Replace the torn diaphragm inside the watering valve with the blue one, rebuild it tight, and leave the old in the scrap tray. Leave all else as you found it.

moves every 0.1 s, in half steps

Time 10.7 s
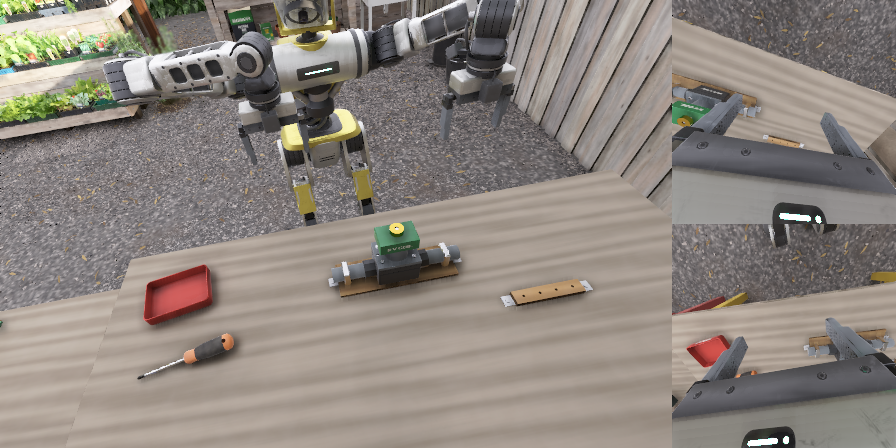C548 R455609399500600500597500526110e385565412 L561607406500600500597500526110e586564472

hold
B504500500
B514500499
B528500498
B541500498
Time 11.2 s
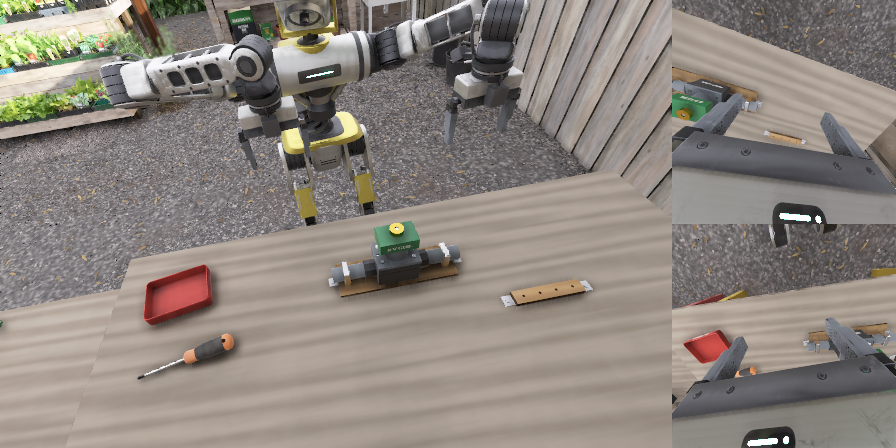C548 R457609392500600500597500525110e386565407 L562607398500600500597500525110e588564466

B551500498
B558500497
B561500497
B561500497
B558500497
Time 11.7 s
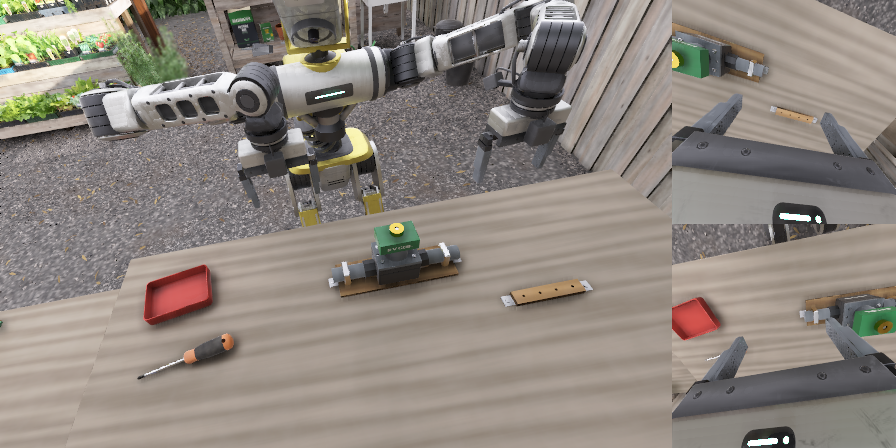C548 R464609361500600500597500524110e393565378 L569607366500600500597500524110e595564435

B552499497
B543499497
B531500498
B517501499
hold
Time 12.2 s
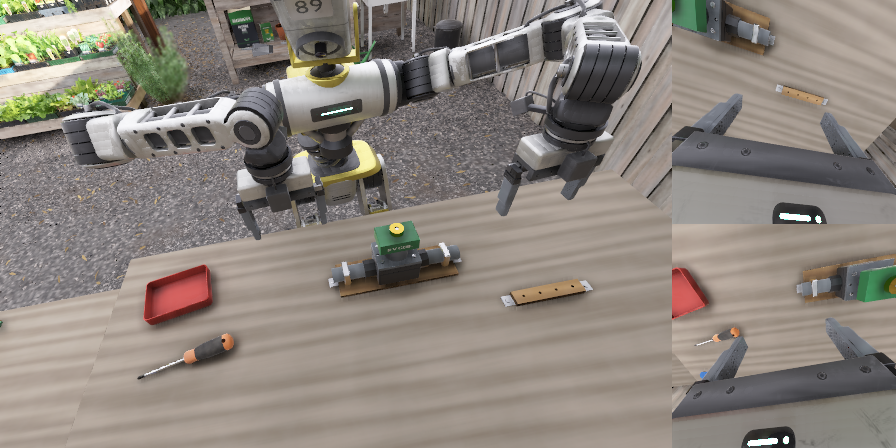C548 R467609344500600500597500524110e397565359 L573607348500600501597500524110e600564414

hold
hold
hold
hold
hold
hold
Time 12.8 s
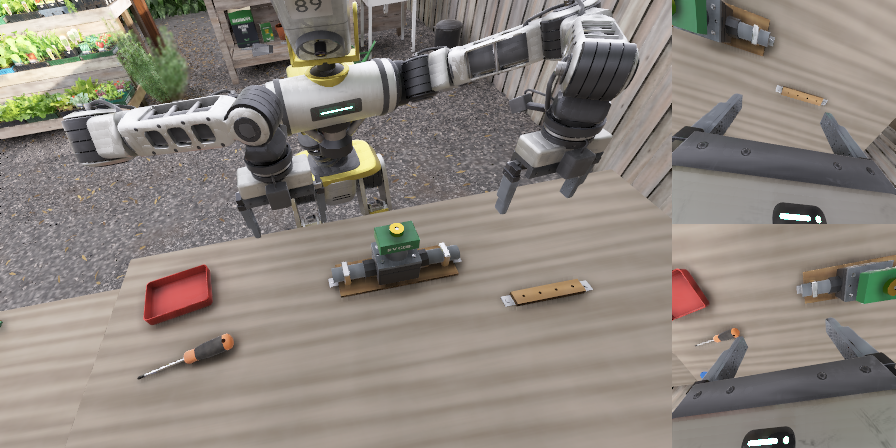C548 R467609345500600500597500524110e397565359 L573607349500600500597500524110e600564415

R500510500e500510500 L500510500e500510500
R500526500e500526500 L500526500e500526500
R500540500e500540500 L500540500e500540500
R500546500e500544500 L500546500e500544500
R500542500e500542500 L500542500e500542500
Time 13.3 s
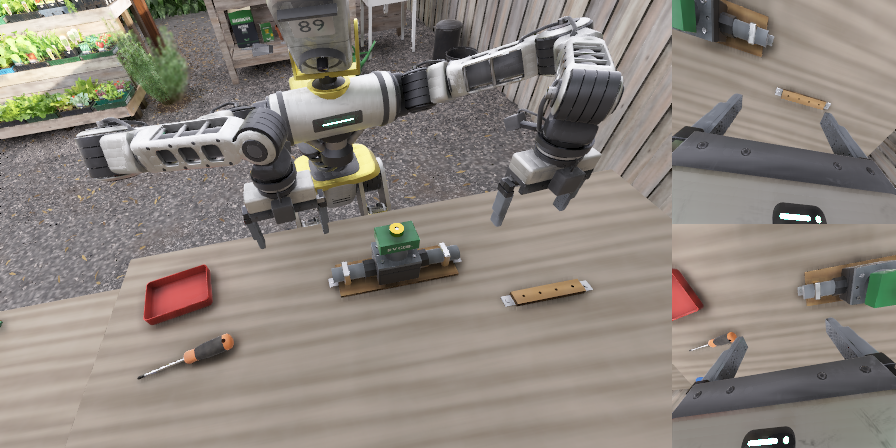C548 R467617345500600500597500524110e397572359 L573615349500600501597500524110e600571415

R500530500e500534500 L500530500e500534500
R500514500 L500514500
hold
hold
R493504496500504500460 L490502501500502500460
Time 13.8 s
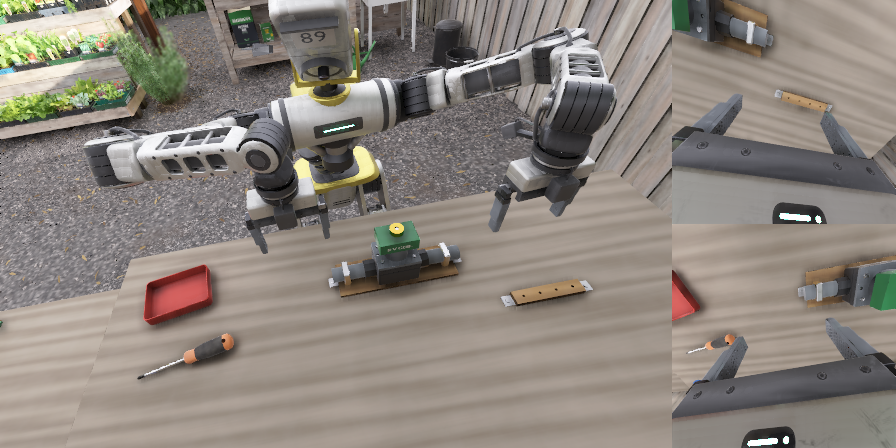C548 R467621345500600500597500523110e397577359 L573619349500600500597500524110e600576414

R485508490500512500460 L477502502500506500460
R468514481500522500460 L456498506500510500460
R454520472501532499481 L436498509500516500475
R437528461501542499500 L414498511500520500500
R426534452501552499500 L399498514500524500500e471480473
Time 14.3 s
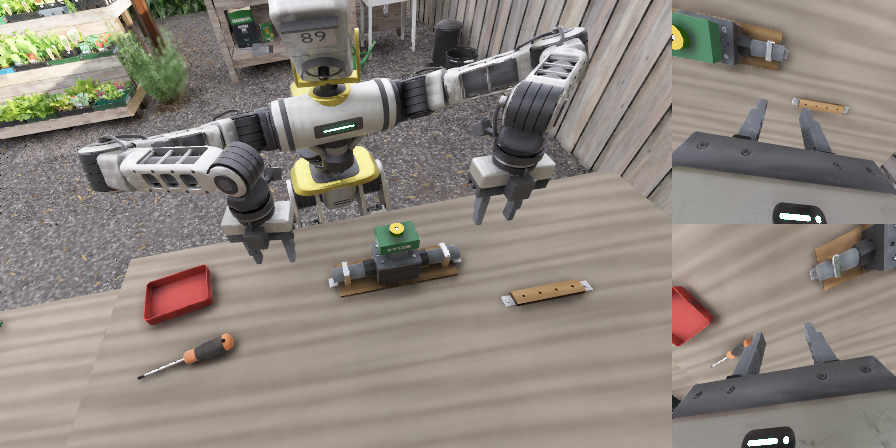C548 R455626337501600501600499495055e389581362 L556618351500600500599500510046e597574411

R416536448501558499500 L392498515500526500500e464476468
R415538446501560499500 L389498515500526500500e460478464
R415538446501560499500 L389498515499526501500e455478460
R415538446501560499500 L395500515501526501500e453480460
R413536445501560499500 L409498513501522501500e454484464
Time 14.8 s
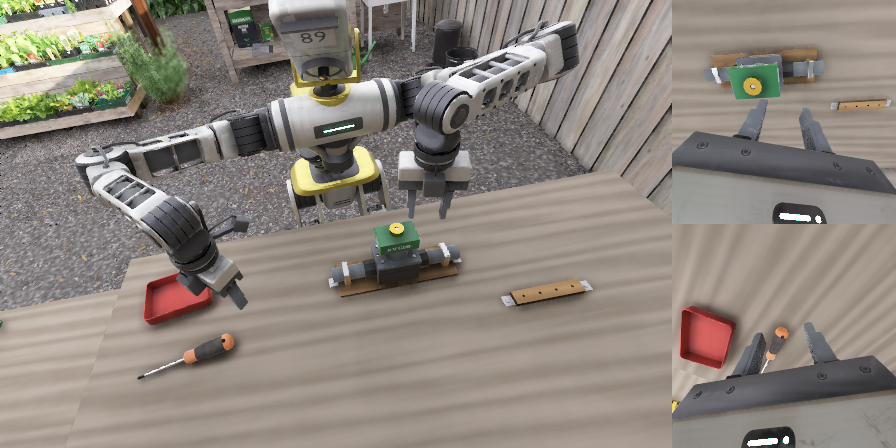C548 R434635324503600501585498447055e378589369 L530618355500600500599500488046e585568401

R413538445503560500500 L426498510500518500500e458488471
R417536449503558500500 L449498508499512501500
R422534451501554501500 L469500505499508501500
R433530459501546501500 L487500501
R445524467500538500500
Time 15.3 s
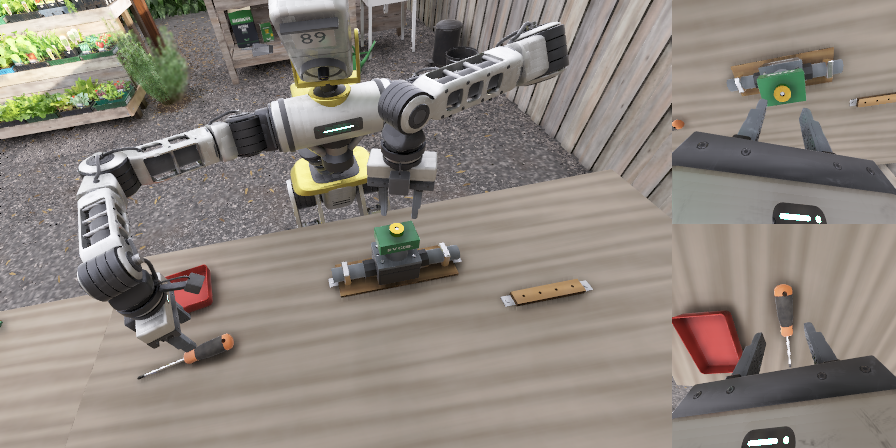C548 R411645310505600502544500410055e374594372 L517618357500600499597500478046e578566396

R464516477500526500500
R480508486500514500500
R492504494500506500500
hold
hold
hold
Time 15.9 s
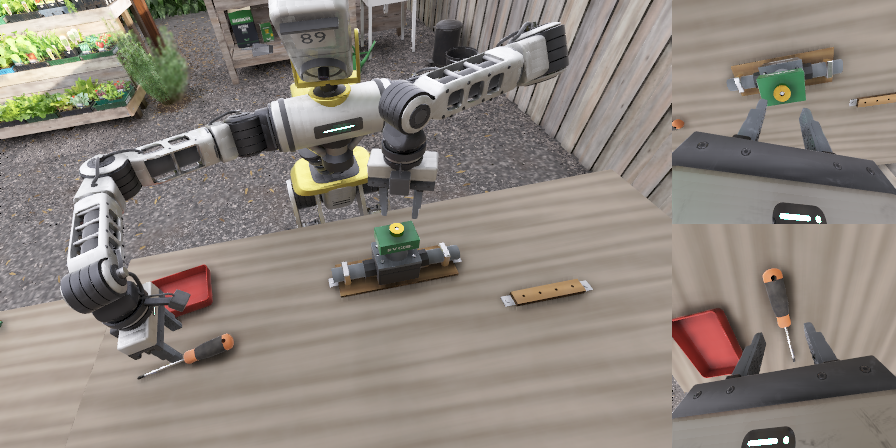C548 R407647308505600502535500406055e374595372 L518618357500600500598500478046e578566396

hold
L499508501
L497520503
L499534504
L497544506501498501500
L497542506
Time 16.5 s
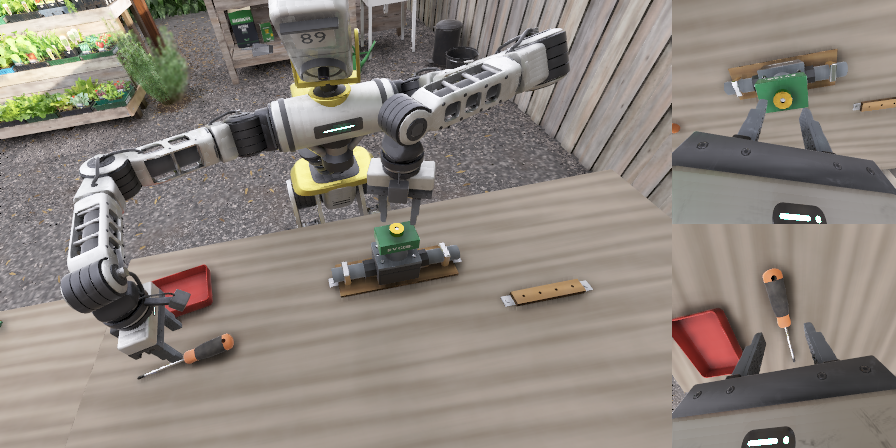C548 R407647308505600502535500406055e374595372 L517624358500600500598500478046e579568395

L497534503
L499524501
L500520500e497502497
Re501494499 L500520500
L499518501
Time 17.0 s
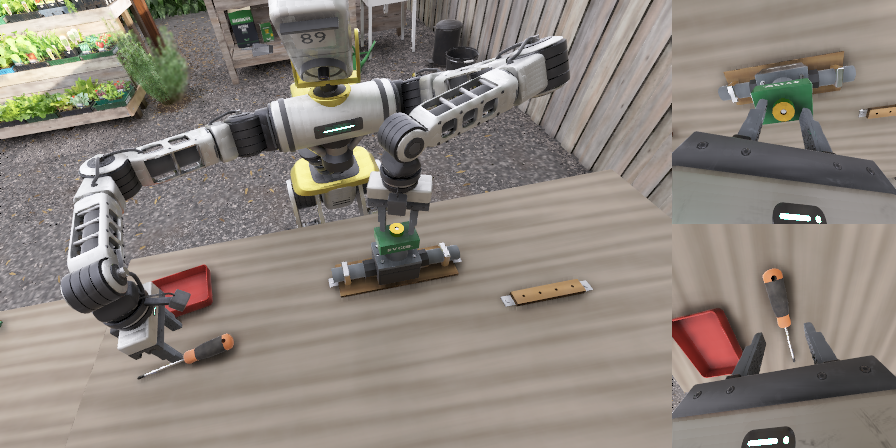C548 R407647308505600502535500406055e374595372 L517631358500600500598500479046e579570394

L500512500
hold
hold
L500498500500500500477
hold
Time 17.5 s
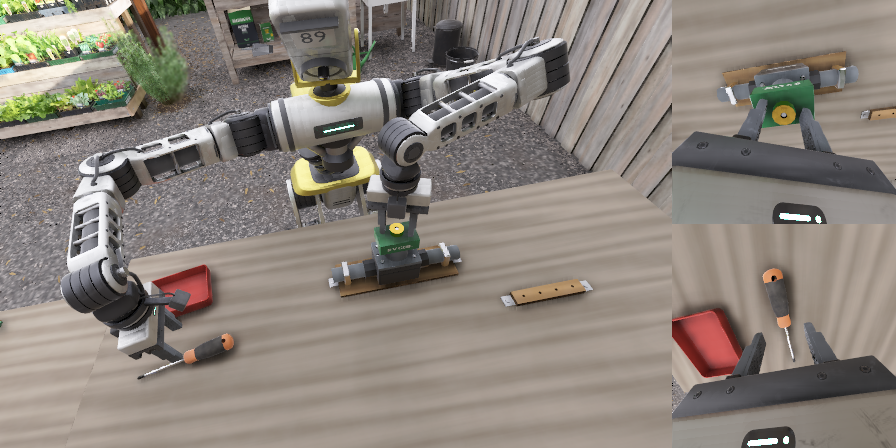C548 R407647308505600502535500406055e374595372 L517633358500600500598500479035e580571393

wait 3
L500500500500500500494
hold
hold
L500500500500482500490
L500500500500460500500
L500500500500432500500
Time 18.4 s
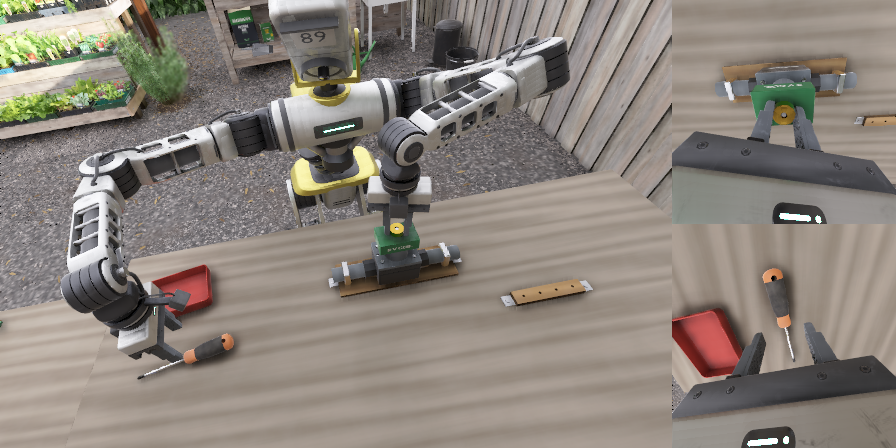C548 R407647308505600502535500406055e374595372 L517633358500600500600500492027e579570394

L500500500500408500500e488474511
L500500500500396500500
L500500500500392500500
L500500500500392500500e484470512
L500500500501392501500
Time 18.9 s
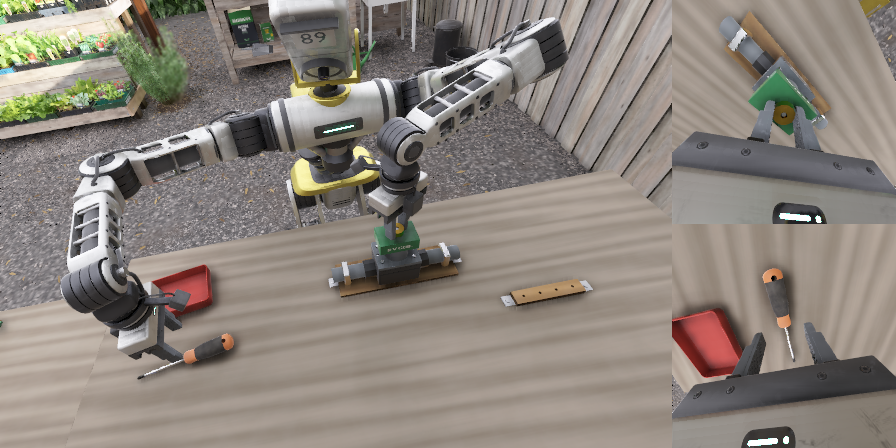C548 R407647308505600502535500406055e374595372 L517633358500600500573500568027e576563397

L500500500501392501500e481470515
L500500500500394500500
L500500500500394500500
L500500500500392500500e477468517
L500500500500392500500
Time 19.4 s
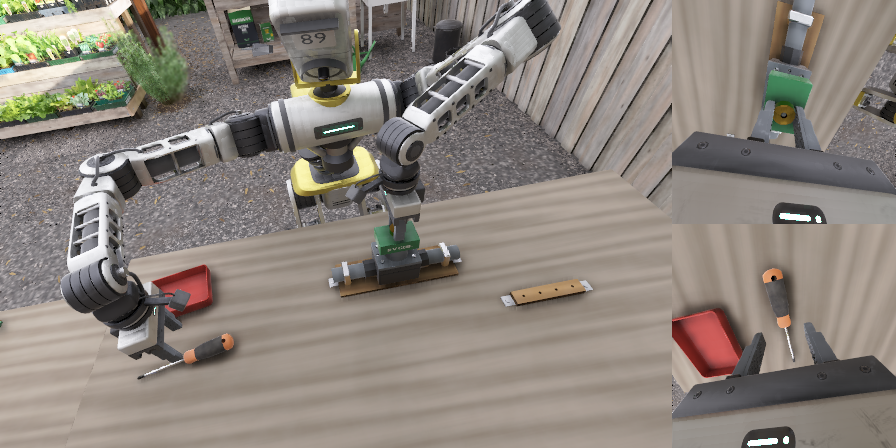C548 R407647308505600502535500406055e374595372 L517633358500600500483500598027e571555401

L500500500500394500500e471466519
L500500500500394500500
L501500501500392500500
L501500501499392501500e487486510
L501500501499394501500e501500501
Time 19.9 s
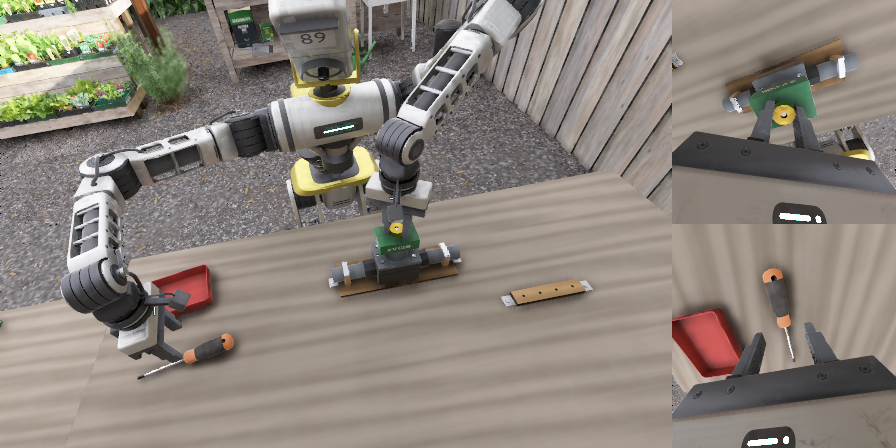C548 R407647308505600502535500406055e374595372 L517633358500600500404501530027e564548404

L499500501500394500500e504504499
L499500501501392501500e504502499
L499500501501392501500e503500500
L499500501500394500500e499498501
L499500501500394500500e499498501
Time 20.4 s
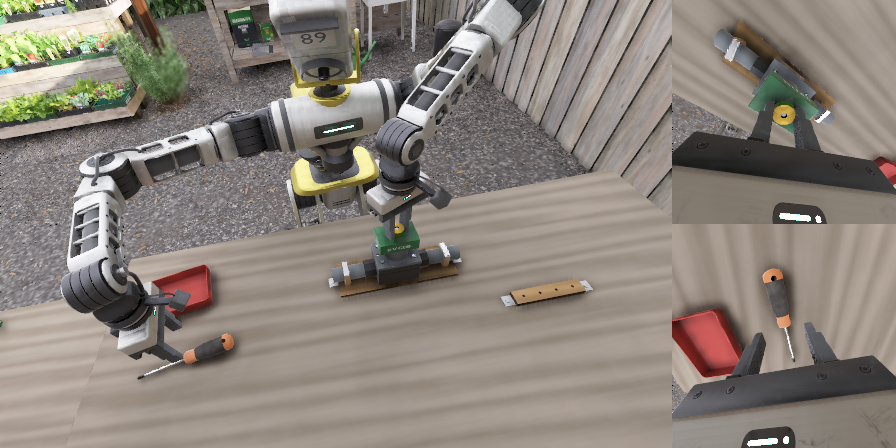C548 R407647308505600502535500406055e374595372 L517633358501600500423501436027e563549404

L499500501500392503500e501500501
L499500501499392501500e506502500
L499500501499396501500
L499500501499420501500
L499500501500446500500
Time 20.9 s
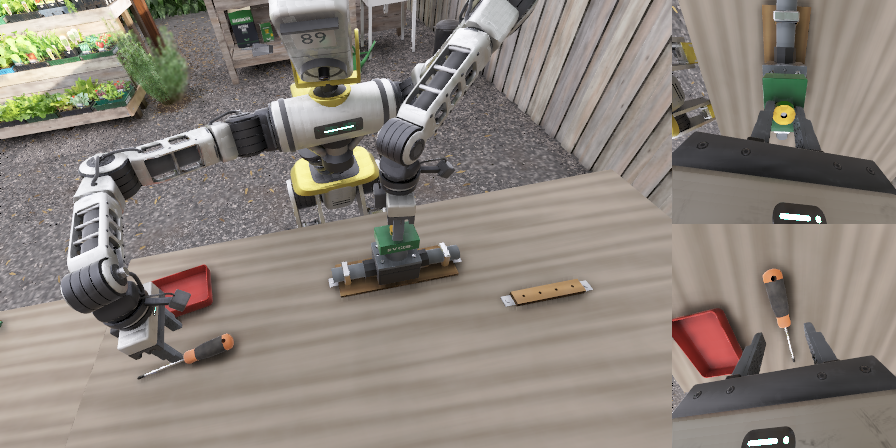C548 R407647308505600502535500406055e374595372 L517633358501600500504500400027e562547405

L499500501500472500500
hold
hold
L499500501499502501511
hold
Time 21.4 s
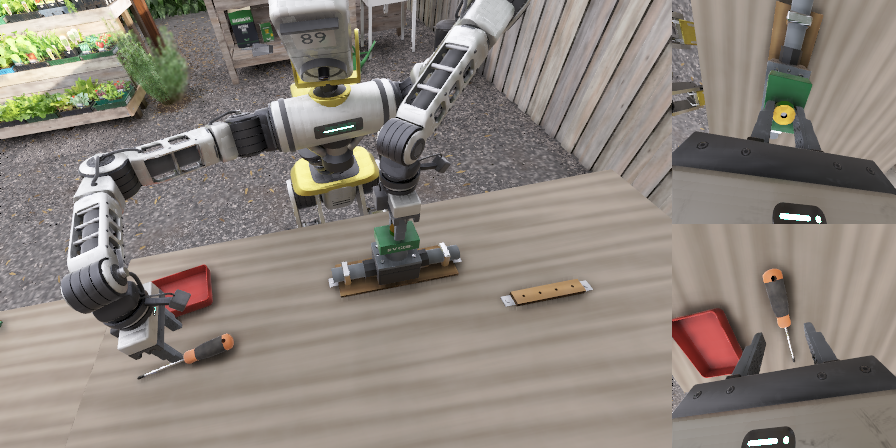C548 R407647308505600502535500406055e374595372 L517633358500600500516500401029e560546406

L499500501500502500500
hold
L500500497500504500500
L501500499500518500500
L500500500500538500500
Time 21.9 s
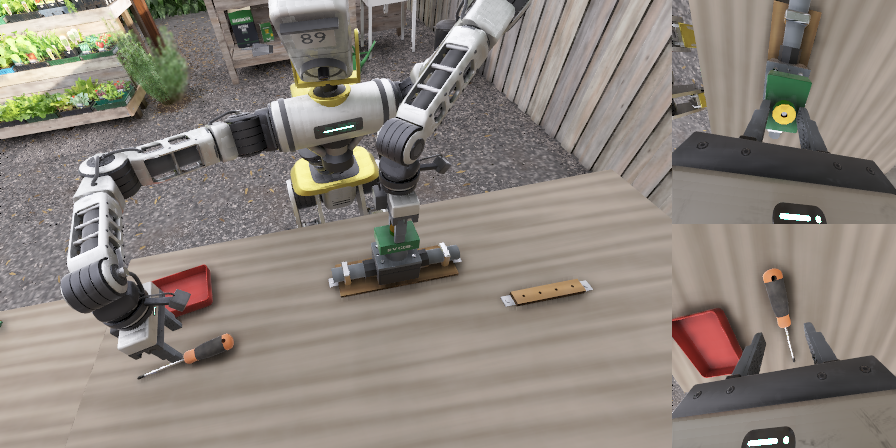C548 R407647308505600502535500406055e374595372 L517633358500600500513500401038e561546406

L500500500500568500500
L500500500500594500500
L500500500500604500500
L500500500500606500500
L500500500500608500500
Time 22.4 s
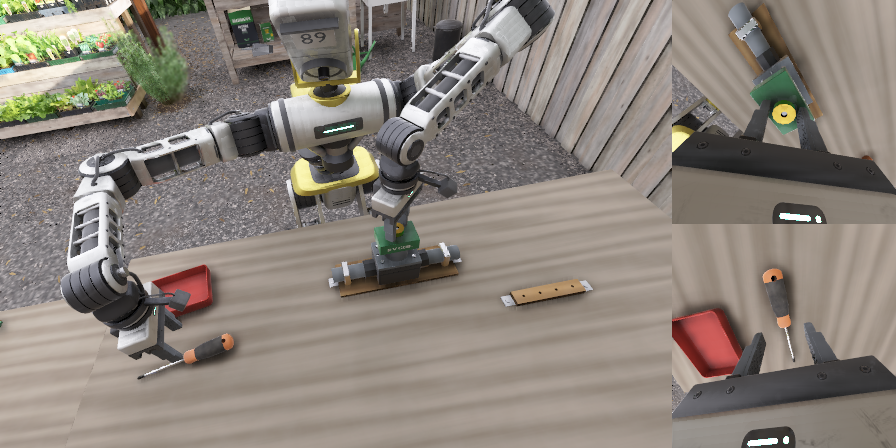C548 R407647308505600502535500406055e374595372 L517633358500600500434500425038e569554401

L500500500500608500500
L500500500500606500500
L500500500500606500500
L501500499500606500500e517526489
L500500500500608500500
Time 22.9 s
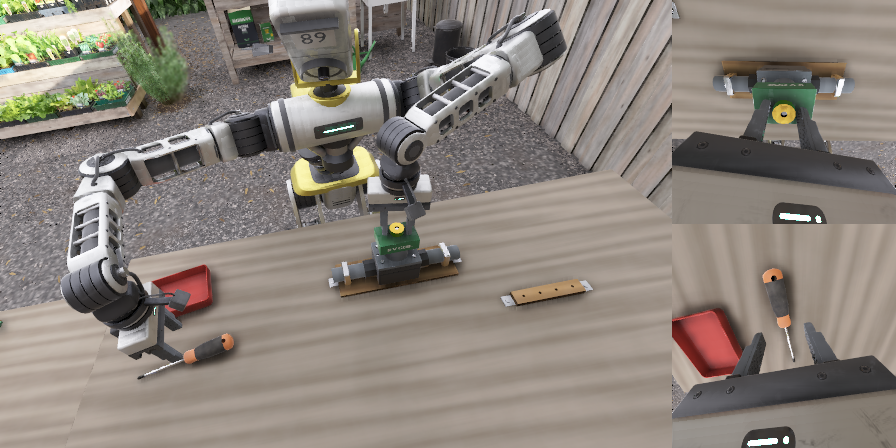C548 R407647308505600502535500406055e374595372 L517632358500600500401500514038e575562397

L500500500500608500500
L500502500499608501500
L500502500499606501500e511524492
L500500500499606499500
L500500500499608499500
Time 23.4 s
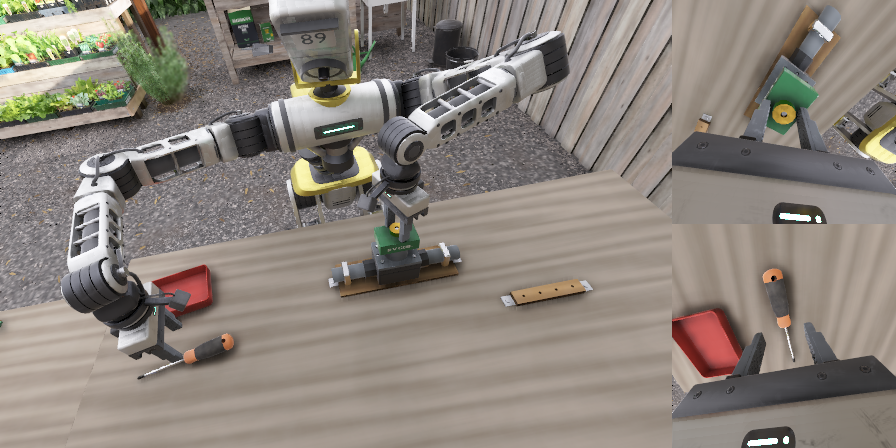C548 R407647308505600502535500406055e374595372 L517633358500600499458500591038e579569394

L500500500500608500500
L500500500500608500500e506522489
L500500500500608500500
L500500500500606500500
L500502500500606500500
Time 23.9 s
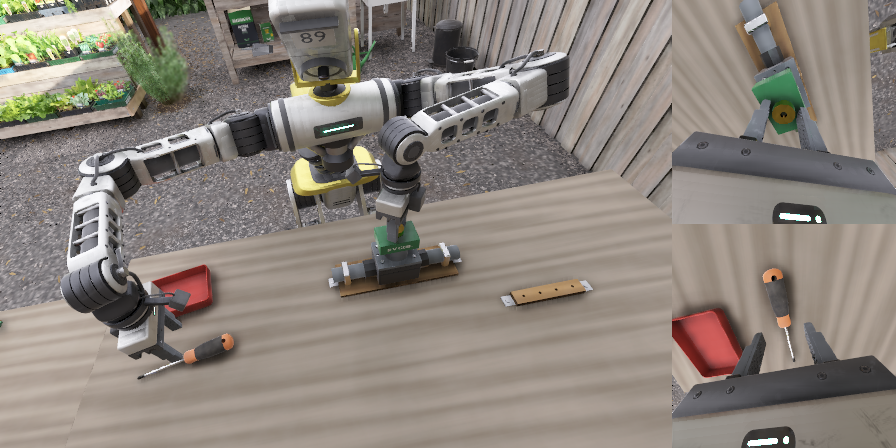C548 R407647308505600502535500406055e374595372 L517633358499600500553500585038e581576391

L500500500499608499500e502518493
L500500500499608499500
L500500500500608500500
L500500500501606499500e500518492
L500500500500606500500
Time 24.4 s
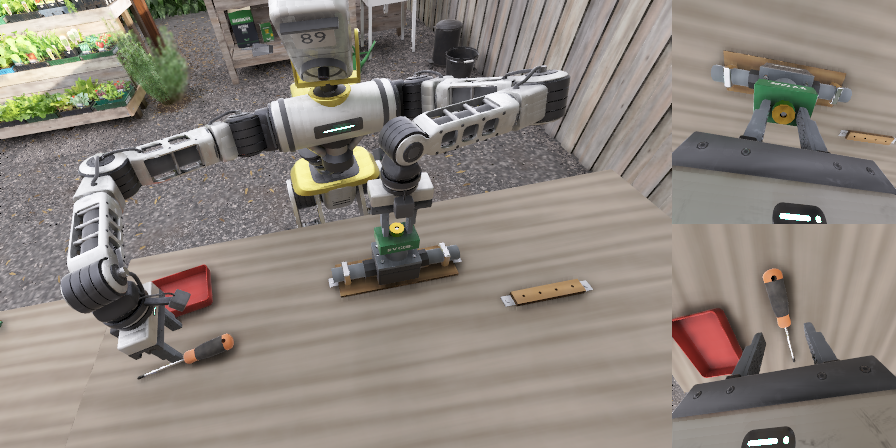C548 R407647308505600502535500406055e374595372 L517633358500600500600500502038e582582389

L500500500499604499500
L500500500499582499500
L499500501500554500500e499504499
L500500500500528500500
hold
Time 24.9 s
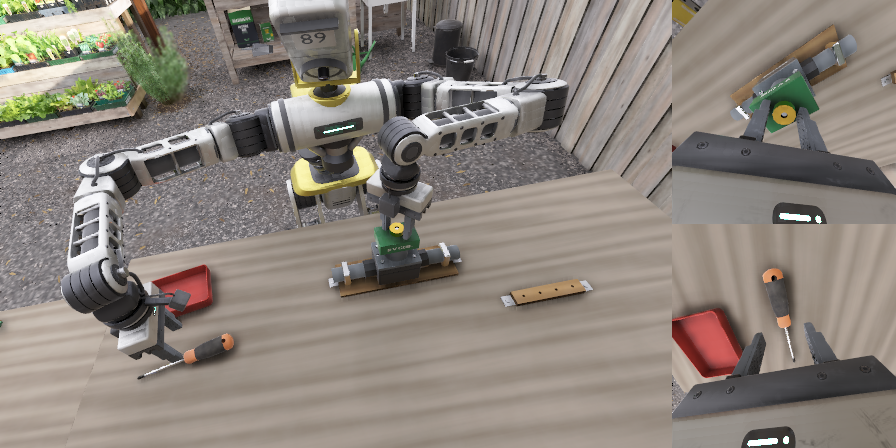C548 R407647308505600502535500406055e374595372 L517633358500600500581500441038e582585388

hold
L500500500500498500485
hold
hold
hold
L500500500500498500500
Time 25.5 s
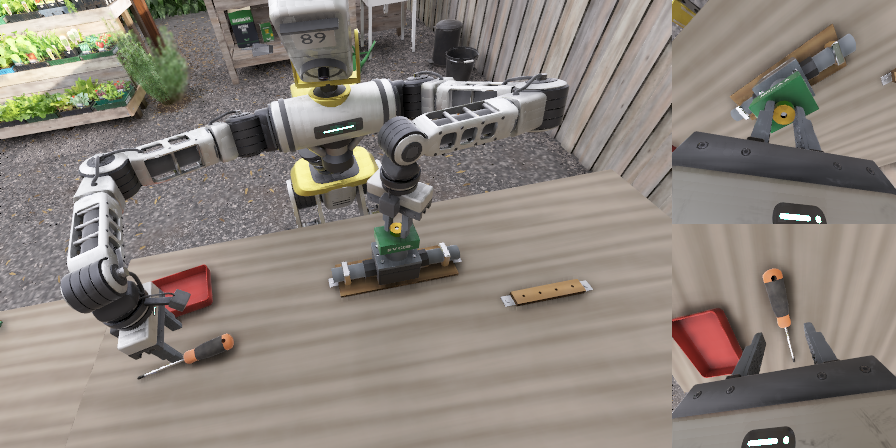C548 R407647308505600502535500406055e374595372 L517633358500600500581500441027e582585388

L500500500500482500494
L500500500500462500500
L500500500500432500500
L500500500500406500500e497480506
L500500500500396500500
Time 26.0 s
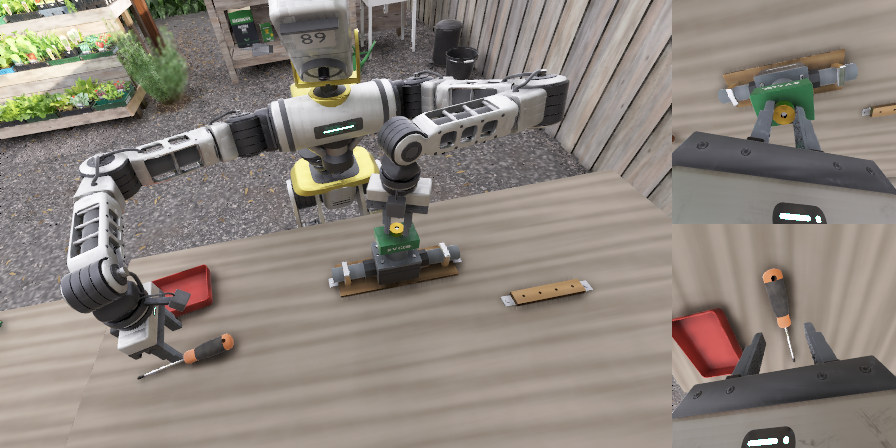C548 R407647308505600502535500406055e374595372 L517633358500600500599500485027e582582389

L500500500501394501500
L500500500501392501500
L500500500500392500500e497476508
L500500500500392500500
L500500500500392500500
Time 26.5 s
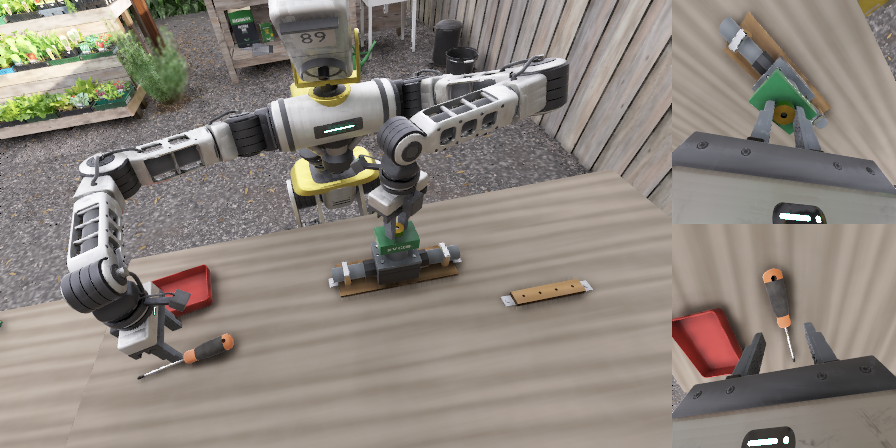C548 R407647308505600502535500406055e374595372 L517632358500600500574500567027e581577391

L500500500499392501500e496476510
L500500500499392501500
L500500500500392500500
L500500500499392501500e493474513
L500500500499394501500
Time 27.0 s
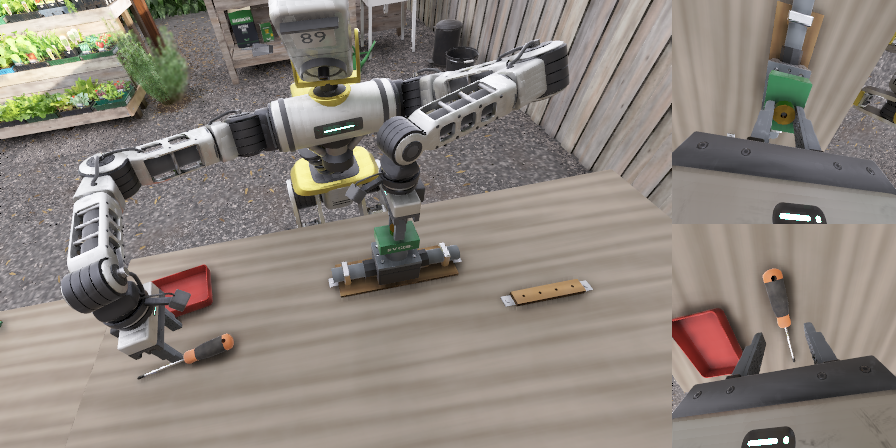C548 R407647308505600502535500406055e374595372 L517632358500600500473500596027e579571393

L500500500500394500500
L501500501500392500500e488472511
L501500501500392500500
L501500501500392500500
L500500500500392500500e483470514
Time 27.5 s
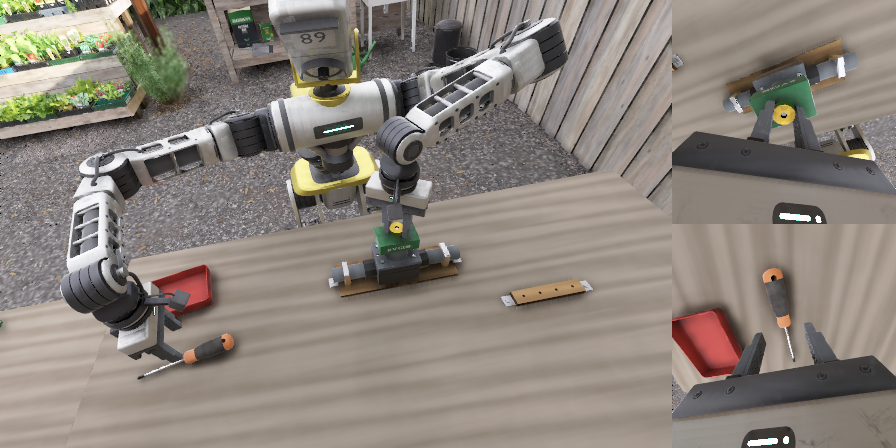C548 R407647308505600502535500406055e374595372 L517632358501600500405501530027e576564396

L500500500500392500500
L499500501500392500500
L499500501499394501500e480468517
L499500501499394501500
R500500500 L499500501501392501500
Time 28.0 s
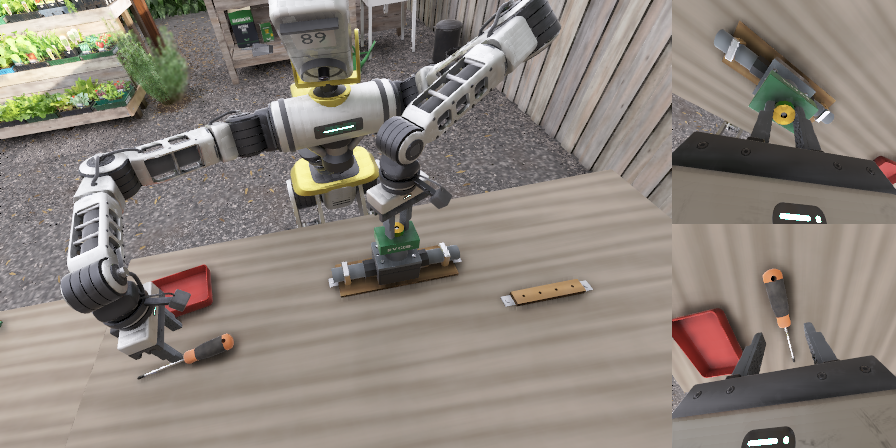C548 R407647308505600502535500406055e374595372 L517632358501600500423500437027e571555400

L499500501501392501500
L499500501500394500500e467466521
L499500501500398500500
L499500501500418500500
L499500501500446500500
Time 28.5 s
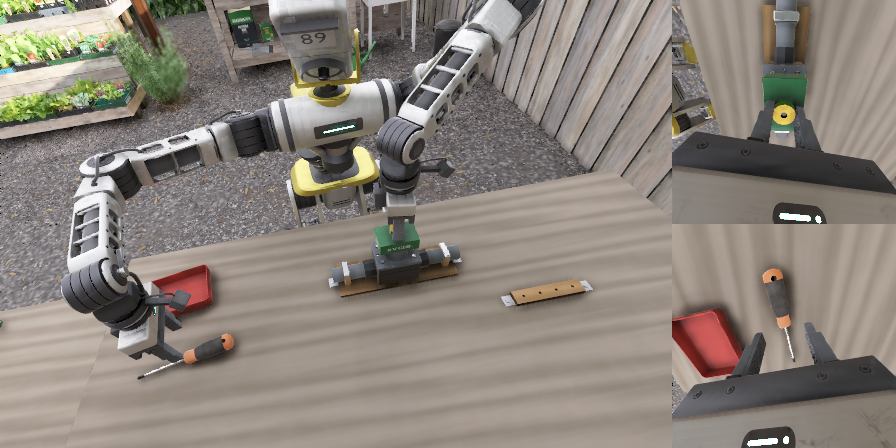C548 R407647308505600502535500406055e374595372 L517632358500600500504500400027e563548405

L499500501500474500500
L499500501500492500500
hold
hold
L499500501500500500511
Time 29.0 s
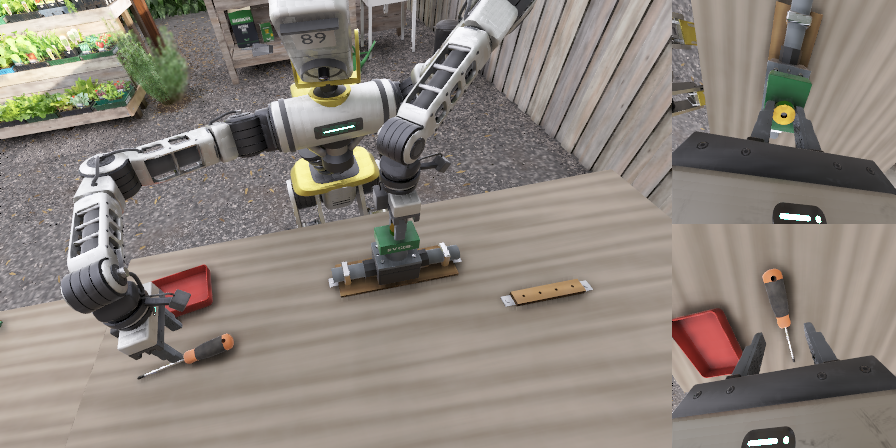C548 R407647308505600502535500406055e374595372 L517632358501600500516500401027e562547405

hold
hold
hold
L501500499500512500500
L501500499500528500500
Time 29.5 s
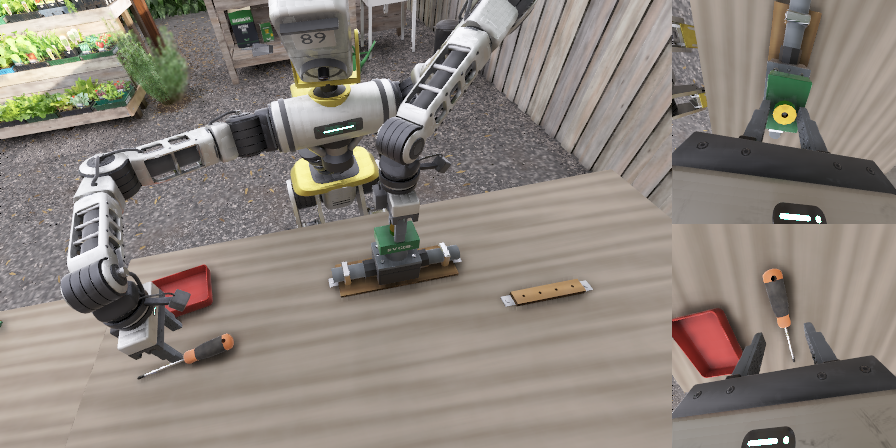C548 R407647308505600502535500406055e374595372 L517632358501600500510500401038e562547405

L500500500500554500500
L500500500500582500500
L500500500500600500500
L500500500500606500500
L500500500500606500500
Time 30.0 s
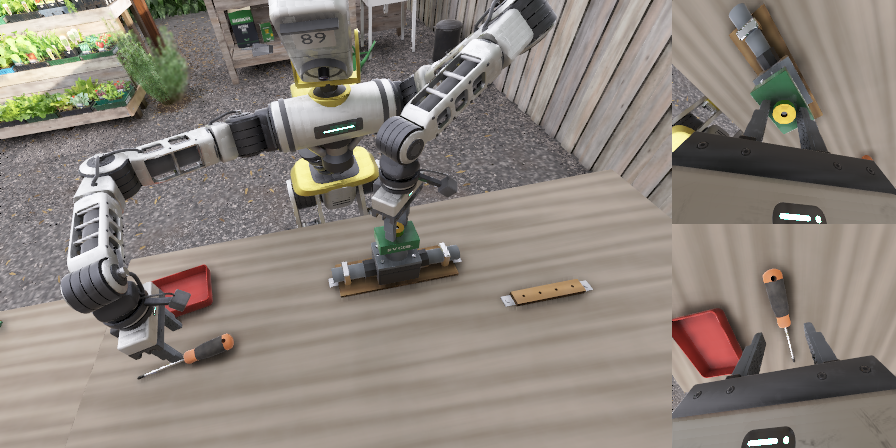C548 R407647308505600502535500406055e374595372 L517632358500600500434500425038e569554401

L500502500500606500500e524528485
L500500500500608500500
L500500500500608500500
L501500499500608500500
L501500499500606500500e514526489
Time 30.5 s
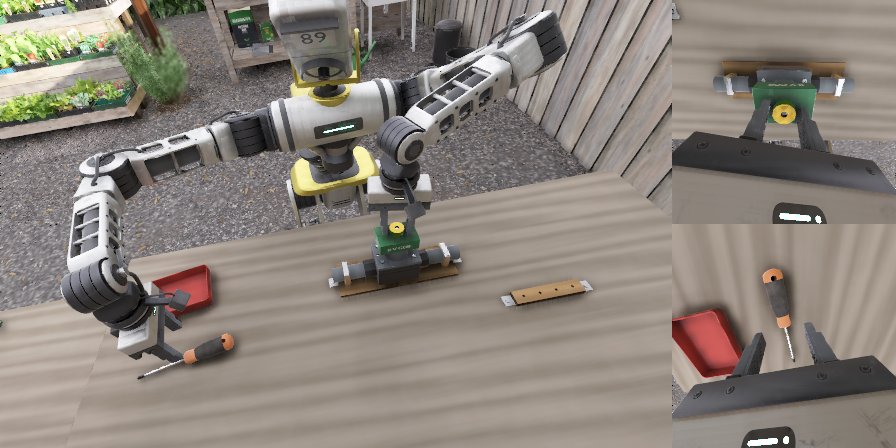C548 R407647308505600502535500406055e374595372 L517632358500600500400500505038e575562397

L500500500500606500500
L499500501500608500500
L500502500500608500500
L500502500500608500500e510522490
L500500500500606500500
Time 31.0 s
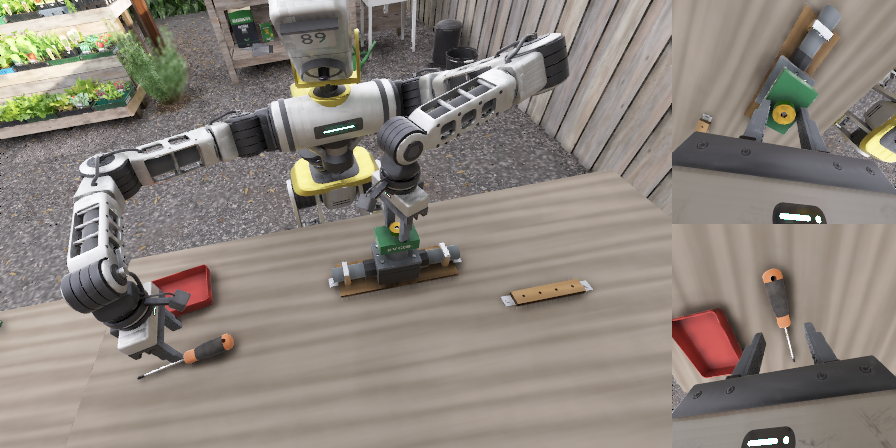C548 R407647308505600502535500406055e374595372 L517632358500600500449500586038e579569394

L500500500499606501500
L500500500500608500500
L500500500499608499500e504522490
L500500500499608499500
L500500500500608500500
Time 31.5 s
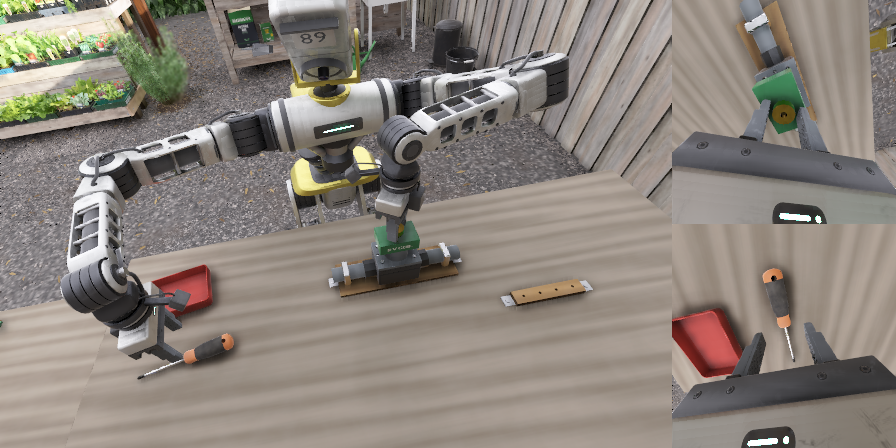C548 R407647308505600502535500406055e374595372 L517632358500600500554500584038e581576392

L500500500500606500500e503520492
L500500500500606500500
L500500500500608500500
L500502500500608500500e500516494
L500500500500608500500
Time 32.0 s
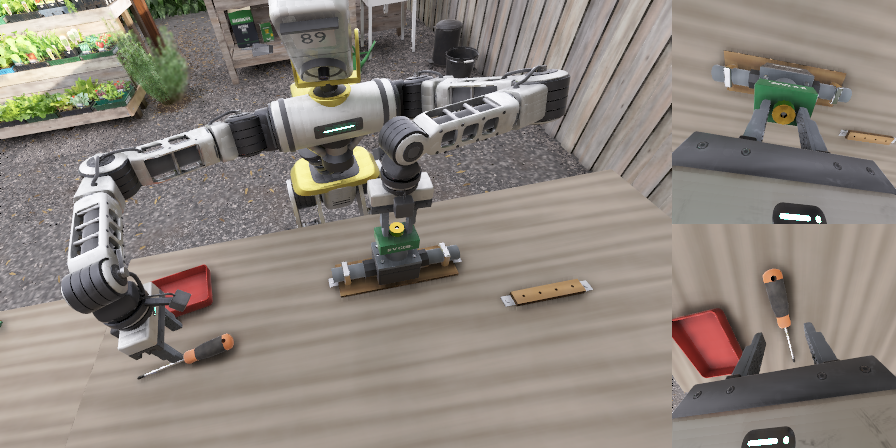C548 R407647308505600502535500406055e374595372 L517632358499600500600501501038e582581390

L500500500499608499500
L500500500499592499500
L500500500500568500500
L500500500500540500500
L500500500500516500500
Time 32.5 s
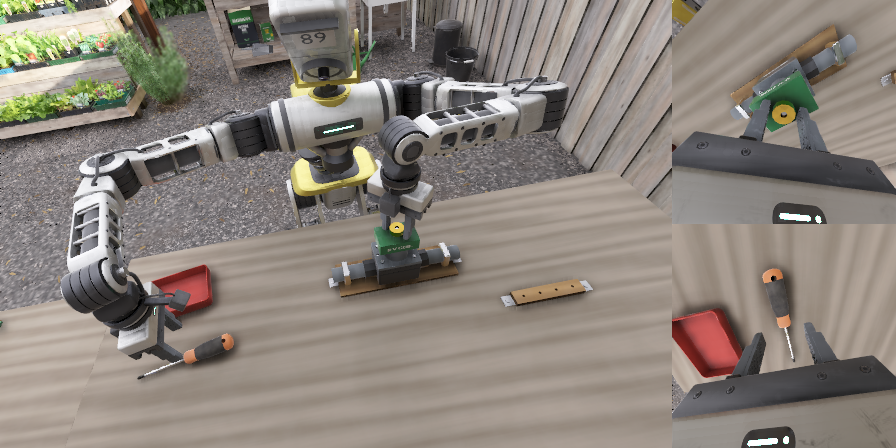C548 R407647308505600502535500406055e374595372 L517632358499600500581501442038e582586388

hold
hold
L500500500500500500485
hold
hold
hold
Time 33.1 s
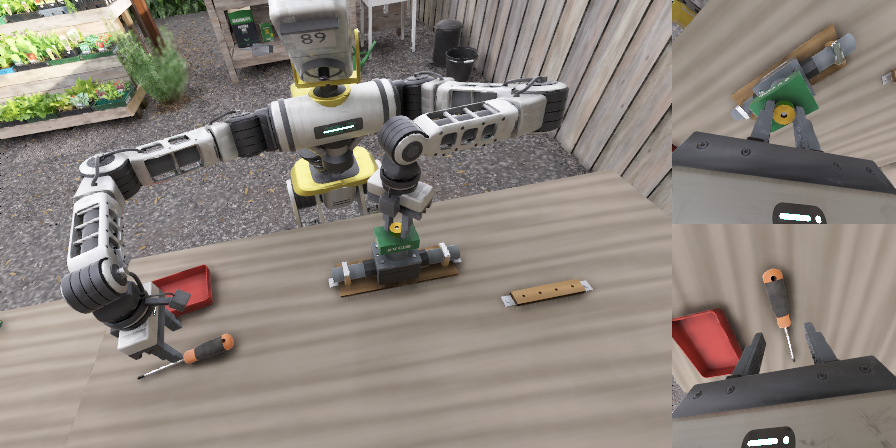C548 R407647308505600502535500406055e374595372 L517632358500600500581501441027e582586388

L500500500500490500494
L500500500500474500500
L500500500500446500500e499484504
L500500500500418500500
L500500500500400500500
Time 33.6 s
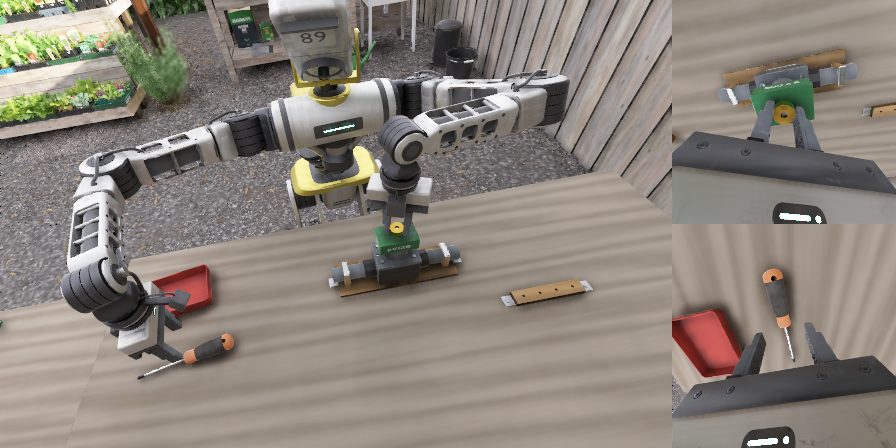C548 R407647308505600502535500406055e374595372 L517632358500600500597500475027e582583389

L500500500500394500500
L500500500501392501500e497476508
L500500500501392501500
L500500500500392500500
L500500500500392500500
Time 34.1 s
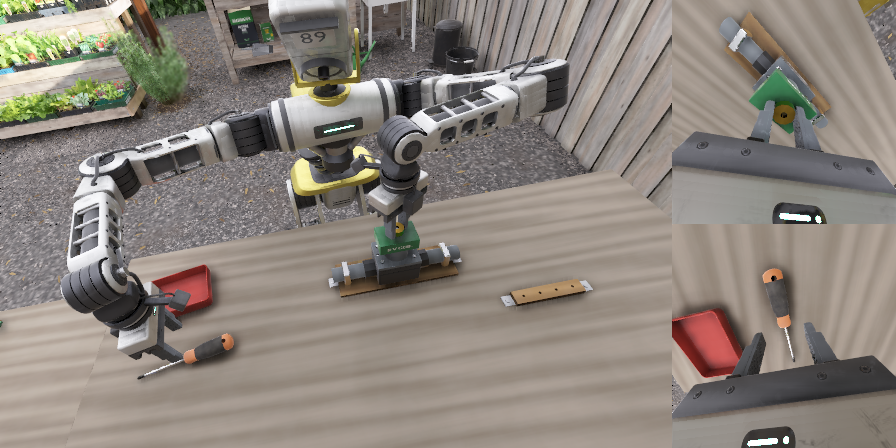C548 R407647308505600502535500406055e374595372 L517632358500600500574500567027e581578391

L500500500501392501500e496476510
L500500500501392501500
L500500500500392500500
L500500500500392500500
L500500500500392500500e493472513
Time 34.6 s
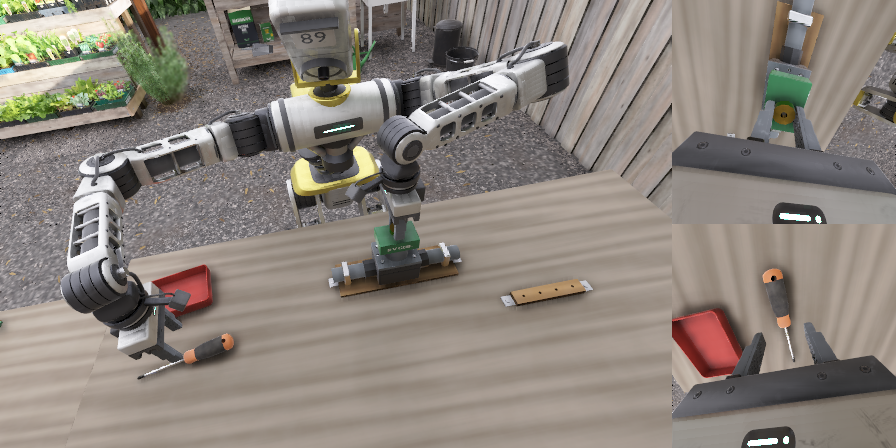C548 R407647308505600502535500406055e374595372 L517632358500600500473500596027e580572393

L500500500500394500500
L500500500500394500500
L500500500499392501500
L500500500499392501500e488470514
L500500500500392500500
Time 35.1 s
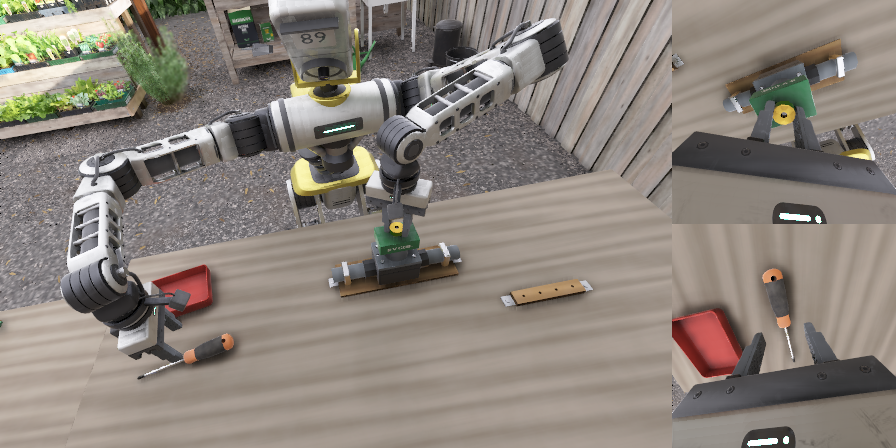C548 R407647308505600502535500406055e374595372 L517632358500600500405500530027e577565396

L500500500500392500500
L500500500500392500500e483470517
L500500500500394500500
L499500501500394500500
L499500501499392501500
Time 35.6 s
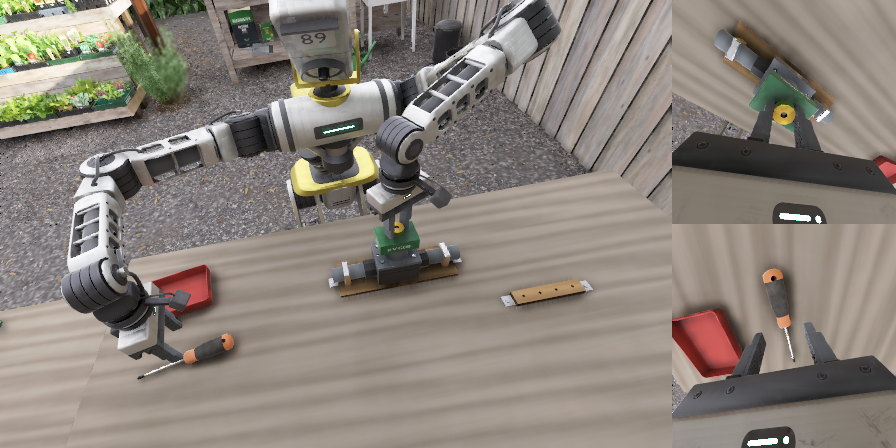C548 R407647308505600502535500406055e374595372 L517632358501600500423501437027e572557400

L499500501499392501500e473466518
L499500501501392501500
L499500501501392501500
L499500501500408500500
L499500501500434500500
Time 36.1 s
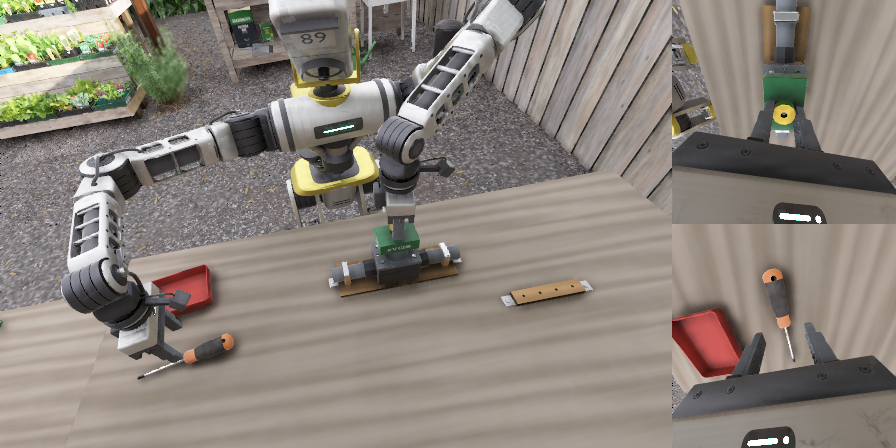C548 R407647308505600502535500406055e374595372 L517632358501600500498500400027e564549404

L499500501500460500500
L499500501500482500500
hold
hold
L499500501500502500511
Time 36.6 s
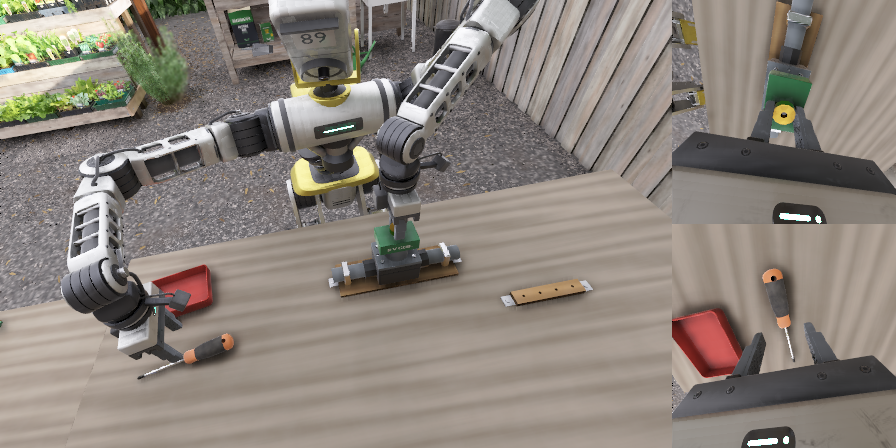C548 R407647308505600502535500406055e374595372 L517632358501600500517500401027e562547405

hold
hold
hold
L501500499500504500500
L501500499500518500500
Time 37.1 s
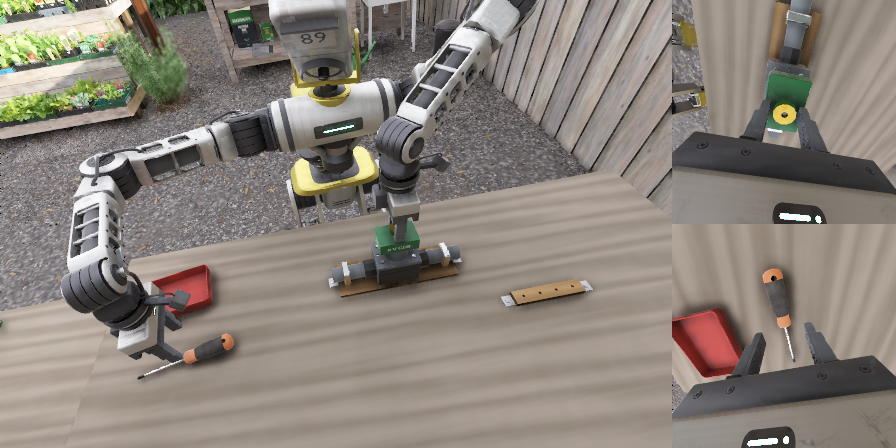C548 R407647308505600502535500406055e374595372 L517632358501600500513500401038e563548405

L500500500500538500500
L500500500500568500500
L500500500500594500500
L500500500500604500500
L500500500500606500500e527528485
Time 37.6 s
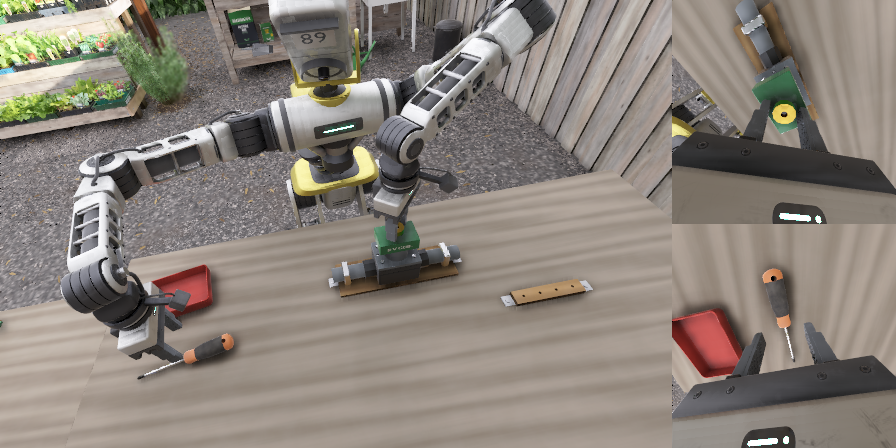C548 R407647308505600502535500406055e374595372 L517632358501600500442500418038e569553402

L500500500500608500500
L500502500500608500500
L500502500500606500500
L500500500500606500500e517526489
L500500500500608500500
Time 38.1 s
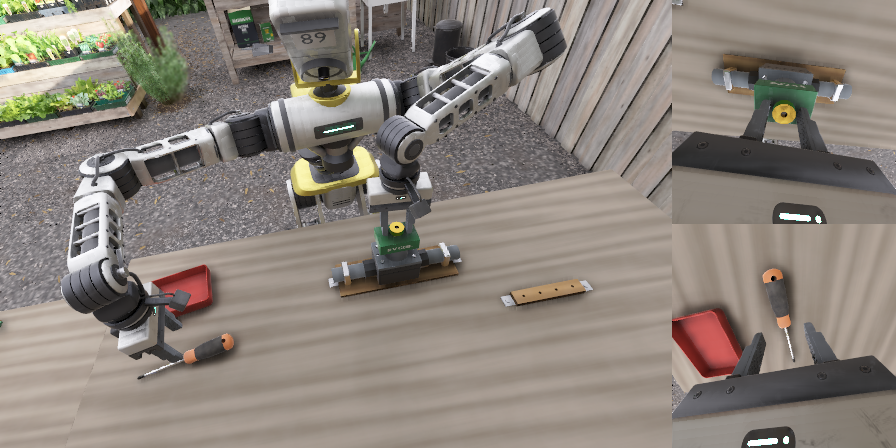C548 R407647308505600502535500406055e374595372 L517632358500600500400500504038e575561398

L500500500500608500500
L501500499500608500500
L500500500500606500500e512524489
L500500500500606500500
L500500500500608500500
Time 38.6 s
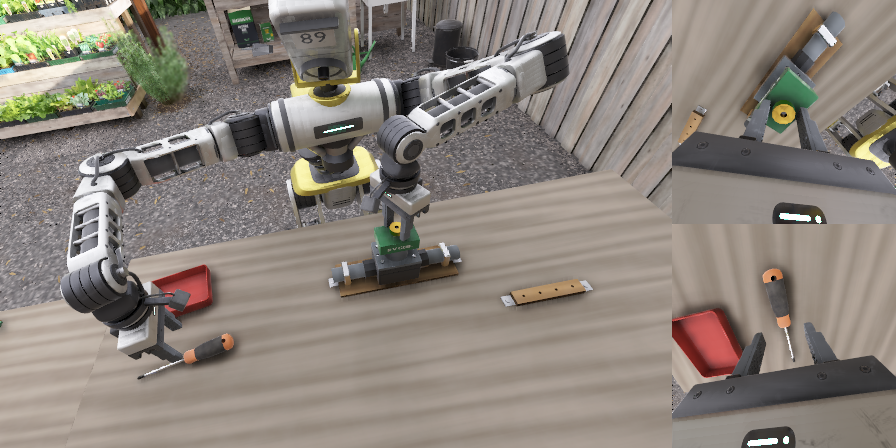C548 R407647308505600502535500406055e374595372 L517632358500600500441500580038e579569394

L500500500500608500500
L500500500500608500500e507520493
L500500500500608500500
L500500500500606500500
L499500499500606500500
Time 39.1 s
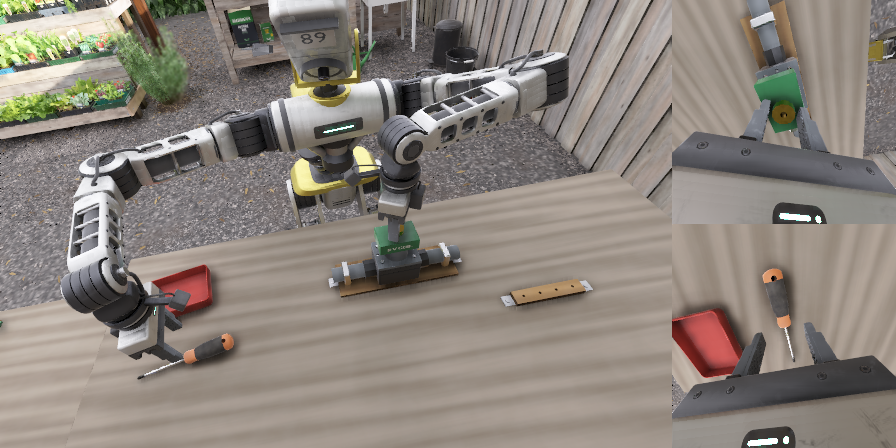C548 R407647308505600502535500406055e374595372 L517632358500600500544500590038e581576392

L500500500500608500500e504518493
L500500500500608500500
L500500500500608500500
L500502500500606500500
L500500500500606500500e503518494
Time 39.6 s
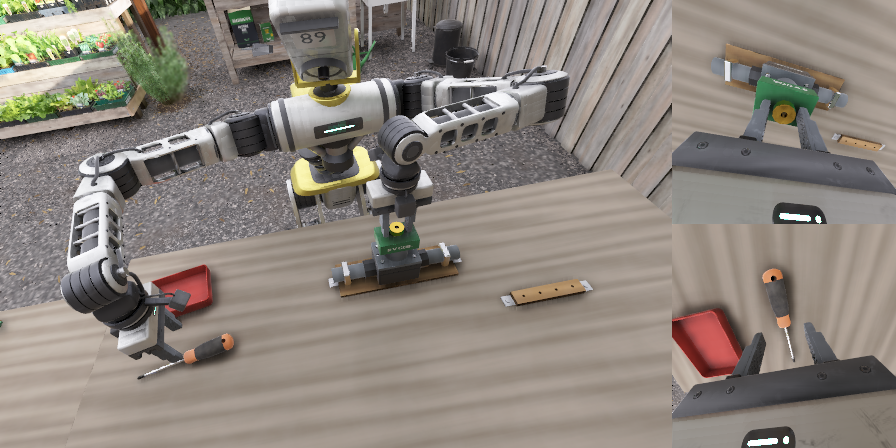C548 R407647308505600502535500406055e374595372 L517632358500600501598500521038e582582389

L500500500500608500500
L500500500499604499500
L500500500499582499500
L500500500500554500500e499502499
L500500500500526500500
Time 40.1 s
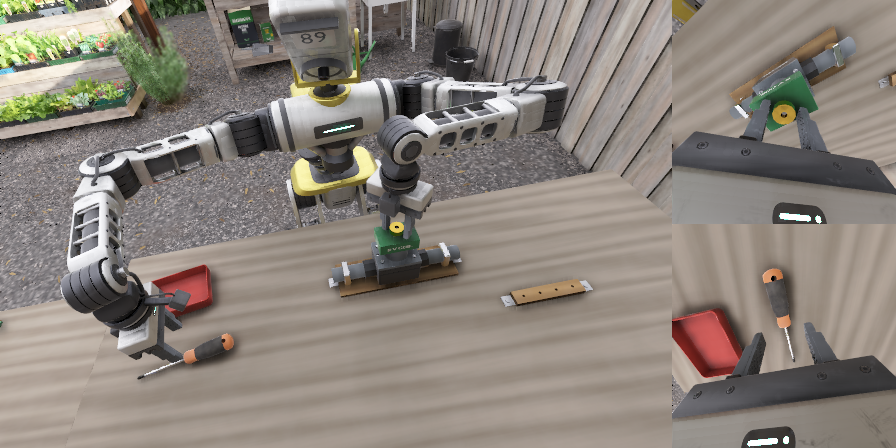C548 R407647308505600502535500406055e374595372 L517632358500600500582500442038e582585388

L500500500500508500500
hold
L500500500500500500485
hold
hold
hold
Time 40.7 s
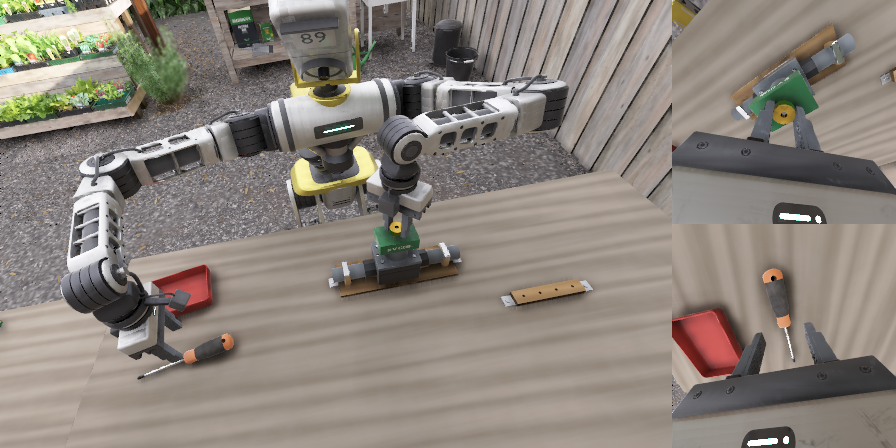C548 R407647308505600502535500406055e374595372 L517632358500600500581500441027e582585388

L500500500500496500494
L500500500500482500500
L500500500500462500500
L500500500500432500500
L500500500500406500500
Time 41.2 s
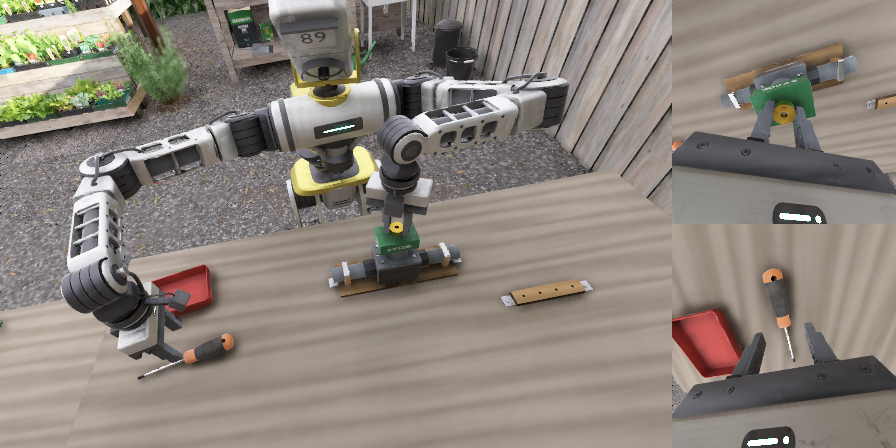C548 R407647308505600502535500406055e374595372 L517632358500600500597500475027e582584388

L500500500500396500500e500480508
L500500500501394501500
L500500500500392500500
L500500500500392500500e498474510
L500500500499392501500
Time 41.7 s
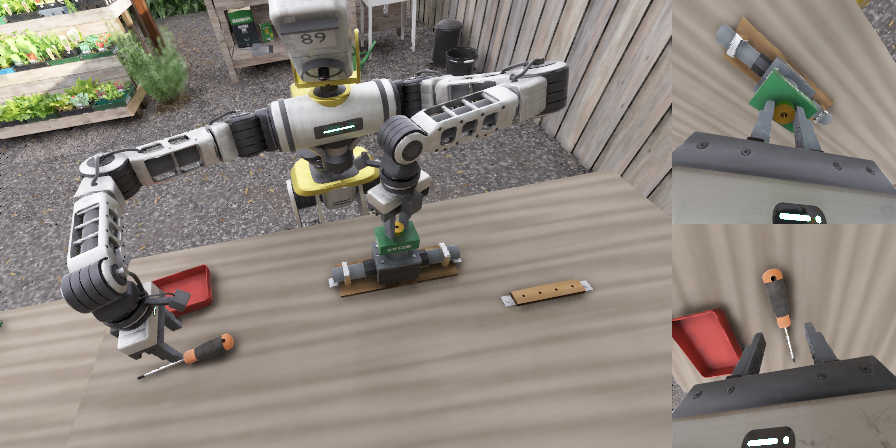C548 R407647308505600502535500406055e374595372 L517632358500600500574500567027e581579390

L500500500499392501500
L500500500500392500500
L500500500500392500500e496476510
L500500500499392501500
L500500500499394501500
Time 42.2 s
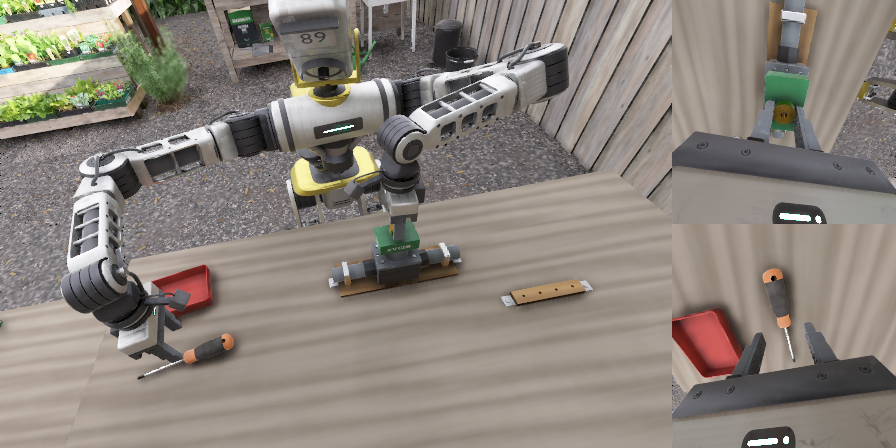C548 R407647308505600502535500406055e374595372 L517632358500600500483500599027e580573393

L500500500499394501500e491474511
L500500500500392500500
L500500500500392500500
L500500500500392500500
L500500500500392500500e486470514
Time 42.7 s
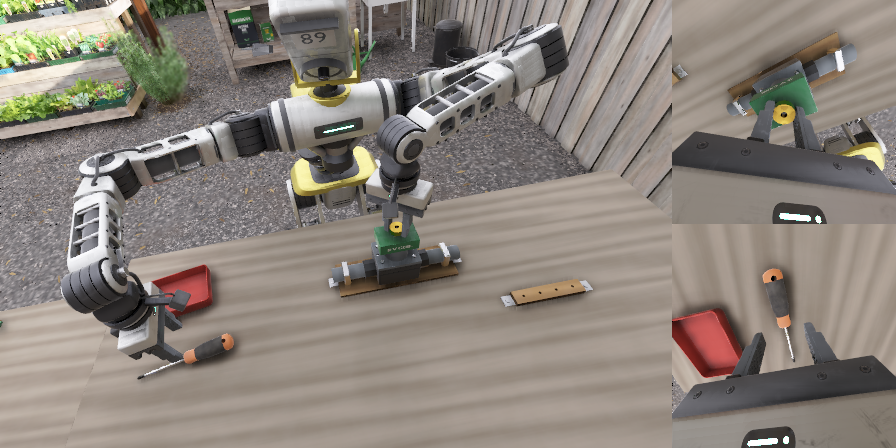C548 R407647308505600502535500406055e374595372 L517632358500600500408500540027e577566395

L500500500500392500500
L500500500500392500500
L500500500499392501500
L500500500500394500500e480466517
L500500500500394500500
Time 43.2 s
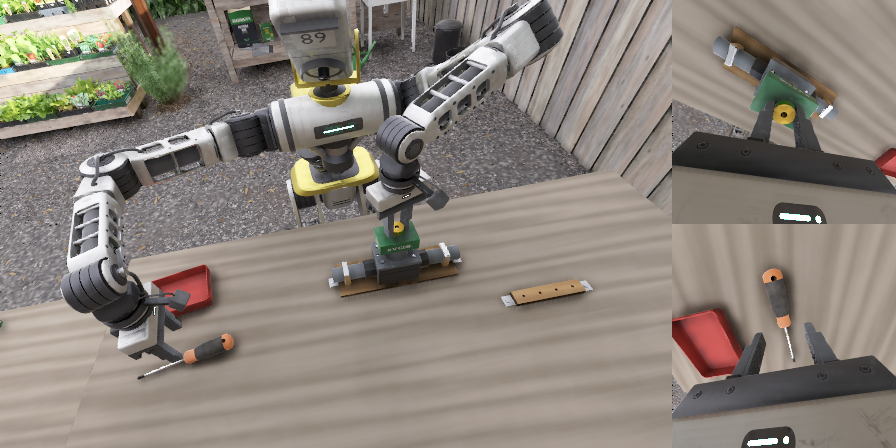C548 R407647308505600502535500406055e374595372 L517632358501600500417501445027e573558399

L500500500500392500500
L500500500500392500500
L500500500500392500500
L500500500500398500500
L500500500499420501500e471474516
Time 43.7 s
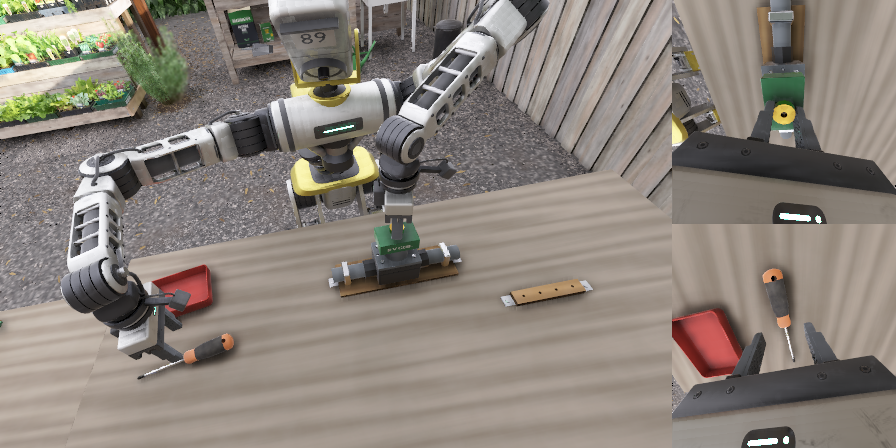C548 R407647308505600502535500406055e374595372 L517632358501600500498500400027e566550403

L500500500499446501500
L500500500500472500500
hold
hold
L500500500500500500511
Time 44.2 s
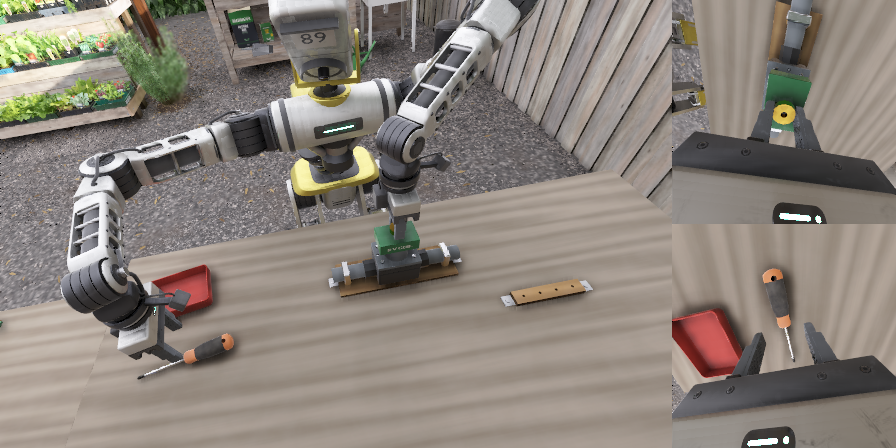C548 R407647308505600502535500406055e374595372 L517632358500600500516500401027e563548405

hold
hold
hold
L500500500500504500500
L500500500500518500500
L500500500500538500500
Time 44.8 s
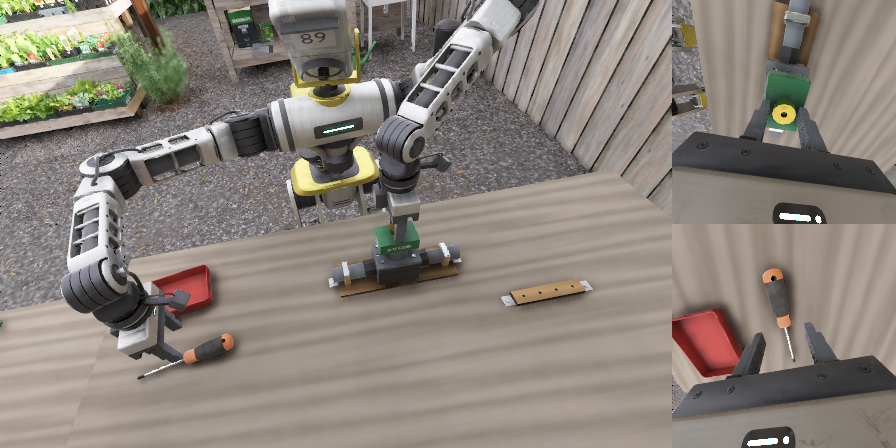C548 R407647308505600502535500406055e374595372 L517632358500600500511500401038e563548405

L500502500500568500500
L500500500500594500500
L500500500500606500500
L500500500500608500500
L500500500500608500500
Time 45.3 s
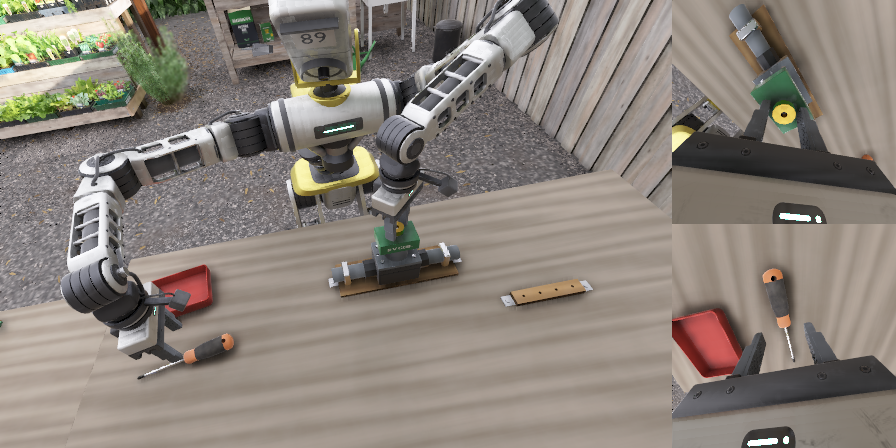C548 R407647308505600502535500406055e374595372 L517632358500600500434500425038e571555400

L500500500500606500500
L500500500500606500500e519526488
L500500500500608500500
L500500500499608499500
L500502500500608500500
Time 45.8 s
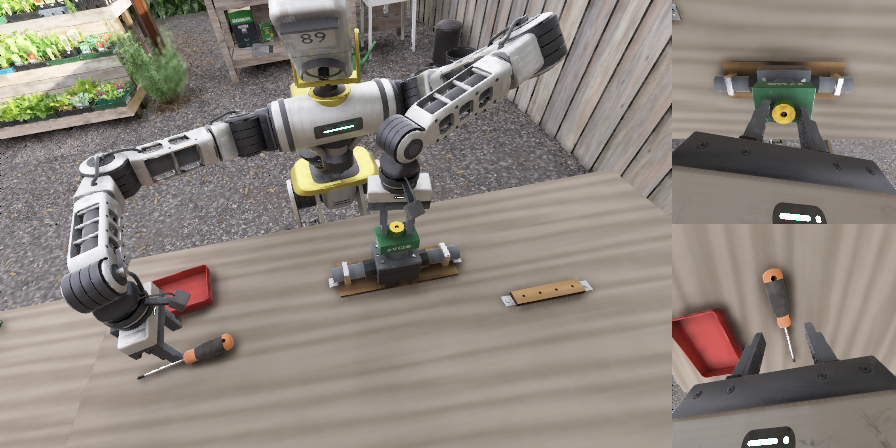C548 R407647308505600502535500406055e374595372 L517632358501600500401501515038e576563397

L500500500500608500500e513526490
L500500500500606500500
L500500500500606500500
L500502500500608500500e510524490
L500500500500608500500
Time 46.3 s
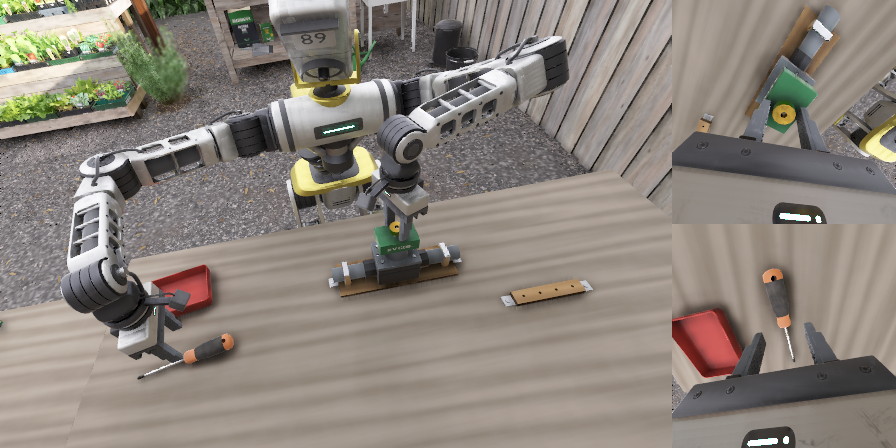C548 R407647308505600502535500406055e374595372 L517632358500600500459500591038e579571394

L500500500500608500500
L500500500500608500500
L500500500500608500500e506520492
L500500500500608500500
L500500500500606500500
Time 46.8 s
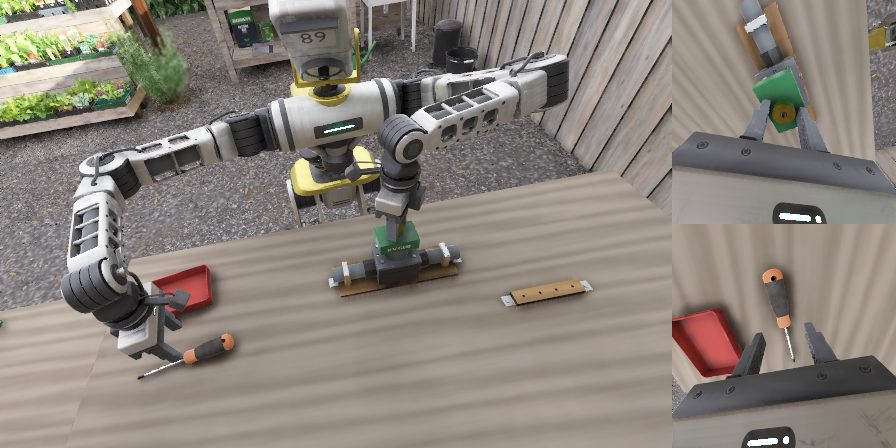C548 R407647308505600502535500406055e374595372 L517632358500600500554500584038e581577391

L500502500500606500500
L500500500500604500500e500514494
L500500500499582499500
L500500500499554499500
L500500500500528500500
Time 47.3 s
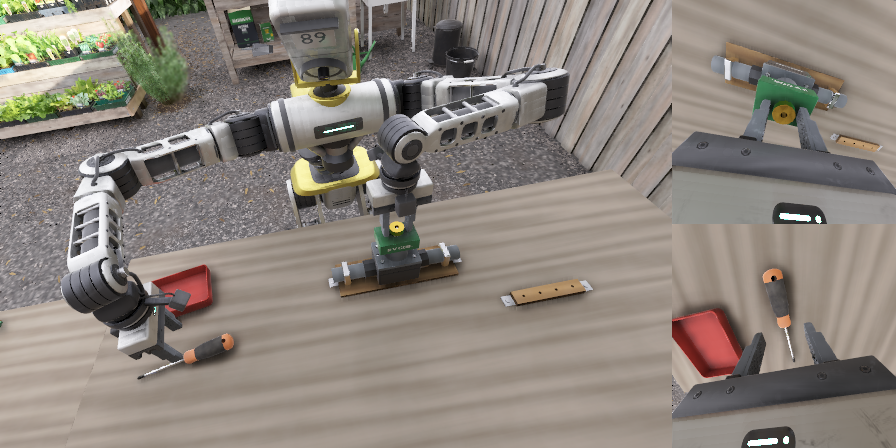C548 R407647308505600502535500406055e374595372 L517632358500600500598500520038e582581390

hold
hold
L500500500500498500485
hold
L500500500500500500500
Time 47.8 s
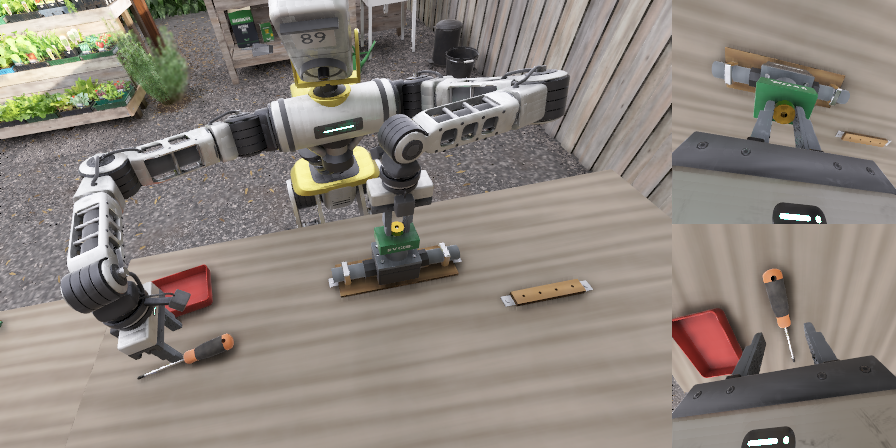C548 R407647308505600502535500406055e374595372 L517632358500600500599500516027e582582389

hold
L500500500500498500500
L500500500500482500494
L500500500500462500500
L500500500500434500500
L500500500500410500500
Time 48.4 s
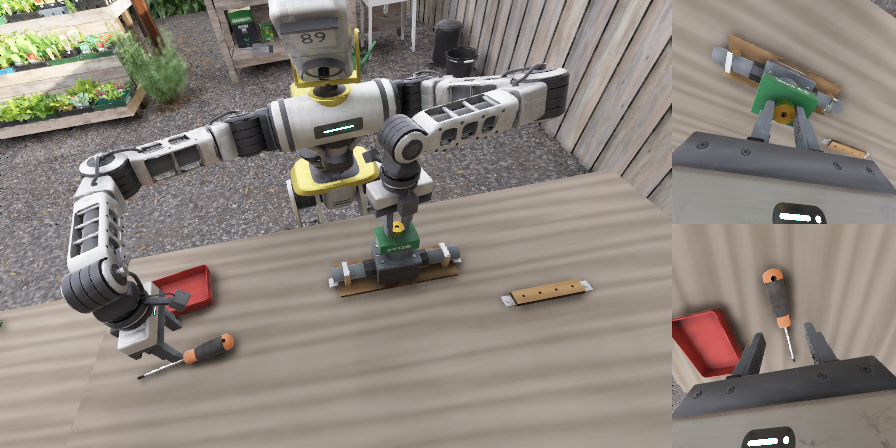C548 R407647308505600502535500406055e374595372 L517632358500600500591500542027e582580390

L500500500501400501500e497478508
L500500500501396501500
L500500500500396500500
L500500500500396500500
L500500500500396500500e494474511
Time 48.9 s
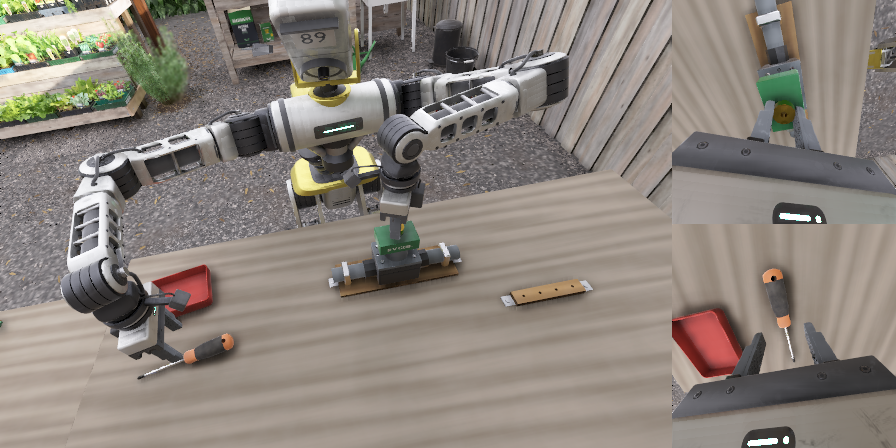C548 R407647308505600502535500406055e374595372 L517632358500600500518500598027e581575392

L500500500500396500500
L500500500500396500500
L500500500499396501500
L500500500499396501500e491472511
L500500500500396500500
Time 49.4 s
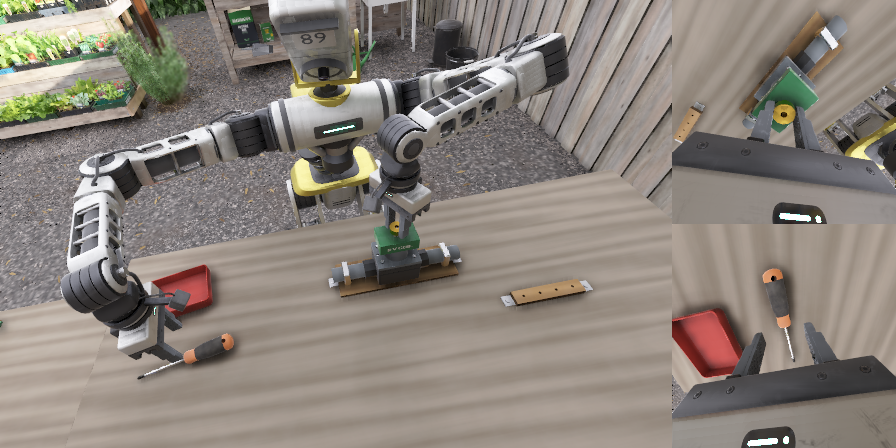C548 R407647308505600502535500406055e374595372 L517632358500600500437500578027e579568395

L500500500500396500500
L500500500500396500500e487472513
L500500500500396500500
L500500500500396500500
L500500500500396503500e481472515
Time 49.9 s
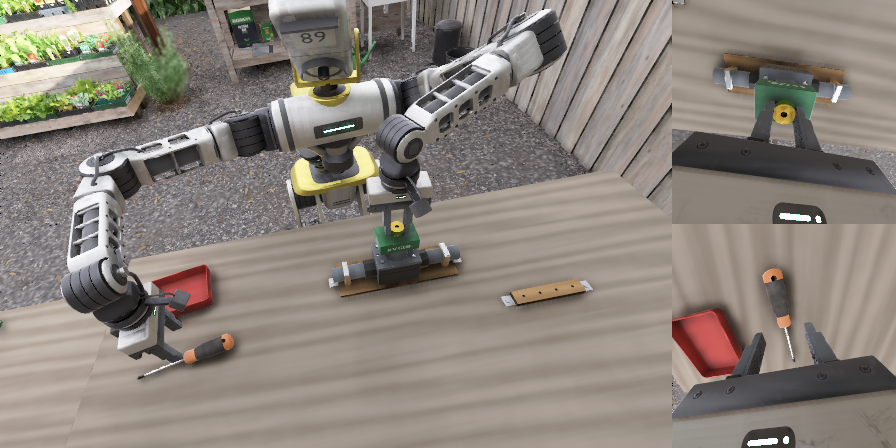C548 R407647308505600502535500406055e374595372 L517632358501600500401501483027e575561398

L500500500499396501500
L500500500500396500500
L500500500500400500500
L500500500500422500500
L500500500500448500500
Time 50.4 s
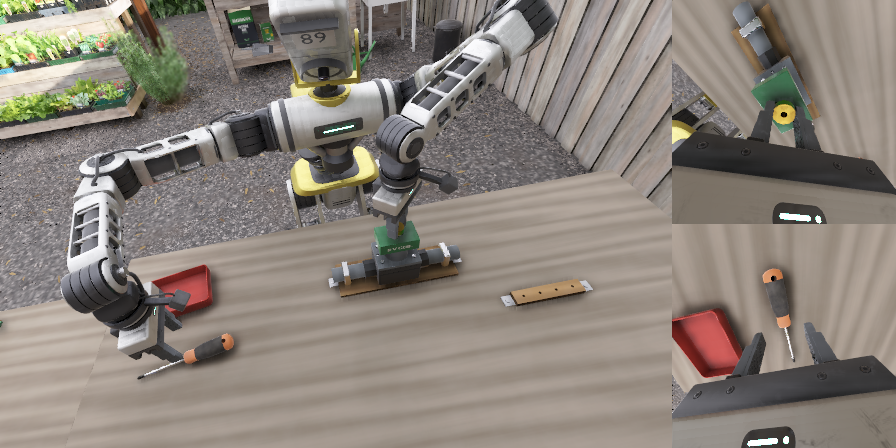C548 R407647308505600502535500406055e374595372 L517631358501600500451500413027e570554401

L500496500500474500500
L500494500500492500500
hold
L500498500
L500498500
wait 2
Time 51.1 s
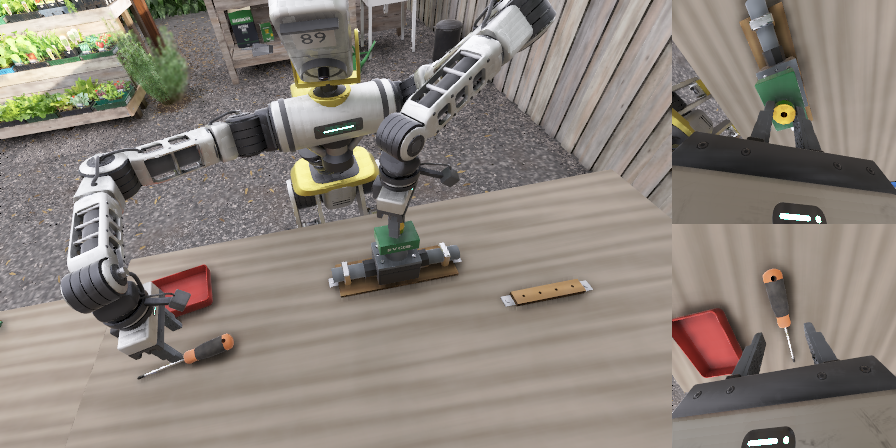C548 R407647308505600502535500406055e374595372 L517631358500600500462500408027e569553402

hold
L500492500
L500482500500502500500
L506474497500510500500
L513472493500524500500
L524480485500546500500
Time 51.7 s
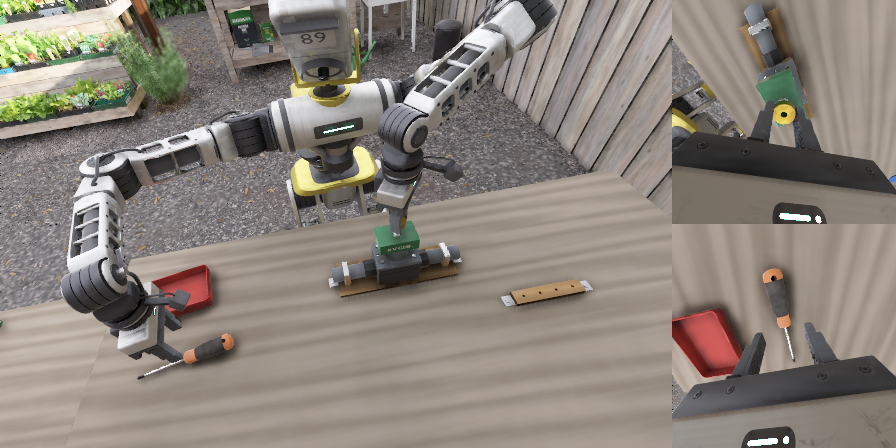C548 R407647308505600502535500406055e374595372 L518626357500600500454500411027e570553403

L534492481500566500500
L543504475500580500500e534530492
L546510472500588500500
L547512471499592499500
L547514471499592499500
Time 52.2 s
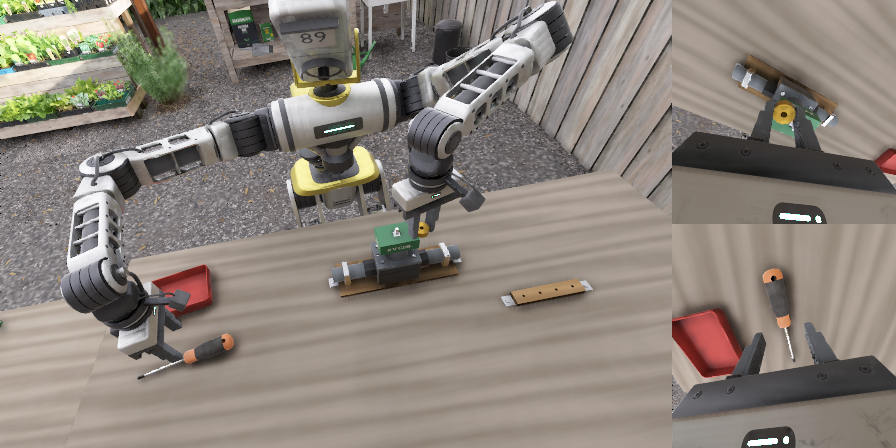C548 R407647308505600502535500406055e374595372 L529626351500600500406500465027e580562401

L547514474500592500500
L547514474500592500500e527534496
L547514471500592500500e523532498
L547516471499594499500e520532498
L546524472499594499500e521536496
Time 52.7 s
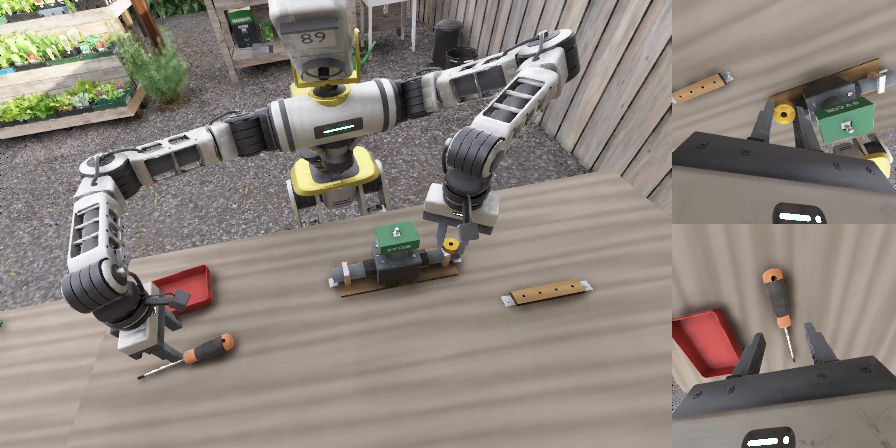C548 R407647308505600502535500406055e374595372 L542631343500600500412500548027e587571400

L547534474500592500500e520538495
L546556475500588500500e519542493
L543574475500582500500
L533588479499566499500
L523596486500546500500
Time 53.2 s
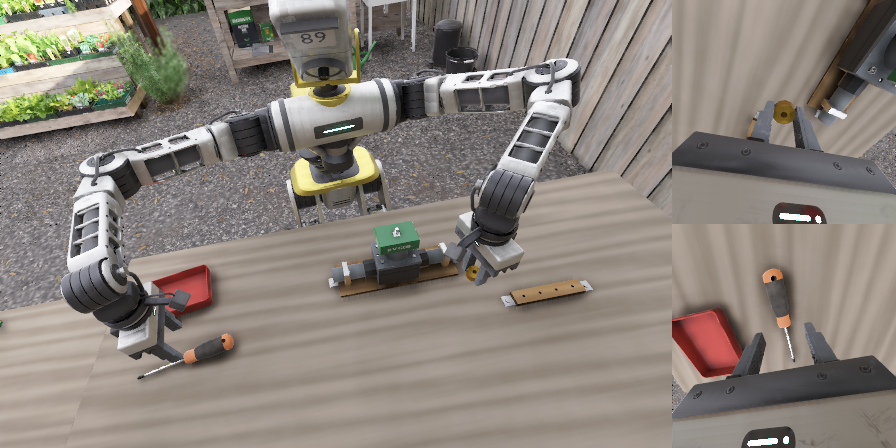C548 R407647308505600502535500406055e374595372 L553647336500600500469500595027e591584397

L513590493500528500500
L506578497500514500500
L501558499
L499540499
L500526500
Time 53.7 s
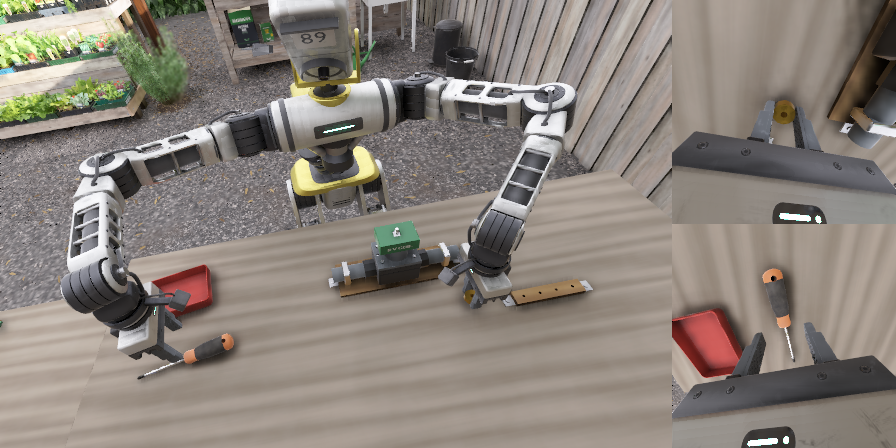C548 R407647308505600502535500406055e374595372 L555666335500600500482500598027e592593395

L500518500
L500510500
L500504500500500500519
hold
hold
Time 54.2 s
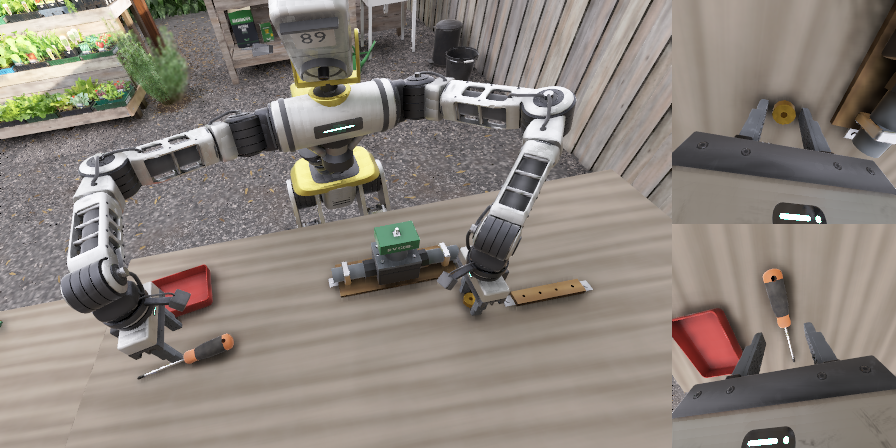C548 R407647308505600502535500406055e374595372 L555668335500600500482500598044e592594394

hold
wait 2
L500490500
L500478500e500480506
L499458501e499476504
L496440501e501472510
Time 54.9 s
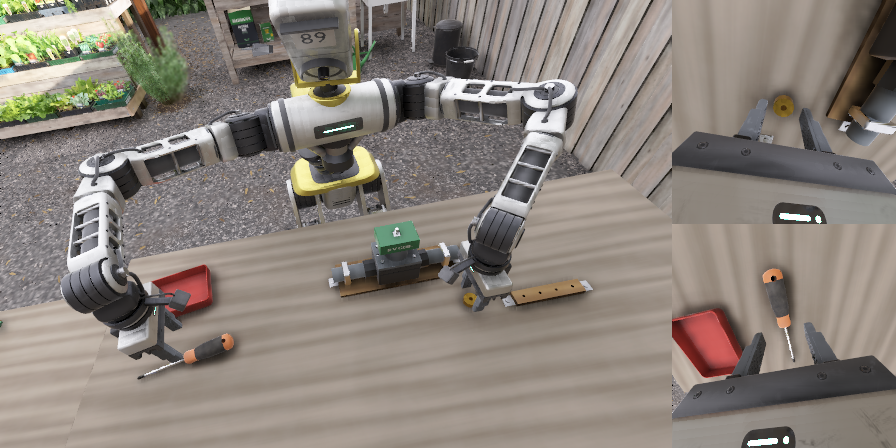C548 R407647308505600502535500406055e374595372 L555662336500600500482500598046e592591395

L491420506e500464511
L484406510500500500534
L469404516
L457412525
L441424534
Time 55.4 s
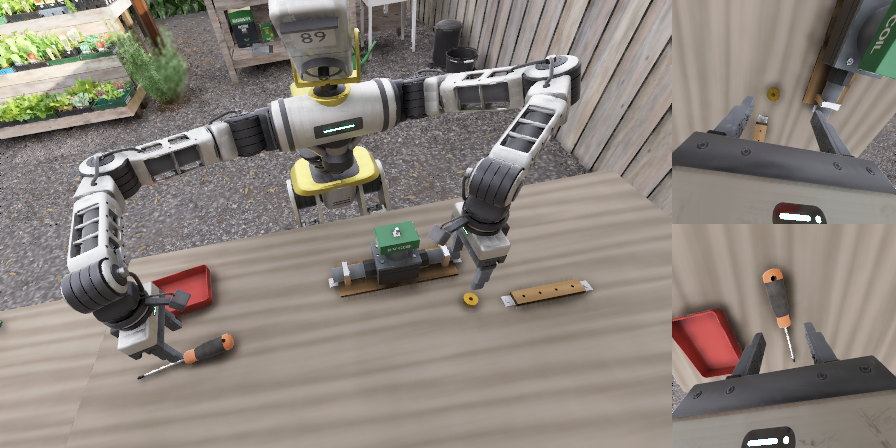C548 R407647308505600502535500406055e374595372 L547638340500600500482500598080e591581398

R500502500 L429438541
R500510500 L420458547e476464498
R500520500 L414474549e472466494
R500536503 L414486549
R501550504 L419494545
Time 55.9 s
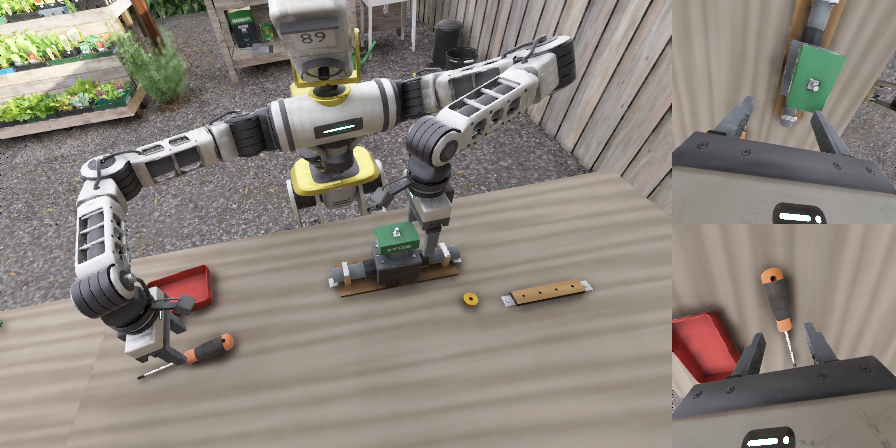C548 R407653308505600502535500406055e374596372 L525629353500600500482500598080e584572397

R500548503 L436508537
R500538503 L454516528
R501528501 L476518515
R500524500 L489518505
R500528500 L497526500
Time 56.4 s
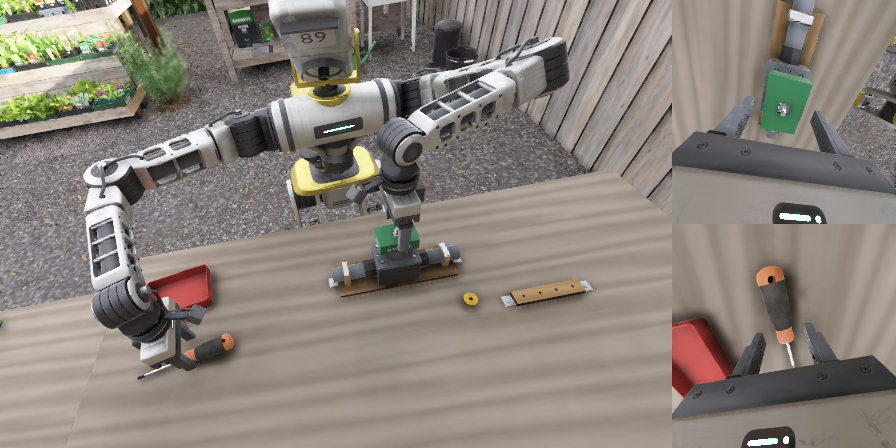C548 R407662308505600502535500406055e373599372 L517634358500600500482500598080e579571393

R500534500 L500532500
R500532500 L501530499
R500524500 L501522499
R500512500 L500512500
hold
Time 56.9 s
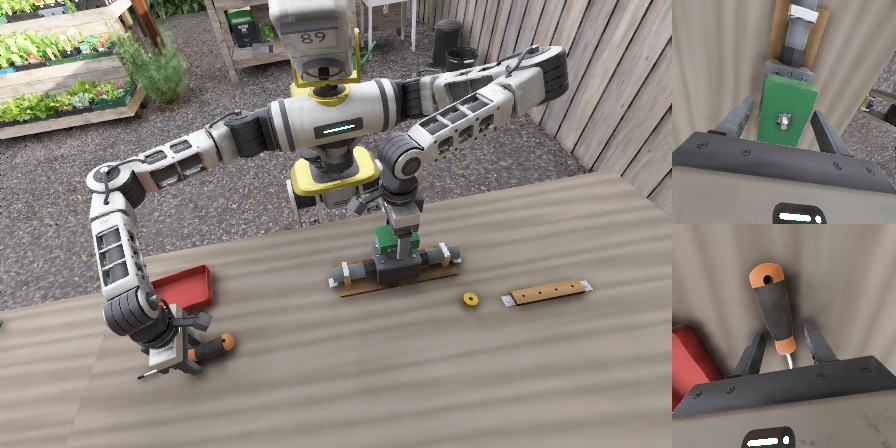C548 R407668309505600502535500406055e374601372 L517640358500600500482500598080e580573392

L500500500
R500500500500498500460 L500500500500502500470
R500500500500498500460
R500500500500500500460
R500500500500500500490
R500500500500500500490
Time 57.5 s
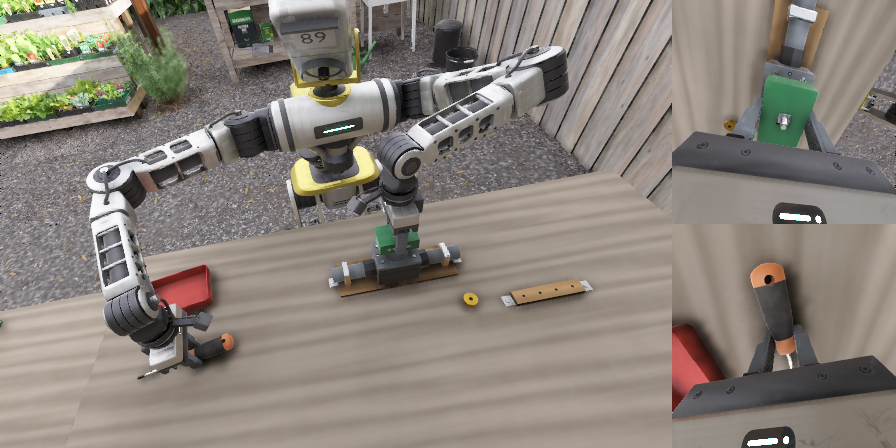C548 R407668309505600502536500407027e374601372 L517640358500600500483500599055e580574392

R500500500500500500490 L500500500500498500492
hold
hold
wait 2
R500490500 L500490500
R500476500e500484503 L500478500
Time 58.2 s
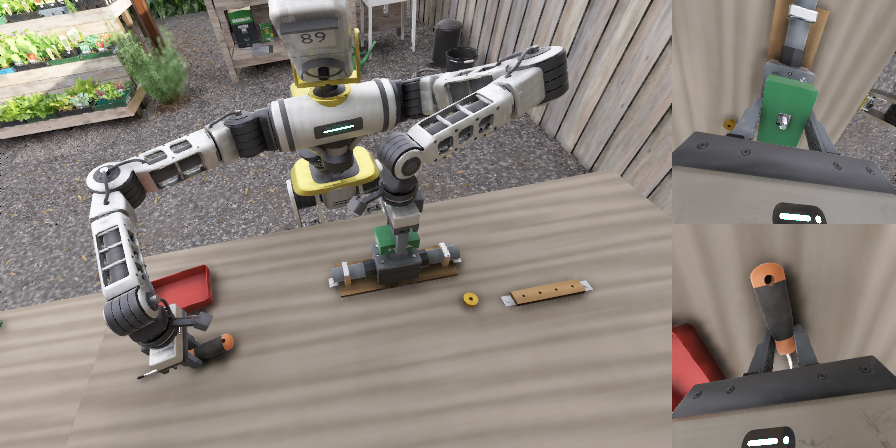C548 R407668309505600502536500407027e374601372 L517639358500600500482500598055e579573392

R500460500e500482503 L500466500e498482510
R504450501501500499500 L500460500e497478511
R517448512503502494500 L500458500e498480510
R535448525503504489500 L501458501e498484510
R556446541503506483500 L507456502
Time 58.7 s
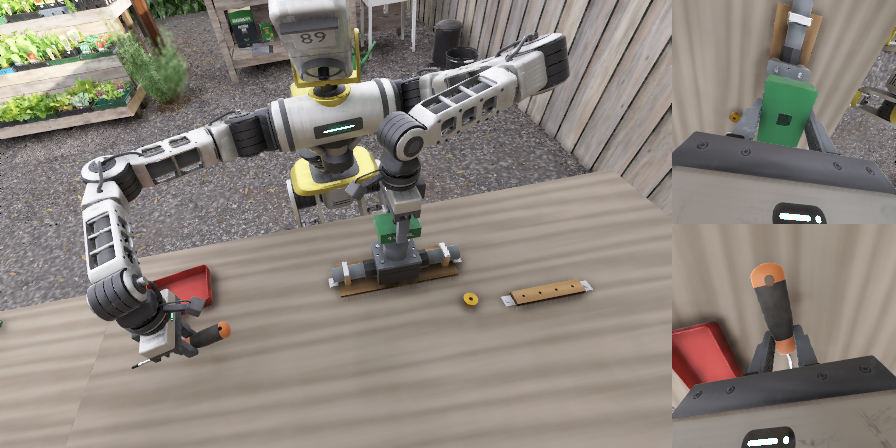C548 R411655311509600503534500406027e373597373 L517629358500600500482500598055e579569395

R573446552503506477500 L514458506
R581448558506506475500 L535470513
R584450561508506473500 L560488522
R587448561508506473500 L582510530
R588448562508506473500 L593526533e570528563
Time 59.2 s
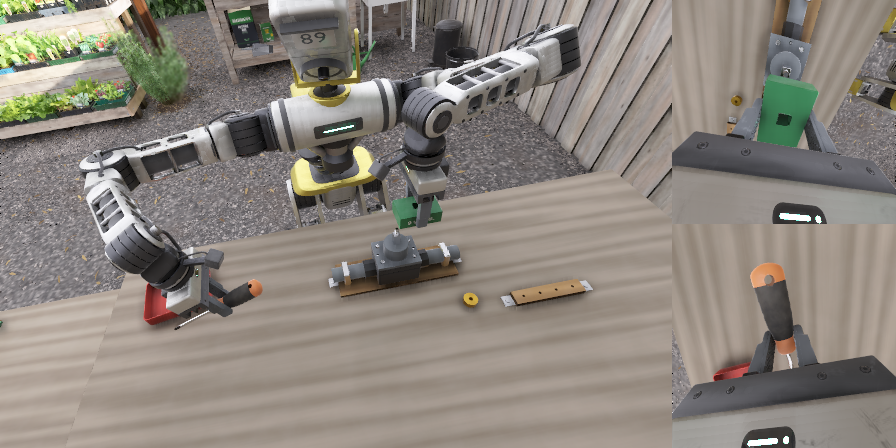C548 R432641326531595506529497404027e369597378 L529624362500600500482500598055e589570403

R585450562508508473500 L596534536e570534569
R585450562509508472500 L596536536e565540573
R587448561509506472500 L596540536
R585448559508506473500 L594544534
R582448559508506473500e503486500 L587552533
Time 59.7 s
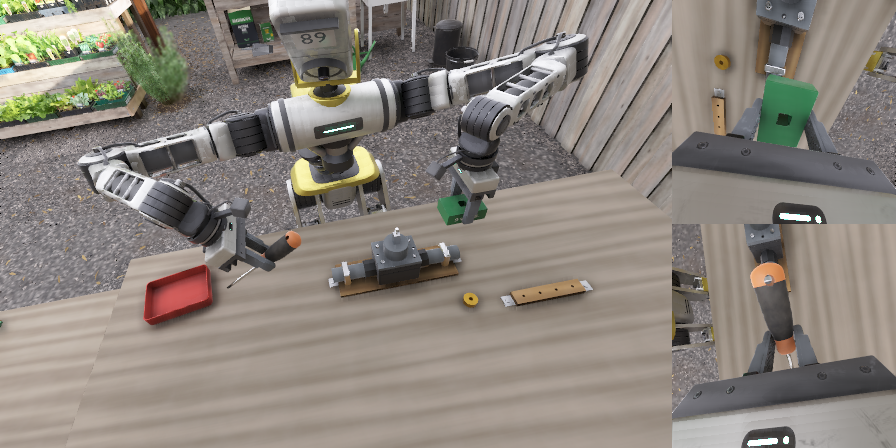C548 R453629341552585510522497403027e369595379 L552633371499600500482500598055e606582423

R578452558509504475500 L579564530
R567458549509504478500 L565578524
R555466539507504482500 L551588518
R536476526504502487500 L531586512e509532524
R521486516502500493500 L517576506e505520511
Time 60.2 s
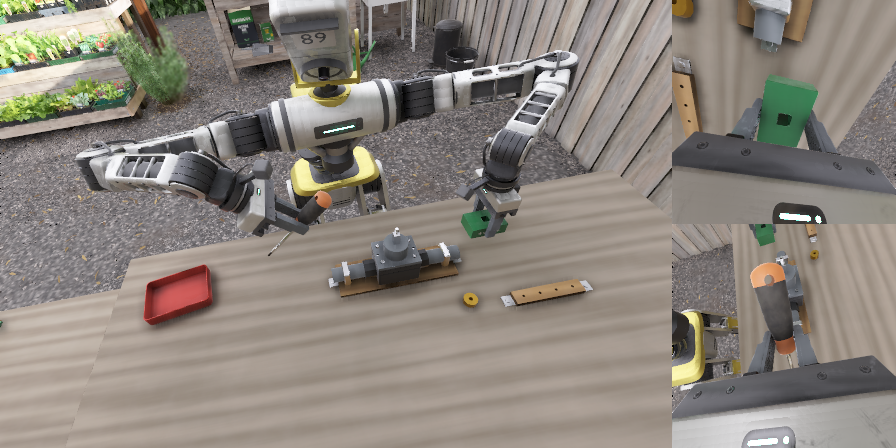C548 R472617354568572512518500402027e370592378 L571656377500600500482499598055e612595436

R508494506 L507558502e501514499
L503540500e503512500
L500526500e501508499
R500500500 L500518500e500502497
L500508500
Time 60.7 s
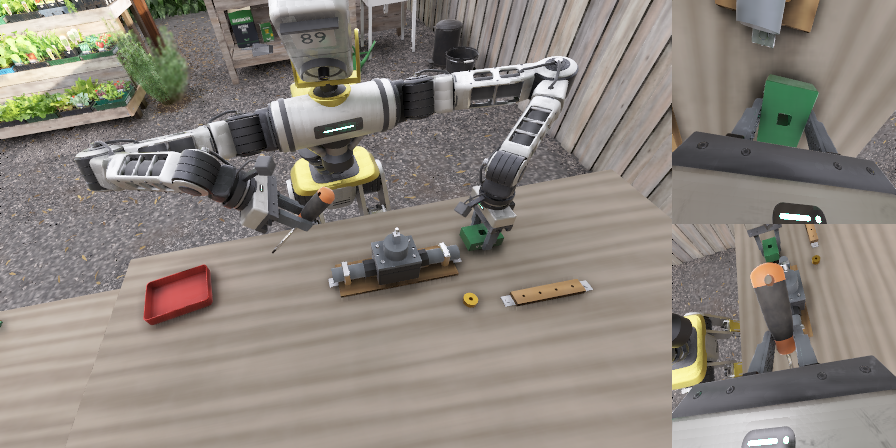C548 R473617355569571513518500402027e371592377 L572667378500600500482500598055e612598436

L500502500500500500524
hold
hold
hold
hold
hold
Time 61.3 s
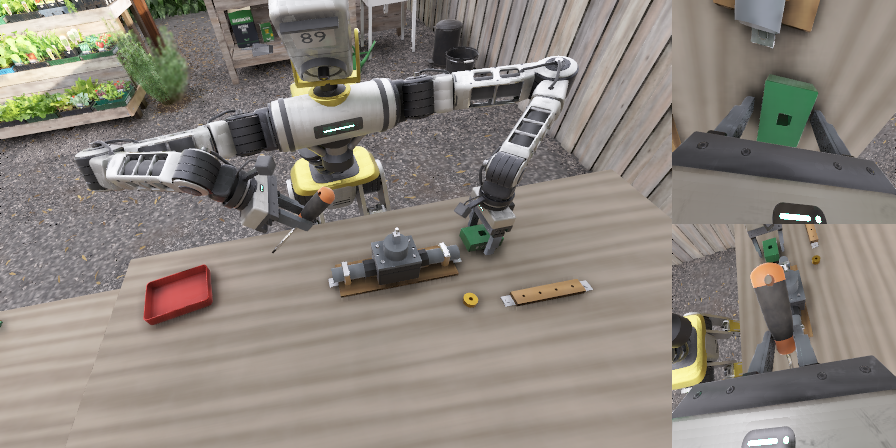C548 R473617355569571513518500402027e371592377 L572668378500600500482500598079e612598436

L500490500
L500478500
L497464500499502501500
L494452500499504501475
L477442494497512506500
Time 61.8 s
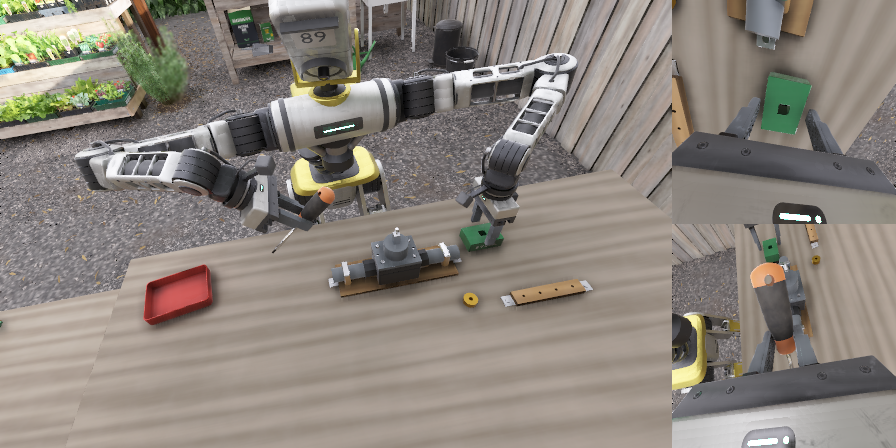C548 R473617355569571513518500402027e371592377 L571659377499600499485501599055e612596437

L459438489497524511500
L438434485495536515500
L424432482494544520500e491468470
L417430480490548524500e486464469
L414430477487548524500e486472466
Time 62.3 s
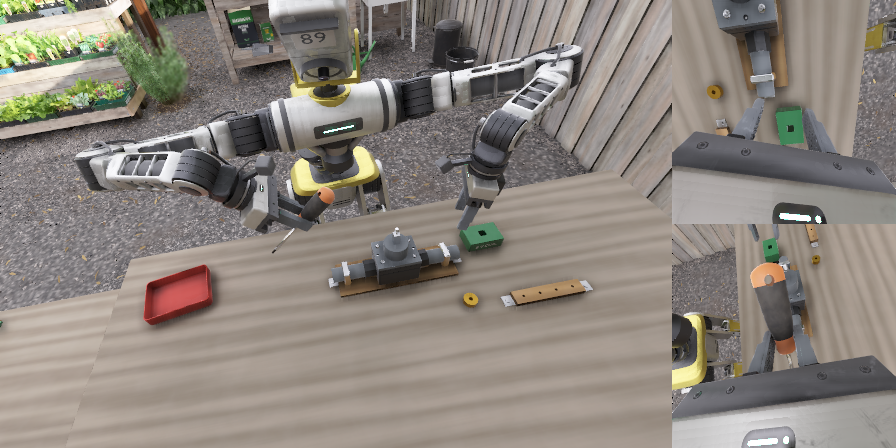C548 R473617355569571513518500402027e371592377 L552640373481598496521508597054e610589431

L413430479484548524500e484478460
L411430480483550522500e484478460
L413430479480548522500e482476462
L413430479477546522500e479478461
L414428477474546522500e478482460
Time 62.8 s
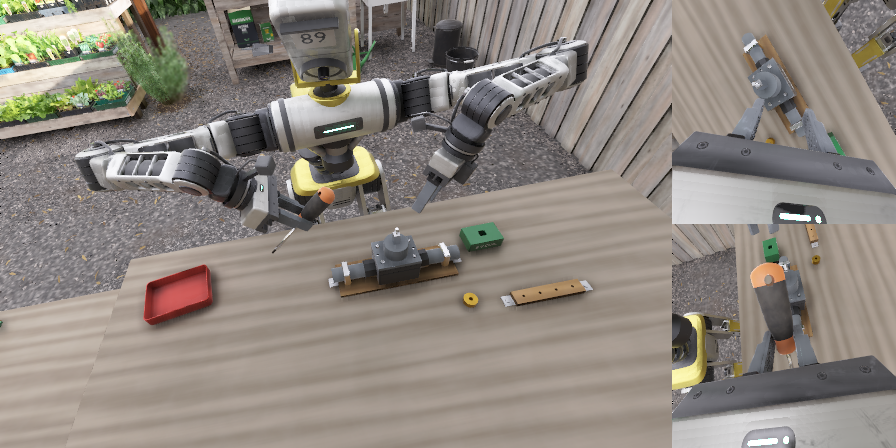C548 R473617355569571513518500402027e371592377 L528621367459591492557532576054e605583420

L413428479473546521500e475482457
L413430479471544522500
L413430479469542522500
L413430479467542521500
L413434479466538519500
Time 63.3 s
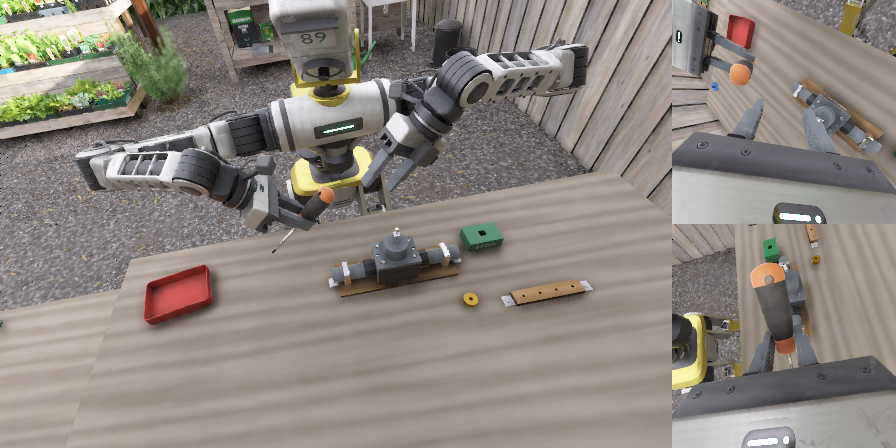C548 R473617355569571513518500402027e371592377 L505602362438578489571561535054e597579408

L414454480469532516500e463490456
L421476482474524514500e463492458
L437498486484516510500e469498466
L454514489493508504500
L469520494
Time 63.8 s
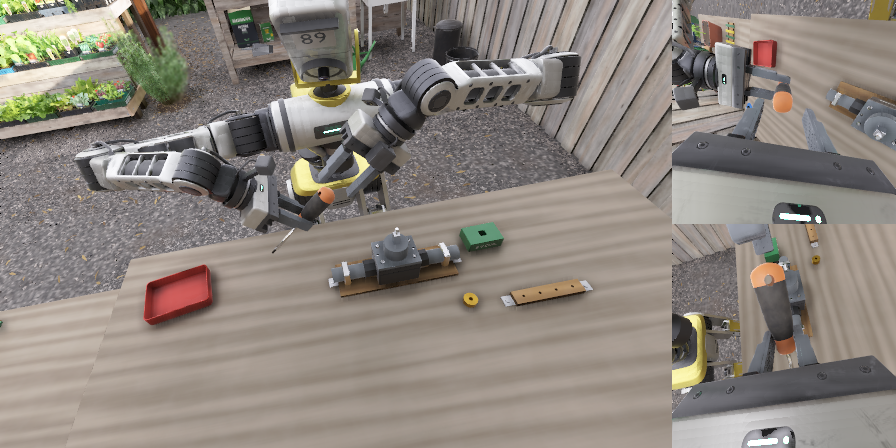C548 R473617355569571513518500402027e371592377 L487600358430571489570571512054e588578397

L479520495499500501500
L476526495
L469534494
L463538494
L463536494
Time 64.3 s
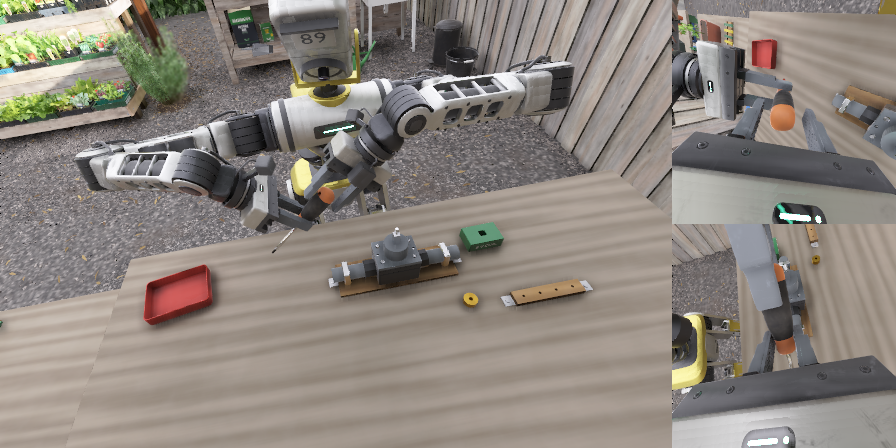C548 R473617355569571513518500402027e371592377 L479608356430570488569571512054e584579392

L473528495
L482520495
L490510498
L497502500500500500460
L500500500500500500460
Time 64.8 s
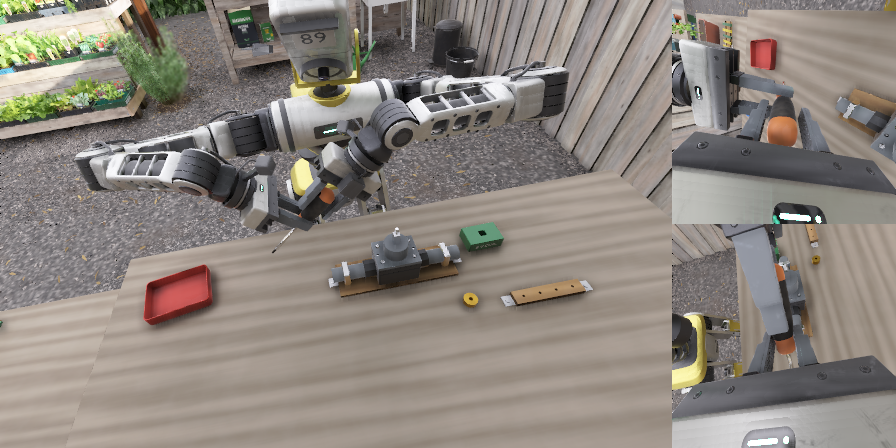C548 R473617355569571513518500402027e371592377 L476611356430570488569571512030e581580390

L500500500500500500460
L501502499500498500490
L501500501500500500490
L501500501500500500490
L500500500
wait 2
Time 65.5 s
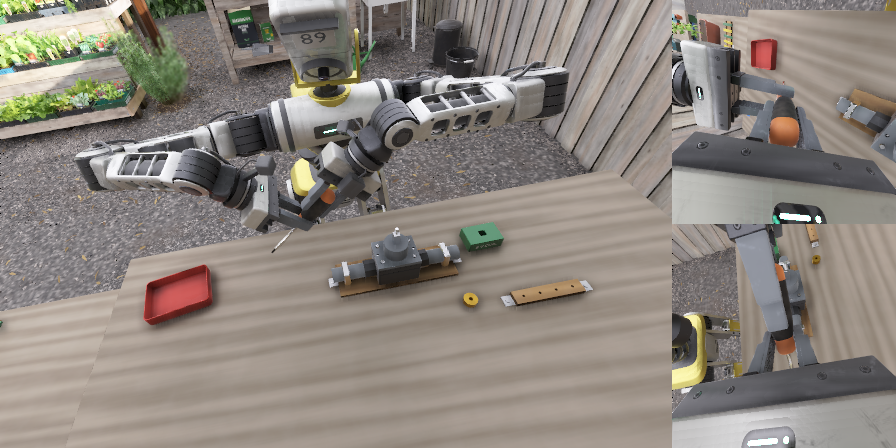C548 R473617355569571513518500402027e371592377 L476611356430570488569571512029e581580390

hold
hold
R500500500501502499528
hold
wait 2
R496496499
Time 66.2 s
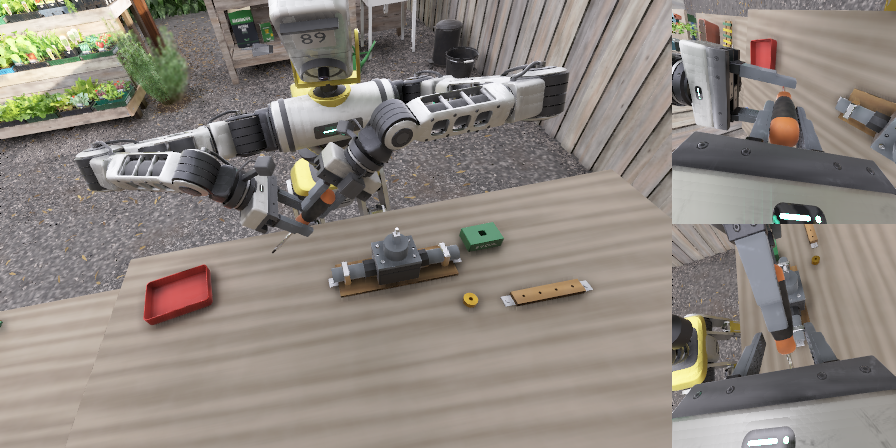C548 R473617355570571512517501401055e370592377 L476611356430570488569571512029e581580390

R490490498
R480480497
R468468495
R461460494
R459456492
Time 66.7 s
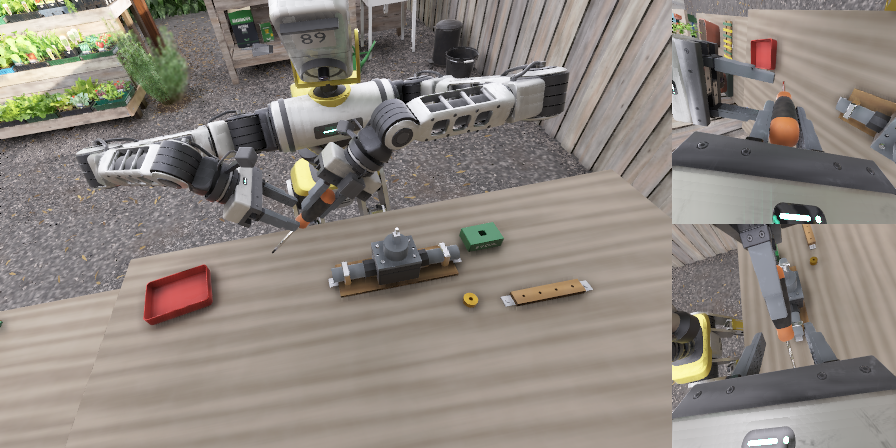C548 R468611354570571512517501401055e368593381 L476611356430570488569571512029e581580390

R465464492 L503500500500500497500
R476476495 L510498502499504493500
R487488498 L517496503495510486500
L528492506489516477500
L539490509488522467500
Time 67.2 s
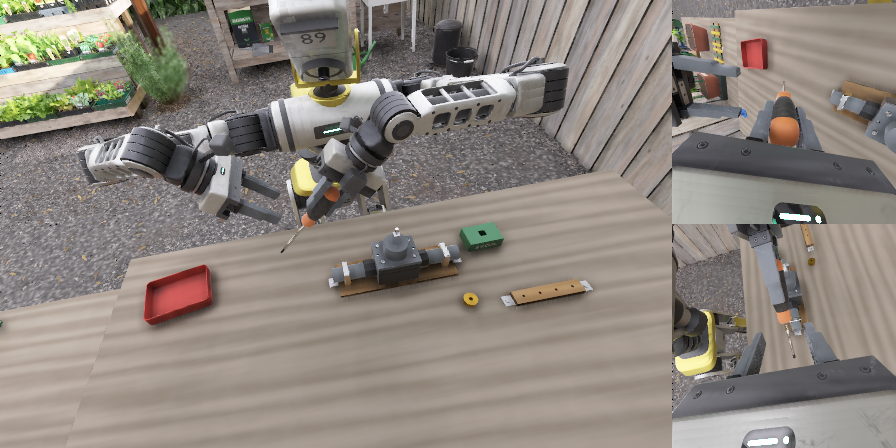C548 R461604353570571512517501401055e367593383 L478611356435575489575566507029e580578390

R500500500 L551486509487528460500e487464510
L558486511488534456500e481460510
L559484512489536455500
L559484512494538453500
L561484511497540453500
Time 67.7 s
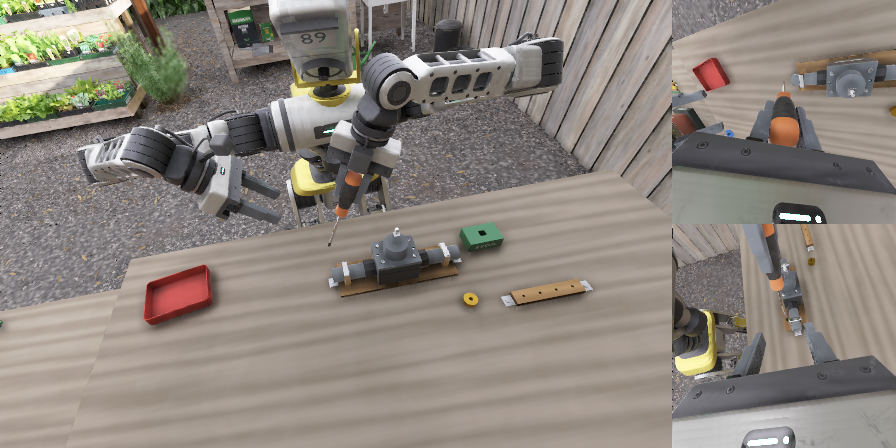C548 R461604353570571512517501401055e367593383 L493607359465594494591533476029e575569392

L558490511498538458500
L552496511501534463500
L541506508502528470500
L524514505502518482500
L513518502502508490500
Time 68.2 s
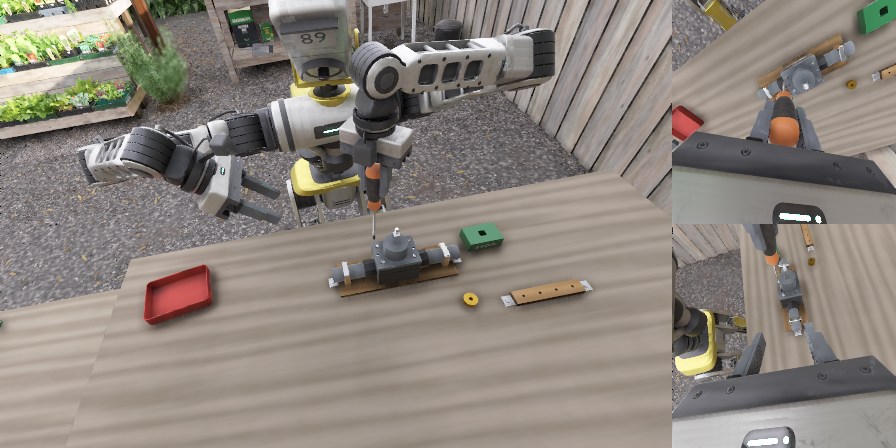C548 R461604353570571512517501401055e367593383 L506606362498600500585501447029e572566392

L506516500
L500512500
hold
hold
hold
hold
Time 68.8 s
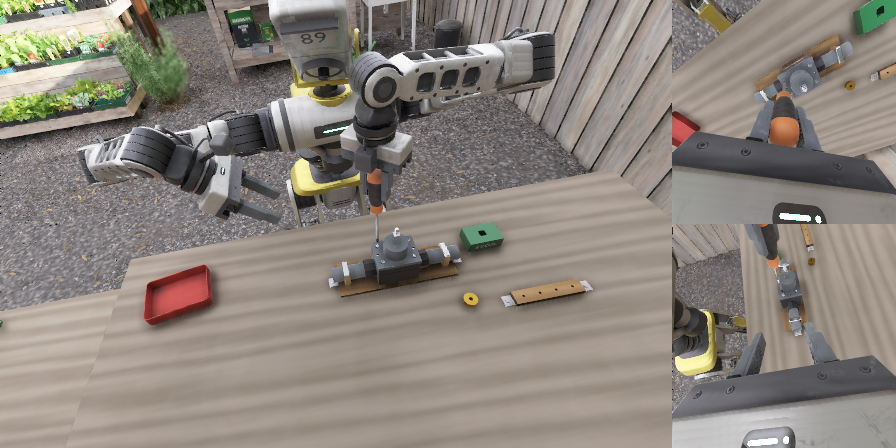C548 R461604353570571512517501401055e367593383 L507609362500600501584500446029e572567391

L500502500500474500500e500488508
L500504500500448500500
L500502500500438500500
L500502497499440501500
L501508499500462500500
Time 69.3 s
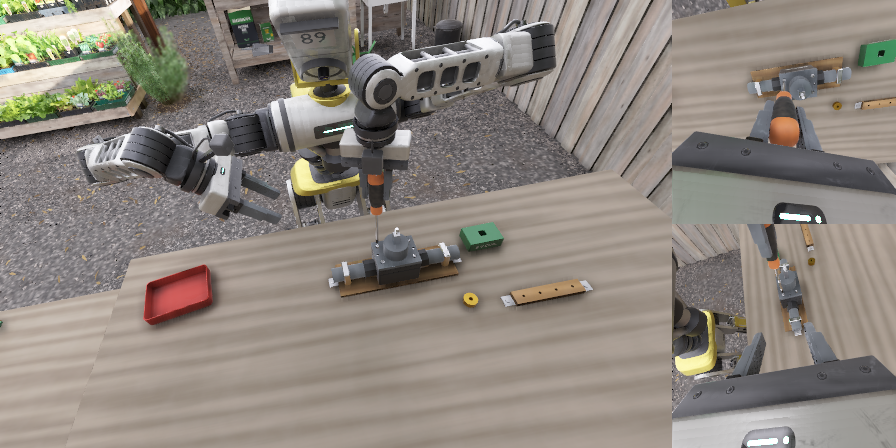C548 R461604353570571512517501401055e367593383 L507610362500600500599500485029e571564393

L500514500
L500518500e501500501
L500518500500494500500
L500510500499462501500
L500508500500428500500
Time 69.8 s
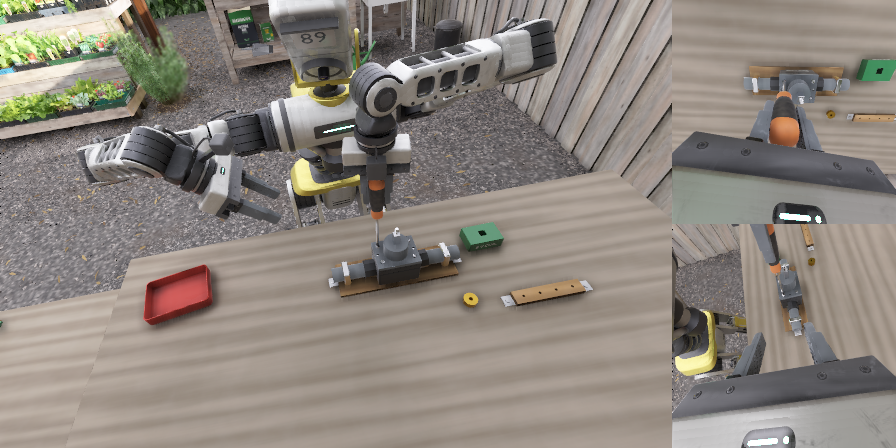C548 R461604353570571512517501401055e367593383 L507613362500600500600500502029e571563394

L501508499500402500500e493474518
L501508499500388500500e490468524
L500508500500380500500e487468524
L500508500500380500500e484468524
L500508500500380500500e483466525
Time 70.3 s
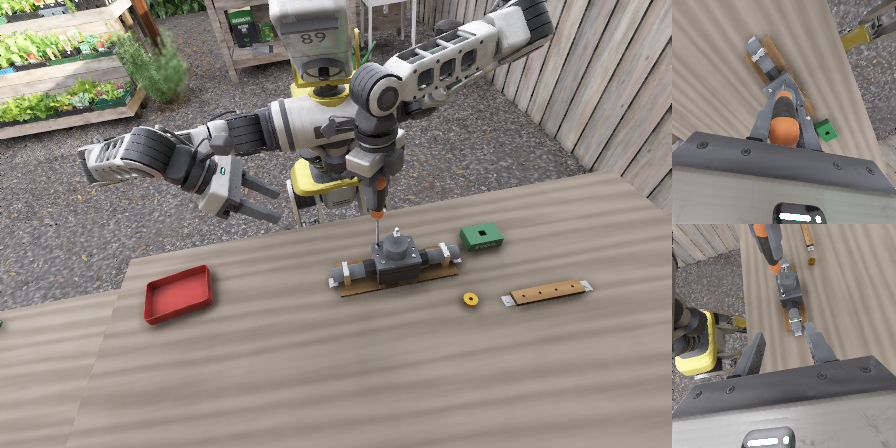C548 R461604353570571512517501401055e367593383 L507613362500600500552500586029e568555400

L500508500500380500500e478466527
L500508500500380500500e477466528
L500508500500380500500e473468529
L500508500500380500500e470468529
L500508500500380500500e467468529
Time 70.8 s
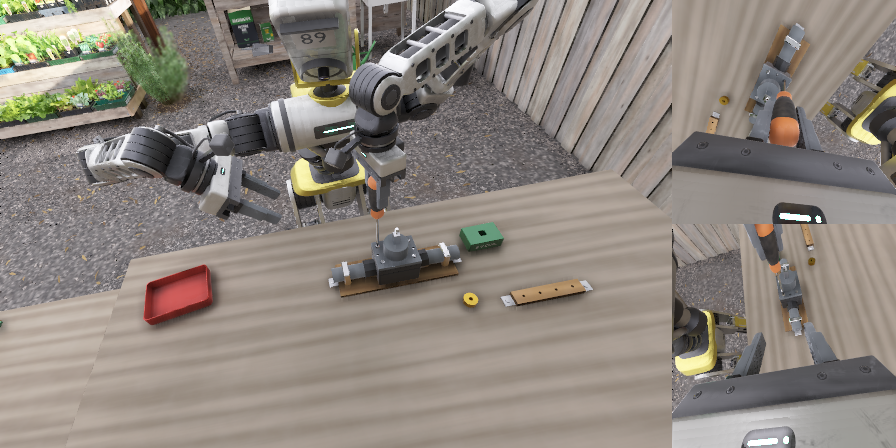C548 R461604353570571512517501401055e367593383 L507613362500600500447500585029e562546408

L500508500500380500500e478480518
L500508500500380500500e491494506
L500508500500380500500e497500500
L500508500500380500500e499500499
L500508500500380500500e497500497
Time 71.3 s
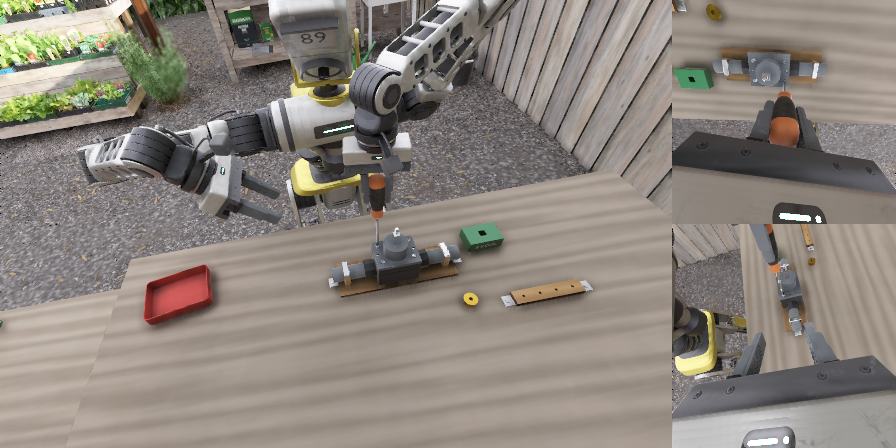C548 R461604353570571512517501401055e367593383 L507613362500600500400500491029e559543410

L500508500500382500500e500504494
L499508499500392500500e499502496
L499506499501408501500e497500497
L500498500501444501500
L500490500500486500500
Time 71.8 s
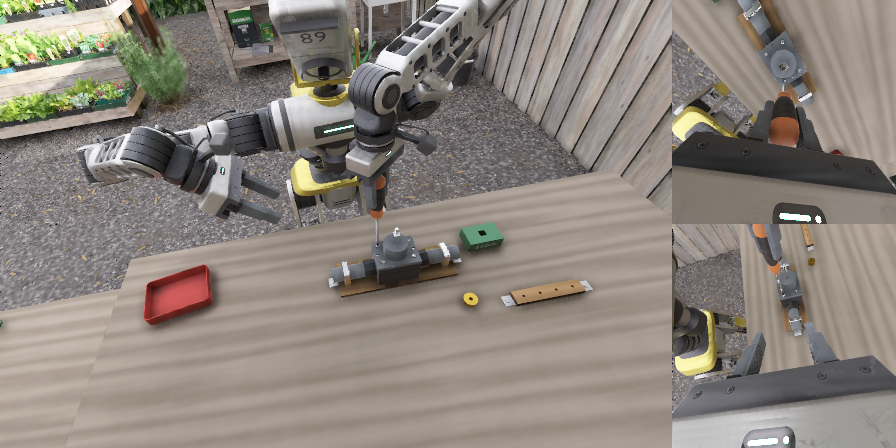C548 R461604353570571512517501401055e367593383 L507613362500600500442500419029e559543410

L500488500500534500500
L500494500500574500500
L500500500500600500500
L501500501500614500500
L501500501499618499500
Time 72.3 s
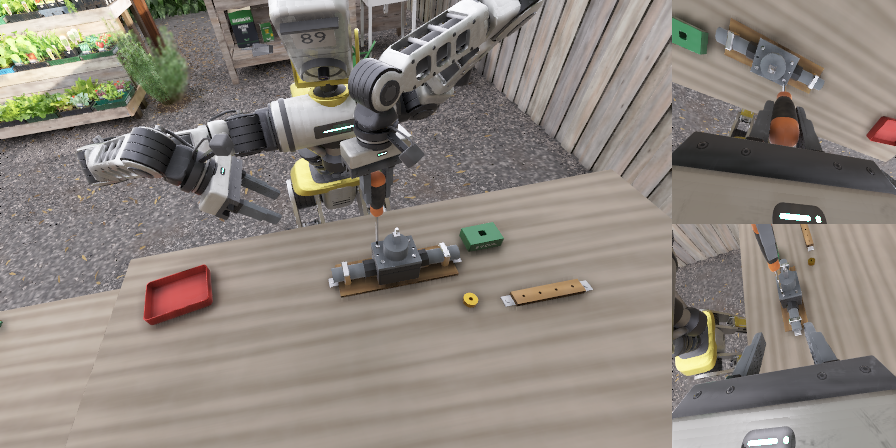C548 R461604353570571512517501401055e367593383 L507611362500600500407500463029e565548405

L501500499499620499500e522532473
L500500497500620500500
L501500499500620500500
L501500499500620500500
L500500500500620500500e509526480
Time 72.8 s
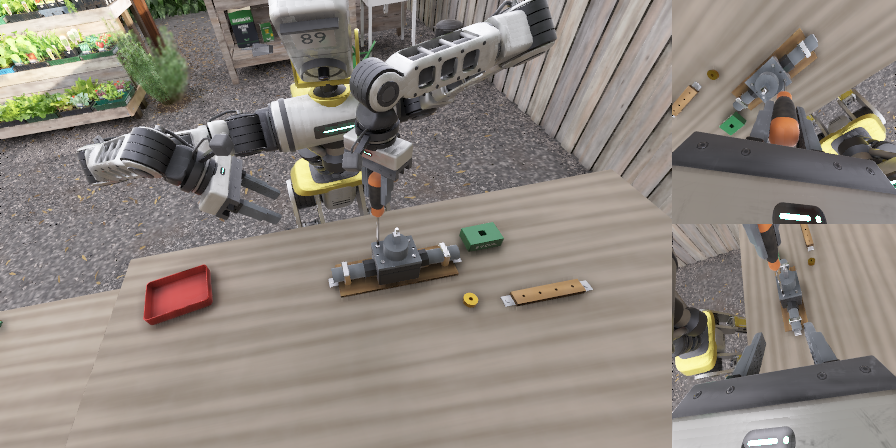C548 R461604353570571512517501401055e367593383 L507611362500600500434500575029e570558397

L499500499500620500500e506518486
L500500500500622500500
L500500500500622500500
L500500500500620500500e505530479
L499500499499620499500
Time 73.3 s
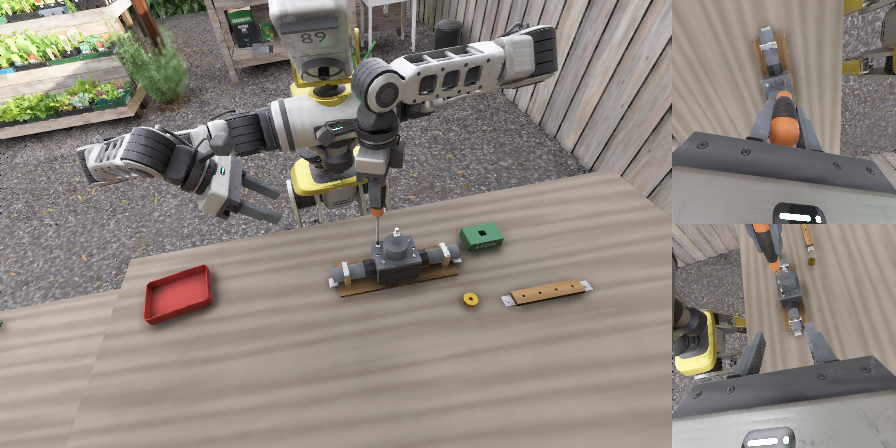C548 R461604353570571512517501401055e367593383 L507611362499600500538500592029e572566392

L499500499499620499500
L497500500500620500500
L499500501500620500500e499526484
L499500501500622500500e497514491
L499500501499620499500e499506496
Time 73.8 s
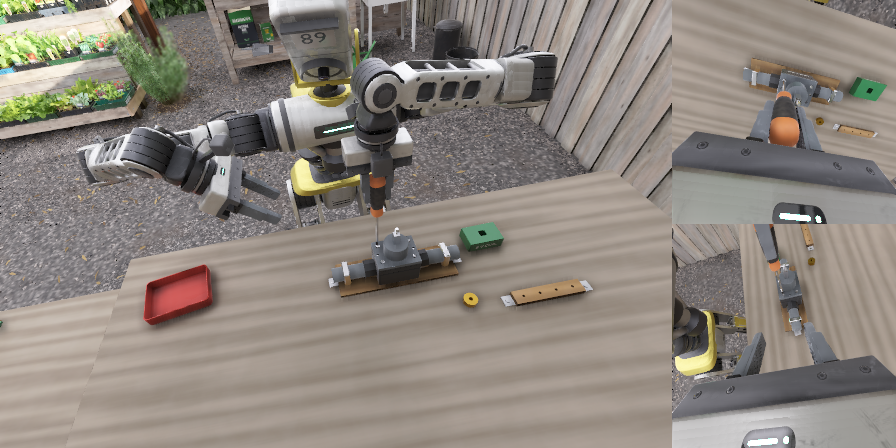C548 R461604353570571512517501401055e367593383 L507611362499600500600501506029e573573388

L500500500499610499500
L500500500500592500500e497514491
L500500500501554499500
L500500500500520500500
hold
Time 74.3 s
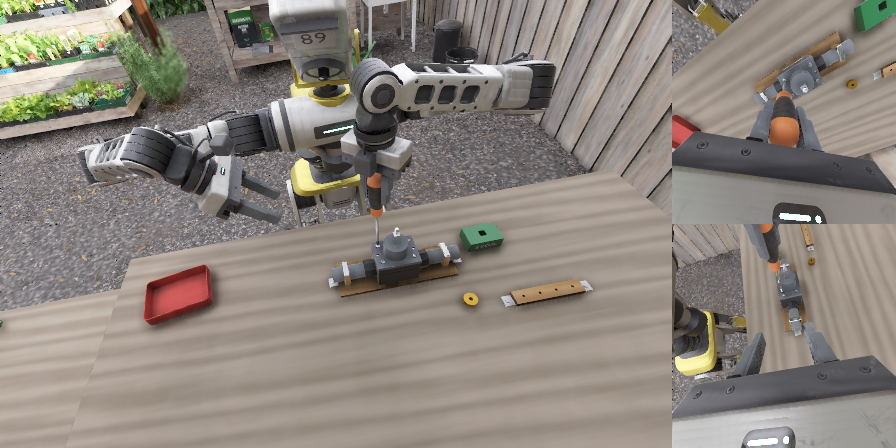C548 R461604353570571512517501401055e367593383 L507611362500600500582500443029e572575386

L500500500500500500500
hold
L500508500
L500516500500494500500
L500514500500462500500
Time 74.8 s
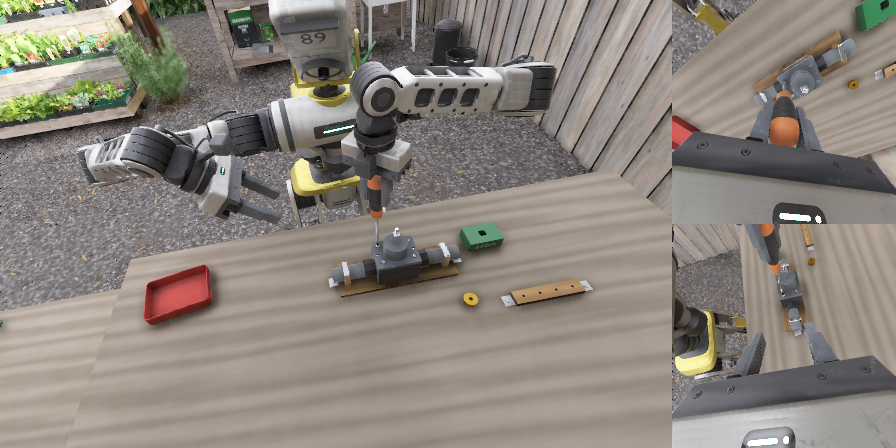C548 R461604353570571512517501401055e367593383 L507613362500600500583500445029e572576386

L500506500500426500500
L501506499500400500500
L501506499501384501500e503472517
L501506499500378500500
L501506499500378500500
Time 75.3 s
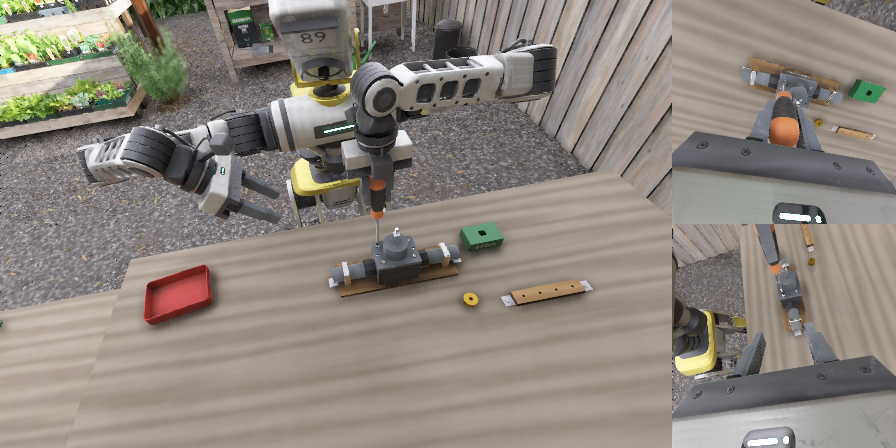C548 R461604353570571512517501401055e367593383 L507613362500600500595500530029e573570389

L501506499500378500500e500470520
L503508500500378500500
L503508500500378500500
L503508500500376500500e494466525
L501508501500376500500e488462528
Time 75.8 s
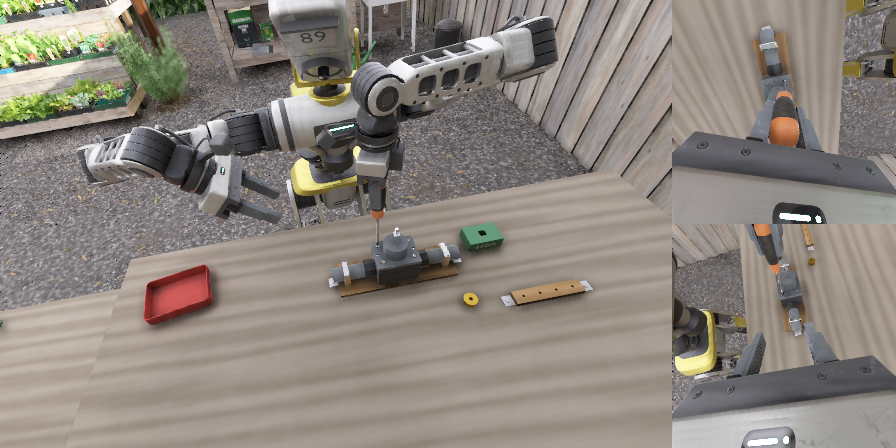C548 R461604353570571512517501401055e367593383 L507613362500600500526500597029e572561395

L501508501500378500500e485464525
L500508500500378500500e484466524
L500508500501378499500e481466524
L500508500501378499500e478466527
L500508500500376500500e477466528
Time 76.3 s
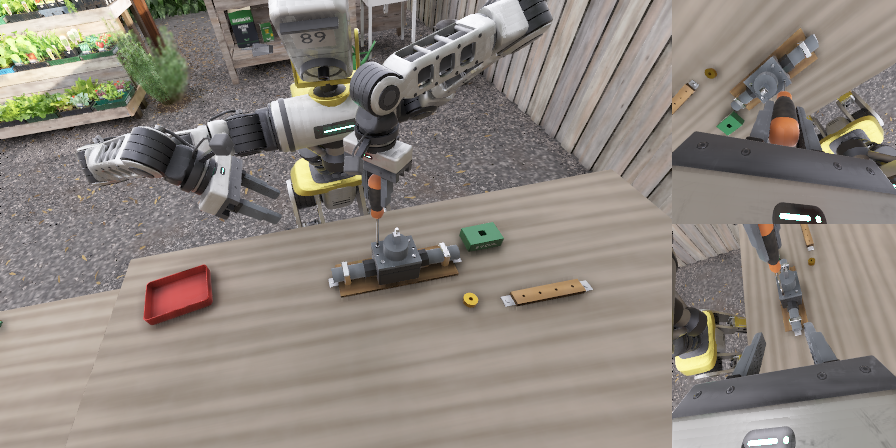C548 R461604353570571512517501401055e367593383 L507613362500600500417500556029e567552402

L500508500500376500500e473466529
L499508501501378499500e467466529
L499508501501378499500e464466529
L499508501500380500500e466470528
L500508500500388500500e484488510
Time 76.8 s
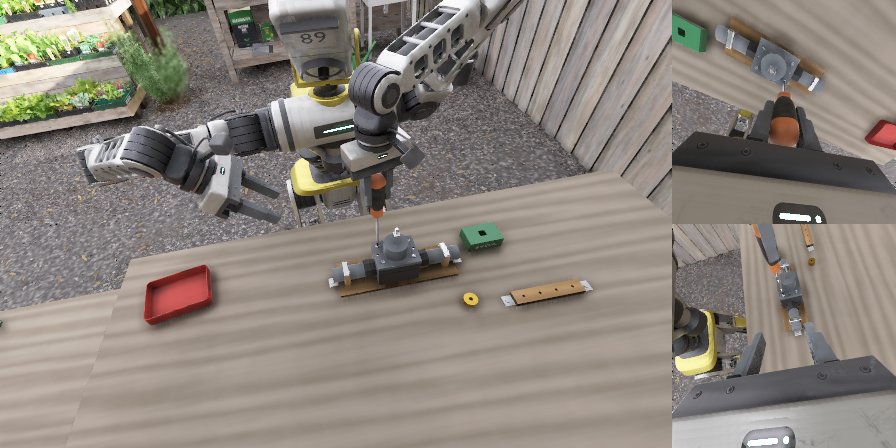C548 R461604353570571512517500401055e367593383 L507612362500600500413500450029e559543410

L500506500503406500500e497502497
L501498499503444500500
L500490500500484500500
L501488501500532500500
L501492501500574500500
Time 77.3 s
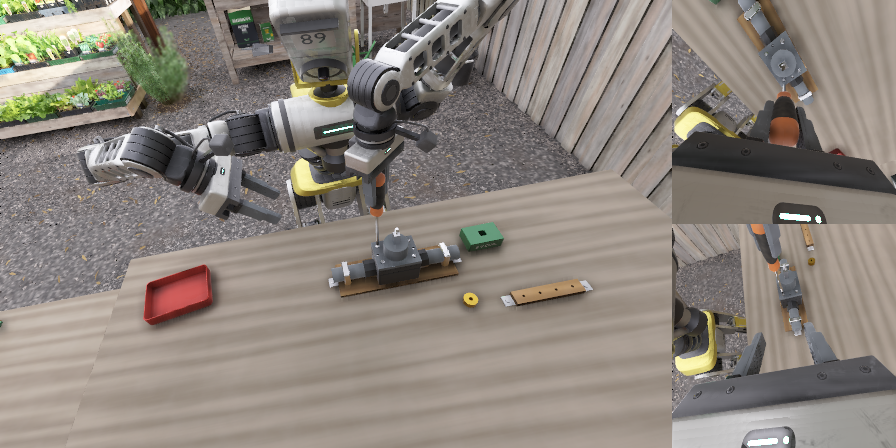C548 R461604353570571512517501401055e367593383 L507611362500600500434500424029e560543410

L501500499500600500500
L500500500500614500500
L500500500500618500500
L501500499500620500500e523532472
L501500499500620500500
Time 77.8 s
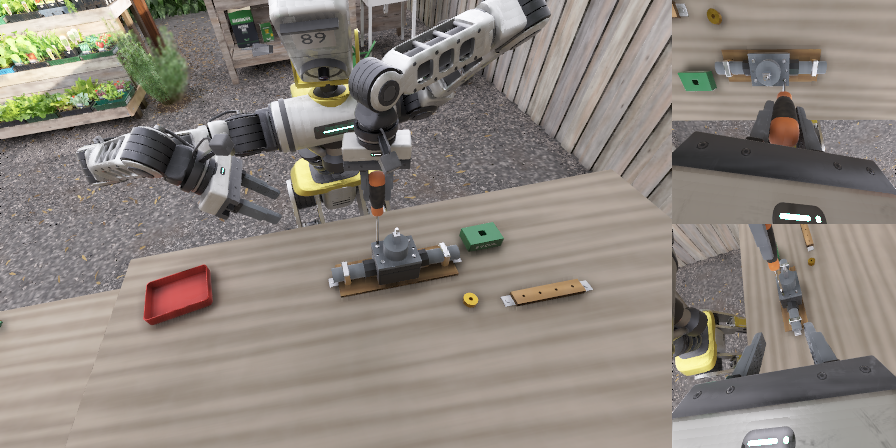C548 R461604353570571512517501401055e367593383 L507611362500600500401500517029e567552402

L500500500500620500500
L501500499500620500500
L501500499500620500500e512526480
L500500500500620500500e507520487
L500500500500622500500
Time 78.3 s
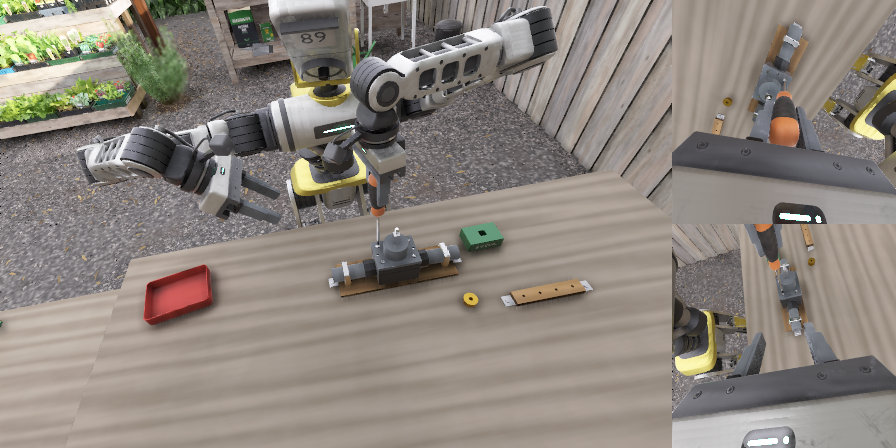C548 R461604353570571512517501401055e367593383 L508611362500600500472500596029e571560396

L499500499500622500500e507530479
L499500499500620500500
L499500499500620500500
L499500499500622500500e503532480
L499500499500622500500
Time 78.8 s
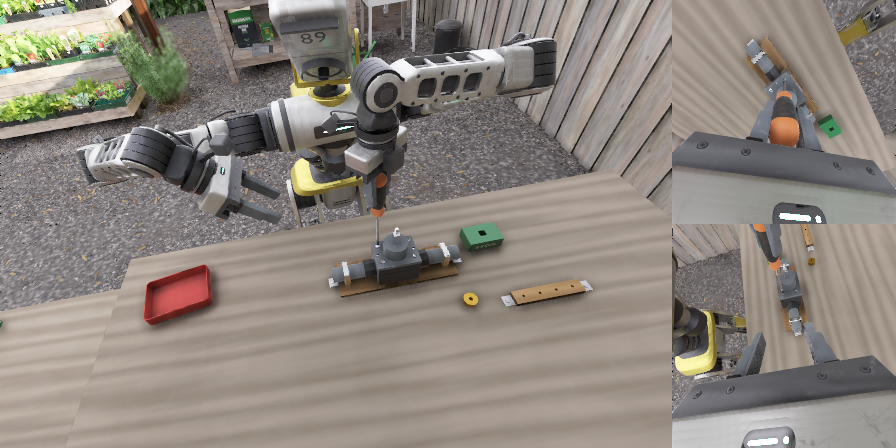C548 R461604353570571512517501401055e367593383 L507611361500600500575500567029e572569390

L499500501500620500500
L499500501500620500500e499516490
L499500501499618499500e499502499
L499500501499608499500
L500502500500592500500e499516490
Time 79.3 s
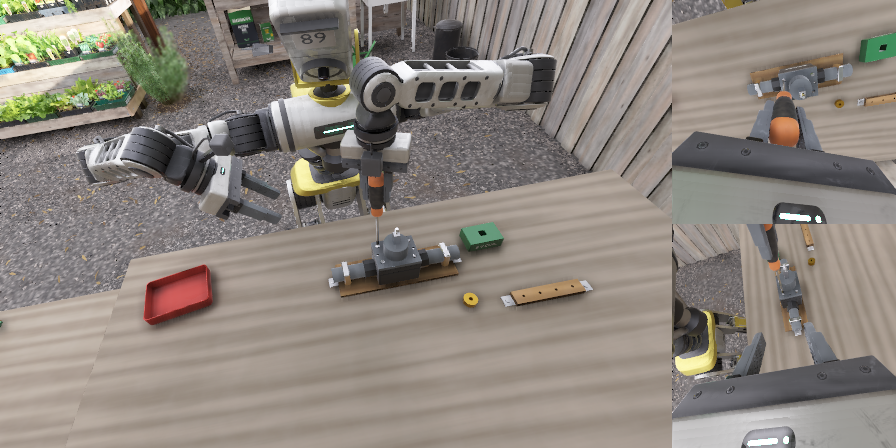C548 R461604353570571512517501401055e367593383 L507611362500600500597500475029e572574387

L500510500500556500500
L500516500500514500500
L500512500500466500500
L501506499500426500500
L501506499500398500500e503478514
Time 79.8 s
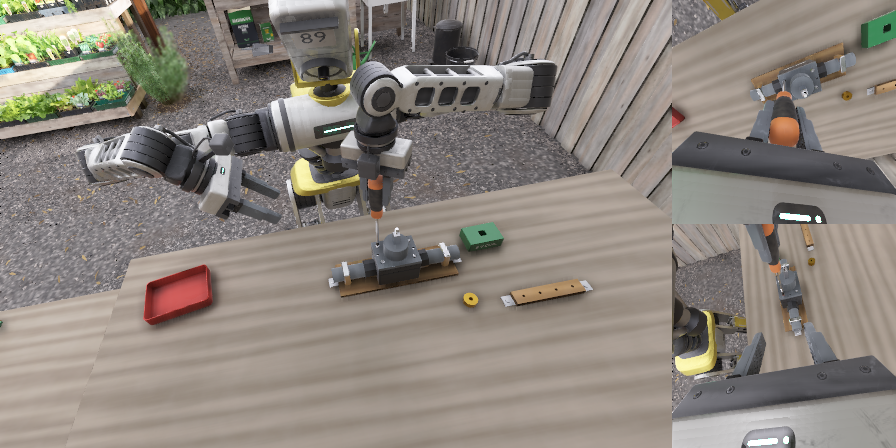C548 R461604353570571512517501401055e367593383 L507612362500600500595500467029e573575387

L501506499500384500500
L501506499500378500500e501470518
L501506499500376500500
L501506499500376500500e498468521
L501506499500378500500
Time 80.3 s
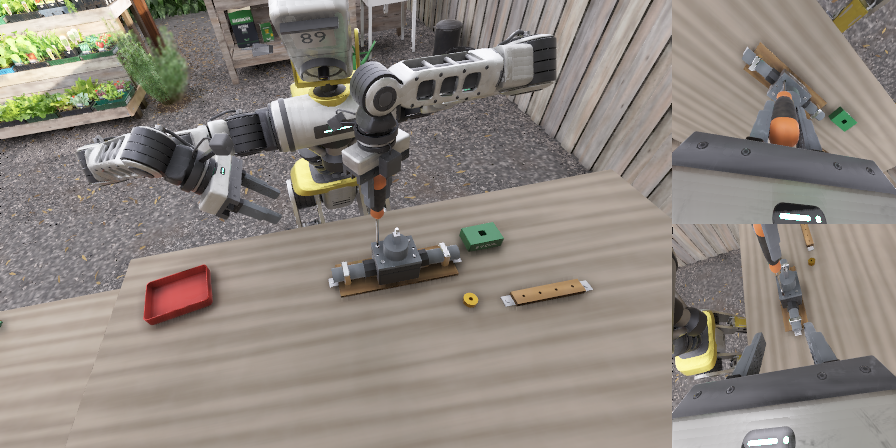C548 R461604353570571512517501401055e367593383 L507612362500600500573500569029e572567392

L503506500500378500500
L503506500500376500500
L501506501500376500500
L500506500500376500500
L500506500500376500500
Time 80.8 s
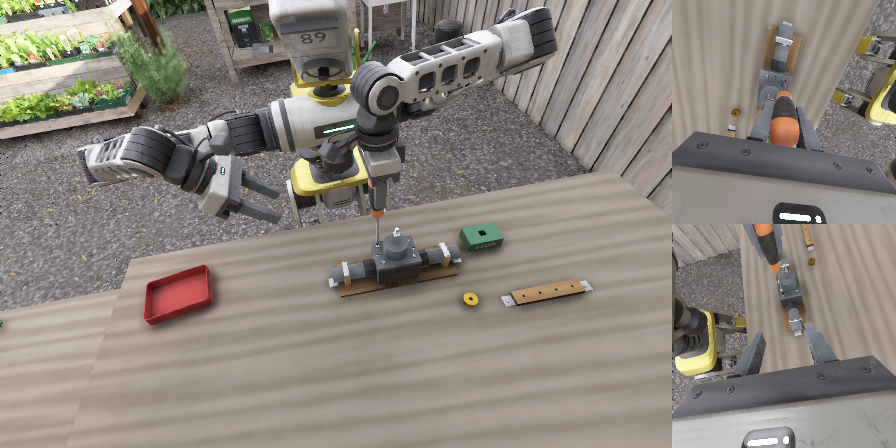C548 R461604353570571512517501401055e367593383 L507612362500600500470500595029e571559397

L500506500500376500500e484464527
L500506500500376500500
L500506500500376500500
L500506500500378500500e474462528
L500508500501378499500
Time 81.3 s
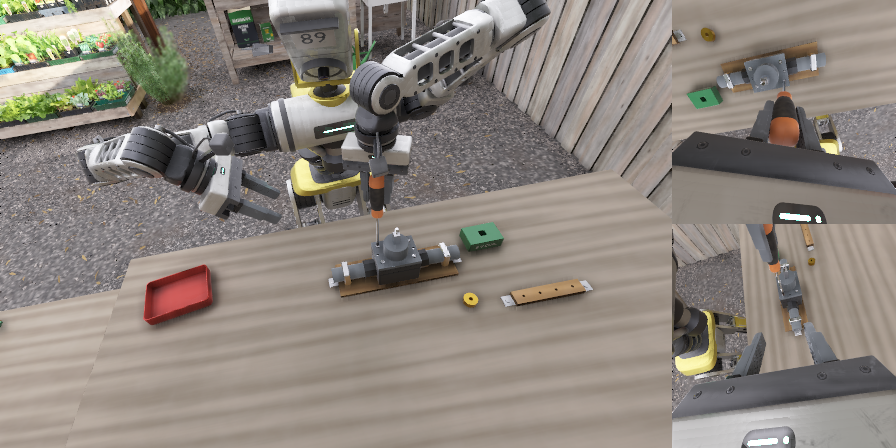C548 R461604353570571512517501401055e367593383 L507612362500600500401500515029e566550404

L499508501501376499500
L499508501501378499500e463466533
L500508500500388500500e467474526
L500508500500406500500e483488511
L500508500500442500500e493496501
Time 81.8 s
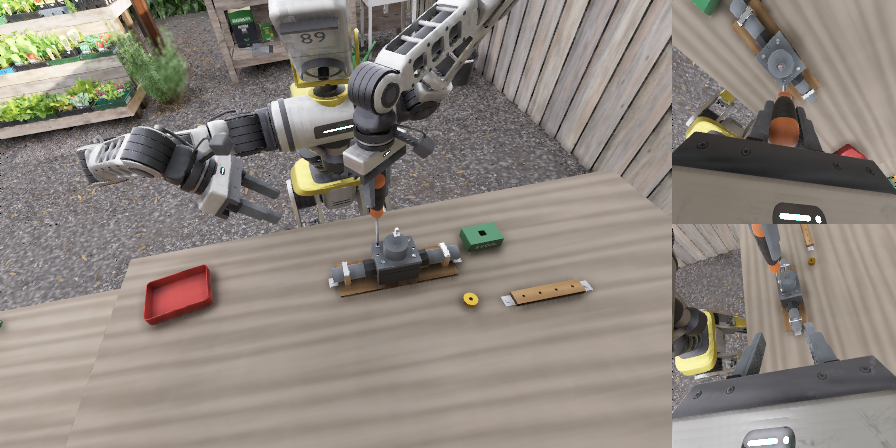C548 R461604353570571512517501401055e367593383 L507612362500600499430500428029e559543410

hold
hold
hold
L501498499503498500500
L501488499503504500500
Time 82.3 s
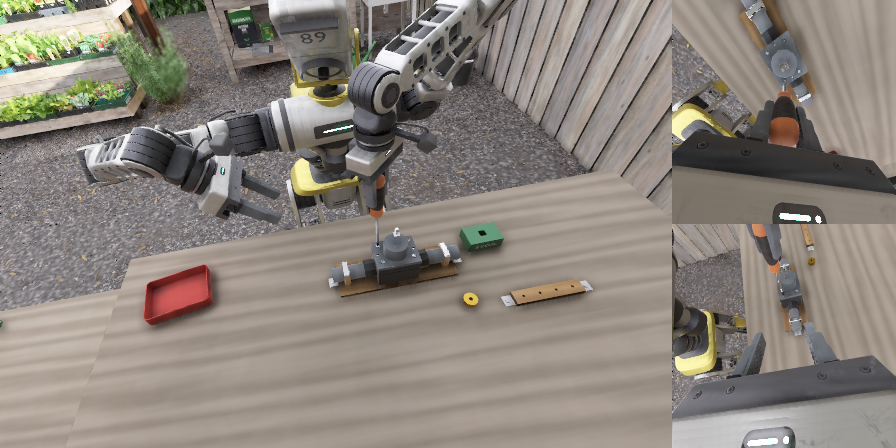C548 R461605353570571512517501401055e367593383 L507612362500600500443500418029e559543410

L501486501500536500500
L501492501500574500500
L501500499500600500500
L501500499500612500500e529530472
L500500500500618500500
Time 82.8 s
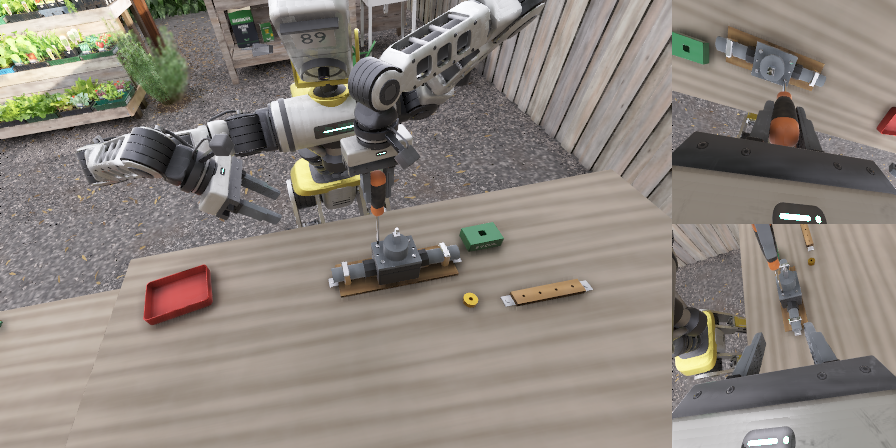C548 R461604353570571512517501401055e367593383 L507611362500600500401500484029e564548405

L500500500500620500500
L501500499500620500500e522534473
L501500499500620500500
L500500500500622500500
L501500499500622500500e515532478
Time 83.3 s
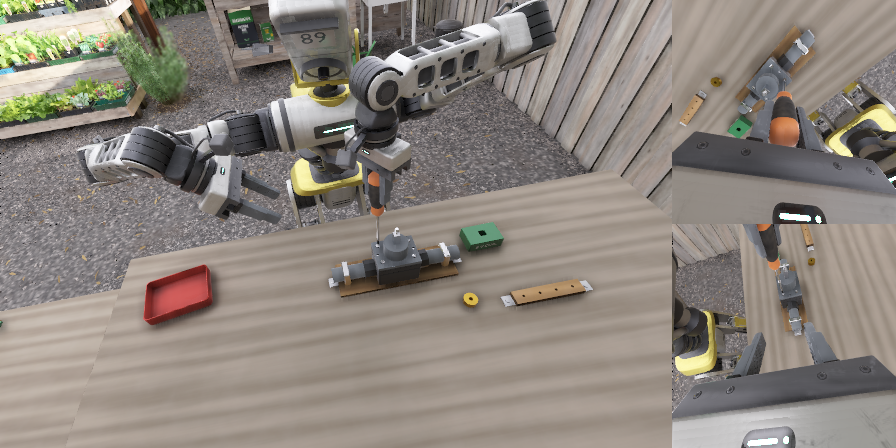C548 R461604353570571512517501401055e367593383 L507611362500600500443500582029e570558397

L501500499500620500500
L499500499500620500500
L499500499500620500500e506532477
L499500499500620500500
L500500500500622500500
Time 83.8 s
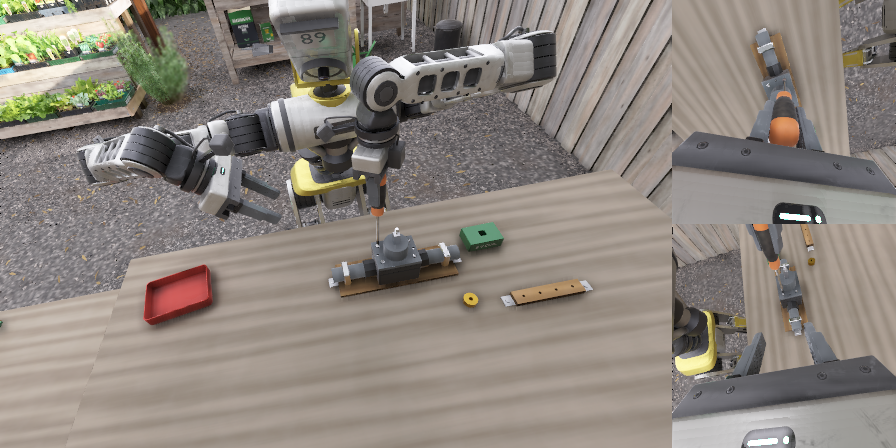C548 R461604353570571512517501401055e367593383 L507611362500600500548500588029e572566392

L499500499500622500500e502530482
L497500500500620500500
L499500501500620500500
L499500501500620500500e500508494
L500500500499620499500e499496501
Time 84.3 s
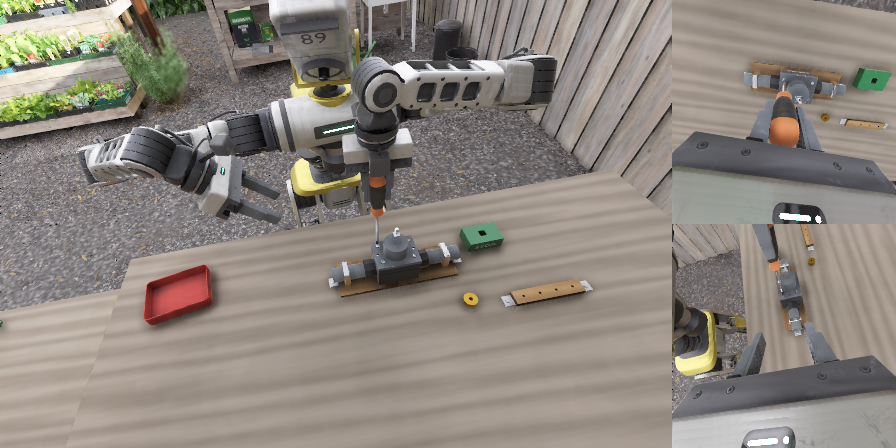C548 R461604353570571512517501401055e367593383 L507611362500600500600500495029e572573387

L499498501499610499500e499492504
L499502501500592500500
L500510500500554500500
L500516500500514500500e503506497
L500512500500466500500e503490506
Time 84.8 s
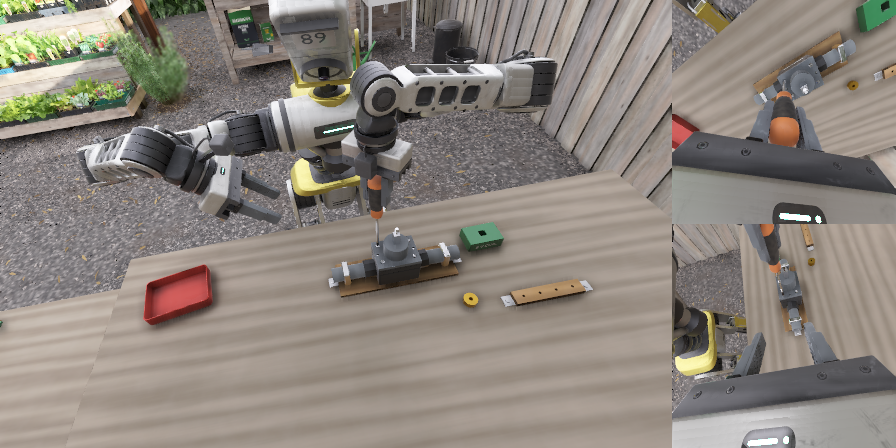C548 R461604353570571512517501401055e367593383 L507612362500600500585500447029e573574387

L500506500500426500500e500480511
L501506499500398500500
L501506499501384501500
L501506499501378501500e498470518
L501506499500376500500
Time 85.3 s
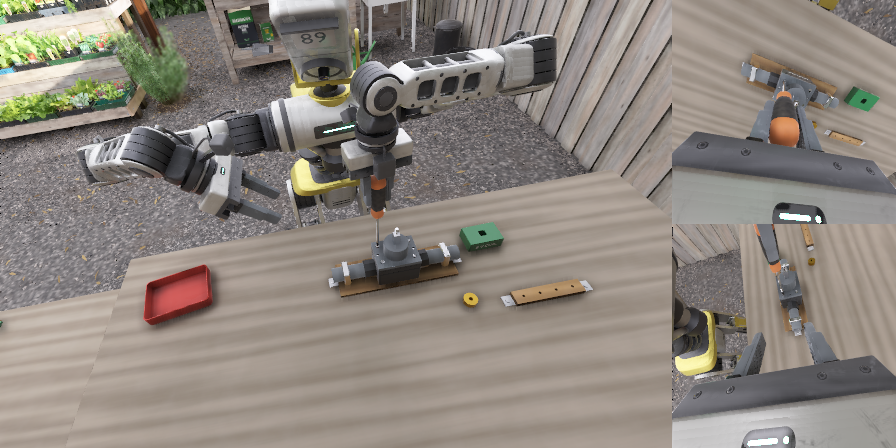C548 R461604353570571512517501401055e367593383 L507612362500600500591500541029e572568391

L501506499500376500500
L501506499500378500500e494468523
L501506499500376500500
L500506500500376500500
L500506500500376500500
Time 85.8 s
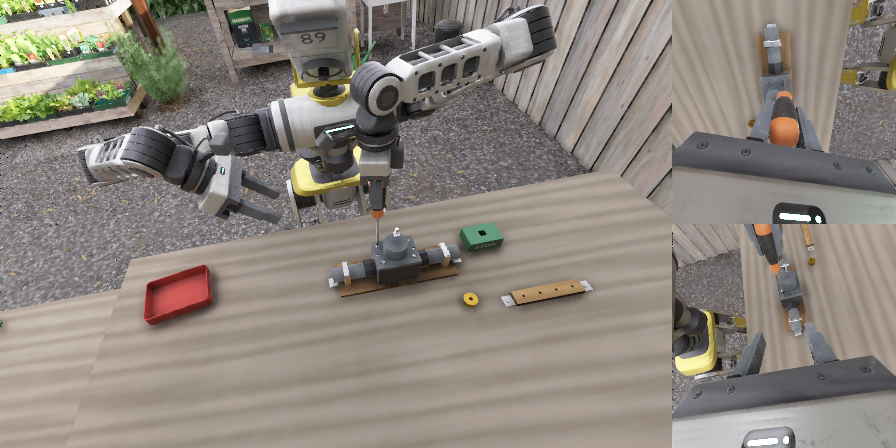C548 R461604353570571512517501401055e367593383 L507612362500600500503500600029e571559396

L501506501500378500500
L501506501500378500500
L500506500500376500500
L500506500500376500500e475462529
L500506500501376499500
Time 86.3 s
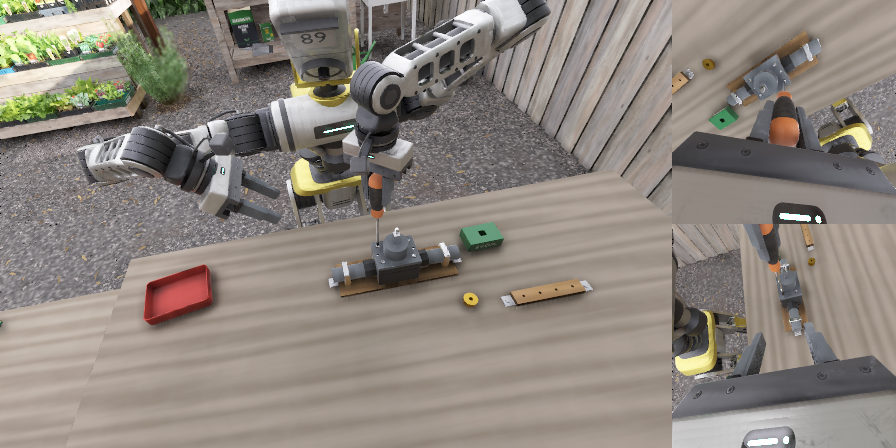C548 R461604353570571512517501401055e367593383 L507612362500600500417500556029e567551403

L500506500501376499500
L499506501501376499500e466464531
L499506501500378500500
L499506501500380500500e474480519
L500506500501388499500e491496503
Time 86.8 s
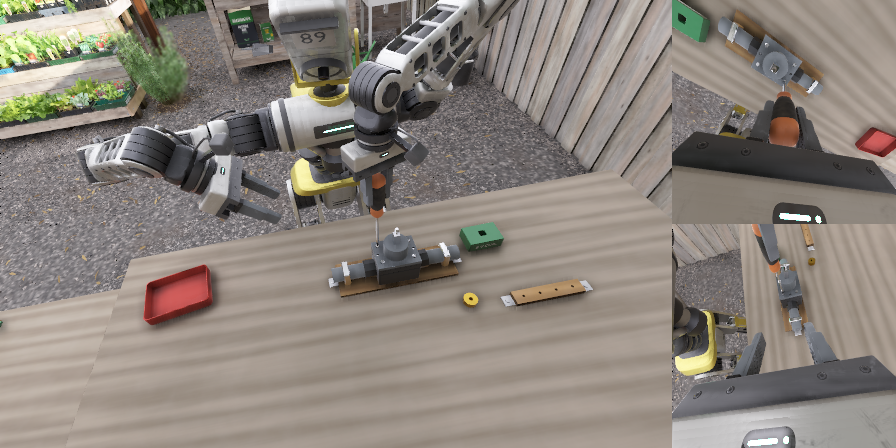C548 R461604353570571512517501401055e367593383 L507612362500600500418500442029e559543410

L500504500501404499500e499502496
L500496500500442500500
L501488499500484500500
L501488499500532500500
L500494500500572500500
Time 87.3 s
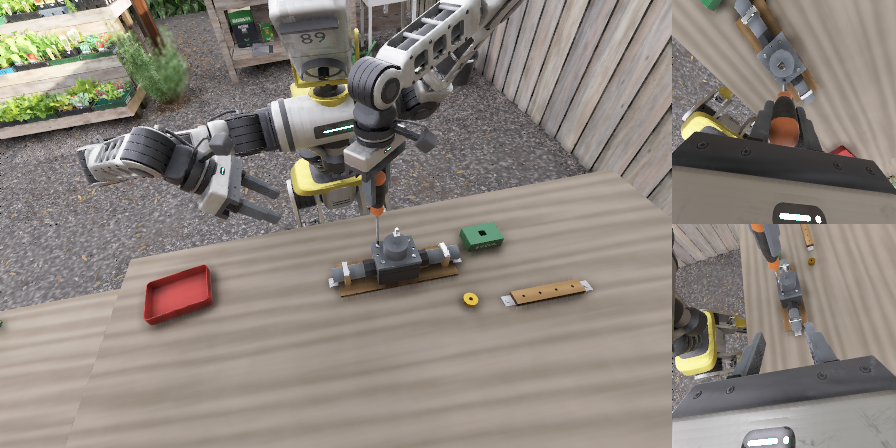C548 R461604353570571512517501401055e367593383 L507611362500600500434500425029e560544410

L501500501501600499500
L503500500500614500500
L501500499500620500500e526532472
L501500499500620500500
L500500500500620500500
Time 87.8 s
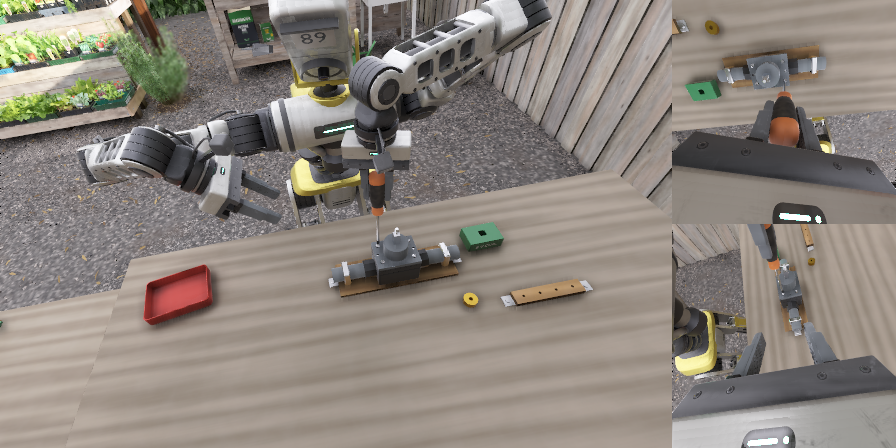C548 R461604353570571512517501401055e367593383 L507611362500600500404500528029e567552402

L500500500500620500500
L500500500500620500500e513532476
L500500500500620500500e509522483
L500498497500620500500
L500500497500622500500e506526480
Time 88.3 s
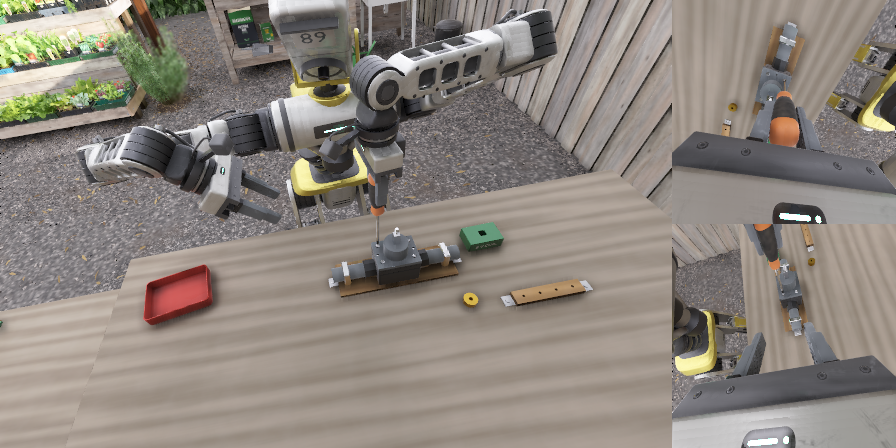C548 R461604353570571512517501401055e367593383 L507610362500600500472500596029e571561396

L499500499500622500500
L499500501500620500500
L500500500500620500500
L500500500500620500500e502528482
L499500499499620499500
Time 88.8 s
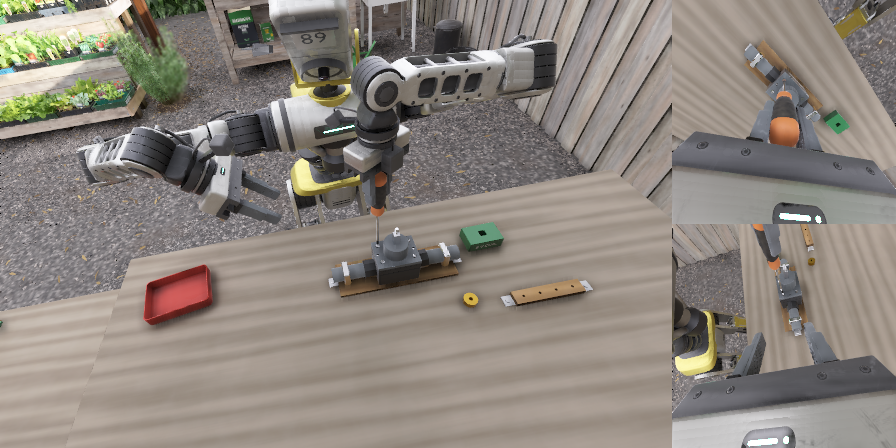C548 R461604353570571512517501401055e367593383 L507610361500600500574500567029e573569390

L497500500499622499500
L499500501500622500500e499520487
L500500500500618500500e500498500
L499500501500608500500e500496503
L499500501500592500500
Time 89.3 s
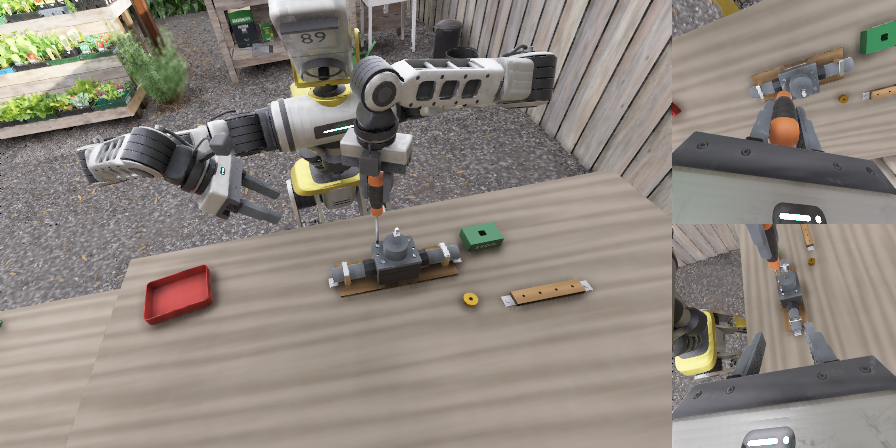C548 R461605353570571512517501401055e367593383 L507611362500600500591500458029e572572388

L500500500500556500500
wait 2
L499500501500500500500
hold
L500498500
L500504500
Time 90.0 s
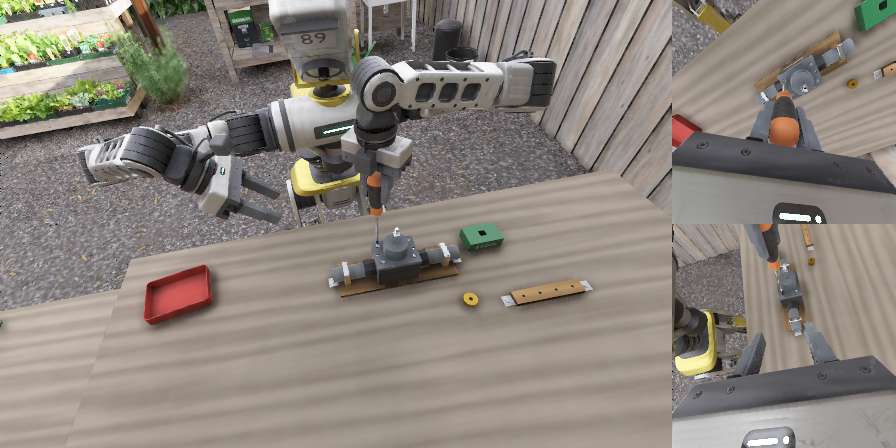C548 R461604353570571512517501401055e367593383 L507611362500600500583501444029e572574387

L500514500
L500516497500480500500
L500508497500444500500
L500506497500412500500e501476513
L501506499500392500500
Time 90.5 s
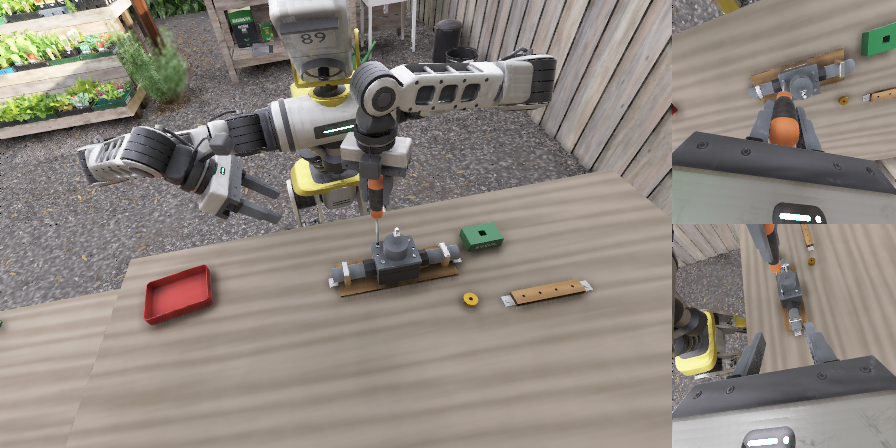C548 R461604353570571512517501401055e367593383 L507612361500600500597500477029e572572388

L501506499500380500500
L501506499500378500500e498468521
L501506499500378500500
L503506500500378500500
L503506500500378500500e495468524
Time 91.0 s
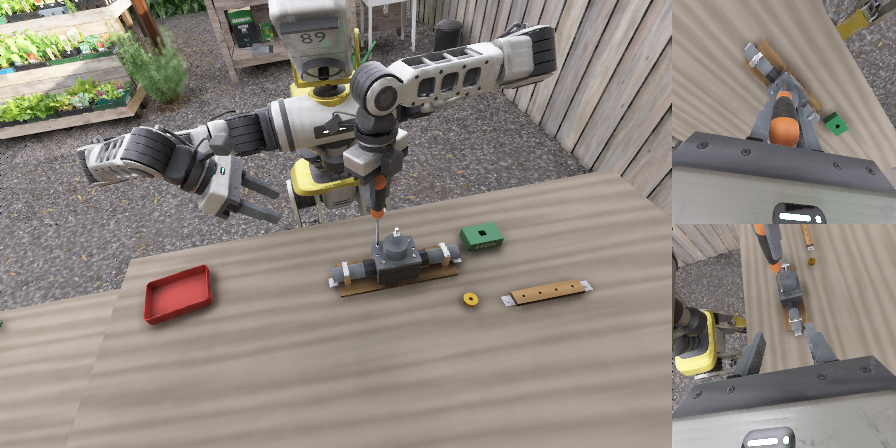C548 R461604353570571512517501401055e367593383 L507612361500600500565500576029e572564393

L503506500500376500500
L500506500500376500500
L500506500500378500500e487464524
L500506500500378500500
L500506500499378499500
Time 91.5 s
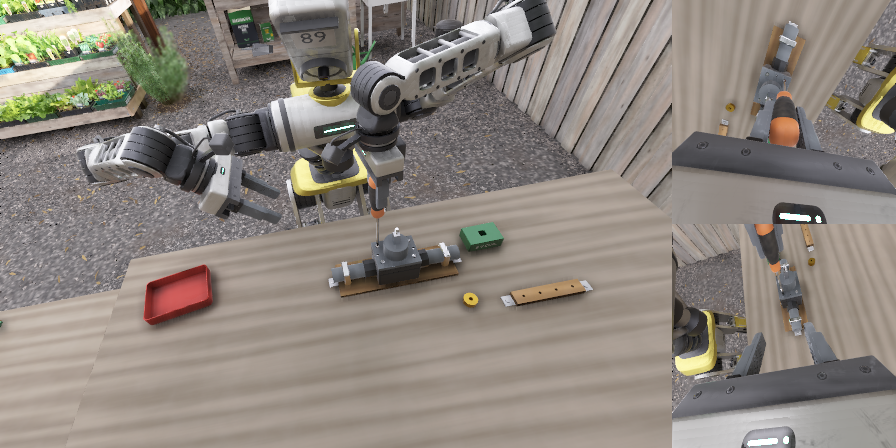C548 R461604353570571512517500401055e367593383 L507612362500600500459500591029e569555399

L500506500500378500500e477464528
L500506500500378500500
L500506500500376500500
L499506501500378500500e464464532
L499506501501378499500
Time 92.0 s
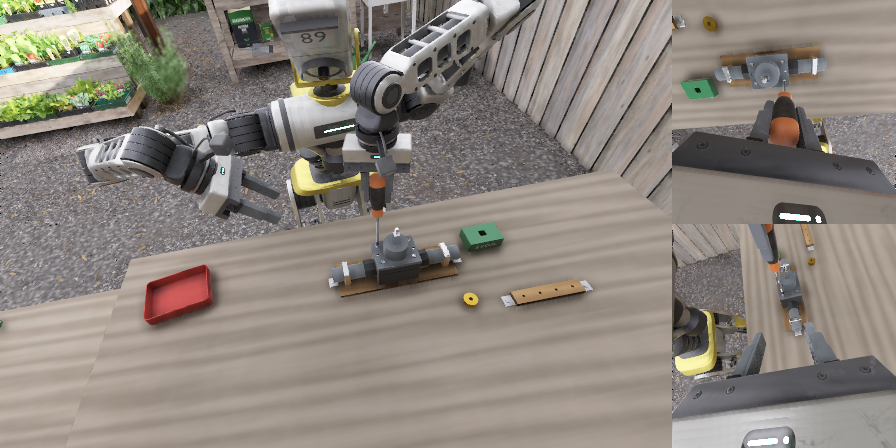C548 R461604353570571512517501401055e367593383 L507612362499600500401499514029e563546407

L497506500501378499500e469476522
L499506499500384500500e487492507
L500506500500394500500e500502497
L500500500500422500500e506504494
L500492500500462500500
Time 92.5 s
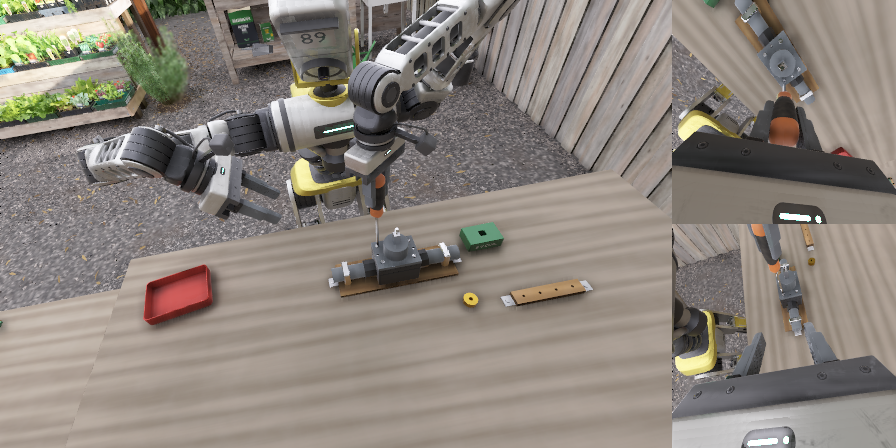C548 R461604353570571512517501401055e367593383 L507612362500600500436500423029e559543410

L501486499500510500500
L500490500500556500500
L500498500500590500500
L503500500500608500500
L503500500500616500500
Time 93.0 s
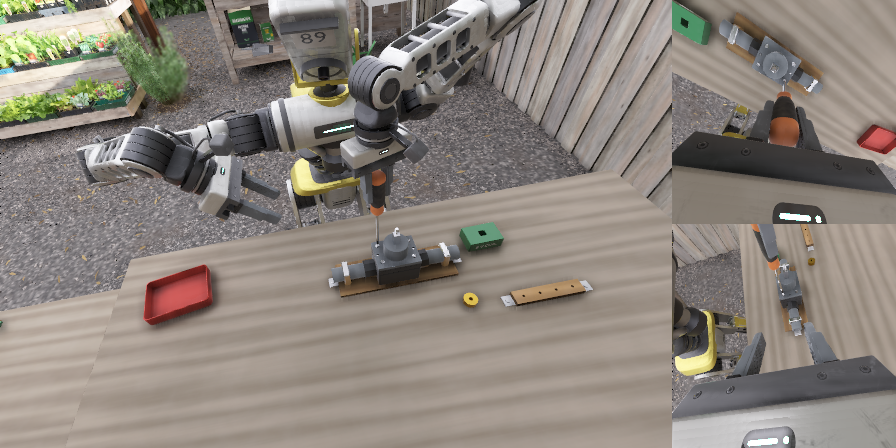C548 R461604353570571512517501401055e367593383 L507610362500600500407500463029e565548405

L501500499500620500500e522532473
L501500499499620499500
L501498499499620499500
L500500500500620500500
L499500499500620500500e510528479
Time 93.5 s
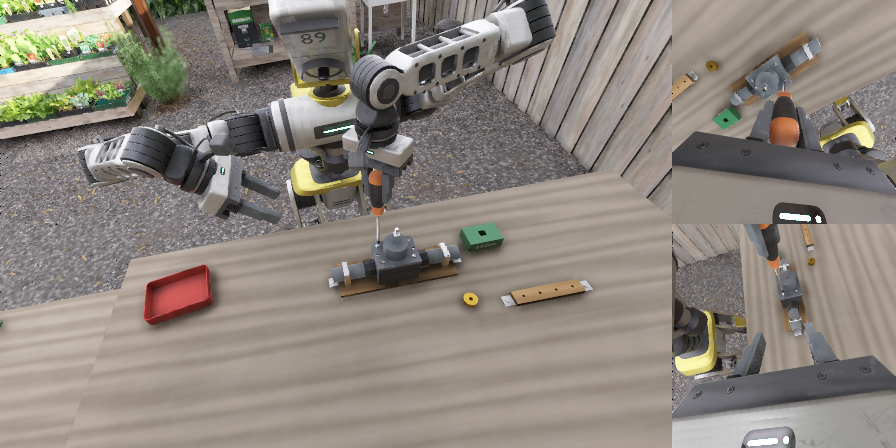C548 R461604353570571512517501401055e367593383 L508610362500600500426500567029e570558398

L500500497500620500500e507520485
L501500499500622500500
L500500500500622500500
L499500499500620500500e505530479
L499500499500620500500
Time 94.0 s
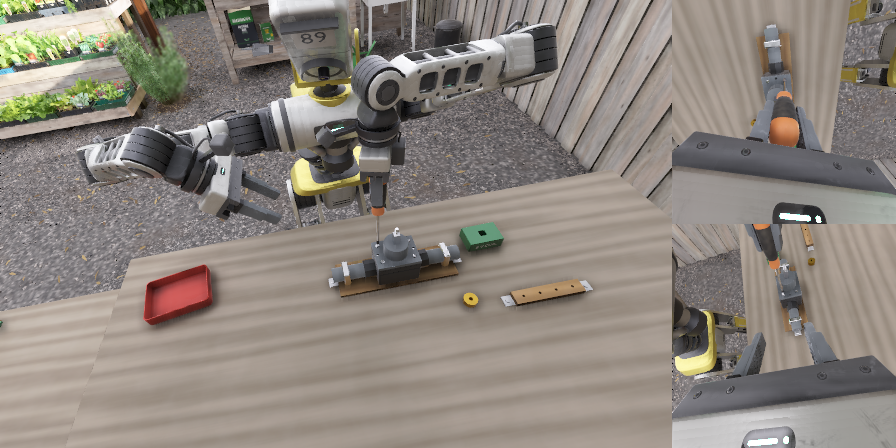C548 R461604353570571512517501401055e367593383 L507610361500600500528500596029e572565393

L499500499499620499500
L497500500499620499500e499528482
L497500500501622499500
L499500501501622499500e497516489
L500500500500620500500e501506496
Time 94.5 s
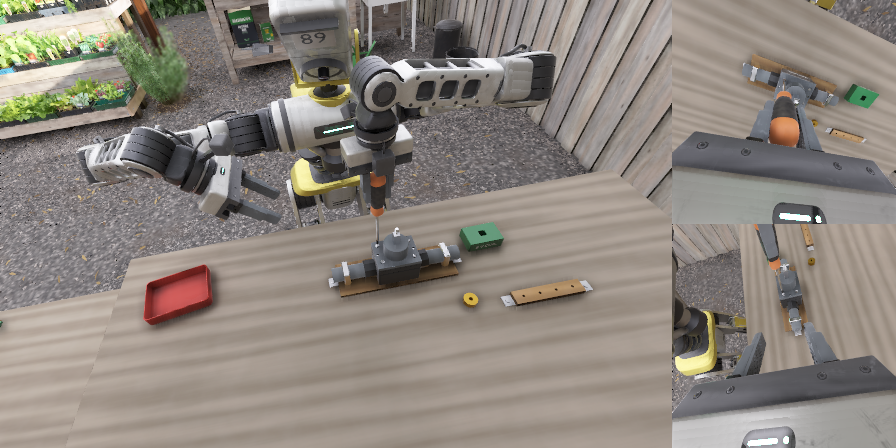C548 R461604353570571512517501401055e367593383 L507610361500600500596500528029e572572388

L499500501499614501500e500504497
L499500501500604500500e500500500
L500506500499574499500
L500512500499536499500
L500516500500490500500
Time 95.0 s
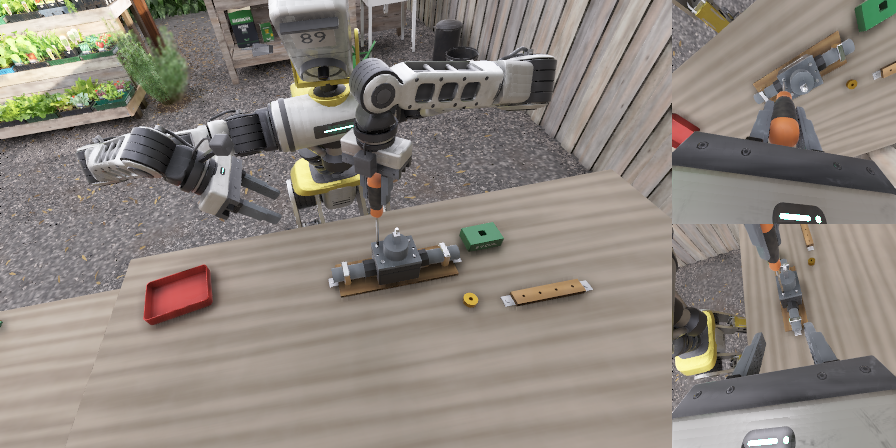C548 R461604353570571512517501401055e367593383 L507612362500600500583500444029e572574387

L500510500500448500500e503488509
L501506499500416500500e501476516
L501506499500396500500
L501506499500386500500
L501506499500384500500e498472518
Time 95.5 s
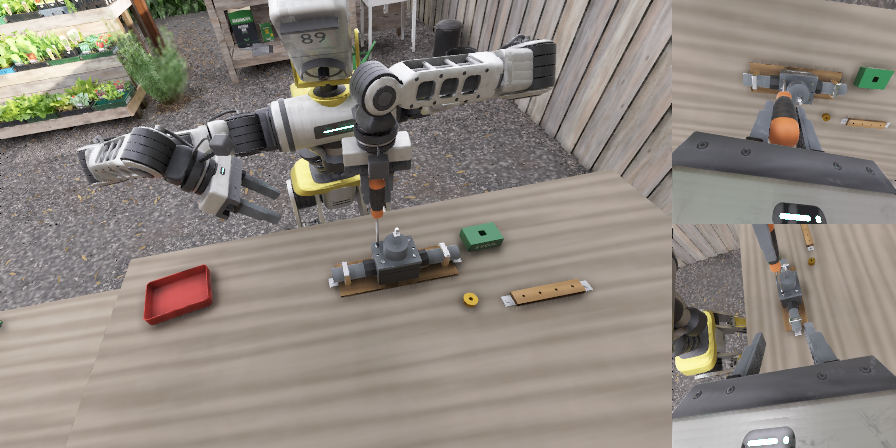C548 R461604353570571512517501401055e367593383 L507612362500600500599500515029e572568390

L501506499500384500500
L501506499500384500500e495468521
L501506499500384500500
L503506500500384500500
L501506501500384500500
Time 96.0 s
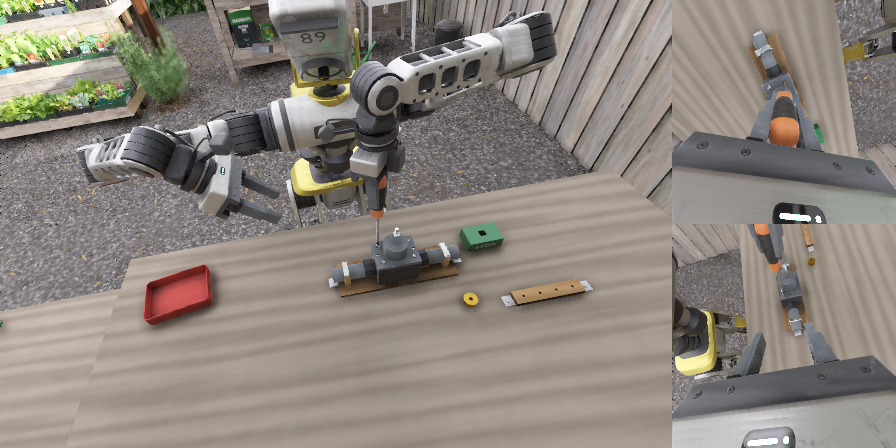C548 R461604353570571512517500401055e367593383 L507612361500600501545500589029e571560395

L501506501499384499500
L500506500499384499500
L500506500500384500500
L500506500500390500500e483468525
L501506501500400500500
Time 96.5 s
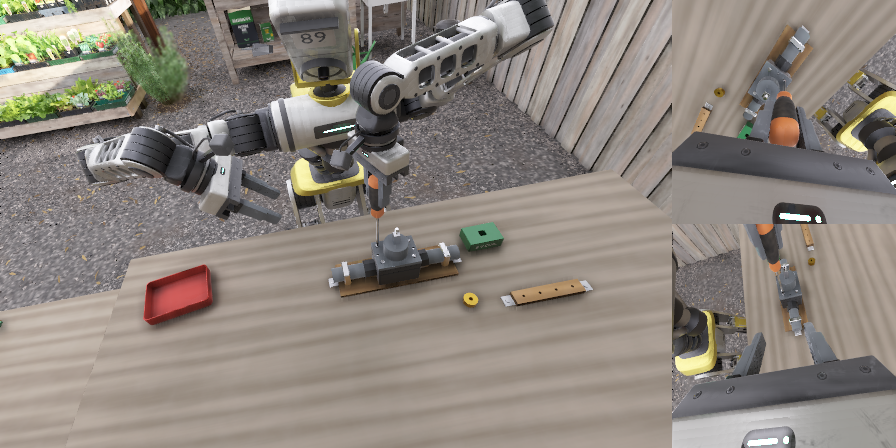C548 R461604353570571512517501401055e367593383 L507612362500600500438500578029e568553401

L500506500500428500500
L500506500500464500500
hold
hold
L501494499
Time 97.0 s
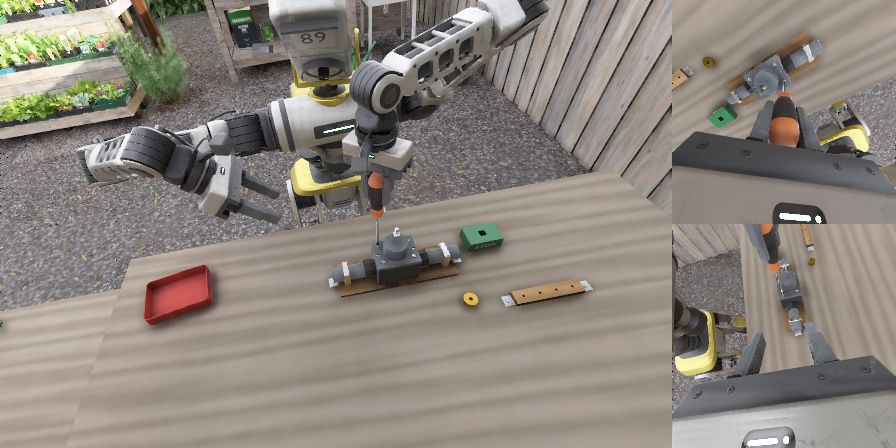C548 R461604353570571512517501401055e367593383 L507612362500600500416500554029e566550403

L501484499500504500500
L500482497499532499500
L499490499499564499500
L497496491500586500500e507522479
L496496484500598500500e505526473
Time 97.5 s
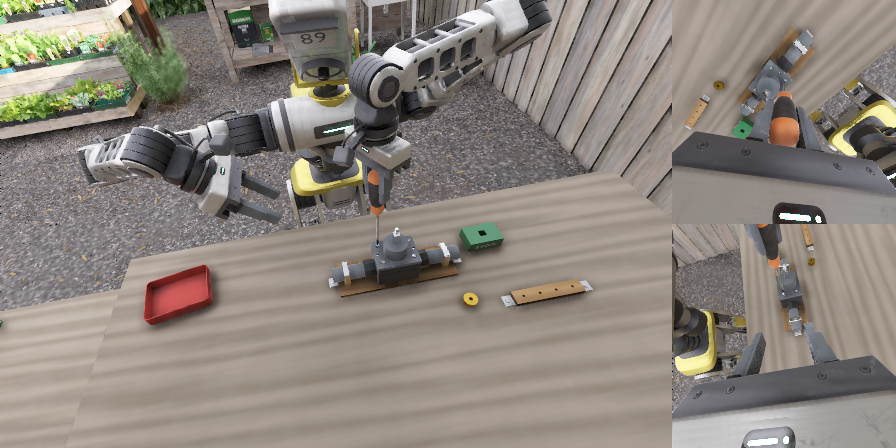C548 R461604353570571512517501401055e367593383 L507609361500600500444500583029e568553401

L495494477500602500500e501530469
L496494473500604500500e499532467
L500498472500604500500e499532467
L505502473500604500500e502532470
L509504475500604500500e503532475
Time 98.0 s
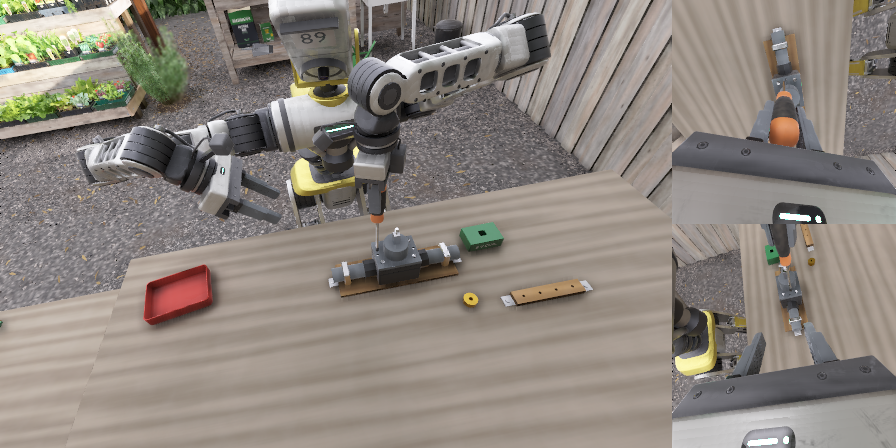C548 R461604353570571512517501401055e367593383 L507608354500600500536500593029e568562393

L510504479499604499500e505532479
L509504486499604499500e506530483
L507504490500602500500e506526486
L504502496500594500500
L500502500500580500500
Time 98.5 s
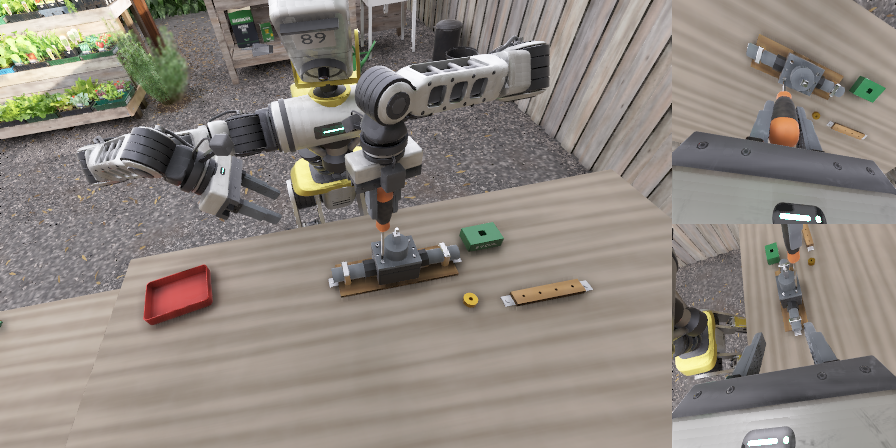C548 R461604353570571512517501401055e367593383 L509609350500600500596500527029e569569388

L499508501500548500500
L500516500
L500518500500502500500
L500518500500494500500
L500510500500466500500
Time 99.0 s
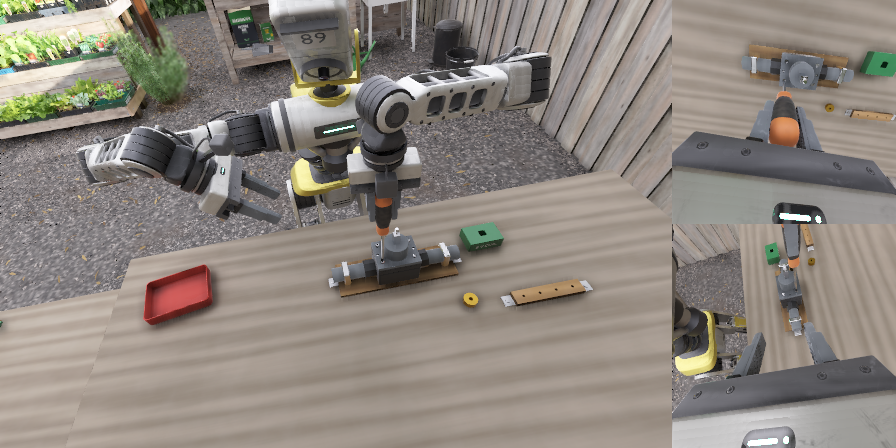C548 R461604353570571512517501401055e367593383 L509613351500600500600500507029e570572387

L501506499500432500500
L501506499500408500500e498478513
L501506499500394500500
L500506500500388500500
L500506500500388500500e495474515
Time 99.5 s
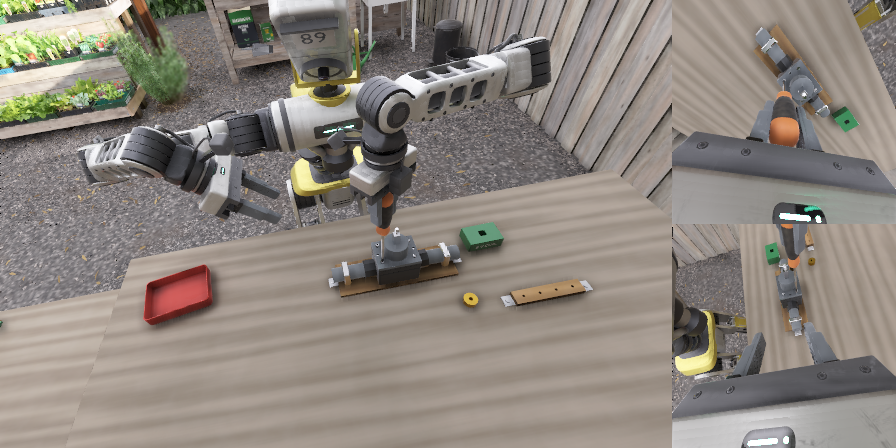C548 R461604353570571512517501401055e367593383 L509613351500600500571500571029e569567389

L500506500500388500500
L500506500500388500500
L500506500500388500500e491472517
L500506500500388500500
L500506500500388500500
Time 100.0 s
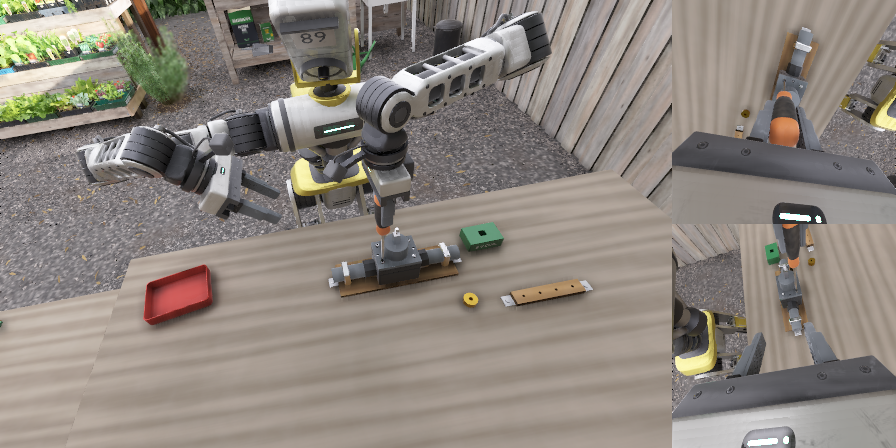C548 R461604353570571512517501401055e367593383 L509613351500600500466500594029e567560394

L500506500500388500500e486470520
L500506500499388499500
L499506501499388499500
L500506500499388499500
L500506500500386500500e473470524
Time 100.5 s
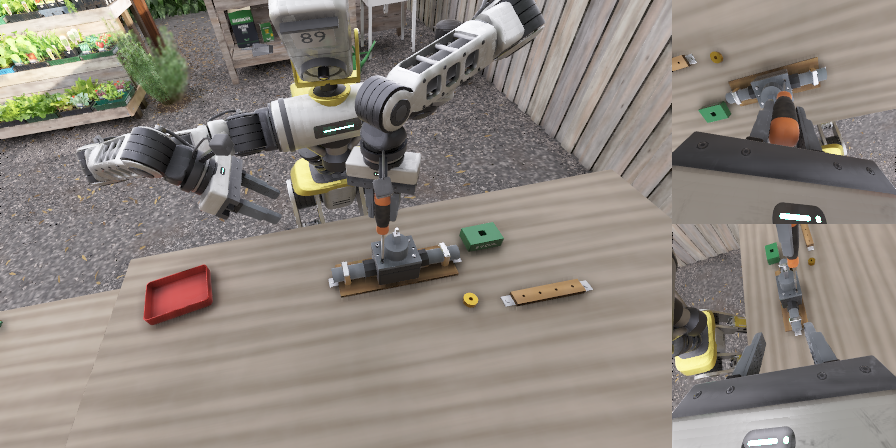C548 R461604353570571512517501401055e367593383 L509613351500600500402500521029e563553399

L500506500500386500500
L499506499500388500500
L499506499501388499500
L499506499501390499500
L500506500499398499500e480484511
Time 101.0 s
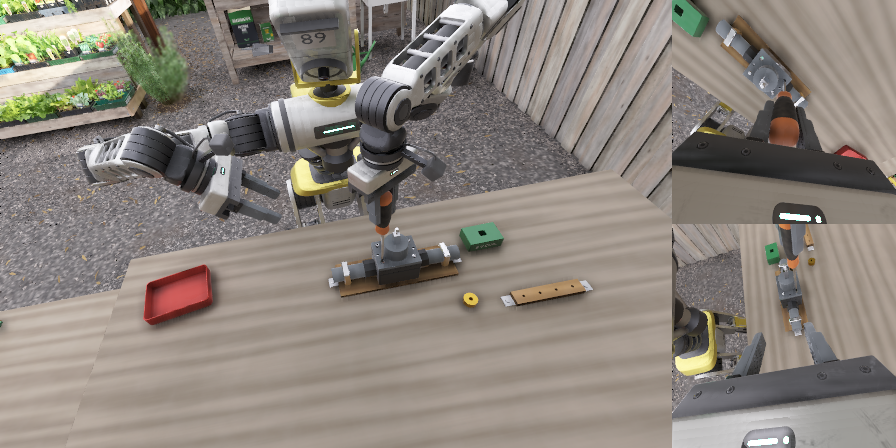C548 R461604353570571512517501401055e367593383 L509613351500600501431500427029e556546405

L500504500499414499500e497498500
L501496499500448500500
L501488499500486500500
L500488500500532500500
L501494501500574500500
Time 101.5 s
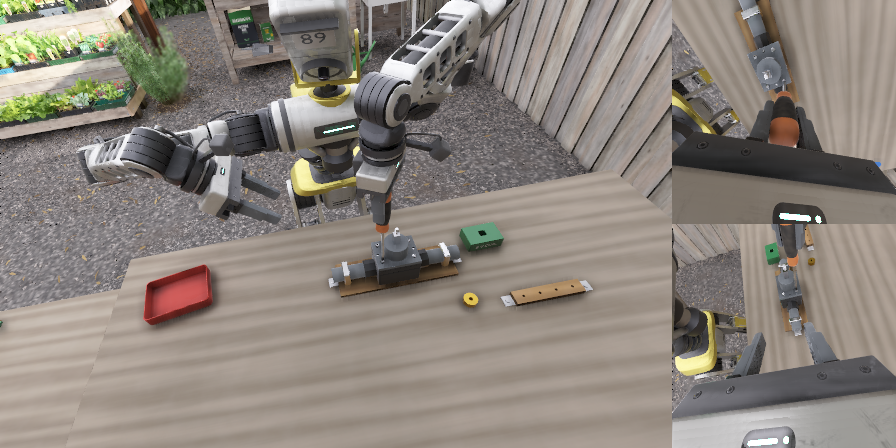C548 R461604353570571512517501401055e367593383 L509611351500600500456500410029e556546405

L503500500500600500500
L503500500499614499500
L500500500499620499500
L500500500500620500500
L501500499500620500500e519528479
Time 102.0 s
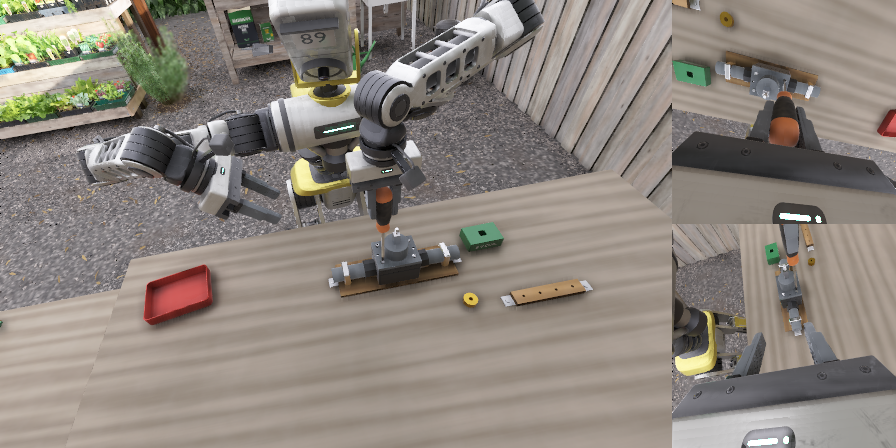C548 R461604353570571512517501401055e367593383 L509611351500600500400500492029e564554398

L501498499500620500500
L500498500500620500500
L501500499500620500500e512526483
L501500499500620500500e507518487
L499500499500620500500
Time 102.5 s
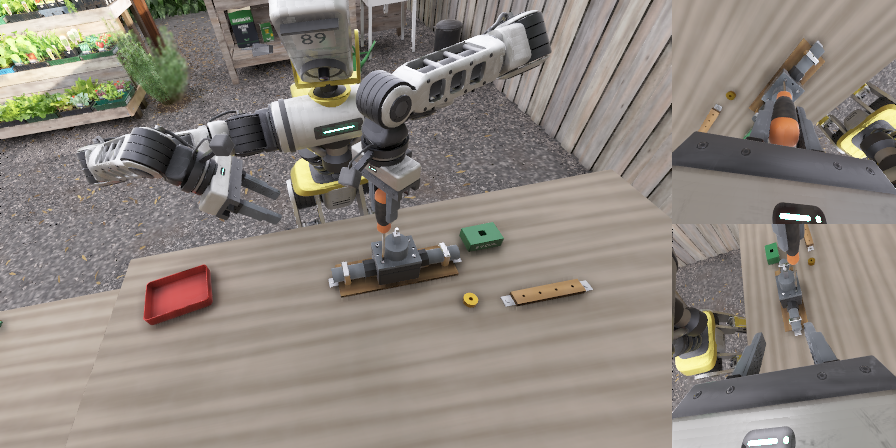C548 R461604353570571512517501401055e367593383 L510611351500600500449500586029e568561394

L499500499500622500500
L499502499500622500500e506526483
L499500499500620500500
L499500499499620499500
L499500499499620499500
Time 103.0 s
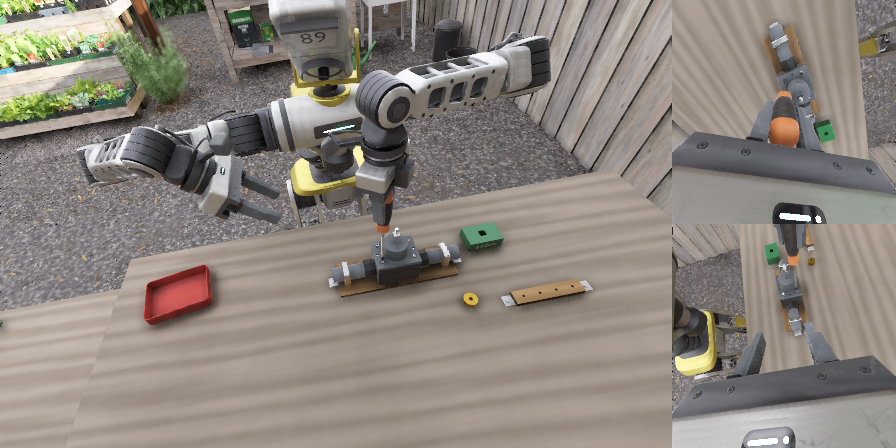C548 R461604353570571512517501401055e367593383 L509611350500600500555500584029e569568389

L500500500500622500500e502522487
L499500501500622500500
L499500501500618500500
L499500501500608497500e497506494
L497500500500592500500e499494501
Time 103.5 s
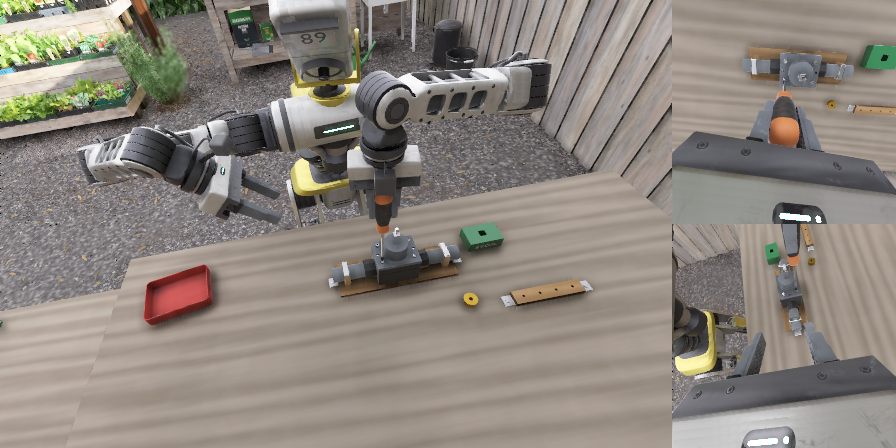C548 R461604353570571512517501401055e367593383 L509611351500600500600500491029e570573386

L499498501500556500500
L500500500500520500500
hold
L500500500
hold
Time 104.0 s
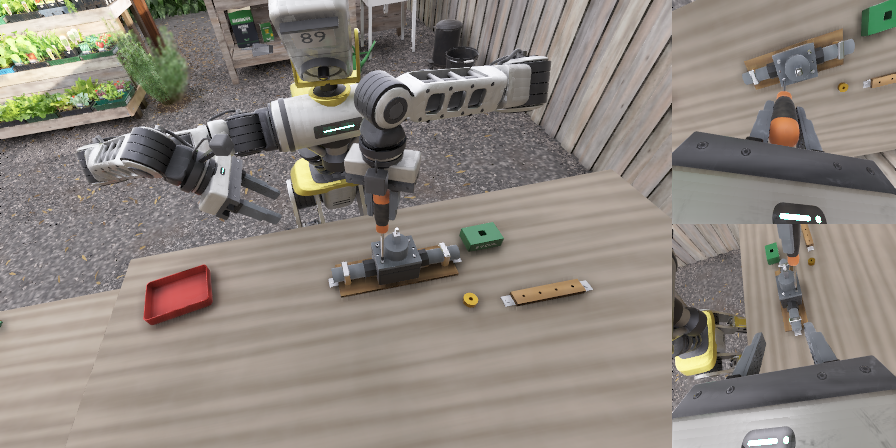C548 R461604353570571512517501401055e367593383 L509611351500600500594500466029e570573386

L500510500500500500500
L499516501500494500500
L500512500500462500500
L501506499500426500500
L501506499501400501500e500480511
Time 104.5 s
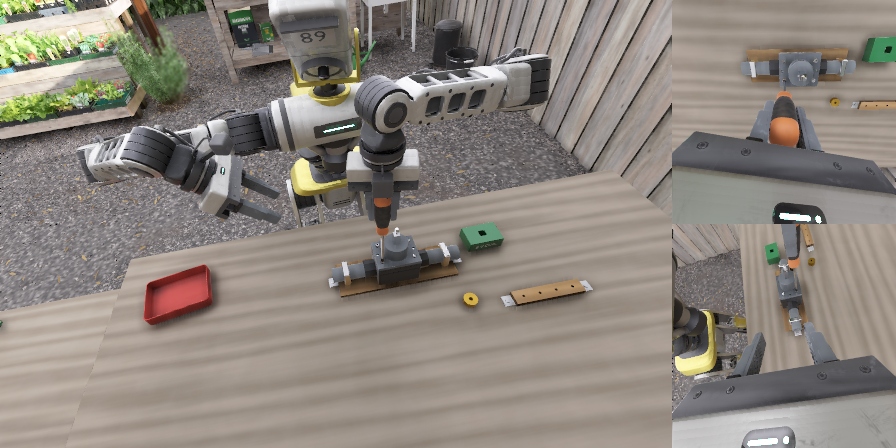C548 R461604353570571512517501401055e367593383 L509613351500600500600500502029e570573386

L501506499500386500500
L501506499500380500500
L501506499500378500500e497474517
L503506500500376500500
L501506501500378500500
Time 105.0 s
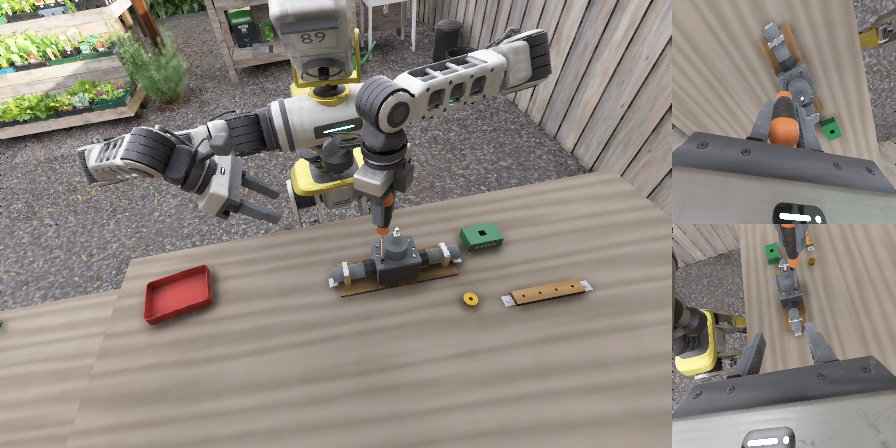C548 R461604353570571512517501401055e367593383 L509613351500600500543500590029e569566390

L501506501500378500500e493470518
L501506501500378500500
L501506501500378500500
L501506501500378500500e484468521
L499506501500378500500
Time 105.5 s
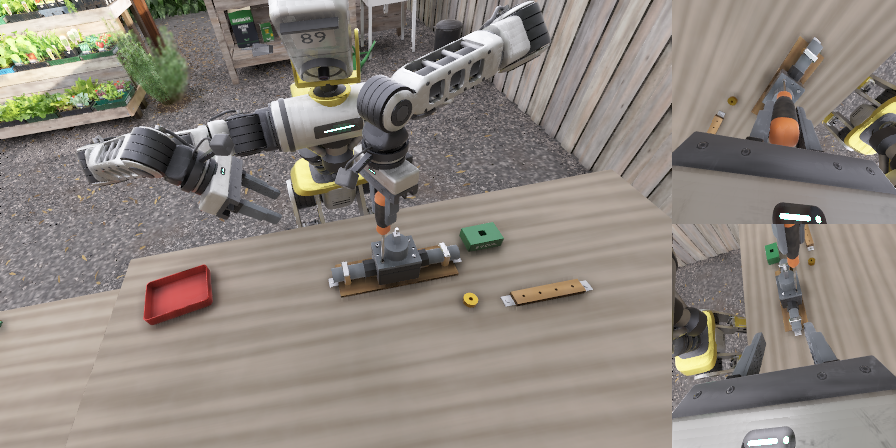C548 R461604353570571512517501401055e367593383 L510613351499600500438500578029e567558396

L499506501501378499500
L499506501501376499500
L499506501500376500500e473466524
L499506501500378500500
L499506501500378500500
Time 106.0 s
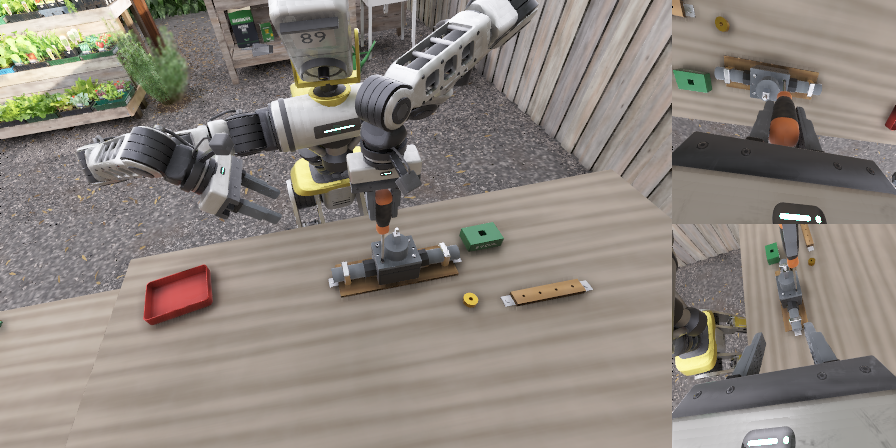C548 R461604353570571512517500401055e367593383 L509613352500600500403500478029e561549402

L497506500501378499500e463470525
L497506500501380499500
L499506499501390499500e483490508
L500504500501406501500e500502497
L500496500501442501500
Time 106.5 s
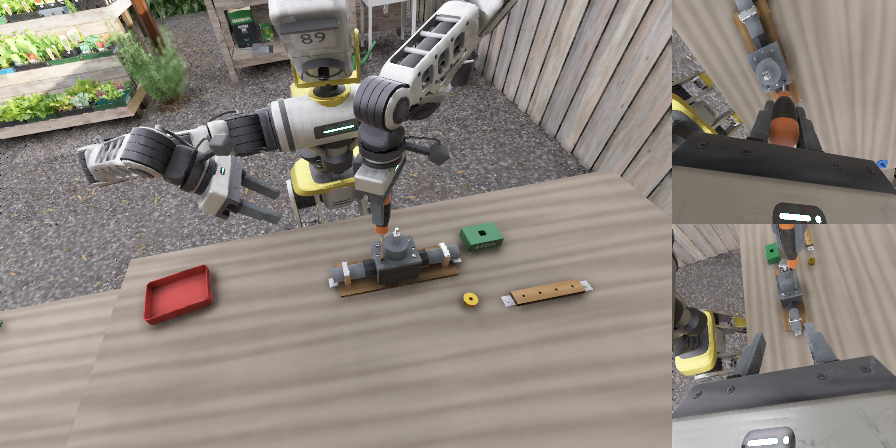C548 R461604353570571512517501401055e367593383 L509613351500600500462500407029e555545405

L500488500500484500500
L499488501500534500500
L501494501500574500500
L503500500500600500500
L503500500500614500500
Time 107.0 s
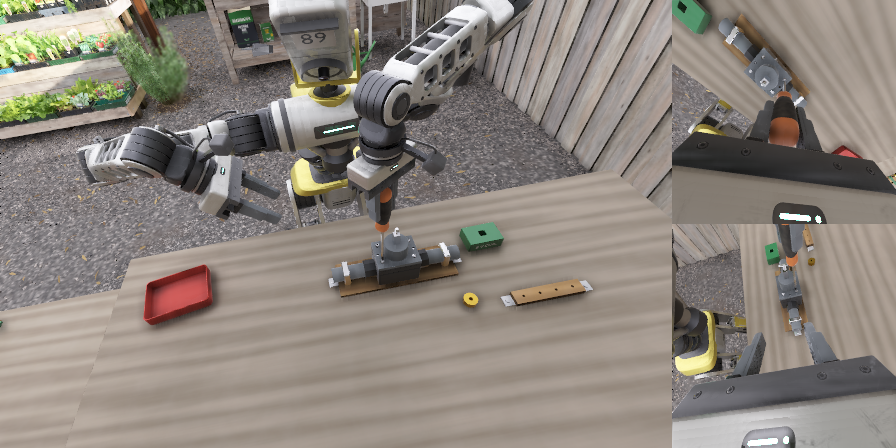C548 R461604353570571512517501401055e367593383 L509611351500600500420500440029e559548403

L503500500500618500500
L503498500500620500500
L501500499499620499500e520528481
L501500499499620499500
L500500500500620500500
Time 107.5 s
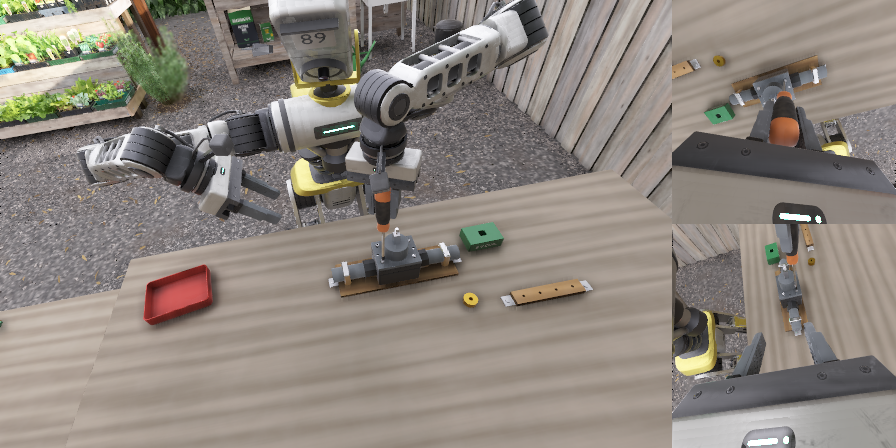C548 R461604353570571512517501401055e367593383 L509611351501600500406501535029e566556397

L501500499500620500500e513526482
L500500497500620500500e507518487
L499500499500622500500
L500500497500622500500
L500500497500620500500e507526482
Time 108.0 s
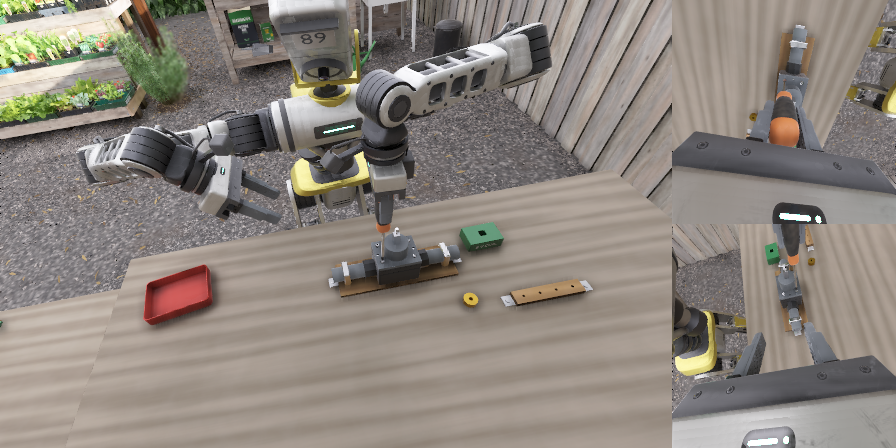C548 R461604353570571512517501401055e367593383 L510611351500600500502500600029e569564392

L499500499500620500500
L497500500500622500500
L499500499499622499500e502526484
L499500499499620499500
L497500500501620499500
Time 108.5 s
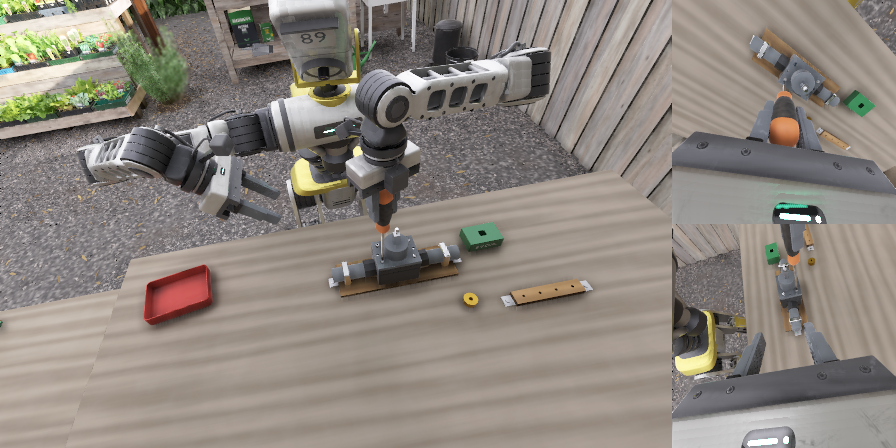C548 R461604353570571512517501401055e367593383 L509611350500600500591500542029e570571387

L499500501501618499500e499522487
L499500501500610500500e499508496
L499500501500592500500e500496503
L499508501500554500500
L499516501500514500500
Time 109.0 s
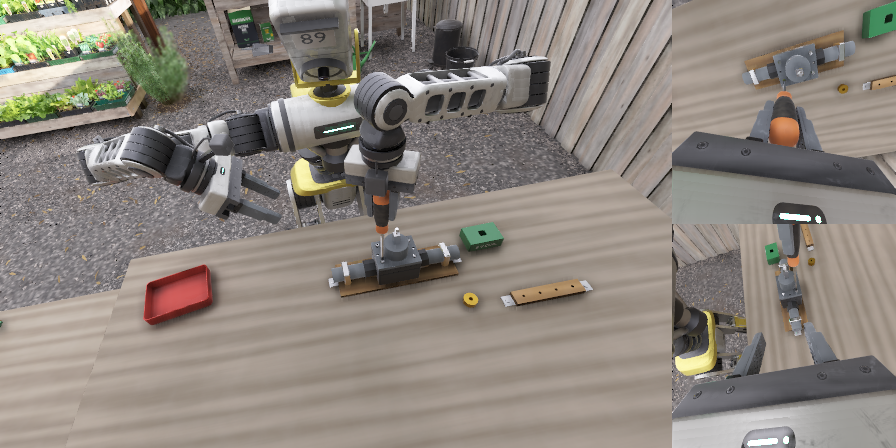C548 R461604353570571512517501401055e367593383 L509612351500600500595500467029e570573386

L500514500500466500500
L501506499500426500500
L501506499500398500500e501478513
L501506499500384500500
L501506499500380500500
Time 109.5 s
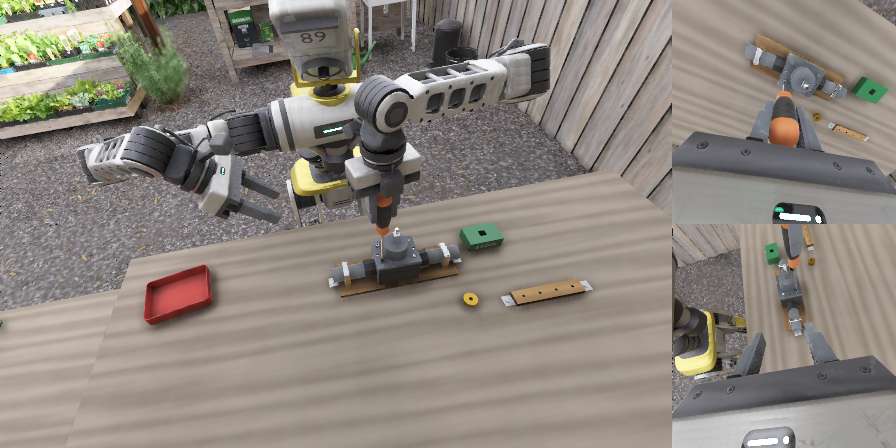C548 R461604353570571512517501401055e367593383 L509613351500600500594500534029e570570388

L503506500500378500500e497472517
L503506500500376500500
L503506500500376500500
L501506501500378500500
L501506501500378500500
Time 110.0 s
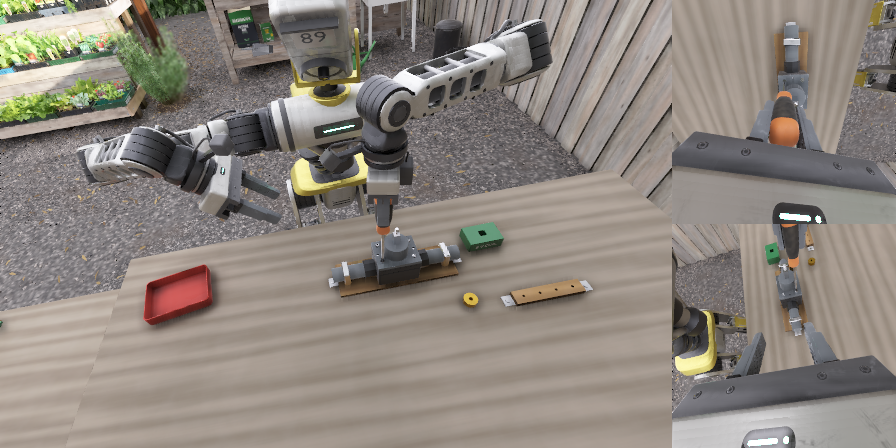C548 R461604353570571512517501401055e367593383 L509613351500600500500500600029e569563392

L501506501500376500500
L501506501500376500500
L499506501500378500500e483468522
L499506501501378499500
L499506501501376499500
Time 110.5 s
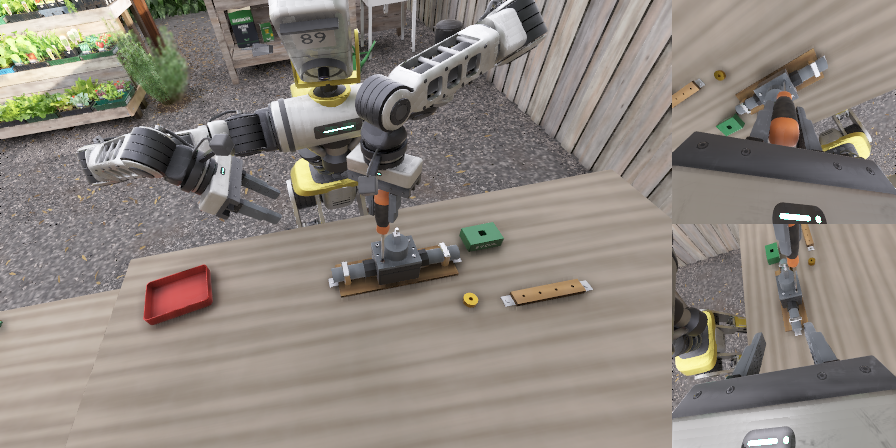C548 R461604353570571512517501401055e367593383 L509612351500600500410500544029e565555397

L499506501500376500500e477468522
L499506501500376500500
L499506501500378500500
L497506500501378499500e464468523
L499506499501378501500
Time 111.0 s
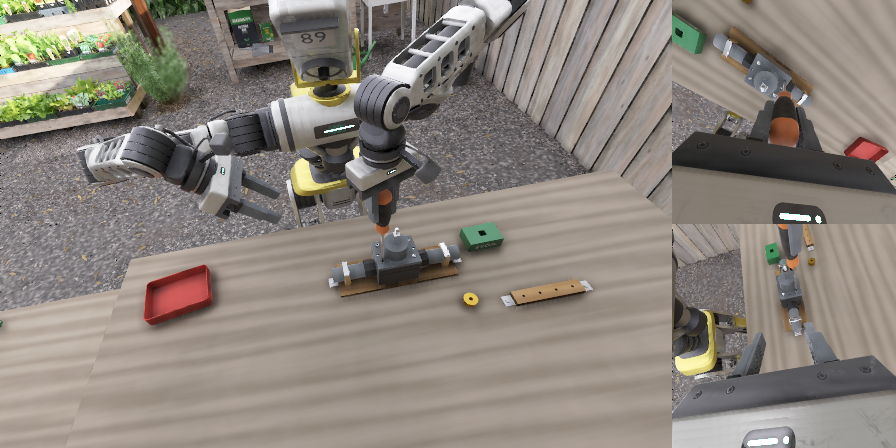C548 R461604353570571512517501401055e367593383 L509612351500600500421500438029e558547403

L499506499500388500500e477484514
L499506499500406500500e490496504
L499506499500442500500
L500506500
hold
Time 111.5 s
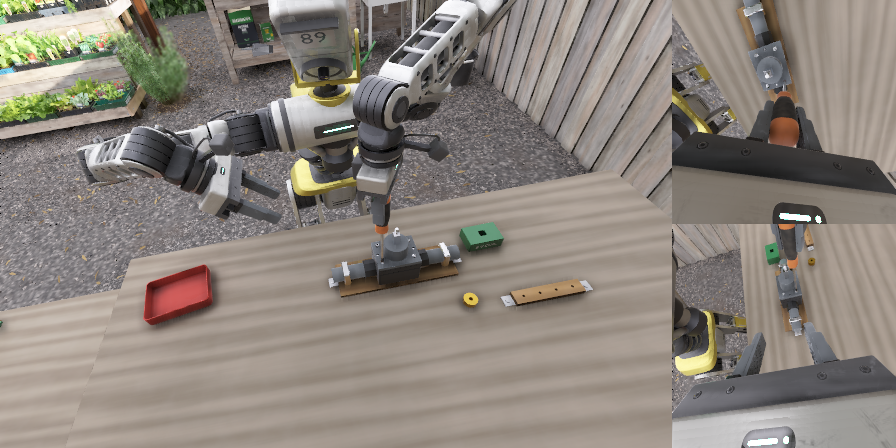C548 R461604353570571512517501401055e367593383 L509612351500600500466500406029e555545406

hold
L500496500
L500488500501504501500
L500488500500536500500
L501494501500574500500
L503500500501600499500
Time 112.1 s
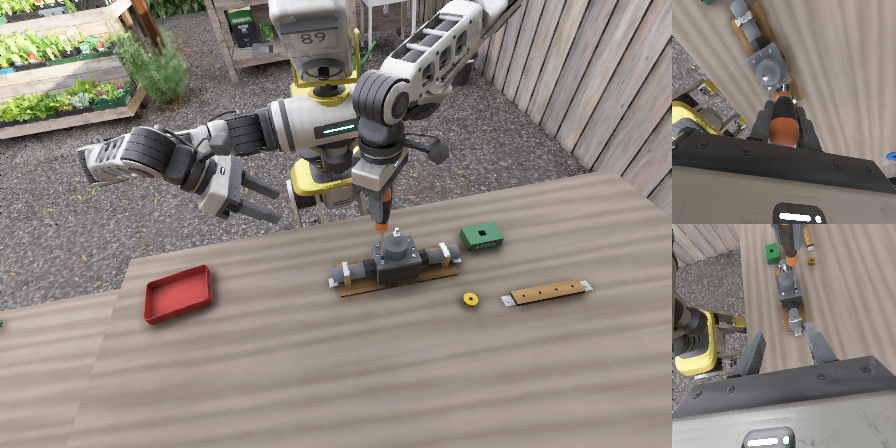C548 R461604353570571512517501401055e367593383 L509611352500600500442500419029e557546404

L503500500500614500500
L501500499500618500500
L503500500500620500500e524528479
L501500499500620500500
L501500499500620500500
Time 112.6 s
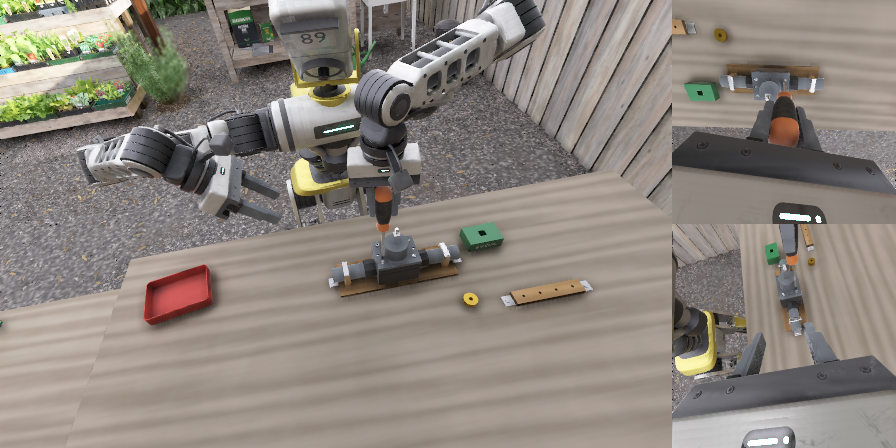C548 R461604353570571512517501401055e367593383 L509611351500600500401500514029e565555398

L501500499500620500500
L501500499500622500500e516528482
L501500499500622500500
L499500499500620500500
L499500499500620500500
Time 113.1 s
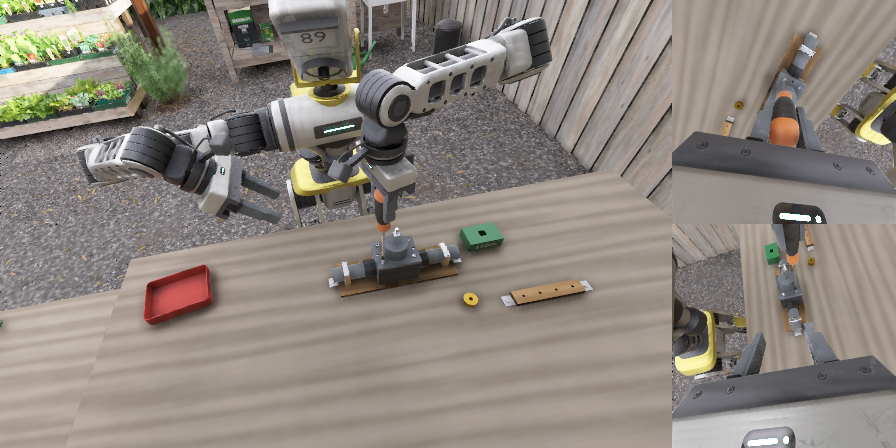C548 R461604353570571512517501401055e367593383 L509611351500600500469500595029e569563392

L499500499500620500500e505526485
L499500499500620500500
L499500499500622500500
L499500499500622500500e502524484
L499500499500620500500
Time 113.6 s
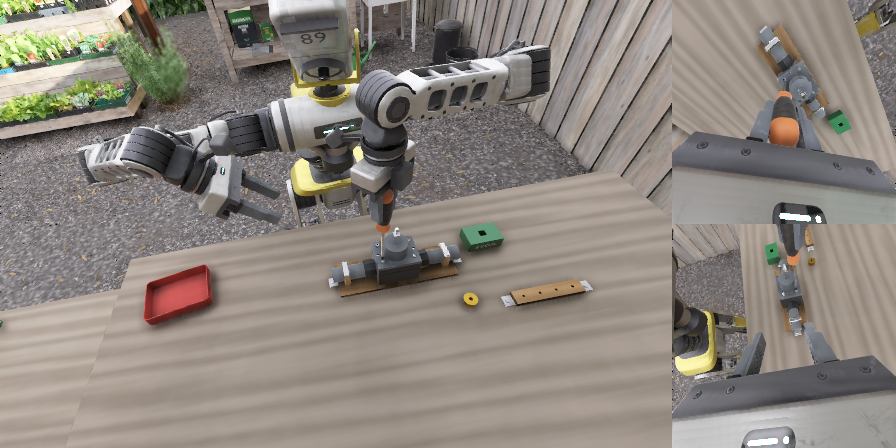C548 R461604353570571512517501401055e367593383 L509611351500600500572500569029e570570387

L497500500499620499500
L497500500499620499500e497510494
L499500501500610500500e499498501
L499500501500592500500
L499508501500554500500
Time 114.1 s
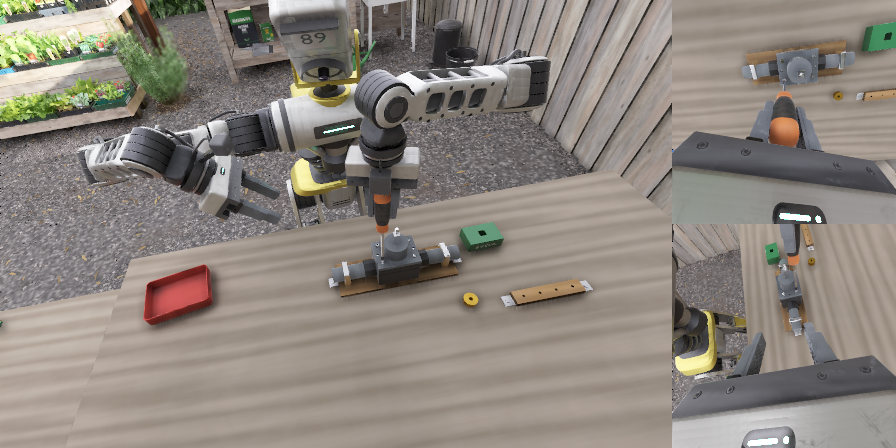C548 R461604353570571512517501401055e367593383 L509611351500600500597500475029e570574386

L500516500500514500500
L501512499500466500500
L501506499500426500500e500484508
L501506499500398500500
L501506499500384500500
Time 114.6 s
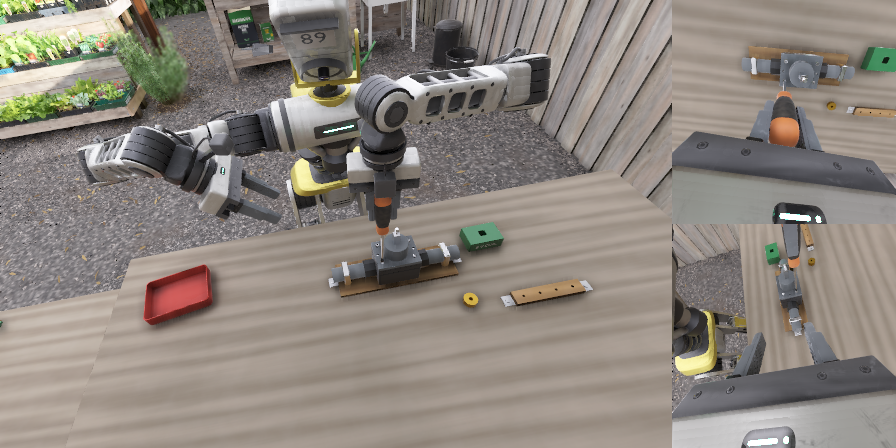C548 R461604353570571512517500401055e367593383 L509612351500600500599500512029e570572387

L501506499500378500500e500474514
L503506500500378500500
L503506500500378500500
L501506501500376500500e495472518
L501506501500376500500
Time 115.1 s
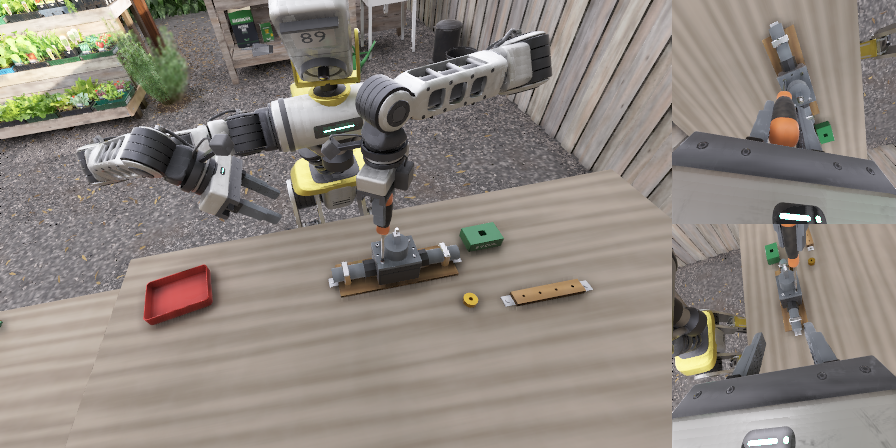C548 R461604353570571512517501401055e367593383 L509612351500600500533500594029e569565391

L501506501500376500500
L501506501500376500500
L500506500500378500500
L499506501500378500500
L499506501500376500500
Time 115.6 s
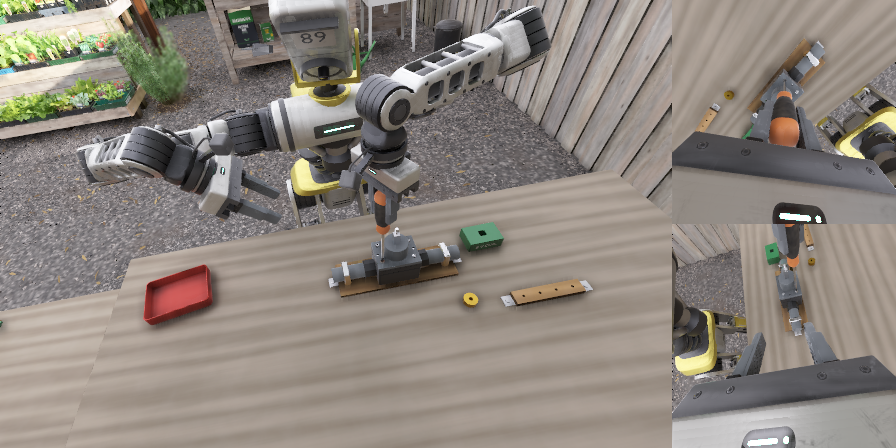C548 R461604353570571512517501401055e367593383 L509612351500600500438500578029e567558395

L499506501500376500500e481468524
L499506501500376500500
L499506501500378500500
L499506501500378500500e473468524
L499506499501376501500
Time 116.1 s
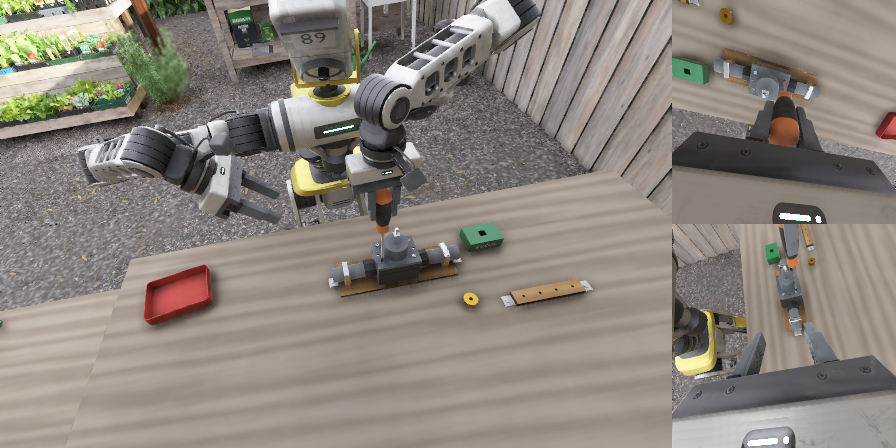C548 R461604353570571512517501401055e367593383 L509612352500600500405500468029e561550401

L499506499500378500500
L499506499500388500500
L499504499500406500500
L499496499500442500500
L500488500500484500500
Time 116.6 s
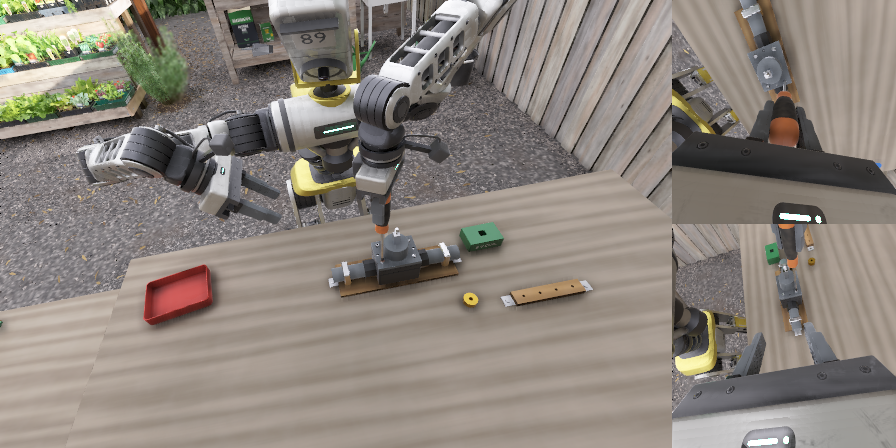C548 R461604353570571512517501401055e367593383 L509612351500600500464500407029e554544406

L500488500500532500500
L501494501500572500500
L503498500500600500500
L503500500500614500500
L503500500500620500500
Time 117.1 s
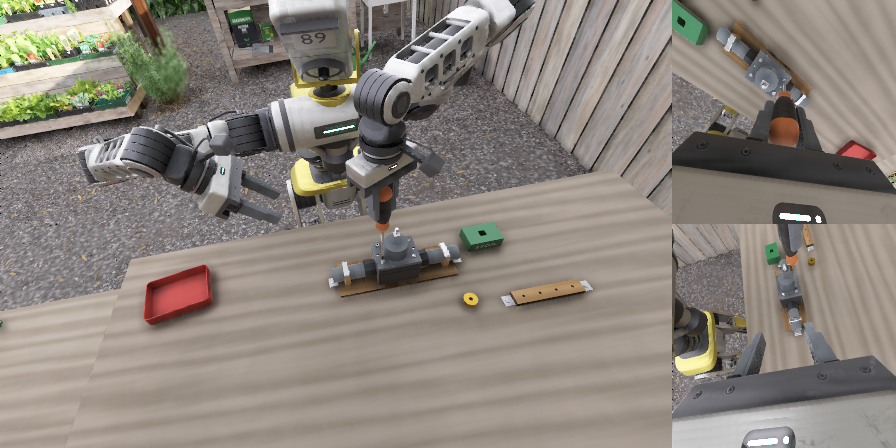C548 R461604353570571512517501401055e367593383 L509611352500600500414500449029e561549402

L501500499500620500500e524528476
L501500499500620500500
L501500499499620499500
L501500499500620500500
L501500499500620500500e513528482
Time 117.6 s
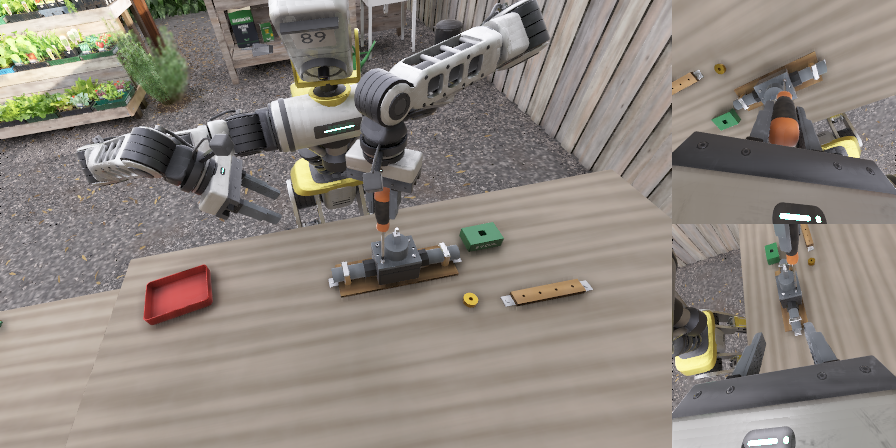C548 R461604353570571512517501401055e367593383 L509611351500600500417500555029e567558395

L501500499500620500500
L499500499500622500500
L500500497500622500500
L500500497500620500500e506526483
L499500499500620500500
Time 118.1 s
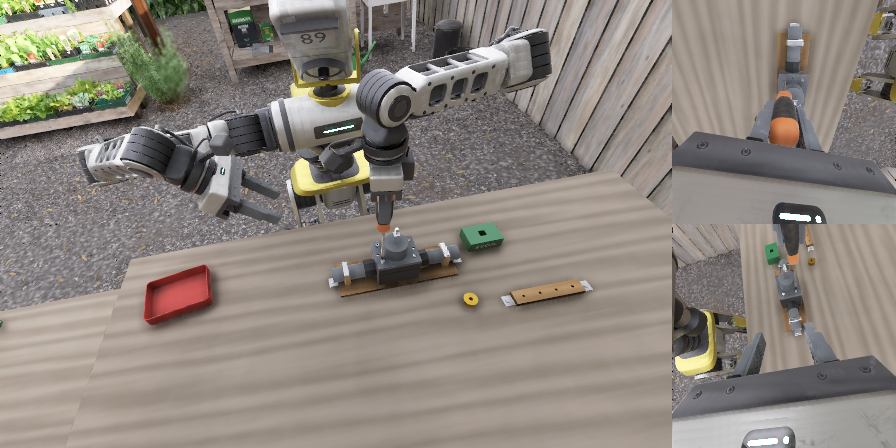C548 R461604353570571512517501401055e367593383 L510611351500600500502500600029e569566390

L497500500500620500500
L497500500500620500500e500524486
L499500499500622500500
L497500500499622499500
L497500500499618499500e499516490
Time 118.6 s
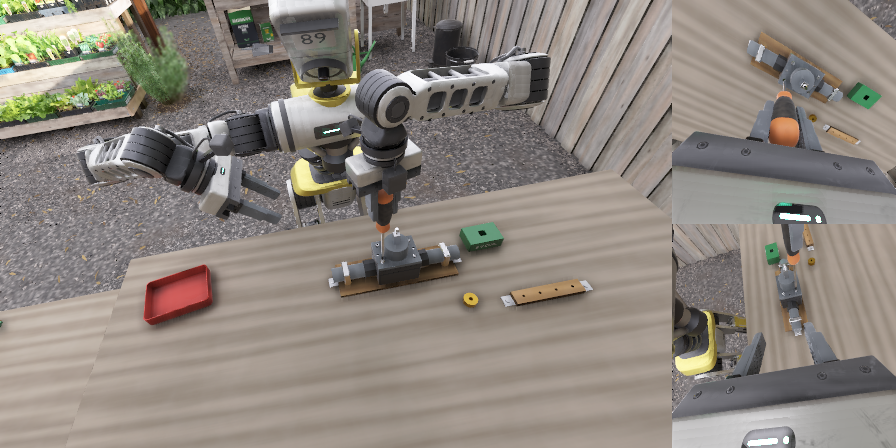C548 R461604353570571512517501401055e367593383 L509611350500600500595500531029e570573386

L499500501500608500500e500498500
L499498501500592500500
L499498501500556500500
hold
L500500500500504500500
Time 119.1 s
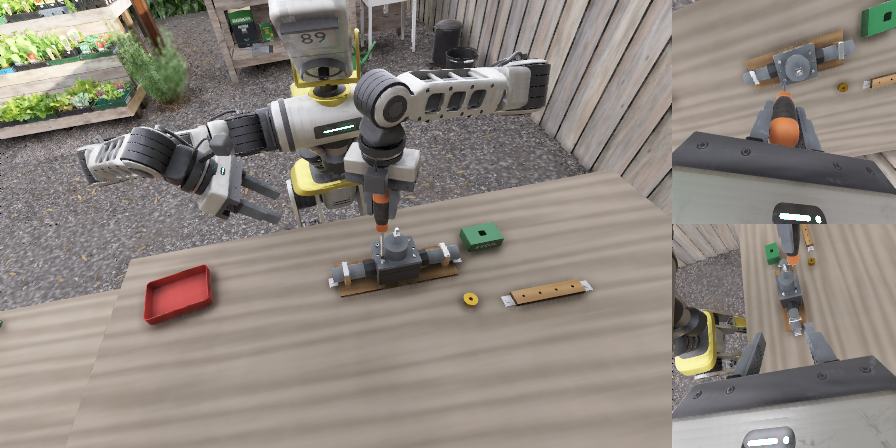C548 R461604353570571512517501401055e367593383 L509611351500600500594500467029e569574385

hold
hold
L500510500
L501518499500494500500
L501514499500462500500e501494504
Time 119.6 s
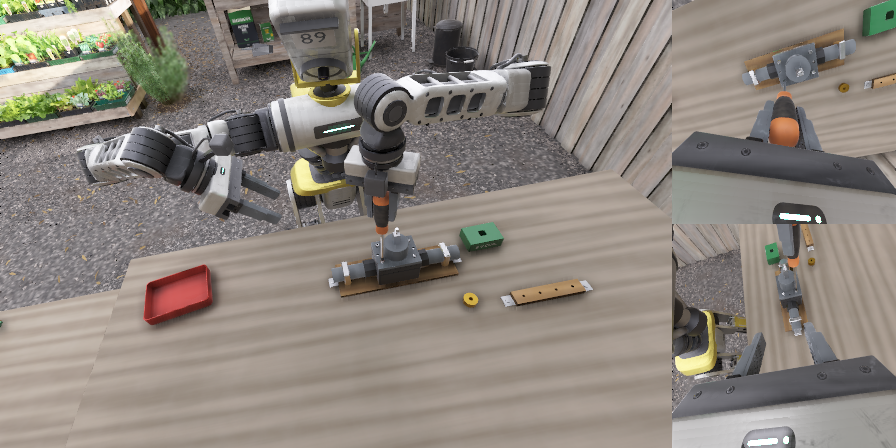C548 R461604353570571512517501401055e367593383 L509612351500600500595500468029e570575385

L501506499500426500500e498480510
L501506499500398500500
L501506499500384500500
L501506499500380500500
L501506499500378500500e497472517
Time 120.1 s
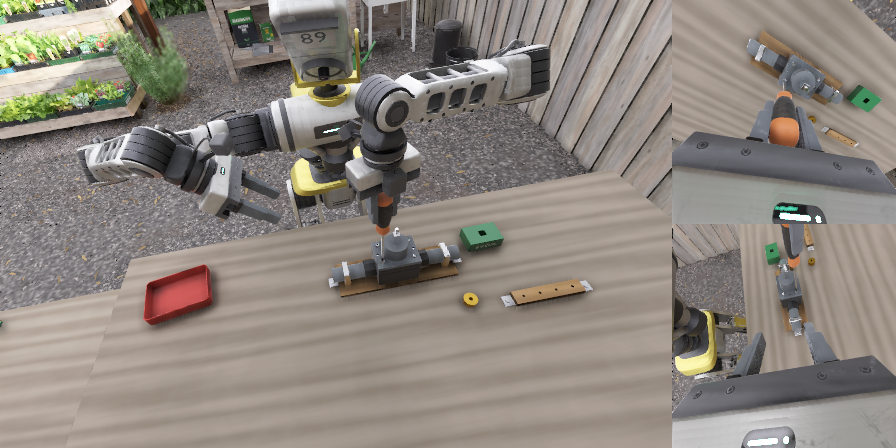C548 R461604353570571512517501401055e367593383 L509612351500600500584500554029e570569388

L503506500500378500500
L503506500500378500500
L503506500500378500500e495472518
L503506500500378500500
L501506501500378500500
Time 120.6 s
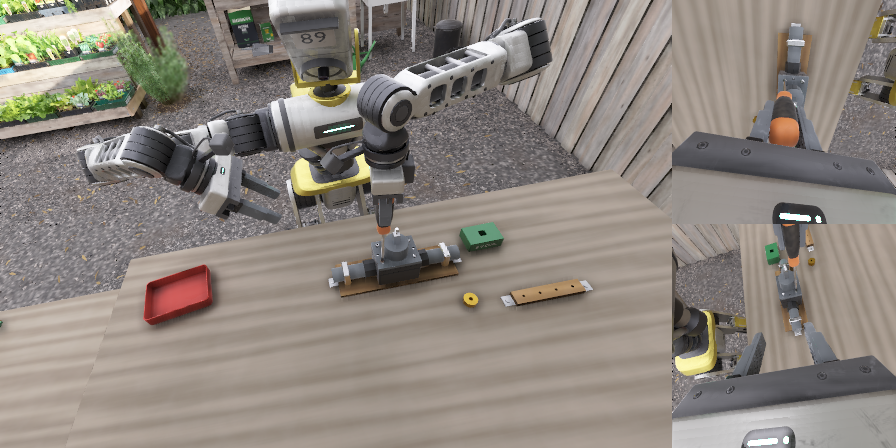C548 R461604353570571512517501401055e367593383 L510612351499600500500500600029e568562393

L500506503500378500500e485466522
L500506503500378497500
L499506501500376497500
L499506501501376499500
L499506501500378500500e476466524
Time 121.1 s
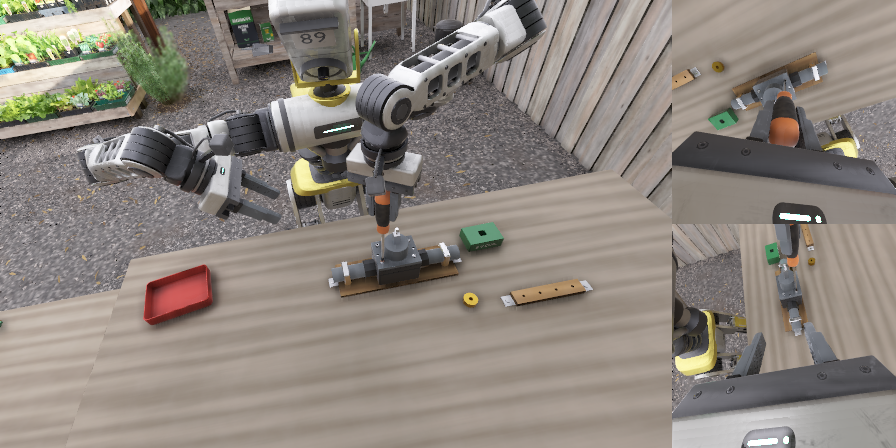C548 R461604353570571512517501401055e367593383 L509612351500600500405500533029e564554398

L499506501500378500500
L499506501501378499500
L497506500501378499500e463468525
L497506500501380499500
L497506500500390500500e479486512
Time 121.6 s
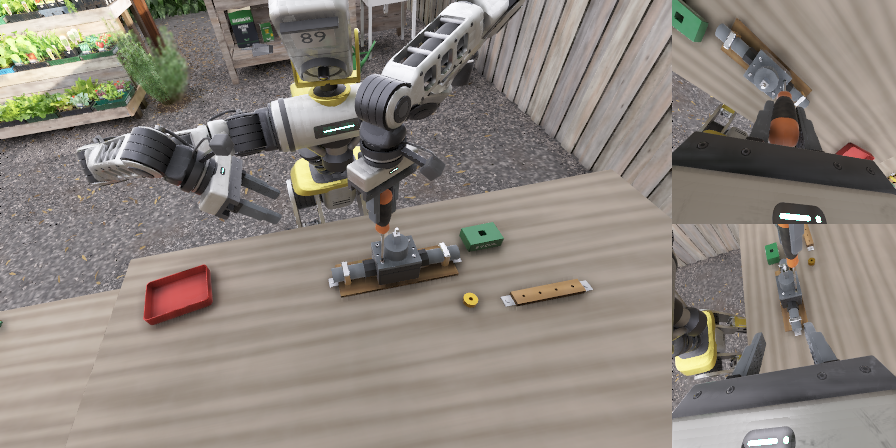C548 R461604353570571512517501401055e367593383 L509612351500600500429500430029e556545405

L499504499500406500500e499502499
L500496500500442500500
L500488500500484500500
L501488501500534500500
L501494501500574500500
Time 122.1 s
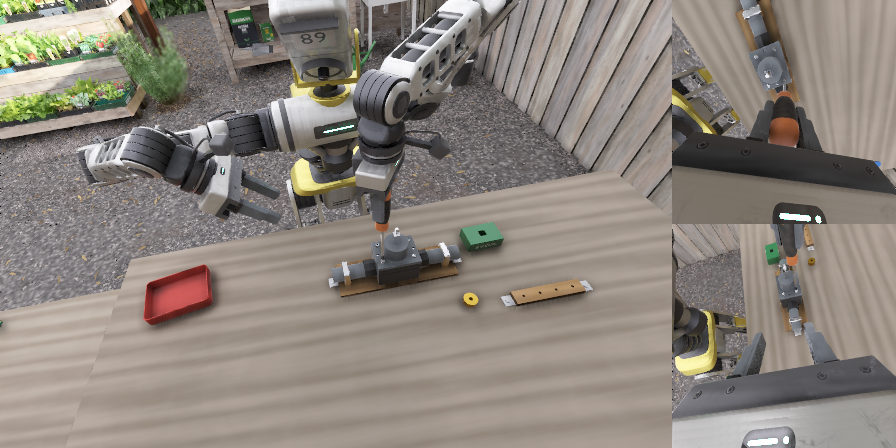C548 R461604353570571512517501401055e367593383 L509611351500600500462500408029e557545405

L503500500500600500500
L503500500500614500500
L503500500500620500500
L501498499499620499500
L501500499499620499500e519528479
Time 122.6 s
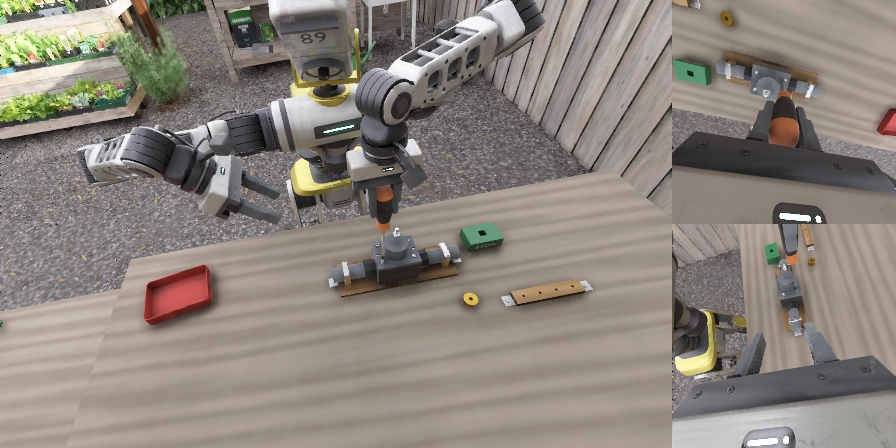C548 R461604353570571512517501401055e367593383 L509610352500600500400500492029e564554398

L501500499500620500500
L503500497500620500500
L501500496500620500500e509522486
L500500497500620500500
L499500499500620500500
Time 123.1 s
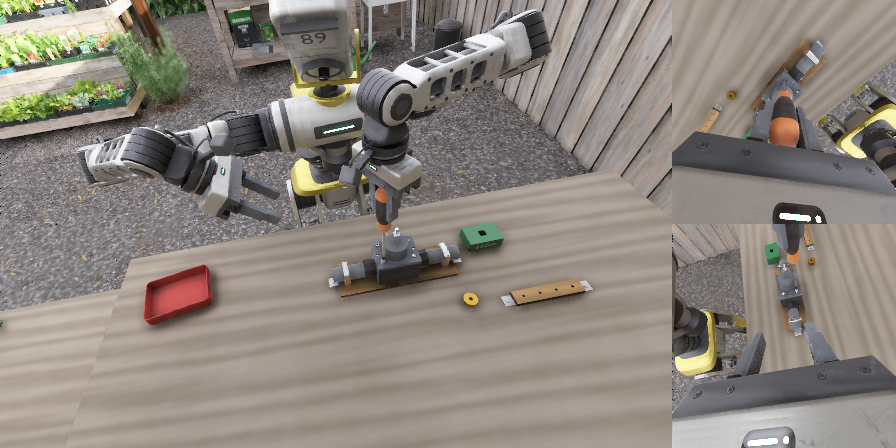C548 R461604353570571512517501401055e367593383 L510610351500600500449500586029e568561394

L500500497500620500500e507526482
L499500499500622500500
L496498499499622499500
L499500499499620499500e502524484
L499500499500620500500
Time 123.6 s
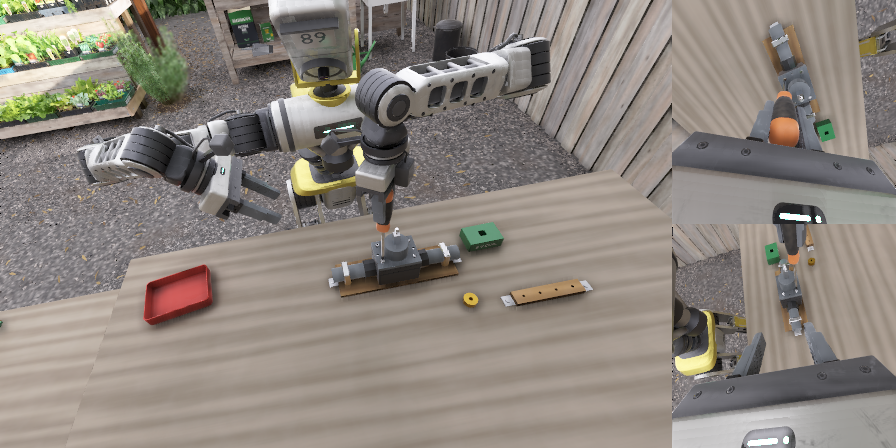C548 R461604353570571512517501401055e367593383 L509610350500600500545500589029e569568389

L497500500500622500500
L497500500500622500500
L496500501500618500500e499516490
L499500501499608499500e497496500
L499502501499592499500
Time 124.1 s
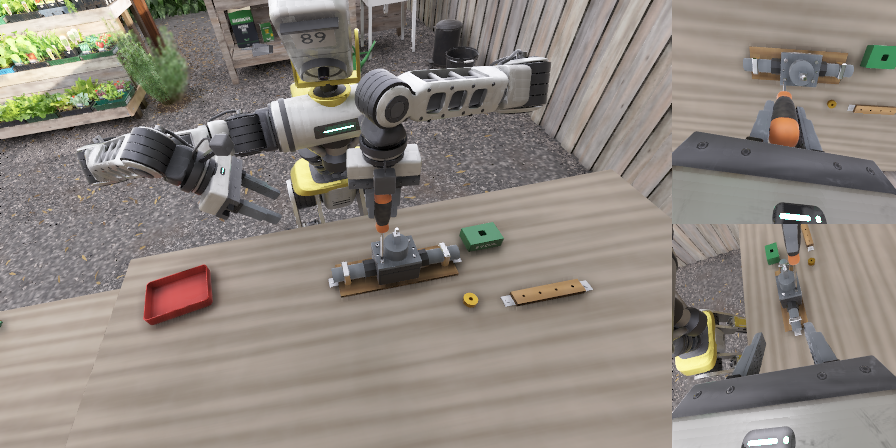C548 R461604353570571512517501401055e367593383 L509610350500600500600500491029e569573386

L499510501500556500500
L500516500501514499500
L501512499500468500500e501492504
L501506499500432500500e501482510
L501506499500408500500
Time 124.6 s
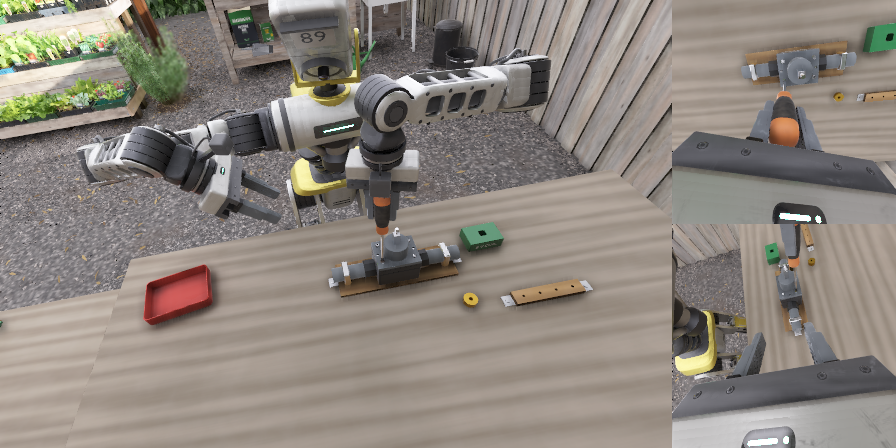C548 R461604353570571512517500401055e367593383 L509612351500600500600500490029e570572386

L501506499500396500500
L501506499500390500500
L503506500500388500500e498474516
L503506500500386500500
L503506500500386500500
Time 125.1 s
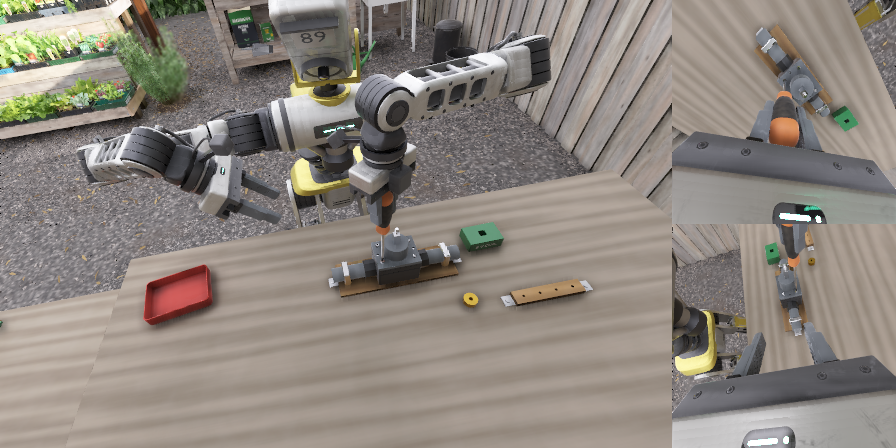C548 R461604353570571512517501401055e367593383 L509612351500600500563500578029e569567390

L503506500500388500500e495474518
L503506500500388500500
L501506501500388500500
L501506501500388500500
L501506501500388500500
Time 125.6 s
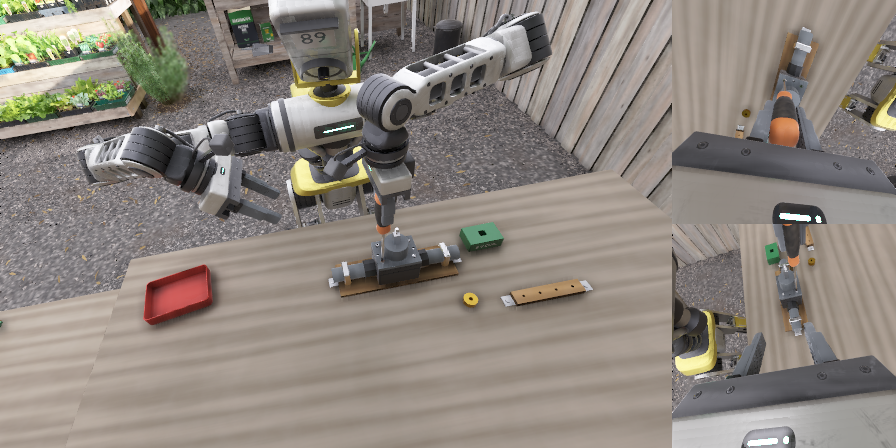C548 R461604353570571512517501401055e367593383 L510612351500600500467500594029e568560394

L501506501500388500500
L499506501501398499500
L499506501501414499500
L500506500500448500500
L501506501500480500500
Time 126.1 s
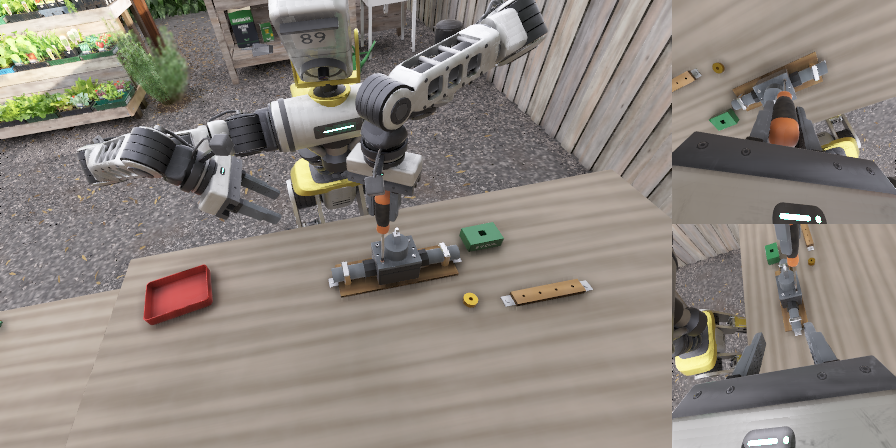C548 R461604353570571512517501401055e367593383 L509612351500600500409500542029e565555397

hold
hold
L501494499
L501484499501504499500
L503484497499534499500
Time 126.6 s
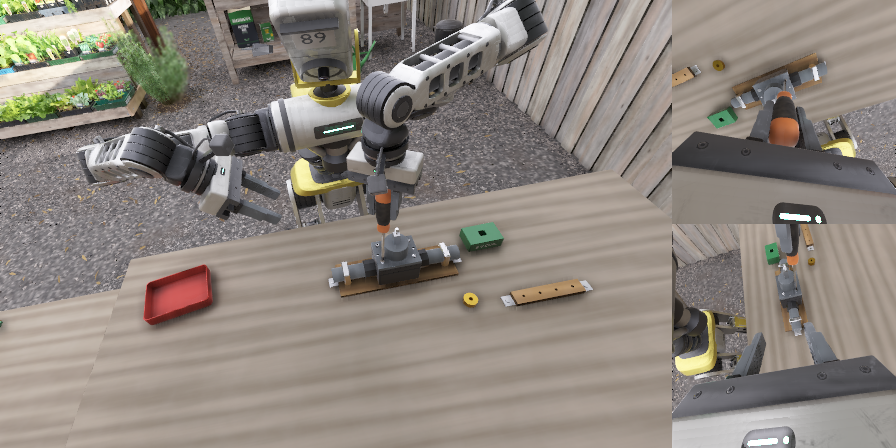C548 R461604353570571512517501401055e367593383 L510611351500600501409500542029e565555397

L504490496499570499500
L513494487500596500500e513524485
L522494479500608500500e517528483
L534496478500614500500e526532486
L546496484500616500500e534532492
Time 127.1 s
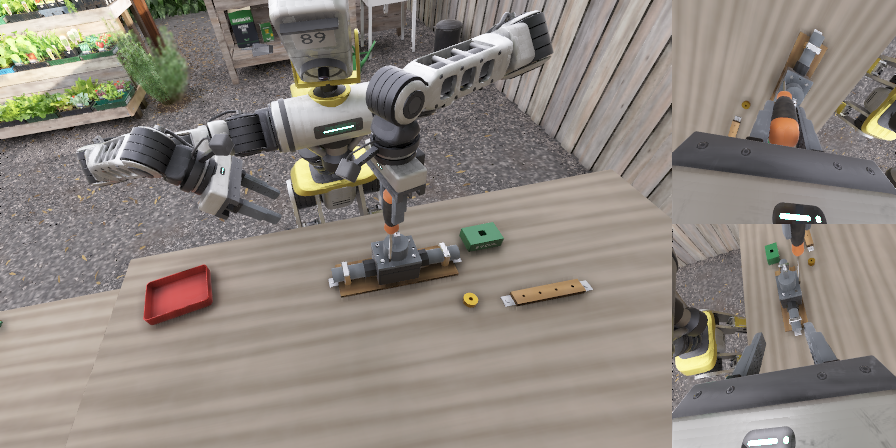C548 R461604353570571512517501401055e367593383 L514609347500600500473500596029e569561394

L551498498500616500500e542532501
L548500512500616500500e547530508
L539504523500616500500e544528511
L529506530499616499500e538528511
L518504527500616497500e527526505
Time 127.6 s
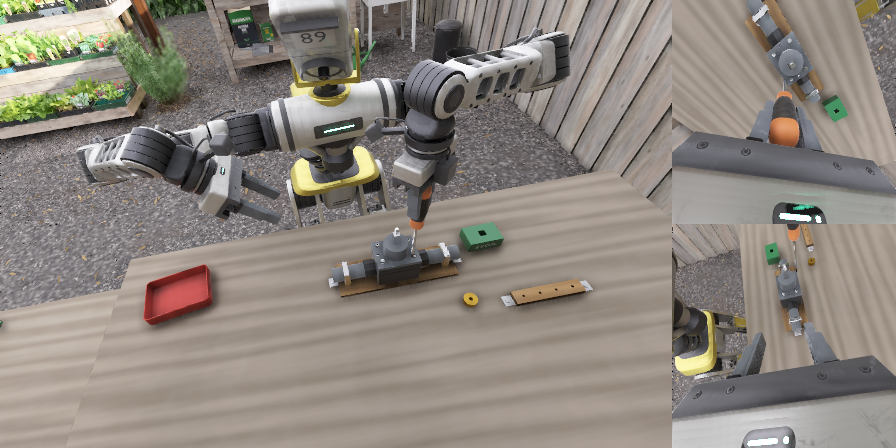C548 R461604353570571512517501401055e367593383 L526609351500600499571501570029e581570395

L507502519501614499500e514524497
L501502510501604499500e507520493
L499502504500588500500e503508497
L499508501500554500500
L499516501e501496504
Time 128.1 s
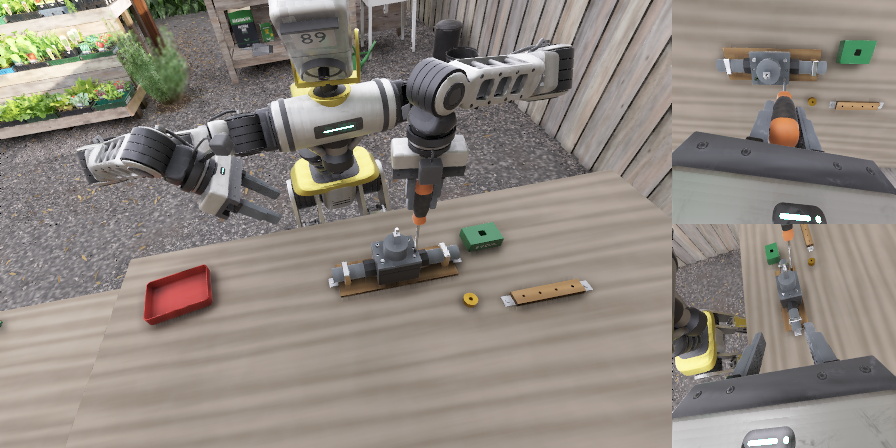C548 R461604353570571512517501401055e367593383 L526610354500600500600500494029e583574395

L500518500e503496506
L500514500500494500500
L500510500500464500500
L501506499500430500500
L501506499500404500500e498482510
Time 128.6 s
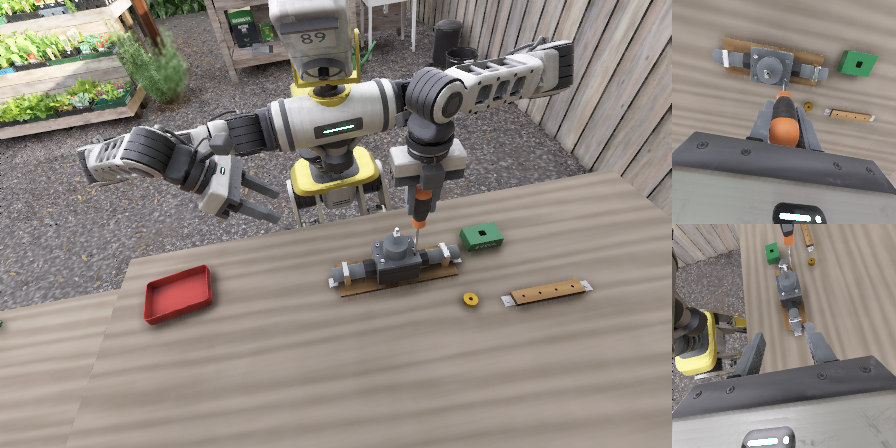C548 R461604353570571512517501401055e367593383 L527613354500600500598500518029e583572396

L503506497500388500500
L503506500500384500500e497476514
L503506500500384500500
L503506500500382500500e494476517
L503506500500382500500
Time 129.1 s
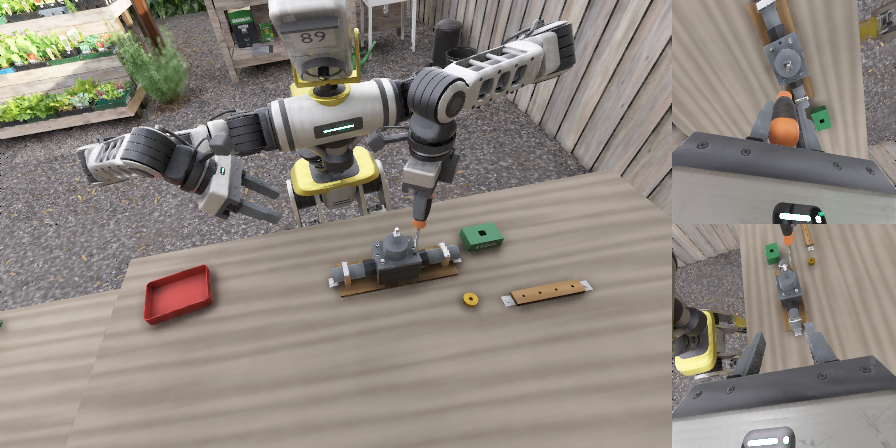C548 R461605353570571512517501401055e367593383 L527613354500600500534500594029e582566400

L501506501500382500500
L501506501500384500500
L500506500500384500500
L500506500500382500500
L499506501500382500500e486470517
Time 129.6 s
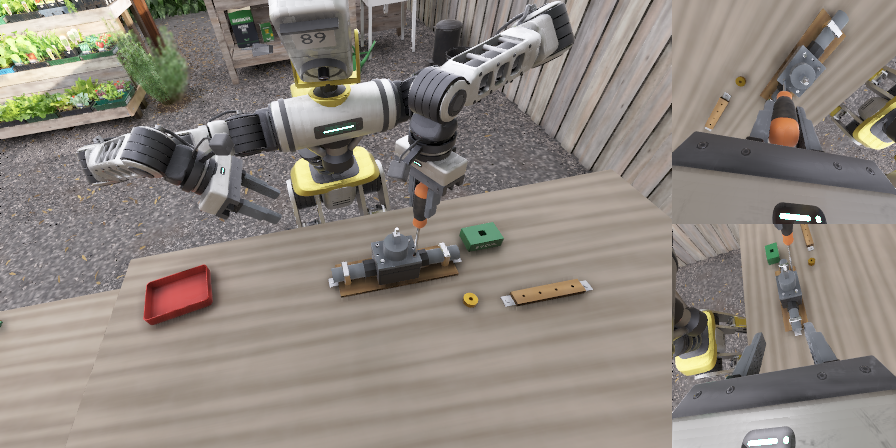C548 R461604353570571512517501401055e367593383 L527613354500600500434500575029e580560403

L499506501500382500500
L499506501500384500500
L499506501501384499500e477470517
L497506500501382499500
L497506500501382499500
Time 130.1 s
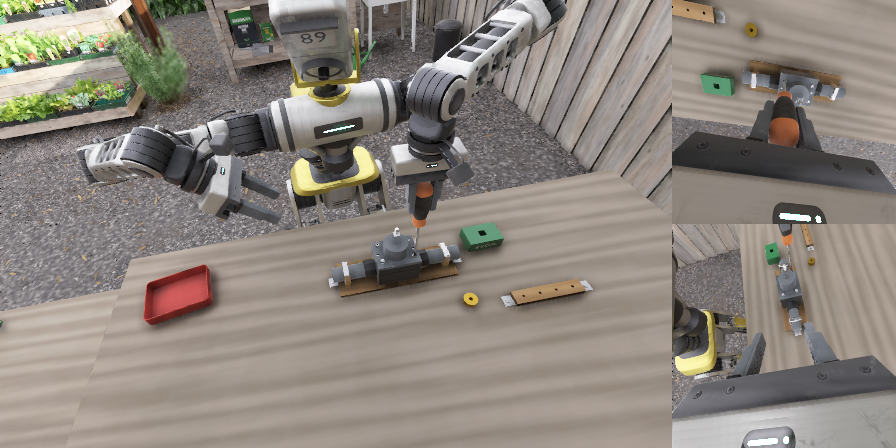C548 R461604353570571512517501401055e367593383 L527613355500600500402500478029e575552408

L499506499500382500500
L500506500500384500500e487488507
L499506499500394500500
L499504499500410500500e497500497
L499496499501446499500
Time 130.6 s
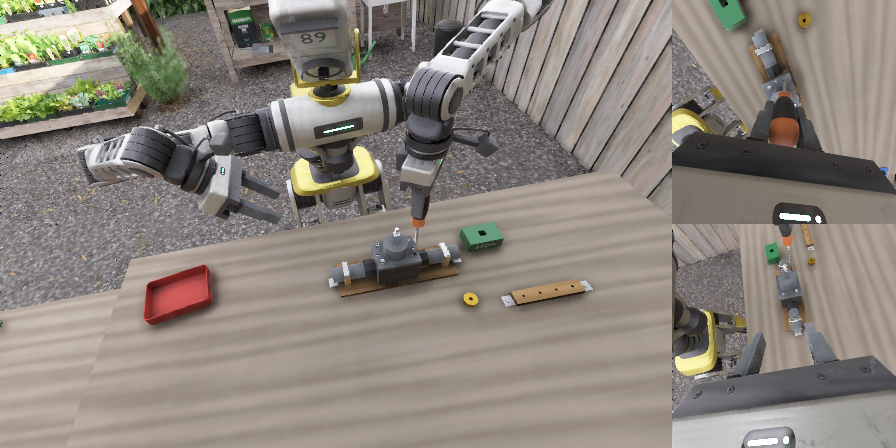C548 R461604353570571512517501401055e367593383 L526613355500600500463500407029e572549410

L501488499500486500500
L501488501500534500500
L501494501500574500500
L503500500500600500500
L503500500500612500500
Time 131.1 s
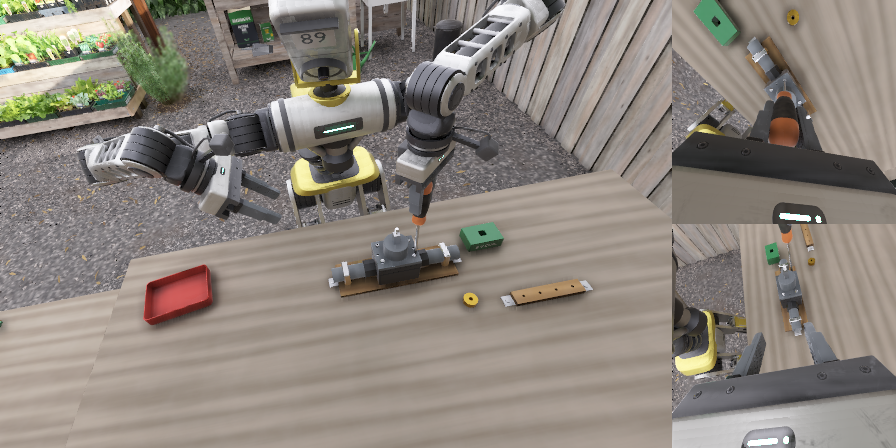C548 R461604353570571512517501401055e367593383 L527611355500600500431500428029e575552408

L503500500500618500500
L501500499500620500500e519528482
L501500499500620500500
L501500499499620499500e513524487
L501500499499622499500e510520490
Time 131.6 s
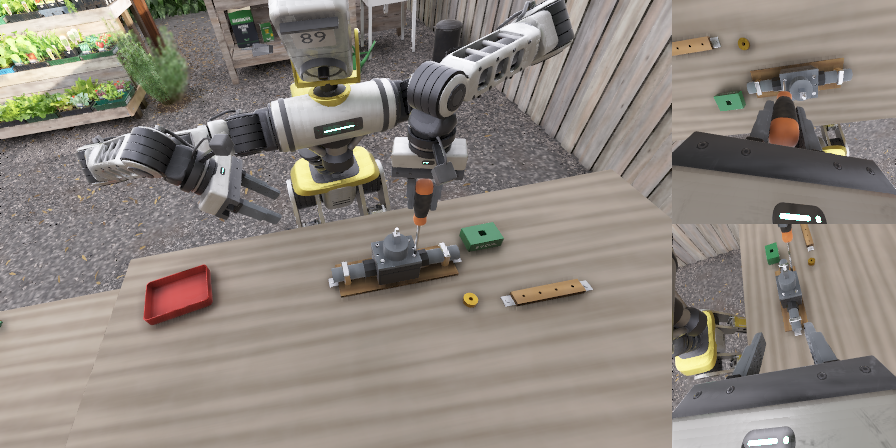C548 R461604353570571512517501401055e367593383 L527611354500600500404500530029e580560403

L501498499500622500500
L501500499500620500500e510524485
L500500497500620500500
L499500499500622500500
L497500497500622500500e505526485
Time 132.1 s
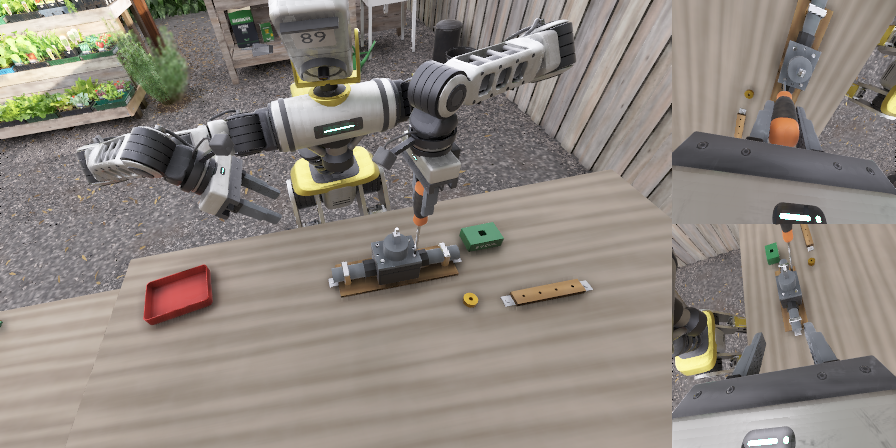C548 R461604353570571512517501401055e367593383 L527611354500600500474500597029e583567399

L499500496500620500500
L499500499500620500500
L499500499500620500500e500520486
L497500500499620499500
L496500501499622499500
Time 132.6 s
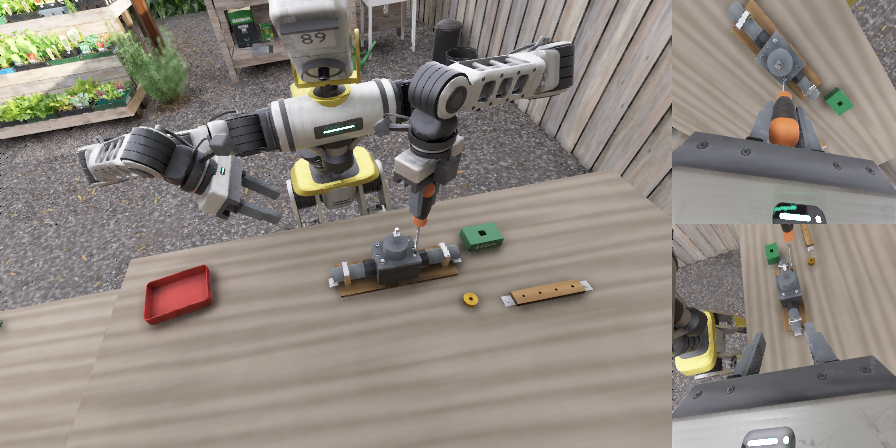C548 R461604353570571512517501401055e367593383 L527611353499600500576500566029e583573395

L496500501500620500500e497506494
L499500501501608499500e497496500
L499498501499592499500
L500500500500556500500
L500500500500520500500
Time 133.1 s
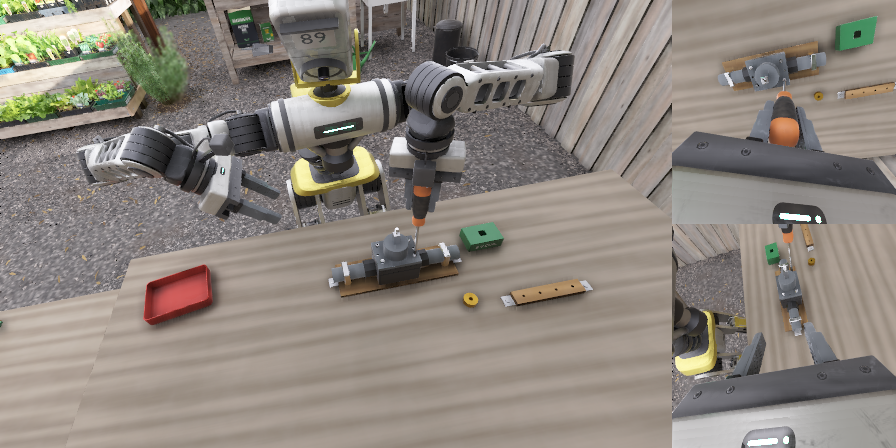C548 R461604353570571512517501401055e367593383 L526611354500600500596500473029e583576394

L500500500
hold
L500502500500500500500
L500508500
L499516501500494500500
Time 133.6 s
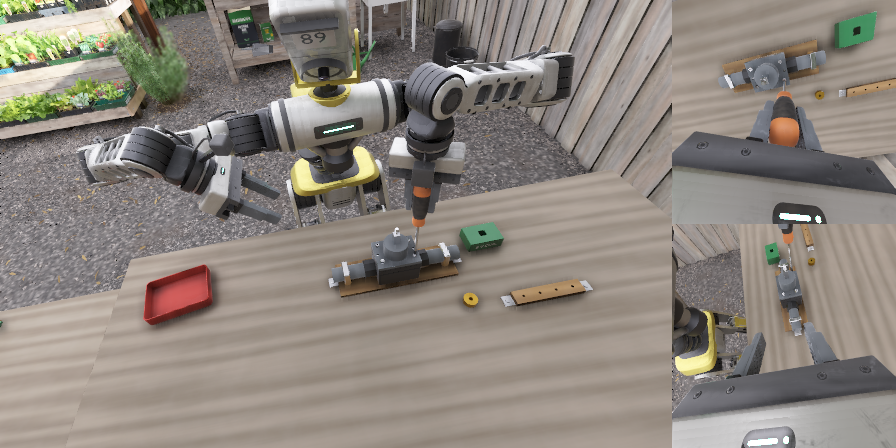C548 R461604353570571512517501401055e367593383 L526612354500600500596500472029e583576394

L500512500500462500500
L501506499500426500500e500486508
L501506499501400501500
L501506499501386501500
L503506500501378501500e500476514
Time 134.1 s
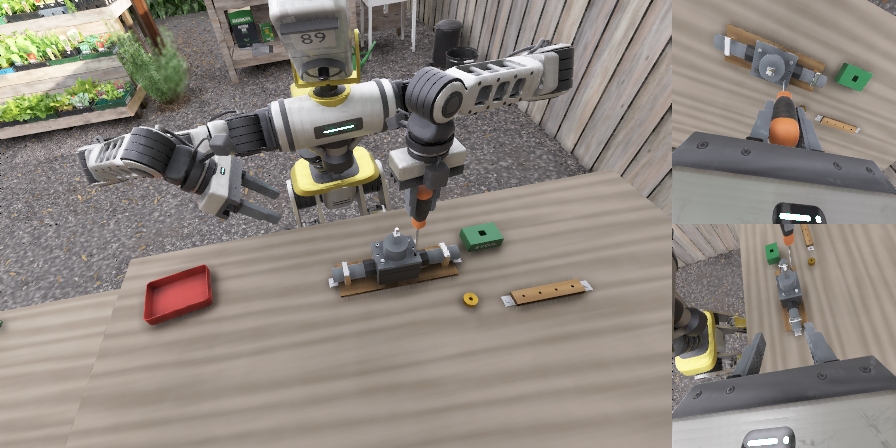C548 R461604353570571512517501401055e367593383 L527613354500600500596500528029e583573395

L503506500500378500500
L501506501500378500500
L501506501500378500500e497476517
L501506501500378500500
L501506501500378500500e493472518
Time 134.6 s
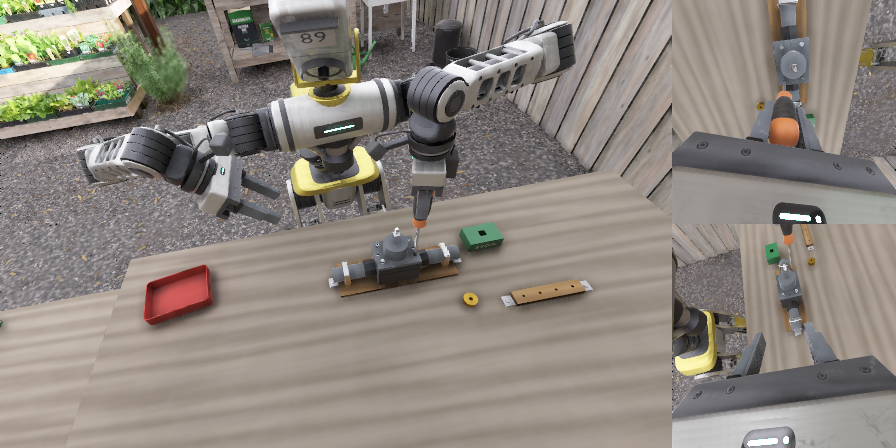C548 R461604353570571512517501401055e367593383 L527613354500600500505500600029e582566400

L501506501500378500500
L500506503500378500500
L500506503500376500500e487470518
L500506503500376500500
L499506501500378500500
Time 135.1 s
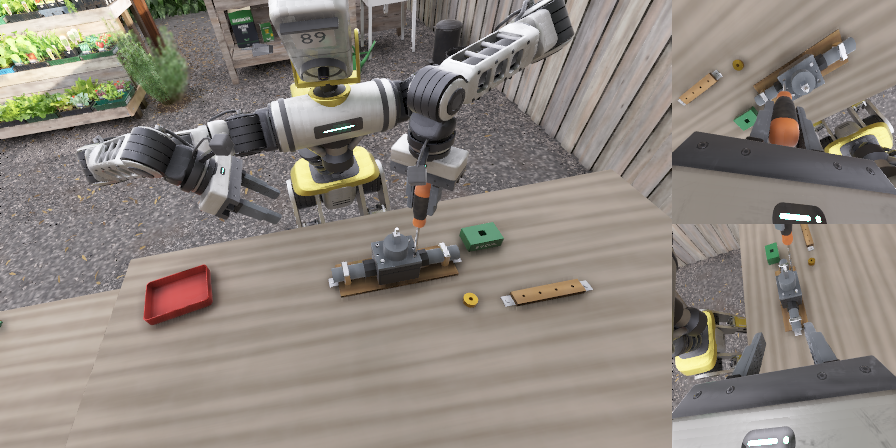C548 R461604353570571512517501401055e367593383 L527613355500600500412500548029e580559404

L499506501500378500500e478468518
L499506501501378499500
L497506500500378500500
L497506500501378501500e469466519
L497506500501380501500
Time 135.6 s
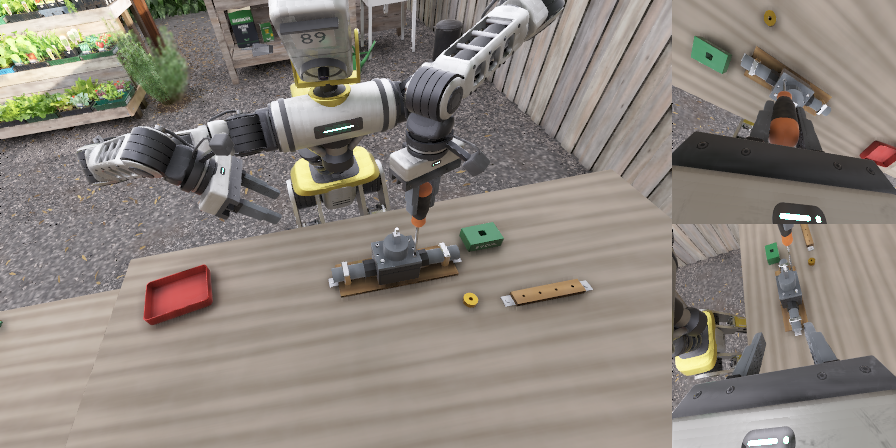C548 R461604353570571512517501401055e367593383 L527613355500600500418500442029e573550410

L497506500501388499500e481486507
L497504500501406499500e502504493
L500496500501444501500
L501488501501484501500
L501488501500534500500
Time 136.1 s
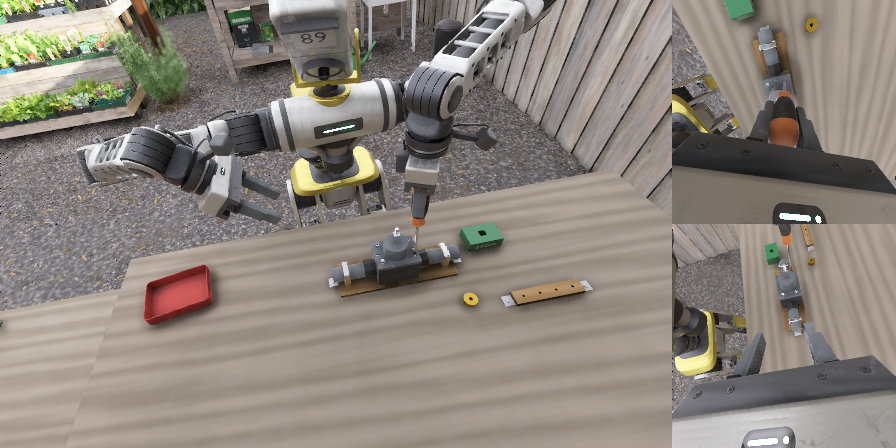C548 R461604353570571512517501401055e367593383 L526612355500600500470500404029e572549410

L500494500500574500500
L503500500500600500500
L503500500500612500500
L503500500500618500500
L503500500500620500500e517528483
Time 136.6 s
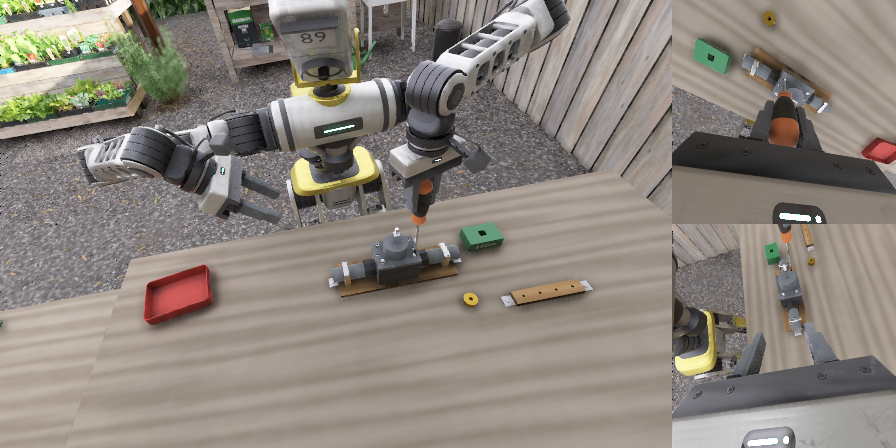C548 R461604353570571512517501401055e367593383 L527611355500600500407500464029e578556406

L503500500500622500500
L501498499499622499500e512522489
L501500496499620499500
L500500497500620500500e509522486
L501500499500620500500
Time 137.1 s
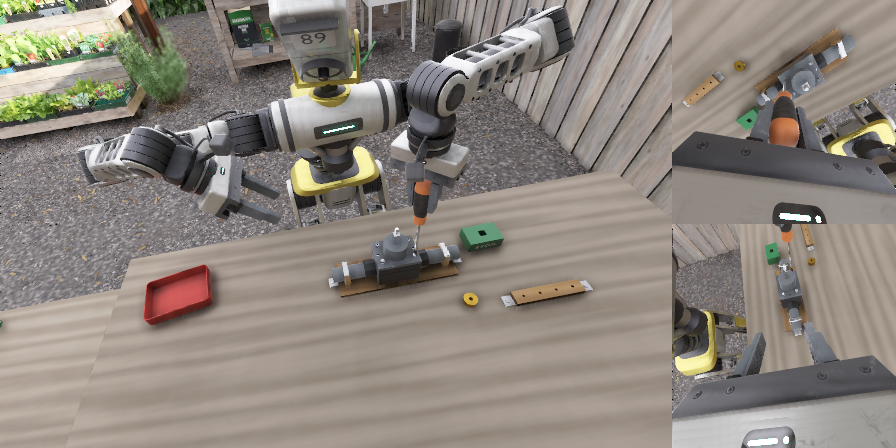C548 R461604353570571512517501401055e367593383 L527611354500600500427500568029e581563402

L500498497500620500500
L500500497500622500500e506526483
L500500497500622500500
L499500499500620500500
L499500499500620500500e502522484
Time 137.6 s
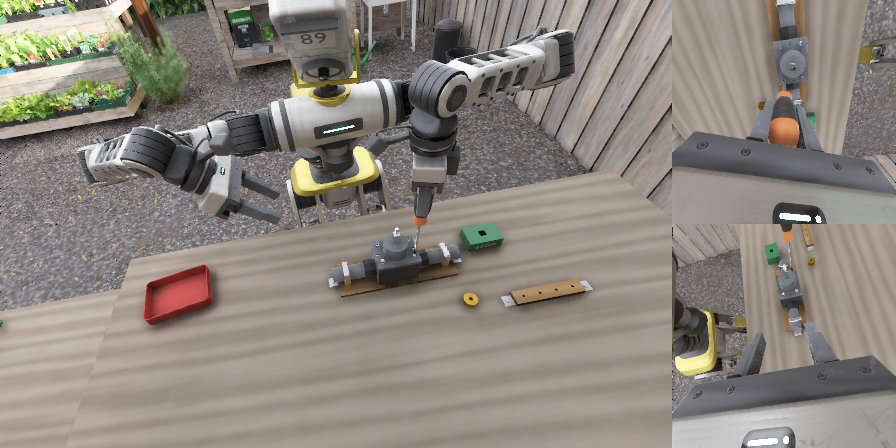C548 R461604353570571512517501401055e367593383 L527611354500600500530500596029e583570397

L496500499500620500500
L496500499499622499500
L497500500499622499500e499518487
L497500500500618500500e499500499
L497500503501608499500
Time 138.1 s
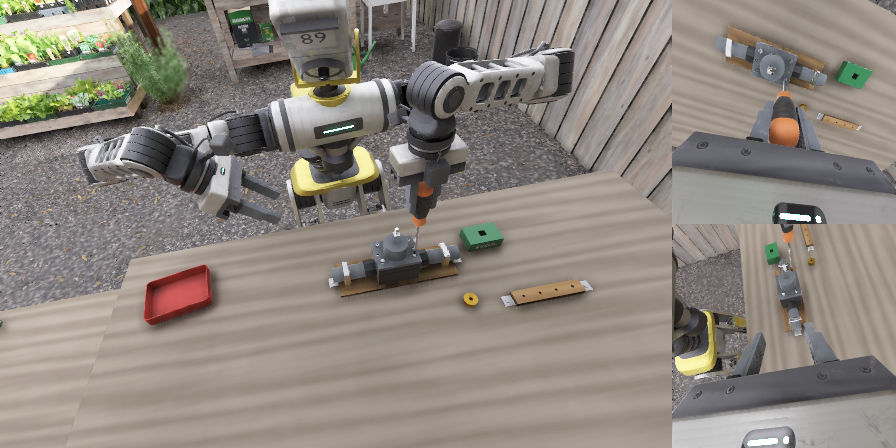C548 R461604353570571512517501401055e367593383 L526611353499600500599501516029e583574395

L499500501499592499500
L500510500500556500500
L500516500500514500500e504504501
L500512500500466500500e503492506
L500506500500426500500e500486508
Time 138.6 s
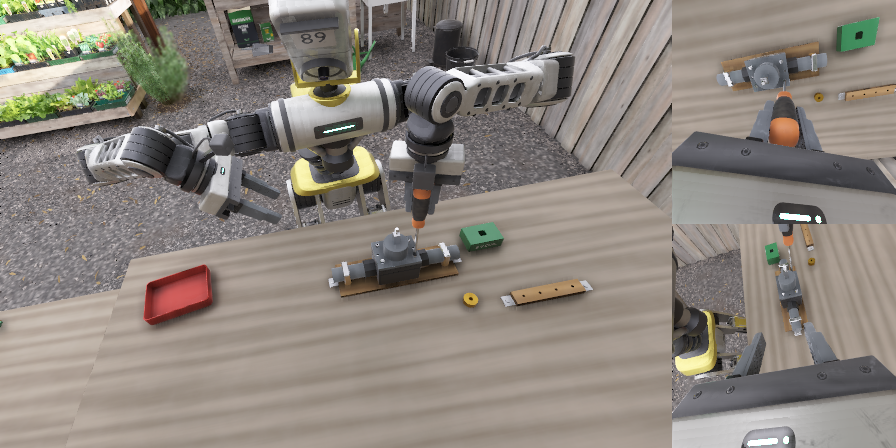C548 R461604353570571512517501401055e367593383 L526613354500600500598500482029e584576394

L501506499500398500500
L503506497501384501500
L504506499501378501500e500478514
L503506500500376500500
L501506501500376500500
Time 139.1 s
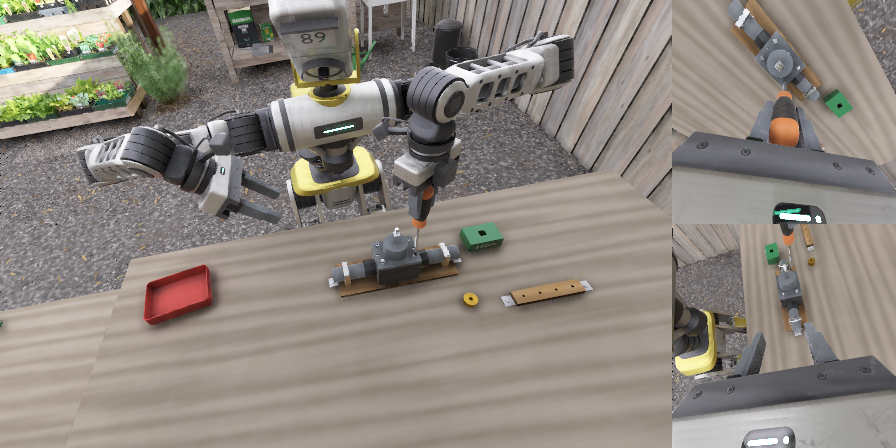C548 R461604353570571512517501401055e367593383 L527613354500600500566500575029e583570397

L501506501500378500500e497474517
L503506503500378500500
L501506501500376500500
L501506501500376500500
L500506503500378500500
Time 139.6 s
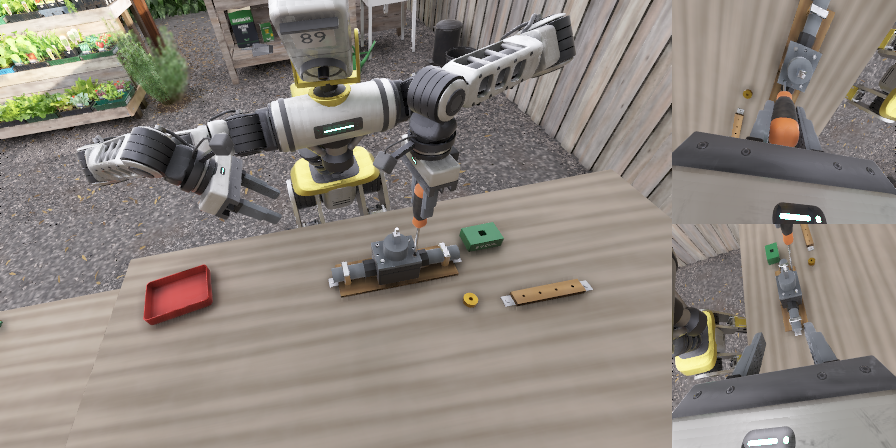C548 R461604353570571512517501401055e367593383 L527613354500600500461500592029e582564401

L500506503500378500500
L500506503500376500500e486472517
L499506501501376501500
L499506501501376501500
L499506501501376499500e477466517
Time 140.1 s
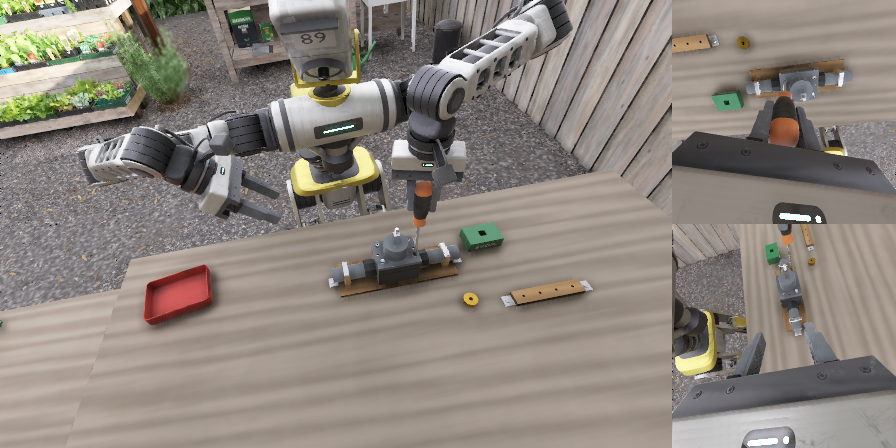C548 R461604353570571512517501401055e367593383 L527613355500600500400500506029e579557405

L496506501501378499500
L497506500500378500500
L497506500501378501500e469468519
L499506499501388501500e474476514
L497506500501406501500e487490504
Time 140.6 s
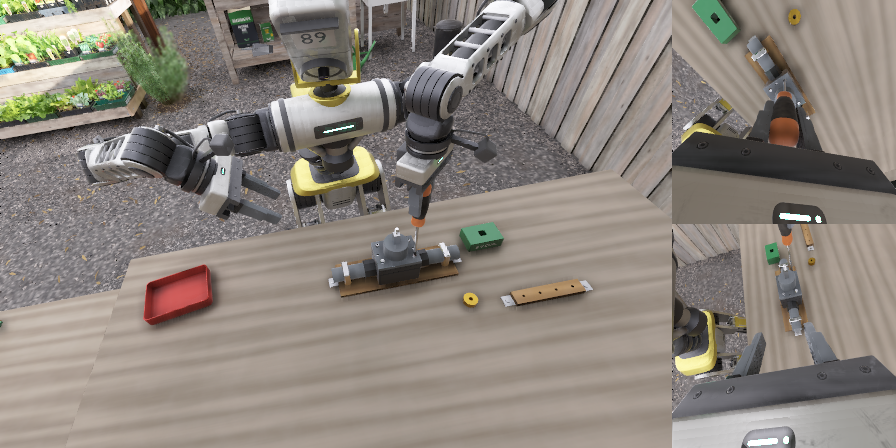C548 R461604353570571512517501401055e367593383 L526612355500600500448500414029e572549410

L500506500501442501500
L500506500
hold
L500506500501498499500
hold
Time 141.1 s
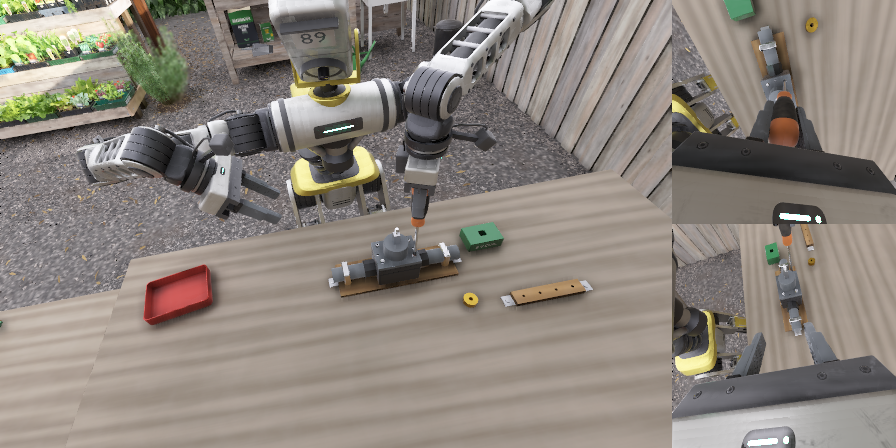C548 R461604353570571512517501401055e367593383 L526612355500600500471500404029e571548410

hold
L500496500
L500488500501504501500
L501488501500536500500
L501494501500574500500
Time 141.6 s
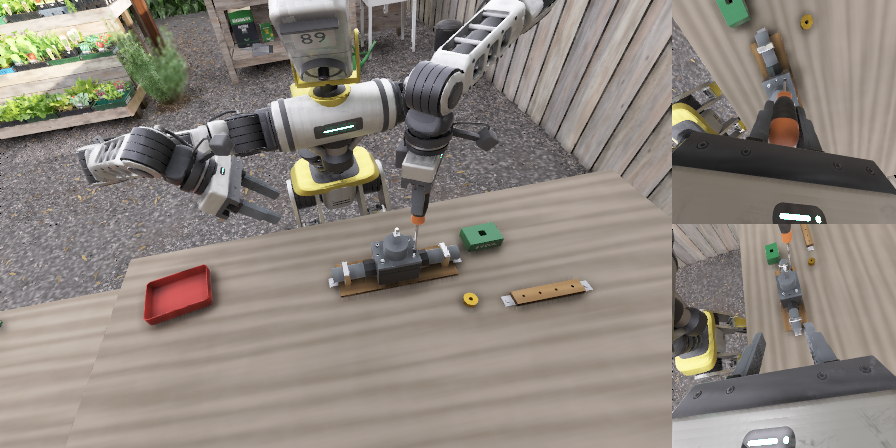C548 R461604353570571512517501401055e367593383 L526611355500600500454500411029e572549410

L503500500500600500500
L503500500500614500500
L503500500500620500500
L503500500500620500500e520528483
L503500500500620500500
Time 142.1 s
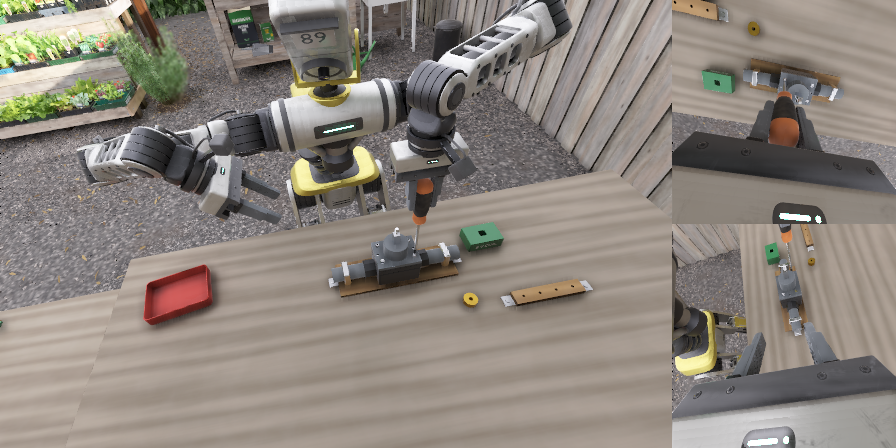C548 R461604353570571512517501401055e367593383 L527611355500600500400500497029e579557405

L503500500499620499500
L503500497500620500500
L501500496500620500500e510526485
L500500497500620500500
L499498499500622500500
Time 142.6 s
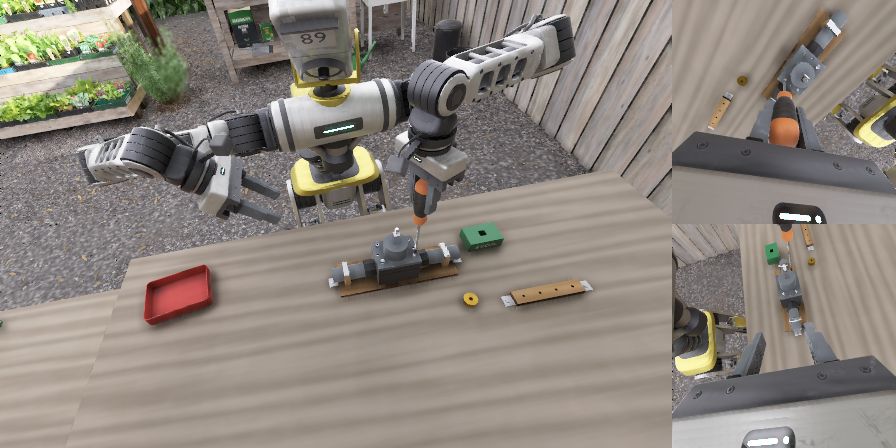C548 R461604353570571512517501401055e367593383 L527611354500600500453500588029e582565401

L500500497500622500500e506526483
L499500496500620500500
L497500497500620500500
L497500497500622500500e502520487
L497500500500622500500
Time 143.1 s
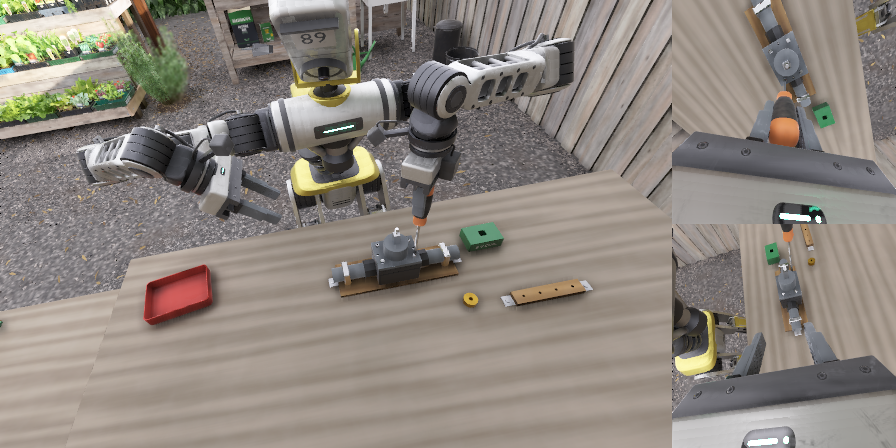C548 R461604353570571512517501401055e367593383 L527611353500600500560500580029e583572396

L497500500499620499500
L497500500500620500500e499508493
L497500500500620500500e499500499
L497498503500610500500
L499502501499592499500
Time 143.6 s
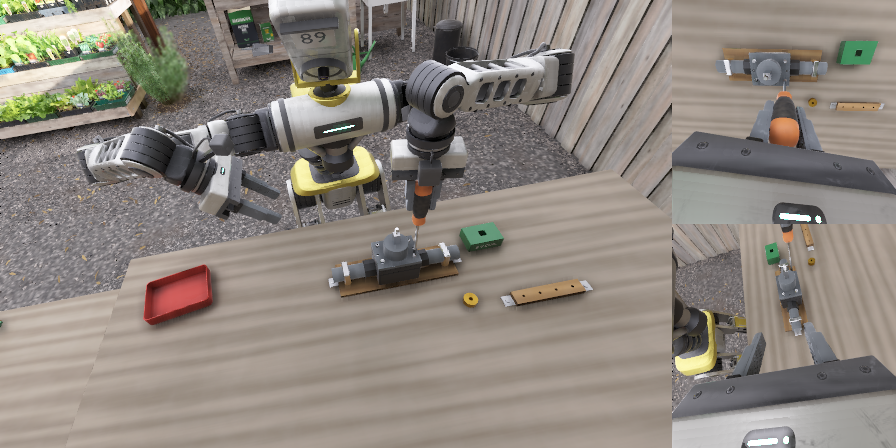C548 R461604353570571512517501401055e367593383 L526611354500600500599500488029e583575394

L500510500500554500500
L500516500500514500500
L500512500500466500500
L500506500500426500500e500484508
L501506499500398500500
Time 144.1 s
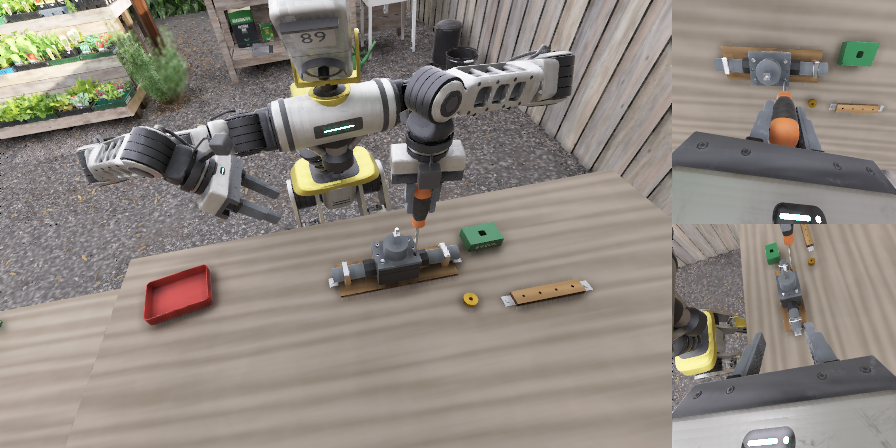C548 R461604353570571512517501401055e367593383 L526612354500600500600500508029e584576394

L501506499501384501500
L504506499501378501500e500478514
L503506500501378501500
L503506500500376500500
L501506501500376500500e497474517
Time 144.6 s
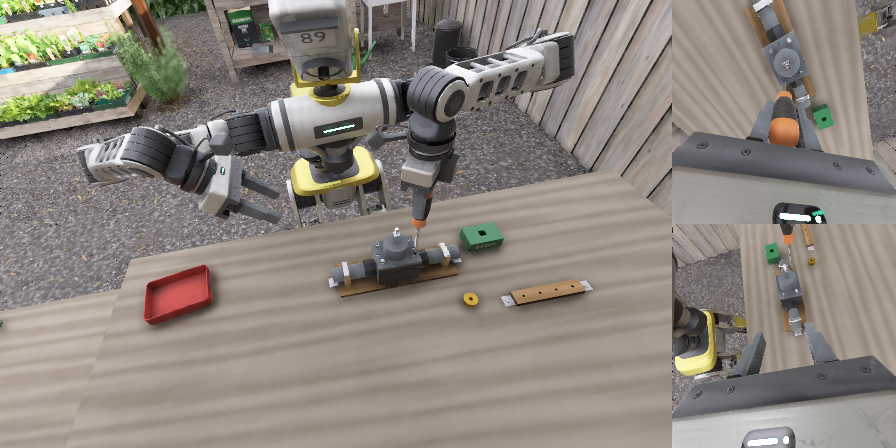C548 R461604353570571512517501401055e367593383 L527612354500600500538500593029e583570397

L501506501500376500500
L501506501500378500500
L501506501500378500500e493472518
L500506503500376500500
L500506503500376500500
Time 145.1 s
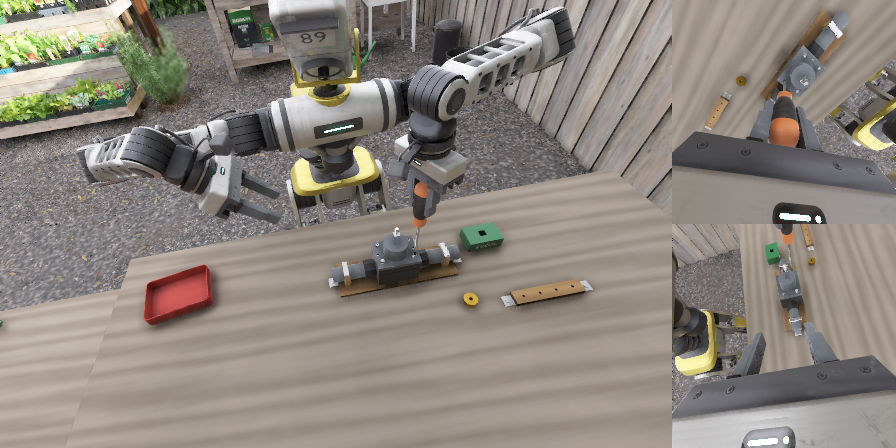C548 R461604353570571512517501401055e367593383 L527612354500600500442500581029e581563402

L500506503500378500500
L499506501500376500500
L499506501500376500500
L499506501501376501500
L499506501501378501500e476468518
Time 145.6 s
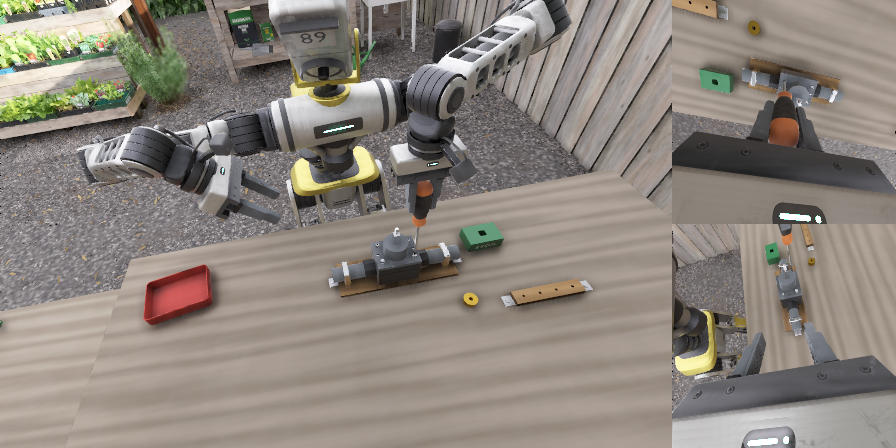C548 R461604353570571512517501401055e367593383 L527612355500600500404500472029e578556406

L497506500501378499500
L497506500501378499500
L499506499501388501500
L499504499501406501500
L499496499501442501500
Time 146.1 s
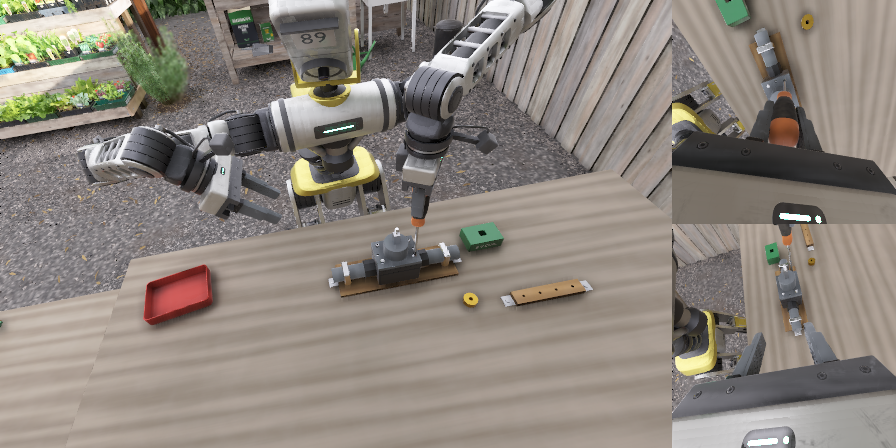C548 R461604353570571512517501401055e367593383 L526612355500600500467500406029e572549410

L499488501501484499500
L500486503500532500500
L501494501500572500500
L504500499500600500500
L503500500500614500500
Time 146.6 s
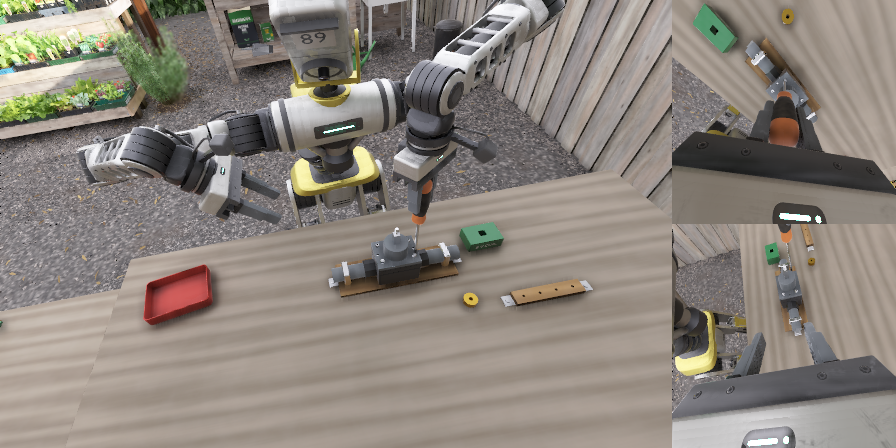C548 R461604353570571512517501401055e367593383 L527611355500600500423500436029e574551409

L503500500500618500500
L503500500500620500500
L501500499500620500500e517528483
L503500497500620500500
L501500499500620500500
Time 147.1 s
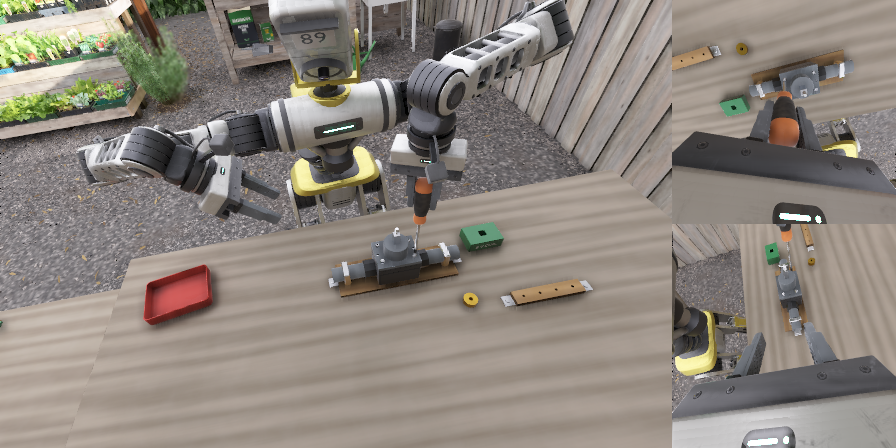C548 R461604353570571512517501401055e367593383 L527611355500600500408500540029e580560403

L501500499500622500500e513526485
L500500497500622500500
L500500497500620500500
L500500497500620500500e507526485
L500500497500620500500
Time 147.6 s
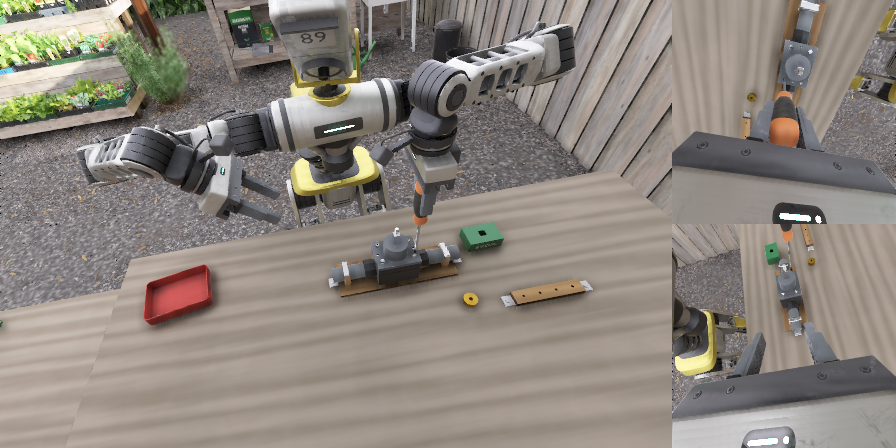C548 R461604353570571512517501401055e367593383 L527611354500600500497500600029e583567399

L497500497500620500500
L497500497500622500500e502522487
L496500499500622500500
L497498500500620500500
L497500500500620500500e500508494
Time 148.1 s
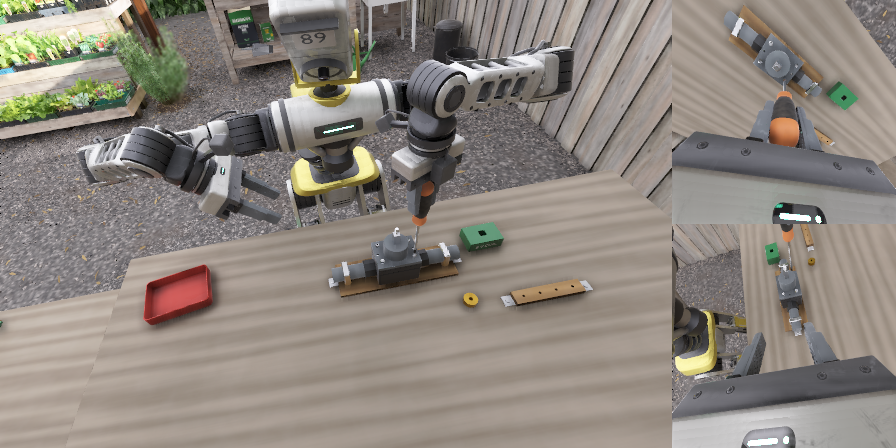C548 R461604353570571512517501401055e367593383 L527611354500600500583500556029e583574395

L497500500499620499500e499498499
L497498503499610499500
L499500501500592500500
L500500500500554500500
L500500500500520500500
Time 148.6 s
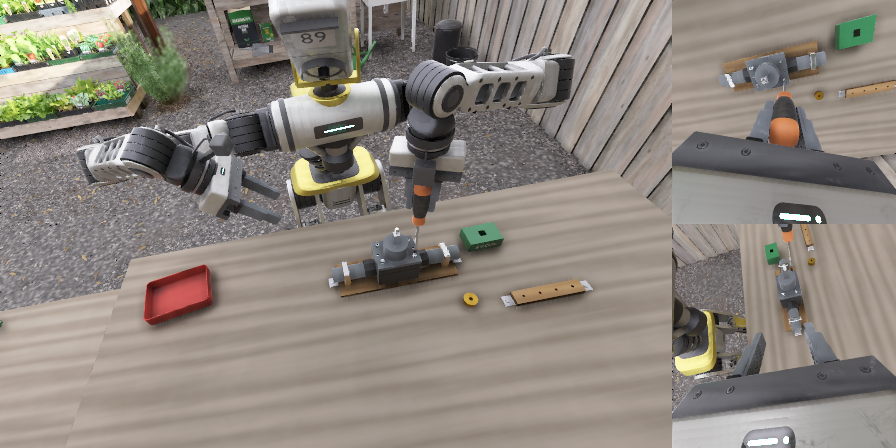C548 R461604353570571512517501401055e367593383 L526611354500600500596500472029e583576393

hold
hold
L500510500
L500518500500494500500
L501514499500462500500e503494506
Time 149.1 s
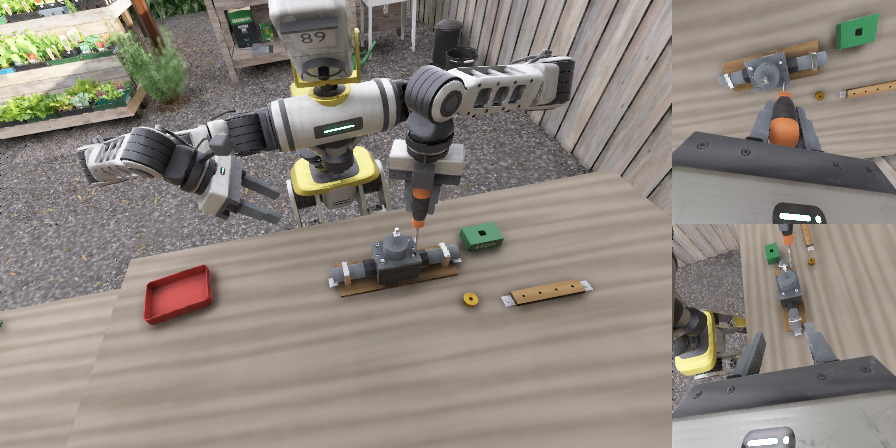C548 R461604353570571512517501401055e367593383 L526612354500600500597500476029e584577393

L501506499500426500500e500482511
L501506499501400501500
L504506499501386501500
L503504500501378501500e500478514
L503504500500378500500
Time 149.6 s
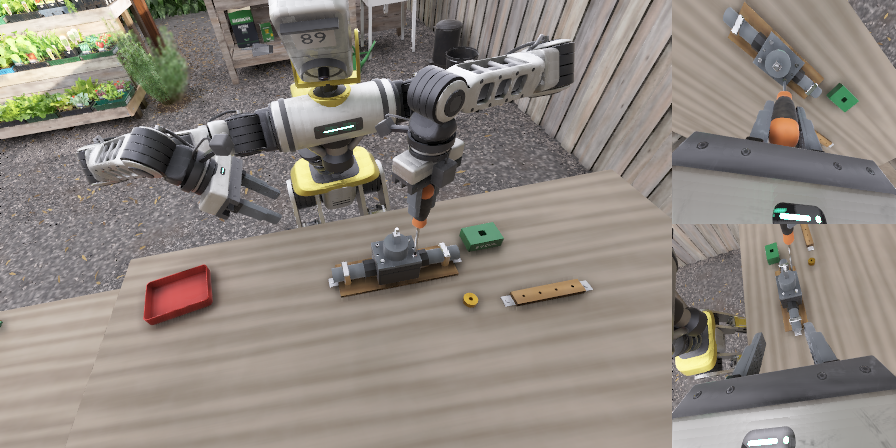C548 R461604353570571512517501401055e367593383 L527612354500600500574500567029e584572396

L501504501500378500500
L501506501500378500500e495474515
L501506501501378501500
L501504501500378500500
L500506503500378500500e493472518
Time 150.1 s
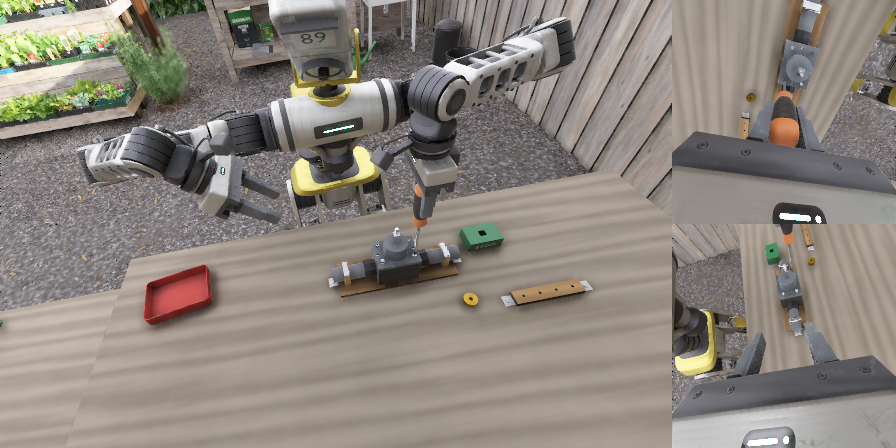C548 R461604353570571512517501401055e367593383 L527612354500600500483500599029e582566400

L500506503500378500500
L500506503500378500500
L500506503500378500500e487470518
L499506501500376500500
L499506501500376500500
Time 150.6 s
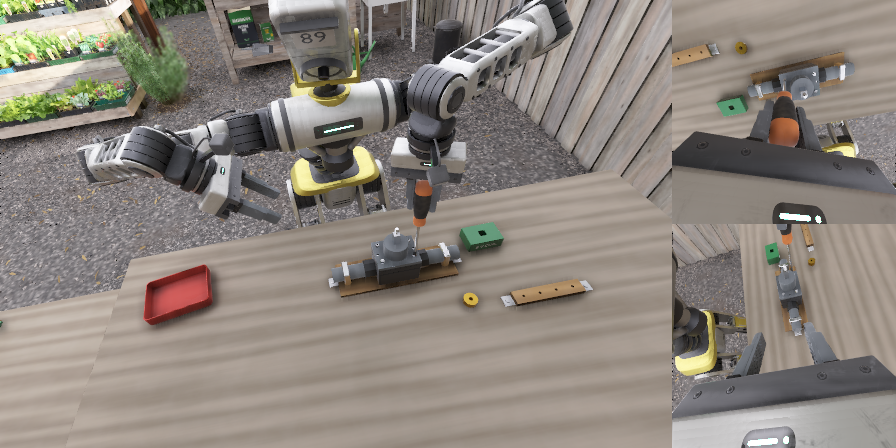C548 R461604353570571512517500401055e367593383 L527612355500600500401500516029e579558405

L499506501500378500500e476468518
L497506500500378500500
L497506500501378499500
L499506499503380500500e467466518
L499506499500390500500e479478512
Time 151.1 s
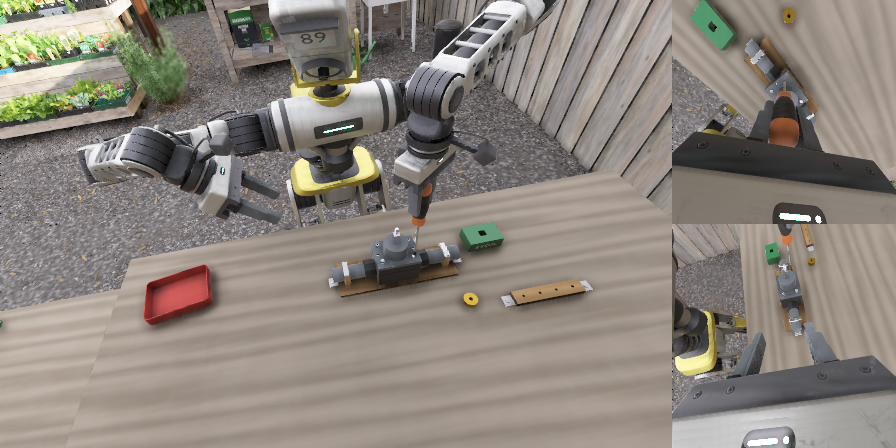C548 R461604353570571512517501401055e367593383 L526612355499600500441500419029e573549410

L497504500500406500500
L500496500501444499500
L500488500501484499500
L501486501500534500500
L501494501500574500500
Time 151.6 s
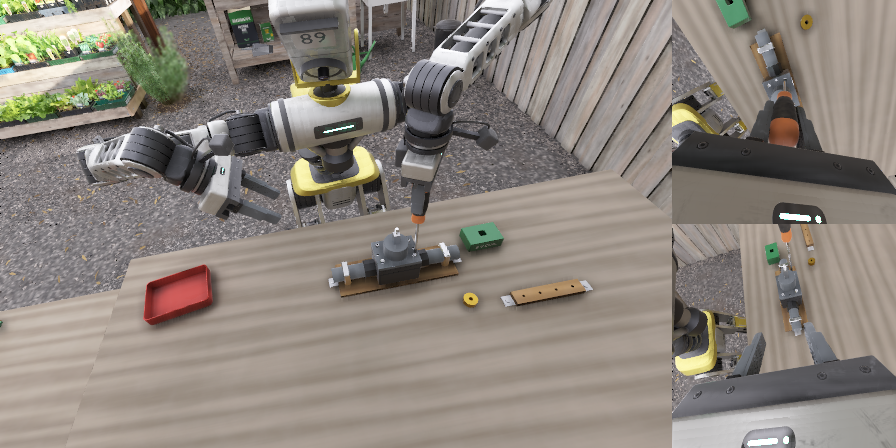C548 R461604353570571512517501401055e367593383 L526610355500600500454500411029e571548411

L503500500500600500500
L503500500500612500500
L503500500500618500500
L503500500500620500500
L501500499500622500500e519528482
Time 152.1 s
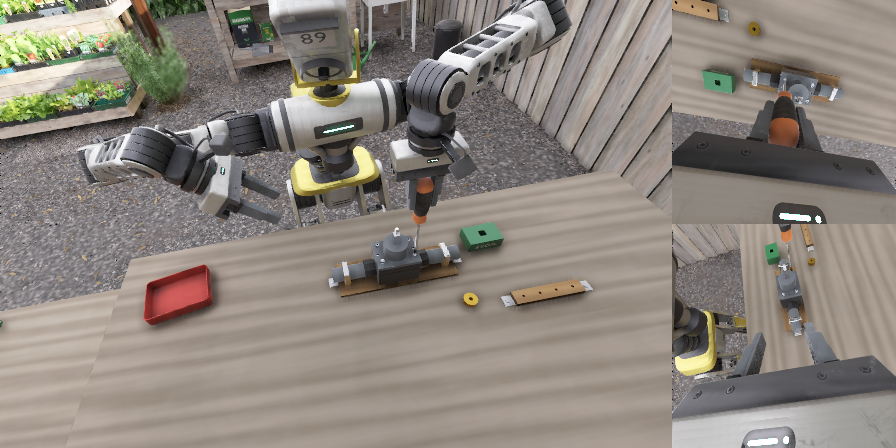C548 R461604353570571512517501401055e367593383 L527611355500600500400500497029e578557406

L503500497500620500500
L501500499500620500500e509520489
L501500499500620500500
L500498497499622499500
L501500496500622500500e509524483
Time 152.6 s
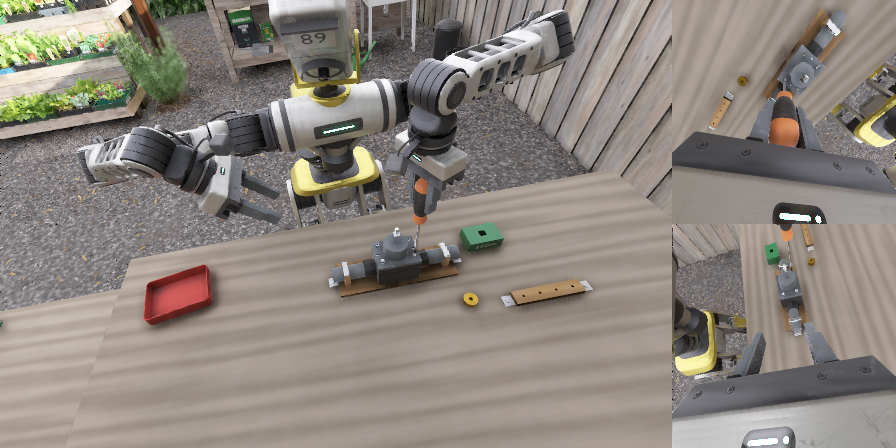C548 R461604353570571512517501401055e367593383 L527610354500600500454500589029e581563401

L500500497500620500500
L499500499500620500500
L499500499500620500500e505524485
L497500497500620500500
L496500499500622500500
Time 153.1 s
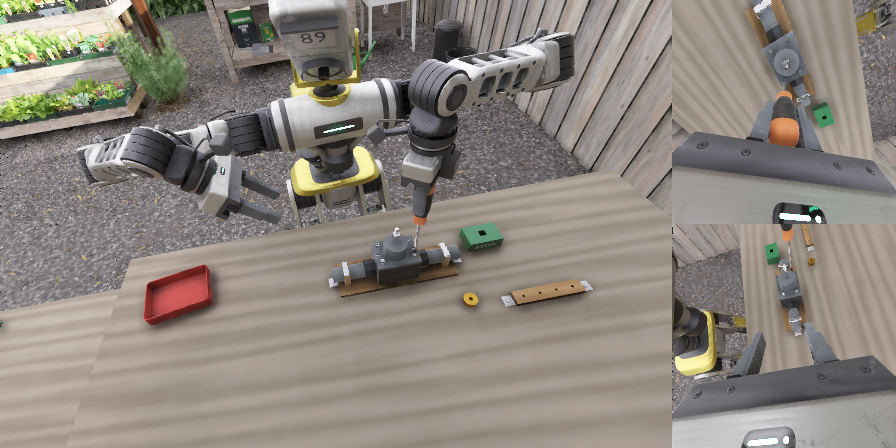C548 R461604353570571512517501401055e367593383 L527610354500600500559500581029e583570397

L497500500500622500500e500522486
L497500500499620499500
L497500500499618499500e499514490
L497500500501610499500
L499500501500592500500e499510493
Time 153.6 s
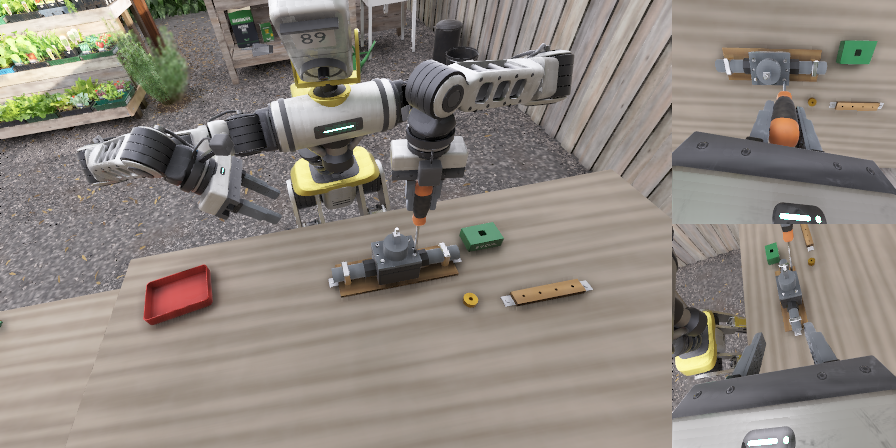C548 R461604353570571512517501401055e367593383 L526610353500600500599500488029e583575394

L499508501500556500500
L499516501500514500500
L500514500500466500500
L503506500500426500500
L504504499501400501500e500482511
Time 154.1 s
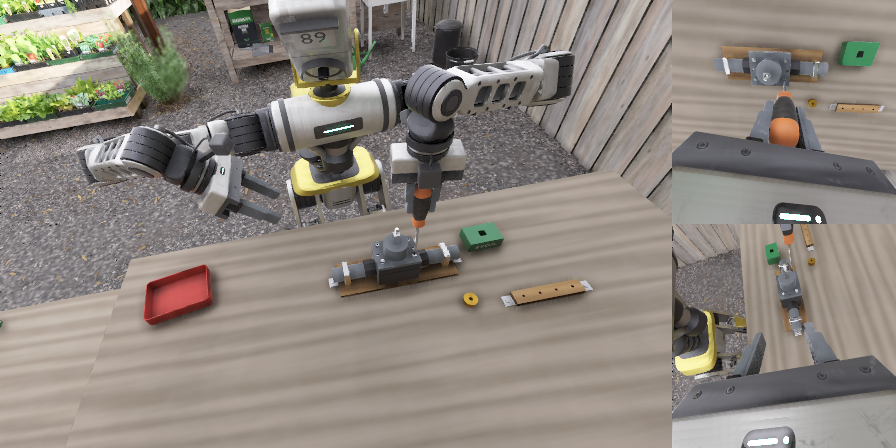C548 R461604353570571512517501401055e367593383 L526612354500600500600500507029e584576394

L504504499501386501500
L503504500501380499500
L503504500501378499500e497474514
L503506500500378500500
L503506503500378500500
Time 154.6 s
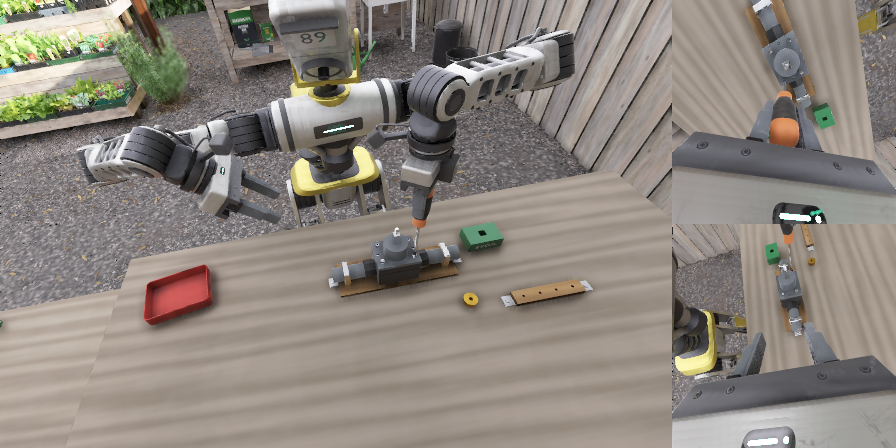C548 R461604353570571512517500401055e367593383 L527612354500600500539500592029e583569398

L503506503500378500500e494474517
L501506501501378501500
L501506501501380501500
L500506503501382499500e490470515
L500506503501390499500
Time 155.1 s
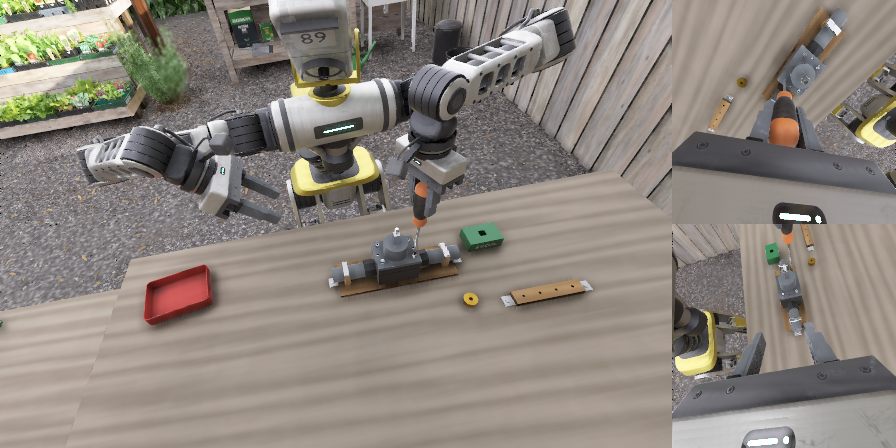C548 R461604353570571512517501401055e367593383 L527612354500600500445500584029e581563402

L500506503500406500500
L501506501500444500500
L501506501500478500500
hold
hold
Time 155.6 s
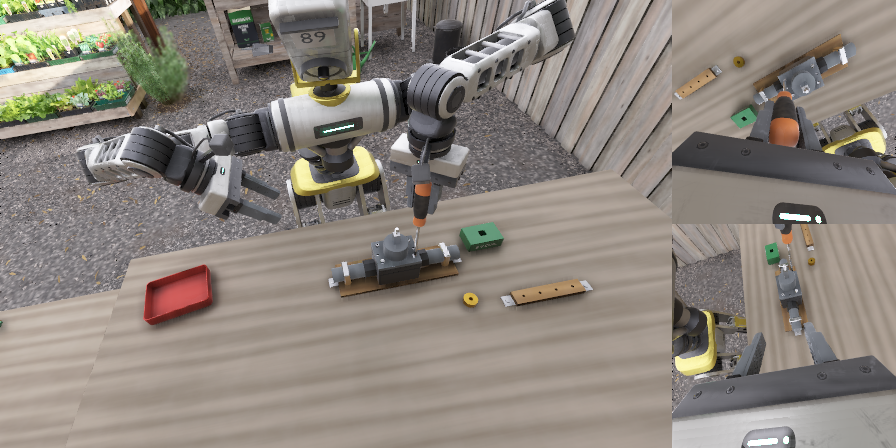C548 R461604353570571512517501401055e367593383 L527612355500600499415500552029e581560404

L501494499
L501484499503506500500
L500482500501534499500
L500490503500568500500e504508496
L504496504500592500500e511516497
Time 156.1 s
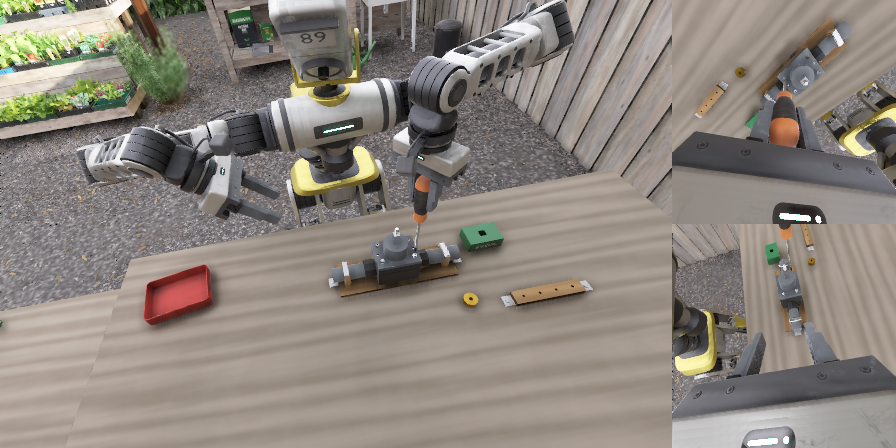C548 R461604353570571512517501401055e367593383 L528610355500600500437500578029e581560403

L505494511500604500500
L504494518500610500500
L502494523500612500500e520522498
L497498525500612500500e516518499
L491502525500612500500e511520495
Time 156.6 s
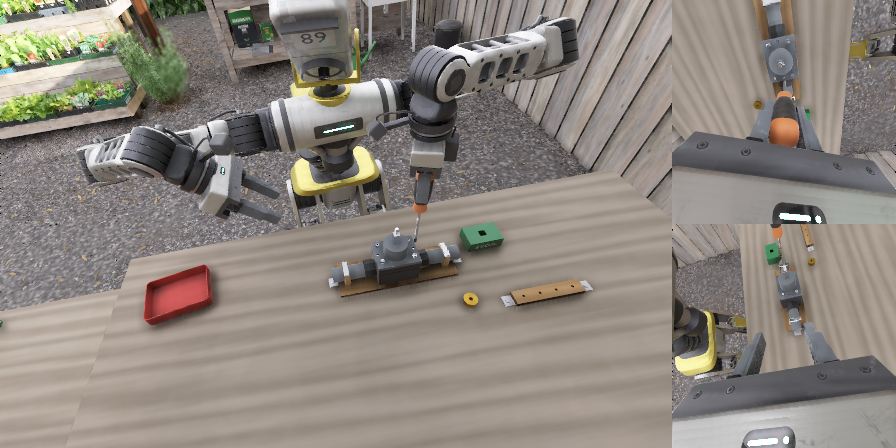C548 R461604353570571512517501401055e367593383 L528609360500600500534500594029e585566402

L488504522500612500500e509522489
L486506520500612500500e505522485
L487506515500612500500e500522483
L489504508500610500500e497522483
L493500504500600500500
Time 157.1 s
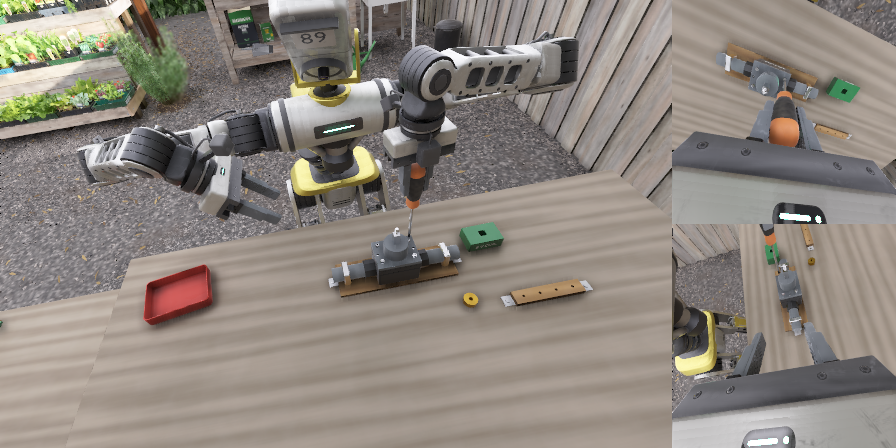C548 R461604353570571512517501401055e367593383 L525610364499600500598501520029e586572399

L497500503500584500500e497510491
L500508500499550499500e501498501
L500516500499518499500e503494506
L500518500e503500503
L500516500500494500500e501502501
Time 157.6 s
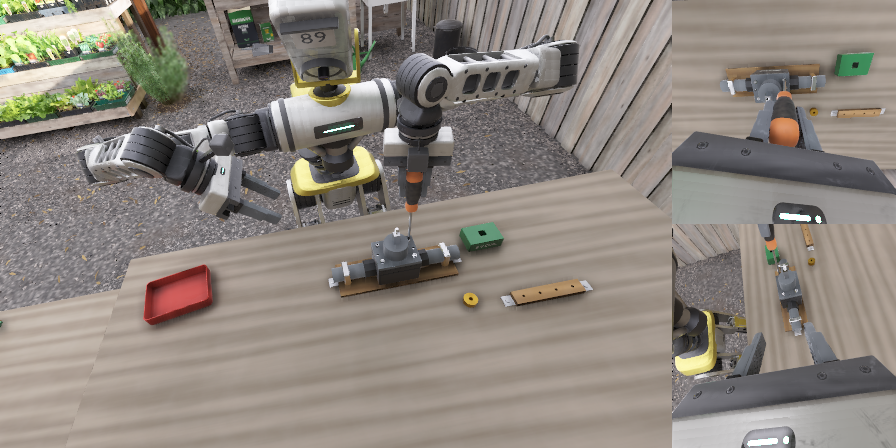C548 R461604353570571512517501401055e367593383 L524612364500600500599500489029e586573398

L500510500501464501500e501496504
L501506499501432501500e500488508
L503506500501406501500
L503506500500392500500
L503506500500386500500e497474517
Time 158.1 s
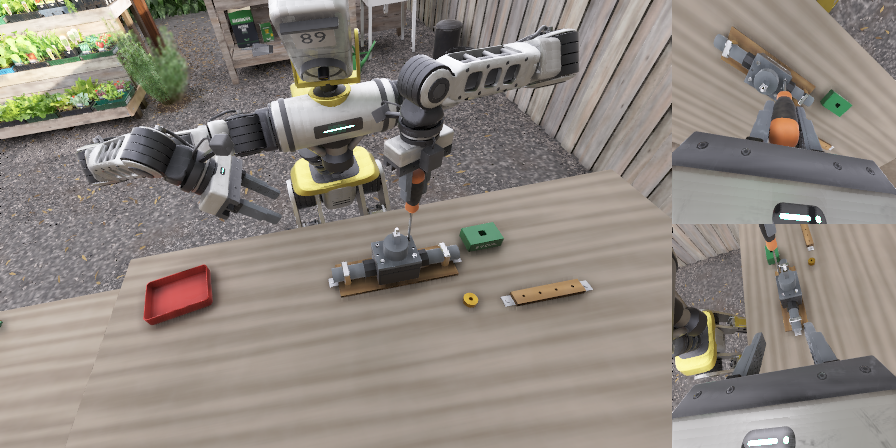C548 R461604353570571512517501401055e367593383 L525613364500600499586501551029e587570401

L503506500501386501500
L503506500501386501500e494472520
L501506501500386500500
L501506501501386499500
L501506501500386500500
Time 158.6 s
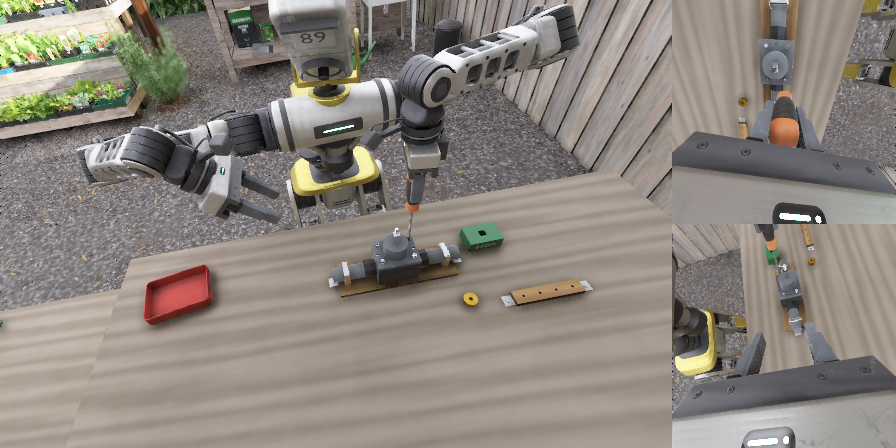C548 R461604353570571512517501401055e367593383 L525613365500600500500500600029e585563405

L501506501500384500500
L500506503500384500500
L500506503500386500500
L500506503500386500500e484470521
L499506501500386500500
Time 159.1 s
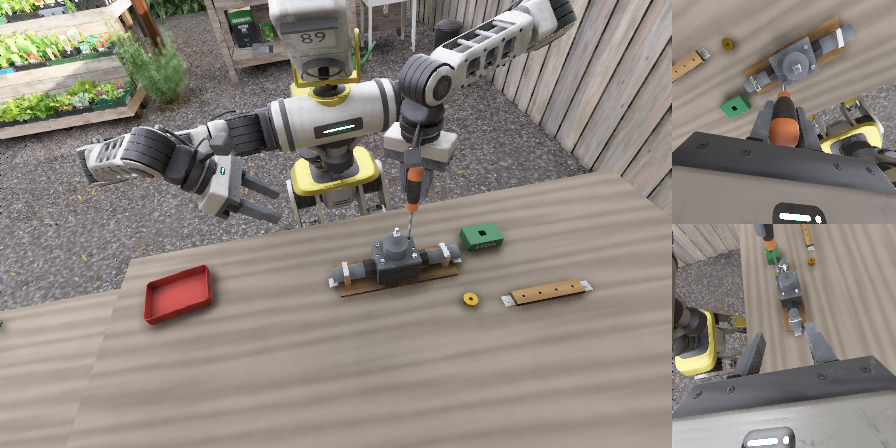C548 R461604353570571512517501401055e367593383 L525613366500600500409500541029e582556410

L499506501500386500500
L499506501500386500500e474466522
L499506501501384501500
L497506500501384499500e477478514
L497506500501388499500e489490503
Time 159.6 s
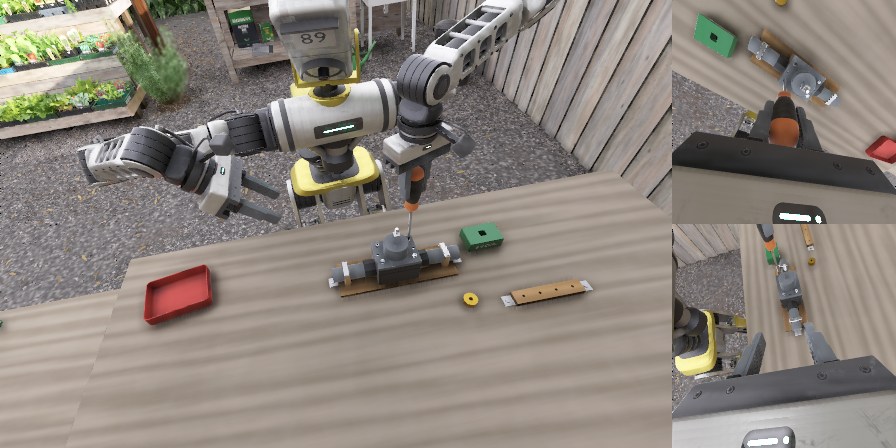C548 R461604353570571512517501401055e367593383 L525613366500600500419500441029e577549416

L499506499500398500500e499500496
L500504500501412501500
L500496500501446501500
L500488500501486499500
L500488500501534499500
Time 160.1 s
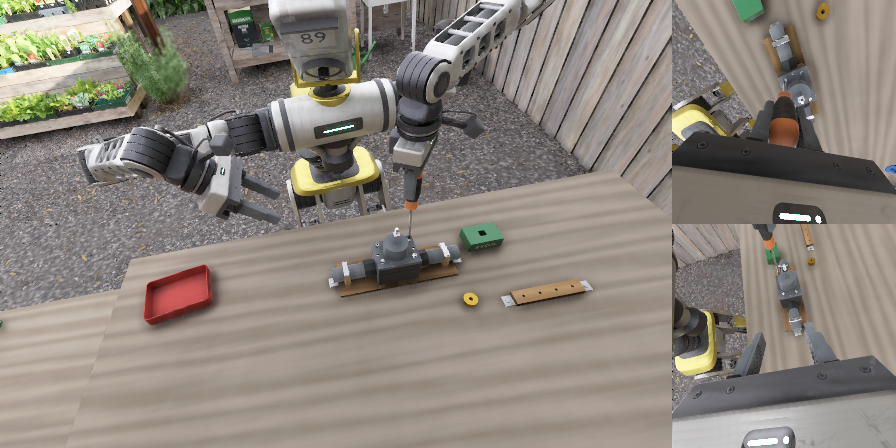C548 R461604353570571512517501401055e367593383 L525611366500600500454500411029e575547416

L500494500500572500500
L503500500500598500500
L504500501500614500500
L503500500500620500500
L501500499500620500500
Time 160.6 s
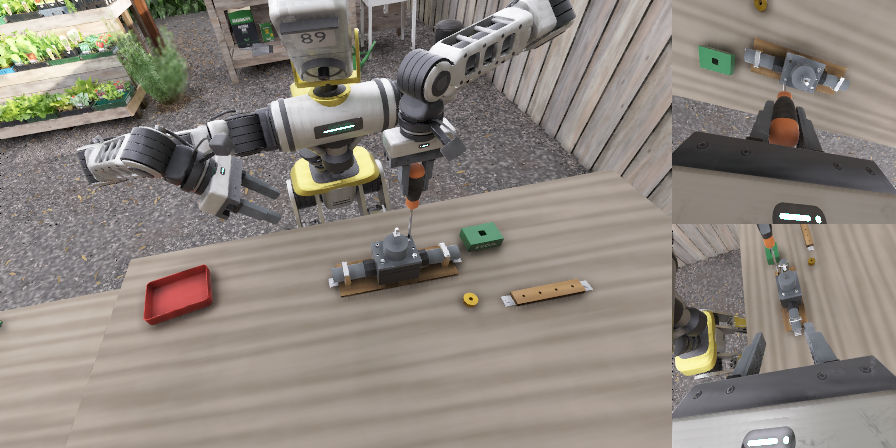C548 R461604353570571512517501401055e367593383 L525611366500600501401500489029e582555410

L503500497500620500500e516530482
L503500497499620501500
L501500499499620501500e510520487
L501500499499620499500
L500500497499622499500
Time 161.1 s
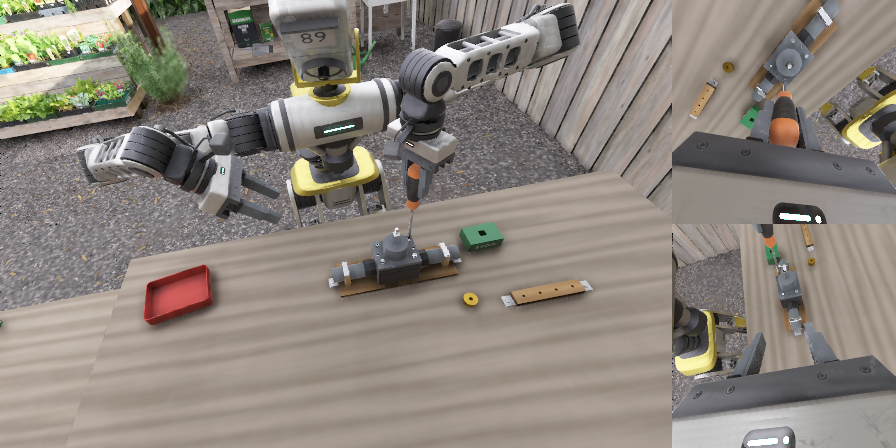C548 R461604353570571512517501401055e367593383 L526611365500600500437500578029e585563406

L499500496500622500500e506528480
L500500497500620500500
L499500499500620500500
L497500497500620500500e502526479
L496500499501622499500
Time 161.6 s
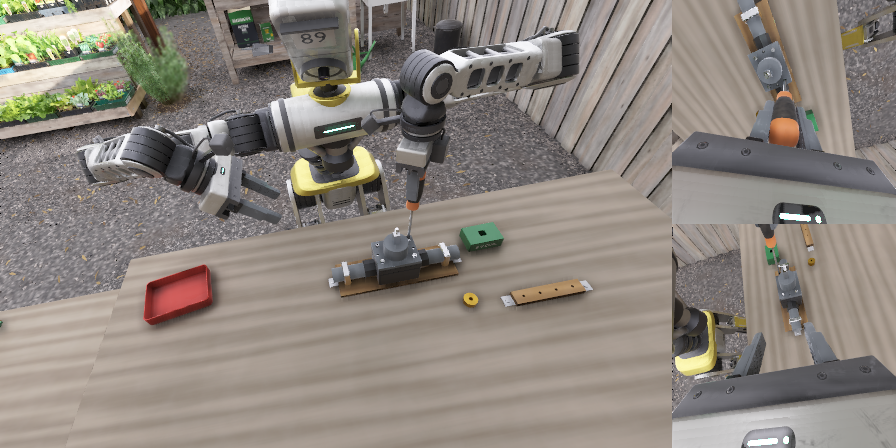C548 R461604353570571512517501401055e367593383 L525611364499600500542500591029e587570400

L497500500499622499500
L497500500499620499500e502526484
L497500500500620500500e497508494
L496500501501620499500e497502497
L499498501500610500500e499500499
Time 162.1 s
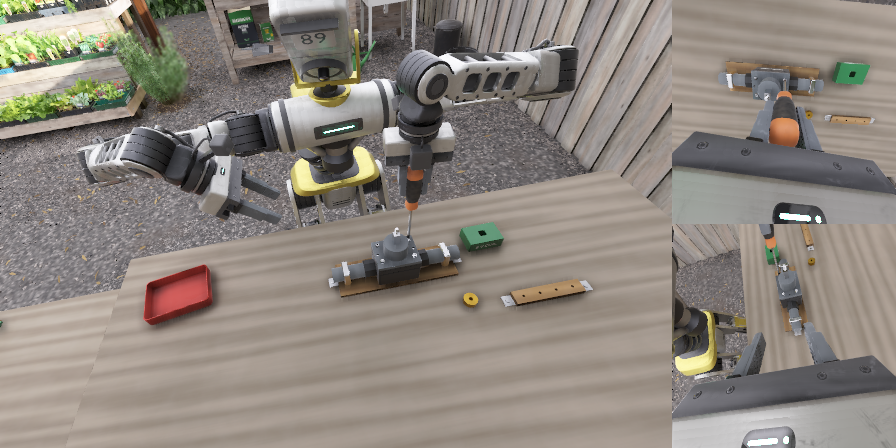C548 R461604353570571512517501401055e367593383 L524611364500600500600500491029e586575397

L499500501500592500500
L499500501500554500500
L500500500500520500500
hold
hold
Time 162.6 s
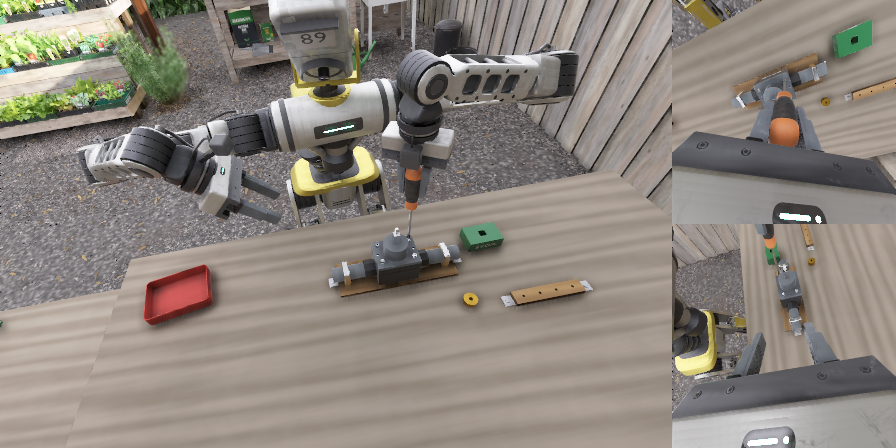C548 R461604353570571512517501401055e367593383 L524611365500600500591500459029e586576396

L499508499
L499516499500494500500
L501514499500462500500
L501506499500426500500e501482513
L503506497500400500500
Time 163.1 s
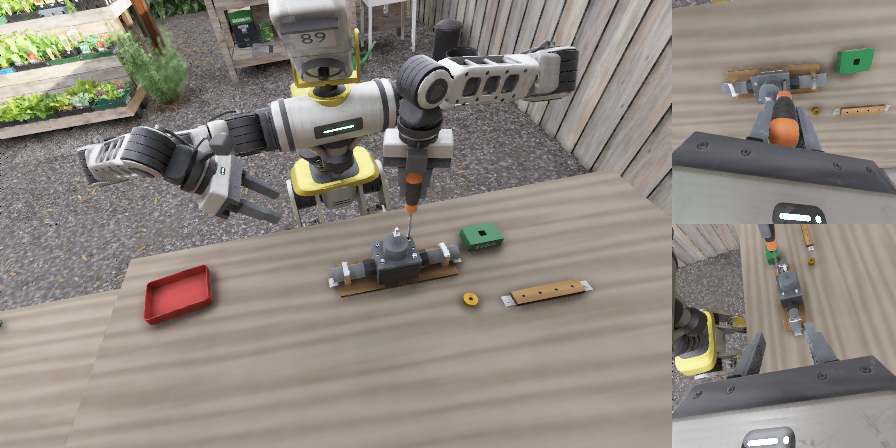C548 R461604353570571512517501401055e367593383 L524613364500600500600500494029e587575397

L503506497500384500500
L504506499500378500500e501474518
L504506499500378500500
L503506500500378500500e498472521
L503506500500378500500
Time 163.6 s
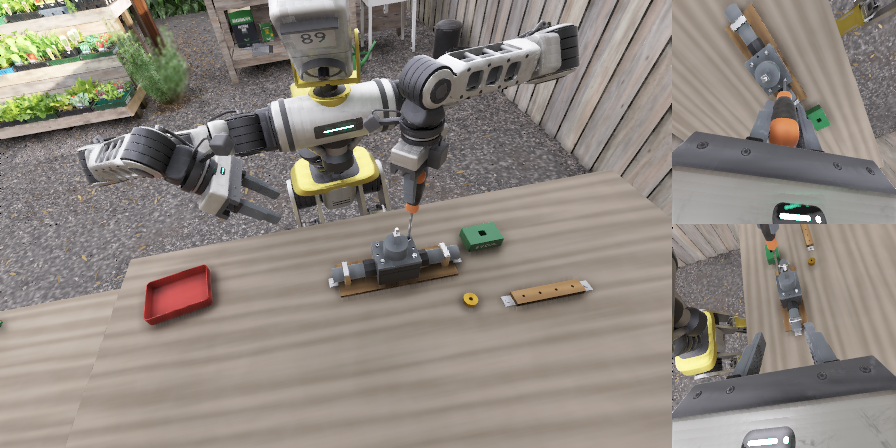C548 R461605353570571512517501401055e367593383 L525613364500600500550500586029e586568402

L503506503500378500500
L503506503500378500500e494470523
L503506503500378500500
L500506503500378500500
L500506503501376499500e486466520
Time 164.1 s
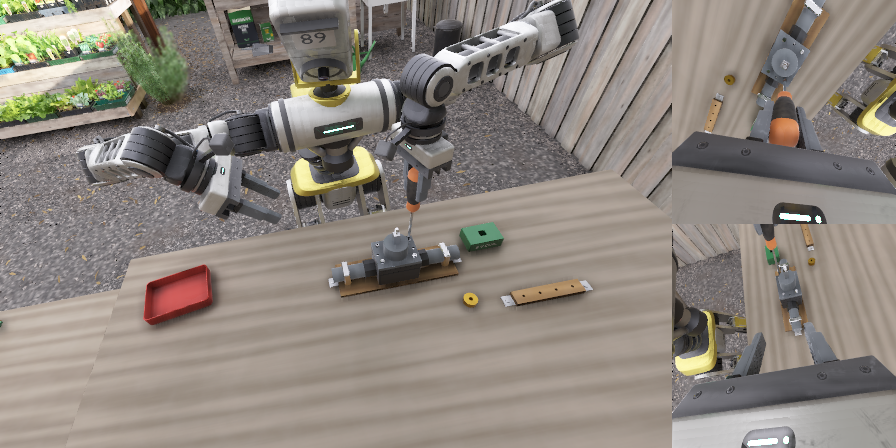C548 R461604353570571512517501401055e367593383 L526613365500600500444500583029e585561407

L499506501501376499500
L499506501500378500500
L499506501500378500500e477466525
L497506503500378500500
L496506501501378499500
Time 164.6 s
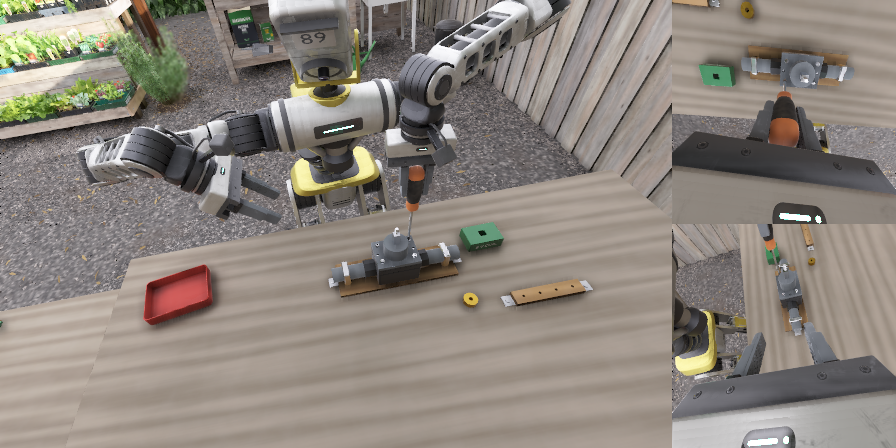C548 R461604353570571512517501401055e367593383 L525613366500600500400500497029e579552413

L497506500501378499500
L497506500500378500500e481480512
L497506500500388500500e493494501
L499504499500406500500e499500496
L499496499500444500500e501504496
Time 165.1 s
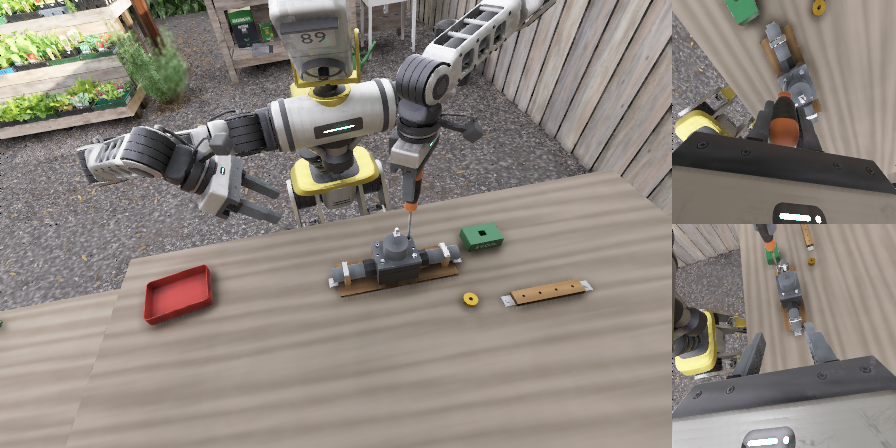C548 R461604353570571512517501401055e367593383 L524613366500600500455500411029e576548416

L500488500500486500500
L503488500500534500500
L503494500500572500500
L503500500500600500500
L503500500500614500500
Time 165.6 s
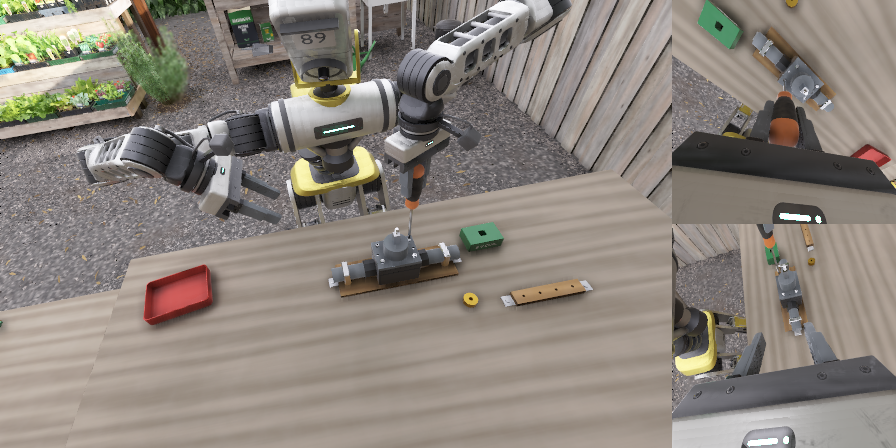C548 R461604353570571512517501401055e367593383 L525611366500600500415500447029e580553413

L503500500500618500500
L503500500500620500500
L503500497500620500500e514528480
L503500497499620499500e509518489
L501500499499620499500
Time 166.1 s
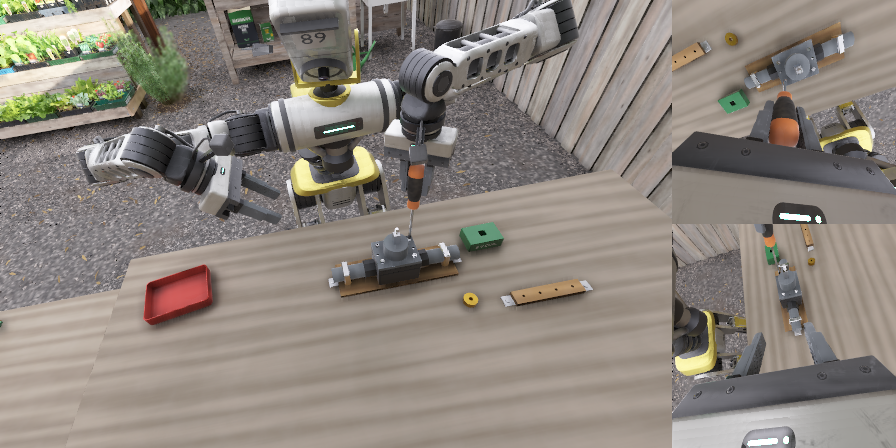C548 R461604353570571512517501401055e367593383 L526611365500600500415501553029e584561407

L501500499500622500500e510526482
L501500496500622500500
L499500496500620500500
L497500497500620500500e503526480
L497500497500620500500
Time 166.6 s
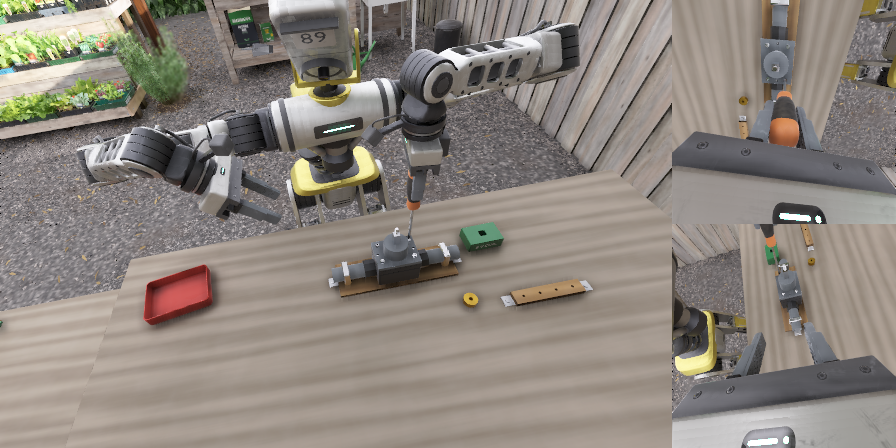C548 R461604353570571512517501401055e367593383 L526611364500600500510500599029e586568402

L499500499500622500500
L497500497500622500500e499526482
L496500499499620499500
L497498500499620499500e499512490
L497500500500620500500e497504494
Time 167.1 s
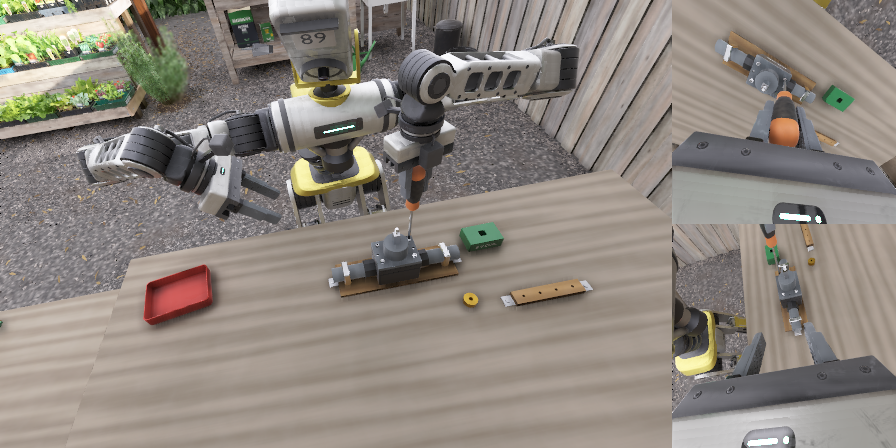C548 R461604353570571512517501401055e367593383 L525611364500600500594500534029e586575397

L496500501501618499500e499498499
L496500501500610500500e499498499
L499500501500592500500
L501510501500556500500
L500518500500514500500
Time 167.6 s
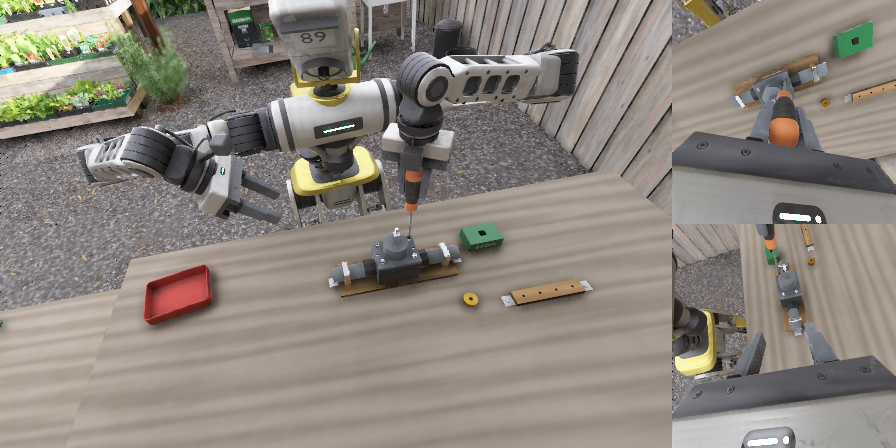C548 R461604353570571512517501401055e367593383 L524612364500600500591501459029e586576396

L500512500500466500500
L501506499500426500500e501482513
L501506499500398500500
L503506497500384500500
L504506499500378500500e500474520
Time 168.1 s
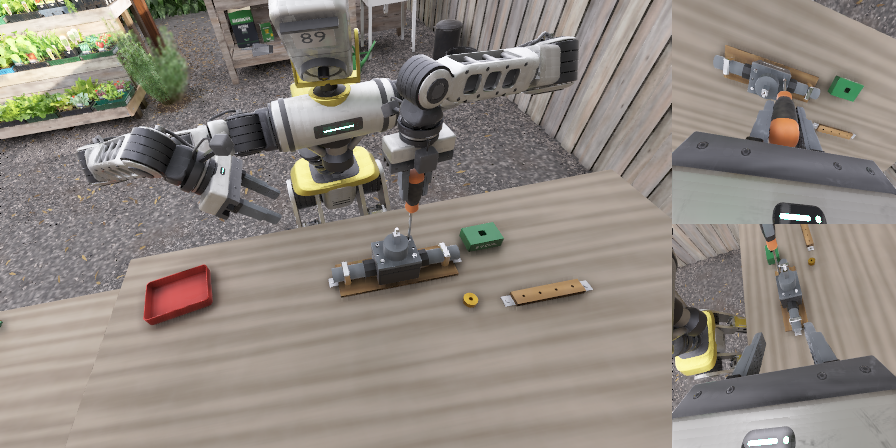C548 R461604353570571512517501401055e367593383 L525613364500600500597500526029e586572399

L504506499500376500500
L503506500500376500500
L503506500500378500500e495470521
L503506503500378500500
L503506503500376500500
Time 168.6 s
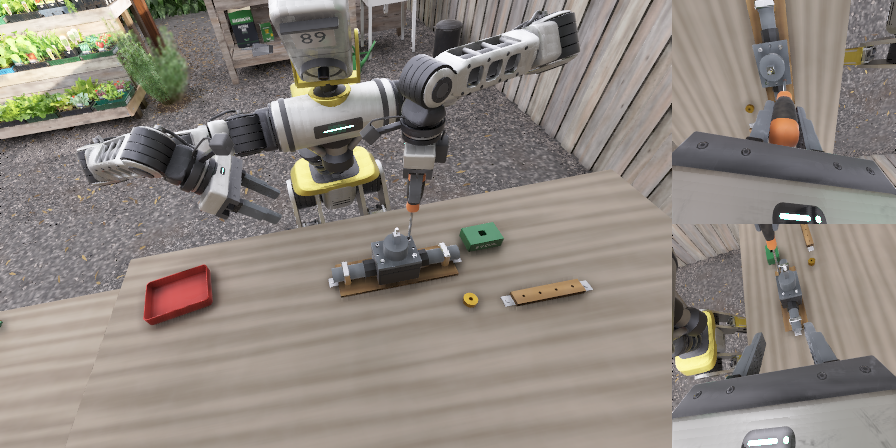C548 R461604353570571512517501401055e367593383 L525613364500600500519500598029e585565404

L501506501500376500500
L501506501500376500500
L500506503499376499500
L500506503499378499500
L499506501500378500500e481466524
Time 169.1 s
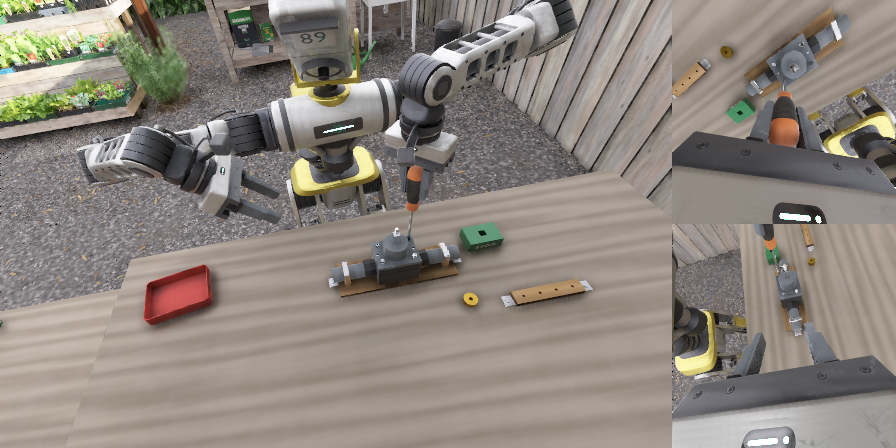C548 R461604353570571512517501401055e367593383 L525613365500600500414500551029e583558409

L499506501500376500500
L499506501500376500500
L497506500500376500500e473464524
L497506500501376499500
L497506500501378499500e471472516
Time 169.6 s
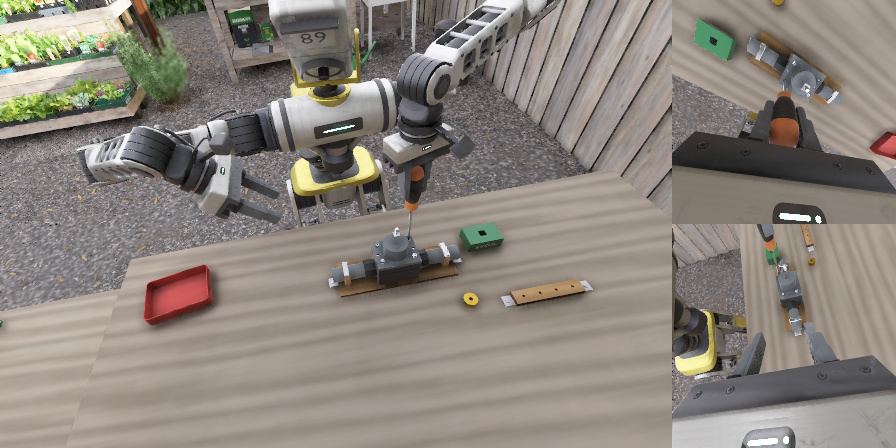C548 R461604353570571512517501401055e367593383 L525613366500600500417500444029e577549415

L499506499500388500500e493494501
L499506499500406500500e500500497
L500506500500444500500
L500506500500478500500
hold
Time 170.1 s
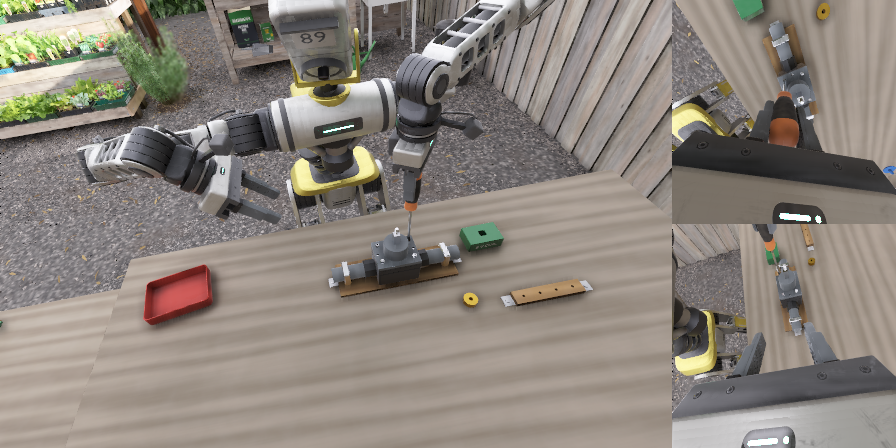C548 R461604353570571512517501401055e367593383 L524613366500600500458500409029e575547416

hold
L501496499
L501488499501504499500
L501488501501536499500
L501494501500574500500
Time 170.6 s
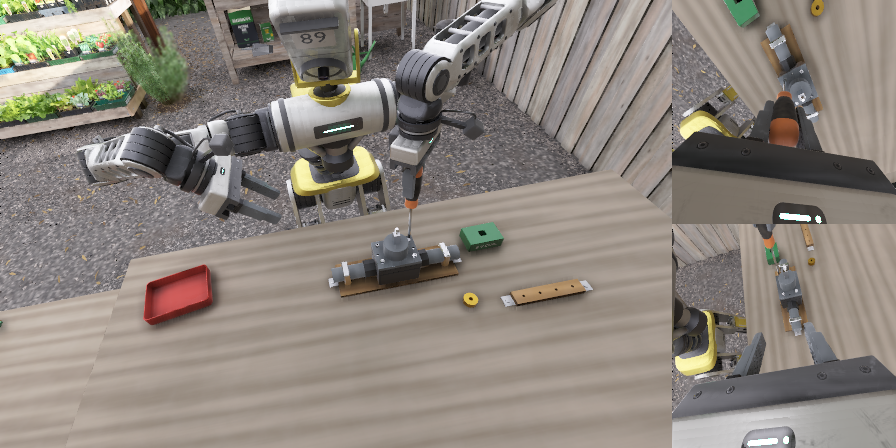C548 R461604353570571512517501401055e367593383 L524611366500600501449501414029e576548415

L503500500500600500500
L503500500500614500500
L503500500500620500500e523532481
L504500499499620501500
L504500499500620500500
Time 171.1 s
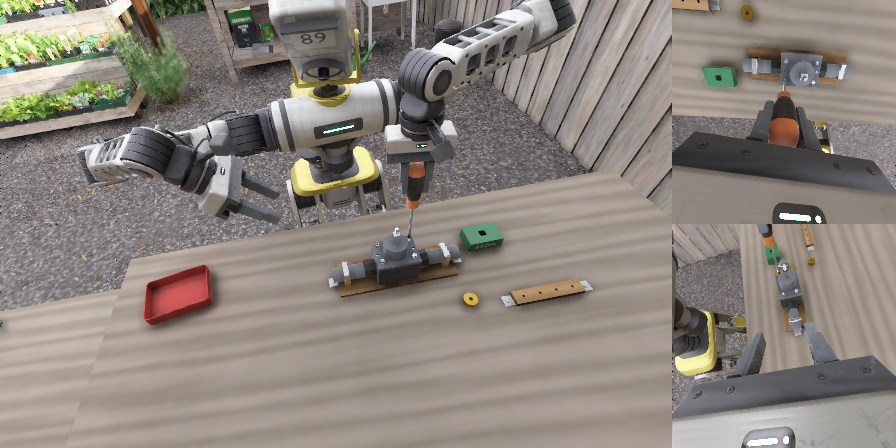C548 R461604353570571512517501401055e367593383 L525611365500600500401500511029e582557410

L503500497500620500500e514528480
L500500497500620500500
L500498497500620500500
L500500497500620500500
L500500497500620500500e507528482
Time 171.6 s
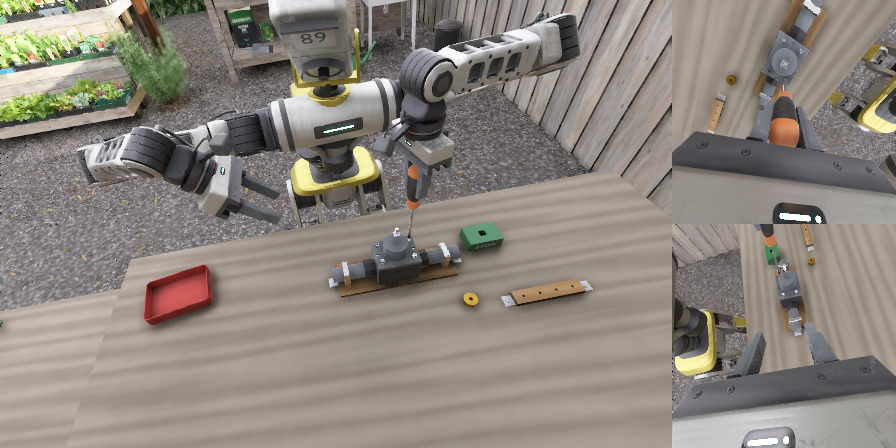C548 R461604353570571512517501401055e367593383 L526611365500600500466500594029e586565404

L500500497500622500500
L497500497500622500500
L497500497500620500500e502524482
L497500497500620500500
L496500499500622500500
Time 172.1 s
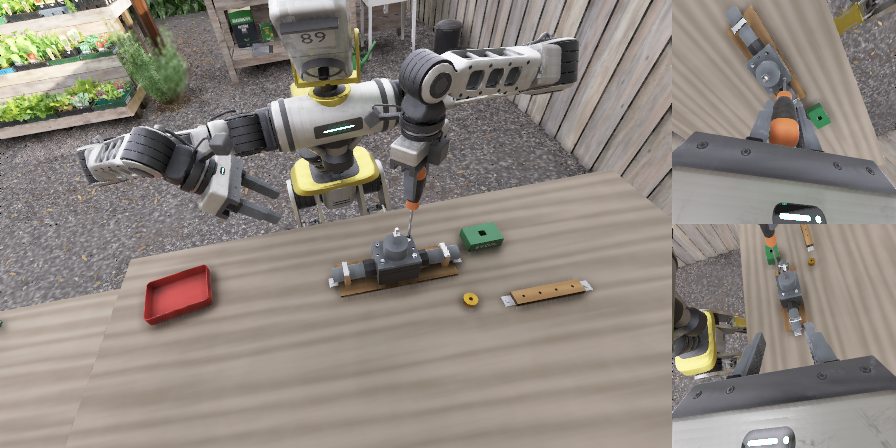C548 R461604353570571512517501401055e367593383 L525611364500600500570500571029e586573399

L497500500499622499500e499512490
L497500500499620499500e499500499
L497498503500618500500e499496501
L497500503500608500500e501500501
L499502501500592500500
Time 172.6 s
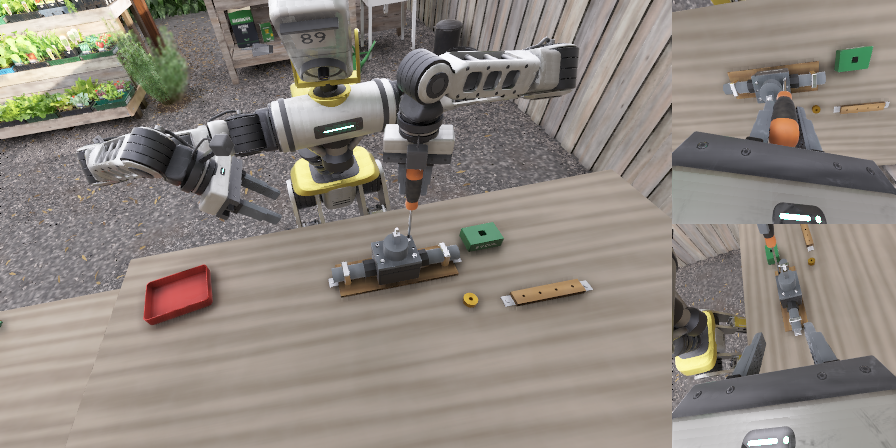C548 R461604353570571512517501401055e367593383 L524611364500600500597500475029e586574397

L499510501500556500500
L499516499500514500500
L501512499500466500500e501492507
L501506499500426500500e501482513
L503506497500398500500
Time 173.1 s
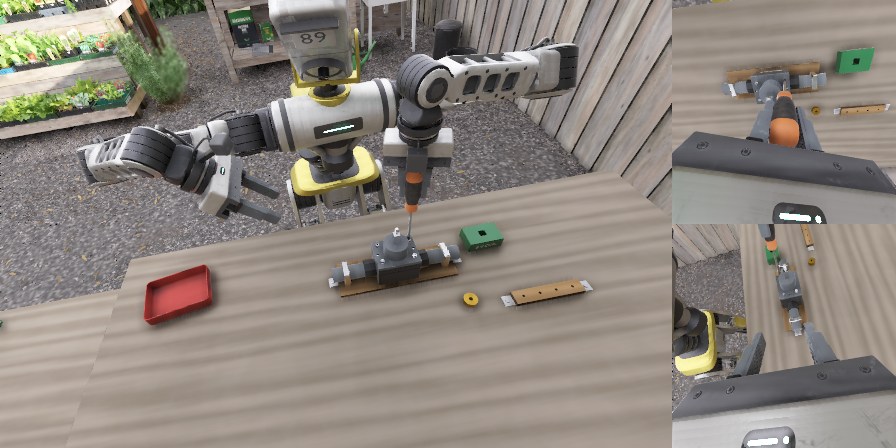C548 R461604353570571512517501401055e367593383 L524613364500600500599500484029e587574398

L503506497500384500500e500476517
L504506499500378500500
L503506500500378500500
L503506500500378500500e498472521
L504506501500376500500
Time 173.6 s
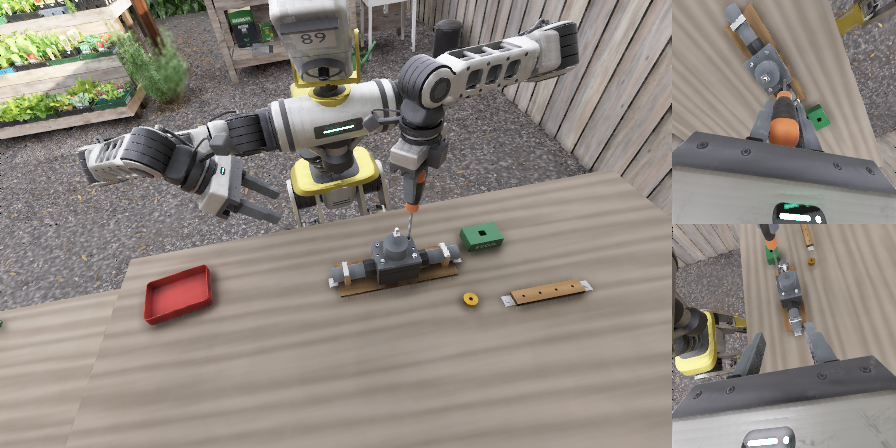C548 R461604353570571512517501401055e367593383 L525613364500600500551500586029e586568402

L504506501500376500500
L503506503500376500500
L501506501500378500500
L500506503500378500500
L500506503500376500500e487468521
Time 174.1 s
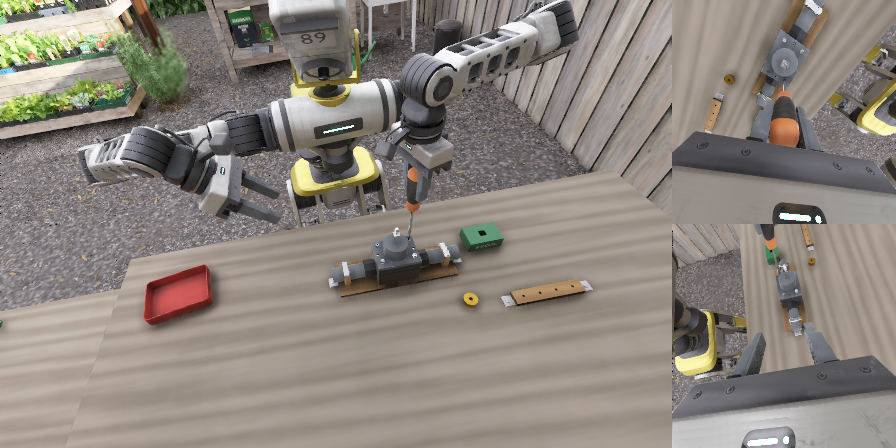C548 R461604353570571512517501401055e367593383 L526613365500600500444500583029e585561407

L500506503499376499500
L499506501499376499500
L499506501500378500500e480466522
L499506501500378500500
L497506500500376500500
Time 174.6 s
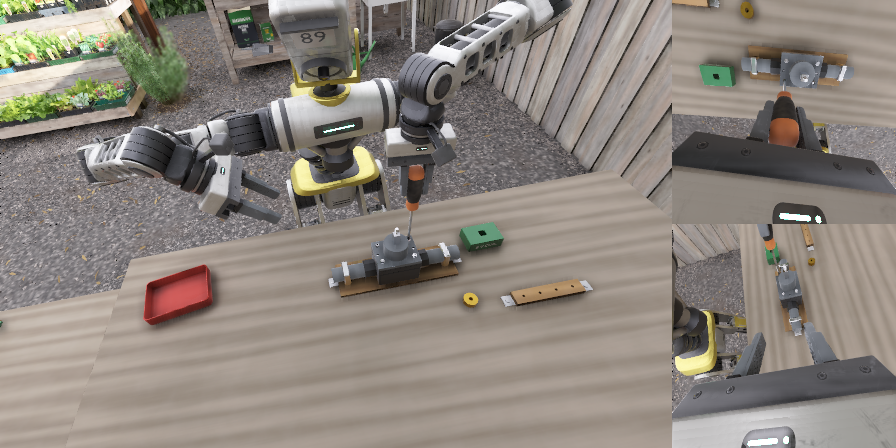C548 R461604353570571512517501401055e367593383 L525612366500600500401500486029e580552413

L497506500501376499500e467464523
L497506500501378499500e474474517
L499506499500388500500e490492504
L499504499500406500500e503504494
L500496500500442500500
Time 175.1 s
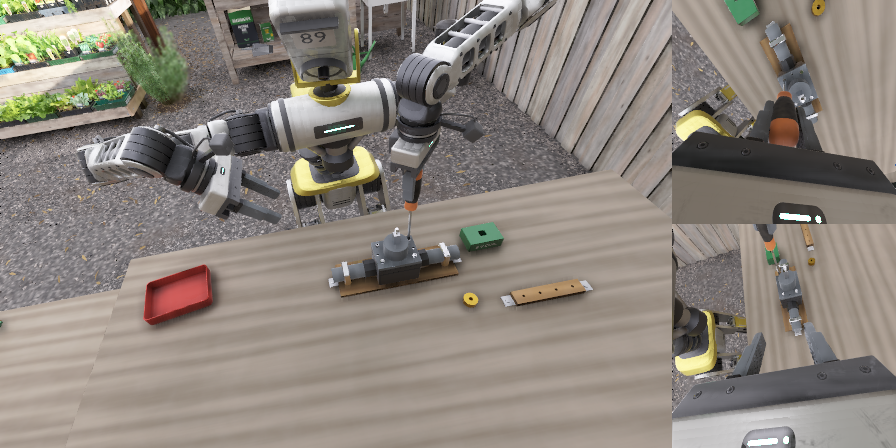C548 R461604353570571512517501401055e367593383 L524612366500600500455500411029e576548416

L500488500500484500500
L503488500500534500500
L503494500500574500500
L503498500501600499500
L503500500499612499500
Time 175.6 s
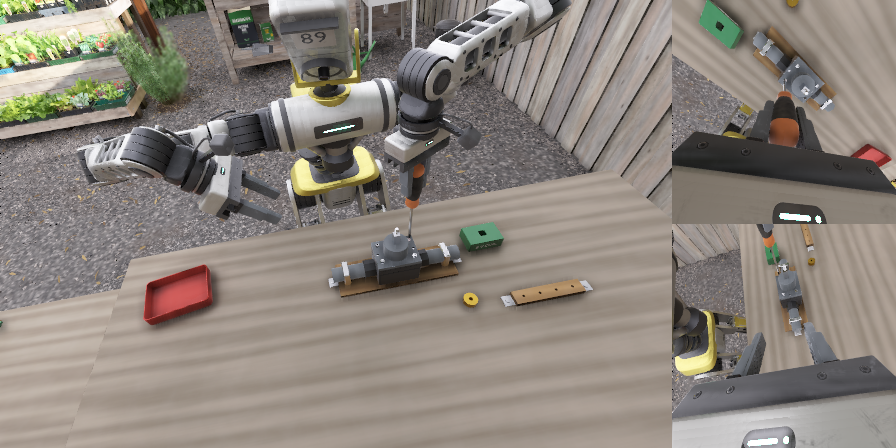C548 R461604353570571512517501401055e367593383 L525611366500600500415500447029e579552413

L503500500500618500500
L503500500500620500500e519532479
L503500497500620500500
L503500497500622500500e512522486
L503500497500622500500
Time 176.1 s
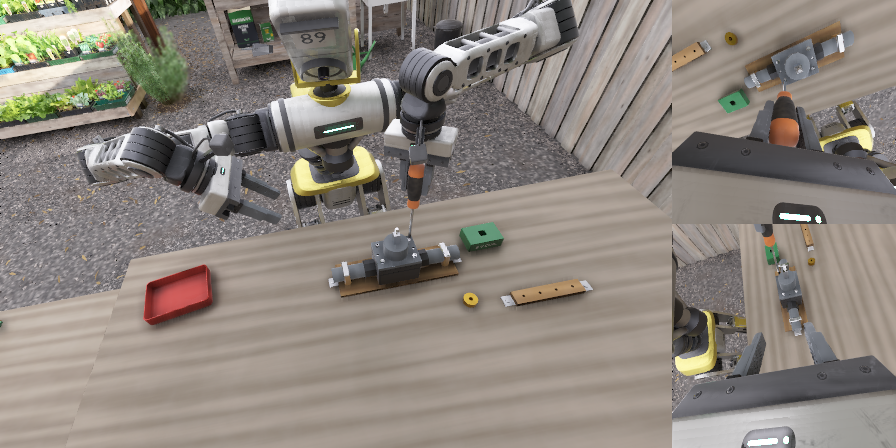C548 R461604353570571512517501401055e367593383 L526611365500600500415500553029e584560407

L500500497500620500500
L500500497500620500500e507528482
L500500497500620500500
L499500496500620500500
L499500496500622500500e503526480
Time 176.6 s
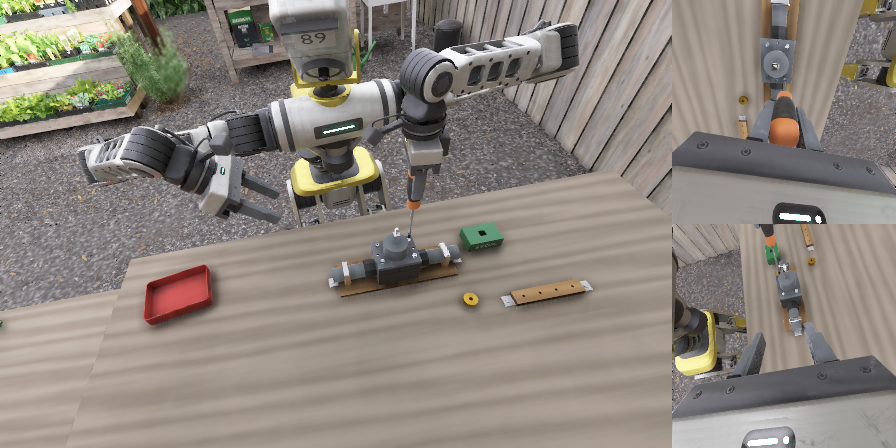C548 R461604353570571512517501401055e367593383 L526611364500600500510500599029e586568402

L497500497500622500500
L497498500500620500500
L496500499500620500500e500524483
L496500499500620500500e499516487
L496500501499622499500e499504496
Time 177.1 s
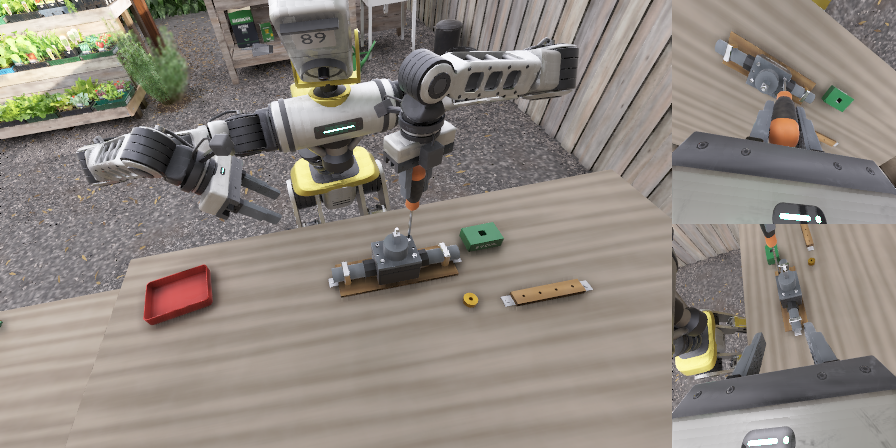C548 R461604353570571512517501401055e367593383 L525611364500600500594500534029e586574397

L497500503499620499500e500498500
L497500503500608500500
L499500501500592500500e499514490
L500500500500556500500
L500500500
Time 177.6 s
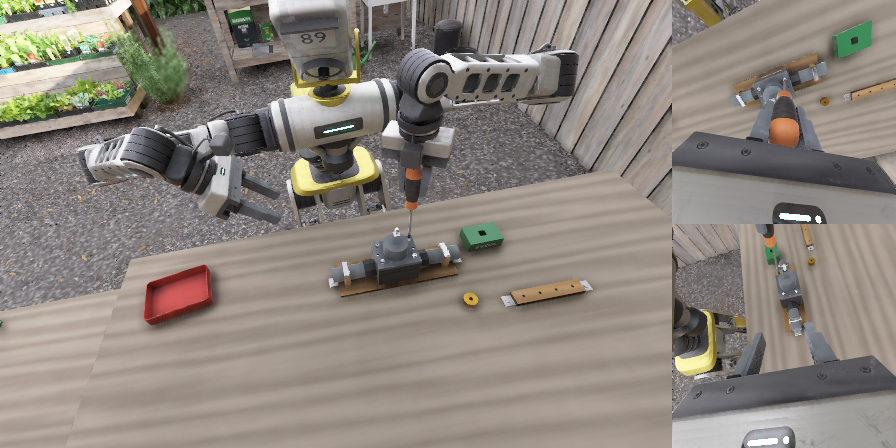C548 R461604353570571512517501401055e367593383 L524611364500600500592500460029e586576396

hold
L500500500500500500500
hold
L500500500
L499508501
L499516501500494500500
L500512500500462500500
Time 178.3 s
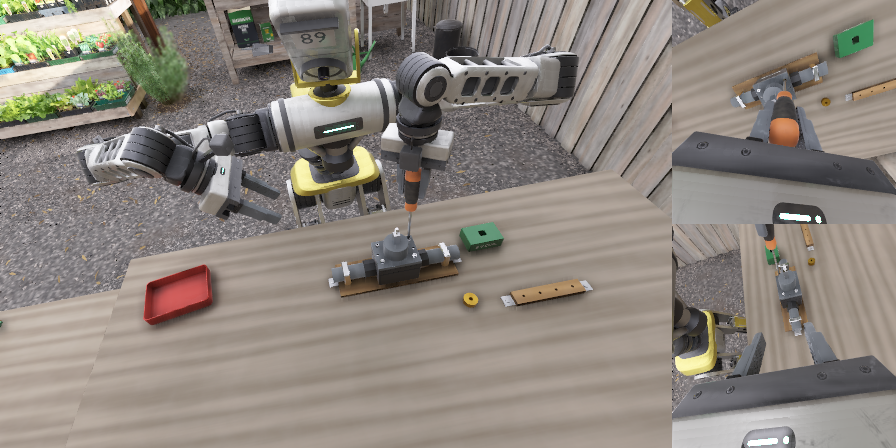C548 R461604353570571512517501401055e367593383 L524612364500600500592500460029e586577396

L501506499501426501500
L503506497501400501500e501478516
L504506499501386501500
L503506500500378500500
L503506500500378500500e498472518
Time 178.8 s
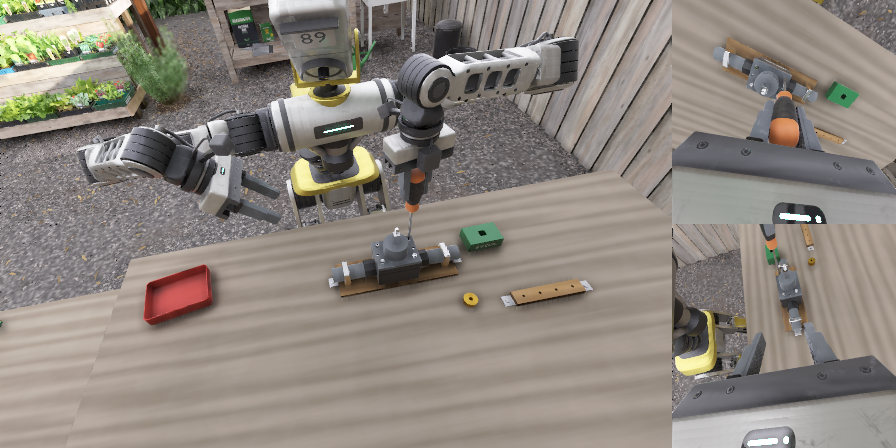C548 R461604353570571512517501401055e367593383 L525612364500600500588500547029e587572399

L503506500500378500500
L504506501500378500500
L503506503500378500500e497472523
L503506503500378500500
L501506504500378500500e491468522
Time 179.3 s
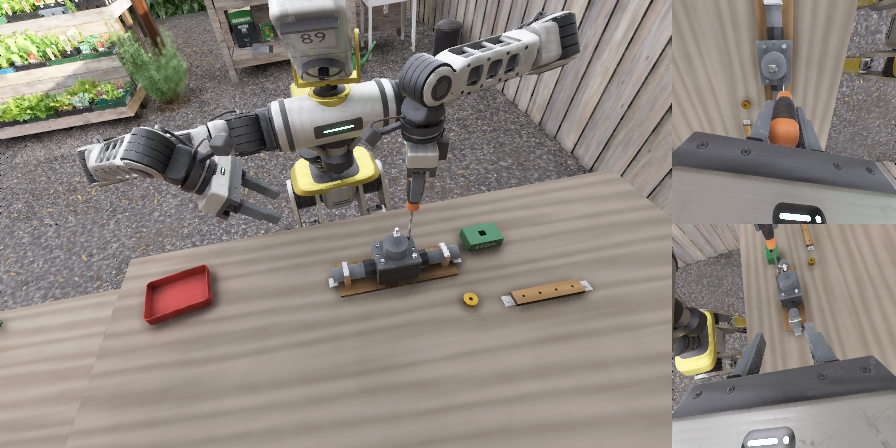C548 R461605353570571512517501401055e367593383 L526612365500600500508500600029e586564405

L501506504500378500500
L500506503500378500500
L500506503501376501500e483468522
L497506503500376500500
L497506503501378499500
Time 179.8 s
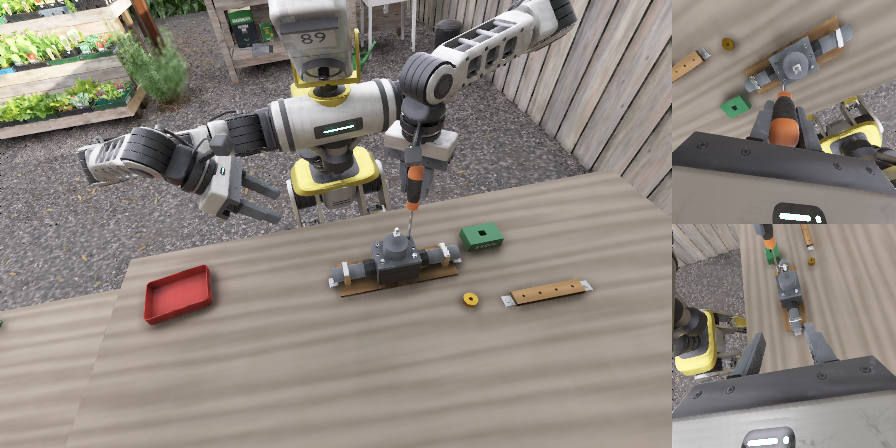C548 R461604353570571512517501401055e367593383 L525612366500600500408500540029e582556411

L497506503501378499500e474464522
L499506501501378501500
L496506501500378500500
L497506500501380499500e479480510
L497506500503390500500e493496498
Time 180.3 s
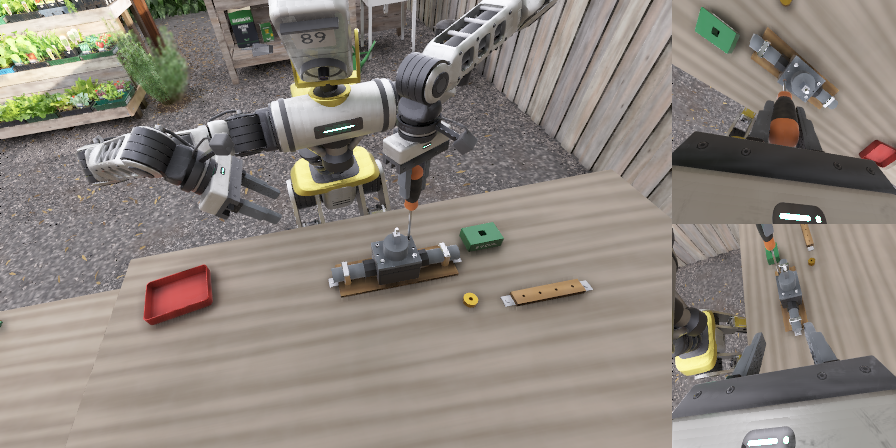C548 R461604353570571512517501401055e367593383 L524612366500600499423500436029e576548416

L499504499501406501500e500502494
L500496500501442501500e503504494
L500488500500484500500
L501488501501534499500
L501494501500574500500
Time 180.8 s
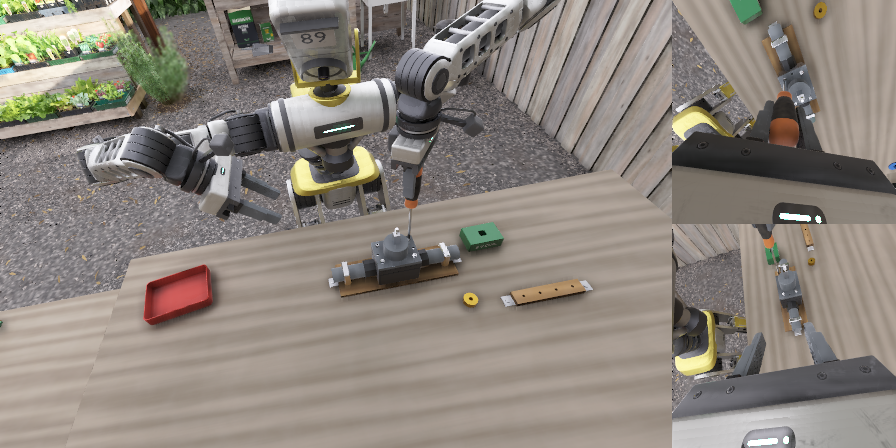C548 R461604353570571512517501401055e367593383 L524611366500600500448500414029e577549415

L503500500500600500500
L504500501500614500500
L503500500500618500500
L504500499500620500500
L504500499500620500500e513526485
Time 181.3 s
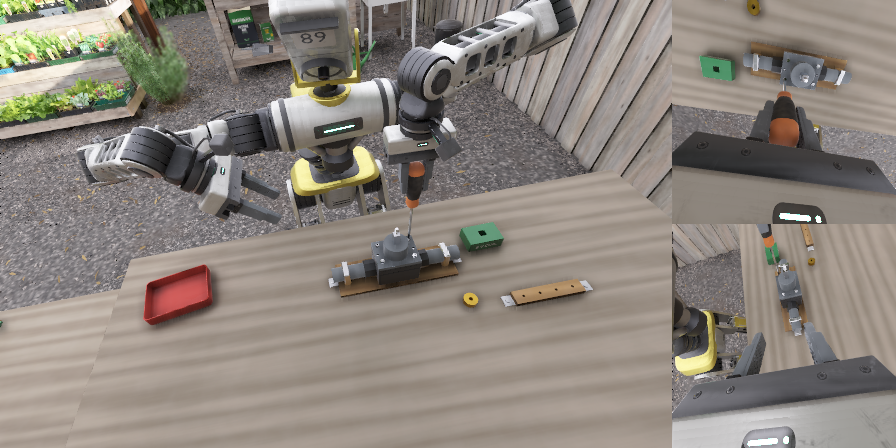C548 R461604353570571512517501401055e367593383 L525611366500600500400500500029e583559408

L503498497500620500500
L500498497499620499500e509522483
L501500496499620499500
L500500497500622500500
L500500497500622500500e506530480
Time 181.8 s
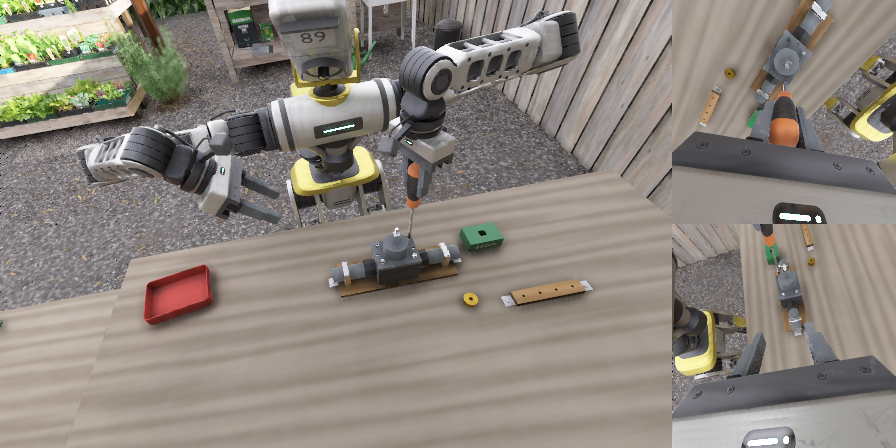C548 R461604353570571512517501401055e367593383 L526610365500600500456500590029e586566403

L500500497500620500500
L499500496500620500500e502524482
L497500497500620500500
L496500499499622499500
L496500499500622500500e499526482
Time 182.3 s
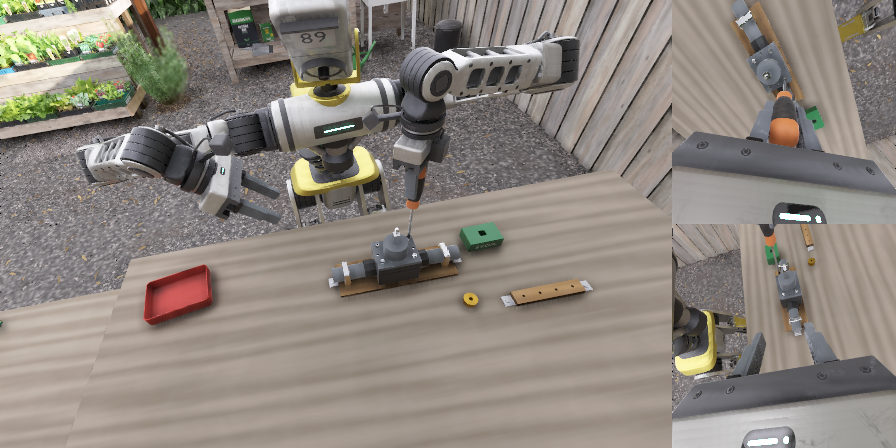C548 R461604353570571512517501401055e367593383 L525610364500600500562501579029e587573398

L496500499501620499500e496506493
L497500500500620497500e497500497
L496500501499620499500e499494501
L497500503500610500500
L497502503500592500500e500510494
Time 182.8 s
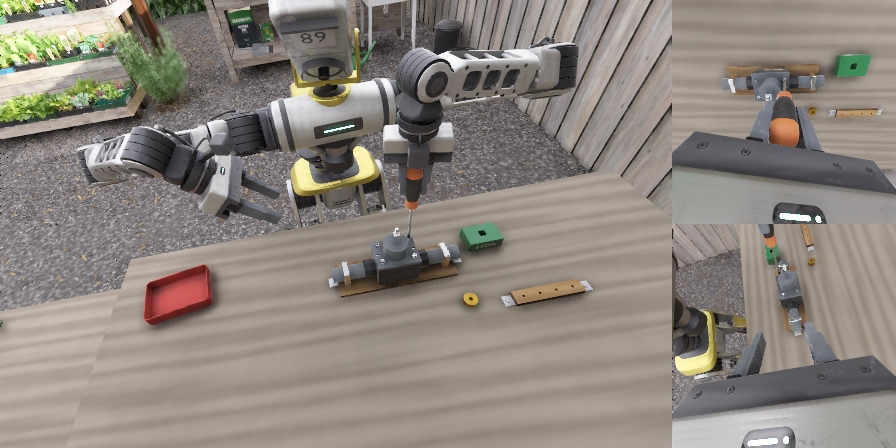C548 R461604353570571512517501401055e367593383 L524610364500600500598500482029e586574397

L499510501500554500500
L500516500500514500500
L501512499500470500500
L501506499501434501500
L501504499501410501500
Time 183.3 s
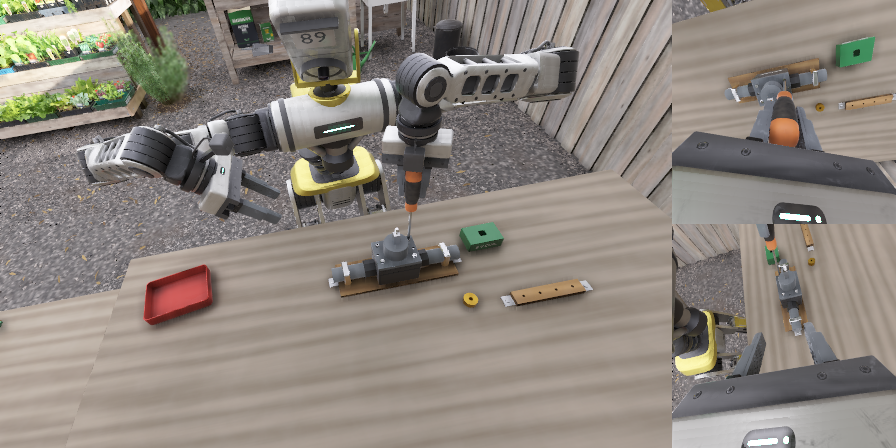C548 R461604353570571512517501401055e367593383 L524612364500600500598500482029e586575397

L501504499501398501500e501478516
L503504500501392501500
L503506500501390501500
L503506500501390501500e498476518
L504506501500392500500
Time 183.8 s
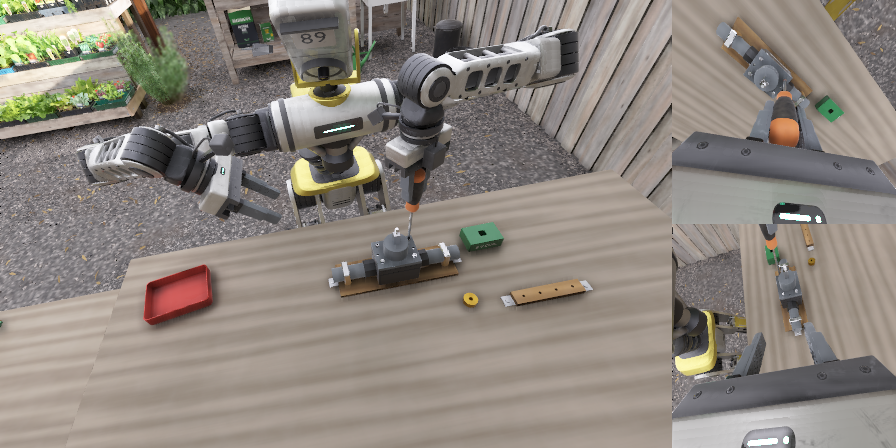C548 R461604353570571512517501401055e367593383 L525612364500600500571500570029e586569401

L503506503500392500500
L503506503500390500500e495474518
L501506501501390501500
L501506501500390500500
L500506503500390500500
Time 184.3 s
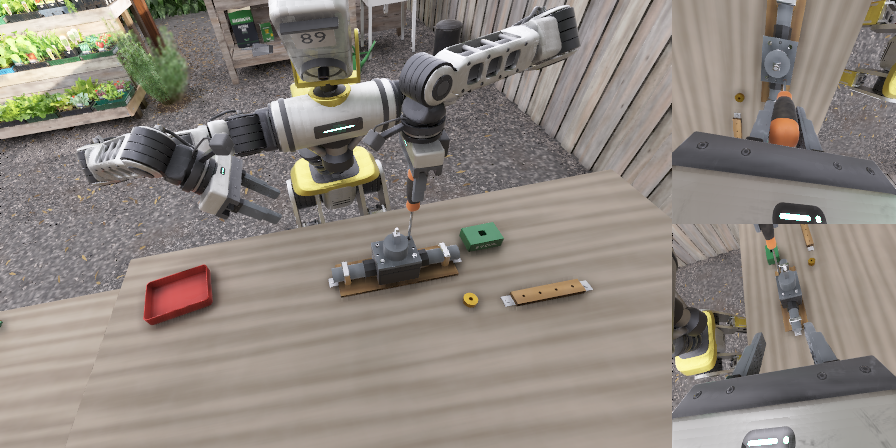C548 R461604353570571512517501401055e367593383 L526612365500600500480500598029e585563406

L501506504500392500500
L500506503500402500500
L500506503501416501500
L499504501501450499500
L500504500501480499500
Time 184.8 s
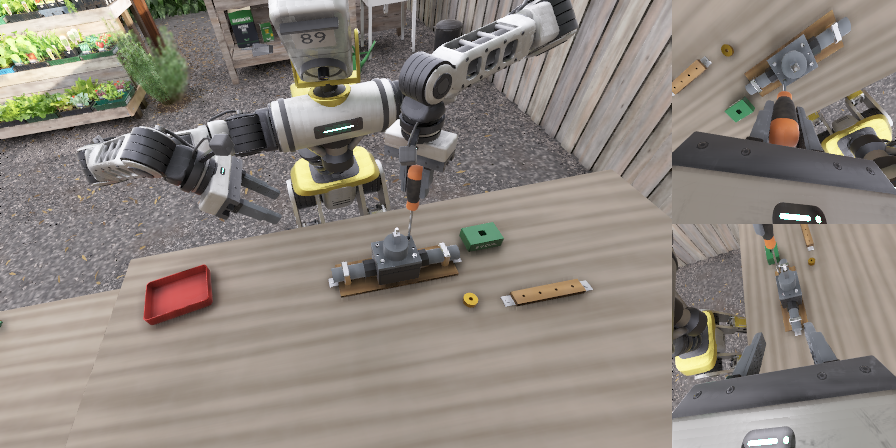C548 R461604353570571512517501401055e367593383 L525612366500600499417500556029e583558409

hold
hold
L501496501
L501486501
L500468500500500500500
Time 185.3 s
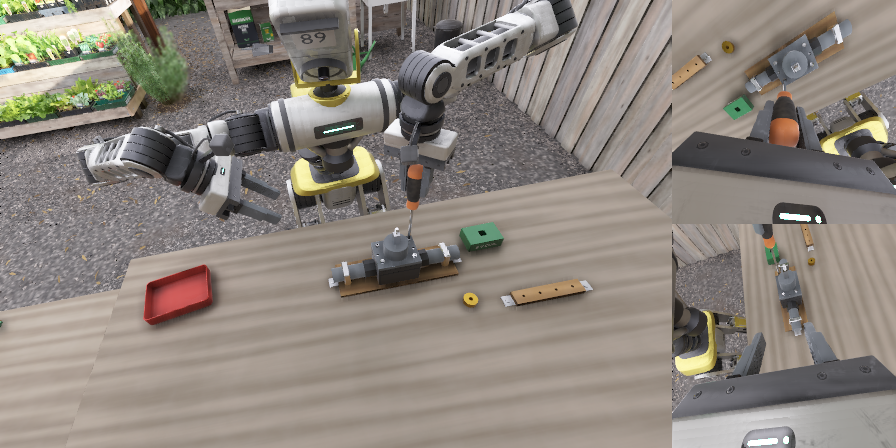C548 R461604353570571512517501401055e367593383 L526611366500600500416500555029e583558409

L497456500499504501500
L490444498499512504500e489484508
L483436497498522507500
L469448494496542513500
L458470491491560517500
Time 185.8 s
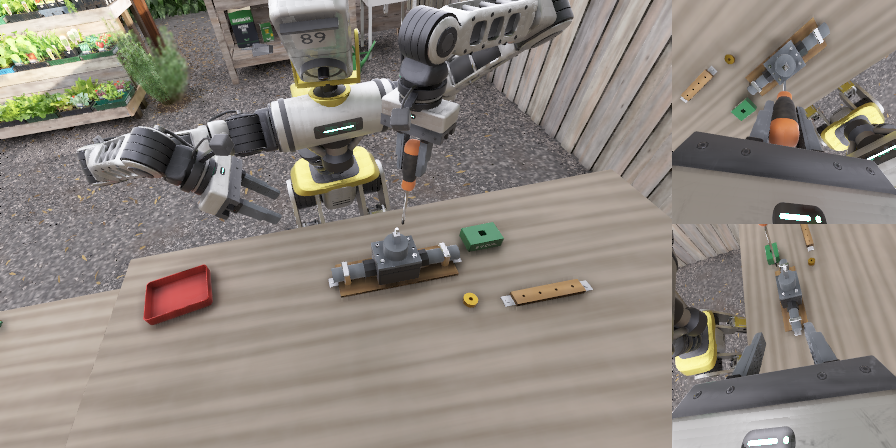C548 R461604353570571512517501401055e367593383 L522597365494600499428497569029e581555410

L448494489487570521500
L444510488483574522500e509530472
L441520488478576524500e510534473
L441524488476578524500e510538470
L442524489470576521500
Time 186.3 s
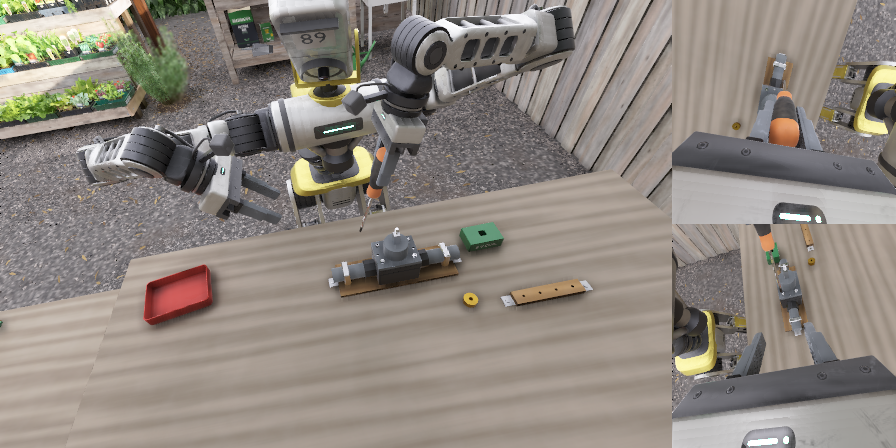C548 R461604353570571512517501401055e367593383 L507600362471596494489503599029e582563402

L442522489467574521500
L442522489463574519500
L444522488462572518500
L444522488457570516500
L442522489453568518500e496544473
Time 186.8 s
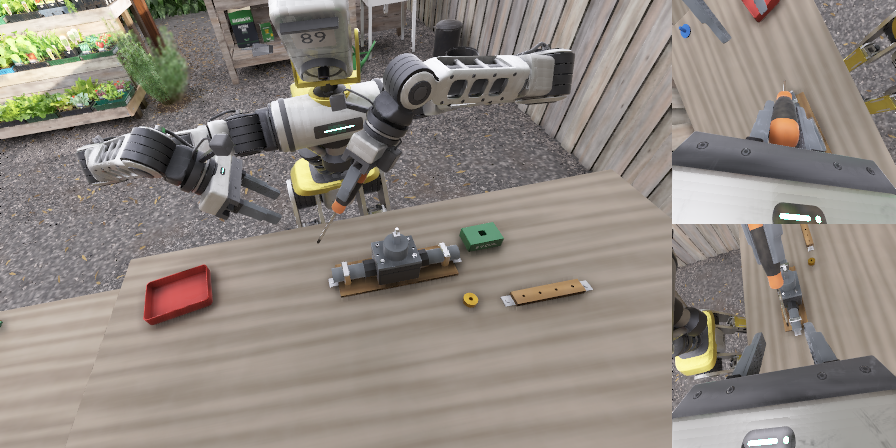C548 R461604353570571512517501401055e367593383 L491606359449586489549539578029e583576393

L442520489452564516500
L446518488450560515500
R504504501 L454516489453552512500
R513512502 L462514492460540511500
R523524503 L473510495472526508500
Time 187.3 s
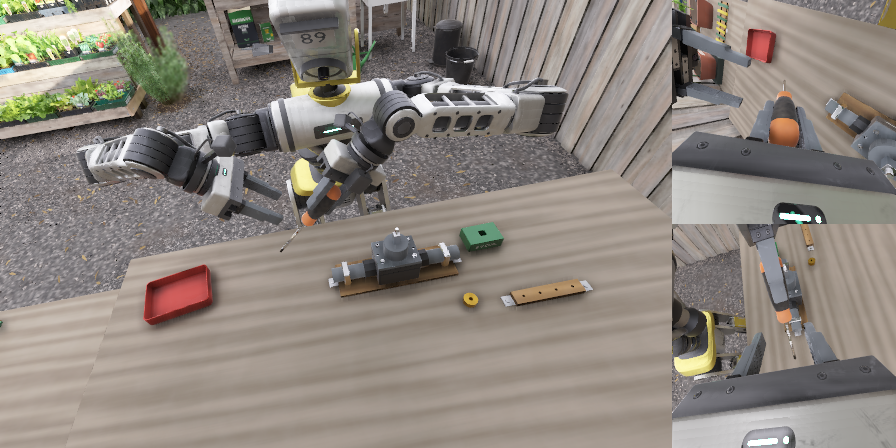C548 R462605353570571512517500401055e367593382 L478611356432572486569569523029e581588387

R531532506499500499500 L484506498483516505500
R531532506 L494502500493508501500
R528530506
R527528505 L500500500500500500500
R524524505
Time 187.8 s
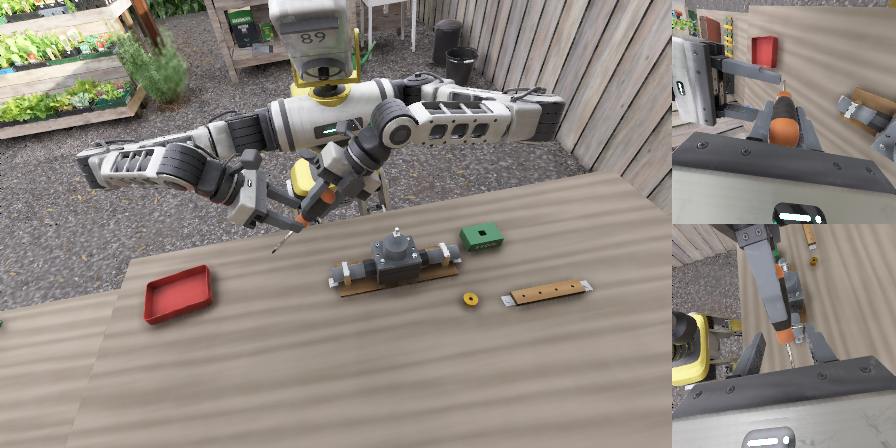C548 R470614355570570512517500401055e369593379 L475611356430570485569572512029e581590386

R520518503e507490493
R514514503500500500460e506492494
R507506502500500500460
R501502501500500500460
R500500500500500500490
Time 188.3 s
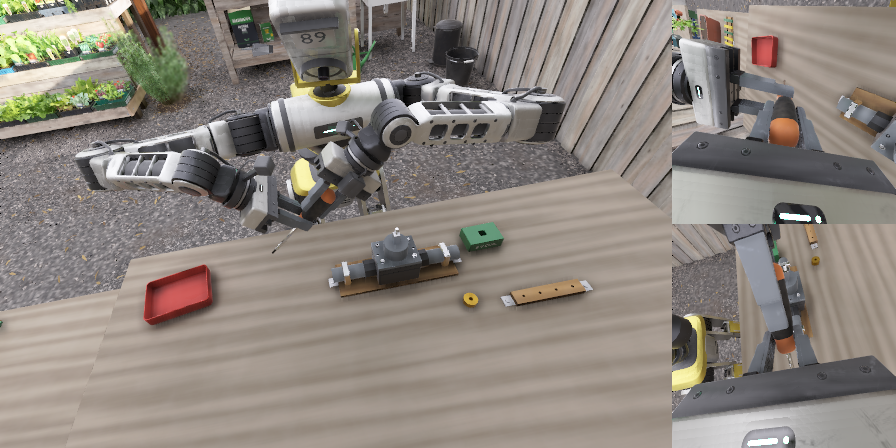C548 R473617355570570512517500401026e370592378 L475611356430570485569572512029e581590386

R500500500500500500490
R500500500500500500490
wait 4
L500500500500500500526
hold
hold
hold
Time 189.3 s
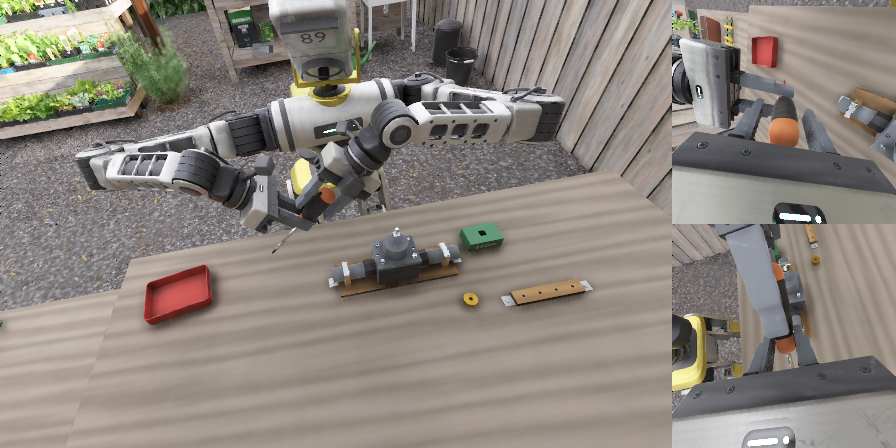C548 R473617355570570512517500401026e370592378 L475611356430570485569572512055e581590386

L503496500
L510490502
L524476505
L539460509
L552454511501498499463
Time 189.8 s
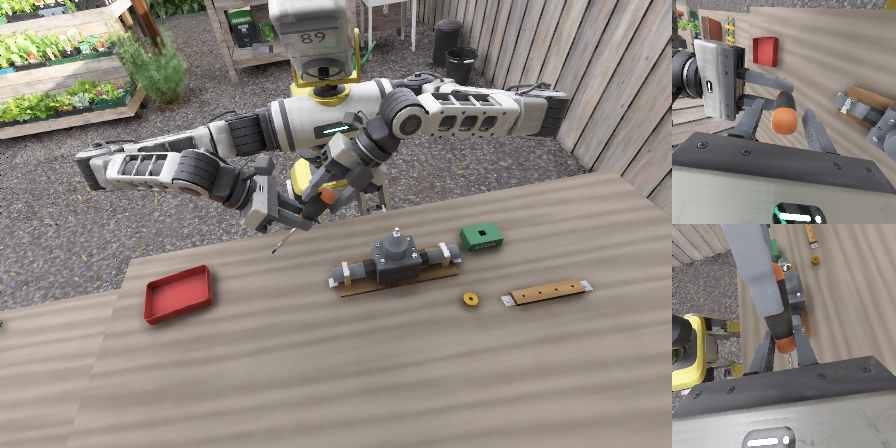C548 R473617355570570512517500402026e370592378 L480606357430570485569572512055e584589389

L556458512507494496500
R496502496499500501500 L556476512517484492500e525476532
R486508491499500504500 L555500511530472485500e516468529
R476516484498498507500 L551524509540458481500
R462526472497498511500 L552536508544448477500
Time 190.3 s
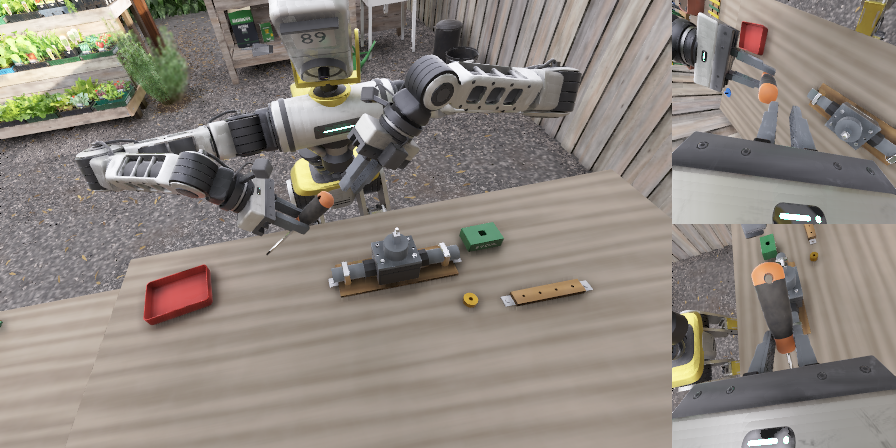C548 R471619354568572512518499402026e370593378 L495603360440579487570559540018e590583396

R447536460494496517500 L555538511544444474500
R432546449493496521500 L558538511541440474500
R422552445493494524500 L558538511537438472500
R418554441492494527500 L558538511533436471500
R416554439491494528500 L556540509529434469500e493470513
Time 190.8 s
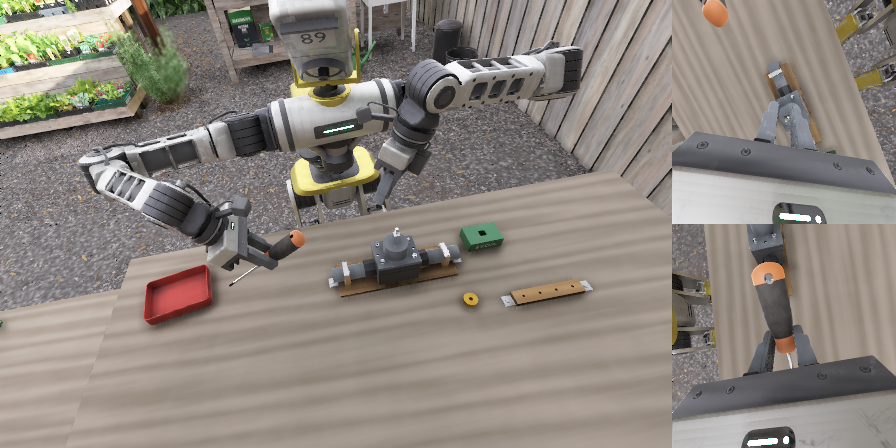C548 R452631340552585510523497403026e368596380 L510613362468595493542521588018e590576400

R416556439491494528500e501500499 L556546509525432468500e494472511
R416554439492494527500e503498494 L555562511519436471500e494484506
R416552439492494527500e506500492 L549582511513442473500e499498499
R416554439492494527500e507502487 L539594506509454478500e499510490
R416554439492492527500 L524596505505470485500e497520483
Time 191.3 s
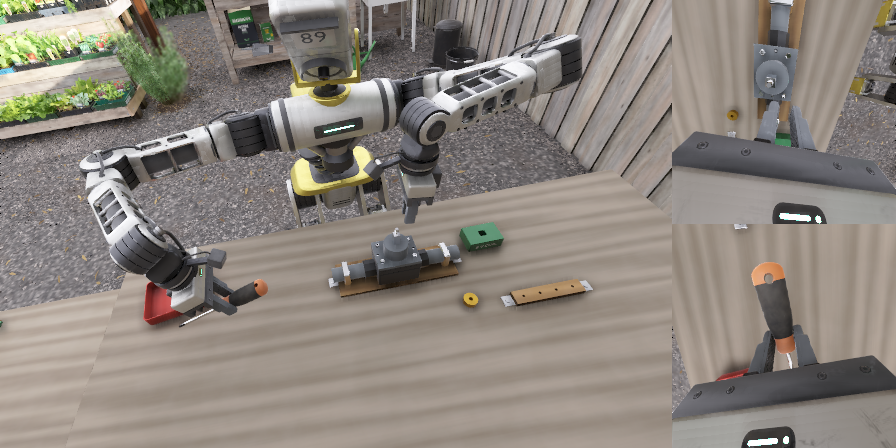C548 R432644326532595507528497404026e369597378 L523629365494600498494501600018e589573401

R418554441492492527500 L511584503503484492500e497524483
R422554442494494525500 L504564501501492496500e500522486
R432554449494494523500 L503544500e500518489
R447550460495496518500 L500530500e502512493
R464540474496498513500 L500518500e500506497
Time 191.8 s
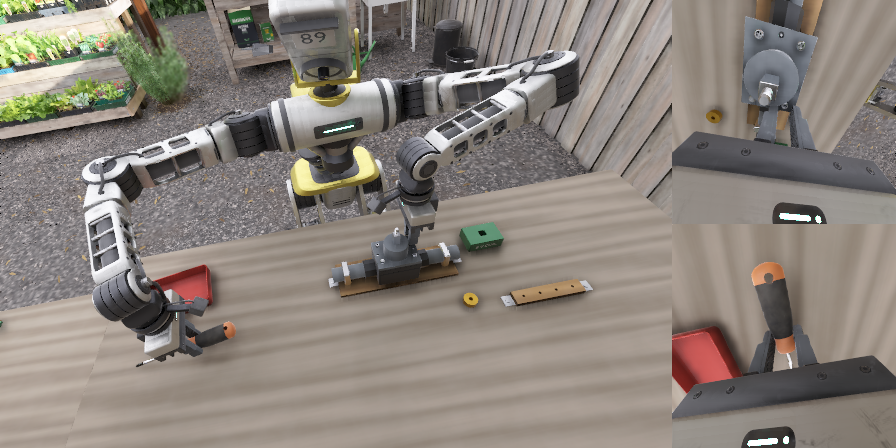C548 R410660310508600503535500406026e373598373 L526648365500600500483500598018e589579397

R480530486497498506500
R492522494 L500500500500500500482
R499520499
R500518500 L500498500500498500500
R503514500 L500496500500494500500
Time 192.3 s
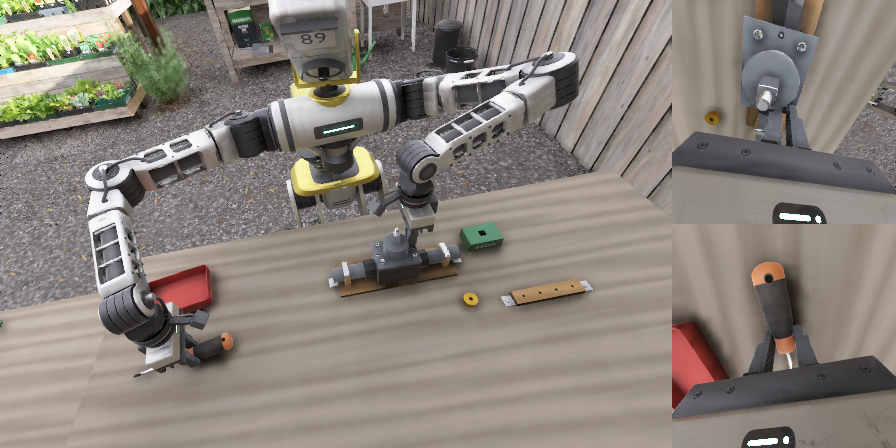C548 R407667308506600502536500407026e373600372 L526649365501600500482500598008e589579397

R501510499 L500494500500482500500
R500504500 L499496501499466501500
R500504500500500503529 L499500501500454500500
L499500501500448500500
L500500500500460500500
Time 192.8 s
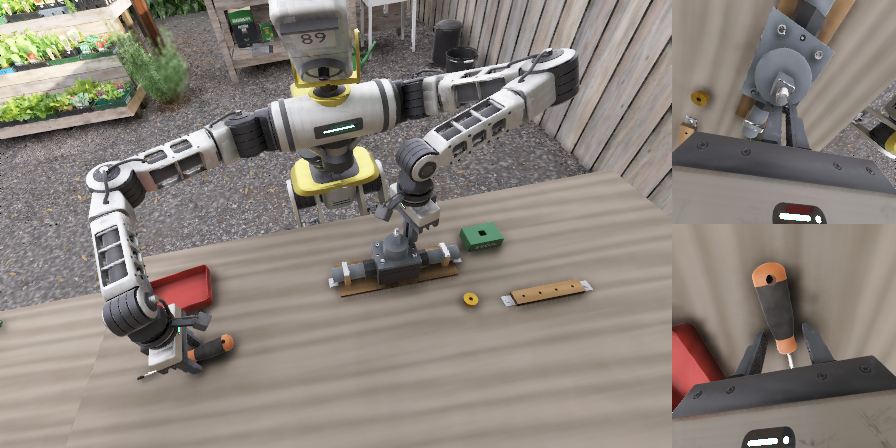C548 R407668308505600502536500407055e374600371 L526648365501600500451500587008e588577397

L500500503500480500500
hold
L500500500
hold
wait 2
R500492500 L500490500
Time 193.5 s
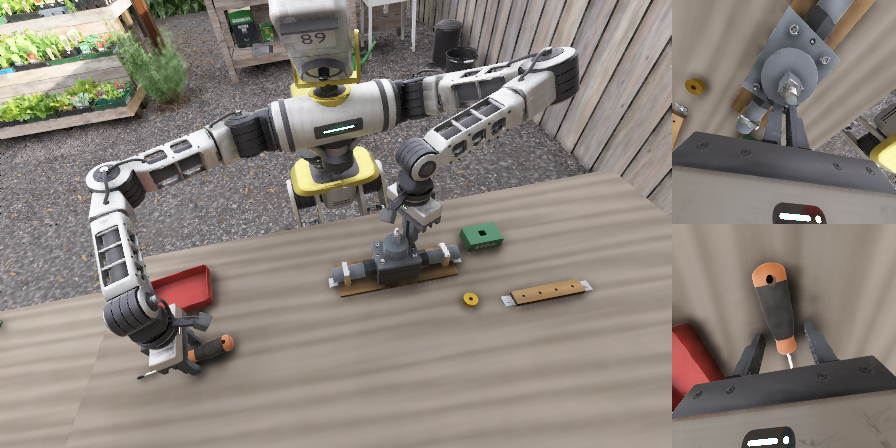C548 R407668308505600502536500407055e374600371 L526648366501600500444500583008e588577398

R500484500 L500480500
R500468500 L501470499
R500456500 L507466496500502500500e504484513
R500440500 L527474488501506501500e514492520
R500434500 L550486477500510500500
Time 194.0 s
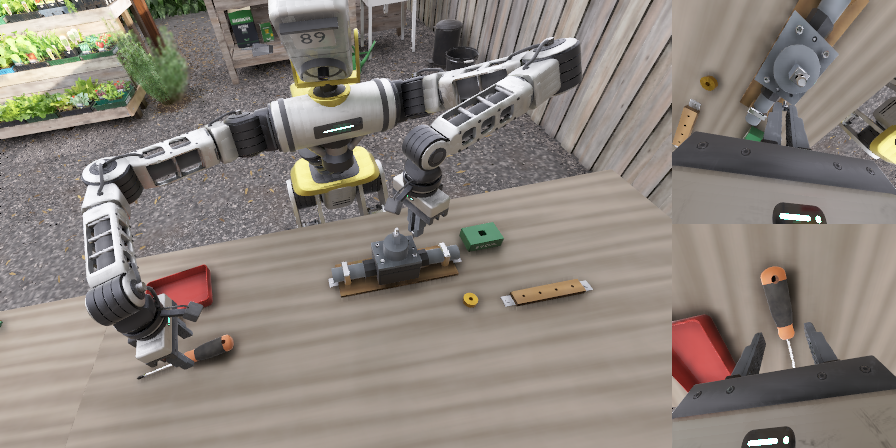C548 R407656308505600502536500407055e373598372 L529641364500600500447500585008e589574401

R500436500 L573502466500514500500
R500448500 L587514458500518500500
R500464500 L596522452500520500500
R500478500 L597526454499520499500
R500490500 L597528454499520499500
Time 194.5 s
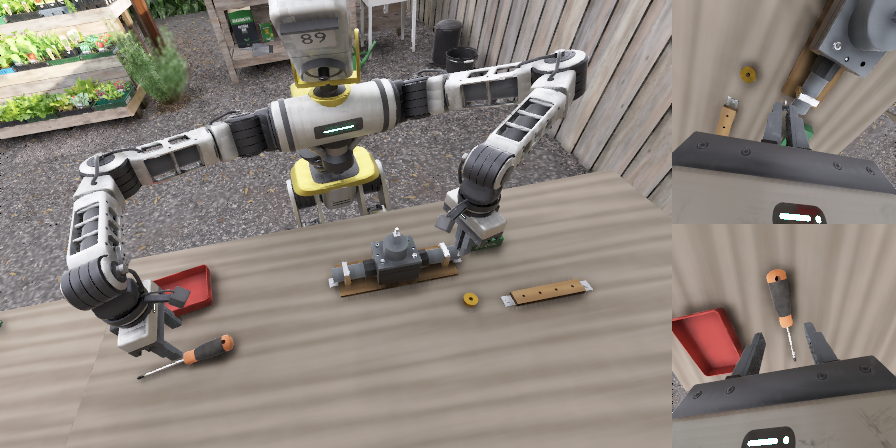C548 R407646308505600502536500407055e374595373 L551645353499600500460500592008e598582407

L598526452499520499500
L598528452499520499500e508520503
L594528453499520499500e504516499
L584530458499520499500
L574534464500516500500
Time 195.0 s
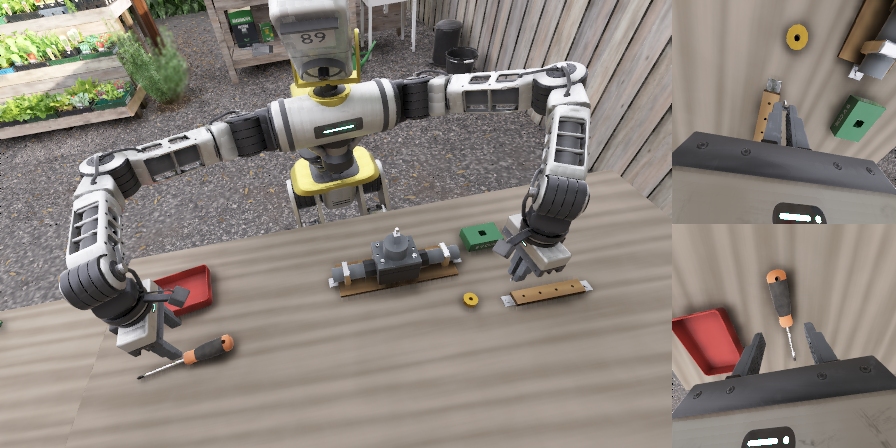C548 R407646308505600502536500407055e374595372 L578653340500600500479500598008e601589408

L551534475500512500500
L529530484
L511522492
L501514499499502499500
L499506501
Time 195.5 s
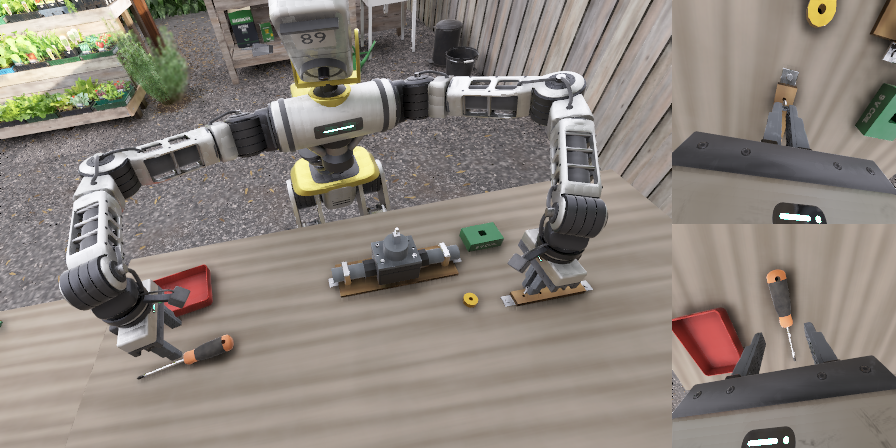C548 R407646308505600502536500407055e374595372 L584660337500600499483501599008e601593406

L500502500500500500500
hold
hold
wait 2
L500502500
L500506500
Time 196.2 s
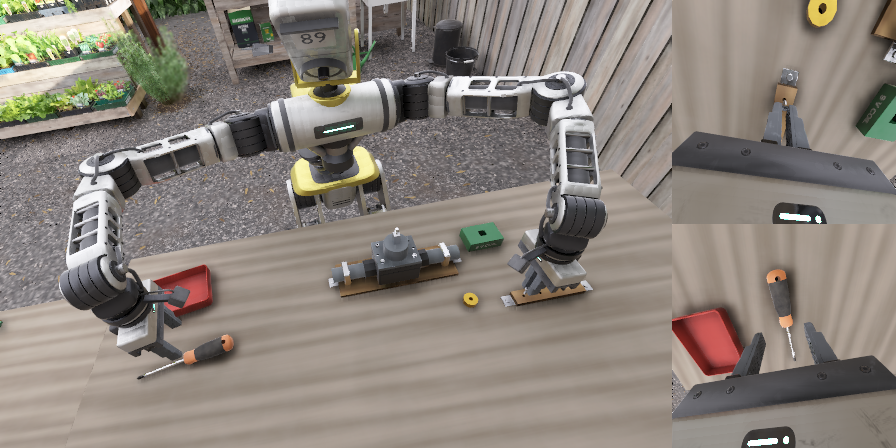C548 R407646308505600502536500407055e374595372 L584660337500600500483500599008e601593406

L500510500
L500510500
L500510500
L500512500
L500512500
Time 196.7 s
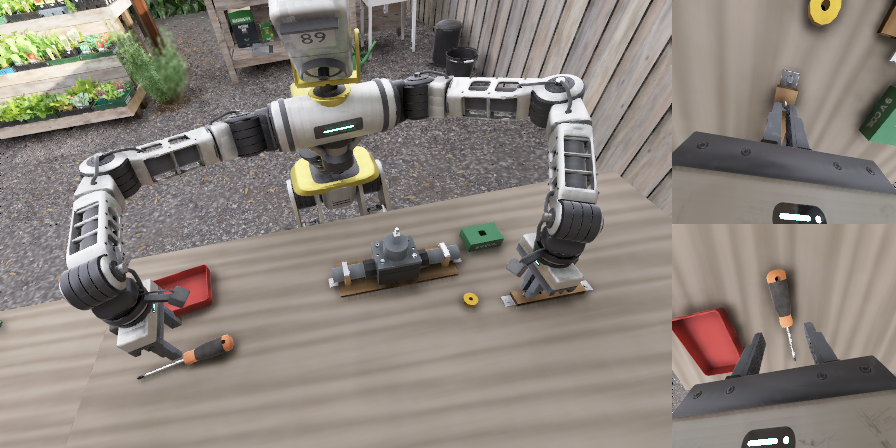C548 R407646308505600502536500407055e374595372 L584663337500600500483500599008e601594406

L501510499
L501508499
L500506500
hold
hold
L500502500500500500510
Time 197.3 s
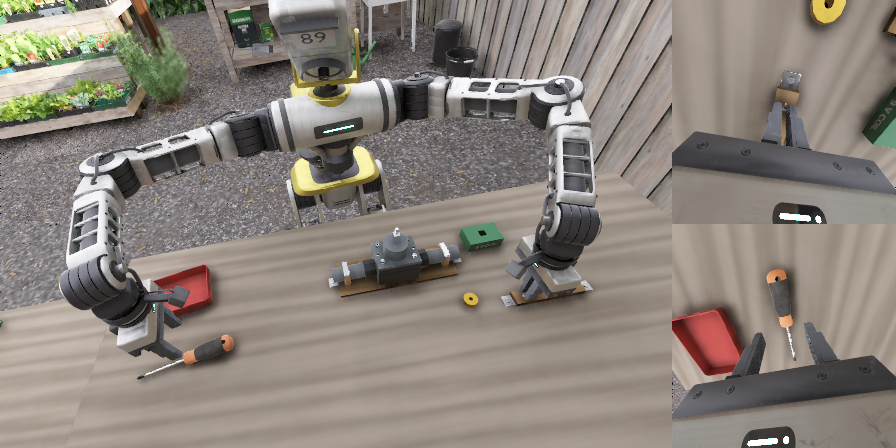C548 R407646308505600502536500407055e374595372 L584664337500600500483500599008e601595406

hold
hold
hold
L500494500
L500486500
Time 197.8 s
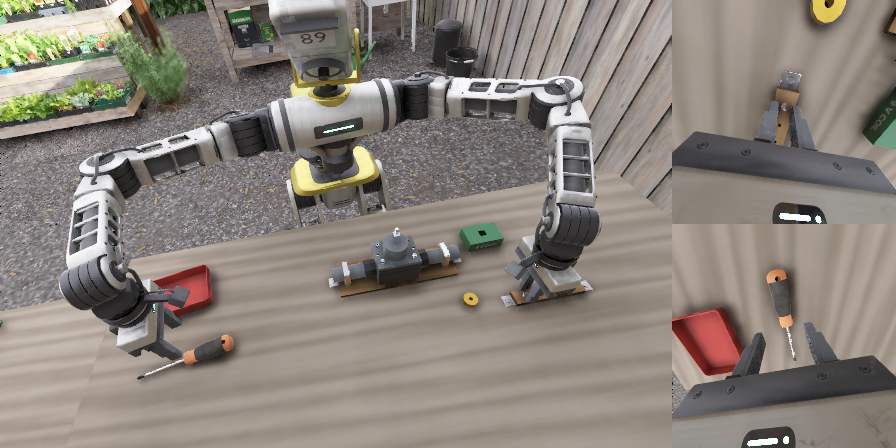C548 R407646308505600502536500407055e374595372 L584664337500600500483500599018e601595406

L494472503
L483460505500502500500
L463450511500506500500
L440446519500510500500
L423446524500512500500e492466500
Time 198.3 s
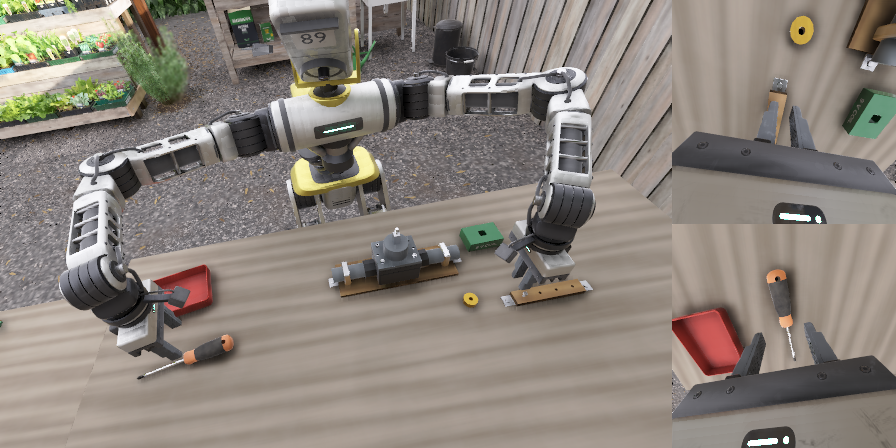C548 R407646308505600502536500407055e374595372 L576653339500600499487501599018e601590407

L413448528500512500500
L410450528501514499500
L410452528501514501500
L410452528501514501500
L409454530501514501500
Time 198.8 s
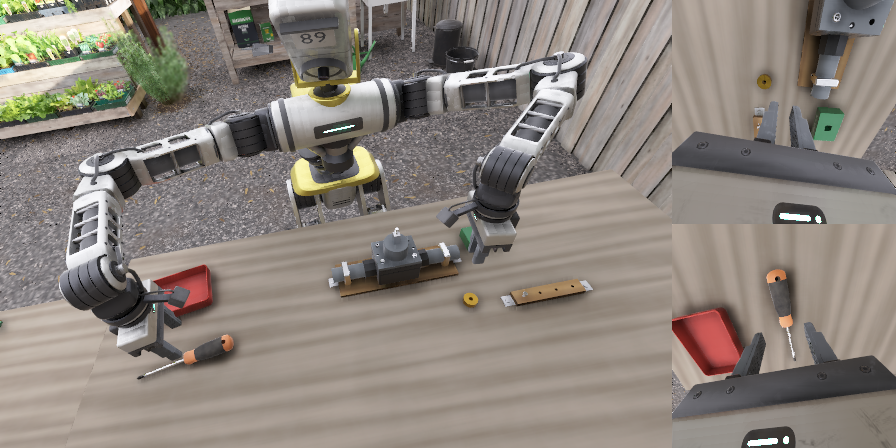C548 R407646308505600502536500407055e374595372 L555641346500600500498500600018e596582405

L410454528500514500500e466462480
L410454528500514500500
L409454530501514501500
L409458530501514501500
L409468530500514500500
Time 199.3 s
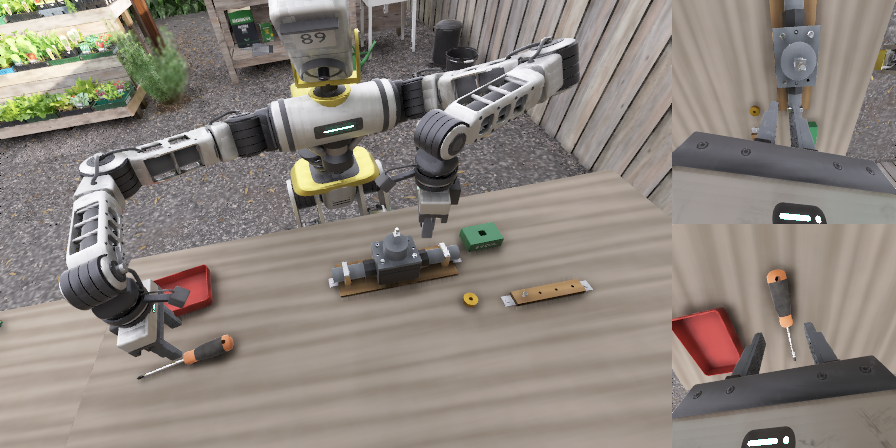C548 R407646308505600502536500407055e374595372 L528628355500600500513500599018e586573398

L408484528500514500500
L415512527501512501500e450484468
L429542521501510501500
L450564515500508500500
L470580509500506500500
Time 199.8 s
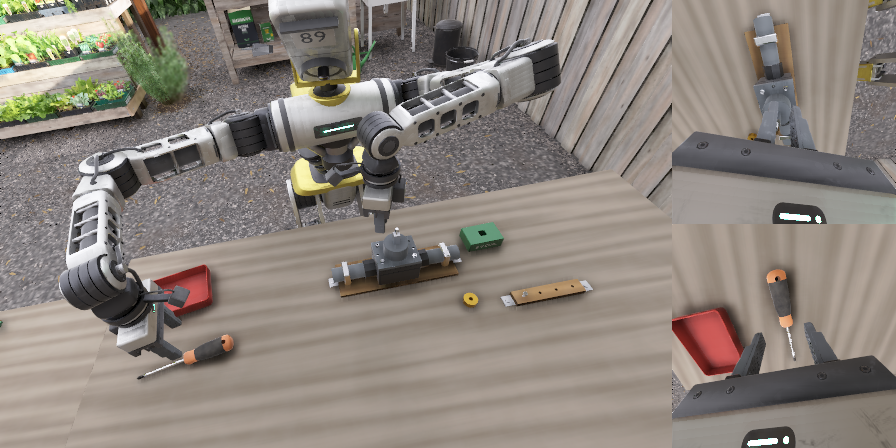C548 R407646308505600502536500407055e374595372 L508633361501600500523500597018e574571389

L483576505
L494560503
L499542501
L500528500
L500516500
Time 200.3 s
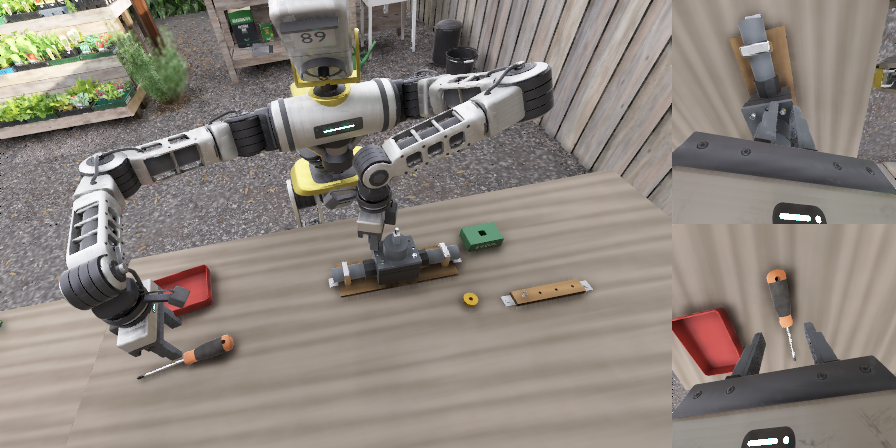C548 R407646308505600502536500407055e374595372 L506648362501600500524500597018e572577385

hold
L500502500
L500500500500500500482
hold
hold
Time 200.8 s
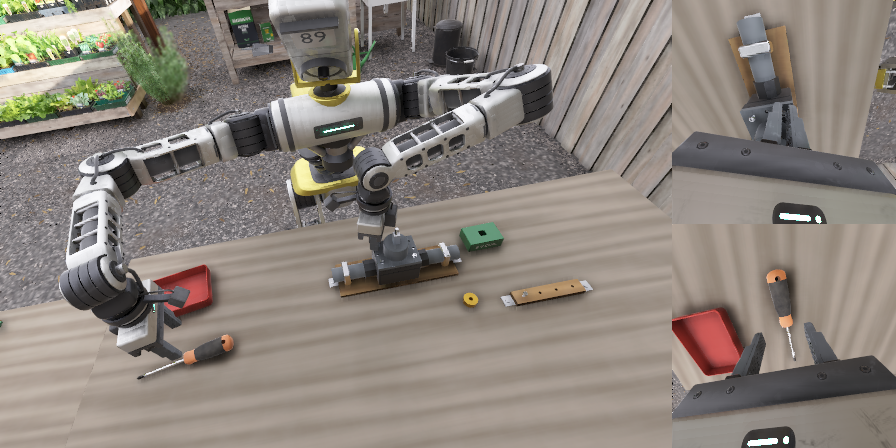C548 R407646308505600502536500407055e374595372 L506649362500600500524500597008e572577385

hold
hold
L500496500500496500500
L500494500500490500500
L501496499500474500500e497488506
L500498497500458500500
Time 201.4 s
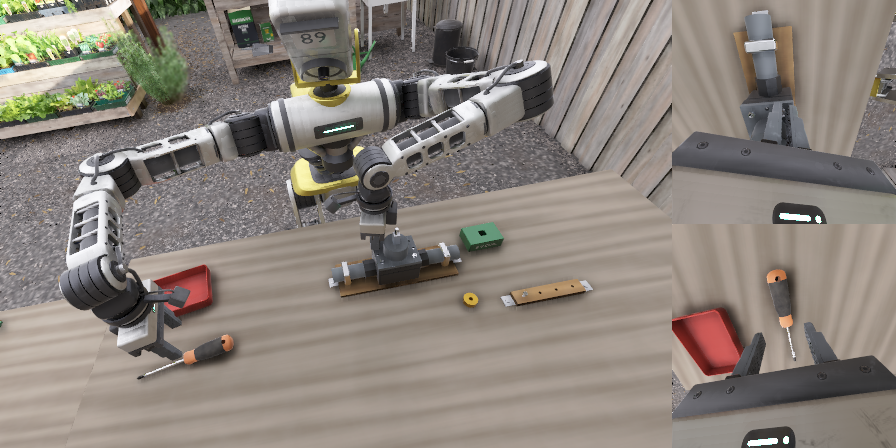C548 R407646308505600502536500407055e374595372 L506648362500600500511500599008e572576385

L500500497500450500500
L500500497499452501500
L500500497499470501500
L500500500500488500500
hold
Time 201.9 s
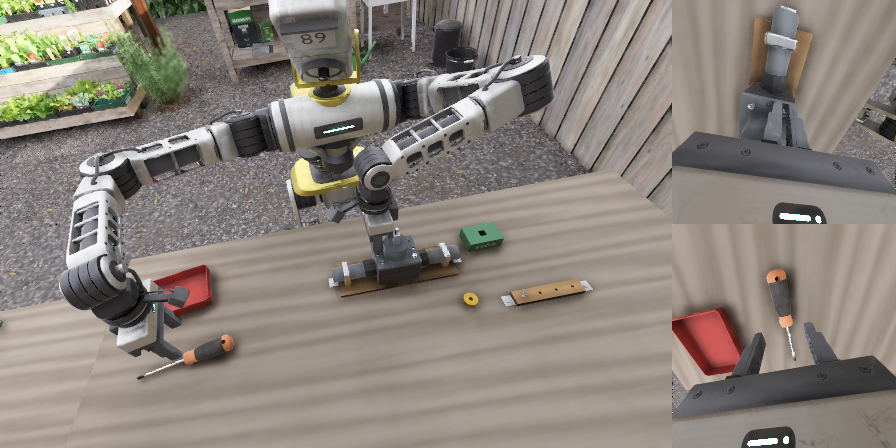C548 R407646308505600502536500407055e374595372 L506648362500600500482500598008e571574386

hold
L500490500
L500478500
L500468500
L500460500
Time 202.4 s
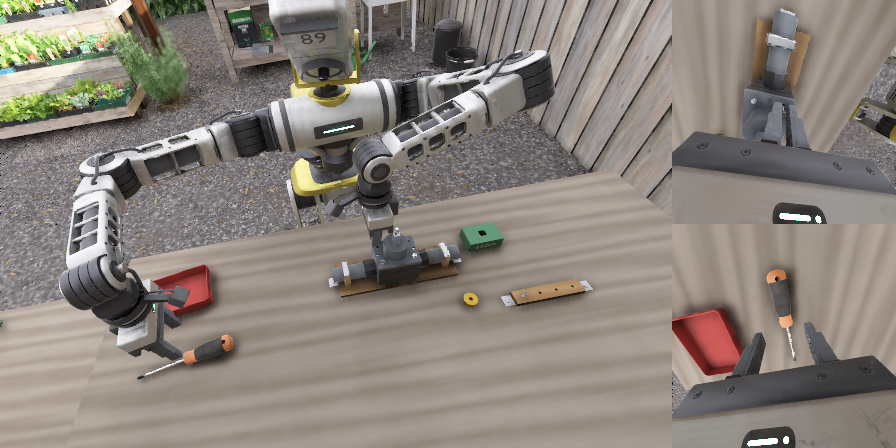C548 R407646308505600502536500407055e374595372 L506643362500600500482500598008e571573387

L504444499
L510428499e507470521
L524420493e515468530
L541420488
L561442483
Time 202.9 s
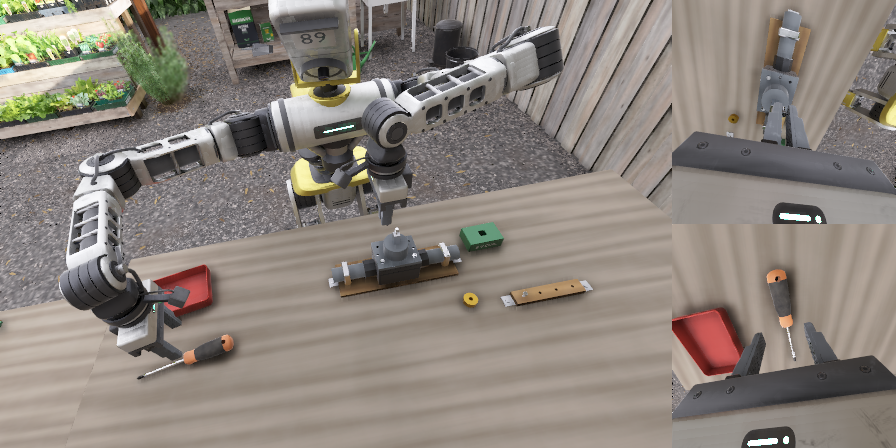C548 R407646308505600502536500407055e374595372 L511625360500600500482500598008e575566394

L580470479
L592500475
L597522473
L597538473
L595544475e545532529
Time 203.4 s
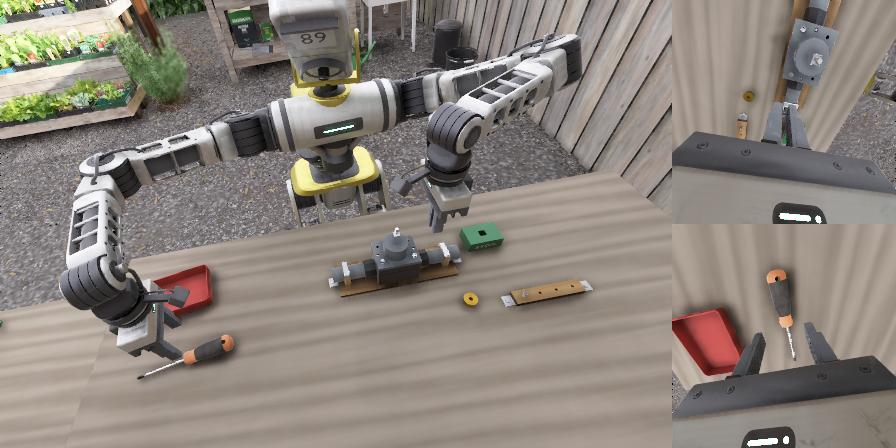C548 R407646308505600502536500407055e374595372 L535626354500600500483500598008e589573401

L592546475e539530526
L592546475e535532525
L594548473
L594546473
L592546475
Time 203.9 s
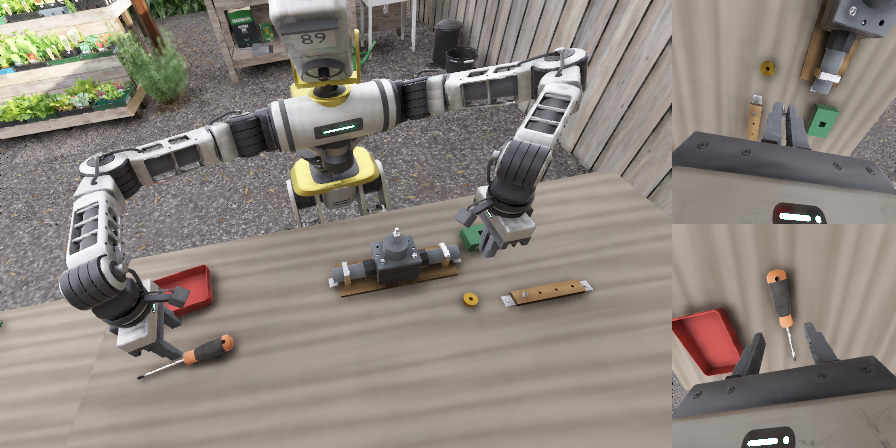C548 R407646308505600502536500407055e374595372 L562640346500600500483500598008e598582408

L592546475
L592548475
L591548476
L581548477
L565548481e503518497
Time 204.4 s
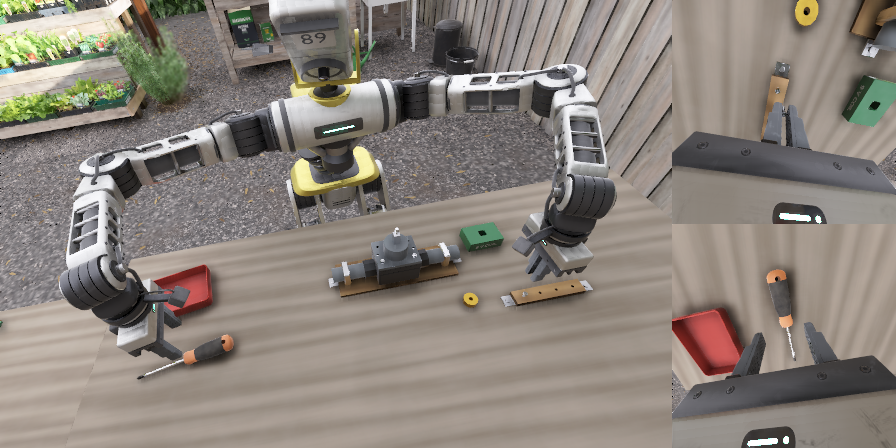C548 R407646308505600502536500407055e374595372 L584651340499600500483500598008e602590409

L544542488
L524532493
L510522496
L501514499
L500506500
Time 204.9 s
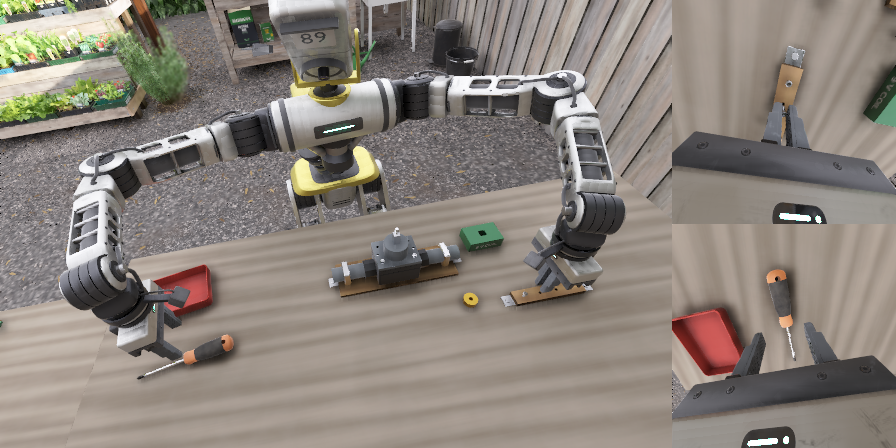C548 R407646308505600502536500407055e374595372 L591660338500600500483500598008e602593408

hold
L500500500
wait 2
L499504499
L499508499
L499510499
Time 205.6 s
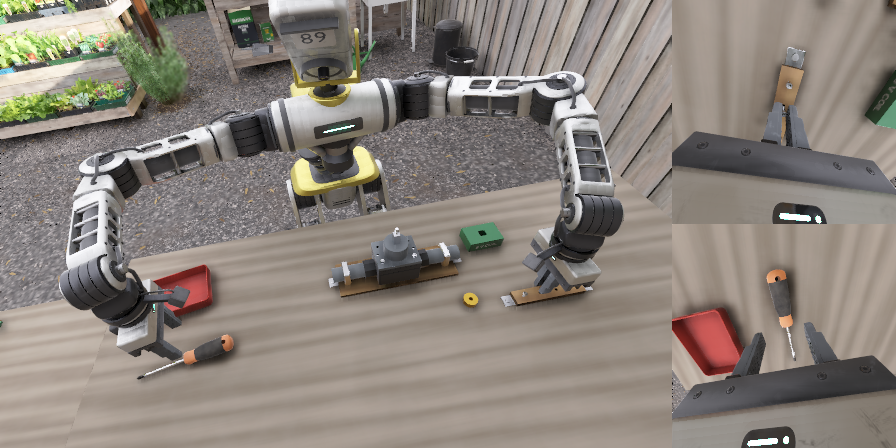C548 R407646308505600502536500407055e374595372 L590661338500600500483500598008e602594408

L500510500
L500512500
L500512500
L500510500
L500508500
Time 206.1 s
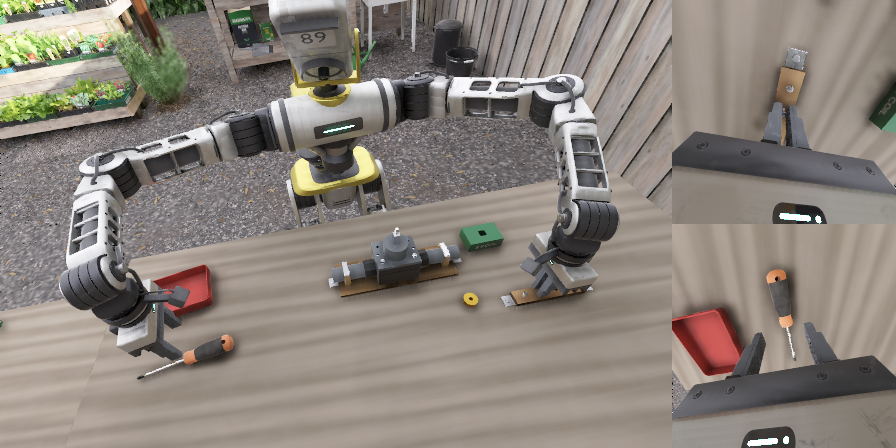C548 R407646308505600502536500407055e374595372 L590664338500600500482500598008e602595408

L500506500
L500504500
L500502500
L500502500
hold
hold
L500502500500500500510
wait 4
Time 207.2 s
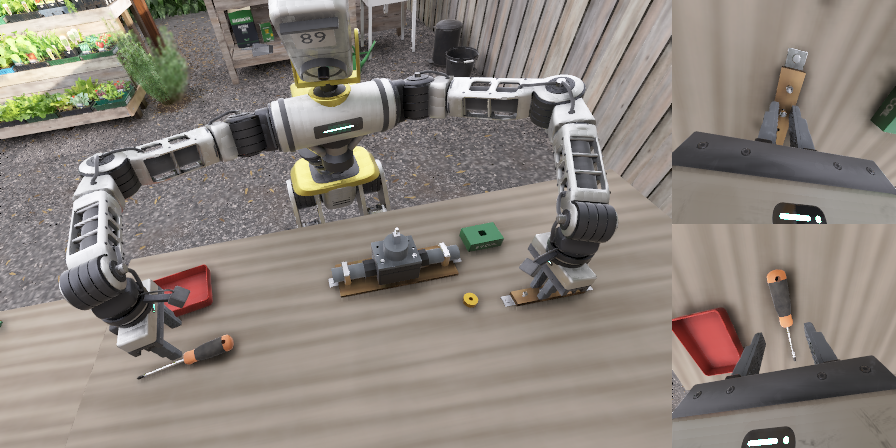C548 R407646308505600502536500407055e374595372 L590664338500600500482500598018e602595408

hold
L500494500
L500486500
L493472501
L482458504
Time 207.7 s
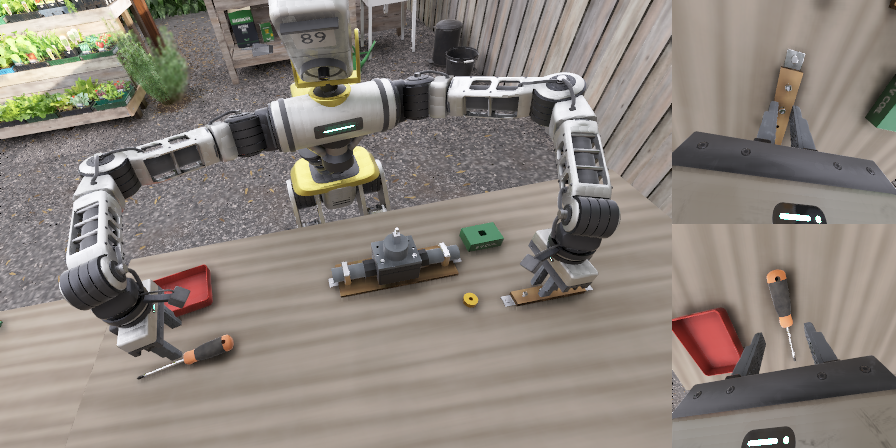C548 R407646308505600502536500407055e374595372 L589660338500600500482500598018e602594408

L460448505
L436446509
L418446513
L411450514e483464488
L406452513
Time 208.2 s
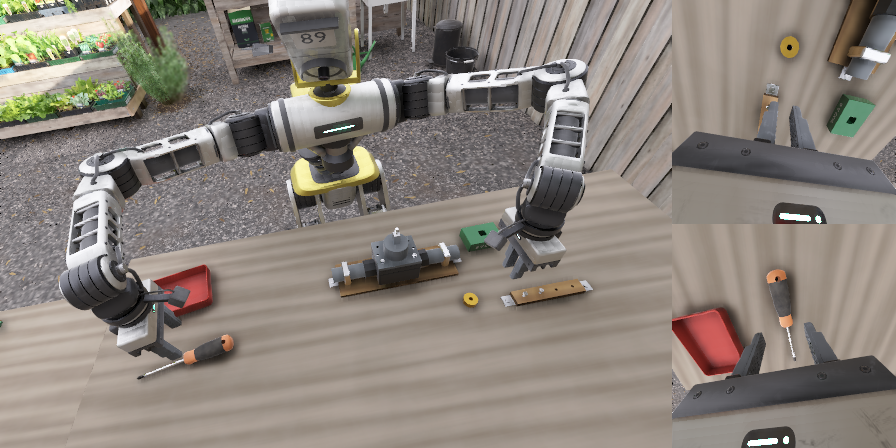C548 R407646308505600502536500407055e374595372 L570646341500600500483500598018e600587407

L405452514
L405454514
L405454514
L406452515
L406452515
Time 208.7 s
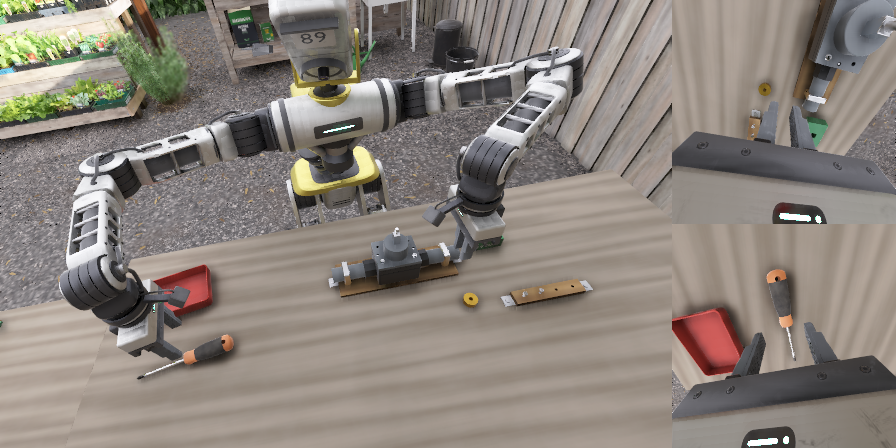C548 R407646308505600502536500407055e374595372 L545633345500600500482500598018e592579401

L405454514e452462471
L402458514e447462471
L402468514e444468471
L404486515e444478468
L412510513e448490467
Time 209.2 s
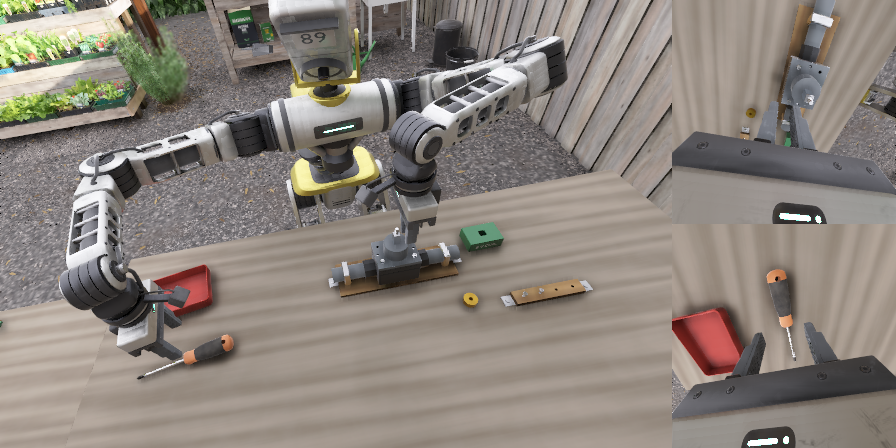C548 R407646308505600502536500407055e374595372 L519626349501600500482500598018e578570393

L426540510e457504467
L446564508e468518470
L466580505e481528474
L482576504
L493560501
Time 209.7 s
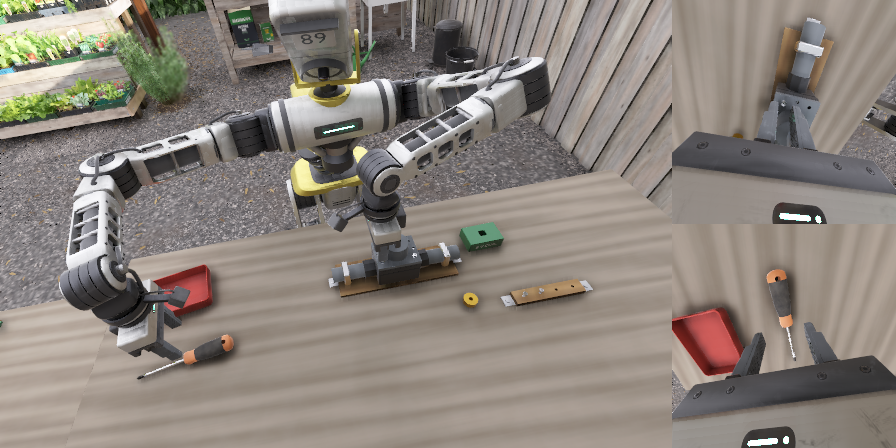C548 R407646308505600502536500407055e374595372 L508643351500600500482500598018e570575385

L497542500
L500530500
L500518500
hold
hold
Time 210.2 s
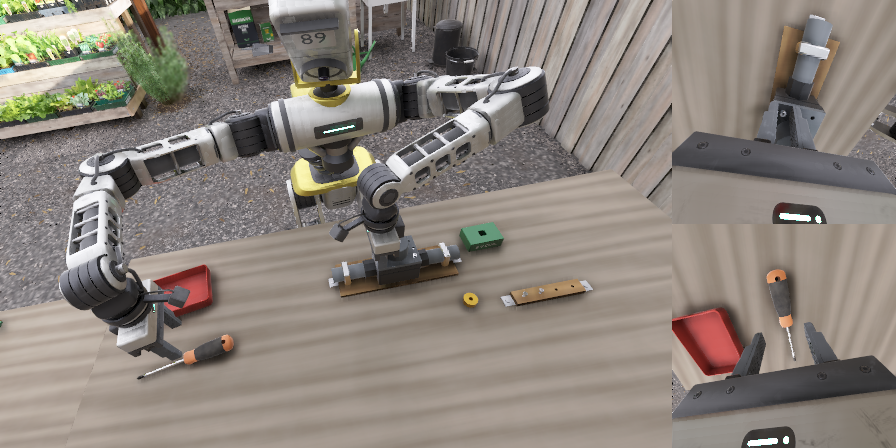C548 R407646308505600502536500407055e374595372 L508649351500600500482500598018e570578384

L500500500500502500482
hold
L500500500500500500500
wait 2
L500496500500496500500
L501494499500490500500
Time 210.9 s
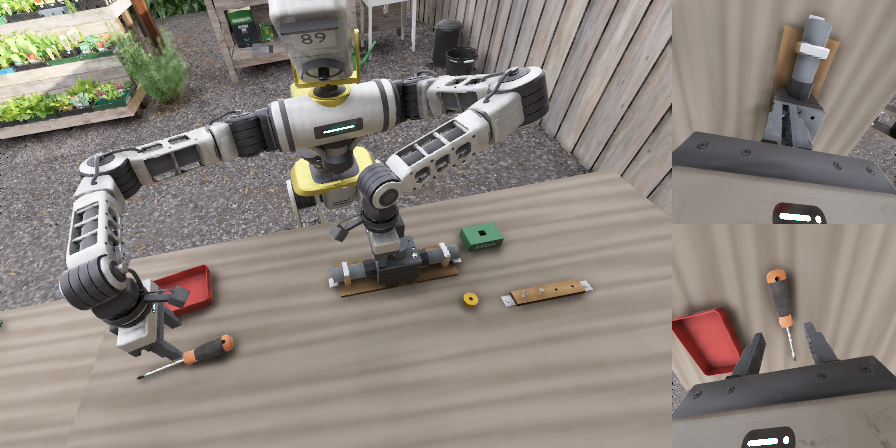C548 R407646308505600502536500407055e374595372 L508649351500600500482500598008e570578384

L501496499500474500500
L501500499500456500500
L500500497500450500500
L501500499500452500500
L500500500500470500500
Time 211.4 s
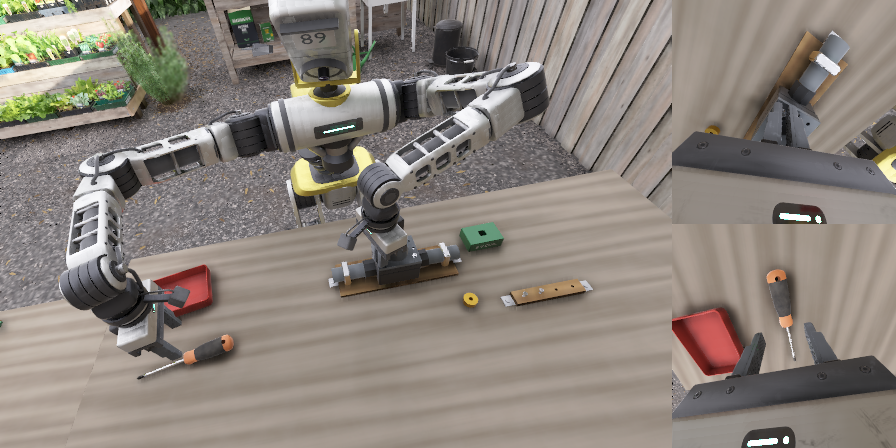C548 R407646308505600502536500407055e374595372 L508648350500600500448500586008e569576384

hold
hold
L500500500500500500500
L500498500
L500490500e499490504
L500480500e501486507
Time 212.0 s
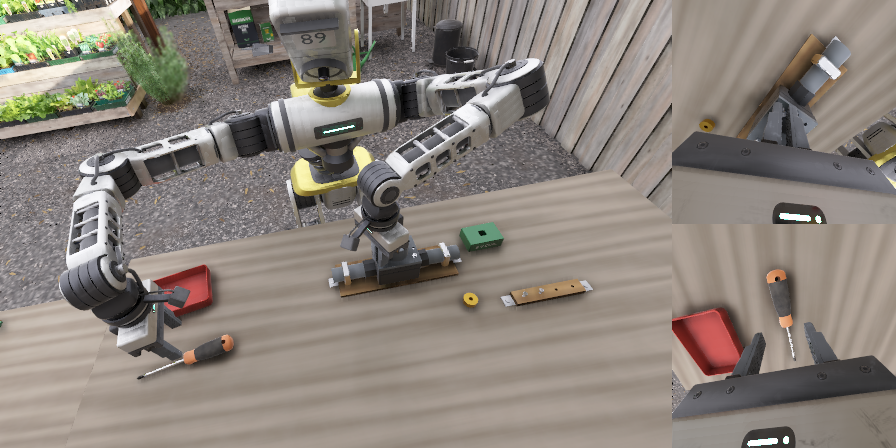C548 R407646308505600502536500407055e374595372 L508647350500600500444500583008e569575385

L500470500e500484508
L504460499
L517450497500502500500
L533448496500504500500
L561460494500508500500
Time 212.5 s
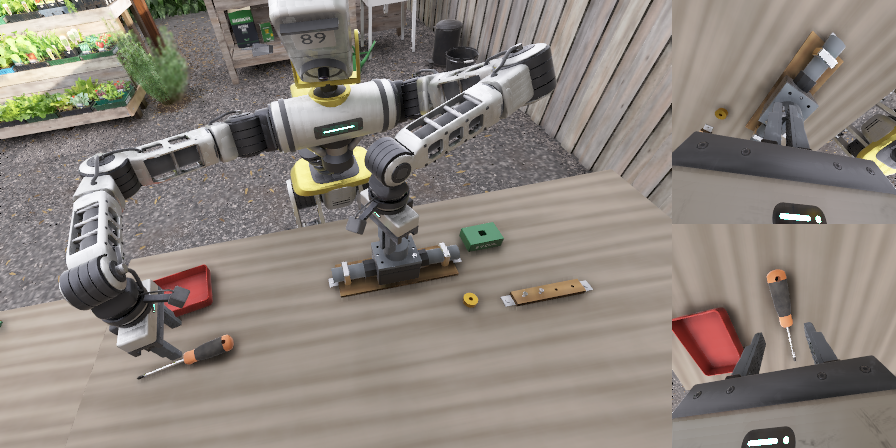C548 R407646308505600502536500407055e374595372 L513635350500600500446500584008e572571388

L585478490500512500500
L601498489500514500500
L606512489501514499500
L608518488501514499500e556522538
L606518486500514500500e550520540
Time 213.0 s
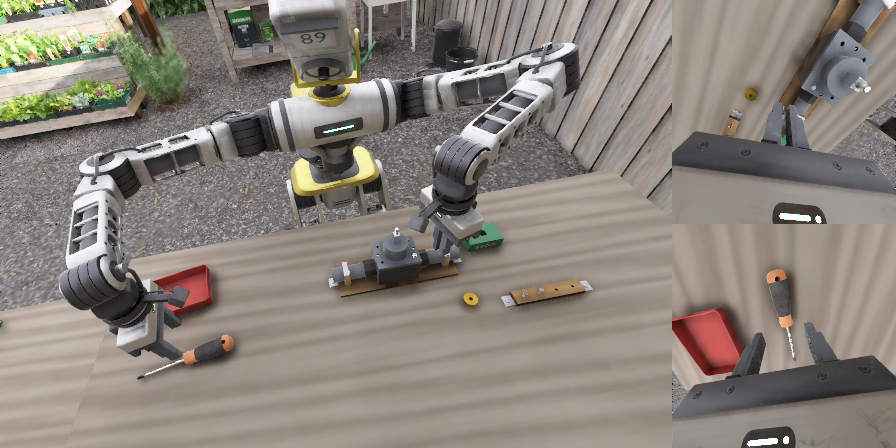C548 R407646308505600502536500407055e374595372 L540636346500600500457500590008e588575398

L606518489499514499500
L606520489500514497500
L606518486501514499500
L606518486500514500500
L606518489499514499500
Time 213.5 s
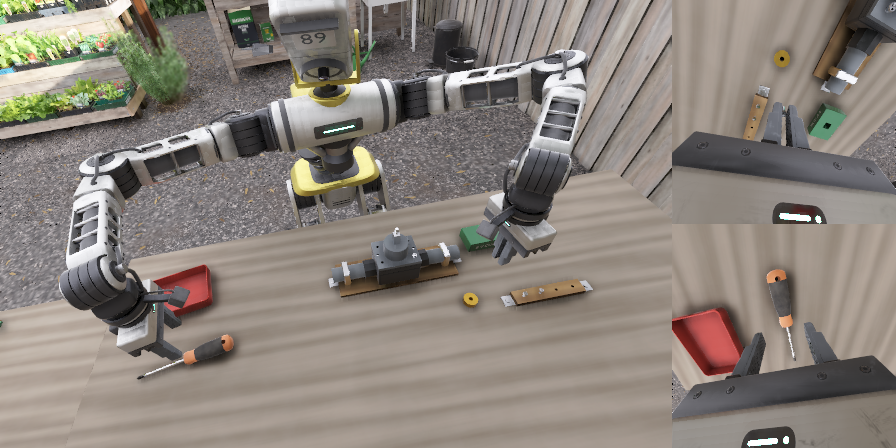C548 R407646308505600502536500407055e374595372 L569641343500600500469500595008e599583408

L606520489499514499500
L605524488500514500500e515518516
L599530488500512500500e510516507
L586544489499512499500
L572556491500510497500
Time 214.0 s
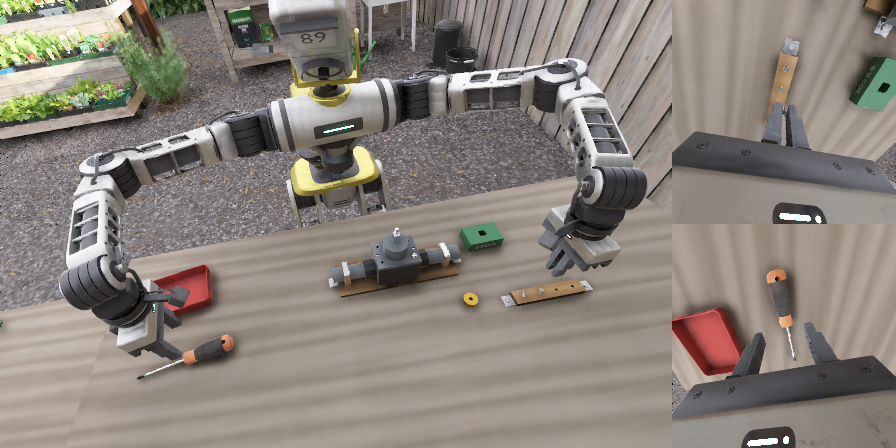C548 R407646308505600502536500407055e374595372 L595650340500600500481500598008e603589412

L545556495
L520548498500502500500
L507534499
L501520499
L500508500
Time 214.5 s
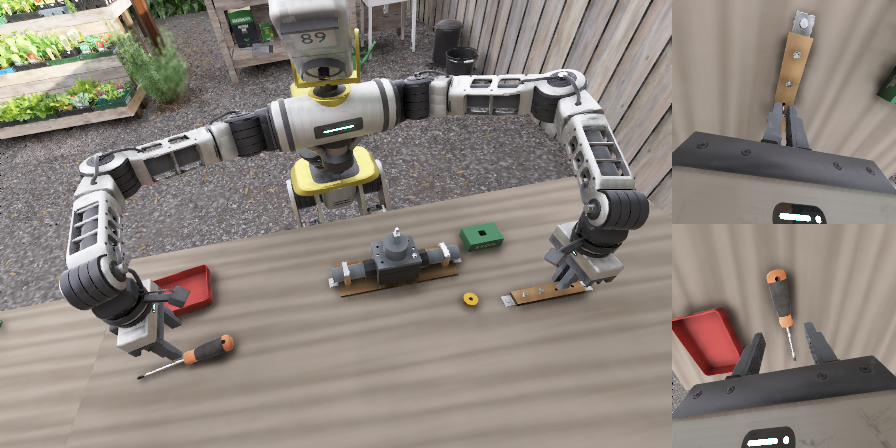C548 R407646308505600502536500407055e374595372 L599660339500600500482500598008e604594411

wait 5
L499498501
hold
L500500500
hold
hold
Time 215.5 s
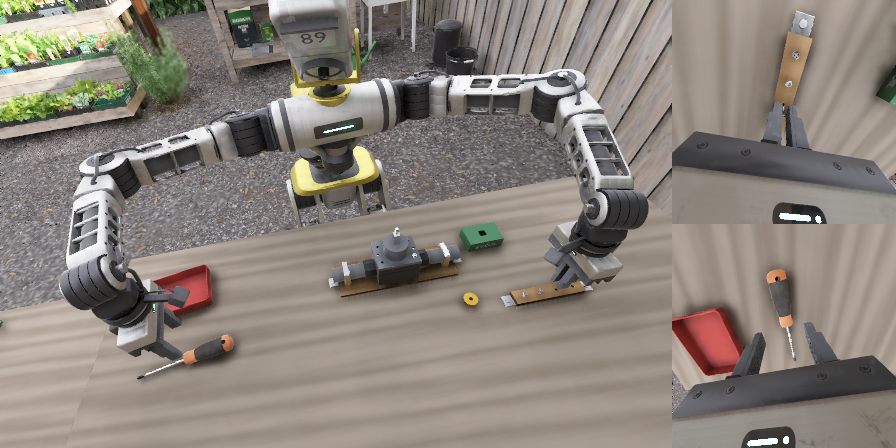C548 R407646308505600502536500407055e374595372 L599660340500600500482500598008e604594411

L499504499
L499508499
L500510500
L500510500
L500512500
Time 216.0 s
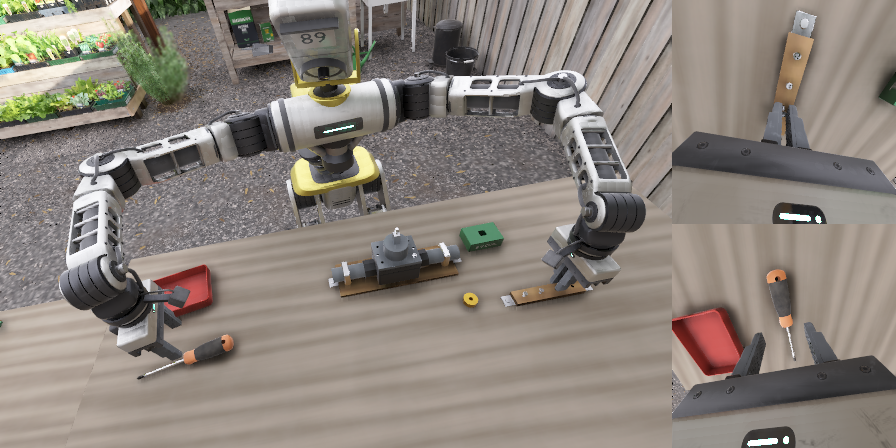C548 R407646308505600502536500407055e374595372 L599661339500600500482500598008e604595410

L500512500
L500510500
L500510500
L500508500
hold
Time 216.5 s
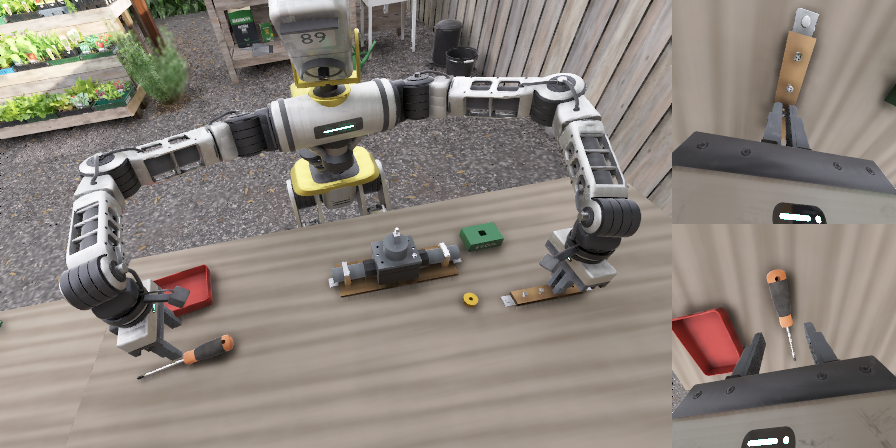C548 R407646308505600502536500407055e374595372 L599664339500600500482500598008e604596410

L500502500
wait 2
L500502500500502500510
hold
L500502500500500500500
hold
L500494500
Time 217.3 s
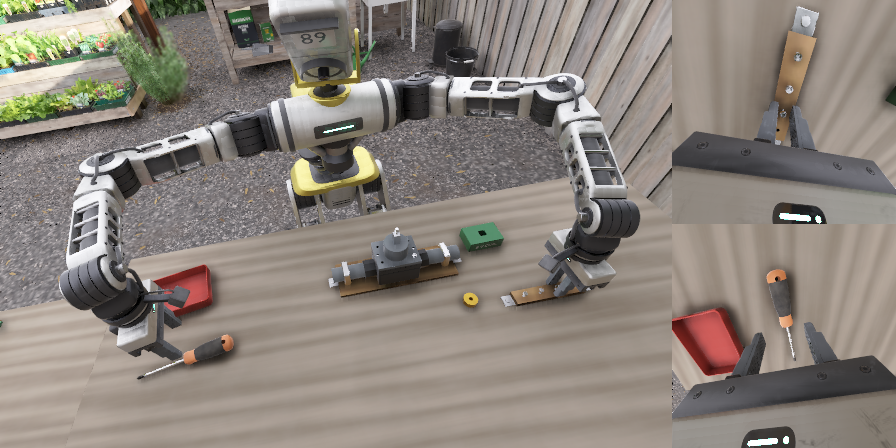C548 R407646308505600502536500407055e374595372 L599664339500600500483500599018e604596410

L500486500
L493474501
L482464504500502500500
L462460506500508500500
L436464512500512500500e497476503
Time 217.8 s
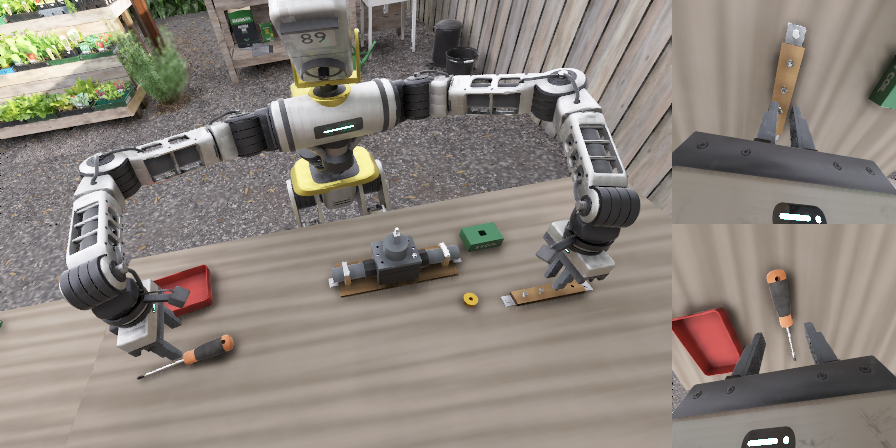C548 R407646308505600502536500407055e374595372 L595657340500600500485500599018e604593411

L416470517500514500500e496476501
L405474520500516500500e494478500
L399476520500516500500
L396478519500516500500
L398478521501518501500
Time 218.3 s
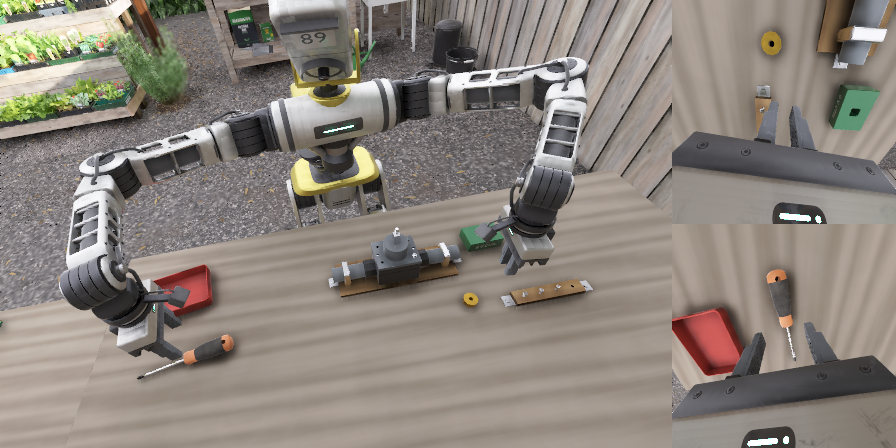C548 R407646308505600502536500407055e374595372 L570650345501600499500501600018e602587410

L399480520501518501500
L399480520500516500500e472476468
L399480520500516500500e468472467
L401480518501518501500e462474464
L404486518501516501500
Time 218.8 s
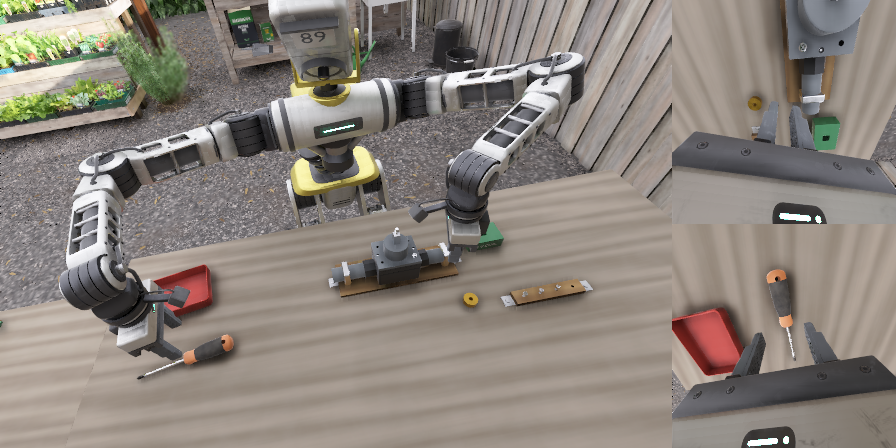C548 R407646308505600502536500407055e374595372 L543645351501600500516500599018e593581401

L416494517499514501500
L433506514499512501500
L457514508501508501500
L480516502
L494516500
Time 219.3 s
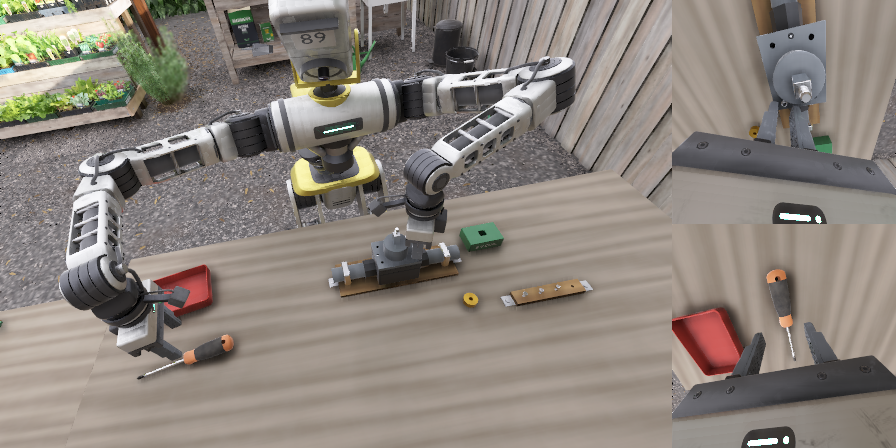C548 R407646308505600502536500407055e374595372 L528646354500600500525500597018e586580394

L500518500
L500514500
hold
hold
L500500500500500500482
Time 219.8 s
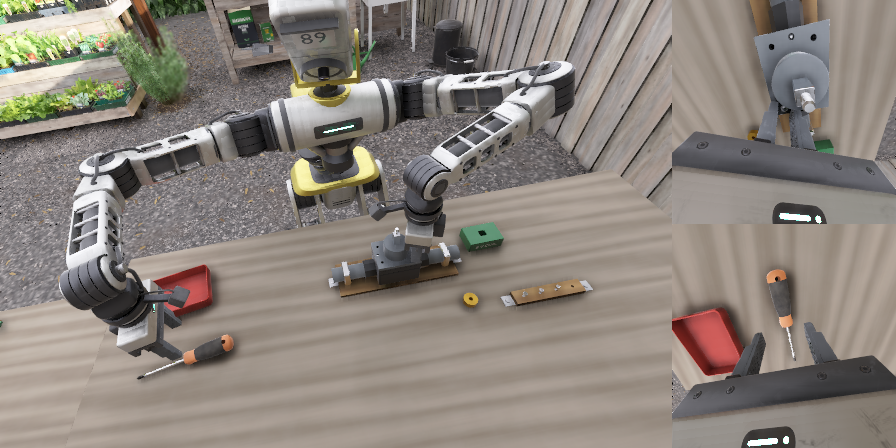C548 R407646308505600502536500407055e374595372 L527649354500600500525500597018e586581394

hold
hold
hold
hold
L500498500500496500500
L501494501500490500500
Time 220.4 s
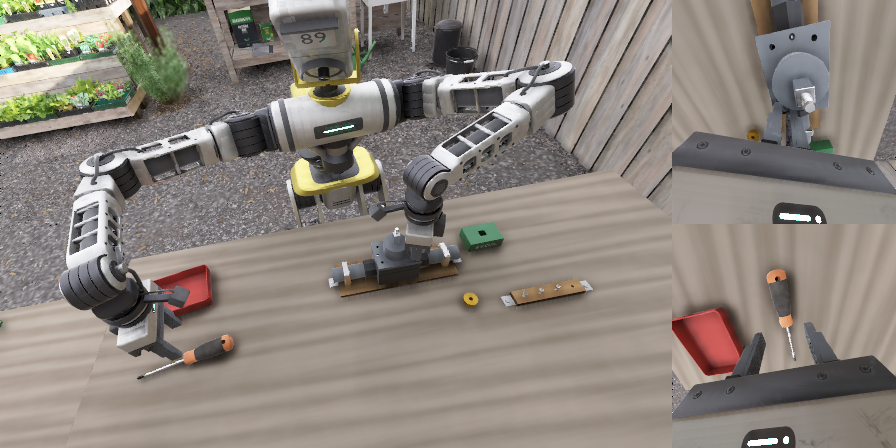C548 R407646308505600502536500407055e374595372 L527649354500600500523500597008e586581394

L501494501500474500500
L501498501500458500500
L501502501500450500500
L500502503500452500500e494484503
L501500501500468500500
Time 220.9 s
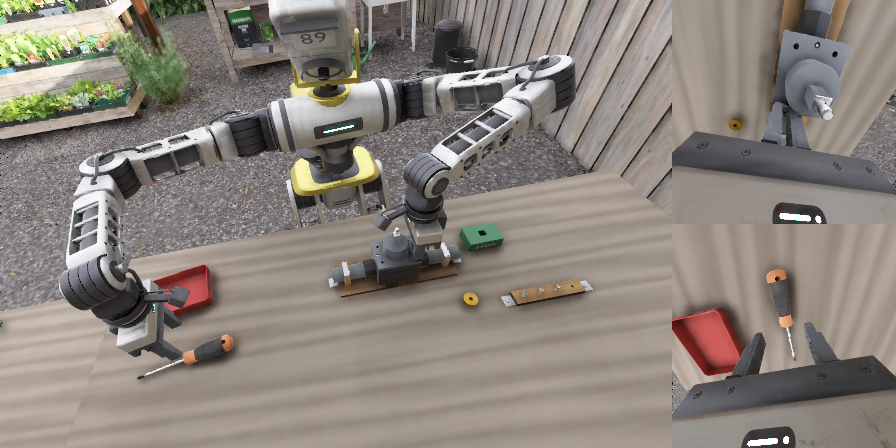C548 R407646308505600502536500407055e374595372 L528648354500600500485500599008e586579394

L500498500
hold
hold
R510498504500500500525 L500492500
R520496509 L500482500
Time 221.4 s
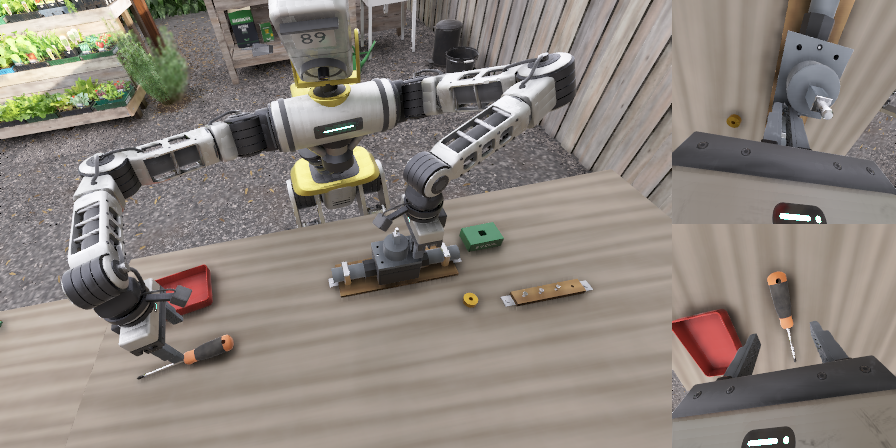C548 R409646309505600502536500407080e374595372 L527647354500600500483500598008e586578395

R536492518500502500500 L503472500
R555490525500504500500e504486499 L506466500
R574486534500504500500 L523468500
R588484540499504501500 L547478502
R594484543499504501500 L571490504
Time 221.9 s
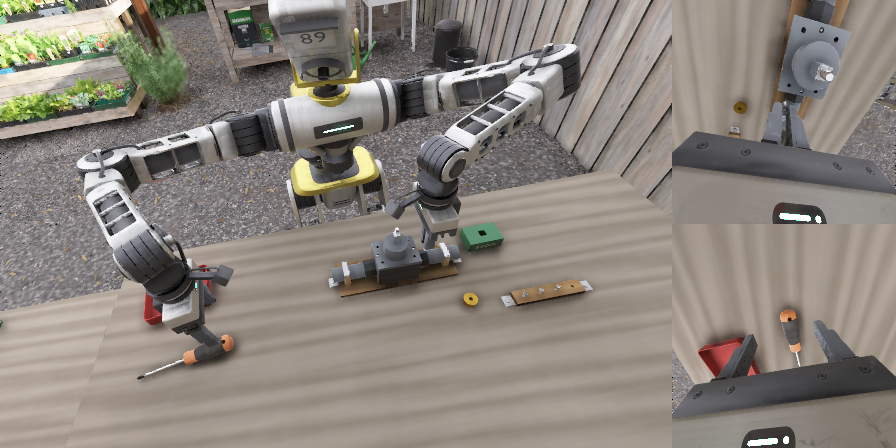C548 R427642317504600501533500405080e376592371 L534640355500600500483500599008e589576399

R594482543501504501500 L589500506
R594482543501506501500 L599506504
R595484544e540472472 L603510503
R595484544500504500500e547468471 L603512503
R594482543500506500500 L605512505
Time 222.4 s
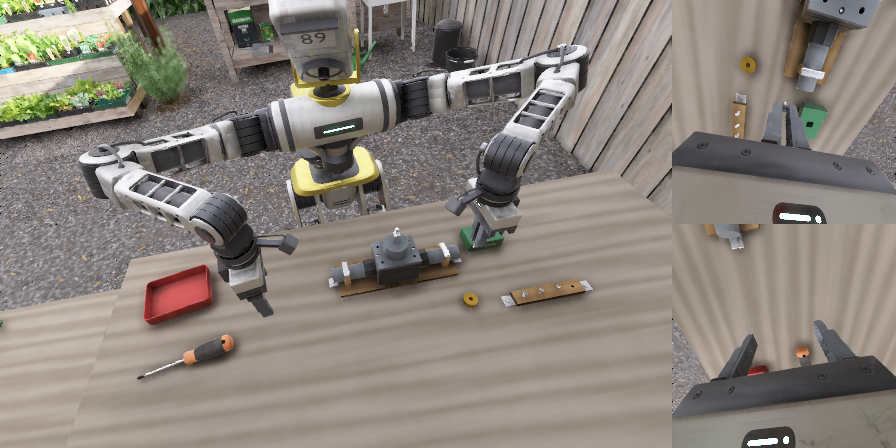C548 R452638329503600501528500404080e386585363 L561642356499600500483500599008e602583413

R594482543500506500500 L603512503e529518550
R595482544500504500500 L602512505
R595482544500504500500 L602512505
R594484543500504500500 L599512504
R595484541500506500500 L585510504
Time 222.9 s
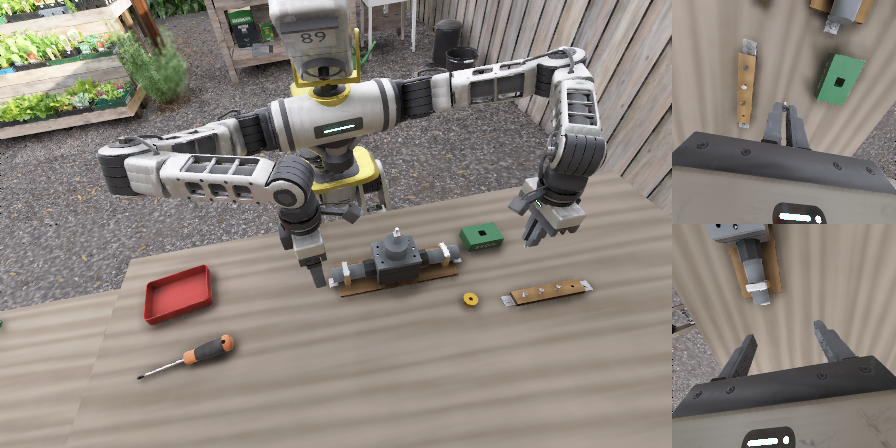C548 R478633340502600501524500403080e404578355 L588645357499600500483500599008e608589425

R595484544500506500500e588468487 L568508504500500497500
R595482544499504501500 L547506502
R594482543499504501500 L528502500
R593482541500504500500 L513500499
R590484541500504500500
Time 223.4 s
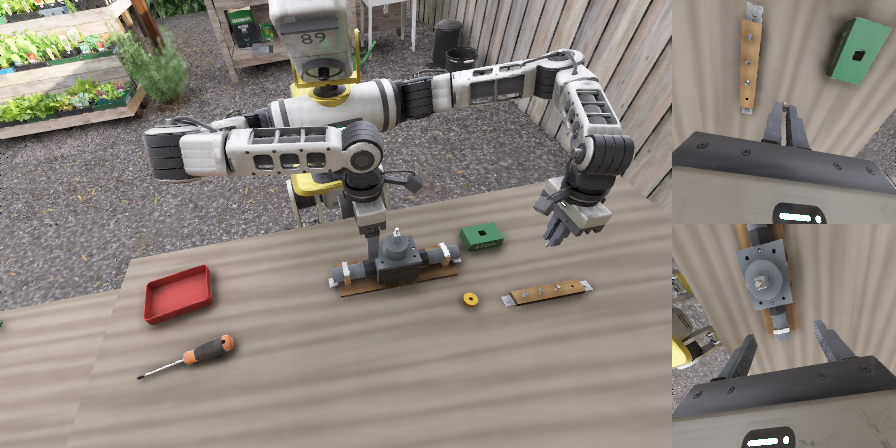C548 R504628352501600500520500402080e429571353 L598646357500600500483500599008e610591428

R577486537500504500500
R565490529500504500500
R544492519
R527496513
R511498506
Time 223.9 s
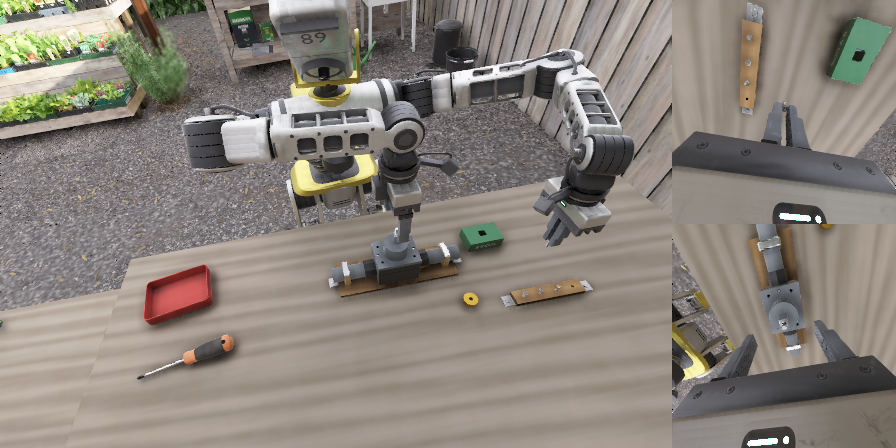C548 R517626358500600500517500402080e444570355 L597646357500600500483500599008e610591428

hold
hold
R501508499
R501520499
R499538499e501508496
R499552499
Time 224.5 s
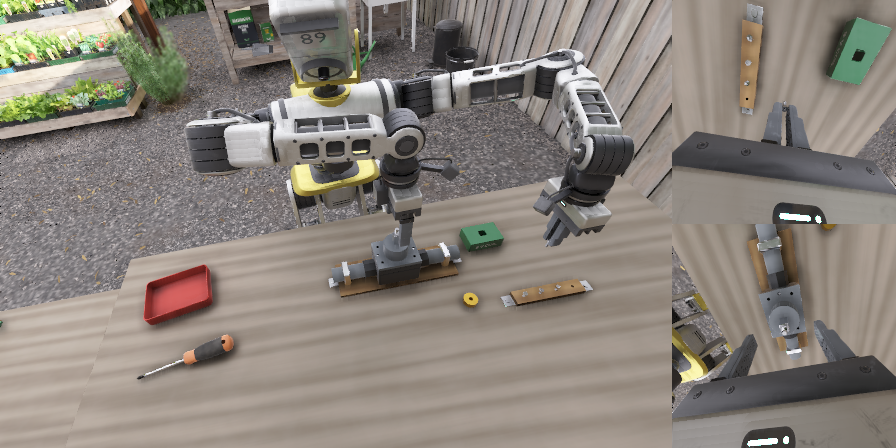C548 R517630358500600500517500402080e445571355 L597646357500600500483500599008e610591428

R500552500
R500546500
R500536500
R500526500
R500528500
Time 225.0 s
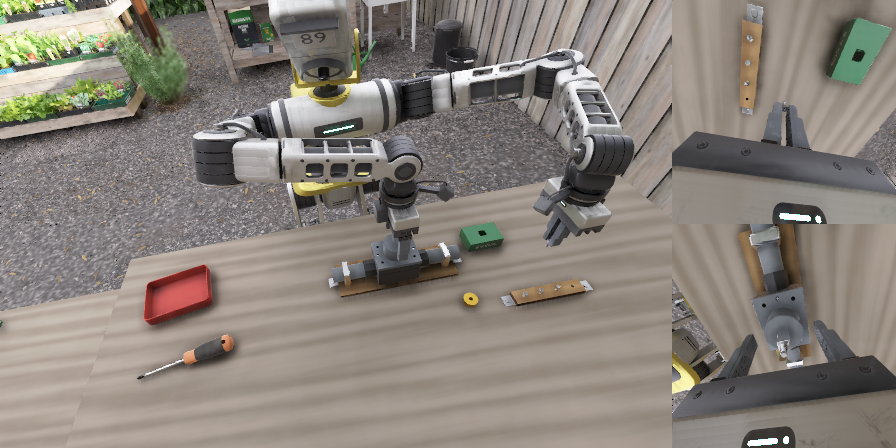C548 R517642358500600500517500402080e446575353 L597646357500600500483500599008e610591428

R500532500
R500530500
R500522500
R500512500
hold
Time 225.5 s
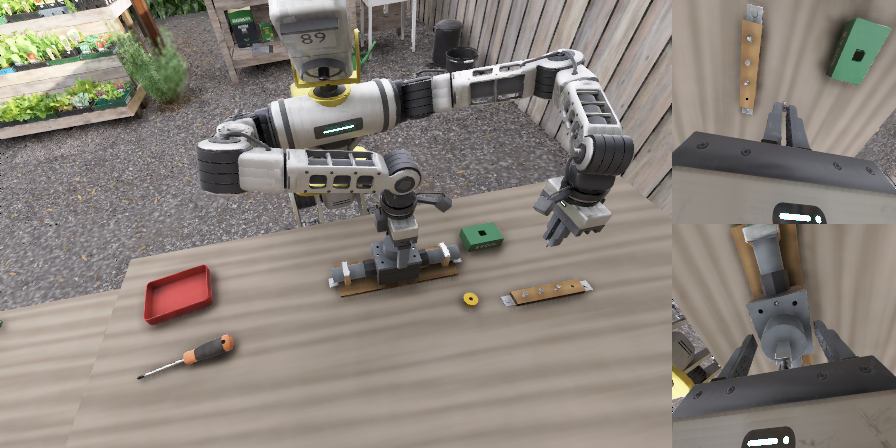C548 R517648358500600500517500402080e446578352 L597646357500600500483500599008e610591428

hold
R500498500500500500463
hold
hold
hold
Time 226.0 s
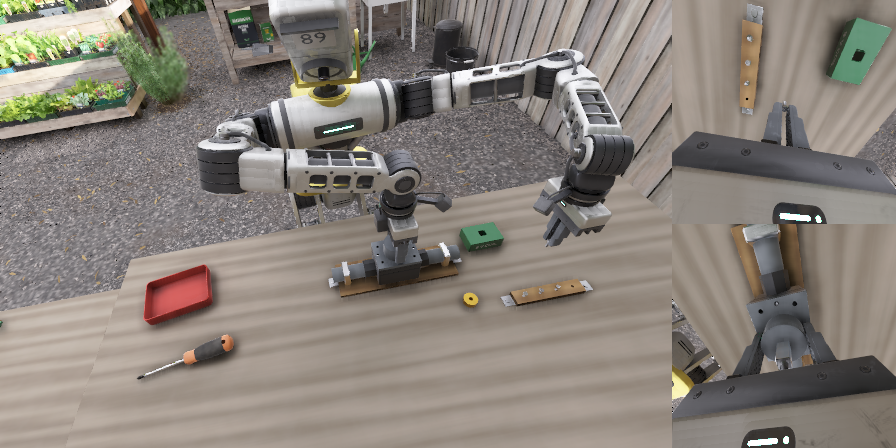C548 R517648358500600500518500402053e446578352 L597646357500600500483500599008e610591428

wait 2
R500490500
R500480500
R501468499
R499462499
R497458497
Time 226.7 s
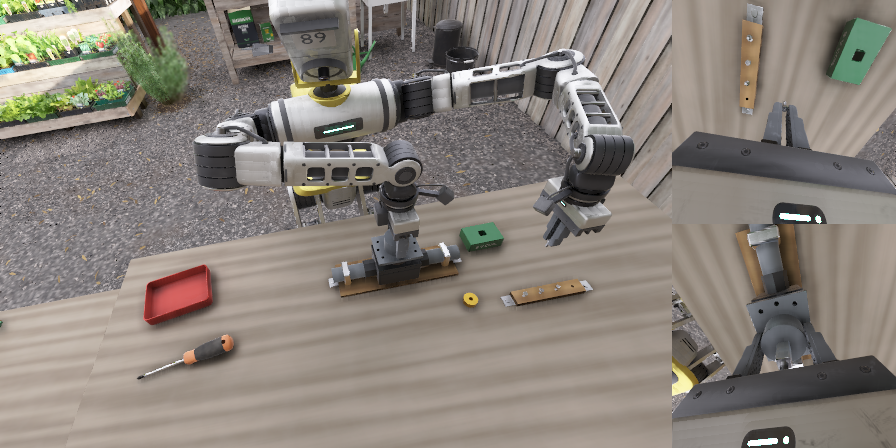C548 R517642358500600500518500402053e446576353 L597646357500600500483500599008e610591428

R494458494
R481464480
R464474463
R449492444
R436510431e439510489
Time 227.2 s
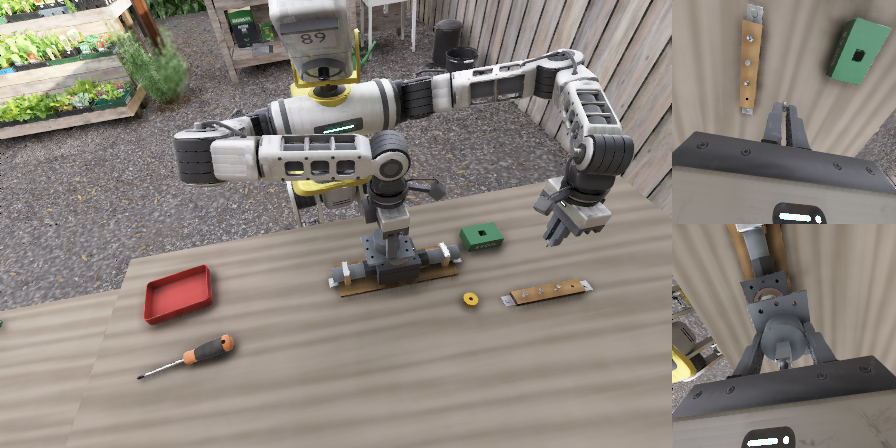C548 R510634350501600500518500402053e438574352 L597646357500600500483500599008e610591428

R429524427e437516489
R429530427e441522491
R430538428
R435544430
R443560438
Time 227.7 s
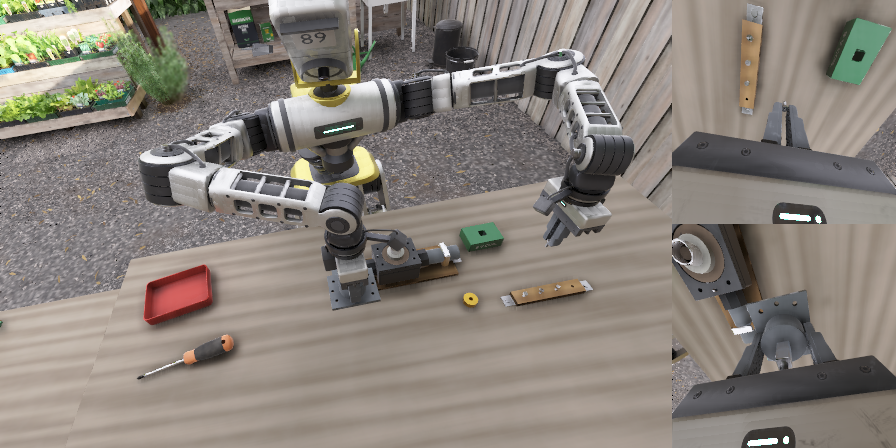C548 R491643331501600500518500402053e422581350 L597646357500600500483500599008e610591428

R456572451
R471574470
R483566483
R493550493
R499536499
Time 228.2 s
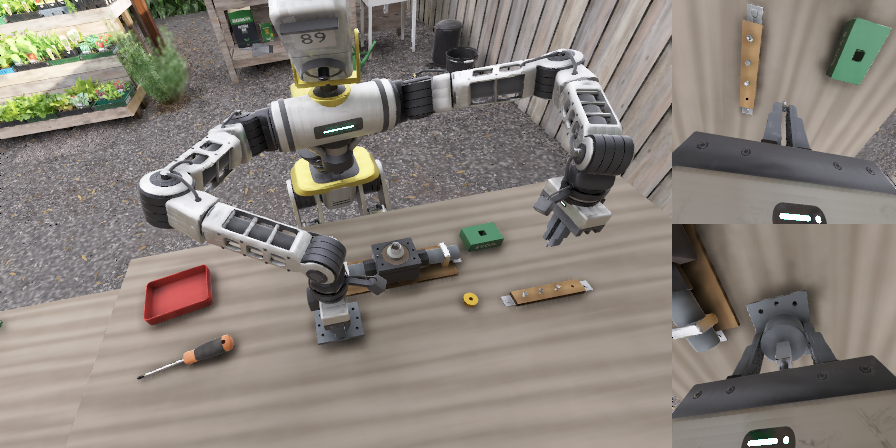C548 R484661323500600500518500402053e418590347 L597646357500600500483500599008e610591428

R500524500
R501518501
hold
R500504500500500500527
hold
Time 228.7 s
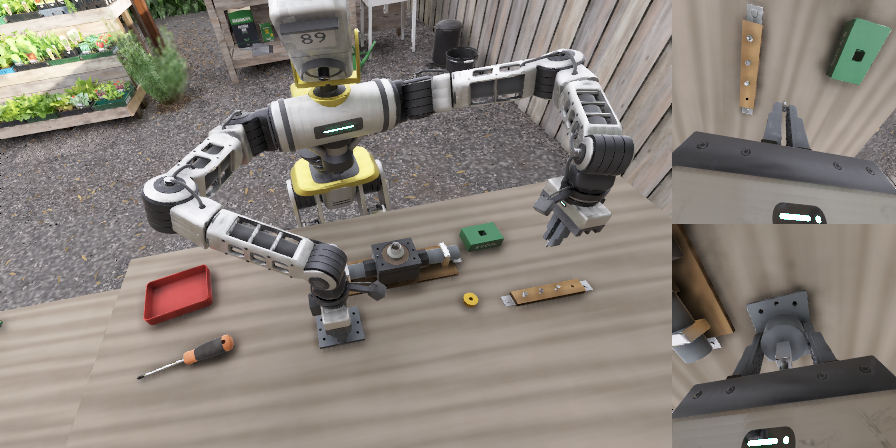C548 R484665323500600500517500402065e418592347 L597646357500600500483500599008e610591428

hold
hold
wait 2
R500490500
R500478500e500484503
R501462501e500474506
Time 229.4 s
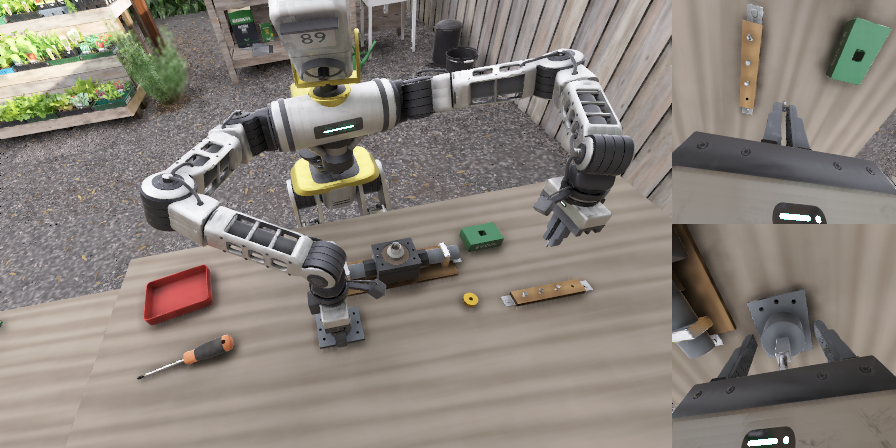C548 R484663323500600500517500402080e418591347 L597646357500600500483500599008e610591428

R504450504500500500476
R515448516
R531450532
R549456550
R561460566
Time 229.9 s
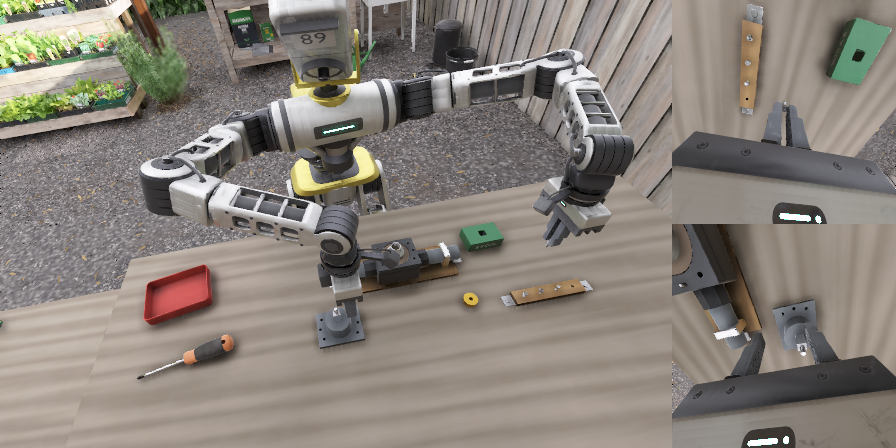C548 R492650331500600500517500402056e421584349 L597646357500600500483500599008e610591428

R568462573
R571464576
R571466573
R570470572
R561472563e559476515
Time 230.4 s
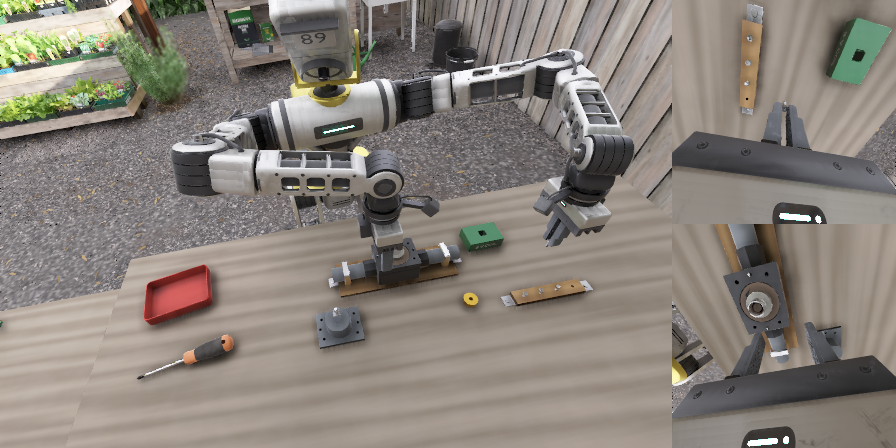C548 R510640351500600500517500402056e437577351 L597646357500600500483500599008e610591428

R549478553e549478516
R532484536
R519490520
R508496509
hold
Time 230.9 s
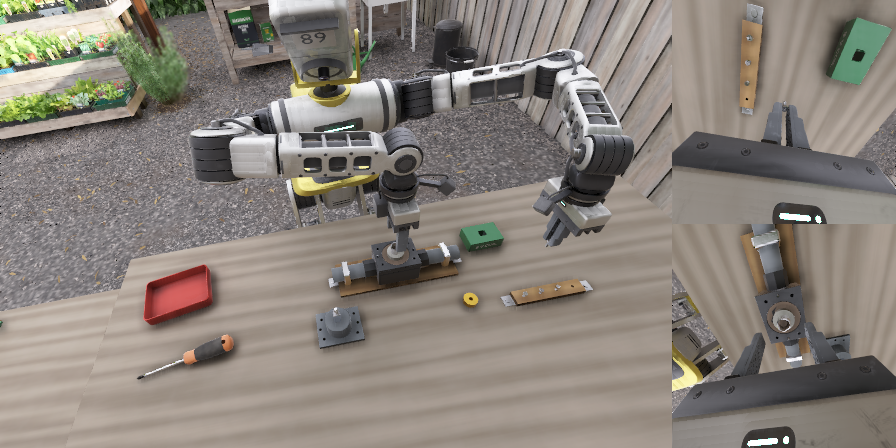C548 R517637358500600500517500402056e445574353 L597646357500600500483500599008e610591428

R500500500
hold
R500502500
R500508500
R500516500
R500526500
R500532500
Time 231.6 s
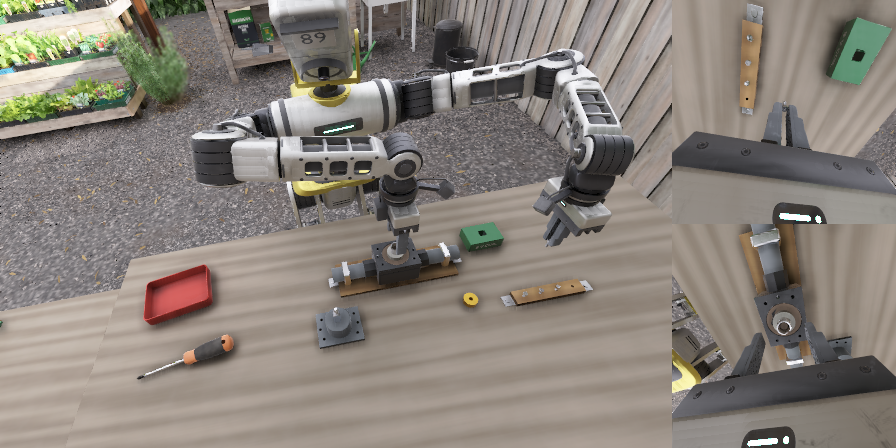C548 R517640358500600500517500402056e445575353 L597646357500600500483500599008e610591428

R499528499
R500522500
R500526500
R500532500
R500528500
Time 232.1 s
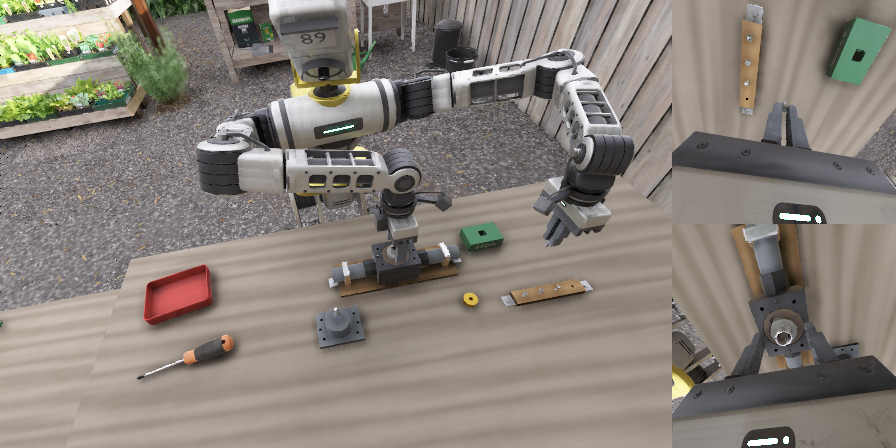C548 R517648358500600500517500402056e446579351 L597646357500600500483500599008e610591428

R500520500
R500510500
R500504500
hold
R500500500500500500477
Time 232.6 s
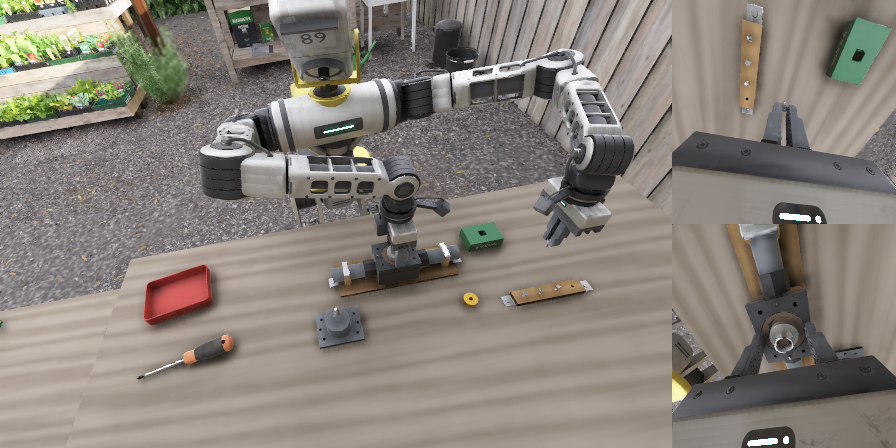C548 R517651358500600500517500402056e447580351 L597646357500600500483500599008e610591428

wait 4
R500500500500500500494
hold
hold
R500490500
R500480500
R499470499
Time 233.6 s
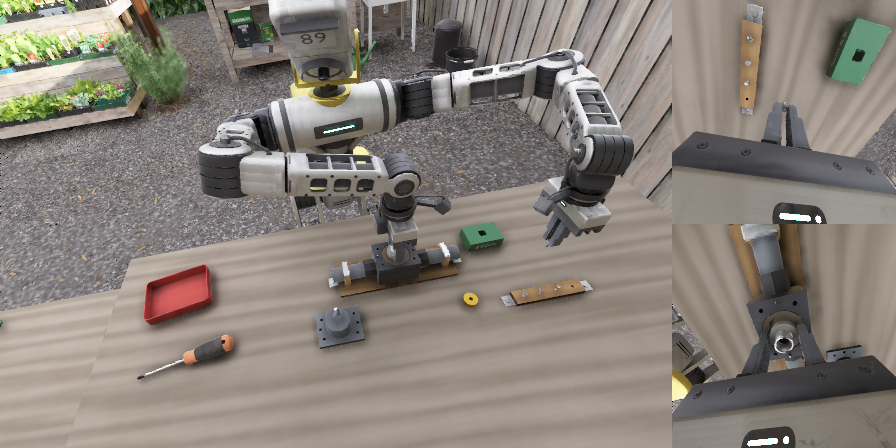C548 R517649358500600500517500402037e446579351 L597646357500600500483500599008e610591428

R500466497
R499466487
R498474475
R494488450
R491504428
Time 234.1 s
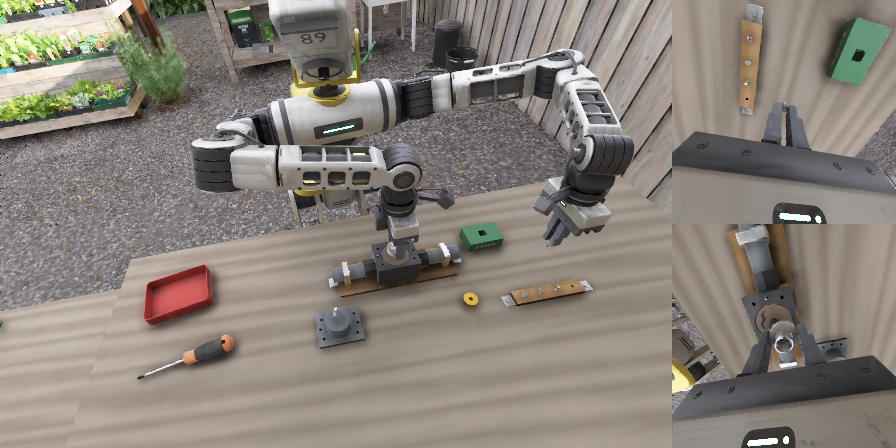C548 R516642352500600500518500402037e444578351 L597646357500600500483500599008e610591428

R490524412
R490540409
R490558421
R493572438e507540490
R496576462e510536493
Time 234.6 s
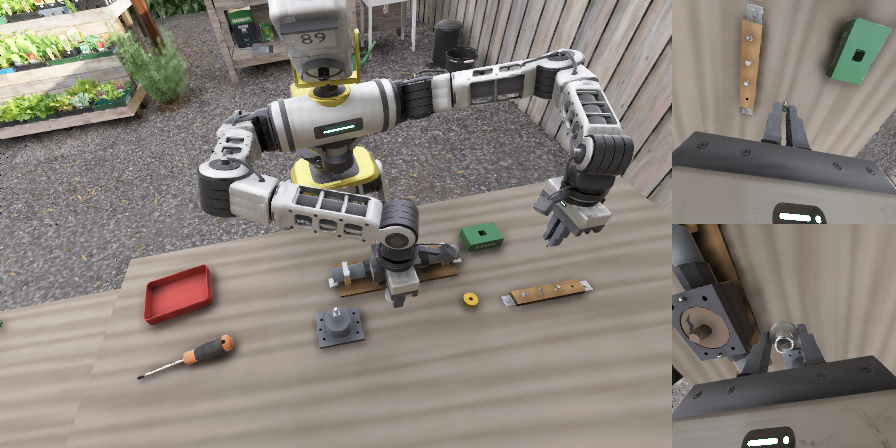C548 R513654331500600501517501402037e444588348 L597646357500600500483500599008e610591428

R499568482
R499552493
R500536497
R500524500
R501518501
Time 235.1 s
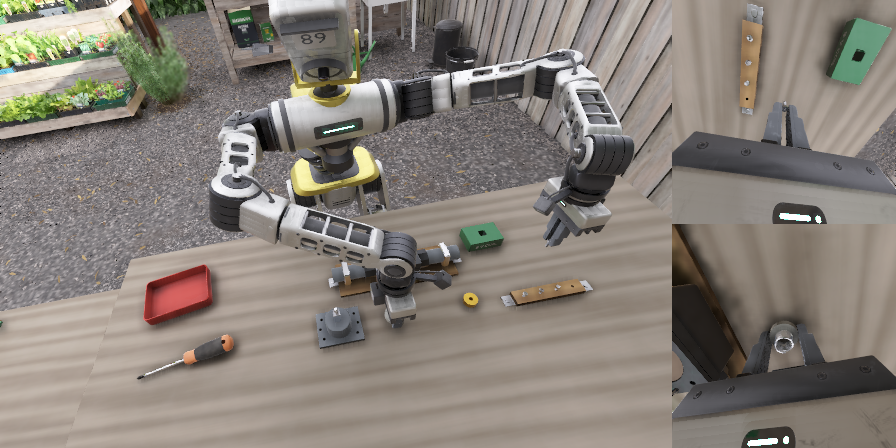C548 R513667328500600500517500402037e446594347 L597646357500600500483500599008e610591428

hold
R500502500500500500519
hold
hold
hold
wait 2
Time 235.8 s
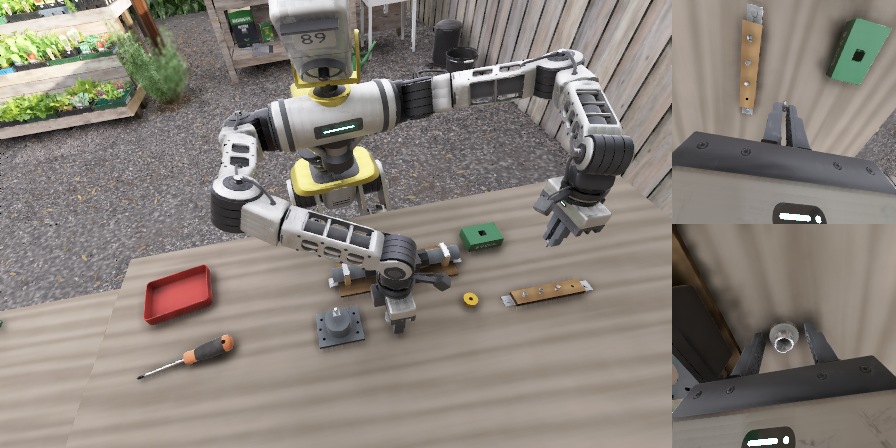C548 R513668328500600500518500402056e446595347 L597646357500600500483500599008e610591428

R500492500
R500480500
R500458500
R500440503
R501422513
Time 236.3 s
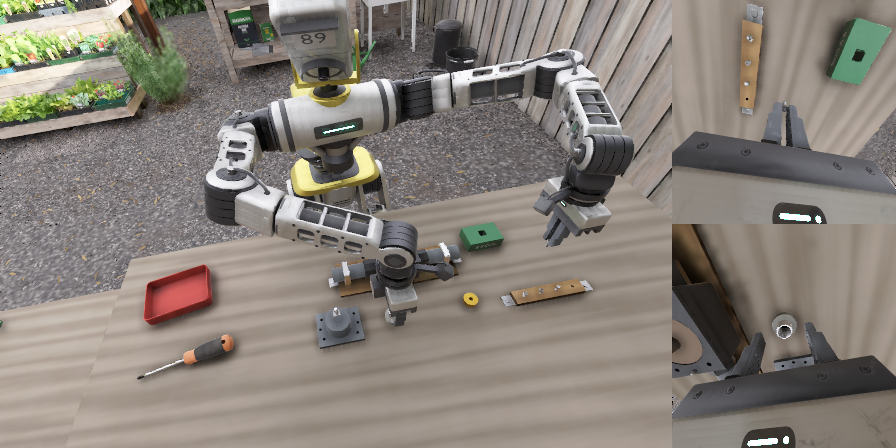C548 R513660328500600500518500402056e445591348 L597646357500600500483500599008e610591428

R504414524500500500480
R505422545
R507440565
R510464585
R511484592
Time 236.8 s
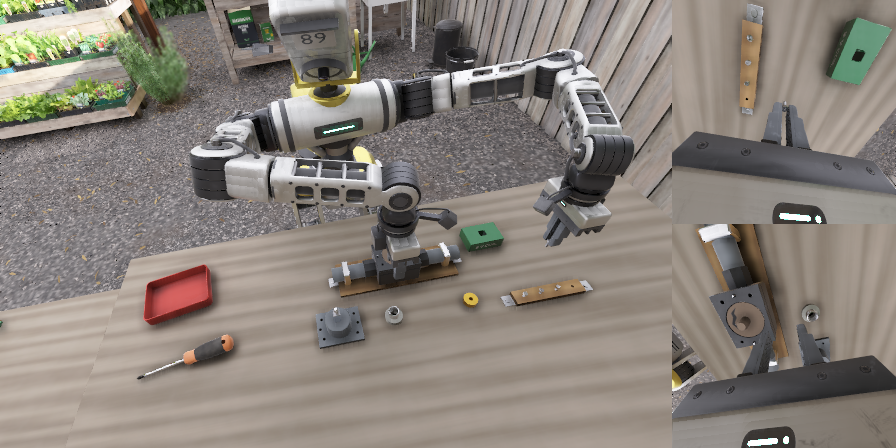C548 R515642345501600500518500402036e443580350 L597646357500600500483500599008e610591428

R510500585e510478510
R507512568e514484509
R505518543
R502522520
R500524506
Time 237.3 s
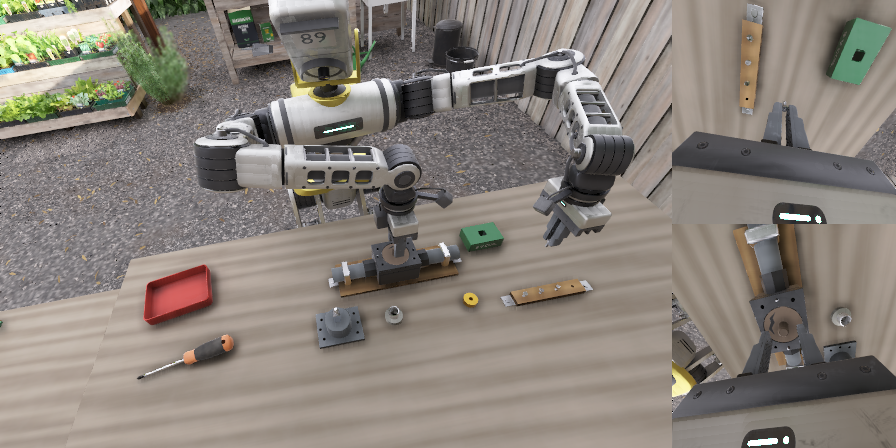C548 R517646358500600500517500402036e446577352 L597646357500600500483500599008e610591428

R500526500
R500524500
R500520500
R500512500
hold
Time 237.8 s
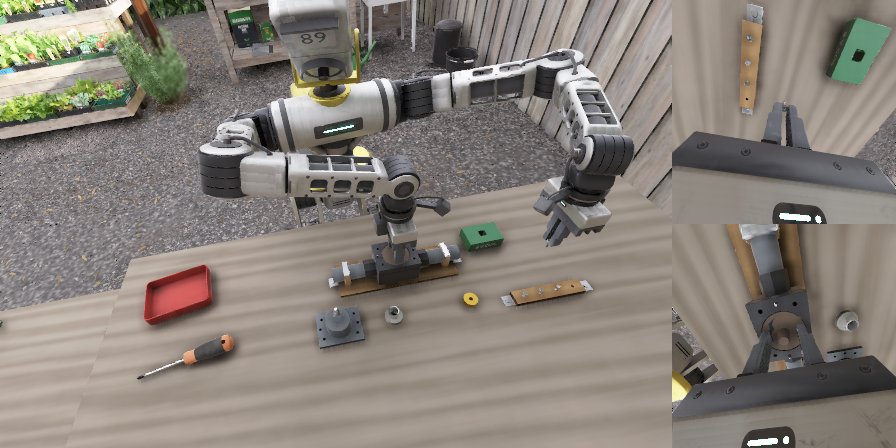C548 R517651358500600500517500402036e446580351 L597646357500600500483500599008e610591428

hold
R500500500500500500474
hold
hold
hold
hold
R500500500500500500494
R500500500500500500504
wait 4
R500490500
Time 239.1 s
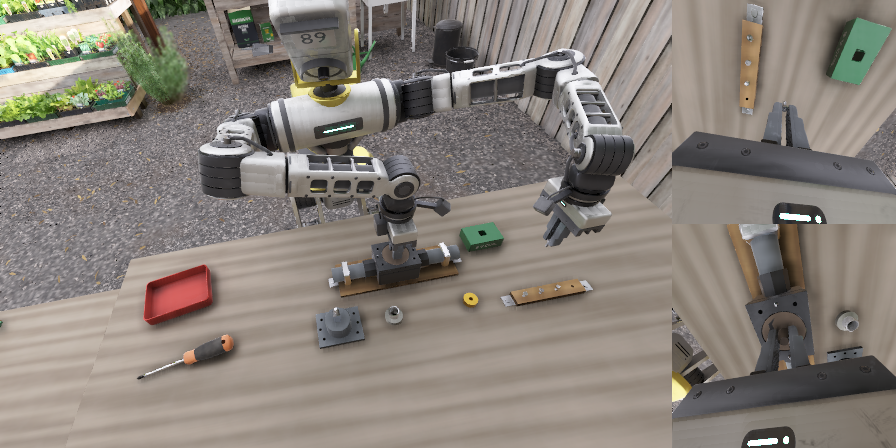C548 R517651358500600500518500402015e446580351 L597646357500600500483500599008e610591428

R499480499
R492470497
R479468498
R453476498
R428486495
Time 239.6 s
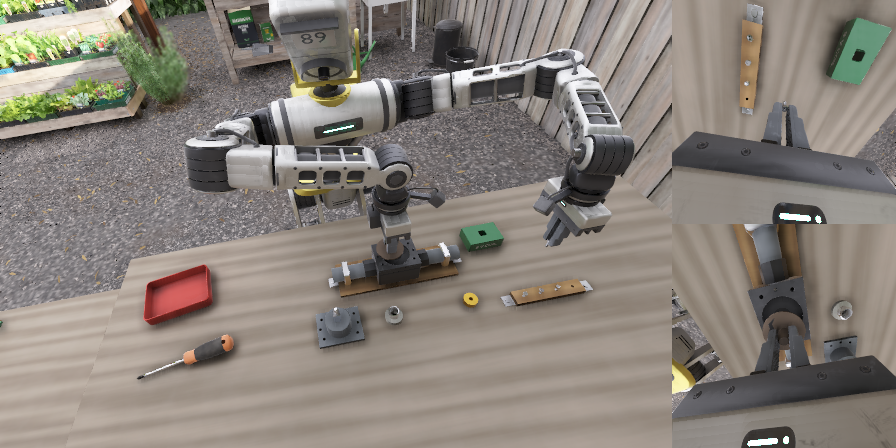C548 R512644357501600500518500402015e440576351 L597646357500600500483500599008e610591428

R407496490
R396504490
R393508490e395502510
R393508490e395504518
R393510490
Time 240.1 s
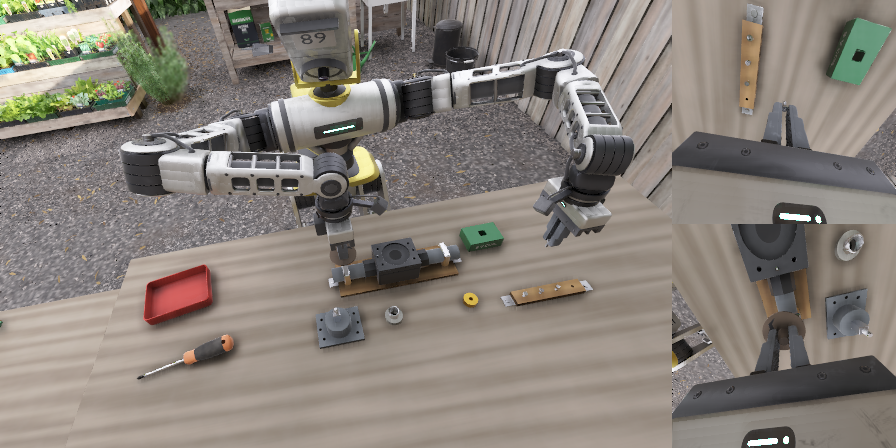C548 R485645355501600500518500402015e413577353 L597646357500600500483500599008e610591428

R390510490
R390510490
R393508490
R393510490e403532558
R393510490e407532568
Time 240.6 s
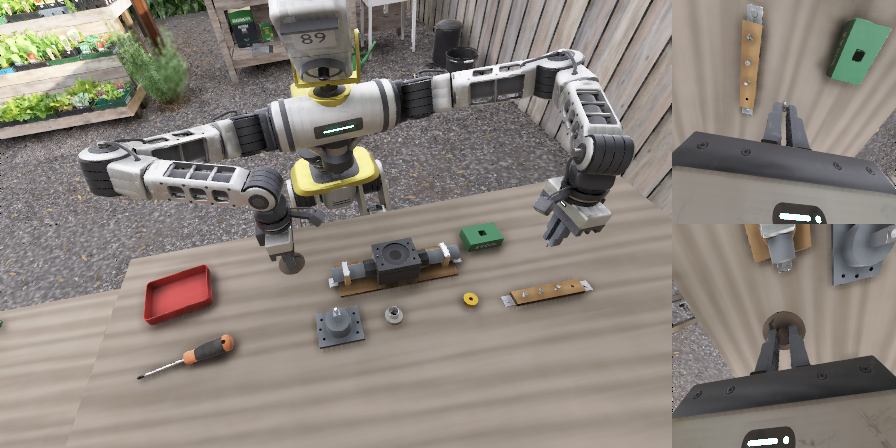C548 R455647352501600500518500402015e384584365 L597646357500600500483500599008e610591428

R391510491
R390508490
R391510488
R391510488
R391508488
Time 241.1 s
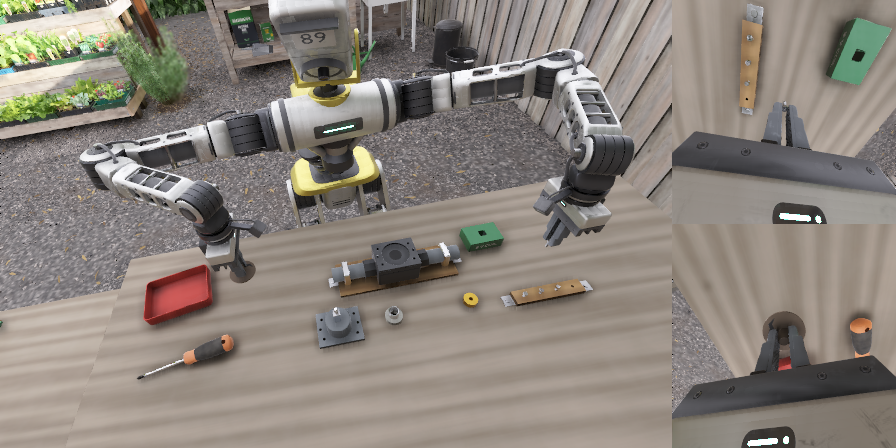C548 R426650350501600500518500402015e364598387 L597646357500600500483500599008e610591428

R391508488
R391510488
R391510488
R394514488e489538558
R404518490e495536544
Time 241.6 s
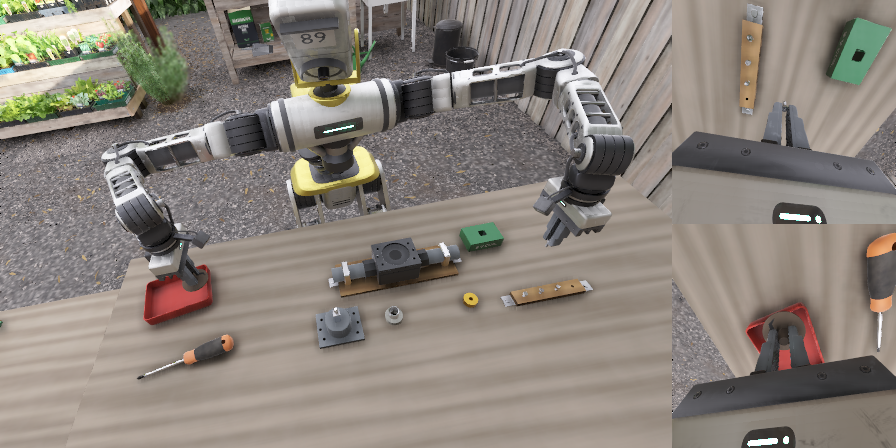C548 R397653347501600500518500402015e357611406 L597646357500600500483500599008e610591428

R425522492
R449526493
R473524495
R490520498
R499524499
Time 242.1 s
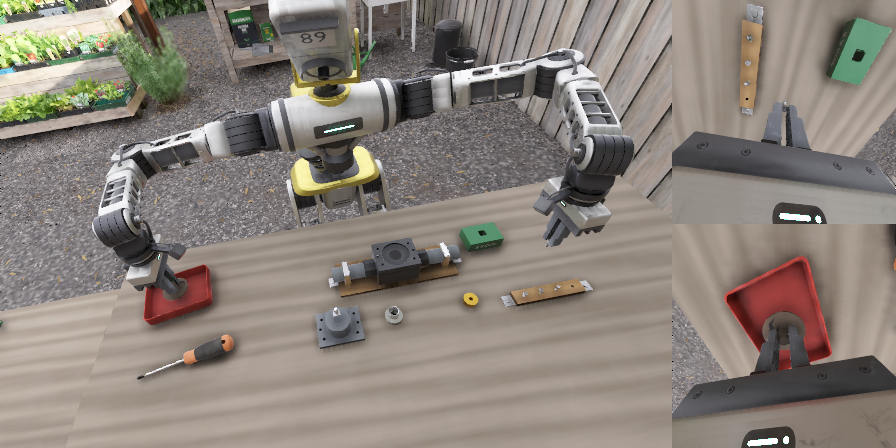C548 R385659346501600500518500402015e357614412 L597646357500600500483500599008e610591428

R500532500
R500532500
R500524500
R501512499
R500504500500500500521
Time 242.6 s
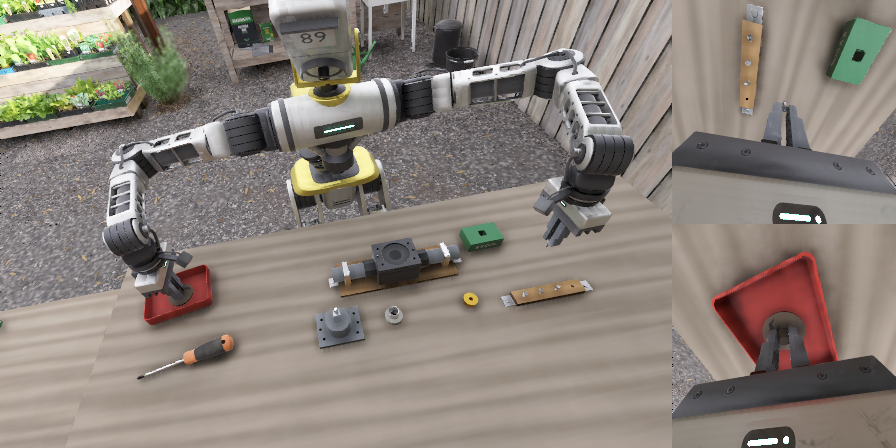C548 R385666346500600500517500402015e357614412 L597646357500600500483500599008e610591428

hold
hold
hold
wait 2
R501490499
R501480499
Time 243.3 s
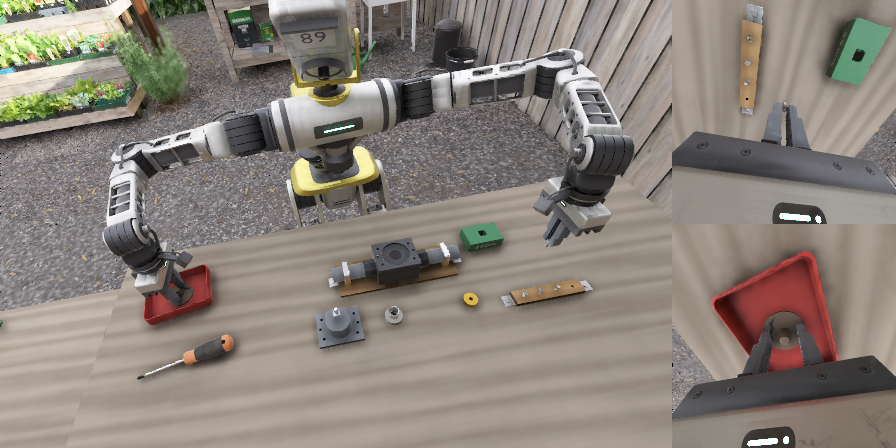C548 R385665346500600500517500402036e357614412 L597646357500600500483500599008e610591428

R500468497499502501500
R499462490497508500500
R499466470493522501500
R497474448489536503500
R494482425483550503500
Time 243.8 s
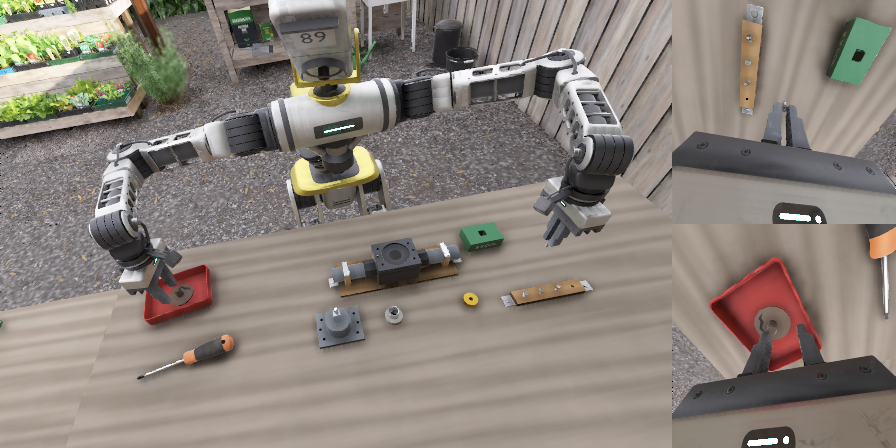C548 R385657340499600495502495400036e357612408 L597646357500600500483500599008e610591428

R494488408479562501500
R493492395475572497500
R492494388472576494500
R492496385469578491500
R492494385466578488500
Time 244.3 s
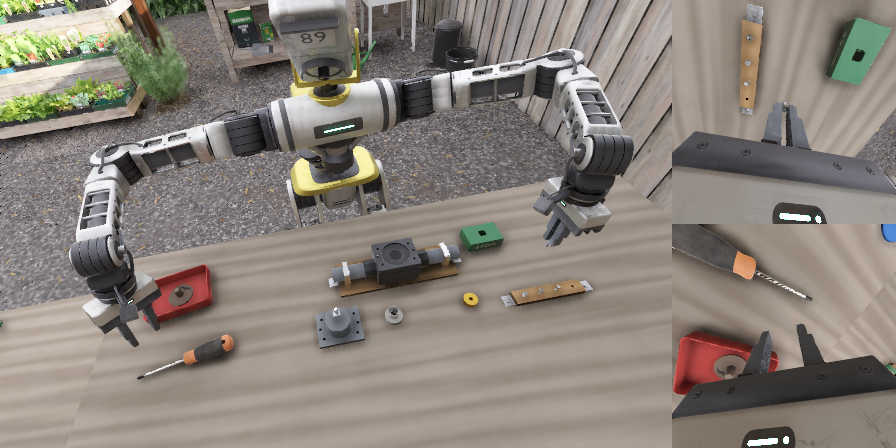C548 R383655312492597475441476423036e361603393 L597646357500600500483500599008e610591428

R491494384466576485500e531466440
R491494384465574481500
R491492384464572477500
R492494388464570474500
R492494394465564473500
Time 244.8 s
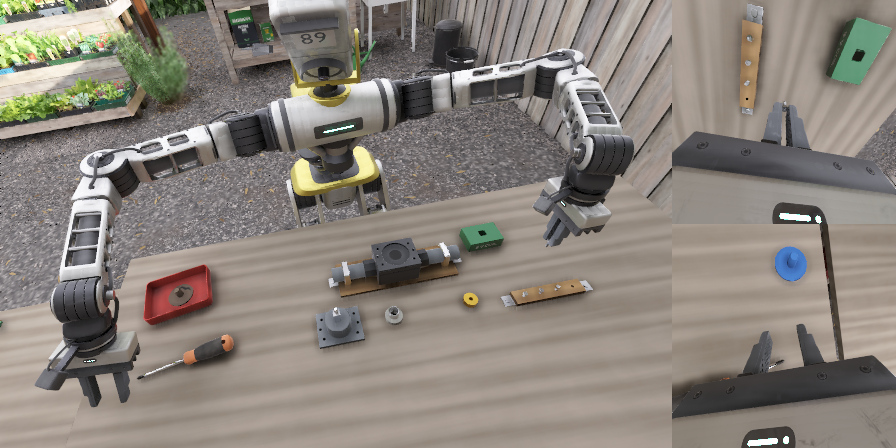C548 R381653284486589456405475480036e371597376 L597646357500600500483500599008e610591428

R493494404466558474500
R494496419472546477500
R495496438476536481500
R496496459483524486500
R498498475489514491500
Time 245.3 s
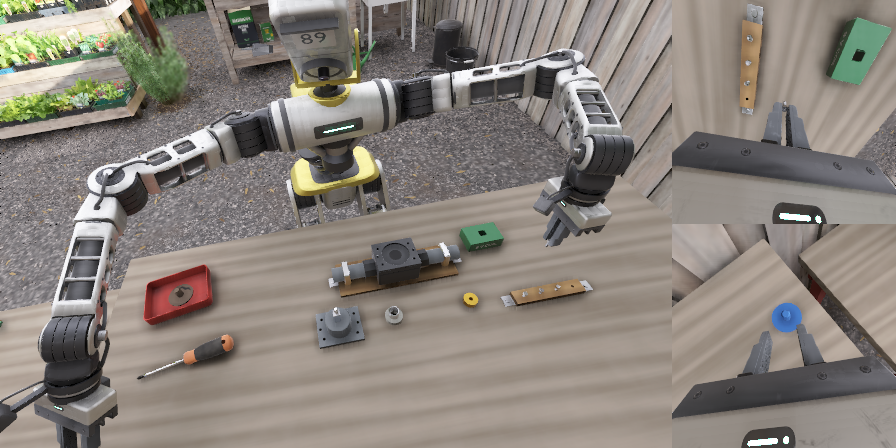C548 R379652262481579441404498528036e380598365 L597646357500600500483500599008e610591428

hold
R500500497
hold
hold
hold
R494506491499500501500
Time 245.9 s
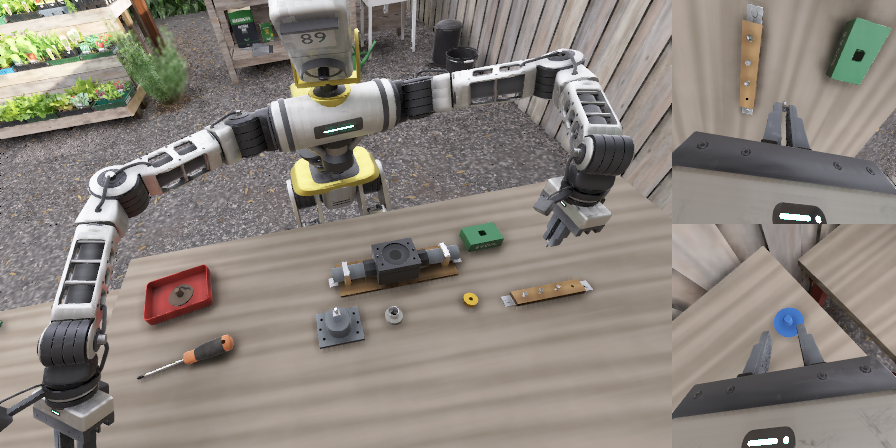C548 R379652260480577440405500531036e381598364 L597646357500600500483500599008e610591428

R490512481496502501500
R486524469493502501500
R482532462491500503500
R484534469494500503500
R490530481496500501500
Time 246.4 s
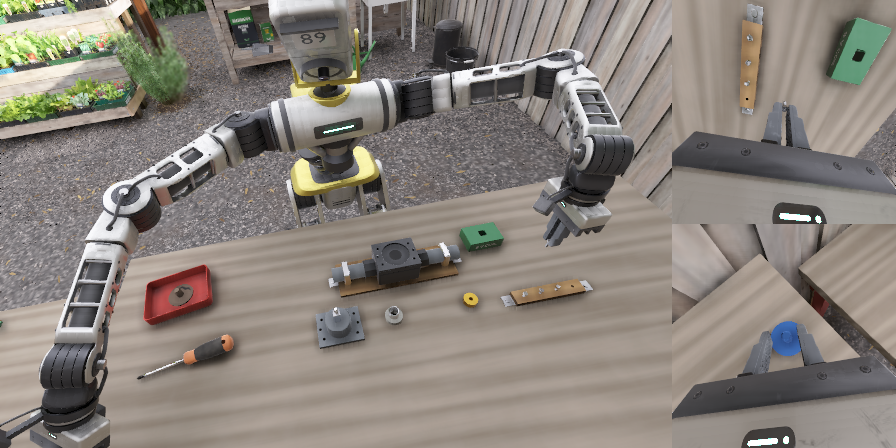C548 R375659253479574436405500532036e387603359 L597646357500600500483500599008e610591428

R497524491
R500524497499500501500
R501524499
R499524501
hold
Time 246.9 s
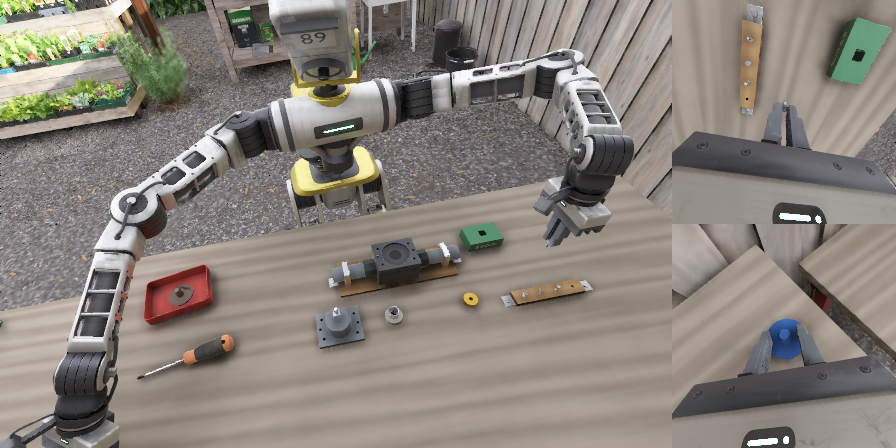C548 R375665252478573435405500532036e389607357 L597646357500600500483500599008e610591428

R500504500
hold
R500500500500500500474
hold
hold
hold
R500500500500500500494
R500500500500500500504
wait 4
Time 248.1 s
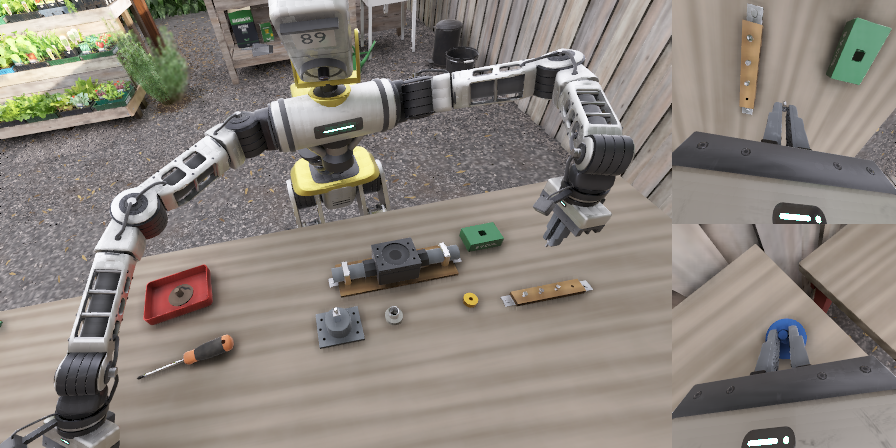C548 R375665252478573435405500532015e389607357 L597646357500600500483500599008e610591428

R500490500
R501480501
R507470507
R520464514501496499500e480468517
R543464530504490499500
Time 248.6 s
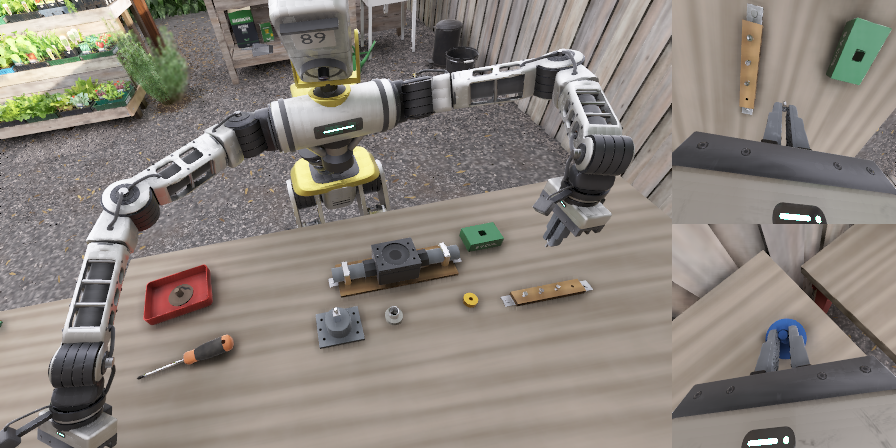C548 R377660253479573435405500530015e386603359 L597646357500600500483500599008e610591428

R563470548506486500500
R580476559506484500500
R587482564506482500500
R589484567506482500500
R589484567506482500500
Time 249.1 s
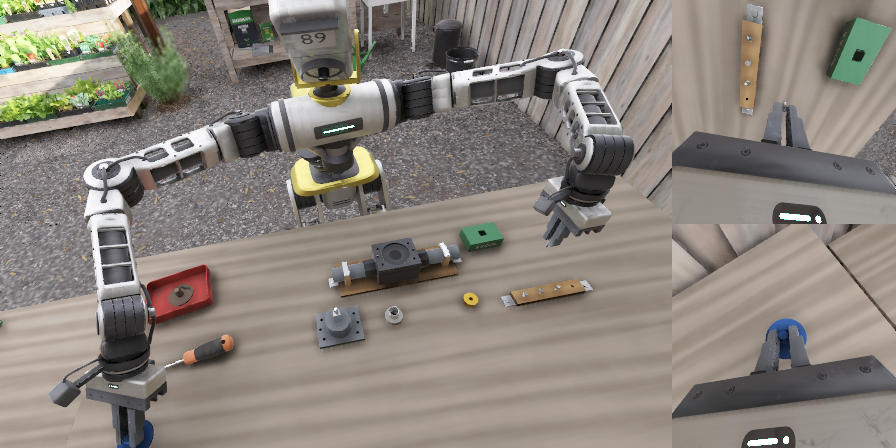C548 R400653270489576436401498515015e376597369 L597646357500600500483500599008e610591428

R589484567504480499500e483484522
R589486567504480499500e488484517
R591486565504482499500e493492510
R589486564506482500500e497494506
R589486567504480499500e501492501 Le500496503
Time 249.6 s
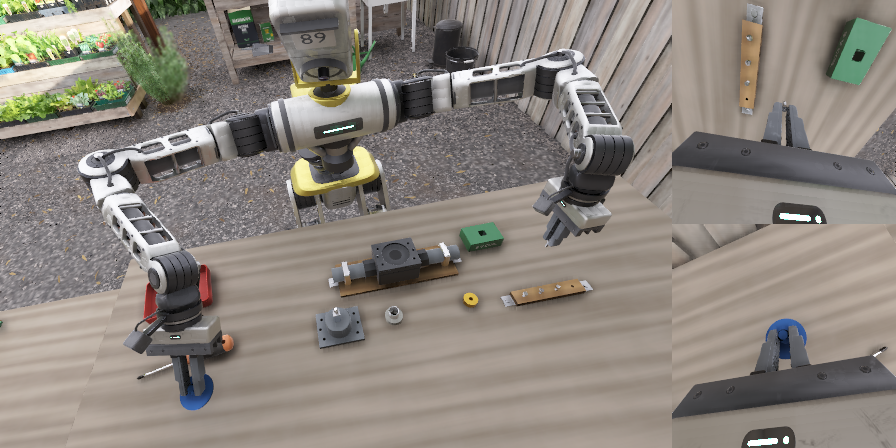C548 R421649286500578438400499499015e374594373 L597646357500600500483500599008e610591428

R589486567504480499500
R588484565503480497500
R589484564501480499500
R589484567501480499500
R589484567501480499500e523478481
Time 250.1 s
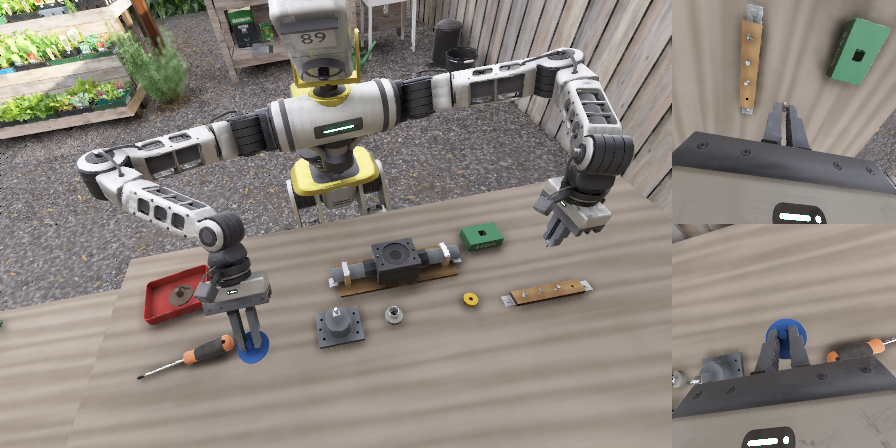C548 R448644306513580441402500479015e376591371 L597646357500600500483500599008e610590428

R588486565501482499500e530472476
R588484565499482499500e537474472
R589484567499480499500e542476471
R588484565499480499500e549474470
R588484565499480499500e556472468
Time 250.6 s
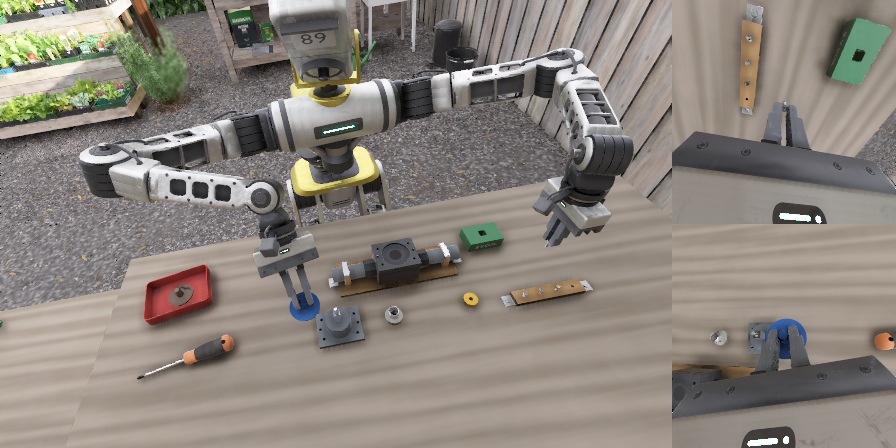C548 R472640323524579443408500462015e387584363 L597646357500600500483500599008e610590428

R588482565497480497500e561472468
R589482567497480497500e568472470
R589484567497482497500e575472472
R588484565497482497500e582472476
R588484565497480497500e585474482
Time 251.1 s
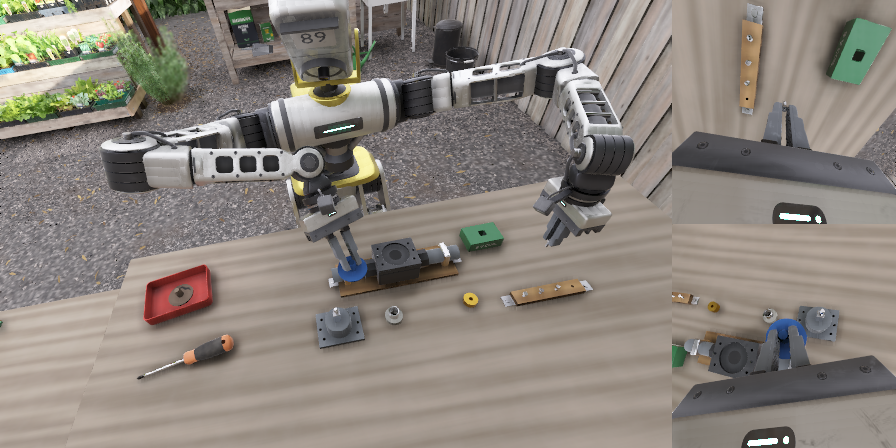C548 R496635341535576446416501446015e406576355 L597646357500600500483500599008e610590428

R588488565494480497500e591478485
R587494564494482497500e594484487
R577512556496484496500e588498490
R561530546497486497500
R539542529
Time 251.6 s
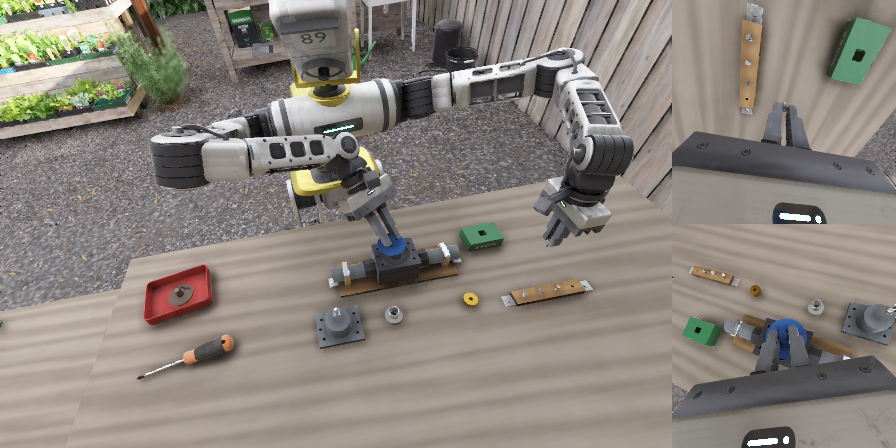C548 R516638356545574449424500434015e430574352 L597646357500600500483500599008e610590428

R520542514499496499500
R507532504
R501520501
R500510500
hold
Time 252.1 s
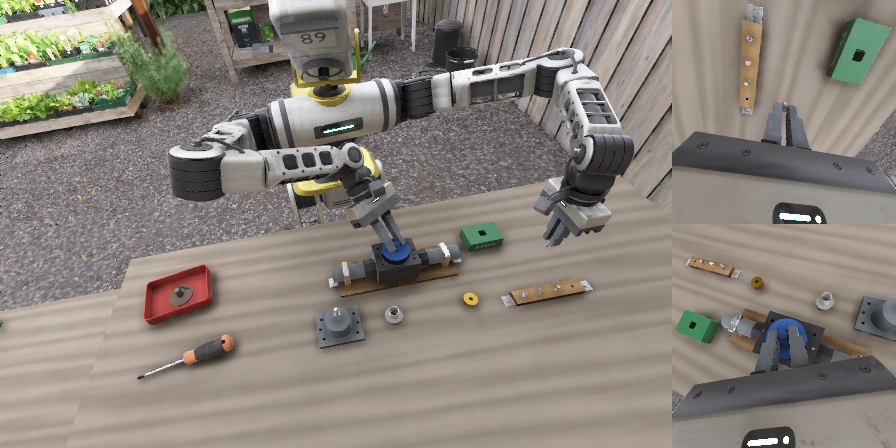C548 R517645357545573449425500434015e435579350 L597646357500600500483500599008e610590428

hold
hold
R500504500
R499510499
R499514499
R500514500
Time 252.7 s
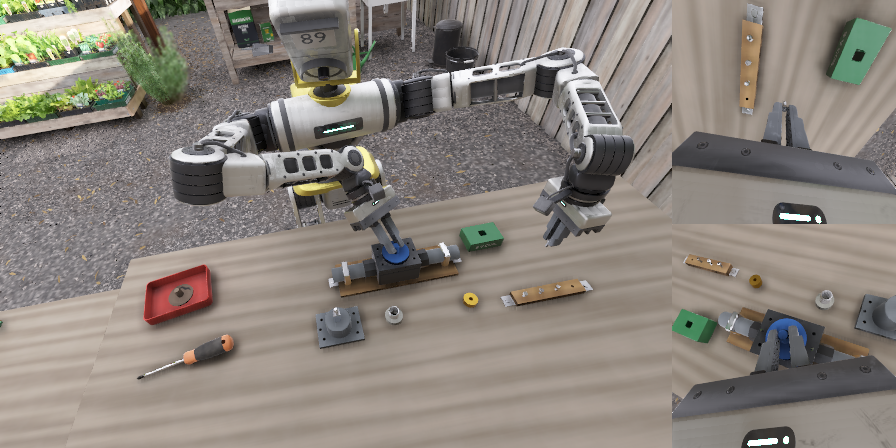C548 R517647357545573449425500434015e435580349 L597646357500600500483500599008e610590428

R500512500
R500510500
R500508500e508500503
R500506500
R500504500
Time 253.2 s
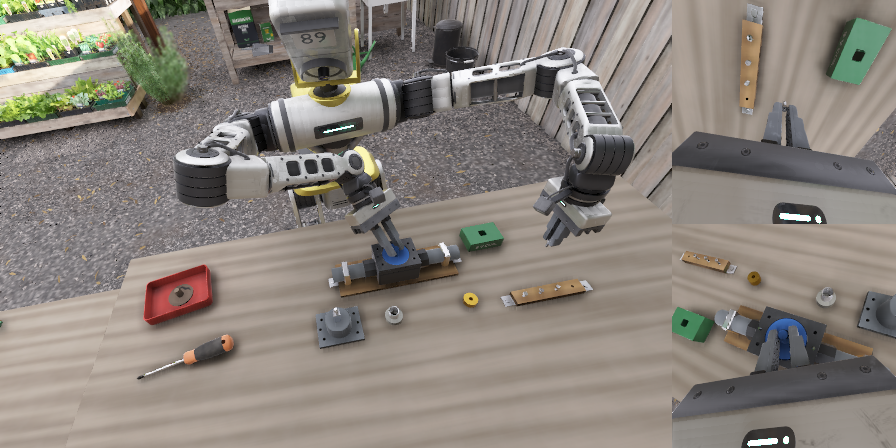C548 R517649357546573449425500434015e436581349 L597646357500600500483500599008e610590428

hold
hold
R499502501500500500521
hold
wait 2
R501494499
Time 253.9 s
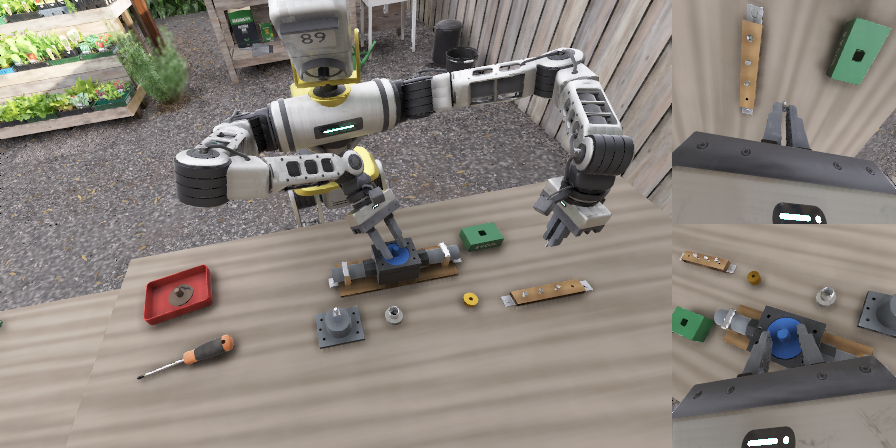C548 R517649357546573449425500434036e436581349 L597646357500600500483500599008e610590428

R500486500
R499474499500500503500
R500462497501498504500
R500462486501490513520
R496474473502480525500
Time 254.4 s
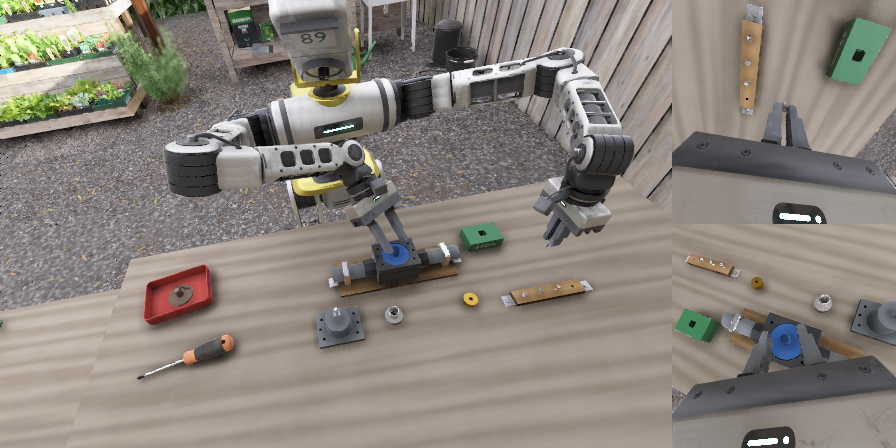C548 R517642356543575451427497431041e433576351 L597646357500600500483500599008e610590428

R496486462505470534500
R495496455509462541500
R494502448511454545500
R492504446513450545500
R491506448516448543500
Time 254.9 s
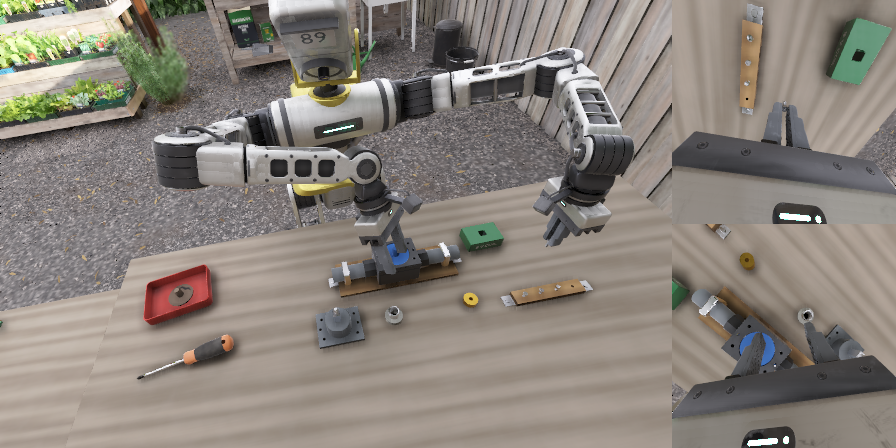C548 R516641343526592471460482410056e431575351 L597646357500600500483500599008e610590428

R492508449518446538500
R492516449521446536500
R494526450521448533500
R494538459518456524500
R495550472512470516500
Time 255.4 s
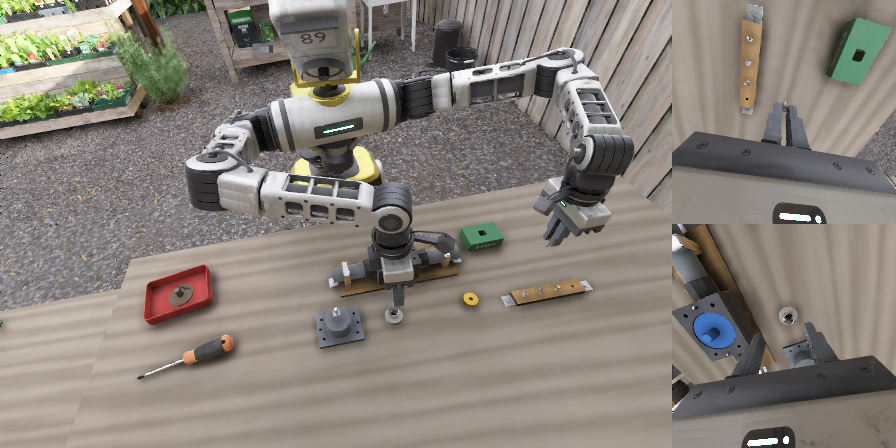C548 R514646330504600496509496401056e441585348 L597646357500600500483500599008e610590428

R496548482508482509500
R499536490
R500520497
R500508500
hold
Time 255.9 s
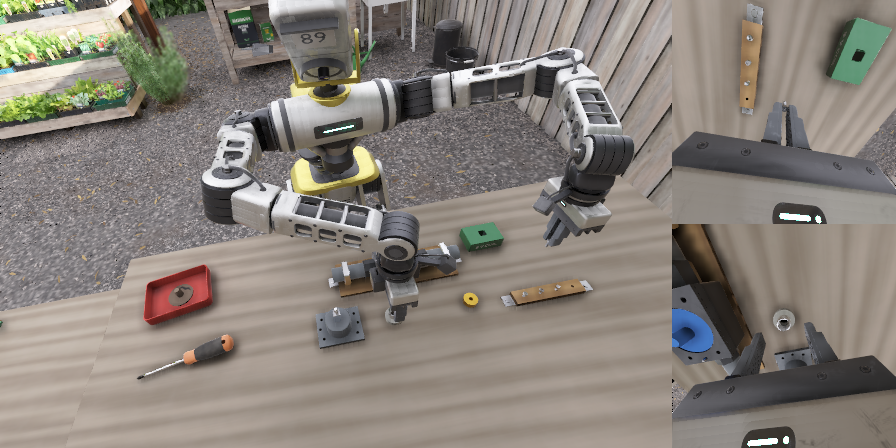C548 R513654328500600500517500402056e444590348 L597646357500600500483500599008e610590428

hold
hold
R500508500
R500516500
R500526500
R500530500
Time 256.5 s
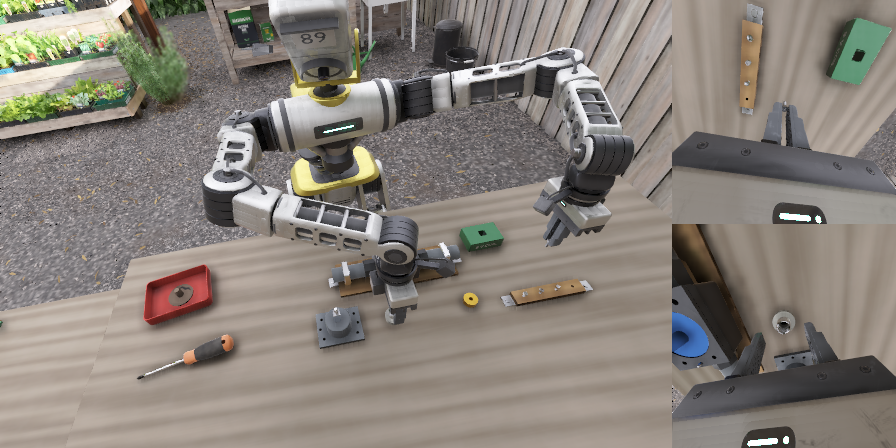C548 R513658328500600500517500401056e444592347 L597646357500600500483500599008e610590428

R501528499
R500524500
R500526500
R500530500
R500528500
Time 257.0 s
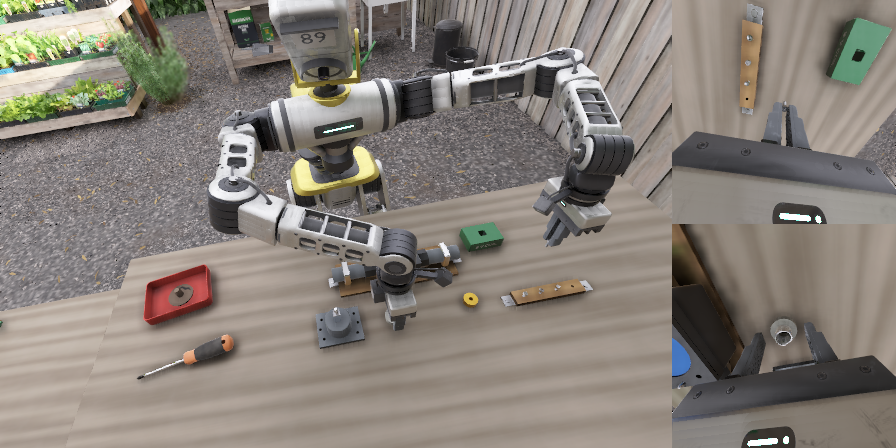C548 R513665328500600500517500401056e445596347 L597646357500600500483500599008e610590428

R500520500
R500510500
hold
hold
R500500500500500500477
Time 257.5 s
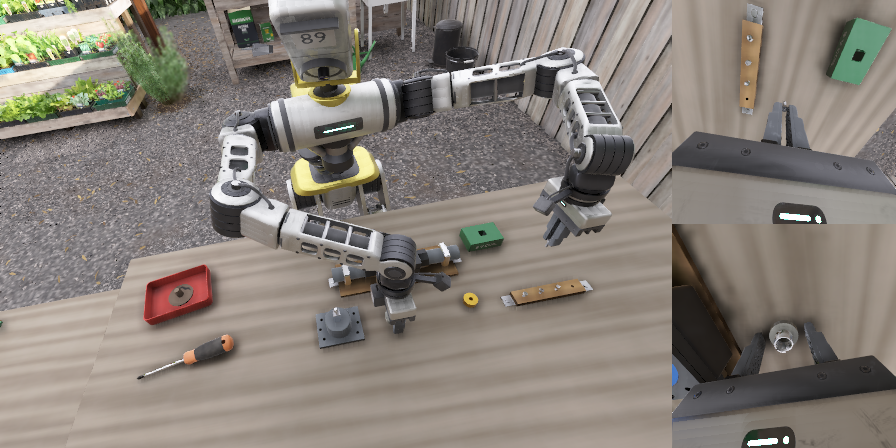C548 R513668328500600500517500401056e445597347 L597646357500600500483500599008e610590428

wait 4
R500500500500500500494
hold
hold
R500492500
R500482500
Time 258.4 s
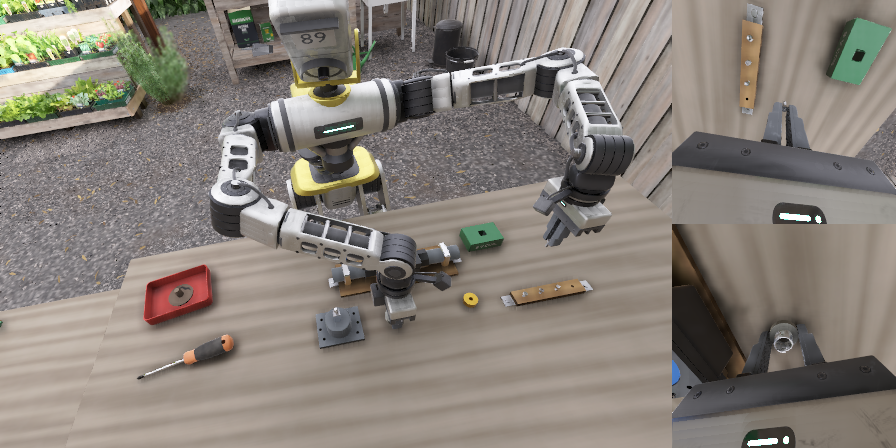C548 R513667328500600500517500401037e445597347 L597646357500600500483500599008e610590428

R501468501
R501456504
R501442516
R502432531e494454508
R506430552
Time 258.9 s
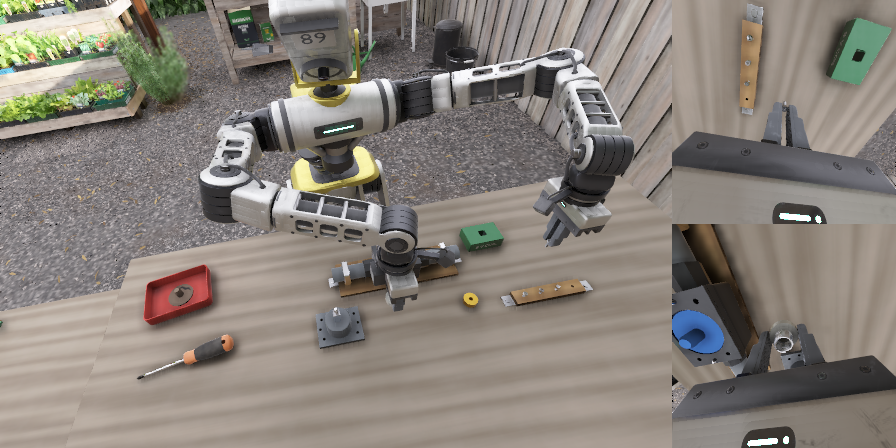C548 R514653333501600500517499401037e444589348 L597646357500600500483500599008e610590428

R509436569
R509448581
R510458582
R509472575
R507484562
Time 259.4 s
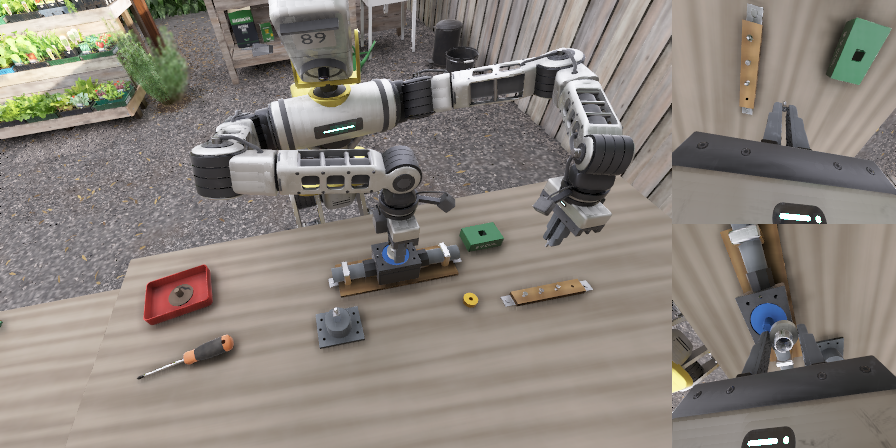C548 R516641353500600499517499401037e444579351 L597646357500600500483500599008e610590428

R504500541
R502512523
R501516510
R501512504
R500506500
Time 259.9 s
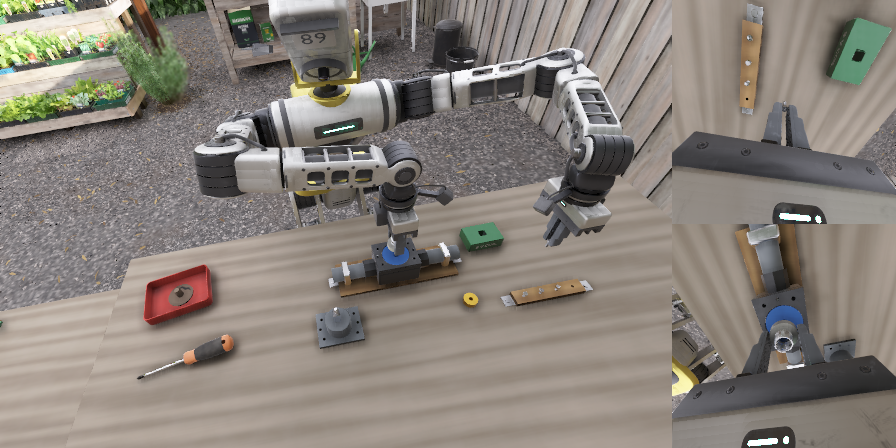C548 R517644358500600500517500401037e445579351 L597646357500600500483500599008e610590428

hold
hold
hold
R501504499
R501510499
R500514500
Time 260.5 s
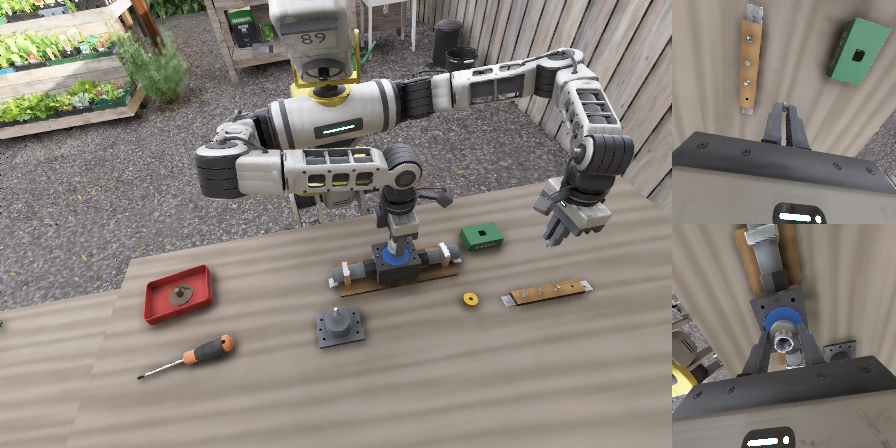C548 R517645357500600500517500401037e446580351 L597646357500600500483500599008e610590428

R499512501
R500512500
R500514500
R500514500
R500514500
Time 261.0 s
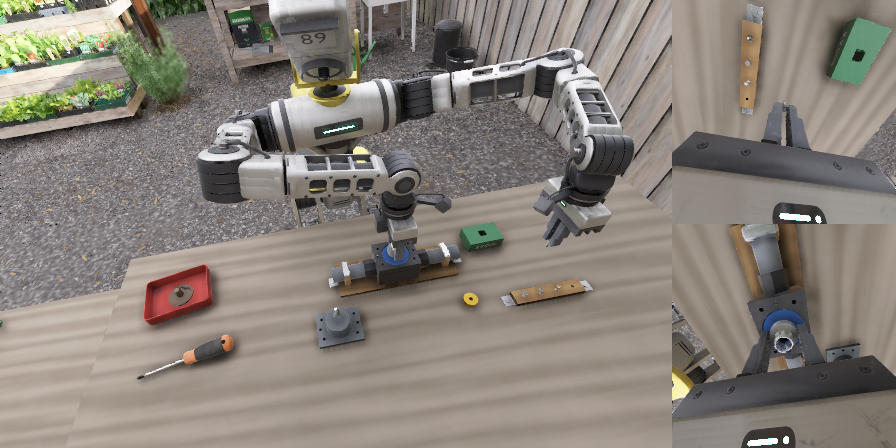C548 R517649358500600500517500401037e446581350 L597646357500600500483500599008e610590428

R500514500
R500512500
R500508500
R500506500
hold
hold
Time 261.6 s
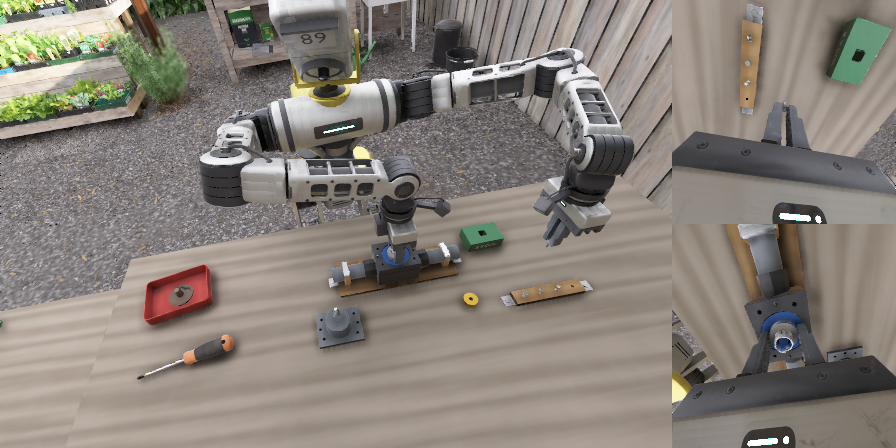C548 R517651358500600500517500401037e446583350 L597646357500600500483500599008e610590428

R500502500500500500519
hold
hold
hold
R500494500
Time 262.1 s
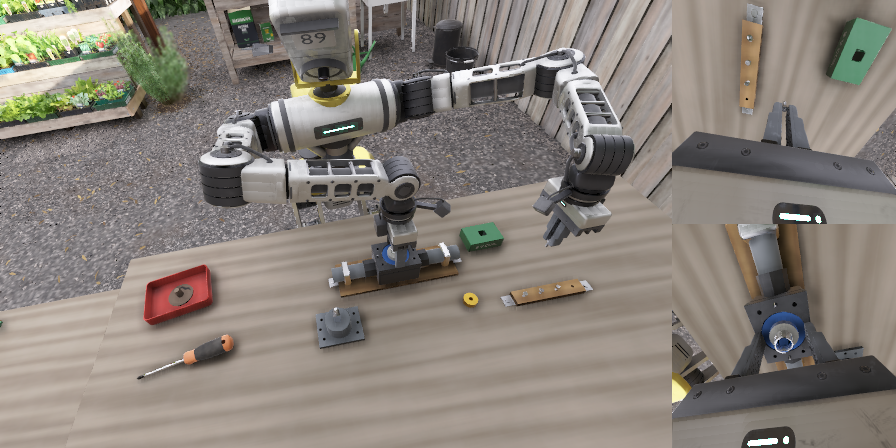C548 R517651358500600500517500401056e446583350 L597646357500600500483500599008e610590428

R500486500
R500472500
R499458499
R492456491
R481464480
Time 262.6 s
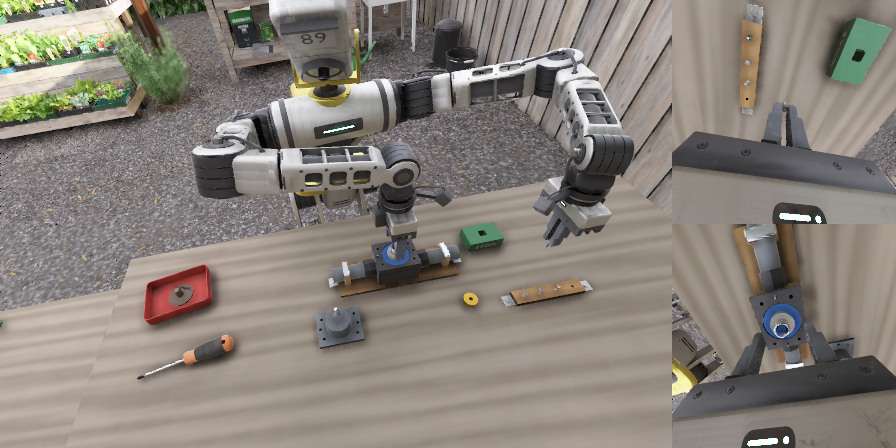C548 R516643357500600500517500401056e444579351 L597646357500600500483500599008e610590428

R464478460500500500524e462488498
R446490441
R433500431
R428508425
R428510422
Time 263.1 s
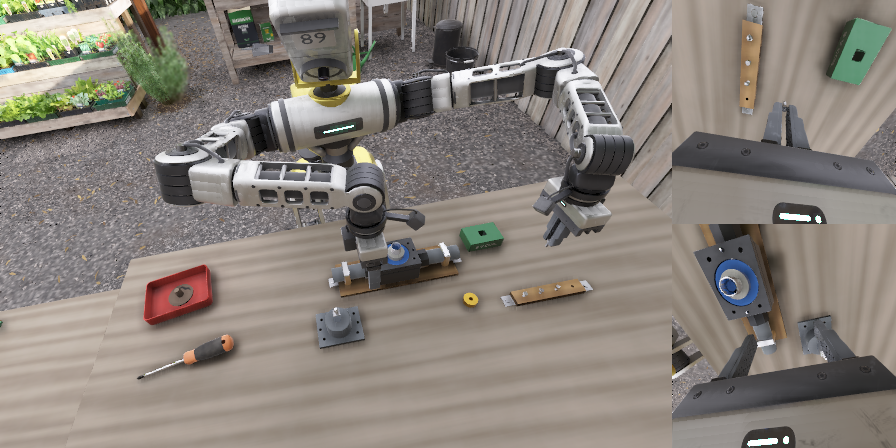C548 R499641340501600500517500401080e430580349 L597646357500600500483500599008e610590428

R429510424
R435510432
R443510441
R457506455
R474504470
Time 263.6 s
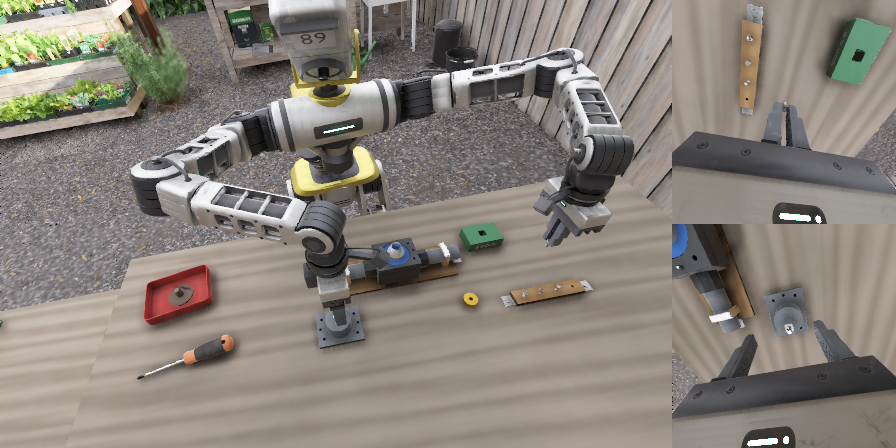C548 R485643325501600500517500401080e417584349 L597646357500600500483500599008e610590428

R488502484
hold
hold
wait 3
R501498501
hold
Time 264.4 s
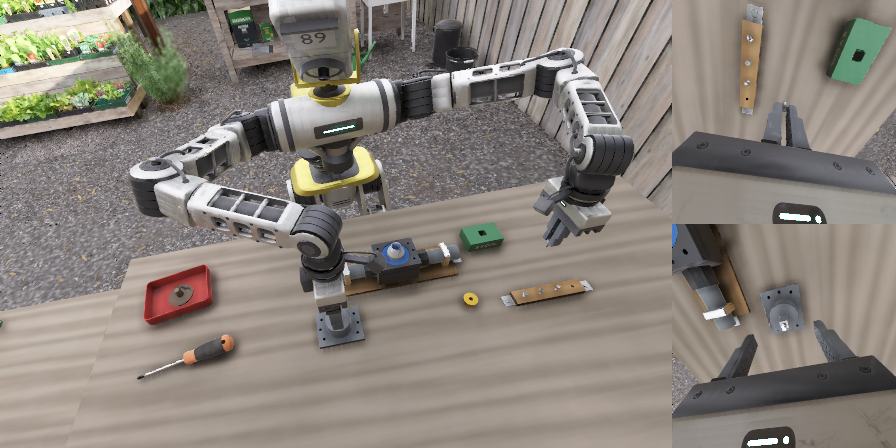C548 R484643323500600500517500401080e416585349 L597646357500600500483500599008e610590428

hold
hold
R500510500
R500520500
R500538500e504510496
R500552500
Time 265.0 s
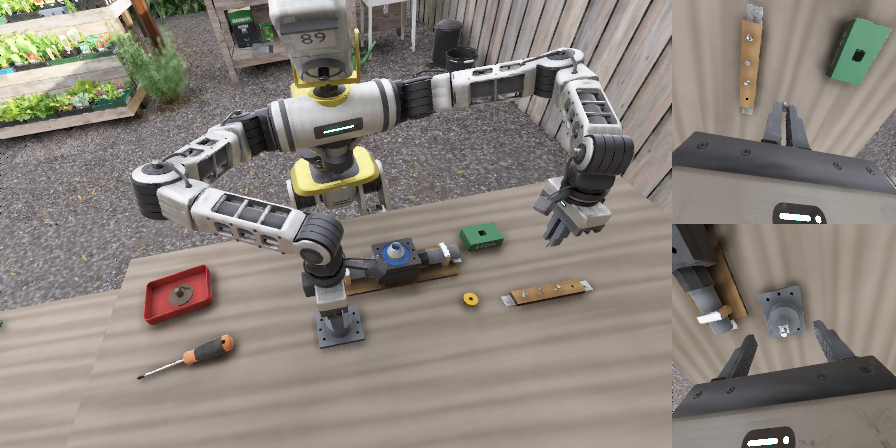C548 R484649323500600500517500401080e417586349 L597646357500600500483500599008e610590428

R499554501500498500500
R499546499
R499536499
R500528500
R501528501
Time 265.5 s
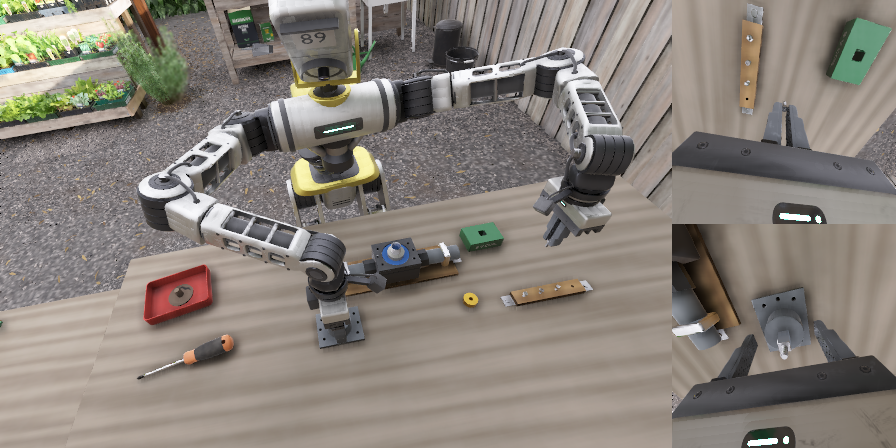C548 R484660323500600500518500402080e417591347 L597646357500600500483500599008e610590428

R500530500
R500530500
R500522500
R500512500
hold
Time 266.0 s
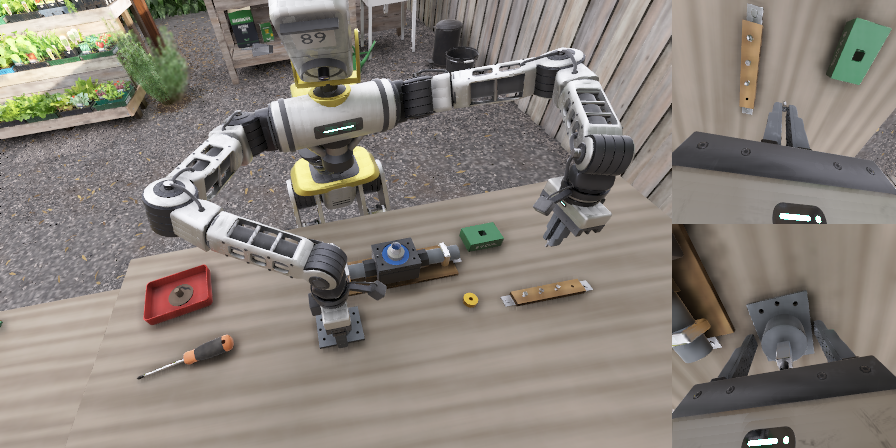C548 R484666323500600500518500402080e417594347 L597646357500600500483500599008e610590428

hold
R500498500500500500463
hold
hold
R500500500
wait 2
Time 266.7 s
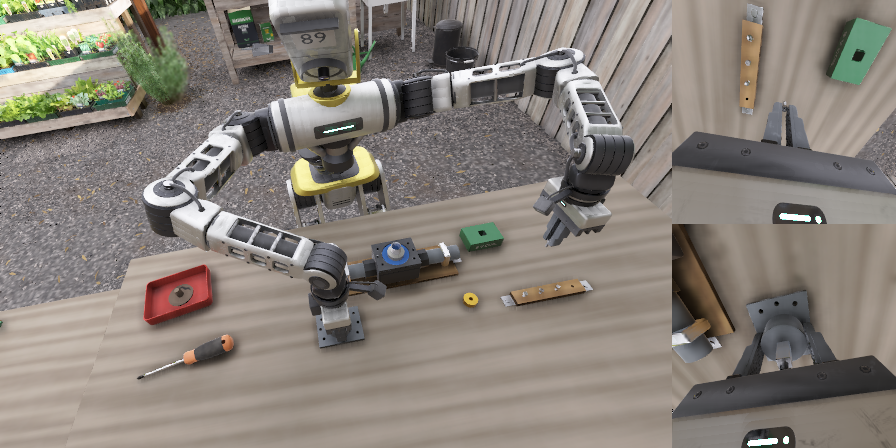C548 R484665323500600500518500402053e417594347 L597646357500600500483500599008e610590428

R500492500
R500484500
R500476500
R501468501
R504452504
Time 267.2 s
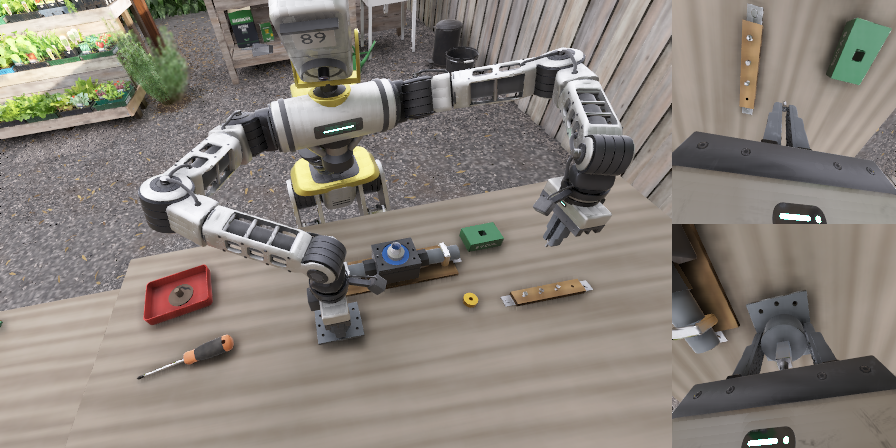C548 R484660323500600500518500402053e417592347 L597646357500600500483500599008e610590428

R510436510
R522426523
R538424539e527454508
R551432553
R558444563
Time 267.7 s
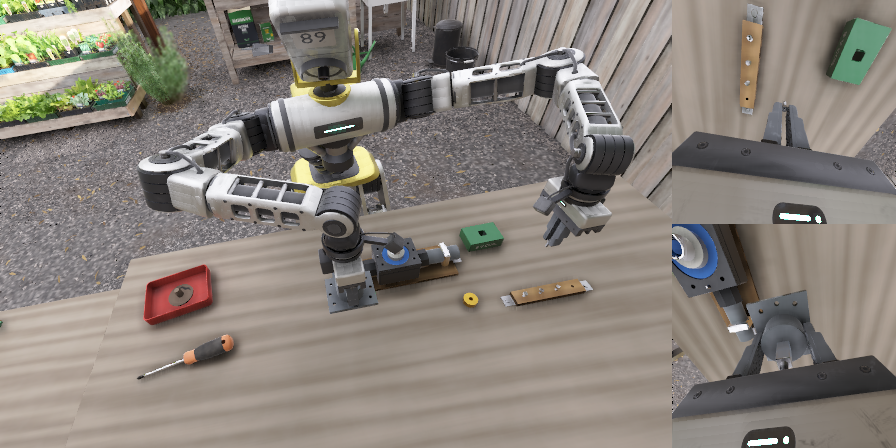C548 R493641333500600500518500402053e422582349 L597646357500600500483500599008e610590428

R564458569501500501500
R567464569
R568470570
R565476570
R558490563
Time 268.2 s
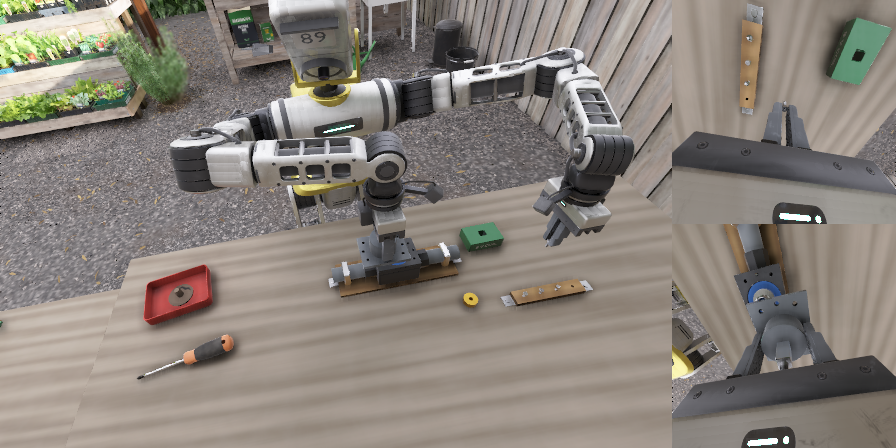C548 R511633351499600500518500402053e437576351 L597646357500600500483500599008e610590428

R549504553
R532518533
R517526517
R506524506e508504500
R501516501
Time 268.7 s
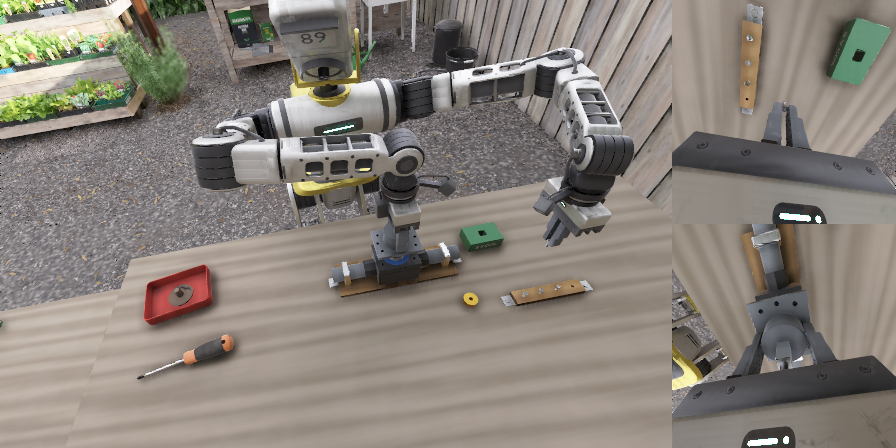C548 R517638358499600500518500402053e445576352 L597646357500600500483500599008e610590428

R500506500
hold
hold
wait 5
R500506500
R500514500
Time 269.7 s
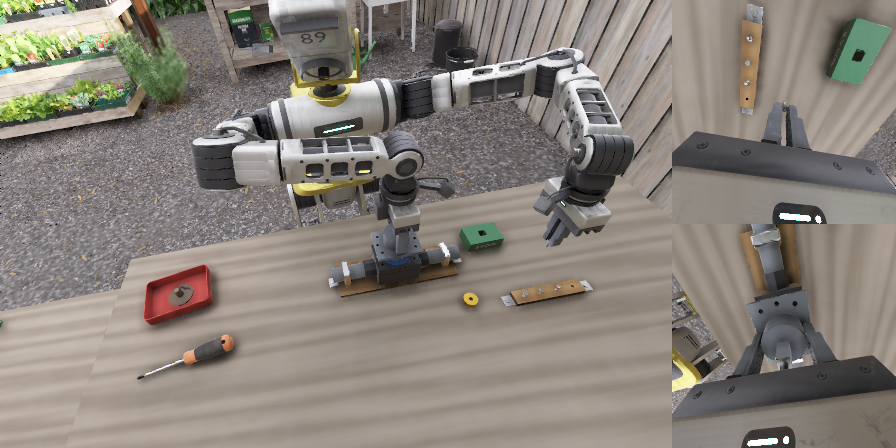C548 R517639358500600500518500402053e445577352 L597646357500600500483500599008e610590428

R500524500
R500528500
R500522500
R500516500
R500512500
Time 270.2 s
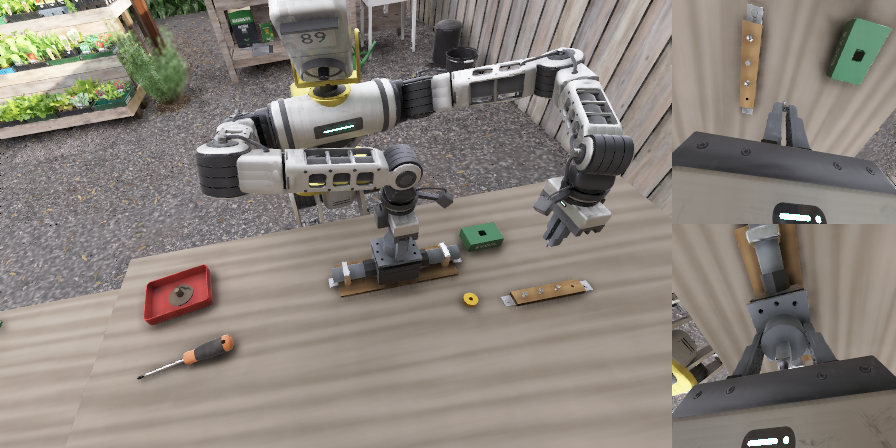C548 R517645358500600500518500402053e446579351 L597646357500600500483500599008e610590428

R500512500
R500510500
R500508500
R500506500
R500504500
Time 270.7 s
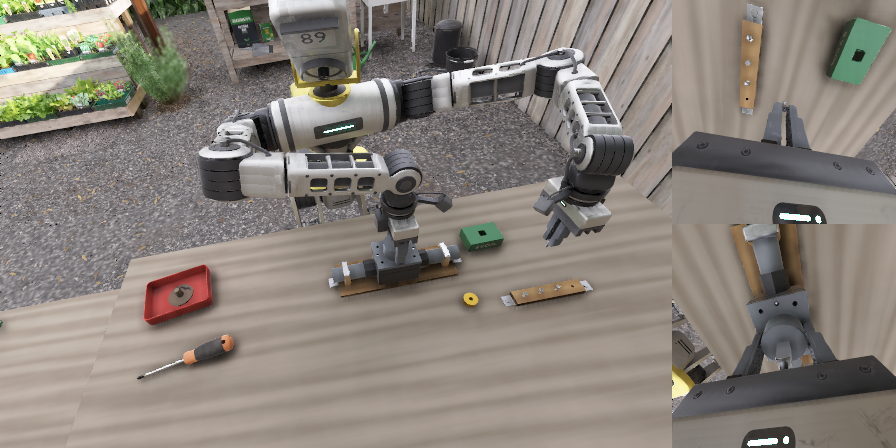C548 R517648358500600500518500402053e446581351 L597646357500600500483500599008e610590428

hold
hold
R499502501500502500527
hold
hold
hold
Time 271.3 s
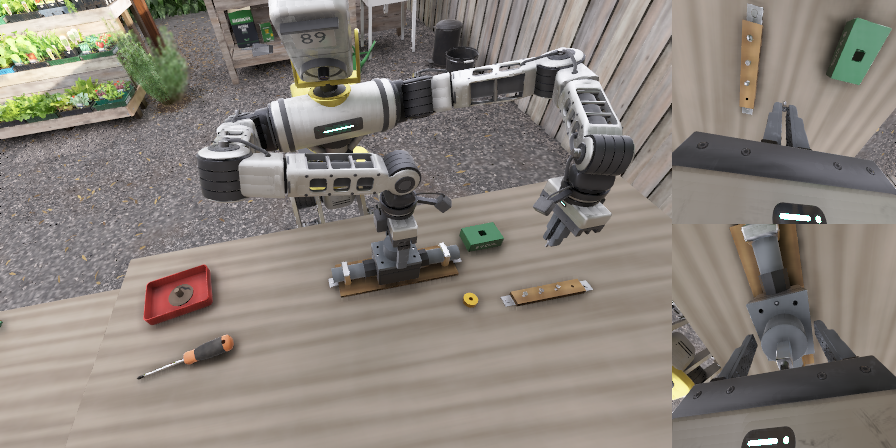C548 R517648358500600500517500401080e446581351 L597646357500600500483500599008e610590428

R500494500
R500484500
R500470500 L494500500
R500458500 L484498498
R489456494500498500500 L466496499
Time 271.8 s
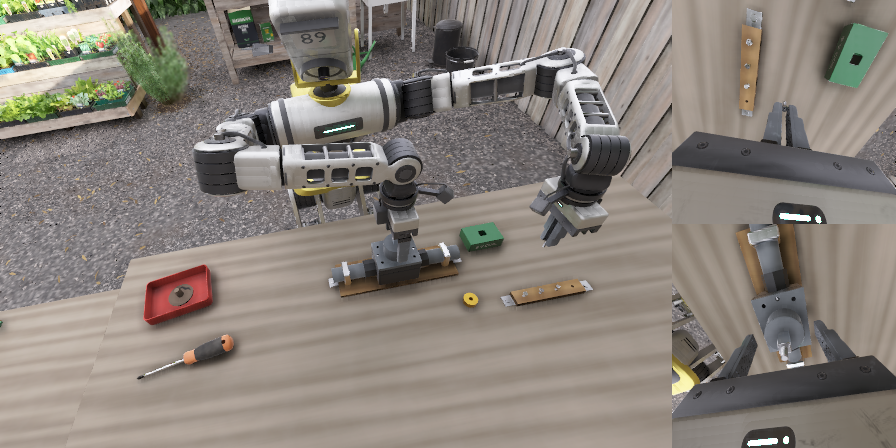C548 R517642358500600500517500401080e445578351 L596646357500600500483500599008e609590428

R471464487 L445492498
R448478475500498500475 L424490496
R426490466501496499500 L404488496
R410498459501494499500 L393486495e479472461
R403506457e402506500 L390486495e474468456
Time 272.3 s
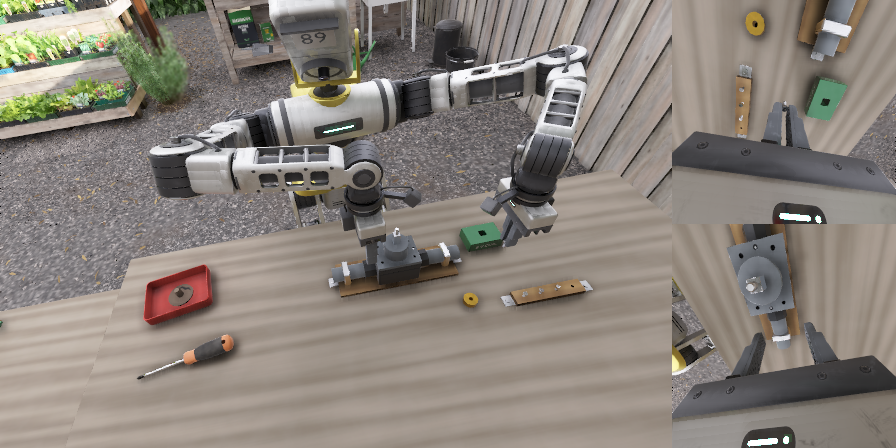C548 R499637349501600500520500402055e429577350 L572643356501600500483500599008e606586421

R402510456500496500500e404510507 L391486494e471472450
R402510456500494500500e404516513 L391486497500500503500e466474447
R400510454500494500500e406522518 L390486495e460472444
R400508454500496500500e411522523 L390486495e451472441
R402508456501496499500e416524528 L395492495e449476441
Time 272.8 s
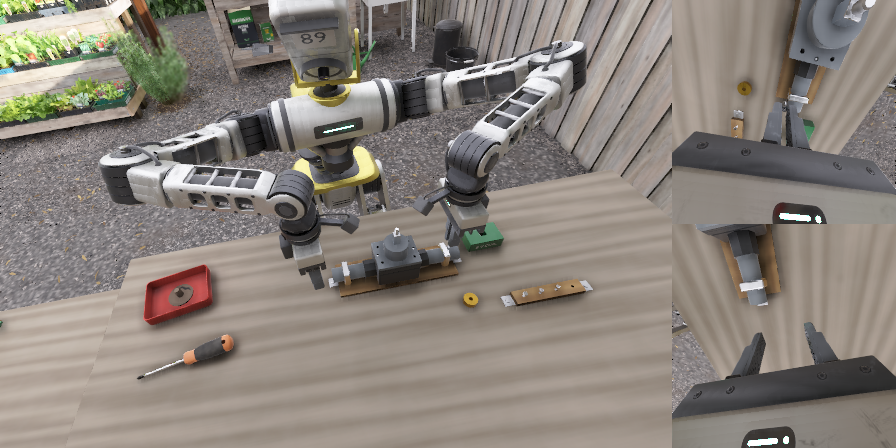C548 R472639338502600501525500403055e403582354 L542639355500600500483500599008e596578406

R402510456501494499500e422524531 L404498496
R400510454 L424506496
R402510453500496500500 L451516498
R403510455500494500500 L476520498
R403508455500494500500 L492516500
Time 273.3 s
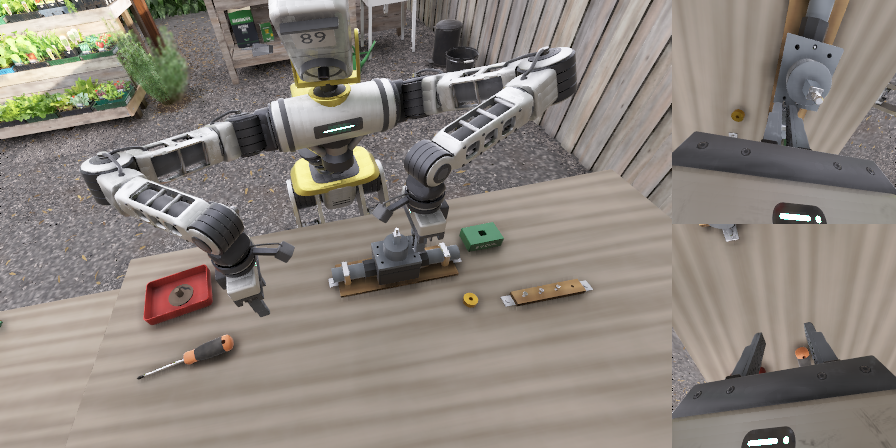C548 R445642326504600502530500405055e384589363 L527642354500600500483500599008e586576396

R402508456499496499500 L497510500
R402510456499496499500
R402510456500496500500e471510528
R403508455500494500500
R410506459
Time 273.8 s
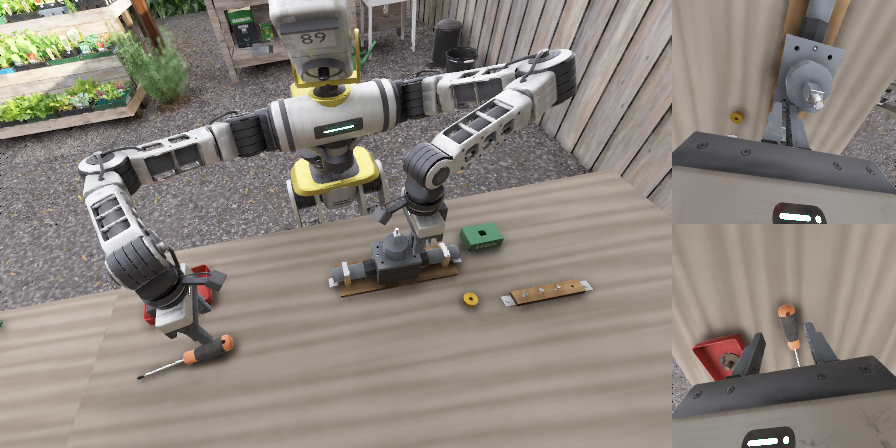C548 R419645314505600502534500406055e375593371 L527643354500600500483500599008e586577395

R423508466500496500500 L500500500
R441506474
R464504482500498500500
R482502490
hold
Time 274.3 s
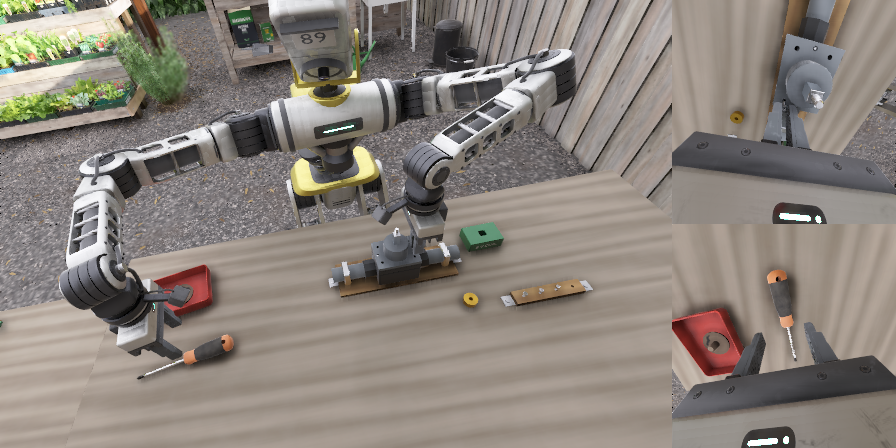C548 R407646309505600502535500406055e373595373 L527643354500600500483500599008e586577395

R499500499
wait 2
L500502500
L500506500
L500510500
L500512500
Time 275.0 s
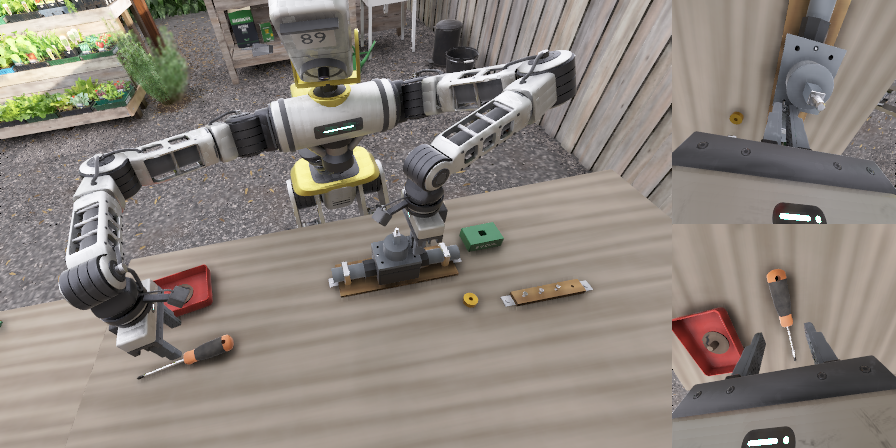C548 R407646309505600502535500406055e373595373 L527644354500600500483500599008e586577395

L500512500
L500512500
L500510500
L500510500
L500510500
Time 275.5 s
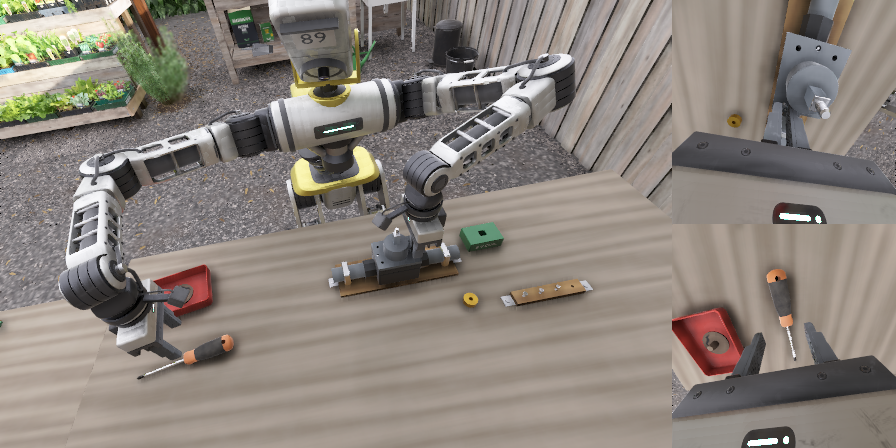C548 R407646309505600502535500406055e373595373 L527647354500600500483500599008e586579394

L500510500
L500508500
L500506500
hold
hold
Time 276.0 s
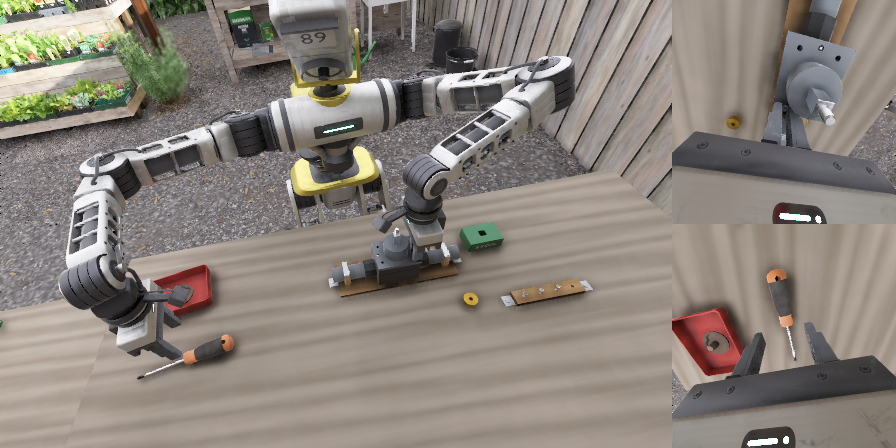C548 R407646309505600502535500406055e373595373 L527649354500600500483500599008e586579394

L500502500500500500510
hold
L500502500
hold
L500494500
L500486500
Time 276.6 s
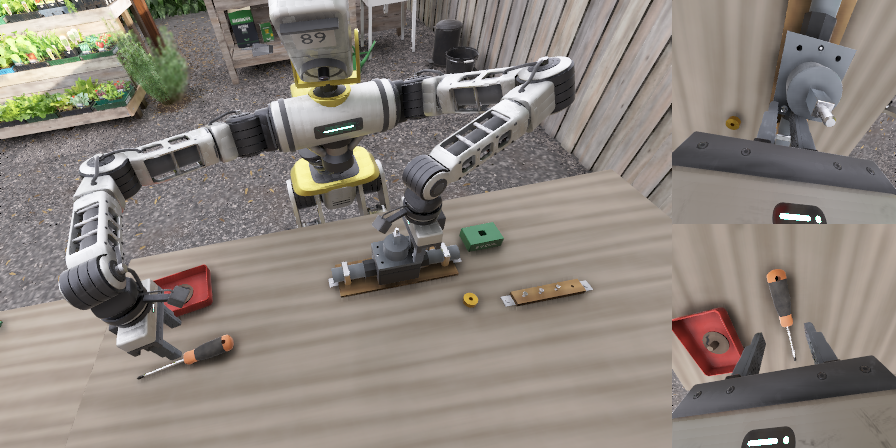C548 R407646309505600502535500406055e373595373 L527649354500600500483500599018e586579394

L507478499
L518472496
L537478492
L564492488
L585506484e538512536
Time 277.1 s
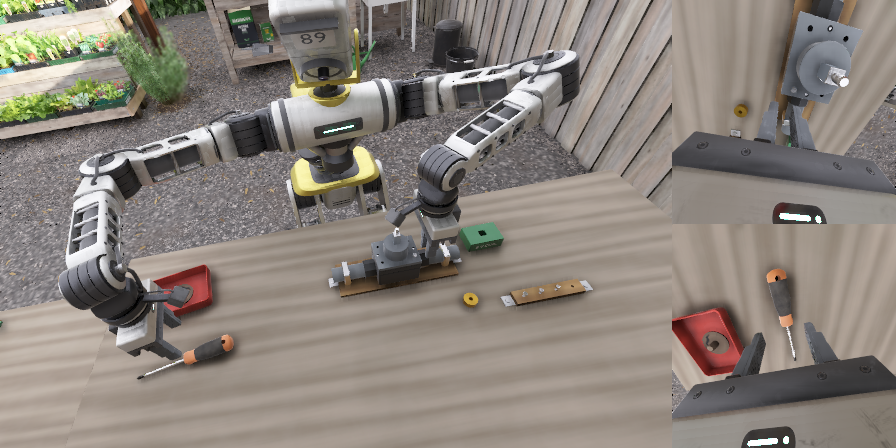C548 R407646309505600502535500406055e373595373 L535644353500600500483500599018e590579399

L598514480e539518537
L602518479e536524535
L604522481e533524535
L604524481e526520530
L602522479e522522526
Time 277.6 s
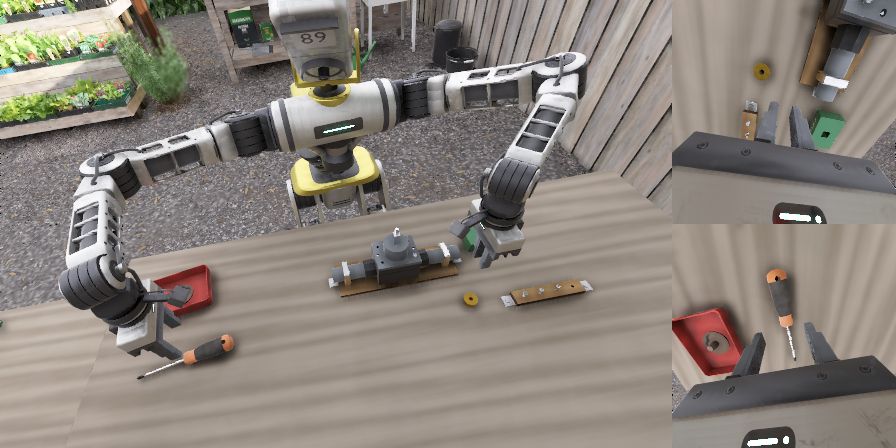C548 R407646309505600502535500406055e373595373 L562649347500600500483500599018e600584408

L602522479
L602524479
L601524480
L598528480
L584530483
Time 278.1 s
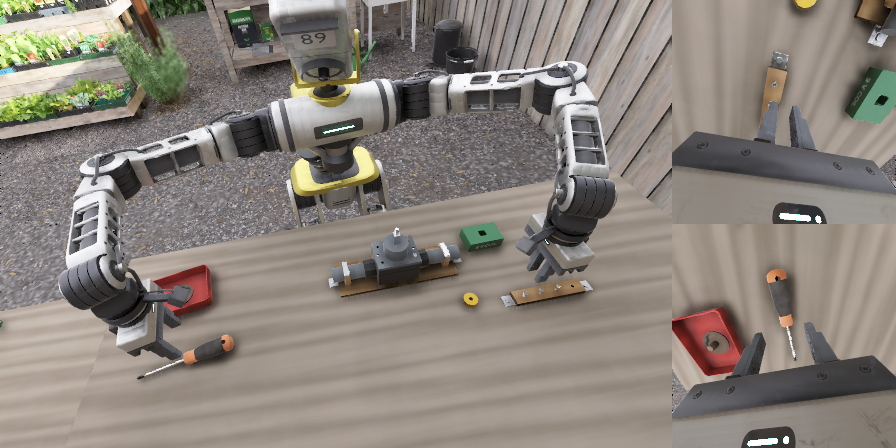C548 R407646309505600502535500406055e373595373 L590655342499600500483500599018e604591412

L562532487
L540528492
L518522496
L504518499
L500518500
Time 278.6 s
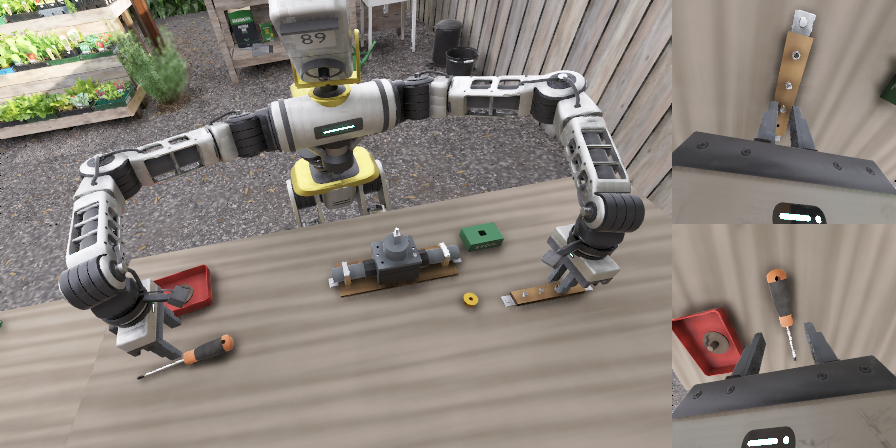C548 R407646309505600502535500406055e373595373 L599662340500600500483500599018e604595411

L500516500
hold
hold
L500498500500500500482
hold
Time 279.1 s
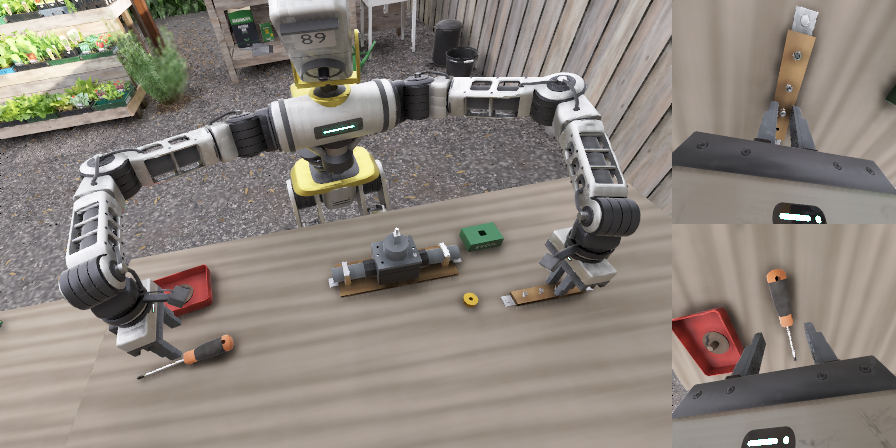C548 R407646309505600502535500406055e373595373 L599664340500600500483500599008e604596411

L500500500
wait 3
L500490500
L497480500e497482500
L493468501e499482501
L484462501e499482504
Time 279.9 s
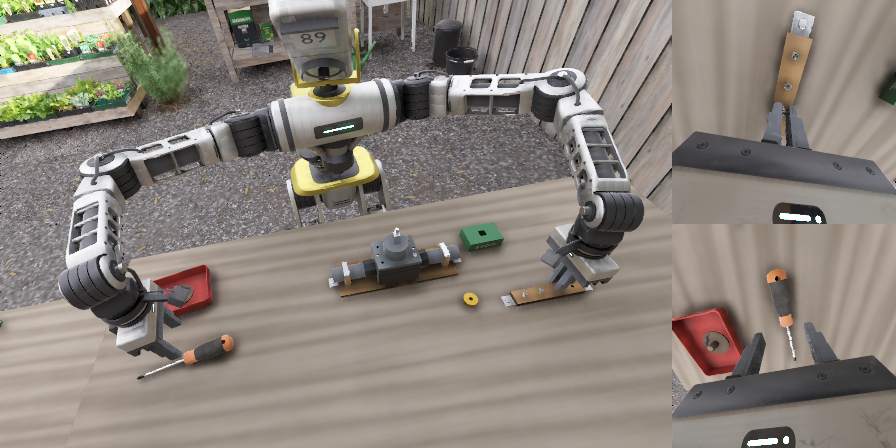C548 R407646309505600502535500406055e373595373 L599660340500600500483500599008e604593411

L463458505
L438454507
L415458510
L405462511
L401464512
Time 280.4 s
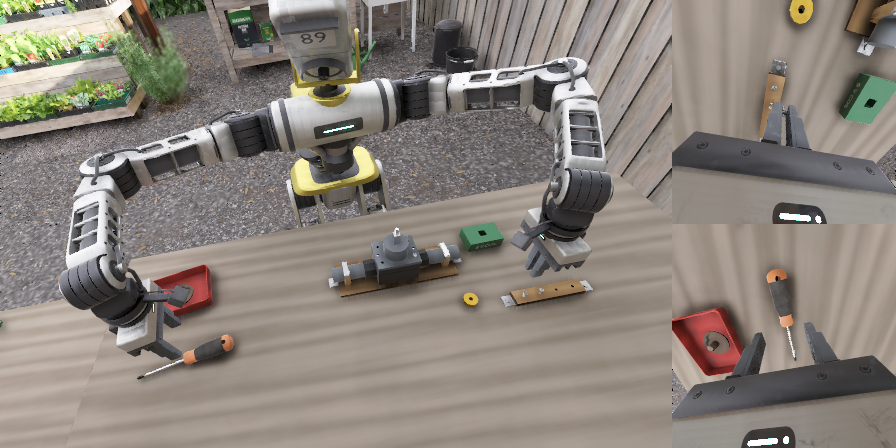C548 R407646309505600502535500406055e373595373 L581649342500600500483500599008e602587411

L399466511
L399466511e475470474
L399468511e471468473
L398466512e468472470
L398468512e464472468
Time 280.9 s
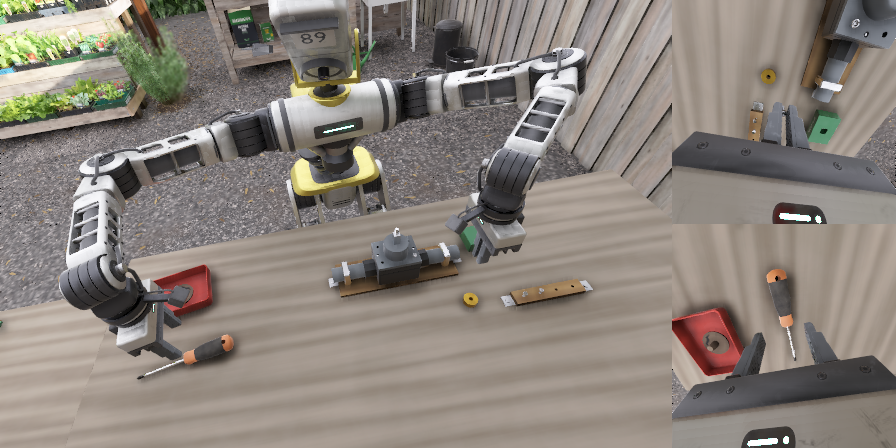C548 R407646309505600502535500406055e373595373 L554640345500600500483500599008e595580404

L401466512e457466467
L401466512
L399466511
L399470511
L401478510
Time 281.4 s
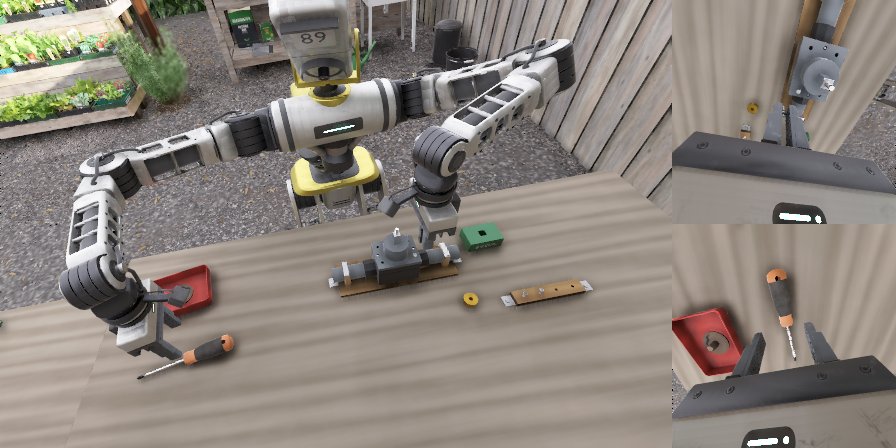C548 R407646309505600502535500406055e373595373 L527631349500600500483500599008e582572395

L405492511
L421518510
L440542507
L465554504e476512478
L484552501e489514486
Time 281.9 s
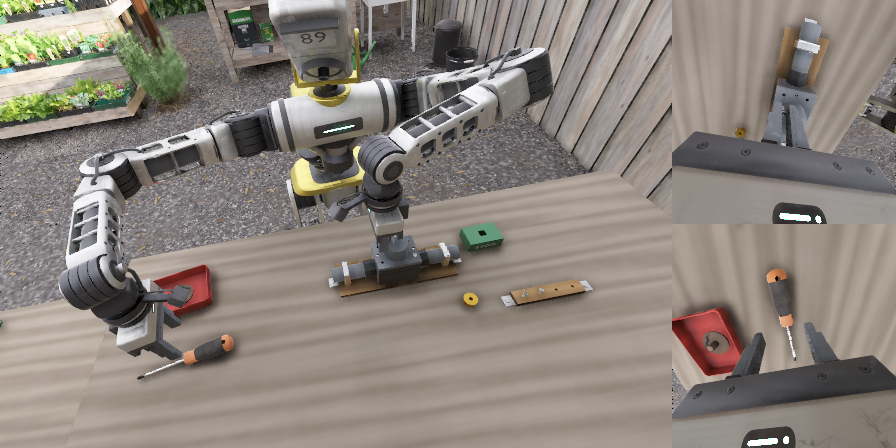C548 R407646308505600502535500406055e373595373 L508637351500600500483500599008e570572387

L496538501e497512491
L500524500
L500512500
L500504500
hold
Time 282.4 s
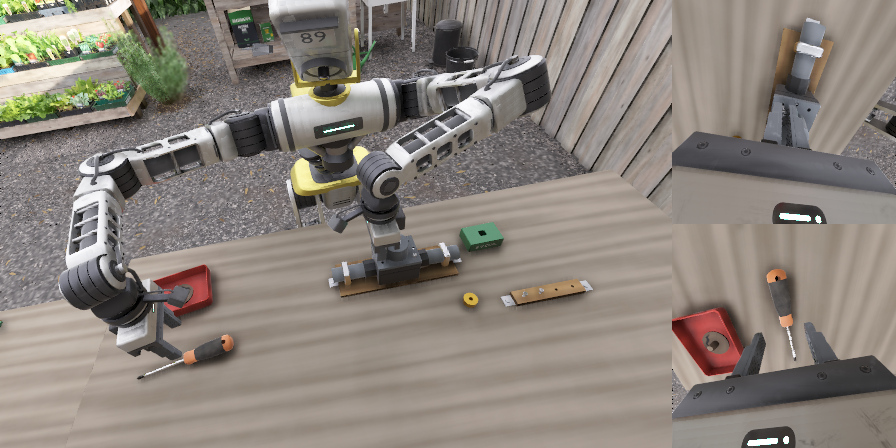C548 R407646309505600502535500406055e373595373 L508643351500600500483500599008e570574385

hold
L500500500503500500500
L500502500506500503500
L501506499508500503500
L501508499507500502500
L500510500504500501500
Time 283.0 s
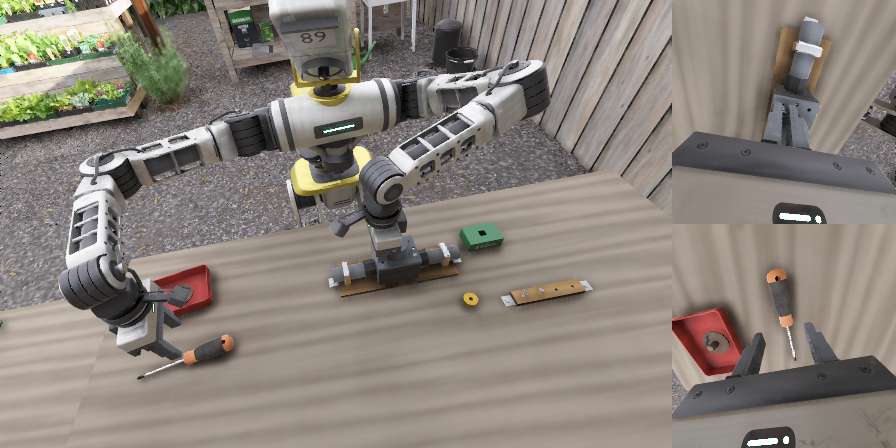C548 R407646309505600502535500406055e373595373 L508644351499600505483495598008e570576384

L500510500
L500510500
L500510500
L500510500
L500512500
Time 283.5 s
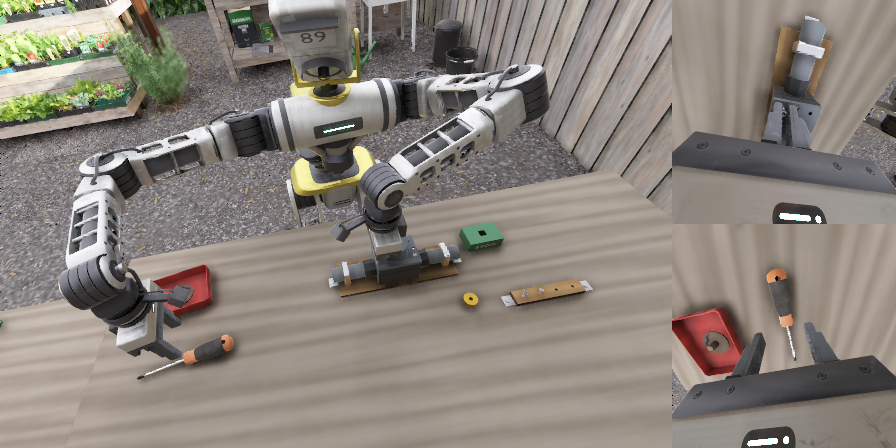C548 R407646309505600502535500406055e373595373 L508647351498600505483494598008e570577384

L500510500
L500508500
L500506500
L500506500
hold
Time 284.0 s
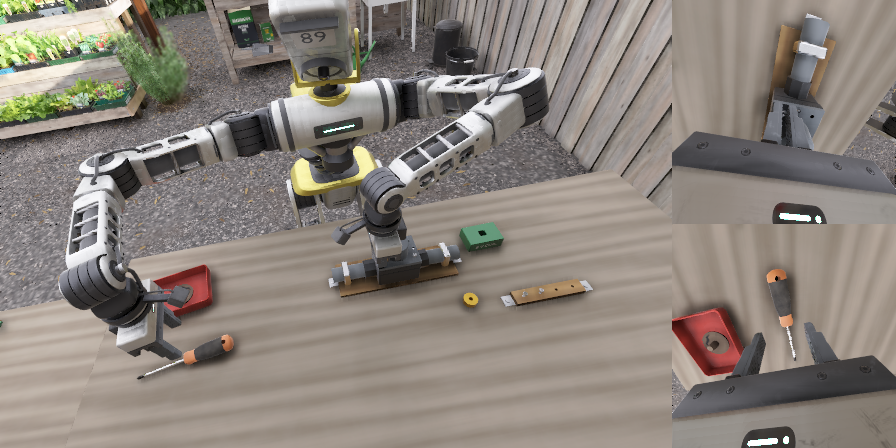C548 R407646309505600502535500406055e373595373 L508649351498600505483495598008e570578383

hold
L500502500500500500510
hold
hold
hold
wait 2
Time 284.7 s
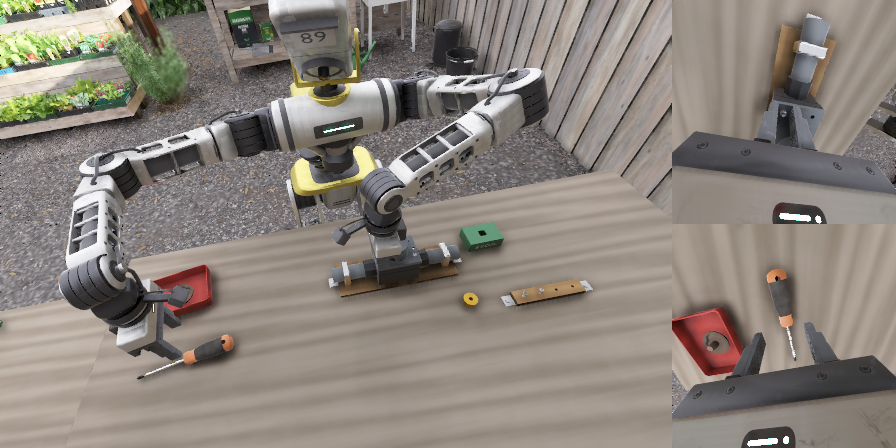C548 R407646309505600502535500406055e373595373 L508649351498600505483495598018e570578383

L500494500
L500484500
L501464501
L503444500
L511426497
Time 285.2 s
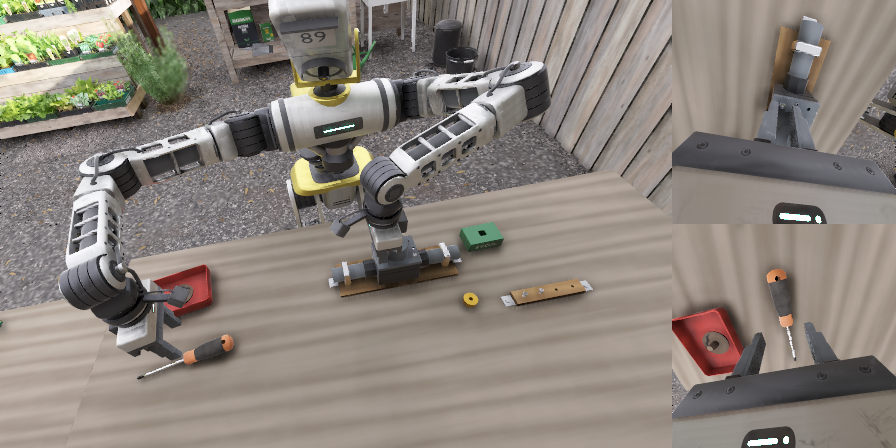C548 R407646309505600502535500406055e373595373 L508642351498600505483495598018e570575385

L527412496
L547420494e523470533
L568444490
L585476487499500499500
L598506483
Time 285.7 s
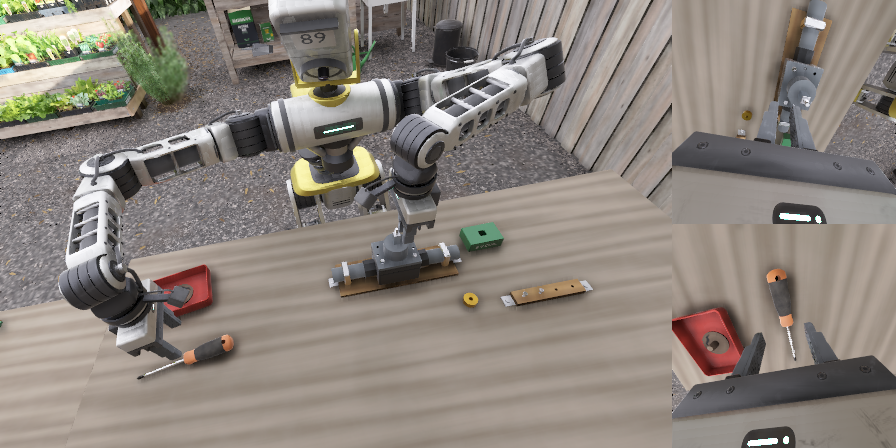C548 R407646309505600502535500406055e373595373 L522625349498600504483495598018e578570393

L602530485499500499500
L602544485
L599548485499500499500e548528532
L599550485497500497500
L599550485
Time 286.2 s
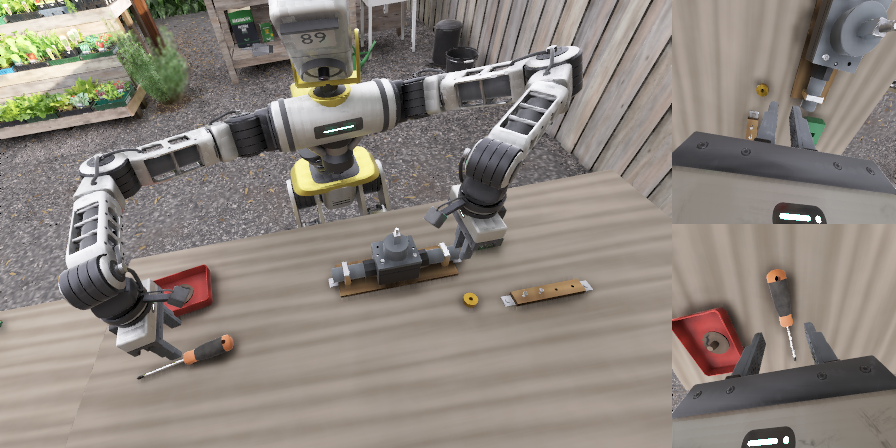C548 R407646309505600502535500406055e373595373 L547635345499600503483497598018e592579401

L599550485499500499500
L598550483497500500500
L596550485
L595550486497500497500
L592552486e515526513
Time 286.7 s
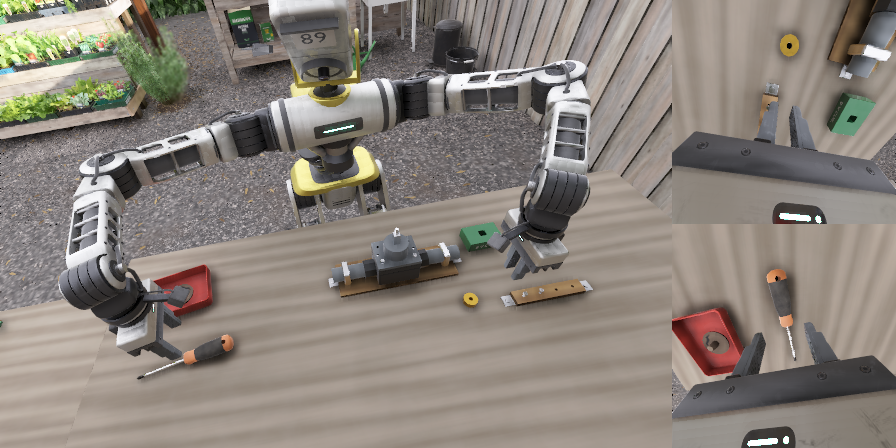C548 R407646309505600502535500406055e373595373 L576649340499600501483499599018e600588407

L582552487e510522507
L562550490497500500500e507520504
L540540495
L520528498
L506520497
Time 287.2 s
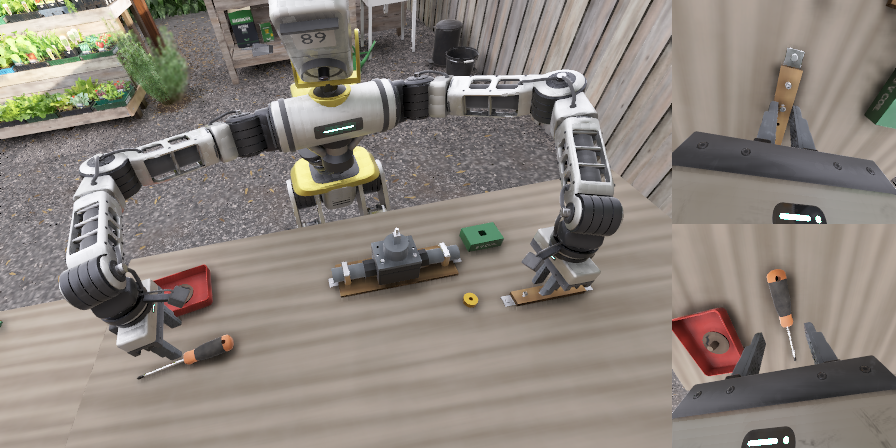C548 R407646309505600502535500406055e373595373 L590661338500600500483500599018e602593408

L501518499
L499514499
L499508501
hold
hold
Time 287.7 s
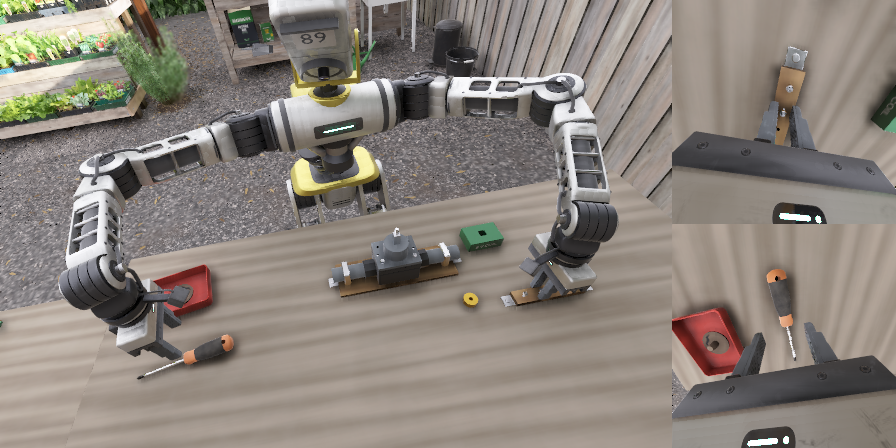C548 R407646309505600502535500406055e373595373 L590664338500600500483500599018e602595408

hold
L500500500500500500482
hold
hold
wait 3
L500490500
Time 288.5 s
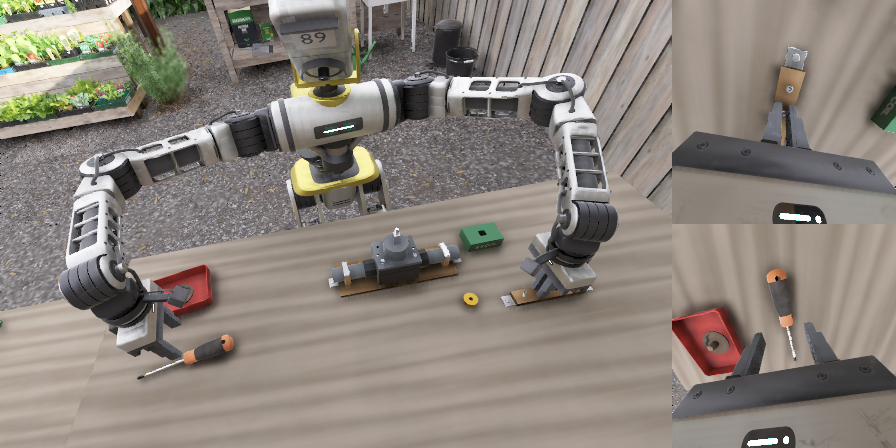C548 R407646309505600502535500406055e373595373 L591664338500600500483500599008e602594408

L499478499
L494466500
L484458504
L463450511
L439446517
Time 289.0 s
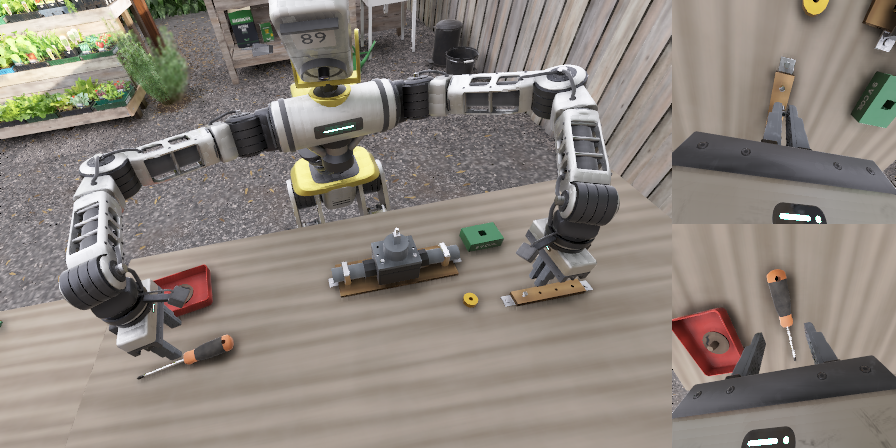C548 R407646309505600502535500406055e373595373 L587655339500600500483500599008e602591409

L420446521
L412448524
L408448525e485464493
L406450527
L405452528
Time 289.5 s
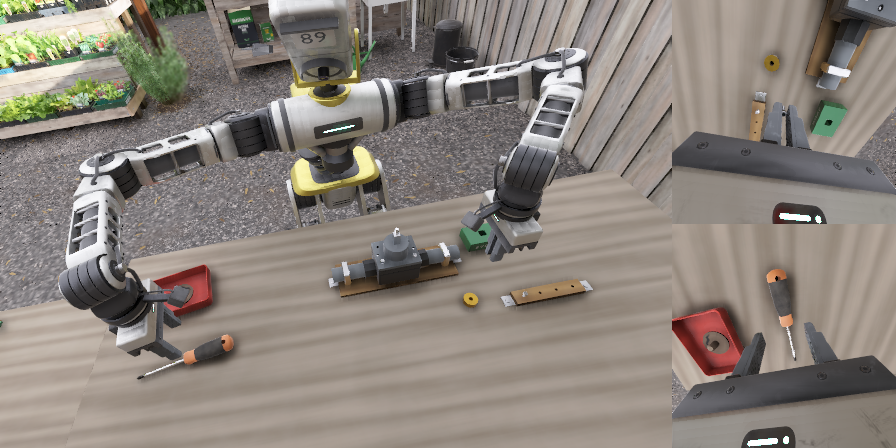C548 R407646309505600502535500406055e373595373 L563640345500600500483501599008e599582408

L406452527
L405452525
L405452525
L406452527e458458477
L405452525e452456477
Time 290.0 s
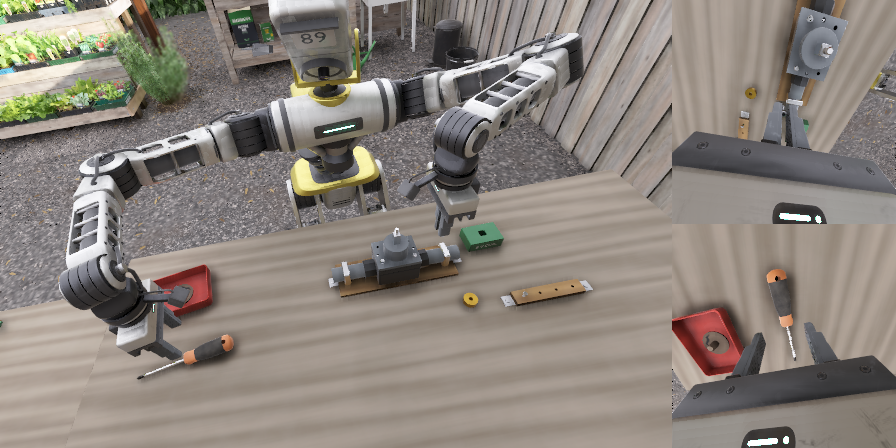C548 R407646309505600502535500406055e373595373 L535626353500600500483500599008e590573403

L402458525e448460475
L402470528e445466472
L406492527e447476471
L416518523e451488469
L435552516e461504468
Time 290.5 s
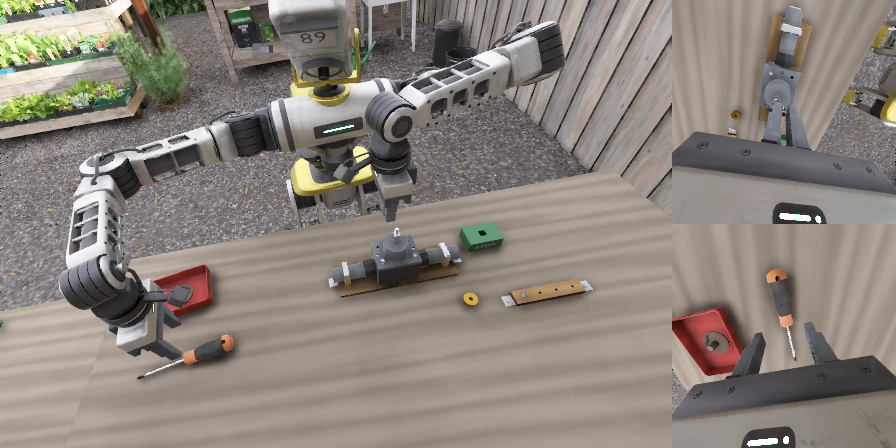C548 R407646309505600502535500406055e373595373 L511624360501600500483500599008e576565395

L453576512
L473582507
L487572504
L497550503
L500530500
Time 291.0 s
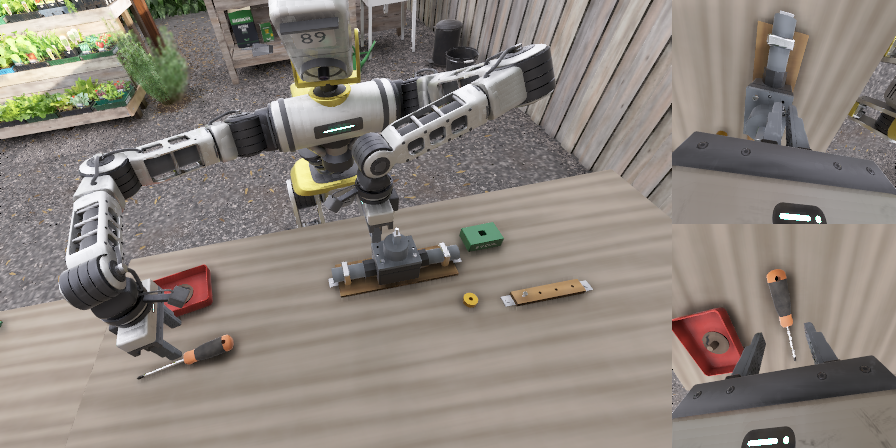C548 R407646309505600502535500406055e373595373 L506642362500600500483500599008e571571388

L500514500
hold
hold
hold
L500500500501500501500
L501504499504500501500
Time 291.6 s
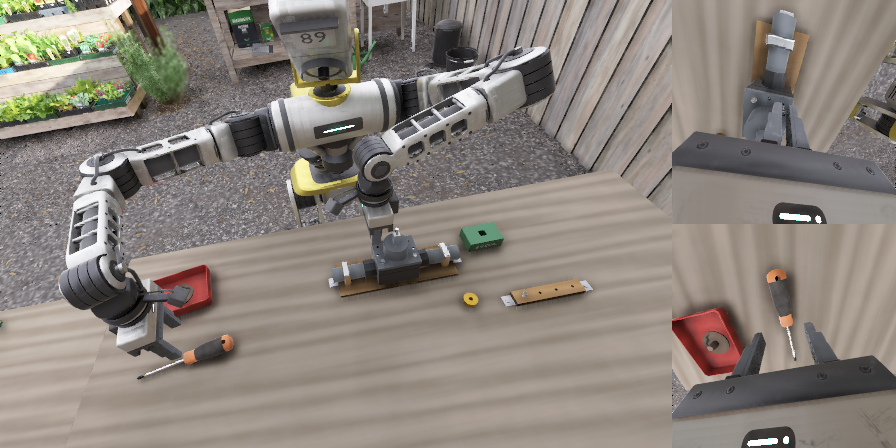C548 R407646309505600502535500406055e373595373 L506643362500600501483499599008e571572388

L501508499
L501510499503500500500
L500510500
L500510500
L500510500
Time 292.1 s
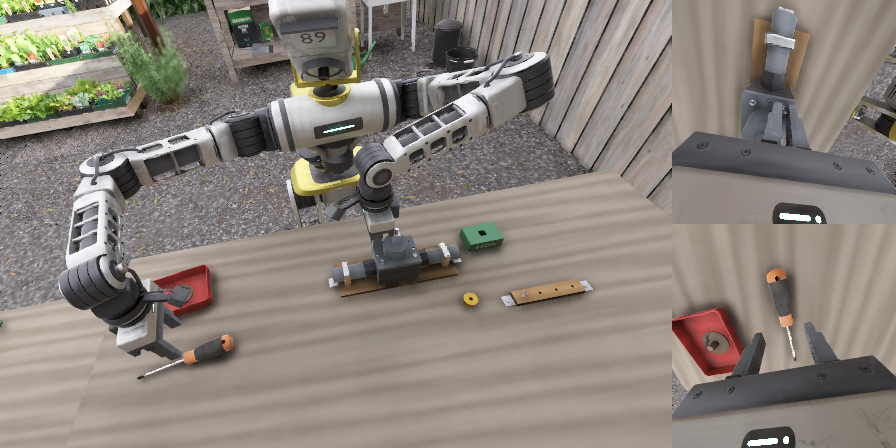C548 R407646309505600502535500406055e373595373 L506646362499600502483498599008e571573387

L500510500
L500510500
L500510500
L500508500
L500508500
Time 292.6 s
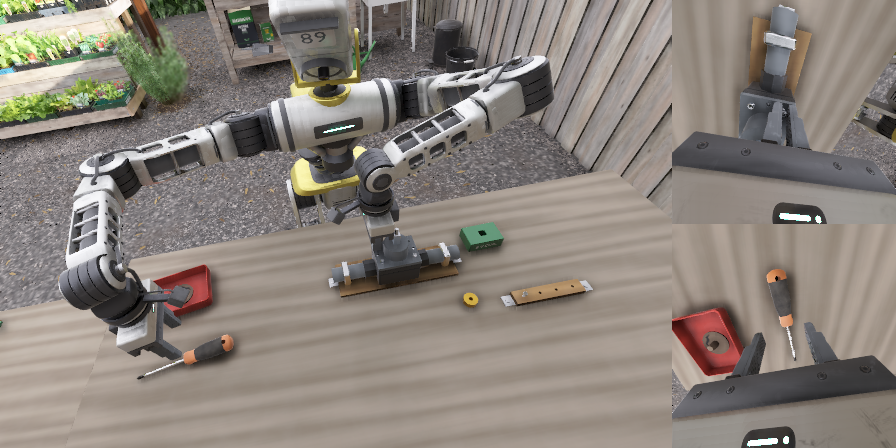C548 R407646309505600502535500406055e373595373 L506648362499600502483498599008e571575386

L500506500
L500504500
hold
hold
R500510500 L500502500500500500510
R500522500 L500500500
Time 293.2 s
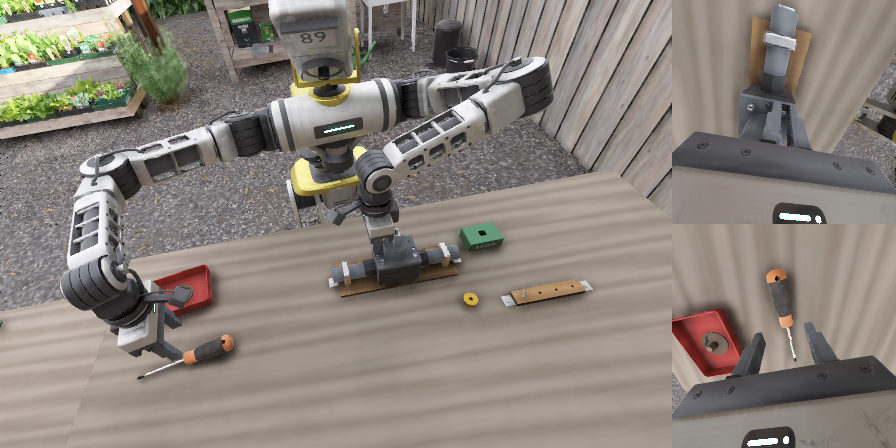C548 R407647309505600502535500406055e373595373 L506649362499600502483497599018e571575386

R501542499 L500492500
R501554499 L500478500
R499552499500502500500 L501454499e501474516
R499542499 L506434497
R500530500 L517418495
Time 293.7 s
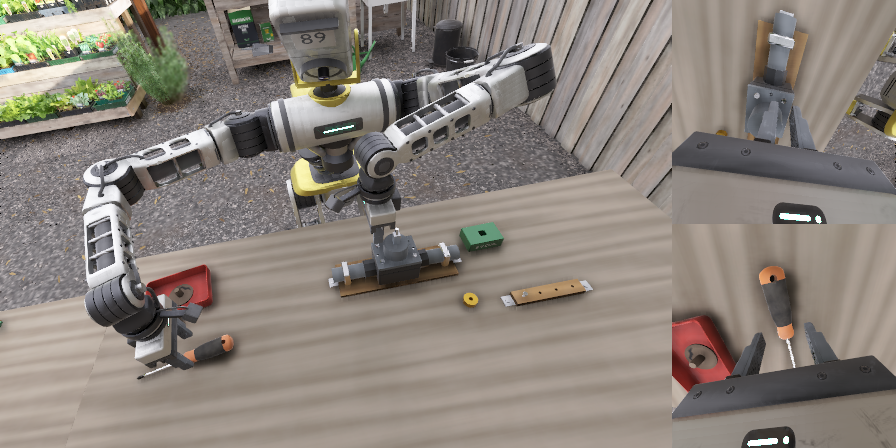C548 R407659308505600502534500406055e373599372 L507638361499600502483498599018e572571389

R500524500 L533414491
R500528500 L554430484
R500536500 L571458479
R501532499 L587492472
R500524500500500500460e503498497 L595518469499500499500e552522531
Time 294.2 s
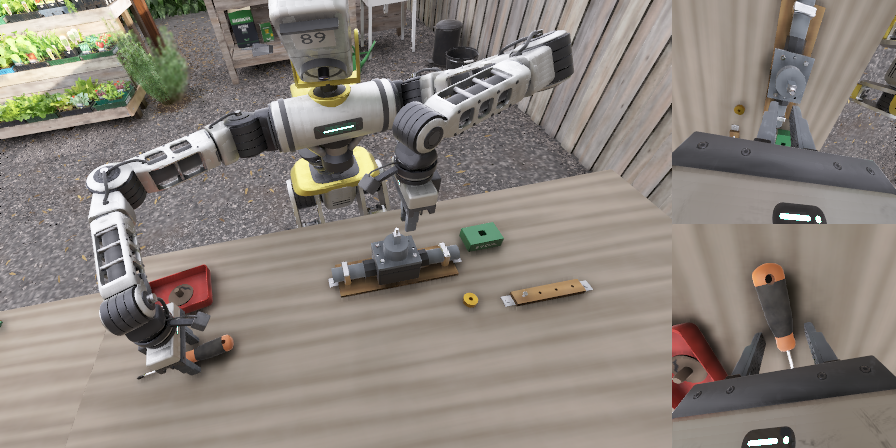C548 R407667308505600502535500406055e374601371 L522625356499600502483498599018e582569397

R500512500500500500460 L598536469
R501502499499500499460 L595546469
R500500500500500500490 L594550470
R500500500500500500490 L594550470499500499500
R500500500500500500490 L594550470
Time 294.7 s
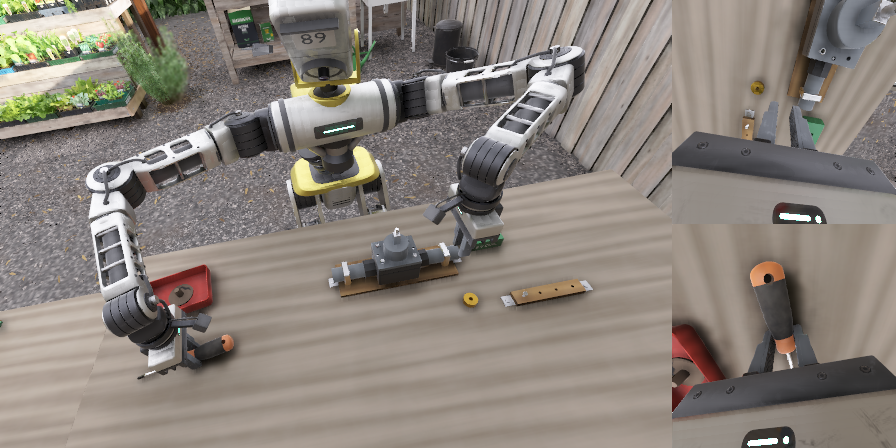C548 R407668308505600502535500406026e374601371 L550639347499600501483498599018e594579403

L594552470e527530519
L594550470e521526516
L592550472499500499500
L590552472
L582554473
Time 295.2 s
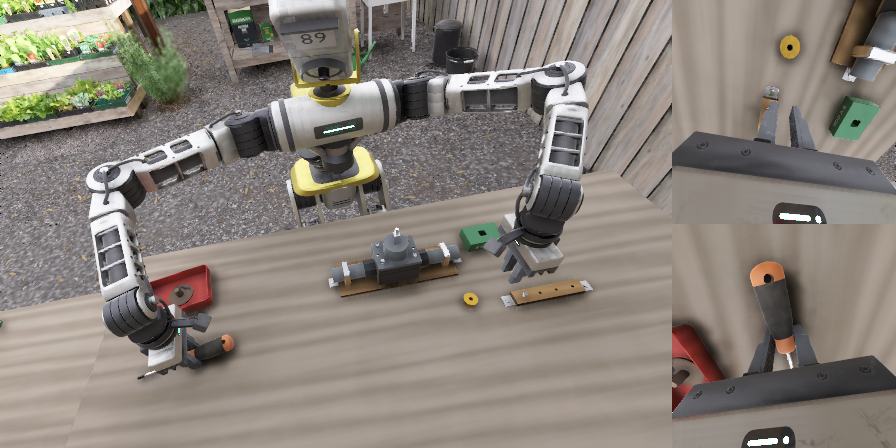C548 R407668308505600502535500406026e374601371 L575653340500600501483499599018e600588406

L567550480499498499500
L547544485
L527534491
L510524496
L501518499
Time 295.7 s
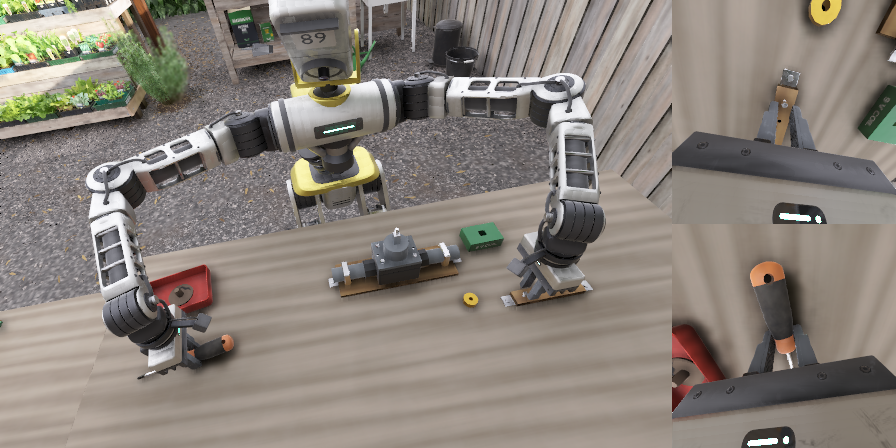C548 R407668308505600502535500406026e374601371 L584662337500600501482499598018e600593405

L500516500
L500512500
hold
hold
L500498500500500500482
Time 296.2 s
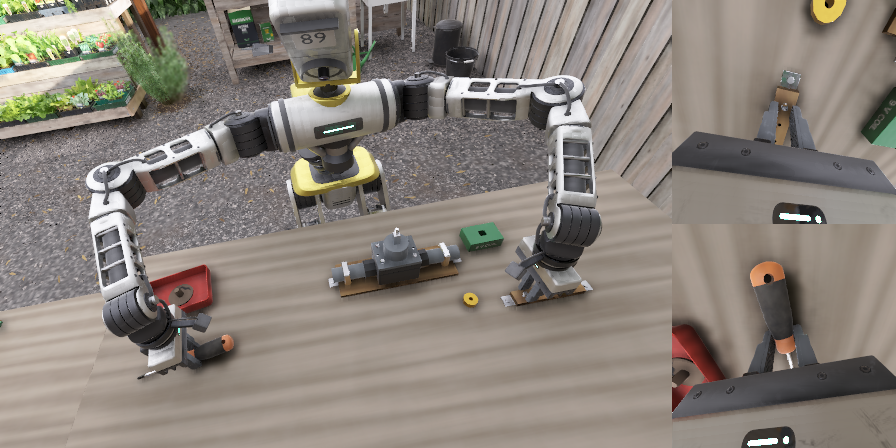C548 R407668308505600502535500406026e374601371 L584664337500600501482499598018e600594405

hold
hold
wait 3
R500490500 L500492500
R500478500 L500480500
R500462500 L494468503
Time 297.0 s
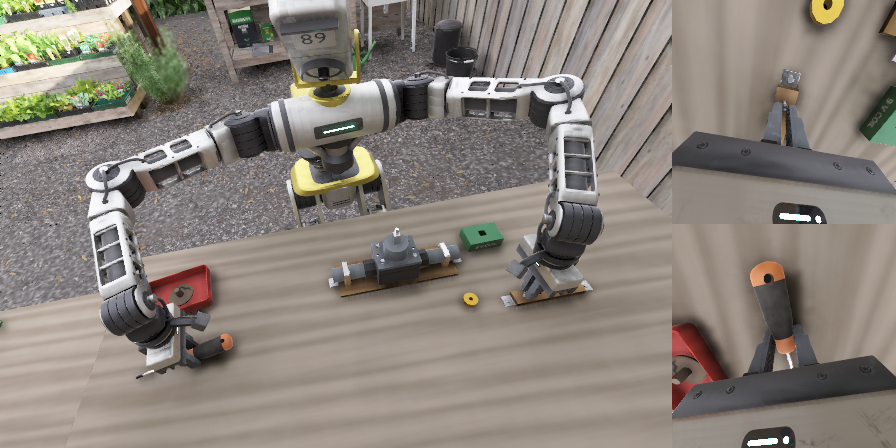C548 R407666308505600502535500406026e374600372 L584662337500600501482500598008e600594405

R503452503 L486462505
R518446513501502496500 L466460516e501474513
R536446526503502489500 L443460527
R556446541503504483500 L424462537
R571446551505506476500 L413466542
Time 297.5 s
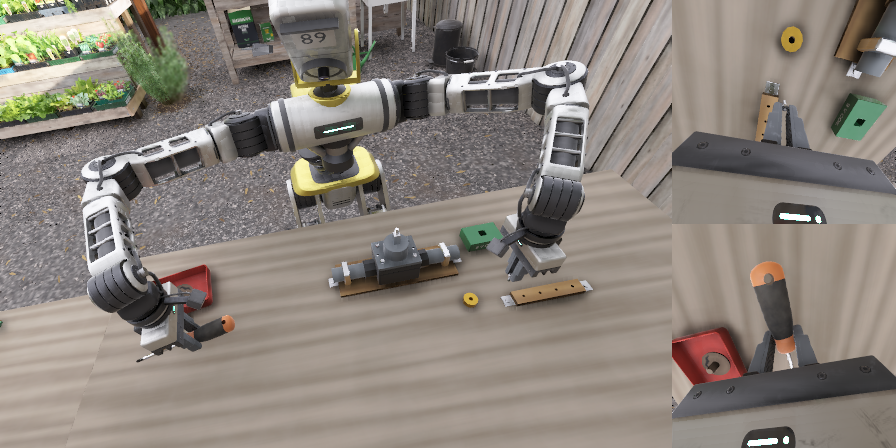C548 R414652313513599503533499406026e372598374 L573652342500600500482500598008e601588408

R581448558506506475500 L409468544
R584450561508506473500 L407470545
R585450562508506473500 L407472545e485470493
R587450561506506472500 L407474545
R587450561508506473500e493490513 L407474545
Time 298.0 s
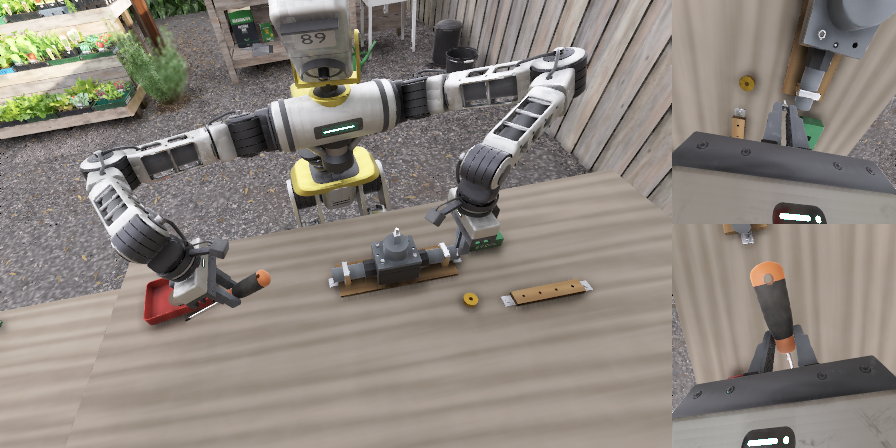C548 R437639329536593506527496404026e369597379 L548644354501600500482500598008e597581406

R585448562509506472500 L409476544
R585448562509506472500 L416482540
R584448561508506473500 L427490534
R585450559508506473500 L449504525
R583452557509506475500 L470514515
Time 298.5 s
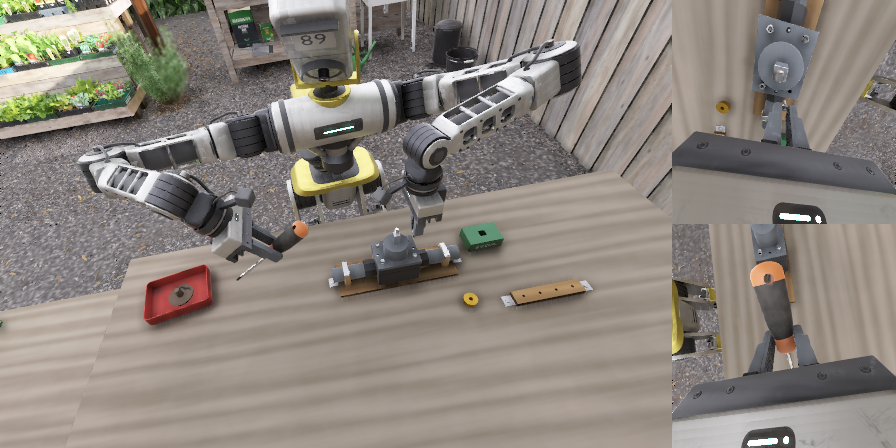C548 R460625346558581510520497402026e369595379 L528640364501600500482500598008e589575400

R569458548509504478500 L487516507e493496493
R555464539507502482500 L496512501499502501500
R536476526504502487500 L499506499
R524486516502502493500
hold
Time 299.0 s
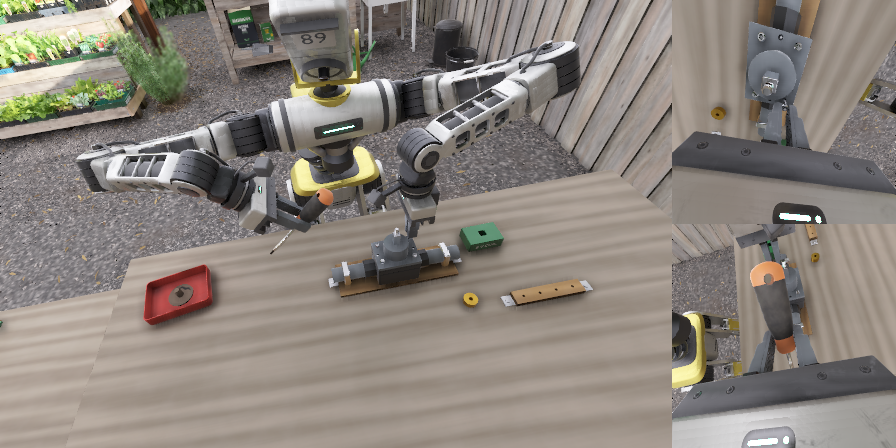C548 R473617355569571512517500402026e370593377 L526643365500600500483500599008e588575399

R501498501500500497500 L500500500
hold
R500500500
hold
L500502500503500500500
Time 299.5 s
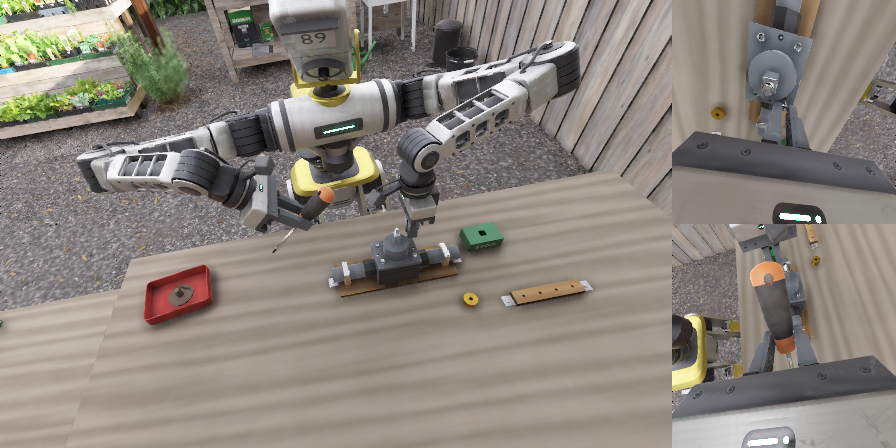C548 R473617355570570512517500402026e370593377 L526643365500600500483500599008e588575399

L500506500506500500500
L501510501506500500500
L501510501
L500510500
L500510500
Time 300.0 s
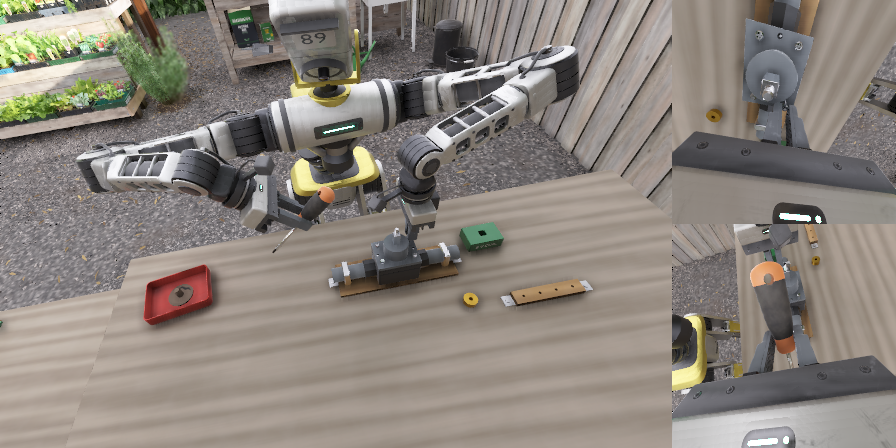C548 R473617355570571512517500402026e370593377 L526645365500600503483497599008e588576398

L500510500
L500510500
L500510500
L500510500
L500508500
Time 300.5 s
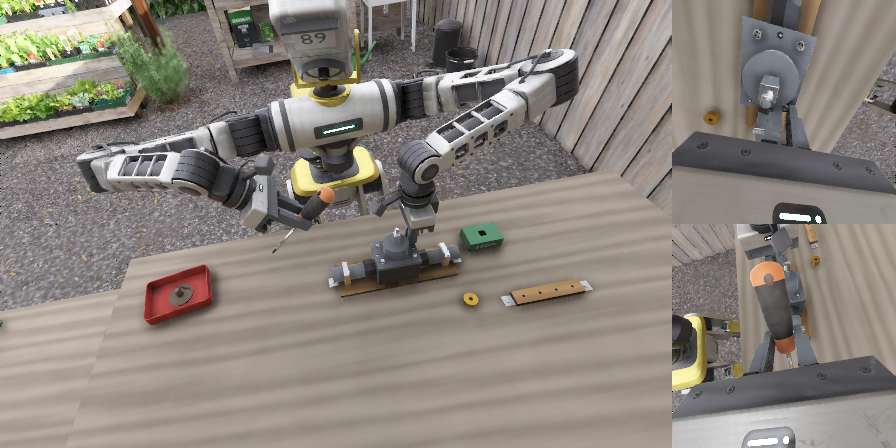C548 R473617355570571512517500402026e370593377 L526648365500600503483497599008e588578397

L500506500
L500506500
hold
hold
L500502500500500500510
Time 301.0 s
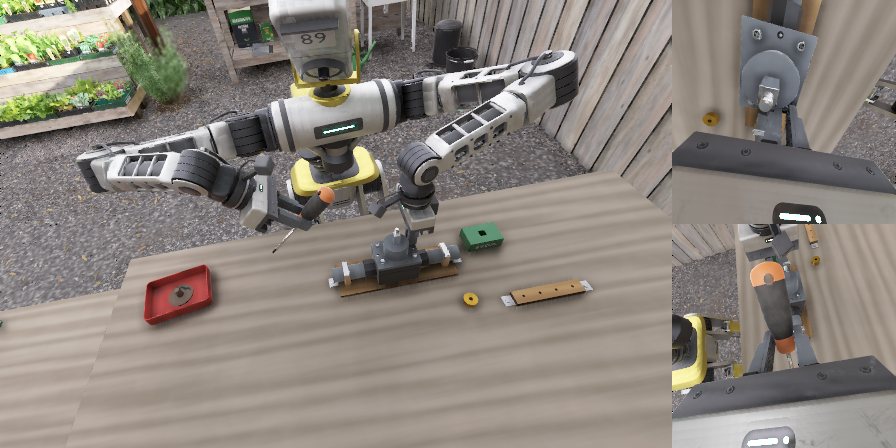C548 R473617355570571512517500402026e370593377 L526649365500600503483497599010e588578397

hold
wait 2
L500498500
L500490500
L500478500
L499458499
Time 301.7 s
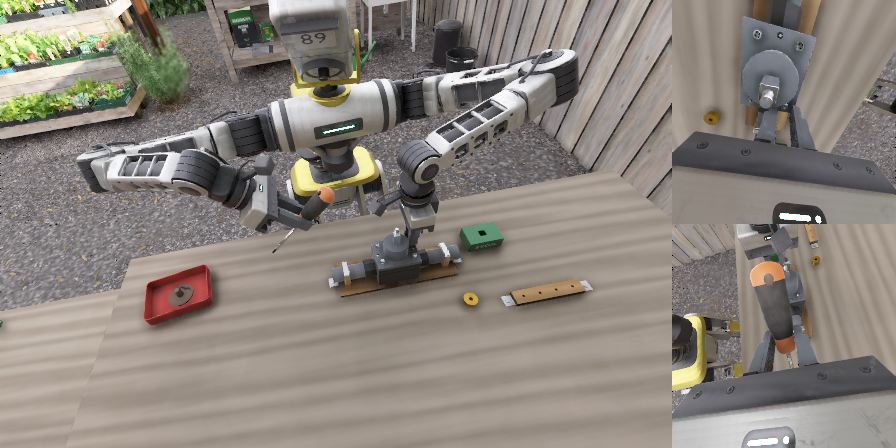C548 R473617355570571512517500402026e370593377 L526647365500600503483497599018e588577397

L496438499500504503537
L487420498498516510500
L480410497495530515500e504478518
L469412494491546522500e505486514
L458420491487558527500e507500507
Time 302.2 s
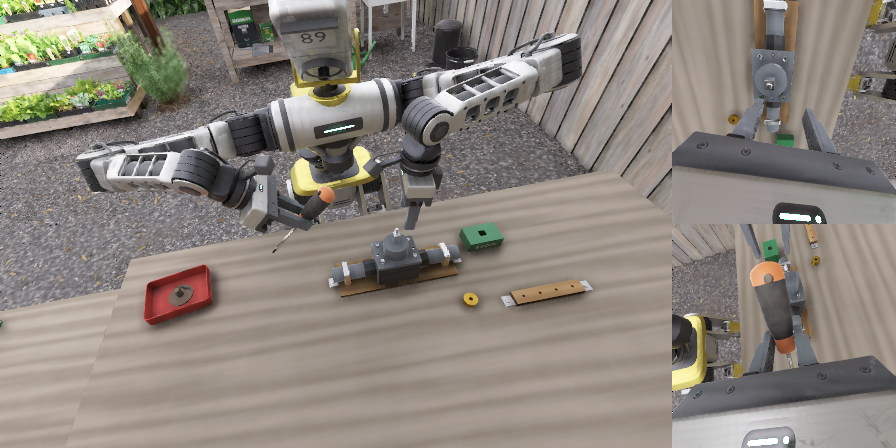C548 R473617355570571512517500402026e370593377 L523628364492600501499499600055e589572401

L452432491483564531500e507512502
L452442491477564531500
L452448491473564529500
L452448491470562529500
L452448491467560529500
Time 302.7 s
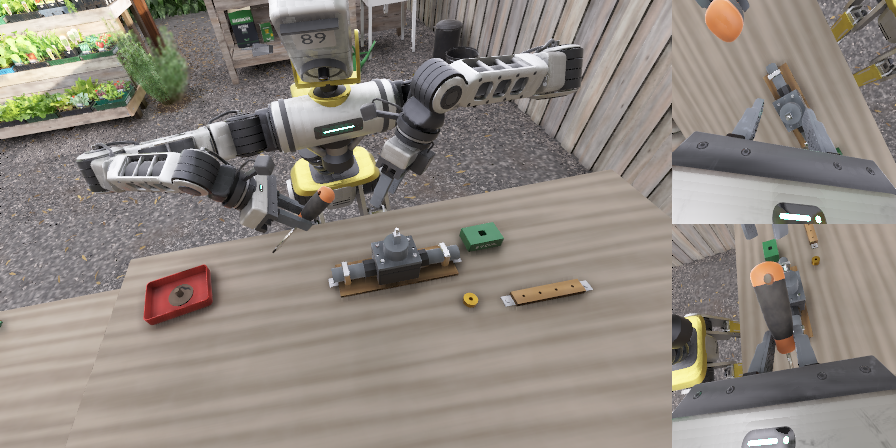C548 R473617355570571512517500402026e370593377 L508610362461592494556529578055e591577400

L454448489461558529500
L452448491457556528500e502518490
L449452491456554526500
L446468491459544521500
L445488489466534516500
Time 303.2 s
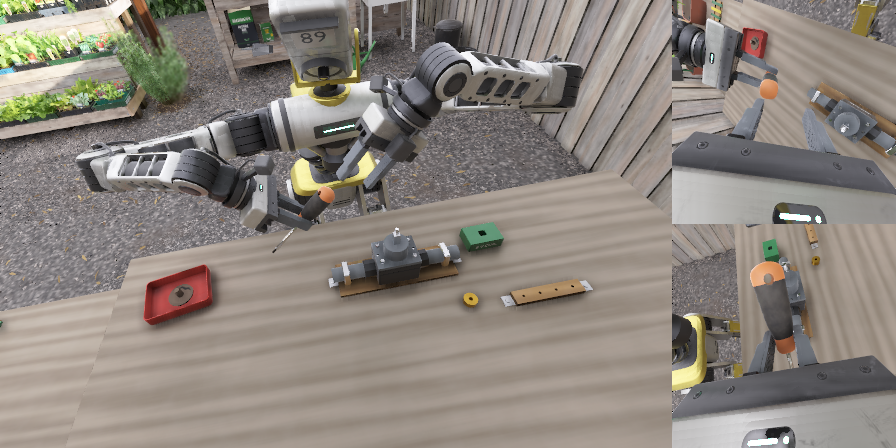C548 R473617355570571512517500402026e370593377 L495597359436576488571565527055e590583396

L452506491479522510500
L463518494490510504500
L473522495497502503500
L477522497
L473528495
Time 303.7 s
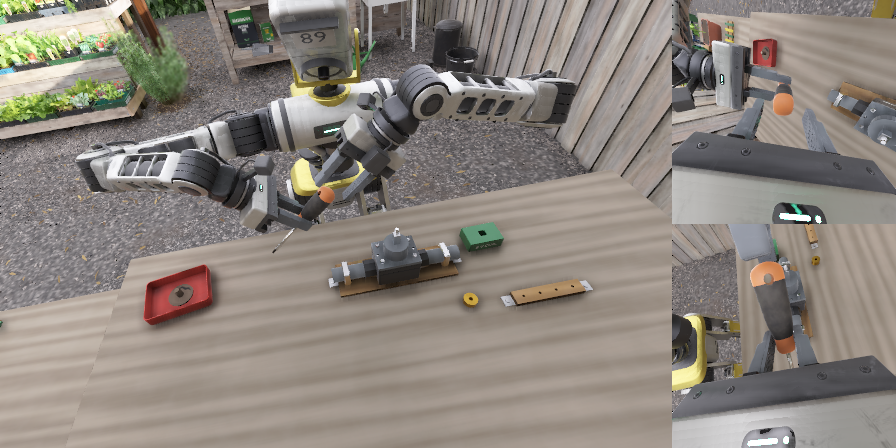C548 R473617355570571512517500402026e370593377 L485601358430571488570571513055e586586391

L466534494
L465536492500500500500
L466534494
L473528495e483500488
L483520497
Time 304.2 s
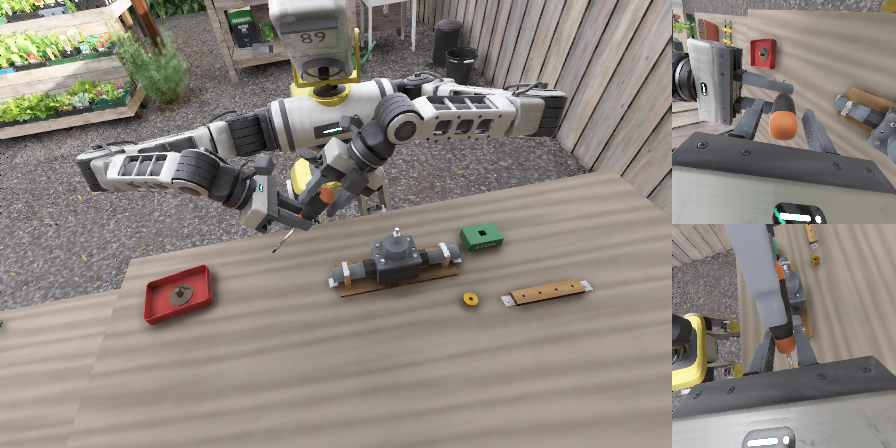C548 R473617355570571512517500402026e370593377 L477610356430571488570571512055e581588387

L492508500
L497502500500500500460
L500500500500500500460
L501500499500500500460
hold
hold
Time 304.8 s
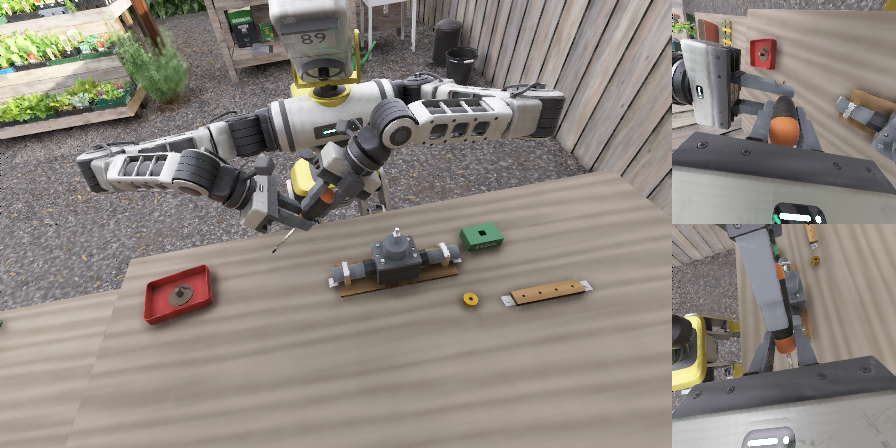C548 R473617355570571512517500402026e370593377 L476611356430571488570571512029e580588386

hold
R500500500500500500529
hold
hold
hold
R496496499
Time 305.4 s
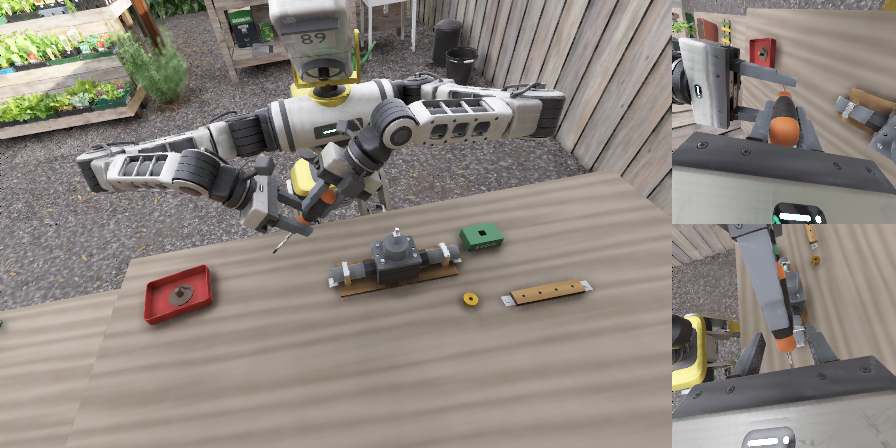C548 R473617355570571512517500402055e370593377 L476611356431571488570570513029e580588386

R490490498
R480480497
R468468495
R461460494
R459456492
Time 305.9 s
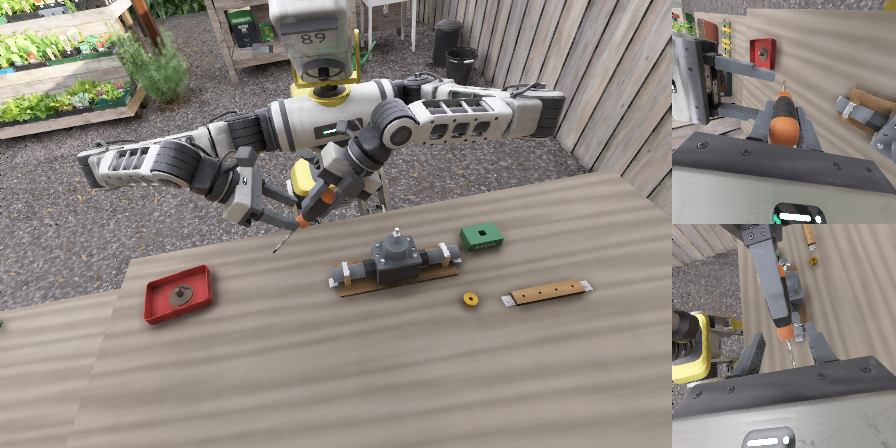C548 R467610354570570512517500401055e368594381 L476611356430571488570571512029e580588386

R465464492 L501498501503496500500
R476476495 L504498501510490499500
R487486498 L513498502521478499500
L520496503535464499500
L527494505548450498500
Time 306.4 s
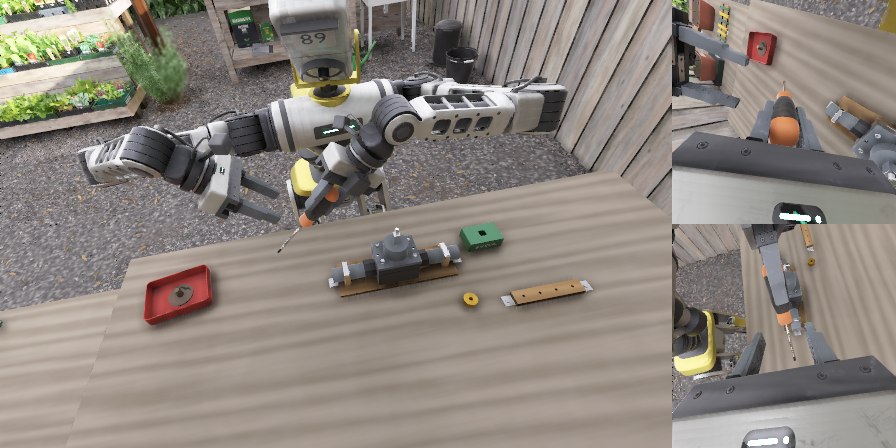C548 R461604353570570512517500401055e367594383 L478611356433573488567566534029e581585388

L531492506557438495500
L534492506558430494500e504452524
L534492506558426494500
L534492506557424495500
L534492506554424495500
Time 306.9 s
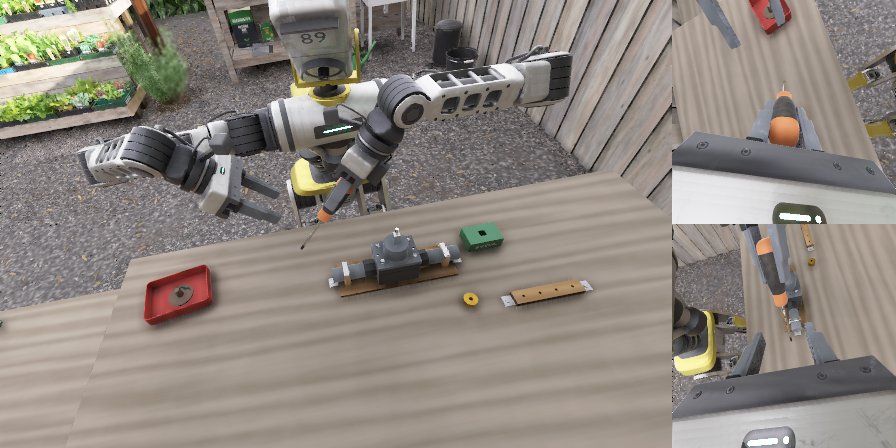C548 R461604353570571512517500402055e367594383 L487609358444582490526529592029e582574394

L535490508551422492500
L535490508550420494500e497456528
L534492506547420494500e497456531
L537492506545418492500
L535492508541416491500
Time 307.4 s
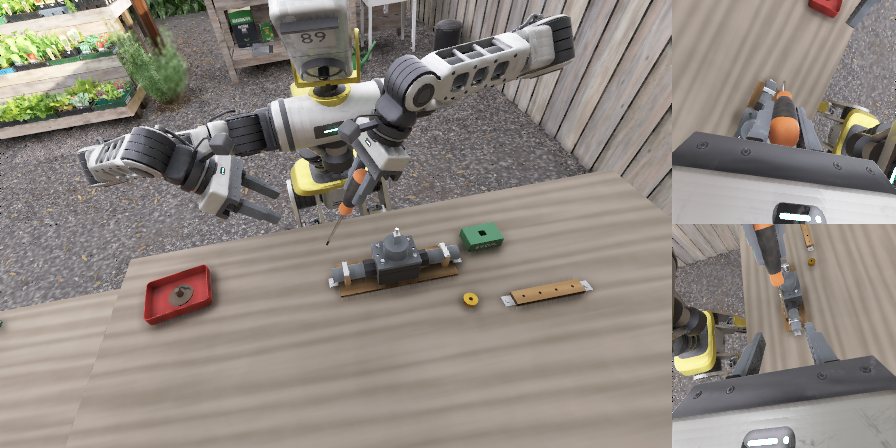C548 R461604353570571512517500401055e367594383 L497606360457590493455486588029e582564401

L534490506538416491500
L534490506537414492500
L535492508536414491500e484462532
L535490508531412489500e481460535
L534490506528412489500e480462534
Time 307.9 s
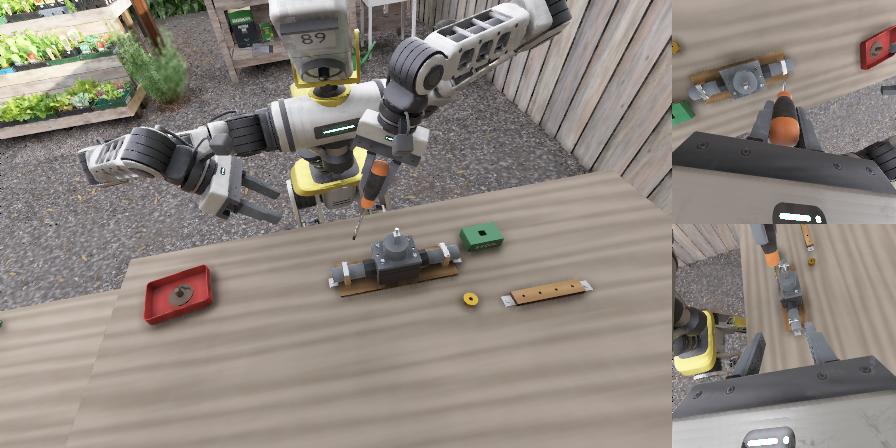C548 R461605353570571512517500402055e367594382 L505604361470595495408472529029e578554409

L534490506526412489500e480464531
L537490506524410488500e477466531
L537490506521408488500
L534490506519408488500e486482520
L534492506516410488500e498496507
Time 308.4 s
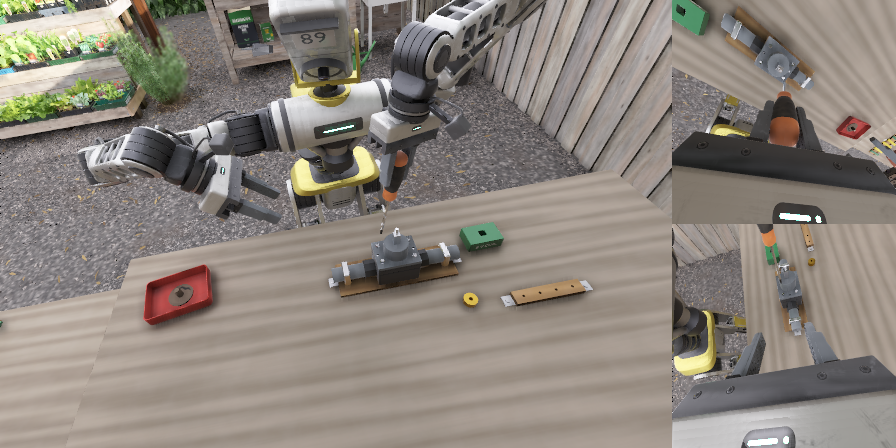C548 R461604353570571512517500402055e367594382 L515601363486599497422487439029e573546417

R499500499 L537494506513408487500e504502501
L534500506510410487500e507504499
L531512506507418487500e504502499
L524526505504436490500e507508493
L514534503503462494500e510512490
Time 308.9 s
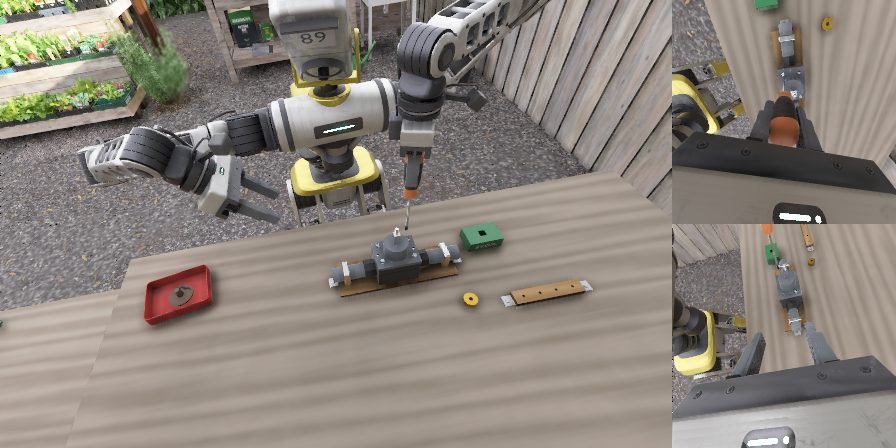C548 R461604353570571512517500401055e367594383 L524603365499600499485499401029e575547417

L507532502503482497500
L503524500
L500512500
hold
hold
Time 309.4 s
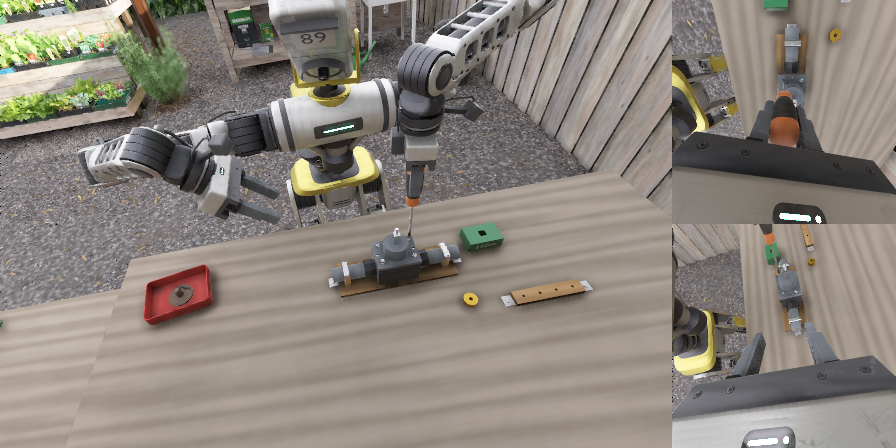C548 R461604353570571512517500401055e367594383 L525609365500600500493500400029e576548415

hold
L499502501500510500500
L499506501500518500500
L499506501500522500500
L497502500500520500500
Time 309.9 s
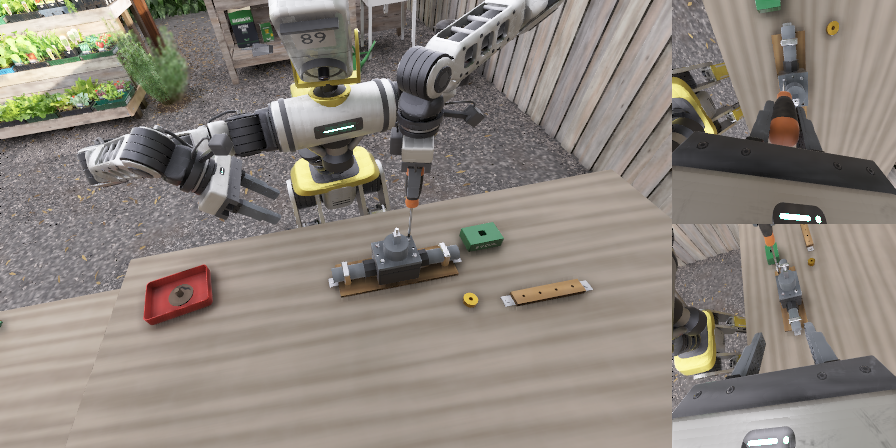C548 R461604353570571512517500402055e367594383 L525610365500600500481500402029e577549415

L499504501500514500500
L500508500
L500514500
L500516500500504500500
L500510500500534500500
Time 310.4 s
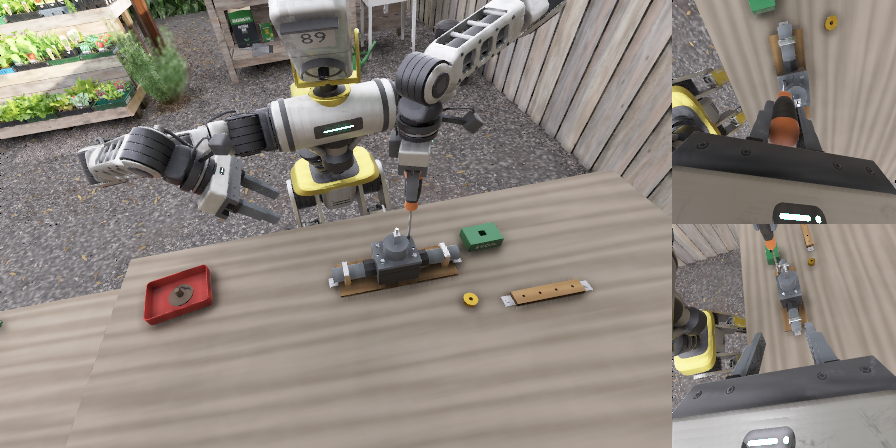C548 R461604353570571512517500402055e367594383 L524612365500600500472500404029e577550414

L500508500500568500500
L503508500500592500500
L503506500499606501500
L503506500500612500500e520530481
L501506499500612500500
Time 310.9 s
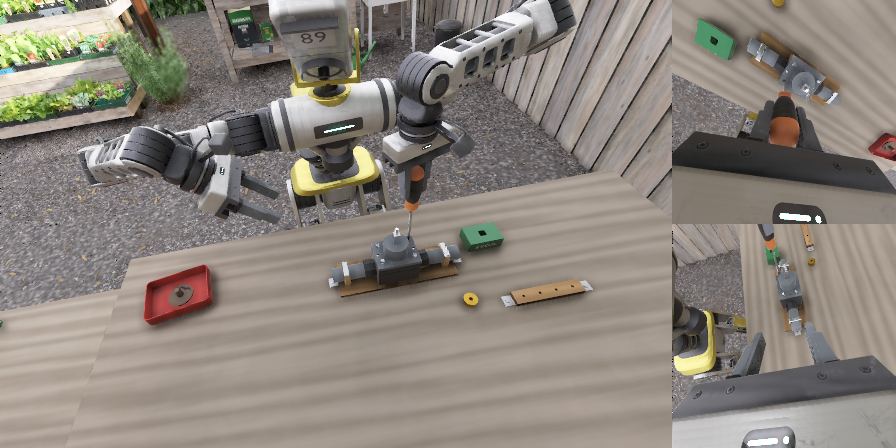C548 R461604353570571512517500401055e367594383 L525612365500600500407500462029e582557409

R500500500 L501506499500612500500
L501506499500612500500e513530482
L503506497500612500500
L503506497500612500500
L501506496500612500500
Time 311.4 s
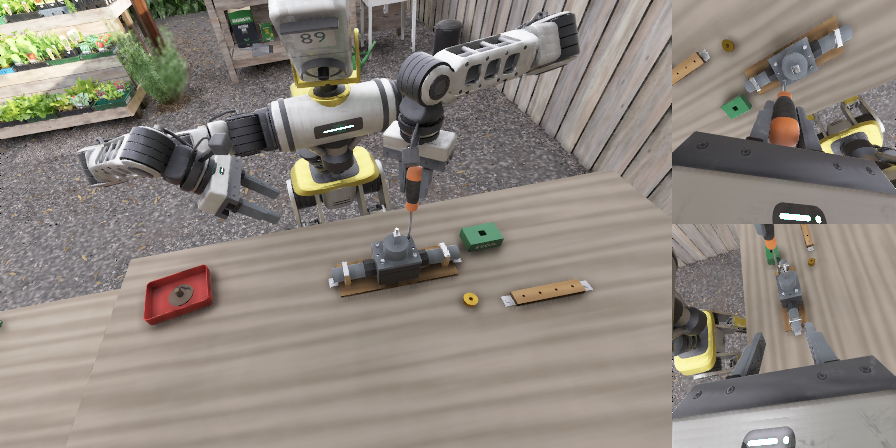C548 R461604353570571512517500401055e367594383 L525612365500600500420500560029e585565404

L500506497500612500500e506526483
L500506497500612500500
L500506497500612500500
L500506497500612500500e505526485
L499506499500614500500
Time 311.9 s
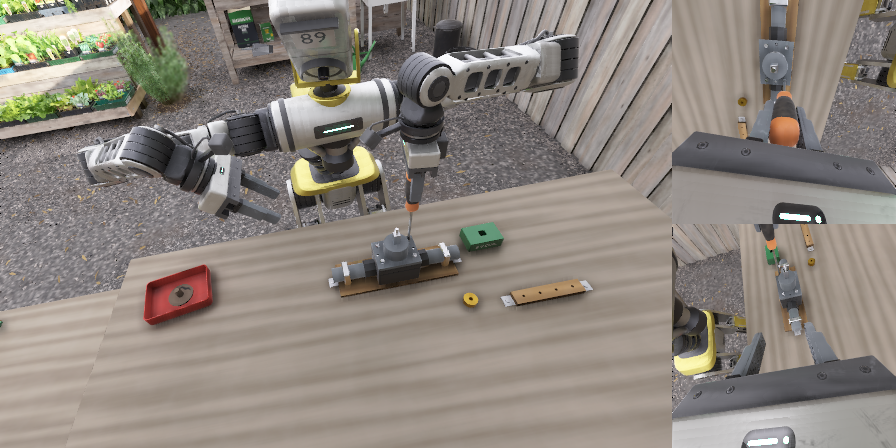C548 R461604353570571512517500401055e367594383 L525612365500600500510500600029e586572399

L499506499500614500500
L499506499500612500500e502526484
L499506499500612500500e503508497
L499506499500610500500e501504499
L499506499500602500500e501504499
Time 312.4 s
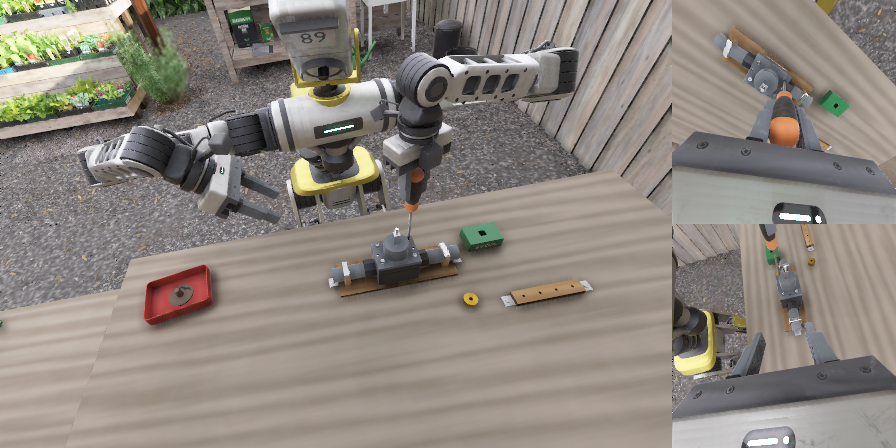C548 R461604353570571512517500402055e367594383 L525612365500600500585500552029e586576397

L500504500500586500500e501500501
L500496500500552500500
L500488500500514500500
L500488500500466500500e498482510
L500494500499426501500e498476516
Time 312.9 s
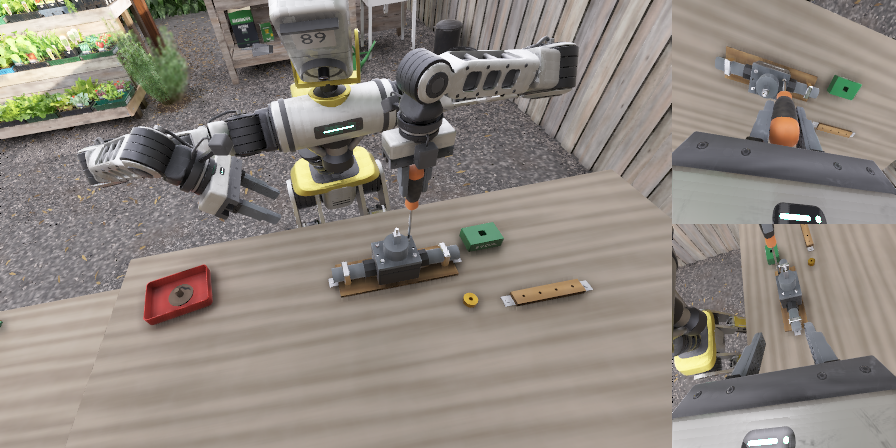C548 R461604353570571512517500402055e367594383 L524611364500600500595500532029e586574397

L501498499500400500500
L501500499500386500500
L501500501500380500500e497470520
L501500501499380501500
L501498501499380501500
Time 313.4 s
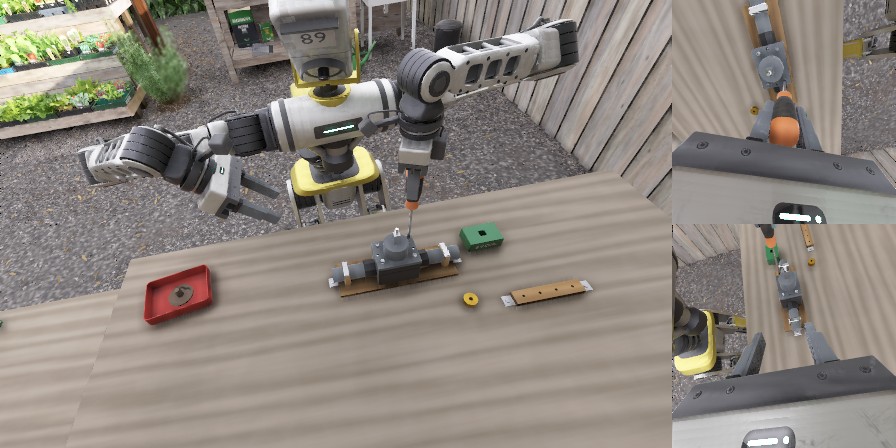C548 R461604353570571512517500402055e367594383 L525611364500600500529500596029e585567402

L501500501500380500500e493470521
L500500503501380501500
L500498503500378500500
L501498501500378500500
L500500500500380500500
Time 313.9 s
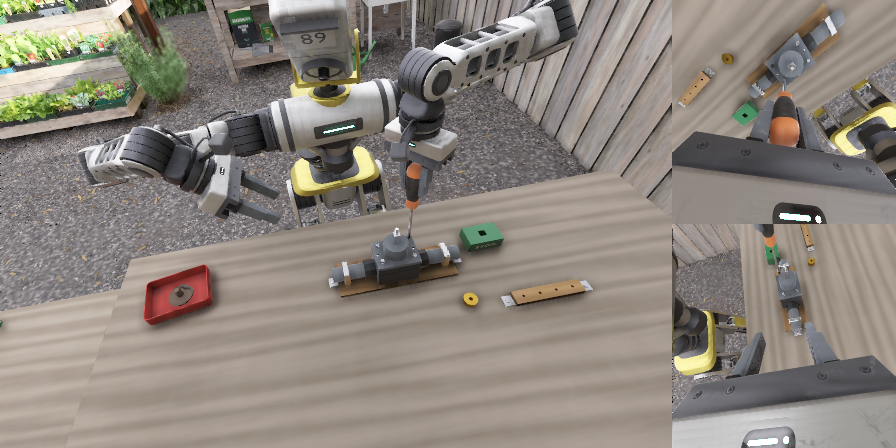C548 R461604353570571512517500402055e367594383 L525610365500600500419500559029e583560407

L499500501500380500500
L499500501500380500500e483468522
L499500501500380500500
L499500501500378500500
L497500500500378500500e473464526
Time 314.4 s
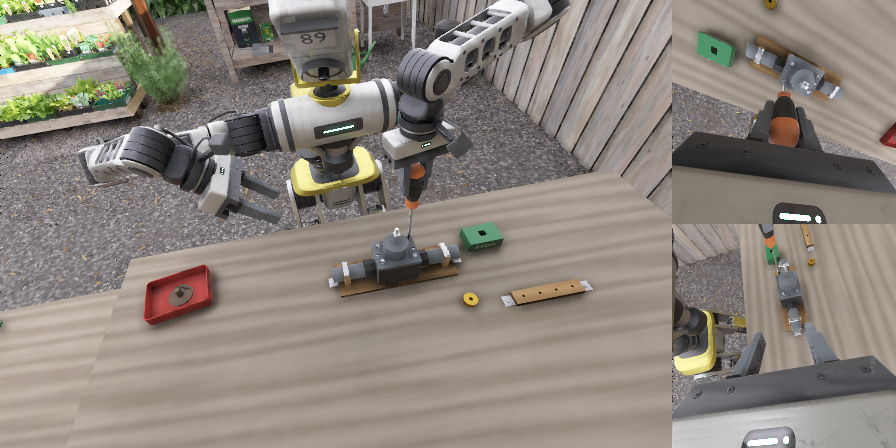C548 R461604353570571512517500402055e367594383 L525611365500600500407500463029e579552413

L497498500500380500500
L499498499500380500500e481478515
L500500500500382500500e494492506
L500500500500392500500e500500500
L499500499500408500500
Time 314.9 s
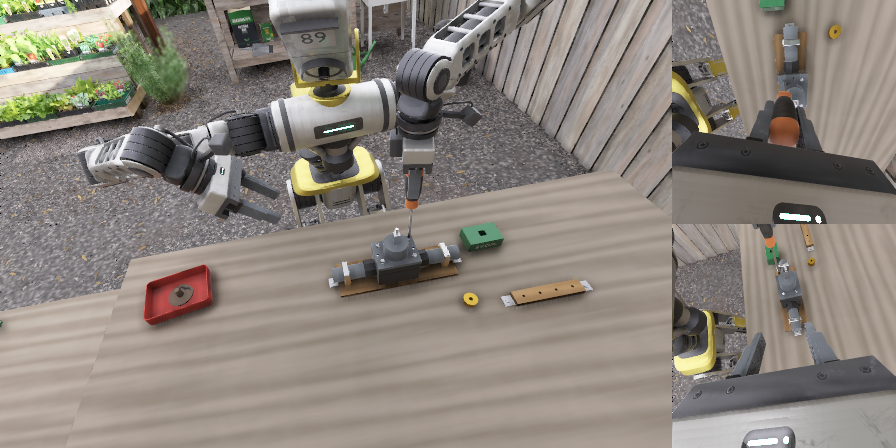C548 R461604353570571512517500401055e367594383 L525611365500600500488500401029e575547416

L499500499500444500500
hold
hold
L500500500500500500500
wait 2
L499508501
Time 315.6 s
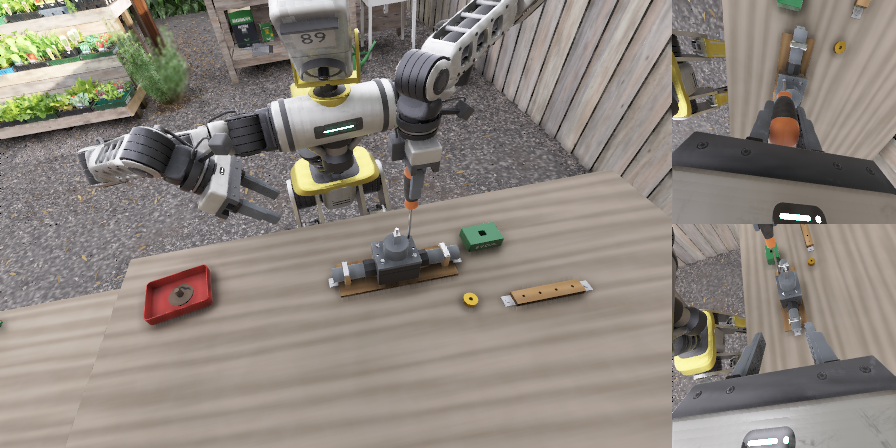C548 R461604353570571512517500401055e367594383 L524611365500600500513500401029e573546417

L499516504500506500500
L500514503500538500500
L501508501501574501500
L501508501501600501500
L501508501501614501500
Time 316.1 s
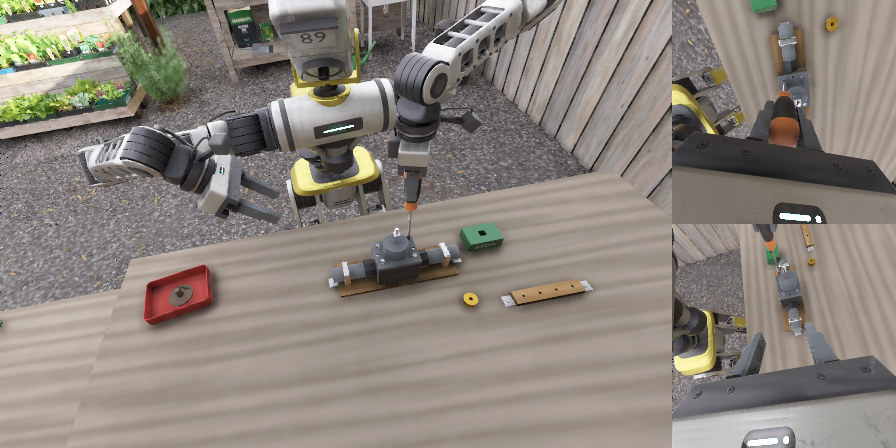C548 R461604353570571512517500402055e367594383 L524612365501600500477500403029e577550414

L501508501501622501500
L501508499501622501500e524536476
L501508499501622501500e520534478
L501506499501622501500e520536478
L501508499501622501500
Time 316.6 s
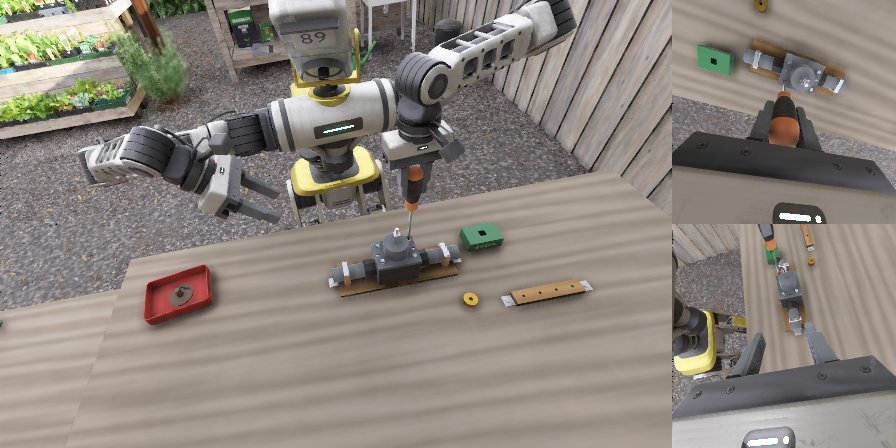C548 R461604353570571512517500401055e367594383 L525612365501600500401501487029e583559408

L501508499501624501500
L501506499501624501500e514534480
L501506499501622501500
L500506497501622501500
L500508497501622501500e509532480
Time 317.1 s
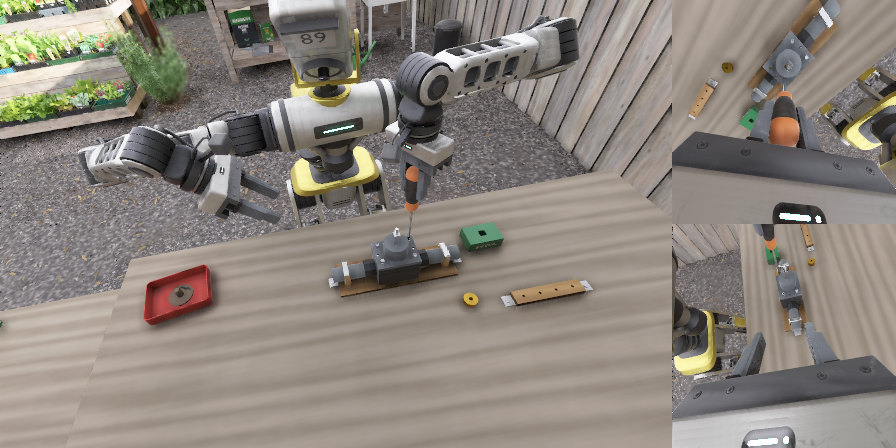C548 R461604353570571512517500401055e367594383 L525612365501600500446500584029e586567402

L499508499501622501500e506528483
L499508499500622500500e506530483
L499508499500624500500e503532480
L499506499501624501500e503532480
L499508499501622501500
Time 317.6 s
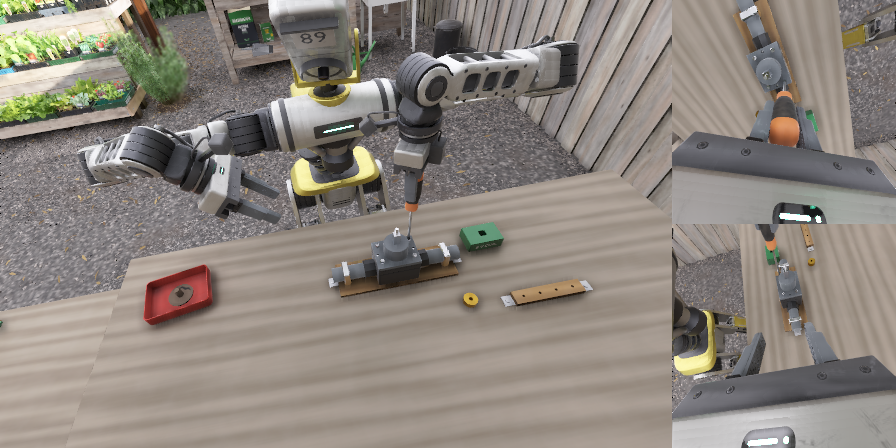C548 R461604353570571512517500401055e367594383 L525612365500600500552500585029e587574398

L497508500500620500500e500510494
L497506500500610500500e499504499
L497506500500594500500e499502499
L499498499501558501500e499494501
L500490500501516501500
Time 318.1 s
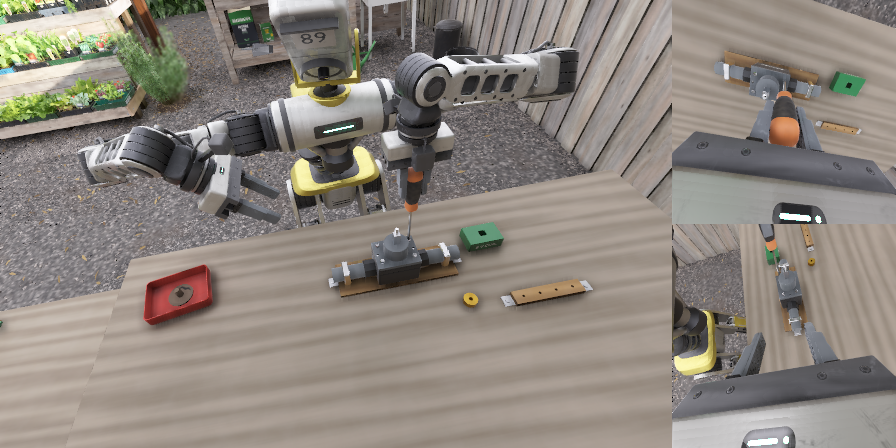C548 R461604353570571512517500402055e367594383 L524612365501600500599499515029e586575397

L500488500501466501500e497480511
L500494500500426500500e498476516
L501498499500400500500
L503498500500388500500
L503498500500380500500e498470521
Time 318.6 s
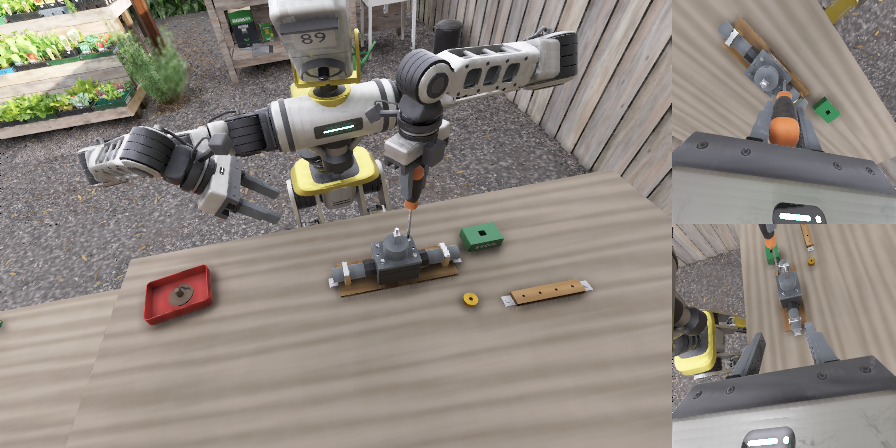C548 R461604353570571512517500402055e367594383 L525611365500600500568500574029e586570400

L501500501499380501500
L500500503499380501500e495470524
L501500501500380500500
L501498501500378500500
L500500503501378501500
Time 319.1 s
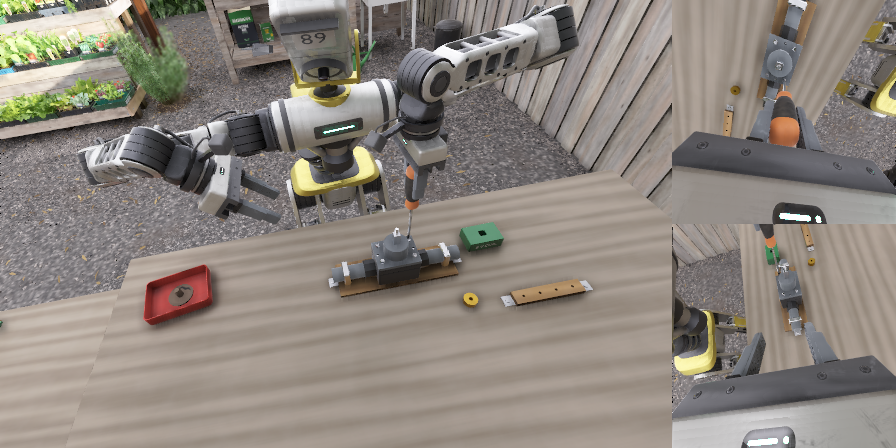C548 R461604353570571512517500402055e367594383 L525611365500600500463500593029e584562406

L500500503500380500500
L499500501500380500500
L499498501500380500500e485468522
L499500501500380500500
L499500501500380500500e477464525
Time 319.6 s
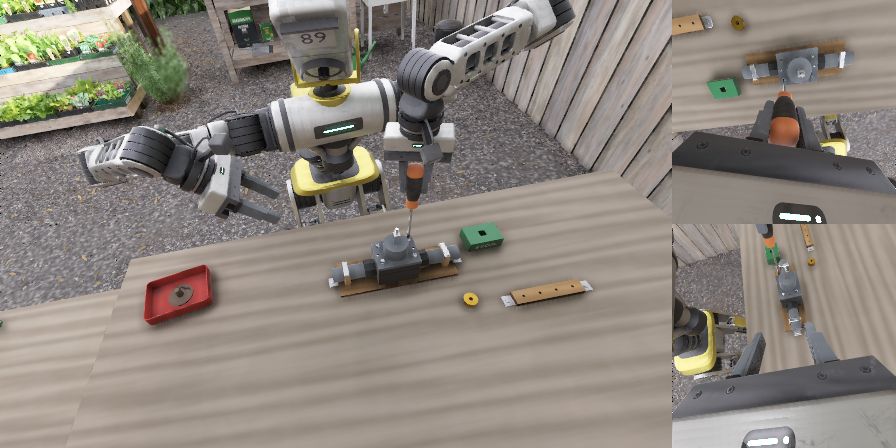C548 R461604353570571512517500402055e367594383 L525611365500600500400500508029e581555411

L499500501500378500500
L497498500500378500500
L497498500500380500500
L499500499500380500500e483482514
L499500499500382500500e496496504
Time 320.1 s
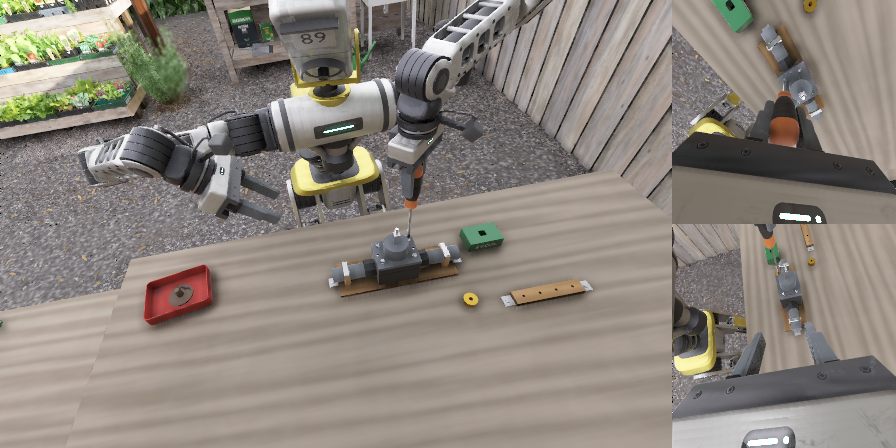C548 R461604353570571512517500402055e367594383 L524611365500600500450500413029e575547417

L499500499500392500500e503504497
L499500499500408500500e504504496
L500508500500444500500
L500516500500486500500
L500514500500534500500
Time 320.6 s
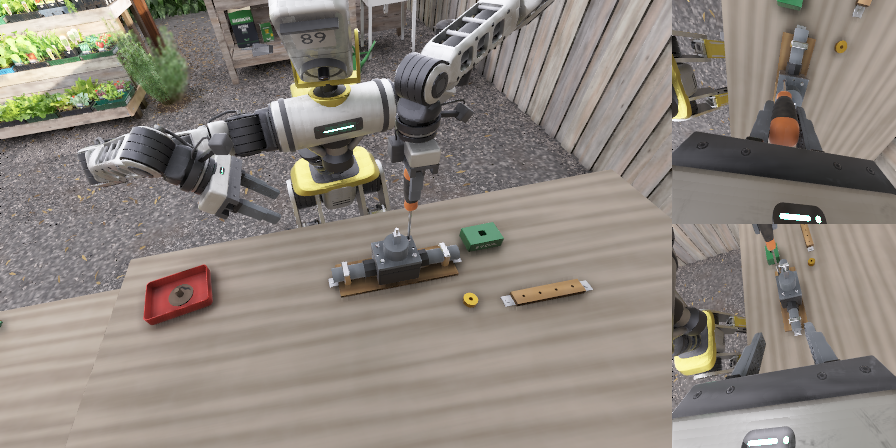C548 R461604353570571512517500402055e367594383 L524612365500600500512500401029e575547416

L500506503500574500500
L501506501501602501500
L503506500501616501500
L503506500501622501500
L503506500501622501500e523534478
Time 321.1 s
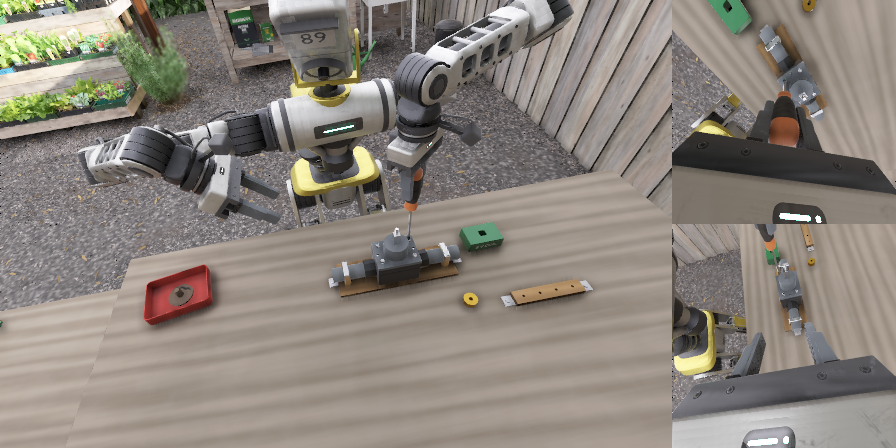C548 R461604353570571512517500401055e367594383 L524612366500600500430500429029e581555410

L503506500500624500500
L501506499500624500500
L501506499501622501500e514530483
L501506499501622501500
L501506499500624500500e512526486
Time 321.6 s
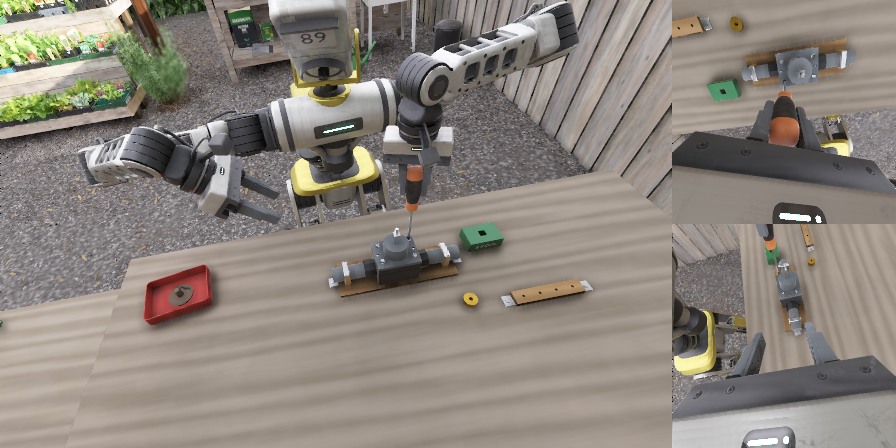C548 R461604353570571512517500401055e367594383 L525612365501600500405501531029e585563405

L501506499501624501500
L500506497501624501500
L500506497501622501500e509532480
L499506499501622501500
L499506499501624501500
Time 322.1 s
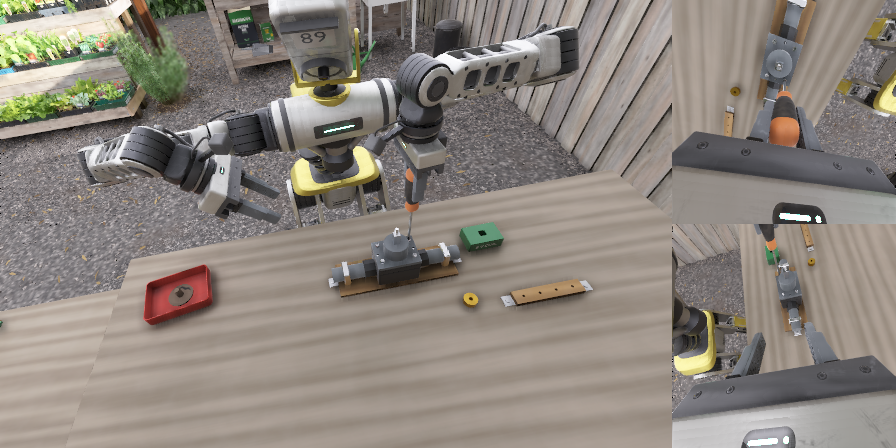C548 R461604353570571512517500402055e367594383 L525612365501600500476500597029e586570400

L499506499501624501500e503530483
L499506499501624501500
L497506500501624501500
L497506500501620501500e502512493
L497506500501610501500e501504499
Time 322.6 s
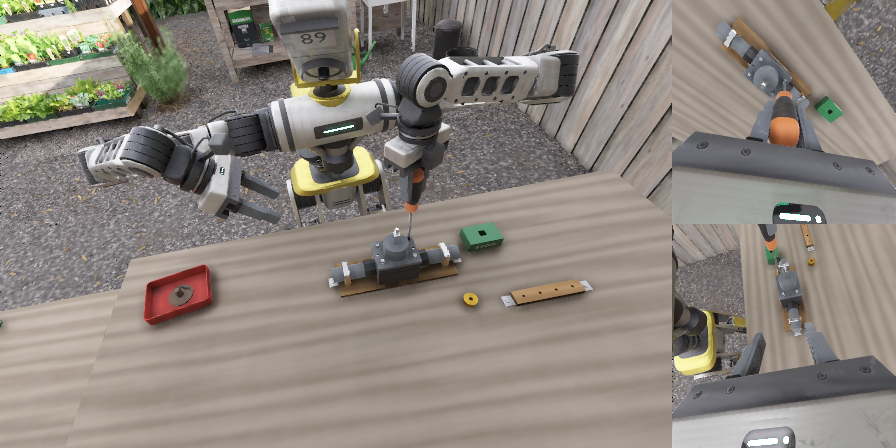C548 R461604353570571512517500401055e367594383 L525612365501600500583500555029e587576396

L497506500500594500500
L499506501501558501500
L500506500501524501500
hold
hold
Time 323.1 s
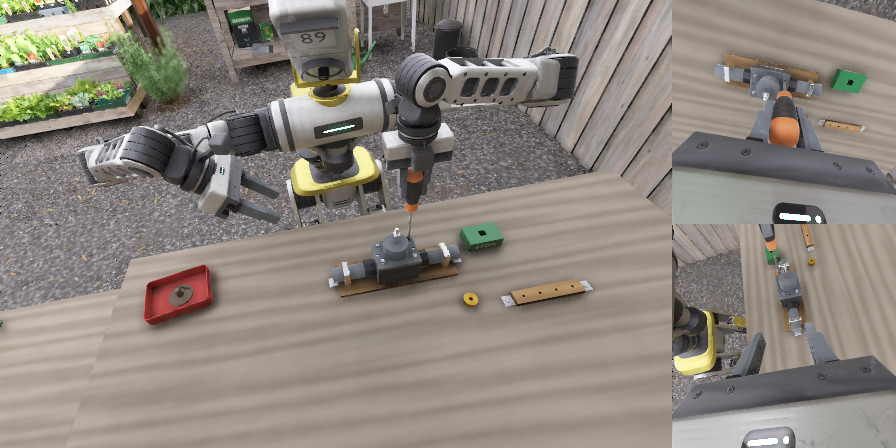C548 R461604353570571512517500401055e367594383 L524612365501600499599500513029e586578395

L500496500e500490506
L500488500501494501500e498476513
L500486500501462501500e498468518
L500494500500426500500e498470518
L503498500500400500500
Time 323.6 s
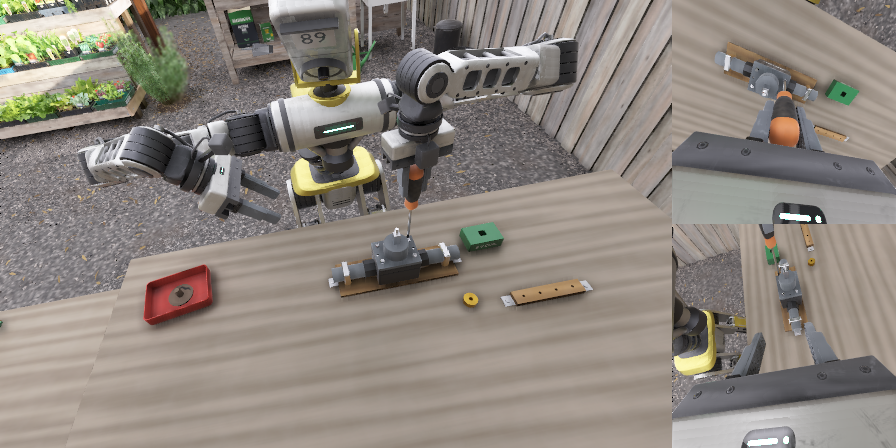C548 R461604353570571512517500402055e367594383 L524611365500600500592500540029e586572399

L503500500500386500500
L501500501500380500500e497470520
L501500501500380500500
L501498501499380501500
L501500501500380500500e493470524
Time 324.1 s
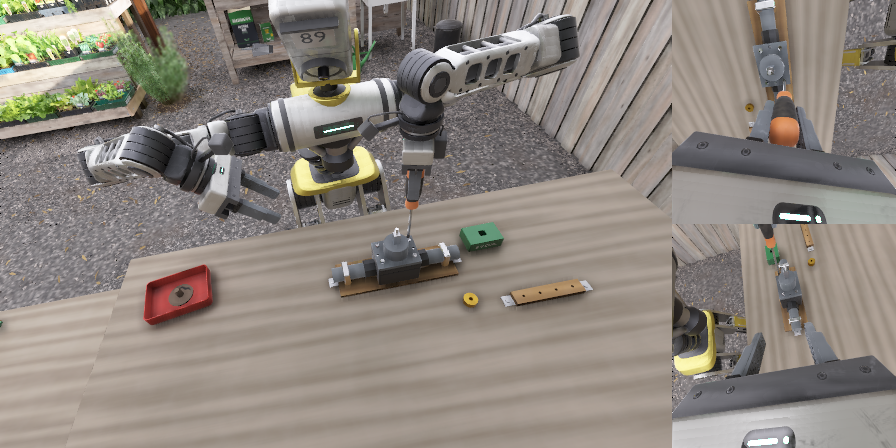C548 R461604353570571512517500401055e367594383 L525611365500600500507500600029e585565403

L500500503500380500500
L499498501500380500500
L499498501500378500500
L499500501500378500500
L500500503500380500500
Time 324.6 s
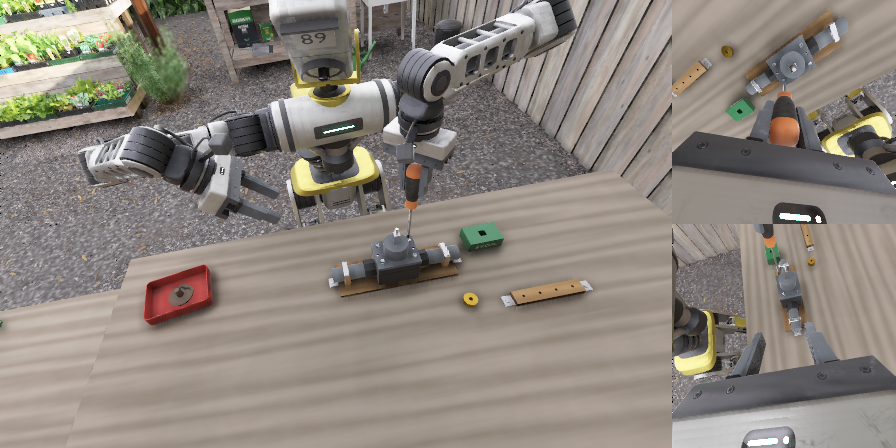C548 R461604353570571512517500402055e367594383 L525611365500600500413500550029e582557409

L499500501500380500500
L499500501500380500500e478464524
L499500501500380500500
L499498501500380500500
L499498499500378500500
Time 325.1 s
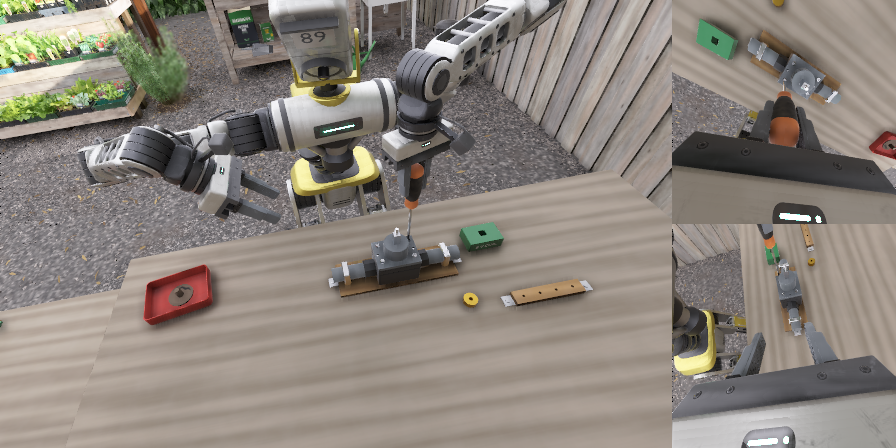C548 R461604353570571512517500401055e367594383 L525611366500600500417500444029e577549415

L497498497500378500500e484484512
L499500499500382500500e496496504
L499500499500392500500e506508494
L499502499500408500500
L500510500500444500500e500500500
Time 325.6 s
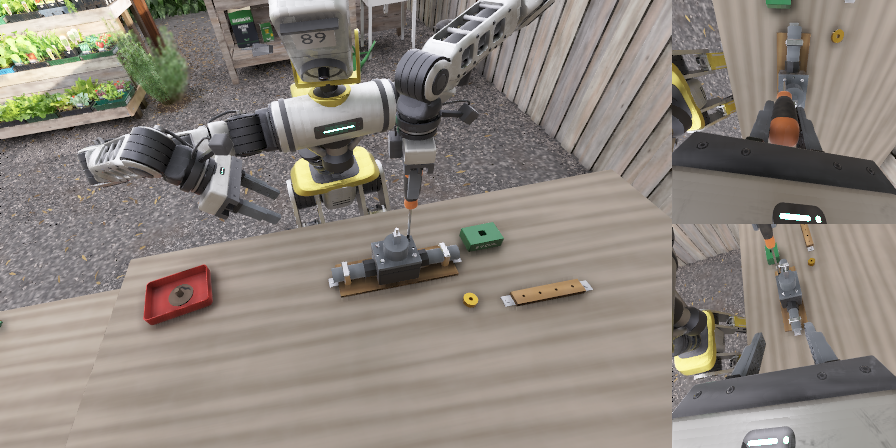C548 R461604353570571512517500402055e367594383 L524611365500600500504500400029e575547416

L499516501500486500500
L500512500500534500500
L501506501500574500500
L501506501501602501500
L503506500501616501500
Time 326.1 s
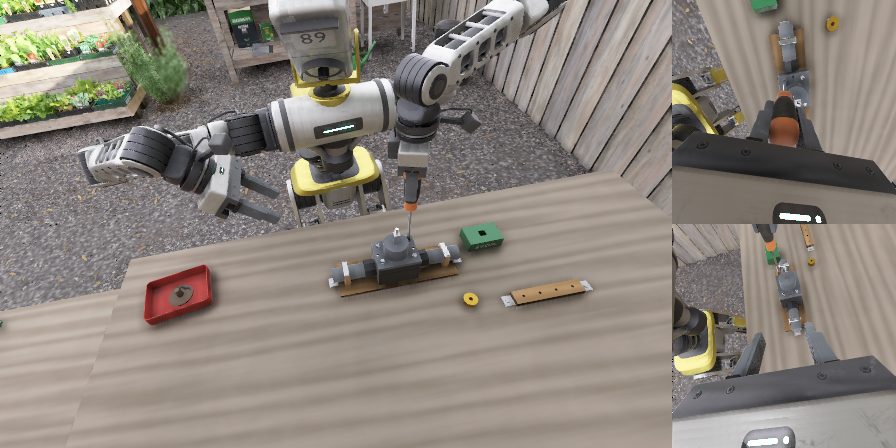C548 R461604353570571512517500401055e367594383 L524613365501600500467500405029e578551413

L503506500501622501500e526534478
L503506500501624501500
L501506501500624500500
L501506499500622500500
L501506499501622501500e514530483
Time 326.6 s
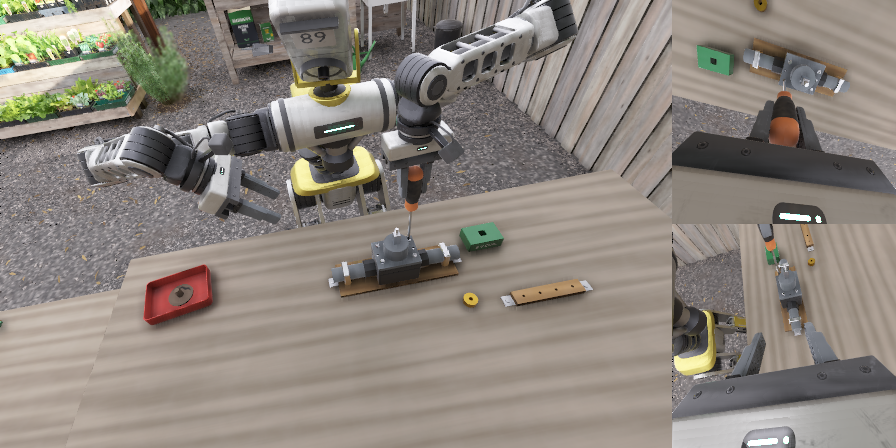C548 R461604353570571512517500401055e367594383 L525613366501600500401501488029e584560407

L501506499501624501500e512522489
L501506499501624501500
L500506497501622501500
L500506497501622501500e510532482
L500506497501624501500
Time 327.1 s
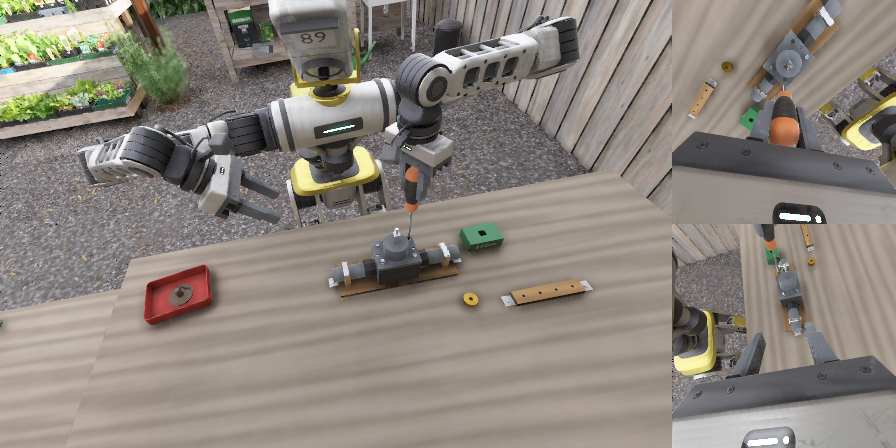C548 R461604353570571512517500401055e367594383 L525613365501600500445501584029e586567402

L499506499501624501500
L499506499501624501500e505530482
L499506499501624501500
L499506499501622501500
L499506499501622501500e503530483
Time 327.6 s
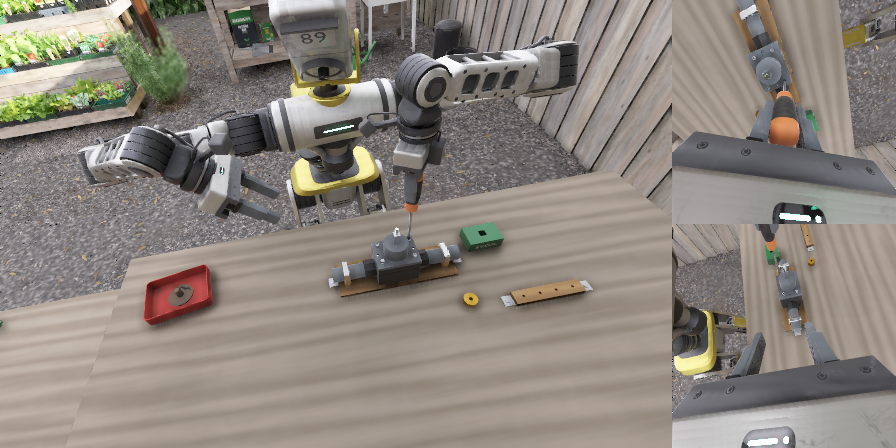C548 R461604353570571512517500401055e367594383 L525613365501600499542500591029e587575397

L497506500501622501500e501510496
L497506500501612501500
L497504500501594501500e500510494
L500496500501558501500
L499488501501516501500e497482508
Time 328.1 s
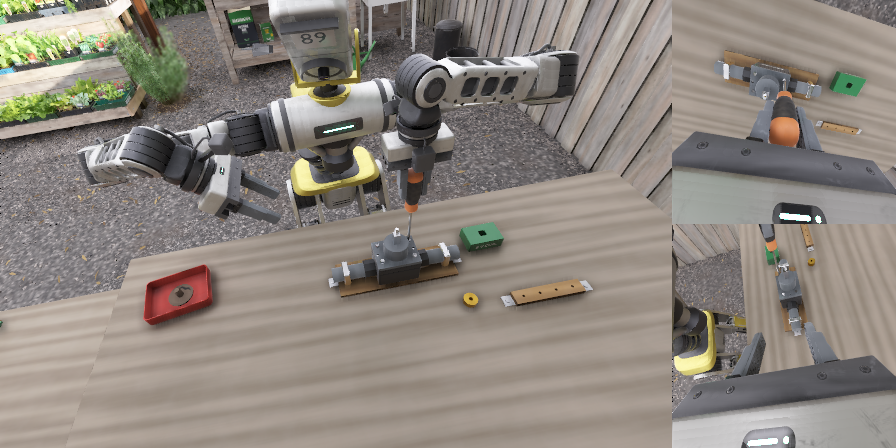C548 R461604353570571512517500402055e367594383 L524613365500600500599500515029e586577396

L500488500501466501500e497468517
L500494500500426500500e498468518
L503498500500400500500
L503498500500388500500
L503498500500382500500e495472521
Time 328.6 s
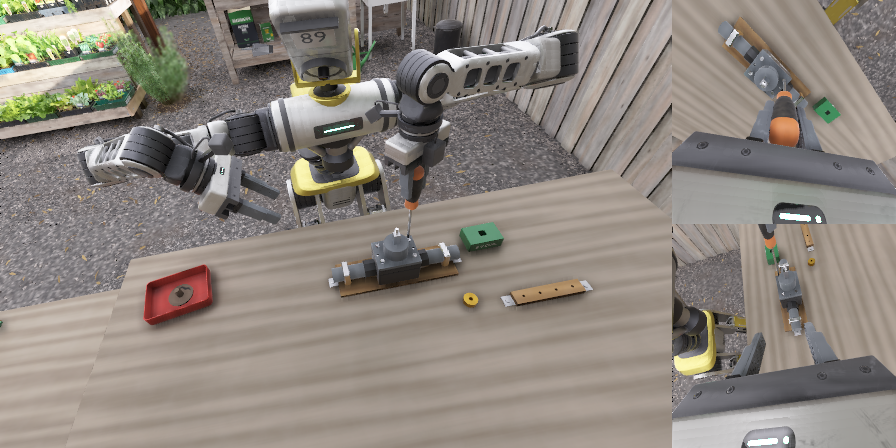C548 R461604353570571512517500401055e367594383 L525611365500600500575500566029e586570400

L501500501500380500500
L501500501499378501500e494468523
L501500501499378501500
L500498503500380500500
L500500503501380501500
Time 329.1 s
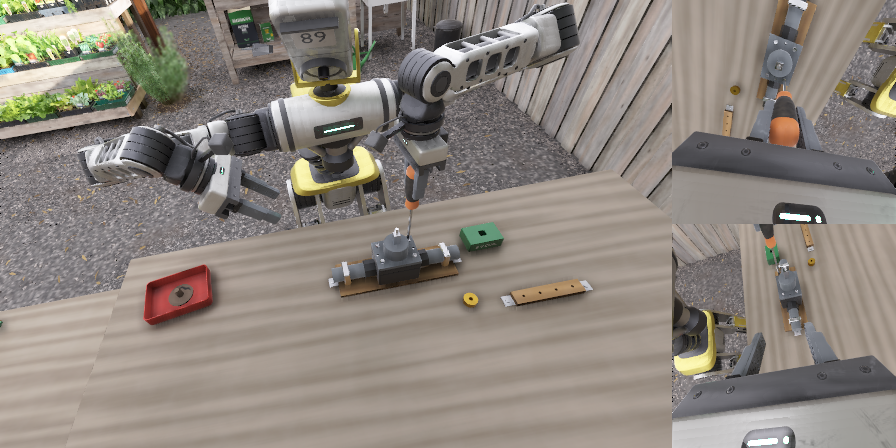C548 R461604353570571512517500401055e367594383 L525611365500600500463500593029e584562406

L499500501500380500500
L499500501500380500500
L499498501500380500500e483468522
L499498501500378500500
L499498501500378500500
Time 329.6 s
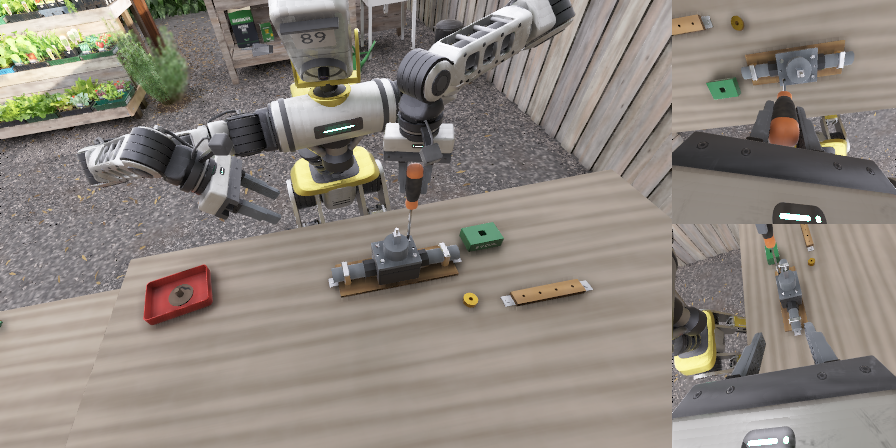C548 R461604353570571512517500402055e367594383 L525611365500600500400500507029e581554411

L499500501500380500500e474466525
L497500500500380500500
L497500500500380500500e477474519
L499500499500380500500e489488508
L500500500500380500500e496496504
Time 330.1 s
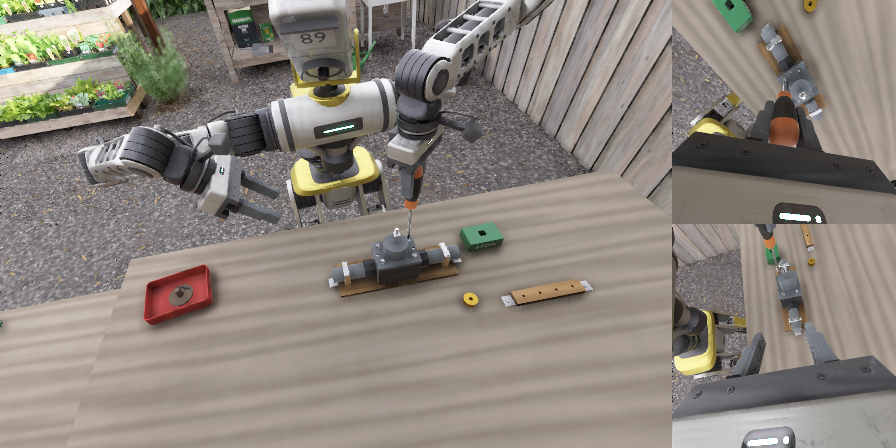C548 R461604353570571512517500402055e367594383 L524611365500600500450500414029e575547416

L499498499500390500500e500500500
L499498499500408500500
L499500499500446500500
L500500500500480500500
hold
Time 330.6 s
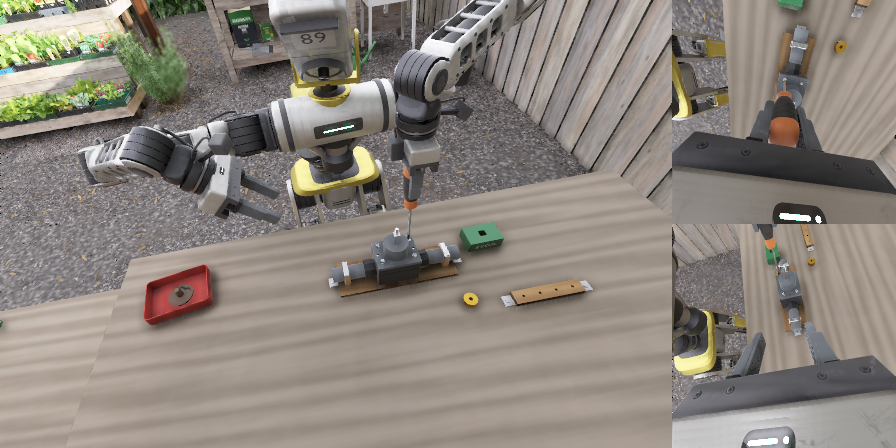C548 R461604353570571512517500402055e367594383 L524611365500600500513500401029e573546417

hold
hold
hold
L499510501
L497518500500506500500
L497514500500538500500
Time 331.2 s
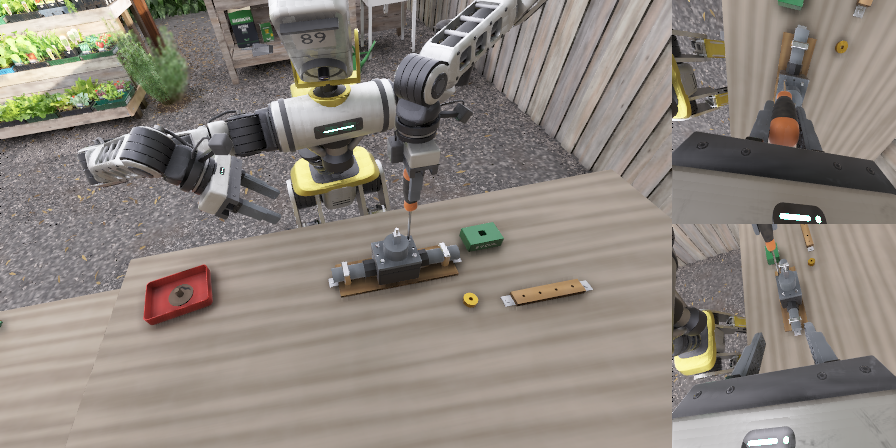C548 R461604353570571512517500402055e367594383 L524613365501600500512500401029e573546416

L499506501501574501500
L501506501501600501500
L503506503500614503500
L501506501501622501500
L503506500501624501500e526534478
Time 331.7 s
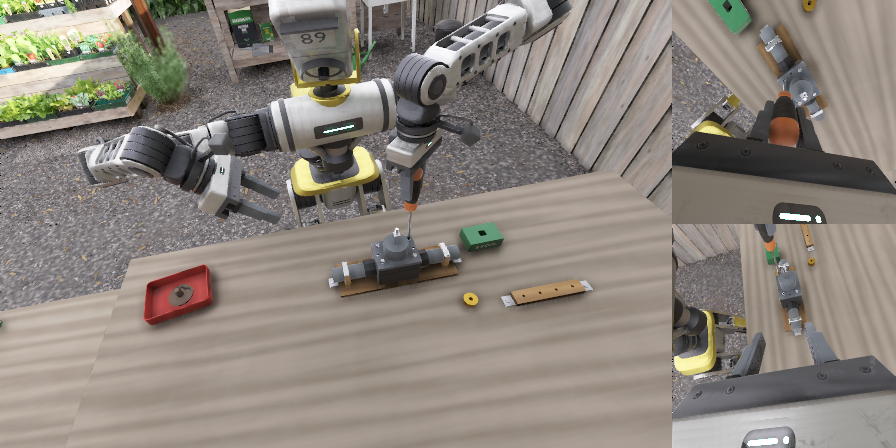C548 R461604353570571512517500401055e367594383 L524613366501600499430500429029e580554411

L503506500501622501500
L503506500501622501500
L501506499501622501500
L501506499501622501500e514534480
L501506499501622501500
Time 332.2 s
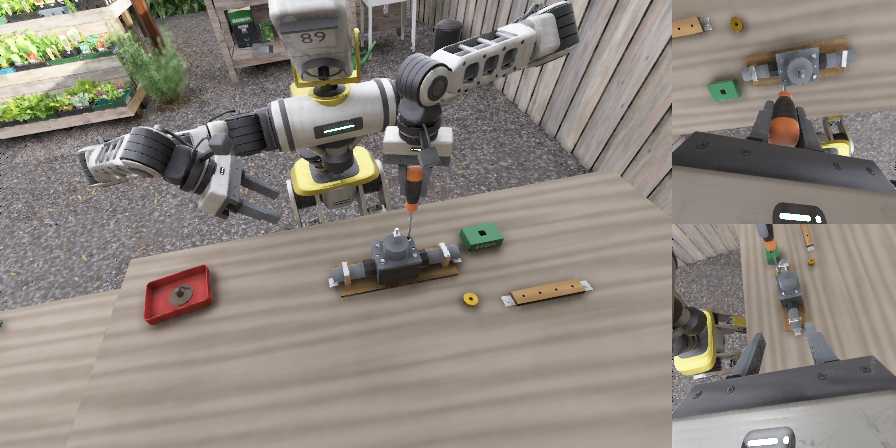C548 R461604353570571512517500401055e367594383 L525613365501600500405501532029e585562405

L500506497501624501500
L500506497501624501500e509532480
L500506497501622501500
L500506497501622501500
L497506497501622501500
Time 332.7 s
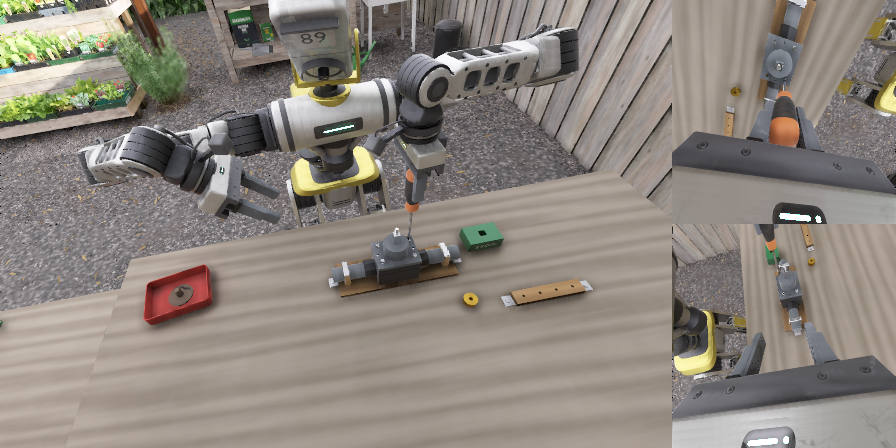C548 R461604353570571512517500401055e367594383 L525613365501600500476501597029e587571400

L497506497501622501500e502528482
L497506497500622500500
L496506499500622500500
L496506499501622501500e499510493
L497506500501612501500
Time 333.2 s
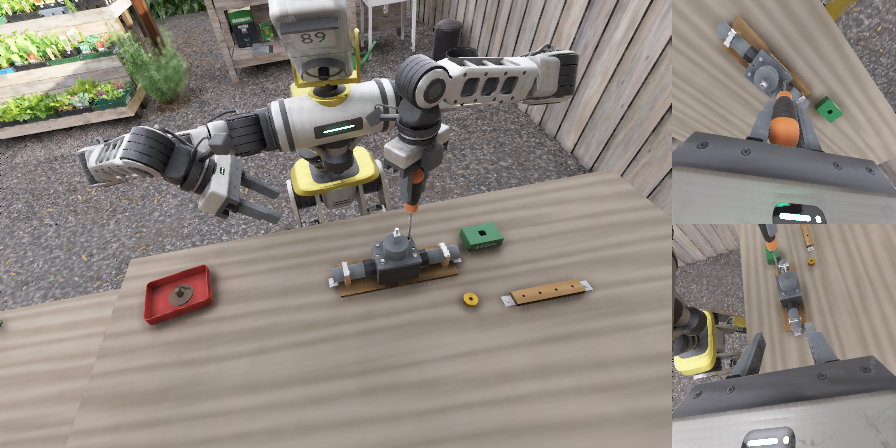C548 R461604353570571512517500402055e367594383 L524613364501600500584499555029e586576396

L497504500501594501500e501510496
L497496500501556501500
L500488500501516501500e497482508
L500486500499468501500e498468518
L500492500499426501500e500468520
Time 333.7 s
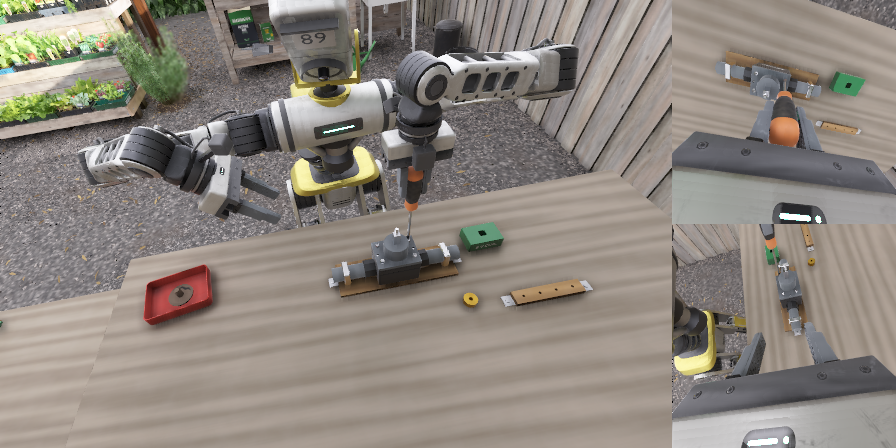C548 R461604353570571512517500402055e367594383 L524611364500600500597500524029e586574398

L503500500500398500500e498472518
L503500500500386500500
L501500501500382500500
L503498503501380501500e497472520
L503500503501380501500
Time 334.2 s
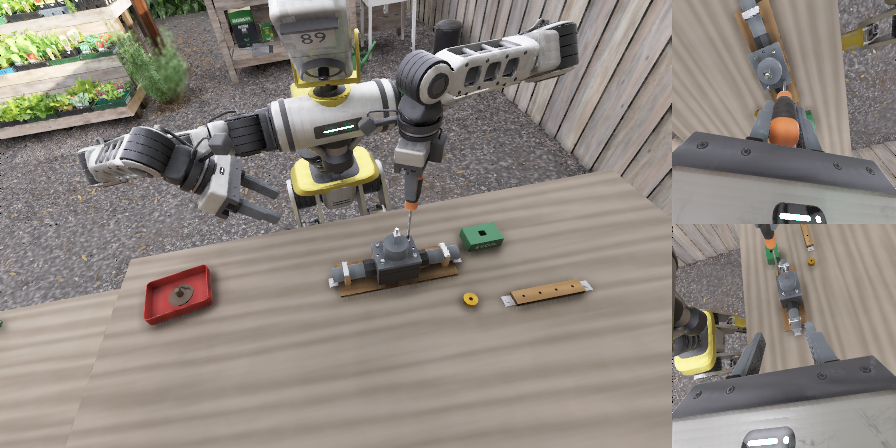C548 R461604353570571512517500402055e367594383 L525611365500600501529499596029e585566402

L501500501500380500500e493468524
L501500501500378500500
L500498503500378500500
L500498503500380500500
L497500503500380500500
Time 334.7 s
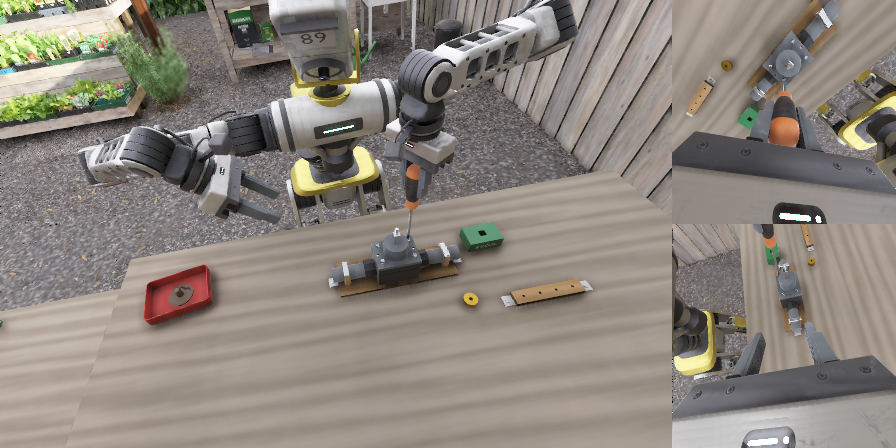C548 R461604353570571512517500402055e367594383 L525611365500600500427500568029e583559408

L497500503500380500500
L499500501500380500500
L499500501500380500500e478466524
L499500501500378500500
L496498501500378500500
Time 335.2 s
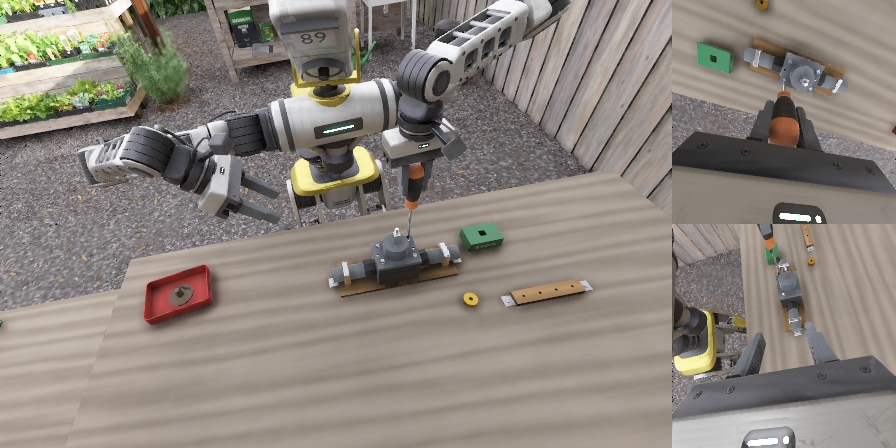C548 R461604353570571512517500402055e367594383 L524611366500600500407500464029e578551414

L497498500500380500500
L499498499500380500500e480480514
L497500497500382500500e493494501
L497500497500390500500e500504494
L499500499500408500500e503504494
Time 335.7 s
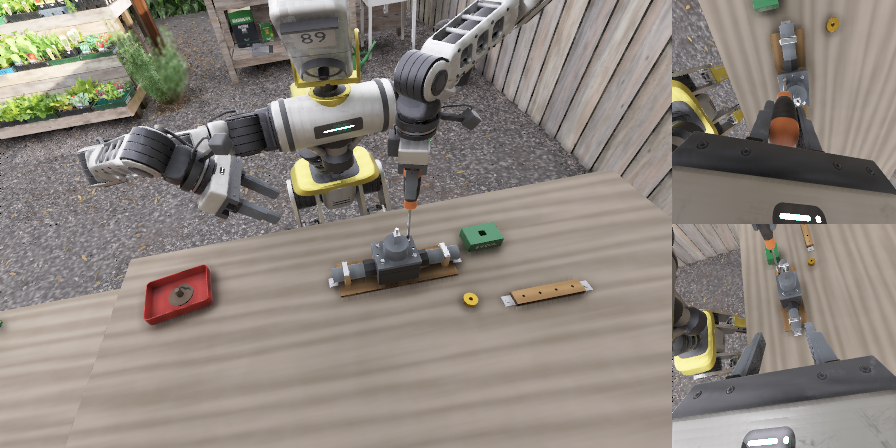C548 R461604353570571512517500402055e367594383 L524611365500600500479500402029e574547416

L500500500501446501500
L500500500501480501500
L500500500500496500500
hold
hold
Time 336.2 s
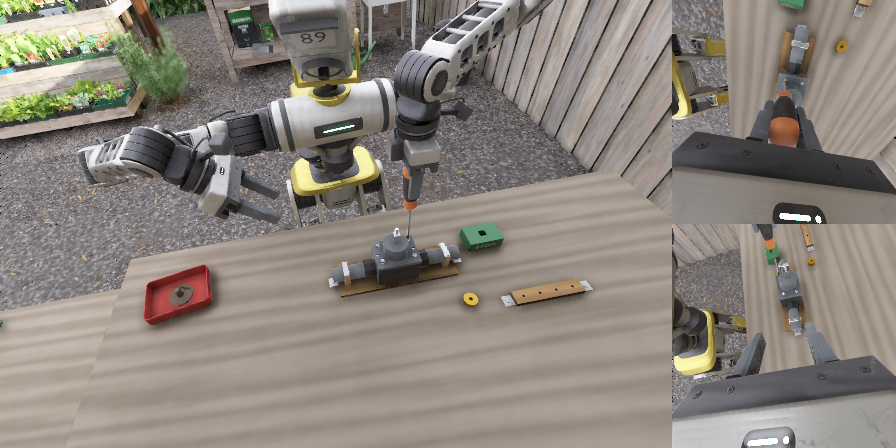C548 R461604353570571512517500401055e367594383 L524611365500600500514500401029e575547416

L503508500
L503516500500502500500
L503514500500514500500
L501506501500532500500
L501506501500556500500
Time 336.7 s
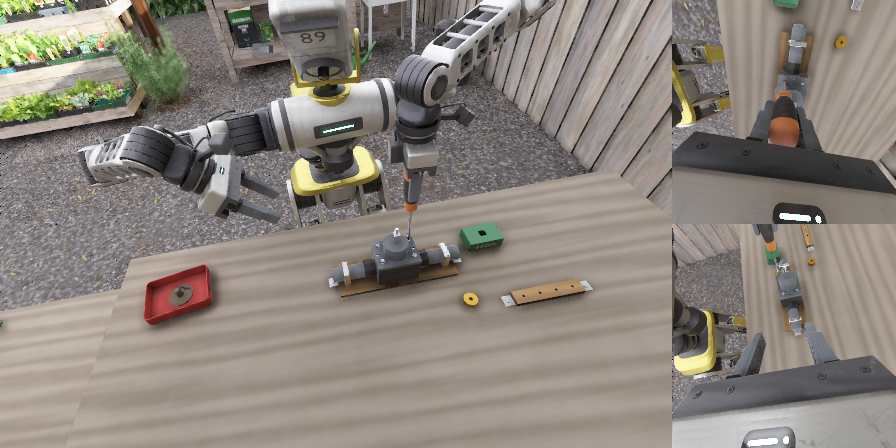C548 R461604353570571512517500401055e367594383 L524613365500600500502500400029e576548415

L503506500500576500500
L503506500500586500500
L503504500500588500500
L503506500500588500500
L503506500500588500500
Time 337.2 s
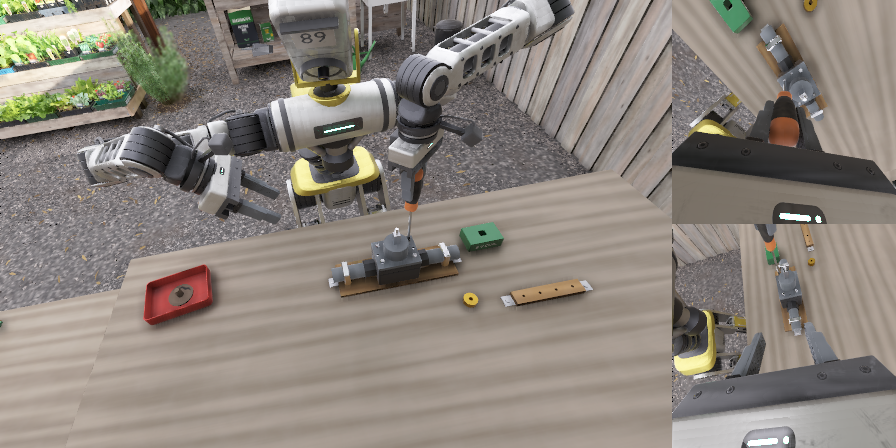C548 R461604353570571512517500401055e367594383 L524613366500600500440500420029e581555410

L503506500500590500500e514524486
L503504500500590500500
L503504500500588500500
L504504499500588500500
L503504497500590500500
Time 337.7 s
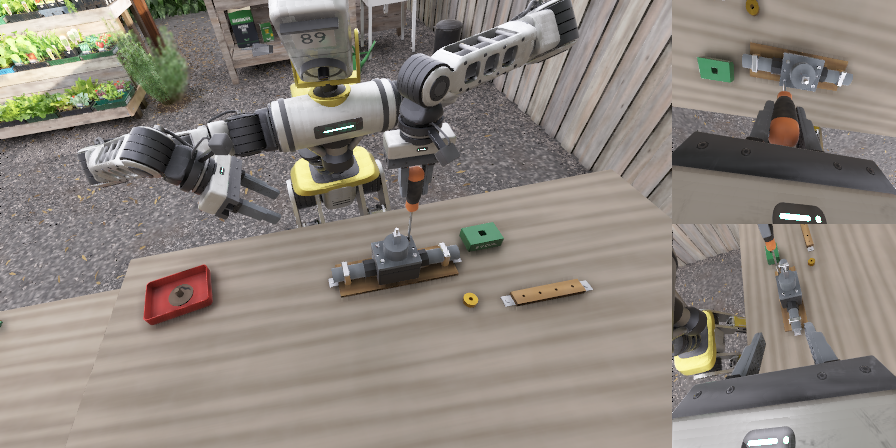C548 R461604353570571512517500401055e367594383 L525613366500600500400500497029e585562407

L503504497500590500500e507520487
L501504499500588500500
L501504499500588500500
L501504499500588500500
L501504496500588500500
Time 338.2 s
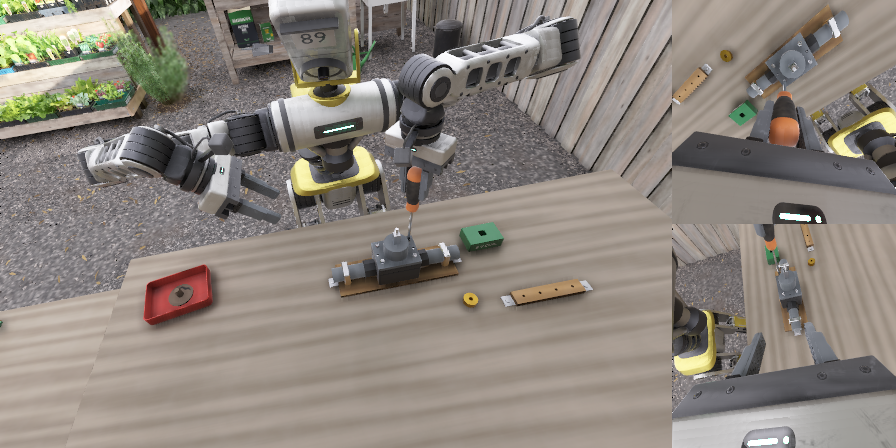C548 R461604353570571512517500401055e367594383 L525613365500600500429500570029e587567403

L500504497500590500500e503520486
L500504497500590500500
L500504497500592500500
L500504497500588500500
L499504499500568500500
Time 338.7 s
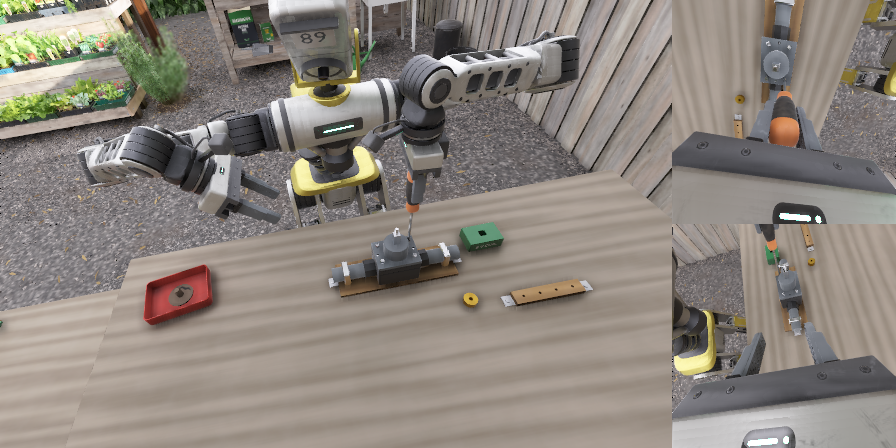C548 R461604353570571512517500402055e367594383 L525613365500600500499500600029e587573399

L500504500500546500500
L500500500500492500500
hold
hold
hold
hold
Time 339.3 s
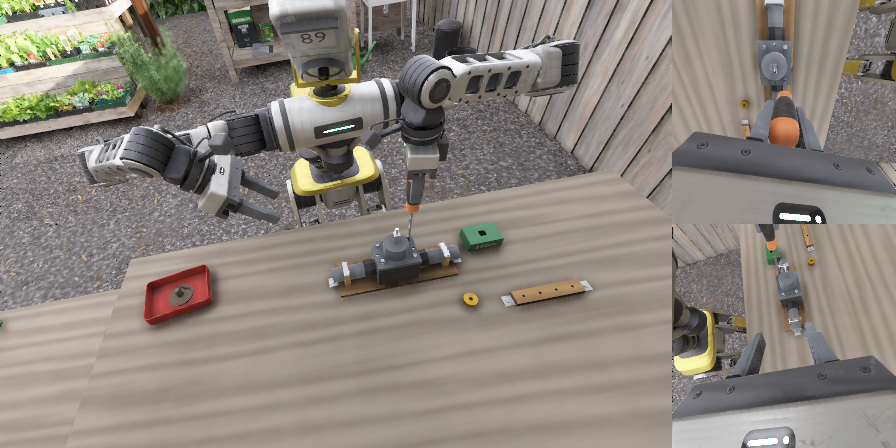C548 R461604353570571512517500401055e367594383 L525613364500600500506500600029e587574399

L500488500
L500478500500496500500
L499482504500466500500
L496492507500434500500
L488494514500410500500e493468518
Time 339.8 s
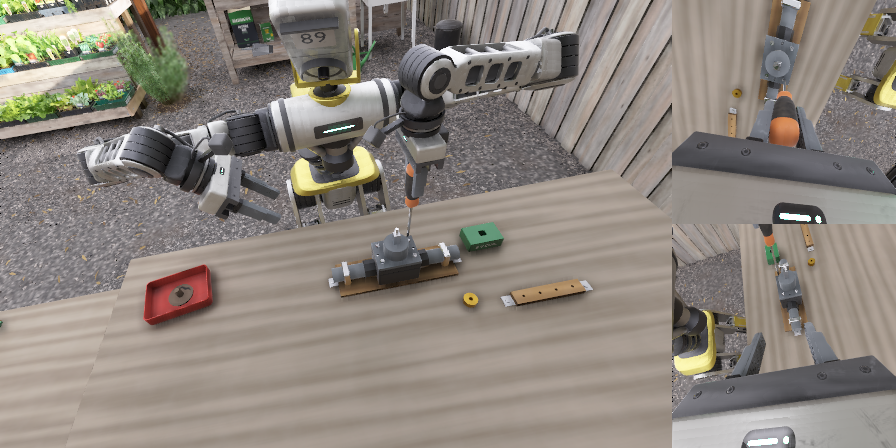C548 R461604353570571512517500401055e367594383 L525610366500600500473500596029e586571400

L476494521500396500500e484458518
L456494520500390500500e472454511
L443496513500390500500e458454502
L438496493500390500500e444454493
L438498471501390501500e435458488
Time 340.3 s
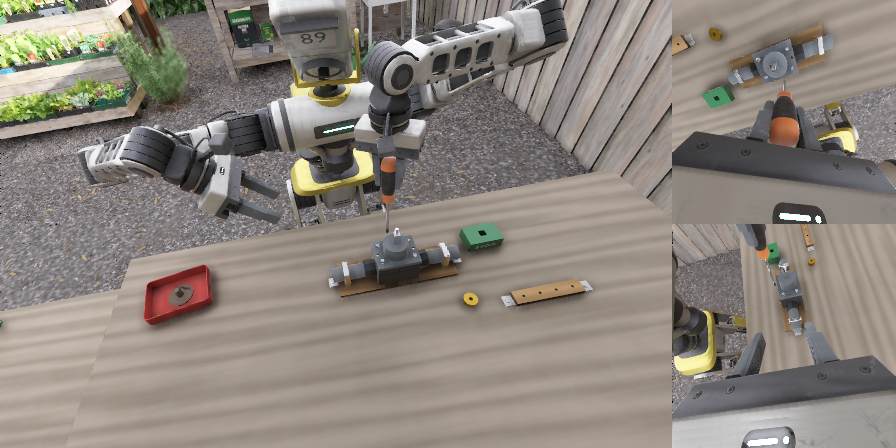C548 R461604353570571512517500402055e367594383 L513609368500600500407500538029e577559402

L453500451500390503500
L471502442499390501500
L494504442500390500500
L508506451500390500500
L513504465499390499500
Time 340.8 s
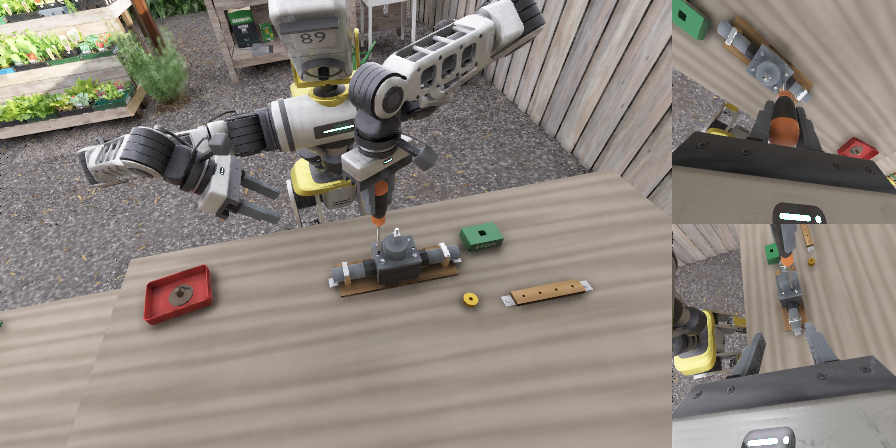C548 R461604353570571512517500401055e367594383 L508610353500600500426500433029e564553399

L512502480500392500500e476474518
L507500490500402500500
L501500496500418500500
L499504499500450500500
L499510501
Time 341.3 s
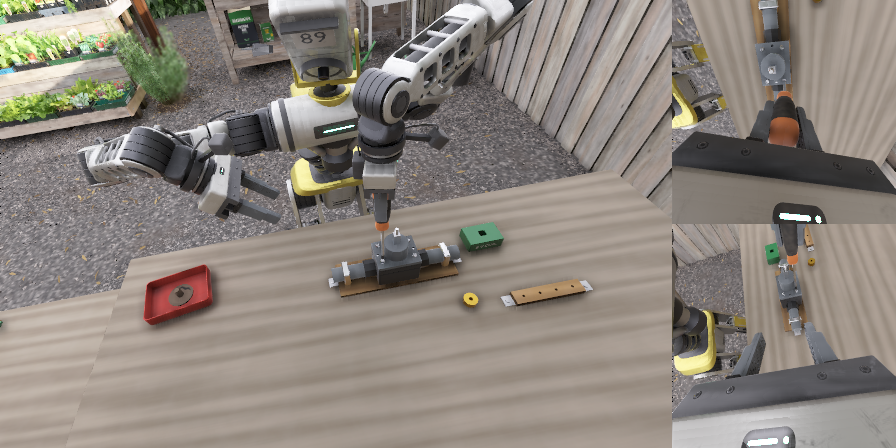C548 R461604353570571512517500402055e367594383 L509610351500600500487500401029e559548403

L501514501
L500514500500506500500
L500510500500536500500
L501508501499572499500
L504506501500600500500
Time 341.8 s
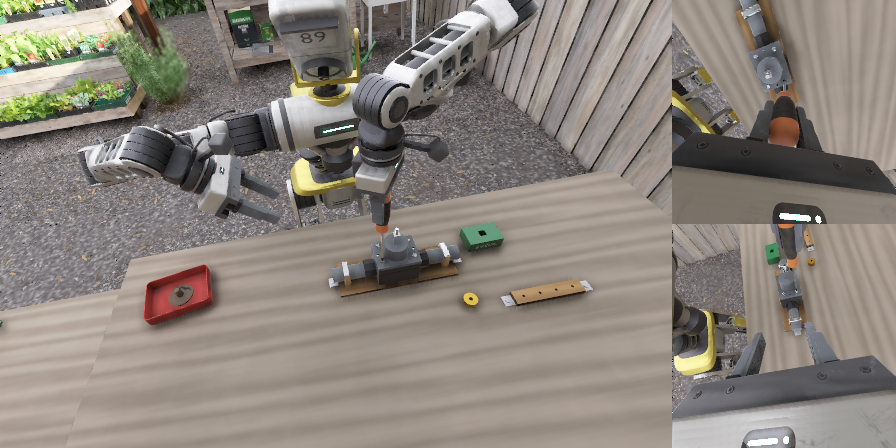C548 R461604353570571512517500401055e367594383 L509612352500600499453499412029e561550401

L506506500500614500500
L504506499501618499500
L504506499500620497500e519530479
L504506499499620499500
L504506499500620500500
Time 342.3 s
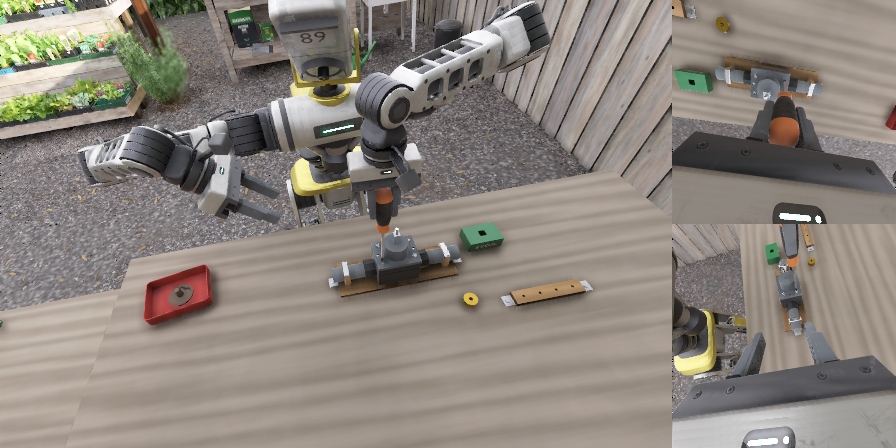C548 R461604353570571512517500401055e367594383 L509612352500600499400500500029e567558395

L503506497500620500500
L503506497501620499500e510530482
L503506497500618500500
L501506496500618500500
L501506496500620500500
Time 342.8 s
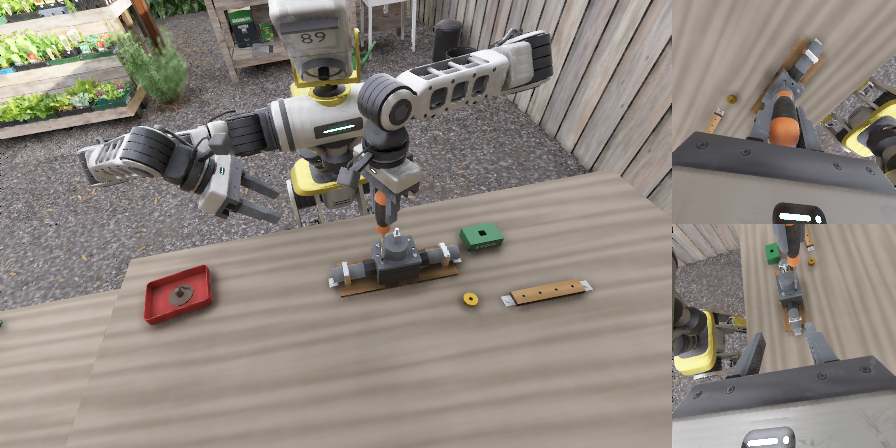C548 R461604353570571512517500401055e367594383 L510612351499600500454500589029e570566390

L500506497499620499500e503526483
L500506497499620499500
L500506497500620500500
L499506496501620499500
L499506499500620497500e497524486
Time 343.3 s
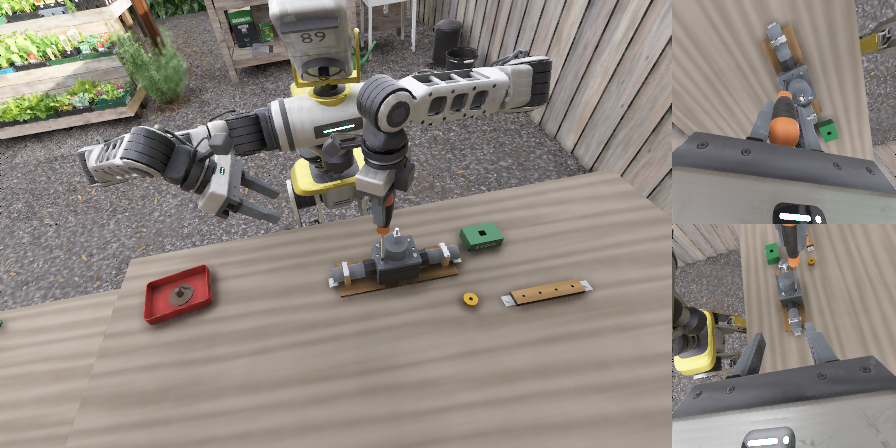C548 R461604353570571512517500401055e367594383 L509612350500600500558500582029e570573386

L497506500499620499500e499512493
L499506499500618500500e499502499
L499506499501608499500
L499504501500592497500e497504497
L500496500500556500500e499490504
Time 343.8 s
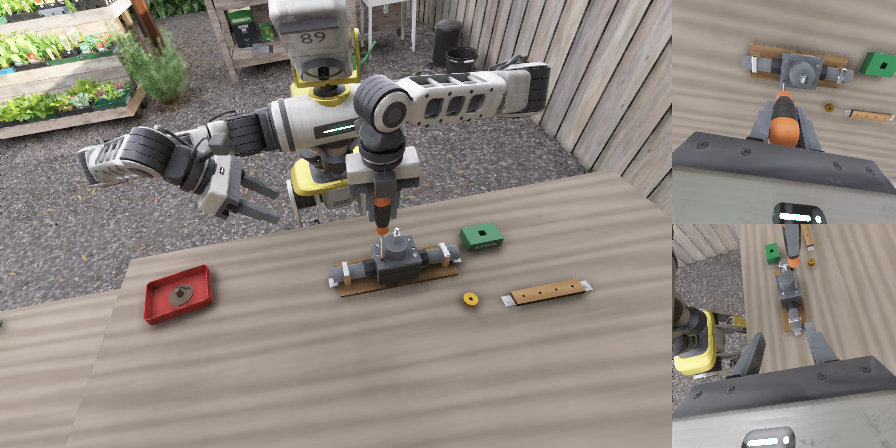C548 R461604353570571512517500401055e367594383 L509612350500600500600500502029e570575385

L500488500500514500500
L501488499500466500500e497478511
L500494500500428500500e498476513
L503498500500400500500
L503500500500386500500
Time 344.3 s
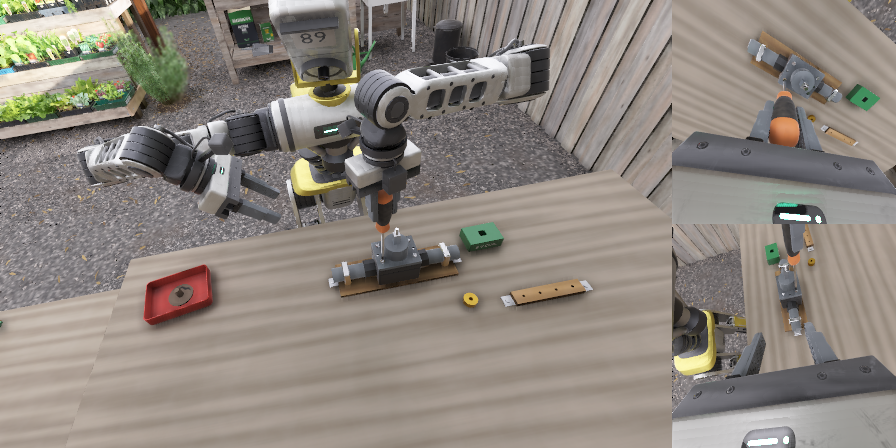C548 R461604353570571512517500402055e367594383 L509611350500600500585500553029e569570388

L503500500500380500500e500474517
L503498500500380500500
L503498503500380500500
L503500503499380501500e495470521
L503500503499380501500
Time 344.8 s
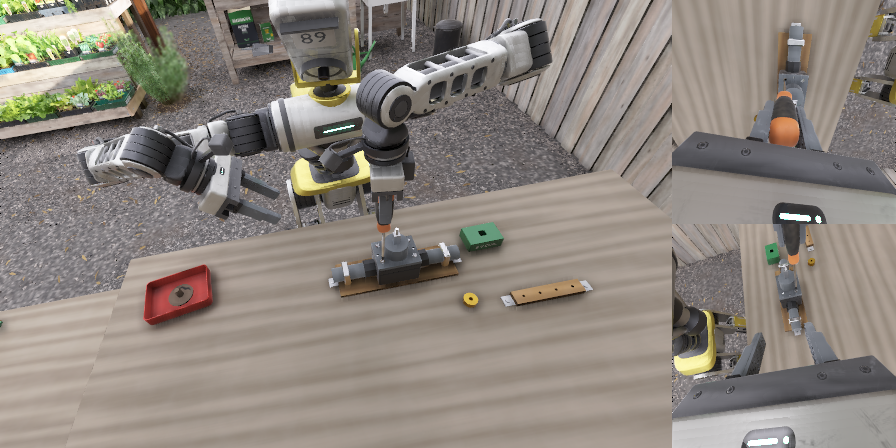C548 R461604353570571512517500402055e367594383 L510611351500600500501500600029e568562392

L500498503501378501500
L500500503501378501500
L499500501500380500500
L500500503500380500500
L499500504500380500500
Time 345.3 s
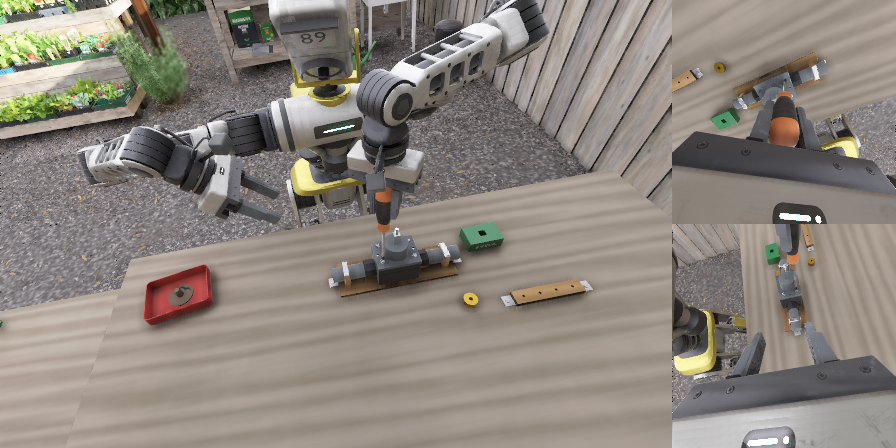C548 R461604353570571512517500402055e367594383 L510611351500600500406500534029e566556397

L497500503500380500500e478466524
L497498503500380500500
L497498500500378500500
L497500500500378500500e466470525
L497500500500380500500
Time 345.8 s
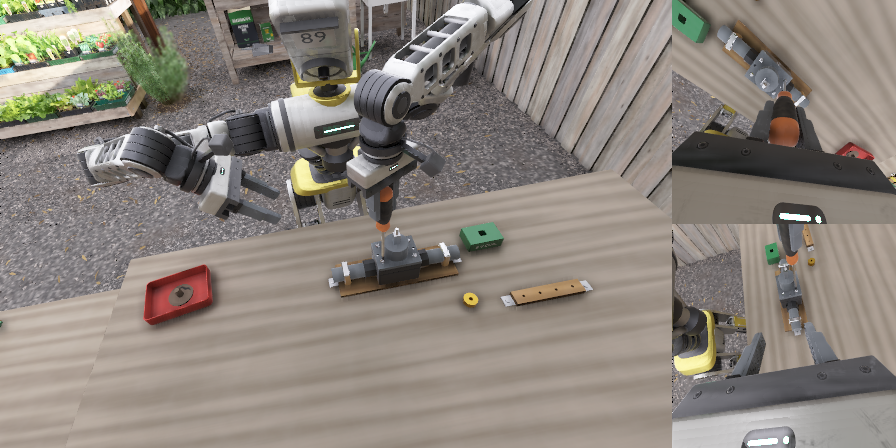C548 R461604353570571512517500402055e367594383 L509611352500600500429500430029e559547403

L497498500500382500500
L499498499500392500500e484490510
L499500499500408500500e499502499
L499500499501444501500
hold
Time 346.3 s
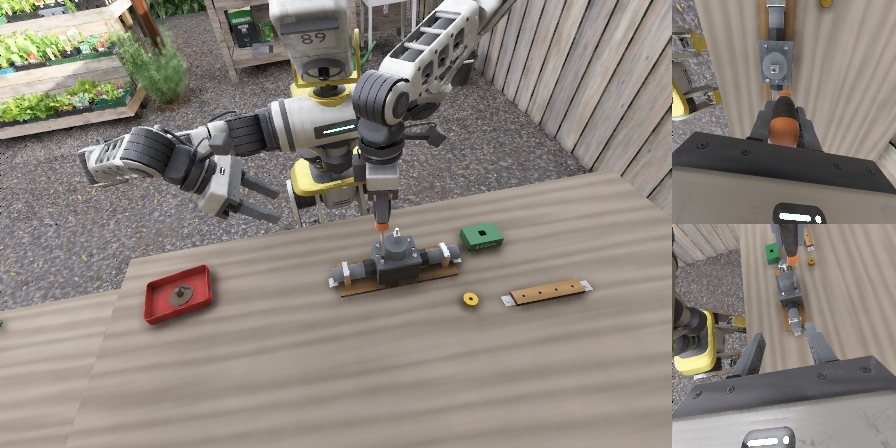C548 R461604353570571512517500402055e367594383 L508611351500600500498500400029e555544406

L500500500
hold
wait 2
L500508500
L499516499500506500500
L500514500500536500500
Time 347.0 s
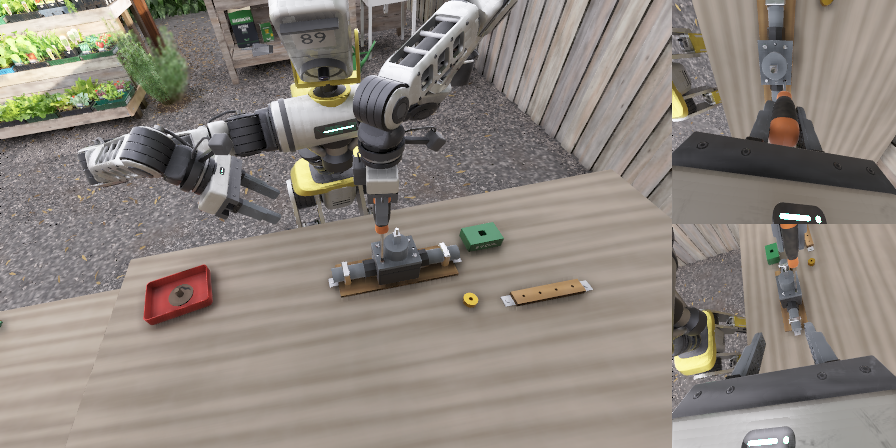C548 R461604353570571512517500402055e367594383 L508612351500600500493500400029e555545405

L501506501500574500500
L501506501500602500500
L501506501500616500500
L503506500500620500500
L504506499500622500500
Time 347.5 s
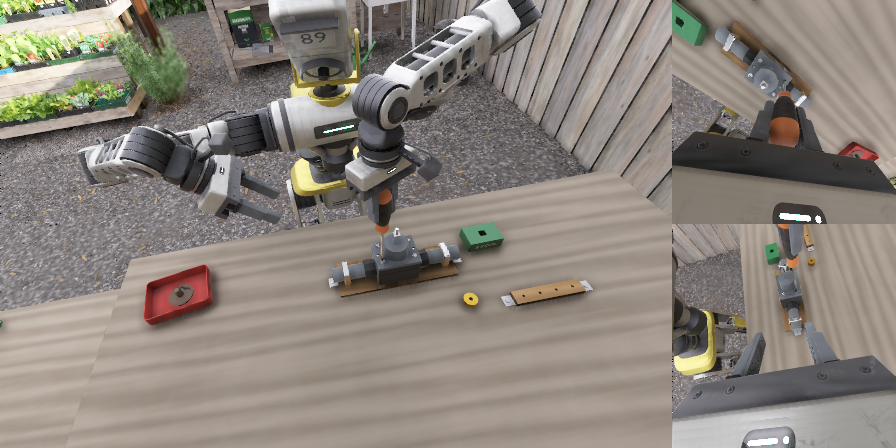C548 R461604353570571512517500401055e367594383 L509612352501600500420500440029e562551400

L504506499500622500500
L504506499500622500500e522530479
L503506497500622500500
L503506497500622500500
L501506496500622500500
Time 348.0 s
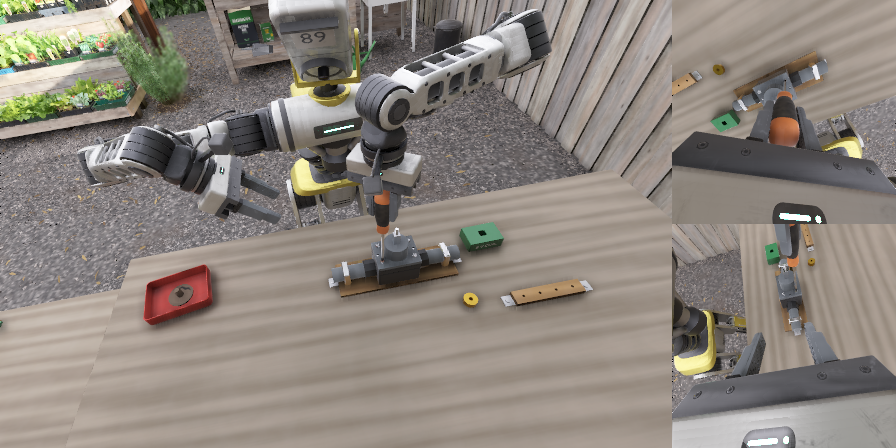C548 R461604353570571512517500401055e367594383 L509612351500600500411500546029e568560394

L501506496500622500500e512532480
L501506496500622500500
L500506497500622500500
L499506496500624500500e506528483
L499506496500624500500
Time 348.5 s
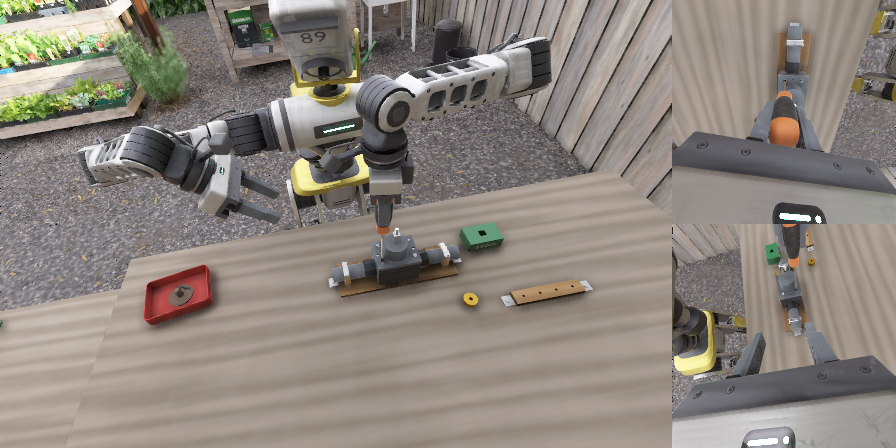C548 R461604353570571512517500401055e367594383 L509612351500600500514500599029e570568389

L497506497500622500500
L497506497500622500500
L497506497500622500500e502526487
L499506499500620500500
L497506500500612500500e500514494
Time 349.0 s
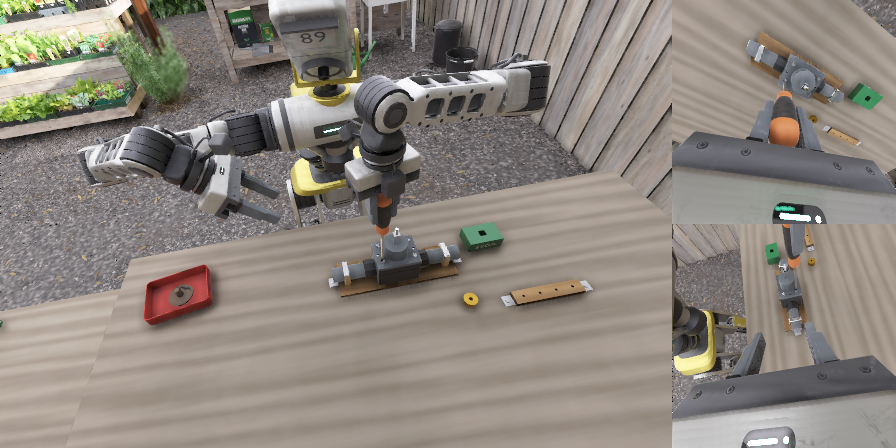C548 R461604353570571512517500401055e367594383 L509612350500600500595500532029e570574385

L497504500500594500500e501500501
L497496500500556500500
L500488500500516500500
L501488499500468500500
L503494500500426500500e500478511
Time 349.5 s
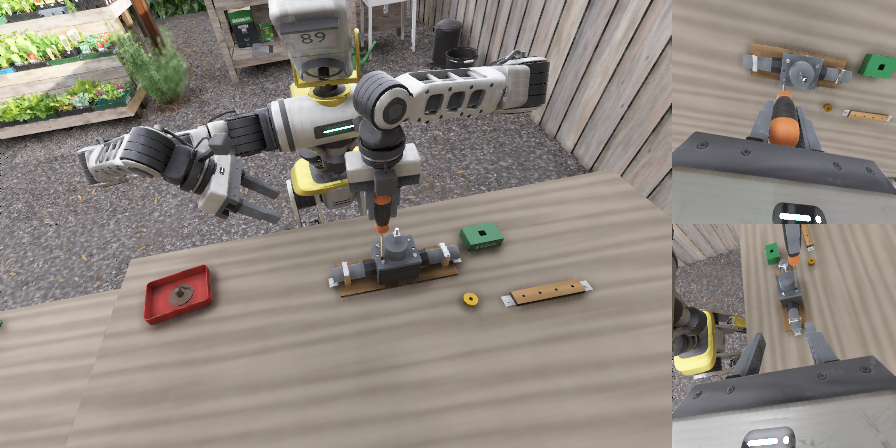C548 R461604353570571512517500402055e367594383 L509611350500600500599500517029e569573385

L503498500500400500500
L503498500499386501500
L501500501499380501500
L501500501500380500500e497472517
L501500501501380501500
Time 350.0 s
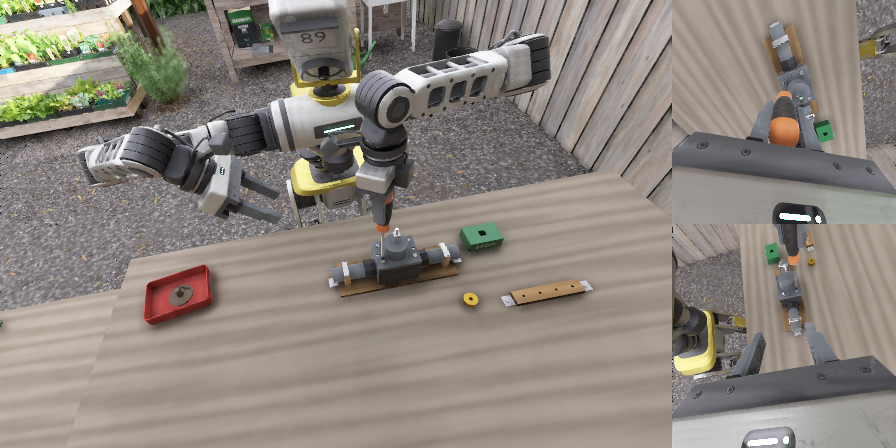C548 R461604353570571512517500402055e367594383 L509611350500600500533500594029e569567389

L501500501501380501500e494470520
L503500503500380500500
L500498503500378500500
L500498503500378500500
L500500503500380500500
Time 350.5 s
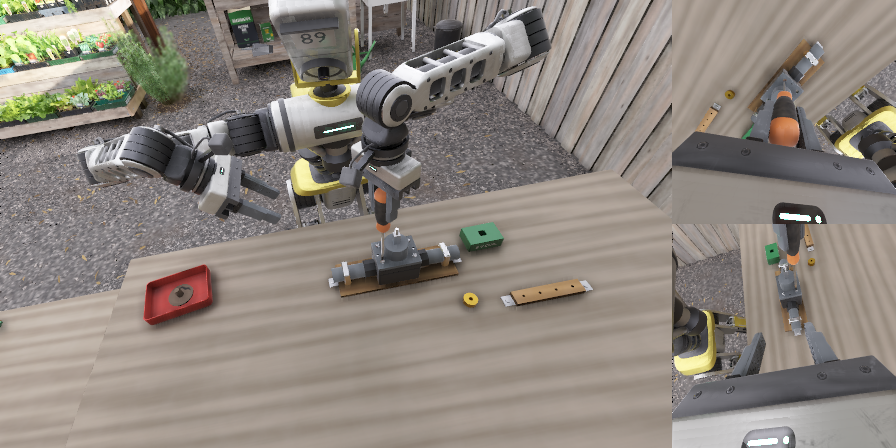C548 R461604353570571512517500401055e367594383 L510611351500600500430500571029e567559394

L500500503500380500500
L497500503500380500500
L497500503500380500500
L499500501500378500500e476466524
L497498500500378500500
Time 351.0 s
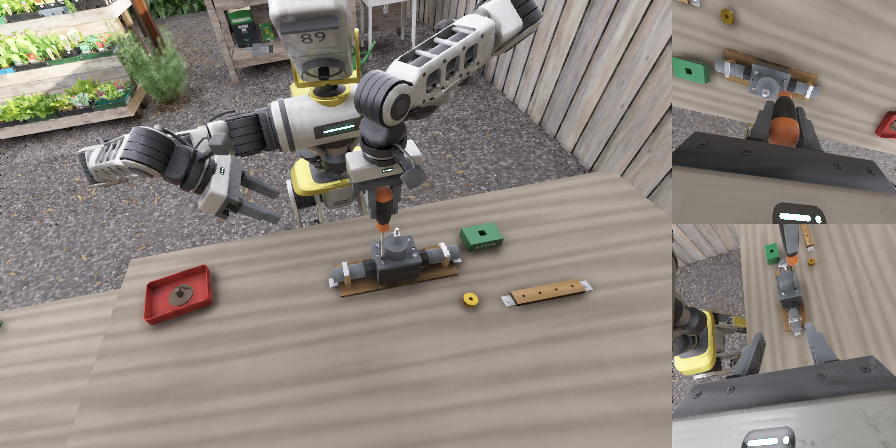C548 R461604353570571512517500402055e367594383 L509611352500600500402500478029e563552400

L497498500500380500500
L497500500500380500500
L499500499500382500500
L499498499500392500500e476484515
L499500499500408500500e489494505
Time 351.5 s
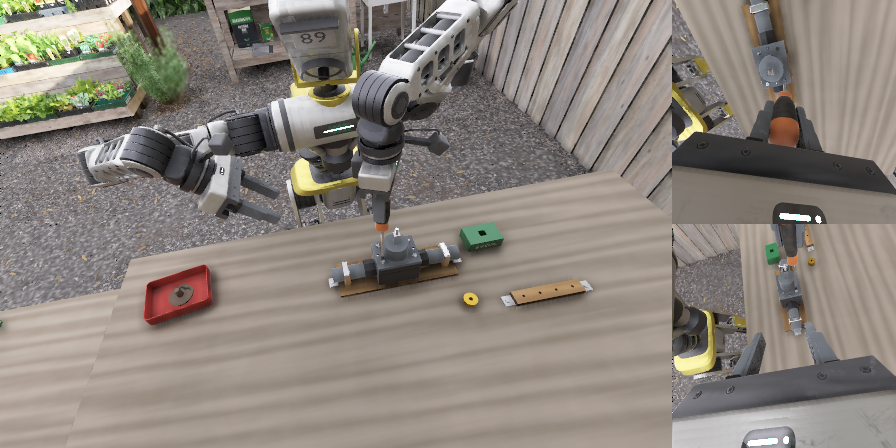C548 R461604353570571512517500401055e367594383 L508611351500600500481500402029e555545405

L499510499500444500500
L500516500500486500500
L500512503500536500500
L501506501500574500500
L503506500501602501500
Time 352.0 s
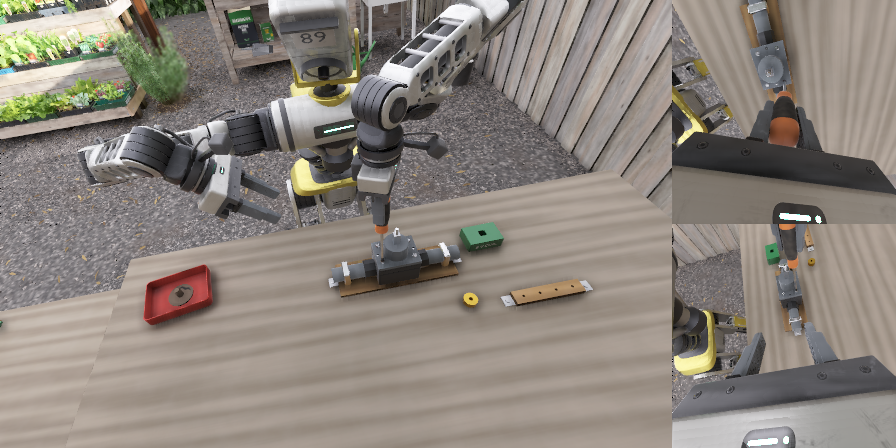C548 R461604353570571512517500402055e367594383 L508612352501600500463500407029e557546404

L503506500501616501500
L503506500500622500500
L503506500500624500500
L504506499500624500500e526534478
L504506499500622500500
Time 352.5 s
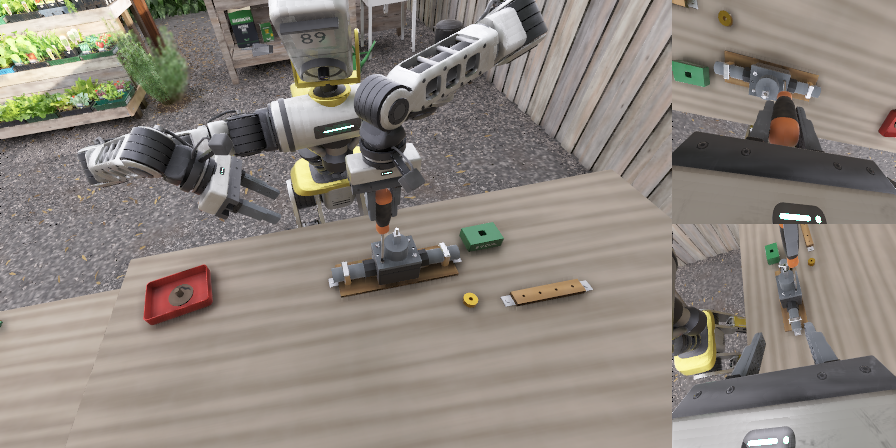C548 R461604353570571512517500401055e367594383 L509613352500600500400500492029e565555397

L503506497500622500500
L503506497500624500500
L501506496500624500500e512526483
L501506496500624500500
L501506496500622500500e507524485
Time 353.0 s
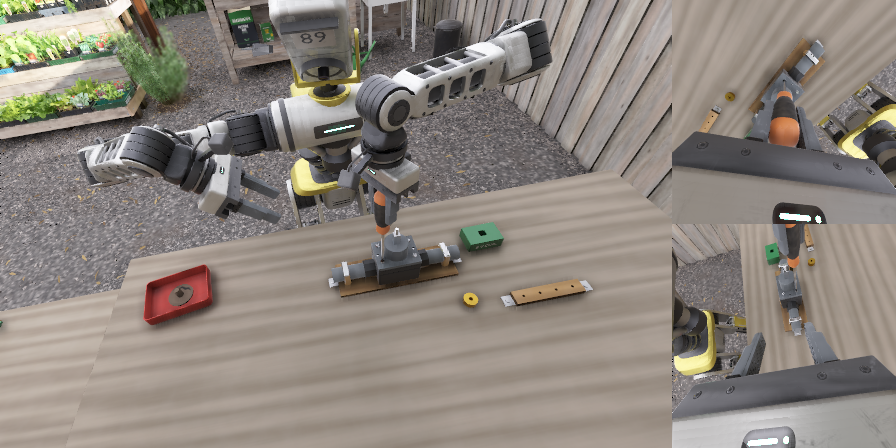C548 R461604353570571512517500401055e367594383 L509613351500600500450500586029e569563392

L501506496500622500500
L499506496500624500500
L499506496500624500500
L499506496500624500500e505526485
L499506499500624500500
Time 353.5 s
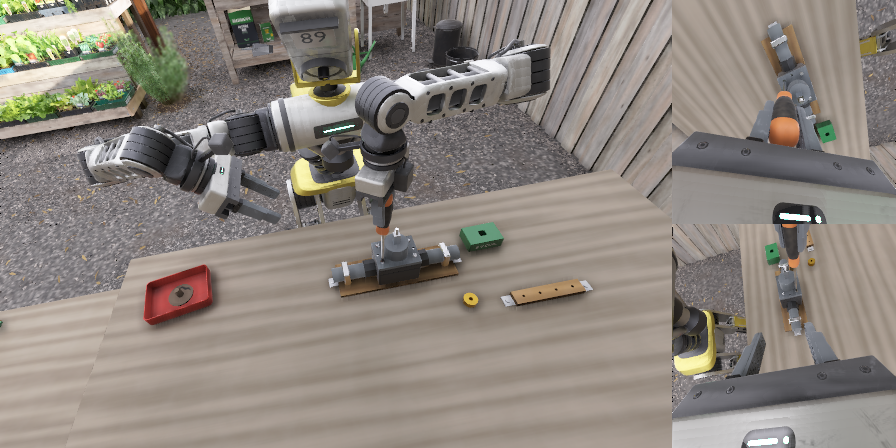C548 R461604353570571512517500401055e367594383 L509613350500600500556500583029e570570388

L499506499500622500500
L499506499500620500500
L499506499500612500500
L497506500500596500500e500518492
L499506499500558500500
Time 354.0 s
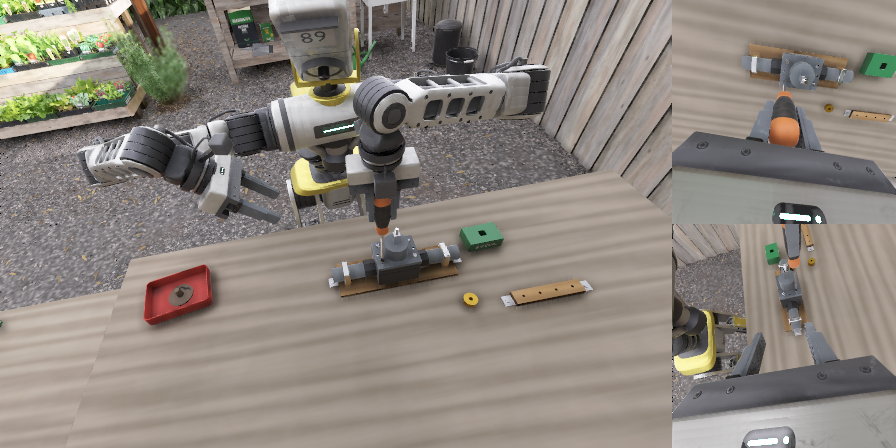C548 R461604353570571512517500401055e367594383 L508613350500600500600500502029e569576384

hold
hold
hold
L500496500
L500488500500496500500e498480510
L501488499499464501500e498466518
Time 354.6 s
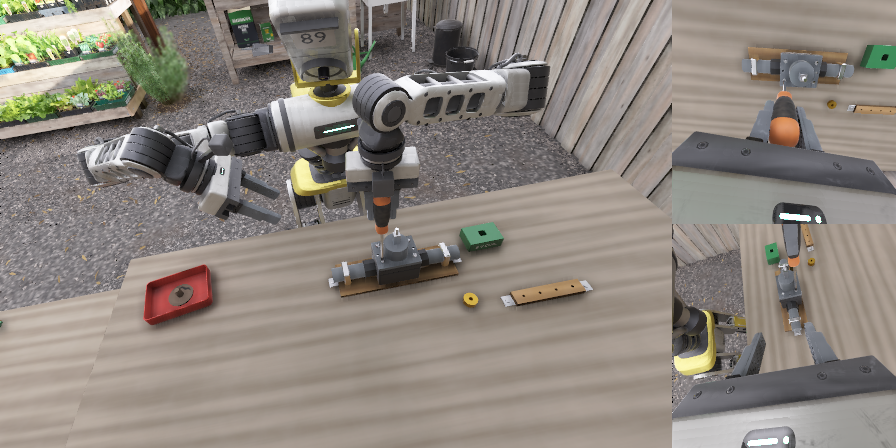C548 R461604353570571512517500402055e367594383 L508612350500600500600500500029e569574385

L501494499499426501500e500470517
L503498500500400500500
L503500500501386501500
L503500500500380500500e500472517
L503500500500380500500
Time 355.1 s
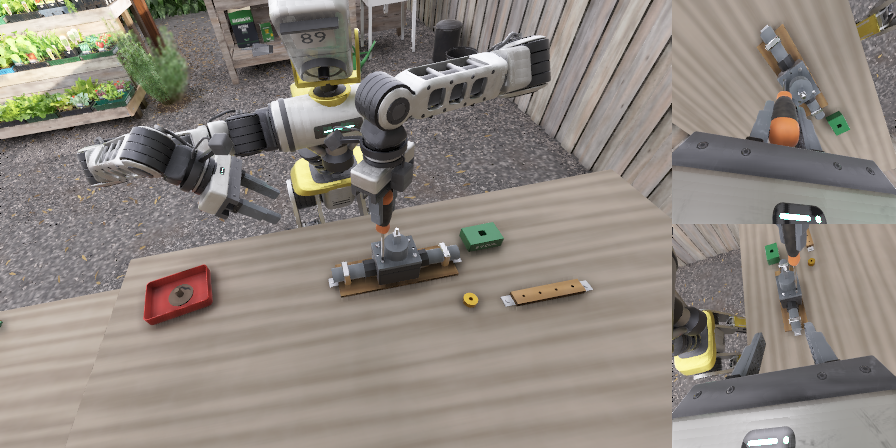C548 R461604353570571512517500402055e367594383 L509611350500600500553500585029e569567389

L501498501500380500500
L501500501500380500500e494472520
L503500503500380500500
L501498504500380500500
L500498503499378501500
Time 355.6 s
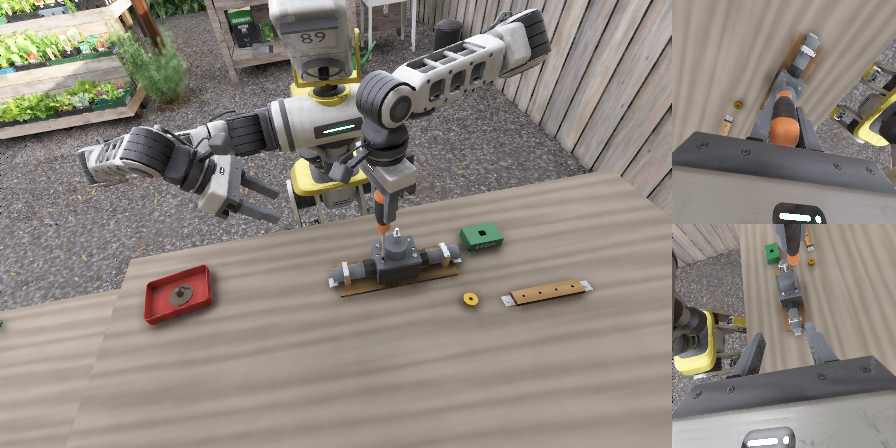C548 R461604353570571512517500401055e367594383 L510611351500600500447500585029e567560394

L499500501499378501500
L500500503500380500500
L499500504501380501500
L497500503500380500500e476466524
L496500501500380500500
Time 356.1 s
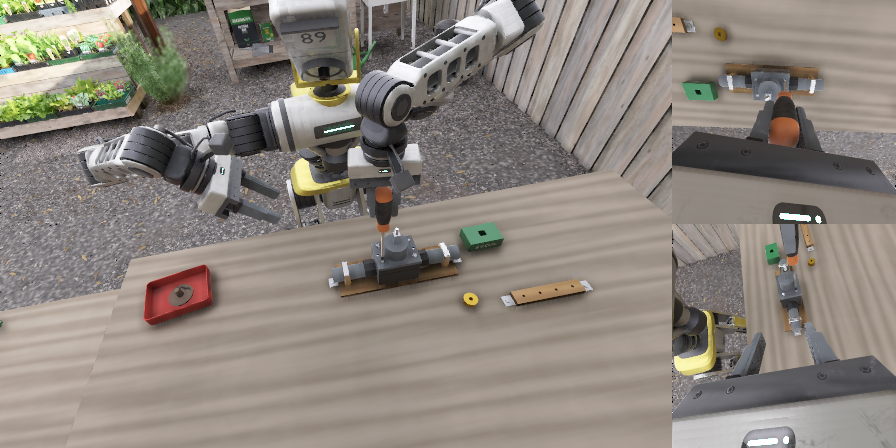C548 R461604353570571512517500402055e367594383 L509611351500600500401500490029e563552399

L496498501500378500500
L497498500500378500500
L499498499500380500500e464470526
L497500500500382500500
L499500499500392500500e483488511
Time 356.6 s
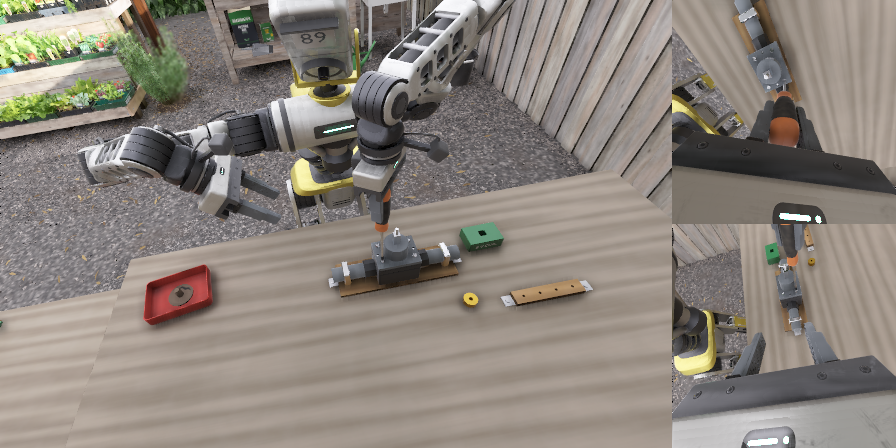C548 R461604353570571512517500402055e367594383 L508611352501600500465500406029e555544406

L499500499500408500500e501502496
L501510499501444501500
L500516500500486500500e512512489
L499512501500536500500
L501506501500574500500
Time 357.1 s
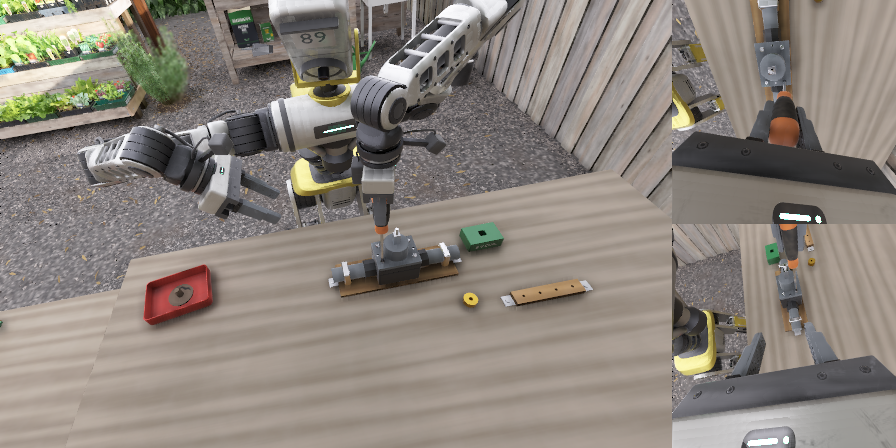C548 R461604353570571512517500401055e367594383 L508613351501600500479500402029e556546404

L503506500501602501500
L503506500501616501500
L503506500500622500500
L503506500500624500500e527532479
L504506499500624500500
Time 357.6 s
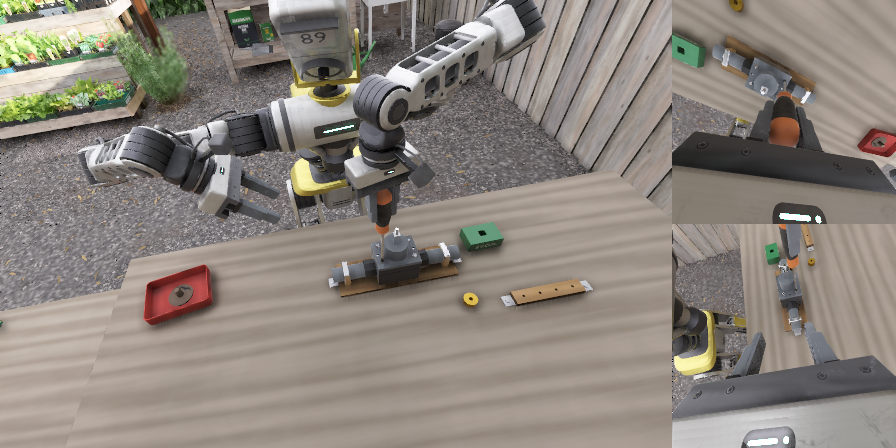C548 R461604353570571512517500401055e367594383 L509613352500600499404500470029e564554398

L504506499500622500500
L503506497500622500500
L503506497500624500500e516532479
L501506496500624500500e509522486
L501506496500624500500
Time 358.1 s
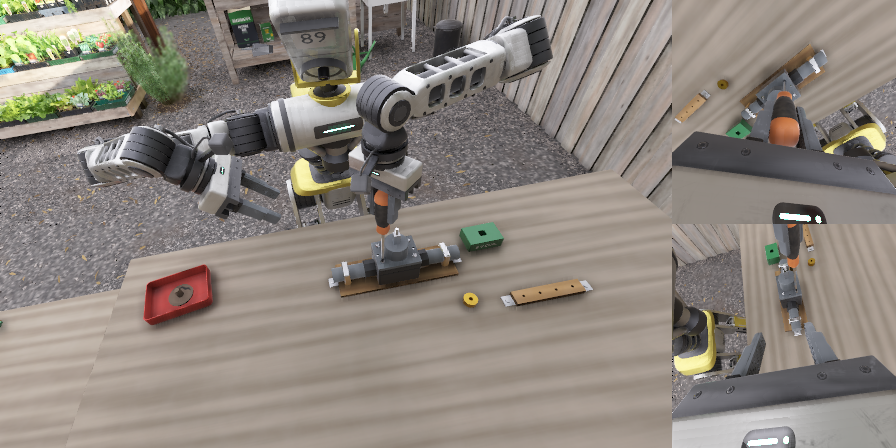C548 R461604353570571512517500402055e367594383 L509613351500600500431500573029e569562393

L501506496500624500500
L501506496500622500500e507528482
L499506496500622500500
L499506496499624499500
L497506497499624499500
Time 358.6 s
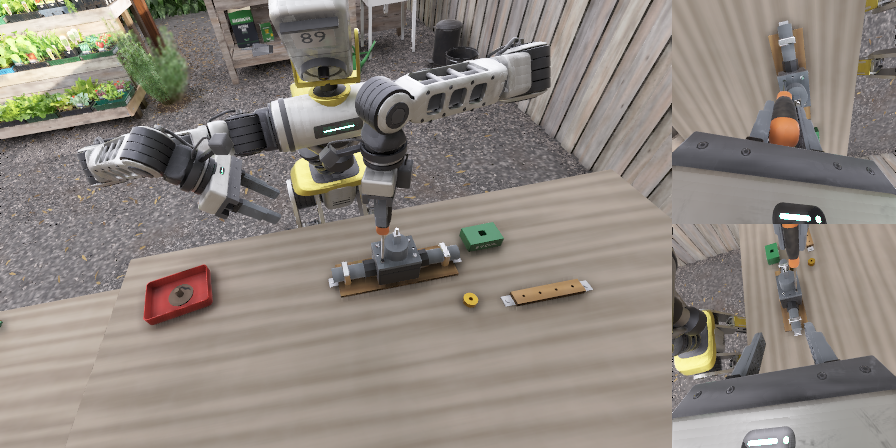C548 R461604353570571512517500401055e367594383 L509613351500600500536500593029e570569388

L499506499500624500500e503526486
L499506499500624500500
L499506499500622500500
L499506499500612500500
L499504499500594500500e500508497
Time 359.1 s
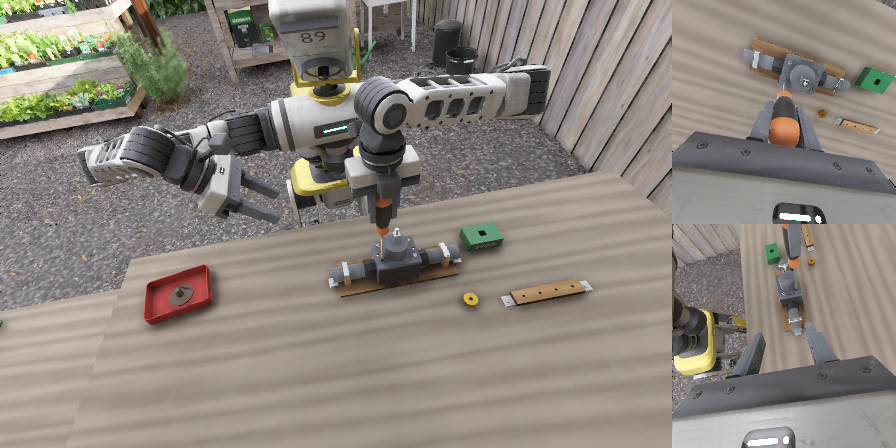C548 R461604353570571512517500401055e367594383 L509613350500600500597500523029e570576384

L499496499500556500500e498488507
L499488499500516500500
L500488500499468501500e498478510
L503494500500428500500e501476513
L503498500500400500500
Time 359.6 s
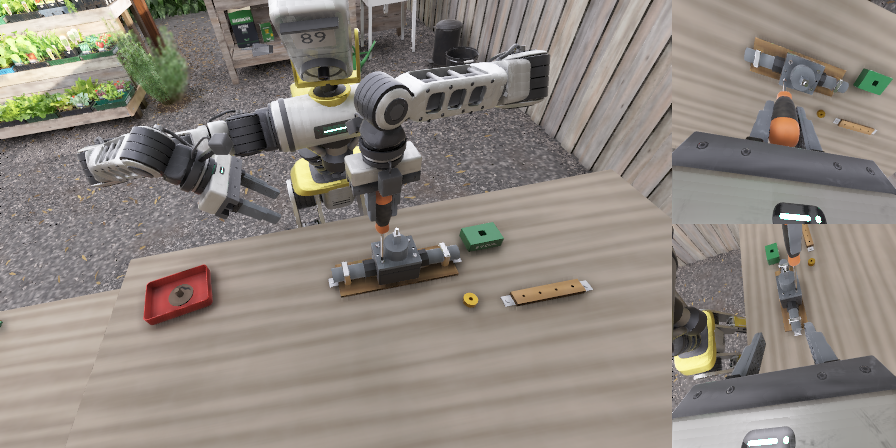C548 R461604353570571512517500402055e367594383 L509611350500600500594500534029e569571387

L501500499500386500500
L503500500500380500500e500474517
L504500501500380500500
L501498501500380500500
L500498503500380500500e494470520
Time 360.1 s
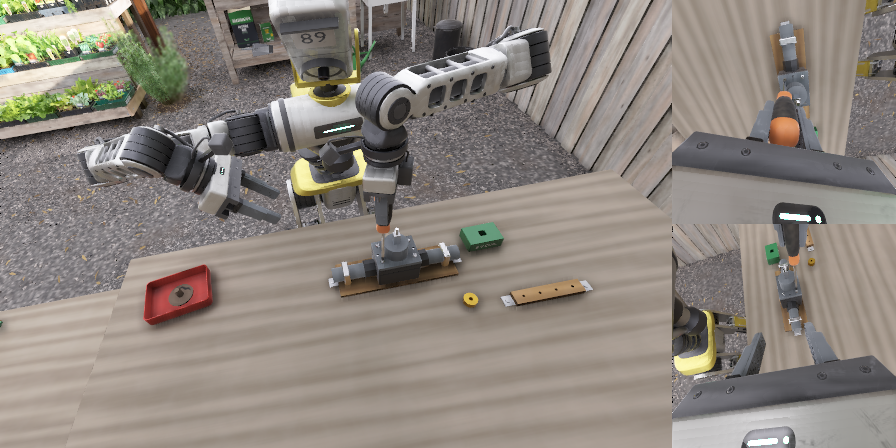C548 R461604353570571512517500402055e367594383 L509611350500600500512500599029e569565390

L500500503500378500500
L500500503499378501500
L501500501499380501500
L501498501500380500500
L499500504501380501500
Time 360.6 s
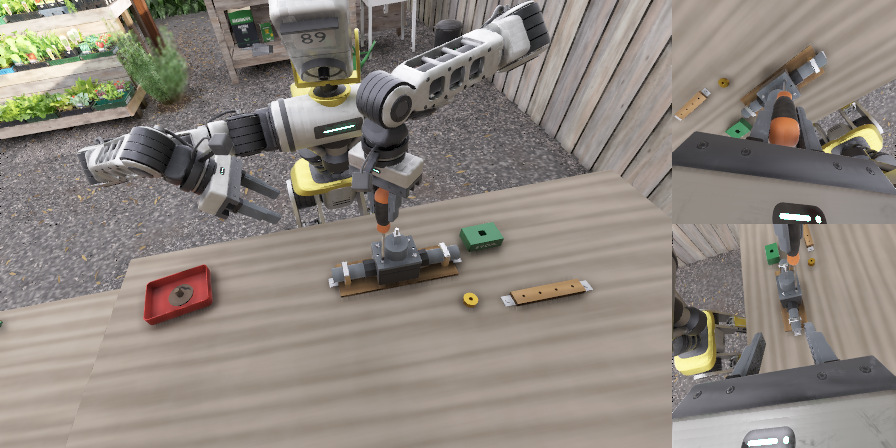C548 R461604353570571512517500402055e367594383 L509611351500600500416500554029e567558396

L497500503500378500500
L499500501500378500500e477466522
L499498501500380500500
L497498503500380500500
L497500500500380500500
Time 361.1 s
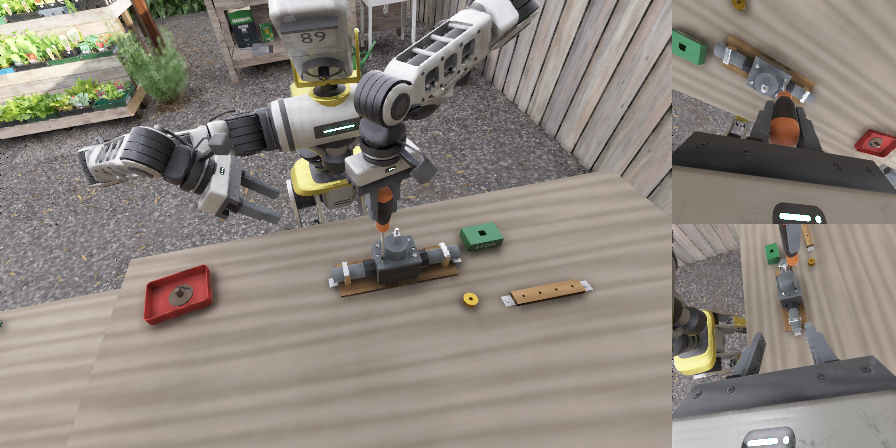C548 R461604353570571512517500402055e367594383 L509611352500600500415500448029e561549401

L497500500500380500500e463470525
L497498500500380500500
L497498500500390500500e479486512
L499500499500408500500e500502497
L500500497501446501500
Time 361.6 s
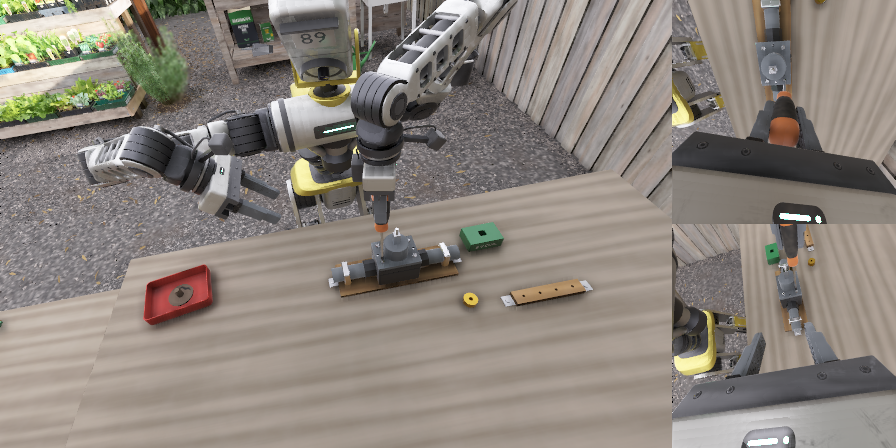C548 R461604353570571512517500402055e367594383 L508611351501600500494500400029e555545405

hold
L500500500500496500500
hold
hold
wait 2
L499508501
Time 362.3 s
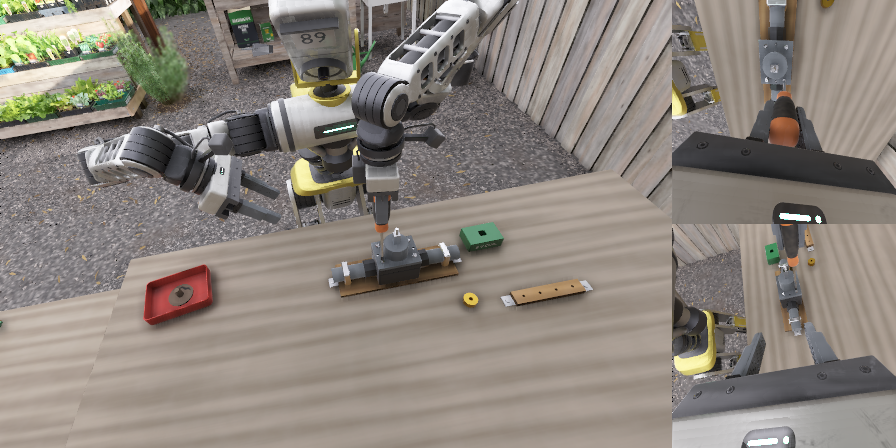C548 R461604353570571512517500402055e367594383 L508611351500600500498500400029e555545405

L499516501500506500500
L501514501500538500500
L501506501500574500500
L501506501501602501500
L503506500501616501500
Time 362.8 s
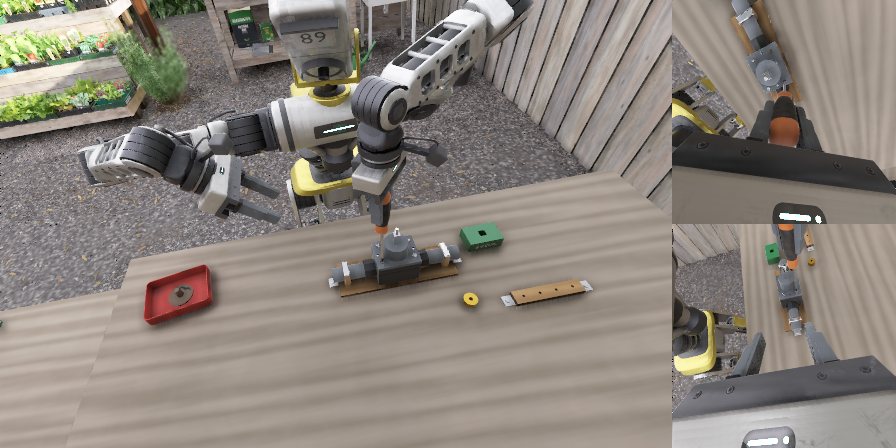C548 R461604353570571512517500401055e367594383 L508613352501600500443500418029e559548402

L503506500500620500500
L503506500500622500500
L501506499500622500500
L503506497501622501500e520532478
L501506496501622501500
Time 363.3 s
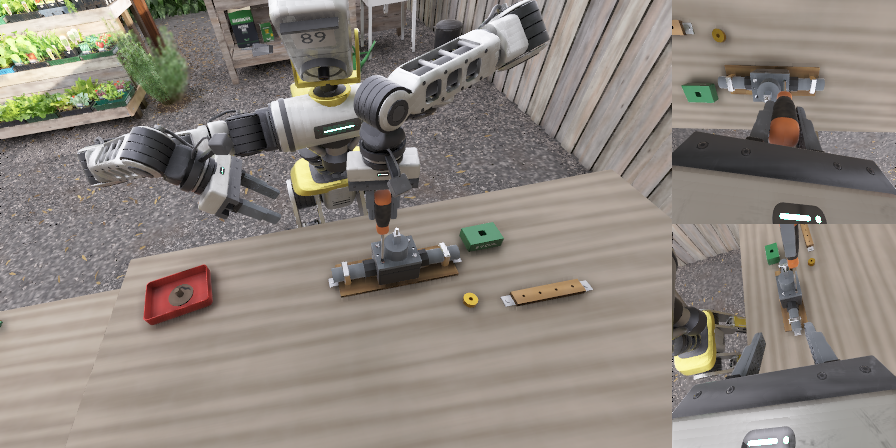C548 R461604353570571512517500401055e367594383 L509613351500600500401500514029e566557396

L500506497500622500500
L500506497500622500500
L500506497500624503500
L500506497501624501500e512530483
L500506497501622501500
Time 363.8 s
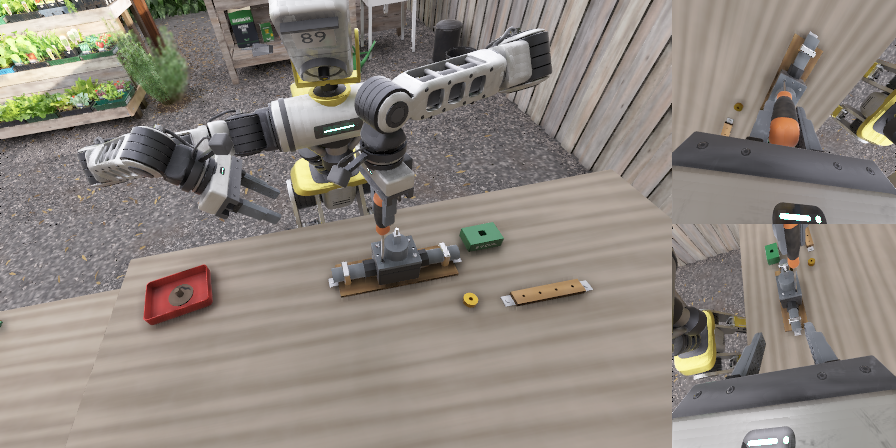C548 R461604353570571512517500401055e367594383 L509613351500600500460500592029e569565390

L499506499500622500500
L499506499501622501500
L497506497501622501500e503528486
L497506497501622501500
L497506500500622500500
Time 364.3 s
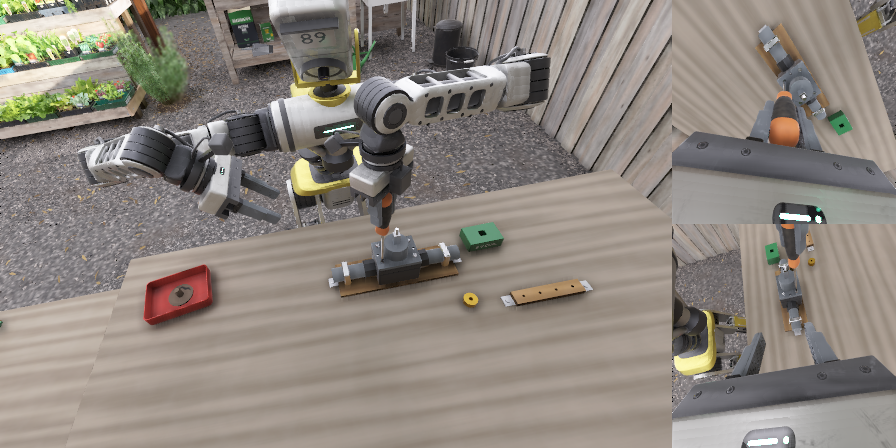C548 R461604353570571512517500401055e367594383 L509613351501600500572500569029e570572386

L497506500500622500500
L497506500501612501500e501508496
L497504500501594501500e501498501
L499496501500556500500
L499488501500516500500
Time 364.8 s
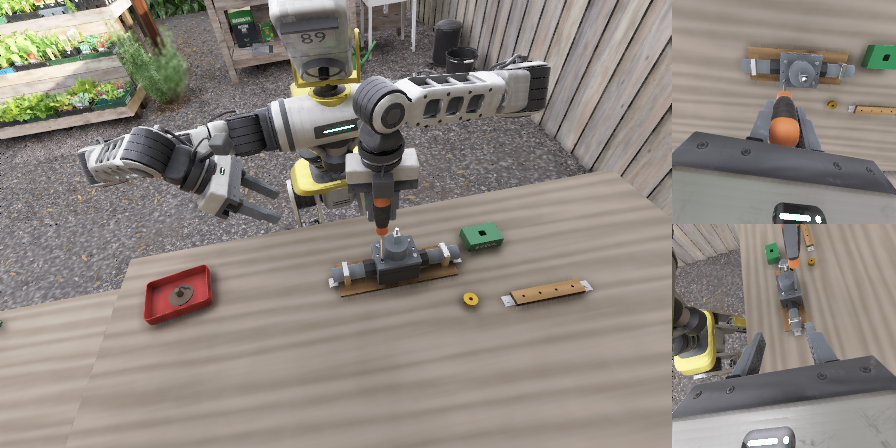C548 R461604353570571512517500401055e367594383 L508613351501600500600499499029e570575385

L500488500501466501500
L500494500501426501500e498480510
L501498499500400500500
L501498499500386500500
L503500500500380500500
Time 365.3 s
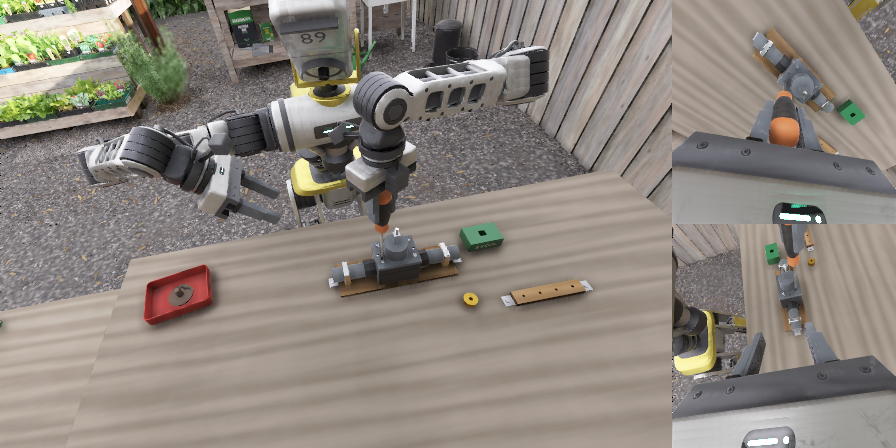C548 R461604353570571512517500402055e367594383 L509611351500600500571500571029e569570387

L503500500500380500500e498470518
L501500501500380500500
L501498501500380500500
L501500501500380500500e494470520
L500500503499378501500
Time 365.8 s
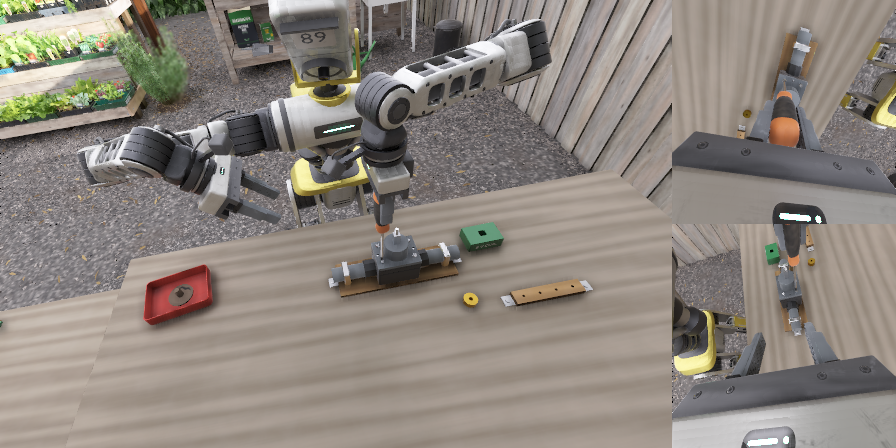C548 R461604353570571512517500402055e367594383 L509611351500600500468500595029e568562392

L500500503499378501500
L500500503500380500500
L500500503500380500500
L499498501500380500500
L499498501501380501500
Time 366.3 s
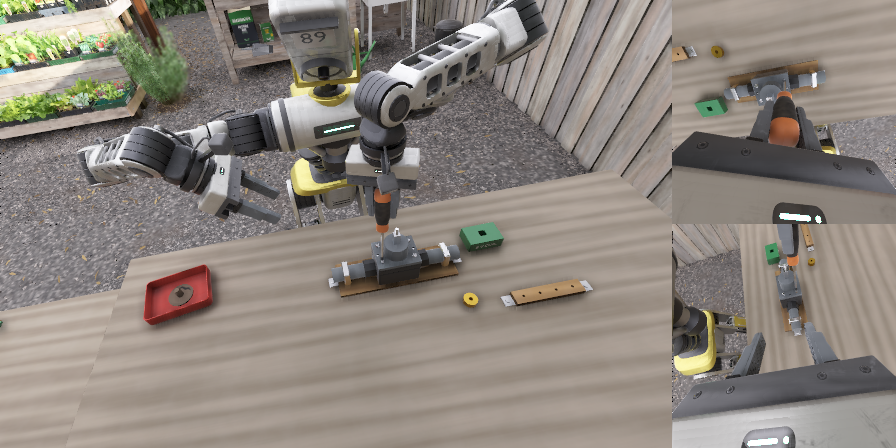C548 R461604353570571512517500402055e367594383 L509611351500600500401500512029e565555397

L499500501501378501500
L497500500500378500500
L497498500500380500500e468466525
L497498500500380500500
L499500501500382500500
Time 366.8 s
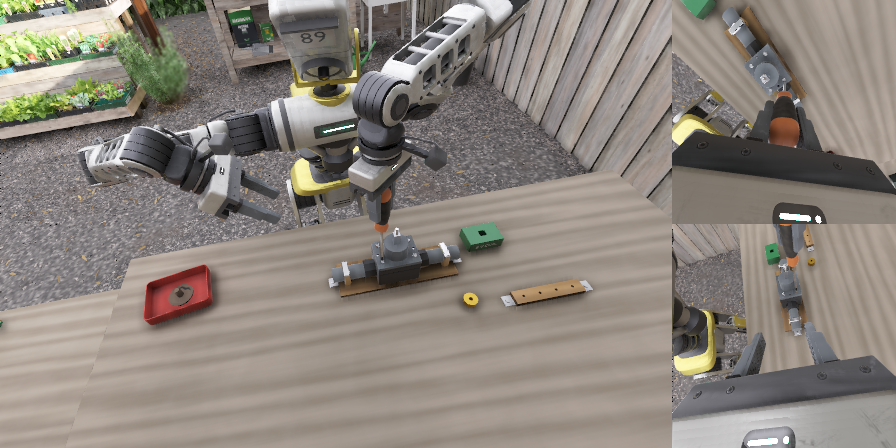C548 R461604353570571512517500402055e367594383 L508611351500600500446500416029e558547403

L500500500500392500500
L499500499500408500500e490496504
L499498499500444500500
hold
hold
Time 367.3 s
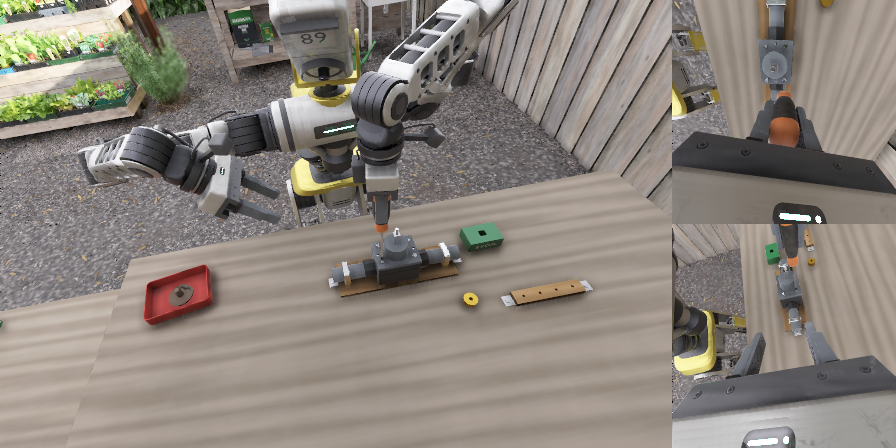C548 R461604353570571512517500402055e367594383 L508611351500600500498500400029e555545405

L500500500500500500500
L500502500
L500510503
L500516503500502500500
L501512501500514500500
L501506501503532500500
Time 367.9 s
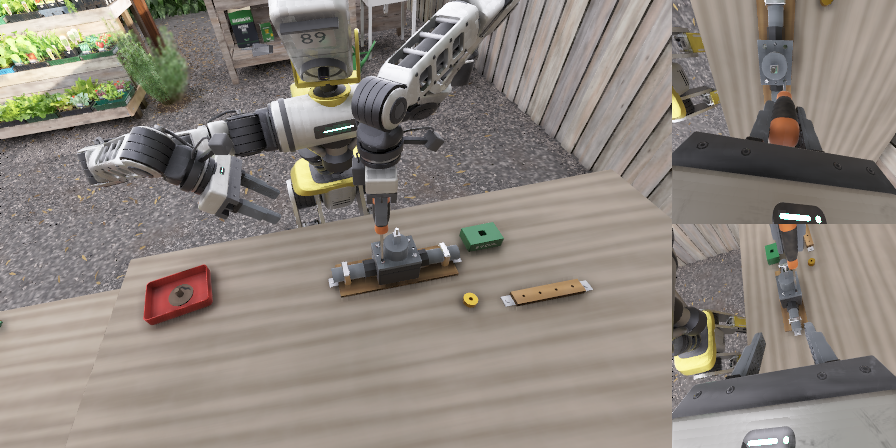C548 R461604353570571512517500402055e367594383 L508613352500600499494499400029e556545405

L501506501503556500500
L500506503503576500500
L501506501500586500500
L501506501501588501500
L501506501503590500500
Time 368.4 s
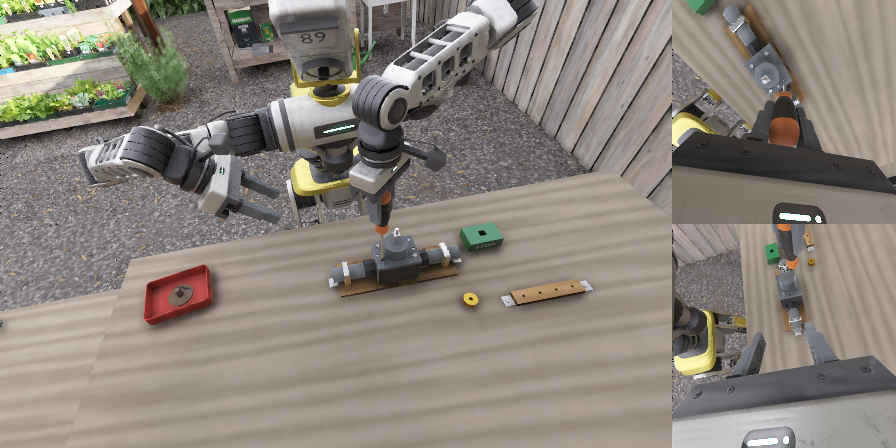C548 R461604353570571512517500401055e367594383 L508613352500600499440499420029e562550401

L501506501503590500500
L501506501501588501500
L503506500501588501500
L501506499501590501500
L500506500500590500500e513522485
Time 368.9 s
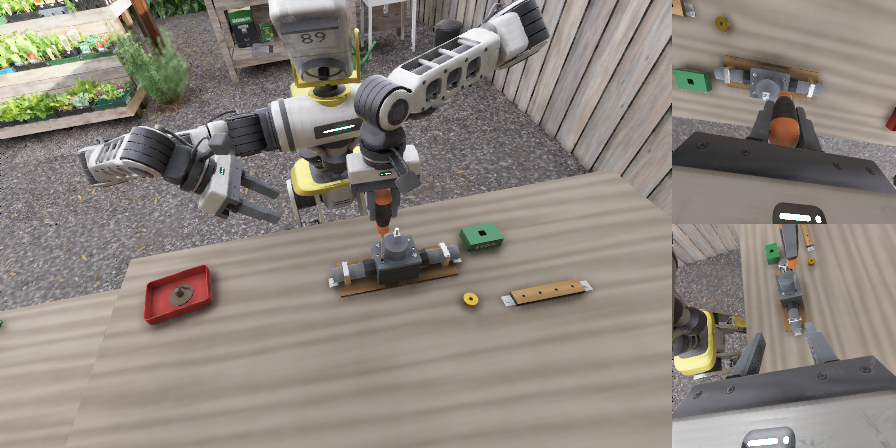C548 R461604353570571512517500401055e367594383 L509613352500600499400500497029e566557396

L500506500500588500500
L501506499501588501500
L501506499503590500500
L500506497501590501500
L499506499501590501500e507522487
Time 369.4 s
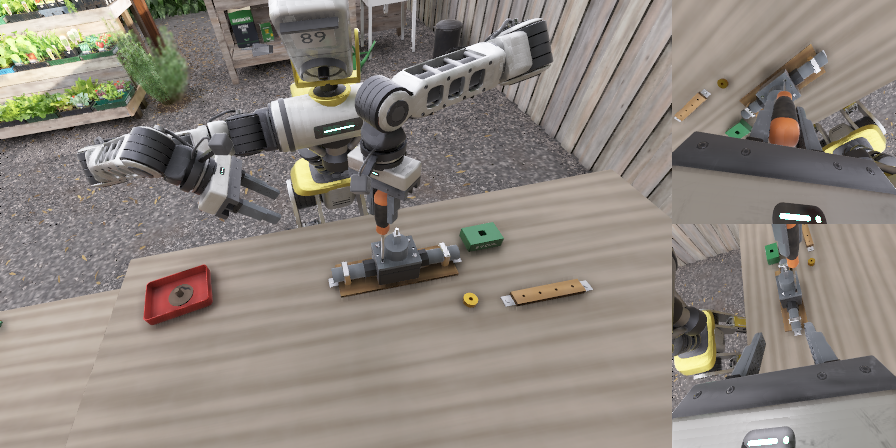C548 R461604353570571512517500401055e367594383 L509613351500600499428501570029e569563392

L499506499501590501500
L499506499500590500500
L499506499501586501500
L499506499501568501500
L499506499501548501500
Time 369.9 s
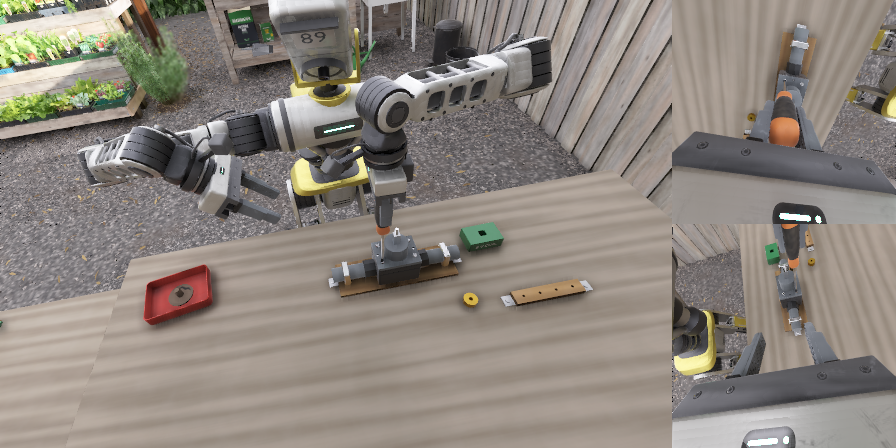C548 R461604353570571512517500401055e367594383 L509613351500600500492500600029e570568389

L499506501501536501500
L499506501501534501500
L500500500500494500500
hold
hold
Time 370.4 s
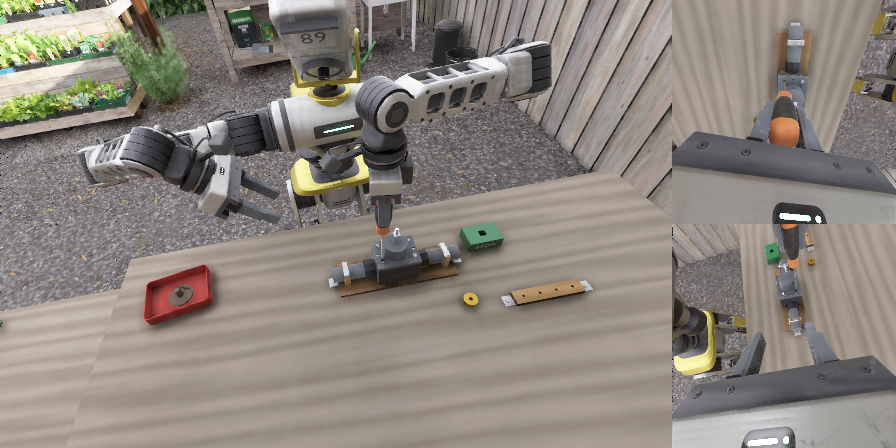C548 R461604353570571512517500401055e367594383 L509613351500600500501500600029e570569389

hold
hold
L501488499
L501480499501494501500
L501482499501466501500
L503490497500434500500
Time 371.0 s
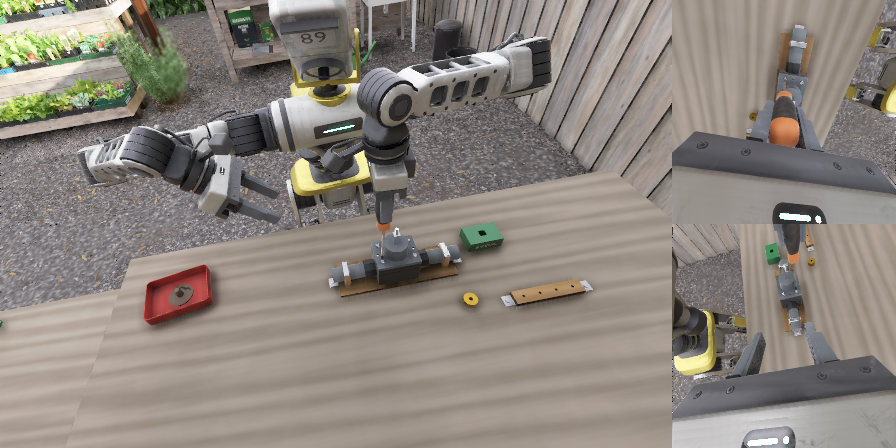C548 R461604353570571512517500402055e367594383 L510610351500600500484500599029e570568389

L507494493500410500500
L514496489500398500500e498474518
L526496486500394500500e502474523
L533494488500392500500e508478523
L540496495500392500500e517480526
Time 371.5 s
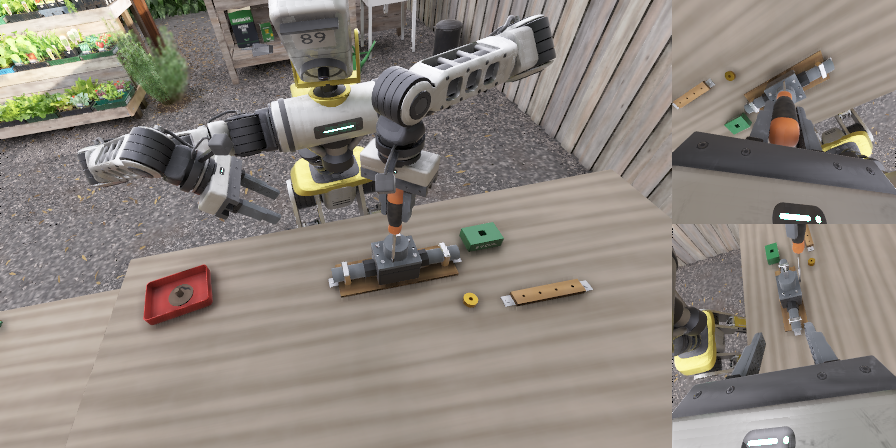C548 R461604353570571512517500402055e367594383 L515609348500600500415500553029e570562394

L544498502500392500500e521480530
L541500513500392500500e522480537
L535502522500392500500e519478540
L526504527500392500500e515474538
L518504527500392500500e508474537
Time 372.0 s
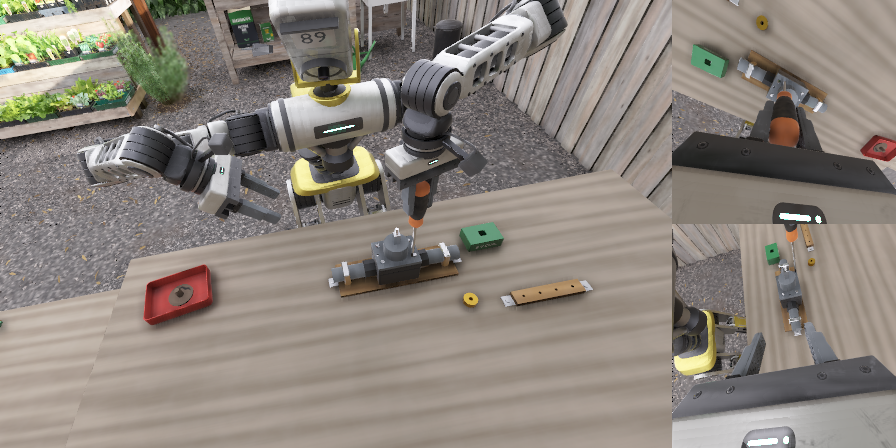C548 R461604353570571512517500402055e367594383 L525609352500600499415500448029e575556403

L510502521500392500500e497472531
L504502513501394501500e487472527
L500500506501404501500
L499502501500418500500
L499504499500450500500
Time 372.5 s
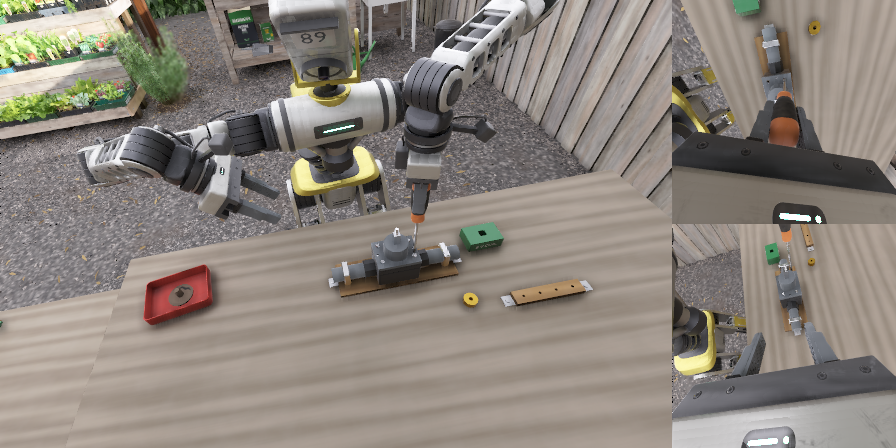C548 R461604353570571512517500401055e367594383 L526610355500600500483500401029e573549410

L500510500
L500514500
L501516501500506500500
L501512501500536500500
L503512500501572499500
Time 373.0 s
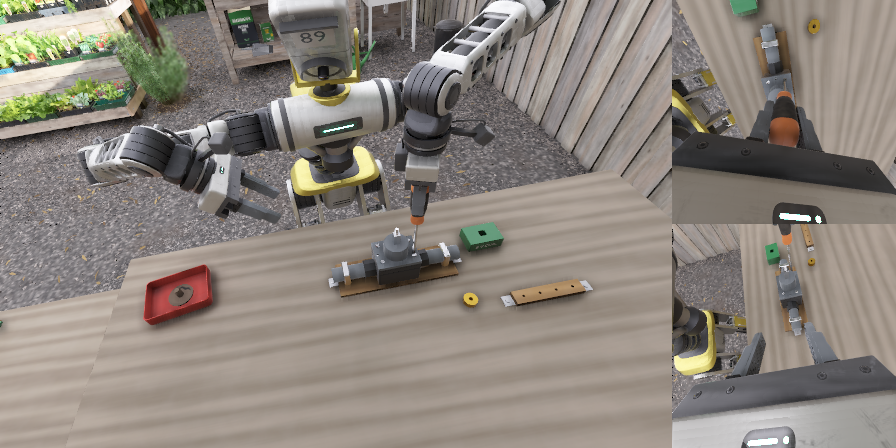C548 R461604353570571512517500402055e367594383 L526611355500600499469499405029e573550410

L503512500501598499500
L503512500501610499500
L506512500500616500500e522532482
L506514500501618499500e520530483
L504512499501618499500e519532482
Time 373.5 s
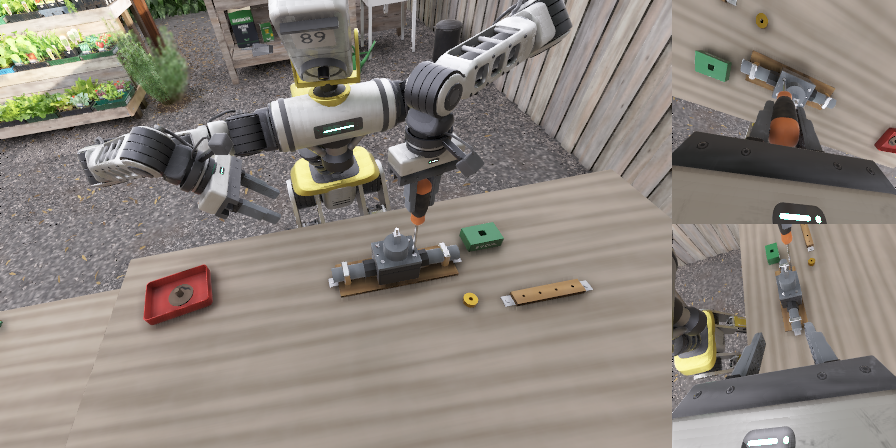C548 R461604353570571512517500401055e367594383 L526611355500600499403500476029e579557405

L504512496501618499500e517534480
L504514496500616500500e516532482
L503514497500616500500
L503514497500618500500
L501512496500618500500
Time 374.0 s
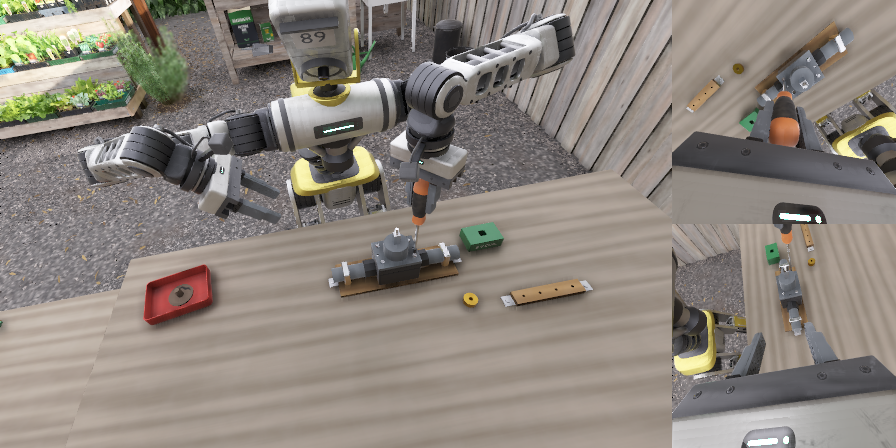C548 R461604353570571512517500402055e367594383 L527612355501600500432500573029e582565400

L501512496499618501500e510530485
L500514494499618501500e509528486
L499512496500618503500e507530485
L497512494501618501500e507530485
L496512496501618501500e507530485
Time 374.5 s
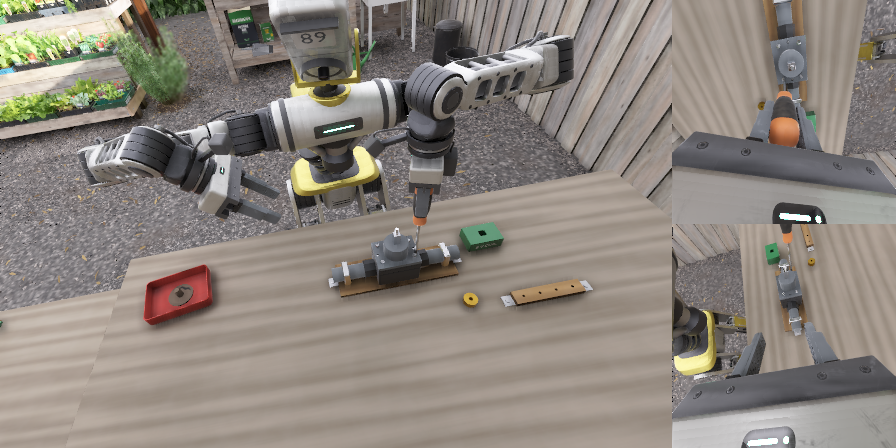C548 R461604353570571512517500401055e367594383 L527612354502600500532499595029e583571397

L496514496500618503500e506530486
L497514497500618503500e507530487
L496514499500616503500e504524490
L496514499500606503500e504508499
L496512499501590504500e503506500
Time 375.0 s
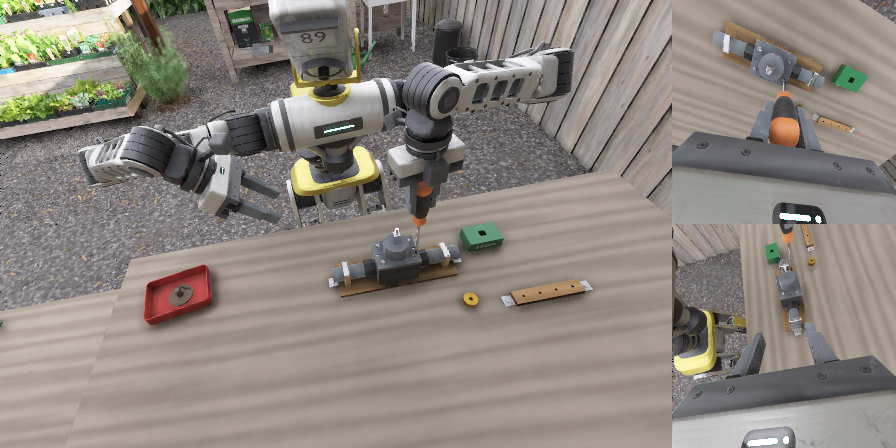C548 R461604353570571512517500401055e367594383 L527612354502600499597498524029e583575394

L496504499501554504500
L496496499501516504500
L499494499500468503500
L503494500500428500500
L503498500500400500500
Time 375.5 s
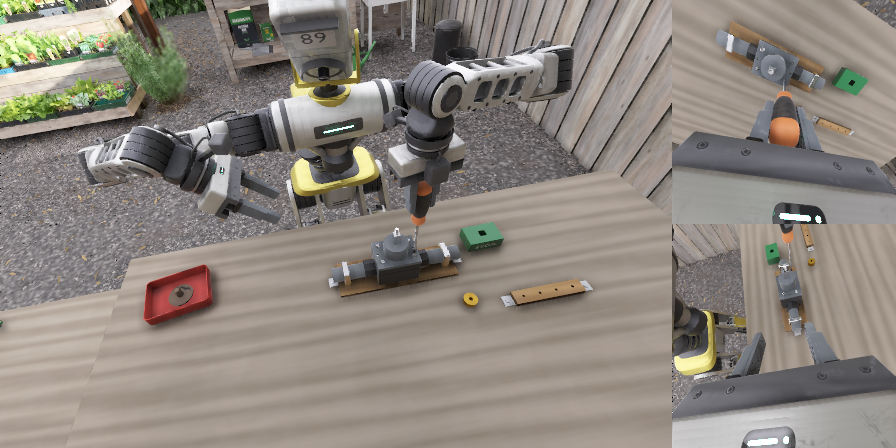C548 R461604353570571512517500402055e367594383 L526611354500600500590500543029e583574395

L503500500500386500500e498474516
L501498501500380500500
L501498501500380500500
L501500501499380501500e497474517
L501500501499378501500
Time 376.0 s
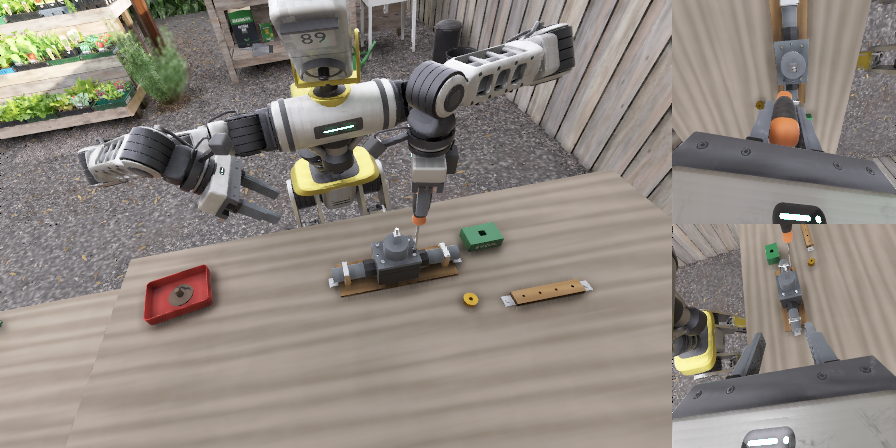C548 R461604353570571512517500402055e367594383 L527611354500600500513500599029e582567399

L501498501501378501500
L500500503501380501500e491472517
L500500503500380500500
L500500503500380500500
L499500501500380500500
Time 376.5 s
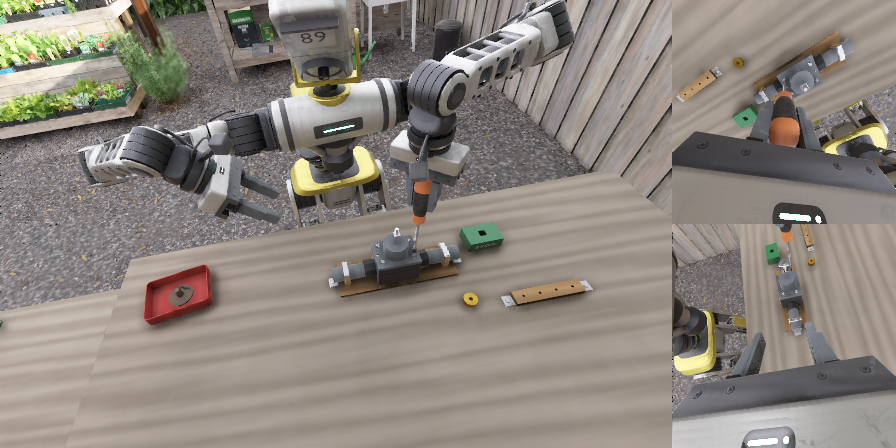C548 R461604353570571512517500401055e367594383 L527611355500600500411500545029e580560403

L499500501500378500500
L497498503500378500500
L497500503500380500500
L497500500500380500500e477468519
L497500500500380500500
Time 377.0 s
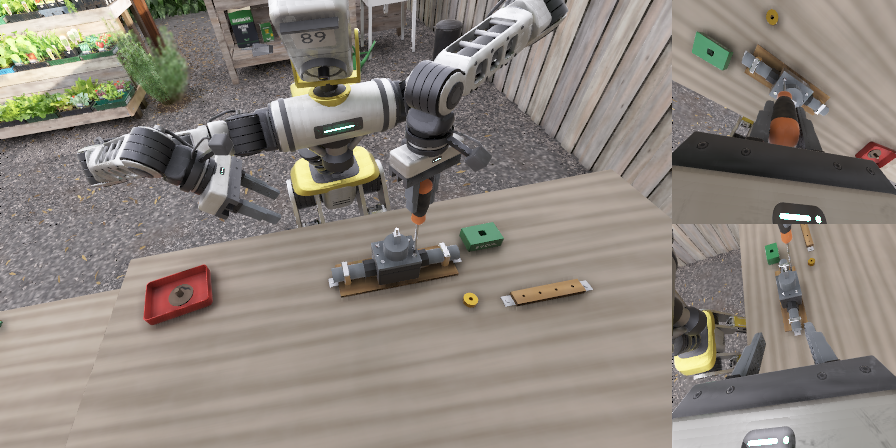C548 R461604353570571512517500401055e367594383 L526611355500600500414500449029e576553408

L497498500500380500500
L499500499500380500500
L499500499500390500500e486488508
L499498499500408500500
L500500497500446500500
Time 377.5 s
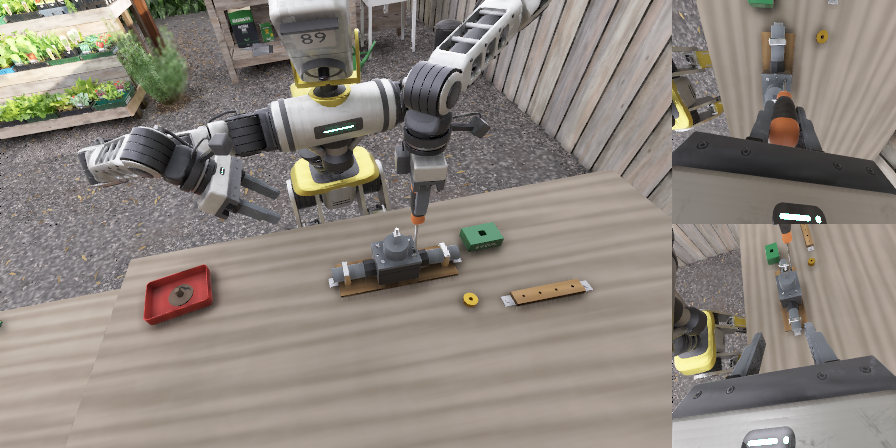C548 R461604353570571512517500402055e367594383 L526611355500600500504500400029e570548411

L500498500500480500500
L500500500
hold
L500500500
hold
L500504500
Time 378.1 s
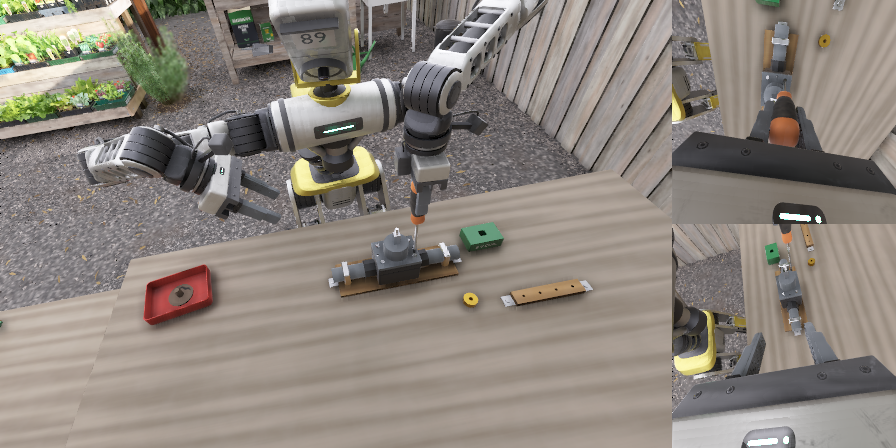C548 R461604353570571512517500402055e367594383 L526611355500600500508500400029e570547411

L500514500
L500516500500520500500
L500510503501556501500
L501510501501588501500
L501510501501610501500
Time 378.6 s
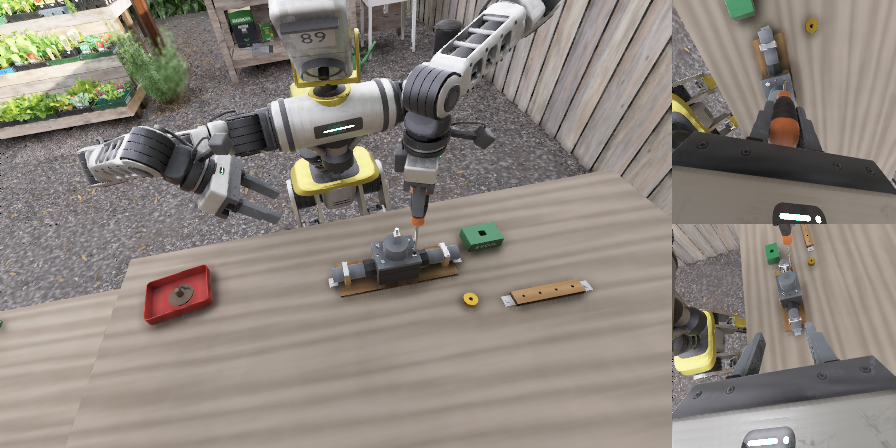C548 R461604353570571512517500401055e367594383 L526612355501600499462499407029e573550409

L501510501501620501500
L503510500501622501500
L503510500501622501500
L503510500501622501500
L503510500501622501500e517530483
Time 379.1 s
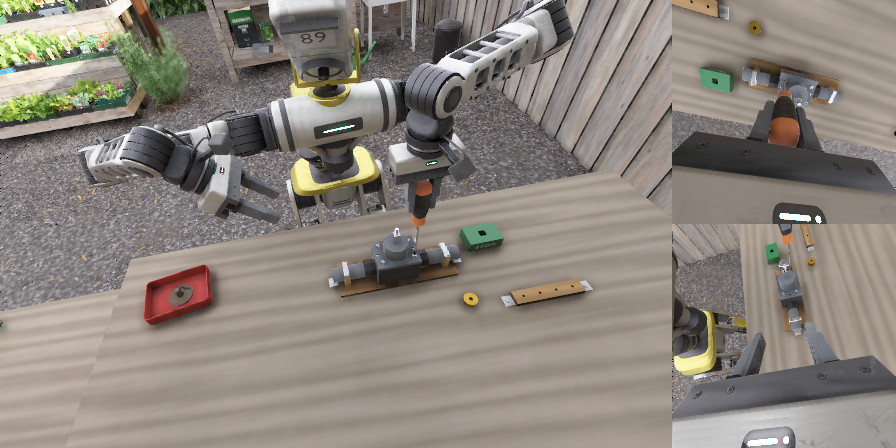C548 R461604353570571512517500401055e367594383 L527612355500600499400500493029e580559404

L501510499501624501500
L501510499503624500500
L500510497503622500500
L501510499501622501500e512530483
L501510499501622501500e509528486
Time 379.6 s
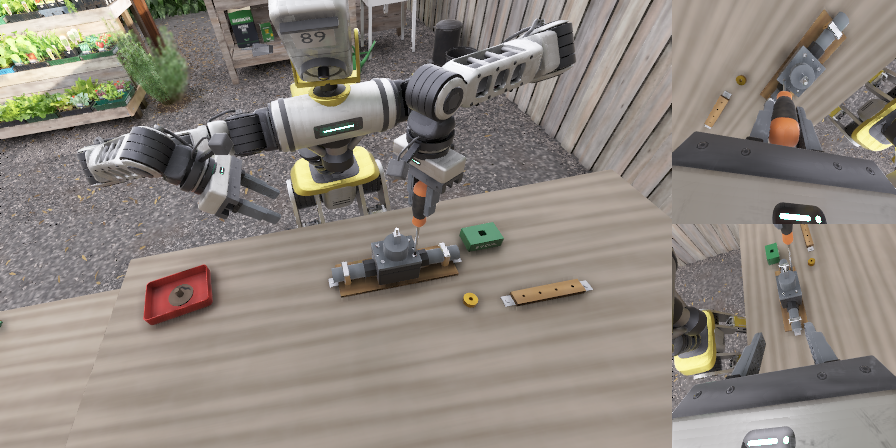C548 R461604353570571512517500401055e367594383 L527612354500600499450501587029e583566399

L499510499501622501500e507530485
L497510497503622500500e505530482
L497510497503624500500e505530482
L499510499501624501500e505530485
L497510500501624501500e505530485
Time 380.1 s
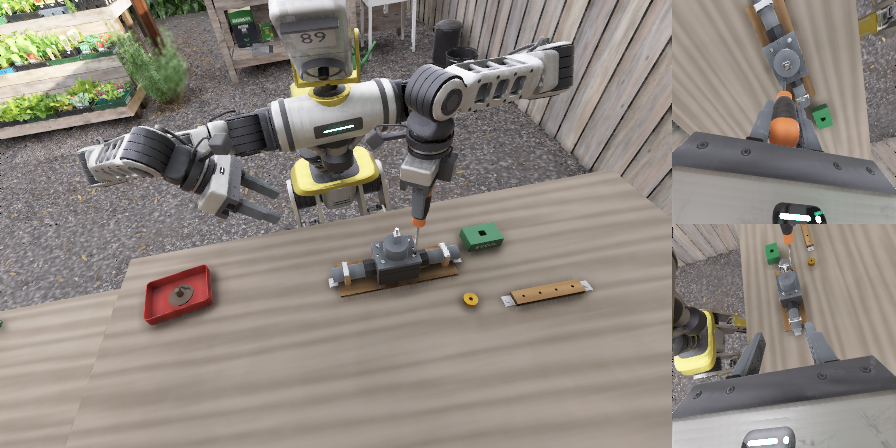C548 R461604353570571512517500401055e367594383 L527612354501600499557500582029e583573396

L497510500501622501500e502528484
L497508500503616500500e502514493
L497508500503604500500e499502499
L497502500501576501500
L499494501501538501500
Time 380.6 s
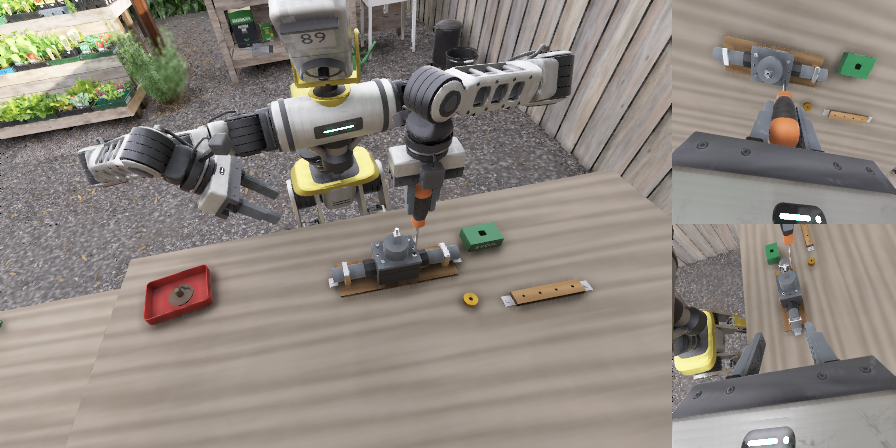C548 R461604353570571512517500401055e367594383 L526612354500600500600500510029e583576394

L499488501501492501500
L499490501500446500500
L503496500500410500500
L503500500500392500500e500476514
L503500500500382500500
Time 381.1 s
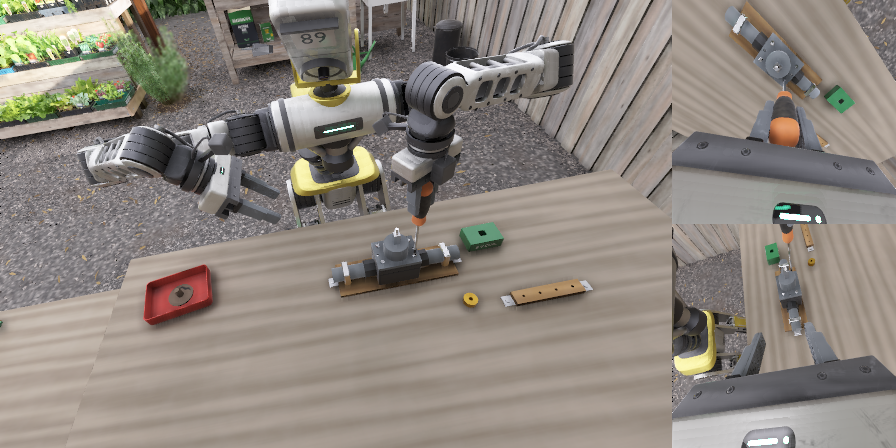C548 R461604353570571512517500402055e367594383 L527611354500600500572500570029e583572396

L501498501500380500500
L501500501499380501500e498474518
L501500501499380501500
L501498501500380500500
L500500503501380501500e493472518
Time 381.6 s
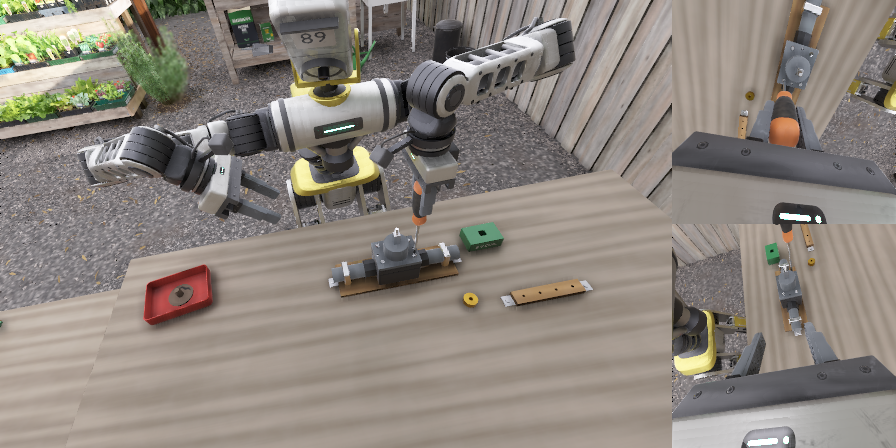C548 R461604353570571512517500401055e367594383 L527611354500600500469500595029e582566400

L500500503501378501500
L500498503500378500500
L499500501500380500500
L499500501500380500500
L499500501500378500500
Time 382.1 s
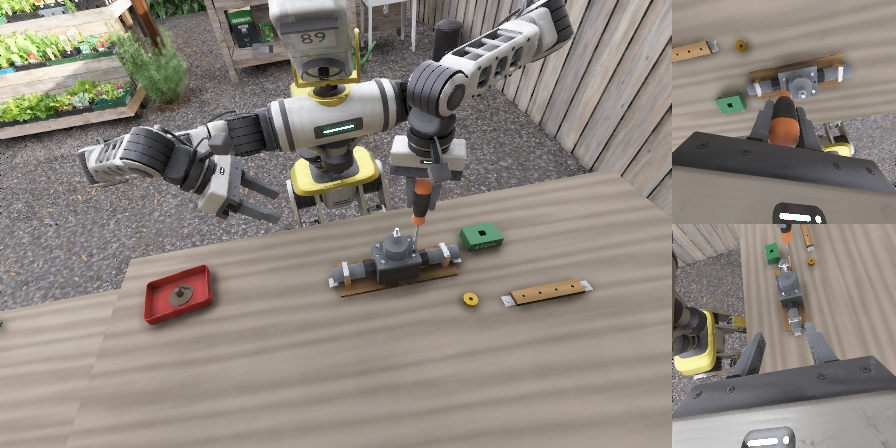C548 R461604353570571512517500402055e367594383 L527611355500600500401500513029e580559404

L497500503500378500500
L497500503500380500500
L497498500500380500500e476466521
L499498499500380500500
L499498499500380500500
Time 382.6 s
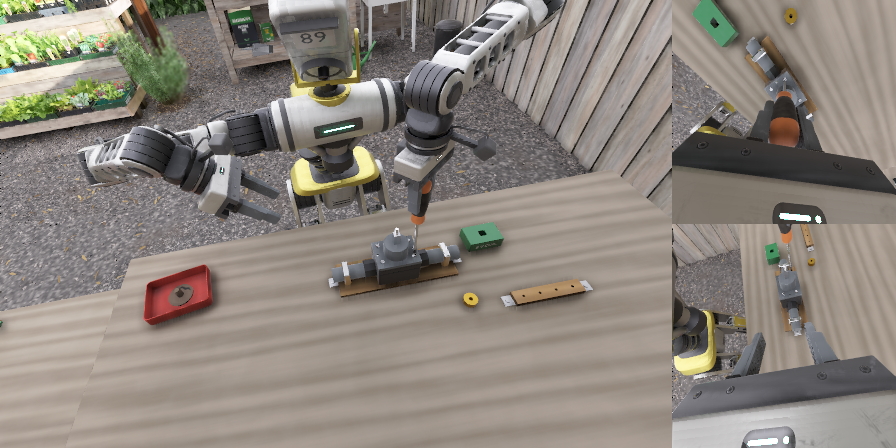C548 R461604353570571512517500402055e367594383 L526611355500600500445500417029e574551409

L499500499500386500500
L499500499500396500500e489490505
L499504499500426500500
L500514500501464501500
L500516500500510500500
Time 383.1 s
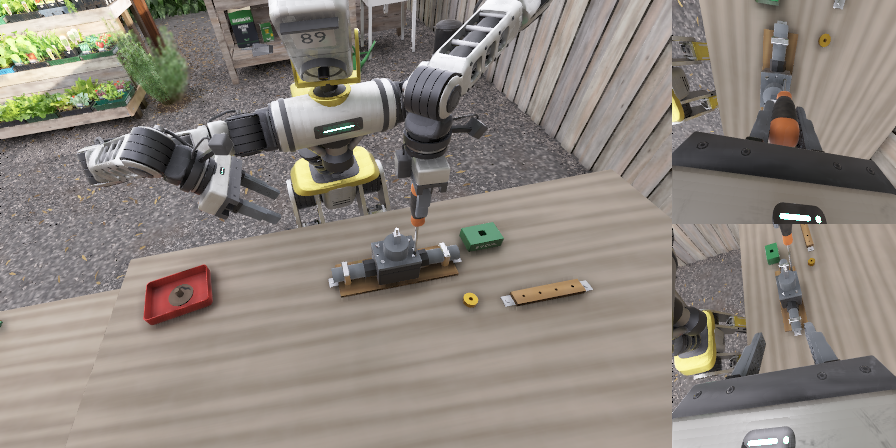C548 R461604353570571512517500402055e367594383 L526612354500600500507500400029e571548411

L500510503500556500500
L501508501501590501500
L501508501501610501500
L501508501501620501500
L501508501501624501500
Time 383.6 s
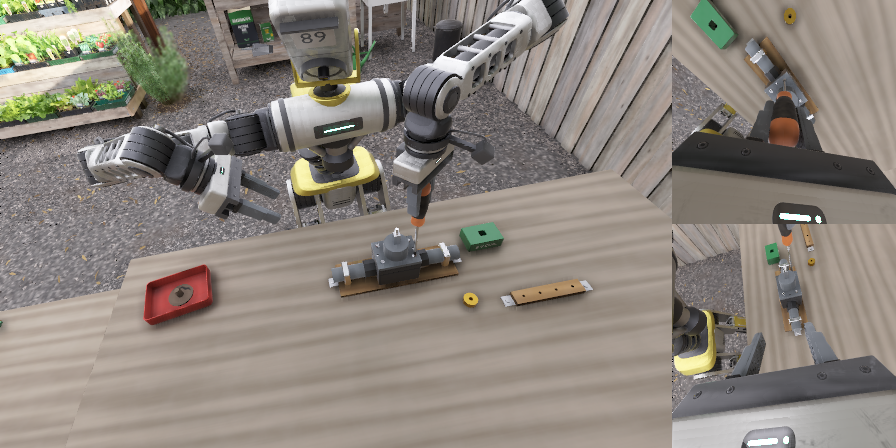C548 R461604353570571512517500401055e367594383 L526612355501600499434500425029e576554407

L503508500501624501500
L503508500501624501500e520532483
L503508500501624501500
L501508499501624501500e514526486
L501508499501624501500e512524486
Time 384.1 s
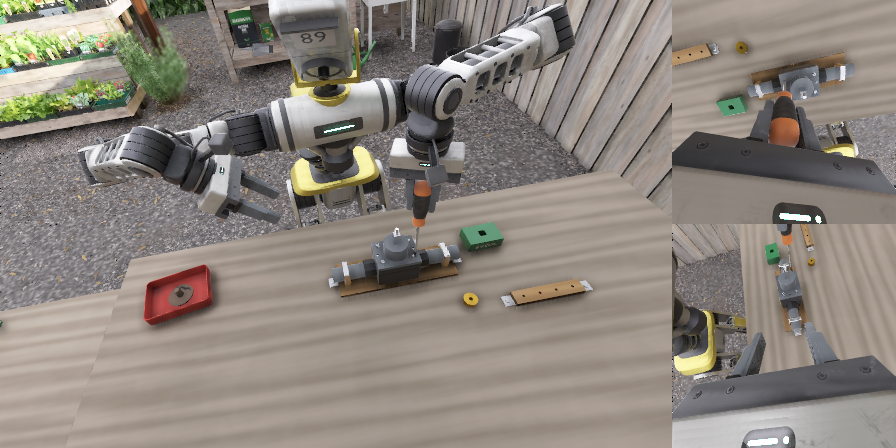C548 R461604353570571512517500401055e367594383 L527613355501600500407501537029e581562402

L500508497501622501500e510528485
L500508497501622501500e512532483
L500508497501624501500e510532482
L500508497501624501500e510532482
L499508499501624501500e507532482
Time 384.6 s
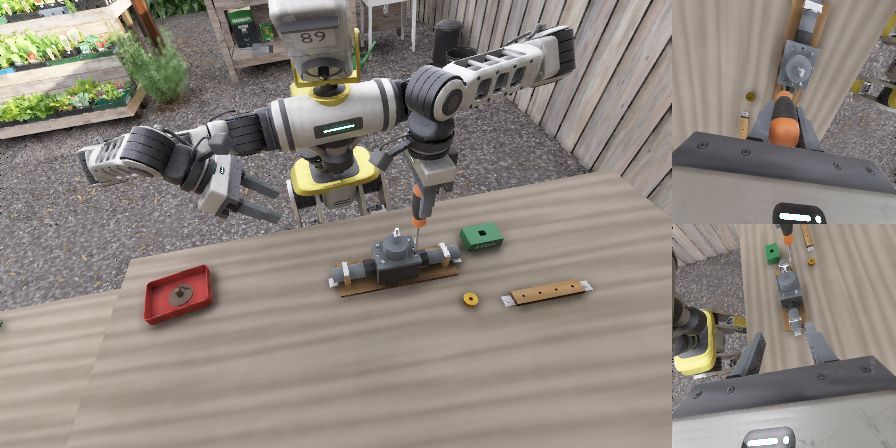C548 R461604353570571512517500401055e367594383 L527613354501600499493501600029e583568398

L499508499501624501500e506530483
L499508499503624500500e505530485
L497508500503624500500e503530483
L497508500503624500500e502528484
L497508500503618500500e500526486
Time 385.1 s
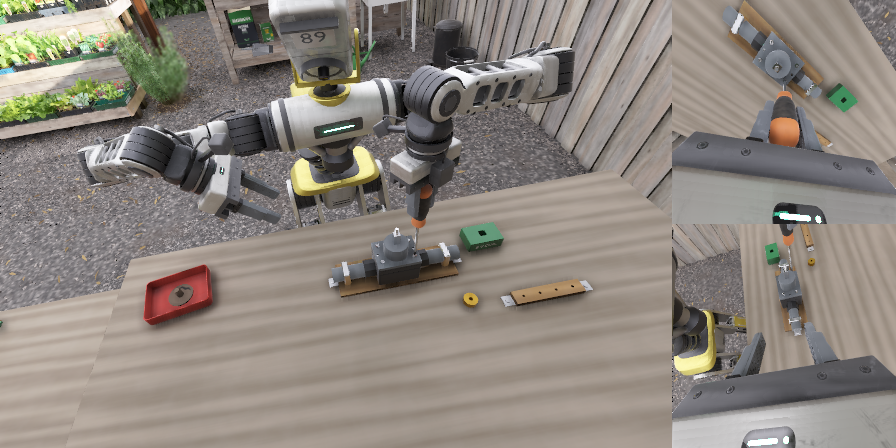C548 R461604353570571512517500401055e367594383 L526613354501600499586500550029e584575395

L497508500503606500500e502520490
L499508501503576500500e501508496
L499508501501538501500
hold
hold
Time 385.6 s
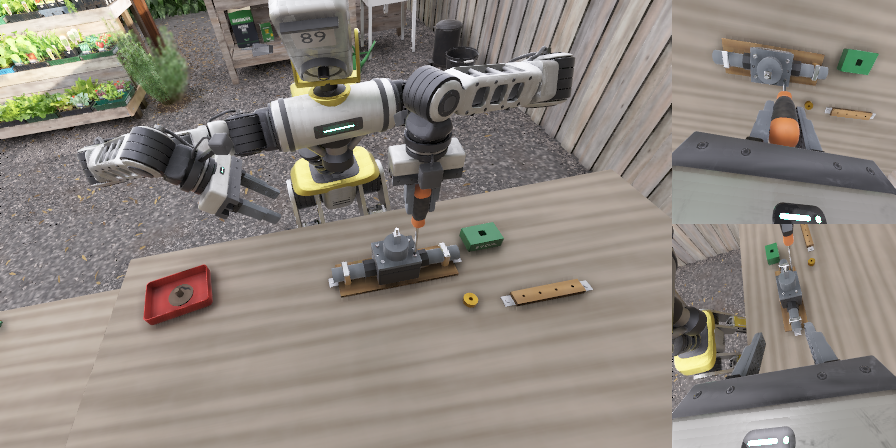C548 R461604353570571512517500402055e367594383 L526613354501600499600499508029e584576394

L500498500
L500490500503496500500e497482508
L500488500501464501500e495468515
L500492500501426501500e497470517
L503498500500400500500e498476516
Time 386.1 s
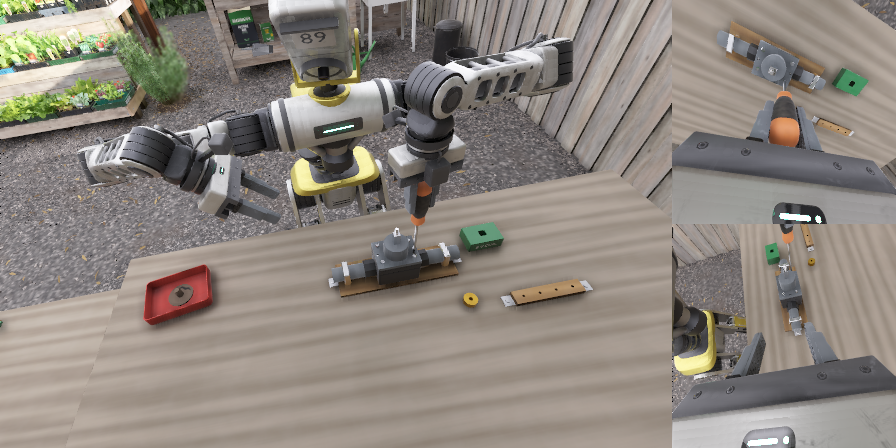C548 R461604353570571512517500402055e367594383 L526611354500600501590500544029e583571396

L503500500500386500500
L501498501500380500500
L504498501500380500500e495472518
L501500501500380500500
L500500503500380500500
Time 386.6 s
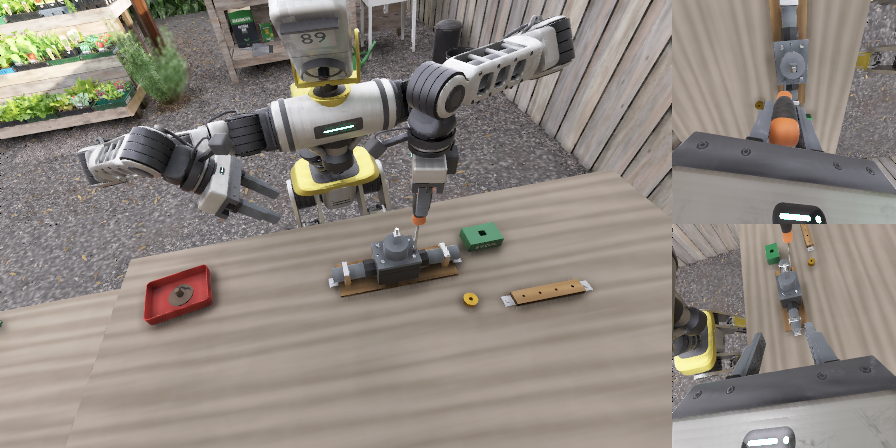C548 R461604353570571512517500402055e367594383 L527611354500600501513499599029e582565400

L501500501500380500500e493472518
L501500501499378501500
L500498503499378501500
L499500504500380500500
L497500503501380499500
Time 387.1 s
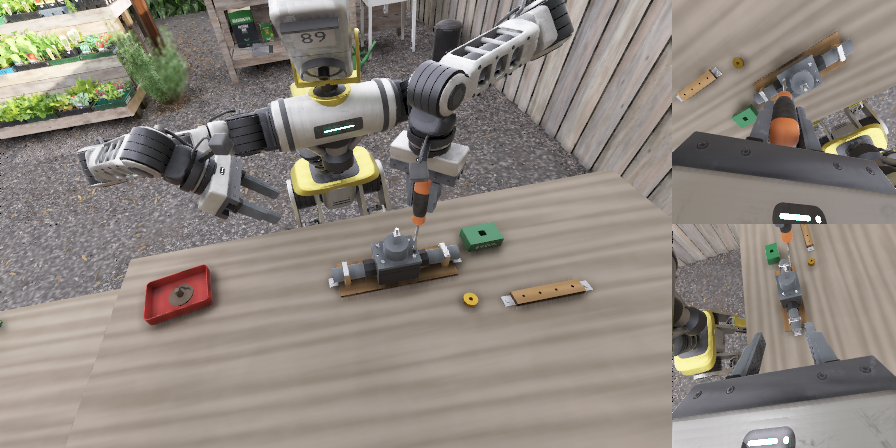C548 R461604353570571512517500402055e367594383 L527611355500600500411500545029e579558405

L499500501500380500500
L499498501500380500500
L499498501500378500500e476468521
L497500500500378500500
L497500500500380500500e469466522
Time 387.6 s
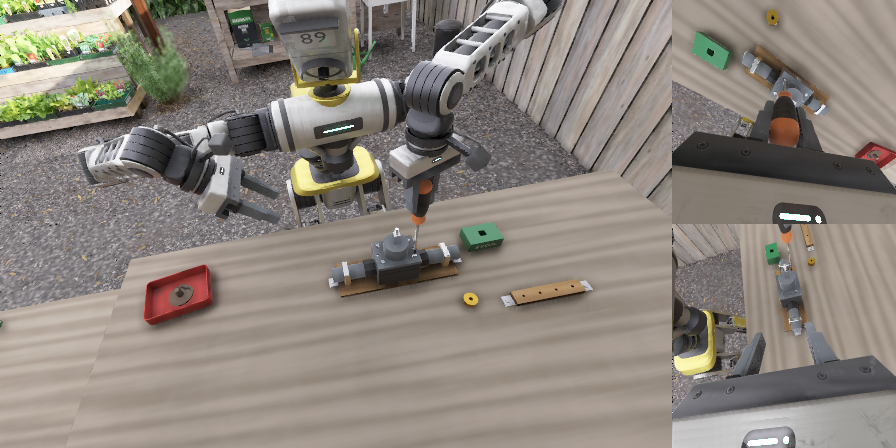C548 R461604353570571512517500401055e367594383 L526611355500600500421500439029e574550409

L497500500500380500500e474474517
L499498499500382500500e490492504
L499500499500392500500e504504496
L499502499500408500500e504506496
L499510499500444500500
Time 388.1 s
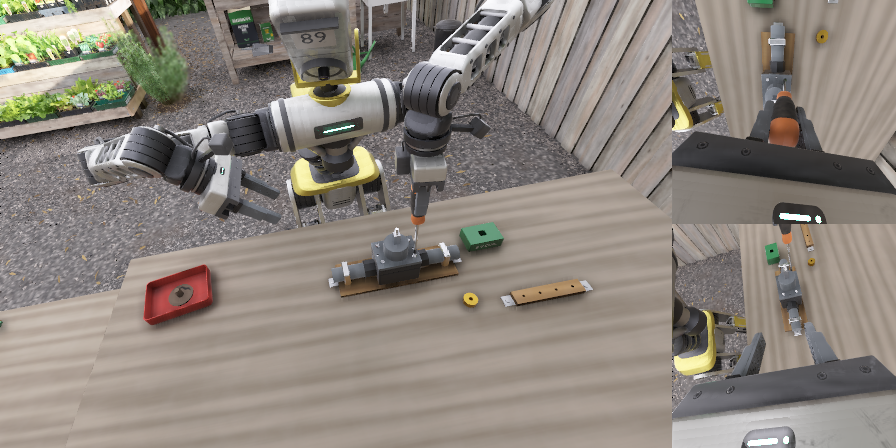C548 R461604353570571512517500402055e367594383 L526611355500600500504500400029e571548411

L500516500500486500500e511512492
L500512500500534500500
L501506501501574501500
L501506501501602501500
L503506503501616501500
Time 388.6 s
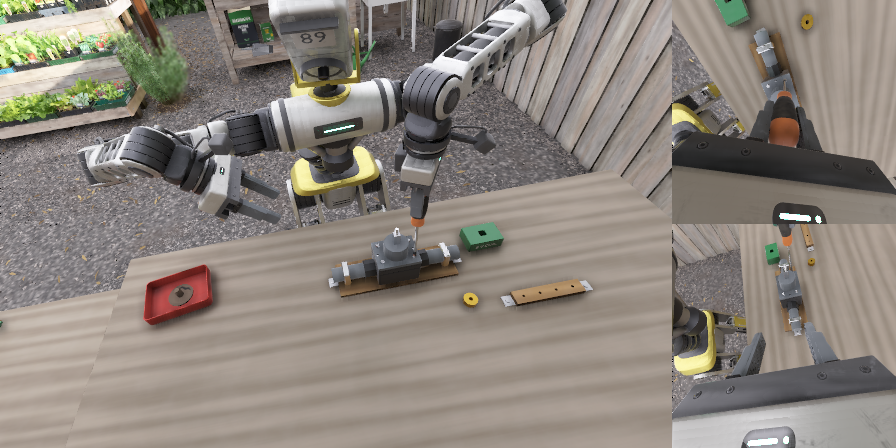C548 R461604353570571512517500401055e367594383 L526613355500600499452500412029e575553407

L501506501501622501500
L503506500501622501500e522532482
L503506500501622501500
L503506500500624500500
L501506499500624500500e513524487
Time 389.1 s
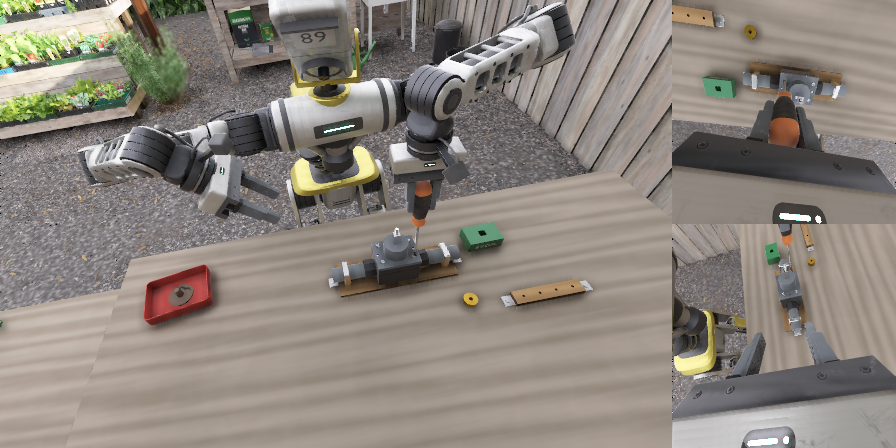C548 R461604353570571512517500401055e367594383 L527613355500600499400500493029e581561403

L501506499501624501500
L500506497501624501500e509526486
L500506497501624501500
L500506497501622501500
L499506499501622501500
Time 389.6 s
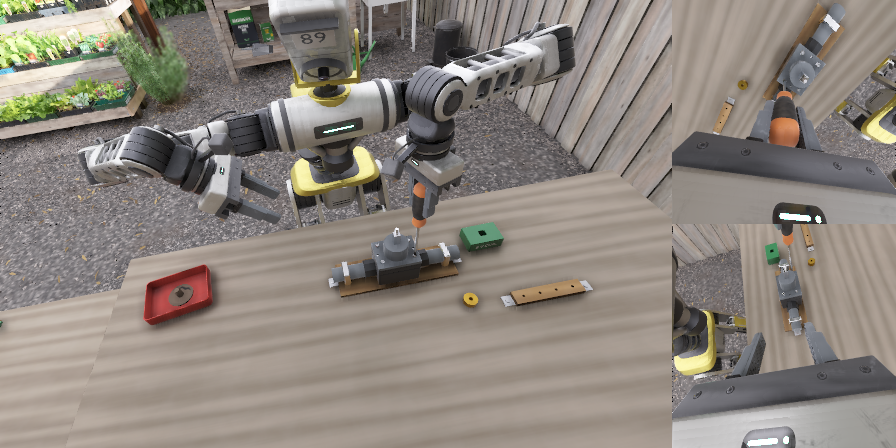C548 R461604353570571512517500401055e367594383 L527613354501600500450501587029e583568399

L499506499501624501500e507526485
L499506499501624501500
L497506500501624501500
L497506500503624500500e500526486
L496506499503624500500
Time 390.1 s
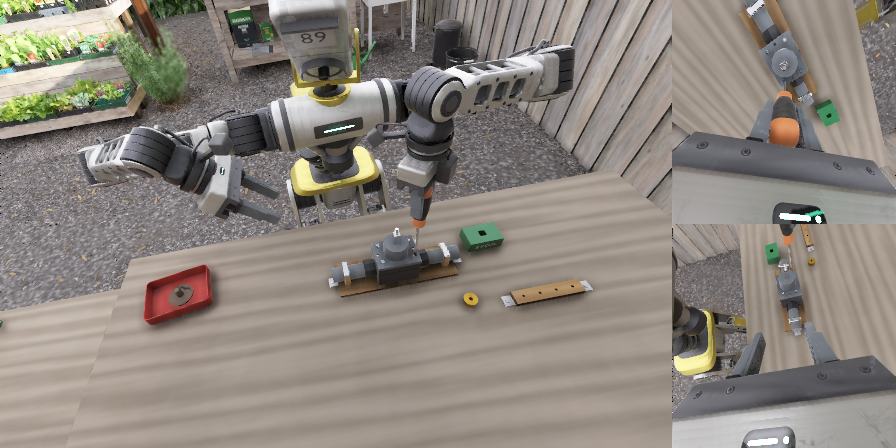C548 R461604353570571512517500401055e367594383 L527613354501600499565500576029e584574395

L497506500503620500500e500520489
L497506500503612500500e500504497
L499504501501596501500
L499498501501558501500
L499490501501516501500
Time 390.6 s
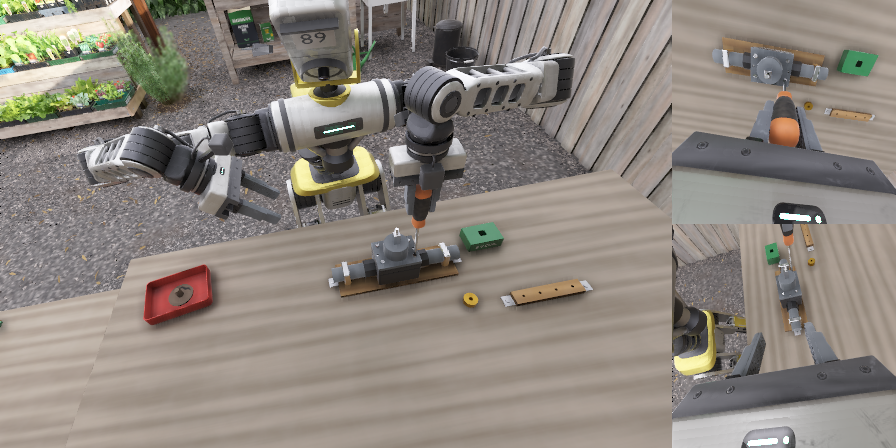C548 R461604353570571512517500402055e367594383 L526613354500600500600500509029e584576394

L499488501503468500500e496482507
L500492500501426499500
L503498500500400500500
L503500500499386501500
L501498501499380501500e500474517
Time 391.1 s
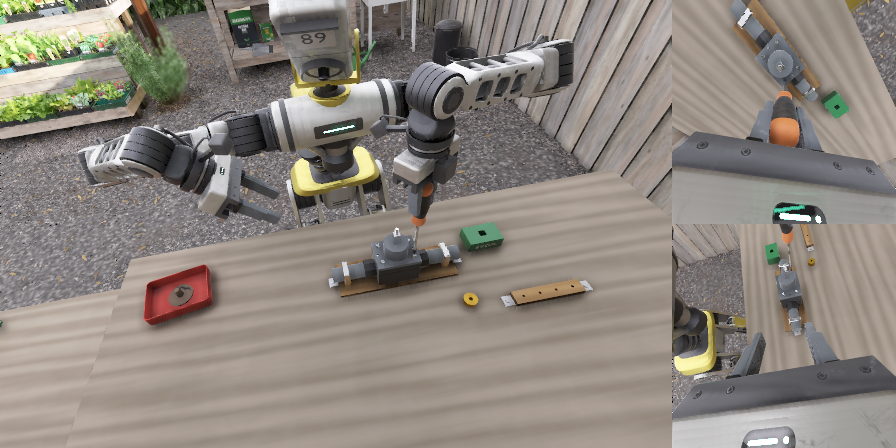C548 R461604353570571512517500402055e367594383 L527611354500600500563500577029e583572396

L501498501500380500500
L501500501500380500500
L501500501500380500500e495474518
L500498503501378501500
L500498503500378500500
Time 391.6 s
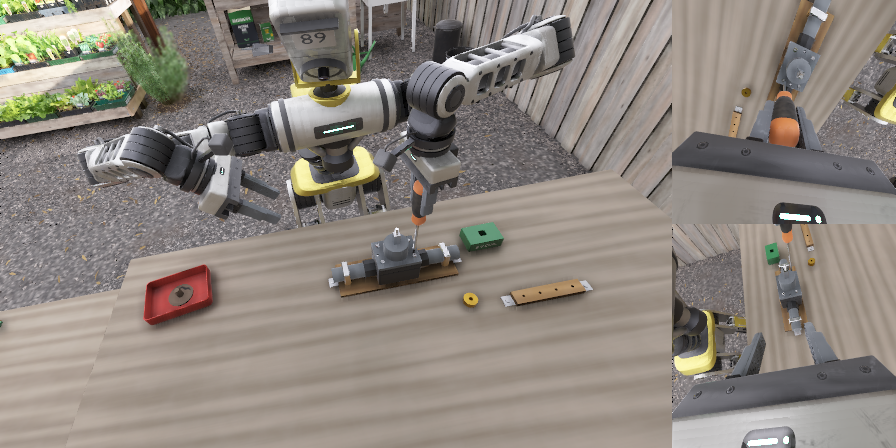C548 R461604353570571512517500402055e367594383 L527611354500600501458499591029e582565400

L501500501500380500500e491470520
L500500503500380500500
L497500503499380501500
L499500501500380500500
L499500501500378500500
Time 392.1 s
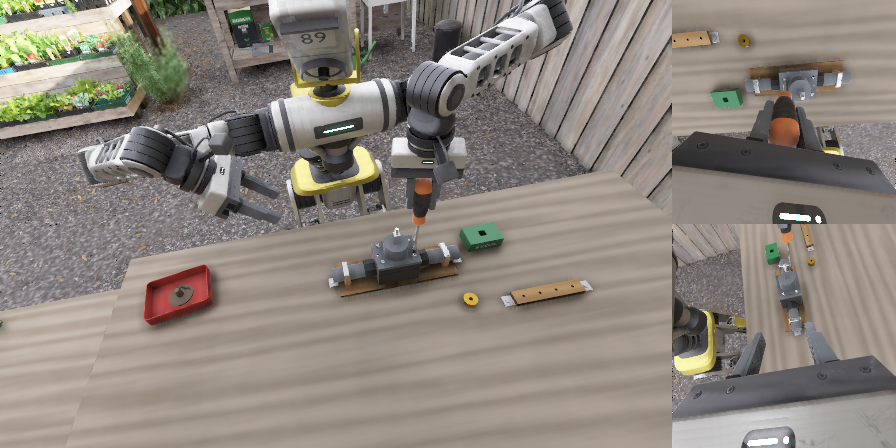C548 R461604353570571512517500402055e367594383 L527611355500600500400500502029e579558405

L499500501500378500500
L497500500500380500500
L497498500500380500500
L497498500500380500500e470466521
L497500500500380500500
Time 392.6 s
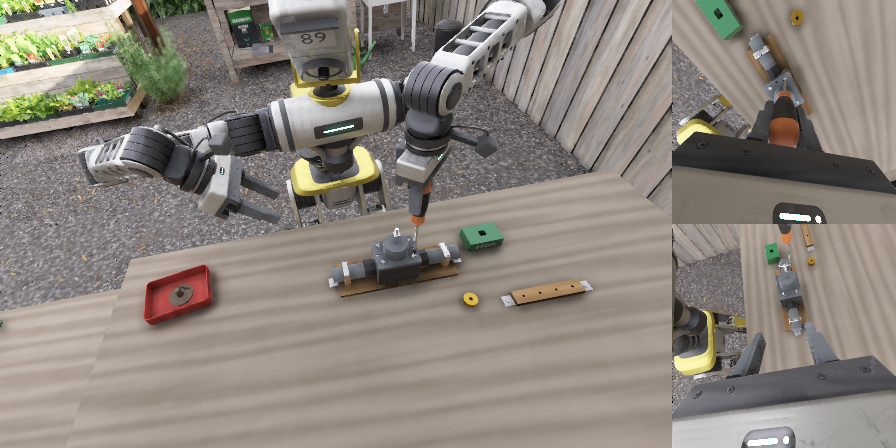C548 R461604353570571512517500402055e367594383 L526611355500600500454500411029e573550410

L499500499500390500500e483484508
L499498499500408500500e497498500
L501500499501446501500
L500500500500480500500
hold
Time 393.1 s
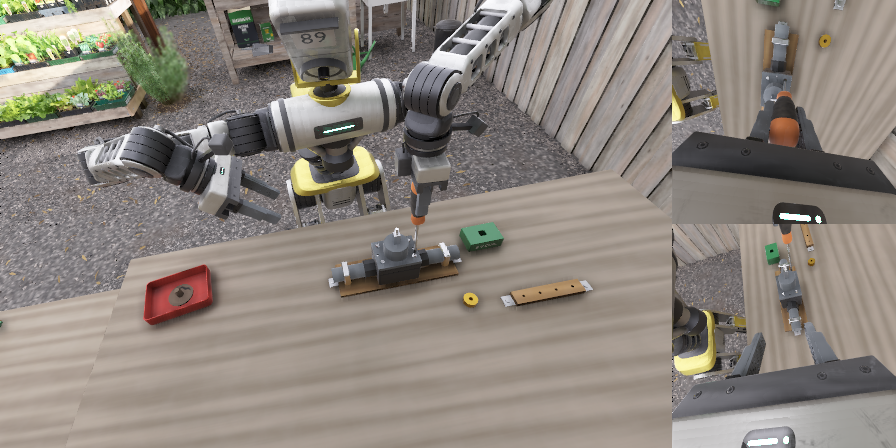C548 R461604353570571512517500401055e367594383 L526611355500600500508500400029e571548411

hold
L500508500
L500516500500506500500
L500514500500538500500
L500506503501574501500
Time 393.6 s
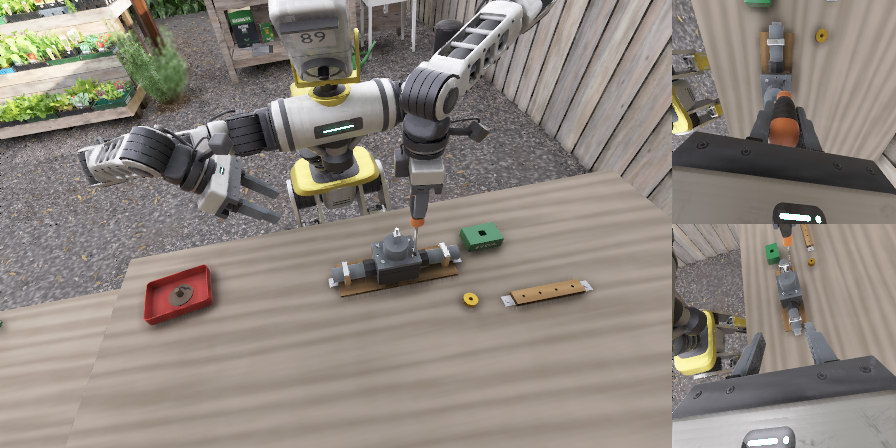C548 R461604353570571512517500401055e367594383 L526613355501600499489499401029e572549410

L501506501501600501500
L503506503501616501500
L503506503501622501500
L503506500501622501500e524532482
L503506500503622500500
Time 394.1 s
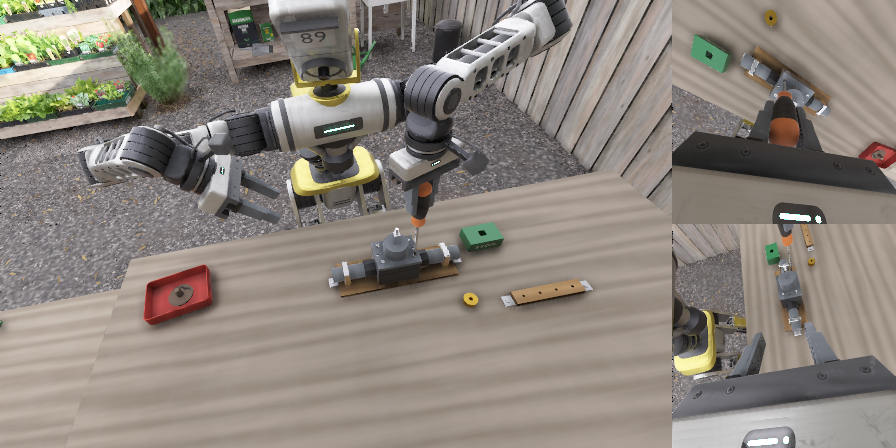C548 R461604353570571512517500401055e367594383 L526613355500600499408500461029e579557405

L503506500501622501500
L503506500501624501500
L501506499501624501500e514532483
L501506499501622501500
L500506497501622501500
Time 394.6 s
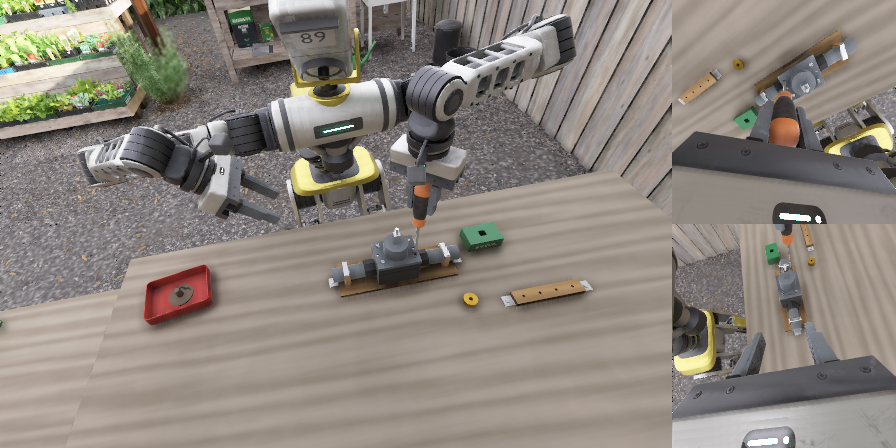C548 R461604353570571512517500401055e367594383 L527613355500600499425501566029e582565401

L500506497501622501500e509530483
L499506499501622501500
L499506499501622501500
L499506499503624500500e503528483
L497506497503624500500
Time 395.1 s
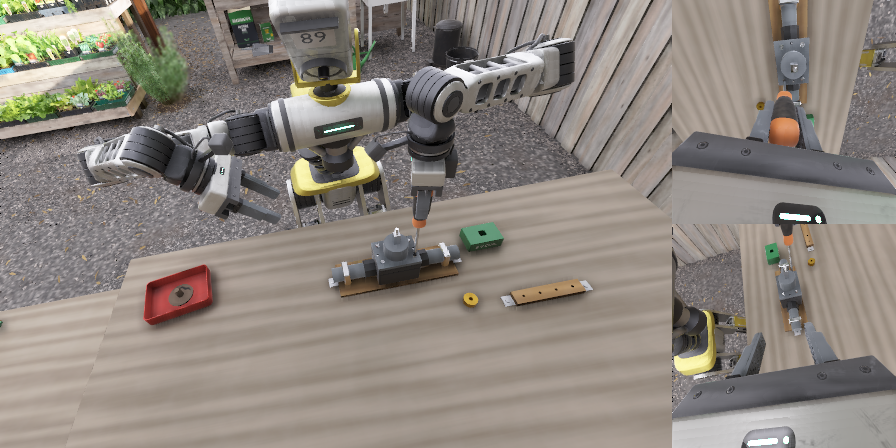C548 R461604353570571512517500401055e367594383 L527613354501600500526500596029e584572396

L497506500503622500500
L497506500501622501500e502524487
L497506500501622501500
L497506500503612500500e500504497
L497504500501594499500
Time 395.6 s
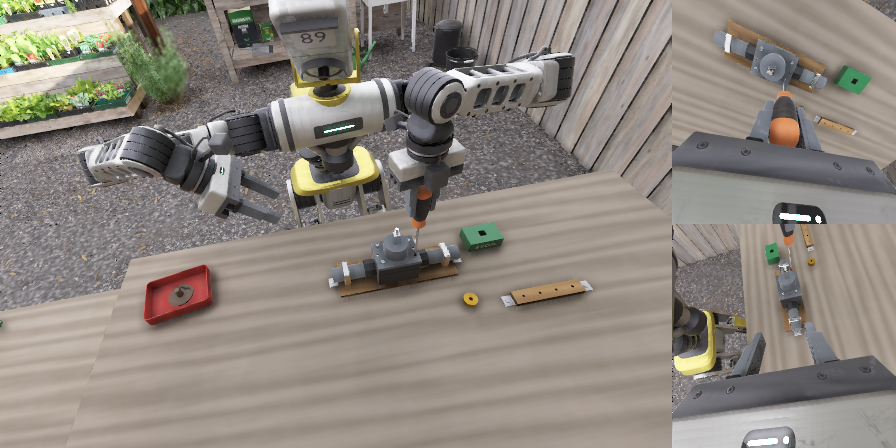C548 R461604353570571512517500402055e367594383 L526613354500600500597500524029e584576394

L497496503500556500500
L499488501501516501500
L500488500501466501500e496484507
L501494499500426500500e497478511
L503498500500400500500
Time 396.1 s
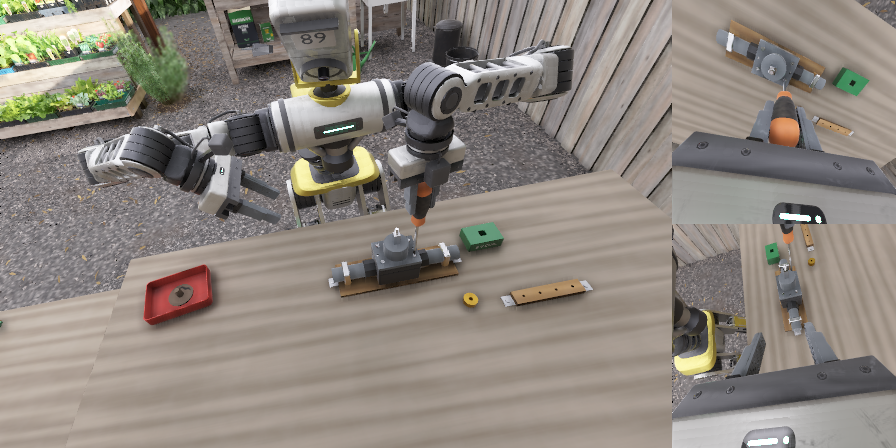C548 R461604353570571512517500402055e367594383 L526611354500600500590500544029e583574395

L504500501500386500500
L503500500500380500500e498474516
L501500501501380501500
L501498501500380503500
L503500503500380500500e495474518
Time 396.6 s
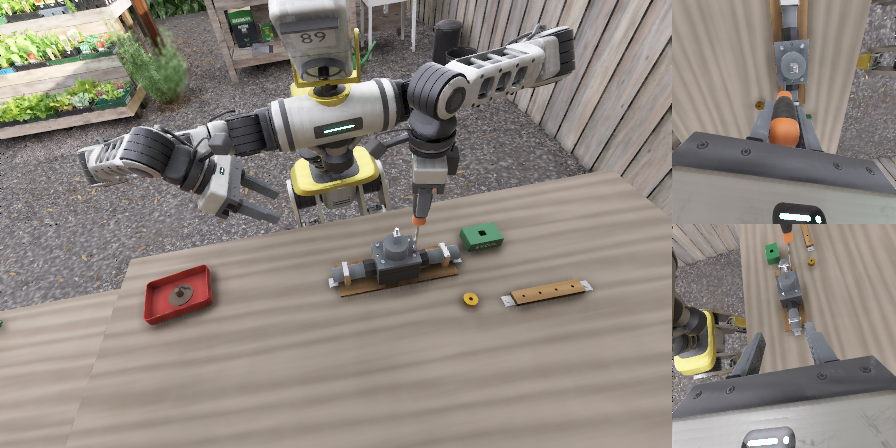C548 R461604353570571512517500401055e367594383 L527611354499600500502500600029e583568398

L501500504500380500500
L499498504500380500500
L500498503500378500500e490470518
L499500501500378500500
L497500503500380500500
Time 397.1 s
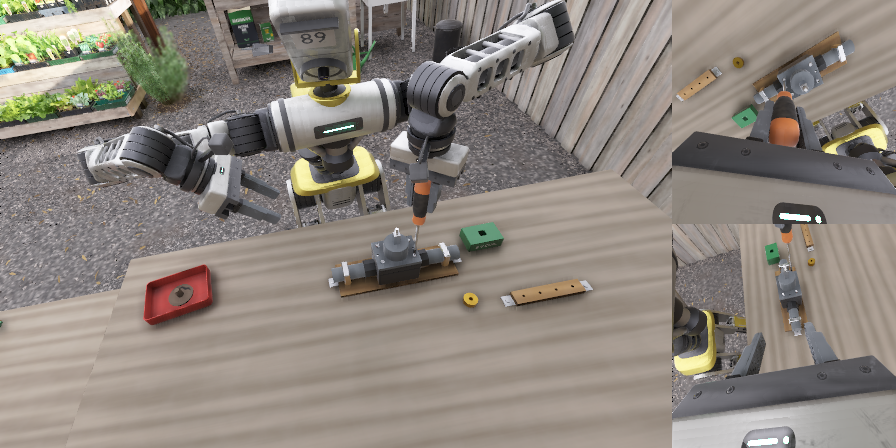C548 R461604353570571512517500402055e367594383 L527611355500600500411500545029e581560403

L497500503500380500500
L497500503500380500500
L497500500500380500500
L497498500500378500500
L497498500500378500500
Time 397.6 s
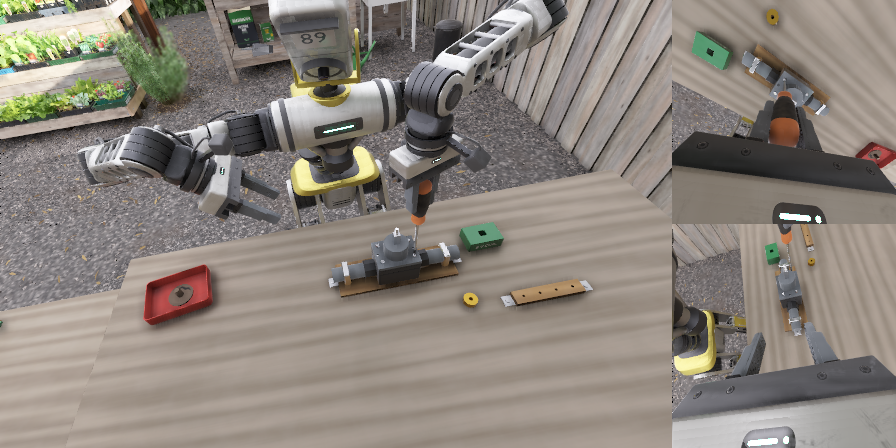C548 R461604353570571512517500402055e367594383 L526611355500600500414500449029e576554407

L497500500500380500500e470466521
L497500497500382500500
L497498497500392500500e484484510
L499498499500408500500e499498501
L501500499500444500500
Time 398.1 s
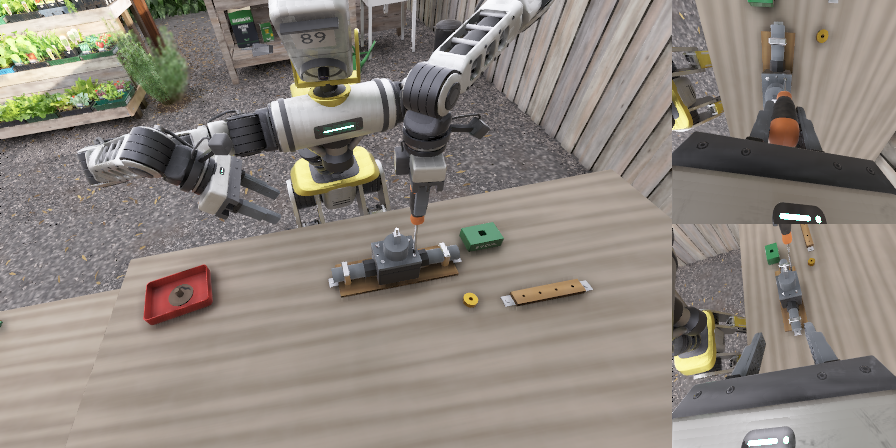C548 R461604353570571512517500402055e367594383 L526611355500600500499500400029e571548410

L500500500500480500500
hold
hold
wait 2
L501500499
hold
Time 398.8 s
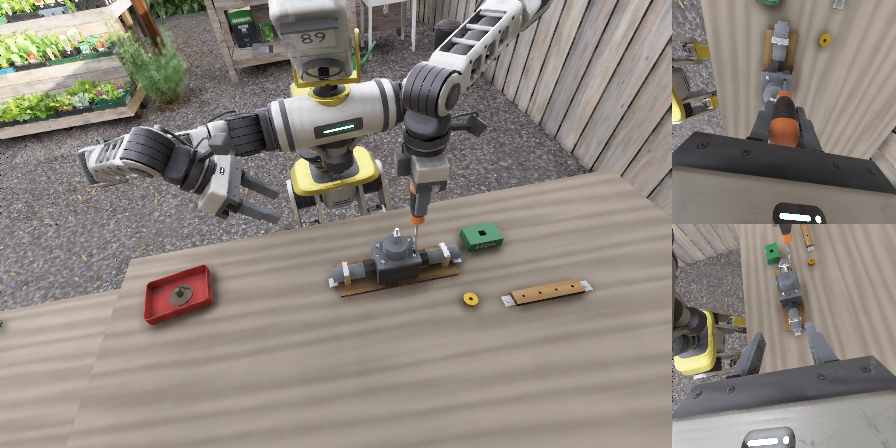C548 R461604353570571512517500401055e367594383 L526611355500600500507500400029e571548410

hold
hold
L500510500
L500518500
L500514500500514500500
L500508503500532500500
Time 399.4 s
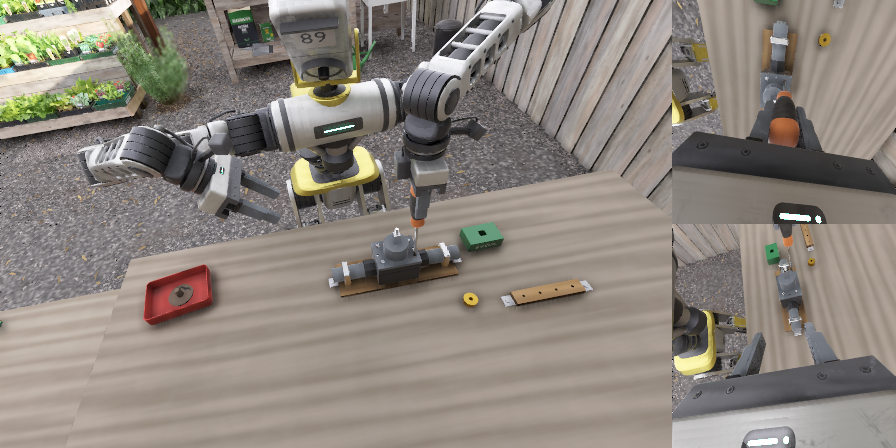C548 R461604353570571512517500402055e367594383 L526613355501600499504499400029e571549410

L501508501501556501500
L501508501501576501500
L501508501501586501500
L501508501500588500500
L501508501500588500500
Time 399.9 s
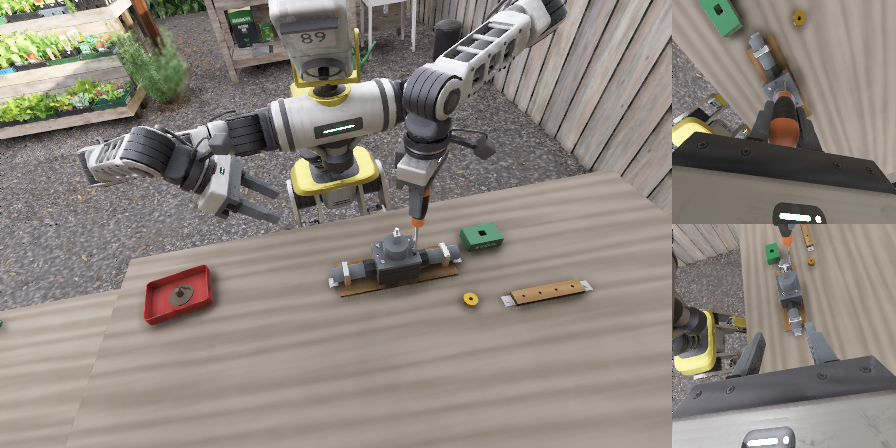C548 R461604353570571512517500401055e367594383 L526613355500600499442500419029e576554407

L503508500501588501500
L503508500501590501500e516522488
L503508500501590501500
L501508501500588500500
L501506499500588500500
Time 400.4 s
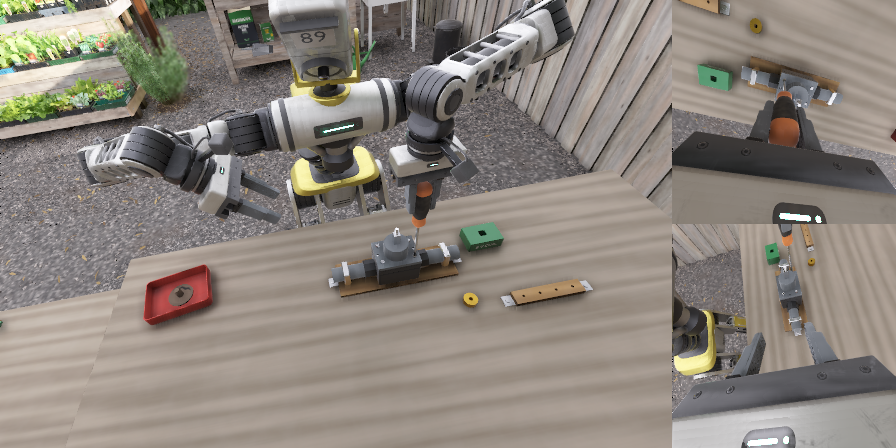C548 R461604353570571512517500401055e367594383 L527613355500600499401500486029e580560404

L501506499501590501500
L501506499501586501500
L500506500500564500500
L500506500500542500500
L500506500501532501500e501506496
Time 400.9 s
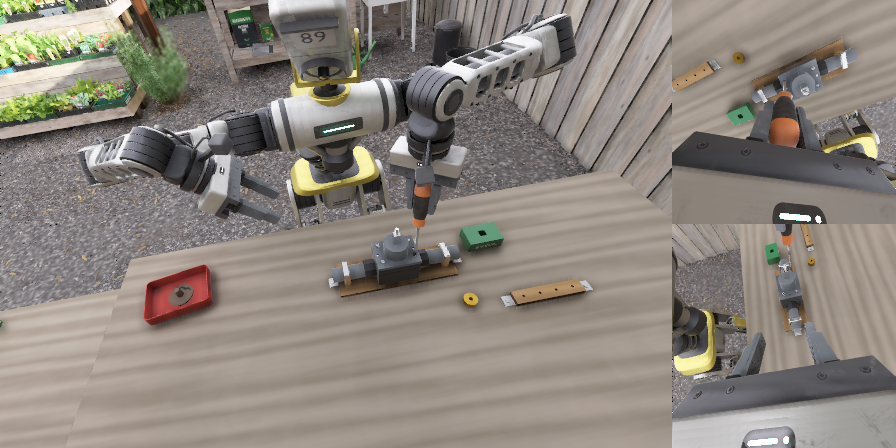C548 R461604353570571512517500401055e367594383 L527613355500600499412501548029e583565401

L501506499501530501500
L500506500501530501500
L499506499500534500500
L499506499501554499500
L500506497503576500500
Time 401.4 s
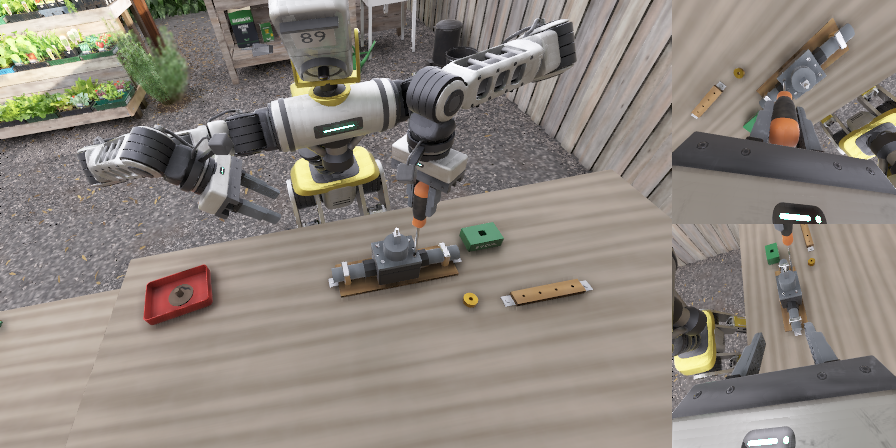C548 R461604353570571512517500401055e367594383 L527613355500600500434501575029e583567399

L500506497501586501500e504520490
L501506499501588501500
L499506499500590500500
L499506499500590500500
L499506499500588500500
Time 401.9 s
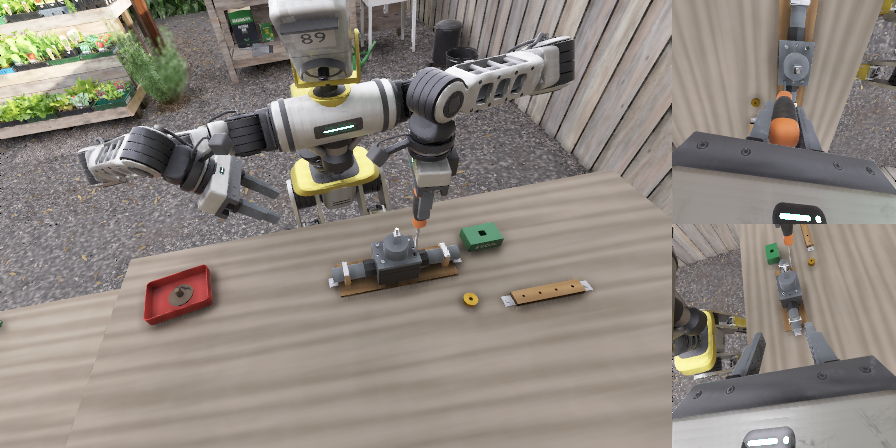C548 R461604353570571512517500402055e367594383 L527613354500600500508500600029e584572397

L499506499503588500500e502516490
L499506499503588500500
L497506500500586500500
L497506500500566500500
L497506500501544499500
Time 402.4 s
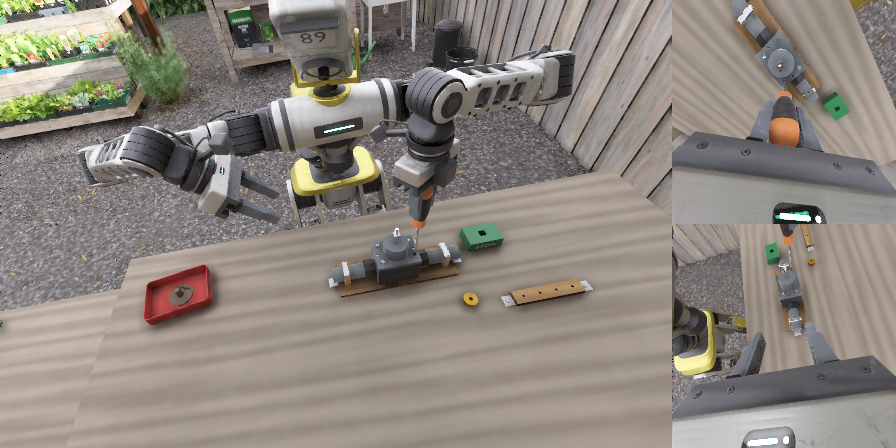C548 R461604353570571512517500402055e367594383 L527613354500600499573500568029e584576394

L499506499503532500500
L500506500501530501500
L499506501501530501500
L499506501500534500500e501500501
L497506500501554499500e500488506
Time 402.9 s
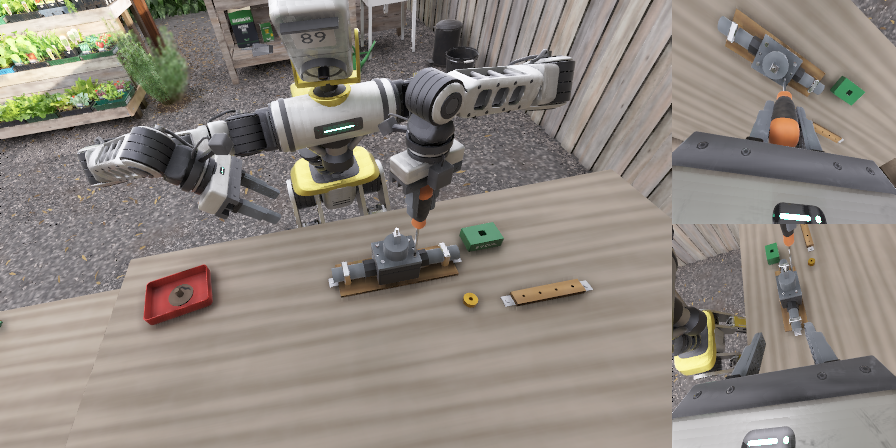C548 R461604353570571512517500401055e367594383 L527613354500600499589500545029e584577393

L497506500501576499500
L499506501500586500500e500510494
L499506501500588500500e500502500
L499506501500588500500e500496503
L499506501501586499500
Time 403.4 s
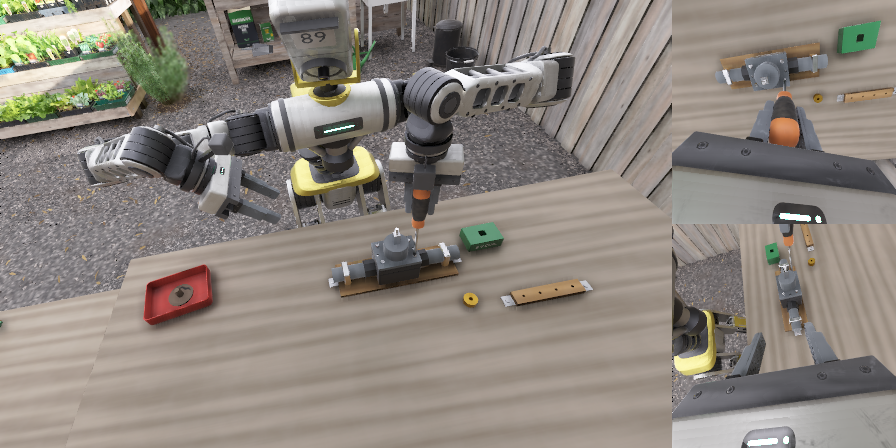C548 R461604353570571512517500401055e367594383 L526613354500600499596500472029e584576394

L499506501501568499500
L499506501501546499500
L499506501500524500500
L500506500
hold
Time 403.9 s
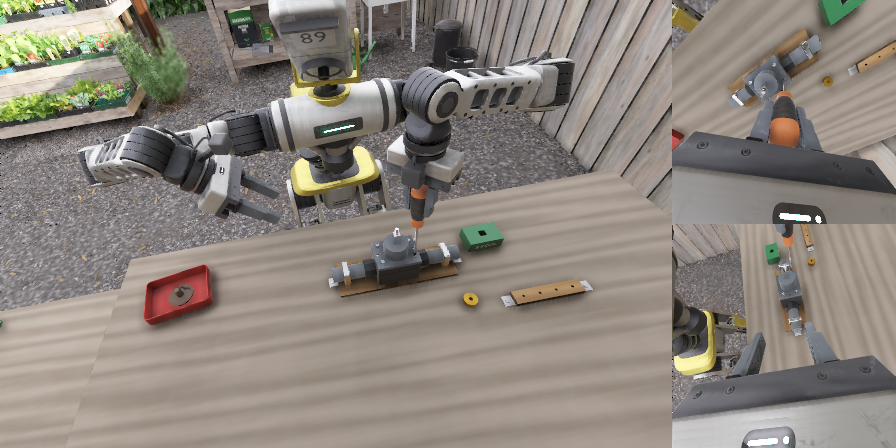C548 R461604353570571512517500401055e367594383 L526613354500600499580499440029e584578393

hold
L500498500
L500490500501494501500
L500488500501464501500e496482507
L500492500500428500500e496476510
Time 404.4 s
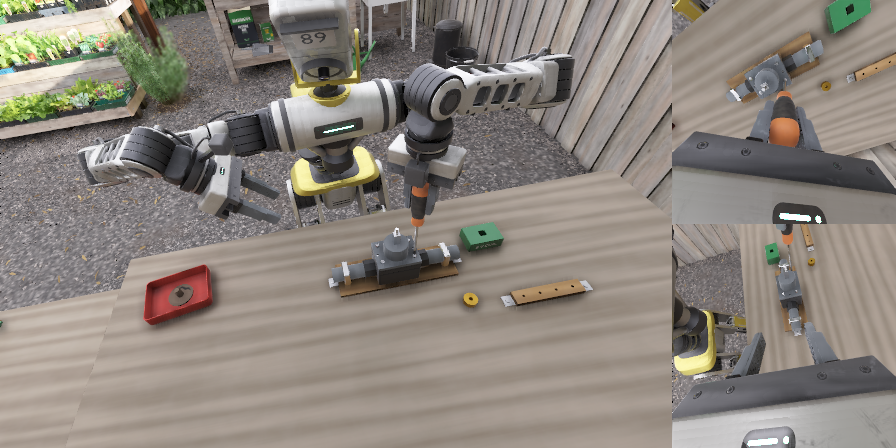C548 R461604353570571512517500402055e367594383 L526612354500600500589500455029e583576393

L501498499500400500500e497476511
L503500497500386500500
L504500499500380500500
L503500500501380501500e497476514
L503500500501380501500
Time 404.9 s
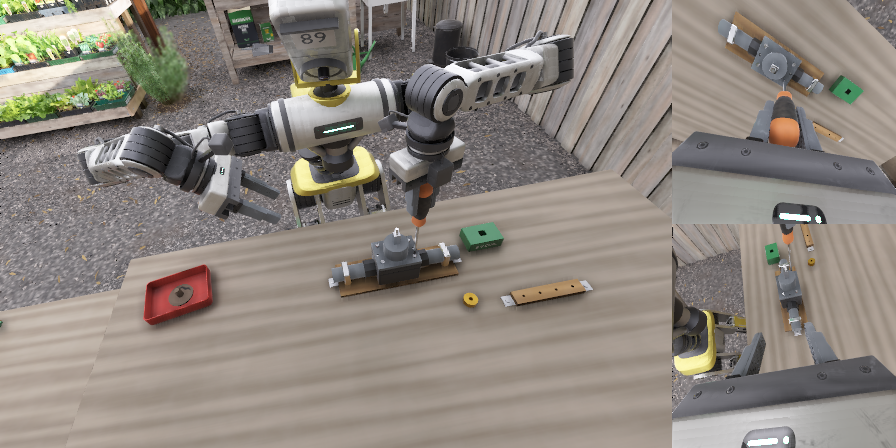C548 R461604353570571512517500402055e367594383 L527612354500600501583500556029e583571397

L503498500499380501500
L501498501500378500500e497474517
L503500503500378500500
L501500501500380500500
L500500503500380500500e491472520
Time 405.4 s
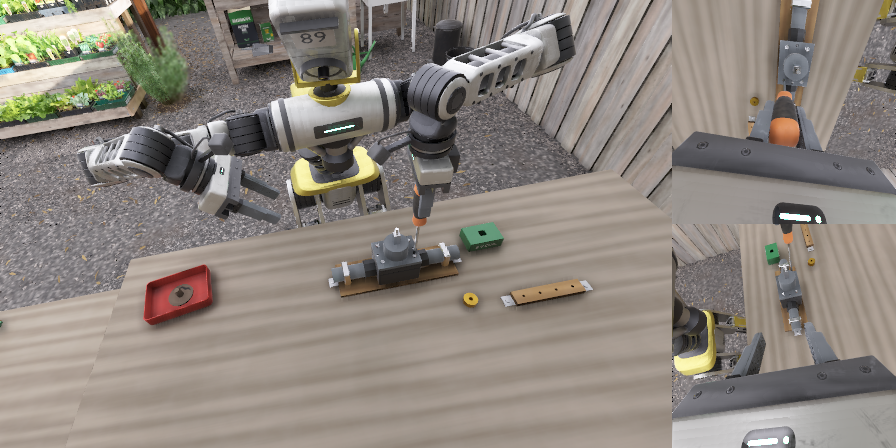C548 R461604353570571512517500401055e367594383 L527612354500600500486500599029e582564401

L500500503500380500500
L500498503500380500500
L500500503500378500500e486468520
L499500504500378500500
L497498503500380500500
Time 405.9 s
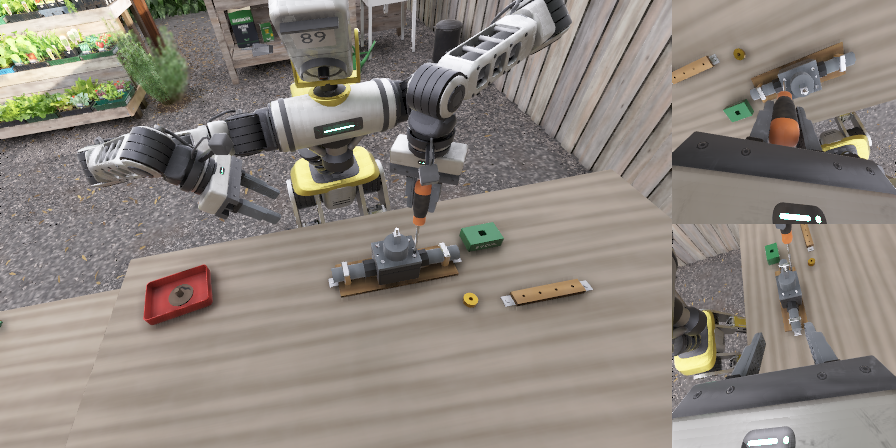C548 R461604353570571512517500402055e367594383 L527612355500600500405500530029e578556406

L497498503500380500500e476468521
L497500500500380500500
L497500500500382500500
L497500500500390500500
L497498500500408500500e487486510
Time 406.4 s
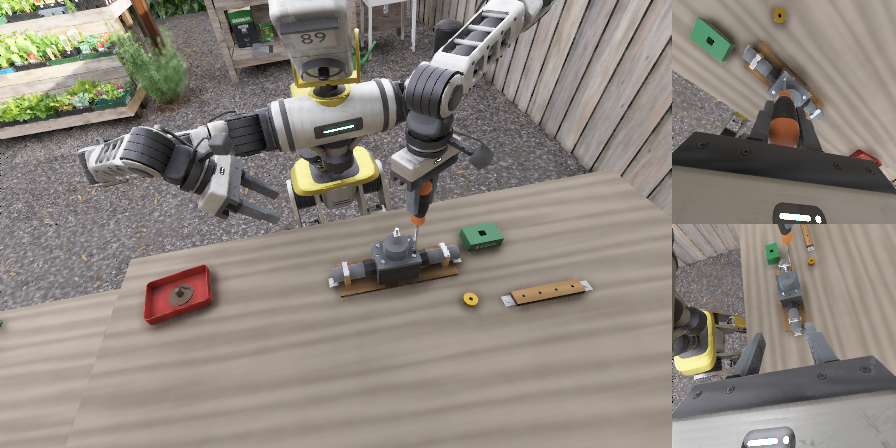C548 R461604353570571512517500402055e367594383 L526612355500600500427500432029e572548411

L500498500500446500500
L500500500500480500500
hold
hold
L500508500
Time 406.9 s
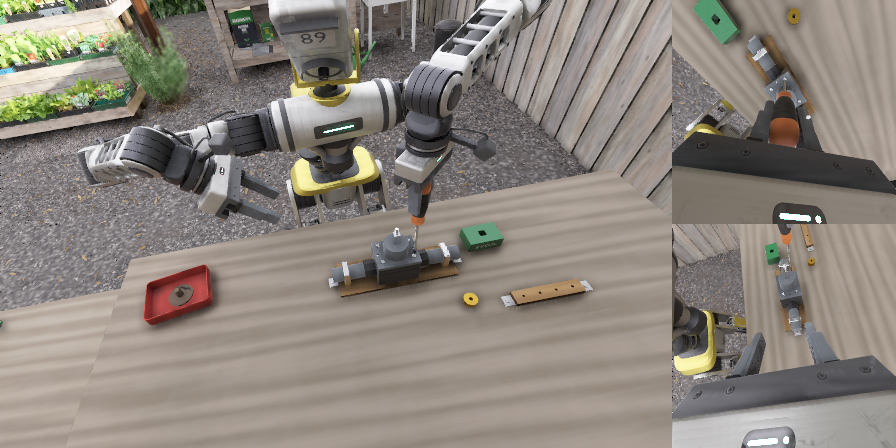C548 R461604353570571512517500402055e367594383 L526612355500600500439500421029e571548411

L500516500500502500500
L500514500500514500500
L501508501500530500500
L503508500501556501500
L503508500501576501500
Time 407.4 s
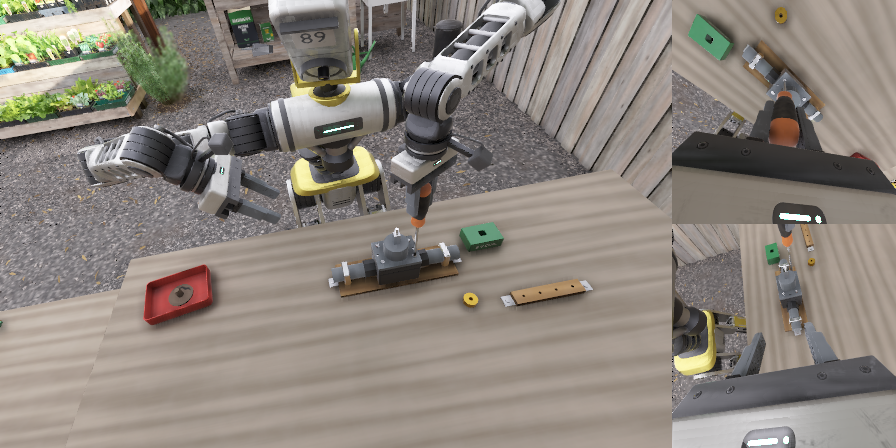C548 R461604353570571512517500401055e367594383 L526613355500600499423500436029e573550410

L503508500501586501500
L503508500500588500500
L501508499500590500500e517524486
L501508499500592500500e514522486
L501508499500592500500
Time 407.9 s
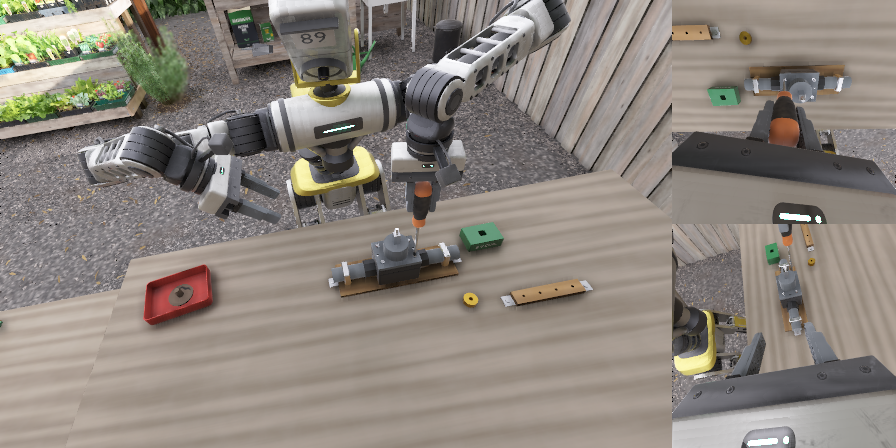C548 R461604353570571512517500401055e367594383 L527613355500600500401500516029e578556406

L501508499501588501500
L501508499501568501500
L500508500501548501500
L500500500500482500500
hold
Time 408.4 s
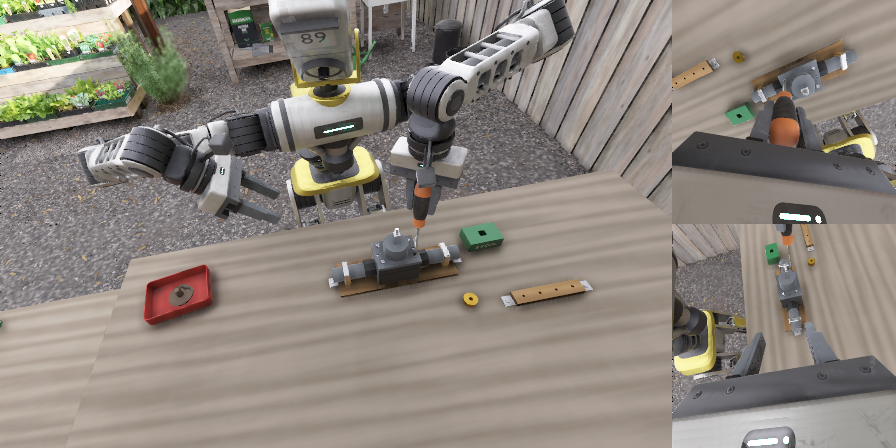C548 R461604353570571512517500401055e367594383 L527613355500600500410500544029e580559404

hold
hold
hold
L500488500
L499480499500496500500
L497482497500476500500
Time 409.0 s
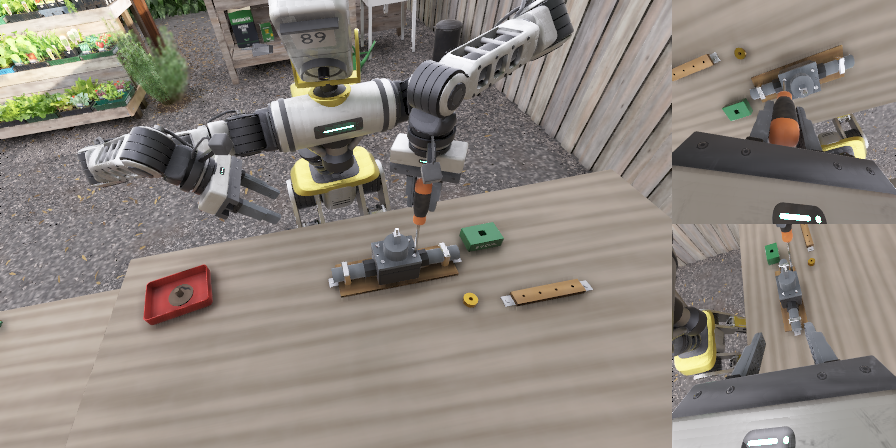C548 R461604353570571512517500401055e367594383 L527611355500600500407500536029e579558405

L496490496500456500500e483482505
L490494484500440500500e473478501
L481494474500432500500
L462496470500428500500
L448496472500428500500
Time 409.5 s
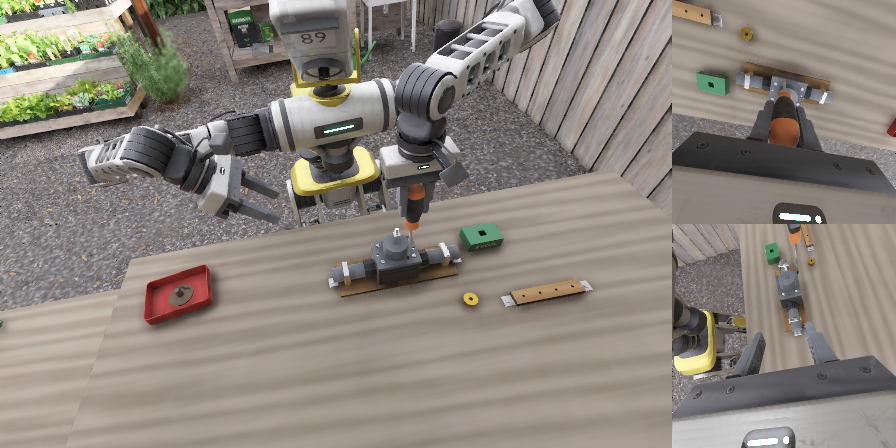C548 R461604353570571512517500401055e367594383 L521609349500600500403500477029e571553403

L437496489500428500500
L431498509500428500500
L439500532500426500500e450466518
L453502549500426500500e464462535
L475504555499428501500e481464544
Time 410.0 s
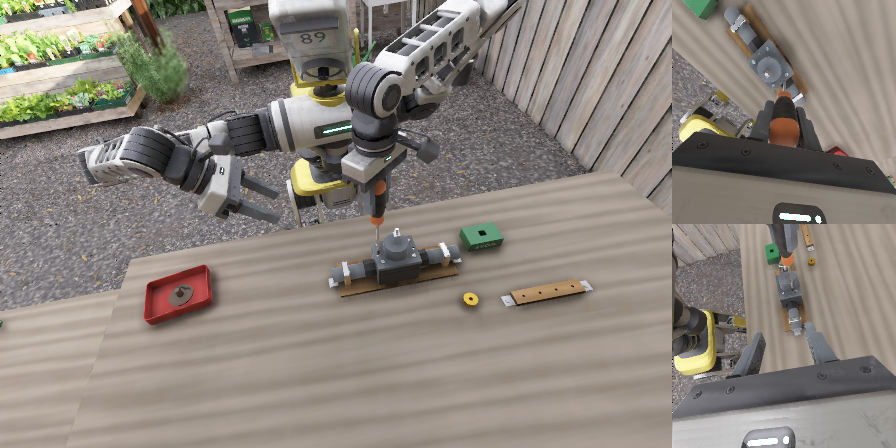C548 R461604353570571512517500402055e367594383 L506609356501600500438500421029e557546405

L493504551500428500500e499476540
L502502537501428501500e509488524
L505502523501428501500e514498512
L504502510500434500500e504496507
L500500503500444500500e491492508
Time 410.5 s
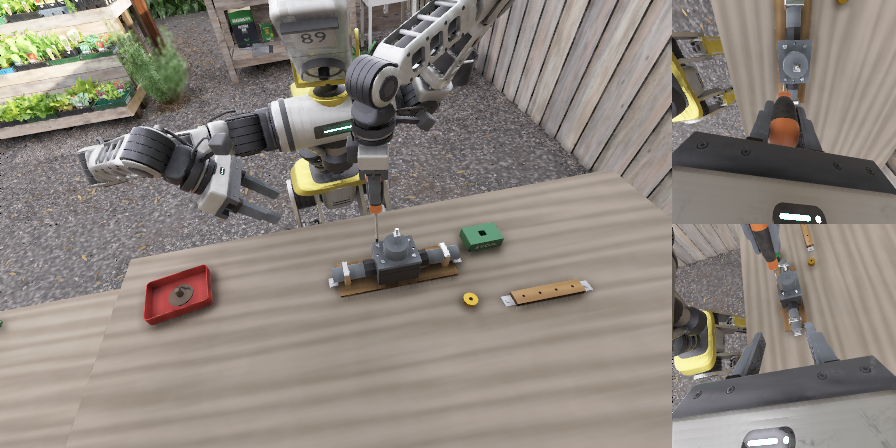C548 R461604353570571512517500402055e367594383 L506610363500600500498500400029e558542411

L499504499500468500500
L499510499
L500516500500498500500
L500516500500504500500
L501512501500536500500
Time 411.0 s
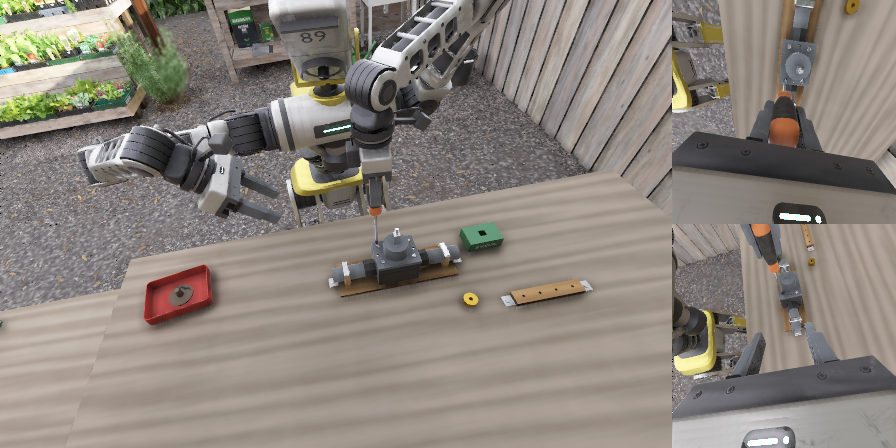C548 R461604353570571512517500402055e367594383 L506612363500600499503499400029e557541411

L501512501501570501500
L503512500503596500500
L504512501501608499500
L504512501501614499500
L506512500501616499500e529534472
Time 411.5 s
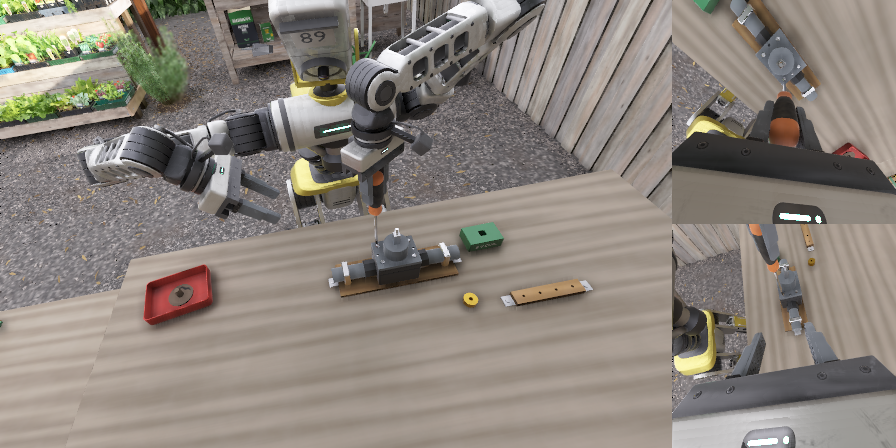C548 R461604353570571512517500401055e367594383 L506612363500600499423500437029e565548405

L506512500501616499500e524534474
L506512500501616499500e523536472
L507512499501616499500e520538472
L506512497501614499500e519538473
L506512497500614497500e515536472
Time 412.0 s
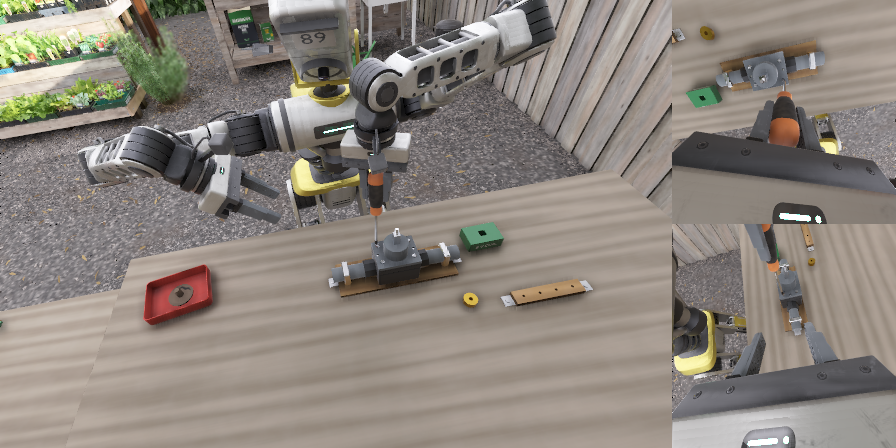C548 R461604353570571512517500402055e367594383 L507612363499600500406500535029e570557398

L504512496500616497500e513532476
L504512496500616497500e509526480
L504514496500614497500e507528482
L503514494499614499500e507532479
L503514494499616499500e506536477
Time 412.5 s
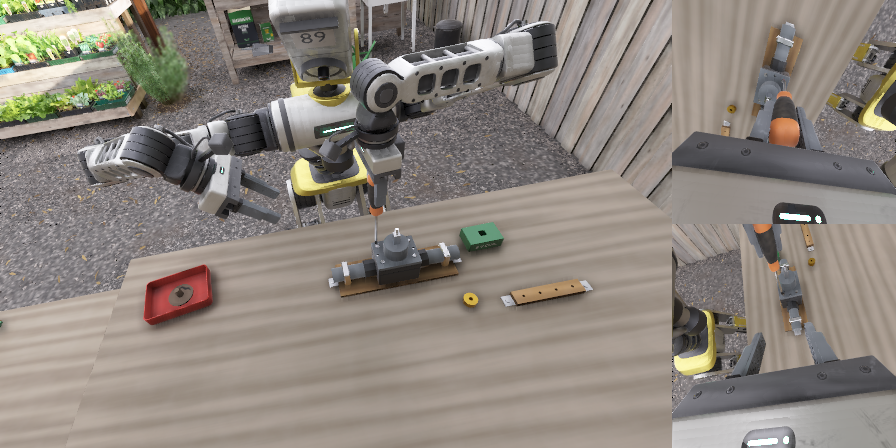C548 R461604353570571512517500401055e367594383 L507612362499600500484500599029e572564393

L502514493499616499500e503534477
L500514494499616499500
L500514494499614499500
L500514494499614499500
L499514496499616499500
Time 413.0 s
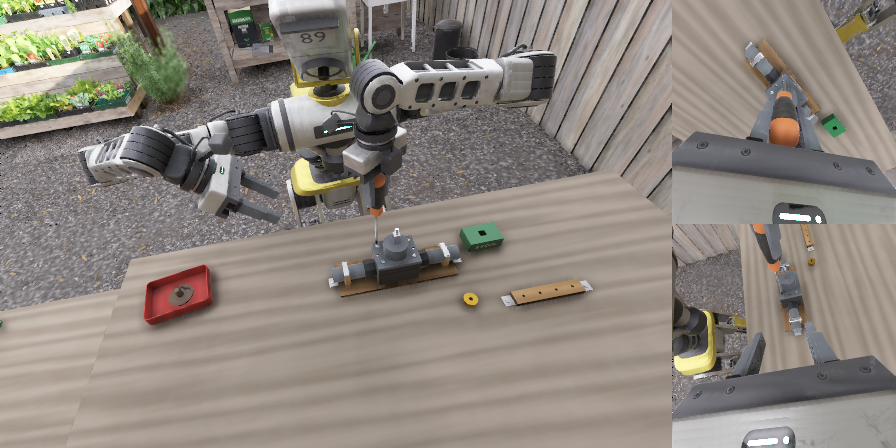C548 R461604353570571512517500401055e367594383 L507612362500600500578500563029e572572388

L499514496499614499500e500516492
L499514496499604501500e503502500
L499512499499588501500e503508497
L499504499497554500500e500502500
L499496499500514500500
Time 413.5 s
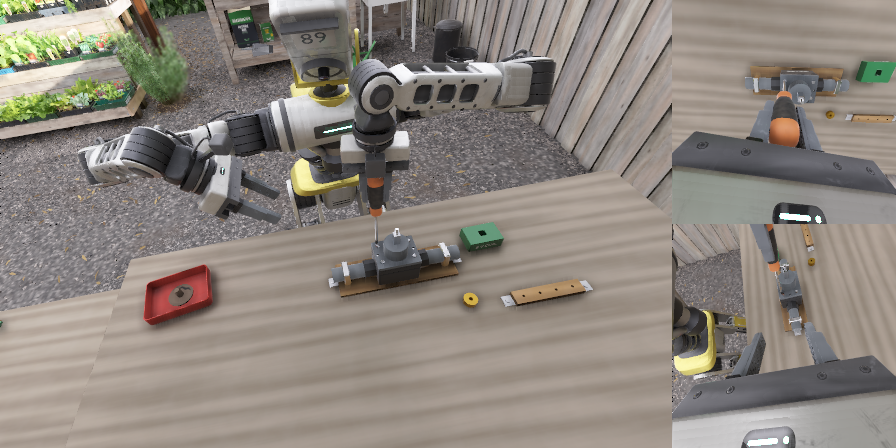C548 R461605353570571512517500401055e367594383 L506612362500600500600500496029e572574387

L500494497500466500500e501482510
L501496499500428500500
L503498500500400500500
L503500500500386500500e501468521
L503498500500382500500
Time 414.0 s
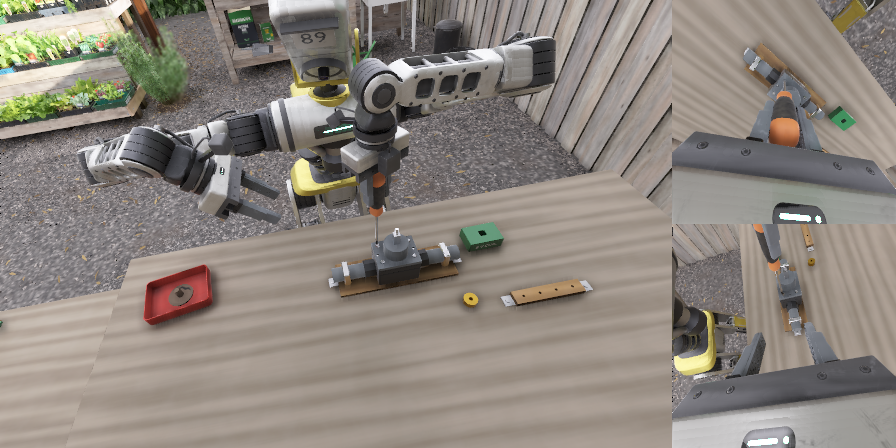C548 R461604353570571512517500402055e367594383 L507611361500600500580500560029e572568390

L504498501499380501500
L504500501499380501500e498468524
L503500503500380500500
L500498503500378500500e490464527
L500500503500378500500
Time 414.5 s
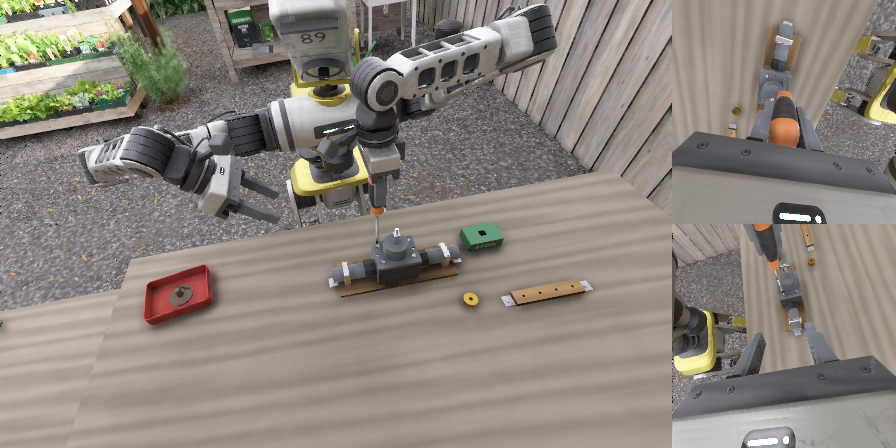C548 R461604353570571512517500401055e367594383 L507611362500600500470500595029e571559397

L500500503500380500500
L500500503501380501500e483464528
L499500504500380500500
L497498503500380500500
L497498503500380500500e474464531
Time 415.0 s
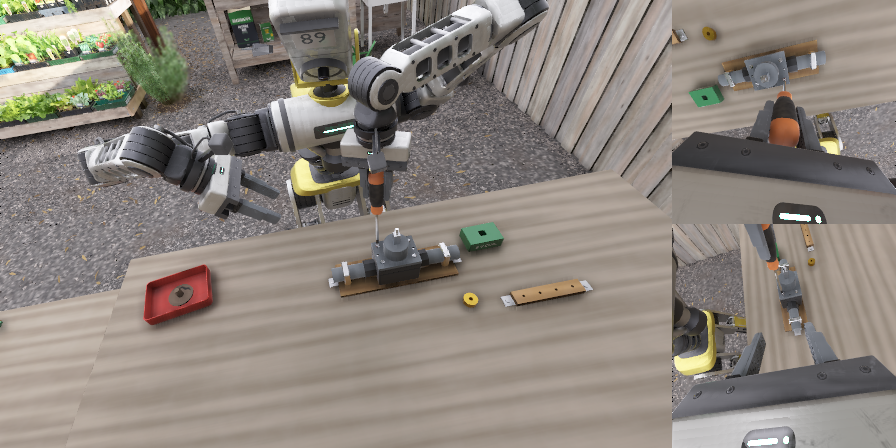C548 R461604353570571512517500402055e367594383 L507611363500600500403500526029e566550404

L499500501500378500500
L497500500500378500500
L497500500500380500500
L496498499500380500500e474480519
L497500500500382500500e490494507
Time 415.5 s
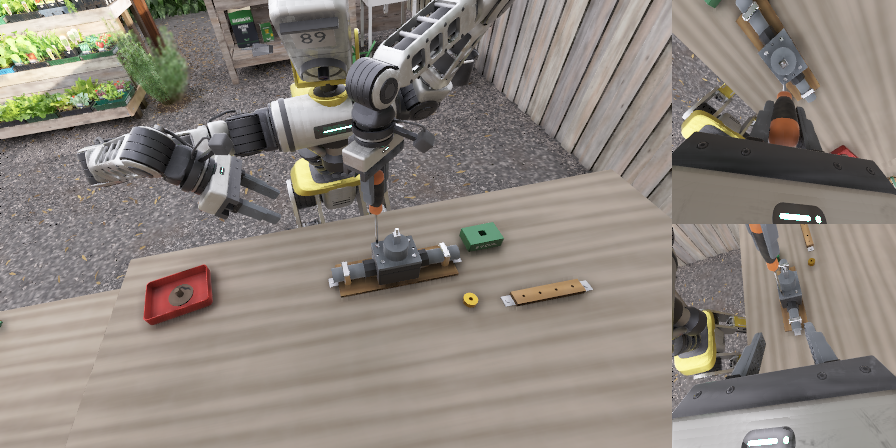C548 R461604353570571512517500402055e367594383 L506611363500600500444500417029e558542411

L499500499500392500500e500502497
L499500499500408500500e507506493
L499498499500444500500
hold
L500500500
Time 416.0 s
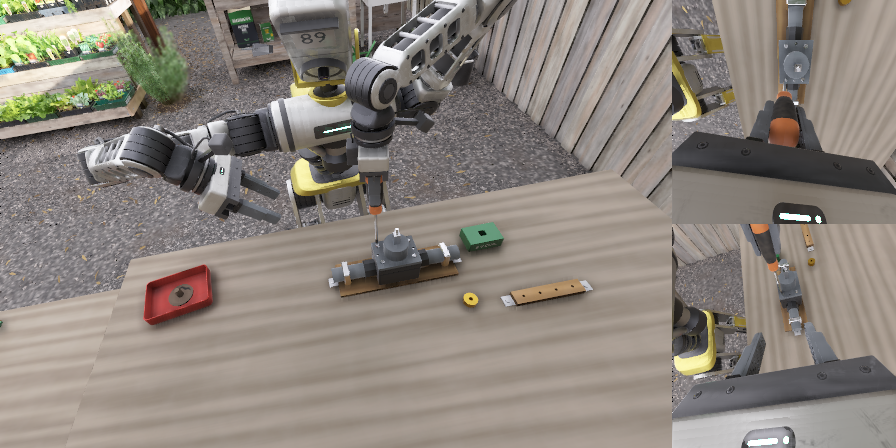C548 R461604353570571512517500401055e367594383 L506611363500600500495500400029e558543411

L500500500500500500500
L500502500
L501510499
L503516497500506500500
L501514499500538500500
L501514499500574500500
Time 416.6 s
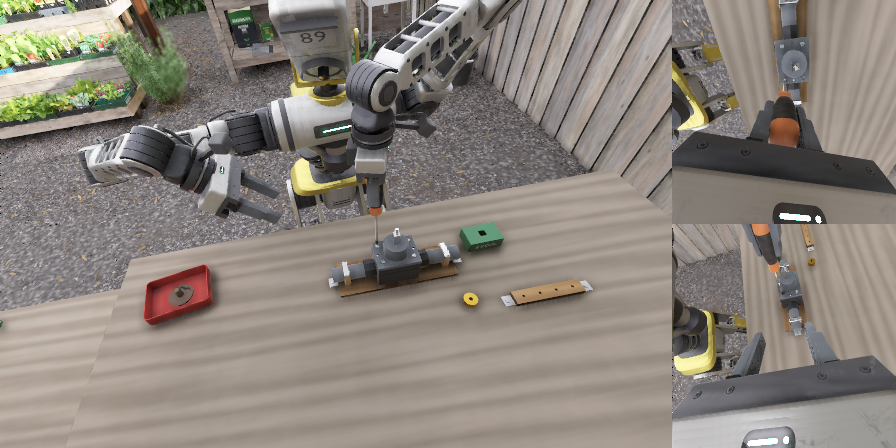C548 R461604353570571512517500401055e367594383 L506612363500600500476500403029e559544409

L504514499500600500500
L504514499500616500500
L506514500500622500500
L504514499499622499500
L504514499499622499500
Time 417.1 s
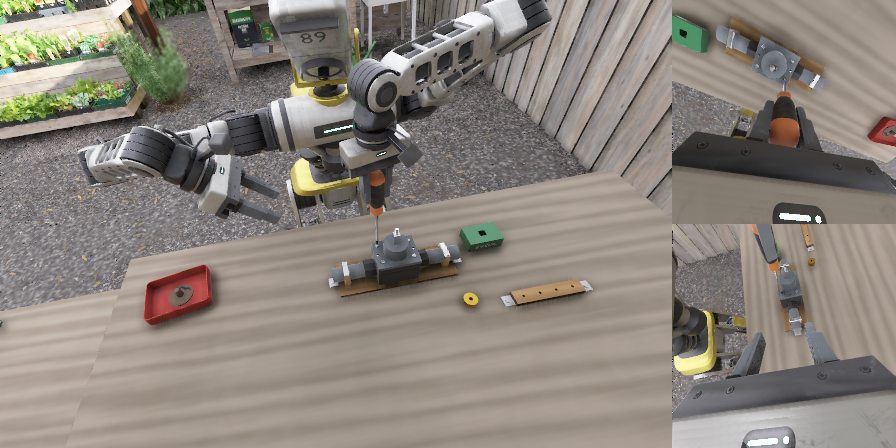C548 R461604353570571512517500401055e367594383 L507612363500600500404500473029e567553401

L504514496500622500500
L506514494500624500500e520536475
L506514494500624500500e517534478
L504514496497622500500e515536478
L503514494497622500500e513538476
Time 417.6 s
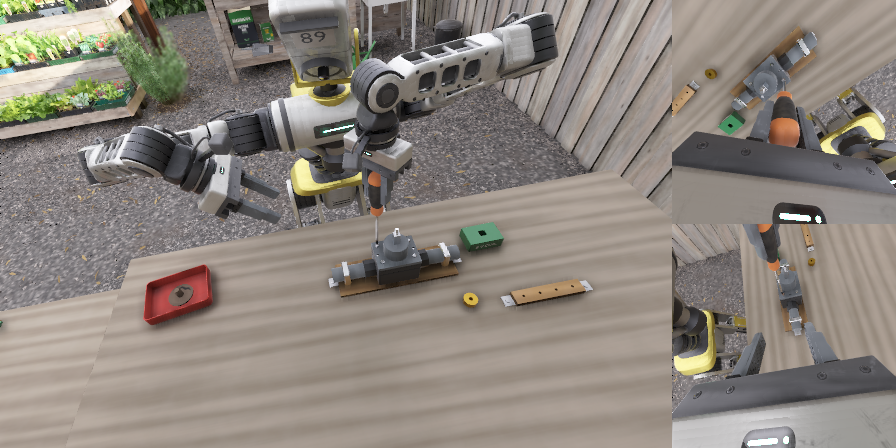C548 R461604353570571512517500401055e367594383 L507612363500600500434499575029e572562395

L502514493499622499500e509538475
L502514493499622499500e506538477
L502514493497622500500e505538479
L502514493497624500500e505536479
L499514493497624500500e502534479
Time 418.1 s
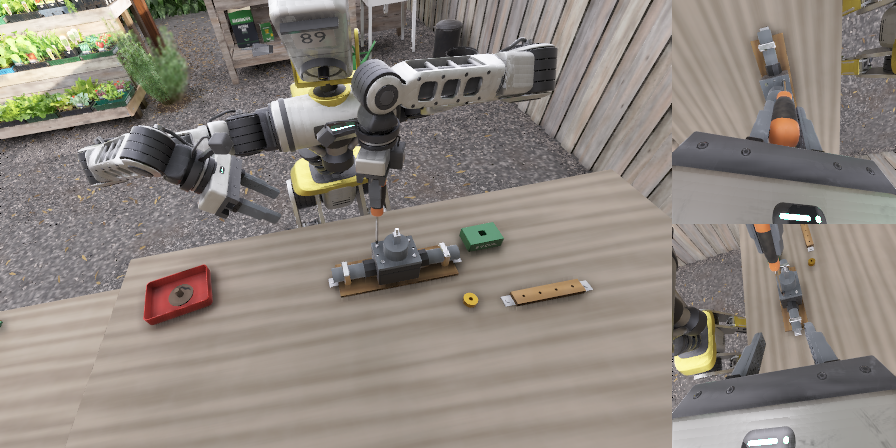C548 R461604353570571512517500402055e367594383 L507612362500600501539499592029e573570389

L499514493497622500500
L499514493497622500500e502526487
L499514496497620500500e501510496
L499514496497610500500e501510496
L497512497497594500500e500500500
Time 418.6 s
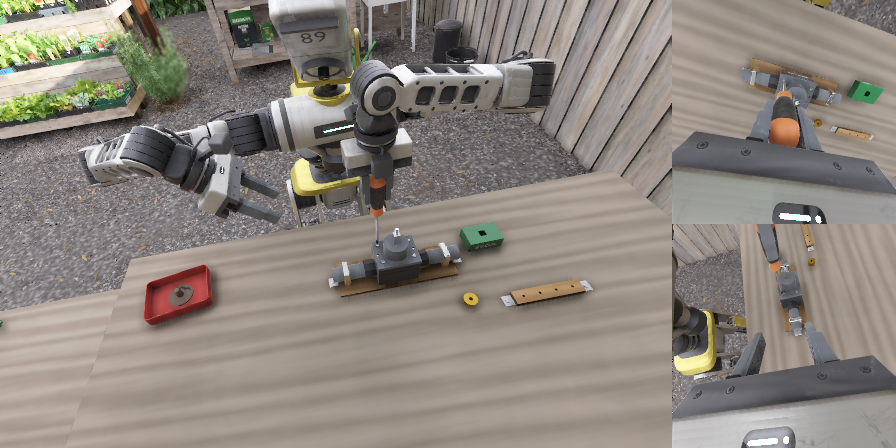C548 R461604353570571512517500401055e367594383 L507612362500600501599500512029e572575386

L499504496497558500500e501492504
L499496496496516501500
L500496497497466500500
L501496501500428500500
L503498500500400500500e501472518
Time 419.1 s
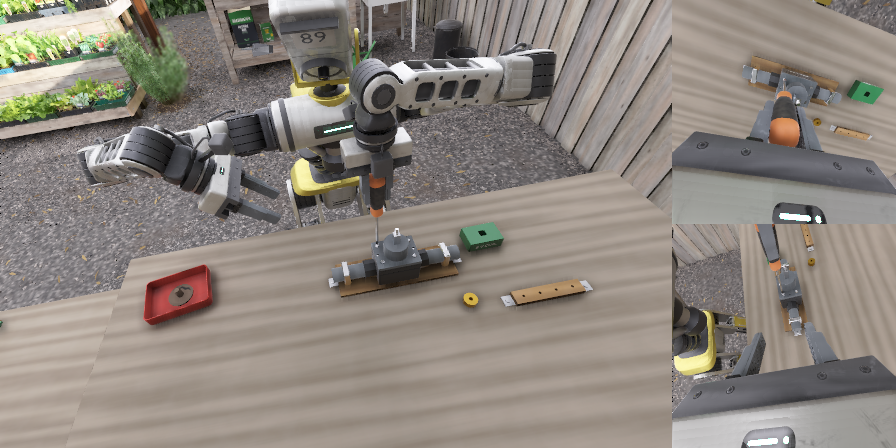C548 R461604353570571512517500401055e367594383 L507611361500600500595500531029e572572388

L503498500500386500500
L503498500499380501500
L501500501499380501500e500468523
L503500503501380501500
L503498503501380501500
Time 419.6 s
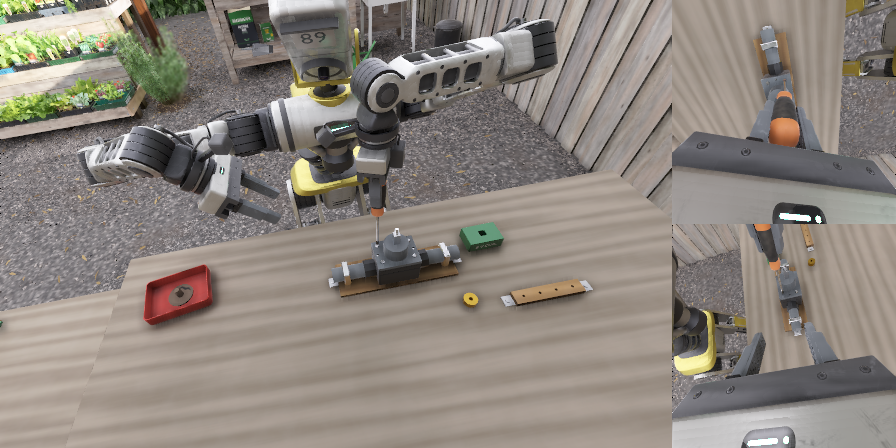C548 R461604353570571512517500402055e367594383 L508611362500600500515500599029e572563394

L501500501500380500500
L500500503500380500500
L499500504500378500500
L499500504500378500500
L497500503500380500500e481462529
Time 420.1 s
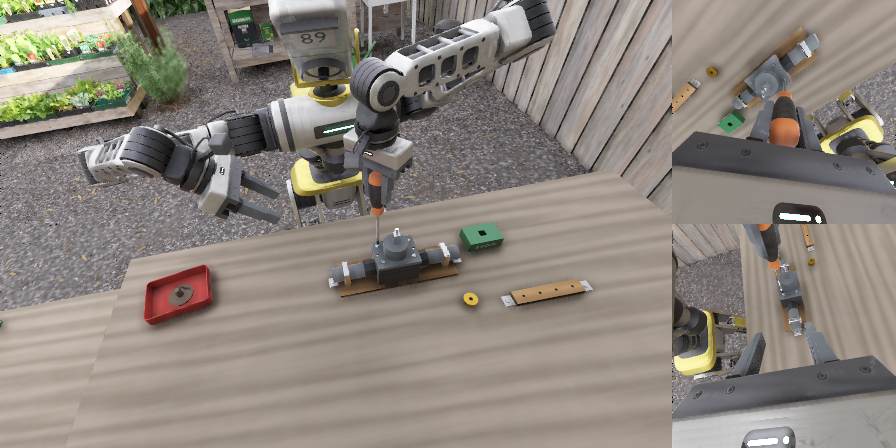C548 R461604353570571512517500402055e367594383 L508611362500600500424500565029e570556399

L497500503500380500500
L497498503500380500500
L497498500500380500500e473466529
L497500500500378500500
L497500500500378500500
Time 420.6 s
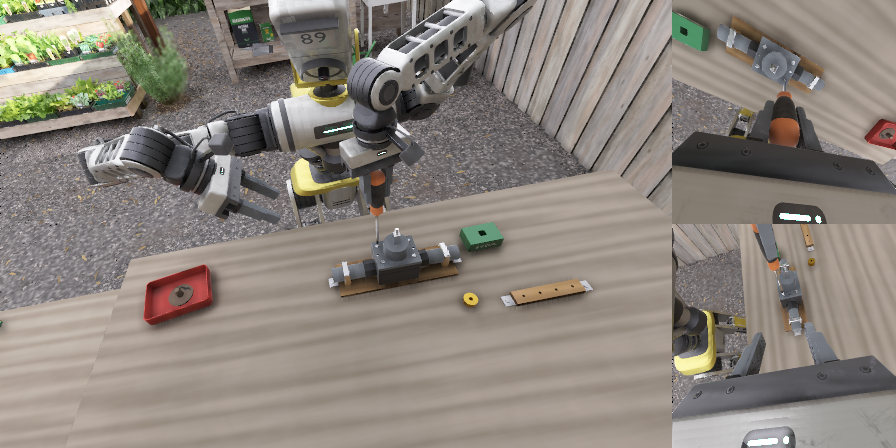C548 R461604353570571512517500402055e367594383 L507611363500600500414500450029e563546407

L497500500500380500500
L497498497500382500500e476482518
L497498497500392500500e496498501
L500502497500408500500
L500510500500446500500e497498500
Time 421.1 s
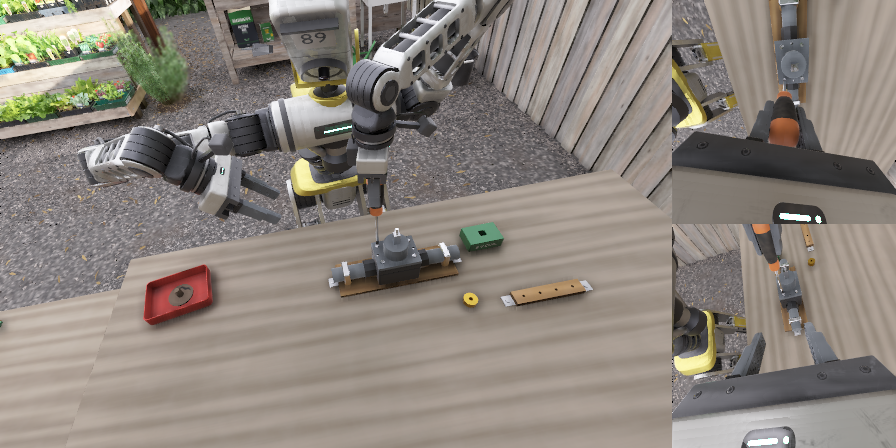C548 R461604353570571512517500402055e367594383 L506611362500600500491500400029e557542411

L499516501500486500500
L501514501500534500500
L501510501501574501500
L501510501501602501500
L504510501501616501500
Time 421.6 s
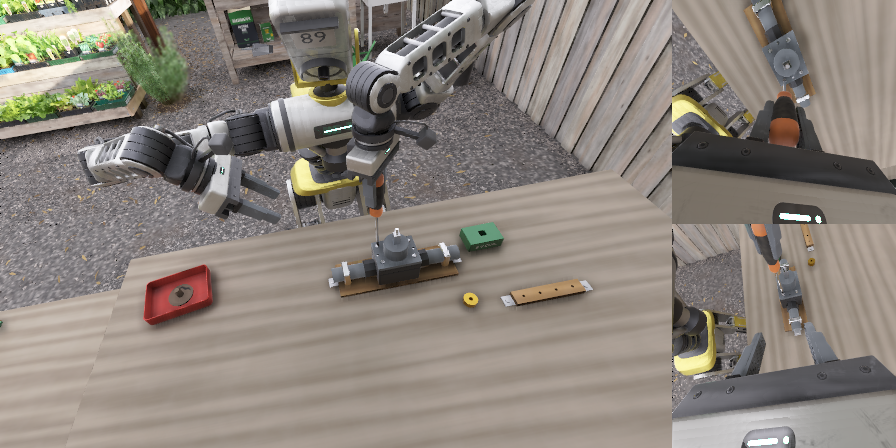C548 R461604353570571512517500401055e367594383 L506612362500600500442500419029e562546407

L504510501500624500500
L503510500500624500500e527536471
L504510499501624499500e523536472
L504510499501624499500e523538472
L506510497500624500500e523540472
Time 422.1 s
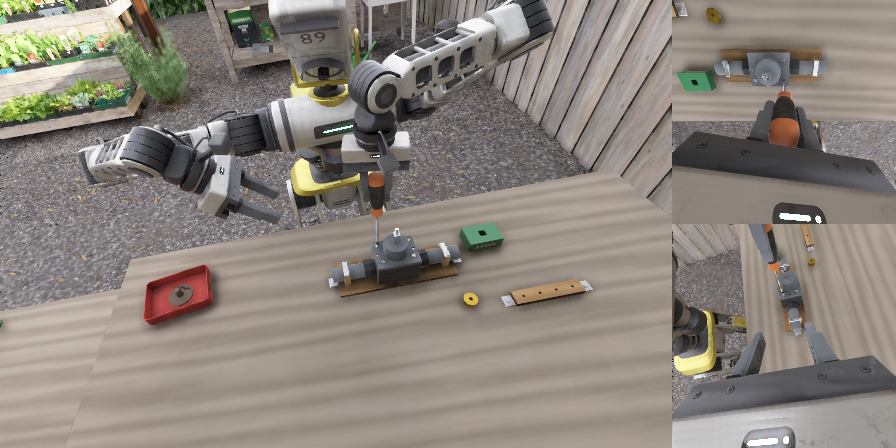C548 R461604353570571512517500401055e367594383 L507612363500600500402501517029e569555400

L504510496500624500500e520540472
L503510497500624500500e515536475
L501510496500622500500e510528482
L501510496500624500500e509530480
L501510496500624500500e509536478
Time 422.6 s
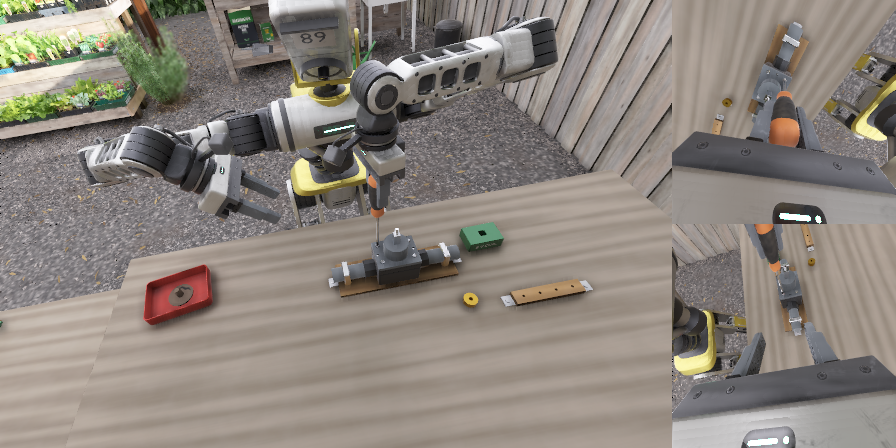C548 R461604353570571512517500402055e367594383 L508612362500600500462500592029e572563394

L500510494500624500500e507538476
L500510494500624500500e506536477
L499510496500624500500e503536477
L497510497500622500500e502536479
L497510497500622500500e500536480
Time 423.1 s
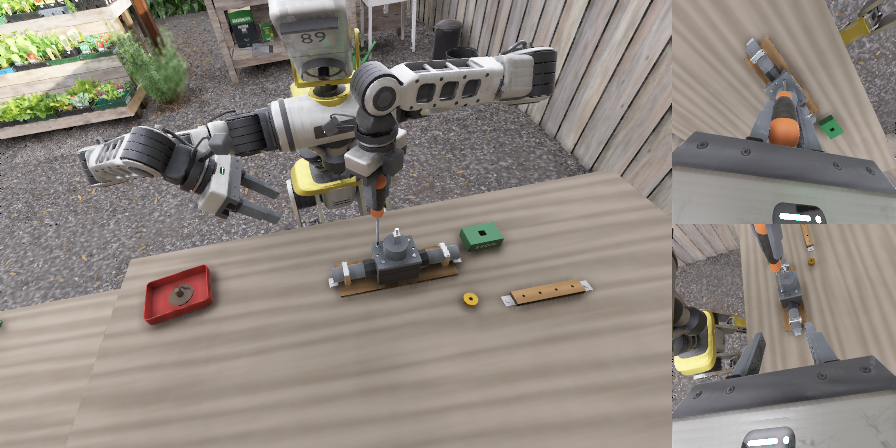C548 R461604353570571512517500401055e367594383 L507612361500600500574500567029e573571389

L497510497500622500500e500536480
L497510497500612500500e500522489
L499510499500596500500e504506499
L499510499500558500500e503502500
L499510499500522500500e503502500
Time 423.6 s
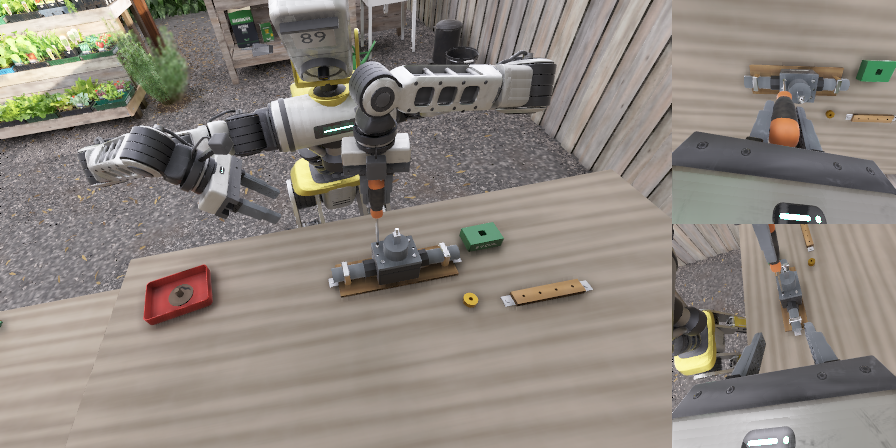C548 R461604353570571512517500402055e367594383 L507612361500600500600500496029e572575386

hold
hold
L500500500
L500488500501496501500
L501482499500466503500
L501482499500430500500
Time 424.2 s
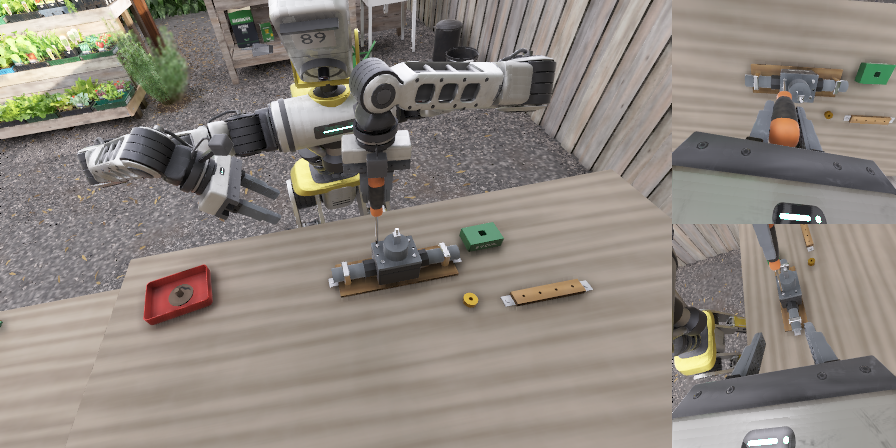C548 R461604353570571512517500401055e367594383 L507610361499600500600501506029e572573387

L503490500500402500500e498468518
L503496500500388500500e500464523
L504498501500382500500
L503500503500382500500
L501500501500382500500e497468523
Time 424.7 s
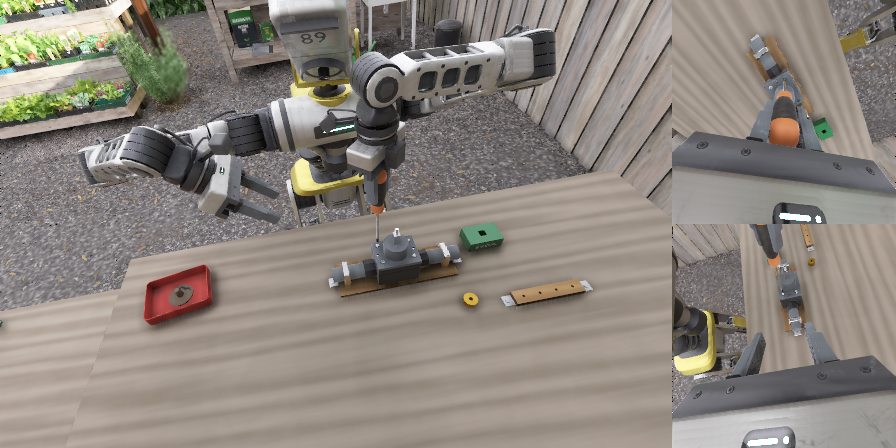C548 R461604353570571512517500402055e367594383 L507609361500600500558500582029e572565392

L501500501500382500500
L501498501499382501500
L501500504500382500500e492466527
L500498503500382500500
L497498503500382500500
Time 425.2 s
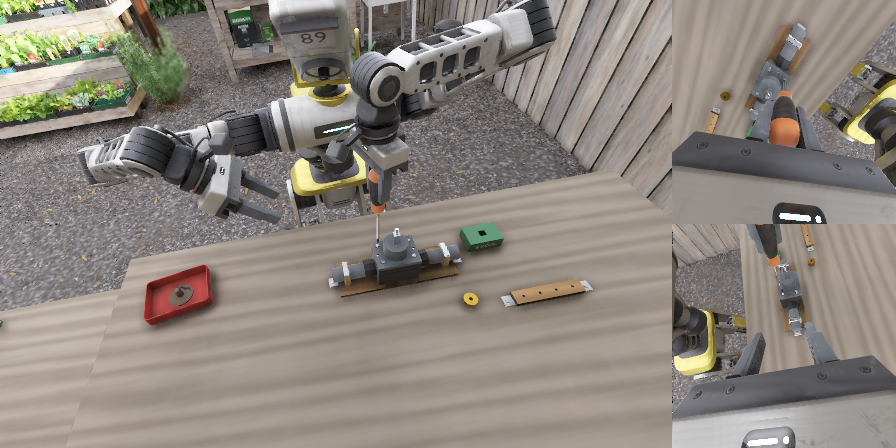C548 R461604353570571512517500402055e367594383 L508609362500600500444500583029e570556399

L497500503500382500500e483466528
L500500503500382500500
L499500501500382500500
L497500500500382500500e473464532
L496500501500382500500
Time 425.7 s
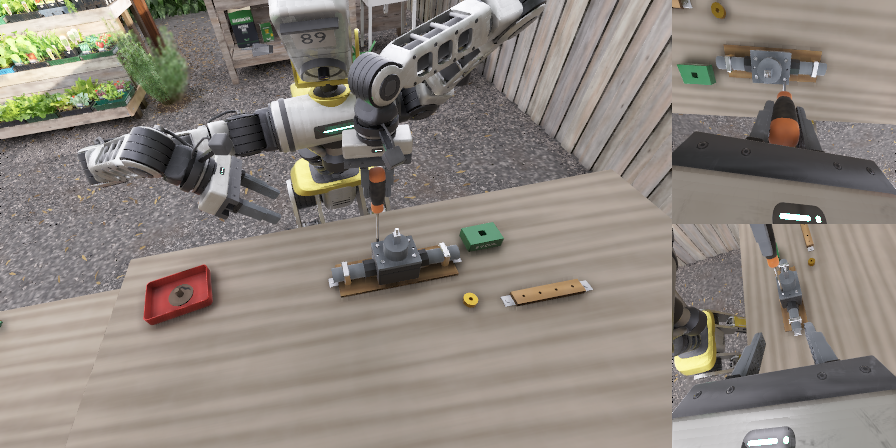C548 R461604353570571512517500402055e367594383 L507609362500600500401500488029e564547406

L496498501500382500500
L497500500500382500500e474478522
L499500499500384500500e490492507
L499500499500394500500e497500500
L499498499500410500500e499500499
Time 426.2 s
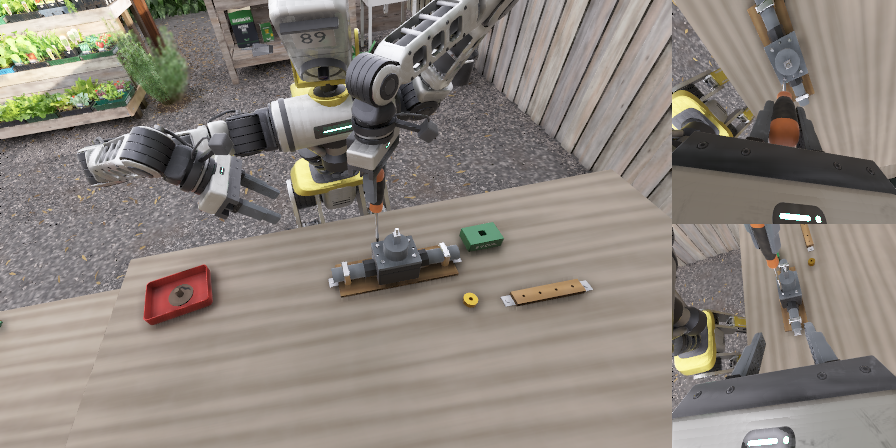C548 R461604353570571512517500402055e367594383 L506609362500600500462500408029e559543411

L499498499500446500500
hold
hold
L500500500500500500500
hold
L500500500500502500500
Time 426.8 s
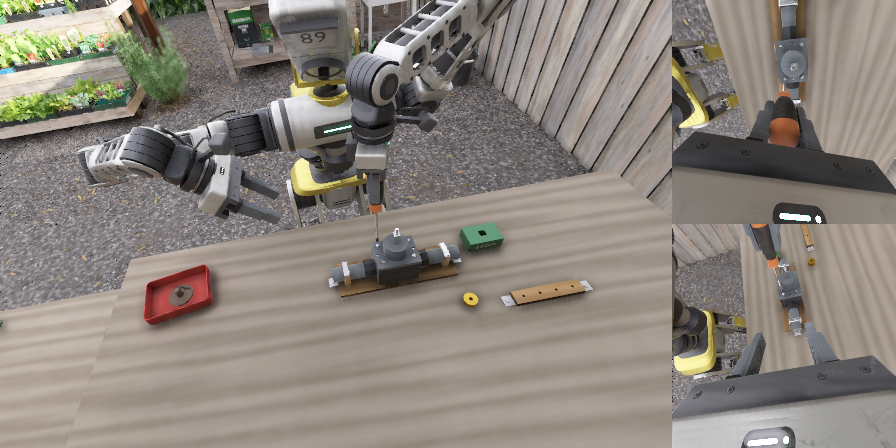C548 R461604353570571512517500402055e367594383 L506609362500600500485500401029e558542411

L500504500500512500500
L500506500500524500500
L500506500500530500500
L501504501500530500500
L501506501500518500500
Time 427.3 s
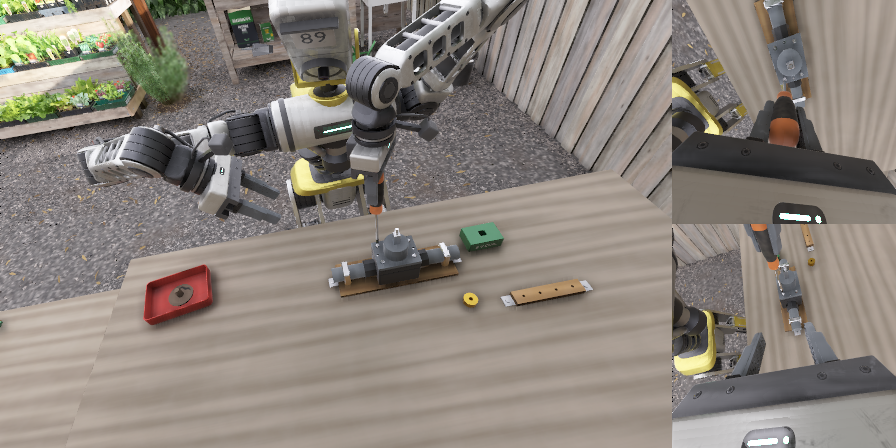C548 R461604353570571512517500401055e367594383 L506610362500600500464500407029e560544409

L500510500
L500516500
L500516500500506500500
L500510500500538500500
L501508501500574500500
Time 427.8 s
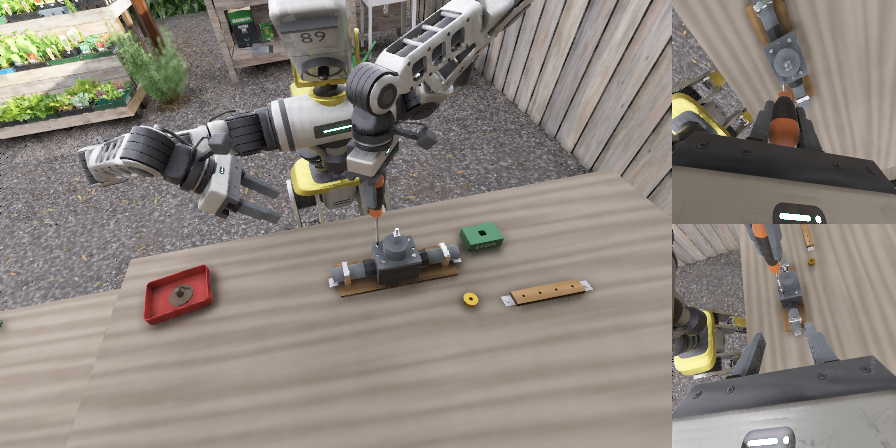C548 R461604353570571512517500402055e367594383 L506613362501600500446500416029e562546407

L503508500501600501500
L503508500501614501500
L503508500500620500500e526536472
L503508500500622500500e523534475
L504508499500622500500e523538475
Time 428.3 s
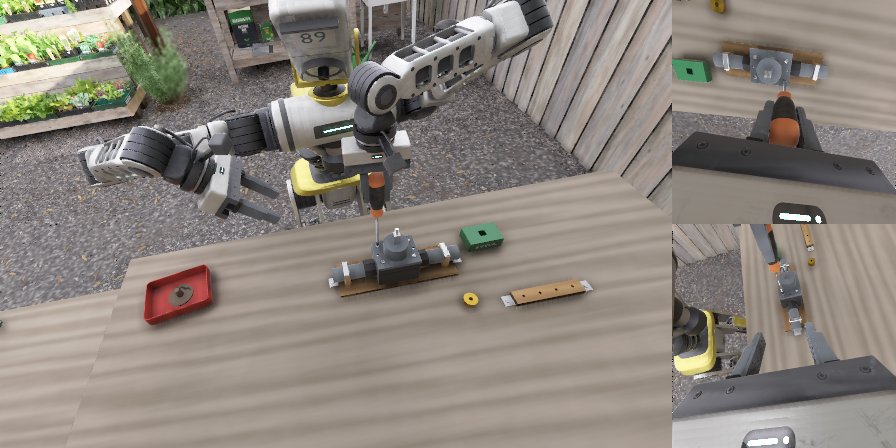C548 R461604353570571512517500401055e367594383 L507613363501600500400501505029e568554400

L506508497500620500500e522540473
L504508496500620500500e517538475
L501508496500622500500e515536475
L501508496500622500500e512538475
L501508496500622500500e510538476
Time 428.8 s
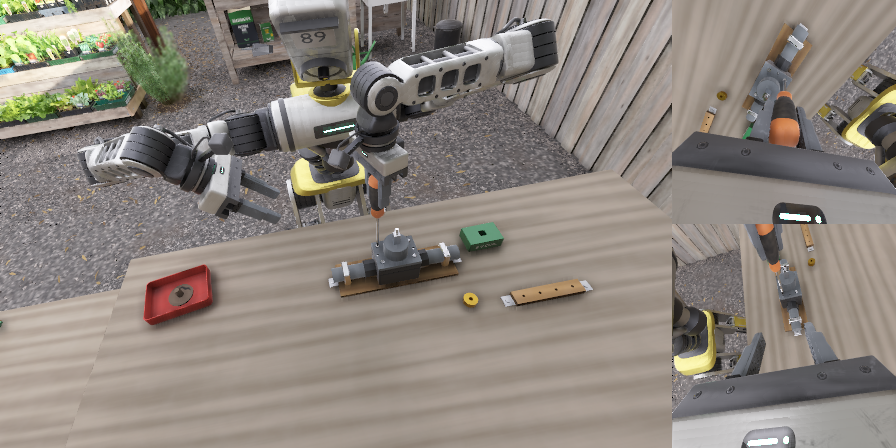C548 R461604353570571512517500401055e367594383 L508613362500600500461500592029e572563394

L501508496500622500500e507536479
L500508494500622500500e505536479
L499508496500620500500e503536477
L499508496500620500500e502534479
L497508497500622500500e500534480
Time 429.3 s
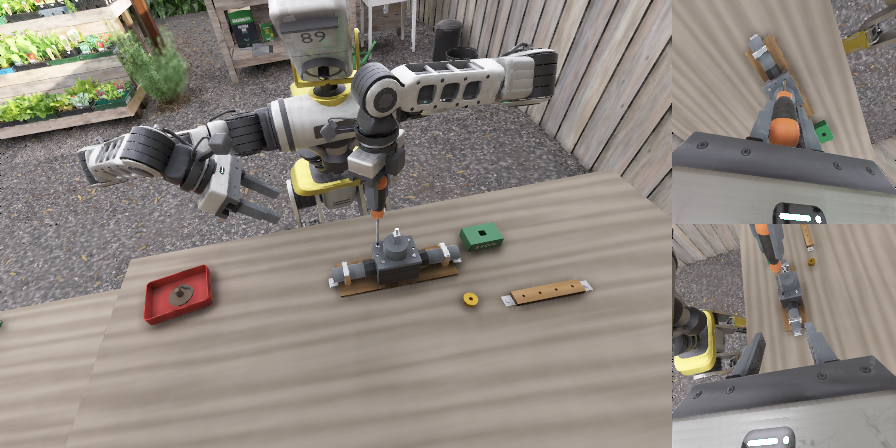C548 R461604353570571512517500401055e367594383 L507613361500600500565500576029e573572388

L497508497500620500500e499528484
L497508497500610500500e499508496
L497506500500594500500e500504497
L497498500500556500500
L499490499500514500500
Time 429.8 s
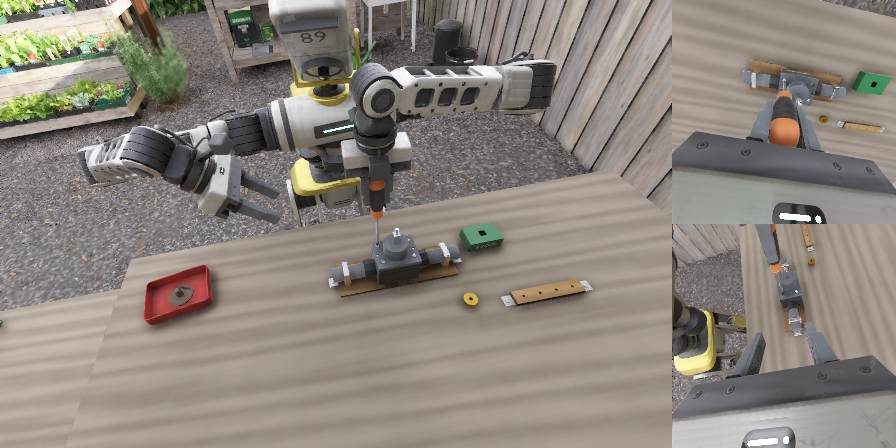C548 R461604353570571512517500401055e367594383 L507612361500600500599500510029e572575386

L501490499500466500500
L501494501499428501500
L503498500499400501500e504472518
L503500500501386501500
L501498501501380501500
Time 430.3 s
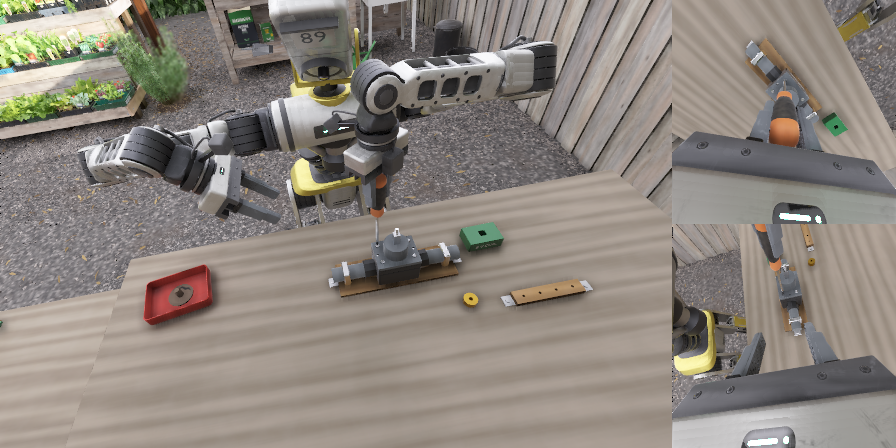C548 R461604353570571512517500401055e367594383 L507611361500600500563500578029e573570389

L503500503500380500500e497468523
L503500503500380500500
L501498504500380500500
L500498503500380500500e493464524
L500500503500380500500
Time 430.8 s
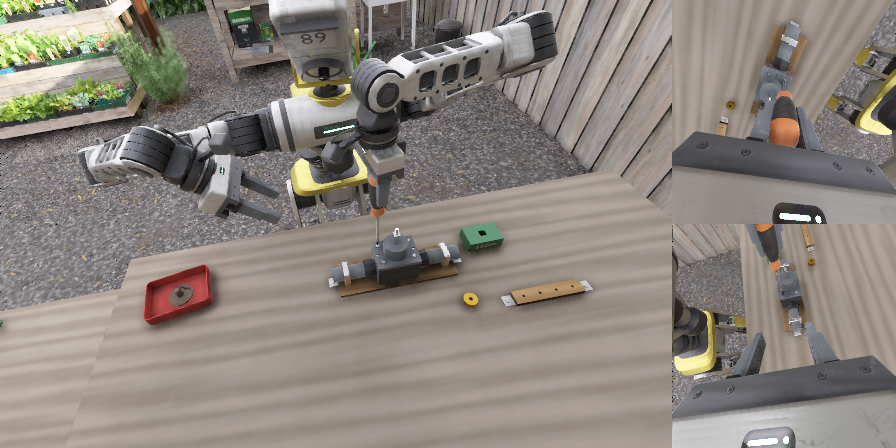C548 R461604353570571512517500402055e367594383 L508611362500600500458500591029e571561395

L499500504500378500500
L499500504500378500500
L499500501500380500500
L499500501500380500500
L496500501500380500500
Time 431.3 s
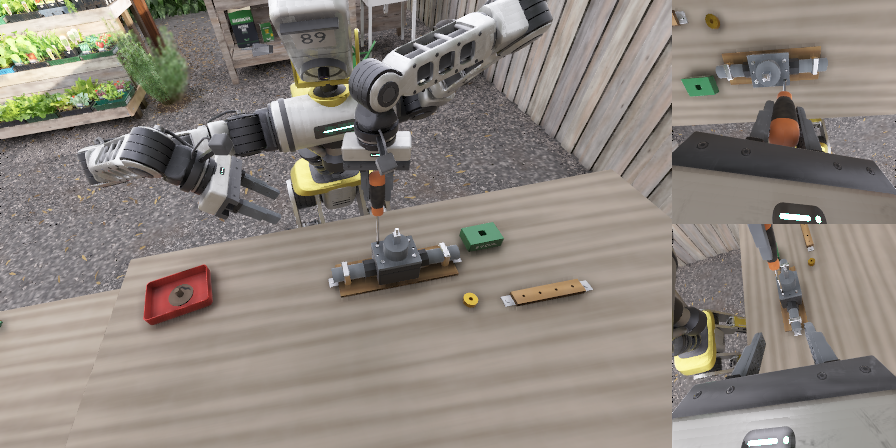C548 R461604353570571512517500402055e367594383 L507611362501600500400500501029e568553401

L496498501500380500500
L497498500499378501500e471464531
L496500499500378500500
L496500499500380500500
L497500497500382500500
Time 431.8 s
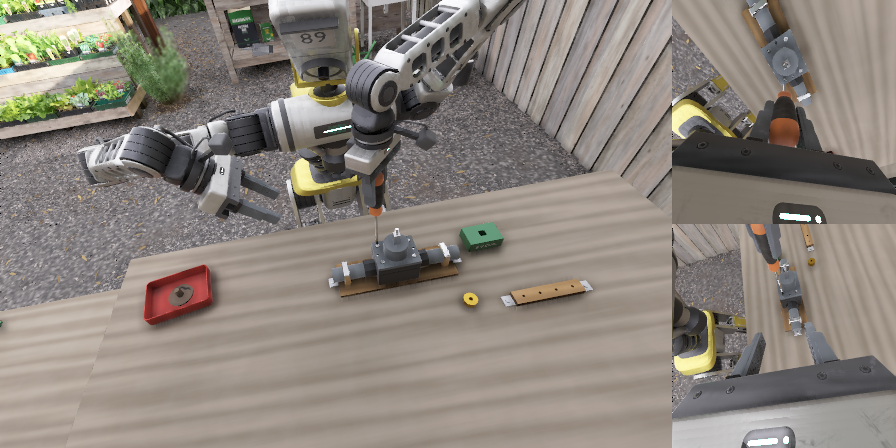C548 R461604353570571512517500402055e367594383 L506611362500600500455500410029e560544409

L500498497500392500500e484488512
L500498497500408500500
L501500499500446500500
L499500501500480500500
hold
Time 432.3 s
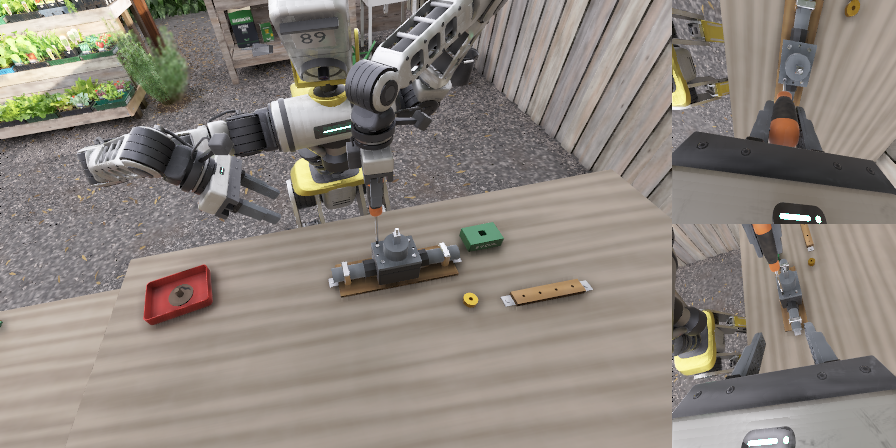C548 R461604353570571512517500401055e367594383 L506611362500600500509500400029e556541412

hold
L500510500
L500518500500506500500
L501514499500538500500
L501510501500574500500
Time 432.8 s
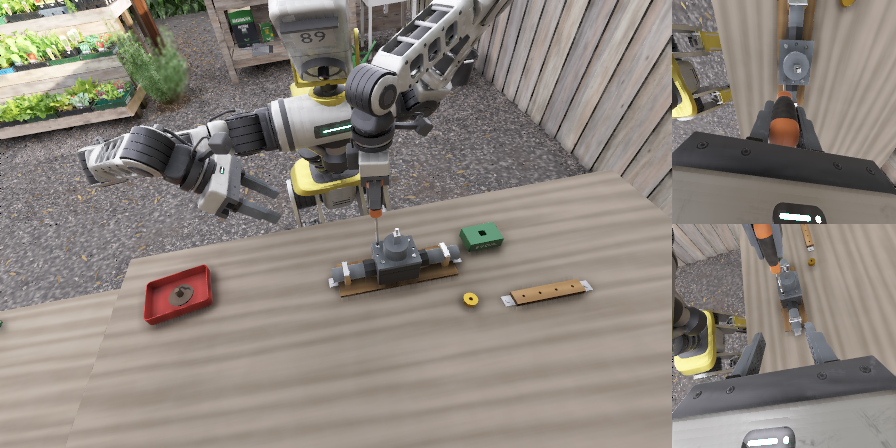C548 R461604353570571512517500401055e367594383 L506613362500600500490500400029e557542410

L503510500500602500500
L504510501500616500500
L504510501500620500500
L504510499500622500500
L504510499500624500500
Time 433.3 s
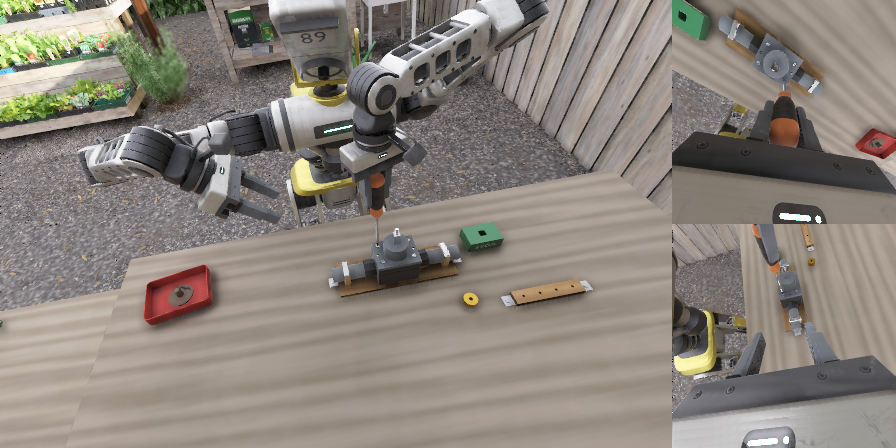C548 R461604353570571512517500401055e367594383 L507613363501600500408501460029e566551403

L506510497500622500500e526538472
L506510497500622500500e522536476
L504510496500622500500e520538475
L504510496500622500500e517538475
L503510494500622500500e515538475
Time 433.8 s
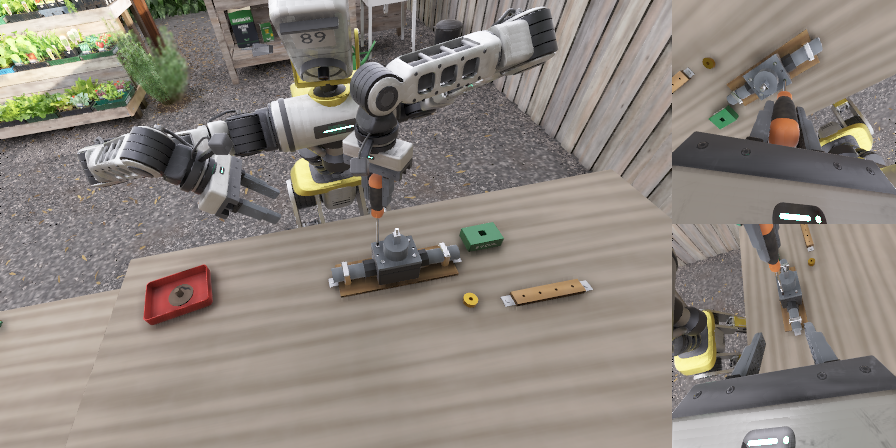C548 R461604353570571512517500401055e367594383 L508613362500600500424500565029e571560396

L501510496500624500500e513538476
L500510494500624500500e510538476
L500510494500622500500e509538478
L500510494500622500500e507538479
L500510494499622501500e506536480
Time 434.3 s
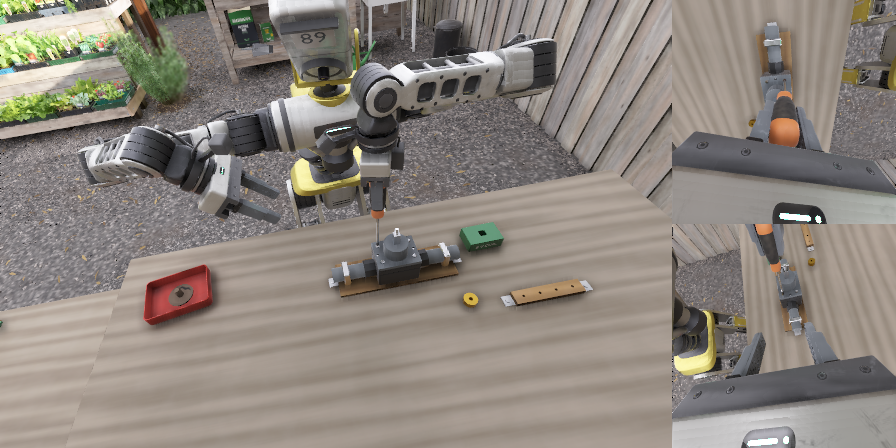C548 R461604353570571512517500401055e367594383 L508613361500600500525500597029e573569390

L499510496500622500500e503536480
L497510497500622500500e500534480
L497510497500622500500e499528484
L497510497500612500500e500510494
L497508497500594500500e500506497
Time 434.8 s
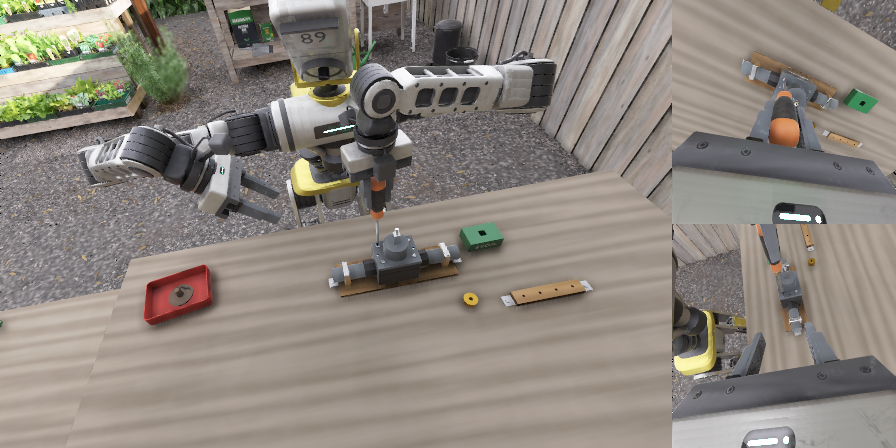C548 R461604353570571512517500402055e367594383 L507613361500600500597500525029e572575387

L499500499500556500500
L499492499500516500500
L501490499499468501500
L503492500499426501500
L503498500500400500500e503472517
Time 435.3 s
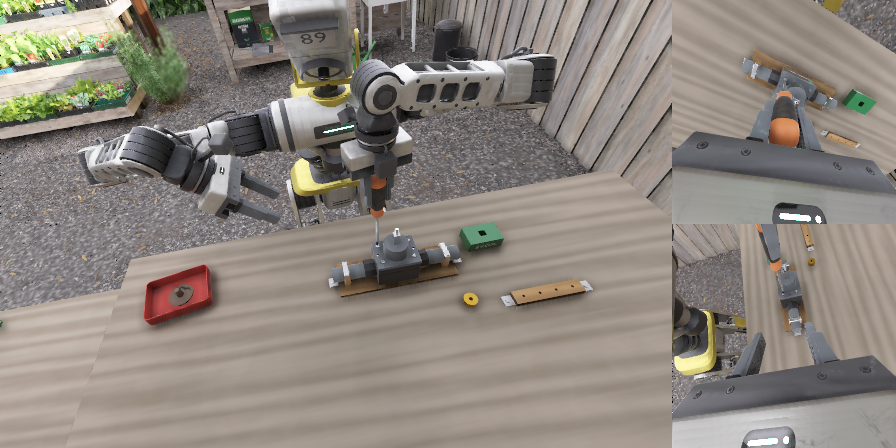C548 R461604353570571512517500402055e367594383 L507612361500600500590500545029e572573387

L501500501501386501500
L503500503500380500500
L504500501500380500500e500468523
L503500503500380500500
L500498503500380500500
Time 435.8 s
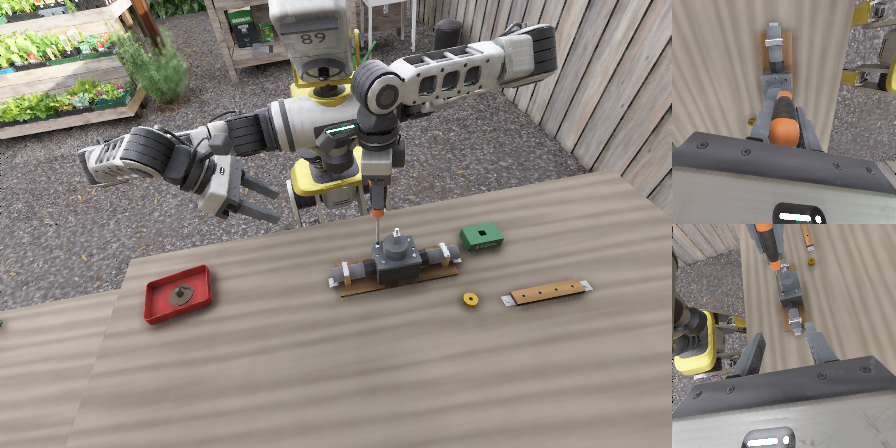C548 R461604353570571512517500402055e367594383 L508612361500600500501500600029e572565393

L500498503500380500500e494466523
L500500503499378501500
L499500504499378501500
L499500504501380501500
L497498503501380501500
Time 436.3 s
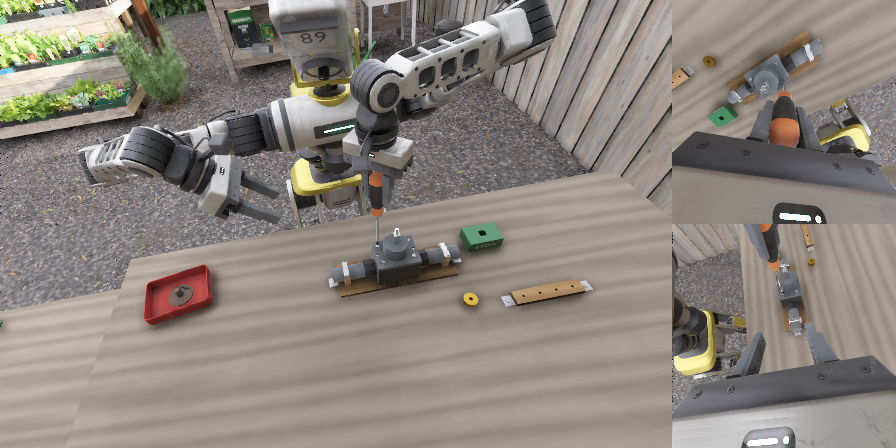C548 R461604353570571512517500402055e367594383 L508612362500600500410500544029e570556399

L499498501500380500500
L499500501500380500500
L496500501500380500500
L494500500500378500500e468462531
L496498499500378500500
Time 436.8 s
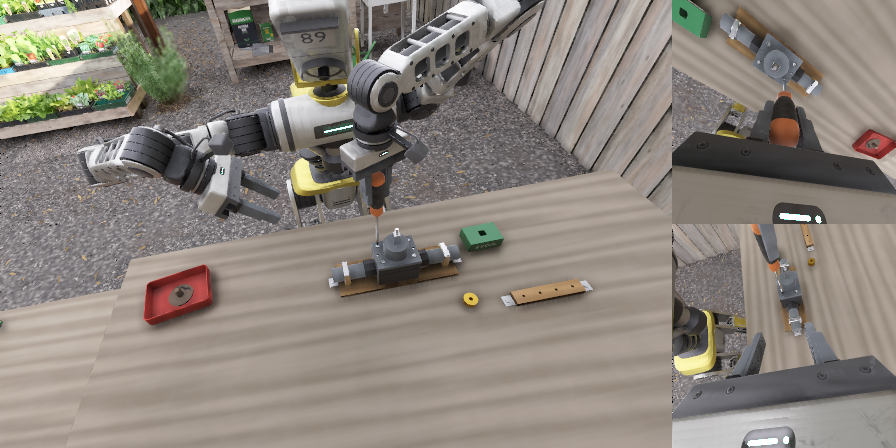C548 R461604353570571512517500402055e367594383 L507612362500600500421500438029e564548405

L497498497500380500500
L497500497500382500500
L499500499500392500500e480486514
L499500499500408500500e491496506
L501510499501444501500
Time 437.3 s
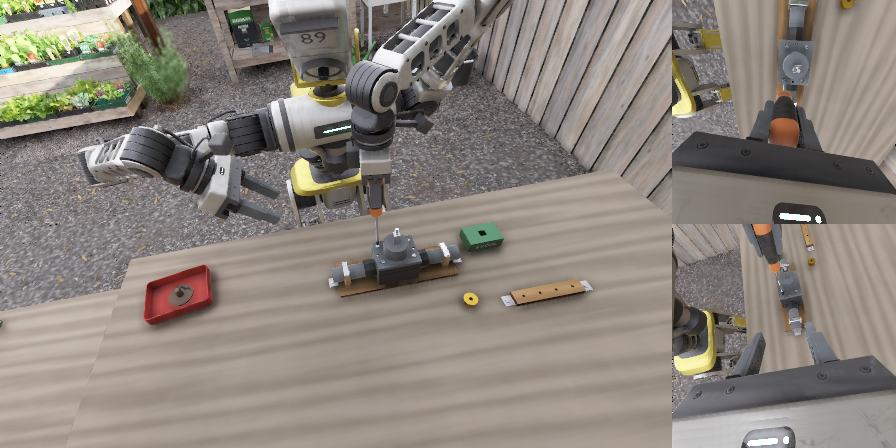C548 R461604353570571512517500401055e367594383 L506612362500600500500500400029e557542411

L500516500500486500500
L500514503500536500500
L501510501500576500500
L501510501500602500500
L504510501500616500500
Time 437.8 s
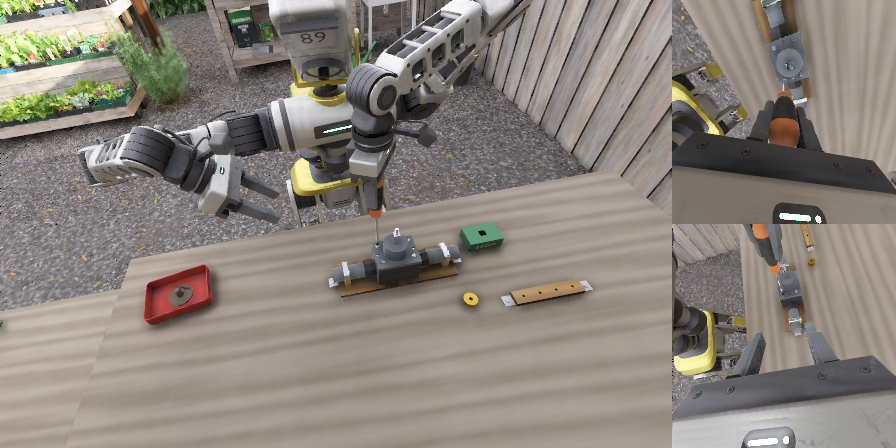C548 R461604353570571512517500401055e367594383 L506613362500600500453500412029e561546407

L504510501500622500500
L506510500500624500500e530536471
L504510499500624500500e526536472
L504510499500624500500e523538472
L506510497500624500500e523540472
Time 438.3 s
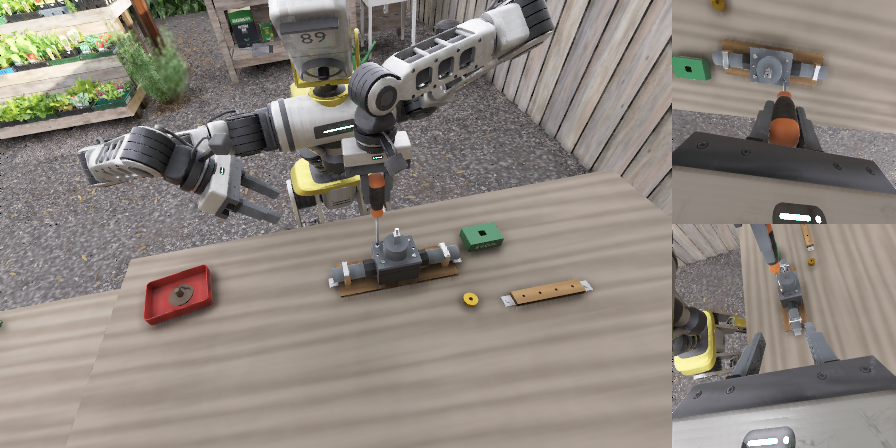C548 R461604353570571512517500401055e367594383 L507613363500600500400500504029e569555400

L504510496500624500500e520540472
L504510496500622500500e516538473
L503510494500622500500e512530480
L503510494500624500500e510528482
L501508496499624501500e510534479
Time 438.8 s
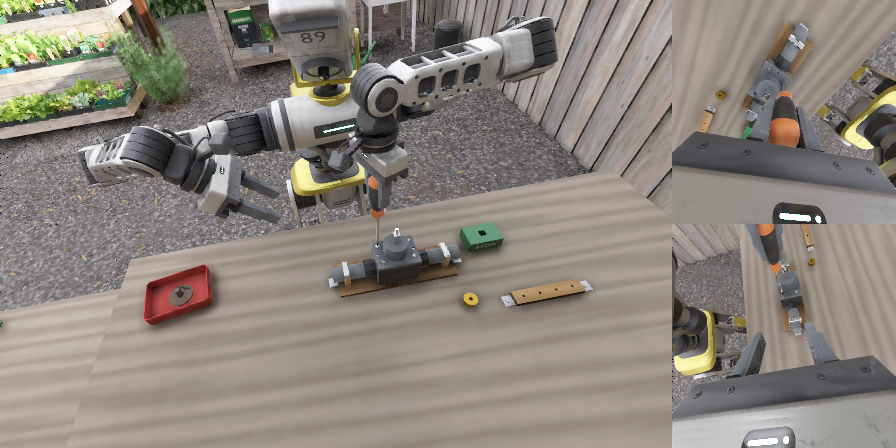C548 R461604353570571512517500401055e367594383 L508613362501600500460500591029e572563394

L500510494499624501500e510538479
L500510494499624501500e507538479
L497508494500624500500e505536479
L497508494500622500500e502536479
L499508496499622501500e503536480
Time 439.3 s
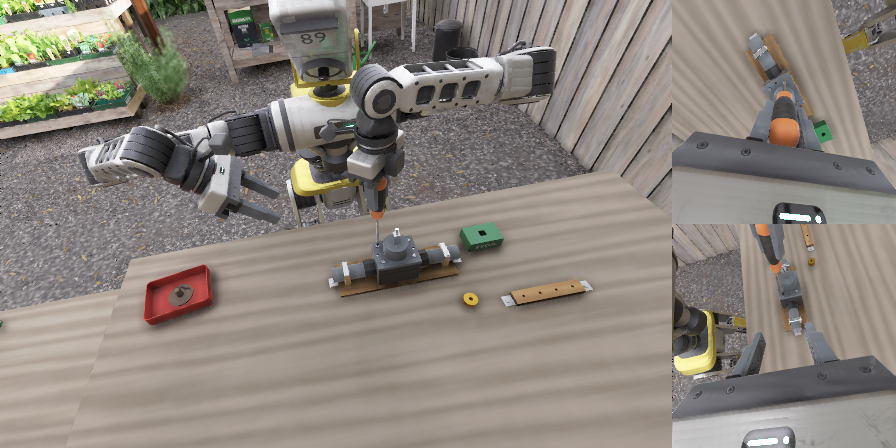C548 R461604353570571512517500401055e367594383 L507613361501600500556499583029e572571389

L497508497499622501500e503534483
L497508497499612501500e502524487
L497508497500594500500e500516492
L499508499500558500500e501510496
Le501506499
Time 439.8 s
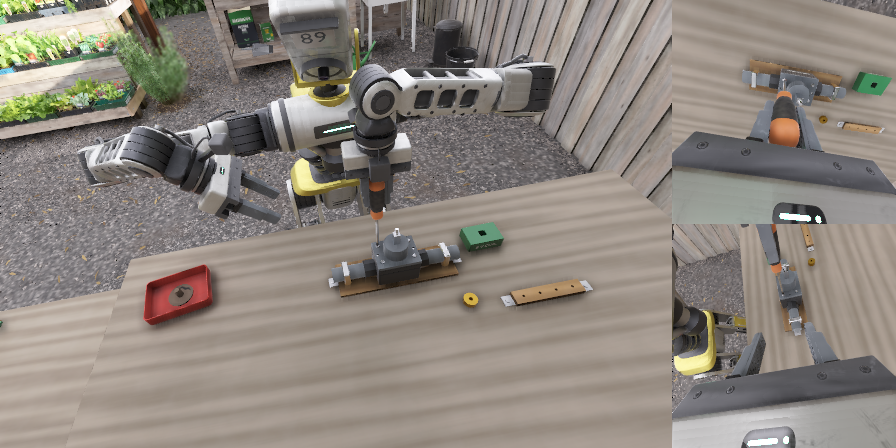C548 R461604353570571512517500401055e367594383 L507613361500600500599500511029e572576386

hold
hold
L499498499
L499490499500496500500e500478511
L501488499499464501500e502464520
L503492500499428501500e504466521
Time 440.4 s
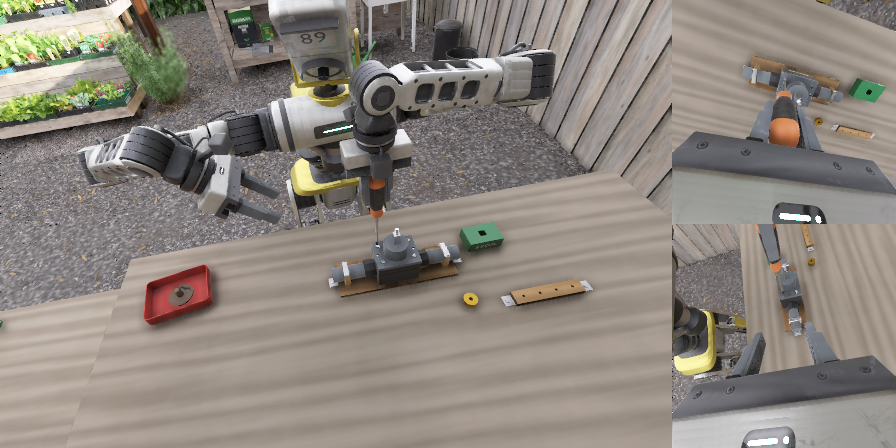C548 R461604353570571512517500402055e367594383 L507612361500600500598500520029e572572388

L504498501501400501500e502472520
L503500500501386501500
L503498500500380500500
L504498501500380500500e497466523
L503500503500380500500
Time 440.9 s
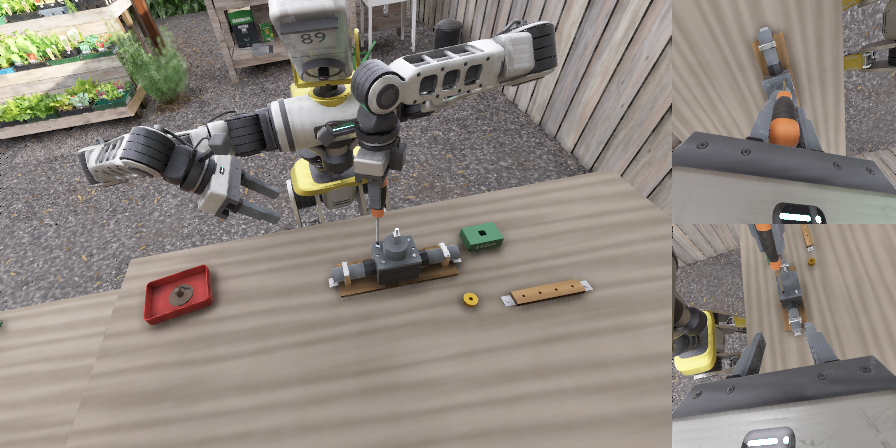C548 R461604353570571512517500402055e367594383 L508611361500600500523500597029e572564393

L501500504500380500500
L500500503500380500500
L500500503500380500500
L499500504500378500500
L499500504500378500500
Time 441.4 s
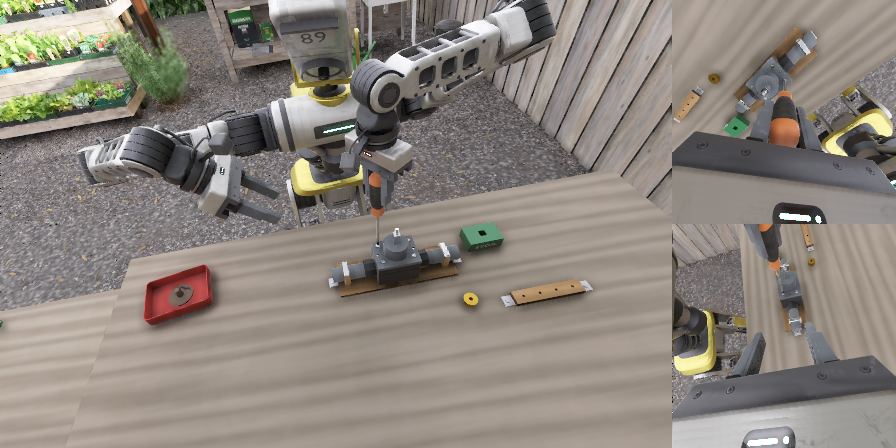C548 R461604353570571512517500402055e367594383 L508612362500600500422500563029e570556399

L497500503500380500500e480464528
L497500503500380500500
L496498501500380500500
L497498500500380500500e468464531
L497500500500380500500
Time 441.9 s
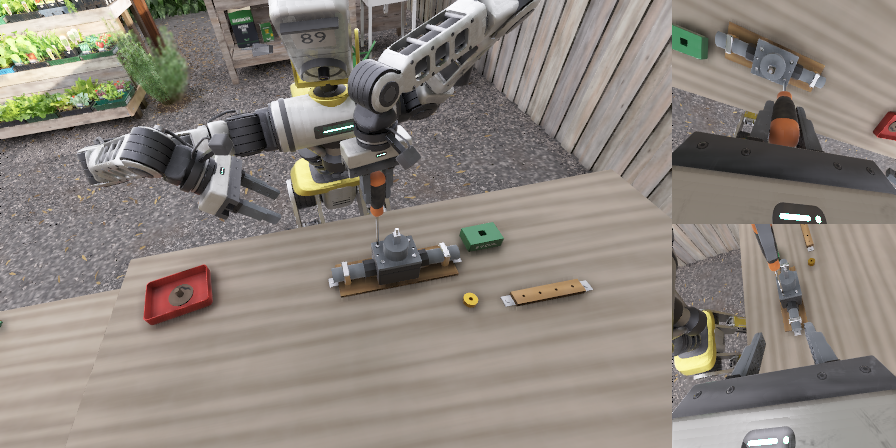C548 R461604353570571512517500402055e367594383 L507612362500600500409500458029e563547406

L497500500500378500500
L496500499500378500500e474480519
L497498497500382500500e484490510
L500498497500392500500e494498503
L500500497500408500500
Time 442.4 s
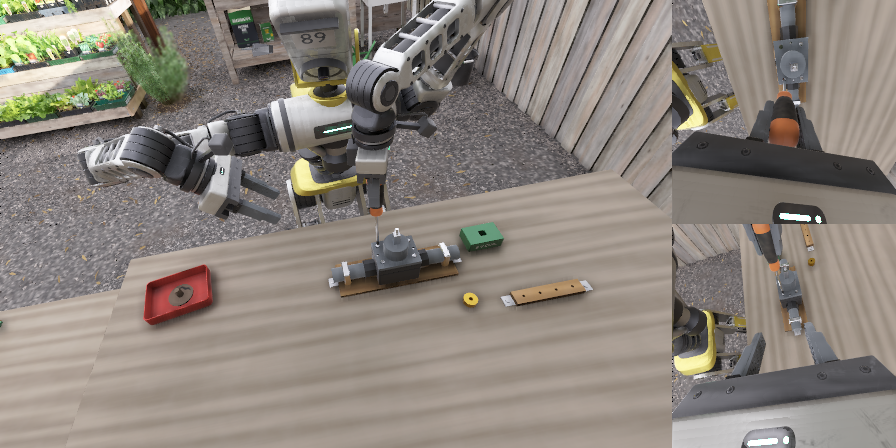C548 R461604353570571512517500401055e367594383 L506611362500600500492500400029e557542411

L499500499500444500500
hold
hold
hold
L500510503
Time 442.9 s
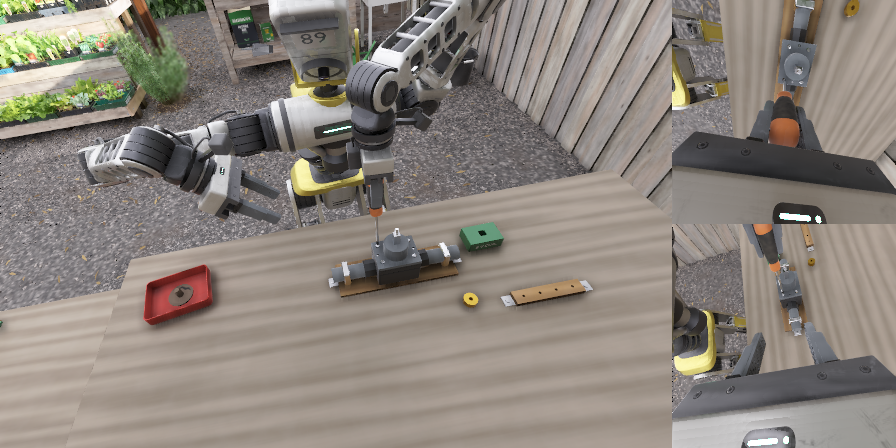C548 R461604353570571512517500402055e367594383 L506612362500600500509500400029e555541412

L500518503500502500500
L500514503500514500500
L501506501500530500500
L501506501501556501500
L501506501503578500500
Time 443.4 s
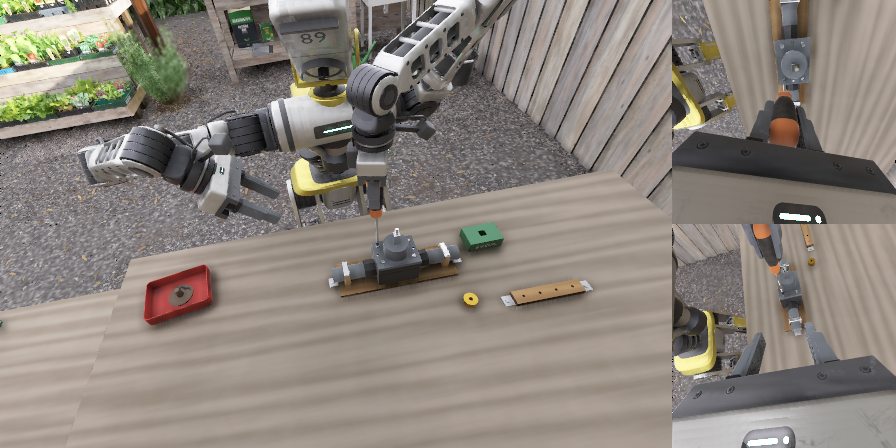C548 R461604353570571512517500401055e367594383 L506613362500600500479500402029e558543410

L501506501501586499500
L503506503500588500500
L503506503500590500500
L504506501500590500500
L503506500501588499500
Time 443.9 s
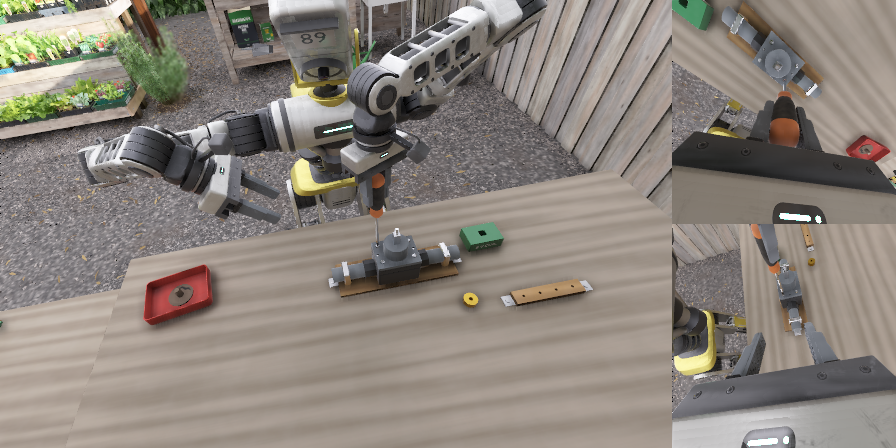C548 R461604353570571512517500401055e367594383 L507613363500600499419500441029e565549404

L503506500501588499500
L503506500500588500500e517526480
L504506499501590501500
L504506499500590500500
L503506497500588500500
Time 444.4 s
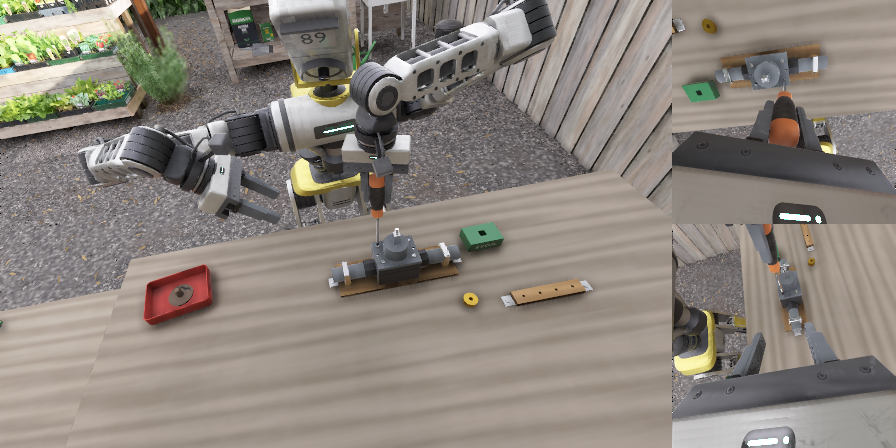C548 R461604353570571512517500401055e367594383 L507613363500600500403500526029e570556399

L503506497500588500500e512524483
L503506497500590500500
L503506497500590500500
L501506496500588500500
L501506496500588500500
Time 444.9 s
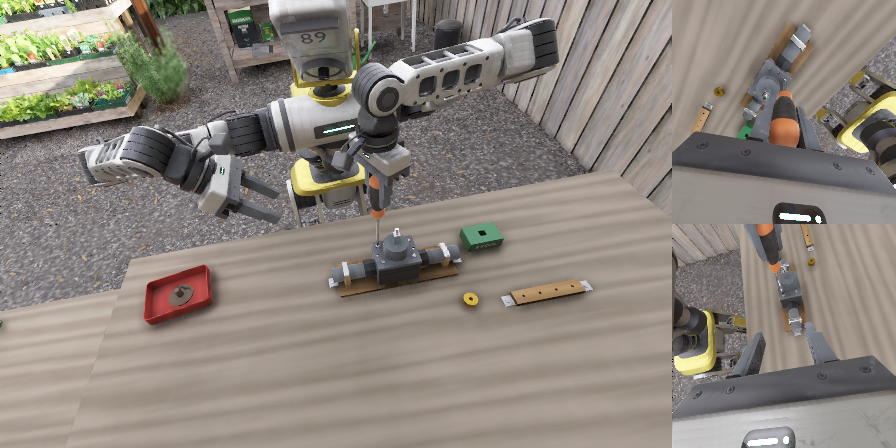C548 R461604353570571512517500402055e367594383 L508613362500600500445500584029e572563394

L500506497500588500500
L500506497500590500500e503522486
L499506496500590500500
L499506496500588500500
L497506497500588500500
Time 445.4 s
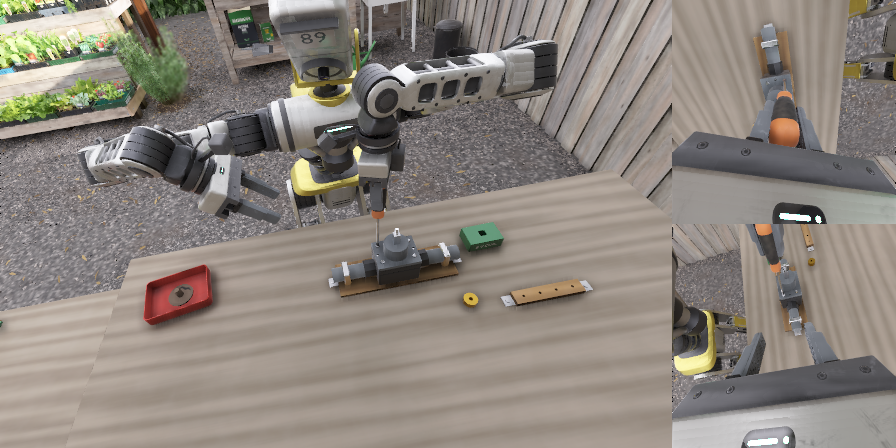C548 R461604353570571512517500401055e367594383 L508613361500600500530500595029e573569390

L497506497500590500500
L497506497500590500500e502522487
L499506499500588500500
L499506499500588500500
L499506499500590500500e500516492
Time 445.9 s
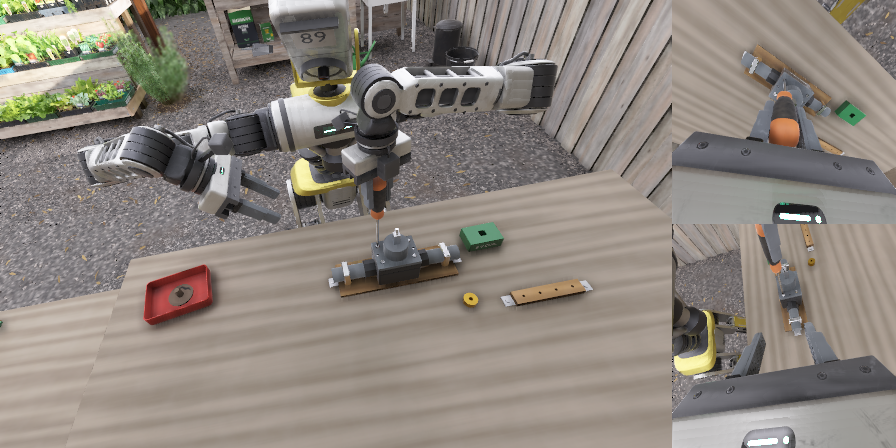C548 R461604353570571512517500401055e367594383 L507613361500600499590500544029e573575387

L497506497500590500500e499502499
L497506500500588500500
L497506500500588500500e499502499
L497506500500590500500e499496501
L497506500500586500500
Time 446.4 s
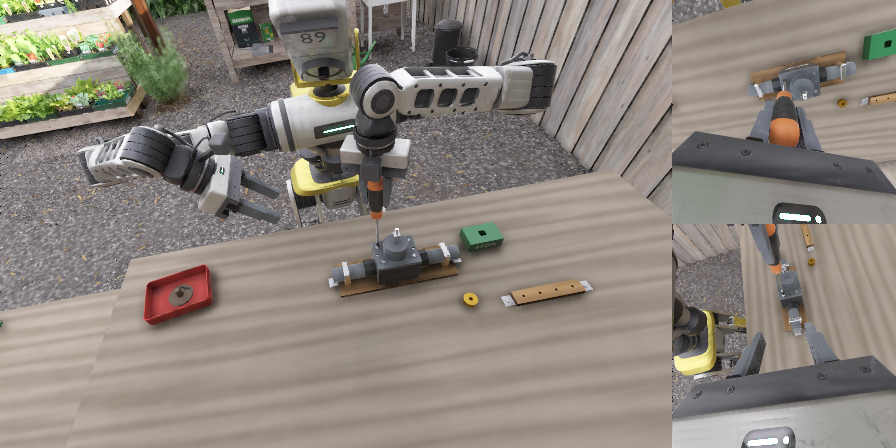C548 R461604353570571512517500401055e367594383 L507613361500600500596500472029e572575386

L497506500500566500500
L499506501500544500500
L499506501500524500500
hold
hold
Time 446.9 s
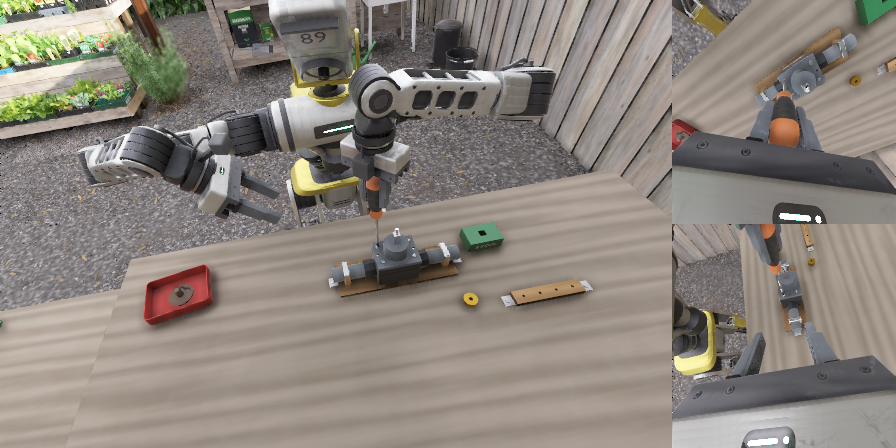C548 R461604353570571512517500402055e367594383 L506613362500600499580500440029e572577385

L500496500
L500488500501494501500
L501488499501464501500
L501494499500428500500e500476511
L501498499500400500500
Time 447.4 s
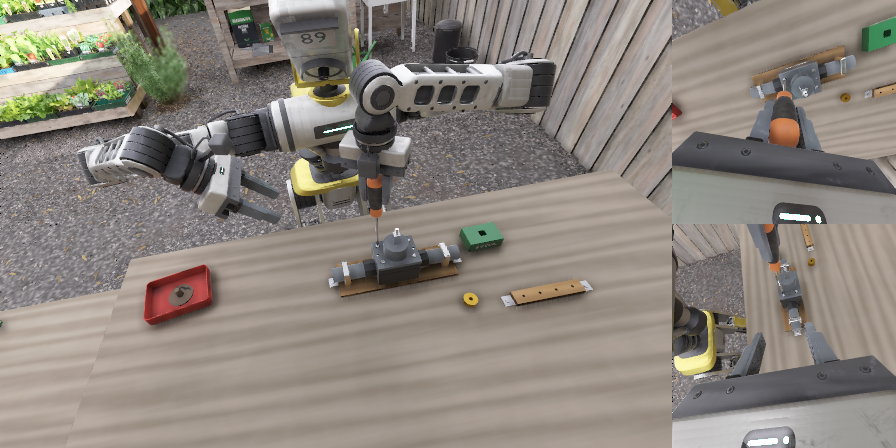C548 R461604353570571512517500402055e367594383 L507612361500600500596500473029e572574386

L503500497500386500500e501468518
L504500499501380501500
L503500500501380501500
L504500501500380500500e500468523
L504500501500380500500
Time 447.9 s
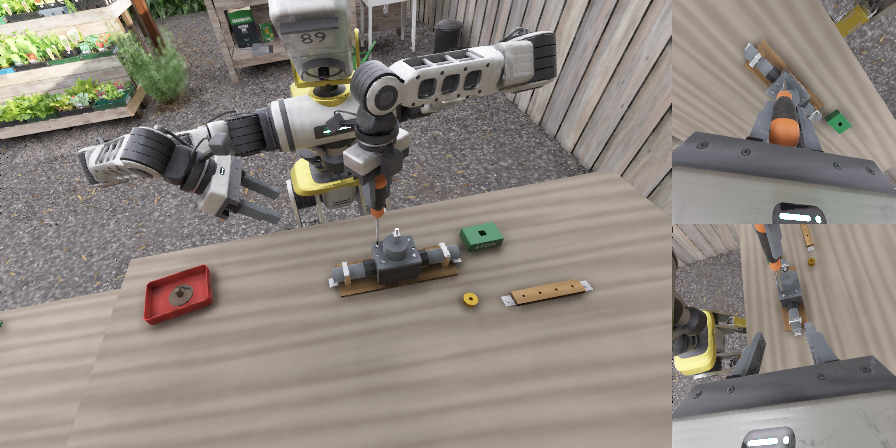C548 R461604353570571512517500401055e367594383 L507612361500600500567500574029e572567391

L503498503500378500500
L503498503500378500500e494466525
L501500504500380500500
L499500504500380500500
L500500503500380500500e487462527
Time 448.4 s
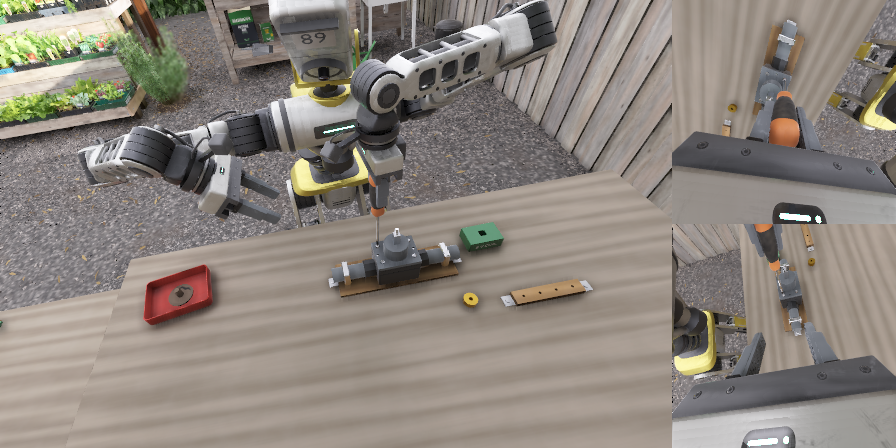C548 R461604353570571512517500402055e367594383 L508612362500600500463500593029e570558398

L500498503500380500500
L499498504499380501500
L497500503500378500500e477464531
L497500503500378500500
L496498501500380500500
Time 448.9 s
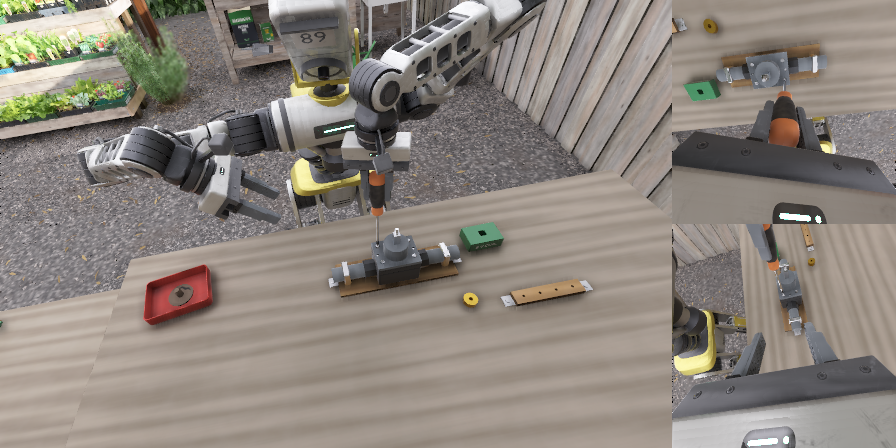C548 R461604353570571512517500401055e367594383 L507612363500600500400500507029e565548406

L496500501500380500500e464466532
L497500500500382500500
L497498500500392500500e477484517
L499498499500408500500e499500499
L499500499500444500500
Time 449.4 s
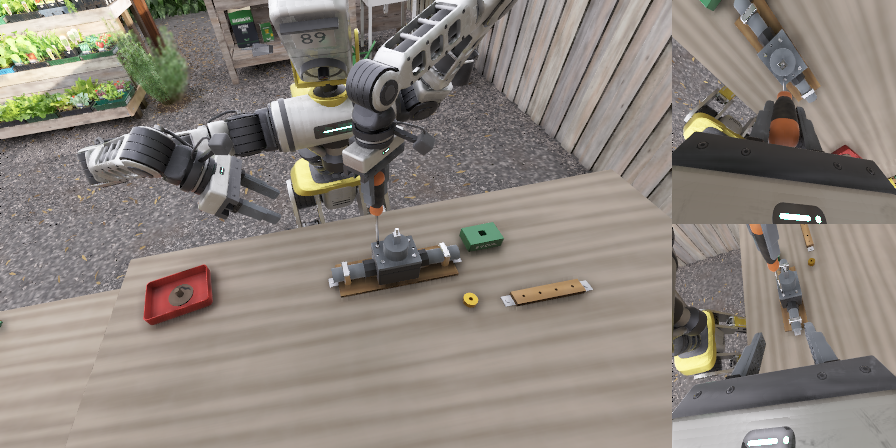C548 R461604353570571512517500402055e367594383 L507612363500600500437500422029e559543411

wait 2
L500500500500500500500
hold
L500502500
L500508500
L500516500500502500500
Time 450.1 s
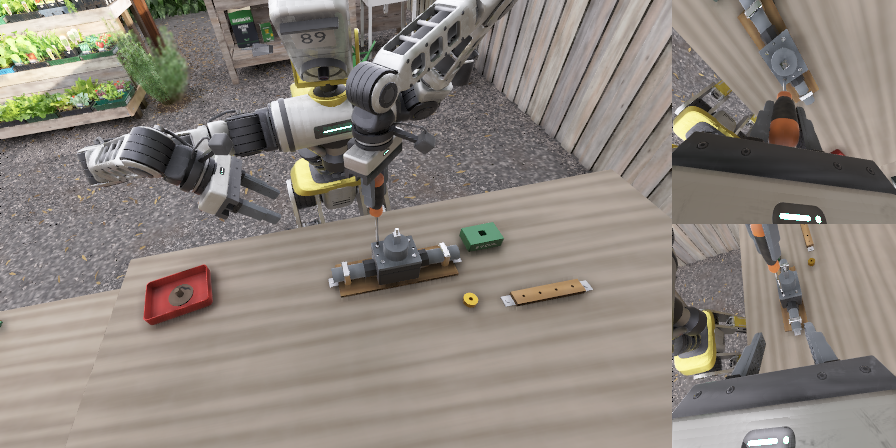C548 R461604353570571512517500402055e367594383 L506613363500600500440500420029e558543410

L500512500500514500500
L501506501500530500500
L503506500501554501500
L504506501501576501500
L503506500500586500500
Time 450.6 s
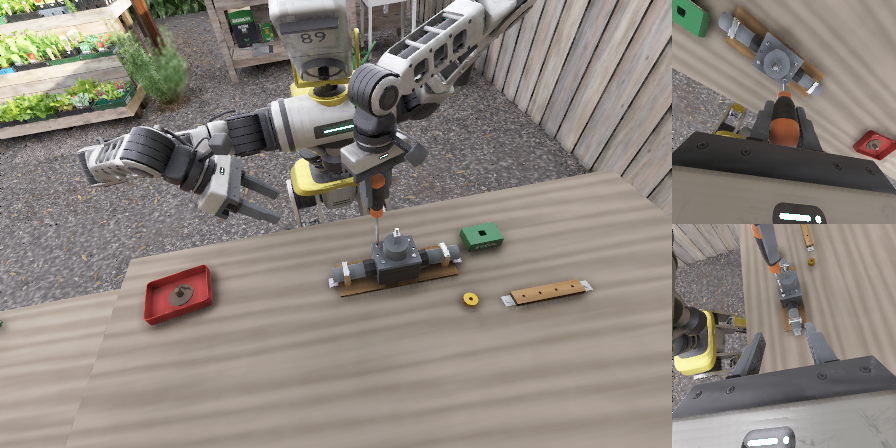C548 R461604353570571512517500401055e367594383 L507613363500600500415500447029e563546407

L503506500500588500500
L503506500501586499500
L504506499500586500500
L504506499500588500500
L503506497500588500500e516526482
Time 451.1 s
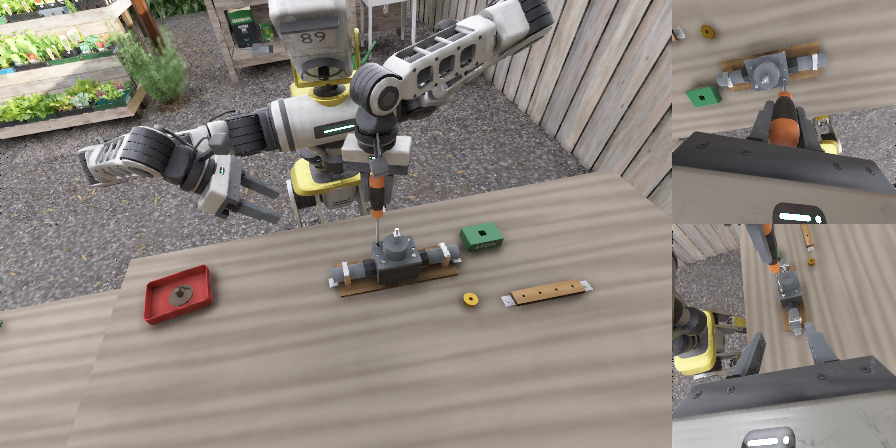C548 R461604353570571512517500401055e367594383 L507613363500600500405500532029e568553401

L503506497500588500500
L501506499500588500500
L503506497500588500500
L501506496500584500500
L500506497500564500500e506516489
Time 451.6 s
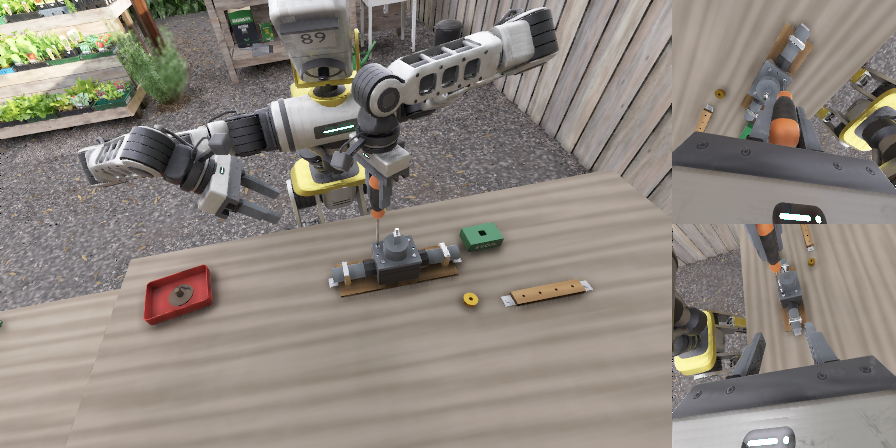C548 R461604353570571512517500401055e367594383 L508613362500600500452500588029e572560396

L500506497500544500500
L500500500500498500500
hold
hold
hold
hold
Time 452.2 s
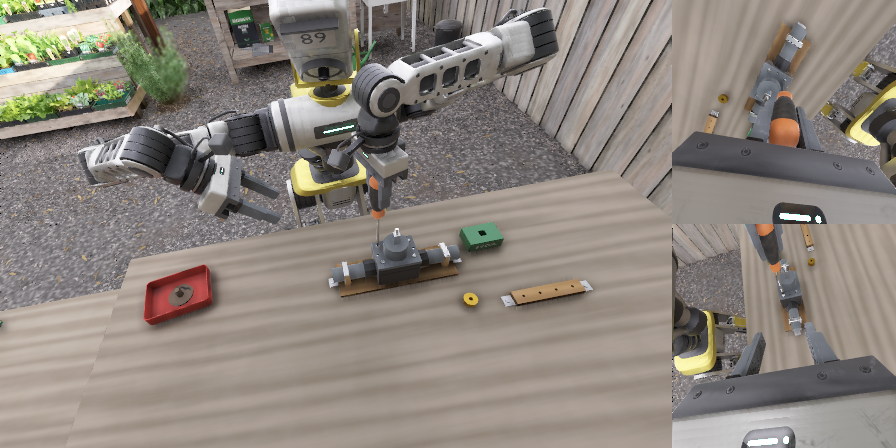C548 R461604353570571512517500401055e367594383 L508613362500600500455500589029e572560396

L500490500
L500480500500502500500
L497472500499506501500
L493470498499512504500
L482476495496528513500
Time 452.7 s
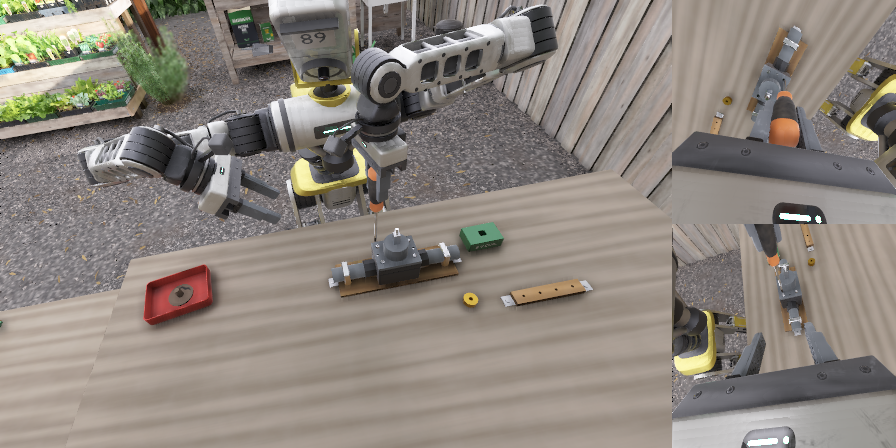C548 R461604353570571512517500402055e367594383 L507607362497600499461500592029e571559397

L469486494494548520500
L462496492488562525500
L458504491484568527500
L456508489478570527500
L455510491474570525500e517540483
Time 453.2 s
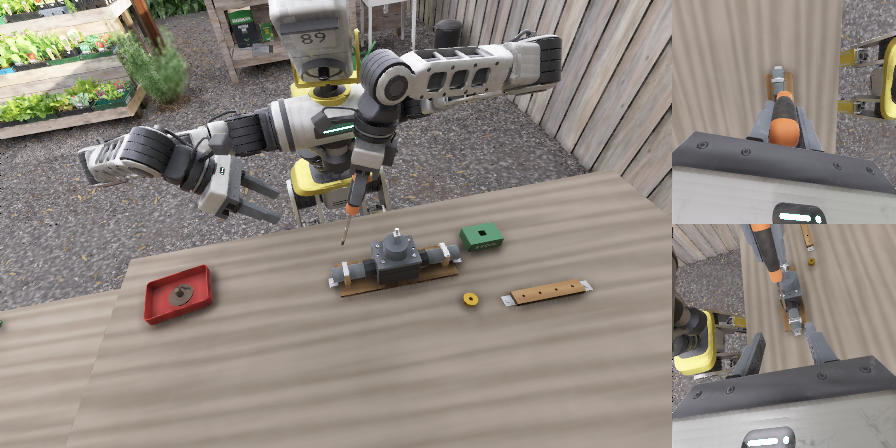C548 R461604353570571512517500401055e367594383 L496608359472596494519512598029e575568392

L455510491470568526500e516540485
L455510491467568523500
L456508489463566522500
L456508492459564523500
L456508492456560523500
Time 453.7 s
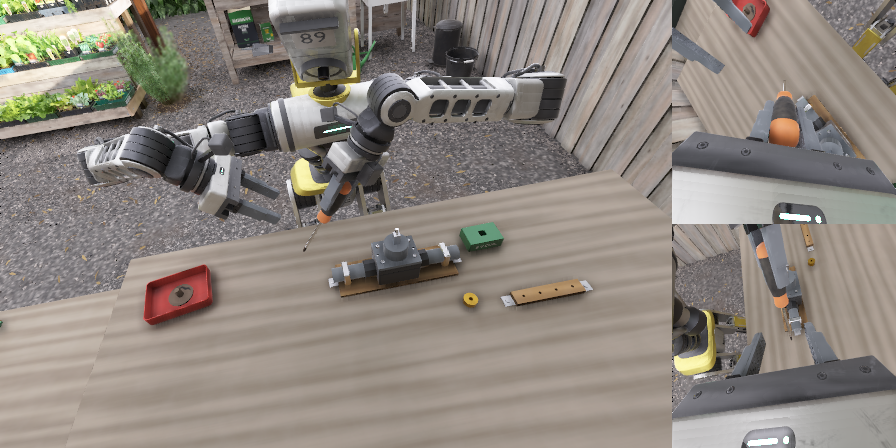C548 R461604353570571512517500401055e367594383 L484610357446584488563549560029e579581388

L459508492454558522500
R504506501 L463506491456550518500
R513512502 L469504494462540515500
R524522505 L479502495473526509500
R531530506 L487502498483516505500
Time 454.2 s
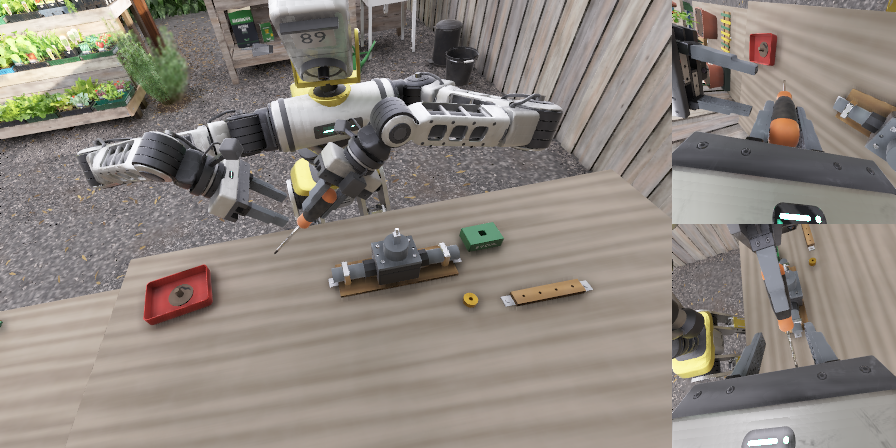C548 R465608354570571512517500402055e367594382 L476611355431571485569571515029e580592385

R531532506 L494502500491508503500
R530530505
R527528505
R524524505
R518518505
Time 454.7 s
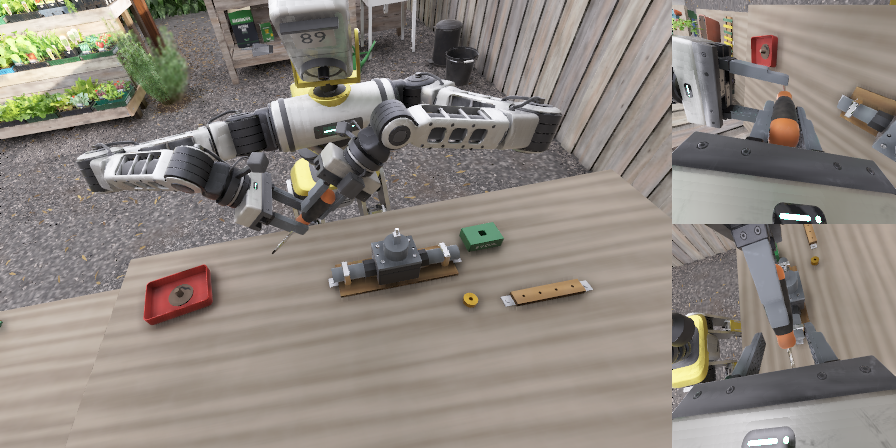C548 R472615355570571512517500402055e370594378 L475612355430570485569572512029e580594385

R514514503500500500460
R506508500500500500460
R501502499500500500460
R499500501500500500473
hold
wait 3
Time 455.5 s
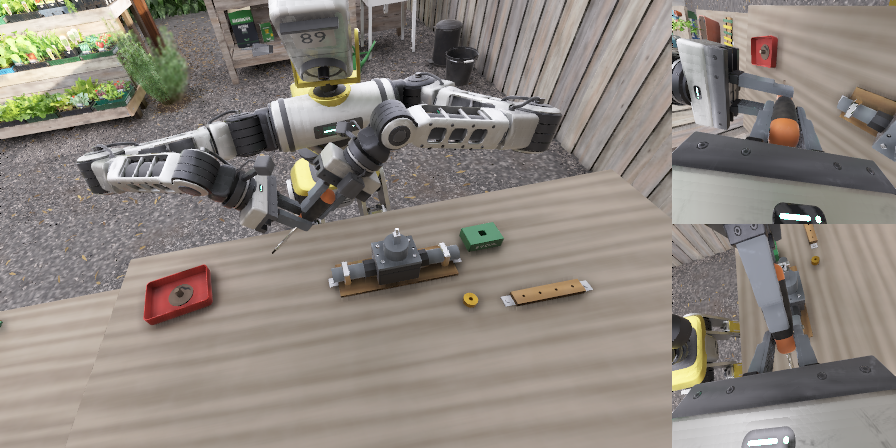C548 R473617355570571512517500401027e370594377 L475612356430570486569572512029e580594384

L501500499500500500526
hold
L500500500
hold
L503496503
L508490503
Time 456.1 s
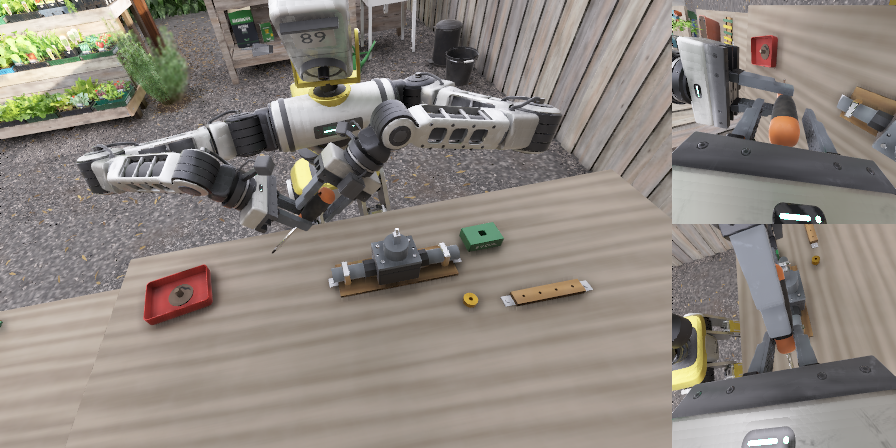C548 R473617355570571512517500402027e370594377 L476611356430570486569571512055e580594385

L521478505
L537464506
L549458511501498499500e531482529
L556458512503496497500e535482533
R497502497 L561474514510492496525e535490533
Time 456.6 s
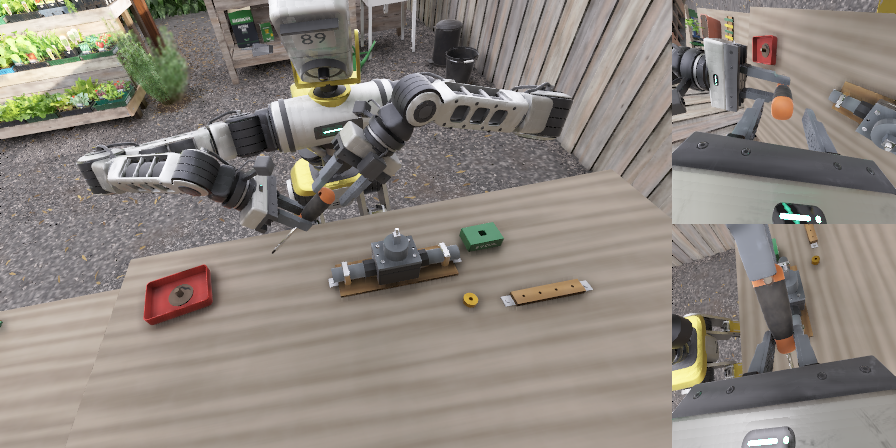C548 R473617355570571512517500402027e370594377 L486603358431571485569571513055e587590390

R490506493499500504500 L565504515519484493500e538498536
R478516483497498508500 L572532517526476489500e539502540
R462524472496498513500 L580550520531468484500
R445536461494496517500 L587558521534462481500
R432546449493496521500 L590562521534460481500
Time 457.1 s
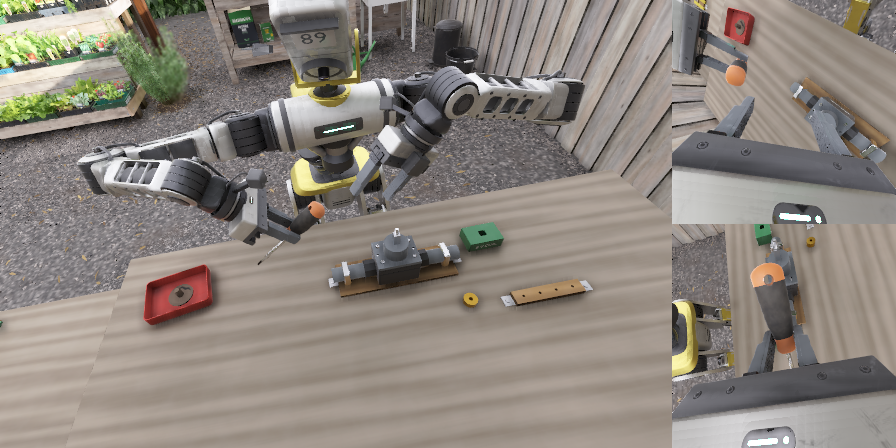C548 R465622350563577511519498402027e369596378 L506611362443581488569556546080e597591402

R423554444493494524500 L593562521531458481500
R418556441491494525500 L593562521530458479500
R416556439492494527500e499502501 L592560523527456479500e530506554
R416554439492494527500e501498499 L592560523524454479500e526504556
R416554439491494528500 L593558521524454479500
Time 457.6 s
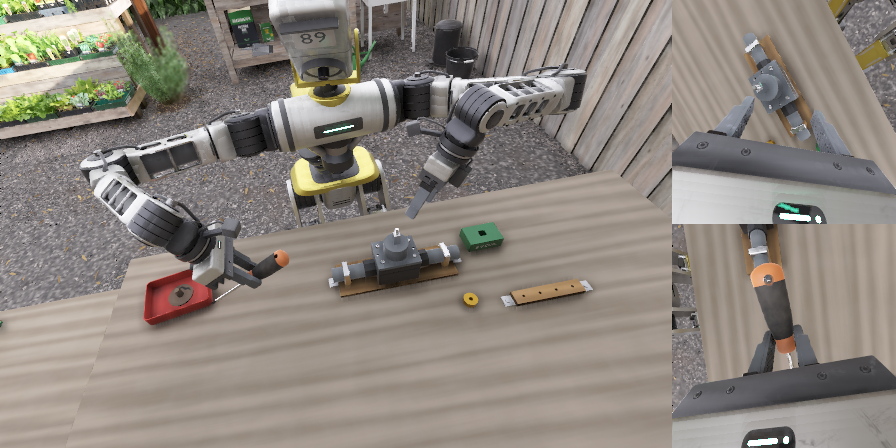C548 R445635335546589509524497403027e368598379 L529625368461592491553530579080e606594417

R416554439491494528500 L593558521522454479500
R416554439492494527500 L593560521520452478500
R416552439492492527500 L592560523516452476500
R418554441492492527500 L590556521515454478500
R420554444494494525500 L586552520512456478500
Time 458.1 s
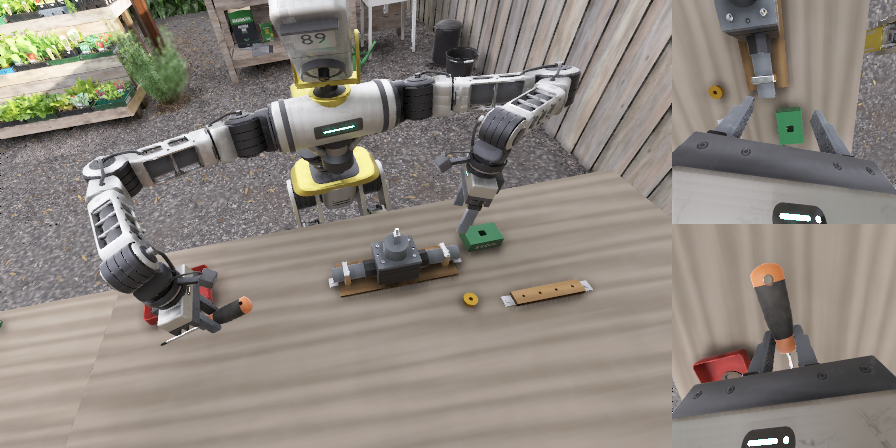C548 R420651318520598505532498405027e370599376 L556643374485599497512505599080e611599430

R432554449494494523500 L576546518509460480500
R446550458495496518500e514502480 L562538515506466483500
R464542471497496514500e512500486 L544528511504476487500
R480530486e507502490 L528518506503486492500
R494522494 L515510505500492494500
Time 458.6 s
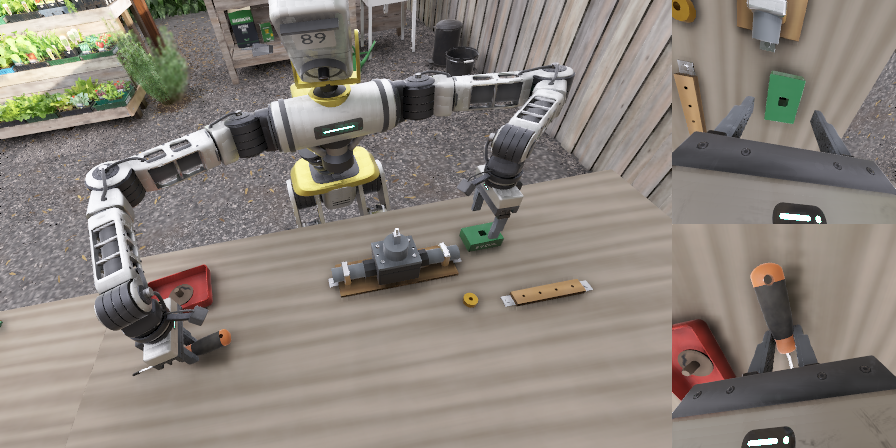C548 R407664309505600503536500407027e373601372 L571652377499600500485500599080e613602437

R499518499 L507502502
R500518500
R500516500
R500510500
R500504500
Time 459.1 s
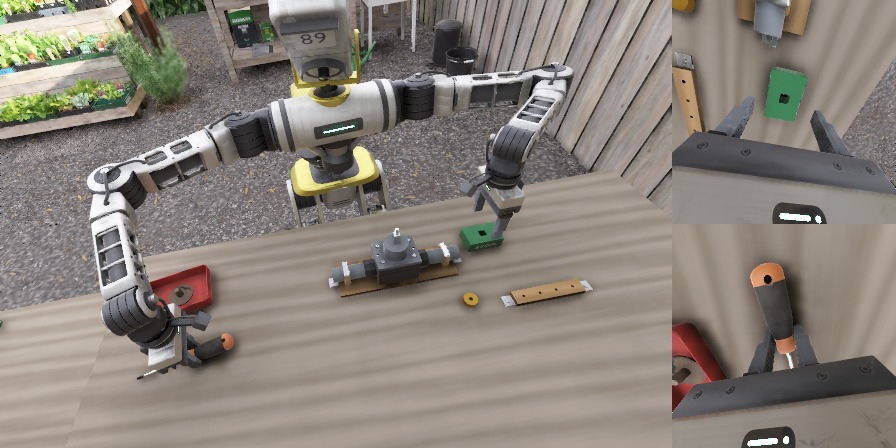C548 R407668309506600502536500407027e373602372 L572652378500600500483500599080e613602437

R500502500500500500528
hold
hold
hold
hold
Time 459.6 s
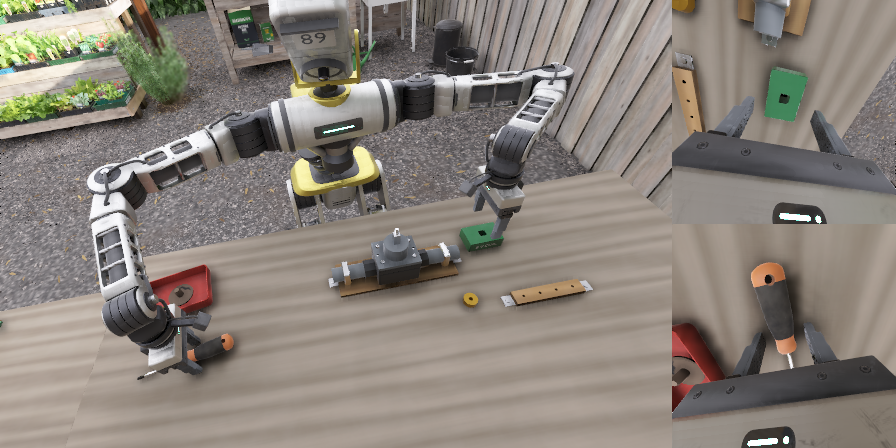C548 R407668309506600502536500407055e373602372 L572652378500600500483500599080e613602437

hold
R500490500 L500510500
R500478500 L500520500501498501500
R500462500 L500532500
R501448501 L499540499
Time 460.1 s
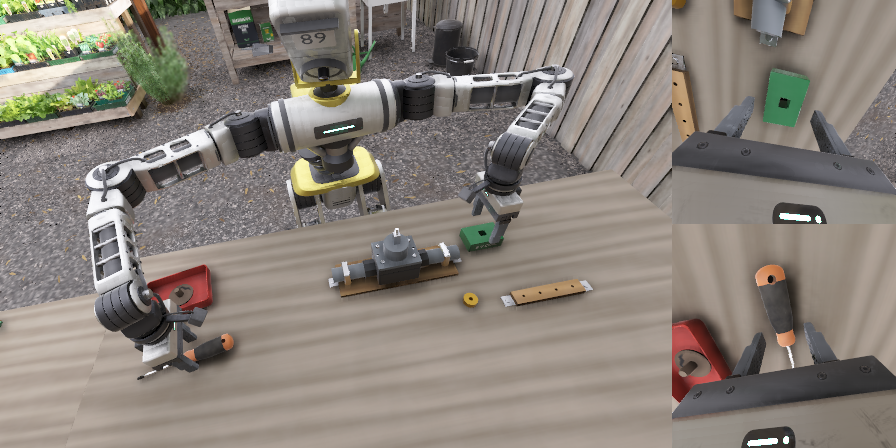C548 R407662309506600502536500407055e373601372 L572658378500600500482500598080e613603437

R504444516499500501500 L500534500
R507444533500500503540 L500524500500498500500
R510442554500500503540 L500522500
R514442572499500504540 L500530500
R516444582499500504517 L500528500
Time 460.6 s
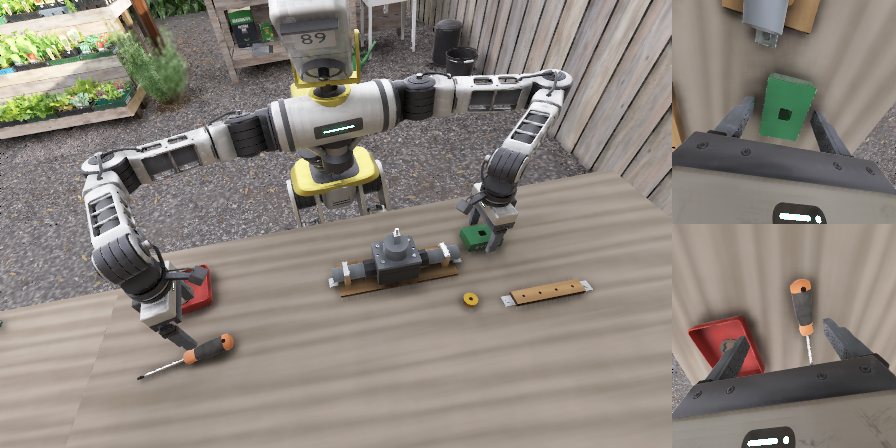C548 R409648319503600501536500407103e368599379 L572665377500600500481500598080e613605437

R517448584500500503500 L500522500500500500470e500498497
R514456575500500503500 L500512500
R512466561500500503500
R508478543
R505486526501500501500
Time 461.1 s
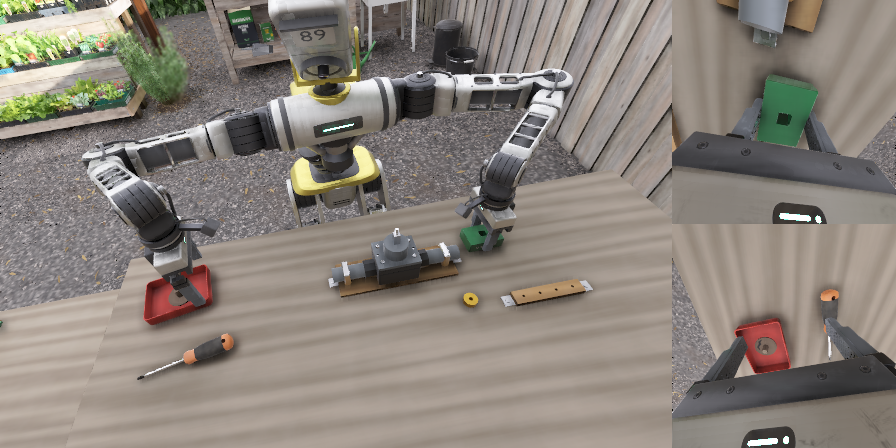C548 R413637338500600500536499407110e363599388 L572667377500600500481500598056e613605436

R503492511 L499502501500502500492
hold
L501502501500500500500
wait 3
R503500500
R504500499
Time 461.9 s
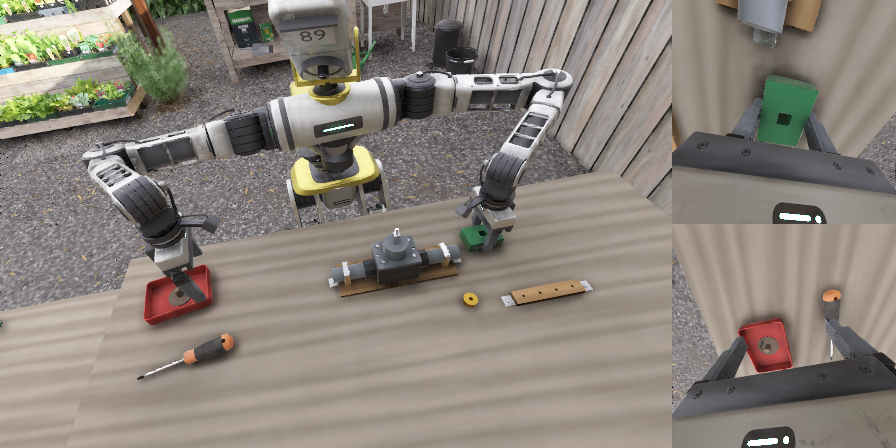C548 R413636339500600500536500407110e363599388 L572667377500600500482500598055e613605436

hold
hold
hold
L499492501
L499480501
L499460499
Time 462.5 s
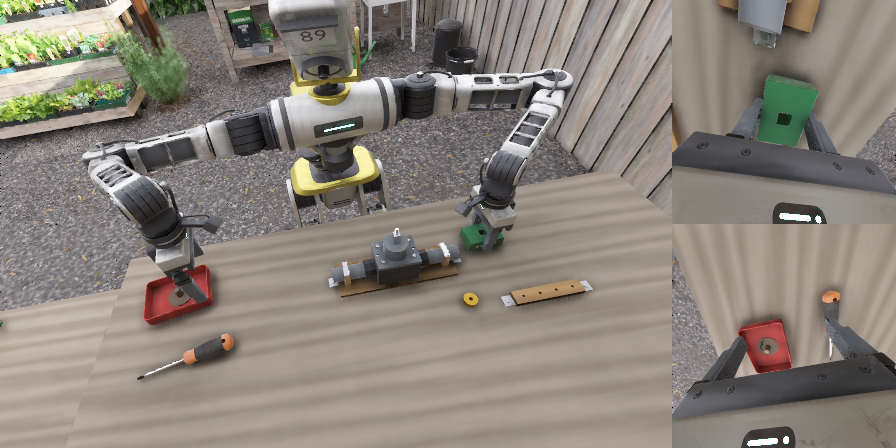C548 R414636338500600500536500407110e363598388 L572666378500600501482499598055e613605437

L497440497
L486420494
L472406491
L454406484e488464450
L438412476e480454433
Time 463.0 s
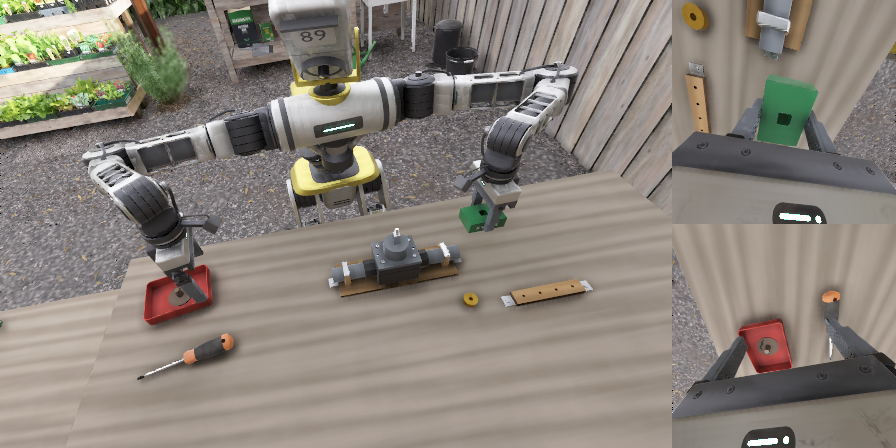C548 R414636339500600500536500407110e364599387 L566645375500600500482500598055e611599431

L421428470
L410442467
L403454466
L402460464
L400464463e436460417
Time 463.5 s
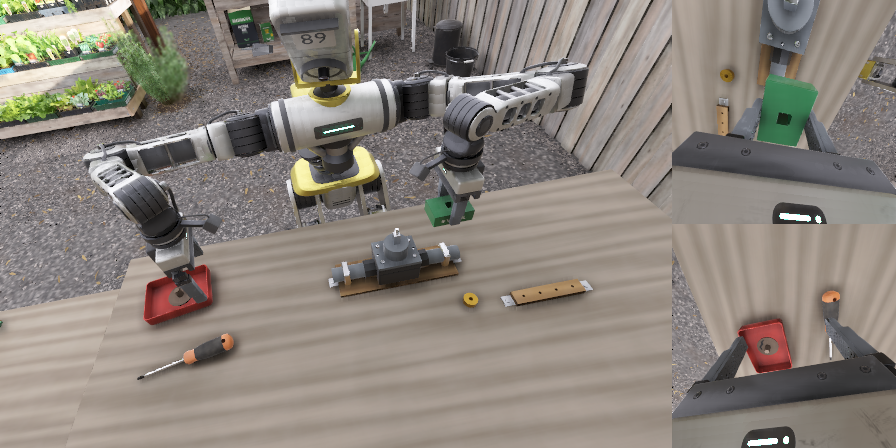C548 R414636338500600500536500407110e364599387 L542630367500600501482499598055e600587407

L400466463499502501500e431460425
L406472466e429466435
L418482470
L440496478
L462510487
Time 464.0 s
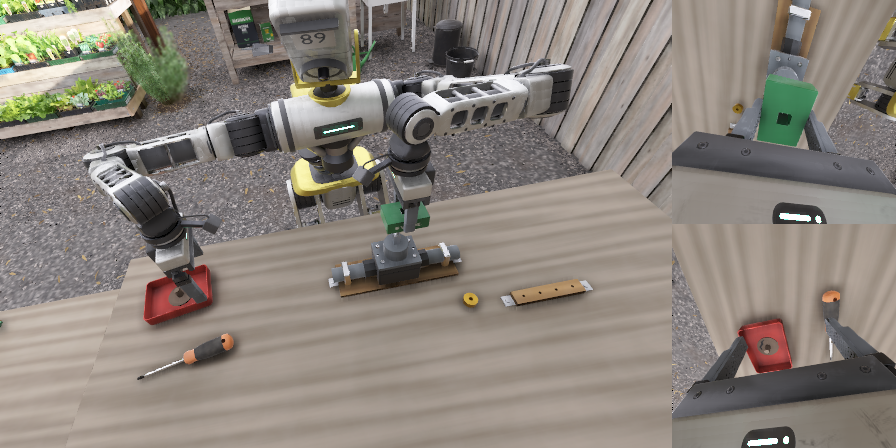C548 R414636338500600500536500407110e364599387 L519624359500600500483500598055e583580391

R500500500 L483514494
L496512499
hold
hold
hold
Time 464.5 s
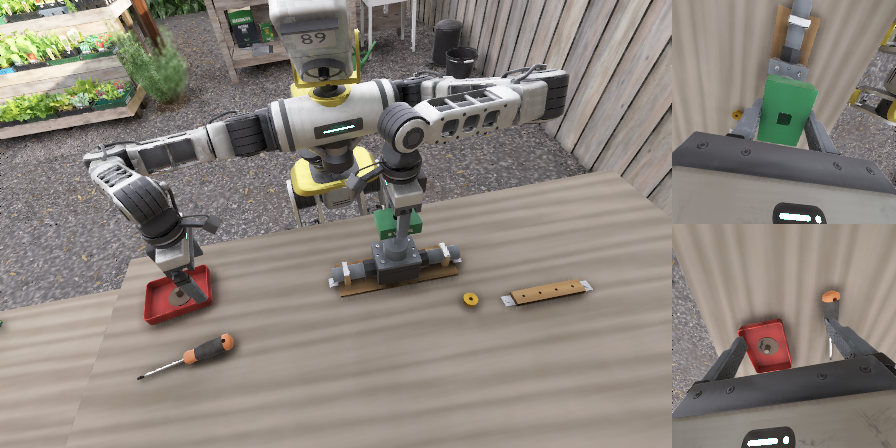C548 R414636338500600500536500407110e364599387 L517627358500600500482500598055e581581389

L500506500
L499514499
L499520499
L499520501
L500518503
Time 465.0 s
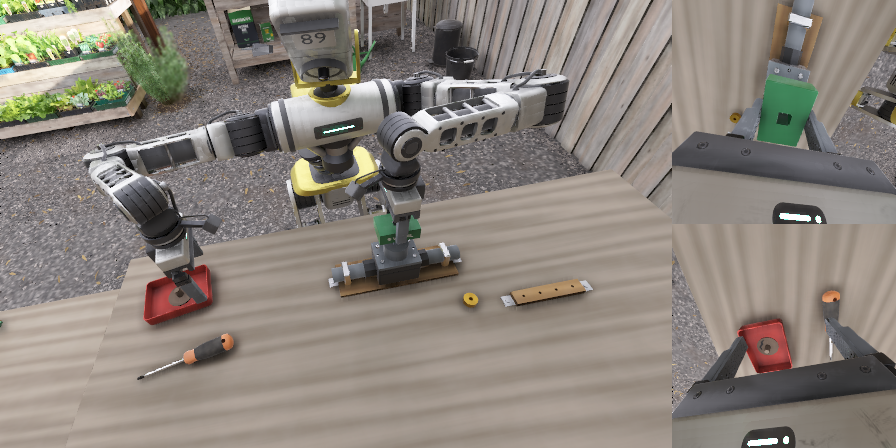C548 R414636338500600500536500407110e364599387 L516631358500600500483500598055e581583389

L500518500
L501518499
L500516500
L500514500
L500516500
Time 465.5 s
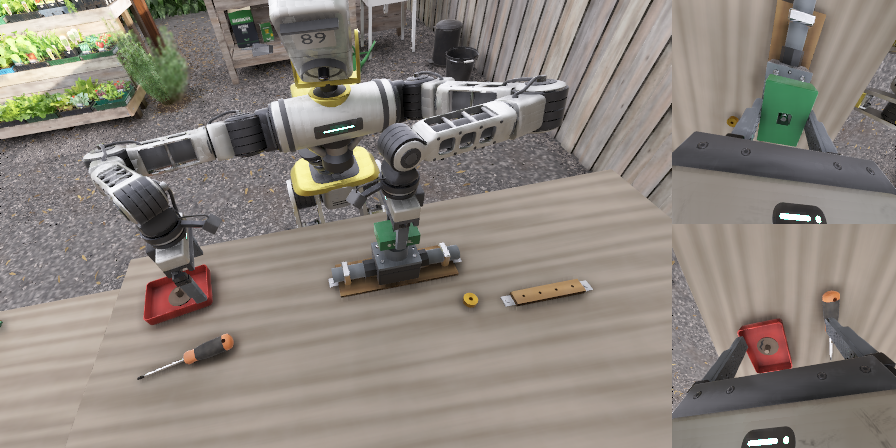C548 R414636338500600500536500407110e364599387 L517636358500600500483500598055e582585388

L500516500
L500516500
L500512500
L500508500
hold
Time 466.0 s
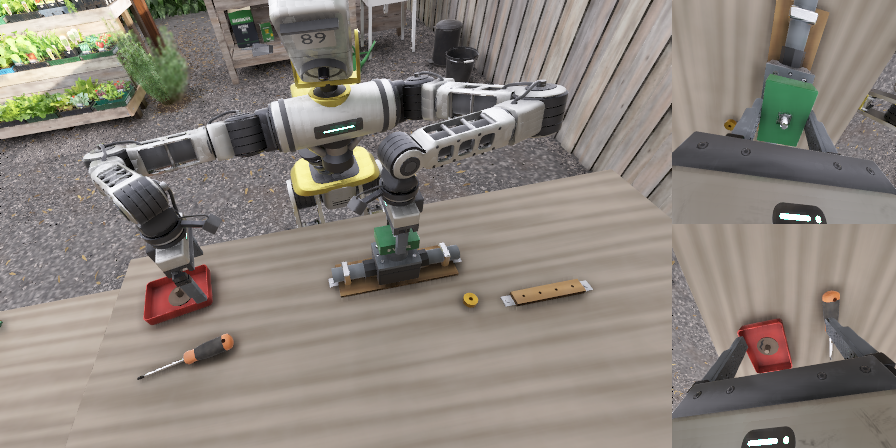C548 R414636338500600500536500407110e364599387 L517639358500600500482500598055e582587388

hold
L500502500500500500524
hold
hold
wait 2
L500492500
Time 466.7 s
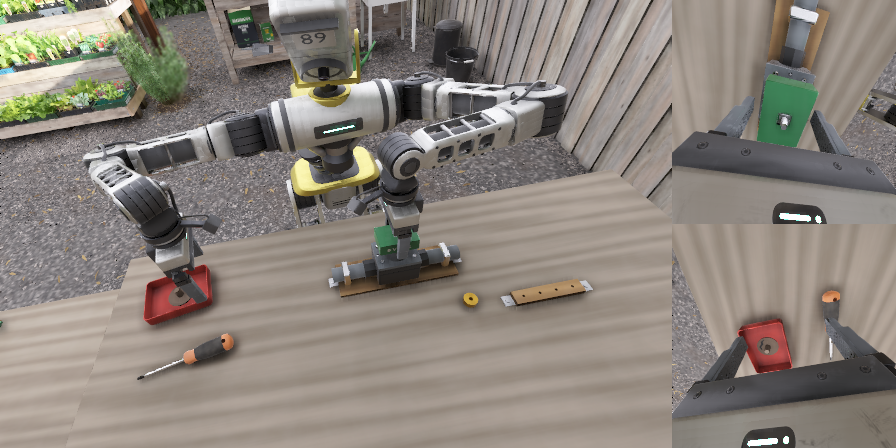C548 R414636338500600500536500407110e364599387 L517640358500600500482500598079e582587388

L500480500
L500460500
L503446500501496499500
L511444495500486500500
L524450485500472500466
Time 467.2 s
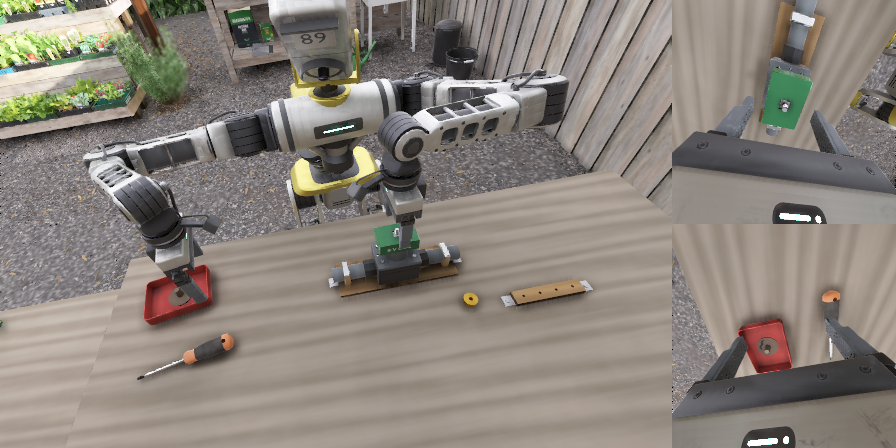C548 R414636338500600500536500407110e364599387 L517630358500600500480500598079e582583389

L543468475500452500500e514480520
L556486468501434501500e522490523
L569506462500422500500e525498523
L574520456500414500500
L576526455500412500500
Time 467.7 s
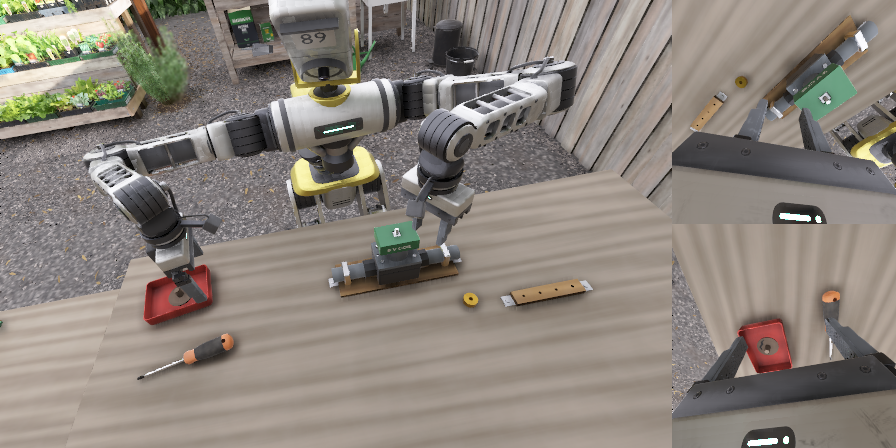C548 R414636338500600500536500407110e364599387 L533626348499600500425499567045e587581395

L576530457500412500500
L574542459500414500500
L570554460500418500500
L557568467500434500500
L540578475499452499500
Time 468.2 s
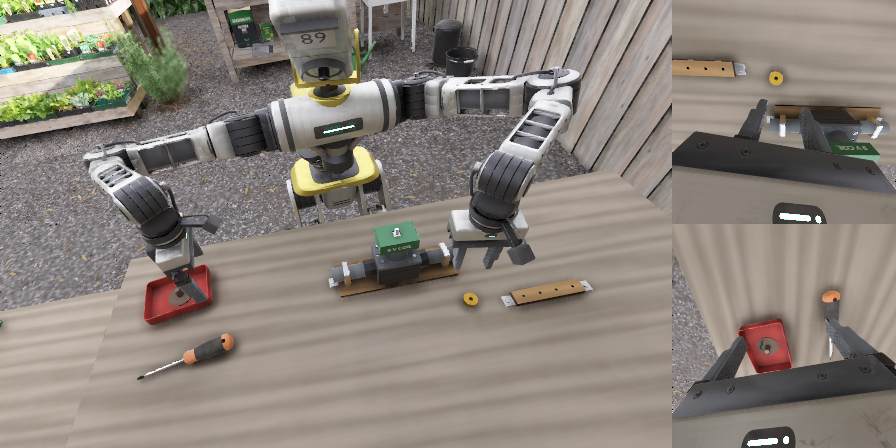C548 R414636338500600500536500407110e364599387 L550637338499600500400499502045e592587397

L524576485499470499500e506524497
L513564493500486500500
L504544499500496500500
L501528499
L499512499
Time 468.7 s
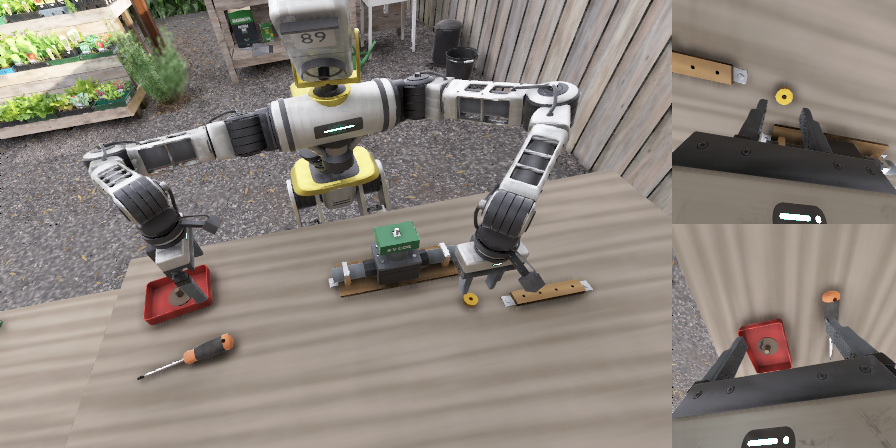C548 R414637338500600500536500407110e364599387 L555654335499600500401500483045e593592396

L497504500500500500500
hold
hold
L500506500
L500516500
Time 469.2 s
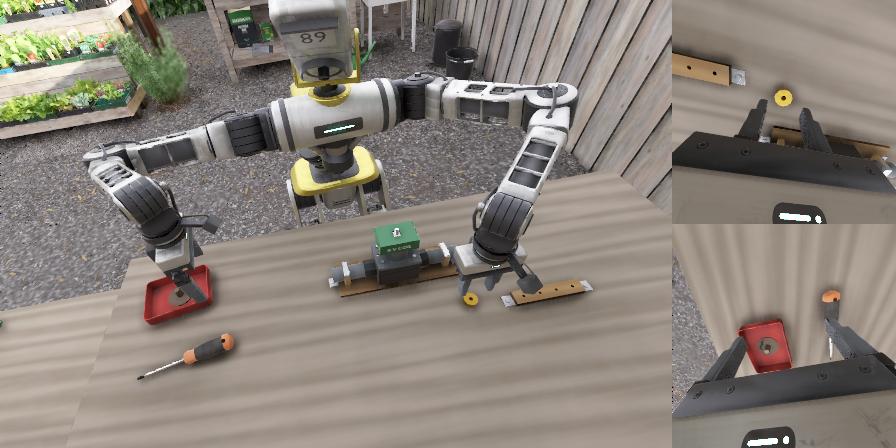C548 R414636338500600500536500407110e364599387 L555656335499600500401499483045e593593396

L500530500
L500538500500498500500
L500538500
L500530500
L501522499
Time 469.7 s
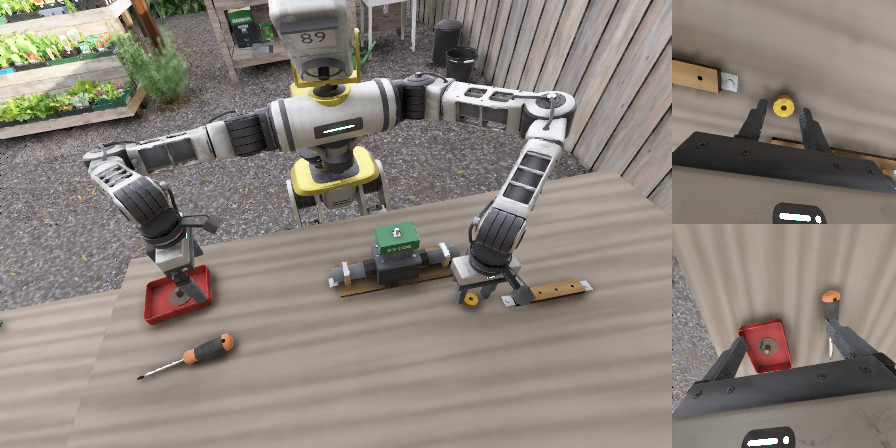C548 R414636338500600500536500407110e364599387 L555664335499600500402499482045e593597395

L500520500
L500520500
L500516500
L500510500
hold
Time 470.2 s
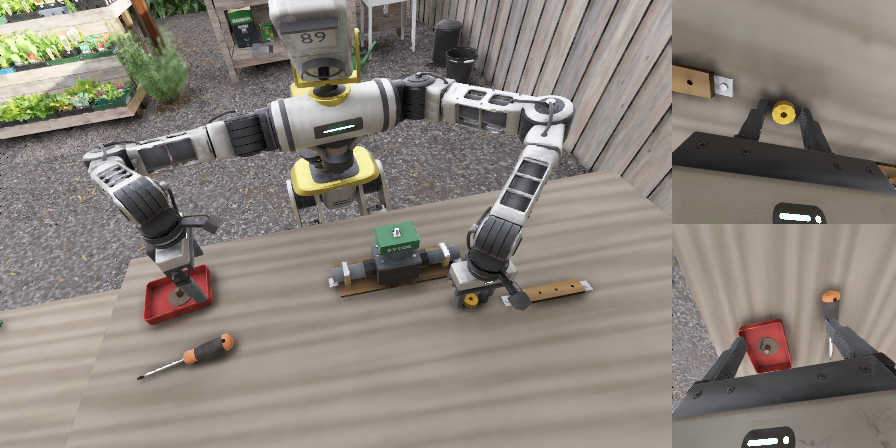C548 R414636338500600500536500407110e364599387 L555668335499600500402499482045e593599395

hold
L500500500499500499477
hold
L500500500500500500500
hold
L500500500500500500494
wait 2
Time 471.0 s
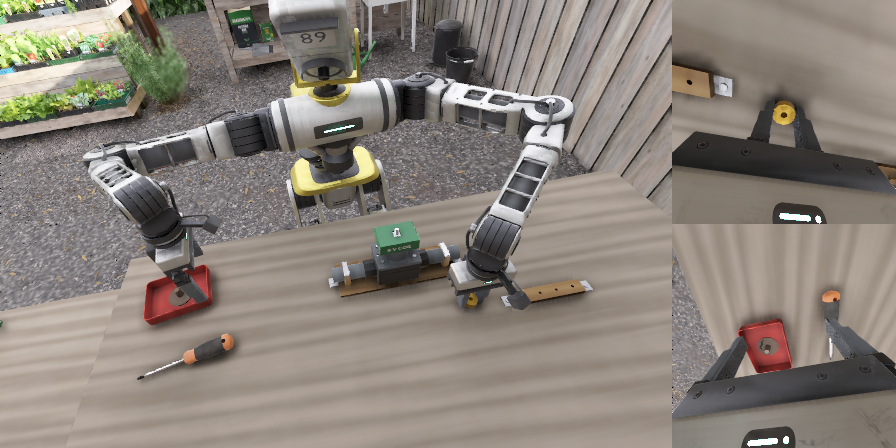C548 R414636338500600500536500407110e364599387 L555668335500600500402500482027e593599395

L500490500
L500478500
L500464500
L499452501500496500500
L491432506500490500500
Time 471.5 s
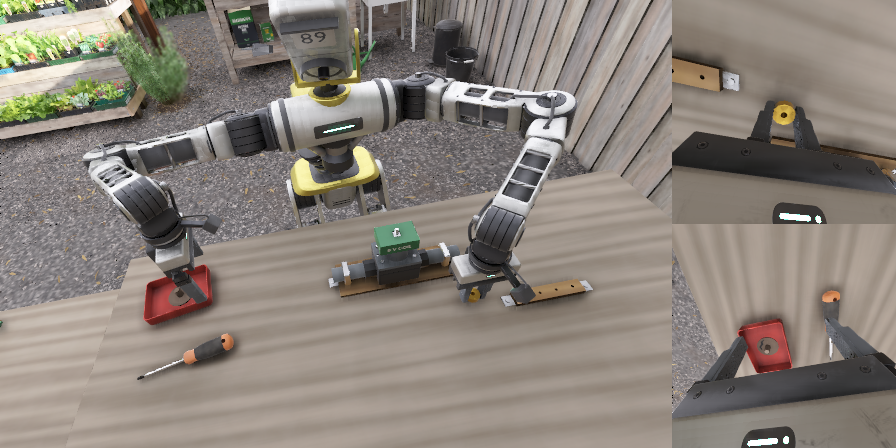C548 R414636338500600500536500407110e364599387 L555661335500600500402500481027e593596396

L483416511500482500500
L470410518500468500500e491450506
L457414525501454501500
L444422532501440501500
L433432537501428501500
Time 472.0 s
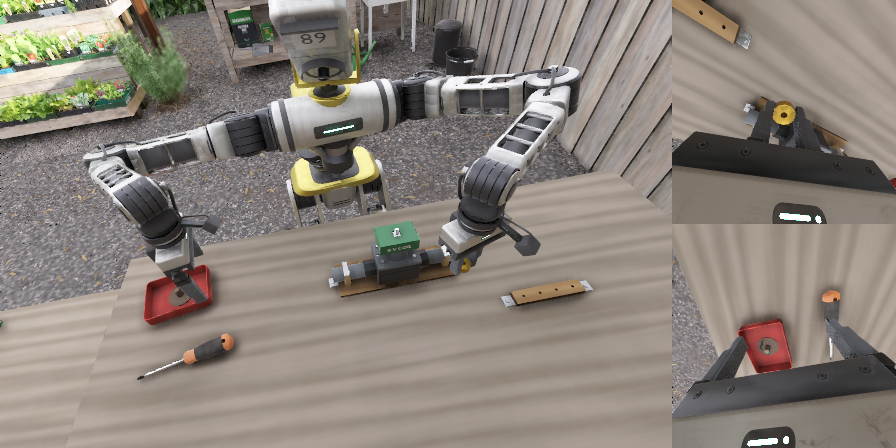C548 R414636338500600500536500407110e364599387 L545639341500600499414499448027e591584397

L424444543503420500500
L420452547500414500500
L423460547500414500500e466450497
L427468543501418501500e465452498
L437480536501430501500
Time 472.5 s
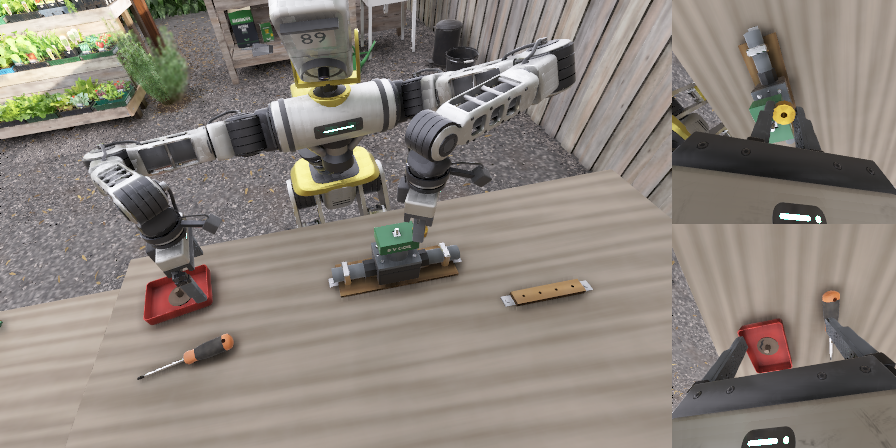C548 R414636338500600500536500407110e364599387 L527627352501600499466500406027e583571396

L450490529501444501500
L466502519501460501500
L479510512500476500500
L491512506500488500500
L499510501
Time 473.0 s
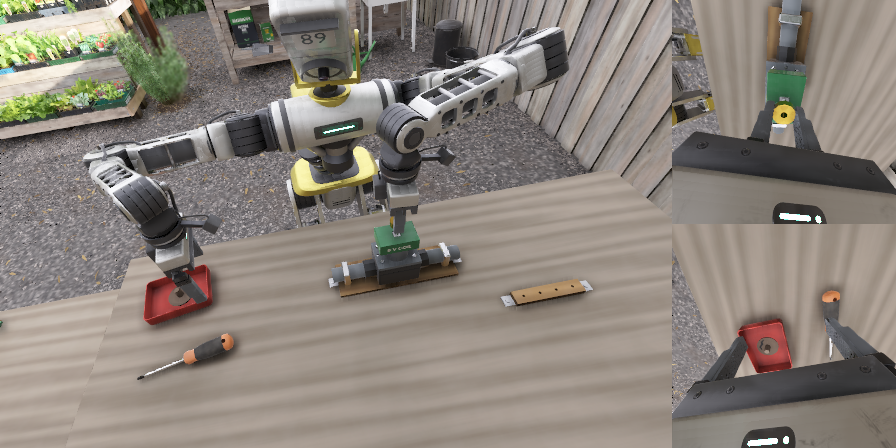C548 R414636338500600500536500407110e364599387 L517627358500600500506500400027e578567395

L501506499
hold
L500500500
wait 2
L500504500
L500508500
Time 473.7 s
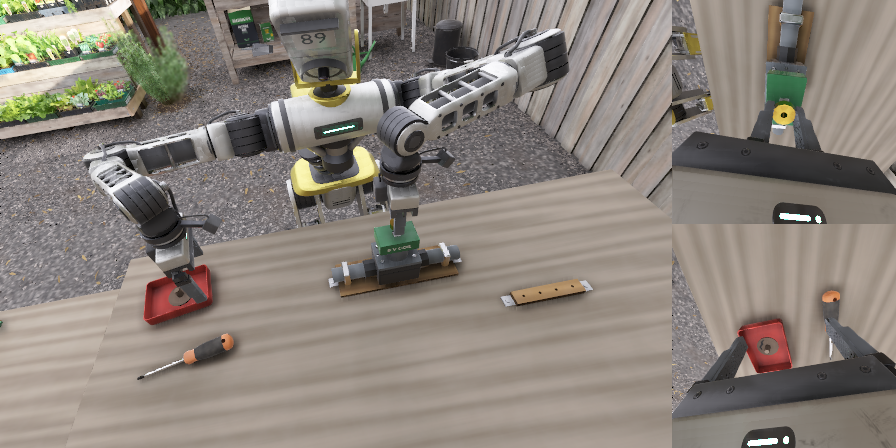C548 R414636338500600500536500407110e364599387 L517628358500600500506500400027e579568395

L500510500
L500510500
L500510500
L500510500
L500508500
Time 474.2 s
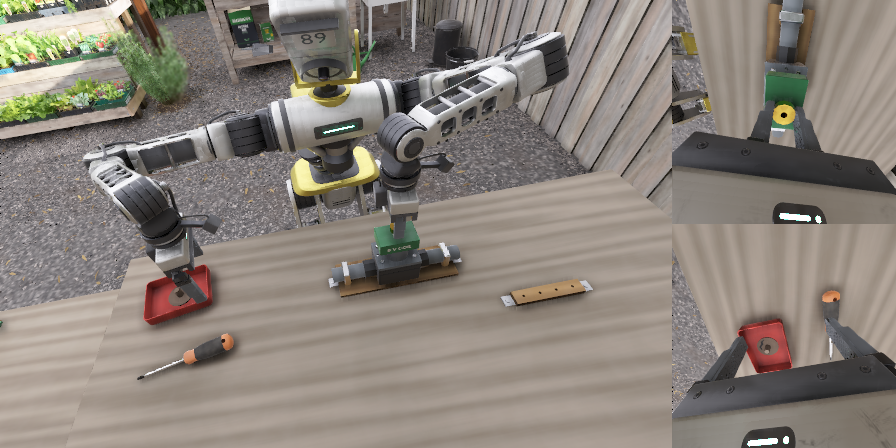C548 R414636338500600500536500407110e364599387 L517631358500600500506500400027e579569394

L500506500
hold
hold
L500502500500518500500
L500502500499540501500
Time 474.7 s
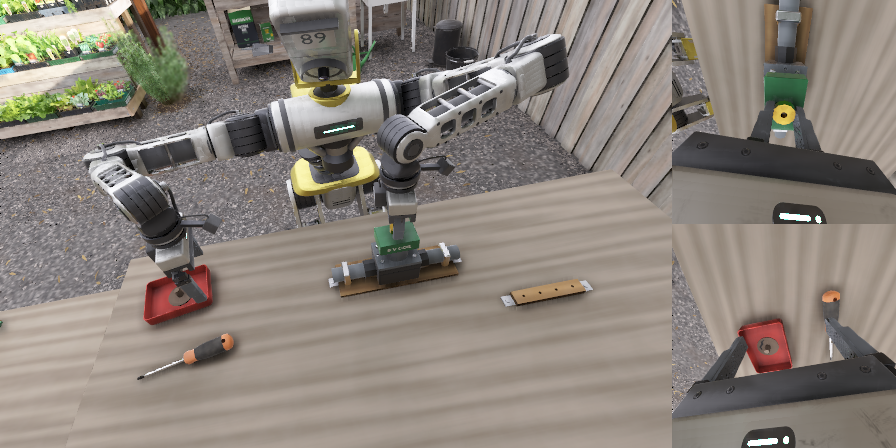C548 R414636338500600500536500407110e364599387 L517632358500600500497500400027e579570394

L500500500499572501500
L500500500500596500500
L500500500500608500500
L500500500500610500500
L500500500500610500500e504518493
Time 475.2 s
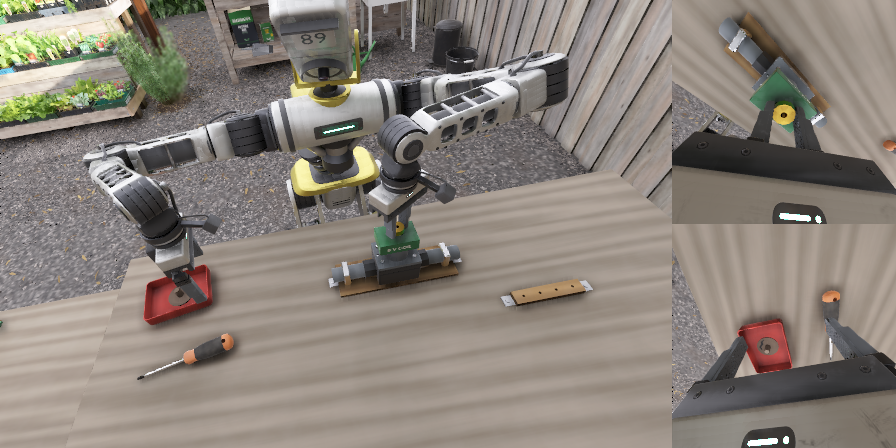C548 R414636338500600500536500407110e364599387 L517632358500600500420500441027e581576392

L500500500500610500500
L500500500500610500500
L500500500499610501500
L500500500499610501500
L500500500500610500500
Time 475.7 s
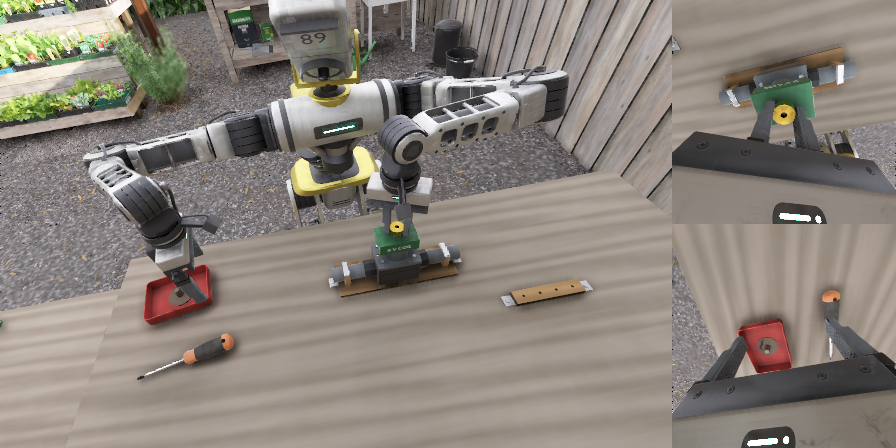C548 R414636338500600500536500407110e364599387 L517632358500600501407500537027e582582389

L500500500500610500500e500514494
L500500500499610501500
L500500500499610501500
L500500500500610500500
L500500500499610499500
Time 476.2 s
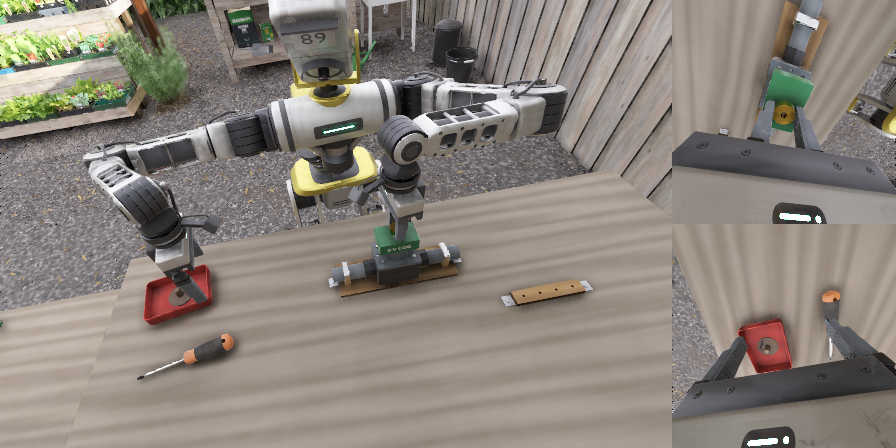C548 R414636338500600500536500407110e364599387 L517632358500600501483499599027e582587388

L500500500499610501500
L500500500500612500500e499510496
L500500500499612499500
L500500500499610499500
L500500500499610499500
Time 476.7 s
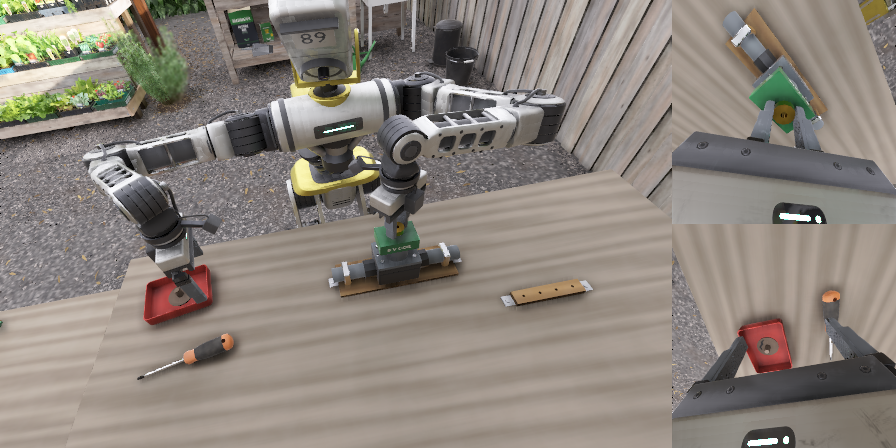C548 R414637338500600500536500407110e364599387 L517632358500600500575500566027e581591386

L500500500499610499500e500500500
L500500500499610499500e500490503
L500500500499610499500
L500500500500610500500
L500500500500610500500
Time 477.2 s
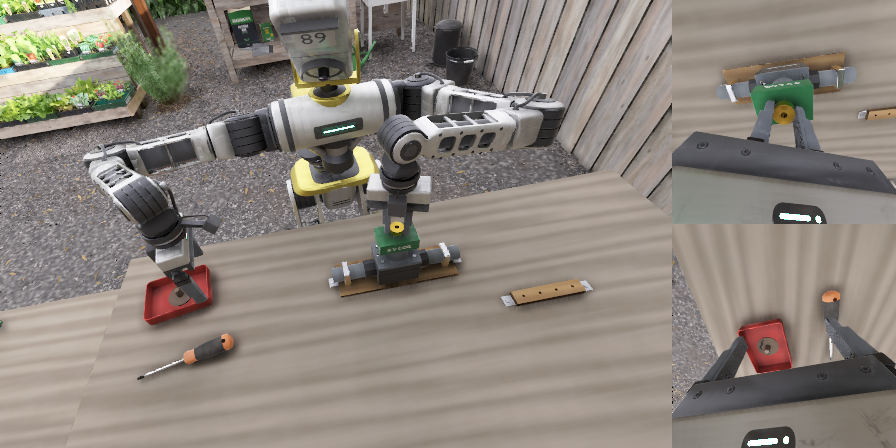C548 R414636338500600500536500407110e364599387 L517632358500600500596500471027e582592386

L500500500499606499500e501508499
L500500500499584499500
L500500500499556499500
L500500500499528499500
L500498500499510499500
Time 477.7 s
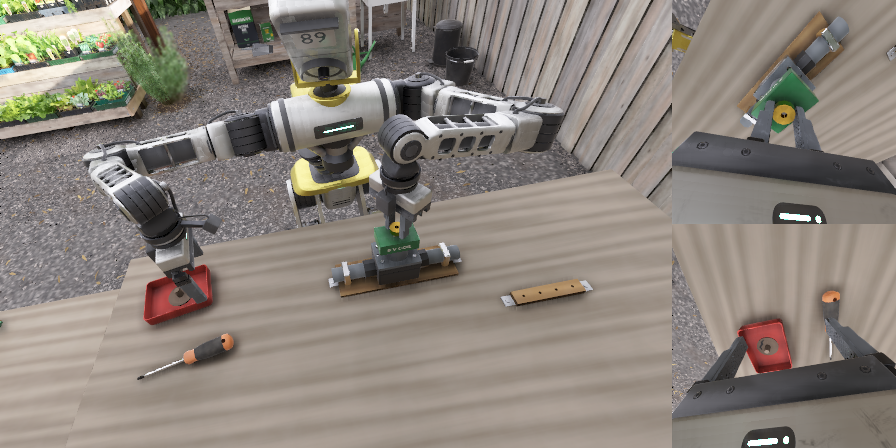C548 R414636338500600500536500407110e364599387 L517632358500600500566500425027e581594385

hold
hold
L500500500500500500511
hold
hold
hold
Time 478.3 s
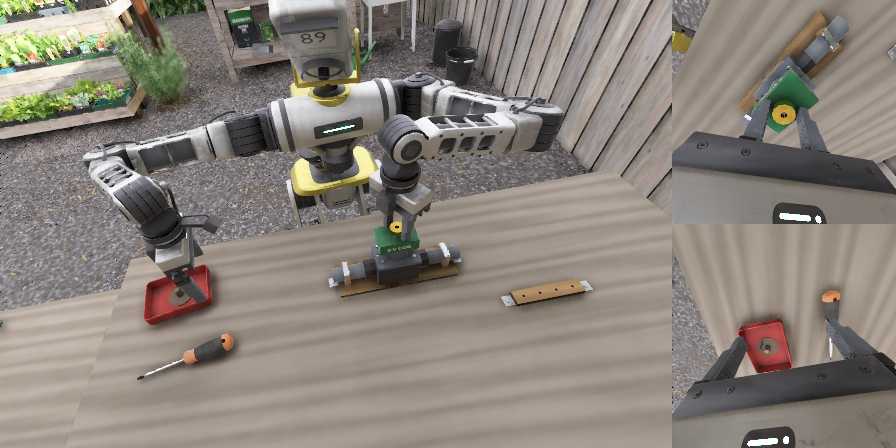C548 R414636338500600500536500407110e364599387 L517632358500600500565500424038e581594385

L500500500500498500500
L500500500500482500500
L500500500500462500500
L500500500500432500500e501474507
L500500500500406500500e503460511
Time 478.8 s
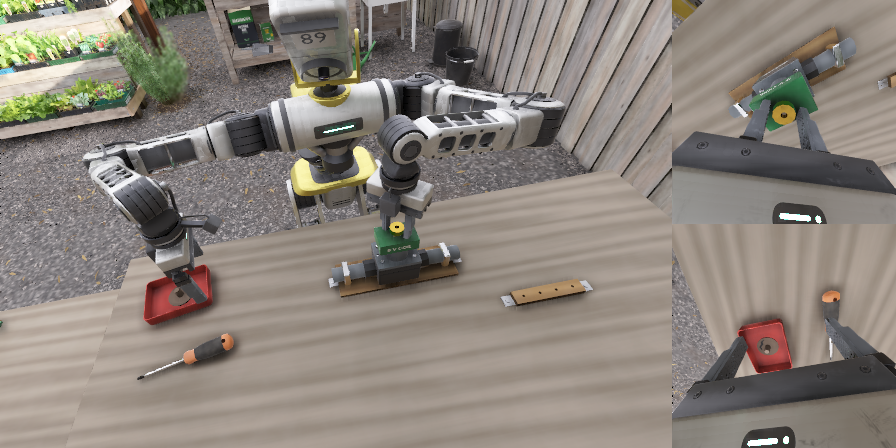C548 R414637338500600500536500407110e364599387 L517632358500600500589500454038e582592386

L500498500500394500500
L500500500501394501500
L500500500501394501500e501482507
L500500500500392500500
L500500500500392500500
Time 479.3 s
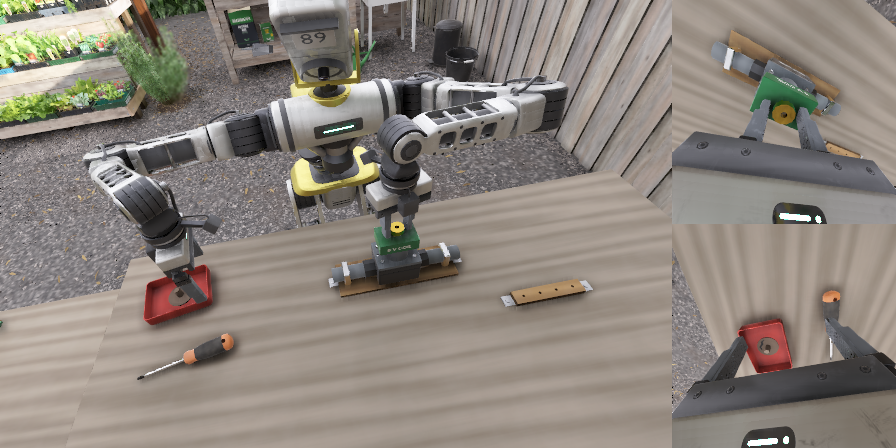C548 R414637339500600500536500407110e364599387 L517632358500600500587500549038e582585388

L500500500500392500500
L500500500500392500500e500478508
L500500500500392500500
L500500500500392500500
L500500500500394503500
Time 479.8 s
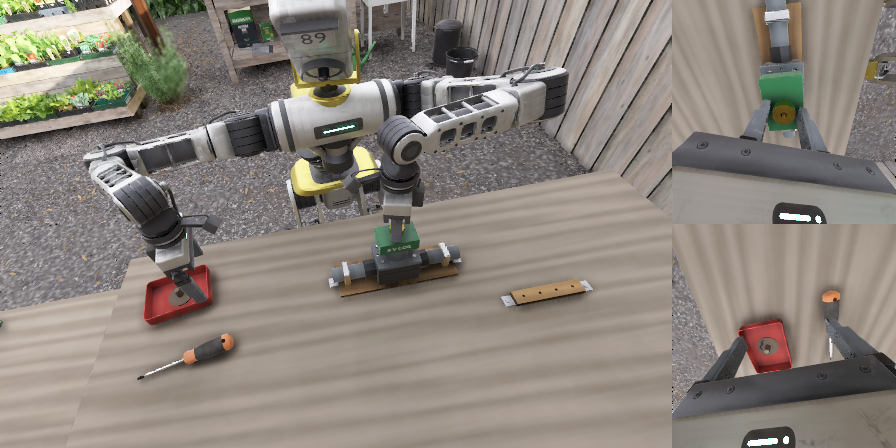C548 R414636338500600500536500407110e364599387 L517632358500600500506500600038e581581390

L500500500499394501500
L500500500500392500500
L500500500500392500500
L500500500500392500500
L500500500500392500500
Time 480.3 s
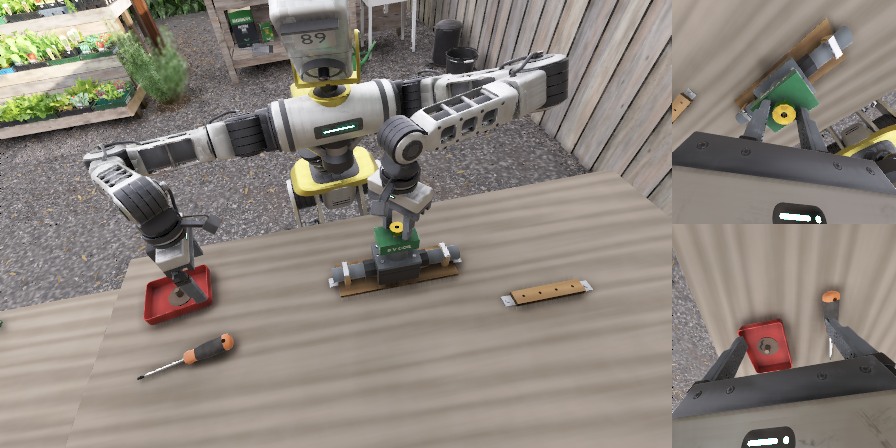C548 R414636338500600500536500407110e364599387 L517632358500600500419500559038e581576391

L500498500501392501500
L500498500501394501500
L501500499500394500500e491472511
L500500500500392500500
L500500500500392500500
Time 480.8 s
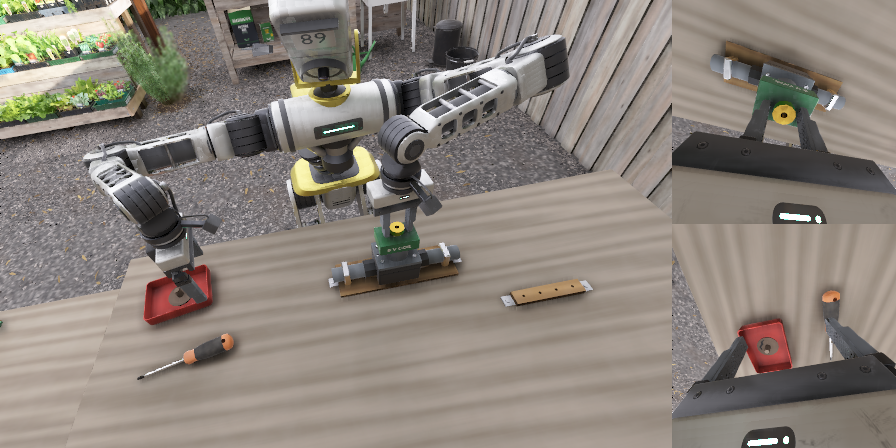C548 R414636338500600500536500407110e364599387 L517632358500600500406500465038e579570394

L500500500500394500500
L500500500500394500500
L499500501500392500500e486468514
L500500500500396500500
L500500500500420500500e483470514
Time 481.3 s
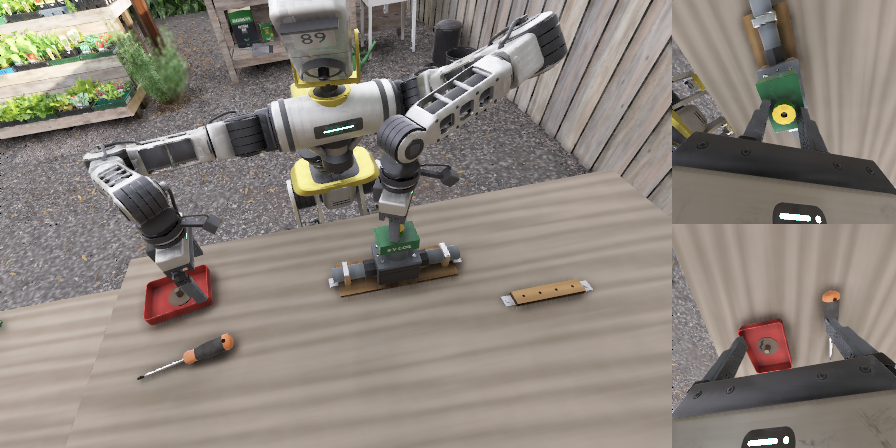C548 R414636338500600500536500407110e364599387 L517632358500600500475500403038e576563397

L500500500500446500500
L500500500500472500500
L500500500
hold
L500500500500500500485
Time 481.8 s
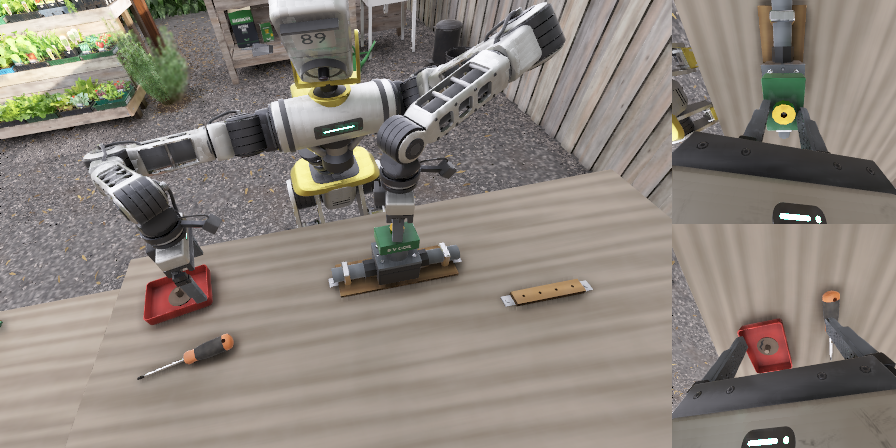C548 R414636338500600500536500407110e364599387 L517632358500600500493500400038e574560399

hold
hold
hold
L500500500500504500500
L500500500500518500494
L500500500500538500500
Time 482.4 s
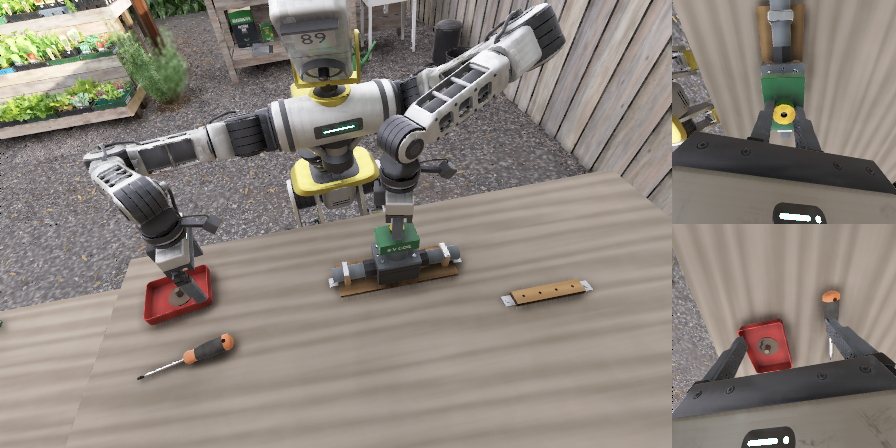C548 R414636338500600500536500407110e364599387 L517632358500600500488500401027e574560398

L500500500500568500500
L500500500500594500500e513520490
L500500500500606500500
L500500500500608500500
L500500500500606500500
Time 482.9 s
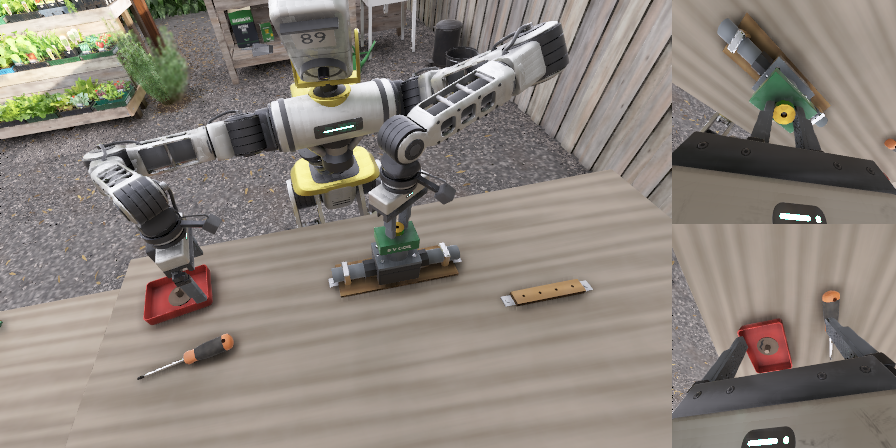C548 R414636338500600500536500407110e364599387 L517632358500600500419500442027e578566395

L500500500500606500500
L500500500500608500500
L500500500499608499500e506520492
L500500500499608499500
L500500500499608499500
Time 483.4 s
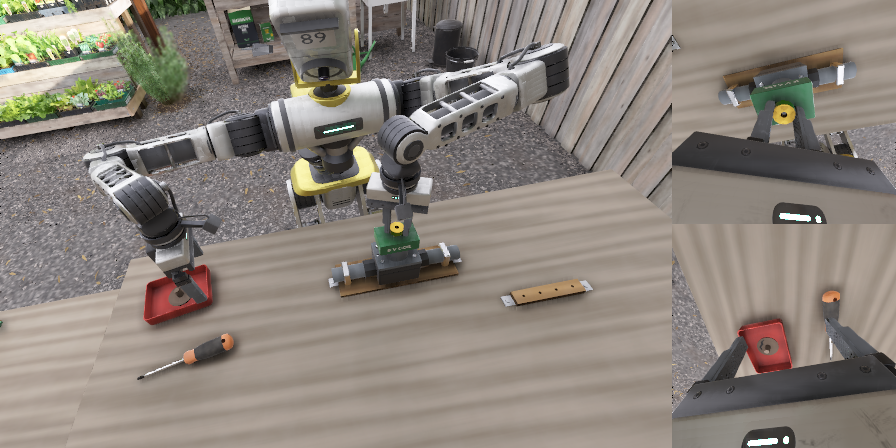C548 R414637338500600500536500407110e364599387 L517632358500600500407500536027e580573393

L500500500500608500500
L500500500500608500500e503520492
L500500500499606499500
L500500500499606499500
L500500500500608500500
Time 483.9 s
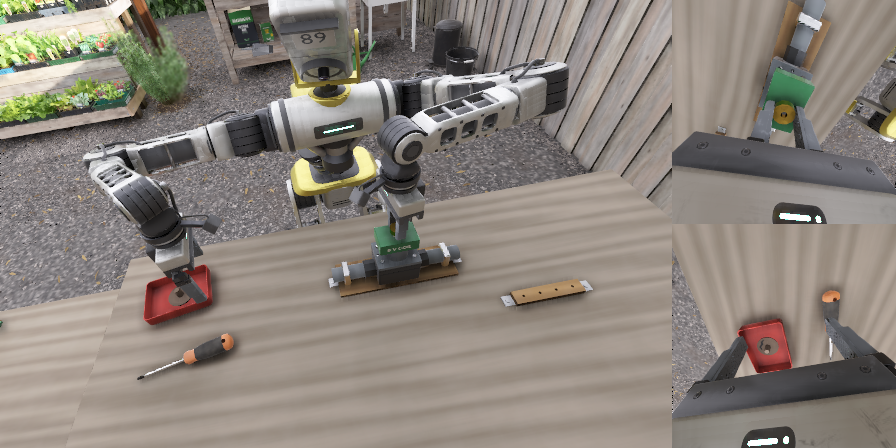C548 R414636338500600500536500407110e364599387 L517632358500600500470500595027e581580390

L500500500500608500500e503516494
L500500500500608500500
L500500500500608500500
L500500500500608500500
L500500500500608500500
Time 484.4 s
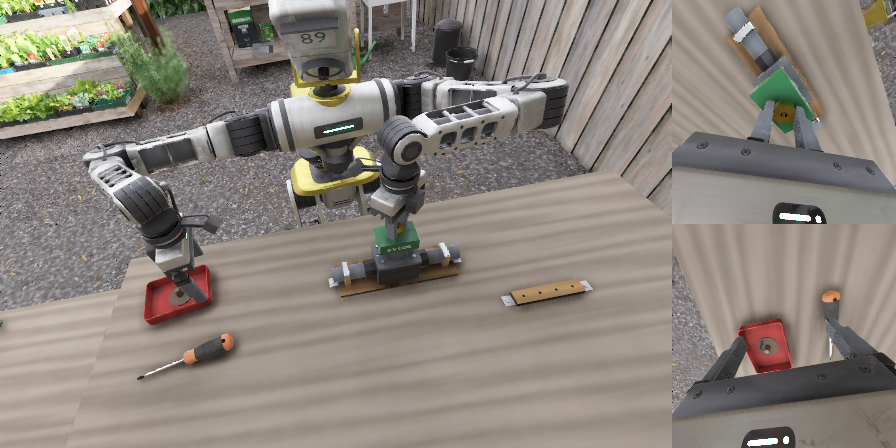C548 R414636338500600500536500407110e364599387 L517632358500600501571499570027e582585388

L500500500500608500500e500510497
L500500500499608499500
L500500500499608499500
L500500500500608500500
L500500500500608500500
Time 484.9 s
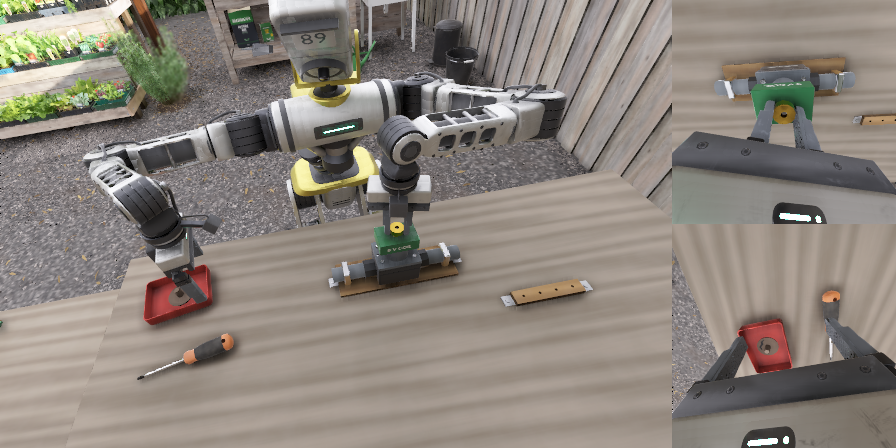C548 R414636338500600500536500407110e364599387 L517632358500600500598500478027e582589387

L500500500500602500500
L500500500500580500500
L500500500500554500500
L500500500500528500500
hold
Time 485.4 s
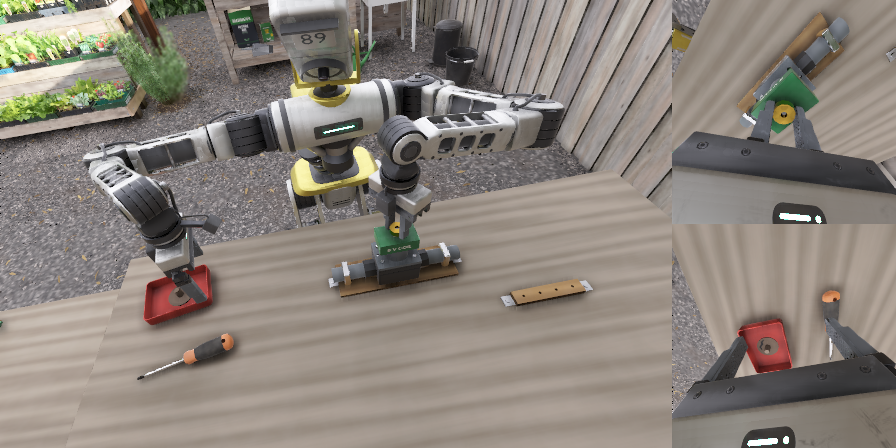C548 R414636338500600500536500407110e364599387 L517632358500600500566500425027e581593386

hold
L500500500500500500511
hold
hold
hold
L500500500500496500500
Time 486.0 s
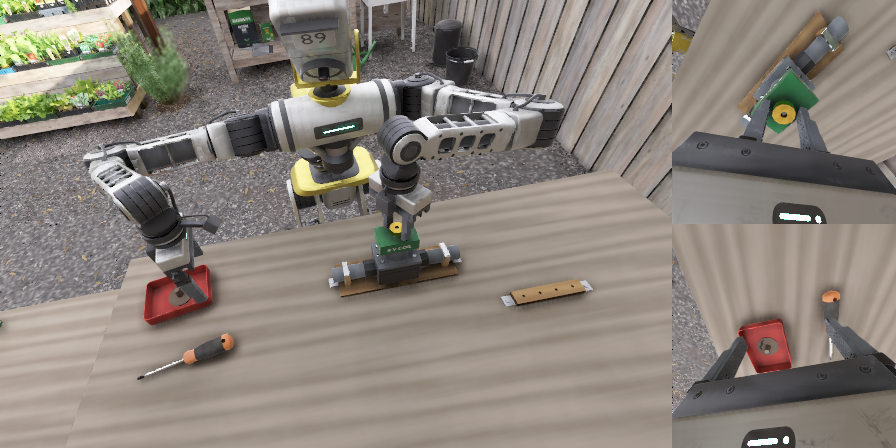C548 R414636338500600500536500407110e364599387 L517632358500600500565500424038e581593386

L500500500500482500500e504490504
L500500500500462500500
L500500500500432500500
L500500500500408500500
L500500500500396500500
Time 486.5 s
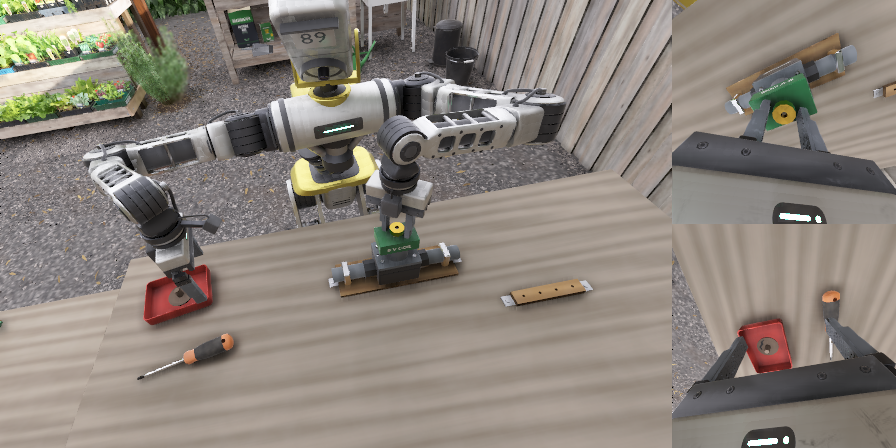C548 R414637338500600500536500407110e364599387 L517632358501600500593500463038e582590386

L500500500500392500500e500482506
L500500500500392500500
L500500500499392501500
L500500500500392503500
L500500500501394501500e501480507
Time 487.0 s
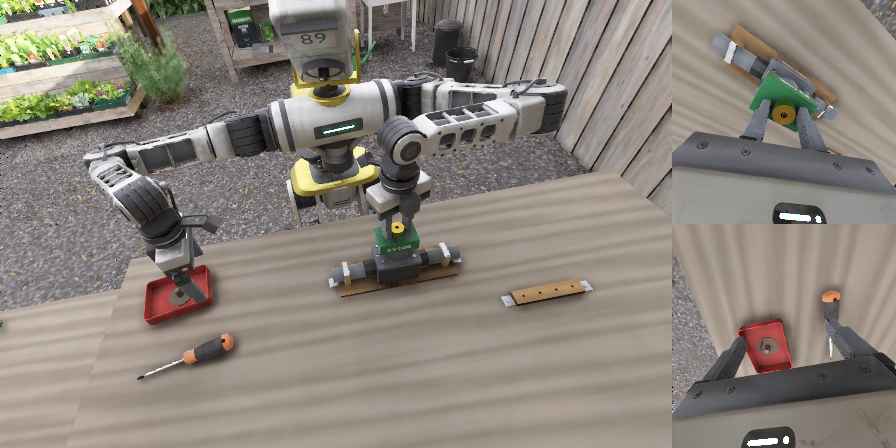C548 R414636338500600500536500407110e364599387 L517632358500600500582500558038e582586388

L500498500500394500500
L500500500500392500500
L500500500500392500500
L501500499500392500500e497478508
L500500500500392500500
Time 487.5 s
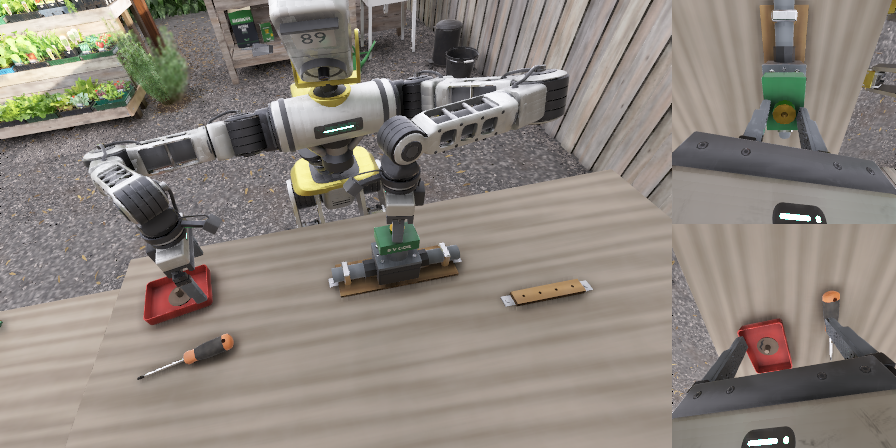C548 R414637338500600500536500407110e364599387 L517632358500600500496500600038e581580390

L500500500500392500500
L500500500500394500500
L500500500500394500500e497474511
L500500500499392501500
L500498500499392501500
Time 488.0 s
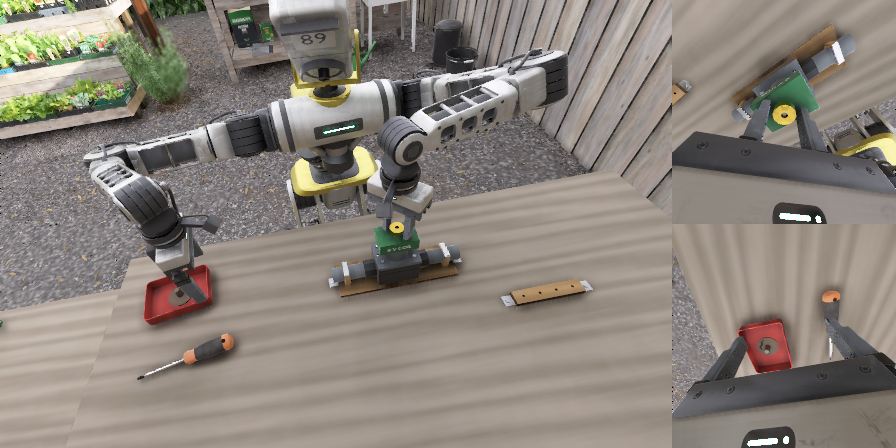C548 R414636338500600500536500407110e364599387 L517632358500600500414500551038e580574392

L500500500501392501500
L500500500501392501500
L500500500500394500500e491470511
L499500501500394500500
L499500501500392500500
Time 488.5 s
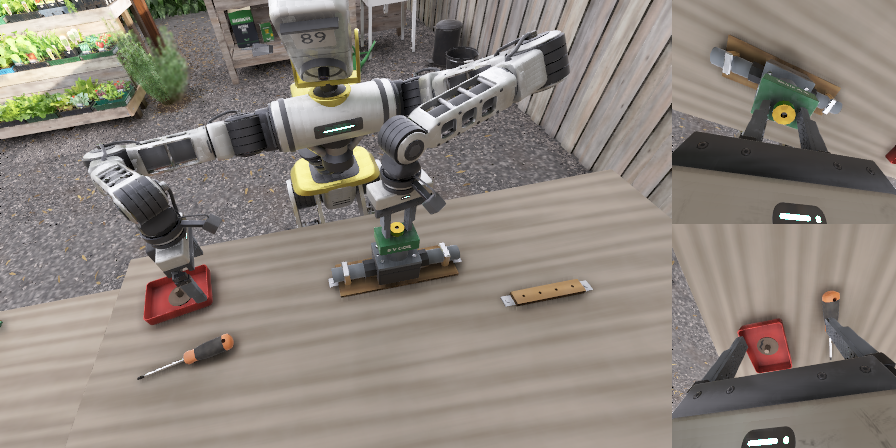C548 R414636338500600500536500407110e364599387 L517632358500600500410500456038e578568395

L500500500500392500500
L500498500500392500500e486470514
L500500500501398501500
L500500500500420500500
L501500499500446500500
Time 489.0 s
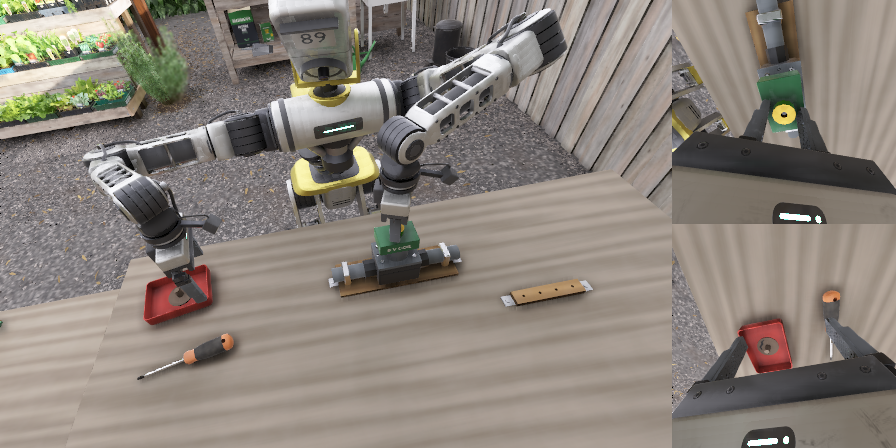C548 R414637338500600500536500407110e364599387 L517632358500600500481500402038e575561398

L500500500500472500500
hold
hold
L500500500500502500485
hold
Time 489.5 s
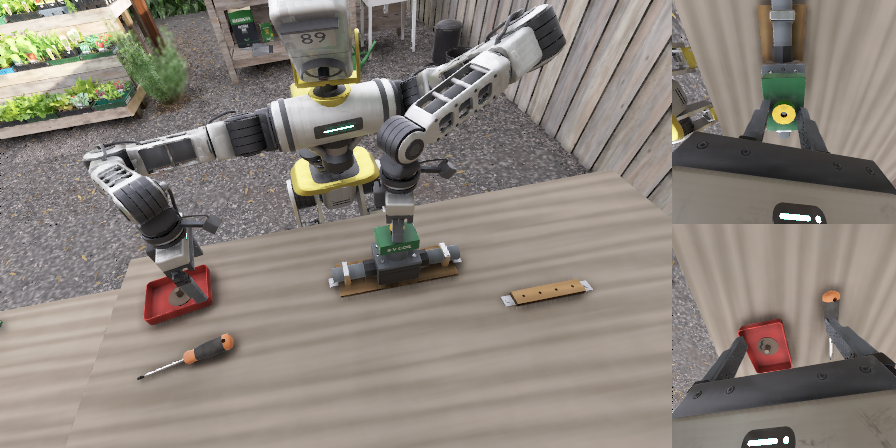C548 R414636338500600500536500407110e364599387 L517632358500600500493500400033e574560398

hold
hold
L500500500500502500500
L500500500500518500494
L500500500500538500500
L500500500500568500500
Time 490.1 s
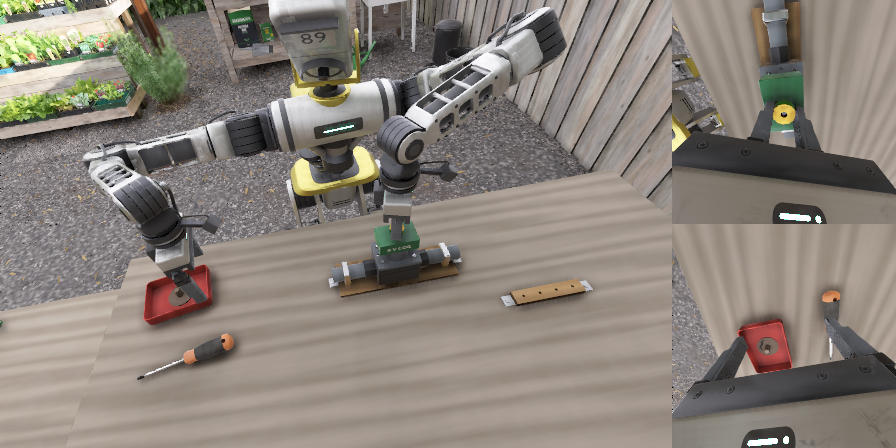C548 R414636338500600500536500407110e364599387 L517632358500600500479500402027e575562398

L500500500500592500500
L500500500500604500500e513524490
L500500500500608500500
L500500500500608500500
L501500499499608499500
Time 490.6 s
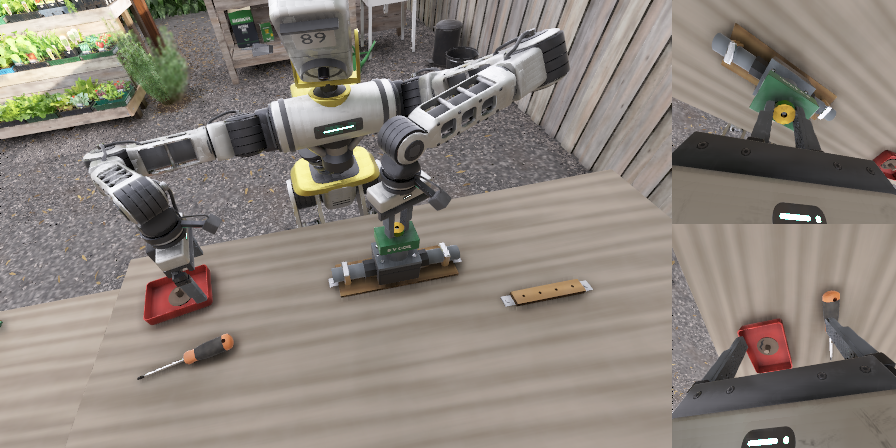C548 R414636338500600500536500407110e364599387 L517632358499600500409500459027e579569395

L501500499499608499500
L500500500500608500500e506520492
L500500500500606500500
L500500500499606499500
L500500500499608499500
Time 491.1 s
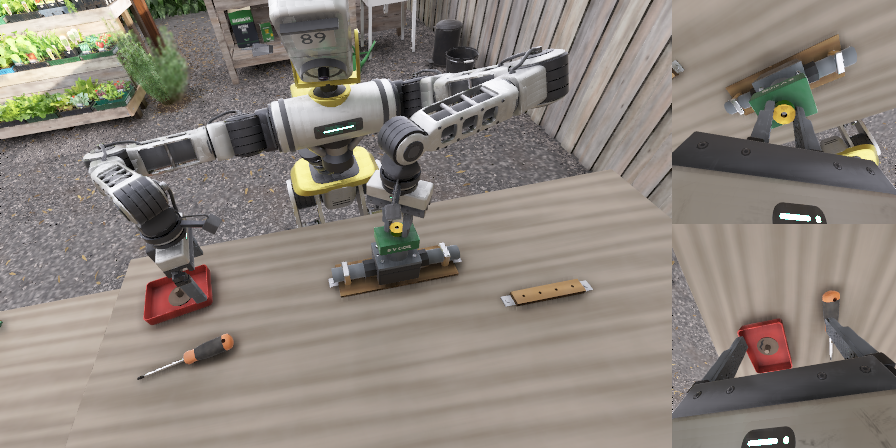C548 R414636338500600500536500407110e364599387 L517632358500600500416500554027e581575392

L500500500500608500500
L500500500500608500500e502516493
L500500500500608500500
L500500500500608500500
L500500500500608500500
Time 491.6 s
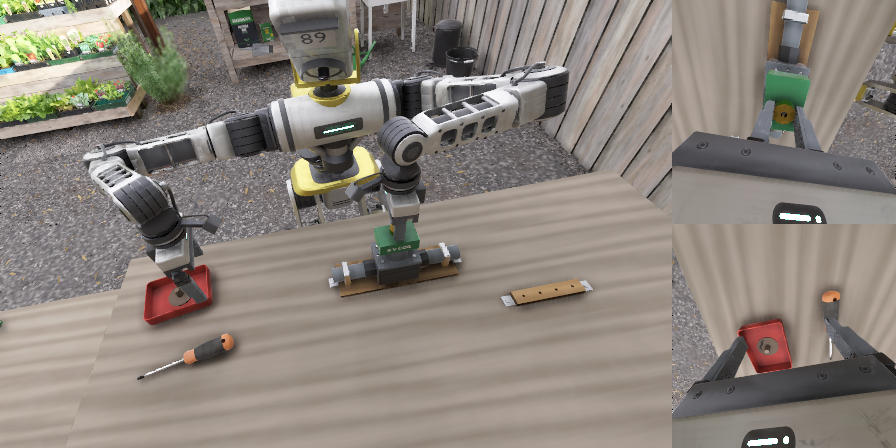C548 R414636338500600500536500407110e364599387 L517632358500600501500499600027e581581390

L500500500500608500500
L500500500499608501500
L500500500499608501500e503514497
L500500500499606499500
L500500500499606499500
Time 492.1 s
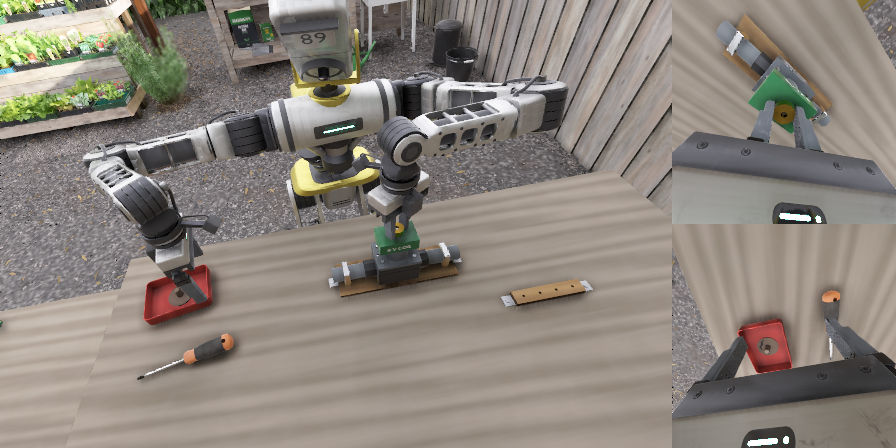C548 R414637338500600500536500407110e364599387 L517632358500600500584499555027e582586388

L500500500500608500500
L500500500500608500500
L500500500500608500500e499512496
L500500500500608500500
L500500500500604500500
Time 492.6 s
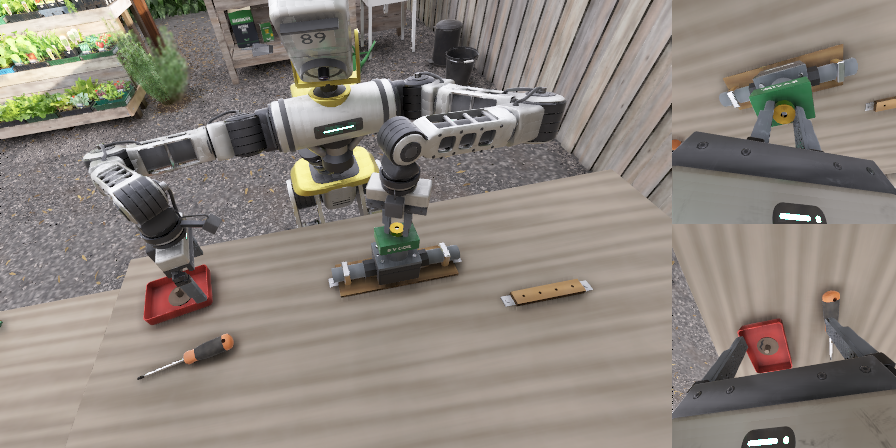C548 R414636338500600500536500407110e364599387 L517632358500600500595500469027e582590386

L500500500500582500500
L500500500500554500500
L500500500500528500500
hold
hold
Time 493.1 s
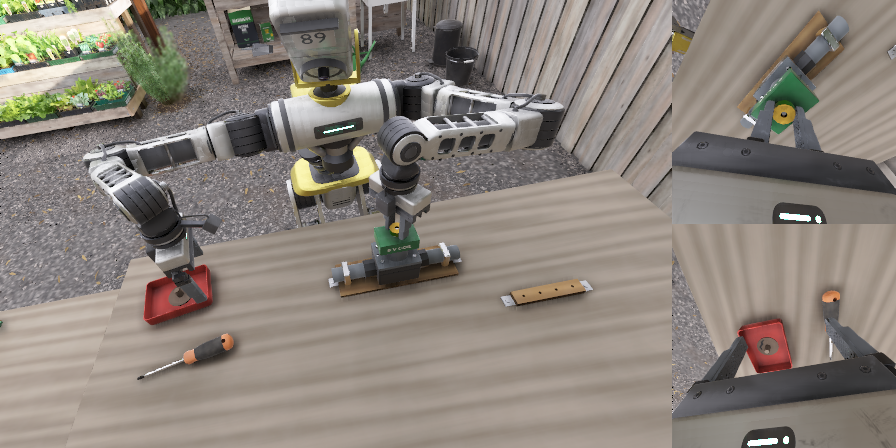C548 R414636338500600500536500407110e364599387 L517632358500600500565500424027e581593386

L500500500500498500511
hold
hold
hold
L500500500500498500500
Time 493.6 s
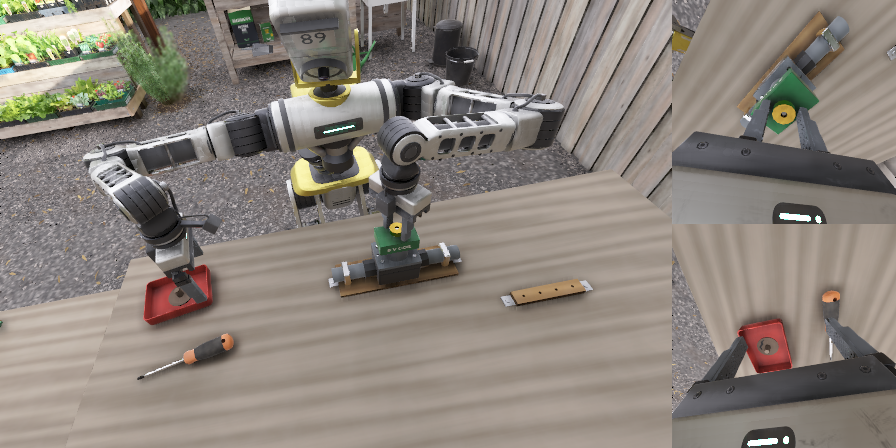C548 R414636338500600500536500407110e364599387 L517632358500600500566500425038e581593386

L500500500500484500500
L500500500500462500500
L501500501500432500500e503484506
L501500501500406500500
L500500500500396500500
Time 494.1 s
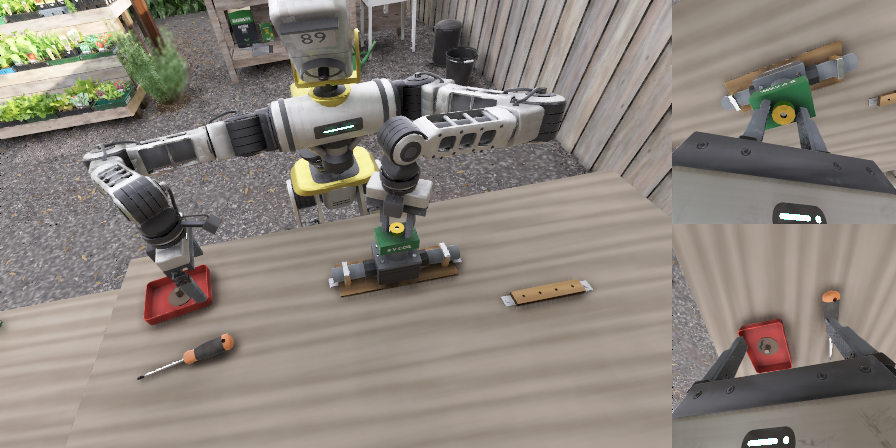C548 R414636338500600500536500407110e364599387 L517632358500600500596500472038e582590387

L499500499500394500500
L500500500500392500500
L500500500499392501500e501480507
L500498500499392501500
L500500500501392501500
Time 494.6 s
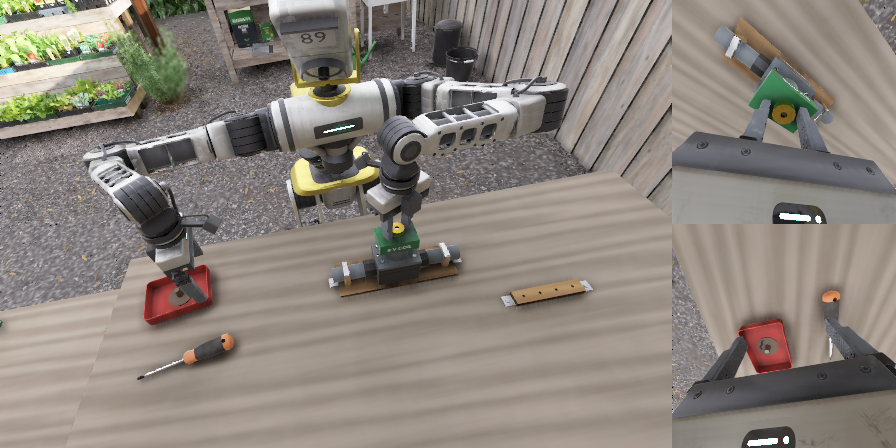C548 R414636338500600500536500407110e364599387 L517632358500600500576500565038e582586388

L500500500501392501500
L500500500500392500500e498478507
L500500500500392500500
L500500500500394500500
L501500499500394500500
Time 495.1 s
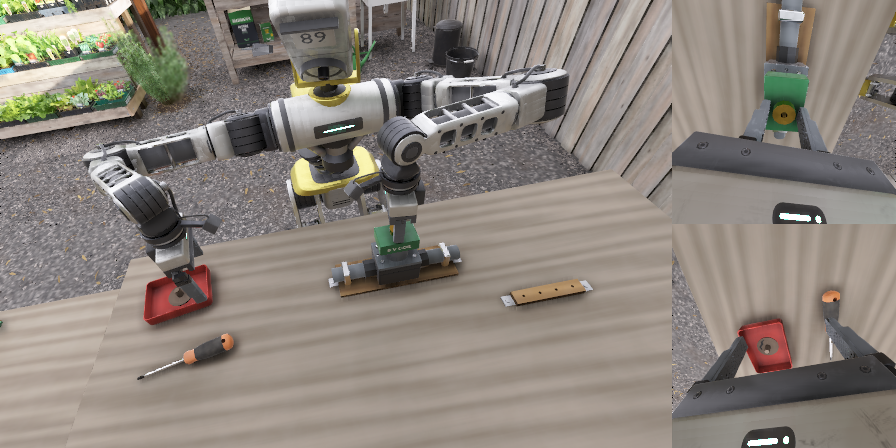C548 R414636338500600500536500407110e364599387 L517632358500600500487500599038e581581389

L500500500500392500500e496474510
L500500500500392500500
L500498500500392500500
L500500500499392501500
L500500500499394501500
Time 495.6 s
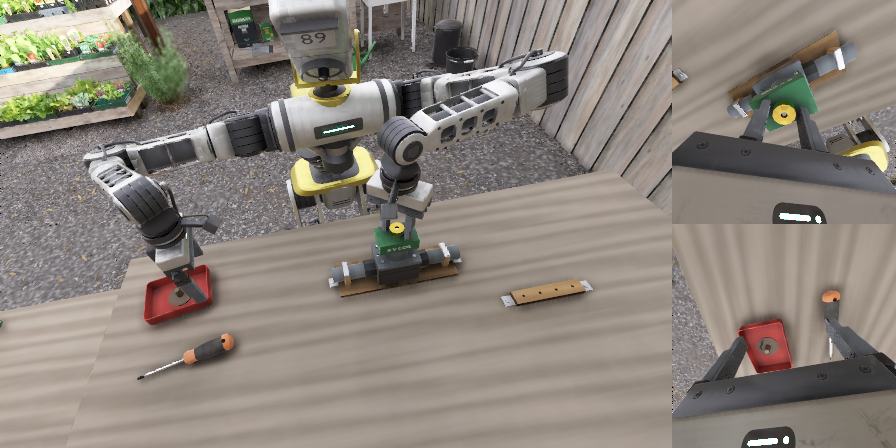C548 R414636338500600500536500407110e364599387 L517632358500600500409500542038e581575392

L500500500501394501500e493474510
L500500500501392501500
L500500500500392500500
L500500500500392500500
L500500500500392500500
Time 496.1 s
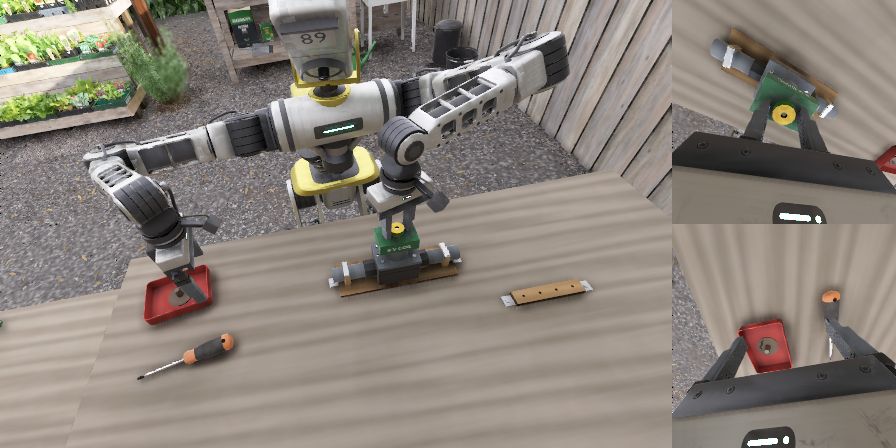C548 R414636338500600500536500407110e364599387 L517632358500600500415500447038e579569394

L500500500500394500500e487470513
L499500501500394500500
L500498500500396500500
L500500500501418501500
L500500500501446501500
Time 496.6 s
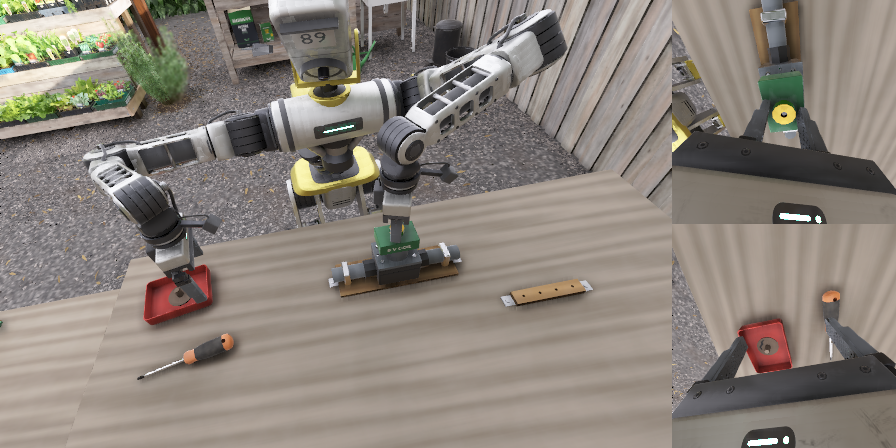C548 R414636338500600500536500407110e364599387 L517632358500600500485500401038e575562397

L500500500500474500500
L500500500
hold
L500500500500500500485
hold
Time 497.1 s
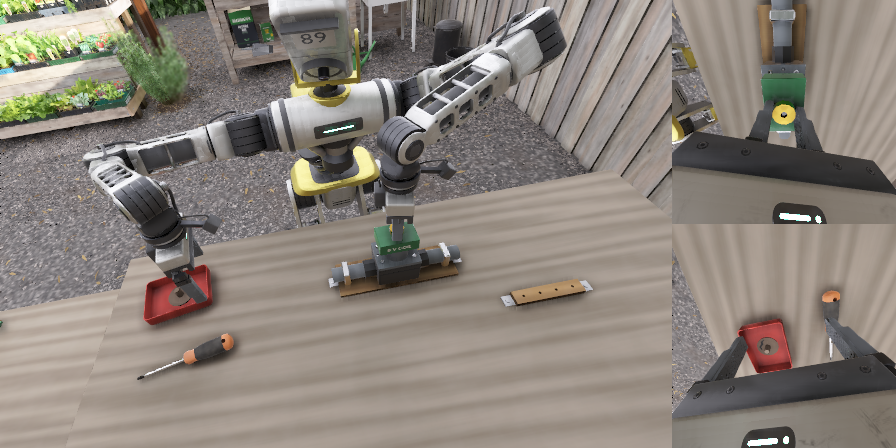C548 R414636338500600500536500407110e364599387 L517632358500600500493500400027e575561398

hold
hold
L500500500500504500500
L500500500500518500494
L500500500500538500500
L500500500500568500500
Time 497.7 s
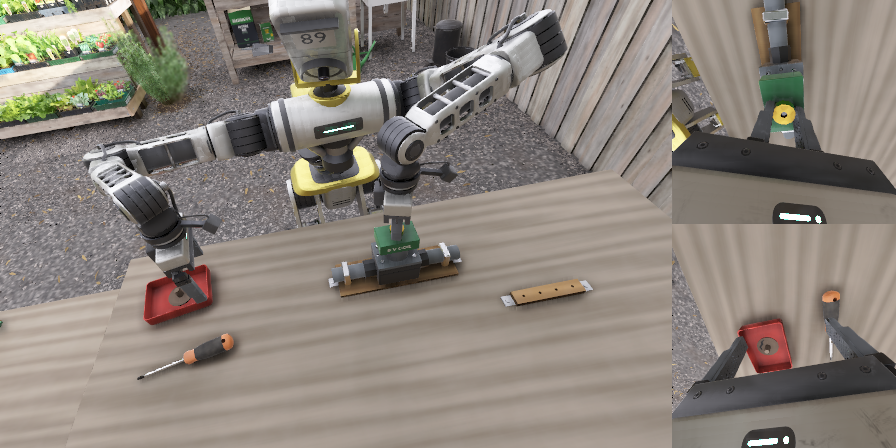C548 R414636338500600500536500407110e364599387 L517632358500600500479500402027e576562397

L500500500500594500500e511520492
L500500500500604500500
L500500500500606500500
L500500500500608500500
L500500500499608499500
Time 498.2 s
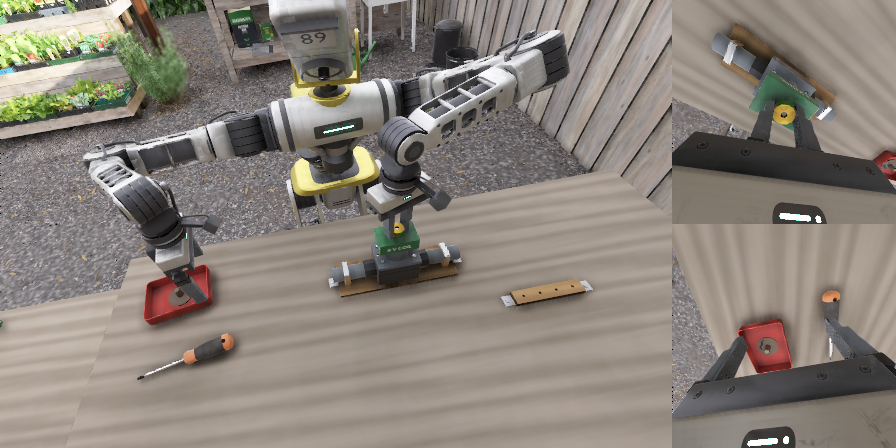C548 R414636338500600500536500407110e364599387 L517632358500600500409500459027e579569394

L500500500499608499500
L500500500500608500500
L500500500500608500500e504518493
L500500500500606500500
L500500500500606500500
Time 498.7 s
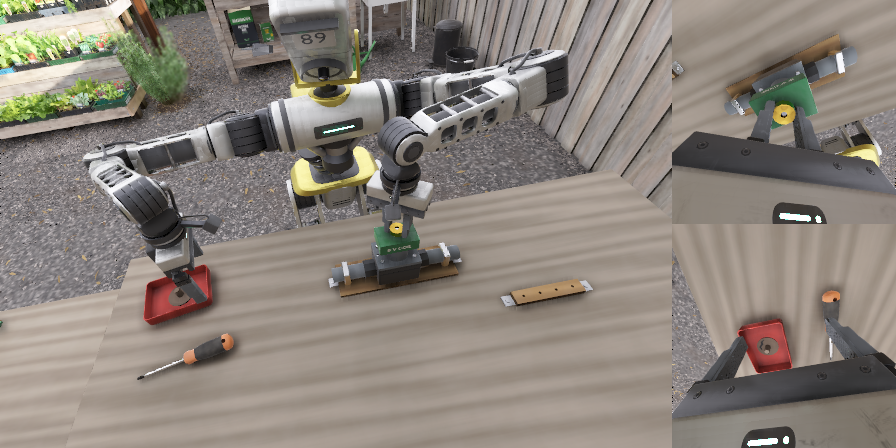C548 R414637338500600500536500407110e364599387 L517632358500600500416499554027e581575392

L500500500499608499500
L500500500499608499500
L500500500500608500500e503516494
L500500500500608500500
L500500500500608500500
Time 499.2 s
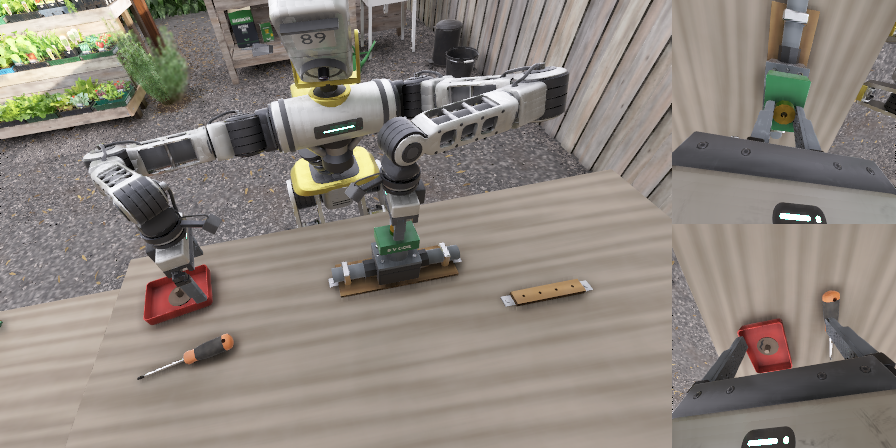C548 R414636338500600500536500407110e364599387 L517633358500600501500499600027e581581390

L500500500500608500500
L500500500500608500500
L500500500500608500500e501514496
L500500500500606500500
L500500500500606500500
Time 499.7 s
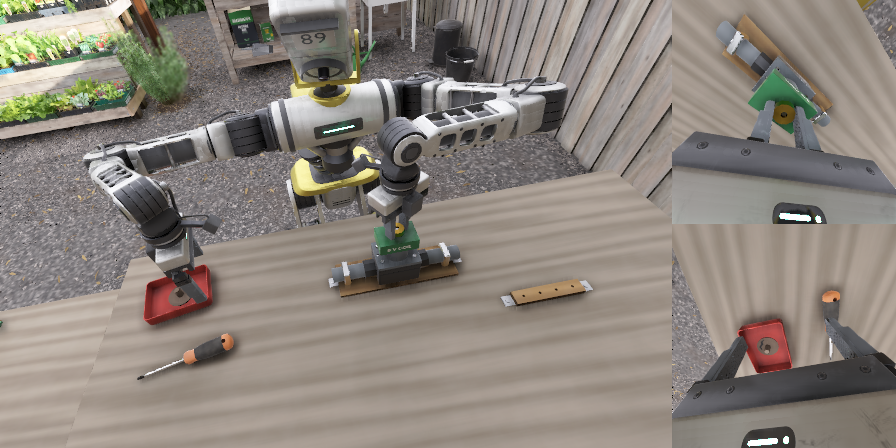C548 R414636338500600500536500407110e364599387 L517633358500600501578499563027e582586388

L500500500499608501500
L500500500499608501500
L500500500500608500500e500510497
L500500500500608500500
L500500500500604500500
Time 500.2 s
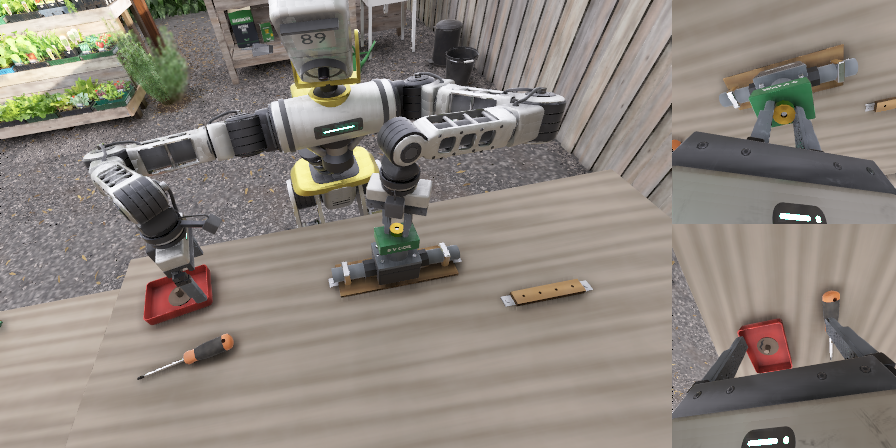C548 R414636338500600500536500407110e364599387 L517633358500600500592500460027e582590386

L500500500500582500500
L500500500500554500500
L500500500499528501500
hold
hold
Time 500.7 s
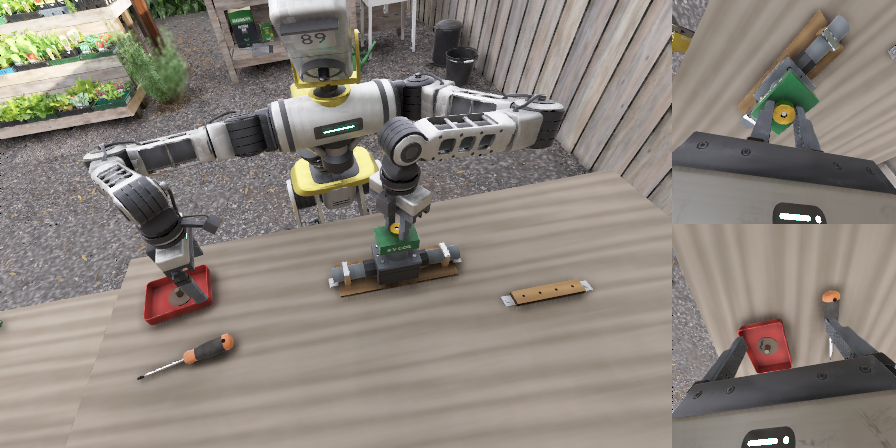C548 R414636338500600500536500407110e364599387 L517633358500600500565500424027e582593386

L500500500500500500511
hold
hold
hold
L500500500500496500500
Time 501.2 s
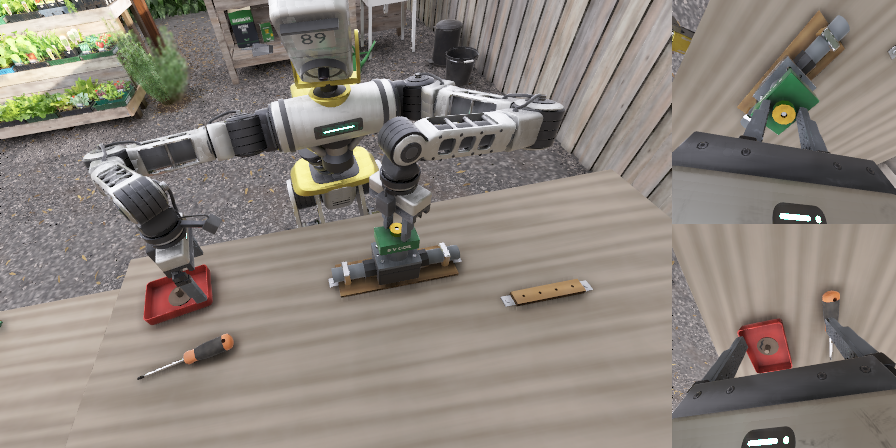C548 R414636338500600500536500407110e364599387 L517633358500600500565500424038e582593386

L500500500500482500500
L500500500500462500500
L500500500500432500500
L500500500500406500500e504480507
L500500500500394500500
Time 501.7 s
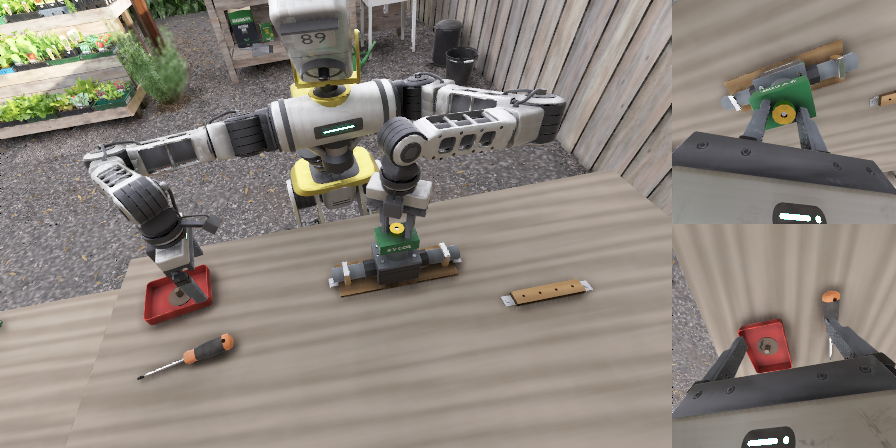C548 R414636338500600500536500407110e364599387 L517633358500600500596500472038e582591386

L500500500500392500500
L500500500500392500500
L500500500500392500500
L500498500500392500500e501480507
L500500500501392501500
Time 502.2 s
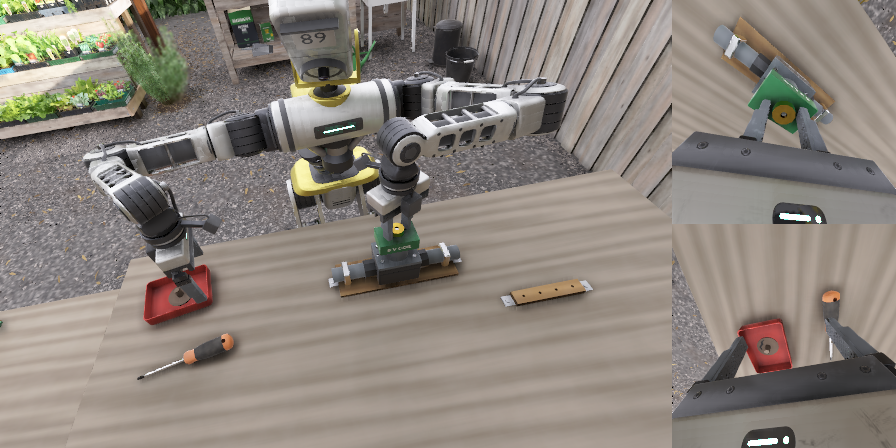C548 R414637338500600500536500407110e364599387 L517633358501600500575499566038e582586388

L500500500499392501500
L500500500500392500500
L500498500500392500500e498478507
L500500500500394500500
L500500500499394501500
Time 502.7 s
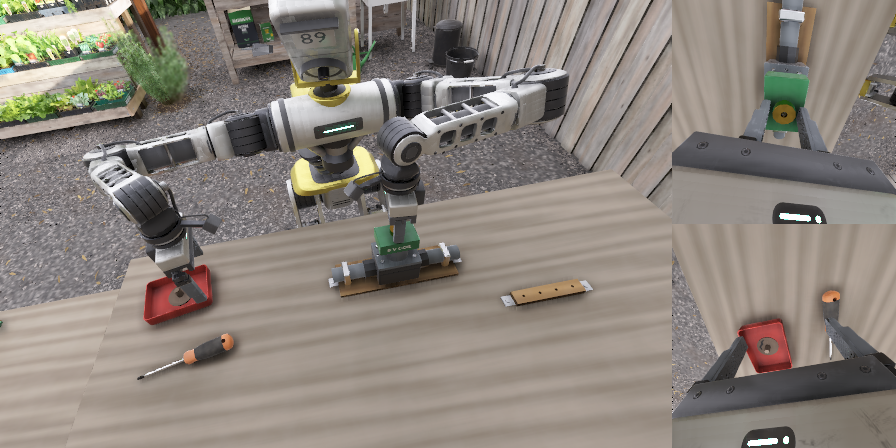C548 R414636338500600500536500407110e364599387 L517633358500600500486500599038e581581389

L500500500500392503500e498478510
L500500500501392501500
L500500500500392500500
L500500500500392500500
L500500500500392500500
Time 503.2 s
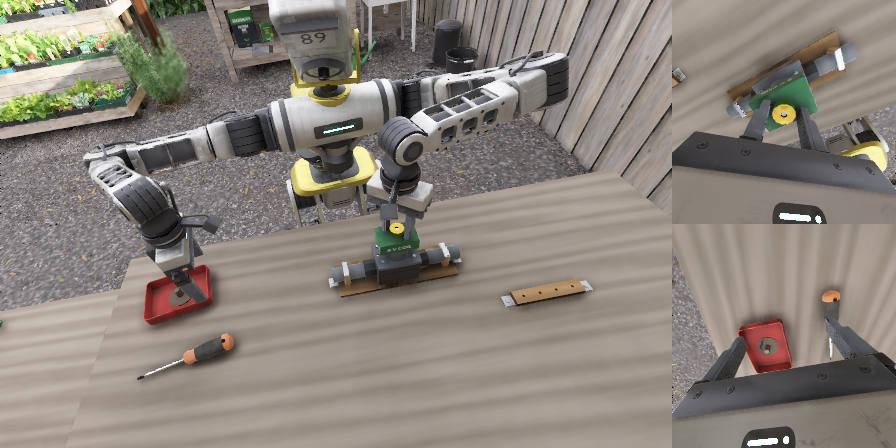C548 R414636338500600500536500407110e364599387 L517633358500600500409500542038e581576392

L500500500500392500500e493474510
L500500500500392500500
L500500500500392500500
L500500500501398501500
L500500500500420500500e491478508
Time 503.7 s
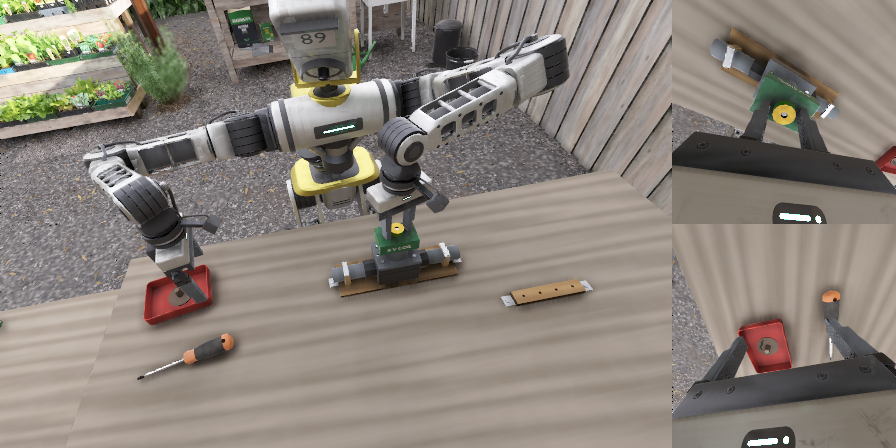C548 R414636338500600500536500407110e364599387 L517633358500600500414500449038e579570394

L500500500500446500500
L500500500500472500500
hold
hold
L500498500500502500477
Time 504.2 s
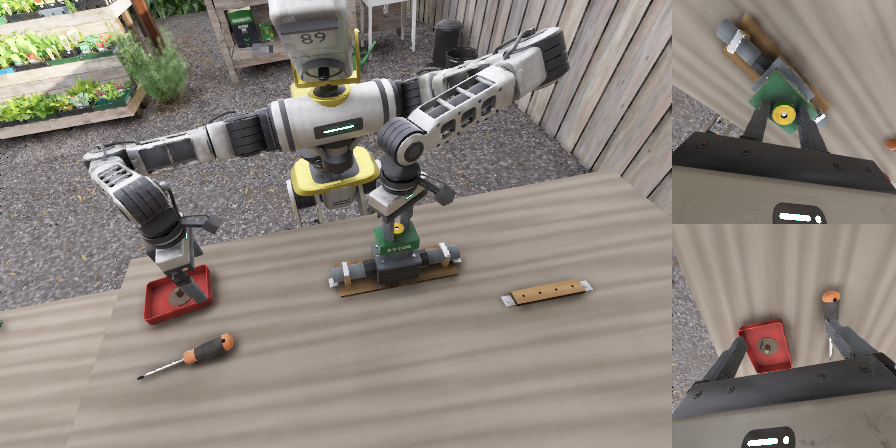C548 R414636338500600500536500407110e364599387 L517633358500600500424500434037e578567395

hold
L500500500500500500500
hold
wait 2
L500500500500516500500
L500500500500538500500
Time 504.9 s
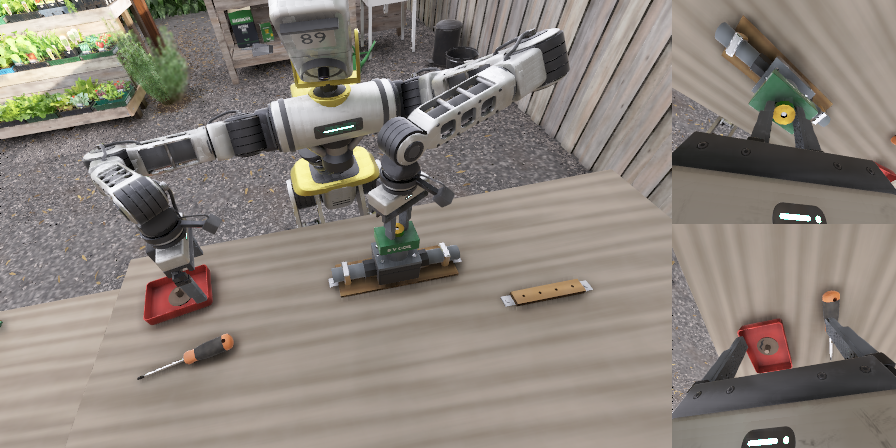C548 R414636338500600500536500407110e364599387 L517633358500600500419500441027e578568395

L500500500500566500500
L500500500500588500500
L500500500500598500500
L500500500500600500500e504518493
L500500500500600500500
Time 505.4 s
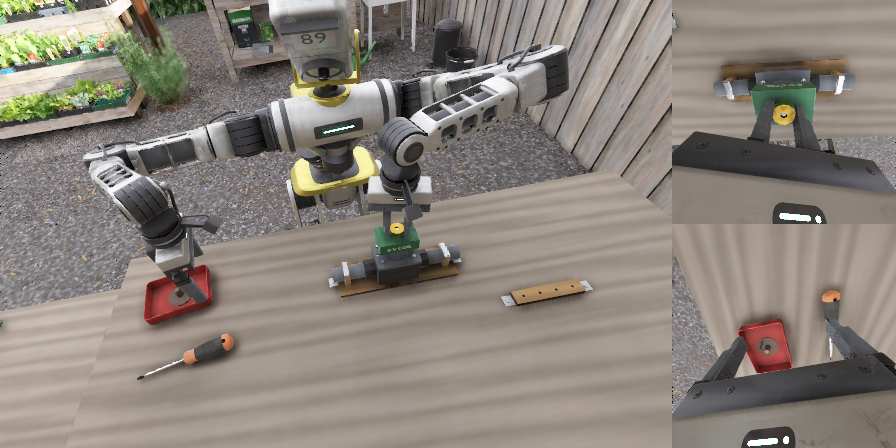C548 R414637338500600500536500407110e364599387 L517633358500600500401500511027e580573393

L500500500500602500500
L500500500499602499500
L500500500499600499500
L500500500499600499500e503514494
L500500500499602499500
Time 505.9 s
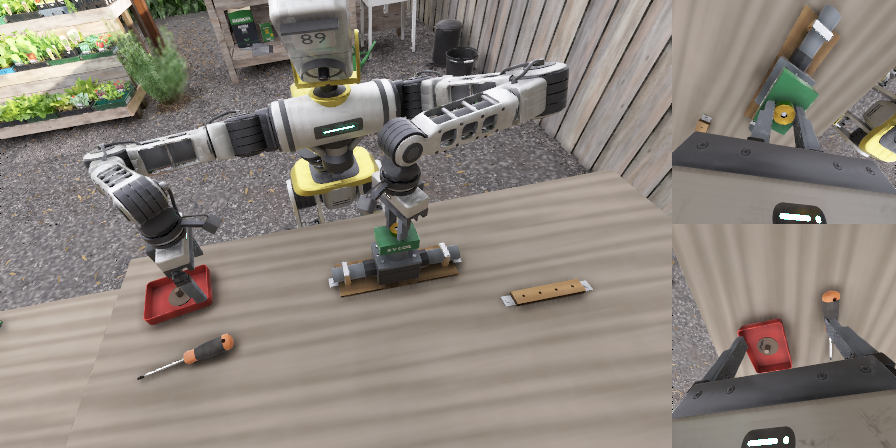C548 R414636338500600500536500407110e364599387 L517633358500600501458499591027e581579390

L500500500499602499500
L500500500499598499500
L500500500499588499500
L500500500497576500500
L500500500499560501500
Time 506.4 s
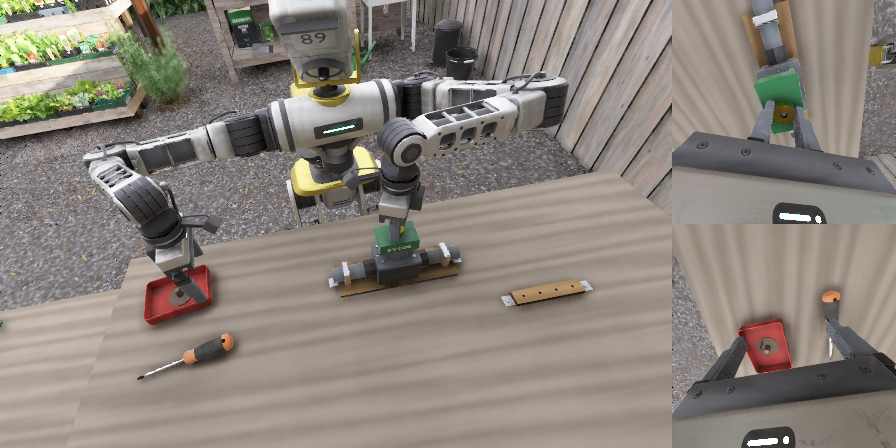C548 R414636338500600500536500407110e364599387 L517633358500600501536499593027e582584389

L500500500500544500500e504502501
L500500500500538500500
L500500500500538500500
L500500500499538501500
L500500500499536501500
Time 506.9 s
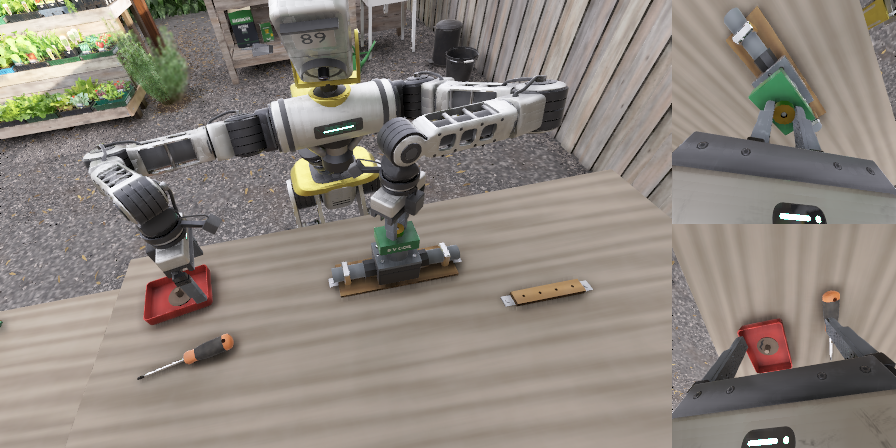C548 R414637338500600500536500407110e364599387 L517633358500600501567499574027e582585388

L500500500500536500500
L500500500500536500500
L500500500500530500500
L500500500500520500500
L500500500500492500500
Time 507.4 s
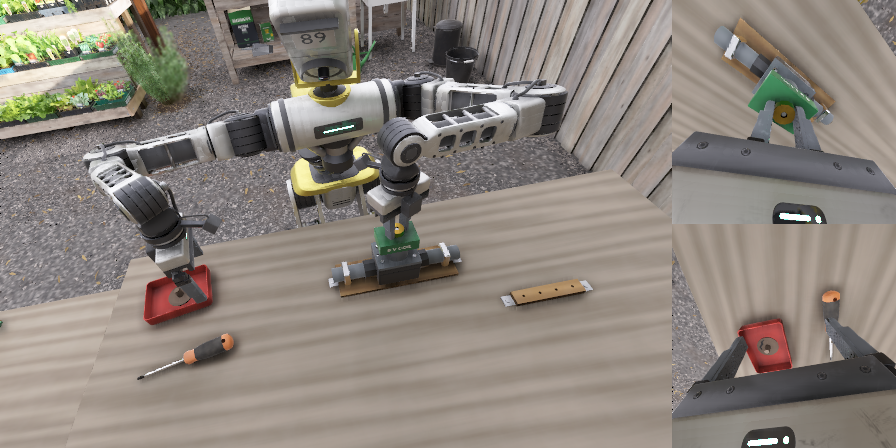C548 R414636338500600500536500407110e364599387 L517633358500600501582499557027e582587388

hold
hold
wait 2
L500500500500498500519
hold
hold
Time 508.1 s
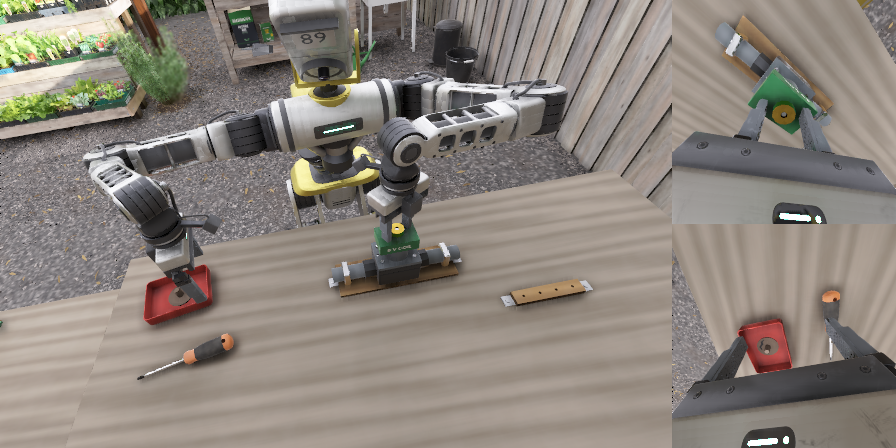C548 R414636338500600500536500407110e364599387 L517633358500600501579499561046e582587388

hold
L500496500
L500488500
L500476500500500500540
L500460500500500500540
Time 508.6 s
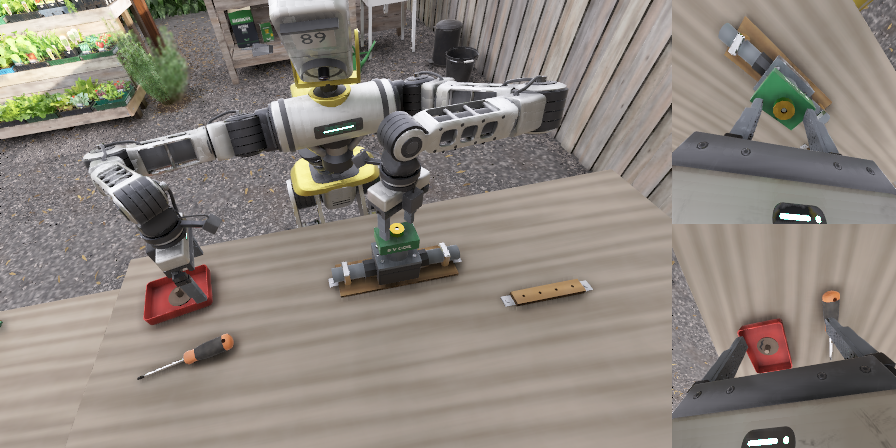C548 R414636338500600500536500407110e364599387 L517629358500600500579500562073e581585388

L501444504500500500540
L503430511500500500524
L504430521e498458518
L507442530e505452528
L508460531e508460528
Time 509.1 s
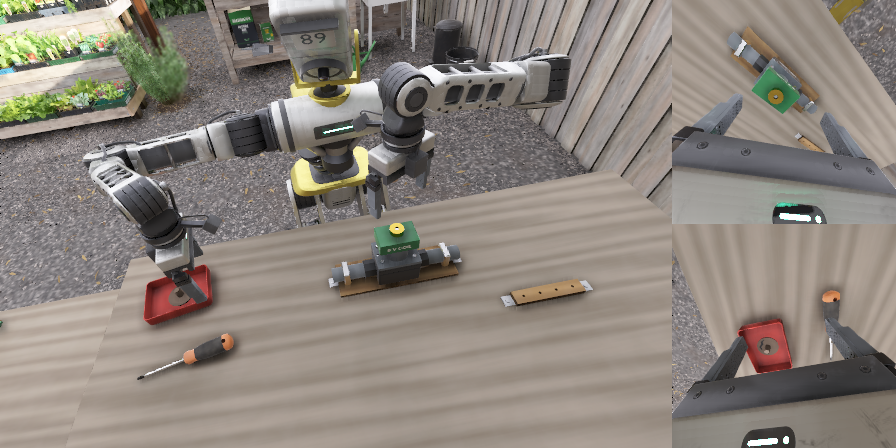C548 R414636338500600500536500407110e364599387 L518613363500600500579500562110e581576392

L507476524
L504488513
L501496504500500500500
hold
hold
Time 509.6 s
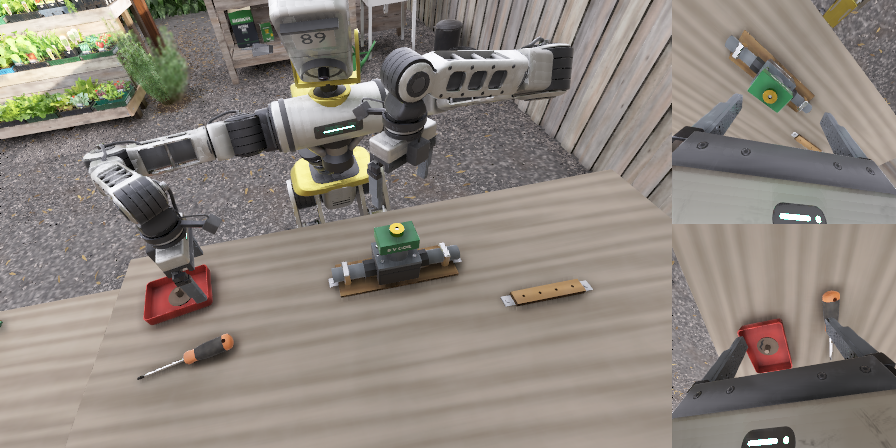C548 R414636338500600500536500407110e364599387 L519610365500600500579500562110e582573394

hold
hold
hold
hold
hold
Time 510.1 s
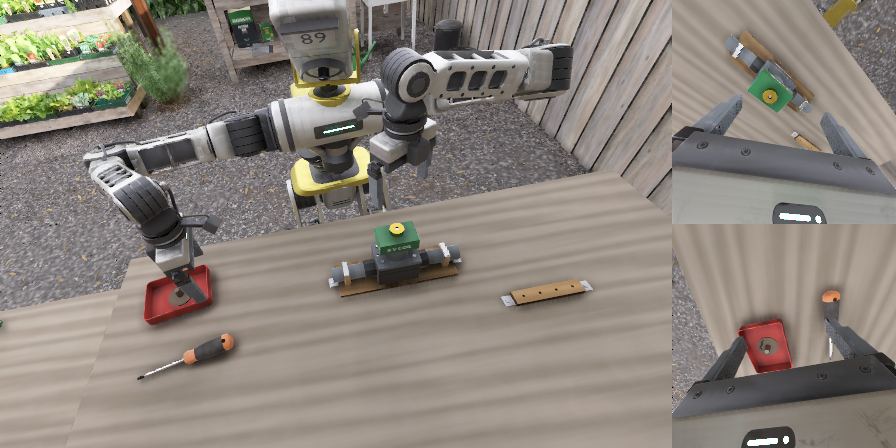C548 R414636338500600500536500407110e364599387 L519610365500600500579500562110e582573394

done
